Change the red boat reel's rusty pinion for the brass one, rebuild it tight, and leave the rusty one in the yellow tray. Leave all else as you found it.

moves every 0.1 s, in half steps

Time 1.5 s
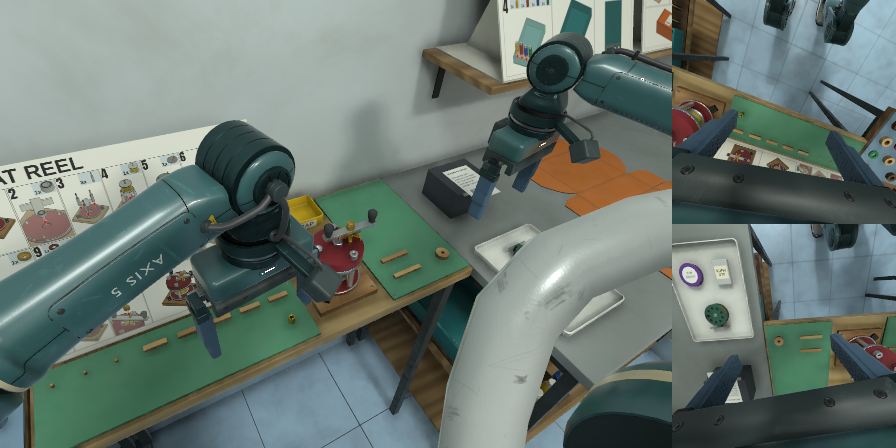C542 R573595370500600500420500439110e628548319 L485601315499600500421500438110e438564259

hold
L497496500
L493488500e500488497
L493488500498500499500e497482493
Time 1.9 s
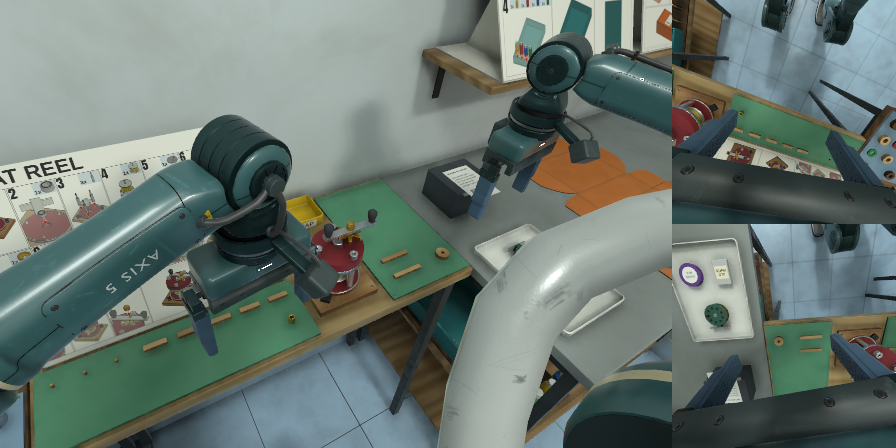C542 R573595370500600500420500439110e628549319 L485600315499600500421500438110e438563259

hold
hold
L500500500
B502498498
B506493494
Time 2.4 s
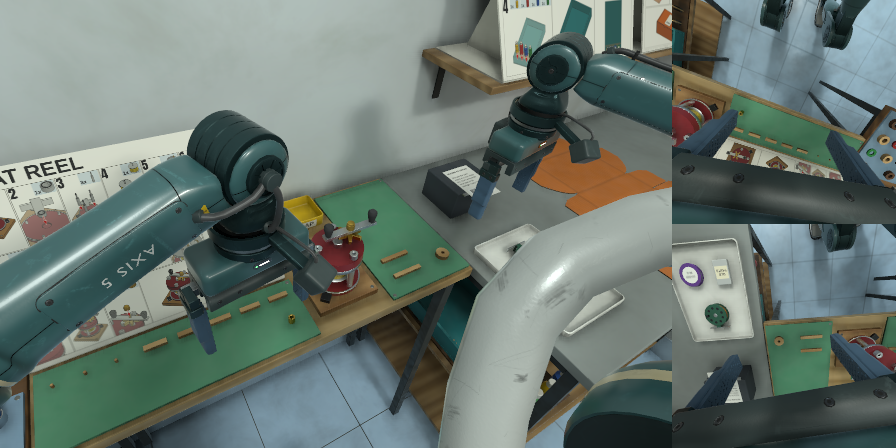C542 R574594370500600500420500440110e628548320 L485599315500600500421500439110e438561259

B512486488
L500502503500500500500 B517479482
B522474477
B525470473
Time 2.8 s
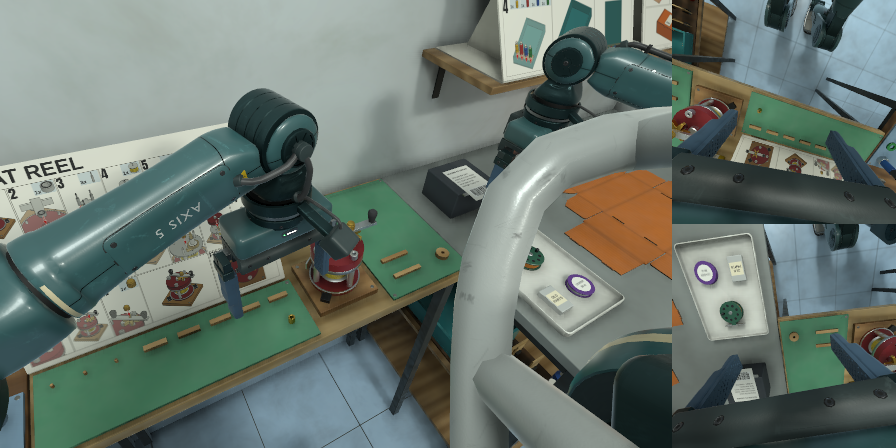C542 R583594379500600500417500444110e636548325 L492599328500600500418500443110e442561275

B528467470
B529465469
B528466470
B527467471
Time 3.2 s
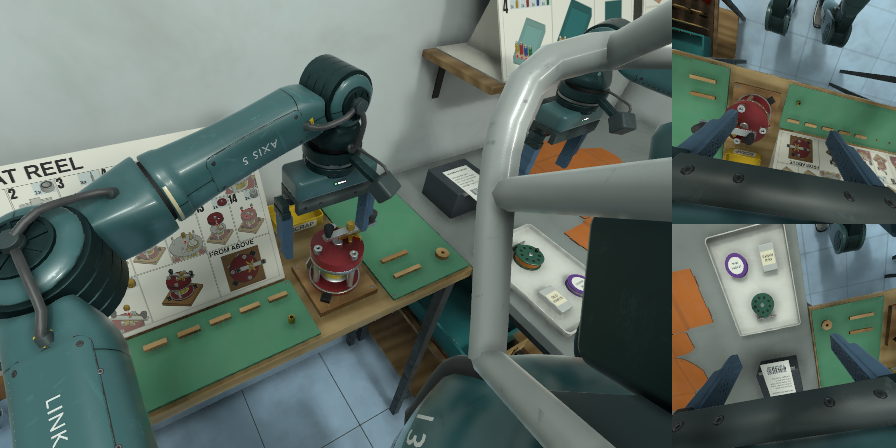C542 R602595393500600500413500451110e649548335 L506599351500600500413500450110e452561302

B524471474
B520476478
L500498497 B516481483
B511488489
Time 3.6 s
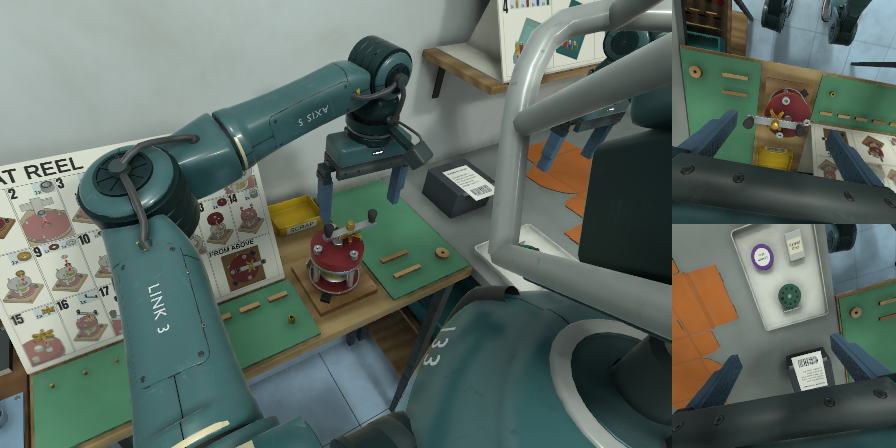C542 R617595402500600500409500458110e660549341 L518599367500600500410500457110e461561322

B505494495
hold
hold
hold
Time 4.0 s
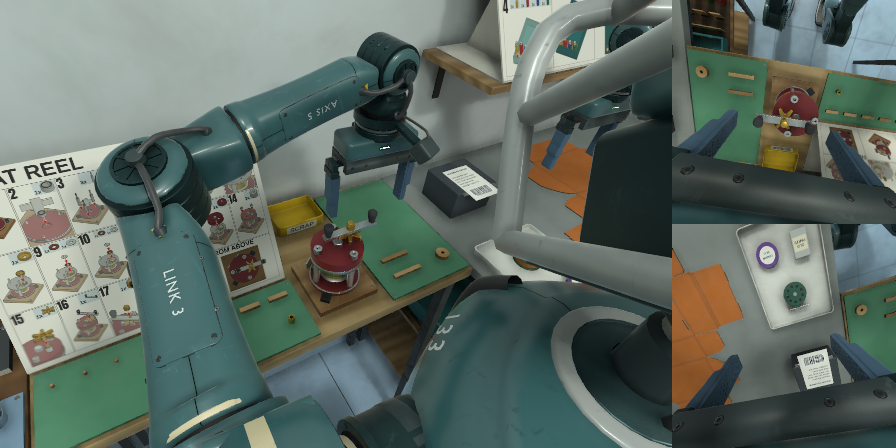C542 R619594403500600500409500458110e661548342 L520599369500600500410500457110e462561325

hold
hold
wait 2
R503502500
R507502497
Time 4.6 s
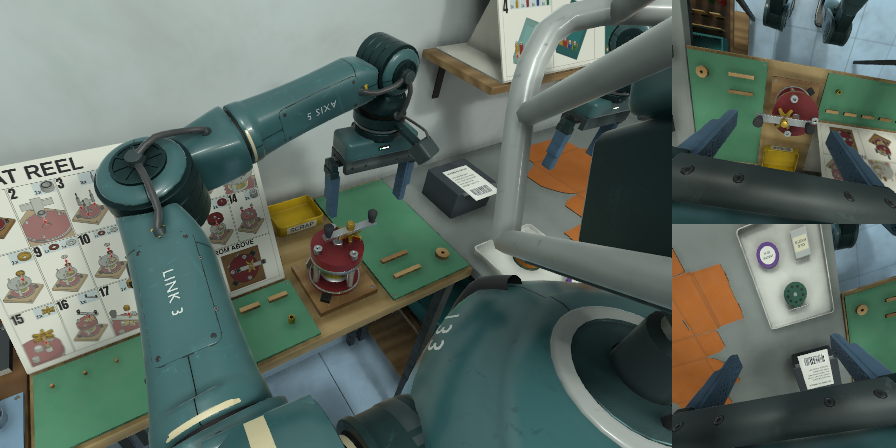C542 R619595403500600500409500458110e661549342 L520599369500600500410500457110e462561325

R510504497500498503500e507508493
R511506495499496504500e510510490
R515508493499496504500e512514489
R516510491498496506500e514516488
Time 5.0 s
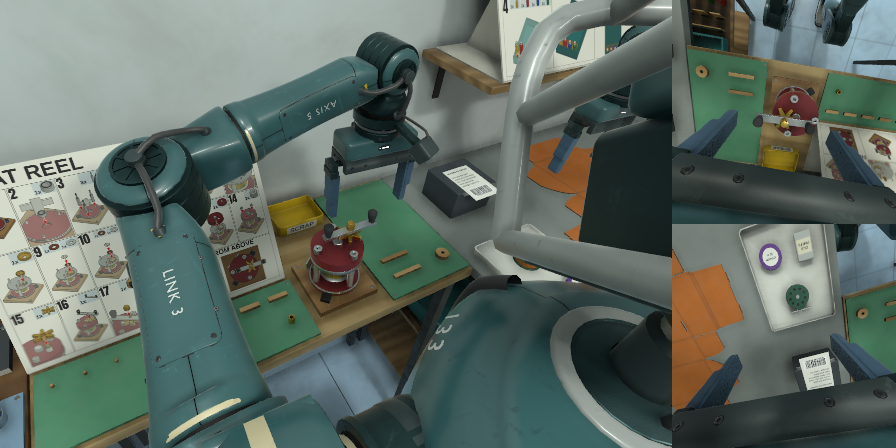C542 R622596402497600500410497456110e664551340 L520599369500600500410500457110e462561325

R515514493498494506500e514518488
R513516492498494506500e514526490
R511518491500492507500e515530489
R509522491499490509500e515532489
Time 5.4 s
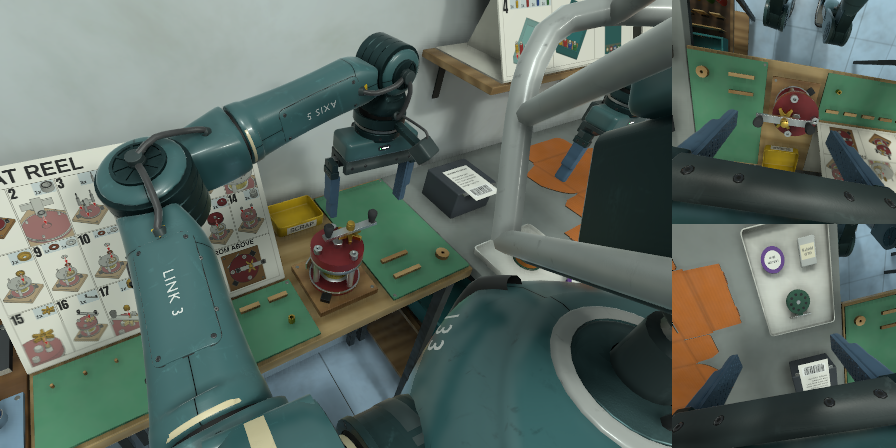C542 R625600400491600499413492451110e667557337 L520599369500600500410500457110e462561325

R503524492498488510500e513534492
R496526492498484510500e511542498
R489528492499480512500e508544503
R480528493499478512500e505540503
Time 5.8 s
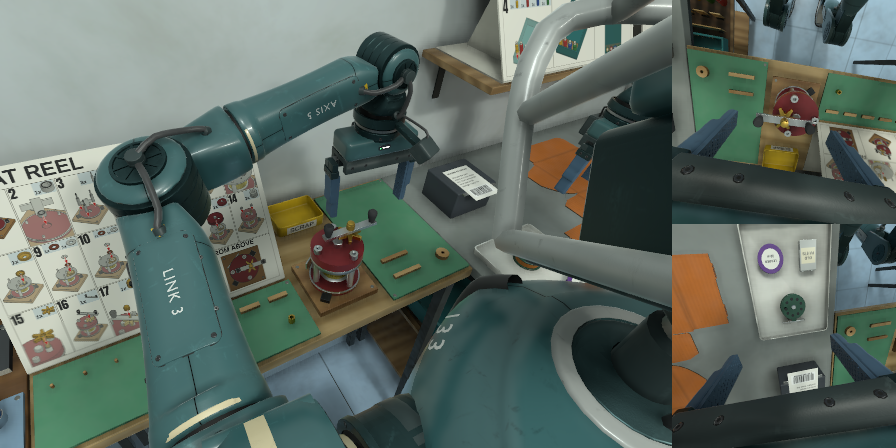C542 R623606398483598496421484440110e669565337 L520599369500600500410500457110e462561325

R473526496500476510500e502544511
R466524496500474510500e499544516
R460522499502470511500e495536521
R454520500503468510500e488534524
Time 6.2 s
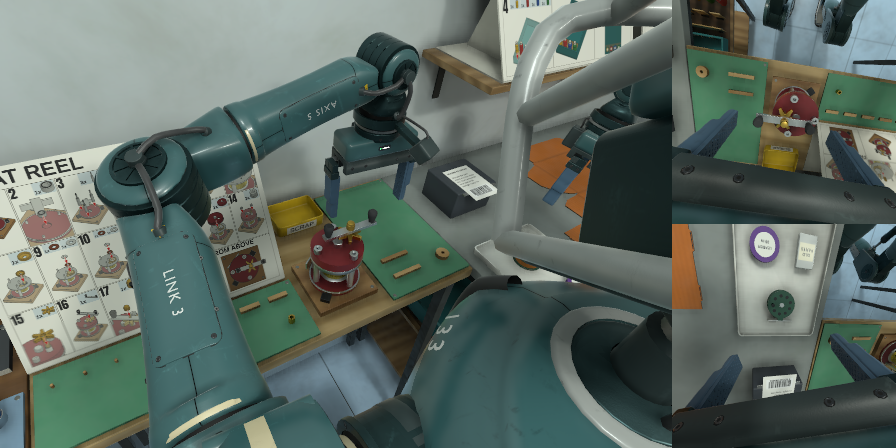C542 R616611398476597492437479425110e668574340 L520599369500600500410500457110e462561325

R448514500504466508500e484532530 Le501498498
R446510501505464506500e483526535
R441504500507462505500e478518536 Le501498498
R440502499508460503500e475510539
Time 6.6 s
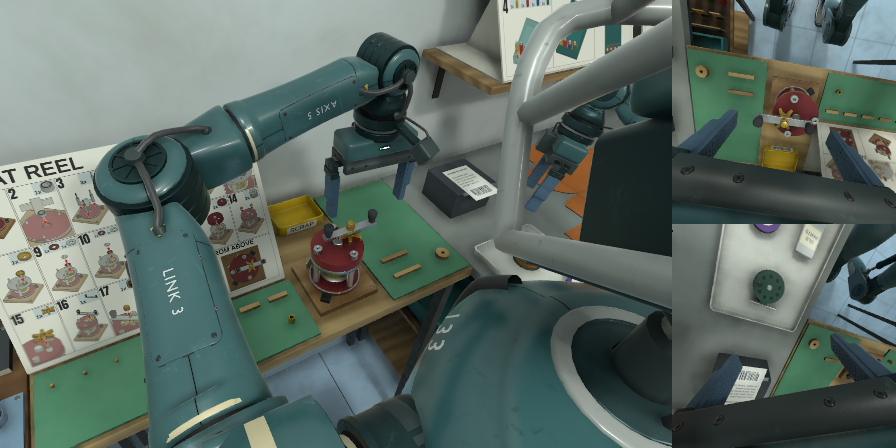C542 R603613398475596490461480410110e664580347 L520599369500600500410500457110e462561325

R437494502509458501500e473504542
R436494501509456501500e466500545
R437490500510456500500e463494545
R441488498511456498500e463488542
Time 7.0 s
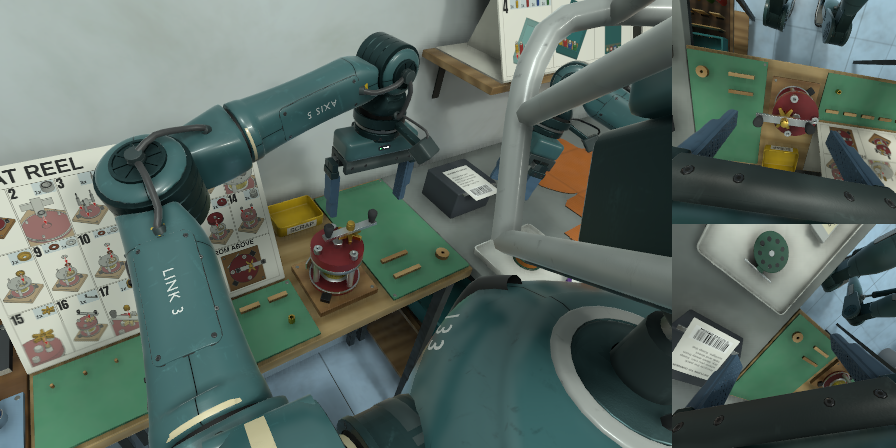C542 R590611398479597489493487401110e657580357 L520599369500600500410500457110e462561324

R445484498511456495500e464480538 Le498500499
R452482498509460494500e464474534 Le498500499
R460480499510464492500e465468529
R467482499511466491500e468468524
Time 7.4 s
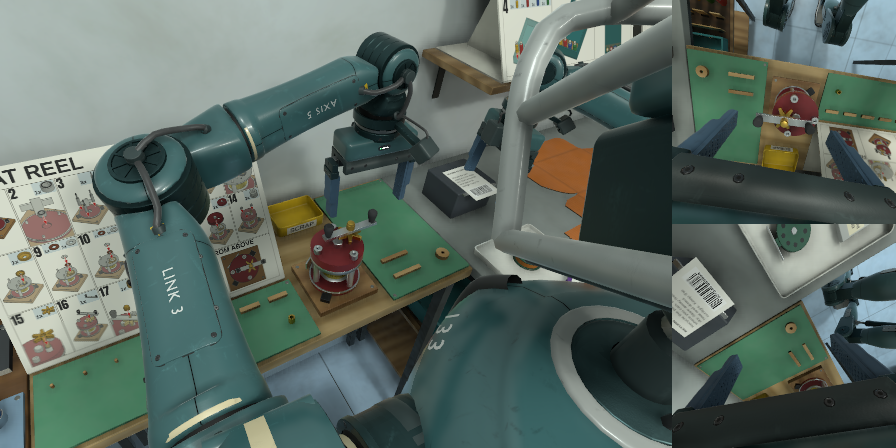C542 R580607398487599491522494403110e649574364 L520599369500600500410500457110e462561324

R471482499511468491500e472468519
R476482500509474491500e478470514
R483484500509478491500e480470511
R487486501509480491500e481474509
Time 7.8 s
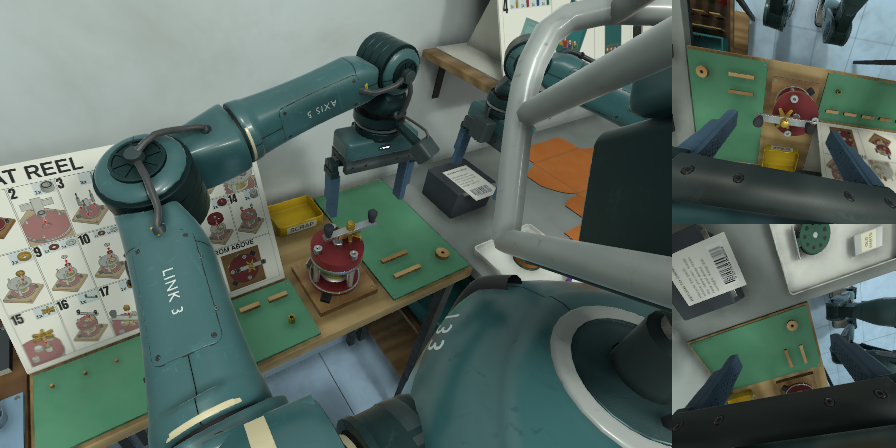C542 R575604398496600496541499409110e643567368 L520599369500600500410500457110e462561324

R489488502507484493500e487476505
R492490501505488493500
R494492501503492495500
R497496500
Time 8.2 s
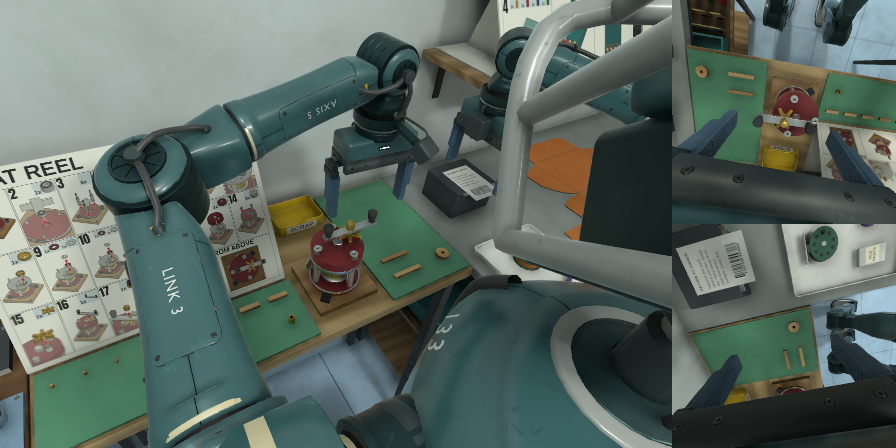C542 R573602398500600500548500412110e640564369 L520599369500600500410500457110e462561324

R498498499500498500500
hold
R500500500
hold
R500500500500500500460 L500500500500500500460
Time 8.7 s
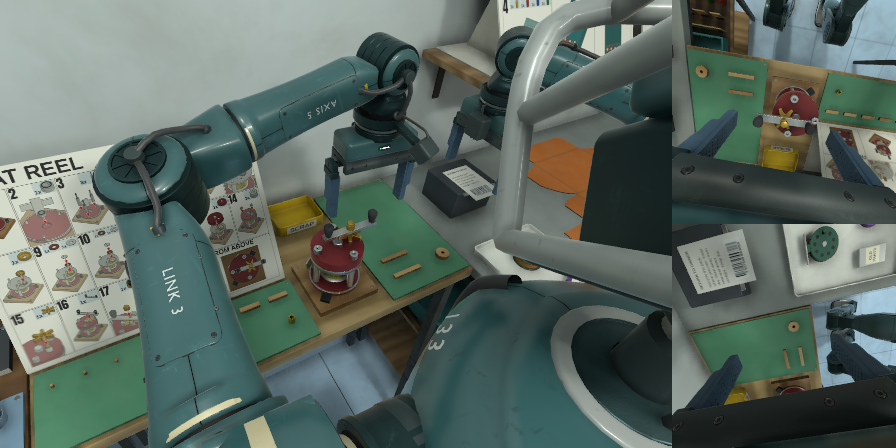C542 R573601398500600500549500413110e640564369 L520599369500600500410500457110e462561324

R500500500501500498460 L498502503500510500460
R500500500503500500460 L493508510500526500460e498492496
R500500500502500501460 L489512512500550500460e498496499
R500498500500500500460 L489512512500574500460e499508502
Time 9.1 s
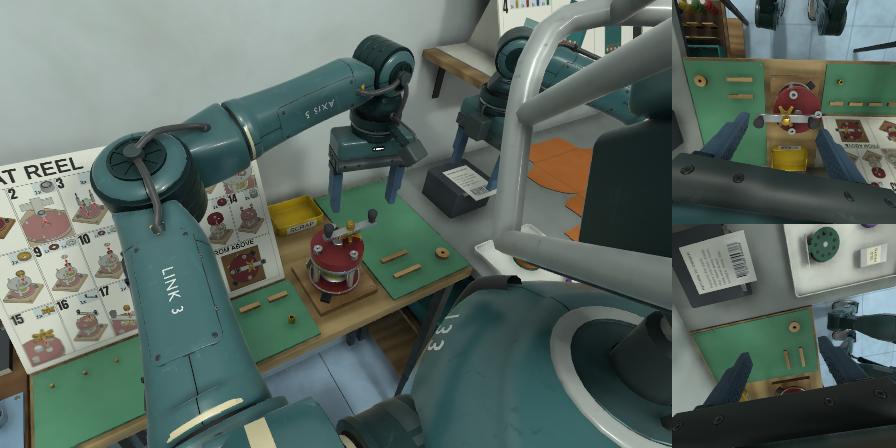C542 R573601398500600501549501413078e640564369 L519601371500600500403500477079e462560324

R498500499500500500460 L491514513501586498460e498516503
R500500500500500500460 L492516511501590498460e497512500
L493516510502584501462e499512502
R500500500 L493516510502572501500
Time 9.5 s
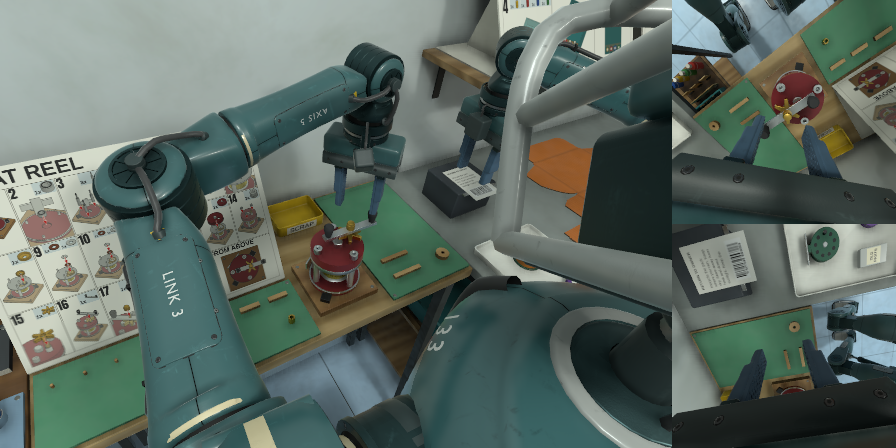C542 R573601398500600501549501413042e640564369 L517604373500600500408500540043e461563325

L494518508500550500500
L495520504500524500500
L498512503
L499504502
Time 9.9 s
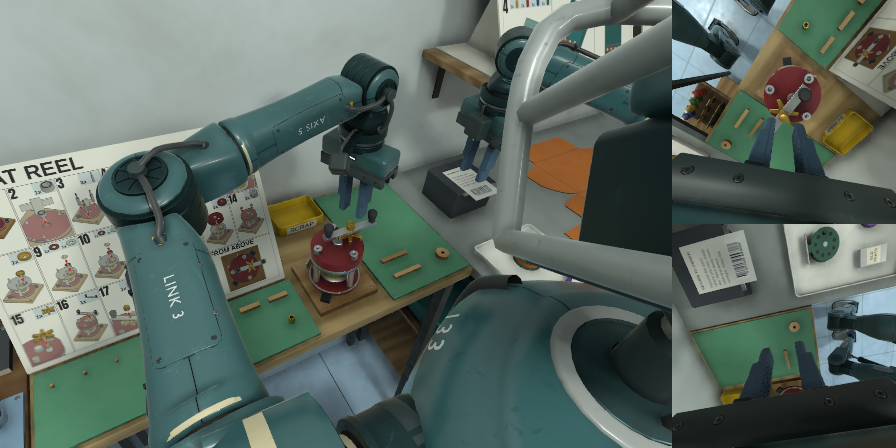C542 R573601398500600501549501413029e640564369 L516607374500600500420500560023e461566325

L500502500500500500500
hold
hold
L500510500
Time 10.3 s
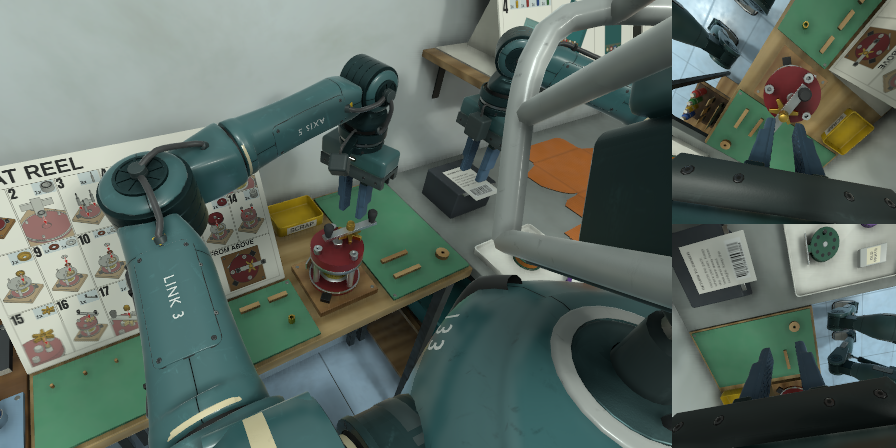C542 R573601398500600501549501413029e640564369 L516608374500600500420500560023e461566325

L500524500
L500532500
L500532500
L500528500
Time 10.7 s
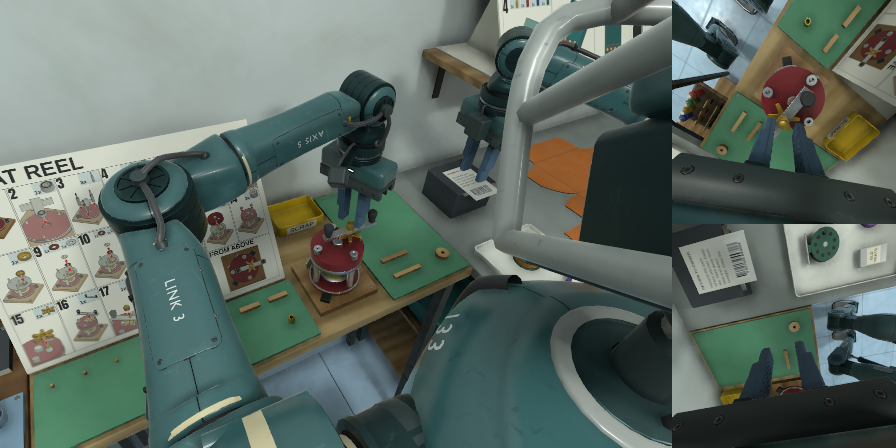C542 R573601398500600501549501413029e640564369 L516614374500600500420500560023e460569325

L500520500
L500510500
L500504500
hold
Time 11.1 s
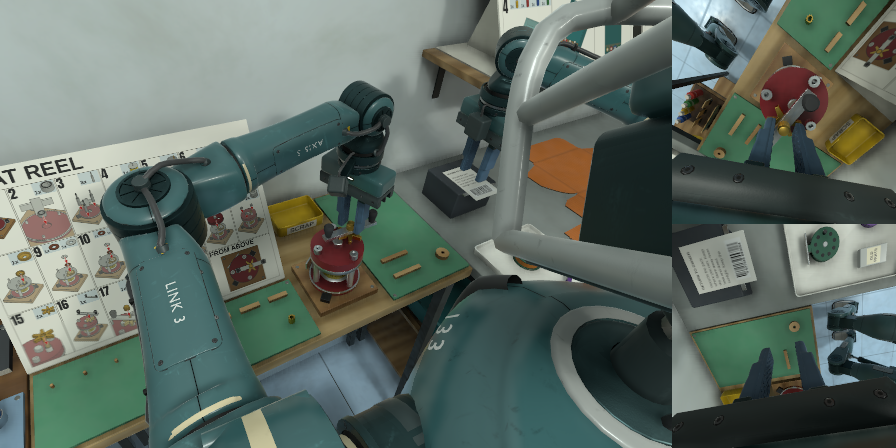C542 R573601398500600501549501413029e640564369 L516617374500600500420500560023e460570325

L500500500500500500477
hold
hold
hold
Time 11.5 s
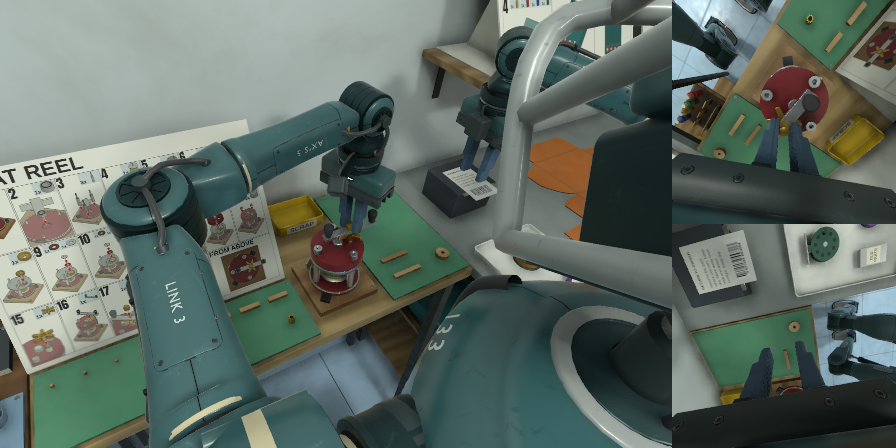C542 R573601398500600501549501413029e640564369 L516617374500600500420500560014e460570325

hold
hold
L500500500500476500500
L500500500500450500500
L500500500500422500500
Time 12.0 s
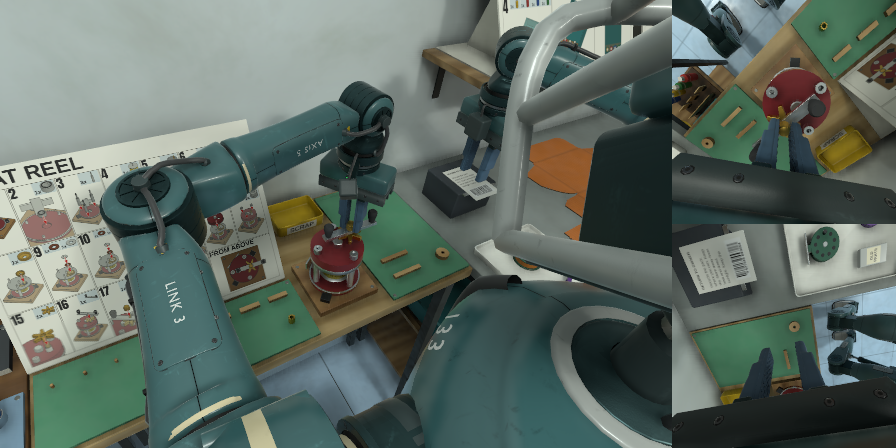C542 R573601398500600501549501413029e640564369 L516617374500600500407500538014e460570325

L500500500500402500500
L500500500500394500500
L500500500500390500500
L500500500497390500500
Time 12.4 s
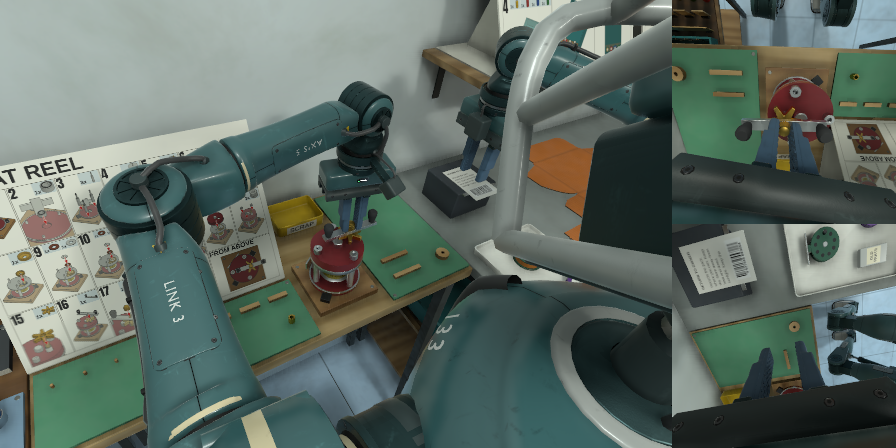C542 R573601398500600501549501413029e640564369 L516617374500600500408500460014e460569325

L500500500497390500500
L500500500499388502500
L500500500500390500500
L502500501500390500500
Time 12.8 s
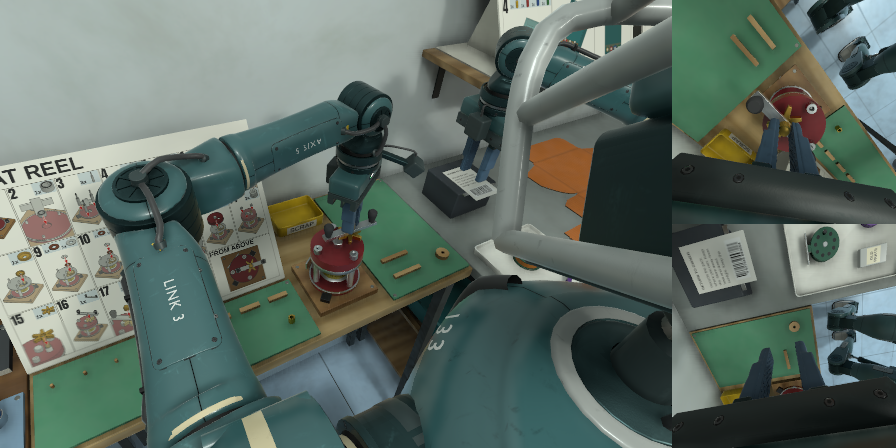C542 R573601398500600501549501413029e640564369 L516617374500600500468500405014e459568325

L502500501499390502500
L502500501499390502500
L502500501500390500500
L502500501500392500500
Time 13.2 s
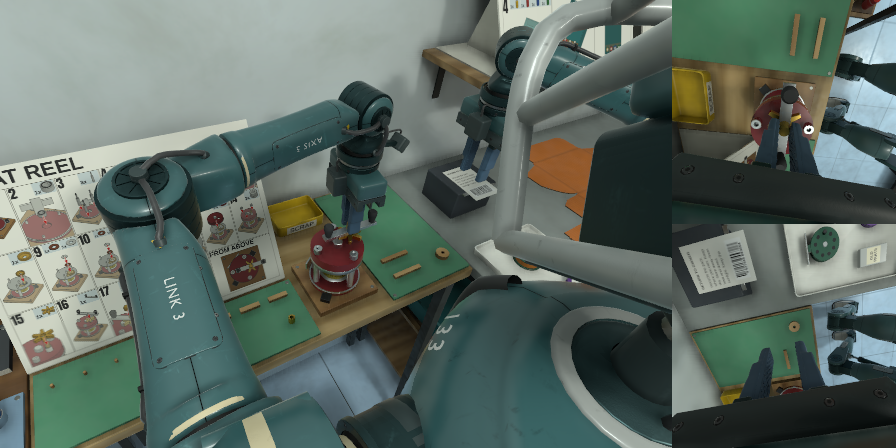C542 R573601398500600501549501413029e640564369 L516617374500600500548500412014e460567325

L502500501500390500500
L502500501500388500500
L500500503500390500500
L500500503499392502500
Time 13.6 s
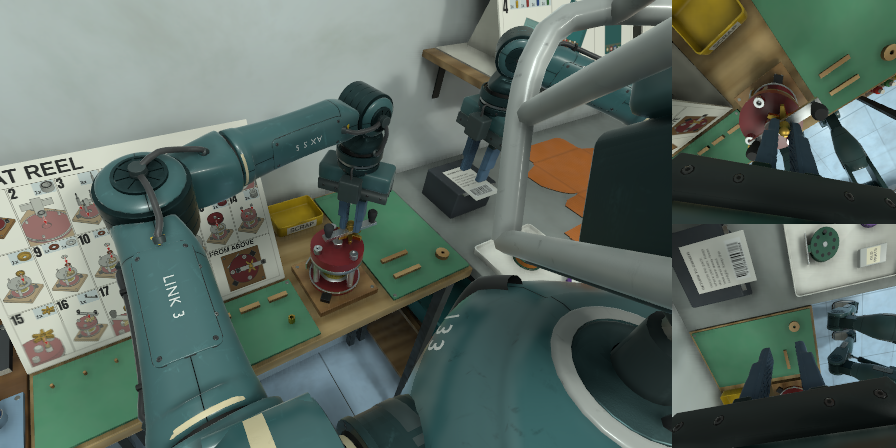C542 R573601398500600501549501413029e640564369 L516617374500600500597500476014e459565324

L500500503499390502500
L500500503500392500500e501486498
L500500503500390500500
L500500503499388502500
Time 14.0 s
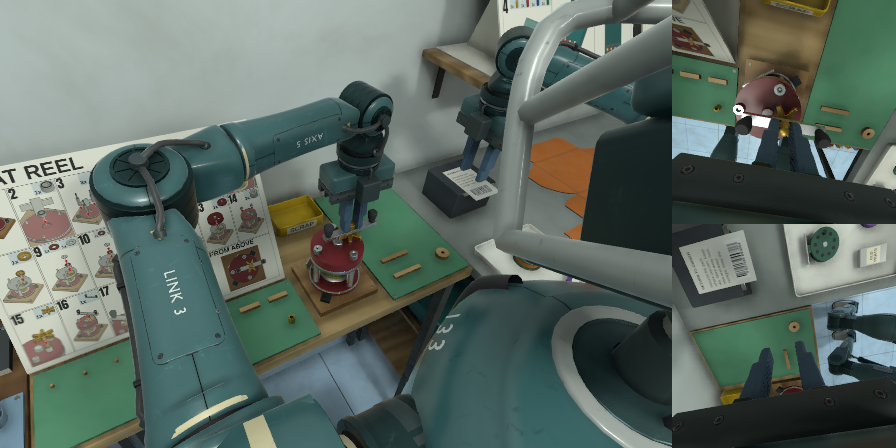C542 R573601398500600501549501413029e640564369 L516616374500600500583500555014e460563324

L500500503499390502500
L499500502499390502500
L499500502499390502500
L499500502499392502500
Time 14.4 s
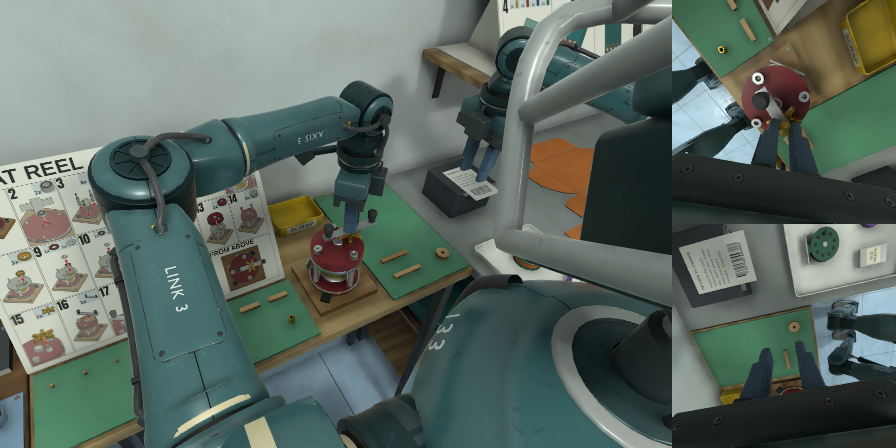C542 R573601398500600501549501413029e640564369 L516616374501600500516500599014e460561324

L499500502499394502500
L499500502499416502500
L499500502499444502500
R500500500 L499500502500472500500
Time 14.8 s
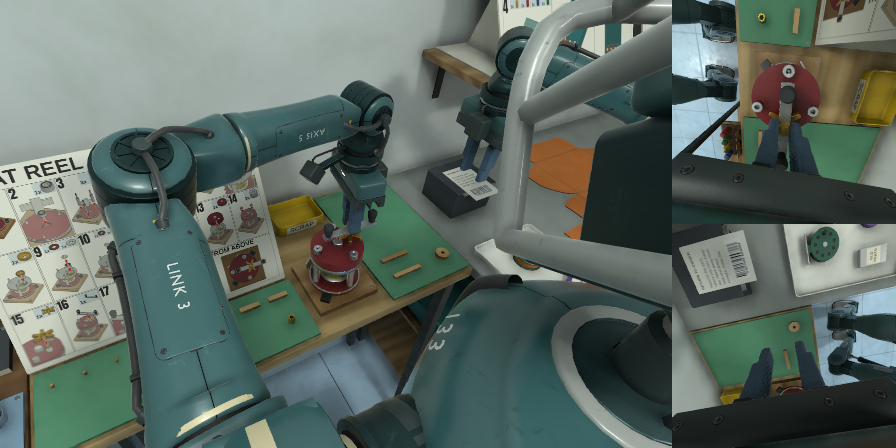C542 R573601398500600501549501413029e640564369 L516616374500600500462500592014e461558323

L499500502500490500500
hold
hold
L499500502500502500510
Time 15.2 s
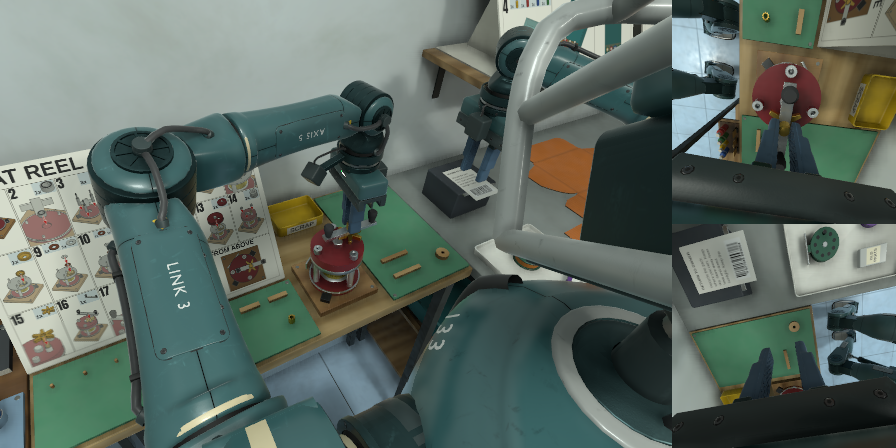C542 R573601398500600501549501413029e640564369 L516616374500600500460500592014e461558323

hold
hold
hold
L501500498500508500500
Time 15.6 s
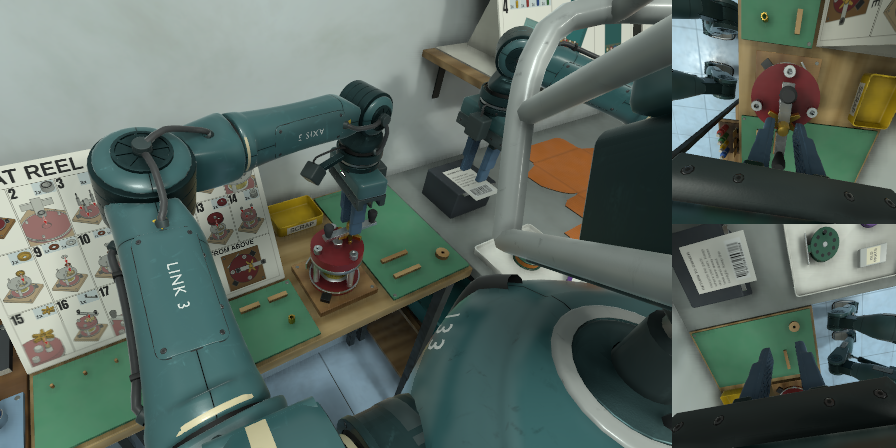C542 R573601398500600501549501413029e640564369 L516616374500600500461500592024e461558323

L501500498500544500500
L500500500500582500500
L500500500500602500500
L500500500501606498500
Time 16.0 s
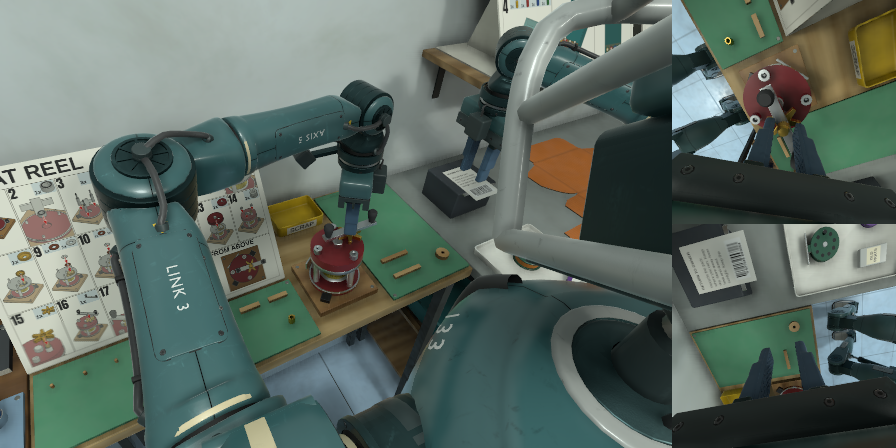C542 R573601398500600501549501413029e640564369 L516616374500600500522500598024e461560324

L500500500501610498500
L500500500501610498500
L500500500500610500500
L500500500502610501500
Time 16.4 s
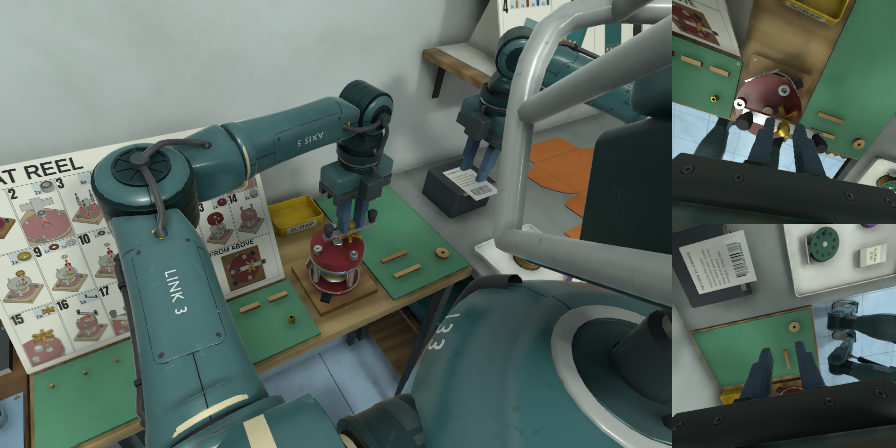C542 R573601398500600501549501413029e640564369 L516616374500600500586500550024e460563324

L500500500501612498500
L500500500501610498500
L500500500501610498500
L500500500500612500500
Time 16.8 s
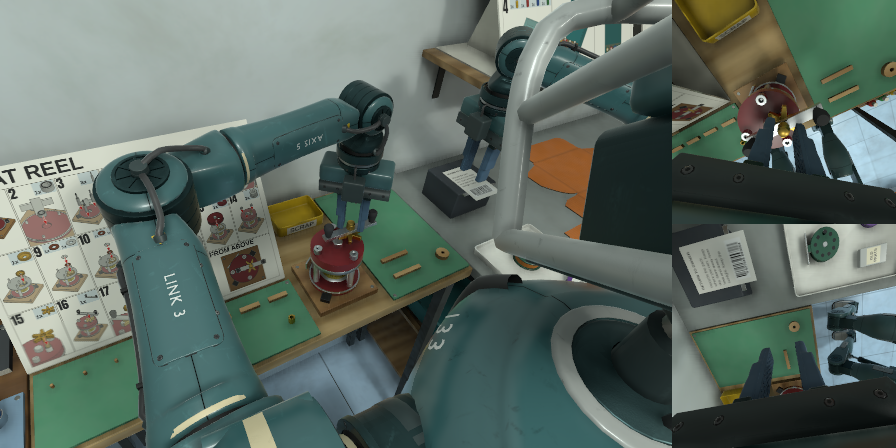C542 R573601398500600501549501413029e640564369 L516616374500600500595500470024e460565324

L500500500500610500500
L500500500501610498500
L500500500501610498500
L500500500501608498500e500500500
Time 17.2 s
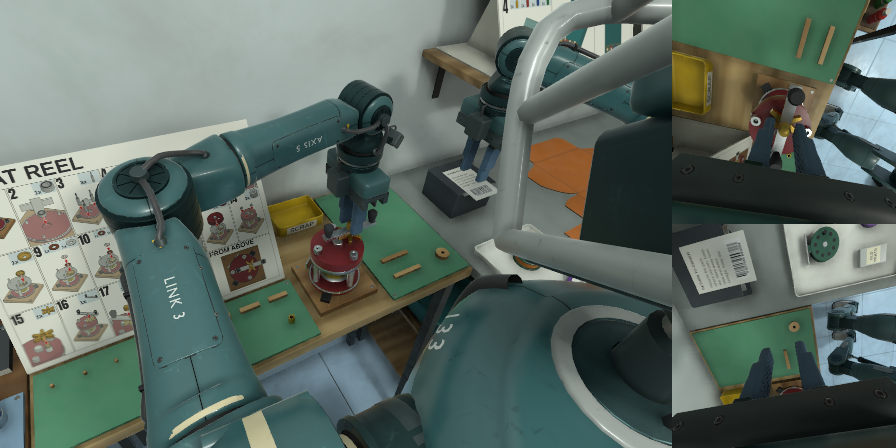C542 R573601398500600501549501413029e640564369 L516616374500600500542500409024e460567325

L500500500500610500500
L500500500500612500500
L500502500501610498500
L500500500501610498500
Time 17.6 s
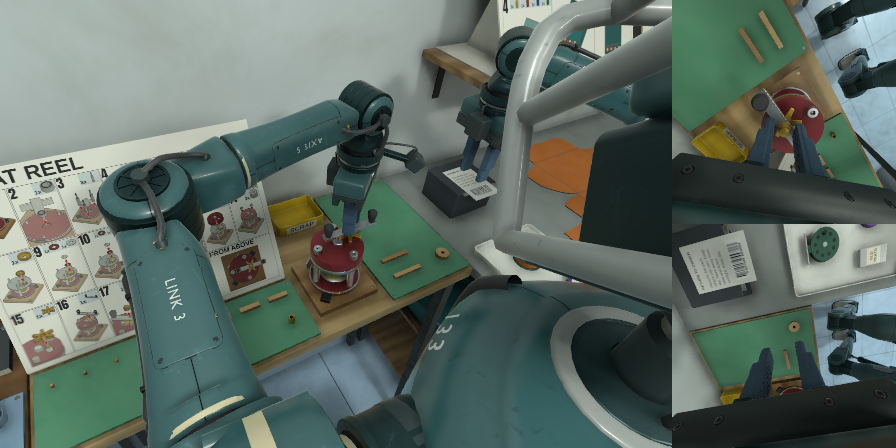C542 R573601398500600501549501413029e640564369 L516616374500600500461500408024e460568325

L500500500501610498500
L500500500500606500500
L500500500500582500500
L500500500500554500500
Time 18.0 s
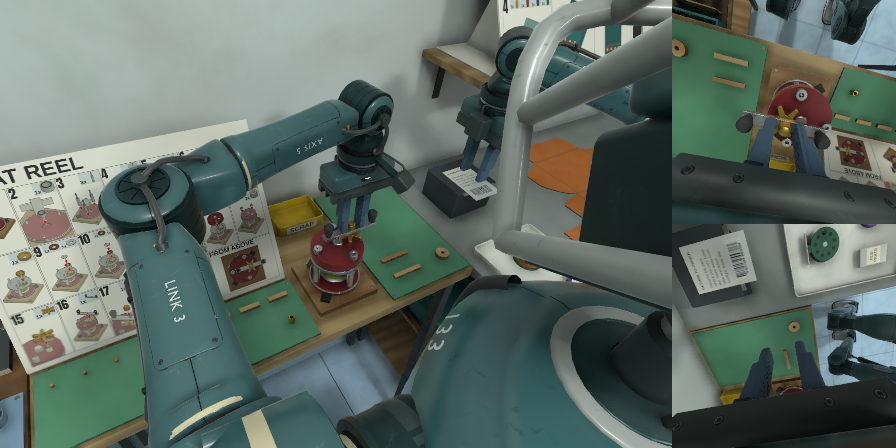C542 R573601398500600501549501413029e640564369 L516616374500600500411500454024e460569325

L500500500500528500500
hold
L500500500500502500500
L500500500500500500476
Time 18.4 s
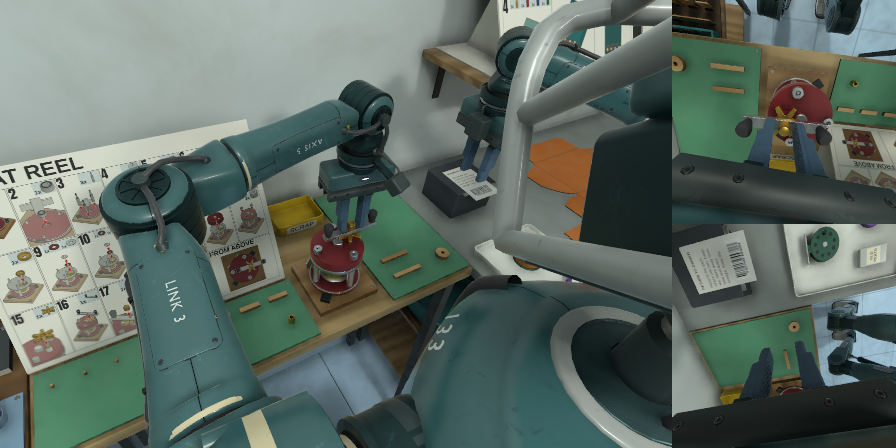C542 R573601398500600501549501413029e640564369 L516616374500600500408500461024e460569325

hold
hold
hold
L500500500500492500500
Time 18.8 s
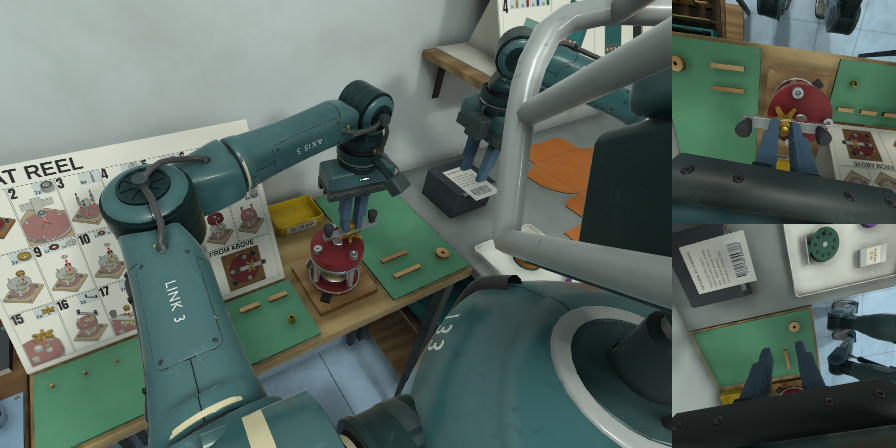C542 R573601398500600501549501413029e640564369 L516616374500600500408500460013e460569325

L500500500500458500500
L500500500500418500500
L500500500500398500500
L500500500500392500500
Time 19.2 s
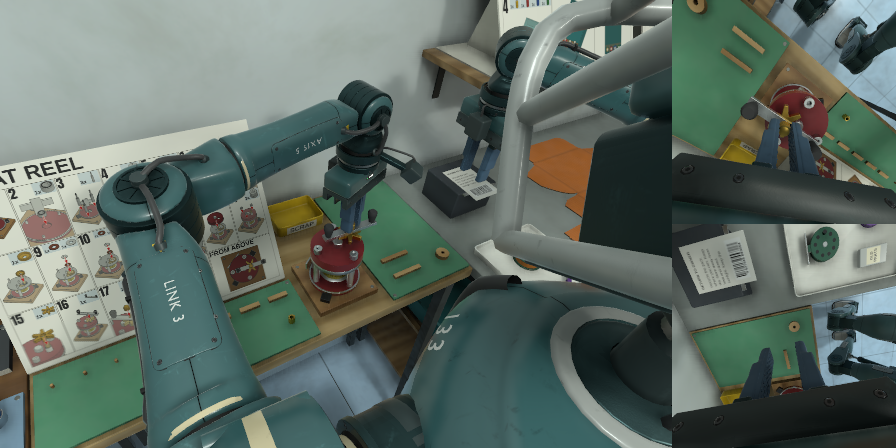C542 R573601398500600501549501413029e640564369 L516616374500600500448500415013e460569325

L502500501499390502500
L502500501499388502500
L502500501499390502500
L502500501500390500500
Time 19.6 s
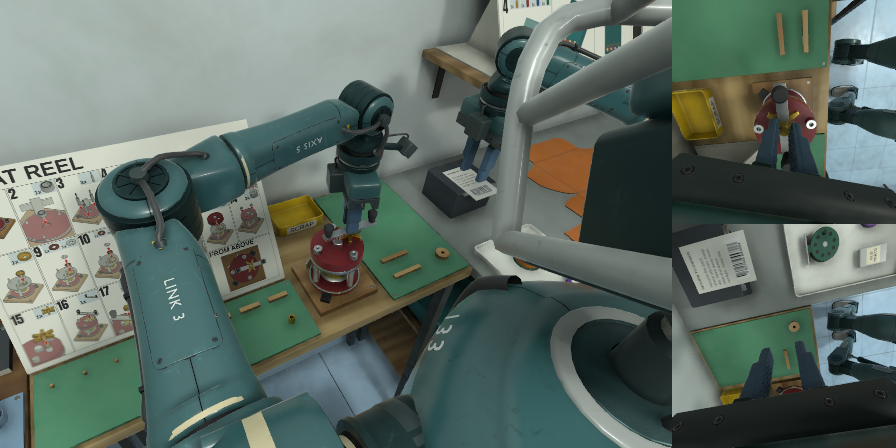C542 R573601398500600501549501413029e640564369 L516616374500600500528500404013e460567325

L502500501500392500500
L502500501500390500500
L500500503500390500500
L500500503499388502500
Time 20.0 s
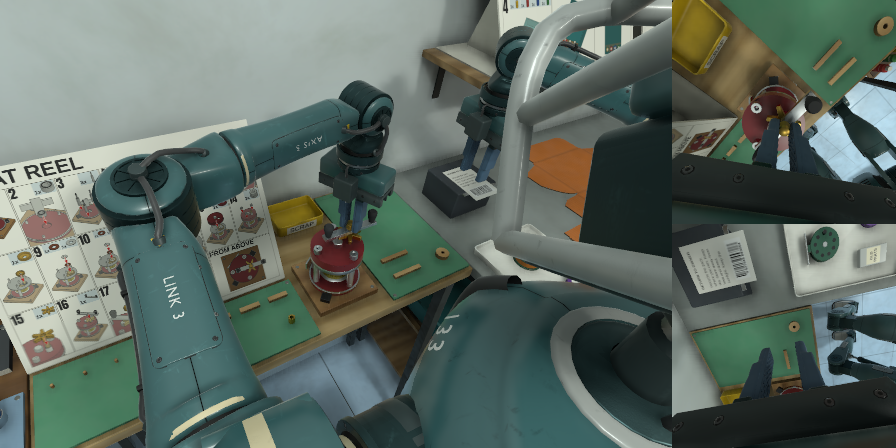C542 R573601398500600501549501413029e640564369 L516616374500600500590500456013e460566324

L500500503499388502500e504482498
L500500503500390500500
L500500503500392500500
L500500503500390500500
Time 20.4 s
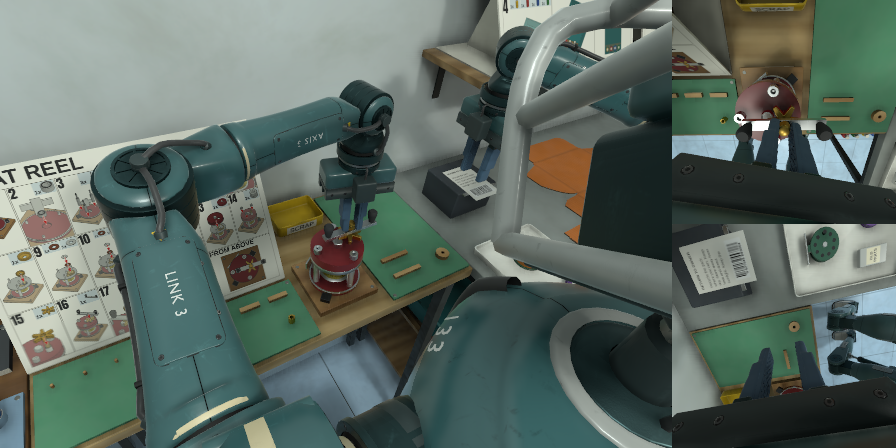C542 R573601398500600501549501413029e640564369 L516616374500600500593500536013e460563324

L500500503500390500500
L499500502499388502500
L499500502499388502500
L499500502499388502500
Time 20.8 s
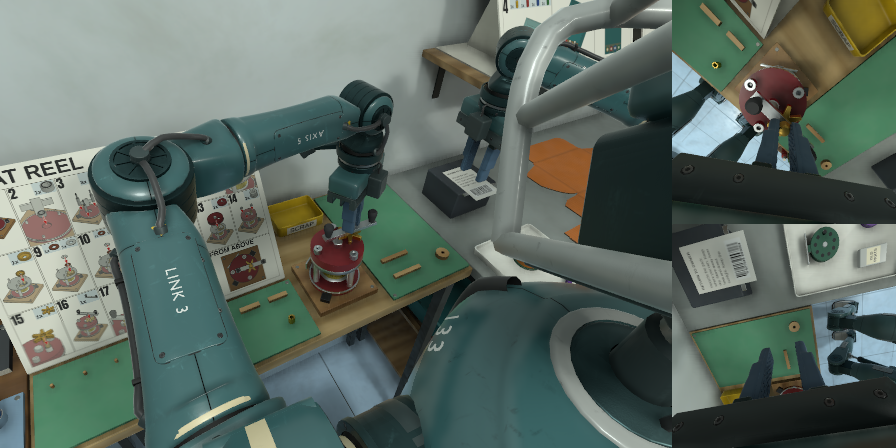C542 R573601398500600501549501413029e640564369 L516616374501600500535500593013e460561324

L499500502499390502500
L499500502499396502500
L499500502499418502500
L499500502499444502500
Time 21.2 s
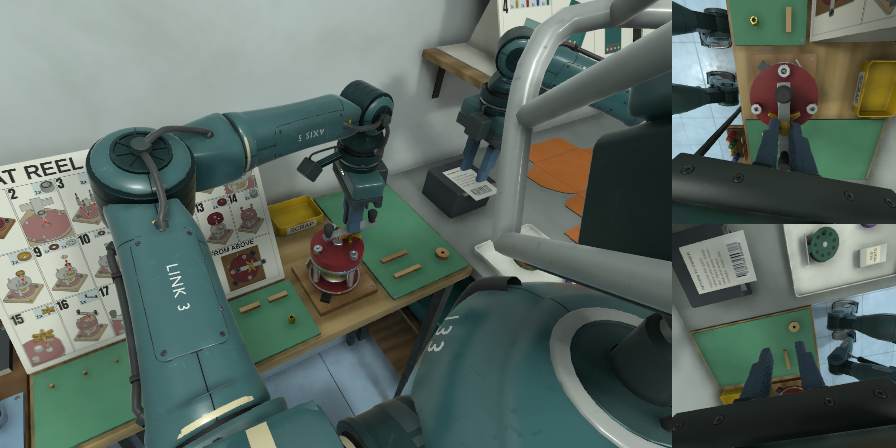C542 R573601398500600501549501413029e640564369 L516616374500600500468500595013e461558323

L499500502499470502500
hold
hold
L499500502500500500510
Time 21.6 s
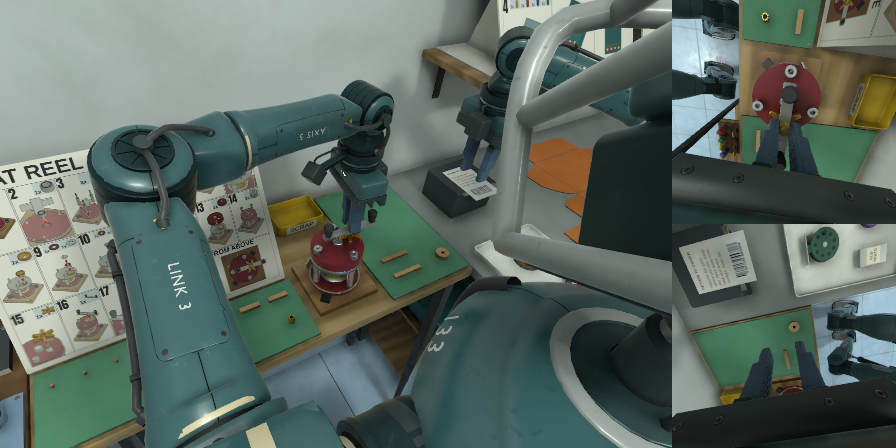C542 R573601398500600501549501413029e640564369 L516616374500600500460500592013e461557323

hold
hold
hold
L501500498500510500500
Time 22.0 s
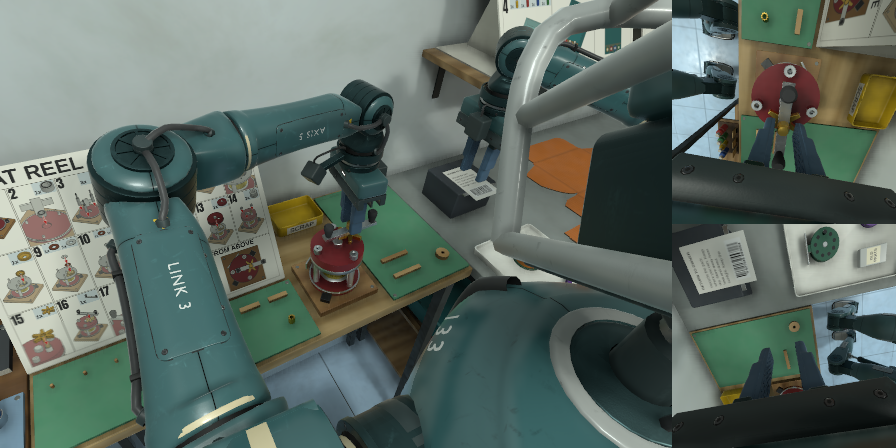C542 R573601398500600501549501413029e640564369 L516616374500600500461500592023e461557323

L501500498500546500500
L500500500500586500500
L499502502500606500500
L500500500501608498500
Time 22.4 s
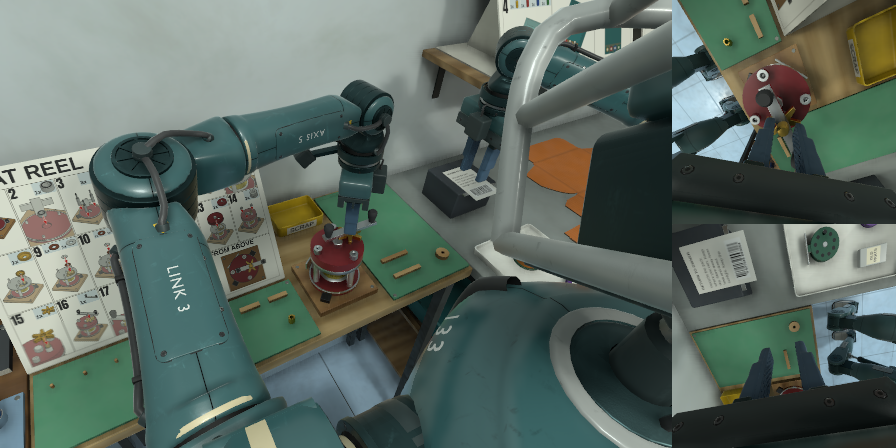C542 R573601398500600501549501413029e640564369 L516616374500600500523500597023e461560323

L498500499501610498500
L500500500500612500500
L500500500500610500500
L500500500501610498500
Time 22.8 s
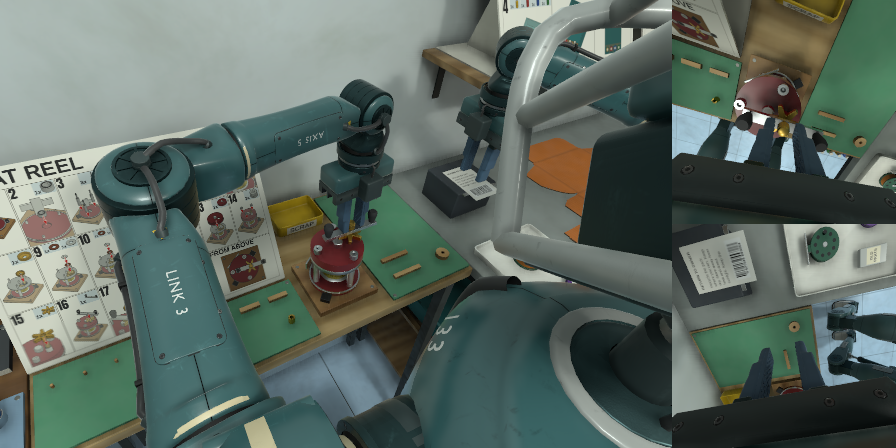C542 R573601398500600501549501413029e640564369 L516616374500600500588500548023e460563324

L500500500501610498500
L500500500500610500500
L500500500502610501500
L500502500501608498500
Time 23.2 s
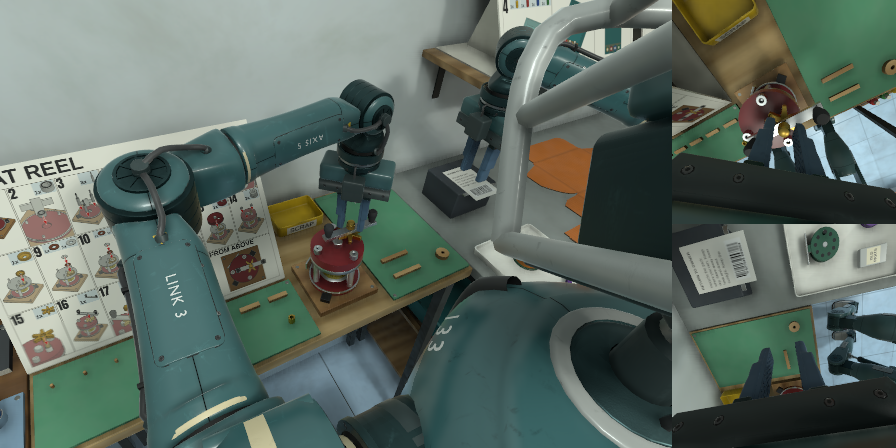C542 R573601398500600501549501413029e640564369 L516616374500600500595500468023e460565324

L500500500501610498500
L500500500501610498500
L500500500500610500500
L500500500500610500500
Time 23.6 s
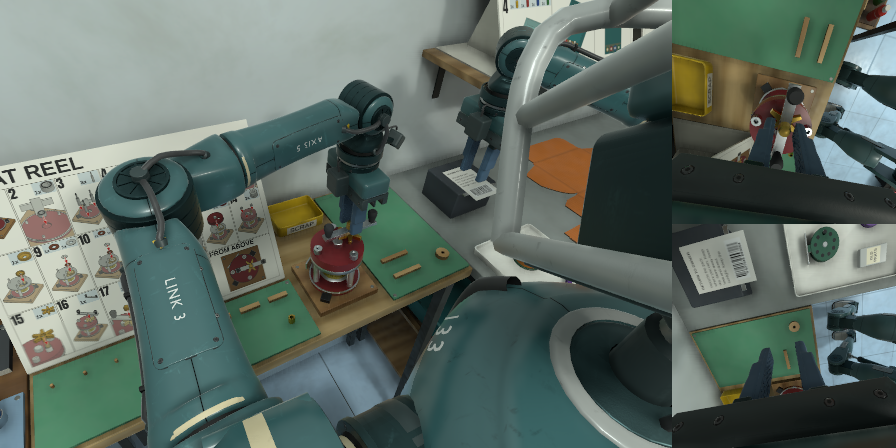C542 R573601398500600501549501413029e640564369 L516616374500600500539500408023e460567325

L502500501501610498500
L500500500501608498500
L498500499500610500500e500498500
L500500500500610500500
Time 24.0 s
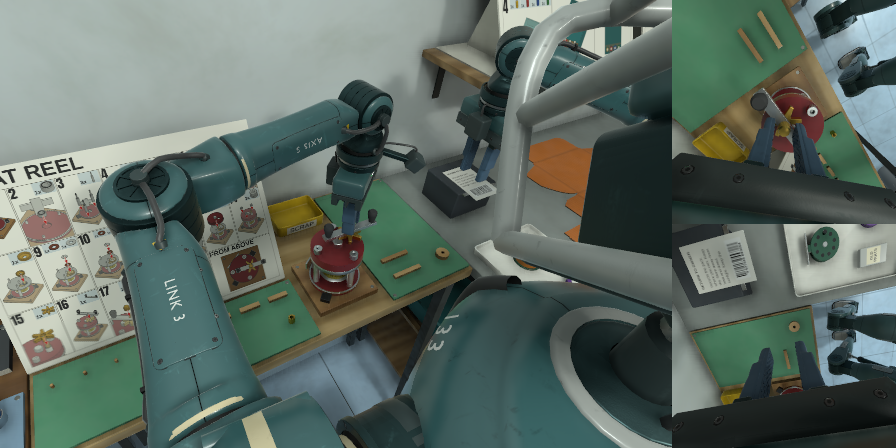C542 R573601398500600501549501413029e640564369 L516616374500600500459500409023e460568325

L502500501501610498500
L500500500501610498500
L498500499500610500500
L500500500500606500500
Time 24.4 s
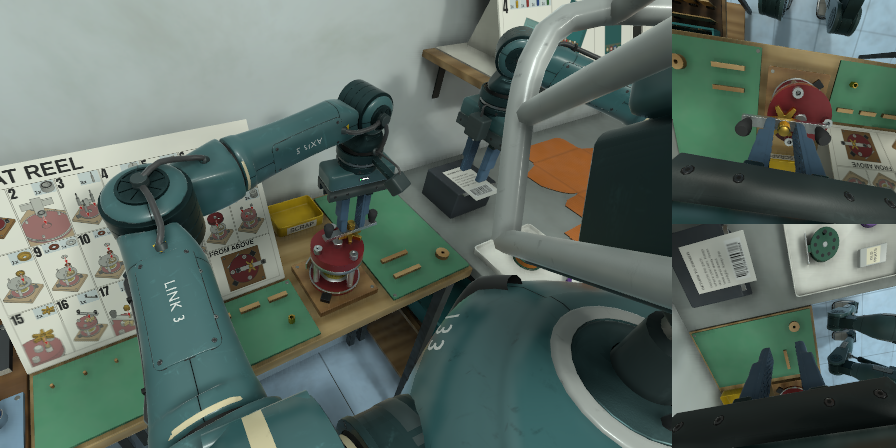C542 R573601398500600501549501413029e640564369 L516616374500600500405500468023e460569325

L502500501500582500500
L500500500500556500500
L500500500500528500500
hold
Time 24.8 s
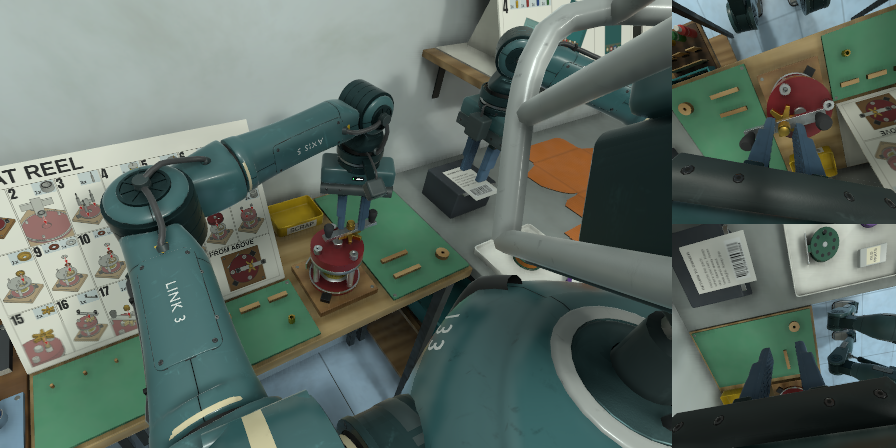C542 R573601398500600501549501413029e640564369 L516616374500600499400500503023e460570325

hold
L500500500500500500477
hold
hold
hold
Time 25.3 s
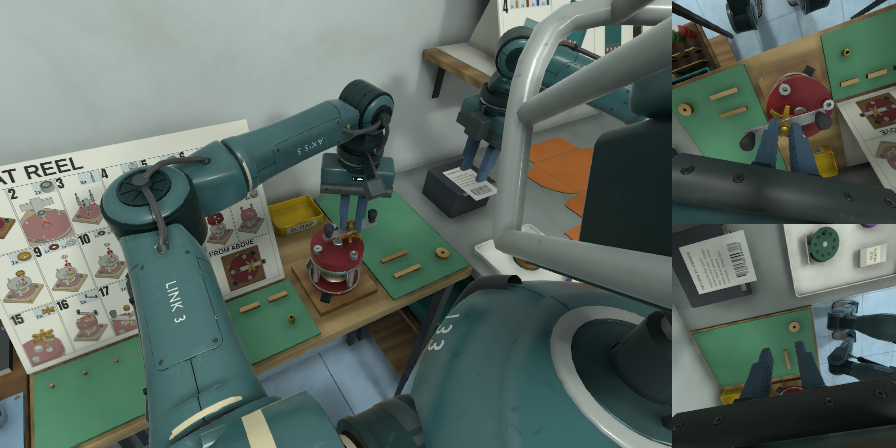C542 R573601398500600501549501413029e640564369 L516616374500600499400500504014e460570325

L500500500500492500500
L500500500500454500500
L500500500500414500500
L500500500500396500500
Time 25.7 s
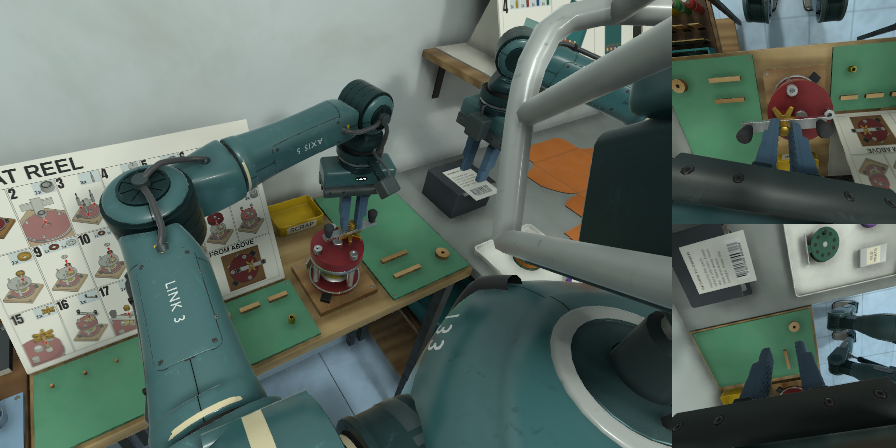C542 R573601398500600501549501413029e640564369 L516616374500600500404500471013e460570325

L500500500500390500500
L500500500499390502500
L500500500499390502500
L502500501499390502500
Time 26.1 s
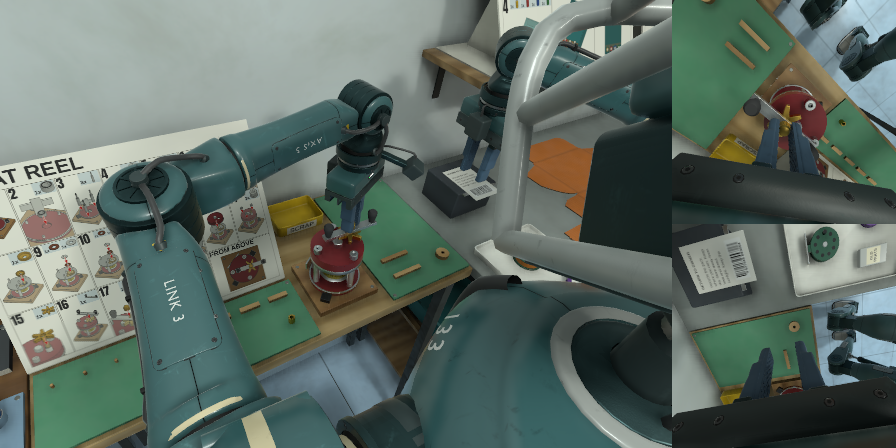C542 R573601398500600501549501413029e640564369 L516616374500600500457500410013e460568325

L502500501499390502500
L502500501500388500500
L502500501500392500500
L502500501500392500500
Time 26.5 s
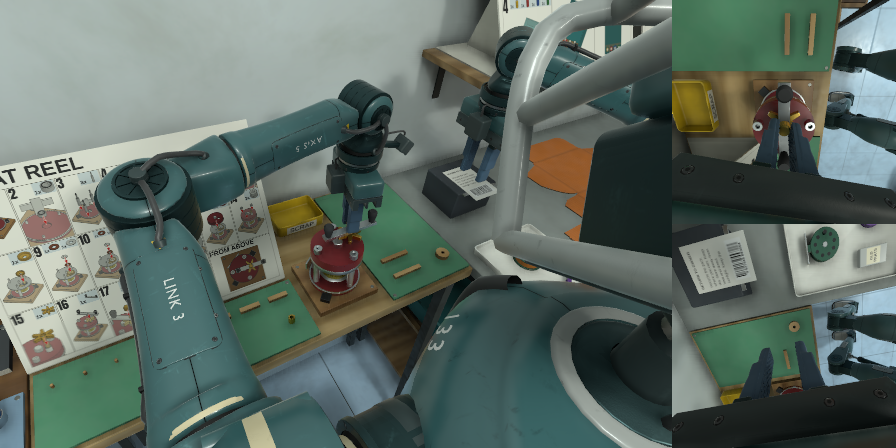C542 R573601398500600501549501413029e640564369 L516616374500600500538500407013e460567325

L502500501500390500500
L502500501499388502500
L500500503499390502500
L500500503500390500500
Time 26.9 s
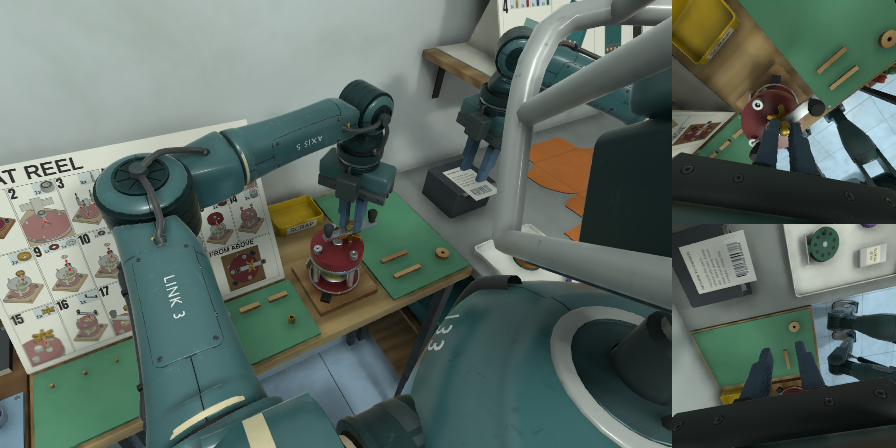C542 R573601398500600501549501413029e640564369 L516616374500600500594500466013e460566324

L500500503500390500500e503486500
L500500503499388502500
L500500503499390502500
L500500503500390500500
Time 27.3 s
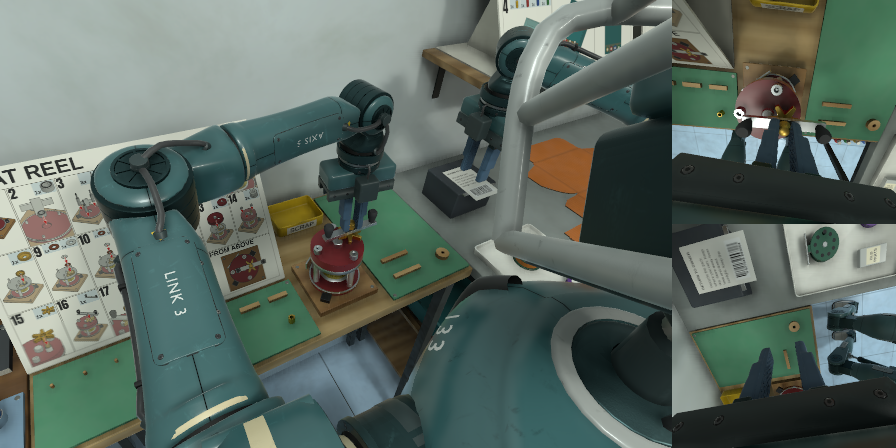C542 R573601398500600501549501413029e640564369 L516616374500600499589500546013e460563324

L500500503502390501500
L499500502499390502500
L499500502499390502500
L499500502499392502500
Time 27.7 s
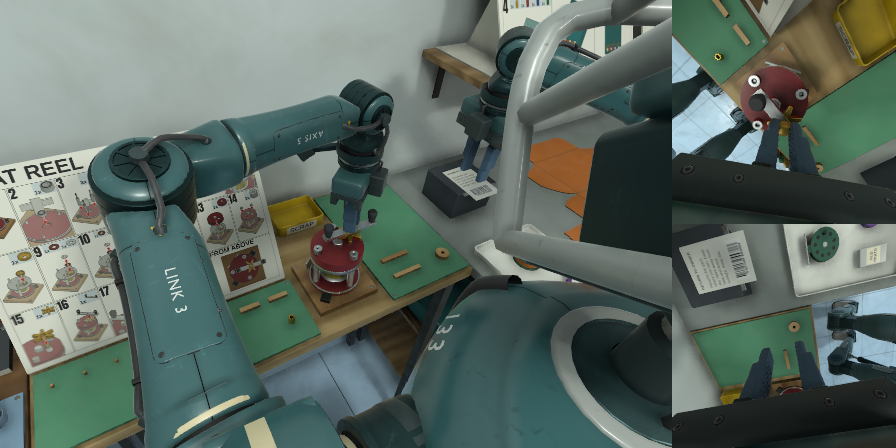C542 R573601398500600501549501413029e640564369 L516616374500600500526500597013e460561324

L499500502499396502500
L499500502499416502500
L499500502499442502500
L499500502500472500500
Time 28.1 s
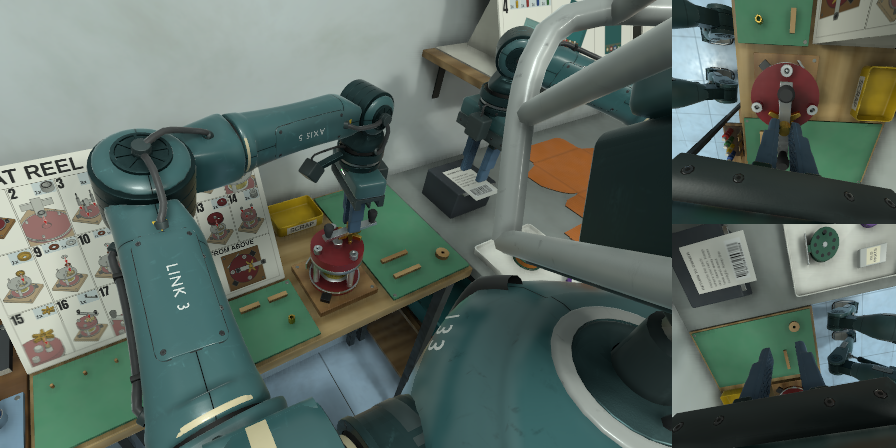C542 R573601398500600501549501413029e640564369 L516616374500600500464500593013e461558323

hold
hold
L499500502500500500510
hold
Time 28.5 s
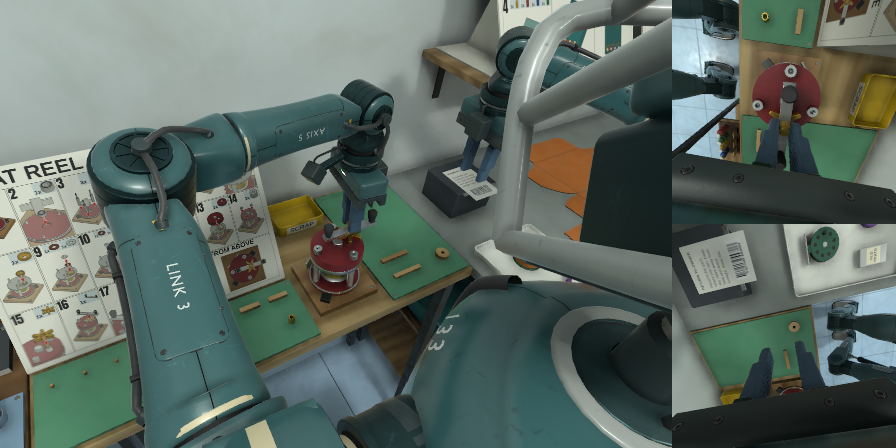C542 R573601398500600501549501413029e640564369 L516616374500600500460500592015e461558323

hold
hold
L501500498500508500500
L501500498500542500500
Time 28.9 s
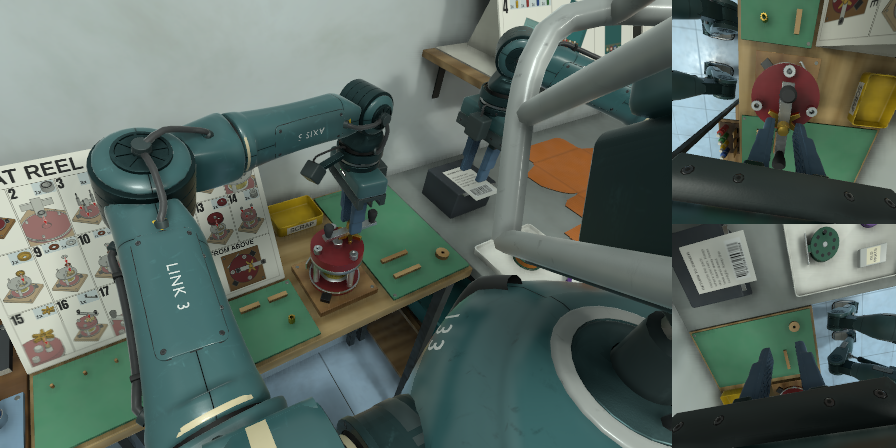C542 R573601398500600501549501413029e640564369 L516616374500600500462500593023e461558323

L500500500500578500500
L500500500500600500500
L500500500500606500500
L500500500501610498500
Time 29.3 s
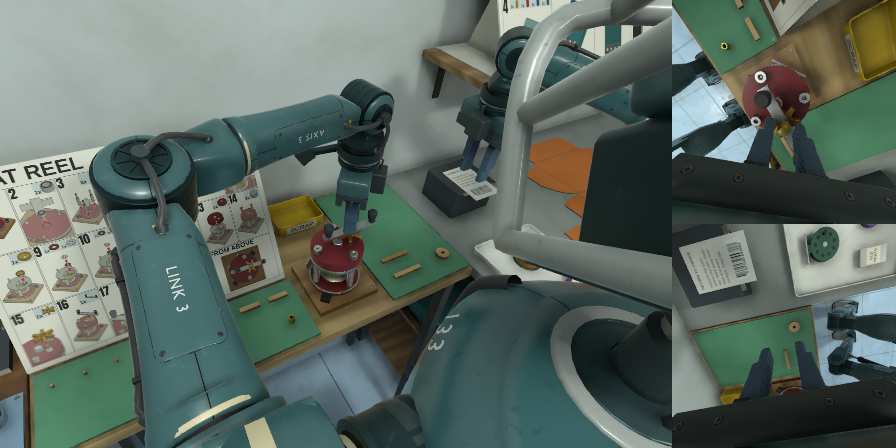C542 R573601398500600501549501413029e640564369 L516616374500600500529500596023e460561324

L500500500501610498500
L498500499500608500500
L500502500500612500500
L500500500501612498500
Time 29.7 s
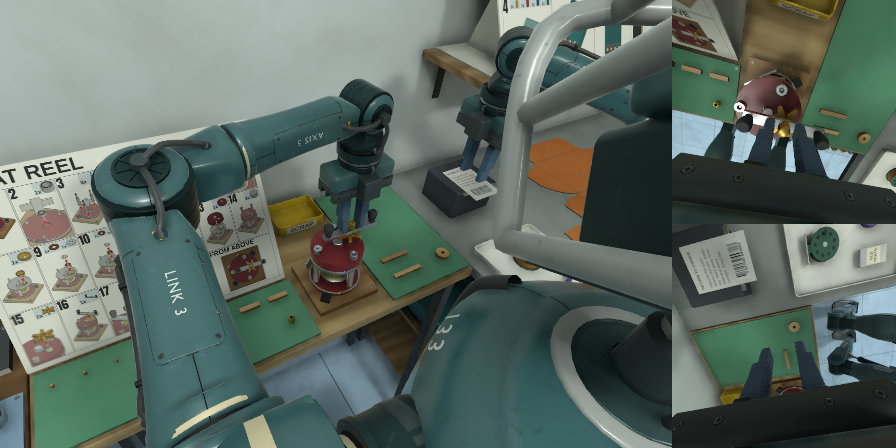C542 R573601398500600501549501413029e640564369 L516616374500600499590500543023e460564324

L500500500501610498500
L500500500502608501500
L500500500500610500500
L500500500501610498500
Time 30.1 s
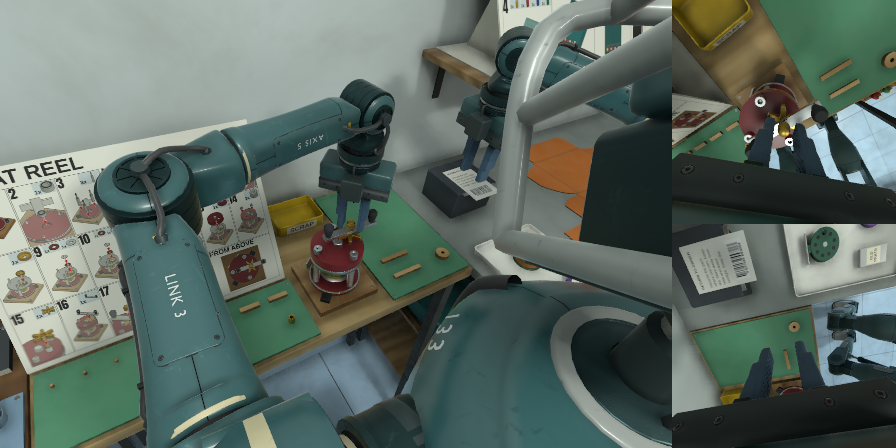C542 R573601398500600501549501413029e640564369 L516616374500600500593500462023e460566325

L500500500501610498500
L500500500500610500500
L500500500500610500500
L500500500501610498500
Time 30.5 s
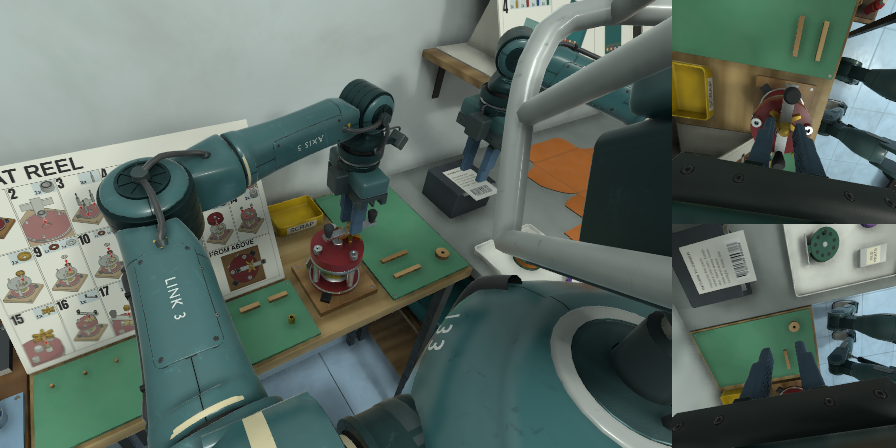C542 R573601398500600501549501413029e640564369 L516616374500600500534500406023e460568325

L500500500501610498500e498500499
L500500500500608500500
L500500500500606500500
L500500500500582500500
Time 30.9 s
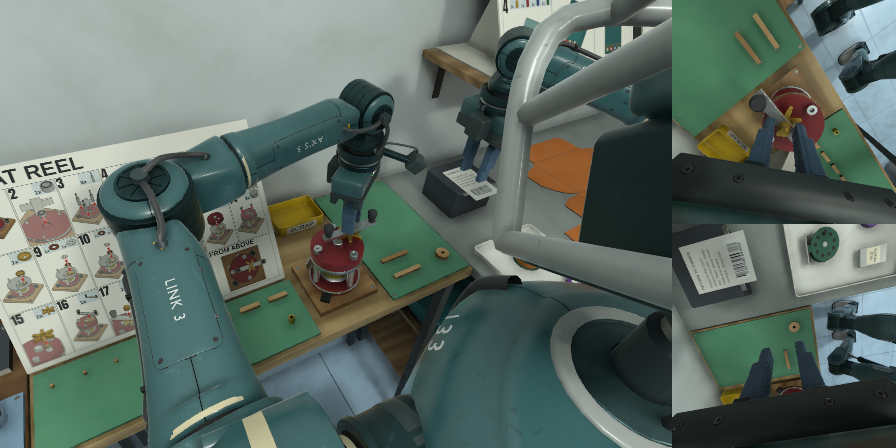C542 R573601398500600501549501413029e640564369 L516616374500600500455500411023e460568325

L500500500500556500500
L500500500500528500500
hold
L500500500500502500500
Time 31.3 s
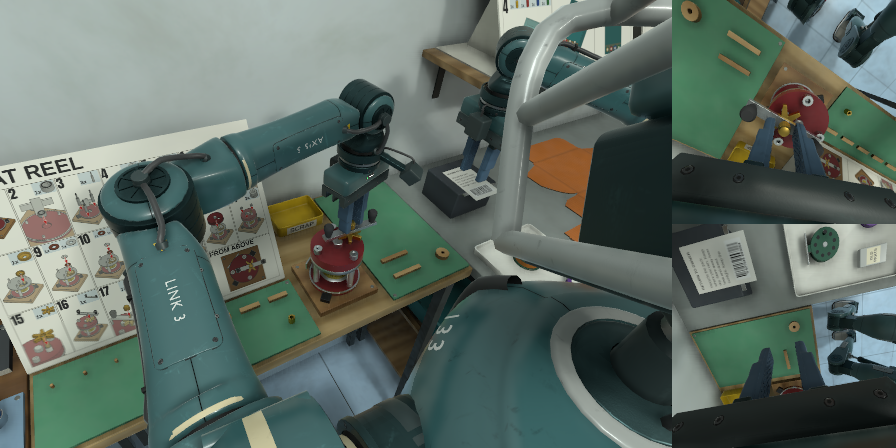C542 R573601398500600501549501413029e640564369 L516616374500600500433500425023e460569325

L500500500500500500477
hold
hold
hold
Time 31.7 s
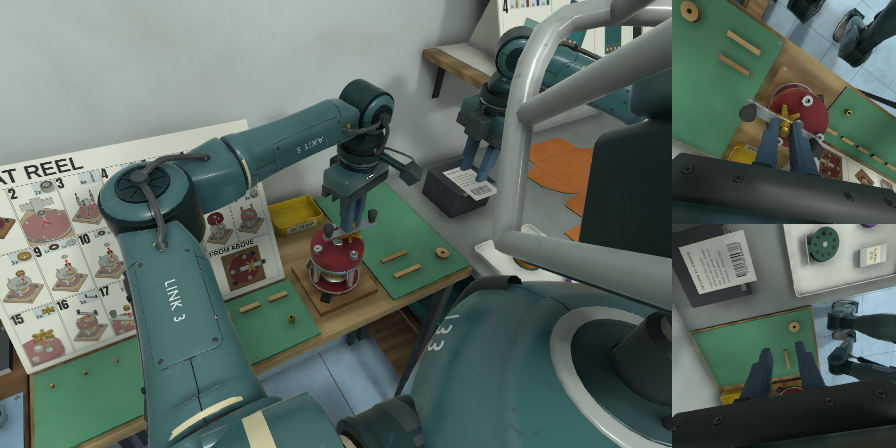C542 R573601398500600501549501413029e640564369 L516616374500600500433500426013e460569325

L502500501500494500500
L502500501500460500500
L502500501500422500500
L500500500500400500500
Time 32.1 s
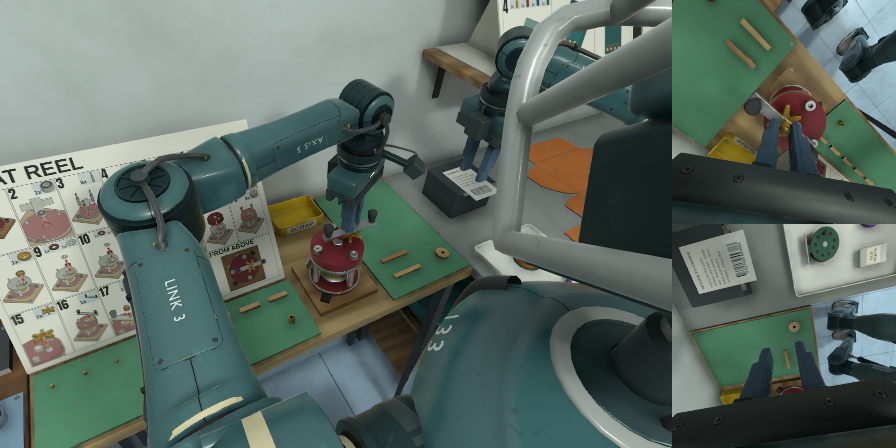C542 R573601398500600501549501413029e640564369 L516616374500600500458500409013e460568325

L502500501500394500500
L502500501500388500500
L502500501500390500500
L502500501500390500500
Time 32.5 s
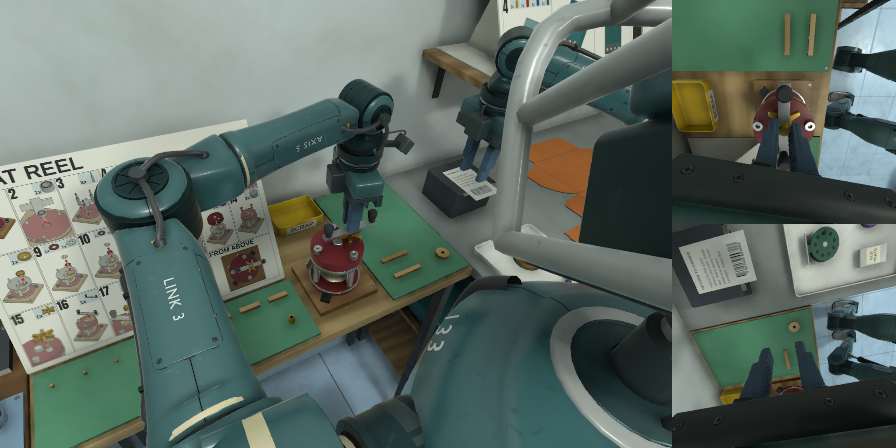C542 R573601398500600501549501413029e640564369 L516616374500600500538500407013e460567324

L502500501500390500500
L502500501499388502500
L500500503499390502500
L500500503500390500500
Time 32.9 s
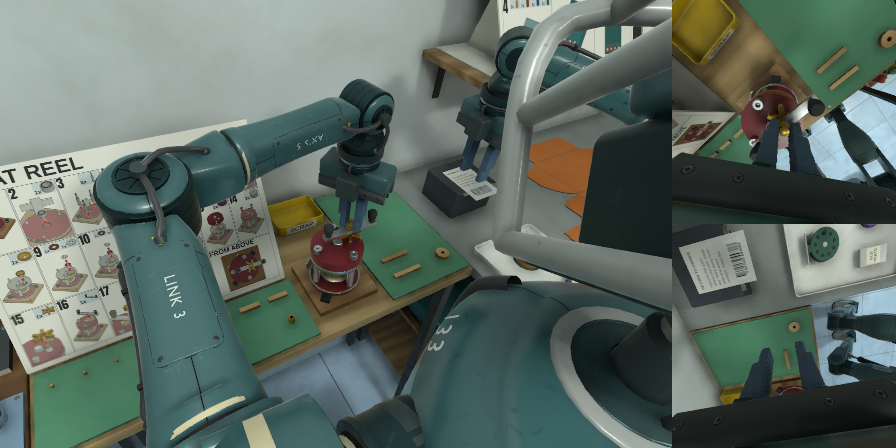C542 R573601398500600501549501413029e640564369 L516616374500600500594500465013e460565324

L500500503500390500500
L500500503500390500500
L500500503500388500500
L500500503499390502500
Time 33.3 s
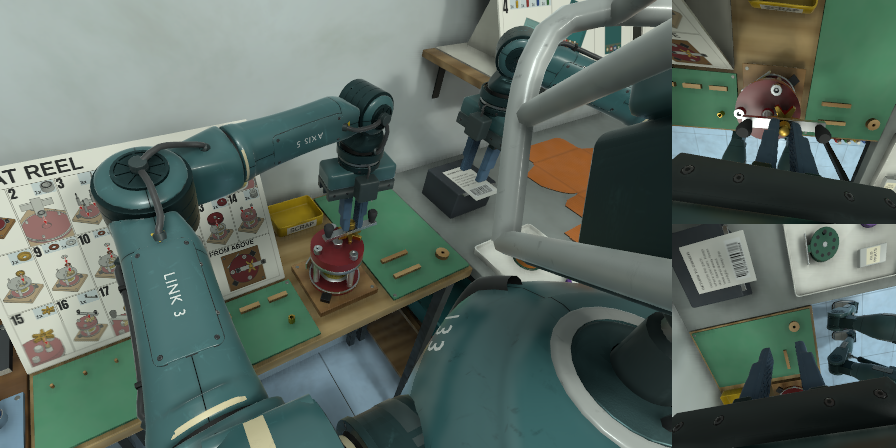C542 R573601398500600501549501413029e640564369 L516616374500600500589500546013e460564324

L499500502499390502500
L499500502500388500500
L499500502499390502500
L499500502499390502500
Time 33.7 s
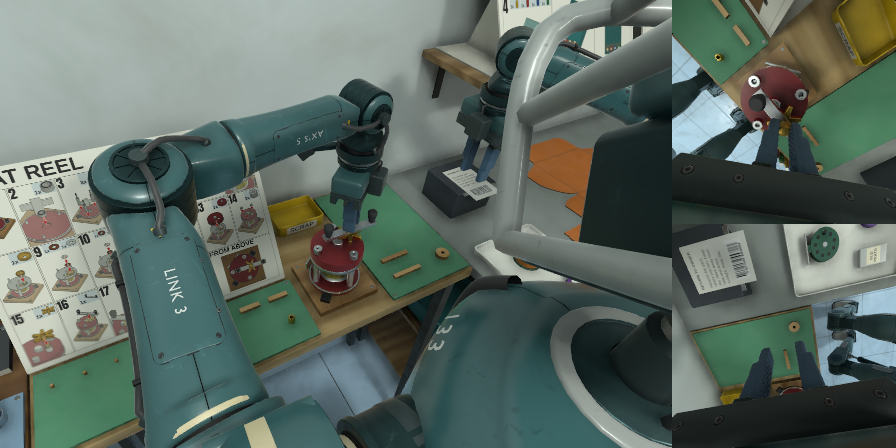C542 R573601398500600501549501413029e640564369 L516616374500600500526500597013e460561324

L500500500499394502500e504482498
L500500500500416500500
L500500500500444500500
L500496500500472500500
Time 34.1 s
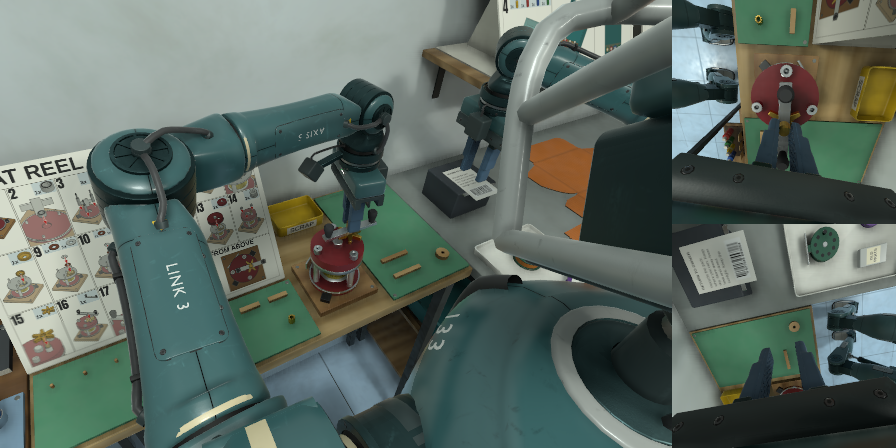C542 R573601398500600501549501413029e640564369 L516616374500600500464500593013e461558323

L500494500
hold
hold
hold
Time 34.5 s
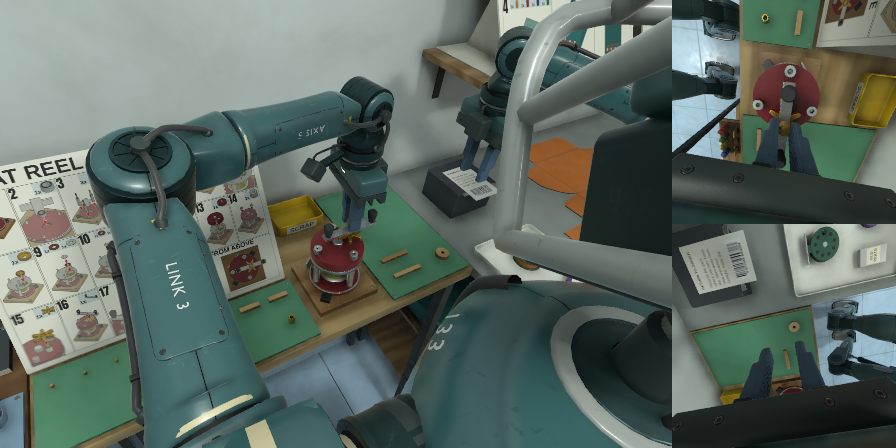C542 R573601398500600501549501413029e640564369 L516615374500600500461500592013e461558323

L498484499500502500500
L493470495500506500500
L475464483500514500500
L453468470500524500500
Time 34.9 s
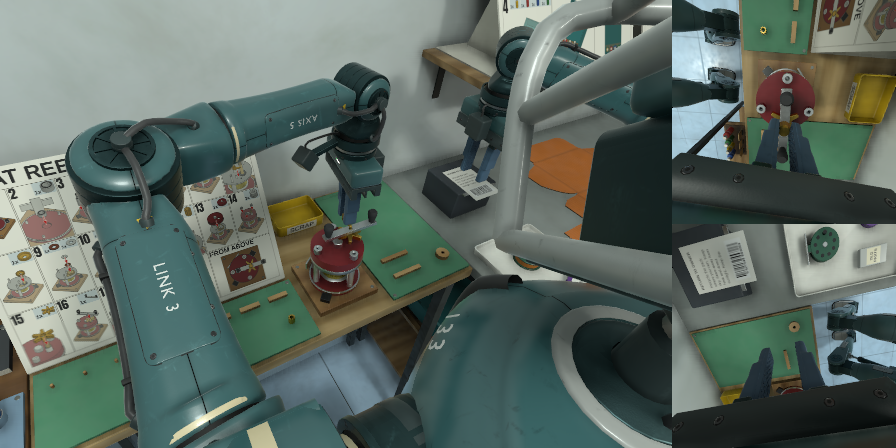C542 R573601398500600501549501413029e640564369 L512609372500600500468500595013e458556321

L428478452500538500500
L409494439500548500500
L401508433500560500500
L402520434498572499500
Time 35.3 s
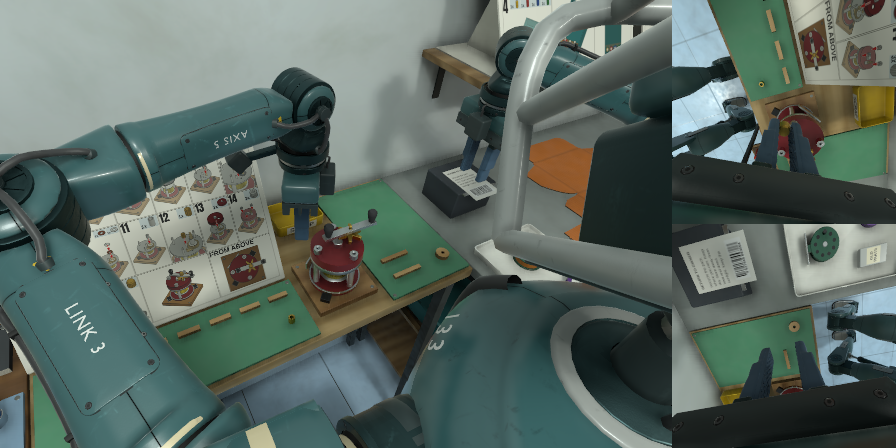C542 R573601398500600501549501413029e640564369 L493608359500600501508499600013e441557308

L404540435499582502500
L409556439499586502500
L413564439500584500500
L414566442500576500500e451538410
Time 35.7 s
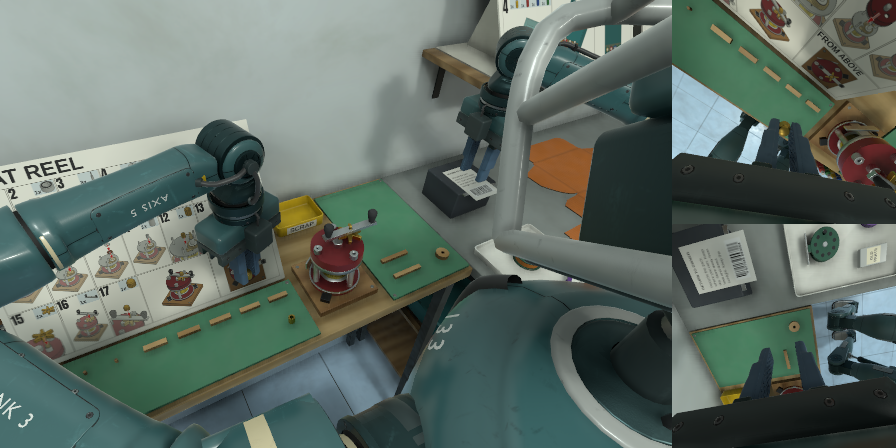C542 R573601398500600501549501413029e640564369 L473620345500600500564500577013e426566290

L415566443500564500500e461534409
L417566444500554500500e468536407
L425570450500540500500e479532419
L439572458500528500500
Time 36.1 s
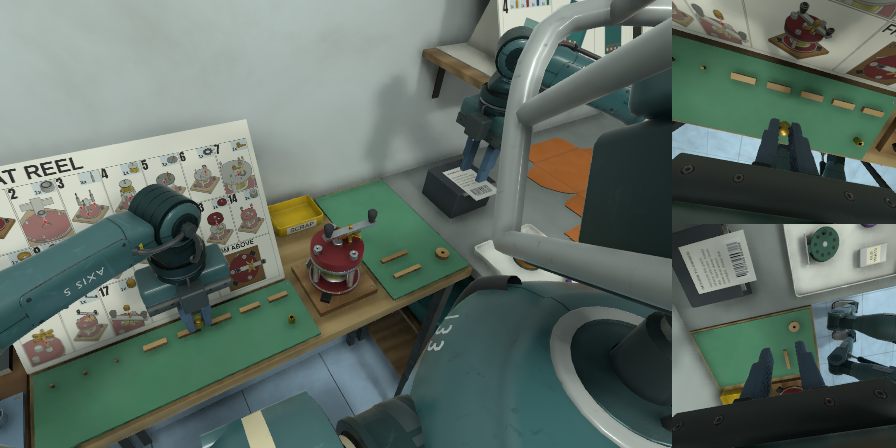C542 R573601398500600501549501413029e640564369 L456636333500600500587500549013e419574270

L462570474500516500500
L485562490500506500500
L497548498
L500530500
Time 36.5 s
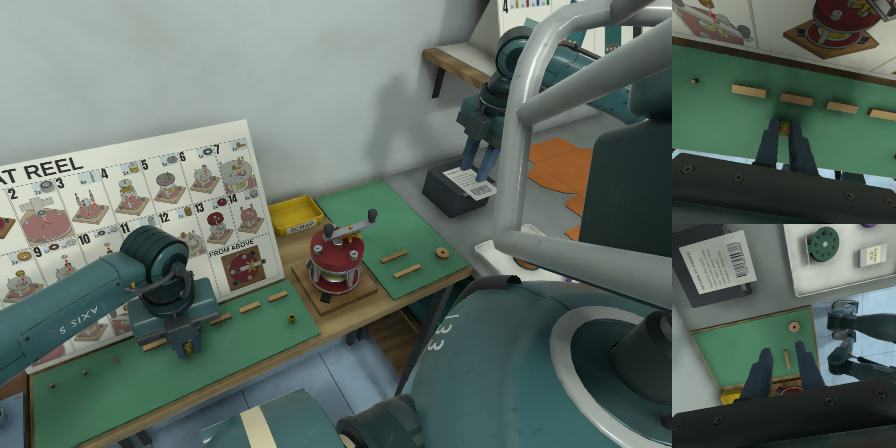C542 R573601398500600501549501413029e640564369 L452648331501600499590500544013e418579265

L500514500502500501500
hold
hold
L500504500500500500510
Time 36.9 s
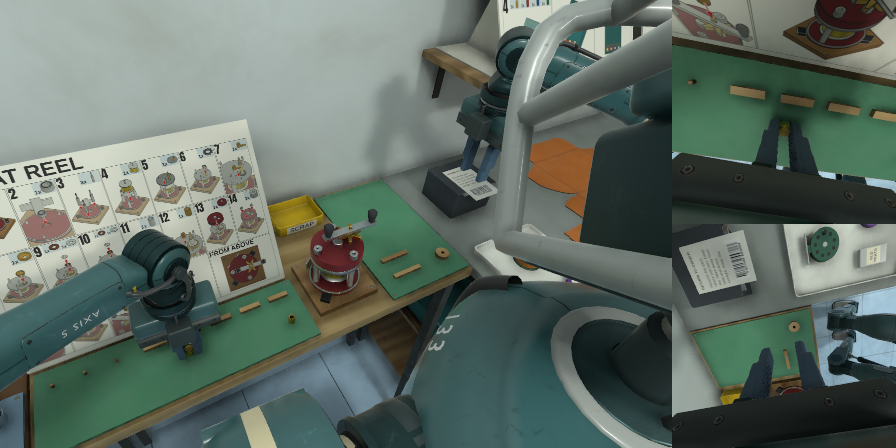C542 R573601398500600501549501413029e640564369 L452648331500600500590500544013e418579265

hold
hold
hold
L500496500
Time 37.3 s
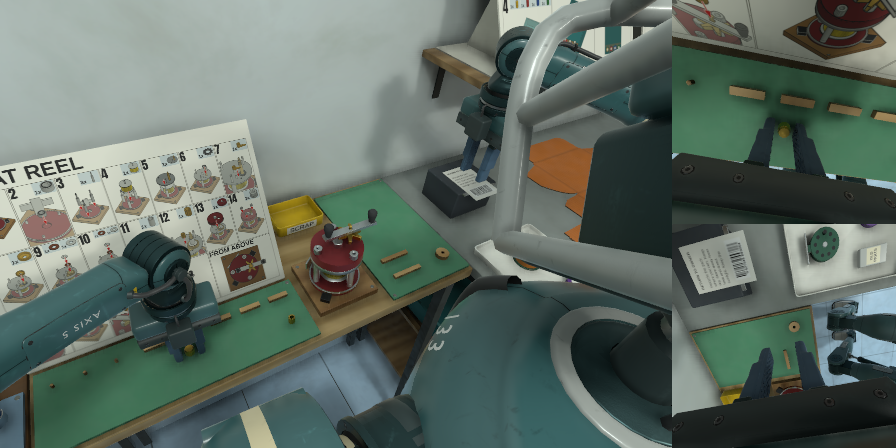C542 R573601398500600501549501413029e640564369 L452649331500600500590500544023e418579265

L500480500
L502460501
L511438508500504500503
L525424517500508500500
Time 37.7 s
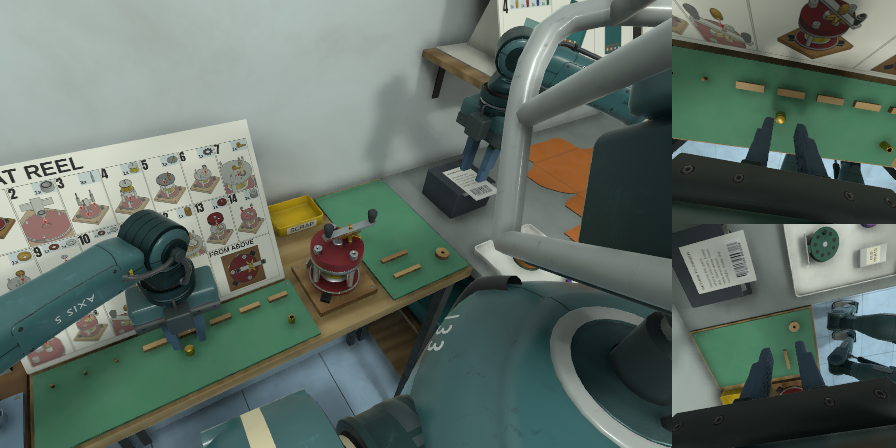C542 R573601398500600501549501413029e640564369 L454638332500600500591500542026e418577265

L549420534498520499500e509466553
L570424549498534499500e520458583
L582426557500550500500
L588428559500564500500
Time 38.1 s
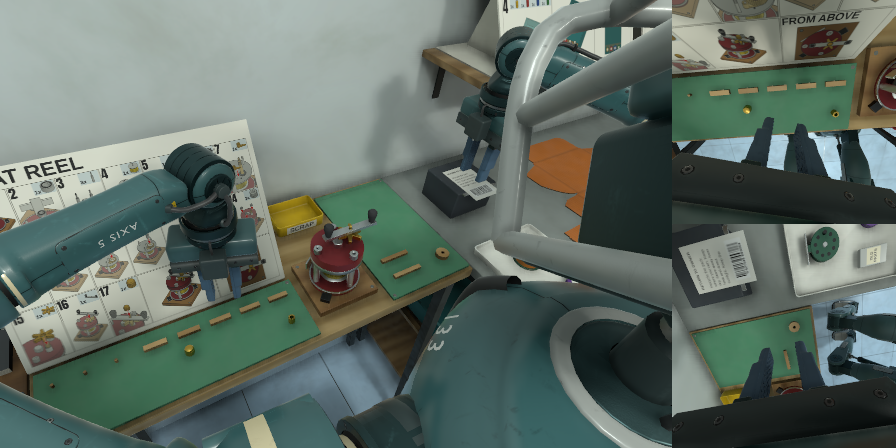C542 R573601398500600501549501413029e640564369 L469622343500600500599500514026e422569281

L588430559500578500500
L590432560500590500500
L591450561501592498500
L598468566501588498500
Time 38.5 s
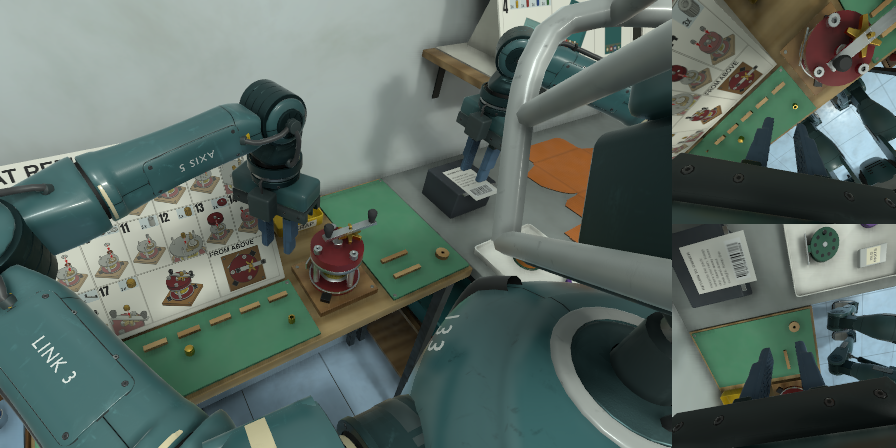C542 R573601398500600501549501413029e640564369 L489609356500600500587500450026e434563302

L603484569501580498500
L603494569501568498500
L590500560503552500500e581492562
L572504550503536500500
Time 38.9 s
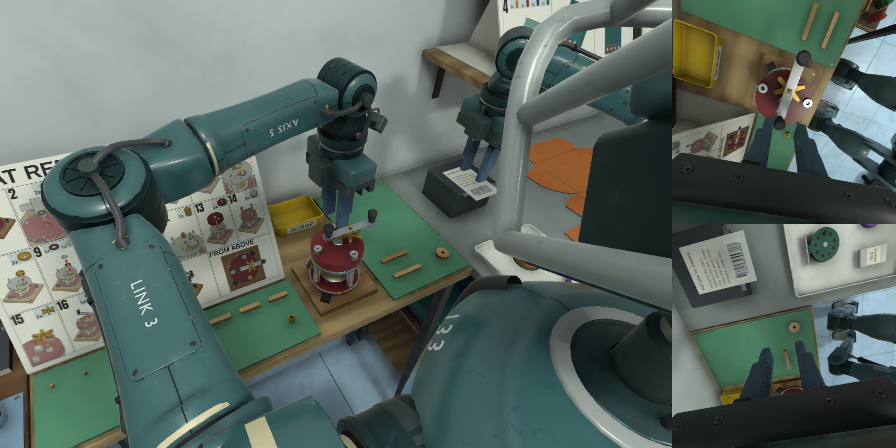C542 R573601398500600501549501413029e640564369 L510607370500600499555500416026e453561319

L549506534503522500500
L529508521
L510506510500502500500
L502502504500500500500
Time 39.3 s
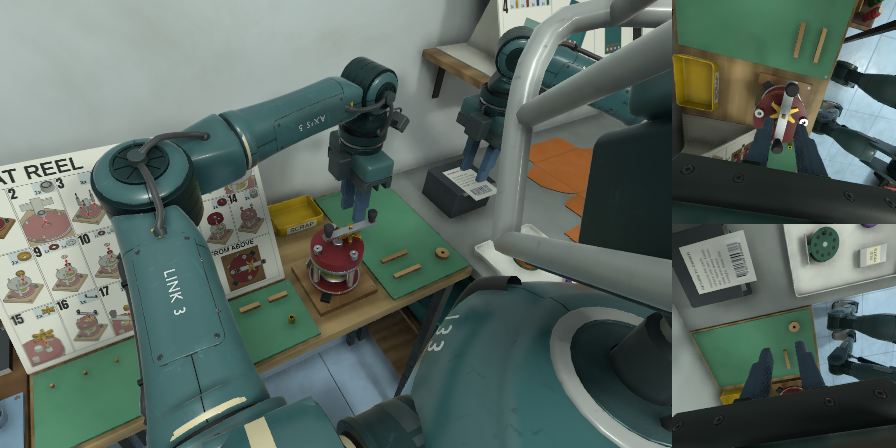C542 R573601398500600501549501413029e640564369 L516609374500600499549499413026e461562324

hold
hold
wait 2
L498516499
L498532499
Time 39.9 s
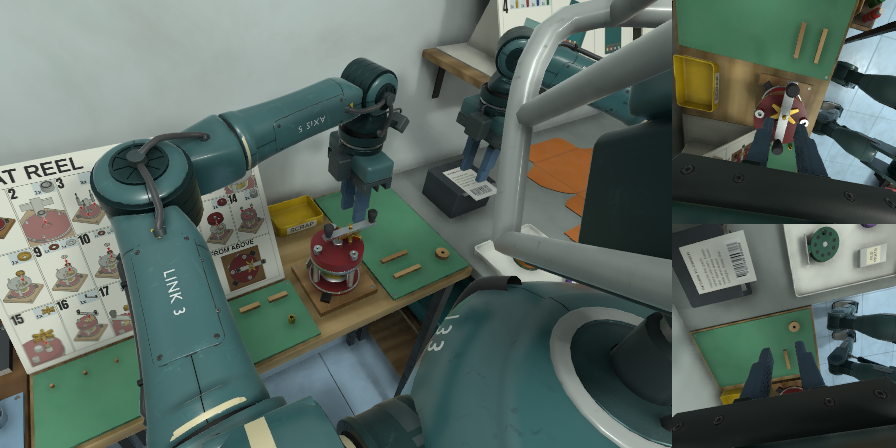C542 R573601398500600501549501413029e640564369 L516610374500600500549500413026e460562324

L498538499500498500500
L500536500
L500528500
L500518500
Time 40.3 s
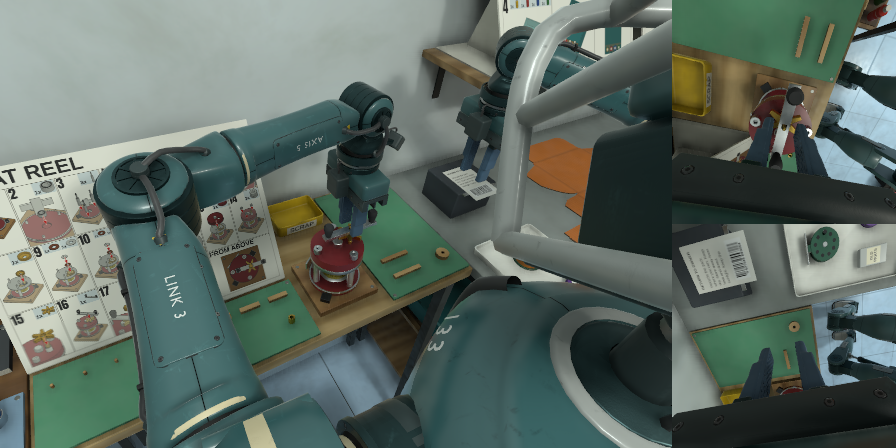C542 R573601398500600501549501413029e640564369 L516617374500600500549500413026e460566324

L500510500
hold
hold
L500498500500500500474
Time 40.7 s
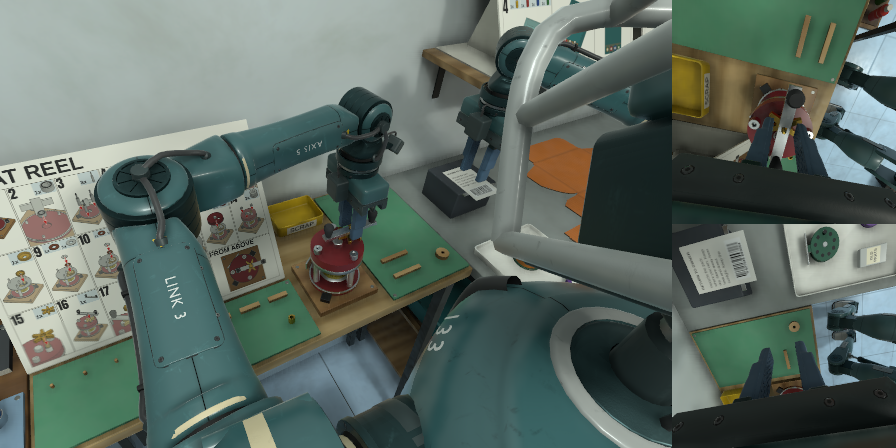C542 R573601398500600501549501413029e640564369 L516619374500600500549500413026e460567324

hold
hold
hold
hold
hold
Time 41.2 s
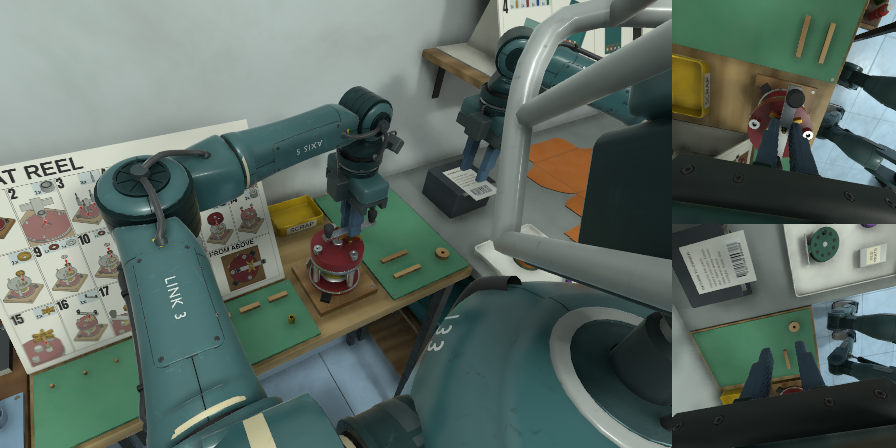C542 R573601398500600501549501413029e640564369 L516618374500600500549500413013e460566324

L500490500
L498478499
L495468497
L487468491
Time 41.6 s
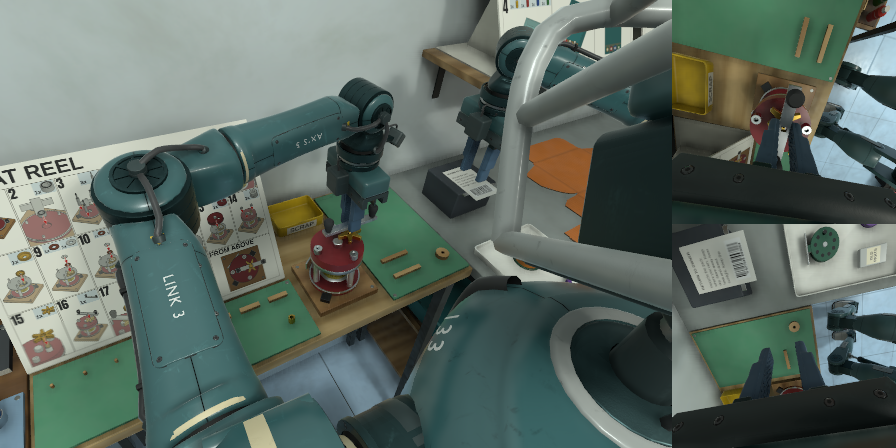C542 R573601398500600501549501413029e640564369 L515614374500600500549500413013e459564324

L463478472
L439490455
L419496438
L407500427
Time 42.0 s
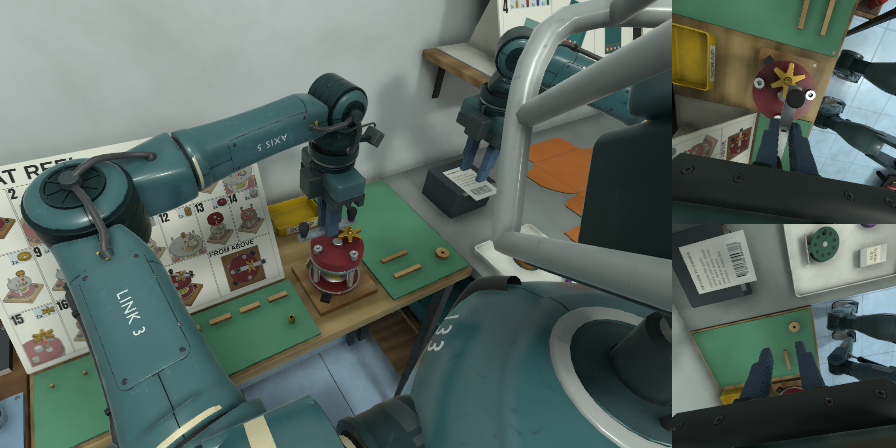C542 R573601398500600501549501413029e640564369 L503611365500600501549501413013e447563315

L400506423
L400516423
L402528424
L405540426
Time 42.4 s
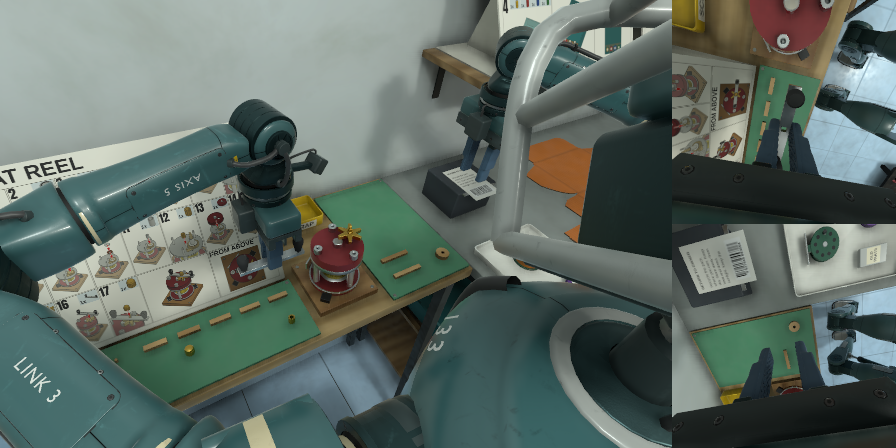C542 R573601398500600501549501413029e640564369 L482614348500600501549501413013e429567295

L403546425e444526385
L405546426e458520385
L406546429500502500500
L406546429
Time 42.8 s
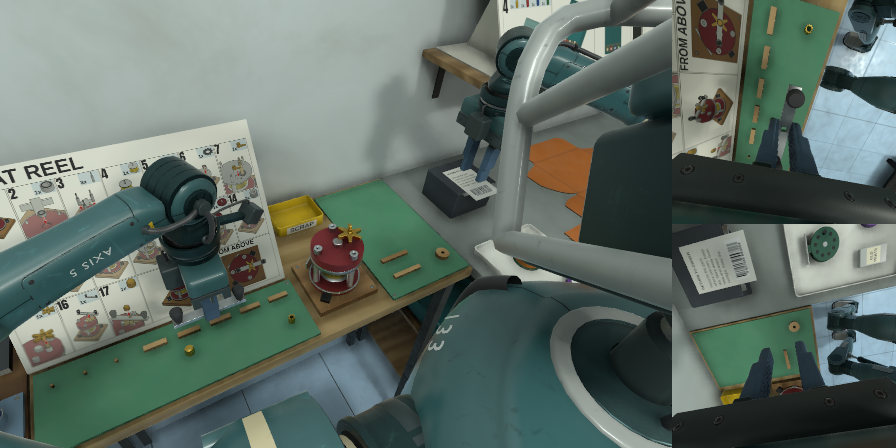C542 R573601398500600501549501413029e640564369 L461625332500600501549500413013e419573269

L408544429
L410546430
L419550438
L436556452
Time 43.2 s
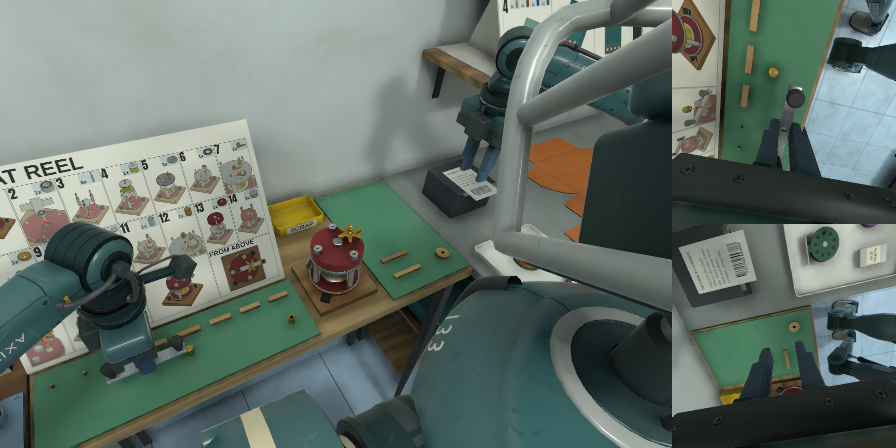C542 R573601398500600501549501413029e640564369 L442635317500600500548500413013e419578245

L460560470
L485560487
L497548498
L500530500
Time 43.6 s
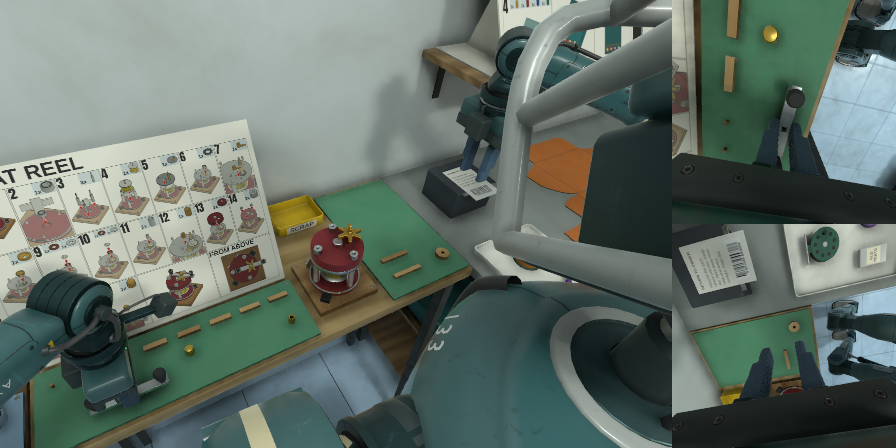C542 R573601398500600501549501413029e640564369 L436647313500600500548500412013e419580241

L500514500
hold
hold
L500504500500500500513
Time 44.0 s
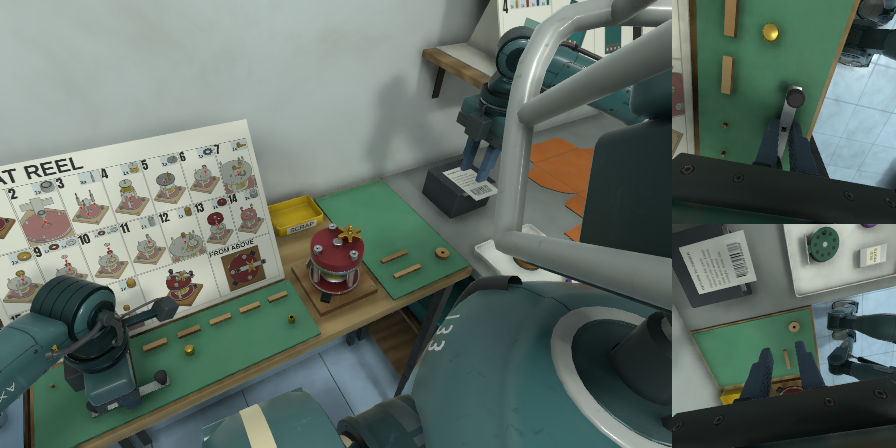C542 R573601398500600501549501413029e640564369 L436649313500600500548500412013e419580241

hold
hold
hold
L500500500
L500484500
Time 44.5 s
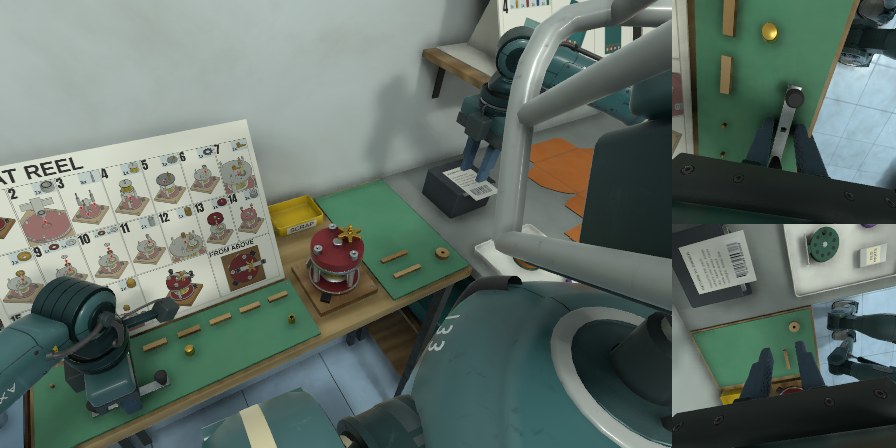C542 R573601398500600501549501413029e640564369 L436649312500600500548500412026e419580241

L500464503501500498529
L508446506500504500500
L520436514500512500500
L543440533498532499500e490484546
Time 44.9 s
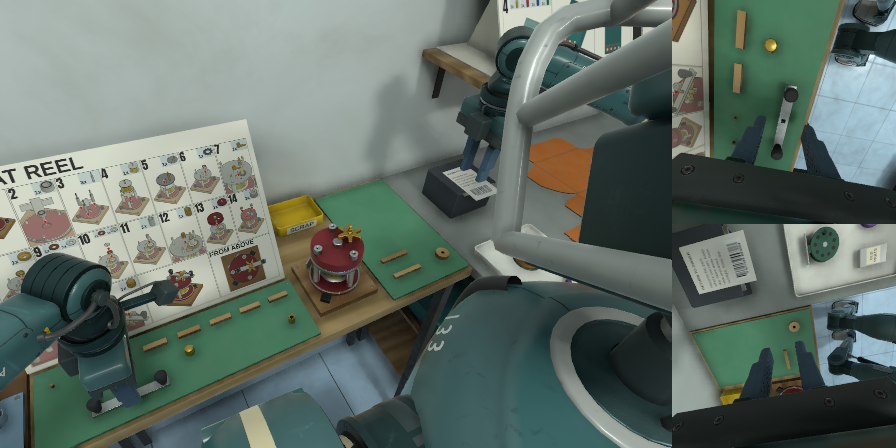C542 R573601398500600501549501413029e640564369 L438638314500600500545501411049e419579241

L567446551498554499500e489484578
L582456565500572500500e494484599
L588460569500586500500e499484609
L590460570500592500500e511480617
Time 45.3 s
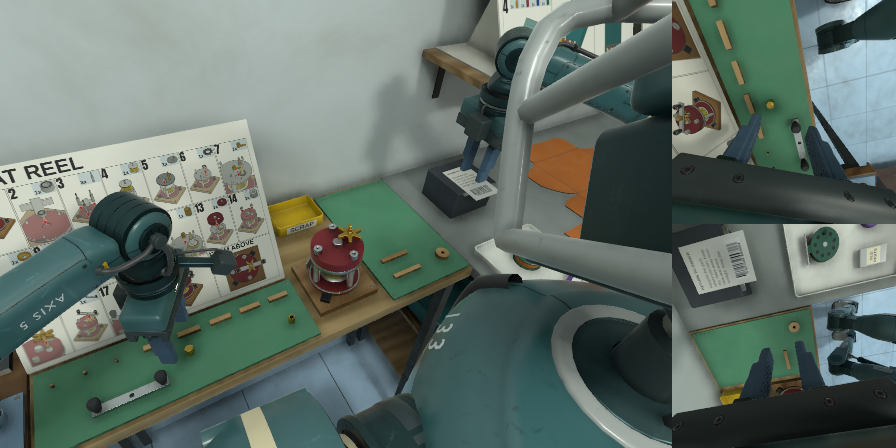C542 R573601398500600501549501413029e640564369 L455628327500600500495500400055e418575262

Re501496498 L592460571501592498500
L593460570501592498500
L591460569501592498500
L590460570500592500500
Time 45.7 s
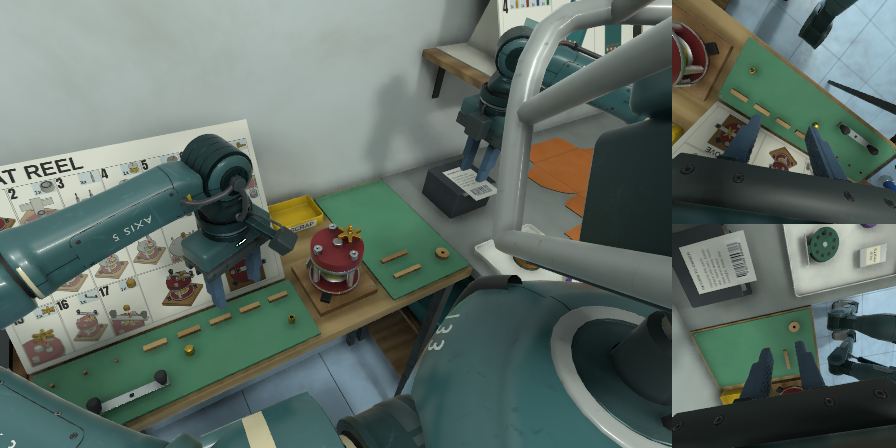C542 R573601398500600501549501413029e640563369 L475619343500600500431500427055e425570287

L590464570502590501500
L594470571503592500500
L594480571501592498500
L595490574501592498500
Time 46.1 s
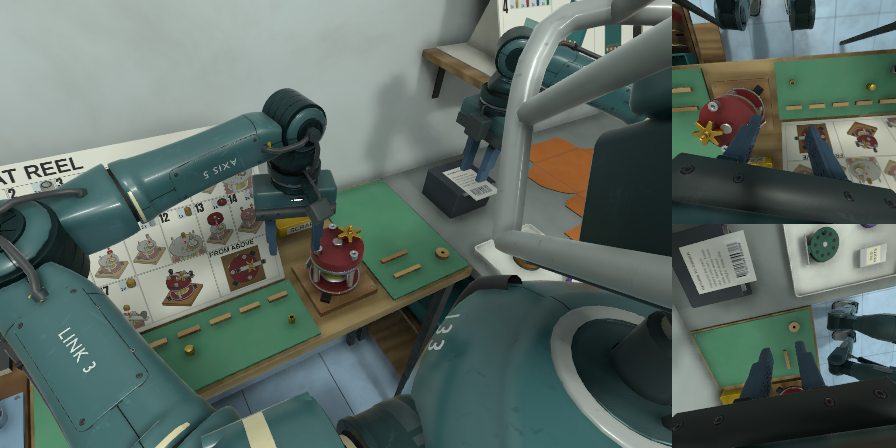C542 R573601398500600501549501413029e640563369 L495612358500600500401500488055e440567309

L590498570501588498500
L580500563501578498500
L565502550503562500500
L540508533503538500500
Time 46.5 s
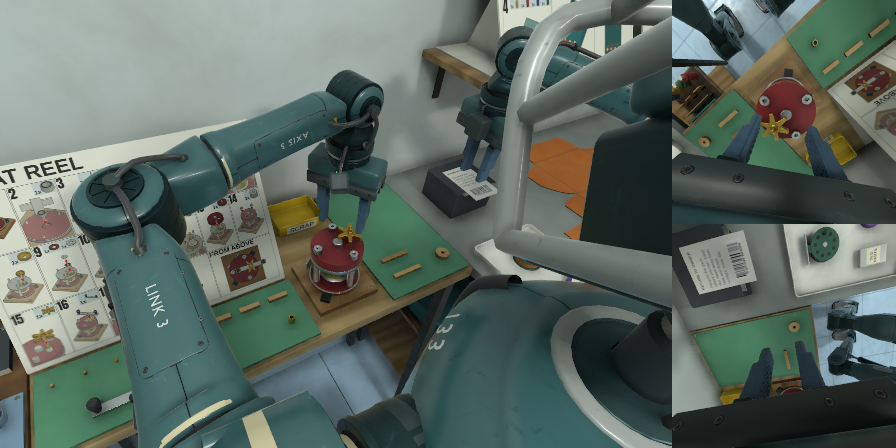C542 R573601398500600501549501413029e640563369 L513612372500600499411500545055e457568323

L521512519503516500500
L509510509
hold
L497500500500500500500
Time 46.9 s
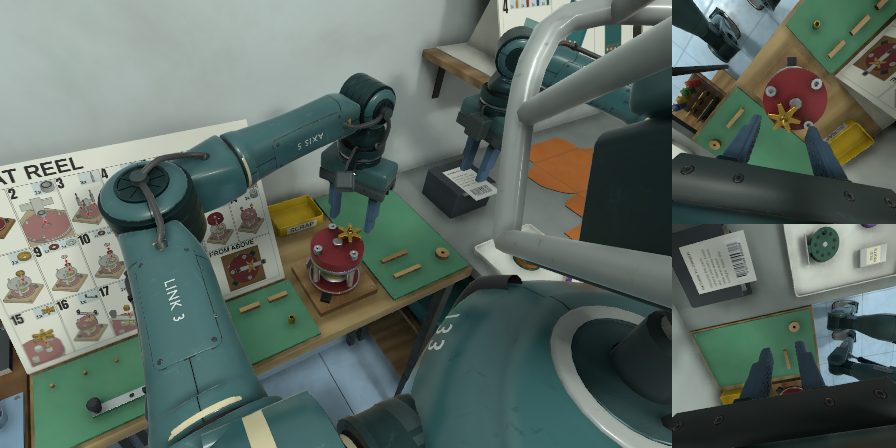C542 R573601398500600501549501413029e640563369 L516614374500600500414500551055e460568325

L497500500
hold
L500502500
L500512500
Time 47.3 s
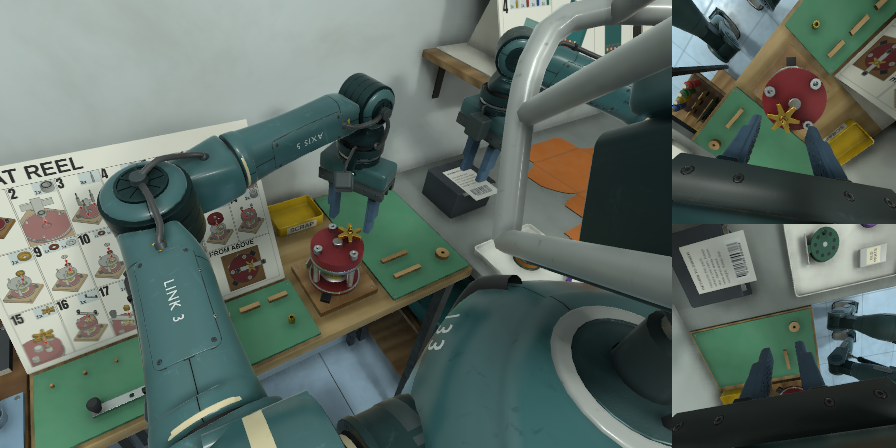C542 R573601398500600501549501413029e640563369 L516614374500600500414500551055e460568325

L500524500
L500528500
L500526500
L500520500
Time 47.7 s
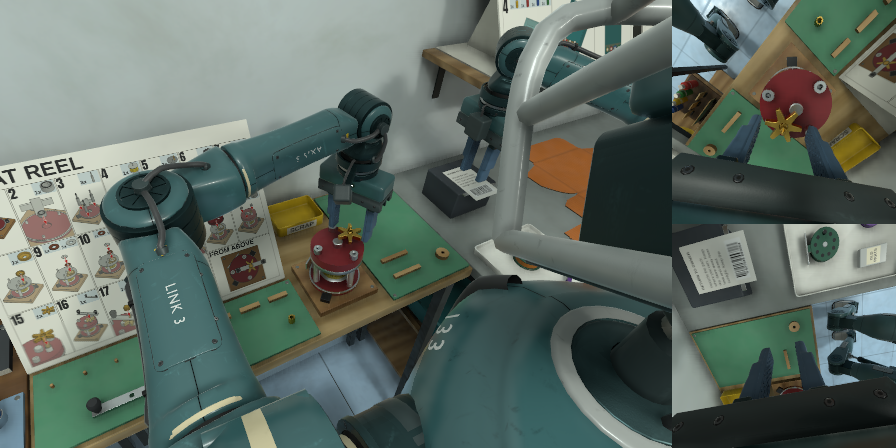C542 R573601398500600501549501413029e640563369 L516620374500600500414500551055e459571325

L500514500
L500508500
hold
hold
L500500500500500500460
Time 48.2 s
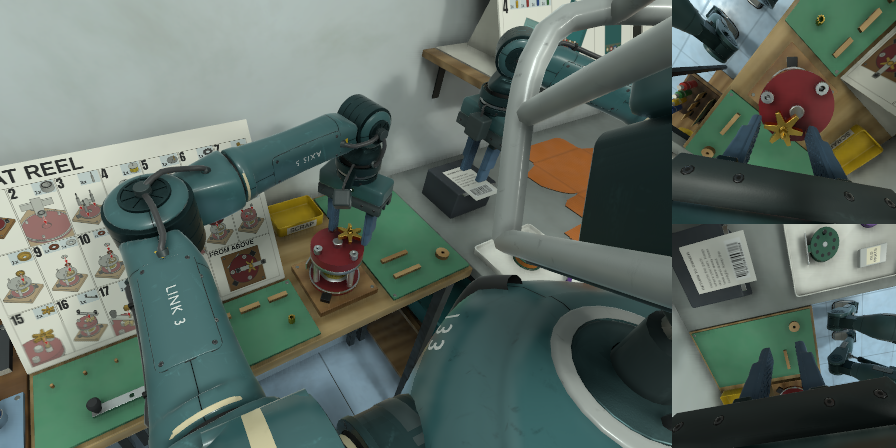C542 R573601398500600501549501413029e640563369 L516621374500600500414500551055e459572325

L500500500500500500460
L500500500500500500460
L500500500500500500490
L500500500500500500490
L500500500500500500490
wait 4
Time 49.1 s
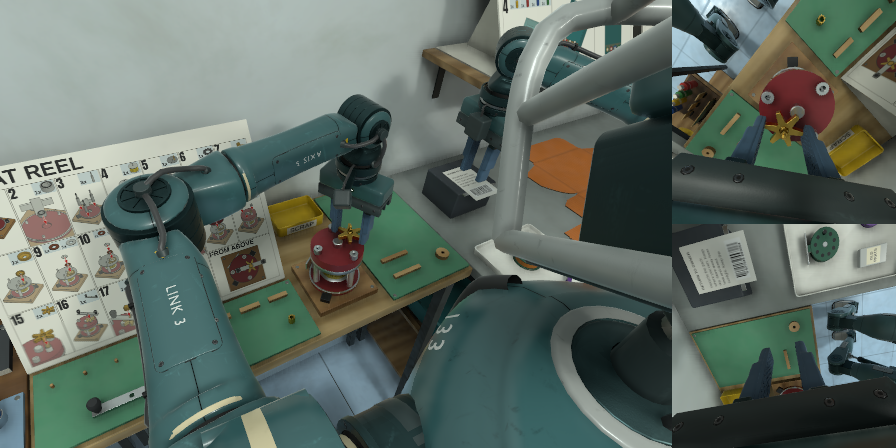C542 R573601398500600501549501413029e640563369 L516621374500600500414500551045e459572325

L500500500500476500500
L500500500500450500500
L500500500500424500500e502492501
L500500500500404500500
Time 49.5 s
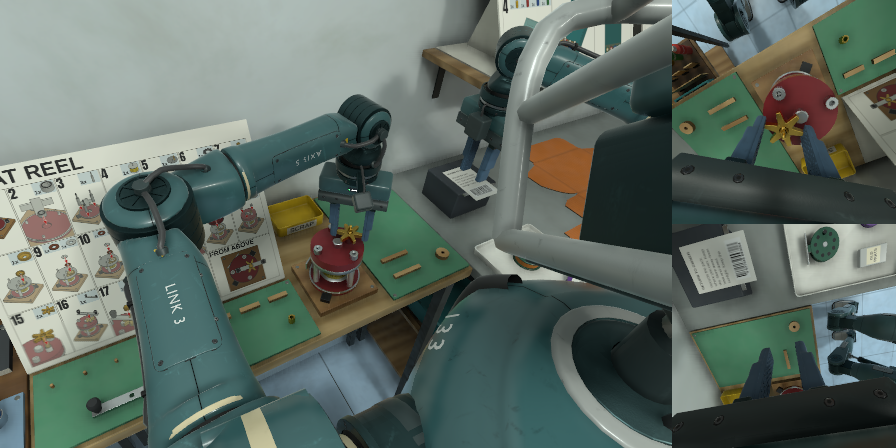C542 R573601398500600501549501413029e640563369 L516621374500600500401500511045e459572325

L500500500498394499500
L500500500497392500500
L500500500499390502500
L500500500499392502500
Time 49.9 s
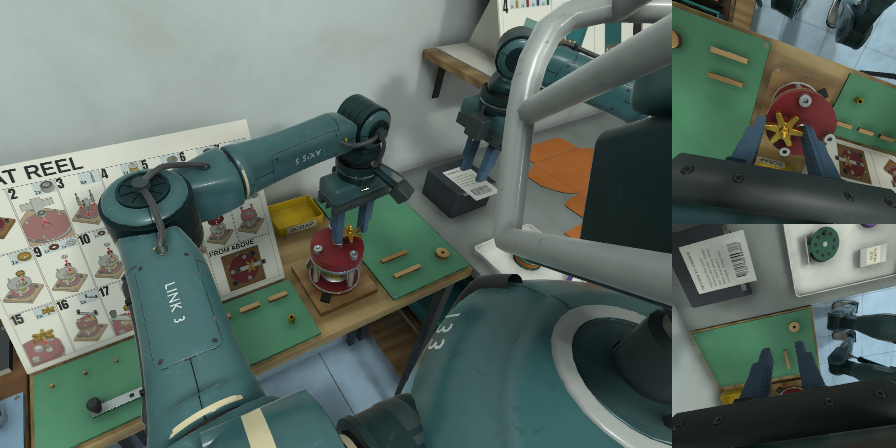C542 R573601398500600501549501413029e640563369 L516621374500600500424500435045e459571325

L500500500499392502500
L500500500499394502500
L500500500499394502500
L500500500497392500500
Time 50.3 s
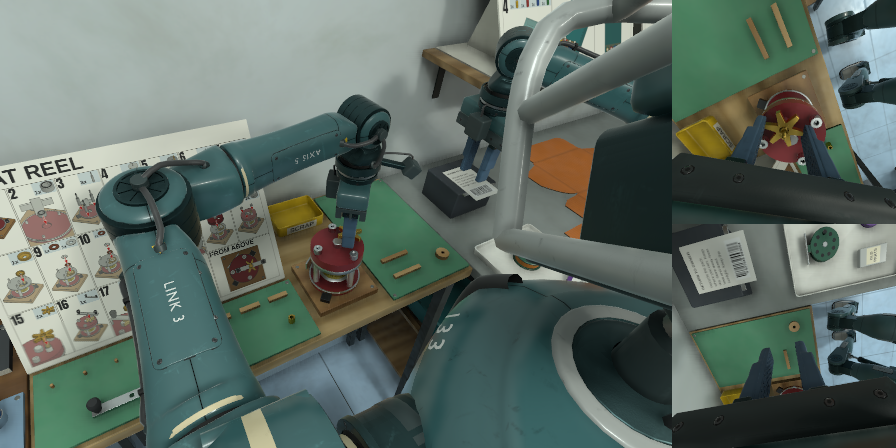C542 R573601398500600501549501413029e640563369 L516621374500600501494501400045e459570325

L500500500497392500500
L500500500497390500500e503486500
L500500500497394500500
L500500500497392500500
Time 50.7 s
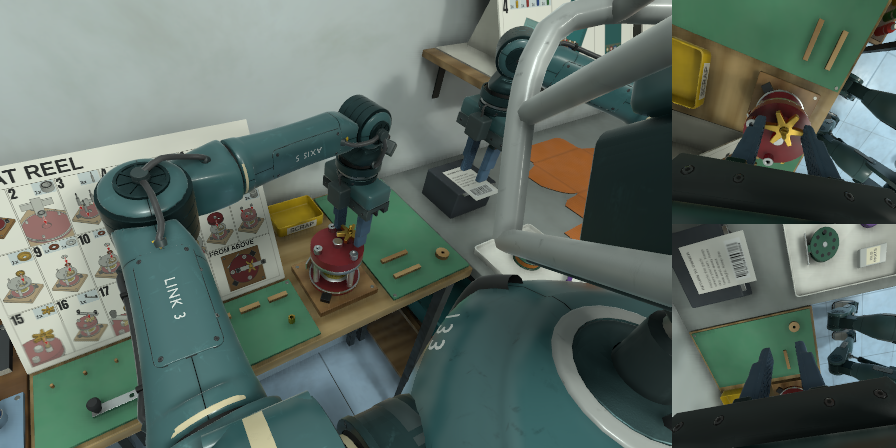C542 R573601398500600501549501413029e640563369 L516621374500600501569501427045e459567324

L500500500497392500500
L500500500498392499500
L500500500498392499500
L499500502498392499500
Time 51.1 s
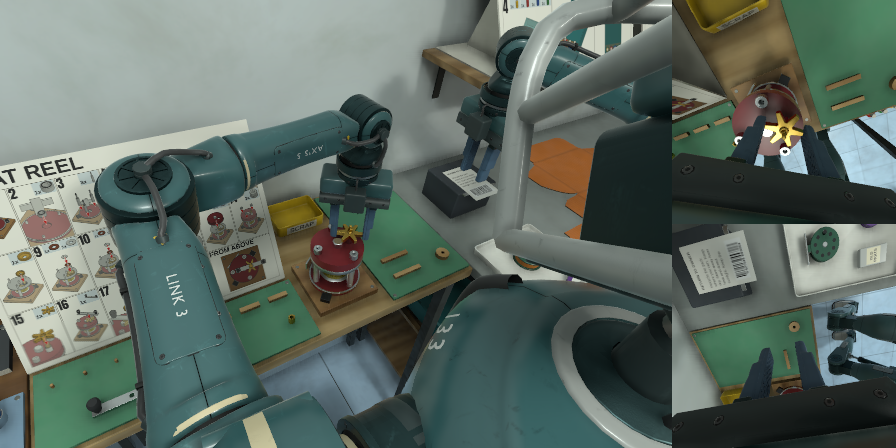C542 R573601398500600501549501413029e640563369 L516621374499600500600501500045e460566324

L499500502498394499500
L499500502498392499500
L499500502500392500500
L499500502500392500500
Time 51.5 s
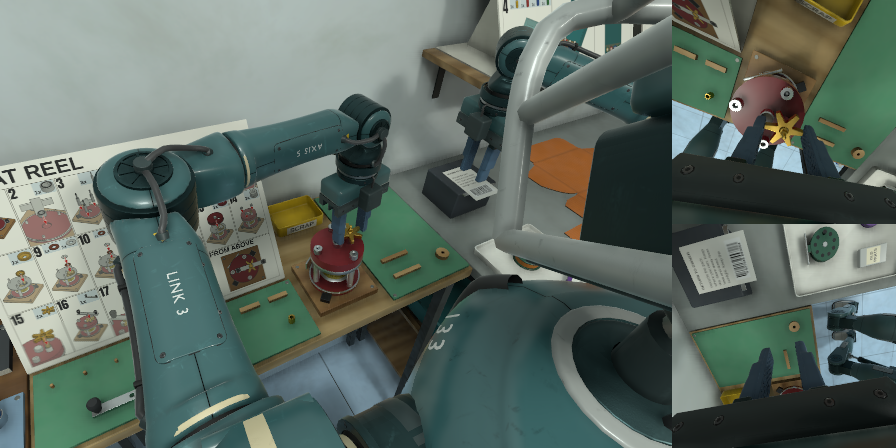C542 R573601398500600501549501413029e640563369 L516621374500600500569500573045e460564324

L499500502500392500500
L499500502499392502500
L499500502499390502500
L499500502499396502500
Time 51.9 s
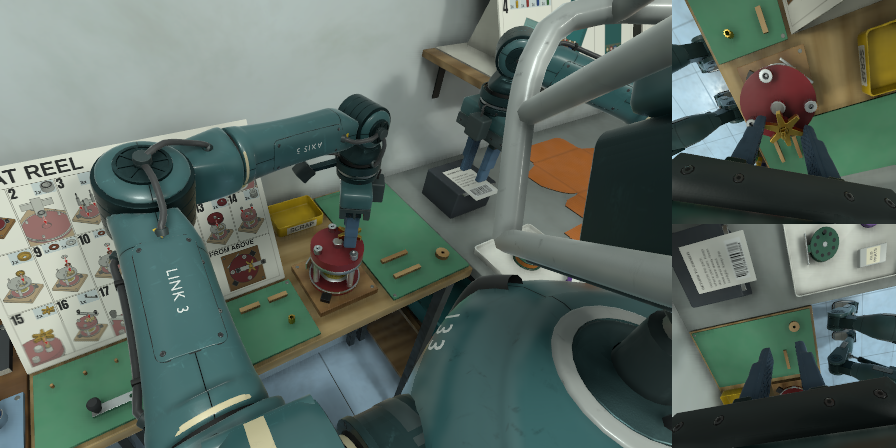C542 R573601398500600501549501413029e640563369 L516621374501600500494500600045e460562324

L499500502499420502500
L500500500499446502500
L500500500499472502500
hold
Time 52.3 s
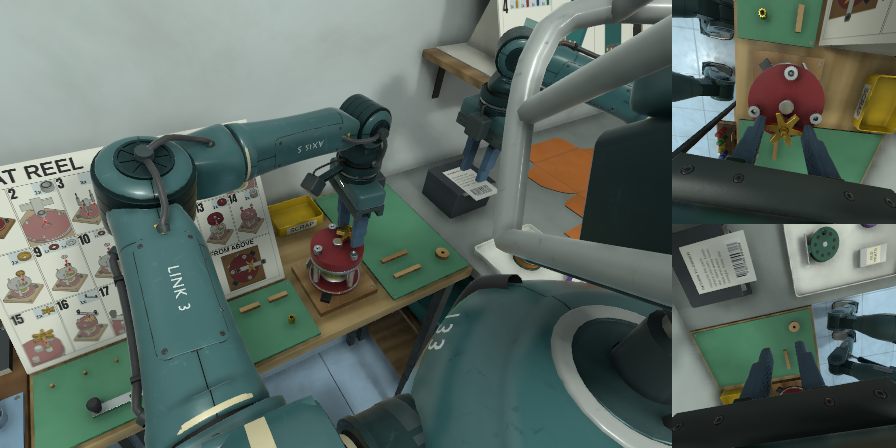C542 R573601398500600501549501413029e640563369 L516621374500600500461500592045e460561324

L499500502498500499500
hold
hold
L500500500500500500510
hold
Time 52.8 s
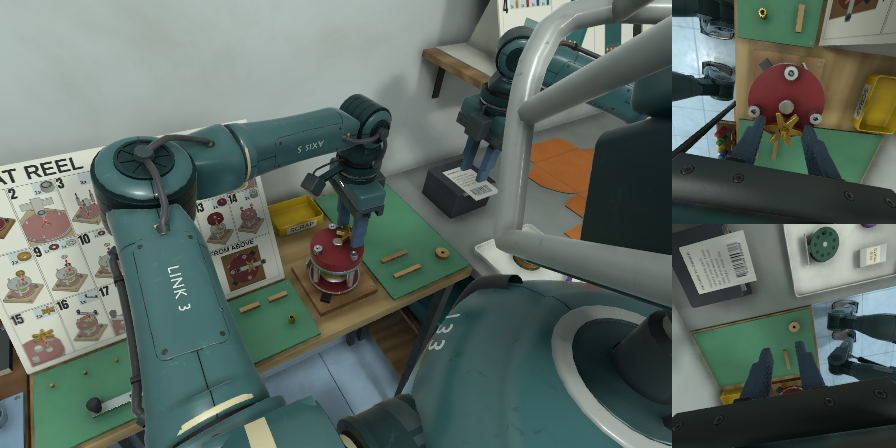C542 R573601398500600501549501413029e640563369 L516621374500600501461499592050e460561324

hold
hold
L500500500498504499500
L500500500498524499500
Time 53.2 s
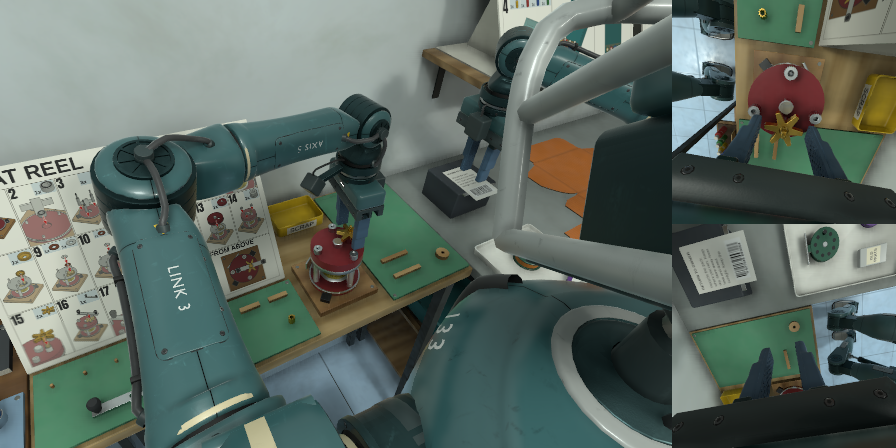C542 R573601398500600501549501413029e640563369 L516621374500600500462500592055e460561324

L500500500500546500500
L500500500500574500500
L500500500500596500500
L500500500501606498500
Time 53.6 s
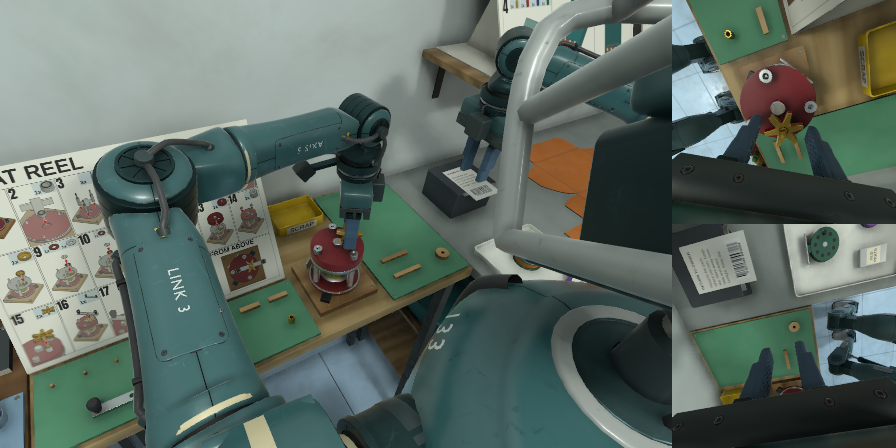C542 R573601398500600501549501413029e640563369 L516621374500600499513501599055e460563324

L500500500501606498500
L500500500501608498500
L500500500501606498500
L500500500502606501500
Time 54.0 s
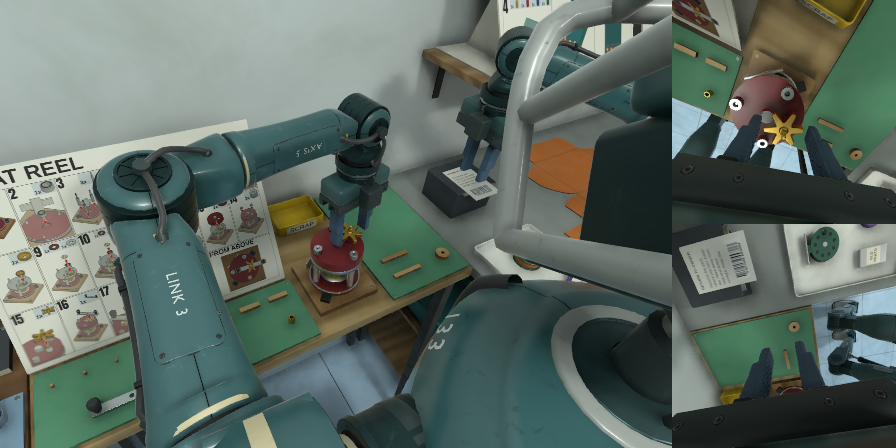C542 R573601398500600501549501413029e640563369 L516621374501600499581500559055e460565324

L500500500503608500500
L503500500501608498500
L500500500500606500500
L500500500500608500500
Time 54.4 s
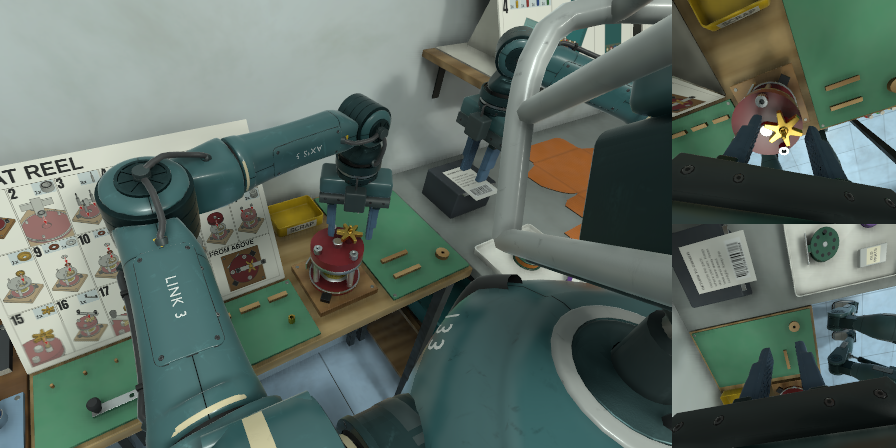C542 R573601398500600501549501413029e640563369 L516621374500600500598500483055e460567325

L500500500501608498500
L500500500501608498500
L500500500500606500500e502500501
L500500500500606500500
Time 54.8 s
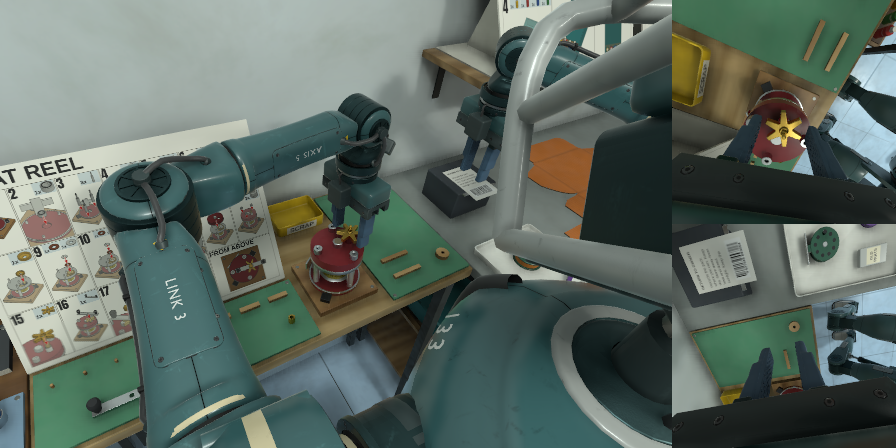C542 R573601398500600501549501413029e640563369 L516621374500600500555500417055e460568325

L500500500501608498500
L498502499501608498500
L500500500501606498500
L500500500500608500500
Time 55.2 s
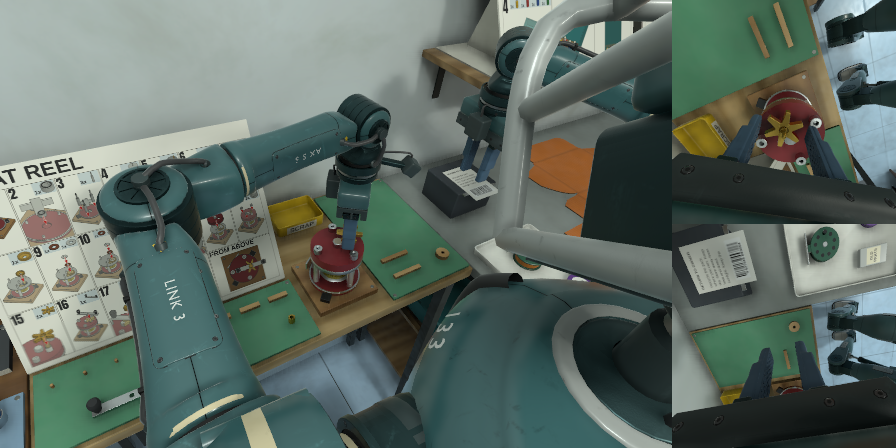C542 R573601398500600501549501413029e640563369 L516621374500600500478500402055e459570325

L500500500500608500500
L500500500501608498500
L499500502501610498500
L500500500501608498500
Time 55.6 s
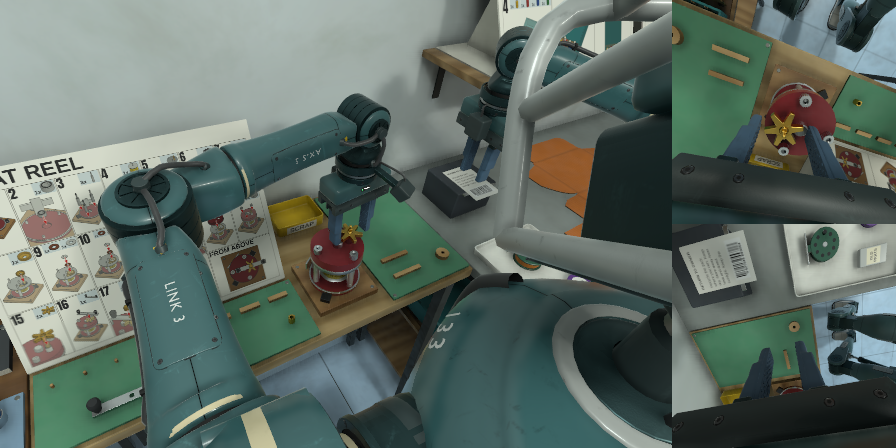C542 R573601398500600501549501413029e640563369 L516621374500600500414500449055e459571325

L502500501500604500500
L500500500502580501500
L500500500500554500500
L500500500500528500500
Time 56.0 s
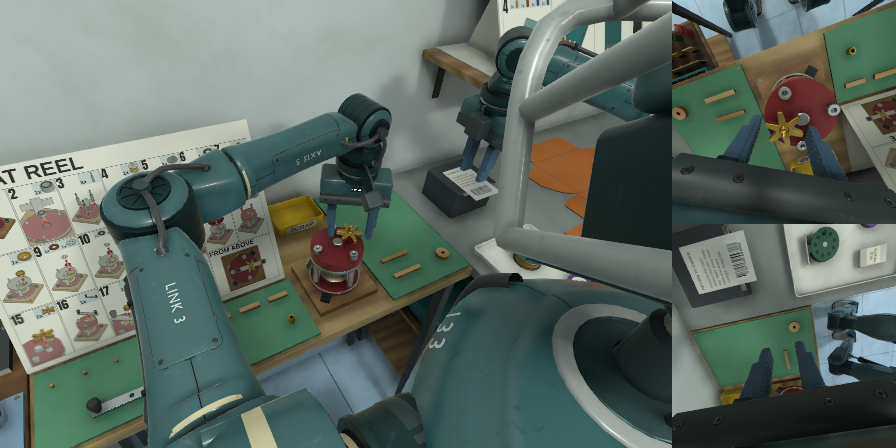C542 R573601398500600501549501413029e640563369 L516621374500600500400500508055e459572325

hold
hold
L500500500500500500460
L500500500500500500460
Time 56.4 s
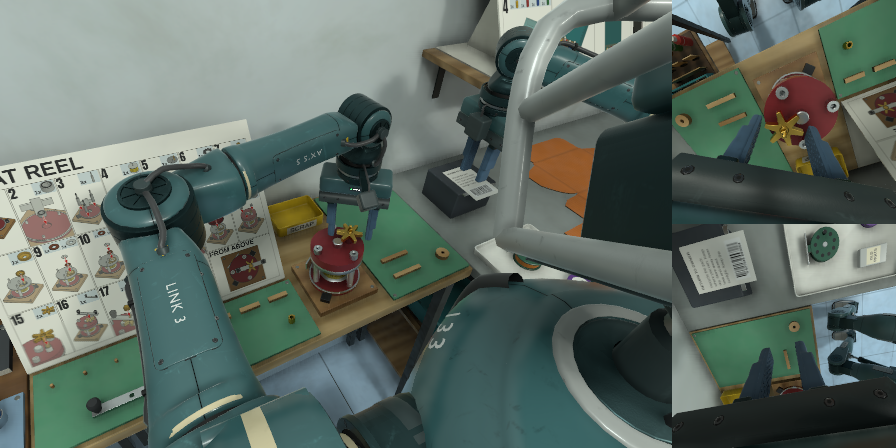C542 R573601398500600501549501413029e640563369 L516621374500600500401500512050e459572325

L500500500500500500460
L500500500500500500490
L500500500500496500490
L500500500500476500490
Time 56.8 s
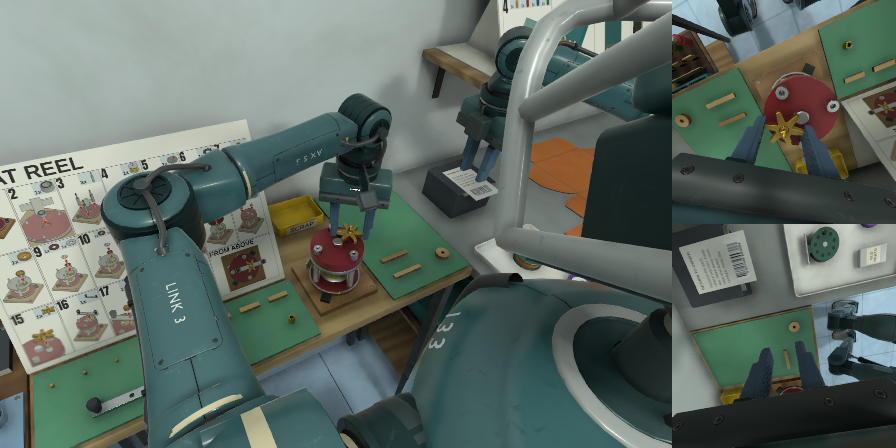C542 R573601398500600501549501413029e640563369 L516621374500600500401500511045e459572325

L500500500500454500500
L500500500500426500500
L500500500500404500500
L500500500500394500500
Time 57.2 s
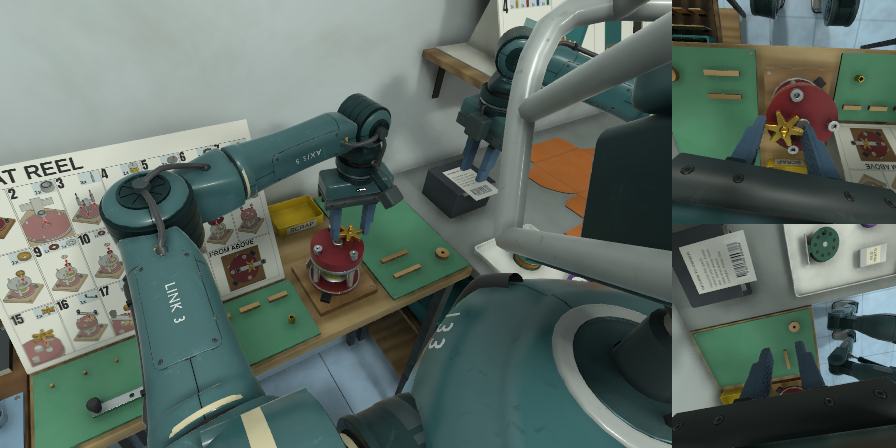C542 R573601398500600501549501413029e640563369 L516621374500600500408500460045e459571325

L500500500499394502500
L500500500497392500500e501486498
L500500500497392500500
L500500500499394502500
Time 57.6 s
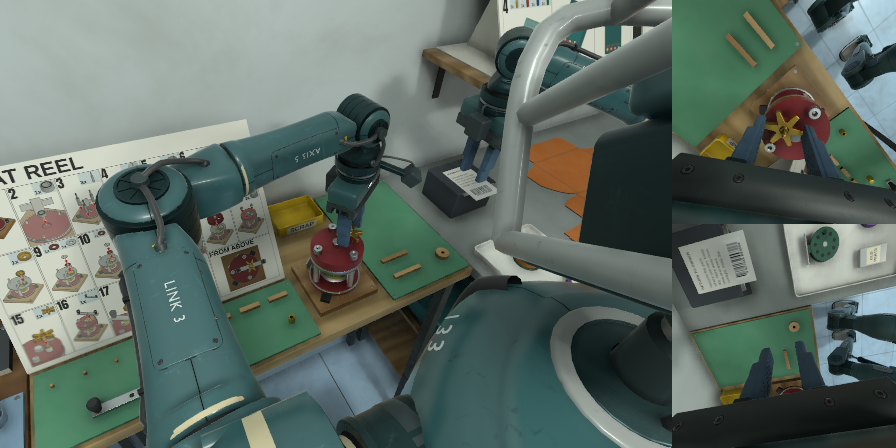C542 R573601398500600501549501413029e640563369 L516621374501600500466500406045e459569324

L500500500499394502500
L500500500497394500500
L502500501497392500500
L502500501497392500500
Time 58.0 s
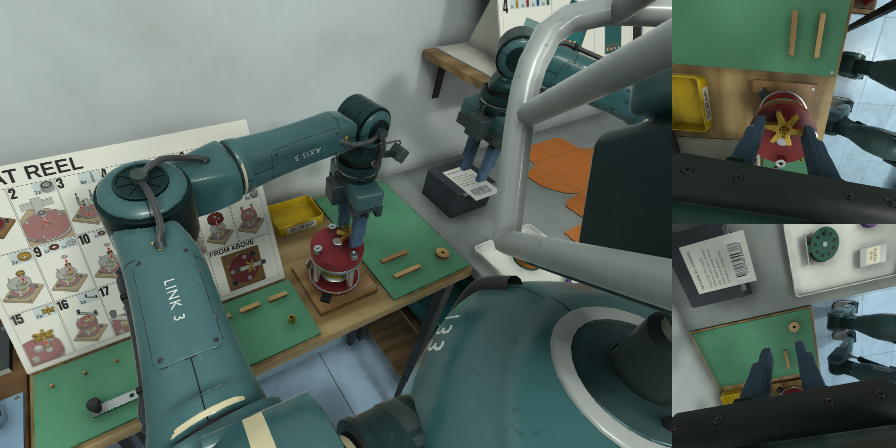C542 R573601398500600501549501413029e640563369 L516621374500600501544501410045e459568324

L502500501497392500500
L502500501498392499500
L502500501498392499500
L502500501498394499500
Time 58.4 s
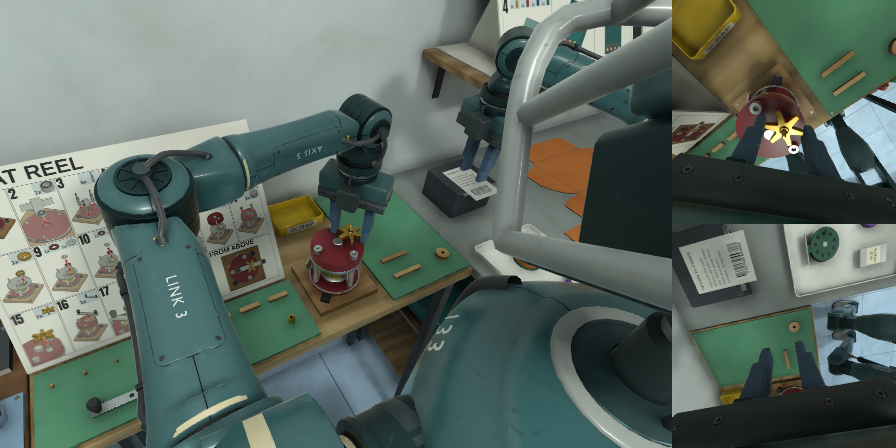C542 R573601398500600501549501413029e640563369 L516621374500600500596500471045e460566324

L502500501498394499500
L499500502500392500500
L499500502500392500500
L499500502500392500500
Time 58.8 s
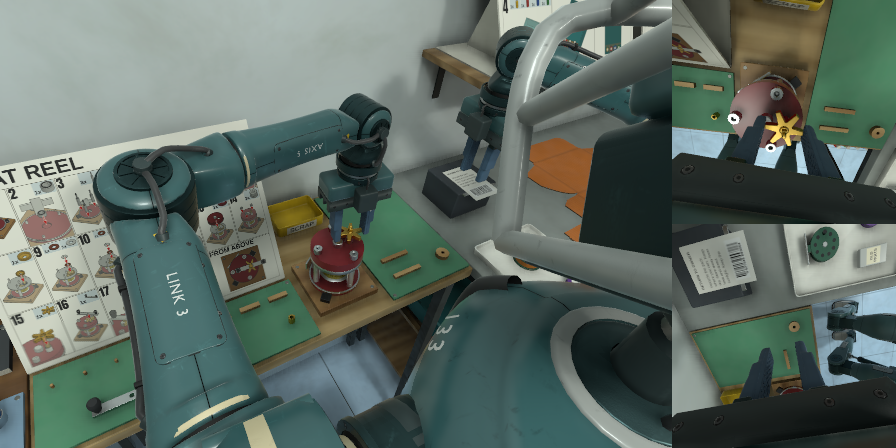C542 R573601398500600501549501413029e640563369 L516621374500600500587500549045e460564324

L499500502500392500500
L499500502500392500500
L499500502499392502500
L499500502499394502500
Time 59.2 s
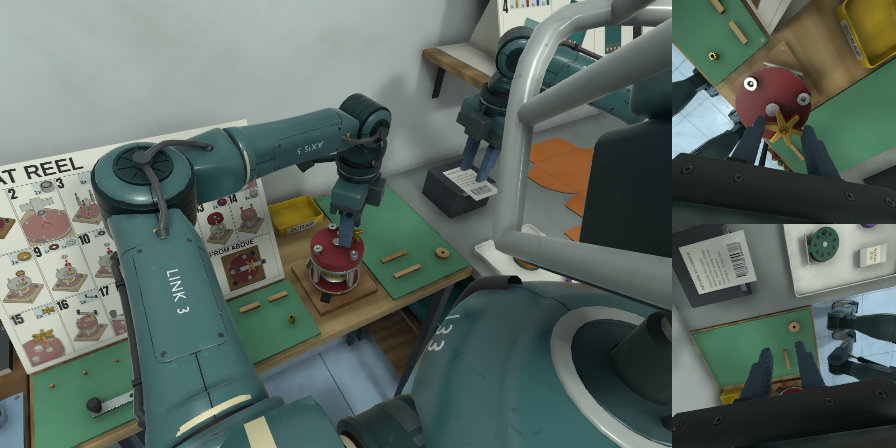C542 R573601398500600501549501413029e640563369 L516621374500600500525500597045e460562324

L499500502499396502500
L500500500497420500500
L500500500497446500500
L500500500497472500500
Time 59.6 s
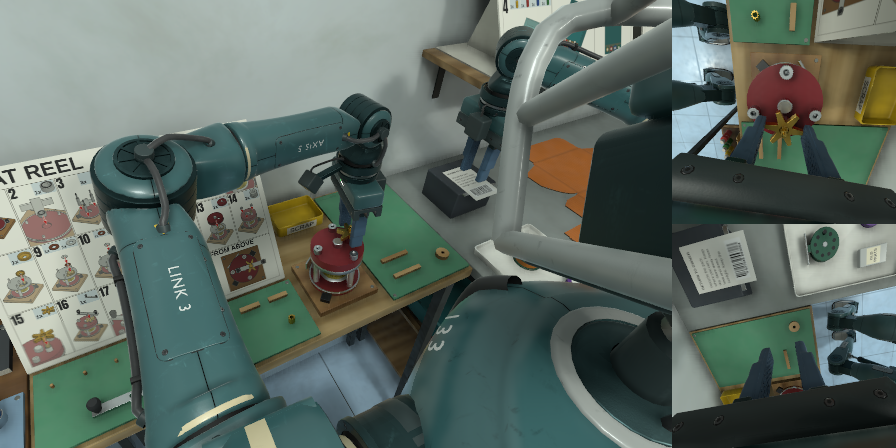C542 R573601398500600501549501413029e640563369 L516621374500600500465500594045e460560324

hold
hold
L500500500498500499510
hold
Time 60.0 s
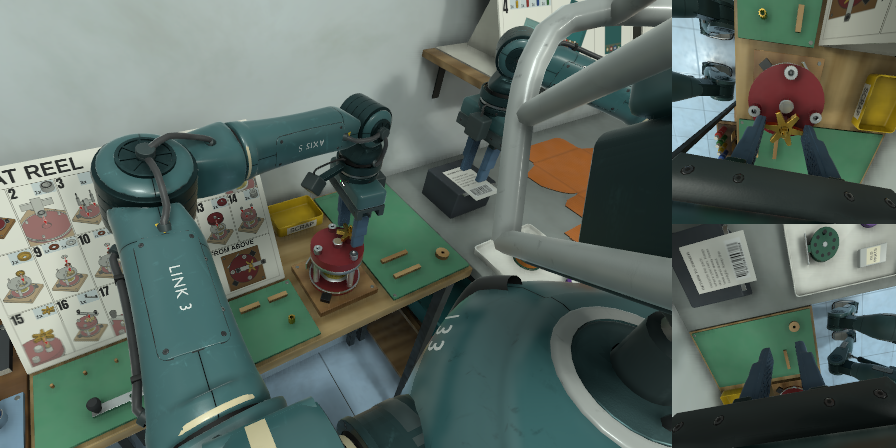C542 R573601398500600501549501413029e640563369 L516621374500600500461500592049e461560324

hold
hold
L500500500500504500500
L500500500500522500500
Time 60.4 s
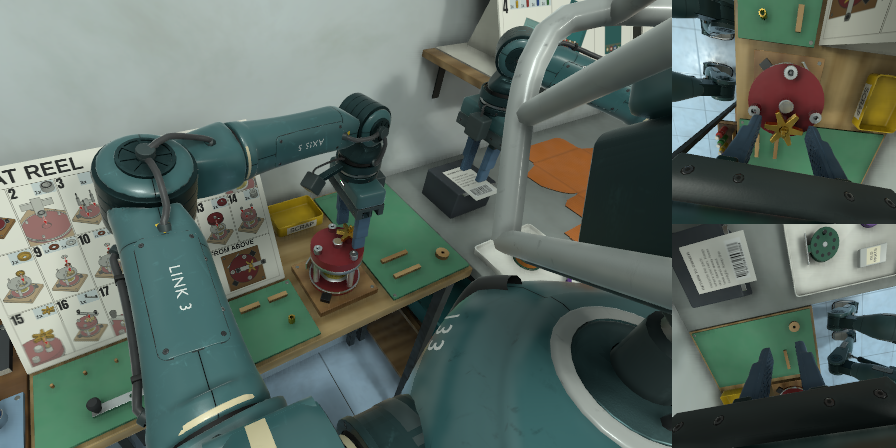C542 R573601398500600501549501413029e640563369 L516621374500600500462500592055e461560324

L500500500500546500500
L500500500500574500500
L500500500501596498500
L500500500501606498500
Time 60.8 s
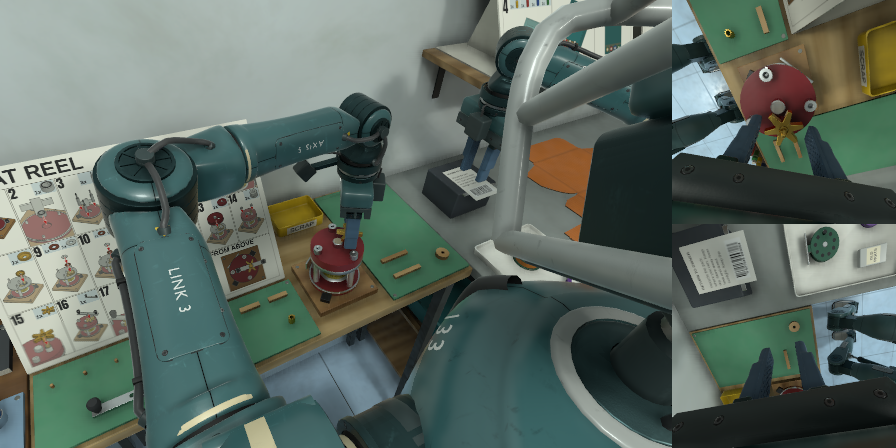C542 R573601398500600501549501413029e640563369 L516621374500600500513500599055e460562324

L498500499500606500500
L500500500502606501500
L500500500501608498500
L500500500501608498500
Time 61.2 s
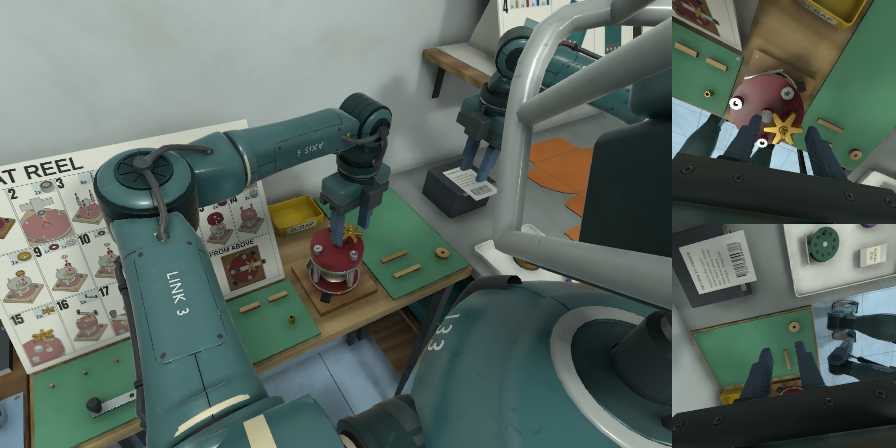C542 R573601398500600501549501413029e640563369 L516621374500600500581500559055e460565324

L499502502501608498500
L500500500500608500500
L500500500500608500500
L500500500501606498500
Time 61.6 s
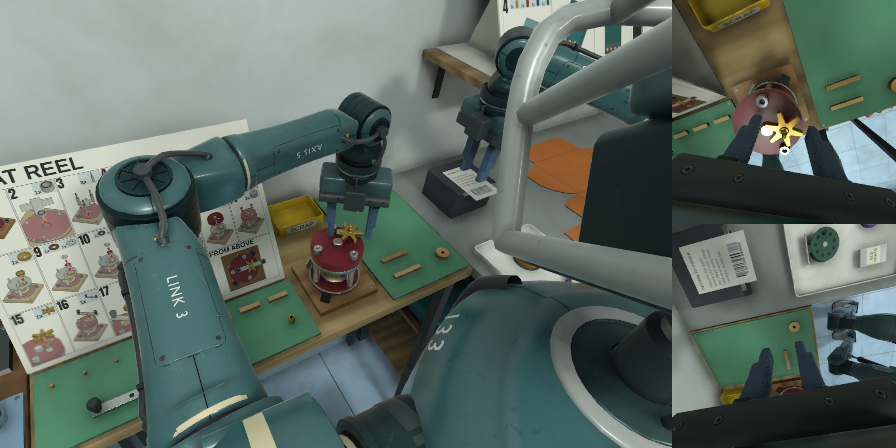C542 R573601398500600501549501413029e640563369 L516621374500600499598500482055e460567325

L500500500501606498500
L500500500501608498500
L501500498501608498500
L500500500501608498500
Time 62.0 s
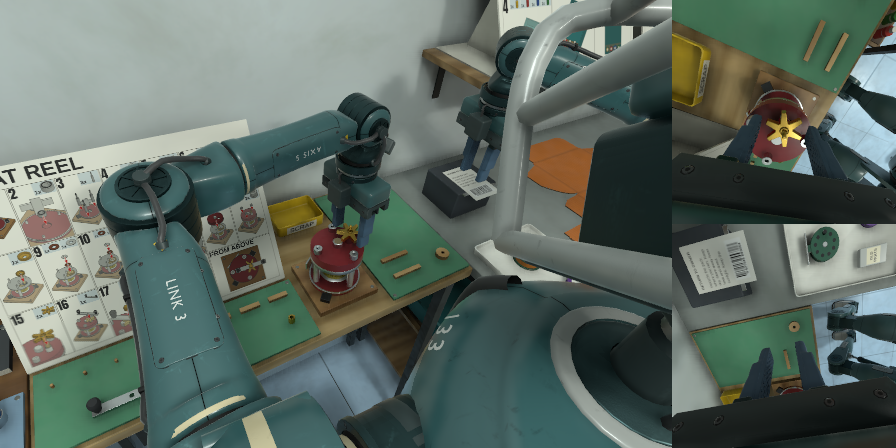C542 R573601398500600501549501413029e640563369 L516621374501600500555499417055e459569325

L500500500502608501500
L500500500502606501500
L500500500501606498500
L500500500500606497500
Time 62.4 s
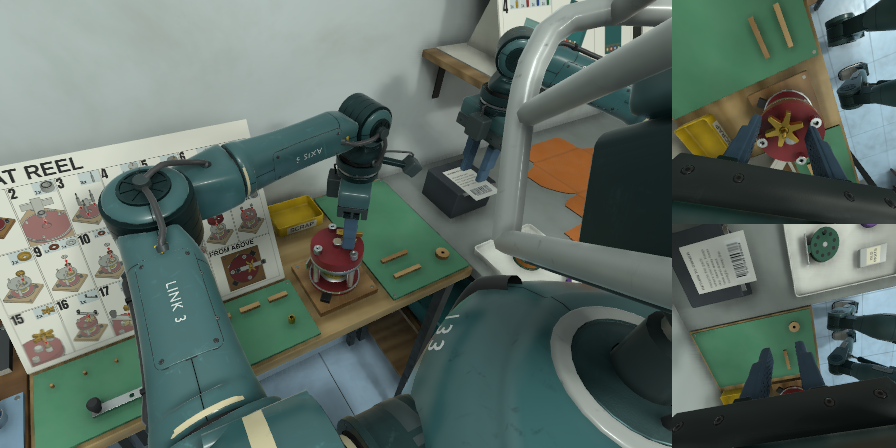C542 R573601398500600501549501413029e640563369 L516621374500600500477500403055e459570325

L500500500500608500500e503500502
L502500501502608501500
L500500500501608498500
L500500500500606500500
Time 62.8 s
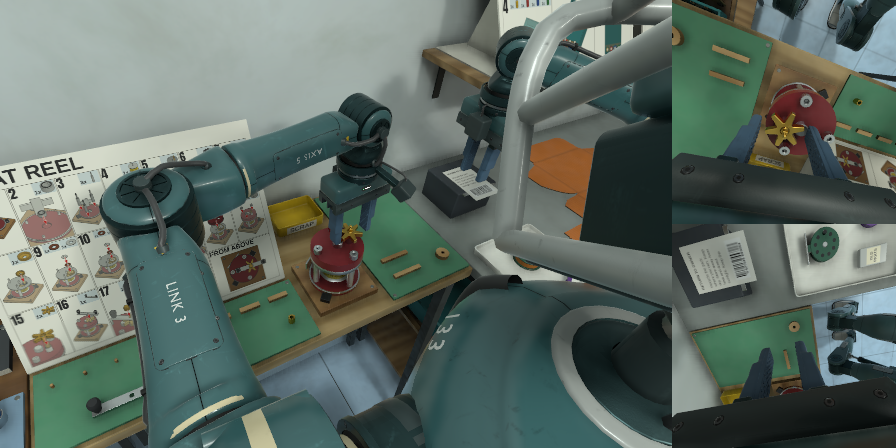C542 R573601398500600501549501413029e640563369 L516621374500600500413500450055e459571325

L500500500500602500500
L500500500500580500500
L500500500500554500500
L500500500500526500500
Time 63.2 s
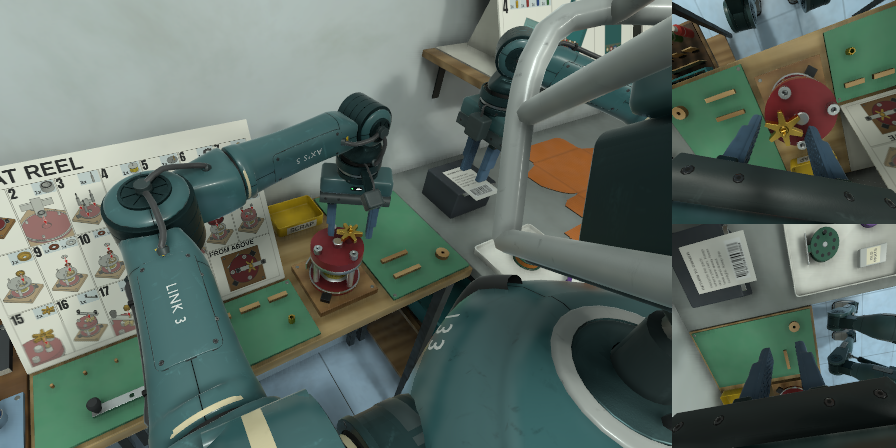C542 R573601398500600501549501413029e640563369 L516621374500600500400500508055e460571325

L500500500500508500500
hold
L500500500500500500460
L500500500500500500460
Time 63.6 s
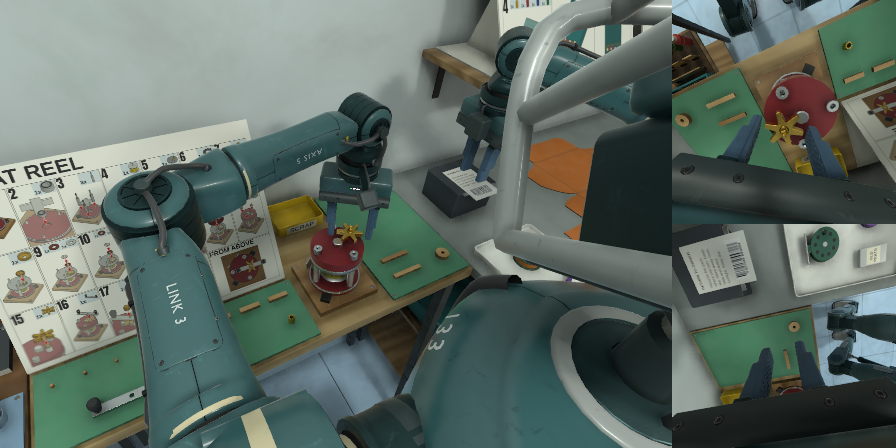C542 R573601398500600501549501413029e640563369 L516621374500600500401500512053e460571325

L500500500500500500460
L500500500500500500460
L500500500500496500490
L500500500500478500490
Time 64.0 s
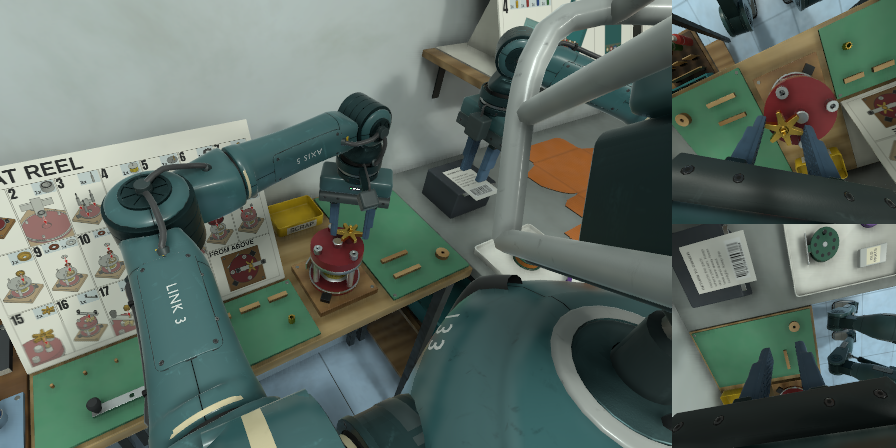C542 R573601398500600501549501413029e640563369 L516621374500600500401500511045e460571325

L500500500500454500490
L500500500500426500500
L500500500500404500500
L500500500500394500500
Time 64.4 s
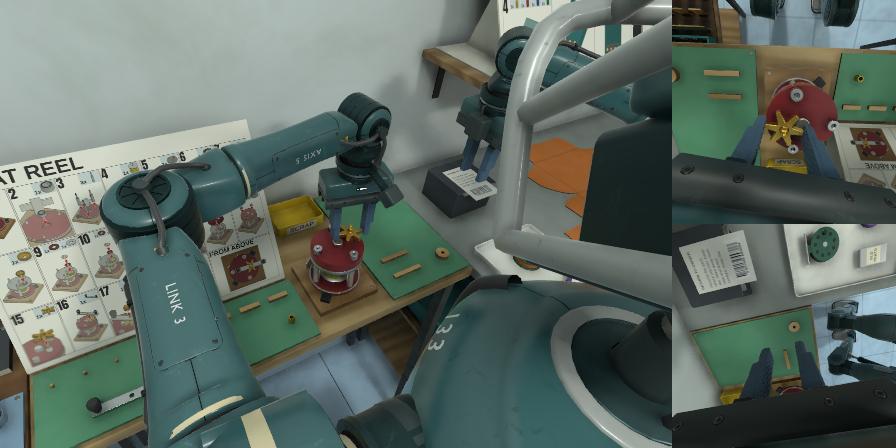C542 R573601398500600501549501413029e640563369 L516621374500600500409500460045e459571325

L500500500500394500500
L500500500499394502500
L500500500497392500500
L500500500497392500500
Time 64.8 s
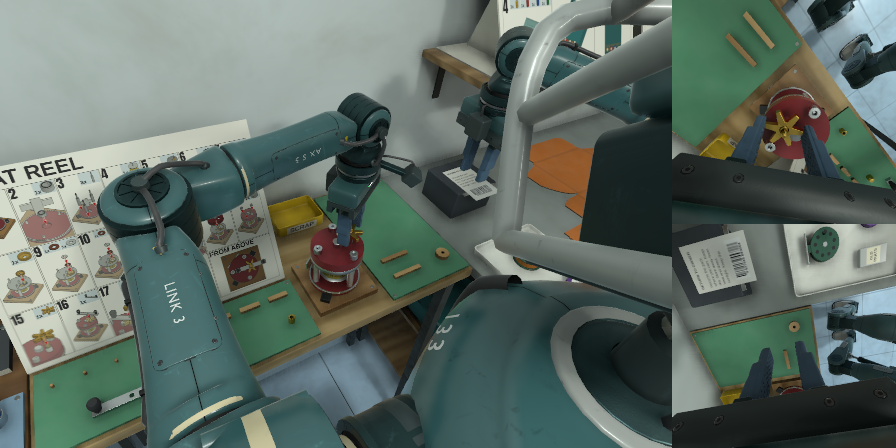C542 R573601398500600501549501413029e640563369 L516621374500600500466500406045e459570325

L500500500499394502500e501486498
L500500500497394500500
L502500501497392500500
L502500501497392500500
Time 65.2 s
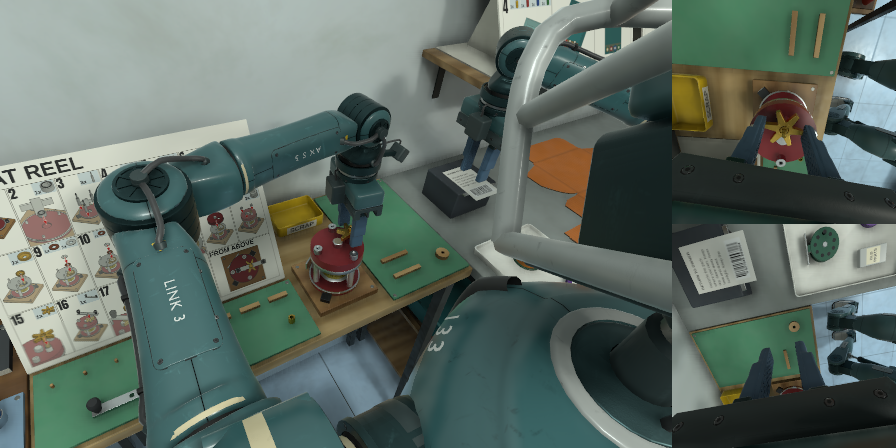C542 R573601398500600501549501413029e640563369 L516621374500600501544501410045e459568324

L502500501497392500500
L502500501498392499500
L502500501498394499500
L502500501498392499500
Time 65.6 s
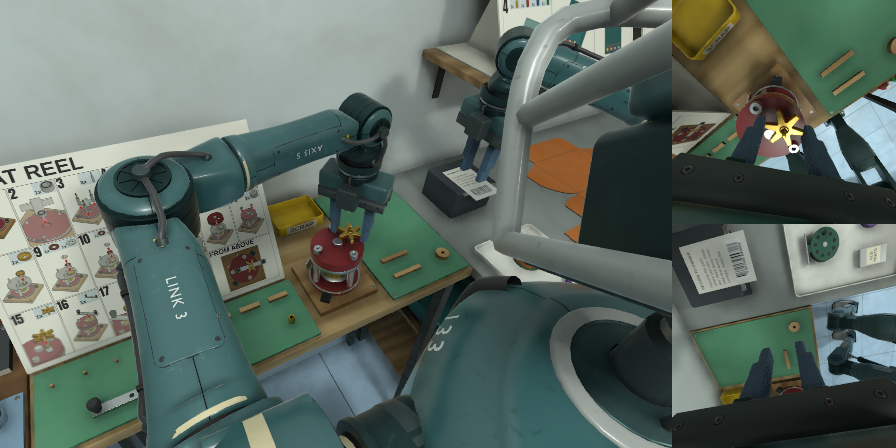C542 R573601398500600501549501413029e640563369 L516621374500600500595500470045e460566324

L502500501500392500500
L500500500500392500500
L499500502500392500500
L499500502500394500500
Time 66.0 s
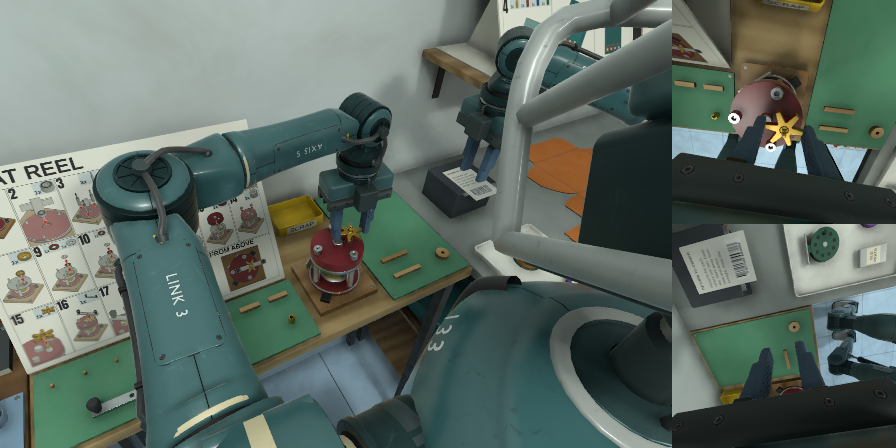C542 R573601398500600501549501413029e640563369 L516621374500600500587500549045e460565324

L499500502500392500500
L499500502497394500500
L500500500497392500500
L500500500499392502500
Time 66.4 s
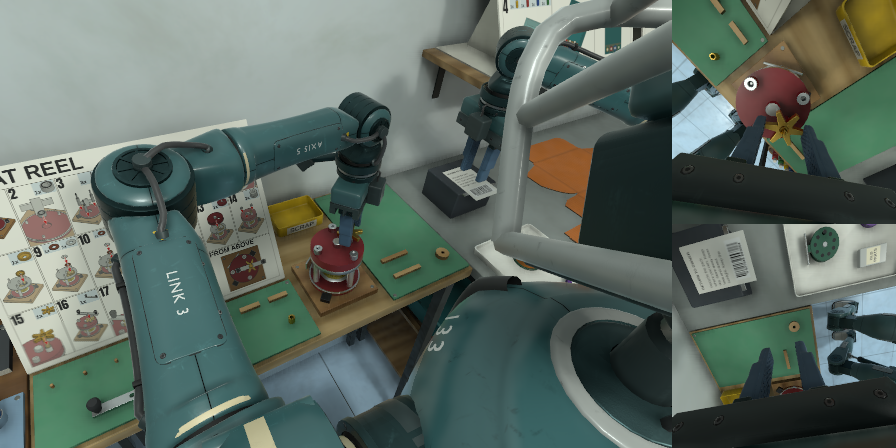C542 R573601398500600501549501413029e640563369 L516621374501600500525500597045e460563324

L500500500499396502500
L500500500499418502500
L500500500497446500500
L500500500498474499500
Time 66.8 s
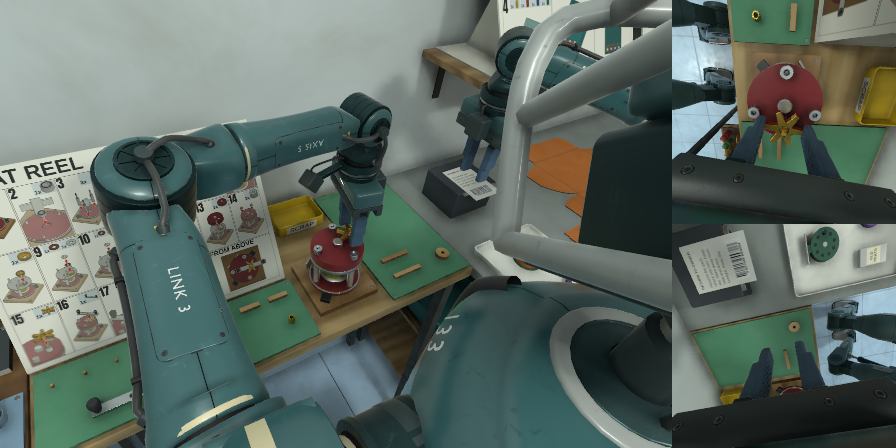C542 R573601398500600501549501413029e640563369 L516621374500600500465500594045e460561324

L500500500498492499500
hold
hold
L500500500498500499510
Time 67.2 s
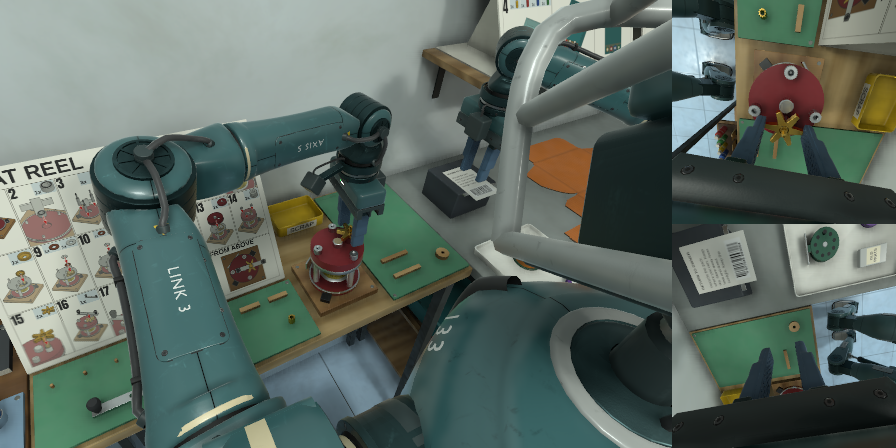C542 R573601398500600501549501413029e640563369 L516621374500600501461500592045e460561324

hold
hold
hold
L500502500500512500500
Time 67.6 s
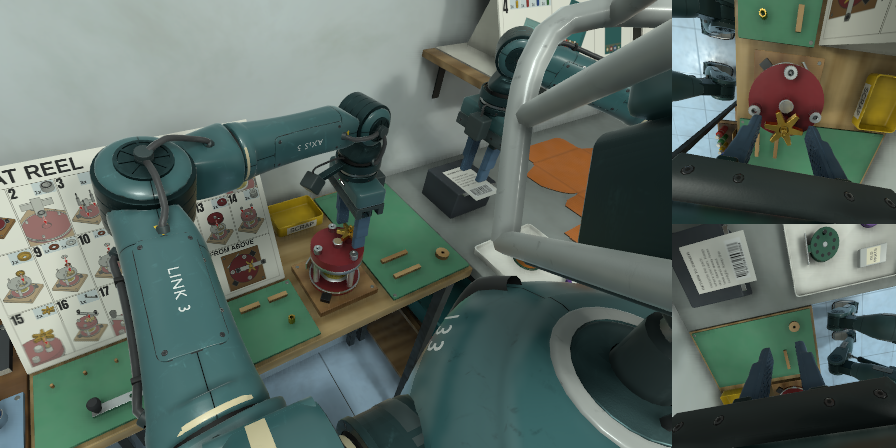C542 R573601398500600501549501413029e640563369 L516620374501600500461500592055e460561324

L500502500500532500500
L498500499500560500500
L500498500500588500500
L500500500500602500500
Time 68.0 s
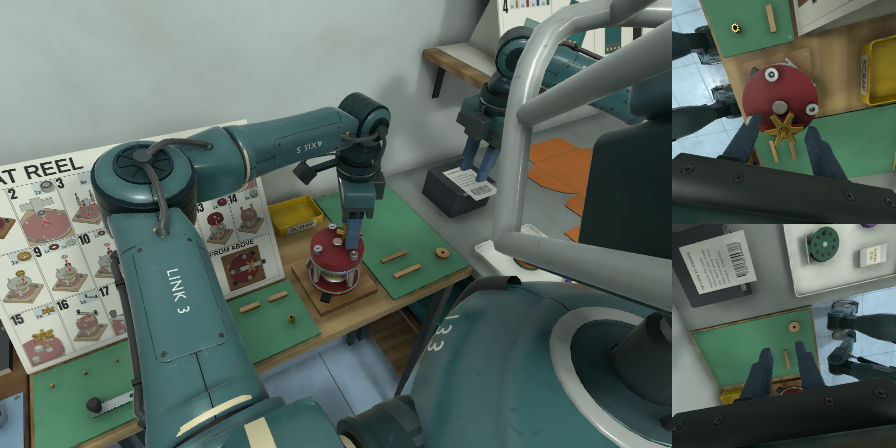C542 R573601398500600501549501413029e640563369 L516621374500600500503500600055e460562324

L500500500501606498500
L500500500501608498500
L500500500503608500500
L500500500503608500500
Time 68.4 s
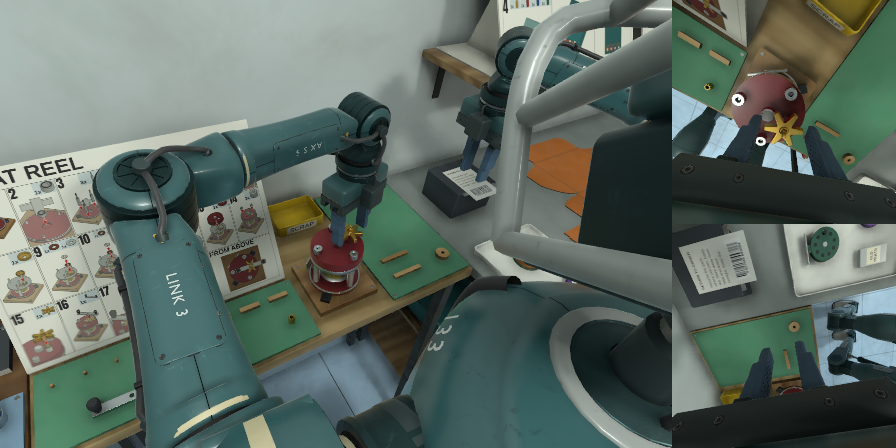C542 R573601398500600501549501413029e640563369 L516621374500600500575500566055e460565324

L500500500500606500500
L500500500500606500500
L500500500501608498500
L500500500501608498500
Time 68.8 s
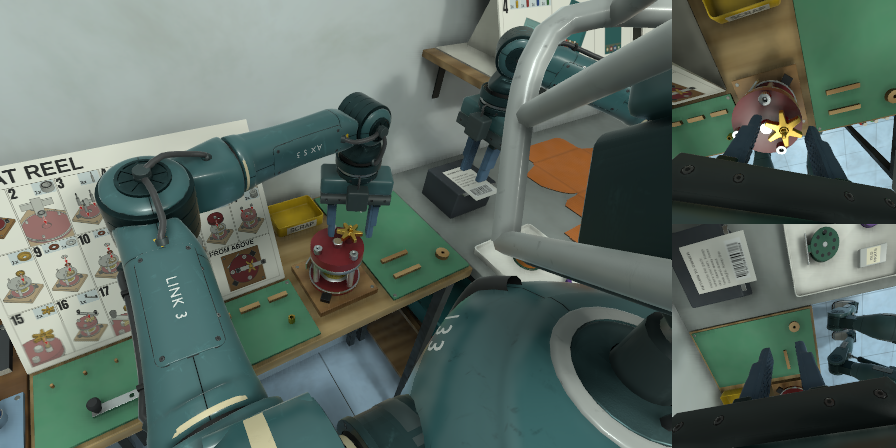C542 R573601398500600501549501413029e640563369 L516621374500600500600500492055e459567324

L500500500500608500500
L500500500500608500500e500500500
L500500500501606498500
L500500500501608498500
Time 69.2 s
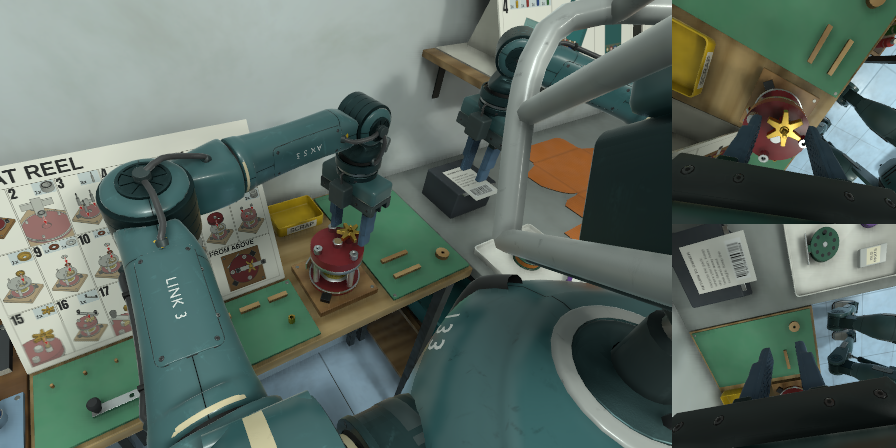C542 R573601398500600501549501413029e640563369 L516620374500600500563500422055e459568325

L500502500501606498500
L500500500501608498500
L500500500502608501500
L500500500502606501500
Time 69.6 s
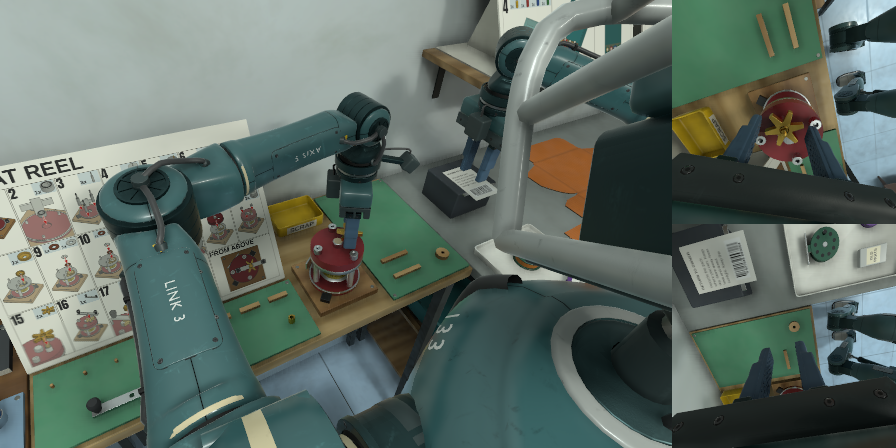C542 R573601398500600501549501413029e640563369 L516621374500600500487500401055e459569325

L501500498500608500500
L500500500501606498500
L500500500501606498500
L500500500500606500500
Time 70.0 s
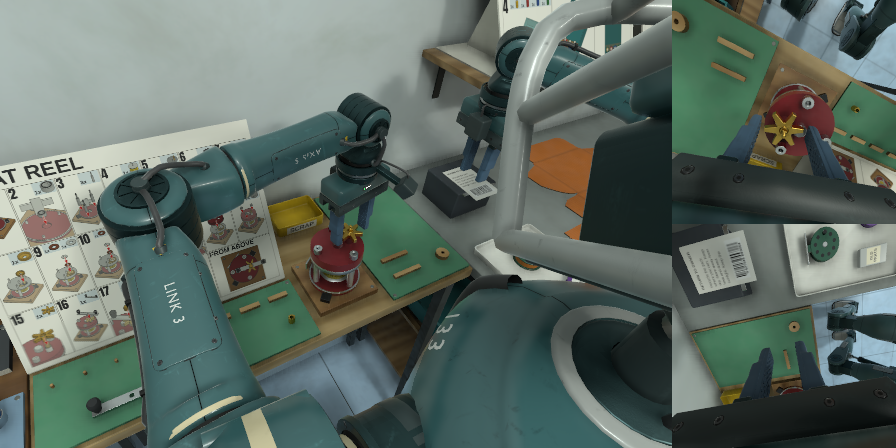C542 R573601398500600501549501413029e640563369 L516621374500600500419501441055e459571325

L500500500500608500500
L500500500500592500500
L500500500500568500500
L500500500500542500500
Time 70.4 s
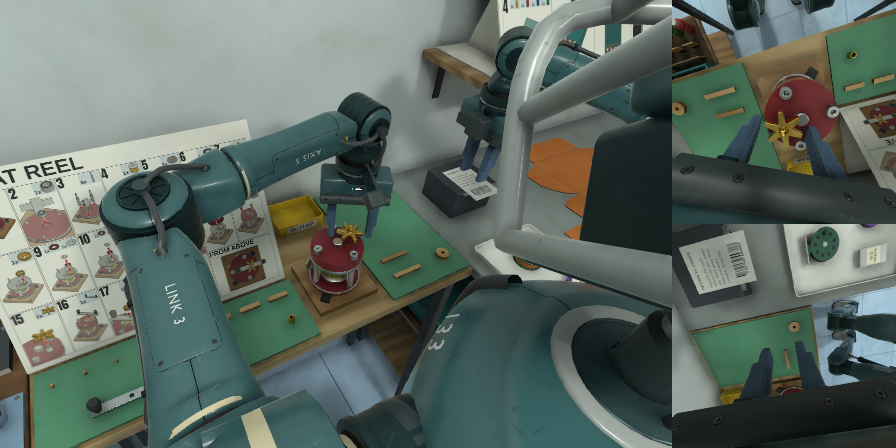C542 R573601398500600501549501413029e640563369 L516621374500600500400500505055e459572325

hold
hold
hold
L500500500500500500460
L500500500500500500460
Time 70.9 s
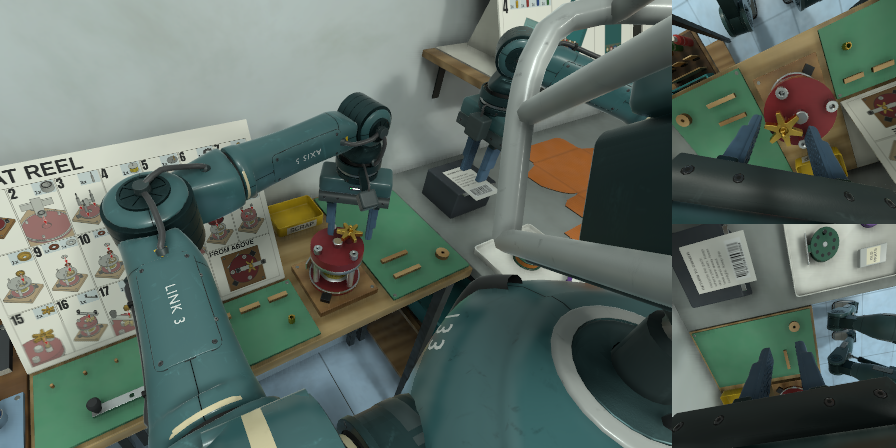C542 R573601398500600501549501413029e640563369 L516621374500600500401500512053e459572325

L500500500500500500460
L500500500500500500460
L500500500500500500490
L500500500500500500490
L500500500500488500490
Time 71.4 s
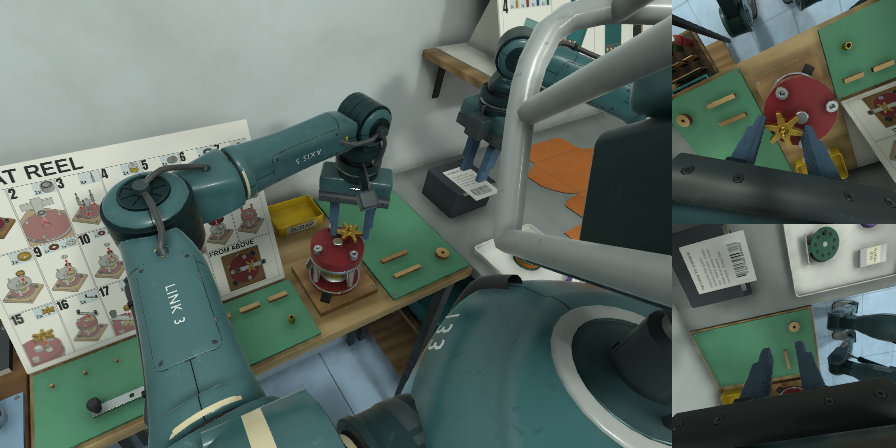C542 R573601398500600501549501413029e640563369 L516621374500600500401500512045e459572325

L500500500500466500500
L500500500500440500500
L500500500500414500500
L500500500499398502500
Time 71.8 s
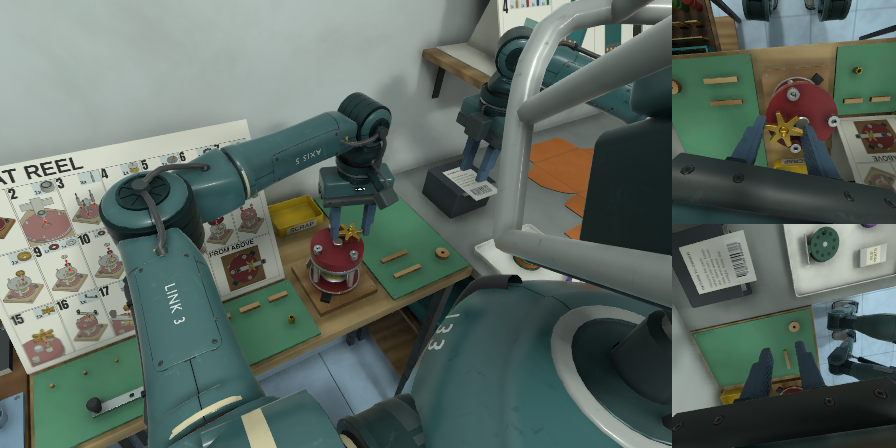C542 R573601398500600501549501413029e640563369 L516621374500600500405500470045e459571325

L500500500499392502500
L500500500499392502500
L500500500499392502500
L500500500497392500500e500486497
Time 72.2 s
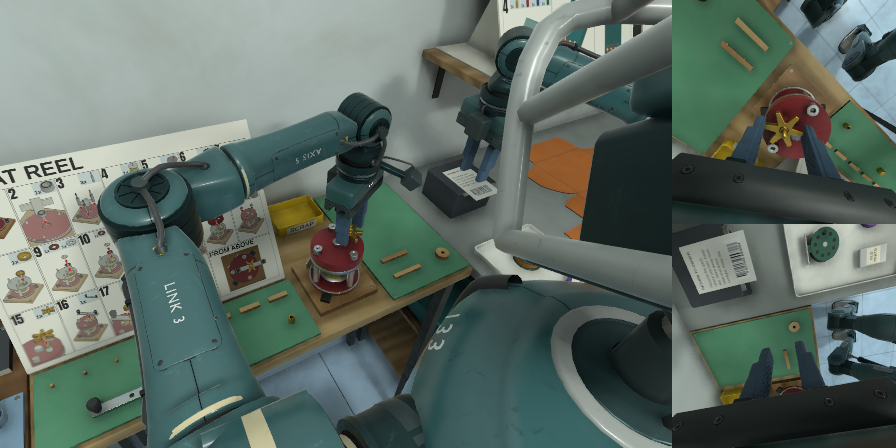C542 R573601398500600501549501413029e640563369 L516621374500600501456501410045e459570325

L500500500497392500500
L500500500497394500500
L500500500497392500500
L500500500497392500500
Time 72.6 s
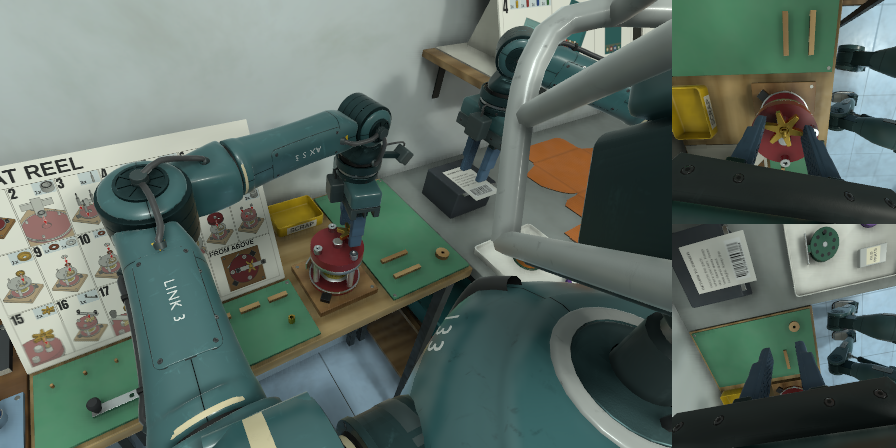C542 R573601398500600501549501413029e640563369 L516621374500600501535501406045e459568324

L500500500497392500500
L500500500497392500500
L500500500496392499500
L500500500498392499500
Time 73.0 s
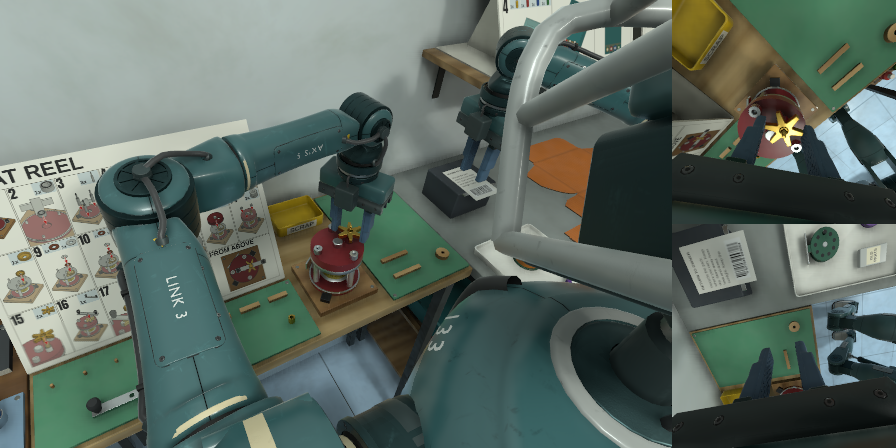C542 R573601398500600501549501413029e640563369 L516620374499600500592501461045e460566324

L500500500498392499500
L500500500498392499500
L500500500500392500500
L500500500500392500500
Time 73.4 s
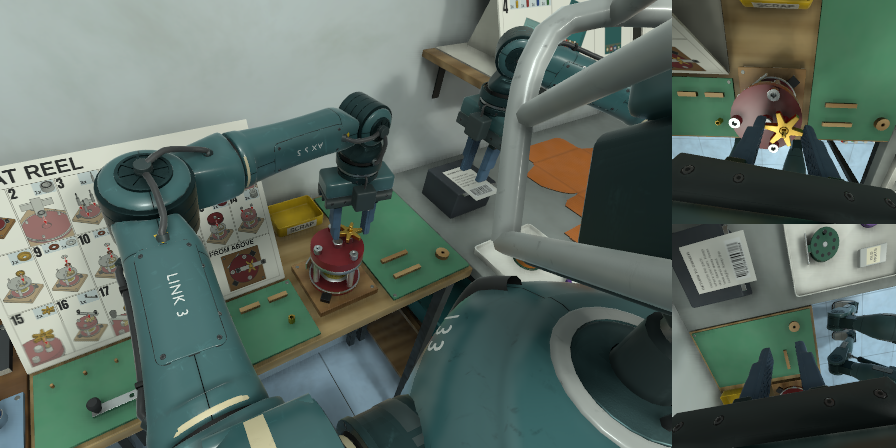C542 R573601398500600501549501413029e640563369 L516620374500600500592500540045e460565324

L500500500500394500500
L500500500500394500500
L500500500500392500500
L500500500499392502500
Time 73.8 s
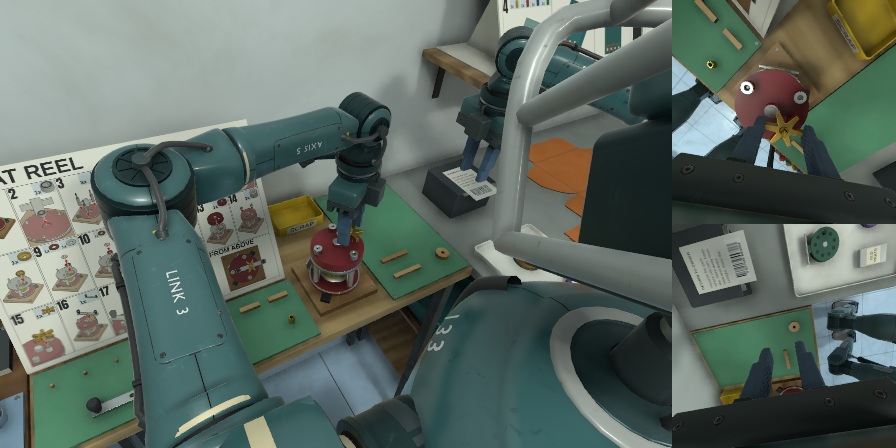C542 R573601398500600501549501413029e640563369 L516620374500600500534500594045e460563324

L500500500497394500500
L500500500498408499500
L500500500498430499500
L500500500497458500500
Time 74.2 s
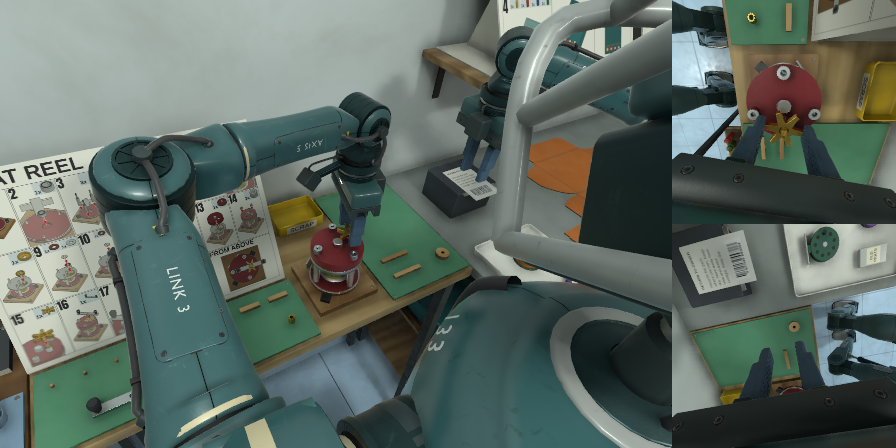C542 R573601398500600501549501413029e640563369 L516620374500600501468500595045e460561323

hold
L500500500498496499500
hold
hold
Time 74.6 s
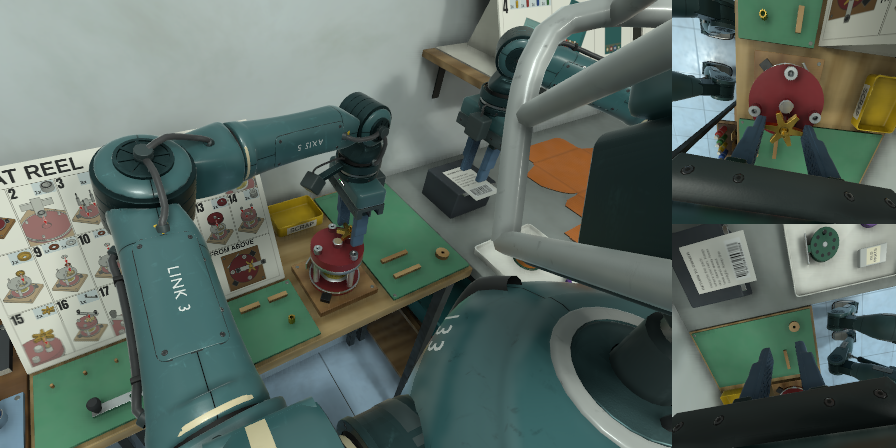C542 R573601398500600501549501413029e640563369 L516620374500600500461500592045e460560323

L500500500498500499510
hold
hold
hold
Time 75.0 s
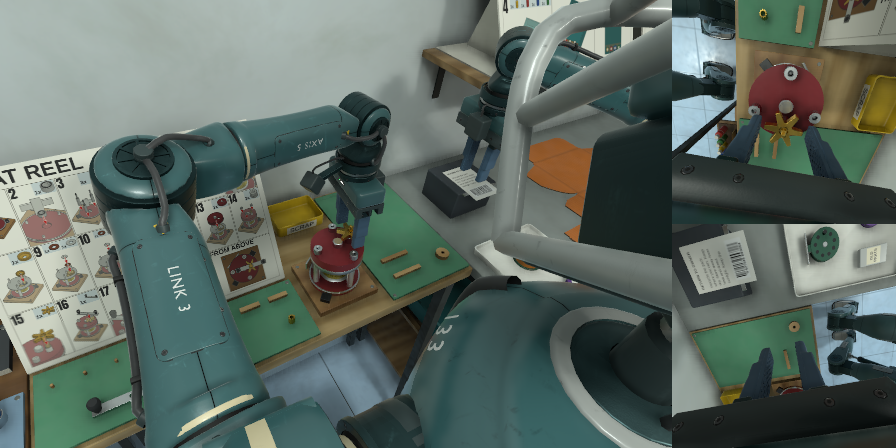C542 R573601398500600501549501413029e640563369 L516620374500600500461500592055e460560323

L500500500500512500500
L500500500500534500500
L500500500500562500500
L500500500500588500500
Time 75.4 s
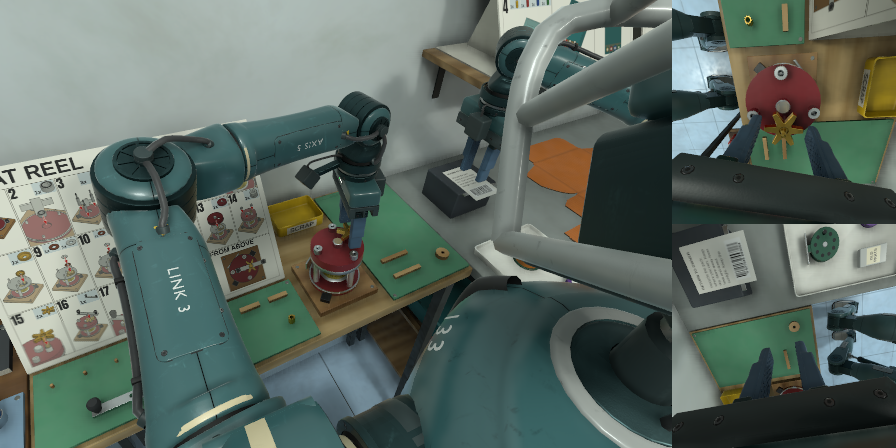C542 R573601398500600501549501413029e640563369 L516620374500600500485500599055e460561324

L500500500501602498500
L501500498501606498500
L500502500503608500500
L500500500503608500500
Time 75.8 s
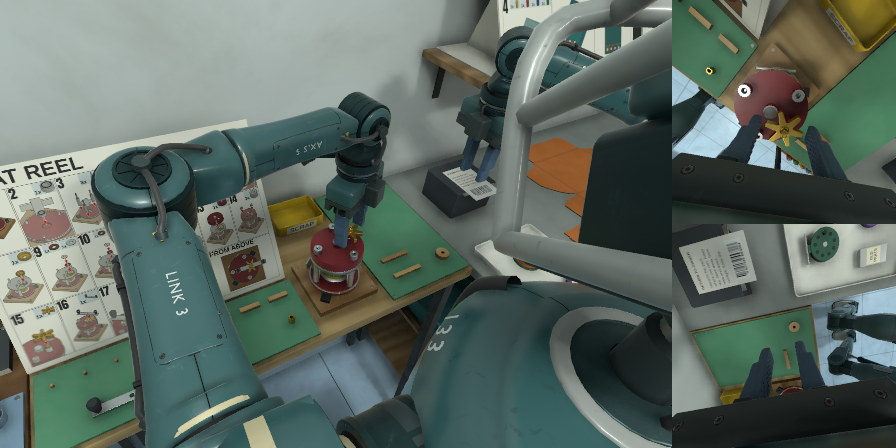C542 R573601398500600501549501413029e640563369 L516620374500600500560500580055e460564324

L500500500500606500500
L500500500500608500500
L502500501501608498500
L500500500501608498500
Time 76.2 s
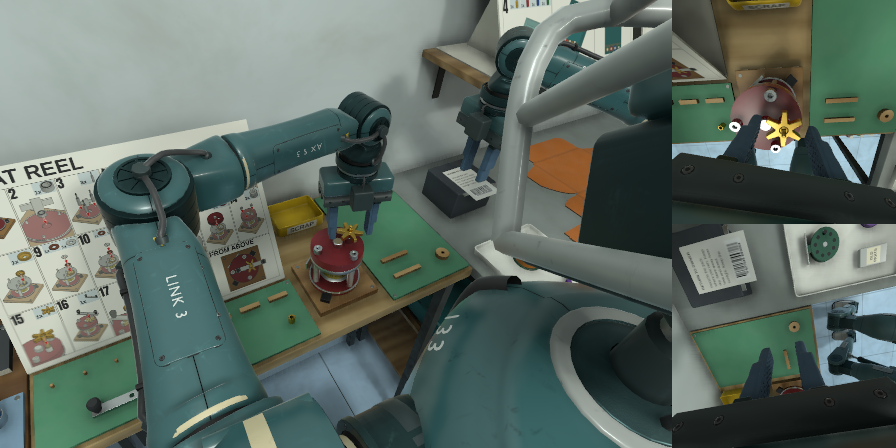C542 R573601398500600501549501413029e640563369 L516620374501600500599500512055e459566324

L500500500500606500500
L500500500502606501500
L500500500501608498500
L498500499501608498500
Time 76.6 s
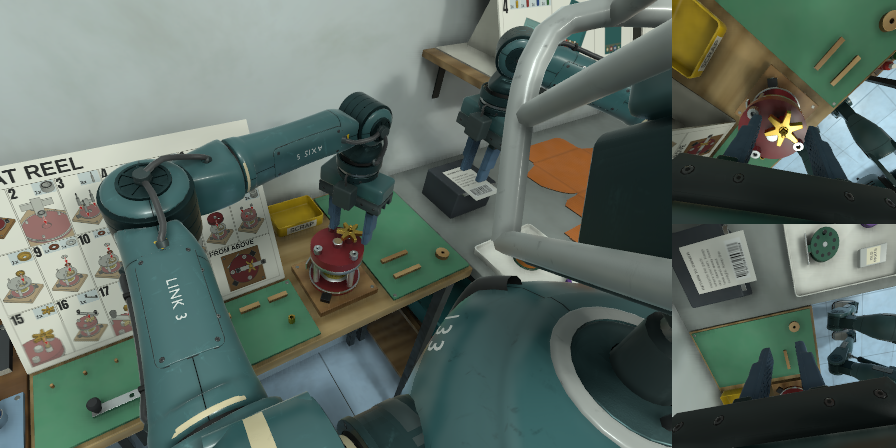C542 R573601398500600501549501413029e640563369 L516620374500600500577500436055e459568325

L500500500501606498500
L500500500500608500500
L500500500500608500500
L500500500501606498500
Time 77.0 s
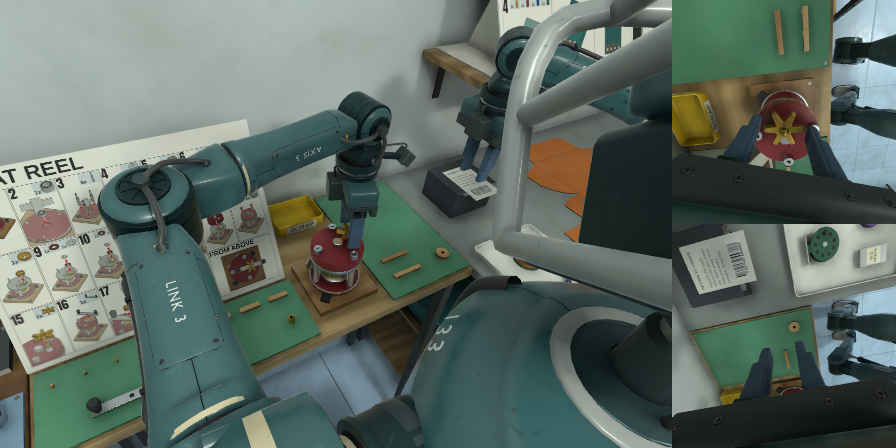C542 R573601398500600501549501413029e640563369 L516620374500600500507500400055e459570325

L500500500501606498500e500496500
L500500500500606500500
L502500501500608500500
L500502500501608498500
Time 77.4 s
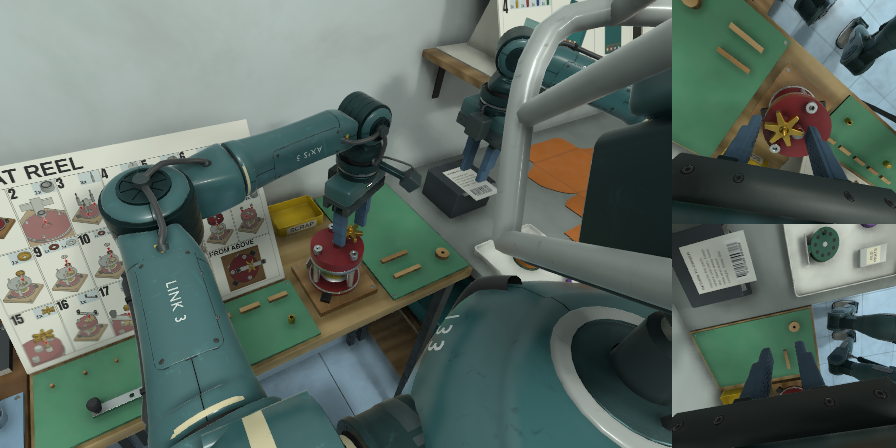C542 R573601398500600501549501413029e640563369 L516620374500600500433500426055e460570325

L500500500501608498500
L500498500501608498500
L500500500500594500500
L500500500502568501500
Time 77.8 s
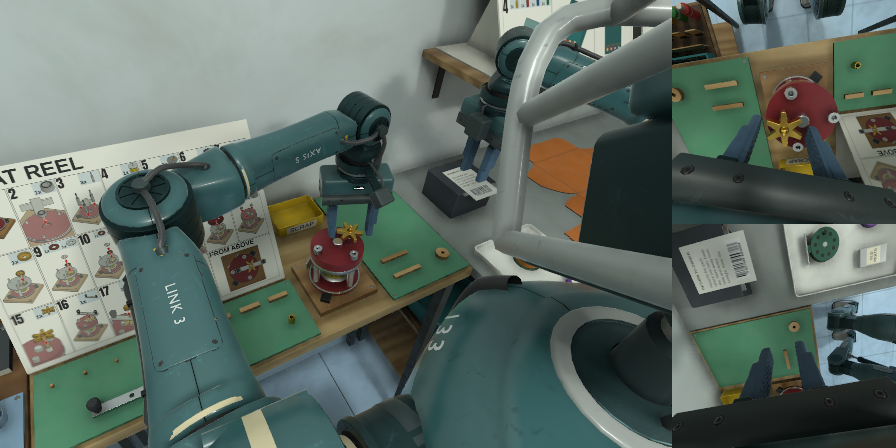C542 R573601398500600501549501413029e640563369 L516620374500600500400500494055e459571325

L500500500500540500500
L500500500500516500500
hold
L500500500500500500500
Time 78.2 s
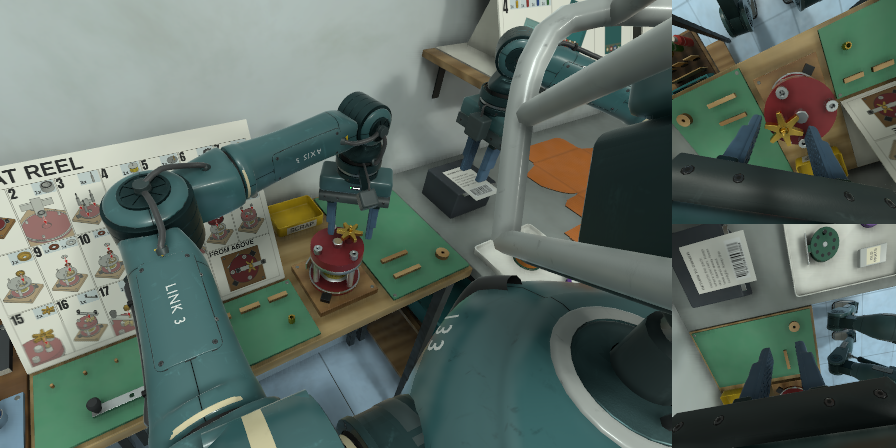C542 R573601398500600501549501413029e640563369 L516620374500600500401500512055e459571325

L500500500500500500460
L500500500500500500460
L500500500500500500460
L500500500500500500460
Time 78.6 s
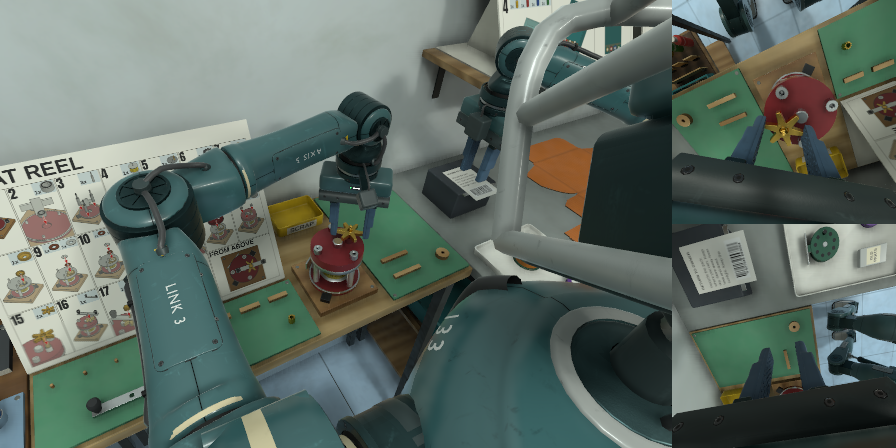C542 R573601398500600501549501413029e640563369 L516620374500600500401500512045e459571325

L500500500500500500490
L500500500500500500490
L500500500500476500490
L500500500500436500500
L500500500500406500500
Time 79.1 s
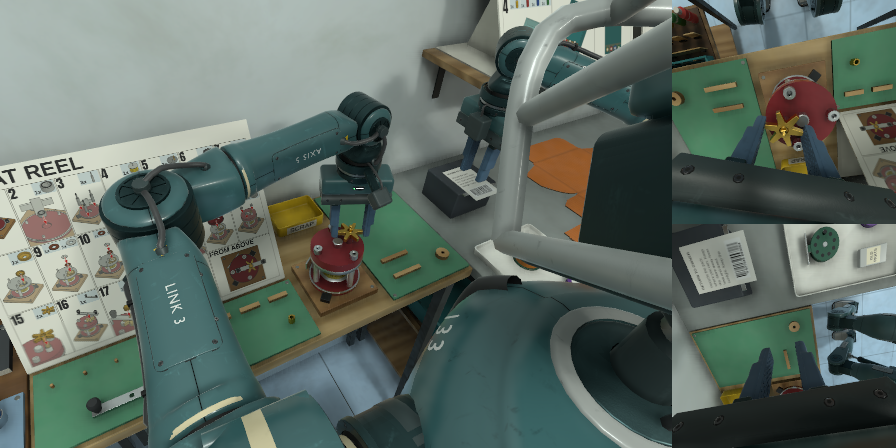C542 R573601398500600501549501413029e640563369 L516620374500600500402500481045e459571325

L500500500499392502500
L500500500499390502500
L500500500499390502500
L500500500499392502500
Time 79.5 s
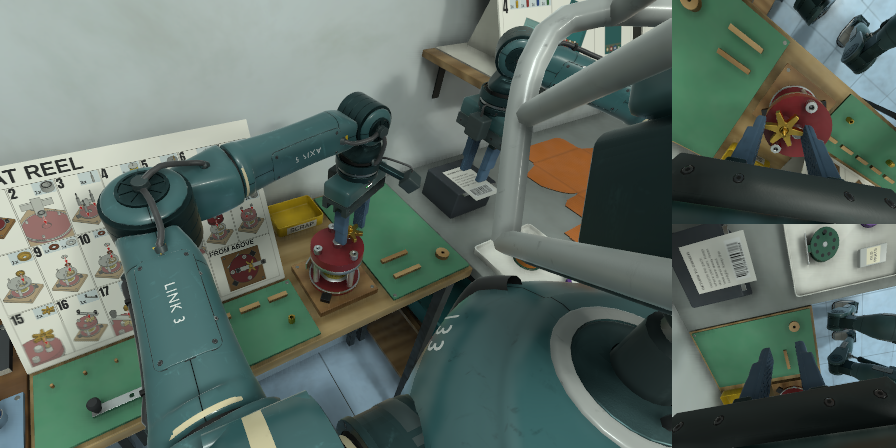C542 R573601398500600501549501413029e640563369 L516620374500600500447501415045e459570325

L500500500497390500500
L500500500497388500500
L500500500497390500500
L500500500497390500500
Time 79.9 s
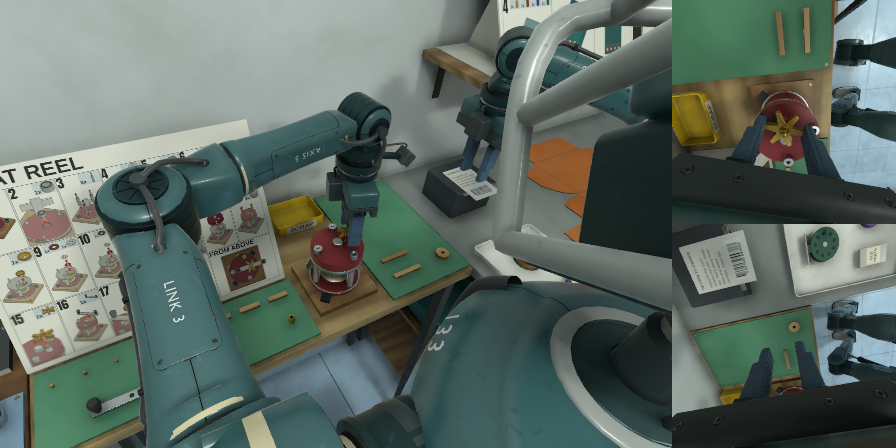C542 R573601398500600501549501413029e640563369 L516620374500600501528501404045e459569324

L500500500497390500500
L500500500497390500500
L500500500497390500500
L500500500498390499500
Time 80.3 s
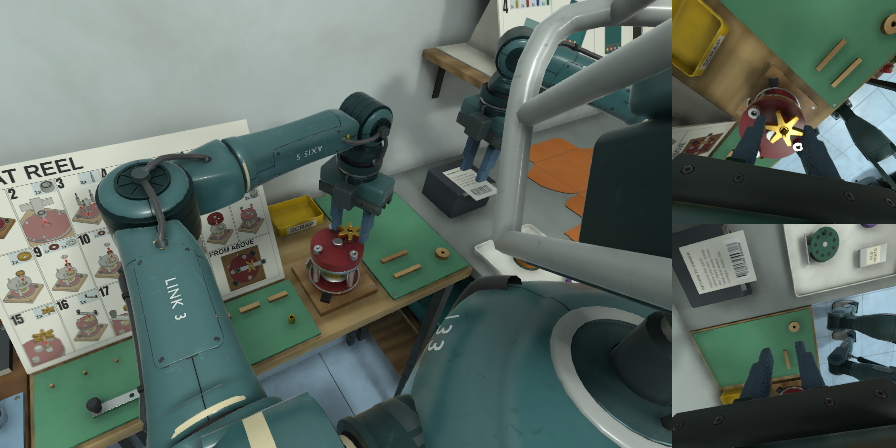C542 R573601398500600501549501413029e640563369 L516620374499600501590501456045e459568325

L500500500498390499500
L500500500498390499500
L500500500498388499500
L500500500498388499500e501486498
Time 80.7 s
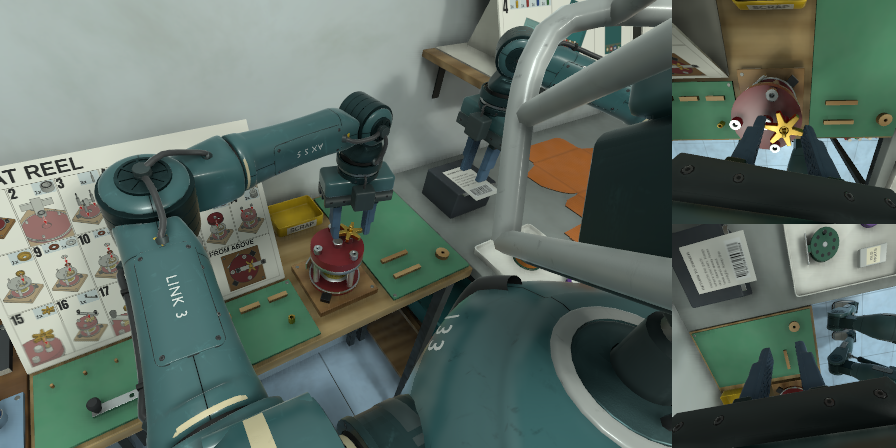C542 R573601398500600501549501413029e640563369 L516620374500600500593500536045e460566324

L500500500498388499500
L500500500500404500500
L500500500500432500500
L500498500500458500500
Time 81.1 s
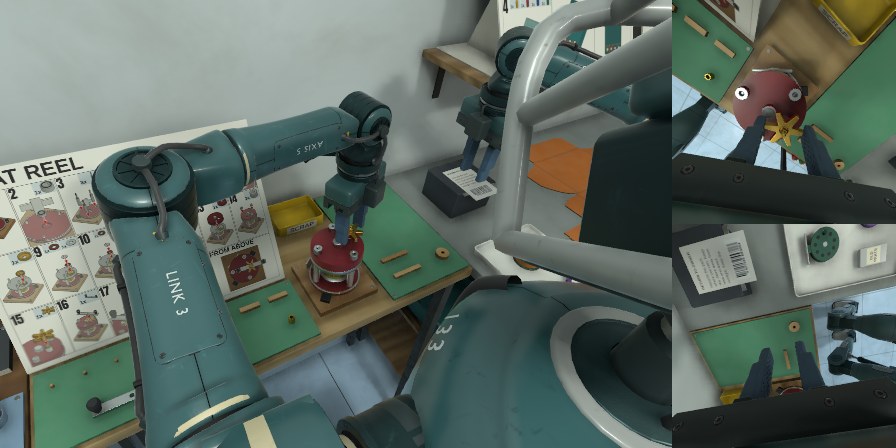C542 R573601398500600501549501413029e640563369 L516620374500600500554500584045e460564324

L500496500
L500494500
hold
hold
hold
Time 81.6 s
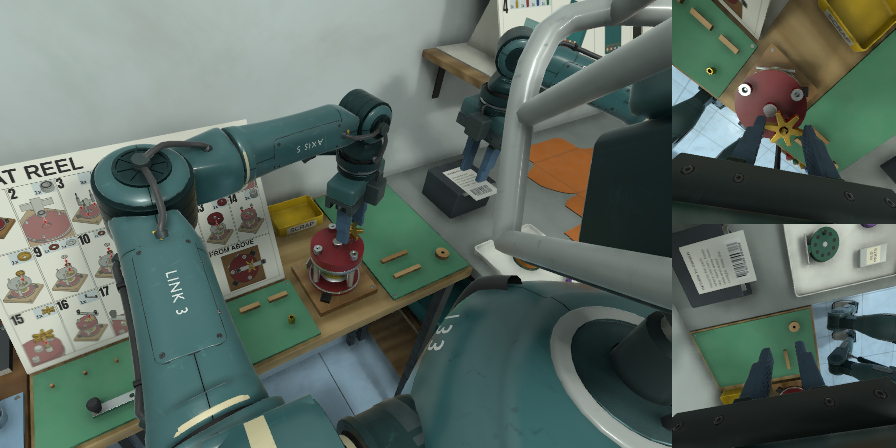C542 R573601398500600501549501413029e640563369 L516619374500600500551500586045e460563324

L500490500500506500500
L498478499500514500500
L498470499500538500500
L495468497500564500500
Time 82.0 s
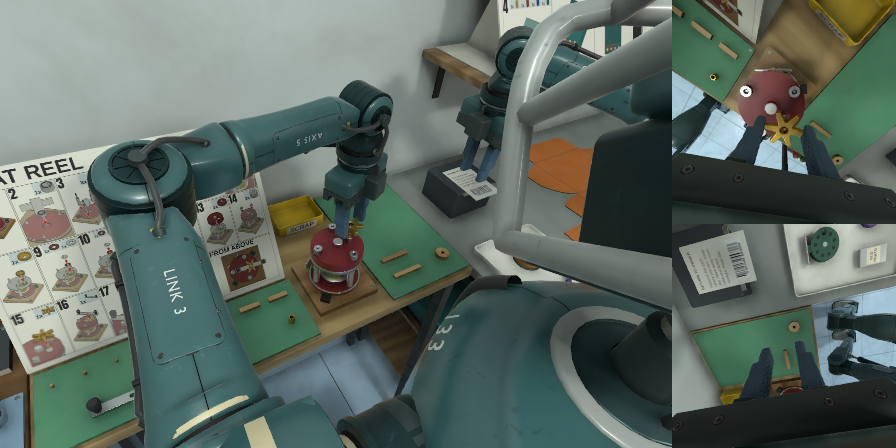C542 R573601398500600501549501413029e640563369 L516615374500600500563500578045e460562324

L479474481500580500500
L458484463500588500500
L434492444501594498500
L417500430500596500500
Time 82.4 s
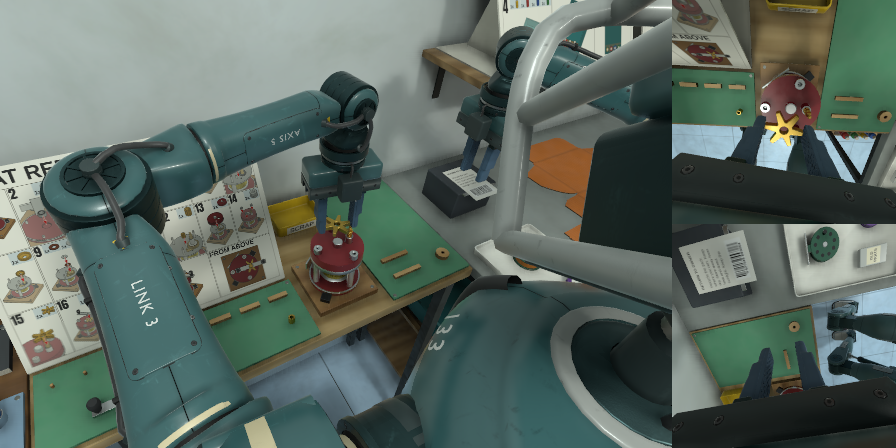C542 R573601398500600501549501413029e640563369 L507611367500600500597500524045e450562318

L410510423500594500500
L410522423498594499500
L417544427498594499500
L423564432500594500500e440540419
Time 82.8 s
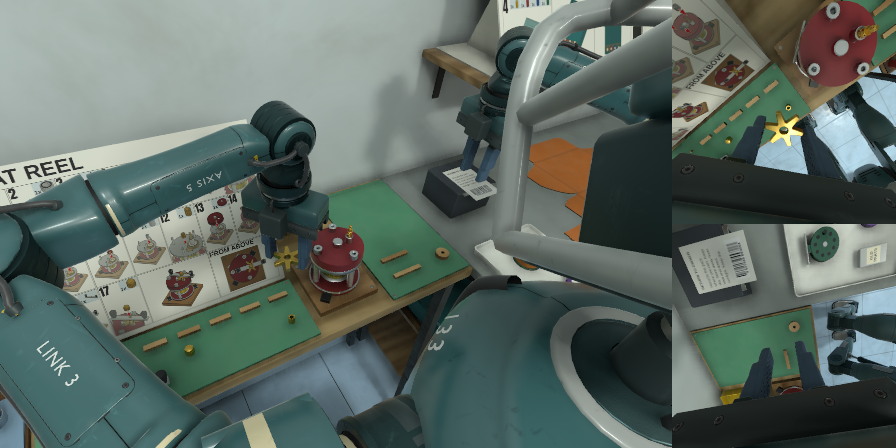C542 R573601398500600501549501413029e640563369 L488616350501600501589500454045e432568300

L427574434500594500500e449536416
L429576438500592500500
L437580444500582500500
L449582454500568500500
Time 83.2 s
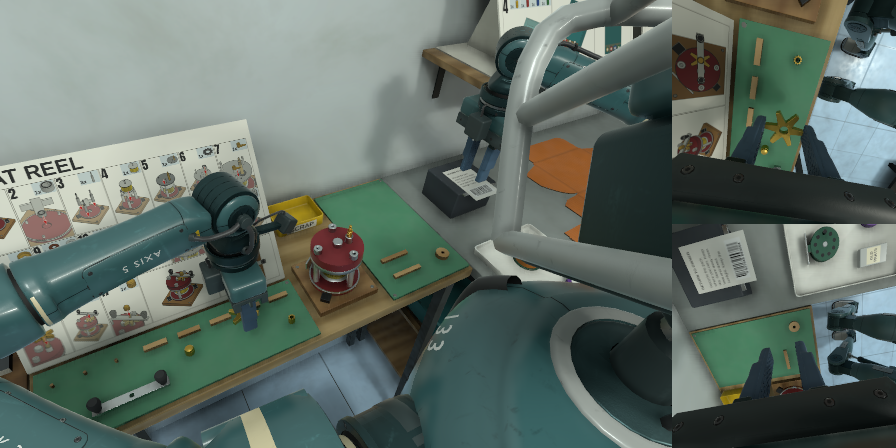C542 R573601398500600501549501413029e640563369 L473633337500600500541500409045e422577281

L468576473500544500500
L488564489500520500500
L497546498499508502500
L500530500
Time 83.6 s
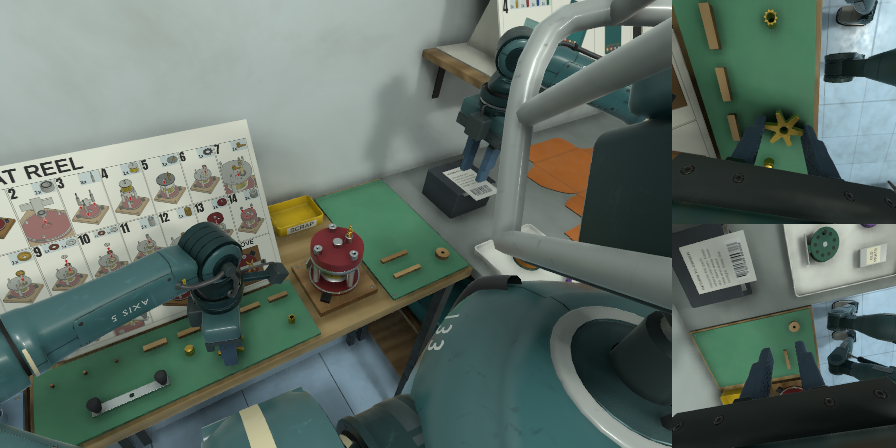C542 R573601398500600501549501413029e640563369 L468647333500600499520499402045e421583276

L502514501
L500504500
hold
hold
L500504500500500500510
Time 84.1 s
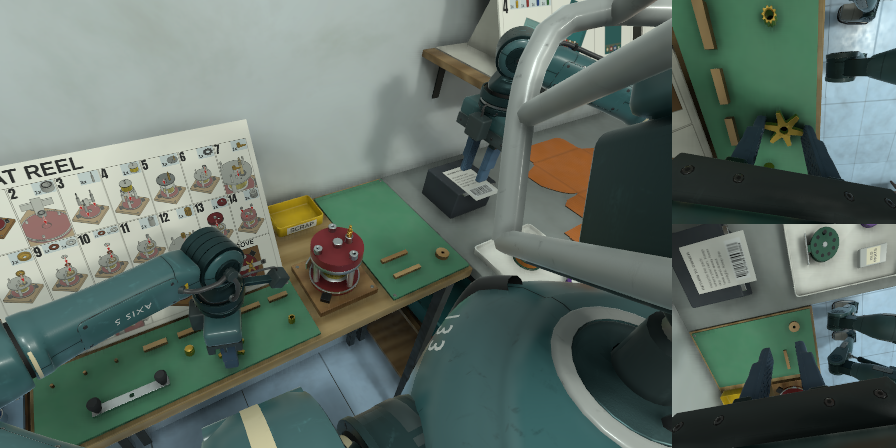C542 R573601398500600501549501413029e640563369 L469649333500600500520500402045e421583276

hold
hold
hold
L500492500
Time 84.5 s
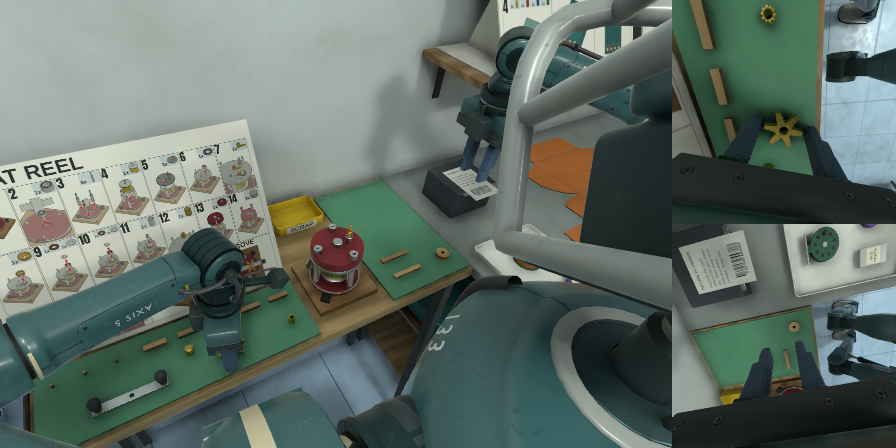C542 R573601398500600501549501413029e640563369 L469649333500600500520500402054e421584276

L500474500
L502454504498502499468
L507442507500506500500
L514444515500522500500
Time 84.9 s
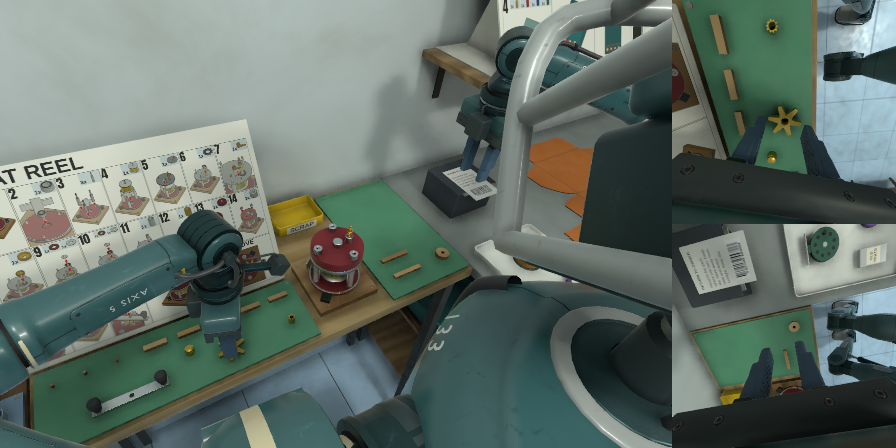C542 R573601398500600501549501413029e640563369 L469640333500600500518500402040e421580277

L524450524500548500500e508474535
L531462532500568500500e513478544
L535470537500584500500e521482554
L539472539501594498500
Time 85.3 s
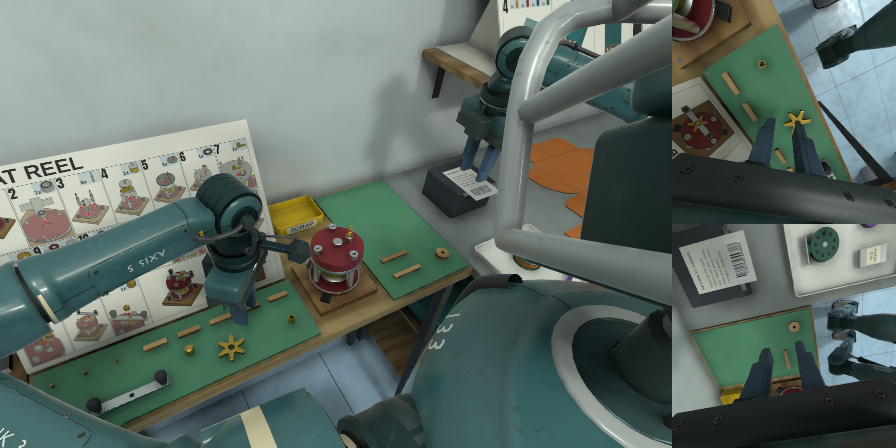C542 R573601398500600501549501413029e640563369 L476631340500600500471500404023e424576286

L539472539501598498500
L540474538500598500500
L540474540500598500500
L539474539501596498500
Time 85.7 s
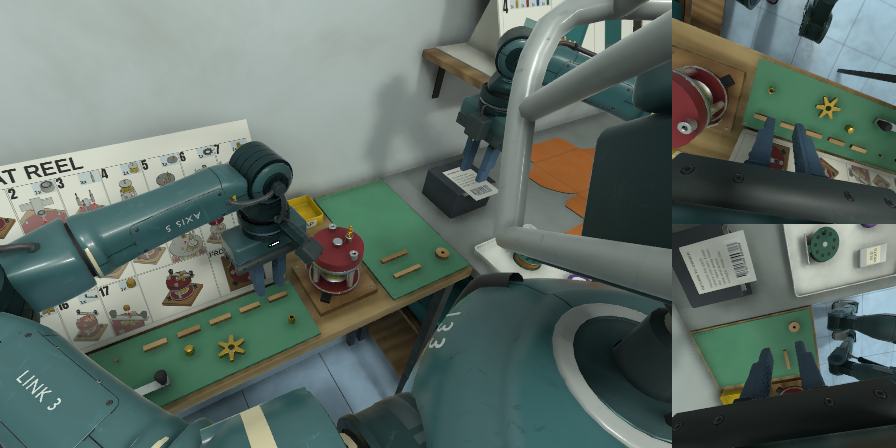C542 R573601398500600501549501413029e640563369 L484625349500600500414500449023e430574297

L539476539501598498500
L540478540501598498500e535484544
L542482541500598500500
L542484541502590501500
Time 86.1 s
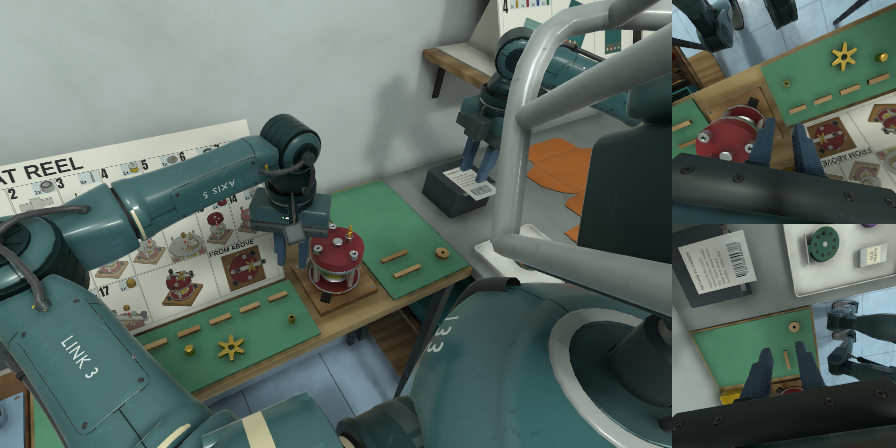C542 R573602398500600501549500413029e640564369 L493621357500600499402500520023e437571308

L542490541503576500500
L539496539501554498500
L531500532500530500500
L519500518500512500500
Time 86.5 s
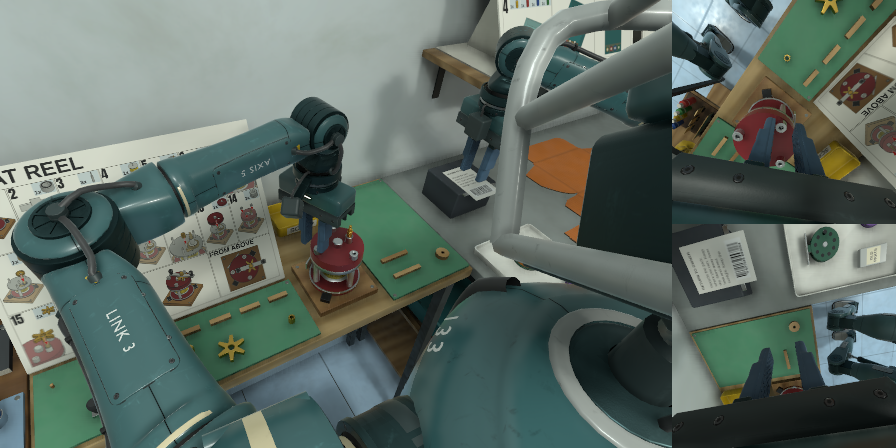C542 R573601398500600501549501413029e640564369 L501619366500600499419500558023e446571316

L507500507
hold
hold
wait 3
L500500497
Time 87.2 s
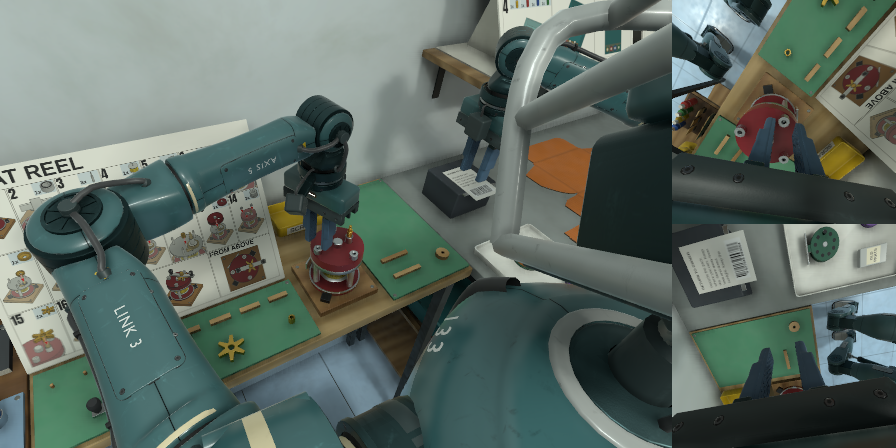C542 R573601398500600501549501413029e640564369 L502619367500600499419500559023e447571317

hold
hold
hold
L499510502
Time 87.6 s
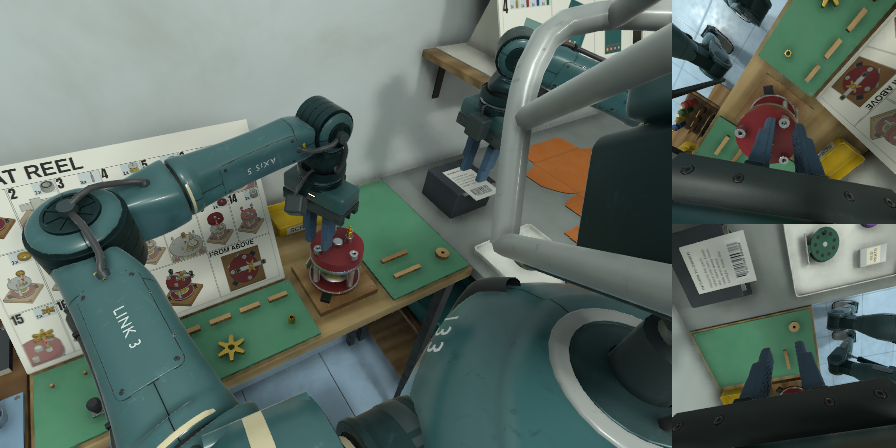C542 R573601398500600501549501413029e640564369 L502619366500600499419500559023e447571316

L500518503
L502520501
L500518500
L500516500
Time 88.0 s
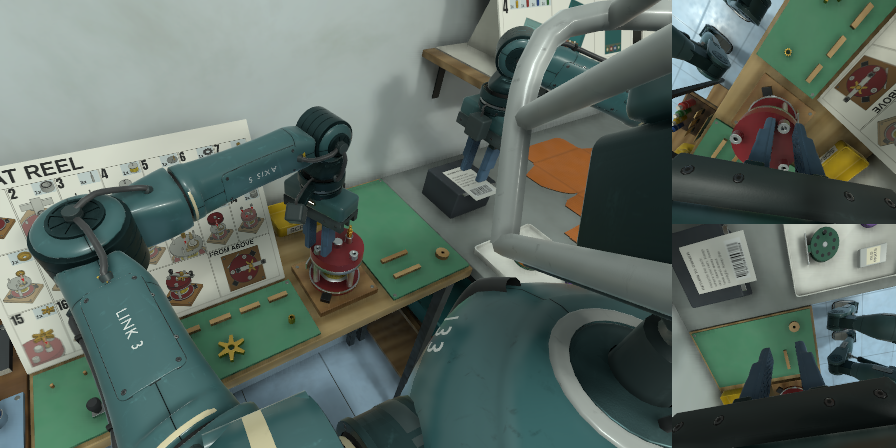C542 R573601398500600501549501413029e640564369 L502624367500600499419500559023e447573316

L500512500
L500506500
hold
L500500500502500501477
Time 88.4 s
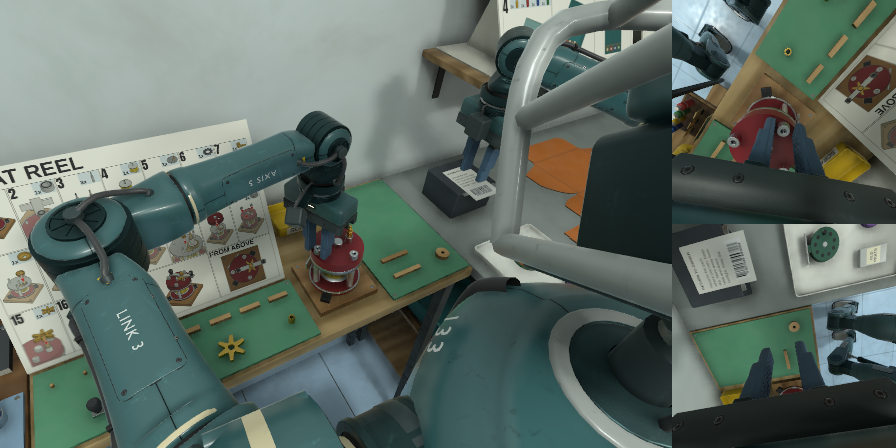C542 R573601398500600501549501413029e640564369 L502625367500600500419500559022e446574316

hold
hold
hold
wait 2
L500500500500478500500
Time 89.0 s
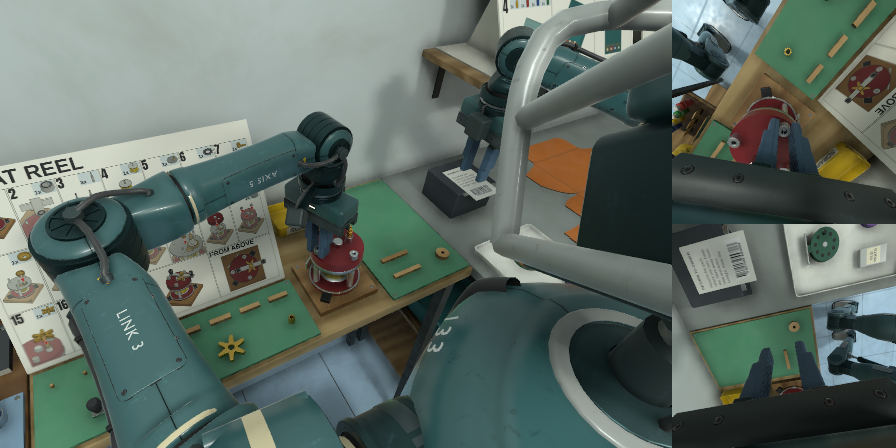C542 R573601398500600501549501413029e640564369 L502625367500600500419500559014e446574316

L500500500500450500500
L500500500500424500500
L500500500500402500500
L500500500500394500500
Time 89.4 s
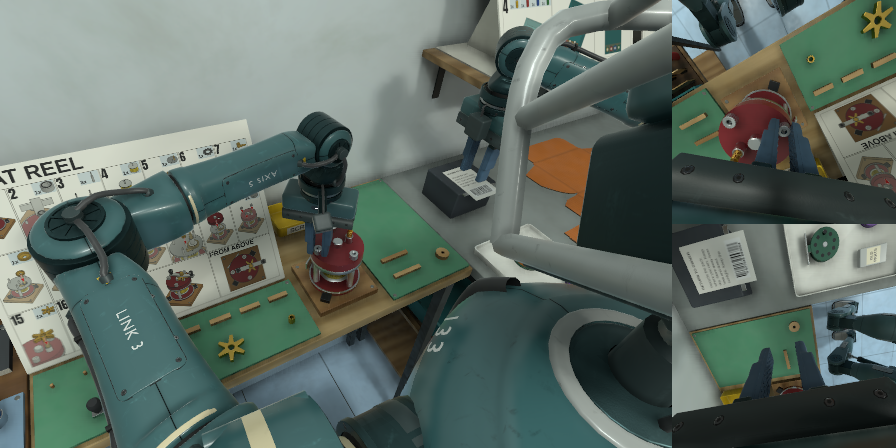C542 R573601398500600501549501413029e640564369 L502625367500600500400500509014e446574316

L500500500500392500500
L500500500500388500500
L500500500498390499500
L500500500498390499500
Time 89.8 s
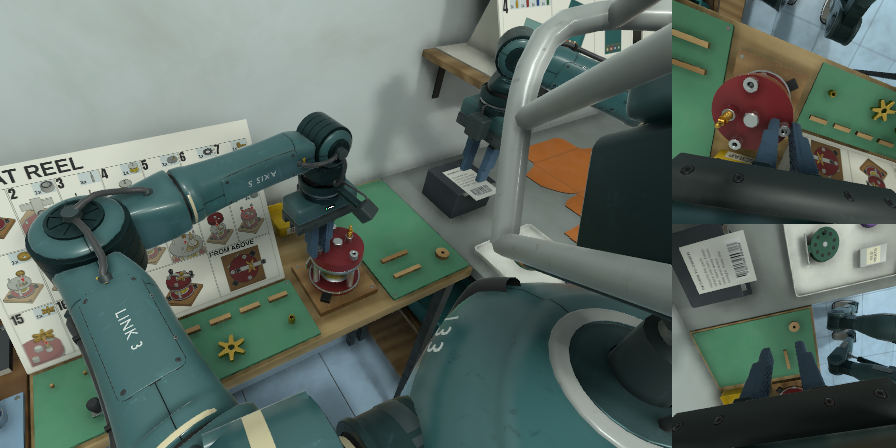C542 R573601398500600501549501413029e640564369 L502625367500600500426500433014e446573316

L500500500499390502500e502490501
L500500500499390502500
L500500500499390502500
L500500500500390500500
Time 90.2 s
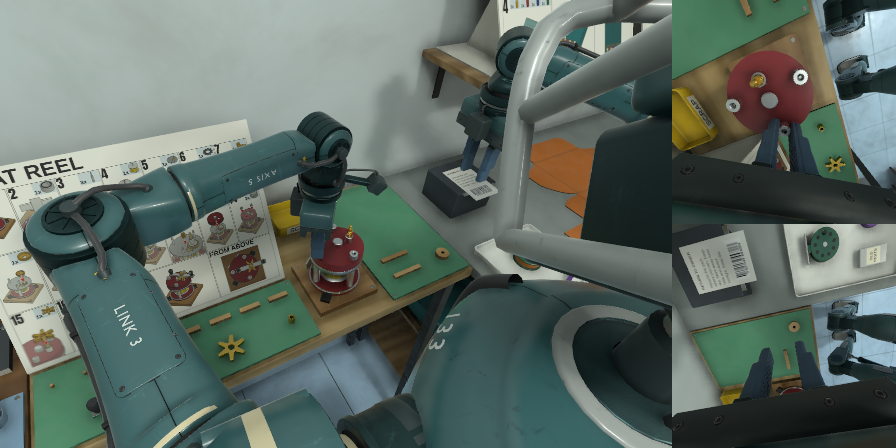C542 R573601398500600501549501413029e640563369 L502625367500600500499500400014e446572316

L500500500500392500500
L500500500498390499500
L500500500498390499500
L500500500497390500500
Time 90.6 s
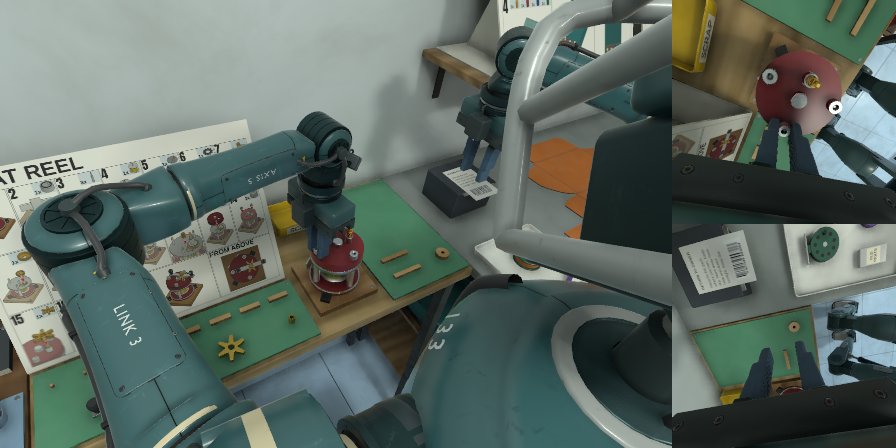C542 R573601398500600501549501413029e640563369 L502625367500600500573500432014e446571316

L500500500499390502500e500486497
L500500500500388500500
L500500500500390500500
L500500500499392502500
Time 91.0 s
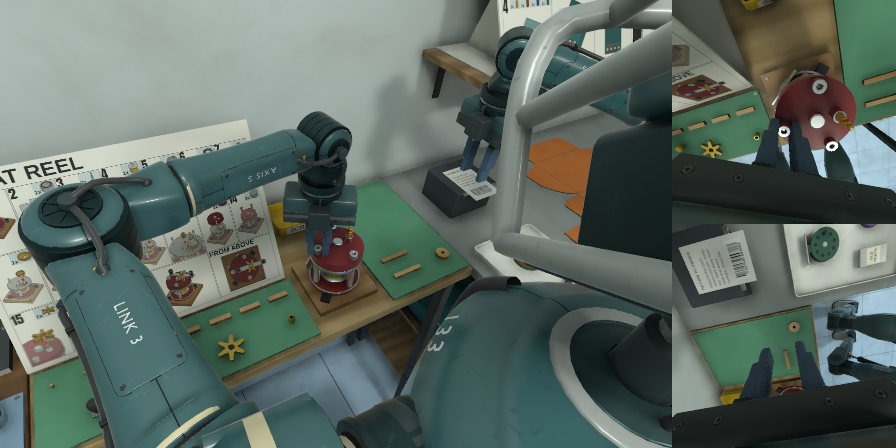C542 R573601398500600501549501413029e640563369 L502625367500600500600500508014e446569316

L500500500497392500500
L500500500498390499500
L500500500500390500500
L500500500499390502500
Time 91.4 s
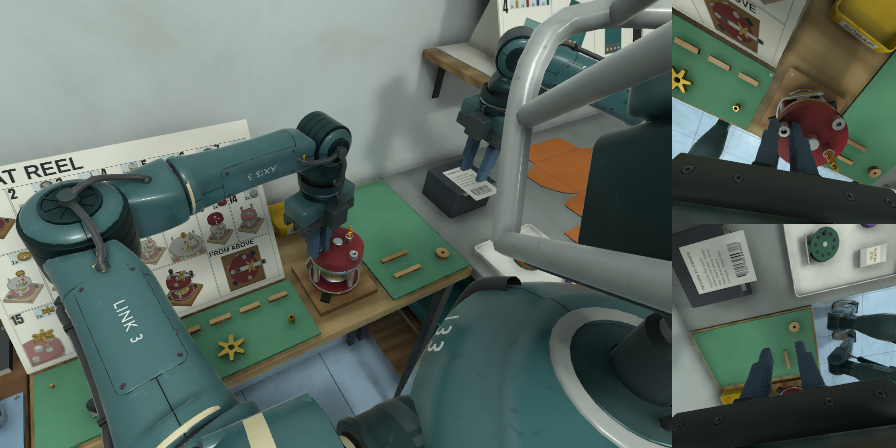C542 R573601398500600501549501413029e640563369 L502625367500600500562500578014e446568316

L500500500499390502500
L500500500499390502500
L500500500499394502500
L500500500500418500500
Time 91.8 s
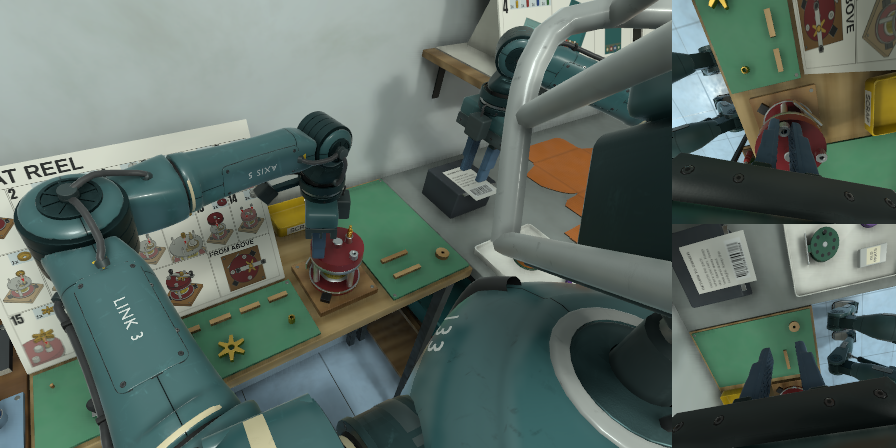C542 R573601398500600501549501413029e640563369 L502625367500600500486500599014e447566316

L500500500500444500500
L500500500498470499500
hold
hold
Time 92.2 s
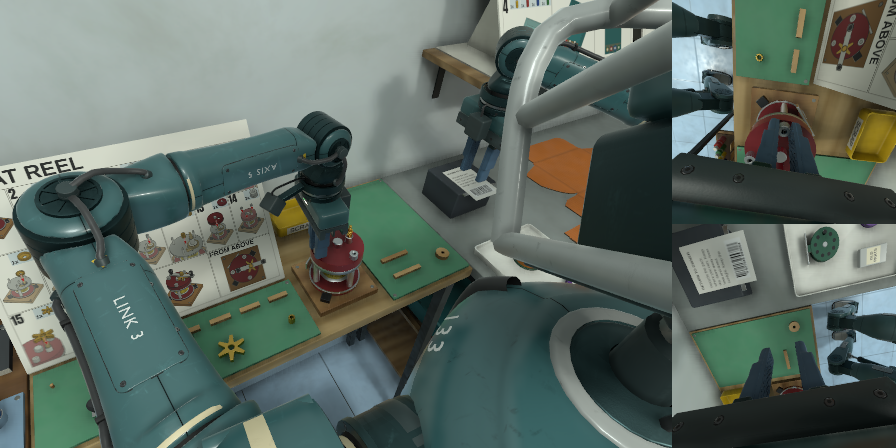C542 R573601398500600501549501413029e640563369 L502625367500600500460500592014e447566316

L500500500500502500510
L500500500500500500509
hold
hold
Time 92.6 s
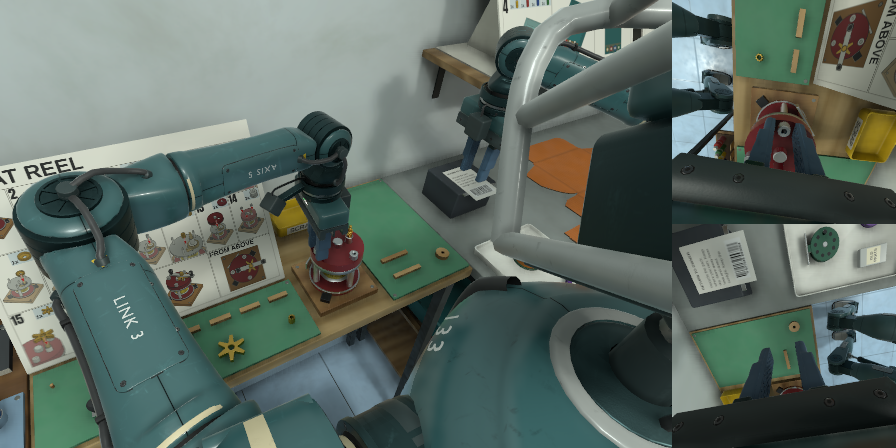C542 R573601398500600501549501413029e640563369 L502625367500600500460500592023e447566316

L500500500500508500500
L500500500500544500500
L500500500500582500500
L500500500500602500500
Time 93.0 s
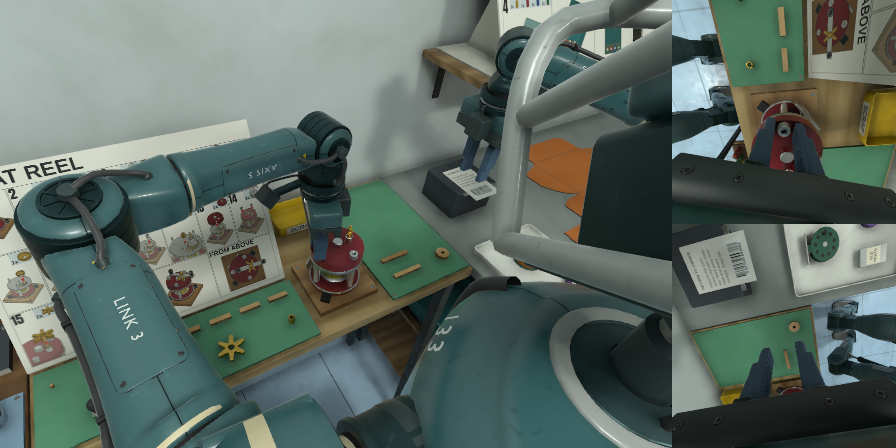C542 R573601398500600501549501413029e640563369 L502625366500600500491500600023e447567316

L500500500500610500500
L500500500501610498500
L500500500501610498500e497500498
L500500500500610500500
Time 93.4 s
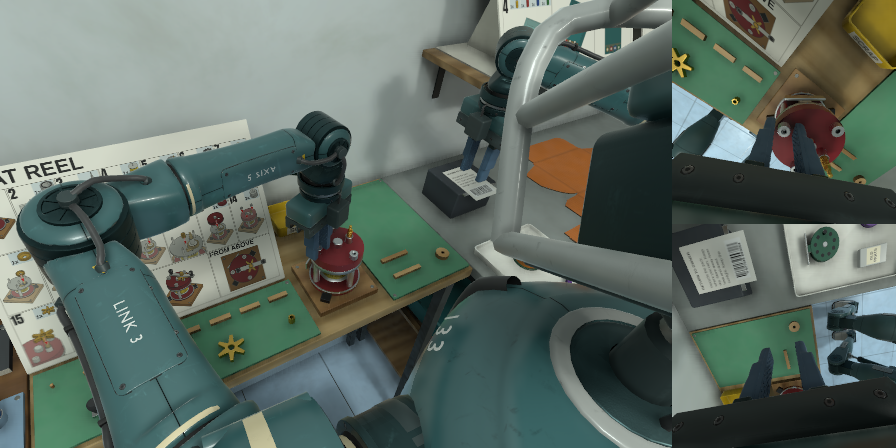C542 R573601398500600501549501413029e640563369 L502625367500600500567500574023e446568316

L500500500502610501500
L500500500501608498500
L500498500501610498500
L500500500500610500500
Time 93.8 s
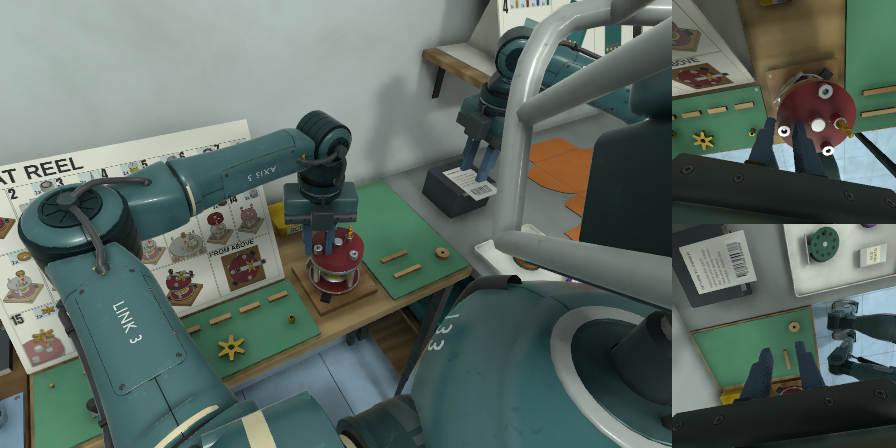C542 R573601398500600501549501413029e640563369 L502624367500600500600500501023e446570316

L500502500500610500500
L500500500501610498500
L500500500501610498500
L500500500500610500500
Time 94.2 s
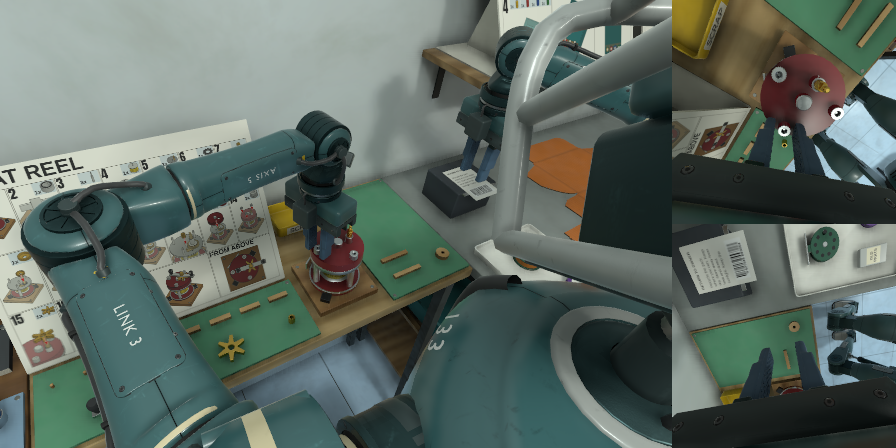C542 R573601398500600501549501413029e640563369 L502624366500600500568500427023e446571316

L500500500500610500500
L500500500501610498500e500498500
L500500500501610498500
L500500500503610500500
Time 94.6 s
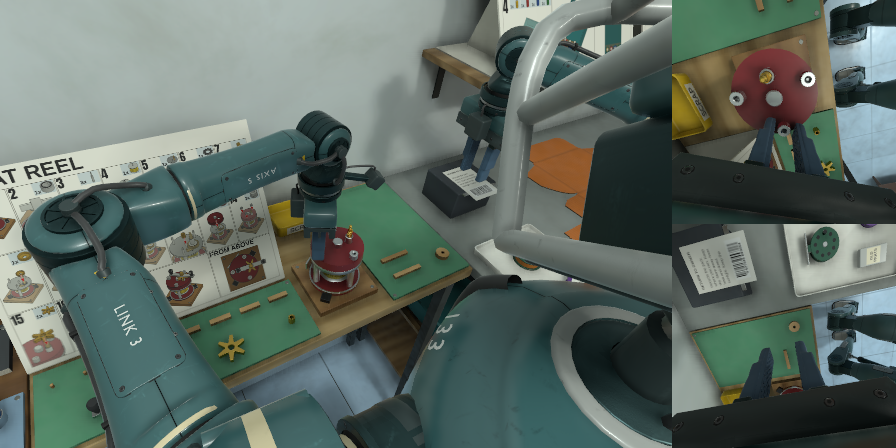C542 R573601398500600501549501413029e640563369 L502624367500600500491500400023e446572316

L500500500500610500500
L500500500500610500500
L500500500500606500500
L500500500500582500500
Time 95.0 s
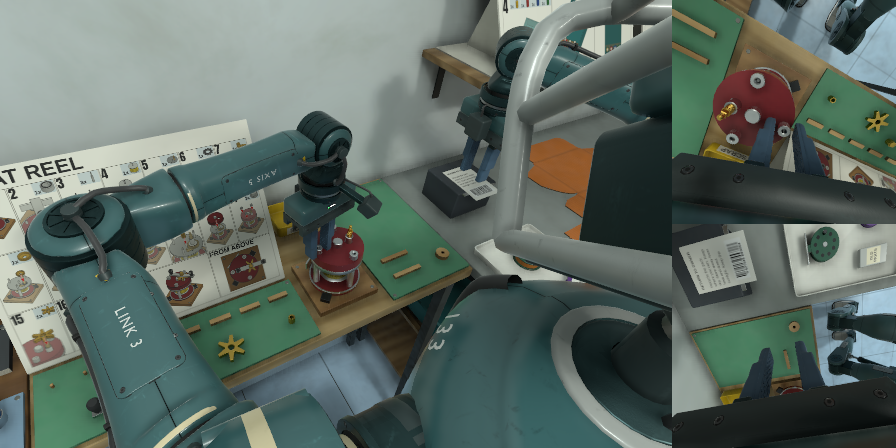C542 R573601398500600501549501413029e640563369 L502625366500600500421500438023e446573316

L500500500500556500500
L500500500500528500500
hold
hold
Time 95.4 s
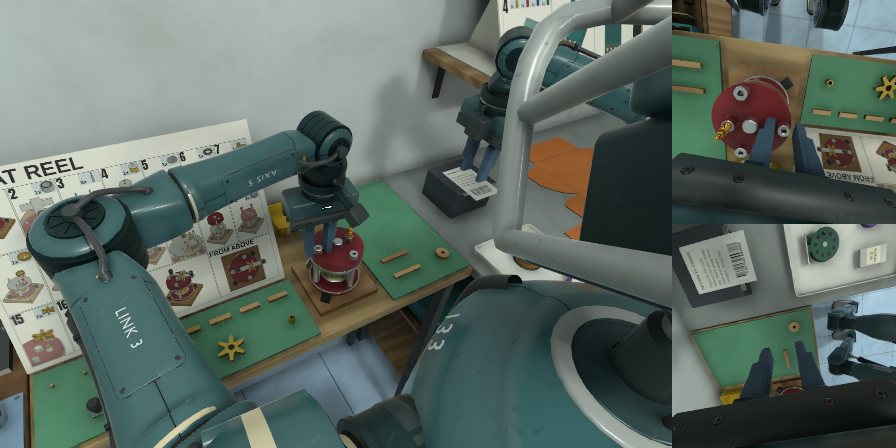C542 R573601398500600501549501413029e640563369 L502624366500600500408500461023e446573316

L500500500500500500477
hold
hold
hold
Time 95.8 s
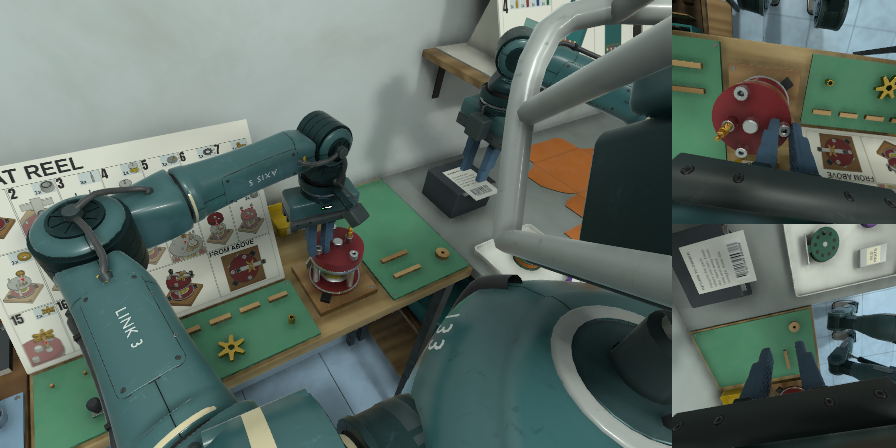C542 R573601398500600501549501413029e640563369 L502624367500600500408500461013e446573316

L500500500500492500500
L500500500500456500500
L500500500500418500500
L500500500500398500500
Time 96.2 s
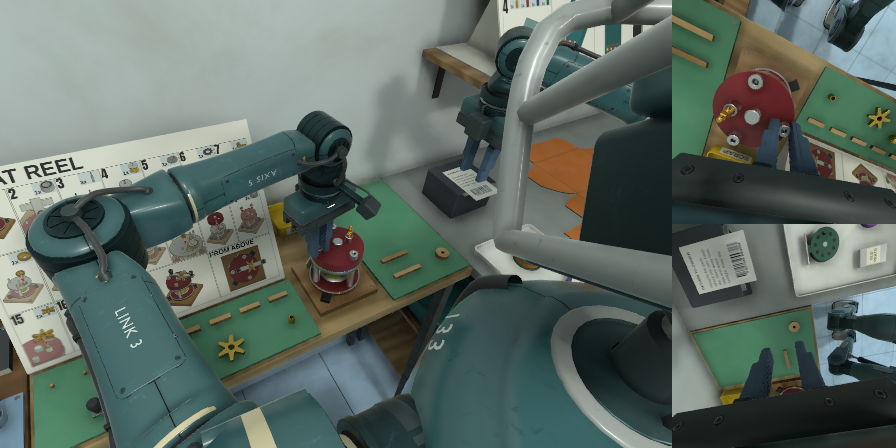C542 R573601398500600501549501413029e640563369 L502624367500600500432500427013e446573316

L500500500500392500500
L500500500500390500500e502492501
L500500500499388502500
L500500500499388502500
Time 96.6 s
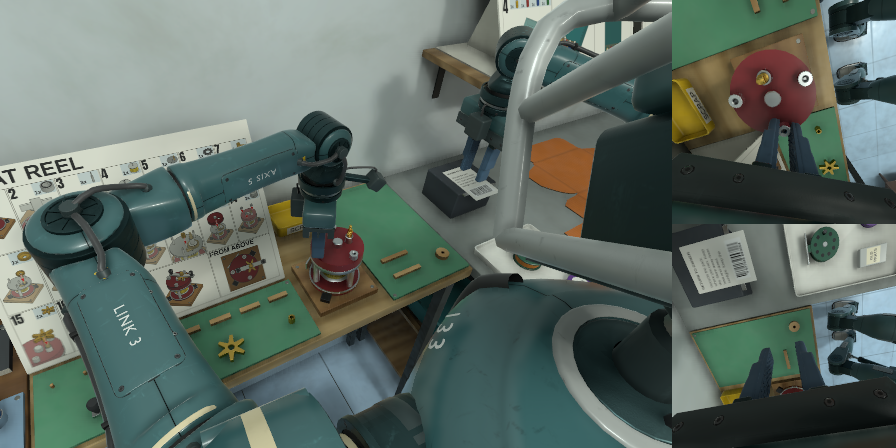C542 R573601398500600501549501413029e640563369 L502624367500600500508500400013e446572316

L500500500498388499500
L500500500498392499500
L500500500499392502500
L500500500499390502500e500486497
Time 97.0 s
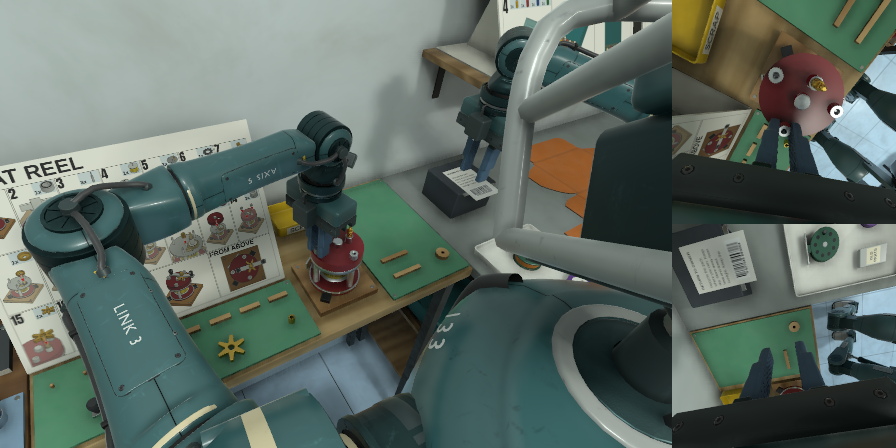C542 R573601398500600501549501413029e640563369 L502624367500600500579500439013e446571316

L500500500500390500500
L500500500500390500500
L500500500500388500500
L500500500498390499500
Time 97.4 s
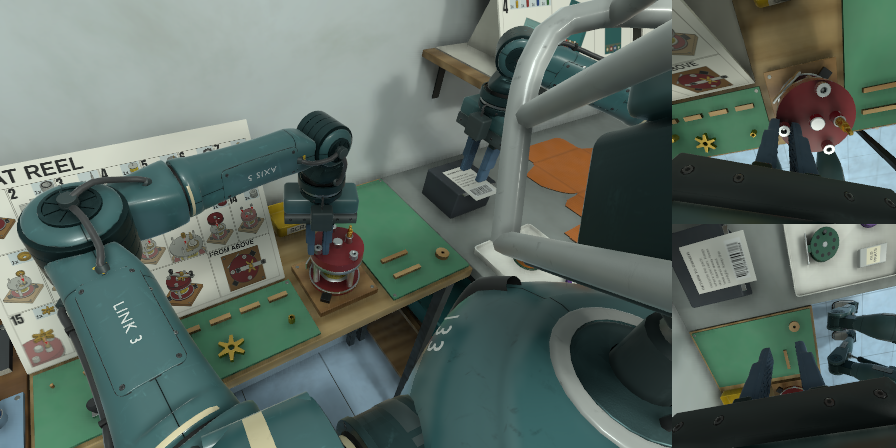C542 R573601398500600501549501413029e640563369 L502624367500600501598500517013e446569316

L500500500497392500500
L500500500499390502500
L500500500499388502500
L500500500500392500500
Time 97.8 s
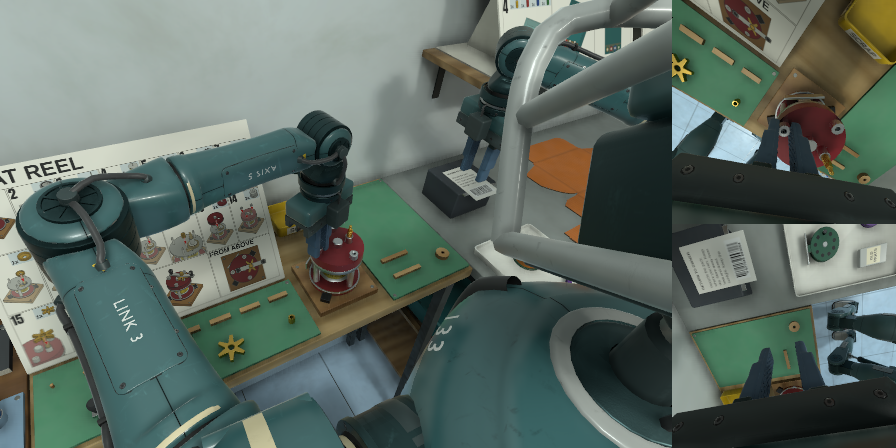C542 R573601398500600501549501413029e640563369 L502624367500600500554500584013e447568316

L500500500500390500500
L500500500499388502500
L500500500497394500500
L500500500500418500500
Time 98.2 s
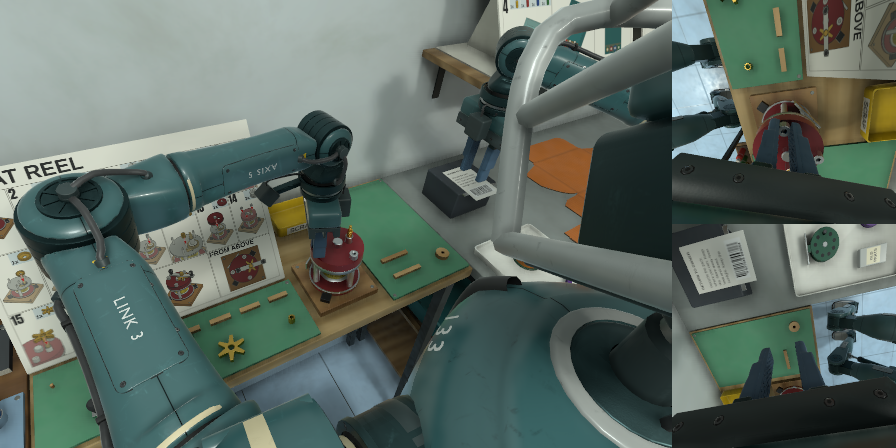C542 R573601398500600501549501413029e640563369 L502624367500600500478500598013e447566316

L500500500500444500500
L500500500498472499500
hold
hold
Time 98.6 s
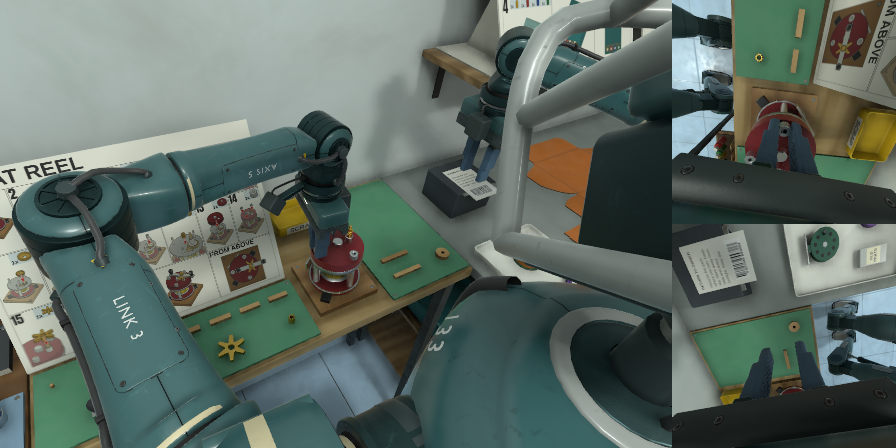C542 R573601398500600501549501413029e640563369 L502624367500600501461500592013e447566316

L500500500500500500510
hold
L500500500498500499500
hold
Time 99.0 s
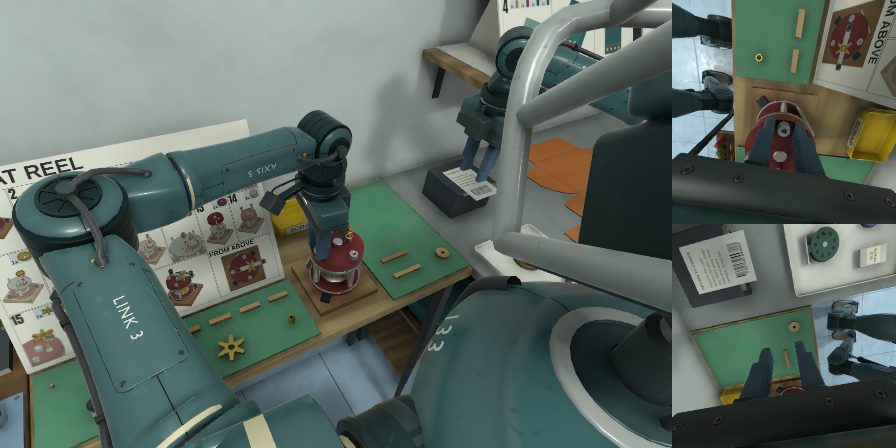C542 R573601398500600501549501413029e640563369 L502624367500600500460500592023e447566316

L500500500500508500500
L500500500500546500500
L500500500500586500500
L500500500500604500500
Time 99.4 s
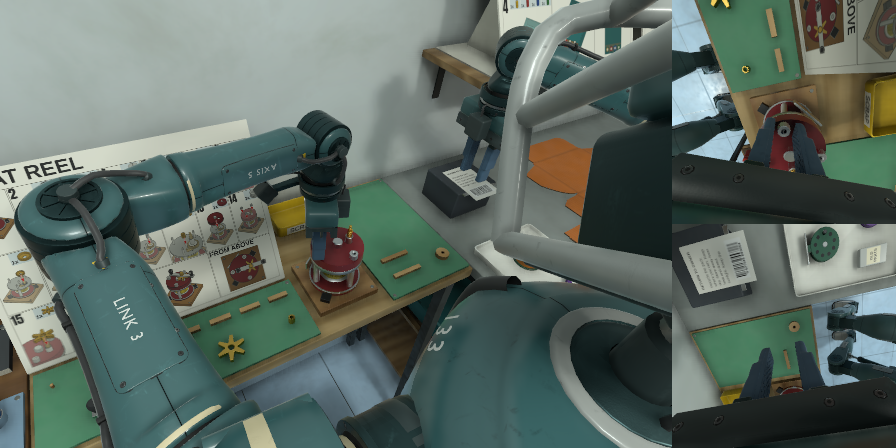C542 R573601398500600501549501413029e640563369 L502624367500600500503500600023e447567316

L500500500500608500500
L500500500501610498500
L500500500501610498500e498500499
L500500500501610498500
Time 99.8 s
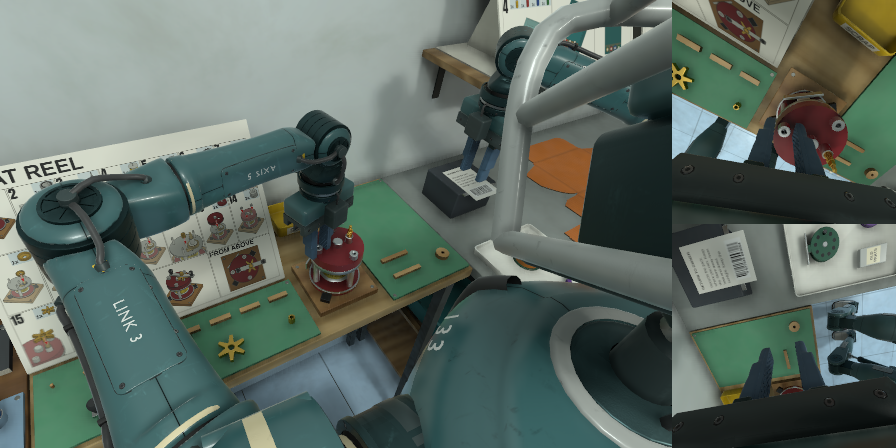C542 R573601398500600501549501413029e640563369 L502624367500600500575500566023e446568316

L500500500502612501500
L500500500502612501500
L500500500501610498500
L500500500501610498500
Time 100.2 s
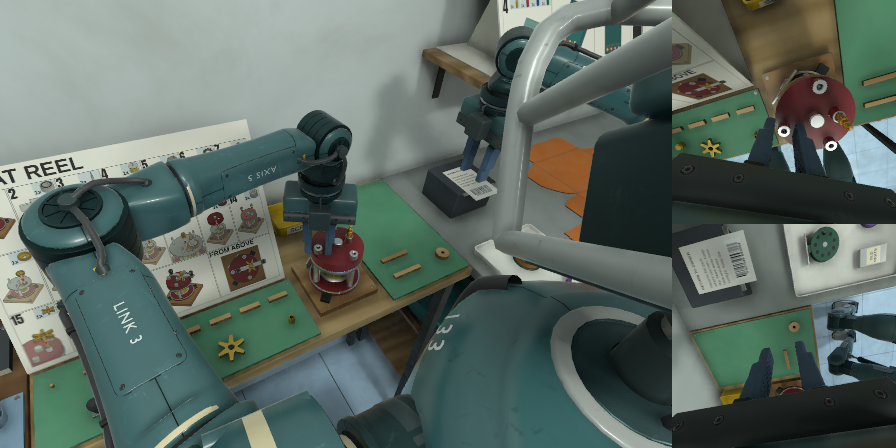C542 R573601398500600501549501413029e640563369 L502624367500600500599500489023e446570316

L500500500500610500500
L500500500500610500500
L500500500500610500500
L500500500501612498500
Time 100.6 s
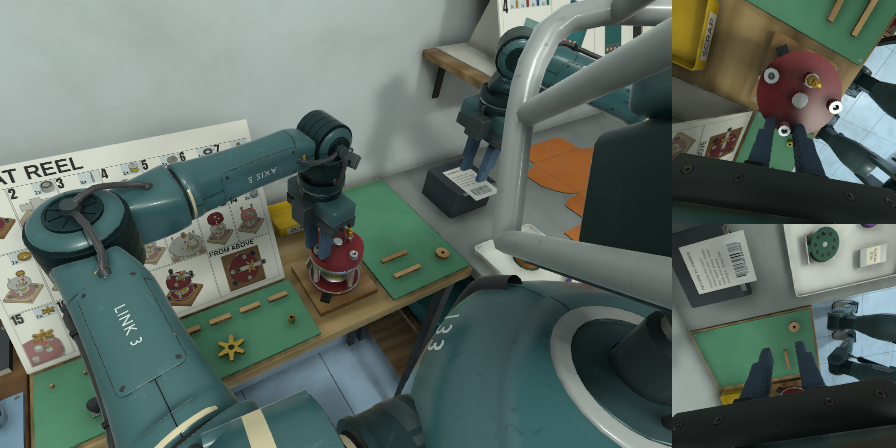C542 R573601398500600501549501413029e640563369 L502624367500600500558500419023e446571316

L500500500501610498500
L500500500500610500500e500500500
L500500500500610500500
L500500500501608498500
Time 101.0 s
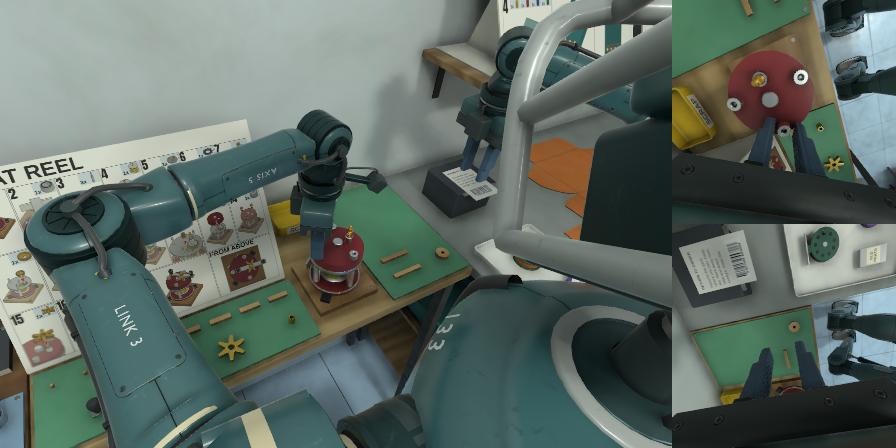C542 R573601398500600501549501413029e640563369 L502624367500600500479500402023e446572316

L500502500501610498500
L500500500502610501500
L500500500502610501500
L500500500500610500500
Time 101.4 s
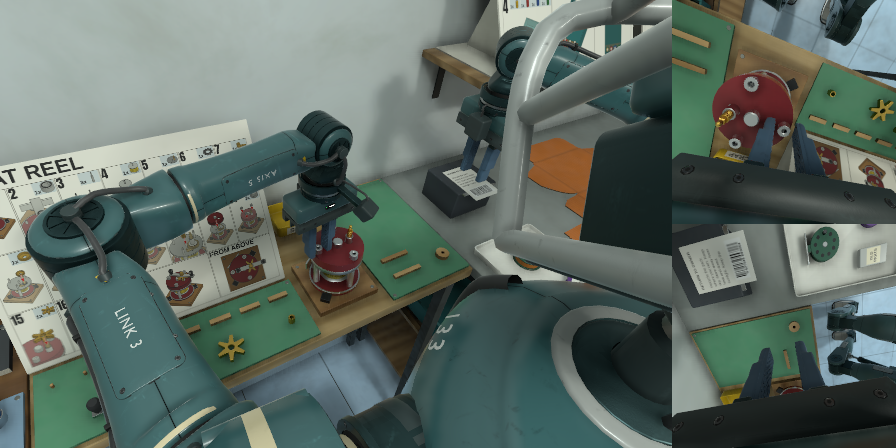C542 R573601398500600501549501413029e640563369 L502624366500600500414500450023e446573316

L500500500500606500500
L500500500500582500500
L500500500500556500500
L500500500500528500500
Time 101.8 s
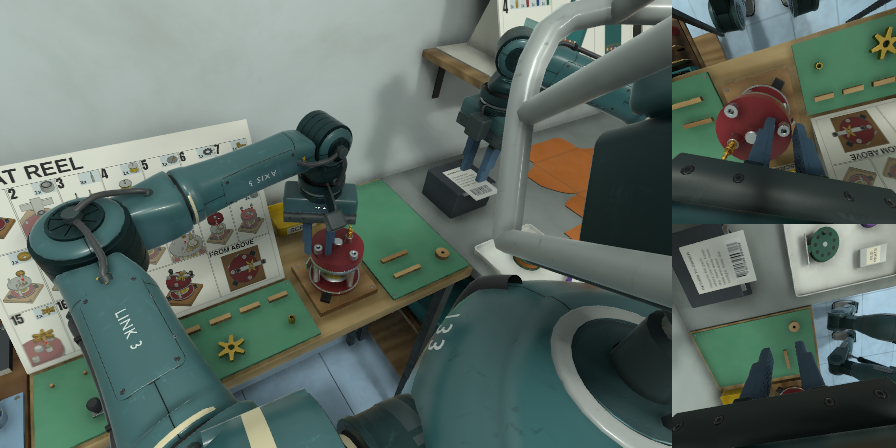C542 R573601398500600501549501413029e640563369 L502624367500600500400500502023e446574316

hold
hold
L500500500500500500477
hold
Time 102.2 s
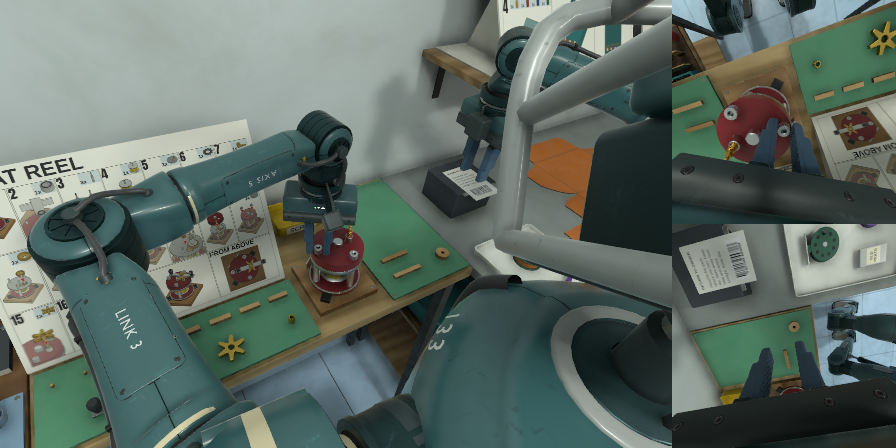C542 R573601398500600501549501413029e640563369 L502624366500600500400500504015e446574316

hold
hold
L500500500500492500500e502494501
L500500500500454500500e502494501
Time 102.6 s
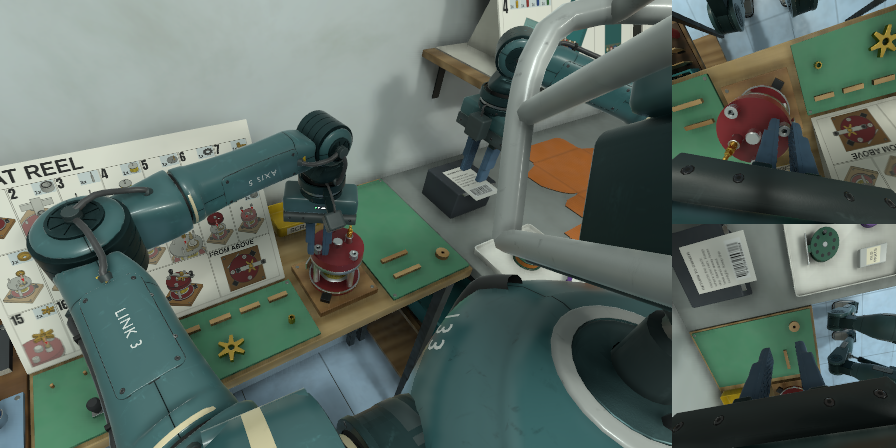C542 R573601398500600501549501413029e640563369 L502624366500600500400500497013e446574316

L500500500500414500500
L500500500500394500500
L500500500498392499500
L500500500498392499500
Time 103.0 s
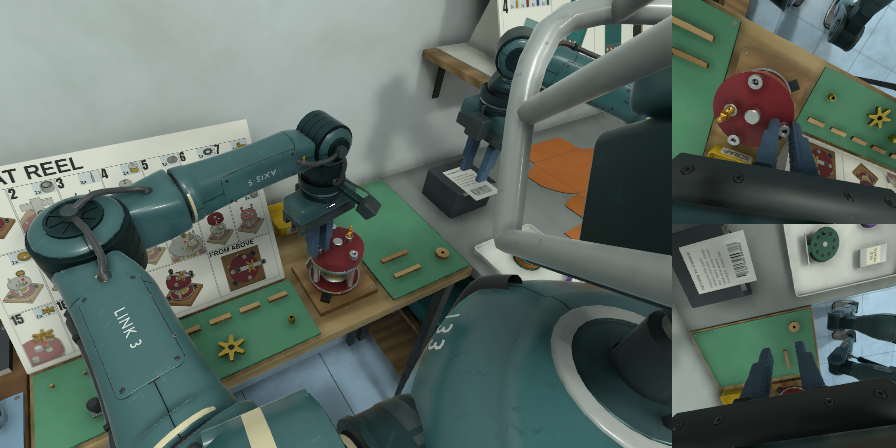C542 R573601398500600501549501413029e640563369 L502624367500600500431500427013e446573316

L500500500499390502500
L500500500499388502500e502492501
L500500500500390500500
L500500500500392500500
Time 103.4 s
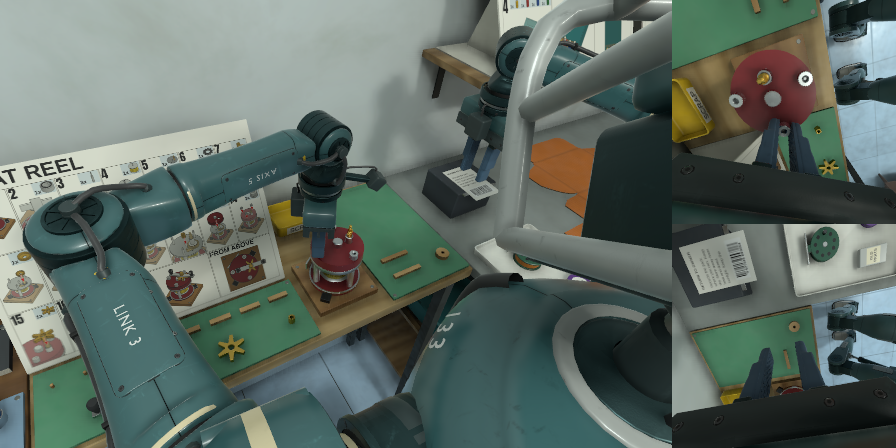C542 R573601398500600501549501413029e640563369 L502624367500600500508500400013e446572316

L500500500498390499500
L500500500498390499500
L500500500499390502500e500486497
L500500500499390502500
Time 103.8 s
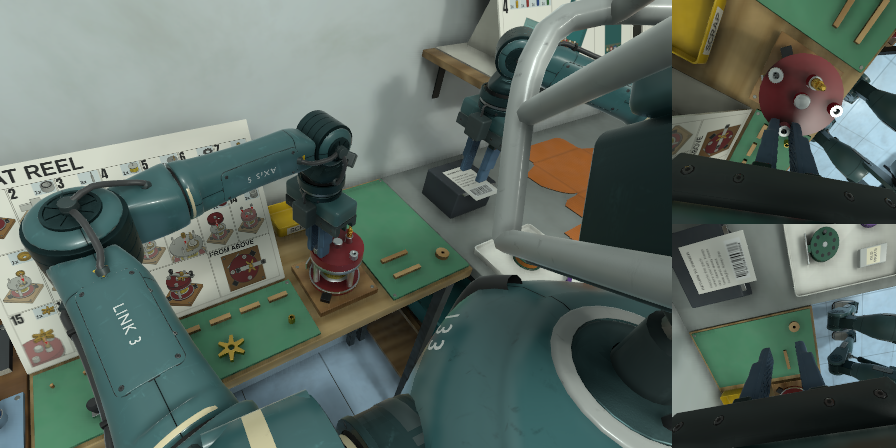C542 R573602398500600501549501413029e640563369 L502624367500600501579500438013e446571316

L500500500497390500500
L500500500498390499500
L500500500500390500500
L500500500499390502500
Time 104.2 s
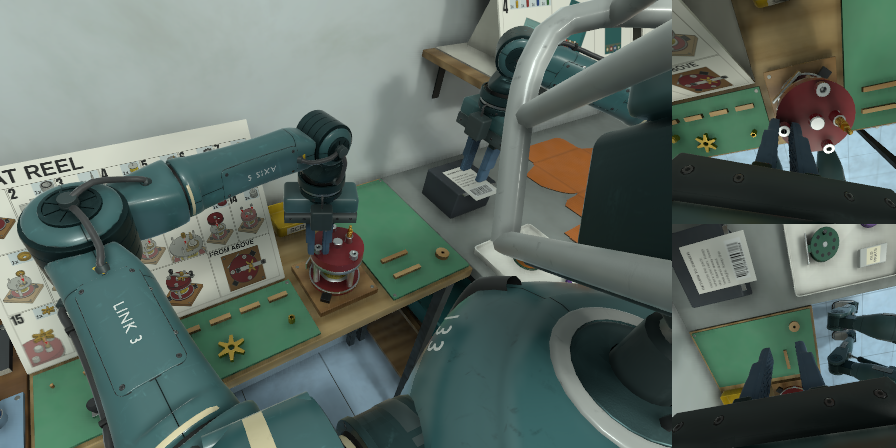C542 R573601398500600501549501413029e640563369 L502624367500600500599500517013e446569316

L500500500499390502500
L500500500500390500500
L500500500500390500500
L500500500500390500500
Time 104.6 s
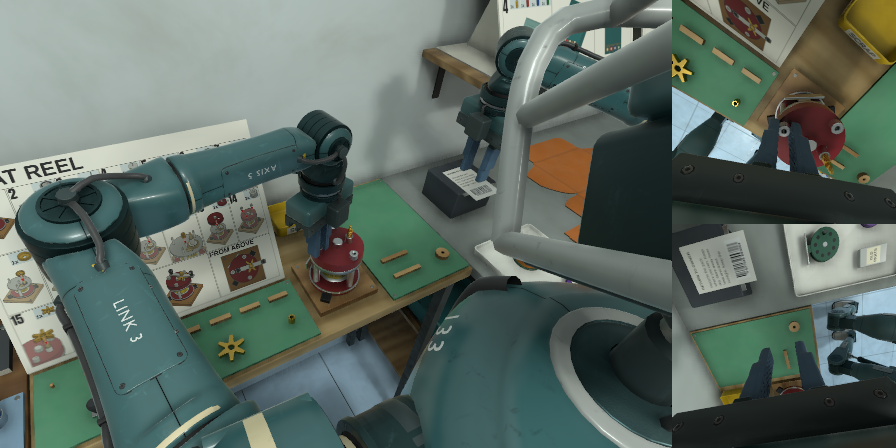C542 R573601398500600501549501413029e640563369 L502624367500600501554500584013e446568316

L500500500498390499500
L500500500497390500500
L500500500499394502500
L500500500499418502500
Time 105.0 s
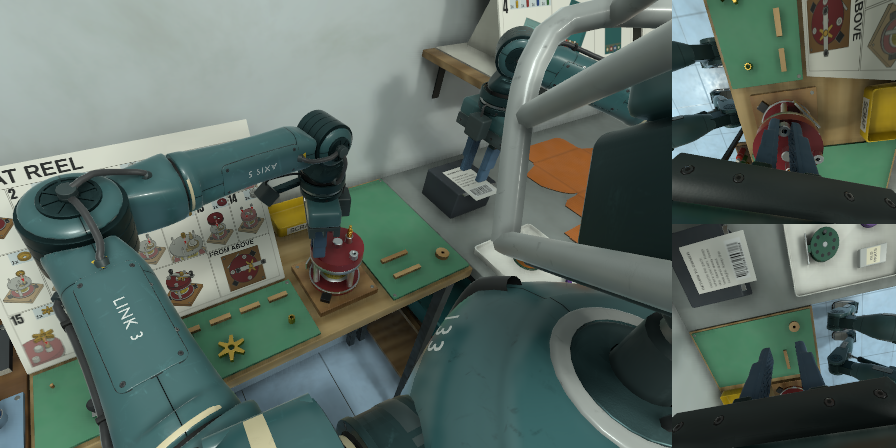C542 R573601398500600501549501413029e640563369 L502624367500600500478500598013e447566316

L500500500500444500500
L500500500500470500500
hold
hold
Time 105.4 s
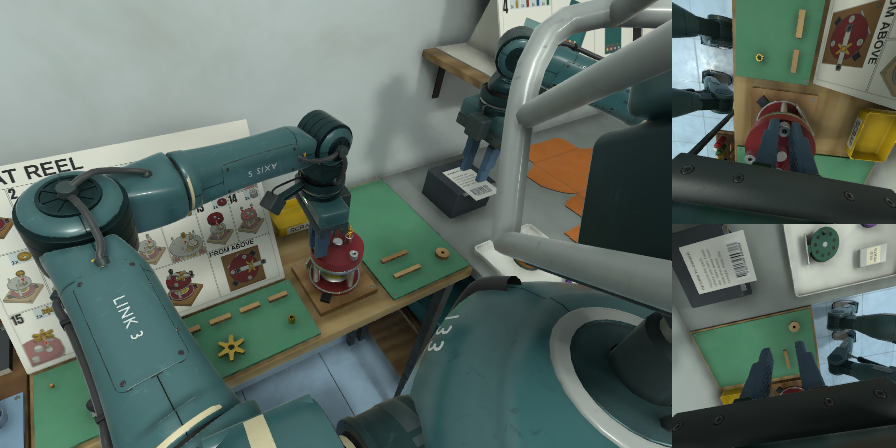C542 R573601398500600501549501413029e640563369 L502624367500600500460500592013e447566316

L500500500500500500510
hold
hold
hold
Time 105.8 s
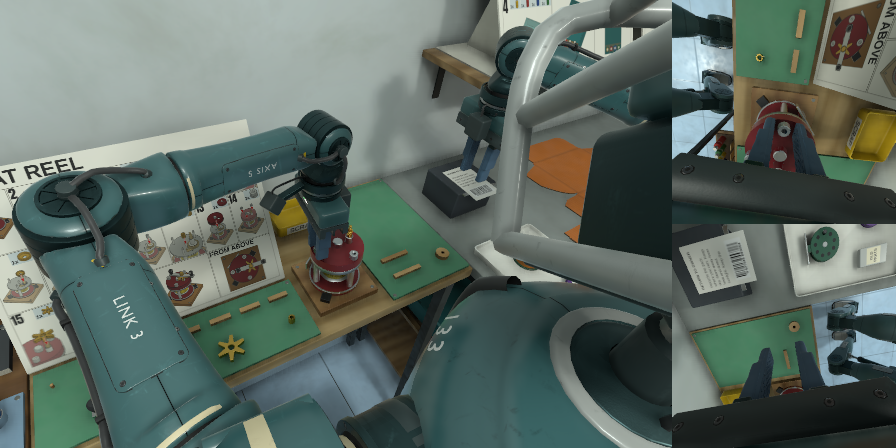C542 R573601398500600501549501413029e640563369 L502624367500600500460500592023e447566316

L500500500500508500500
L500500500500542500500
L500500500500580500500
L500500500500600500500
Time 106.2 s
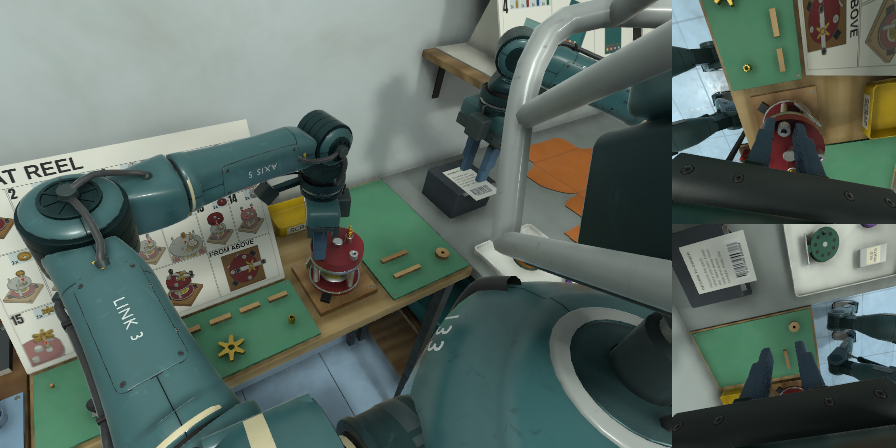C542 R573601398500600501549501413029e640563369 L502624367500600500500500600023e447567316

L500500500500608500500
L500500500500610500500
L500500500501608498500e497500498
L500500500501610498500
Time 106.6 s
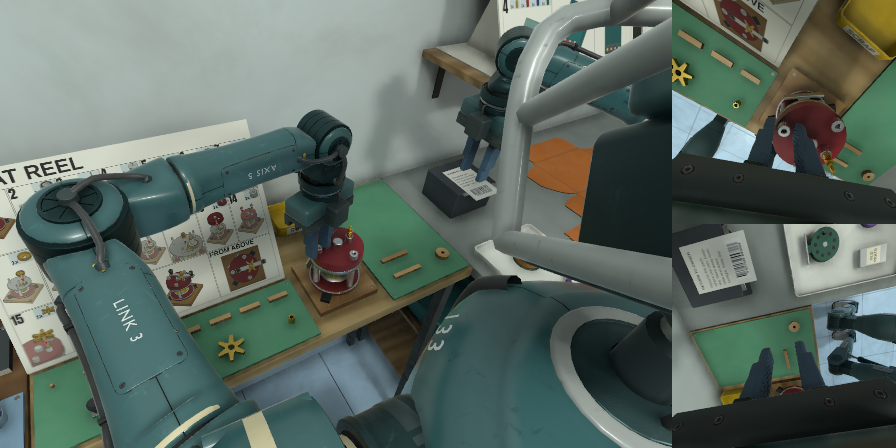C542 R573601398500600501549501413029e640563369 L502624367500600500573500568023e446568316

L500500500500610500500
L500502500500610500500
L500500500501610498500
L500500500501610498500
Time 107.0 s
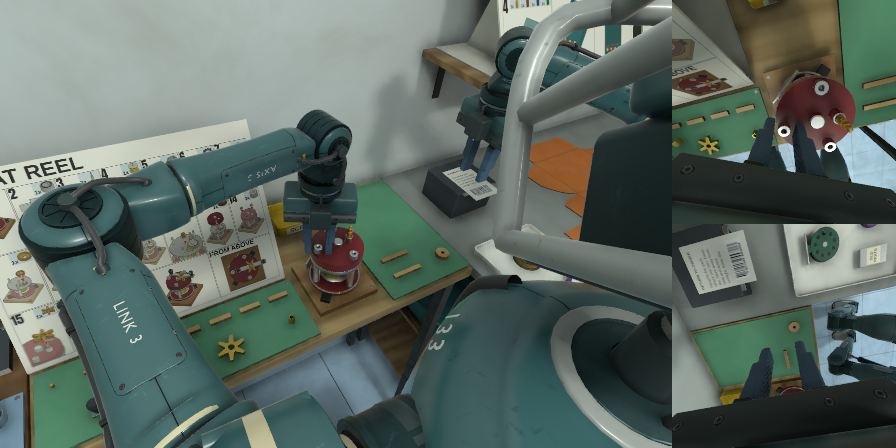C542 R573601398500600501549501413029e640563369 L502624366500600500600500492023e446570316

L500500500500610500500
L500500500500610500500
L500500500501610498500
L500500500501612498500
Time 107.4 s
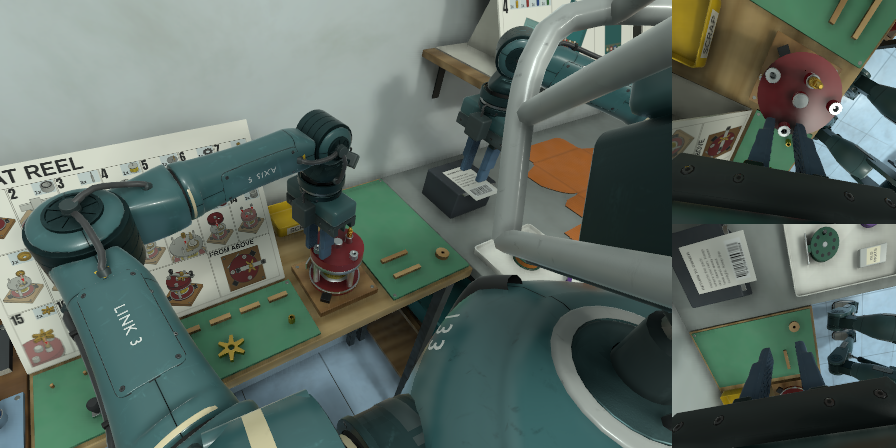C542 R573601398500600501549501413029e640563369 L502624366500600500561500421023e446571316

L500500500501610498500
L500500500500608500500e500500500
L500500500502610501500
L500500500501610498500
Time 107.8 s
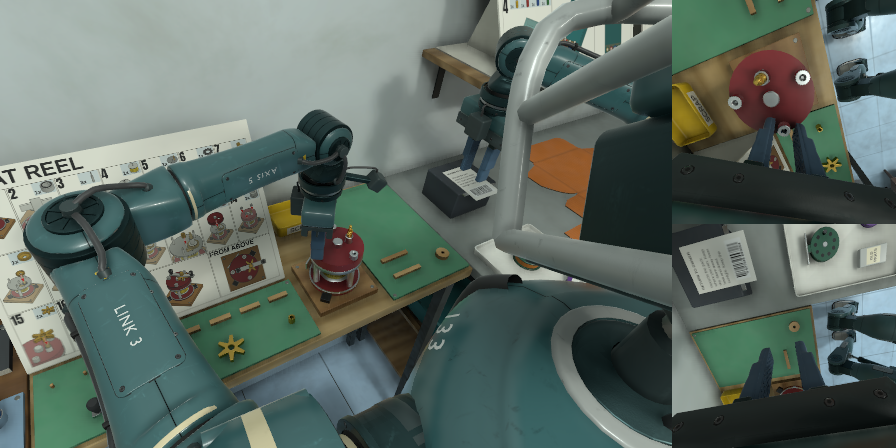C542 R573601398500600501549501413029e640563369 L502624367500600500483500402023e446572316

L500500500501604498500
L499500502500582500500
L500500500500556500500
L500500500500528500500
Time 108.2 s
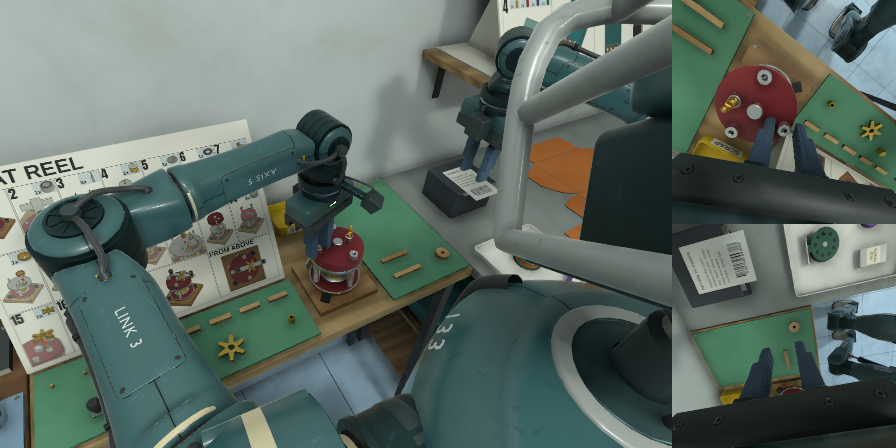C542 R573601398500600501549501413029e640563369 L502624367500600500434500425023e446573316

L500500500
hold
L500500500500500500477
hold
hold
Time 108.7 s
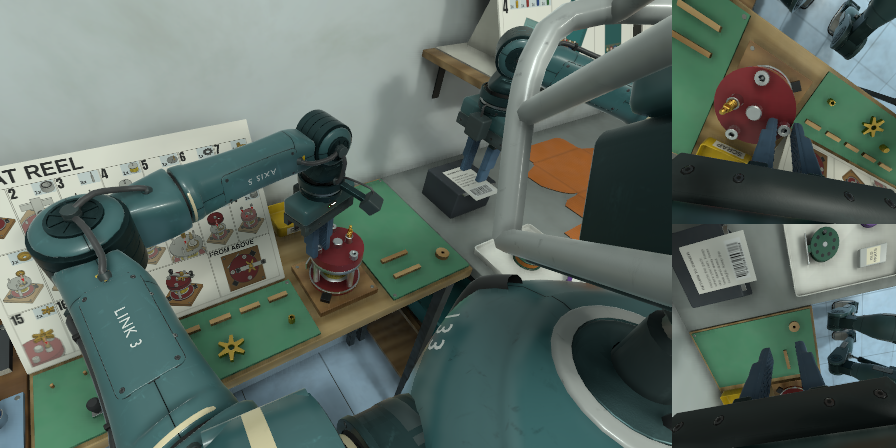C542 R573601398500600501549501413029e640563369 L502624367500600500433500426014e446573316

hold
L500500500500492500500
L500500500500458500500
L500500500500422500500
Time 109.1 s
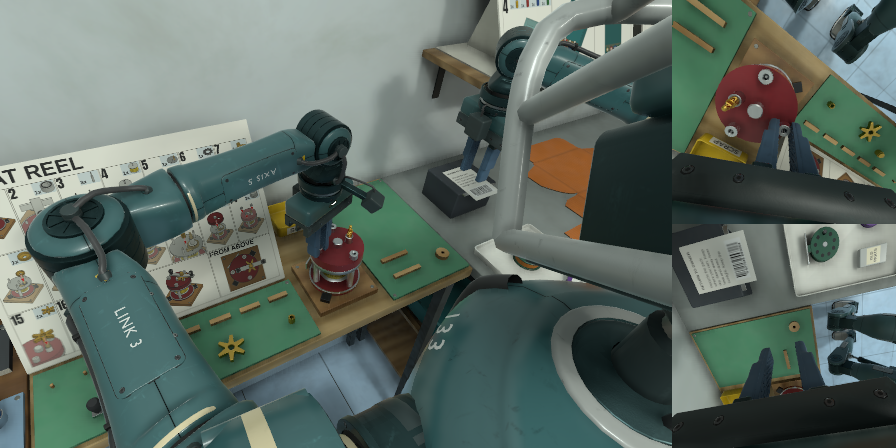C542 R573601398500600501549501413029e640563369 L502624367500600500443500418013e446573316

L500500500500400500500
L500500500500394500500e502492501
L500500500500392500500
L500500500498390499500
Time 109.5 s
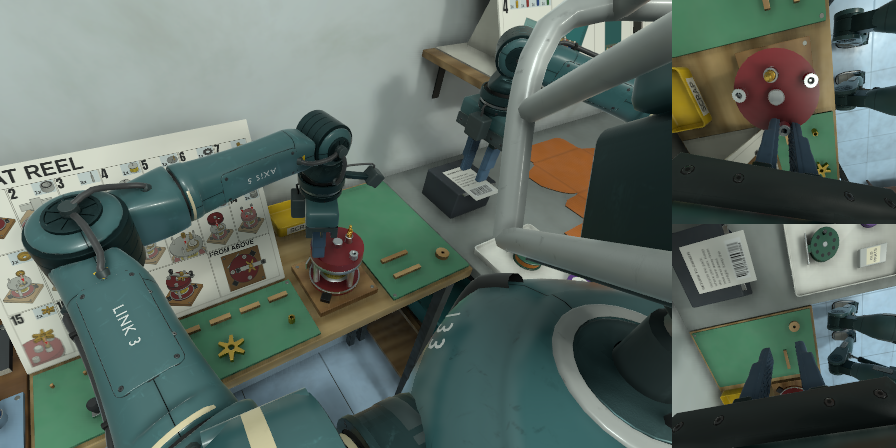C542 R573601398500600501549501413029e640563369 L502624367500600501517501402013e446572316

L500500500497388500500
L500500500499390502500
L500500500500390500500
L500500500500388500500e500486497
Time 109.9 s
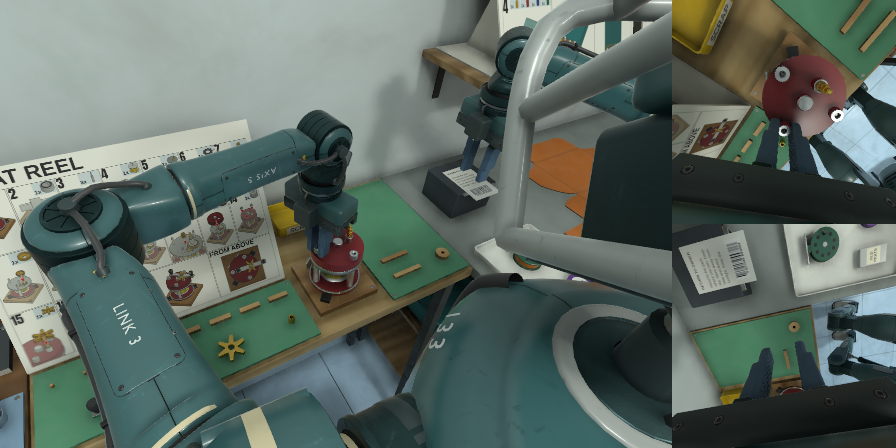C542 R573601398500600501549501413029e640563369 L502624366500600500585500447013e446571316

L499500502497390500500
L499500502497390500500
L499500502500390500500
L499500502502390501500
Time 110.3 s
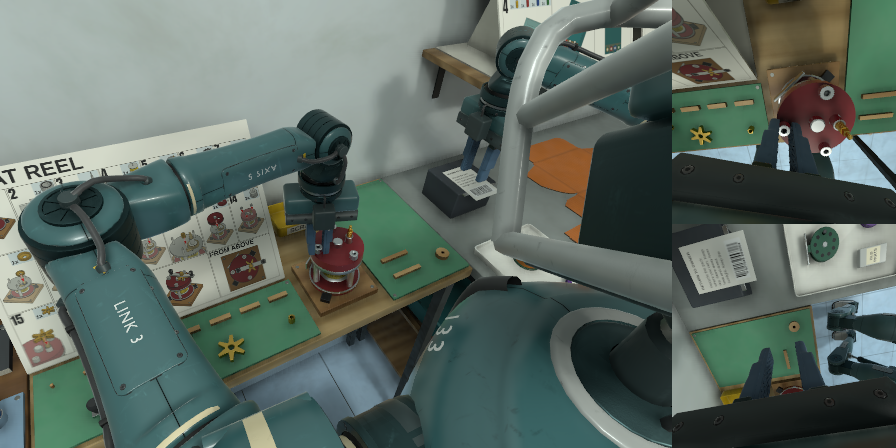C542 R573601398500600501549501413029e640563369 L502624366500600500596500527013e446569316

L499500502499390502500
L499500502500390500500
L499500502500390500500
L499500502499388502500
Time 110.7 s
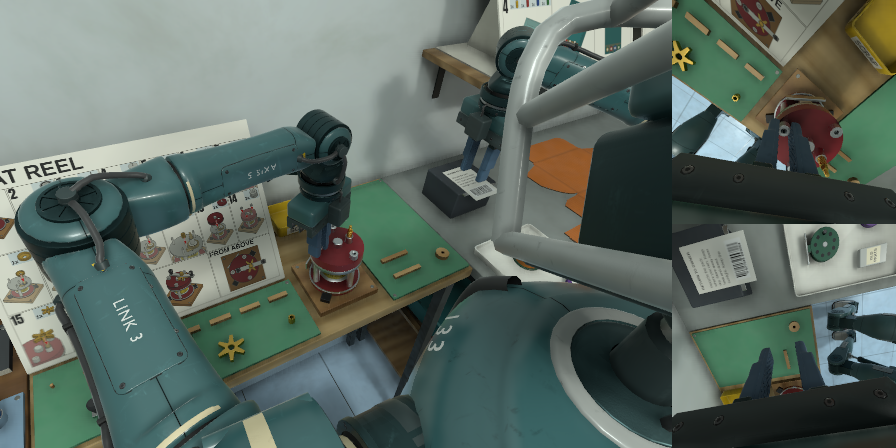C542 R573601398500600501549501413029e640563369 L502624367500600500545500589013e446567316

L500500500499388502500
L498500499499394502500
L498500499500416500500
L500500500500444500500
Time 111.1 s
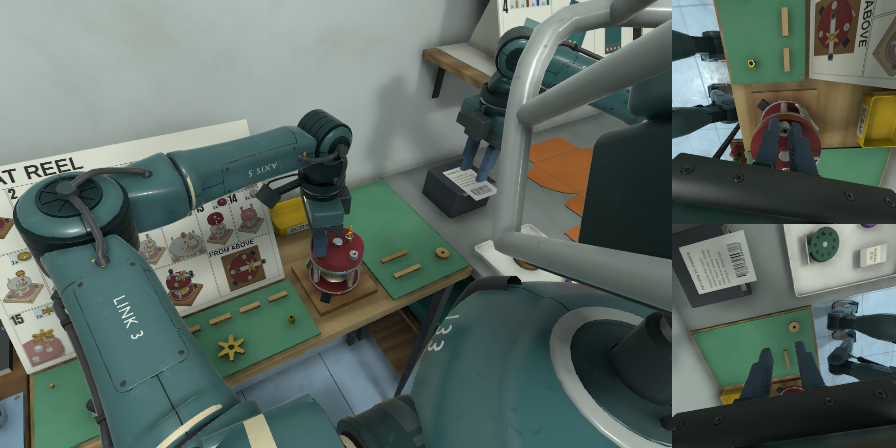C542 R573601398500600501549501413029e640563369 L502624367500600500472500596013e447566316

L500496500500472500500
L500494500
hold
L500498500
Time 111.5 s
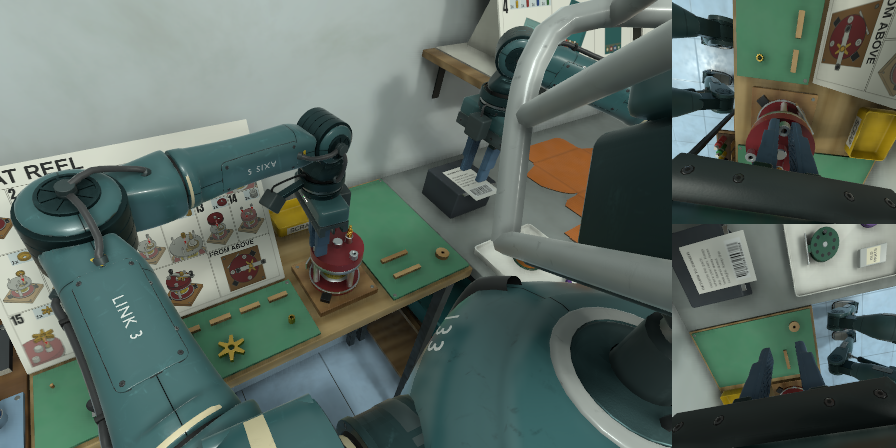C542 R573601398500600501549501413029e640563369 L502623367500600500460500592013e447565316

hold
hold
L498488499500504500500
L493476495500514500500
L485476487500534500500
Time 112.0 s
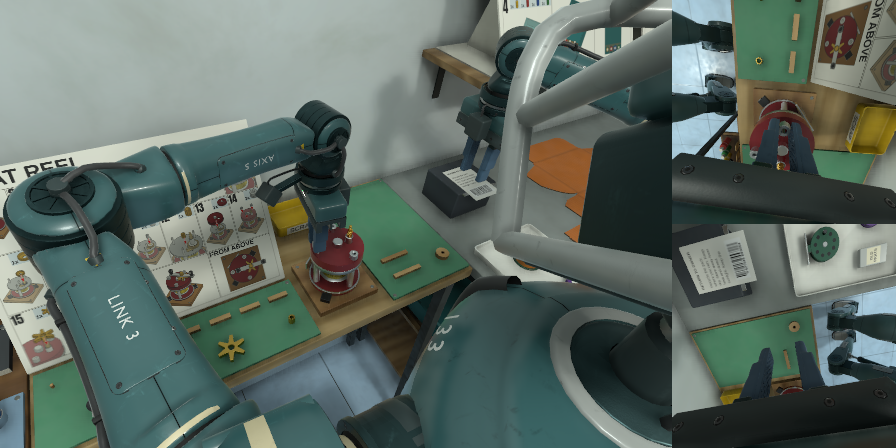C542 R573601398500600501549501413029e640563369 L501620366500600500468500595013e446564315

L474486477500556500500
L470496474500574500500
L468504473500586500500
L470510474500590500500
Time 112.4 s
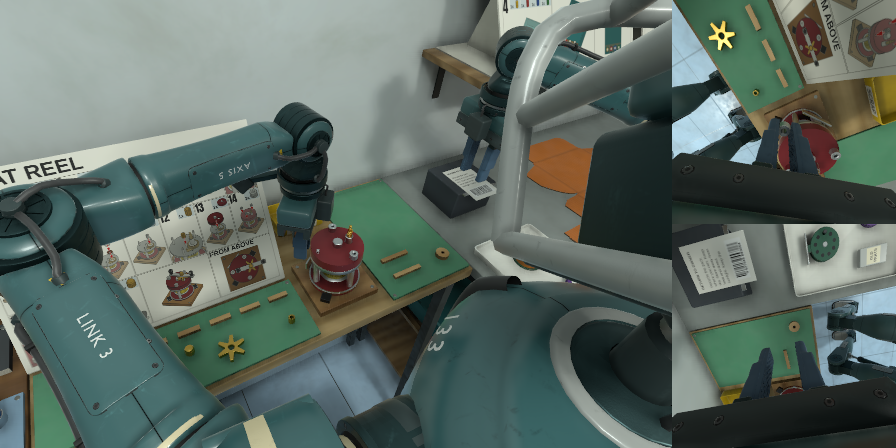C542 R573601398500600501549501413029e640563369 L495619360500600500525500597013e440565310

L472516473500590500500
L474522474500592500500
L474524477500592500500e475512473
L476526478500592500500
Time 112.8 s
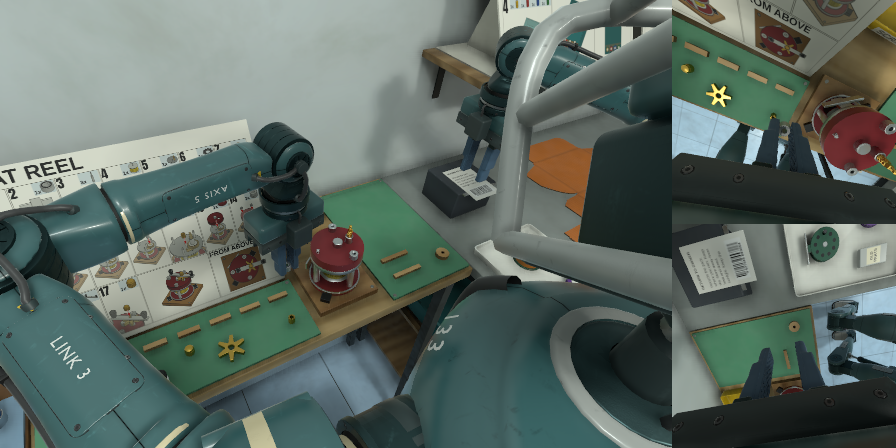C542 R573601398500600501549501413029e640563369 L489624355500600500581500558013e435569304

L476526478500592500500
L476528478500592500500
L476528478501592498500
L478528482501590498500
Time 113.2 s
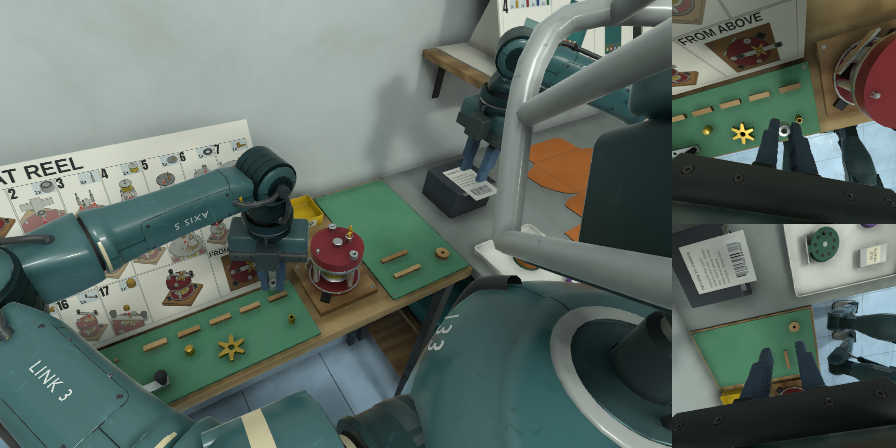C542 R573601398500600501549501413029e640563369 L484630350500600500600500493013e430573298

L479530481500592500500e486512478
L480534483500592500500e486512478
L483534486501588498500e488514479
L485538487500576500500e489514485
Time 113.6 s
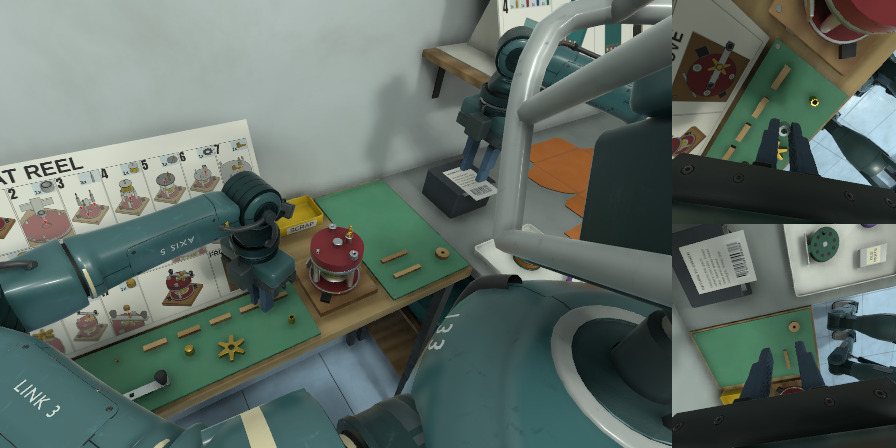C542 R573601398500600501549501413029e640563369 L479638346500600500574500432013e427576293

L490538490500556500500
L496540495500532500500
L498540499500514500500
L500536500
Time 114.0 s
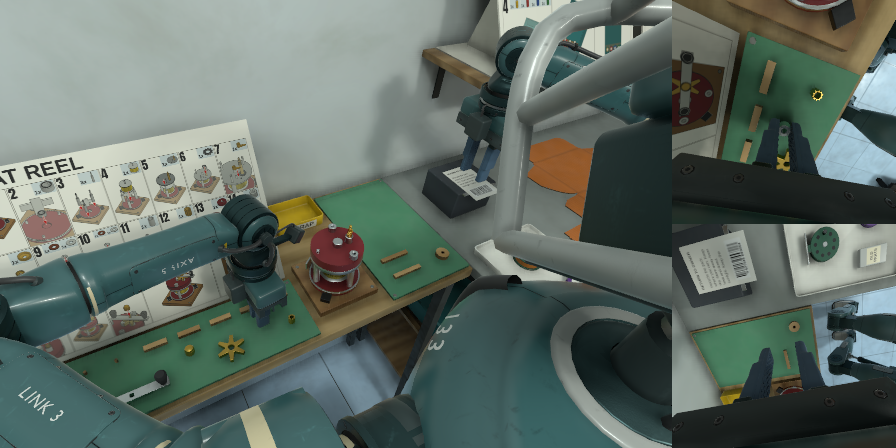C542 R573601398500600501549501413029e640563369 L478646345500600499557500418013e427580292

L500526500
L500512500
L500504500
hold
hold
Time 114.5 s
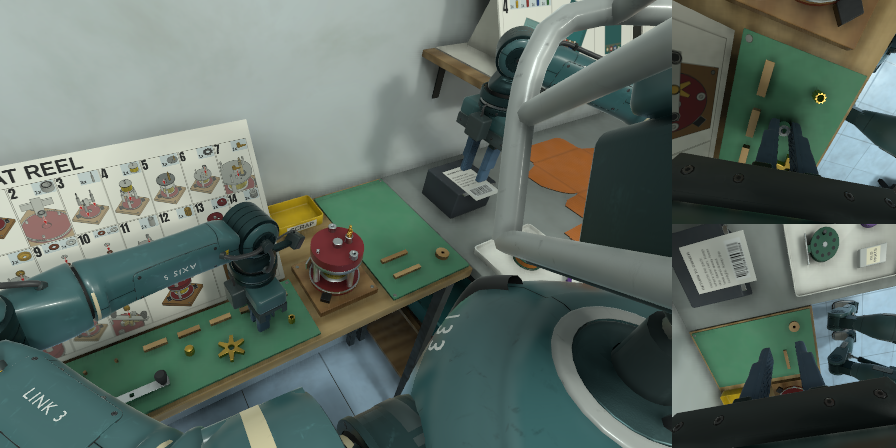C542 R573601398500600501549501413029e640563369 L479648345500600500557500418013e427582292

L500504500500502500510
hold
hold
hold
L499492502
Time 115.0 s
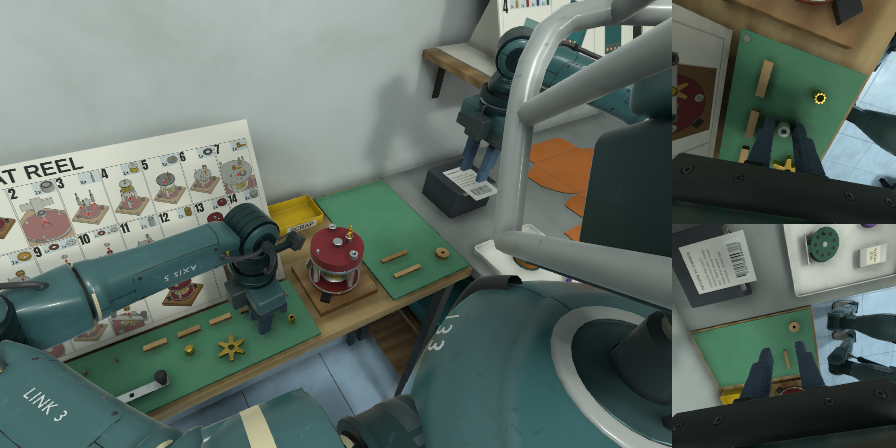C542 R573601398500600501549501413029e640563369 L479649345500600500557500418023e427582292

L499474502
L502458501
L504450501500504500500
L509450504500518500500
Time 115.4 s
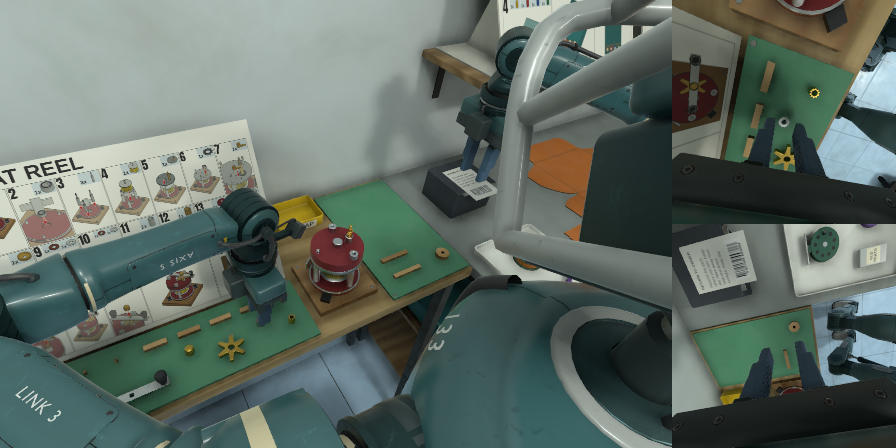C542 R573601398500600501549501413029e640563369 L479641346500600500556500417023e427578292

L515454506500540500500
L522460510500562500500
L527464514500578500500
L531468515501588498500e518480527
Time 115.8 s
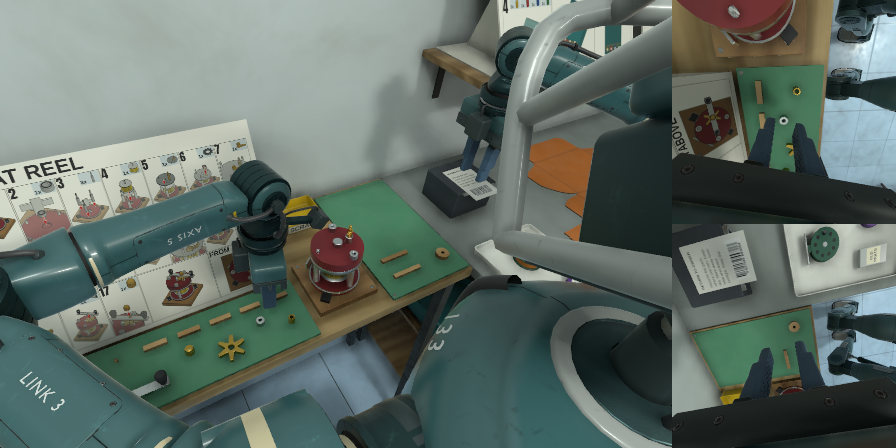C542 R573601398500600501549501413029e640563369 L483632348500600500516500401023e429575296

L531470515501592498500
L533470516500594500500
L533472516500592500500
L535472517500592500500
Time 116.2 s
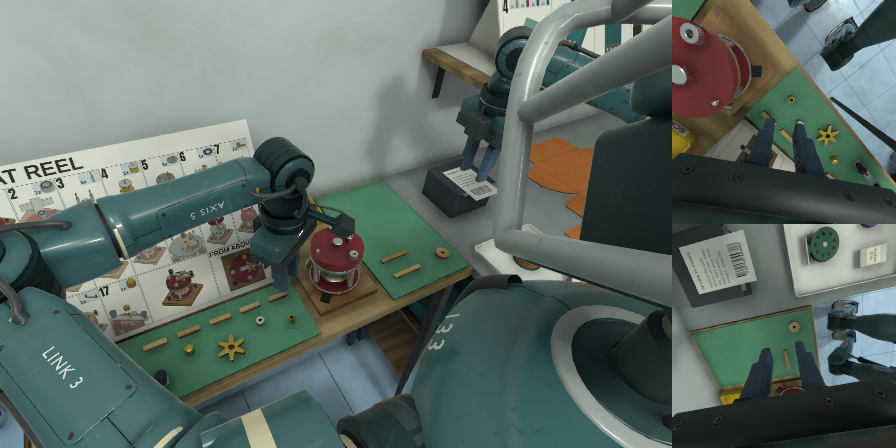C542 R573601398500600501549501413029e640563369 L491625351500600500449500414023e433571303

L535474517500592500500
L538478519500594500500
L538482519501592498500e528490529
L541486519501592498500
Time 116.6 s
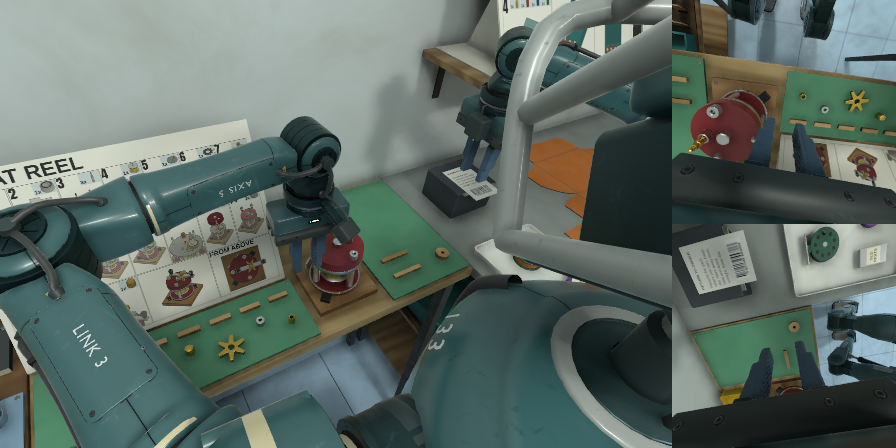C542 R573601398500600501549501413029e640563369 L499620355500600500405500468023e439570309

L542492520500592500500
L542498520500592500500
L541500521501592498500
L541500521501584498500
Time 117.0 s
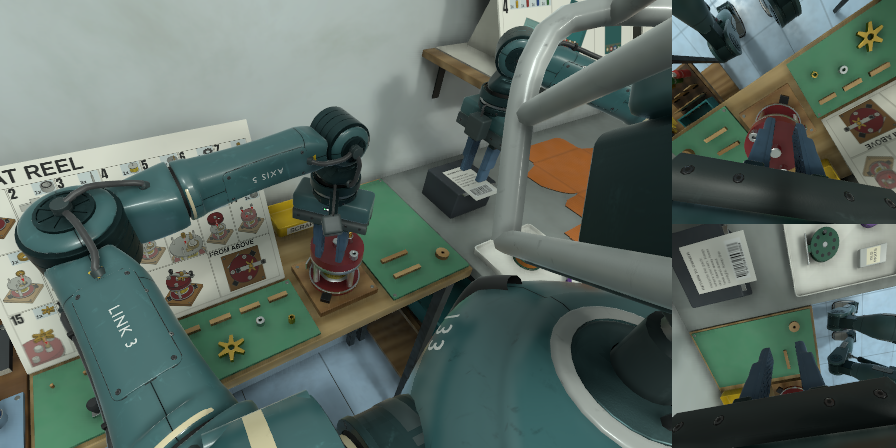C542 R573601398500600501549501413029e640563369 L508619360500600500407500536023e447570316

L542500520502570501500
L539502518502550501500
L533502516501528498500
L522500510501512498500
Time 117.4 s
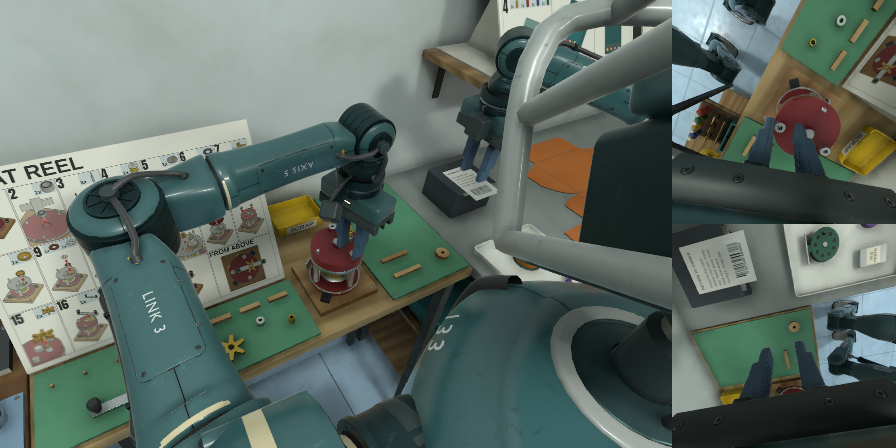C542 R573601398500600501549501413029e640563369 L516619364500600500428500569023e454571322

hold
L502500501500500500500
hold
hold
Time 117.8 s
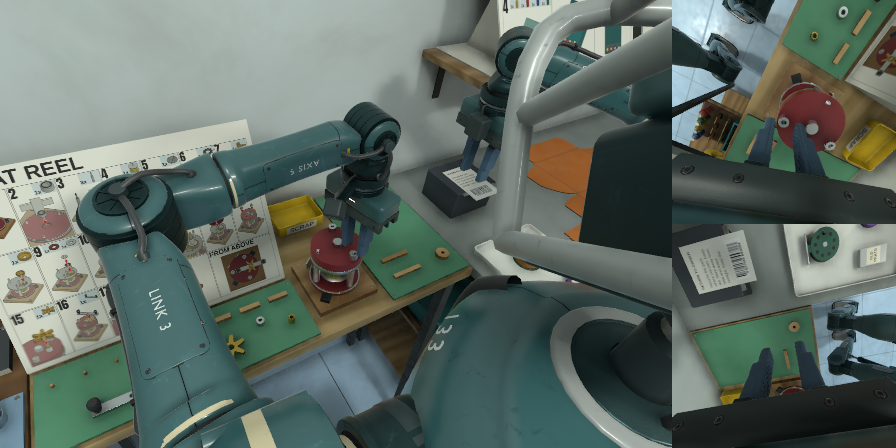C542 R573601398500600501549501413029e640563369 L517619364500600500429500570023e455571323

L500508500
L500518500
L500520500
L500518500
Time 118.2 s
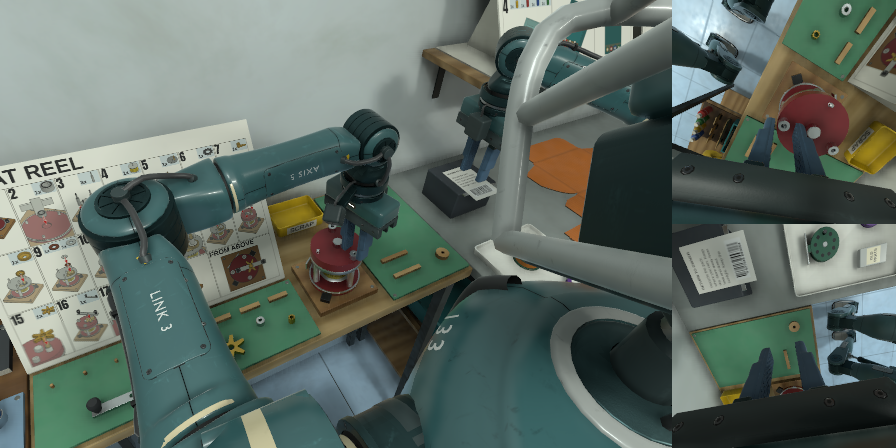C542 R573601398500600501549501413029e640563369 L517622364500600500429500570023e455572323

L500514500
L498512499
hold
L499502502
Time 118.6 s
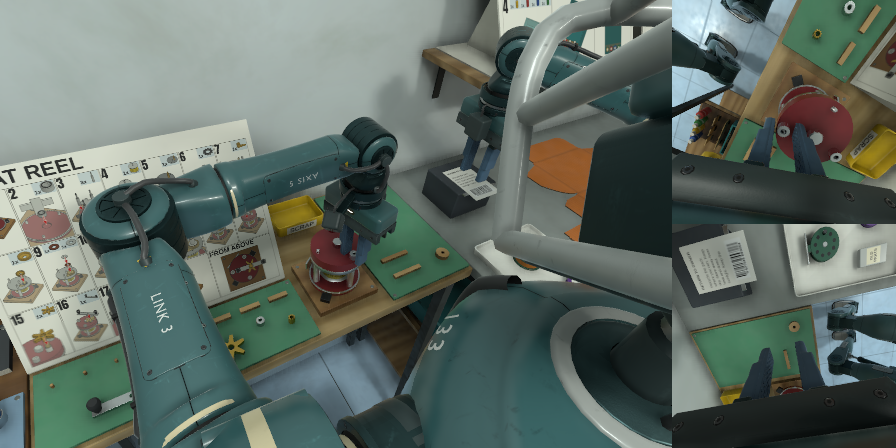C542 R573601398500600501549501413029e640563369 L517625364500600500429500570023e455574322

L502500501500500500477
hold
L500500500
hold
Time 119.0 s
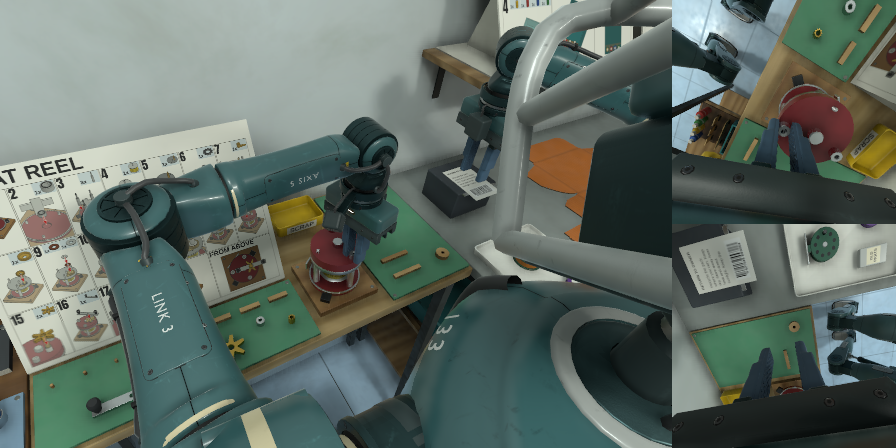C542 R573601398500600501549501413029e640563369 L517625364500600500429500570014e455574323

hold
hold
L499500502500476500500
L499500502500450500500
L499500502499422502500e502490501
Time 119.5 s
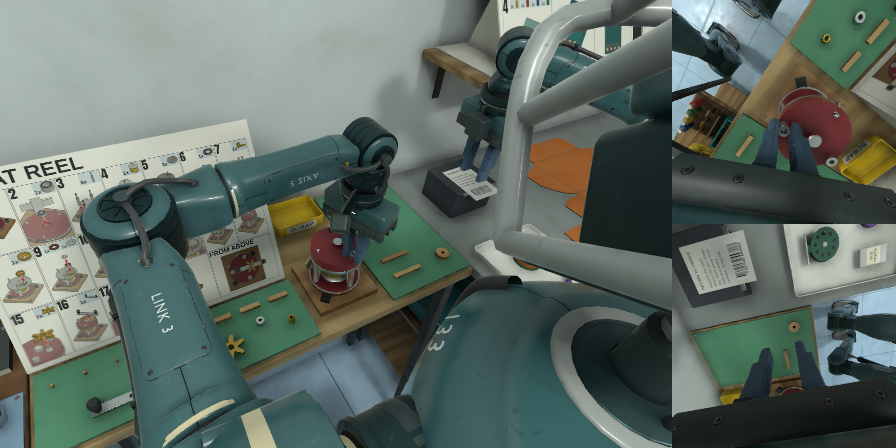C542 R573601398500600501549501413029e640563369 L517625364500600500417500556013e455574323

L499500502499402502500
L499500502499390502500
L499500502500390500500
L500500500500390500500
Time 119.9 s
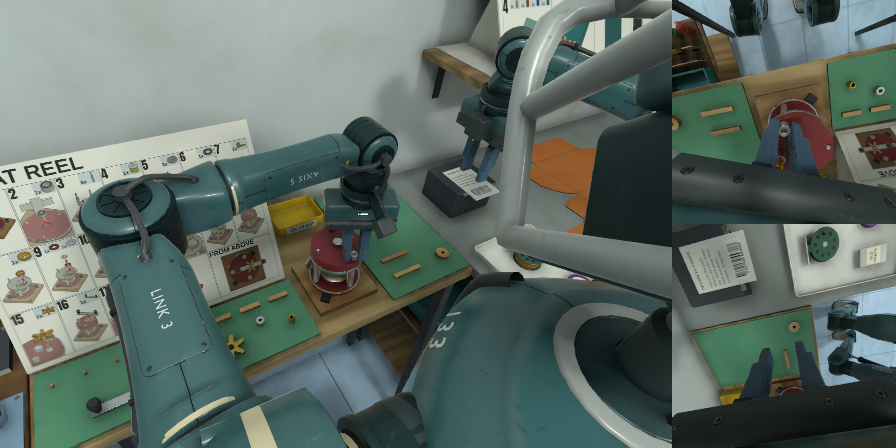C542 R573601398500600501549501413029e641563369 L517625364500600500402500483013e455572323

L500500500499388502500
L500500500499390502500
L500500500499390502500
L500500500499392502500
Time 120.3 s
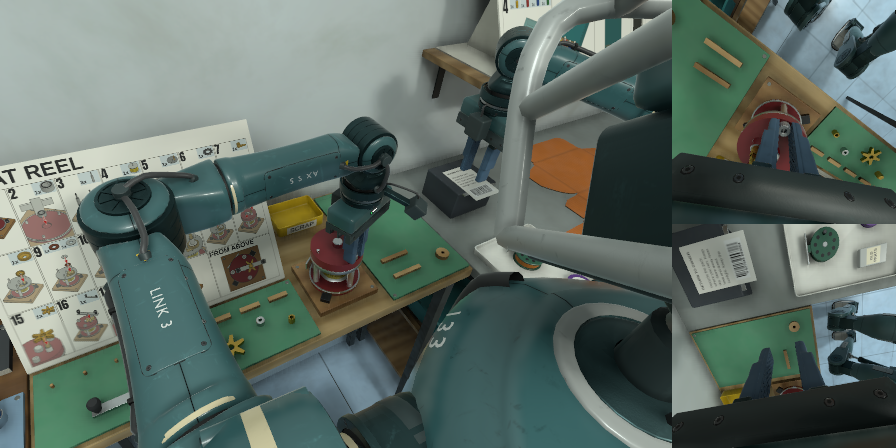C542 R573601398500600501549501413029e641563369 L517625364500600500447500415013e455571322

L500500500499392502500e503486500
L499500502499390502500
L499500502499390502500
L499500502499390502500
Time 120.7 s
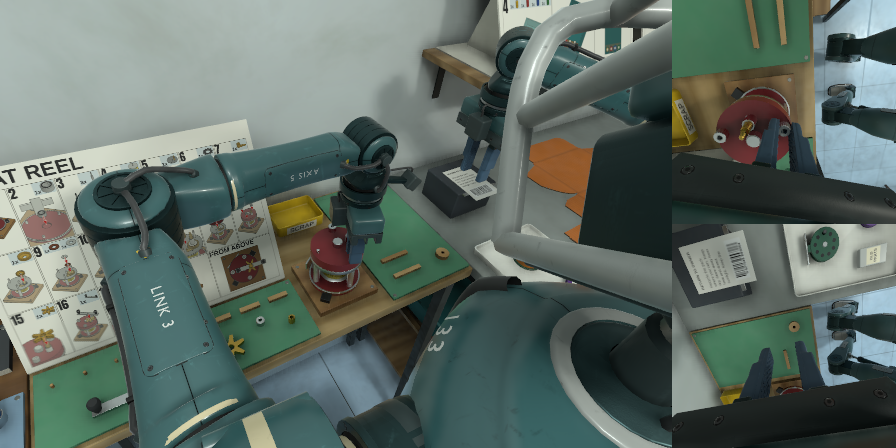C542 R573601398500600501549501413029e640563369 L517625364500600500526500404013e455569322

L499500502499390502500
L499500502499390502500
L499500502500390500500
L499500502500392503500
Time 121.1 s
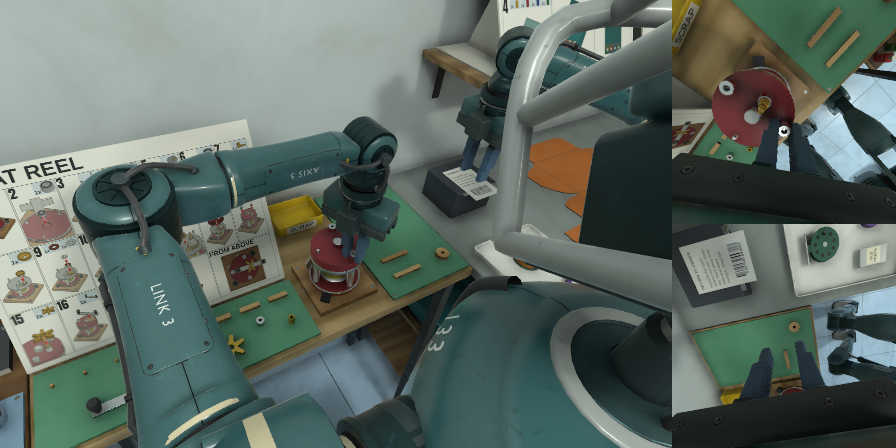C542 R573601398500600501549501413029e640563369 L517625364500600500589499454013e455568322

L499500502499390502500
L499500502500392500500
L499500502500390500500
L499500502499390502500
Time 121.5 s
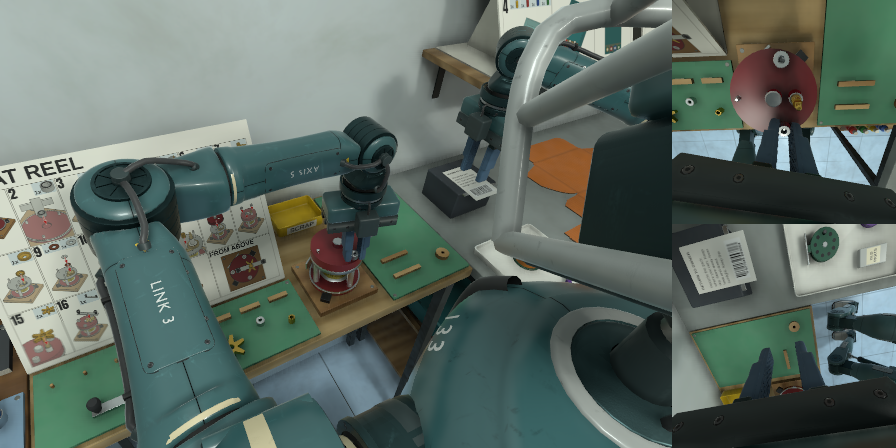C542 R573601398500600501549501413029e640563369 L517625364501600500594500534013e455566322

L499500502499392502500
L499500502499390502500
L499500502499390502500
L499500502499390502500
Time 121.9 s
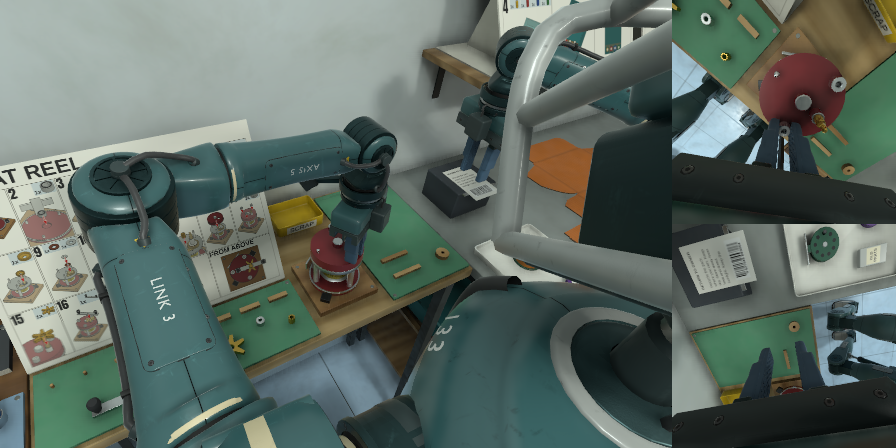C542 R573601398500600501549501413029e640563369 L518625364501600500538500593013e456564322

L499500502499396502500
L499500502499416502500
L499500502499446502500
L499500502499472502500
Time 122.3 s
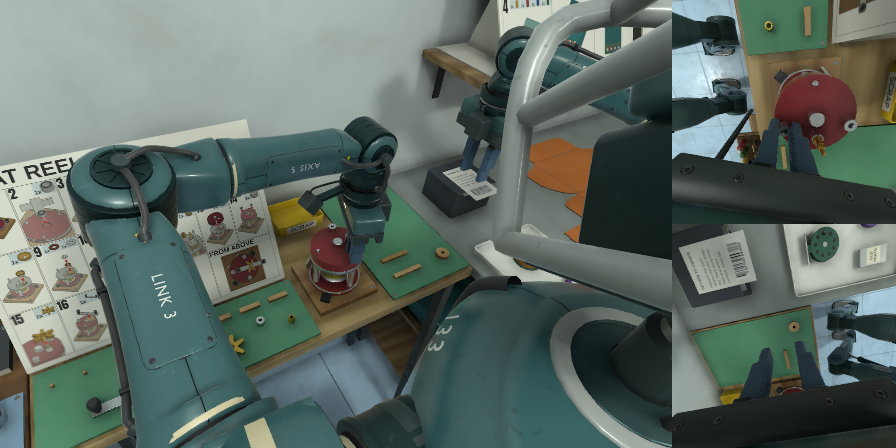C542 R573601398500600501549501413029e640563369 L518624364501600500478500597013e456562321

hold
hold
L499500502500500500510
hold
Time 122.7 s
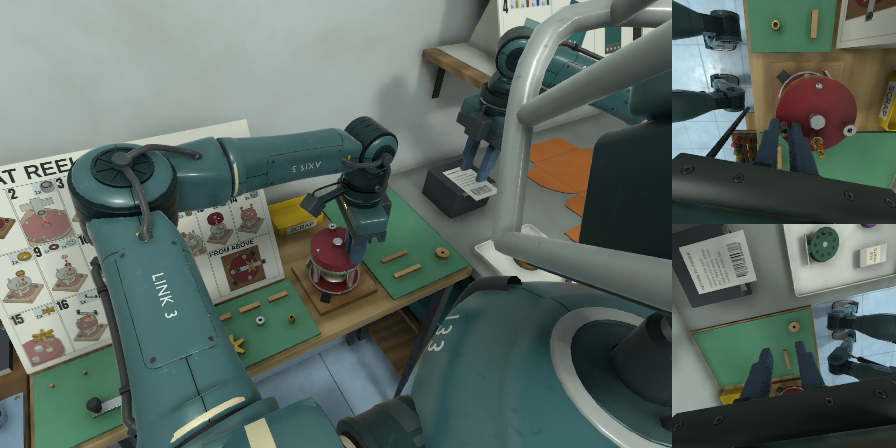C542 R573601398500600501549501413029e640563369 L517624364500600500473500596017e456562321

hold
hold
L501500498500508500500
L500500500500544500500
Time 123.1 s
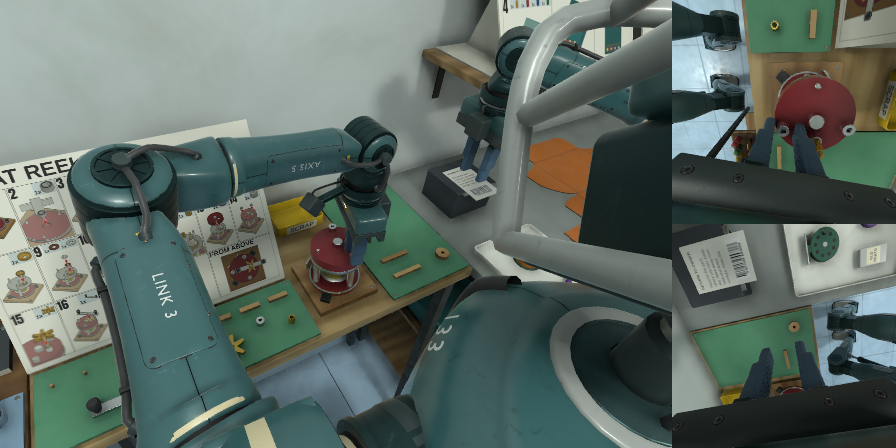C542 R573601398500600501549501413029e640563369 L517624364500600500475500597023e456562321

L500500500500582500500
L500500500500602500500
L500500500500610500500
L500500500501608498500
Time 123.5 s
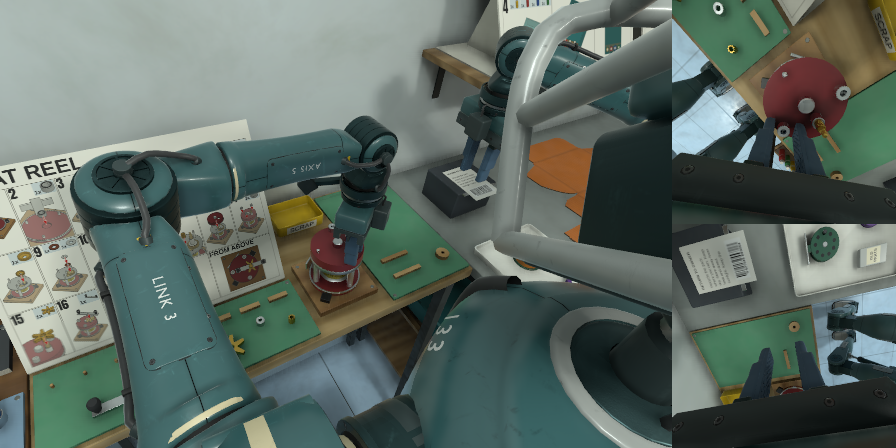C542 R573601398500600501549501413029e640563369 L517624364500600499544501590023e456564322

L500500500501610498500
L498500499501610498500
L500500500500610500500e502502501
L500502500500608500500
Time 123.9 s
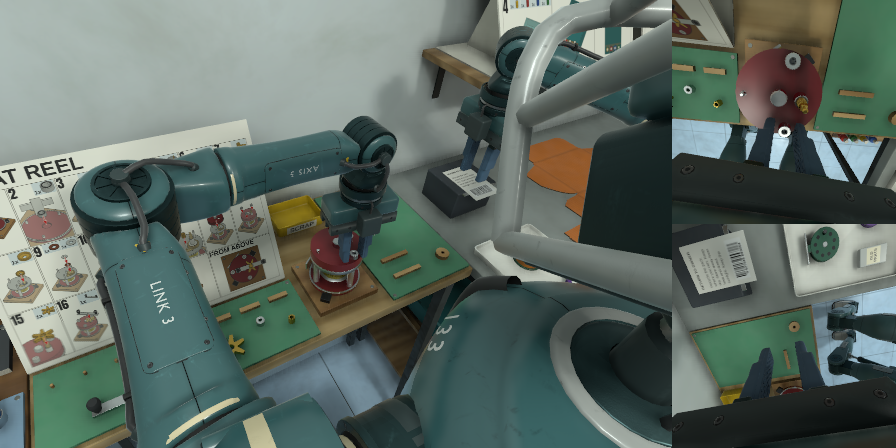C542 R573601398500600501549501413029e640563369 L517624364500600500596500527023e456566322

L500500500501610498500
L500500500501610498500
L500500500501608498500
L500500500500610500500
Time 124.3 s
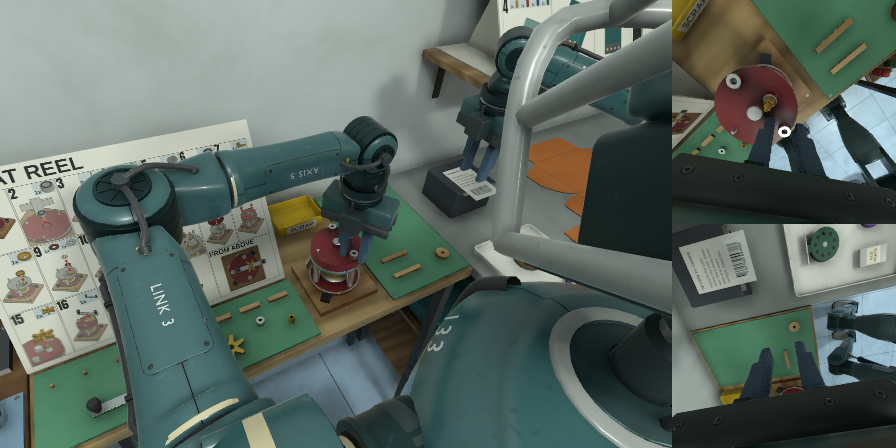C542 R573601398500600501549501413029e640563369 L517624364500600500585500448023e455568322

L500500500500610500500
L502500501501610498500
L500500500501610498500
L498500499500610500500
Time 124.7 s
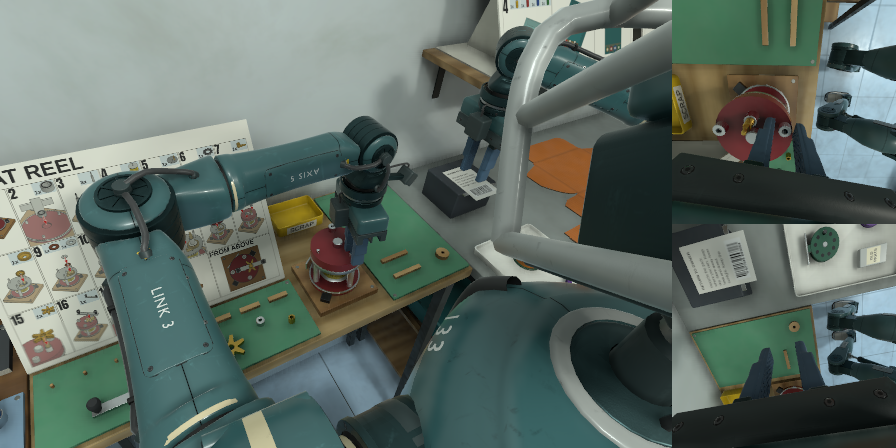C542 R573601398500600501549501413029e640563369 L517624364500600500519500402023e455570322

L500500500500610500500e500498500
L502500501501610498500
L500500500501610498500
L498502499500610500500
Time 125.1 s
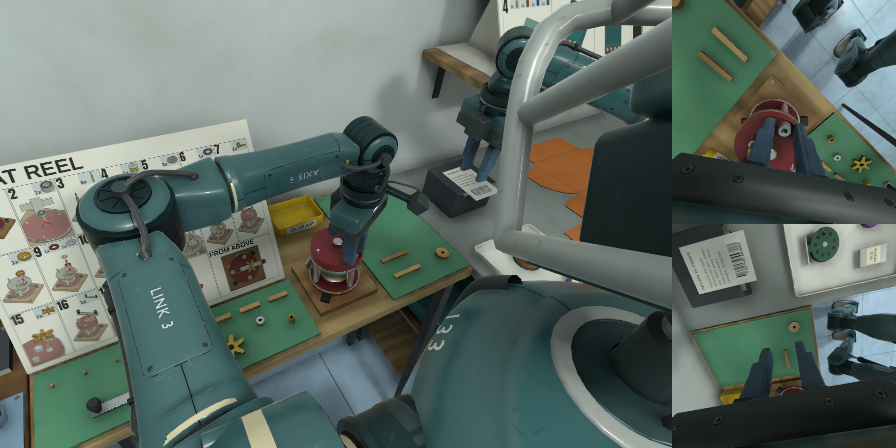C542 R573601398500600501549501413029e640563369 L517624364500600500440500420023e455571322

L500500500500606500500
L502500501500584500500
L500500500500554500500
L500500500500528500500
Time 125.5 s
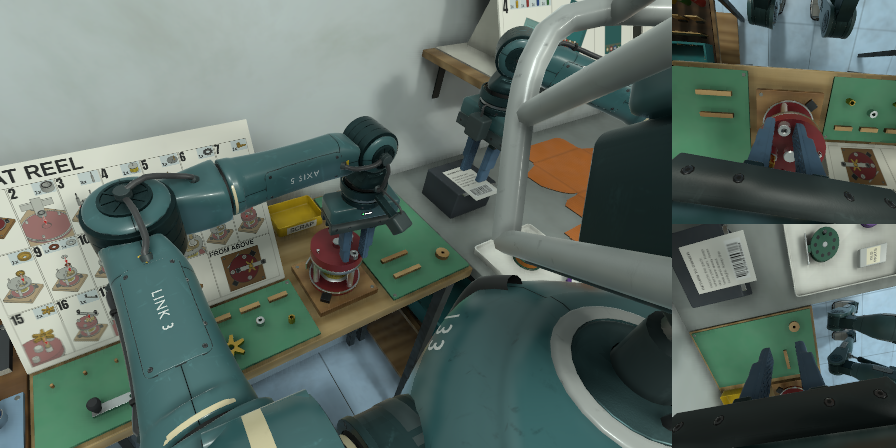C542 R573601398500600501549501413029e640563369 L517625364500600500405500470023e455572323

hold
hold
L500500500500500500477
hold
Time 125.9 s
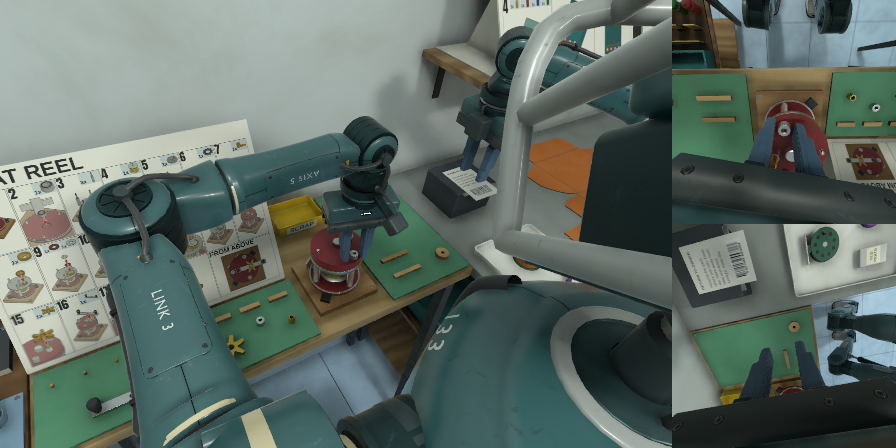C542 R573601398500600501549501413029e640563369 L517624364500600500404500474018e455572323

hold
hold
L500500500500492500500
L500500500500456500500
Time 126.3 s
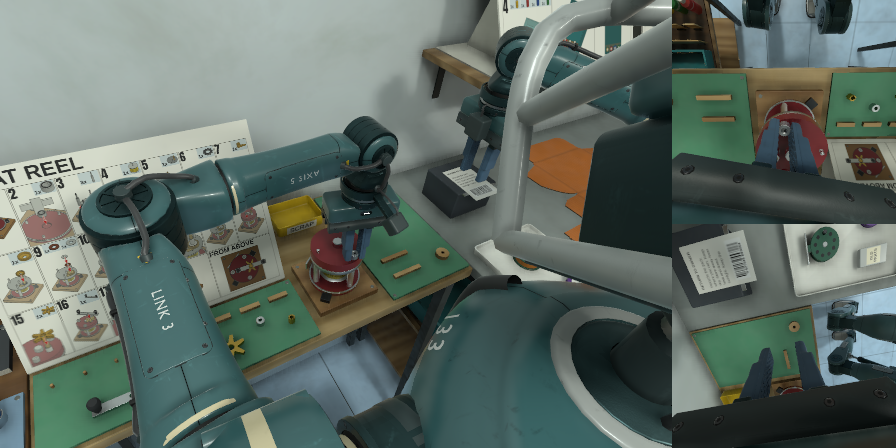C542 R573601398500600501549501413029e640563369 L517624364500600500404500472013e455572323

L500500500500418500500
L500500500500398500500
L500500500499392502500
L500500500499390502500
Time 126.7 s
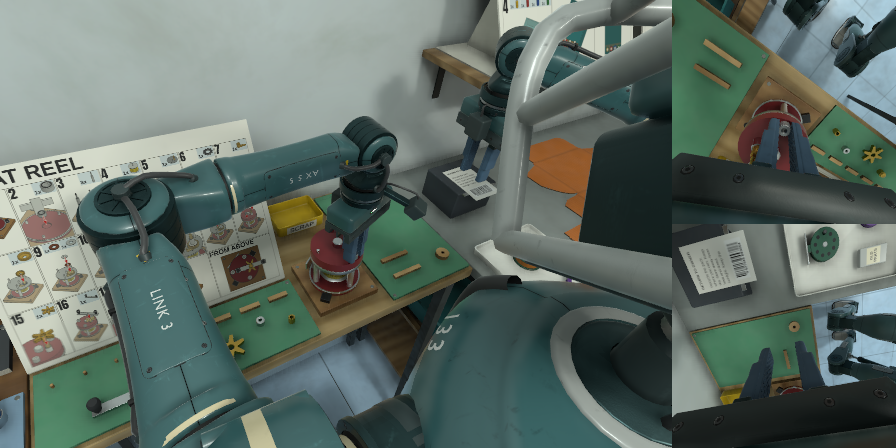C542 R573601398500600501549501413029e640563369 L517624364500600500446500416013e455571322

L500500500500390500500
L500500500500390500500
L502500501499390502500
L502500501499388502500e504484501
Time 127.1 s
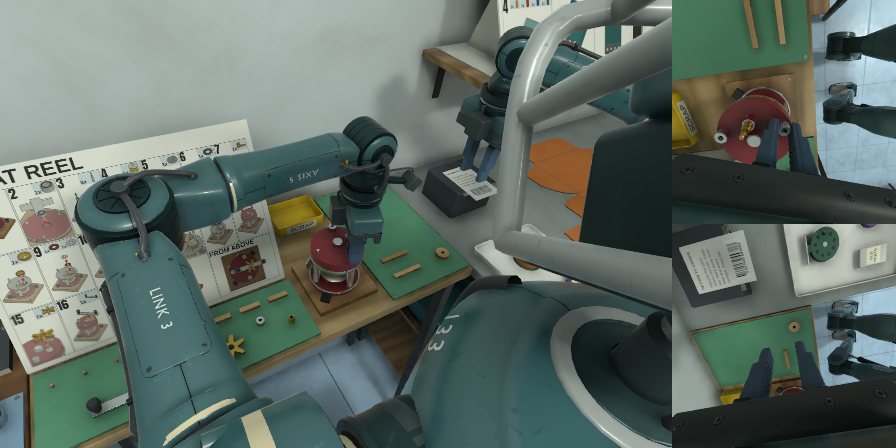C542 R573601398500600501549501413029e640563369 L517624364500600500524500403013e455570322

L502500501500388500500
L500500503500392500500
L500500503500392500500
L500500503500390500500
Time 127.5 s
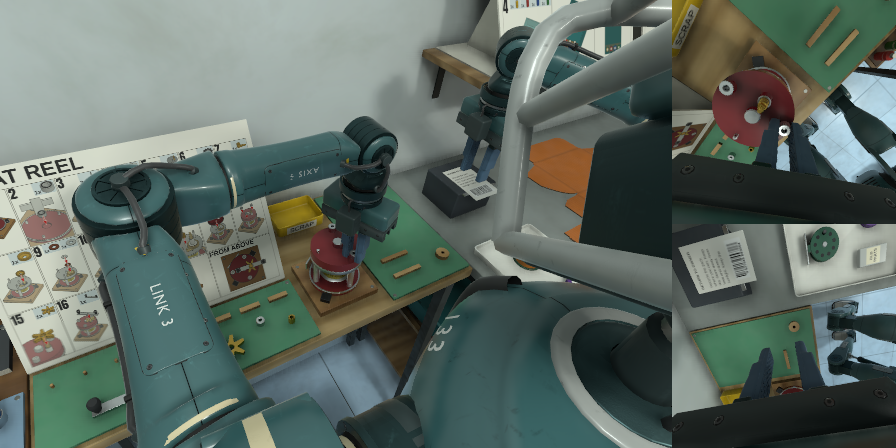C542 R573601398500600501549501413029e640563369 L517624364500600500588500453013e455568322

L500500503499388502500
L500500503499388502500
L500500503500390500500
L499500502502388501500
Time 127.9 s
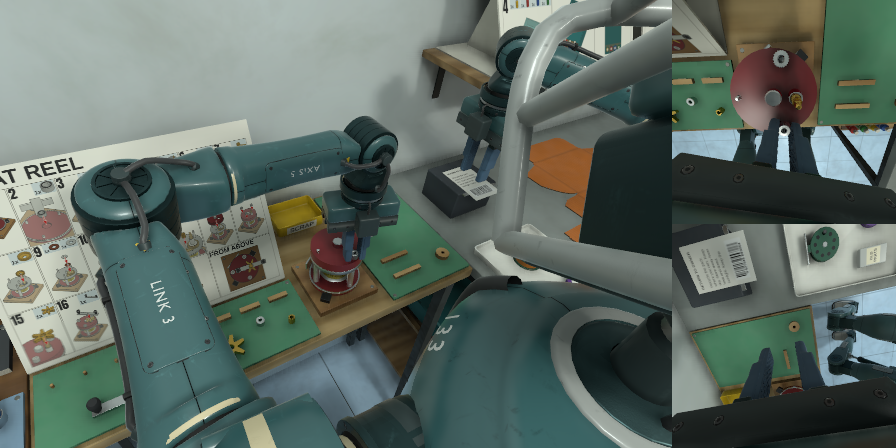C542 R573601398500600501549501413029e640563369 L518624364500600500594500534013e455566322

L498500503499390502500
L498500503499390502500
L498500503500390503500
L498500503500390503500
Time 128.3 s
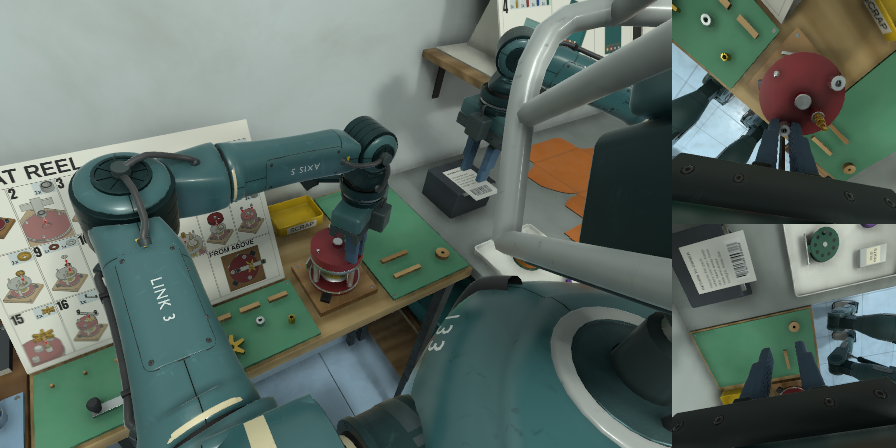C542 R573601398500600501549501413029e640563369 L518624364501600500539500592013e456564322

L499500502499394502500
L497500500499416502500
L497500500499442502500
L497500500499472502500
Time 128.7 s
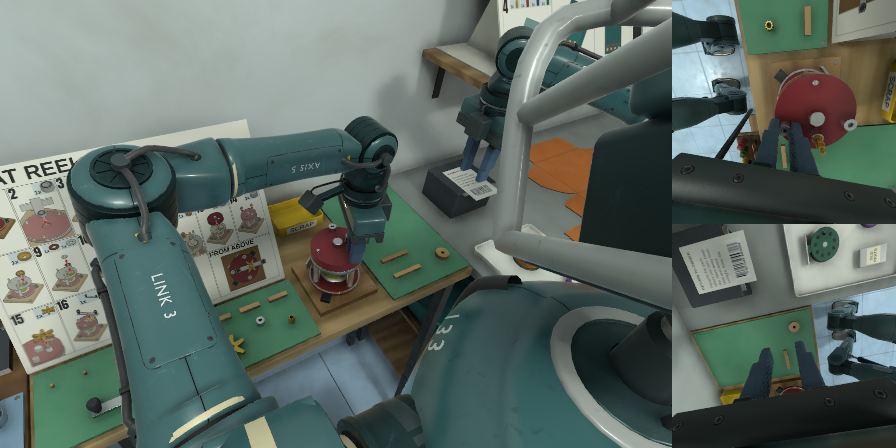C542 R573601398500600501549501413029e640563369 L518624364501600500477500597013e456562321

hold
hold
L497500500499500502510
hold
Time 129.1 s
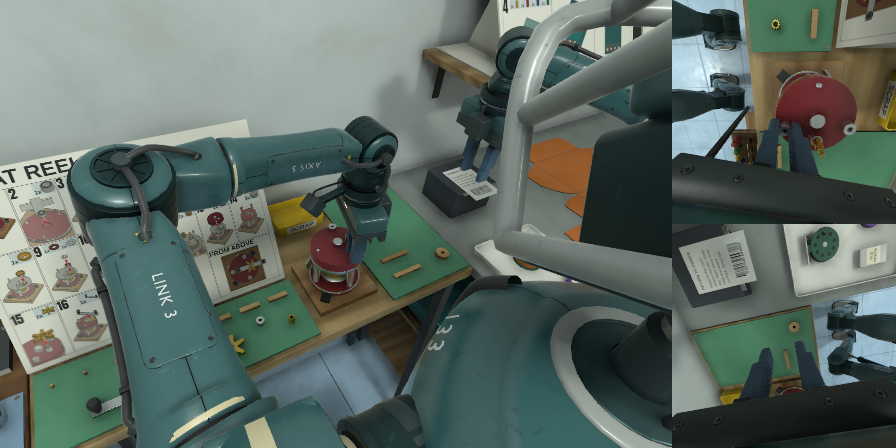C542 R573601398500600501549501413029e640563369 L518624364500600500473500596015e456562321

hold
hold
L500500500500508500500
L500500500500546500500
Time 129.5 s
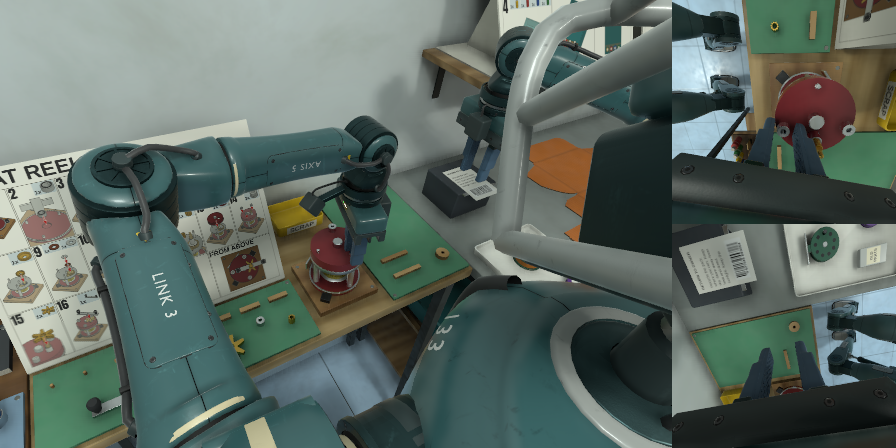C542 R573601398500600501549501413029e640563369 L517624364500600500475500597023e456562322

L500500500501586498500
L500500500501604498500
L500500500500610500500
L500500500500612500500
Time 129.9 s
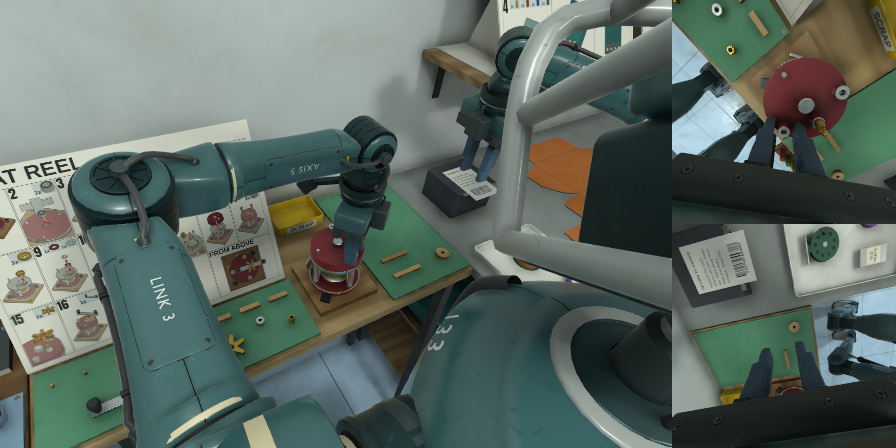C542 R573601398500600501549501413029e640563369 L517624364500600500546500589023e456564322

L500500500501610498500
L500500500501610498500
L500500500500610500500e502502501
L500500500500610500500
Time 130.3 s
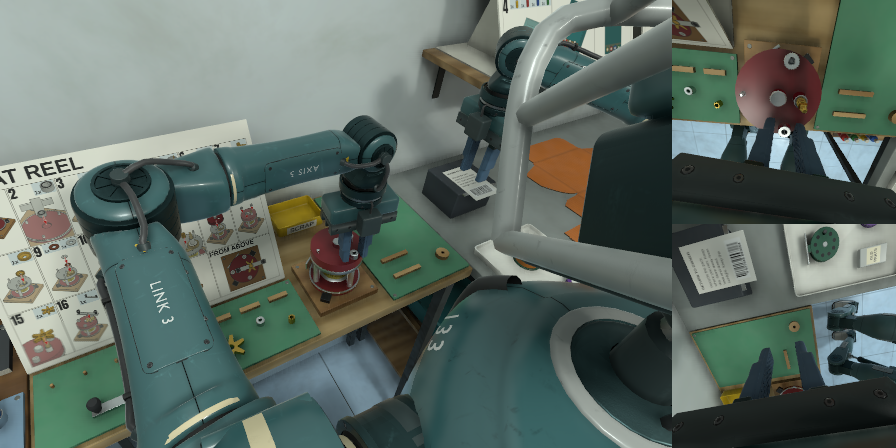C542 R573601398500600501549501413029e640563369 L517624364500600500596500526023e455566322

L500500500501610498500
L500500500501612498500
L500500500501612498500
L500500500500610500500
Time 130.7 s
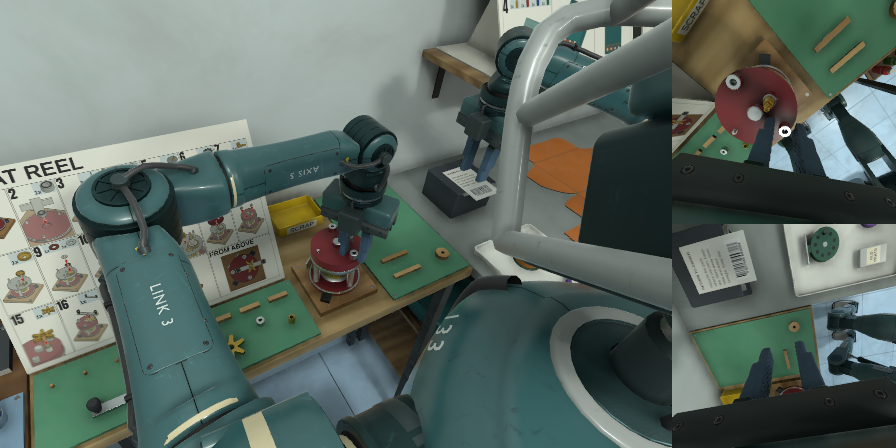C542 R573601398500600501549501413029e640563369 L517624364500600500584500446023e455568322

L500500500500610500500
L502500501501610498500
L500500500501610498500
L498502499500610500500
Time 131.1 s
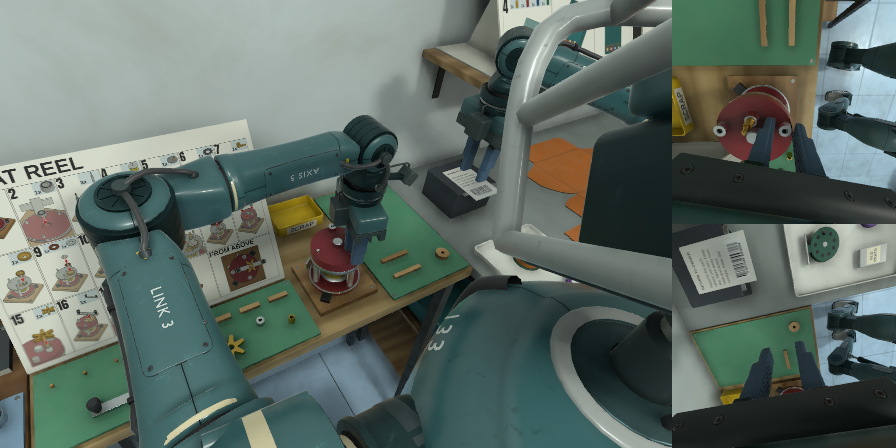C542 R573601398500600501549501413029e640563369 L517624364500600500517500402023e455570322

L500500500500610500500
L502500501501610498500e500500500
L500500500501610498500
L500500500500612500500
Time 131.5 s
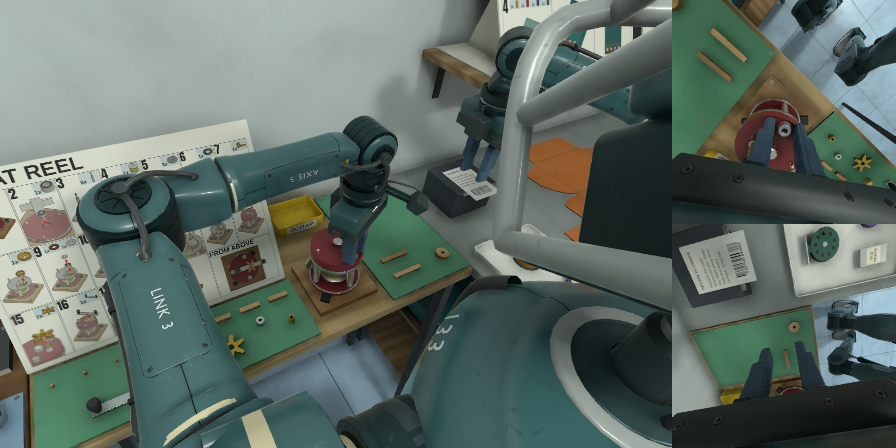C542 R573601398500600501549501413029e640563369 L517624364500600500439500421023e455571322

L500500500500610500500
L500500500501608498500
L500500500501606498500
L500500500500582500500
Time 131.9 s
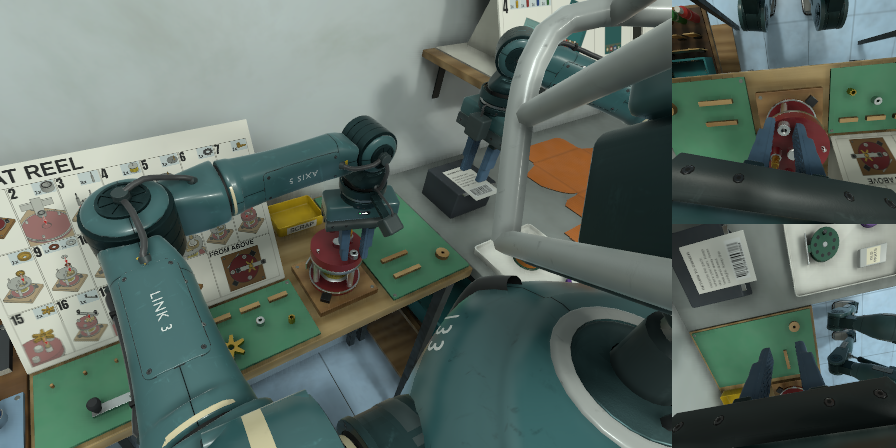C542 R573601398500600501549501413029e640563369 L517624364501600500400501491023e455573322

L500500500500556500500
L500500500500528500500
L500500500500508500500
hold
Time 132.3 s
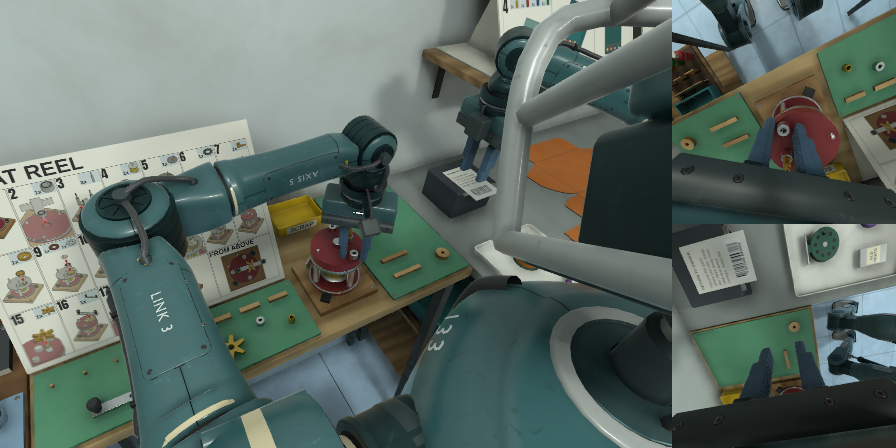C542 R573601398500600501549501413029e640563369 L517624364500600500401500517023e455573323

L500500500500500500477
hold
hold
hold
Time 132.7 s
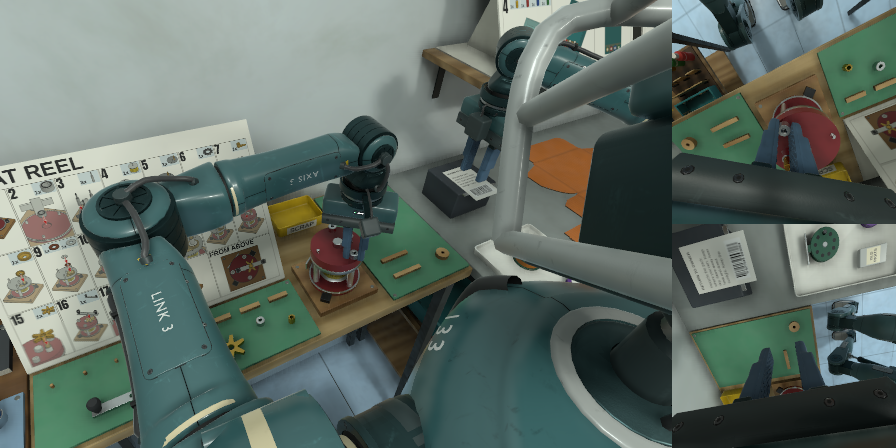C542 R573601398500600501549501413029e640563369 L517624364500600500401500517013e455573323

L500500500500492500500
L500500500499454502500
L500500500499414502500
L500500500500396500500
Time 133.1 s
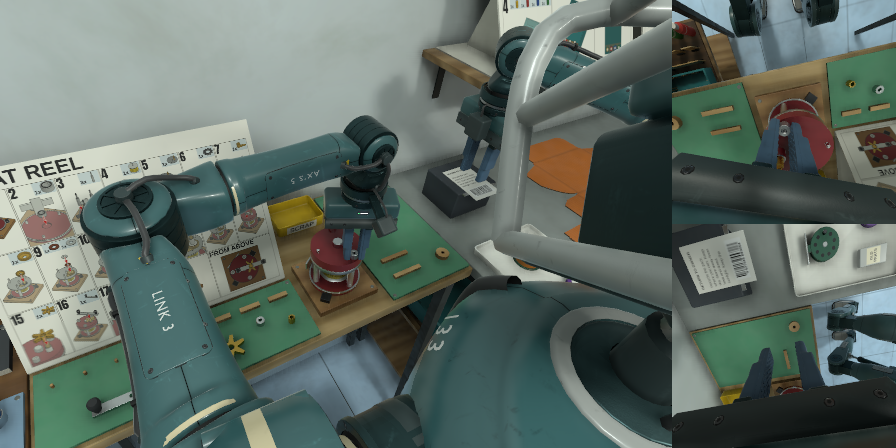C542 R573601398500600501549501413029e640563369 L517624364500600500401500484013e455573323

L500500500500390500500
L500500500500390500500
L500500500500390500500e498490499
L500500500499390502500
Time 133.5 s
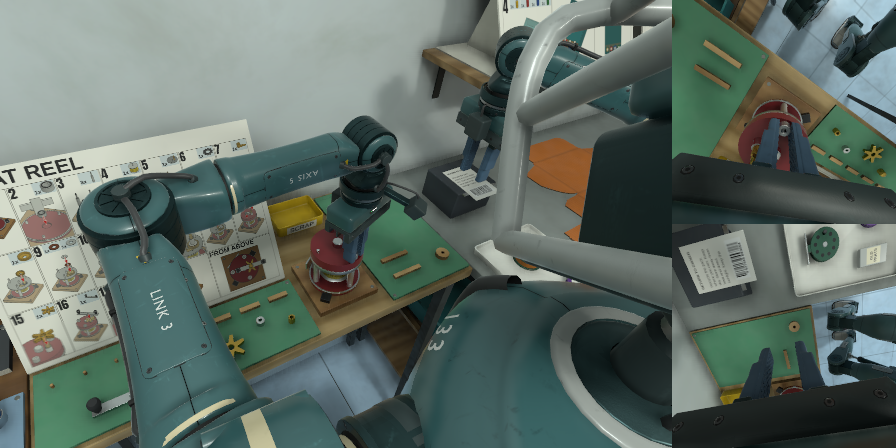C542 R573601398500600501549501413029e640563369 L517624364500600500445500417013e455571322

L500500500499388502500
L500500500499390502500
L500500500499392502500
L500500500499390502500
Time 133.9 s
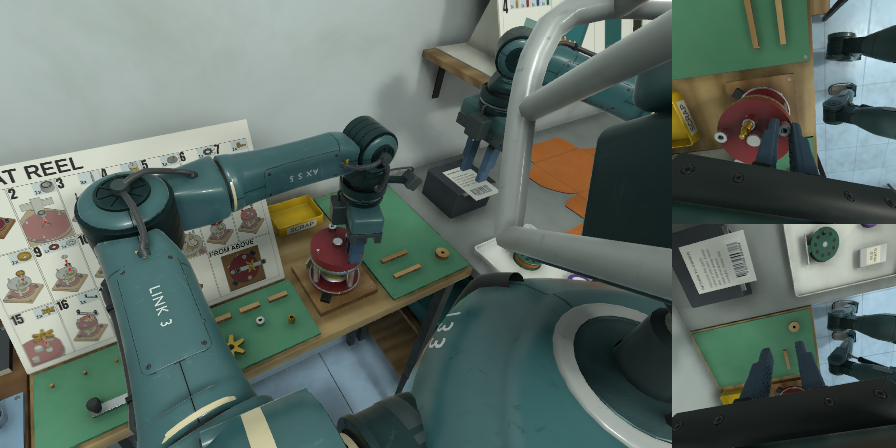C542 R573601398500600501549501413029e641563369 L517624364500600500525500403013e455570322

L502500501500390500500
L500500503500390500500
L500500503499390502500e501488498
L500500503499388502500
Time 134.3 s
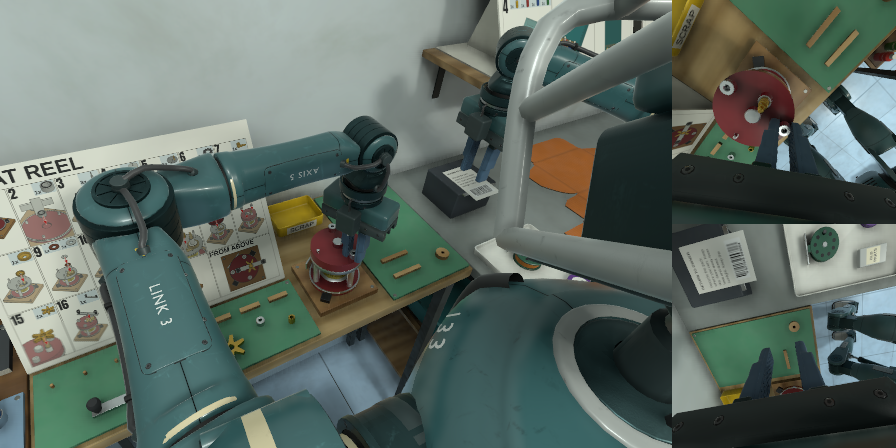C542 R573601398500600501549501413029e640563369 L517624364500600500588500453013e455568322

L500500503500390500500
L499500502500390500500
L499500502499390502500
L499500502499388502500
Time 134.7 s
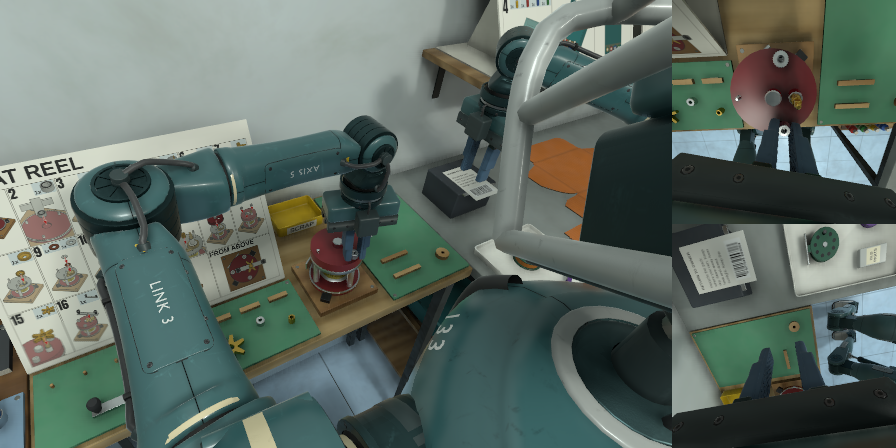C542 R573601398500600501549501413029e640563369 L518624364500600500594500533013e455566322

L499500502500390503500
L499500502500390503500
L499500502499390502500
L499500502499388502500
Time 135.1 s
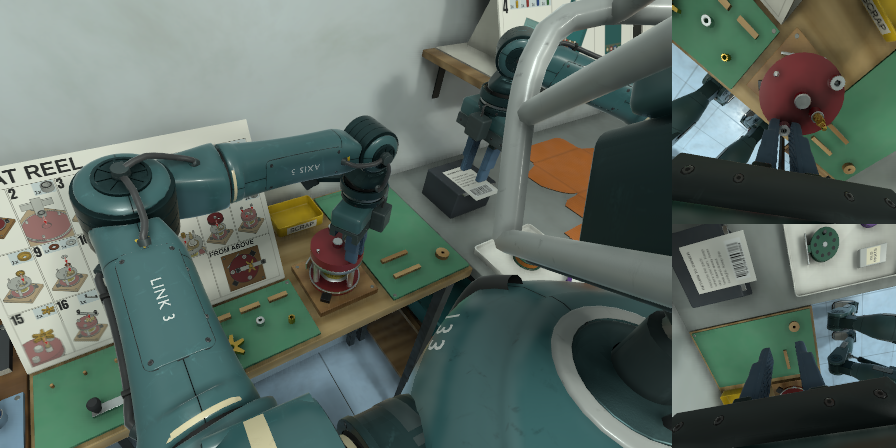C542 R573601398500600501549501413029e640563369 L518624364500600500539500592013e456564322

L499500502499392502500
L497500500499418502500e504482498
L497500500499446502500
L497500500499472502500
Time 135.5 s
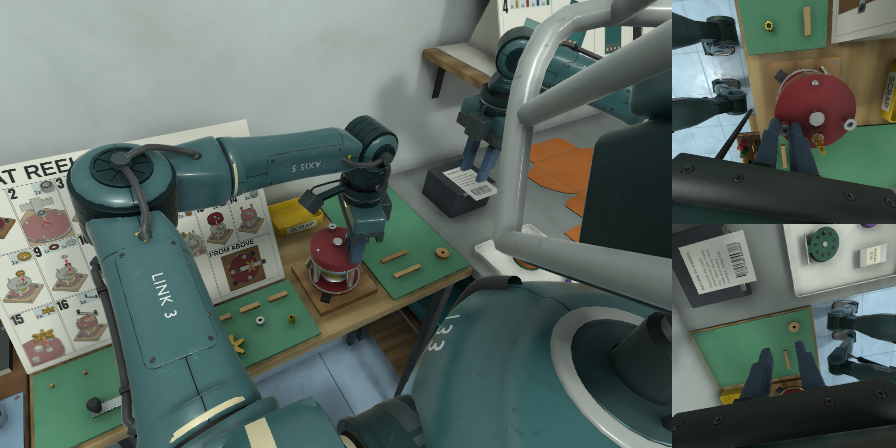C542 R573601398500600501549501413029e640563369 L518624364500600500478500597013e456561321

hold
hold
L497500500500500500510
hold
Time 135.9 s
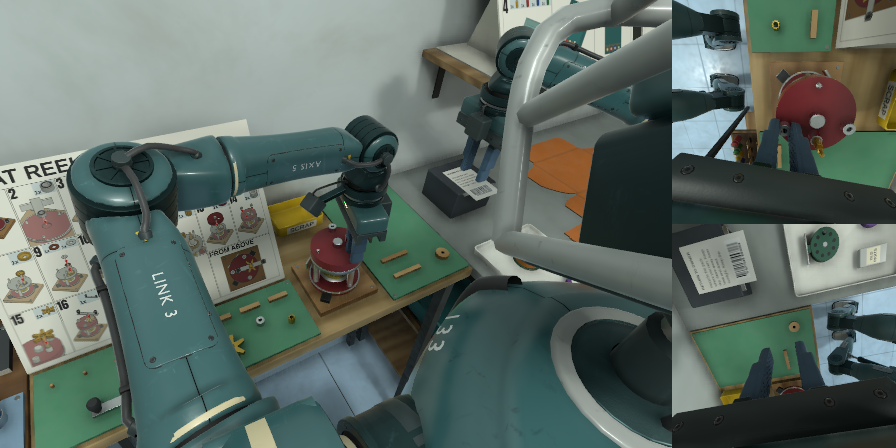C542 R573601398500600501549501413029e640563369 L517624364500600500473500596016e456561321

hold
hold
L500500500499508502500
L500500500500542500500
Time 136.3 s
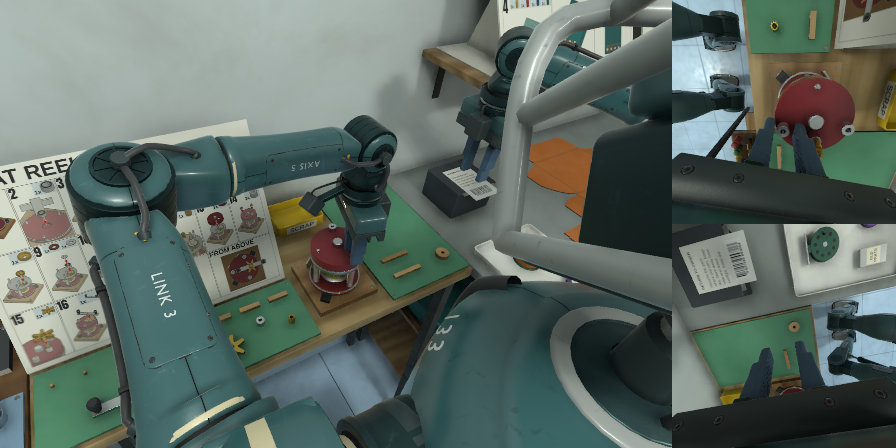C542 R573601398500600501549501413029e640563369 L517624364500600500475500597023e456561321

L502500501500578500500
L500500500500600500500
L500500500501608498500
L500500500501608498500
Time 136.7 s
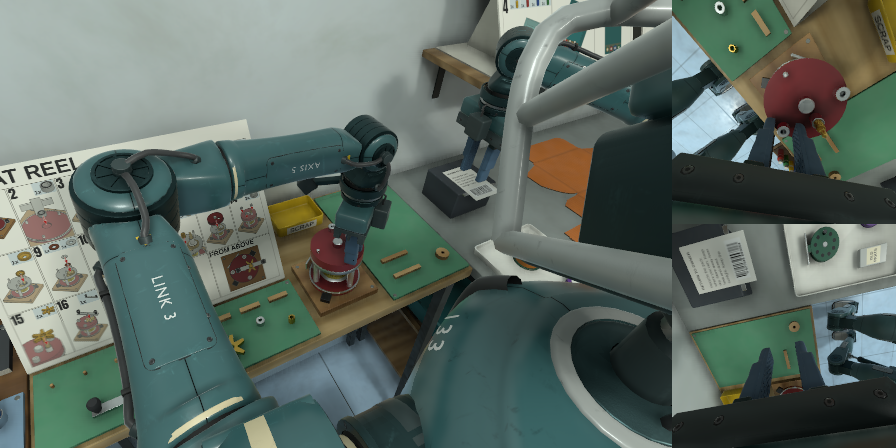C542 R573601398500600501549501413029e640563369 L517624364500600500543500590023e456564322

L500500500500610500500
L500500500500612500500
L500500500501610498500
L500500500501610498500
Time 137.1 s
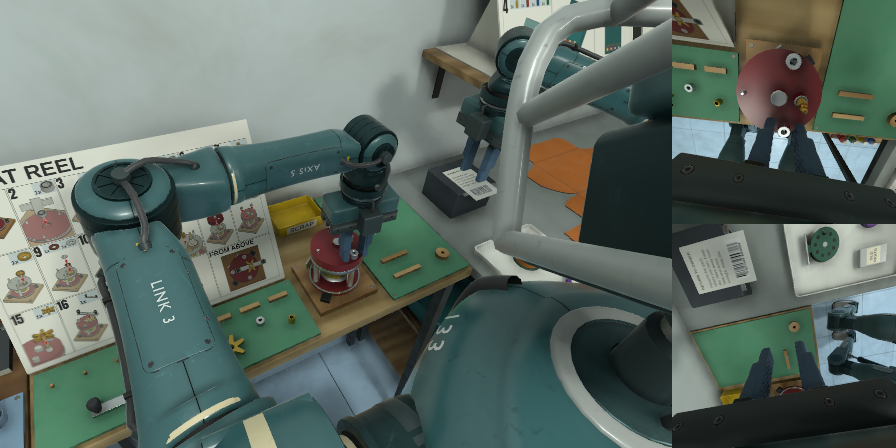C542 R573601398500600501549501413029e640563369 L517624364500600500596500529023e455567322

L500500500500608500500
L500500500500608500500
L500502500501610498500
L500500500501610498500e498500499
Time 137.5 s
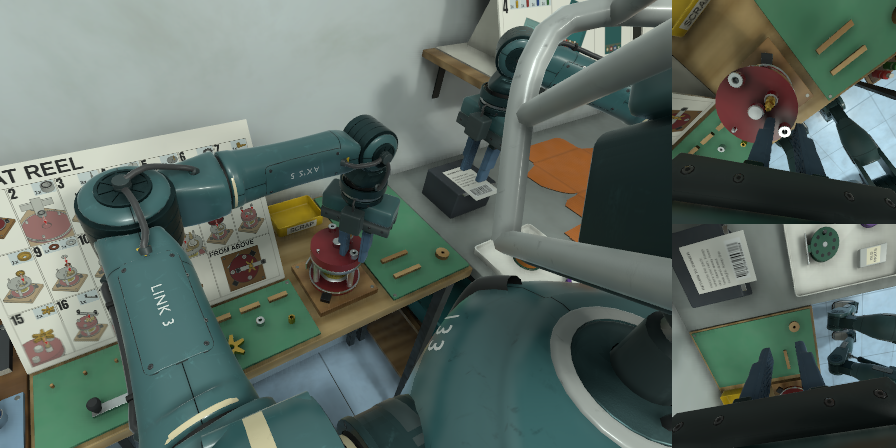C542 R573601398500600501549501413029e640563369 L517624364500600500586500450023e455569322

L500500500501610498500
L500500500500610500500
L500500500500610500500
L500500500501610498500
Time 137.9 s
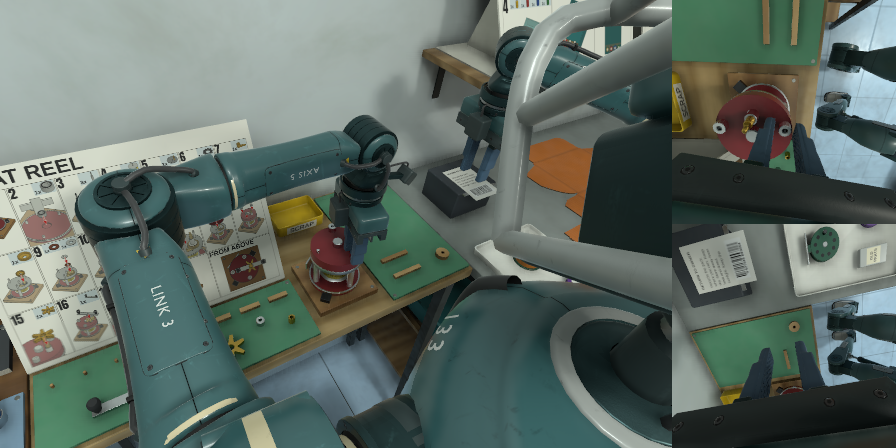C542 R573601398500600501549501413029e640563369 L517624364500600500521500402023e455570322

L500500500501610498500
L500500500500610500500
L500500500500606500500
L500500500500584500500
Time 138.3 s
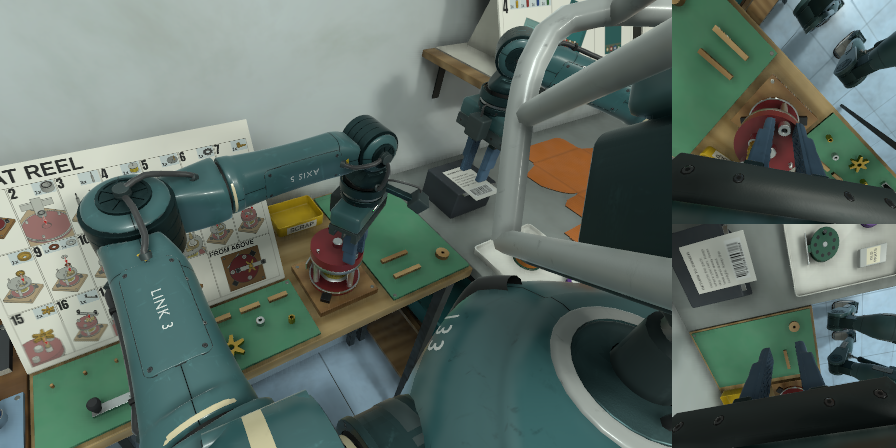C542 R573601398500600501549501413029e640563369 L517624364500600500442500418023e455571322

L500500500500554500500
L500500500500528500500
L500500500
hold
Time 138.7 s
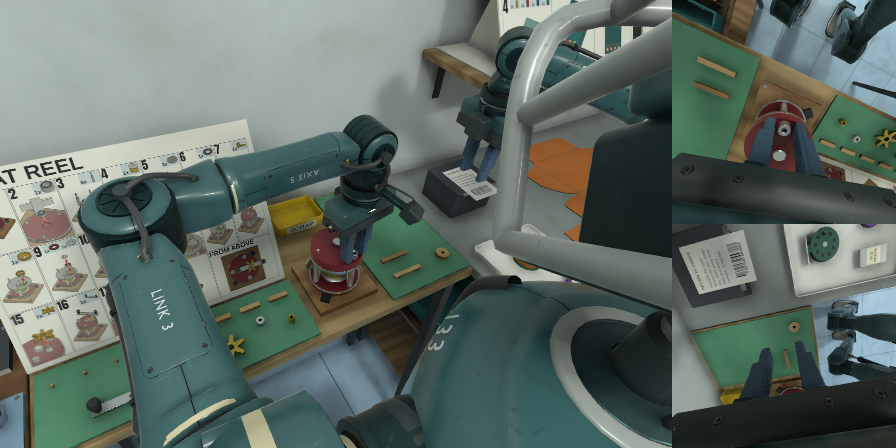C542 R573601398500600501549501413029e640563369 L517624364500600500423500436023e455572323

L500500500500500500477
hold
hold
hold
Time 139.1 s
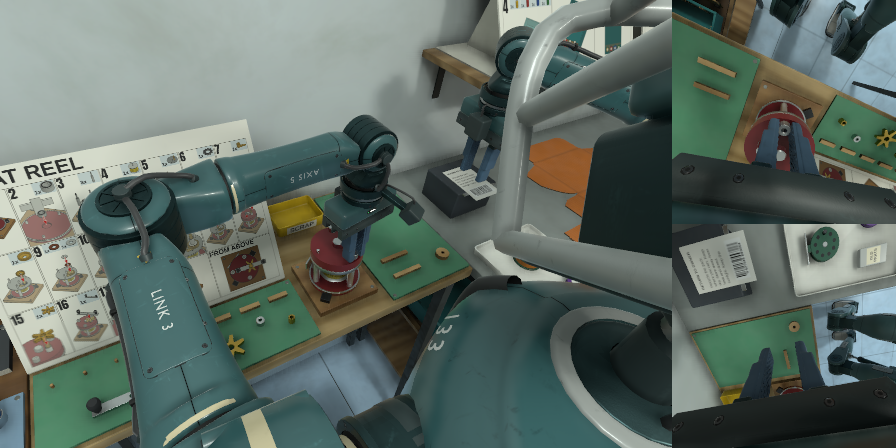C542 R573601398500600501549501413029e640563369 L517624364500600500423500436014e455572323

L500500500500492500500
L500500500500458500500
L500500500500420500500
L500500500500400500500
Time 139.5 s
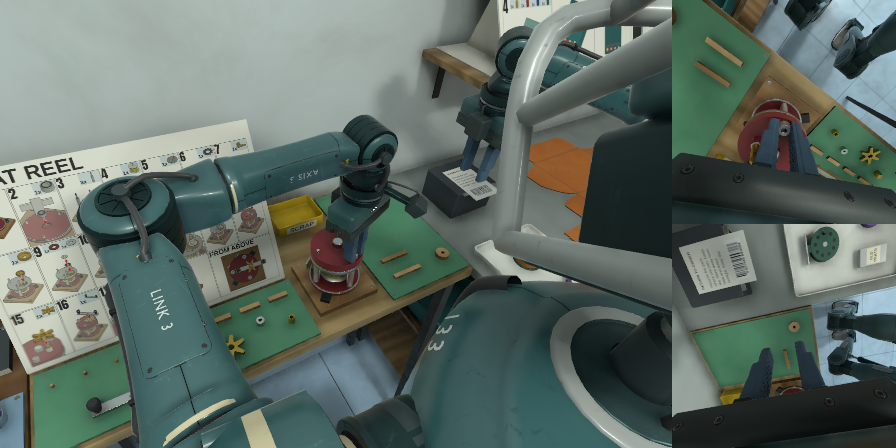C542 R573601398500600501549501413029e640563369 L517624364500600500447500415013e455571322

L500500500499394502500
L500500500499392502500e503486500
L502500501500390500500
L502500501500390500500
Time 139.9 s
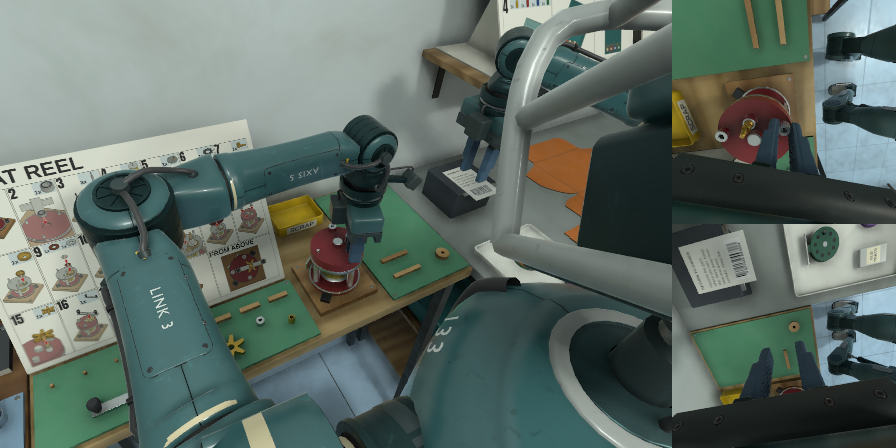C542 R573601398500600501549501413029e640564369 L517624364500600500525500403013e455569322

L502500501499390502500
L500500503499392502500
L500500503500390500500
L500500503500388500500
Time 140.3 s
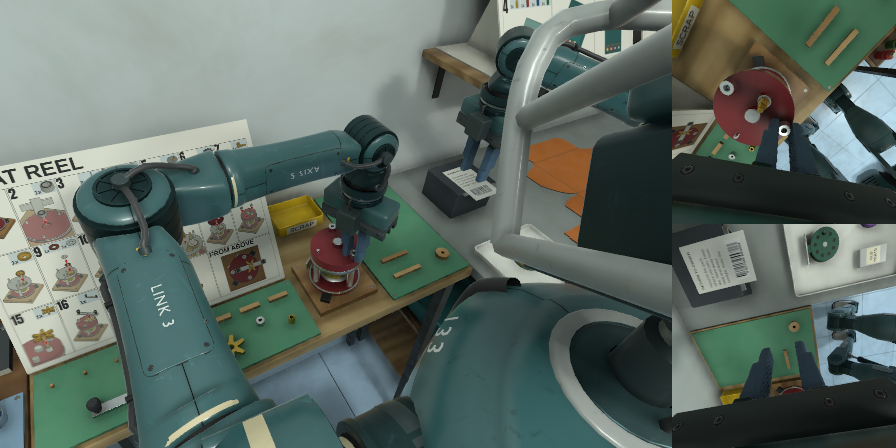C542 R573601398500600501549501413029e640564369 L517624364500600500588500452013e455568322

L500500503500388500500
L500500503500388500500
L500500503499390502500
L498500503499390502500
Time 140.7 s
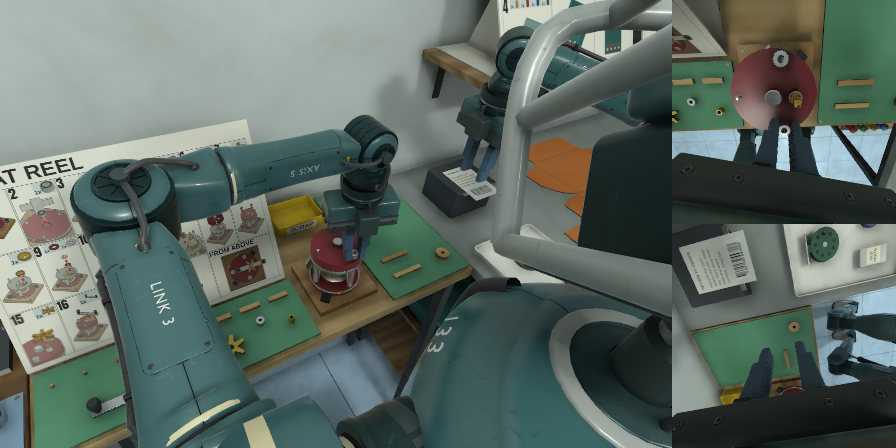C542 R573601398500600501549501413029e640564369 L518624364500600499594500533013e456566322

L498500503502388501500
L498500503500388503500
L498500503499388502500
L499500502499390502500
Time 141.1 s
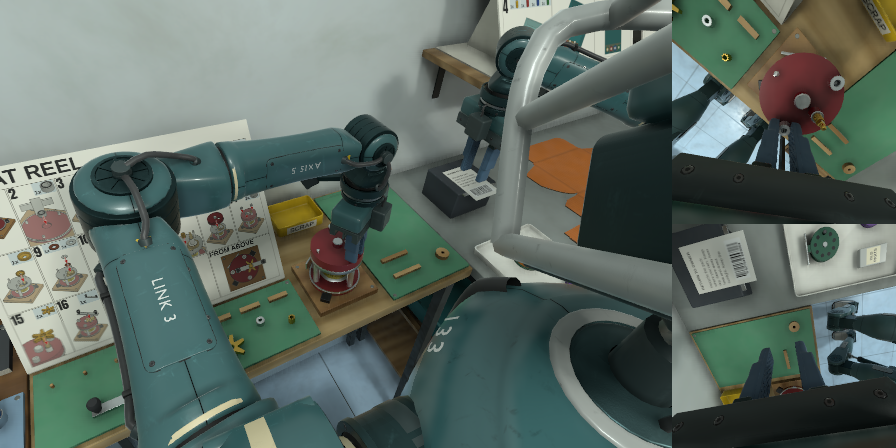C542 R573601398500600501549501413029e640564369 L518624364500600500539500592013e456564322

L499500502500394503500
L499500502500418503500
L497500500500444500500
L497498500500472500500
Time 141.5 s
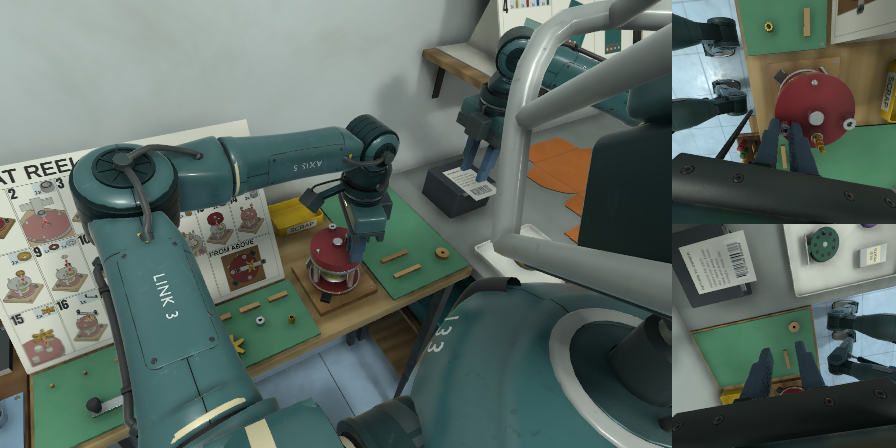C542 R573601398500600501549501413029e640564369 L518624364500600500477500597013e456562321

L497494500500492500500
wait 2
L500500500500500500500
hold
L500498500
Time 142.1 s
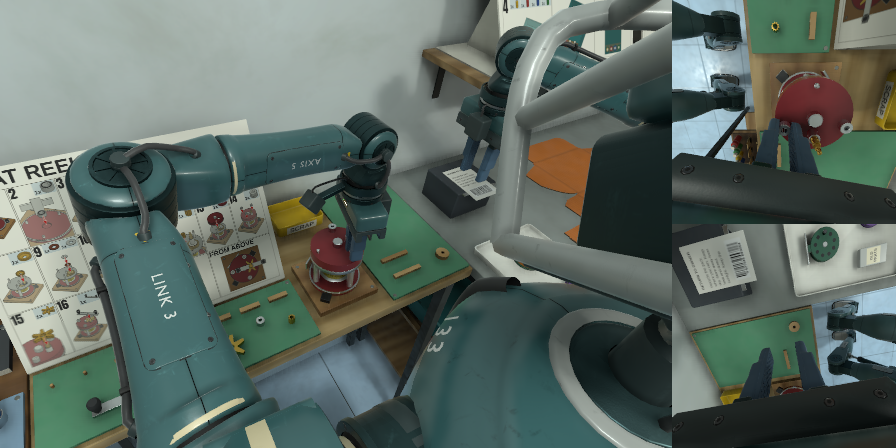C542 R573601398500600501549501413029e640564369 L517623364500600500473500596013e456561321

L497488498500506500500
L493476493500516500500
L479478481500540500500
L466484471500564500500
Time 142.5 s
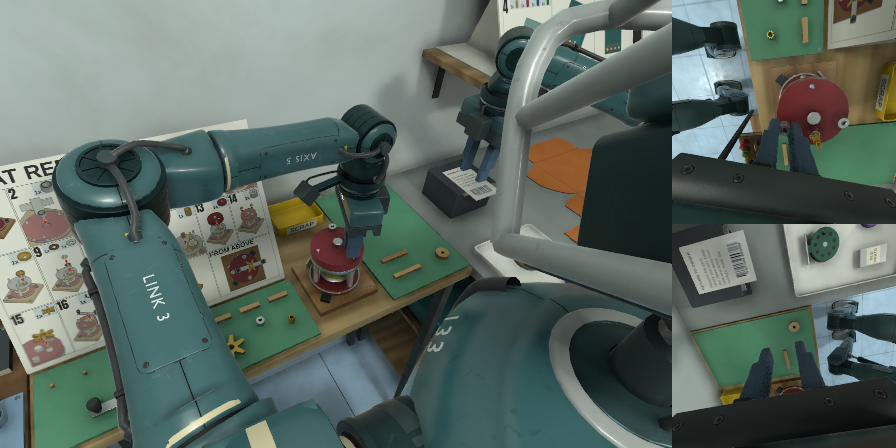C542 R573601398500600501549501413029e640564369 L515619362500600500488500599013e454560319

L458494466500580500500
L456500462500590500500
L456506462500594500500
L456512462500592500500
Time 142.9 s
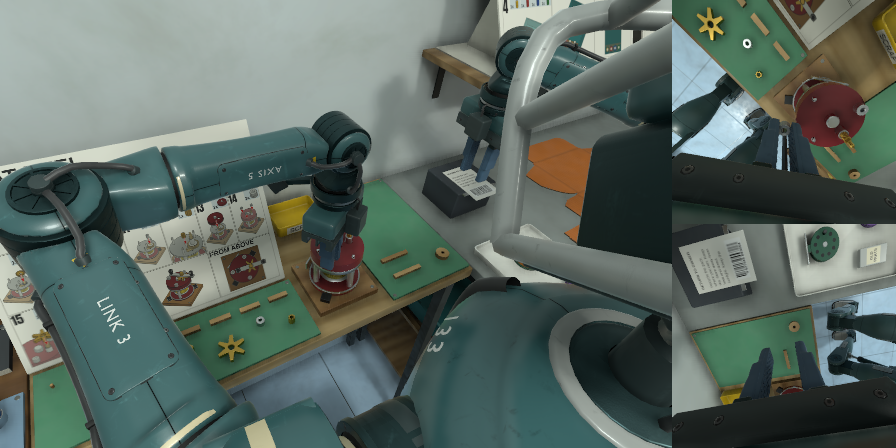C542 R573601398500600501549501413029e640564369 L506619354500600500551500586013e444562312

L458518463500594500500
L459524464498594499500e462518464
L461528468500592500500e465516463
L463532469500592500500
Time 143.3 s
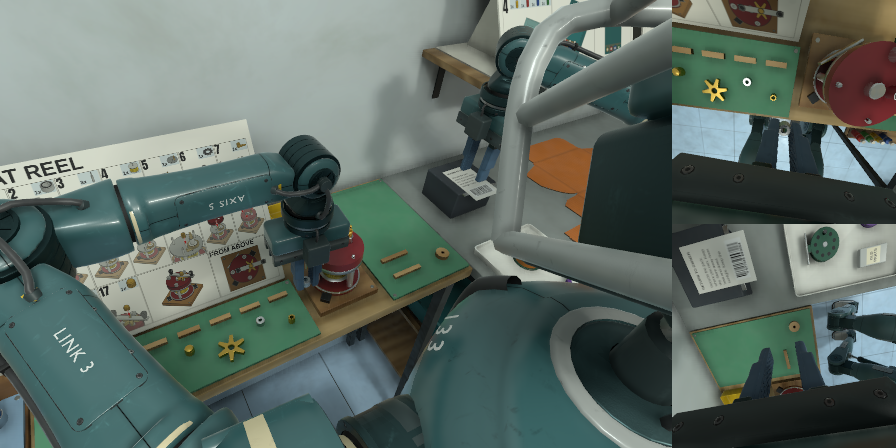C542 R573601398500600501549501413029e640563369 L497624347500600500595500532013e435567304

L465534470500592500500
L465536470500594500500
L465538470500594500500
L468538473500592500500e474516460
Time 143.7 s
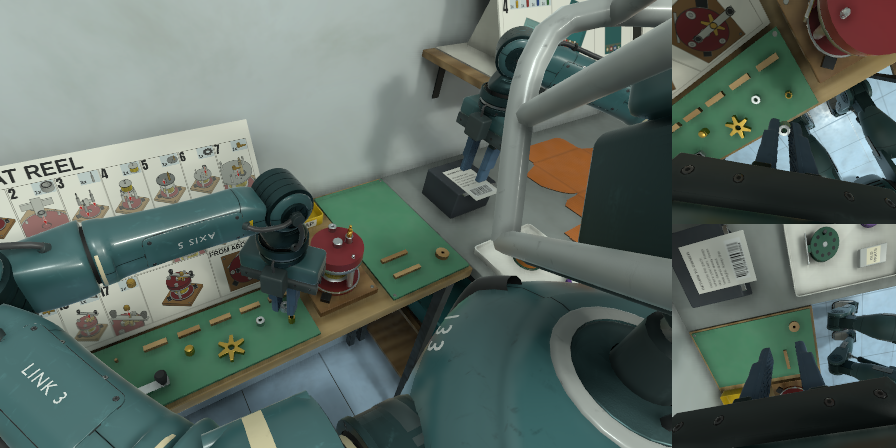C542 R573601398500600501549501413029e640563369 L489632340500600500593500464013e429573296

Re500498500 L473542476501582498500
L479548481498568499500
L486552488500544500500
L493552495500518500500
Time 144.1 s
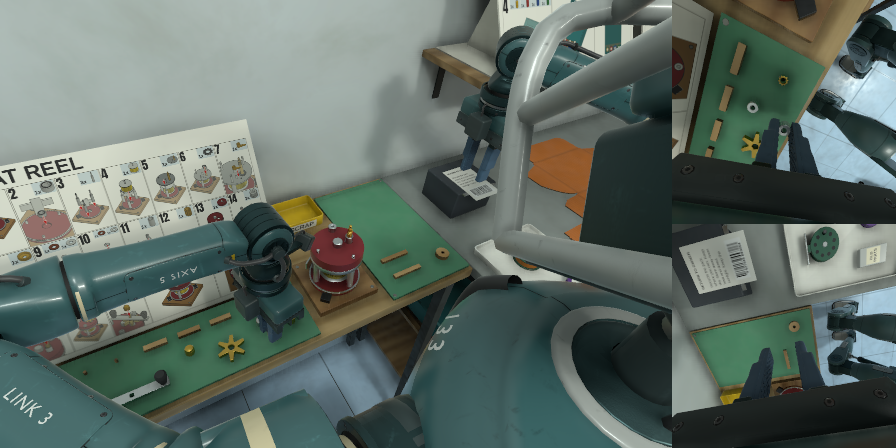C542 R573601398500600501549501413029e640563369 L484642336500600500564500423013e426577290

L498540499500506500500
L500528500
L500514500
hold
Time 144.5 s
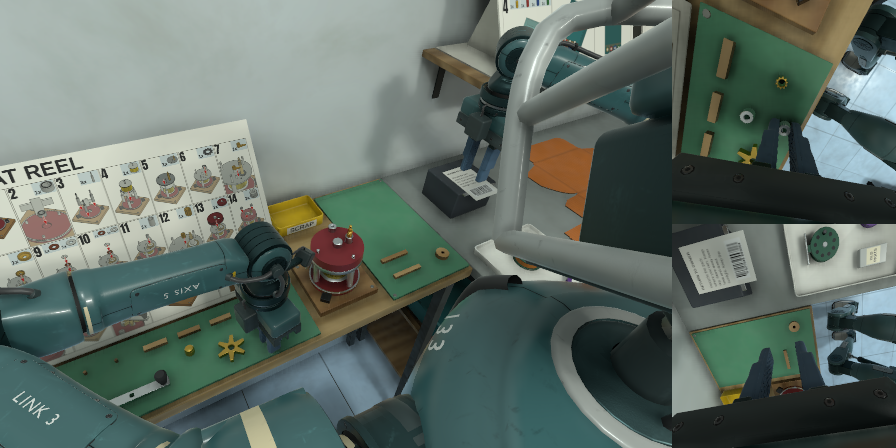C542 R573601398500600501549501413029e640563369 L484648336500600500562500422013e426580290

hold
L500504500500500500510
hold
hold
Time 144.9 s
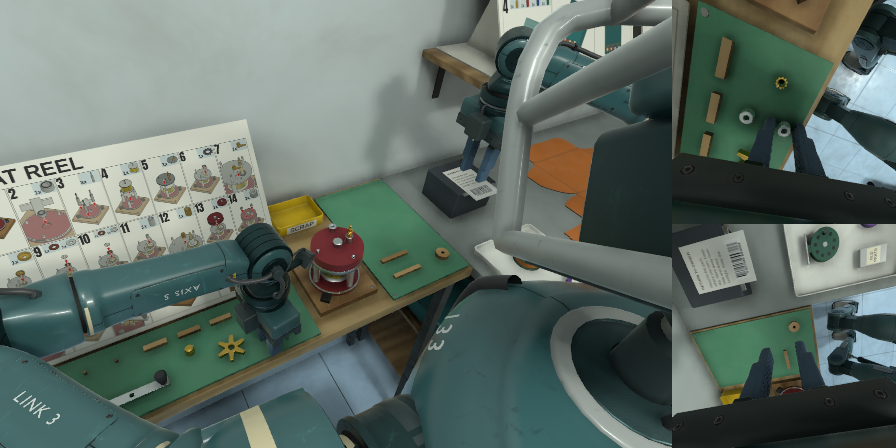C542 R573601398500600501549501413029e640563369 L484649336500600500562500421023e426580290

hold
L502490501
L500472500
L502454501500502500500
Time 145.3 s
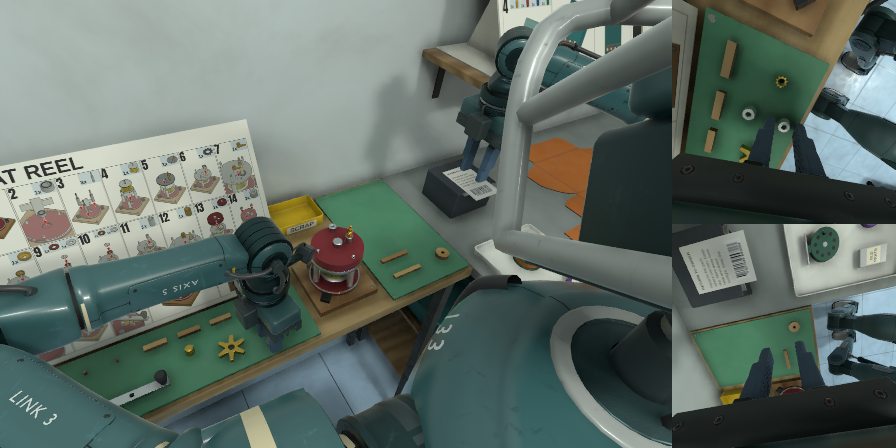C542 R573601398500600501549501413029e640563369 L484645336500600500562500421023e426579290

L503444507500508500500
L509444516500524500500
L513448526500546500500
L518454534500568500500
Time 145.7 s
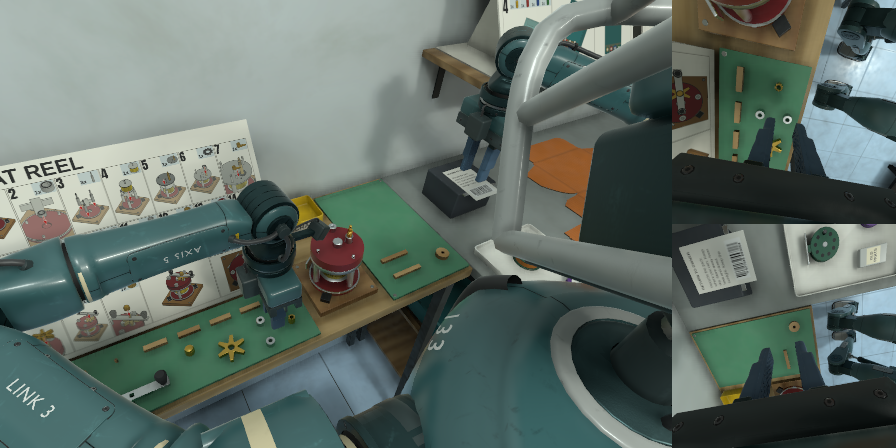C542 R573601398500600501549501413029e640563369 L486633340500600500540500408023e427573293

L521462539500584500500
L525464542498594499500
L523466543501596498500e529484539
L523468543501596498500e530484538
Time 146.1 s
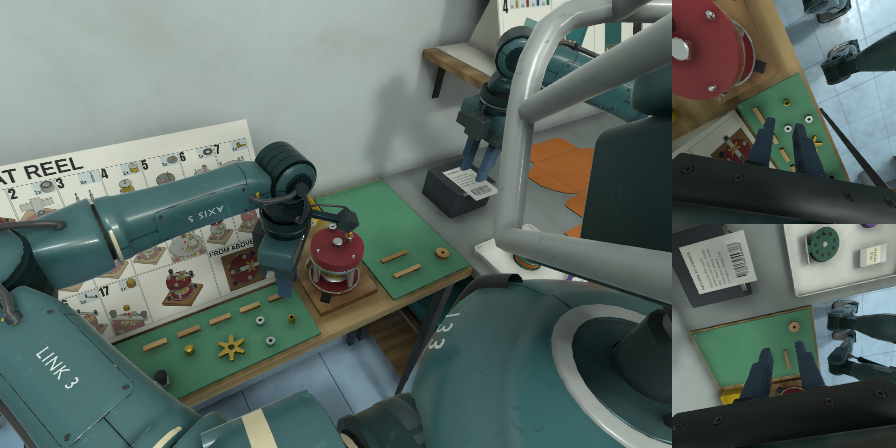C542 R573601398500600501549501413029e640563369 L491625349500600500472500404023e432570301

L525470544501596498500e529484535
L526474547500596500500e532490537
L526476550502596501500
L526486550501594498500
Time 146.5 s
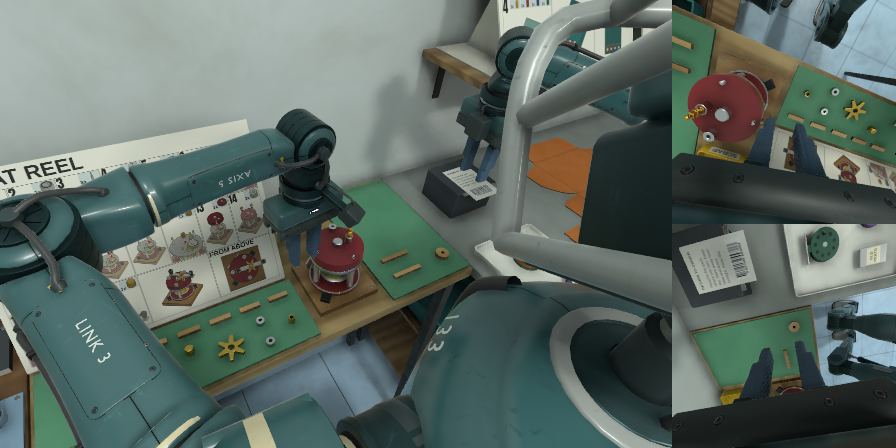C542 R573601398500600501549501413029e640563369 L497620360500600500416500446023e439568309

L528494551501594498500
L529498552501596498500
L529500552503596500500
L528500551502588501500
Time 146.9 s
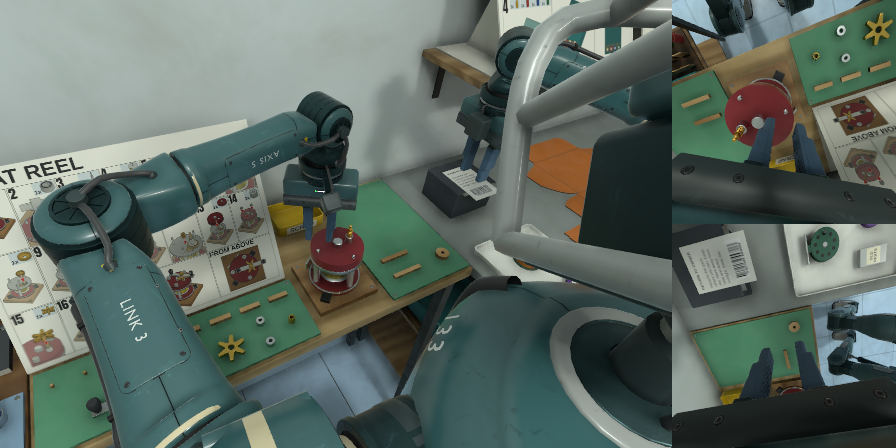C542 R573601398500600501549501413029e640563369 L503619371500600500401500514023e448569318

L527500553502576501500
L526500547501558498500
L521502537501532498500
L513500524502514501500
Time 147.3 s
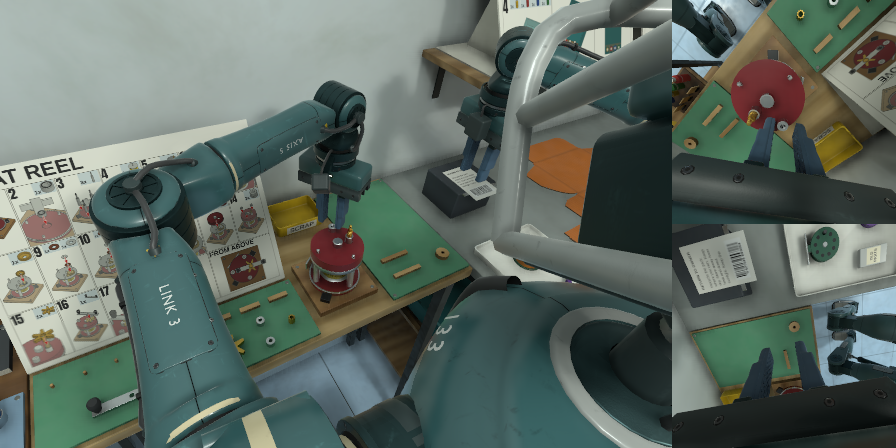C542 R573601398500600501549501413029e640563369 L508619380500600499413501548023e458570324

hold
hold
hold
L500510500501500498500
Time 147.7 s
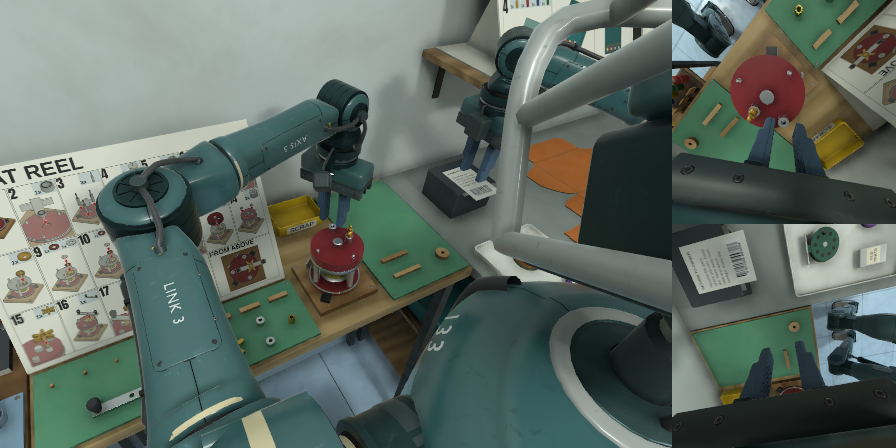C542 R573601398500600501549501413029e640563369 L508619381500600500413500549023e459570325

L500518500
L500520500
L500518500
L501516498
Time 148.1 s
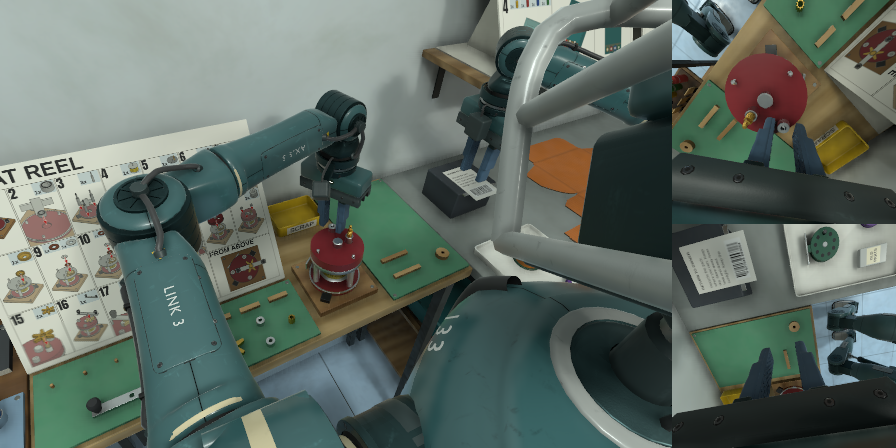C542 R573601398500600501549501413029e640563369 L508624381500600500413500549023e458572324

L500512500
L500506500
L500502500
L500500500500500500477
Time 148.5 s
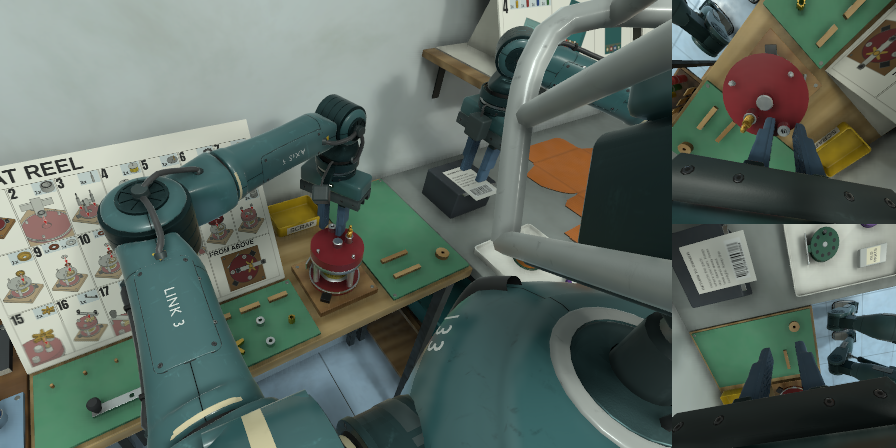C542 R573601398500600501549501413029e640563369 L508625381500600500413500549022e458573324

hold
hold
hold
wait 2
L497500500500476500500
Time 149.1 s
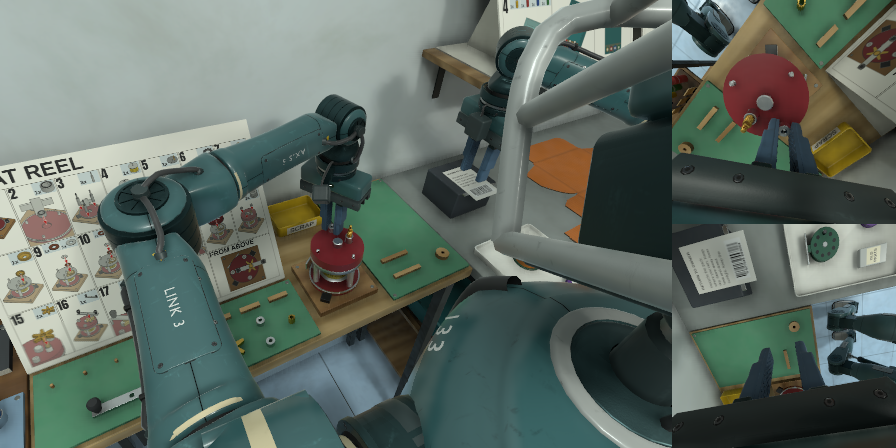C542 R573601398500600501549501413029e640563369 L508625381500600500413500549014e458573324

L497500500500450500500
L497500500499422502500
L500500500499400502500
L500500500497392500500
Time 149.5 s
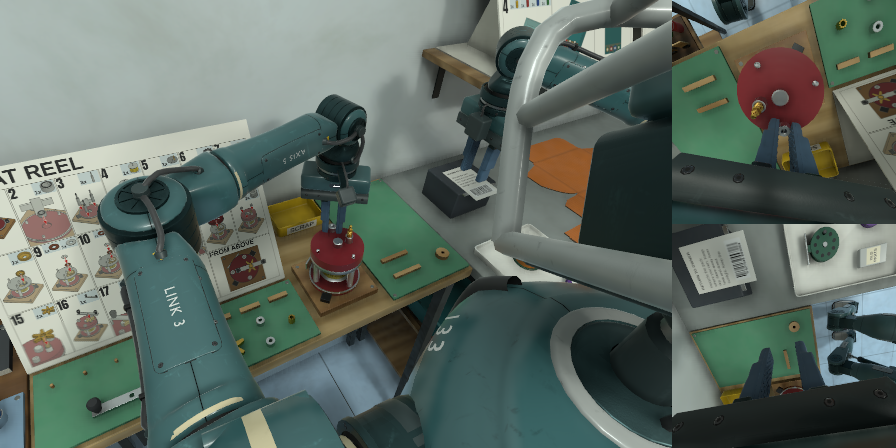C542 R573601398500600501549501413029e640563369 L508625381500600500400500497014e458573324

L500500500498390499500e500492500
L498500499500388500500
L497500500500390500500
L499500502499392502500
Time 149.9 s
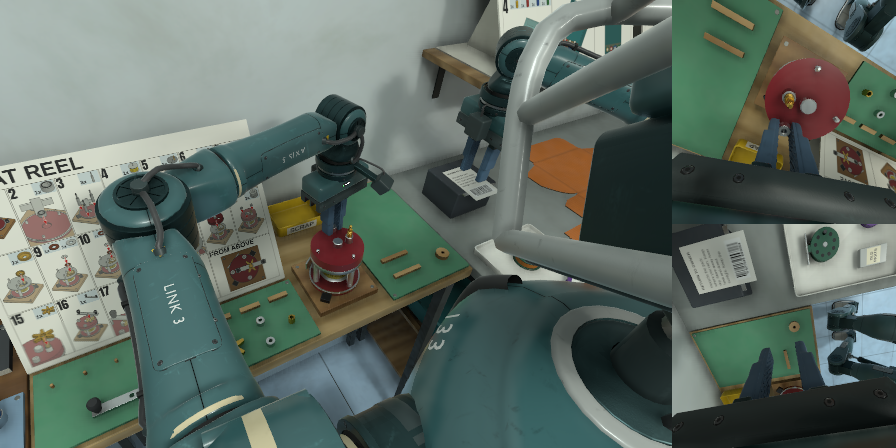C542 R573601398500600501549501413029e640563369 L508625381501600500434501425014e458571324

L500500500499390502500
L500500500499388502500
L500500500500390500500
L499500502500390500500
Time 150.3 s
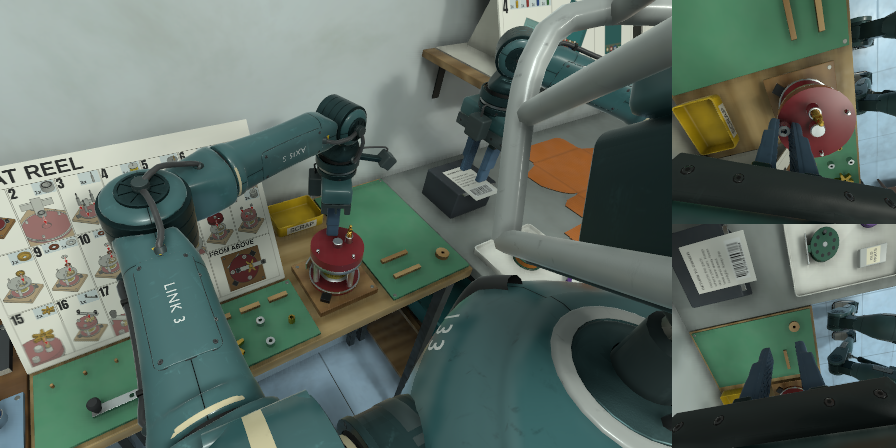C542 R573601398500600501549501413029e640563369 L508625381500600500512500401014e458570324

L499500502498392499500
L499500502498390499500
L499500502497390500500
L499500502499392502500
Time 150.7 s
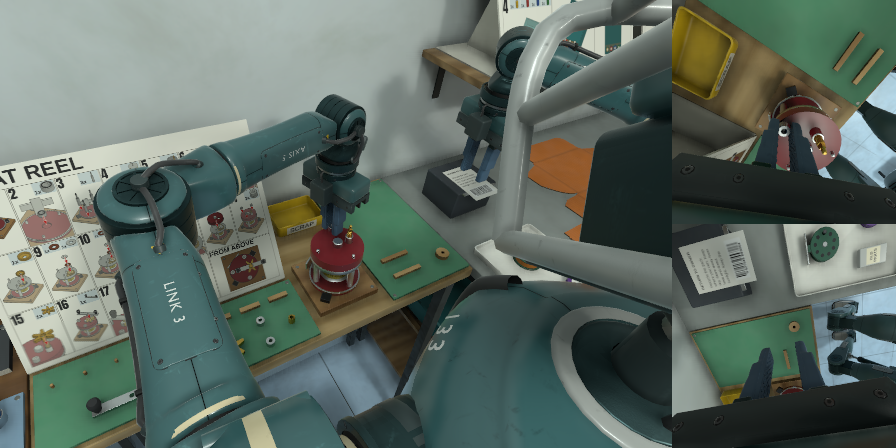C542 R573601398500600501549501413029e640563369 L508625381501600500580500441014e458570324

L499500502499390502500
L499500502500390500500e500484497
L499500502500390500500
L499500502499390502500
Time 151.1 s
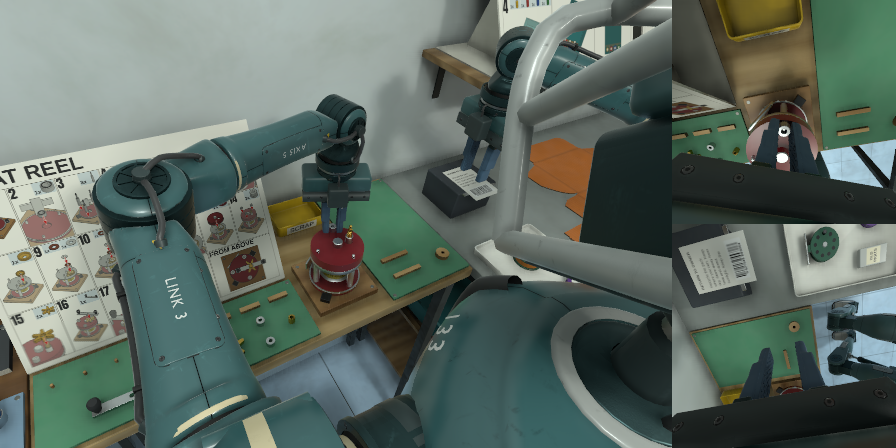C542 R573601398500600501549501413029e640563369 L508625381500600500598500519014e459567324

L499500502499390502500
L499500502500390500500
L499500502500392500500
L499500502497392500500
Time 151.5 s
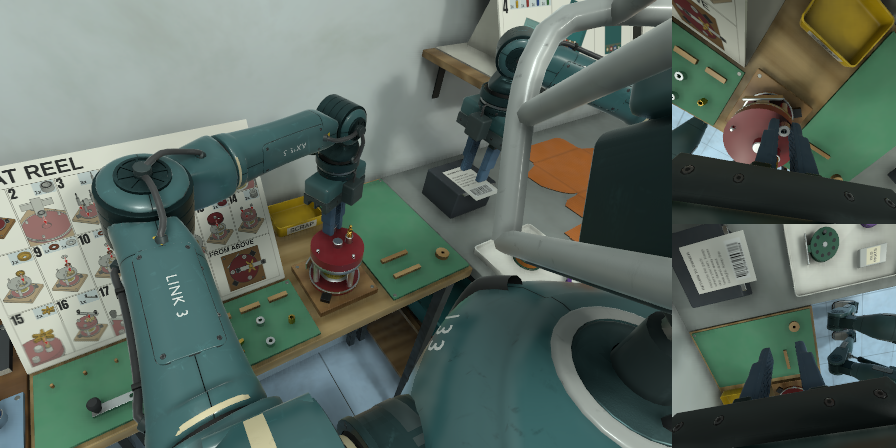C542 R573601398500600501549501413029e640563369 L508625381500600500552500585014e459566324

L497500500497390500500
L497500500499390502500
L497500500499394502500
L497500500499416502500
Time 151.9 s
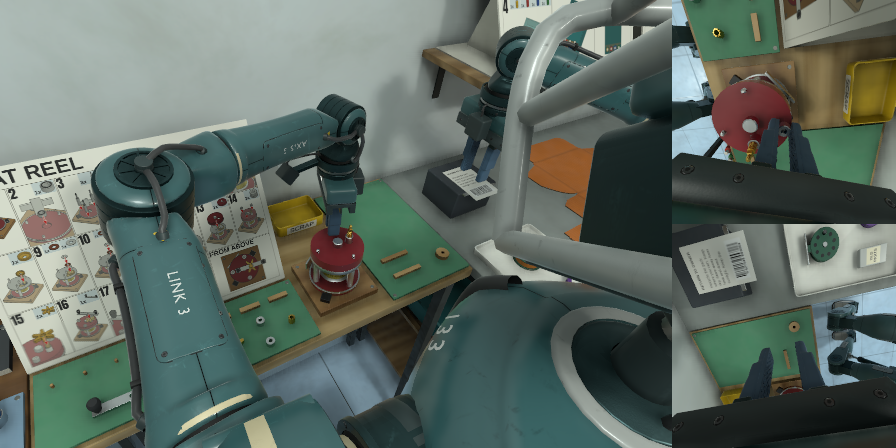C542 R573601398500600501549501413029e640563369 L508625381501600500474500596014e459564324

L497500500499444502500
L497500500499472502500
hold
hold
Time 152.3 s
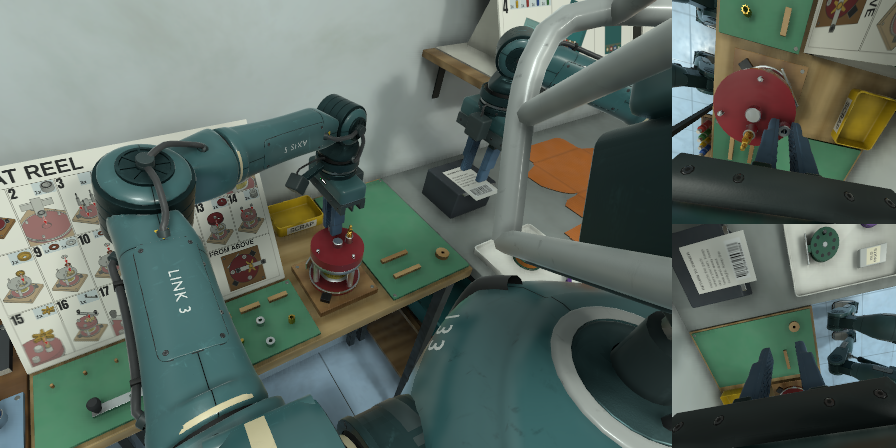C542 R573601398500600501549501413029e640563369 L508625381500600500450500586014e459563324

L497500500500500500510
L497500500500500500509
hold
hold
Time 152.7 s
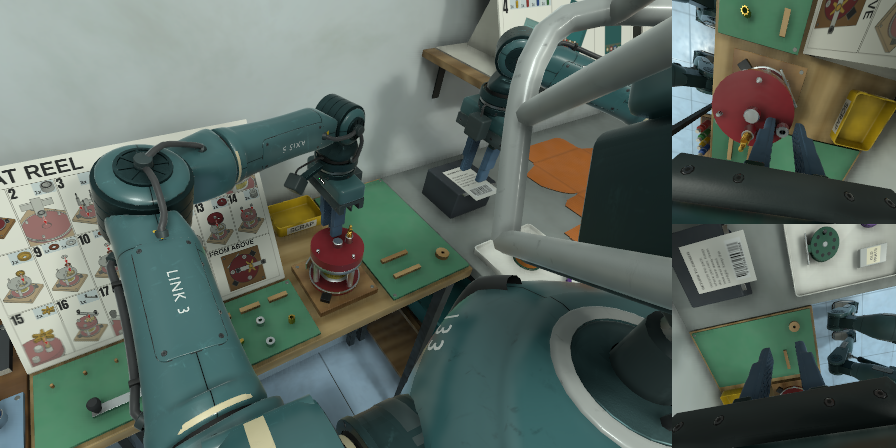C542 R573601398500600501549501413029e640563369 L508625381500600500449500586023e459563324

L503500500500508500500
L503500500500544500500
L500500500500582500500
L500500500500602500500
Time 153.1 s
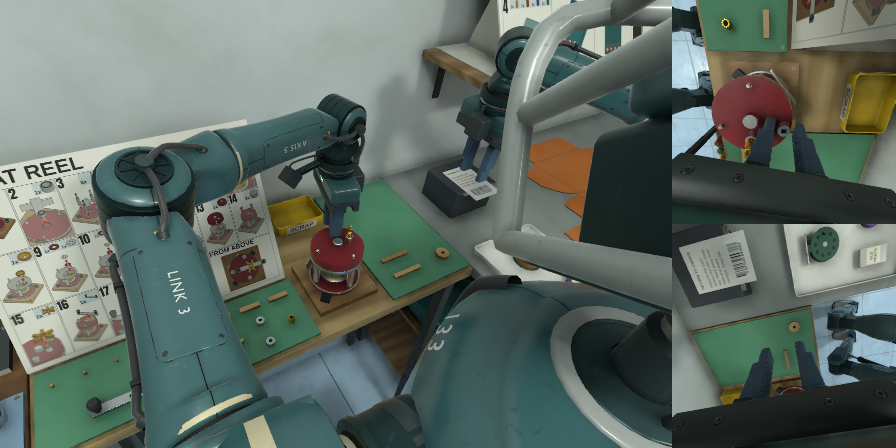C542 R573601398500600501549501413029e640563369 L508624381500600500480500598023e459564324

L500500500500608500500
L500500500501610498500
L500500500501610498500
L500500500503610500500
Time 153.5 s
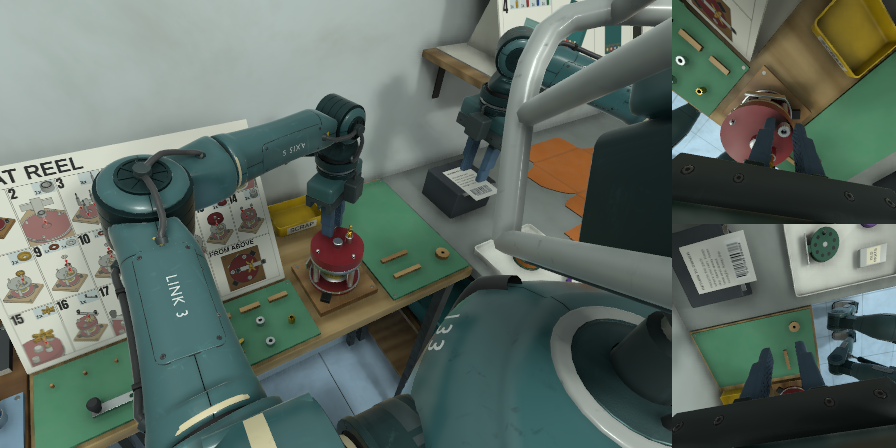C542 R573601398500600501549501413029e640563369 L508625381501600500557500582023e459566324

L500500500503610500500
L500500500500610500500
L500500500500610500500
L500500500503610500500
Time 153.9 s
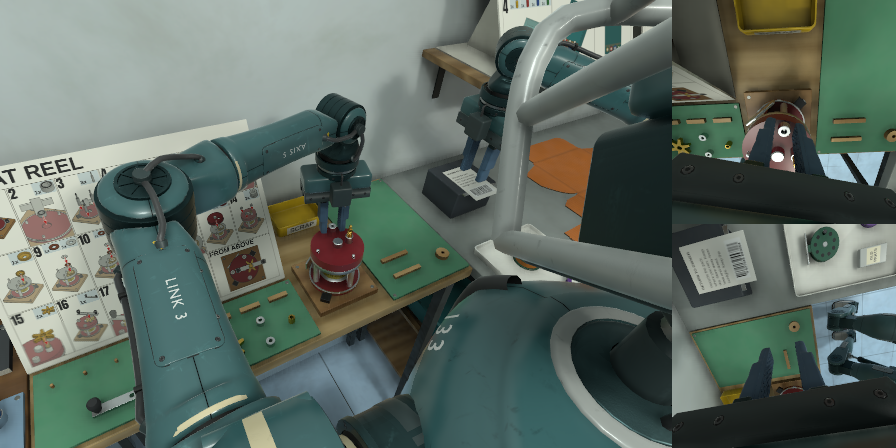C542 R573601398500600501549501413029e640563369 L508624381500600500599500513023e459568324

L500500500503610500500
L500500500500610500500
L500500500500610500500
L500500500501610498500
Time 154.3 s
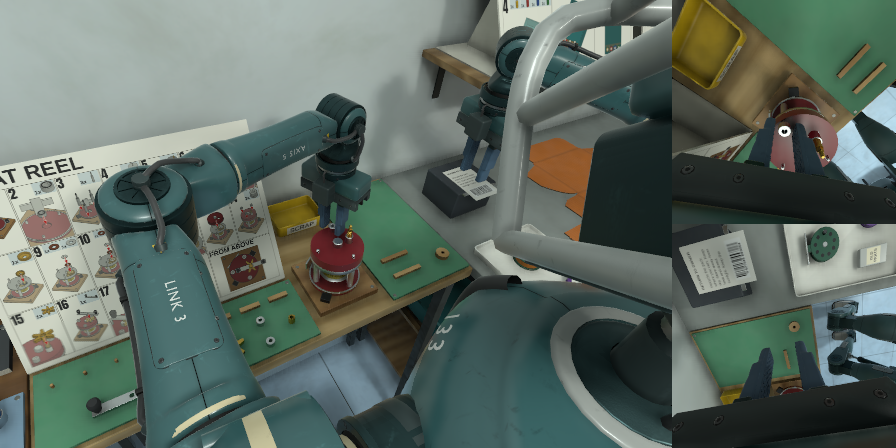C542 R573601398500600501549501413029e640563369 L508624381500600500576500435023e459570324

L500502500501608498500
L500502500502608501500
L500500500502612501500
L500498500500612500500
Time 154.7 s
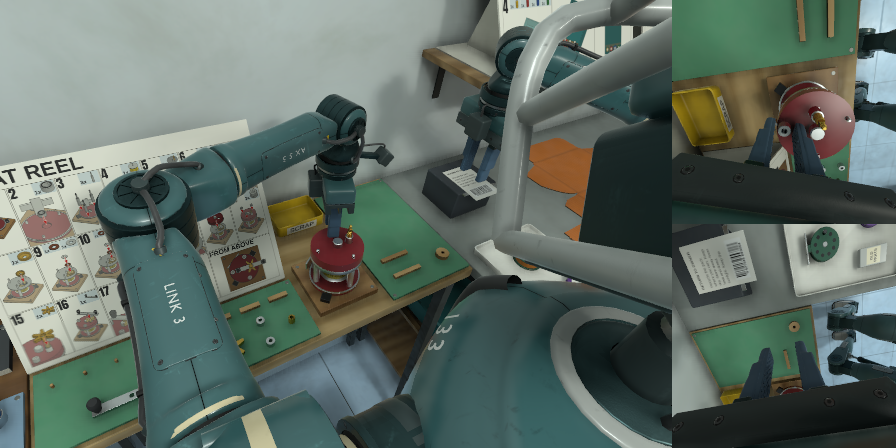C542 R573601398500600501549501413029e640563369 L508625381500600500503500400023e458571324

L500500500501608498500
L500500500501610498500
L500500500500606500500
L500500500500582500500e503496502
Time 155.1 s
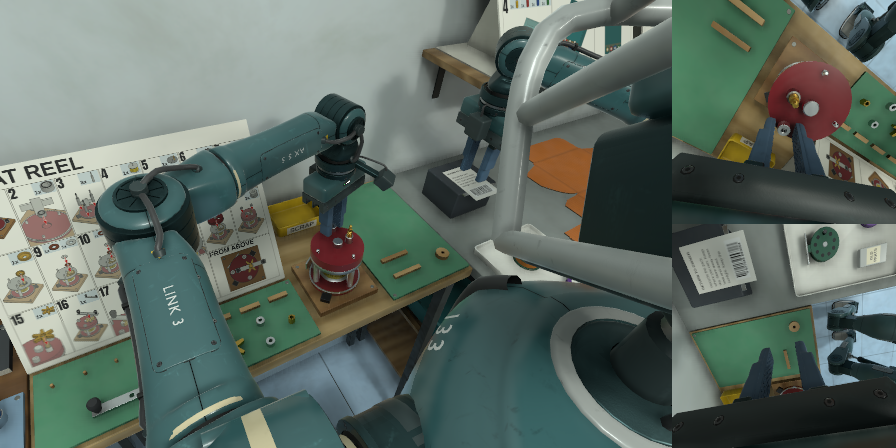C542 R573601398500600501549501413029e640563369 L508624381500600500429500429023e458572324

L500500500500554500500
L500500500500528500500
hold
hold
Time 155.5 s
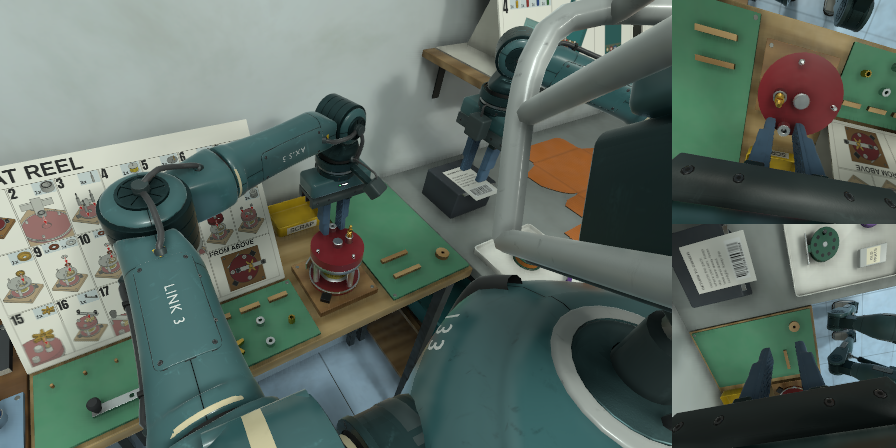C542 R573601398500600501549501413029e640563369 L508625381500600500413500450023e458571324

L500500500500500500477
hold
hold
hold
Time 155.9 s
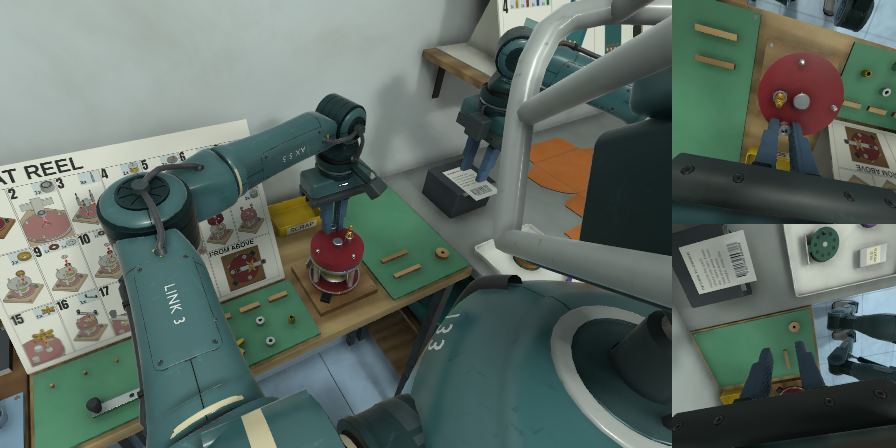C542 R573601398500600501549501413029e640563369 L508625381500600500413500450013e458571324

L500500500500492500500
L500500500500456500500
L500500500500418500500
L500500500499398502500
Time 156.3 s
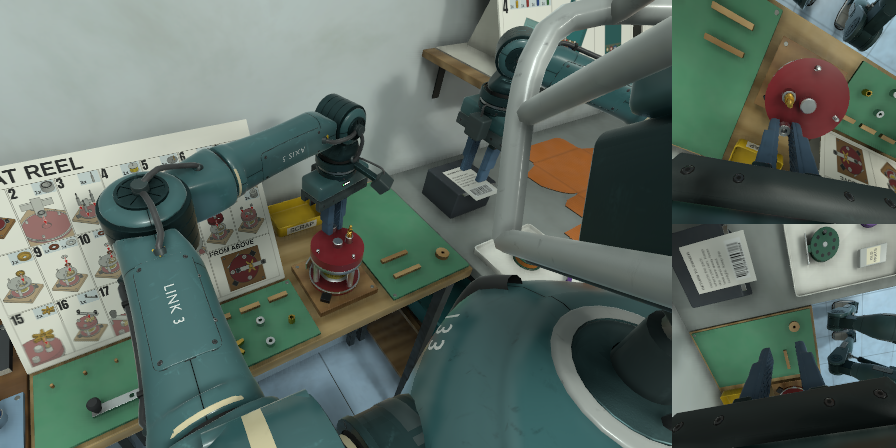C542 R573601398500600501549501413029e640563369 L508625381501600500434500425013e458571324

L500500500499392502500
L500500500499392502500
L500500500500390500500
L500500500500388500500
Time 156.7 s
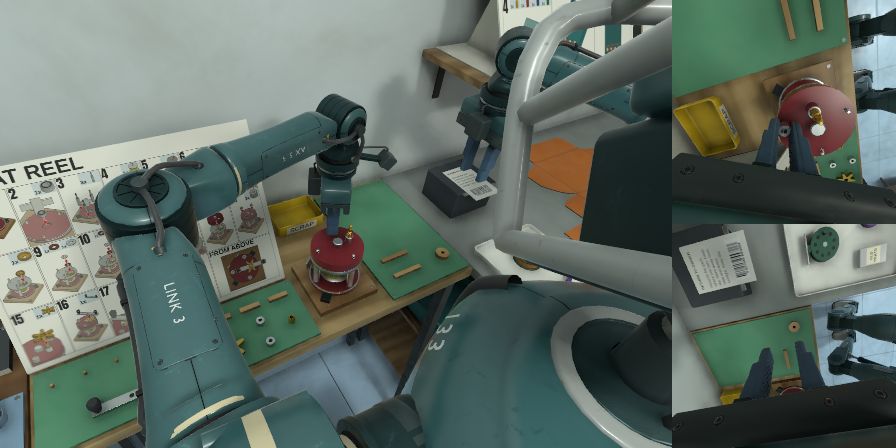C542 R573601398500600501549501413029e640563369 L508624381500600500510500401013e458570324

L500500500497390500500
L499500502497390500500
L499500502500392500500
L499500502500390500500
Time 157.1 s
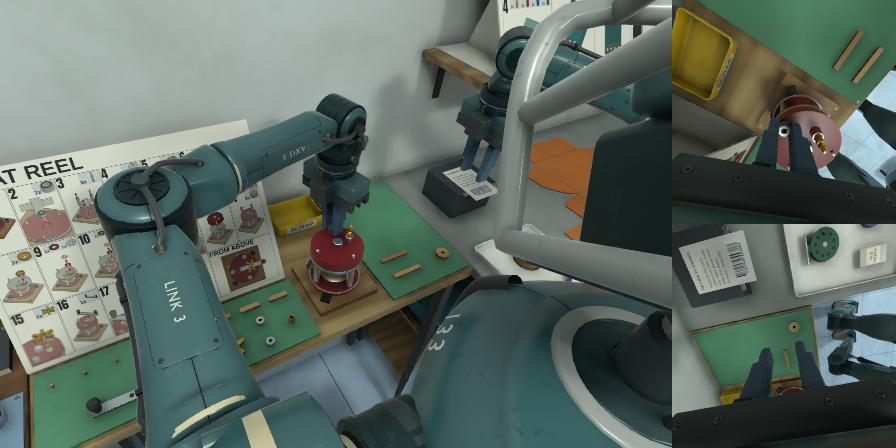C542 R573601398500600501549501413029e640563369 L508624381500600500580500440013e458570324

L499500502499390502500
L499500502499388502500
L499500502500388500500
L499500502500388500500e500486497
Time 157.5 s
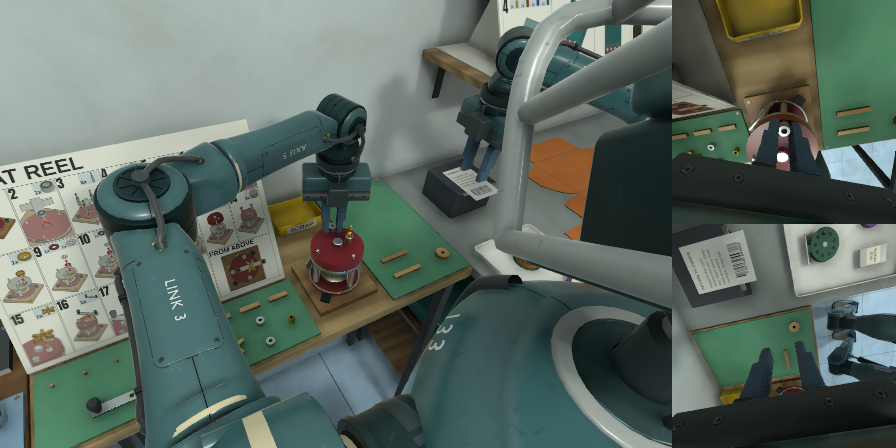C542 R573601398500600501549501413029e640563369 L508624381500600500598500519013e459568324

L499500502500390500500
L499500502499392502500
L499500502497390500500
L499500502498390499500
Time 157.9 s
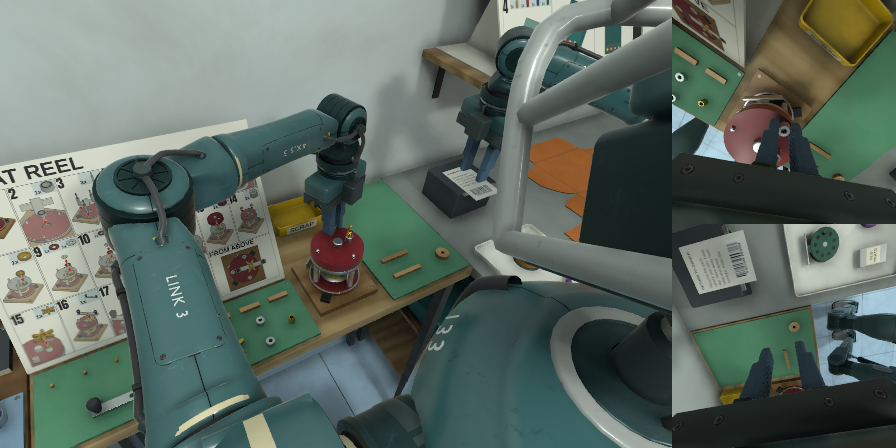C542 R573601398500600501549501413029e640563369 L508624381500600500553500585013e459566324

L497500500499388502500
L497500500499388502500
L497500500499396502500
L497500500499418502500
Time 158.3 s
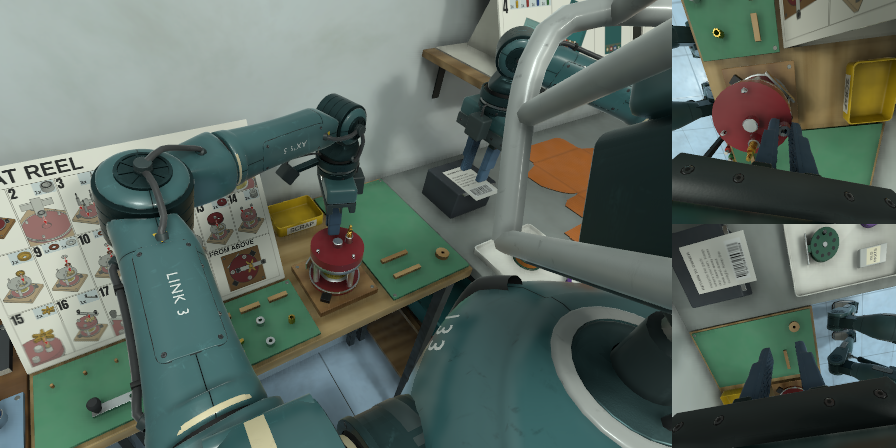C542 R573601398500600501549501413029e640563369 L508624381500600500474500597013e459564324

L497500500499444502500
L497500500499472502500
L497500500500490500500
hold
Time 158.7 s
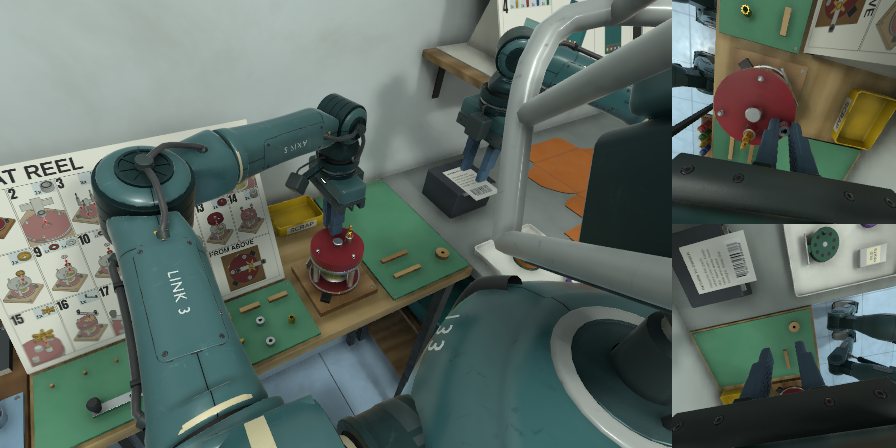C542 R573601398500600501549501413029e640563369 L508624381500600500449500586013e459563324

hold
L497500500500502500510
hold
hold
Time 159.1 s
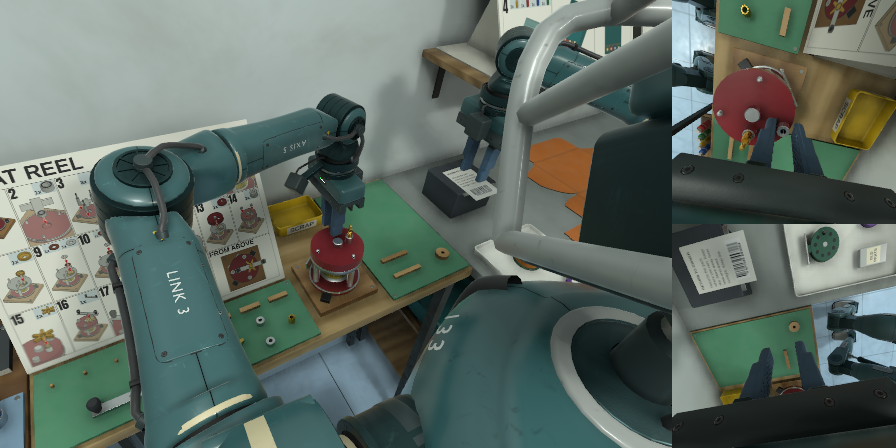C542 R573601398500600501549501413029e640563369 L508624381500600501450500586023e459563324

hold
L501500498500508500500
L501500498500546500500
L500500500500586500500
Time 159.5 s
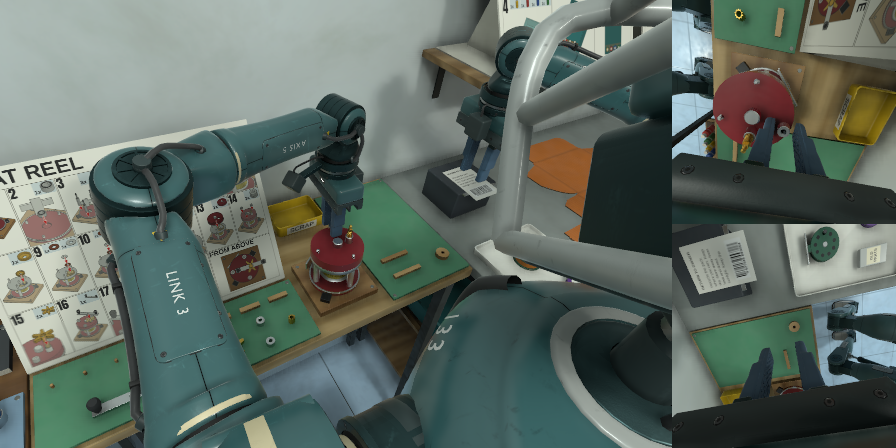C542 R573601398500600501549501413029e640563369 L508624381500600500463500593023e459564324

L499500502500604500500
L502500501500608500500
L503500500500610500500
L500500500501610498500
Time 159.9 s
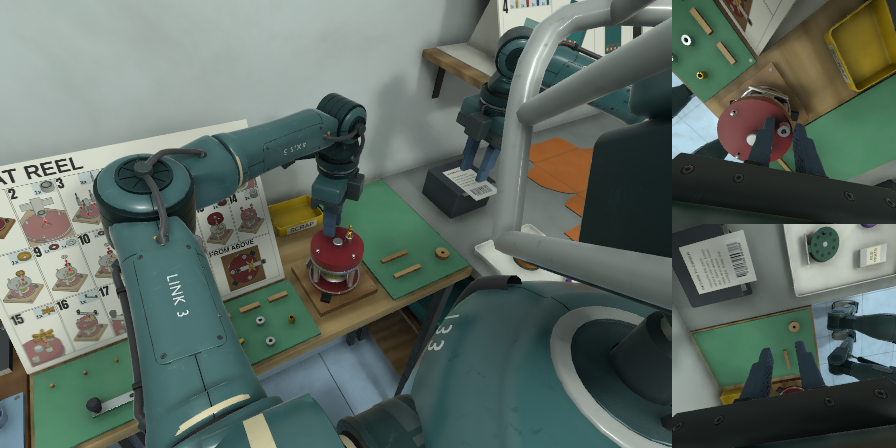C542 R573601398500600501549501413029e640563369 L508624381500600499542500591023e459566324

L499500502503610500500
L500500500503610500500
L501500498500608500500
L500500500500608500500
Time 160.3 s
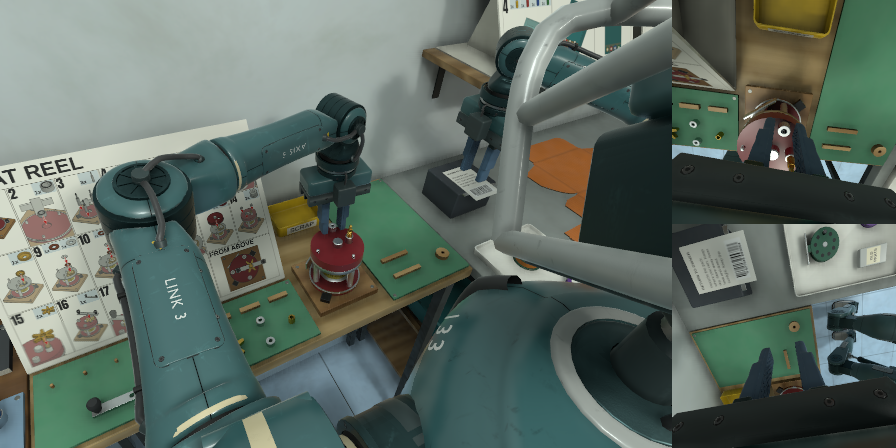C542 R573601398500600501549501413029e640563369 L508624381500600500595500531023e459568324

L500500500501610498500
L500500500501610498500
L500500500503610500500
L500500500502610501500
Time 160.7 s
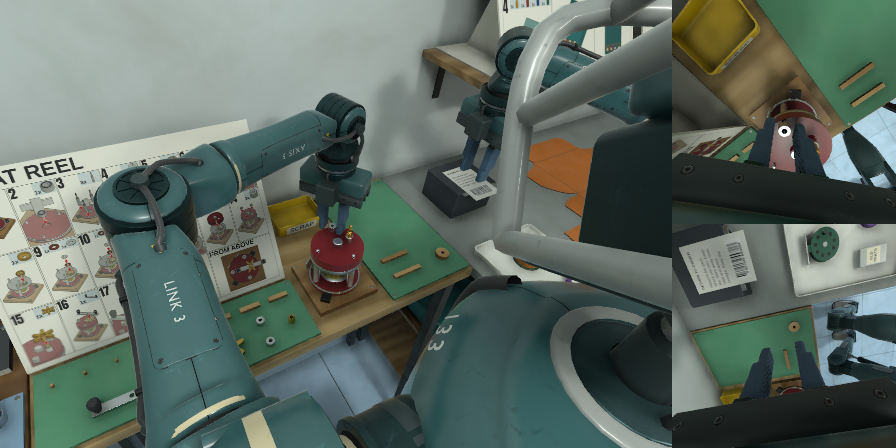C542 R573601398500600501549501413029e640563369 L508624381501600500587500451023e458570324

L500502500500610500500
L500502500500610500500
L500500500501610498500e498498499
L500498500501612498500
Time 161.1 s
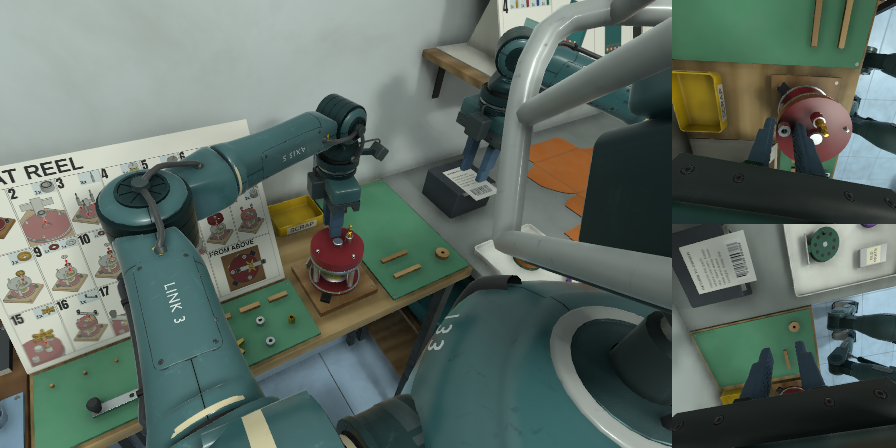C542 R573601398500600501549501413029e640563369 L508624381500600500522500402023e458570324

L500498500500610500500
L500500500500608500500
L500500500501610498500
L500500500501610498500
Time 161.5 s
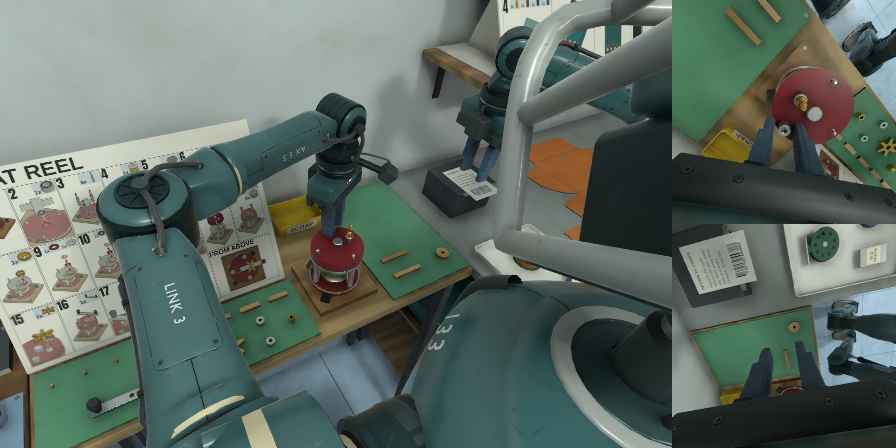C542 R573601398500600501549501413029e640563369 L508624381500600500443500418023e458571324

L500500500502610501500
L500502500502606501500
L500502500500584500500
L500500500500556500500
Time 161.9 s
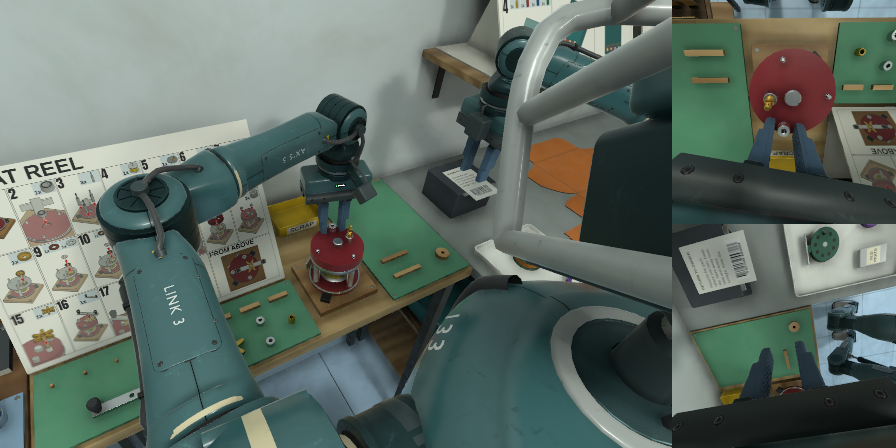C542 R573601398500600501549501413029e640563369 L508624381500600500402500479023e458572324

L500498500500528500500
hold
L500500500
L500500500500500500477
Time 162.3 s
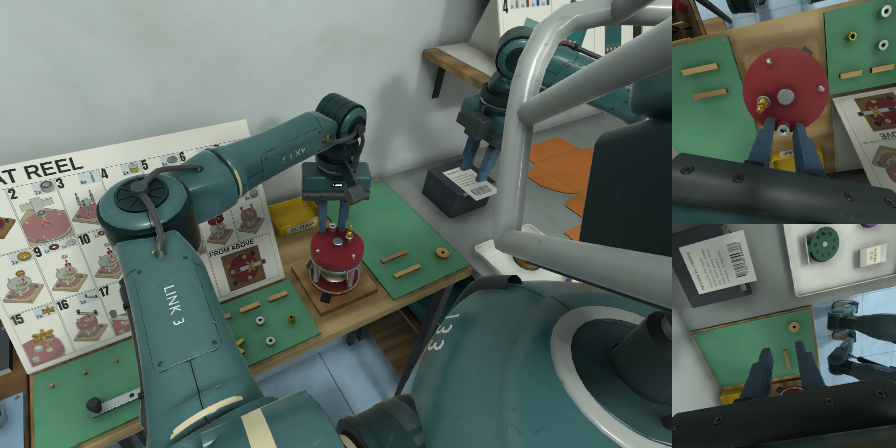C542 R573601398500600501549501413029e640563369 L508624381500600500400500491023e458572324

hold
hold
hold
L500500500500492500500
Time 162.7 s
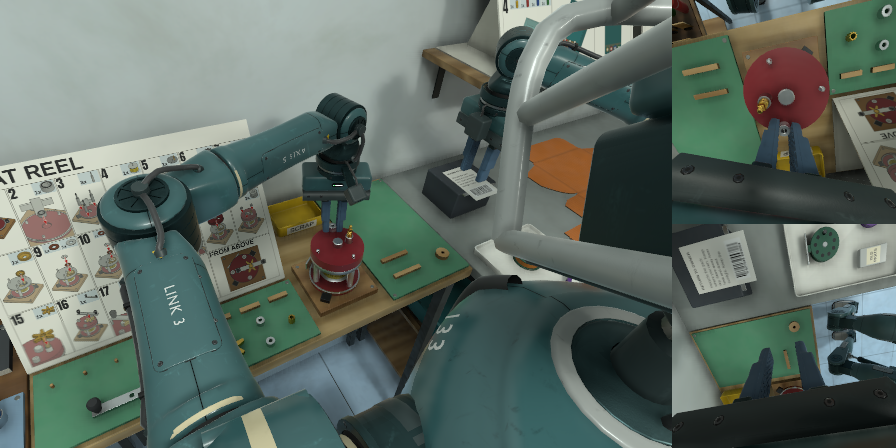C542 R573601398500600501549501413029e640563369 L508624381500600500400500492013e458572324

L500500500500454500500
L500500500500414500500
L498500499500396500500
L498500499498392499500
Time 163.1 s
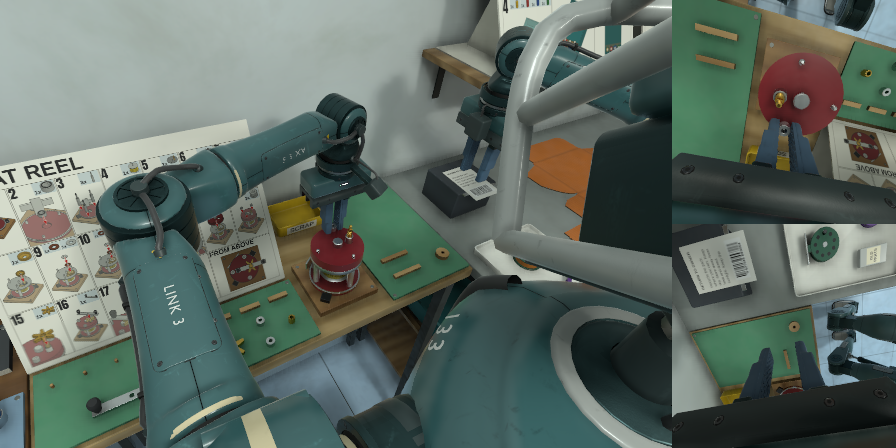C542 R573601398500600501549501413029e640563369 L508624381500600500419500442013e458572324

L500500500497388500500
L500500500497388500500
L500500500499390502500
L500500500499392502500
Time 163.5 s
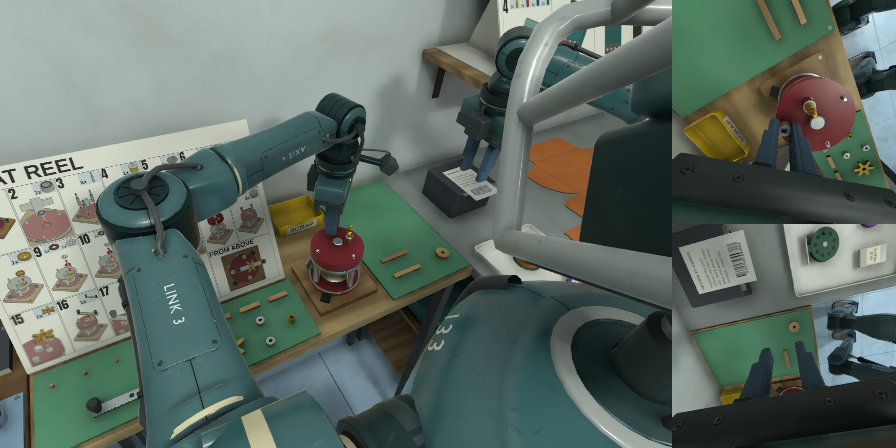C542 R573601398500600501549501413029e640563369 L508624381500600500489500401013e458571324

L500500500499390502500e500488497
L499500502500390500500
L499500502500390500500
L499500502497390500500
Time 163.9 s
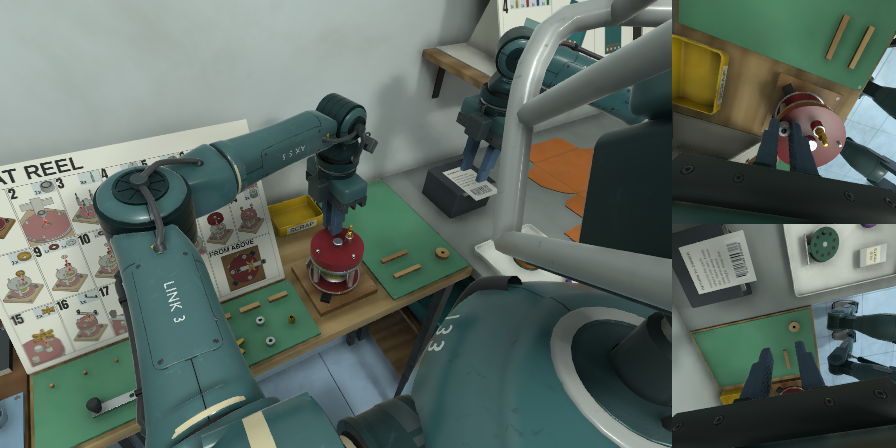C542 R573601398500600501549501413029e640563369 L508624381500600501566500425013e458569324

L499500502497392500500
L499500502499390502500
L499500502500388500500
L499500502500390500500
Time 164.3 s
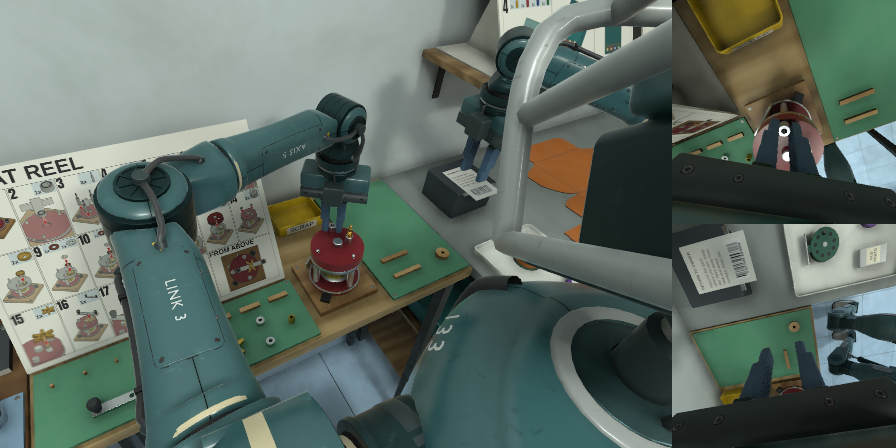C542 R573601398500600501549501413029e640563369 L508624381500600500600500498013e459568324

L499500502499390502500
L499500502499390502500
L499500502499390502500
L499500502500390500500
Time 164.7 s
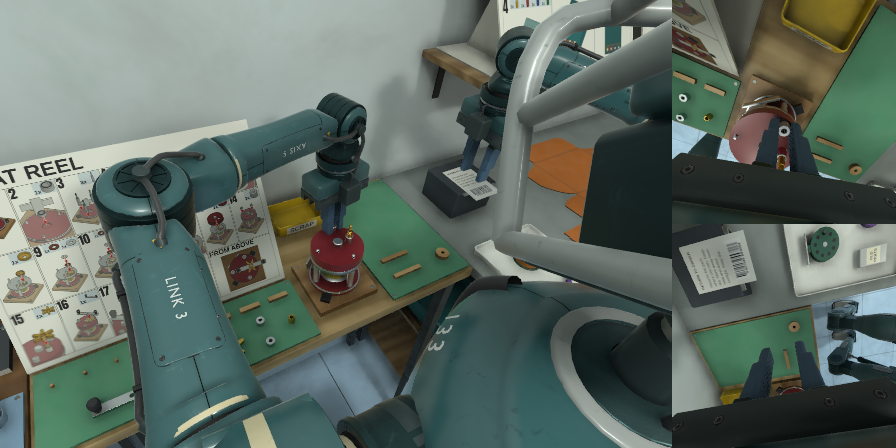C542 R573601398500600501549501413029e640563369 L508624381500600500569500572013e459567324

L499500502499390502500
L497500500499390502500
L497500500500390500500
L497500500500394500500
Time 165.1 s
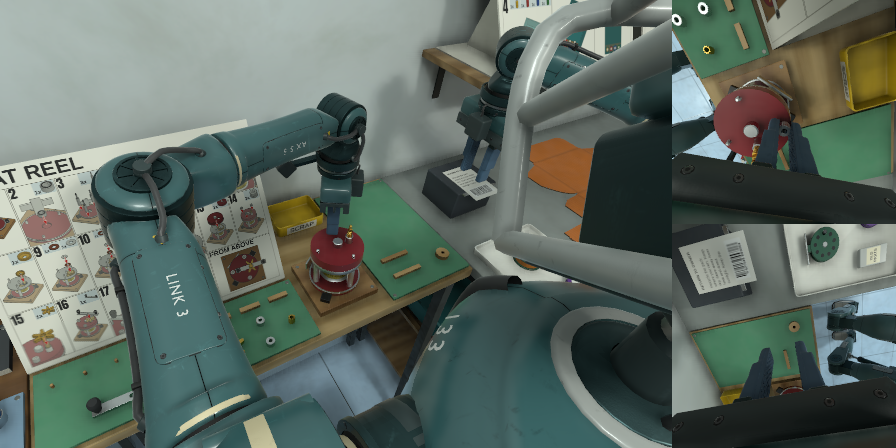C542 R573601398500600501549501413029e640563369 L508624381500600500493500600013e459565324

L497500500497418500500
L497500500497444500500
L497500500500470500500
hold
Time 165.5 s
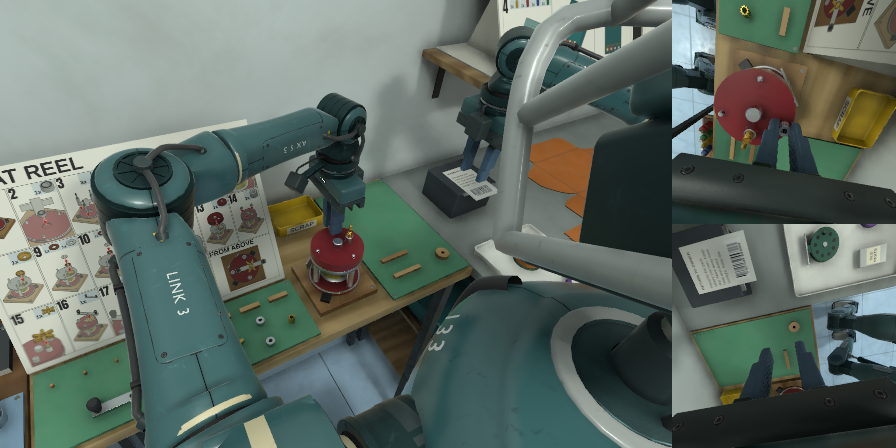C542 R573601398500600501549501413029e640563369 L508624381501600500450500586013e459564324

hold
L497500500499502502510
hold
hold
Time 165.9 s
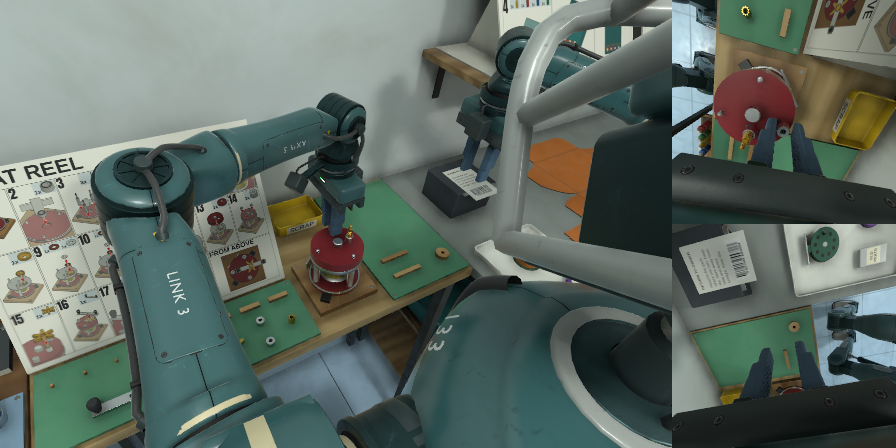C542 R573601398500600501549501413029e640563369 L508624381500600500450500586023e459564324

hold
L503500500500506500500
L502500501500540500500
L500500500501580498500
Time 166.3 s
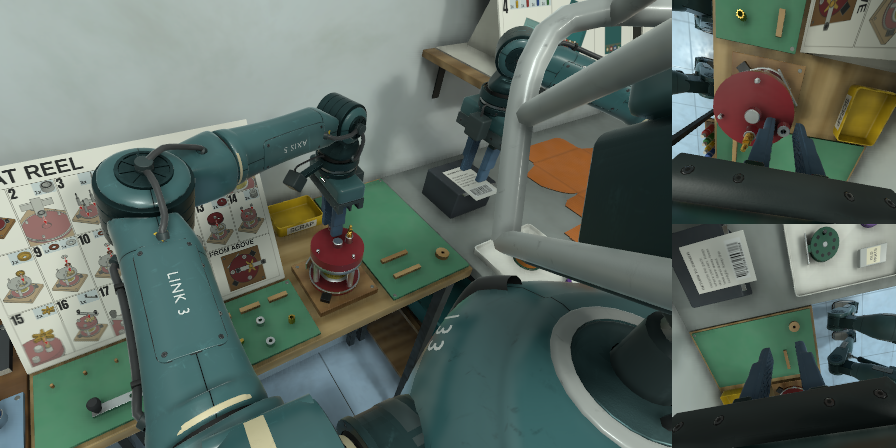C542 R573601398500600501549501413029e640563369 L508624381500600500461500592023e459564324

L500500500501600498500
L500500500500606500500
L500500500500610500500
L500500500501612498500
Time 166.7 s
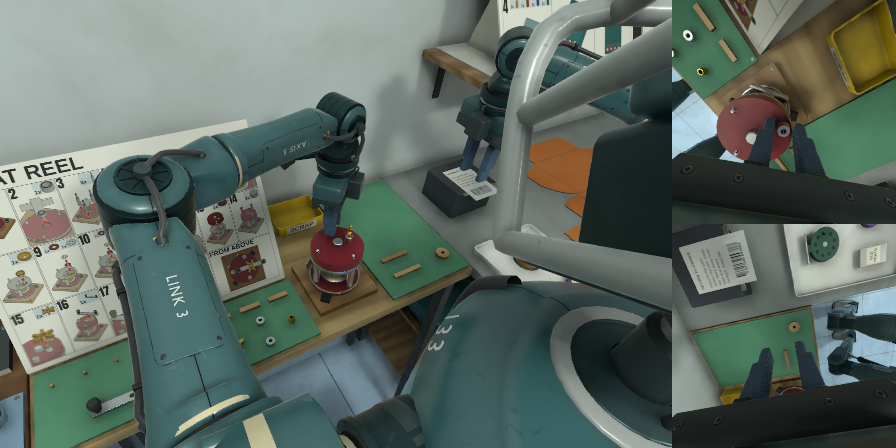C542 R573601398500600501549501413029e640563369 L508624381500600500538500593023e459566324

L500502500503610500500
L500502500502610501500
L500500500500610500500
L500500500501610498500e498498499
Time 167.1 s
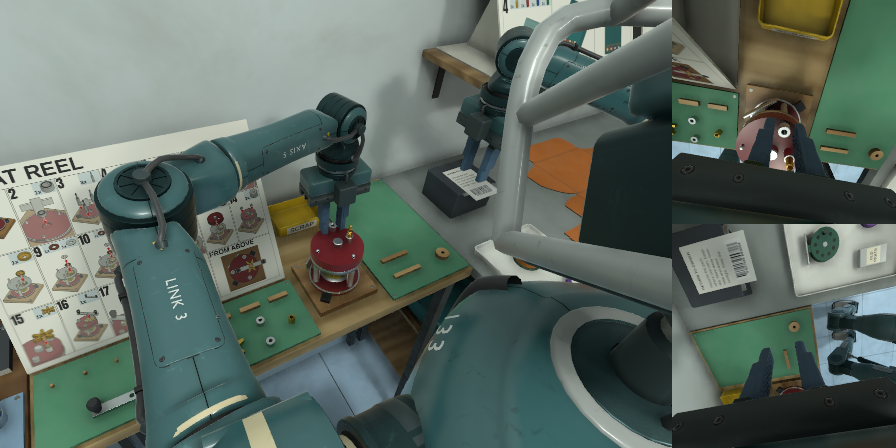C542 R573601398500600501549501413029e640563369 L508624381500600500594500535023e459568324

L500500500501610498500
L500498500502610501500
L500500500502610501500
L500500500501610498500
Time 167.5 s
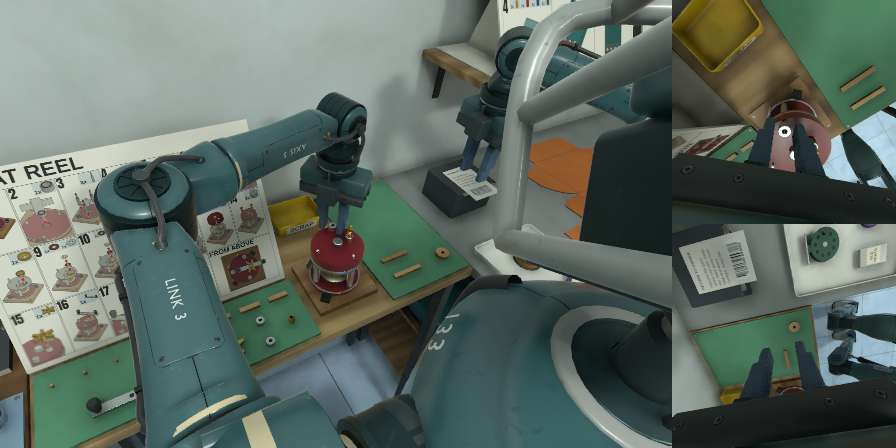C542 R573601398500600501549501413029e640563369 L508624381500600500589500454023e459569324

L500500500501610498500
L500500500500610500500
L500500500500610500500
L500500500501610498500
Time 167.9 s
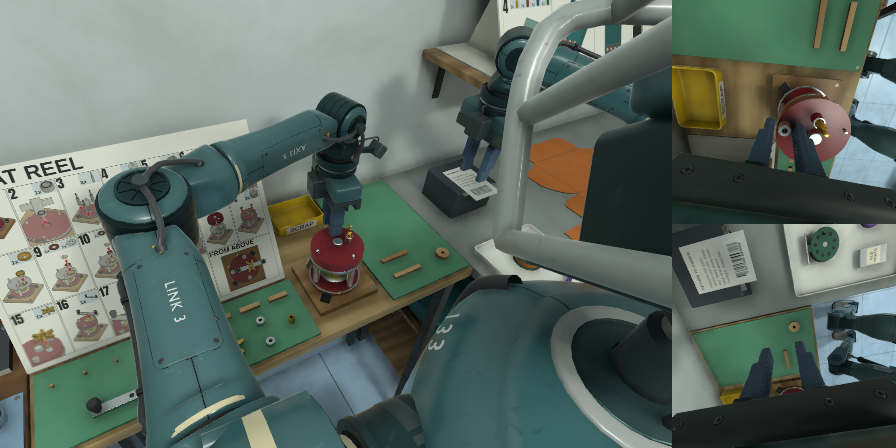C542 R573601398500600501549501413029e640563369 L508624381500600500526500403023e459570324

L500500500501610498500
L500500500500606500500
L500500500500582500500
L500500500500556500500
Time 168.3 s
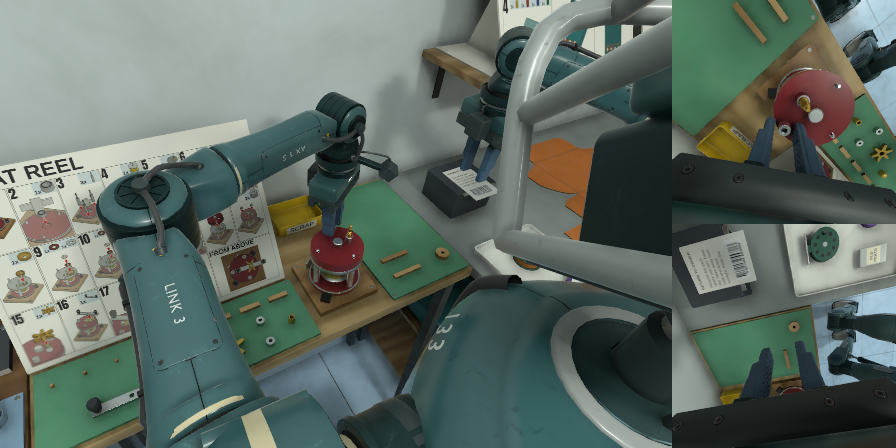C542 R573601398500600501549501413029e640563369 L508624381500600500454500411023e459571324

L500500500500528500500
L500500500500510500500
hold
L500502500500500500477
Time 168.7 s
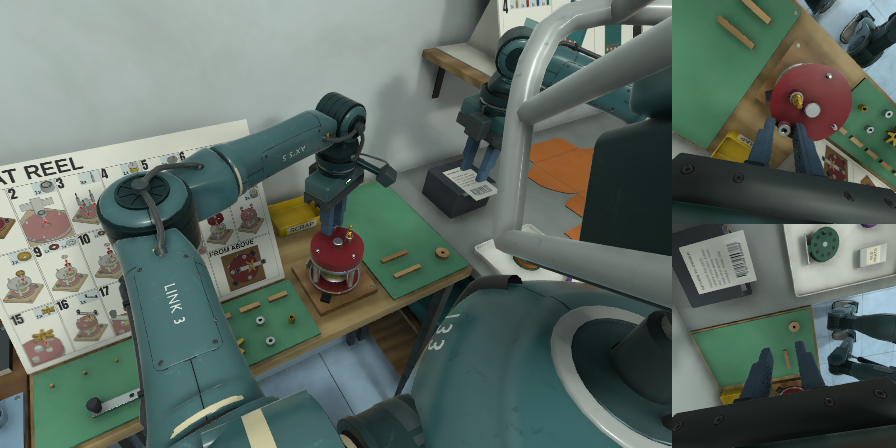C542 R573601398500600501549501413029e640563369 L508624381500600500442500418023e459571324

hold
L500500500
hold
L500500500500492500500
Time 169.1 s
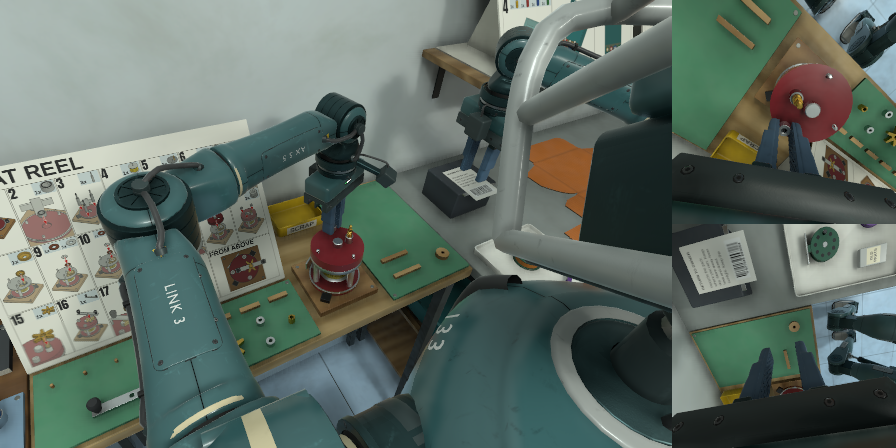C542 R573601398500600501549501413029e640563369 L508624381500600500442500418013e459571324

L500500500500458500500
L500500500500420500500
L500500500500400500500
L500500500499394502500
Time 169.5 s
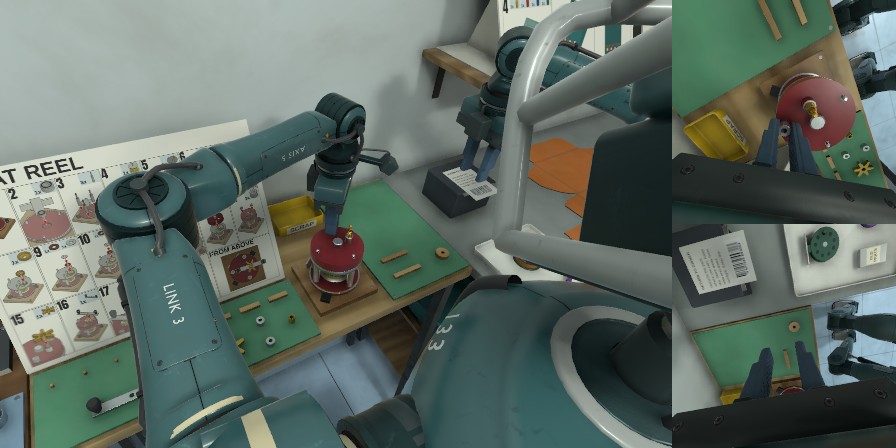C542 R573601398500600501549501413029e640563369 L508624381501600500489500401013e458571324

L500500500499390502500
L500500500499390502500
L500500500500390500500
L499500502500390500500
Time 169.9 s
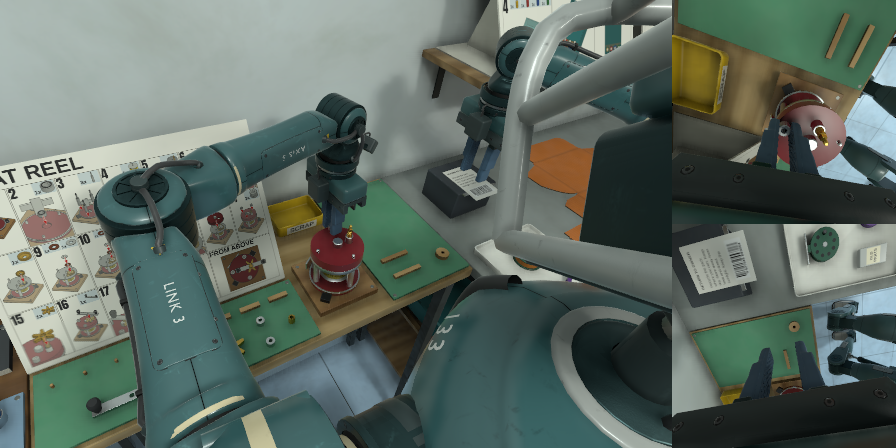C542 R573601398500600501549501413029e640563369 L508624381500600500565500424013e458570324

L499500502497388500500e503488500
L499500502497390500500
L499500502500390500500
L499500502500390500500
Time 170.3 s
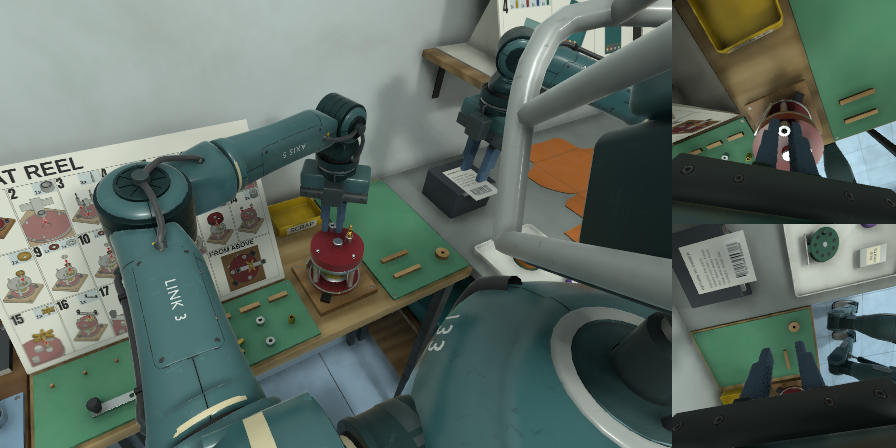C542 R573601398500600501549501413029e640563369 L508624380501600500600499498013e458568324

L499500502499390502500
L499500502499390502500
L499500502499390502500
L499500502499390502500
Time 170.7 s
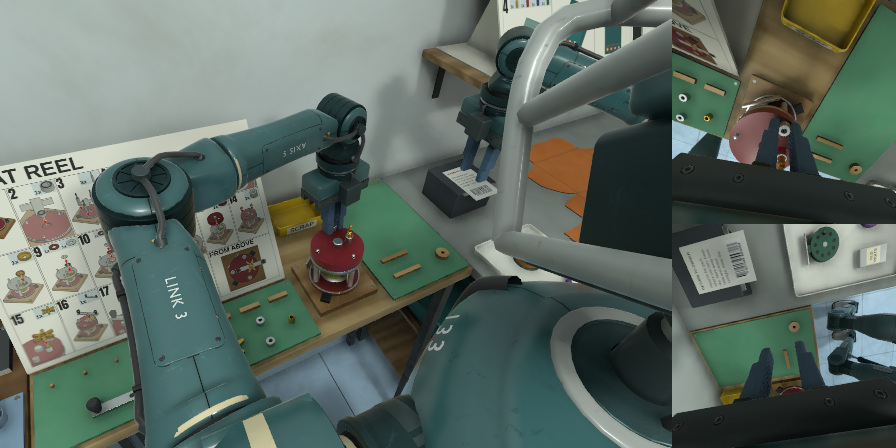C542 R573601398500600501549501413029e640563369 L508624381500600500569500572013e459567324

L497500500499390502500
L497500500499390502500
L497500500497388500500
L497500500500394500500
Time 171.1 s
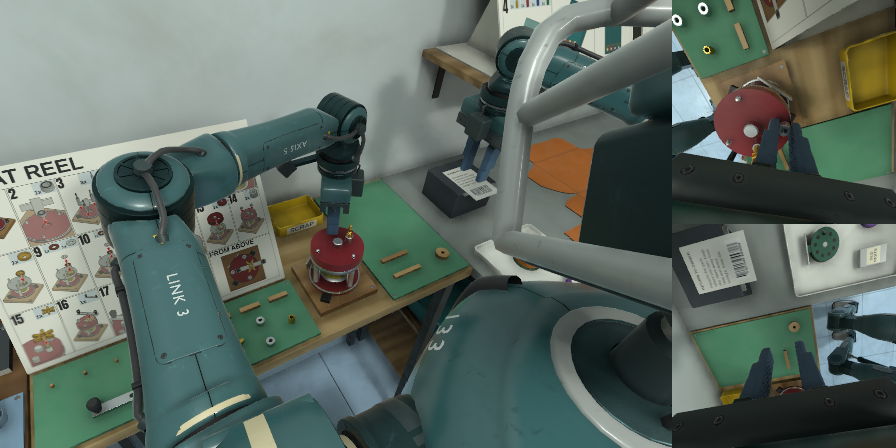C542 R573601398500600501549501413029e640563369 L508624381500600500493500600013e459565324

L497500500500418500500
L497498500499444502500
L497496500499472502500
L497494500500490500500
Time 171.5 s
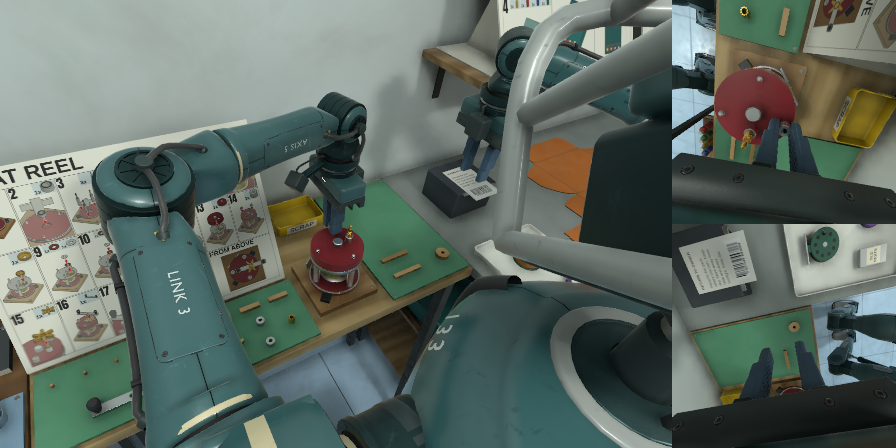C542 R573601398500600501549501413029e640563369 L508624381500600500450500587013e459564324

hold
hold
L500498500
hold
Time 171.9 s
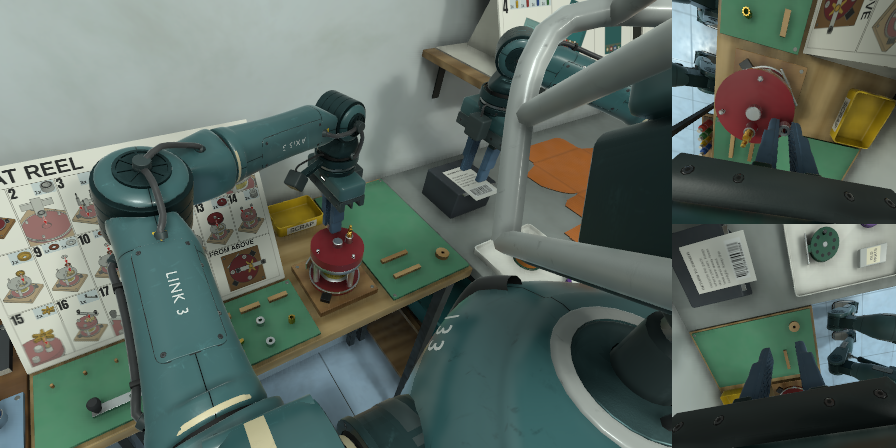C542 R573601398500600501549501413029e640563369 L508623381501600500449500586013e459563324

hold
hold
L503500500
hold
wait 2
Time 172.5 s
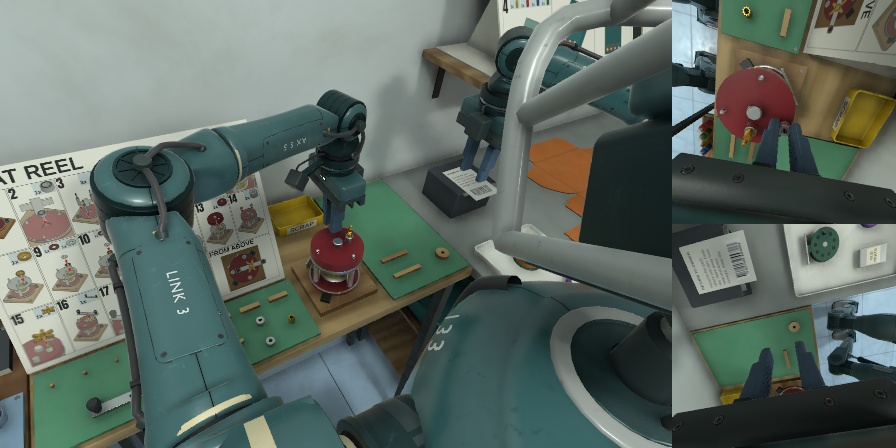C542 R573601398500600501549501413029e640563369 L508623381501600500450500586013e459563324

L498488499500502500500
R498500499 L493478493500506500500
R486502492 L478478475500514500500
R466506486 L462486454500524500500
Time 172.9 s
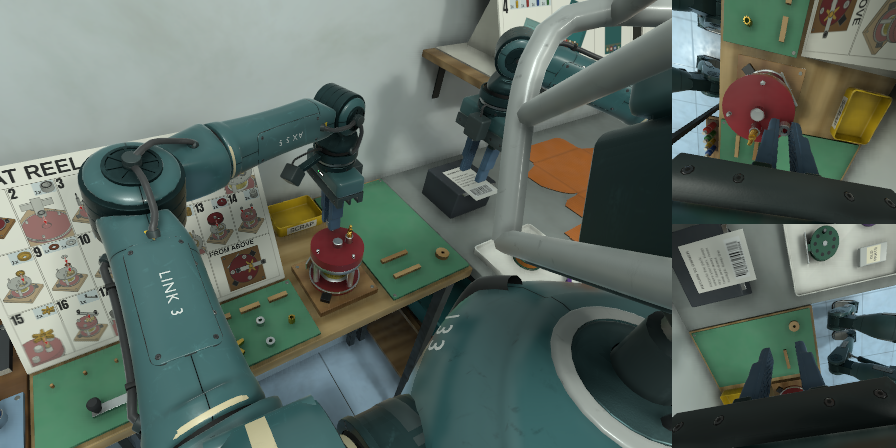C542 R572602397500600501549501413029e640563369 L506620378500600500455500589013e456562322

R438510474 L442492433500538500500
R413514464 L430500419500552500500
R396518457e421486533 L423512412500566500500
R388518454e411482530 L424522410497578500500
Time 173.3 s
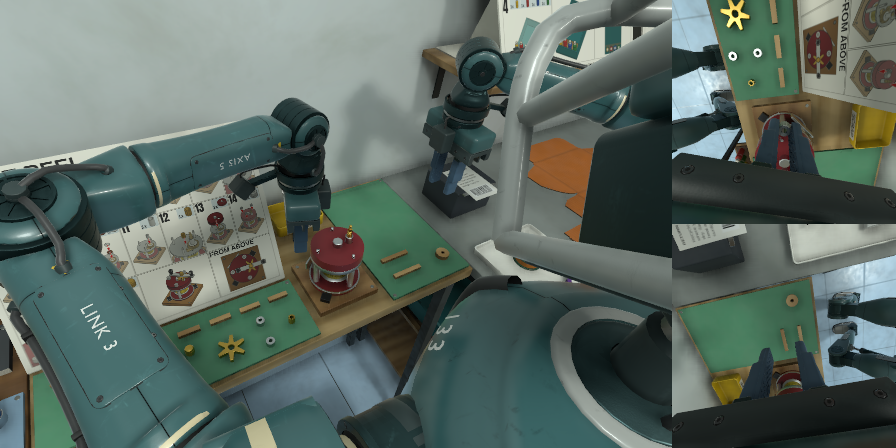C542 R554605390500600501549500413029e627561375 L492620362501600501491499600013e439562307

R390518452e404486526 L427530412497584500500
R391520453e400494520 L426536414500586500500
R388520454e395498514 L424540413500584500500
R392518456e393498506 L428540415500578500500
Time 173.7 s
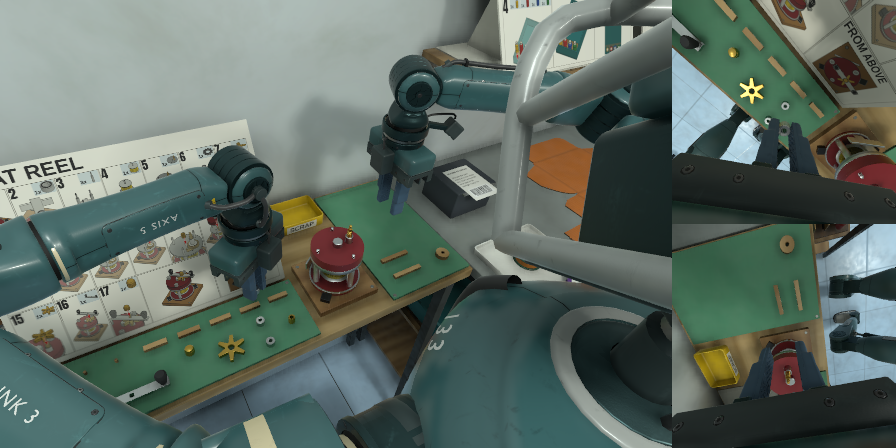C542 R530609380501600501549500413029e604559380 L476627343501600501552499586013e425568287

R407516459e408500499 L429540416500568500500
R422514465e423502495 L431540417500556500500
R446508477 L442544430500542500500
R468506487 L456552447499530502500
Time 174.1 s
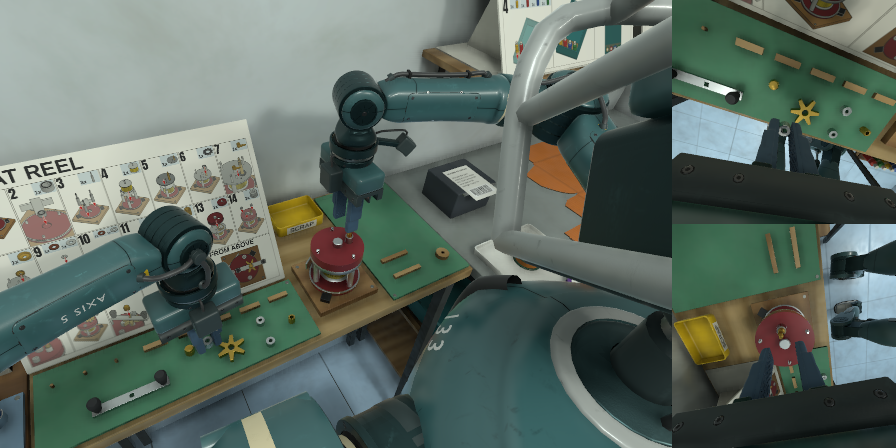C542 R513612372501600501549500413029e587559379 L461636325501600501583499556013e418574264

R483502496499500502500 L476556471499516502500
L491554489500506500500
R500500500 L498540499
L500526500
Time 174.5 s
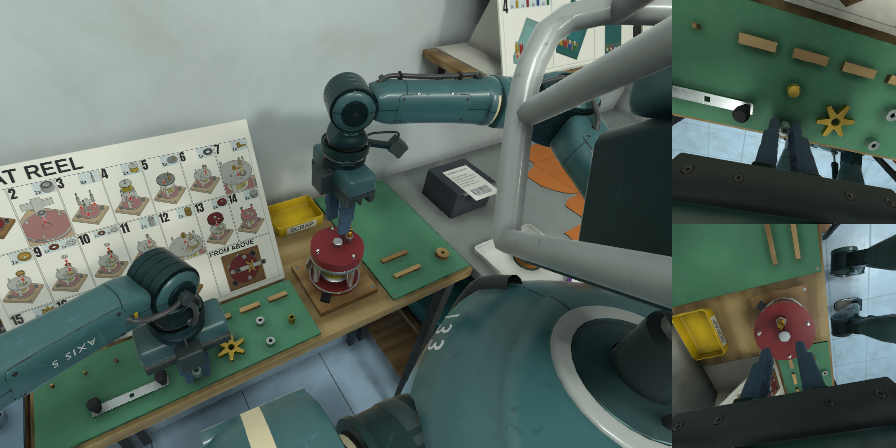C542 R510612371500600500549500413029e585560379 L458647321501600500587500550013e418578259

L500512500
L500504500
hold
hold
R502502501500502500500 L500504500500500500510
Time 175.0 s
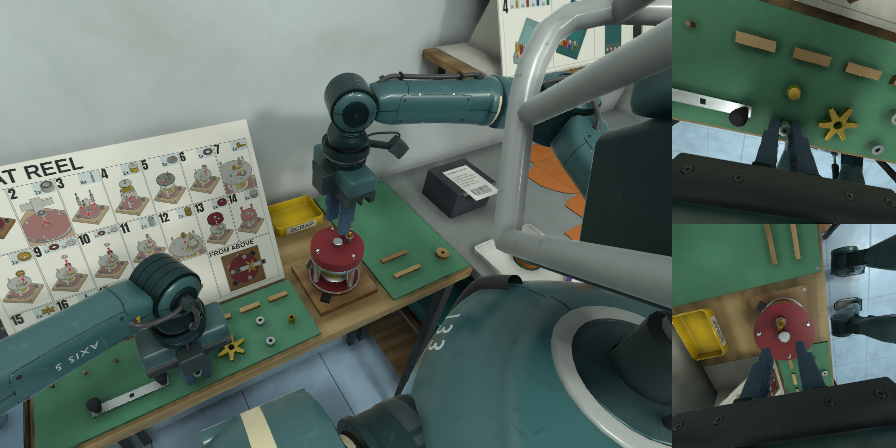C542 R511612371500600500549500413029e585560379 L458648321500600500587500550013e418578259

R506504502 L500502500e498492503
R504514501 L500486500
R503524500 L499470502
R500536500 L500464500
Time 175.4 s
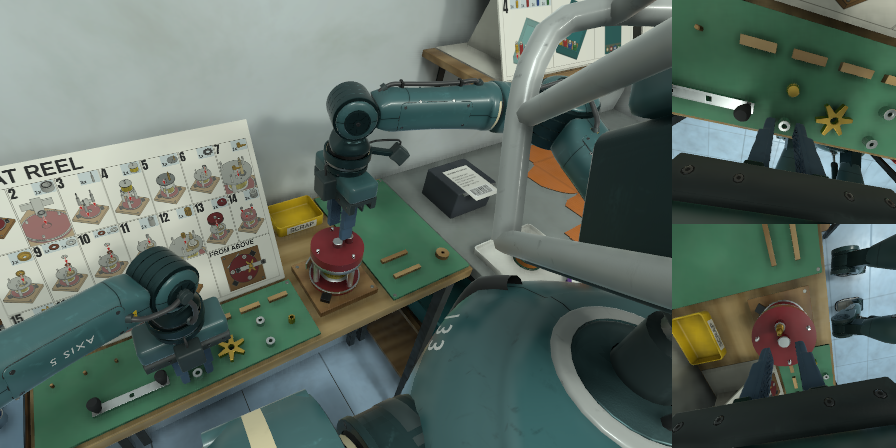C542 R511616372500600500548500412029e586561379 L458645321500600500587500550023e418576259

R500544500 L500468500
R500538500 L500482500
R500526500 L500494500
R500516500
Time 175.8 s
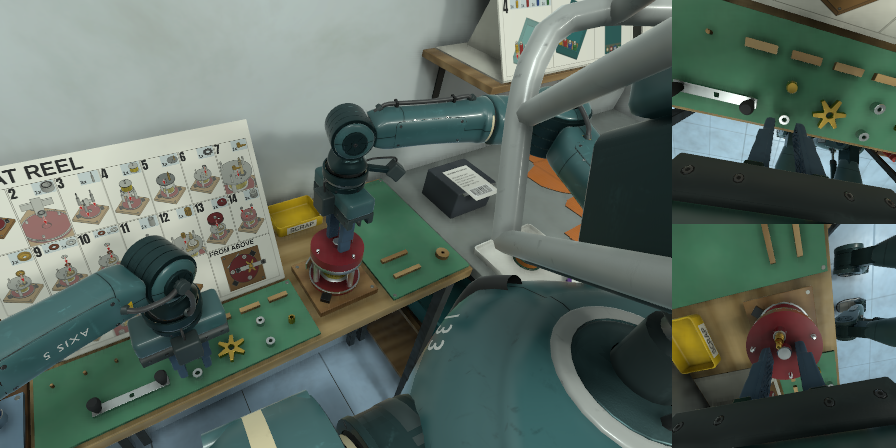C542 R511623372500600500548500412029e586565380 L458641321500600500587500550023e418575258

R500514500
R500508500 L500500500
hold
R500502500500500500471
hold
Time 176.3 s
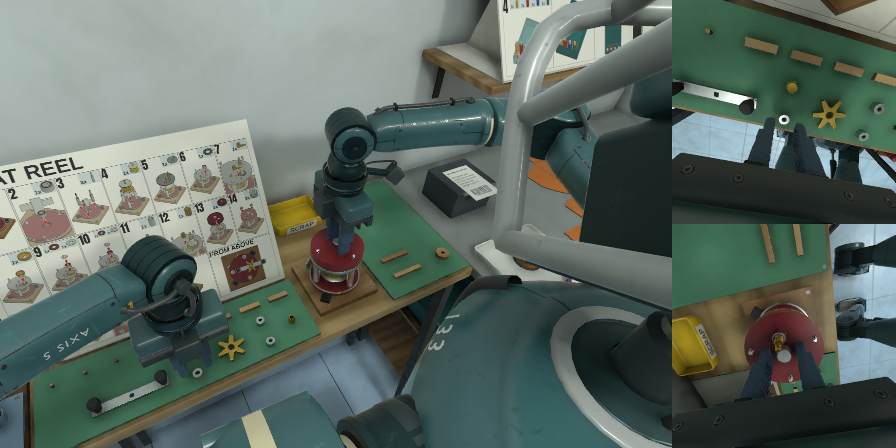C542 R511624372500600500548500412029e586566380 L458641321500600500587500550023e418575258

hold
hold
hold
hold
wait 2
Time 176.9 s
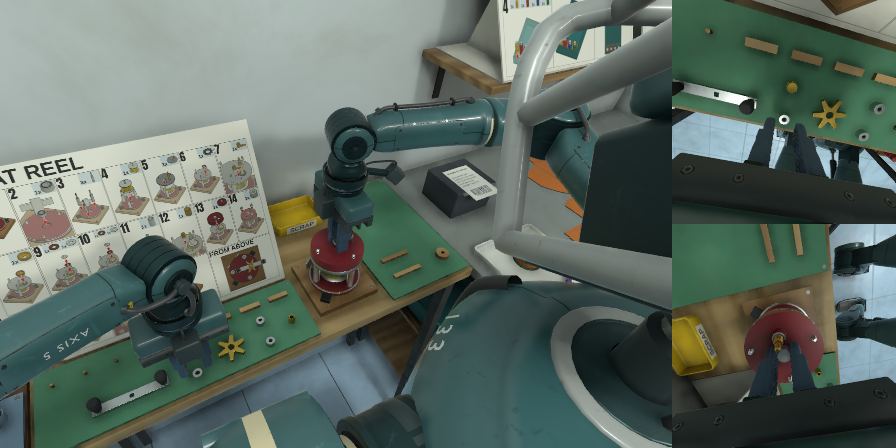C542 R511624372500600500548500412016e586566380 L458641321500600500587500550023e418575258

R500492500e501488498
R500480500
R500468500
R500458500 L502498501
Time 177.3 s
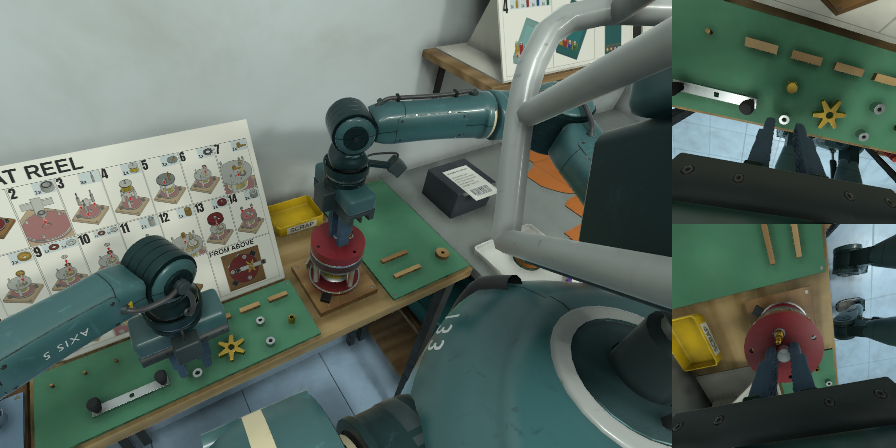C542 R511619372500600500548500412016e586564380 L458641321500600500587500550023e418575258

R499442502 L505484503
R502430501 L512468511500502500497
R516438509 L533454533500510500500
R536458518 L555448553500520500500
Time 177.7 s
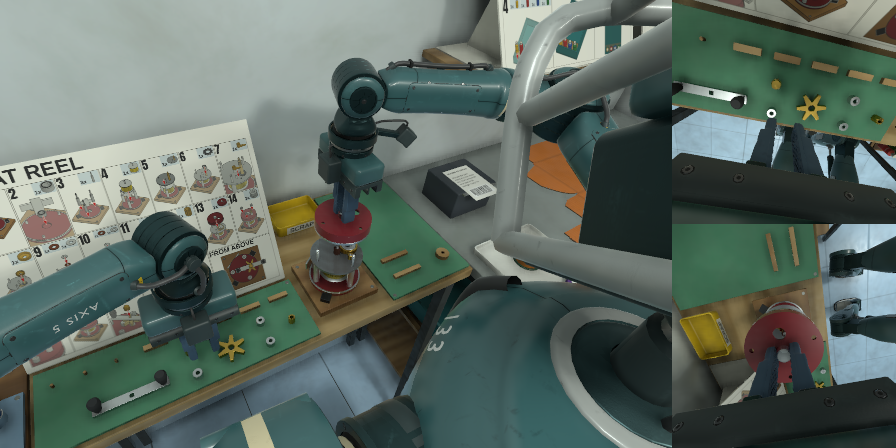C542 R514606373500600501548501412016e587558379 L463633326501600501589499545020e418573263

R565480533e565490504 L572444568499538502500
R590494546e590500504 L579446575500556500500
R604504553e602510501 L584446578500576500500e545464614
R604516551e600520497 L583448577500588500500e553466606
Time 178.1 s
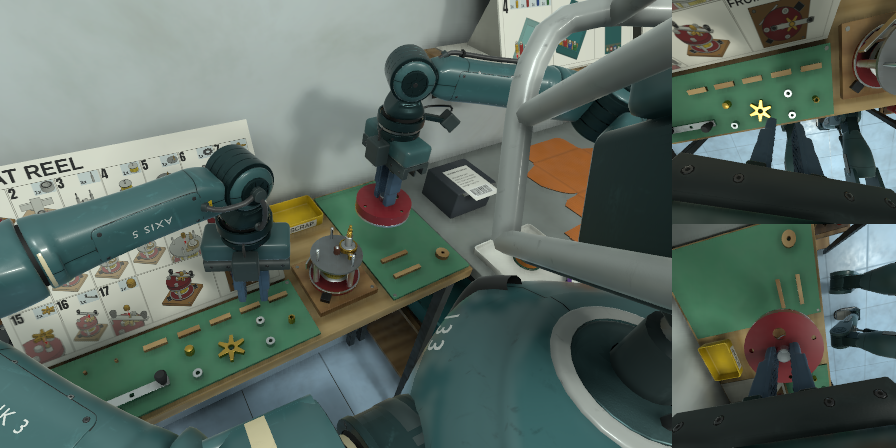C542 R533605383499600500548501412016e605558379 L481621343500600500600500499020e425566287

R600540548e593530492 L583448580501594498500
R593568545e584538488 L583452580501594498500
R582584540 L583466580501592498500
R571590535 L585482581501586498500
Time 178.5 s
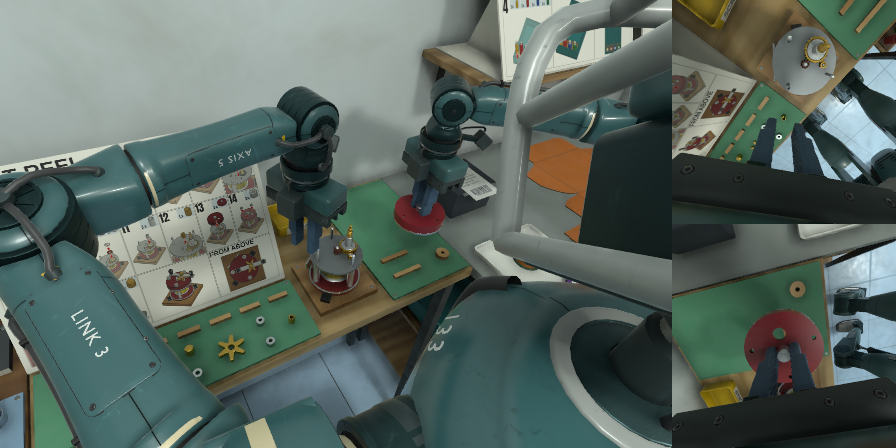C542 R553621392500600500548500412016e625566377 L499613360500600499576499435020e440562309

R557584527 L572504568503570500500
R544574521 L557518555503554500500
R524552512 L530526533503530500500
R509536504 L513528516501514498500
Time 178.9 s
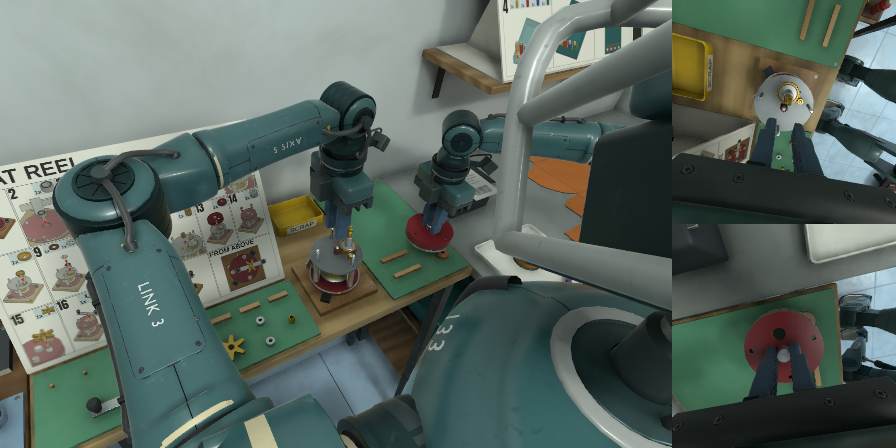C542 R561635396500600500548500412016e632574375 L509616371500600500550500413020e453564320

R502518501 L502518504
L500508500
hold
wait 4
L497498500
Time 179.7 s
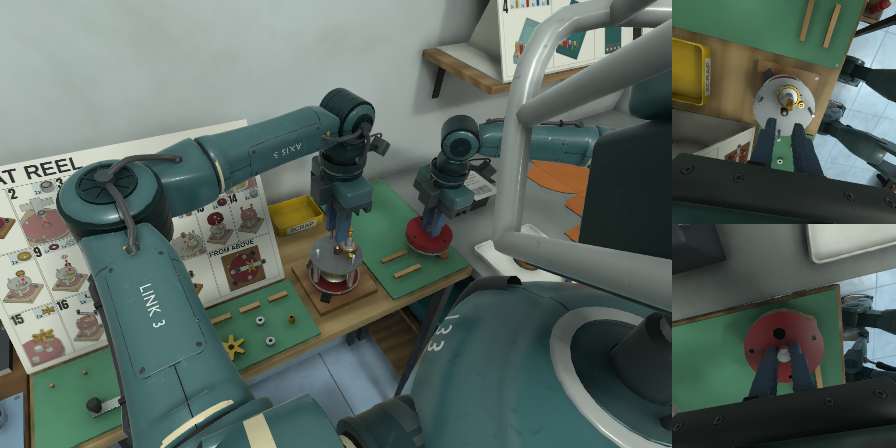C542 R561637396500600500548500412016e632575375 L510618371501600500549500413020e453566321

hold
L500500500
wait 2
L501502498
L501506498499502502500
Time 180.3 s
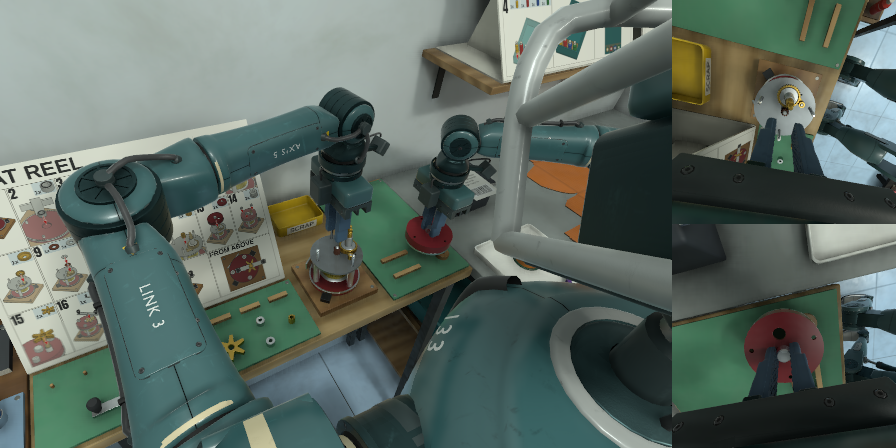C542 R561637396500600500548500412016e632575375 L510618371501600500549500413020e453566321

L500520500
L500534500
L500540500
L500538500
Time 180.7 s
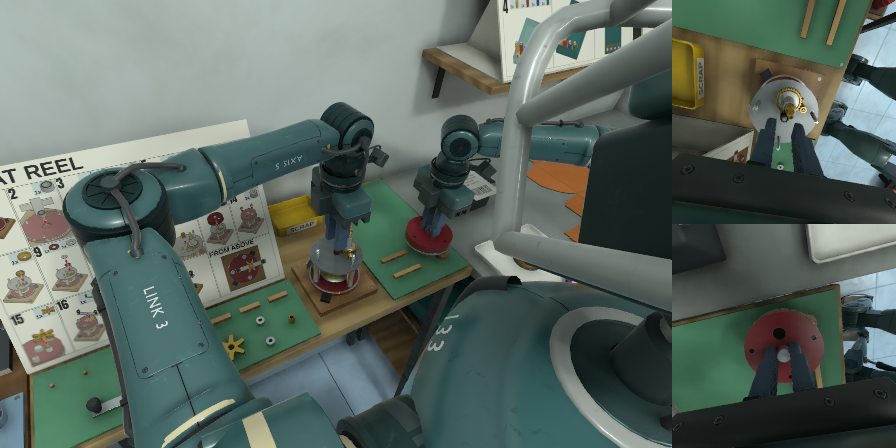C542 R561637396500600500548500412016e632575375 L510624371500600499548500413020e453569321

L500530500
L500520500
L498510499
hold
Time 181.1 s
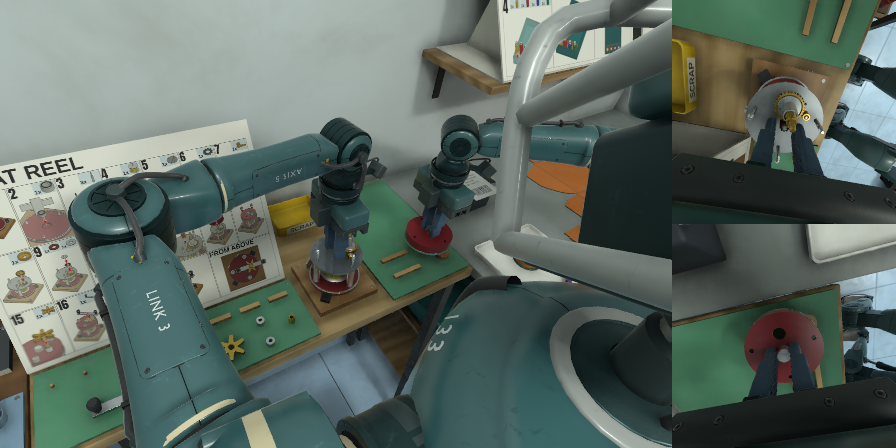C542 R561637396500600500548500412016e632575375 L510629371500600499548500413020e453571321

L500500500
L500498500500500500480
hold
L500500500
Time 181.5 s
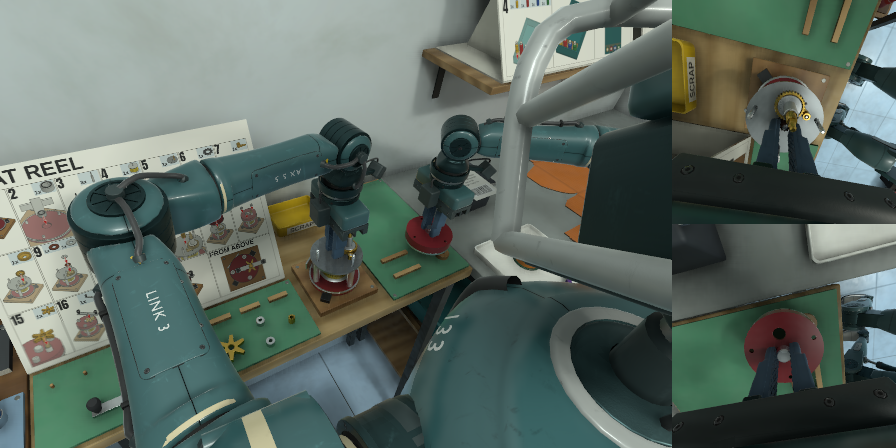C542 R561637396500600500548500412016e632575375 L509629370500600499549500413011e453571321

hold
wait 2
L500490500
L500480500
L500474500
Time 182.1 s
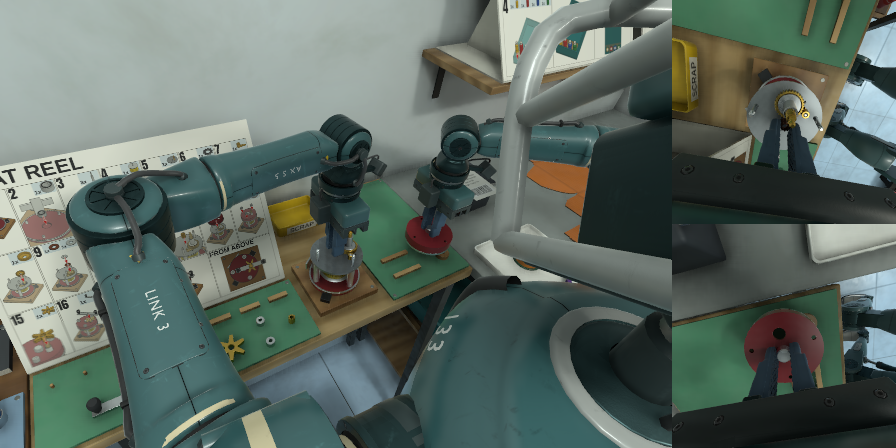C542 R561637396500600500548500412016e632575375 L509627370500600499548500413011e453570321

L500470500
L500458503
L497448508
L489448526503500500500
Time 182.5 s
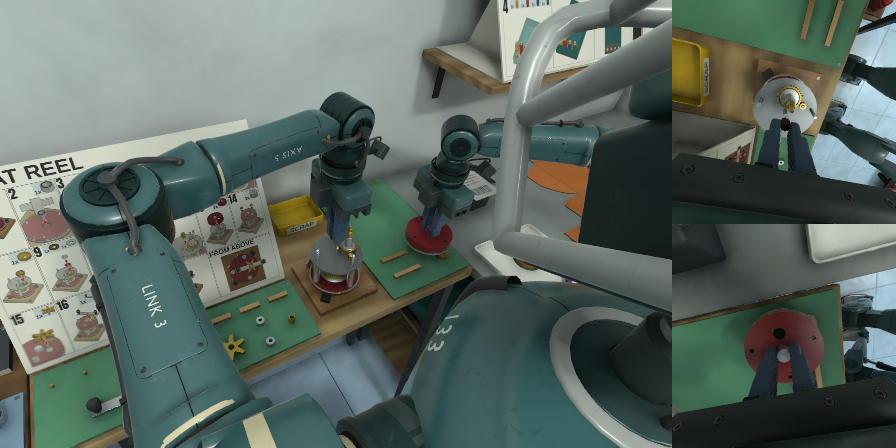C542 R561637396500600500548500412016e632575375 L509618371500600500549500413011e454566321

L478458548504500501500
L470480574507500500500
L463502594514500500500
L459532601522500500500
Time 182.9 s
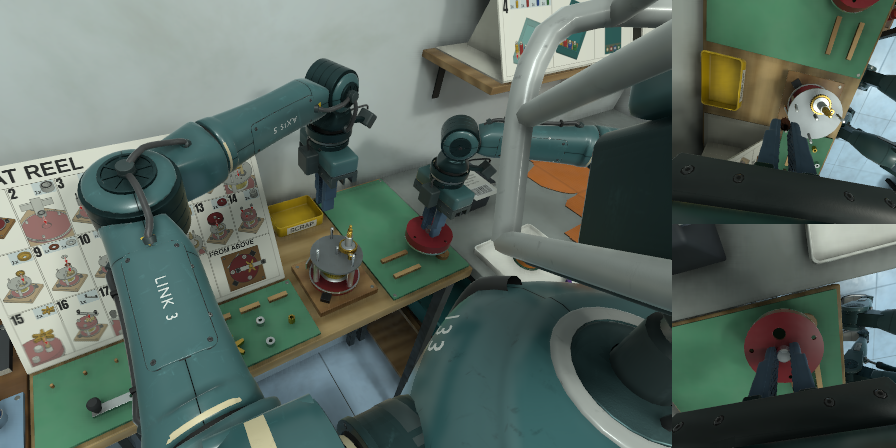C542 R561637396500600500548500412016e632575375 L503613386500600505549504413011e458564323

L458560598526500501500
L462580588523500502500
L466588584520500499500
L472592571514500500500
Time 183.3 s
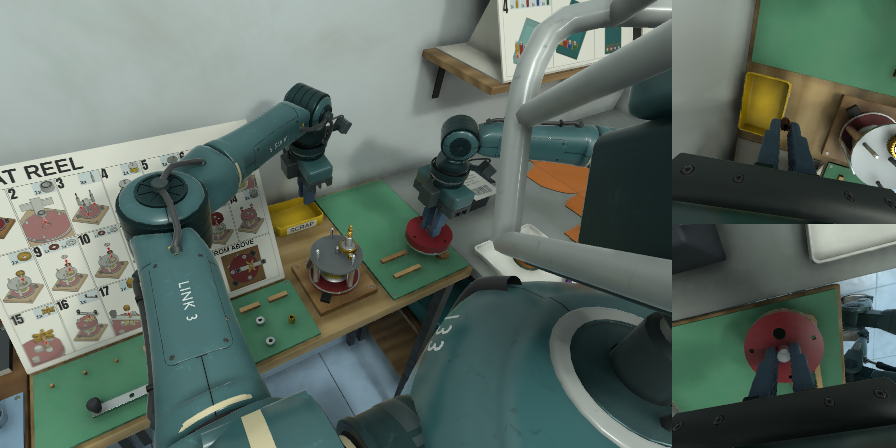C542 R561637396500600500548500412016e632575375 L495628406500598520549518414011e463574327

L480590557
L491576538504500501500
L498558520
L499540512
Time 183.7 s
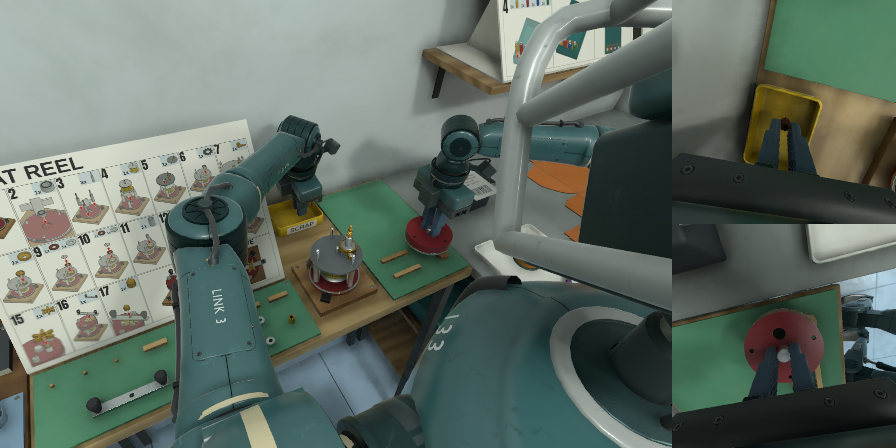C542 R561637396500600500548500412016e632575375 L492644414500597524549521415011e471583330

L500526507
L500514503
hold
hold
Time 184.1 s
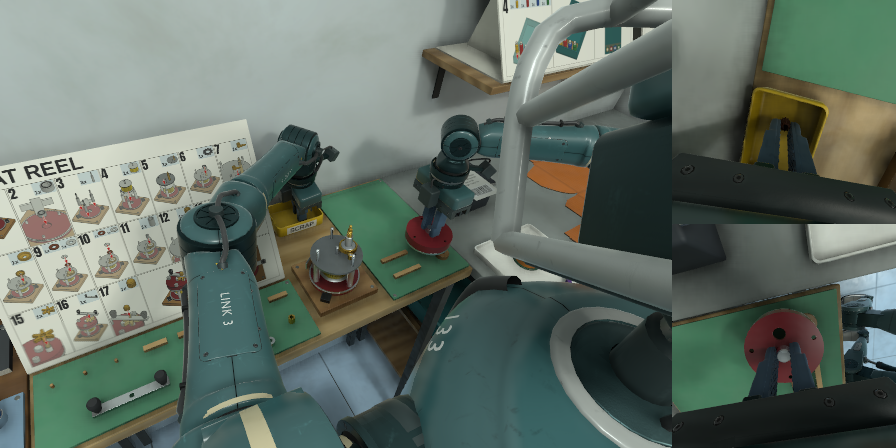C542 R561637396500600500548500412016e632575375 L492648415499597524549521415011e472585330

hold
hold
L500500500500500500510
hold
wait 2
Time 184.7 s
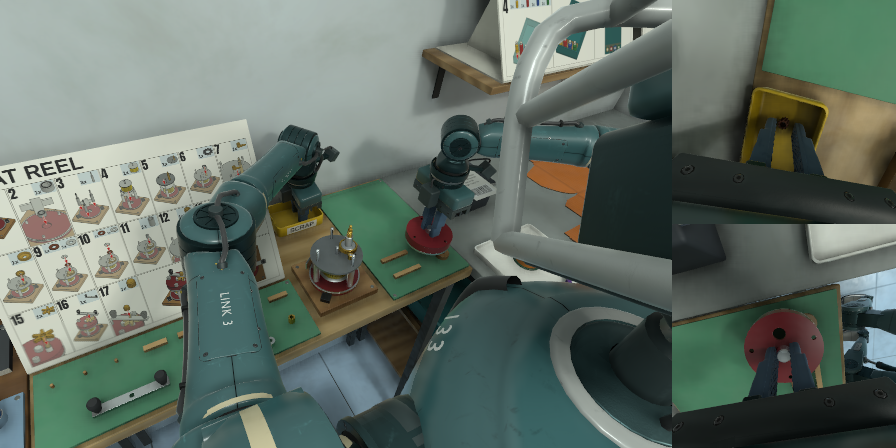C542 R561637396500600500548500412016e632575375 L492648415499597524549521415021e472585330

L501492498
L500476497
L500450493
L501422488
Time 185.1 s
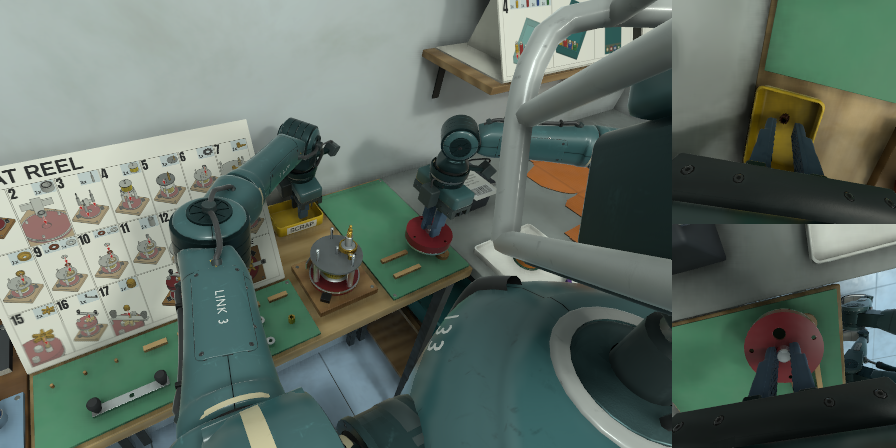C542 R561637396500600500548500412016e632575375 L492642415499597524549521415021e470582330

L506408475
L515408454
L527416433e448442473
L538428414498498499500
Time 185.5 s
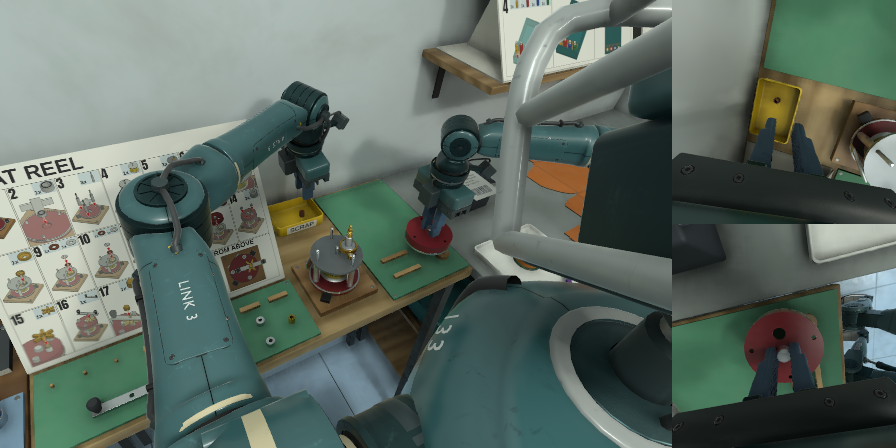C542 R561637396500600500548500412016e632574375 L495622405499597525549522415021e460570325

L538444400495488497500
L534450389492474494500
L515460384487456491500
L496474377482438487500
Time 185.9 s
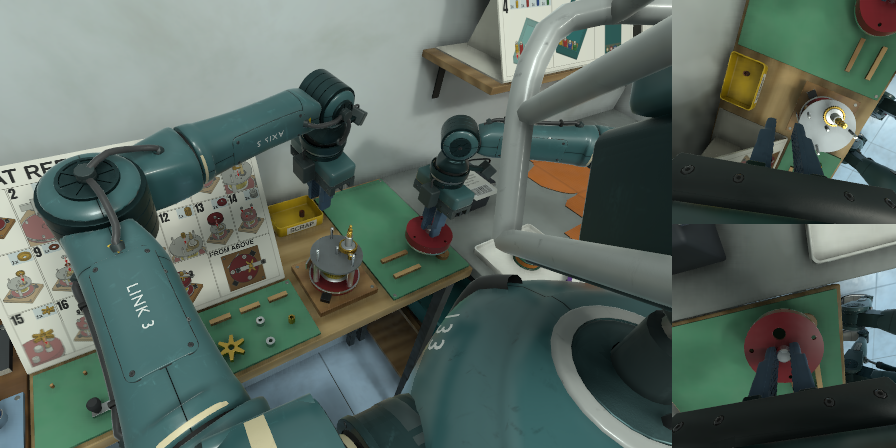C542 R561637396500600500548500412016e632574375 L502611382499598521565516425021e450562317

L474488377480426486500
L459502381478420490500
L455520393479422492500
L463544410482432495500
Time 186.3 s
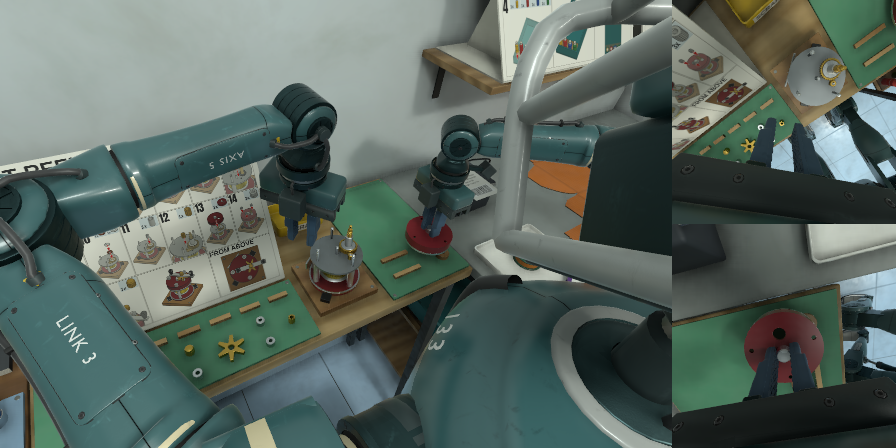C542 R561637396500600500548500412016e632574375 L494611357500600507596502471021e437561305

L475570434487450498500e468524465
L487596459490466500500e481534485
L496602478493482500500
L501592488
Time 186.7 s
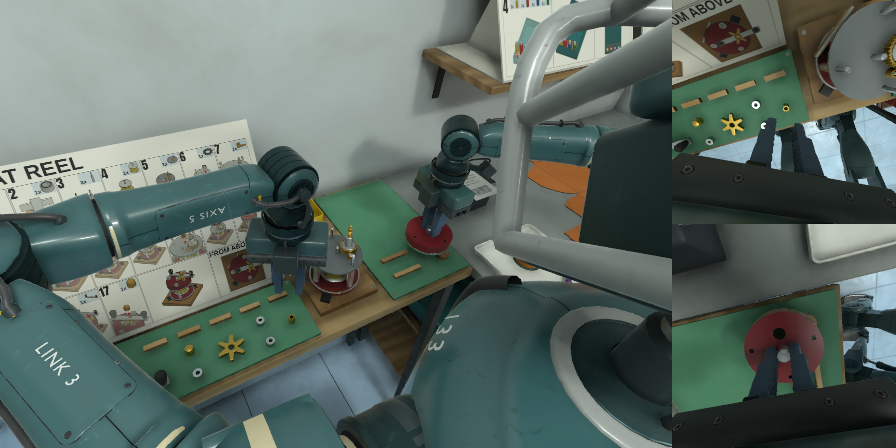C542 R561637396500600500548500412016e632574375 L491630347500600500600500498021e432568301

L503572492
L503548495
L500526497
L500510500
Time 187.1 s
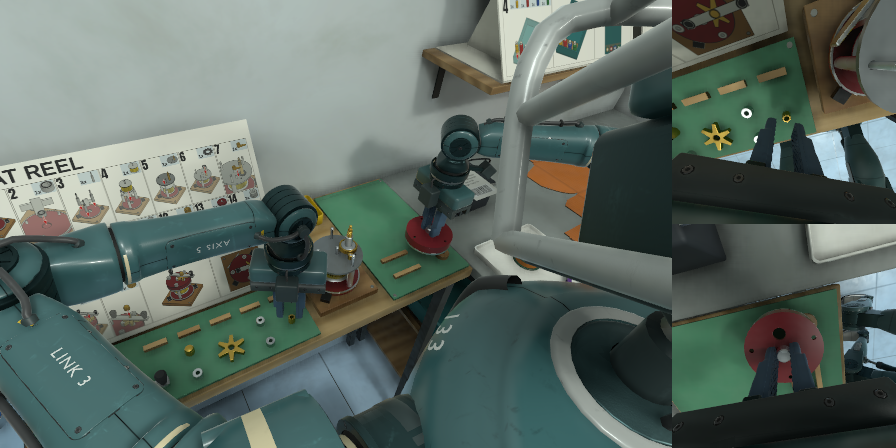C542 R561637396500600500548500412016e632575375 L491641346500600499600500498021e432574301

hold
L500500500
hold
L501500498
L504502498
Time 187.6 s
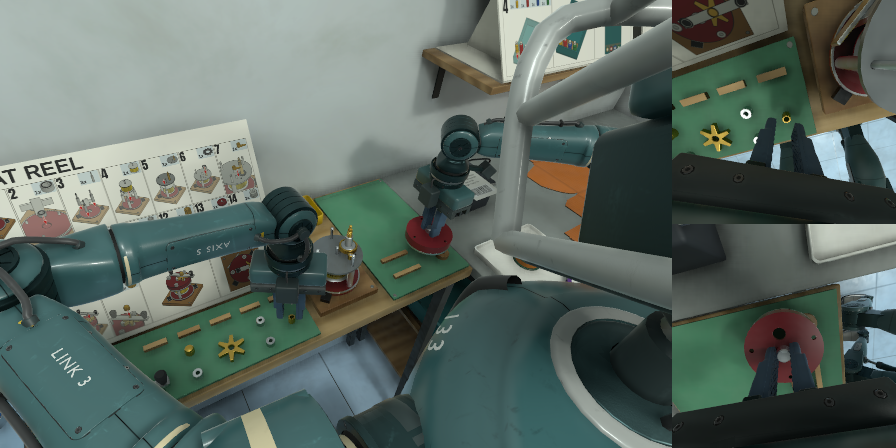C542 R561637396500600500548500412016e632575375 L492642346500600500600500498021e432575301

L504508498
L503514500
L501518498
L500518500
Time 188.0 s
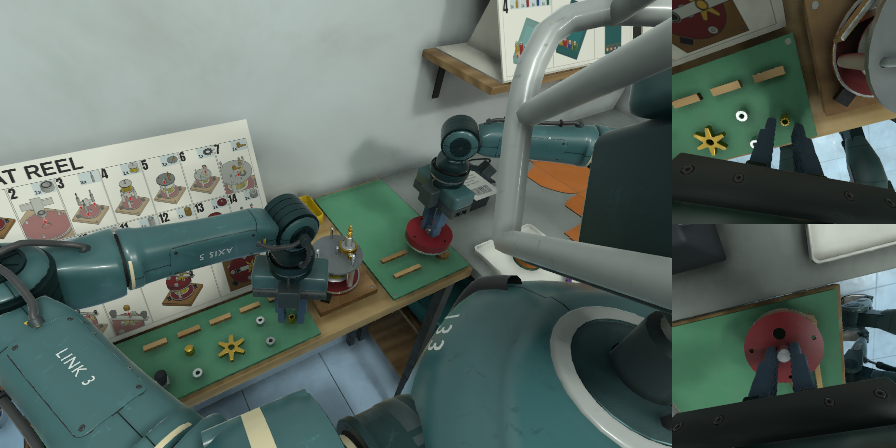C542 R561637396500600500548500412016e632575375 L492645345500600499600500498021e433576302

L500516500
L500514500
L500510500
hold
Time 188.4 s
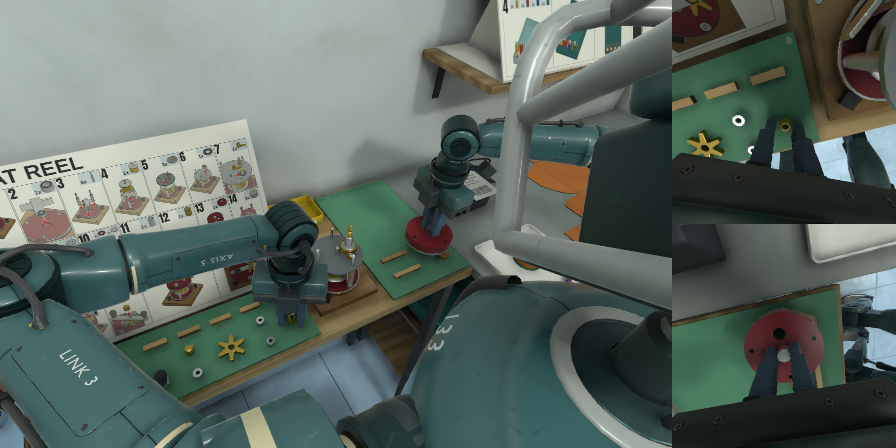C542 R561637396500600500548500412016e632575375 L492647345500600499600500498021e433578302

hold
L500500500501500498479
hold
hold
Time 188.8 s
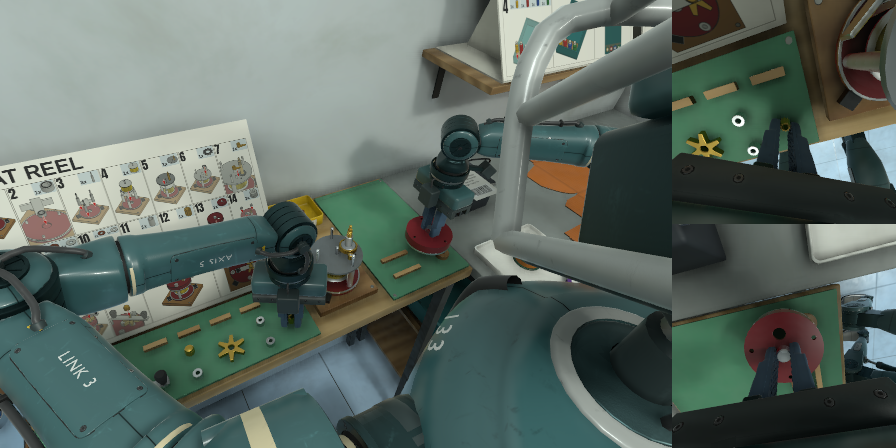C542 R561637396500600500548500412016e632575375 L492647345501600500600499498011e432578302

hold
hold
hold
L500482500
L502462501
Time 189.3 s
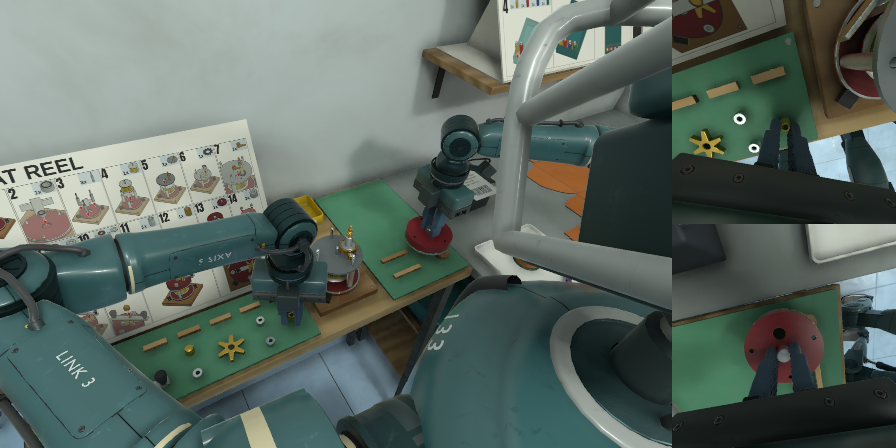C542 R561637396500600500548500412016e632575375 L492645345501600500600499498011e432577302

L505432506499504502500
L508408513499510502500
L516394523500524500500e517442514
L523394530500542500500
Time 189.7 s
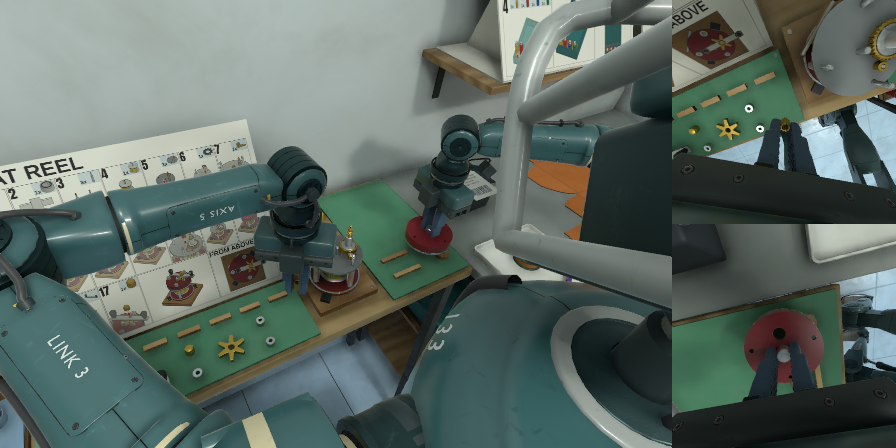C542 R561637396500600500548500412016e632574375 L495625349500600500599500485011e434568303

L530406538500564500500
L532428545500578500500
L541458560501582498500
L550482574501580498500
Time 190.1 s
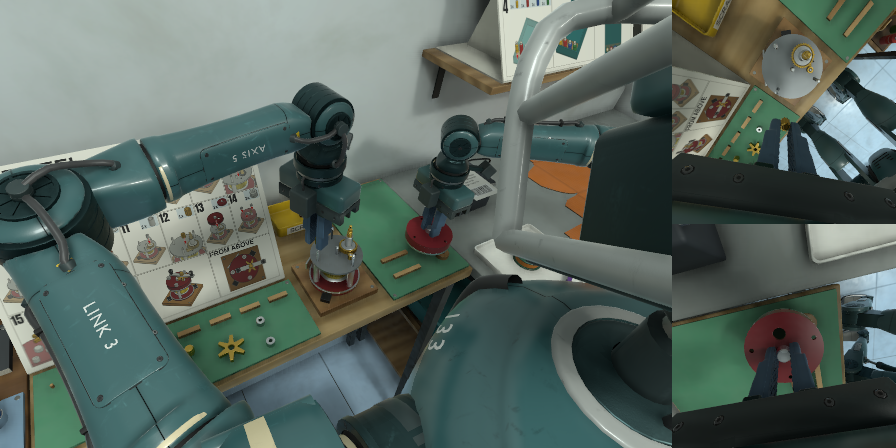C542 R561637396500600500548500412016e632574375 L503611361500600500575499433011e443562312

L548510568500568500500
L537530552502550501500
L520536531503530500500
L508532513503514500500
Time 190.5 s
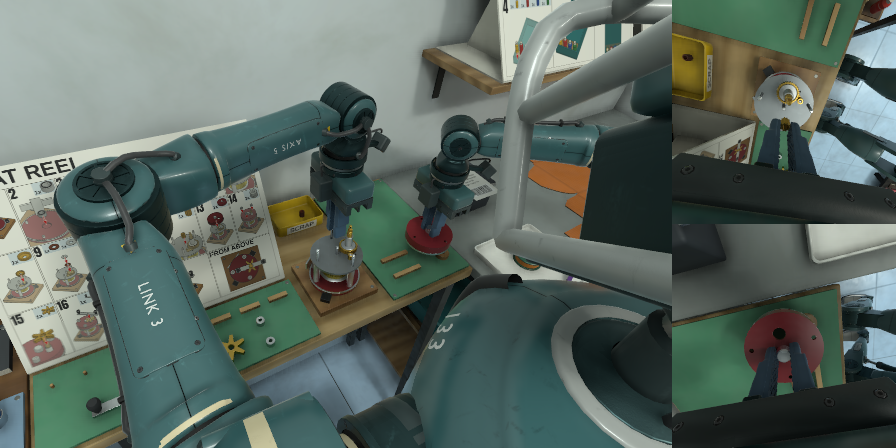C542 R561637396500600500548500412016e632574375 L509616370500600500550500413011e453565320

L502520504
hold
hold
hold
L498512499
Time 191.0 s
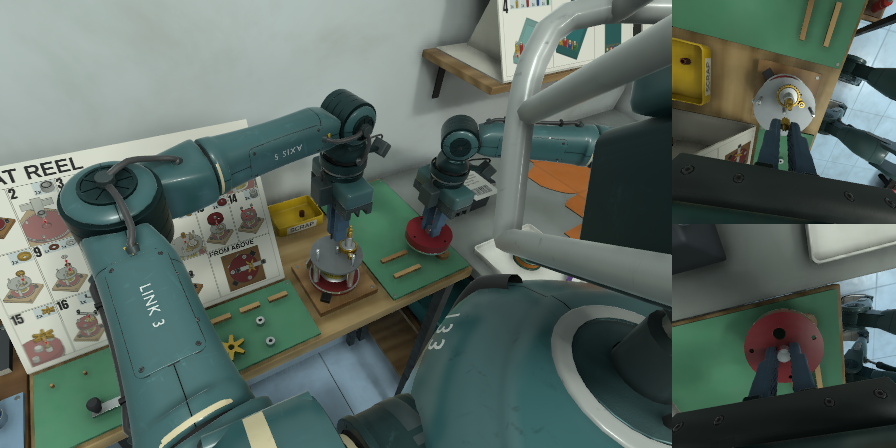C542 R561637396500600500548500412016e632574375 L510618371500600500549500413011e453566321

L498524499
L498528499
L500524500
L499520502
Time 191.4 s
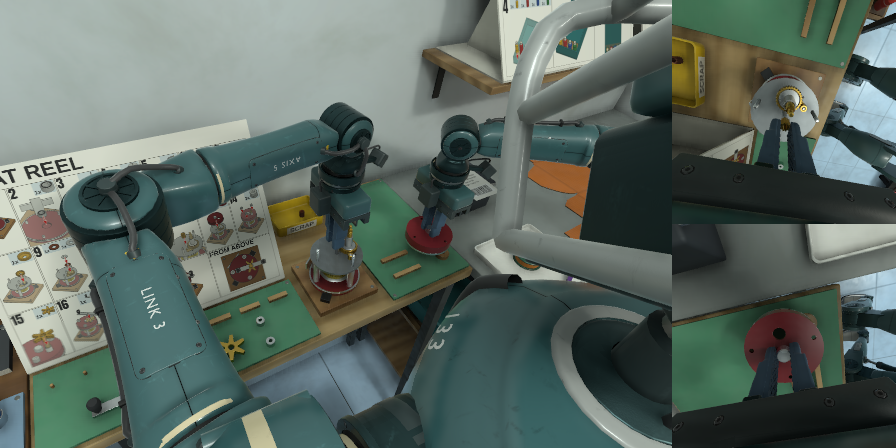C542 R561637396500600500548500412016e632574375 L509623370500600500549500413011e453569321

L500518500
L498518499
L498516499
L498510499
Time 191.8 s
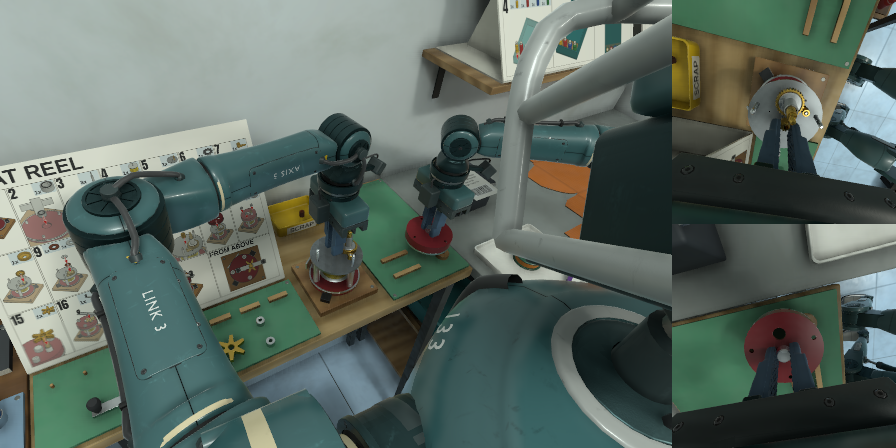C542 R561637396500600500548500412016e632574375 L509627370500600500549500413011e453571321

hold
L500500500
hold
L500500500
L502506501
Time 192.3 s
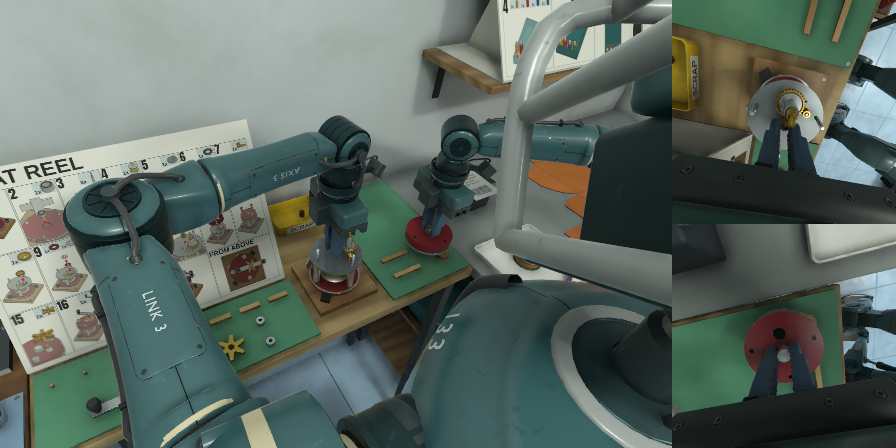C542 R561637396500600500548500412016e632574375 L509628370500600500549500413011e453571321

L502512501
L502510501
L500504500
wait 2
L500504500498500499510
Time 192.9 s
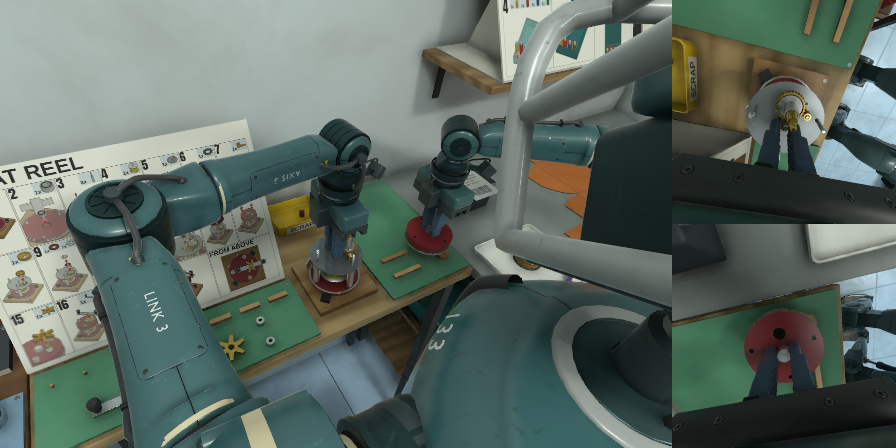C542 R561637396500600500548500412016e632574375 L509629371500600500549500413011e453572321

hold
hold
hold
L500488500
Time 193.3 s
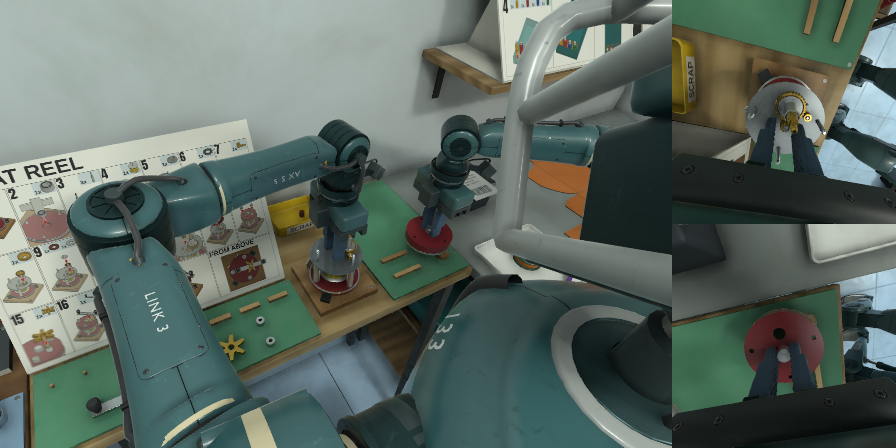C542 R561637396500600500548500412016e632574375 L509630371500600500549500413021e453572321

L500470500
L500448500500500500505
L500430500
L503430502
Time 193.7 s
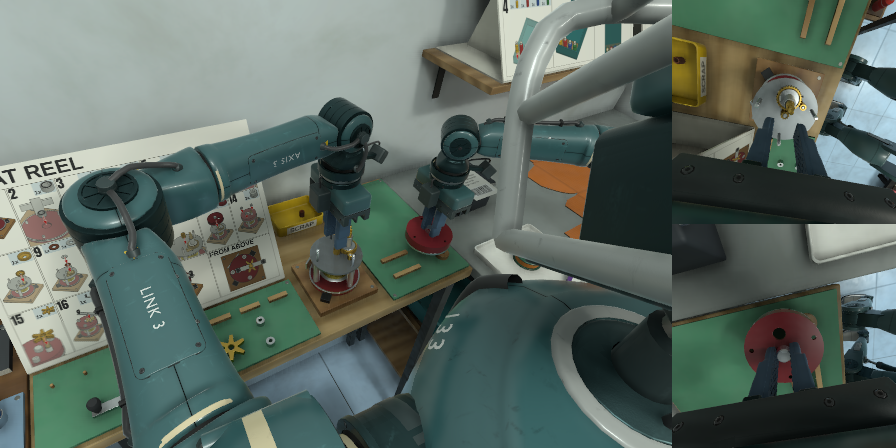C542 R561637396500600500548500412016e632574375 L509619371500600500549500413026e453567321

L507450505
L507472505
L503490502
hold
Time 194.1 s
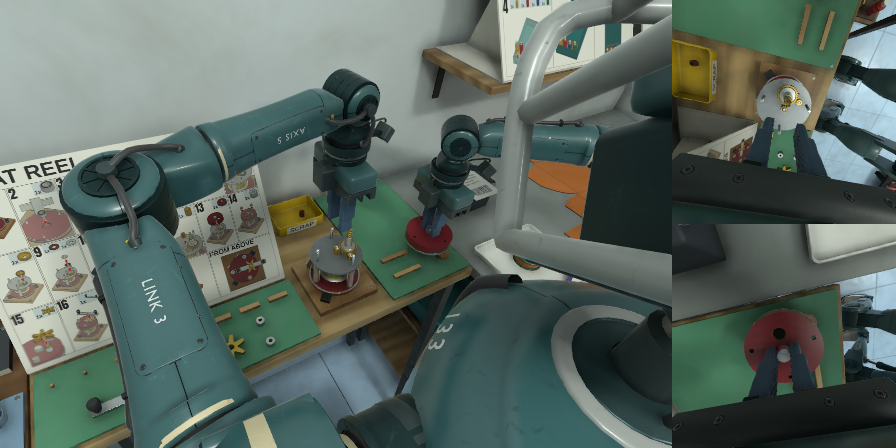C542 R561637396500600500548500412016e632574375 L510612371500600500549499413026e455563321

hold
R498484499 L486500488502500501497
R493466495 L471500472e469494478
R478444490 L447500453500496500500e443492455
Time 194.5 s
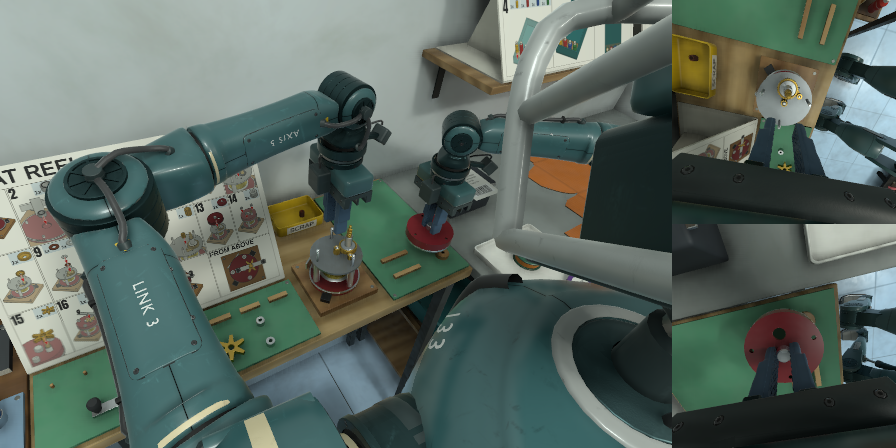C542 R560633396500600500548500412016e632573375 L507612369500600500549500413023e451563319

R459426481e469466510 L428502435500492500500e426500438
R445414474497502500500e456458513 L415508423498488499500e416508422
R436410470496502502500e449458513 L411518418498484499500
R431420466495500507500e449462510 L414532418497478500500
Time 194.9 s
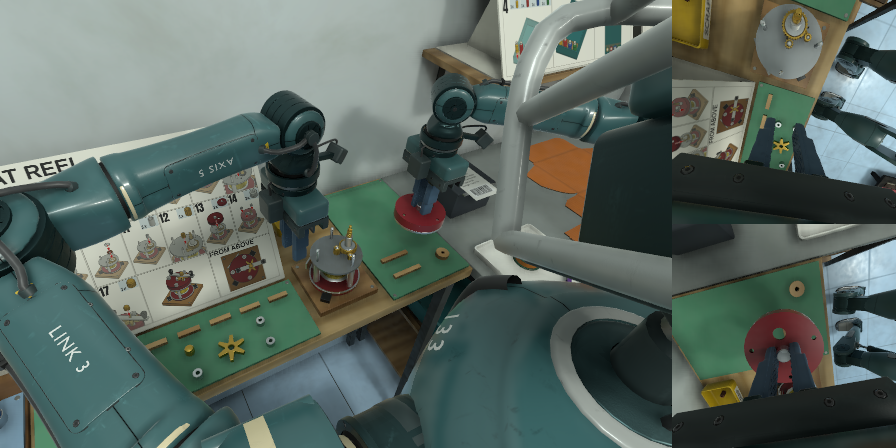C542 R549616390499600499547500412016e623565377 L490614353500600501556500417023e434564302

R423432463496500509500 L415544416499474502500
R411452457494502513500 L418552418500472500500
R399472449494502513500 L419556421498470499500
R399490449495500511500 L422556423497474500500
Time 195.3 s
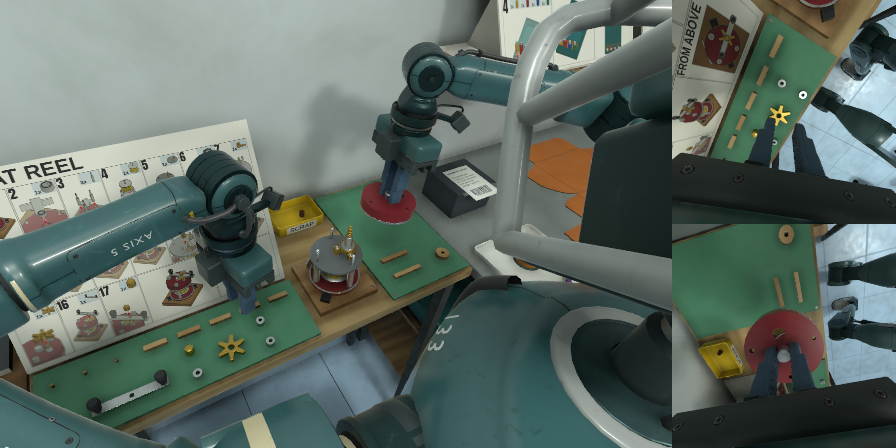C542 R530604381491599495547500412016e609560380 L472624335500600501572500431023e421571279

R404500452494500508500e424492503 L425556426499480502500
R424512462495500507500 L441558442500486500500
R446526472 L458558459500490500500
R470546487 L481548479
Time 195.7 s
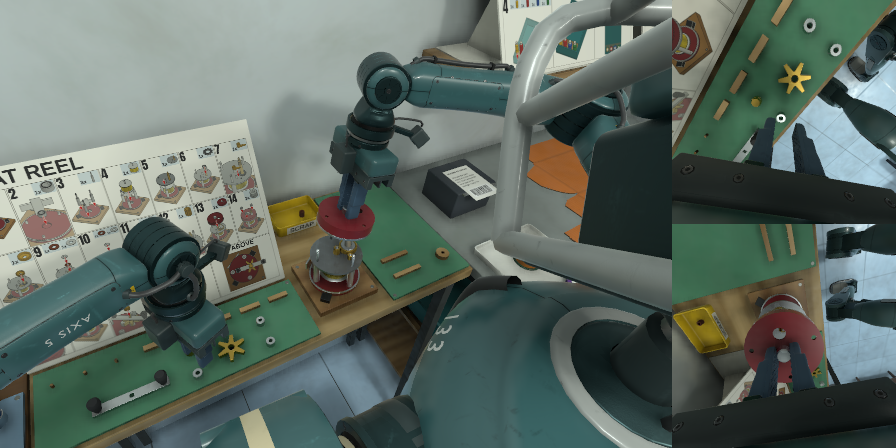C542 R513607372487599492547499412016e595560380 L459637322500600501580500440023e418577259

R489556495 L495534494499498502500
R500548500 L500518500
R502530501
R500514500 L500500500
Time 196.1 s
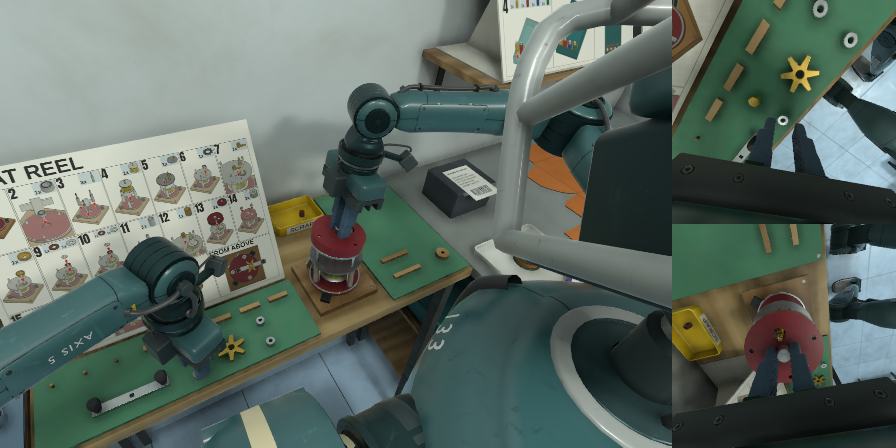C542 R511617372487599492547499412016e594565381 L458642321500600500580500441023e418578258

hold
hold
hold
R503506500
R504510501
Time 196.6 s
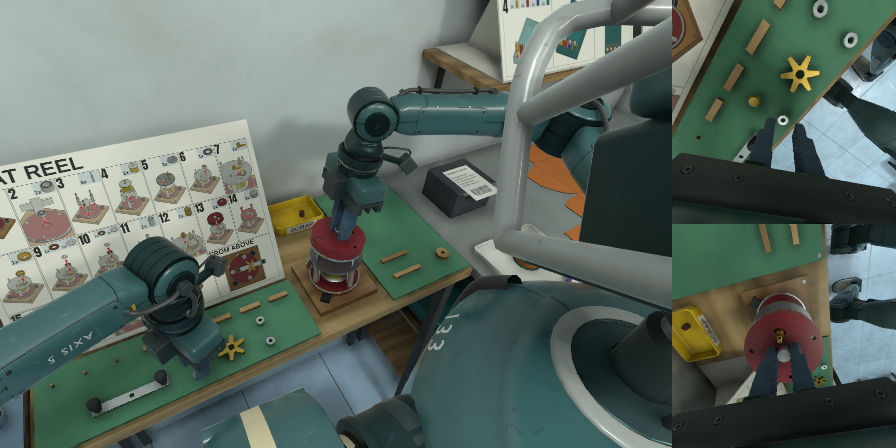C542 R512618372487599492547499412016e594566381 L458642321500600500580500441023e418578258

R503510500
R500506500
R498504499
R497502498
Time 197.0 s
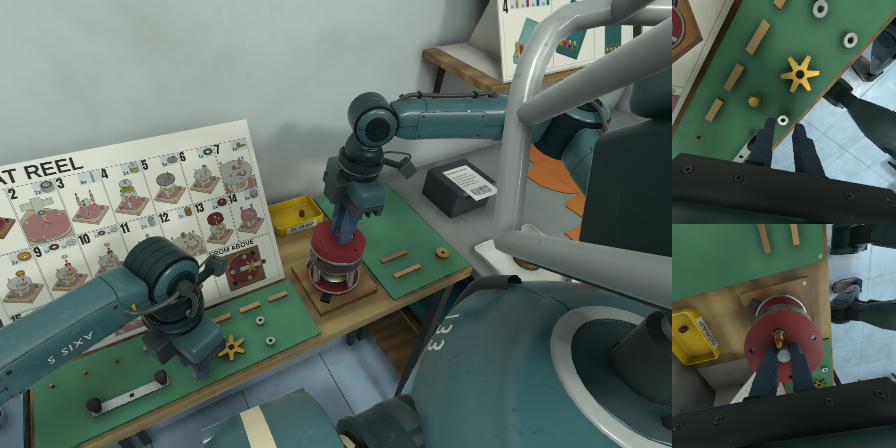C542 R512619372487599492547499412016e594567381 L458642321500600500580500441023e418578258

R497502498
R497502498
R497504498501500498500
R497504498503500495500
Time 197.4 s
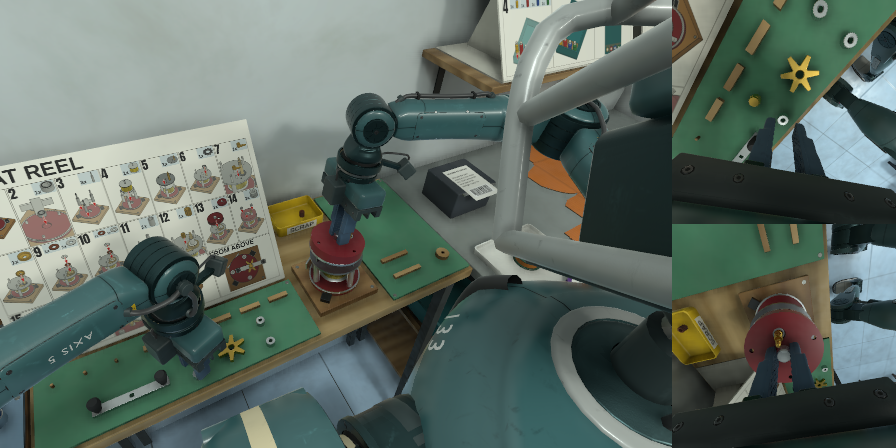C542 R511620371487599493547500412016e593567381 L458642321500600500580500441023e418578258

R500502500506500492500
R500502500506500487500
R502504501509502484500e469480493
R502506501508500486500
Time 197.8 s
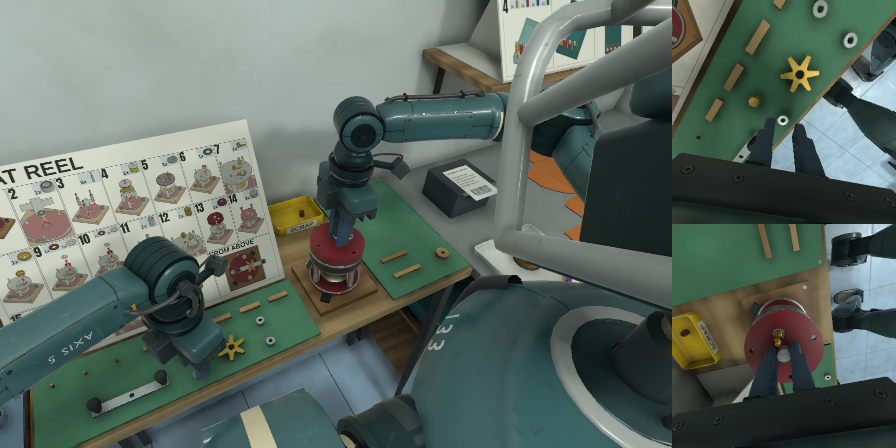C542 R511621371497600498546500411016e588564380 L458642321500600500580500441023e418578258

R500502500505500493500
R502502501502500497500
hold
hold
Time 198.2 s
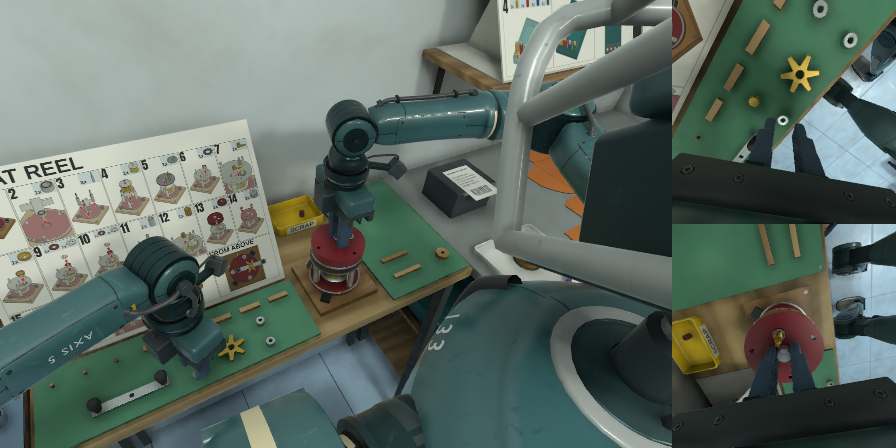C542 R512621371500600500546500411016e586563380 L458642321500600500580500441023e418578258

R500506500
R500512500
R500516500
R500516500
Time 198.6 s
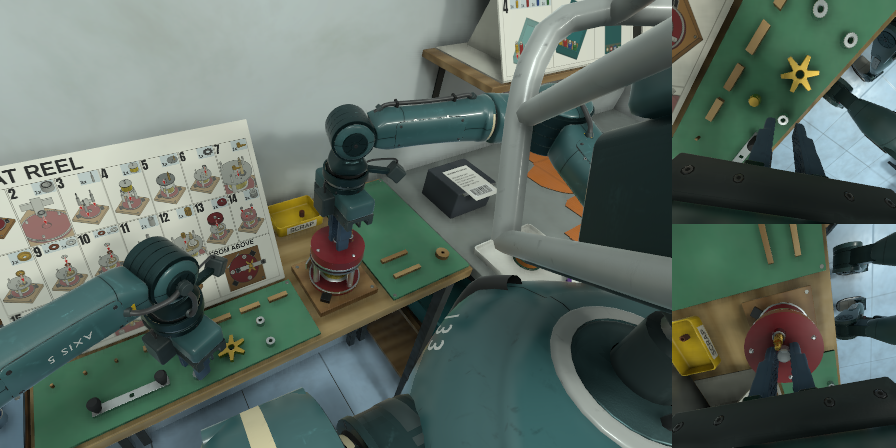C542 R511623371500600500546500411016e586564380 L458642321500600500580500441023e418578258

R500510500
hold
hold
R500504500500500500512 L497502500
R500502500 L497506500
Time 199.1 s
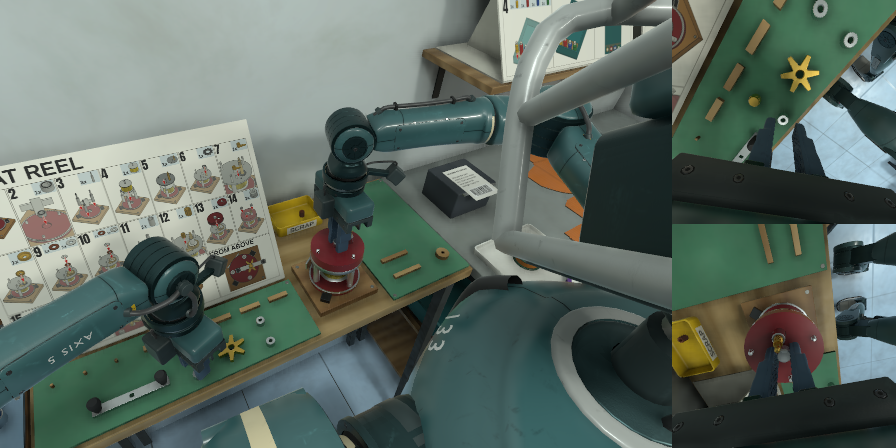C542 R511624371500600500546500411017e586565380 L458642321499600500580501441023e418578258

R500488500 L499514502
R500468500 L500522500
R502444501 L500524500
R503436502 L500520500
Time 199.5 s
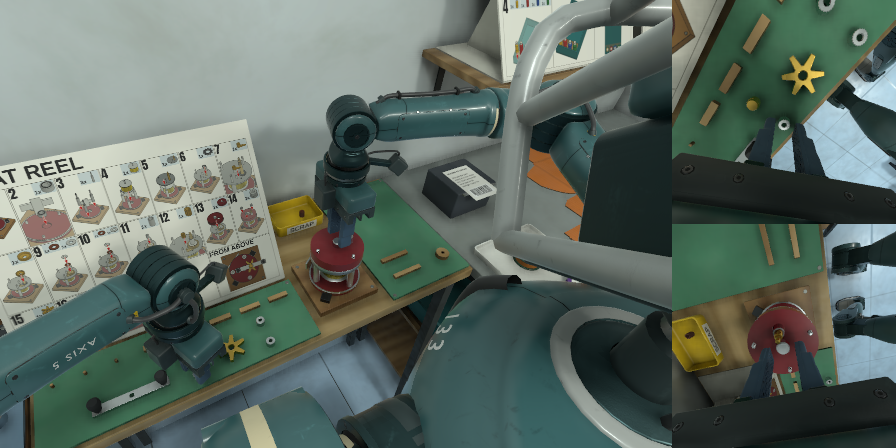C542 R512618371500600500546500411028e586562379 L458646321500600500580500441023e418580259

R520446509 L500516500
R541462519e542476500 L500512500501500498477
R567476530 L502506501
R591484537 L500502500
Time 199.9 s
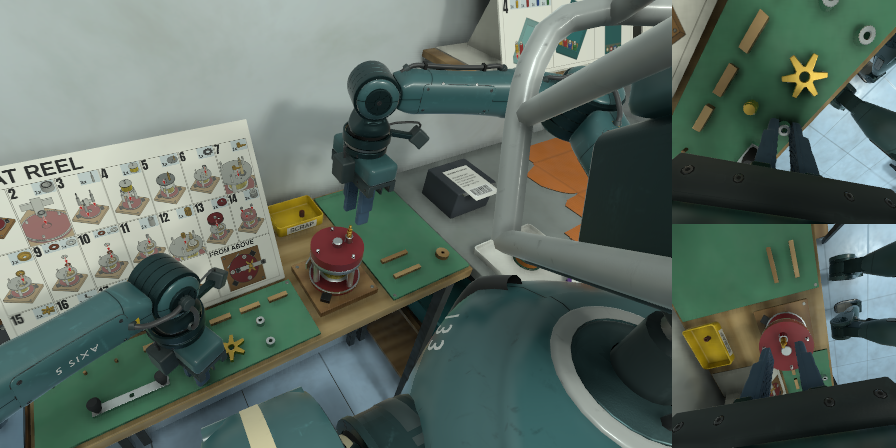C542 R520608375500600500546500411028e595558379 L458648321500600501580500441014e418581258

R604486543
R607486546
R609486547e602508483
R607488546e598504476
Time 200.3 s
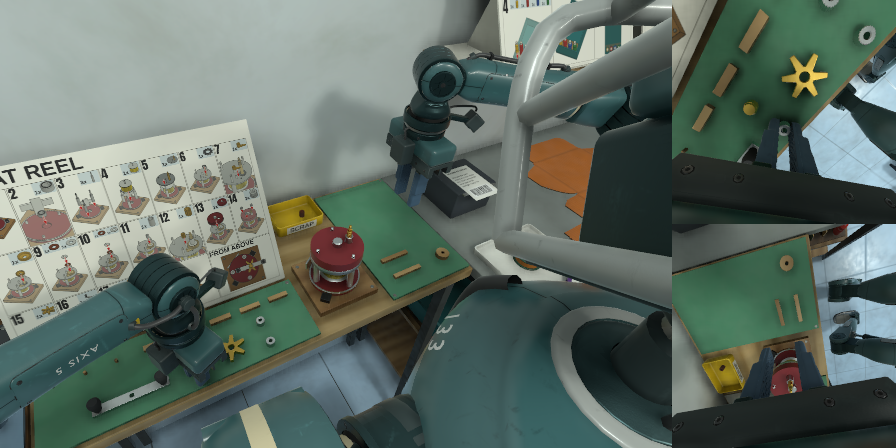C542 R544605385499600500546501411028e618560378 L458648321500600500580500441013e418581258

R606488545
R601486541
R588488538
R571492530
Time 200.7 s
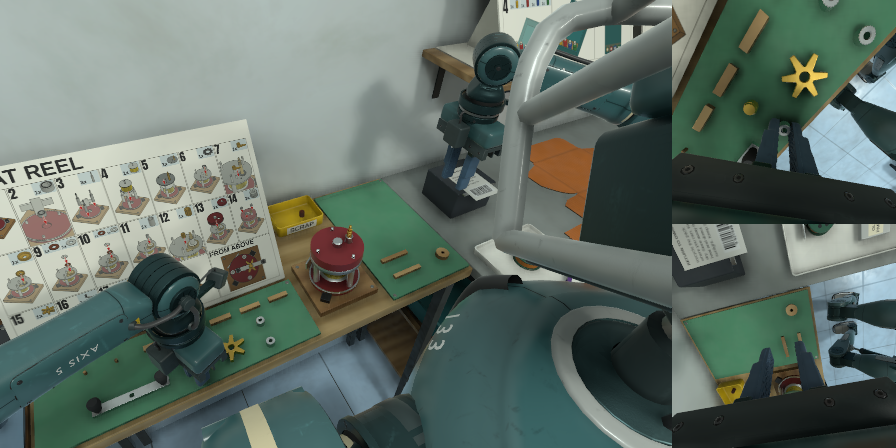C542 R565603394499600500547500411028e636562371 L458648321500600501580500441013e418581258

R550494523
R530496513
R514498508
hold
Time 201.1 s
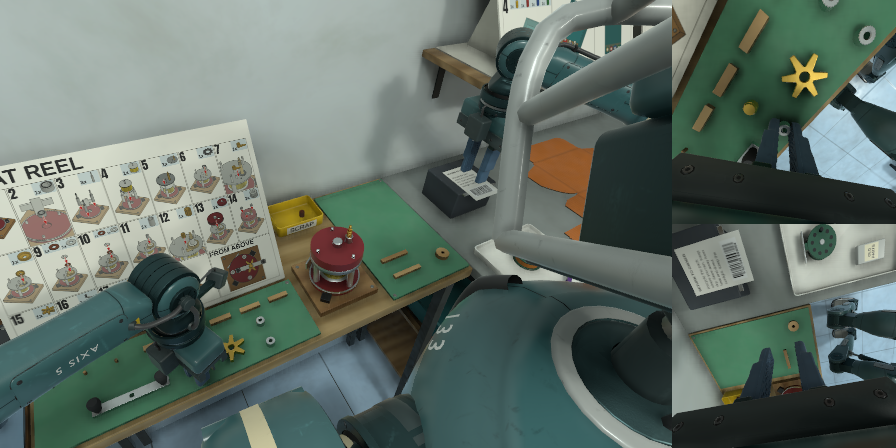C542 R573602397500600500547500411028e641564369 L458648321500600501580500441013e418581258

R500500500
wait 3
R498500499
hold
hold
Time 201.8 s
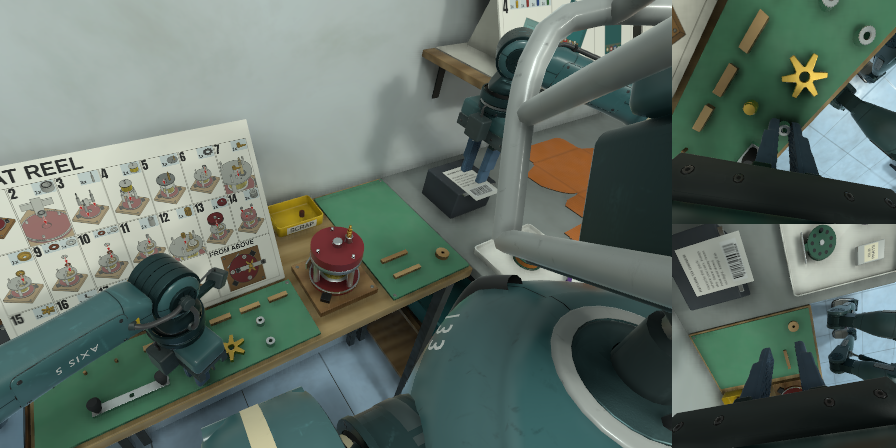C542 R573602397500600500546500411028e641564369 L458648321500600500580500441013e418581258

hold
L500486500
L502468501500498500500
L505448506499494502500e499478509
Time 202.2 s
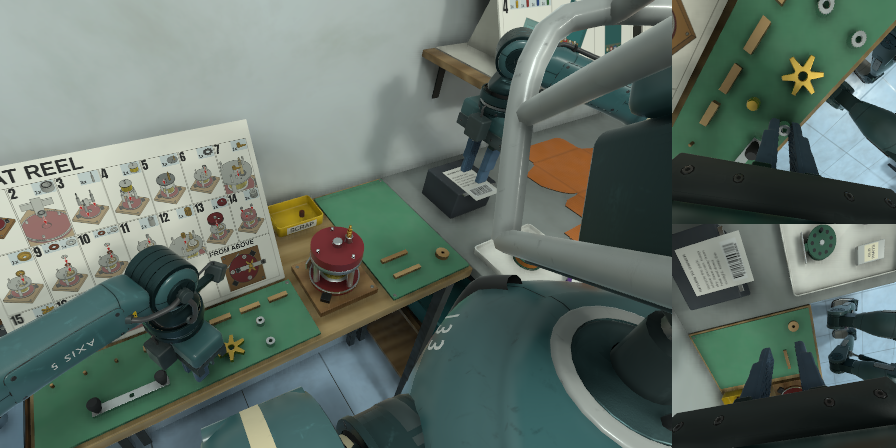C542 R573602397500600500546500411028e641564369 L458644321500600501581500442013e418580258

L513438516497484500500e498474523
L529442535498460499500e504476547
L543454550500436500500
L549464559499420502500
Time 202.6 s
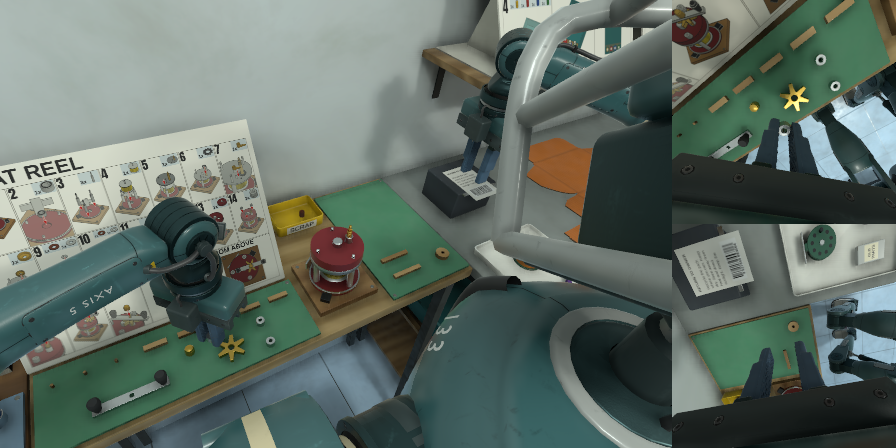C542 R573602397500600500546500411028e641564369 L465632330500600500597500474013e419575268

L553468564500412500500
L553470564500408500500
L553470564500408500500
L555470565500408500500e539474581
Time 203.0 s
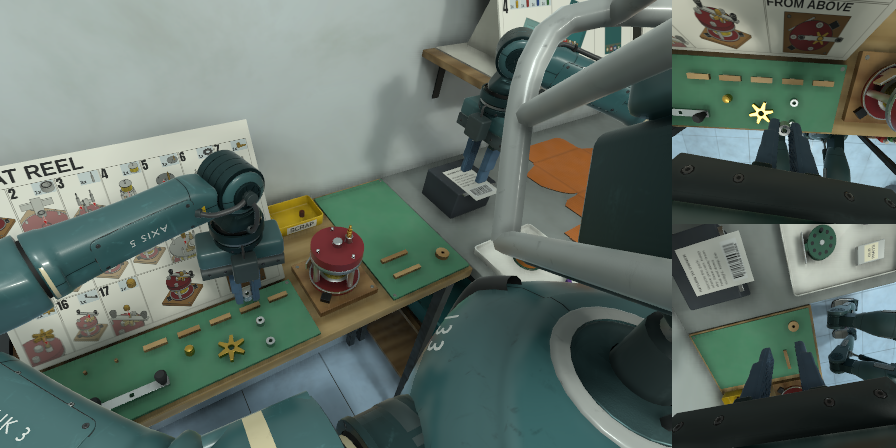C542 R573602397500600500546500411028e640564369 L477625344500600500591500541013e424571287

L554470562500408500500
L553470564500408500500
L553474564500408500500
L555478565499408502500
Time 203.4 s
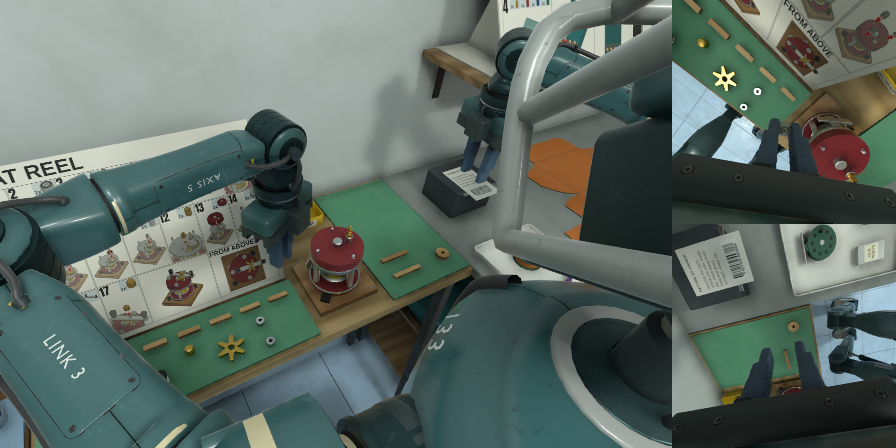C542 R573602397500600500546500411028e641564369 L489619358500600500543500590013e434566303

L555482565500408500500
L555490565502408501500
L556496566502410501500
L556498563500418500500
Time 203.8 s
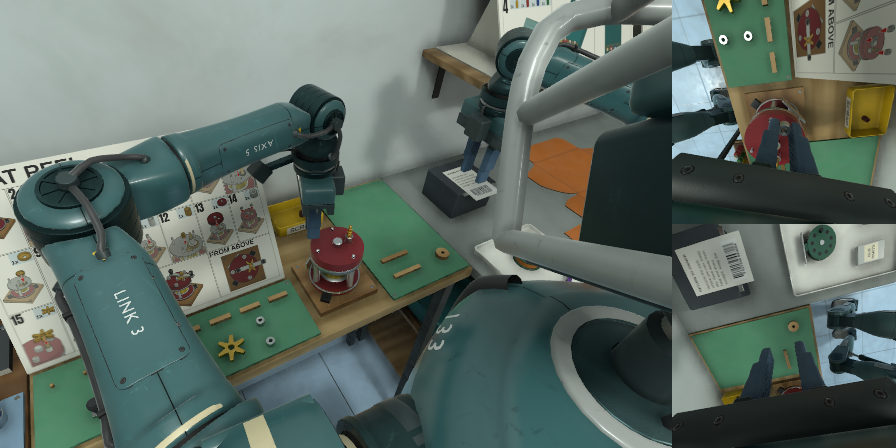C542 R573602397500600500546500411028e641564369 L501617373500600500477500597013e448563316

L549498559500430500500
L536500542502454501500
L522500528502478501500
L508500513501492498500
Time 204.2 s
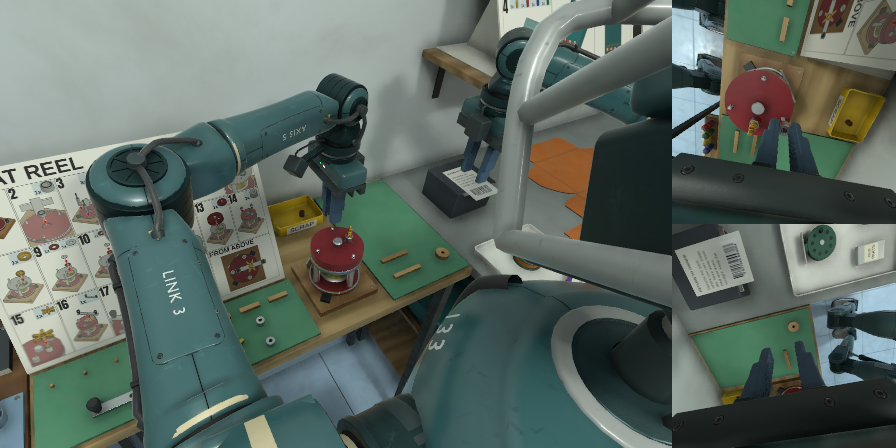C542 R573602397500600500546500411028e641564369 L508617381500600500450500586013e459563323

hold
hold
hold
L503502500
L506506499499502502500
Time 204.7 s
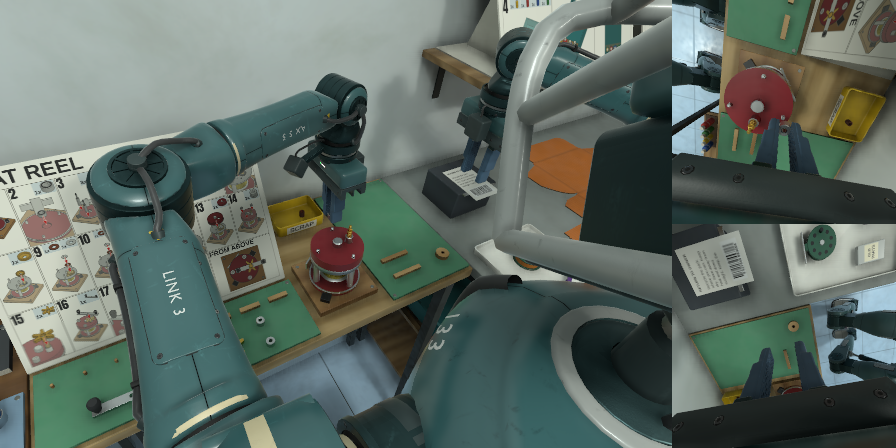C542 R573602397500600500546500411028e641564369 L508617381501600500449500586013e459563324

L503516500
L500524500
L500524500
L500520500
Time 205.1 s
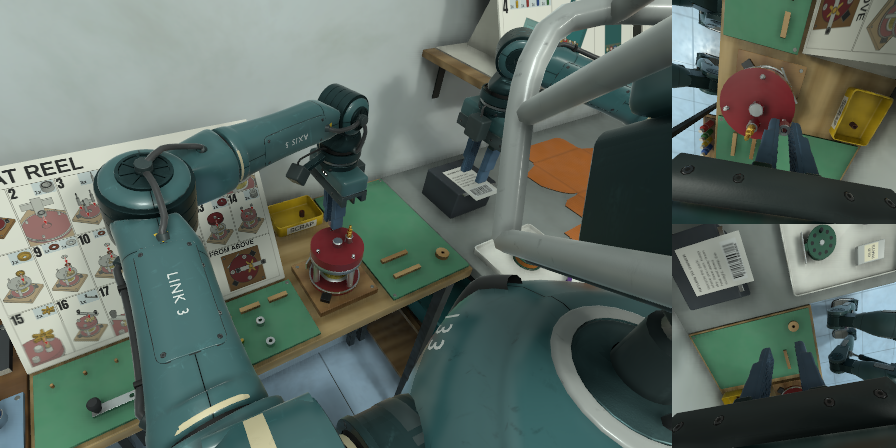C542 R573602397500600500546500411028e641564369 L508621381500600499450500587013e460565324

L500518500
L498514499
L500508500
hold
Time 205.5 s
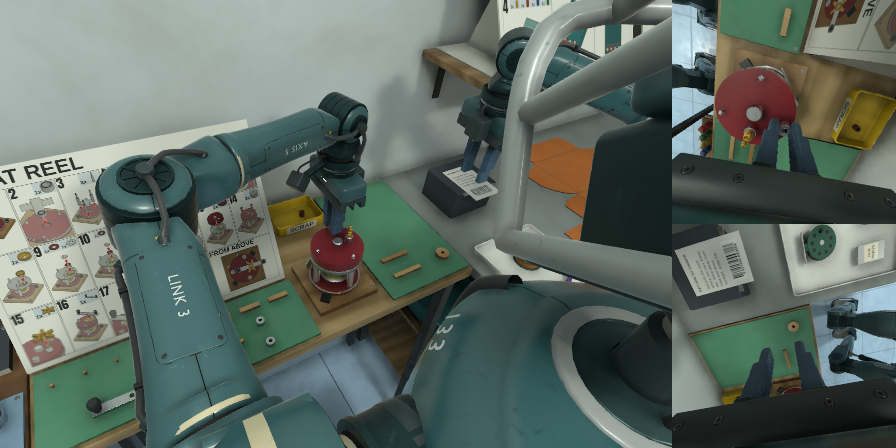C542 R573602397500600500546500411028e641564369 L508624381500600500450500587013e459566324

hold
L500504500500522500500
L500504500501548498500
L500504500501578498500
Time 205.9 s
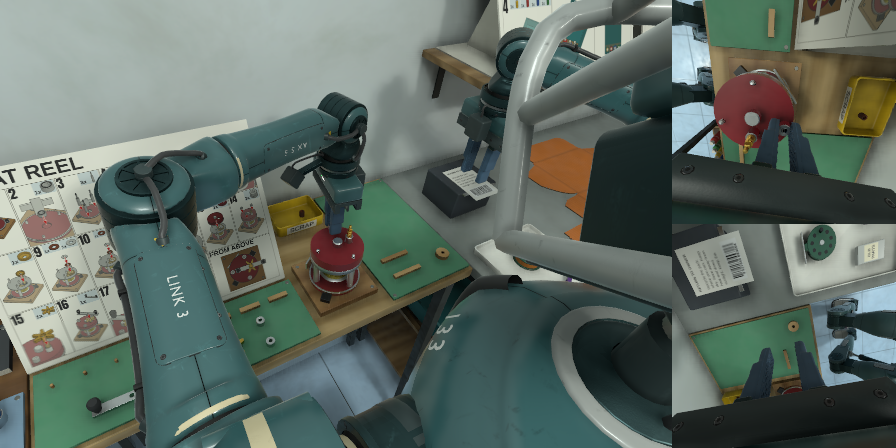C542 R573602397500600500546500411028e641564369 L508624381500600500472500596013e459567324

L500504500500600500500
L500504500500608500500
L500504500501612498500
L498504499501610498500
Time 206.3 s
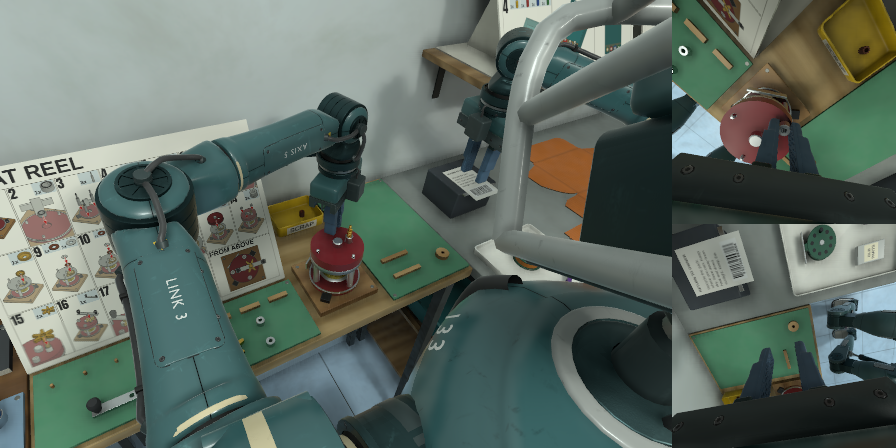C542 R573602397500600500546500411028e641564369 L508624381500600500551500586013e459568324

L497504500501610498500
L499504502500610500500
L499504502500610500500
L499504502501612498500
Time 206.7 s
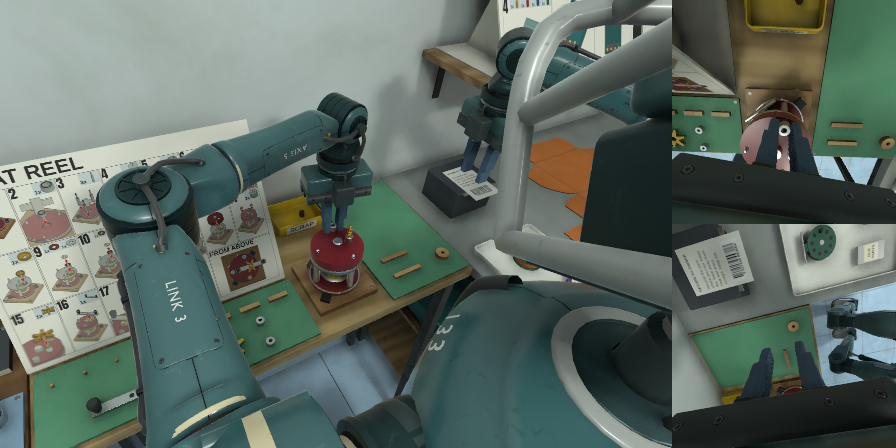C542 R573602397500600500546500411028e641564369 L508624380500600499598500521013e459570324

L499504502501610498500
L499504502501610498500
L499504502501610498500
L499504502501612498500e498500499
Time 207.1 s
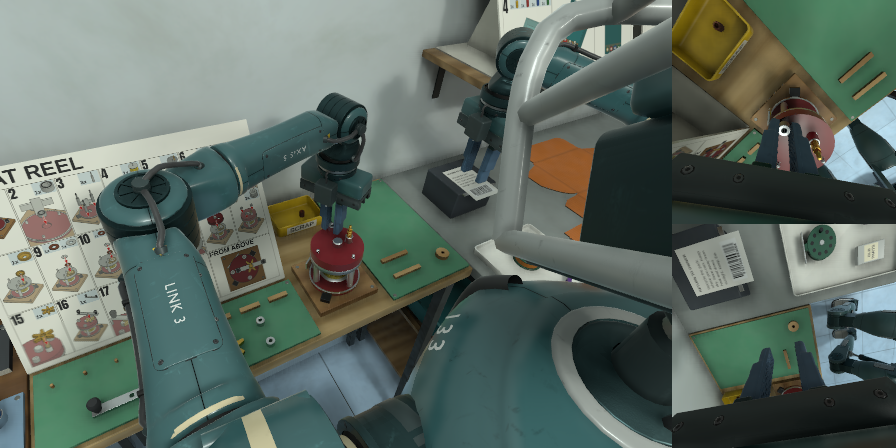C542 R573602397500600500546500411028e641564369 L508624380500600500582500443013e459571324

L499504502501610498500
L500504503501612498500
L500504503501612498500
L500504503501610498500
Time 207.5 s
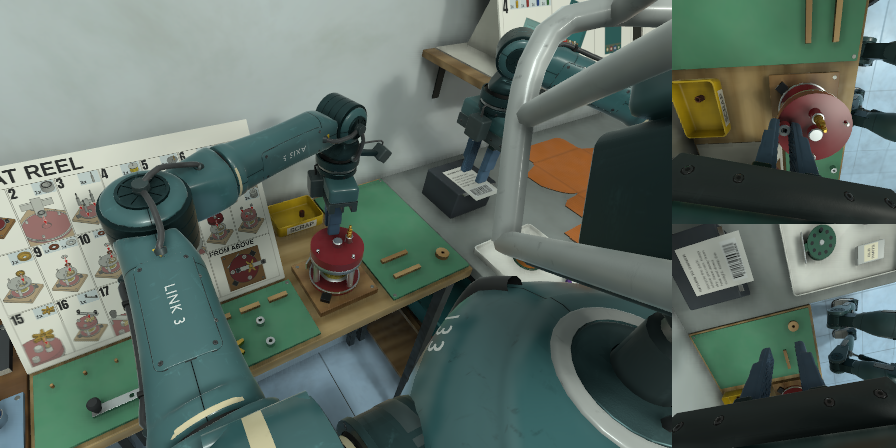C542 R573602397500600500546500411028e641564369 L508624381500600500514500401013e459571324

L500504503501610498500
L500504503500612500500
L502504501500612500500
L502504501501610498500
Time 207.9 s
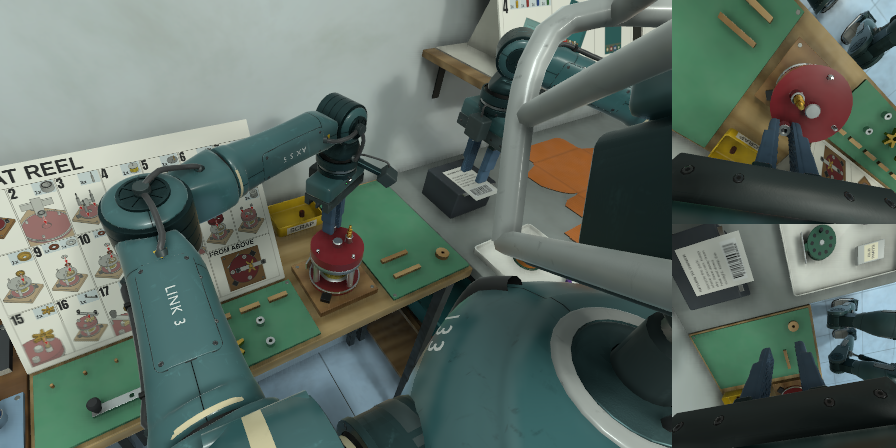C542 R573602397500600500546500411028e641564369 L508624381500600500436500423013e459572325

L502504501501610498500
L502504501500612500500
L502504501500612500500
L502504501500610500500
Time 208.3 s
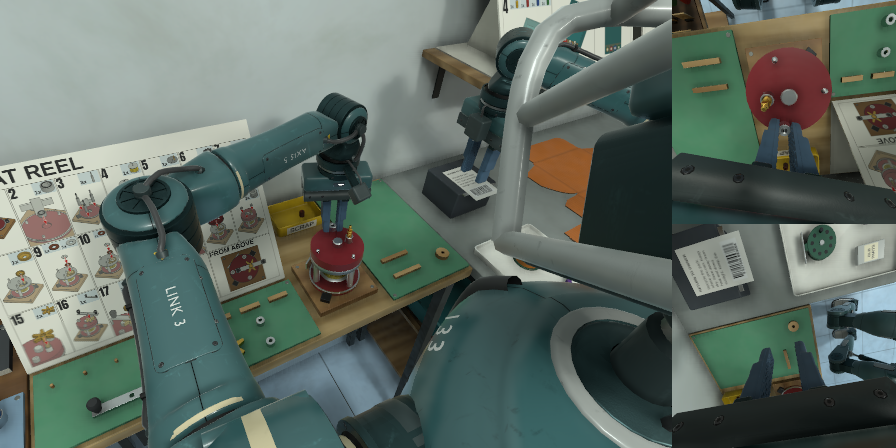C542 R573602397500600500546500411028e641564369 L508624381500600500400500495013e459573325

L500504500500608500500
L500504500501584498500
L500504500500556500500
L500504500500530500500
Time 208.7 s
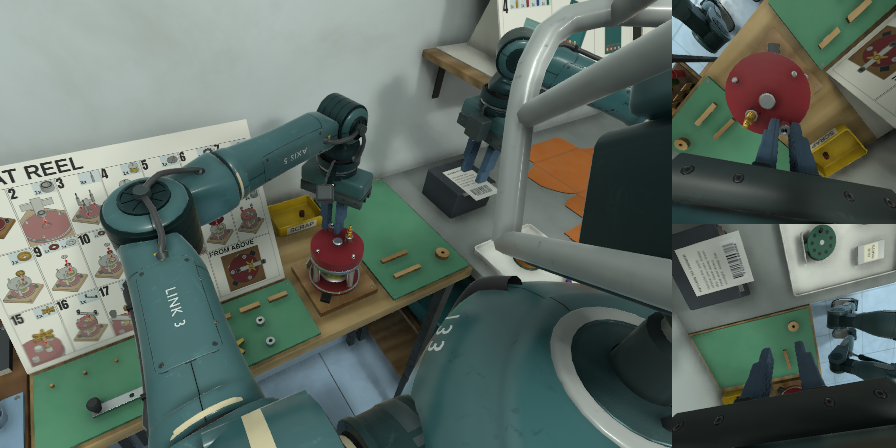C542 R573602397500600500546500411028e641564369 L508624381500600500412500548013e459573325

hold
hold
L500504500498500499510
hold
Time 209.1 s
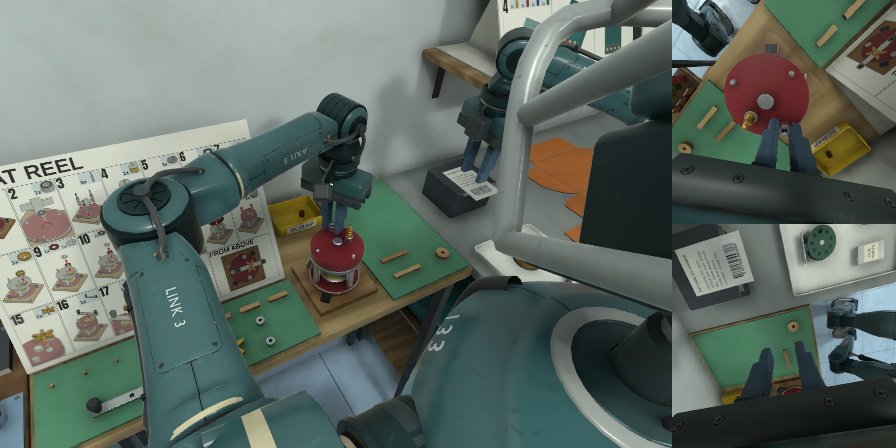C542 R573602397500600500546500411028e641564369 L508625381500600500413500549019e459573325

L500504500500500500500
hold
L500498500500496500500
L500498500500474500500
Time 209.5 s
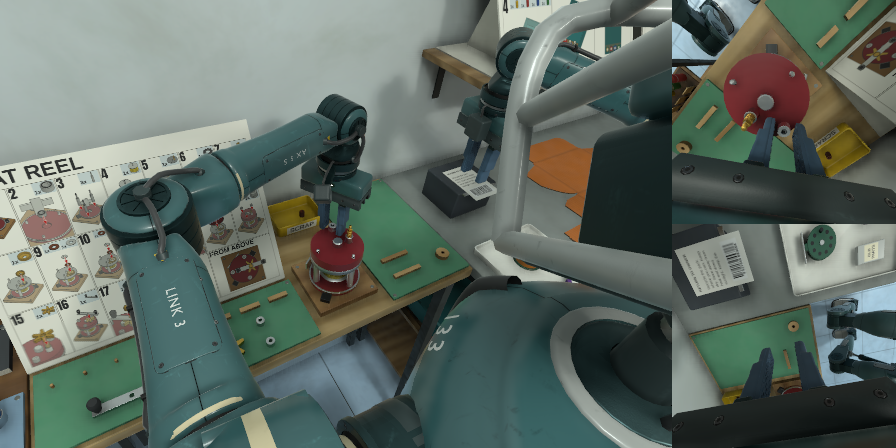C542 R573602397500600500546500411028e641564369 L508625381500600500411500546023e459574325

L500500500500446500500
L498500499500418500500
L498500499500400500500
L500500500499392502500
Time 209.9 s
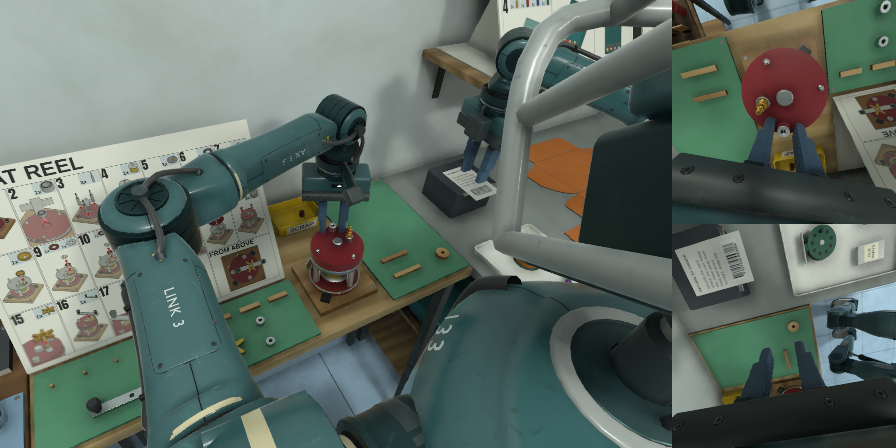C542 R573602397500600500546500411028e641564369 L508625381500600500401500483023e458573324

L502500501499388502500
L500500500500392500500
L500500500500390500500e500492500
L500500500500390500500
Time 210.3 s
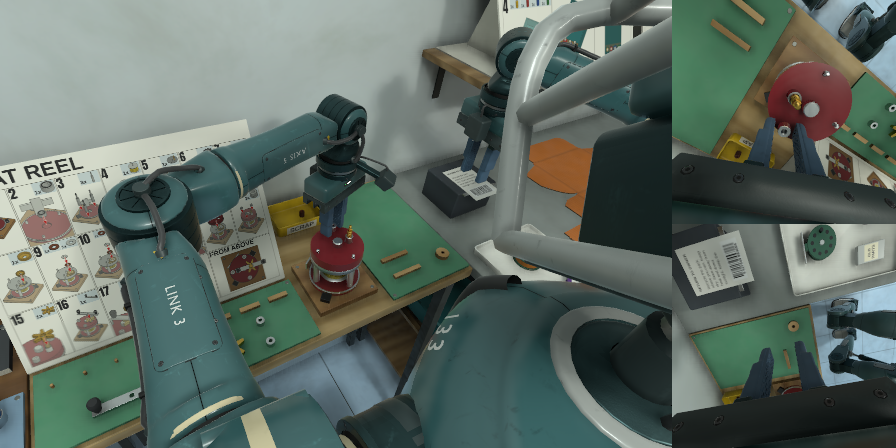C542 R573602397500600500546500411028e641564369 L508625381500600500446500416023e459572325

L500498500500390500500
L500500500500392500500
L500500500500390500500
L501500498500388500500
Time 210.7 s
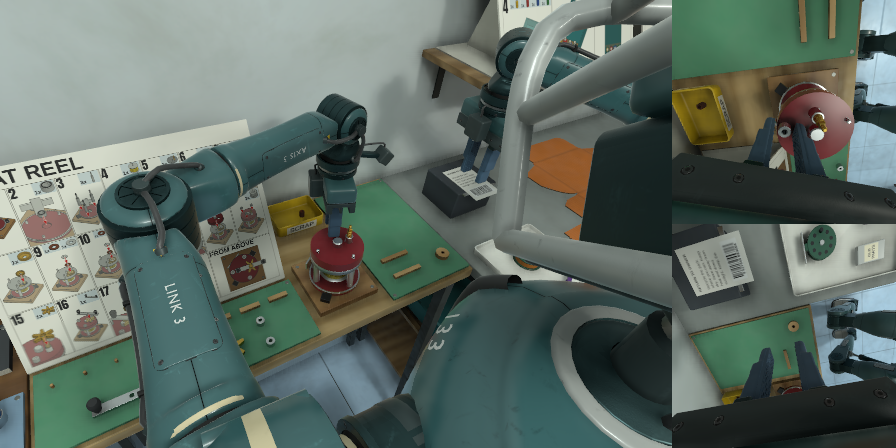C542 R573602397500600500546500411028e641564369 L508624381500600500526500403023e459571324

L500500500500390500500
L500500500500392500500
L500500500499390502500
L500498500497390500500
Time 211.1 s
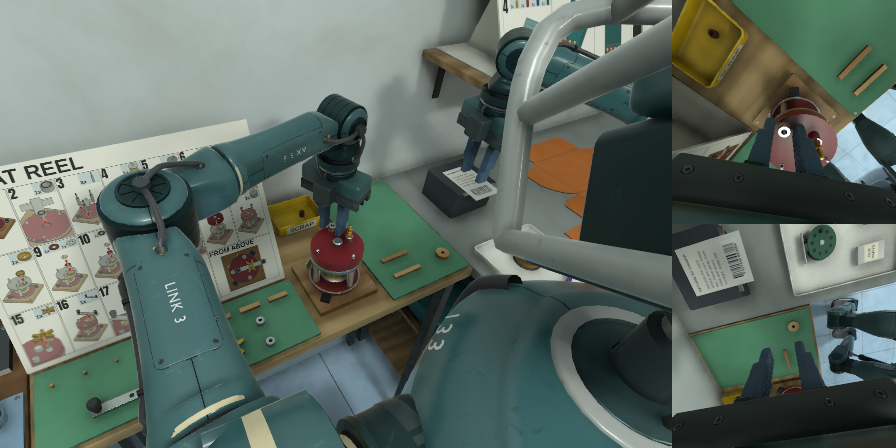C542 R573602397500600500546500411028e641564369 L508625381500600500589500454023e459571324

L500498500500390500500
L500500500500390500500
L500500500500388500500
L500500500499390502500
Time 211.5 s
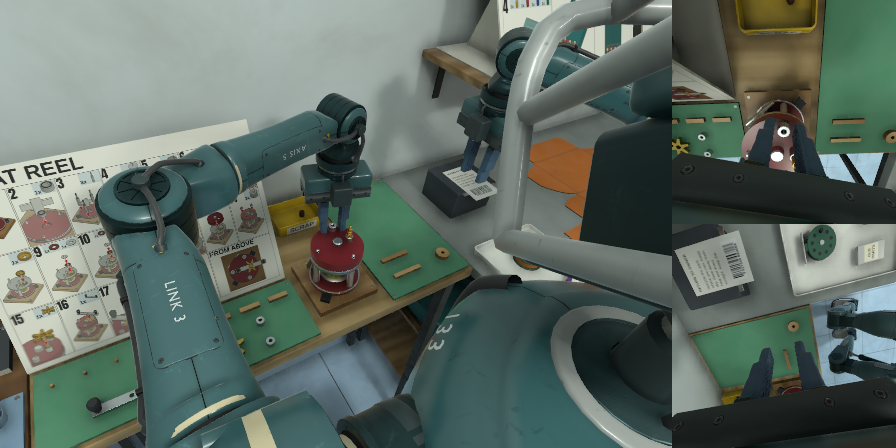C542 R573602397500600500546500411028e641564369 L508624381500600500594500535023e459570324

L500500500499390502500
L500500500500392500500
L500500500500394500500
L500500500500416500500
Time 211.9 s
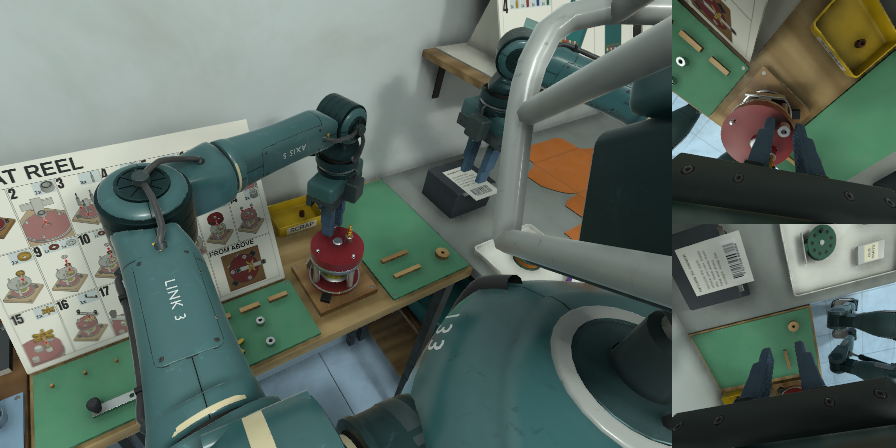C542 R573602397500600500546500411028e641564369 L508624381500600500542500591023e459569324

L500500500500444500500e501486498
L500500500500472500500
hold
hold
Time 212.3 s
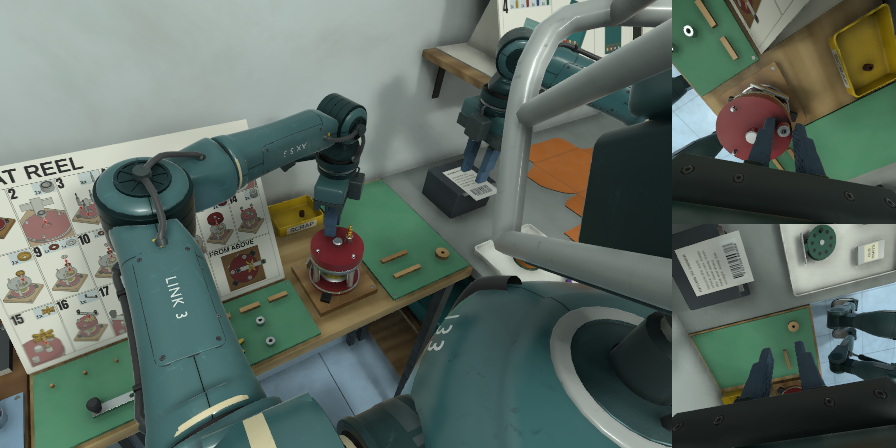C542 R573602397500600500546500411028e641564369 L508624381500600500524500597023e459567324

L500500500500500500477
hold
hold
hold
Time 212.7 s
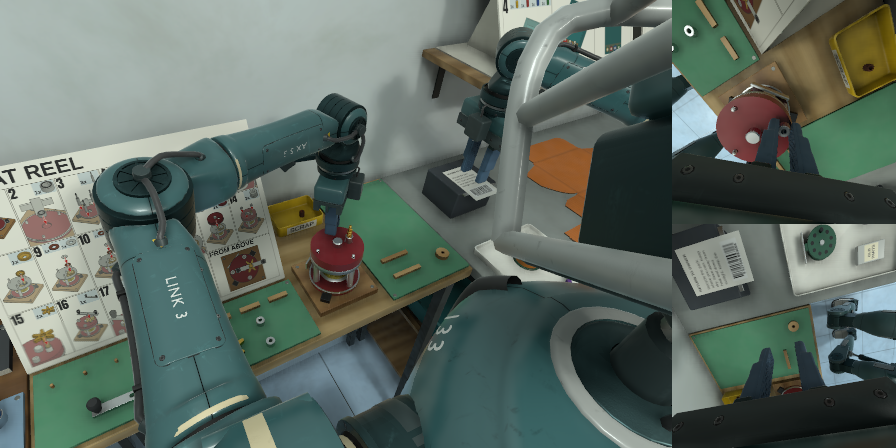C542 R573602397500600500546500411028e641564369 L508624381500600500524500597014e459567324

L500500500500506500500
L500500500500528500500
L500500500500554500500
L500500500500580500500
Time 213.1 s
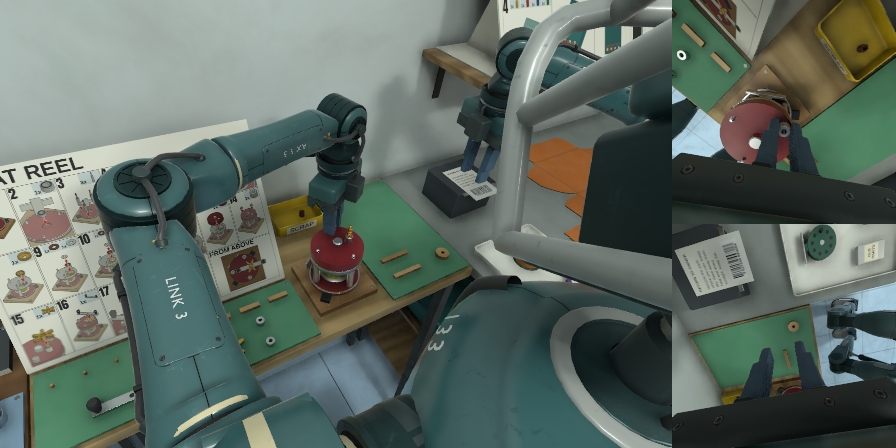C542 R573602397500600500546500411028e641564369 L508624381500600500551500586013e459567324

L500500500500598500500
L500500500500608500500
L500500500500610500500
L500500500500612500500
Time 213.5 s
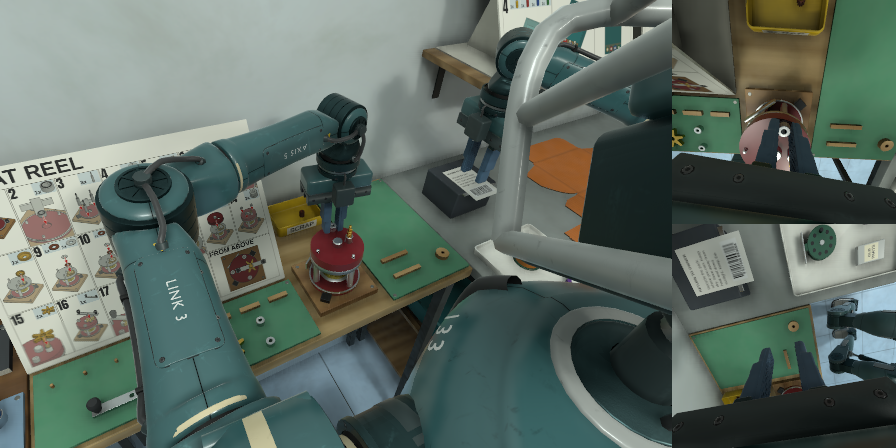C542 R573602397500600500546500411028e641564369 L508624381500600500598500522013e459569324

L500500500501610498500
L500500500501608498500
L500500500500610500500
L500500500500610500500
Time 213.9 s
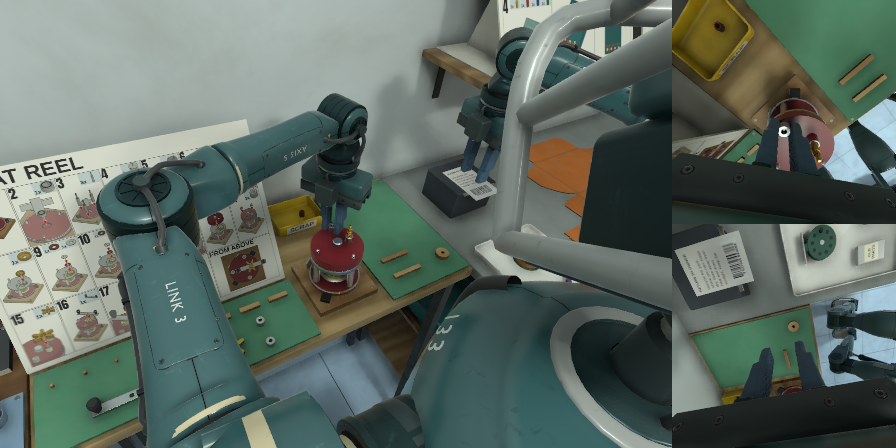C542 R573602397500600500546500411028e641564369 L508624381500600500583500444013e459570324

L500500500501612498500
L500500500501610498500
L500500500500608500500
L500500500500612500500
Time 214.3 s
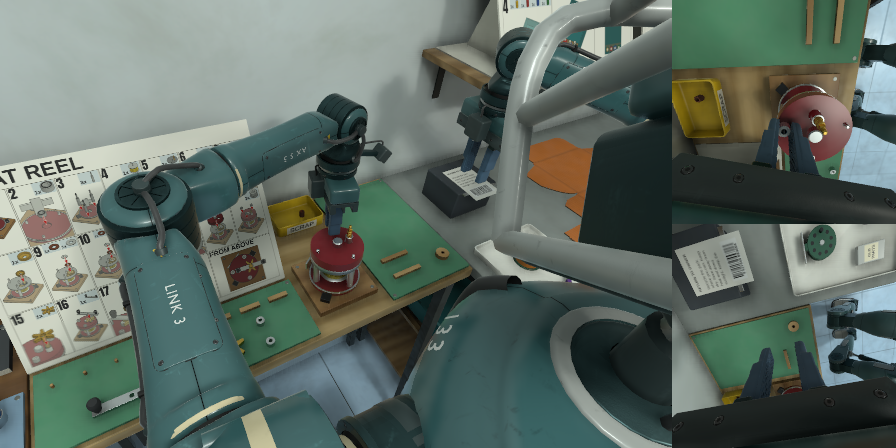C542 R573602397500600500546500411028e641564369 L508624381500600500514500401013e459571324

L500500500500612500500
L500500500500610500500
L500500500500610500500
L500500500501610498500
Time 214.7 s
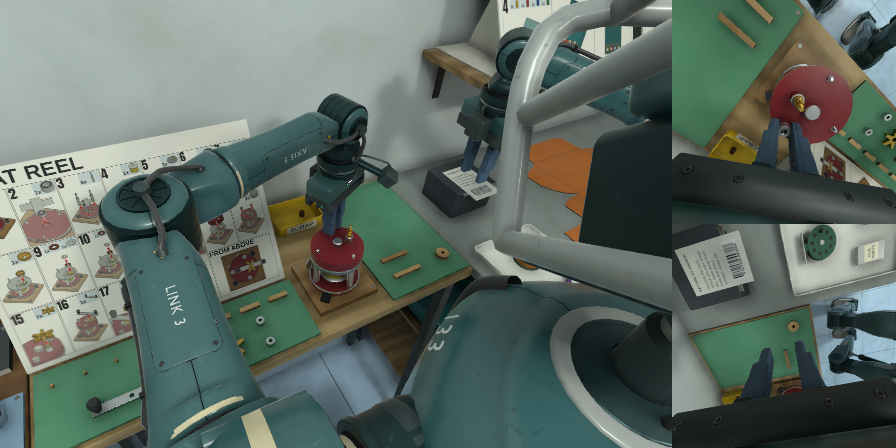C542 R573602397500600500546500411028e641564369 L508624381499600500436500423013e459572325

L499500502501610498500
L499500502500610500500
L499500502500610500500
L500500500501610498500
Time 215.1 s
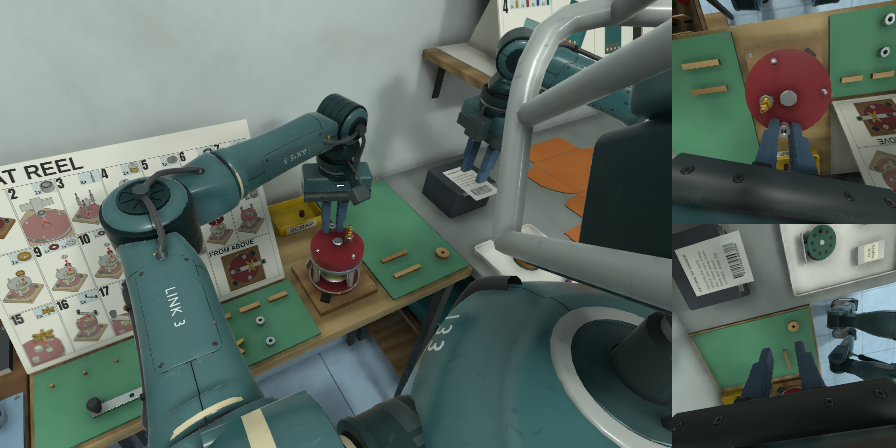C542 R573602397500600500546500411028e641564369 L508624381500600500400500495013e459573325

L500500500501604498500
L500500500500584500500
L500500500500556500500
L500500500500528500500
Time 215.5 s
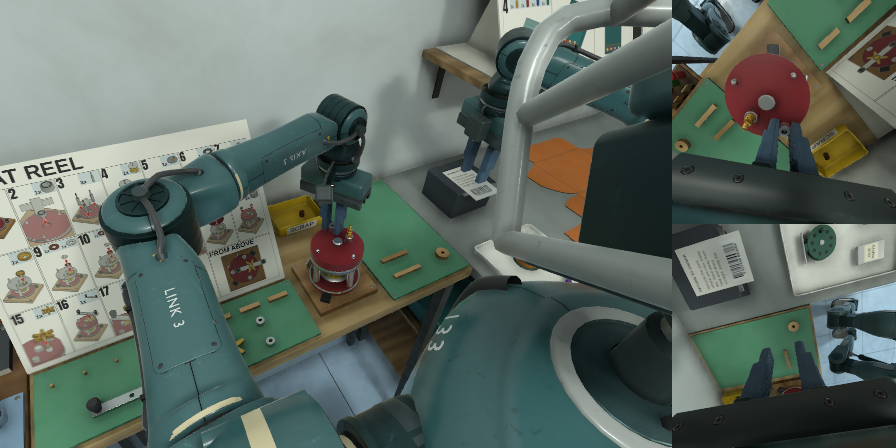C542 R573602397500600500546500411028e641564369 L508624381500600500412500548013e458574325

L500500500500508500500
hold
hold
L500500500500500500510
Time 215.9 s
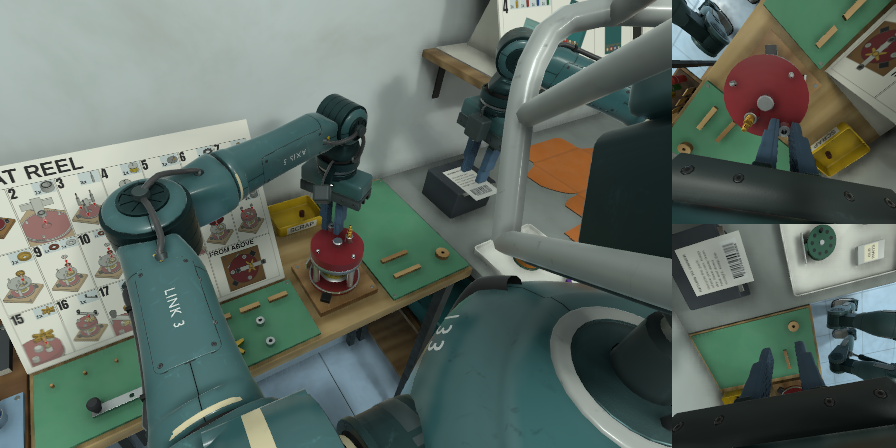C542 R573602397500600500546500411028e641564369 L508624381500600500413500549014e458574325

hold
hold
hold
L500500500500476500500
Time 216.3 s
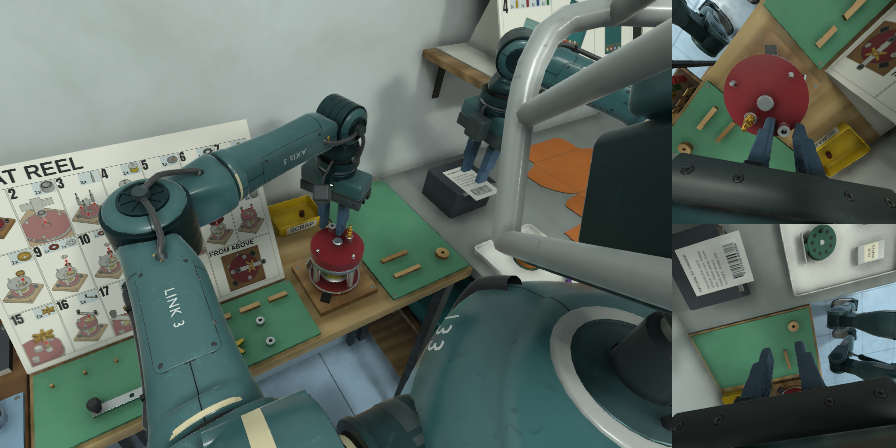C542 R573602397500600500546500411028e641564369 L508624381500600500412500547023e458574325

L500500500500432500500
L500500500500402500500
L500500500500392500500
L500500500500390500500
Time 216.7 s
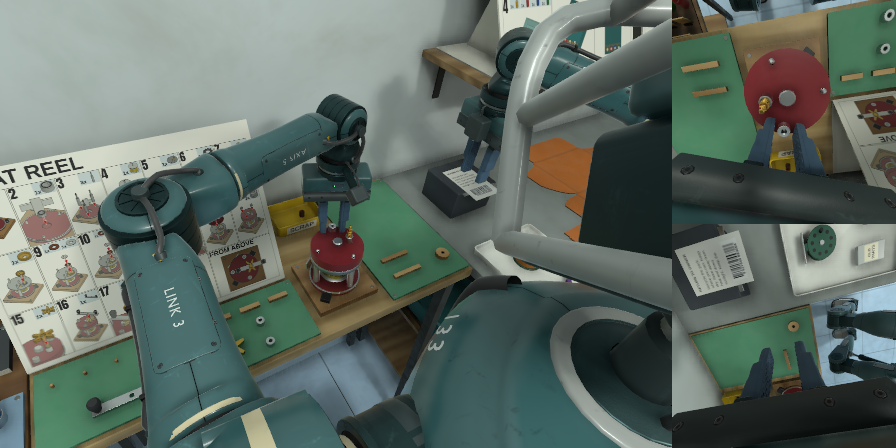C542 R573602397500600500546500411028e641564369 L508624381500600500403500478023e458573324

L500500500497388500500e501490498
Re502490497 L500500500497388500500
L502498501500390500500
L500500500502392501500
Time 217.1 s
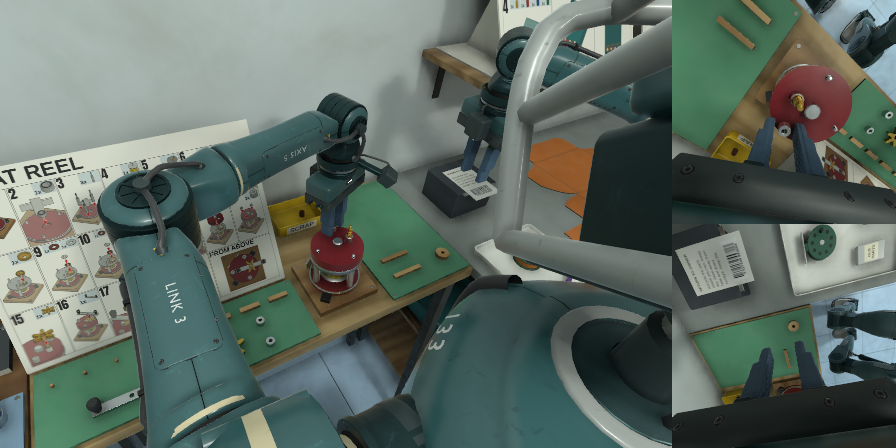C542 R573601397500600500547500411028e641562369 L508624381500600500451500413023e459571325

R500502500 L499502502500390500500
L499500502500388500500
L500498500500390500500
L501498498500390500500
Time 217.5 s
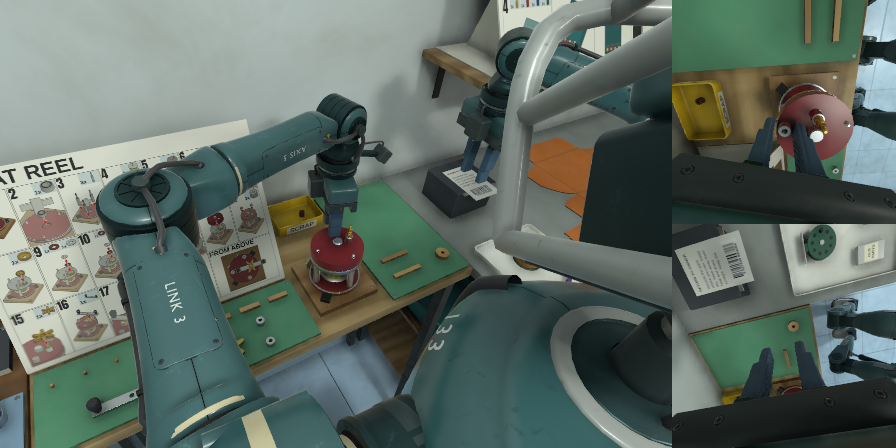C542 R573602397500600500546500411028e641562369 L508624381500600500532500405023e459570324

L500500500499390502500
L500502500499390502500
L500500500500388500500
L500500500500390500500
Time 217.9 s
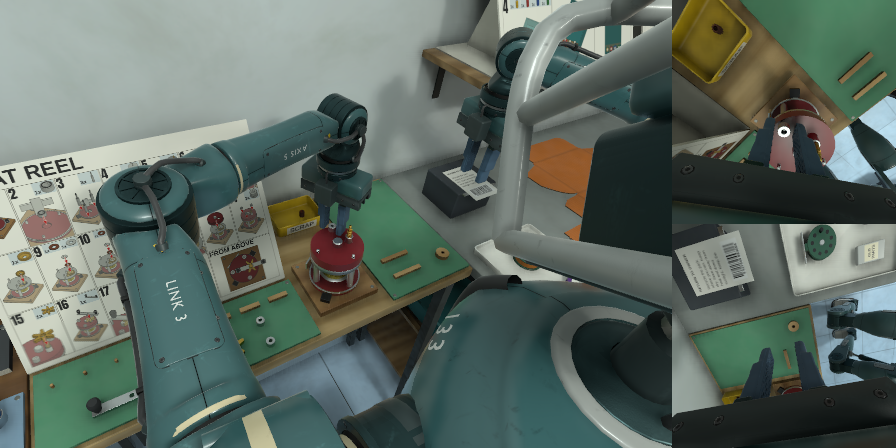C542 R573602397500600500546500411028e641562369 L508624381500600500592500460023e459569324

L500500500500390500500
L500500500500392500500
L500500500500390500500
L500500500500390500500
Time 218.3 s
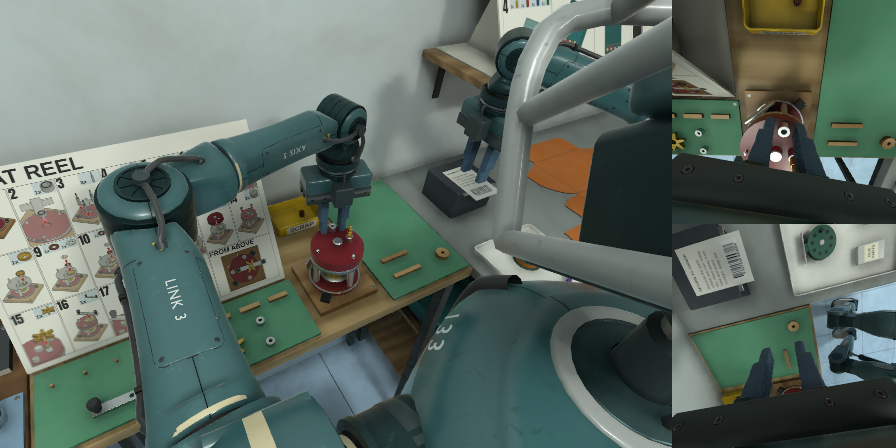C542 R573602397500600500546500411028e641562369 L508624381500600500592500540023e459568324

L500500500499390502500
L500500500497390500500
L500500500500388500500
L500500500500406500500
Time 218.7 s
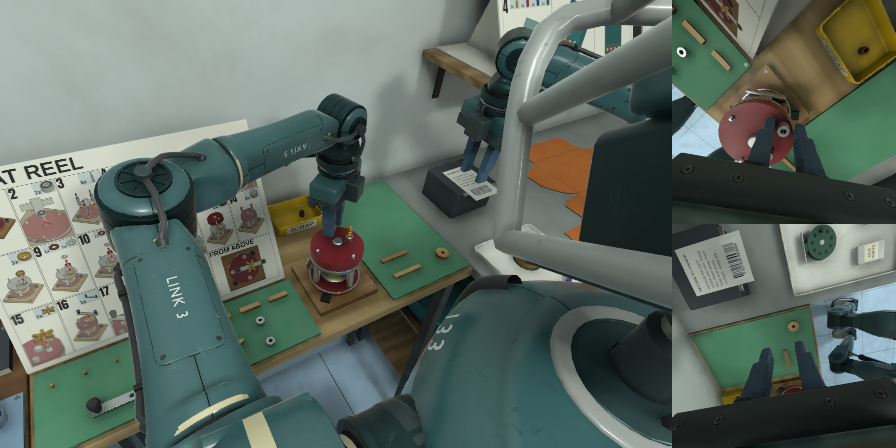C542 R573602397500600500546500411028e641562369 L508624381500600500533500594023e459567324

L500500500500430500500
L500500500500460500500
L500500500500484500500
hold
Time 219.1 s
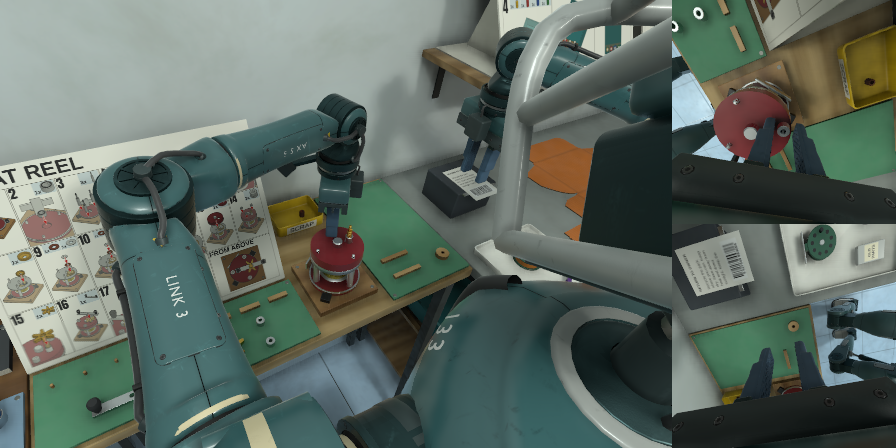C542 R573602397500600500546500411028e641562369 L508624381500600500508500600023e459567324

L500500500
L501500498500500500476
hold
hold
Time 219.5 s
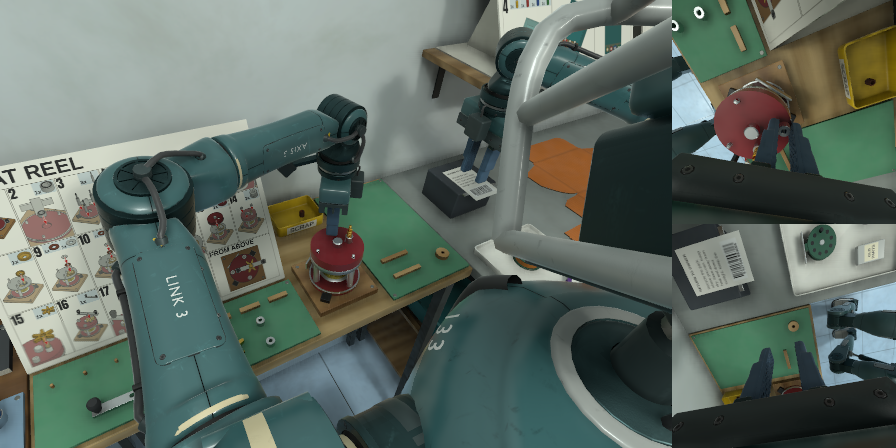C542 R573602397500600500546500411028e641562369 L508624381500600500508500600014e459567324

hold
L500500500500524500500
L500500500500568500500
L500500500500598500500
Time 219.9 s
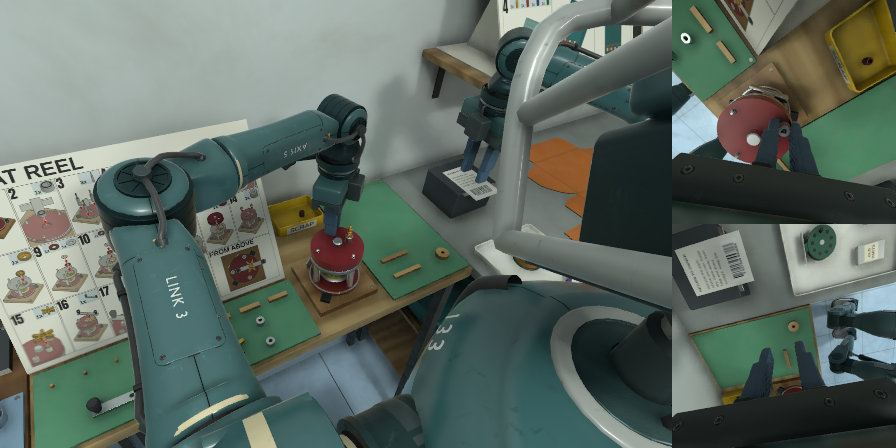C542 R573602397500600500546500411028e641562369 L508625381500600500540500592014e459567324

L499500502500608500500
L499500502500610500500
L499500502500610500500
L499500502501610498500
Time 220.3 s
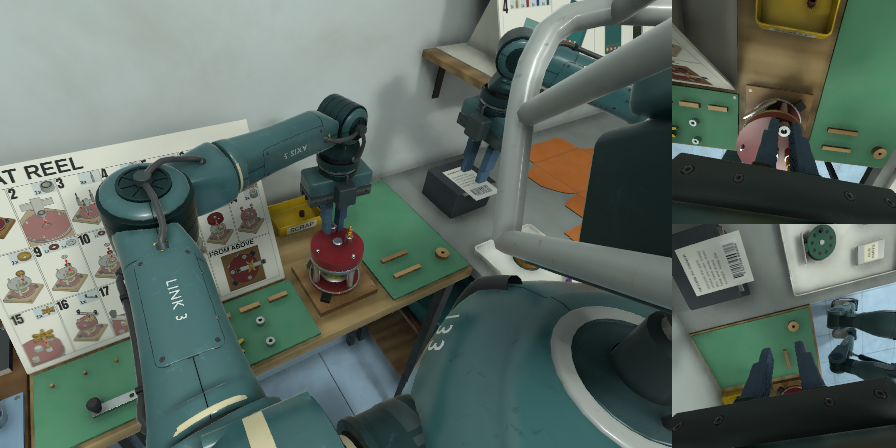C542 R573602397500600500546500411028e641562369 L508625381500600500595500532014e459569324

L499500502501610498500
L499500502501608498500
L500500500501608498500
L500500500501610498500
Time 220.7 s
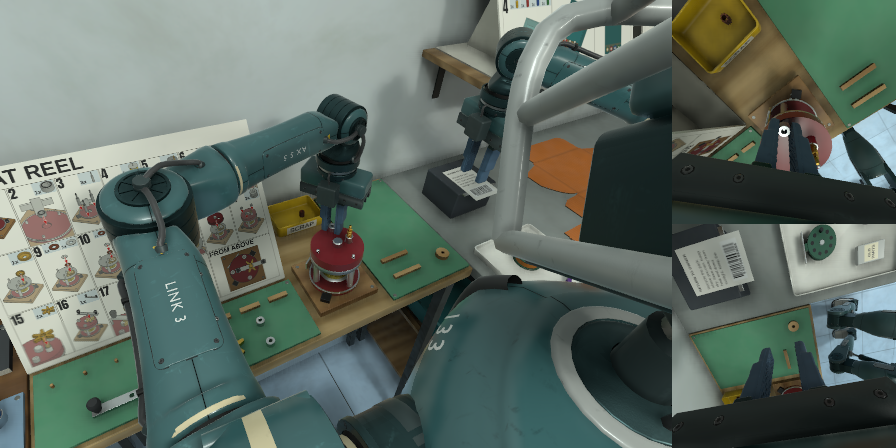C542 R573602397500600500546500411028e641562369 L508625381500600500588500452014e459570324

L500500500501610498500
L500500500501610498500
L500500500500608500500
L500500500500610500500
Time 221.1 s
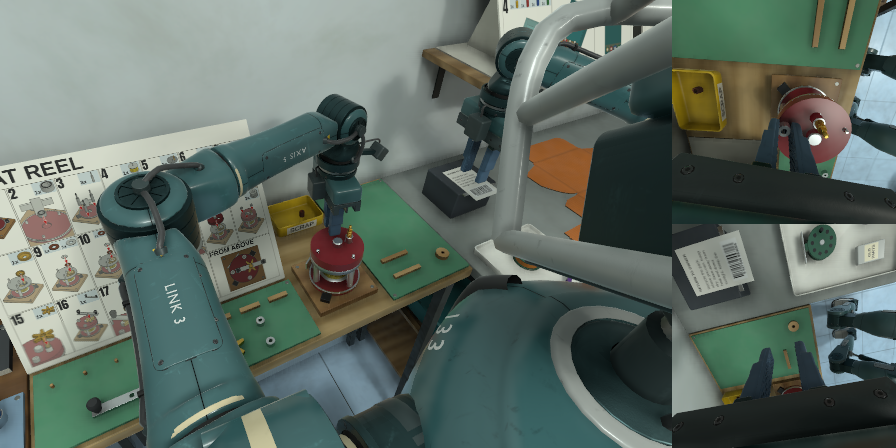C542 R573602397500600500546500411028e641562369 L508625381500600500524500403014e459571324

L500500500500610500500
L500500500501612498500
L500500500501610498500
L500500500500610500500
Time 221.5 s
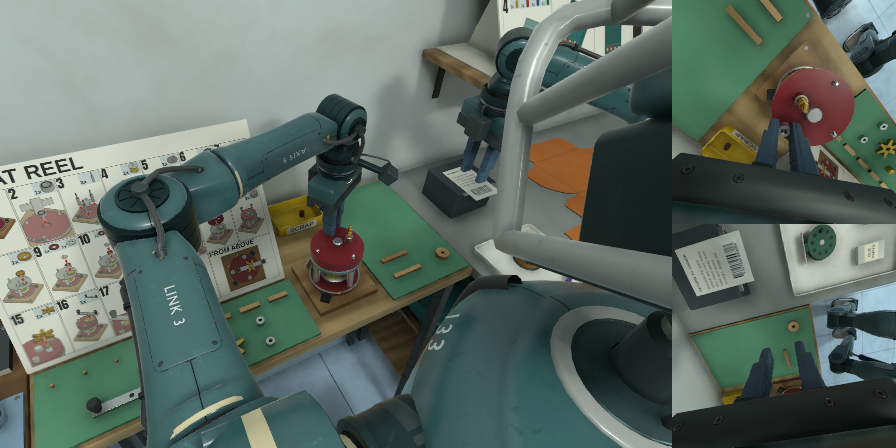C542 R573602397500600500546500411028e641562369 L508625381500600500445500417014e458572324

L500500500500610500500
L500500500500610500500
L500500500501608498500
L500500500501610498500
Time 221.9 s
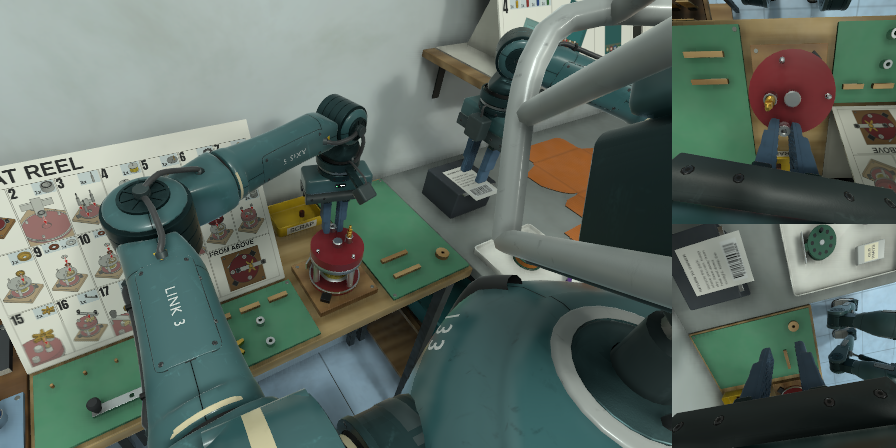C542 R573602397500600500546500411028e641562369 L508625381500600500401500485014e459573325

L500500500500610500500
L500500500500596500500
L500500500500570500500
L500500500500542500500
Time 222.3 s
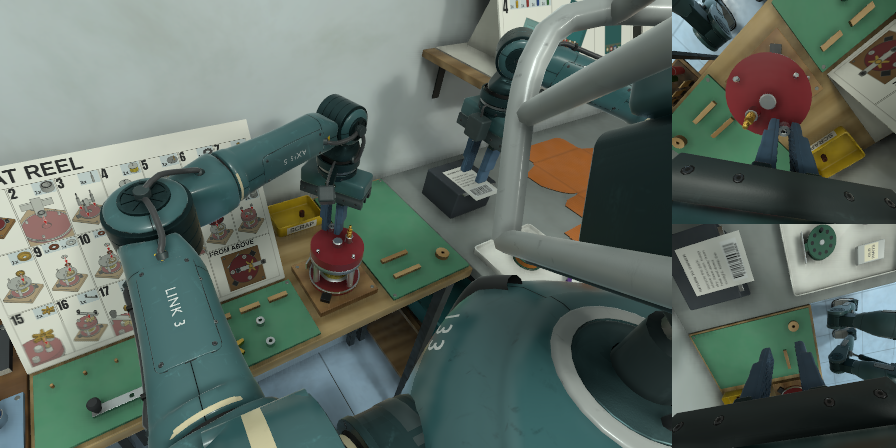C542 R573602397500600500546500411028e641562369 L508625381500600500411500546014e459574325

L500500500500518500500
hold
hold
L500500500500500500510
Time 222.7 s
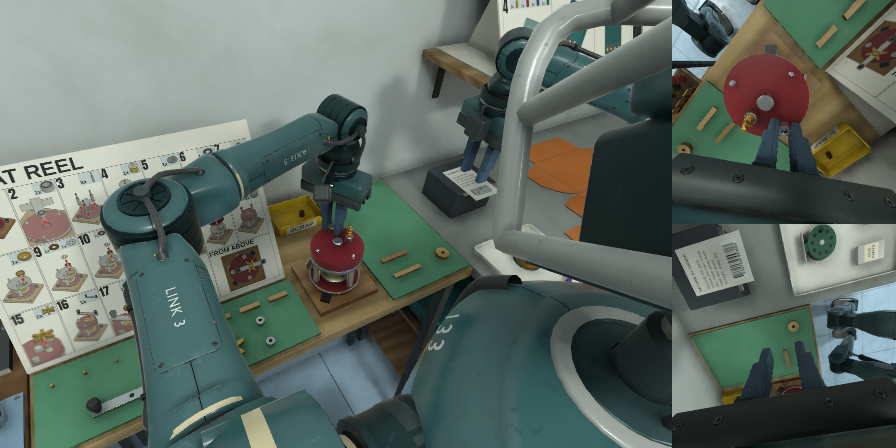C542 R573602397500600500546500411028e641562369 L508625381500600500413500549014e459574325

hold
hold
hold
L500500500500496500500
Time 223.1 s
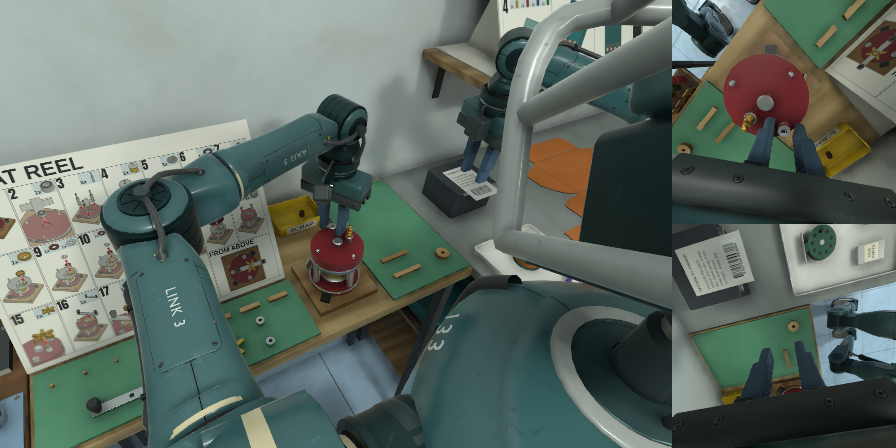C542 R573602397500600500546500411028e641562369 L508625381500600500413500549024e459574325

L500500500500478500500
L500500500500454500500
L500500500500426500500
L500500500500404500500
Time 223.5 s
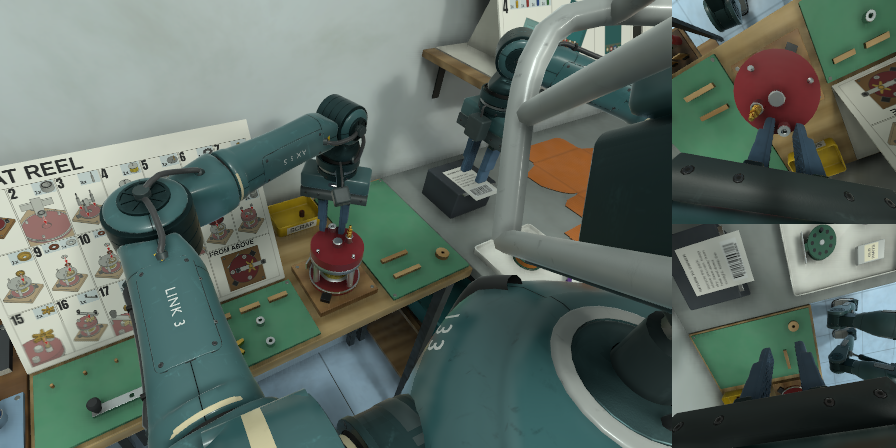C542 R573602397500600500546500411028e641562369 L508625381500600500400500509024e459573325

L500500500500396500500
L500500500500394500500
L500500500500394500500
L500500500500392500500
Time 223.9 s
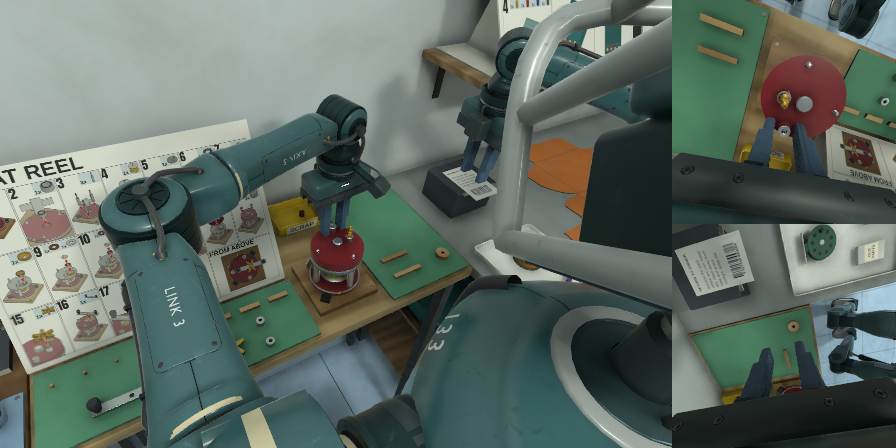C542 R573602397500600500546500411028e641562369 L508625381500600500425500434024e458573325

L500500500499392502500e500490497
L500500500499392502500
L500498500500392500500
L500500500500394500500
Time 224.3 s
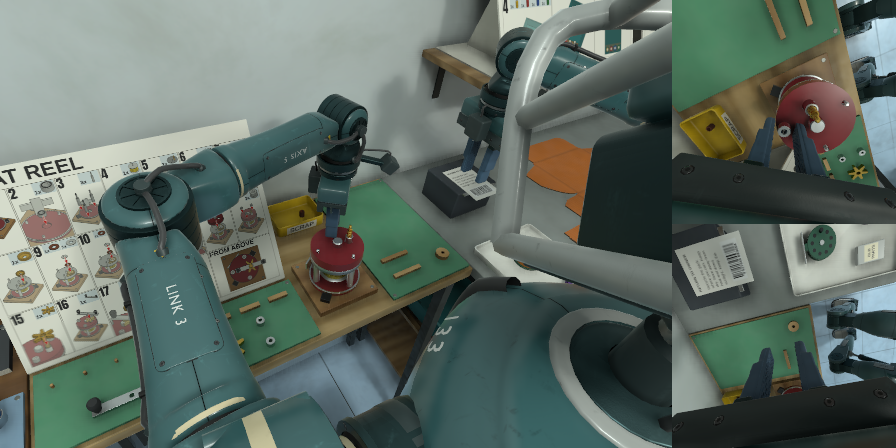C542 R573602397500600500546500411028e641563369 L508625381500600500496500400024e459572325

L500500500500392500500
L500500500500392500500
L500500500500392500500
L500500500500394500500
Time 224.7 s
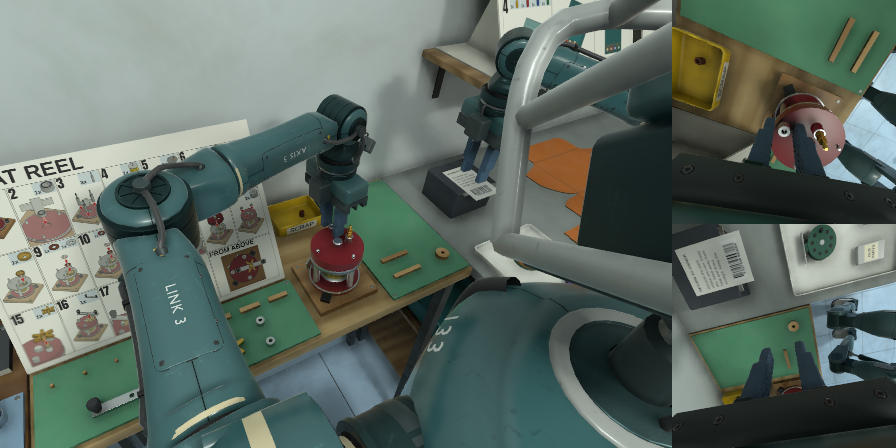C542 R573602397500600500546500411028e641563369 L508625381500600500570500428024e459571324

L500500500500394500500
L500500500500394500500
L500500500499394502500
L500500500499394502500
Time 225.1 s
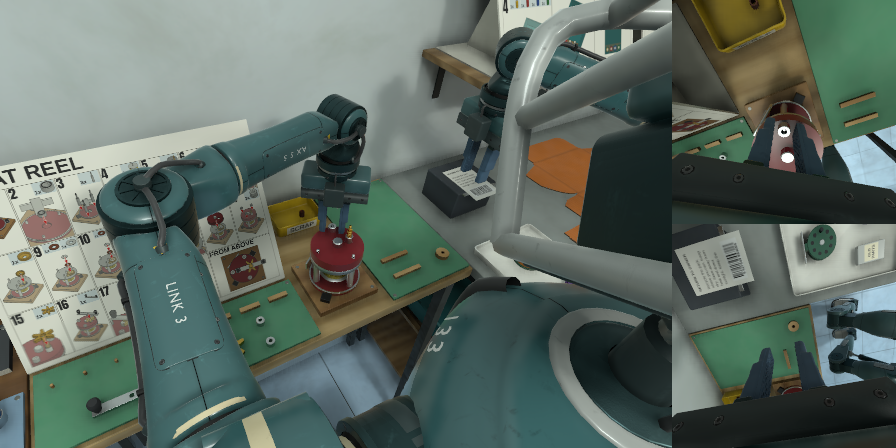C542 R573602397500600500546500411028e641563369 L508625381500600500600500500024e459570324

L500500500500394500500
L500500500500392500500
L500500500500392500500
L500500500500398500500
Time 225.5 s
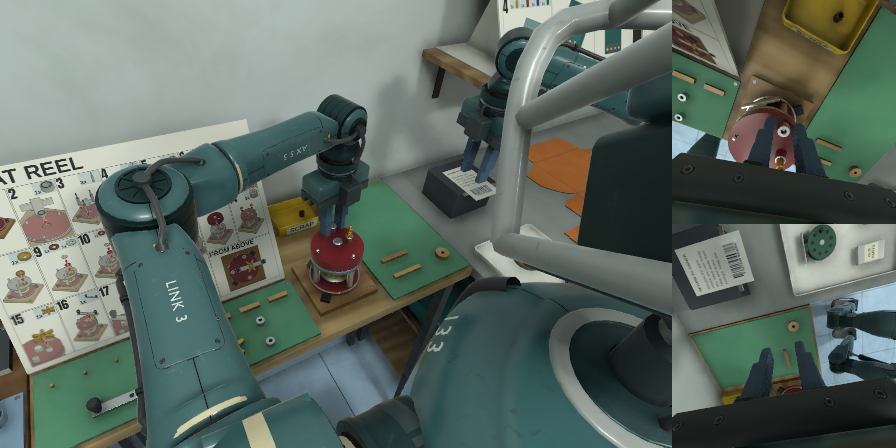C542 R573602397500600500546500411028e641563369 L508625381500600500569500573024e459569324

L500500500500420500500
L500500500500446500500
L500500500498474499500
L500500500498492499500
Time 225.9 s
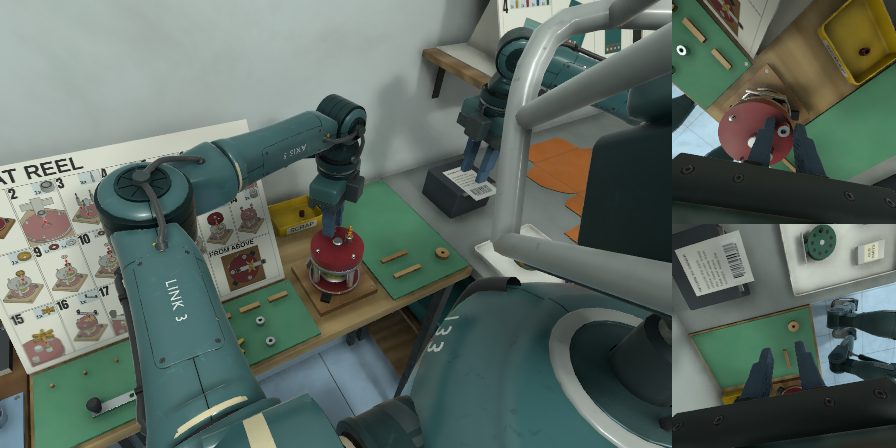C542 R573602397500600500546500411028e641563369 L508625381500600500540500592024e459568324

hold
L500500500500500500476
hold
hold
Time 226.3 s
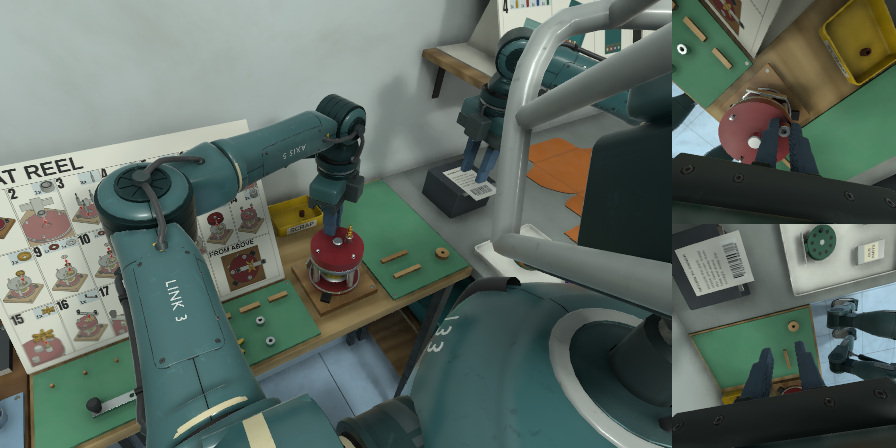C542 R573602397500600500546500411028e641563369 L508625381500600500540500592014e459569324

hold
L500500500502504501500
L500500500502524501500
L500500500500548500500
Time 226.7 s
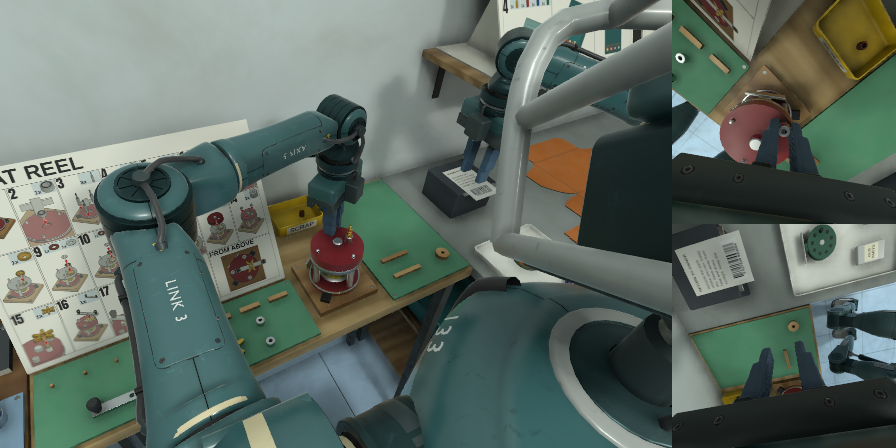C542 R573602397500600500546500411028e641563369 L508625381500600500551500586013e459569324

L500500500500576500500
L500500500500598500500
L500500500500608500500
L500500500500610500500
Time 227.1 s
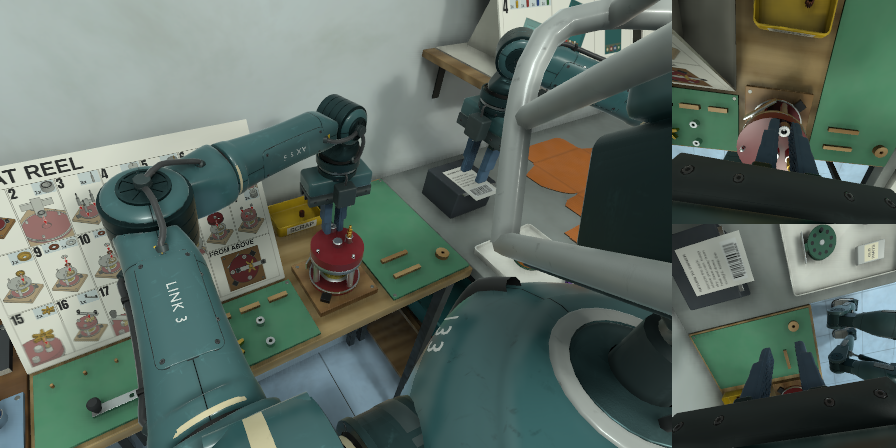C542 R573602397500600500546500411028e641563369 L508625381500600500595500530013e459570324

L500500500501612498500
L500500500501610498500
L500500500501610498500
L500500500501610498500
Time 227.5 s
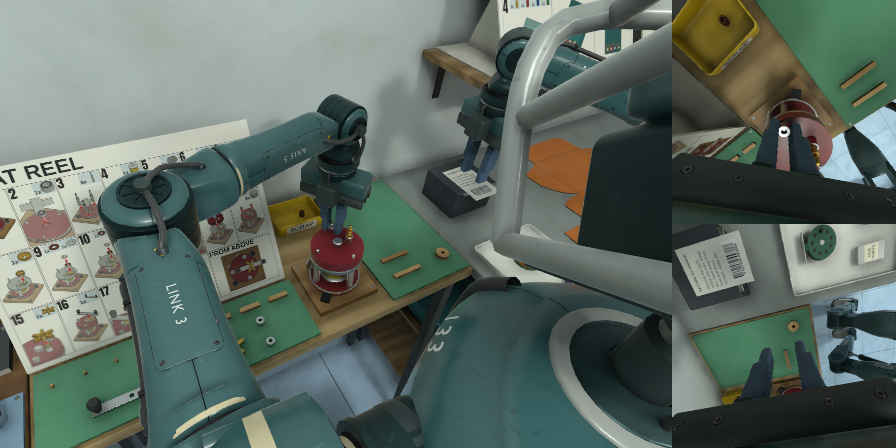C542 R573602397500600500546500411028e641563369 L508625381500600500586500450013e459571324

L500500500501612498500
L500500500501610498500
L500500500500610500500
L500500500500610500500
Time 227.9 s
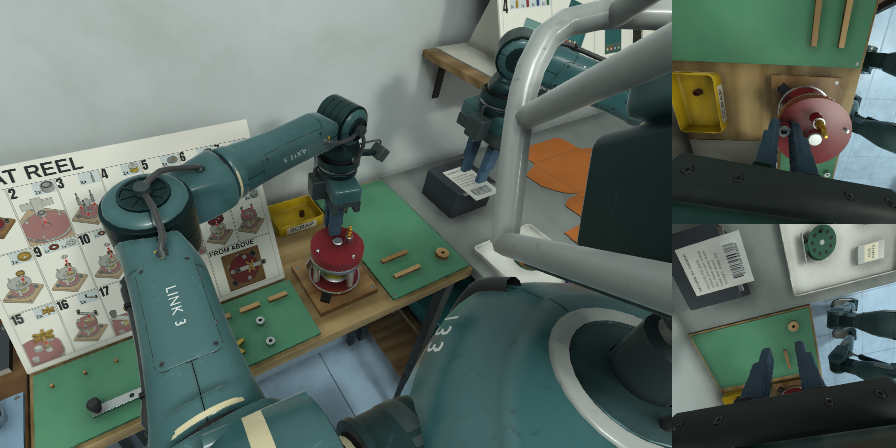C542 R573602397500600500546500411028e641563369 L508625381500600500521500402013e459572325

L500500500501612498500
L500500500501610498500e498494499
L500500500500612500500
L500500500500612500500
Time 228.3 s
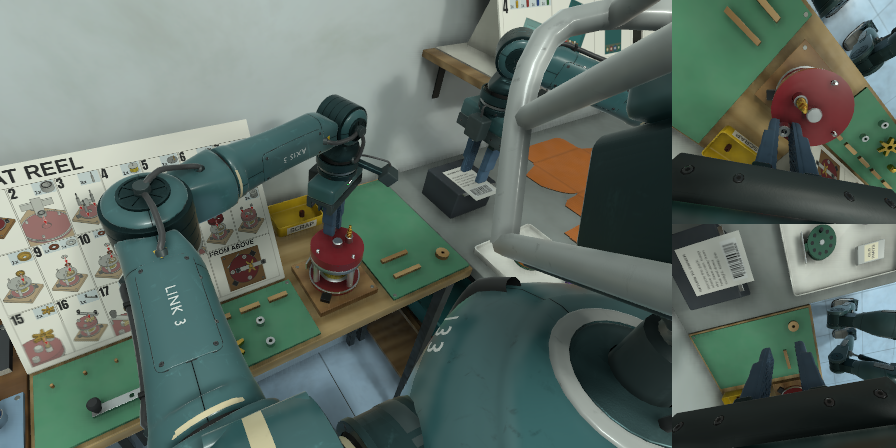C542 R573602397500600500546500411028e641563369 L508625381500600500442500418013e459572324

L500500500500612500500
L499500502500606500500
L500500500500582500500
L500500500500556500500
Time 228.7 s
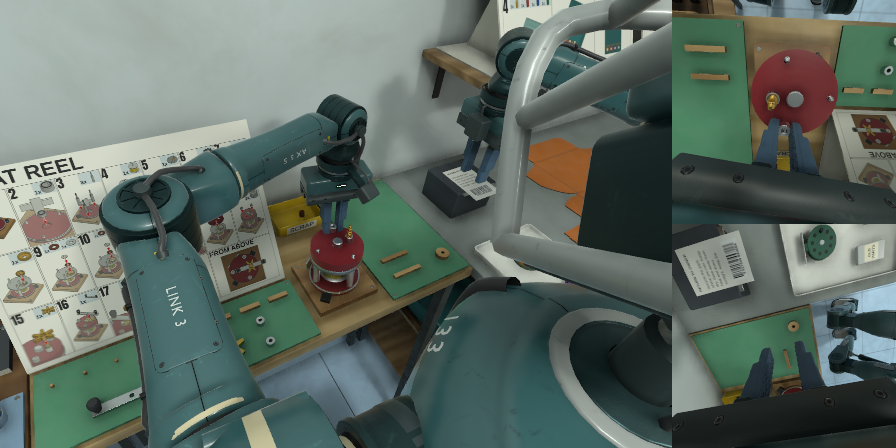C542 R573602397500600500546500411028e641563369 L508625381500600500404500473014e459573325

L500500500500530500500
hold
hold
L500500500500502500510
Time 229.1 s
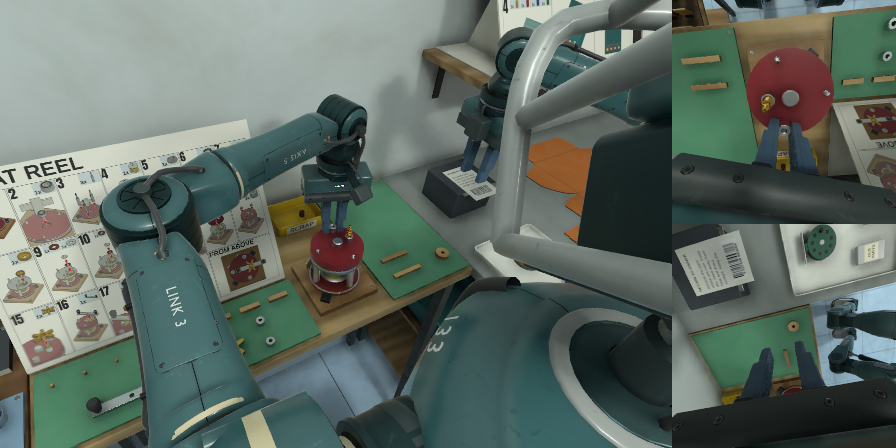C542 R573602397500600500546500411028e641563369 L508625381500600500402500481014e459573325

L500500500500502500509
hold
hold
L500498500
L500486500500494500500
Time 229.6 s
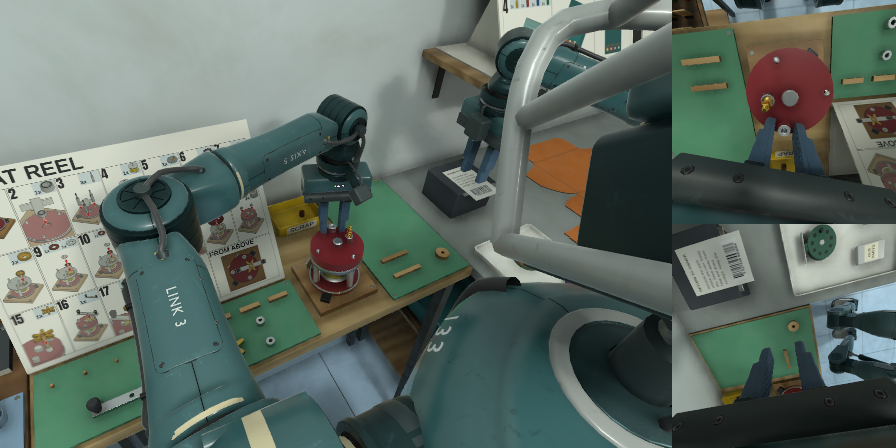C542 R573602397500600500546500411028e641563369 L508625381500600500402500482023e459573325

L500472497500484500500
L491470484500460500500
L481476467500438500500
L469486444500422500500
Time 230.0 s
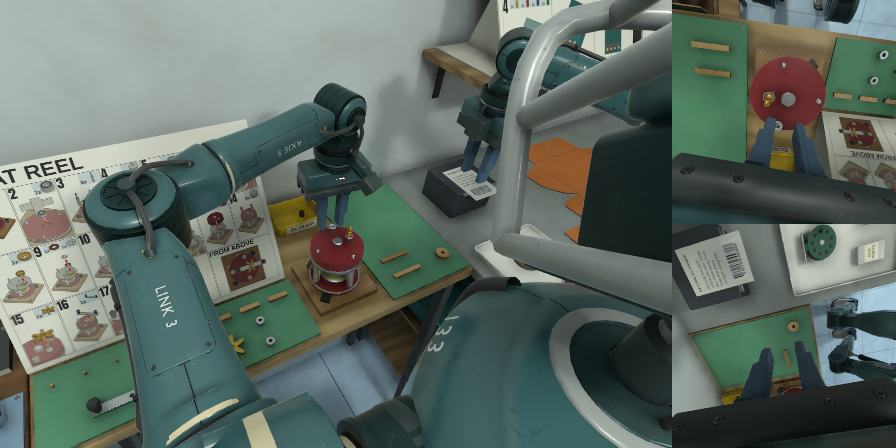C542 R573602397500600500546500411028e641563369 L506619377500600500411500455023e455570322

L458496424498414499500
L451504412498412499500
L451512410499410502500
L453530413499412502500
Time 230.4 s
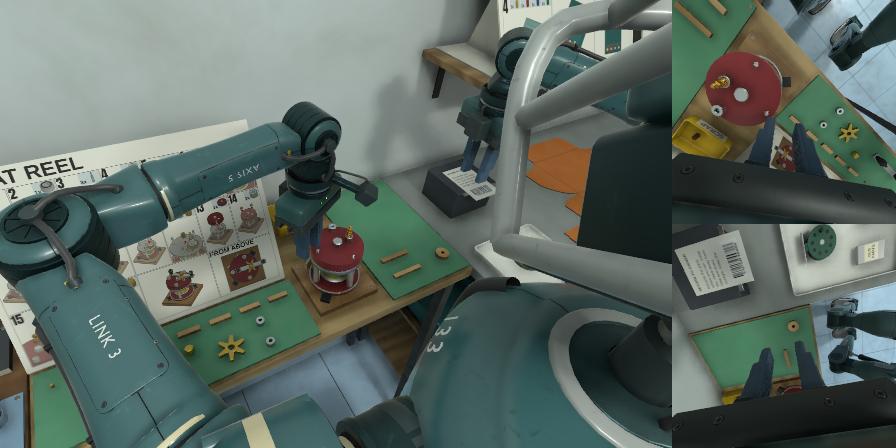C542 R573602397500600500546500411028e641563369 L497620359500600501457501410023e440569310

L455546417497410500500
L457558421498410499500
L460560428498412499500
L468560441497420500500
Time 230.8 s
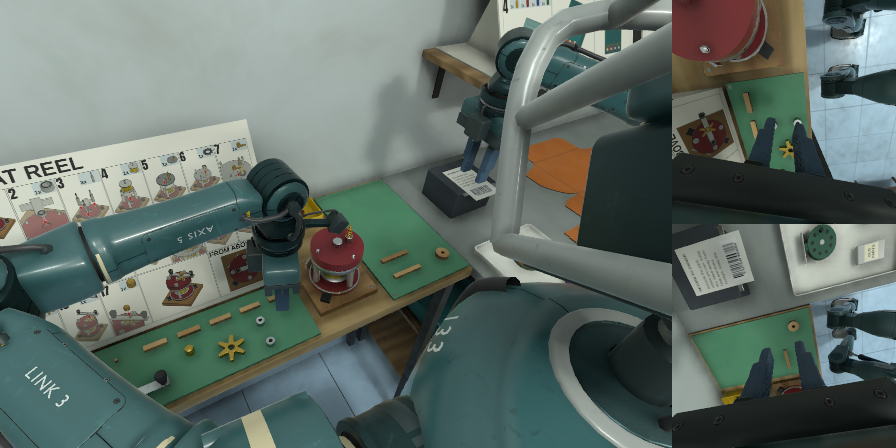C542 R573602397500600500546500411028e641563369 L487631342500600501522500403023e428575295

L477556457499428502500e478520462
L487544474499452502500e489514478
L494530488500478500500e497514490
L500516497500494500500e498504499
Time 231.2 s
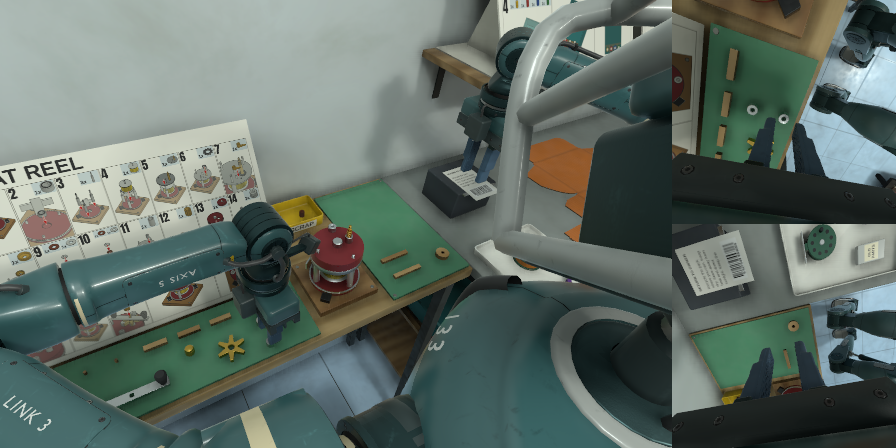C542 R573602397500600500546500411028e641562369 L484641336500600500556500417023e425579290

hold
hold
hold
L500512500
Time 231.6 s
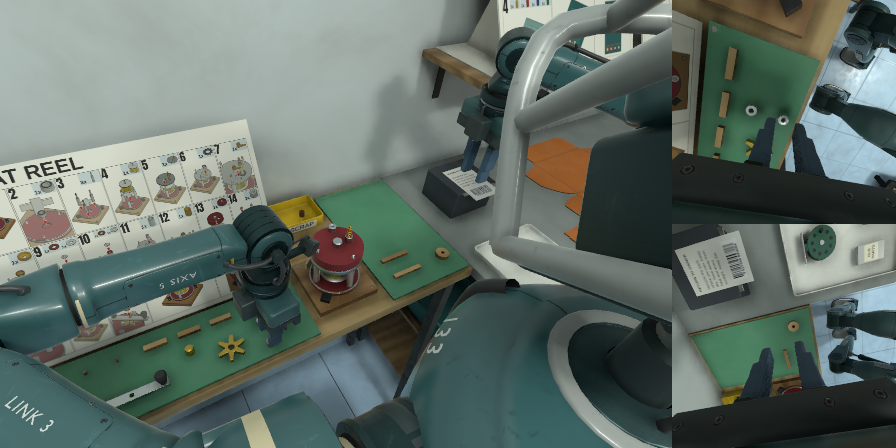C542 R573602397500600500546500411028e640563369 L484641336500600500556500417023e425578290

L499524502
L499526502
L500522500
L501518498
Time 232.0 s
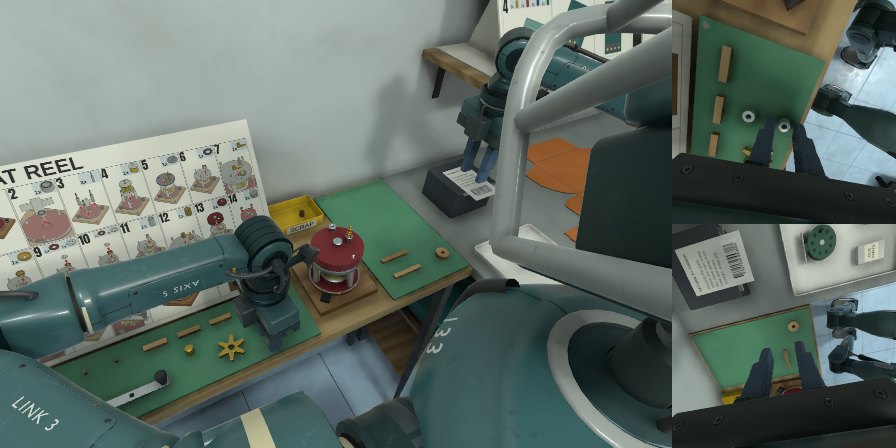C542 R573602397500600500546500411028e640563369 L484646336500600500556500417023e426581290

L500514500500498500500
hold
hold
L500500500500500500477
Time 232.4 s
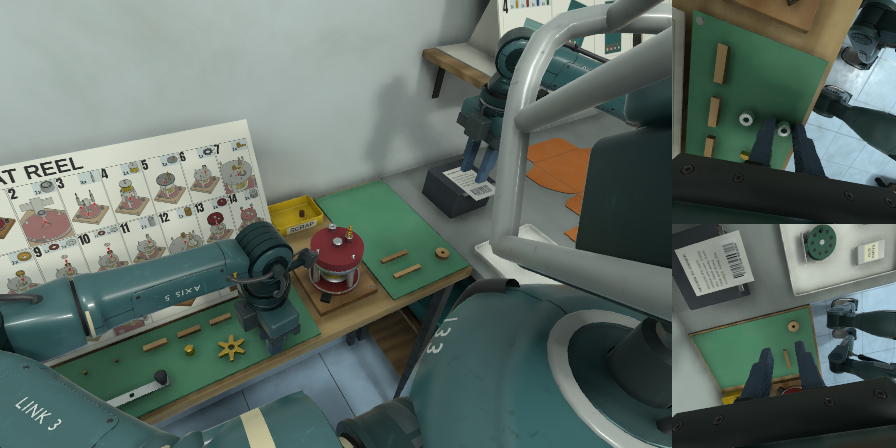C542 R573602397500600500546500411028e640563369 L484648336500600500557500418023e426582290

hold
hold
hold
hold
hold
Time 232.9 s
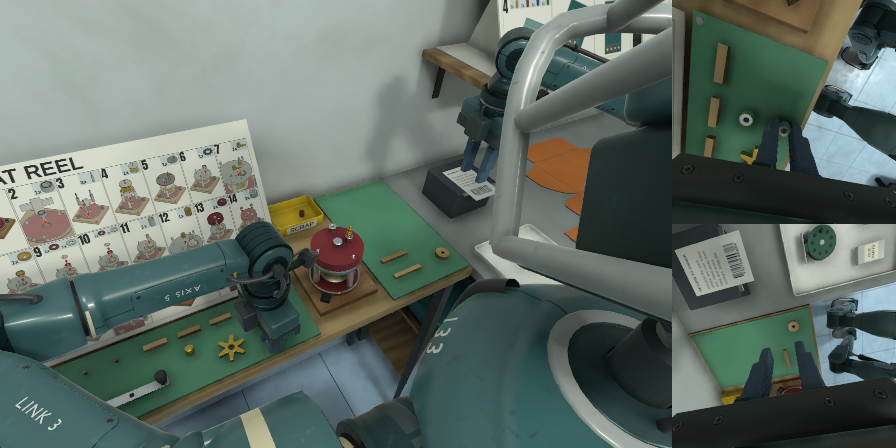C542 R573602397500600500546500411028e640563369 L484648336500600500557500418013e426582290

L500484500
L500466500
L503452502500496500500
L505446506500486500500
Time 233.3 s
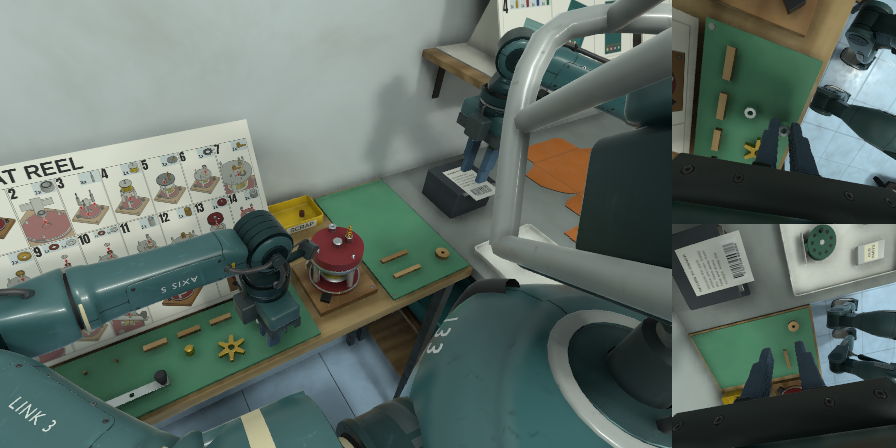C542 R573602397500600500546500411028e640563369 L484642336500600500558500419013e425579290

L514448512500460500500
L522454518498436499500
L527460524499418502500e519472533
L530464526499410502500
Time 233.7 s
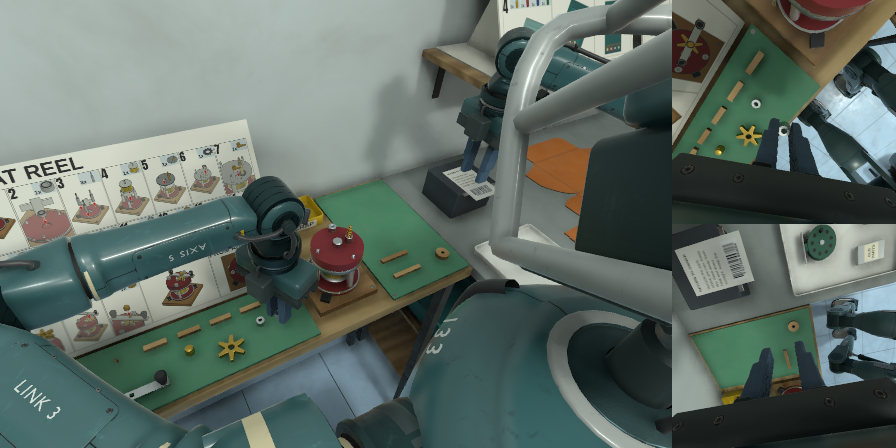C542 R573602397500600500546500411028e640564369 L488632340500600500587500451013e428574295

L530466526500406500500
L529468528500406500500
L532468527500406500500
L534468529499406502500
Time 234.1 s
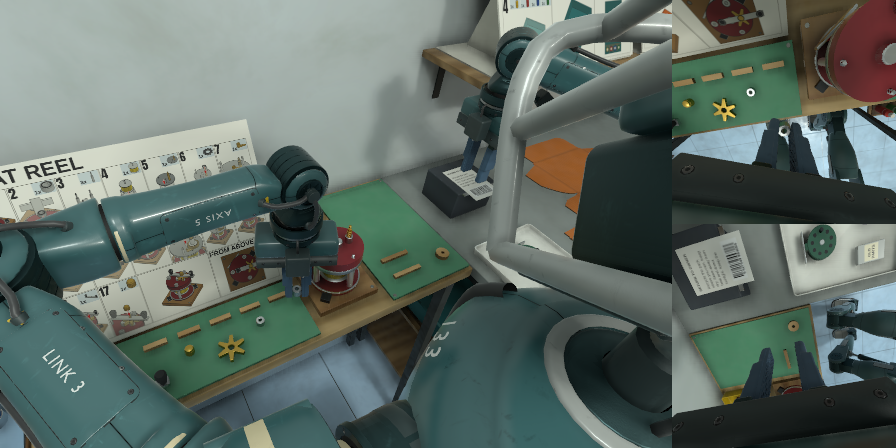C542 R573602397500600500546500411028e640564369 L495624346500600500598500519013e434569302

L535470530499406502500
L535474530500406500500
L536480532500406500500
L538484534500404500500
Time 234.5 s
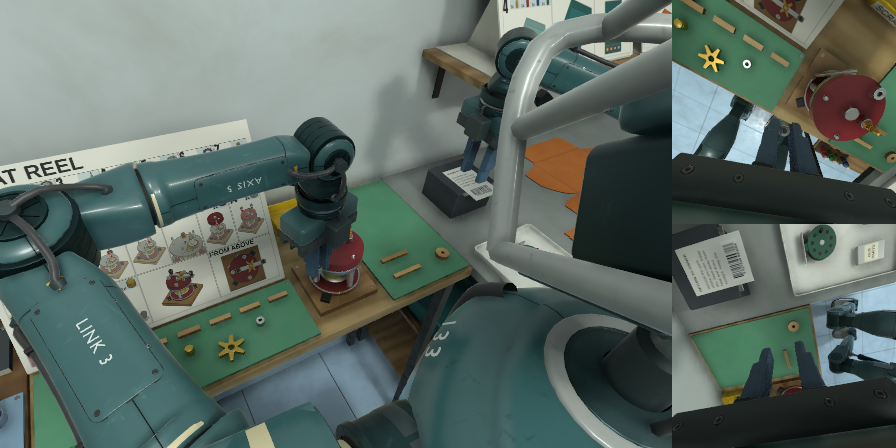C542 R573602397500600500546500411028e640564369 L503619352500600500562500578013e441564310

L540490533499404502500
L540494533499408502500
L539498535502414501500
L539500535502424501500
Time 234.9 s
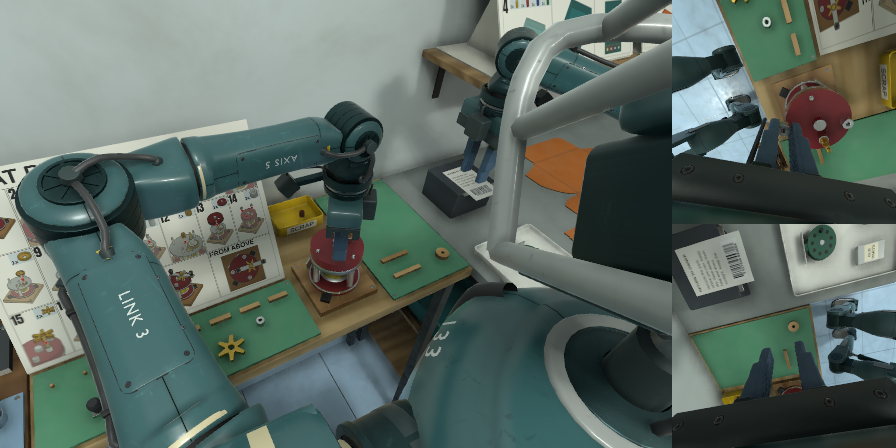C542 R573602397500600500546500411028e640564369 L512617360500600500498500600013e450561317

L534500529500450500500
L525500520500476500500
L512500511
hold
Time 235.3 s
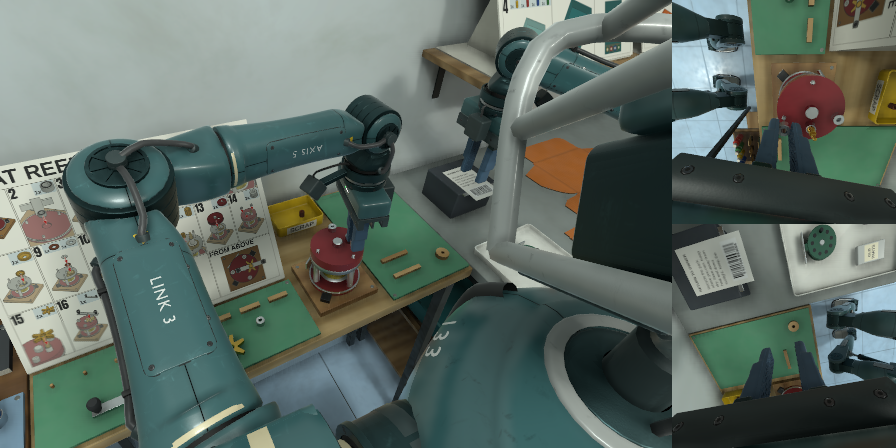C542 R573602397500600500546500411028e640564369 L517617365500600500473500596013e457560321

L500500500501500498500
hold
hold
L500502500
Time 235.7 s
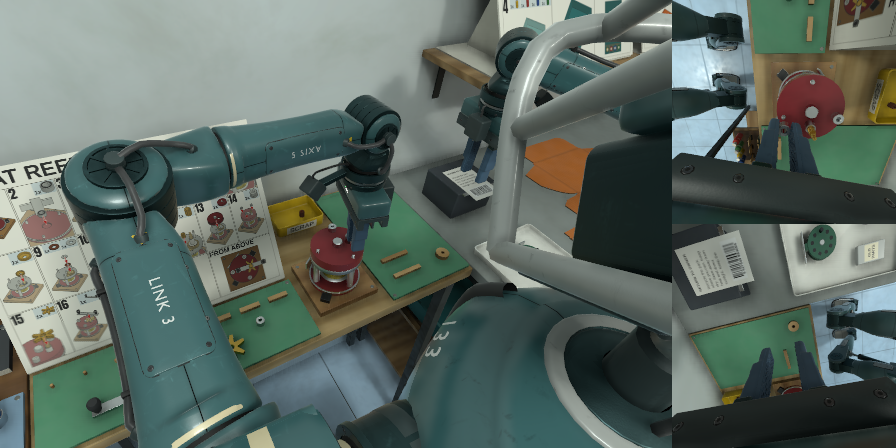C542 R573602397500600500546500411028e640564369 L517617365500600500473500596013e456560321

L500506500500498500500
L500516500
L501524498
L501524498
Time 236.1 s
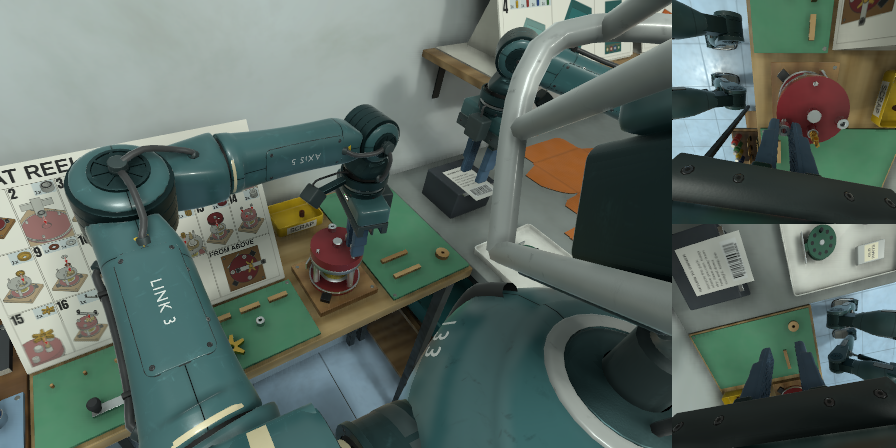C542 R573602397500600500546500411028e640564369 L517621364500600500472500596013e456562321

L500520500
L500518500
L500514500
L499508502
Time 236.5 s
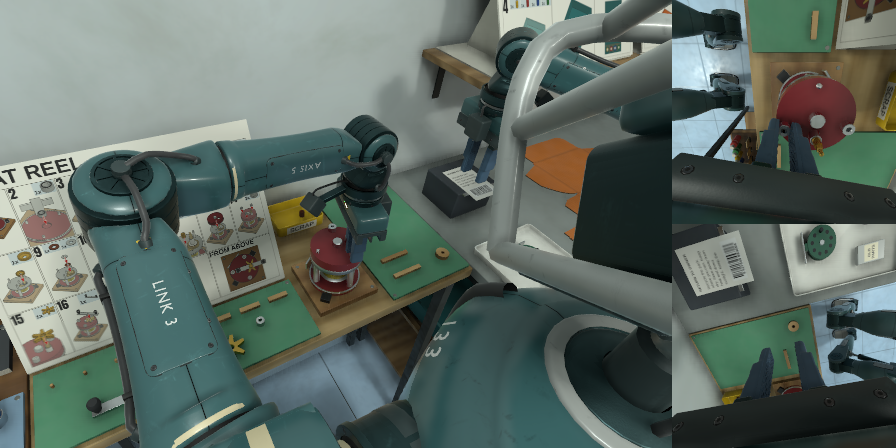C542 R573602397500600500546500411028e640564369 L518624364500600500472500596013e456563321

hold
hold
L499504502500524500500
L499504502500550500500
L499506502500576500500
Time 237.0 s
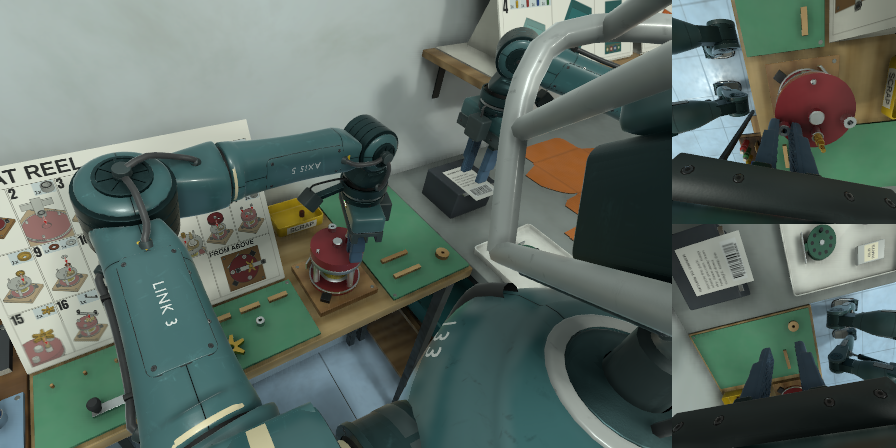C542 R573602397500600500546500411028e640564369 L518624364500600500490500600013e456564321

L499506502500598500500
L499506502501608498500
L499506502501610498500
L499506502501610498500
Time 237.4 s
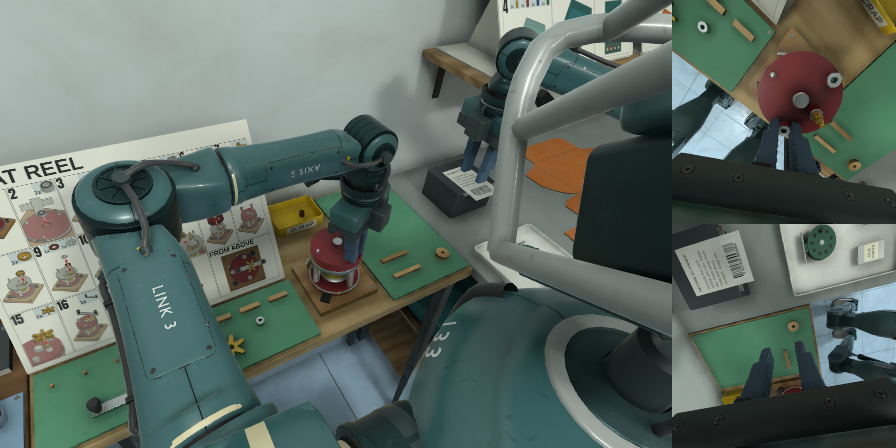C542 R573602397500600500546500411028e640564369 L518624364500600500562500578013e456567322

L499504502501610498500
L499504502501608498500
L499504502501612498500
L499504502501610498500
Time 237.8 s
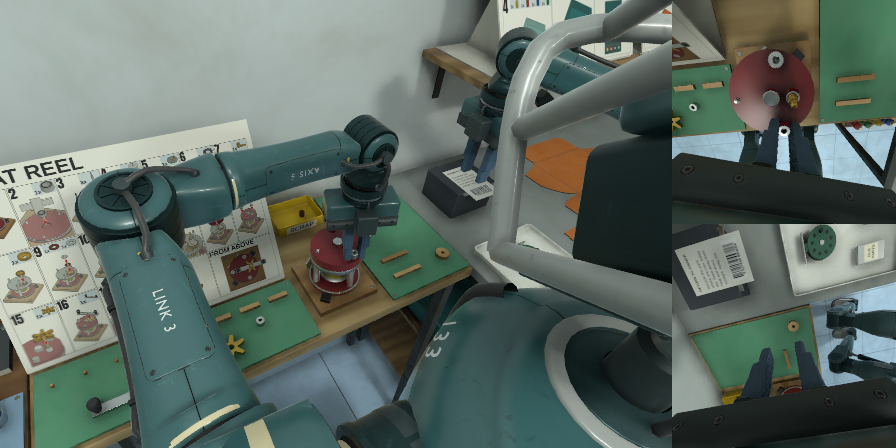C542 R573602397500600500546500411028e640564369 L517624364500600500600500507013e455569322

L499504502501610498500
L499504502501612498500
L500504503501610498500
L500504503501612498500e502502501
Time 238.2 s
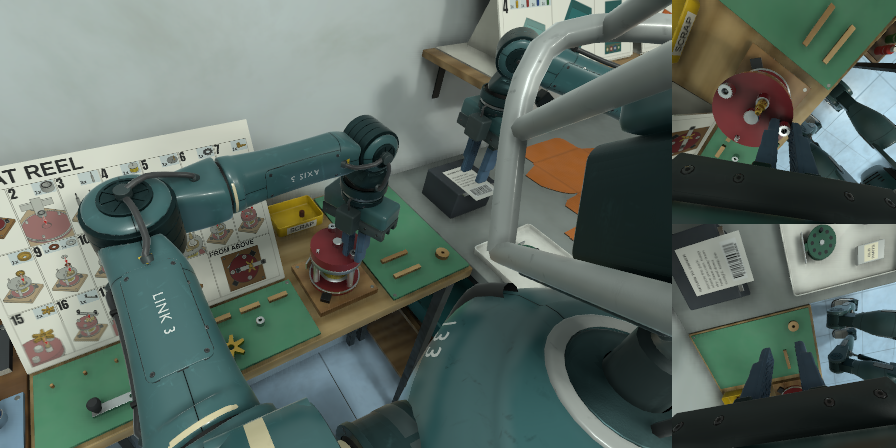C542 R573602397500600500546500411028e640564369 L517624364500600500573500432013e455571322

L500504503501612498500
L500504503501610498500
L500504503500610497500
L500504503500612497500
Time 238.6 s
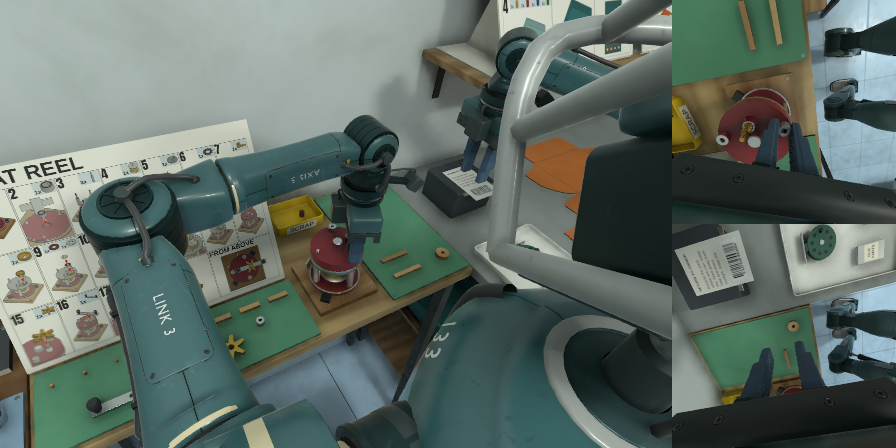C542 R573602397500600500546500411028e640564369 L517624364500600500499500400013e455572322

L500504503501610498500
L500504503501612498500
L500504503501610498500
L500504503501610498500
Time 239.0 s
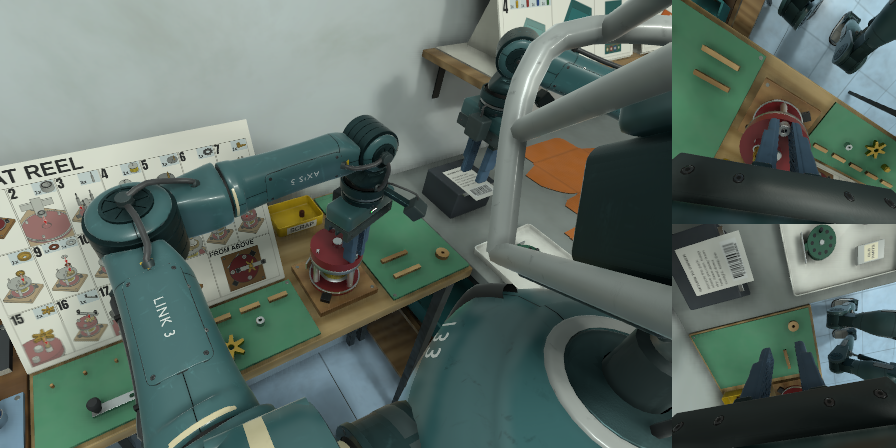C542 R573601397500600500546500411028e640564369 L517624364500600500426500433013e455574323

L500504503501610498500
L500504503501610498500
L500504503501612498500
L500504503501610498500
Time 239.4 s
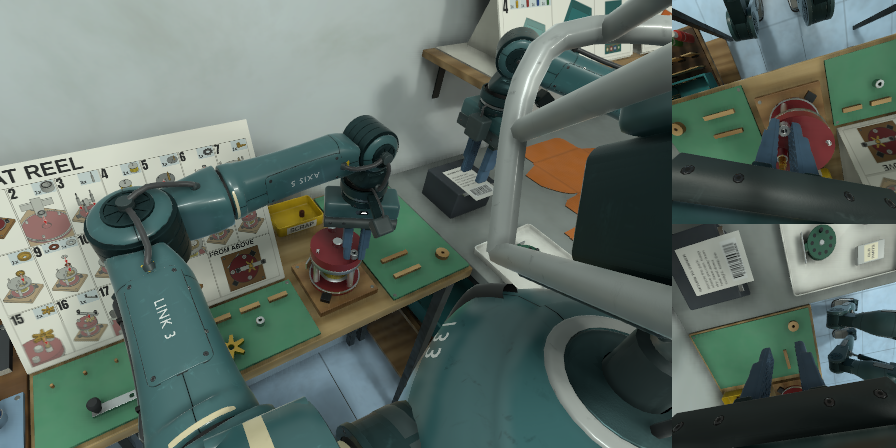C542 R573602397500600500546500411028e640564369 L517624364500600500400500510013e455575323

L499504502501606498500
L499504502501586498500
L499504502500556500500
L499504502500530500500
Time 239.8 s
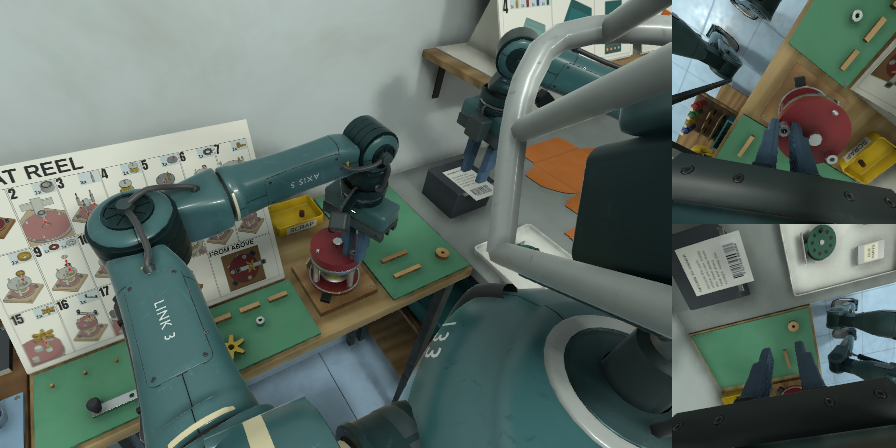C542 R573602397500600500546500411028e640564369 L517624364500600500425500566013e455576323

hold
hold
L499504502500500500510
hold
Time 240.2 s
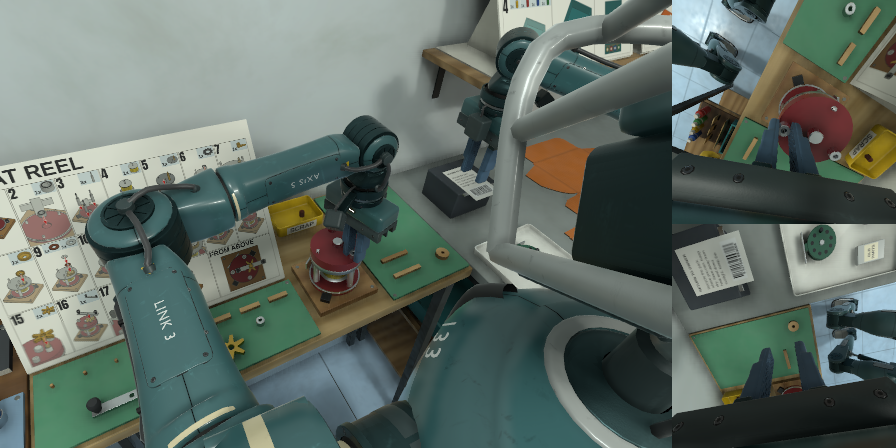C542 R573602397500600500546500411028e640564369 L517624364500600500428500569013e455576323

hold
hold
L500500500500494500500
L500500500500472500500e497494498
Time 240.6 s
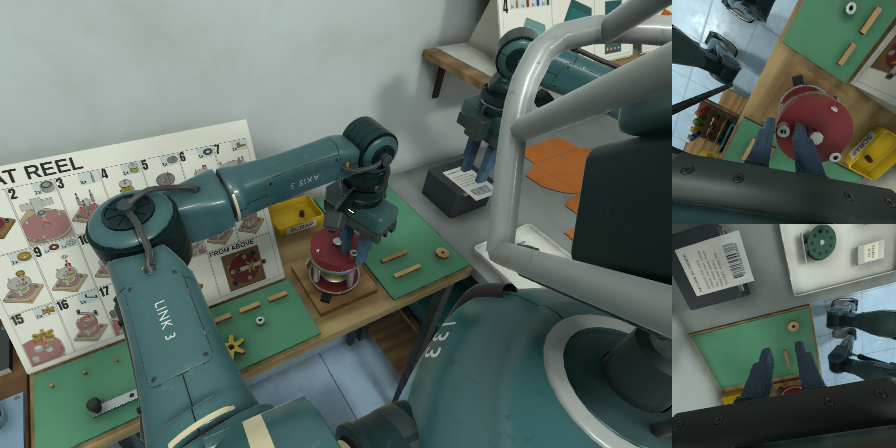C542 R573602397500600500546500411028e640564369 L517625365500600500427500568023e455576323

L500500500500446500500
L500498500500420500500
L500500500500400500500
L500500500499392502500
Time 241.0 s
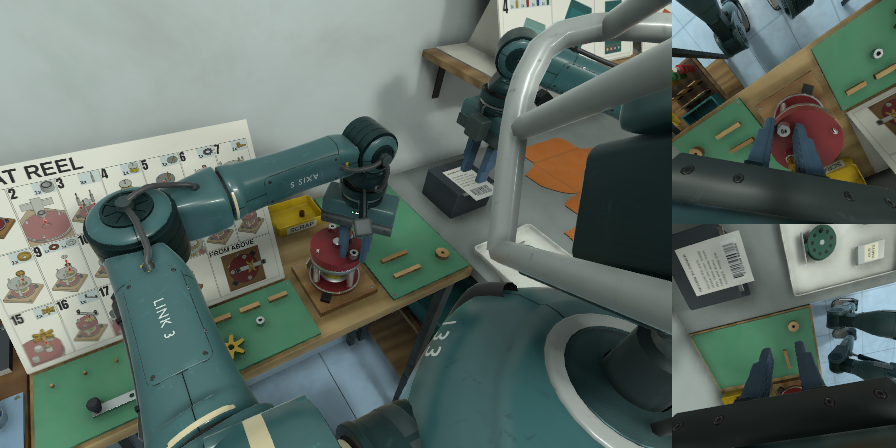C542 R573602397500600500546500411028e640564369 L517625365500600500402500519023e455575323

L500500500499390502500
L500498500500390500500
L500500500500390500500
L500500500500390500500
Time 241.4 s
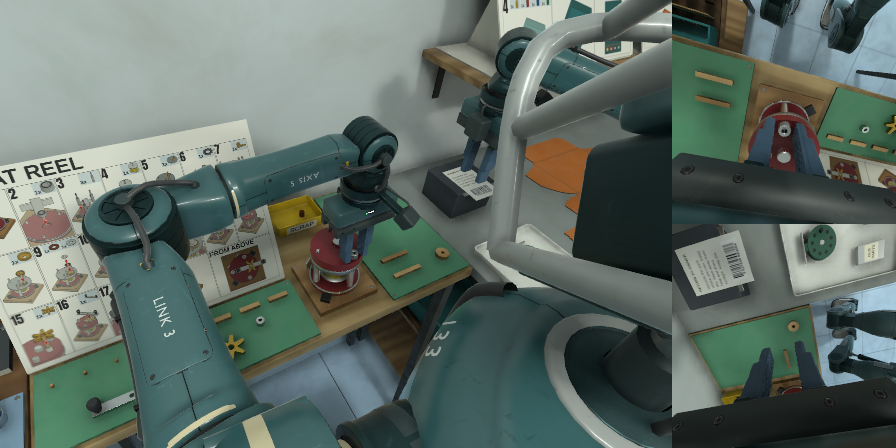C542 R573602397500600500546500411028e640564369 L517625364500600500420500439023e455574323

L500500500500390500500
L500500500499390502500
L500500500499390502500
L500498500500390500500e501486498
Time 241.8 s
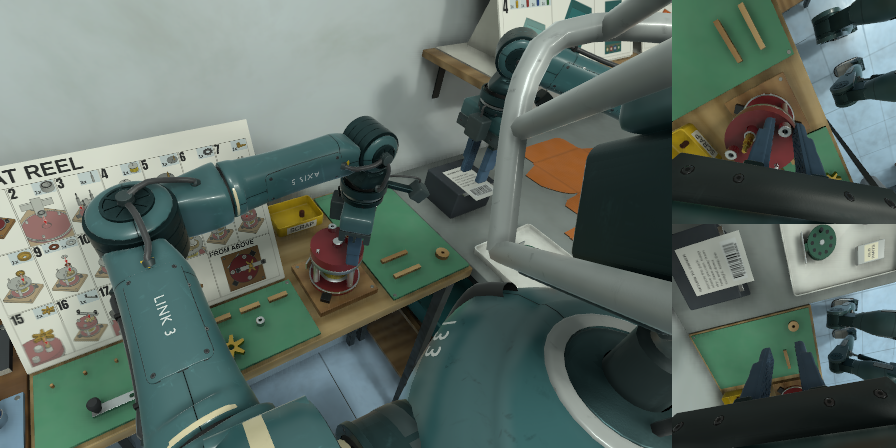C542 R573602397500600500546500411028e640564369 L517625365500600500491500400023e456573323

L500498500500390500500
L500500500500392500500
L500500500500390500500
L500500500499390502500
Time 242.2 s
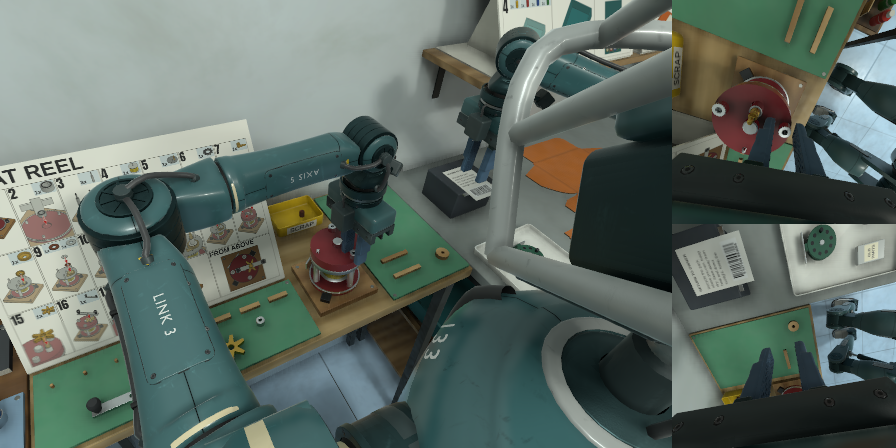C542 R573601397500600500546500411028e640565369 L517624365500600500568500426023e455571322

L500500500499392502500
L500500500500390500500
L500500500500390500500
L500498500499390502500
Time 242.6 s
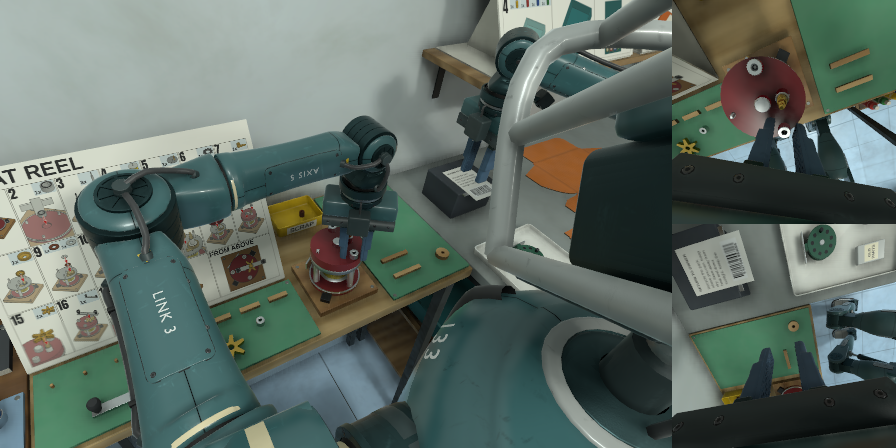C542 R573602397500600500546500411028e640565369 L517624365500600500600500500023e455569322

L500498500499390502500
L500500500500390500500
L500500500500394500500
L500500500499416502500
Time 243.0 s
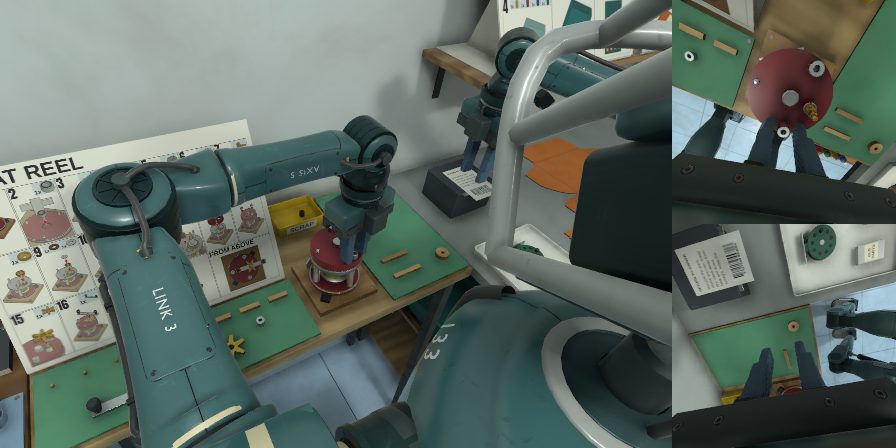C542 R573602397500600500546500411028e640565369 L517624365500600500569500573023e456567322

L500500500499444502500
L500500500500472500500
hold
hold
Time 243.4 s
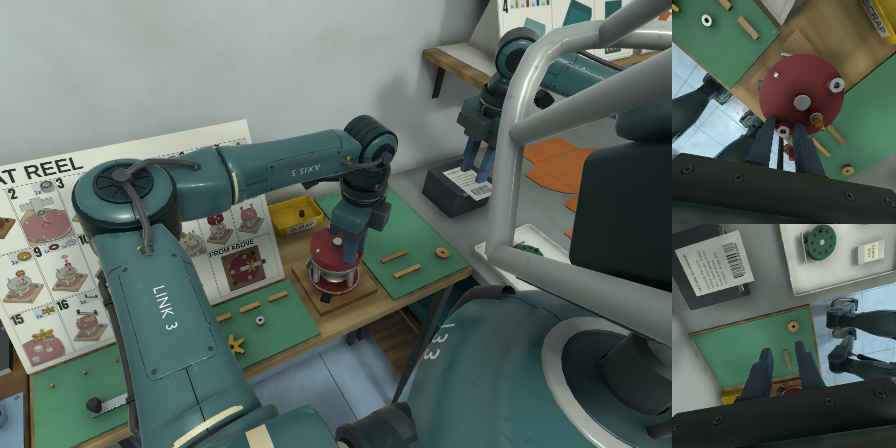C542 R573602397500600500546500411028e640565369 L517624365500600500547500588023e456566322

L500500500500500500477
hold
hold
hold
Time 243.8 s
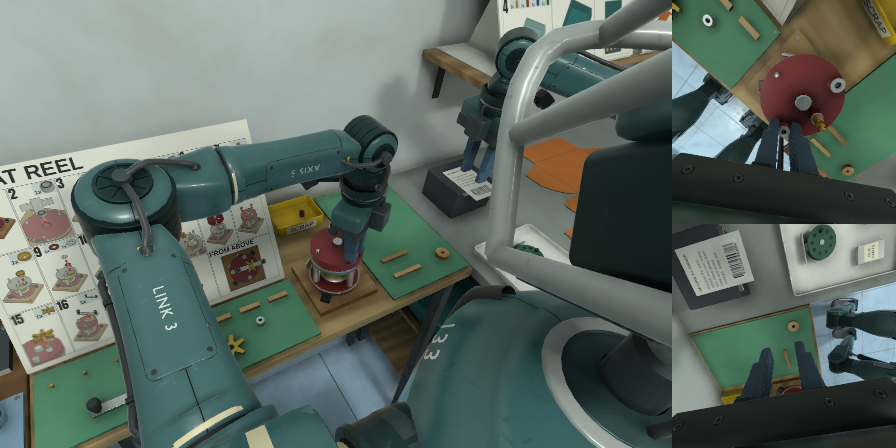C542 R573602397500600500546500411028e640565369 L517624364500600500547500588014e456566322

L502500501500506500500
L502500501500528500500
L502500501500554500500
L502500501501582498500
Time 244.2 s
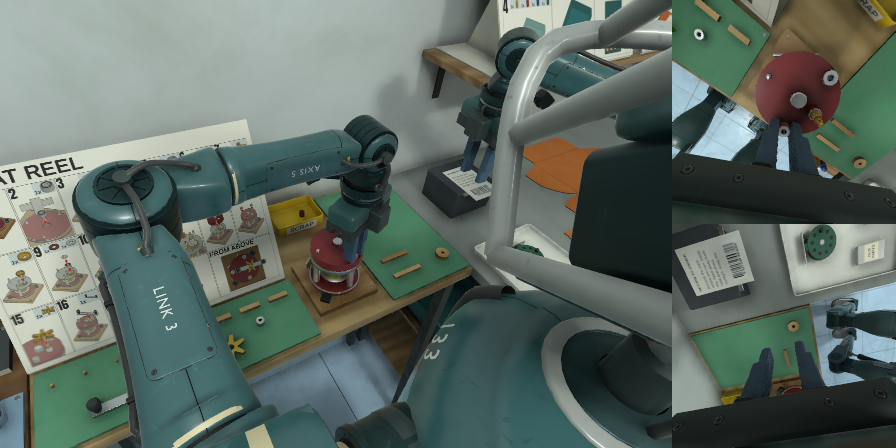C542 R573602397500600500546500411028e640565369 L517624364500600500564500577014e456567322

L502500501501600498500
L500500500501610498500
L500500500501610498500
L500500500501610498500
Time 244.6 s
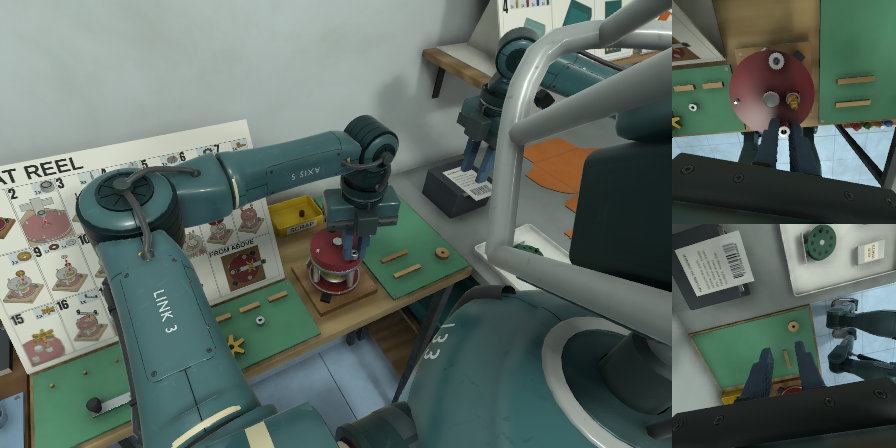C542 R573602397500600500546500411028e640565369 L517624364500600500600500508014e456569322

L500500500501610498500
L500500500501610498500
L500500500500610497500
L499500502500610497500e497504500
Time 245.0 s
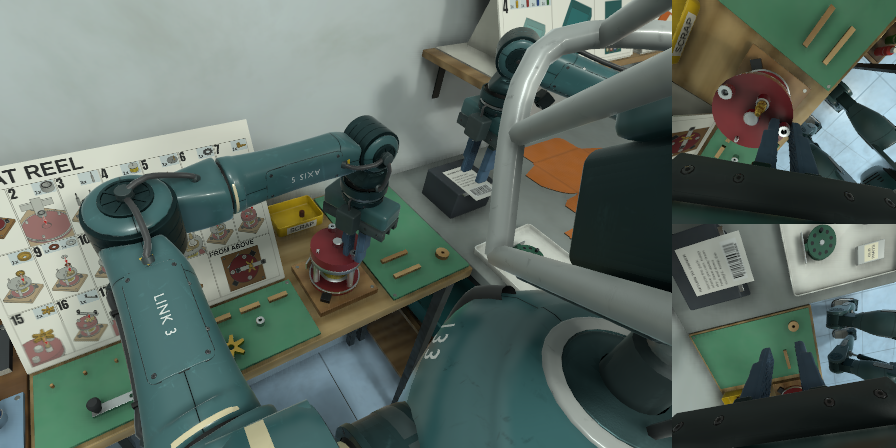C542 R573602397500600500546500411028e640565369 L518624364500600500573500432014e455572322

L499500502501608498500
L499500502501608498500
L499500502500610500500
L499500502500610500500
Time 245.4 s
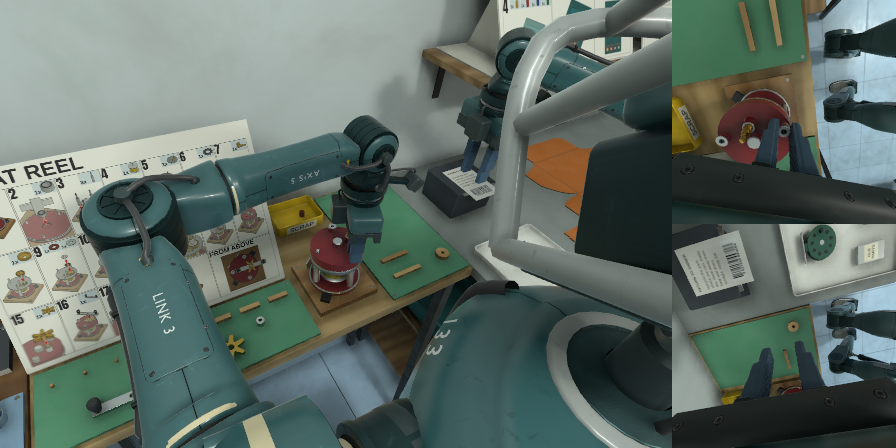C542 R573602397500600500546500411028e640564369 L518624364500600500500500400014e455573323

L499500502501610498500
L499500502501610498500
L498500503501610498500
L498500503501610498500
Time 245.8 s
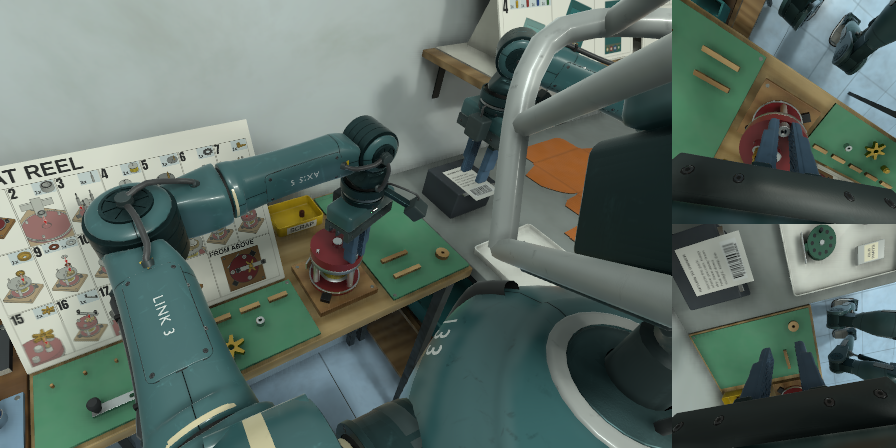C542 R573602397500600500546500411028e640564369 L518624364500600499426500433014e455574323

L498500503501610498500
L498500503503610500500
L499500504503610500500
L499500504501610498500
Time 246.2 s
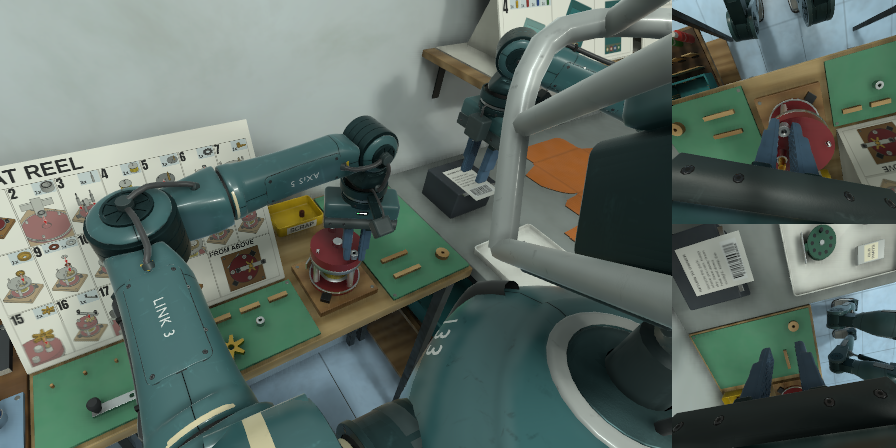C542 R573602397500600500546500411028e640563369 L517624364500600499400500509014e455575323

L499500504501606498500
L500500503501584498500
L500500503501556498500
L500500503501528498500
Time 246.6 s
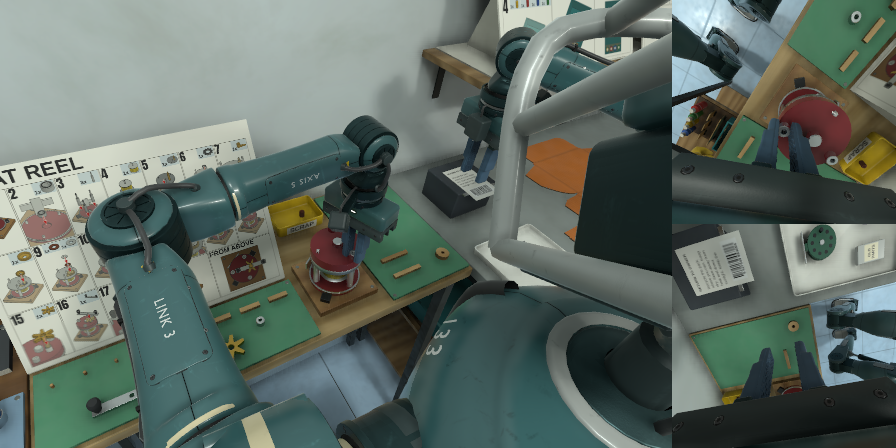C542 R573602397500600500546500411028e640563369 L517624364500600499425500566014e455576323

hold
hold
L500500503501500498510
L500500503501500498509
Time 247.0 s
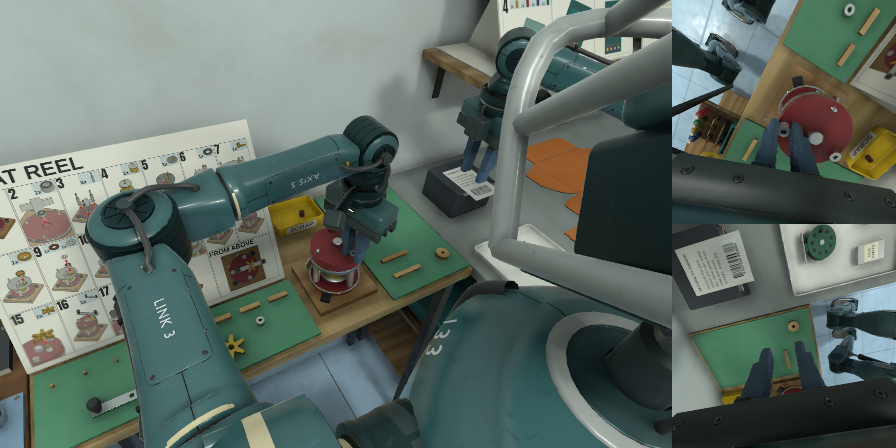C542 R573602397500600500546500411028e640563369 L517624364500600500428500570019e455576323

hold
hold
L500500500500492500500
L500500500500454500500
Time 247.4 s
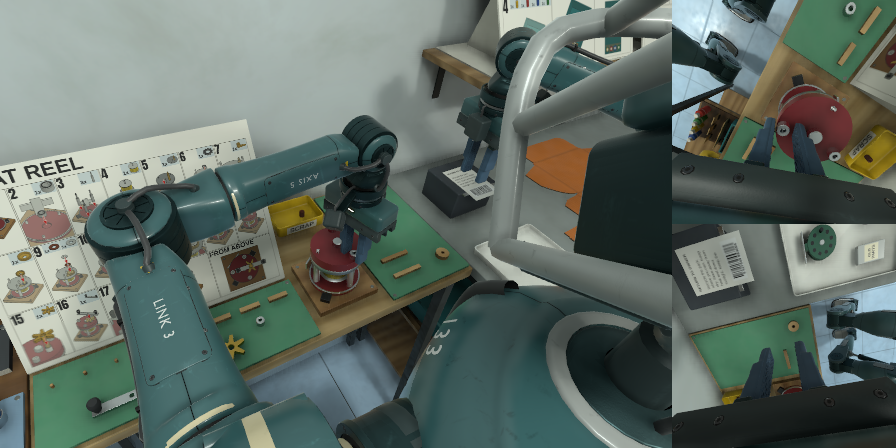C542 R573602397500600500546500411028e640563369 L517624365500600500426500568023e455576323

L500500500499414502500
L500500500499394502500
L500500500500390500500
L500500500500390500500e497492498
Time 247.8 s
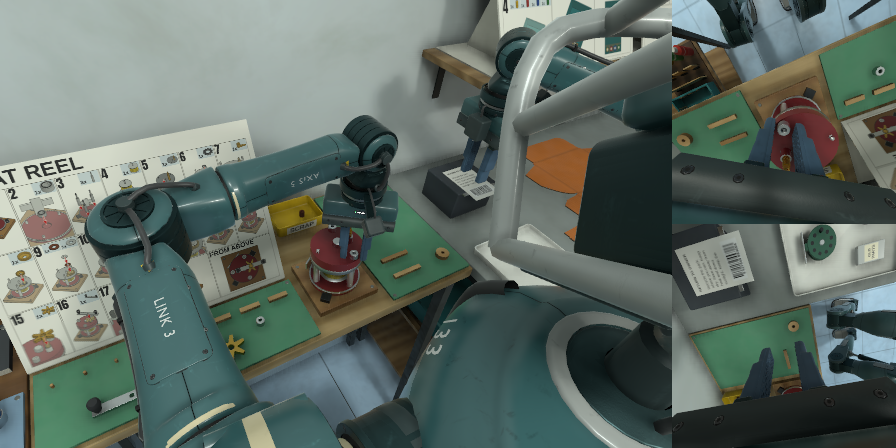C542 R573602397500600500546500411028e640563369 L517624365500600500400500502023e455575323

L500500500499390502500
L502500501499388502500
L500500500500390500500
L500500500500392500500
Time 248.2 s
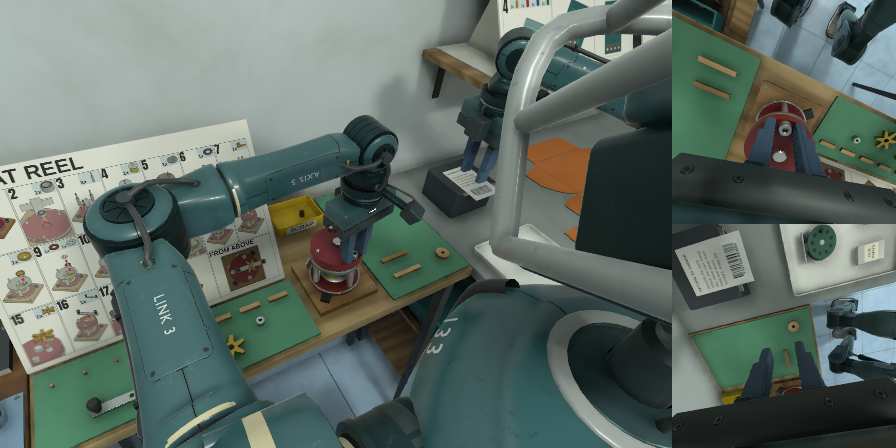C542 R573602397500600500546500411028e640563369 L517624365500600500431500428023e455574323

L500500500499390502500
L500500500499390502500
L500500500500390500500
L500500500500390500500e500486497
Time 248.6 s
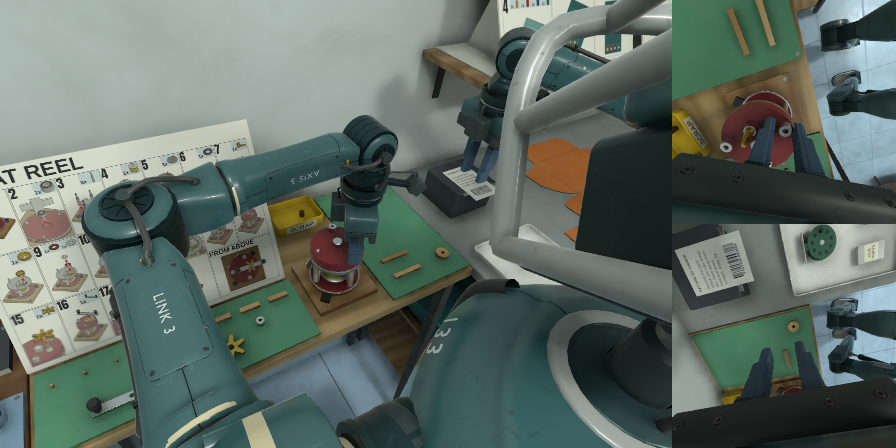C542 R573602397500600500546500411028e640563369 L517624365500600500508500400023e455573323

L500500500500390500500
L500500500499390502500
L500498500499390502500
L501500498499392502500
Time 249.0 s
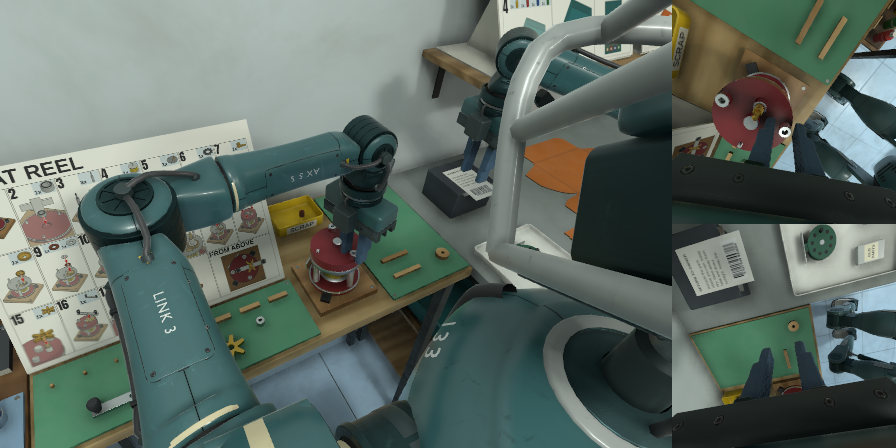C542 R573601397500600500546500411028e640564369 L517624365500600500578500438023e455570322

L500500500500390500500
L500500500500390500500
L500500500499390502500
L500500500499390502500
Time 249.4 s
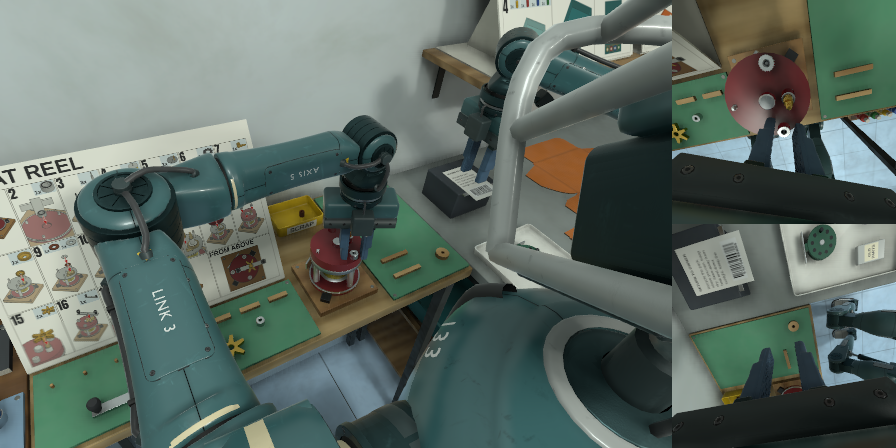C542 R573602397500600500546500411028e640564369 L517624365500600500599500516023e455569322

L500500500499390502500
L498500499499388502500
L500500500499394502500
L500500500500418500500
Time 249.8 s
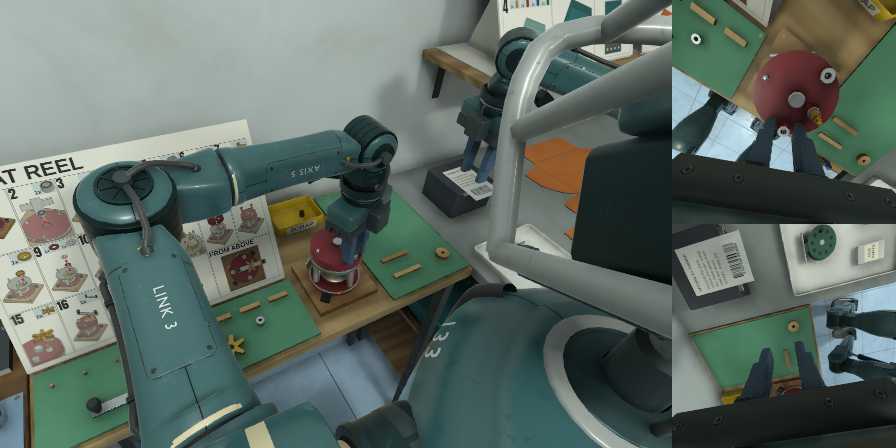C542 R573602397500600500546500411028e640564369 L517624364500600499556500583023e456567322

L500500500500444500500
L500500500500472500500
L500500500500492500500
hold
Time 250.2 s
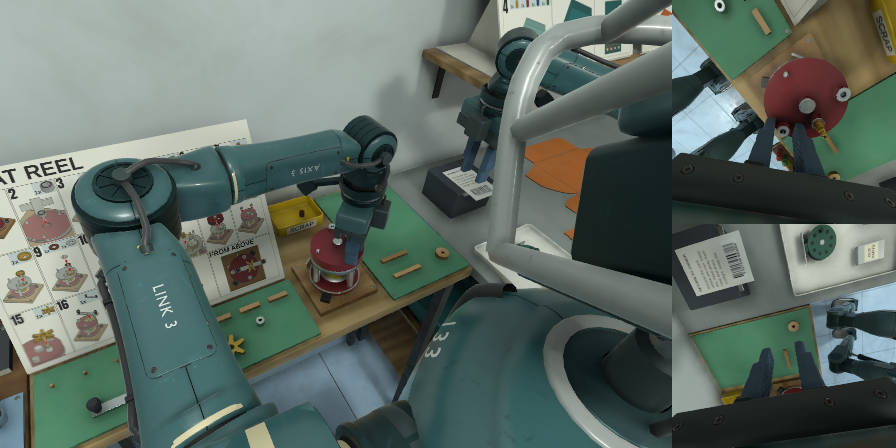C542 R573602397500600500546500411028e640564369 L517624365500600500532500595023e456566322

L500500500500500500477
hold
hold
hold
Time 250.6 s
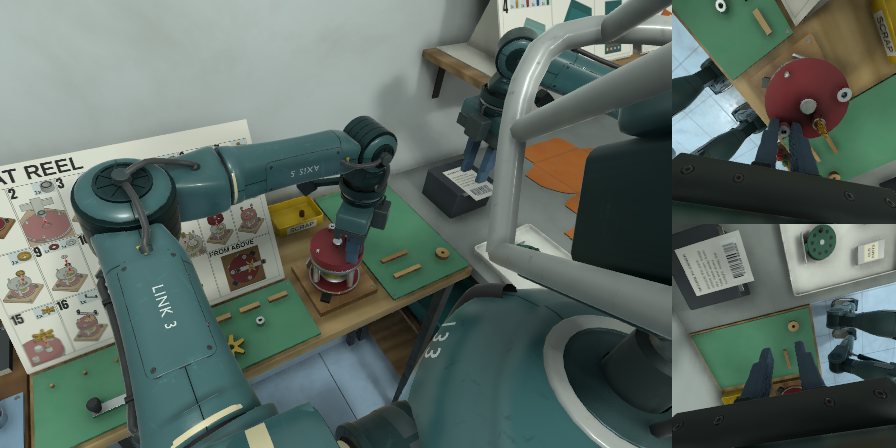C542 R573602397500600500546500411028e640564369 L517624364500600500532500595014e456566322

L502500501500508500500
L502500501500546500500
L502500501500586500500
L502500501501606498500
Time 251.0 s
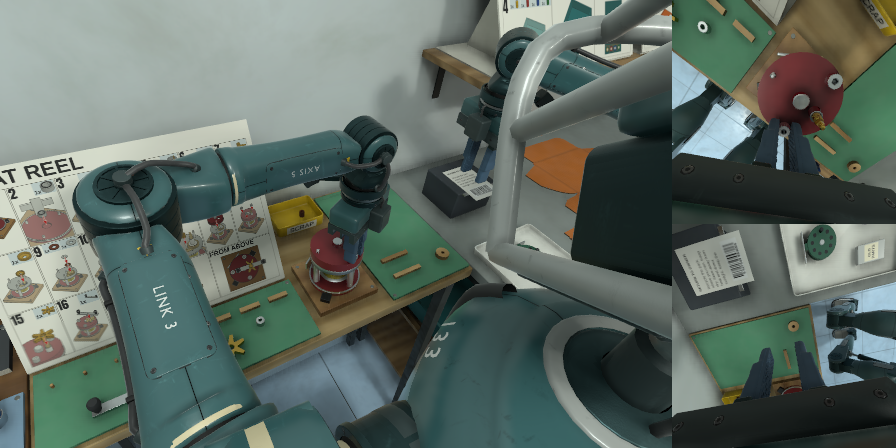C542 R573602397500600500546500411028e640564369 L517624364500600499561501579014e456567322

L502500501501610498500
L500500500501612498500
L500500500501608498500
L500500500501608498500
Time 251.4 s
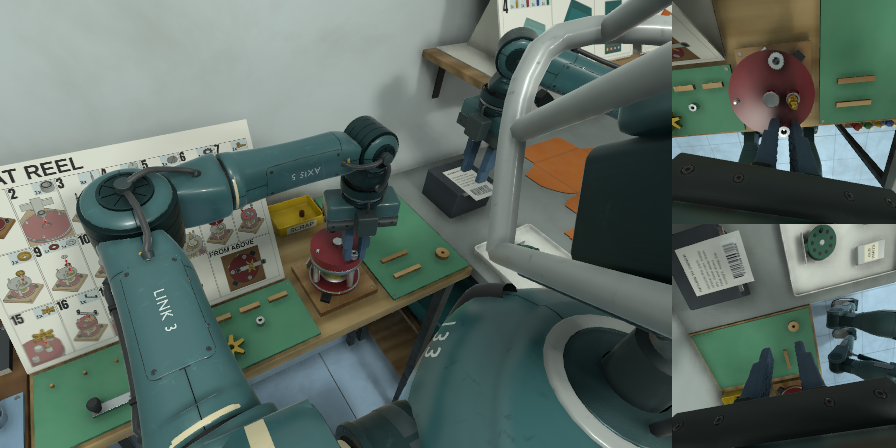C542 R573602397500600500546500411028e640564369 L517624364500600500600500508014e456569322

L500500500501610498500
L500500500500610497500
L499500502500608497500
L499500502501610498500
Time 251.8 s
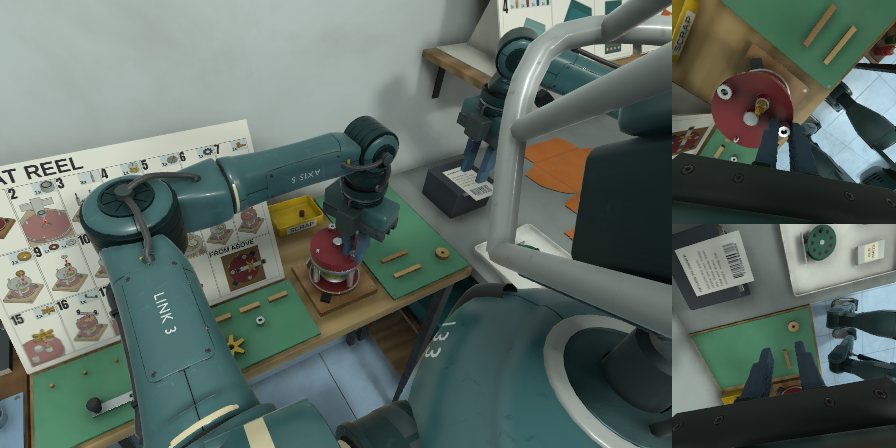C542 R573602397500600500546500411028e640564369 L518624364500600499574500432014e456572322

L499500502501612498500
L499500502501610498500
L499500502501610498500e498500499
L499500502501610498500
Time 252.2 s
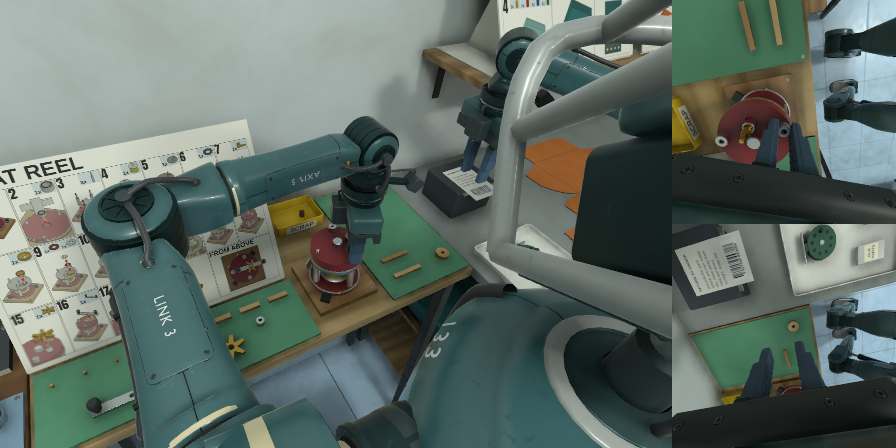C542 R573602397500600500546500411028e640564369 L518624364500600500499500400014e455573323

L499500502501610498500
L499500502501610498500
L499500502501610498500
L499500502501610498500
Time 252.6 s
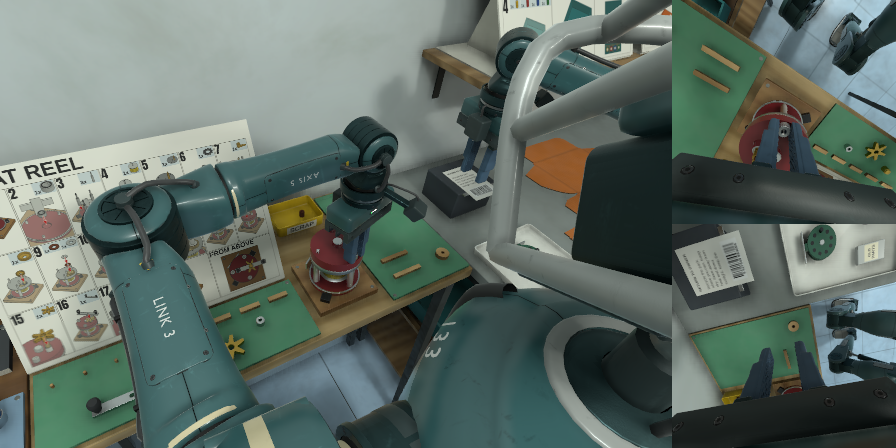C542 R573602397500600500546500411028e640564369 L518624364500600500426500433014e455574323

L498500503501612498500
L498500503501610498500
L499500504503610500500
L500500503503608500500
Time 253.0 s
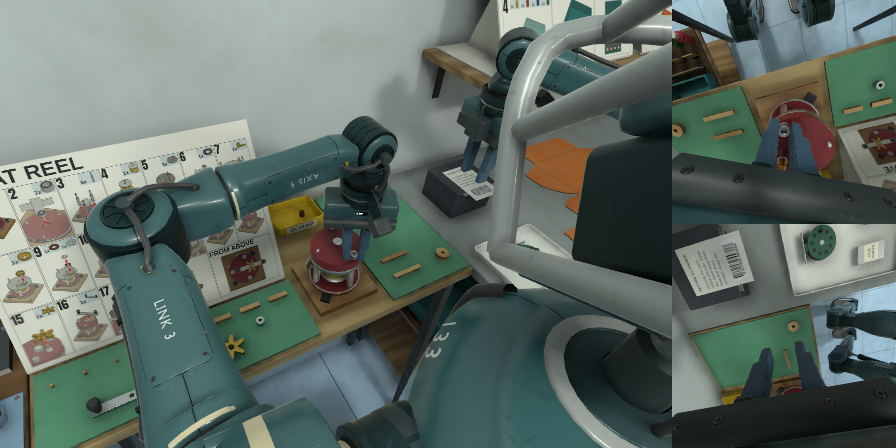C542 R573602397500600500546500411028e640564369 L517625364500600499400500509014e455576323

L500500503501606498500
L500500503501584498500
L500500503501556498500
L500500503501530498500
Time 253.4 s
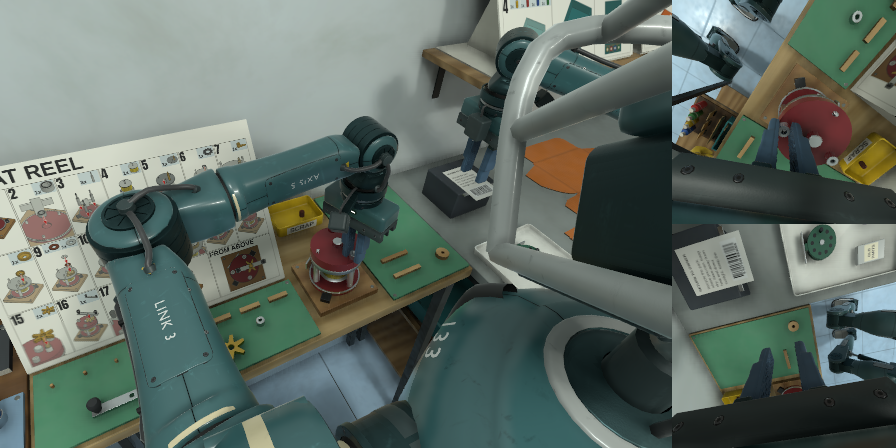C542 R573602397500600500546500411028e640564369 L517625364500600499425500566014e455576323

hold
hold
L500500503501498498510
hold
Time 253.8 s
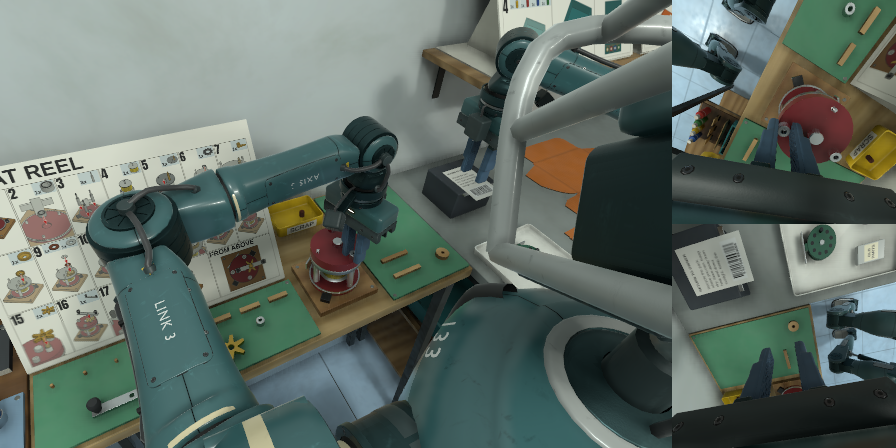C542 R573602397500600500546500411028e640564369 L517624364500600500428500569020e455576323

hold
hold
L500500500500496500500
L500500500500478500500
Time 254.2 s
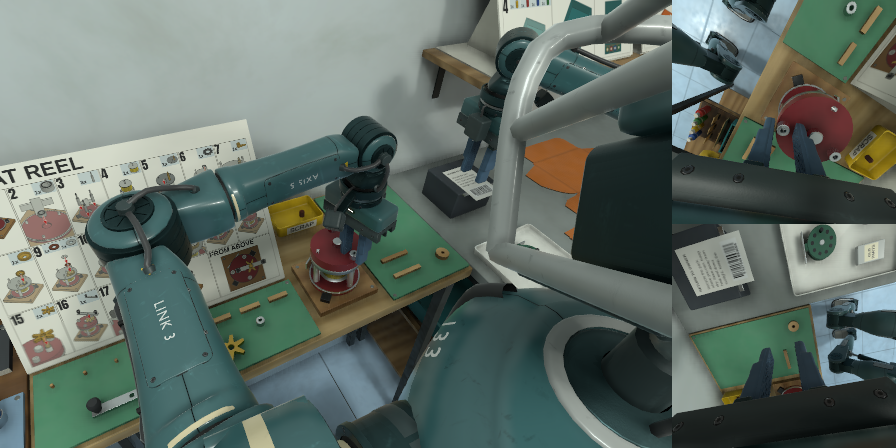C542 R573602397500600500546500411028e640564369 L517625365500600500427500568024e455576323

L500500500499454502500
L500500500499426502500
L500500500500404500500
L500500500500396500500e497490498
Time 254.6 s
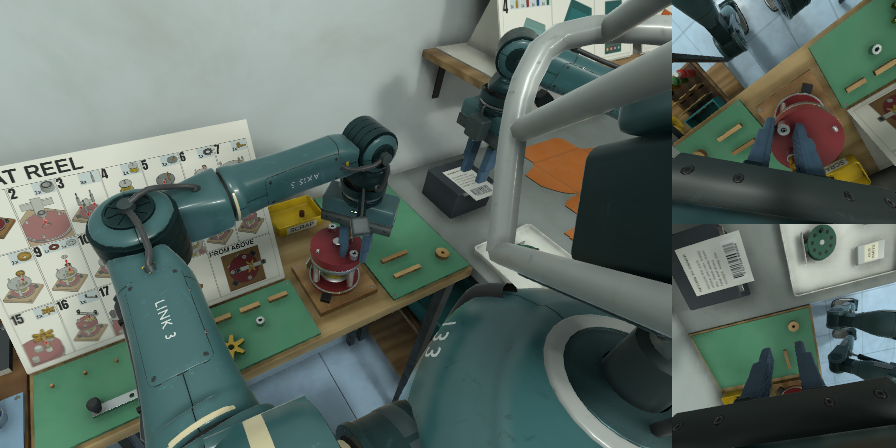C542 R573602397500600500546500411028e640564369 L517625365500600500403500523024e455576323

L500500500499394502500
L500500500499394502500
L501500498500392500500
L500500500500392500500
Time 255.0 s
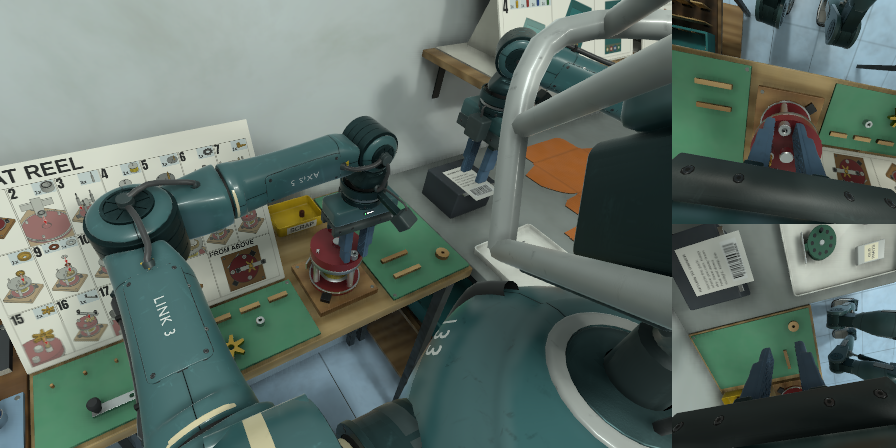C542 R573602397500600500546500411028e640564369 L517625365500600500416500446024e455574323

L500500500499392502500
L500500500499394502500
L500500500500394500500
L500500500500394500500
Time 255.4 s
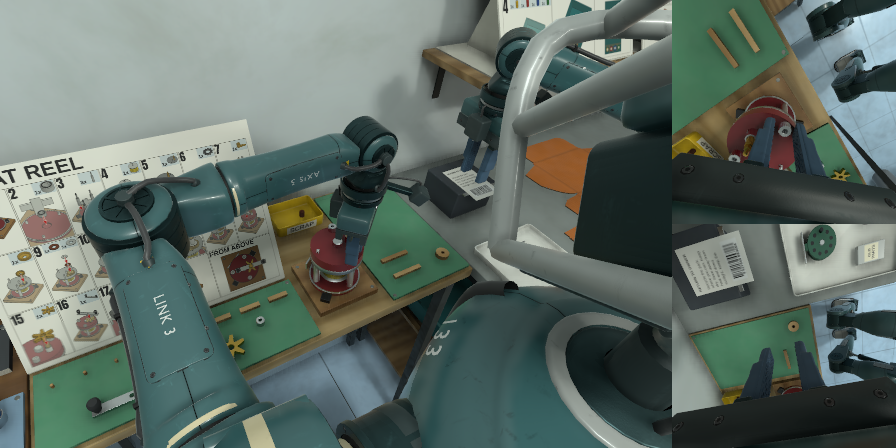C542 R573602397500600500546500411028e640564369 L517625365500600500481500402024e455573323

L500500500499392502500
L500500500499392502500
L500500500500392500500
L500500500500392500500
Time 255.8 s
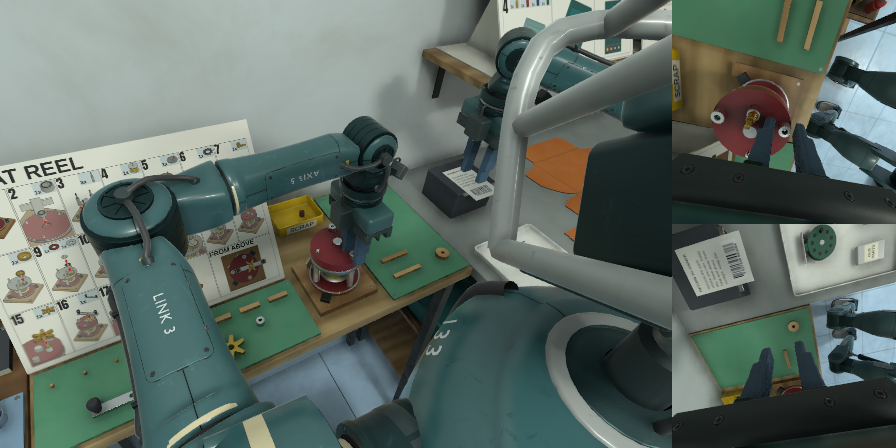C542 R573602397500600500546500411028e640564369 L517625365500600500559499419024e455572322

L500500500499394502500
L500500500499394502500
L500498500499394502500e501484498
L500500500499392502500
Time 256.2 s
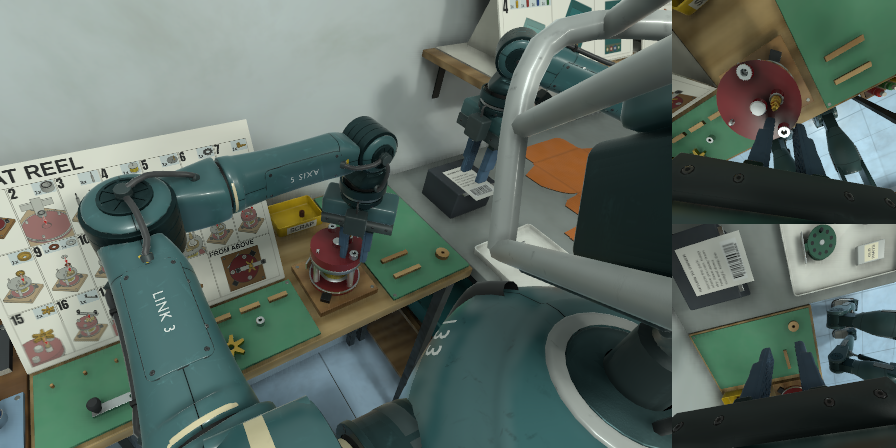C542 R573602397500600500546500411028e640564369 L517625365500600499599500486024e455570322

L500500500499392502500
L500500500502392501500
L500500500502398501500
L500500500500420500500
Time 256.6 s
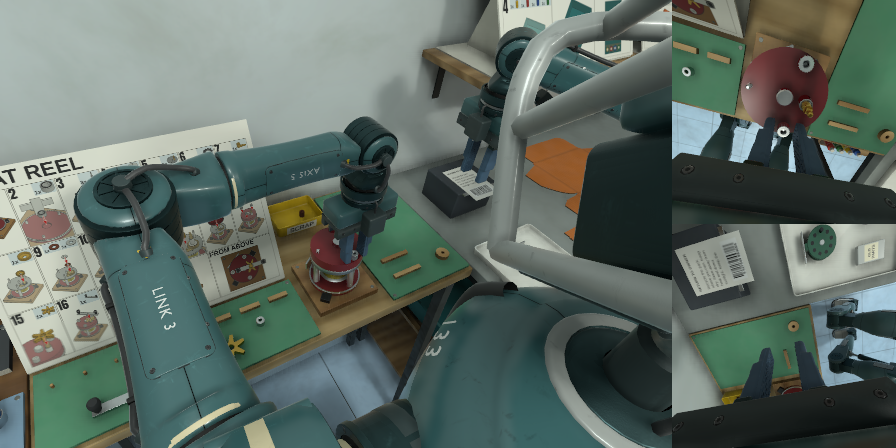C542 R573602397500600500546500411028e640564369 L517625364500600500579500561024e455568322

L500500500497446500500
L500500500499472502500
L500500500500492500500
hold
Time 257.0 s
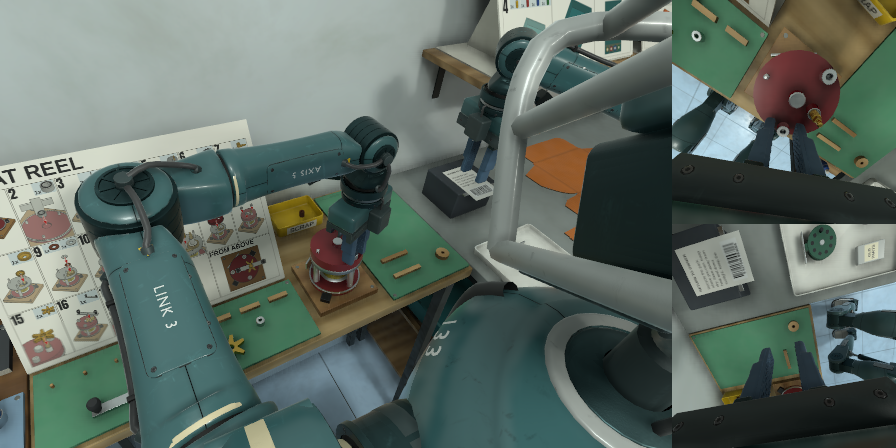C542 R573602397500600500546500411028e640564369 L517625365500600500561500579024e456567322

L500500500500500500476
hold
hold
hold
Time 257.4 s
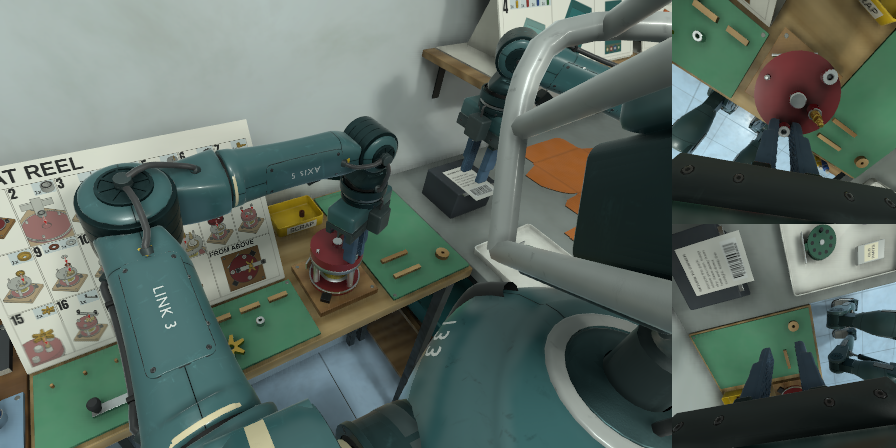C542 R573602397500600500546500411028e640564369 L517625364500600500561500579014e456567322

L500500500500506500500
L500500500501524498500
L502500501501548498500
L502500501500576500500
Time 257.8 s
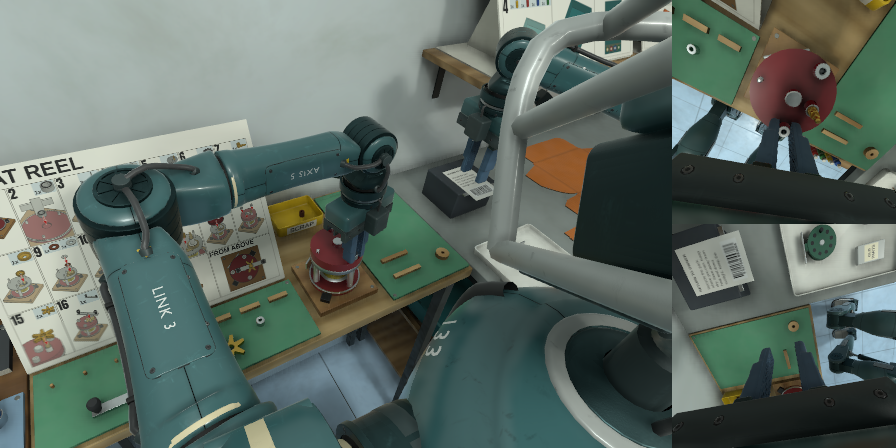C542 R573602397500600500546500411028e640564369 L517625364500600500575500566013e455568322

L500500500500598500500
L500500500501608498500
L500500500501610498500
L500500500501610498500
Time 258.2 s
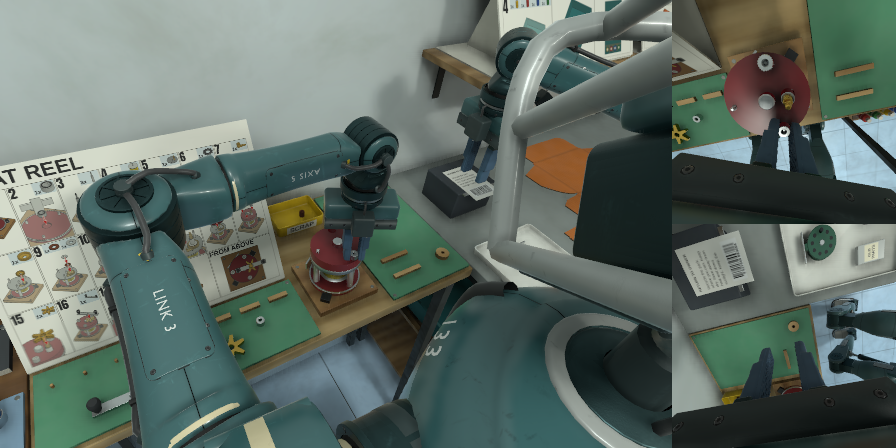C542 R573602397500600500546500411028e640564369 L517625364500600500600500495013e455570322

L500500500500608497500
L500500500500610497500
L499500502501610498500
L499500502501610498500
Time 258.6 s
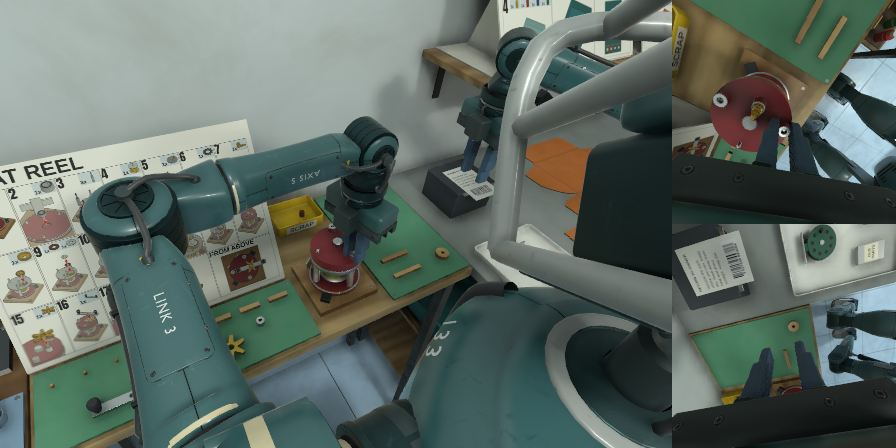C542 R573602397500600500546500411028e640564369 L518625364500600500564500423013e455572323

L499500502501610498500
L499500502501608498500
L499500502501612498500
L499500502501612498500
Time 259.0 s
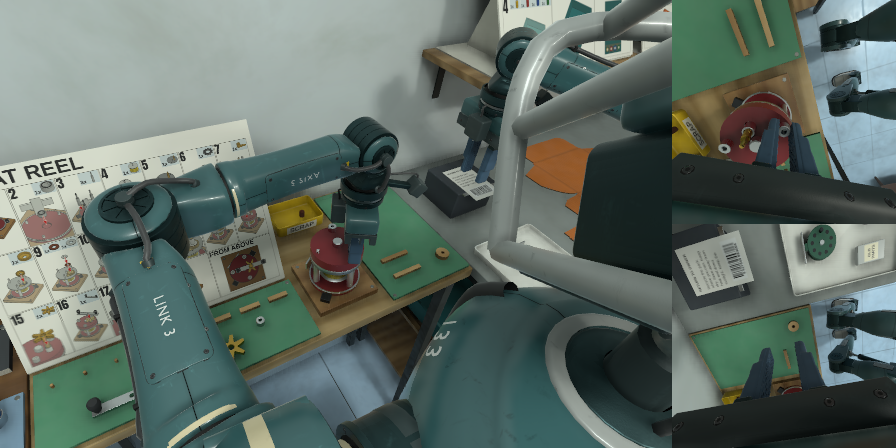C542 R573602397500600500546500411028e640564369 L518625364500600500486500401013e455574323

L499500502501610498500
L499500502501610498500
L499500502501610498500
L499500502500612500500e500498500
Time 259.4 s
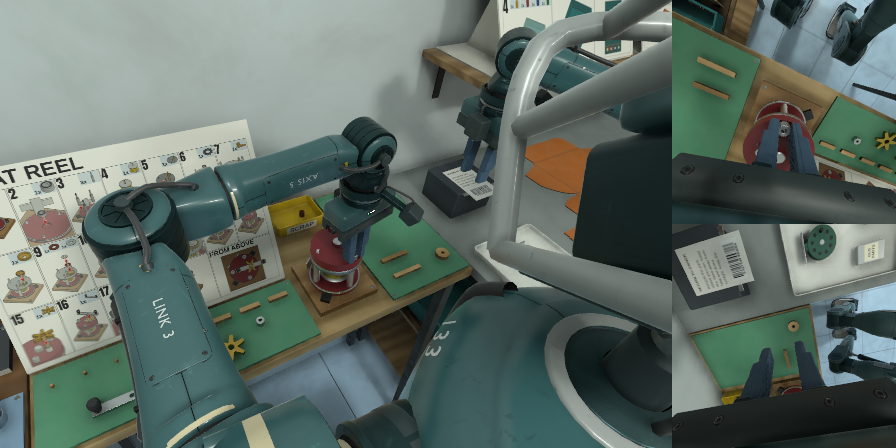C542 R573602397500600500546500411028e640564369 L517625364501600500418500443013e455575323

L500500500500608500500
L500500500500584500500
L500500500500556500500
L500500500500530500500
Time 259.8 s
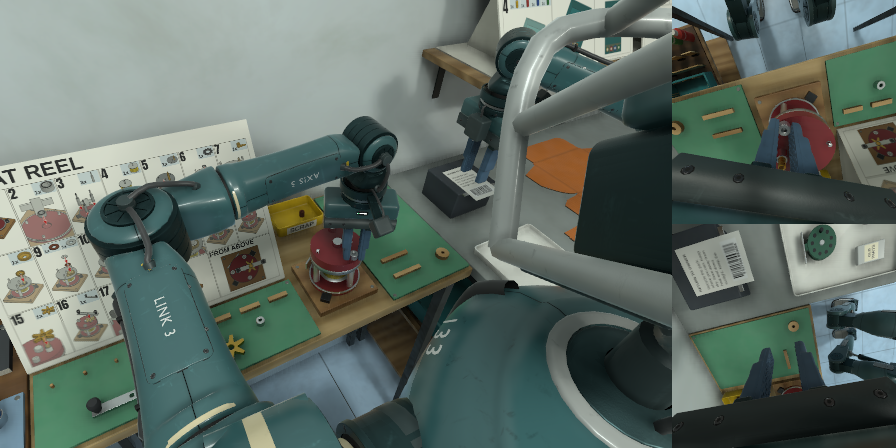C542 R573602397500600500546500411028e640564369 L517625365500600499400500502014e455575323

hold
hold
L500500500500500500510
L500500500500500500509
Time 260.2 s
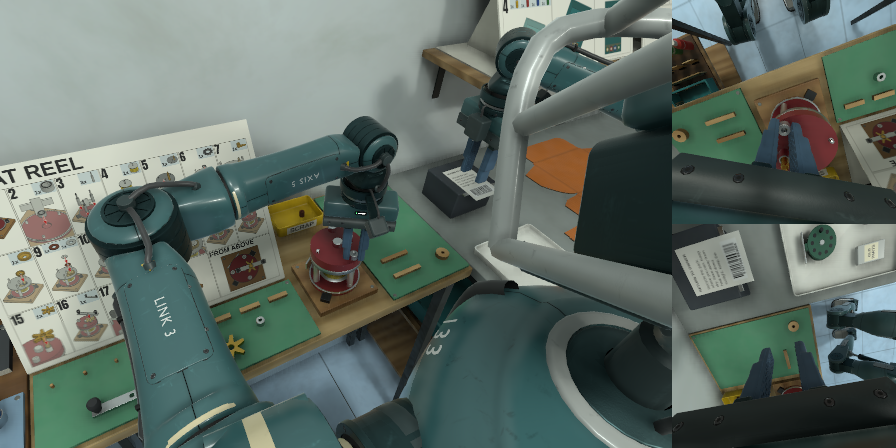C542 R573602397500600500546500411028e640564369 L517625365500600499400500506017e456575323

hold
hold
L500498500
L500486500500494500500
L497472498500484500500
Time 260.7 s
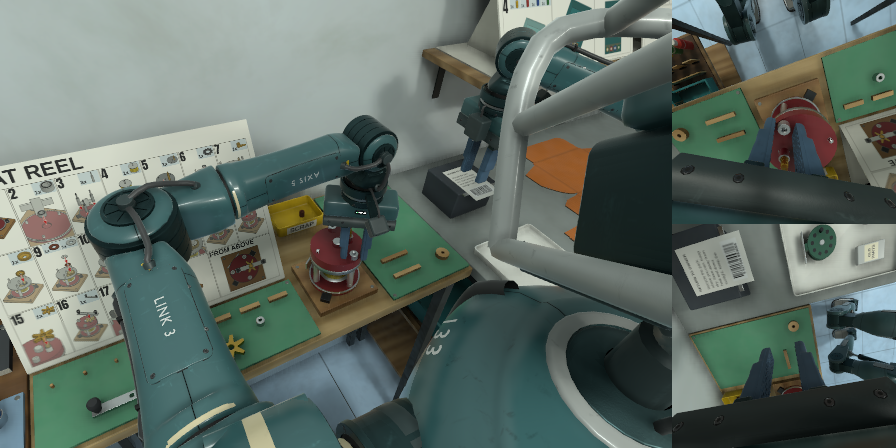C542 R573602397500600500546500411028e640564369 L517624365500600499400500505023e456575323

L484470491500460500500
L467476484500436500500
L452488478500420500500
L442496471500414500500
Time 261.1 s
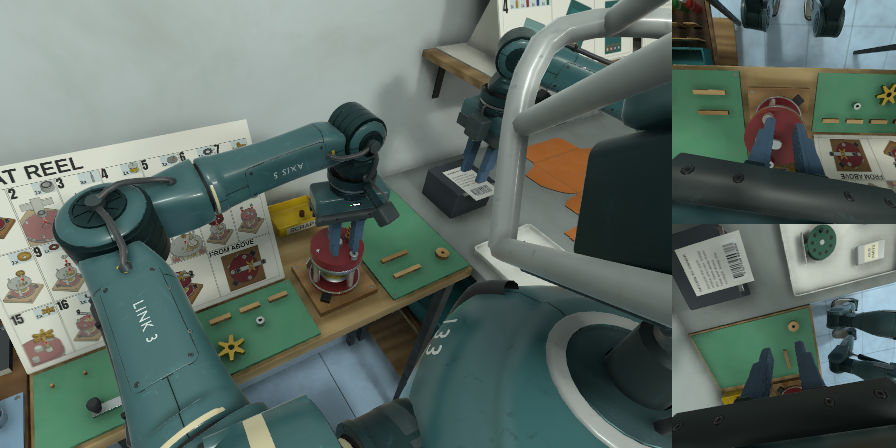C542 R573602397500600500546500411028e640564369 L511619361500600500407500462023e450572319

L437502468499410502500
L437508468499408502500
L442518471499410502500
L443528473499412502500e457502453
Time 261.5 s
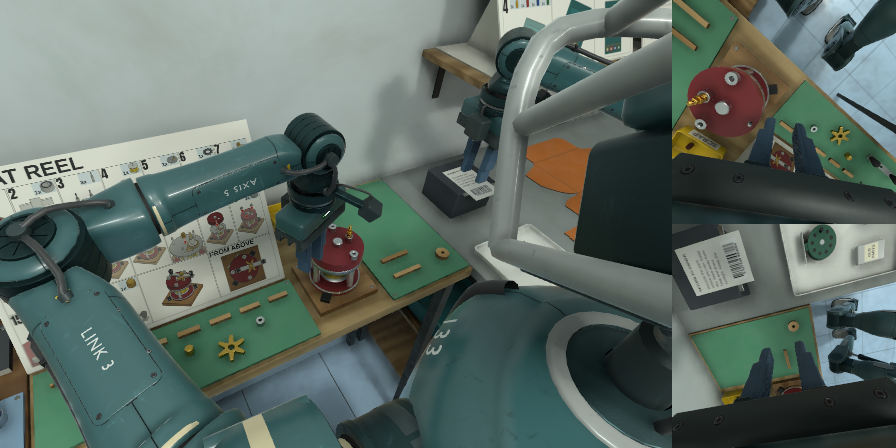C542 R573602397500600500546500411028e640564369 L498620355500600500452500412023e438572309

L447536475500410500500
L448540476500410500500
L451544476497410500500
L454546478497410500500
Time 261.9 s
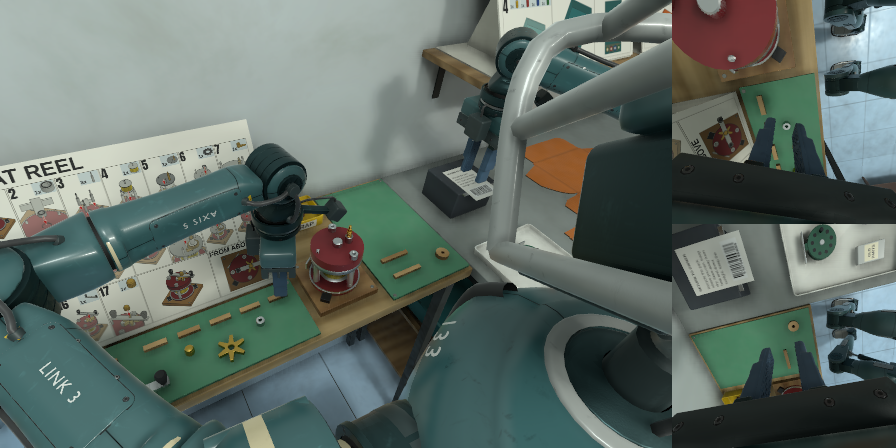C542 R573602397500600500546500411028e640564369 L486629349500600500517500402023e431575299

L461550480500416500500
L465550483500428500500
L478542490500452500500
L492530494499476502500
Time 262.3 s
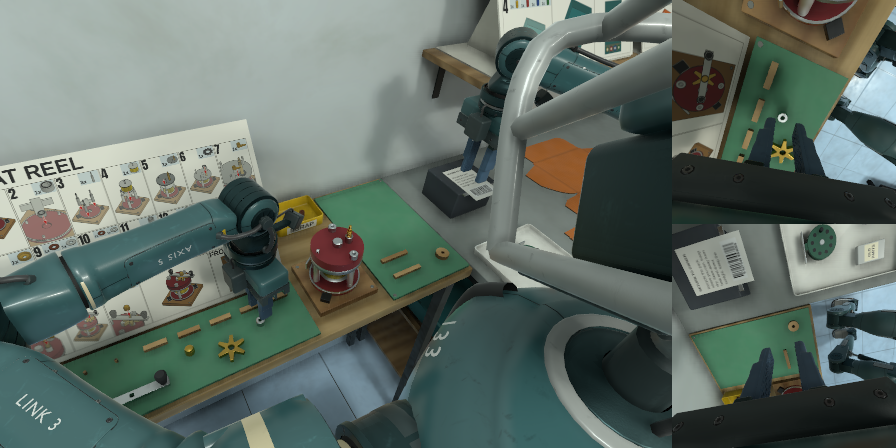C542 R573602397500600500546500411028e640564369 L479639345501600500564499424023e426580292

L498516499
L500506500500498500500
hold
hold
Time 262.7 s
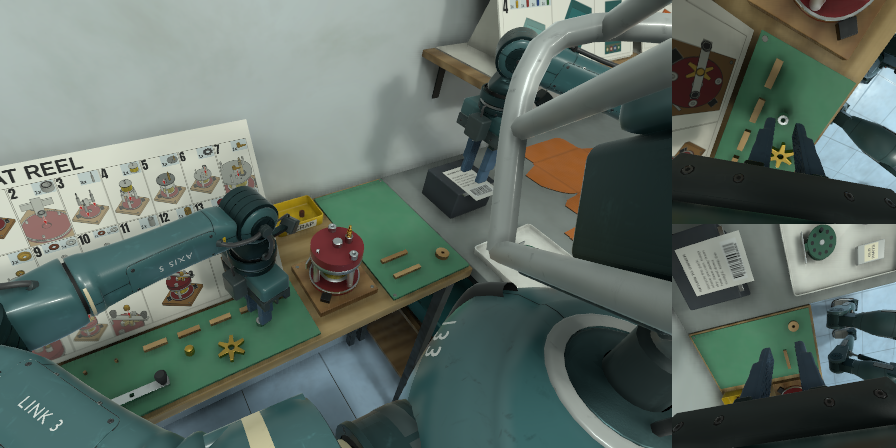C542 R573602397500600500546500411028e640564369 L479642345500600500568500426023e426582292

Re502490501 L499510502e499496502
L499522502
L500526500
L500524500
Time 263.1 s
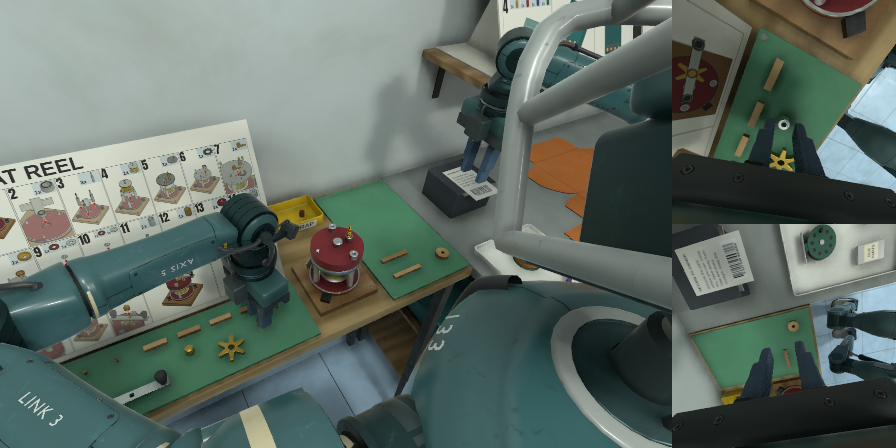C542 R573602397500600500546500411028e641563369 L479645345500600499567499426023e427582292

L500516500
L500514500
hold
hold
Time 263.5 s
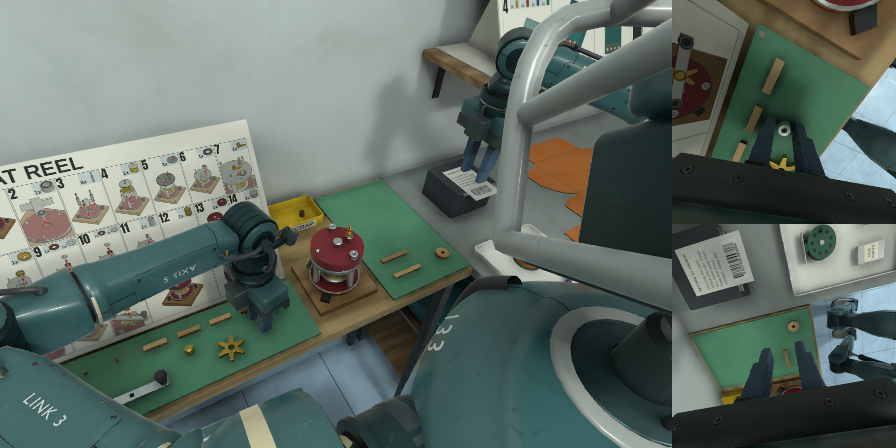C542 R573602397500600500546500411028e641563369 L478648345500600500567500426023e427584292

L500500500500500500477
hold
hold
hold
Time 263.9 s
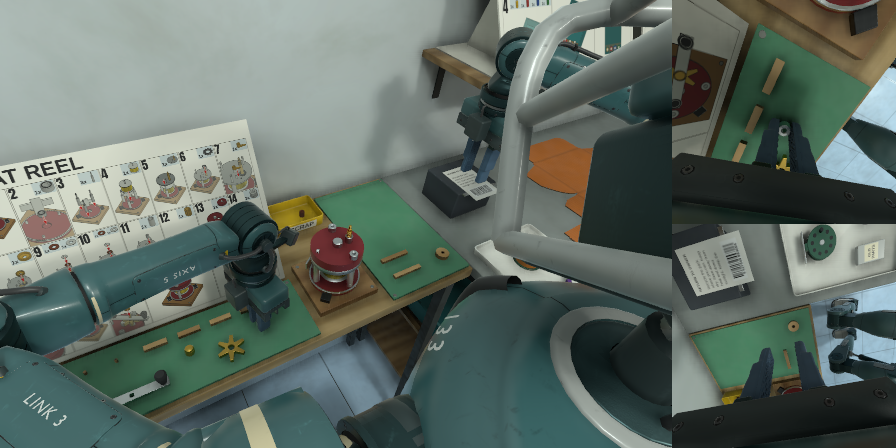C542 R573602397500600500546500411028e641563369 L478648345500600500567500426013e427584292

hold
hold
L500484500
L500466500
L502456501
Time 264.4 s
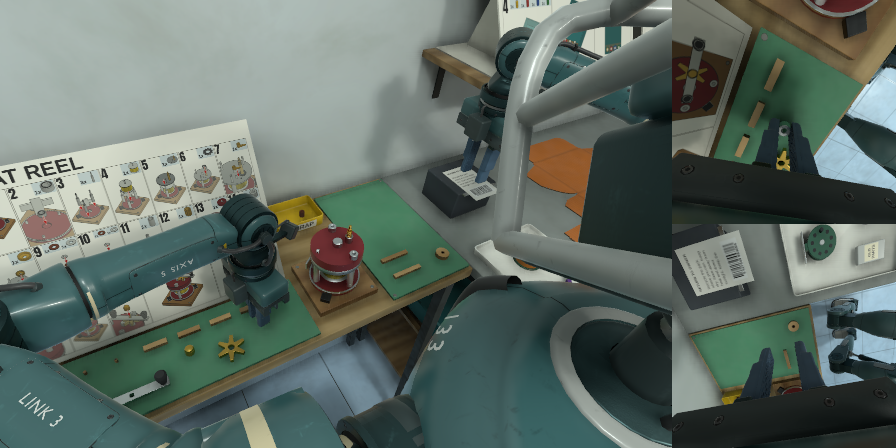C542 R573602397500600500546500411028e641563369 L479644345500600500567500426013e427582292

L503456502500494500500
L507460507500478500500
L510462510499460502500
L514466512499440502500
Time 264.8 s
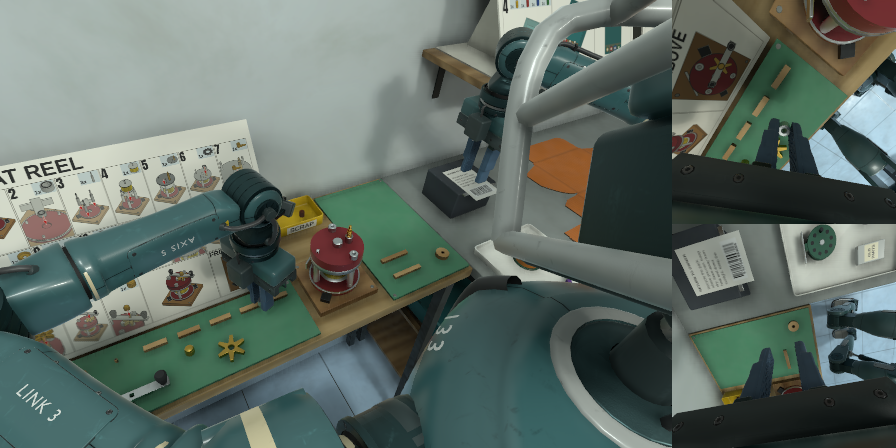C542 R573602397500600500546500411028e641563369 L480635347500600499582500443013e427578293

L515470513500422500500
Re500502500 L519472515500414500500e512482521
L519472518499410502500e512476521
L519472518499408502500e514484522
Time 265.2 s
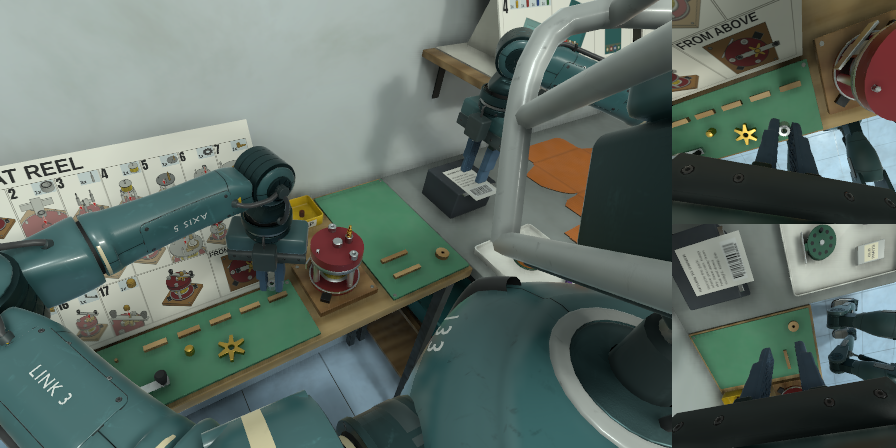C542 R573602397500600500546500411028e641563369 L484629351500600500600500505013e430575298

L519474518500408500500e515486520
L522474518500408500500
L521474519499406502500
L522474520499408502500
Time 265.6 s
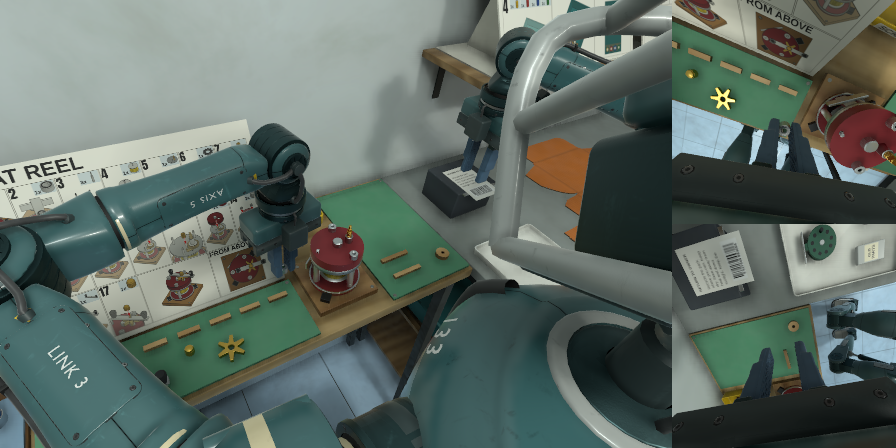C542 R573602397500600500546500411028e640564369 L489623355500600500573500568013e434571303

L522478520500408500500
L524480522500408500500
L524482522500408500500
L526486523500410500500
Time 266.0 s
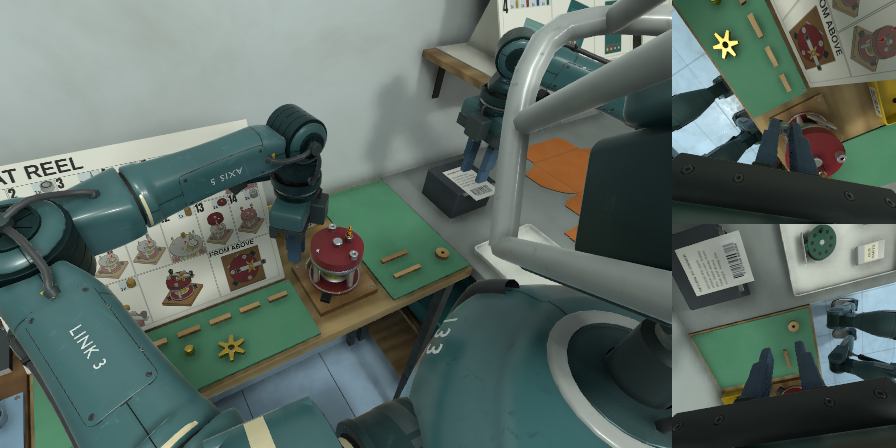C542 R573602397500600500546500411028e640564369 L494619359500600500513500599013e438568308

L527488524500412500500
L529492525500426500500
L527496524500446500500
L524500522500466500500
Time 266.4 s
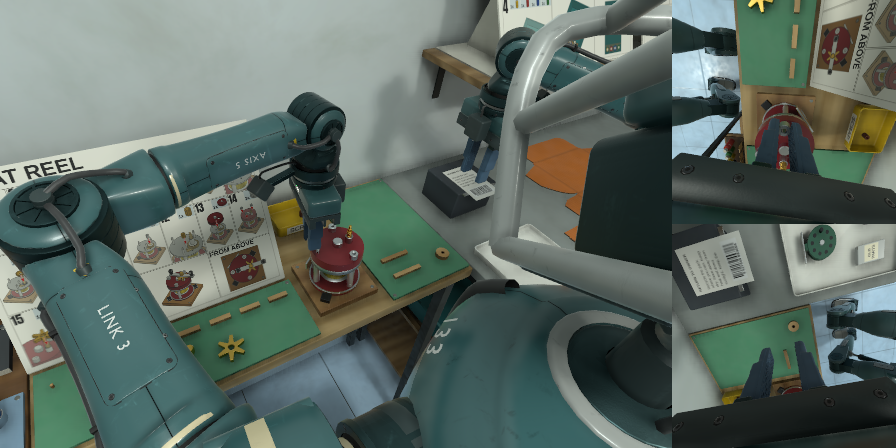C542 R573602397500600500546500411028e640564369 L500617365500600500464500593013e444566313

L519500518500484500500
L512500511
hold
hold
hold
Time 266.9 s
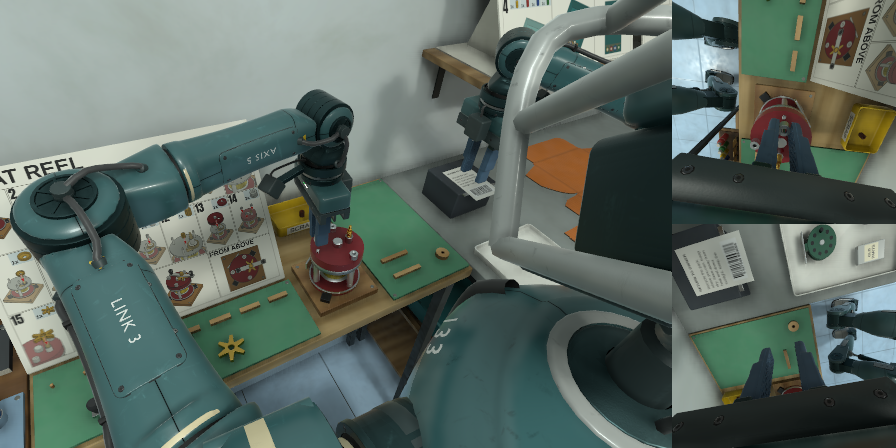C542 R573602397500600500546500411028e640564369 L502617367500600500460500592013e447565316

L500512500
L500524500
L500528500499498502500
L501524498
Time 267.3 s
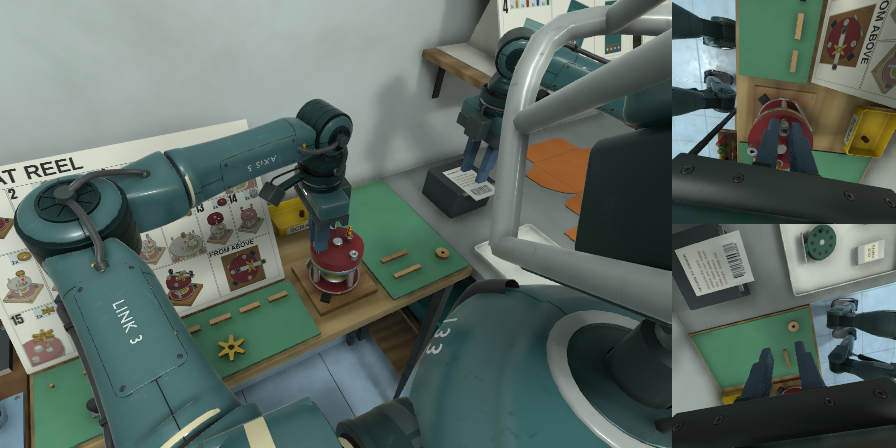C542 R573602397500600500546500411028e640564369 L502621367500600500460500592013e447567316

L501520498
L500516500
hold
hold
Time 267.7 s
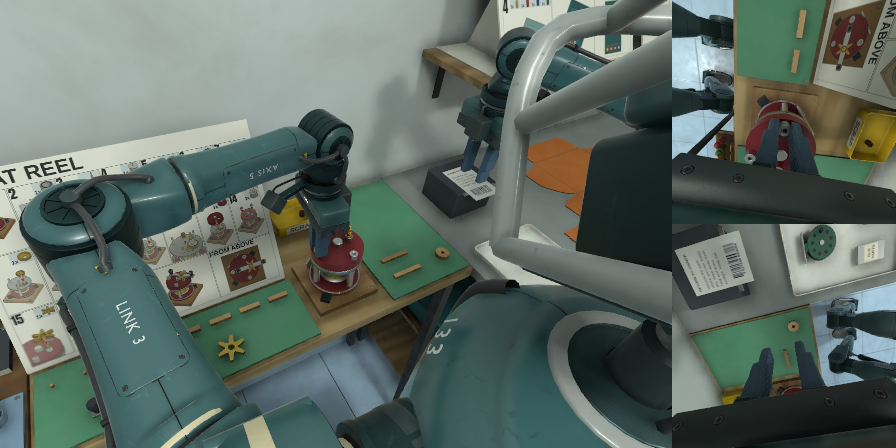C542 R573602397500600500546500411028e640564369 L502624367500600500460500591013e447569316

hold
L500504500500524500500
L500504500500550500500
L500504500501578498500
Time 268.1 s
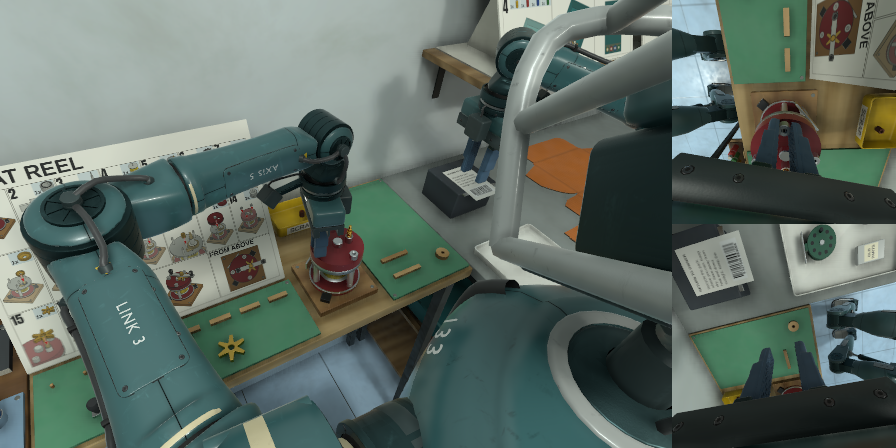C542 R573602397500600500546500411028e640564369 L502624367500600500484500599013e447569316

L500504500501600498500
L500504500500608500500
L499504502500612500500
L499504502501612498500
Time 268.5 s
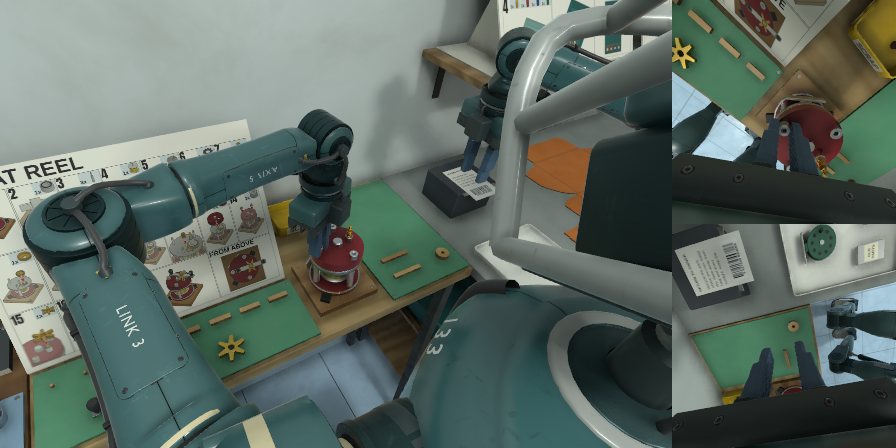C542 R573602397500600500546500411028e640564369 L502624366500600500560500580013e447571316

L499504502501610498500
L499504502500610500500
L499504502500612500500
L499504502501612498500
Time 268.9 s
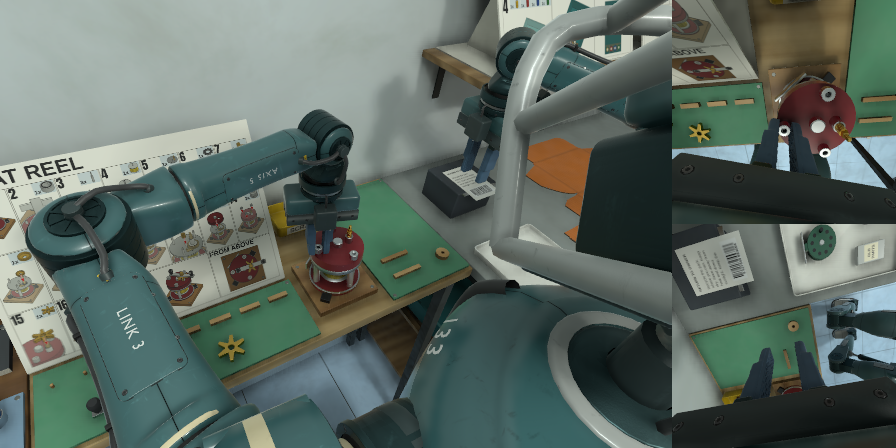C542 R573602397500600500546500411028e640564369 L502624366499600500599501510013e447572316

L499504502501610498500
L499504502501612498500e500500500
L499504502500612500500
L499504502500610500500
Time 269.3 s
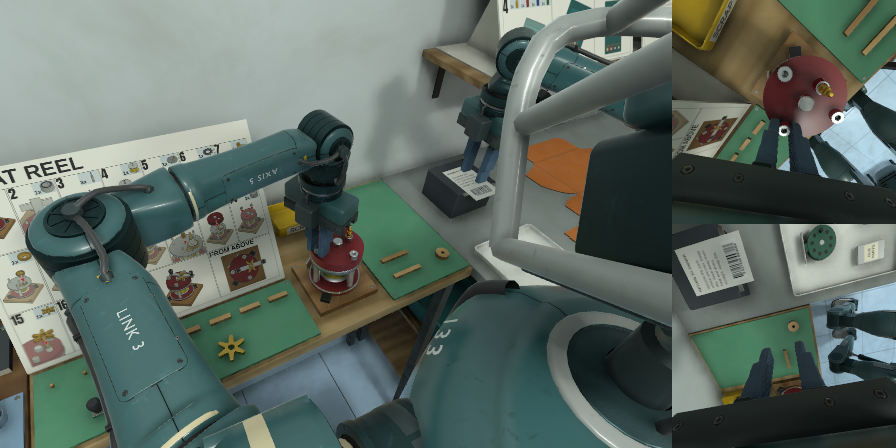C542 R573602397500600500546500411028e640564369 L502624366499600500575501433013e447572316

L499504502500612497500
L499504502500612497500
L499504502500610500500
L499504502500610500500
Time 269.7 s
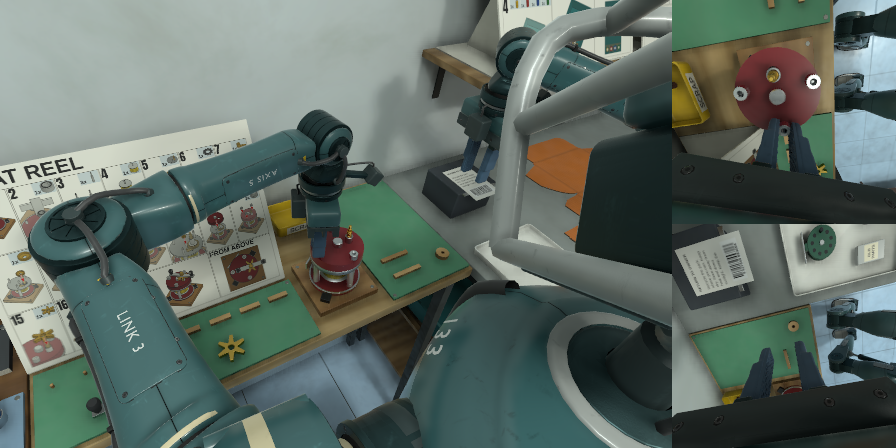C542 R573602397500600500546500411028e640564369 L502624367499600500501500400013e446574316

L499504502500612500500
L499504502501610498500
L500504500501610498500
L500504500500612500500
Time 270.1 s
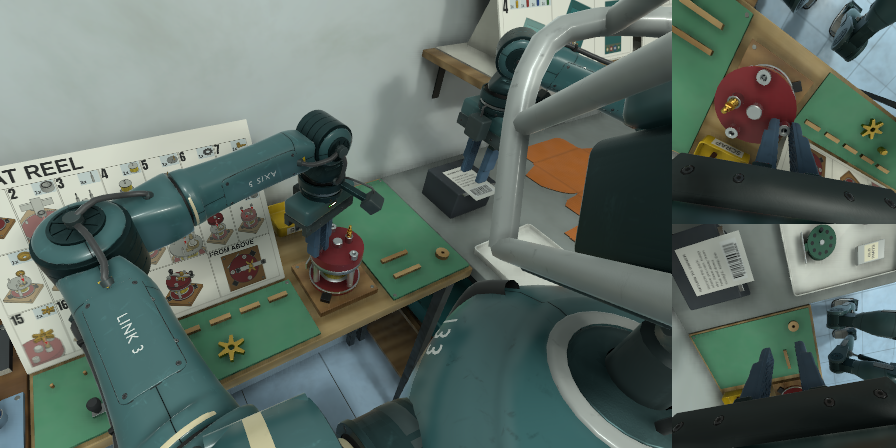C542 R573602397500600500546500411028e640564369 L502624367500600500427500432013e446575316

L500504500500612500500
L500504500500610500500e500500500
L500504500500610500500
L500504500500612500500
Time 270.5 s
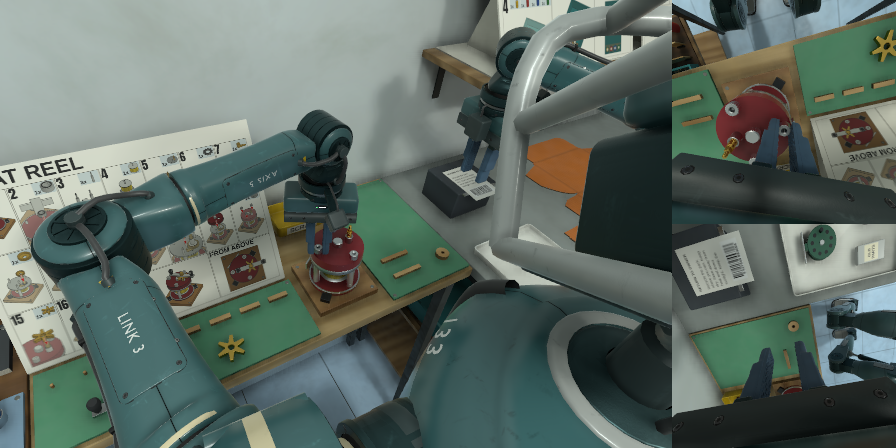C542 R573602397500600500546500411028e640564369 L502624367500600500400500507013e447575317

L500504500500608500500
L500504500500584500500
L500504500500556500500
L500504500500530500500
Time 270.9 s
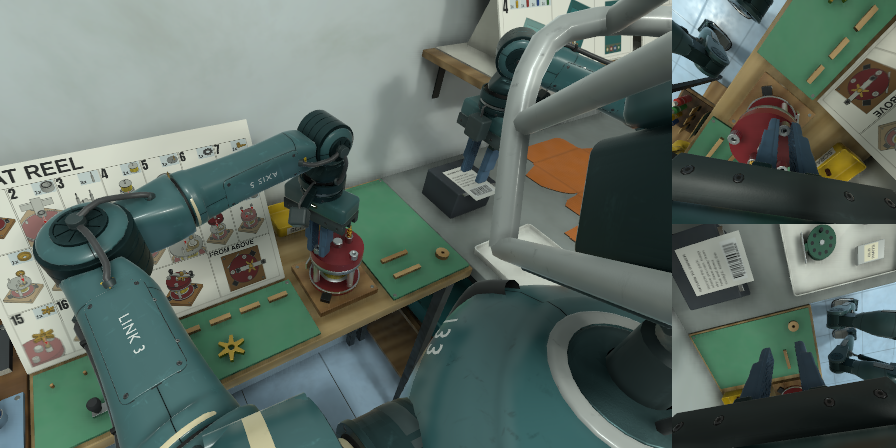C542 R573602397500600500546500411028e640564369 L502624367500600500418500558013e447576317

hold
hold
L500504500500500500510
hold
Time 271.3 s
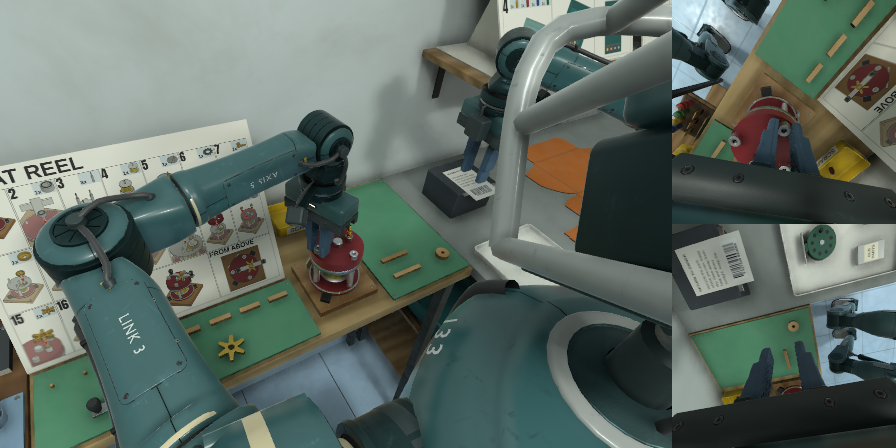C542 R573602397500600500546500411028e640564369 L502625367499600500420500560020e447576317

hold
hold
L500498500500496500500
L500500500500474500500
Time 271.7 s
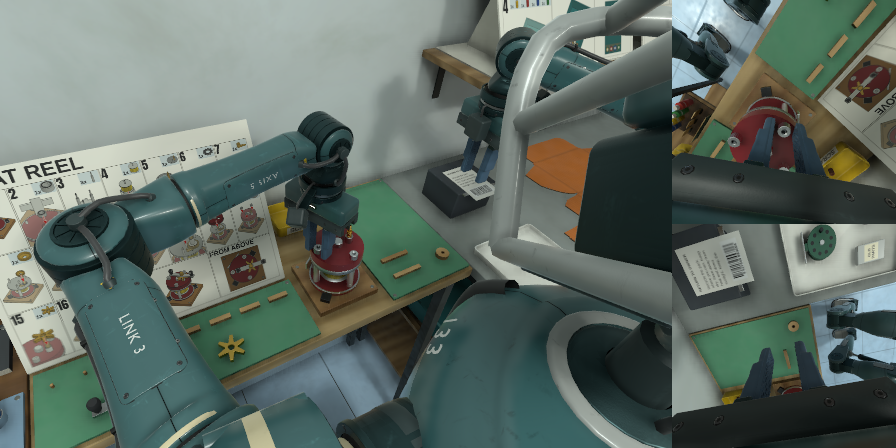C542 R573602397500600500546500411028e640564369 L502625367499600500418500557023e447576317

L498500499500446500500
L498500499500420500500
L500498500500400500500
L500500500500392500500
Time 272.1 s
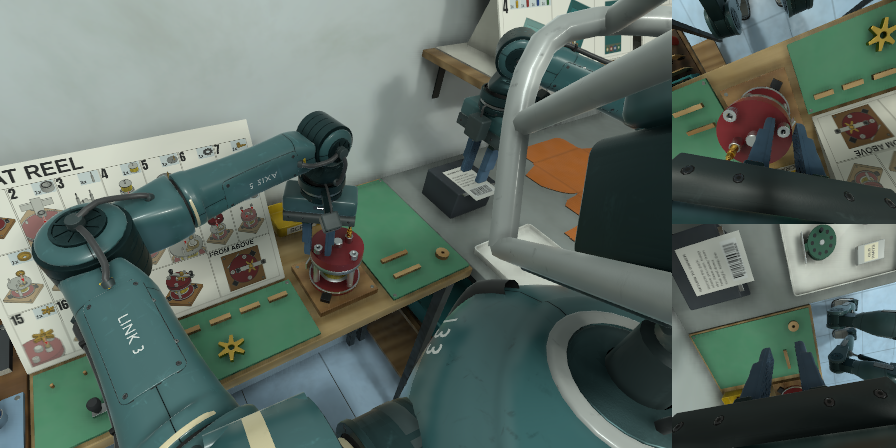C542 R573602397500600500546500411028e640564369 L502624367500600500400500496023e446576317

L500500500500390500500
L500500500500390500500e502492501
L500500500500390500500
L500500500500390500500
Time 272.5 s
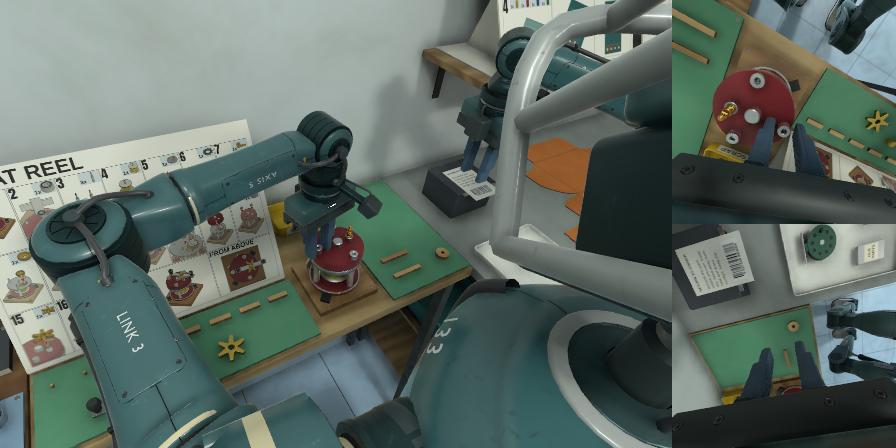C542 R573602397500600500546500411028e640563369 L502625366500600500436500423023e446575316

L499500502500388500500
L499500502500390500500
L500500500499390502500
L500498500499390502500
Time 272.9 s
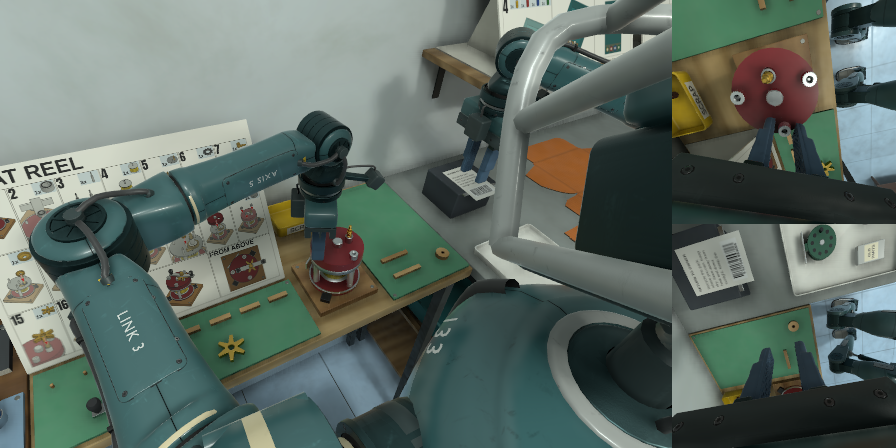C542 R573602397500600500546500411028e640563369 L502624367499600500513500401023e446574317

L500498500500390500500
L500500500500390500500
L500500500500390500500
L503500500500392500500e502490501
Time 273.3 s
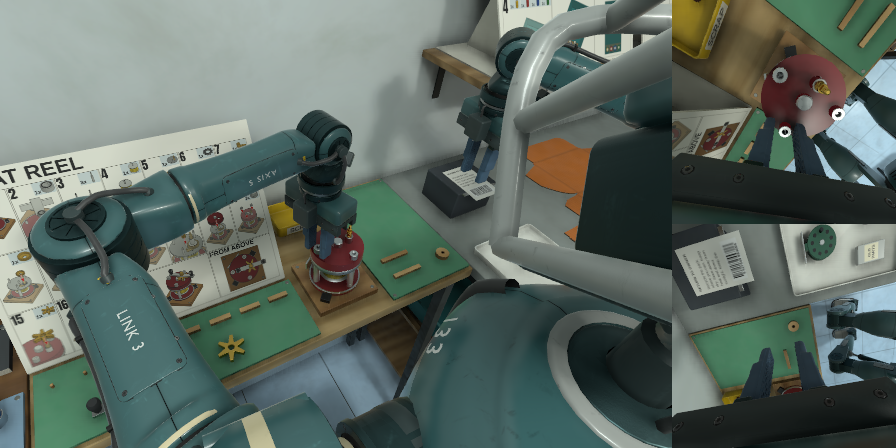C542 R573602397500600500546500411028e640563369 L502624367500600500582500443023e446574316

L501500498500390500500
L500500500500388500500
L499500502499390502500
L500498500499390502500
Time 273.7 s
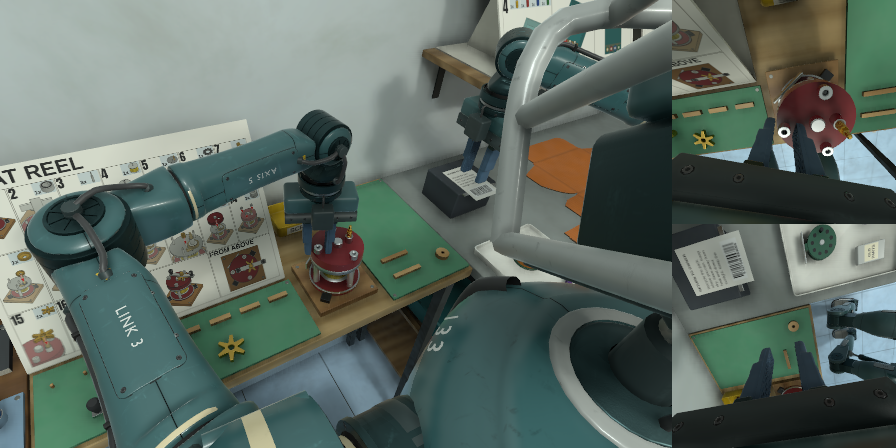C542 R573602397500600500546500411028e641563369 L502624367500600500597500522023e447572316

L500500500500390500500
L500500500500392500500
L500500500499396502500
L500500500499418502500
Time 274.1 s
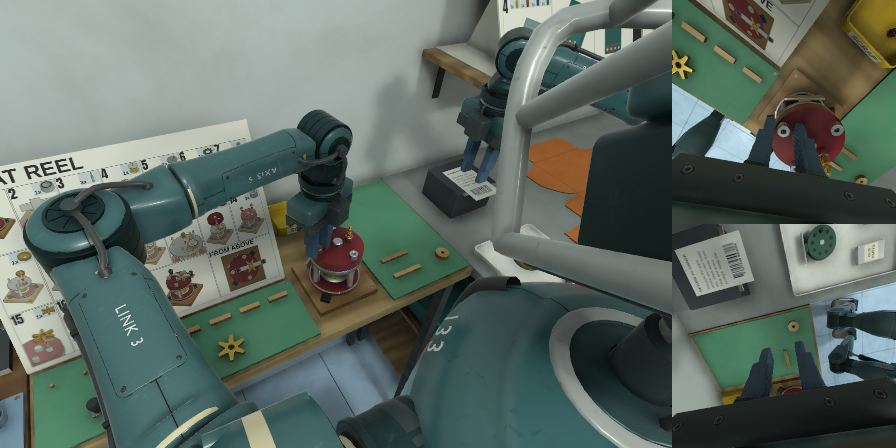C542 R573602397500600500546500411028e641563369 L502624367500600500553500585023e447571316

L500500500500442500500
L500500500500472500500
L500500500500492500500
hold
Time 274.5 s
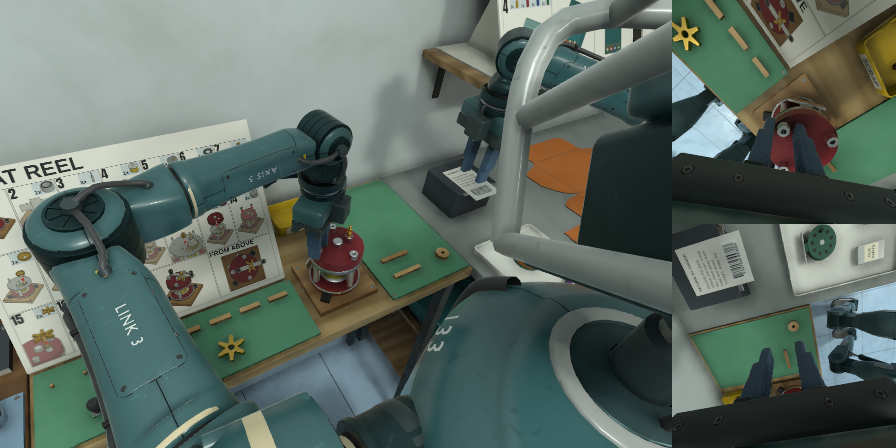C542 R573602397500600500546500411028e641563369 L502624367500600500536500593023e447571316

L500500500500500500477
hold
hold
hold
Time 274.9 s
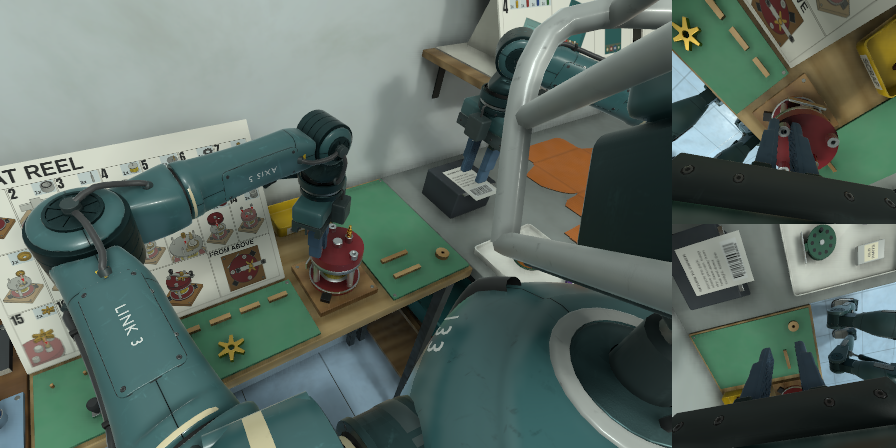C542 R573602397500600500546500411028e641563369 L502624367500600500536500593014e447571316

L500500500500504500500
L500500500500526500500
L500500500500554500500
L500500500501582498500
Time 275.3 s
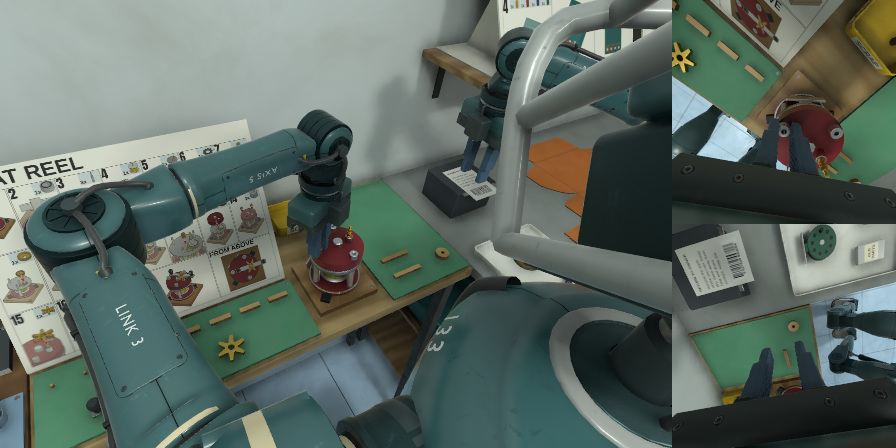C542 R573602397500600500546500411028e641563369 L502624367500600500561501579013e447571316

L500500500501600498500
L500500500501608498500
L500500500500610500500e502500501
L500500500500608500500
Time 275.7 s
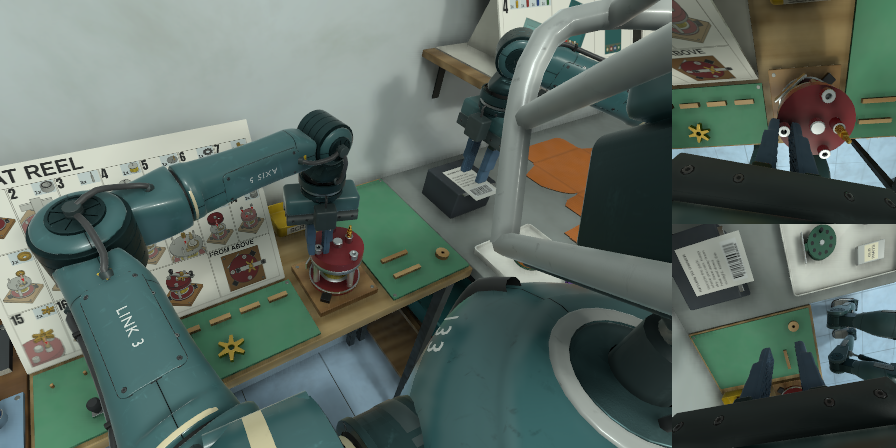C542 R573602397500600500546500411028e641563369 L502624367499600500599501510013e447572316

L500500500501610498500
L500500500501610498500
L500500500500612500500
L500500500500610500500
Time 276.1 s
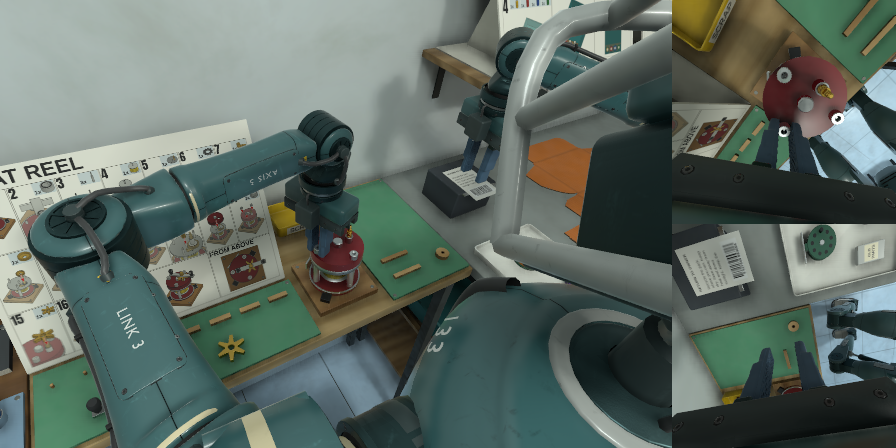C542 R573602397500600500546500411028e640563369 L502624367499600500575501434013e447573317

L498500499498608499500
L498500499498610499500
L497500500501610498500
L499500502501610498500
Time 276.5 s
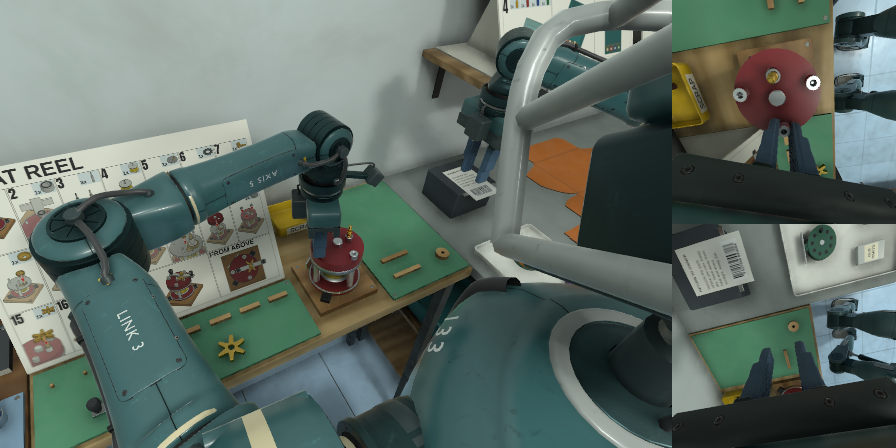C542 R573602397500600500546500411028e640563369 L502624367500600500501500400013e446574317

L499500502500610500500
L499500502500608500500
L499500502500608500500
L499500502500610500500
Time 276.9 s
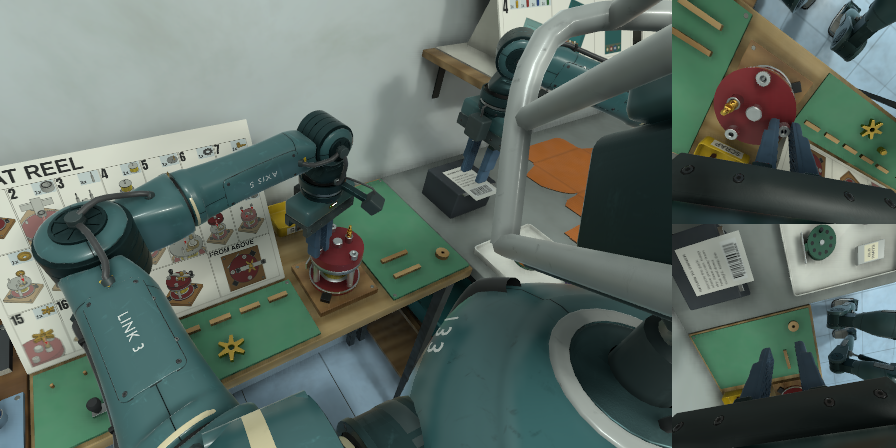C542 R573602397500600500546500411028e640563369 L502624366500600500427500431013e447575317

L499500502500610500500
L499500502501612498500
L499500502501610498500
L499500502501610498500
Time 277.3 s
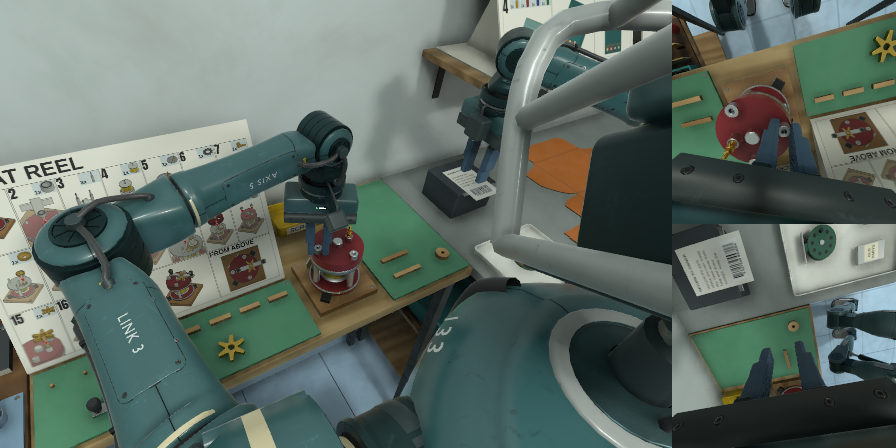C542 R573602397500600500546500411028e640563369 L502624366500600500400500507013e446576317

L499500502500606500500
L499500502500584500500e502496501
L499500502500556500500
L499500502500528500500
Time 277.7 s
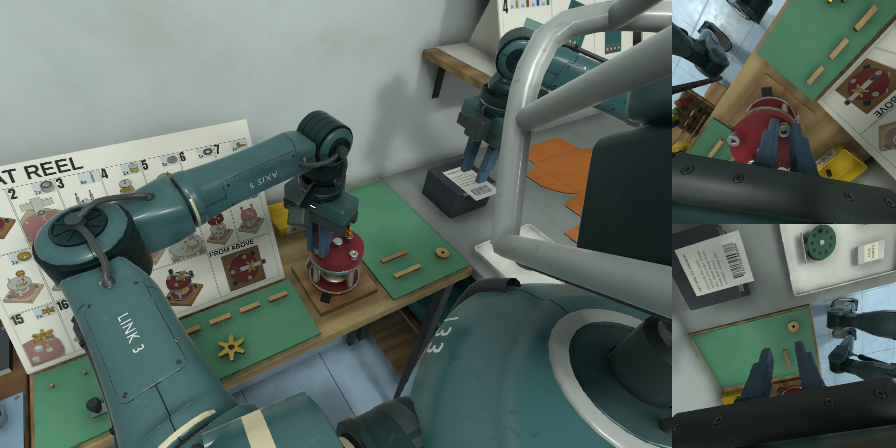C542 R573602397500600500546500411028e640563369 L502624366499600500419500558013e447576317

hold
hold
L499500502500500500510
hold
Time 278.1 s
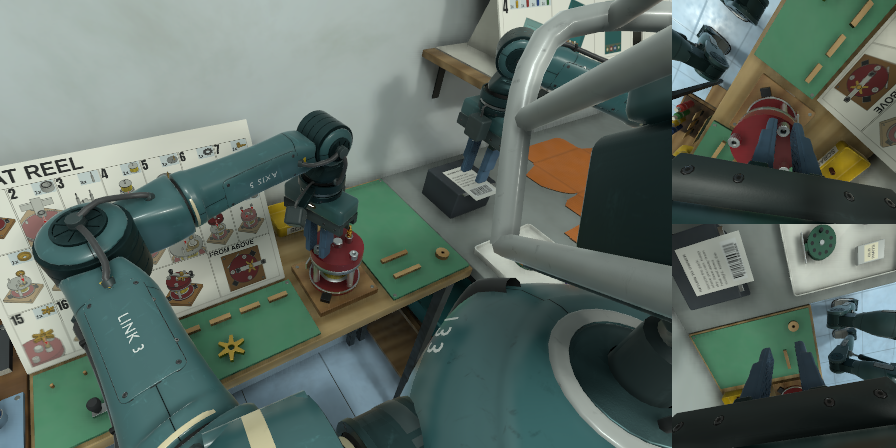C542 R573602397500600500546500411028e640563369 L502624367499600500420500560022e447576317

hold
hold
L503500500500492500500
L503500500500454500500
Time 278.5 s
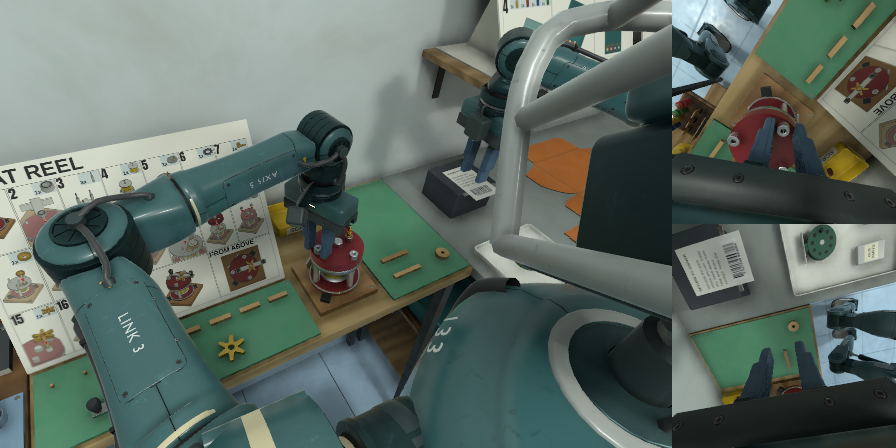C542 R573602397500600500546500411028e640563369 L502624367499600500416500554023e447576317

L500500500500414500500
L500500500500394500500
L500500500500390500500
L500500500500388500500
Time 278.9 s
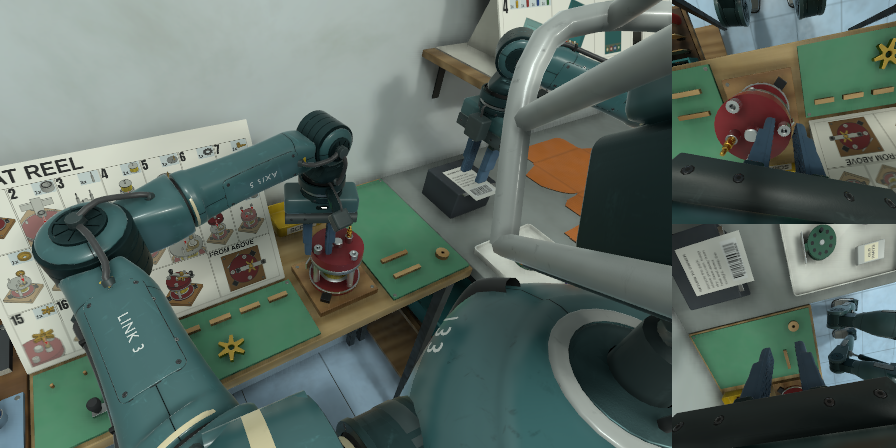C542 R573602397500600500546500411028e640563369 L502624367500600500402500479023e447576317

L500500500500388500500
L500500500500390500500
L500500500499390502500e502492501
L500500500499390502500
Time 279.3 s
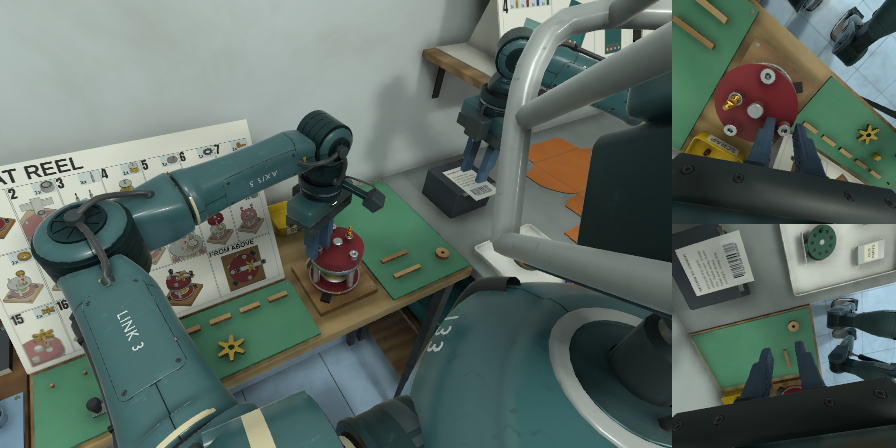C542 R573601397500600500546500411028e640563369 L502624367499600500450499414023e447575317

L500500500500390500500
L500500500500390500500
L500500500500390500500
L500500500500390500500
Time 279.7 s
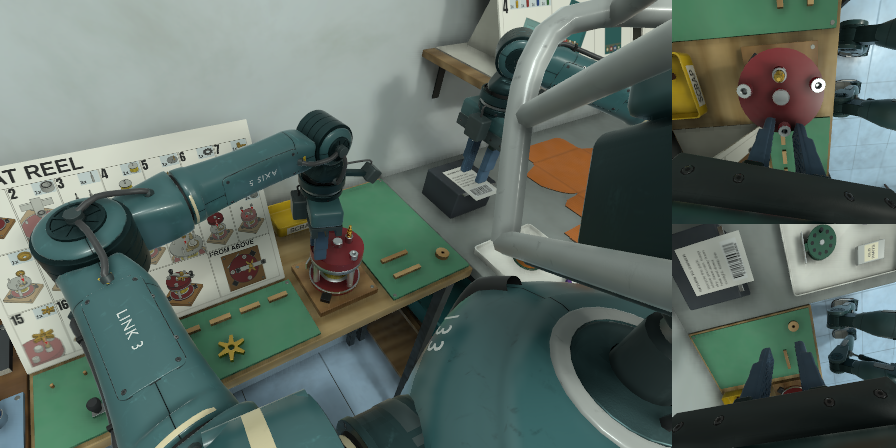C542 R573602397500600500546500411028e641563369 L502624367500600500530500405023e447574317

L500500500499392502500
L500500500499390502500e500486497
L500500500500388500500
L500498500500392500500
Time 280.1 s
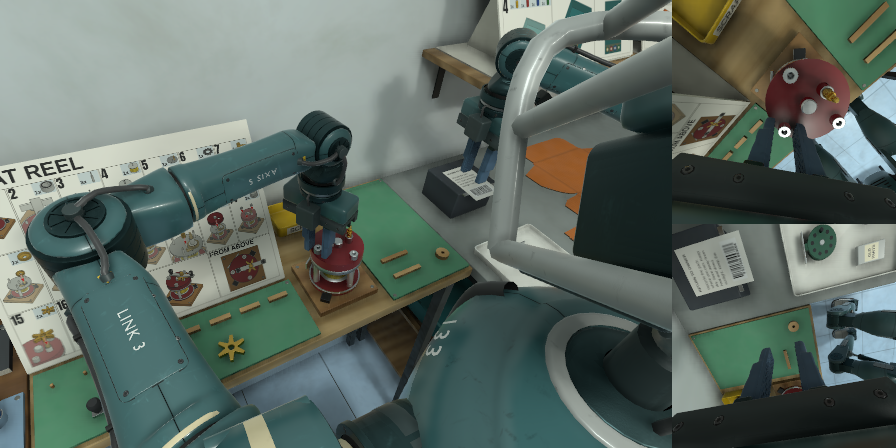C542 R573602397500600500546500411028e640564369 L502624367500600500591500458023e446573316

L500498500499390502500
L500500500499390502500
L500500500500390500500
L500502500500392500500
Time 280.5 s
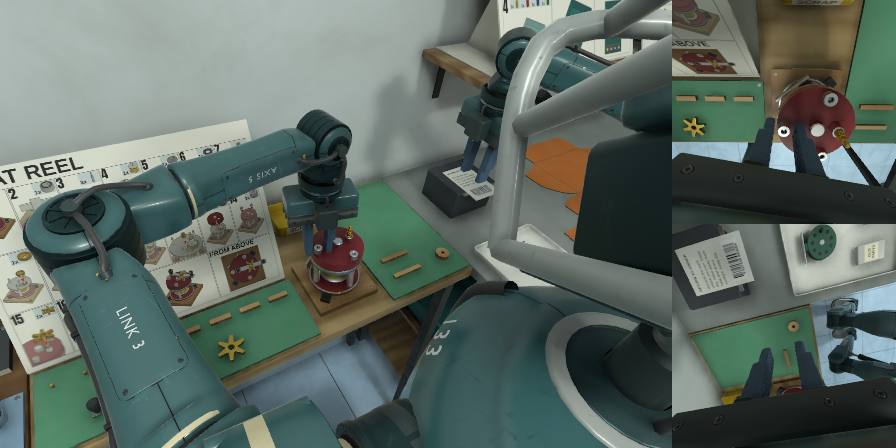C542 R573602397500600500546500411028e640564369 L502624367500600500593500538023e446571316

L500502500499390502500
L500500500499388502500
L500498500500394500500
L500500500500418500500
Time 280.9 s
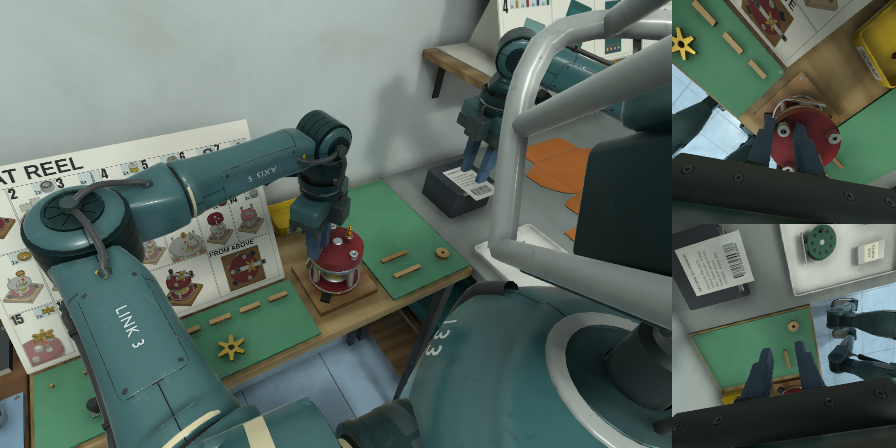C542 R573602397500600500546500411028e640564369 L502624367500600500538500593023e447570316

L500500500499446502500
L500500500499472502500
L500500500500490500500
hold
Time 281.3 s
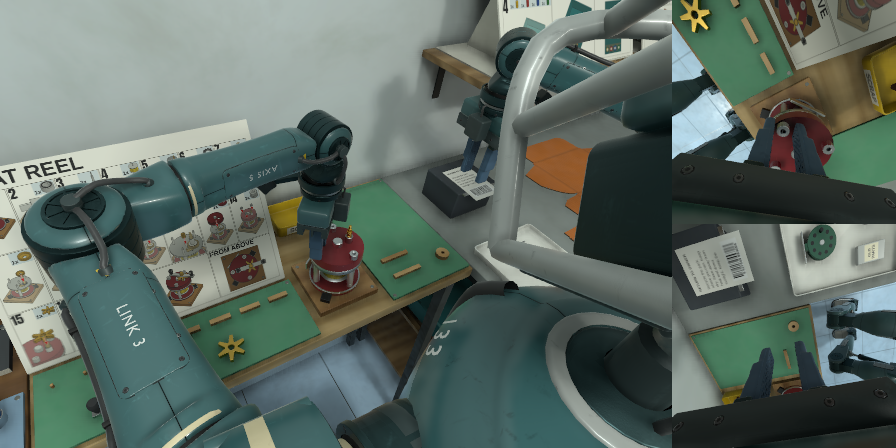C542 R573602397500600500546500411028e640564369 L502624367500600500520500598023e447570316

L500500500500500500476
hold
hold
L500500500
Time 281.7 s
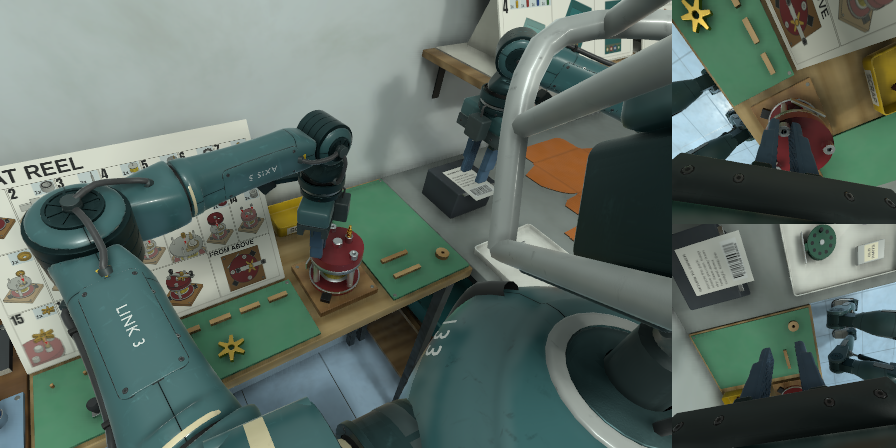C542 R573602397500600500546500411028e640564369 L502624367500600500520500598014e447570316

L500500500500508500500
L500500500500546500500
L500500500501586498500
L500500500501606498500
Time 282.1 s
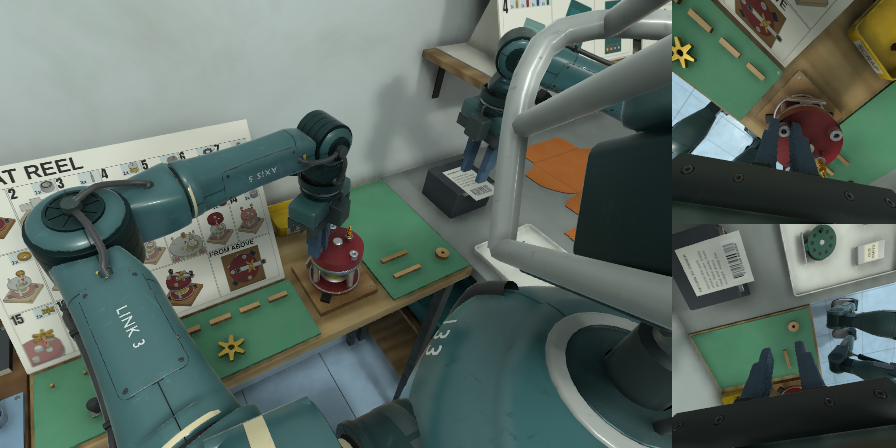C542 R573602397500600500546500411028e640564369 L502624367500600500559500580014e447570316

L500500500500610500500
L500500500500610500500
L500500500501610498500
L500500500501610498500
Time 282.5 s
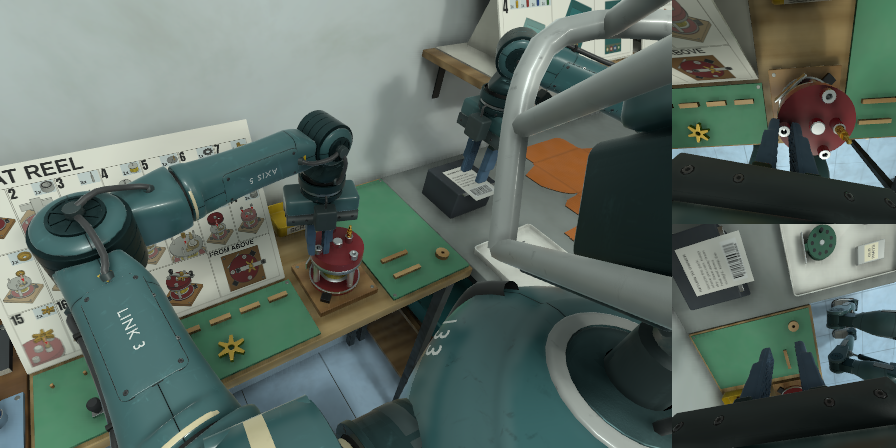C542 R573602397500600500546500411028e640564369 L502624367500600500599500510013e447572316

L500500500501612498500
L500500500500610500500
L500500500500608500500
L500500500501608498500
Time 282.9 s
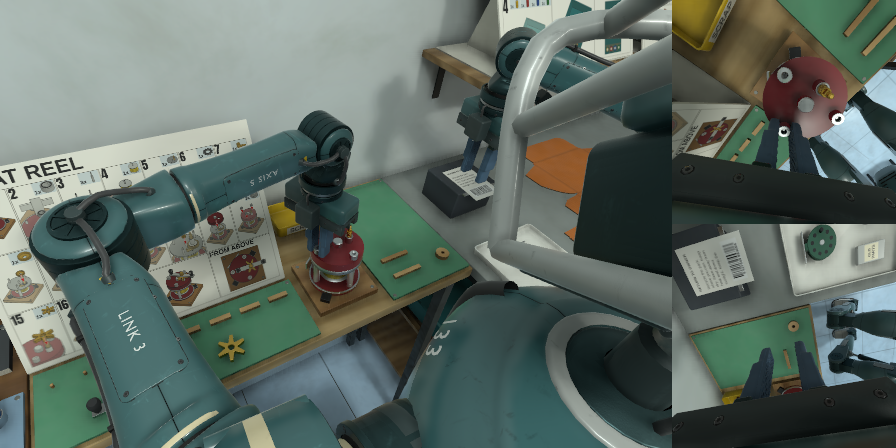C542 R573602397500600500546500411028e640564369 L502624367499600500575500434013e447574317

L498500499501610498500e498496499
L498500499500610500500
L497500500500610500500
L499500502500610500500
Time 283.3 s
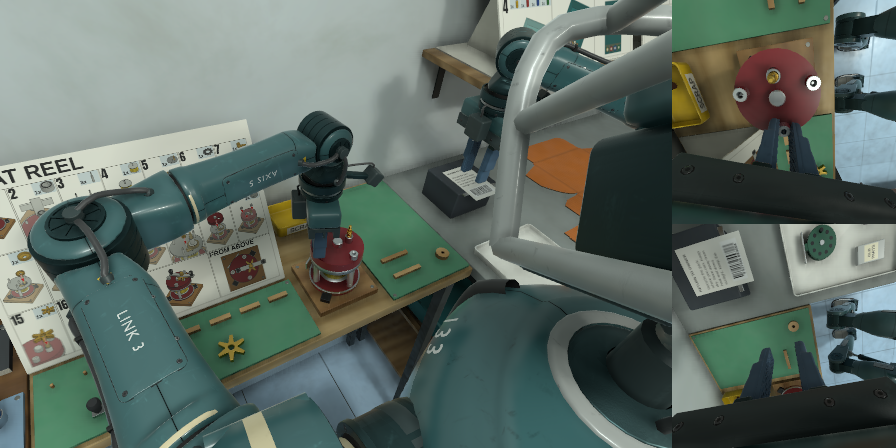C542 R573602397500600500546500411028e640564369 L502624367500600500501500400013e446574316

L499500502500612500500
L499500502500610500500
L499500502500608500500
L499500502500610500500
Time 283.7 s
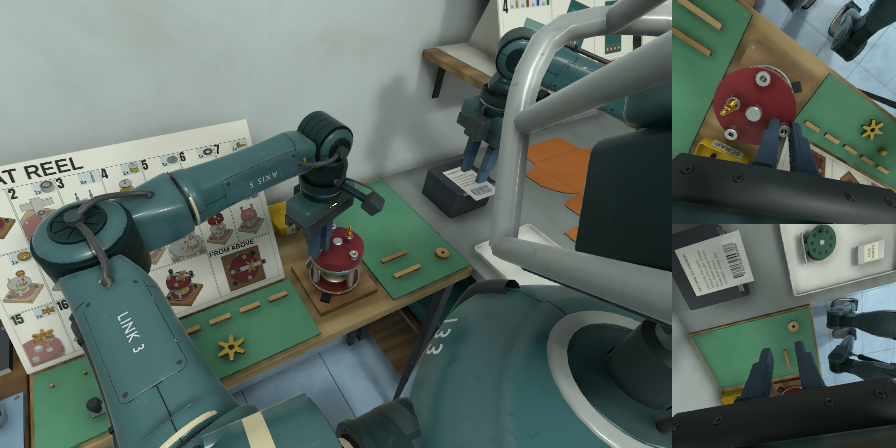C542 R573602397500600500546500411028e640564369 L502624366500600500427500431013e446575317

L499500502500612500500
L499500502500612500500
L499500502500610500500
L499500502501608498500
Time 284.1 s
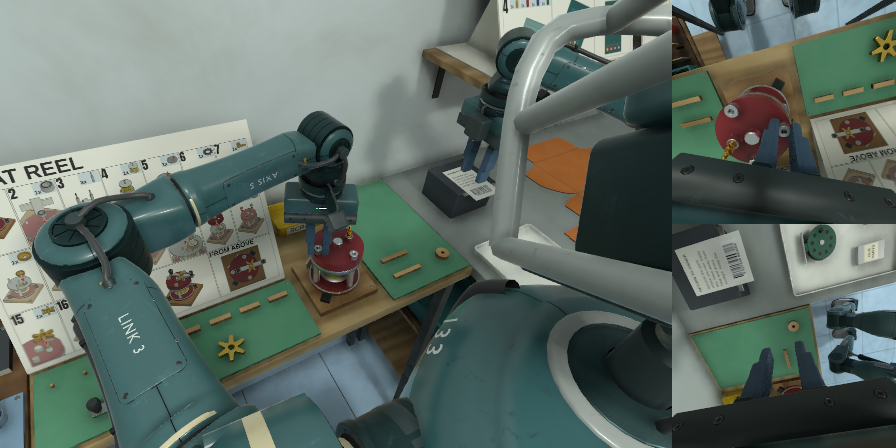C542 R573602397500600500546500411028e640564369 L502625366499600500400499508013e447576317

L499500502501606498500
L499500502500584500500
L499500502500556500500
L499500502500528500500
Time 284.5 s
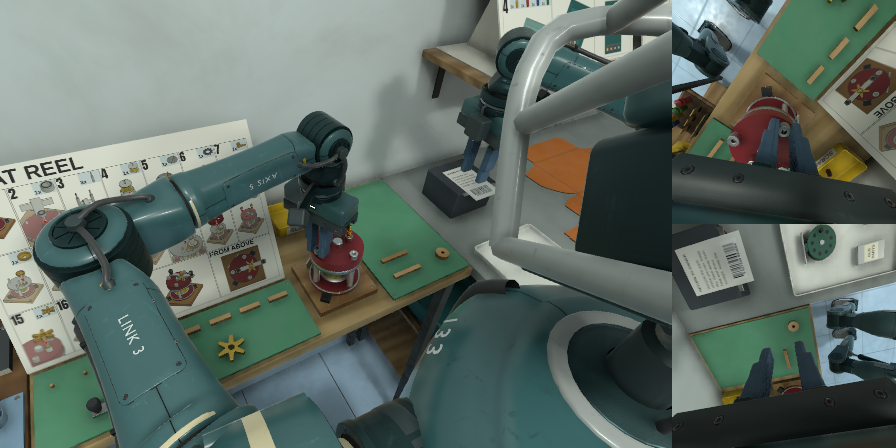C542 R573602397500600500546500411028e640564369 L502625366500600500419500559013e446576317

hold
hold
L499500502500500500510
hold
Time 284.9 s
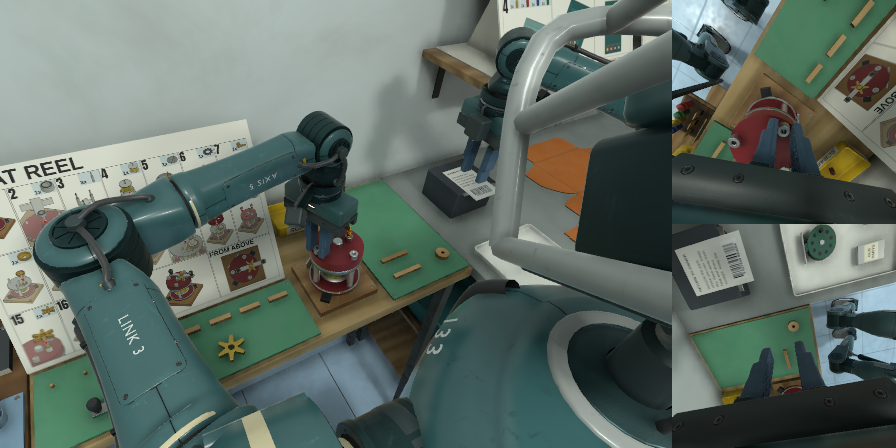C542 R573602397500600500546500411028e640564369 L502625367500600500420500560021e446576317

hold
hold
L501500498500496500500
L501500498500478500500
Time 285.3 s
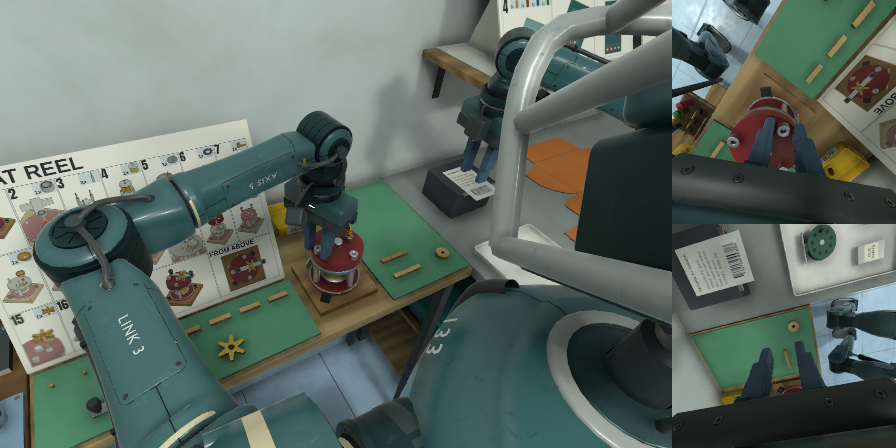C542 R573602397500600500546500411028e640564369 L502625367500600500418500557023e446576317

L500500500500454500500
L500500500500426500500
L500500500500404500500e502492501
L500500500500396500500
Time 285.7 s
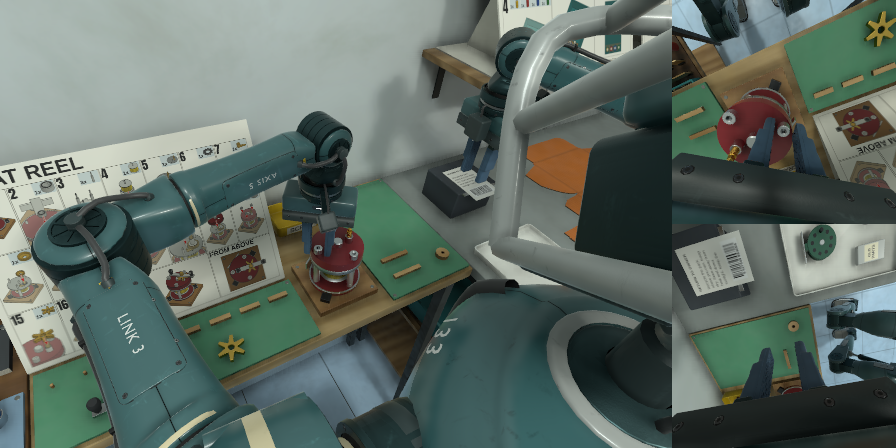C542 R573602397500600500546500411028e640564369 L502625367500600500400500501023e446576317

L502500501500392500500
L500500500500392500500
L500500500500394500500
L500500500500392500500
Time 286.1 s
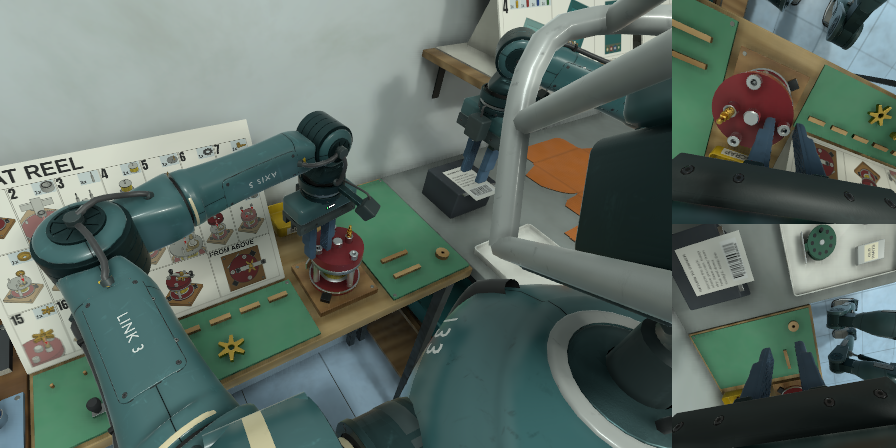C542 R573602397500600500546500411028e640564369 L502625367500600500430500429023e446575316

L500500500500392500500
L500500500500394500500
L500500500500392500500
L500500500499392502500
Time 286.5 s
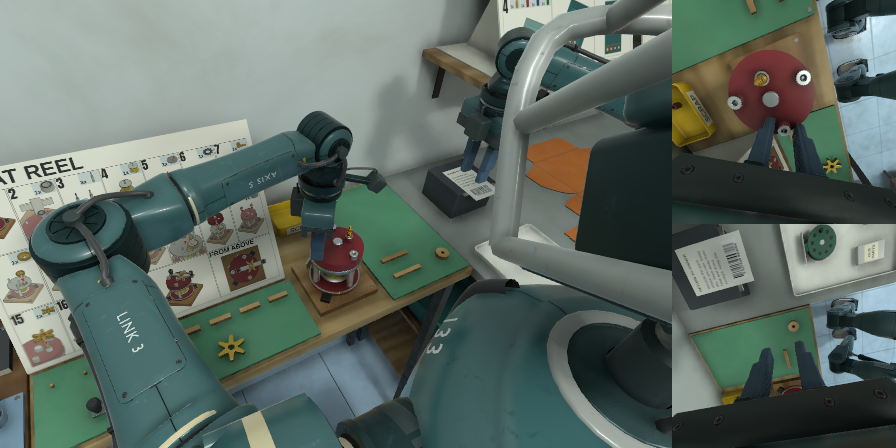C542 R573602397500600500546500411028e640564369 L502625367500600500503500400023e446575316

L500500500499394502500
L500500500500394500500e500492500
L500500500500394500500
L500500500500392500500
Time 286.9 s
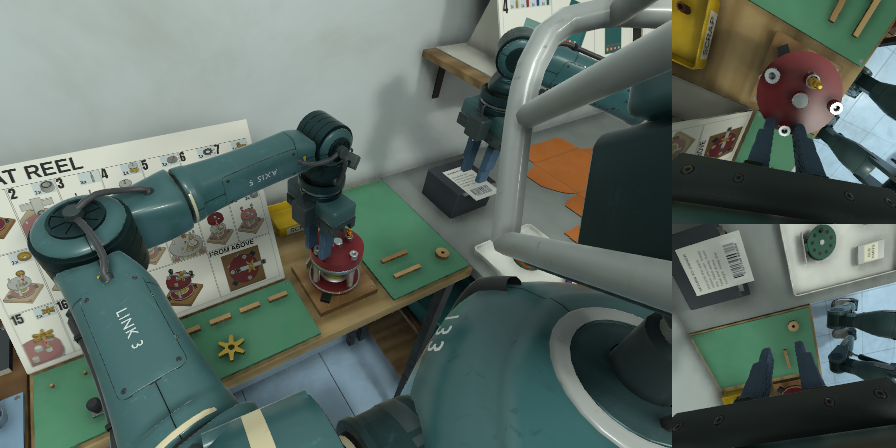C542 R573602397500600500546500411028e641563369 L502625367500600500574500433023e446573317

L500500500500392500500
L500500500500392500500
L500500500500396500500
L500500500499392502500
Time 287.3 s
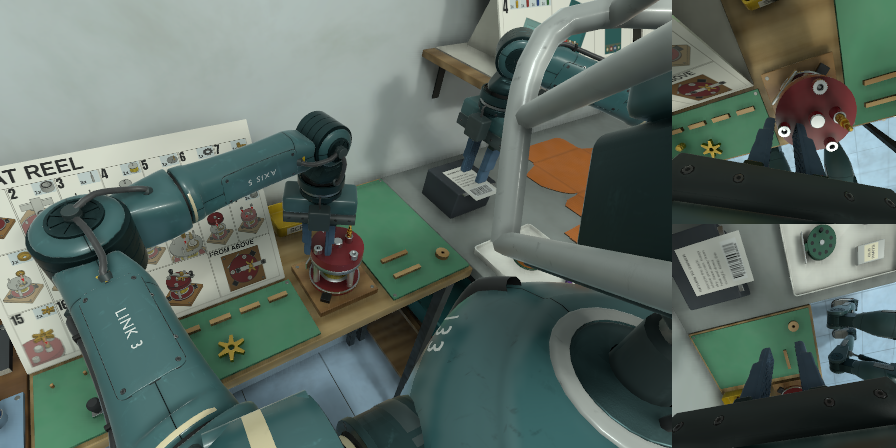C542 R573602397500600500546500411028e641563369 L502625367500600500600500508023e446573316

L500500500499394502500
L500500500500394500500e500486497
L500500500500398500500
L500498500499418502500
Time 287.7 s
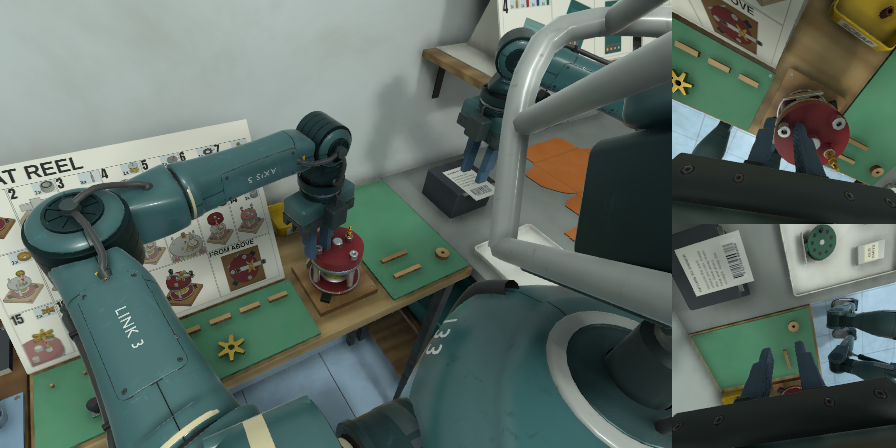C542 R573602397500600500546500411028e640564369 L502625367500600500566500575023e446571316

L500500500500446500500
L500500500500472500500
L500500500
hold
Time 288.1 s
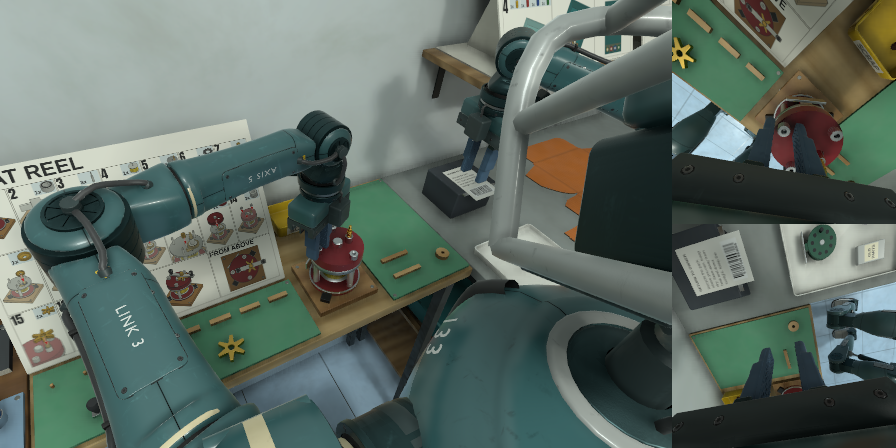C542 R573602397500600500546500411028e640564369 L502624367500600500551500586023e447570316

L500500500500500500476
hold
hold
hold
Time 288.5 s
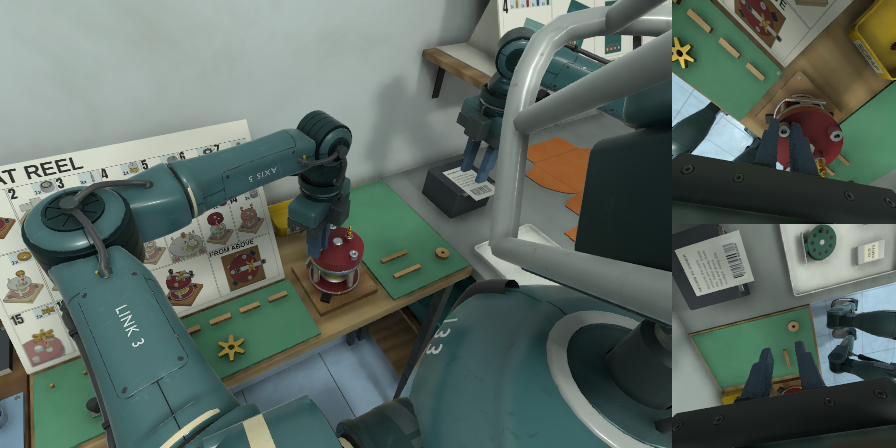C542 R573602397500600500546500411028e640564369 L502624367500600500551500586013e447570316

L500500500500506500500
L500500500500524500500
L500500500500546500500
L500500500500576500500
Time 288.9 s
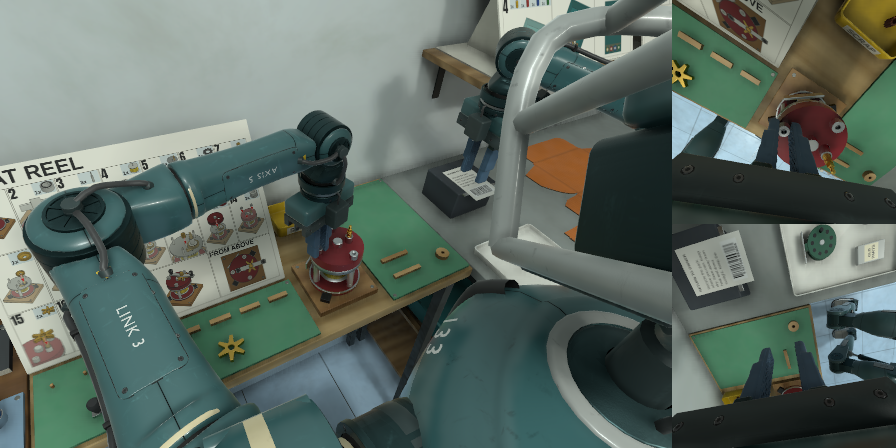C542 R573602397500600500546500411028e640564369 L502624367500600500571500570013e447571316

L500500500501598498500
L500500500501608498500
L500500500501610498500
L500500500500610500500
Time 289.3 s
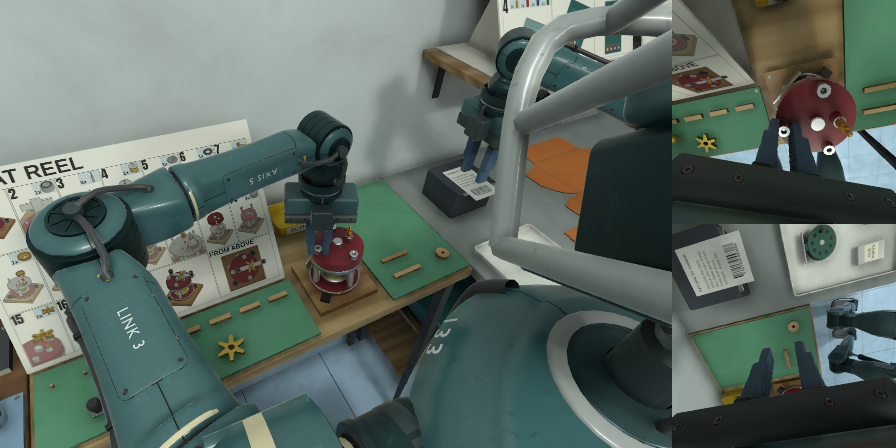C542 R573602397500600500546500411028e640564369 L502625367500600500600500497013e447572316

L500500500501610498500
L500500500501610498500
L498500499500610500500
L498500499500612500500
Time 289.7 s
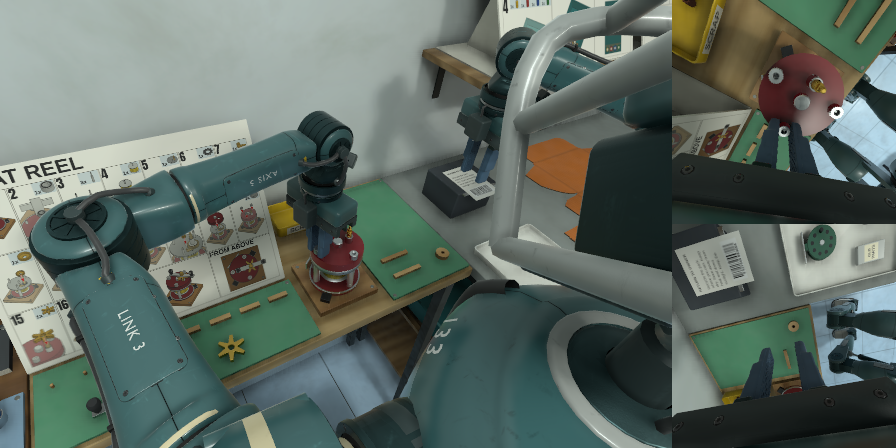C542 R573602397500600500546500411028e640564369 L502625367499600500565500424013e447574317

L498500499500610500500
L497500500500610500500
L497500500500610497500
L497500500500608497500
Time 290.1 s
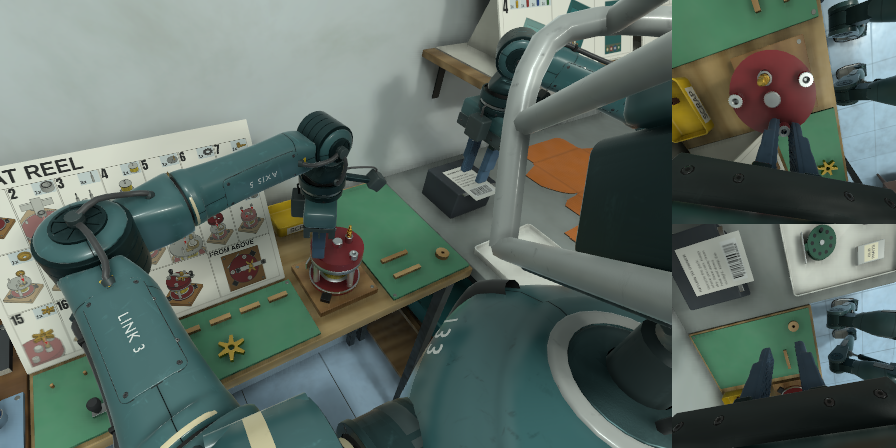C542 R573602397500600500546500411028e640564369 L502625367500600500488500401013e446575317

L499500502500610500500e502496501
L499500502502610501500
L499500502500610500500
L499500502500610500500
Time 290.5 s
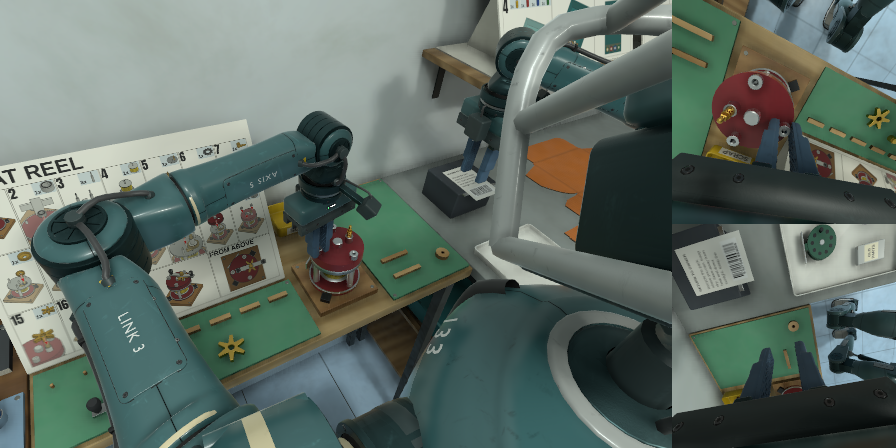C542 R573602397500600500546500411028e640564369 L502625366500600499419499441013e447575317

L499500502501606498500
L499500502501584498500
L500500500500556500500
L500500500500530500500
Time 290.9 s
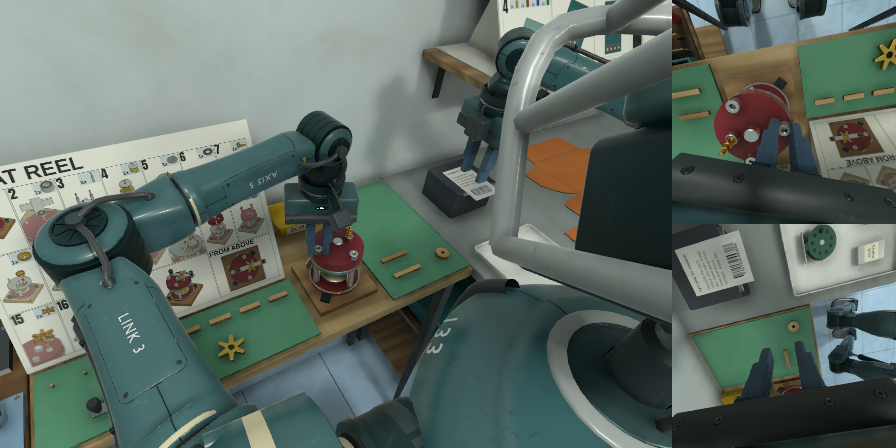C542 R573602397500600500546500411028e640564369 L502625367500600500400500492013e447576317

hold
hold
L500500500500500500510
hold
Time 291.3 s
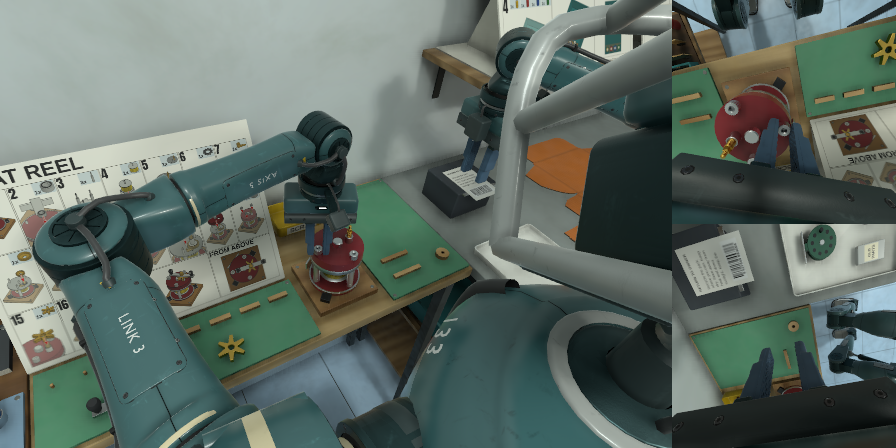C542 R573602397500600500546500411028e640564369 L502625367500600500400500494020e447576317

hold
hold
L500498500
L498484499500494500500
L497470498500486500532
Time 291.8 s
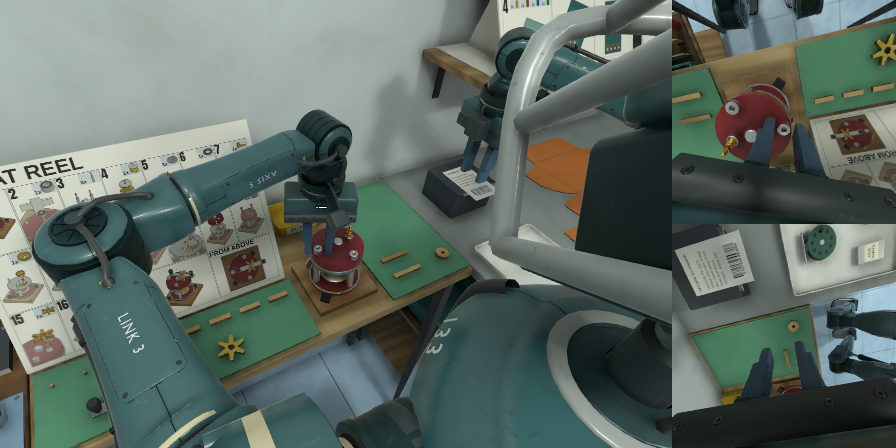C542 R573602397500600500546500411028e640564369 L502623367500600500400500492023e446575317

L486470485500464500500
L473480472500442500500
L463492462499422502500
L460504460499410502500
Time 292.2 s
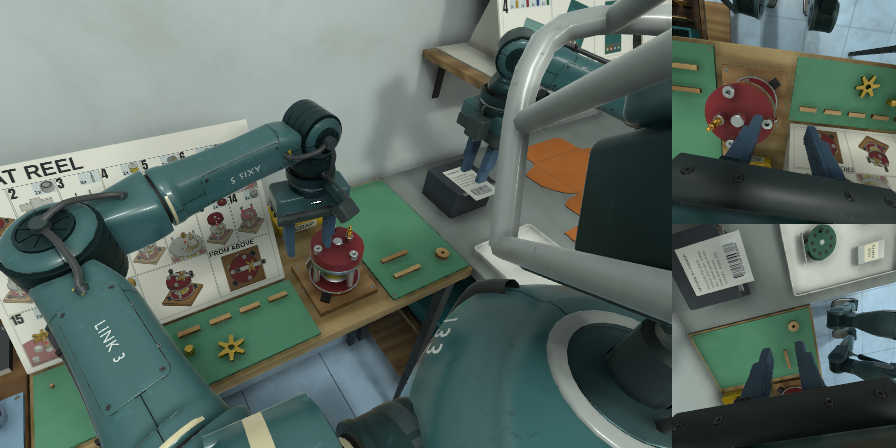C542 R573602397500600500546500411028e640564369 L497619361500600500411500454055e441573312

L458514459500404500500e461500458
L458520459500402500500e460498452
L460524460500402500500e463504452
L461524461498404499500
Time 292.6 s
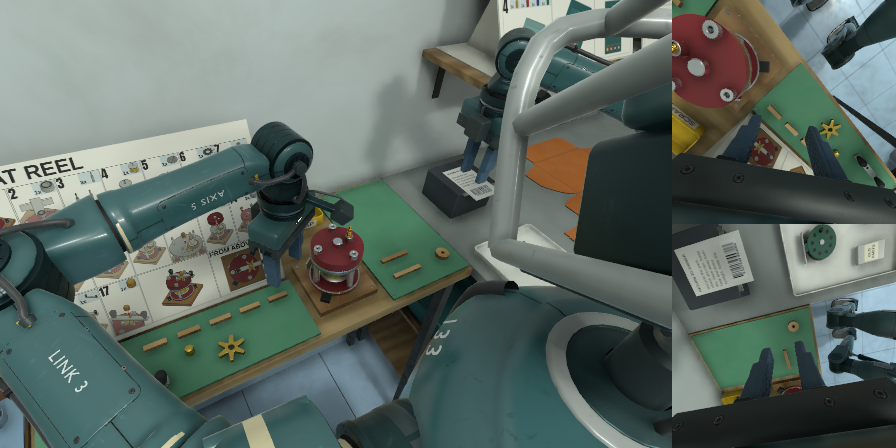C542 R573602397500600500546500411028e640564369 L488623352500600501465500406055e433573302

L461524461497404500500
L461526461499404502500
L463528462499404502500
L463528462500404500500
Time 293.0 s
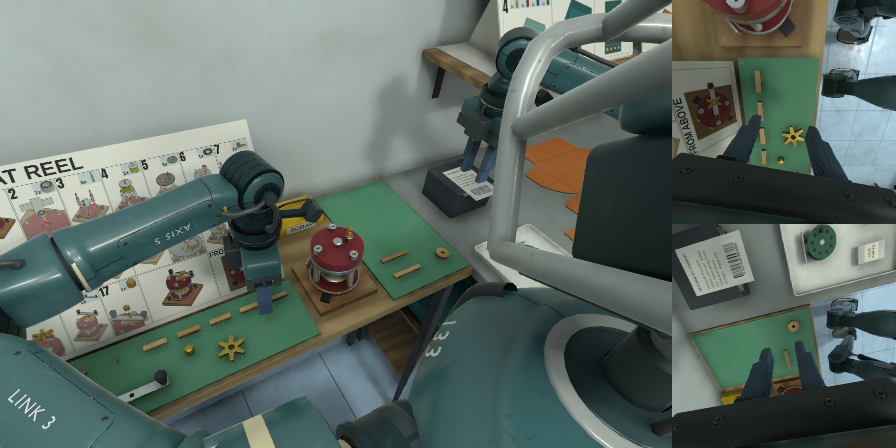C542 R573602397500600500546500411028e640564369 L480628344500600500536500407055e426576291

L463528462500404500500
L463530462500406500500
L464534465500416500500
L469538468499434502500e487510456
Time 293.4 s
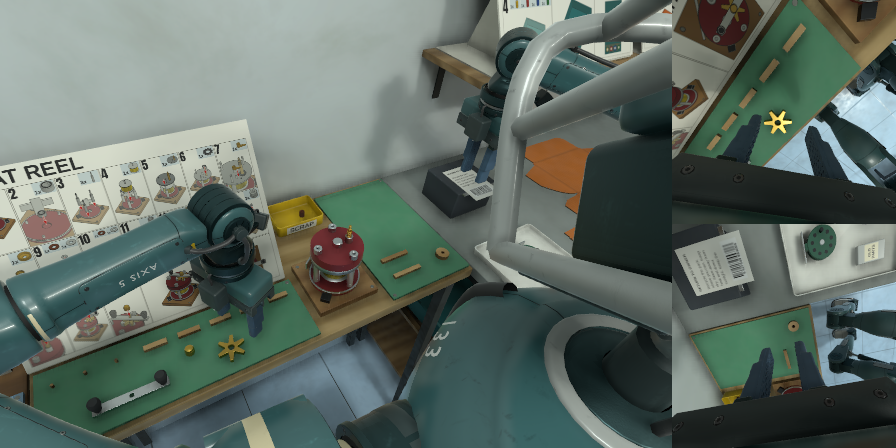C542 R573602397500600500546500411028e640564369 L471635336500600501587500451055e421580280

L481536479497458500500
L490530490500480500500
L495518497
hold
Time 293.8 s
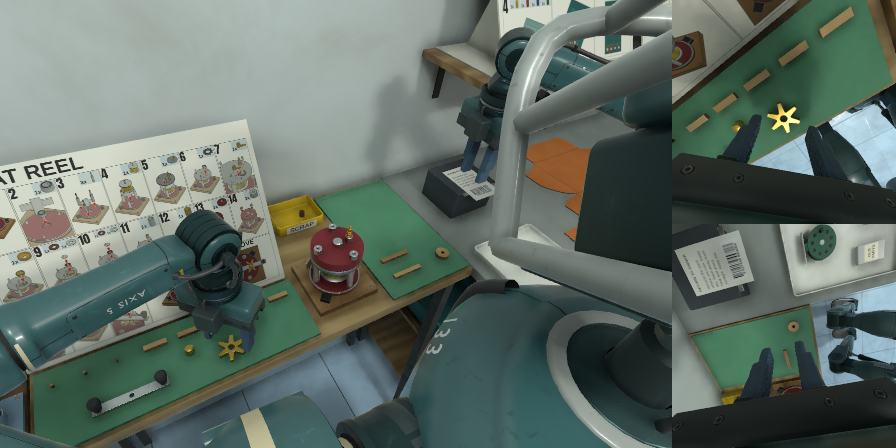C542 R573602397500600500546500411028e640564369 L469641333500600500595500469055e420581275

L500500500500500500500
hold
L500502500
L500512500
L499522502
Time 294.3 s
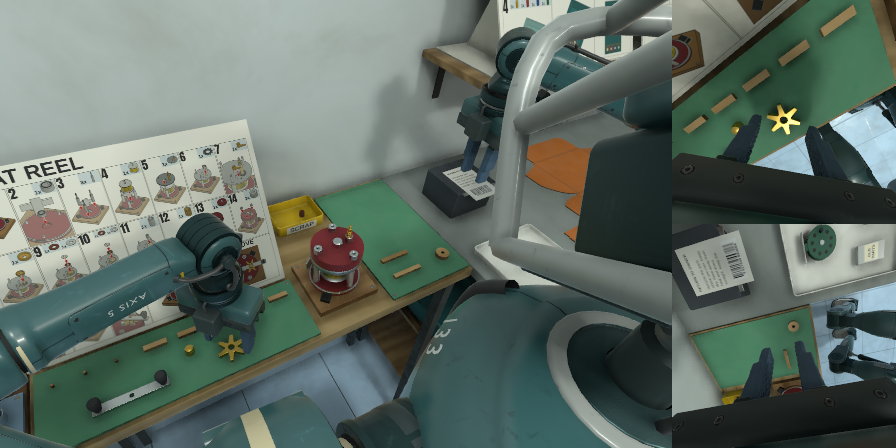C542 R573602397500600500546500411028e640564369 L469643333500600500595500469055e420582275

L499526502
L500524500
L501520498
L500514500
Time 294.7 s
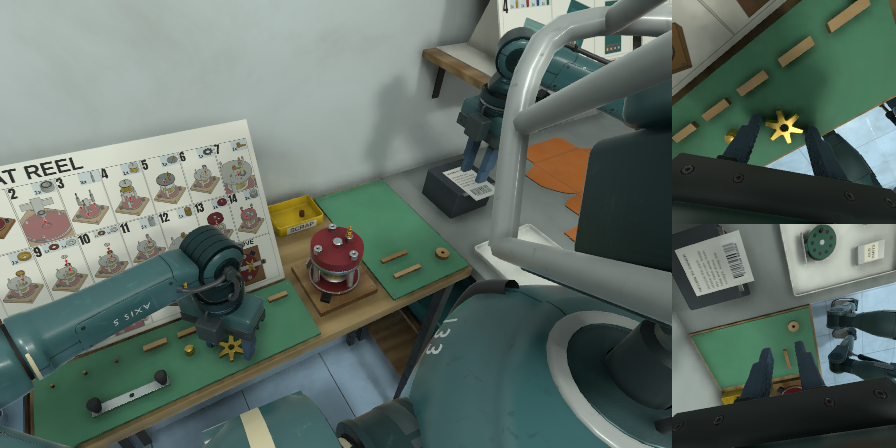C542 R573602397500600500546500411028e640564369 L468648332500600500595500469055e420584276

L502508501
hold
L500500500
L500500500500500500460
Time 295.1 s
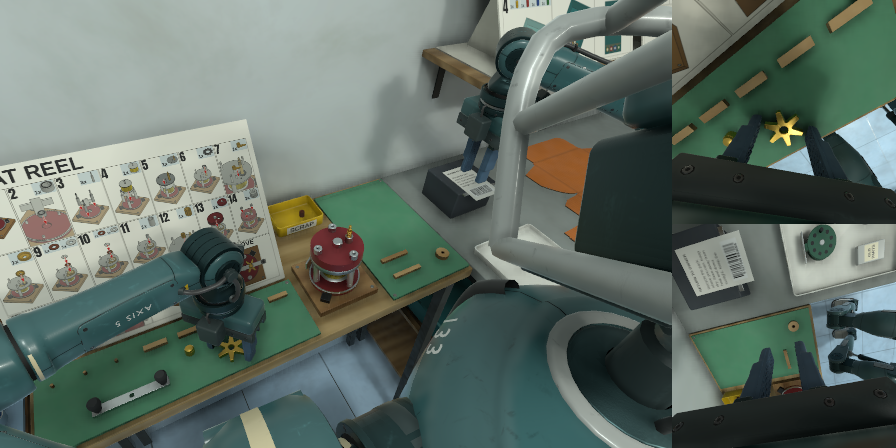C542 R573602397500600500546500411028e640564369 L469649333500600500595500469055e421585276

L500500500500500500460
L500500500500500500460
L500500500500500500460
L500500500500500500490
L500500500500500500490
L500500500500500500490
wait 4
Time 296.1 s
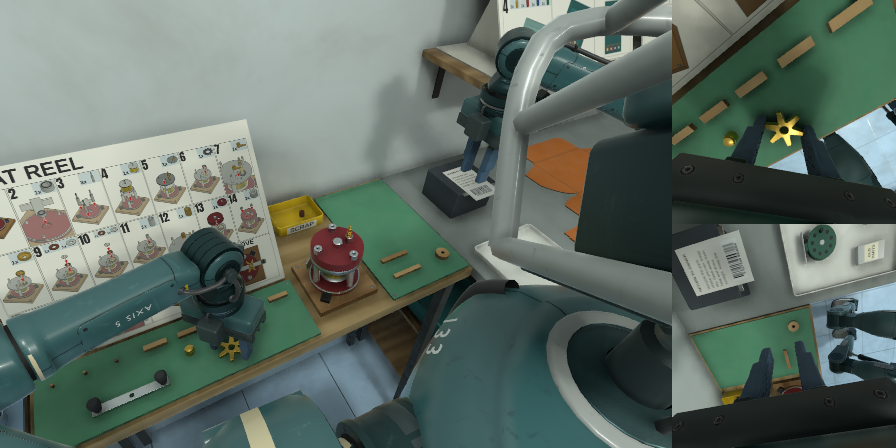C542 R573602397500600500546500411028e640564369 L469649333500600500595500469045e421585276

L500484500
L502464501
L505442506500496500500
L514430512498488499500
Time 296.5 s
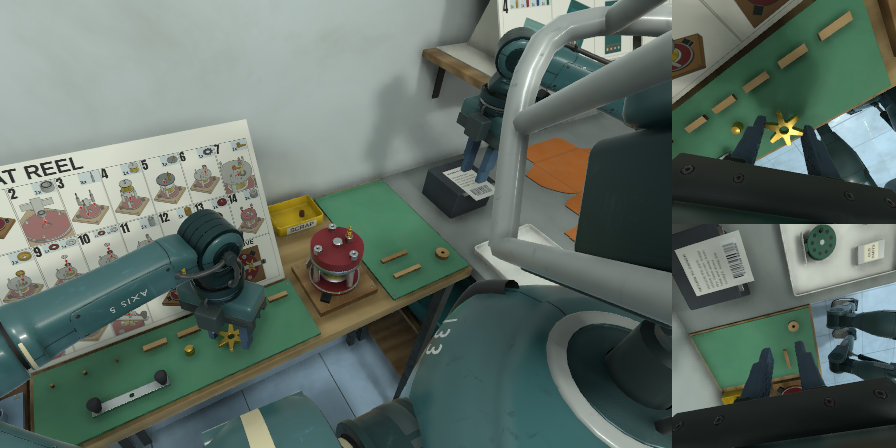C542 R573602397500600500546500411028e640564369 L469639334500600500596500472045e420582276

L529430525499466502500
L541434536499444502500e520464558
L548442543500424500500
L551446546500414500500
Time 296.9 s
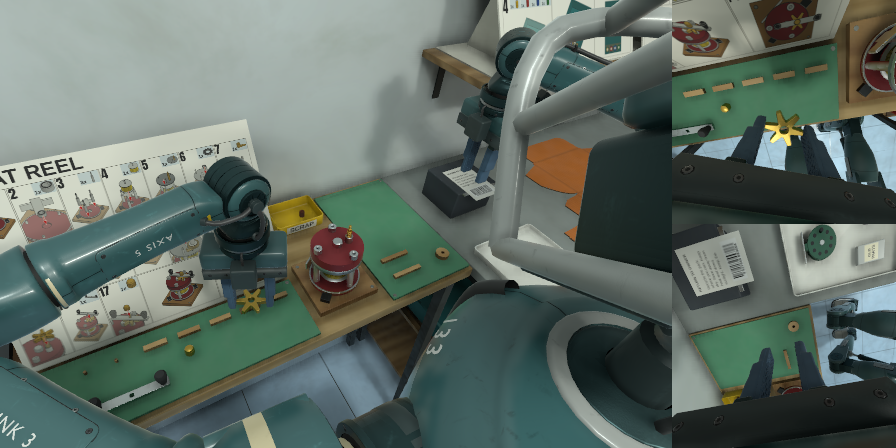C542 R573602397500600500546500411028e640564369 L478626342500600500598500517045e424575287

L553446547500410500500
L554448548500408500500
L556452549500408500500
L556460549500408500500
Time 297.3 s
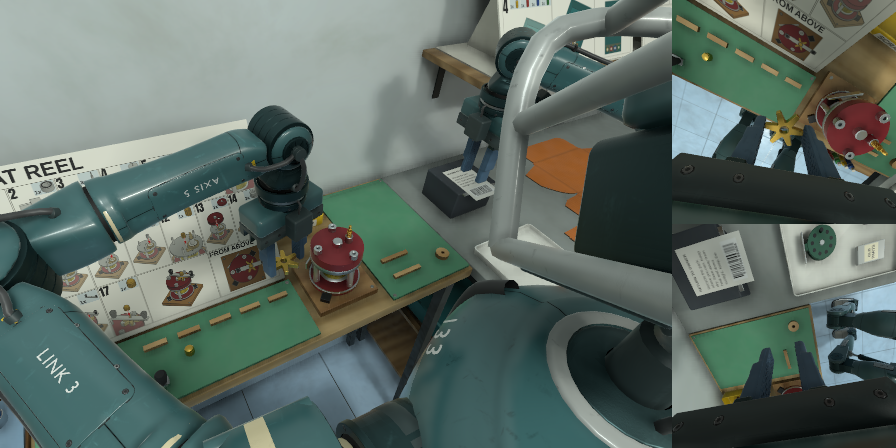C542 R573602397500600500546500411028e640564369 L491615352500600500565500576045e433568301

L561474552499408502500
L565486558499408502500
L565494558500410500500
L565498558503410500500
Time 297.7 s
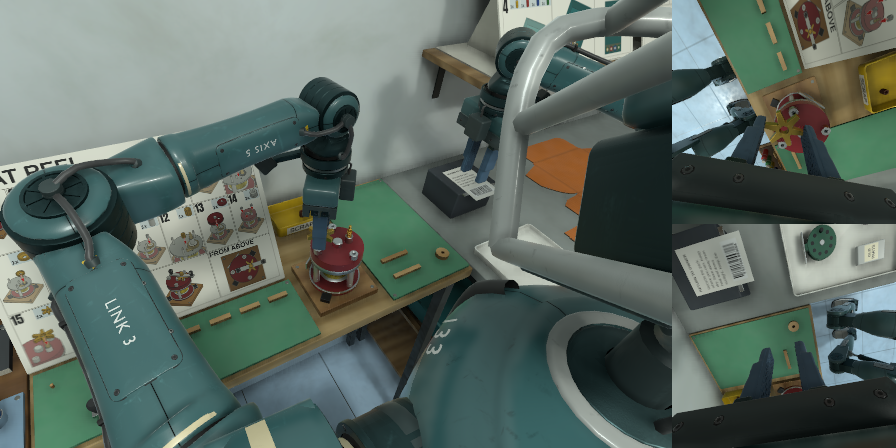C542 R573602397500600500546500411028e640564369 L505612365500600499501501600045e446564315

L561500552502422501500
L556502549500436500500
L539506535501460498500
L522508520503482500500
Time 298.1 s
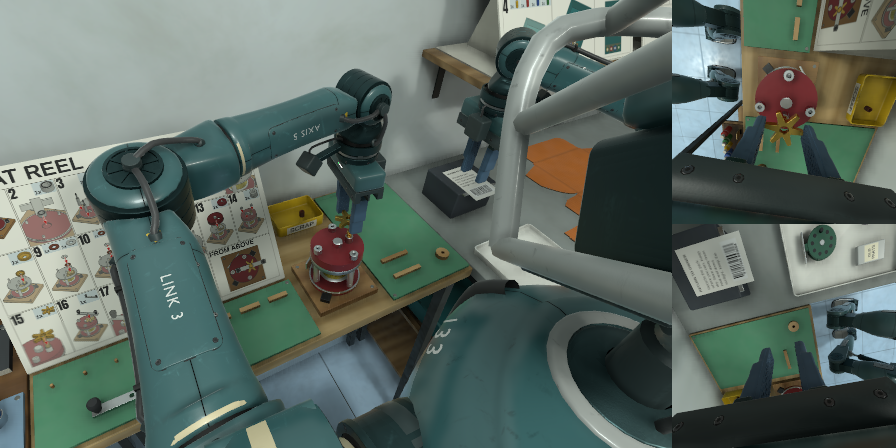C542 R573602397500600500546500411028e640564369 L515613374500600499462501592045e459562323

L509506509502494501500
hold
hold
hold
L500508500
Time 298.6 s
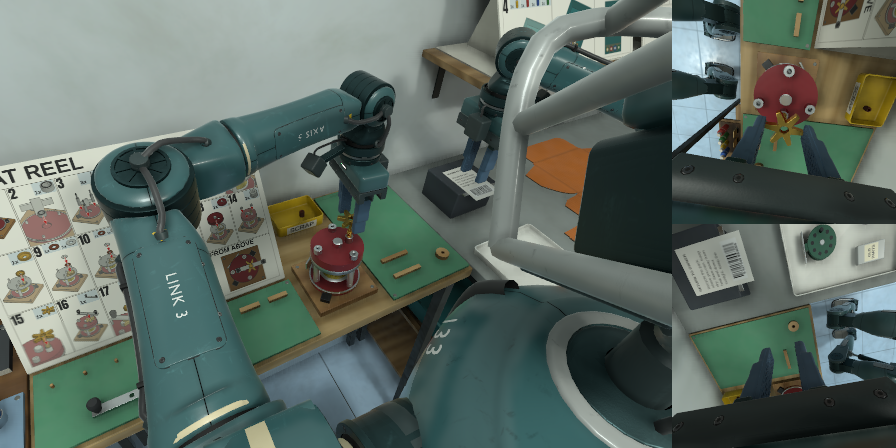C542 R573602397500600500546500411028e640564369 L516613374500600500461500592045e461562324

L500516500
L500520500
L500518500
L501518498
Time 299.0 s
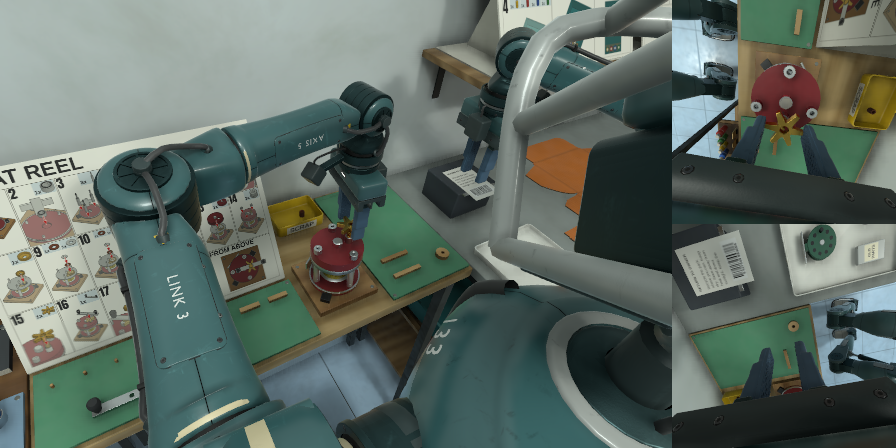C542 R573602397500600500546500411028e640564369 L516617374500600500461500592045e460564324

L501518498
L500516500
L500514500
L500508500
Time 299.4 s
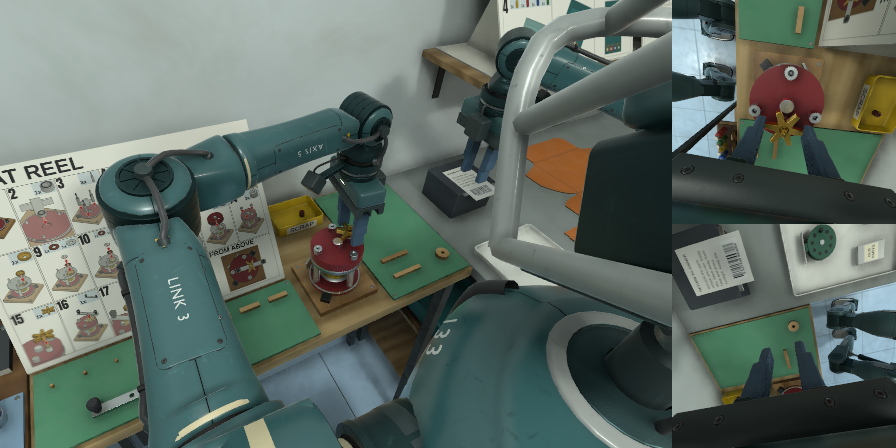C542 R573602397500600500546500411028e640564369 L516620374499600500461500592045e460566324

hold
hold
L499504502500524497500
L499504502500550497500
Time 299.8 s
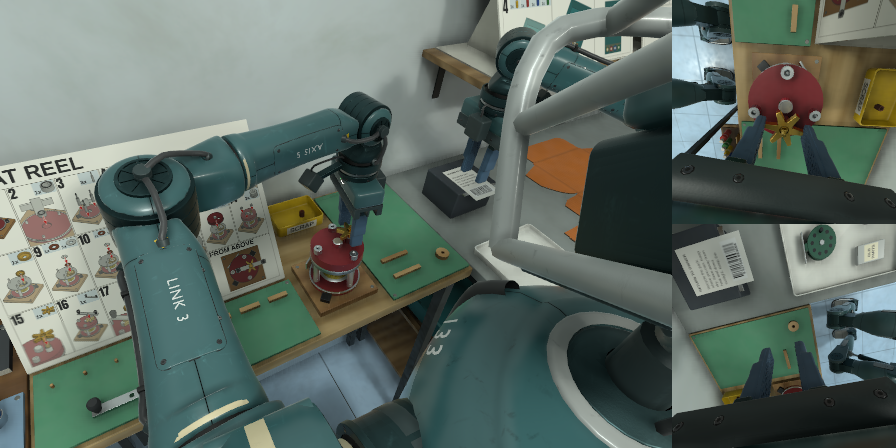C542 R573602397500600500546500411028e640564369 L516620374500600500472500596045e460566324

L499504502500578500500
L499504502500598500500
L499504502500608500500
L499504502501612498500
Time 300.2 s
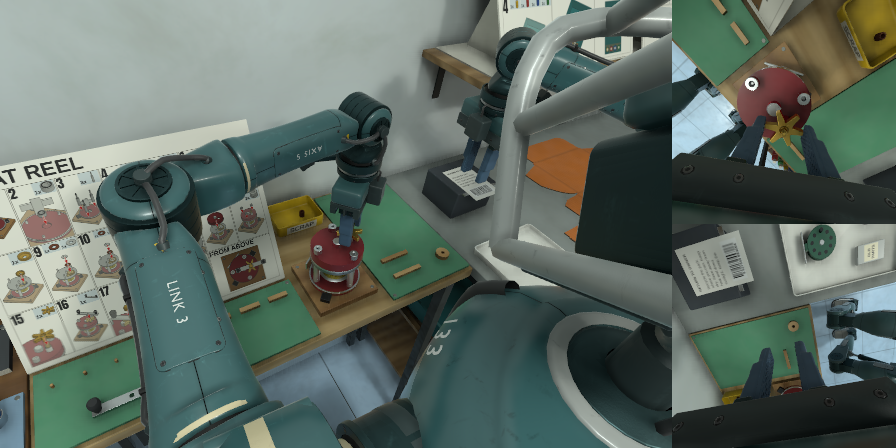C542 R573602397500600500546500411028e640564369 L516620374500600500543500590045e460568324

L499504502501610498500
L499504502501610498500
L499504502501612498500
L499504502501612498500e497500498
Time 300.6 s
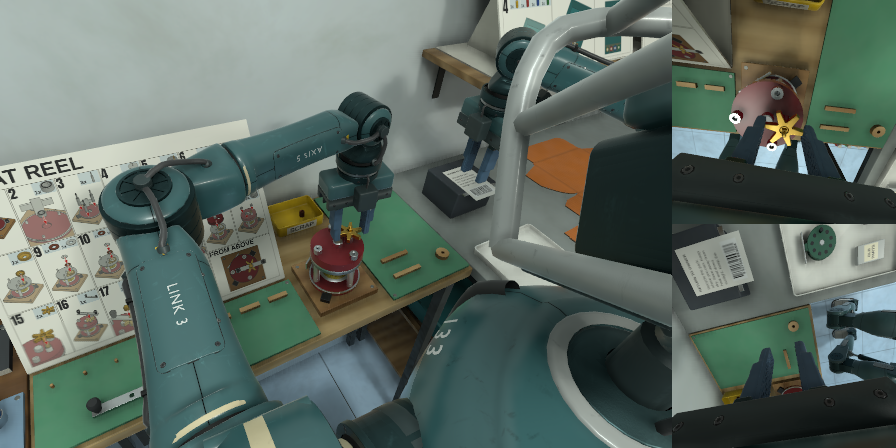C542 R573602397500600500546500411028e640564369 L516620374500600499596501529045e460570325

L499504502501612498500
L499504502501610498500
L499504502501610498500
L499504502501610496500
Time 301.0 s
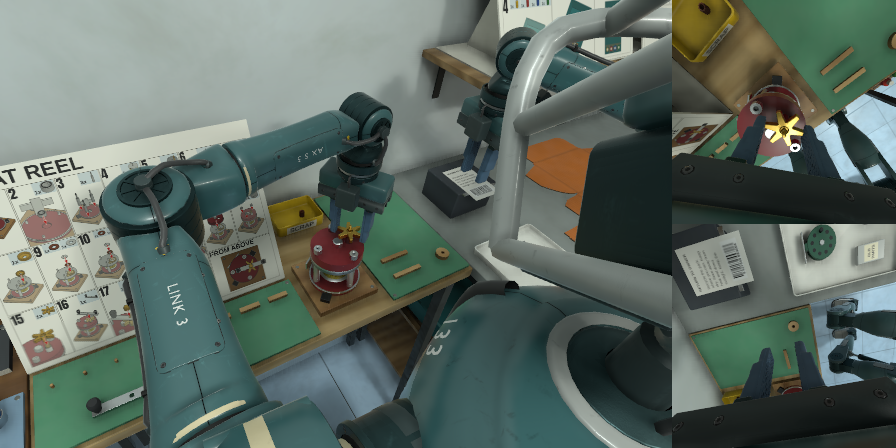C542 R573602397500600500546500411028e640564369 L515620374499600500586501449045e460570325

L500504503500610497500
L500504503500610497500
L500504503500612497500
L500504503500612497500
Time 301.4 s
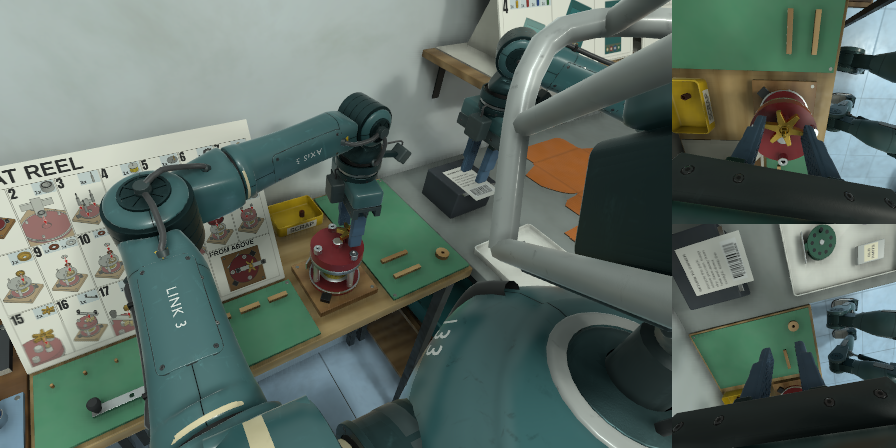C542 R573601397500600500546500411028e640564369 L515621374499600500520500402045e459571325

L500504503500610497500
L500504503500610497500
L500504503498612499500
L500504503500610500500
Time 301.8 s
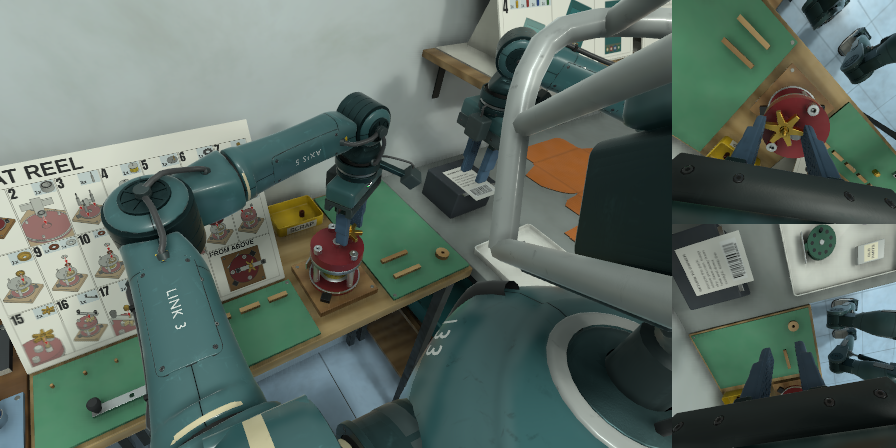C542 R573601397500600500546500411028e640564369 L515621374500600500442500418045e459573325

L500504503501612498500
L500504503501612498500
L500504503501610498500
L500504503501610498500
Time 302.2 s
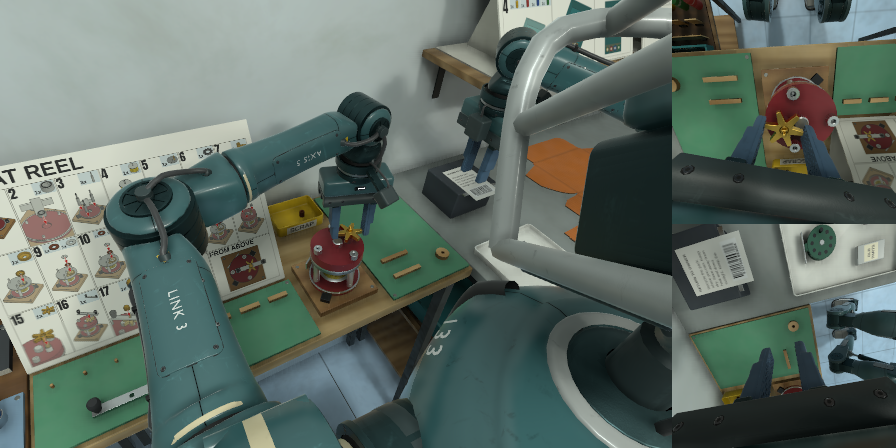C542 R573602397500600500546500411028e640564369 L516621374500600500401500488045e460573325

L500504503501612498500
L500504503501608498500
L500504503501582498500
L500504503500556497500
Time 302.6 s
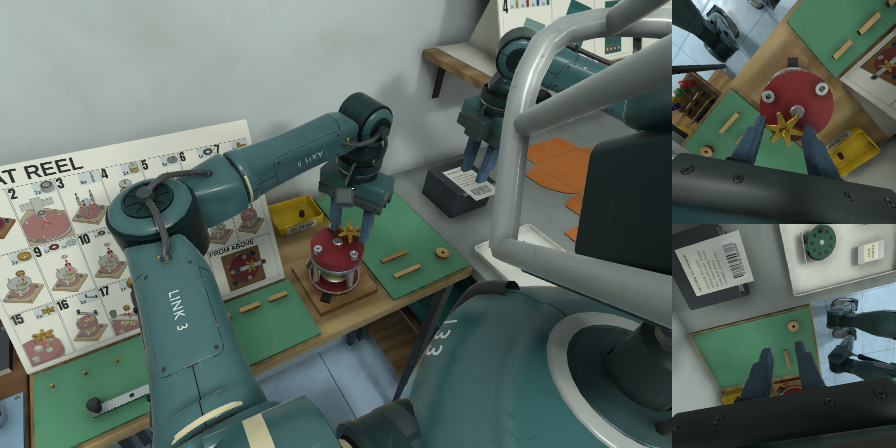C542 R573602397500600500546500411028e640564369 L516621374499600500416499554045e460574325

L500504503500530497500
hold
hold
L500504503500500497510
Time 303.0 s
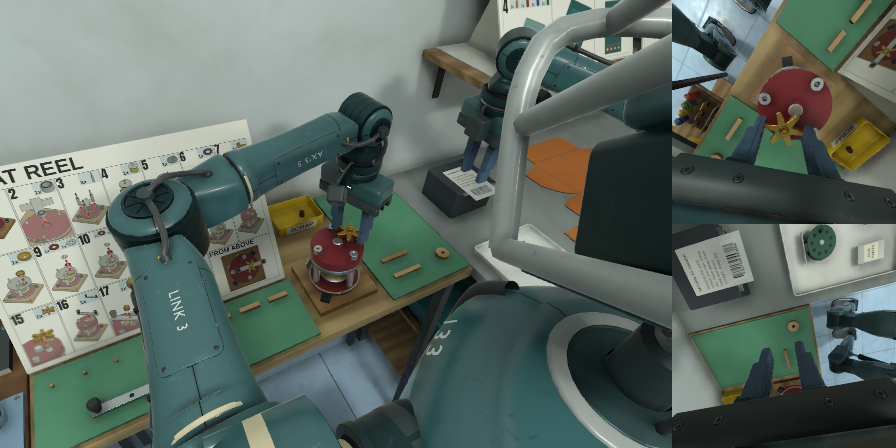C542 R573602397500600500546500411028e640564369 L516621374499600500420500560045e460574325

hold
hold
hold
L500498500500498500500
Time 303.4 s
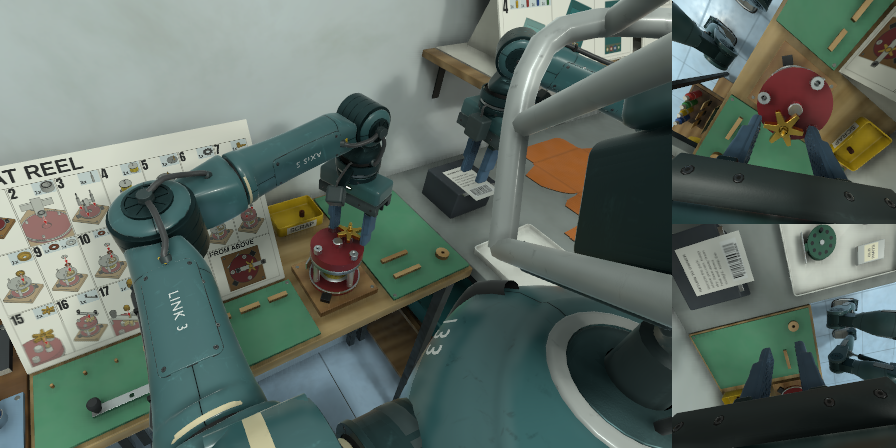C542 R573602397500600500546500411028e640564369 L516621375500600500420501560055e460575325

L498498499500478500500
L498500499500454500500
L500500500500426500500
L500500500499404502500
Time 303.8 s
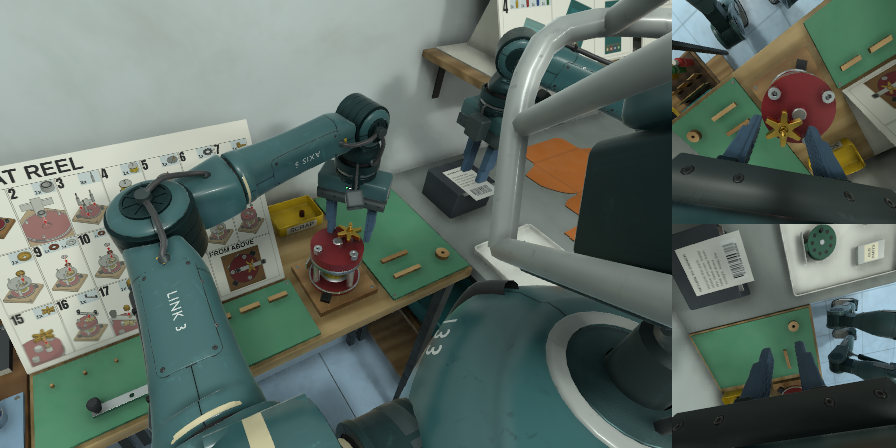C542 R573602397500600500546500411028e640564369 L516621374500600500403501522055e459574325

L500500500499394502500
L500500500499392502500
L500500500500392500500
L500500500500394500500
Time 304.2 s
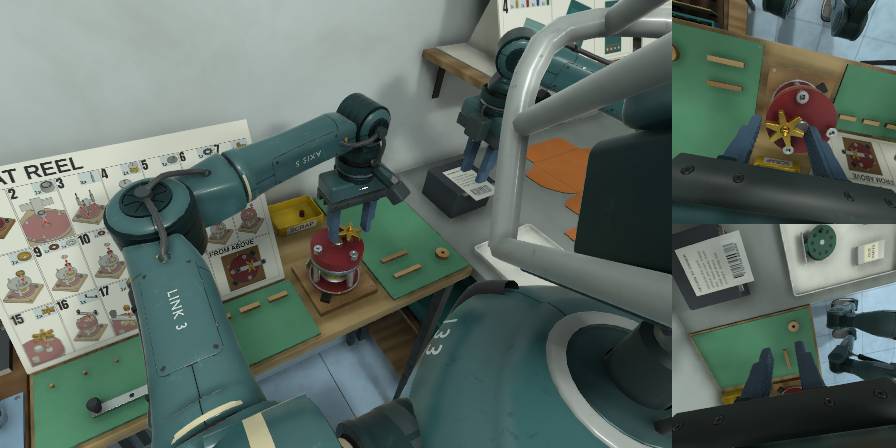C542 R573602397500600500546500411028e640564369 L516621374500600500417500444055e460574325

L500500500499394502500
L500498500499394502500
L501498498500392500500
L498500499500392500500
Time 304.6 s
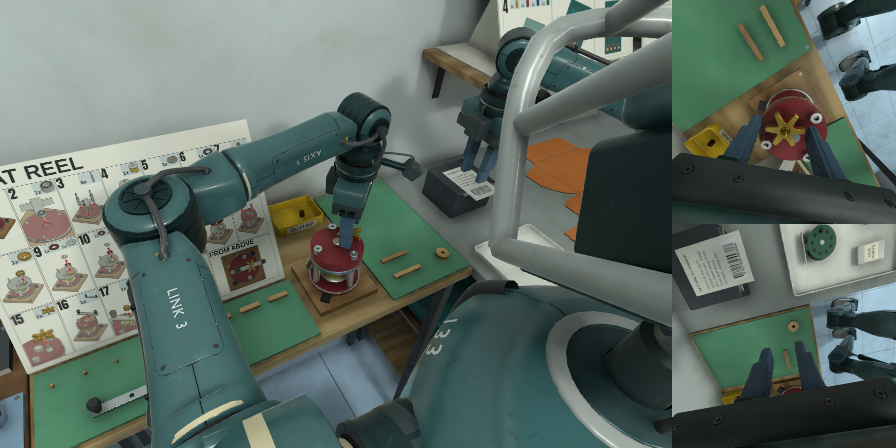C542 R573602397500600500546500411028e640564369 L516621374500600500483500401055e460573325

L500500500499394502500
L500500500499392502500
L500500500500392500500
L500500500500392500500
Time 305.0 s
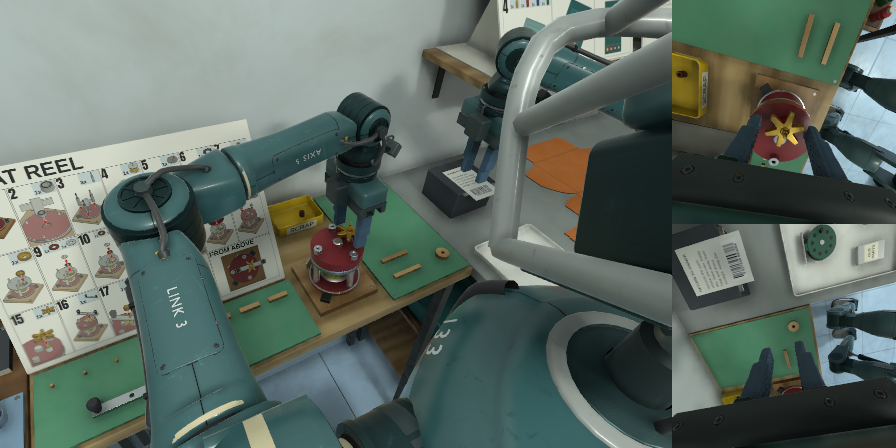C542 R573602397500600500546500411028e640564369 L515621374500600500560500420055e459572325

L500500500500392500500
L500500500499392502500
L500500500499392502500
L500500500500392500500
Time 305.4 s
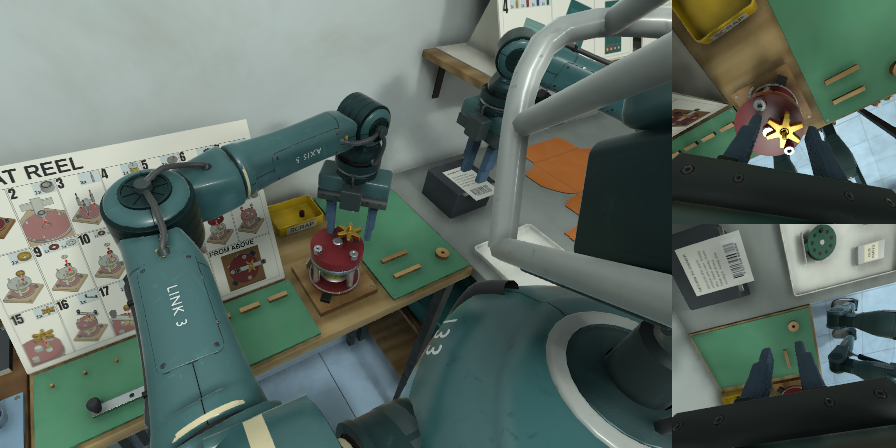C542 R573602397500600500546500411028e640564369 L516621374500600500599500488055e460571325

L500500500500392500500e498484496
L500500500499394502500
L500498500499394502500
L500500500499394502500
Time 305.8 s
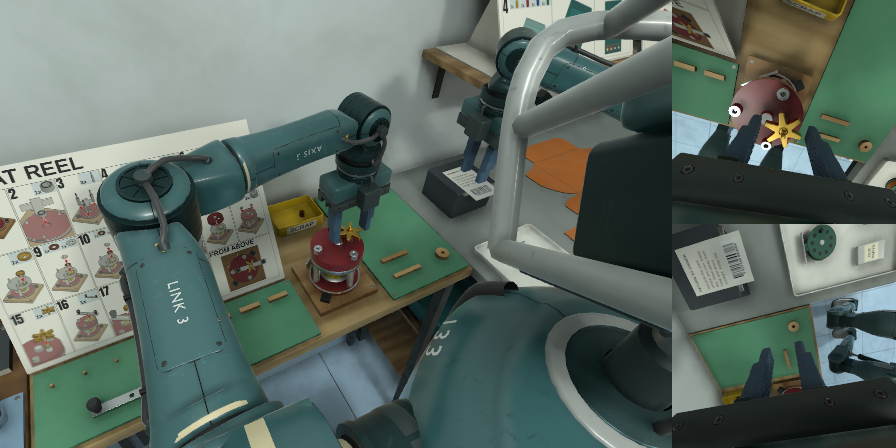C542 R573602397500600500546500411028e640564369 L515621374500600500577500564055e460568324

L500500500500394500500
L500500500500398500500
L500500500500418500500
L500500500500444500500
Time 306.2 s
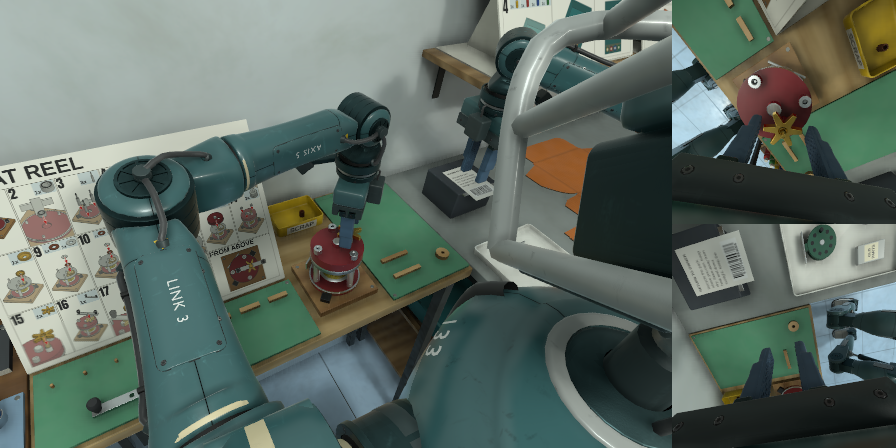C542 R573602397500600500546500411028e640564369 L516621374500600500520500598055e460566324

L500500500500472500500
hold
hold
L500500500500502500460
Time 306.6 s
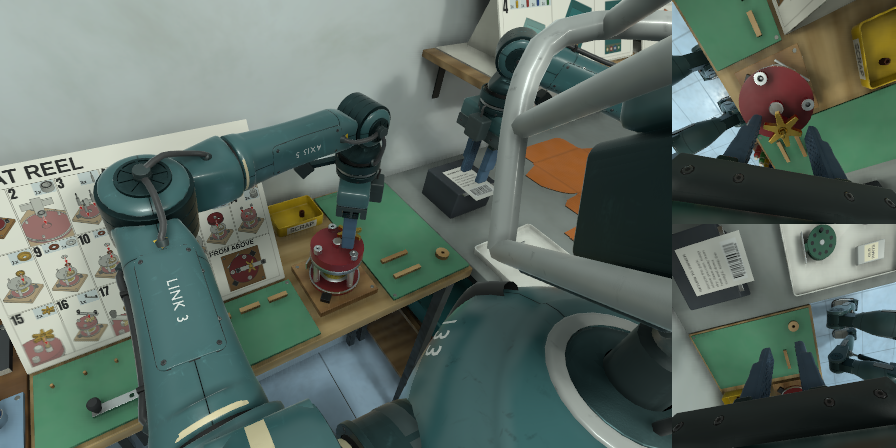C542 R573602397500600500546500411028e640564369 L516621374500600500513500599054e460566324

L500500500500500500460
L500500500500500500460
L500500503500500500490
L500500503500504500490
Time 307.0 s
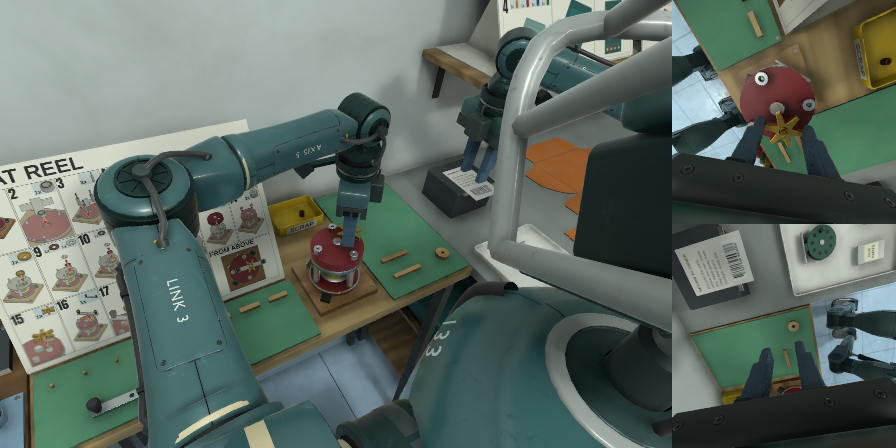C542 R573602397500600500546500411028e640564369 L515621374500600500513500599045e460566324

L500500503500522500490
L500500503500546500500
L500500503500576500500
L500500503501598498500
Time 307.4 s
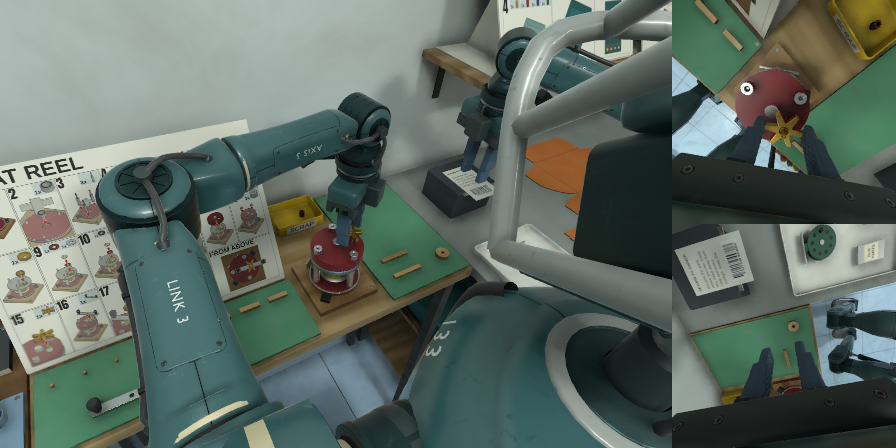C542 R573602397500600500546500411028e640564369 L516621374500600500553500585045e460567324

L500500503501608498500
L500500503501608498500
L500500503501608498500
L499500502501610498500
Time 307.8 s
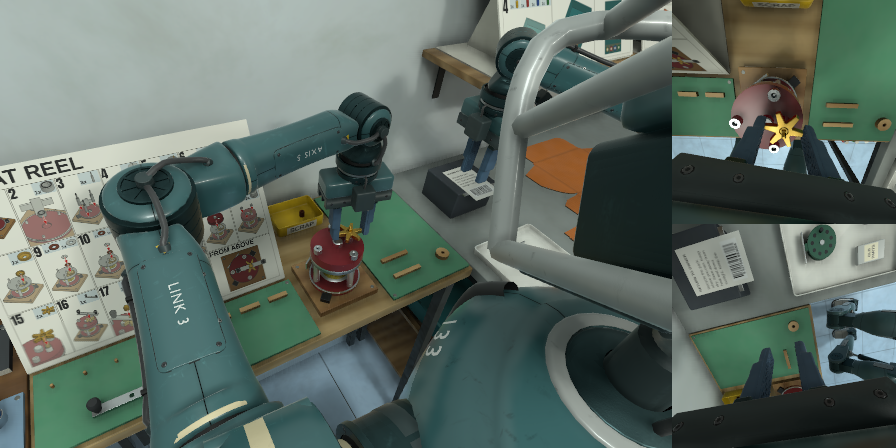C542 R573602397500600500546500411028e640564369 L516621374499600499598501521045e460569325

L499500502501610498500
L499500502501608498500
L499500502501608496500
L499500502501610496500
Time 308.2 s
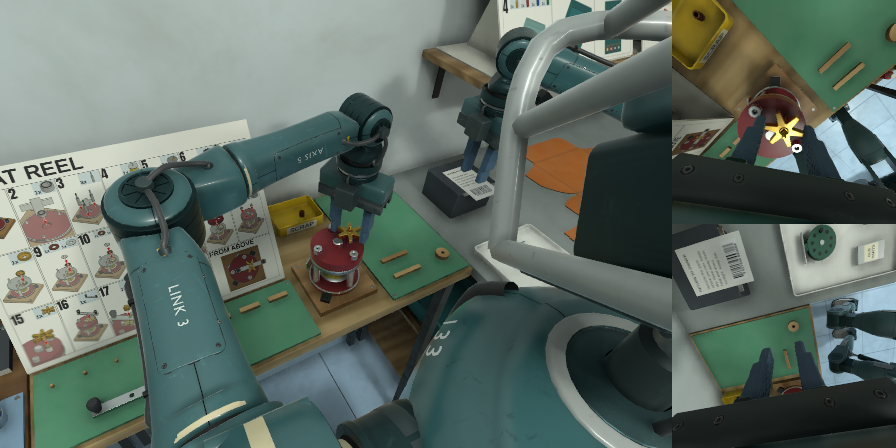C542 R573602397500600500546500411028e640564369 L516621374499600500582501443045e460570325

L499500502500610497500
L499500502500608497500
L499500502500606497500
L499500502500608497500
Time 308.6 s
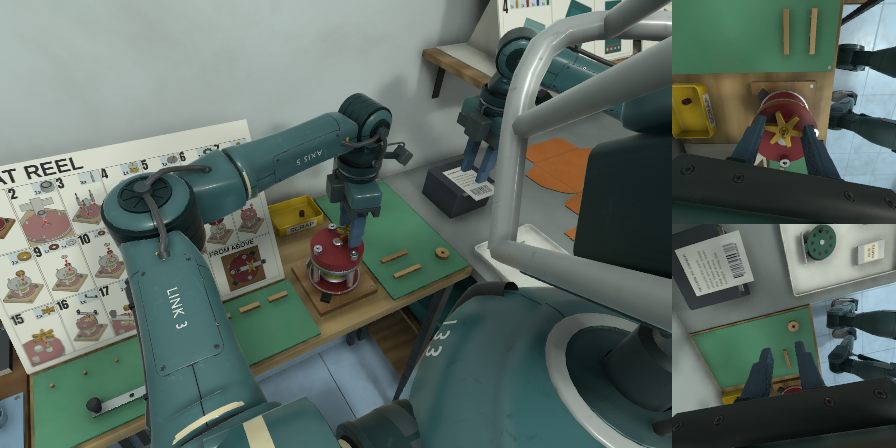C542 R573602397500600500546500411028e640564369 L516621374500600500516500401045e459572325

L499500502498610499500
L499500502498610499500
L499500502500608500500
L499500502500610500500
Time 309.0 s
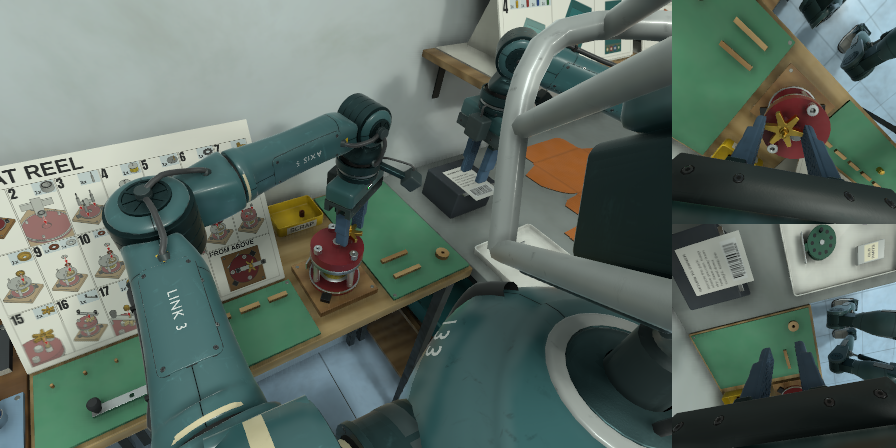C542 R573602397500600500546500411028e640564369 L516621374500600500439500421045e459573325

L498500503501608498500
L498500503501608498500
L498500503501608498500
L499500504501610498500
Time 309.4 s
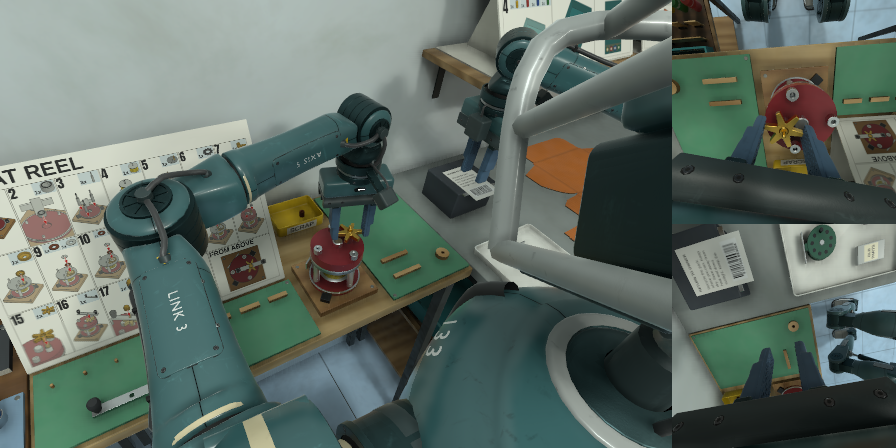C542 R573602397500600500546500411028e640564369 L516621374500600499400500490045e460574325

L500500503501610498500
L500500503501602498500
L500500503501582498500
L500500503501556498500
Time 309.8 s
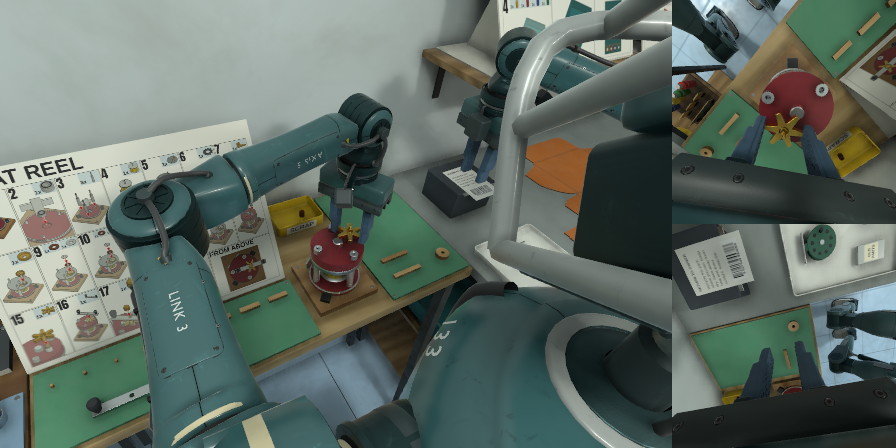C542 R573602397500600500546500411028e640564369 L516621374499600500416499554045e460574325

L500500503500528497500
L500500503500510497500
hold
hold
L500498503500500497510
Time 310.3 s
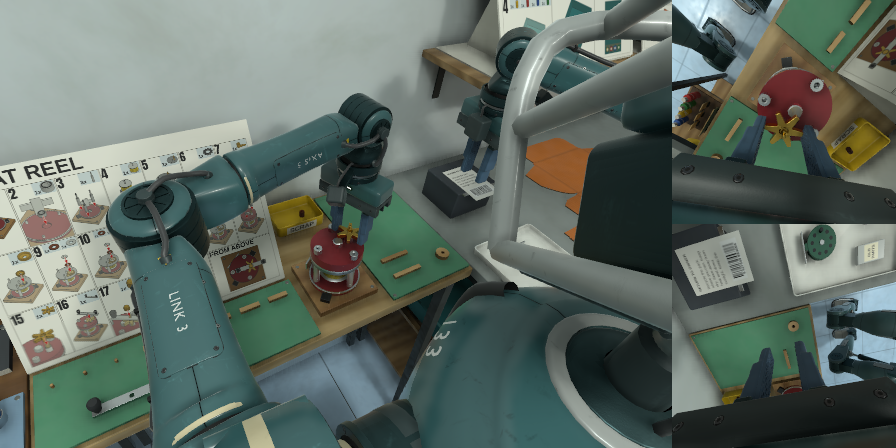C542 R573602397500600500546500411028e640564369 L516621374499600500420499561045e460575325

hold
hold
hold
L500500500500488500500
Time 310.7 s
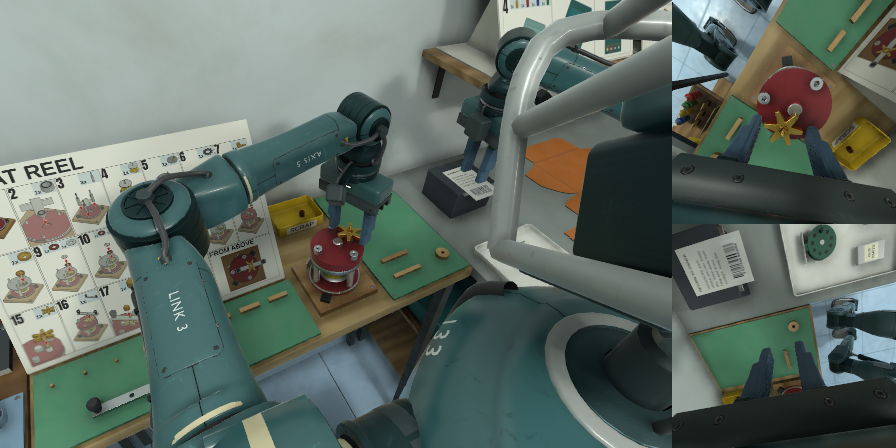C542 R573602397500600500546500411028e640564369 L516621374500600499420500561055e460575325

L500502500500466500500
L500500500500440500500
L498500499500414500500
L500500500500398500500
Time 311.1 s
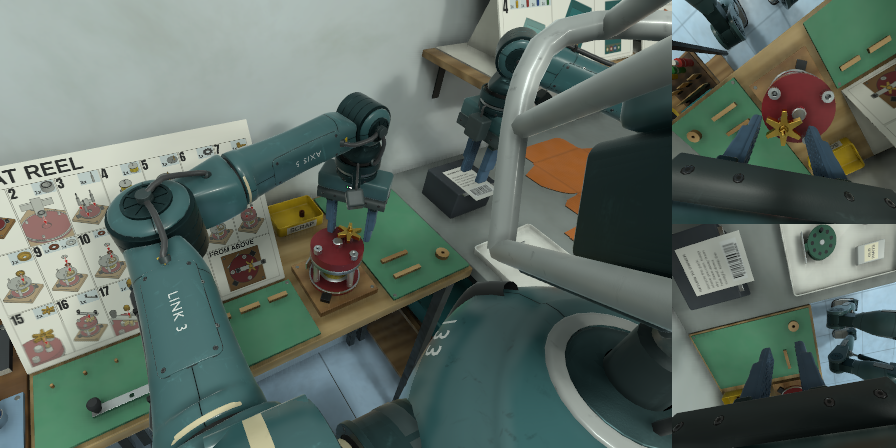C542 R573602397500600500546500411028e640564369 L515621374500600500402500522055e459574325

L500500500499394502500
L500500500499392502500
L500500500500392500500
L500500500500392500500
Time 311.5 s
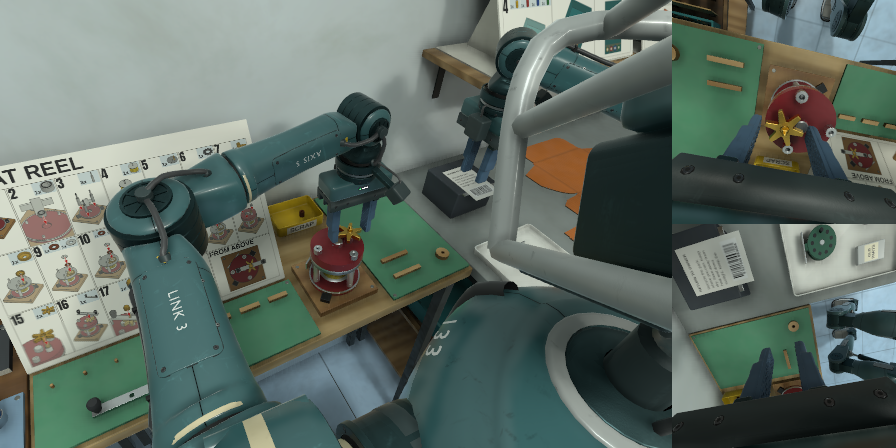C542 R573602397500600500546500411028e640564369 L515621374500600500417500444055e459574325

L500500500499394502500
L500500500499394502500
L500500500500394500500
L500500500500394500500
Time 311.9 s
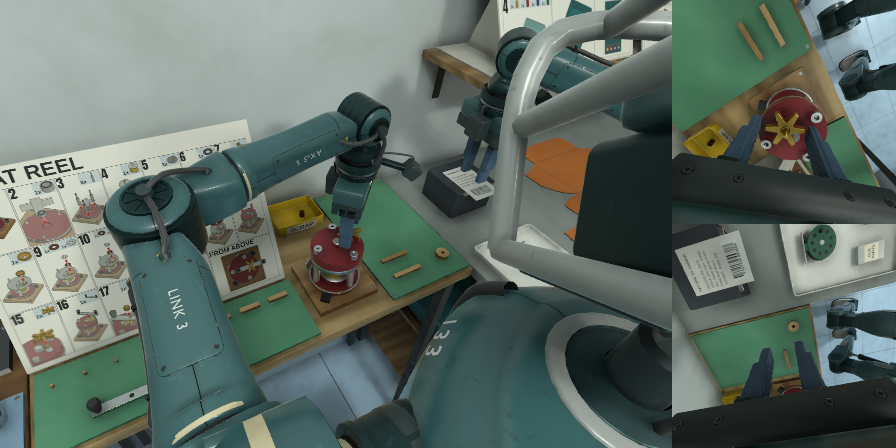C542 R573602397500600500546500411028e640564369 L515621374500600500483500401055e460573325

L500500500500392500500
L500500500500392500500e498488499
L500500500499392502500
L500500500499392502500
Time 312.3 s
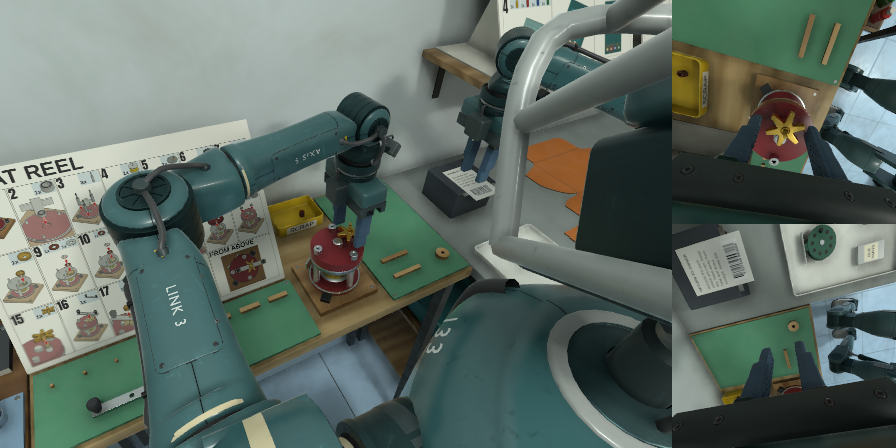C542 R573601397500600500546500411028e640563369 L515621374500600500560500420055e459571325

L500500500500394500500
L500500500500394500500
L500500500499392502500
L500500500499392502500
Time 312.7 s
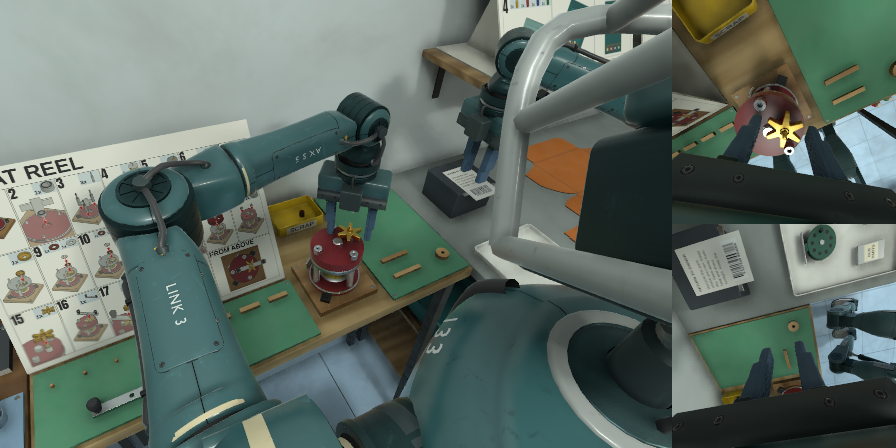C542 R573602397500600500546500411028e640563369 L515621374500600500599500489055e460570325

L500500500500394500500
L500500500500394500500
L500500500499392502500
L500500500499392502500
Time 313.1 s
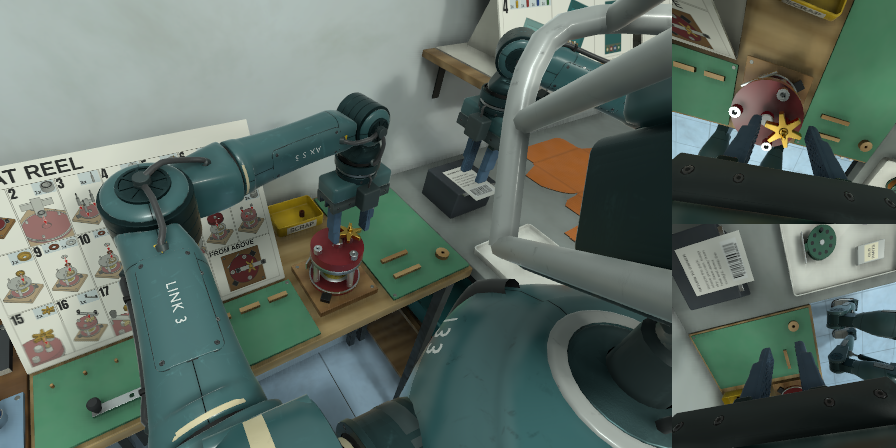C542 R573602397500600500546500411028e640563369 L515621374500600500577500564055e459569325

L500500500500392500500
L500500500500406500500
L500500500500432500500
L500500500500460500500
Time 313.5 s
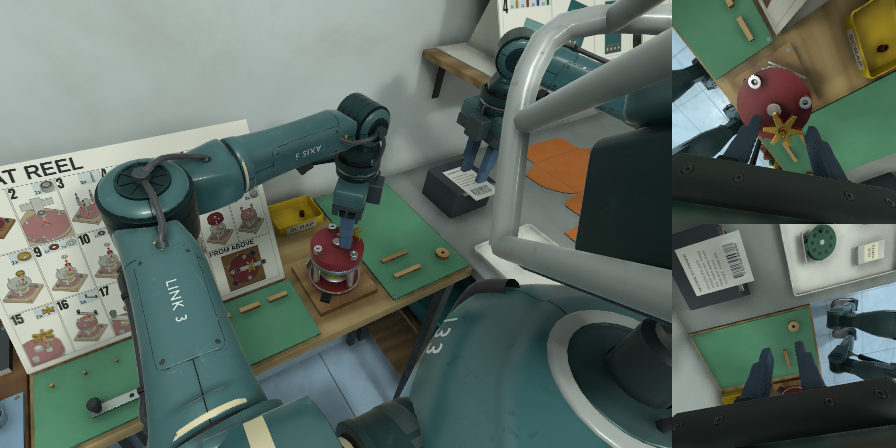C542 R573602397500600500546500411028e640563369 L516621374500600500520500598055e459567324

L500500500500484500500
hold
hold
L500500500500500500460
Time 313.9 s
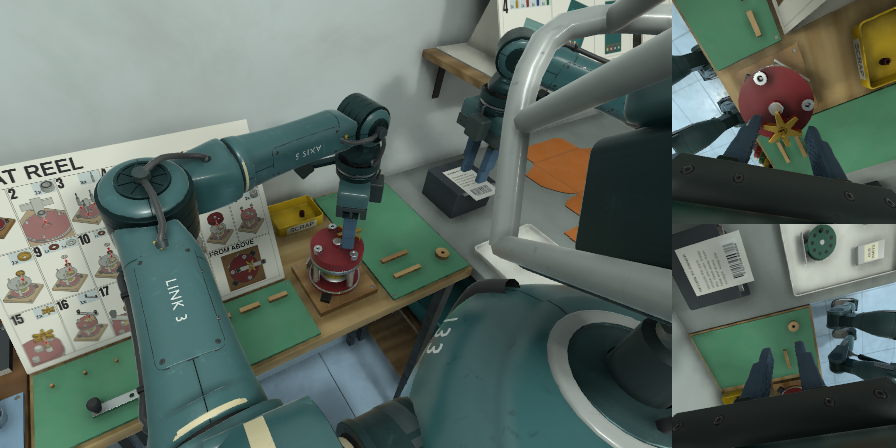C542 R573602397500600500546500411028e640563369 L516621374500600500512500599054e459567324

L500500500500500500460
L500500500500500500460
L499500502500500500490
L499500502500512500490
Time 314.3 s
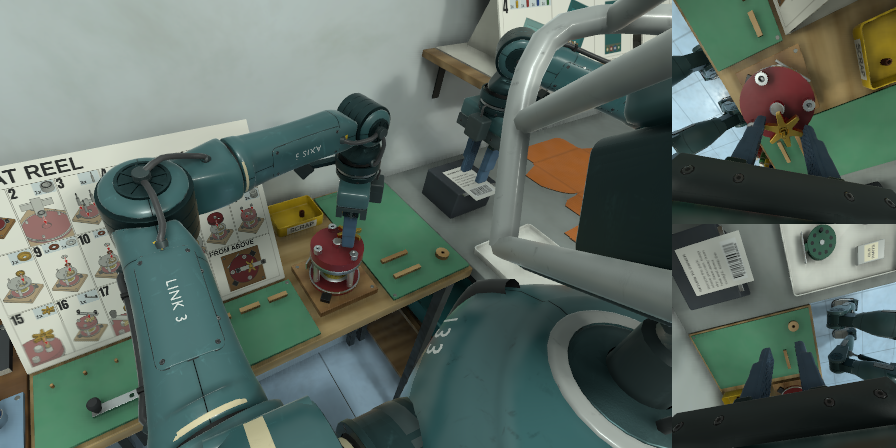C542 R573602397500600500546500411028e640563369 L515621374500600500513500599045e459567324

L500500503500534500490
L500500503500562500500
L500500503501586498500
L499500502501602498500
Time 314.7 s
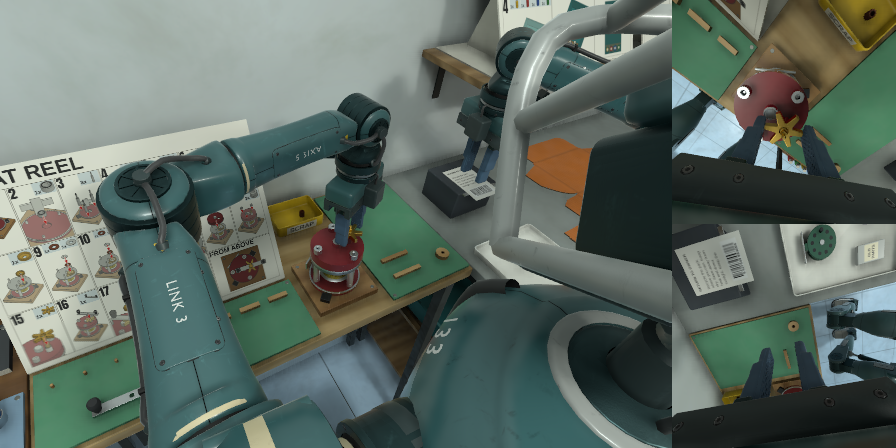C542 R573602397500600500546500411028e640563369 L515621374500600500561500580045e459568324

L499500502501608498500
L499500502501608498500
L499500502501608498500
L499500502501608498500
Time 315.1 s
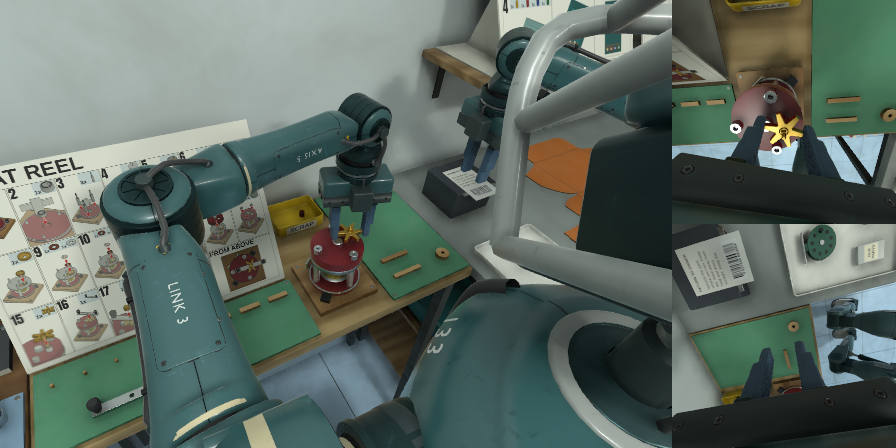C542 R573602397500600500546500411028e640563369 L516621374499600499599501510045e460570325

L499500502501608498500
L499500502502608497500
L499500502501608496500
L499500502500610497500
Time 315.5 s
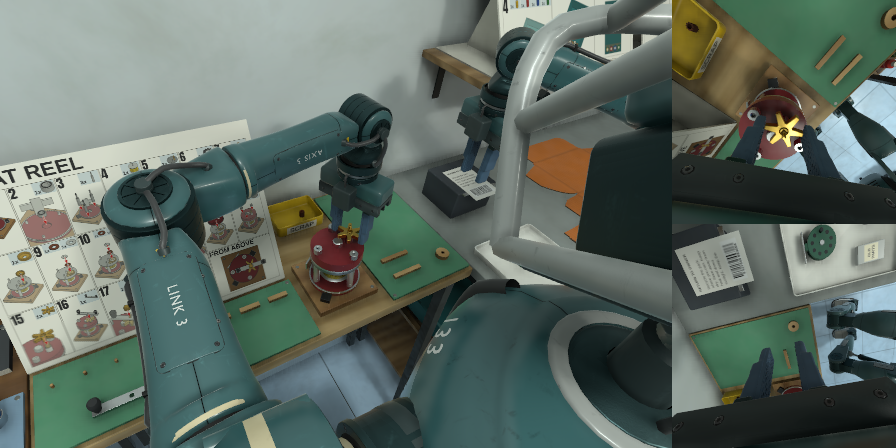C542 R573602397500600500546500411028e640563369 L516621374499600500576501435045e460571325

L499500502500608497500
L499500502500608497500
L499500502500608497500
L499500502498606499500
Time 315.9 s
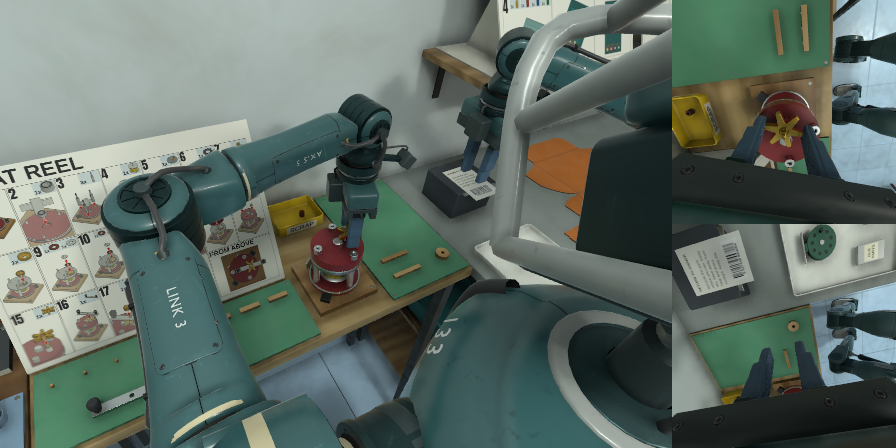C542 R573602397500600500546500411028e640563369 L516621374500600500505500400045e459572325

L499500502498606499500
L499500502498608499500
L498500503498608499500
L498500503500608500500
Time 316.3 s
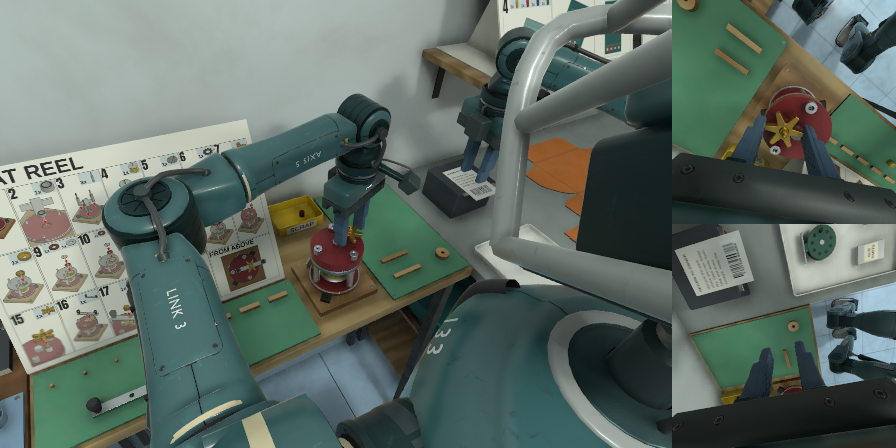C542 R573602397500600500546500411028e640563369 L516621374500600500431500427045e459573325

L498500503500608500500
L498500503501608498500
L498500503501608498500
L498500503501608498500
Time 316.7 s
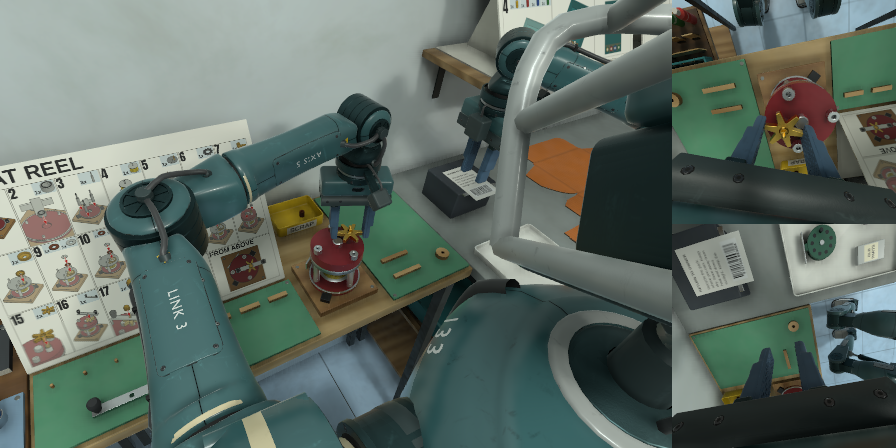C542 R573602397500600500546500411028e640563369 L516621374500600499400500500045e460574325

L499500504501606498500
L499500504501594498500
L500500503502568497500
L500500503502540497500
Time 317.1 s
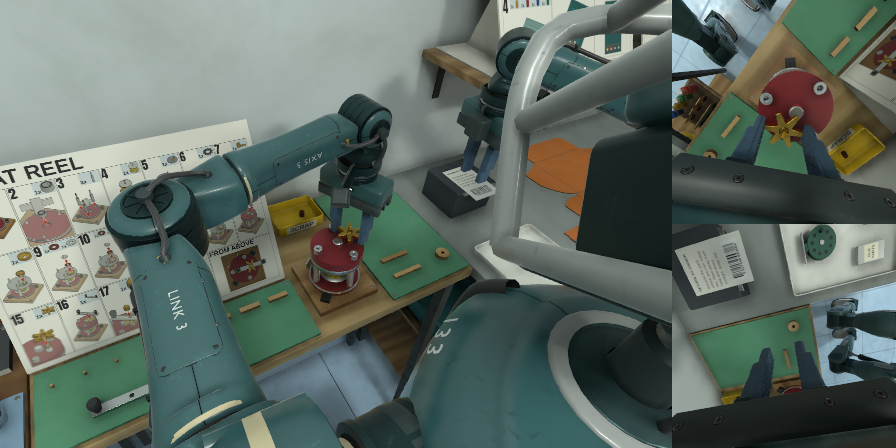C542 R573602397500600500546500411028e640563369 L516621374499600500418499557045e460574325

L500500503500518497500
hold
hold
L500500503501498498510
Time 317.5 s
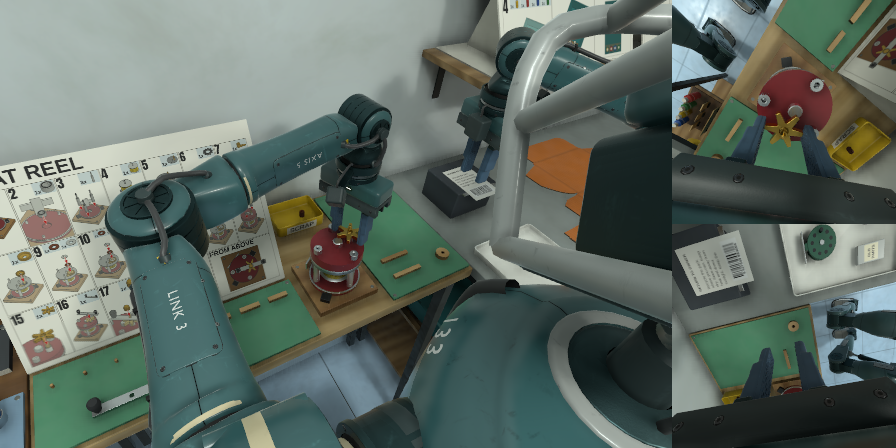C542 R573602397500600500546500411028e640563369 L516621374499600500421500561045e460574325

hold
hold
L500500500498500499500
L500500500498496499500
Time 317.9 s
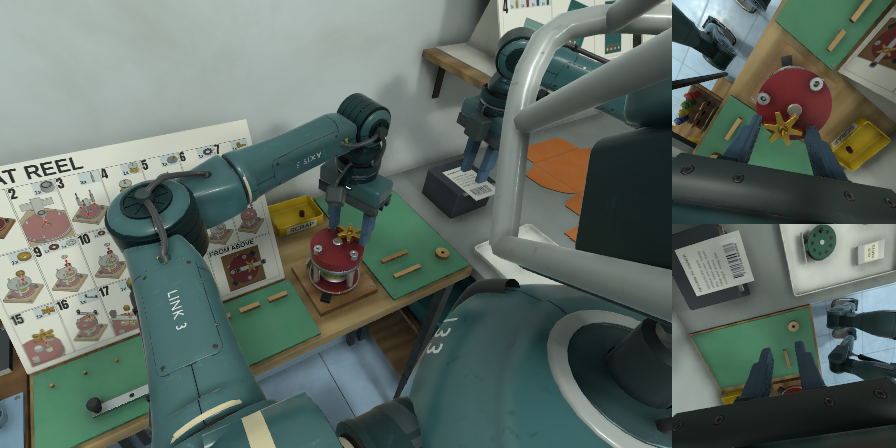C542 R573602397500600500546500411028e640563369 L515621374500600500420500560055e460574325

L500500500500478500500
L500500500500454500500
L500500500500426500500
L500500500500404500500
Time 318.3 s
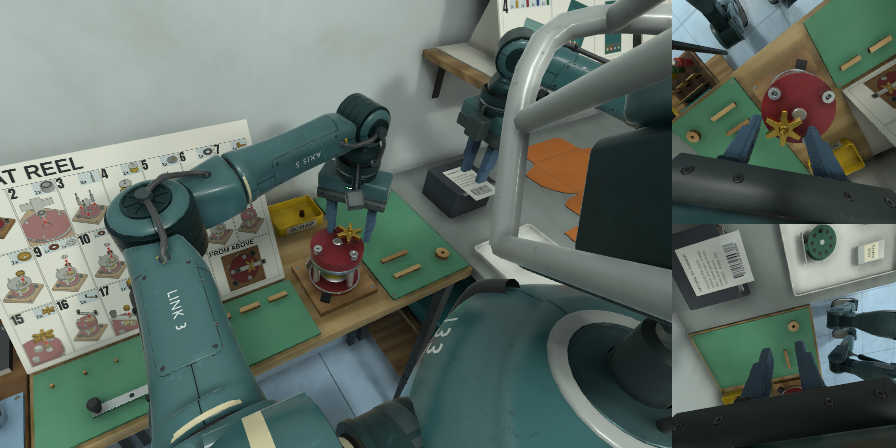C542 R573602397500600500546500411028e640563369 L516621374500600500402500522055e460574325

L500500500500396500500
L500500500499394502500
L500500500499392502500
L500500500500392500500
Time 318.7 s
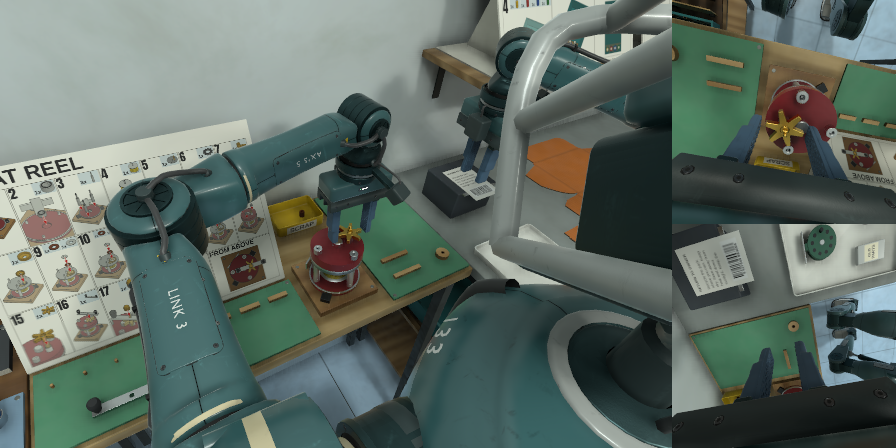C542 R573602397500600500546500411028e640563369 L516621374500600500417500445055e460574325

L500500500500392500500
L498500499500392500500
L500500500499392502500
L500500500499394502500
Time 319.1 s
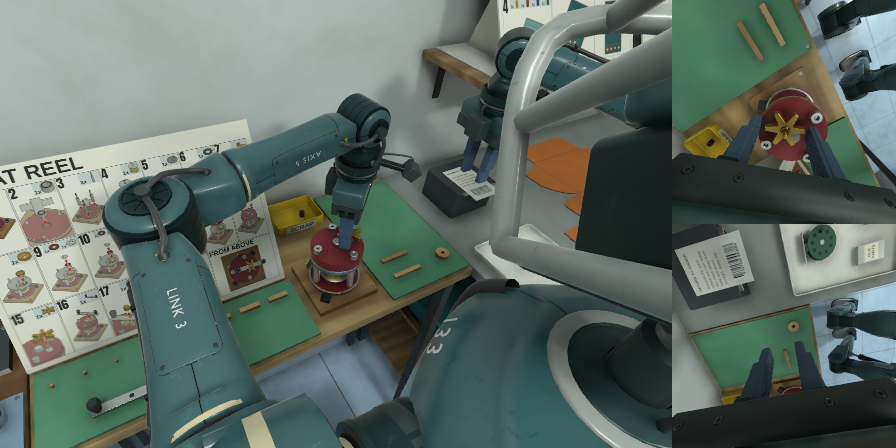C542 R573602397500600500546500411028e640563369 L515621374500600500483500401055e459573325

L500500500500394500500
L500500500500392500500
L500500500500394500500e498490499
L501500498500394500500
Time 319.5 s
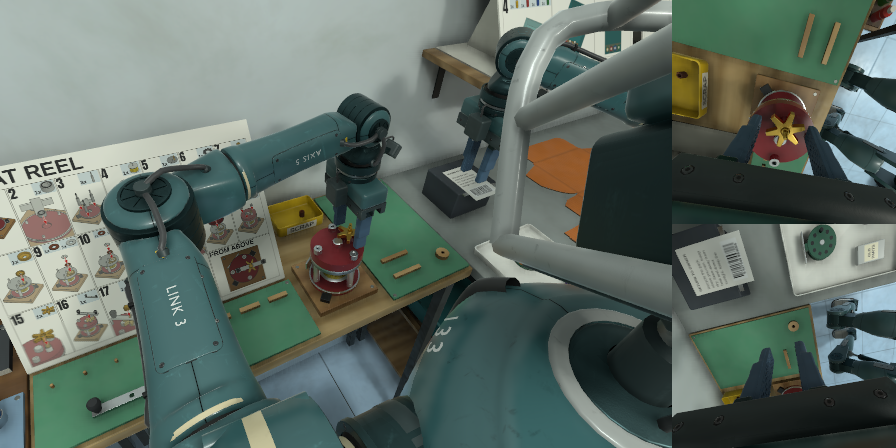C542 R573601397500600500546500411028e640563369 L516621374500600500559500419055e459572325

L500500500500392500500
L500500500499392502500
L500498500499392502500
L500498500500392500500
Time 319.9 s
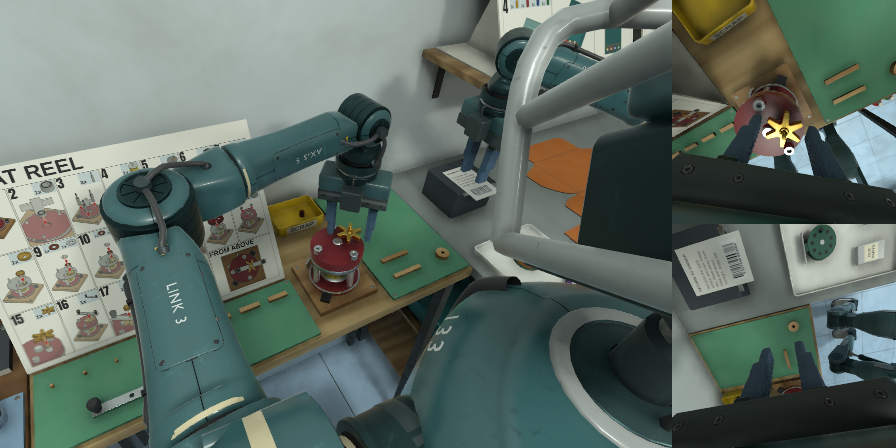C542 R573602397500600500546500411028e641563369 L516621374500600500599500487055e459571325

L500500500500392500500
L500500500499392502500
L500500500499394502500
L500500500500394500500
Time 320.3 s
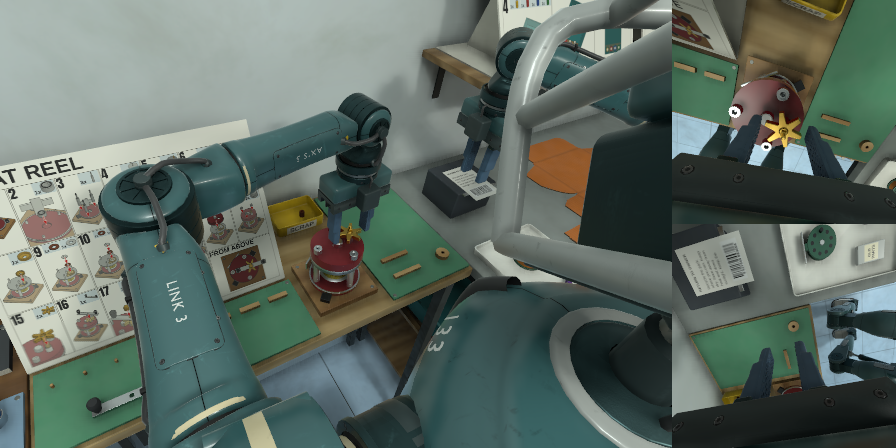C542 R573602397500600500546500411028e641563369 L516621374500600500577500563055e460569325

L500500500500392500500
L500500500500396500500
L500500500500420500500
L500500500500446500500
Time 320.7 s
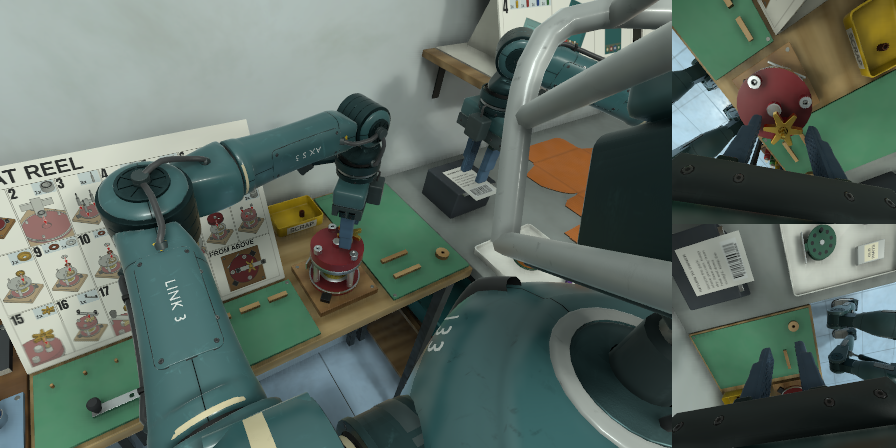C542 R573602397500600500546500411028e641563369 L515621374500600500521500598055e459568324

L500500500500474500500
hold
hold
L500500500498500499460
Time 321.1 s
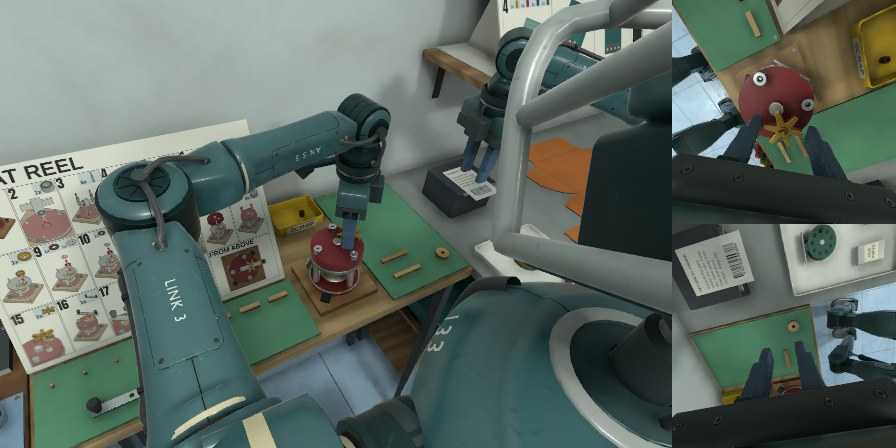C542 R573602397500600500546500411028e641563369 L516621374500600500514500599055e459568324

L500500500498500499460
L500500500500500500460
L500500503502500501460
L500500503502504501490
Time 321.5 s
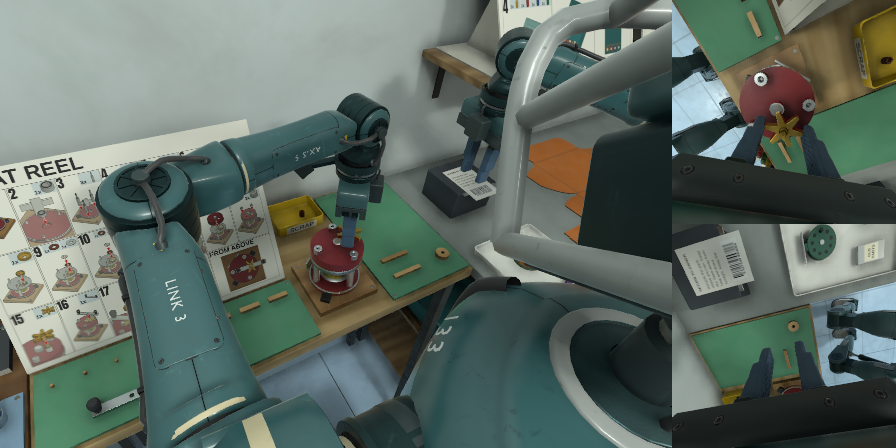C542 R573602397500600500546500411028e641563369 L515621374500600499514501599045e459568324

L500500503500522500490
L500500503500546500490
L500500503503574500500
L500500503501596498500
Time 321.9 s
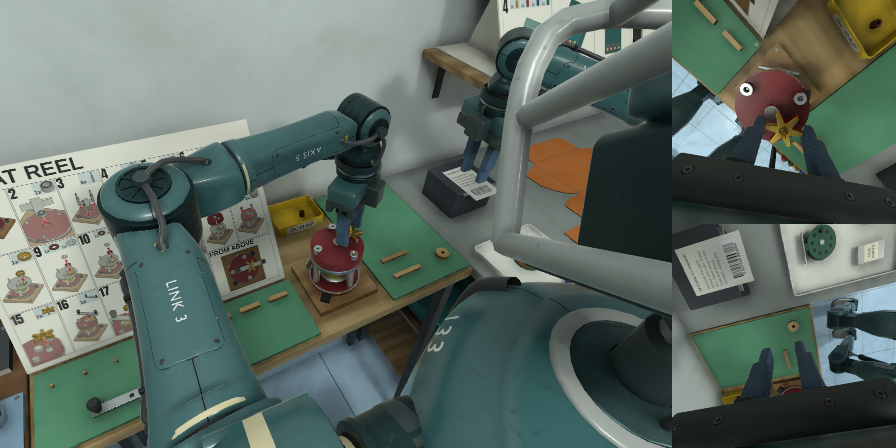C542 R573602397500600500546500411028e641563369 L515621374500600499553501585045e459569325

L500500503501606498500
L502500501502608497500
L500500500502608497500
L500500500502608497500
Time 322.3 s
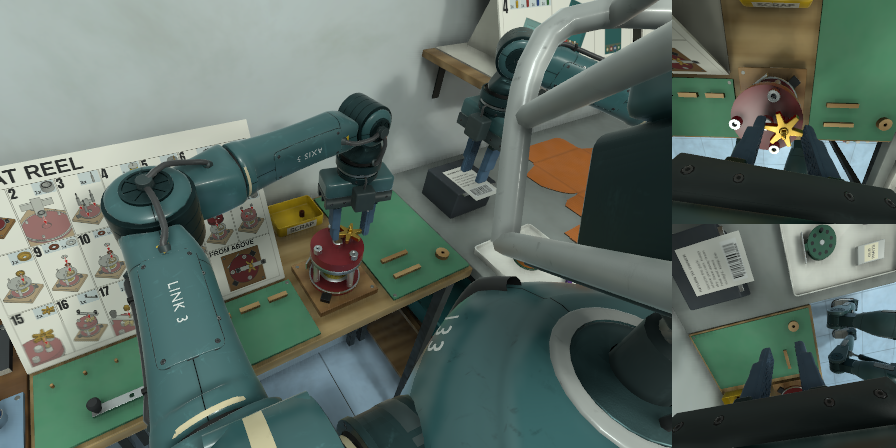C542 R573602397500600500546500411028e641563369 L516621374499600499598501520045e460570325

L499500502502608497500
L499500502502608497500
L499500502501610496500
L499500502500608497500
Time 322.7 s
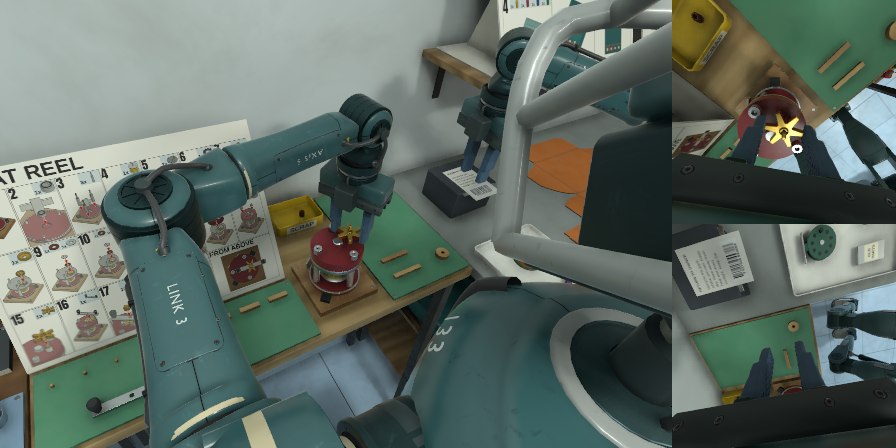C542 R573602397500600500546500411028e641563369 L516621374499600500582501442045e460571325

L499500502500606497500
L499500502500608497500
L499500502500608497500
L499500502500608497500
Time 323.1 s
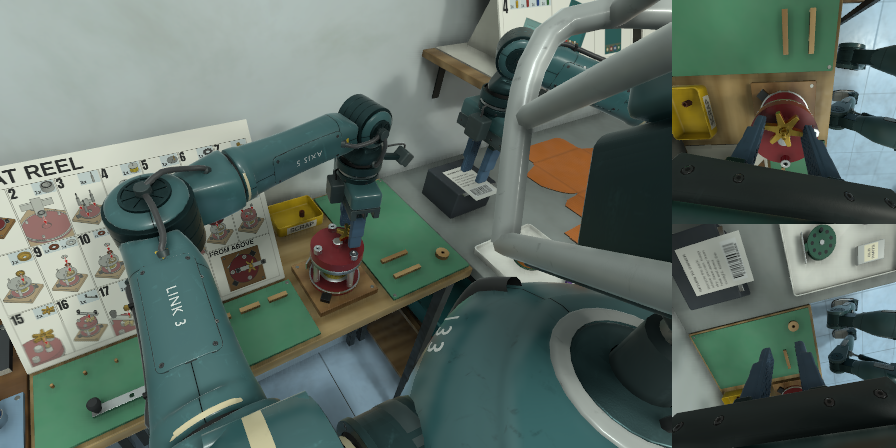C542 R573602397500600500546500411028e641563369 L516621374500600500514501401045e459572325

L499500502498606499500
L499500502498606499500
L498500503498606499500
L498500503500606500500
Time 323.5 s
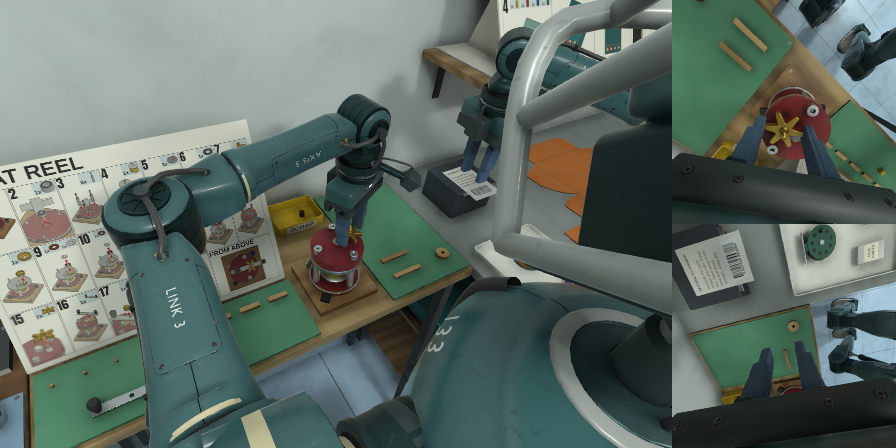C542 R573602397500600500546500411028e641563369 L516621374500600500438500421045e459573325

L498500503500606500500
L498500503500606500500
L498500503501606498500
L498500503501608498500
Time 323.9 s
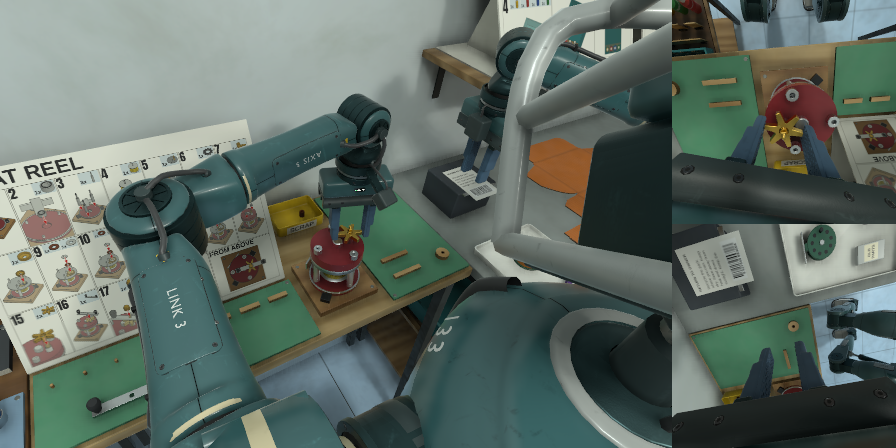C542 R573602397500600500546500411028e641563369 L516621374500600499400500490045e459574325

L499500504501608498500
L499500504501602498500
L499500504502580497500
L500500503502554497500
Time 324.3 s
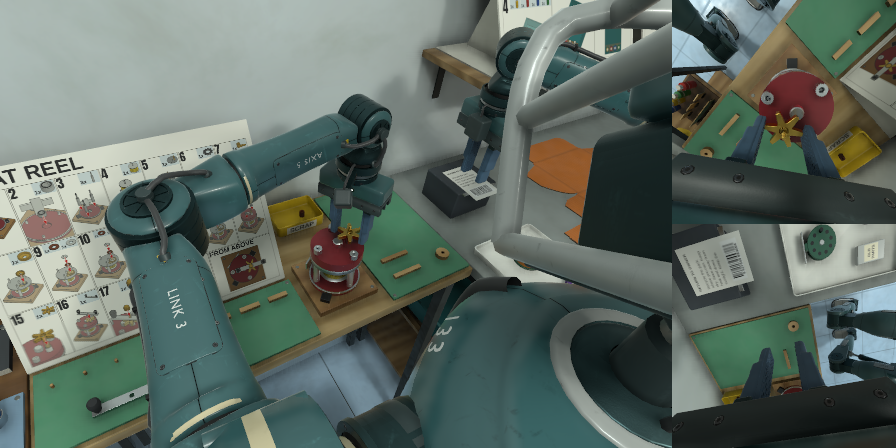C542 R573602397500600500546500411028e641563369 L515621374499600500416500554045e460574325

L500500503501528498500
hold
hold
L500500503500498497510
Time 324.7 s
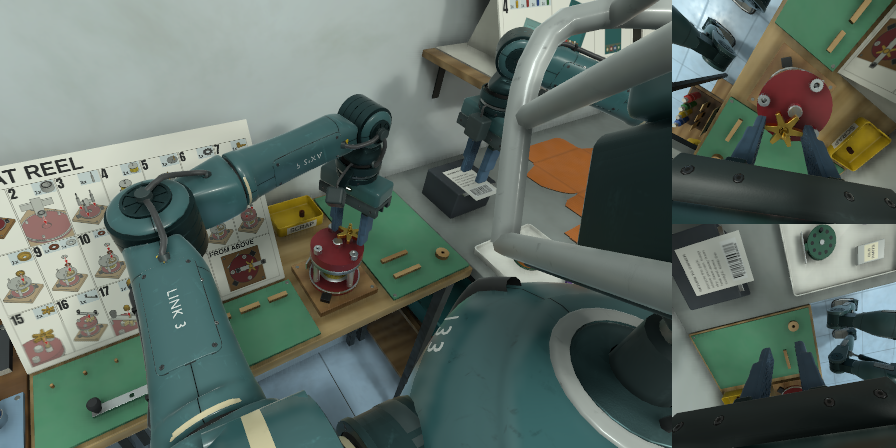C542 R573602397500600500546500411028e641563369 L516621374499600500421500561046e460574325

hold
hold
L500500500500500500500
L500500500500496500500
L500500500500470500500
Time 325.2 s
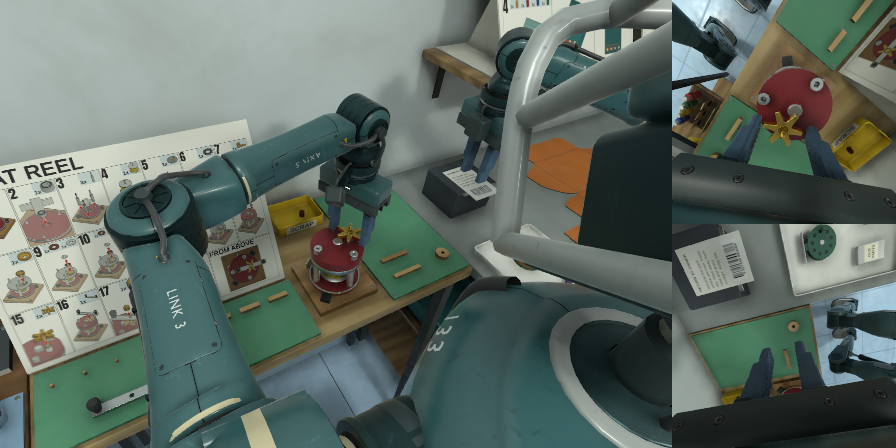C542 R573602397500600500546500411028e641563369 L515621374500600500420500560055e459574325

L500500500500438500500
L500500500499414502500
L500500500499398502500
L500500500499390502500
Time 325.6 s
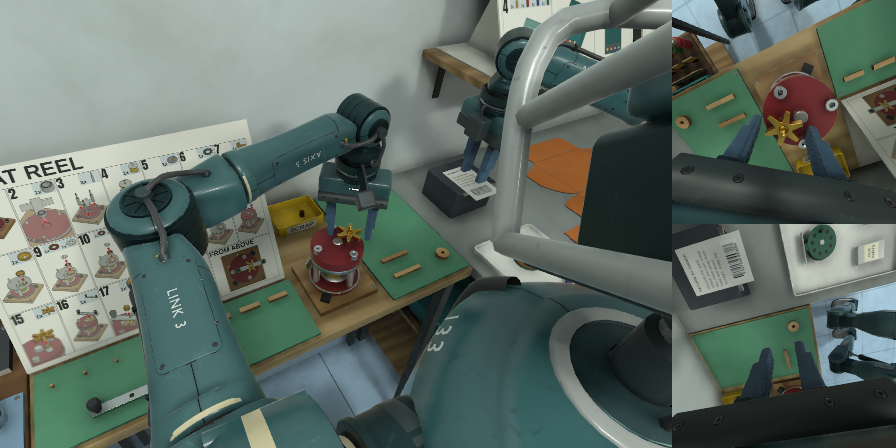C542 R573602397500600500546500411028e641563369 L516621374500600500400500503055e460574325

L500500500500392500500
L500500500500390500500
L500500500499390502500
L500500500499390502500
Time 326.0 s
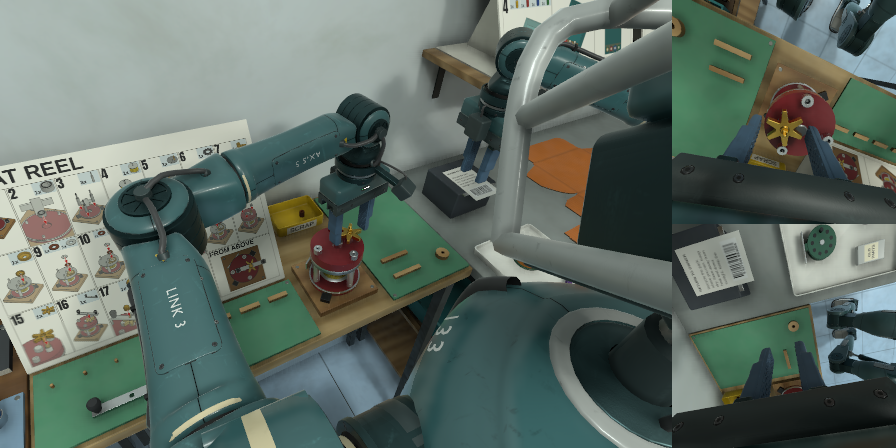C542 R573602397500600500546500411028e641563369 L516621374500600500430500429055e460573325

L500500500500390500500
L498500499500392500500
L498500499499390502500
L500500500499390502500
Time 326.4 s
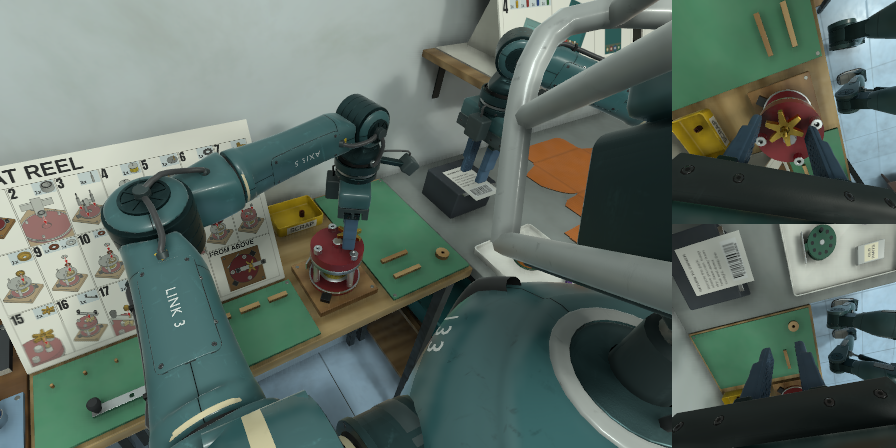C542 R573602397500600500546500411028e641563369 L515621374500600500505500400055e459573325

L502500501500390500500
L500500500500390500500
L500500500499388502500
L500500500499390502500e501486498
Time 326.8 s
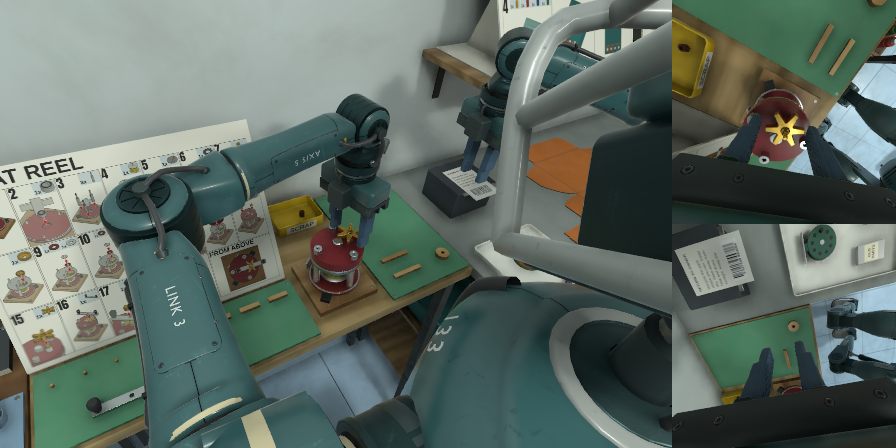C542 R573602397500600500546500411028e641563369 L515621374500600500577500436055e459572325

L500500500500390500500
L500498500500390500500
L500500500499394502500
L500502500499418502500
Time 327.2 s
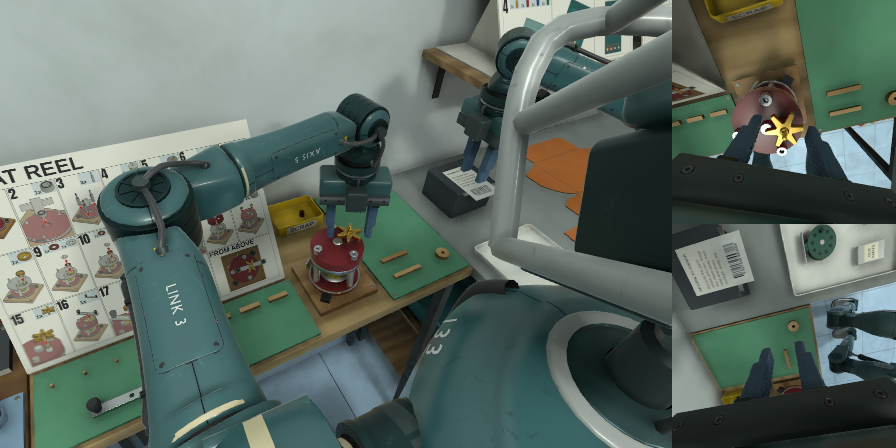C542 R573601397500600500546500411028e640564369 L515621374500600500599500513055e459570325

L500500500500446500500
L500498500500470500500
hold
hold
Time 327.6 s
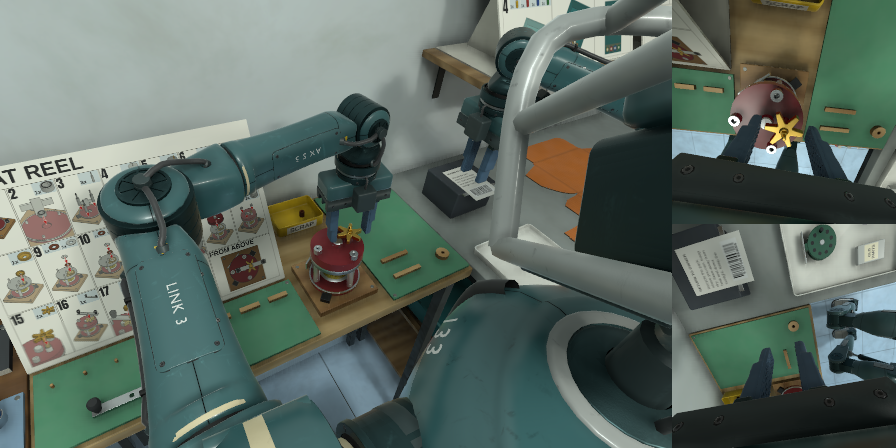C542 R573602397500600500546500411028e640564369 L515621374500600500592500539055e459569325

L500500500500502500460
L500500500500502500460
L500500500500500500460
L500500500500500500490
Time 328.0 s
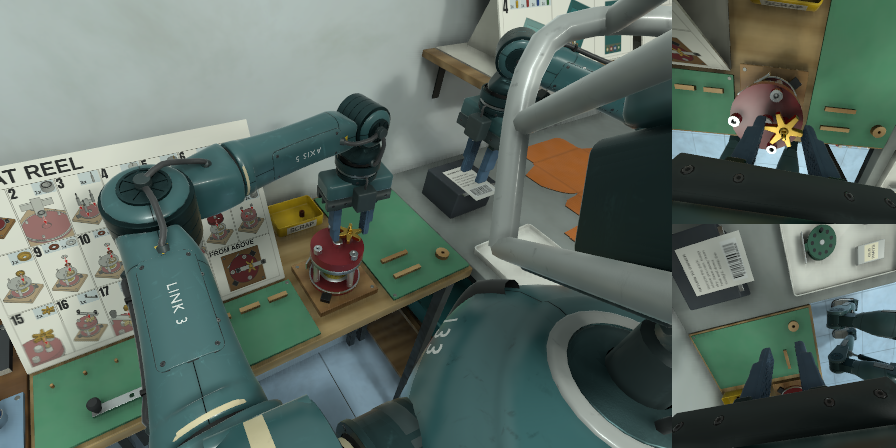C542 R573602397500600500546500411028e640564369 L515621374500600500592500538045e459569325

L500500500500504500490
L500500500500522500490
L500500500500546500500
L500500500501576498500
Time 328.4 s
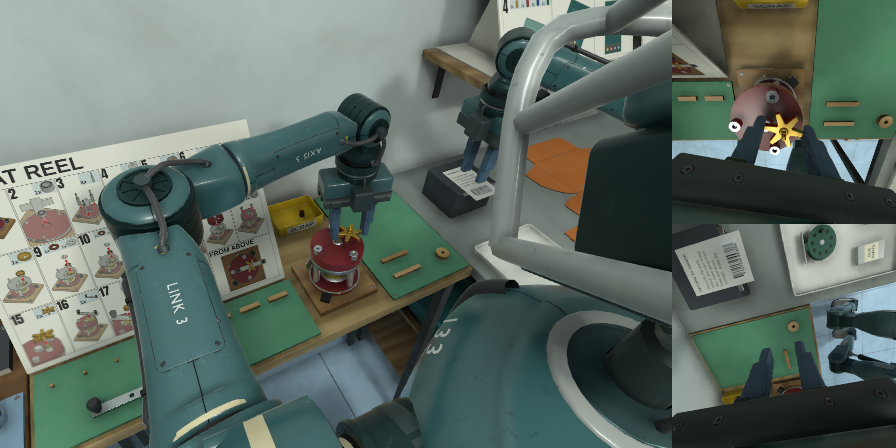C542 R573602397500600500546500411028e640564369 L516621374500600500598500521045e460570325

L500500500501598498500
L500500500501608498500
L498500499501610498500
L498500499501610498500
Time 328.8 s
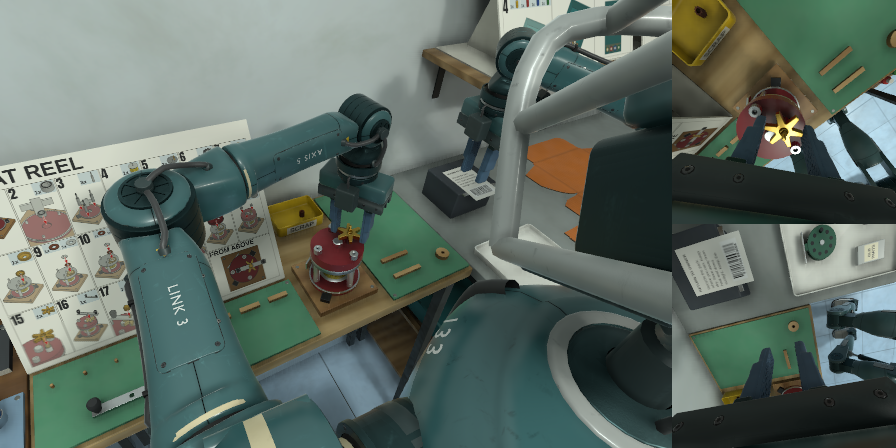C542 R573602397500600500546500411028e640564369 L516621374500600500585500447045e460571325

L498500499500610497500
L497500500498608499500
L497500500500610500500
L497500500500610500500
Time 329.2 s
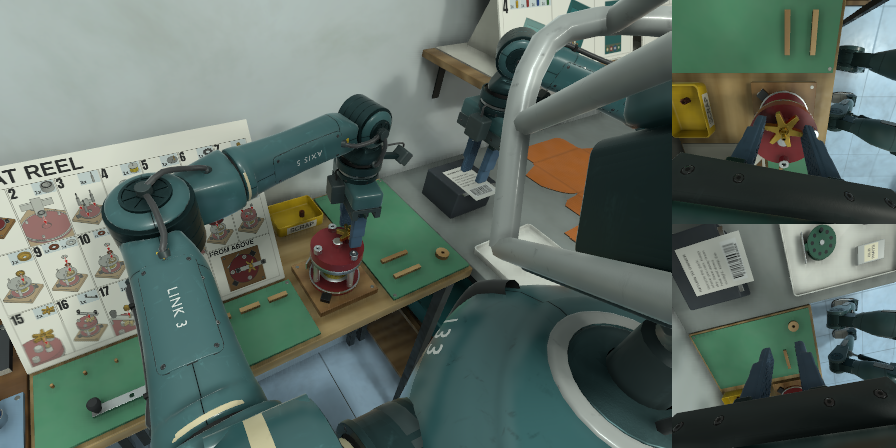C542 R573602397500600500546500411028e640564369 L516621374500600500517500402045e459572325

L497500500498610499500
L496500502498608499500
L496500502501608498500
L498500503501608498500
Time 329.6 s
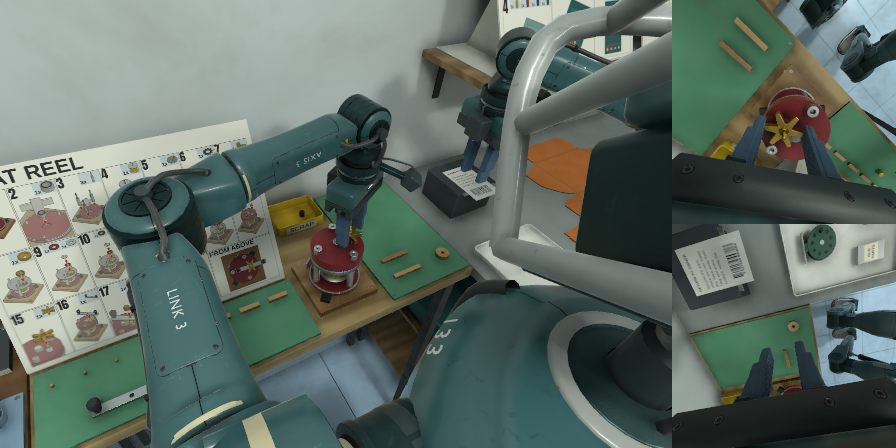C542 R573602397500600500546500411028e640564369 L516621374500600500439500420045e459573325

L498500503500610500500
L498500503503610500500
L498500503501606498500
L499500504501584498500
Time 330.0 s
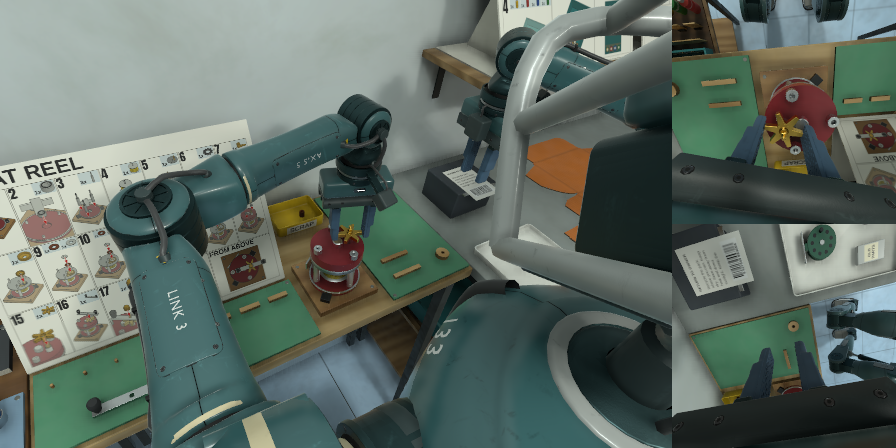C542 R573602397500600500546500411028e640564369 L516621374500600499400500490045e460574325

L499500504501554498500
L499500504501528498500
hold
hold
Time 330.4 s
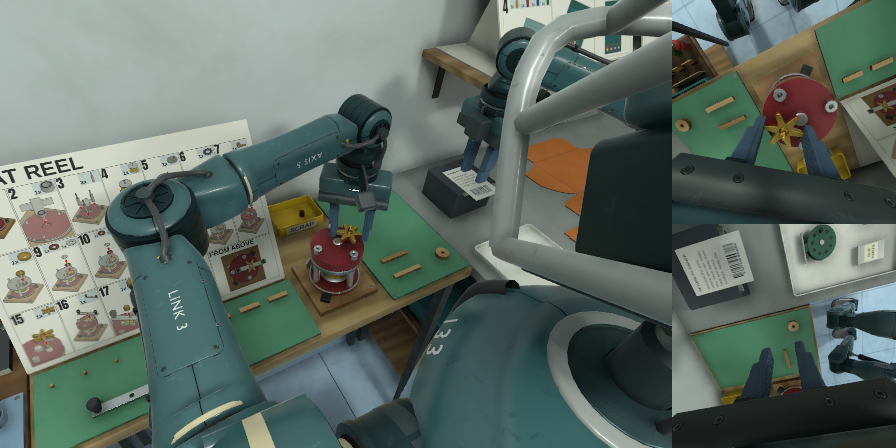C542 R573602397500600500546500411028e640564369 L516621374499600499401499515045e460574325

L499500504501502498510
hold
L500500503501500498500
hold
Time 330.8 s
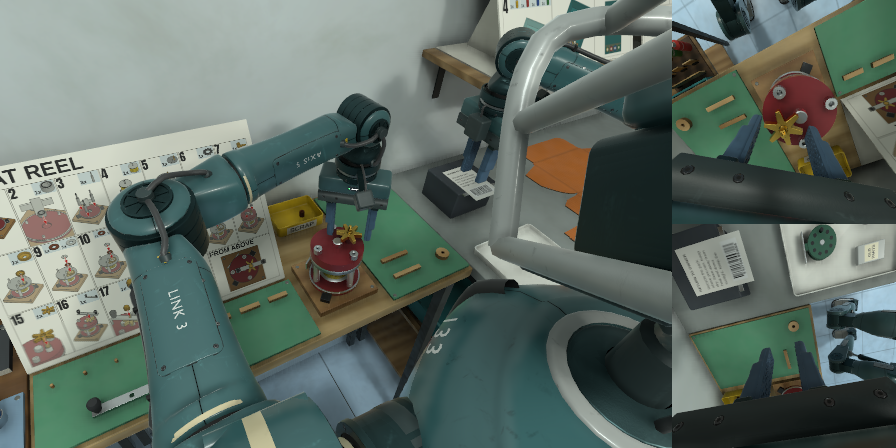C542 R573602397500600500546500411028e640564369 L515621374500600499401500516055e460574325

L501498498
L500486500
L497470498500498500471
L485460487500492500500
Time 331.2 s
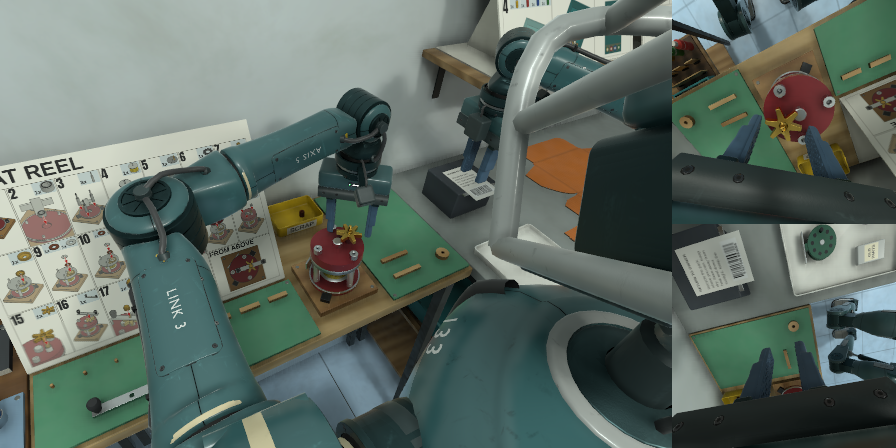C542 R573602397500600500546500411028e640564369 L515618374500600500401500515052e459573325

L467460474500484500500
L442474457500472500500
L422488441500458500500
L410498430498442499500
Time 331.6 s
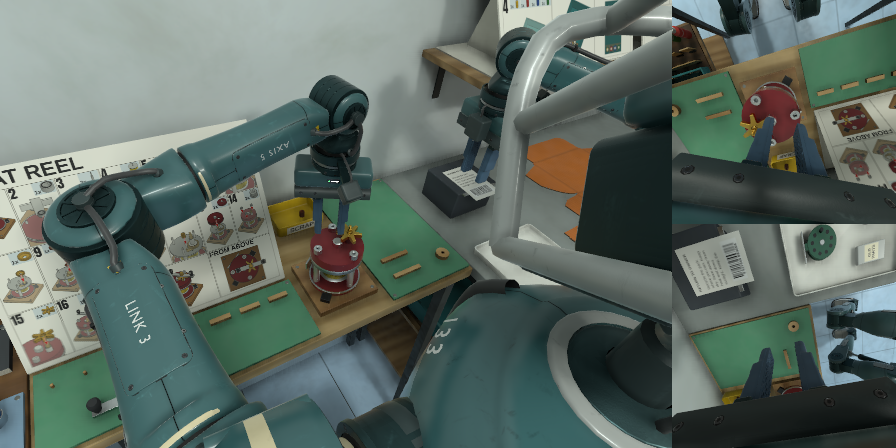C542 R573602397500600500546500411028e640564369 L504612365500600501400500495026e447570317

L407506427497430500500
L408518429497420500500e425506416
L410530430497414500500e429508406
L410536430499410502500
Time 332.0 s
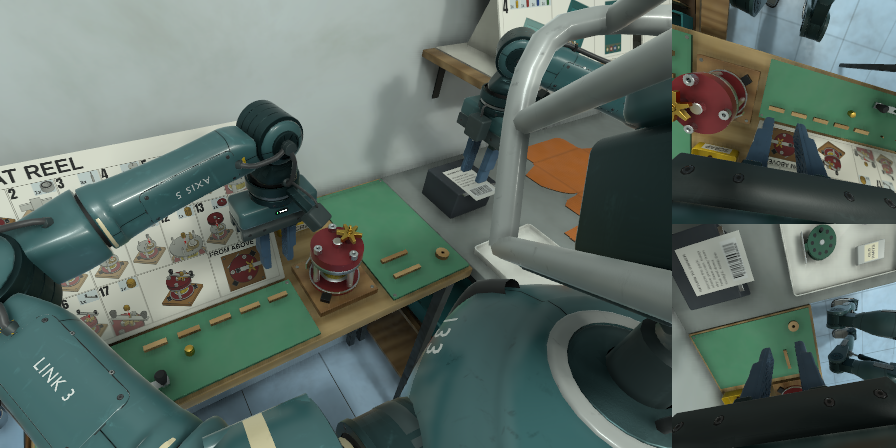C542 R573602397500600500546500411028e640564369 L484615350500600500419500441026e430572298

L409538431499408502500
L411540432497410500500
L412540431498412499500
L412540431500412500500
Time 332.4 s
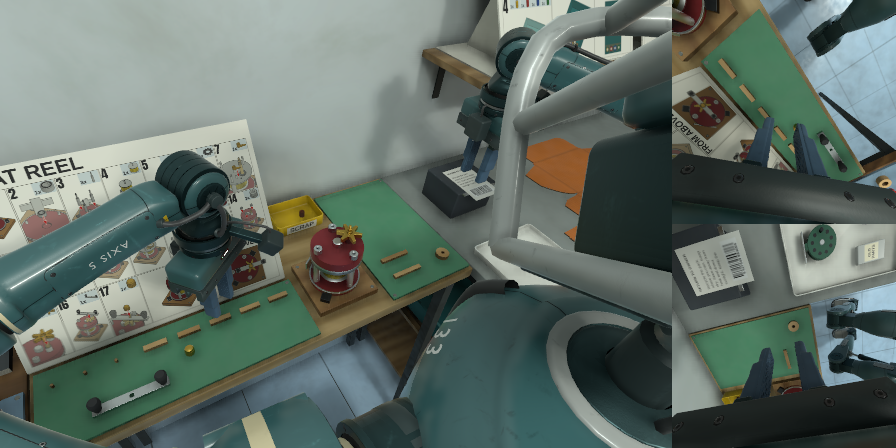C542 R573602397500600500546500411028e640564369 L464624334501600500476500403026e420577274

L413538432499416502500
L414538435497426500500
L415538436497436500500
L429536445500452500500
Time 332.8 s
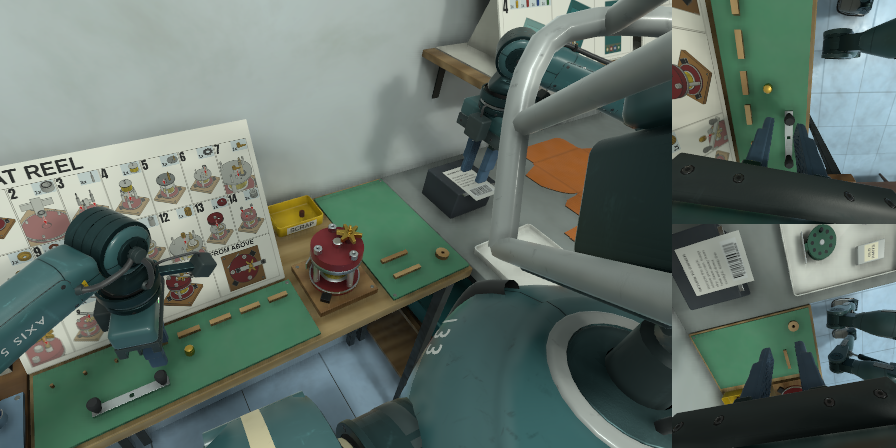C542 R573602397500600500546500411028e640564369 L445633320501600500532499405026e418580250

L442534457500466500500
L463528472499480502500
L480522486
L493512495500498500500
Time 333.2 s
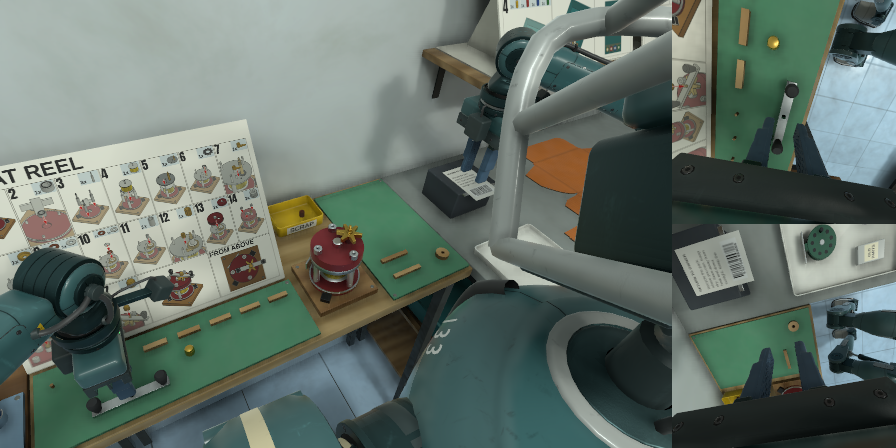C542 R573602397500600500546500411028e640564369 L436639313500600499548499412026e420580240

L498504499
hold
hold
L500514500
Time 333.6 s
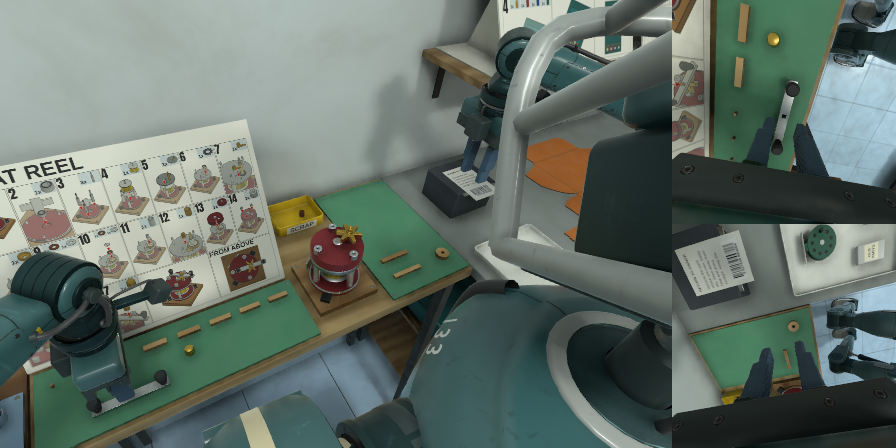C542 R573602397500600500546500411028e640564369 L436640313500600500548500412026e420580240

L500530500
L500536500
L500532500502500501500
L500526500
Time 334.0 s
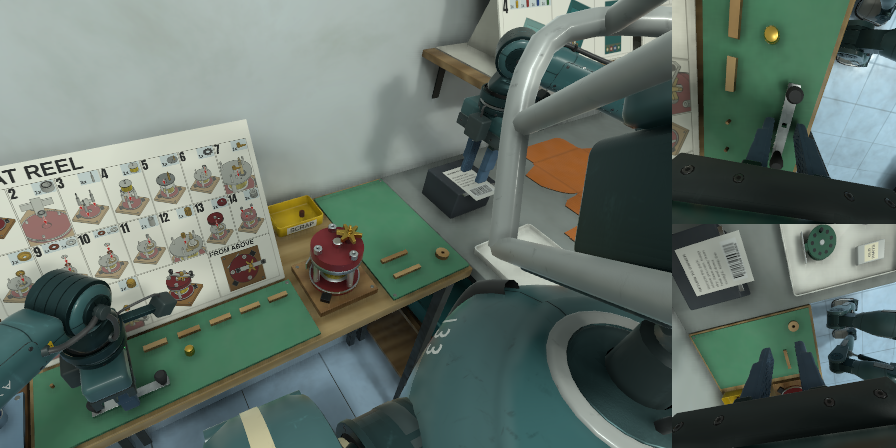C542 R573602397500600500546500411028e640564369 L436647313500600500548500412026e420582240

L500518500
hold
hold
L500500500500500500474
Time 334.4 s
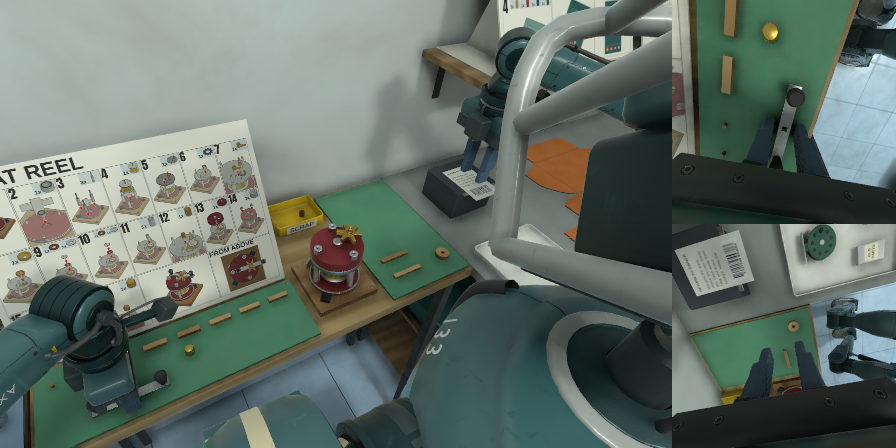C542 R573602397500600500546500411028e640564369 L436649313500600500548500412026e420582240

hold
hold
hold
hold
hold
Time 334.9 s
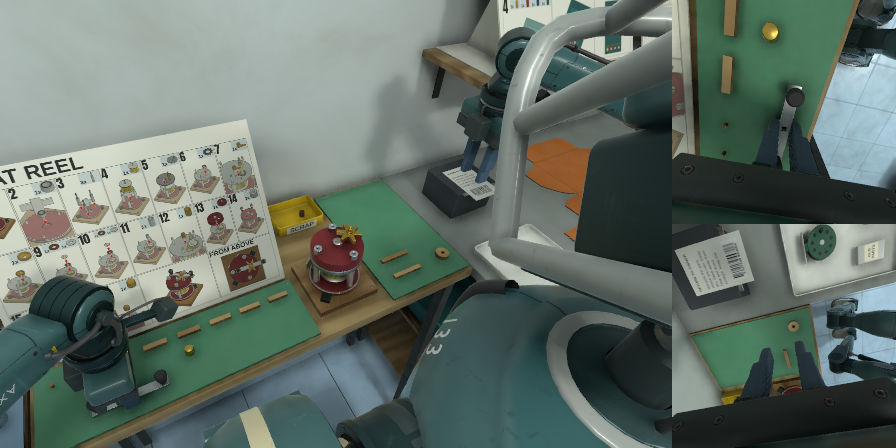C542 R573602397500600500546500411028e640564369 L436649313500600500548500412013e420582240

L502484501
L502466501
L507446505
L518436513e495486518
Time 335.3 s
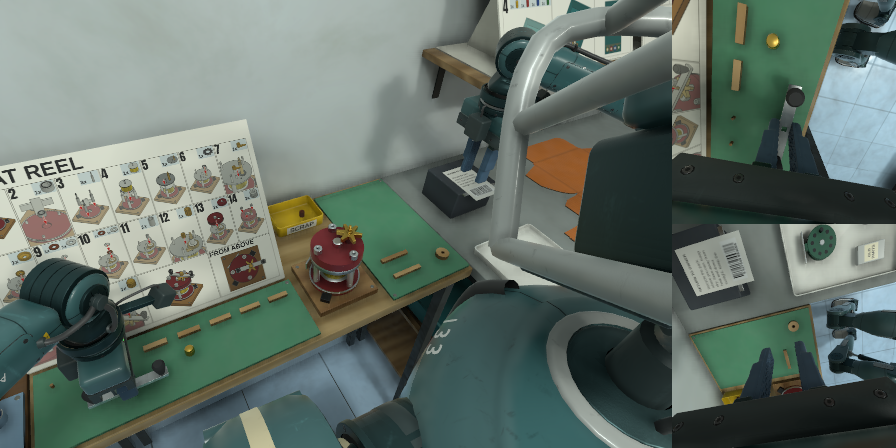C542 R573602397500600500546500411028e640564369 L437640314500600500548501412013e420581240

L545438534e490484552
L567448551
L580454563
L588458566
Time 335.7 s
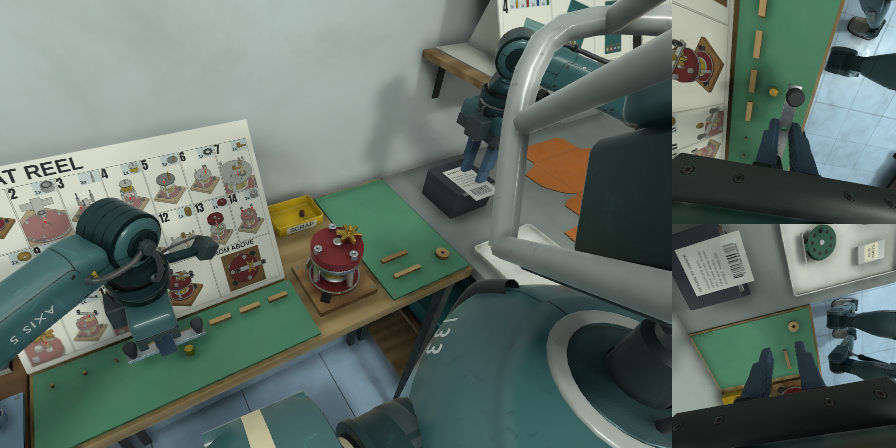C542 R573602397500600500546500411028e640564369 L452628325500600500548500412013e418578255

L591458569
L590458570500500500500
L590458570e532474618
L591458569500500500500e541470612
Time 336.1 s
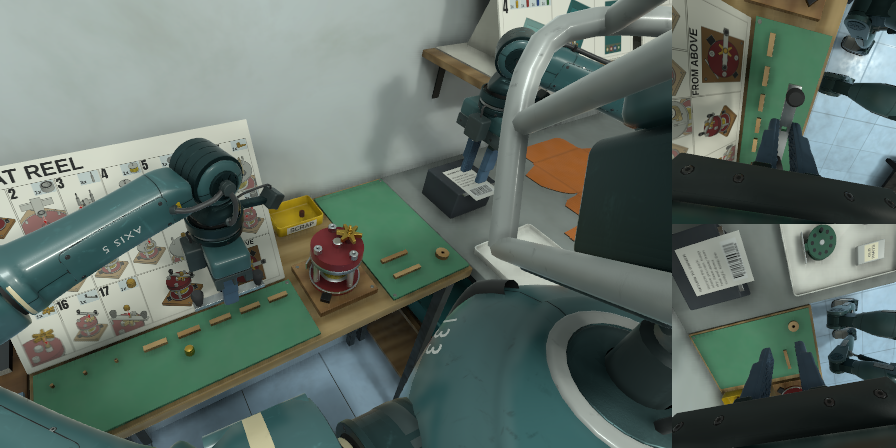C542 R573602397500600500546500411028e640564369 L472619341499600500548500412013e422574282

L589460568e552472607
L590462570e558474599
L593472573
L593484573
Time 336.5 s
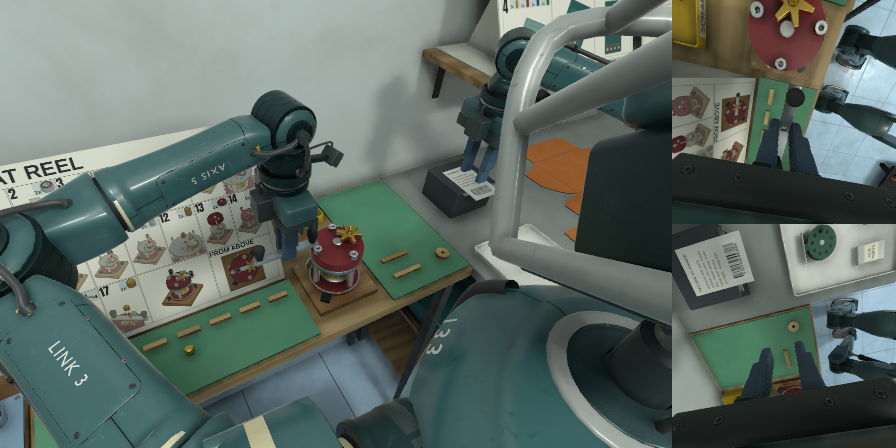C542 R573602397500600500546500411028e640564369 L492612356500600499548500412013e435569304

L595494574
L590500570
L580502561
L565502550
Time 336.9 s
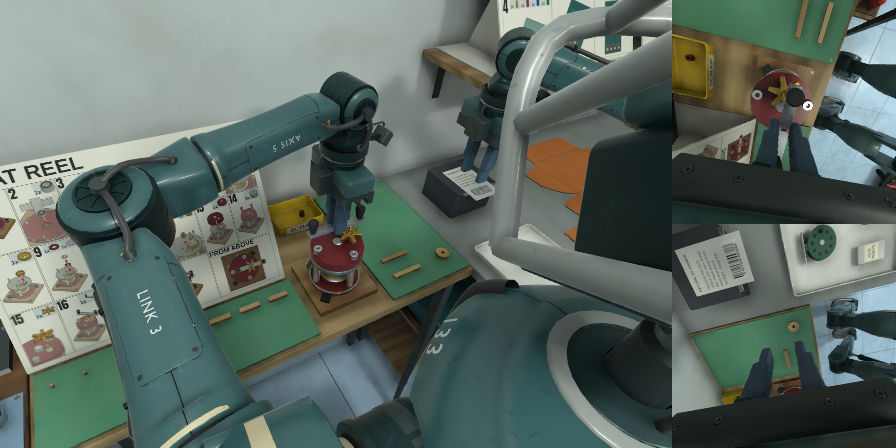C542 R573602397500600500546500411028e640564369 L511612370500600499548500412013e453567320

L544506535
L524508522
L508508510
hold
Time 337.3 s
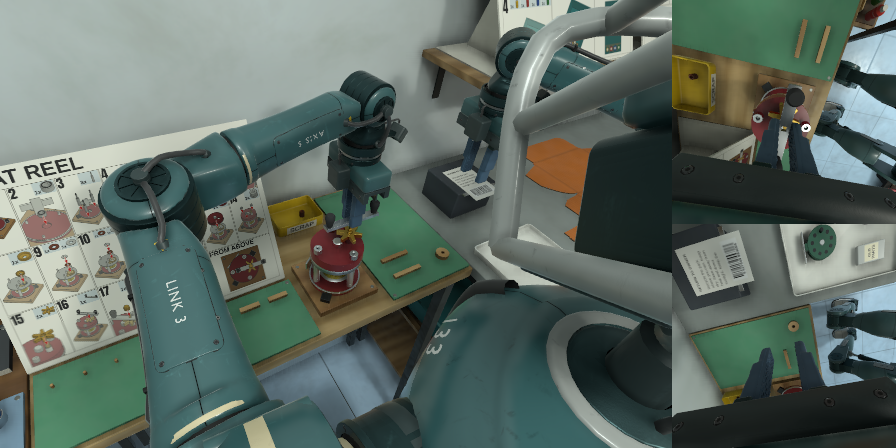C542 R573602397500600500546500411028e640564369 L516613374500600500548500412013e460567325

L498500499500498500500
hold
L500500500
hold
L499502502500502500500
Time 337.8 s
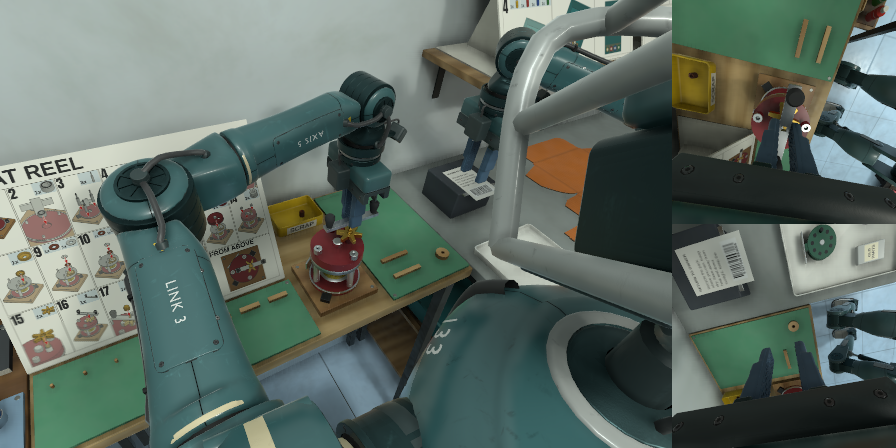C542 R573602397500600500546500411028e640564369 L516613374500600500549500413013e460568325

L497504500
L498510499
L500514500
L500516500
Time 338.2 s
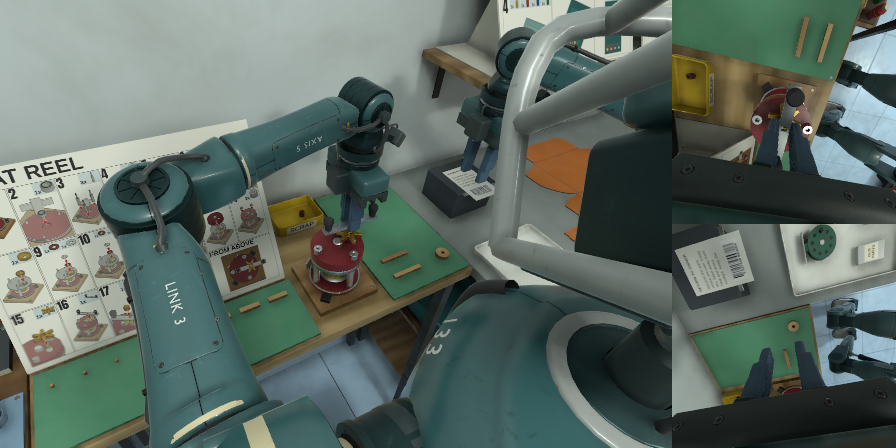C542 R573602397500600500546500411028e640564369 L515616374500600500548500412013e460569325

L500516500
L500518500
L500514500
L500514500
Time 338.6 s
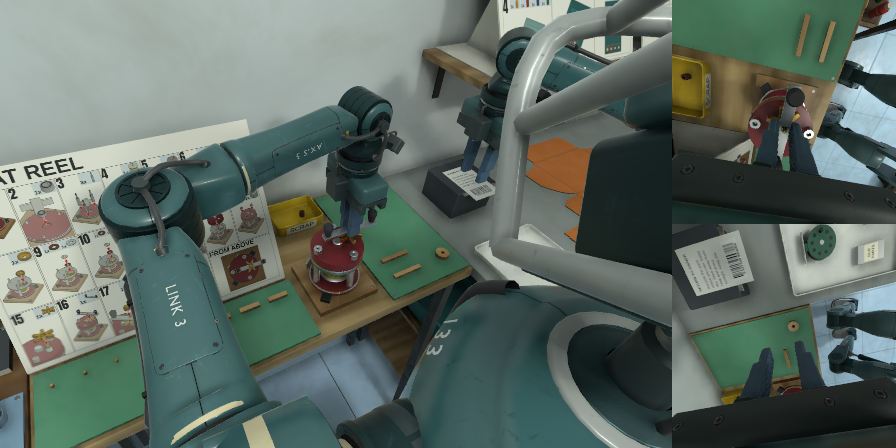C542 R573602397500600500546500411028e640564369 L515618374500600500548500412013e460570325

hold
hold
L499504502498500499513
hold
L499504502500500500500
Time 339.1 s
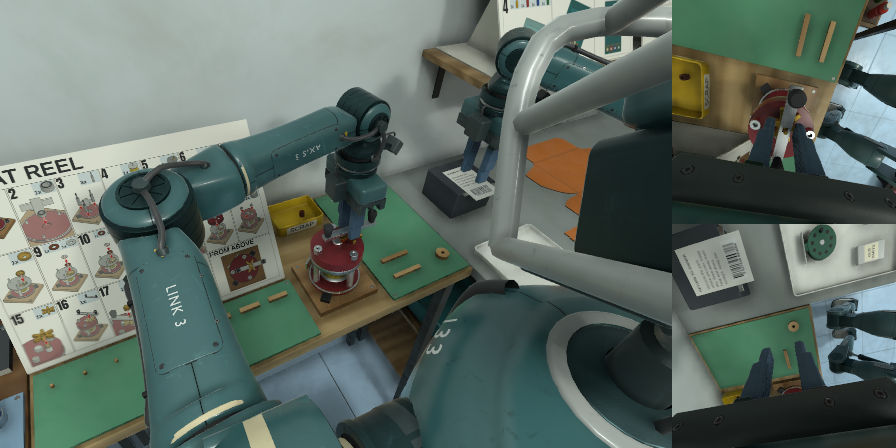C542 R573602397500600500546500411028e640564369 L515619374500600499548499412026e459571325

hold
L501490498
L500472500
L498456499500500500497
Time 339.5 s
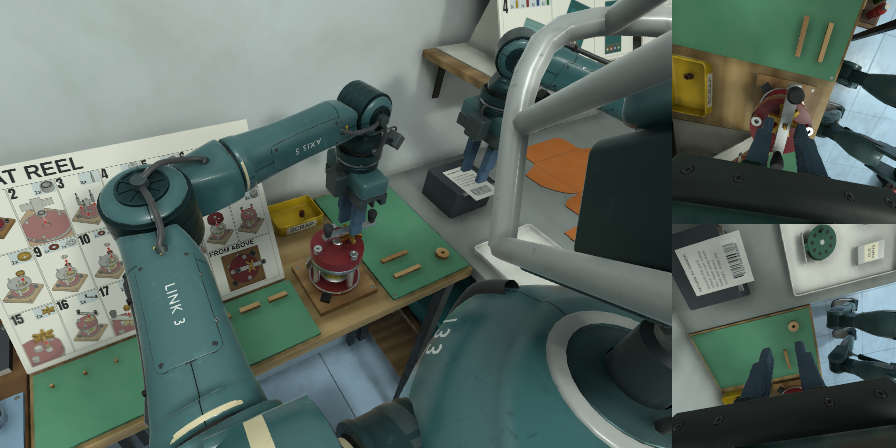C542 R573602397500600500546500411028e640564369 L515615374500600500548500412026e460569325

L495448497
L480456486500498500500
L456474472500496500500
L432490455500492500500
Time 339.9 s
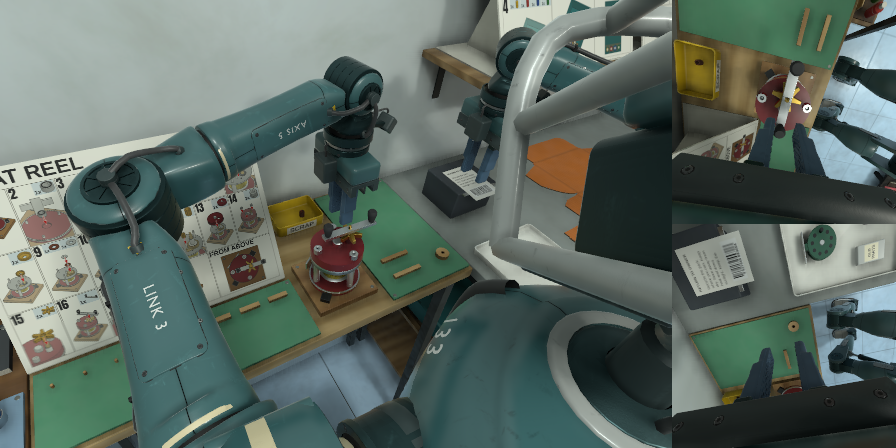C542 R573602397500600500546500411028e640564369 L509607370500600500550500413023e455565321

L412498441500486500500
L403504432500482500500
L402512431497478500500
L402528434497472500500
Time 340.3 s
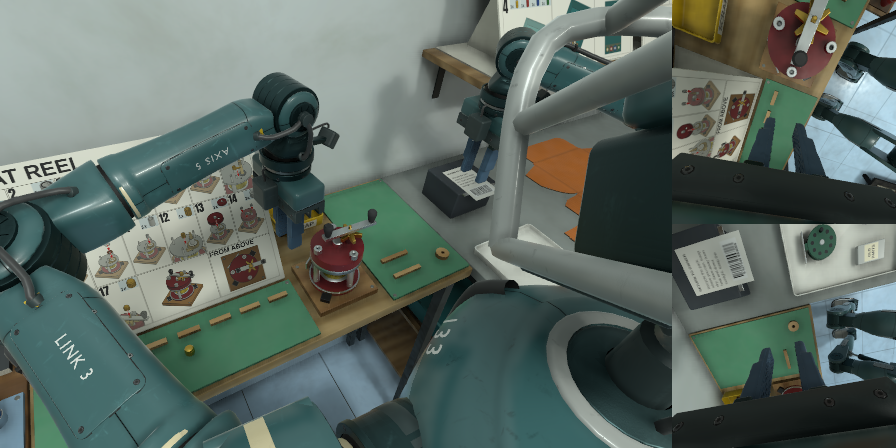C542 R573602397500600500546500411028e640564369 L488609355500600500563500422023e437567306

L409548439500470500500e432522409
L412564441500470500500
L415570443497470500500
L417570444497474500500
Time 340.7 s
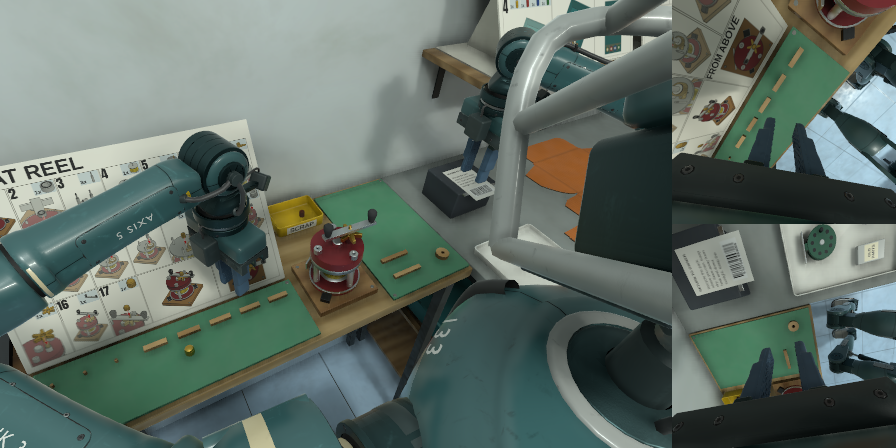C542 R573602397500600500546500411028e640564369 L468623342500600500579500438023e424574286

L419568445500478500500
L428566450500484500500
L443562460500488500500
L462552474499492502500
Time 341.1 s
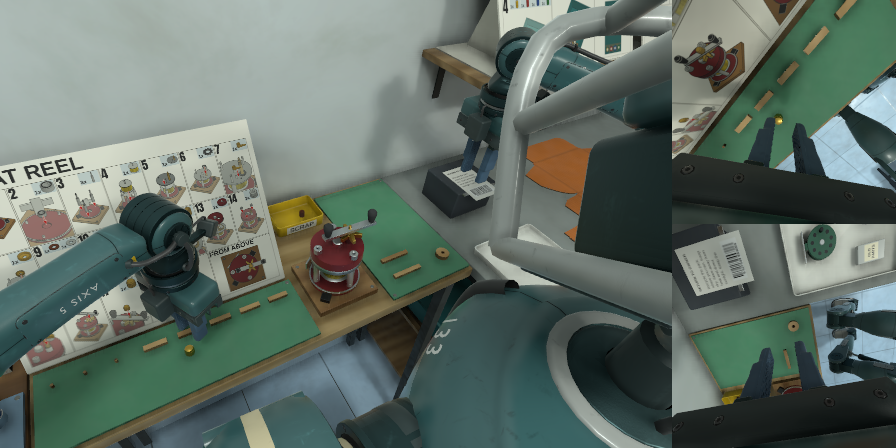C542 R573602397500600500546500411028e640564369 L454637332500600500585500448023e419580267

L479538488499496502500
L491524496
hold
hold
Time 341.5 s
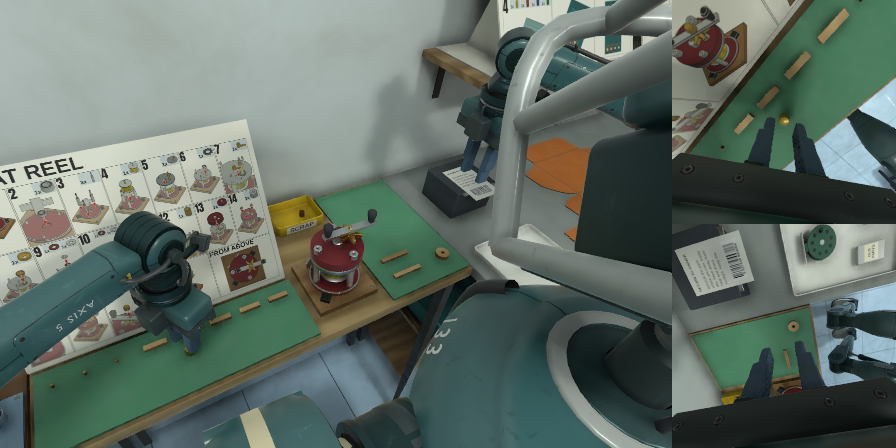C542 R573602397500600500546500411028e640564369 L452641331500600500586500449023e418582264

hold
L502512501
L500522500
L500526500
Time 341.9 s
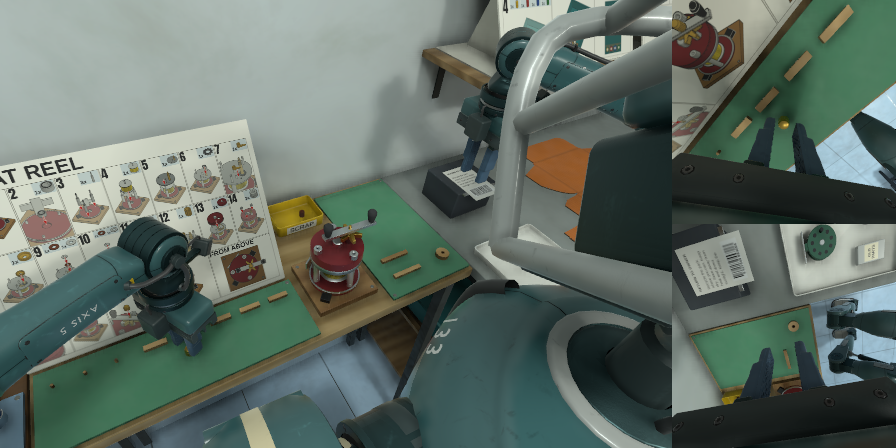C542 R573602397500600500546500411028e640564369 L452644331500600500586500448023e418583265

L500522500
L500518500
L500514500
hold
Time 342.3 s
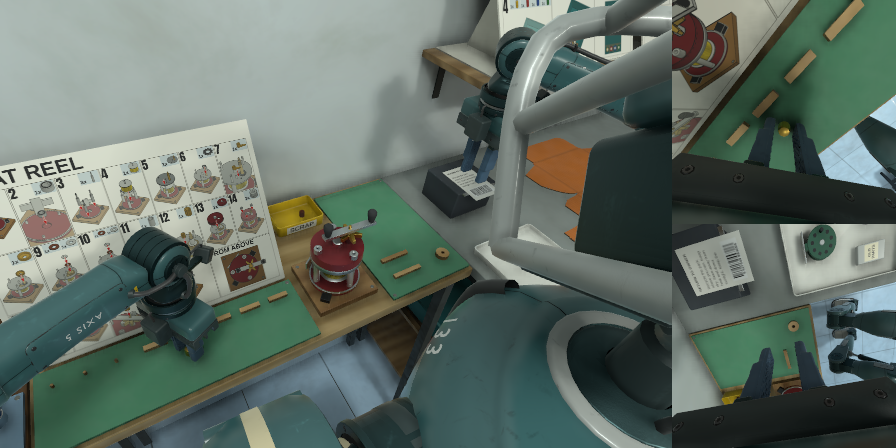C542 R573602397500600500546500411028e640564369 L452648331500600500586500448023e419584265

hold
L500500500500500500477
hold
hold
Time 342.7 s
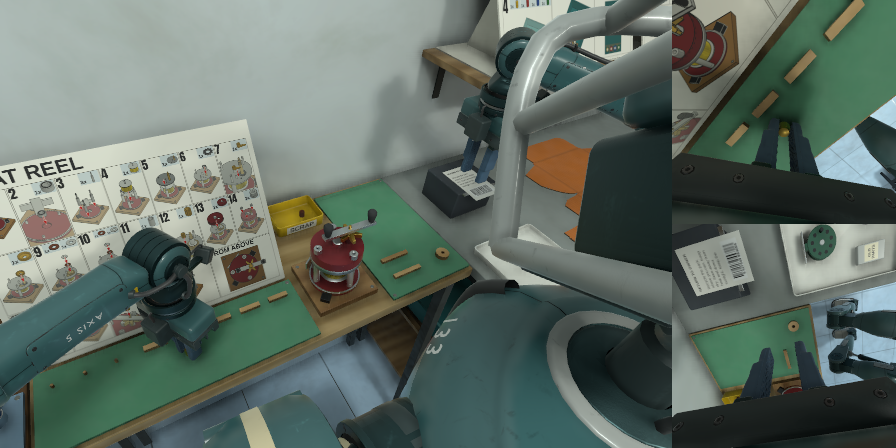C542 R573602397500600500546500411028e640564369 L452648331500600500586500448014e419584265

hold
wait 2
L500482500
L502462501500498500500
L511438508500492500500e499472509
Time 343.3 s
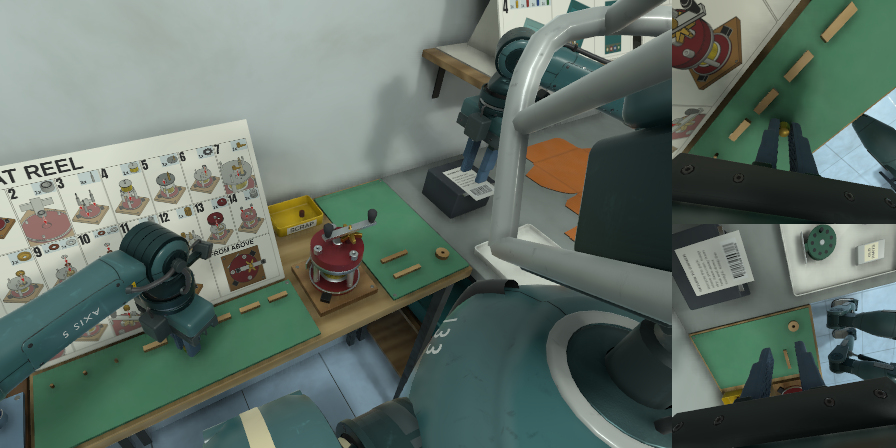C542 R573602397500600500546500411028e640564369 L452644331500600500586500449013e418583265

L525426517500482500500
L544428531500458500500
L563436542500434500500
L572442548500416500500
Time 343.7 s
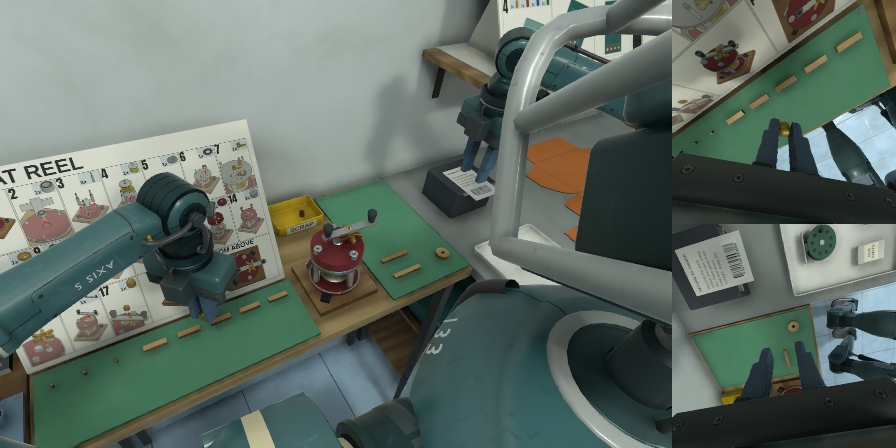C542 R573602397500600500546500411028e640564369 L462629338500600500597500477013e420577275

L573444549498406499500
L572444550498404499500
L572444550499402502500e541460580
L573446549499402502500e546456574
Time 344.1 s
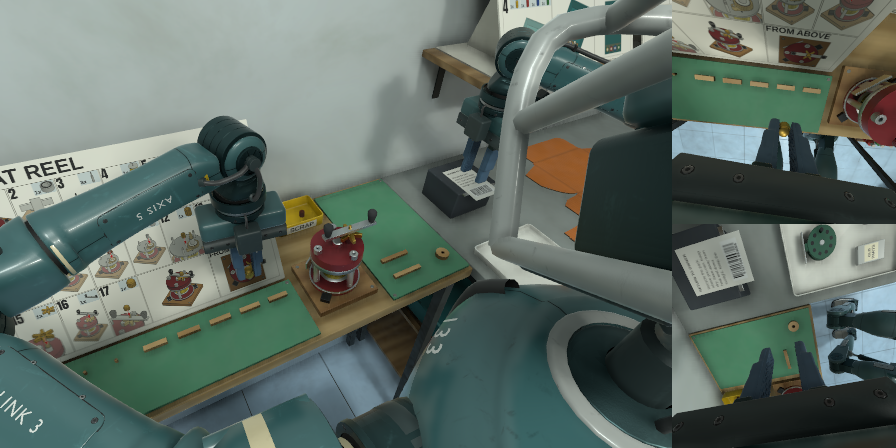C542 R573602397500600500546500411028e640564369 L478616349500600500588500547013e428571294

L575450550500402500500e553458571
L580460553500400500500
L581474555500402500500
L585488557500402500500
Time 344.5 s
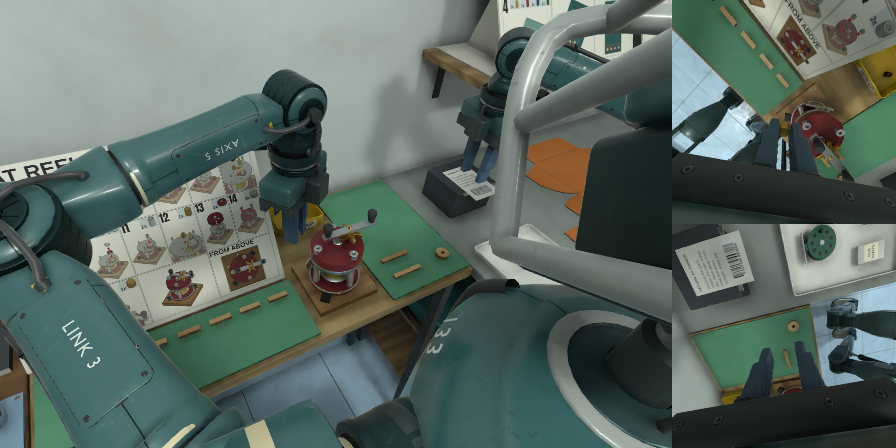C542 R573602397500600500546500411028e640563369 L495608360500600499533501594013e441563309

L584496558500404500500
L579500555502414501500
L570502547502430501500
L549508532500454500500
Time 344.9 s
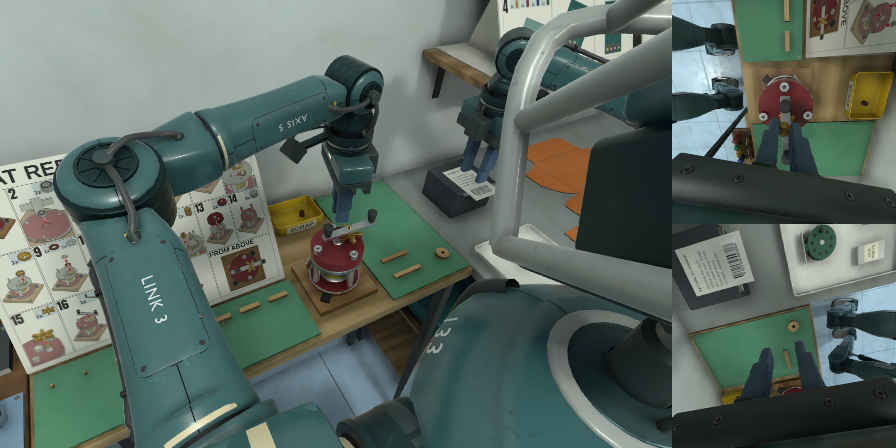C542 R573602397500600500546500411028e640563369 L512607372500600499470500595013e457559321

L526512518501478498500
L509510509
hold
L500500500
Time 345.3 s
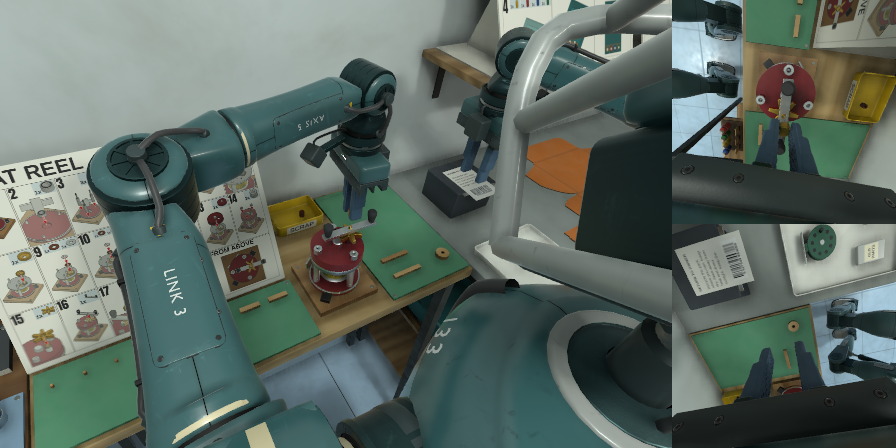C542 R573602397500600500546500411028e640563369 L516609374500600500461500592013e461560323

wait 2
L498502499
L498506499499498502500
L498516499
L500524500500500500500
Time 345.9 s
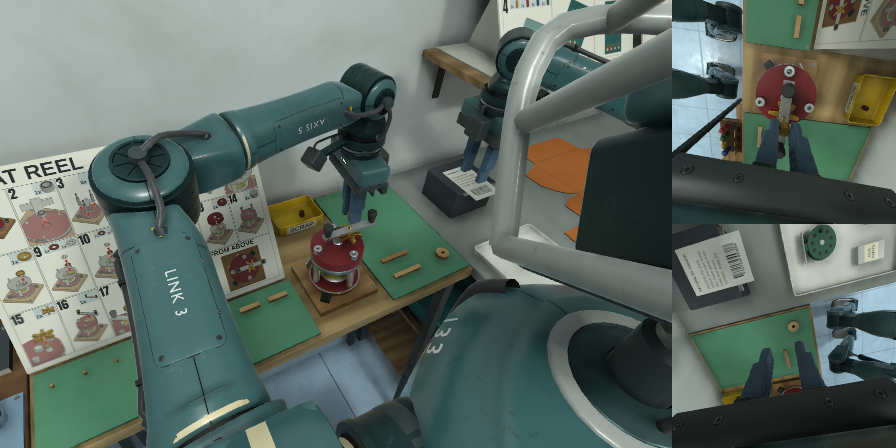C542 R573602397500600500546500411028e640563369 L515611374500600500460500592013e461560323

L500524500
L500522500
L500518500
L500514500
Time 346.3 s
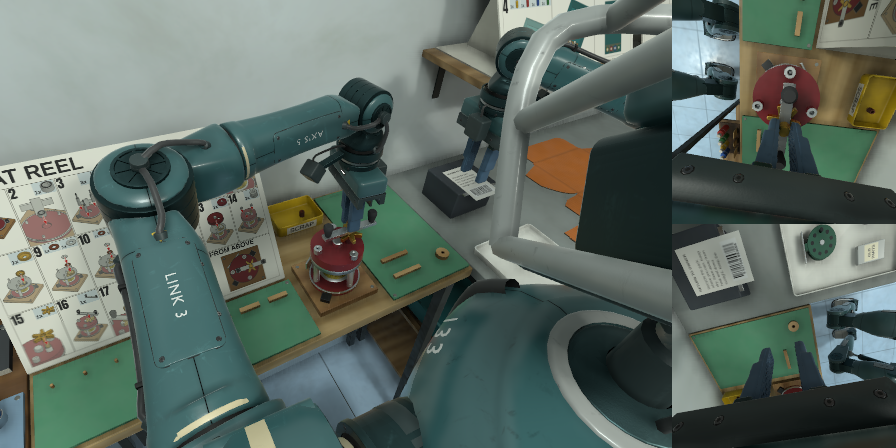C542 R573602397500600500546500411028e640563369 L515616374500600500461500592013e460563324

hold
hold
L500506500500522500500
L499506502500550500500
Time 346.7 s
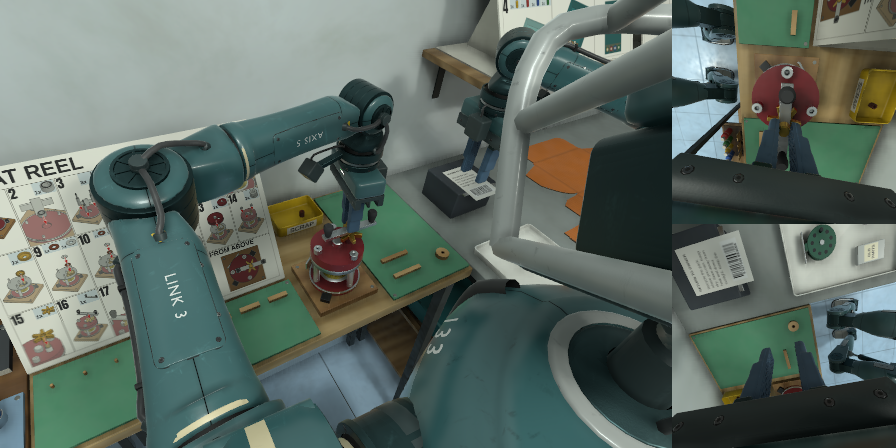C542 R573602397500600500546500411028e640563369 L515616374500600500472500596013e460563324

L500506503500578500500
L500506503500598500500
L500506503501608498500
L500506503501610498500
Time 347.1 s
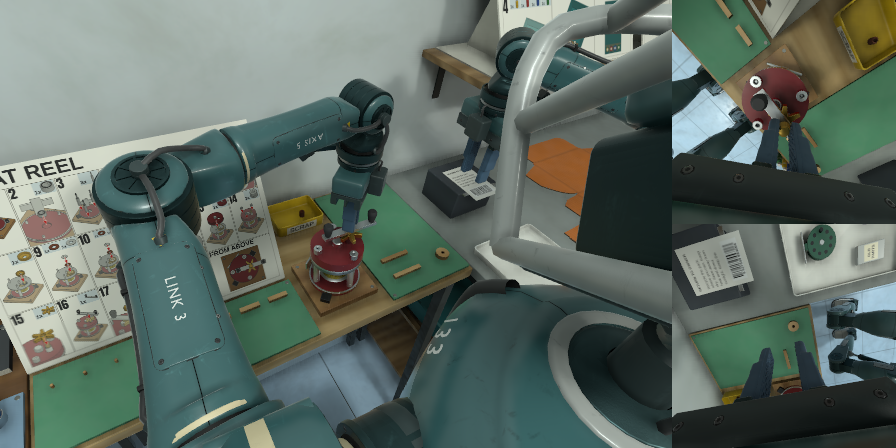C542 R573602397500600500546500411028e640563369 L515616374500600500542500591013e460565324

L500506503500612500500
L500506503500612500500
L500506503501612498500
L502506501501610498500
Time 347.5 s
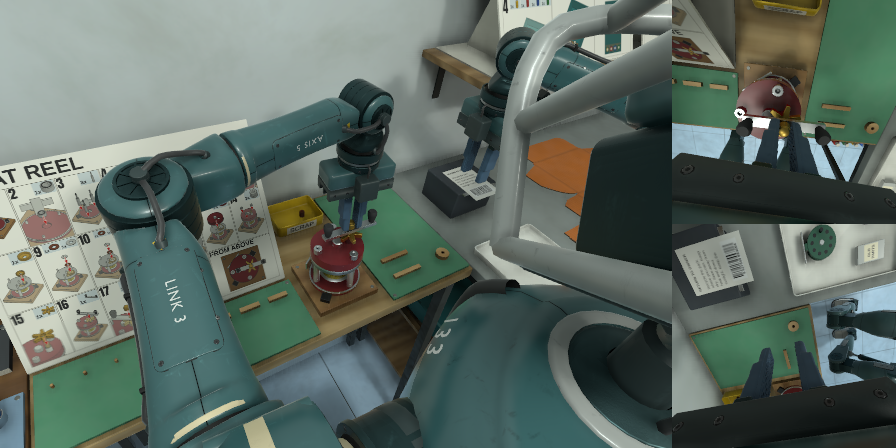C542 R573602397500600500546500411028e640563369 L516616374500600500595500530013e460567324

L502506501500610500500
L502506501500612500500
L502506501501612498500
L502506501501610498500
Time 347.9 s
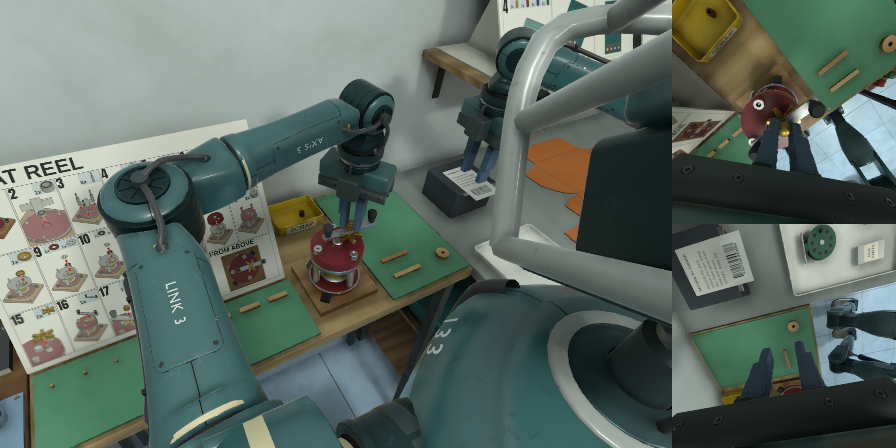C542 R573602397500600500546500411028e640563369 L516616374500600500587501450013e460569325

L502506501500610500500
L502506501498610499500
L502506501500612497500
L502506501500612497500
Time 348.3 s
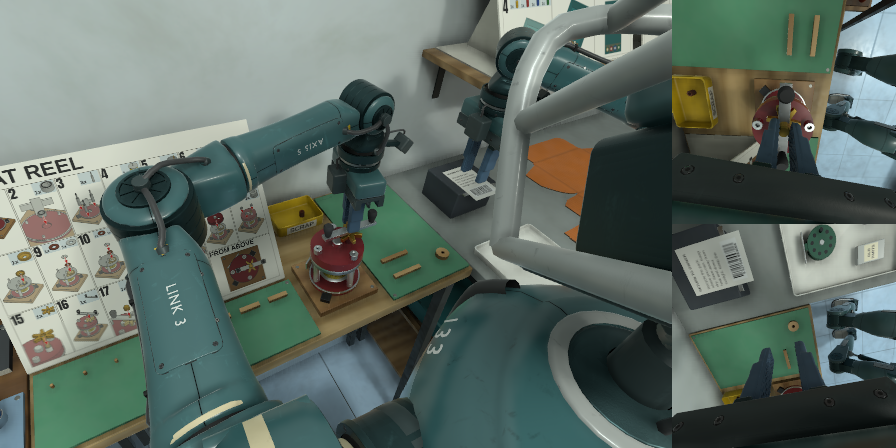C542 R573602397500600500546500411028e640563369 L516616374500600500522500402013e460570325

L502506501500612500500
L502506501500612500500
L502506501498610499500
L502506501498612499500
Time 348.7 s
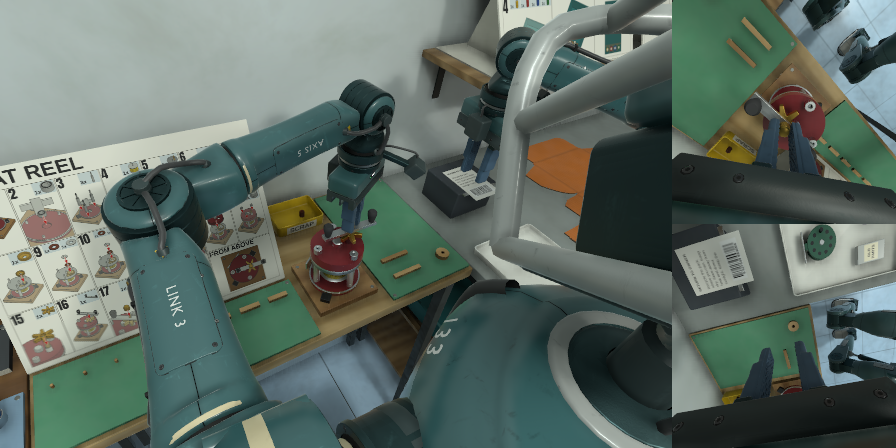C542 R573601397500600500546500411028e640563369 L516616374499600500443500418013e460571325

L502506501500612497500
L502506501500612497500
L502506501500610500500
L502506501500612500500
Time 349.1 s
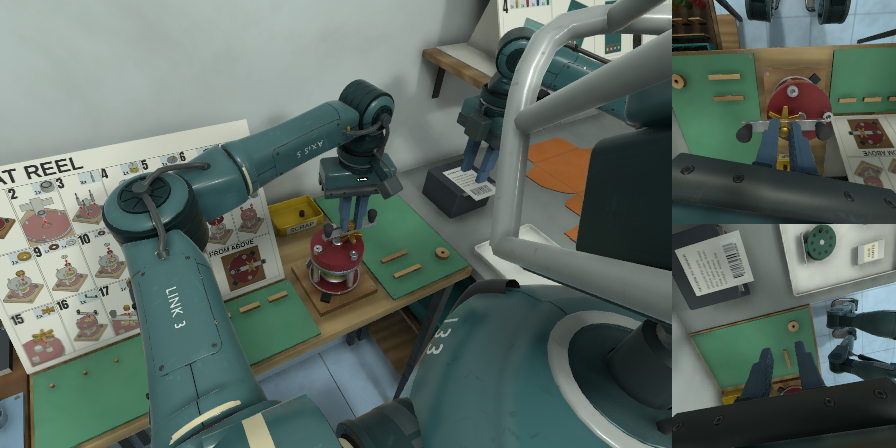C542 R573602397500600500546500411028e640563369 L516616374500600500401500486013e460572325

L502506501501612498500
L502506501500608500500
L502506501500586500500
L502506501498556499500
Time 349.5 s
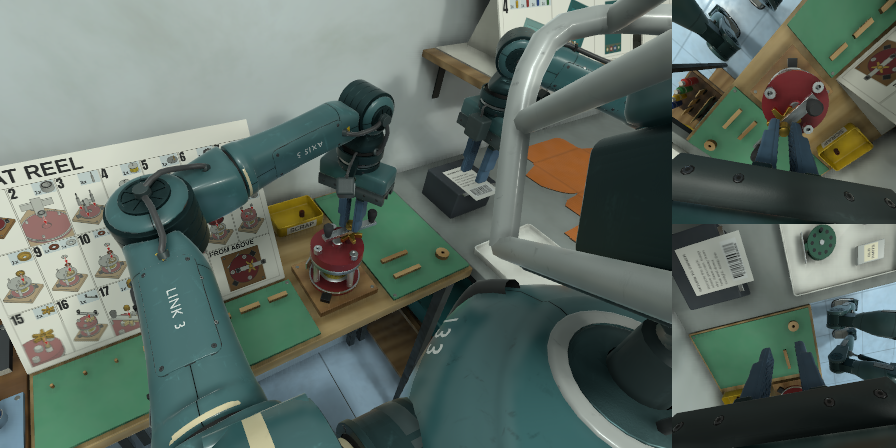C542 R573602397500600500546500411028e640563369 L516616374499600500415499552013e460573325

L502506501498530499500
hold
hold
L502506501501500498510
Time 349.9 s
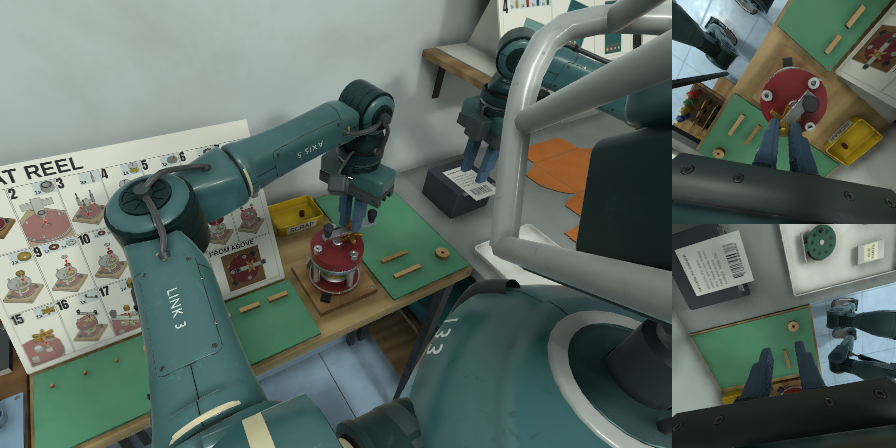C542 R573602397500600500546500411028e640563369 L516616374499600500419500559013e460573325

hold
hold
hold
L500498500500496500500
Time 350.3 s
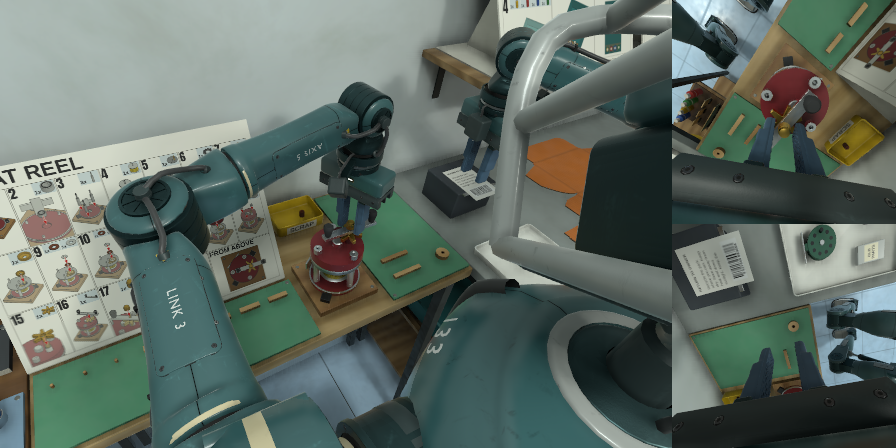C542 R573602397500600500546500411028e640563369 L516617374500600500419500559023e460573325

L499498502500478500500
L499498502500454500500
L500500500500424500500
L500500500499404502500
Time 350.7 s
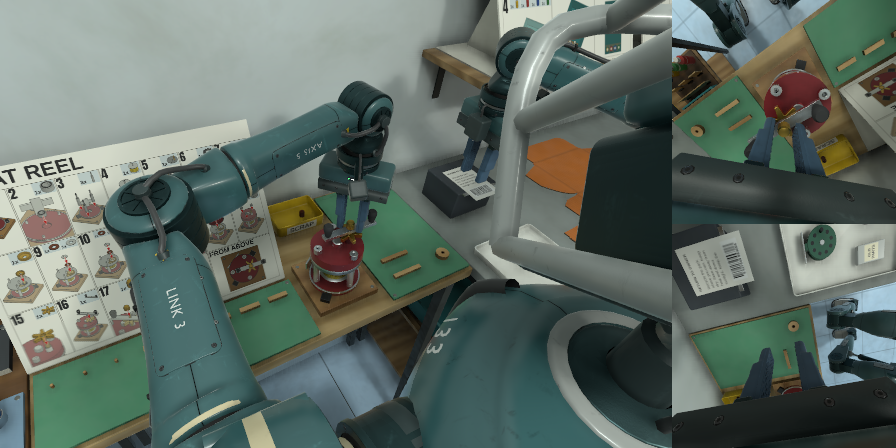C542 R573602397500600500546500411028e640563369 L516617374500600500402500520023e460573325

L500500500499394502500
L500500500500392500500
L500500500500392500500
L500500500500392500500
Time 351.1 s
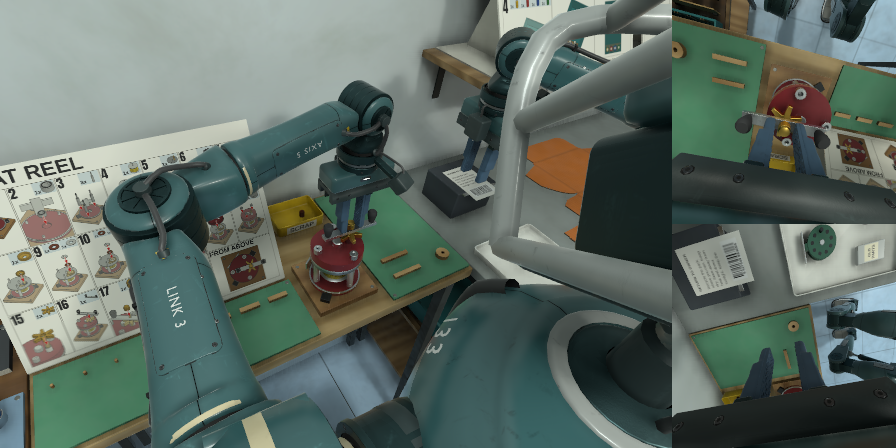C542 R573602397500600500546500411028e640563369 L515616374500600500419500442023e460572325

L503500500500390500500
L500500500500392500500
L500500500500392500500
L500498500500390500500
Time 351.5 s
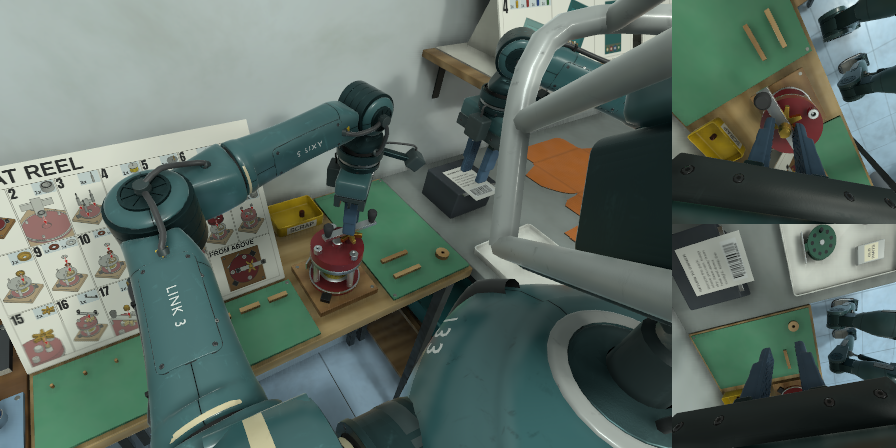C542 R573602397500600500546500411028e640563369 L516616374500600500487500401023e460571325

L500498500500390500500
L500500500499394502500
L500500500499392502500
L500500500500392500500
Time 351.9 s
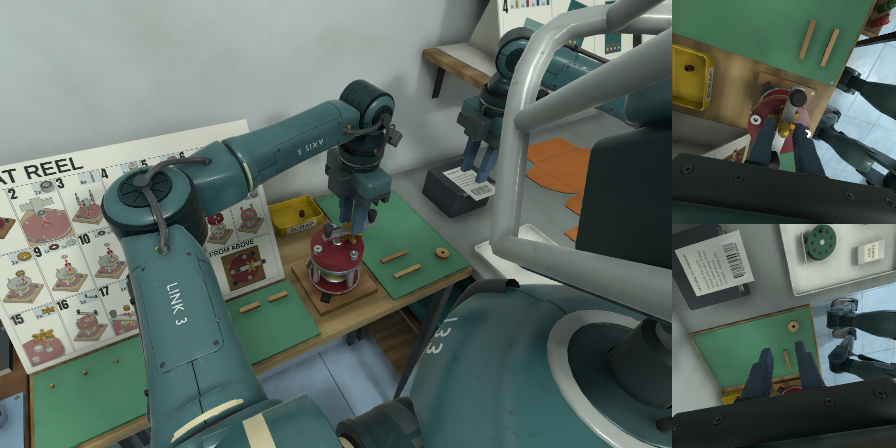C542 R573602397500600500546500411028e640563369 L516616374500600500563500423023e460570325

L500500500500392500500
L500500500500390500500
L500500500500392500500
L500500500499392502500
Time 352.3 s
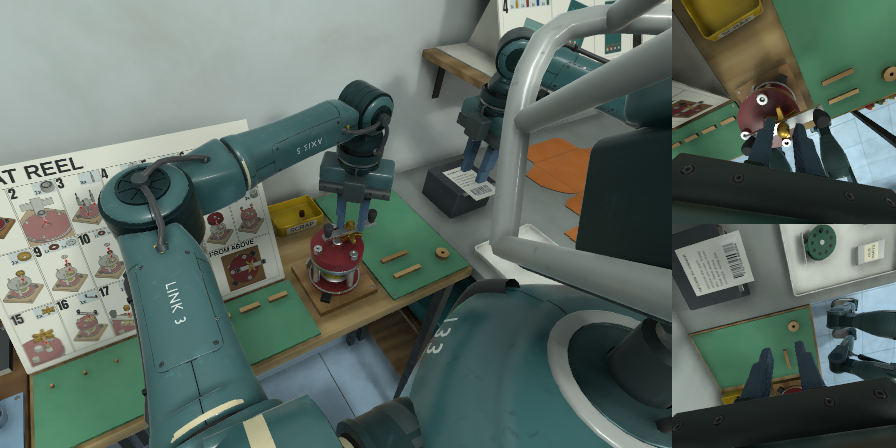C542 R573602397500600500546500411028e640563369 L516616374500600500600500493023e460569325

L500498500499392502500
L500498500500390500500
L498500499500392500500e498484496
L500500500499392502500
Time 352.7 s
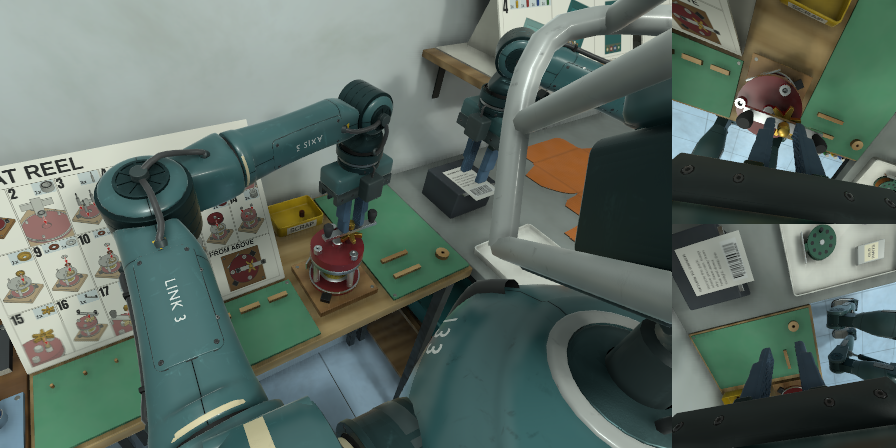C542 R573602397500600500546500411028e640564369 L516616374500600500572500569023e460567324

L500500500499390502500
L500500500500396500500
L500500500500420500500
L500500500500444500500
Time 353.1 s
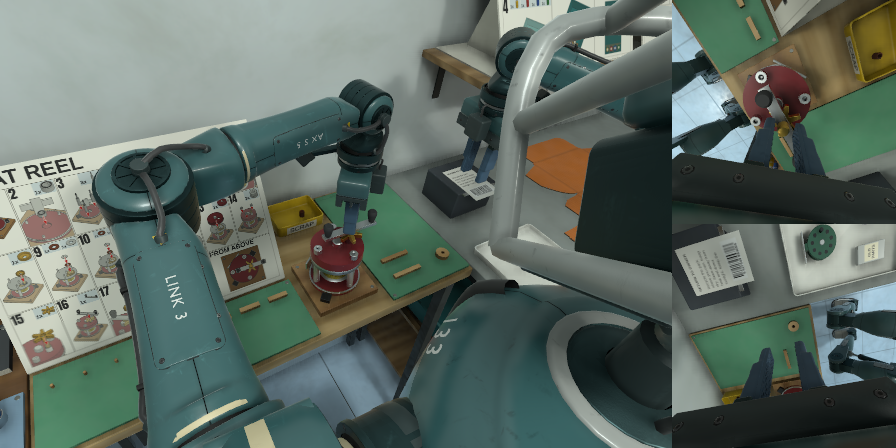C542 R573602397500600500546500411028e640564369 L516616374500600500513500599023e460564324

L500500500500472500500
hold
hold
L500500500500500500477
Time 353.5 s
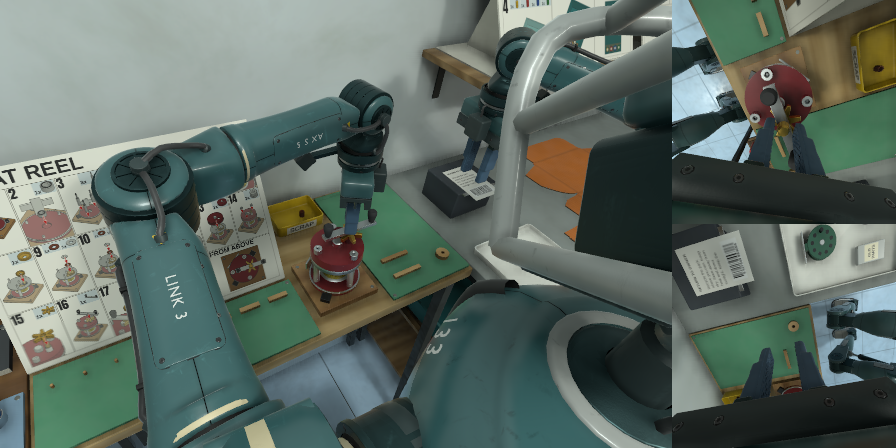C542 R573602397500600500546500411028e640564369 L516616374500600500505500600023e460564324

hold
hold
hold
L500500503500504500500
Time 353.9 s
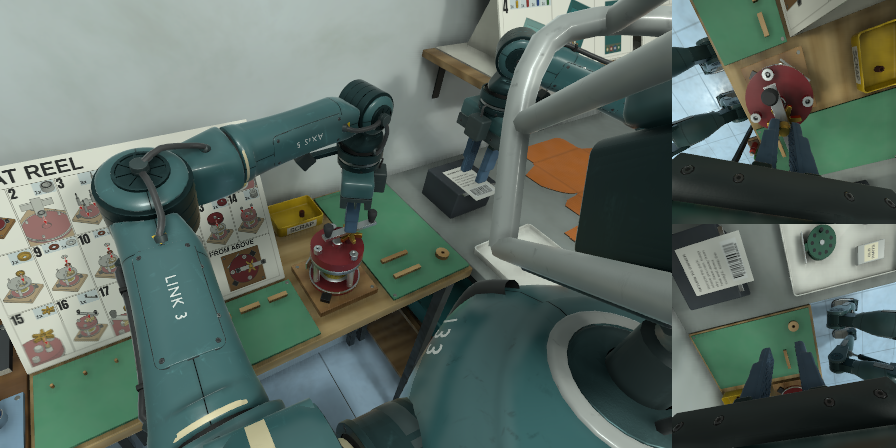C542 R573602397500600500546500411028e640564369 L516616374500600500505500600013e460564324

L500500503500524500500
L500500503500548500500
L500500503500576500500
L500500503501598498500
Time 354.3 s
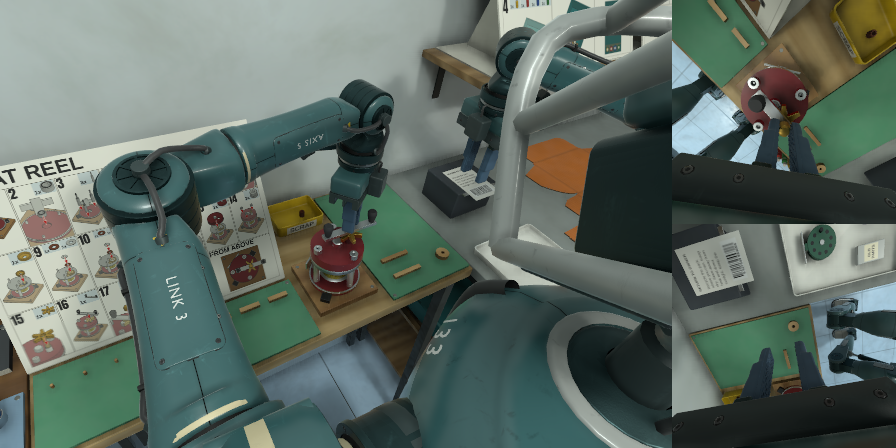C542 R573602397500600500546500411028e640564369 L516616374500600500547501588013e460565324

L500500503501606498500
L500500503501608498500
L500500503501612498500
L500500503501610498500
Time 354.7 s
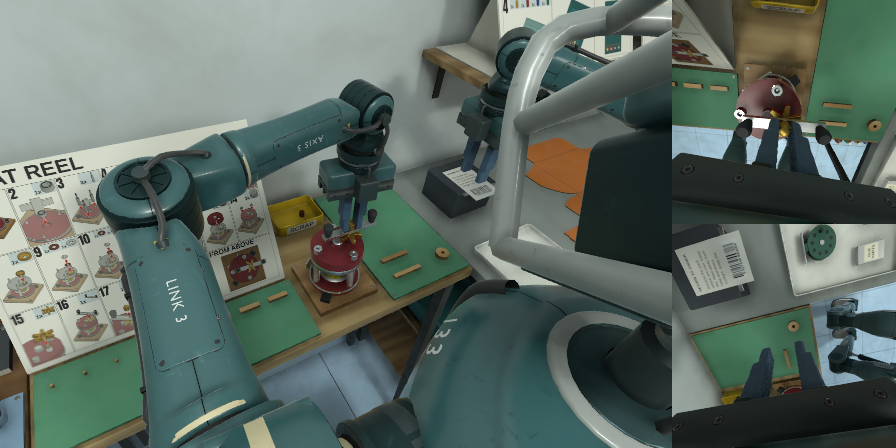C542 R573602397500600500546500411028e640564369 L516616374500600499597501526013e460567325

L500500503501610498500
L500500503501608498500
L500500503501610498500
L500500503501610498500
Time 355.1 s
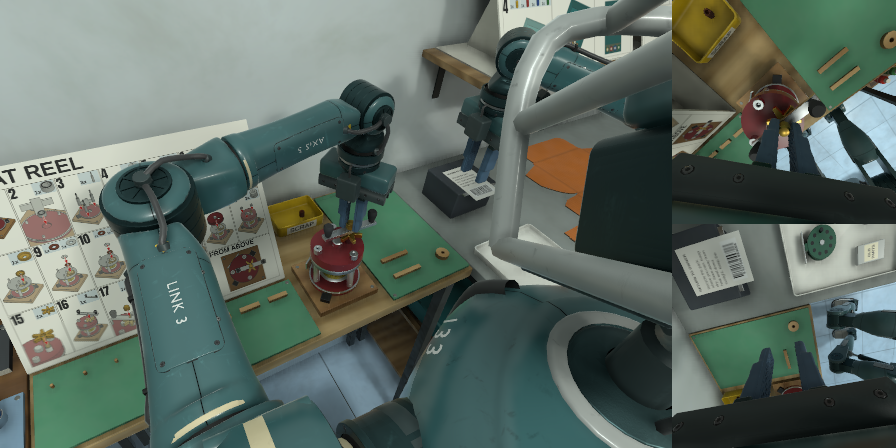C542 R573602397500600500546500411028e640564369 L516616374499600499585501448013e460569325

L500500503501610498500
L500500503500612497500
L502500501500612497500
L502500501501610498500
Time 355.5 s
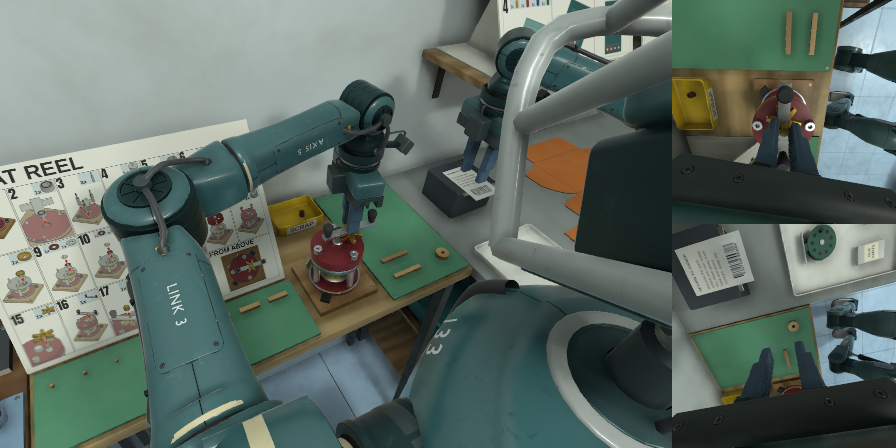C542 R573602397500600500546500411028e640564369 L516616374499600500520500402013e460570325

L502500501501610498500
L502500501500610497500
L502500501500608497500
L502500501500610497500
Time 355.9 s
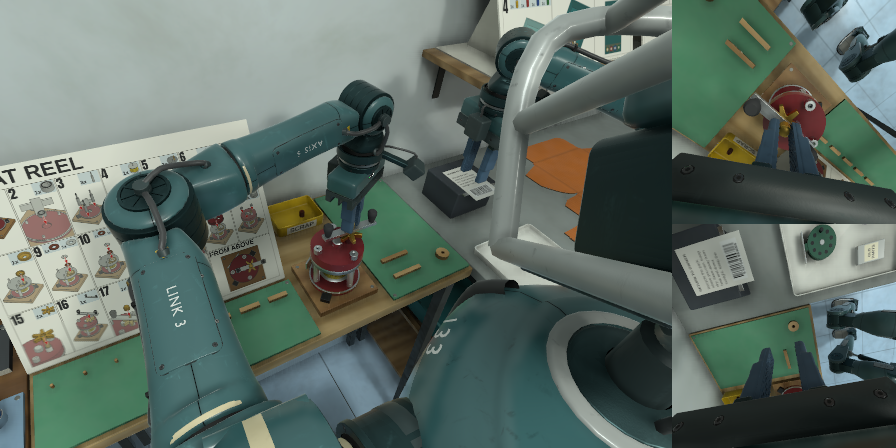C542 R573602397500600500546500411028e640564369 L516616374500600500441500419013e460571325

L502500501501608498500
L502500501501608498500
L502500501501610498500
L502500501501608498500
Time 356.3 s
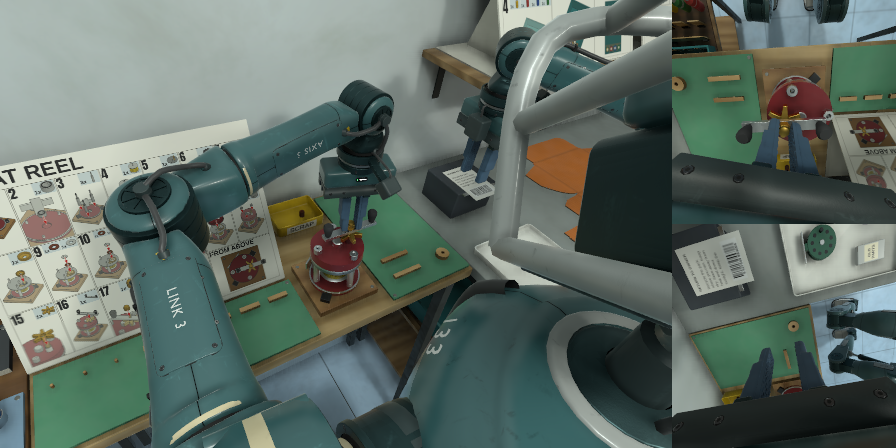C542 R573602397500600500546500411028e640564369 L516616374500600500401500488013e460572325

L502500501501608498500
L502500501501604498500
L502500501500582500500
L502500501500554500500
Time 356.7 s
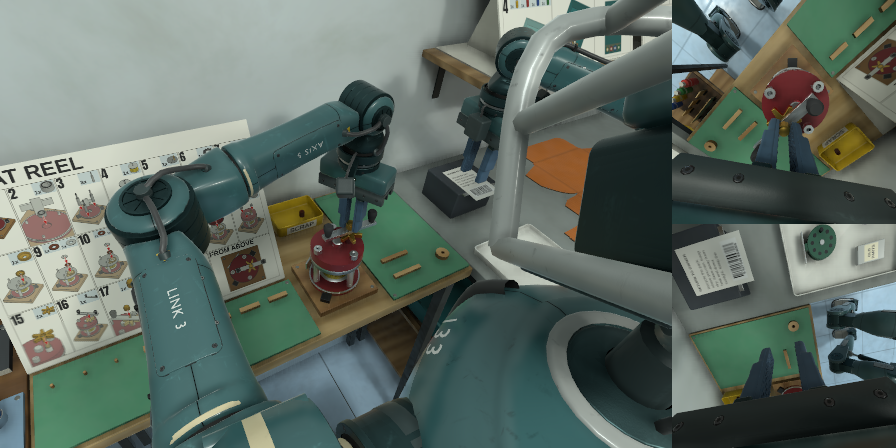C542 R573602397500600500546500411028e640564369 L516616374499600500415500553013e460573325

L502500501501528498500
hold
hold
L502500501500500500510
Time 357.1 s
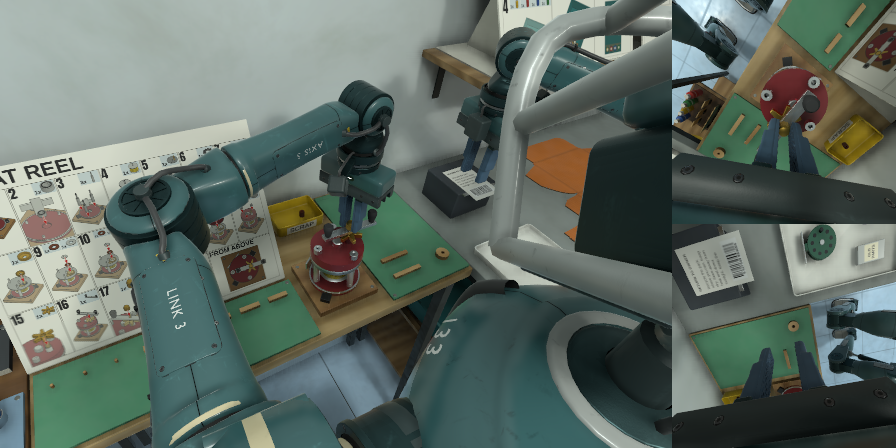C542 R573602397500600500546500411028e640564369 L516616374500600500420500560013e460573325

hold
hold
hold
L498500499500494500500
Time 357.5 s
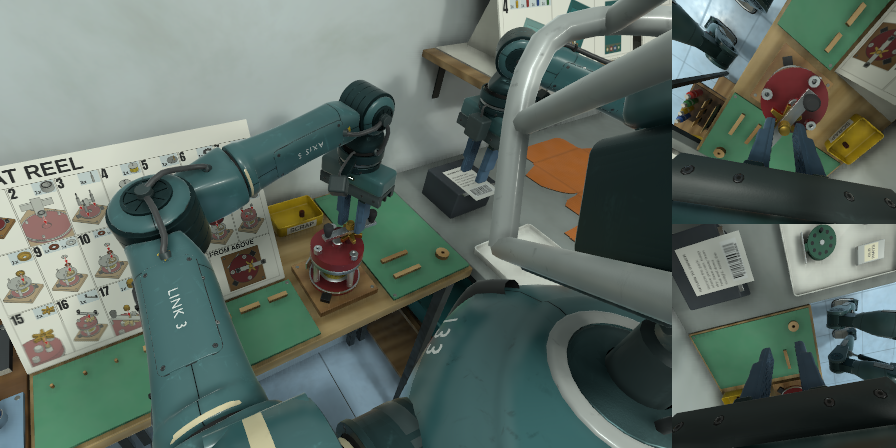C542 R573602397500600500546500411028e640564369 L516616374500600500420500559023e460573325

L498500499500476500500
L500500500500454500500
L499500502500424500500
L500500500500404500500
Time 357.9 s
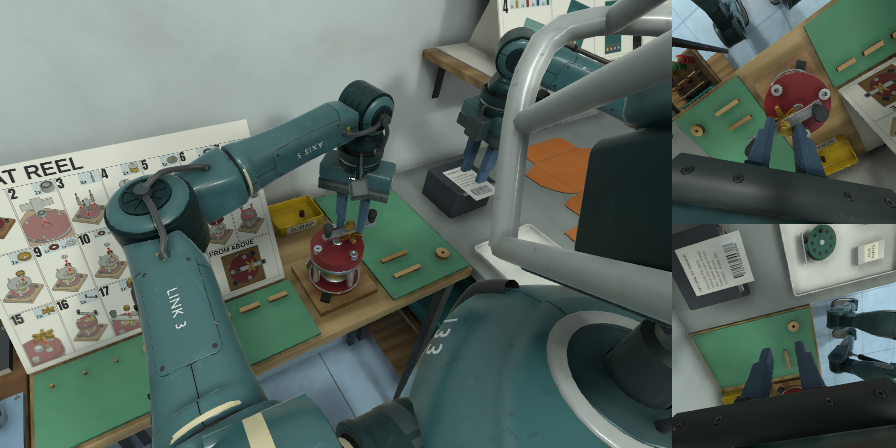C542 R573602397500600500546500411028e640564369 L516616374500600500402500519023e460573325

L500500500500394500500
L500500500500392500500
L500500500500392500500
L500500500500390500500
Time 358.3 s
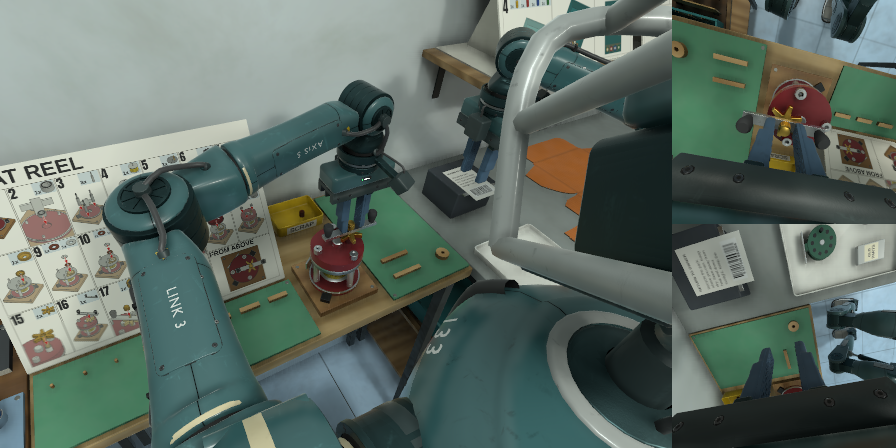C542 R573602397500600500546500411028e640564369 L516616374500600500418500442023e460572325

L500500500500392500500
L500500500498390499500
L500500500498390499500
L500500500499392502500
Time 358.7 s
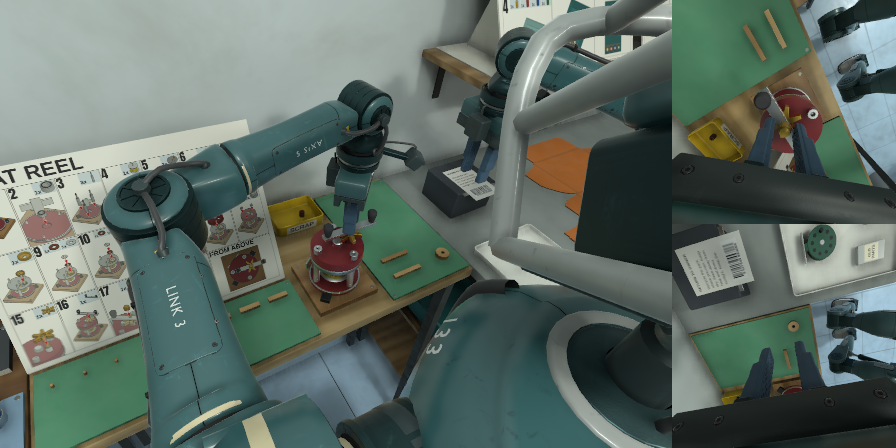C542 R573602397500600500546500411028e640564369 L516616374500600500487500401023e460571325

L500500500499392502500
L500498500500392500500
L500500500500390500500
L500500500499390502500
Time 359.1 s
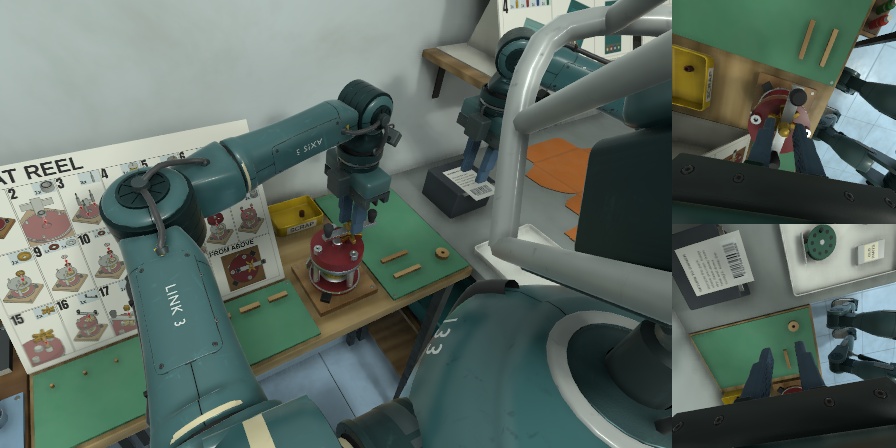C542 R573602397500600500546500411028e640564369 L516616374500600500564500423023e460570325

L500500500499392502500
L500500500500392500500
L500500500500392500500
L500500500499392502500
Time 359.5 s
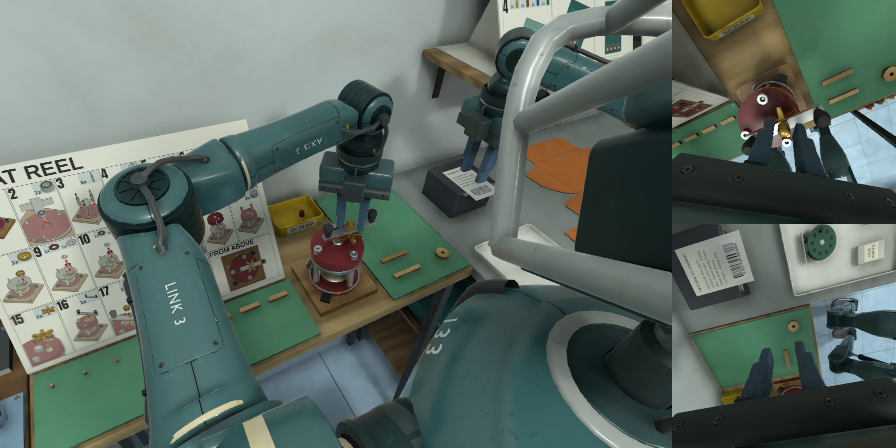C542 R573602397500600500546500411028e640564369 L516616374500600500600500494023e460569325

L500500500499392502500
L500500500499392502500
L500500500500392500500
L500500500500390500500
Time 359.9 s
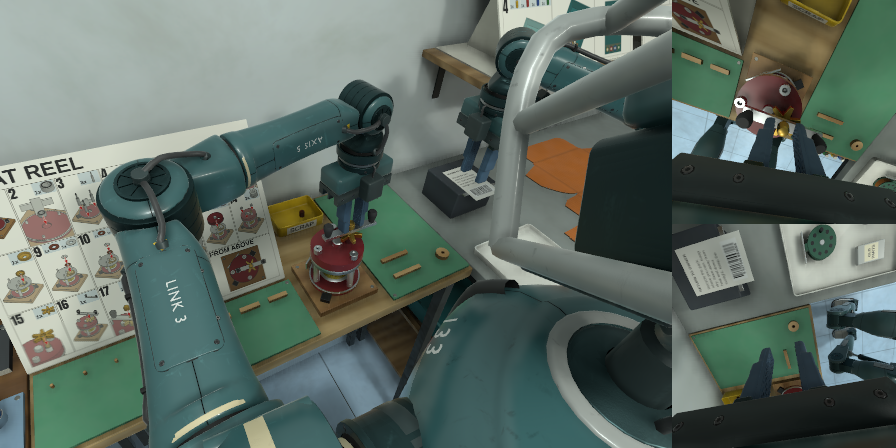C542 R573602397500600500546500411028e640564369 L516616374500600500572500569023e460567325

L500500500499392502500
L500500500499396502500
L500500500500418500500
L500500500500446500500
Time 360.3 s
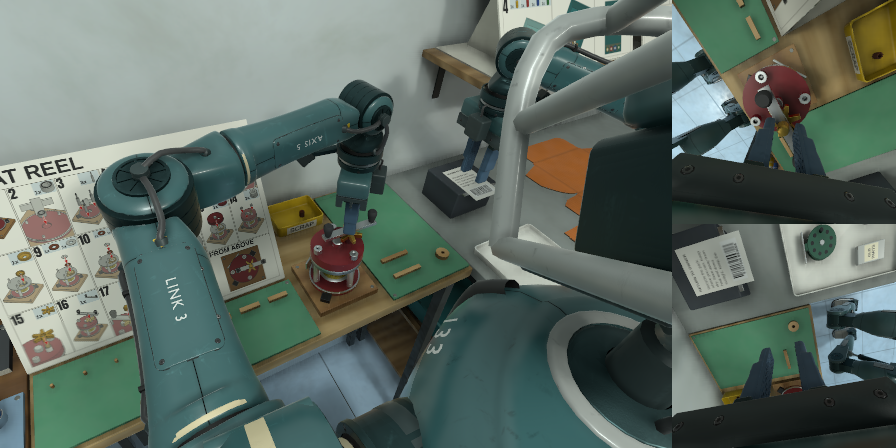C542 R573602397500600500546500411028e640564369 L516616374500600500513500599023e460566324

L500500500500472500500
hold
hold
L500500500500500500477
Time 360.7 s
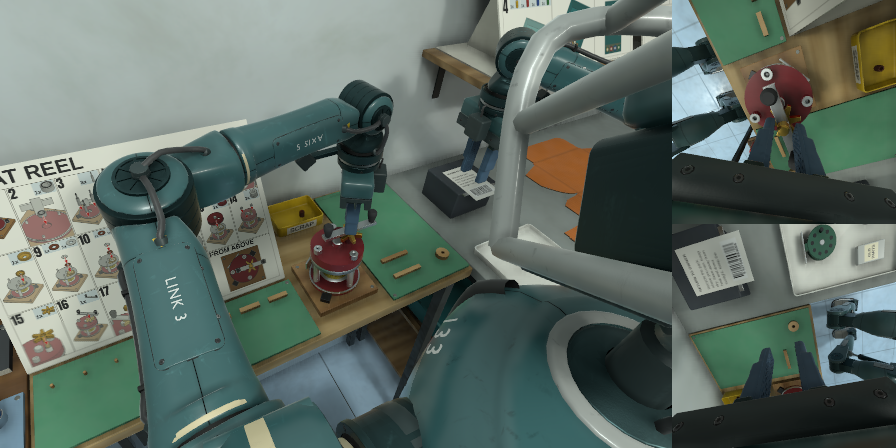C542 R573602397500600500546500411028e640564369 L516616374500600500505500600023e460566324

hold
hold
hold
L499500502500504500500
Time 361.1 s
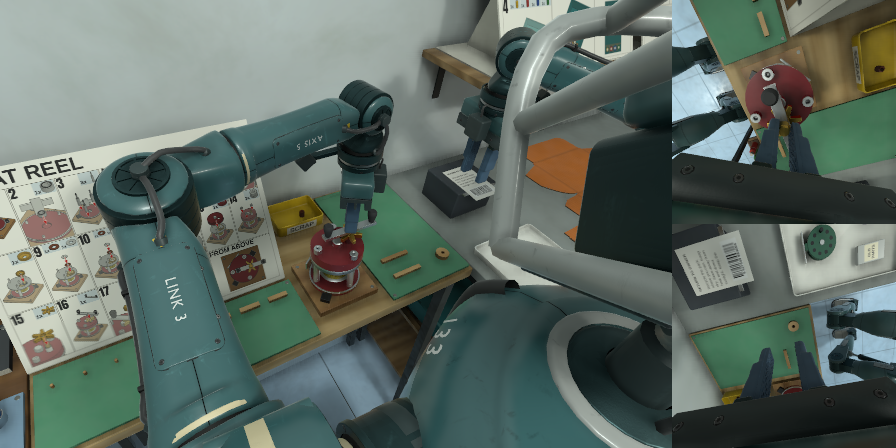C542 R573602397500600500546500411028e640564369 L516616374500600500505500600013e460566324

L499500502500524500500
L499500502500546500500
L499500502500576500500
L499500502500598500500
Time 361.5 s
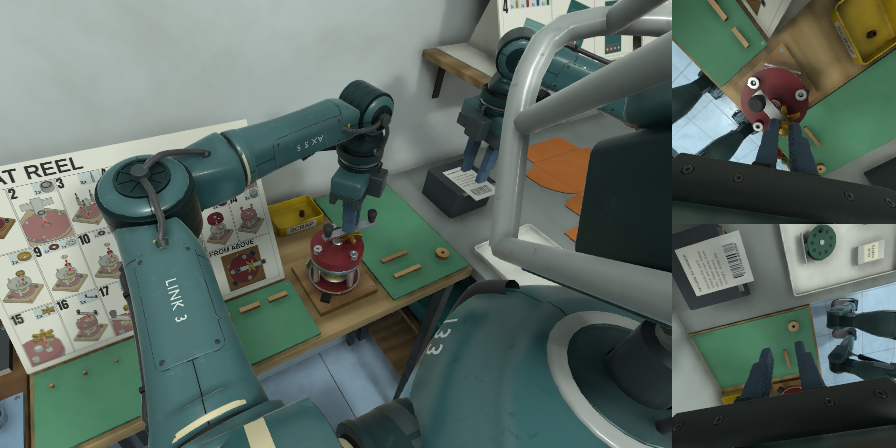C542 R573602397500600500546500411028e640564369 L516616374500600500547500588013e460566324

L500500503501608498500
L500500503501610498500
L500500503501610498500
L500500503501610498500
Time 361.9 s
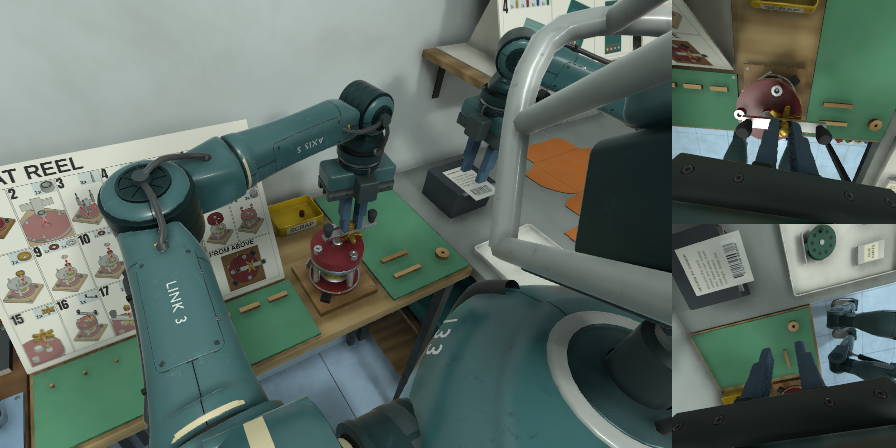C542 R573602397500600500546500411028e640564369 L516616374499600499597501526013e460568325

L500500503501608498500
L500500503501608498500
L500500503501610498500
L500500503501610498500
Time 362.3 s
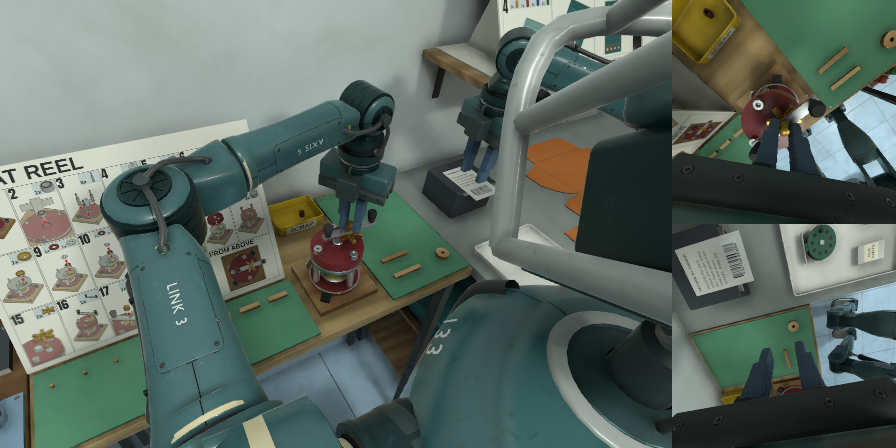C542 R573602397500600500546500411028e640564369 L516616374499600500585501448013e460569325

L500500503501610498500
L500500503500610497500
L502500501500610497500
L502500501500610497500
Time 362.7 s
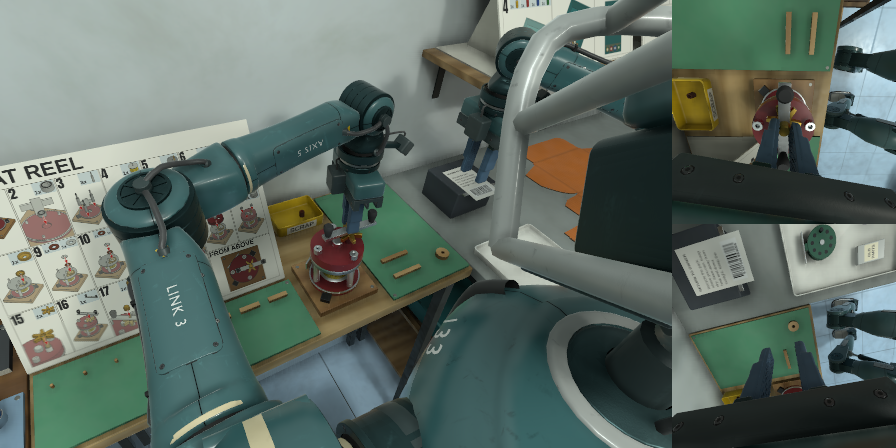C542 R573602397500600500546500411028e640564369 L516616374499600500520500402013e460571325

L502500501501610498500
L502500501501610498500
L502500501500610497500
L502500501500610497500
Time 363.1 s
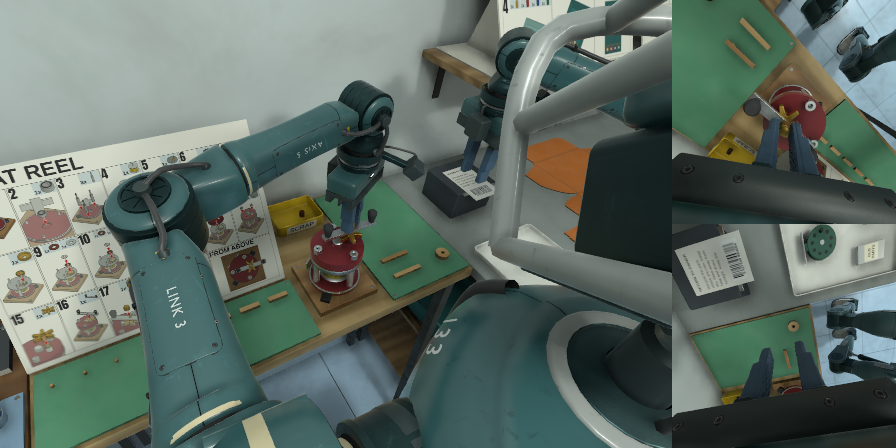C542 R573602397500600500546500411028e640564369 L516616374500600500441500419013e460572325

L502500501501608498500
L502500501501608498500
L502500501501610498500
L502500501501608498500
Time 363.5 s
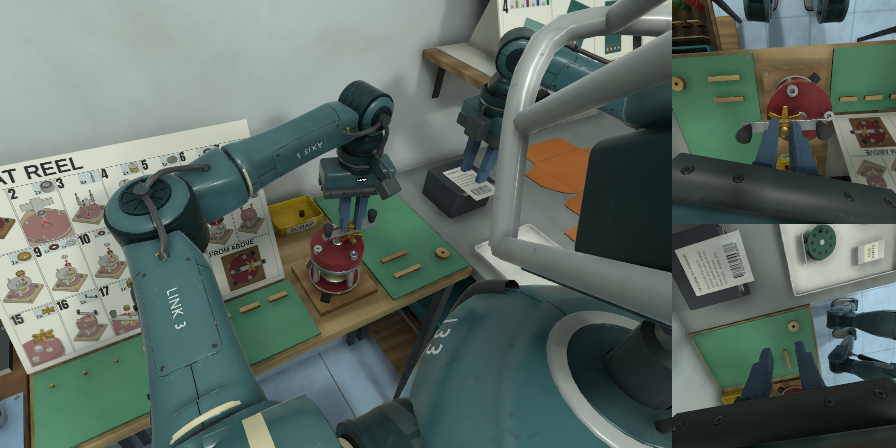C542 R573602397500600500546500411028e640564369 L516616374500600500401500488013e460573325

L502500501501608498500
L502500501501604498500
L500500500500582500500
L500500500500554500500
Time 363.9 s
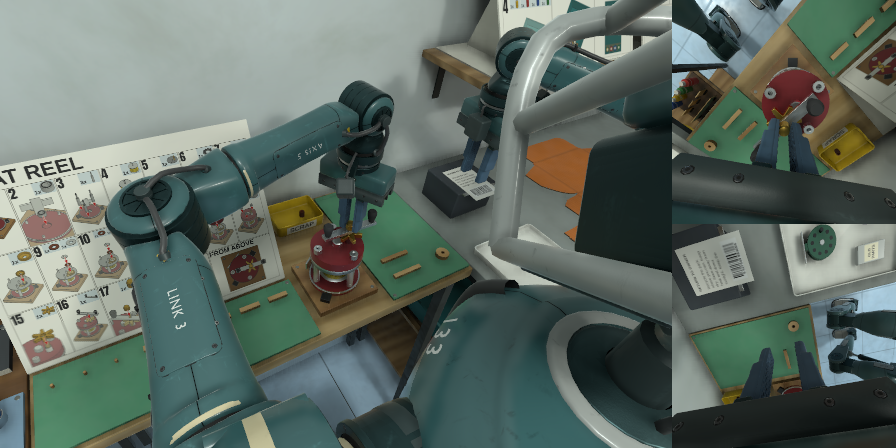C542 R573602397500600500546500411028e640564369 L516616374500600500415500553013e460573325

L500500500500528500500
hold
L500500500500502500500
hold
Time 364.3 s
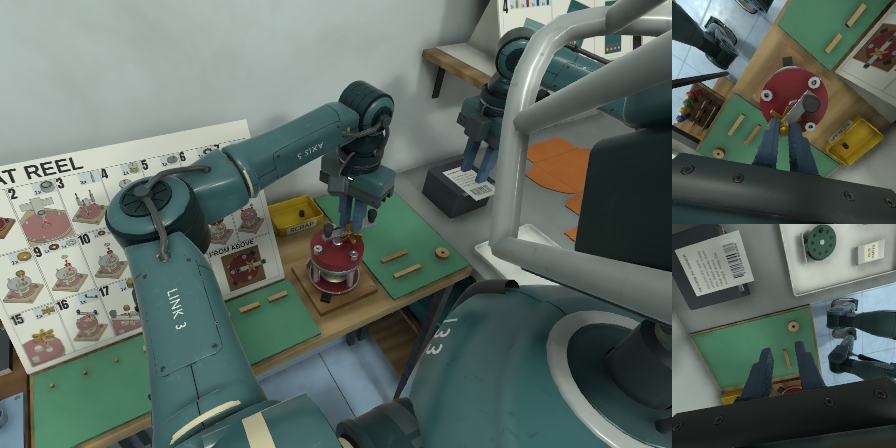C542 R573602397500600500546500411028e640564369 L516616374499600500420500560013e460573325

hold
L500500500500500500510
hold
hold
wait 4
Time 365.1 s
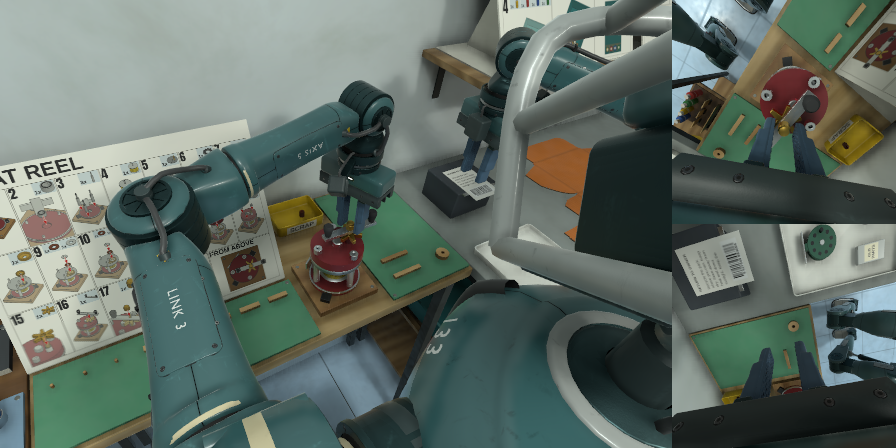C542 R573602397500600500546500411028e640564369 L516616374499600500420500560023e460573325

hold
L500500500500496500500
L500500500500476500500
L500500500500452500500
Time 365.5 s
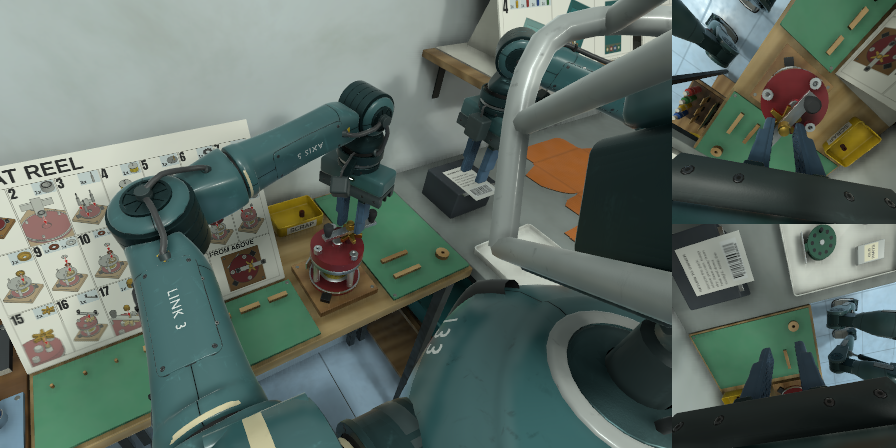C542 R573602397500600500546500411028e640564369 L516616374500600500415500553023e460573325

L499500502500426500500
L500500500500404500500
L500500500500392500500
L500500500500390500500
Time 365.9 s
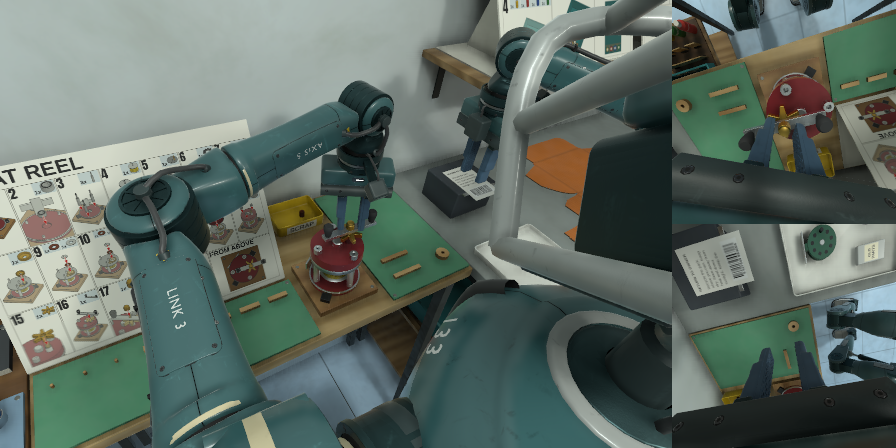C542 R573602397500600500546500411028e640564369 L516616374500600500401500489023e460573325

L500500500500392500500
L500500500500392500500
L500500500500392500500
L500500500499390502500
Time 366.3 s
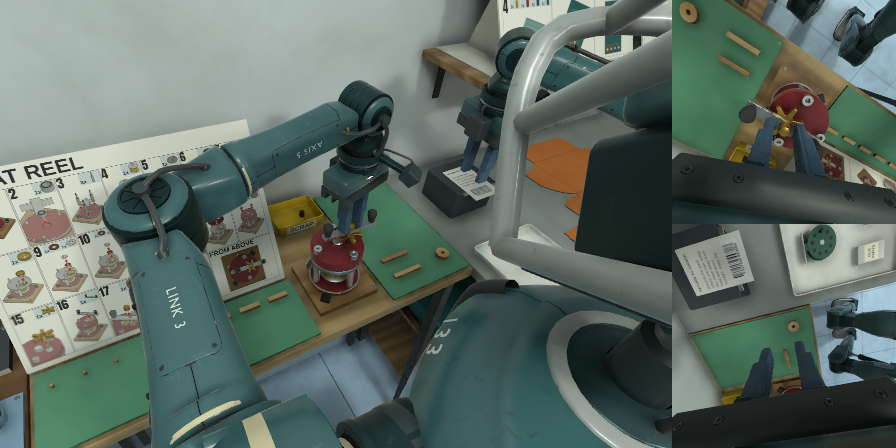C542 R573602397500600500546500411028e640564369 L516616374500600500440500420023e460572325

L500500500499392502500
L500500500500392500500
L500500500500392500500
L500500500500392500500e498490499
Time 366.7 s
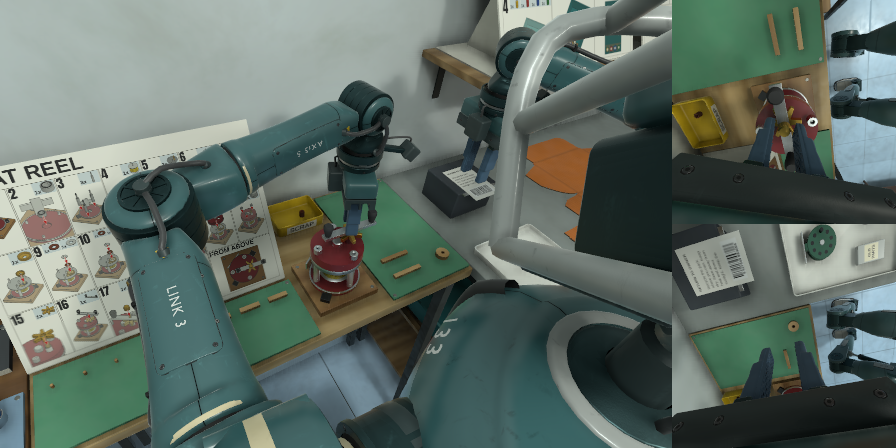C542 R573602397500600500546500411028e640564369 L516616374500600500518500402023e460571325

L502500501500392500500
L500500500500392500500
L500500500500390500500
L500500500499392502500
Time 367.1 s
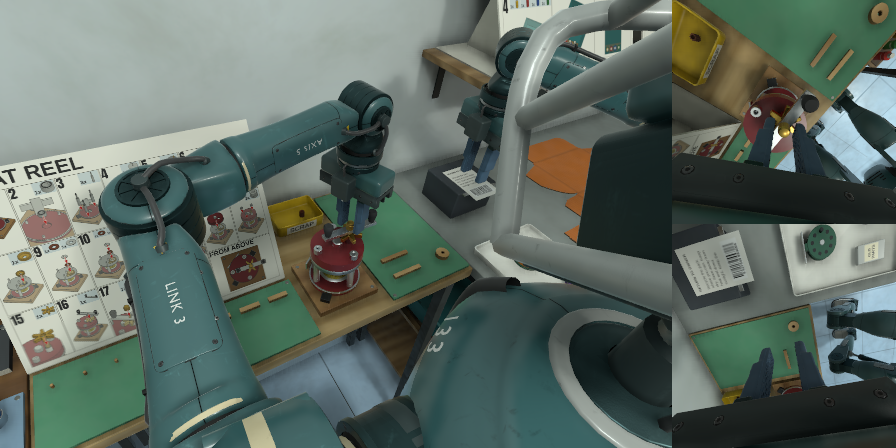C542 R573602397500600500546500411028e640563369 L516616374500600500584500445023e460569325

L500500500499390502500
L500500500500392500500
L500500500500392500500
L500500500499392502500
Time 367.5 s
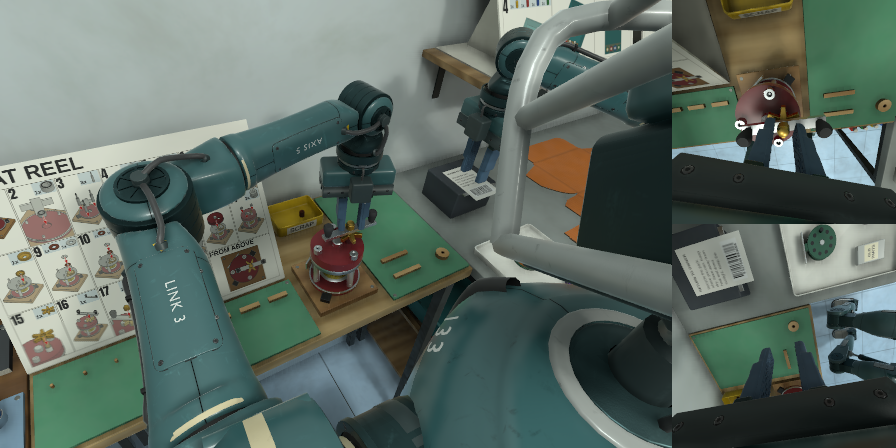C542 R573602397500600500546500411028e640563369 L516617374500600500597500524023e460568325

L500500500499390502500
L500500500500392500500
L500500500500392500500
L500500500499396502500
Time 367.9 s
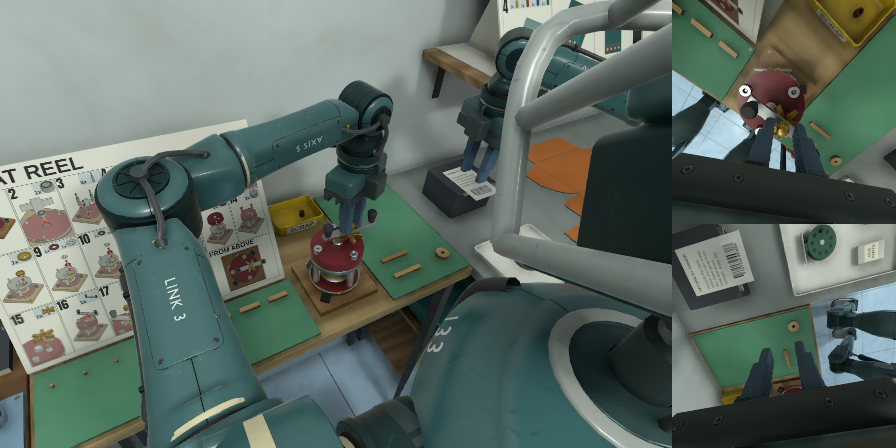C542 R573602397500600500546500411028e640563369 L516616374500600500548500588023e460567324

L500500500499418502500
L500498500500444500500
L500498500500472500500
L500500500
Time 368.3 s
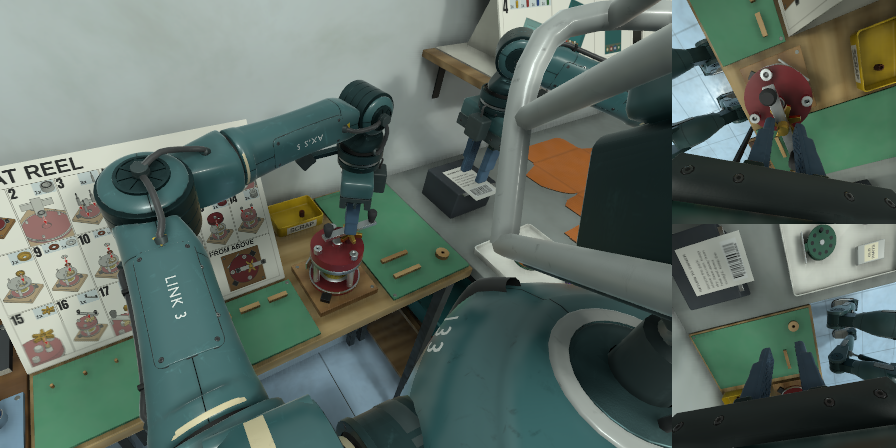C542 R573602397500600500546500411028e640563369 L516616374500600500505500600023e460565324

hold
L500500500500500500477
hold
hold
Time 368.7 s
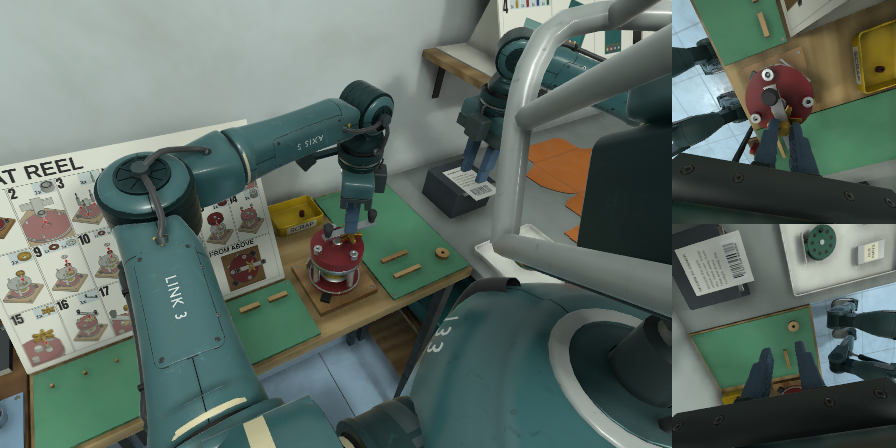C542 R573602397500600500546500411028e640563369 L516616374500600500505500600014e460565324

hold
L499500502500506500500
L499500502500532500500
L499500502501560498500
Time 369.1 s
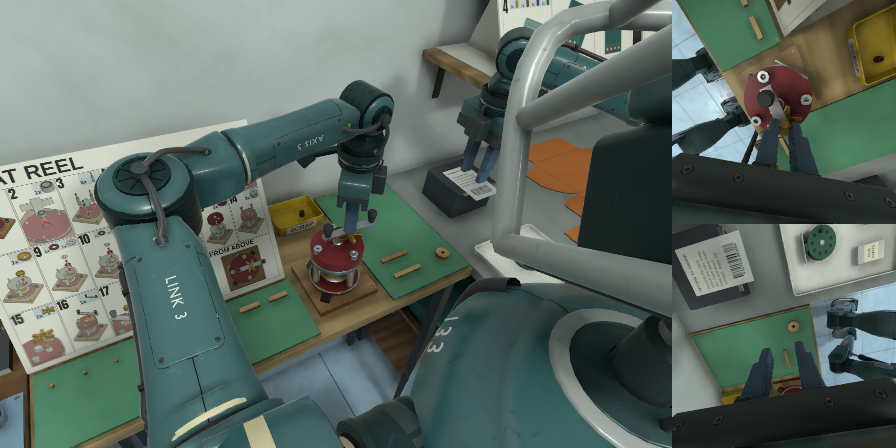C542 R573602397500600500546500411028e640563369 L516616374500600500521501598013e460566324

L500500503501586498500
L500500503501602498500
L500500503501608498500
L500500503501612498500
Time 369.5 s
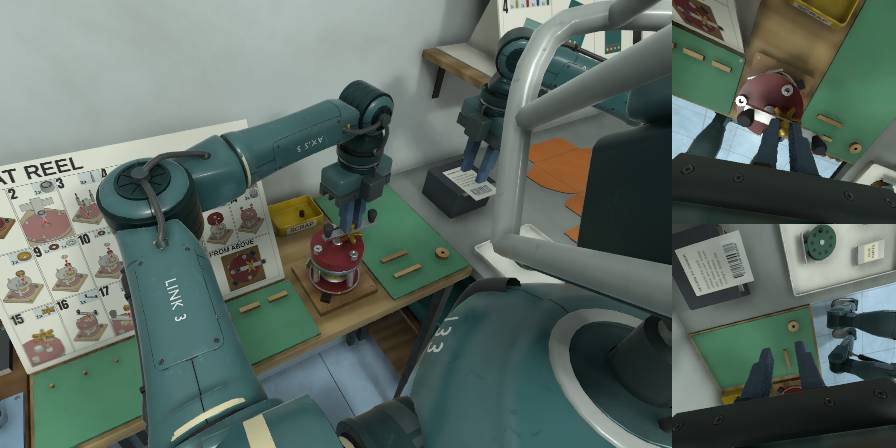C542 R573602397500600500546500411028e640563369 L516616374500600499582501557013e460567325

L500500503501610498500
L500500503501610498500
L500500503501610498500
L500500503501612498500
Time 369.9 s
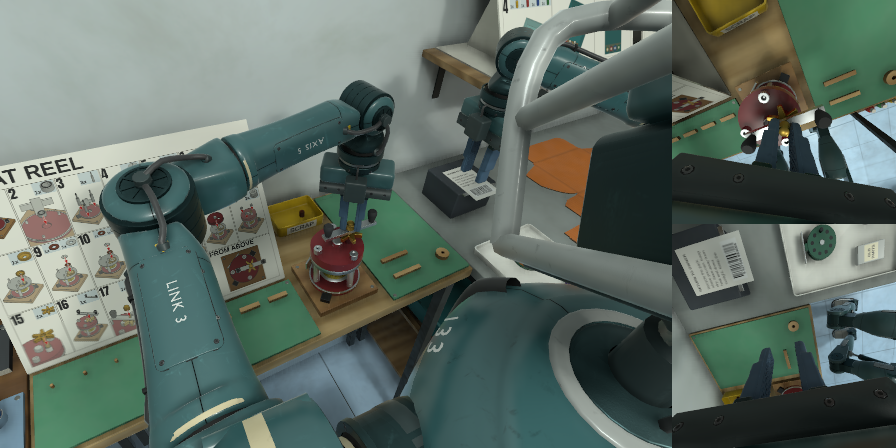C542 R573602397500600500546500411028e640563369 L516616374499600499597501477013e460569325

L500500503502612497500
L500500503502610497500
L500500503501610498500
L500500503501610498500
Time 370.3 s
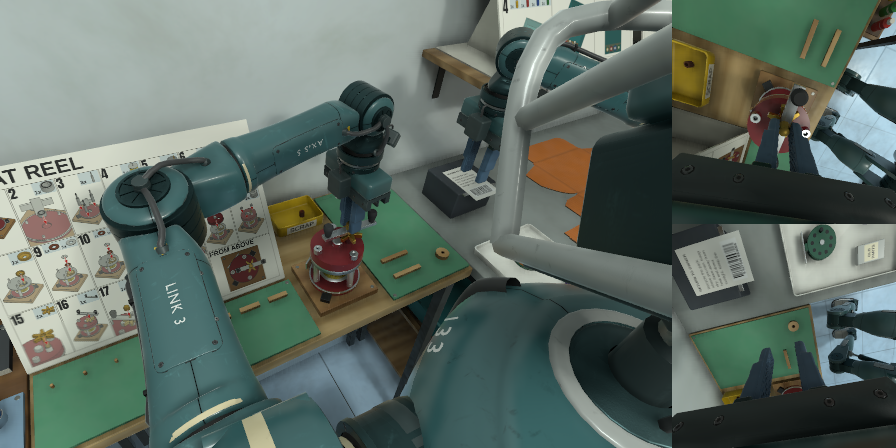C542 R573602397500600500546500411028e640563369 L516616374499600500550500413013e460570325

L502500501501612498500
L502500501501612498500
L499500502500612500500
L499500502500610500500
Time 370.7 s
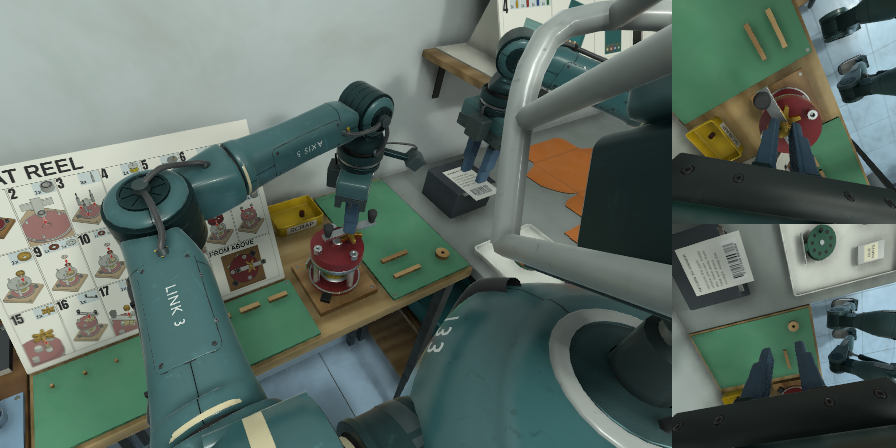C542 R573602397500600500546500411028e641563369 L516616374500600500469500405014e460571325

L499500502500612500500
L500500503500612500500
L502500501500610500500
L502502501501606498500
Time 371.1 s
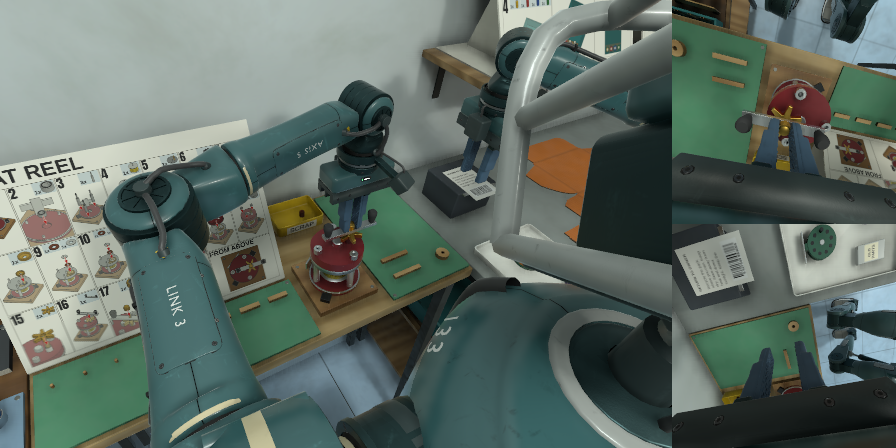C542 R573602397500600500546500411028e640563369 L516616374499600500409499459014e460572325

L502502501501584498500
L500502500500558500500
L501500498500530500500
hold
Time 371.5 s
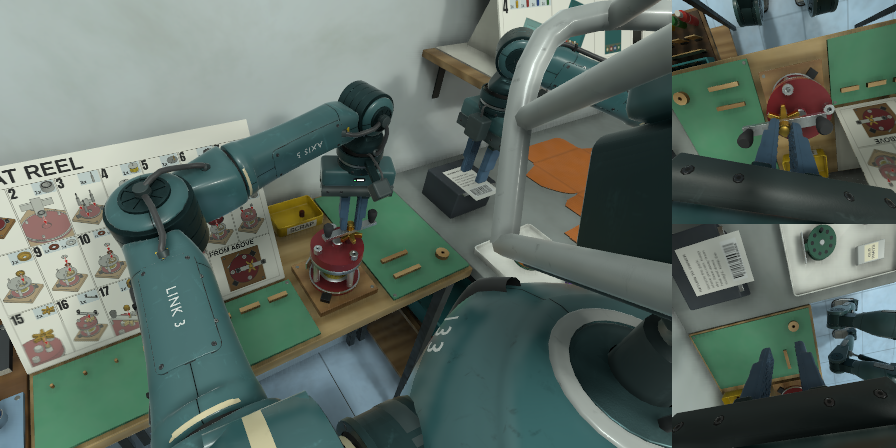C542 R573602397500600500546500411028e641563369 L516616374500600500400500493014e460572325

hold
L500500500500502500510
L500500500500502500509
hold
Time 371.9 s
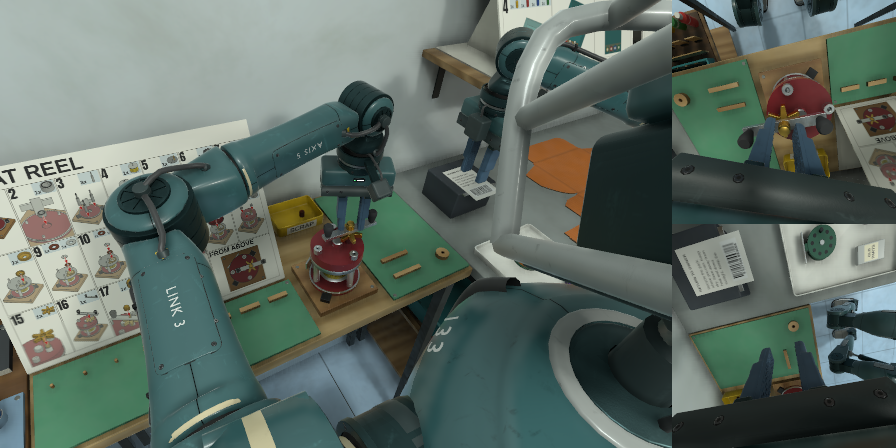C542 R573602397500600500546500411028e640563369 L516616374500600500400500494023e460572325

hold
L500498500
L500484500
L500466500
L500438500
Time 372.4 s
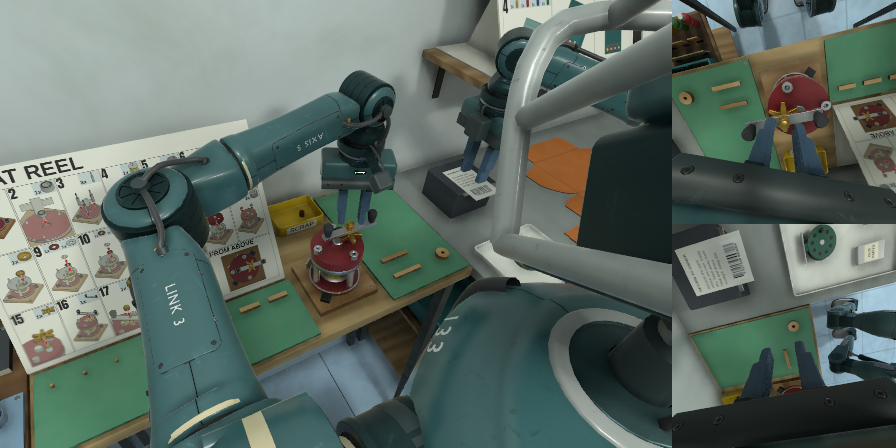C542 R573602397500600500546500411028e640563369 L516611374500600500400500494023e460571325

L500416500498500499537e512434494
L500414500e514424490
L502420501e516428487
L502442501e514450490
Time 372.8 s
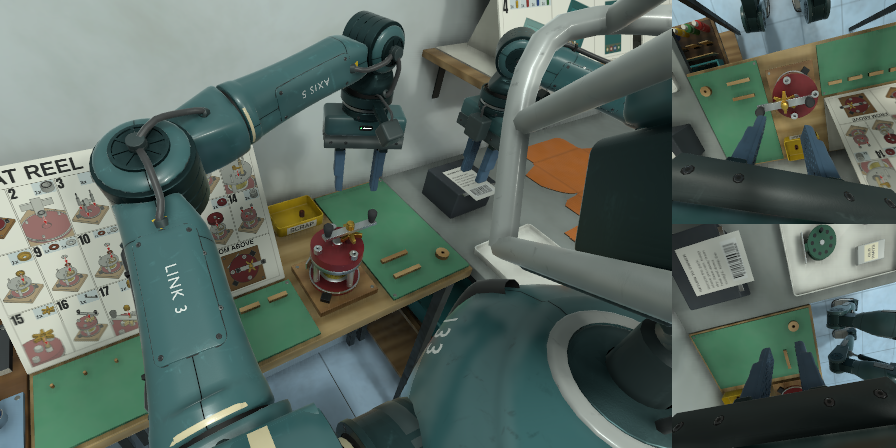C542 R573602397500600500546500411028e640564369 L516593374500600500400500494049e463556323

L500466500
L500484500
L500494500
hold
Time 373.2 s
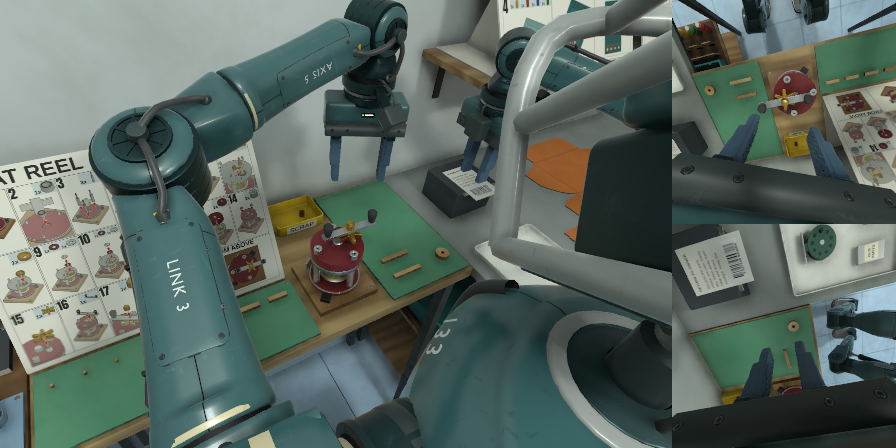C542 R573602397500600500546500411028e640564369 L516590374500600500400500494060e464553323

hold
hold
hold
hold
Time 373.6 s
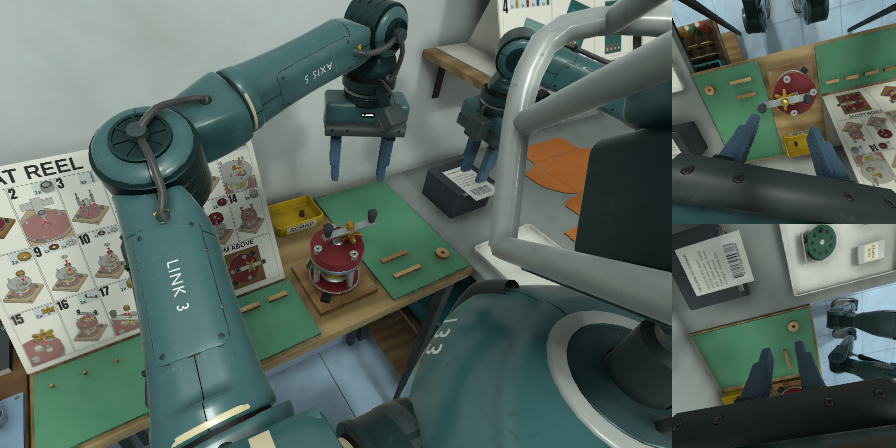C542 R573602397500600500546500411028e640564369 L516590374500600500400500494060e464553323

hold
hold
hold
hold
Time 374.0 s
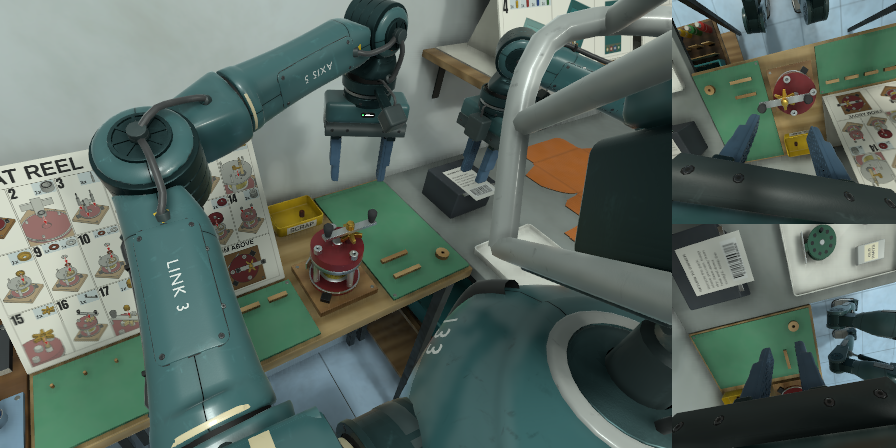C542 R573602397500600500546500411028e640564369 L516590374500600500400500494060e464553323

done
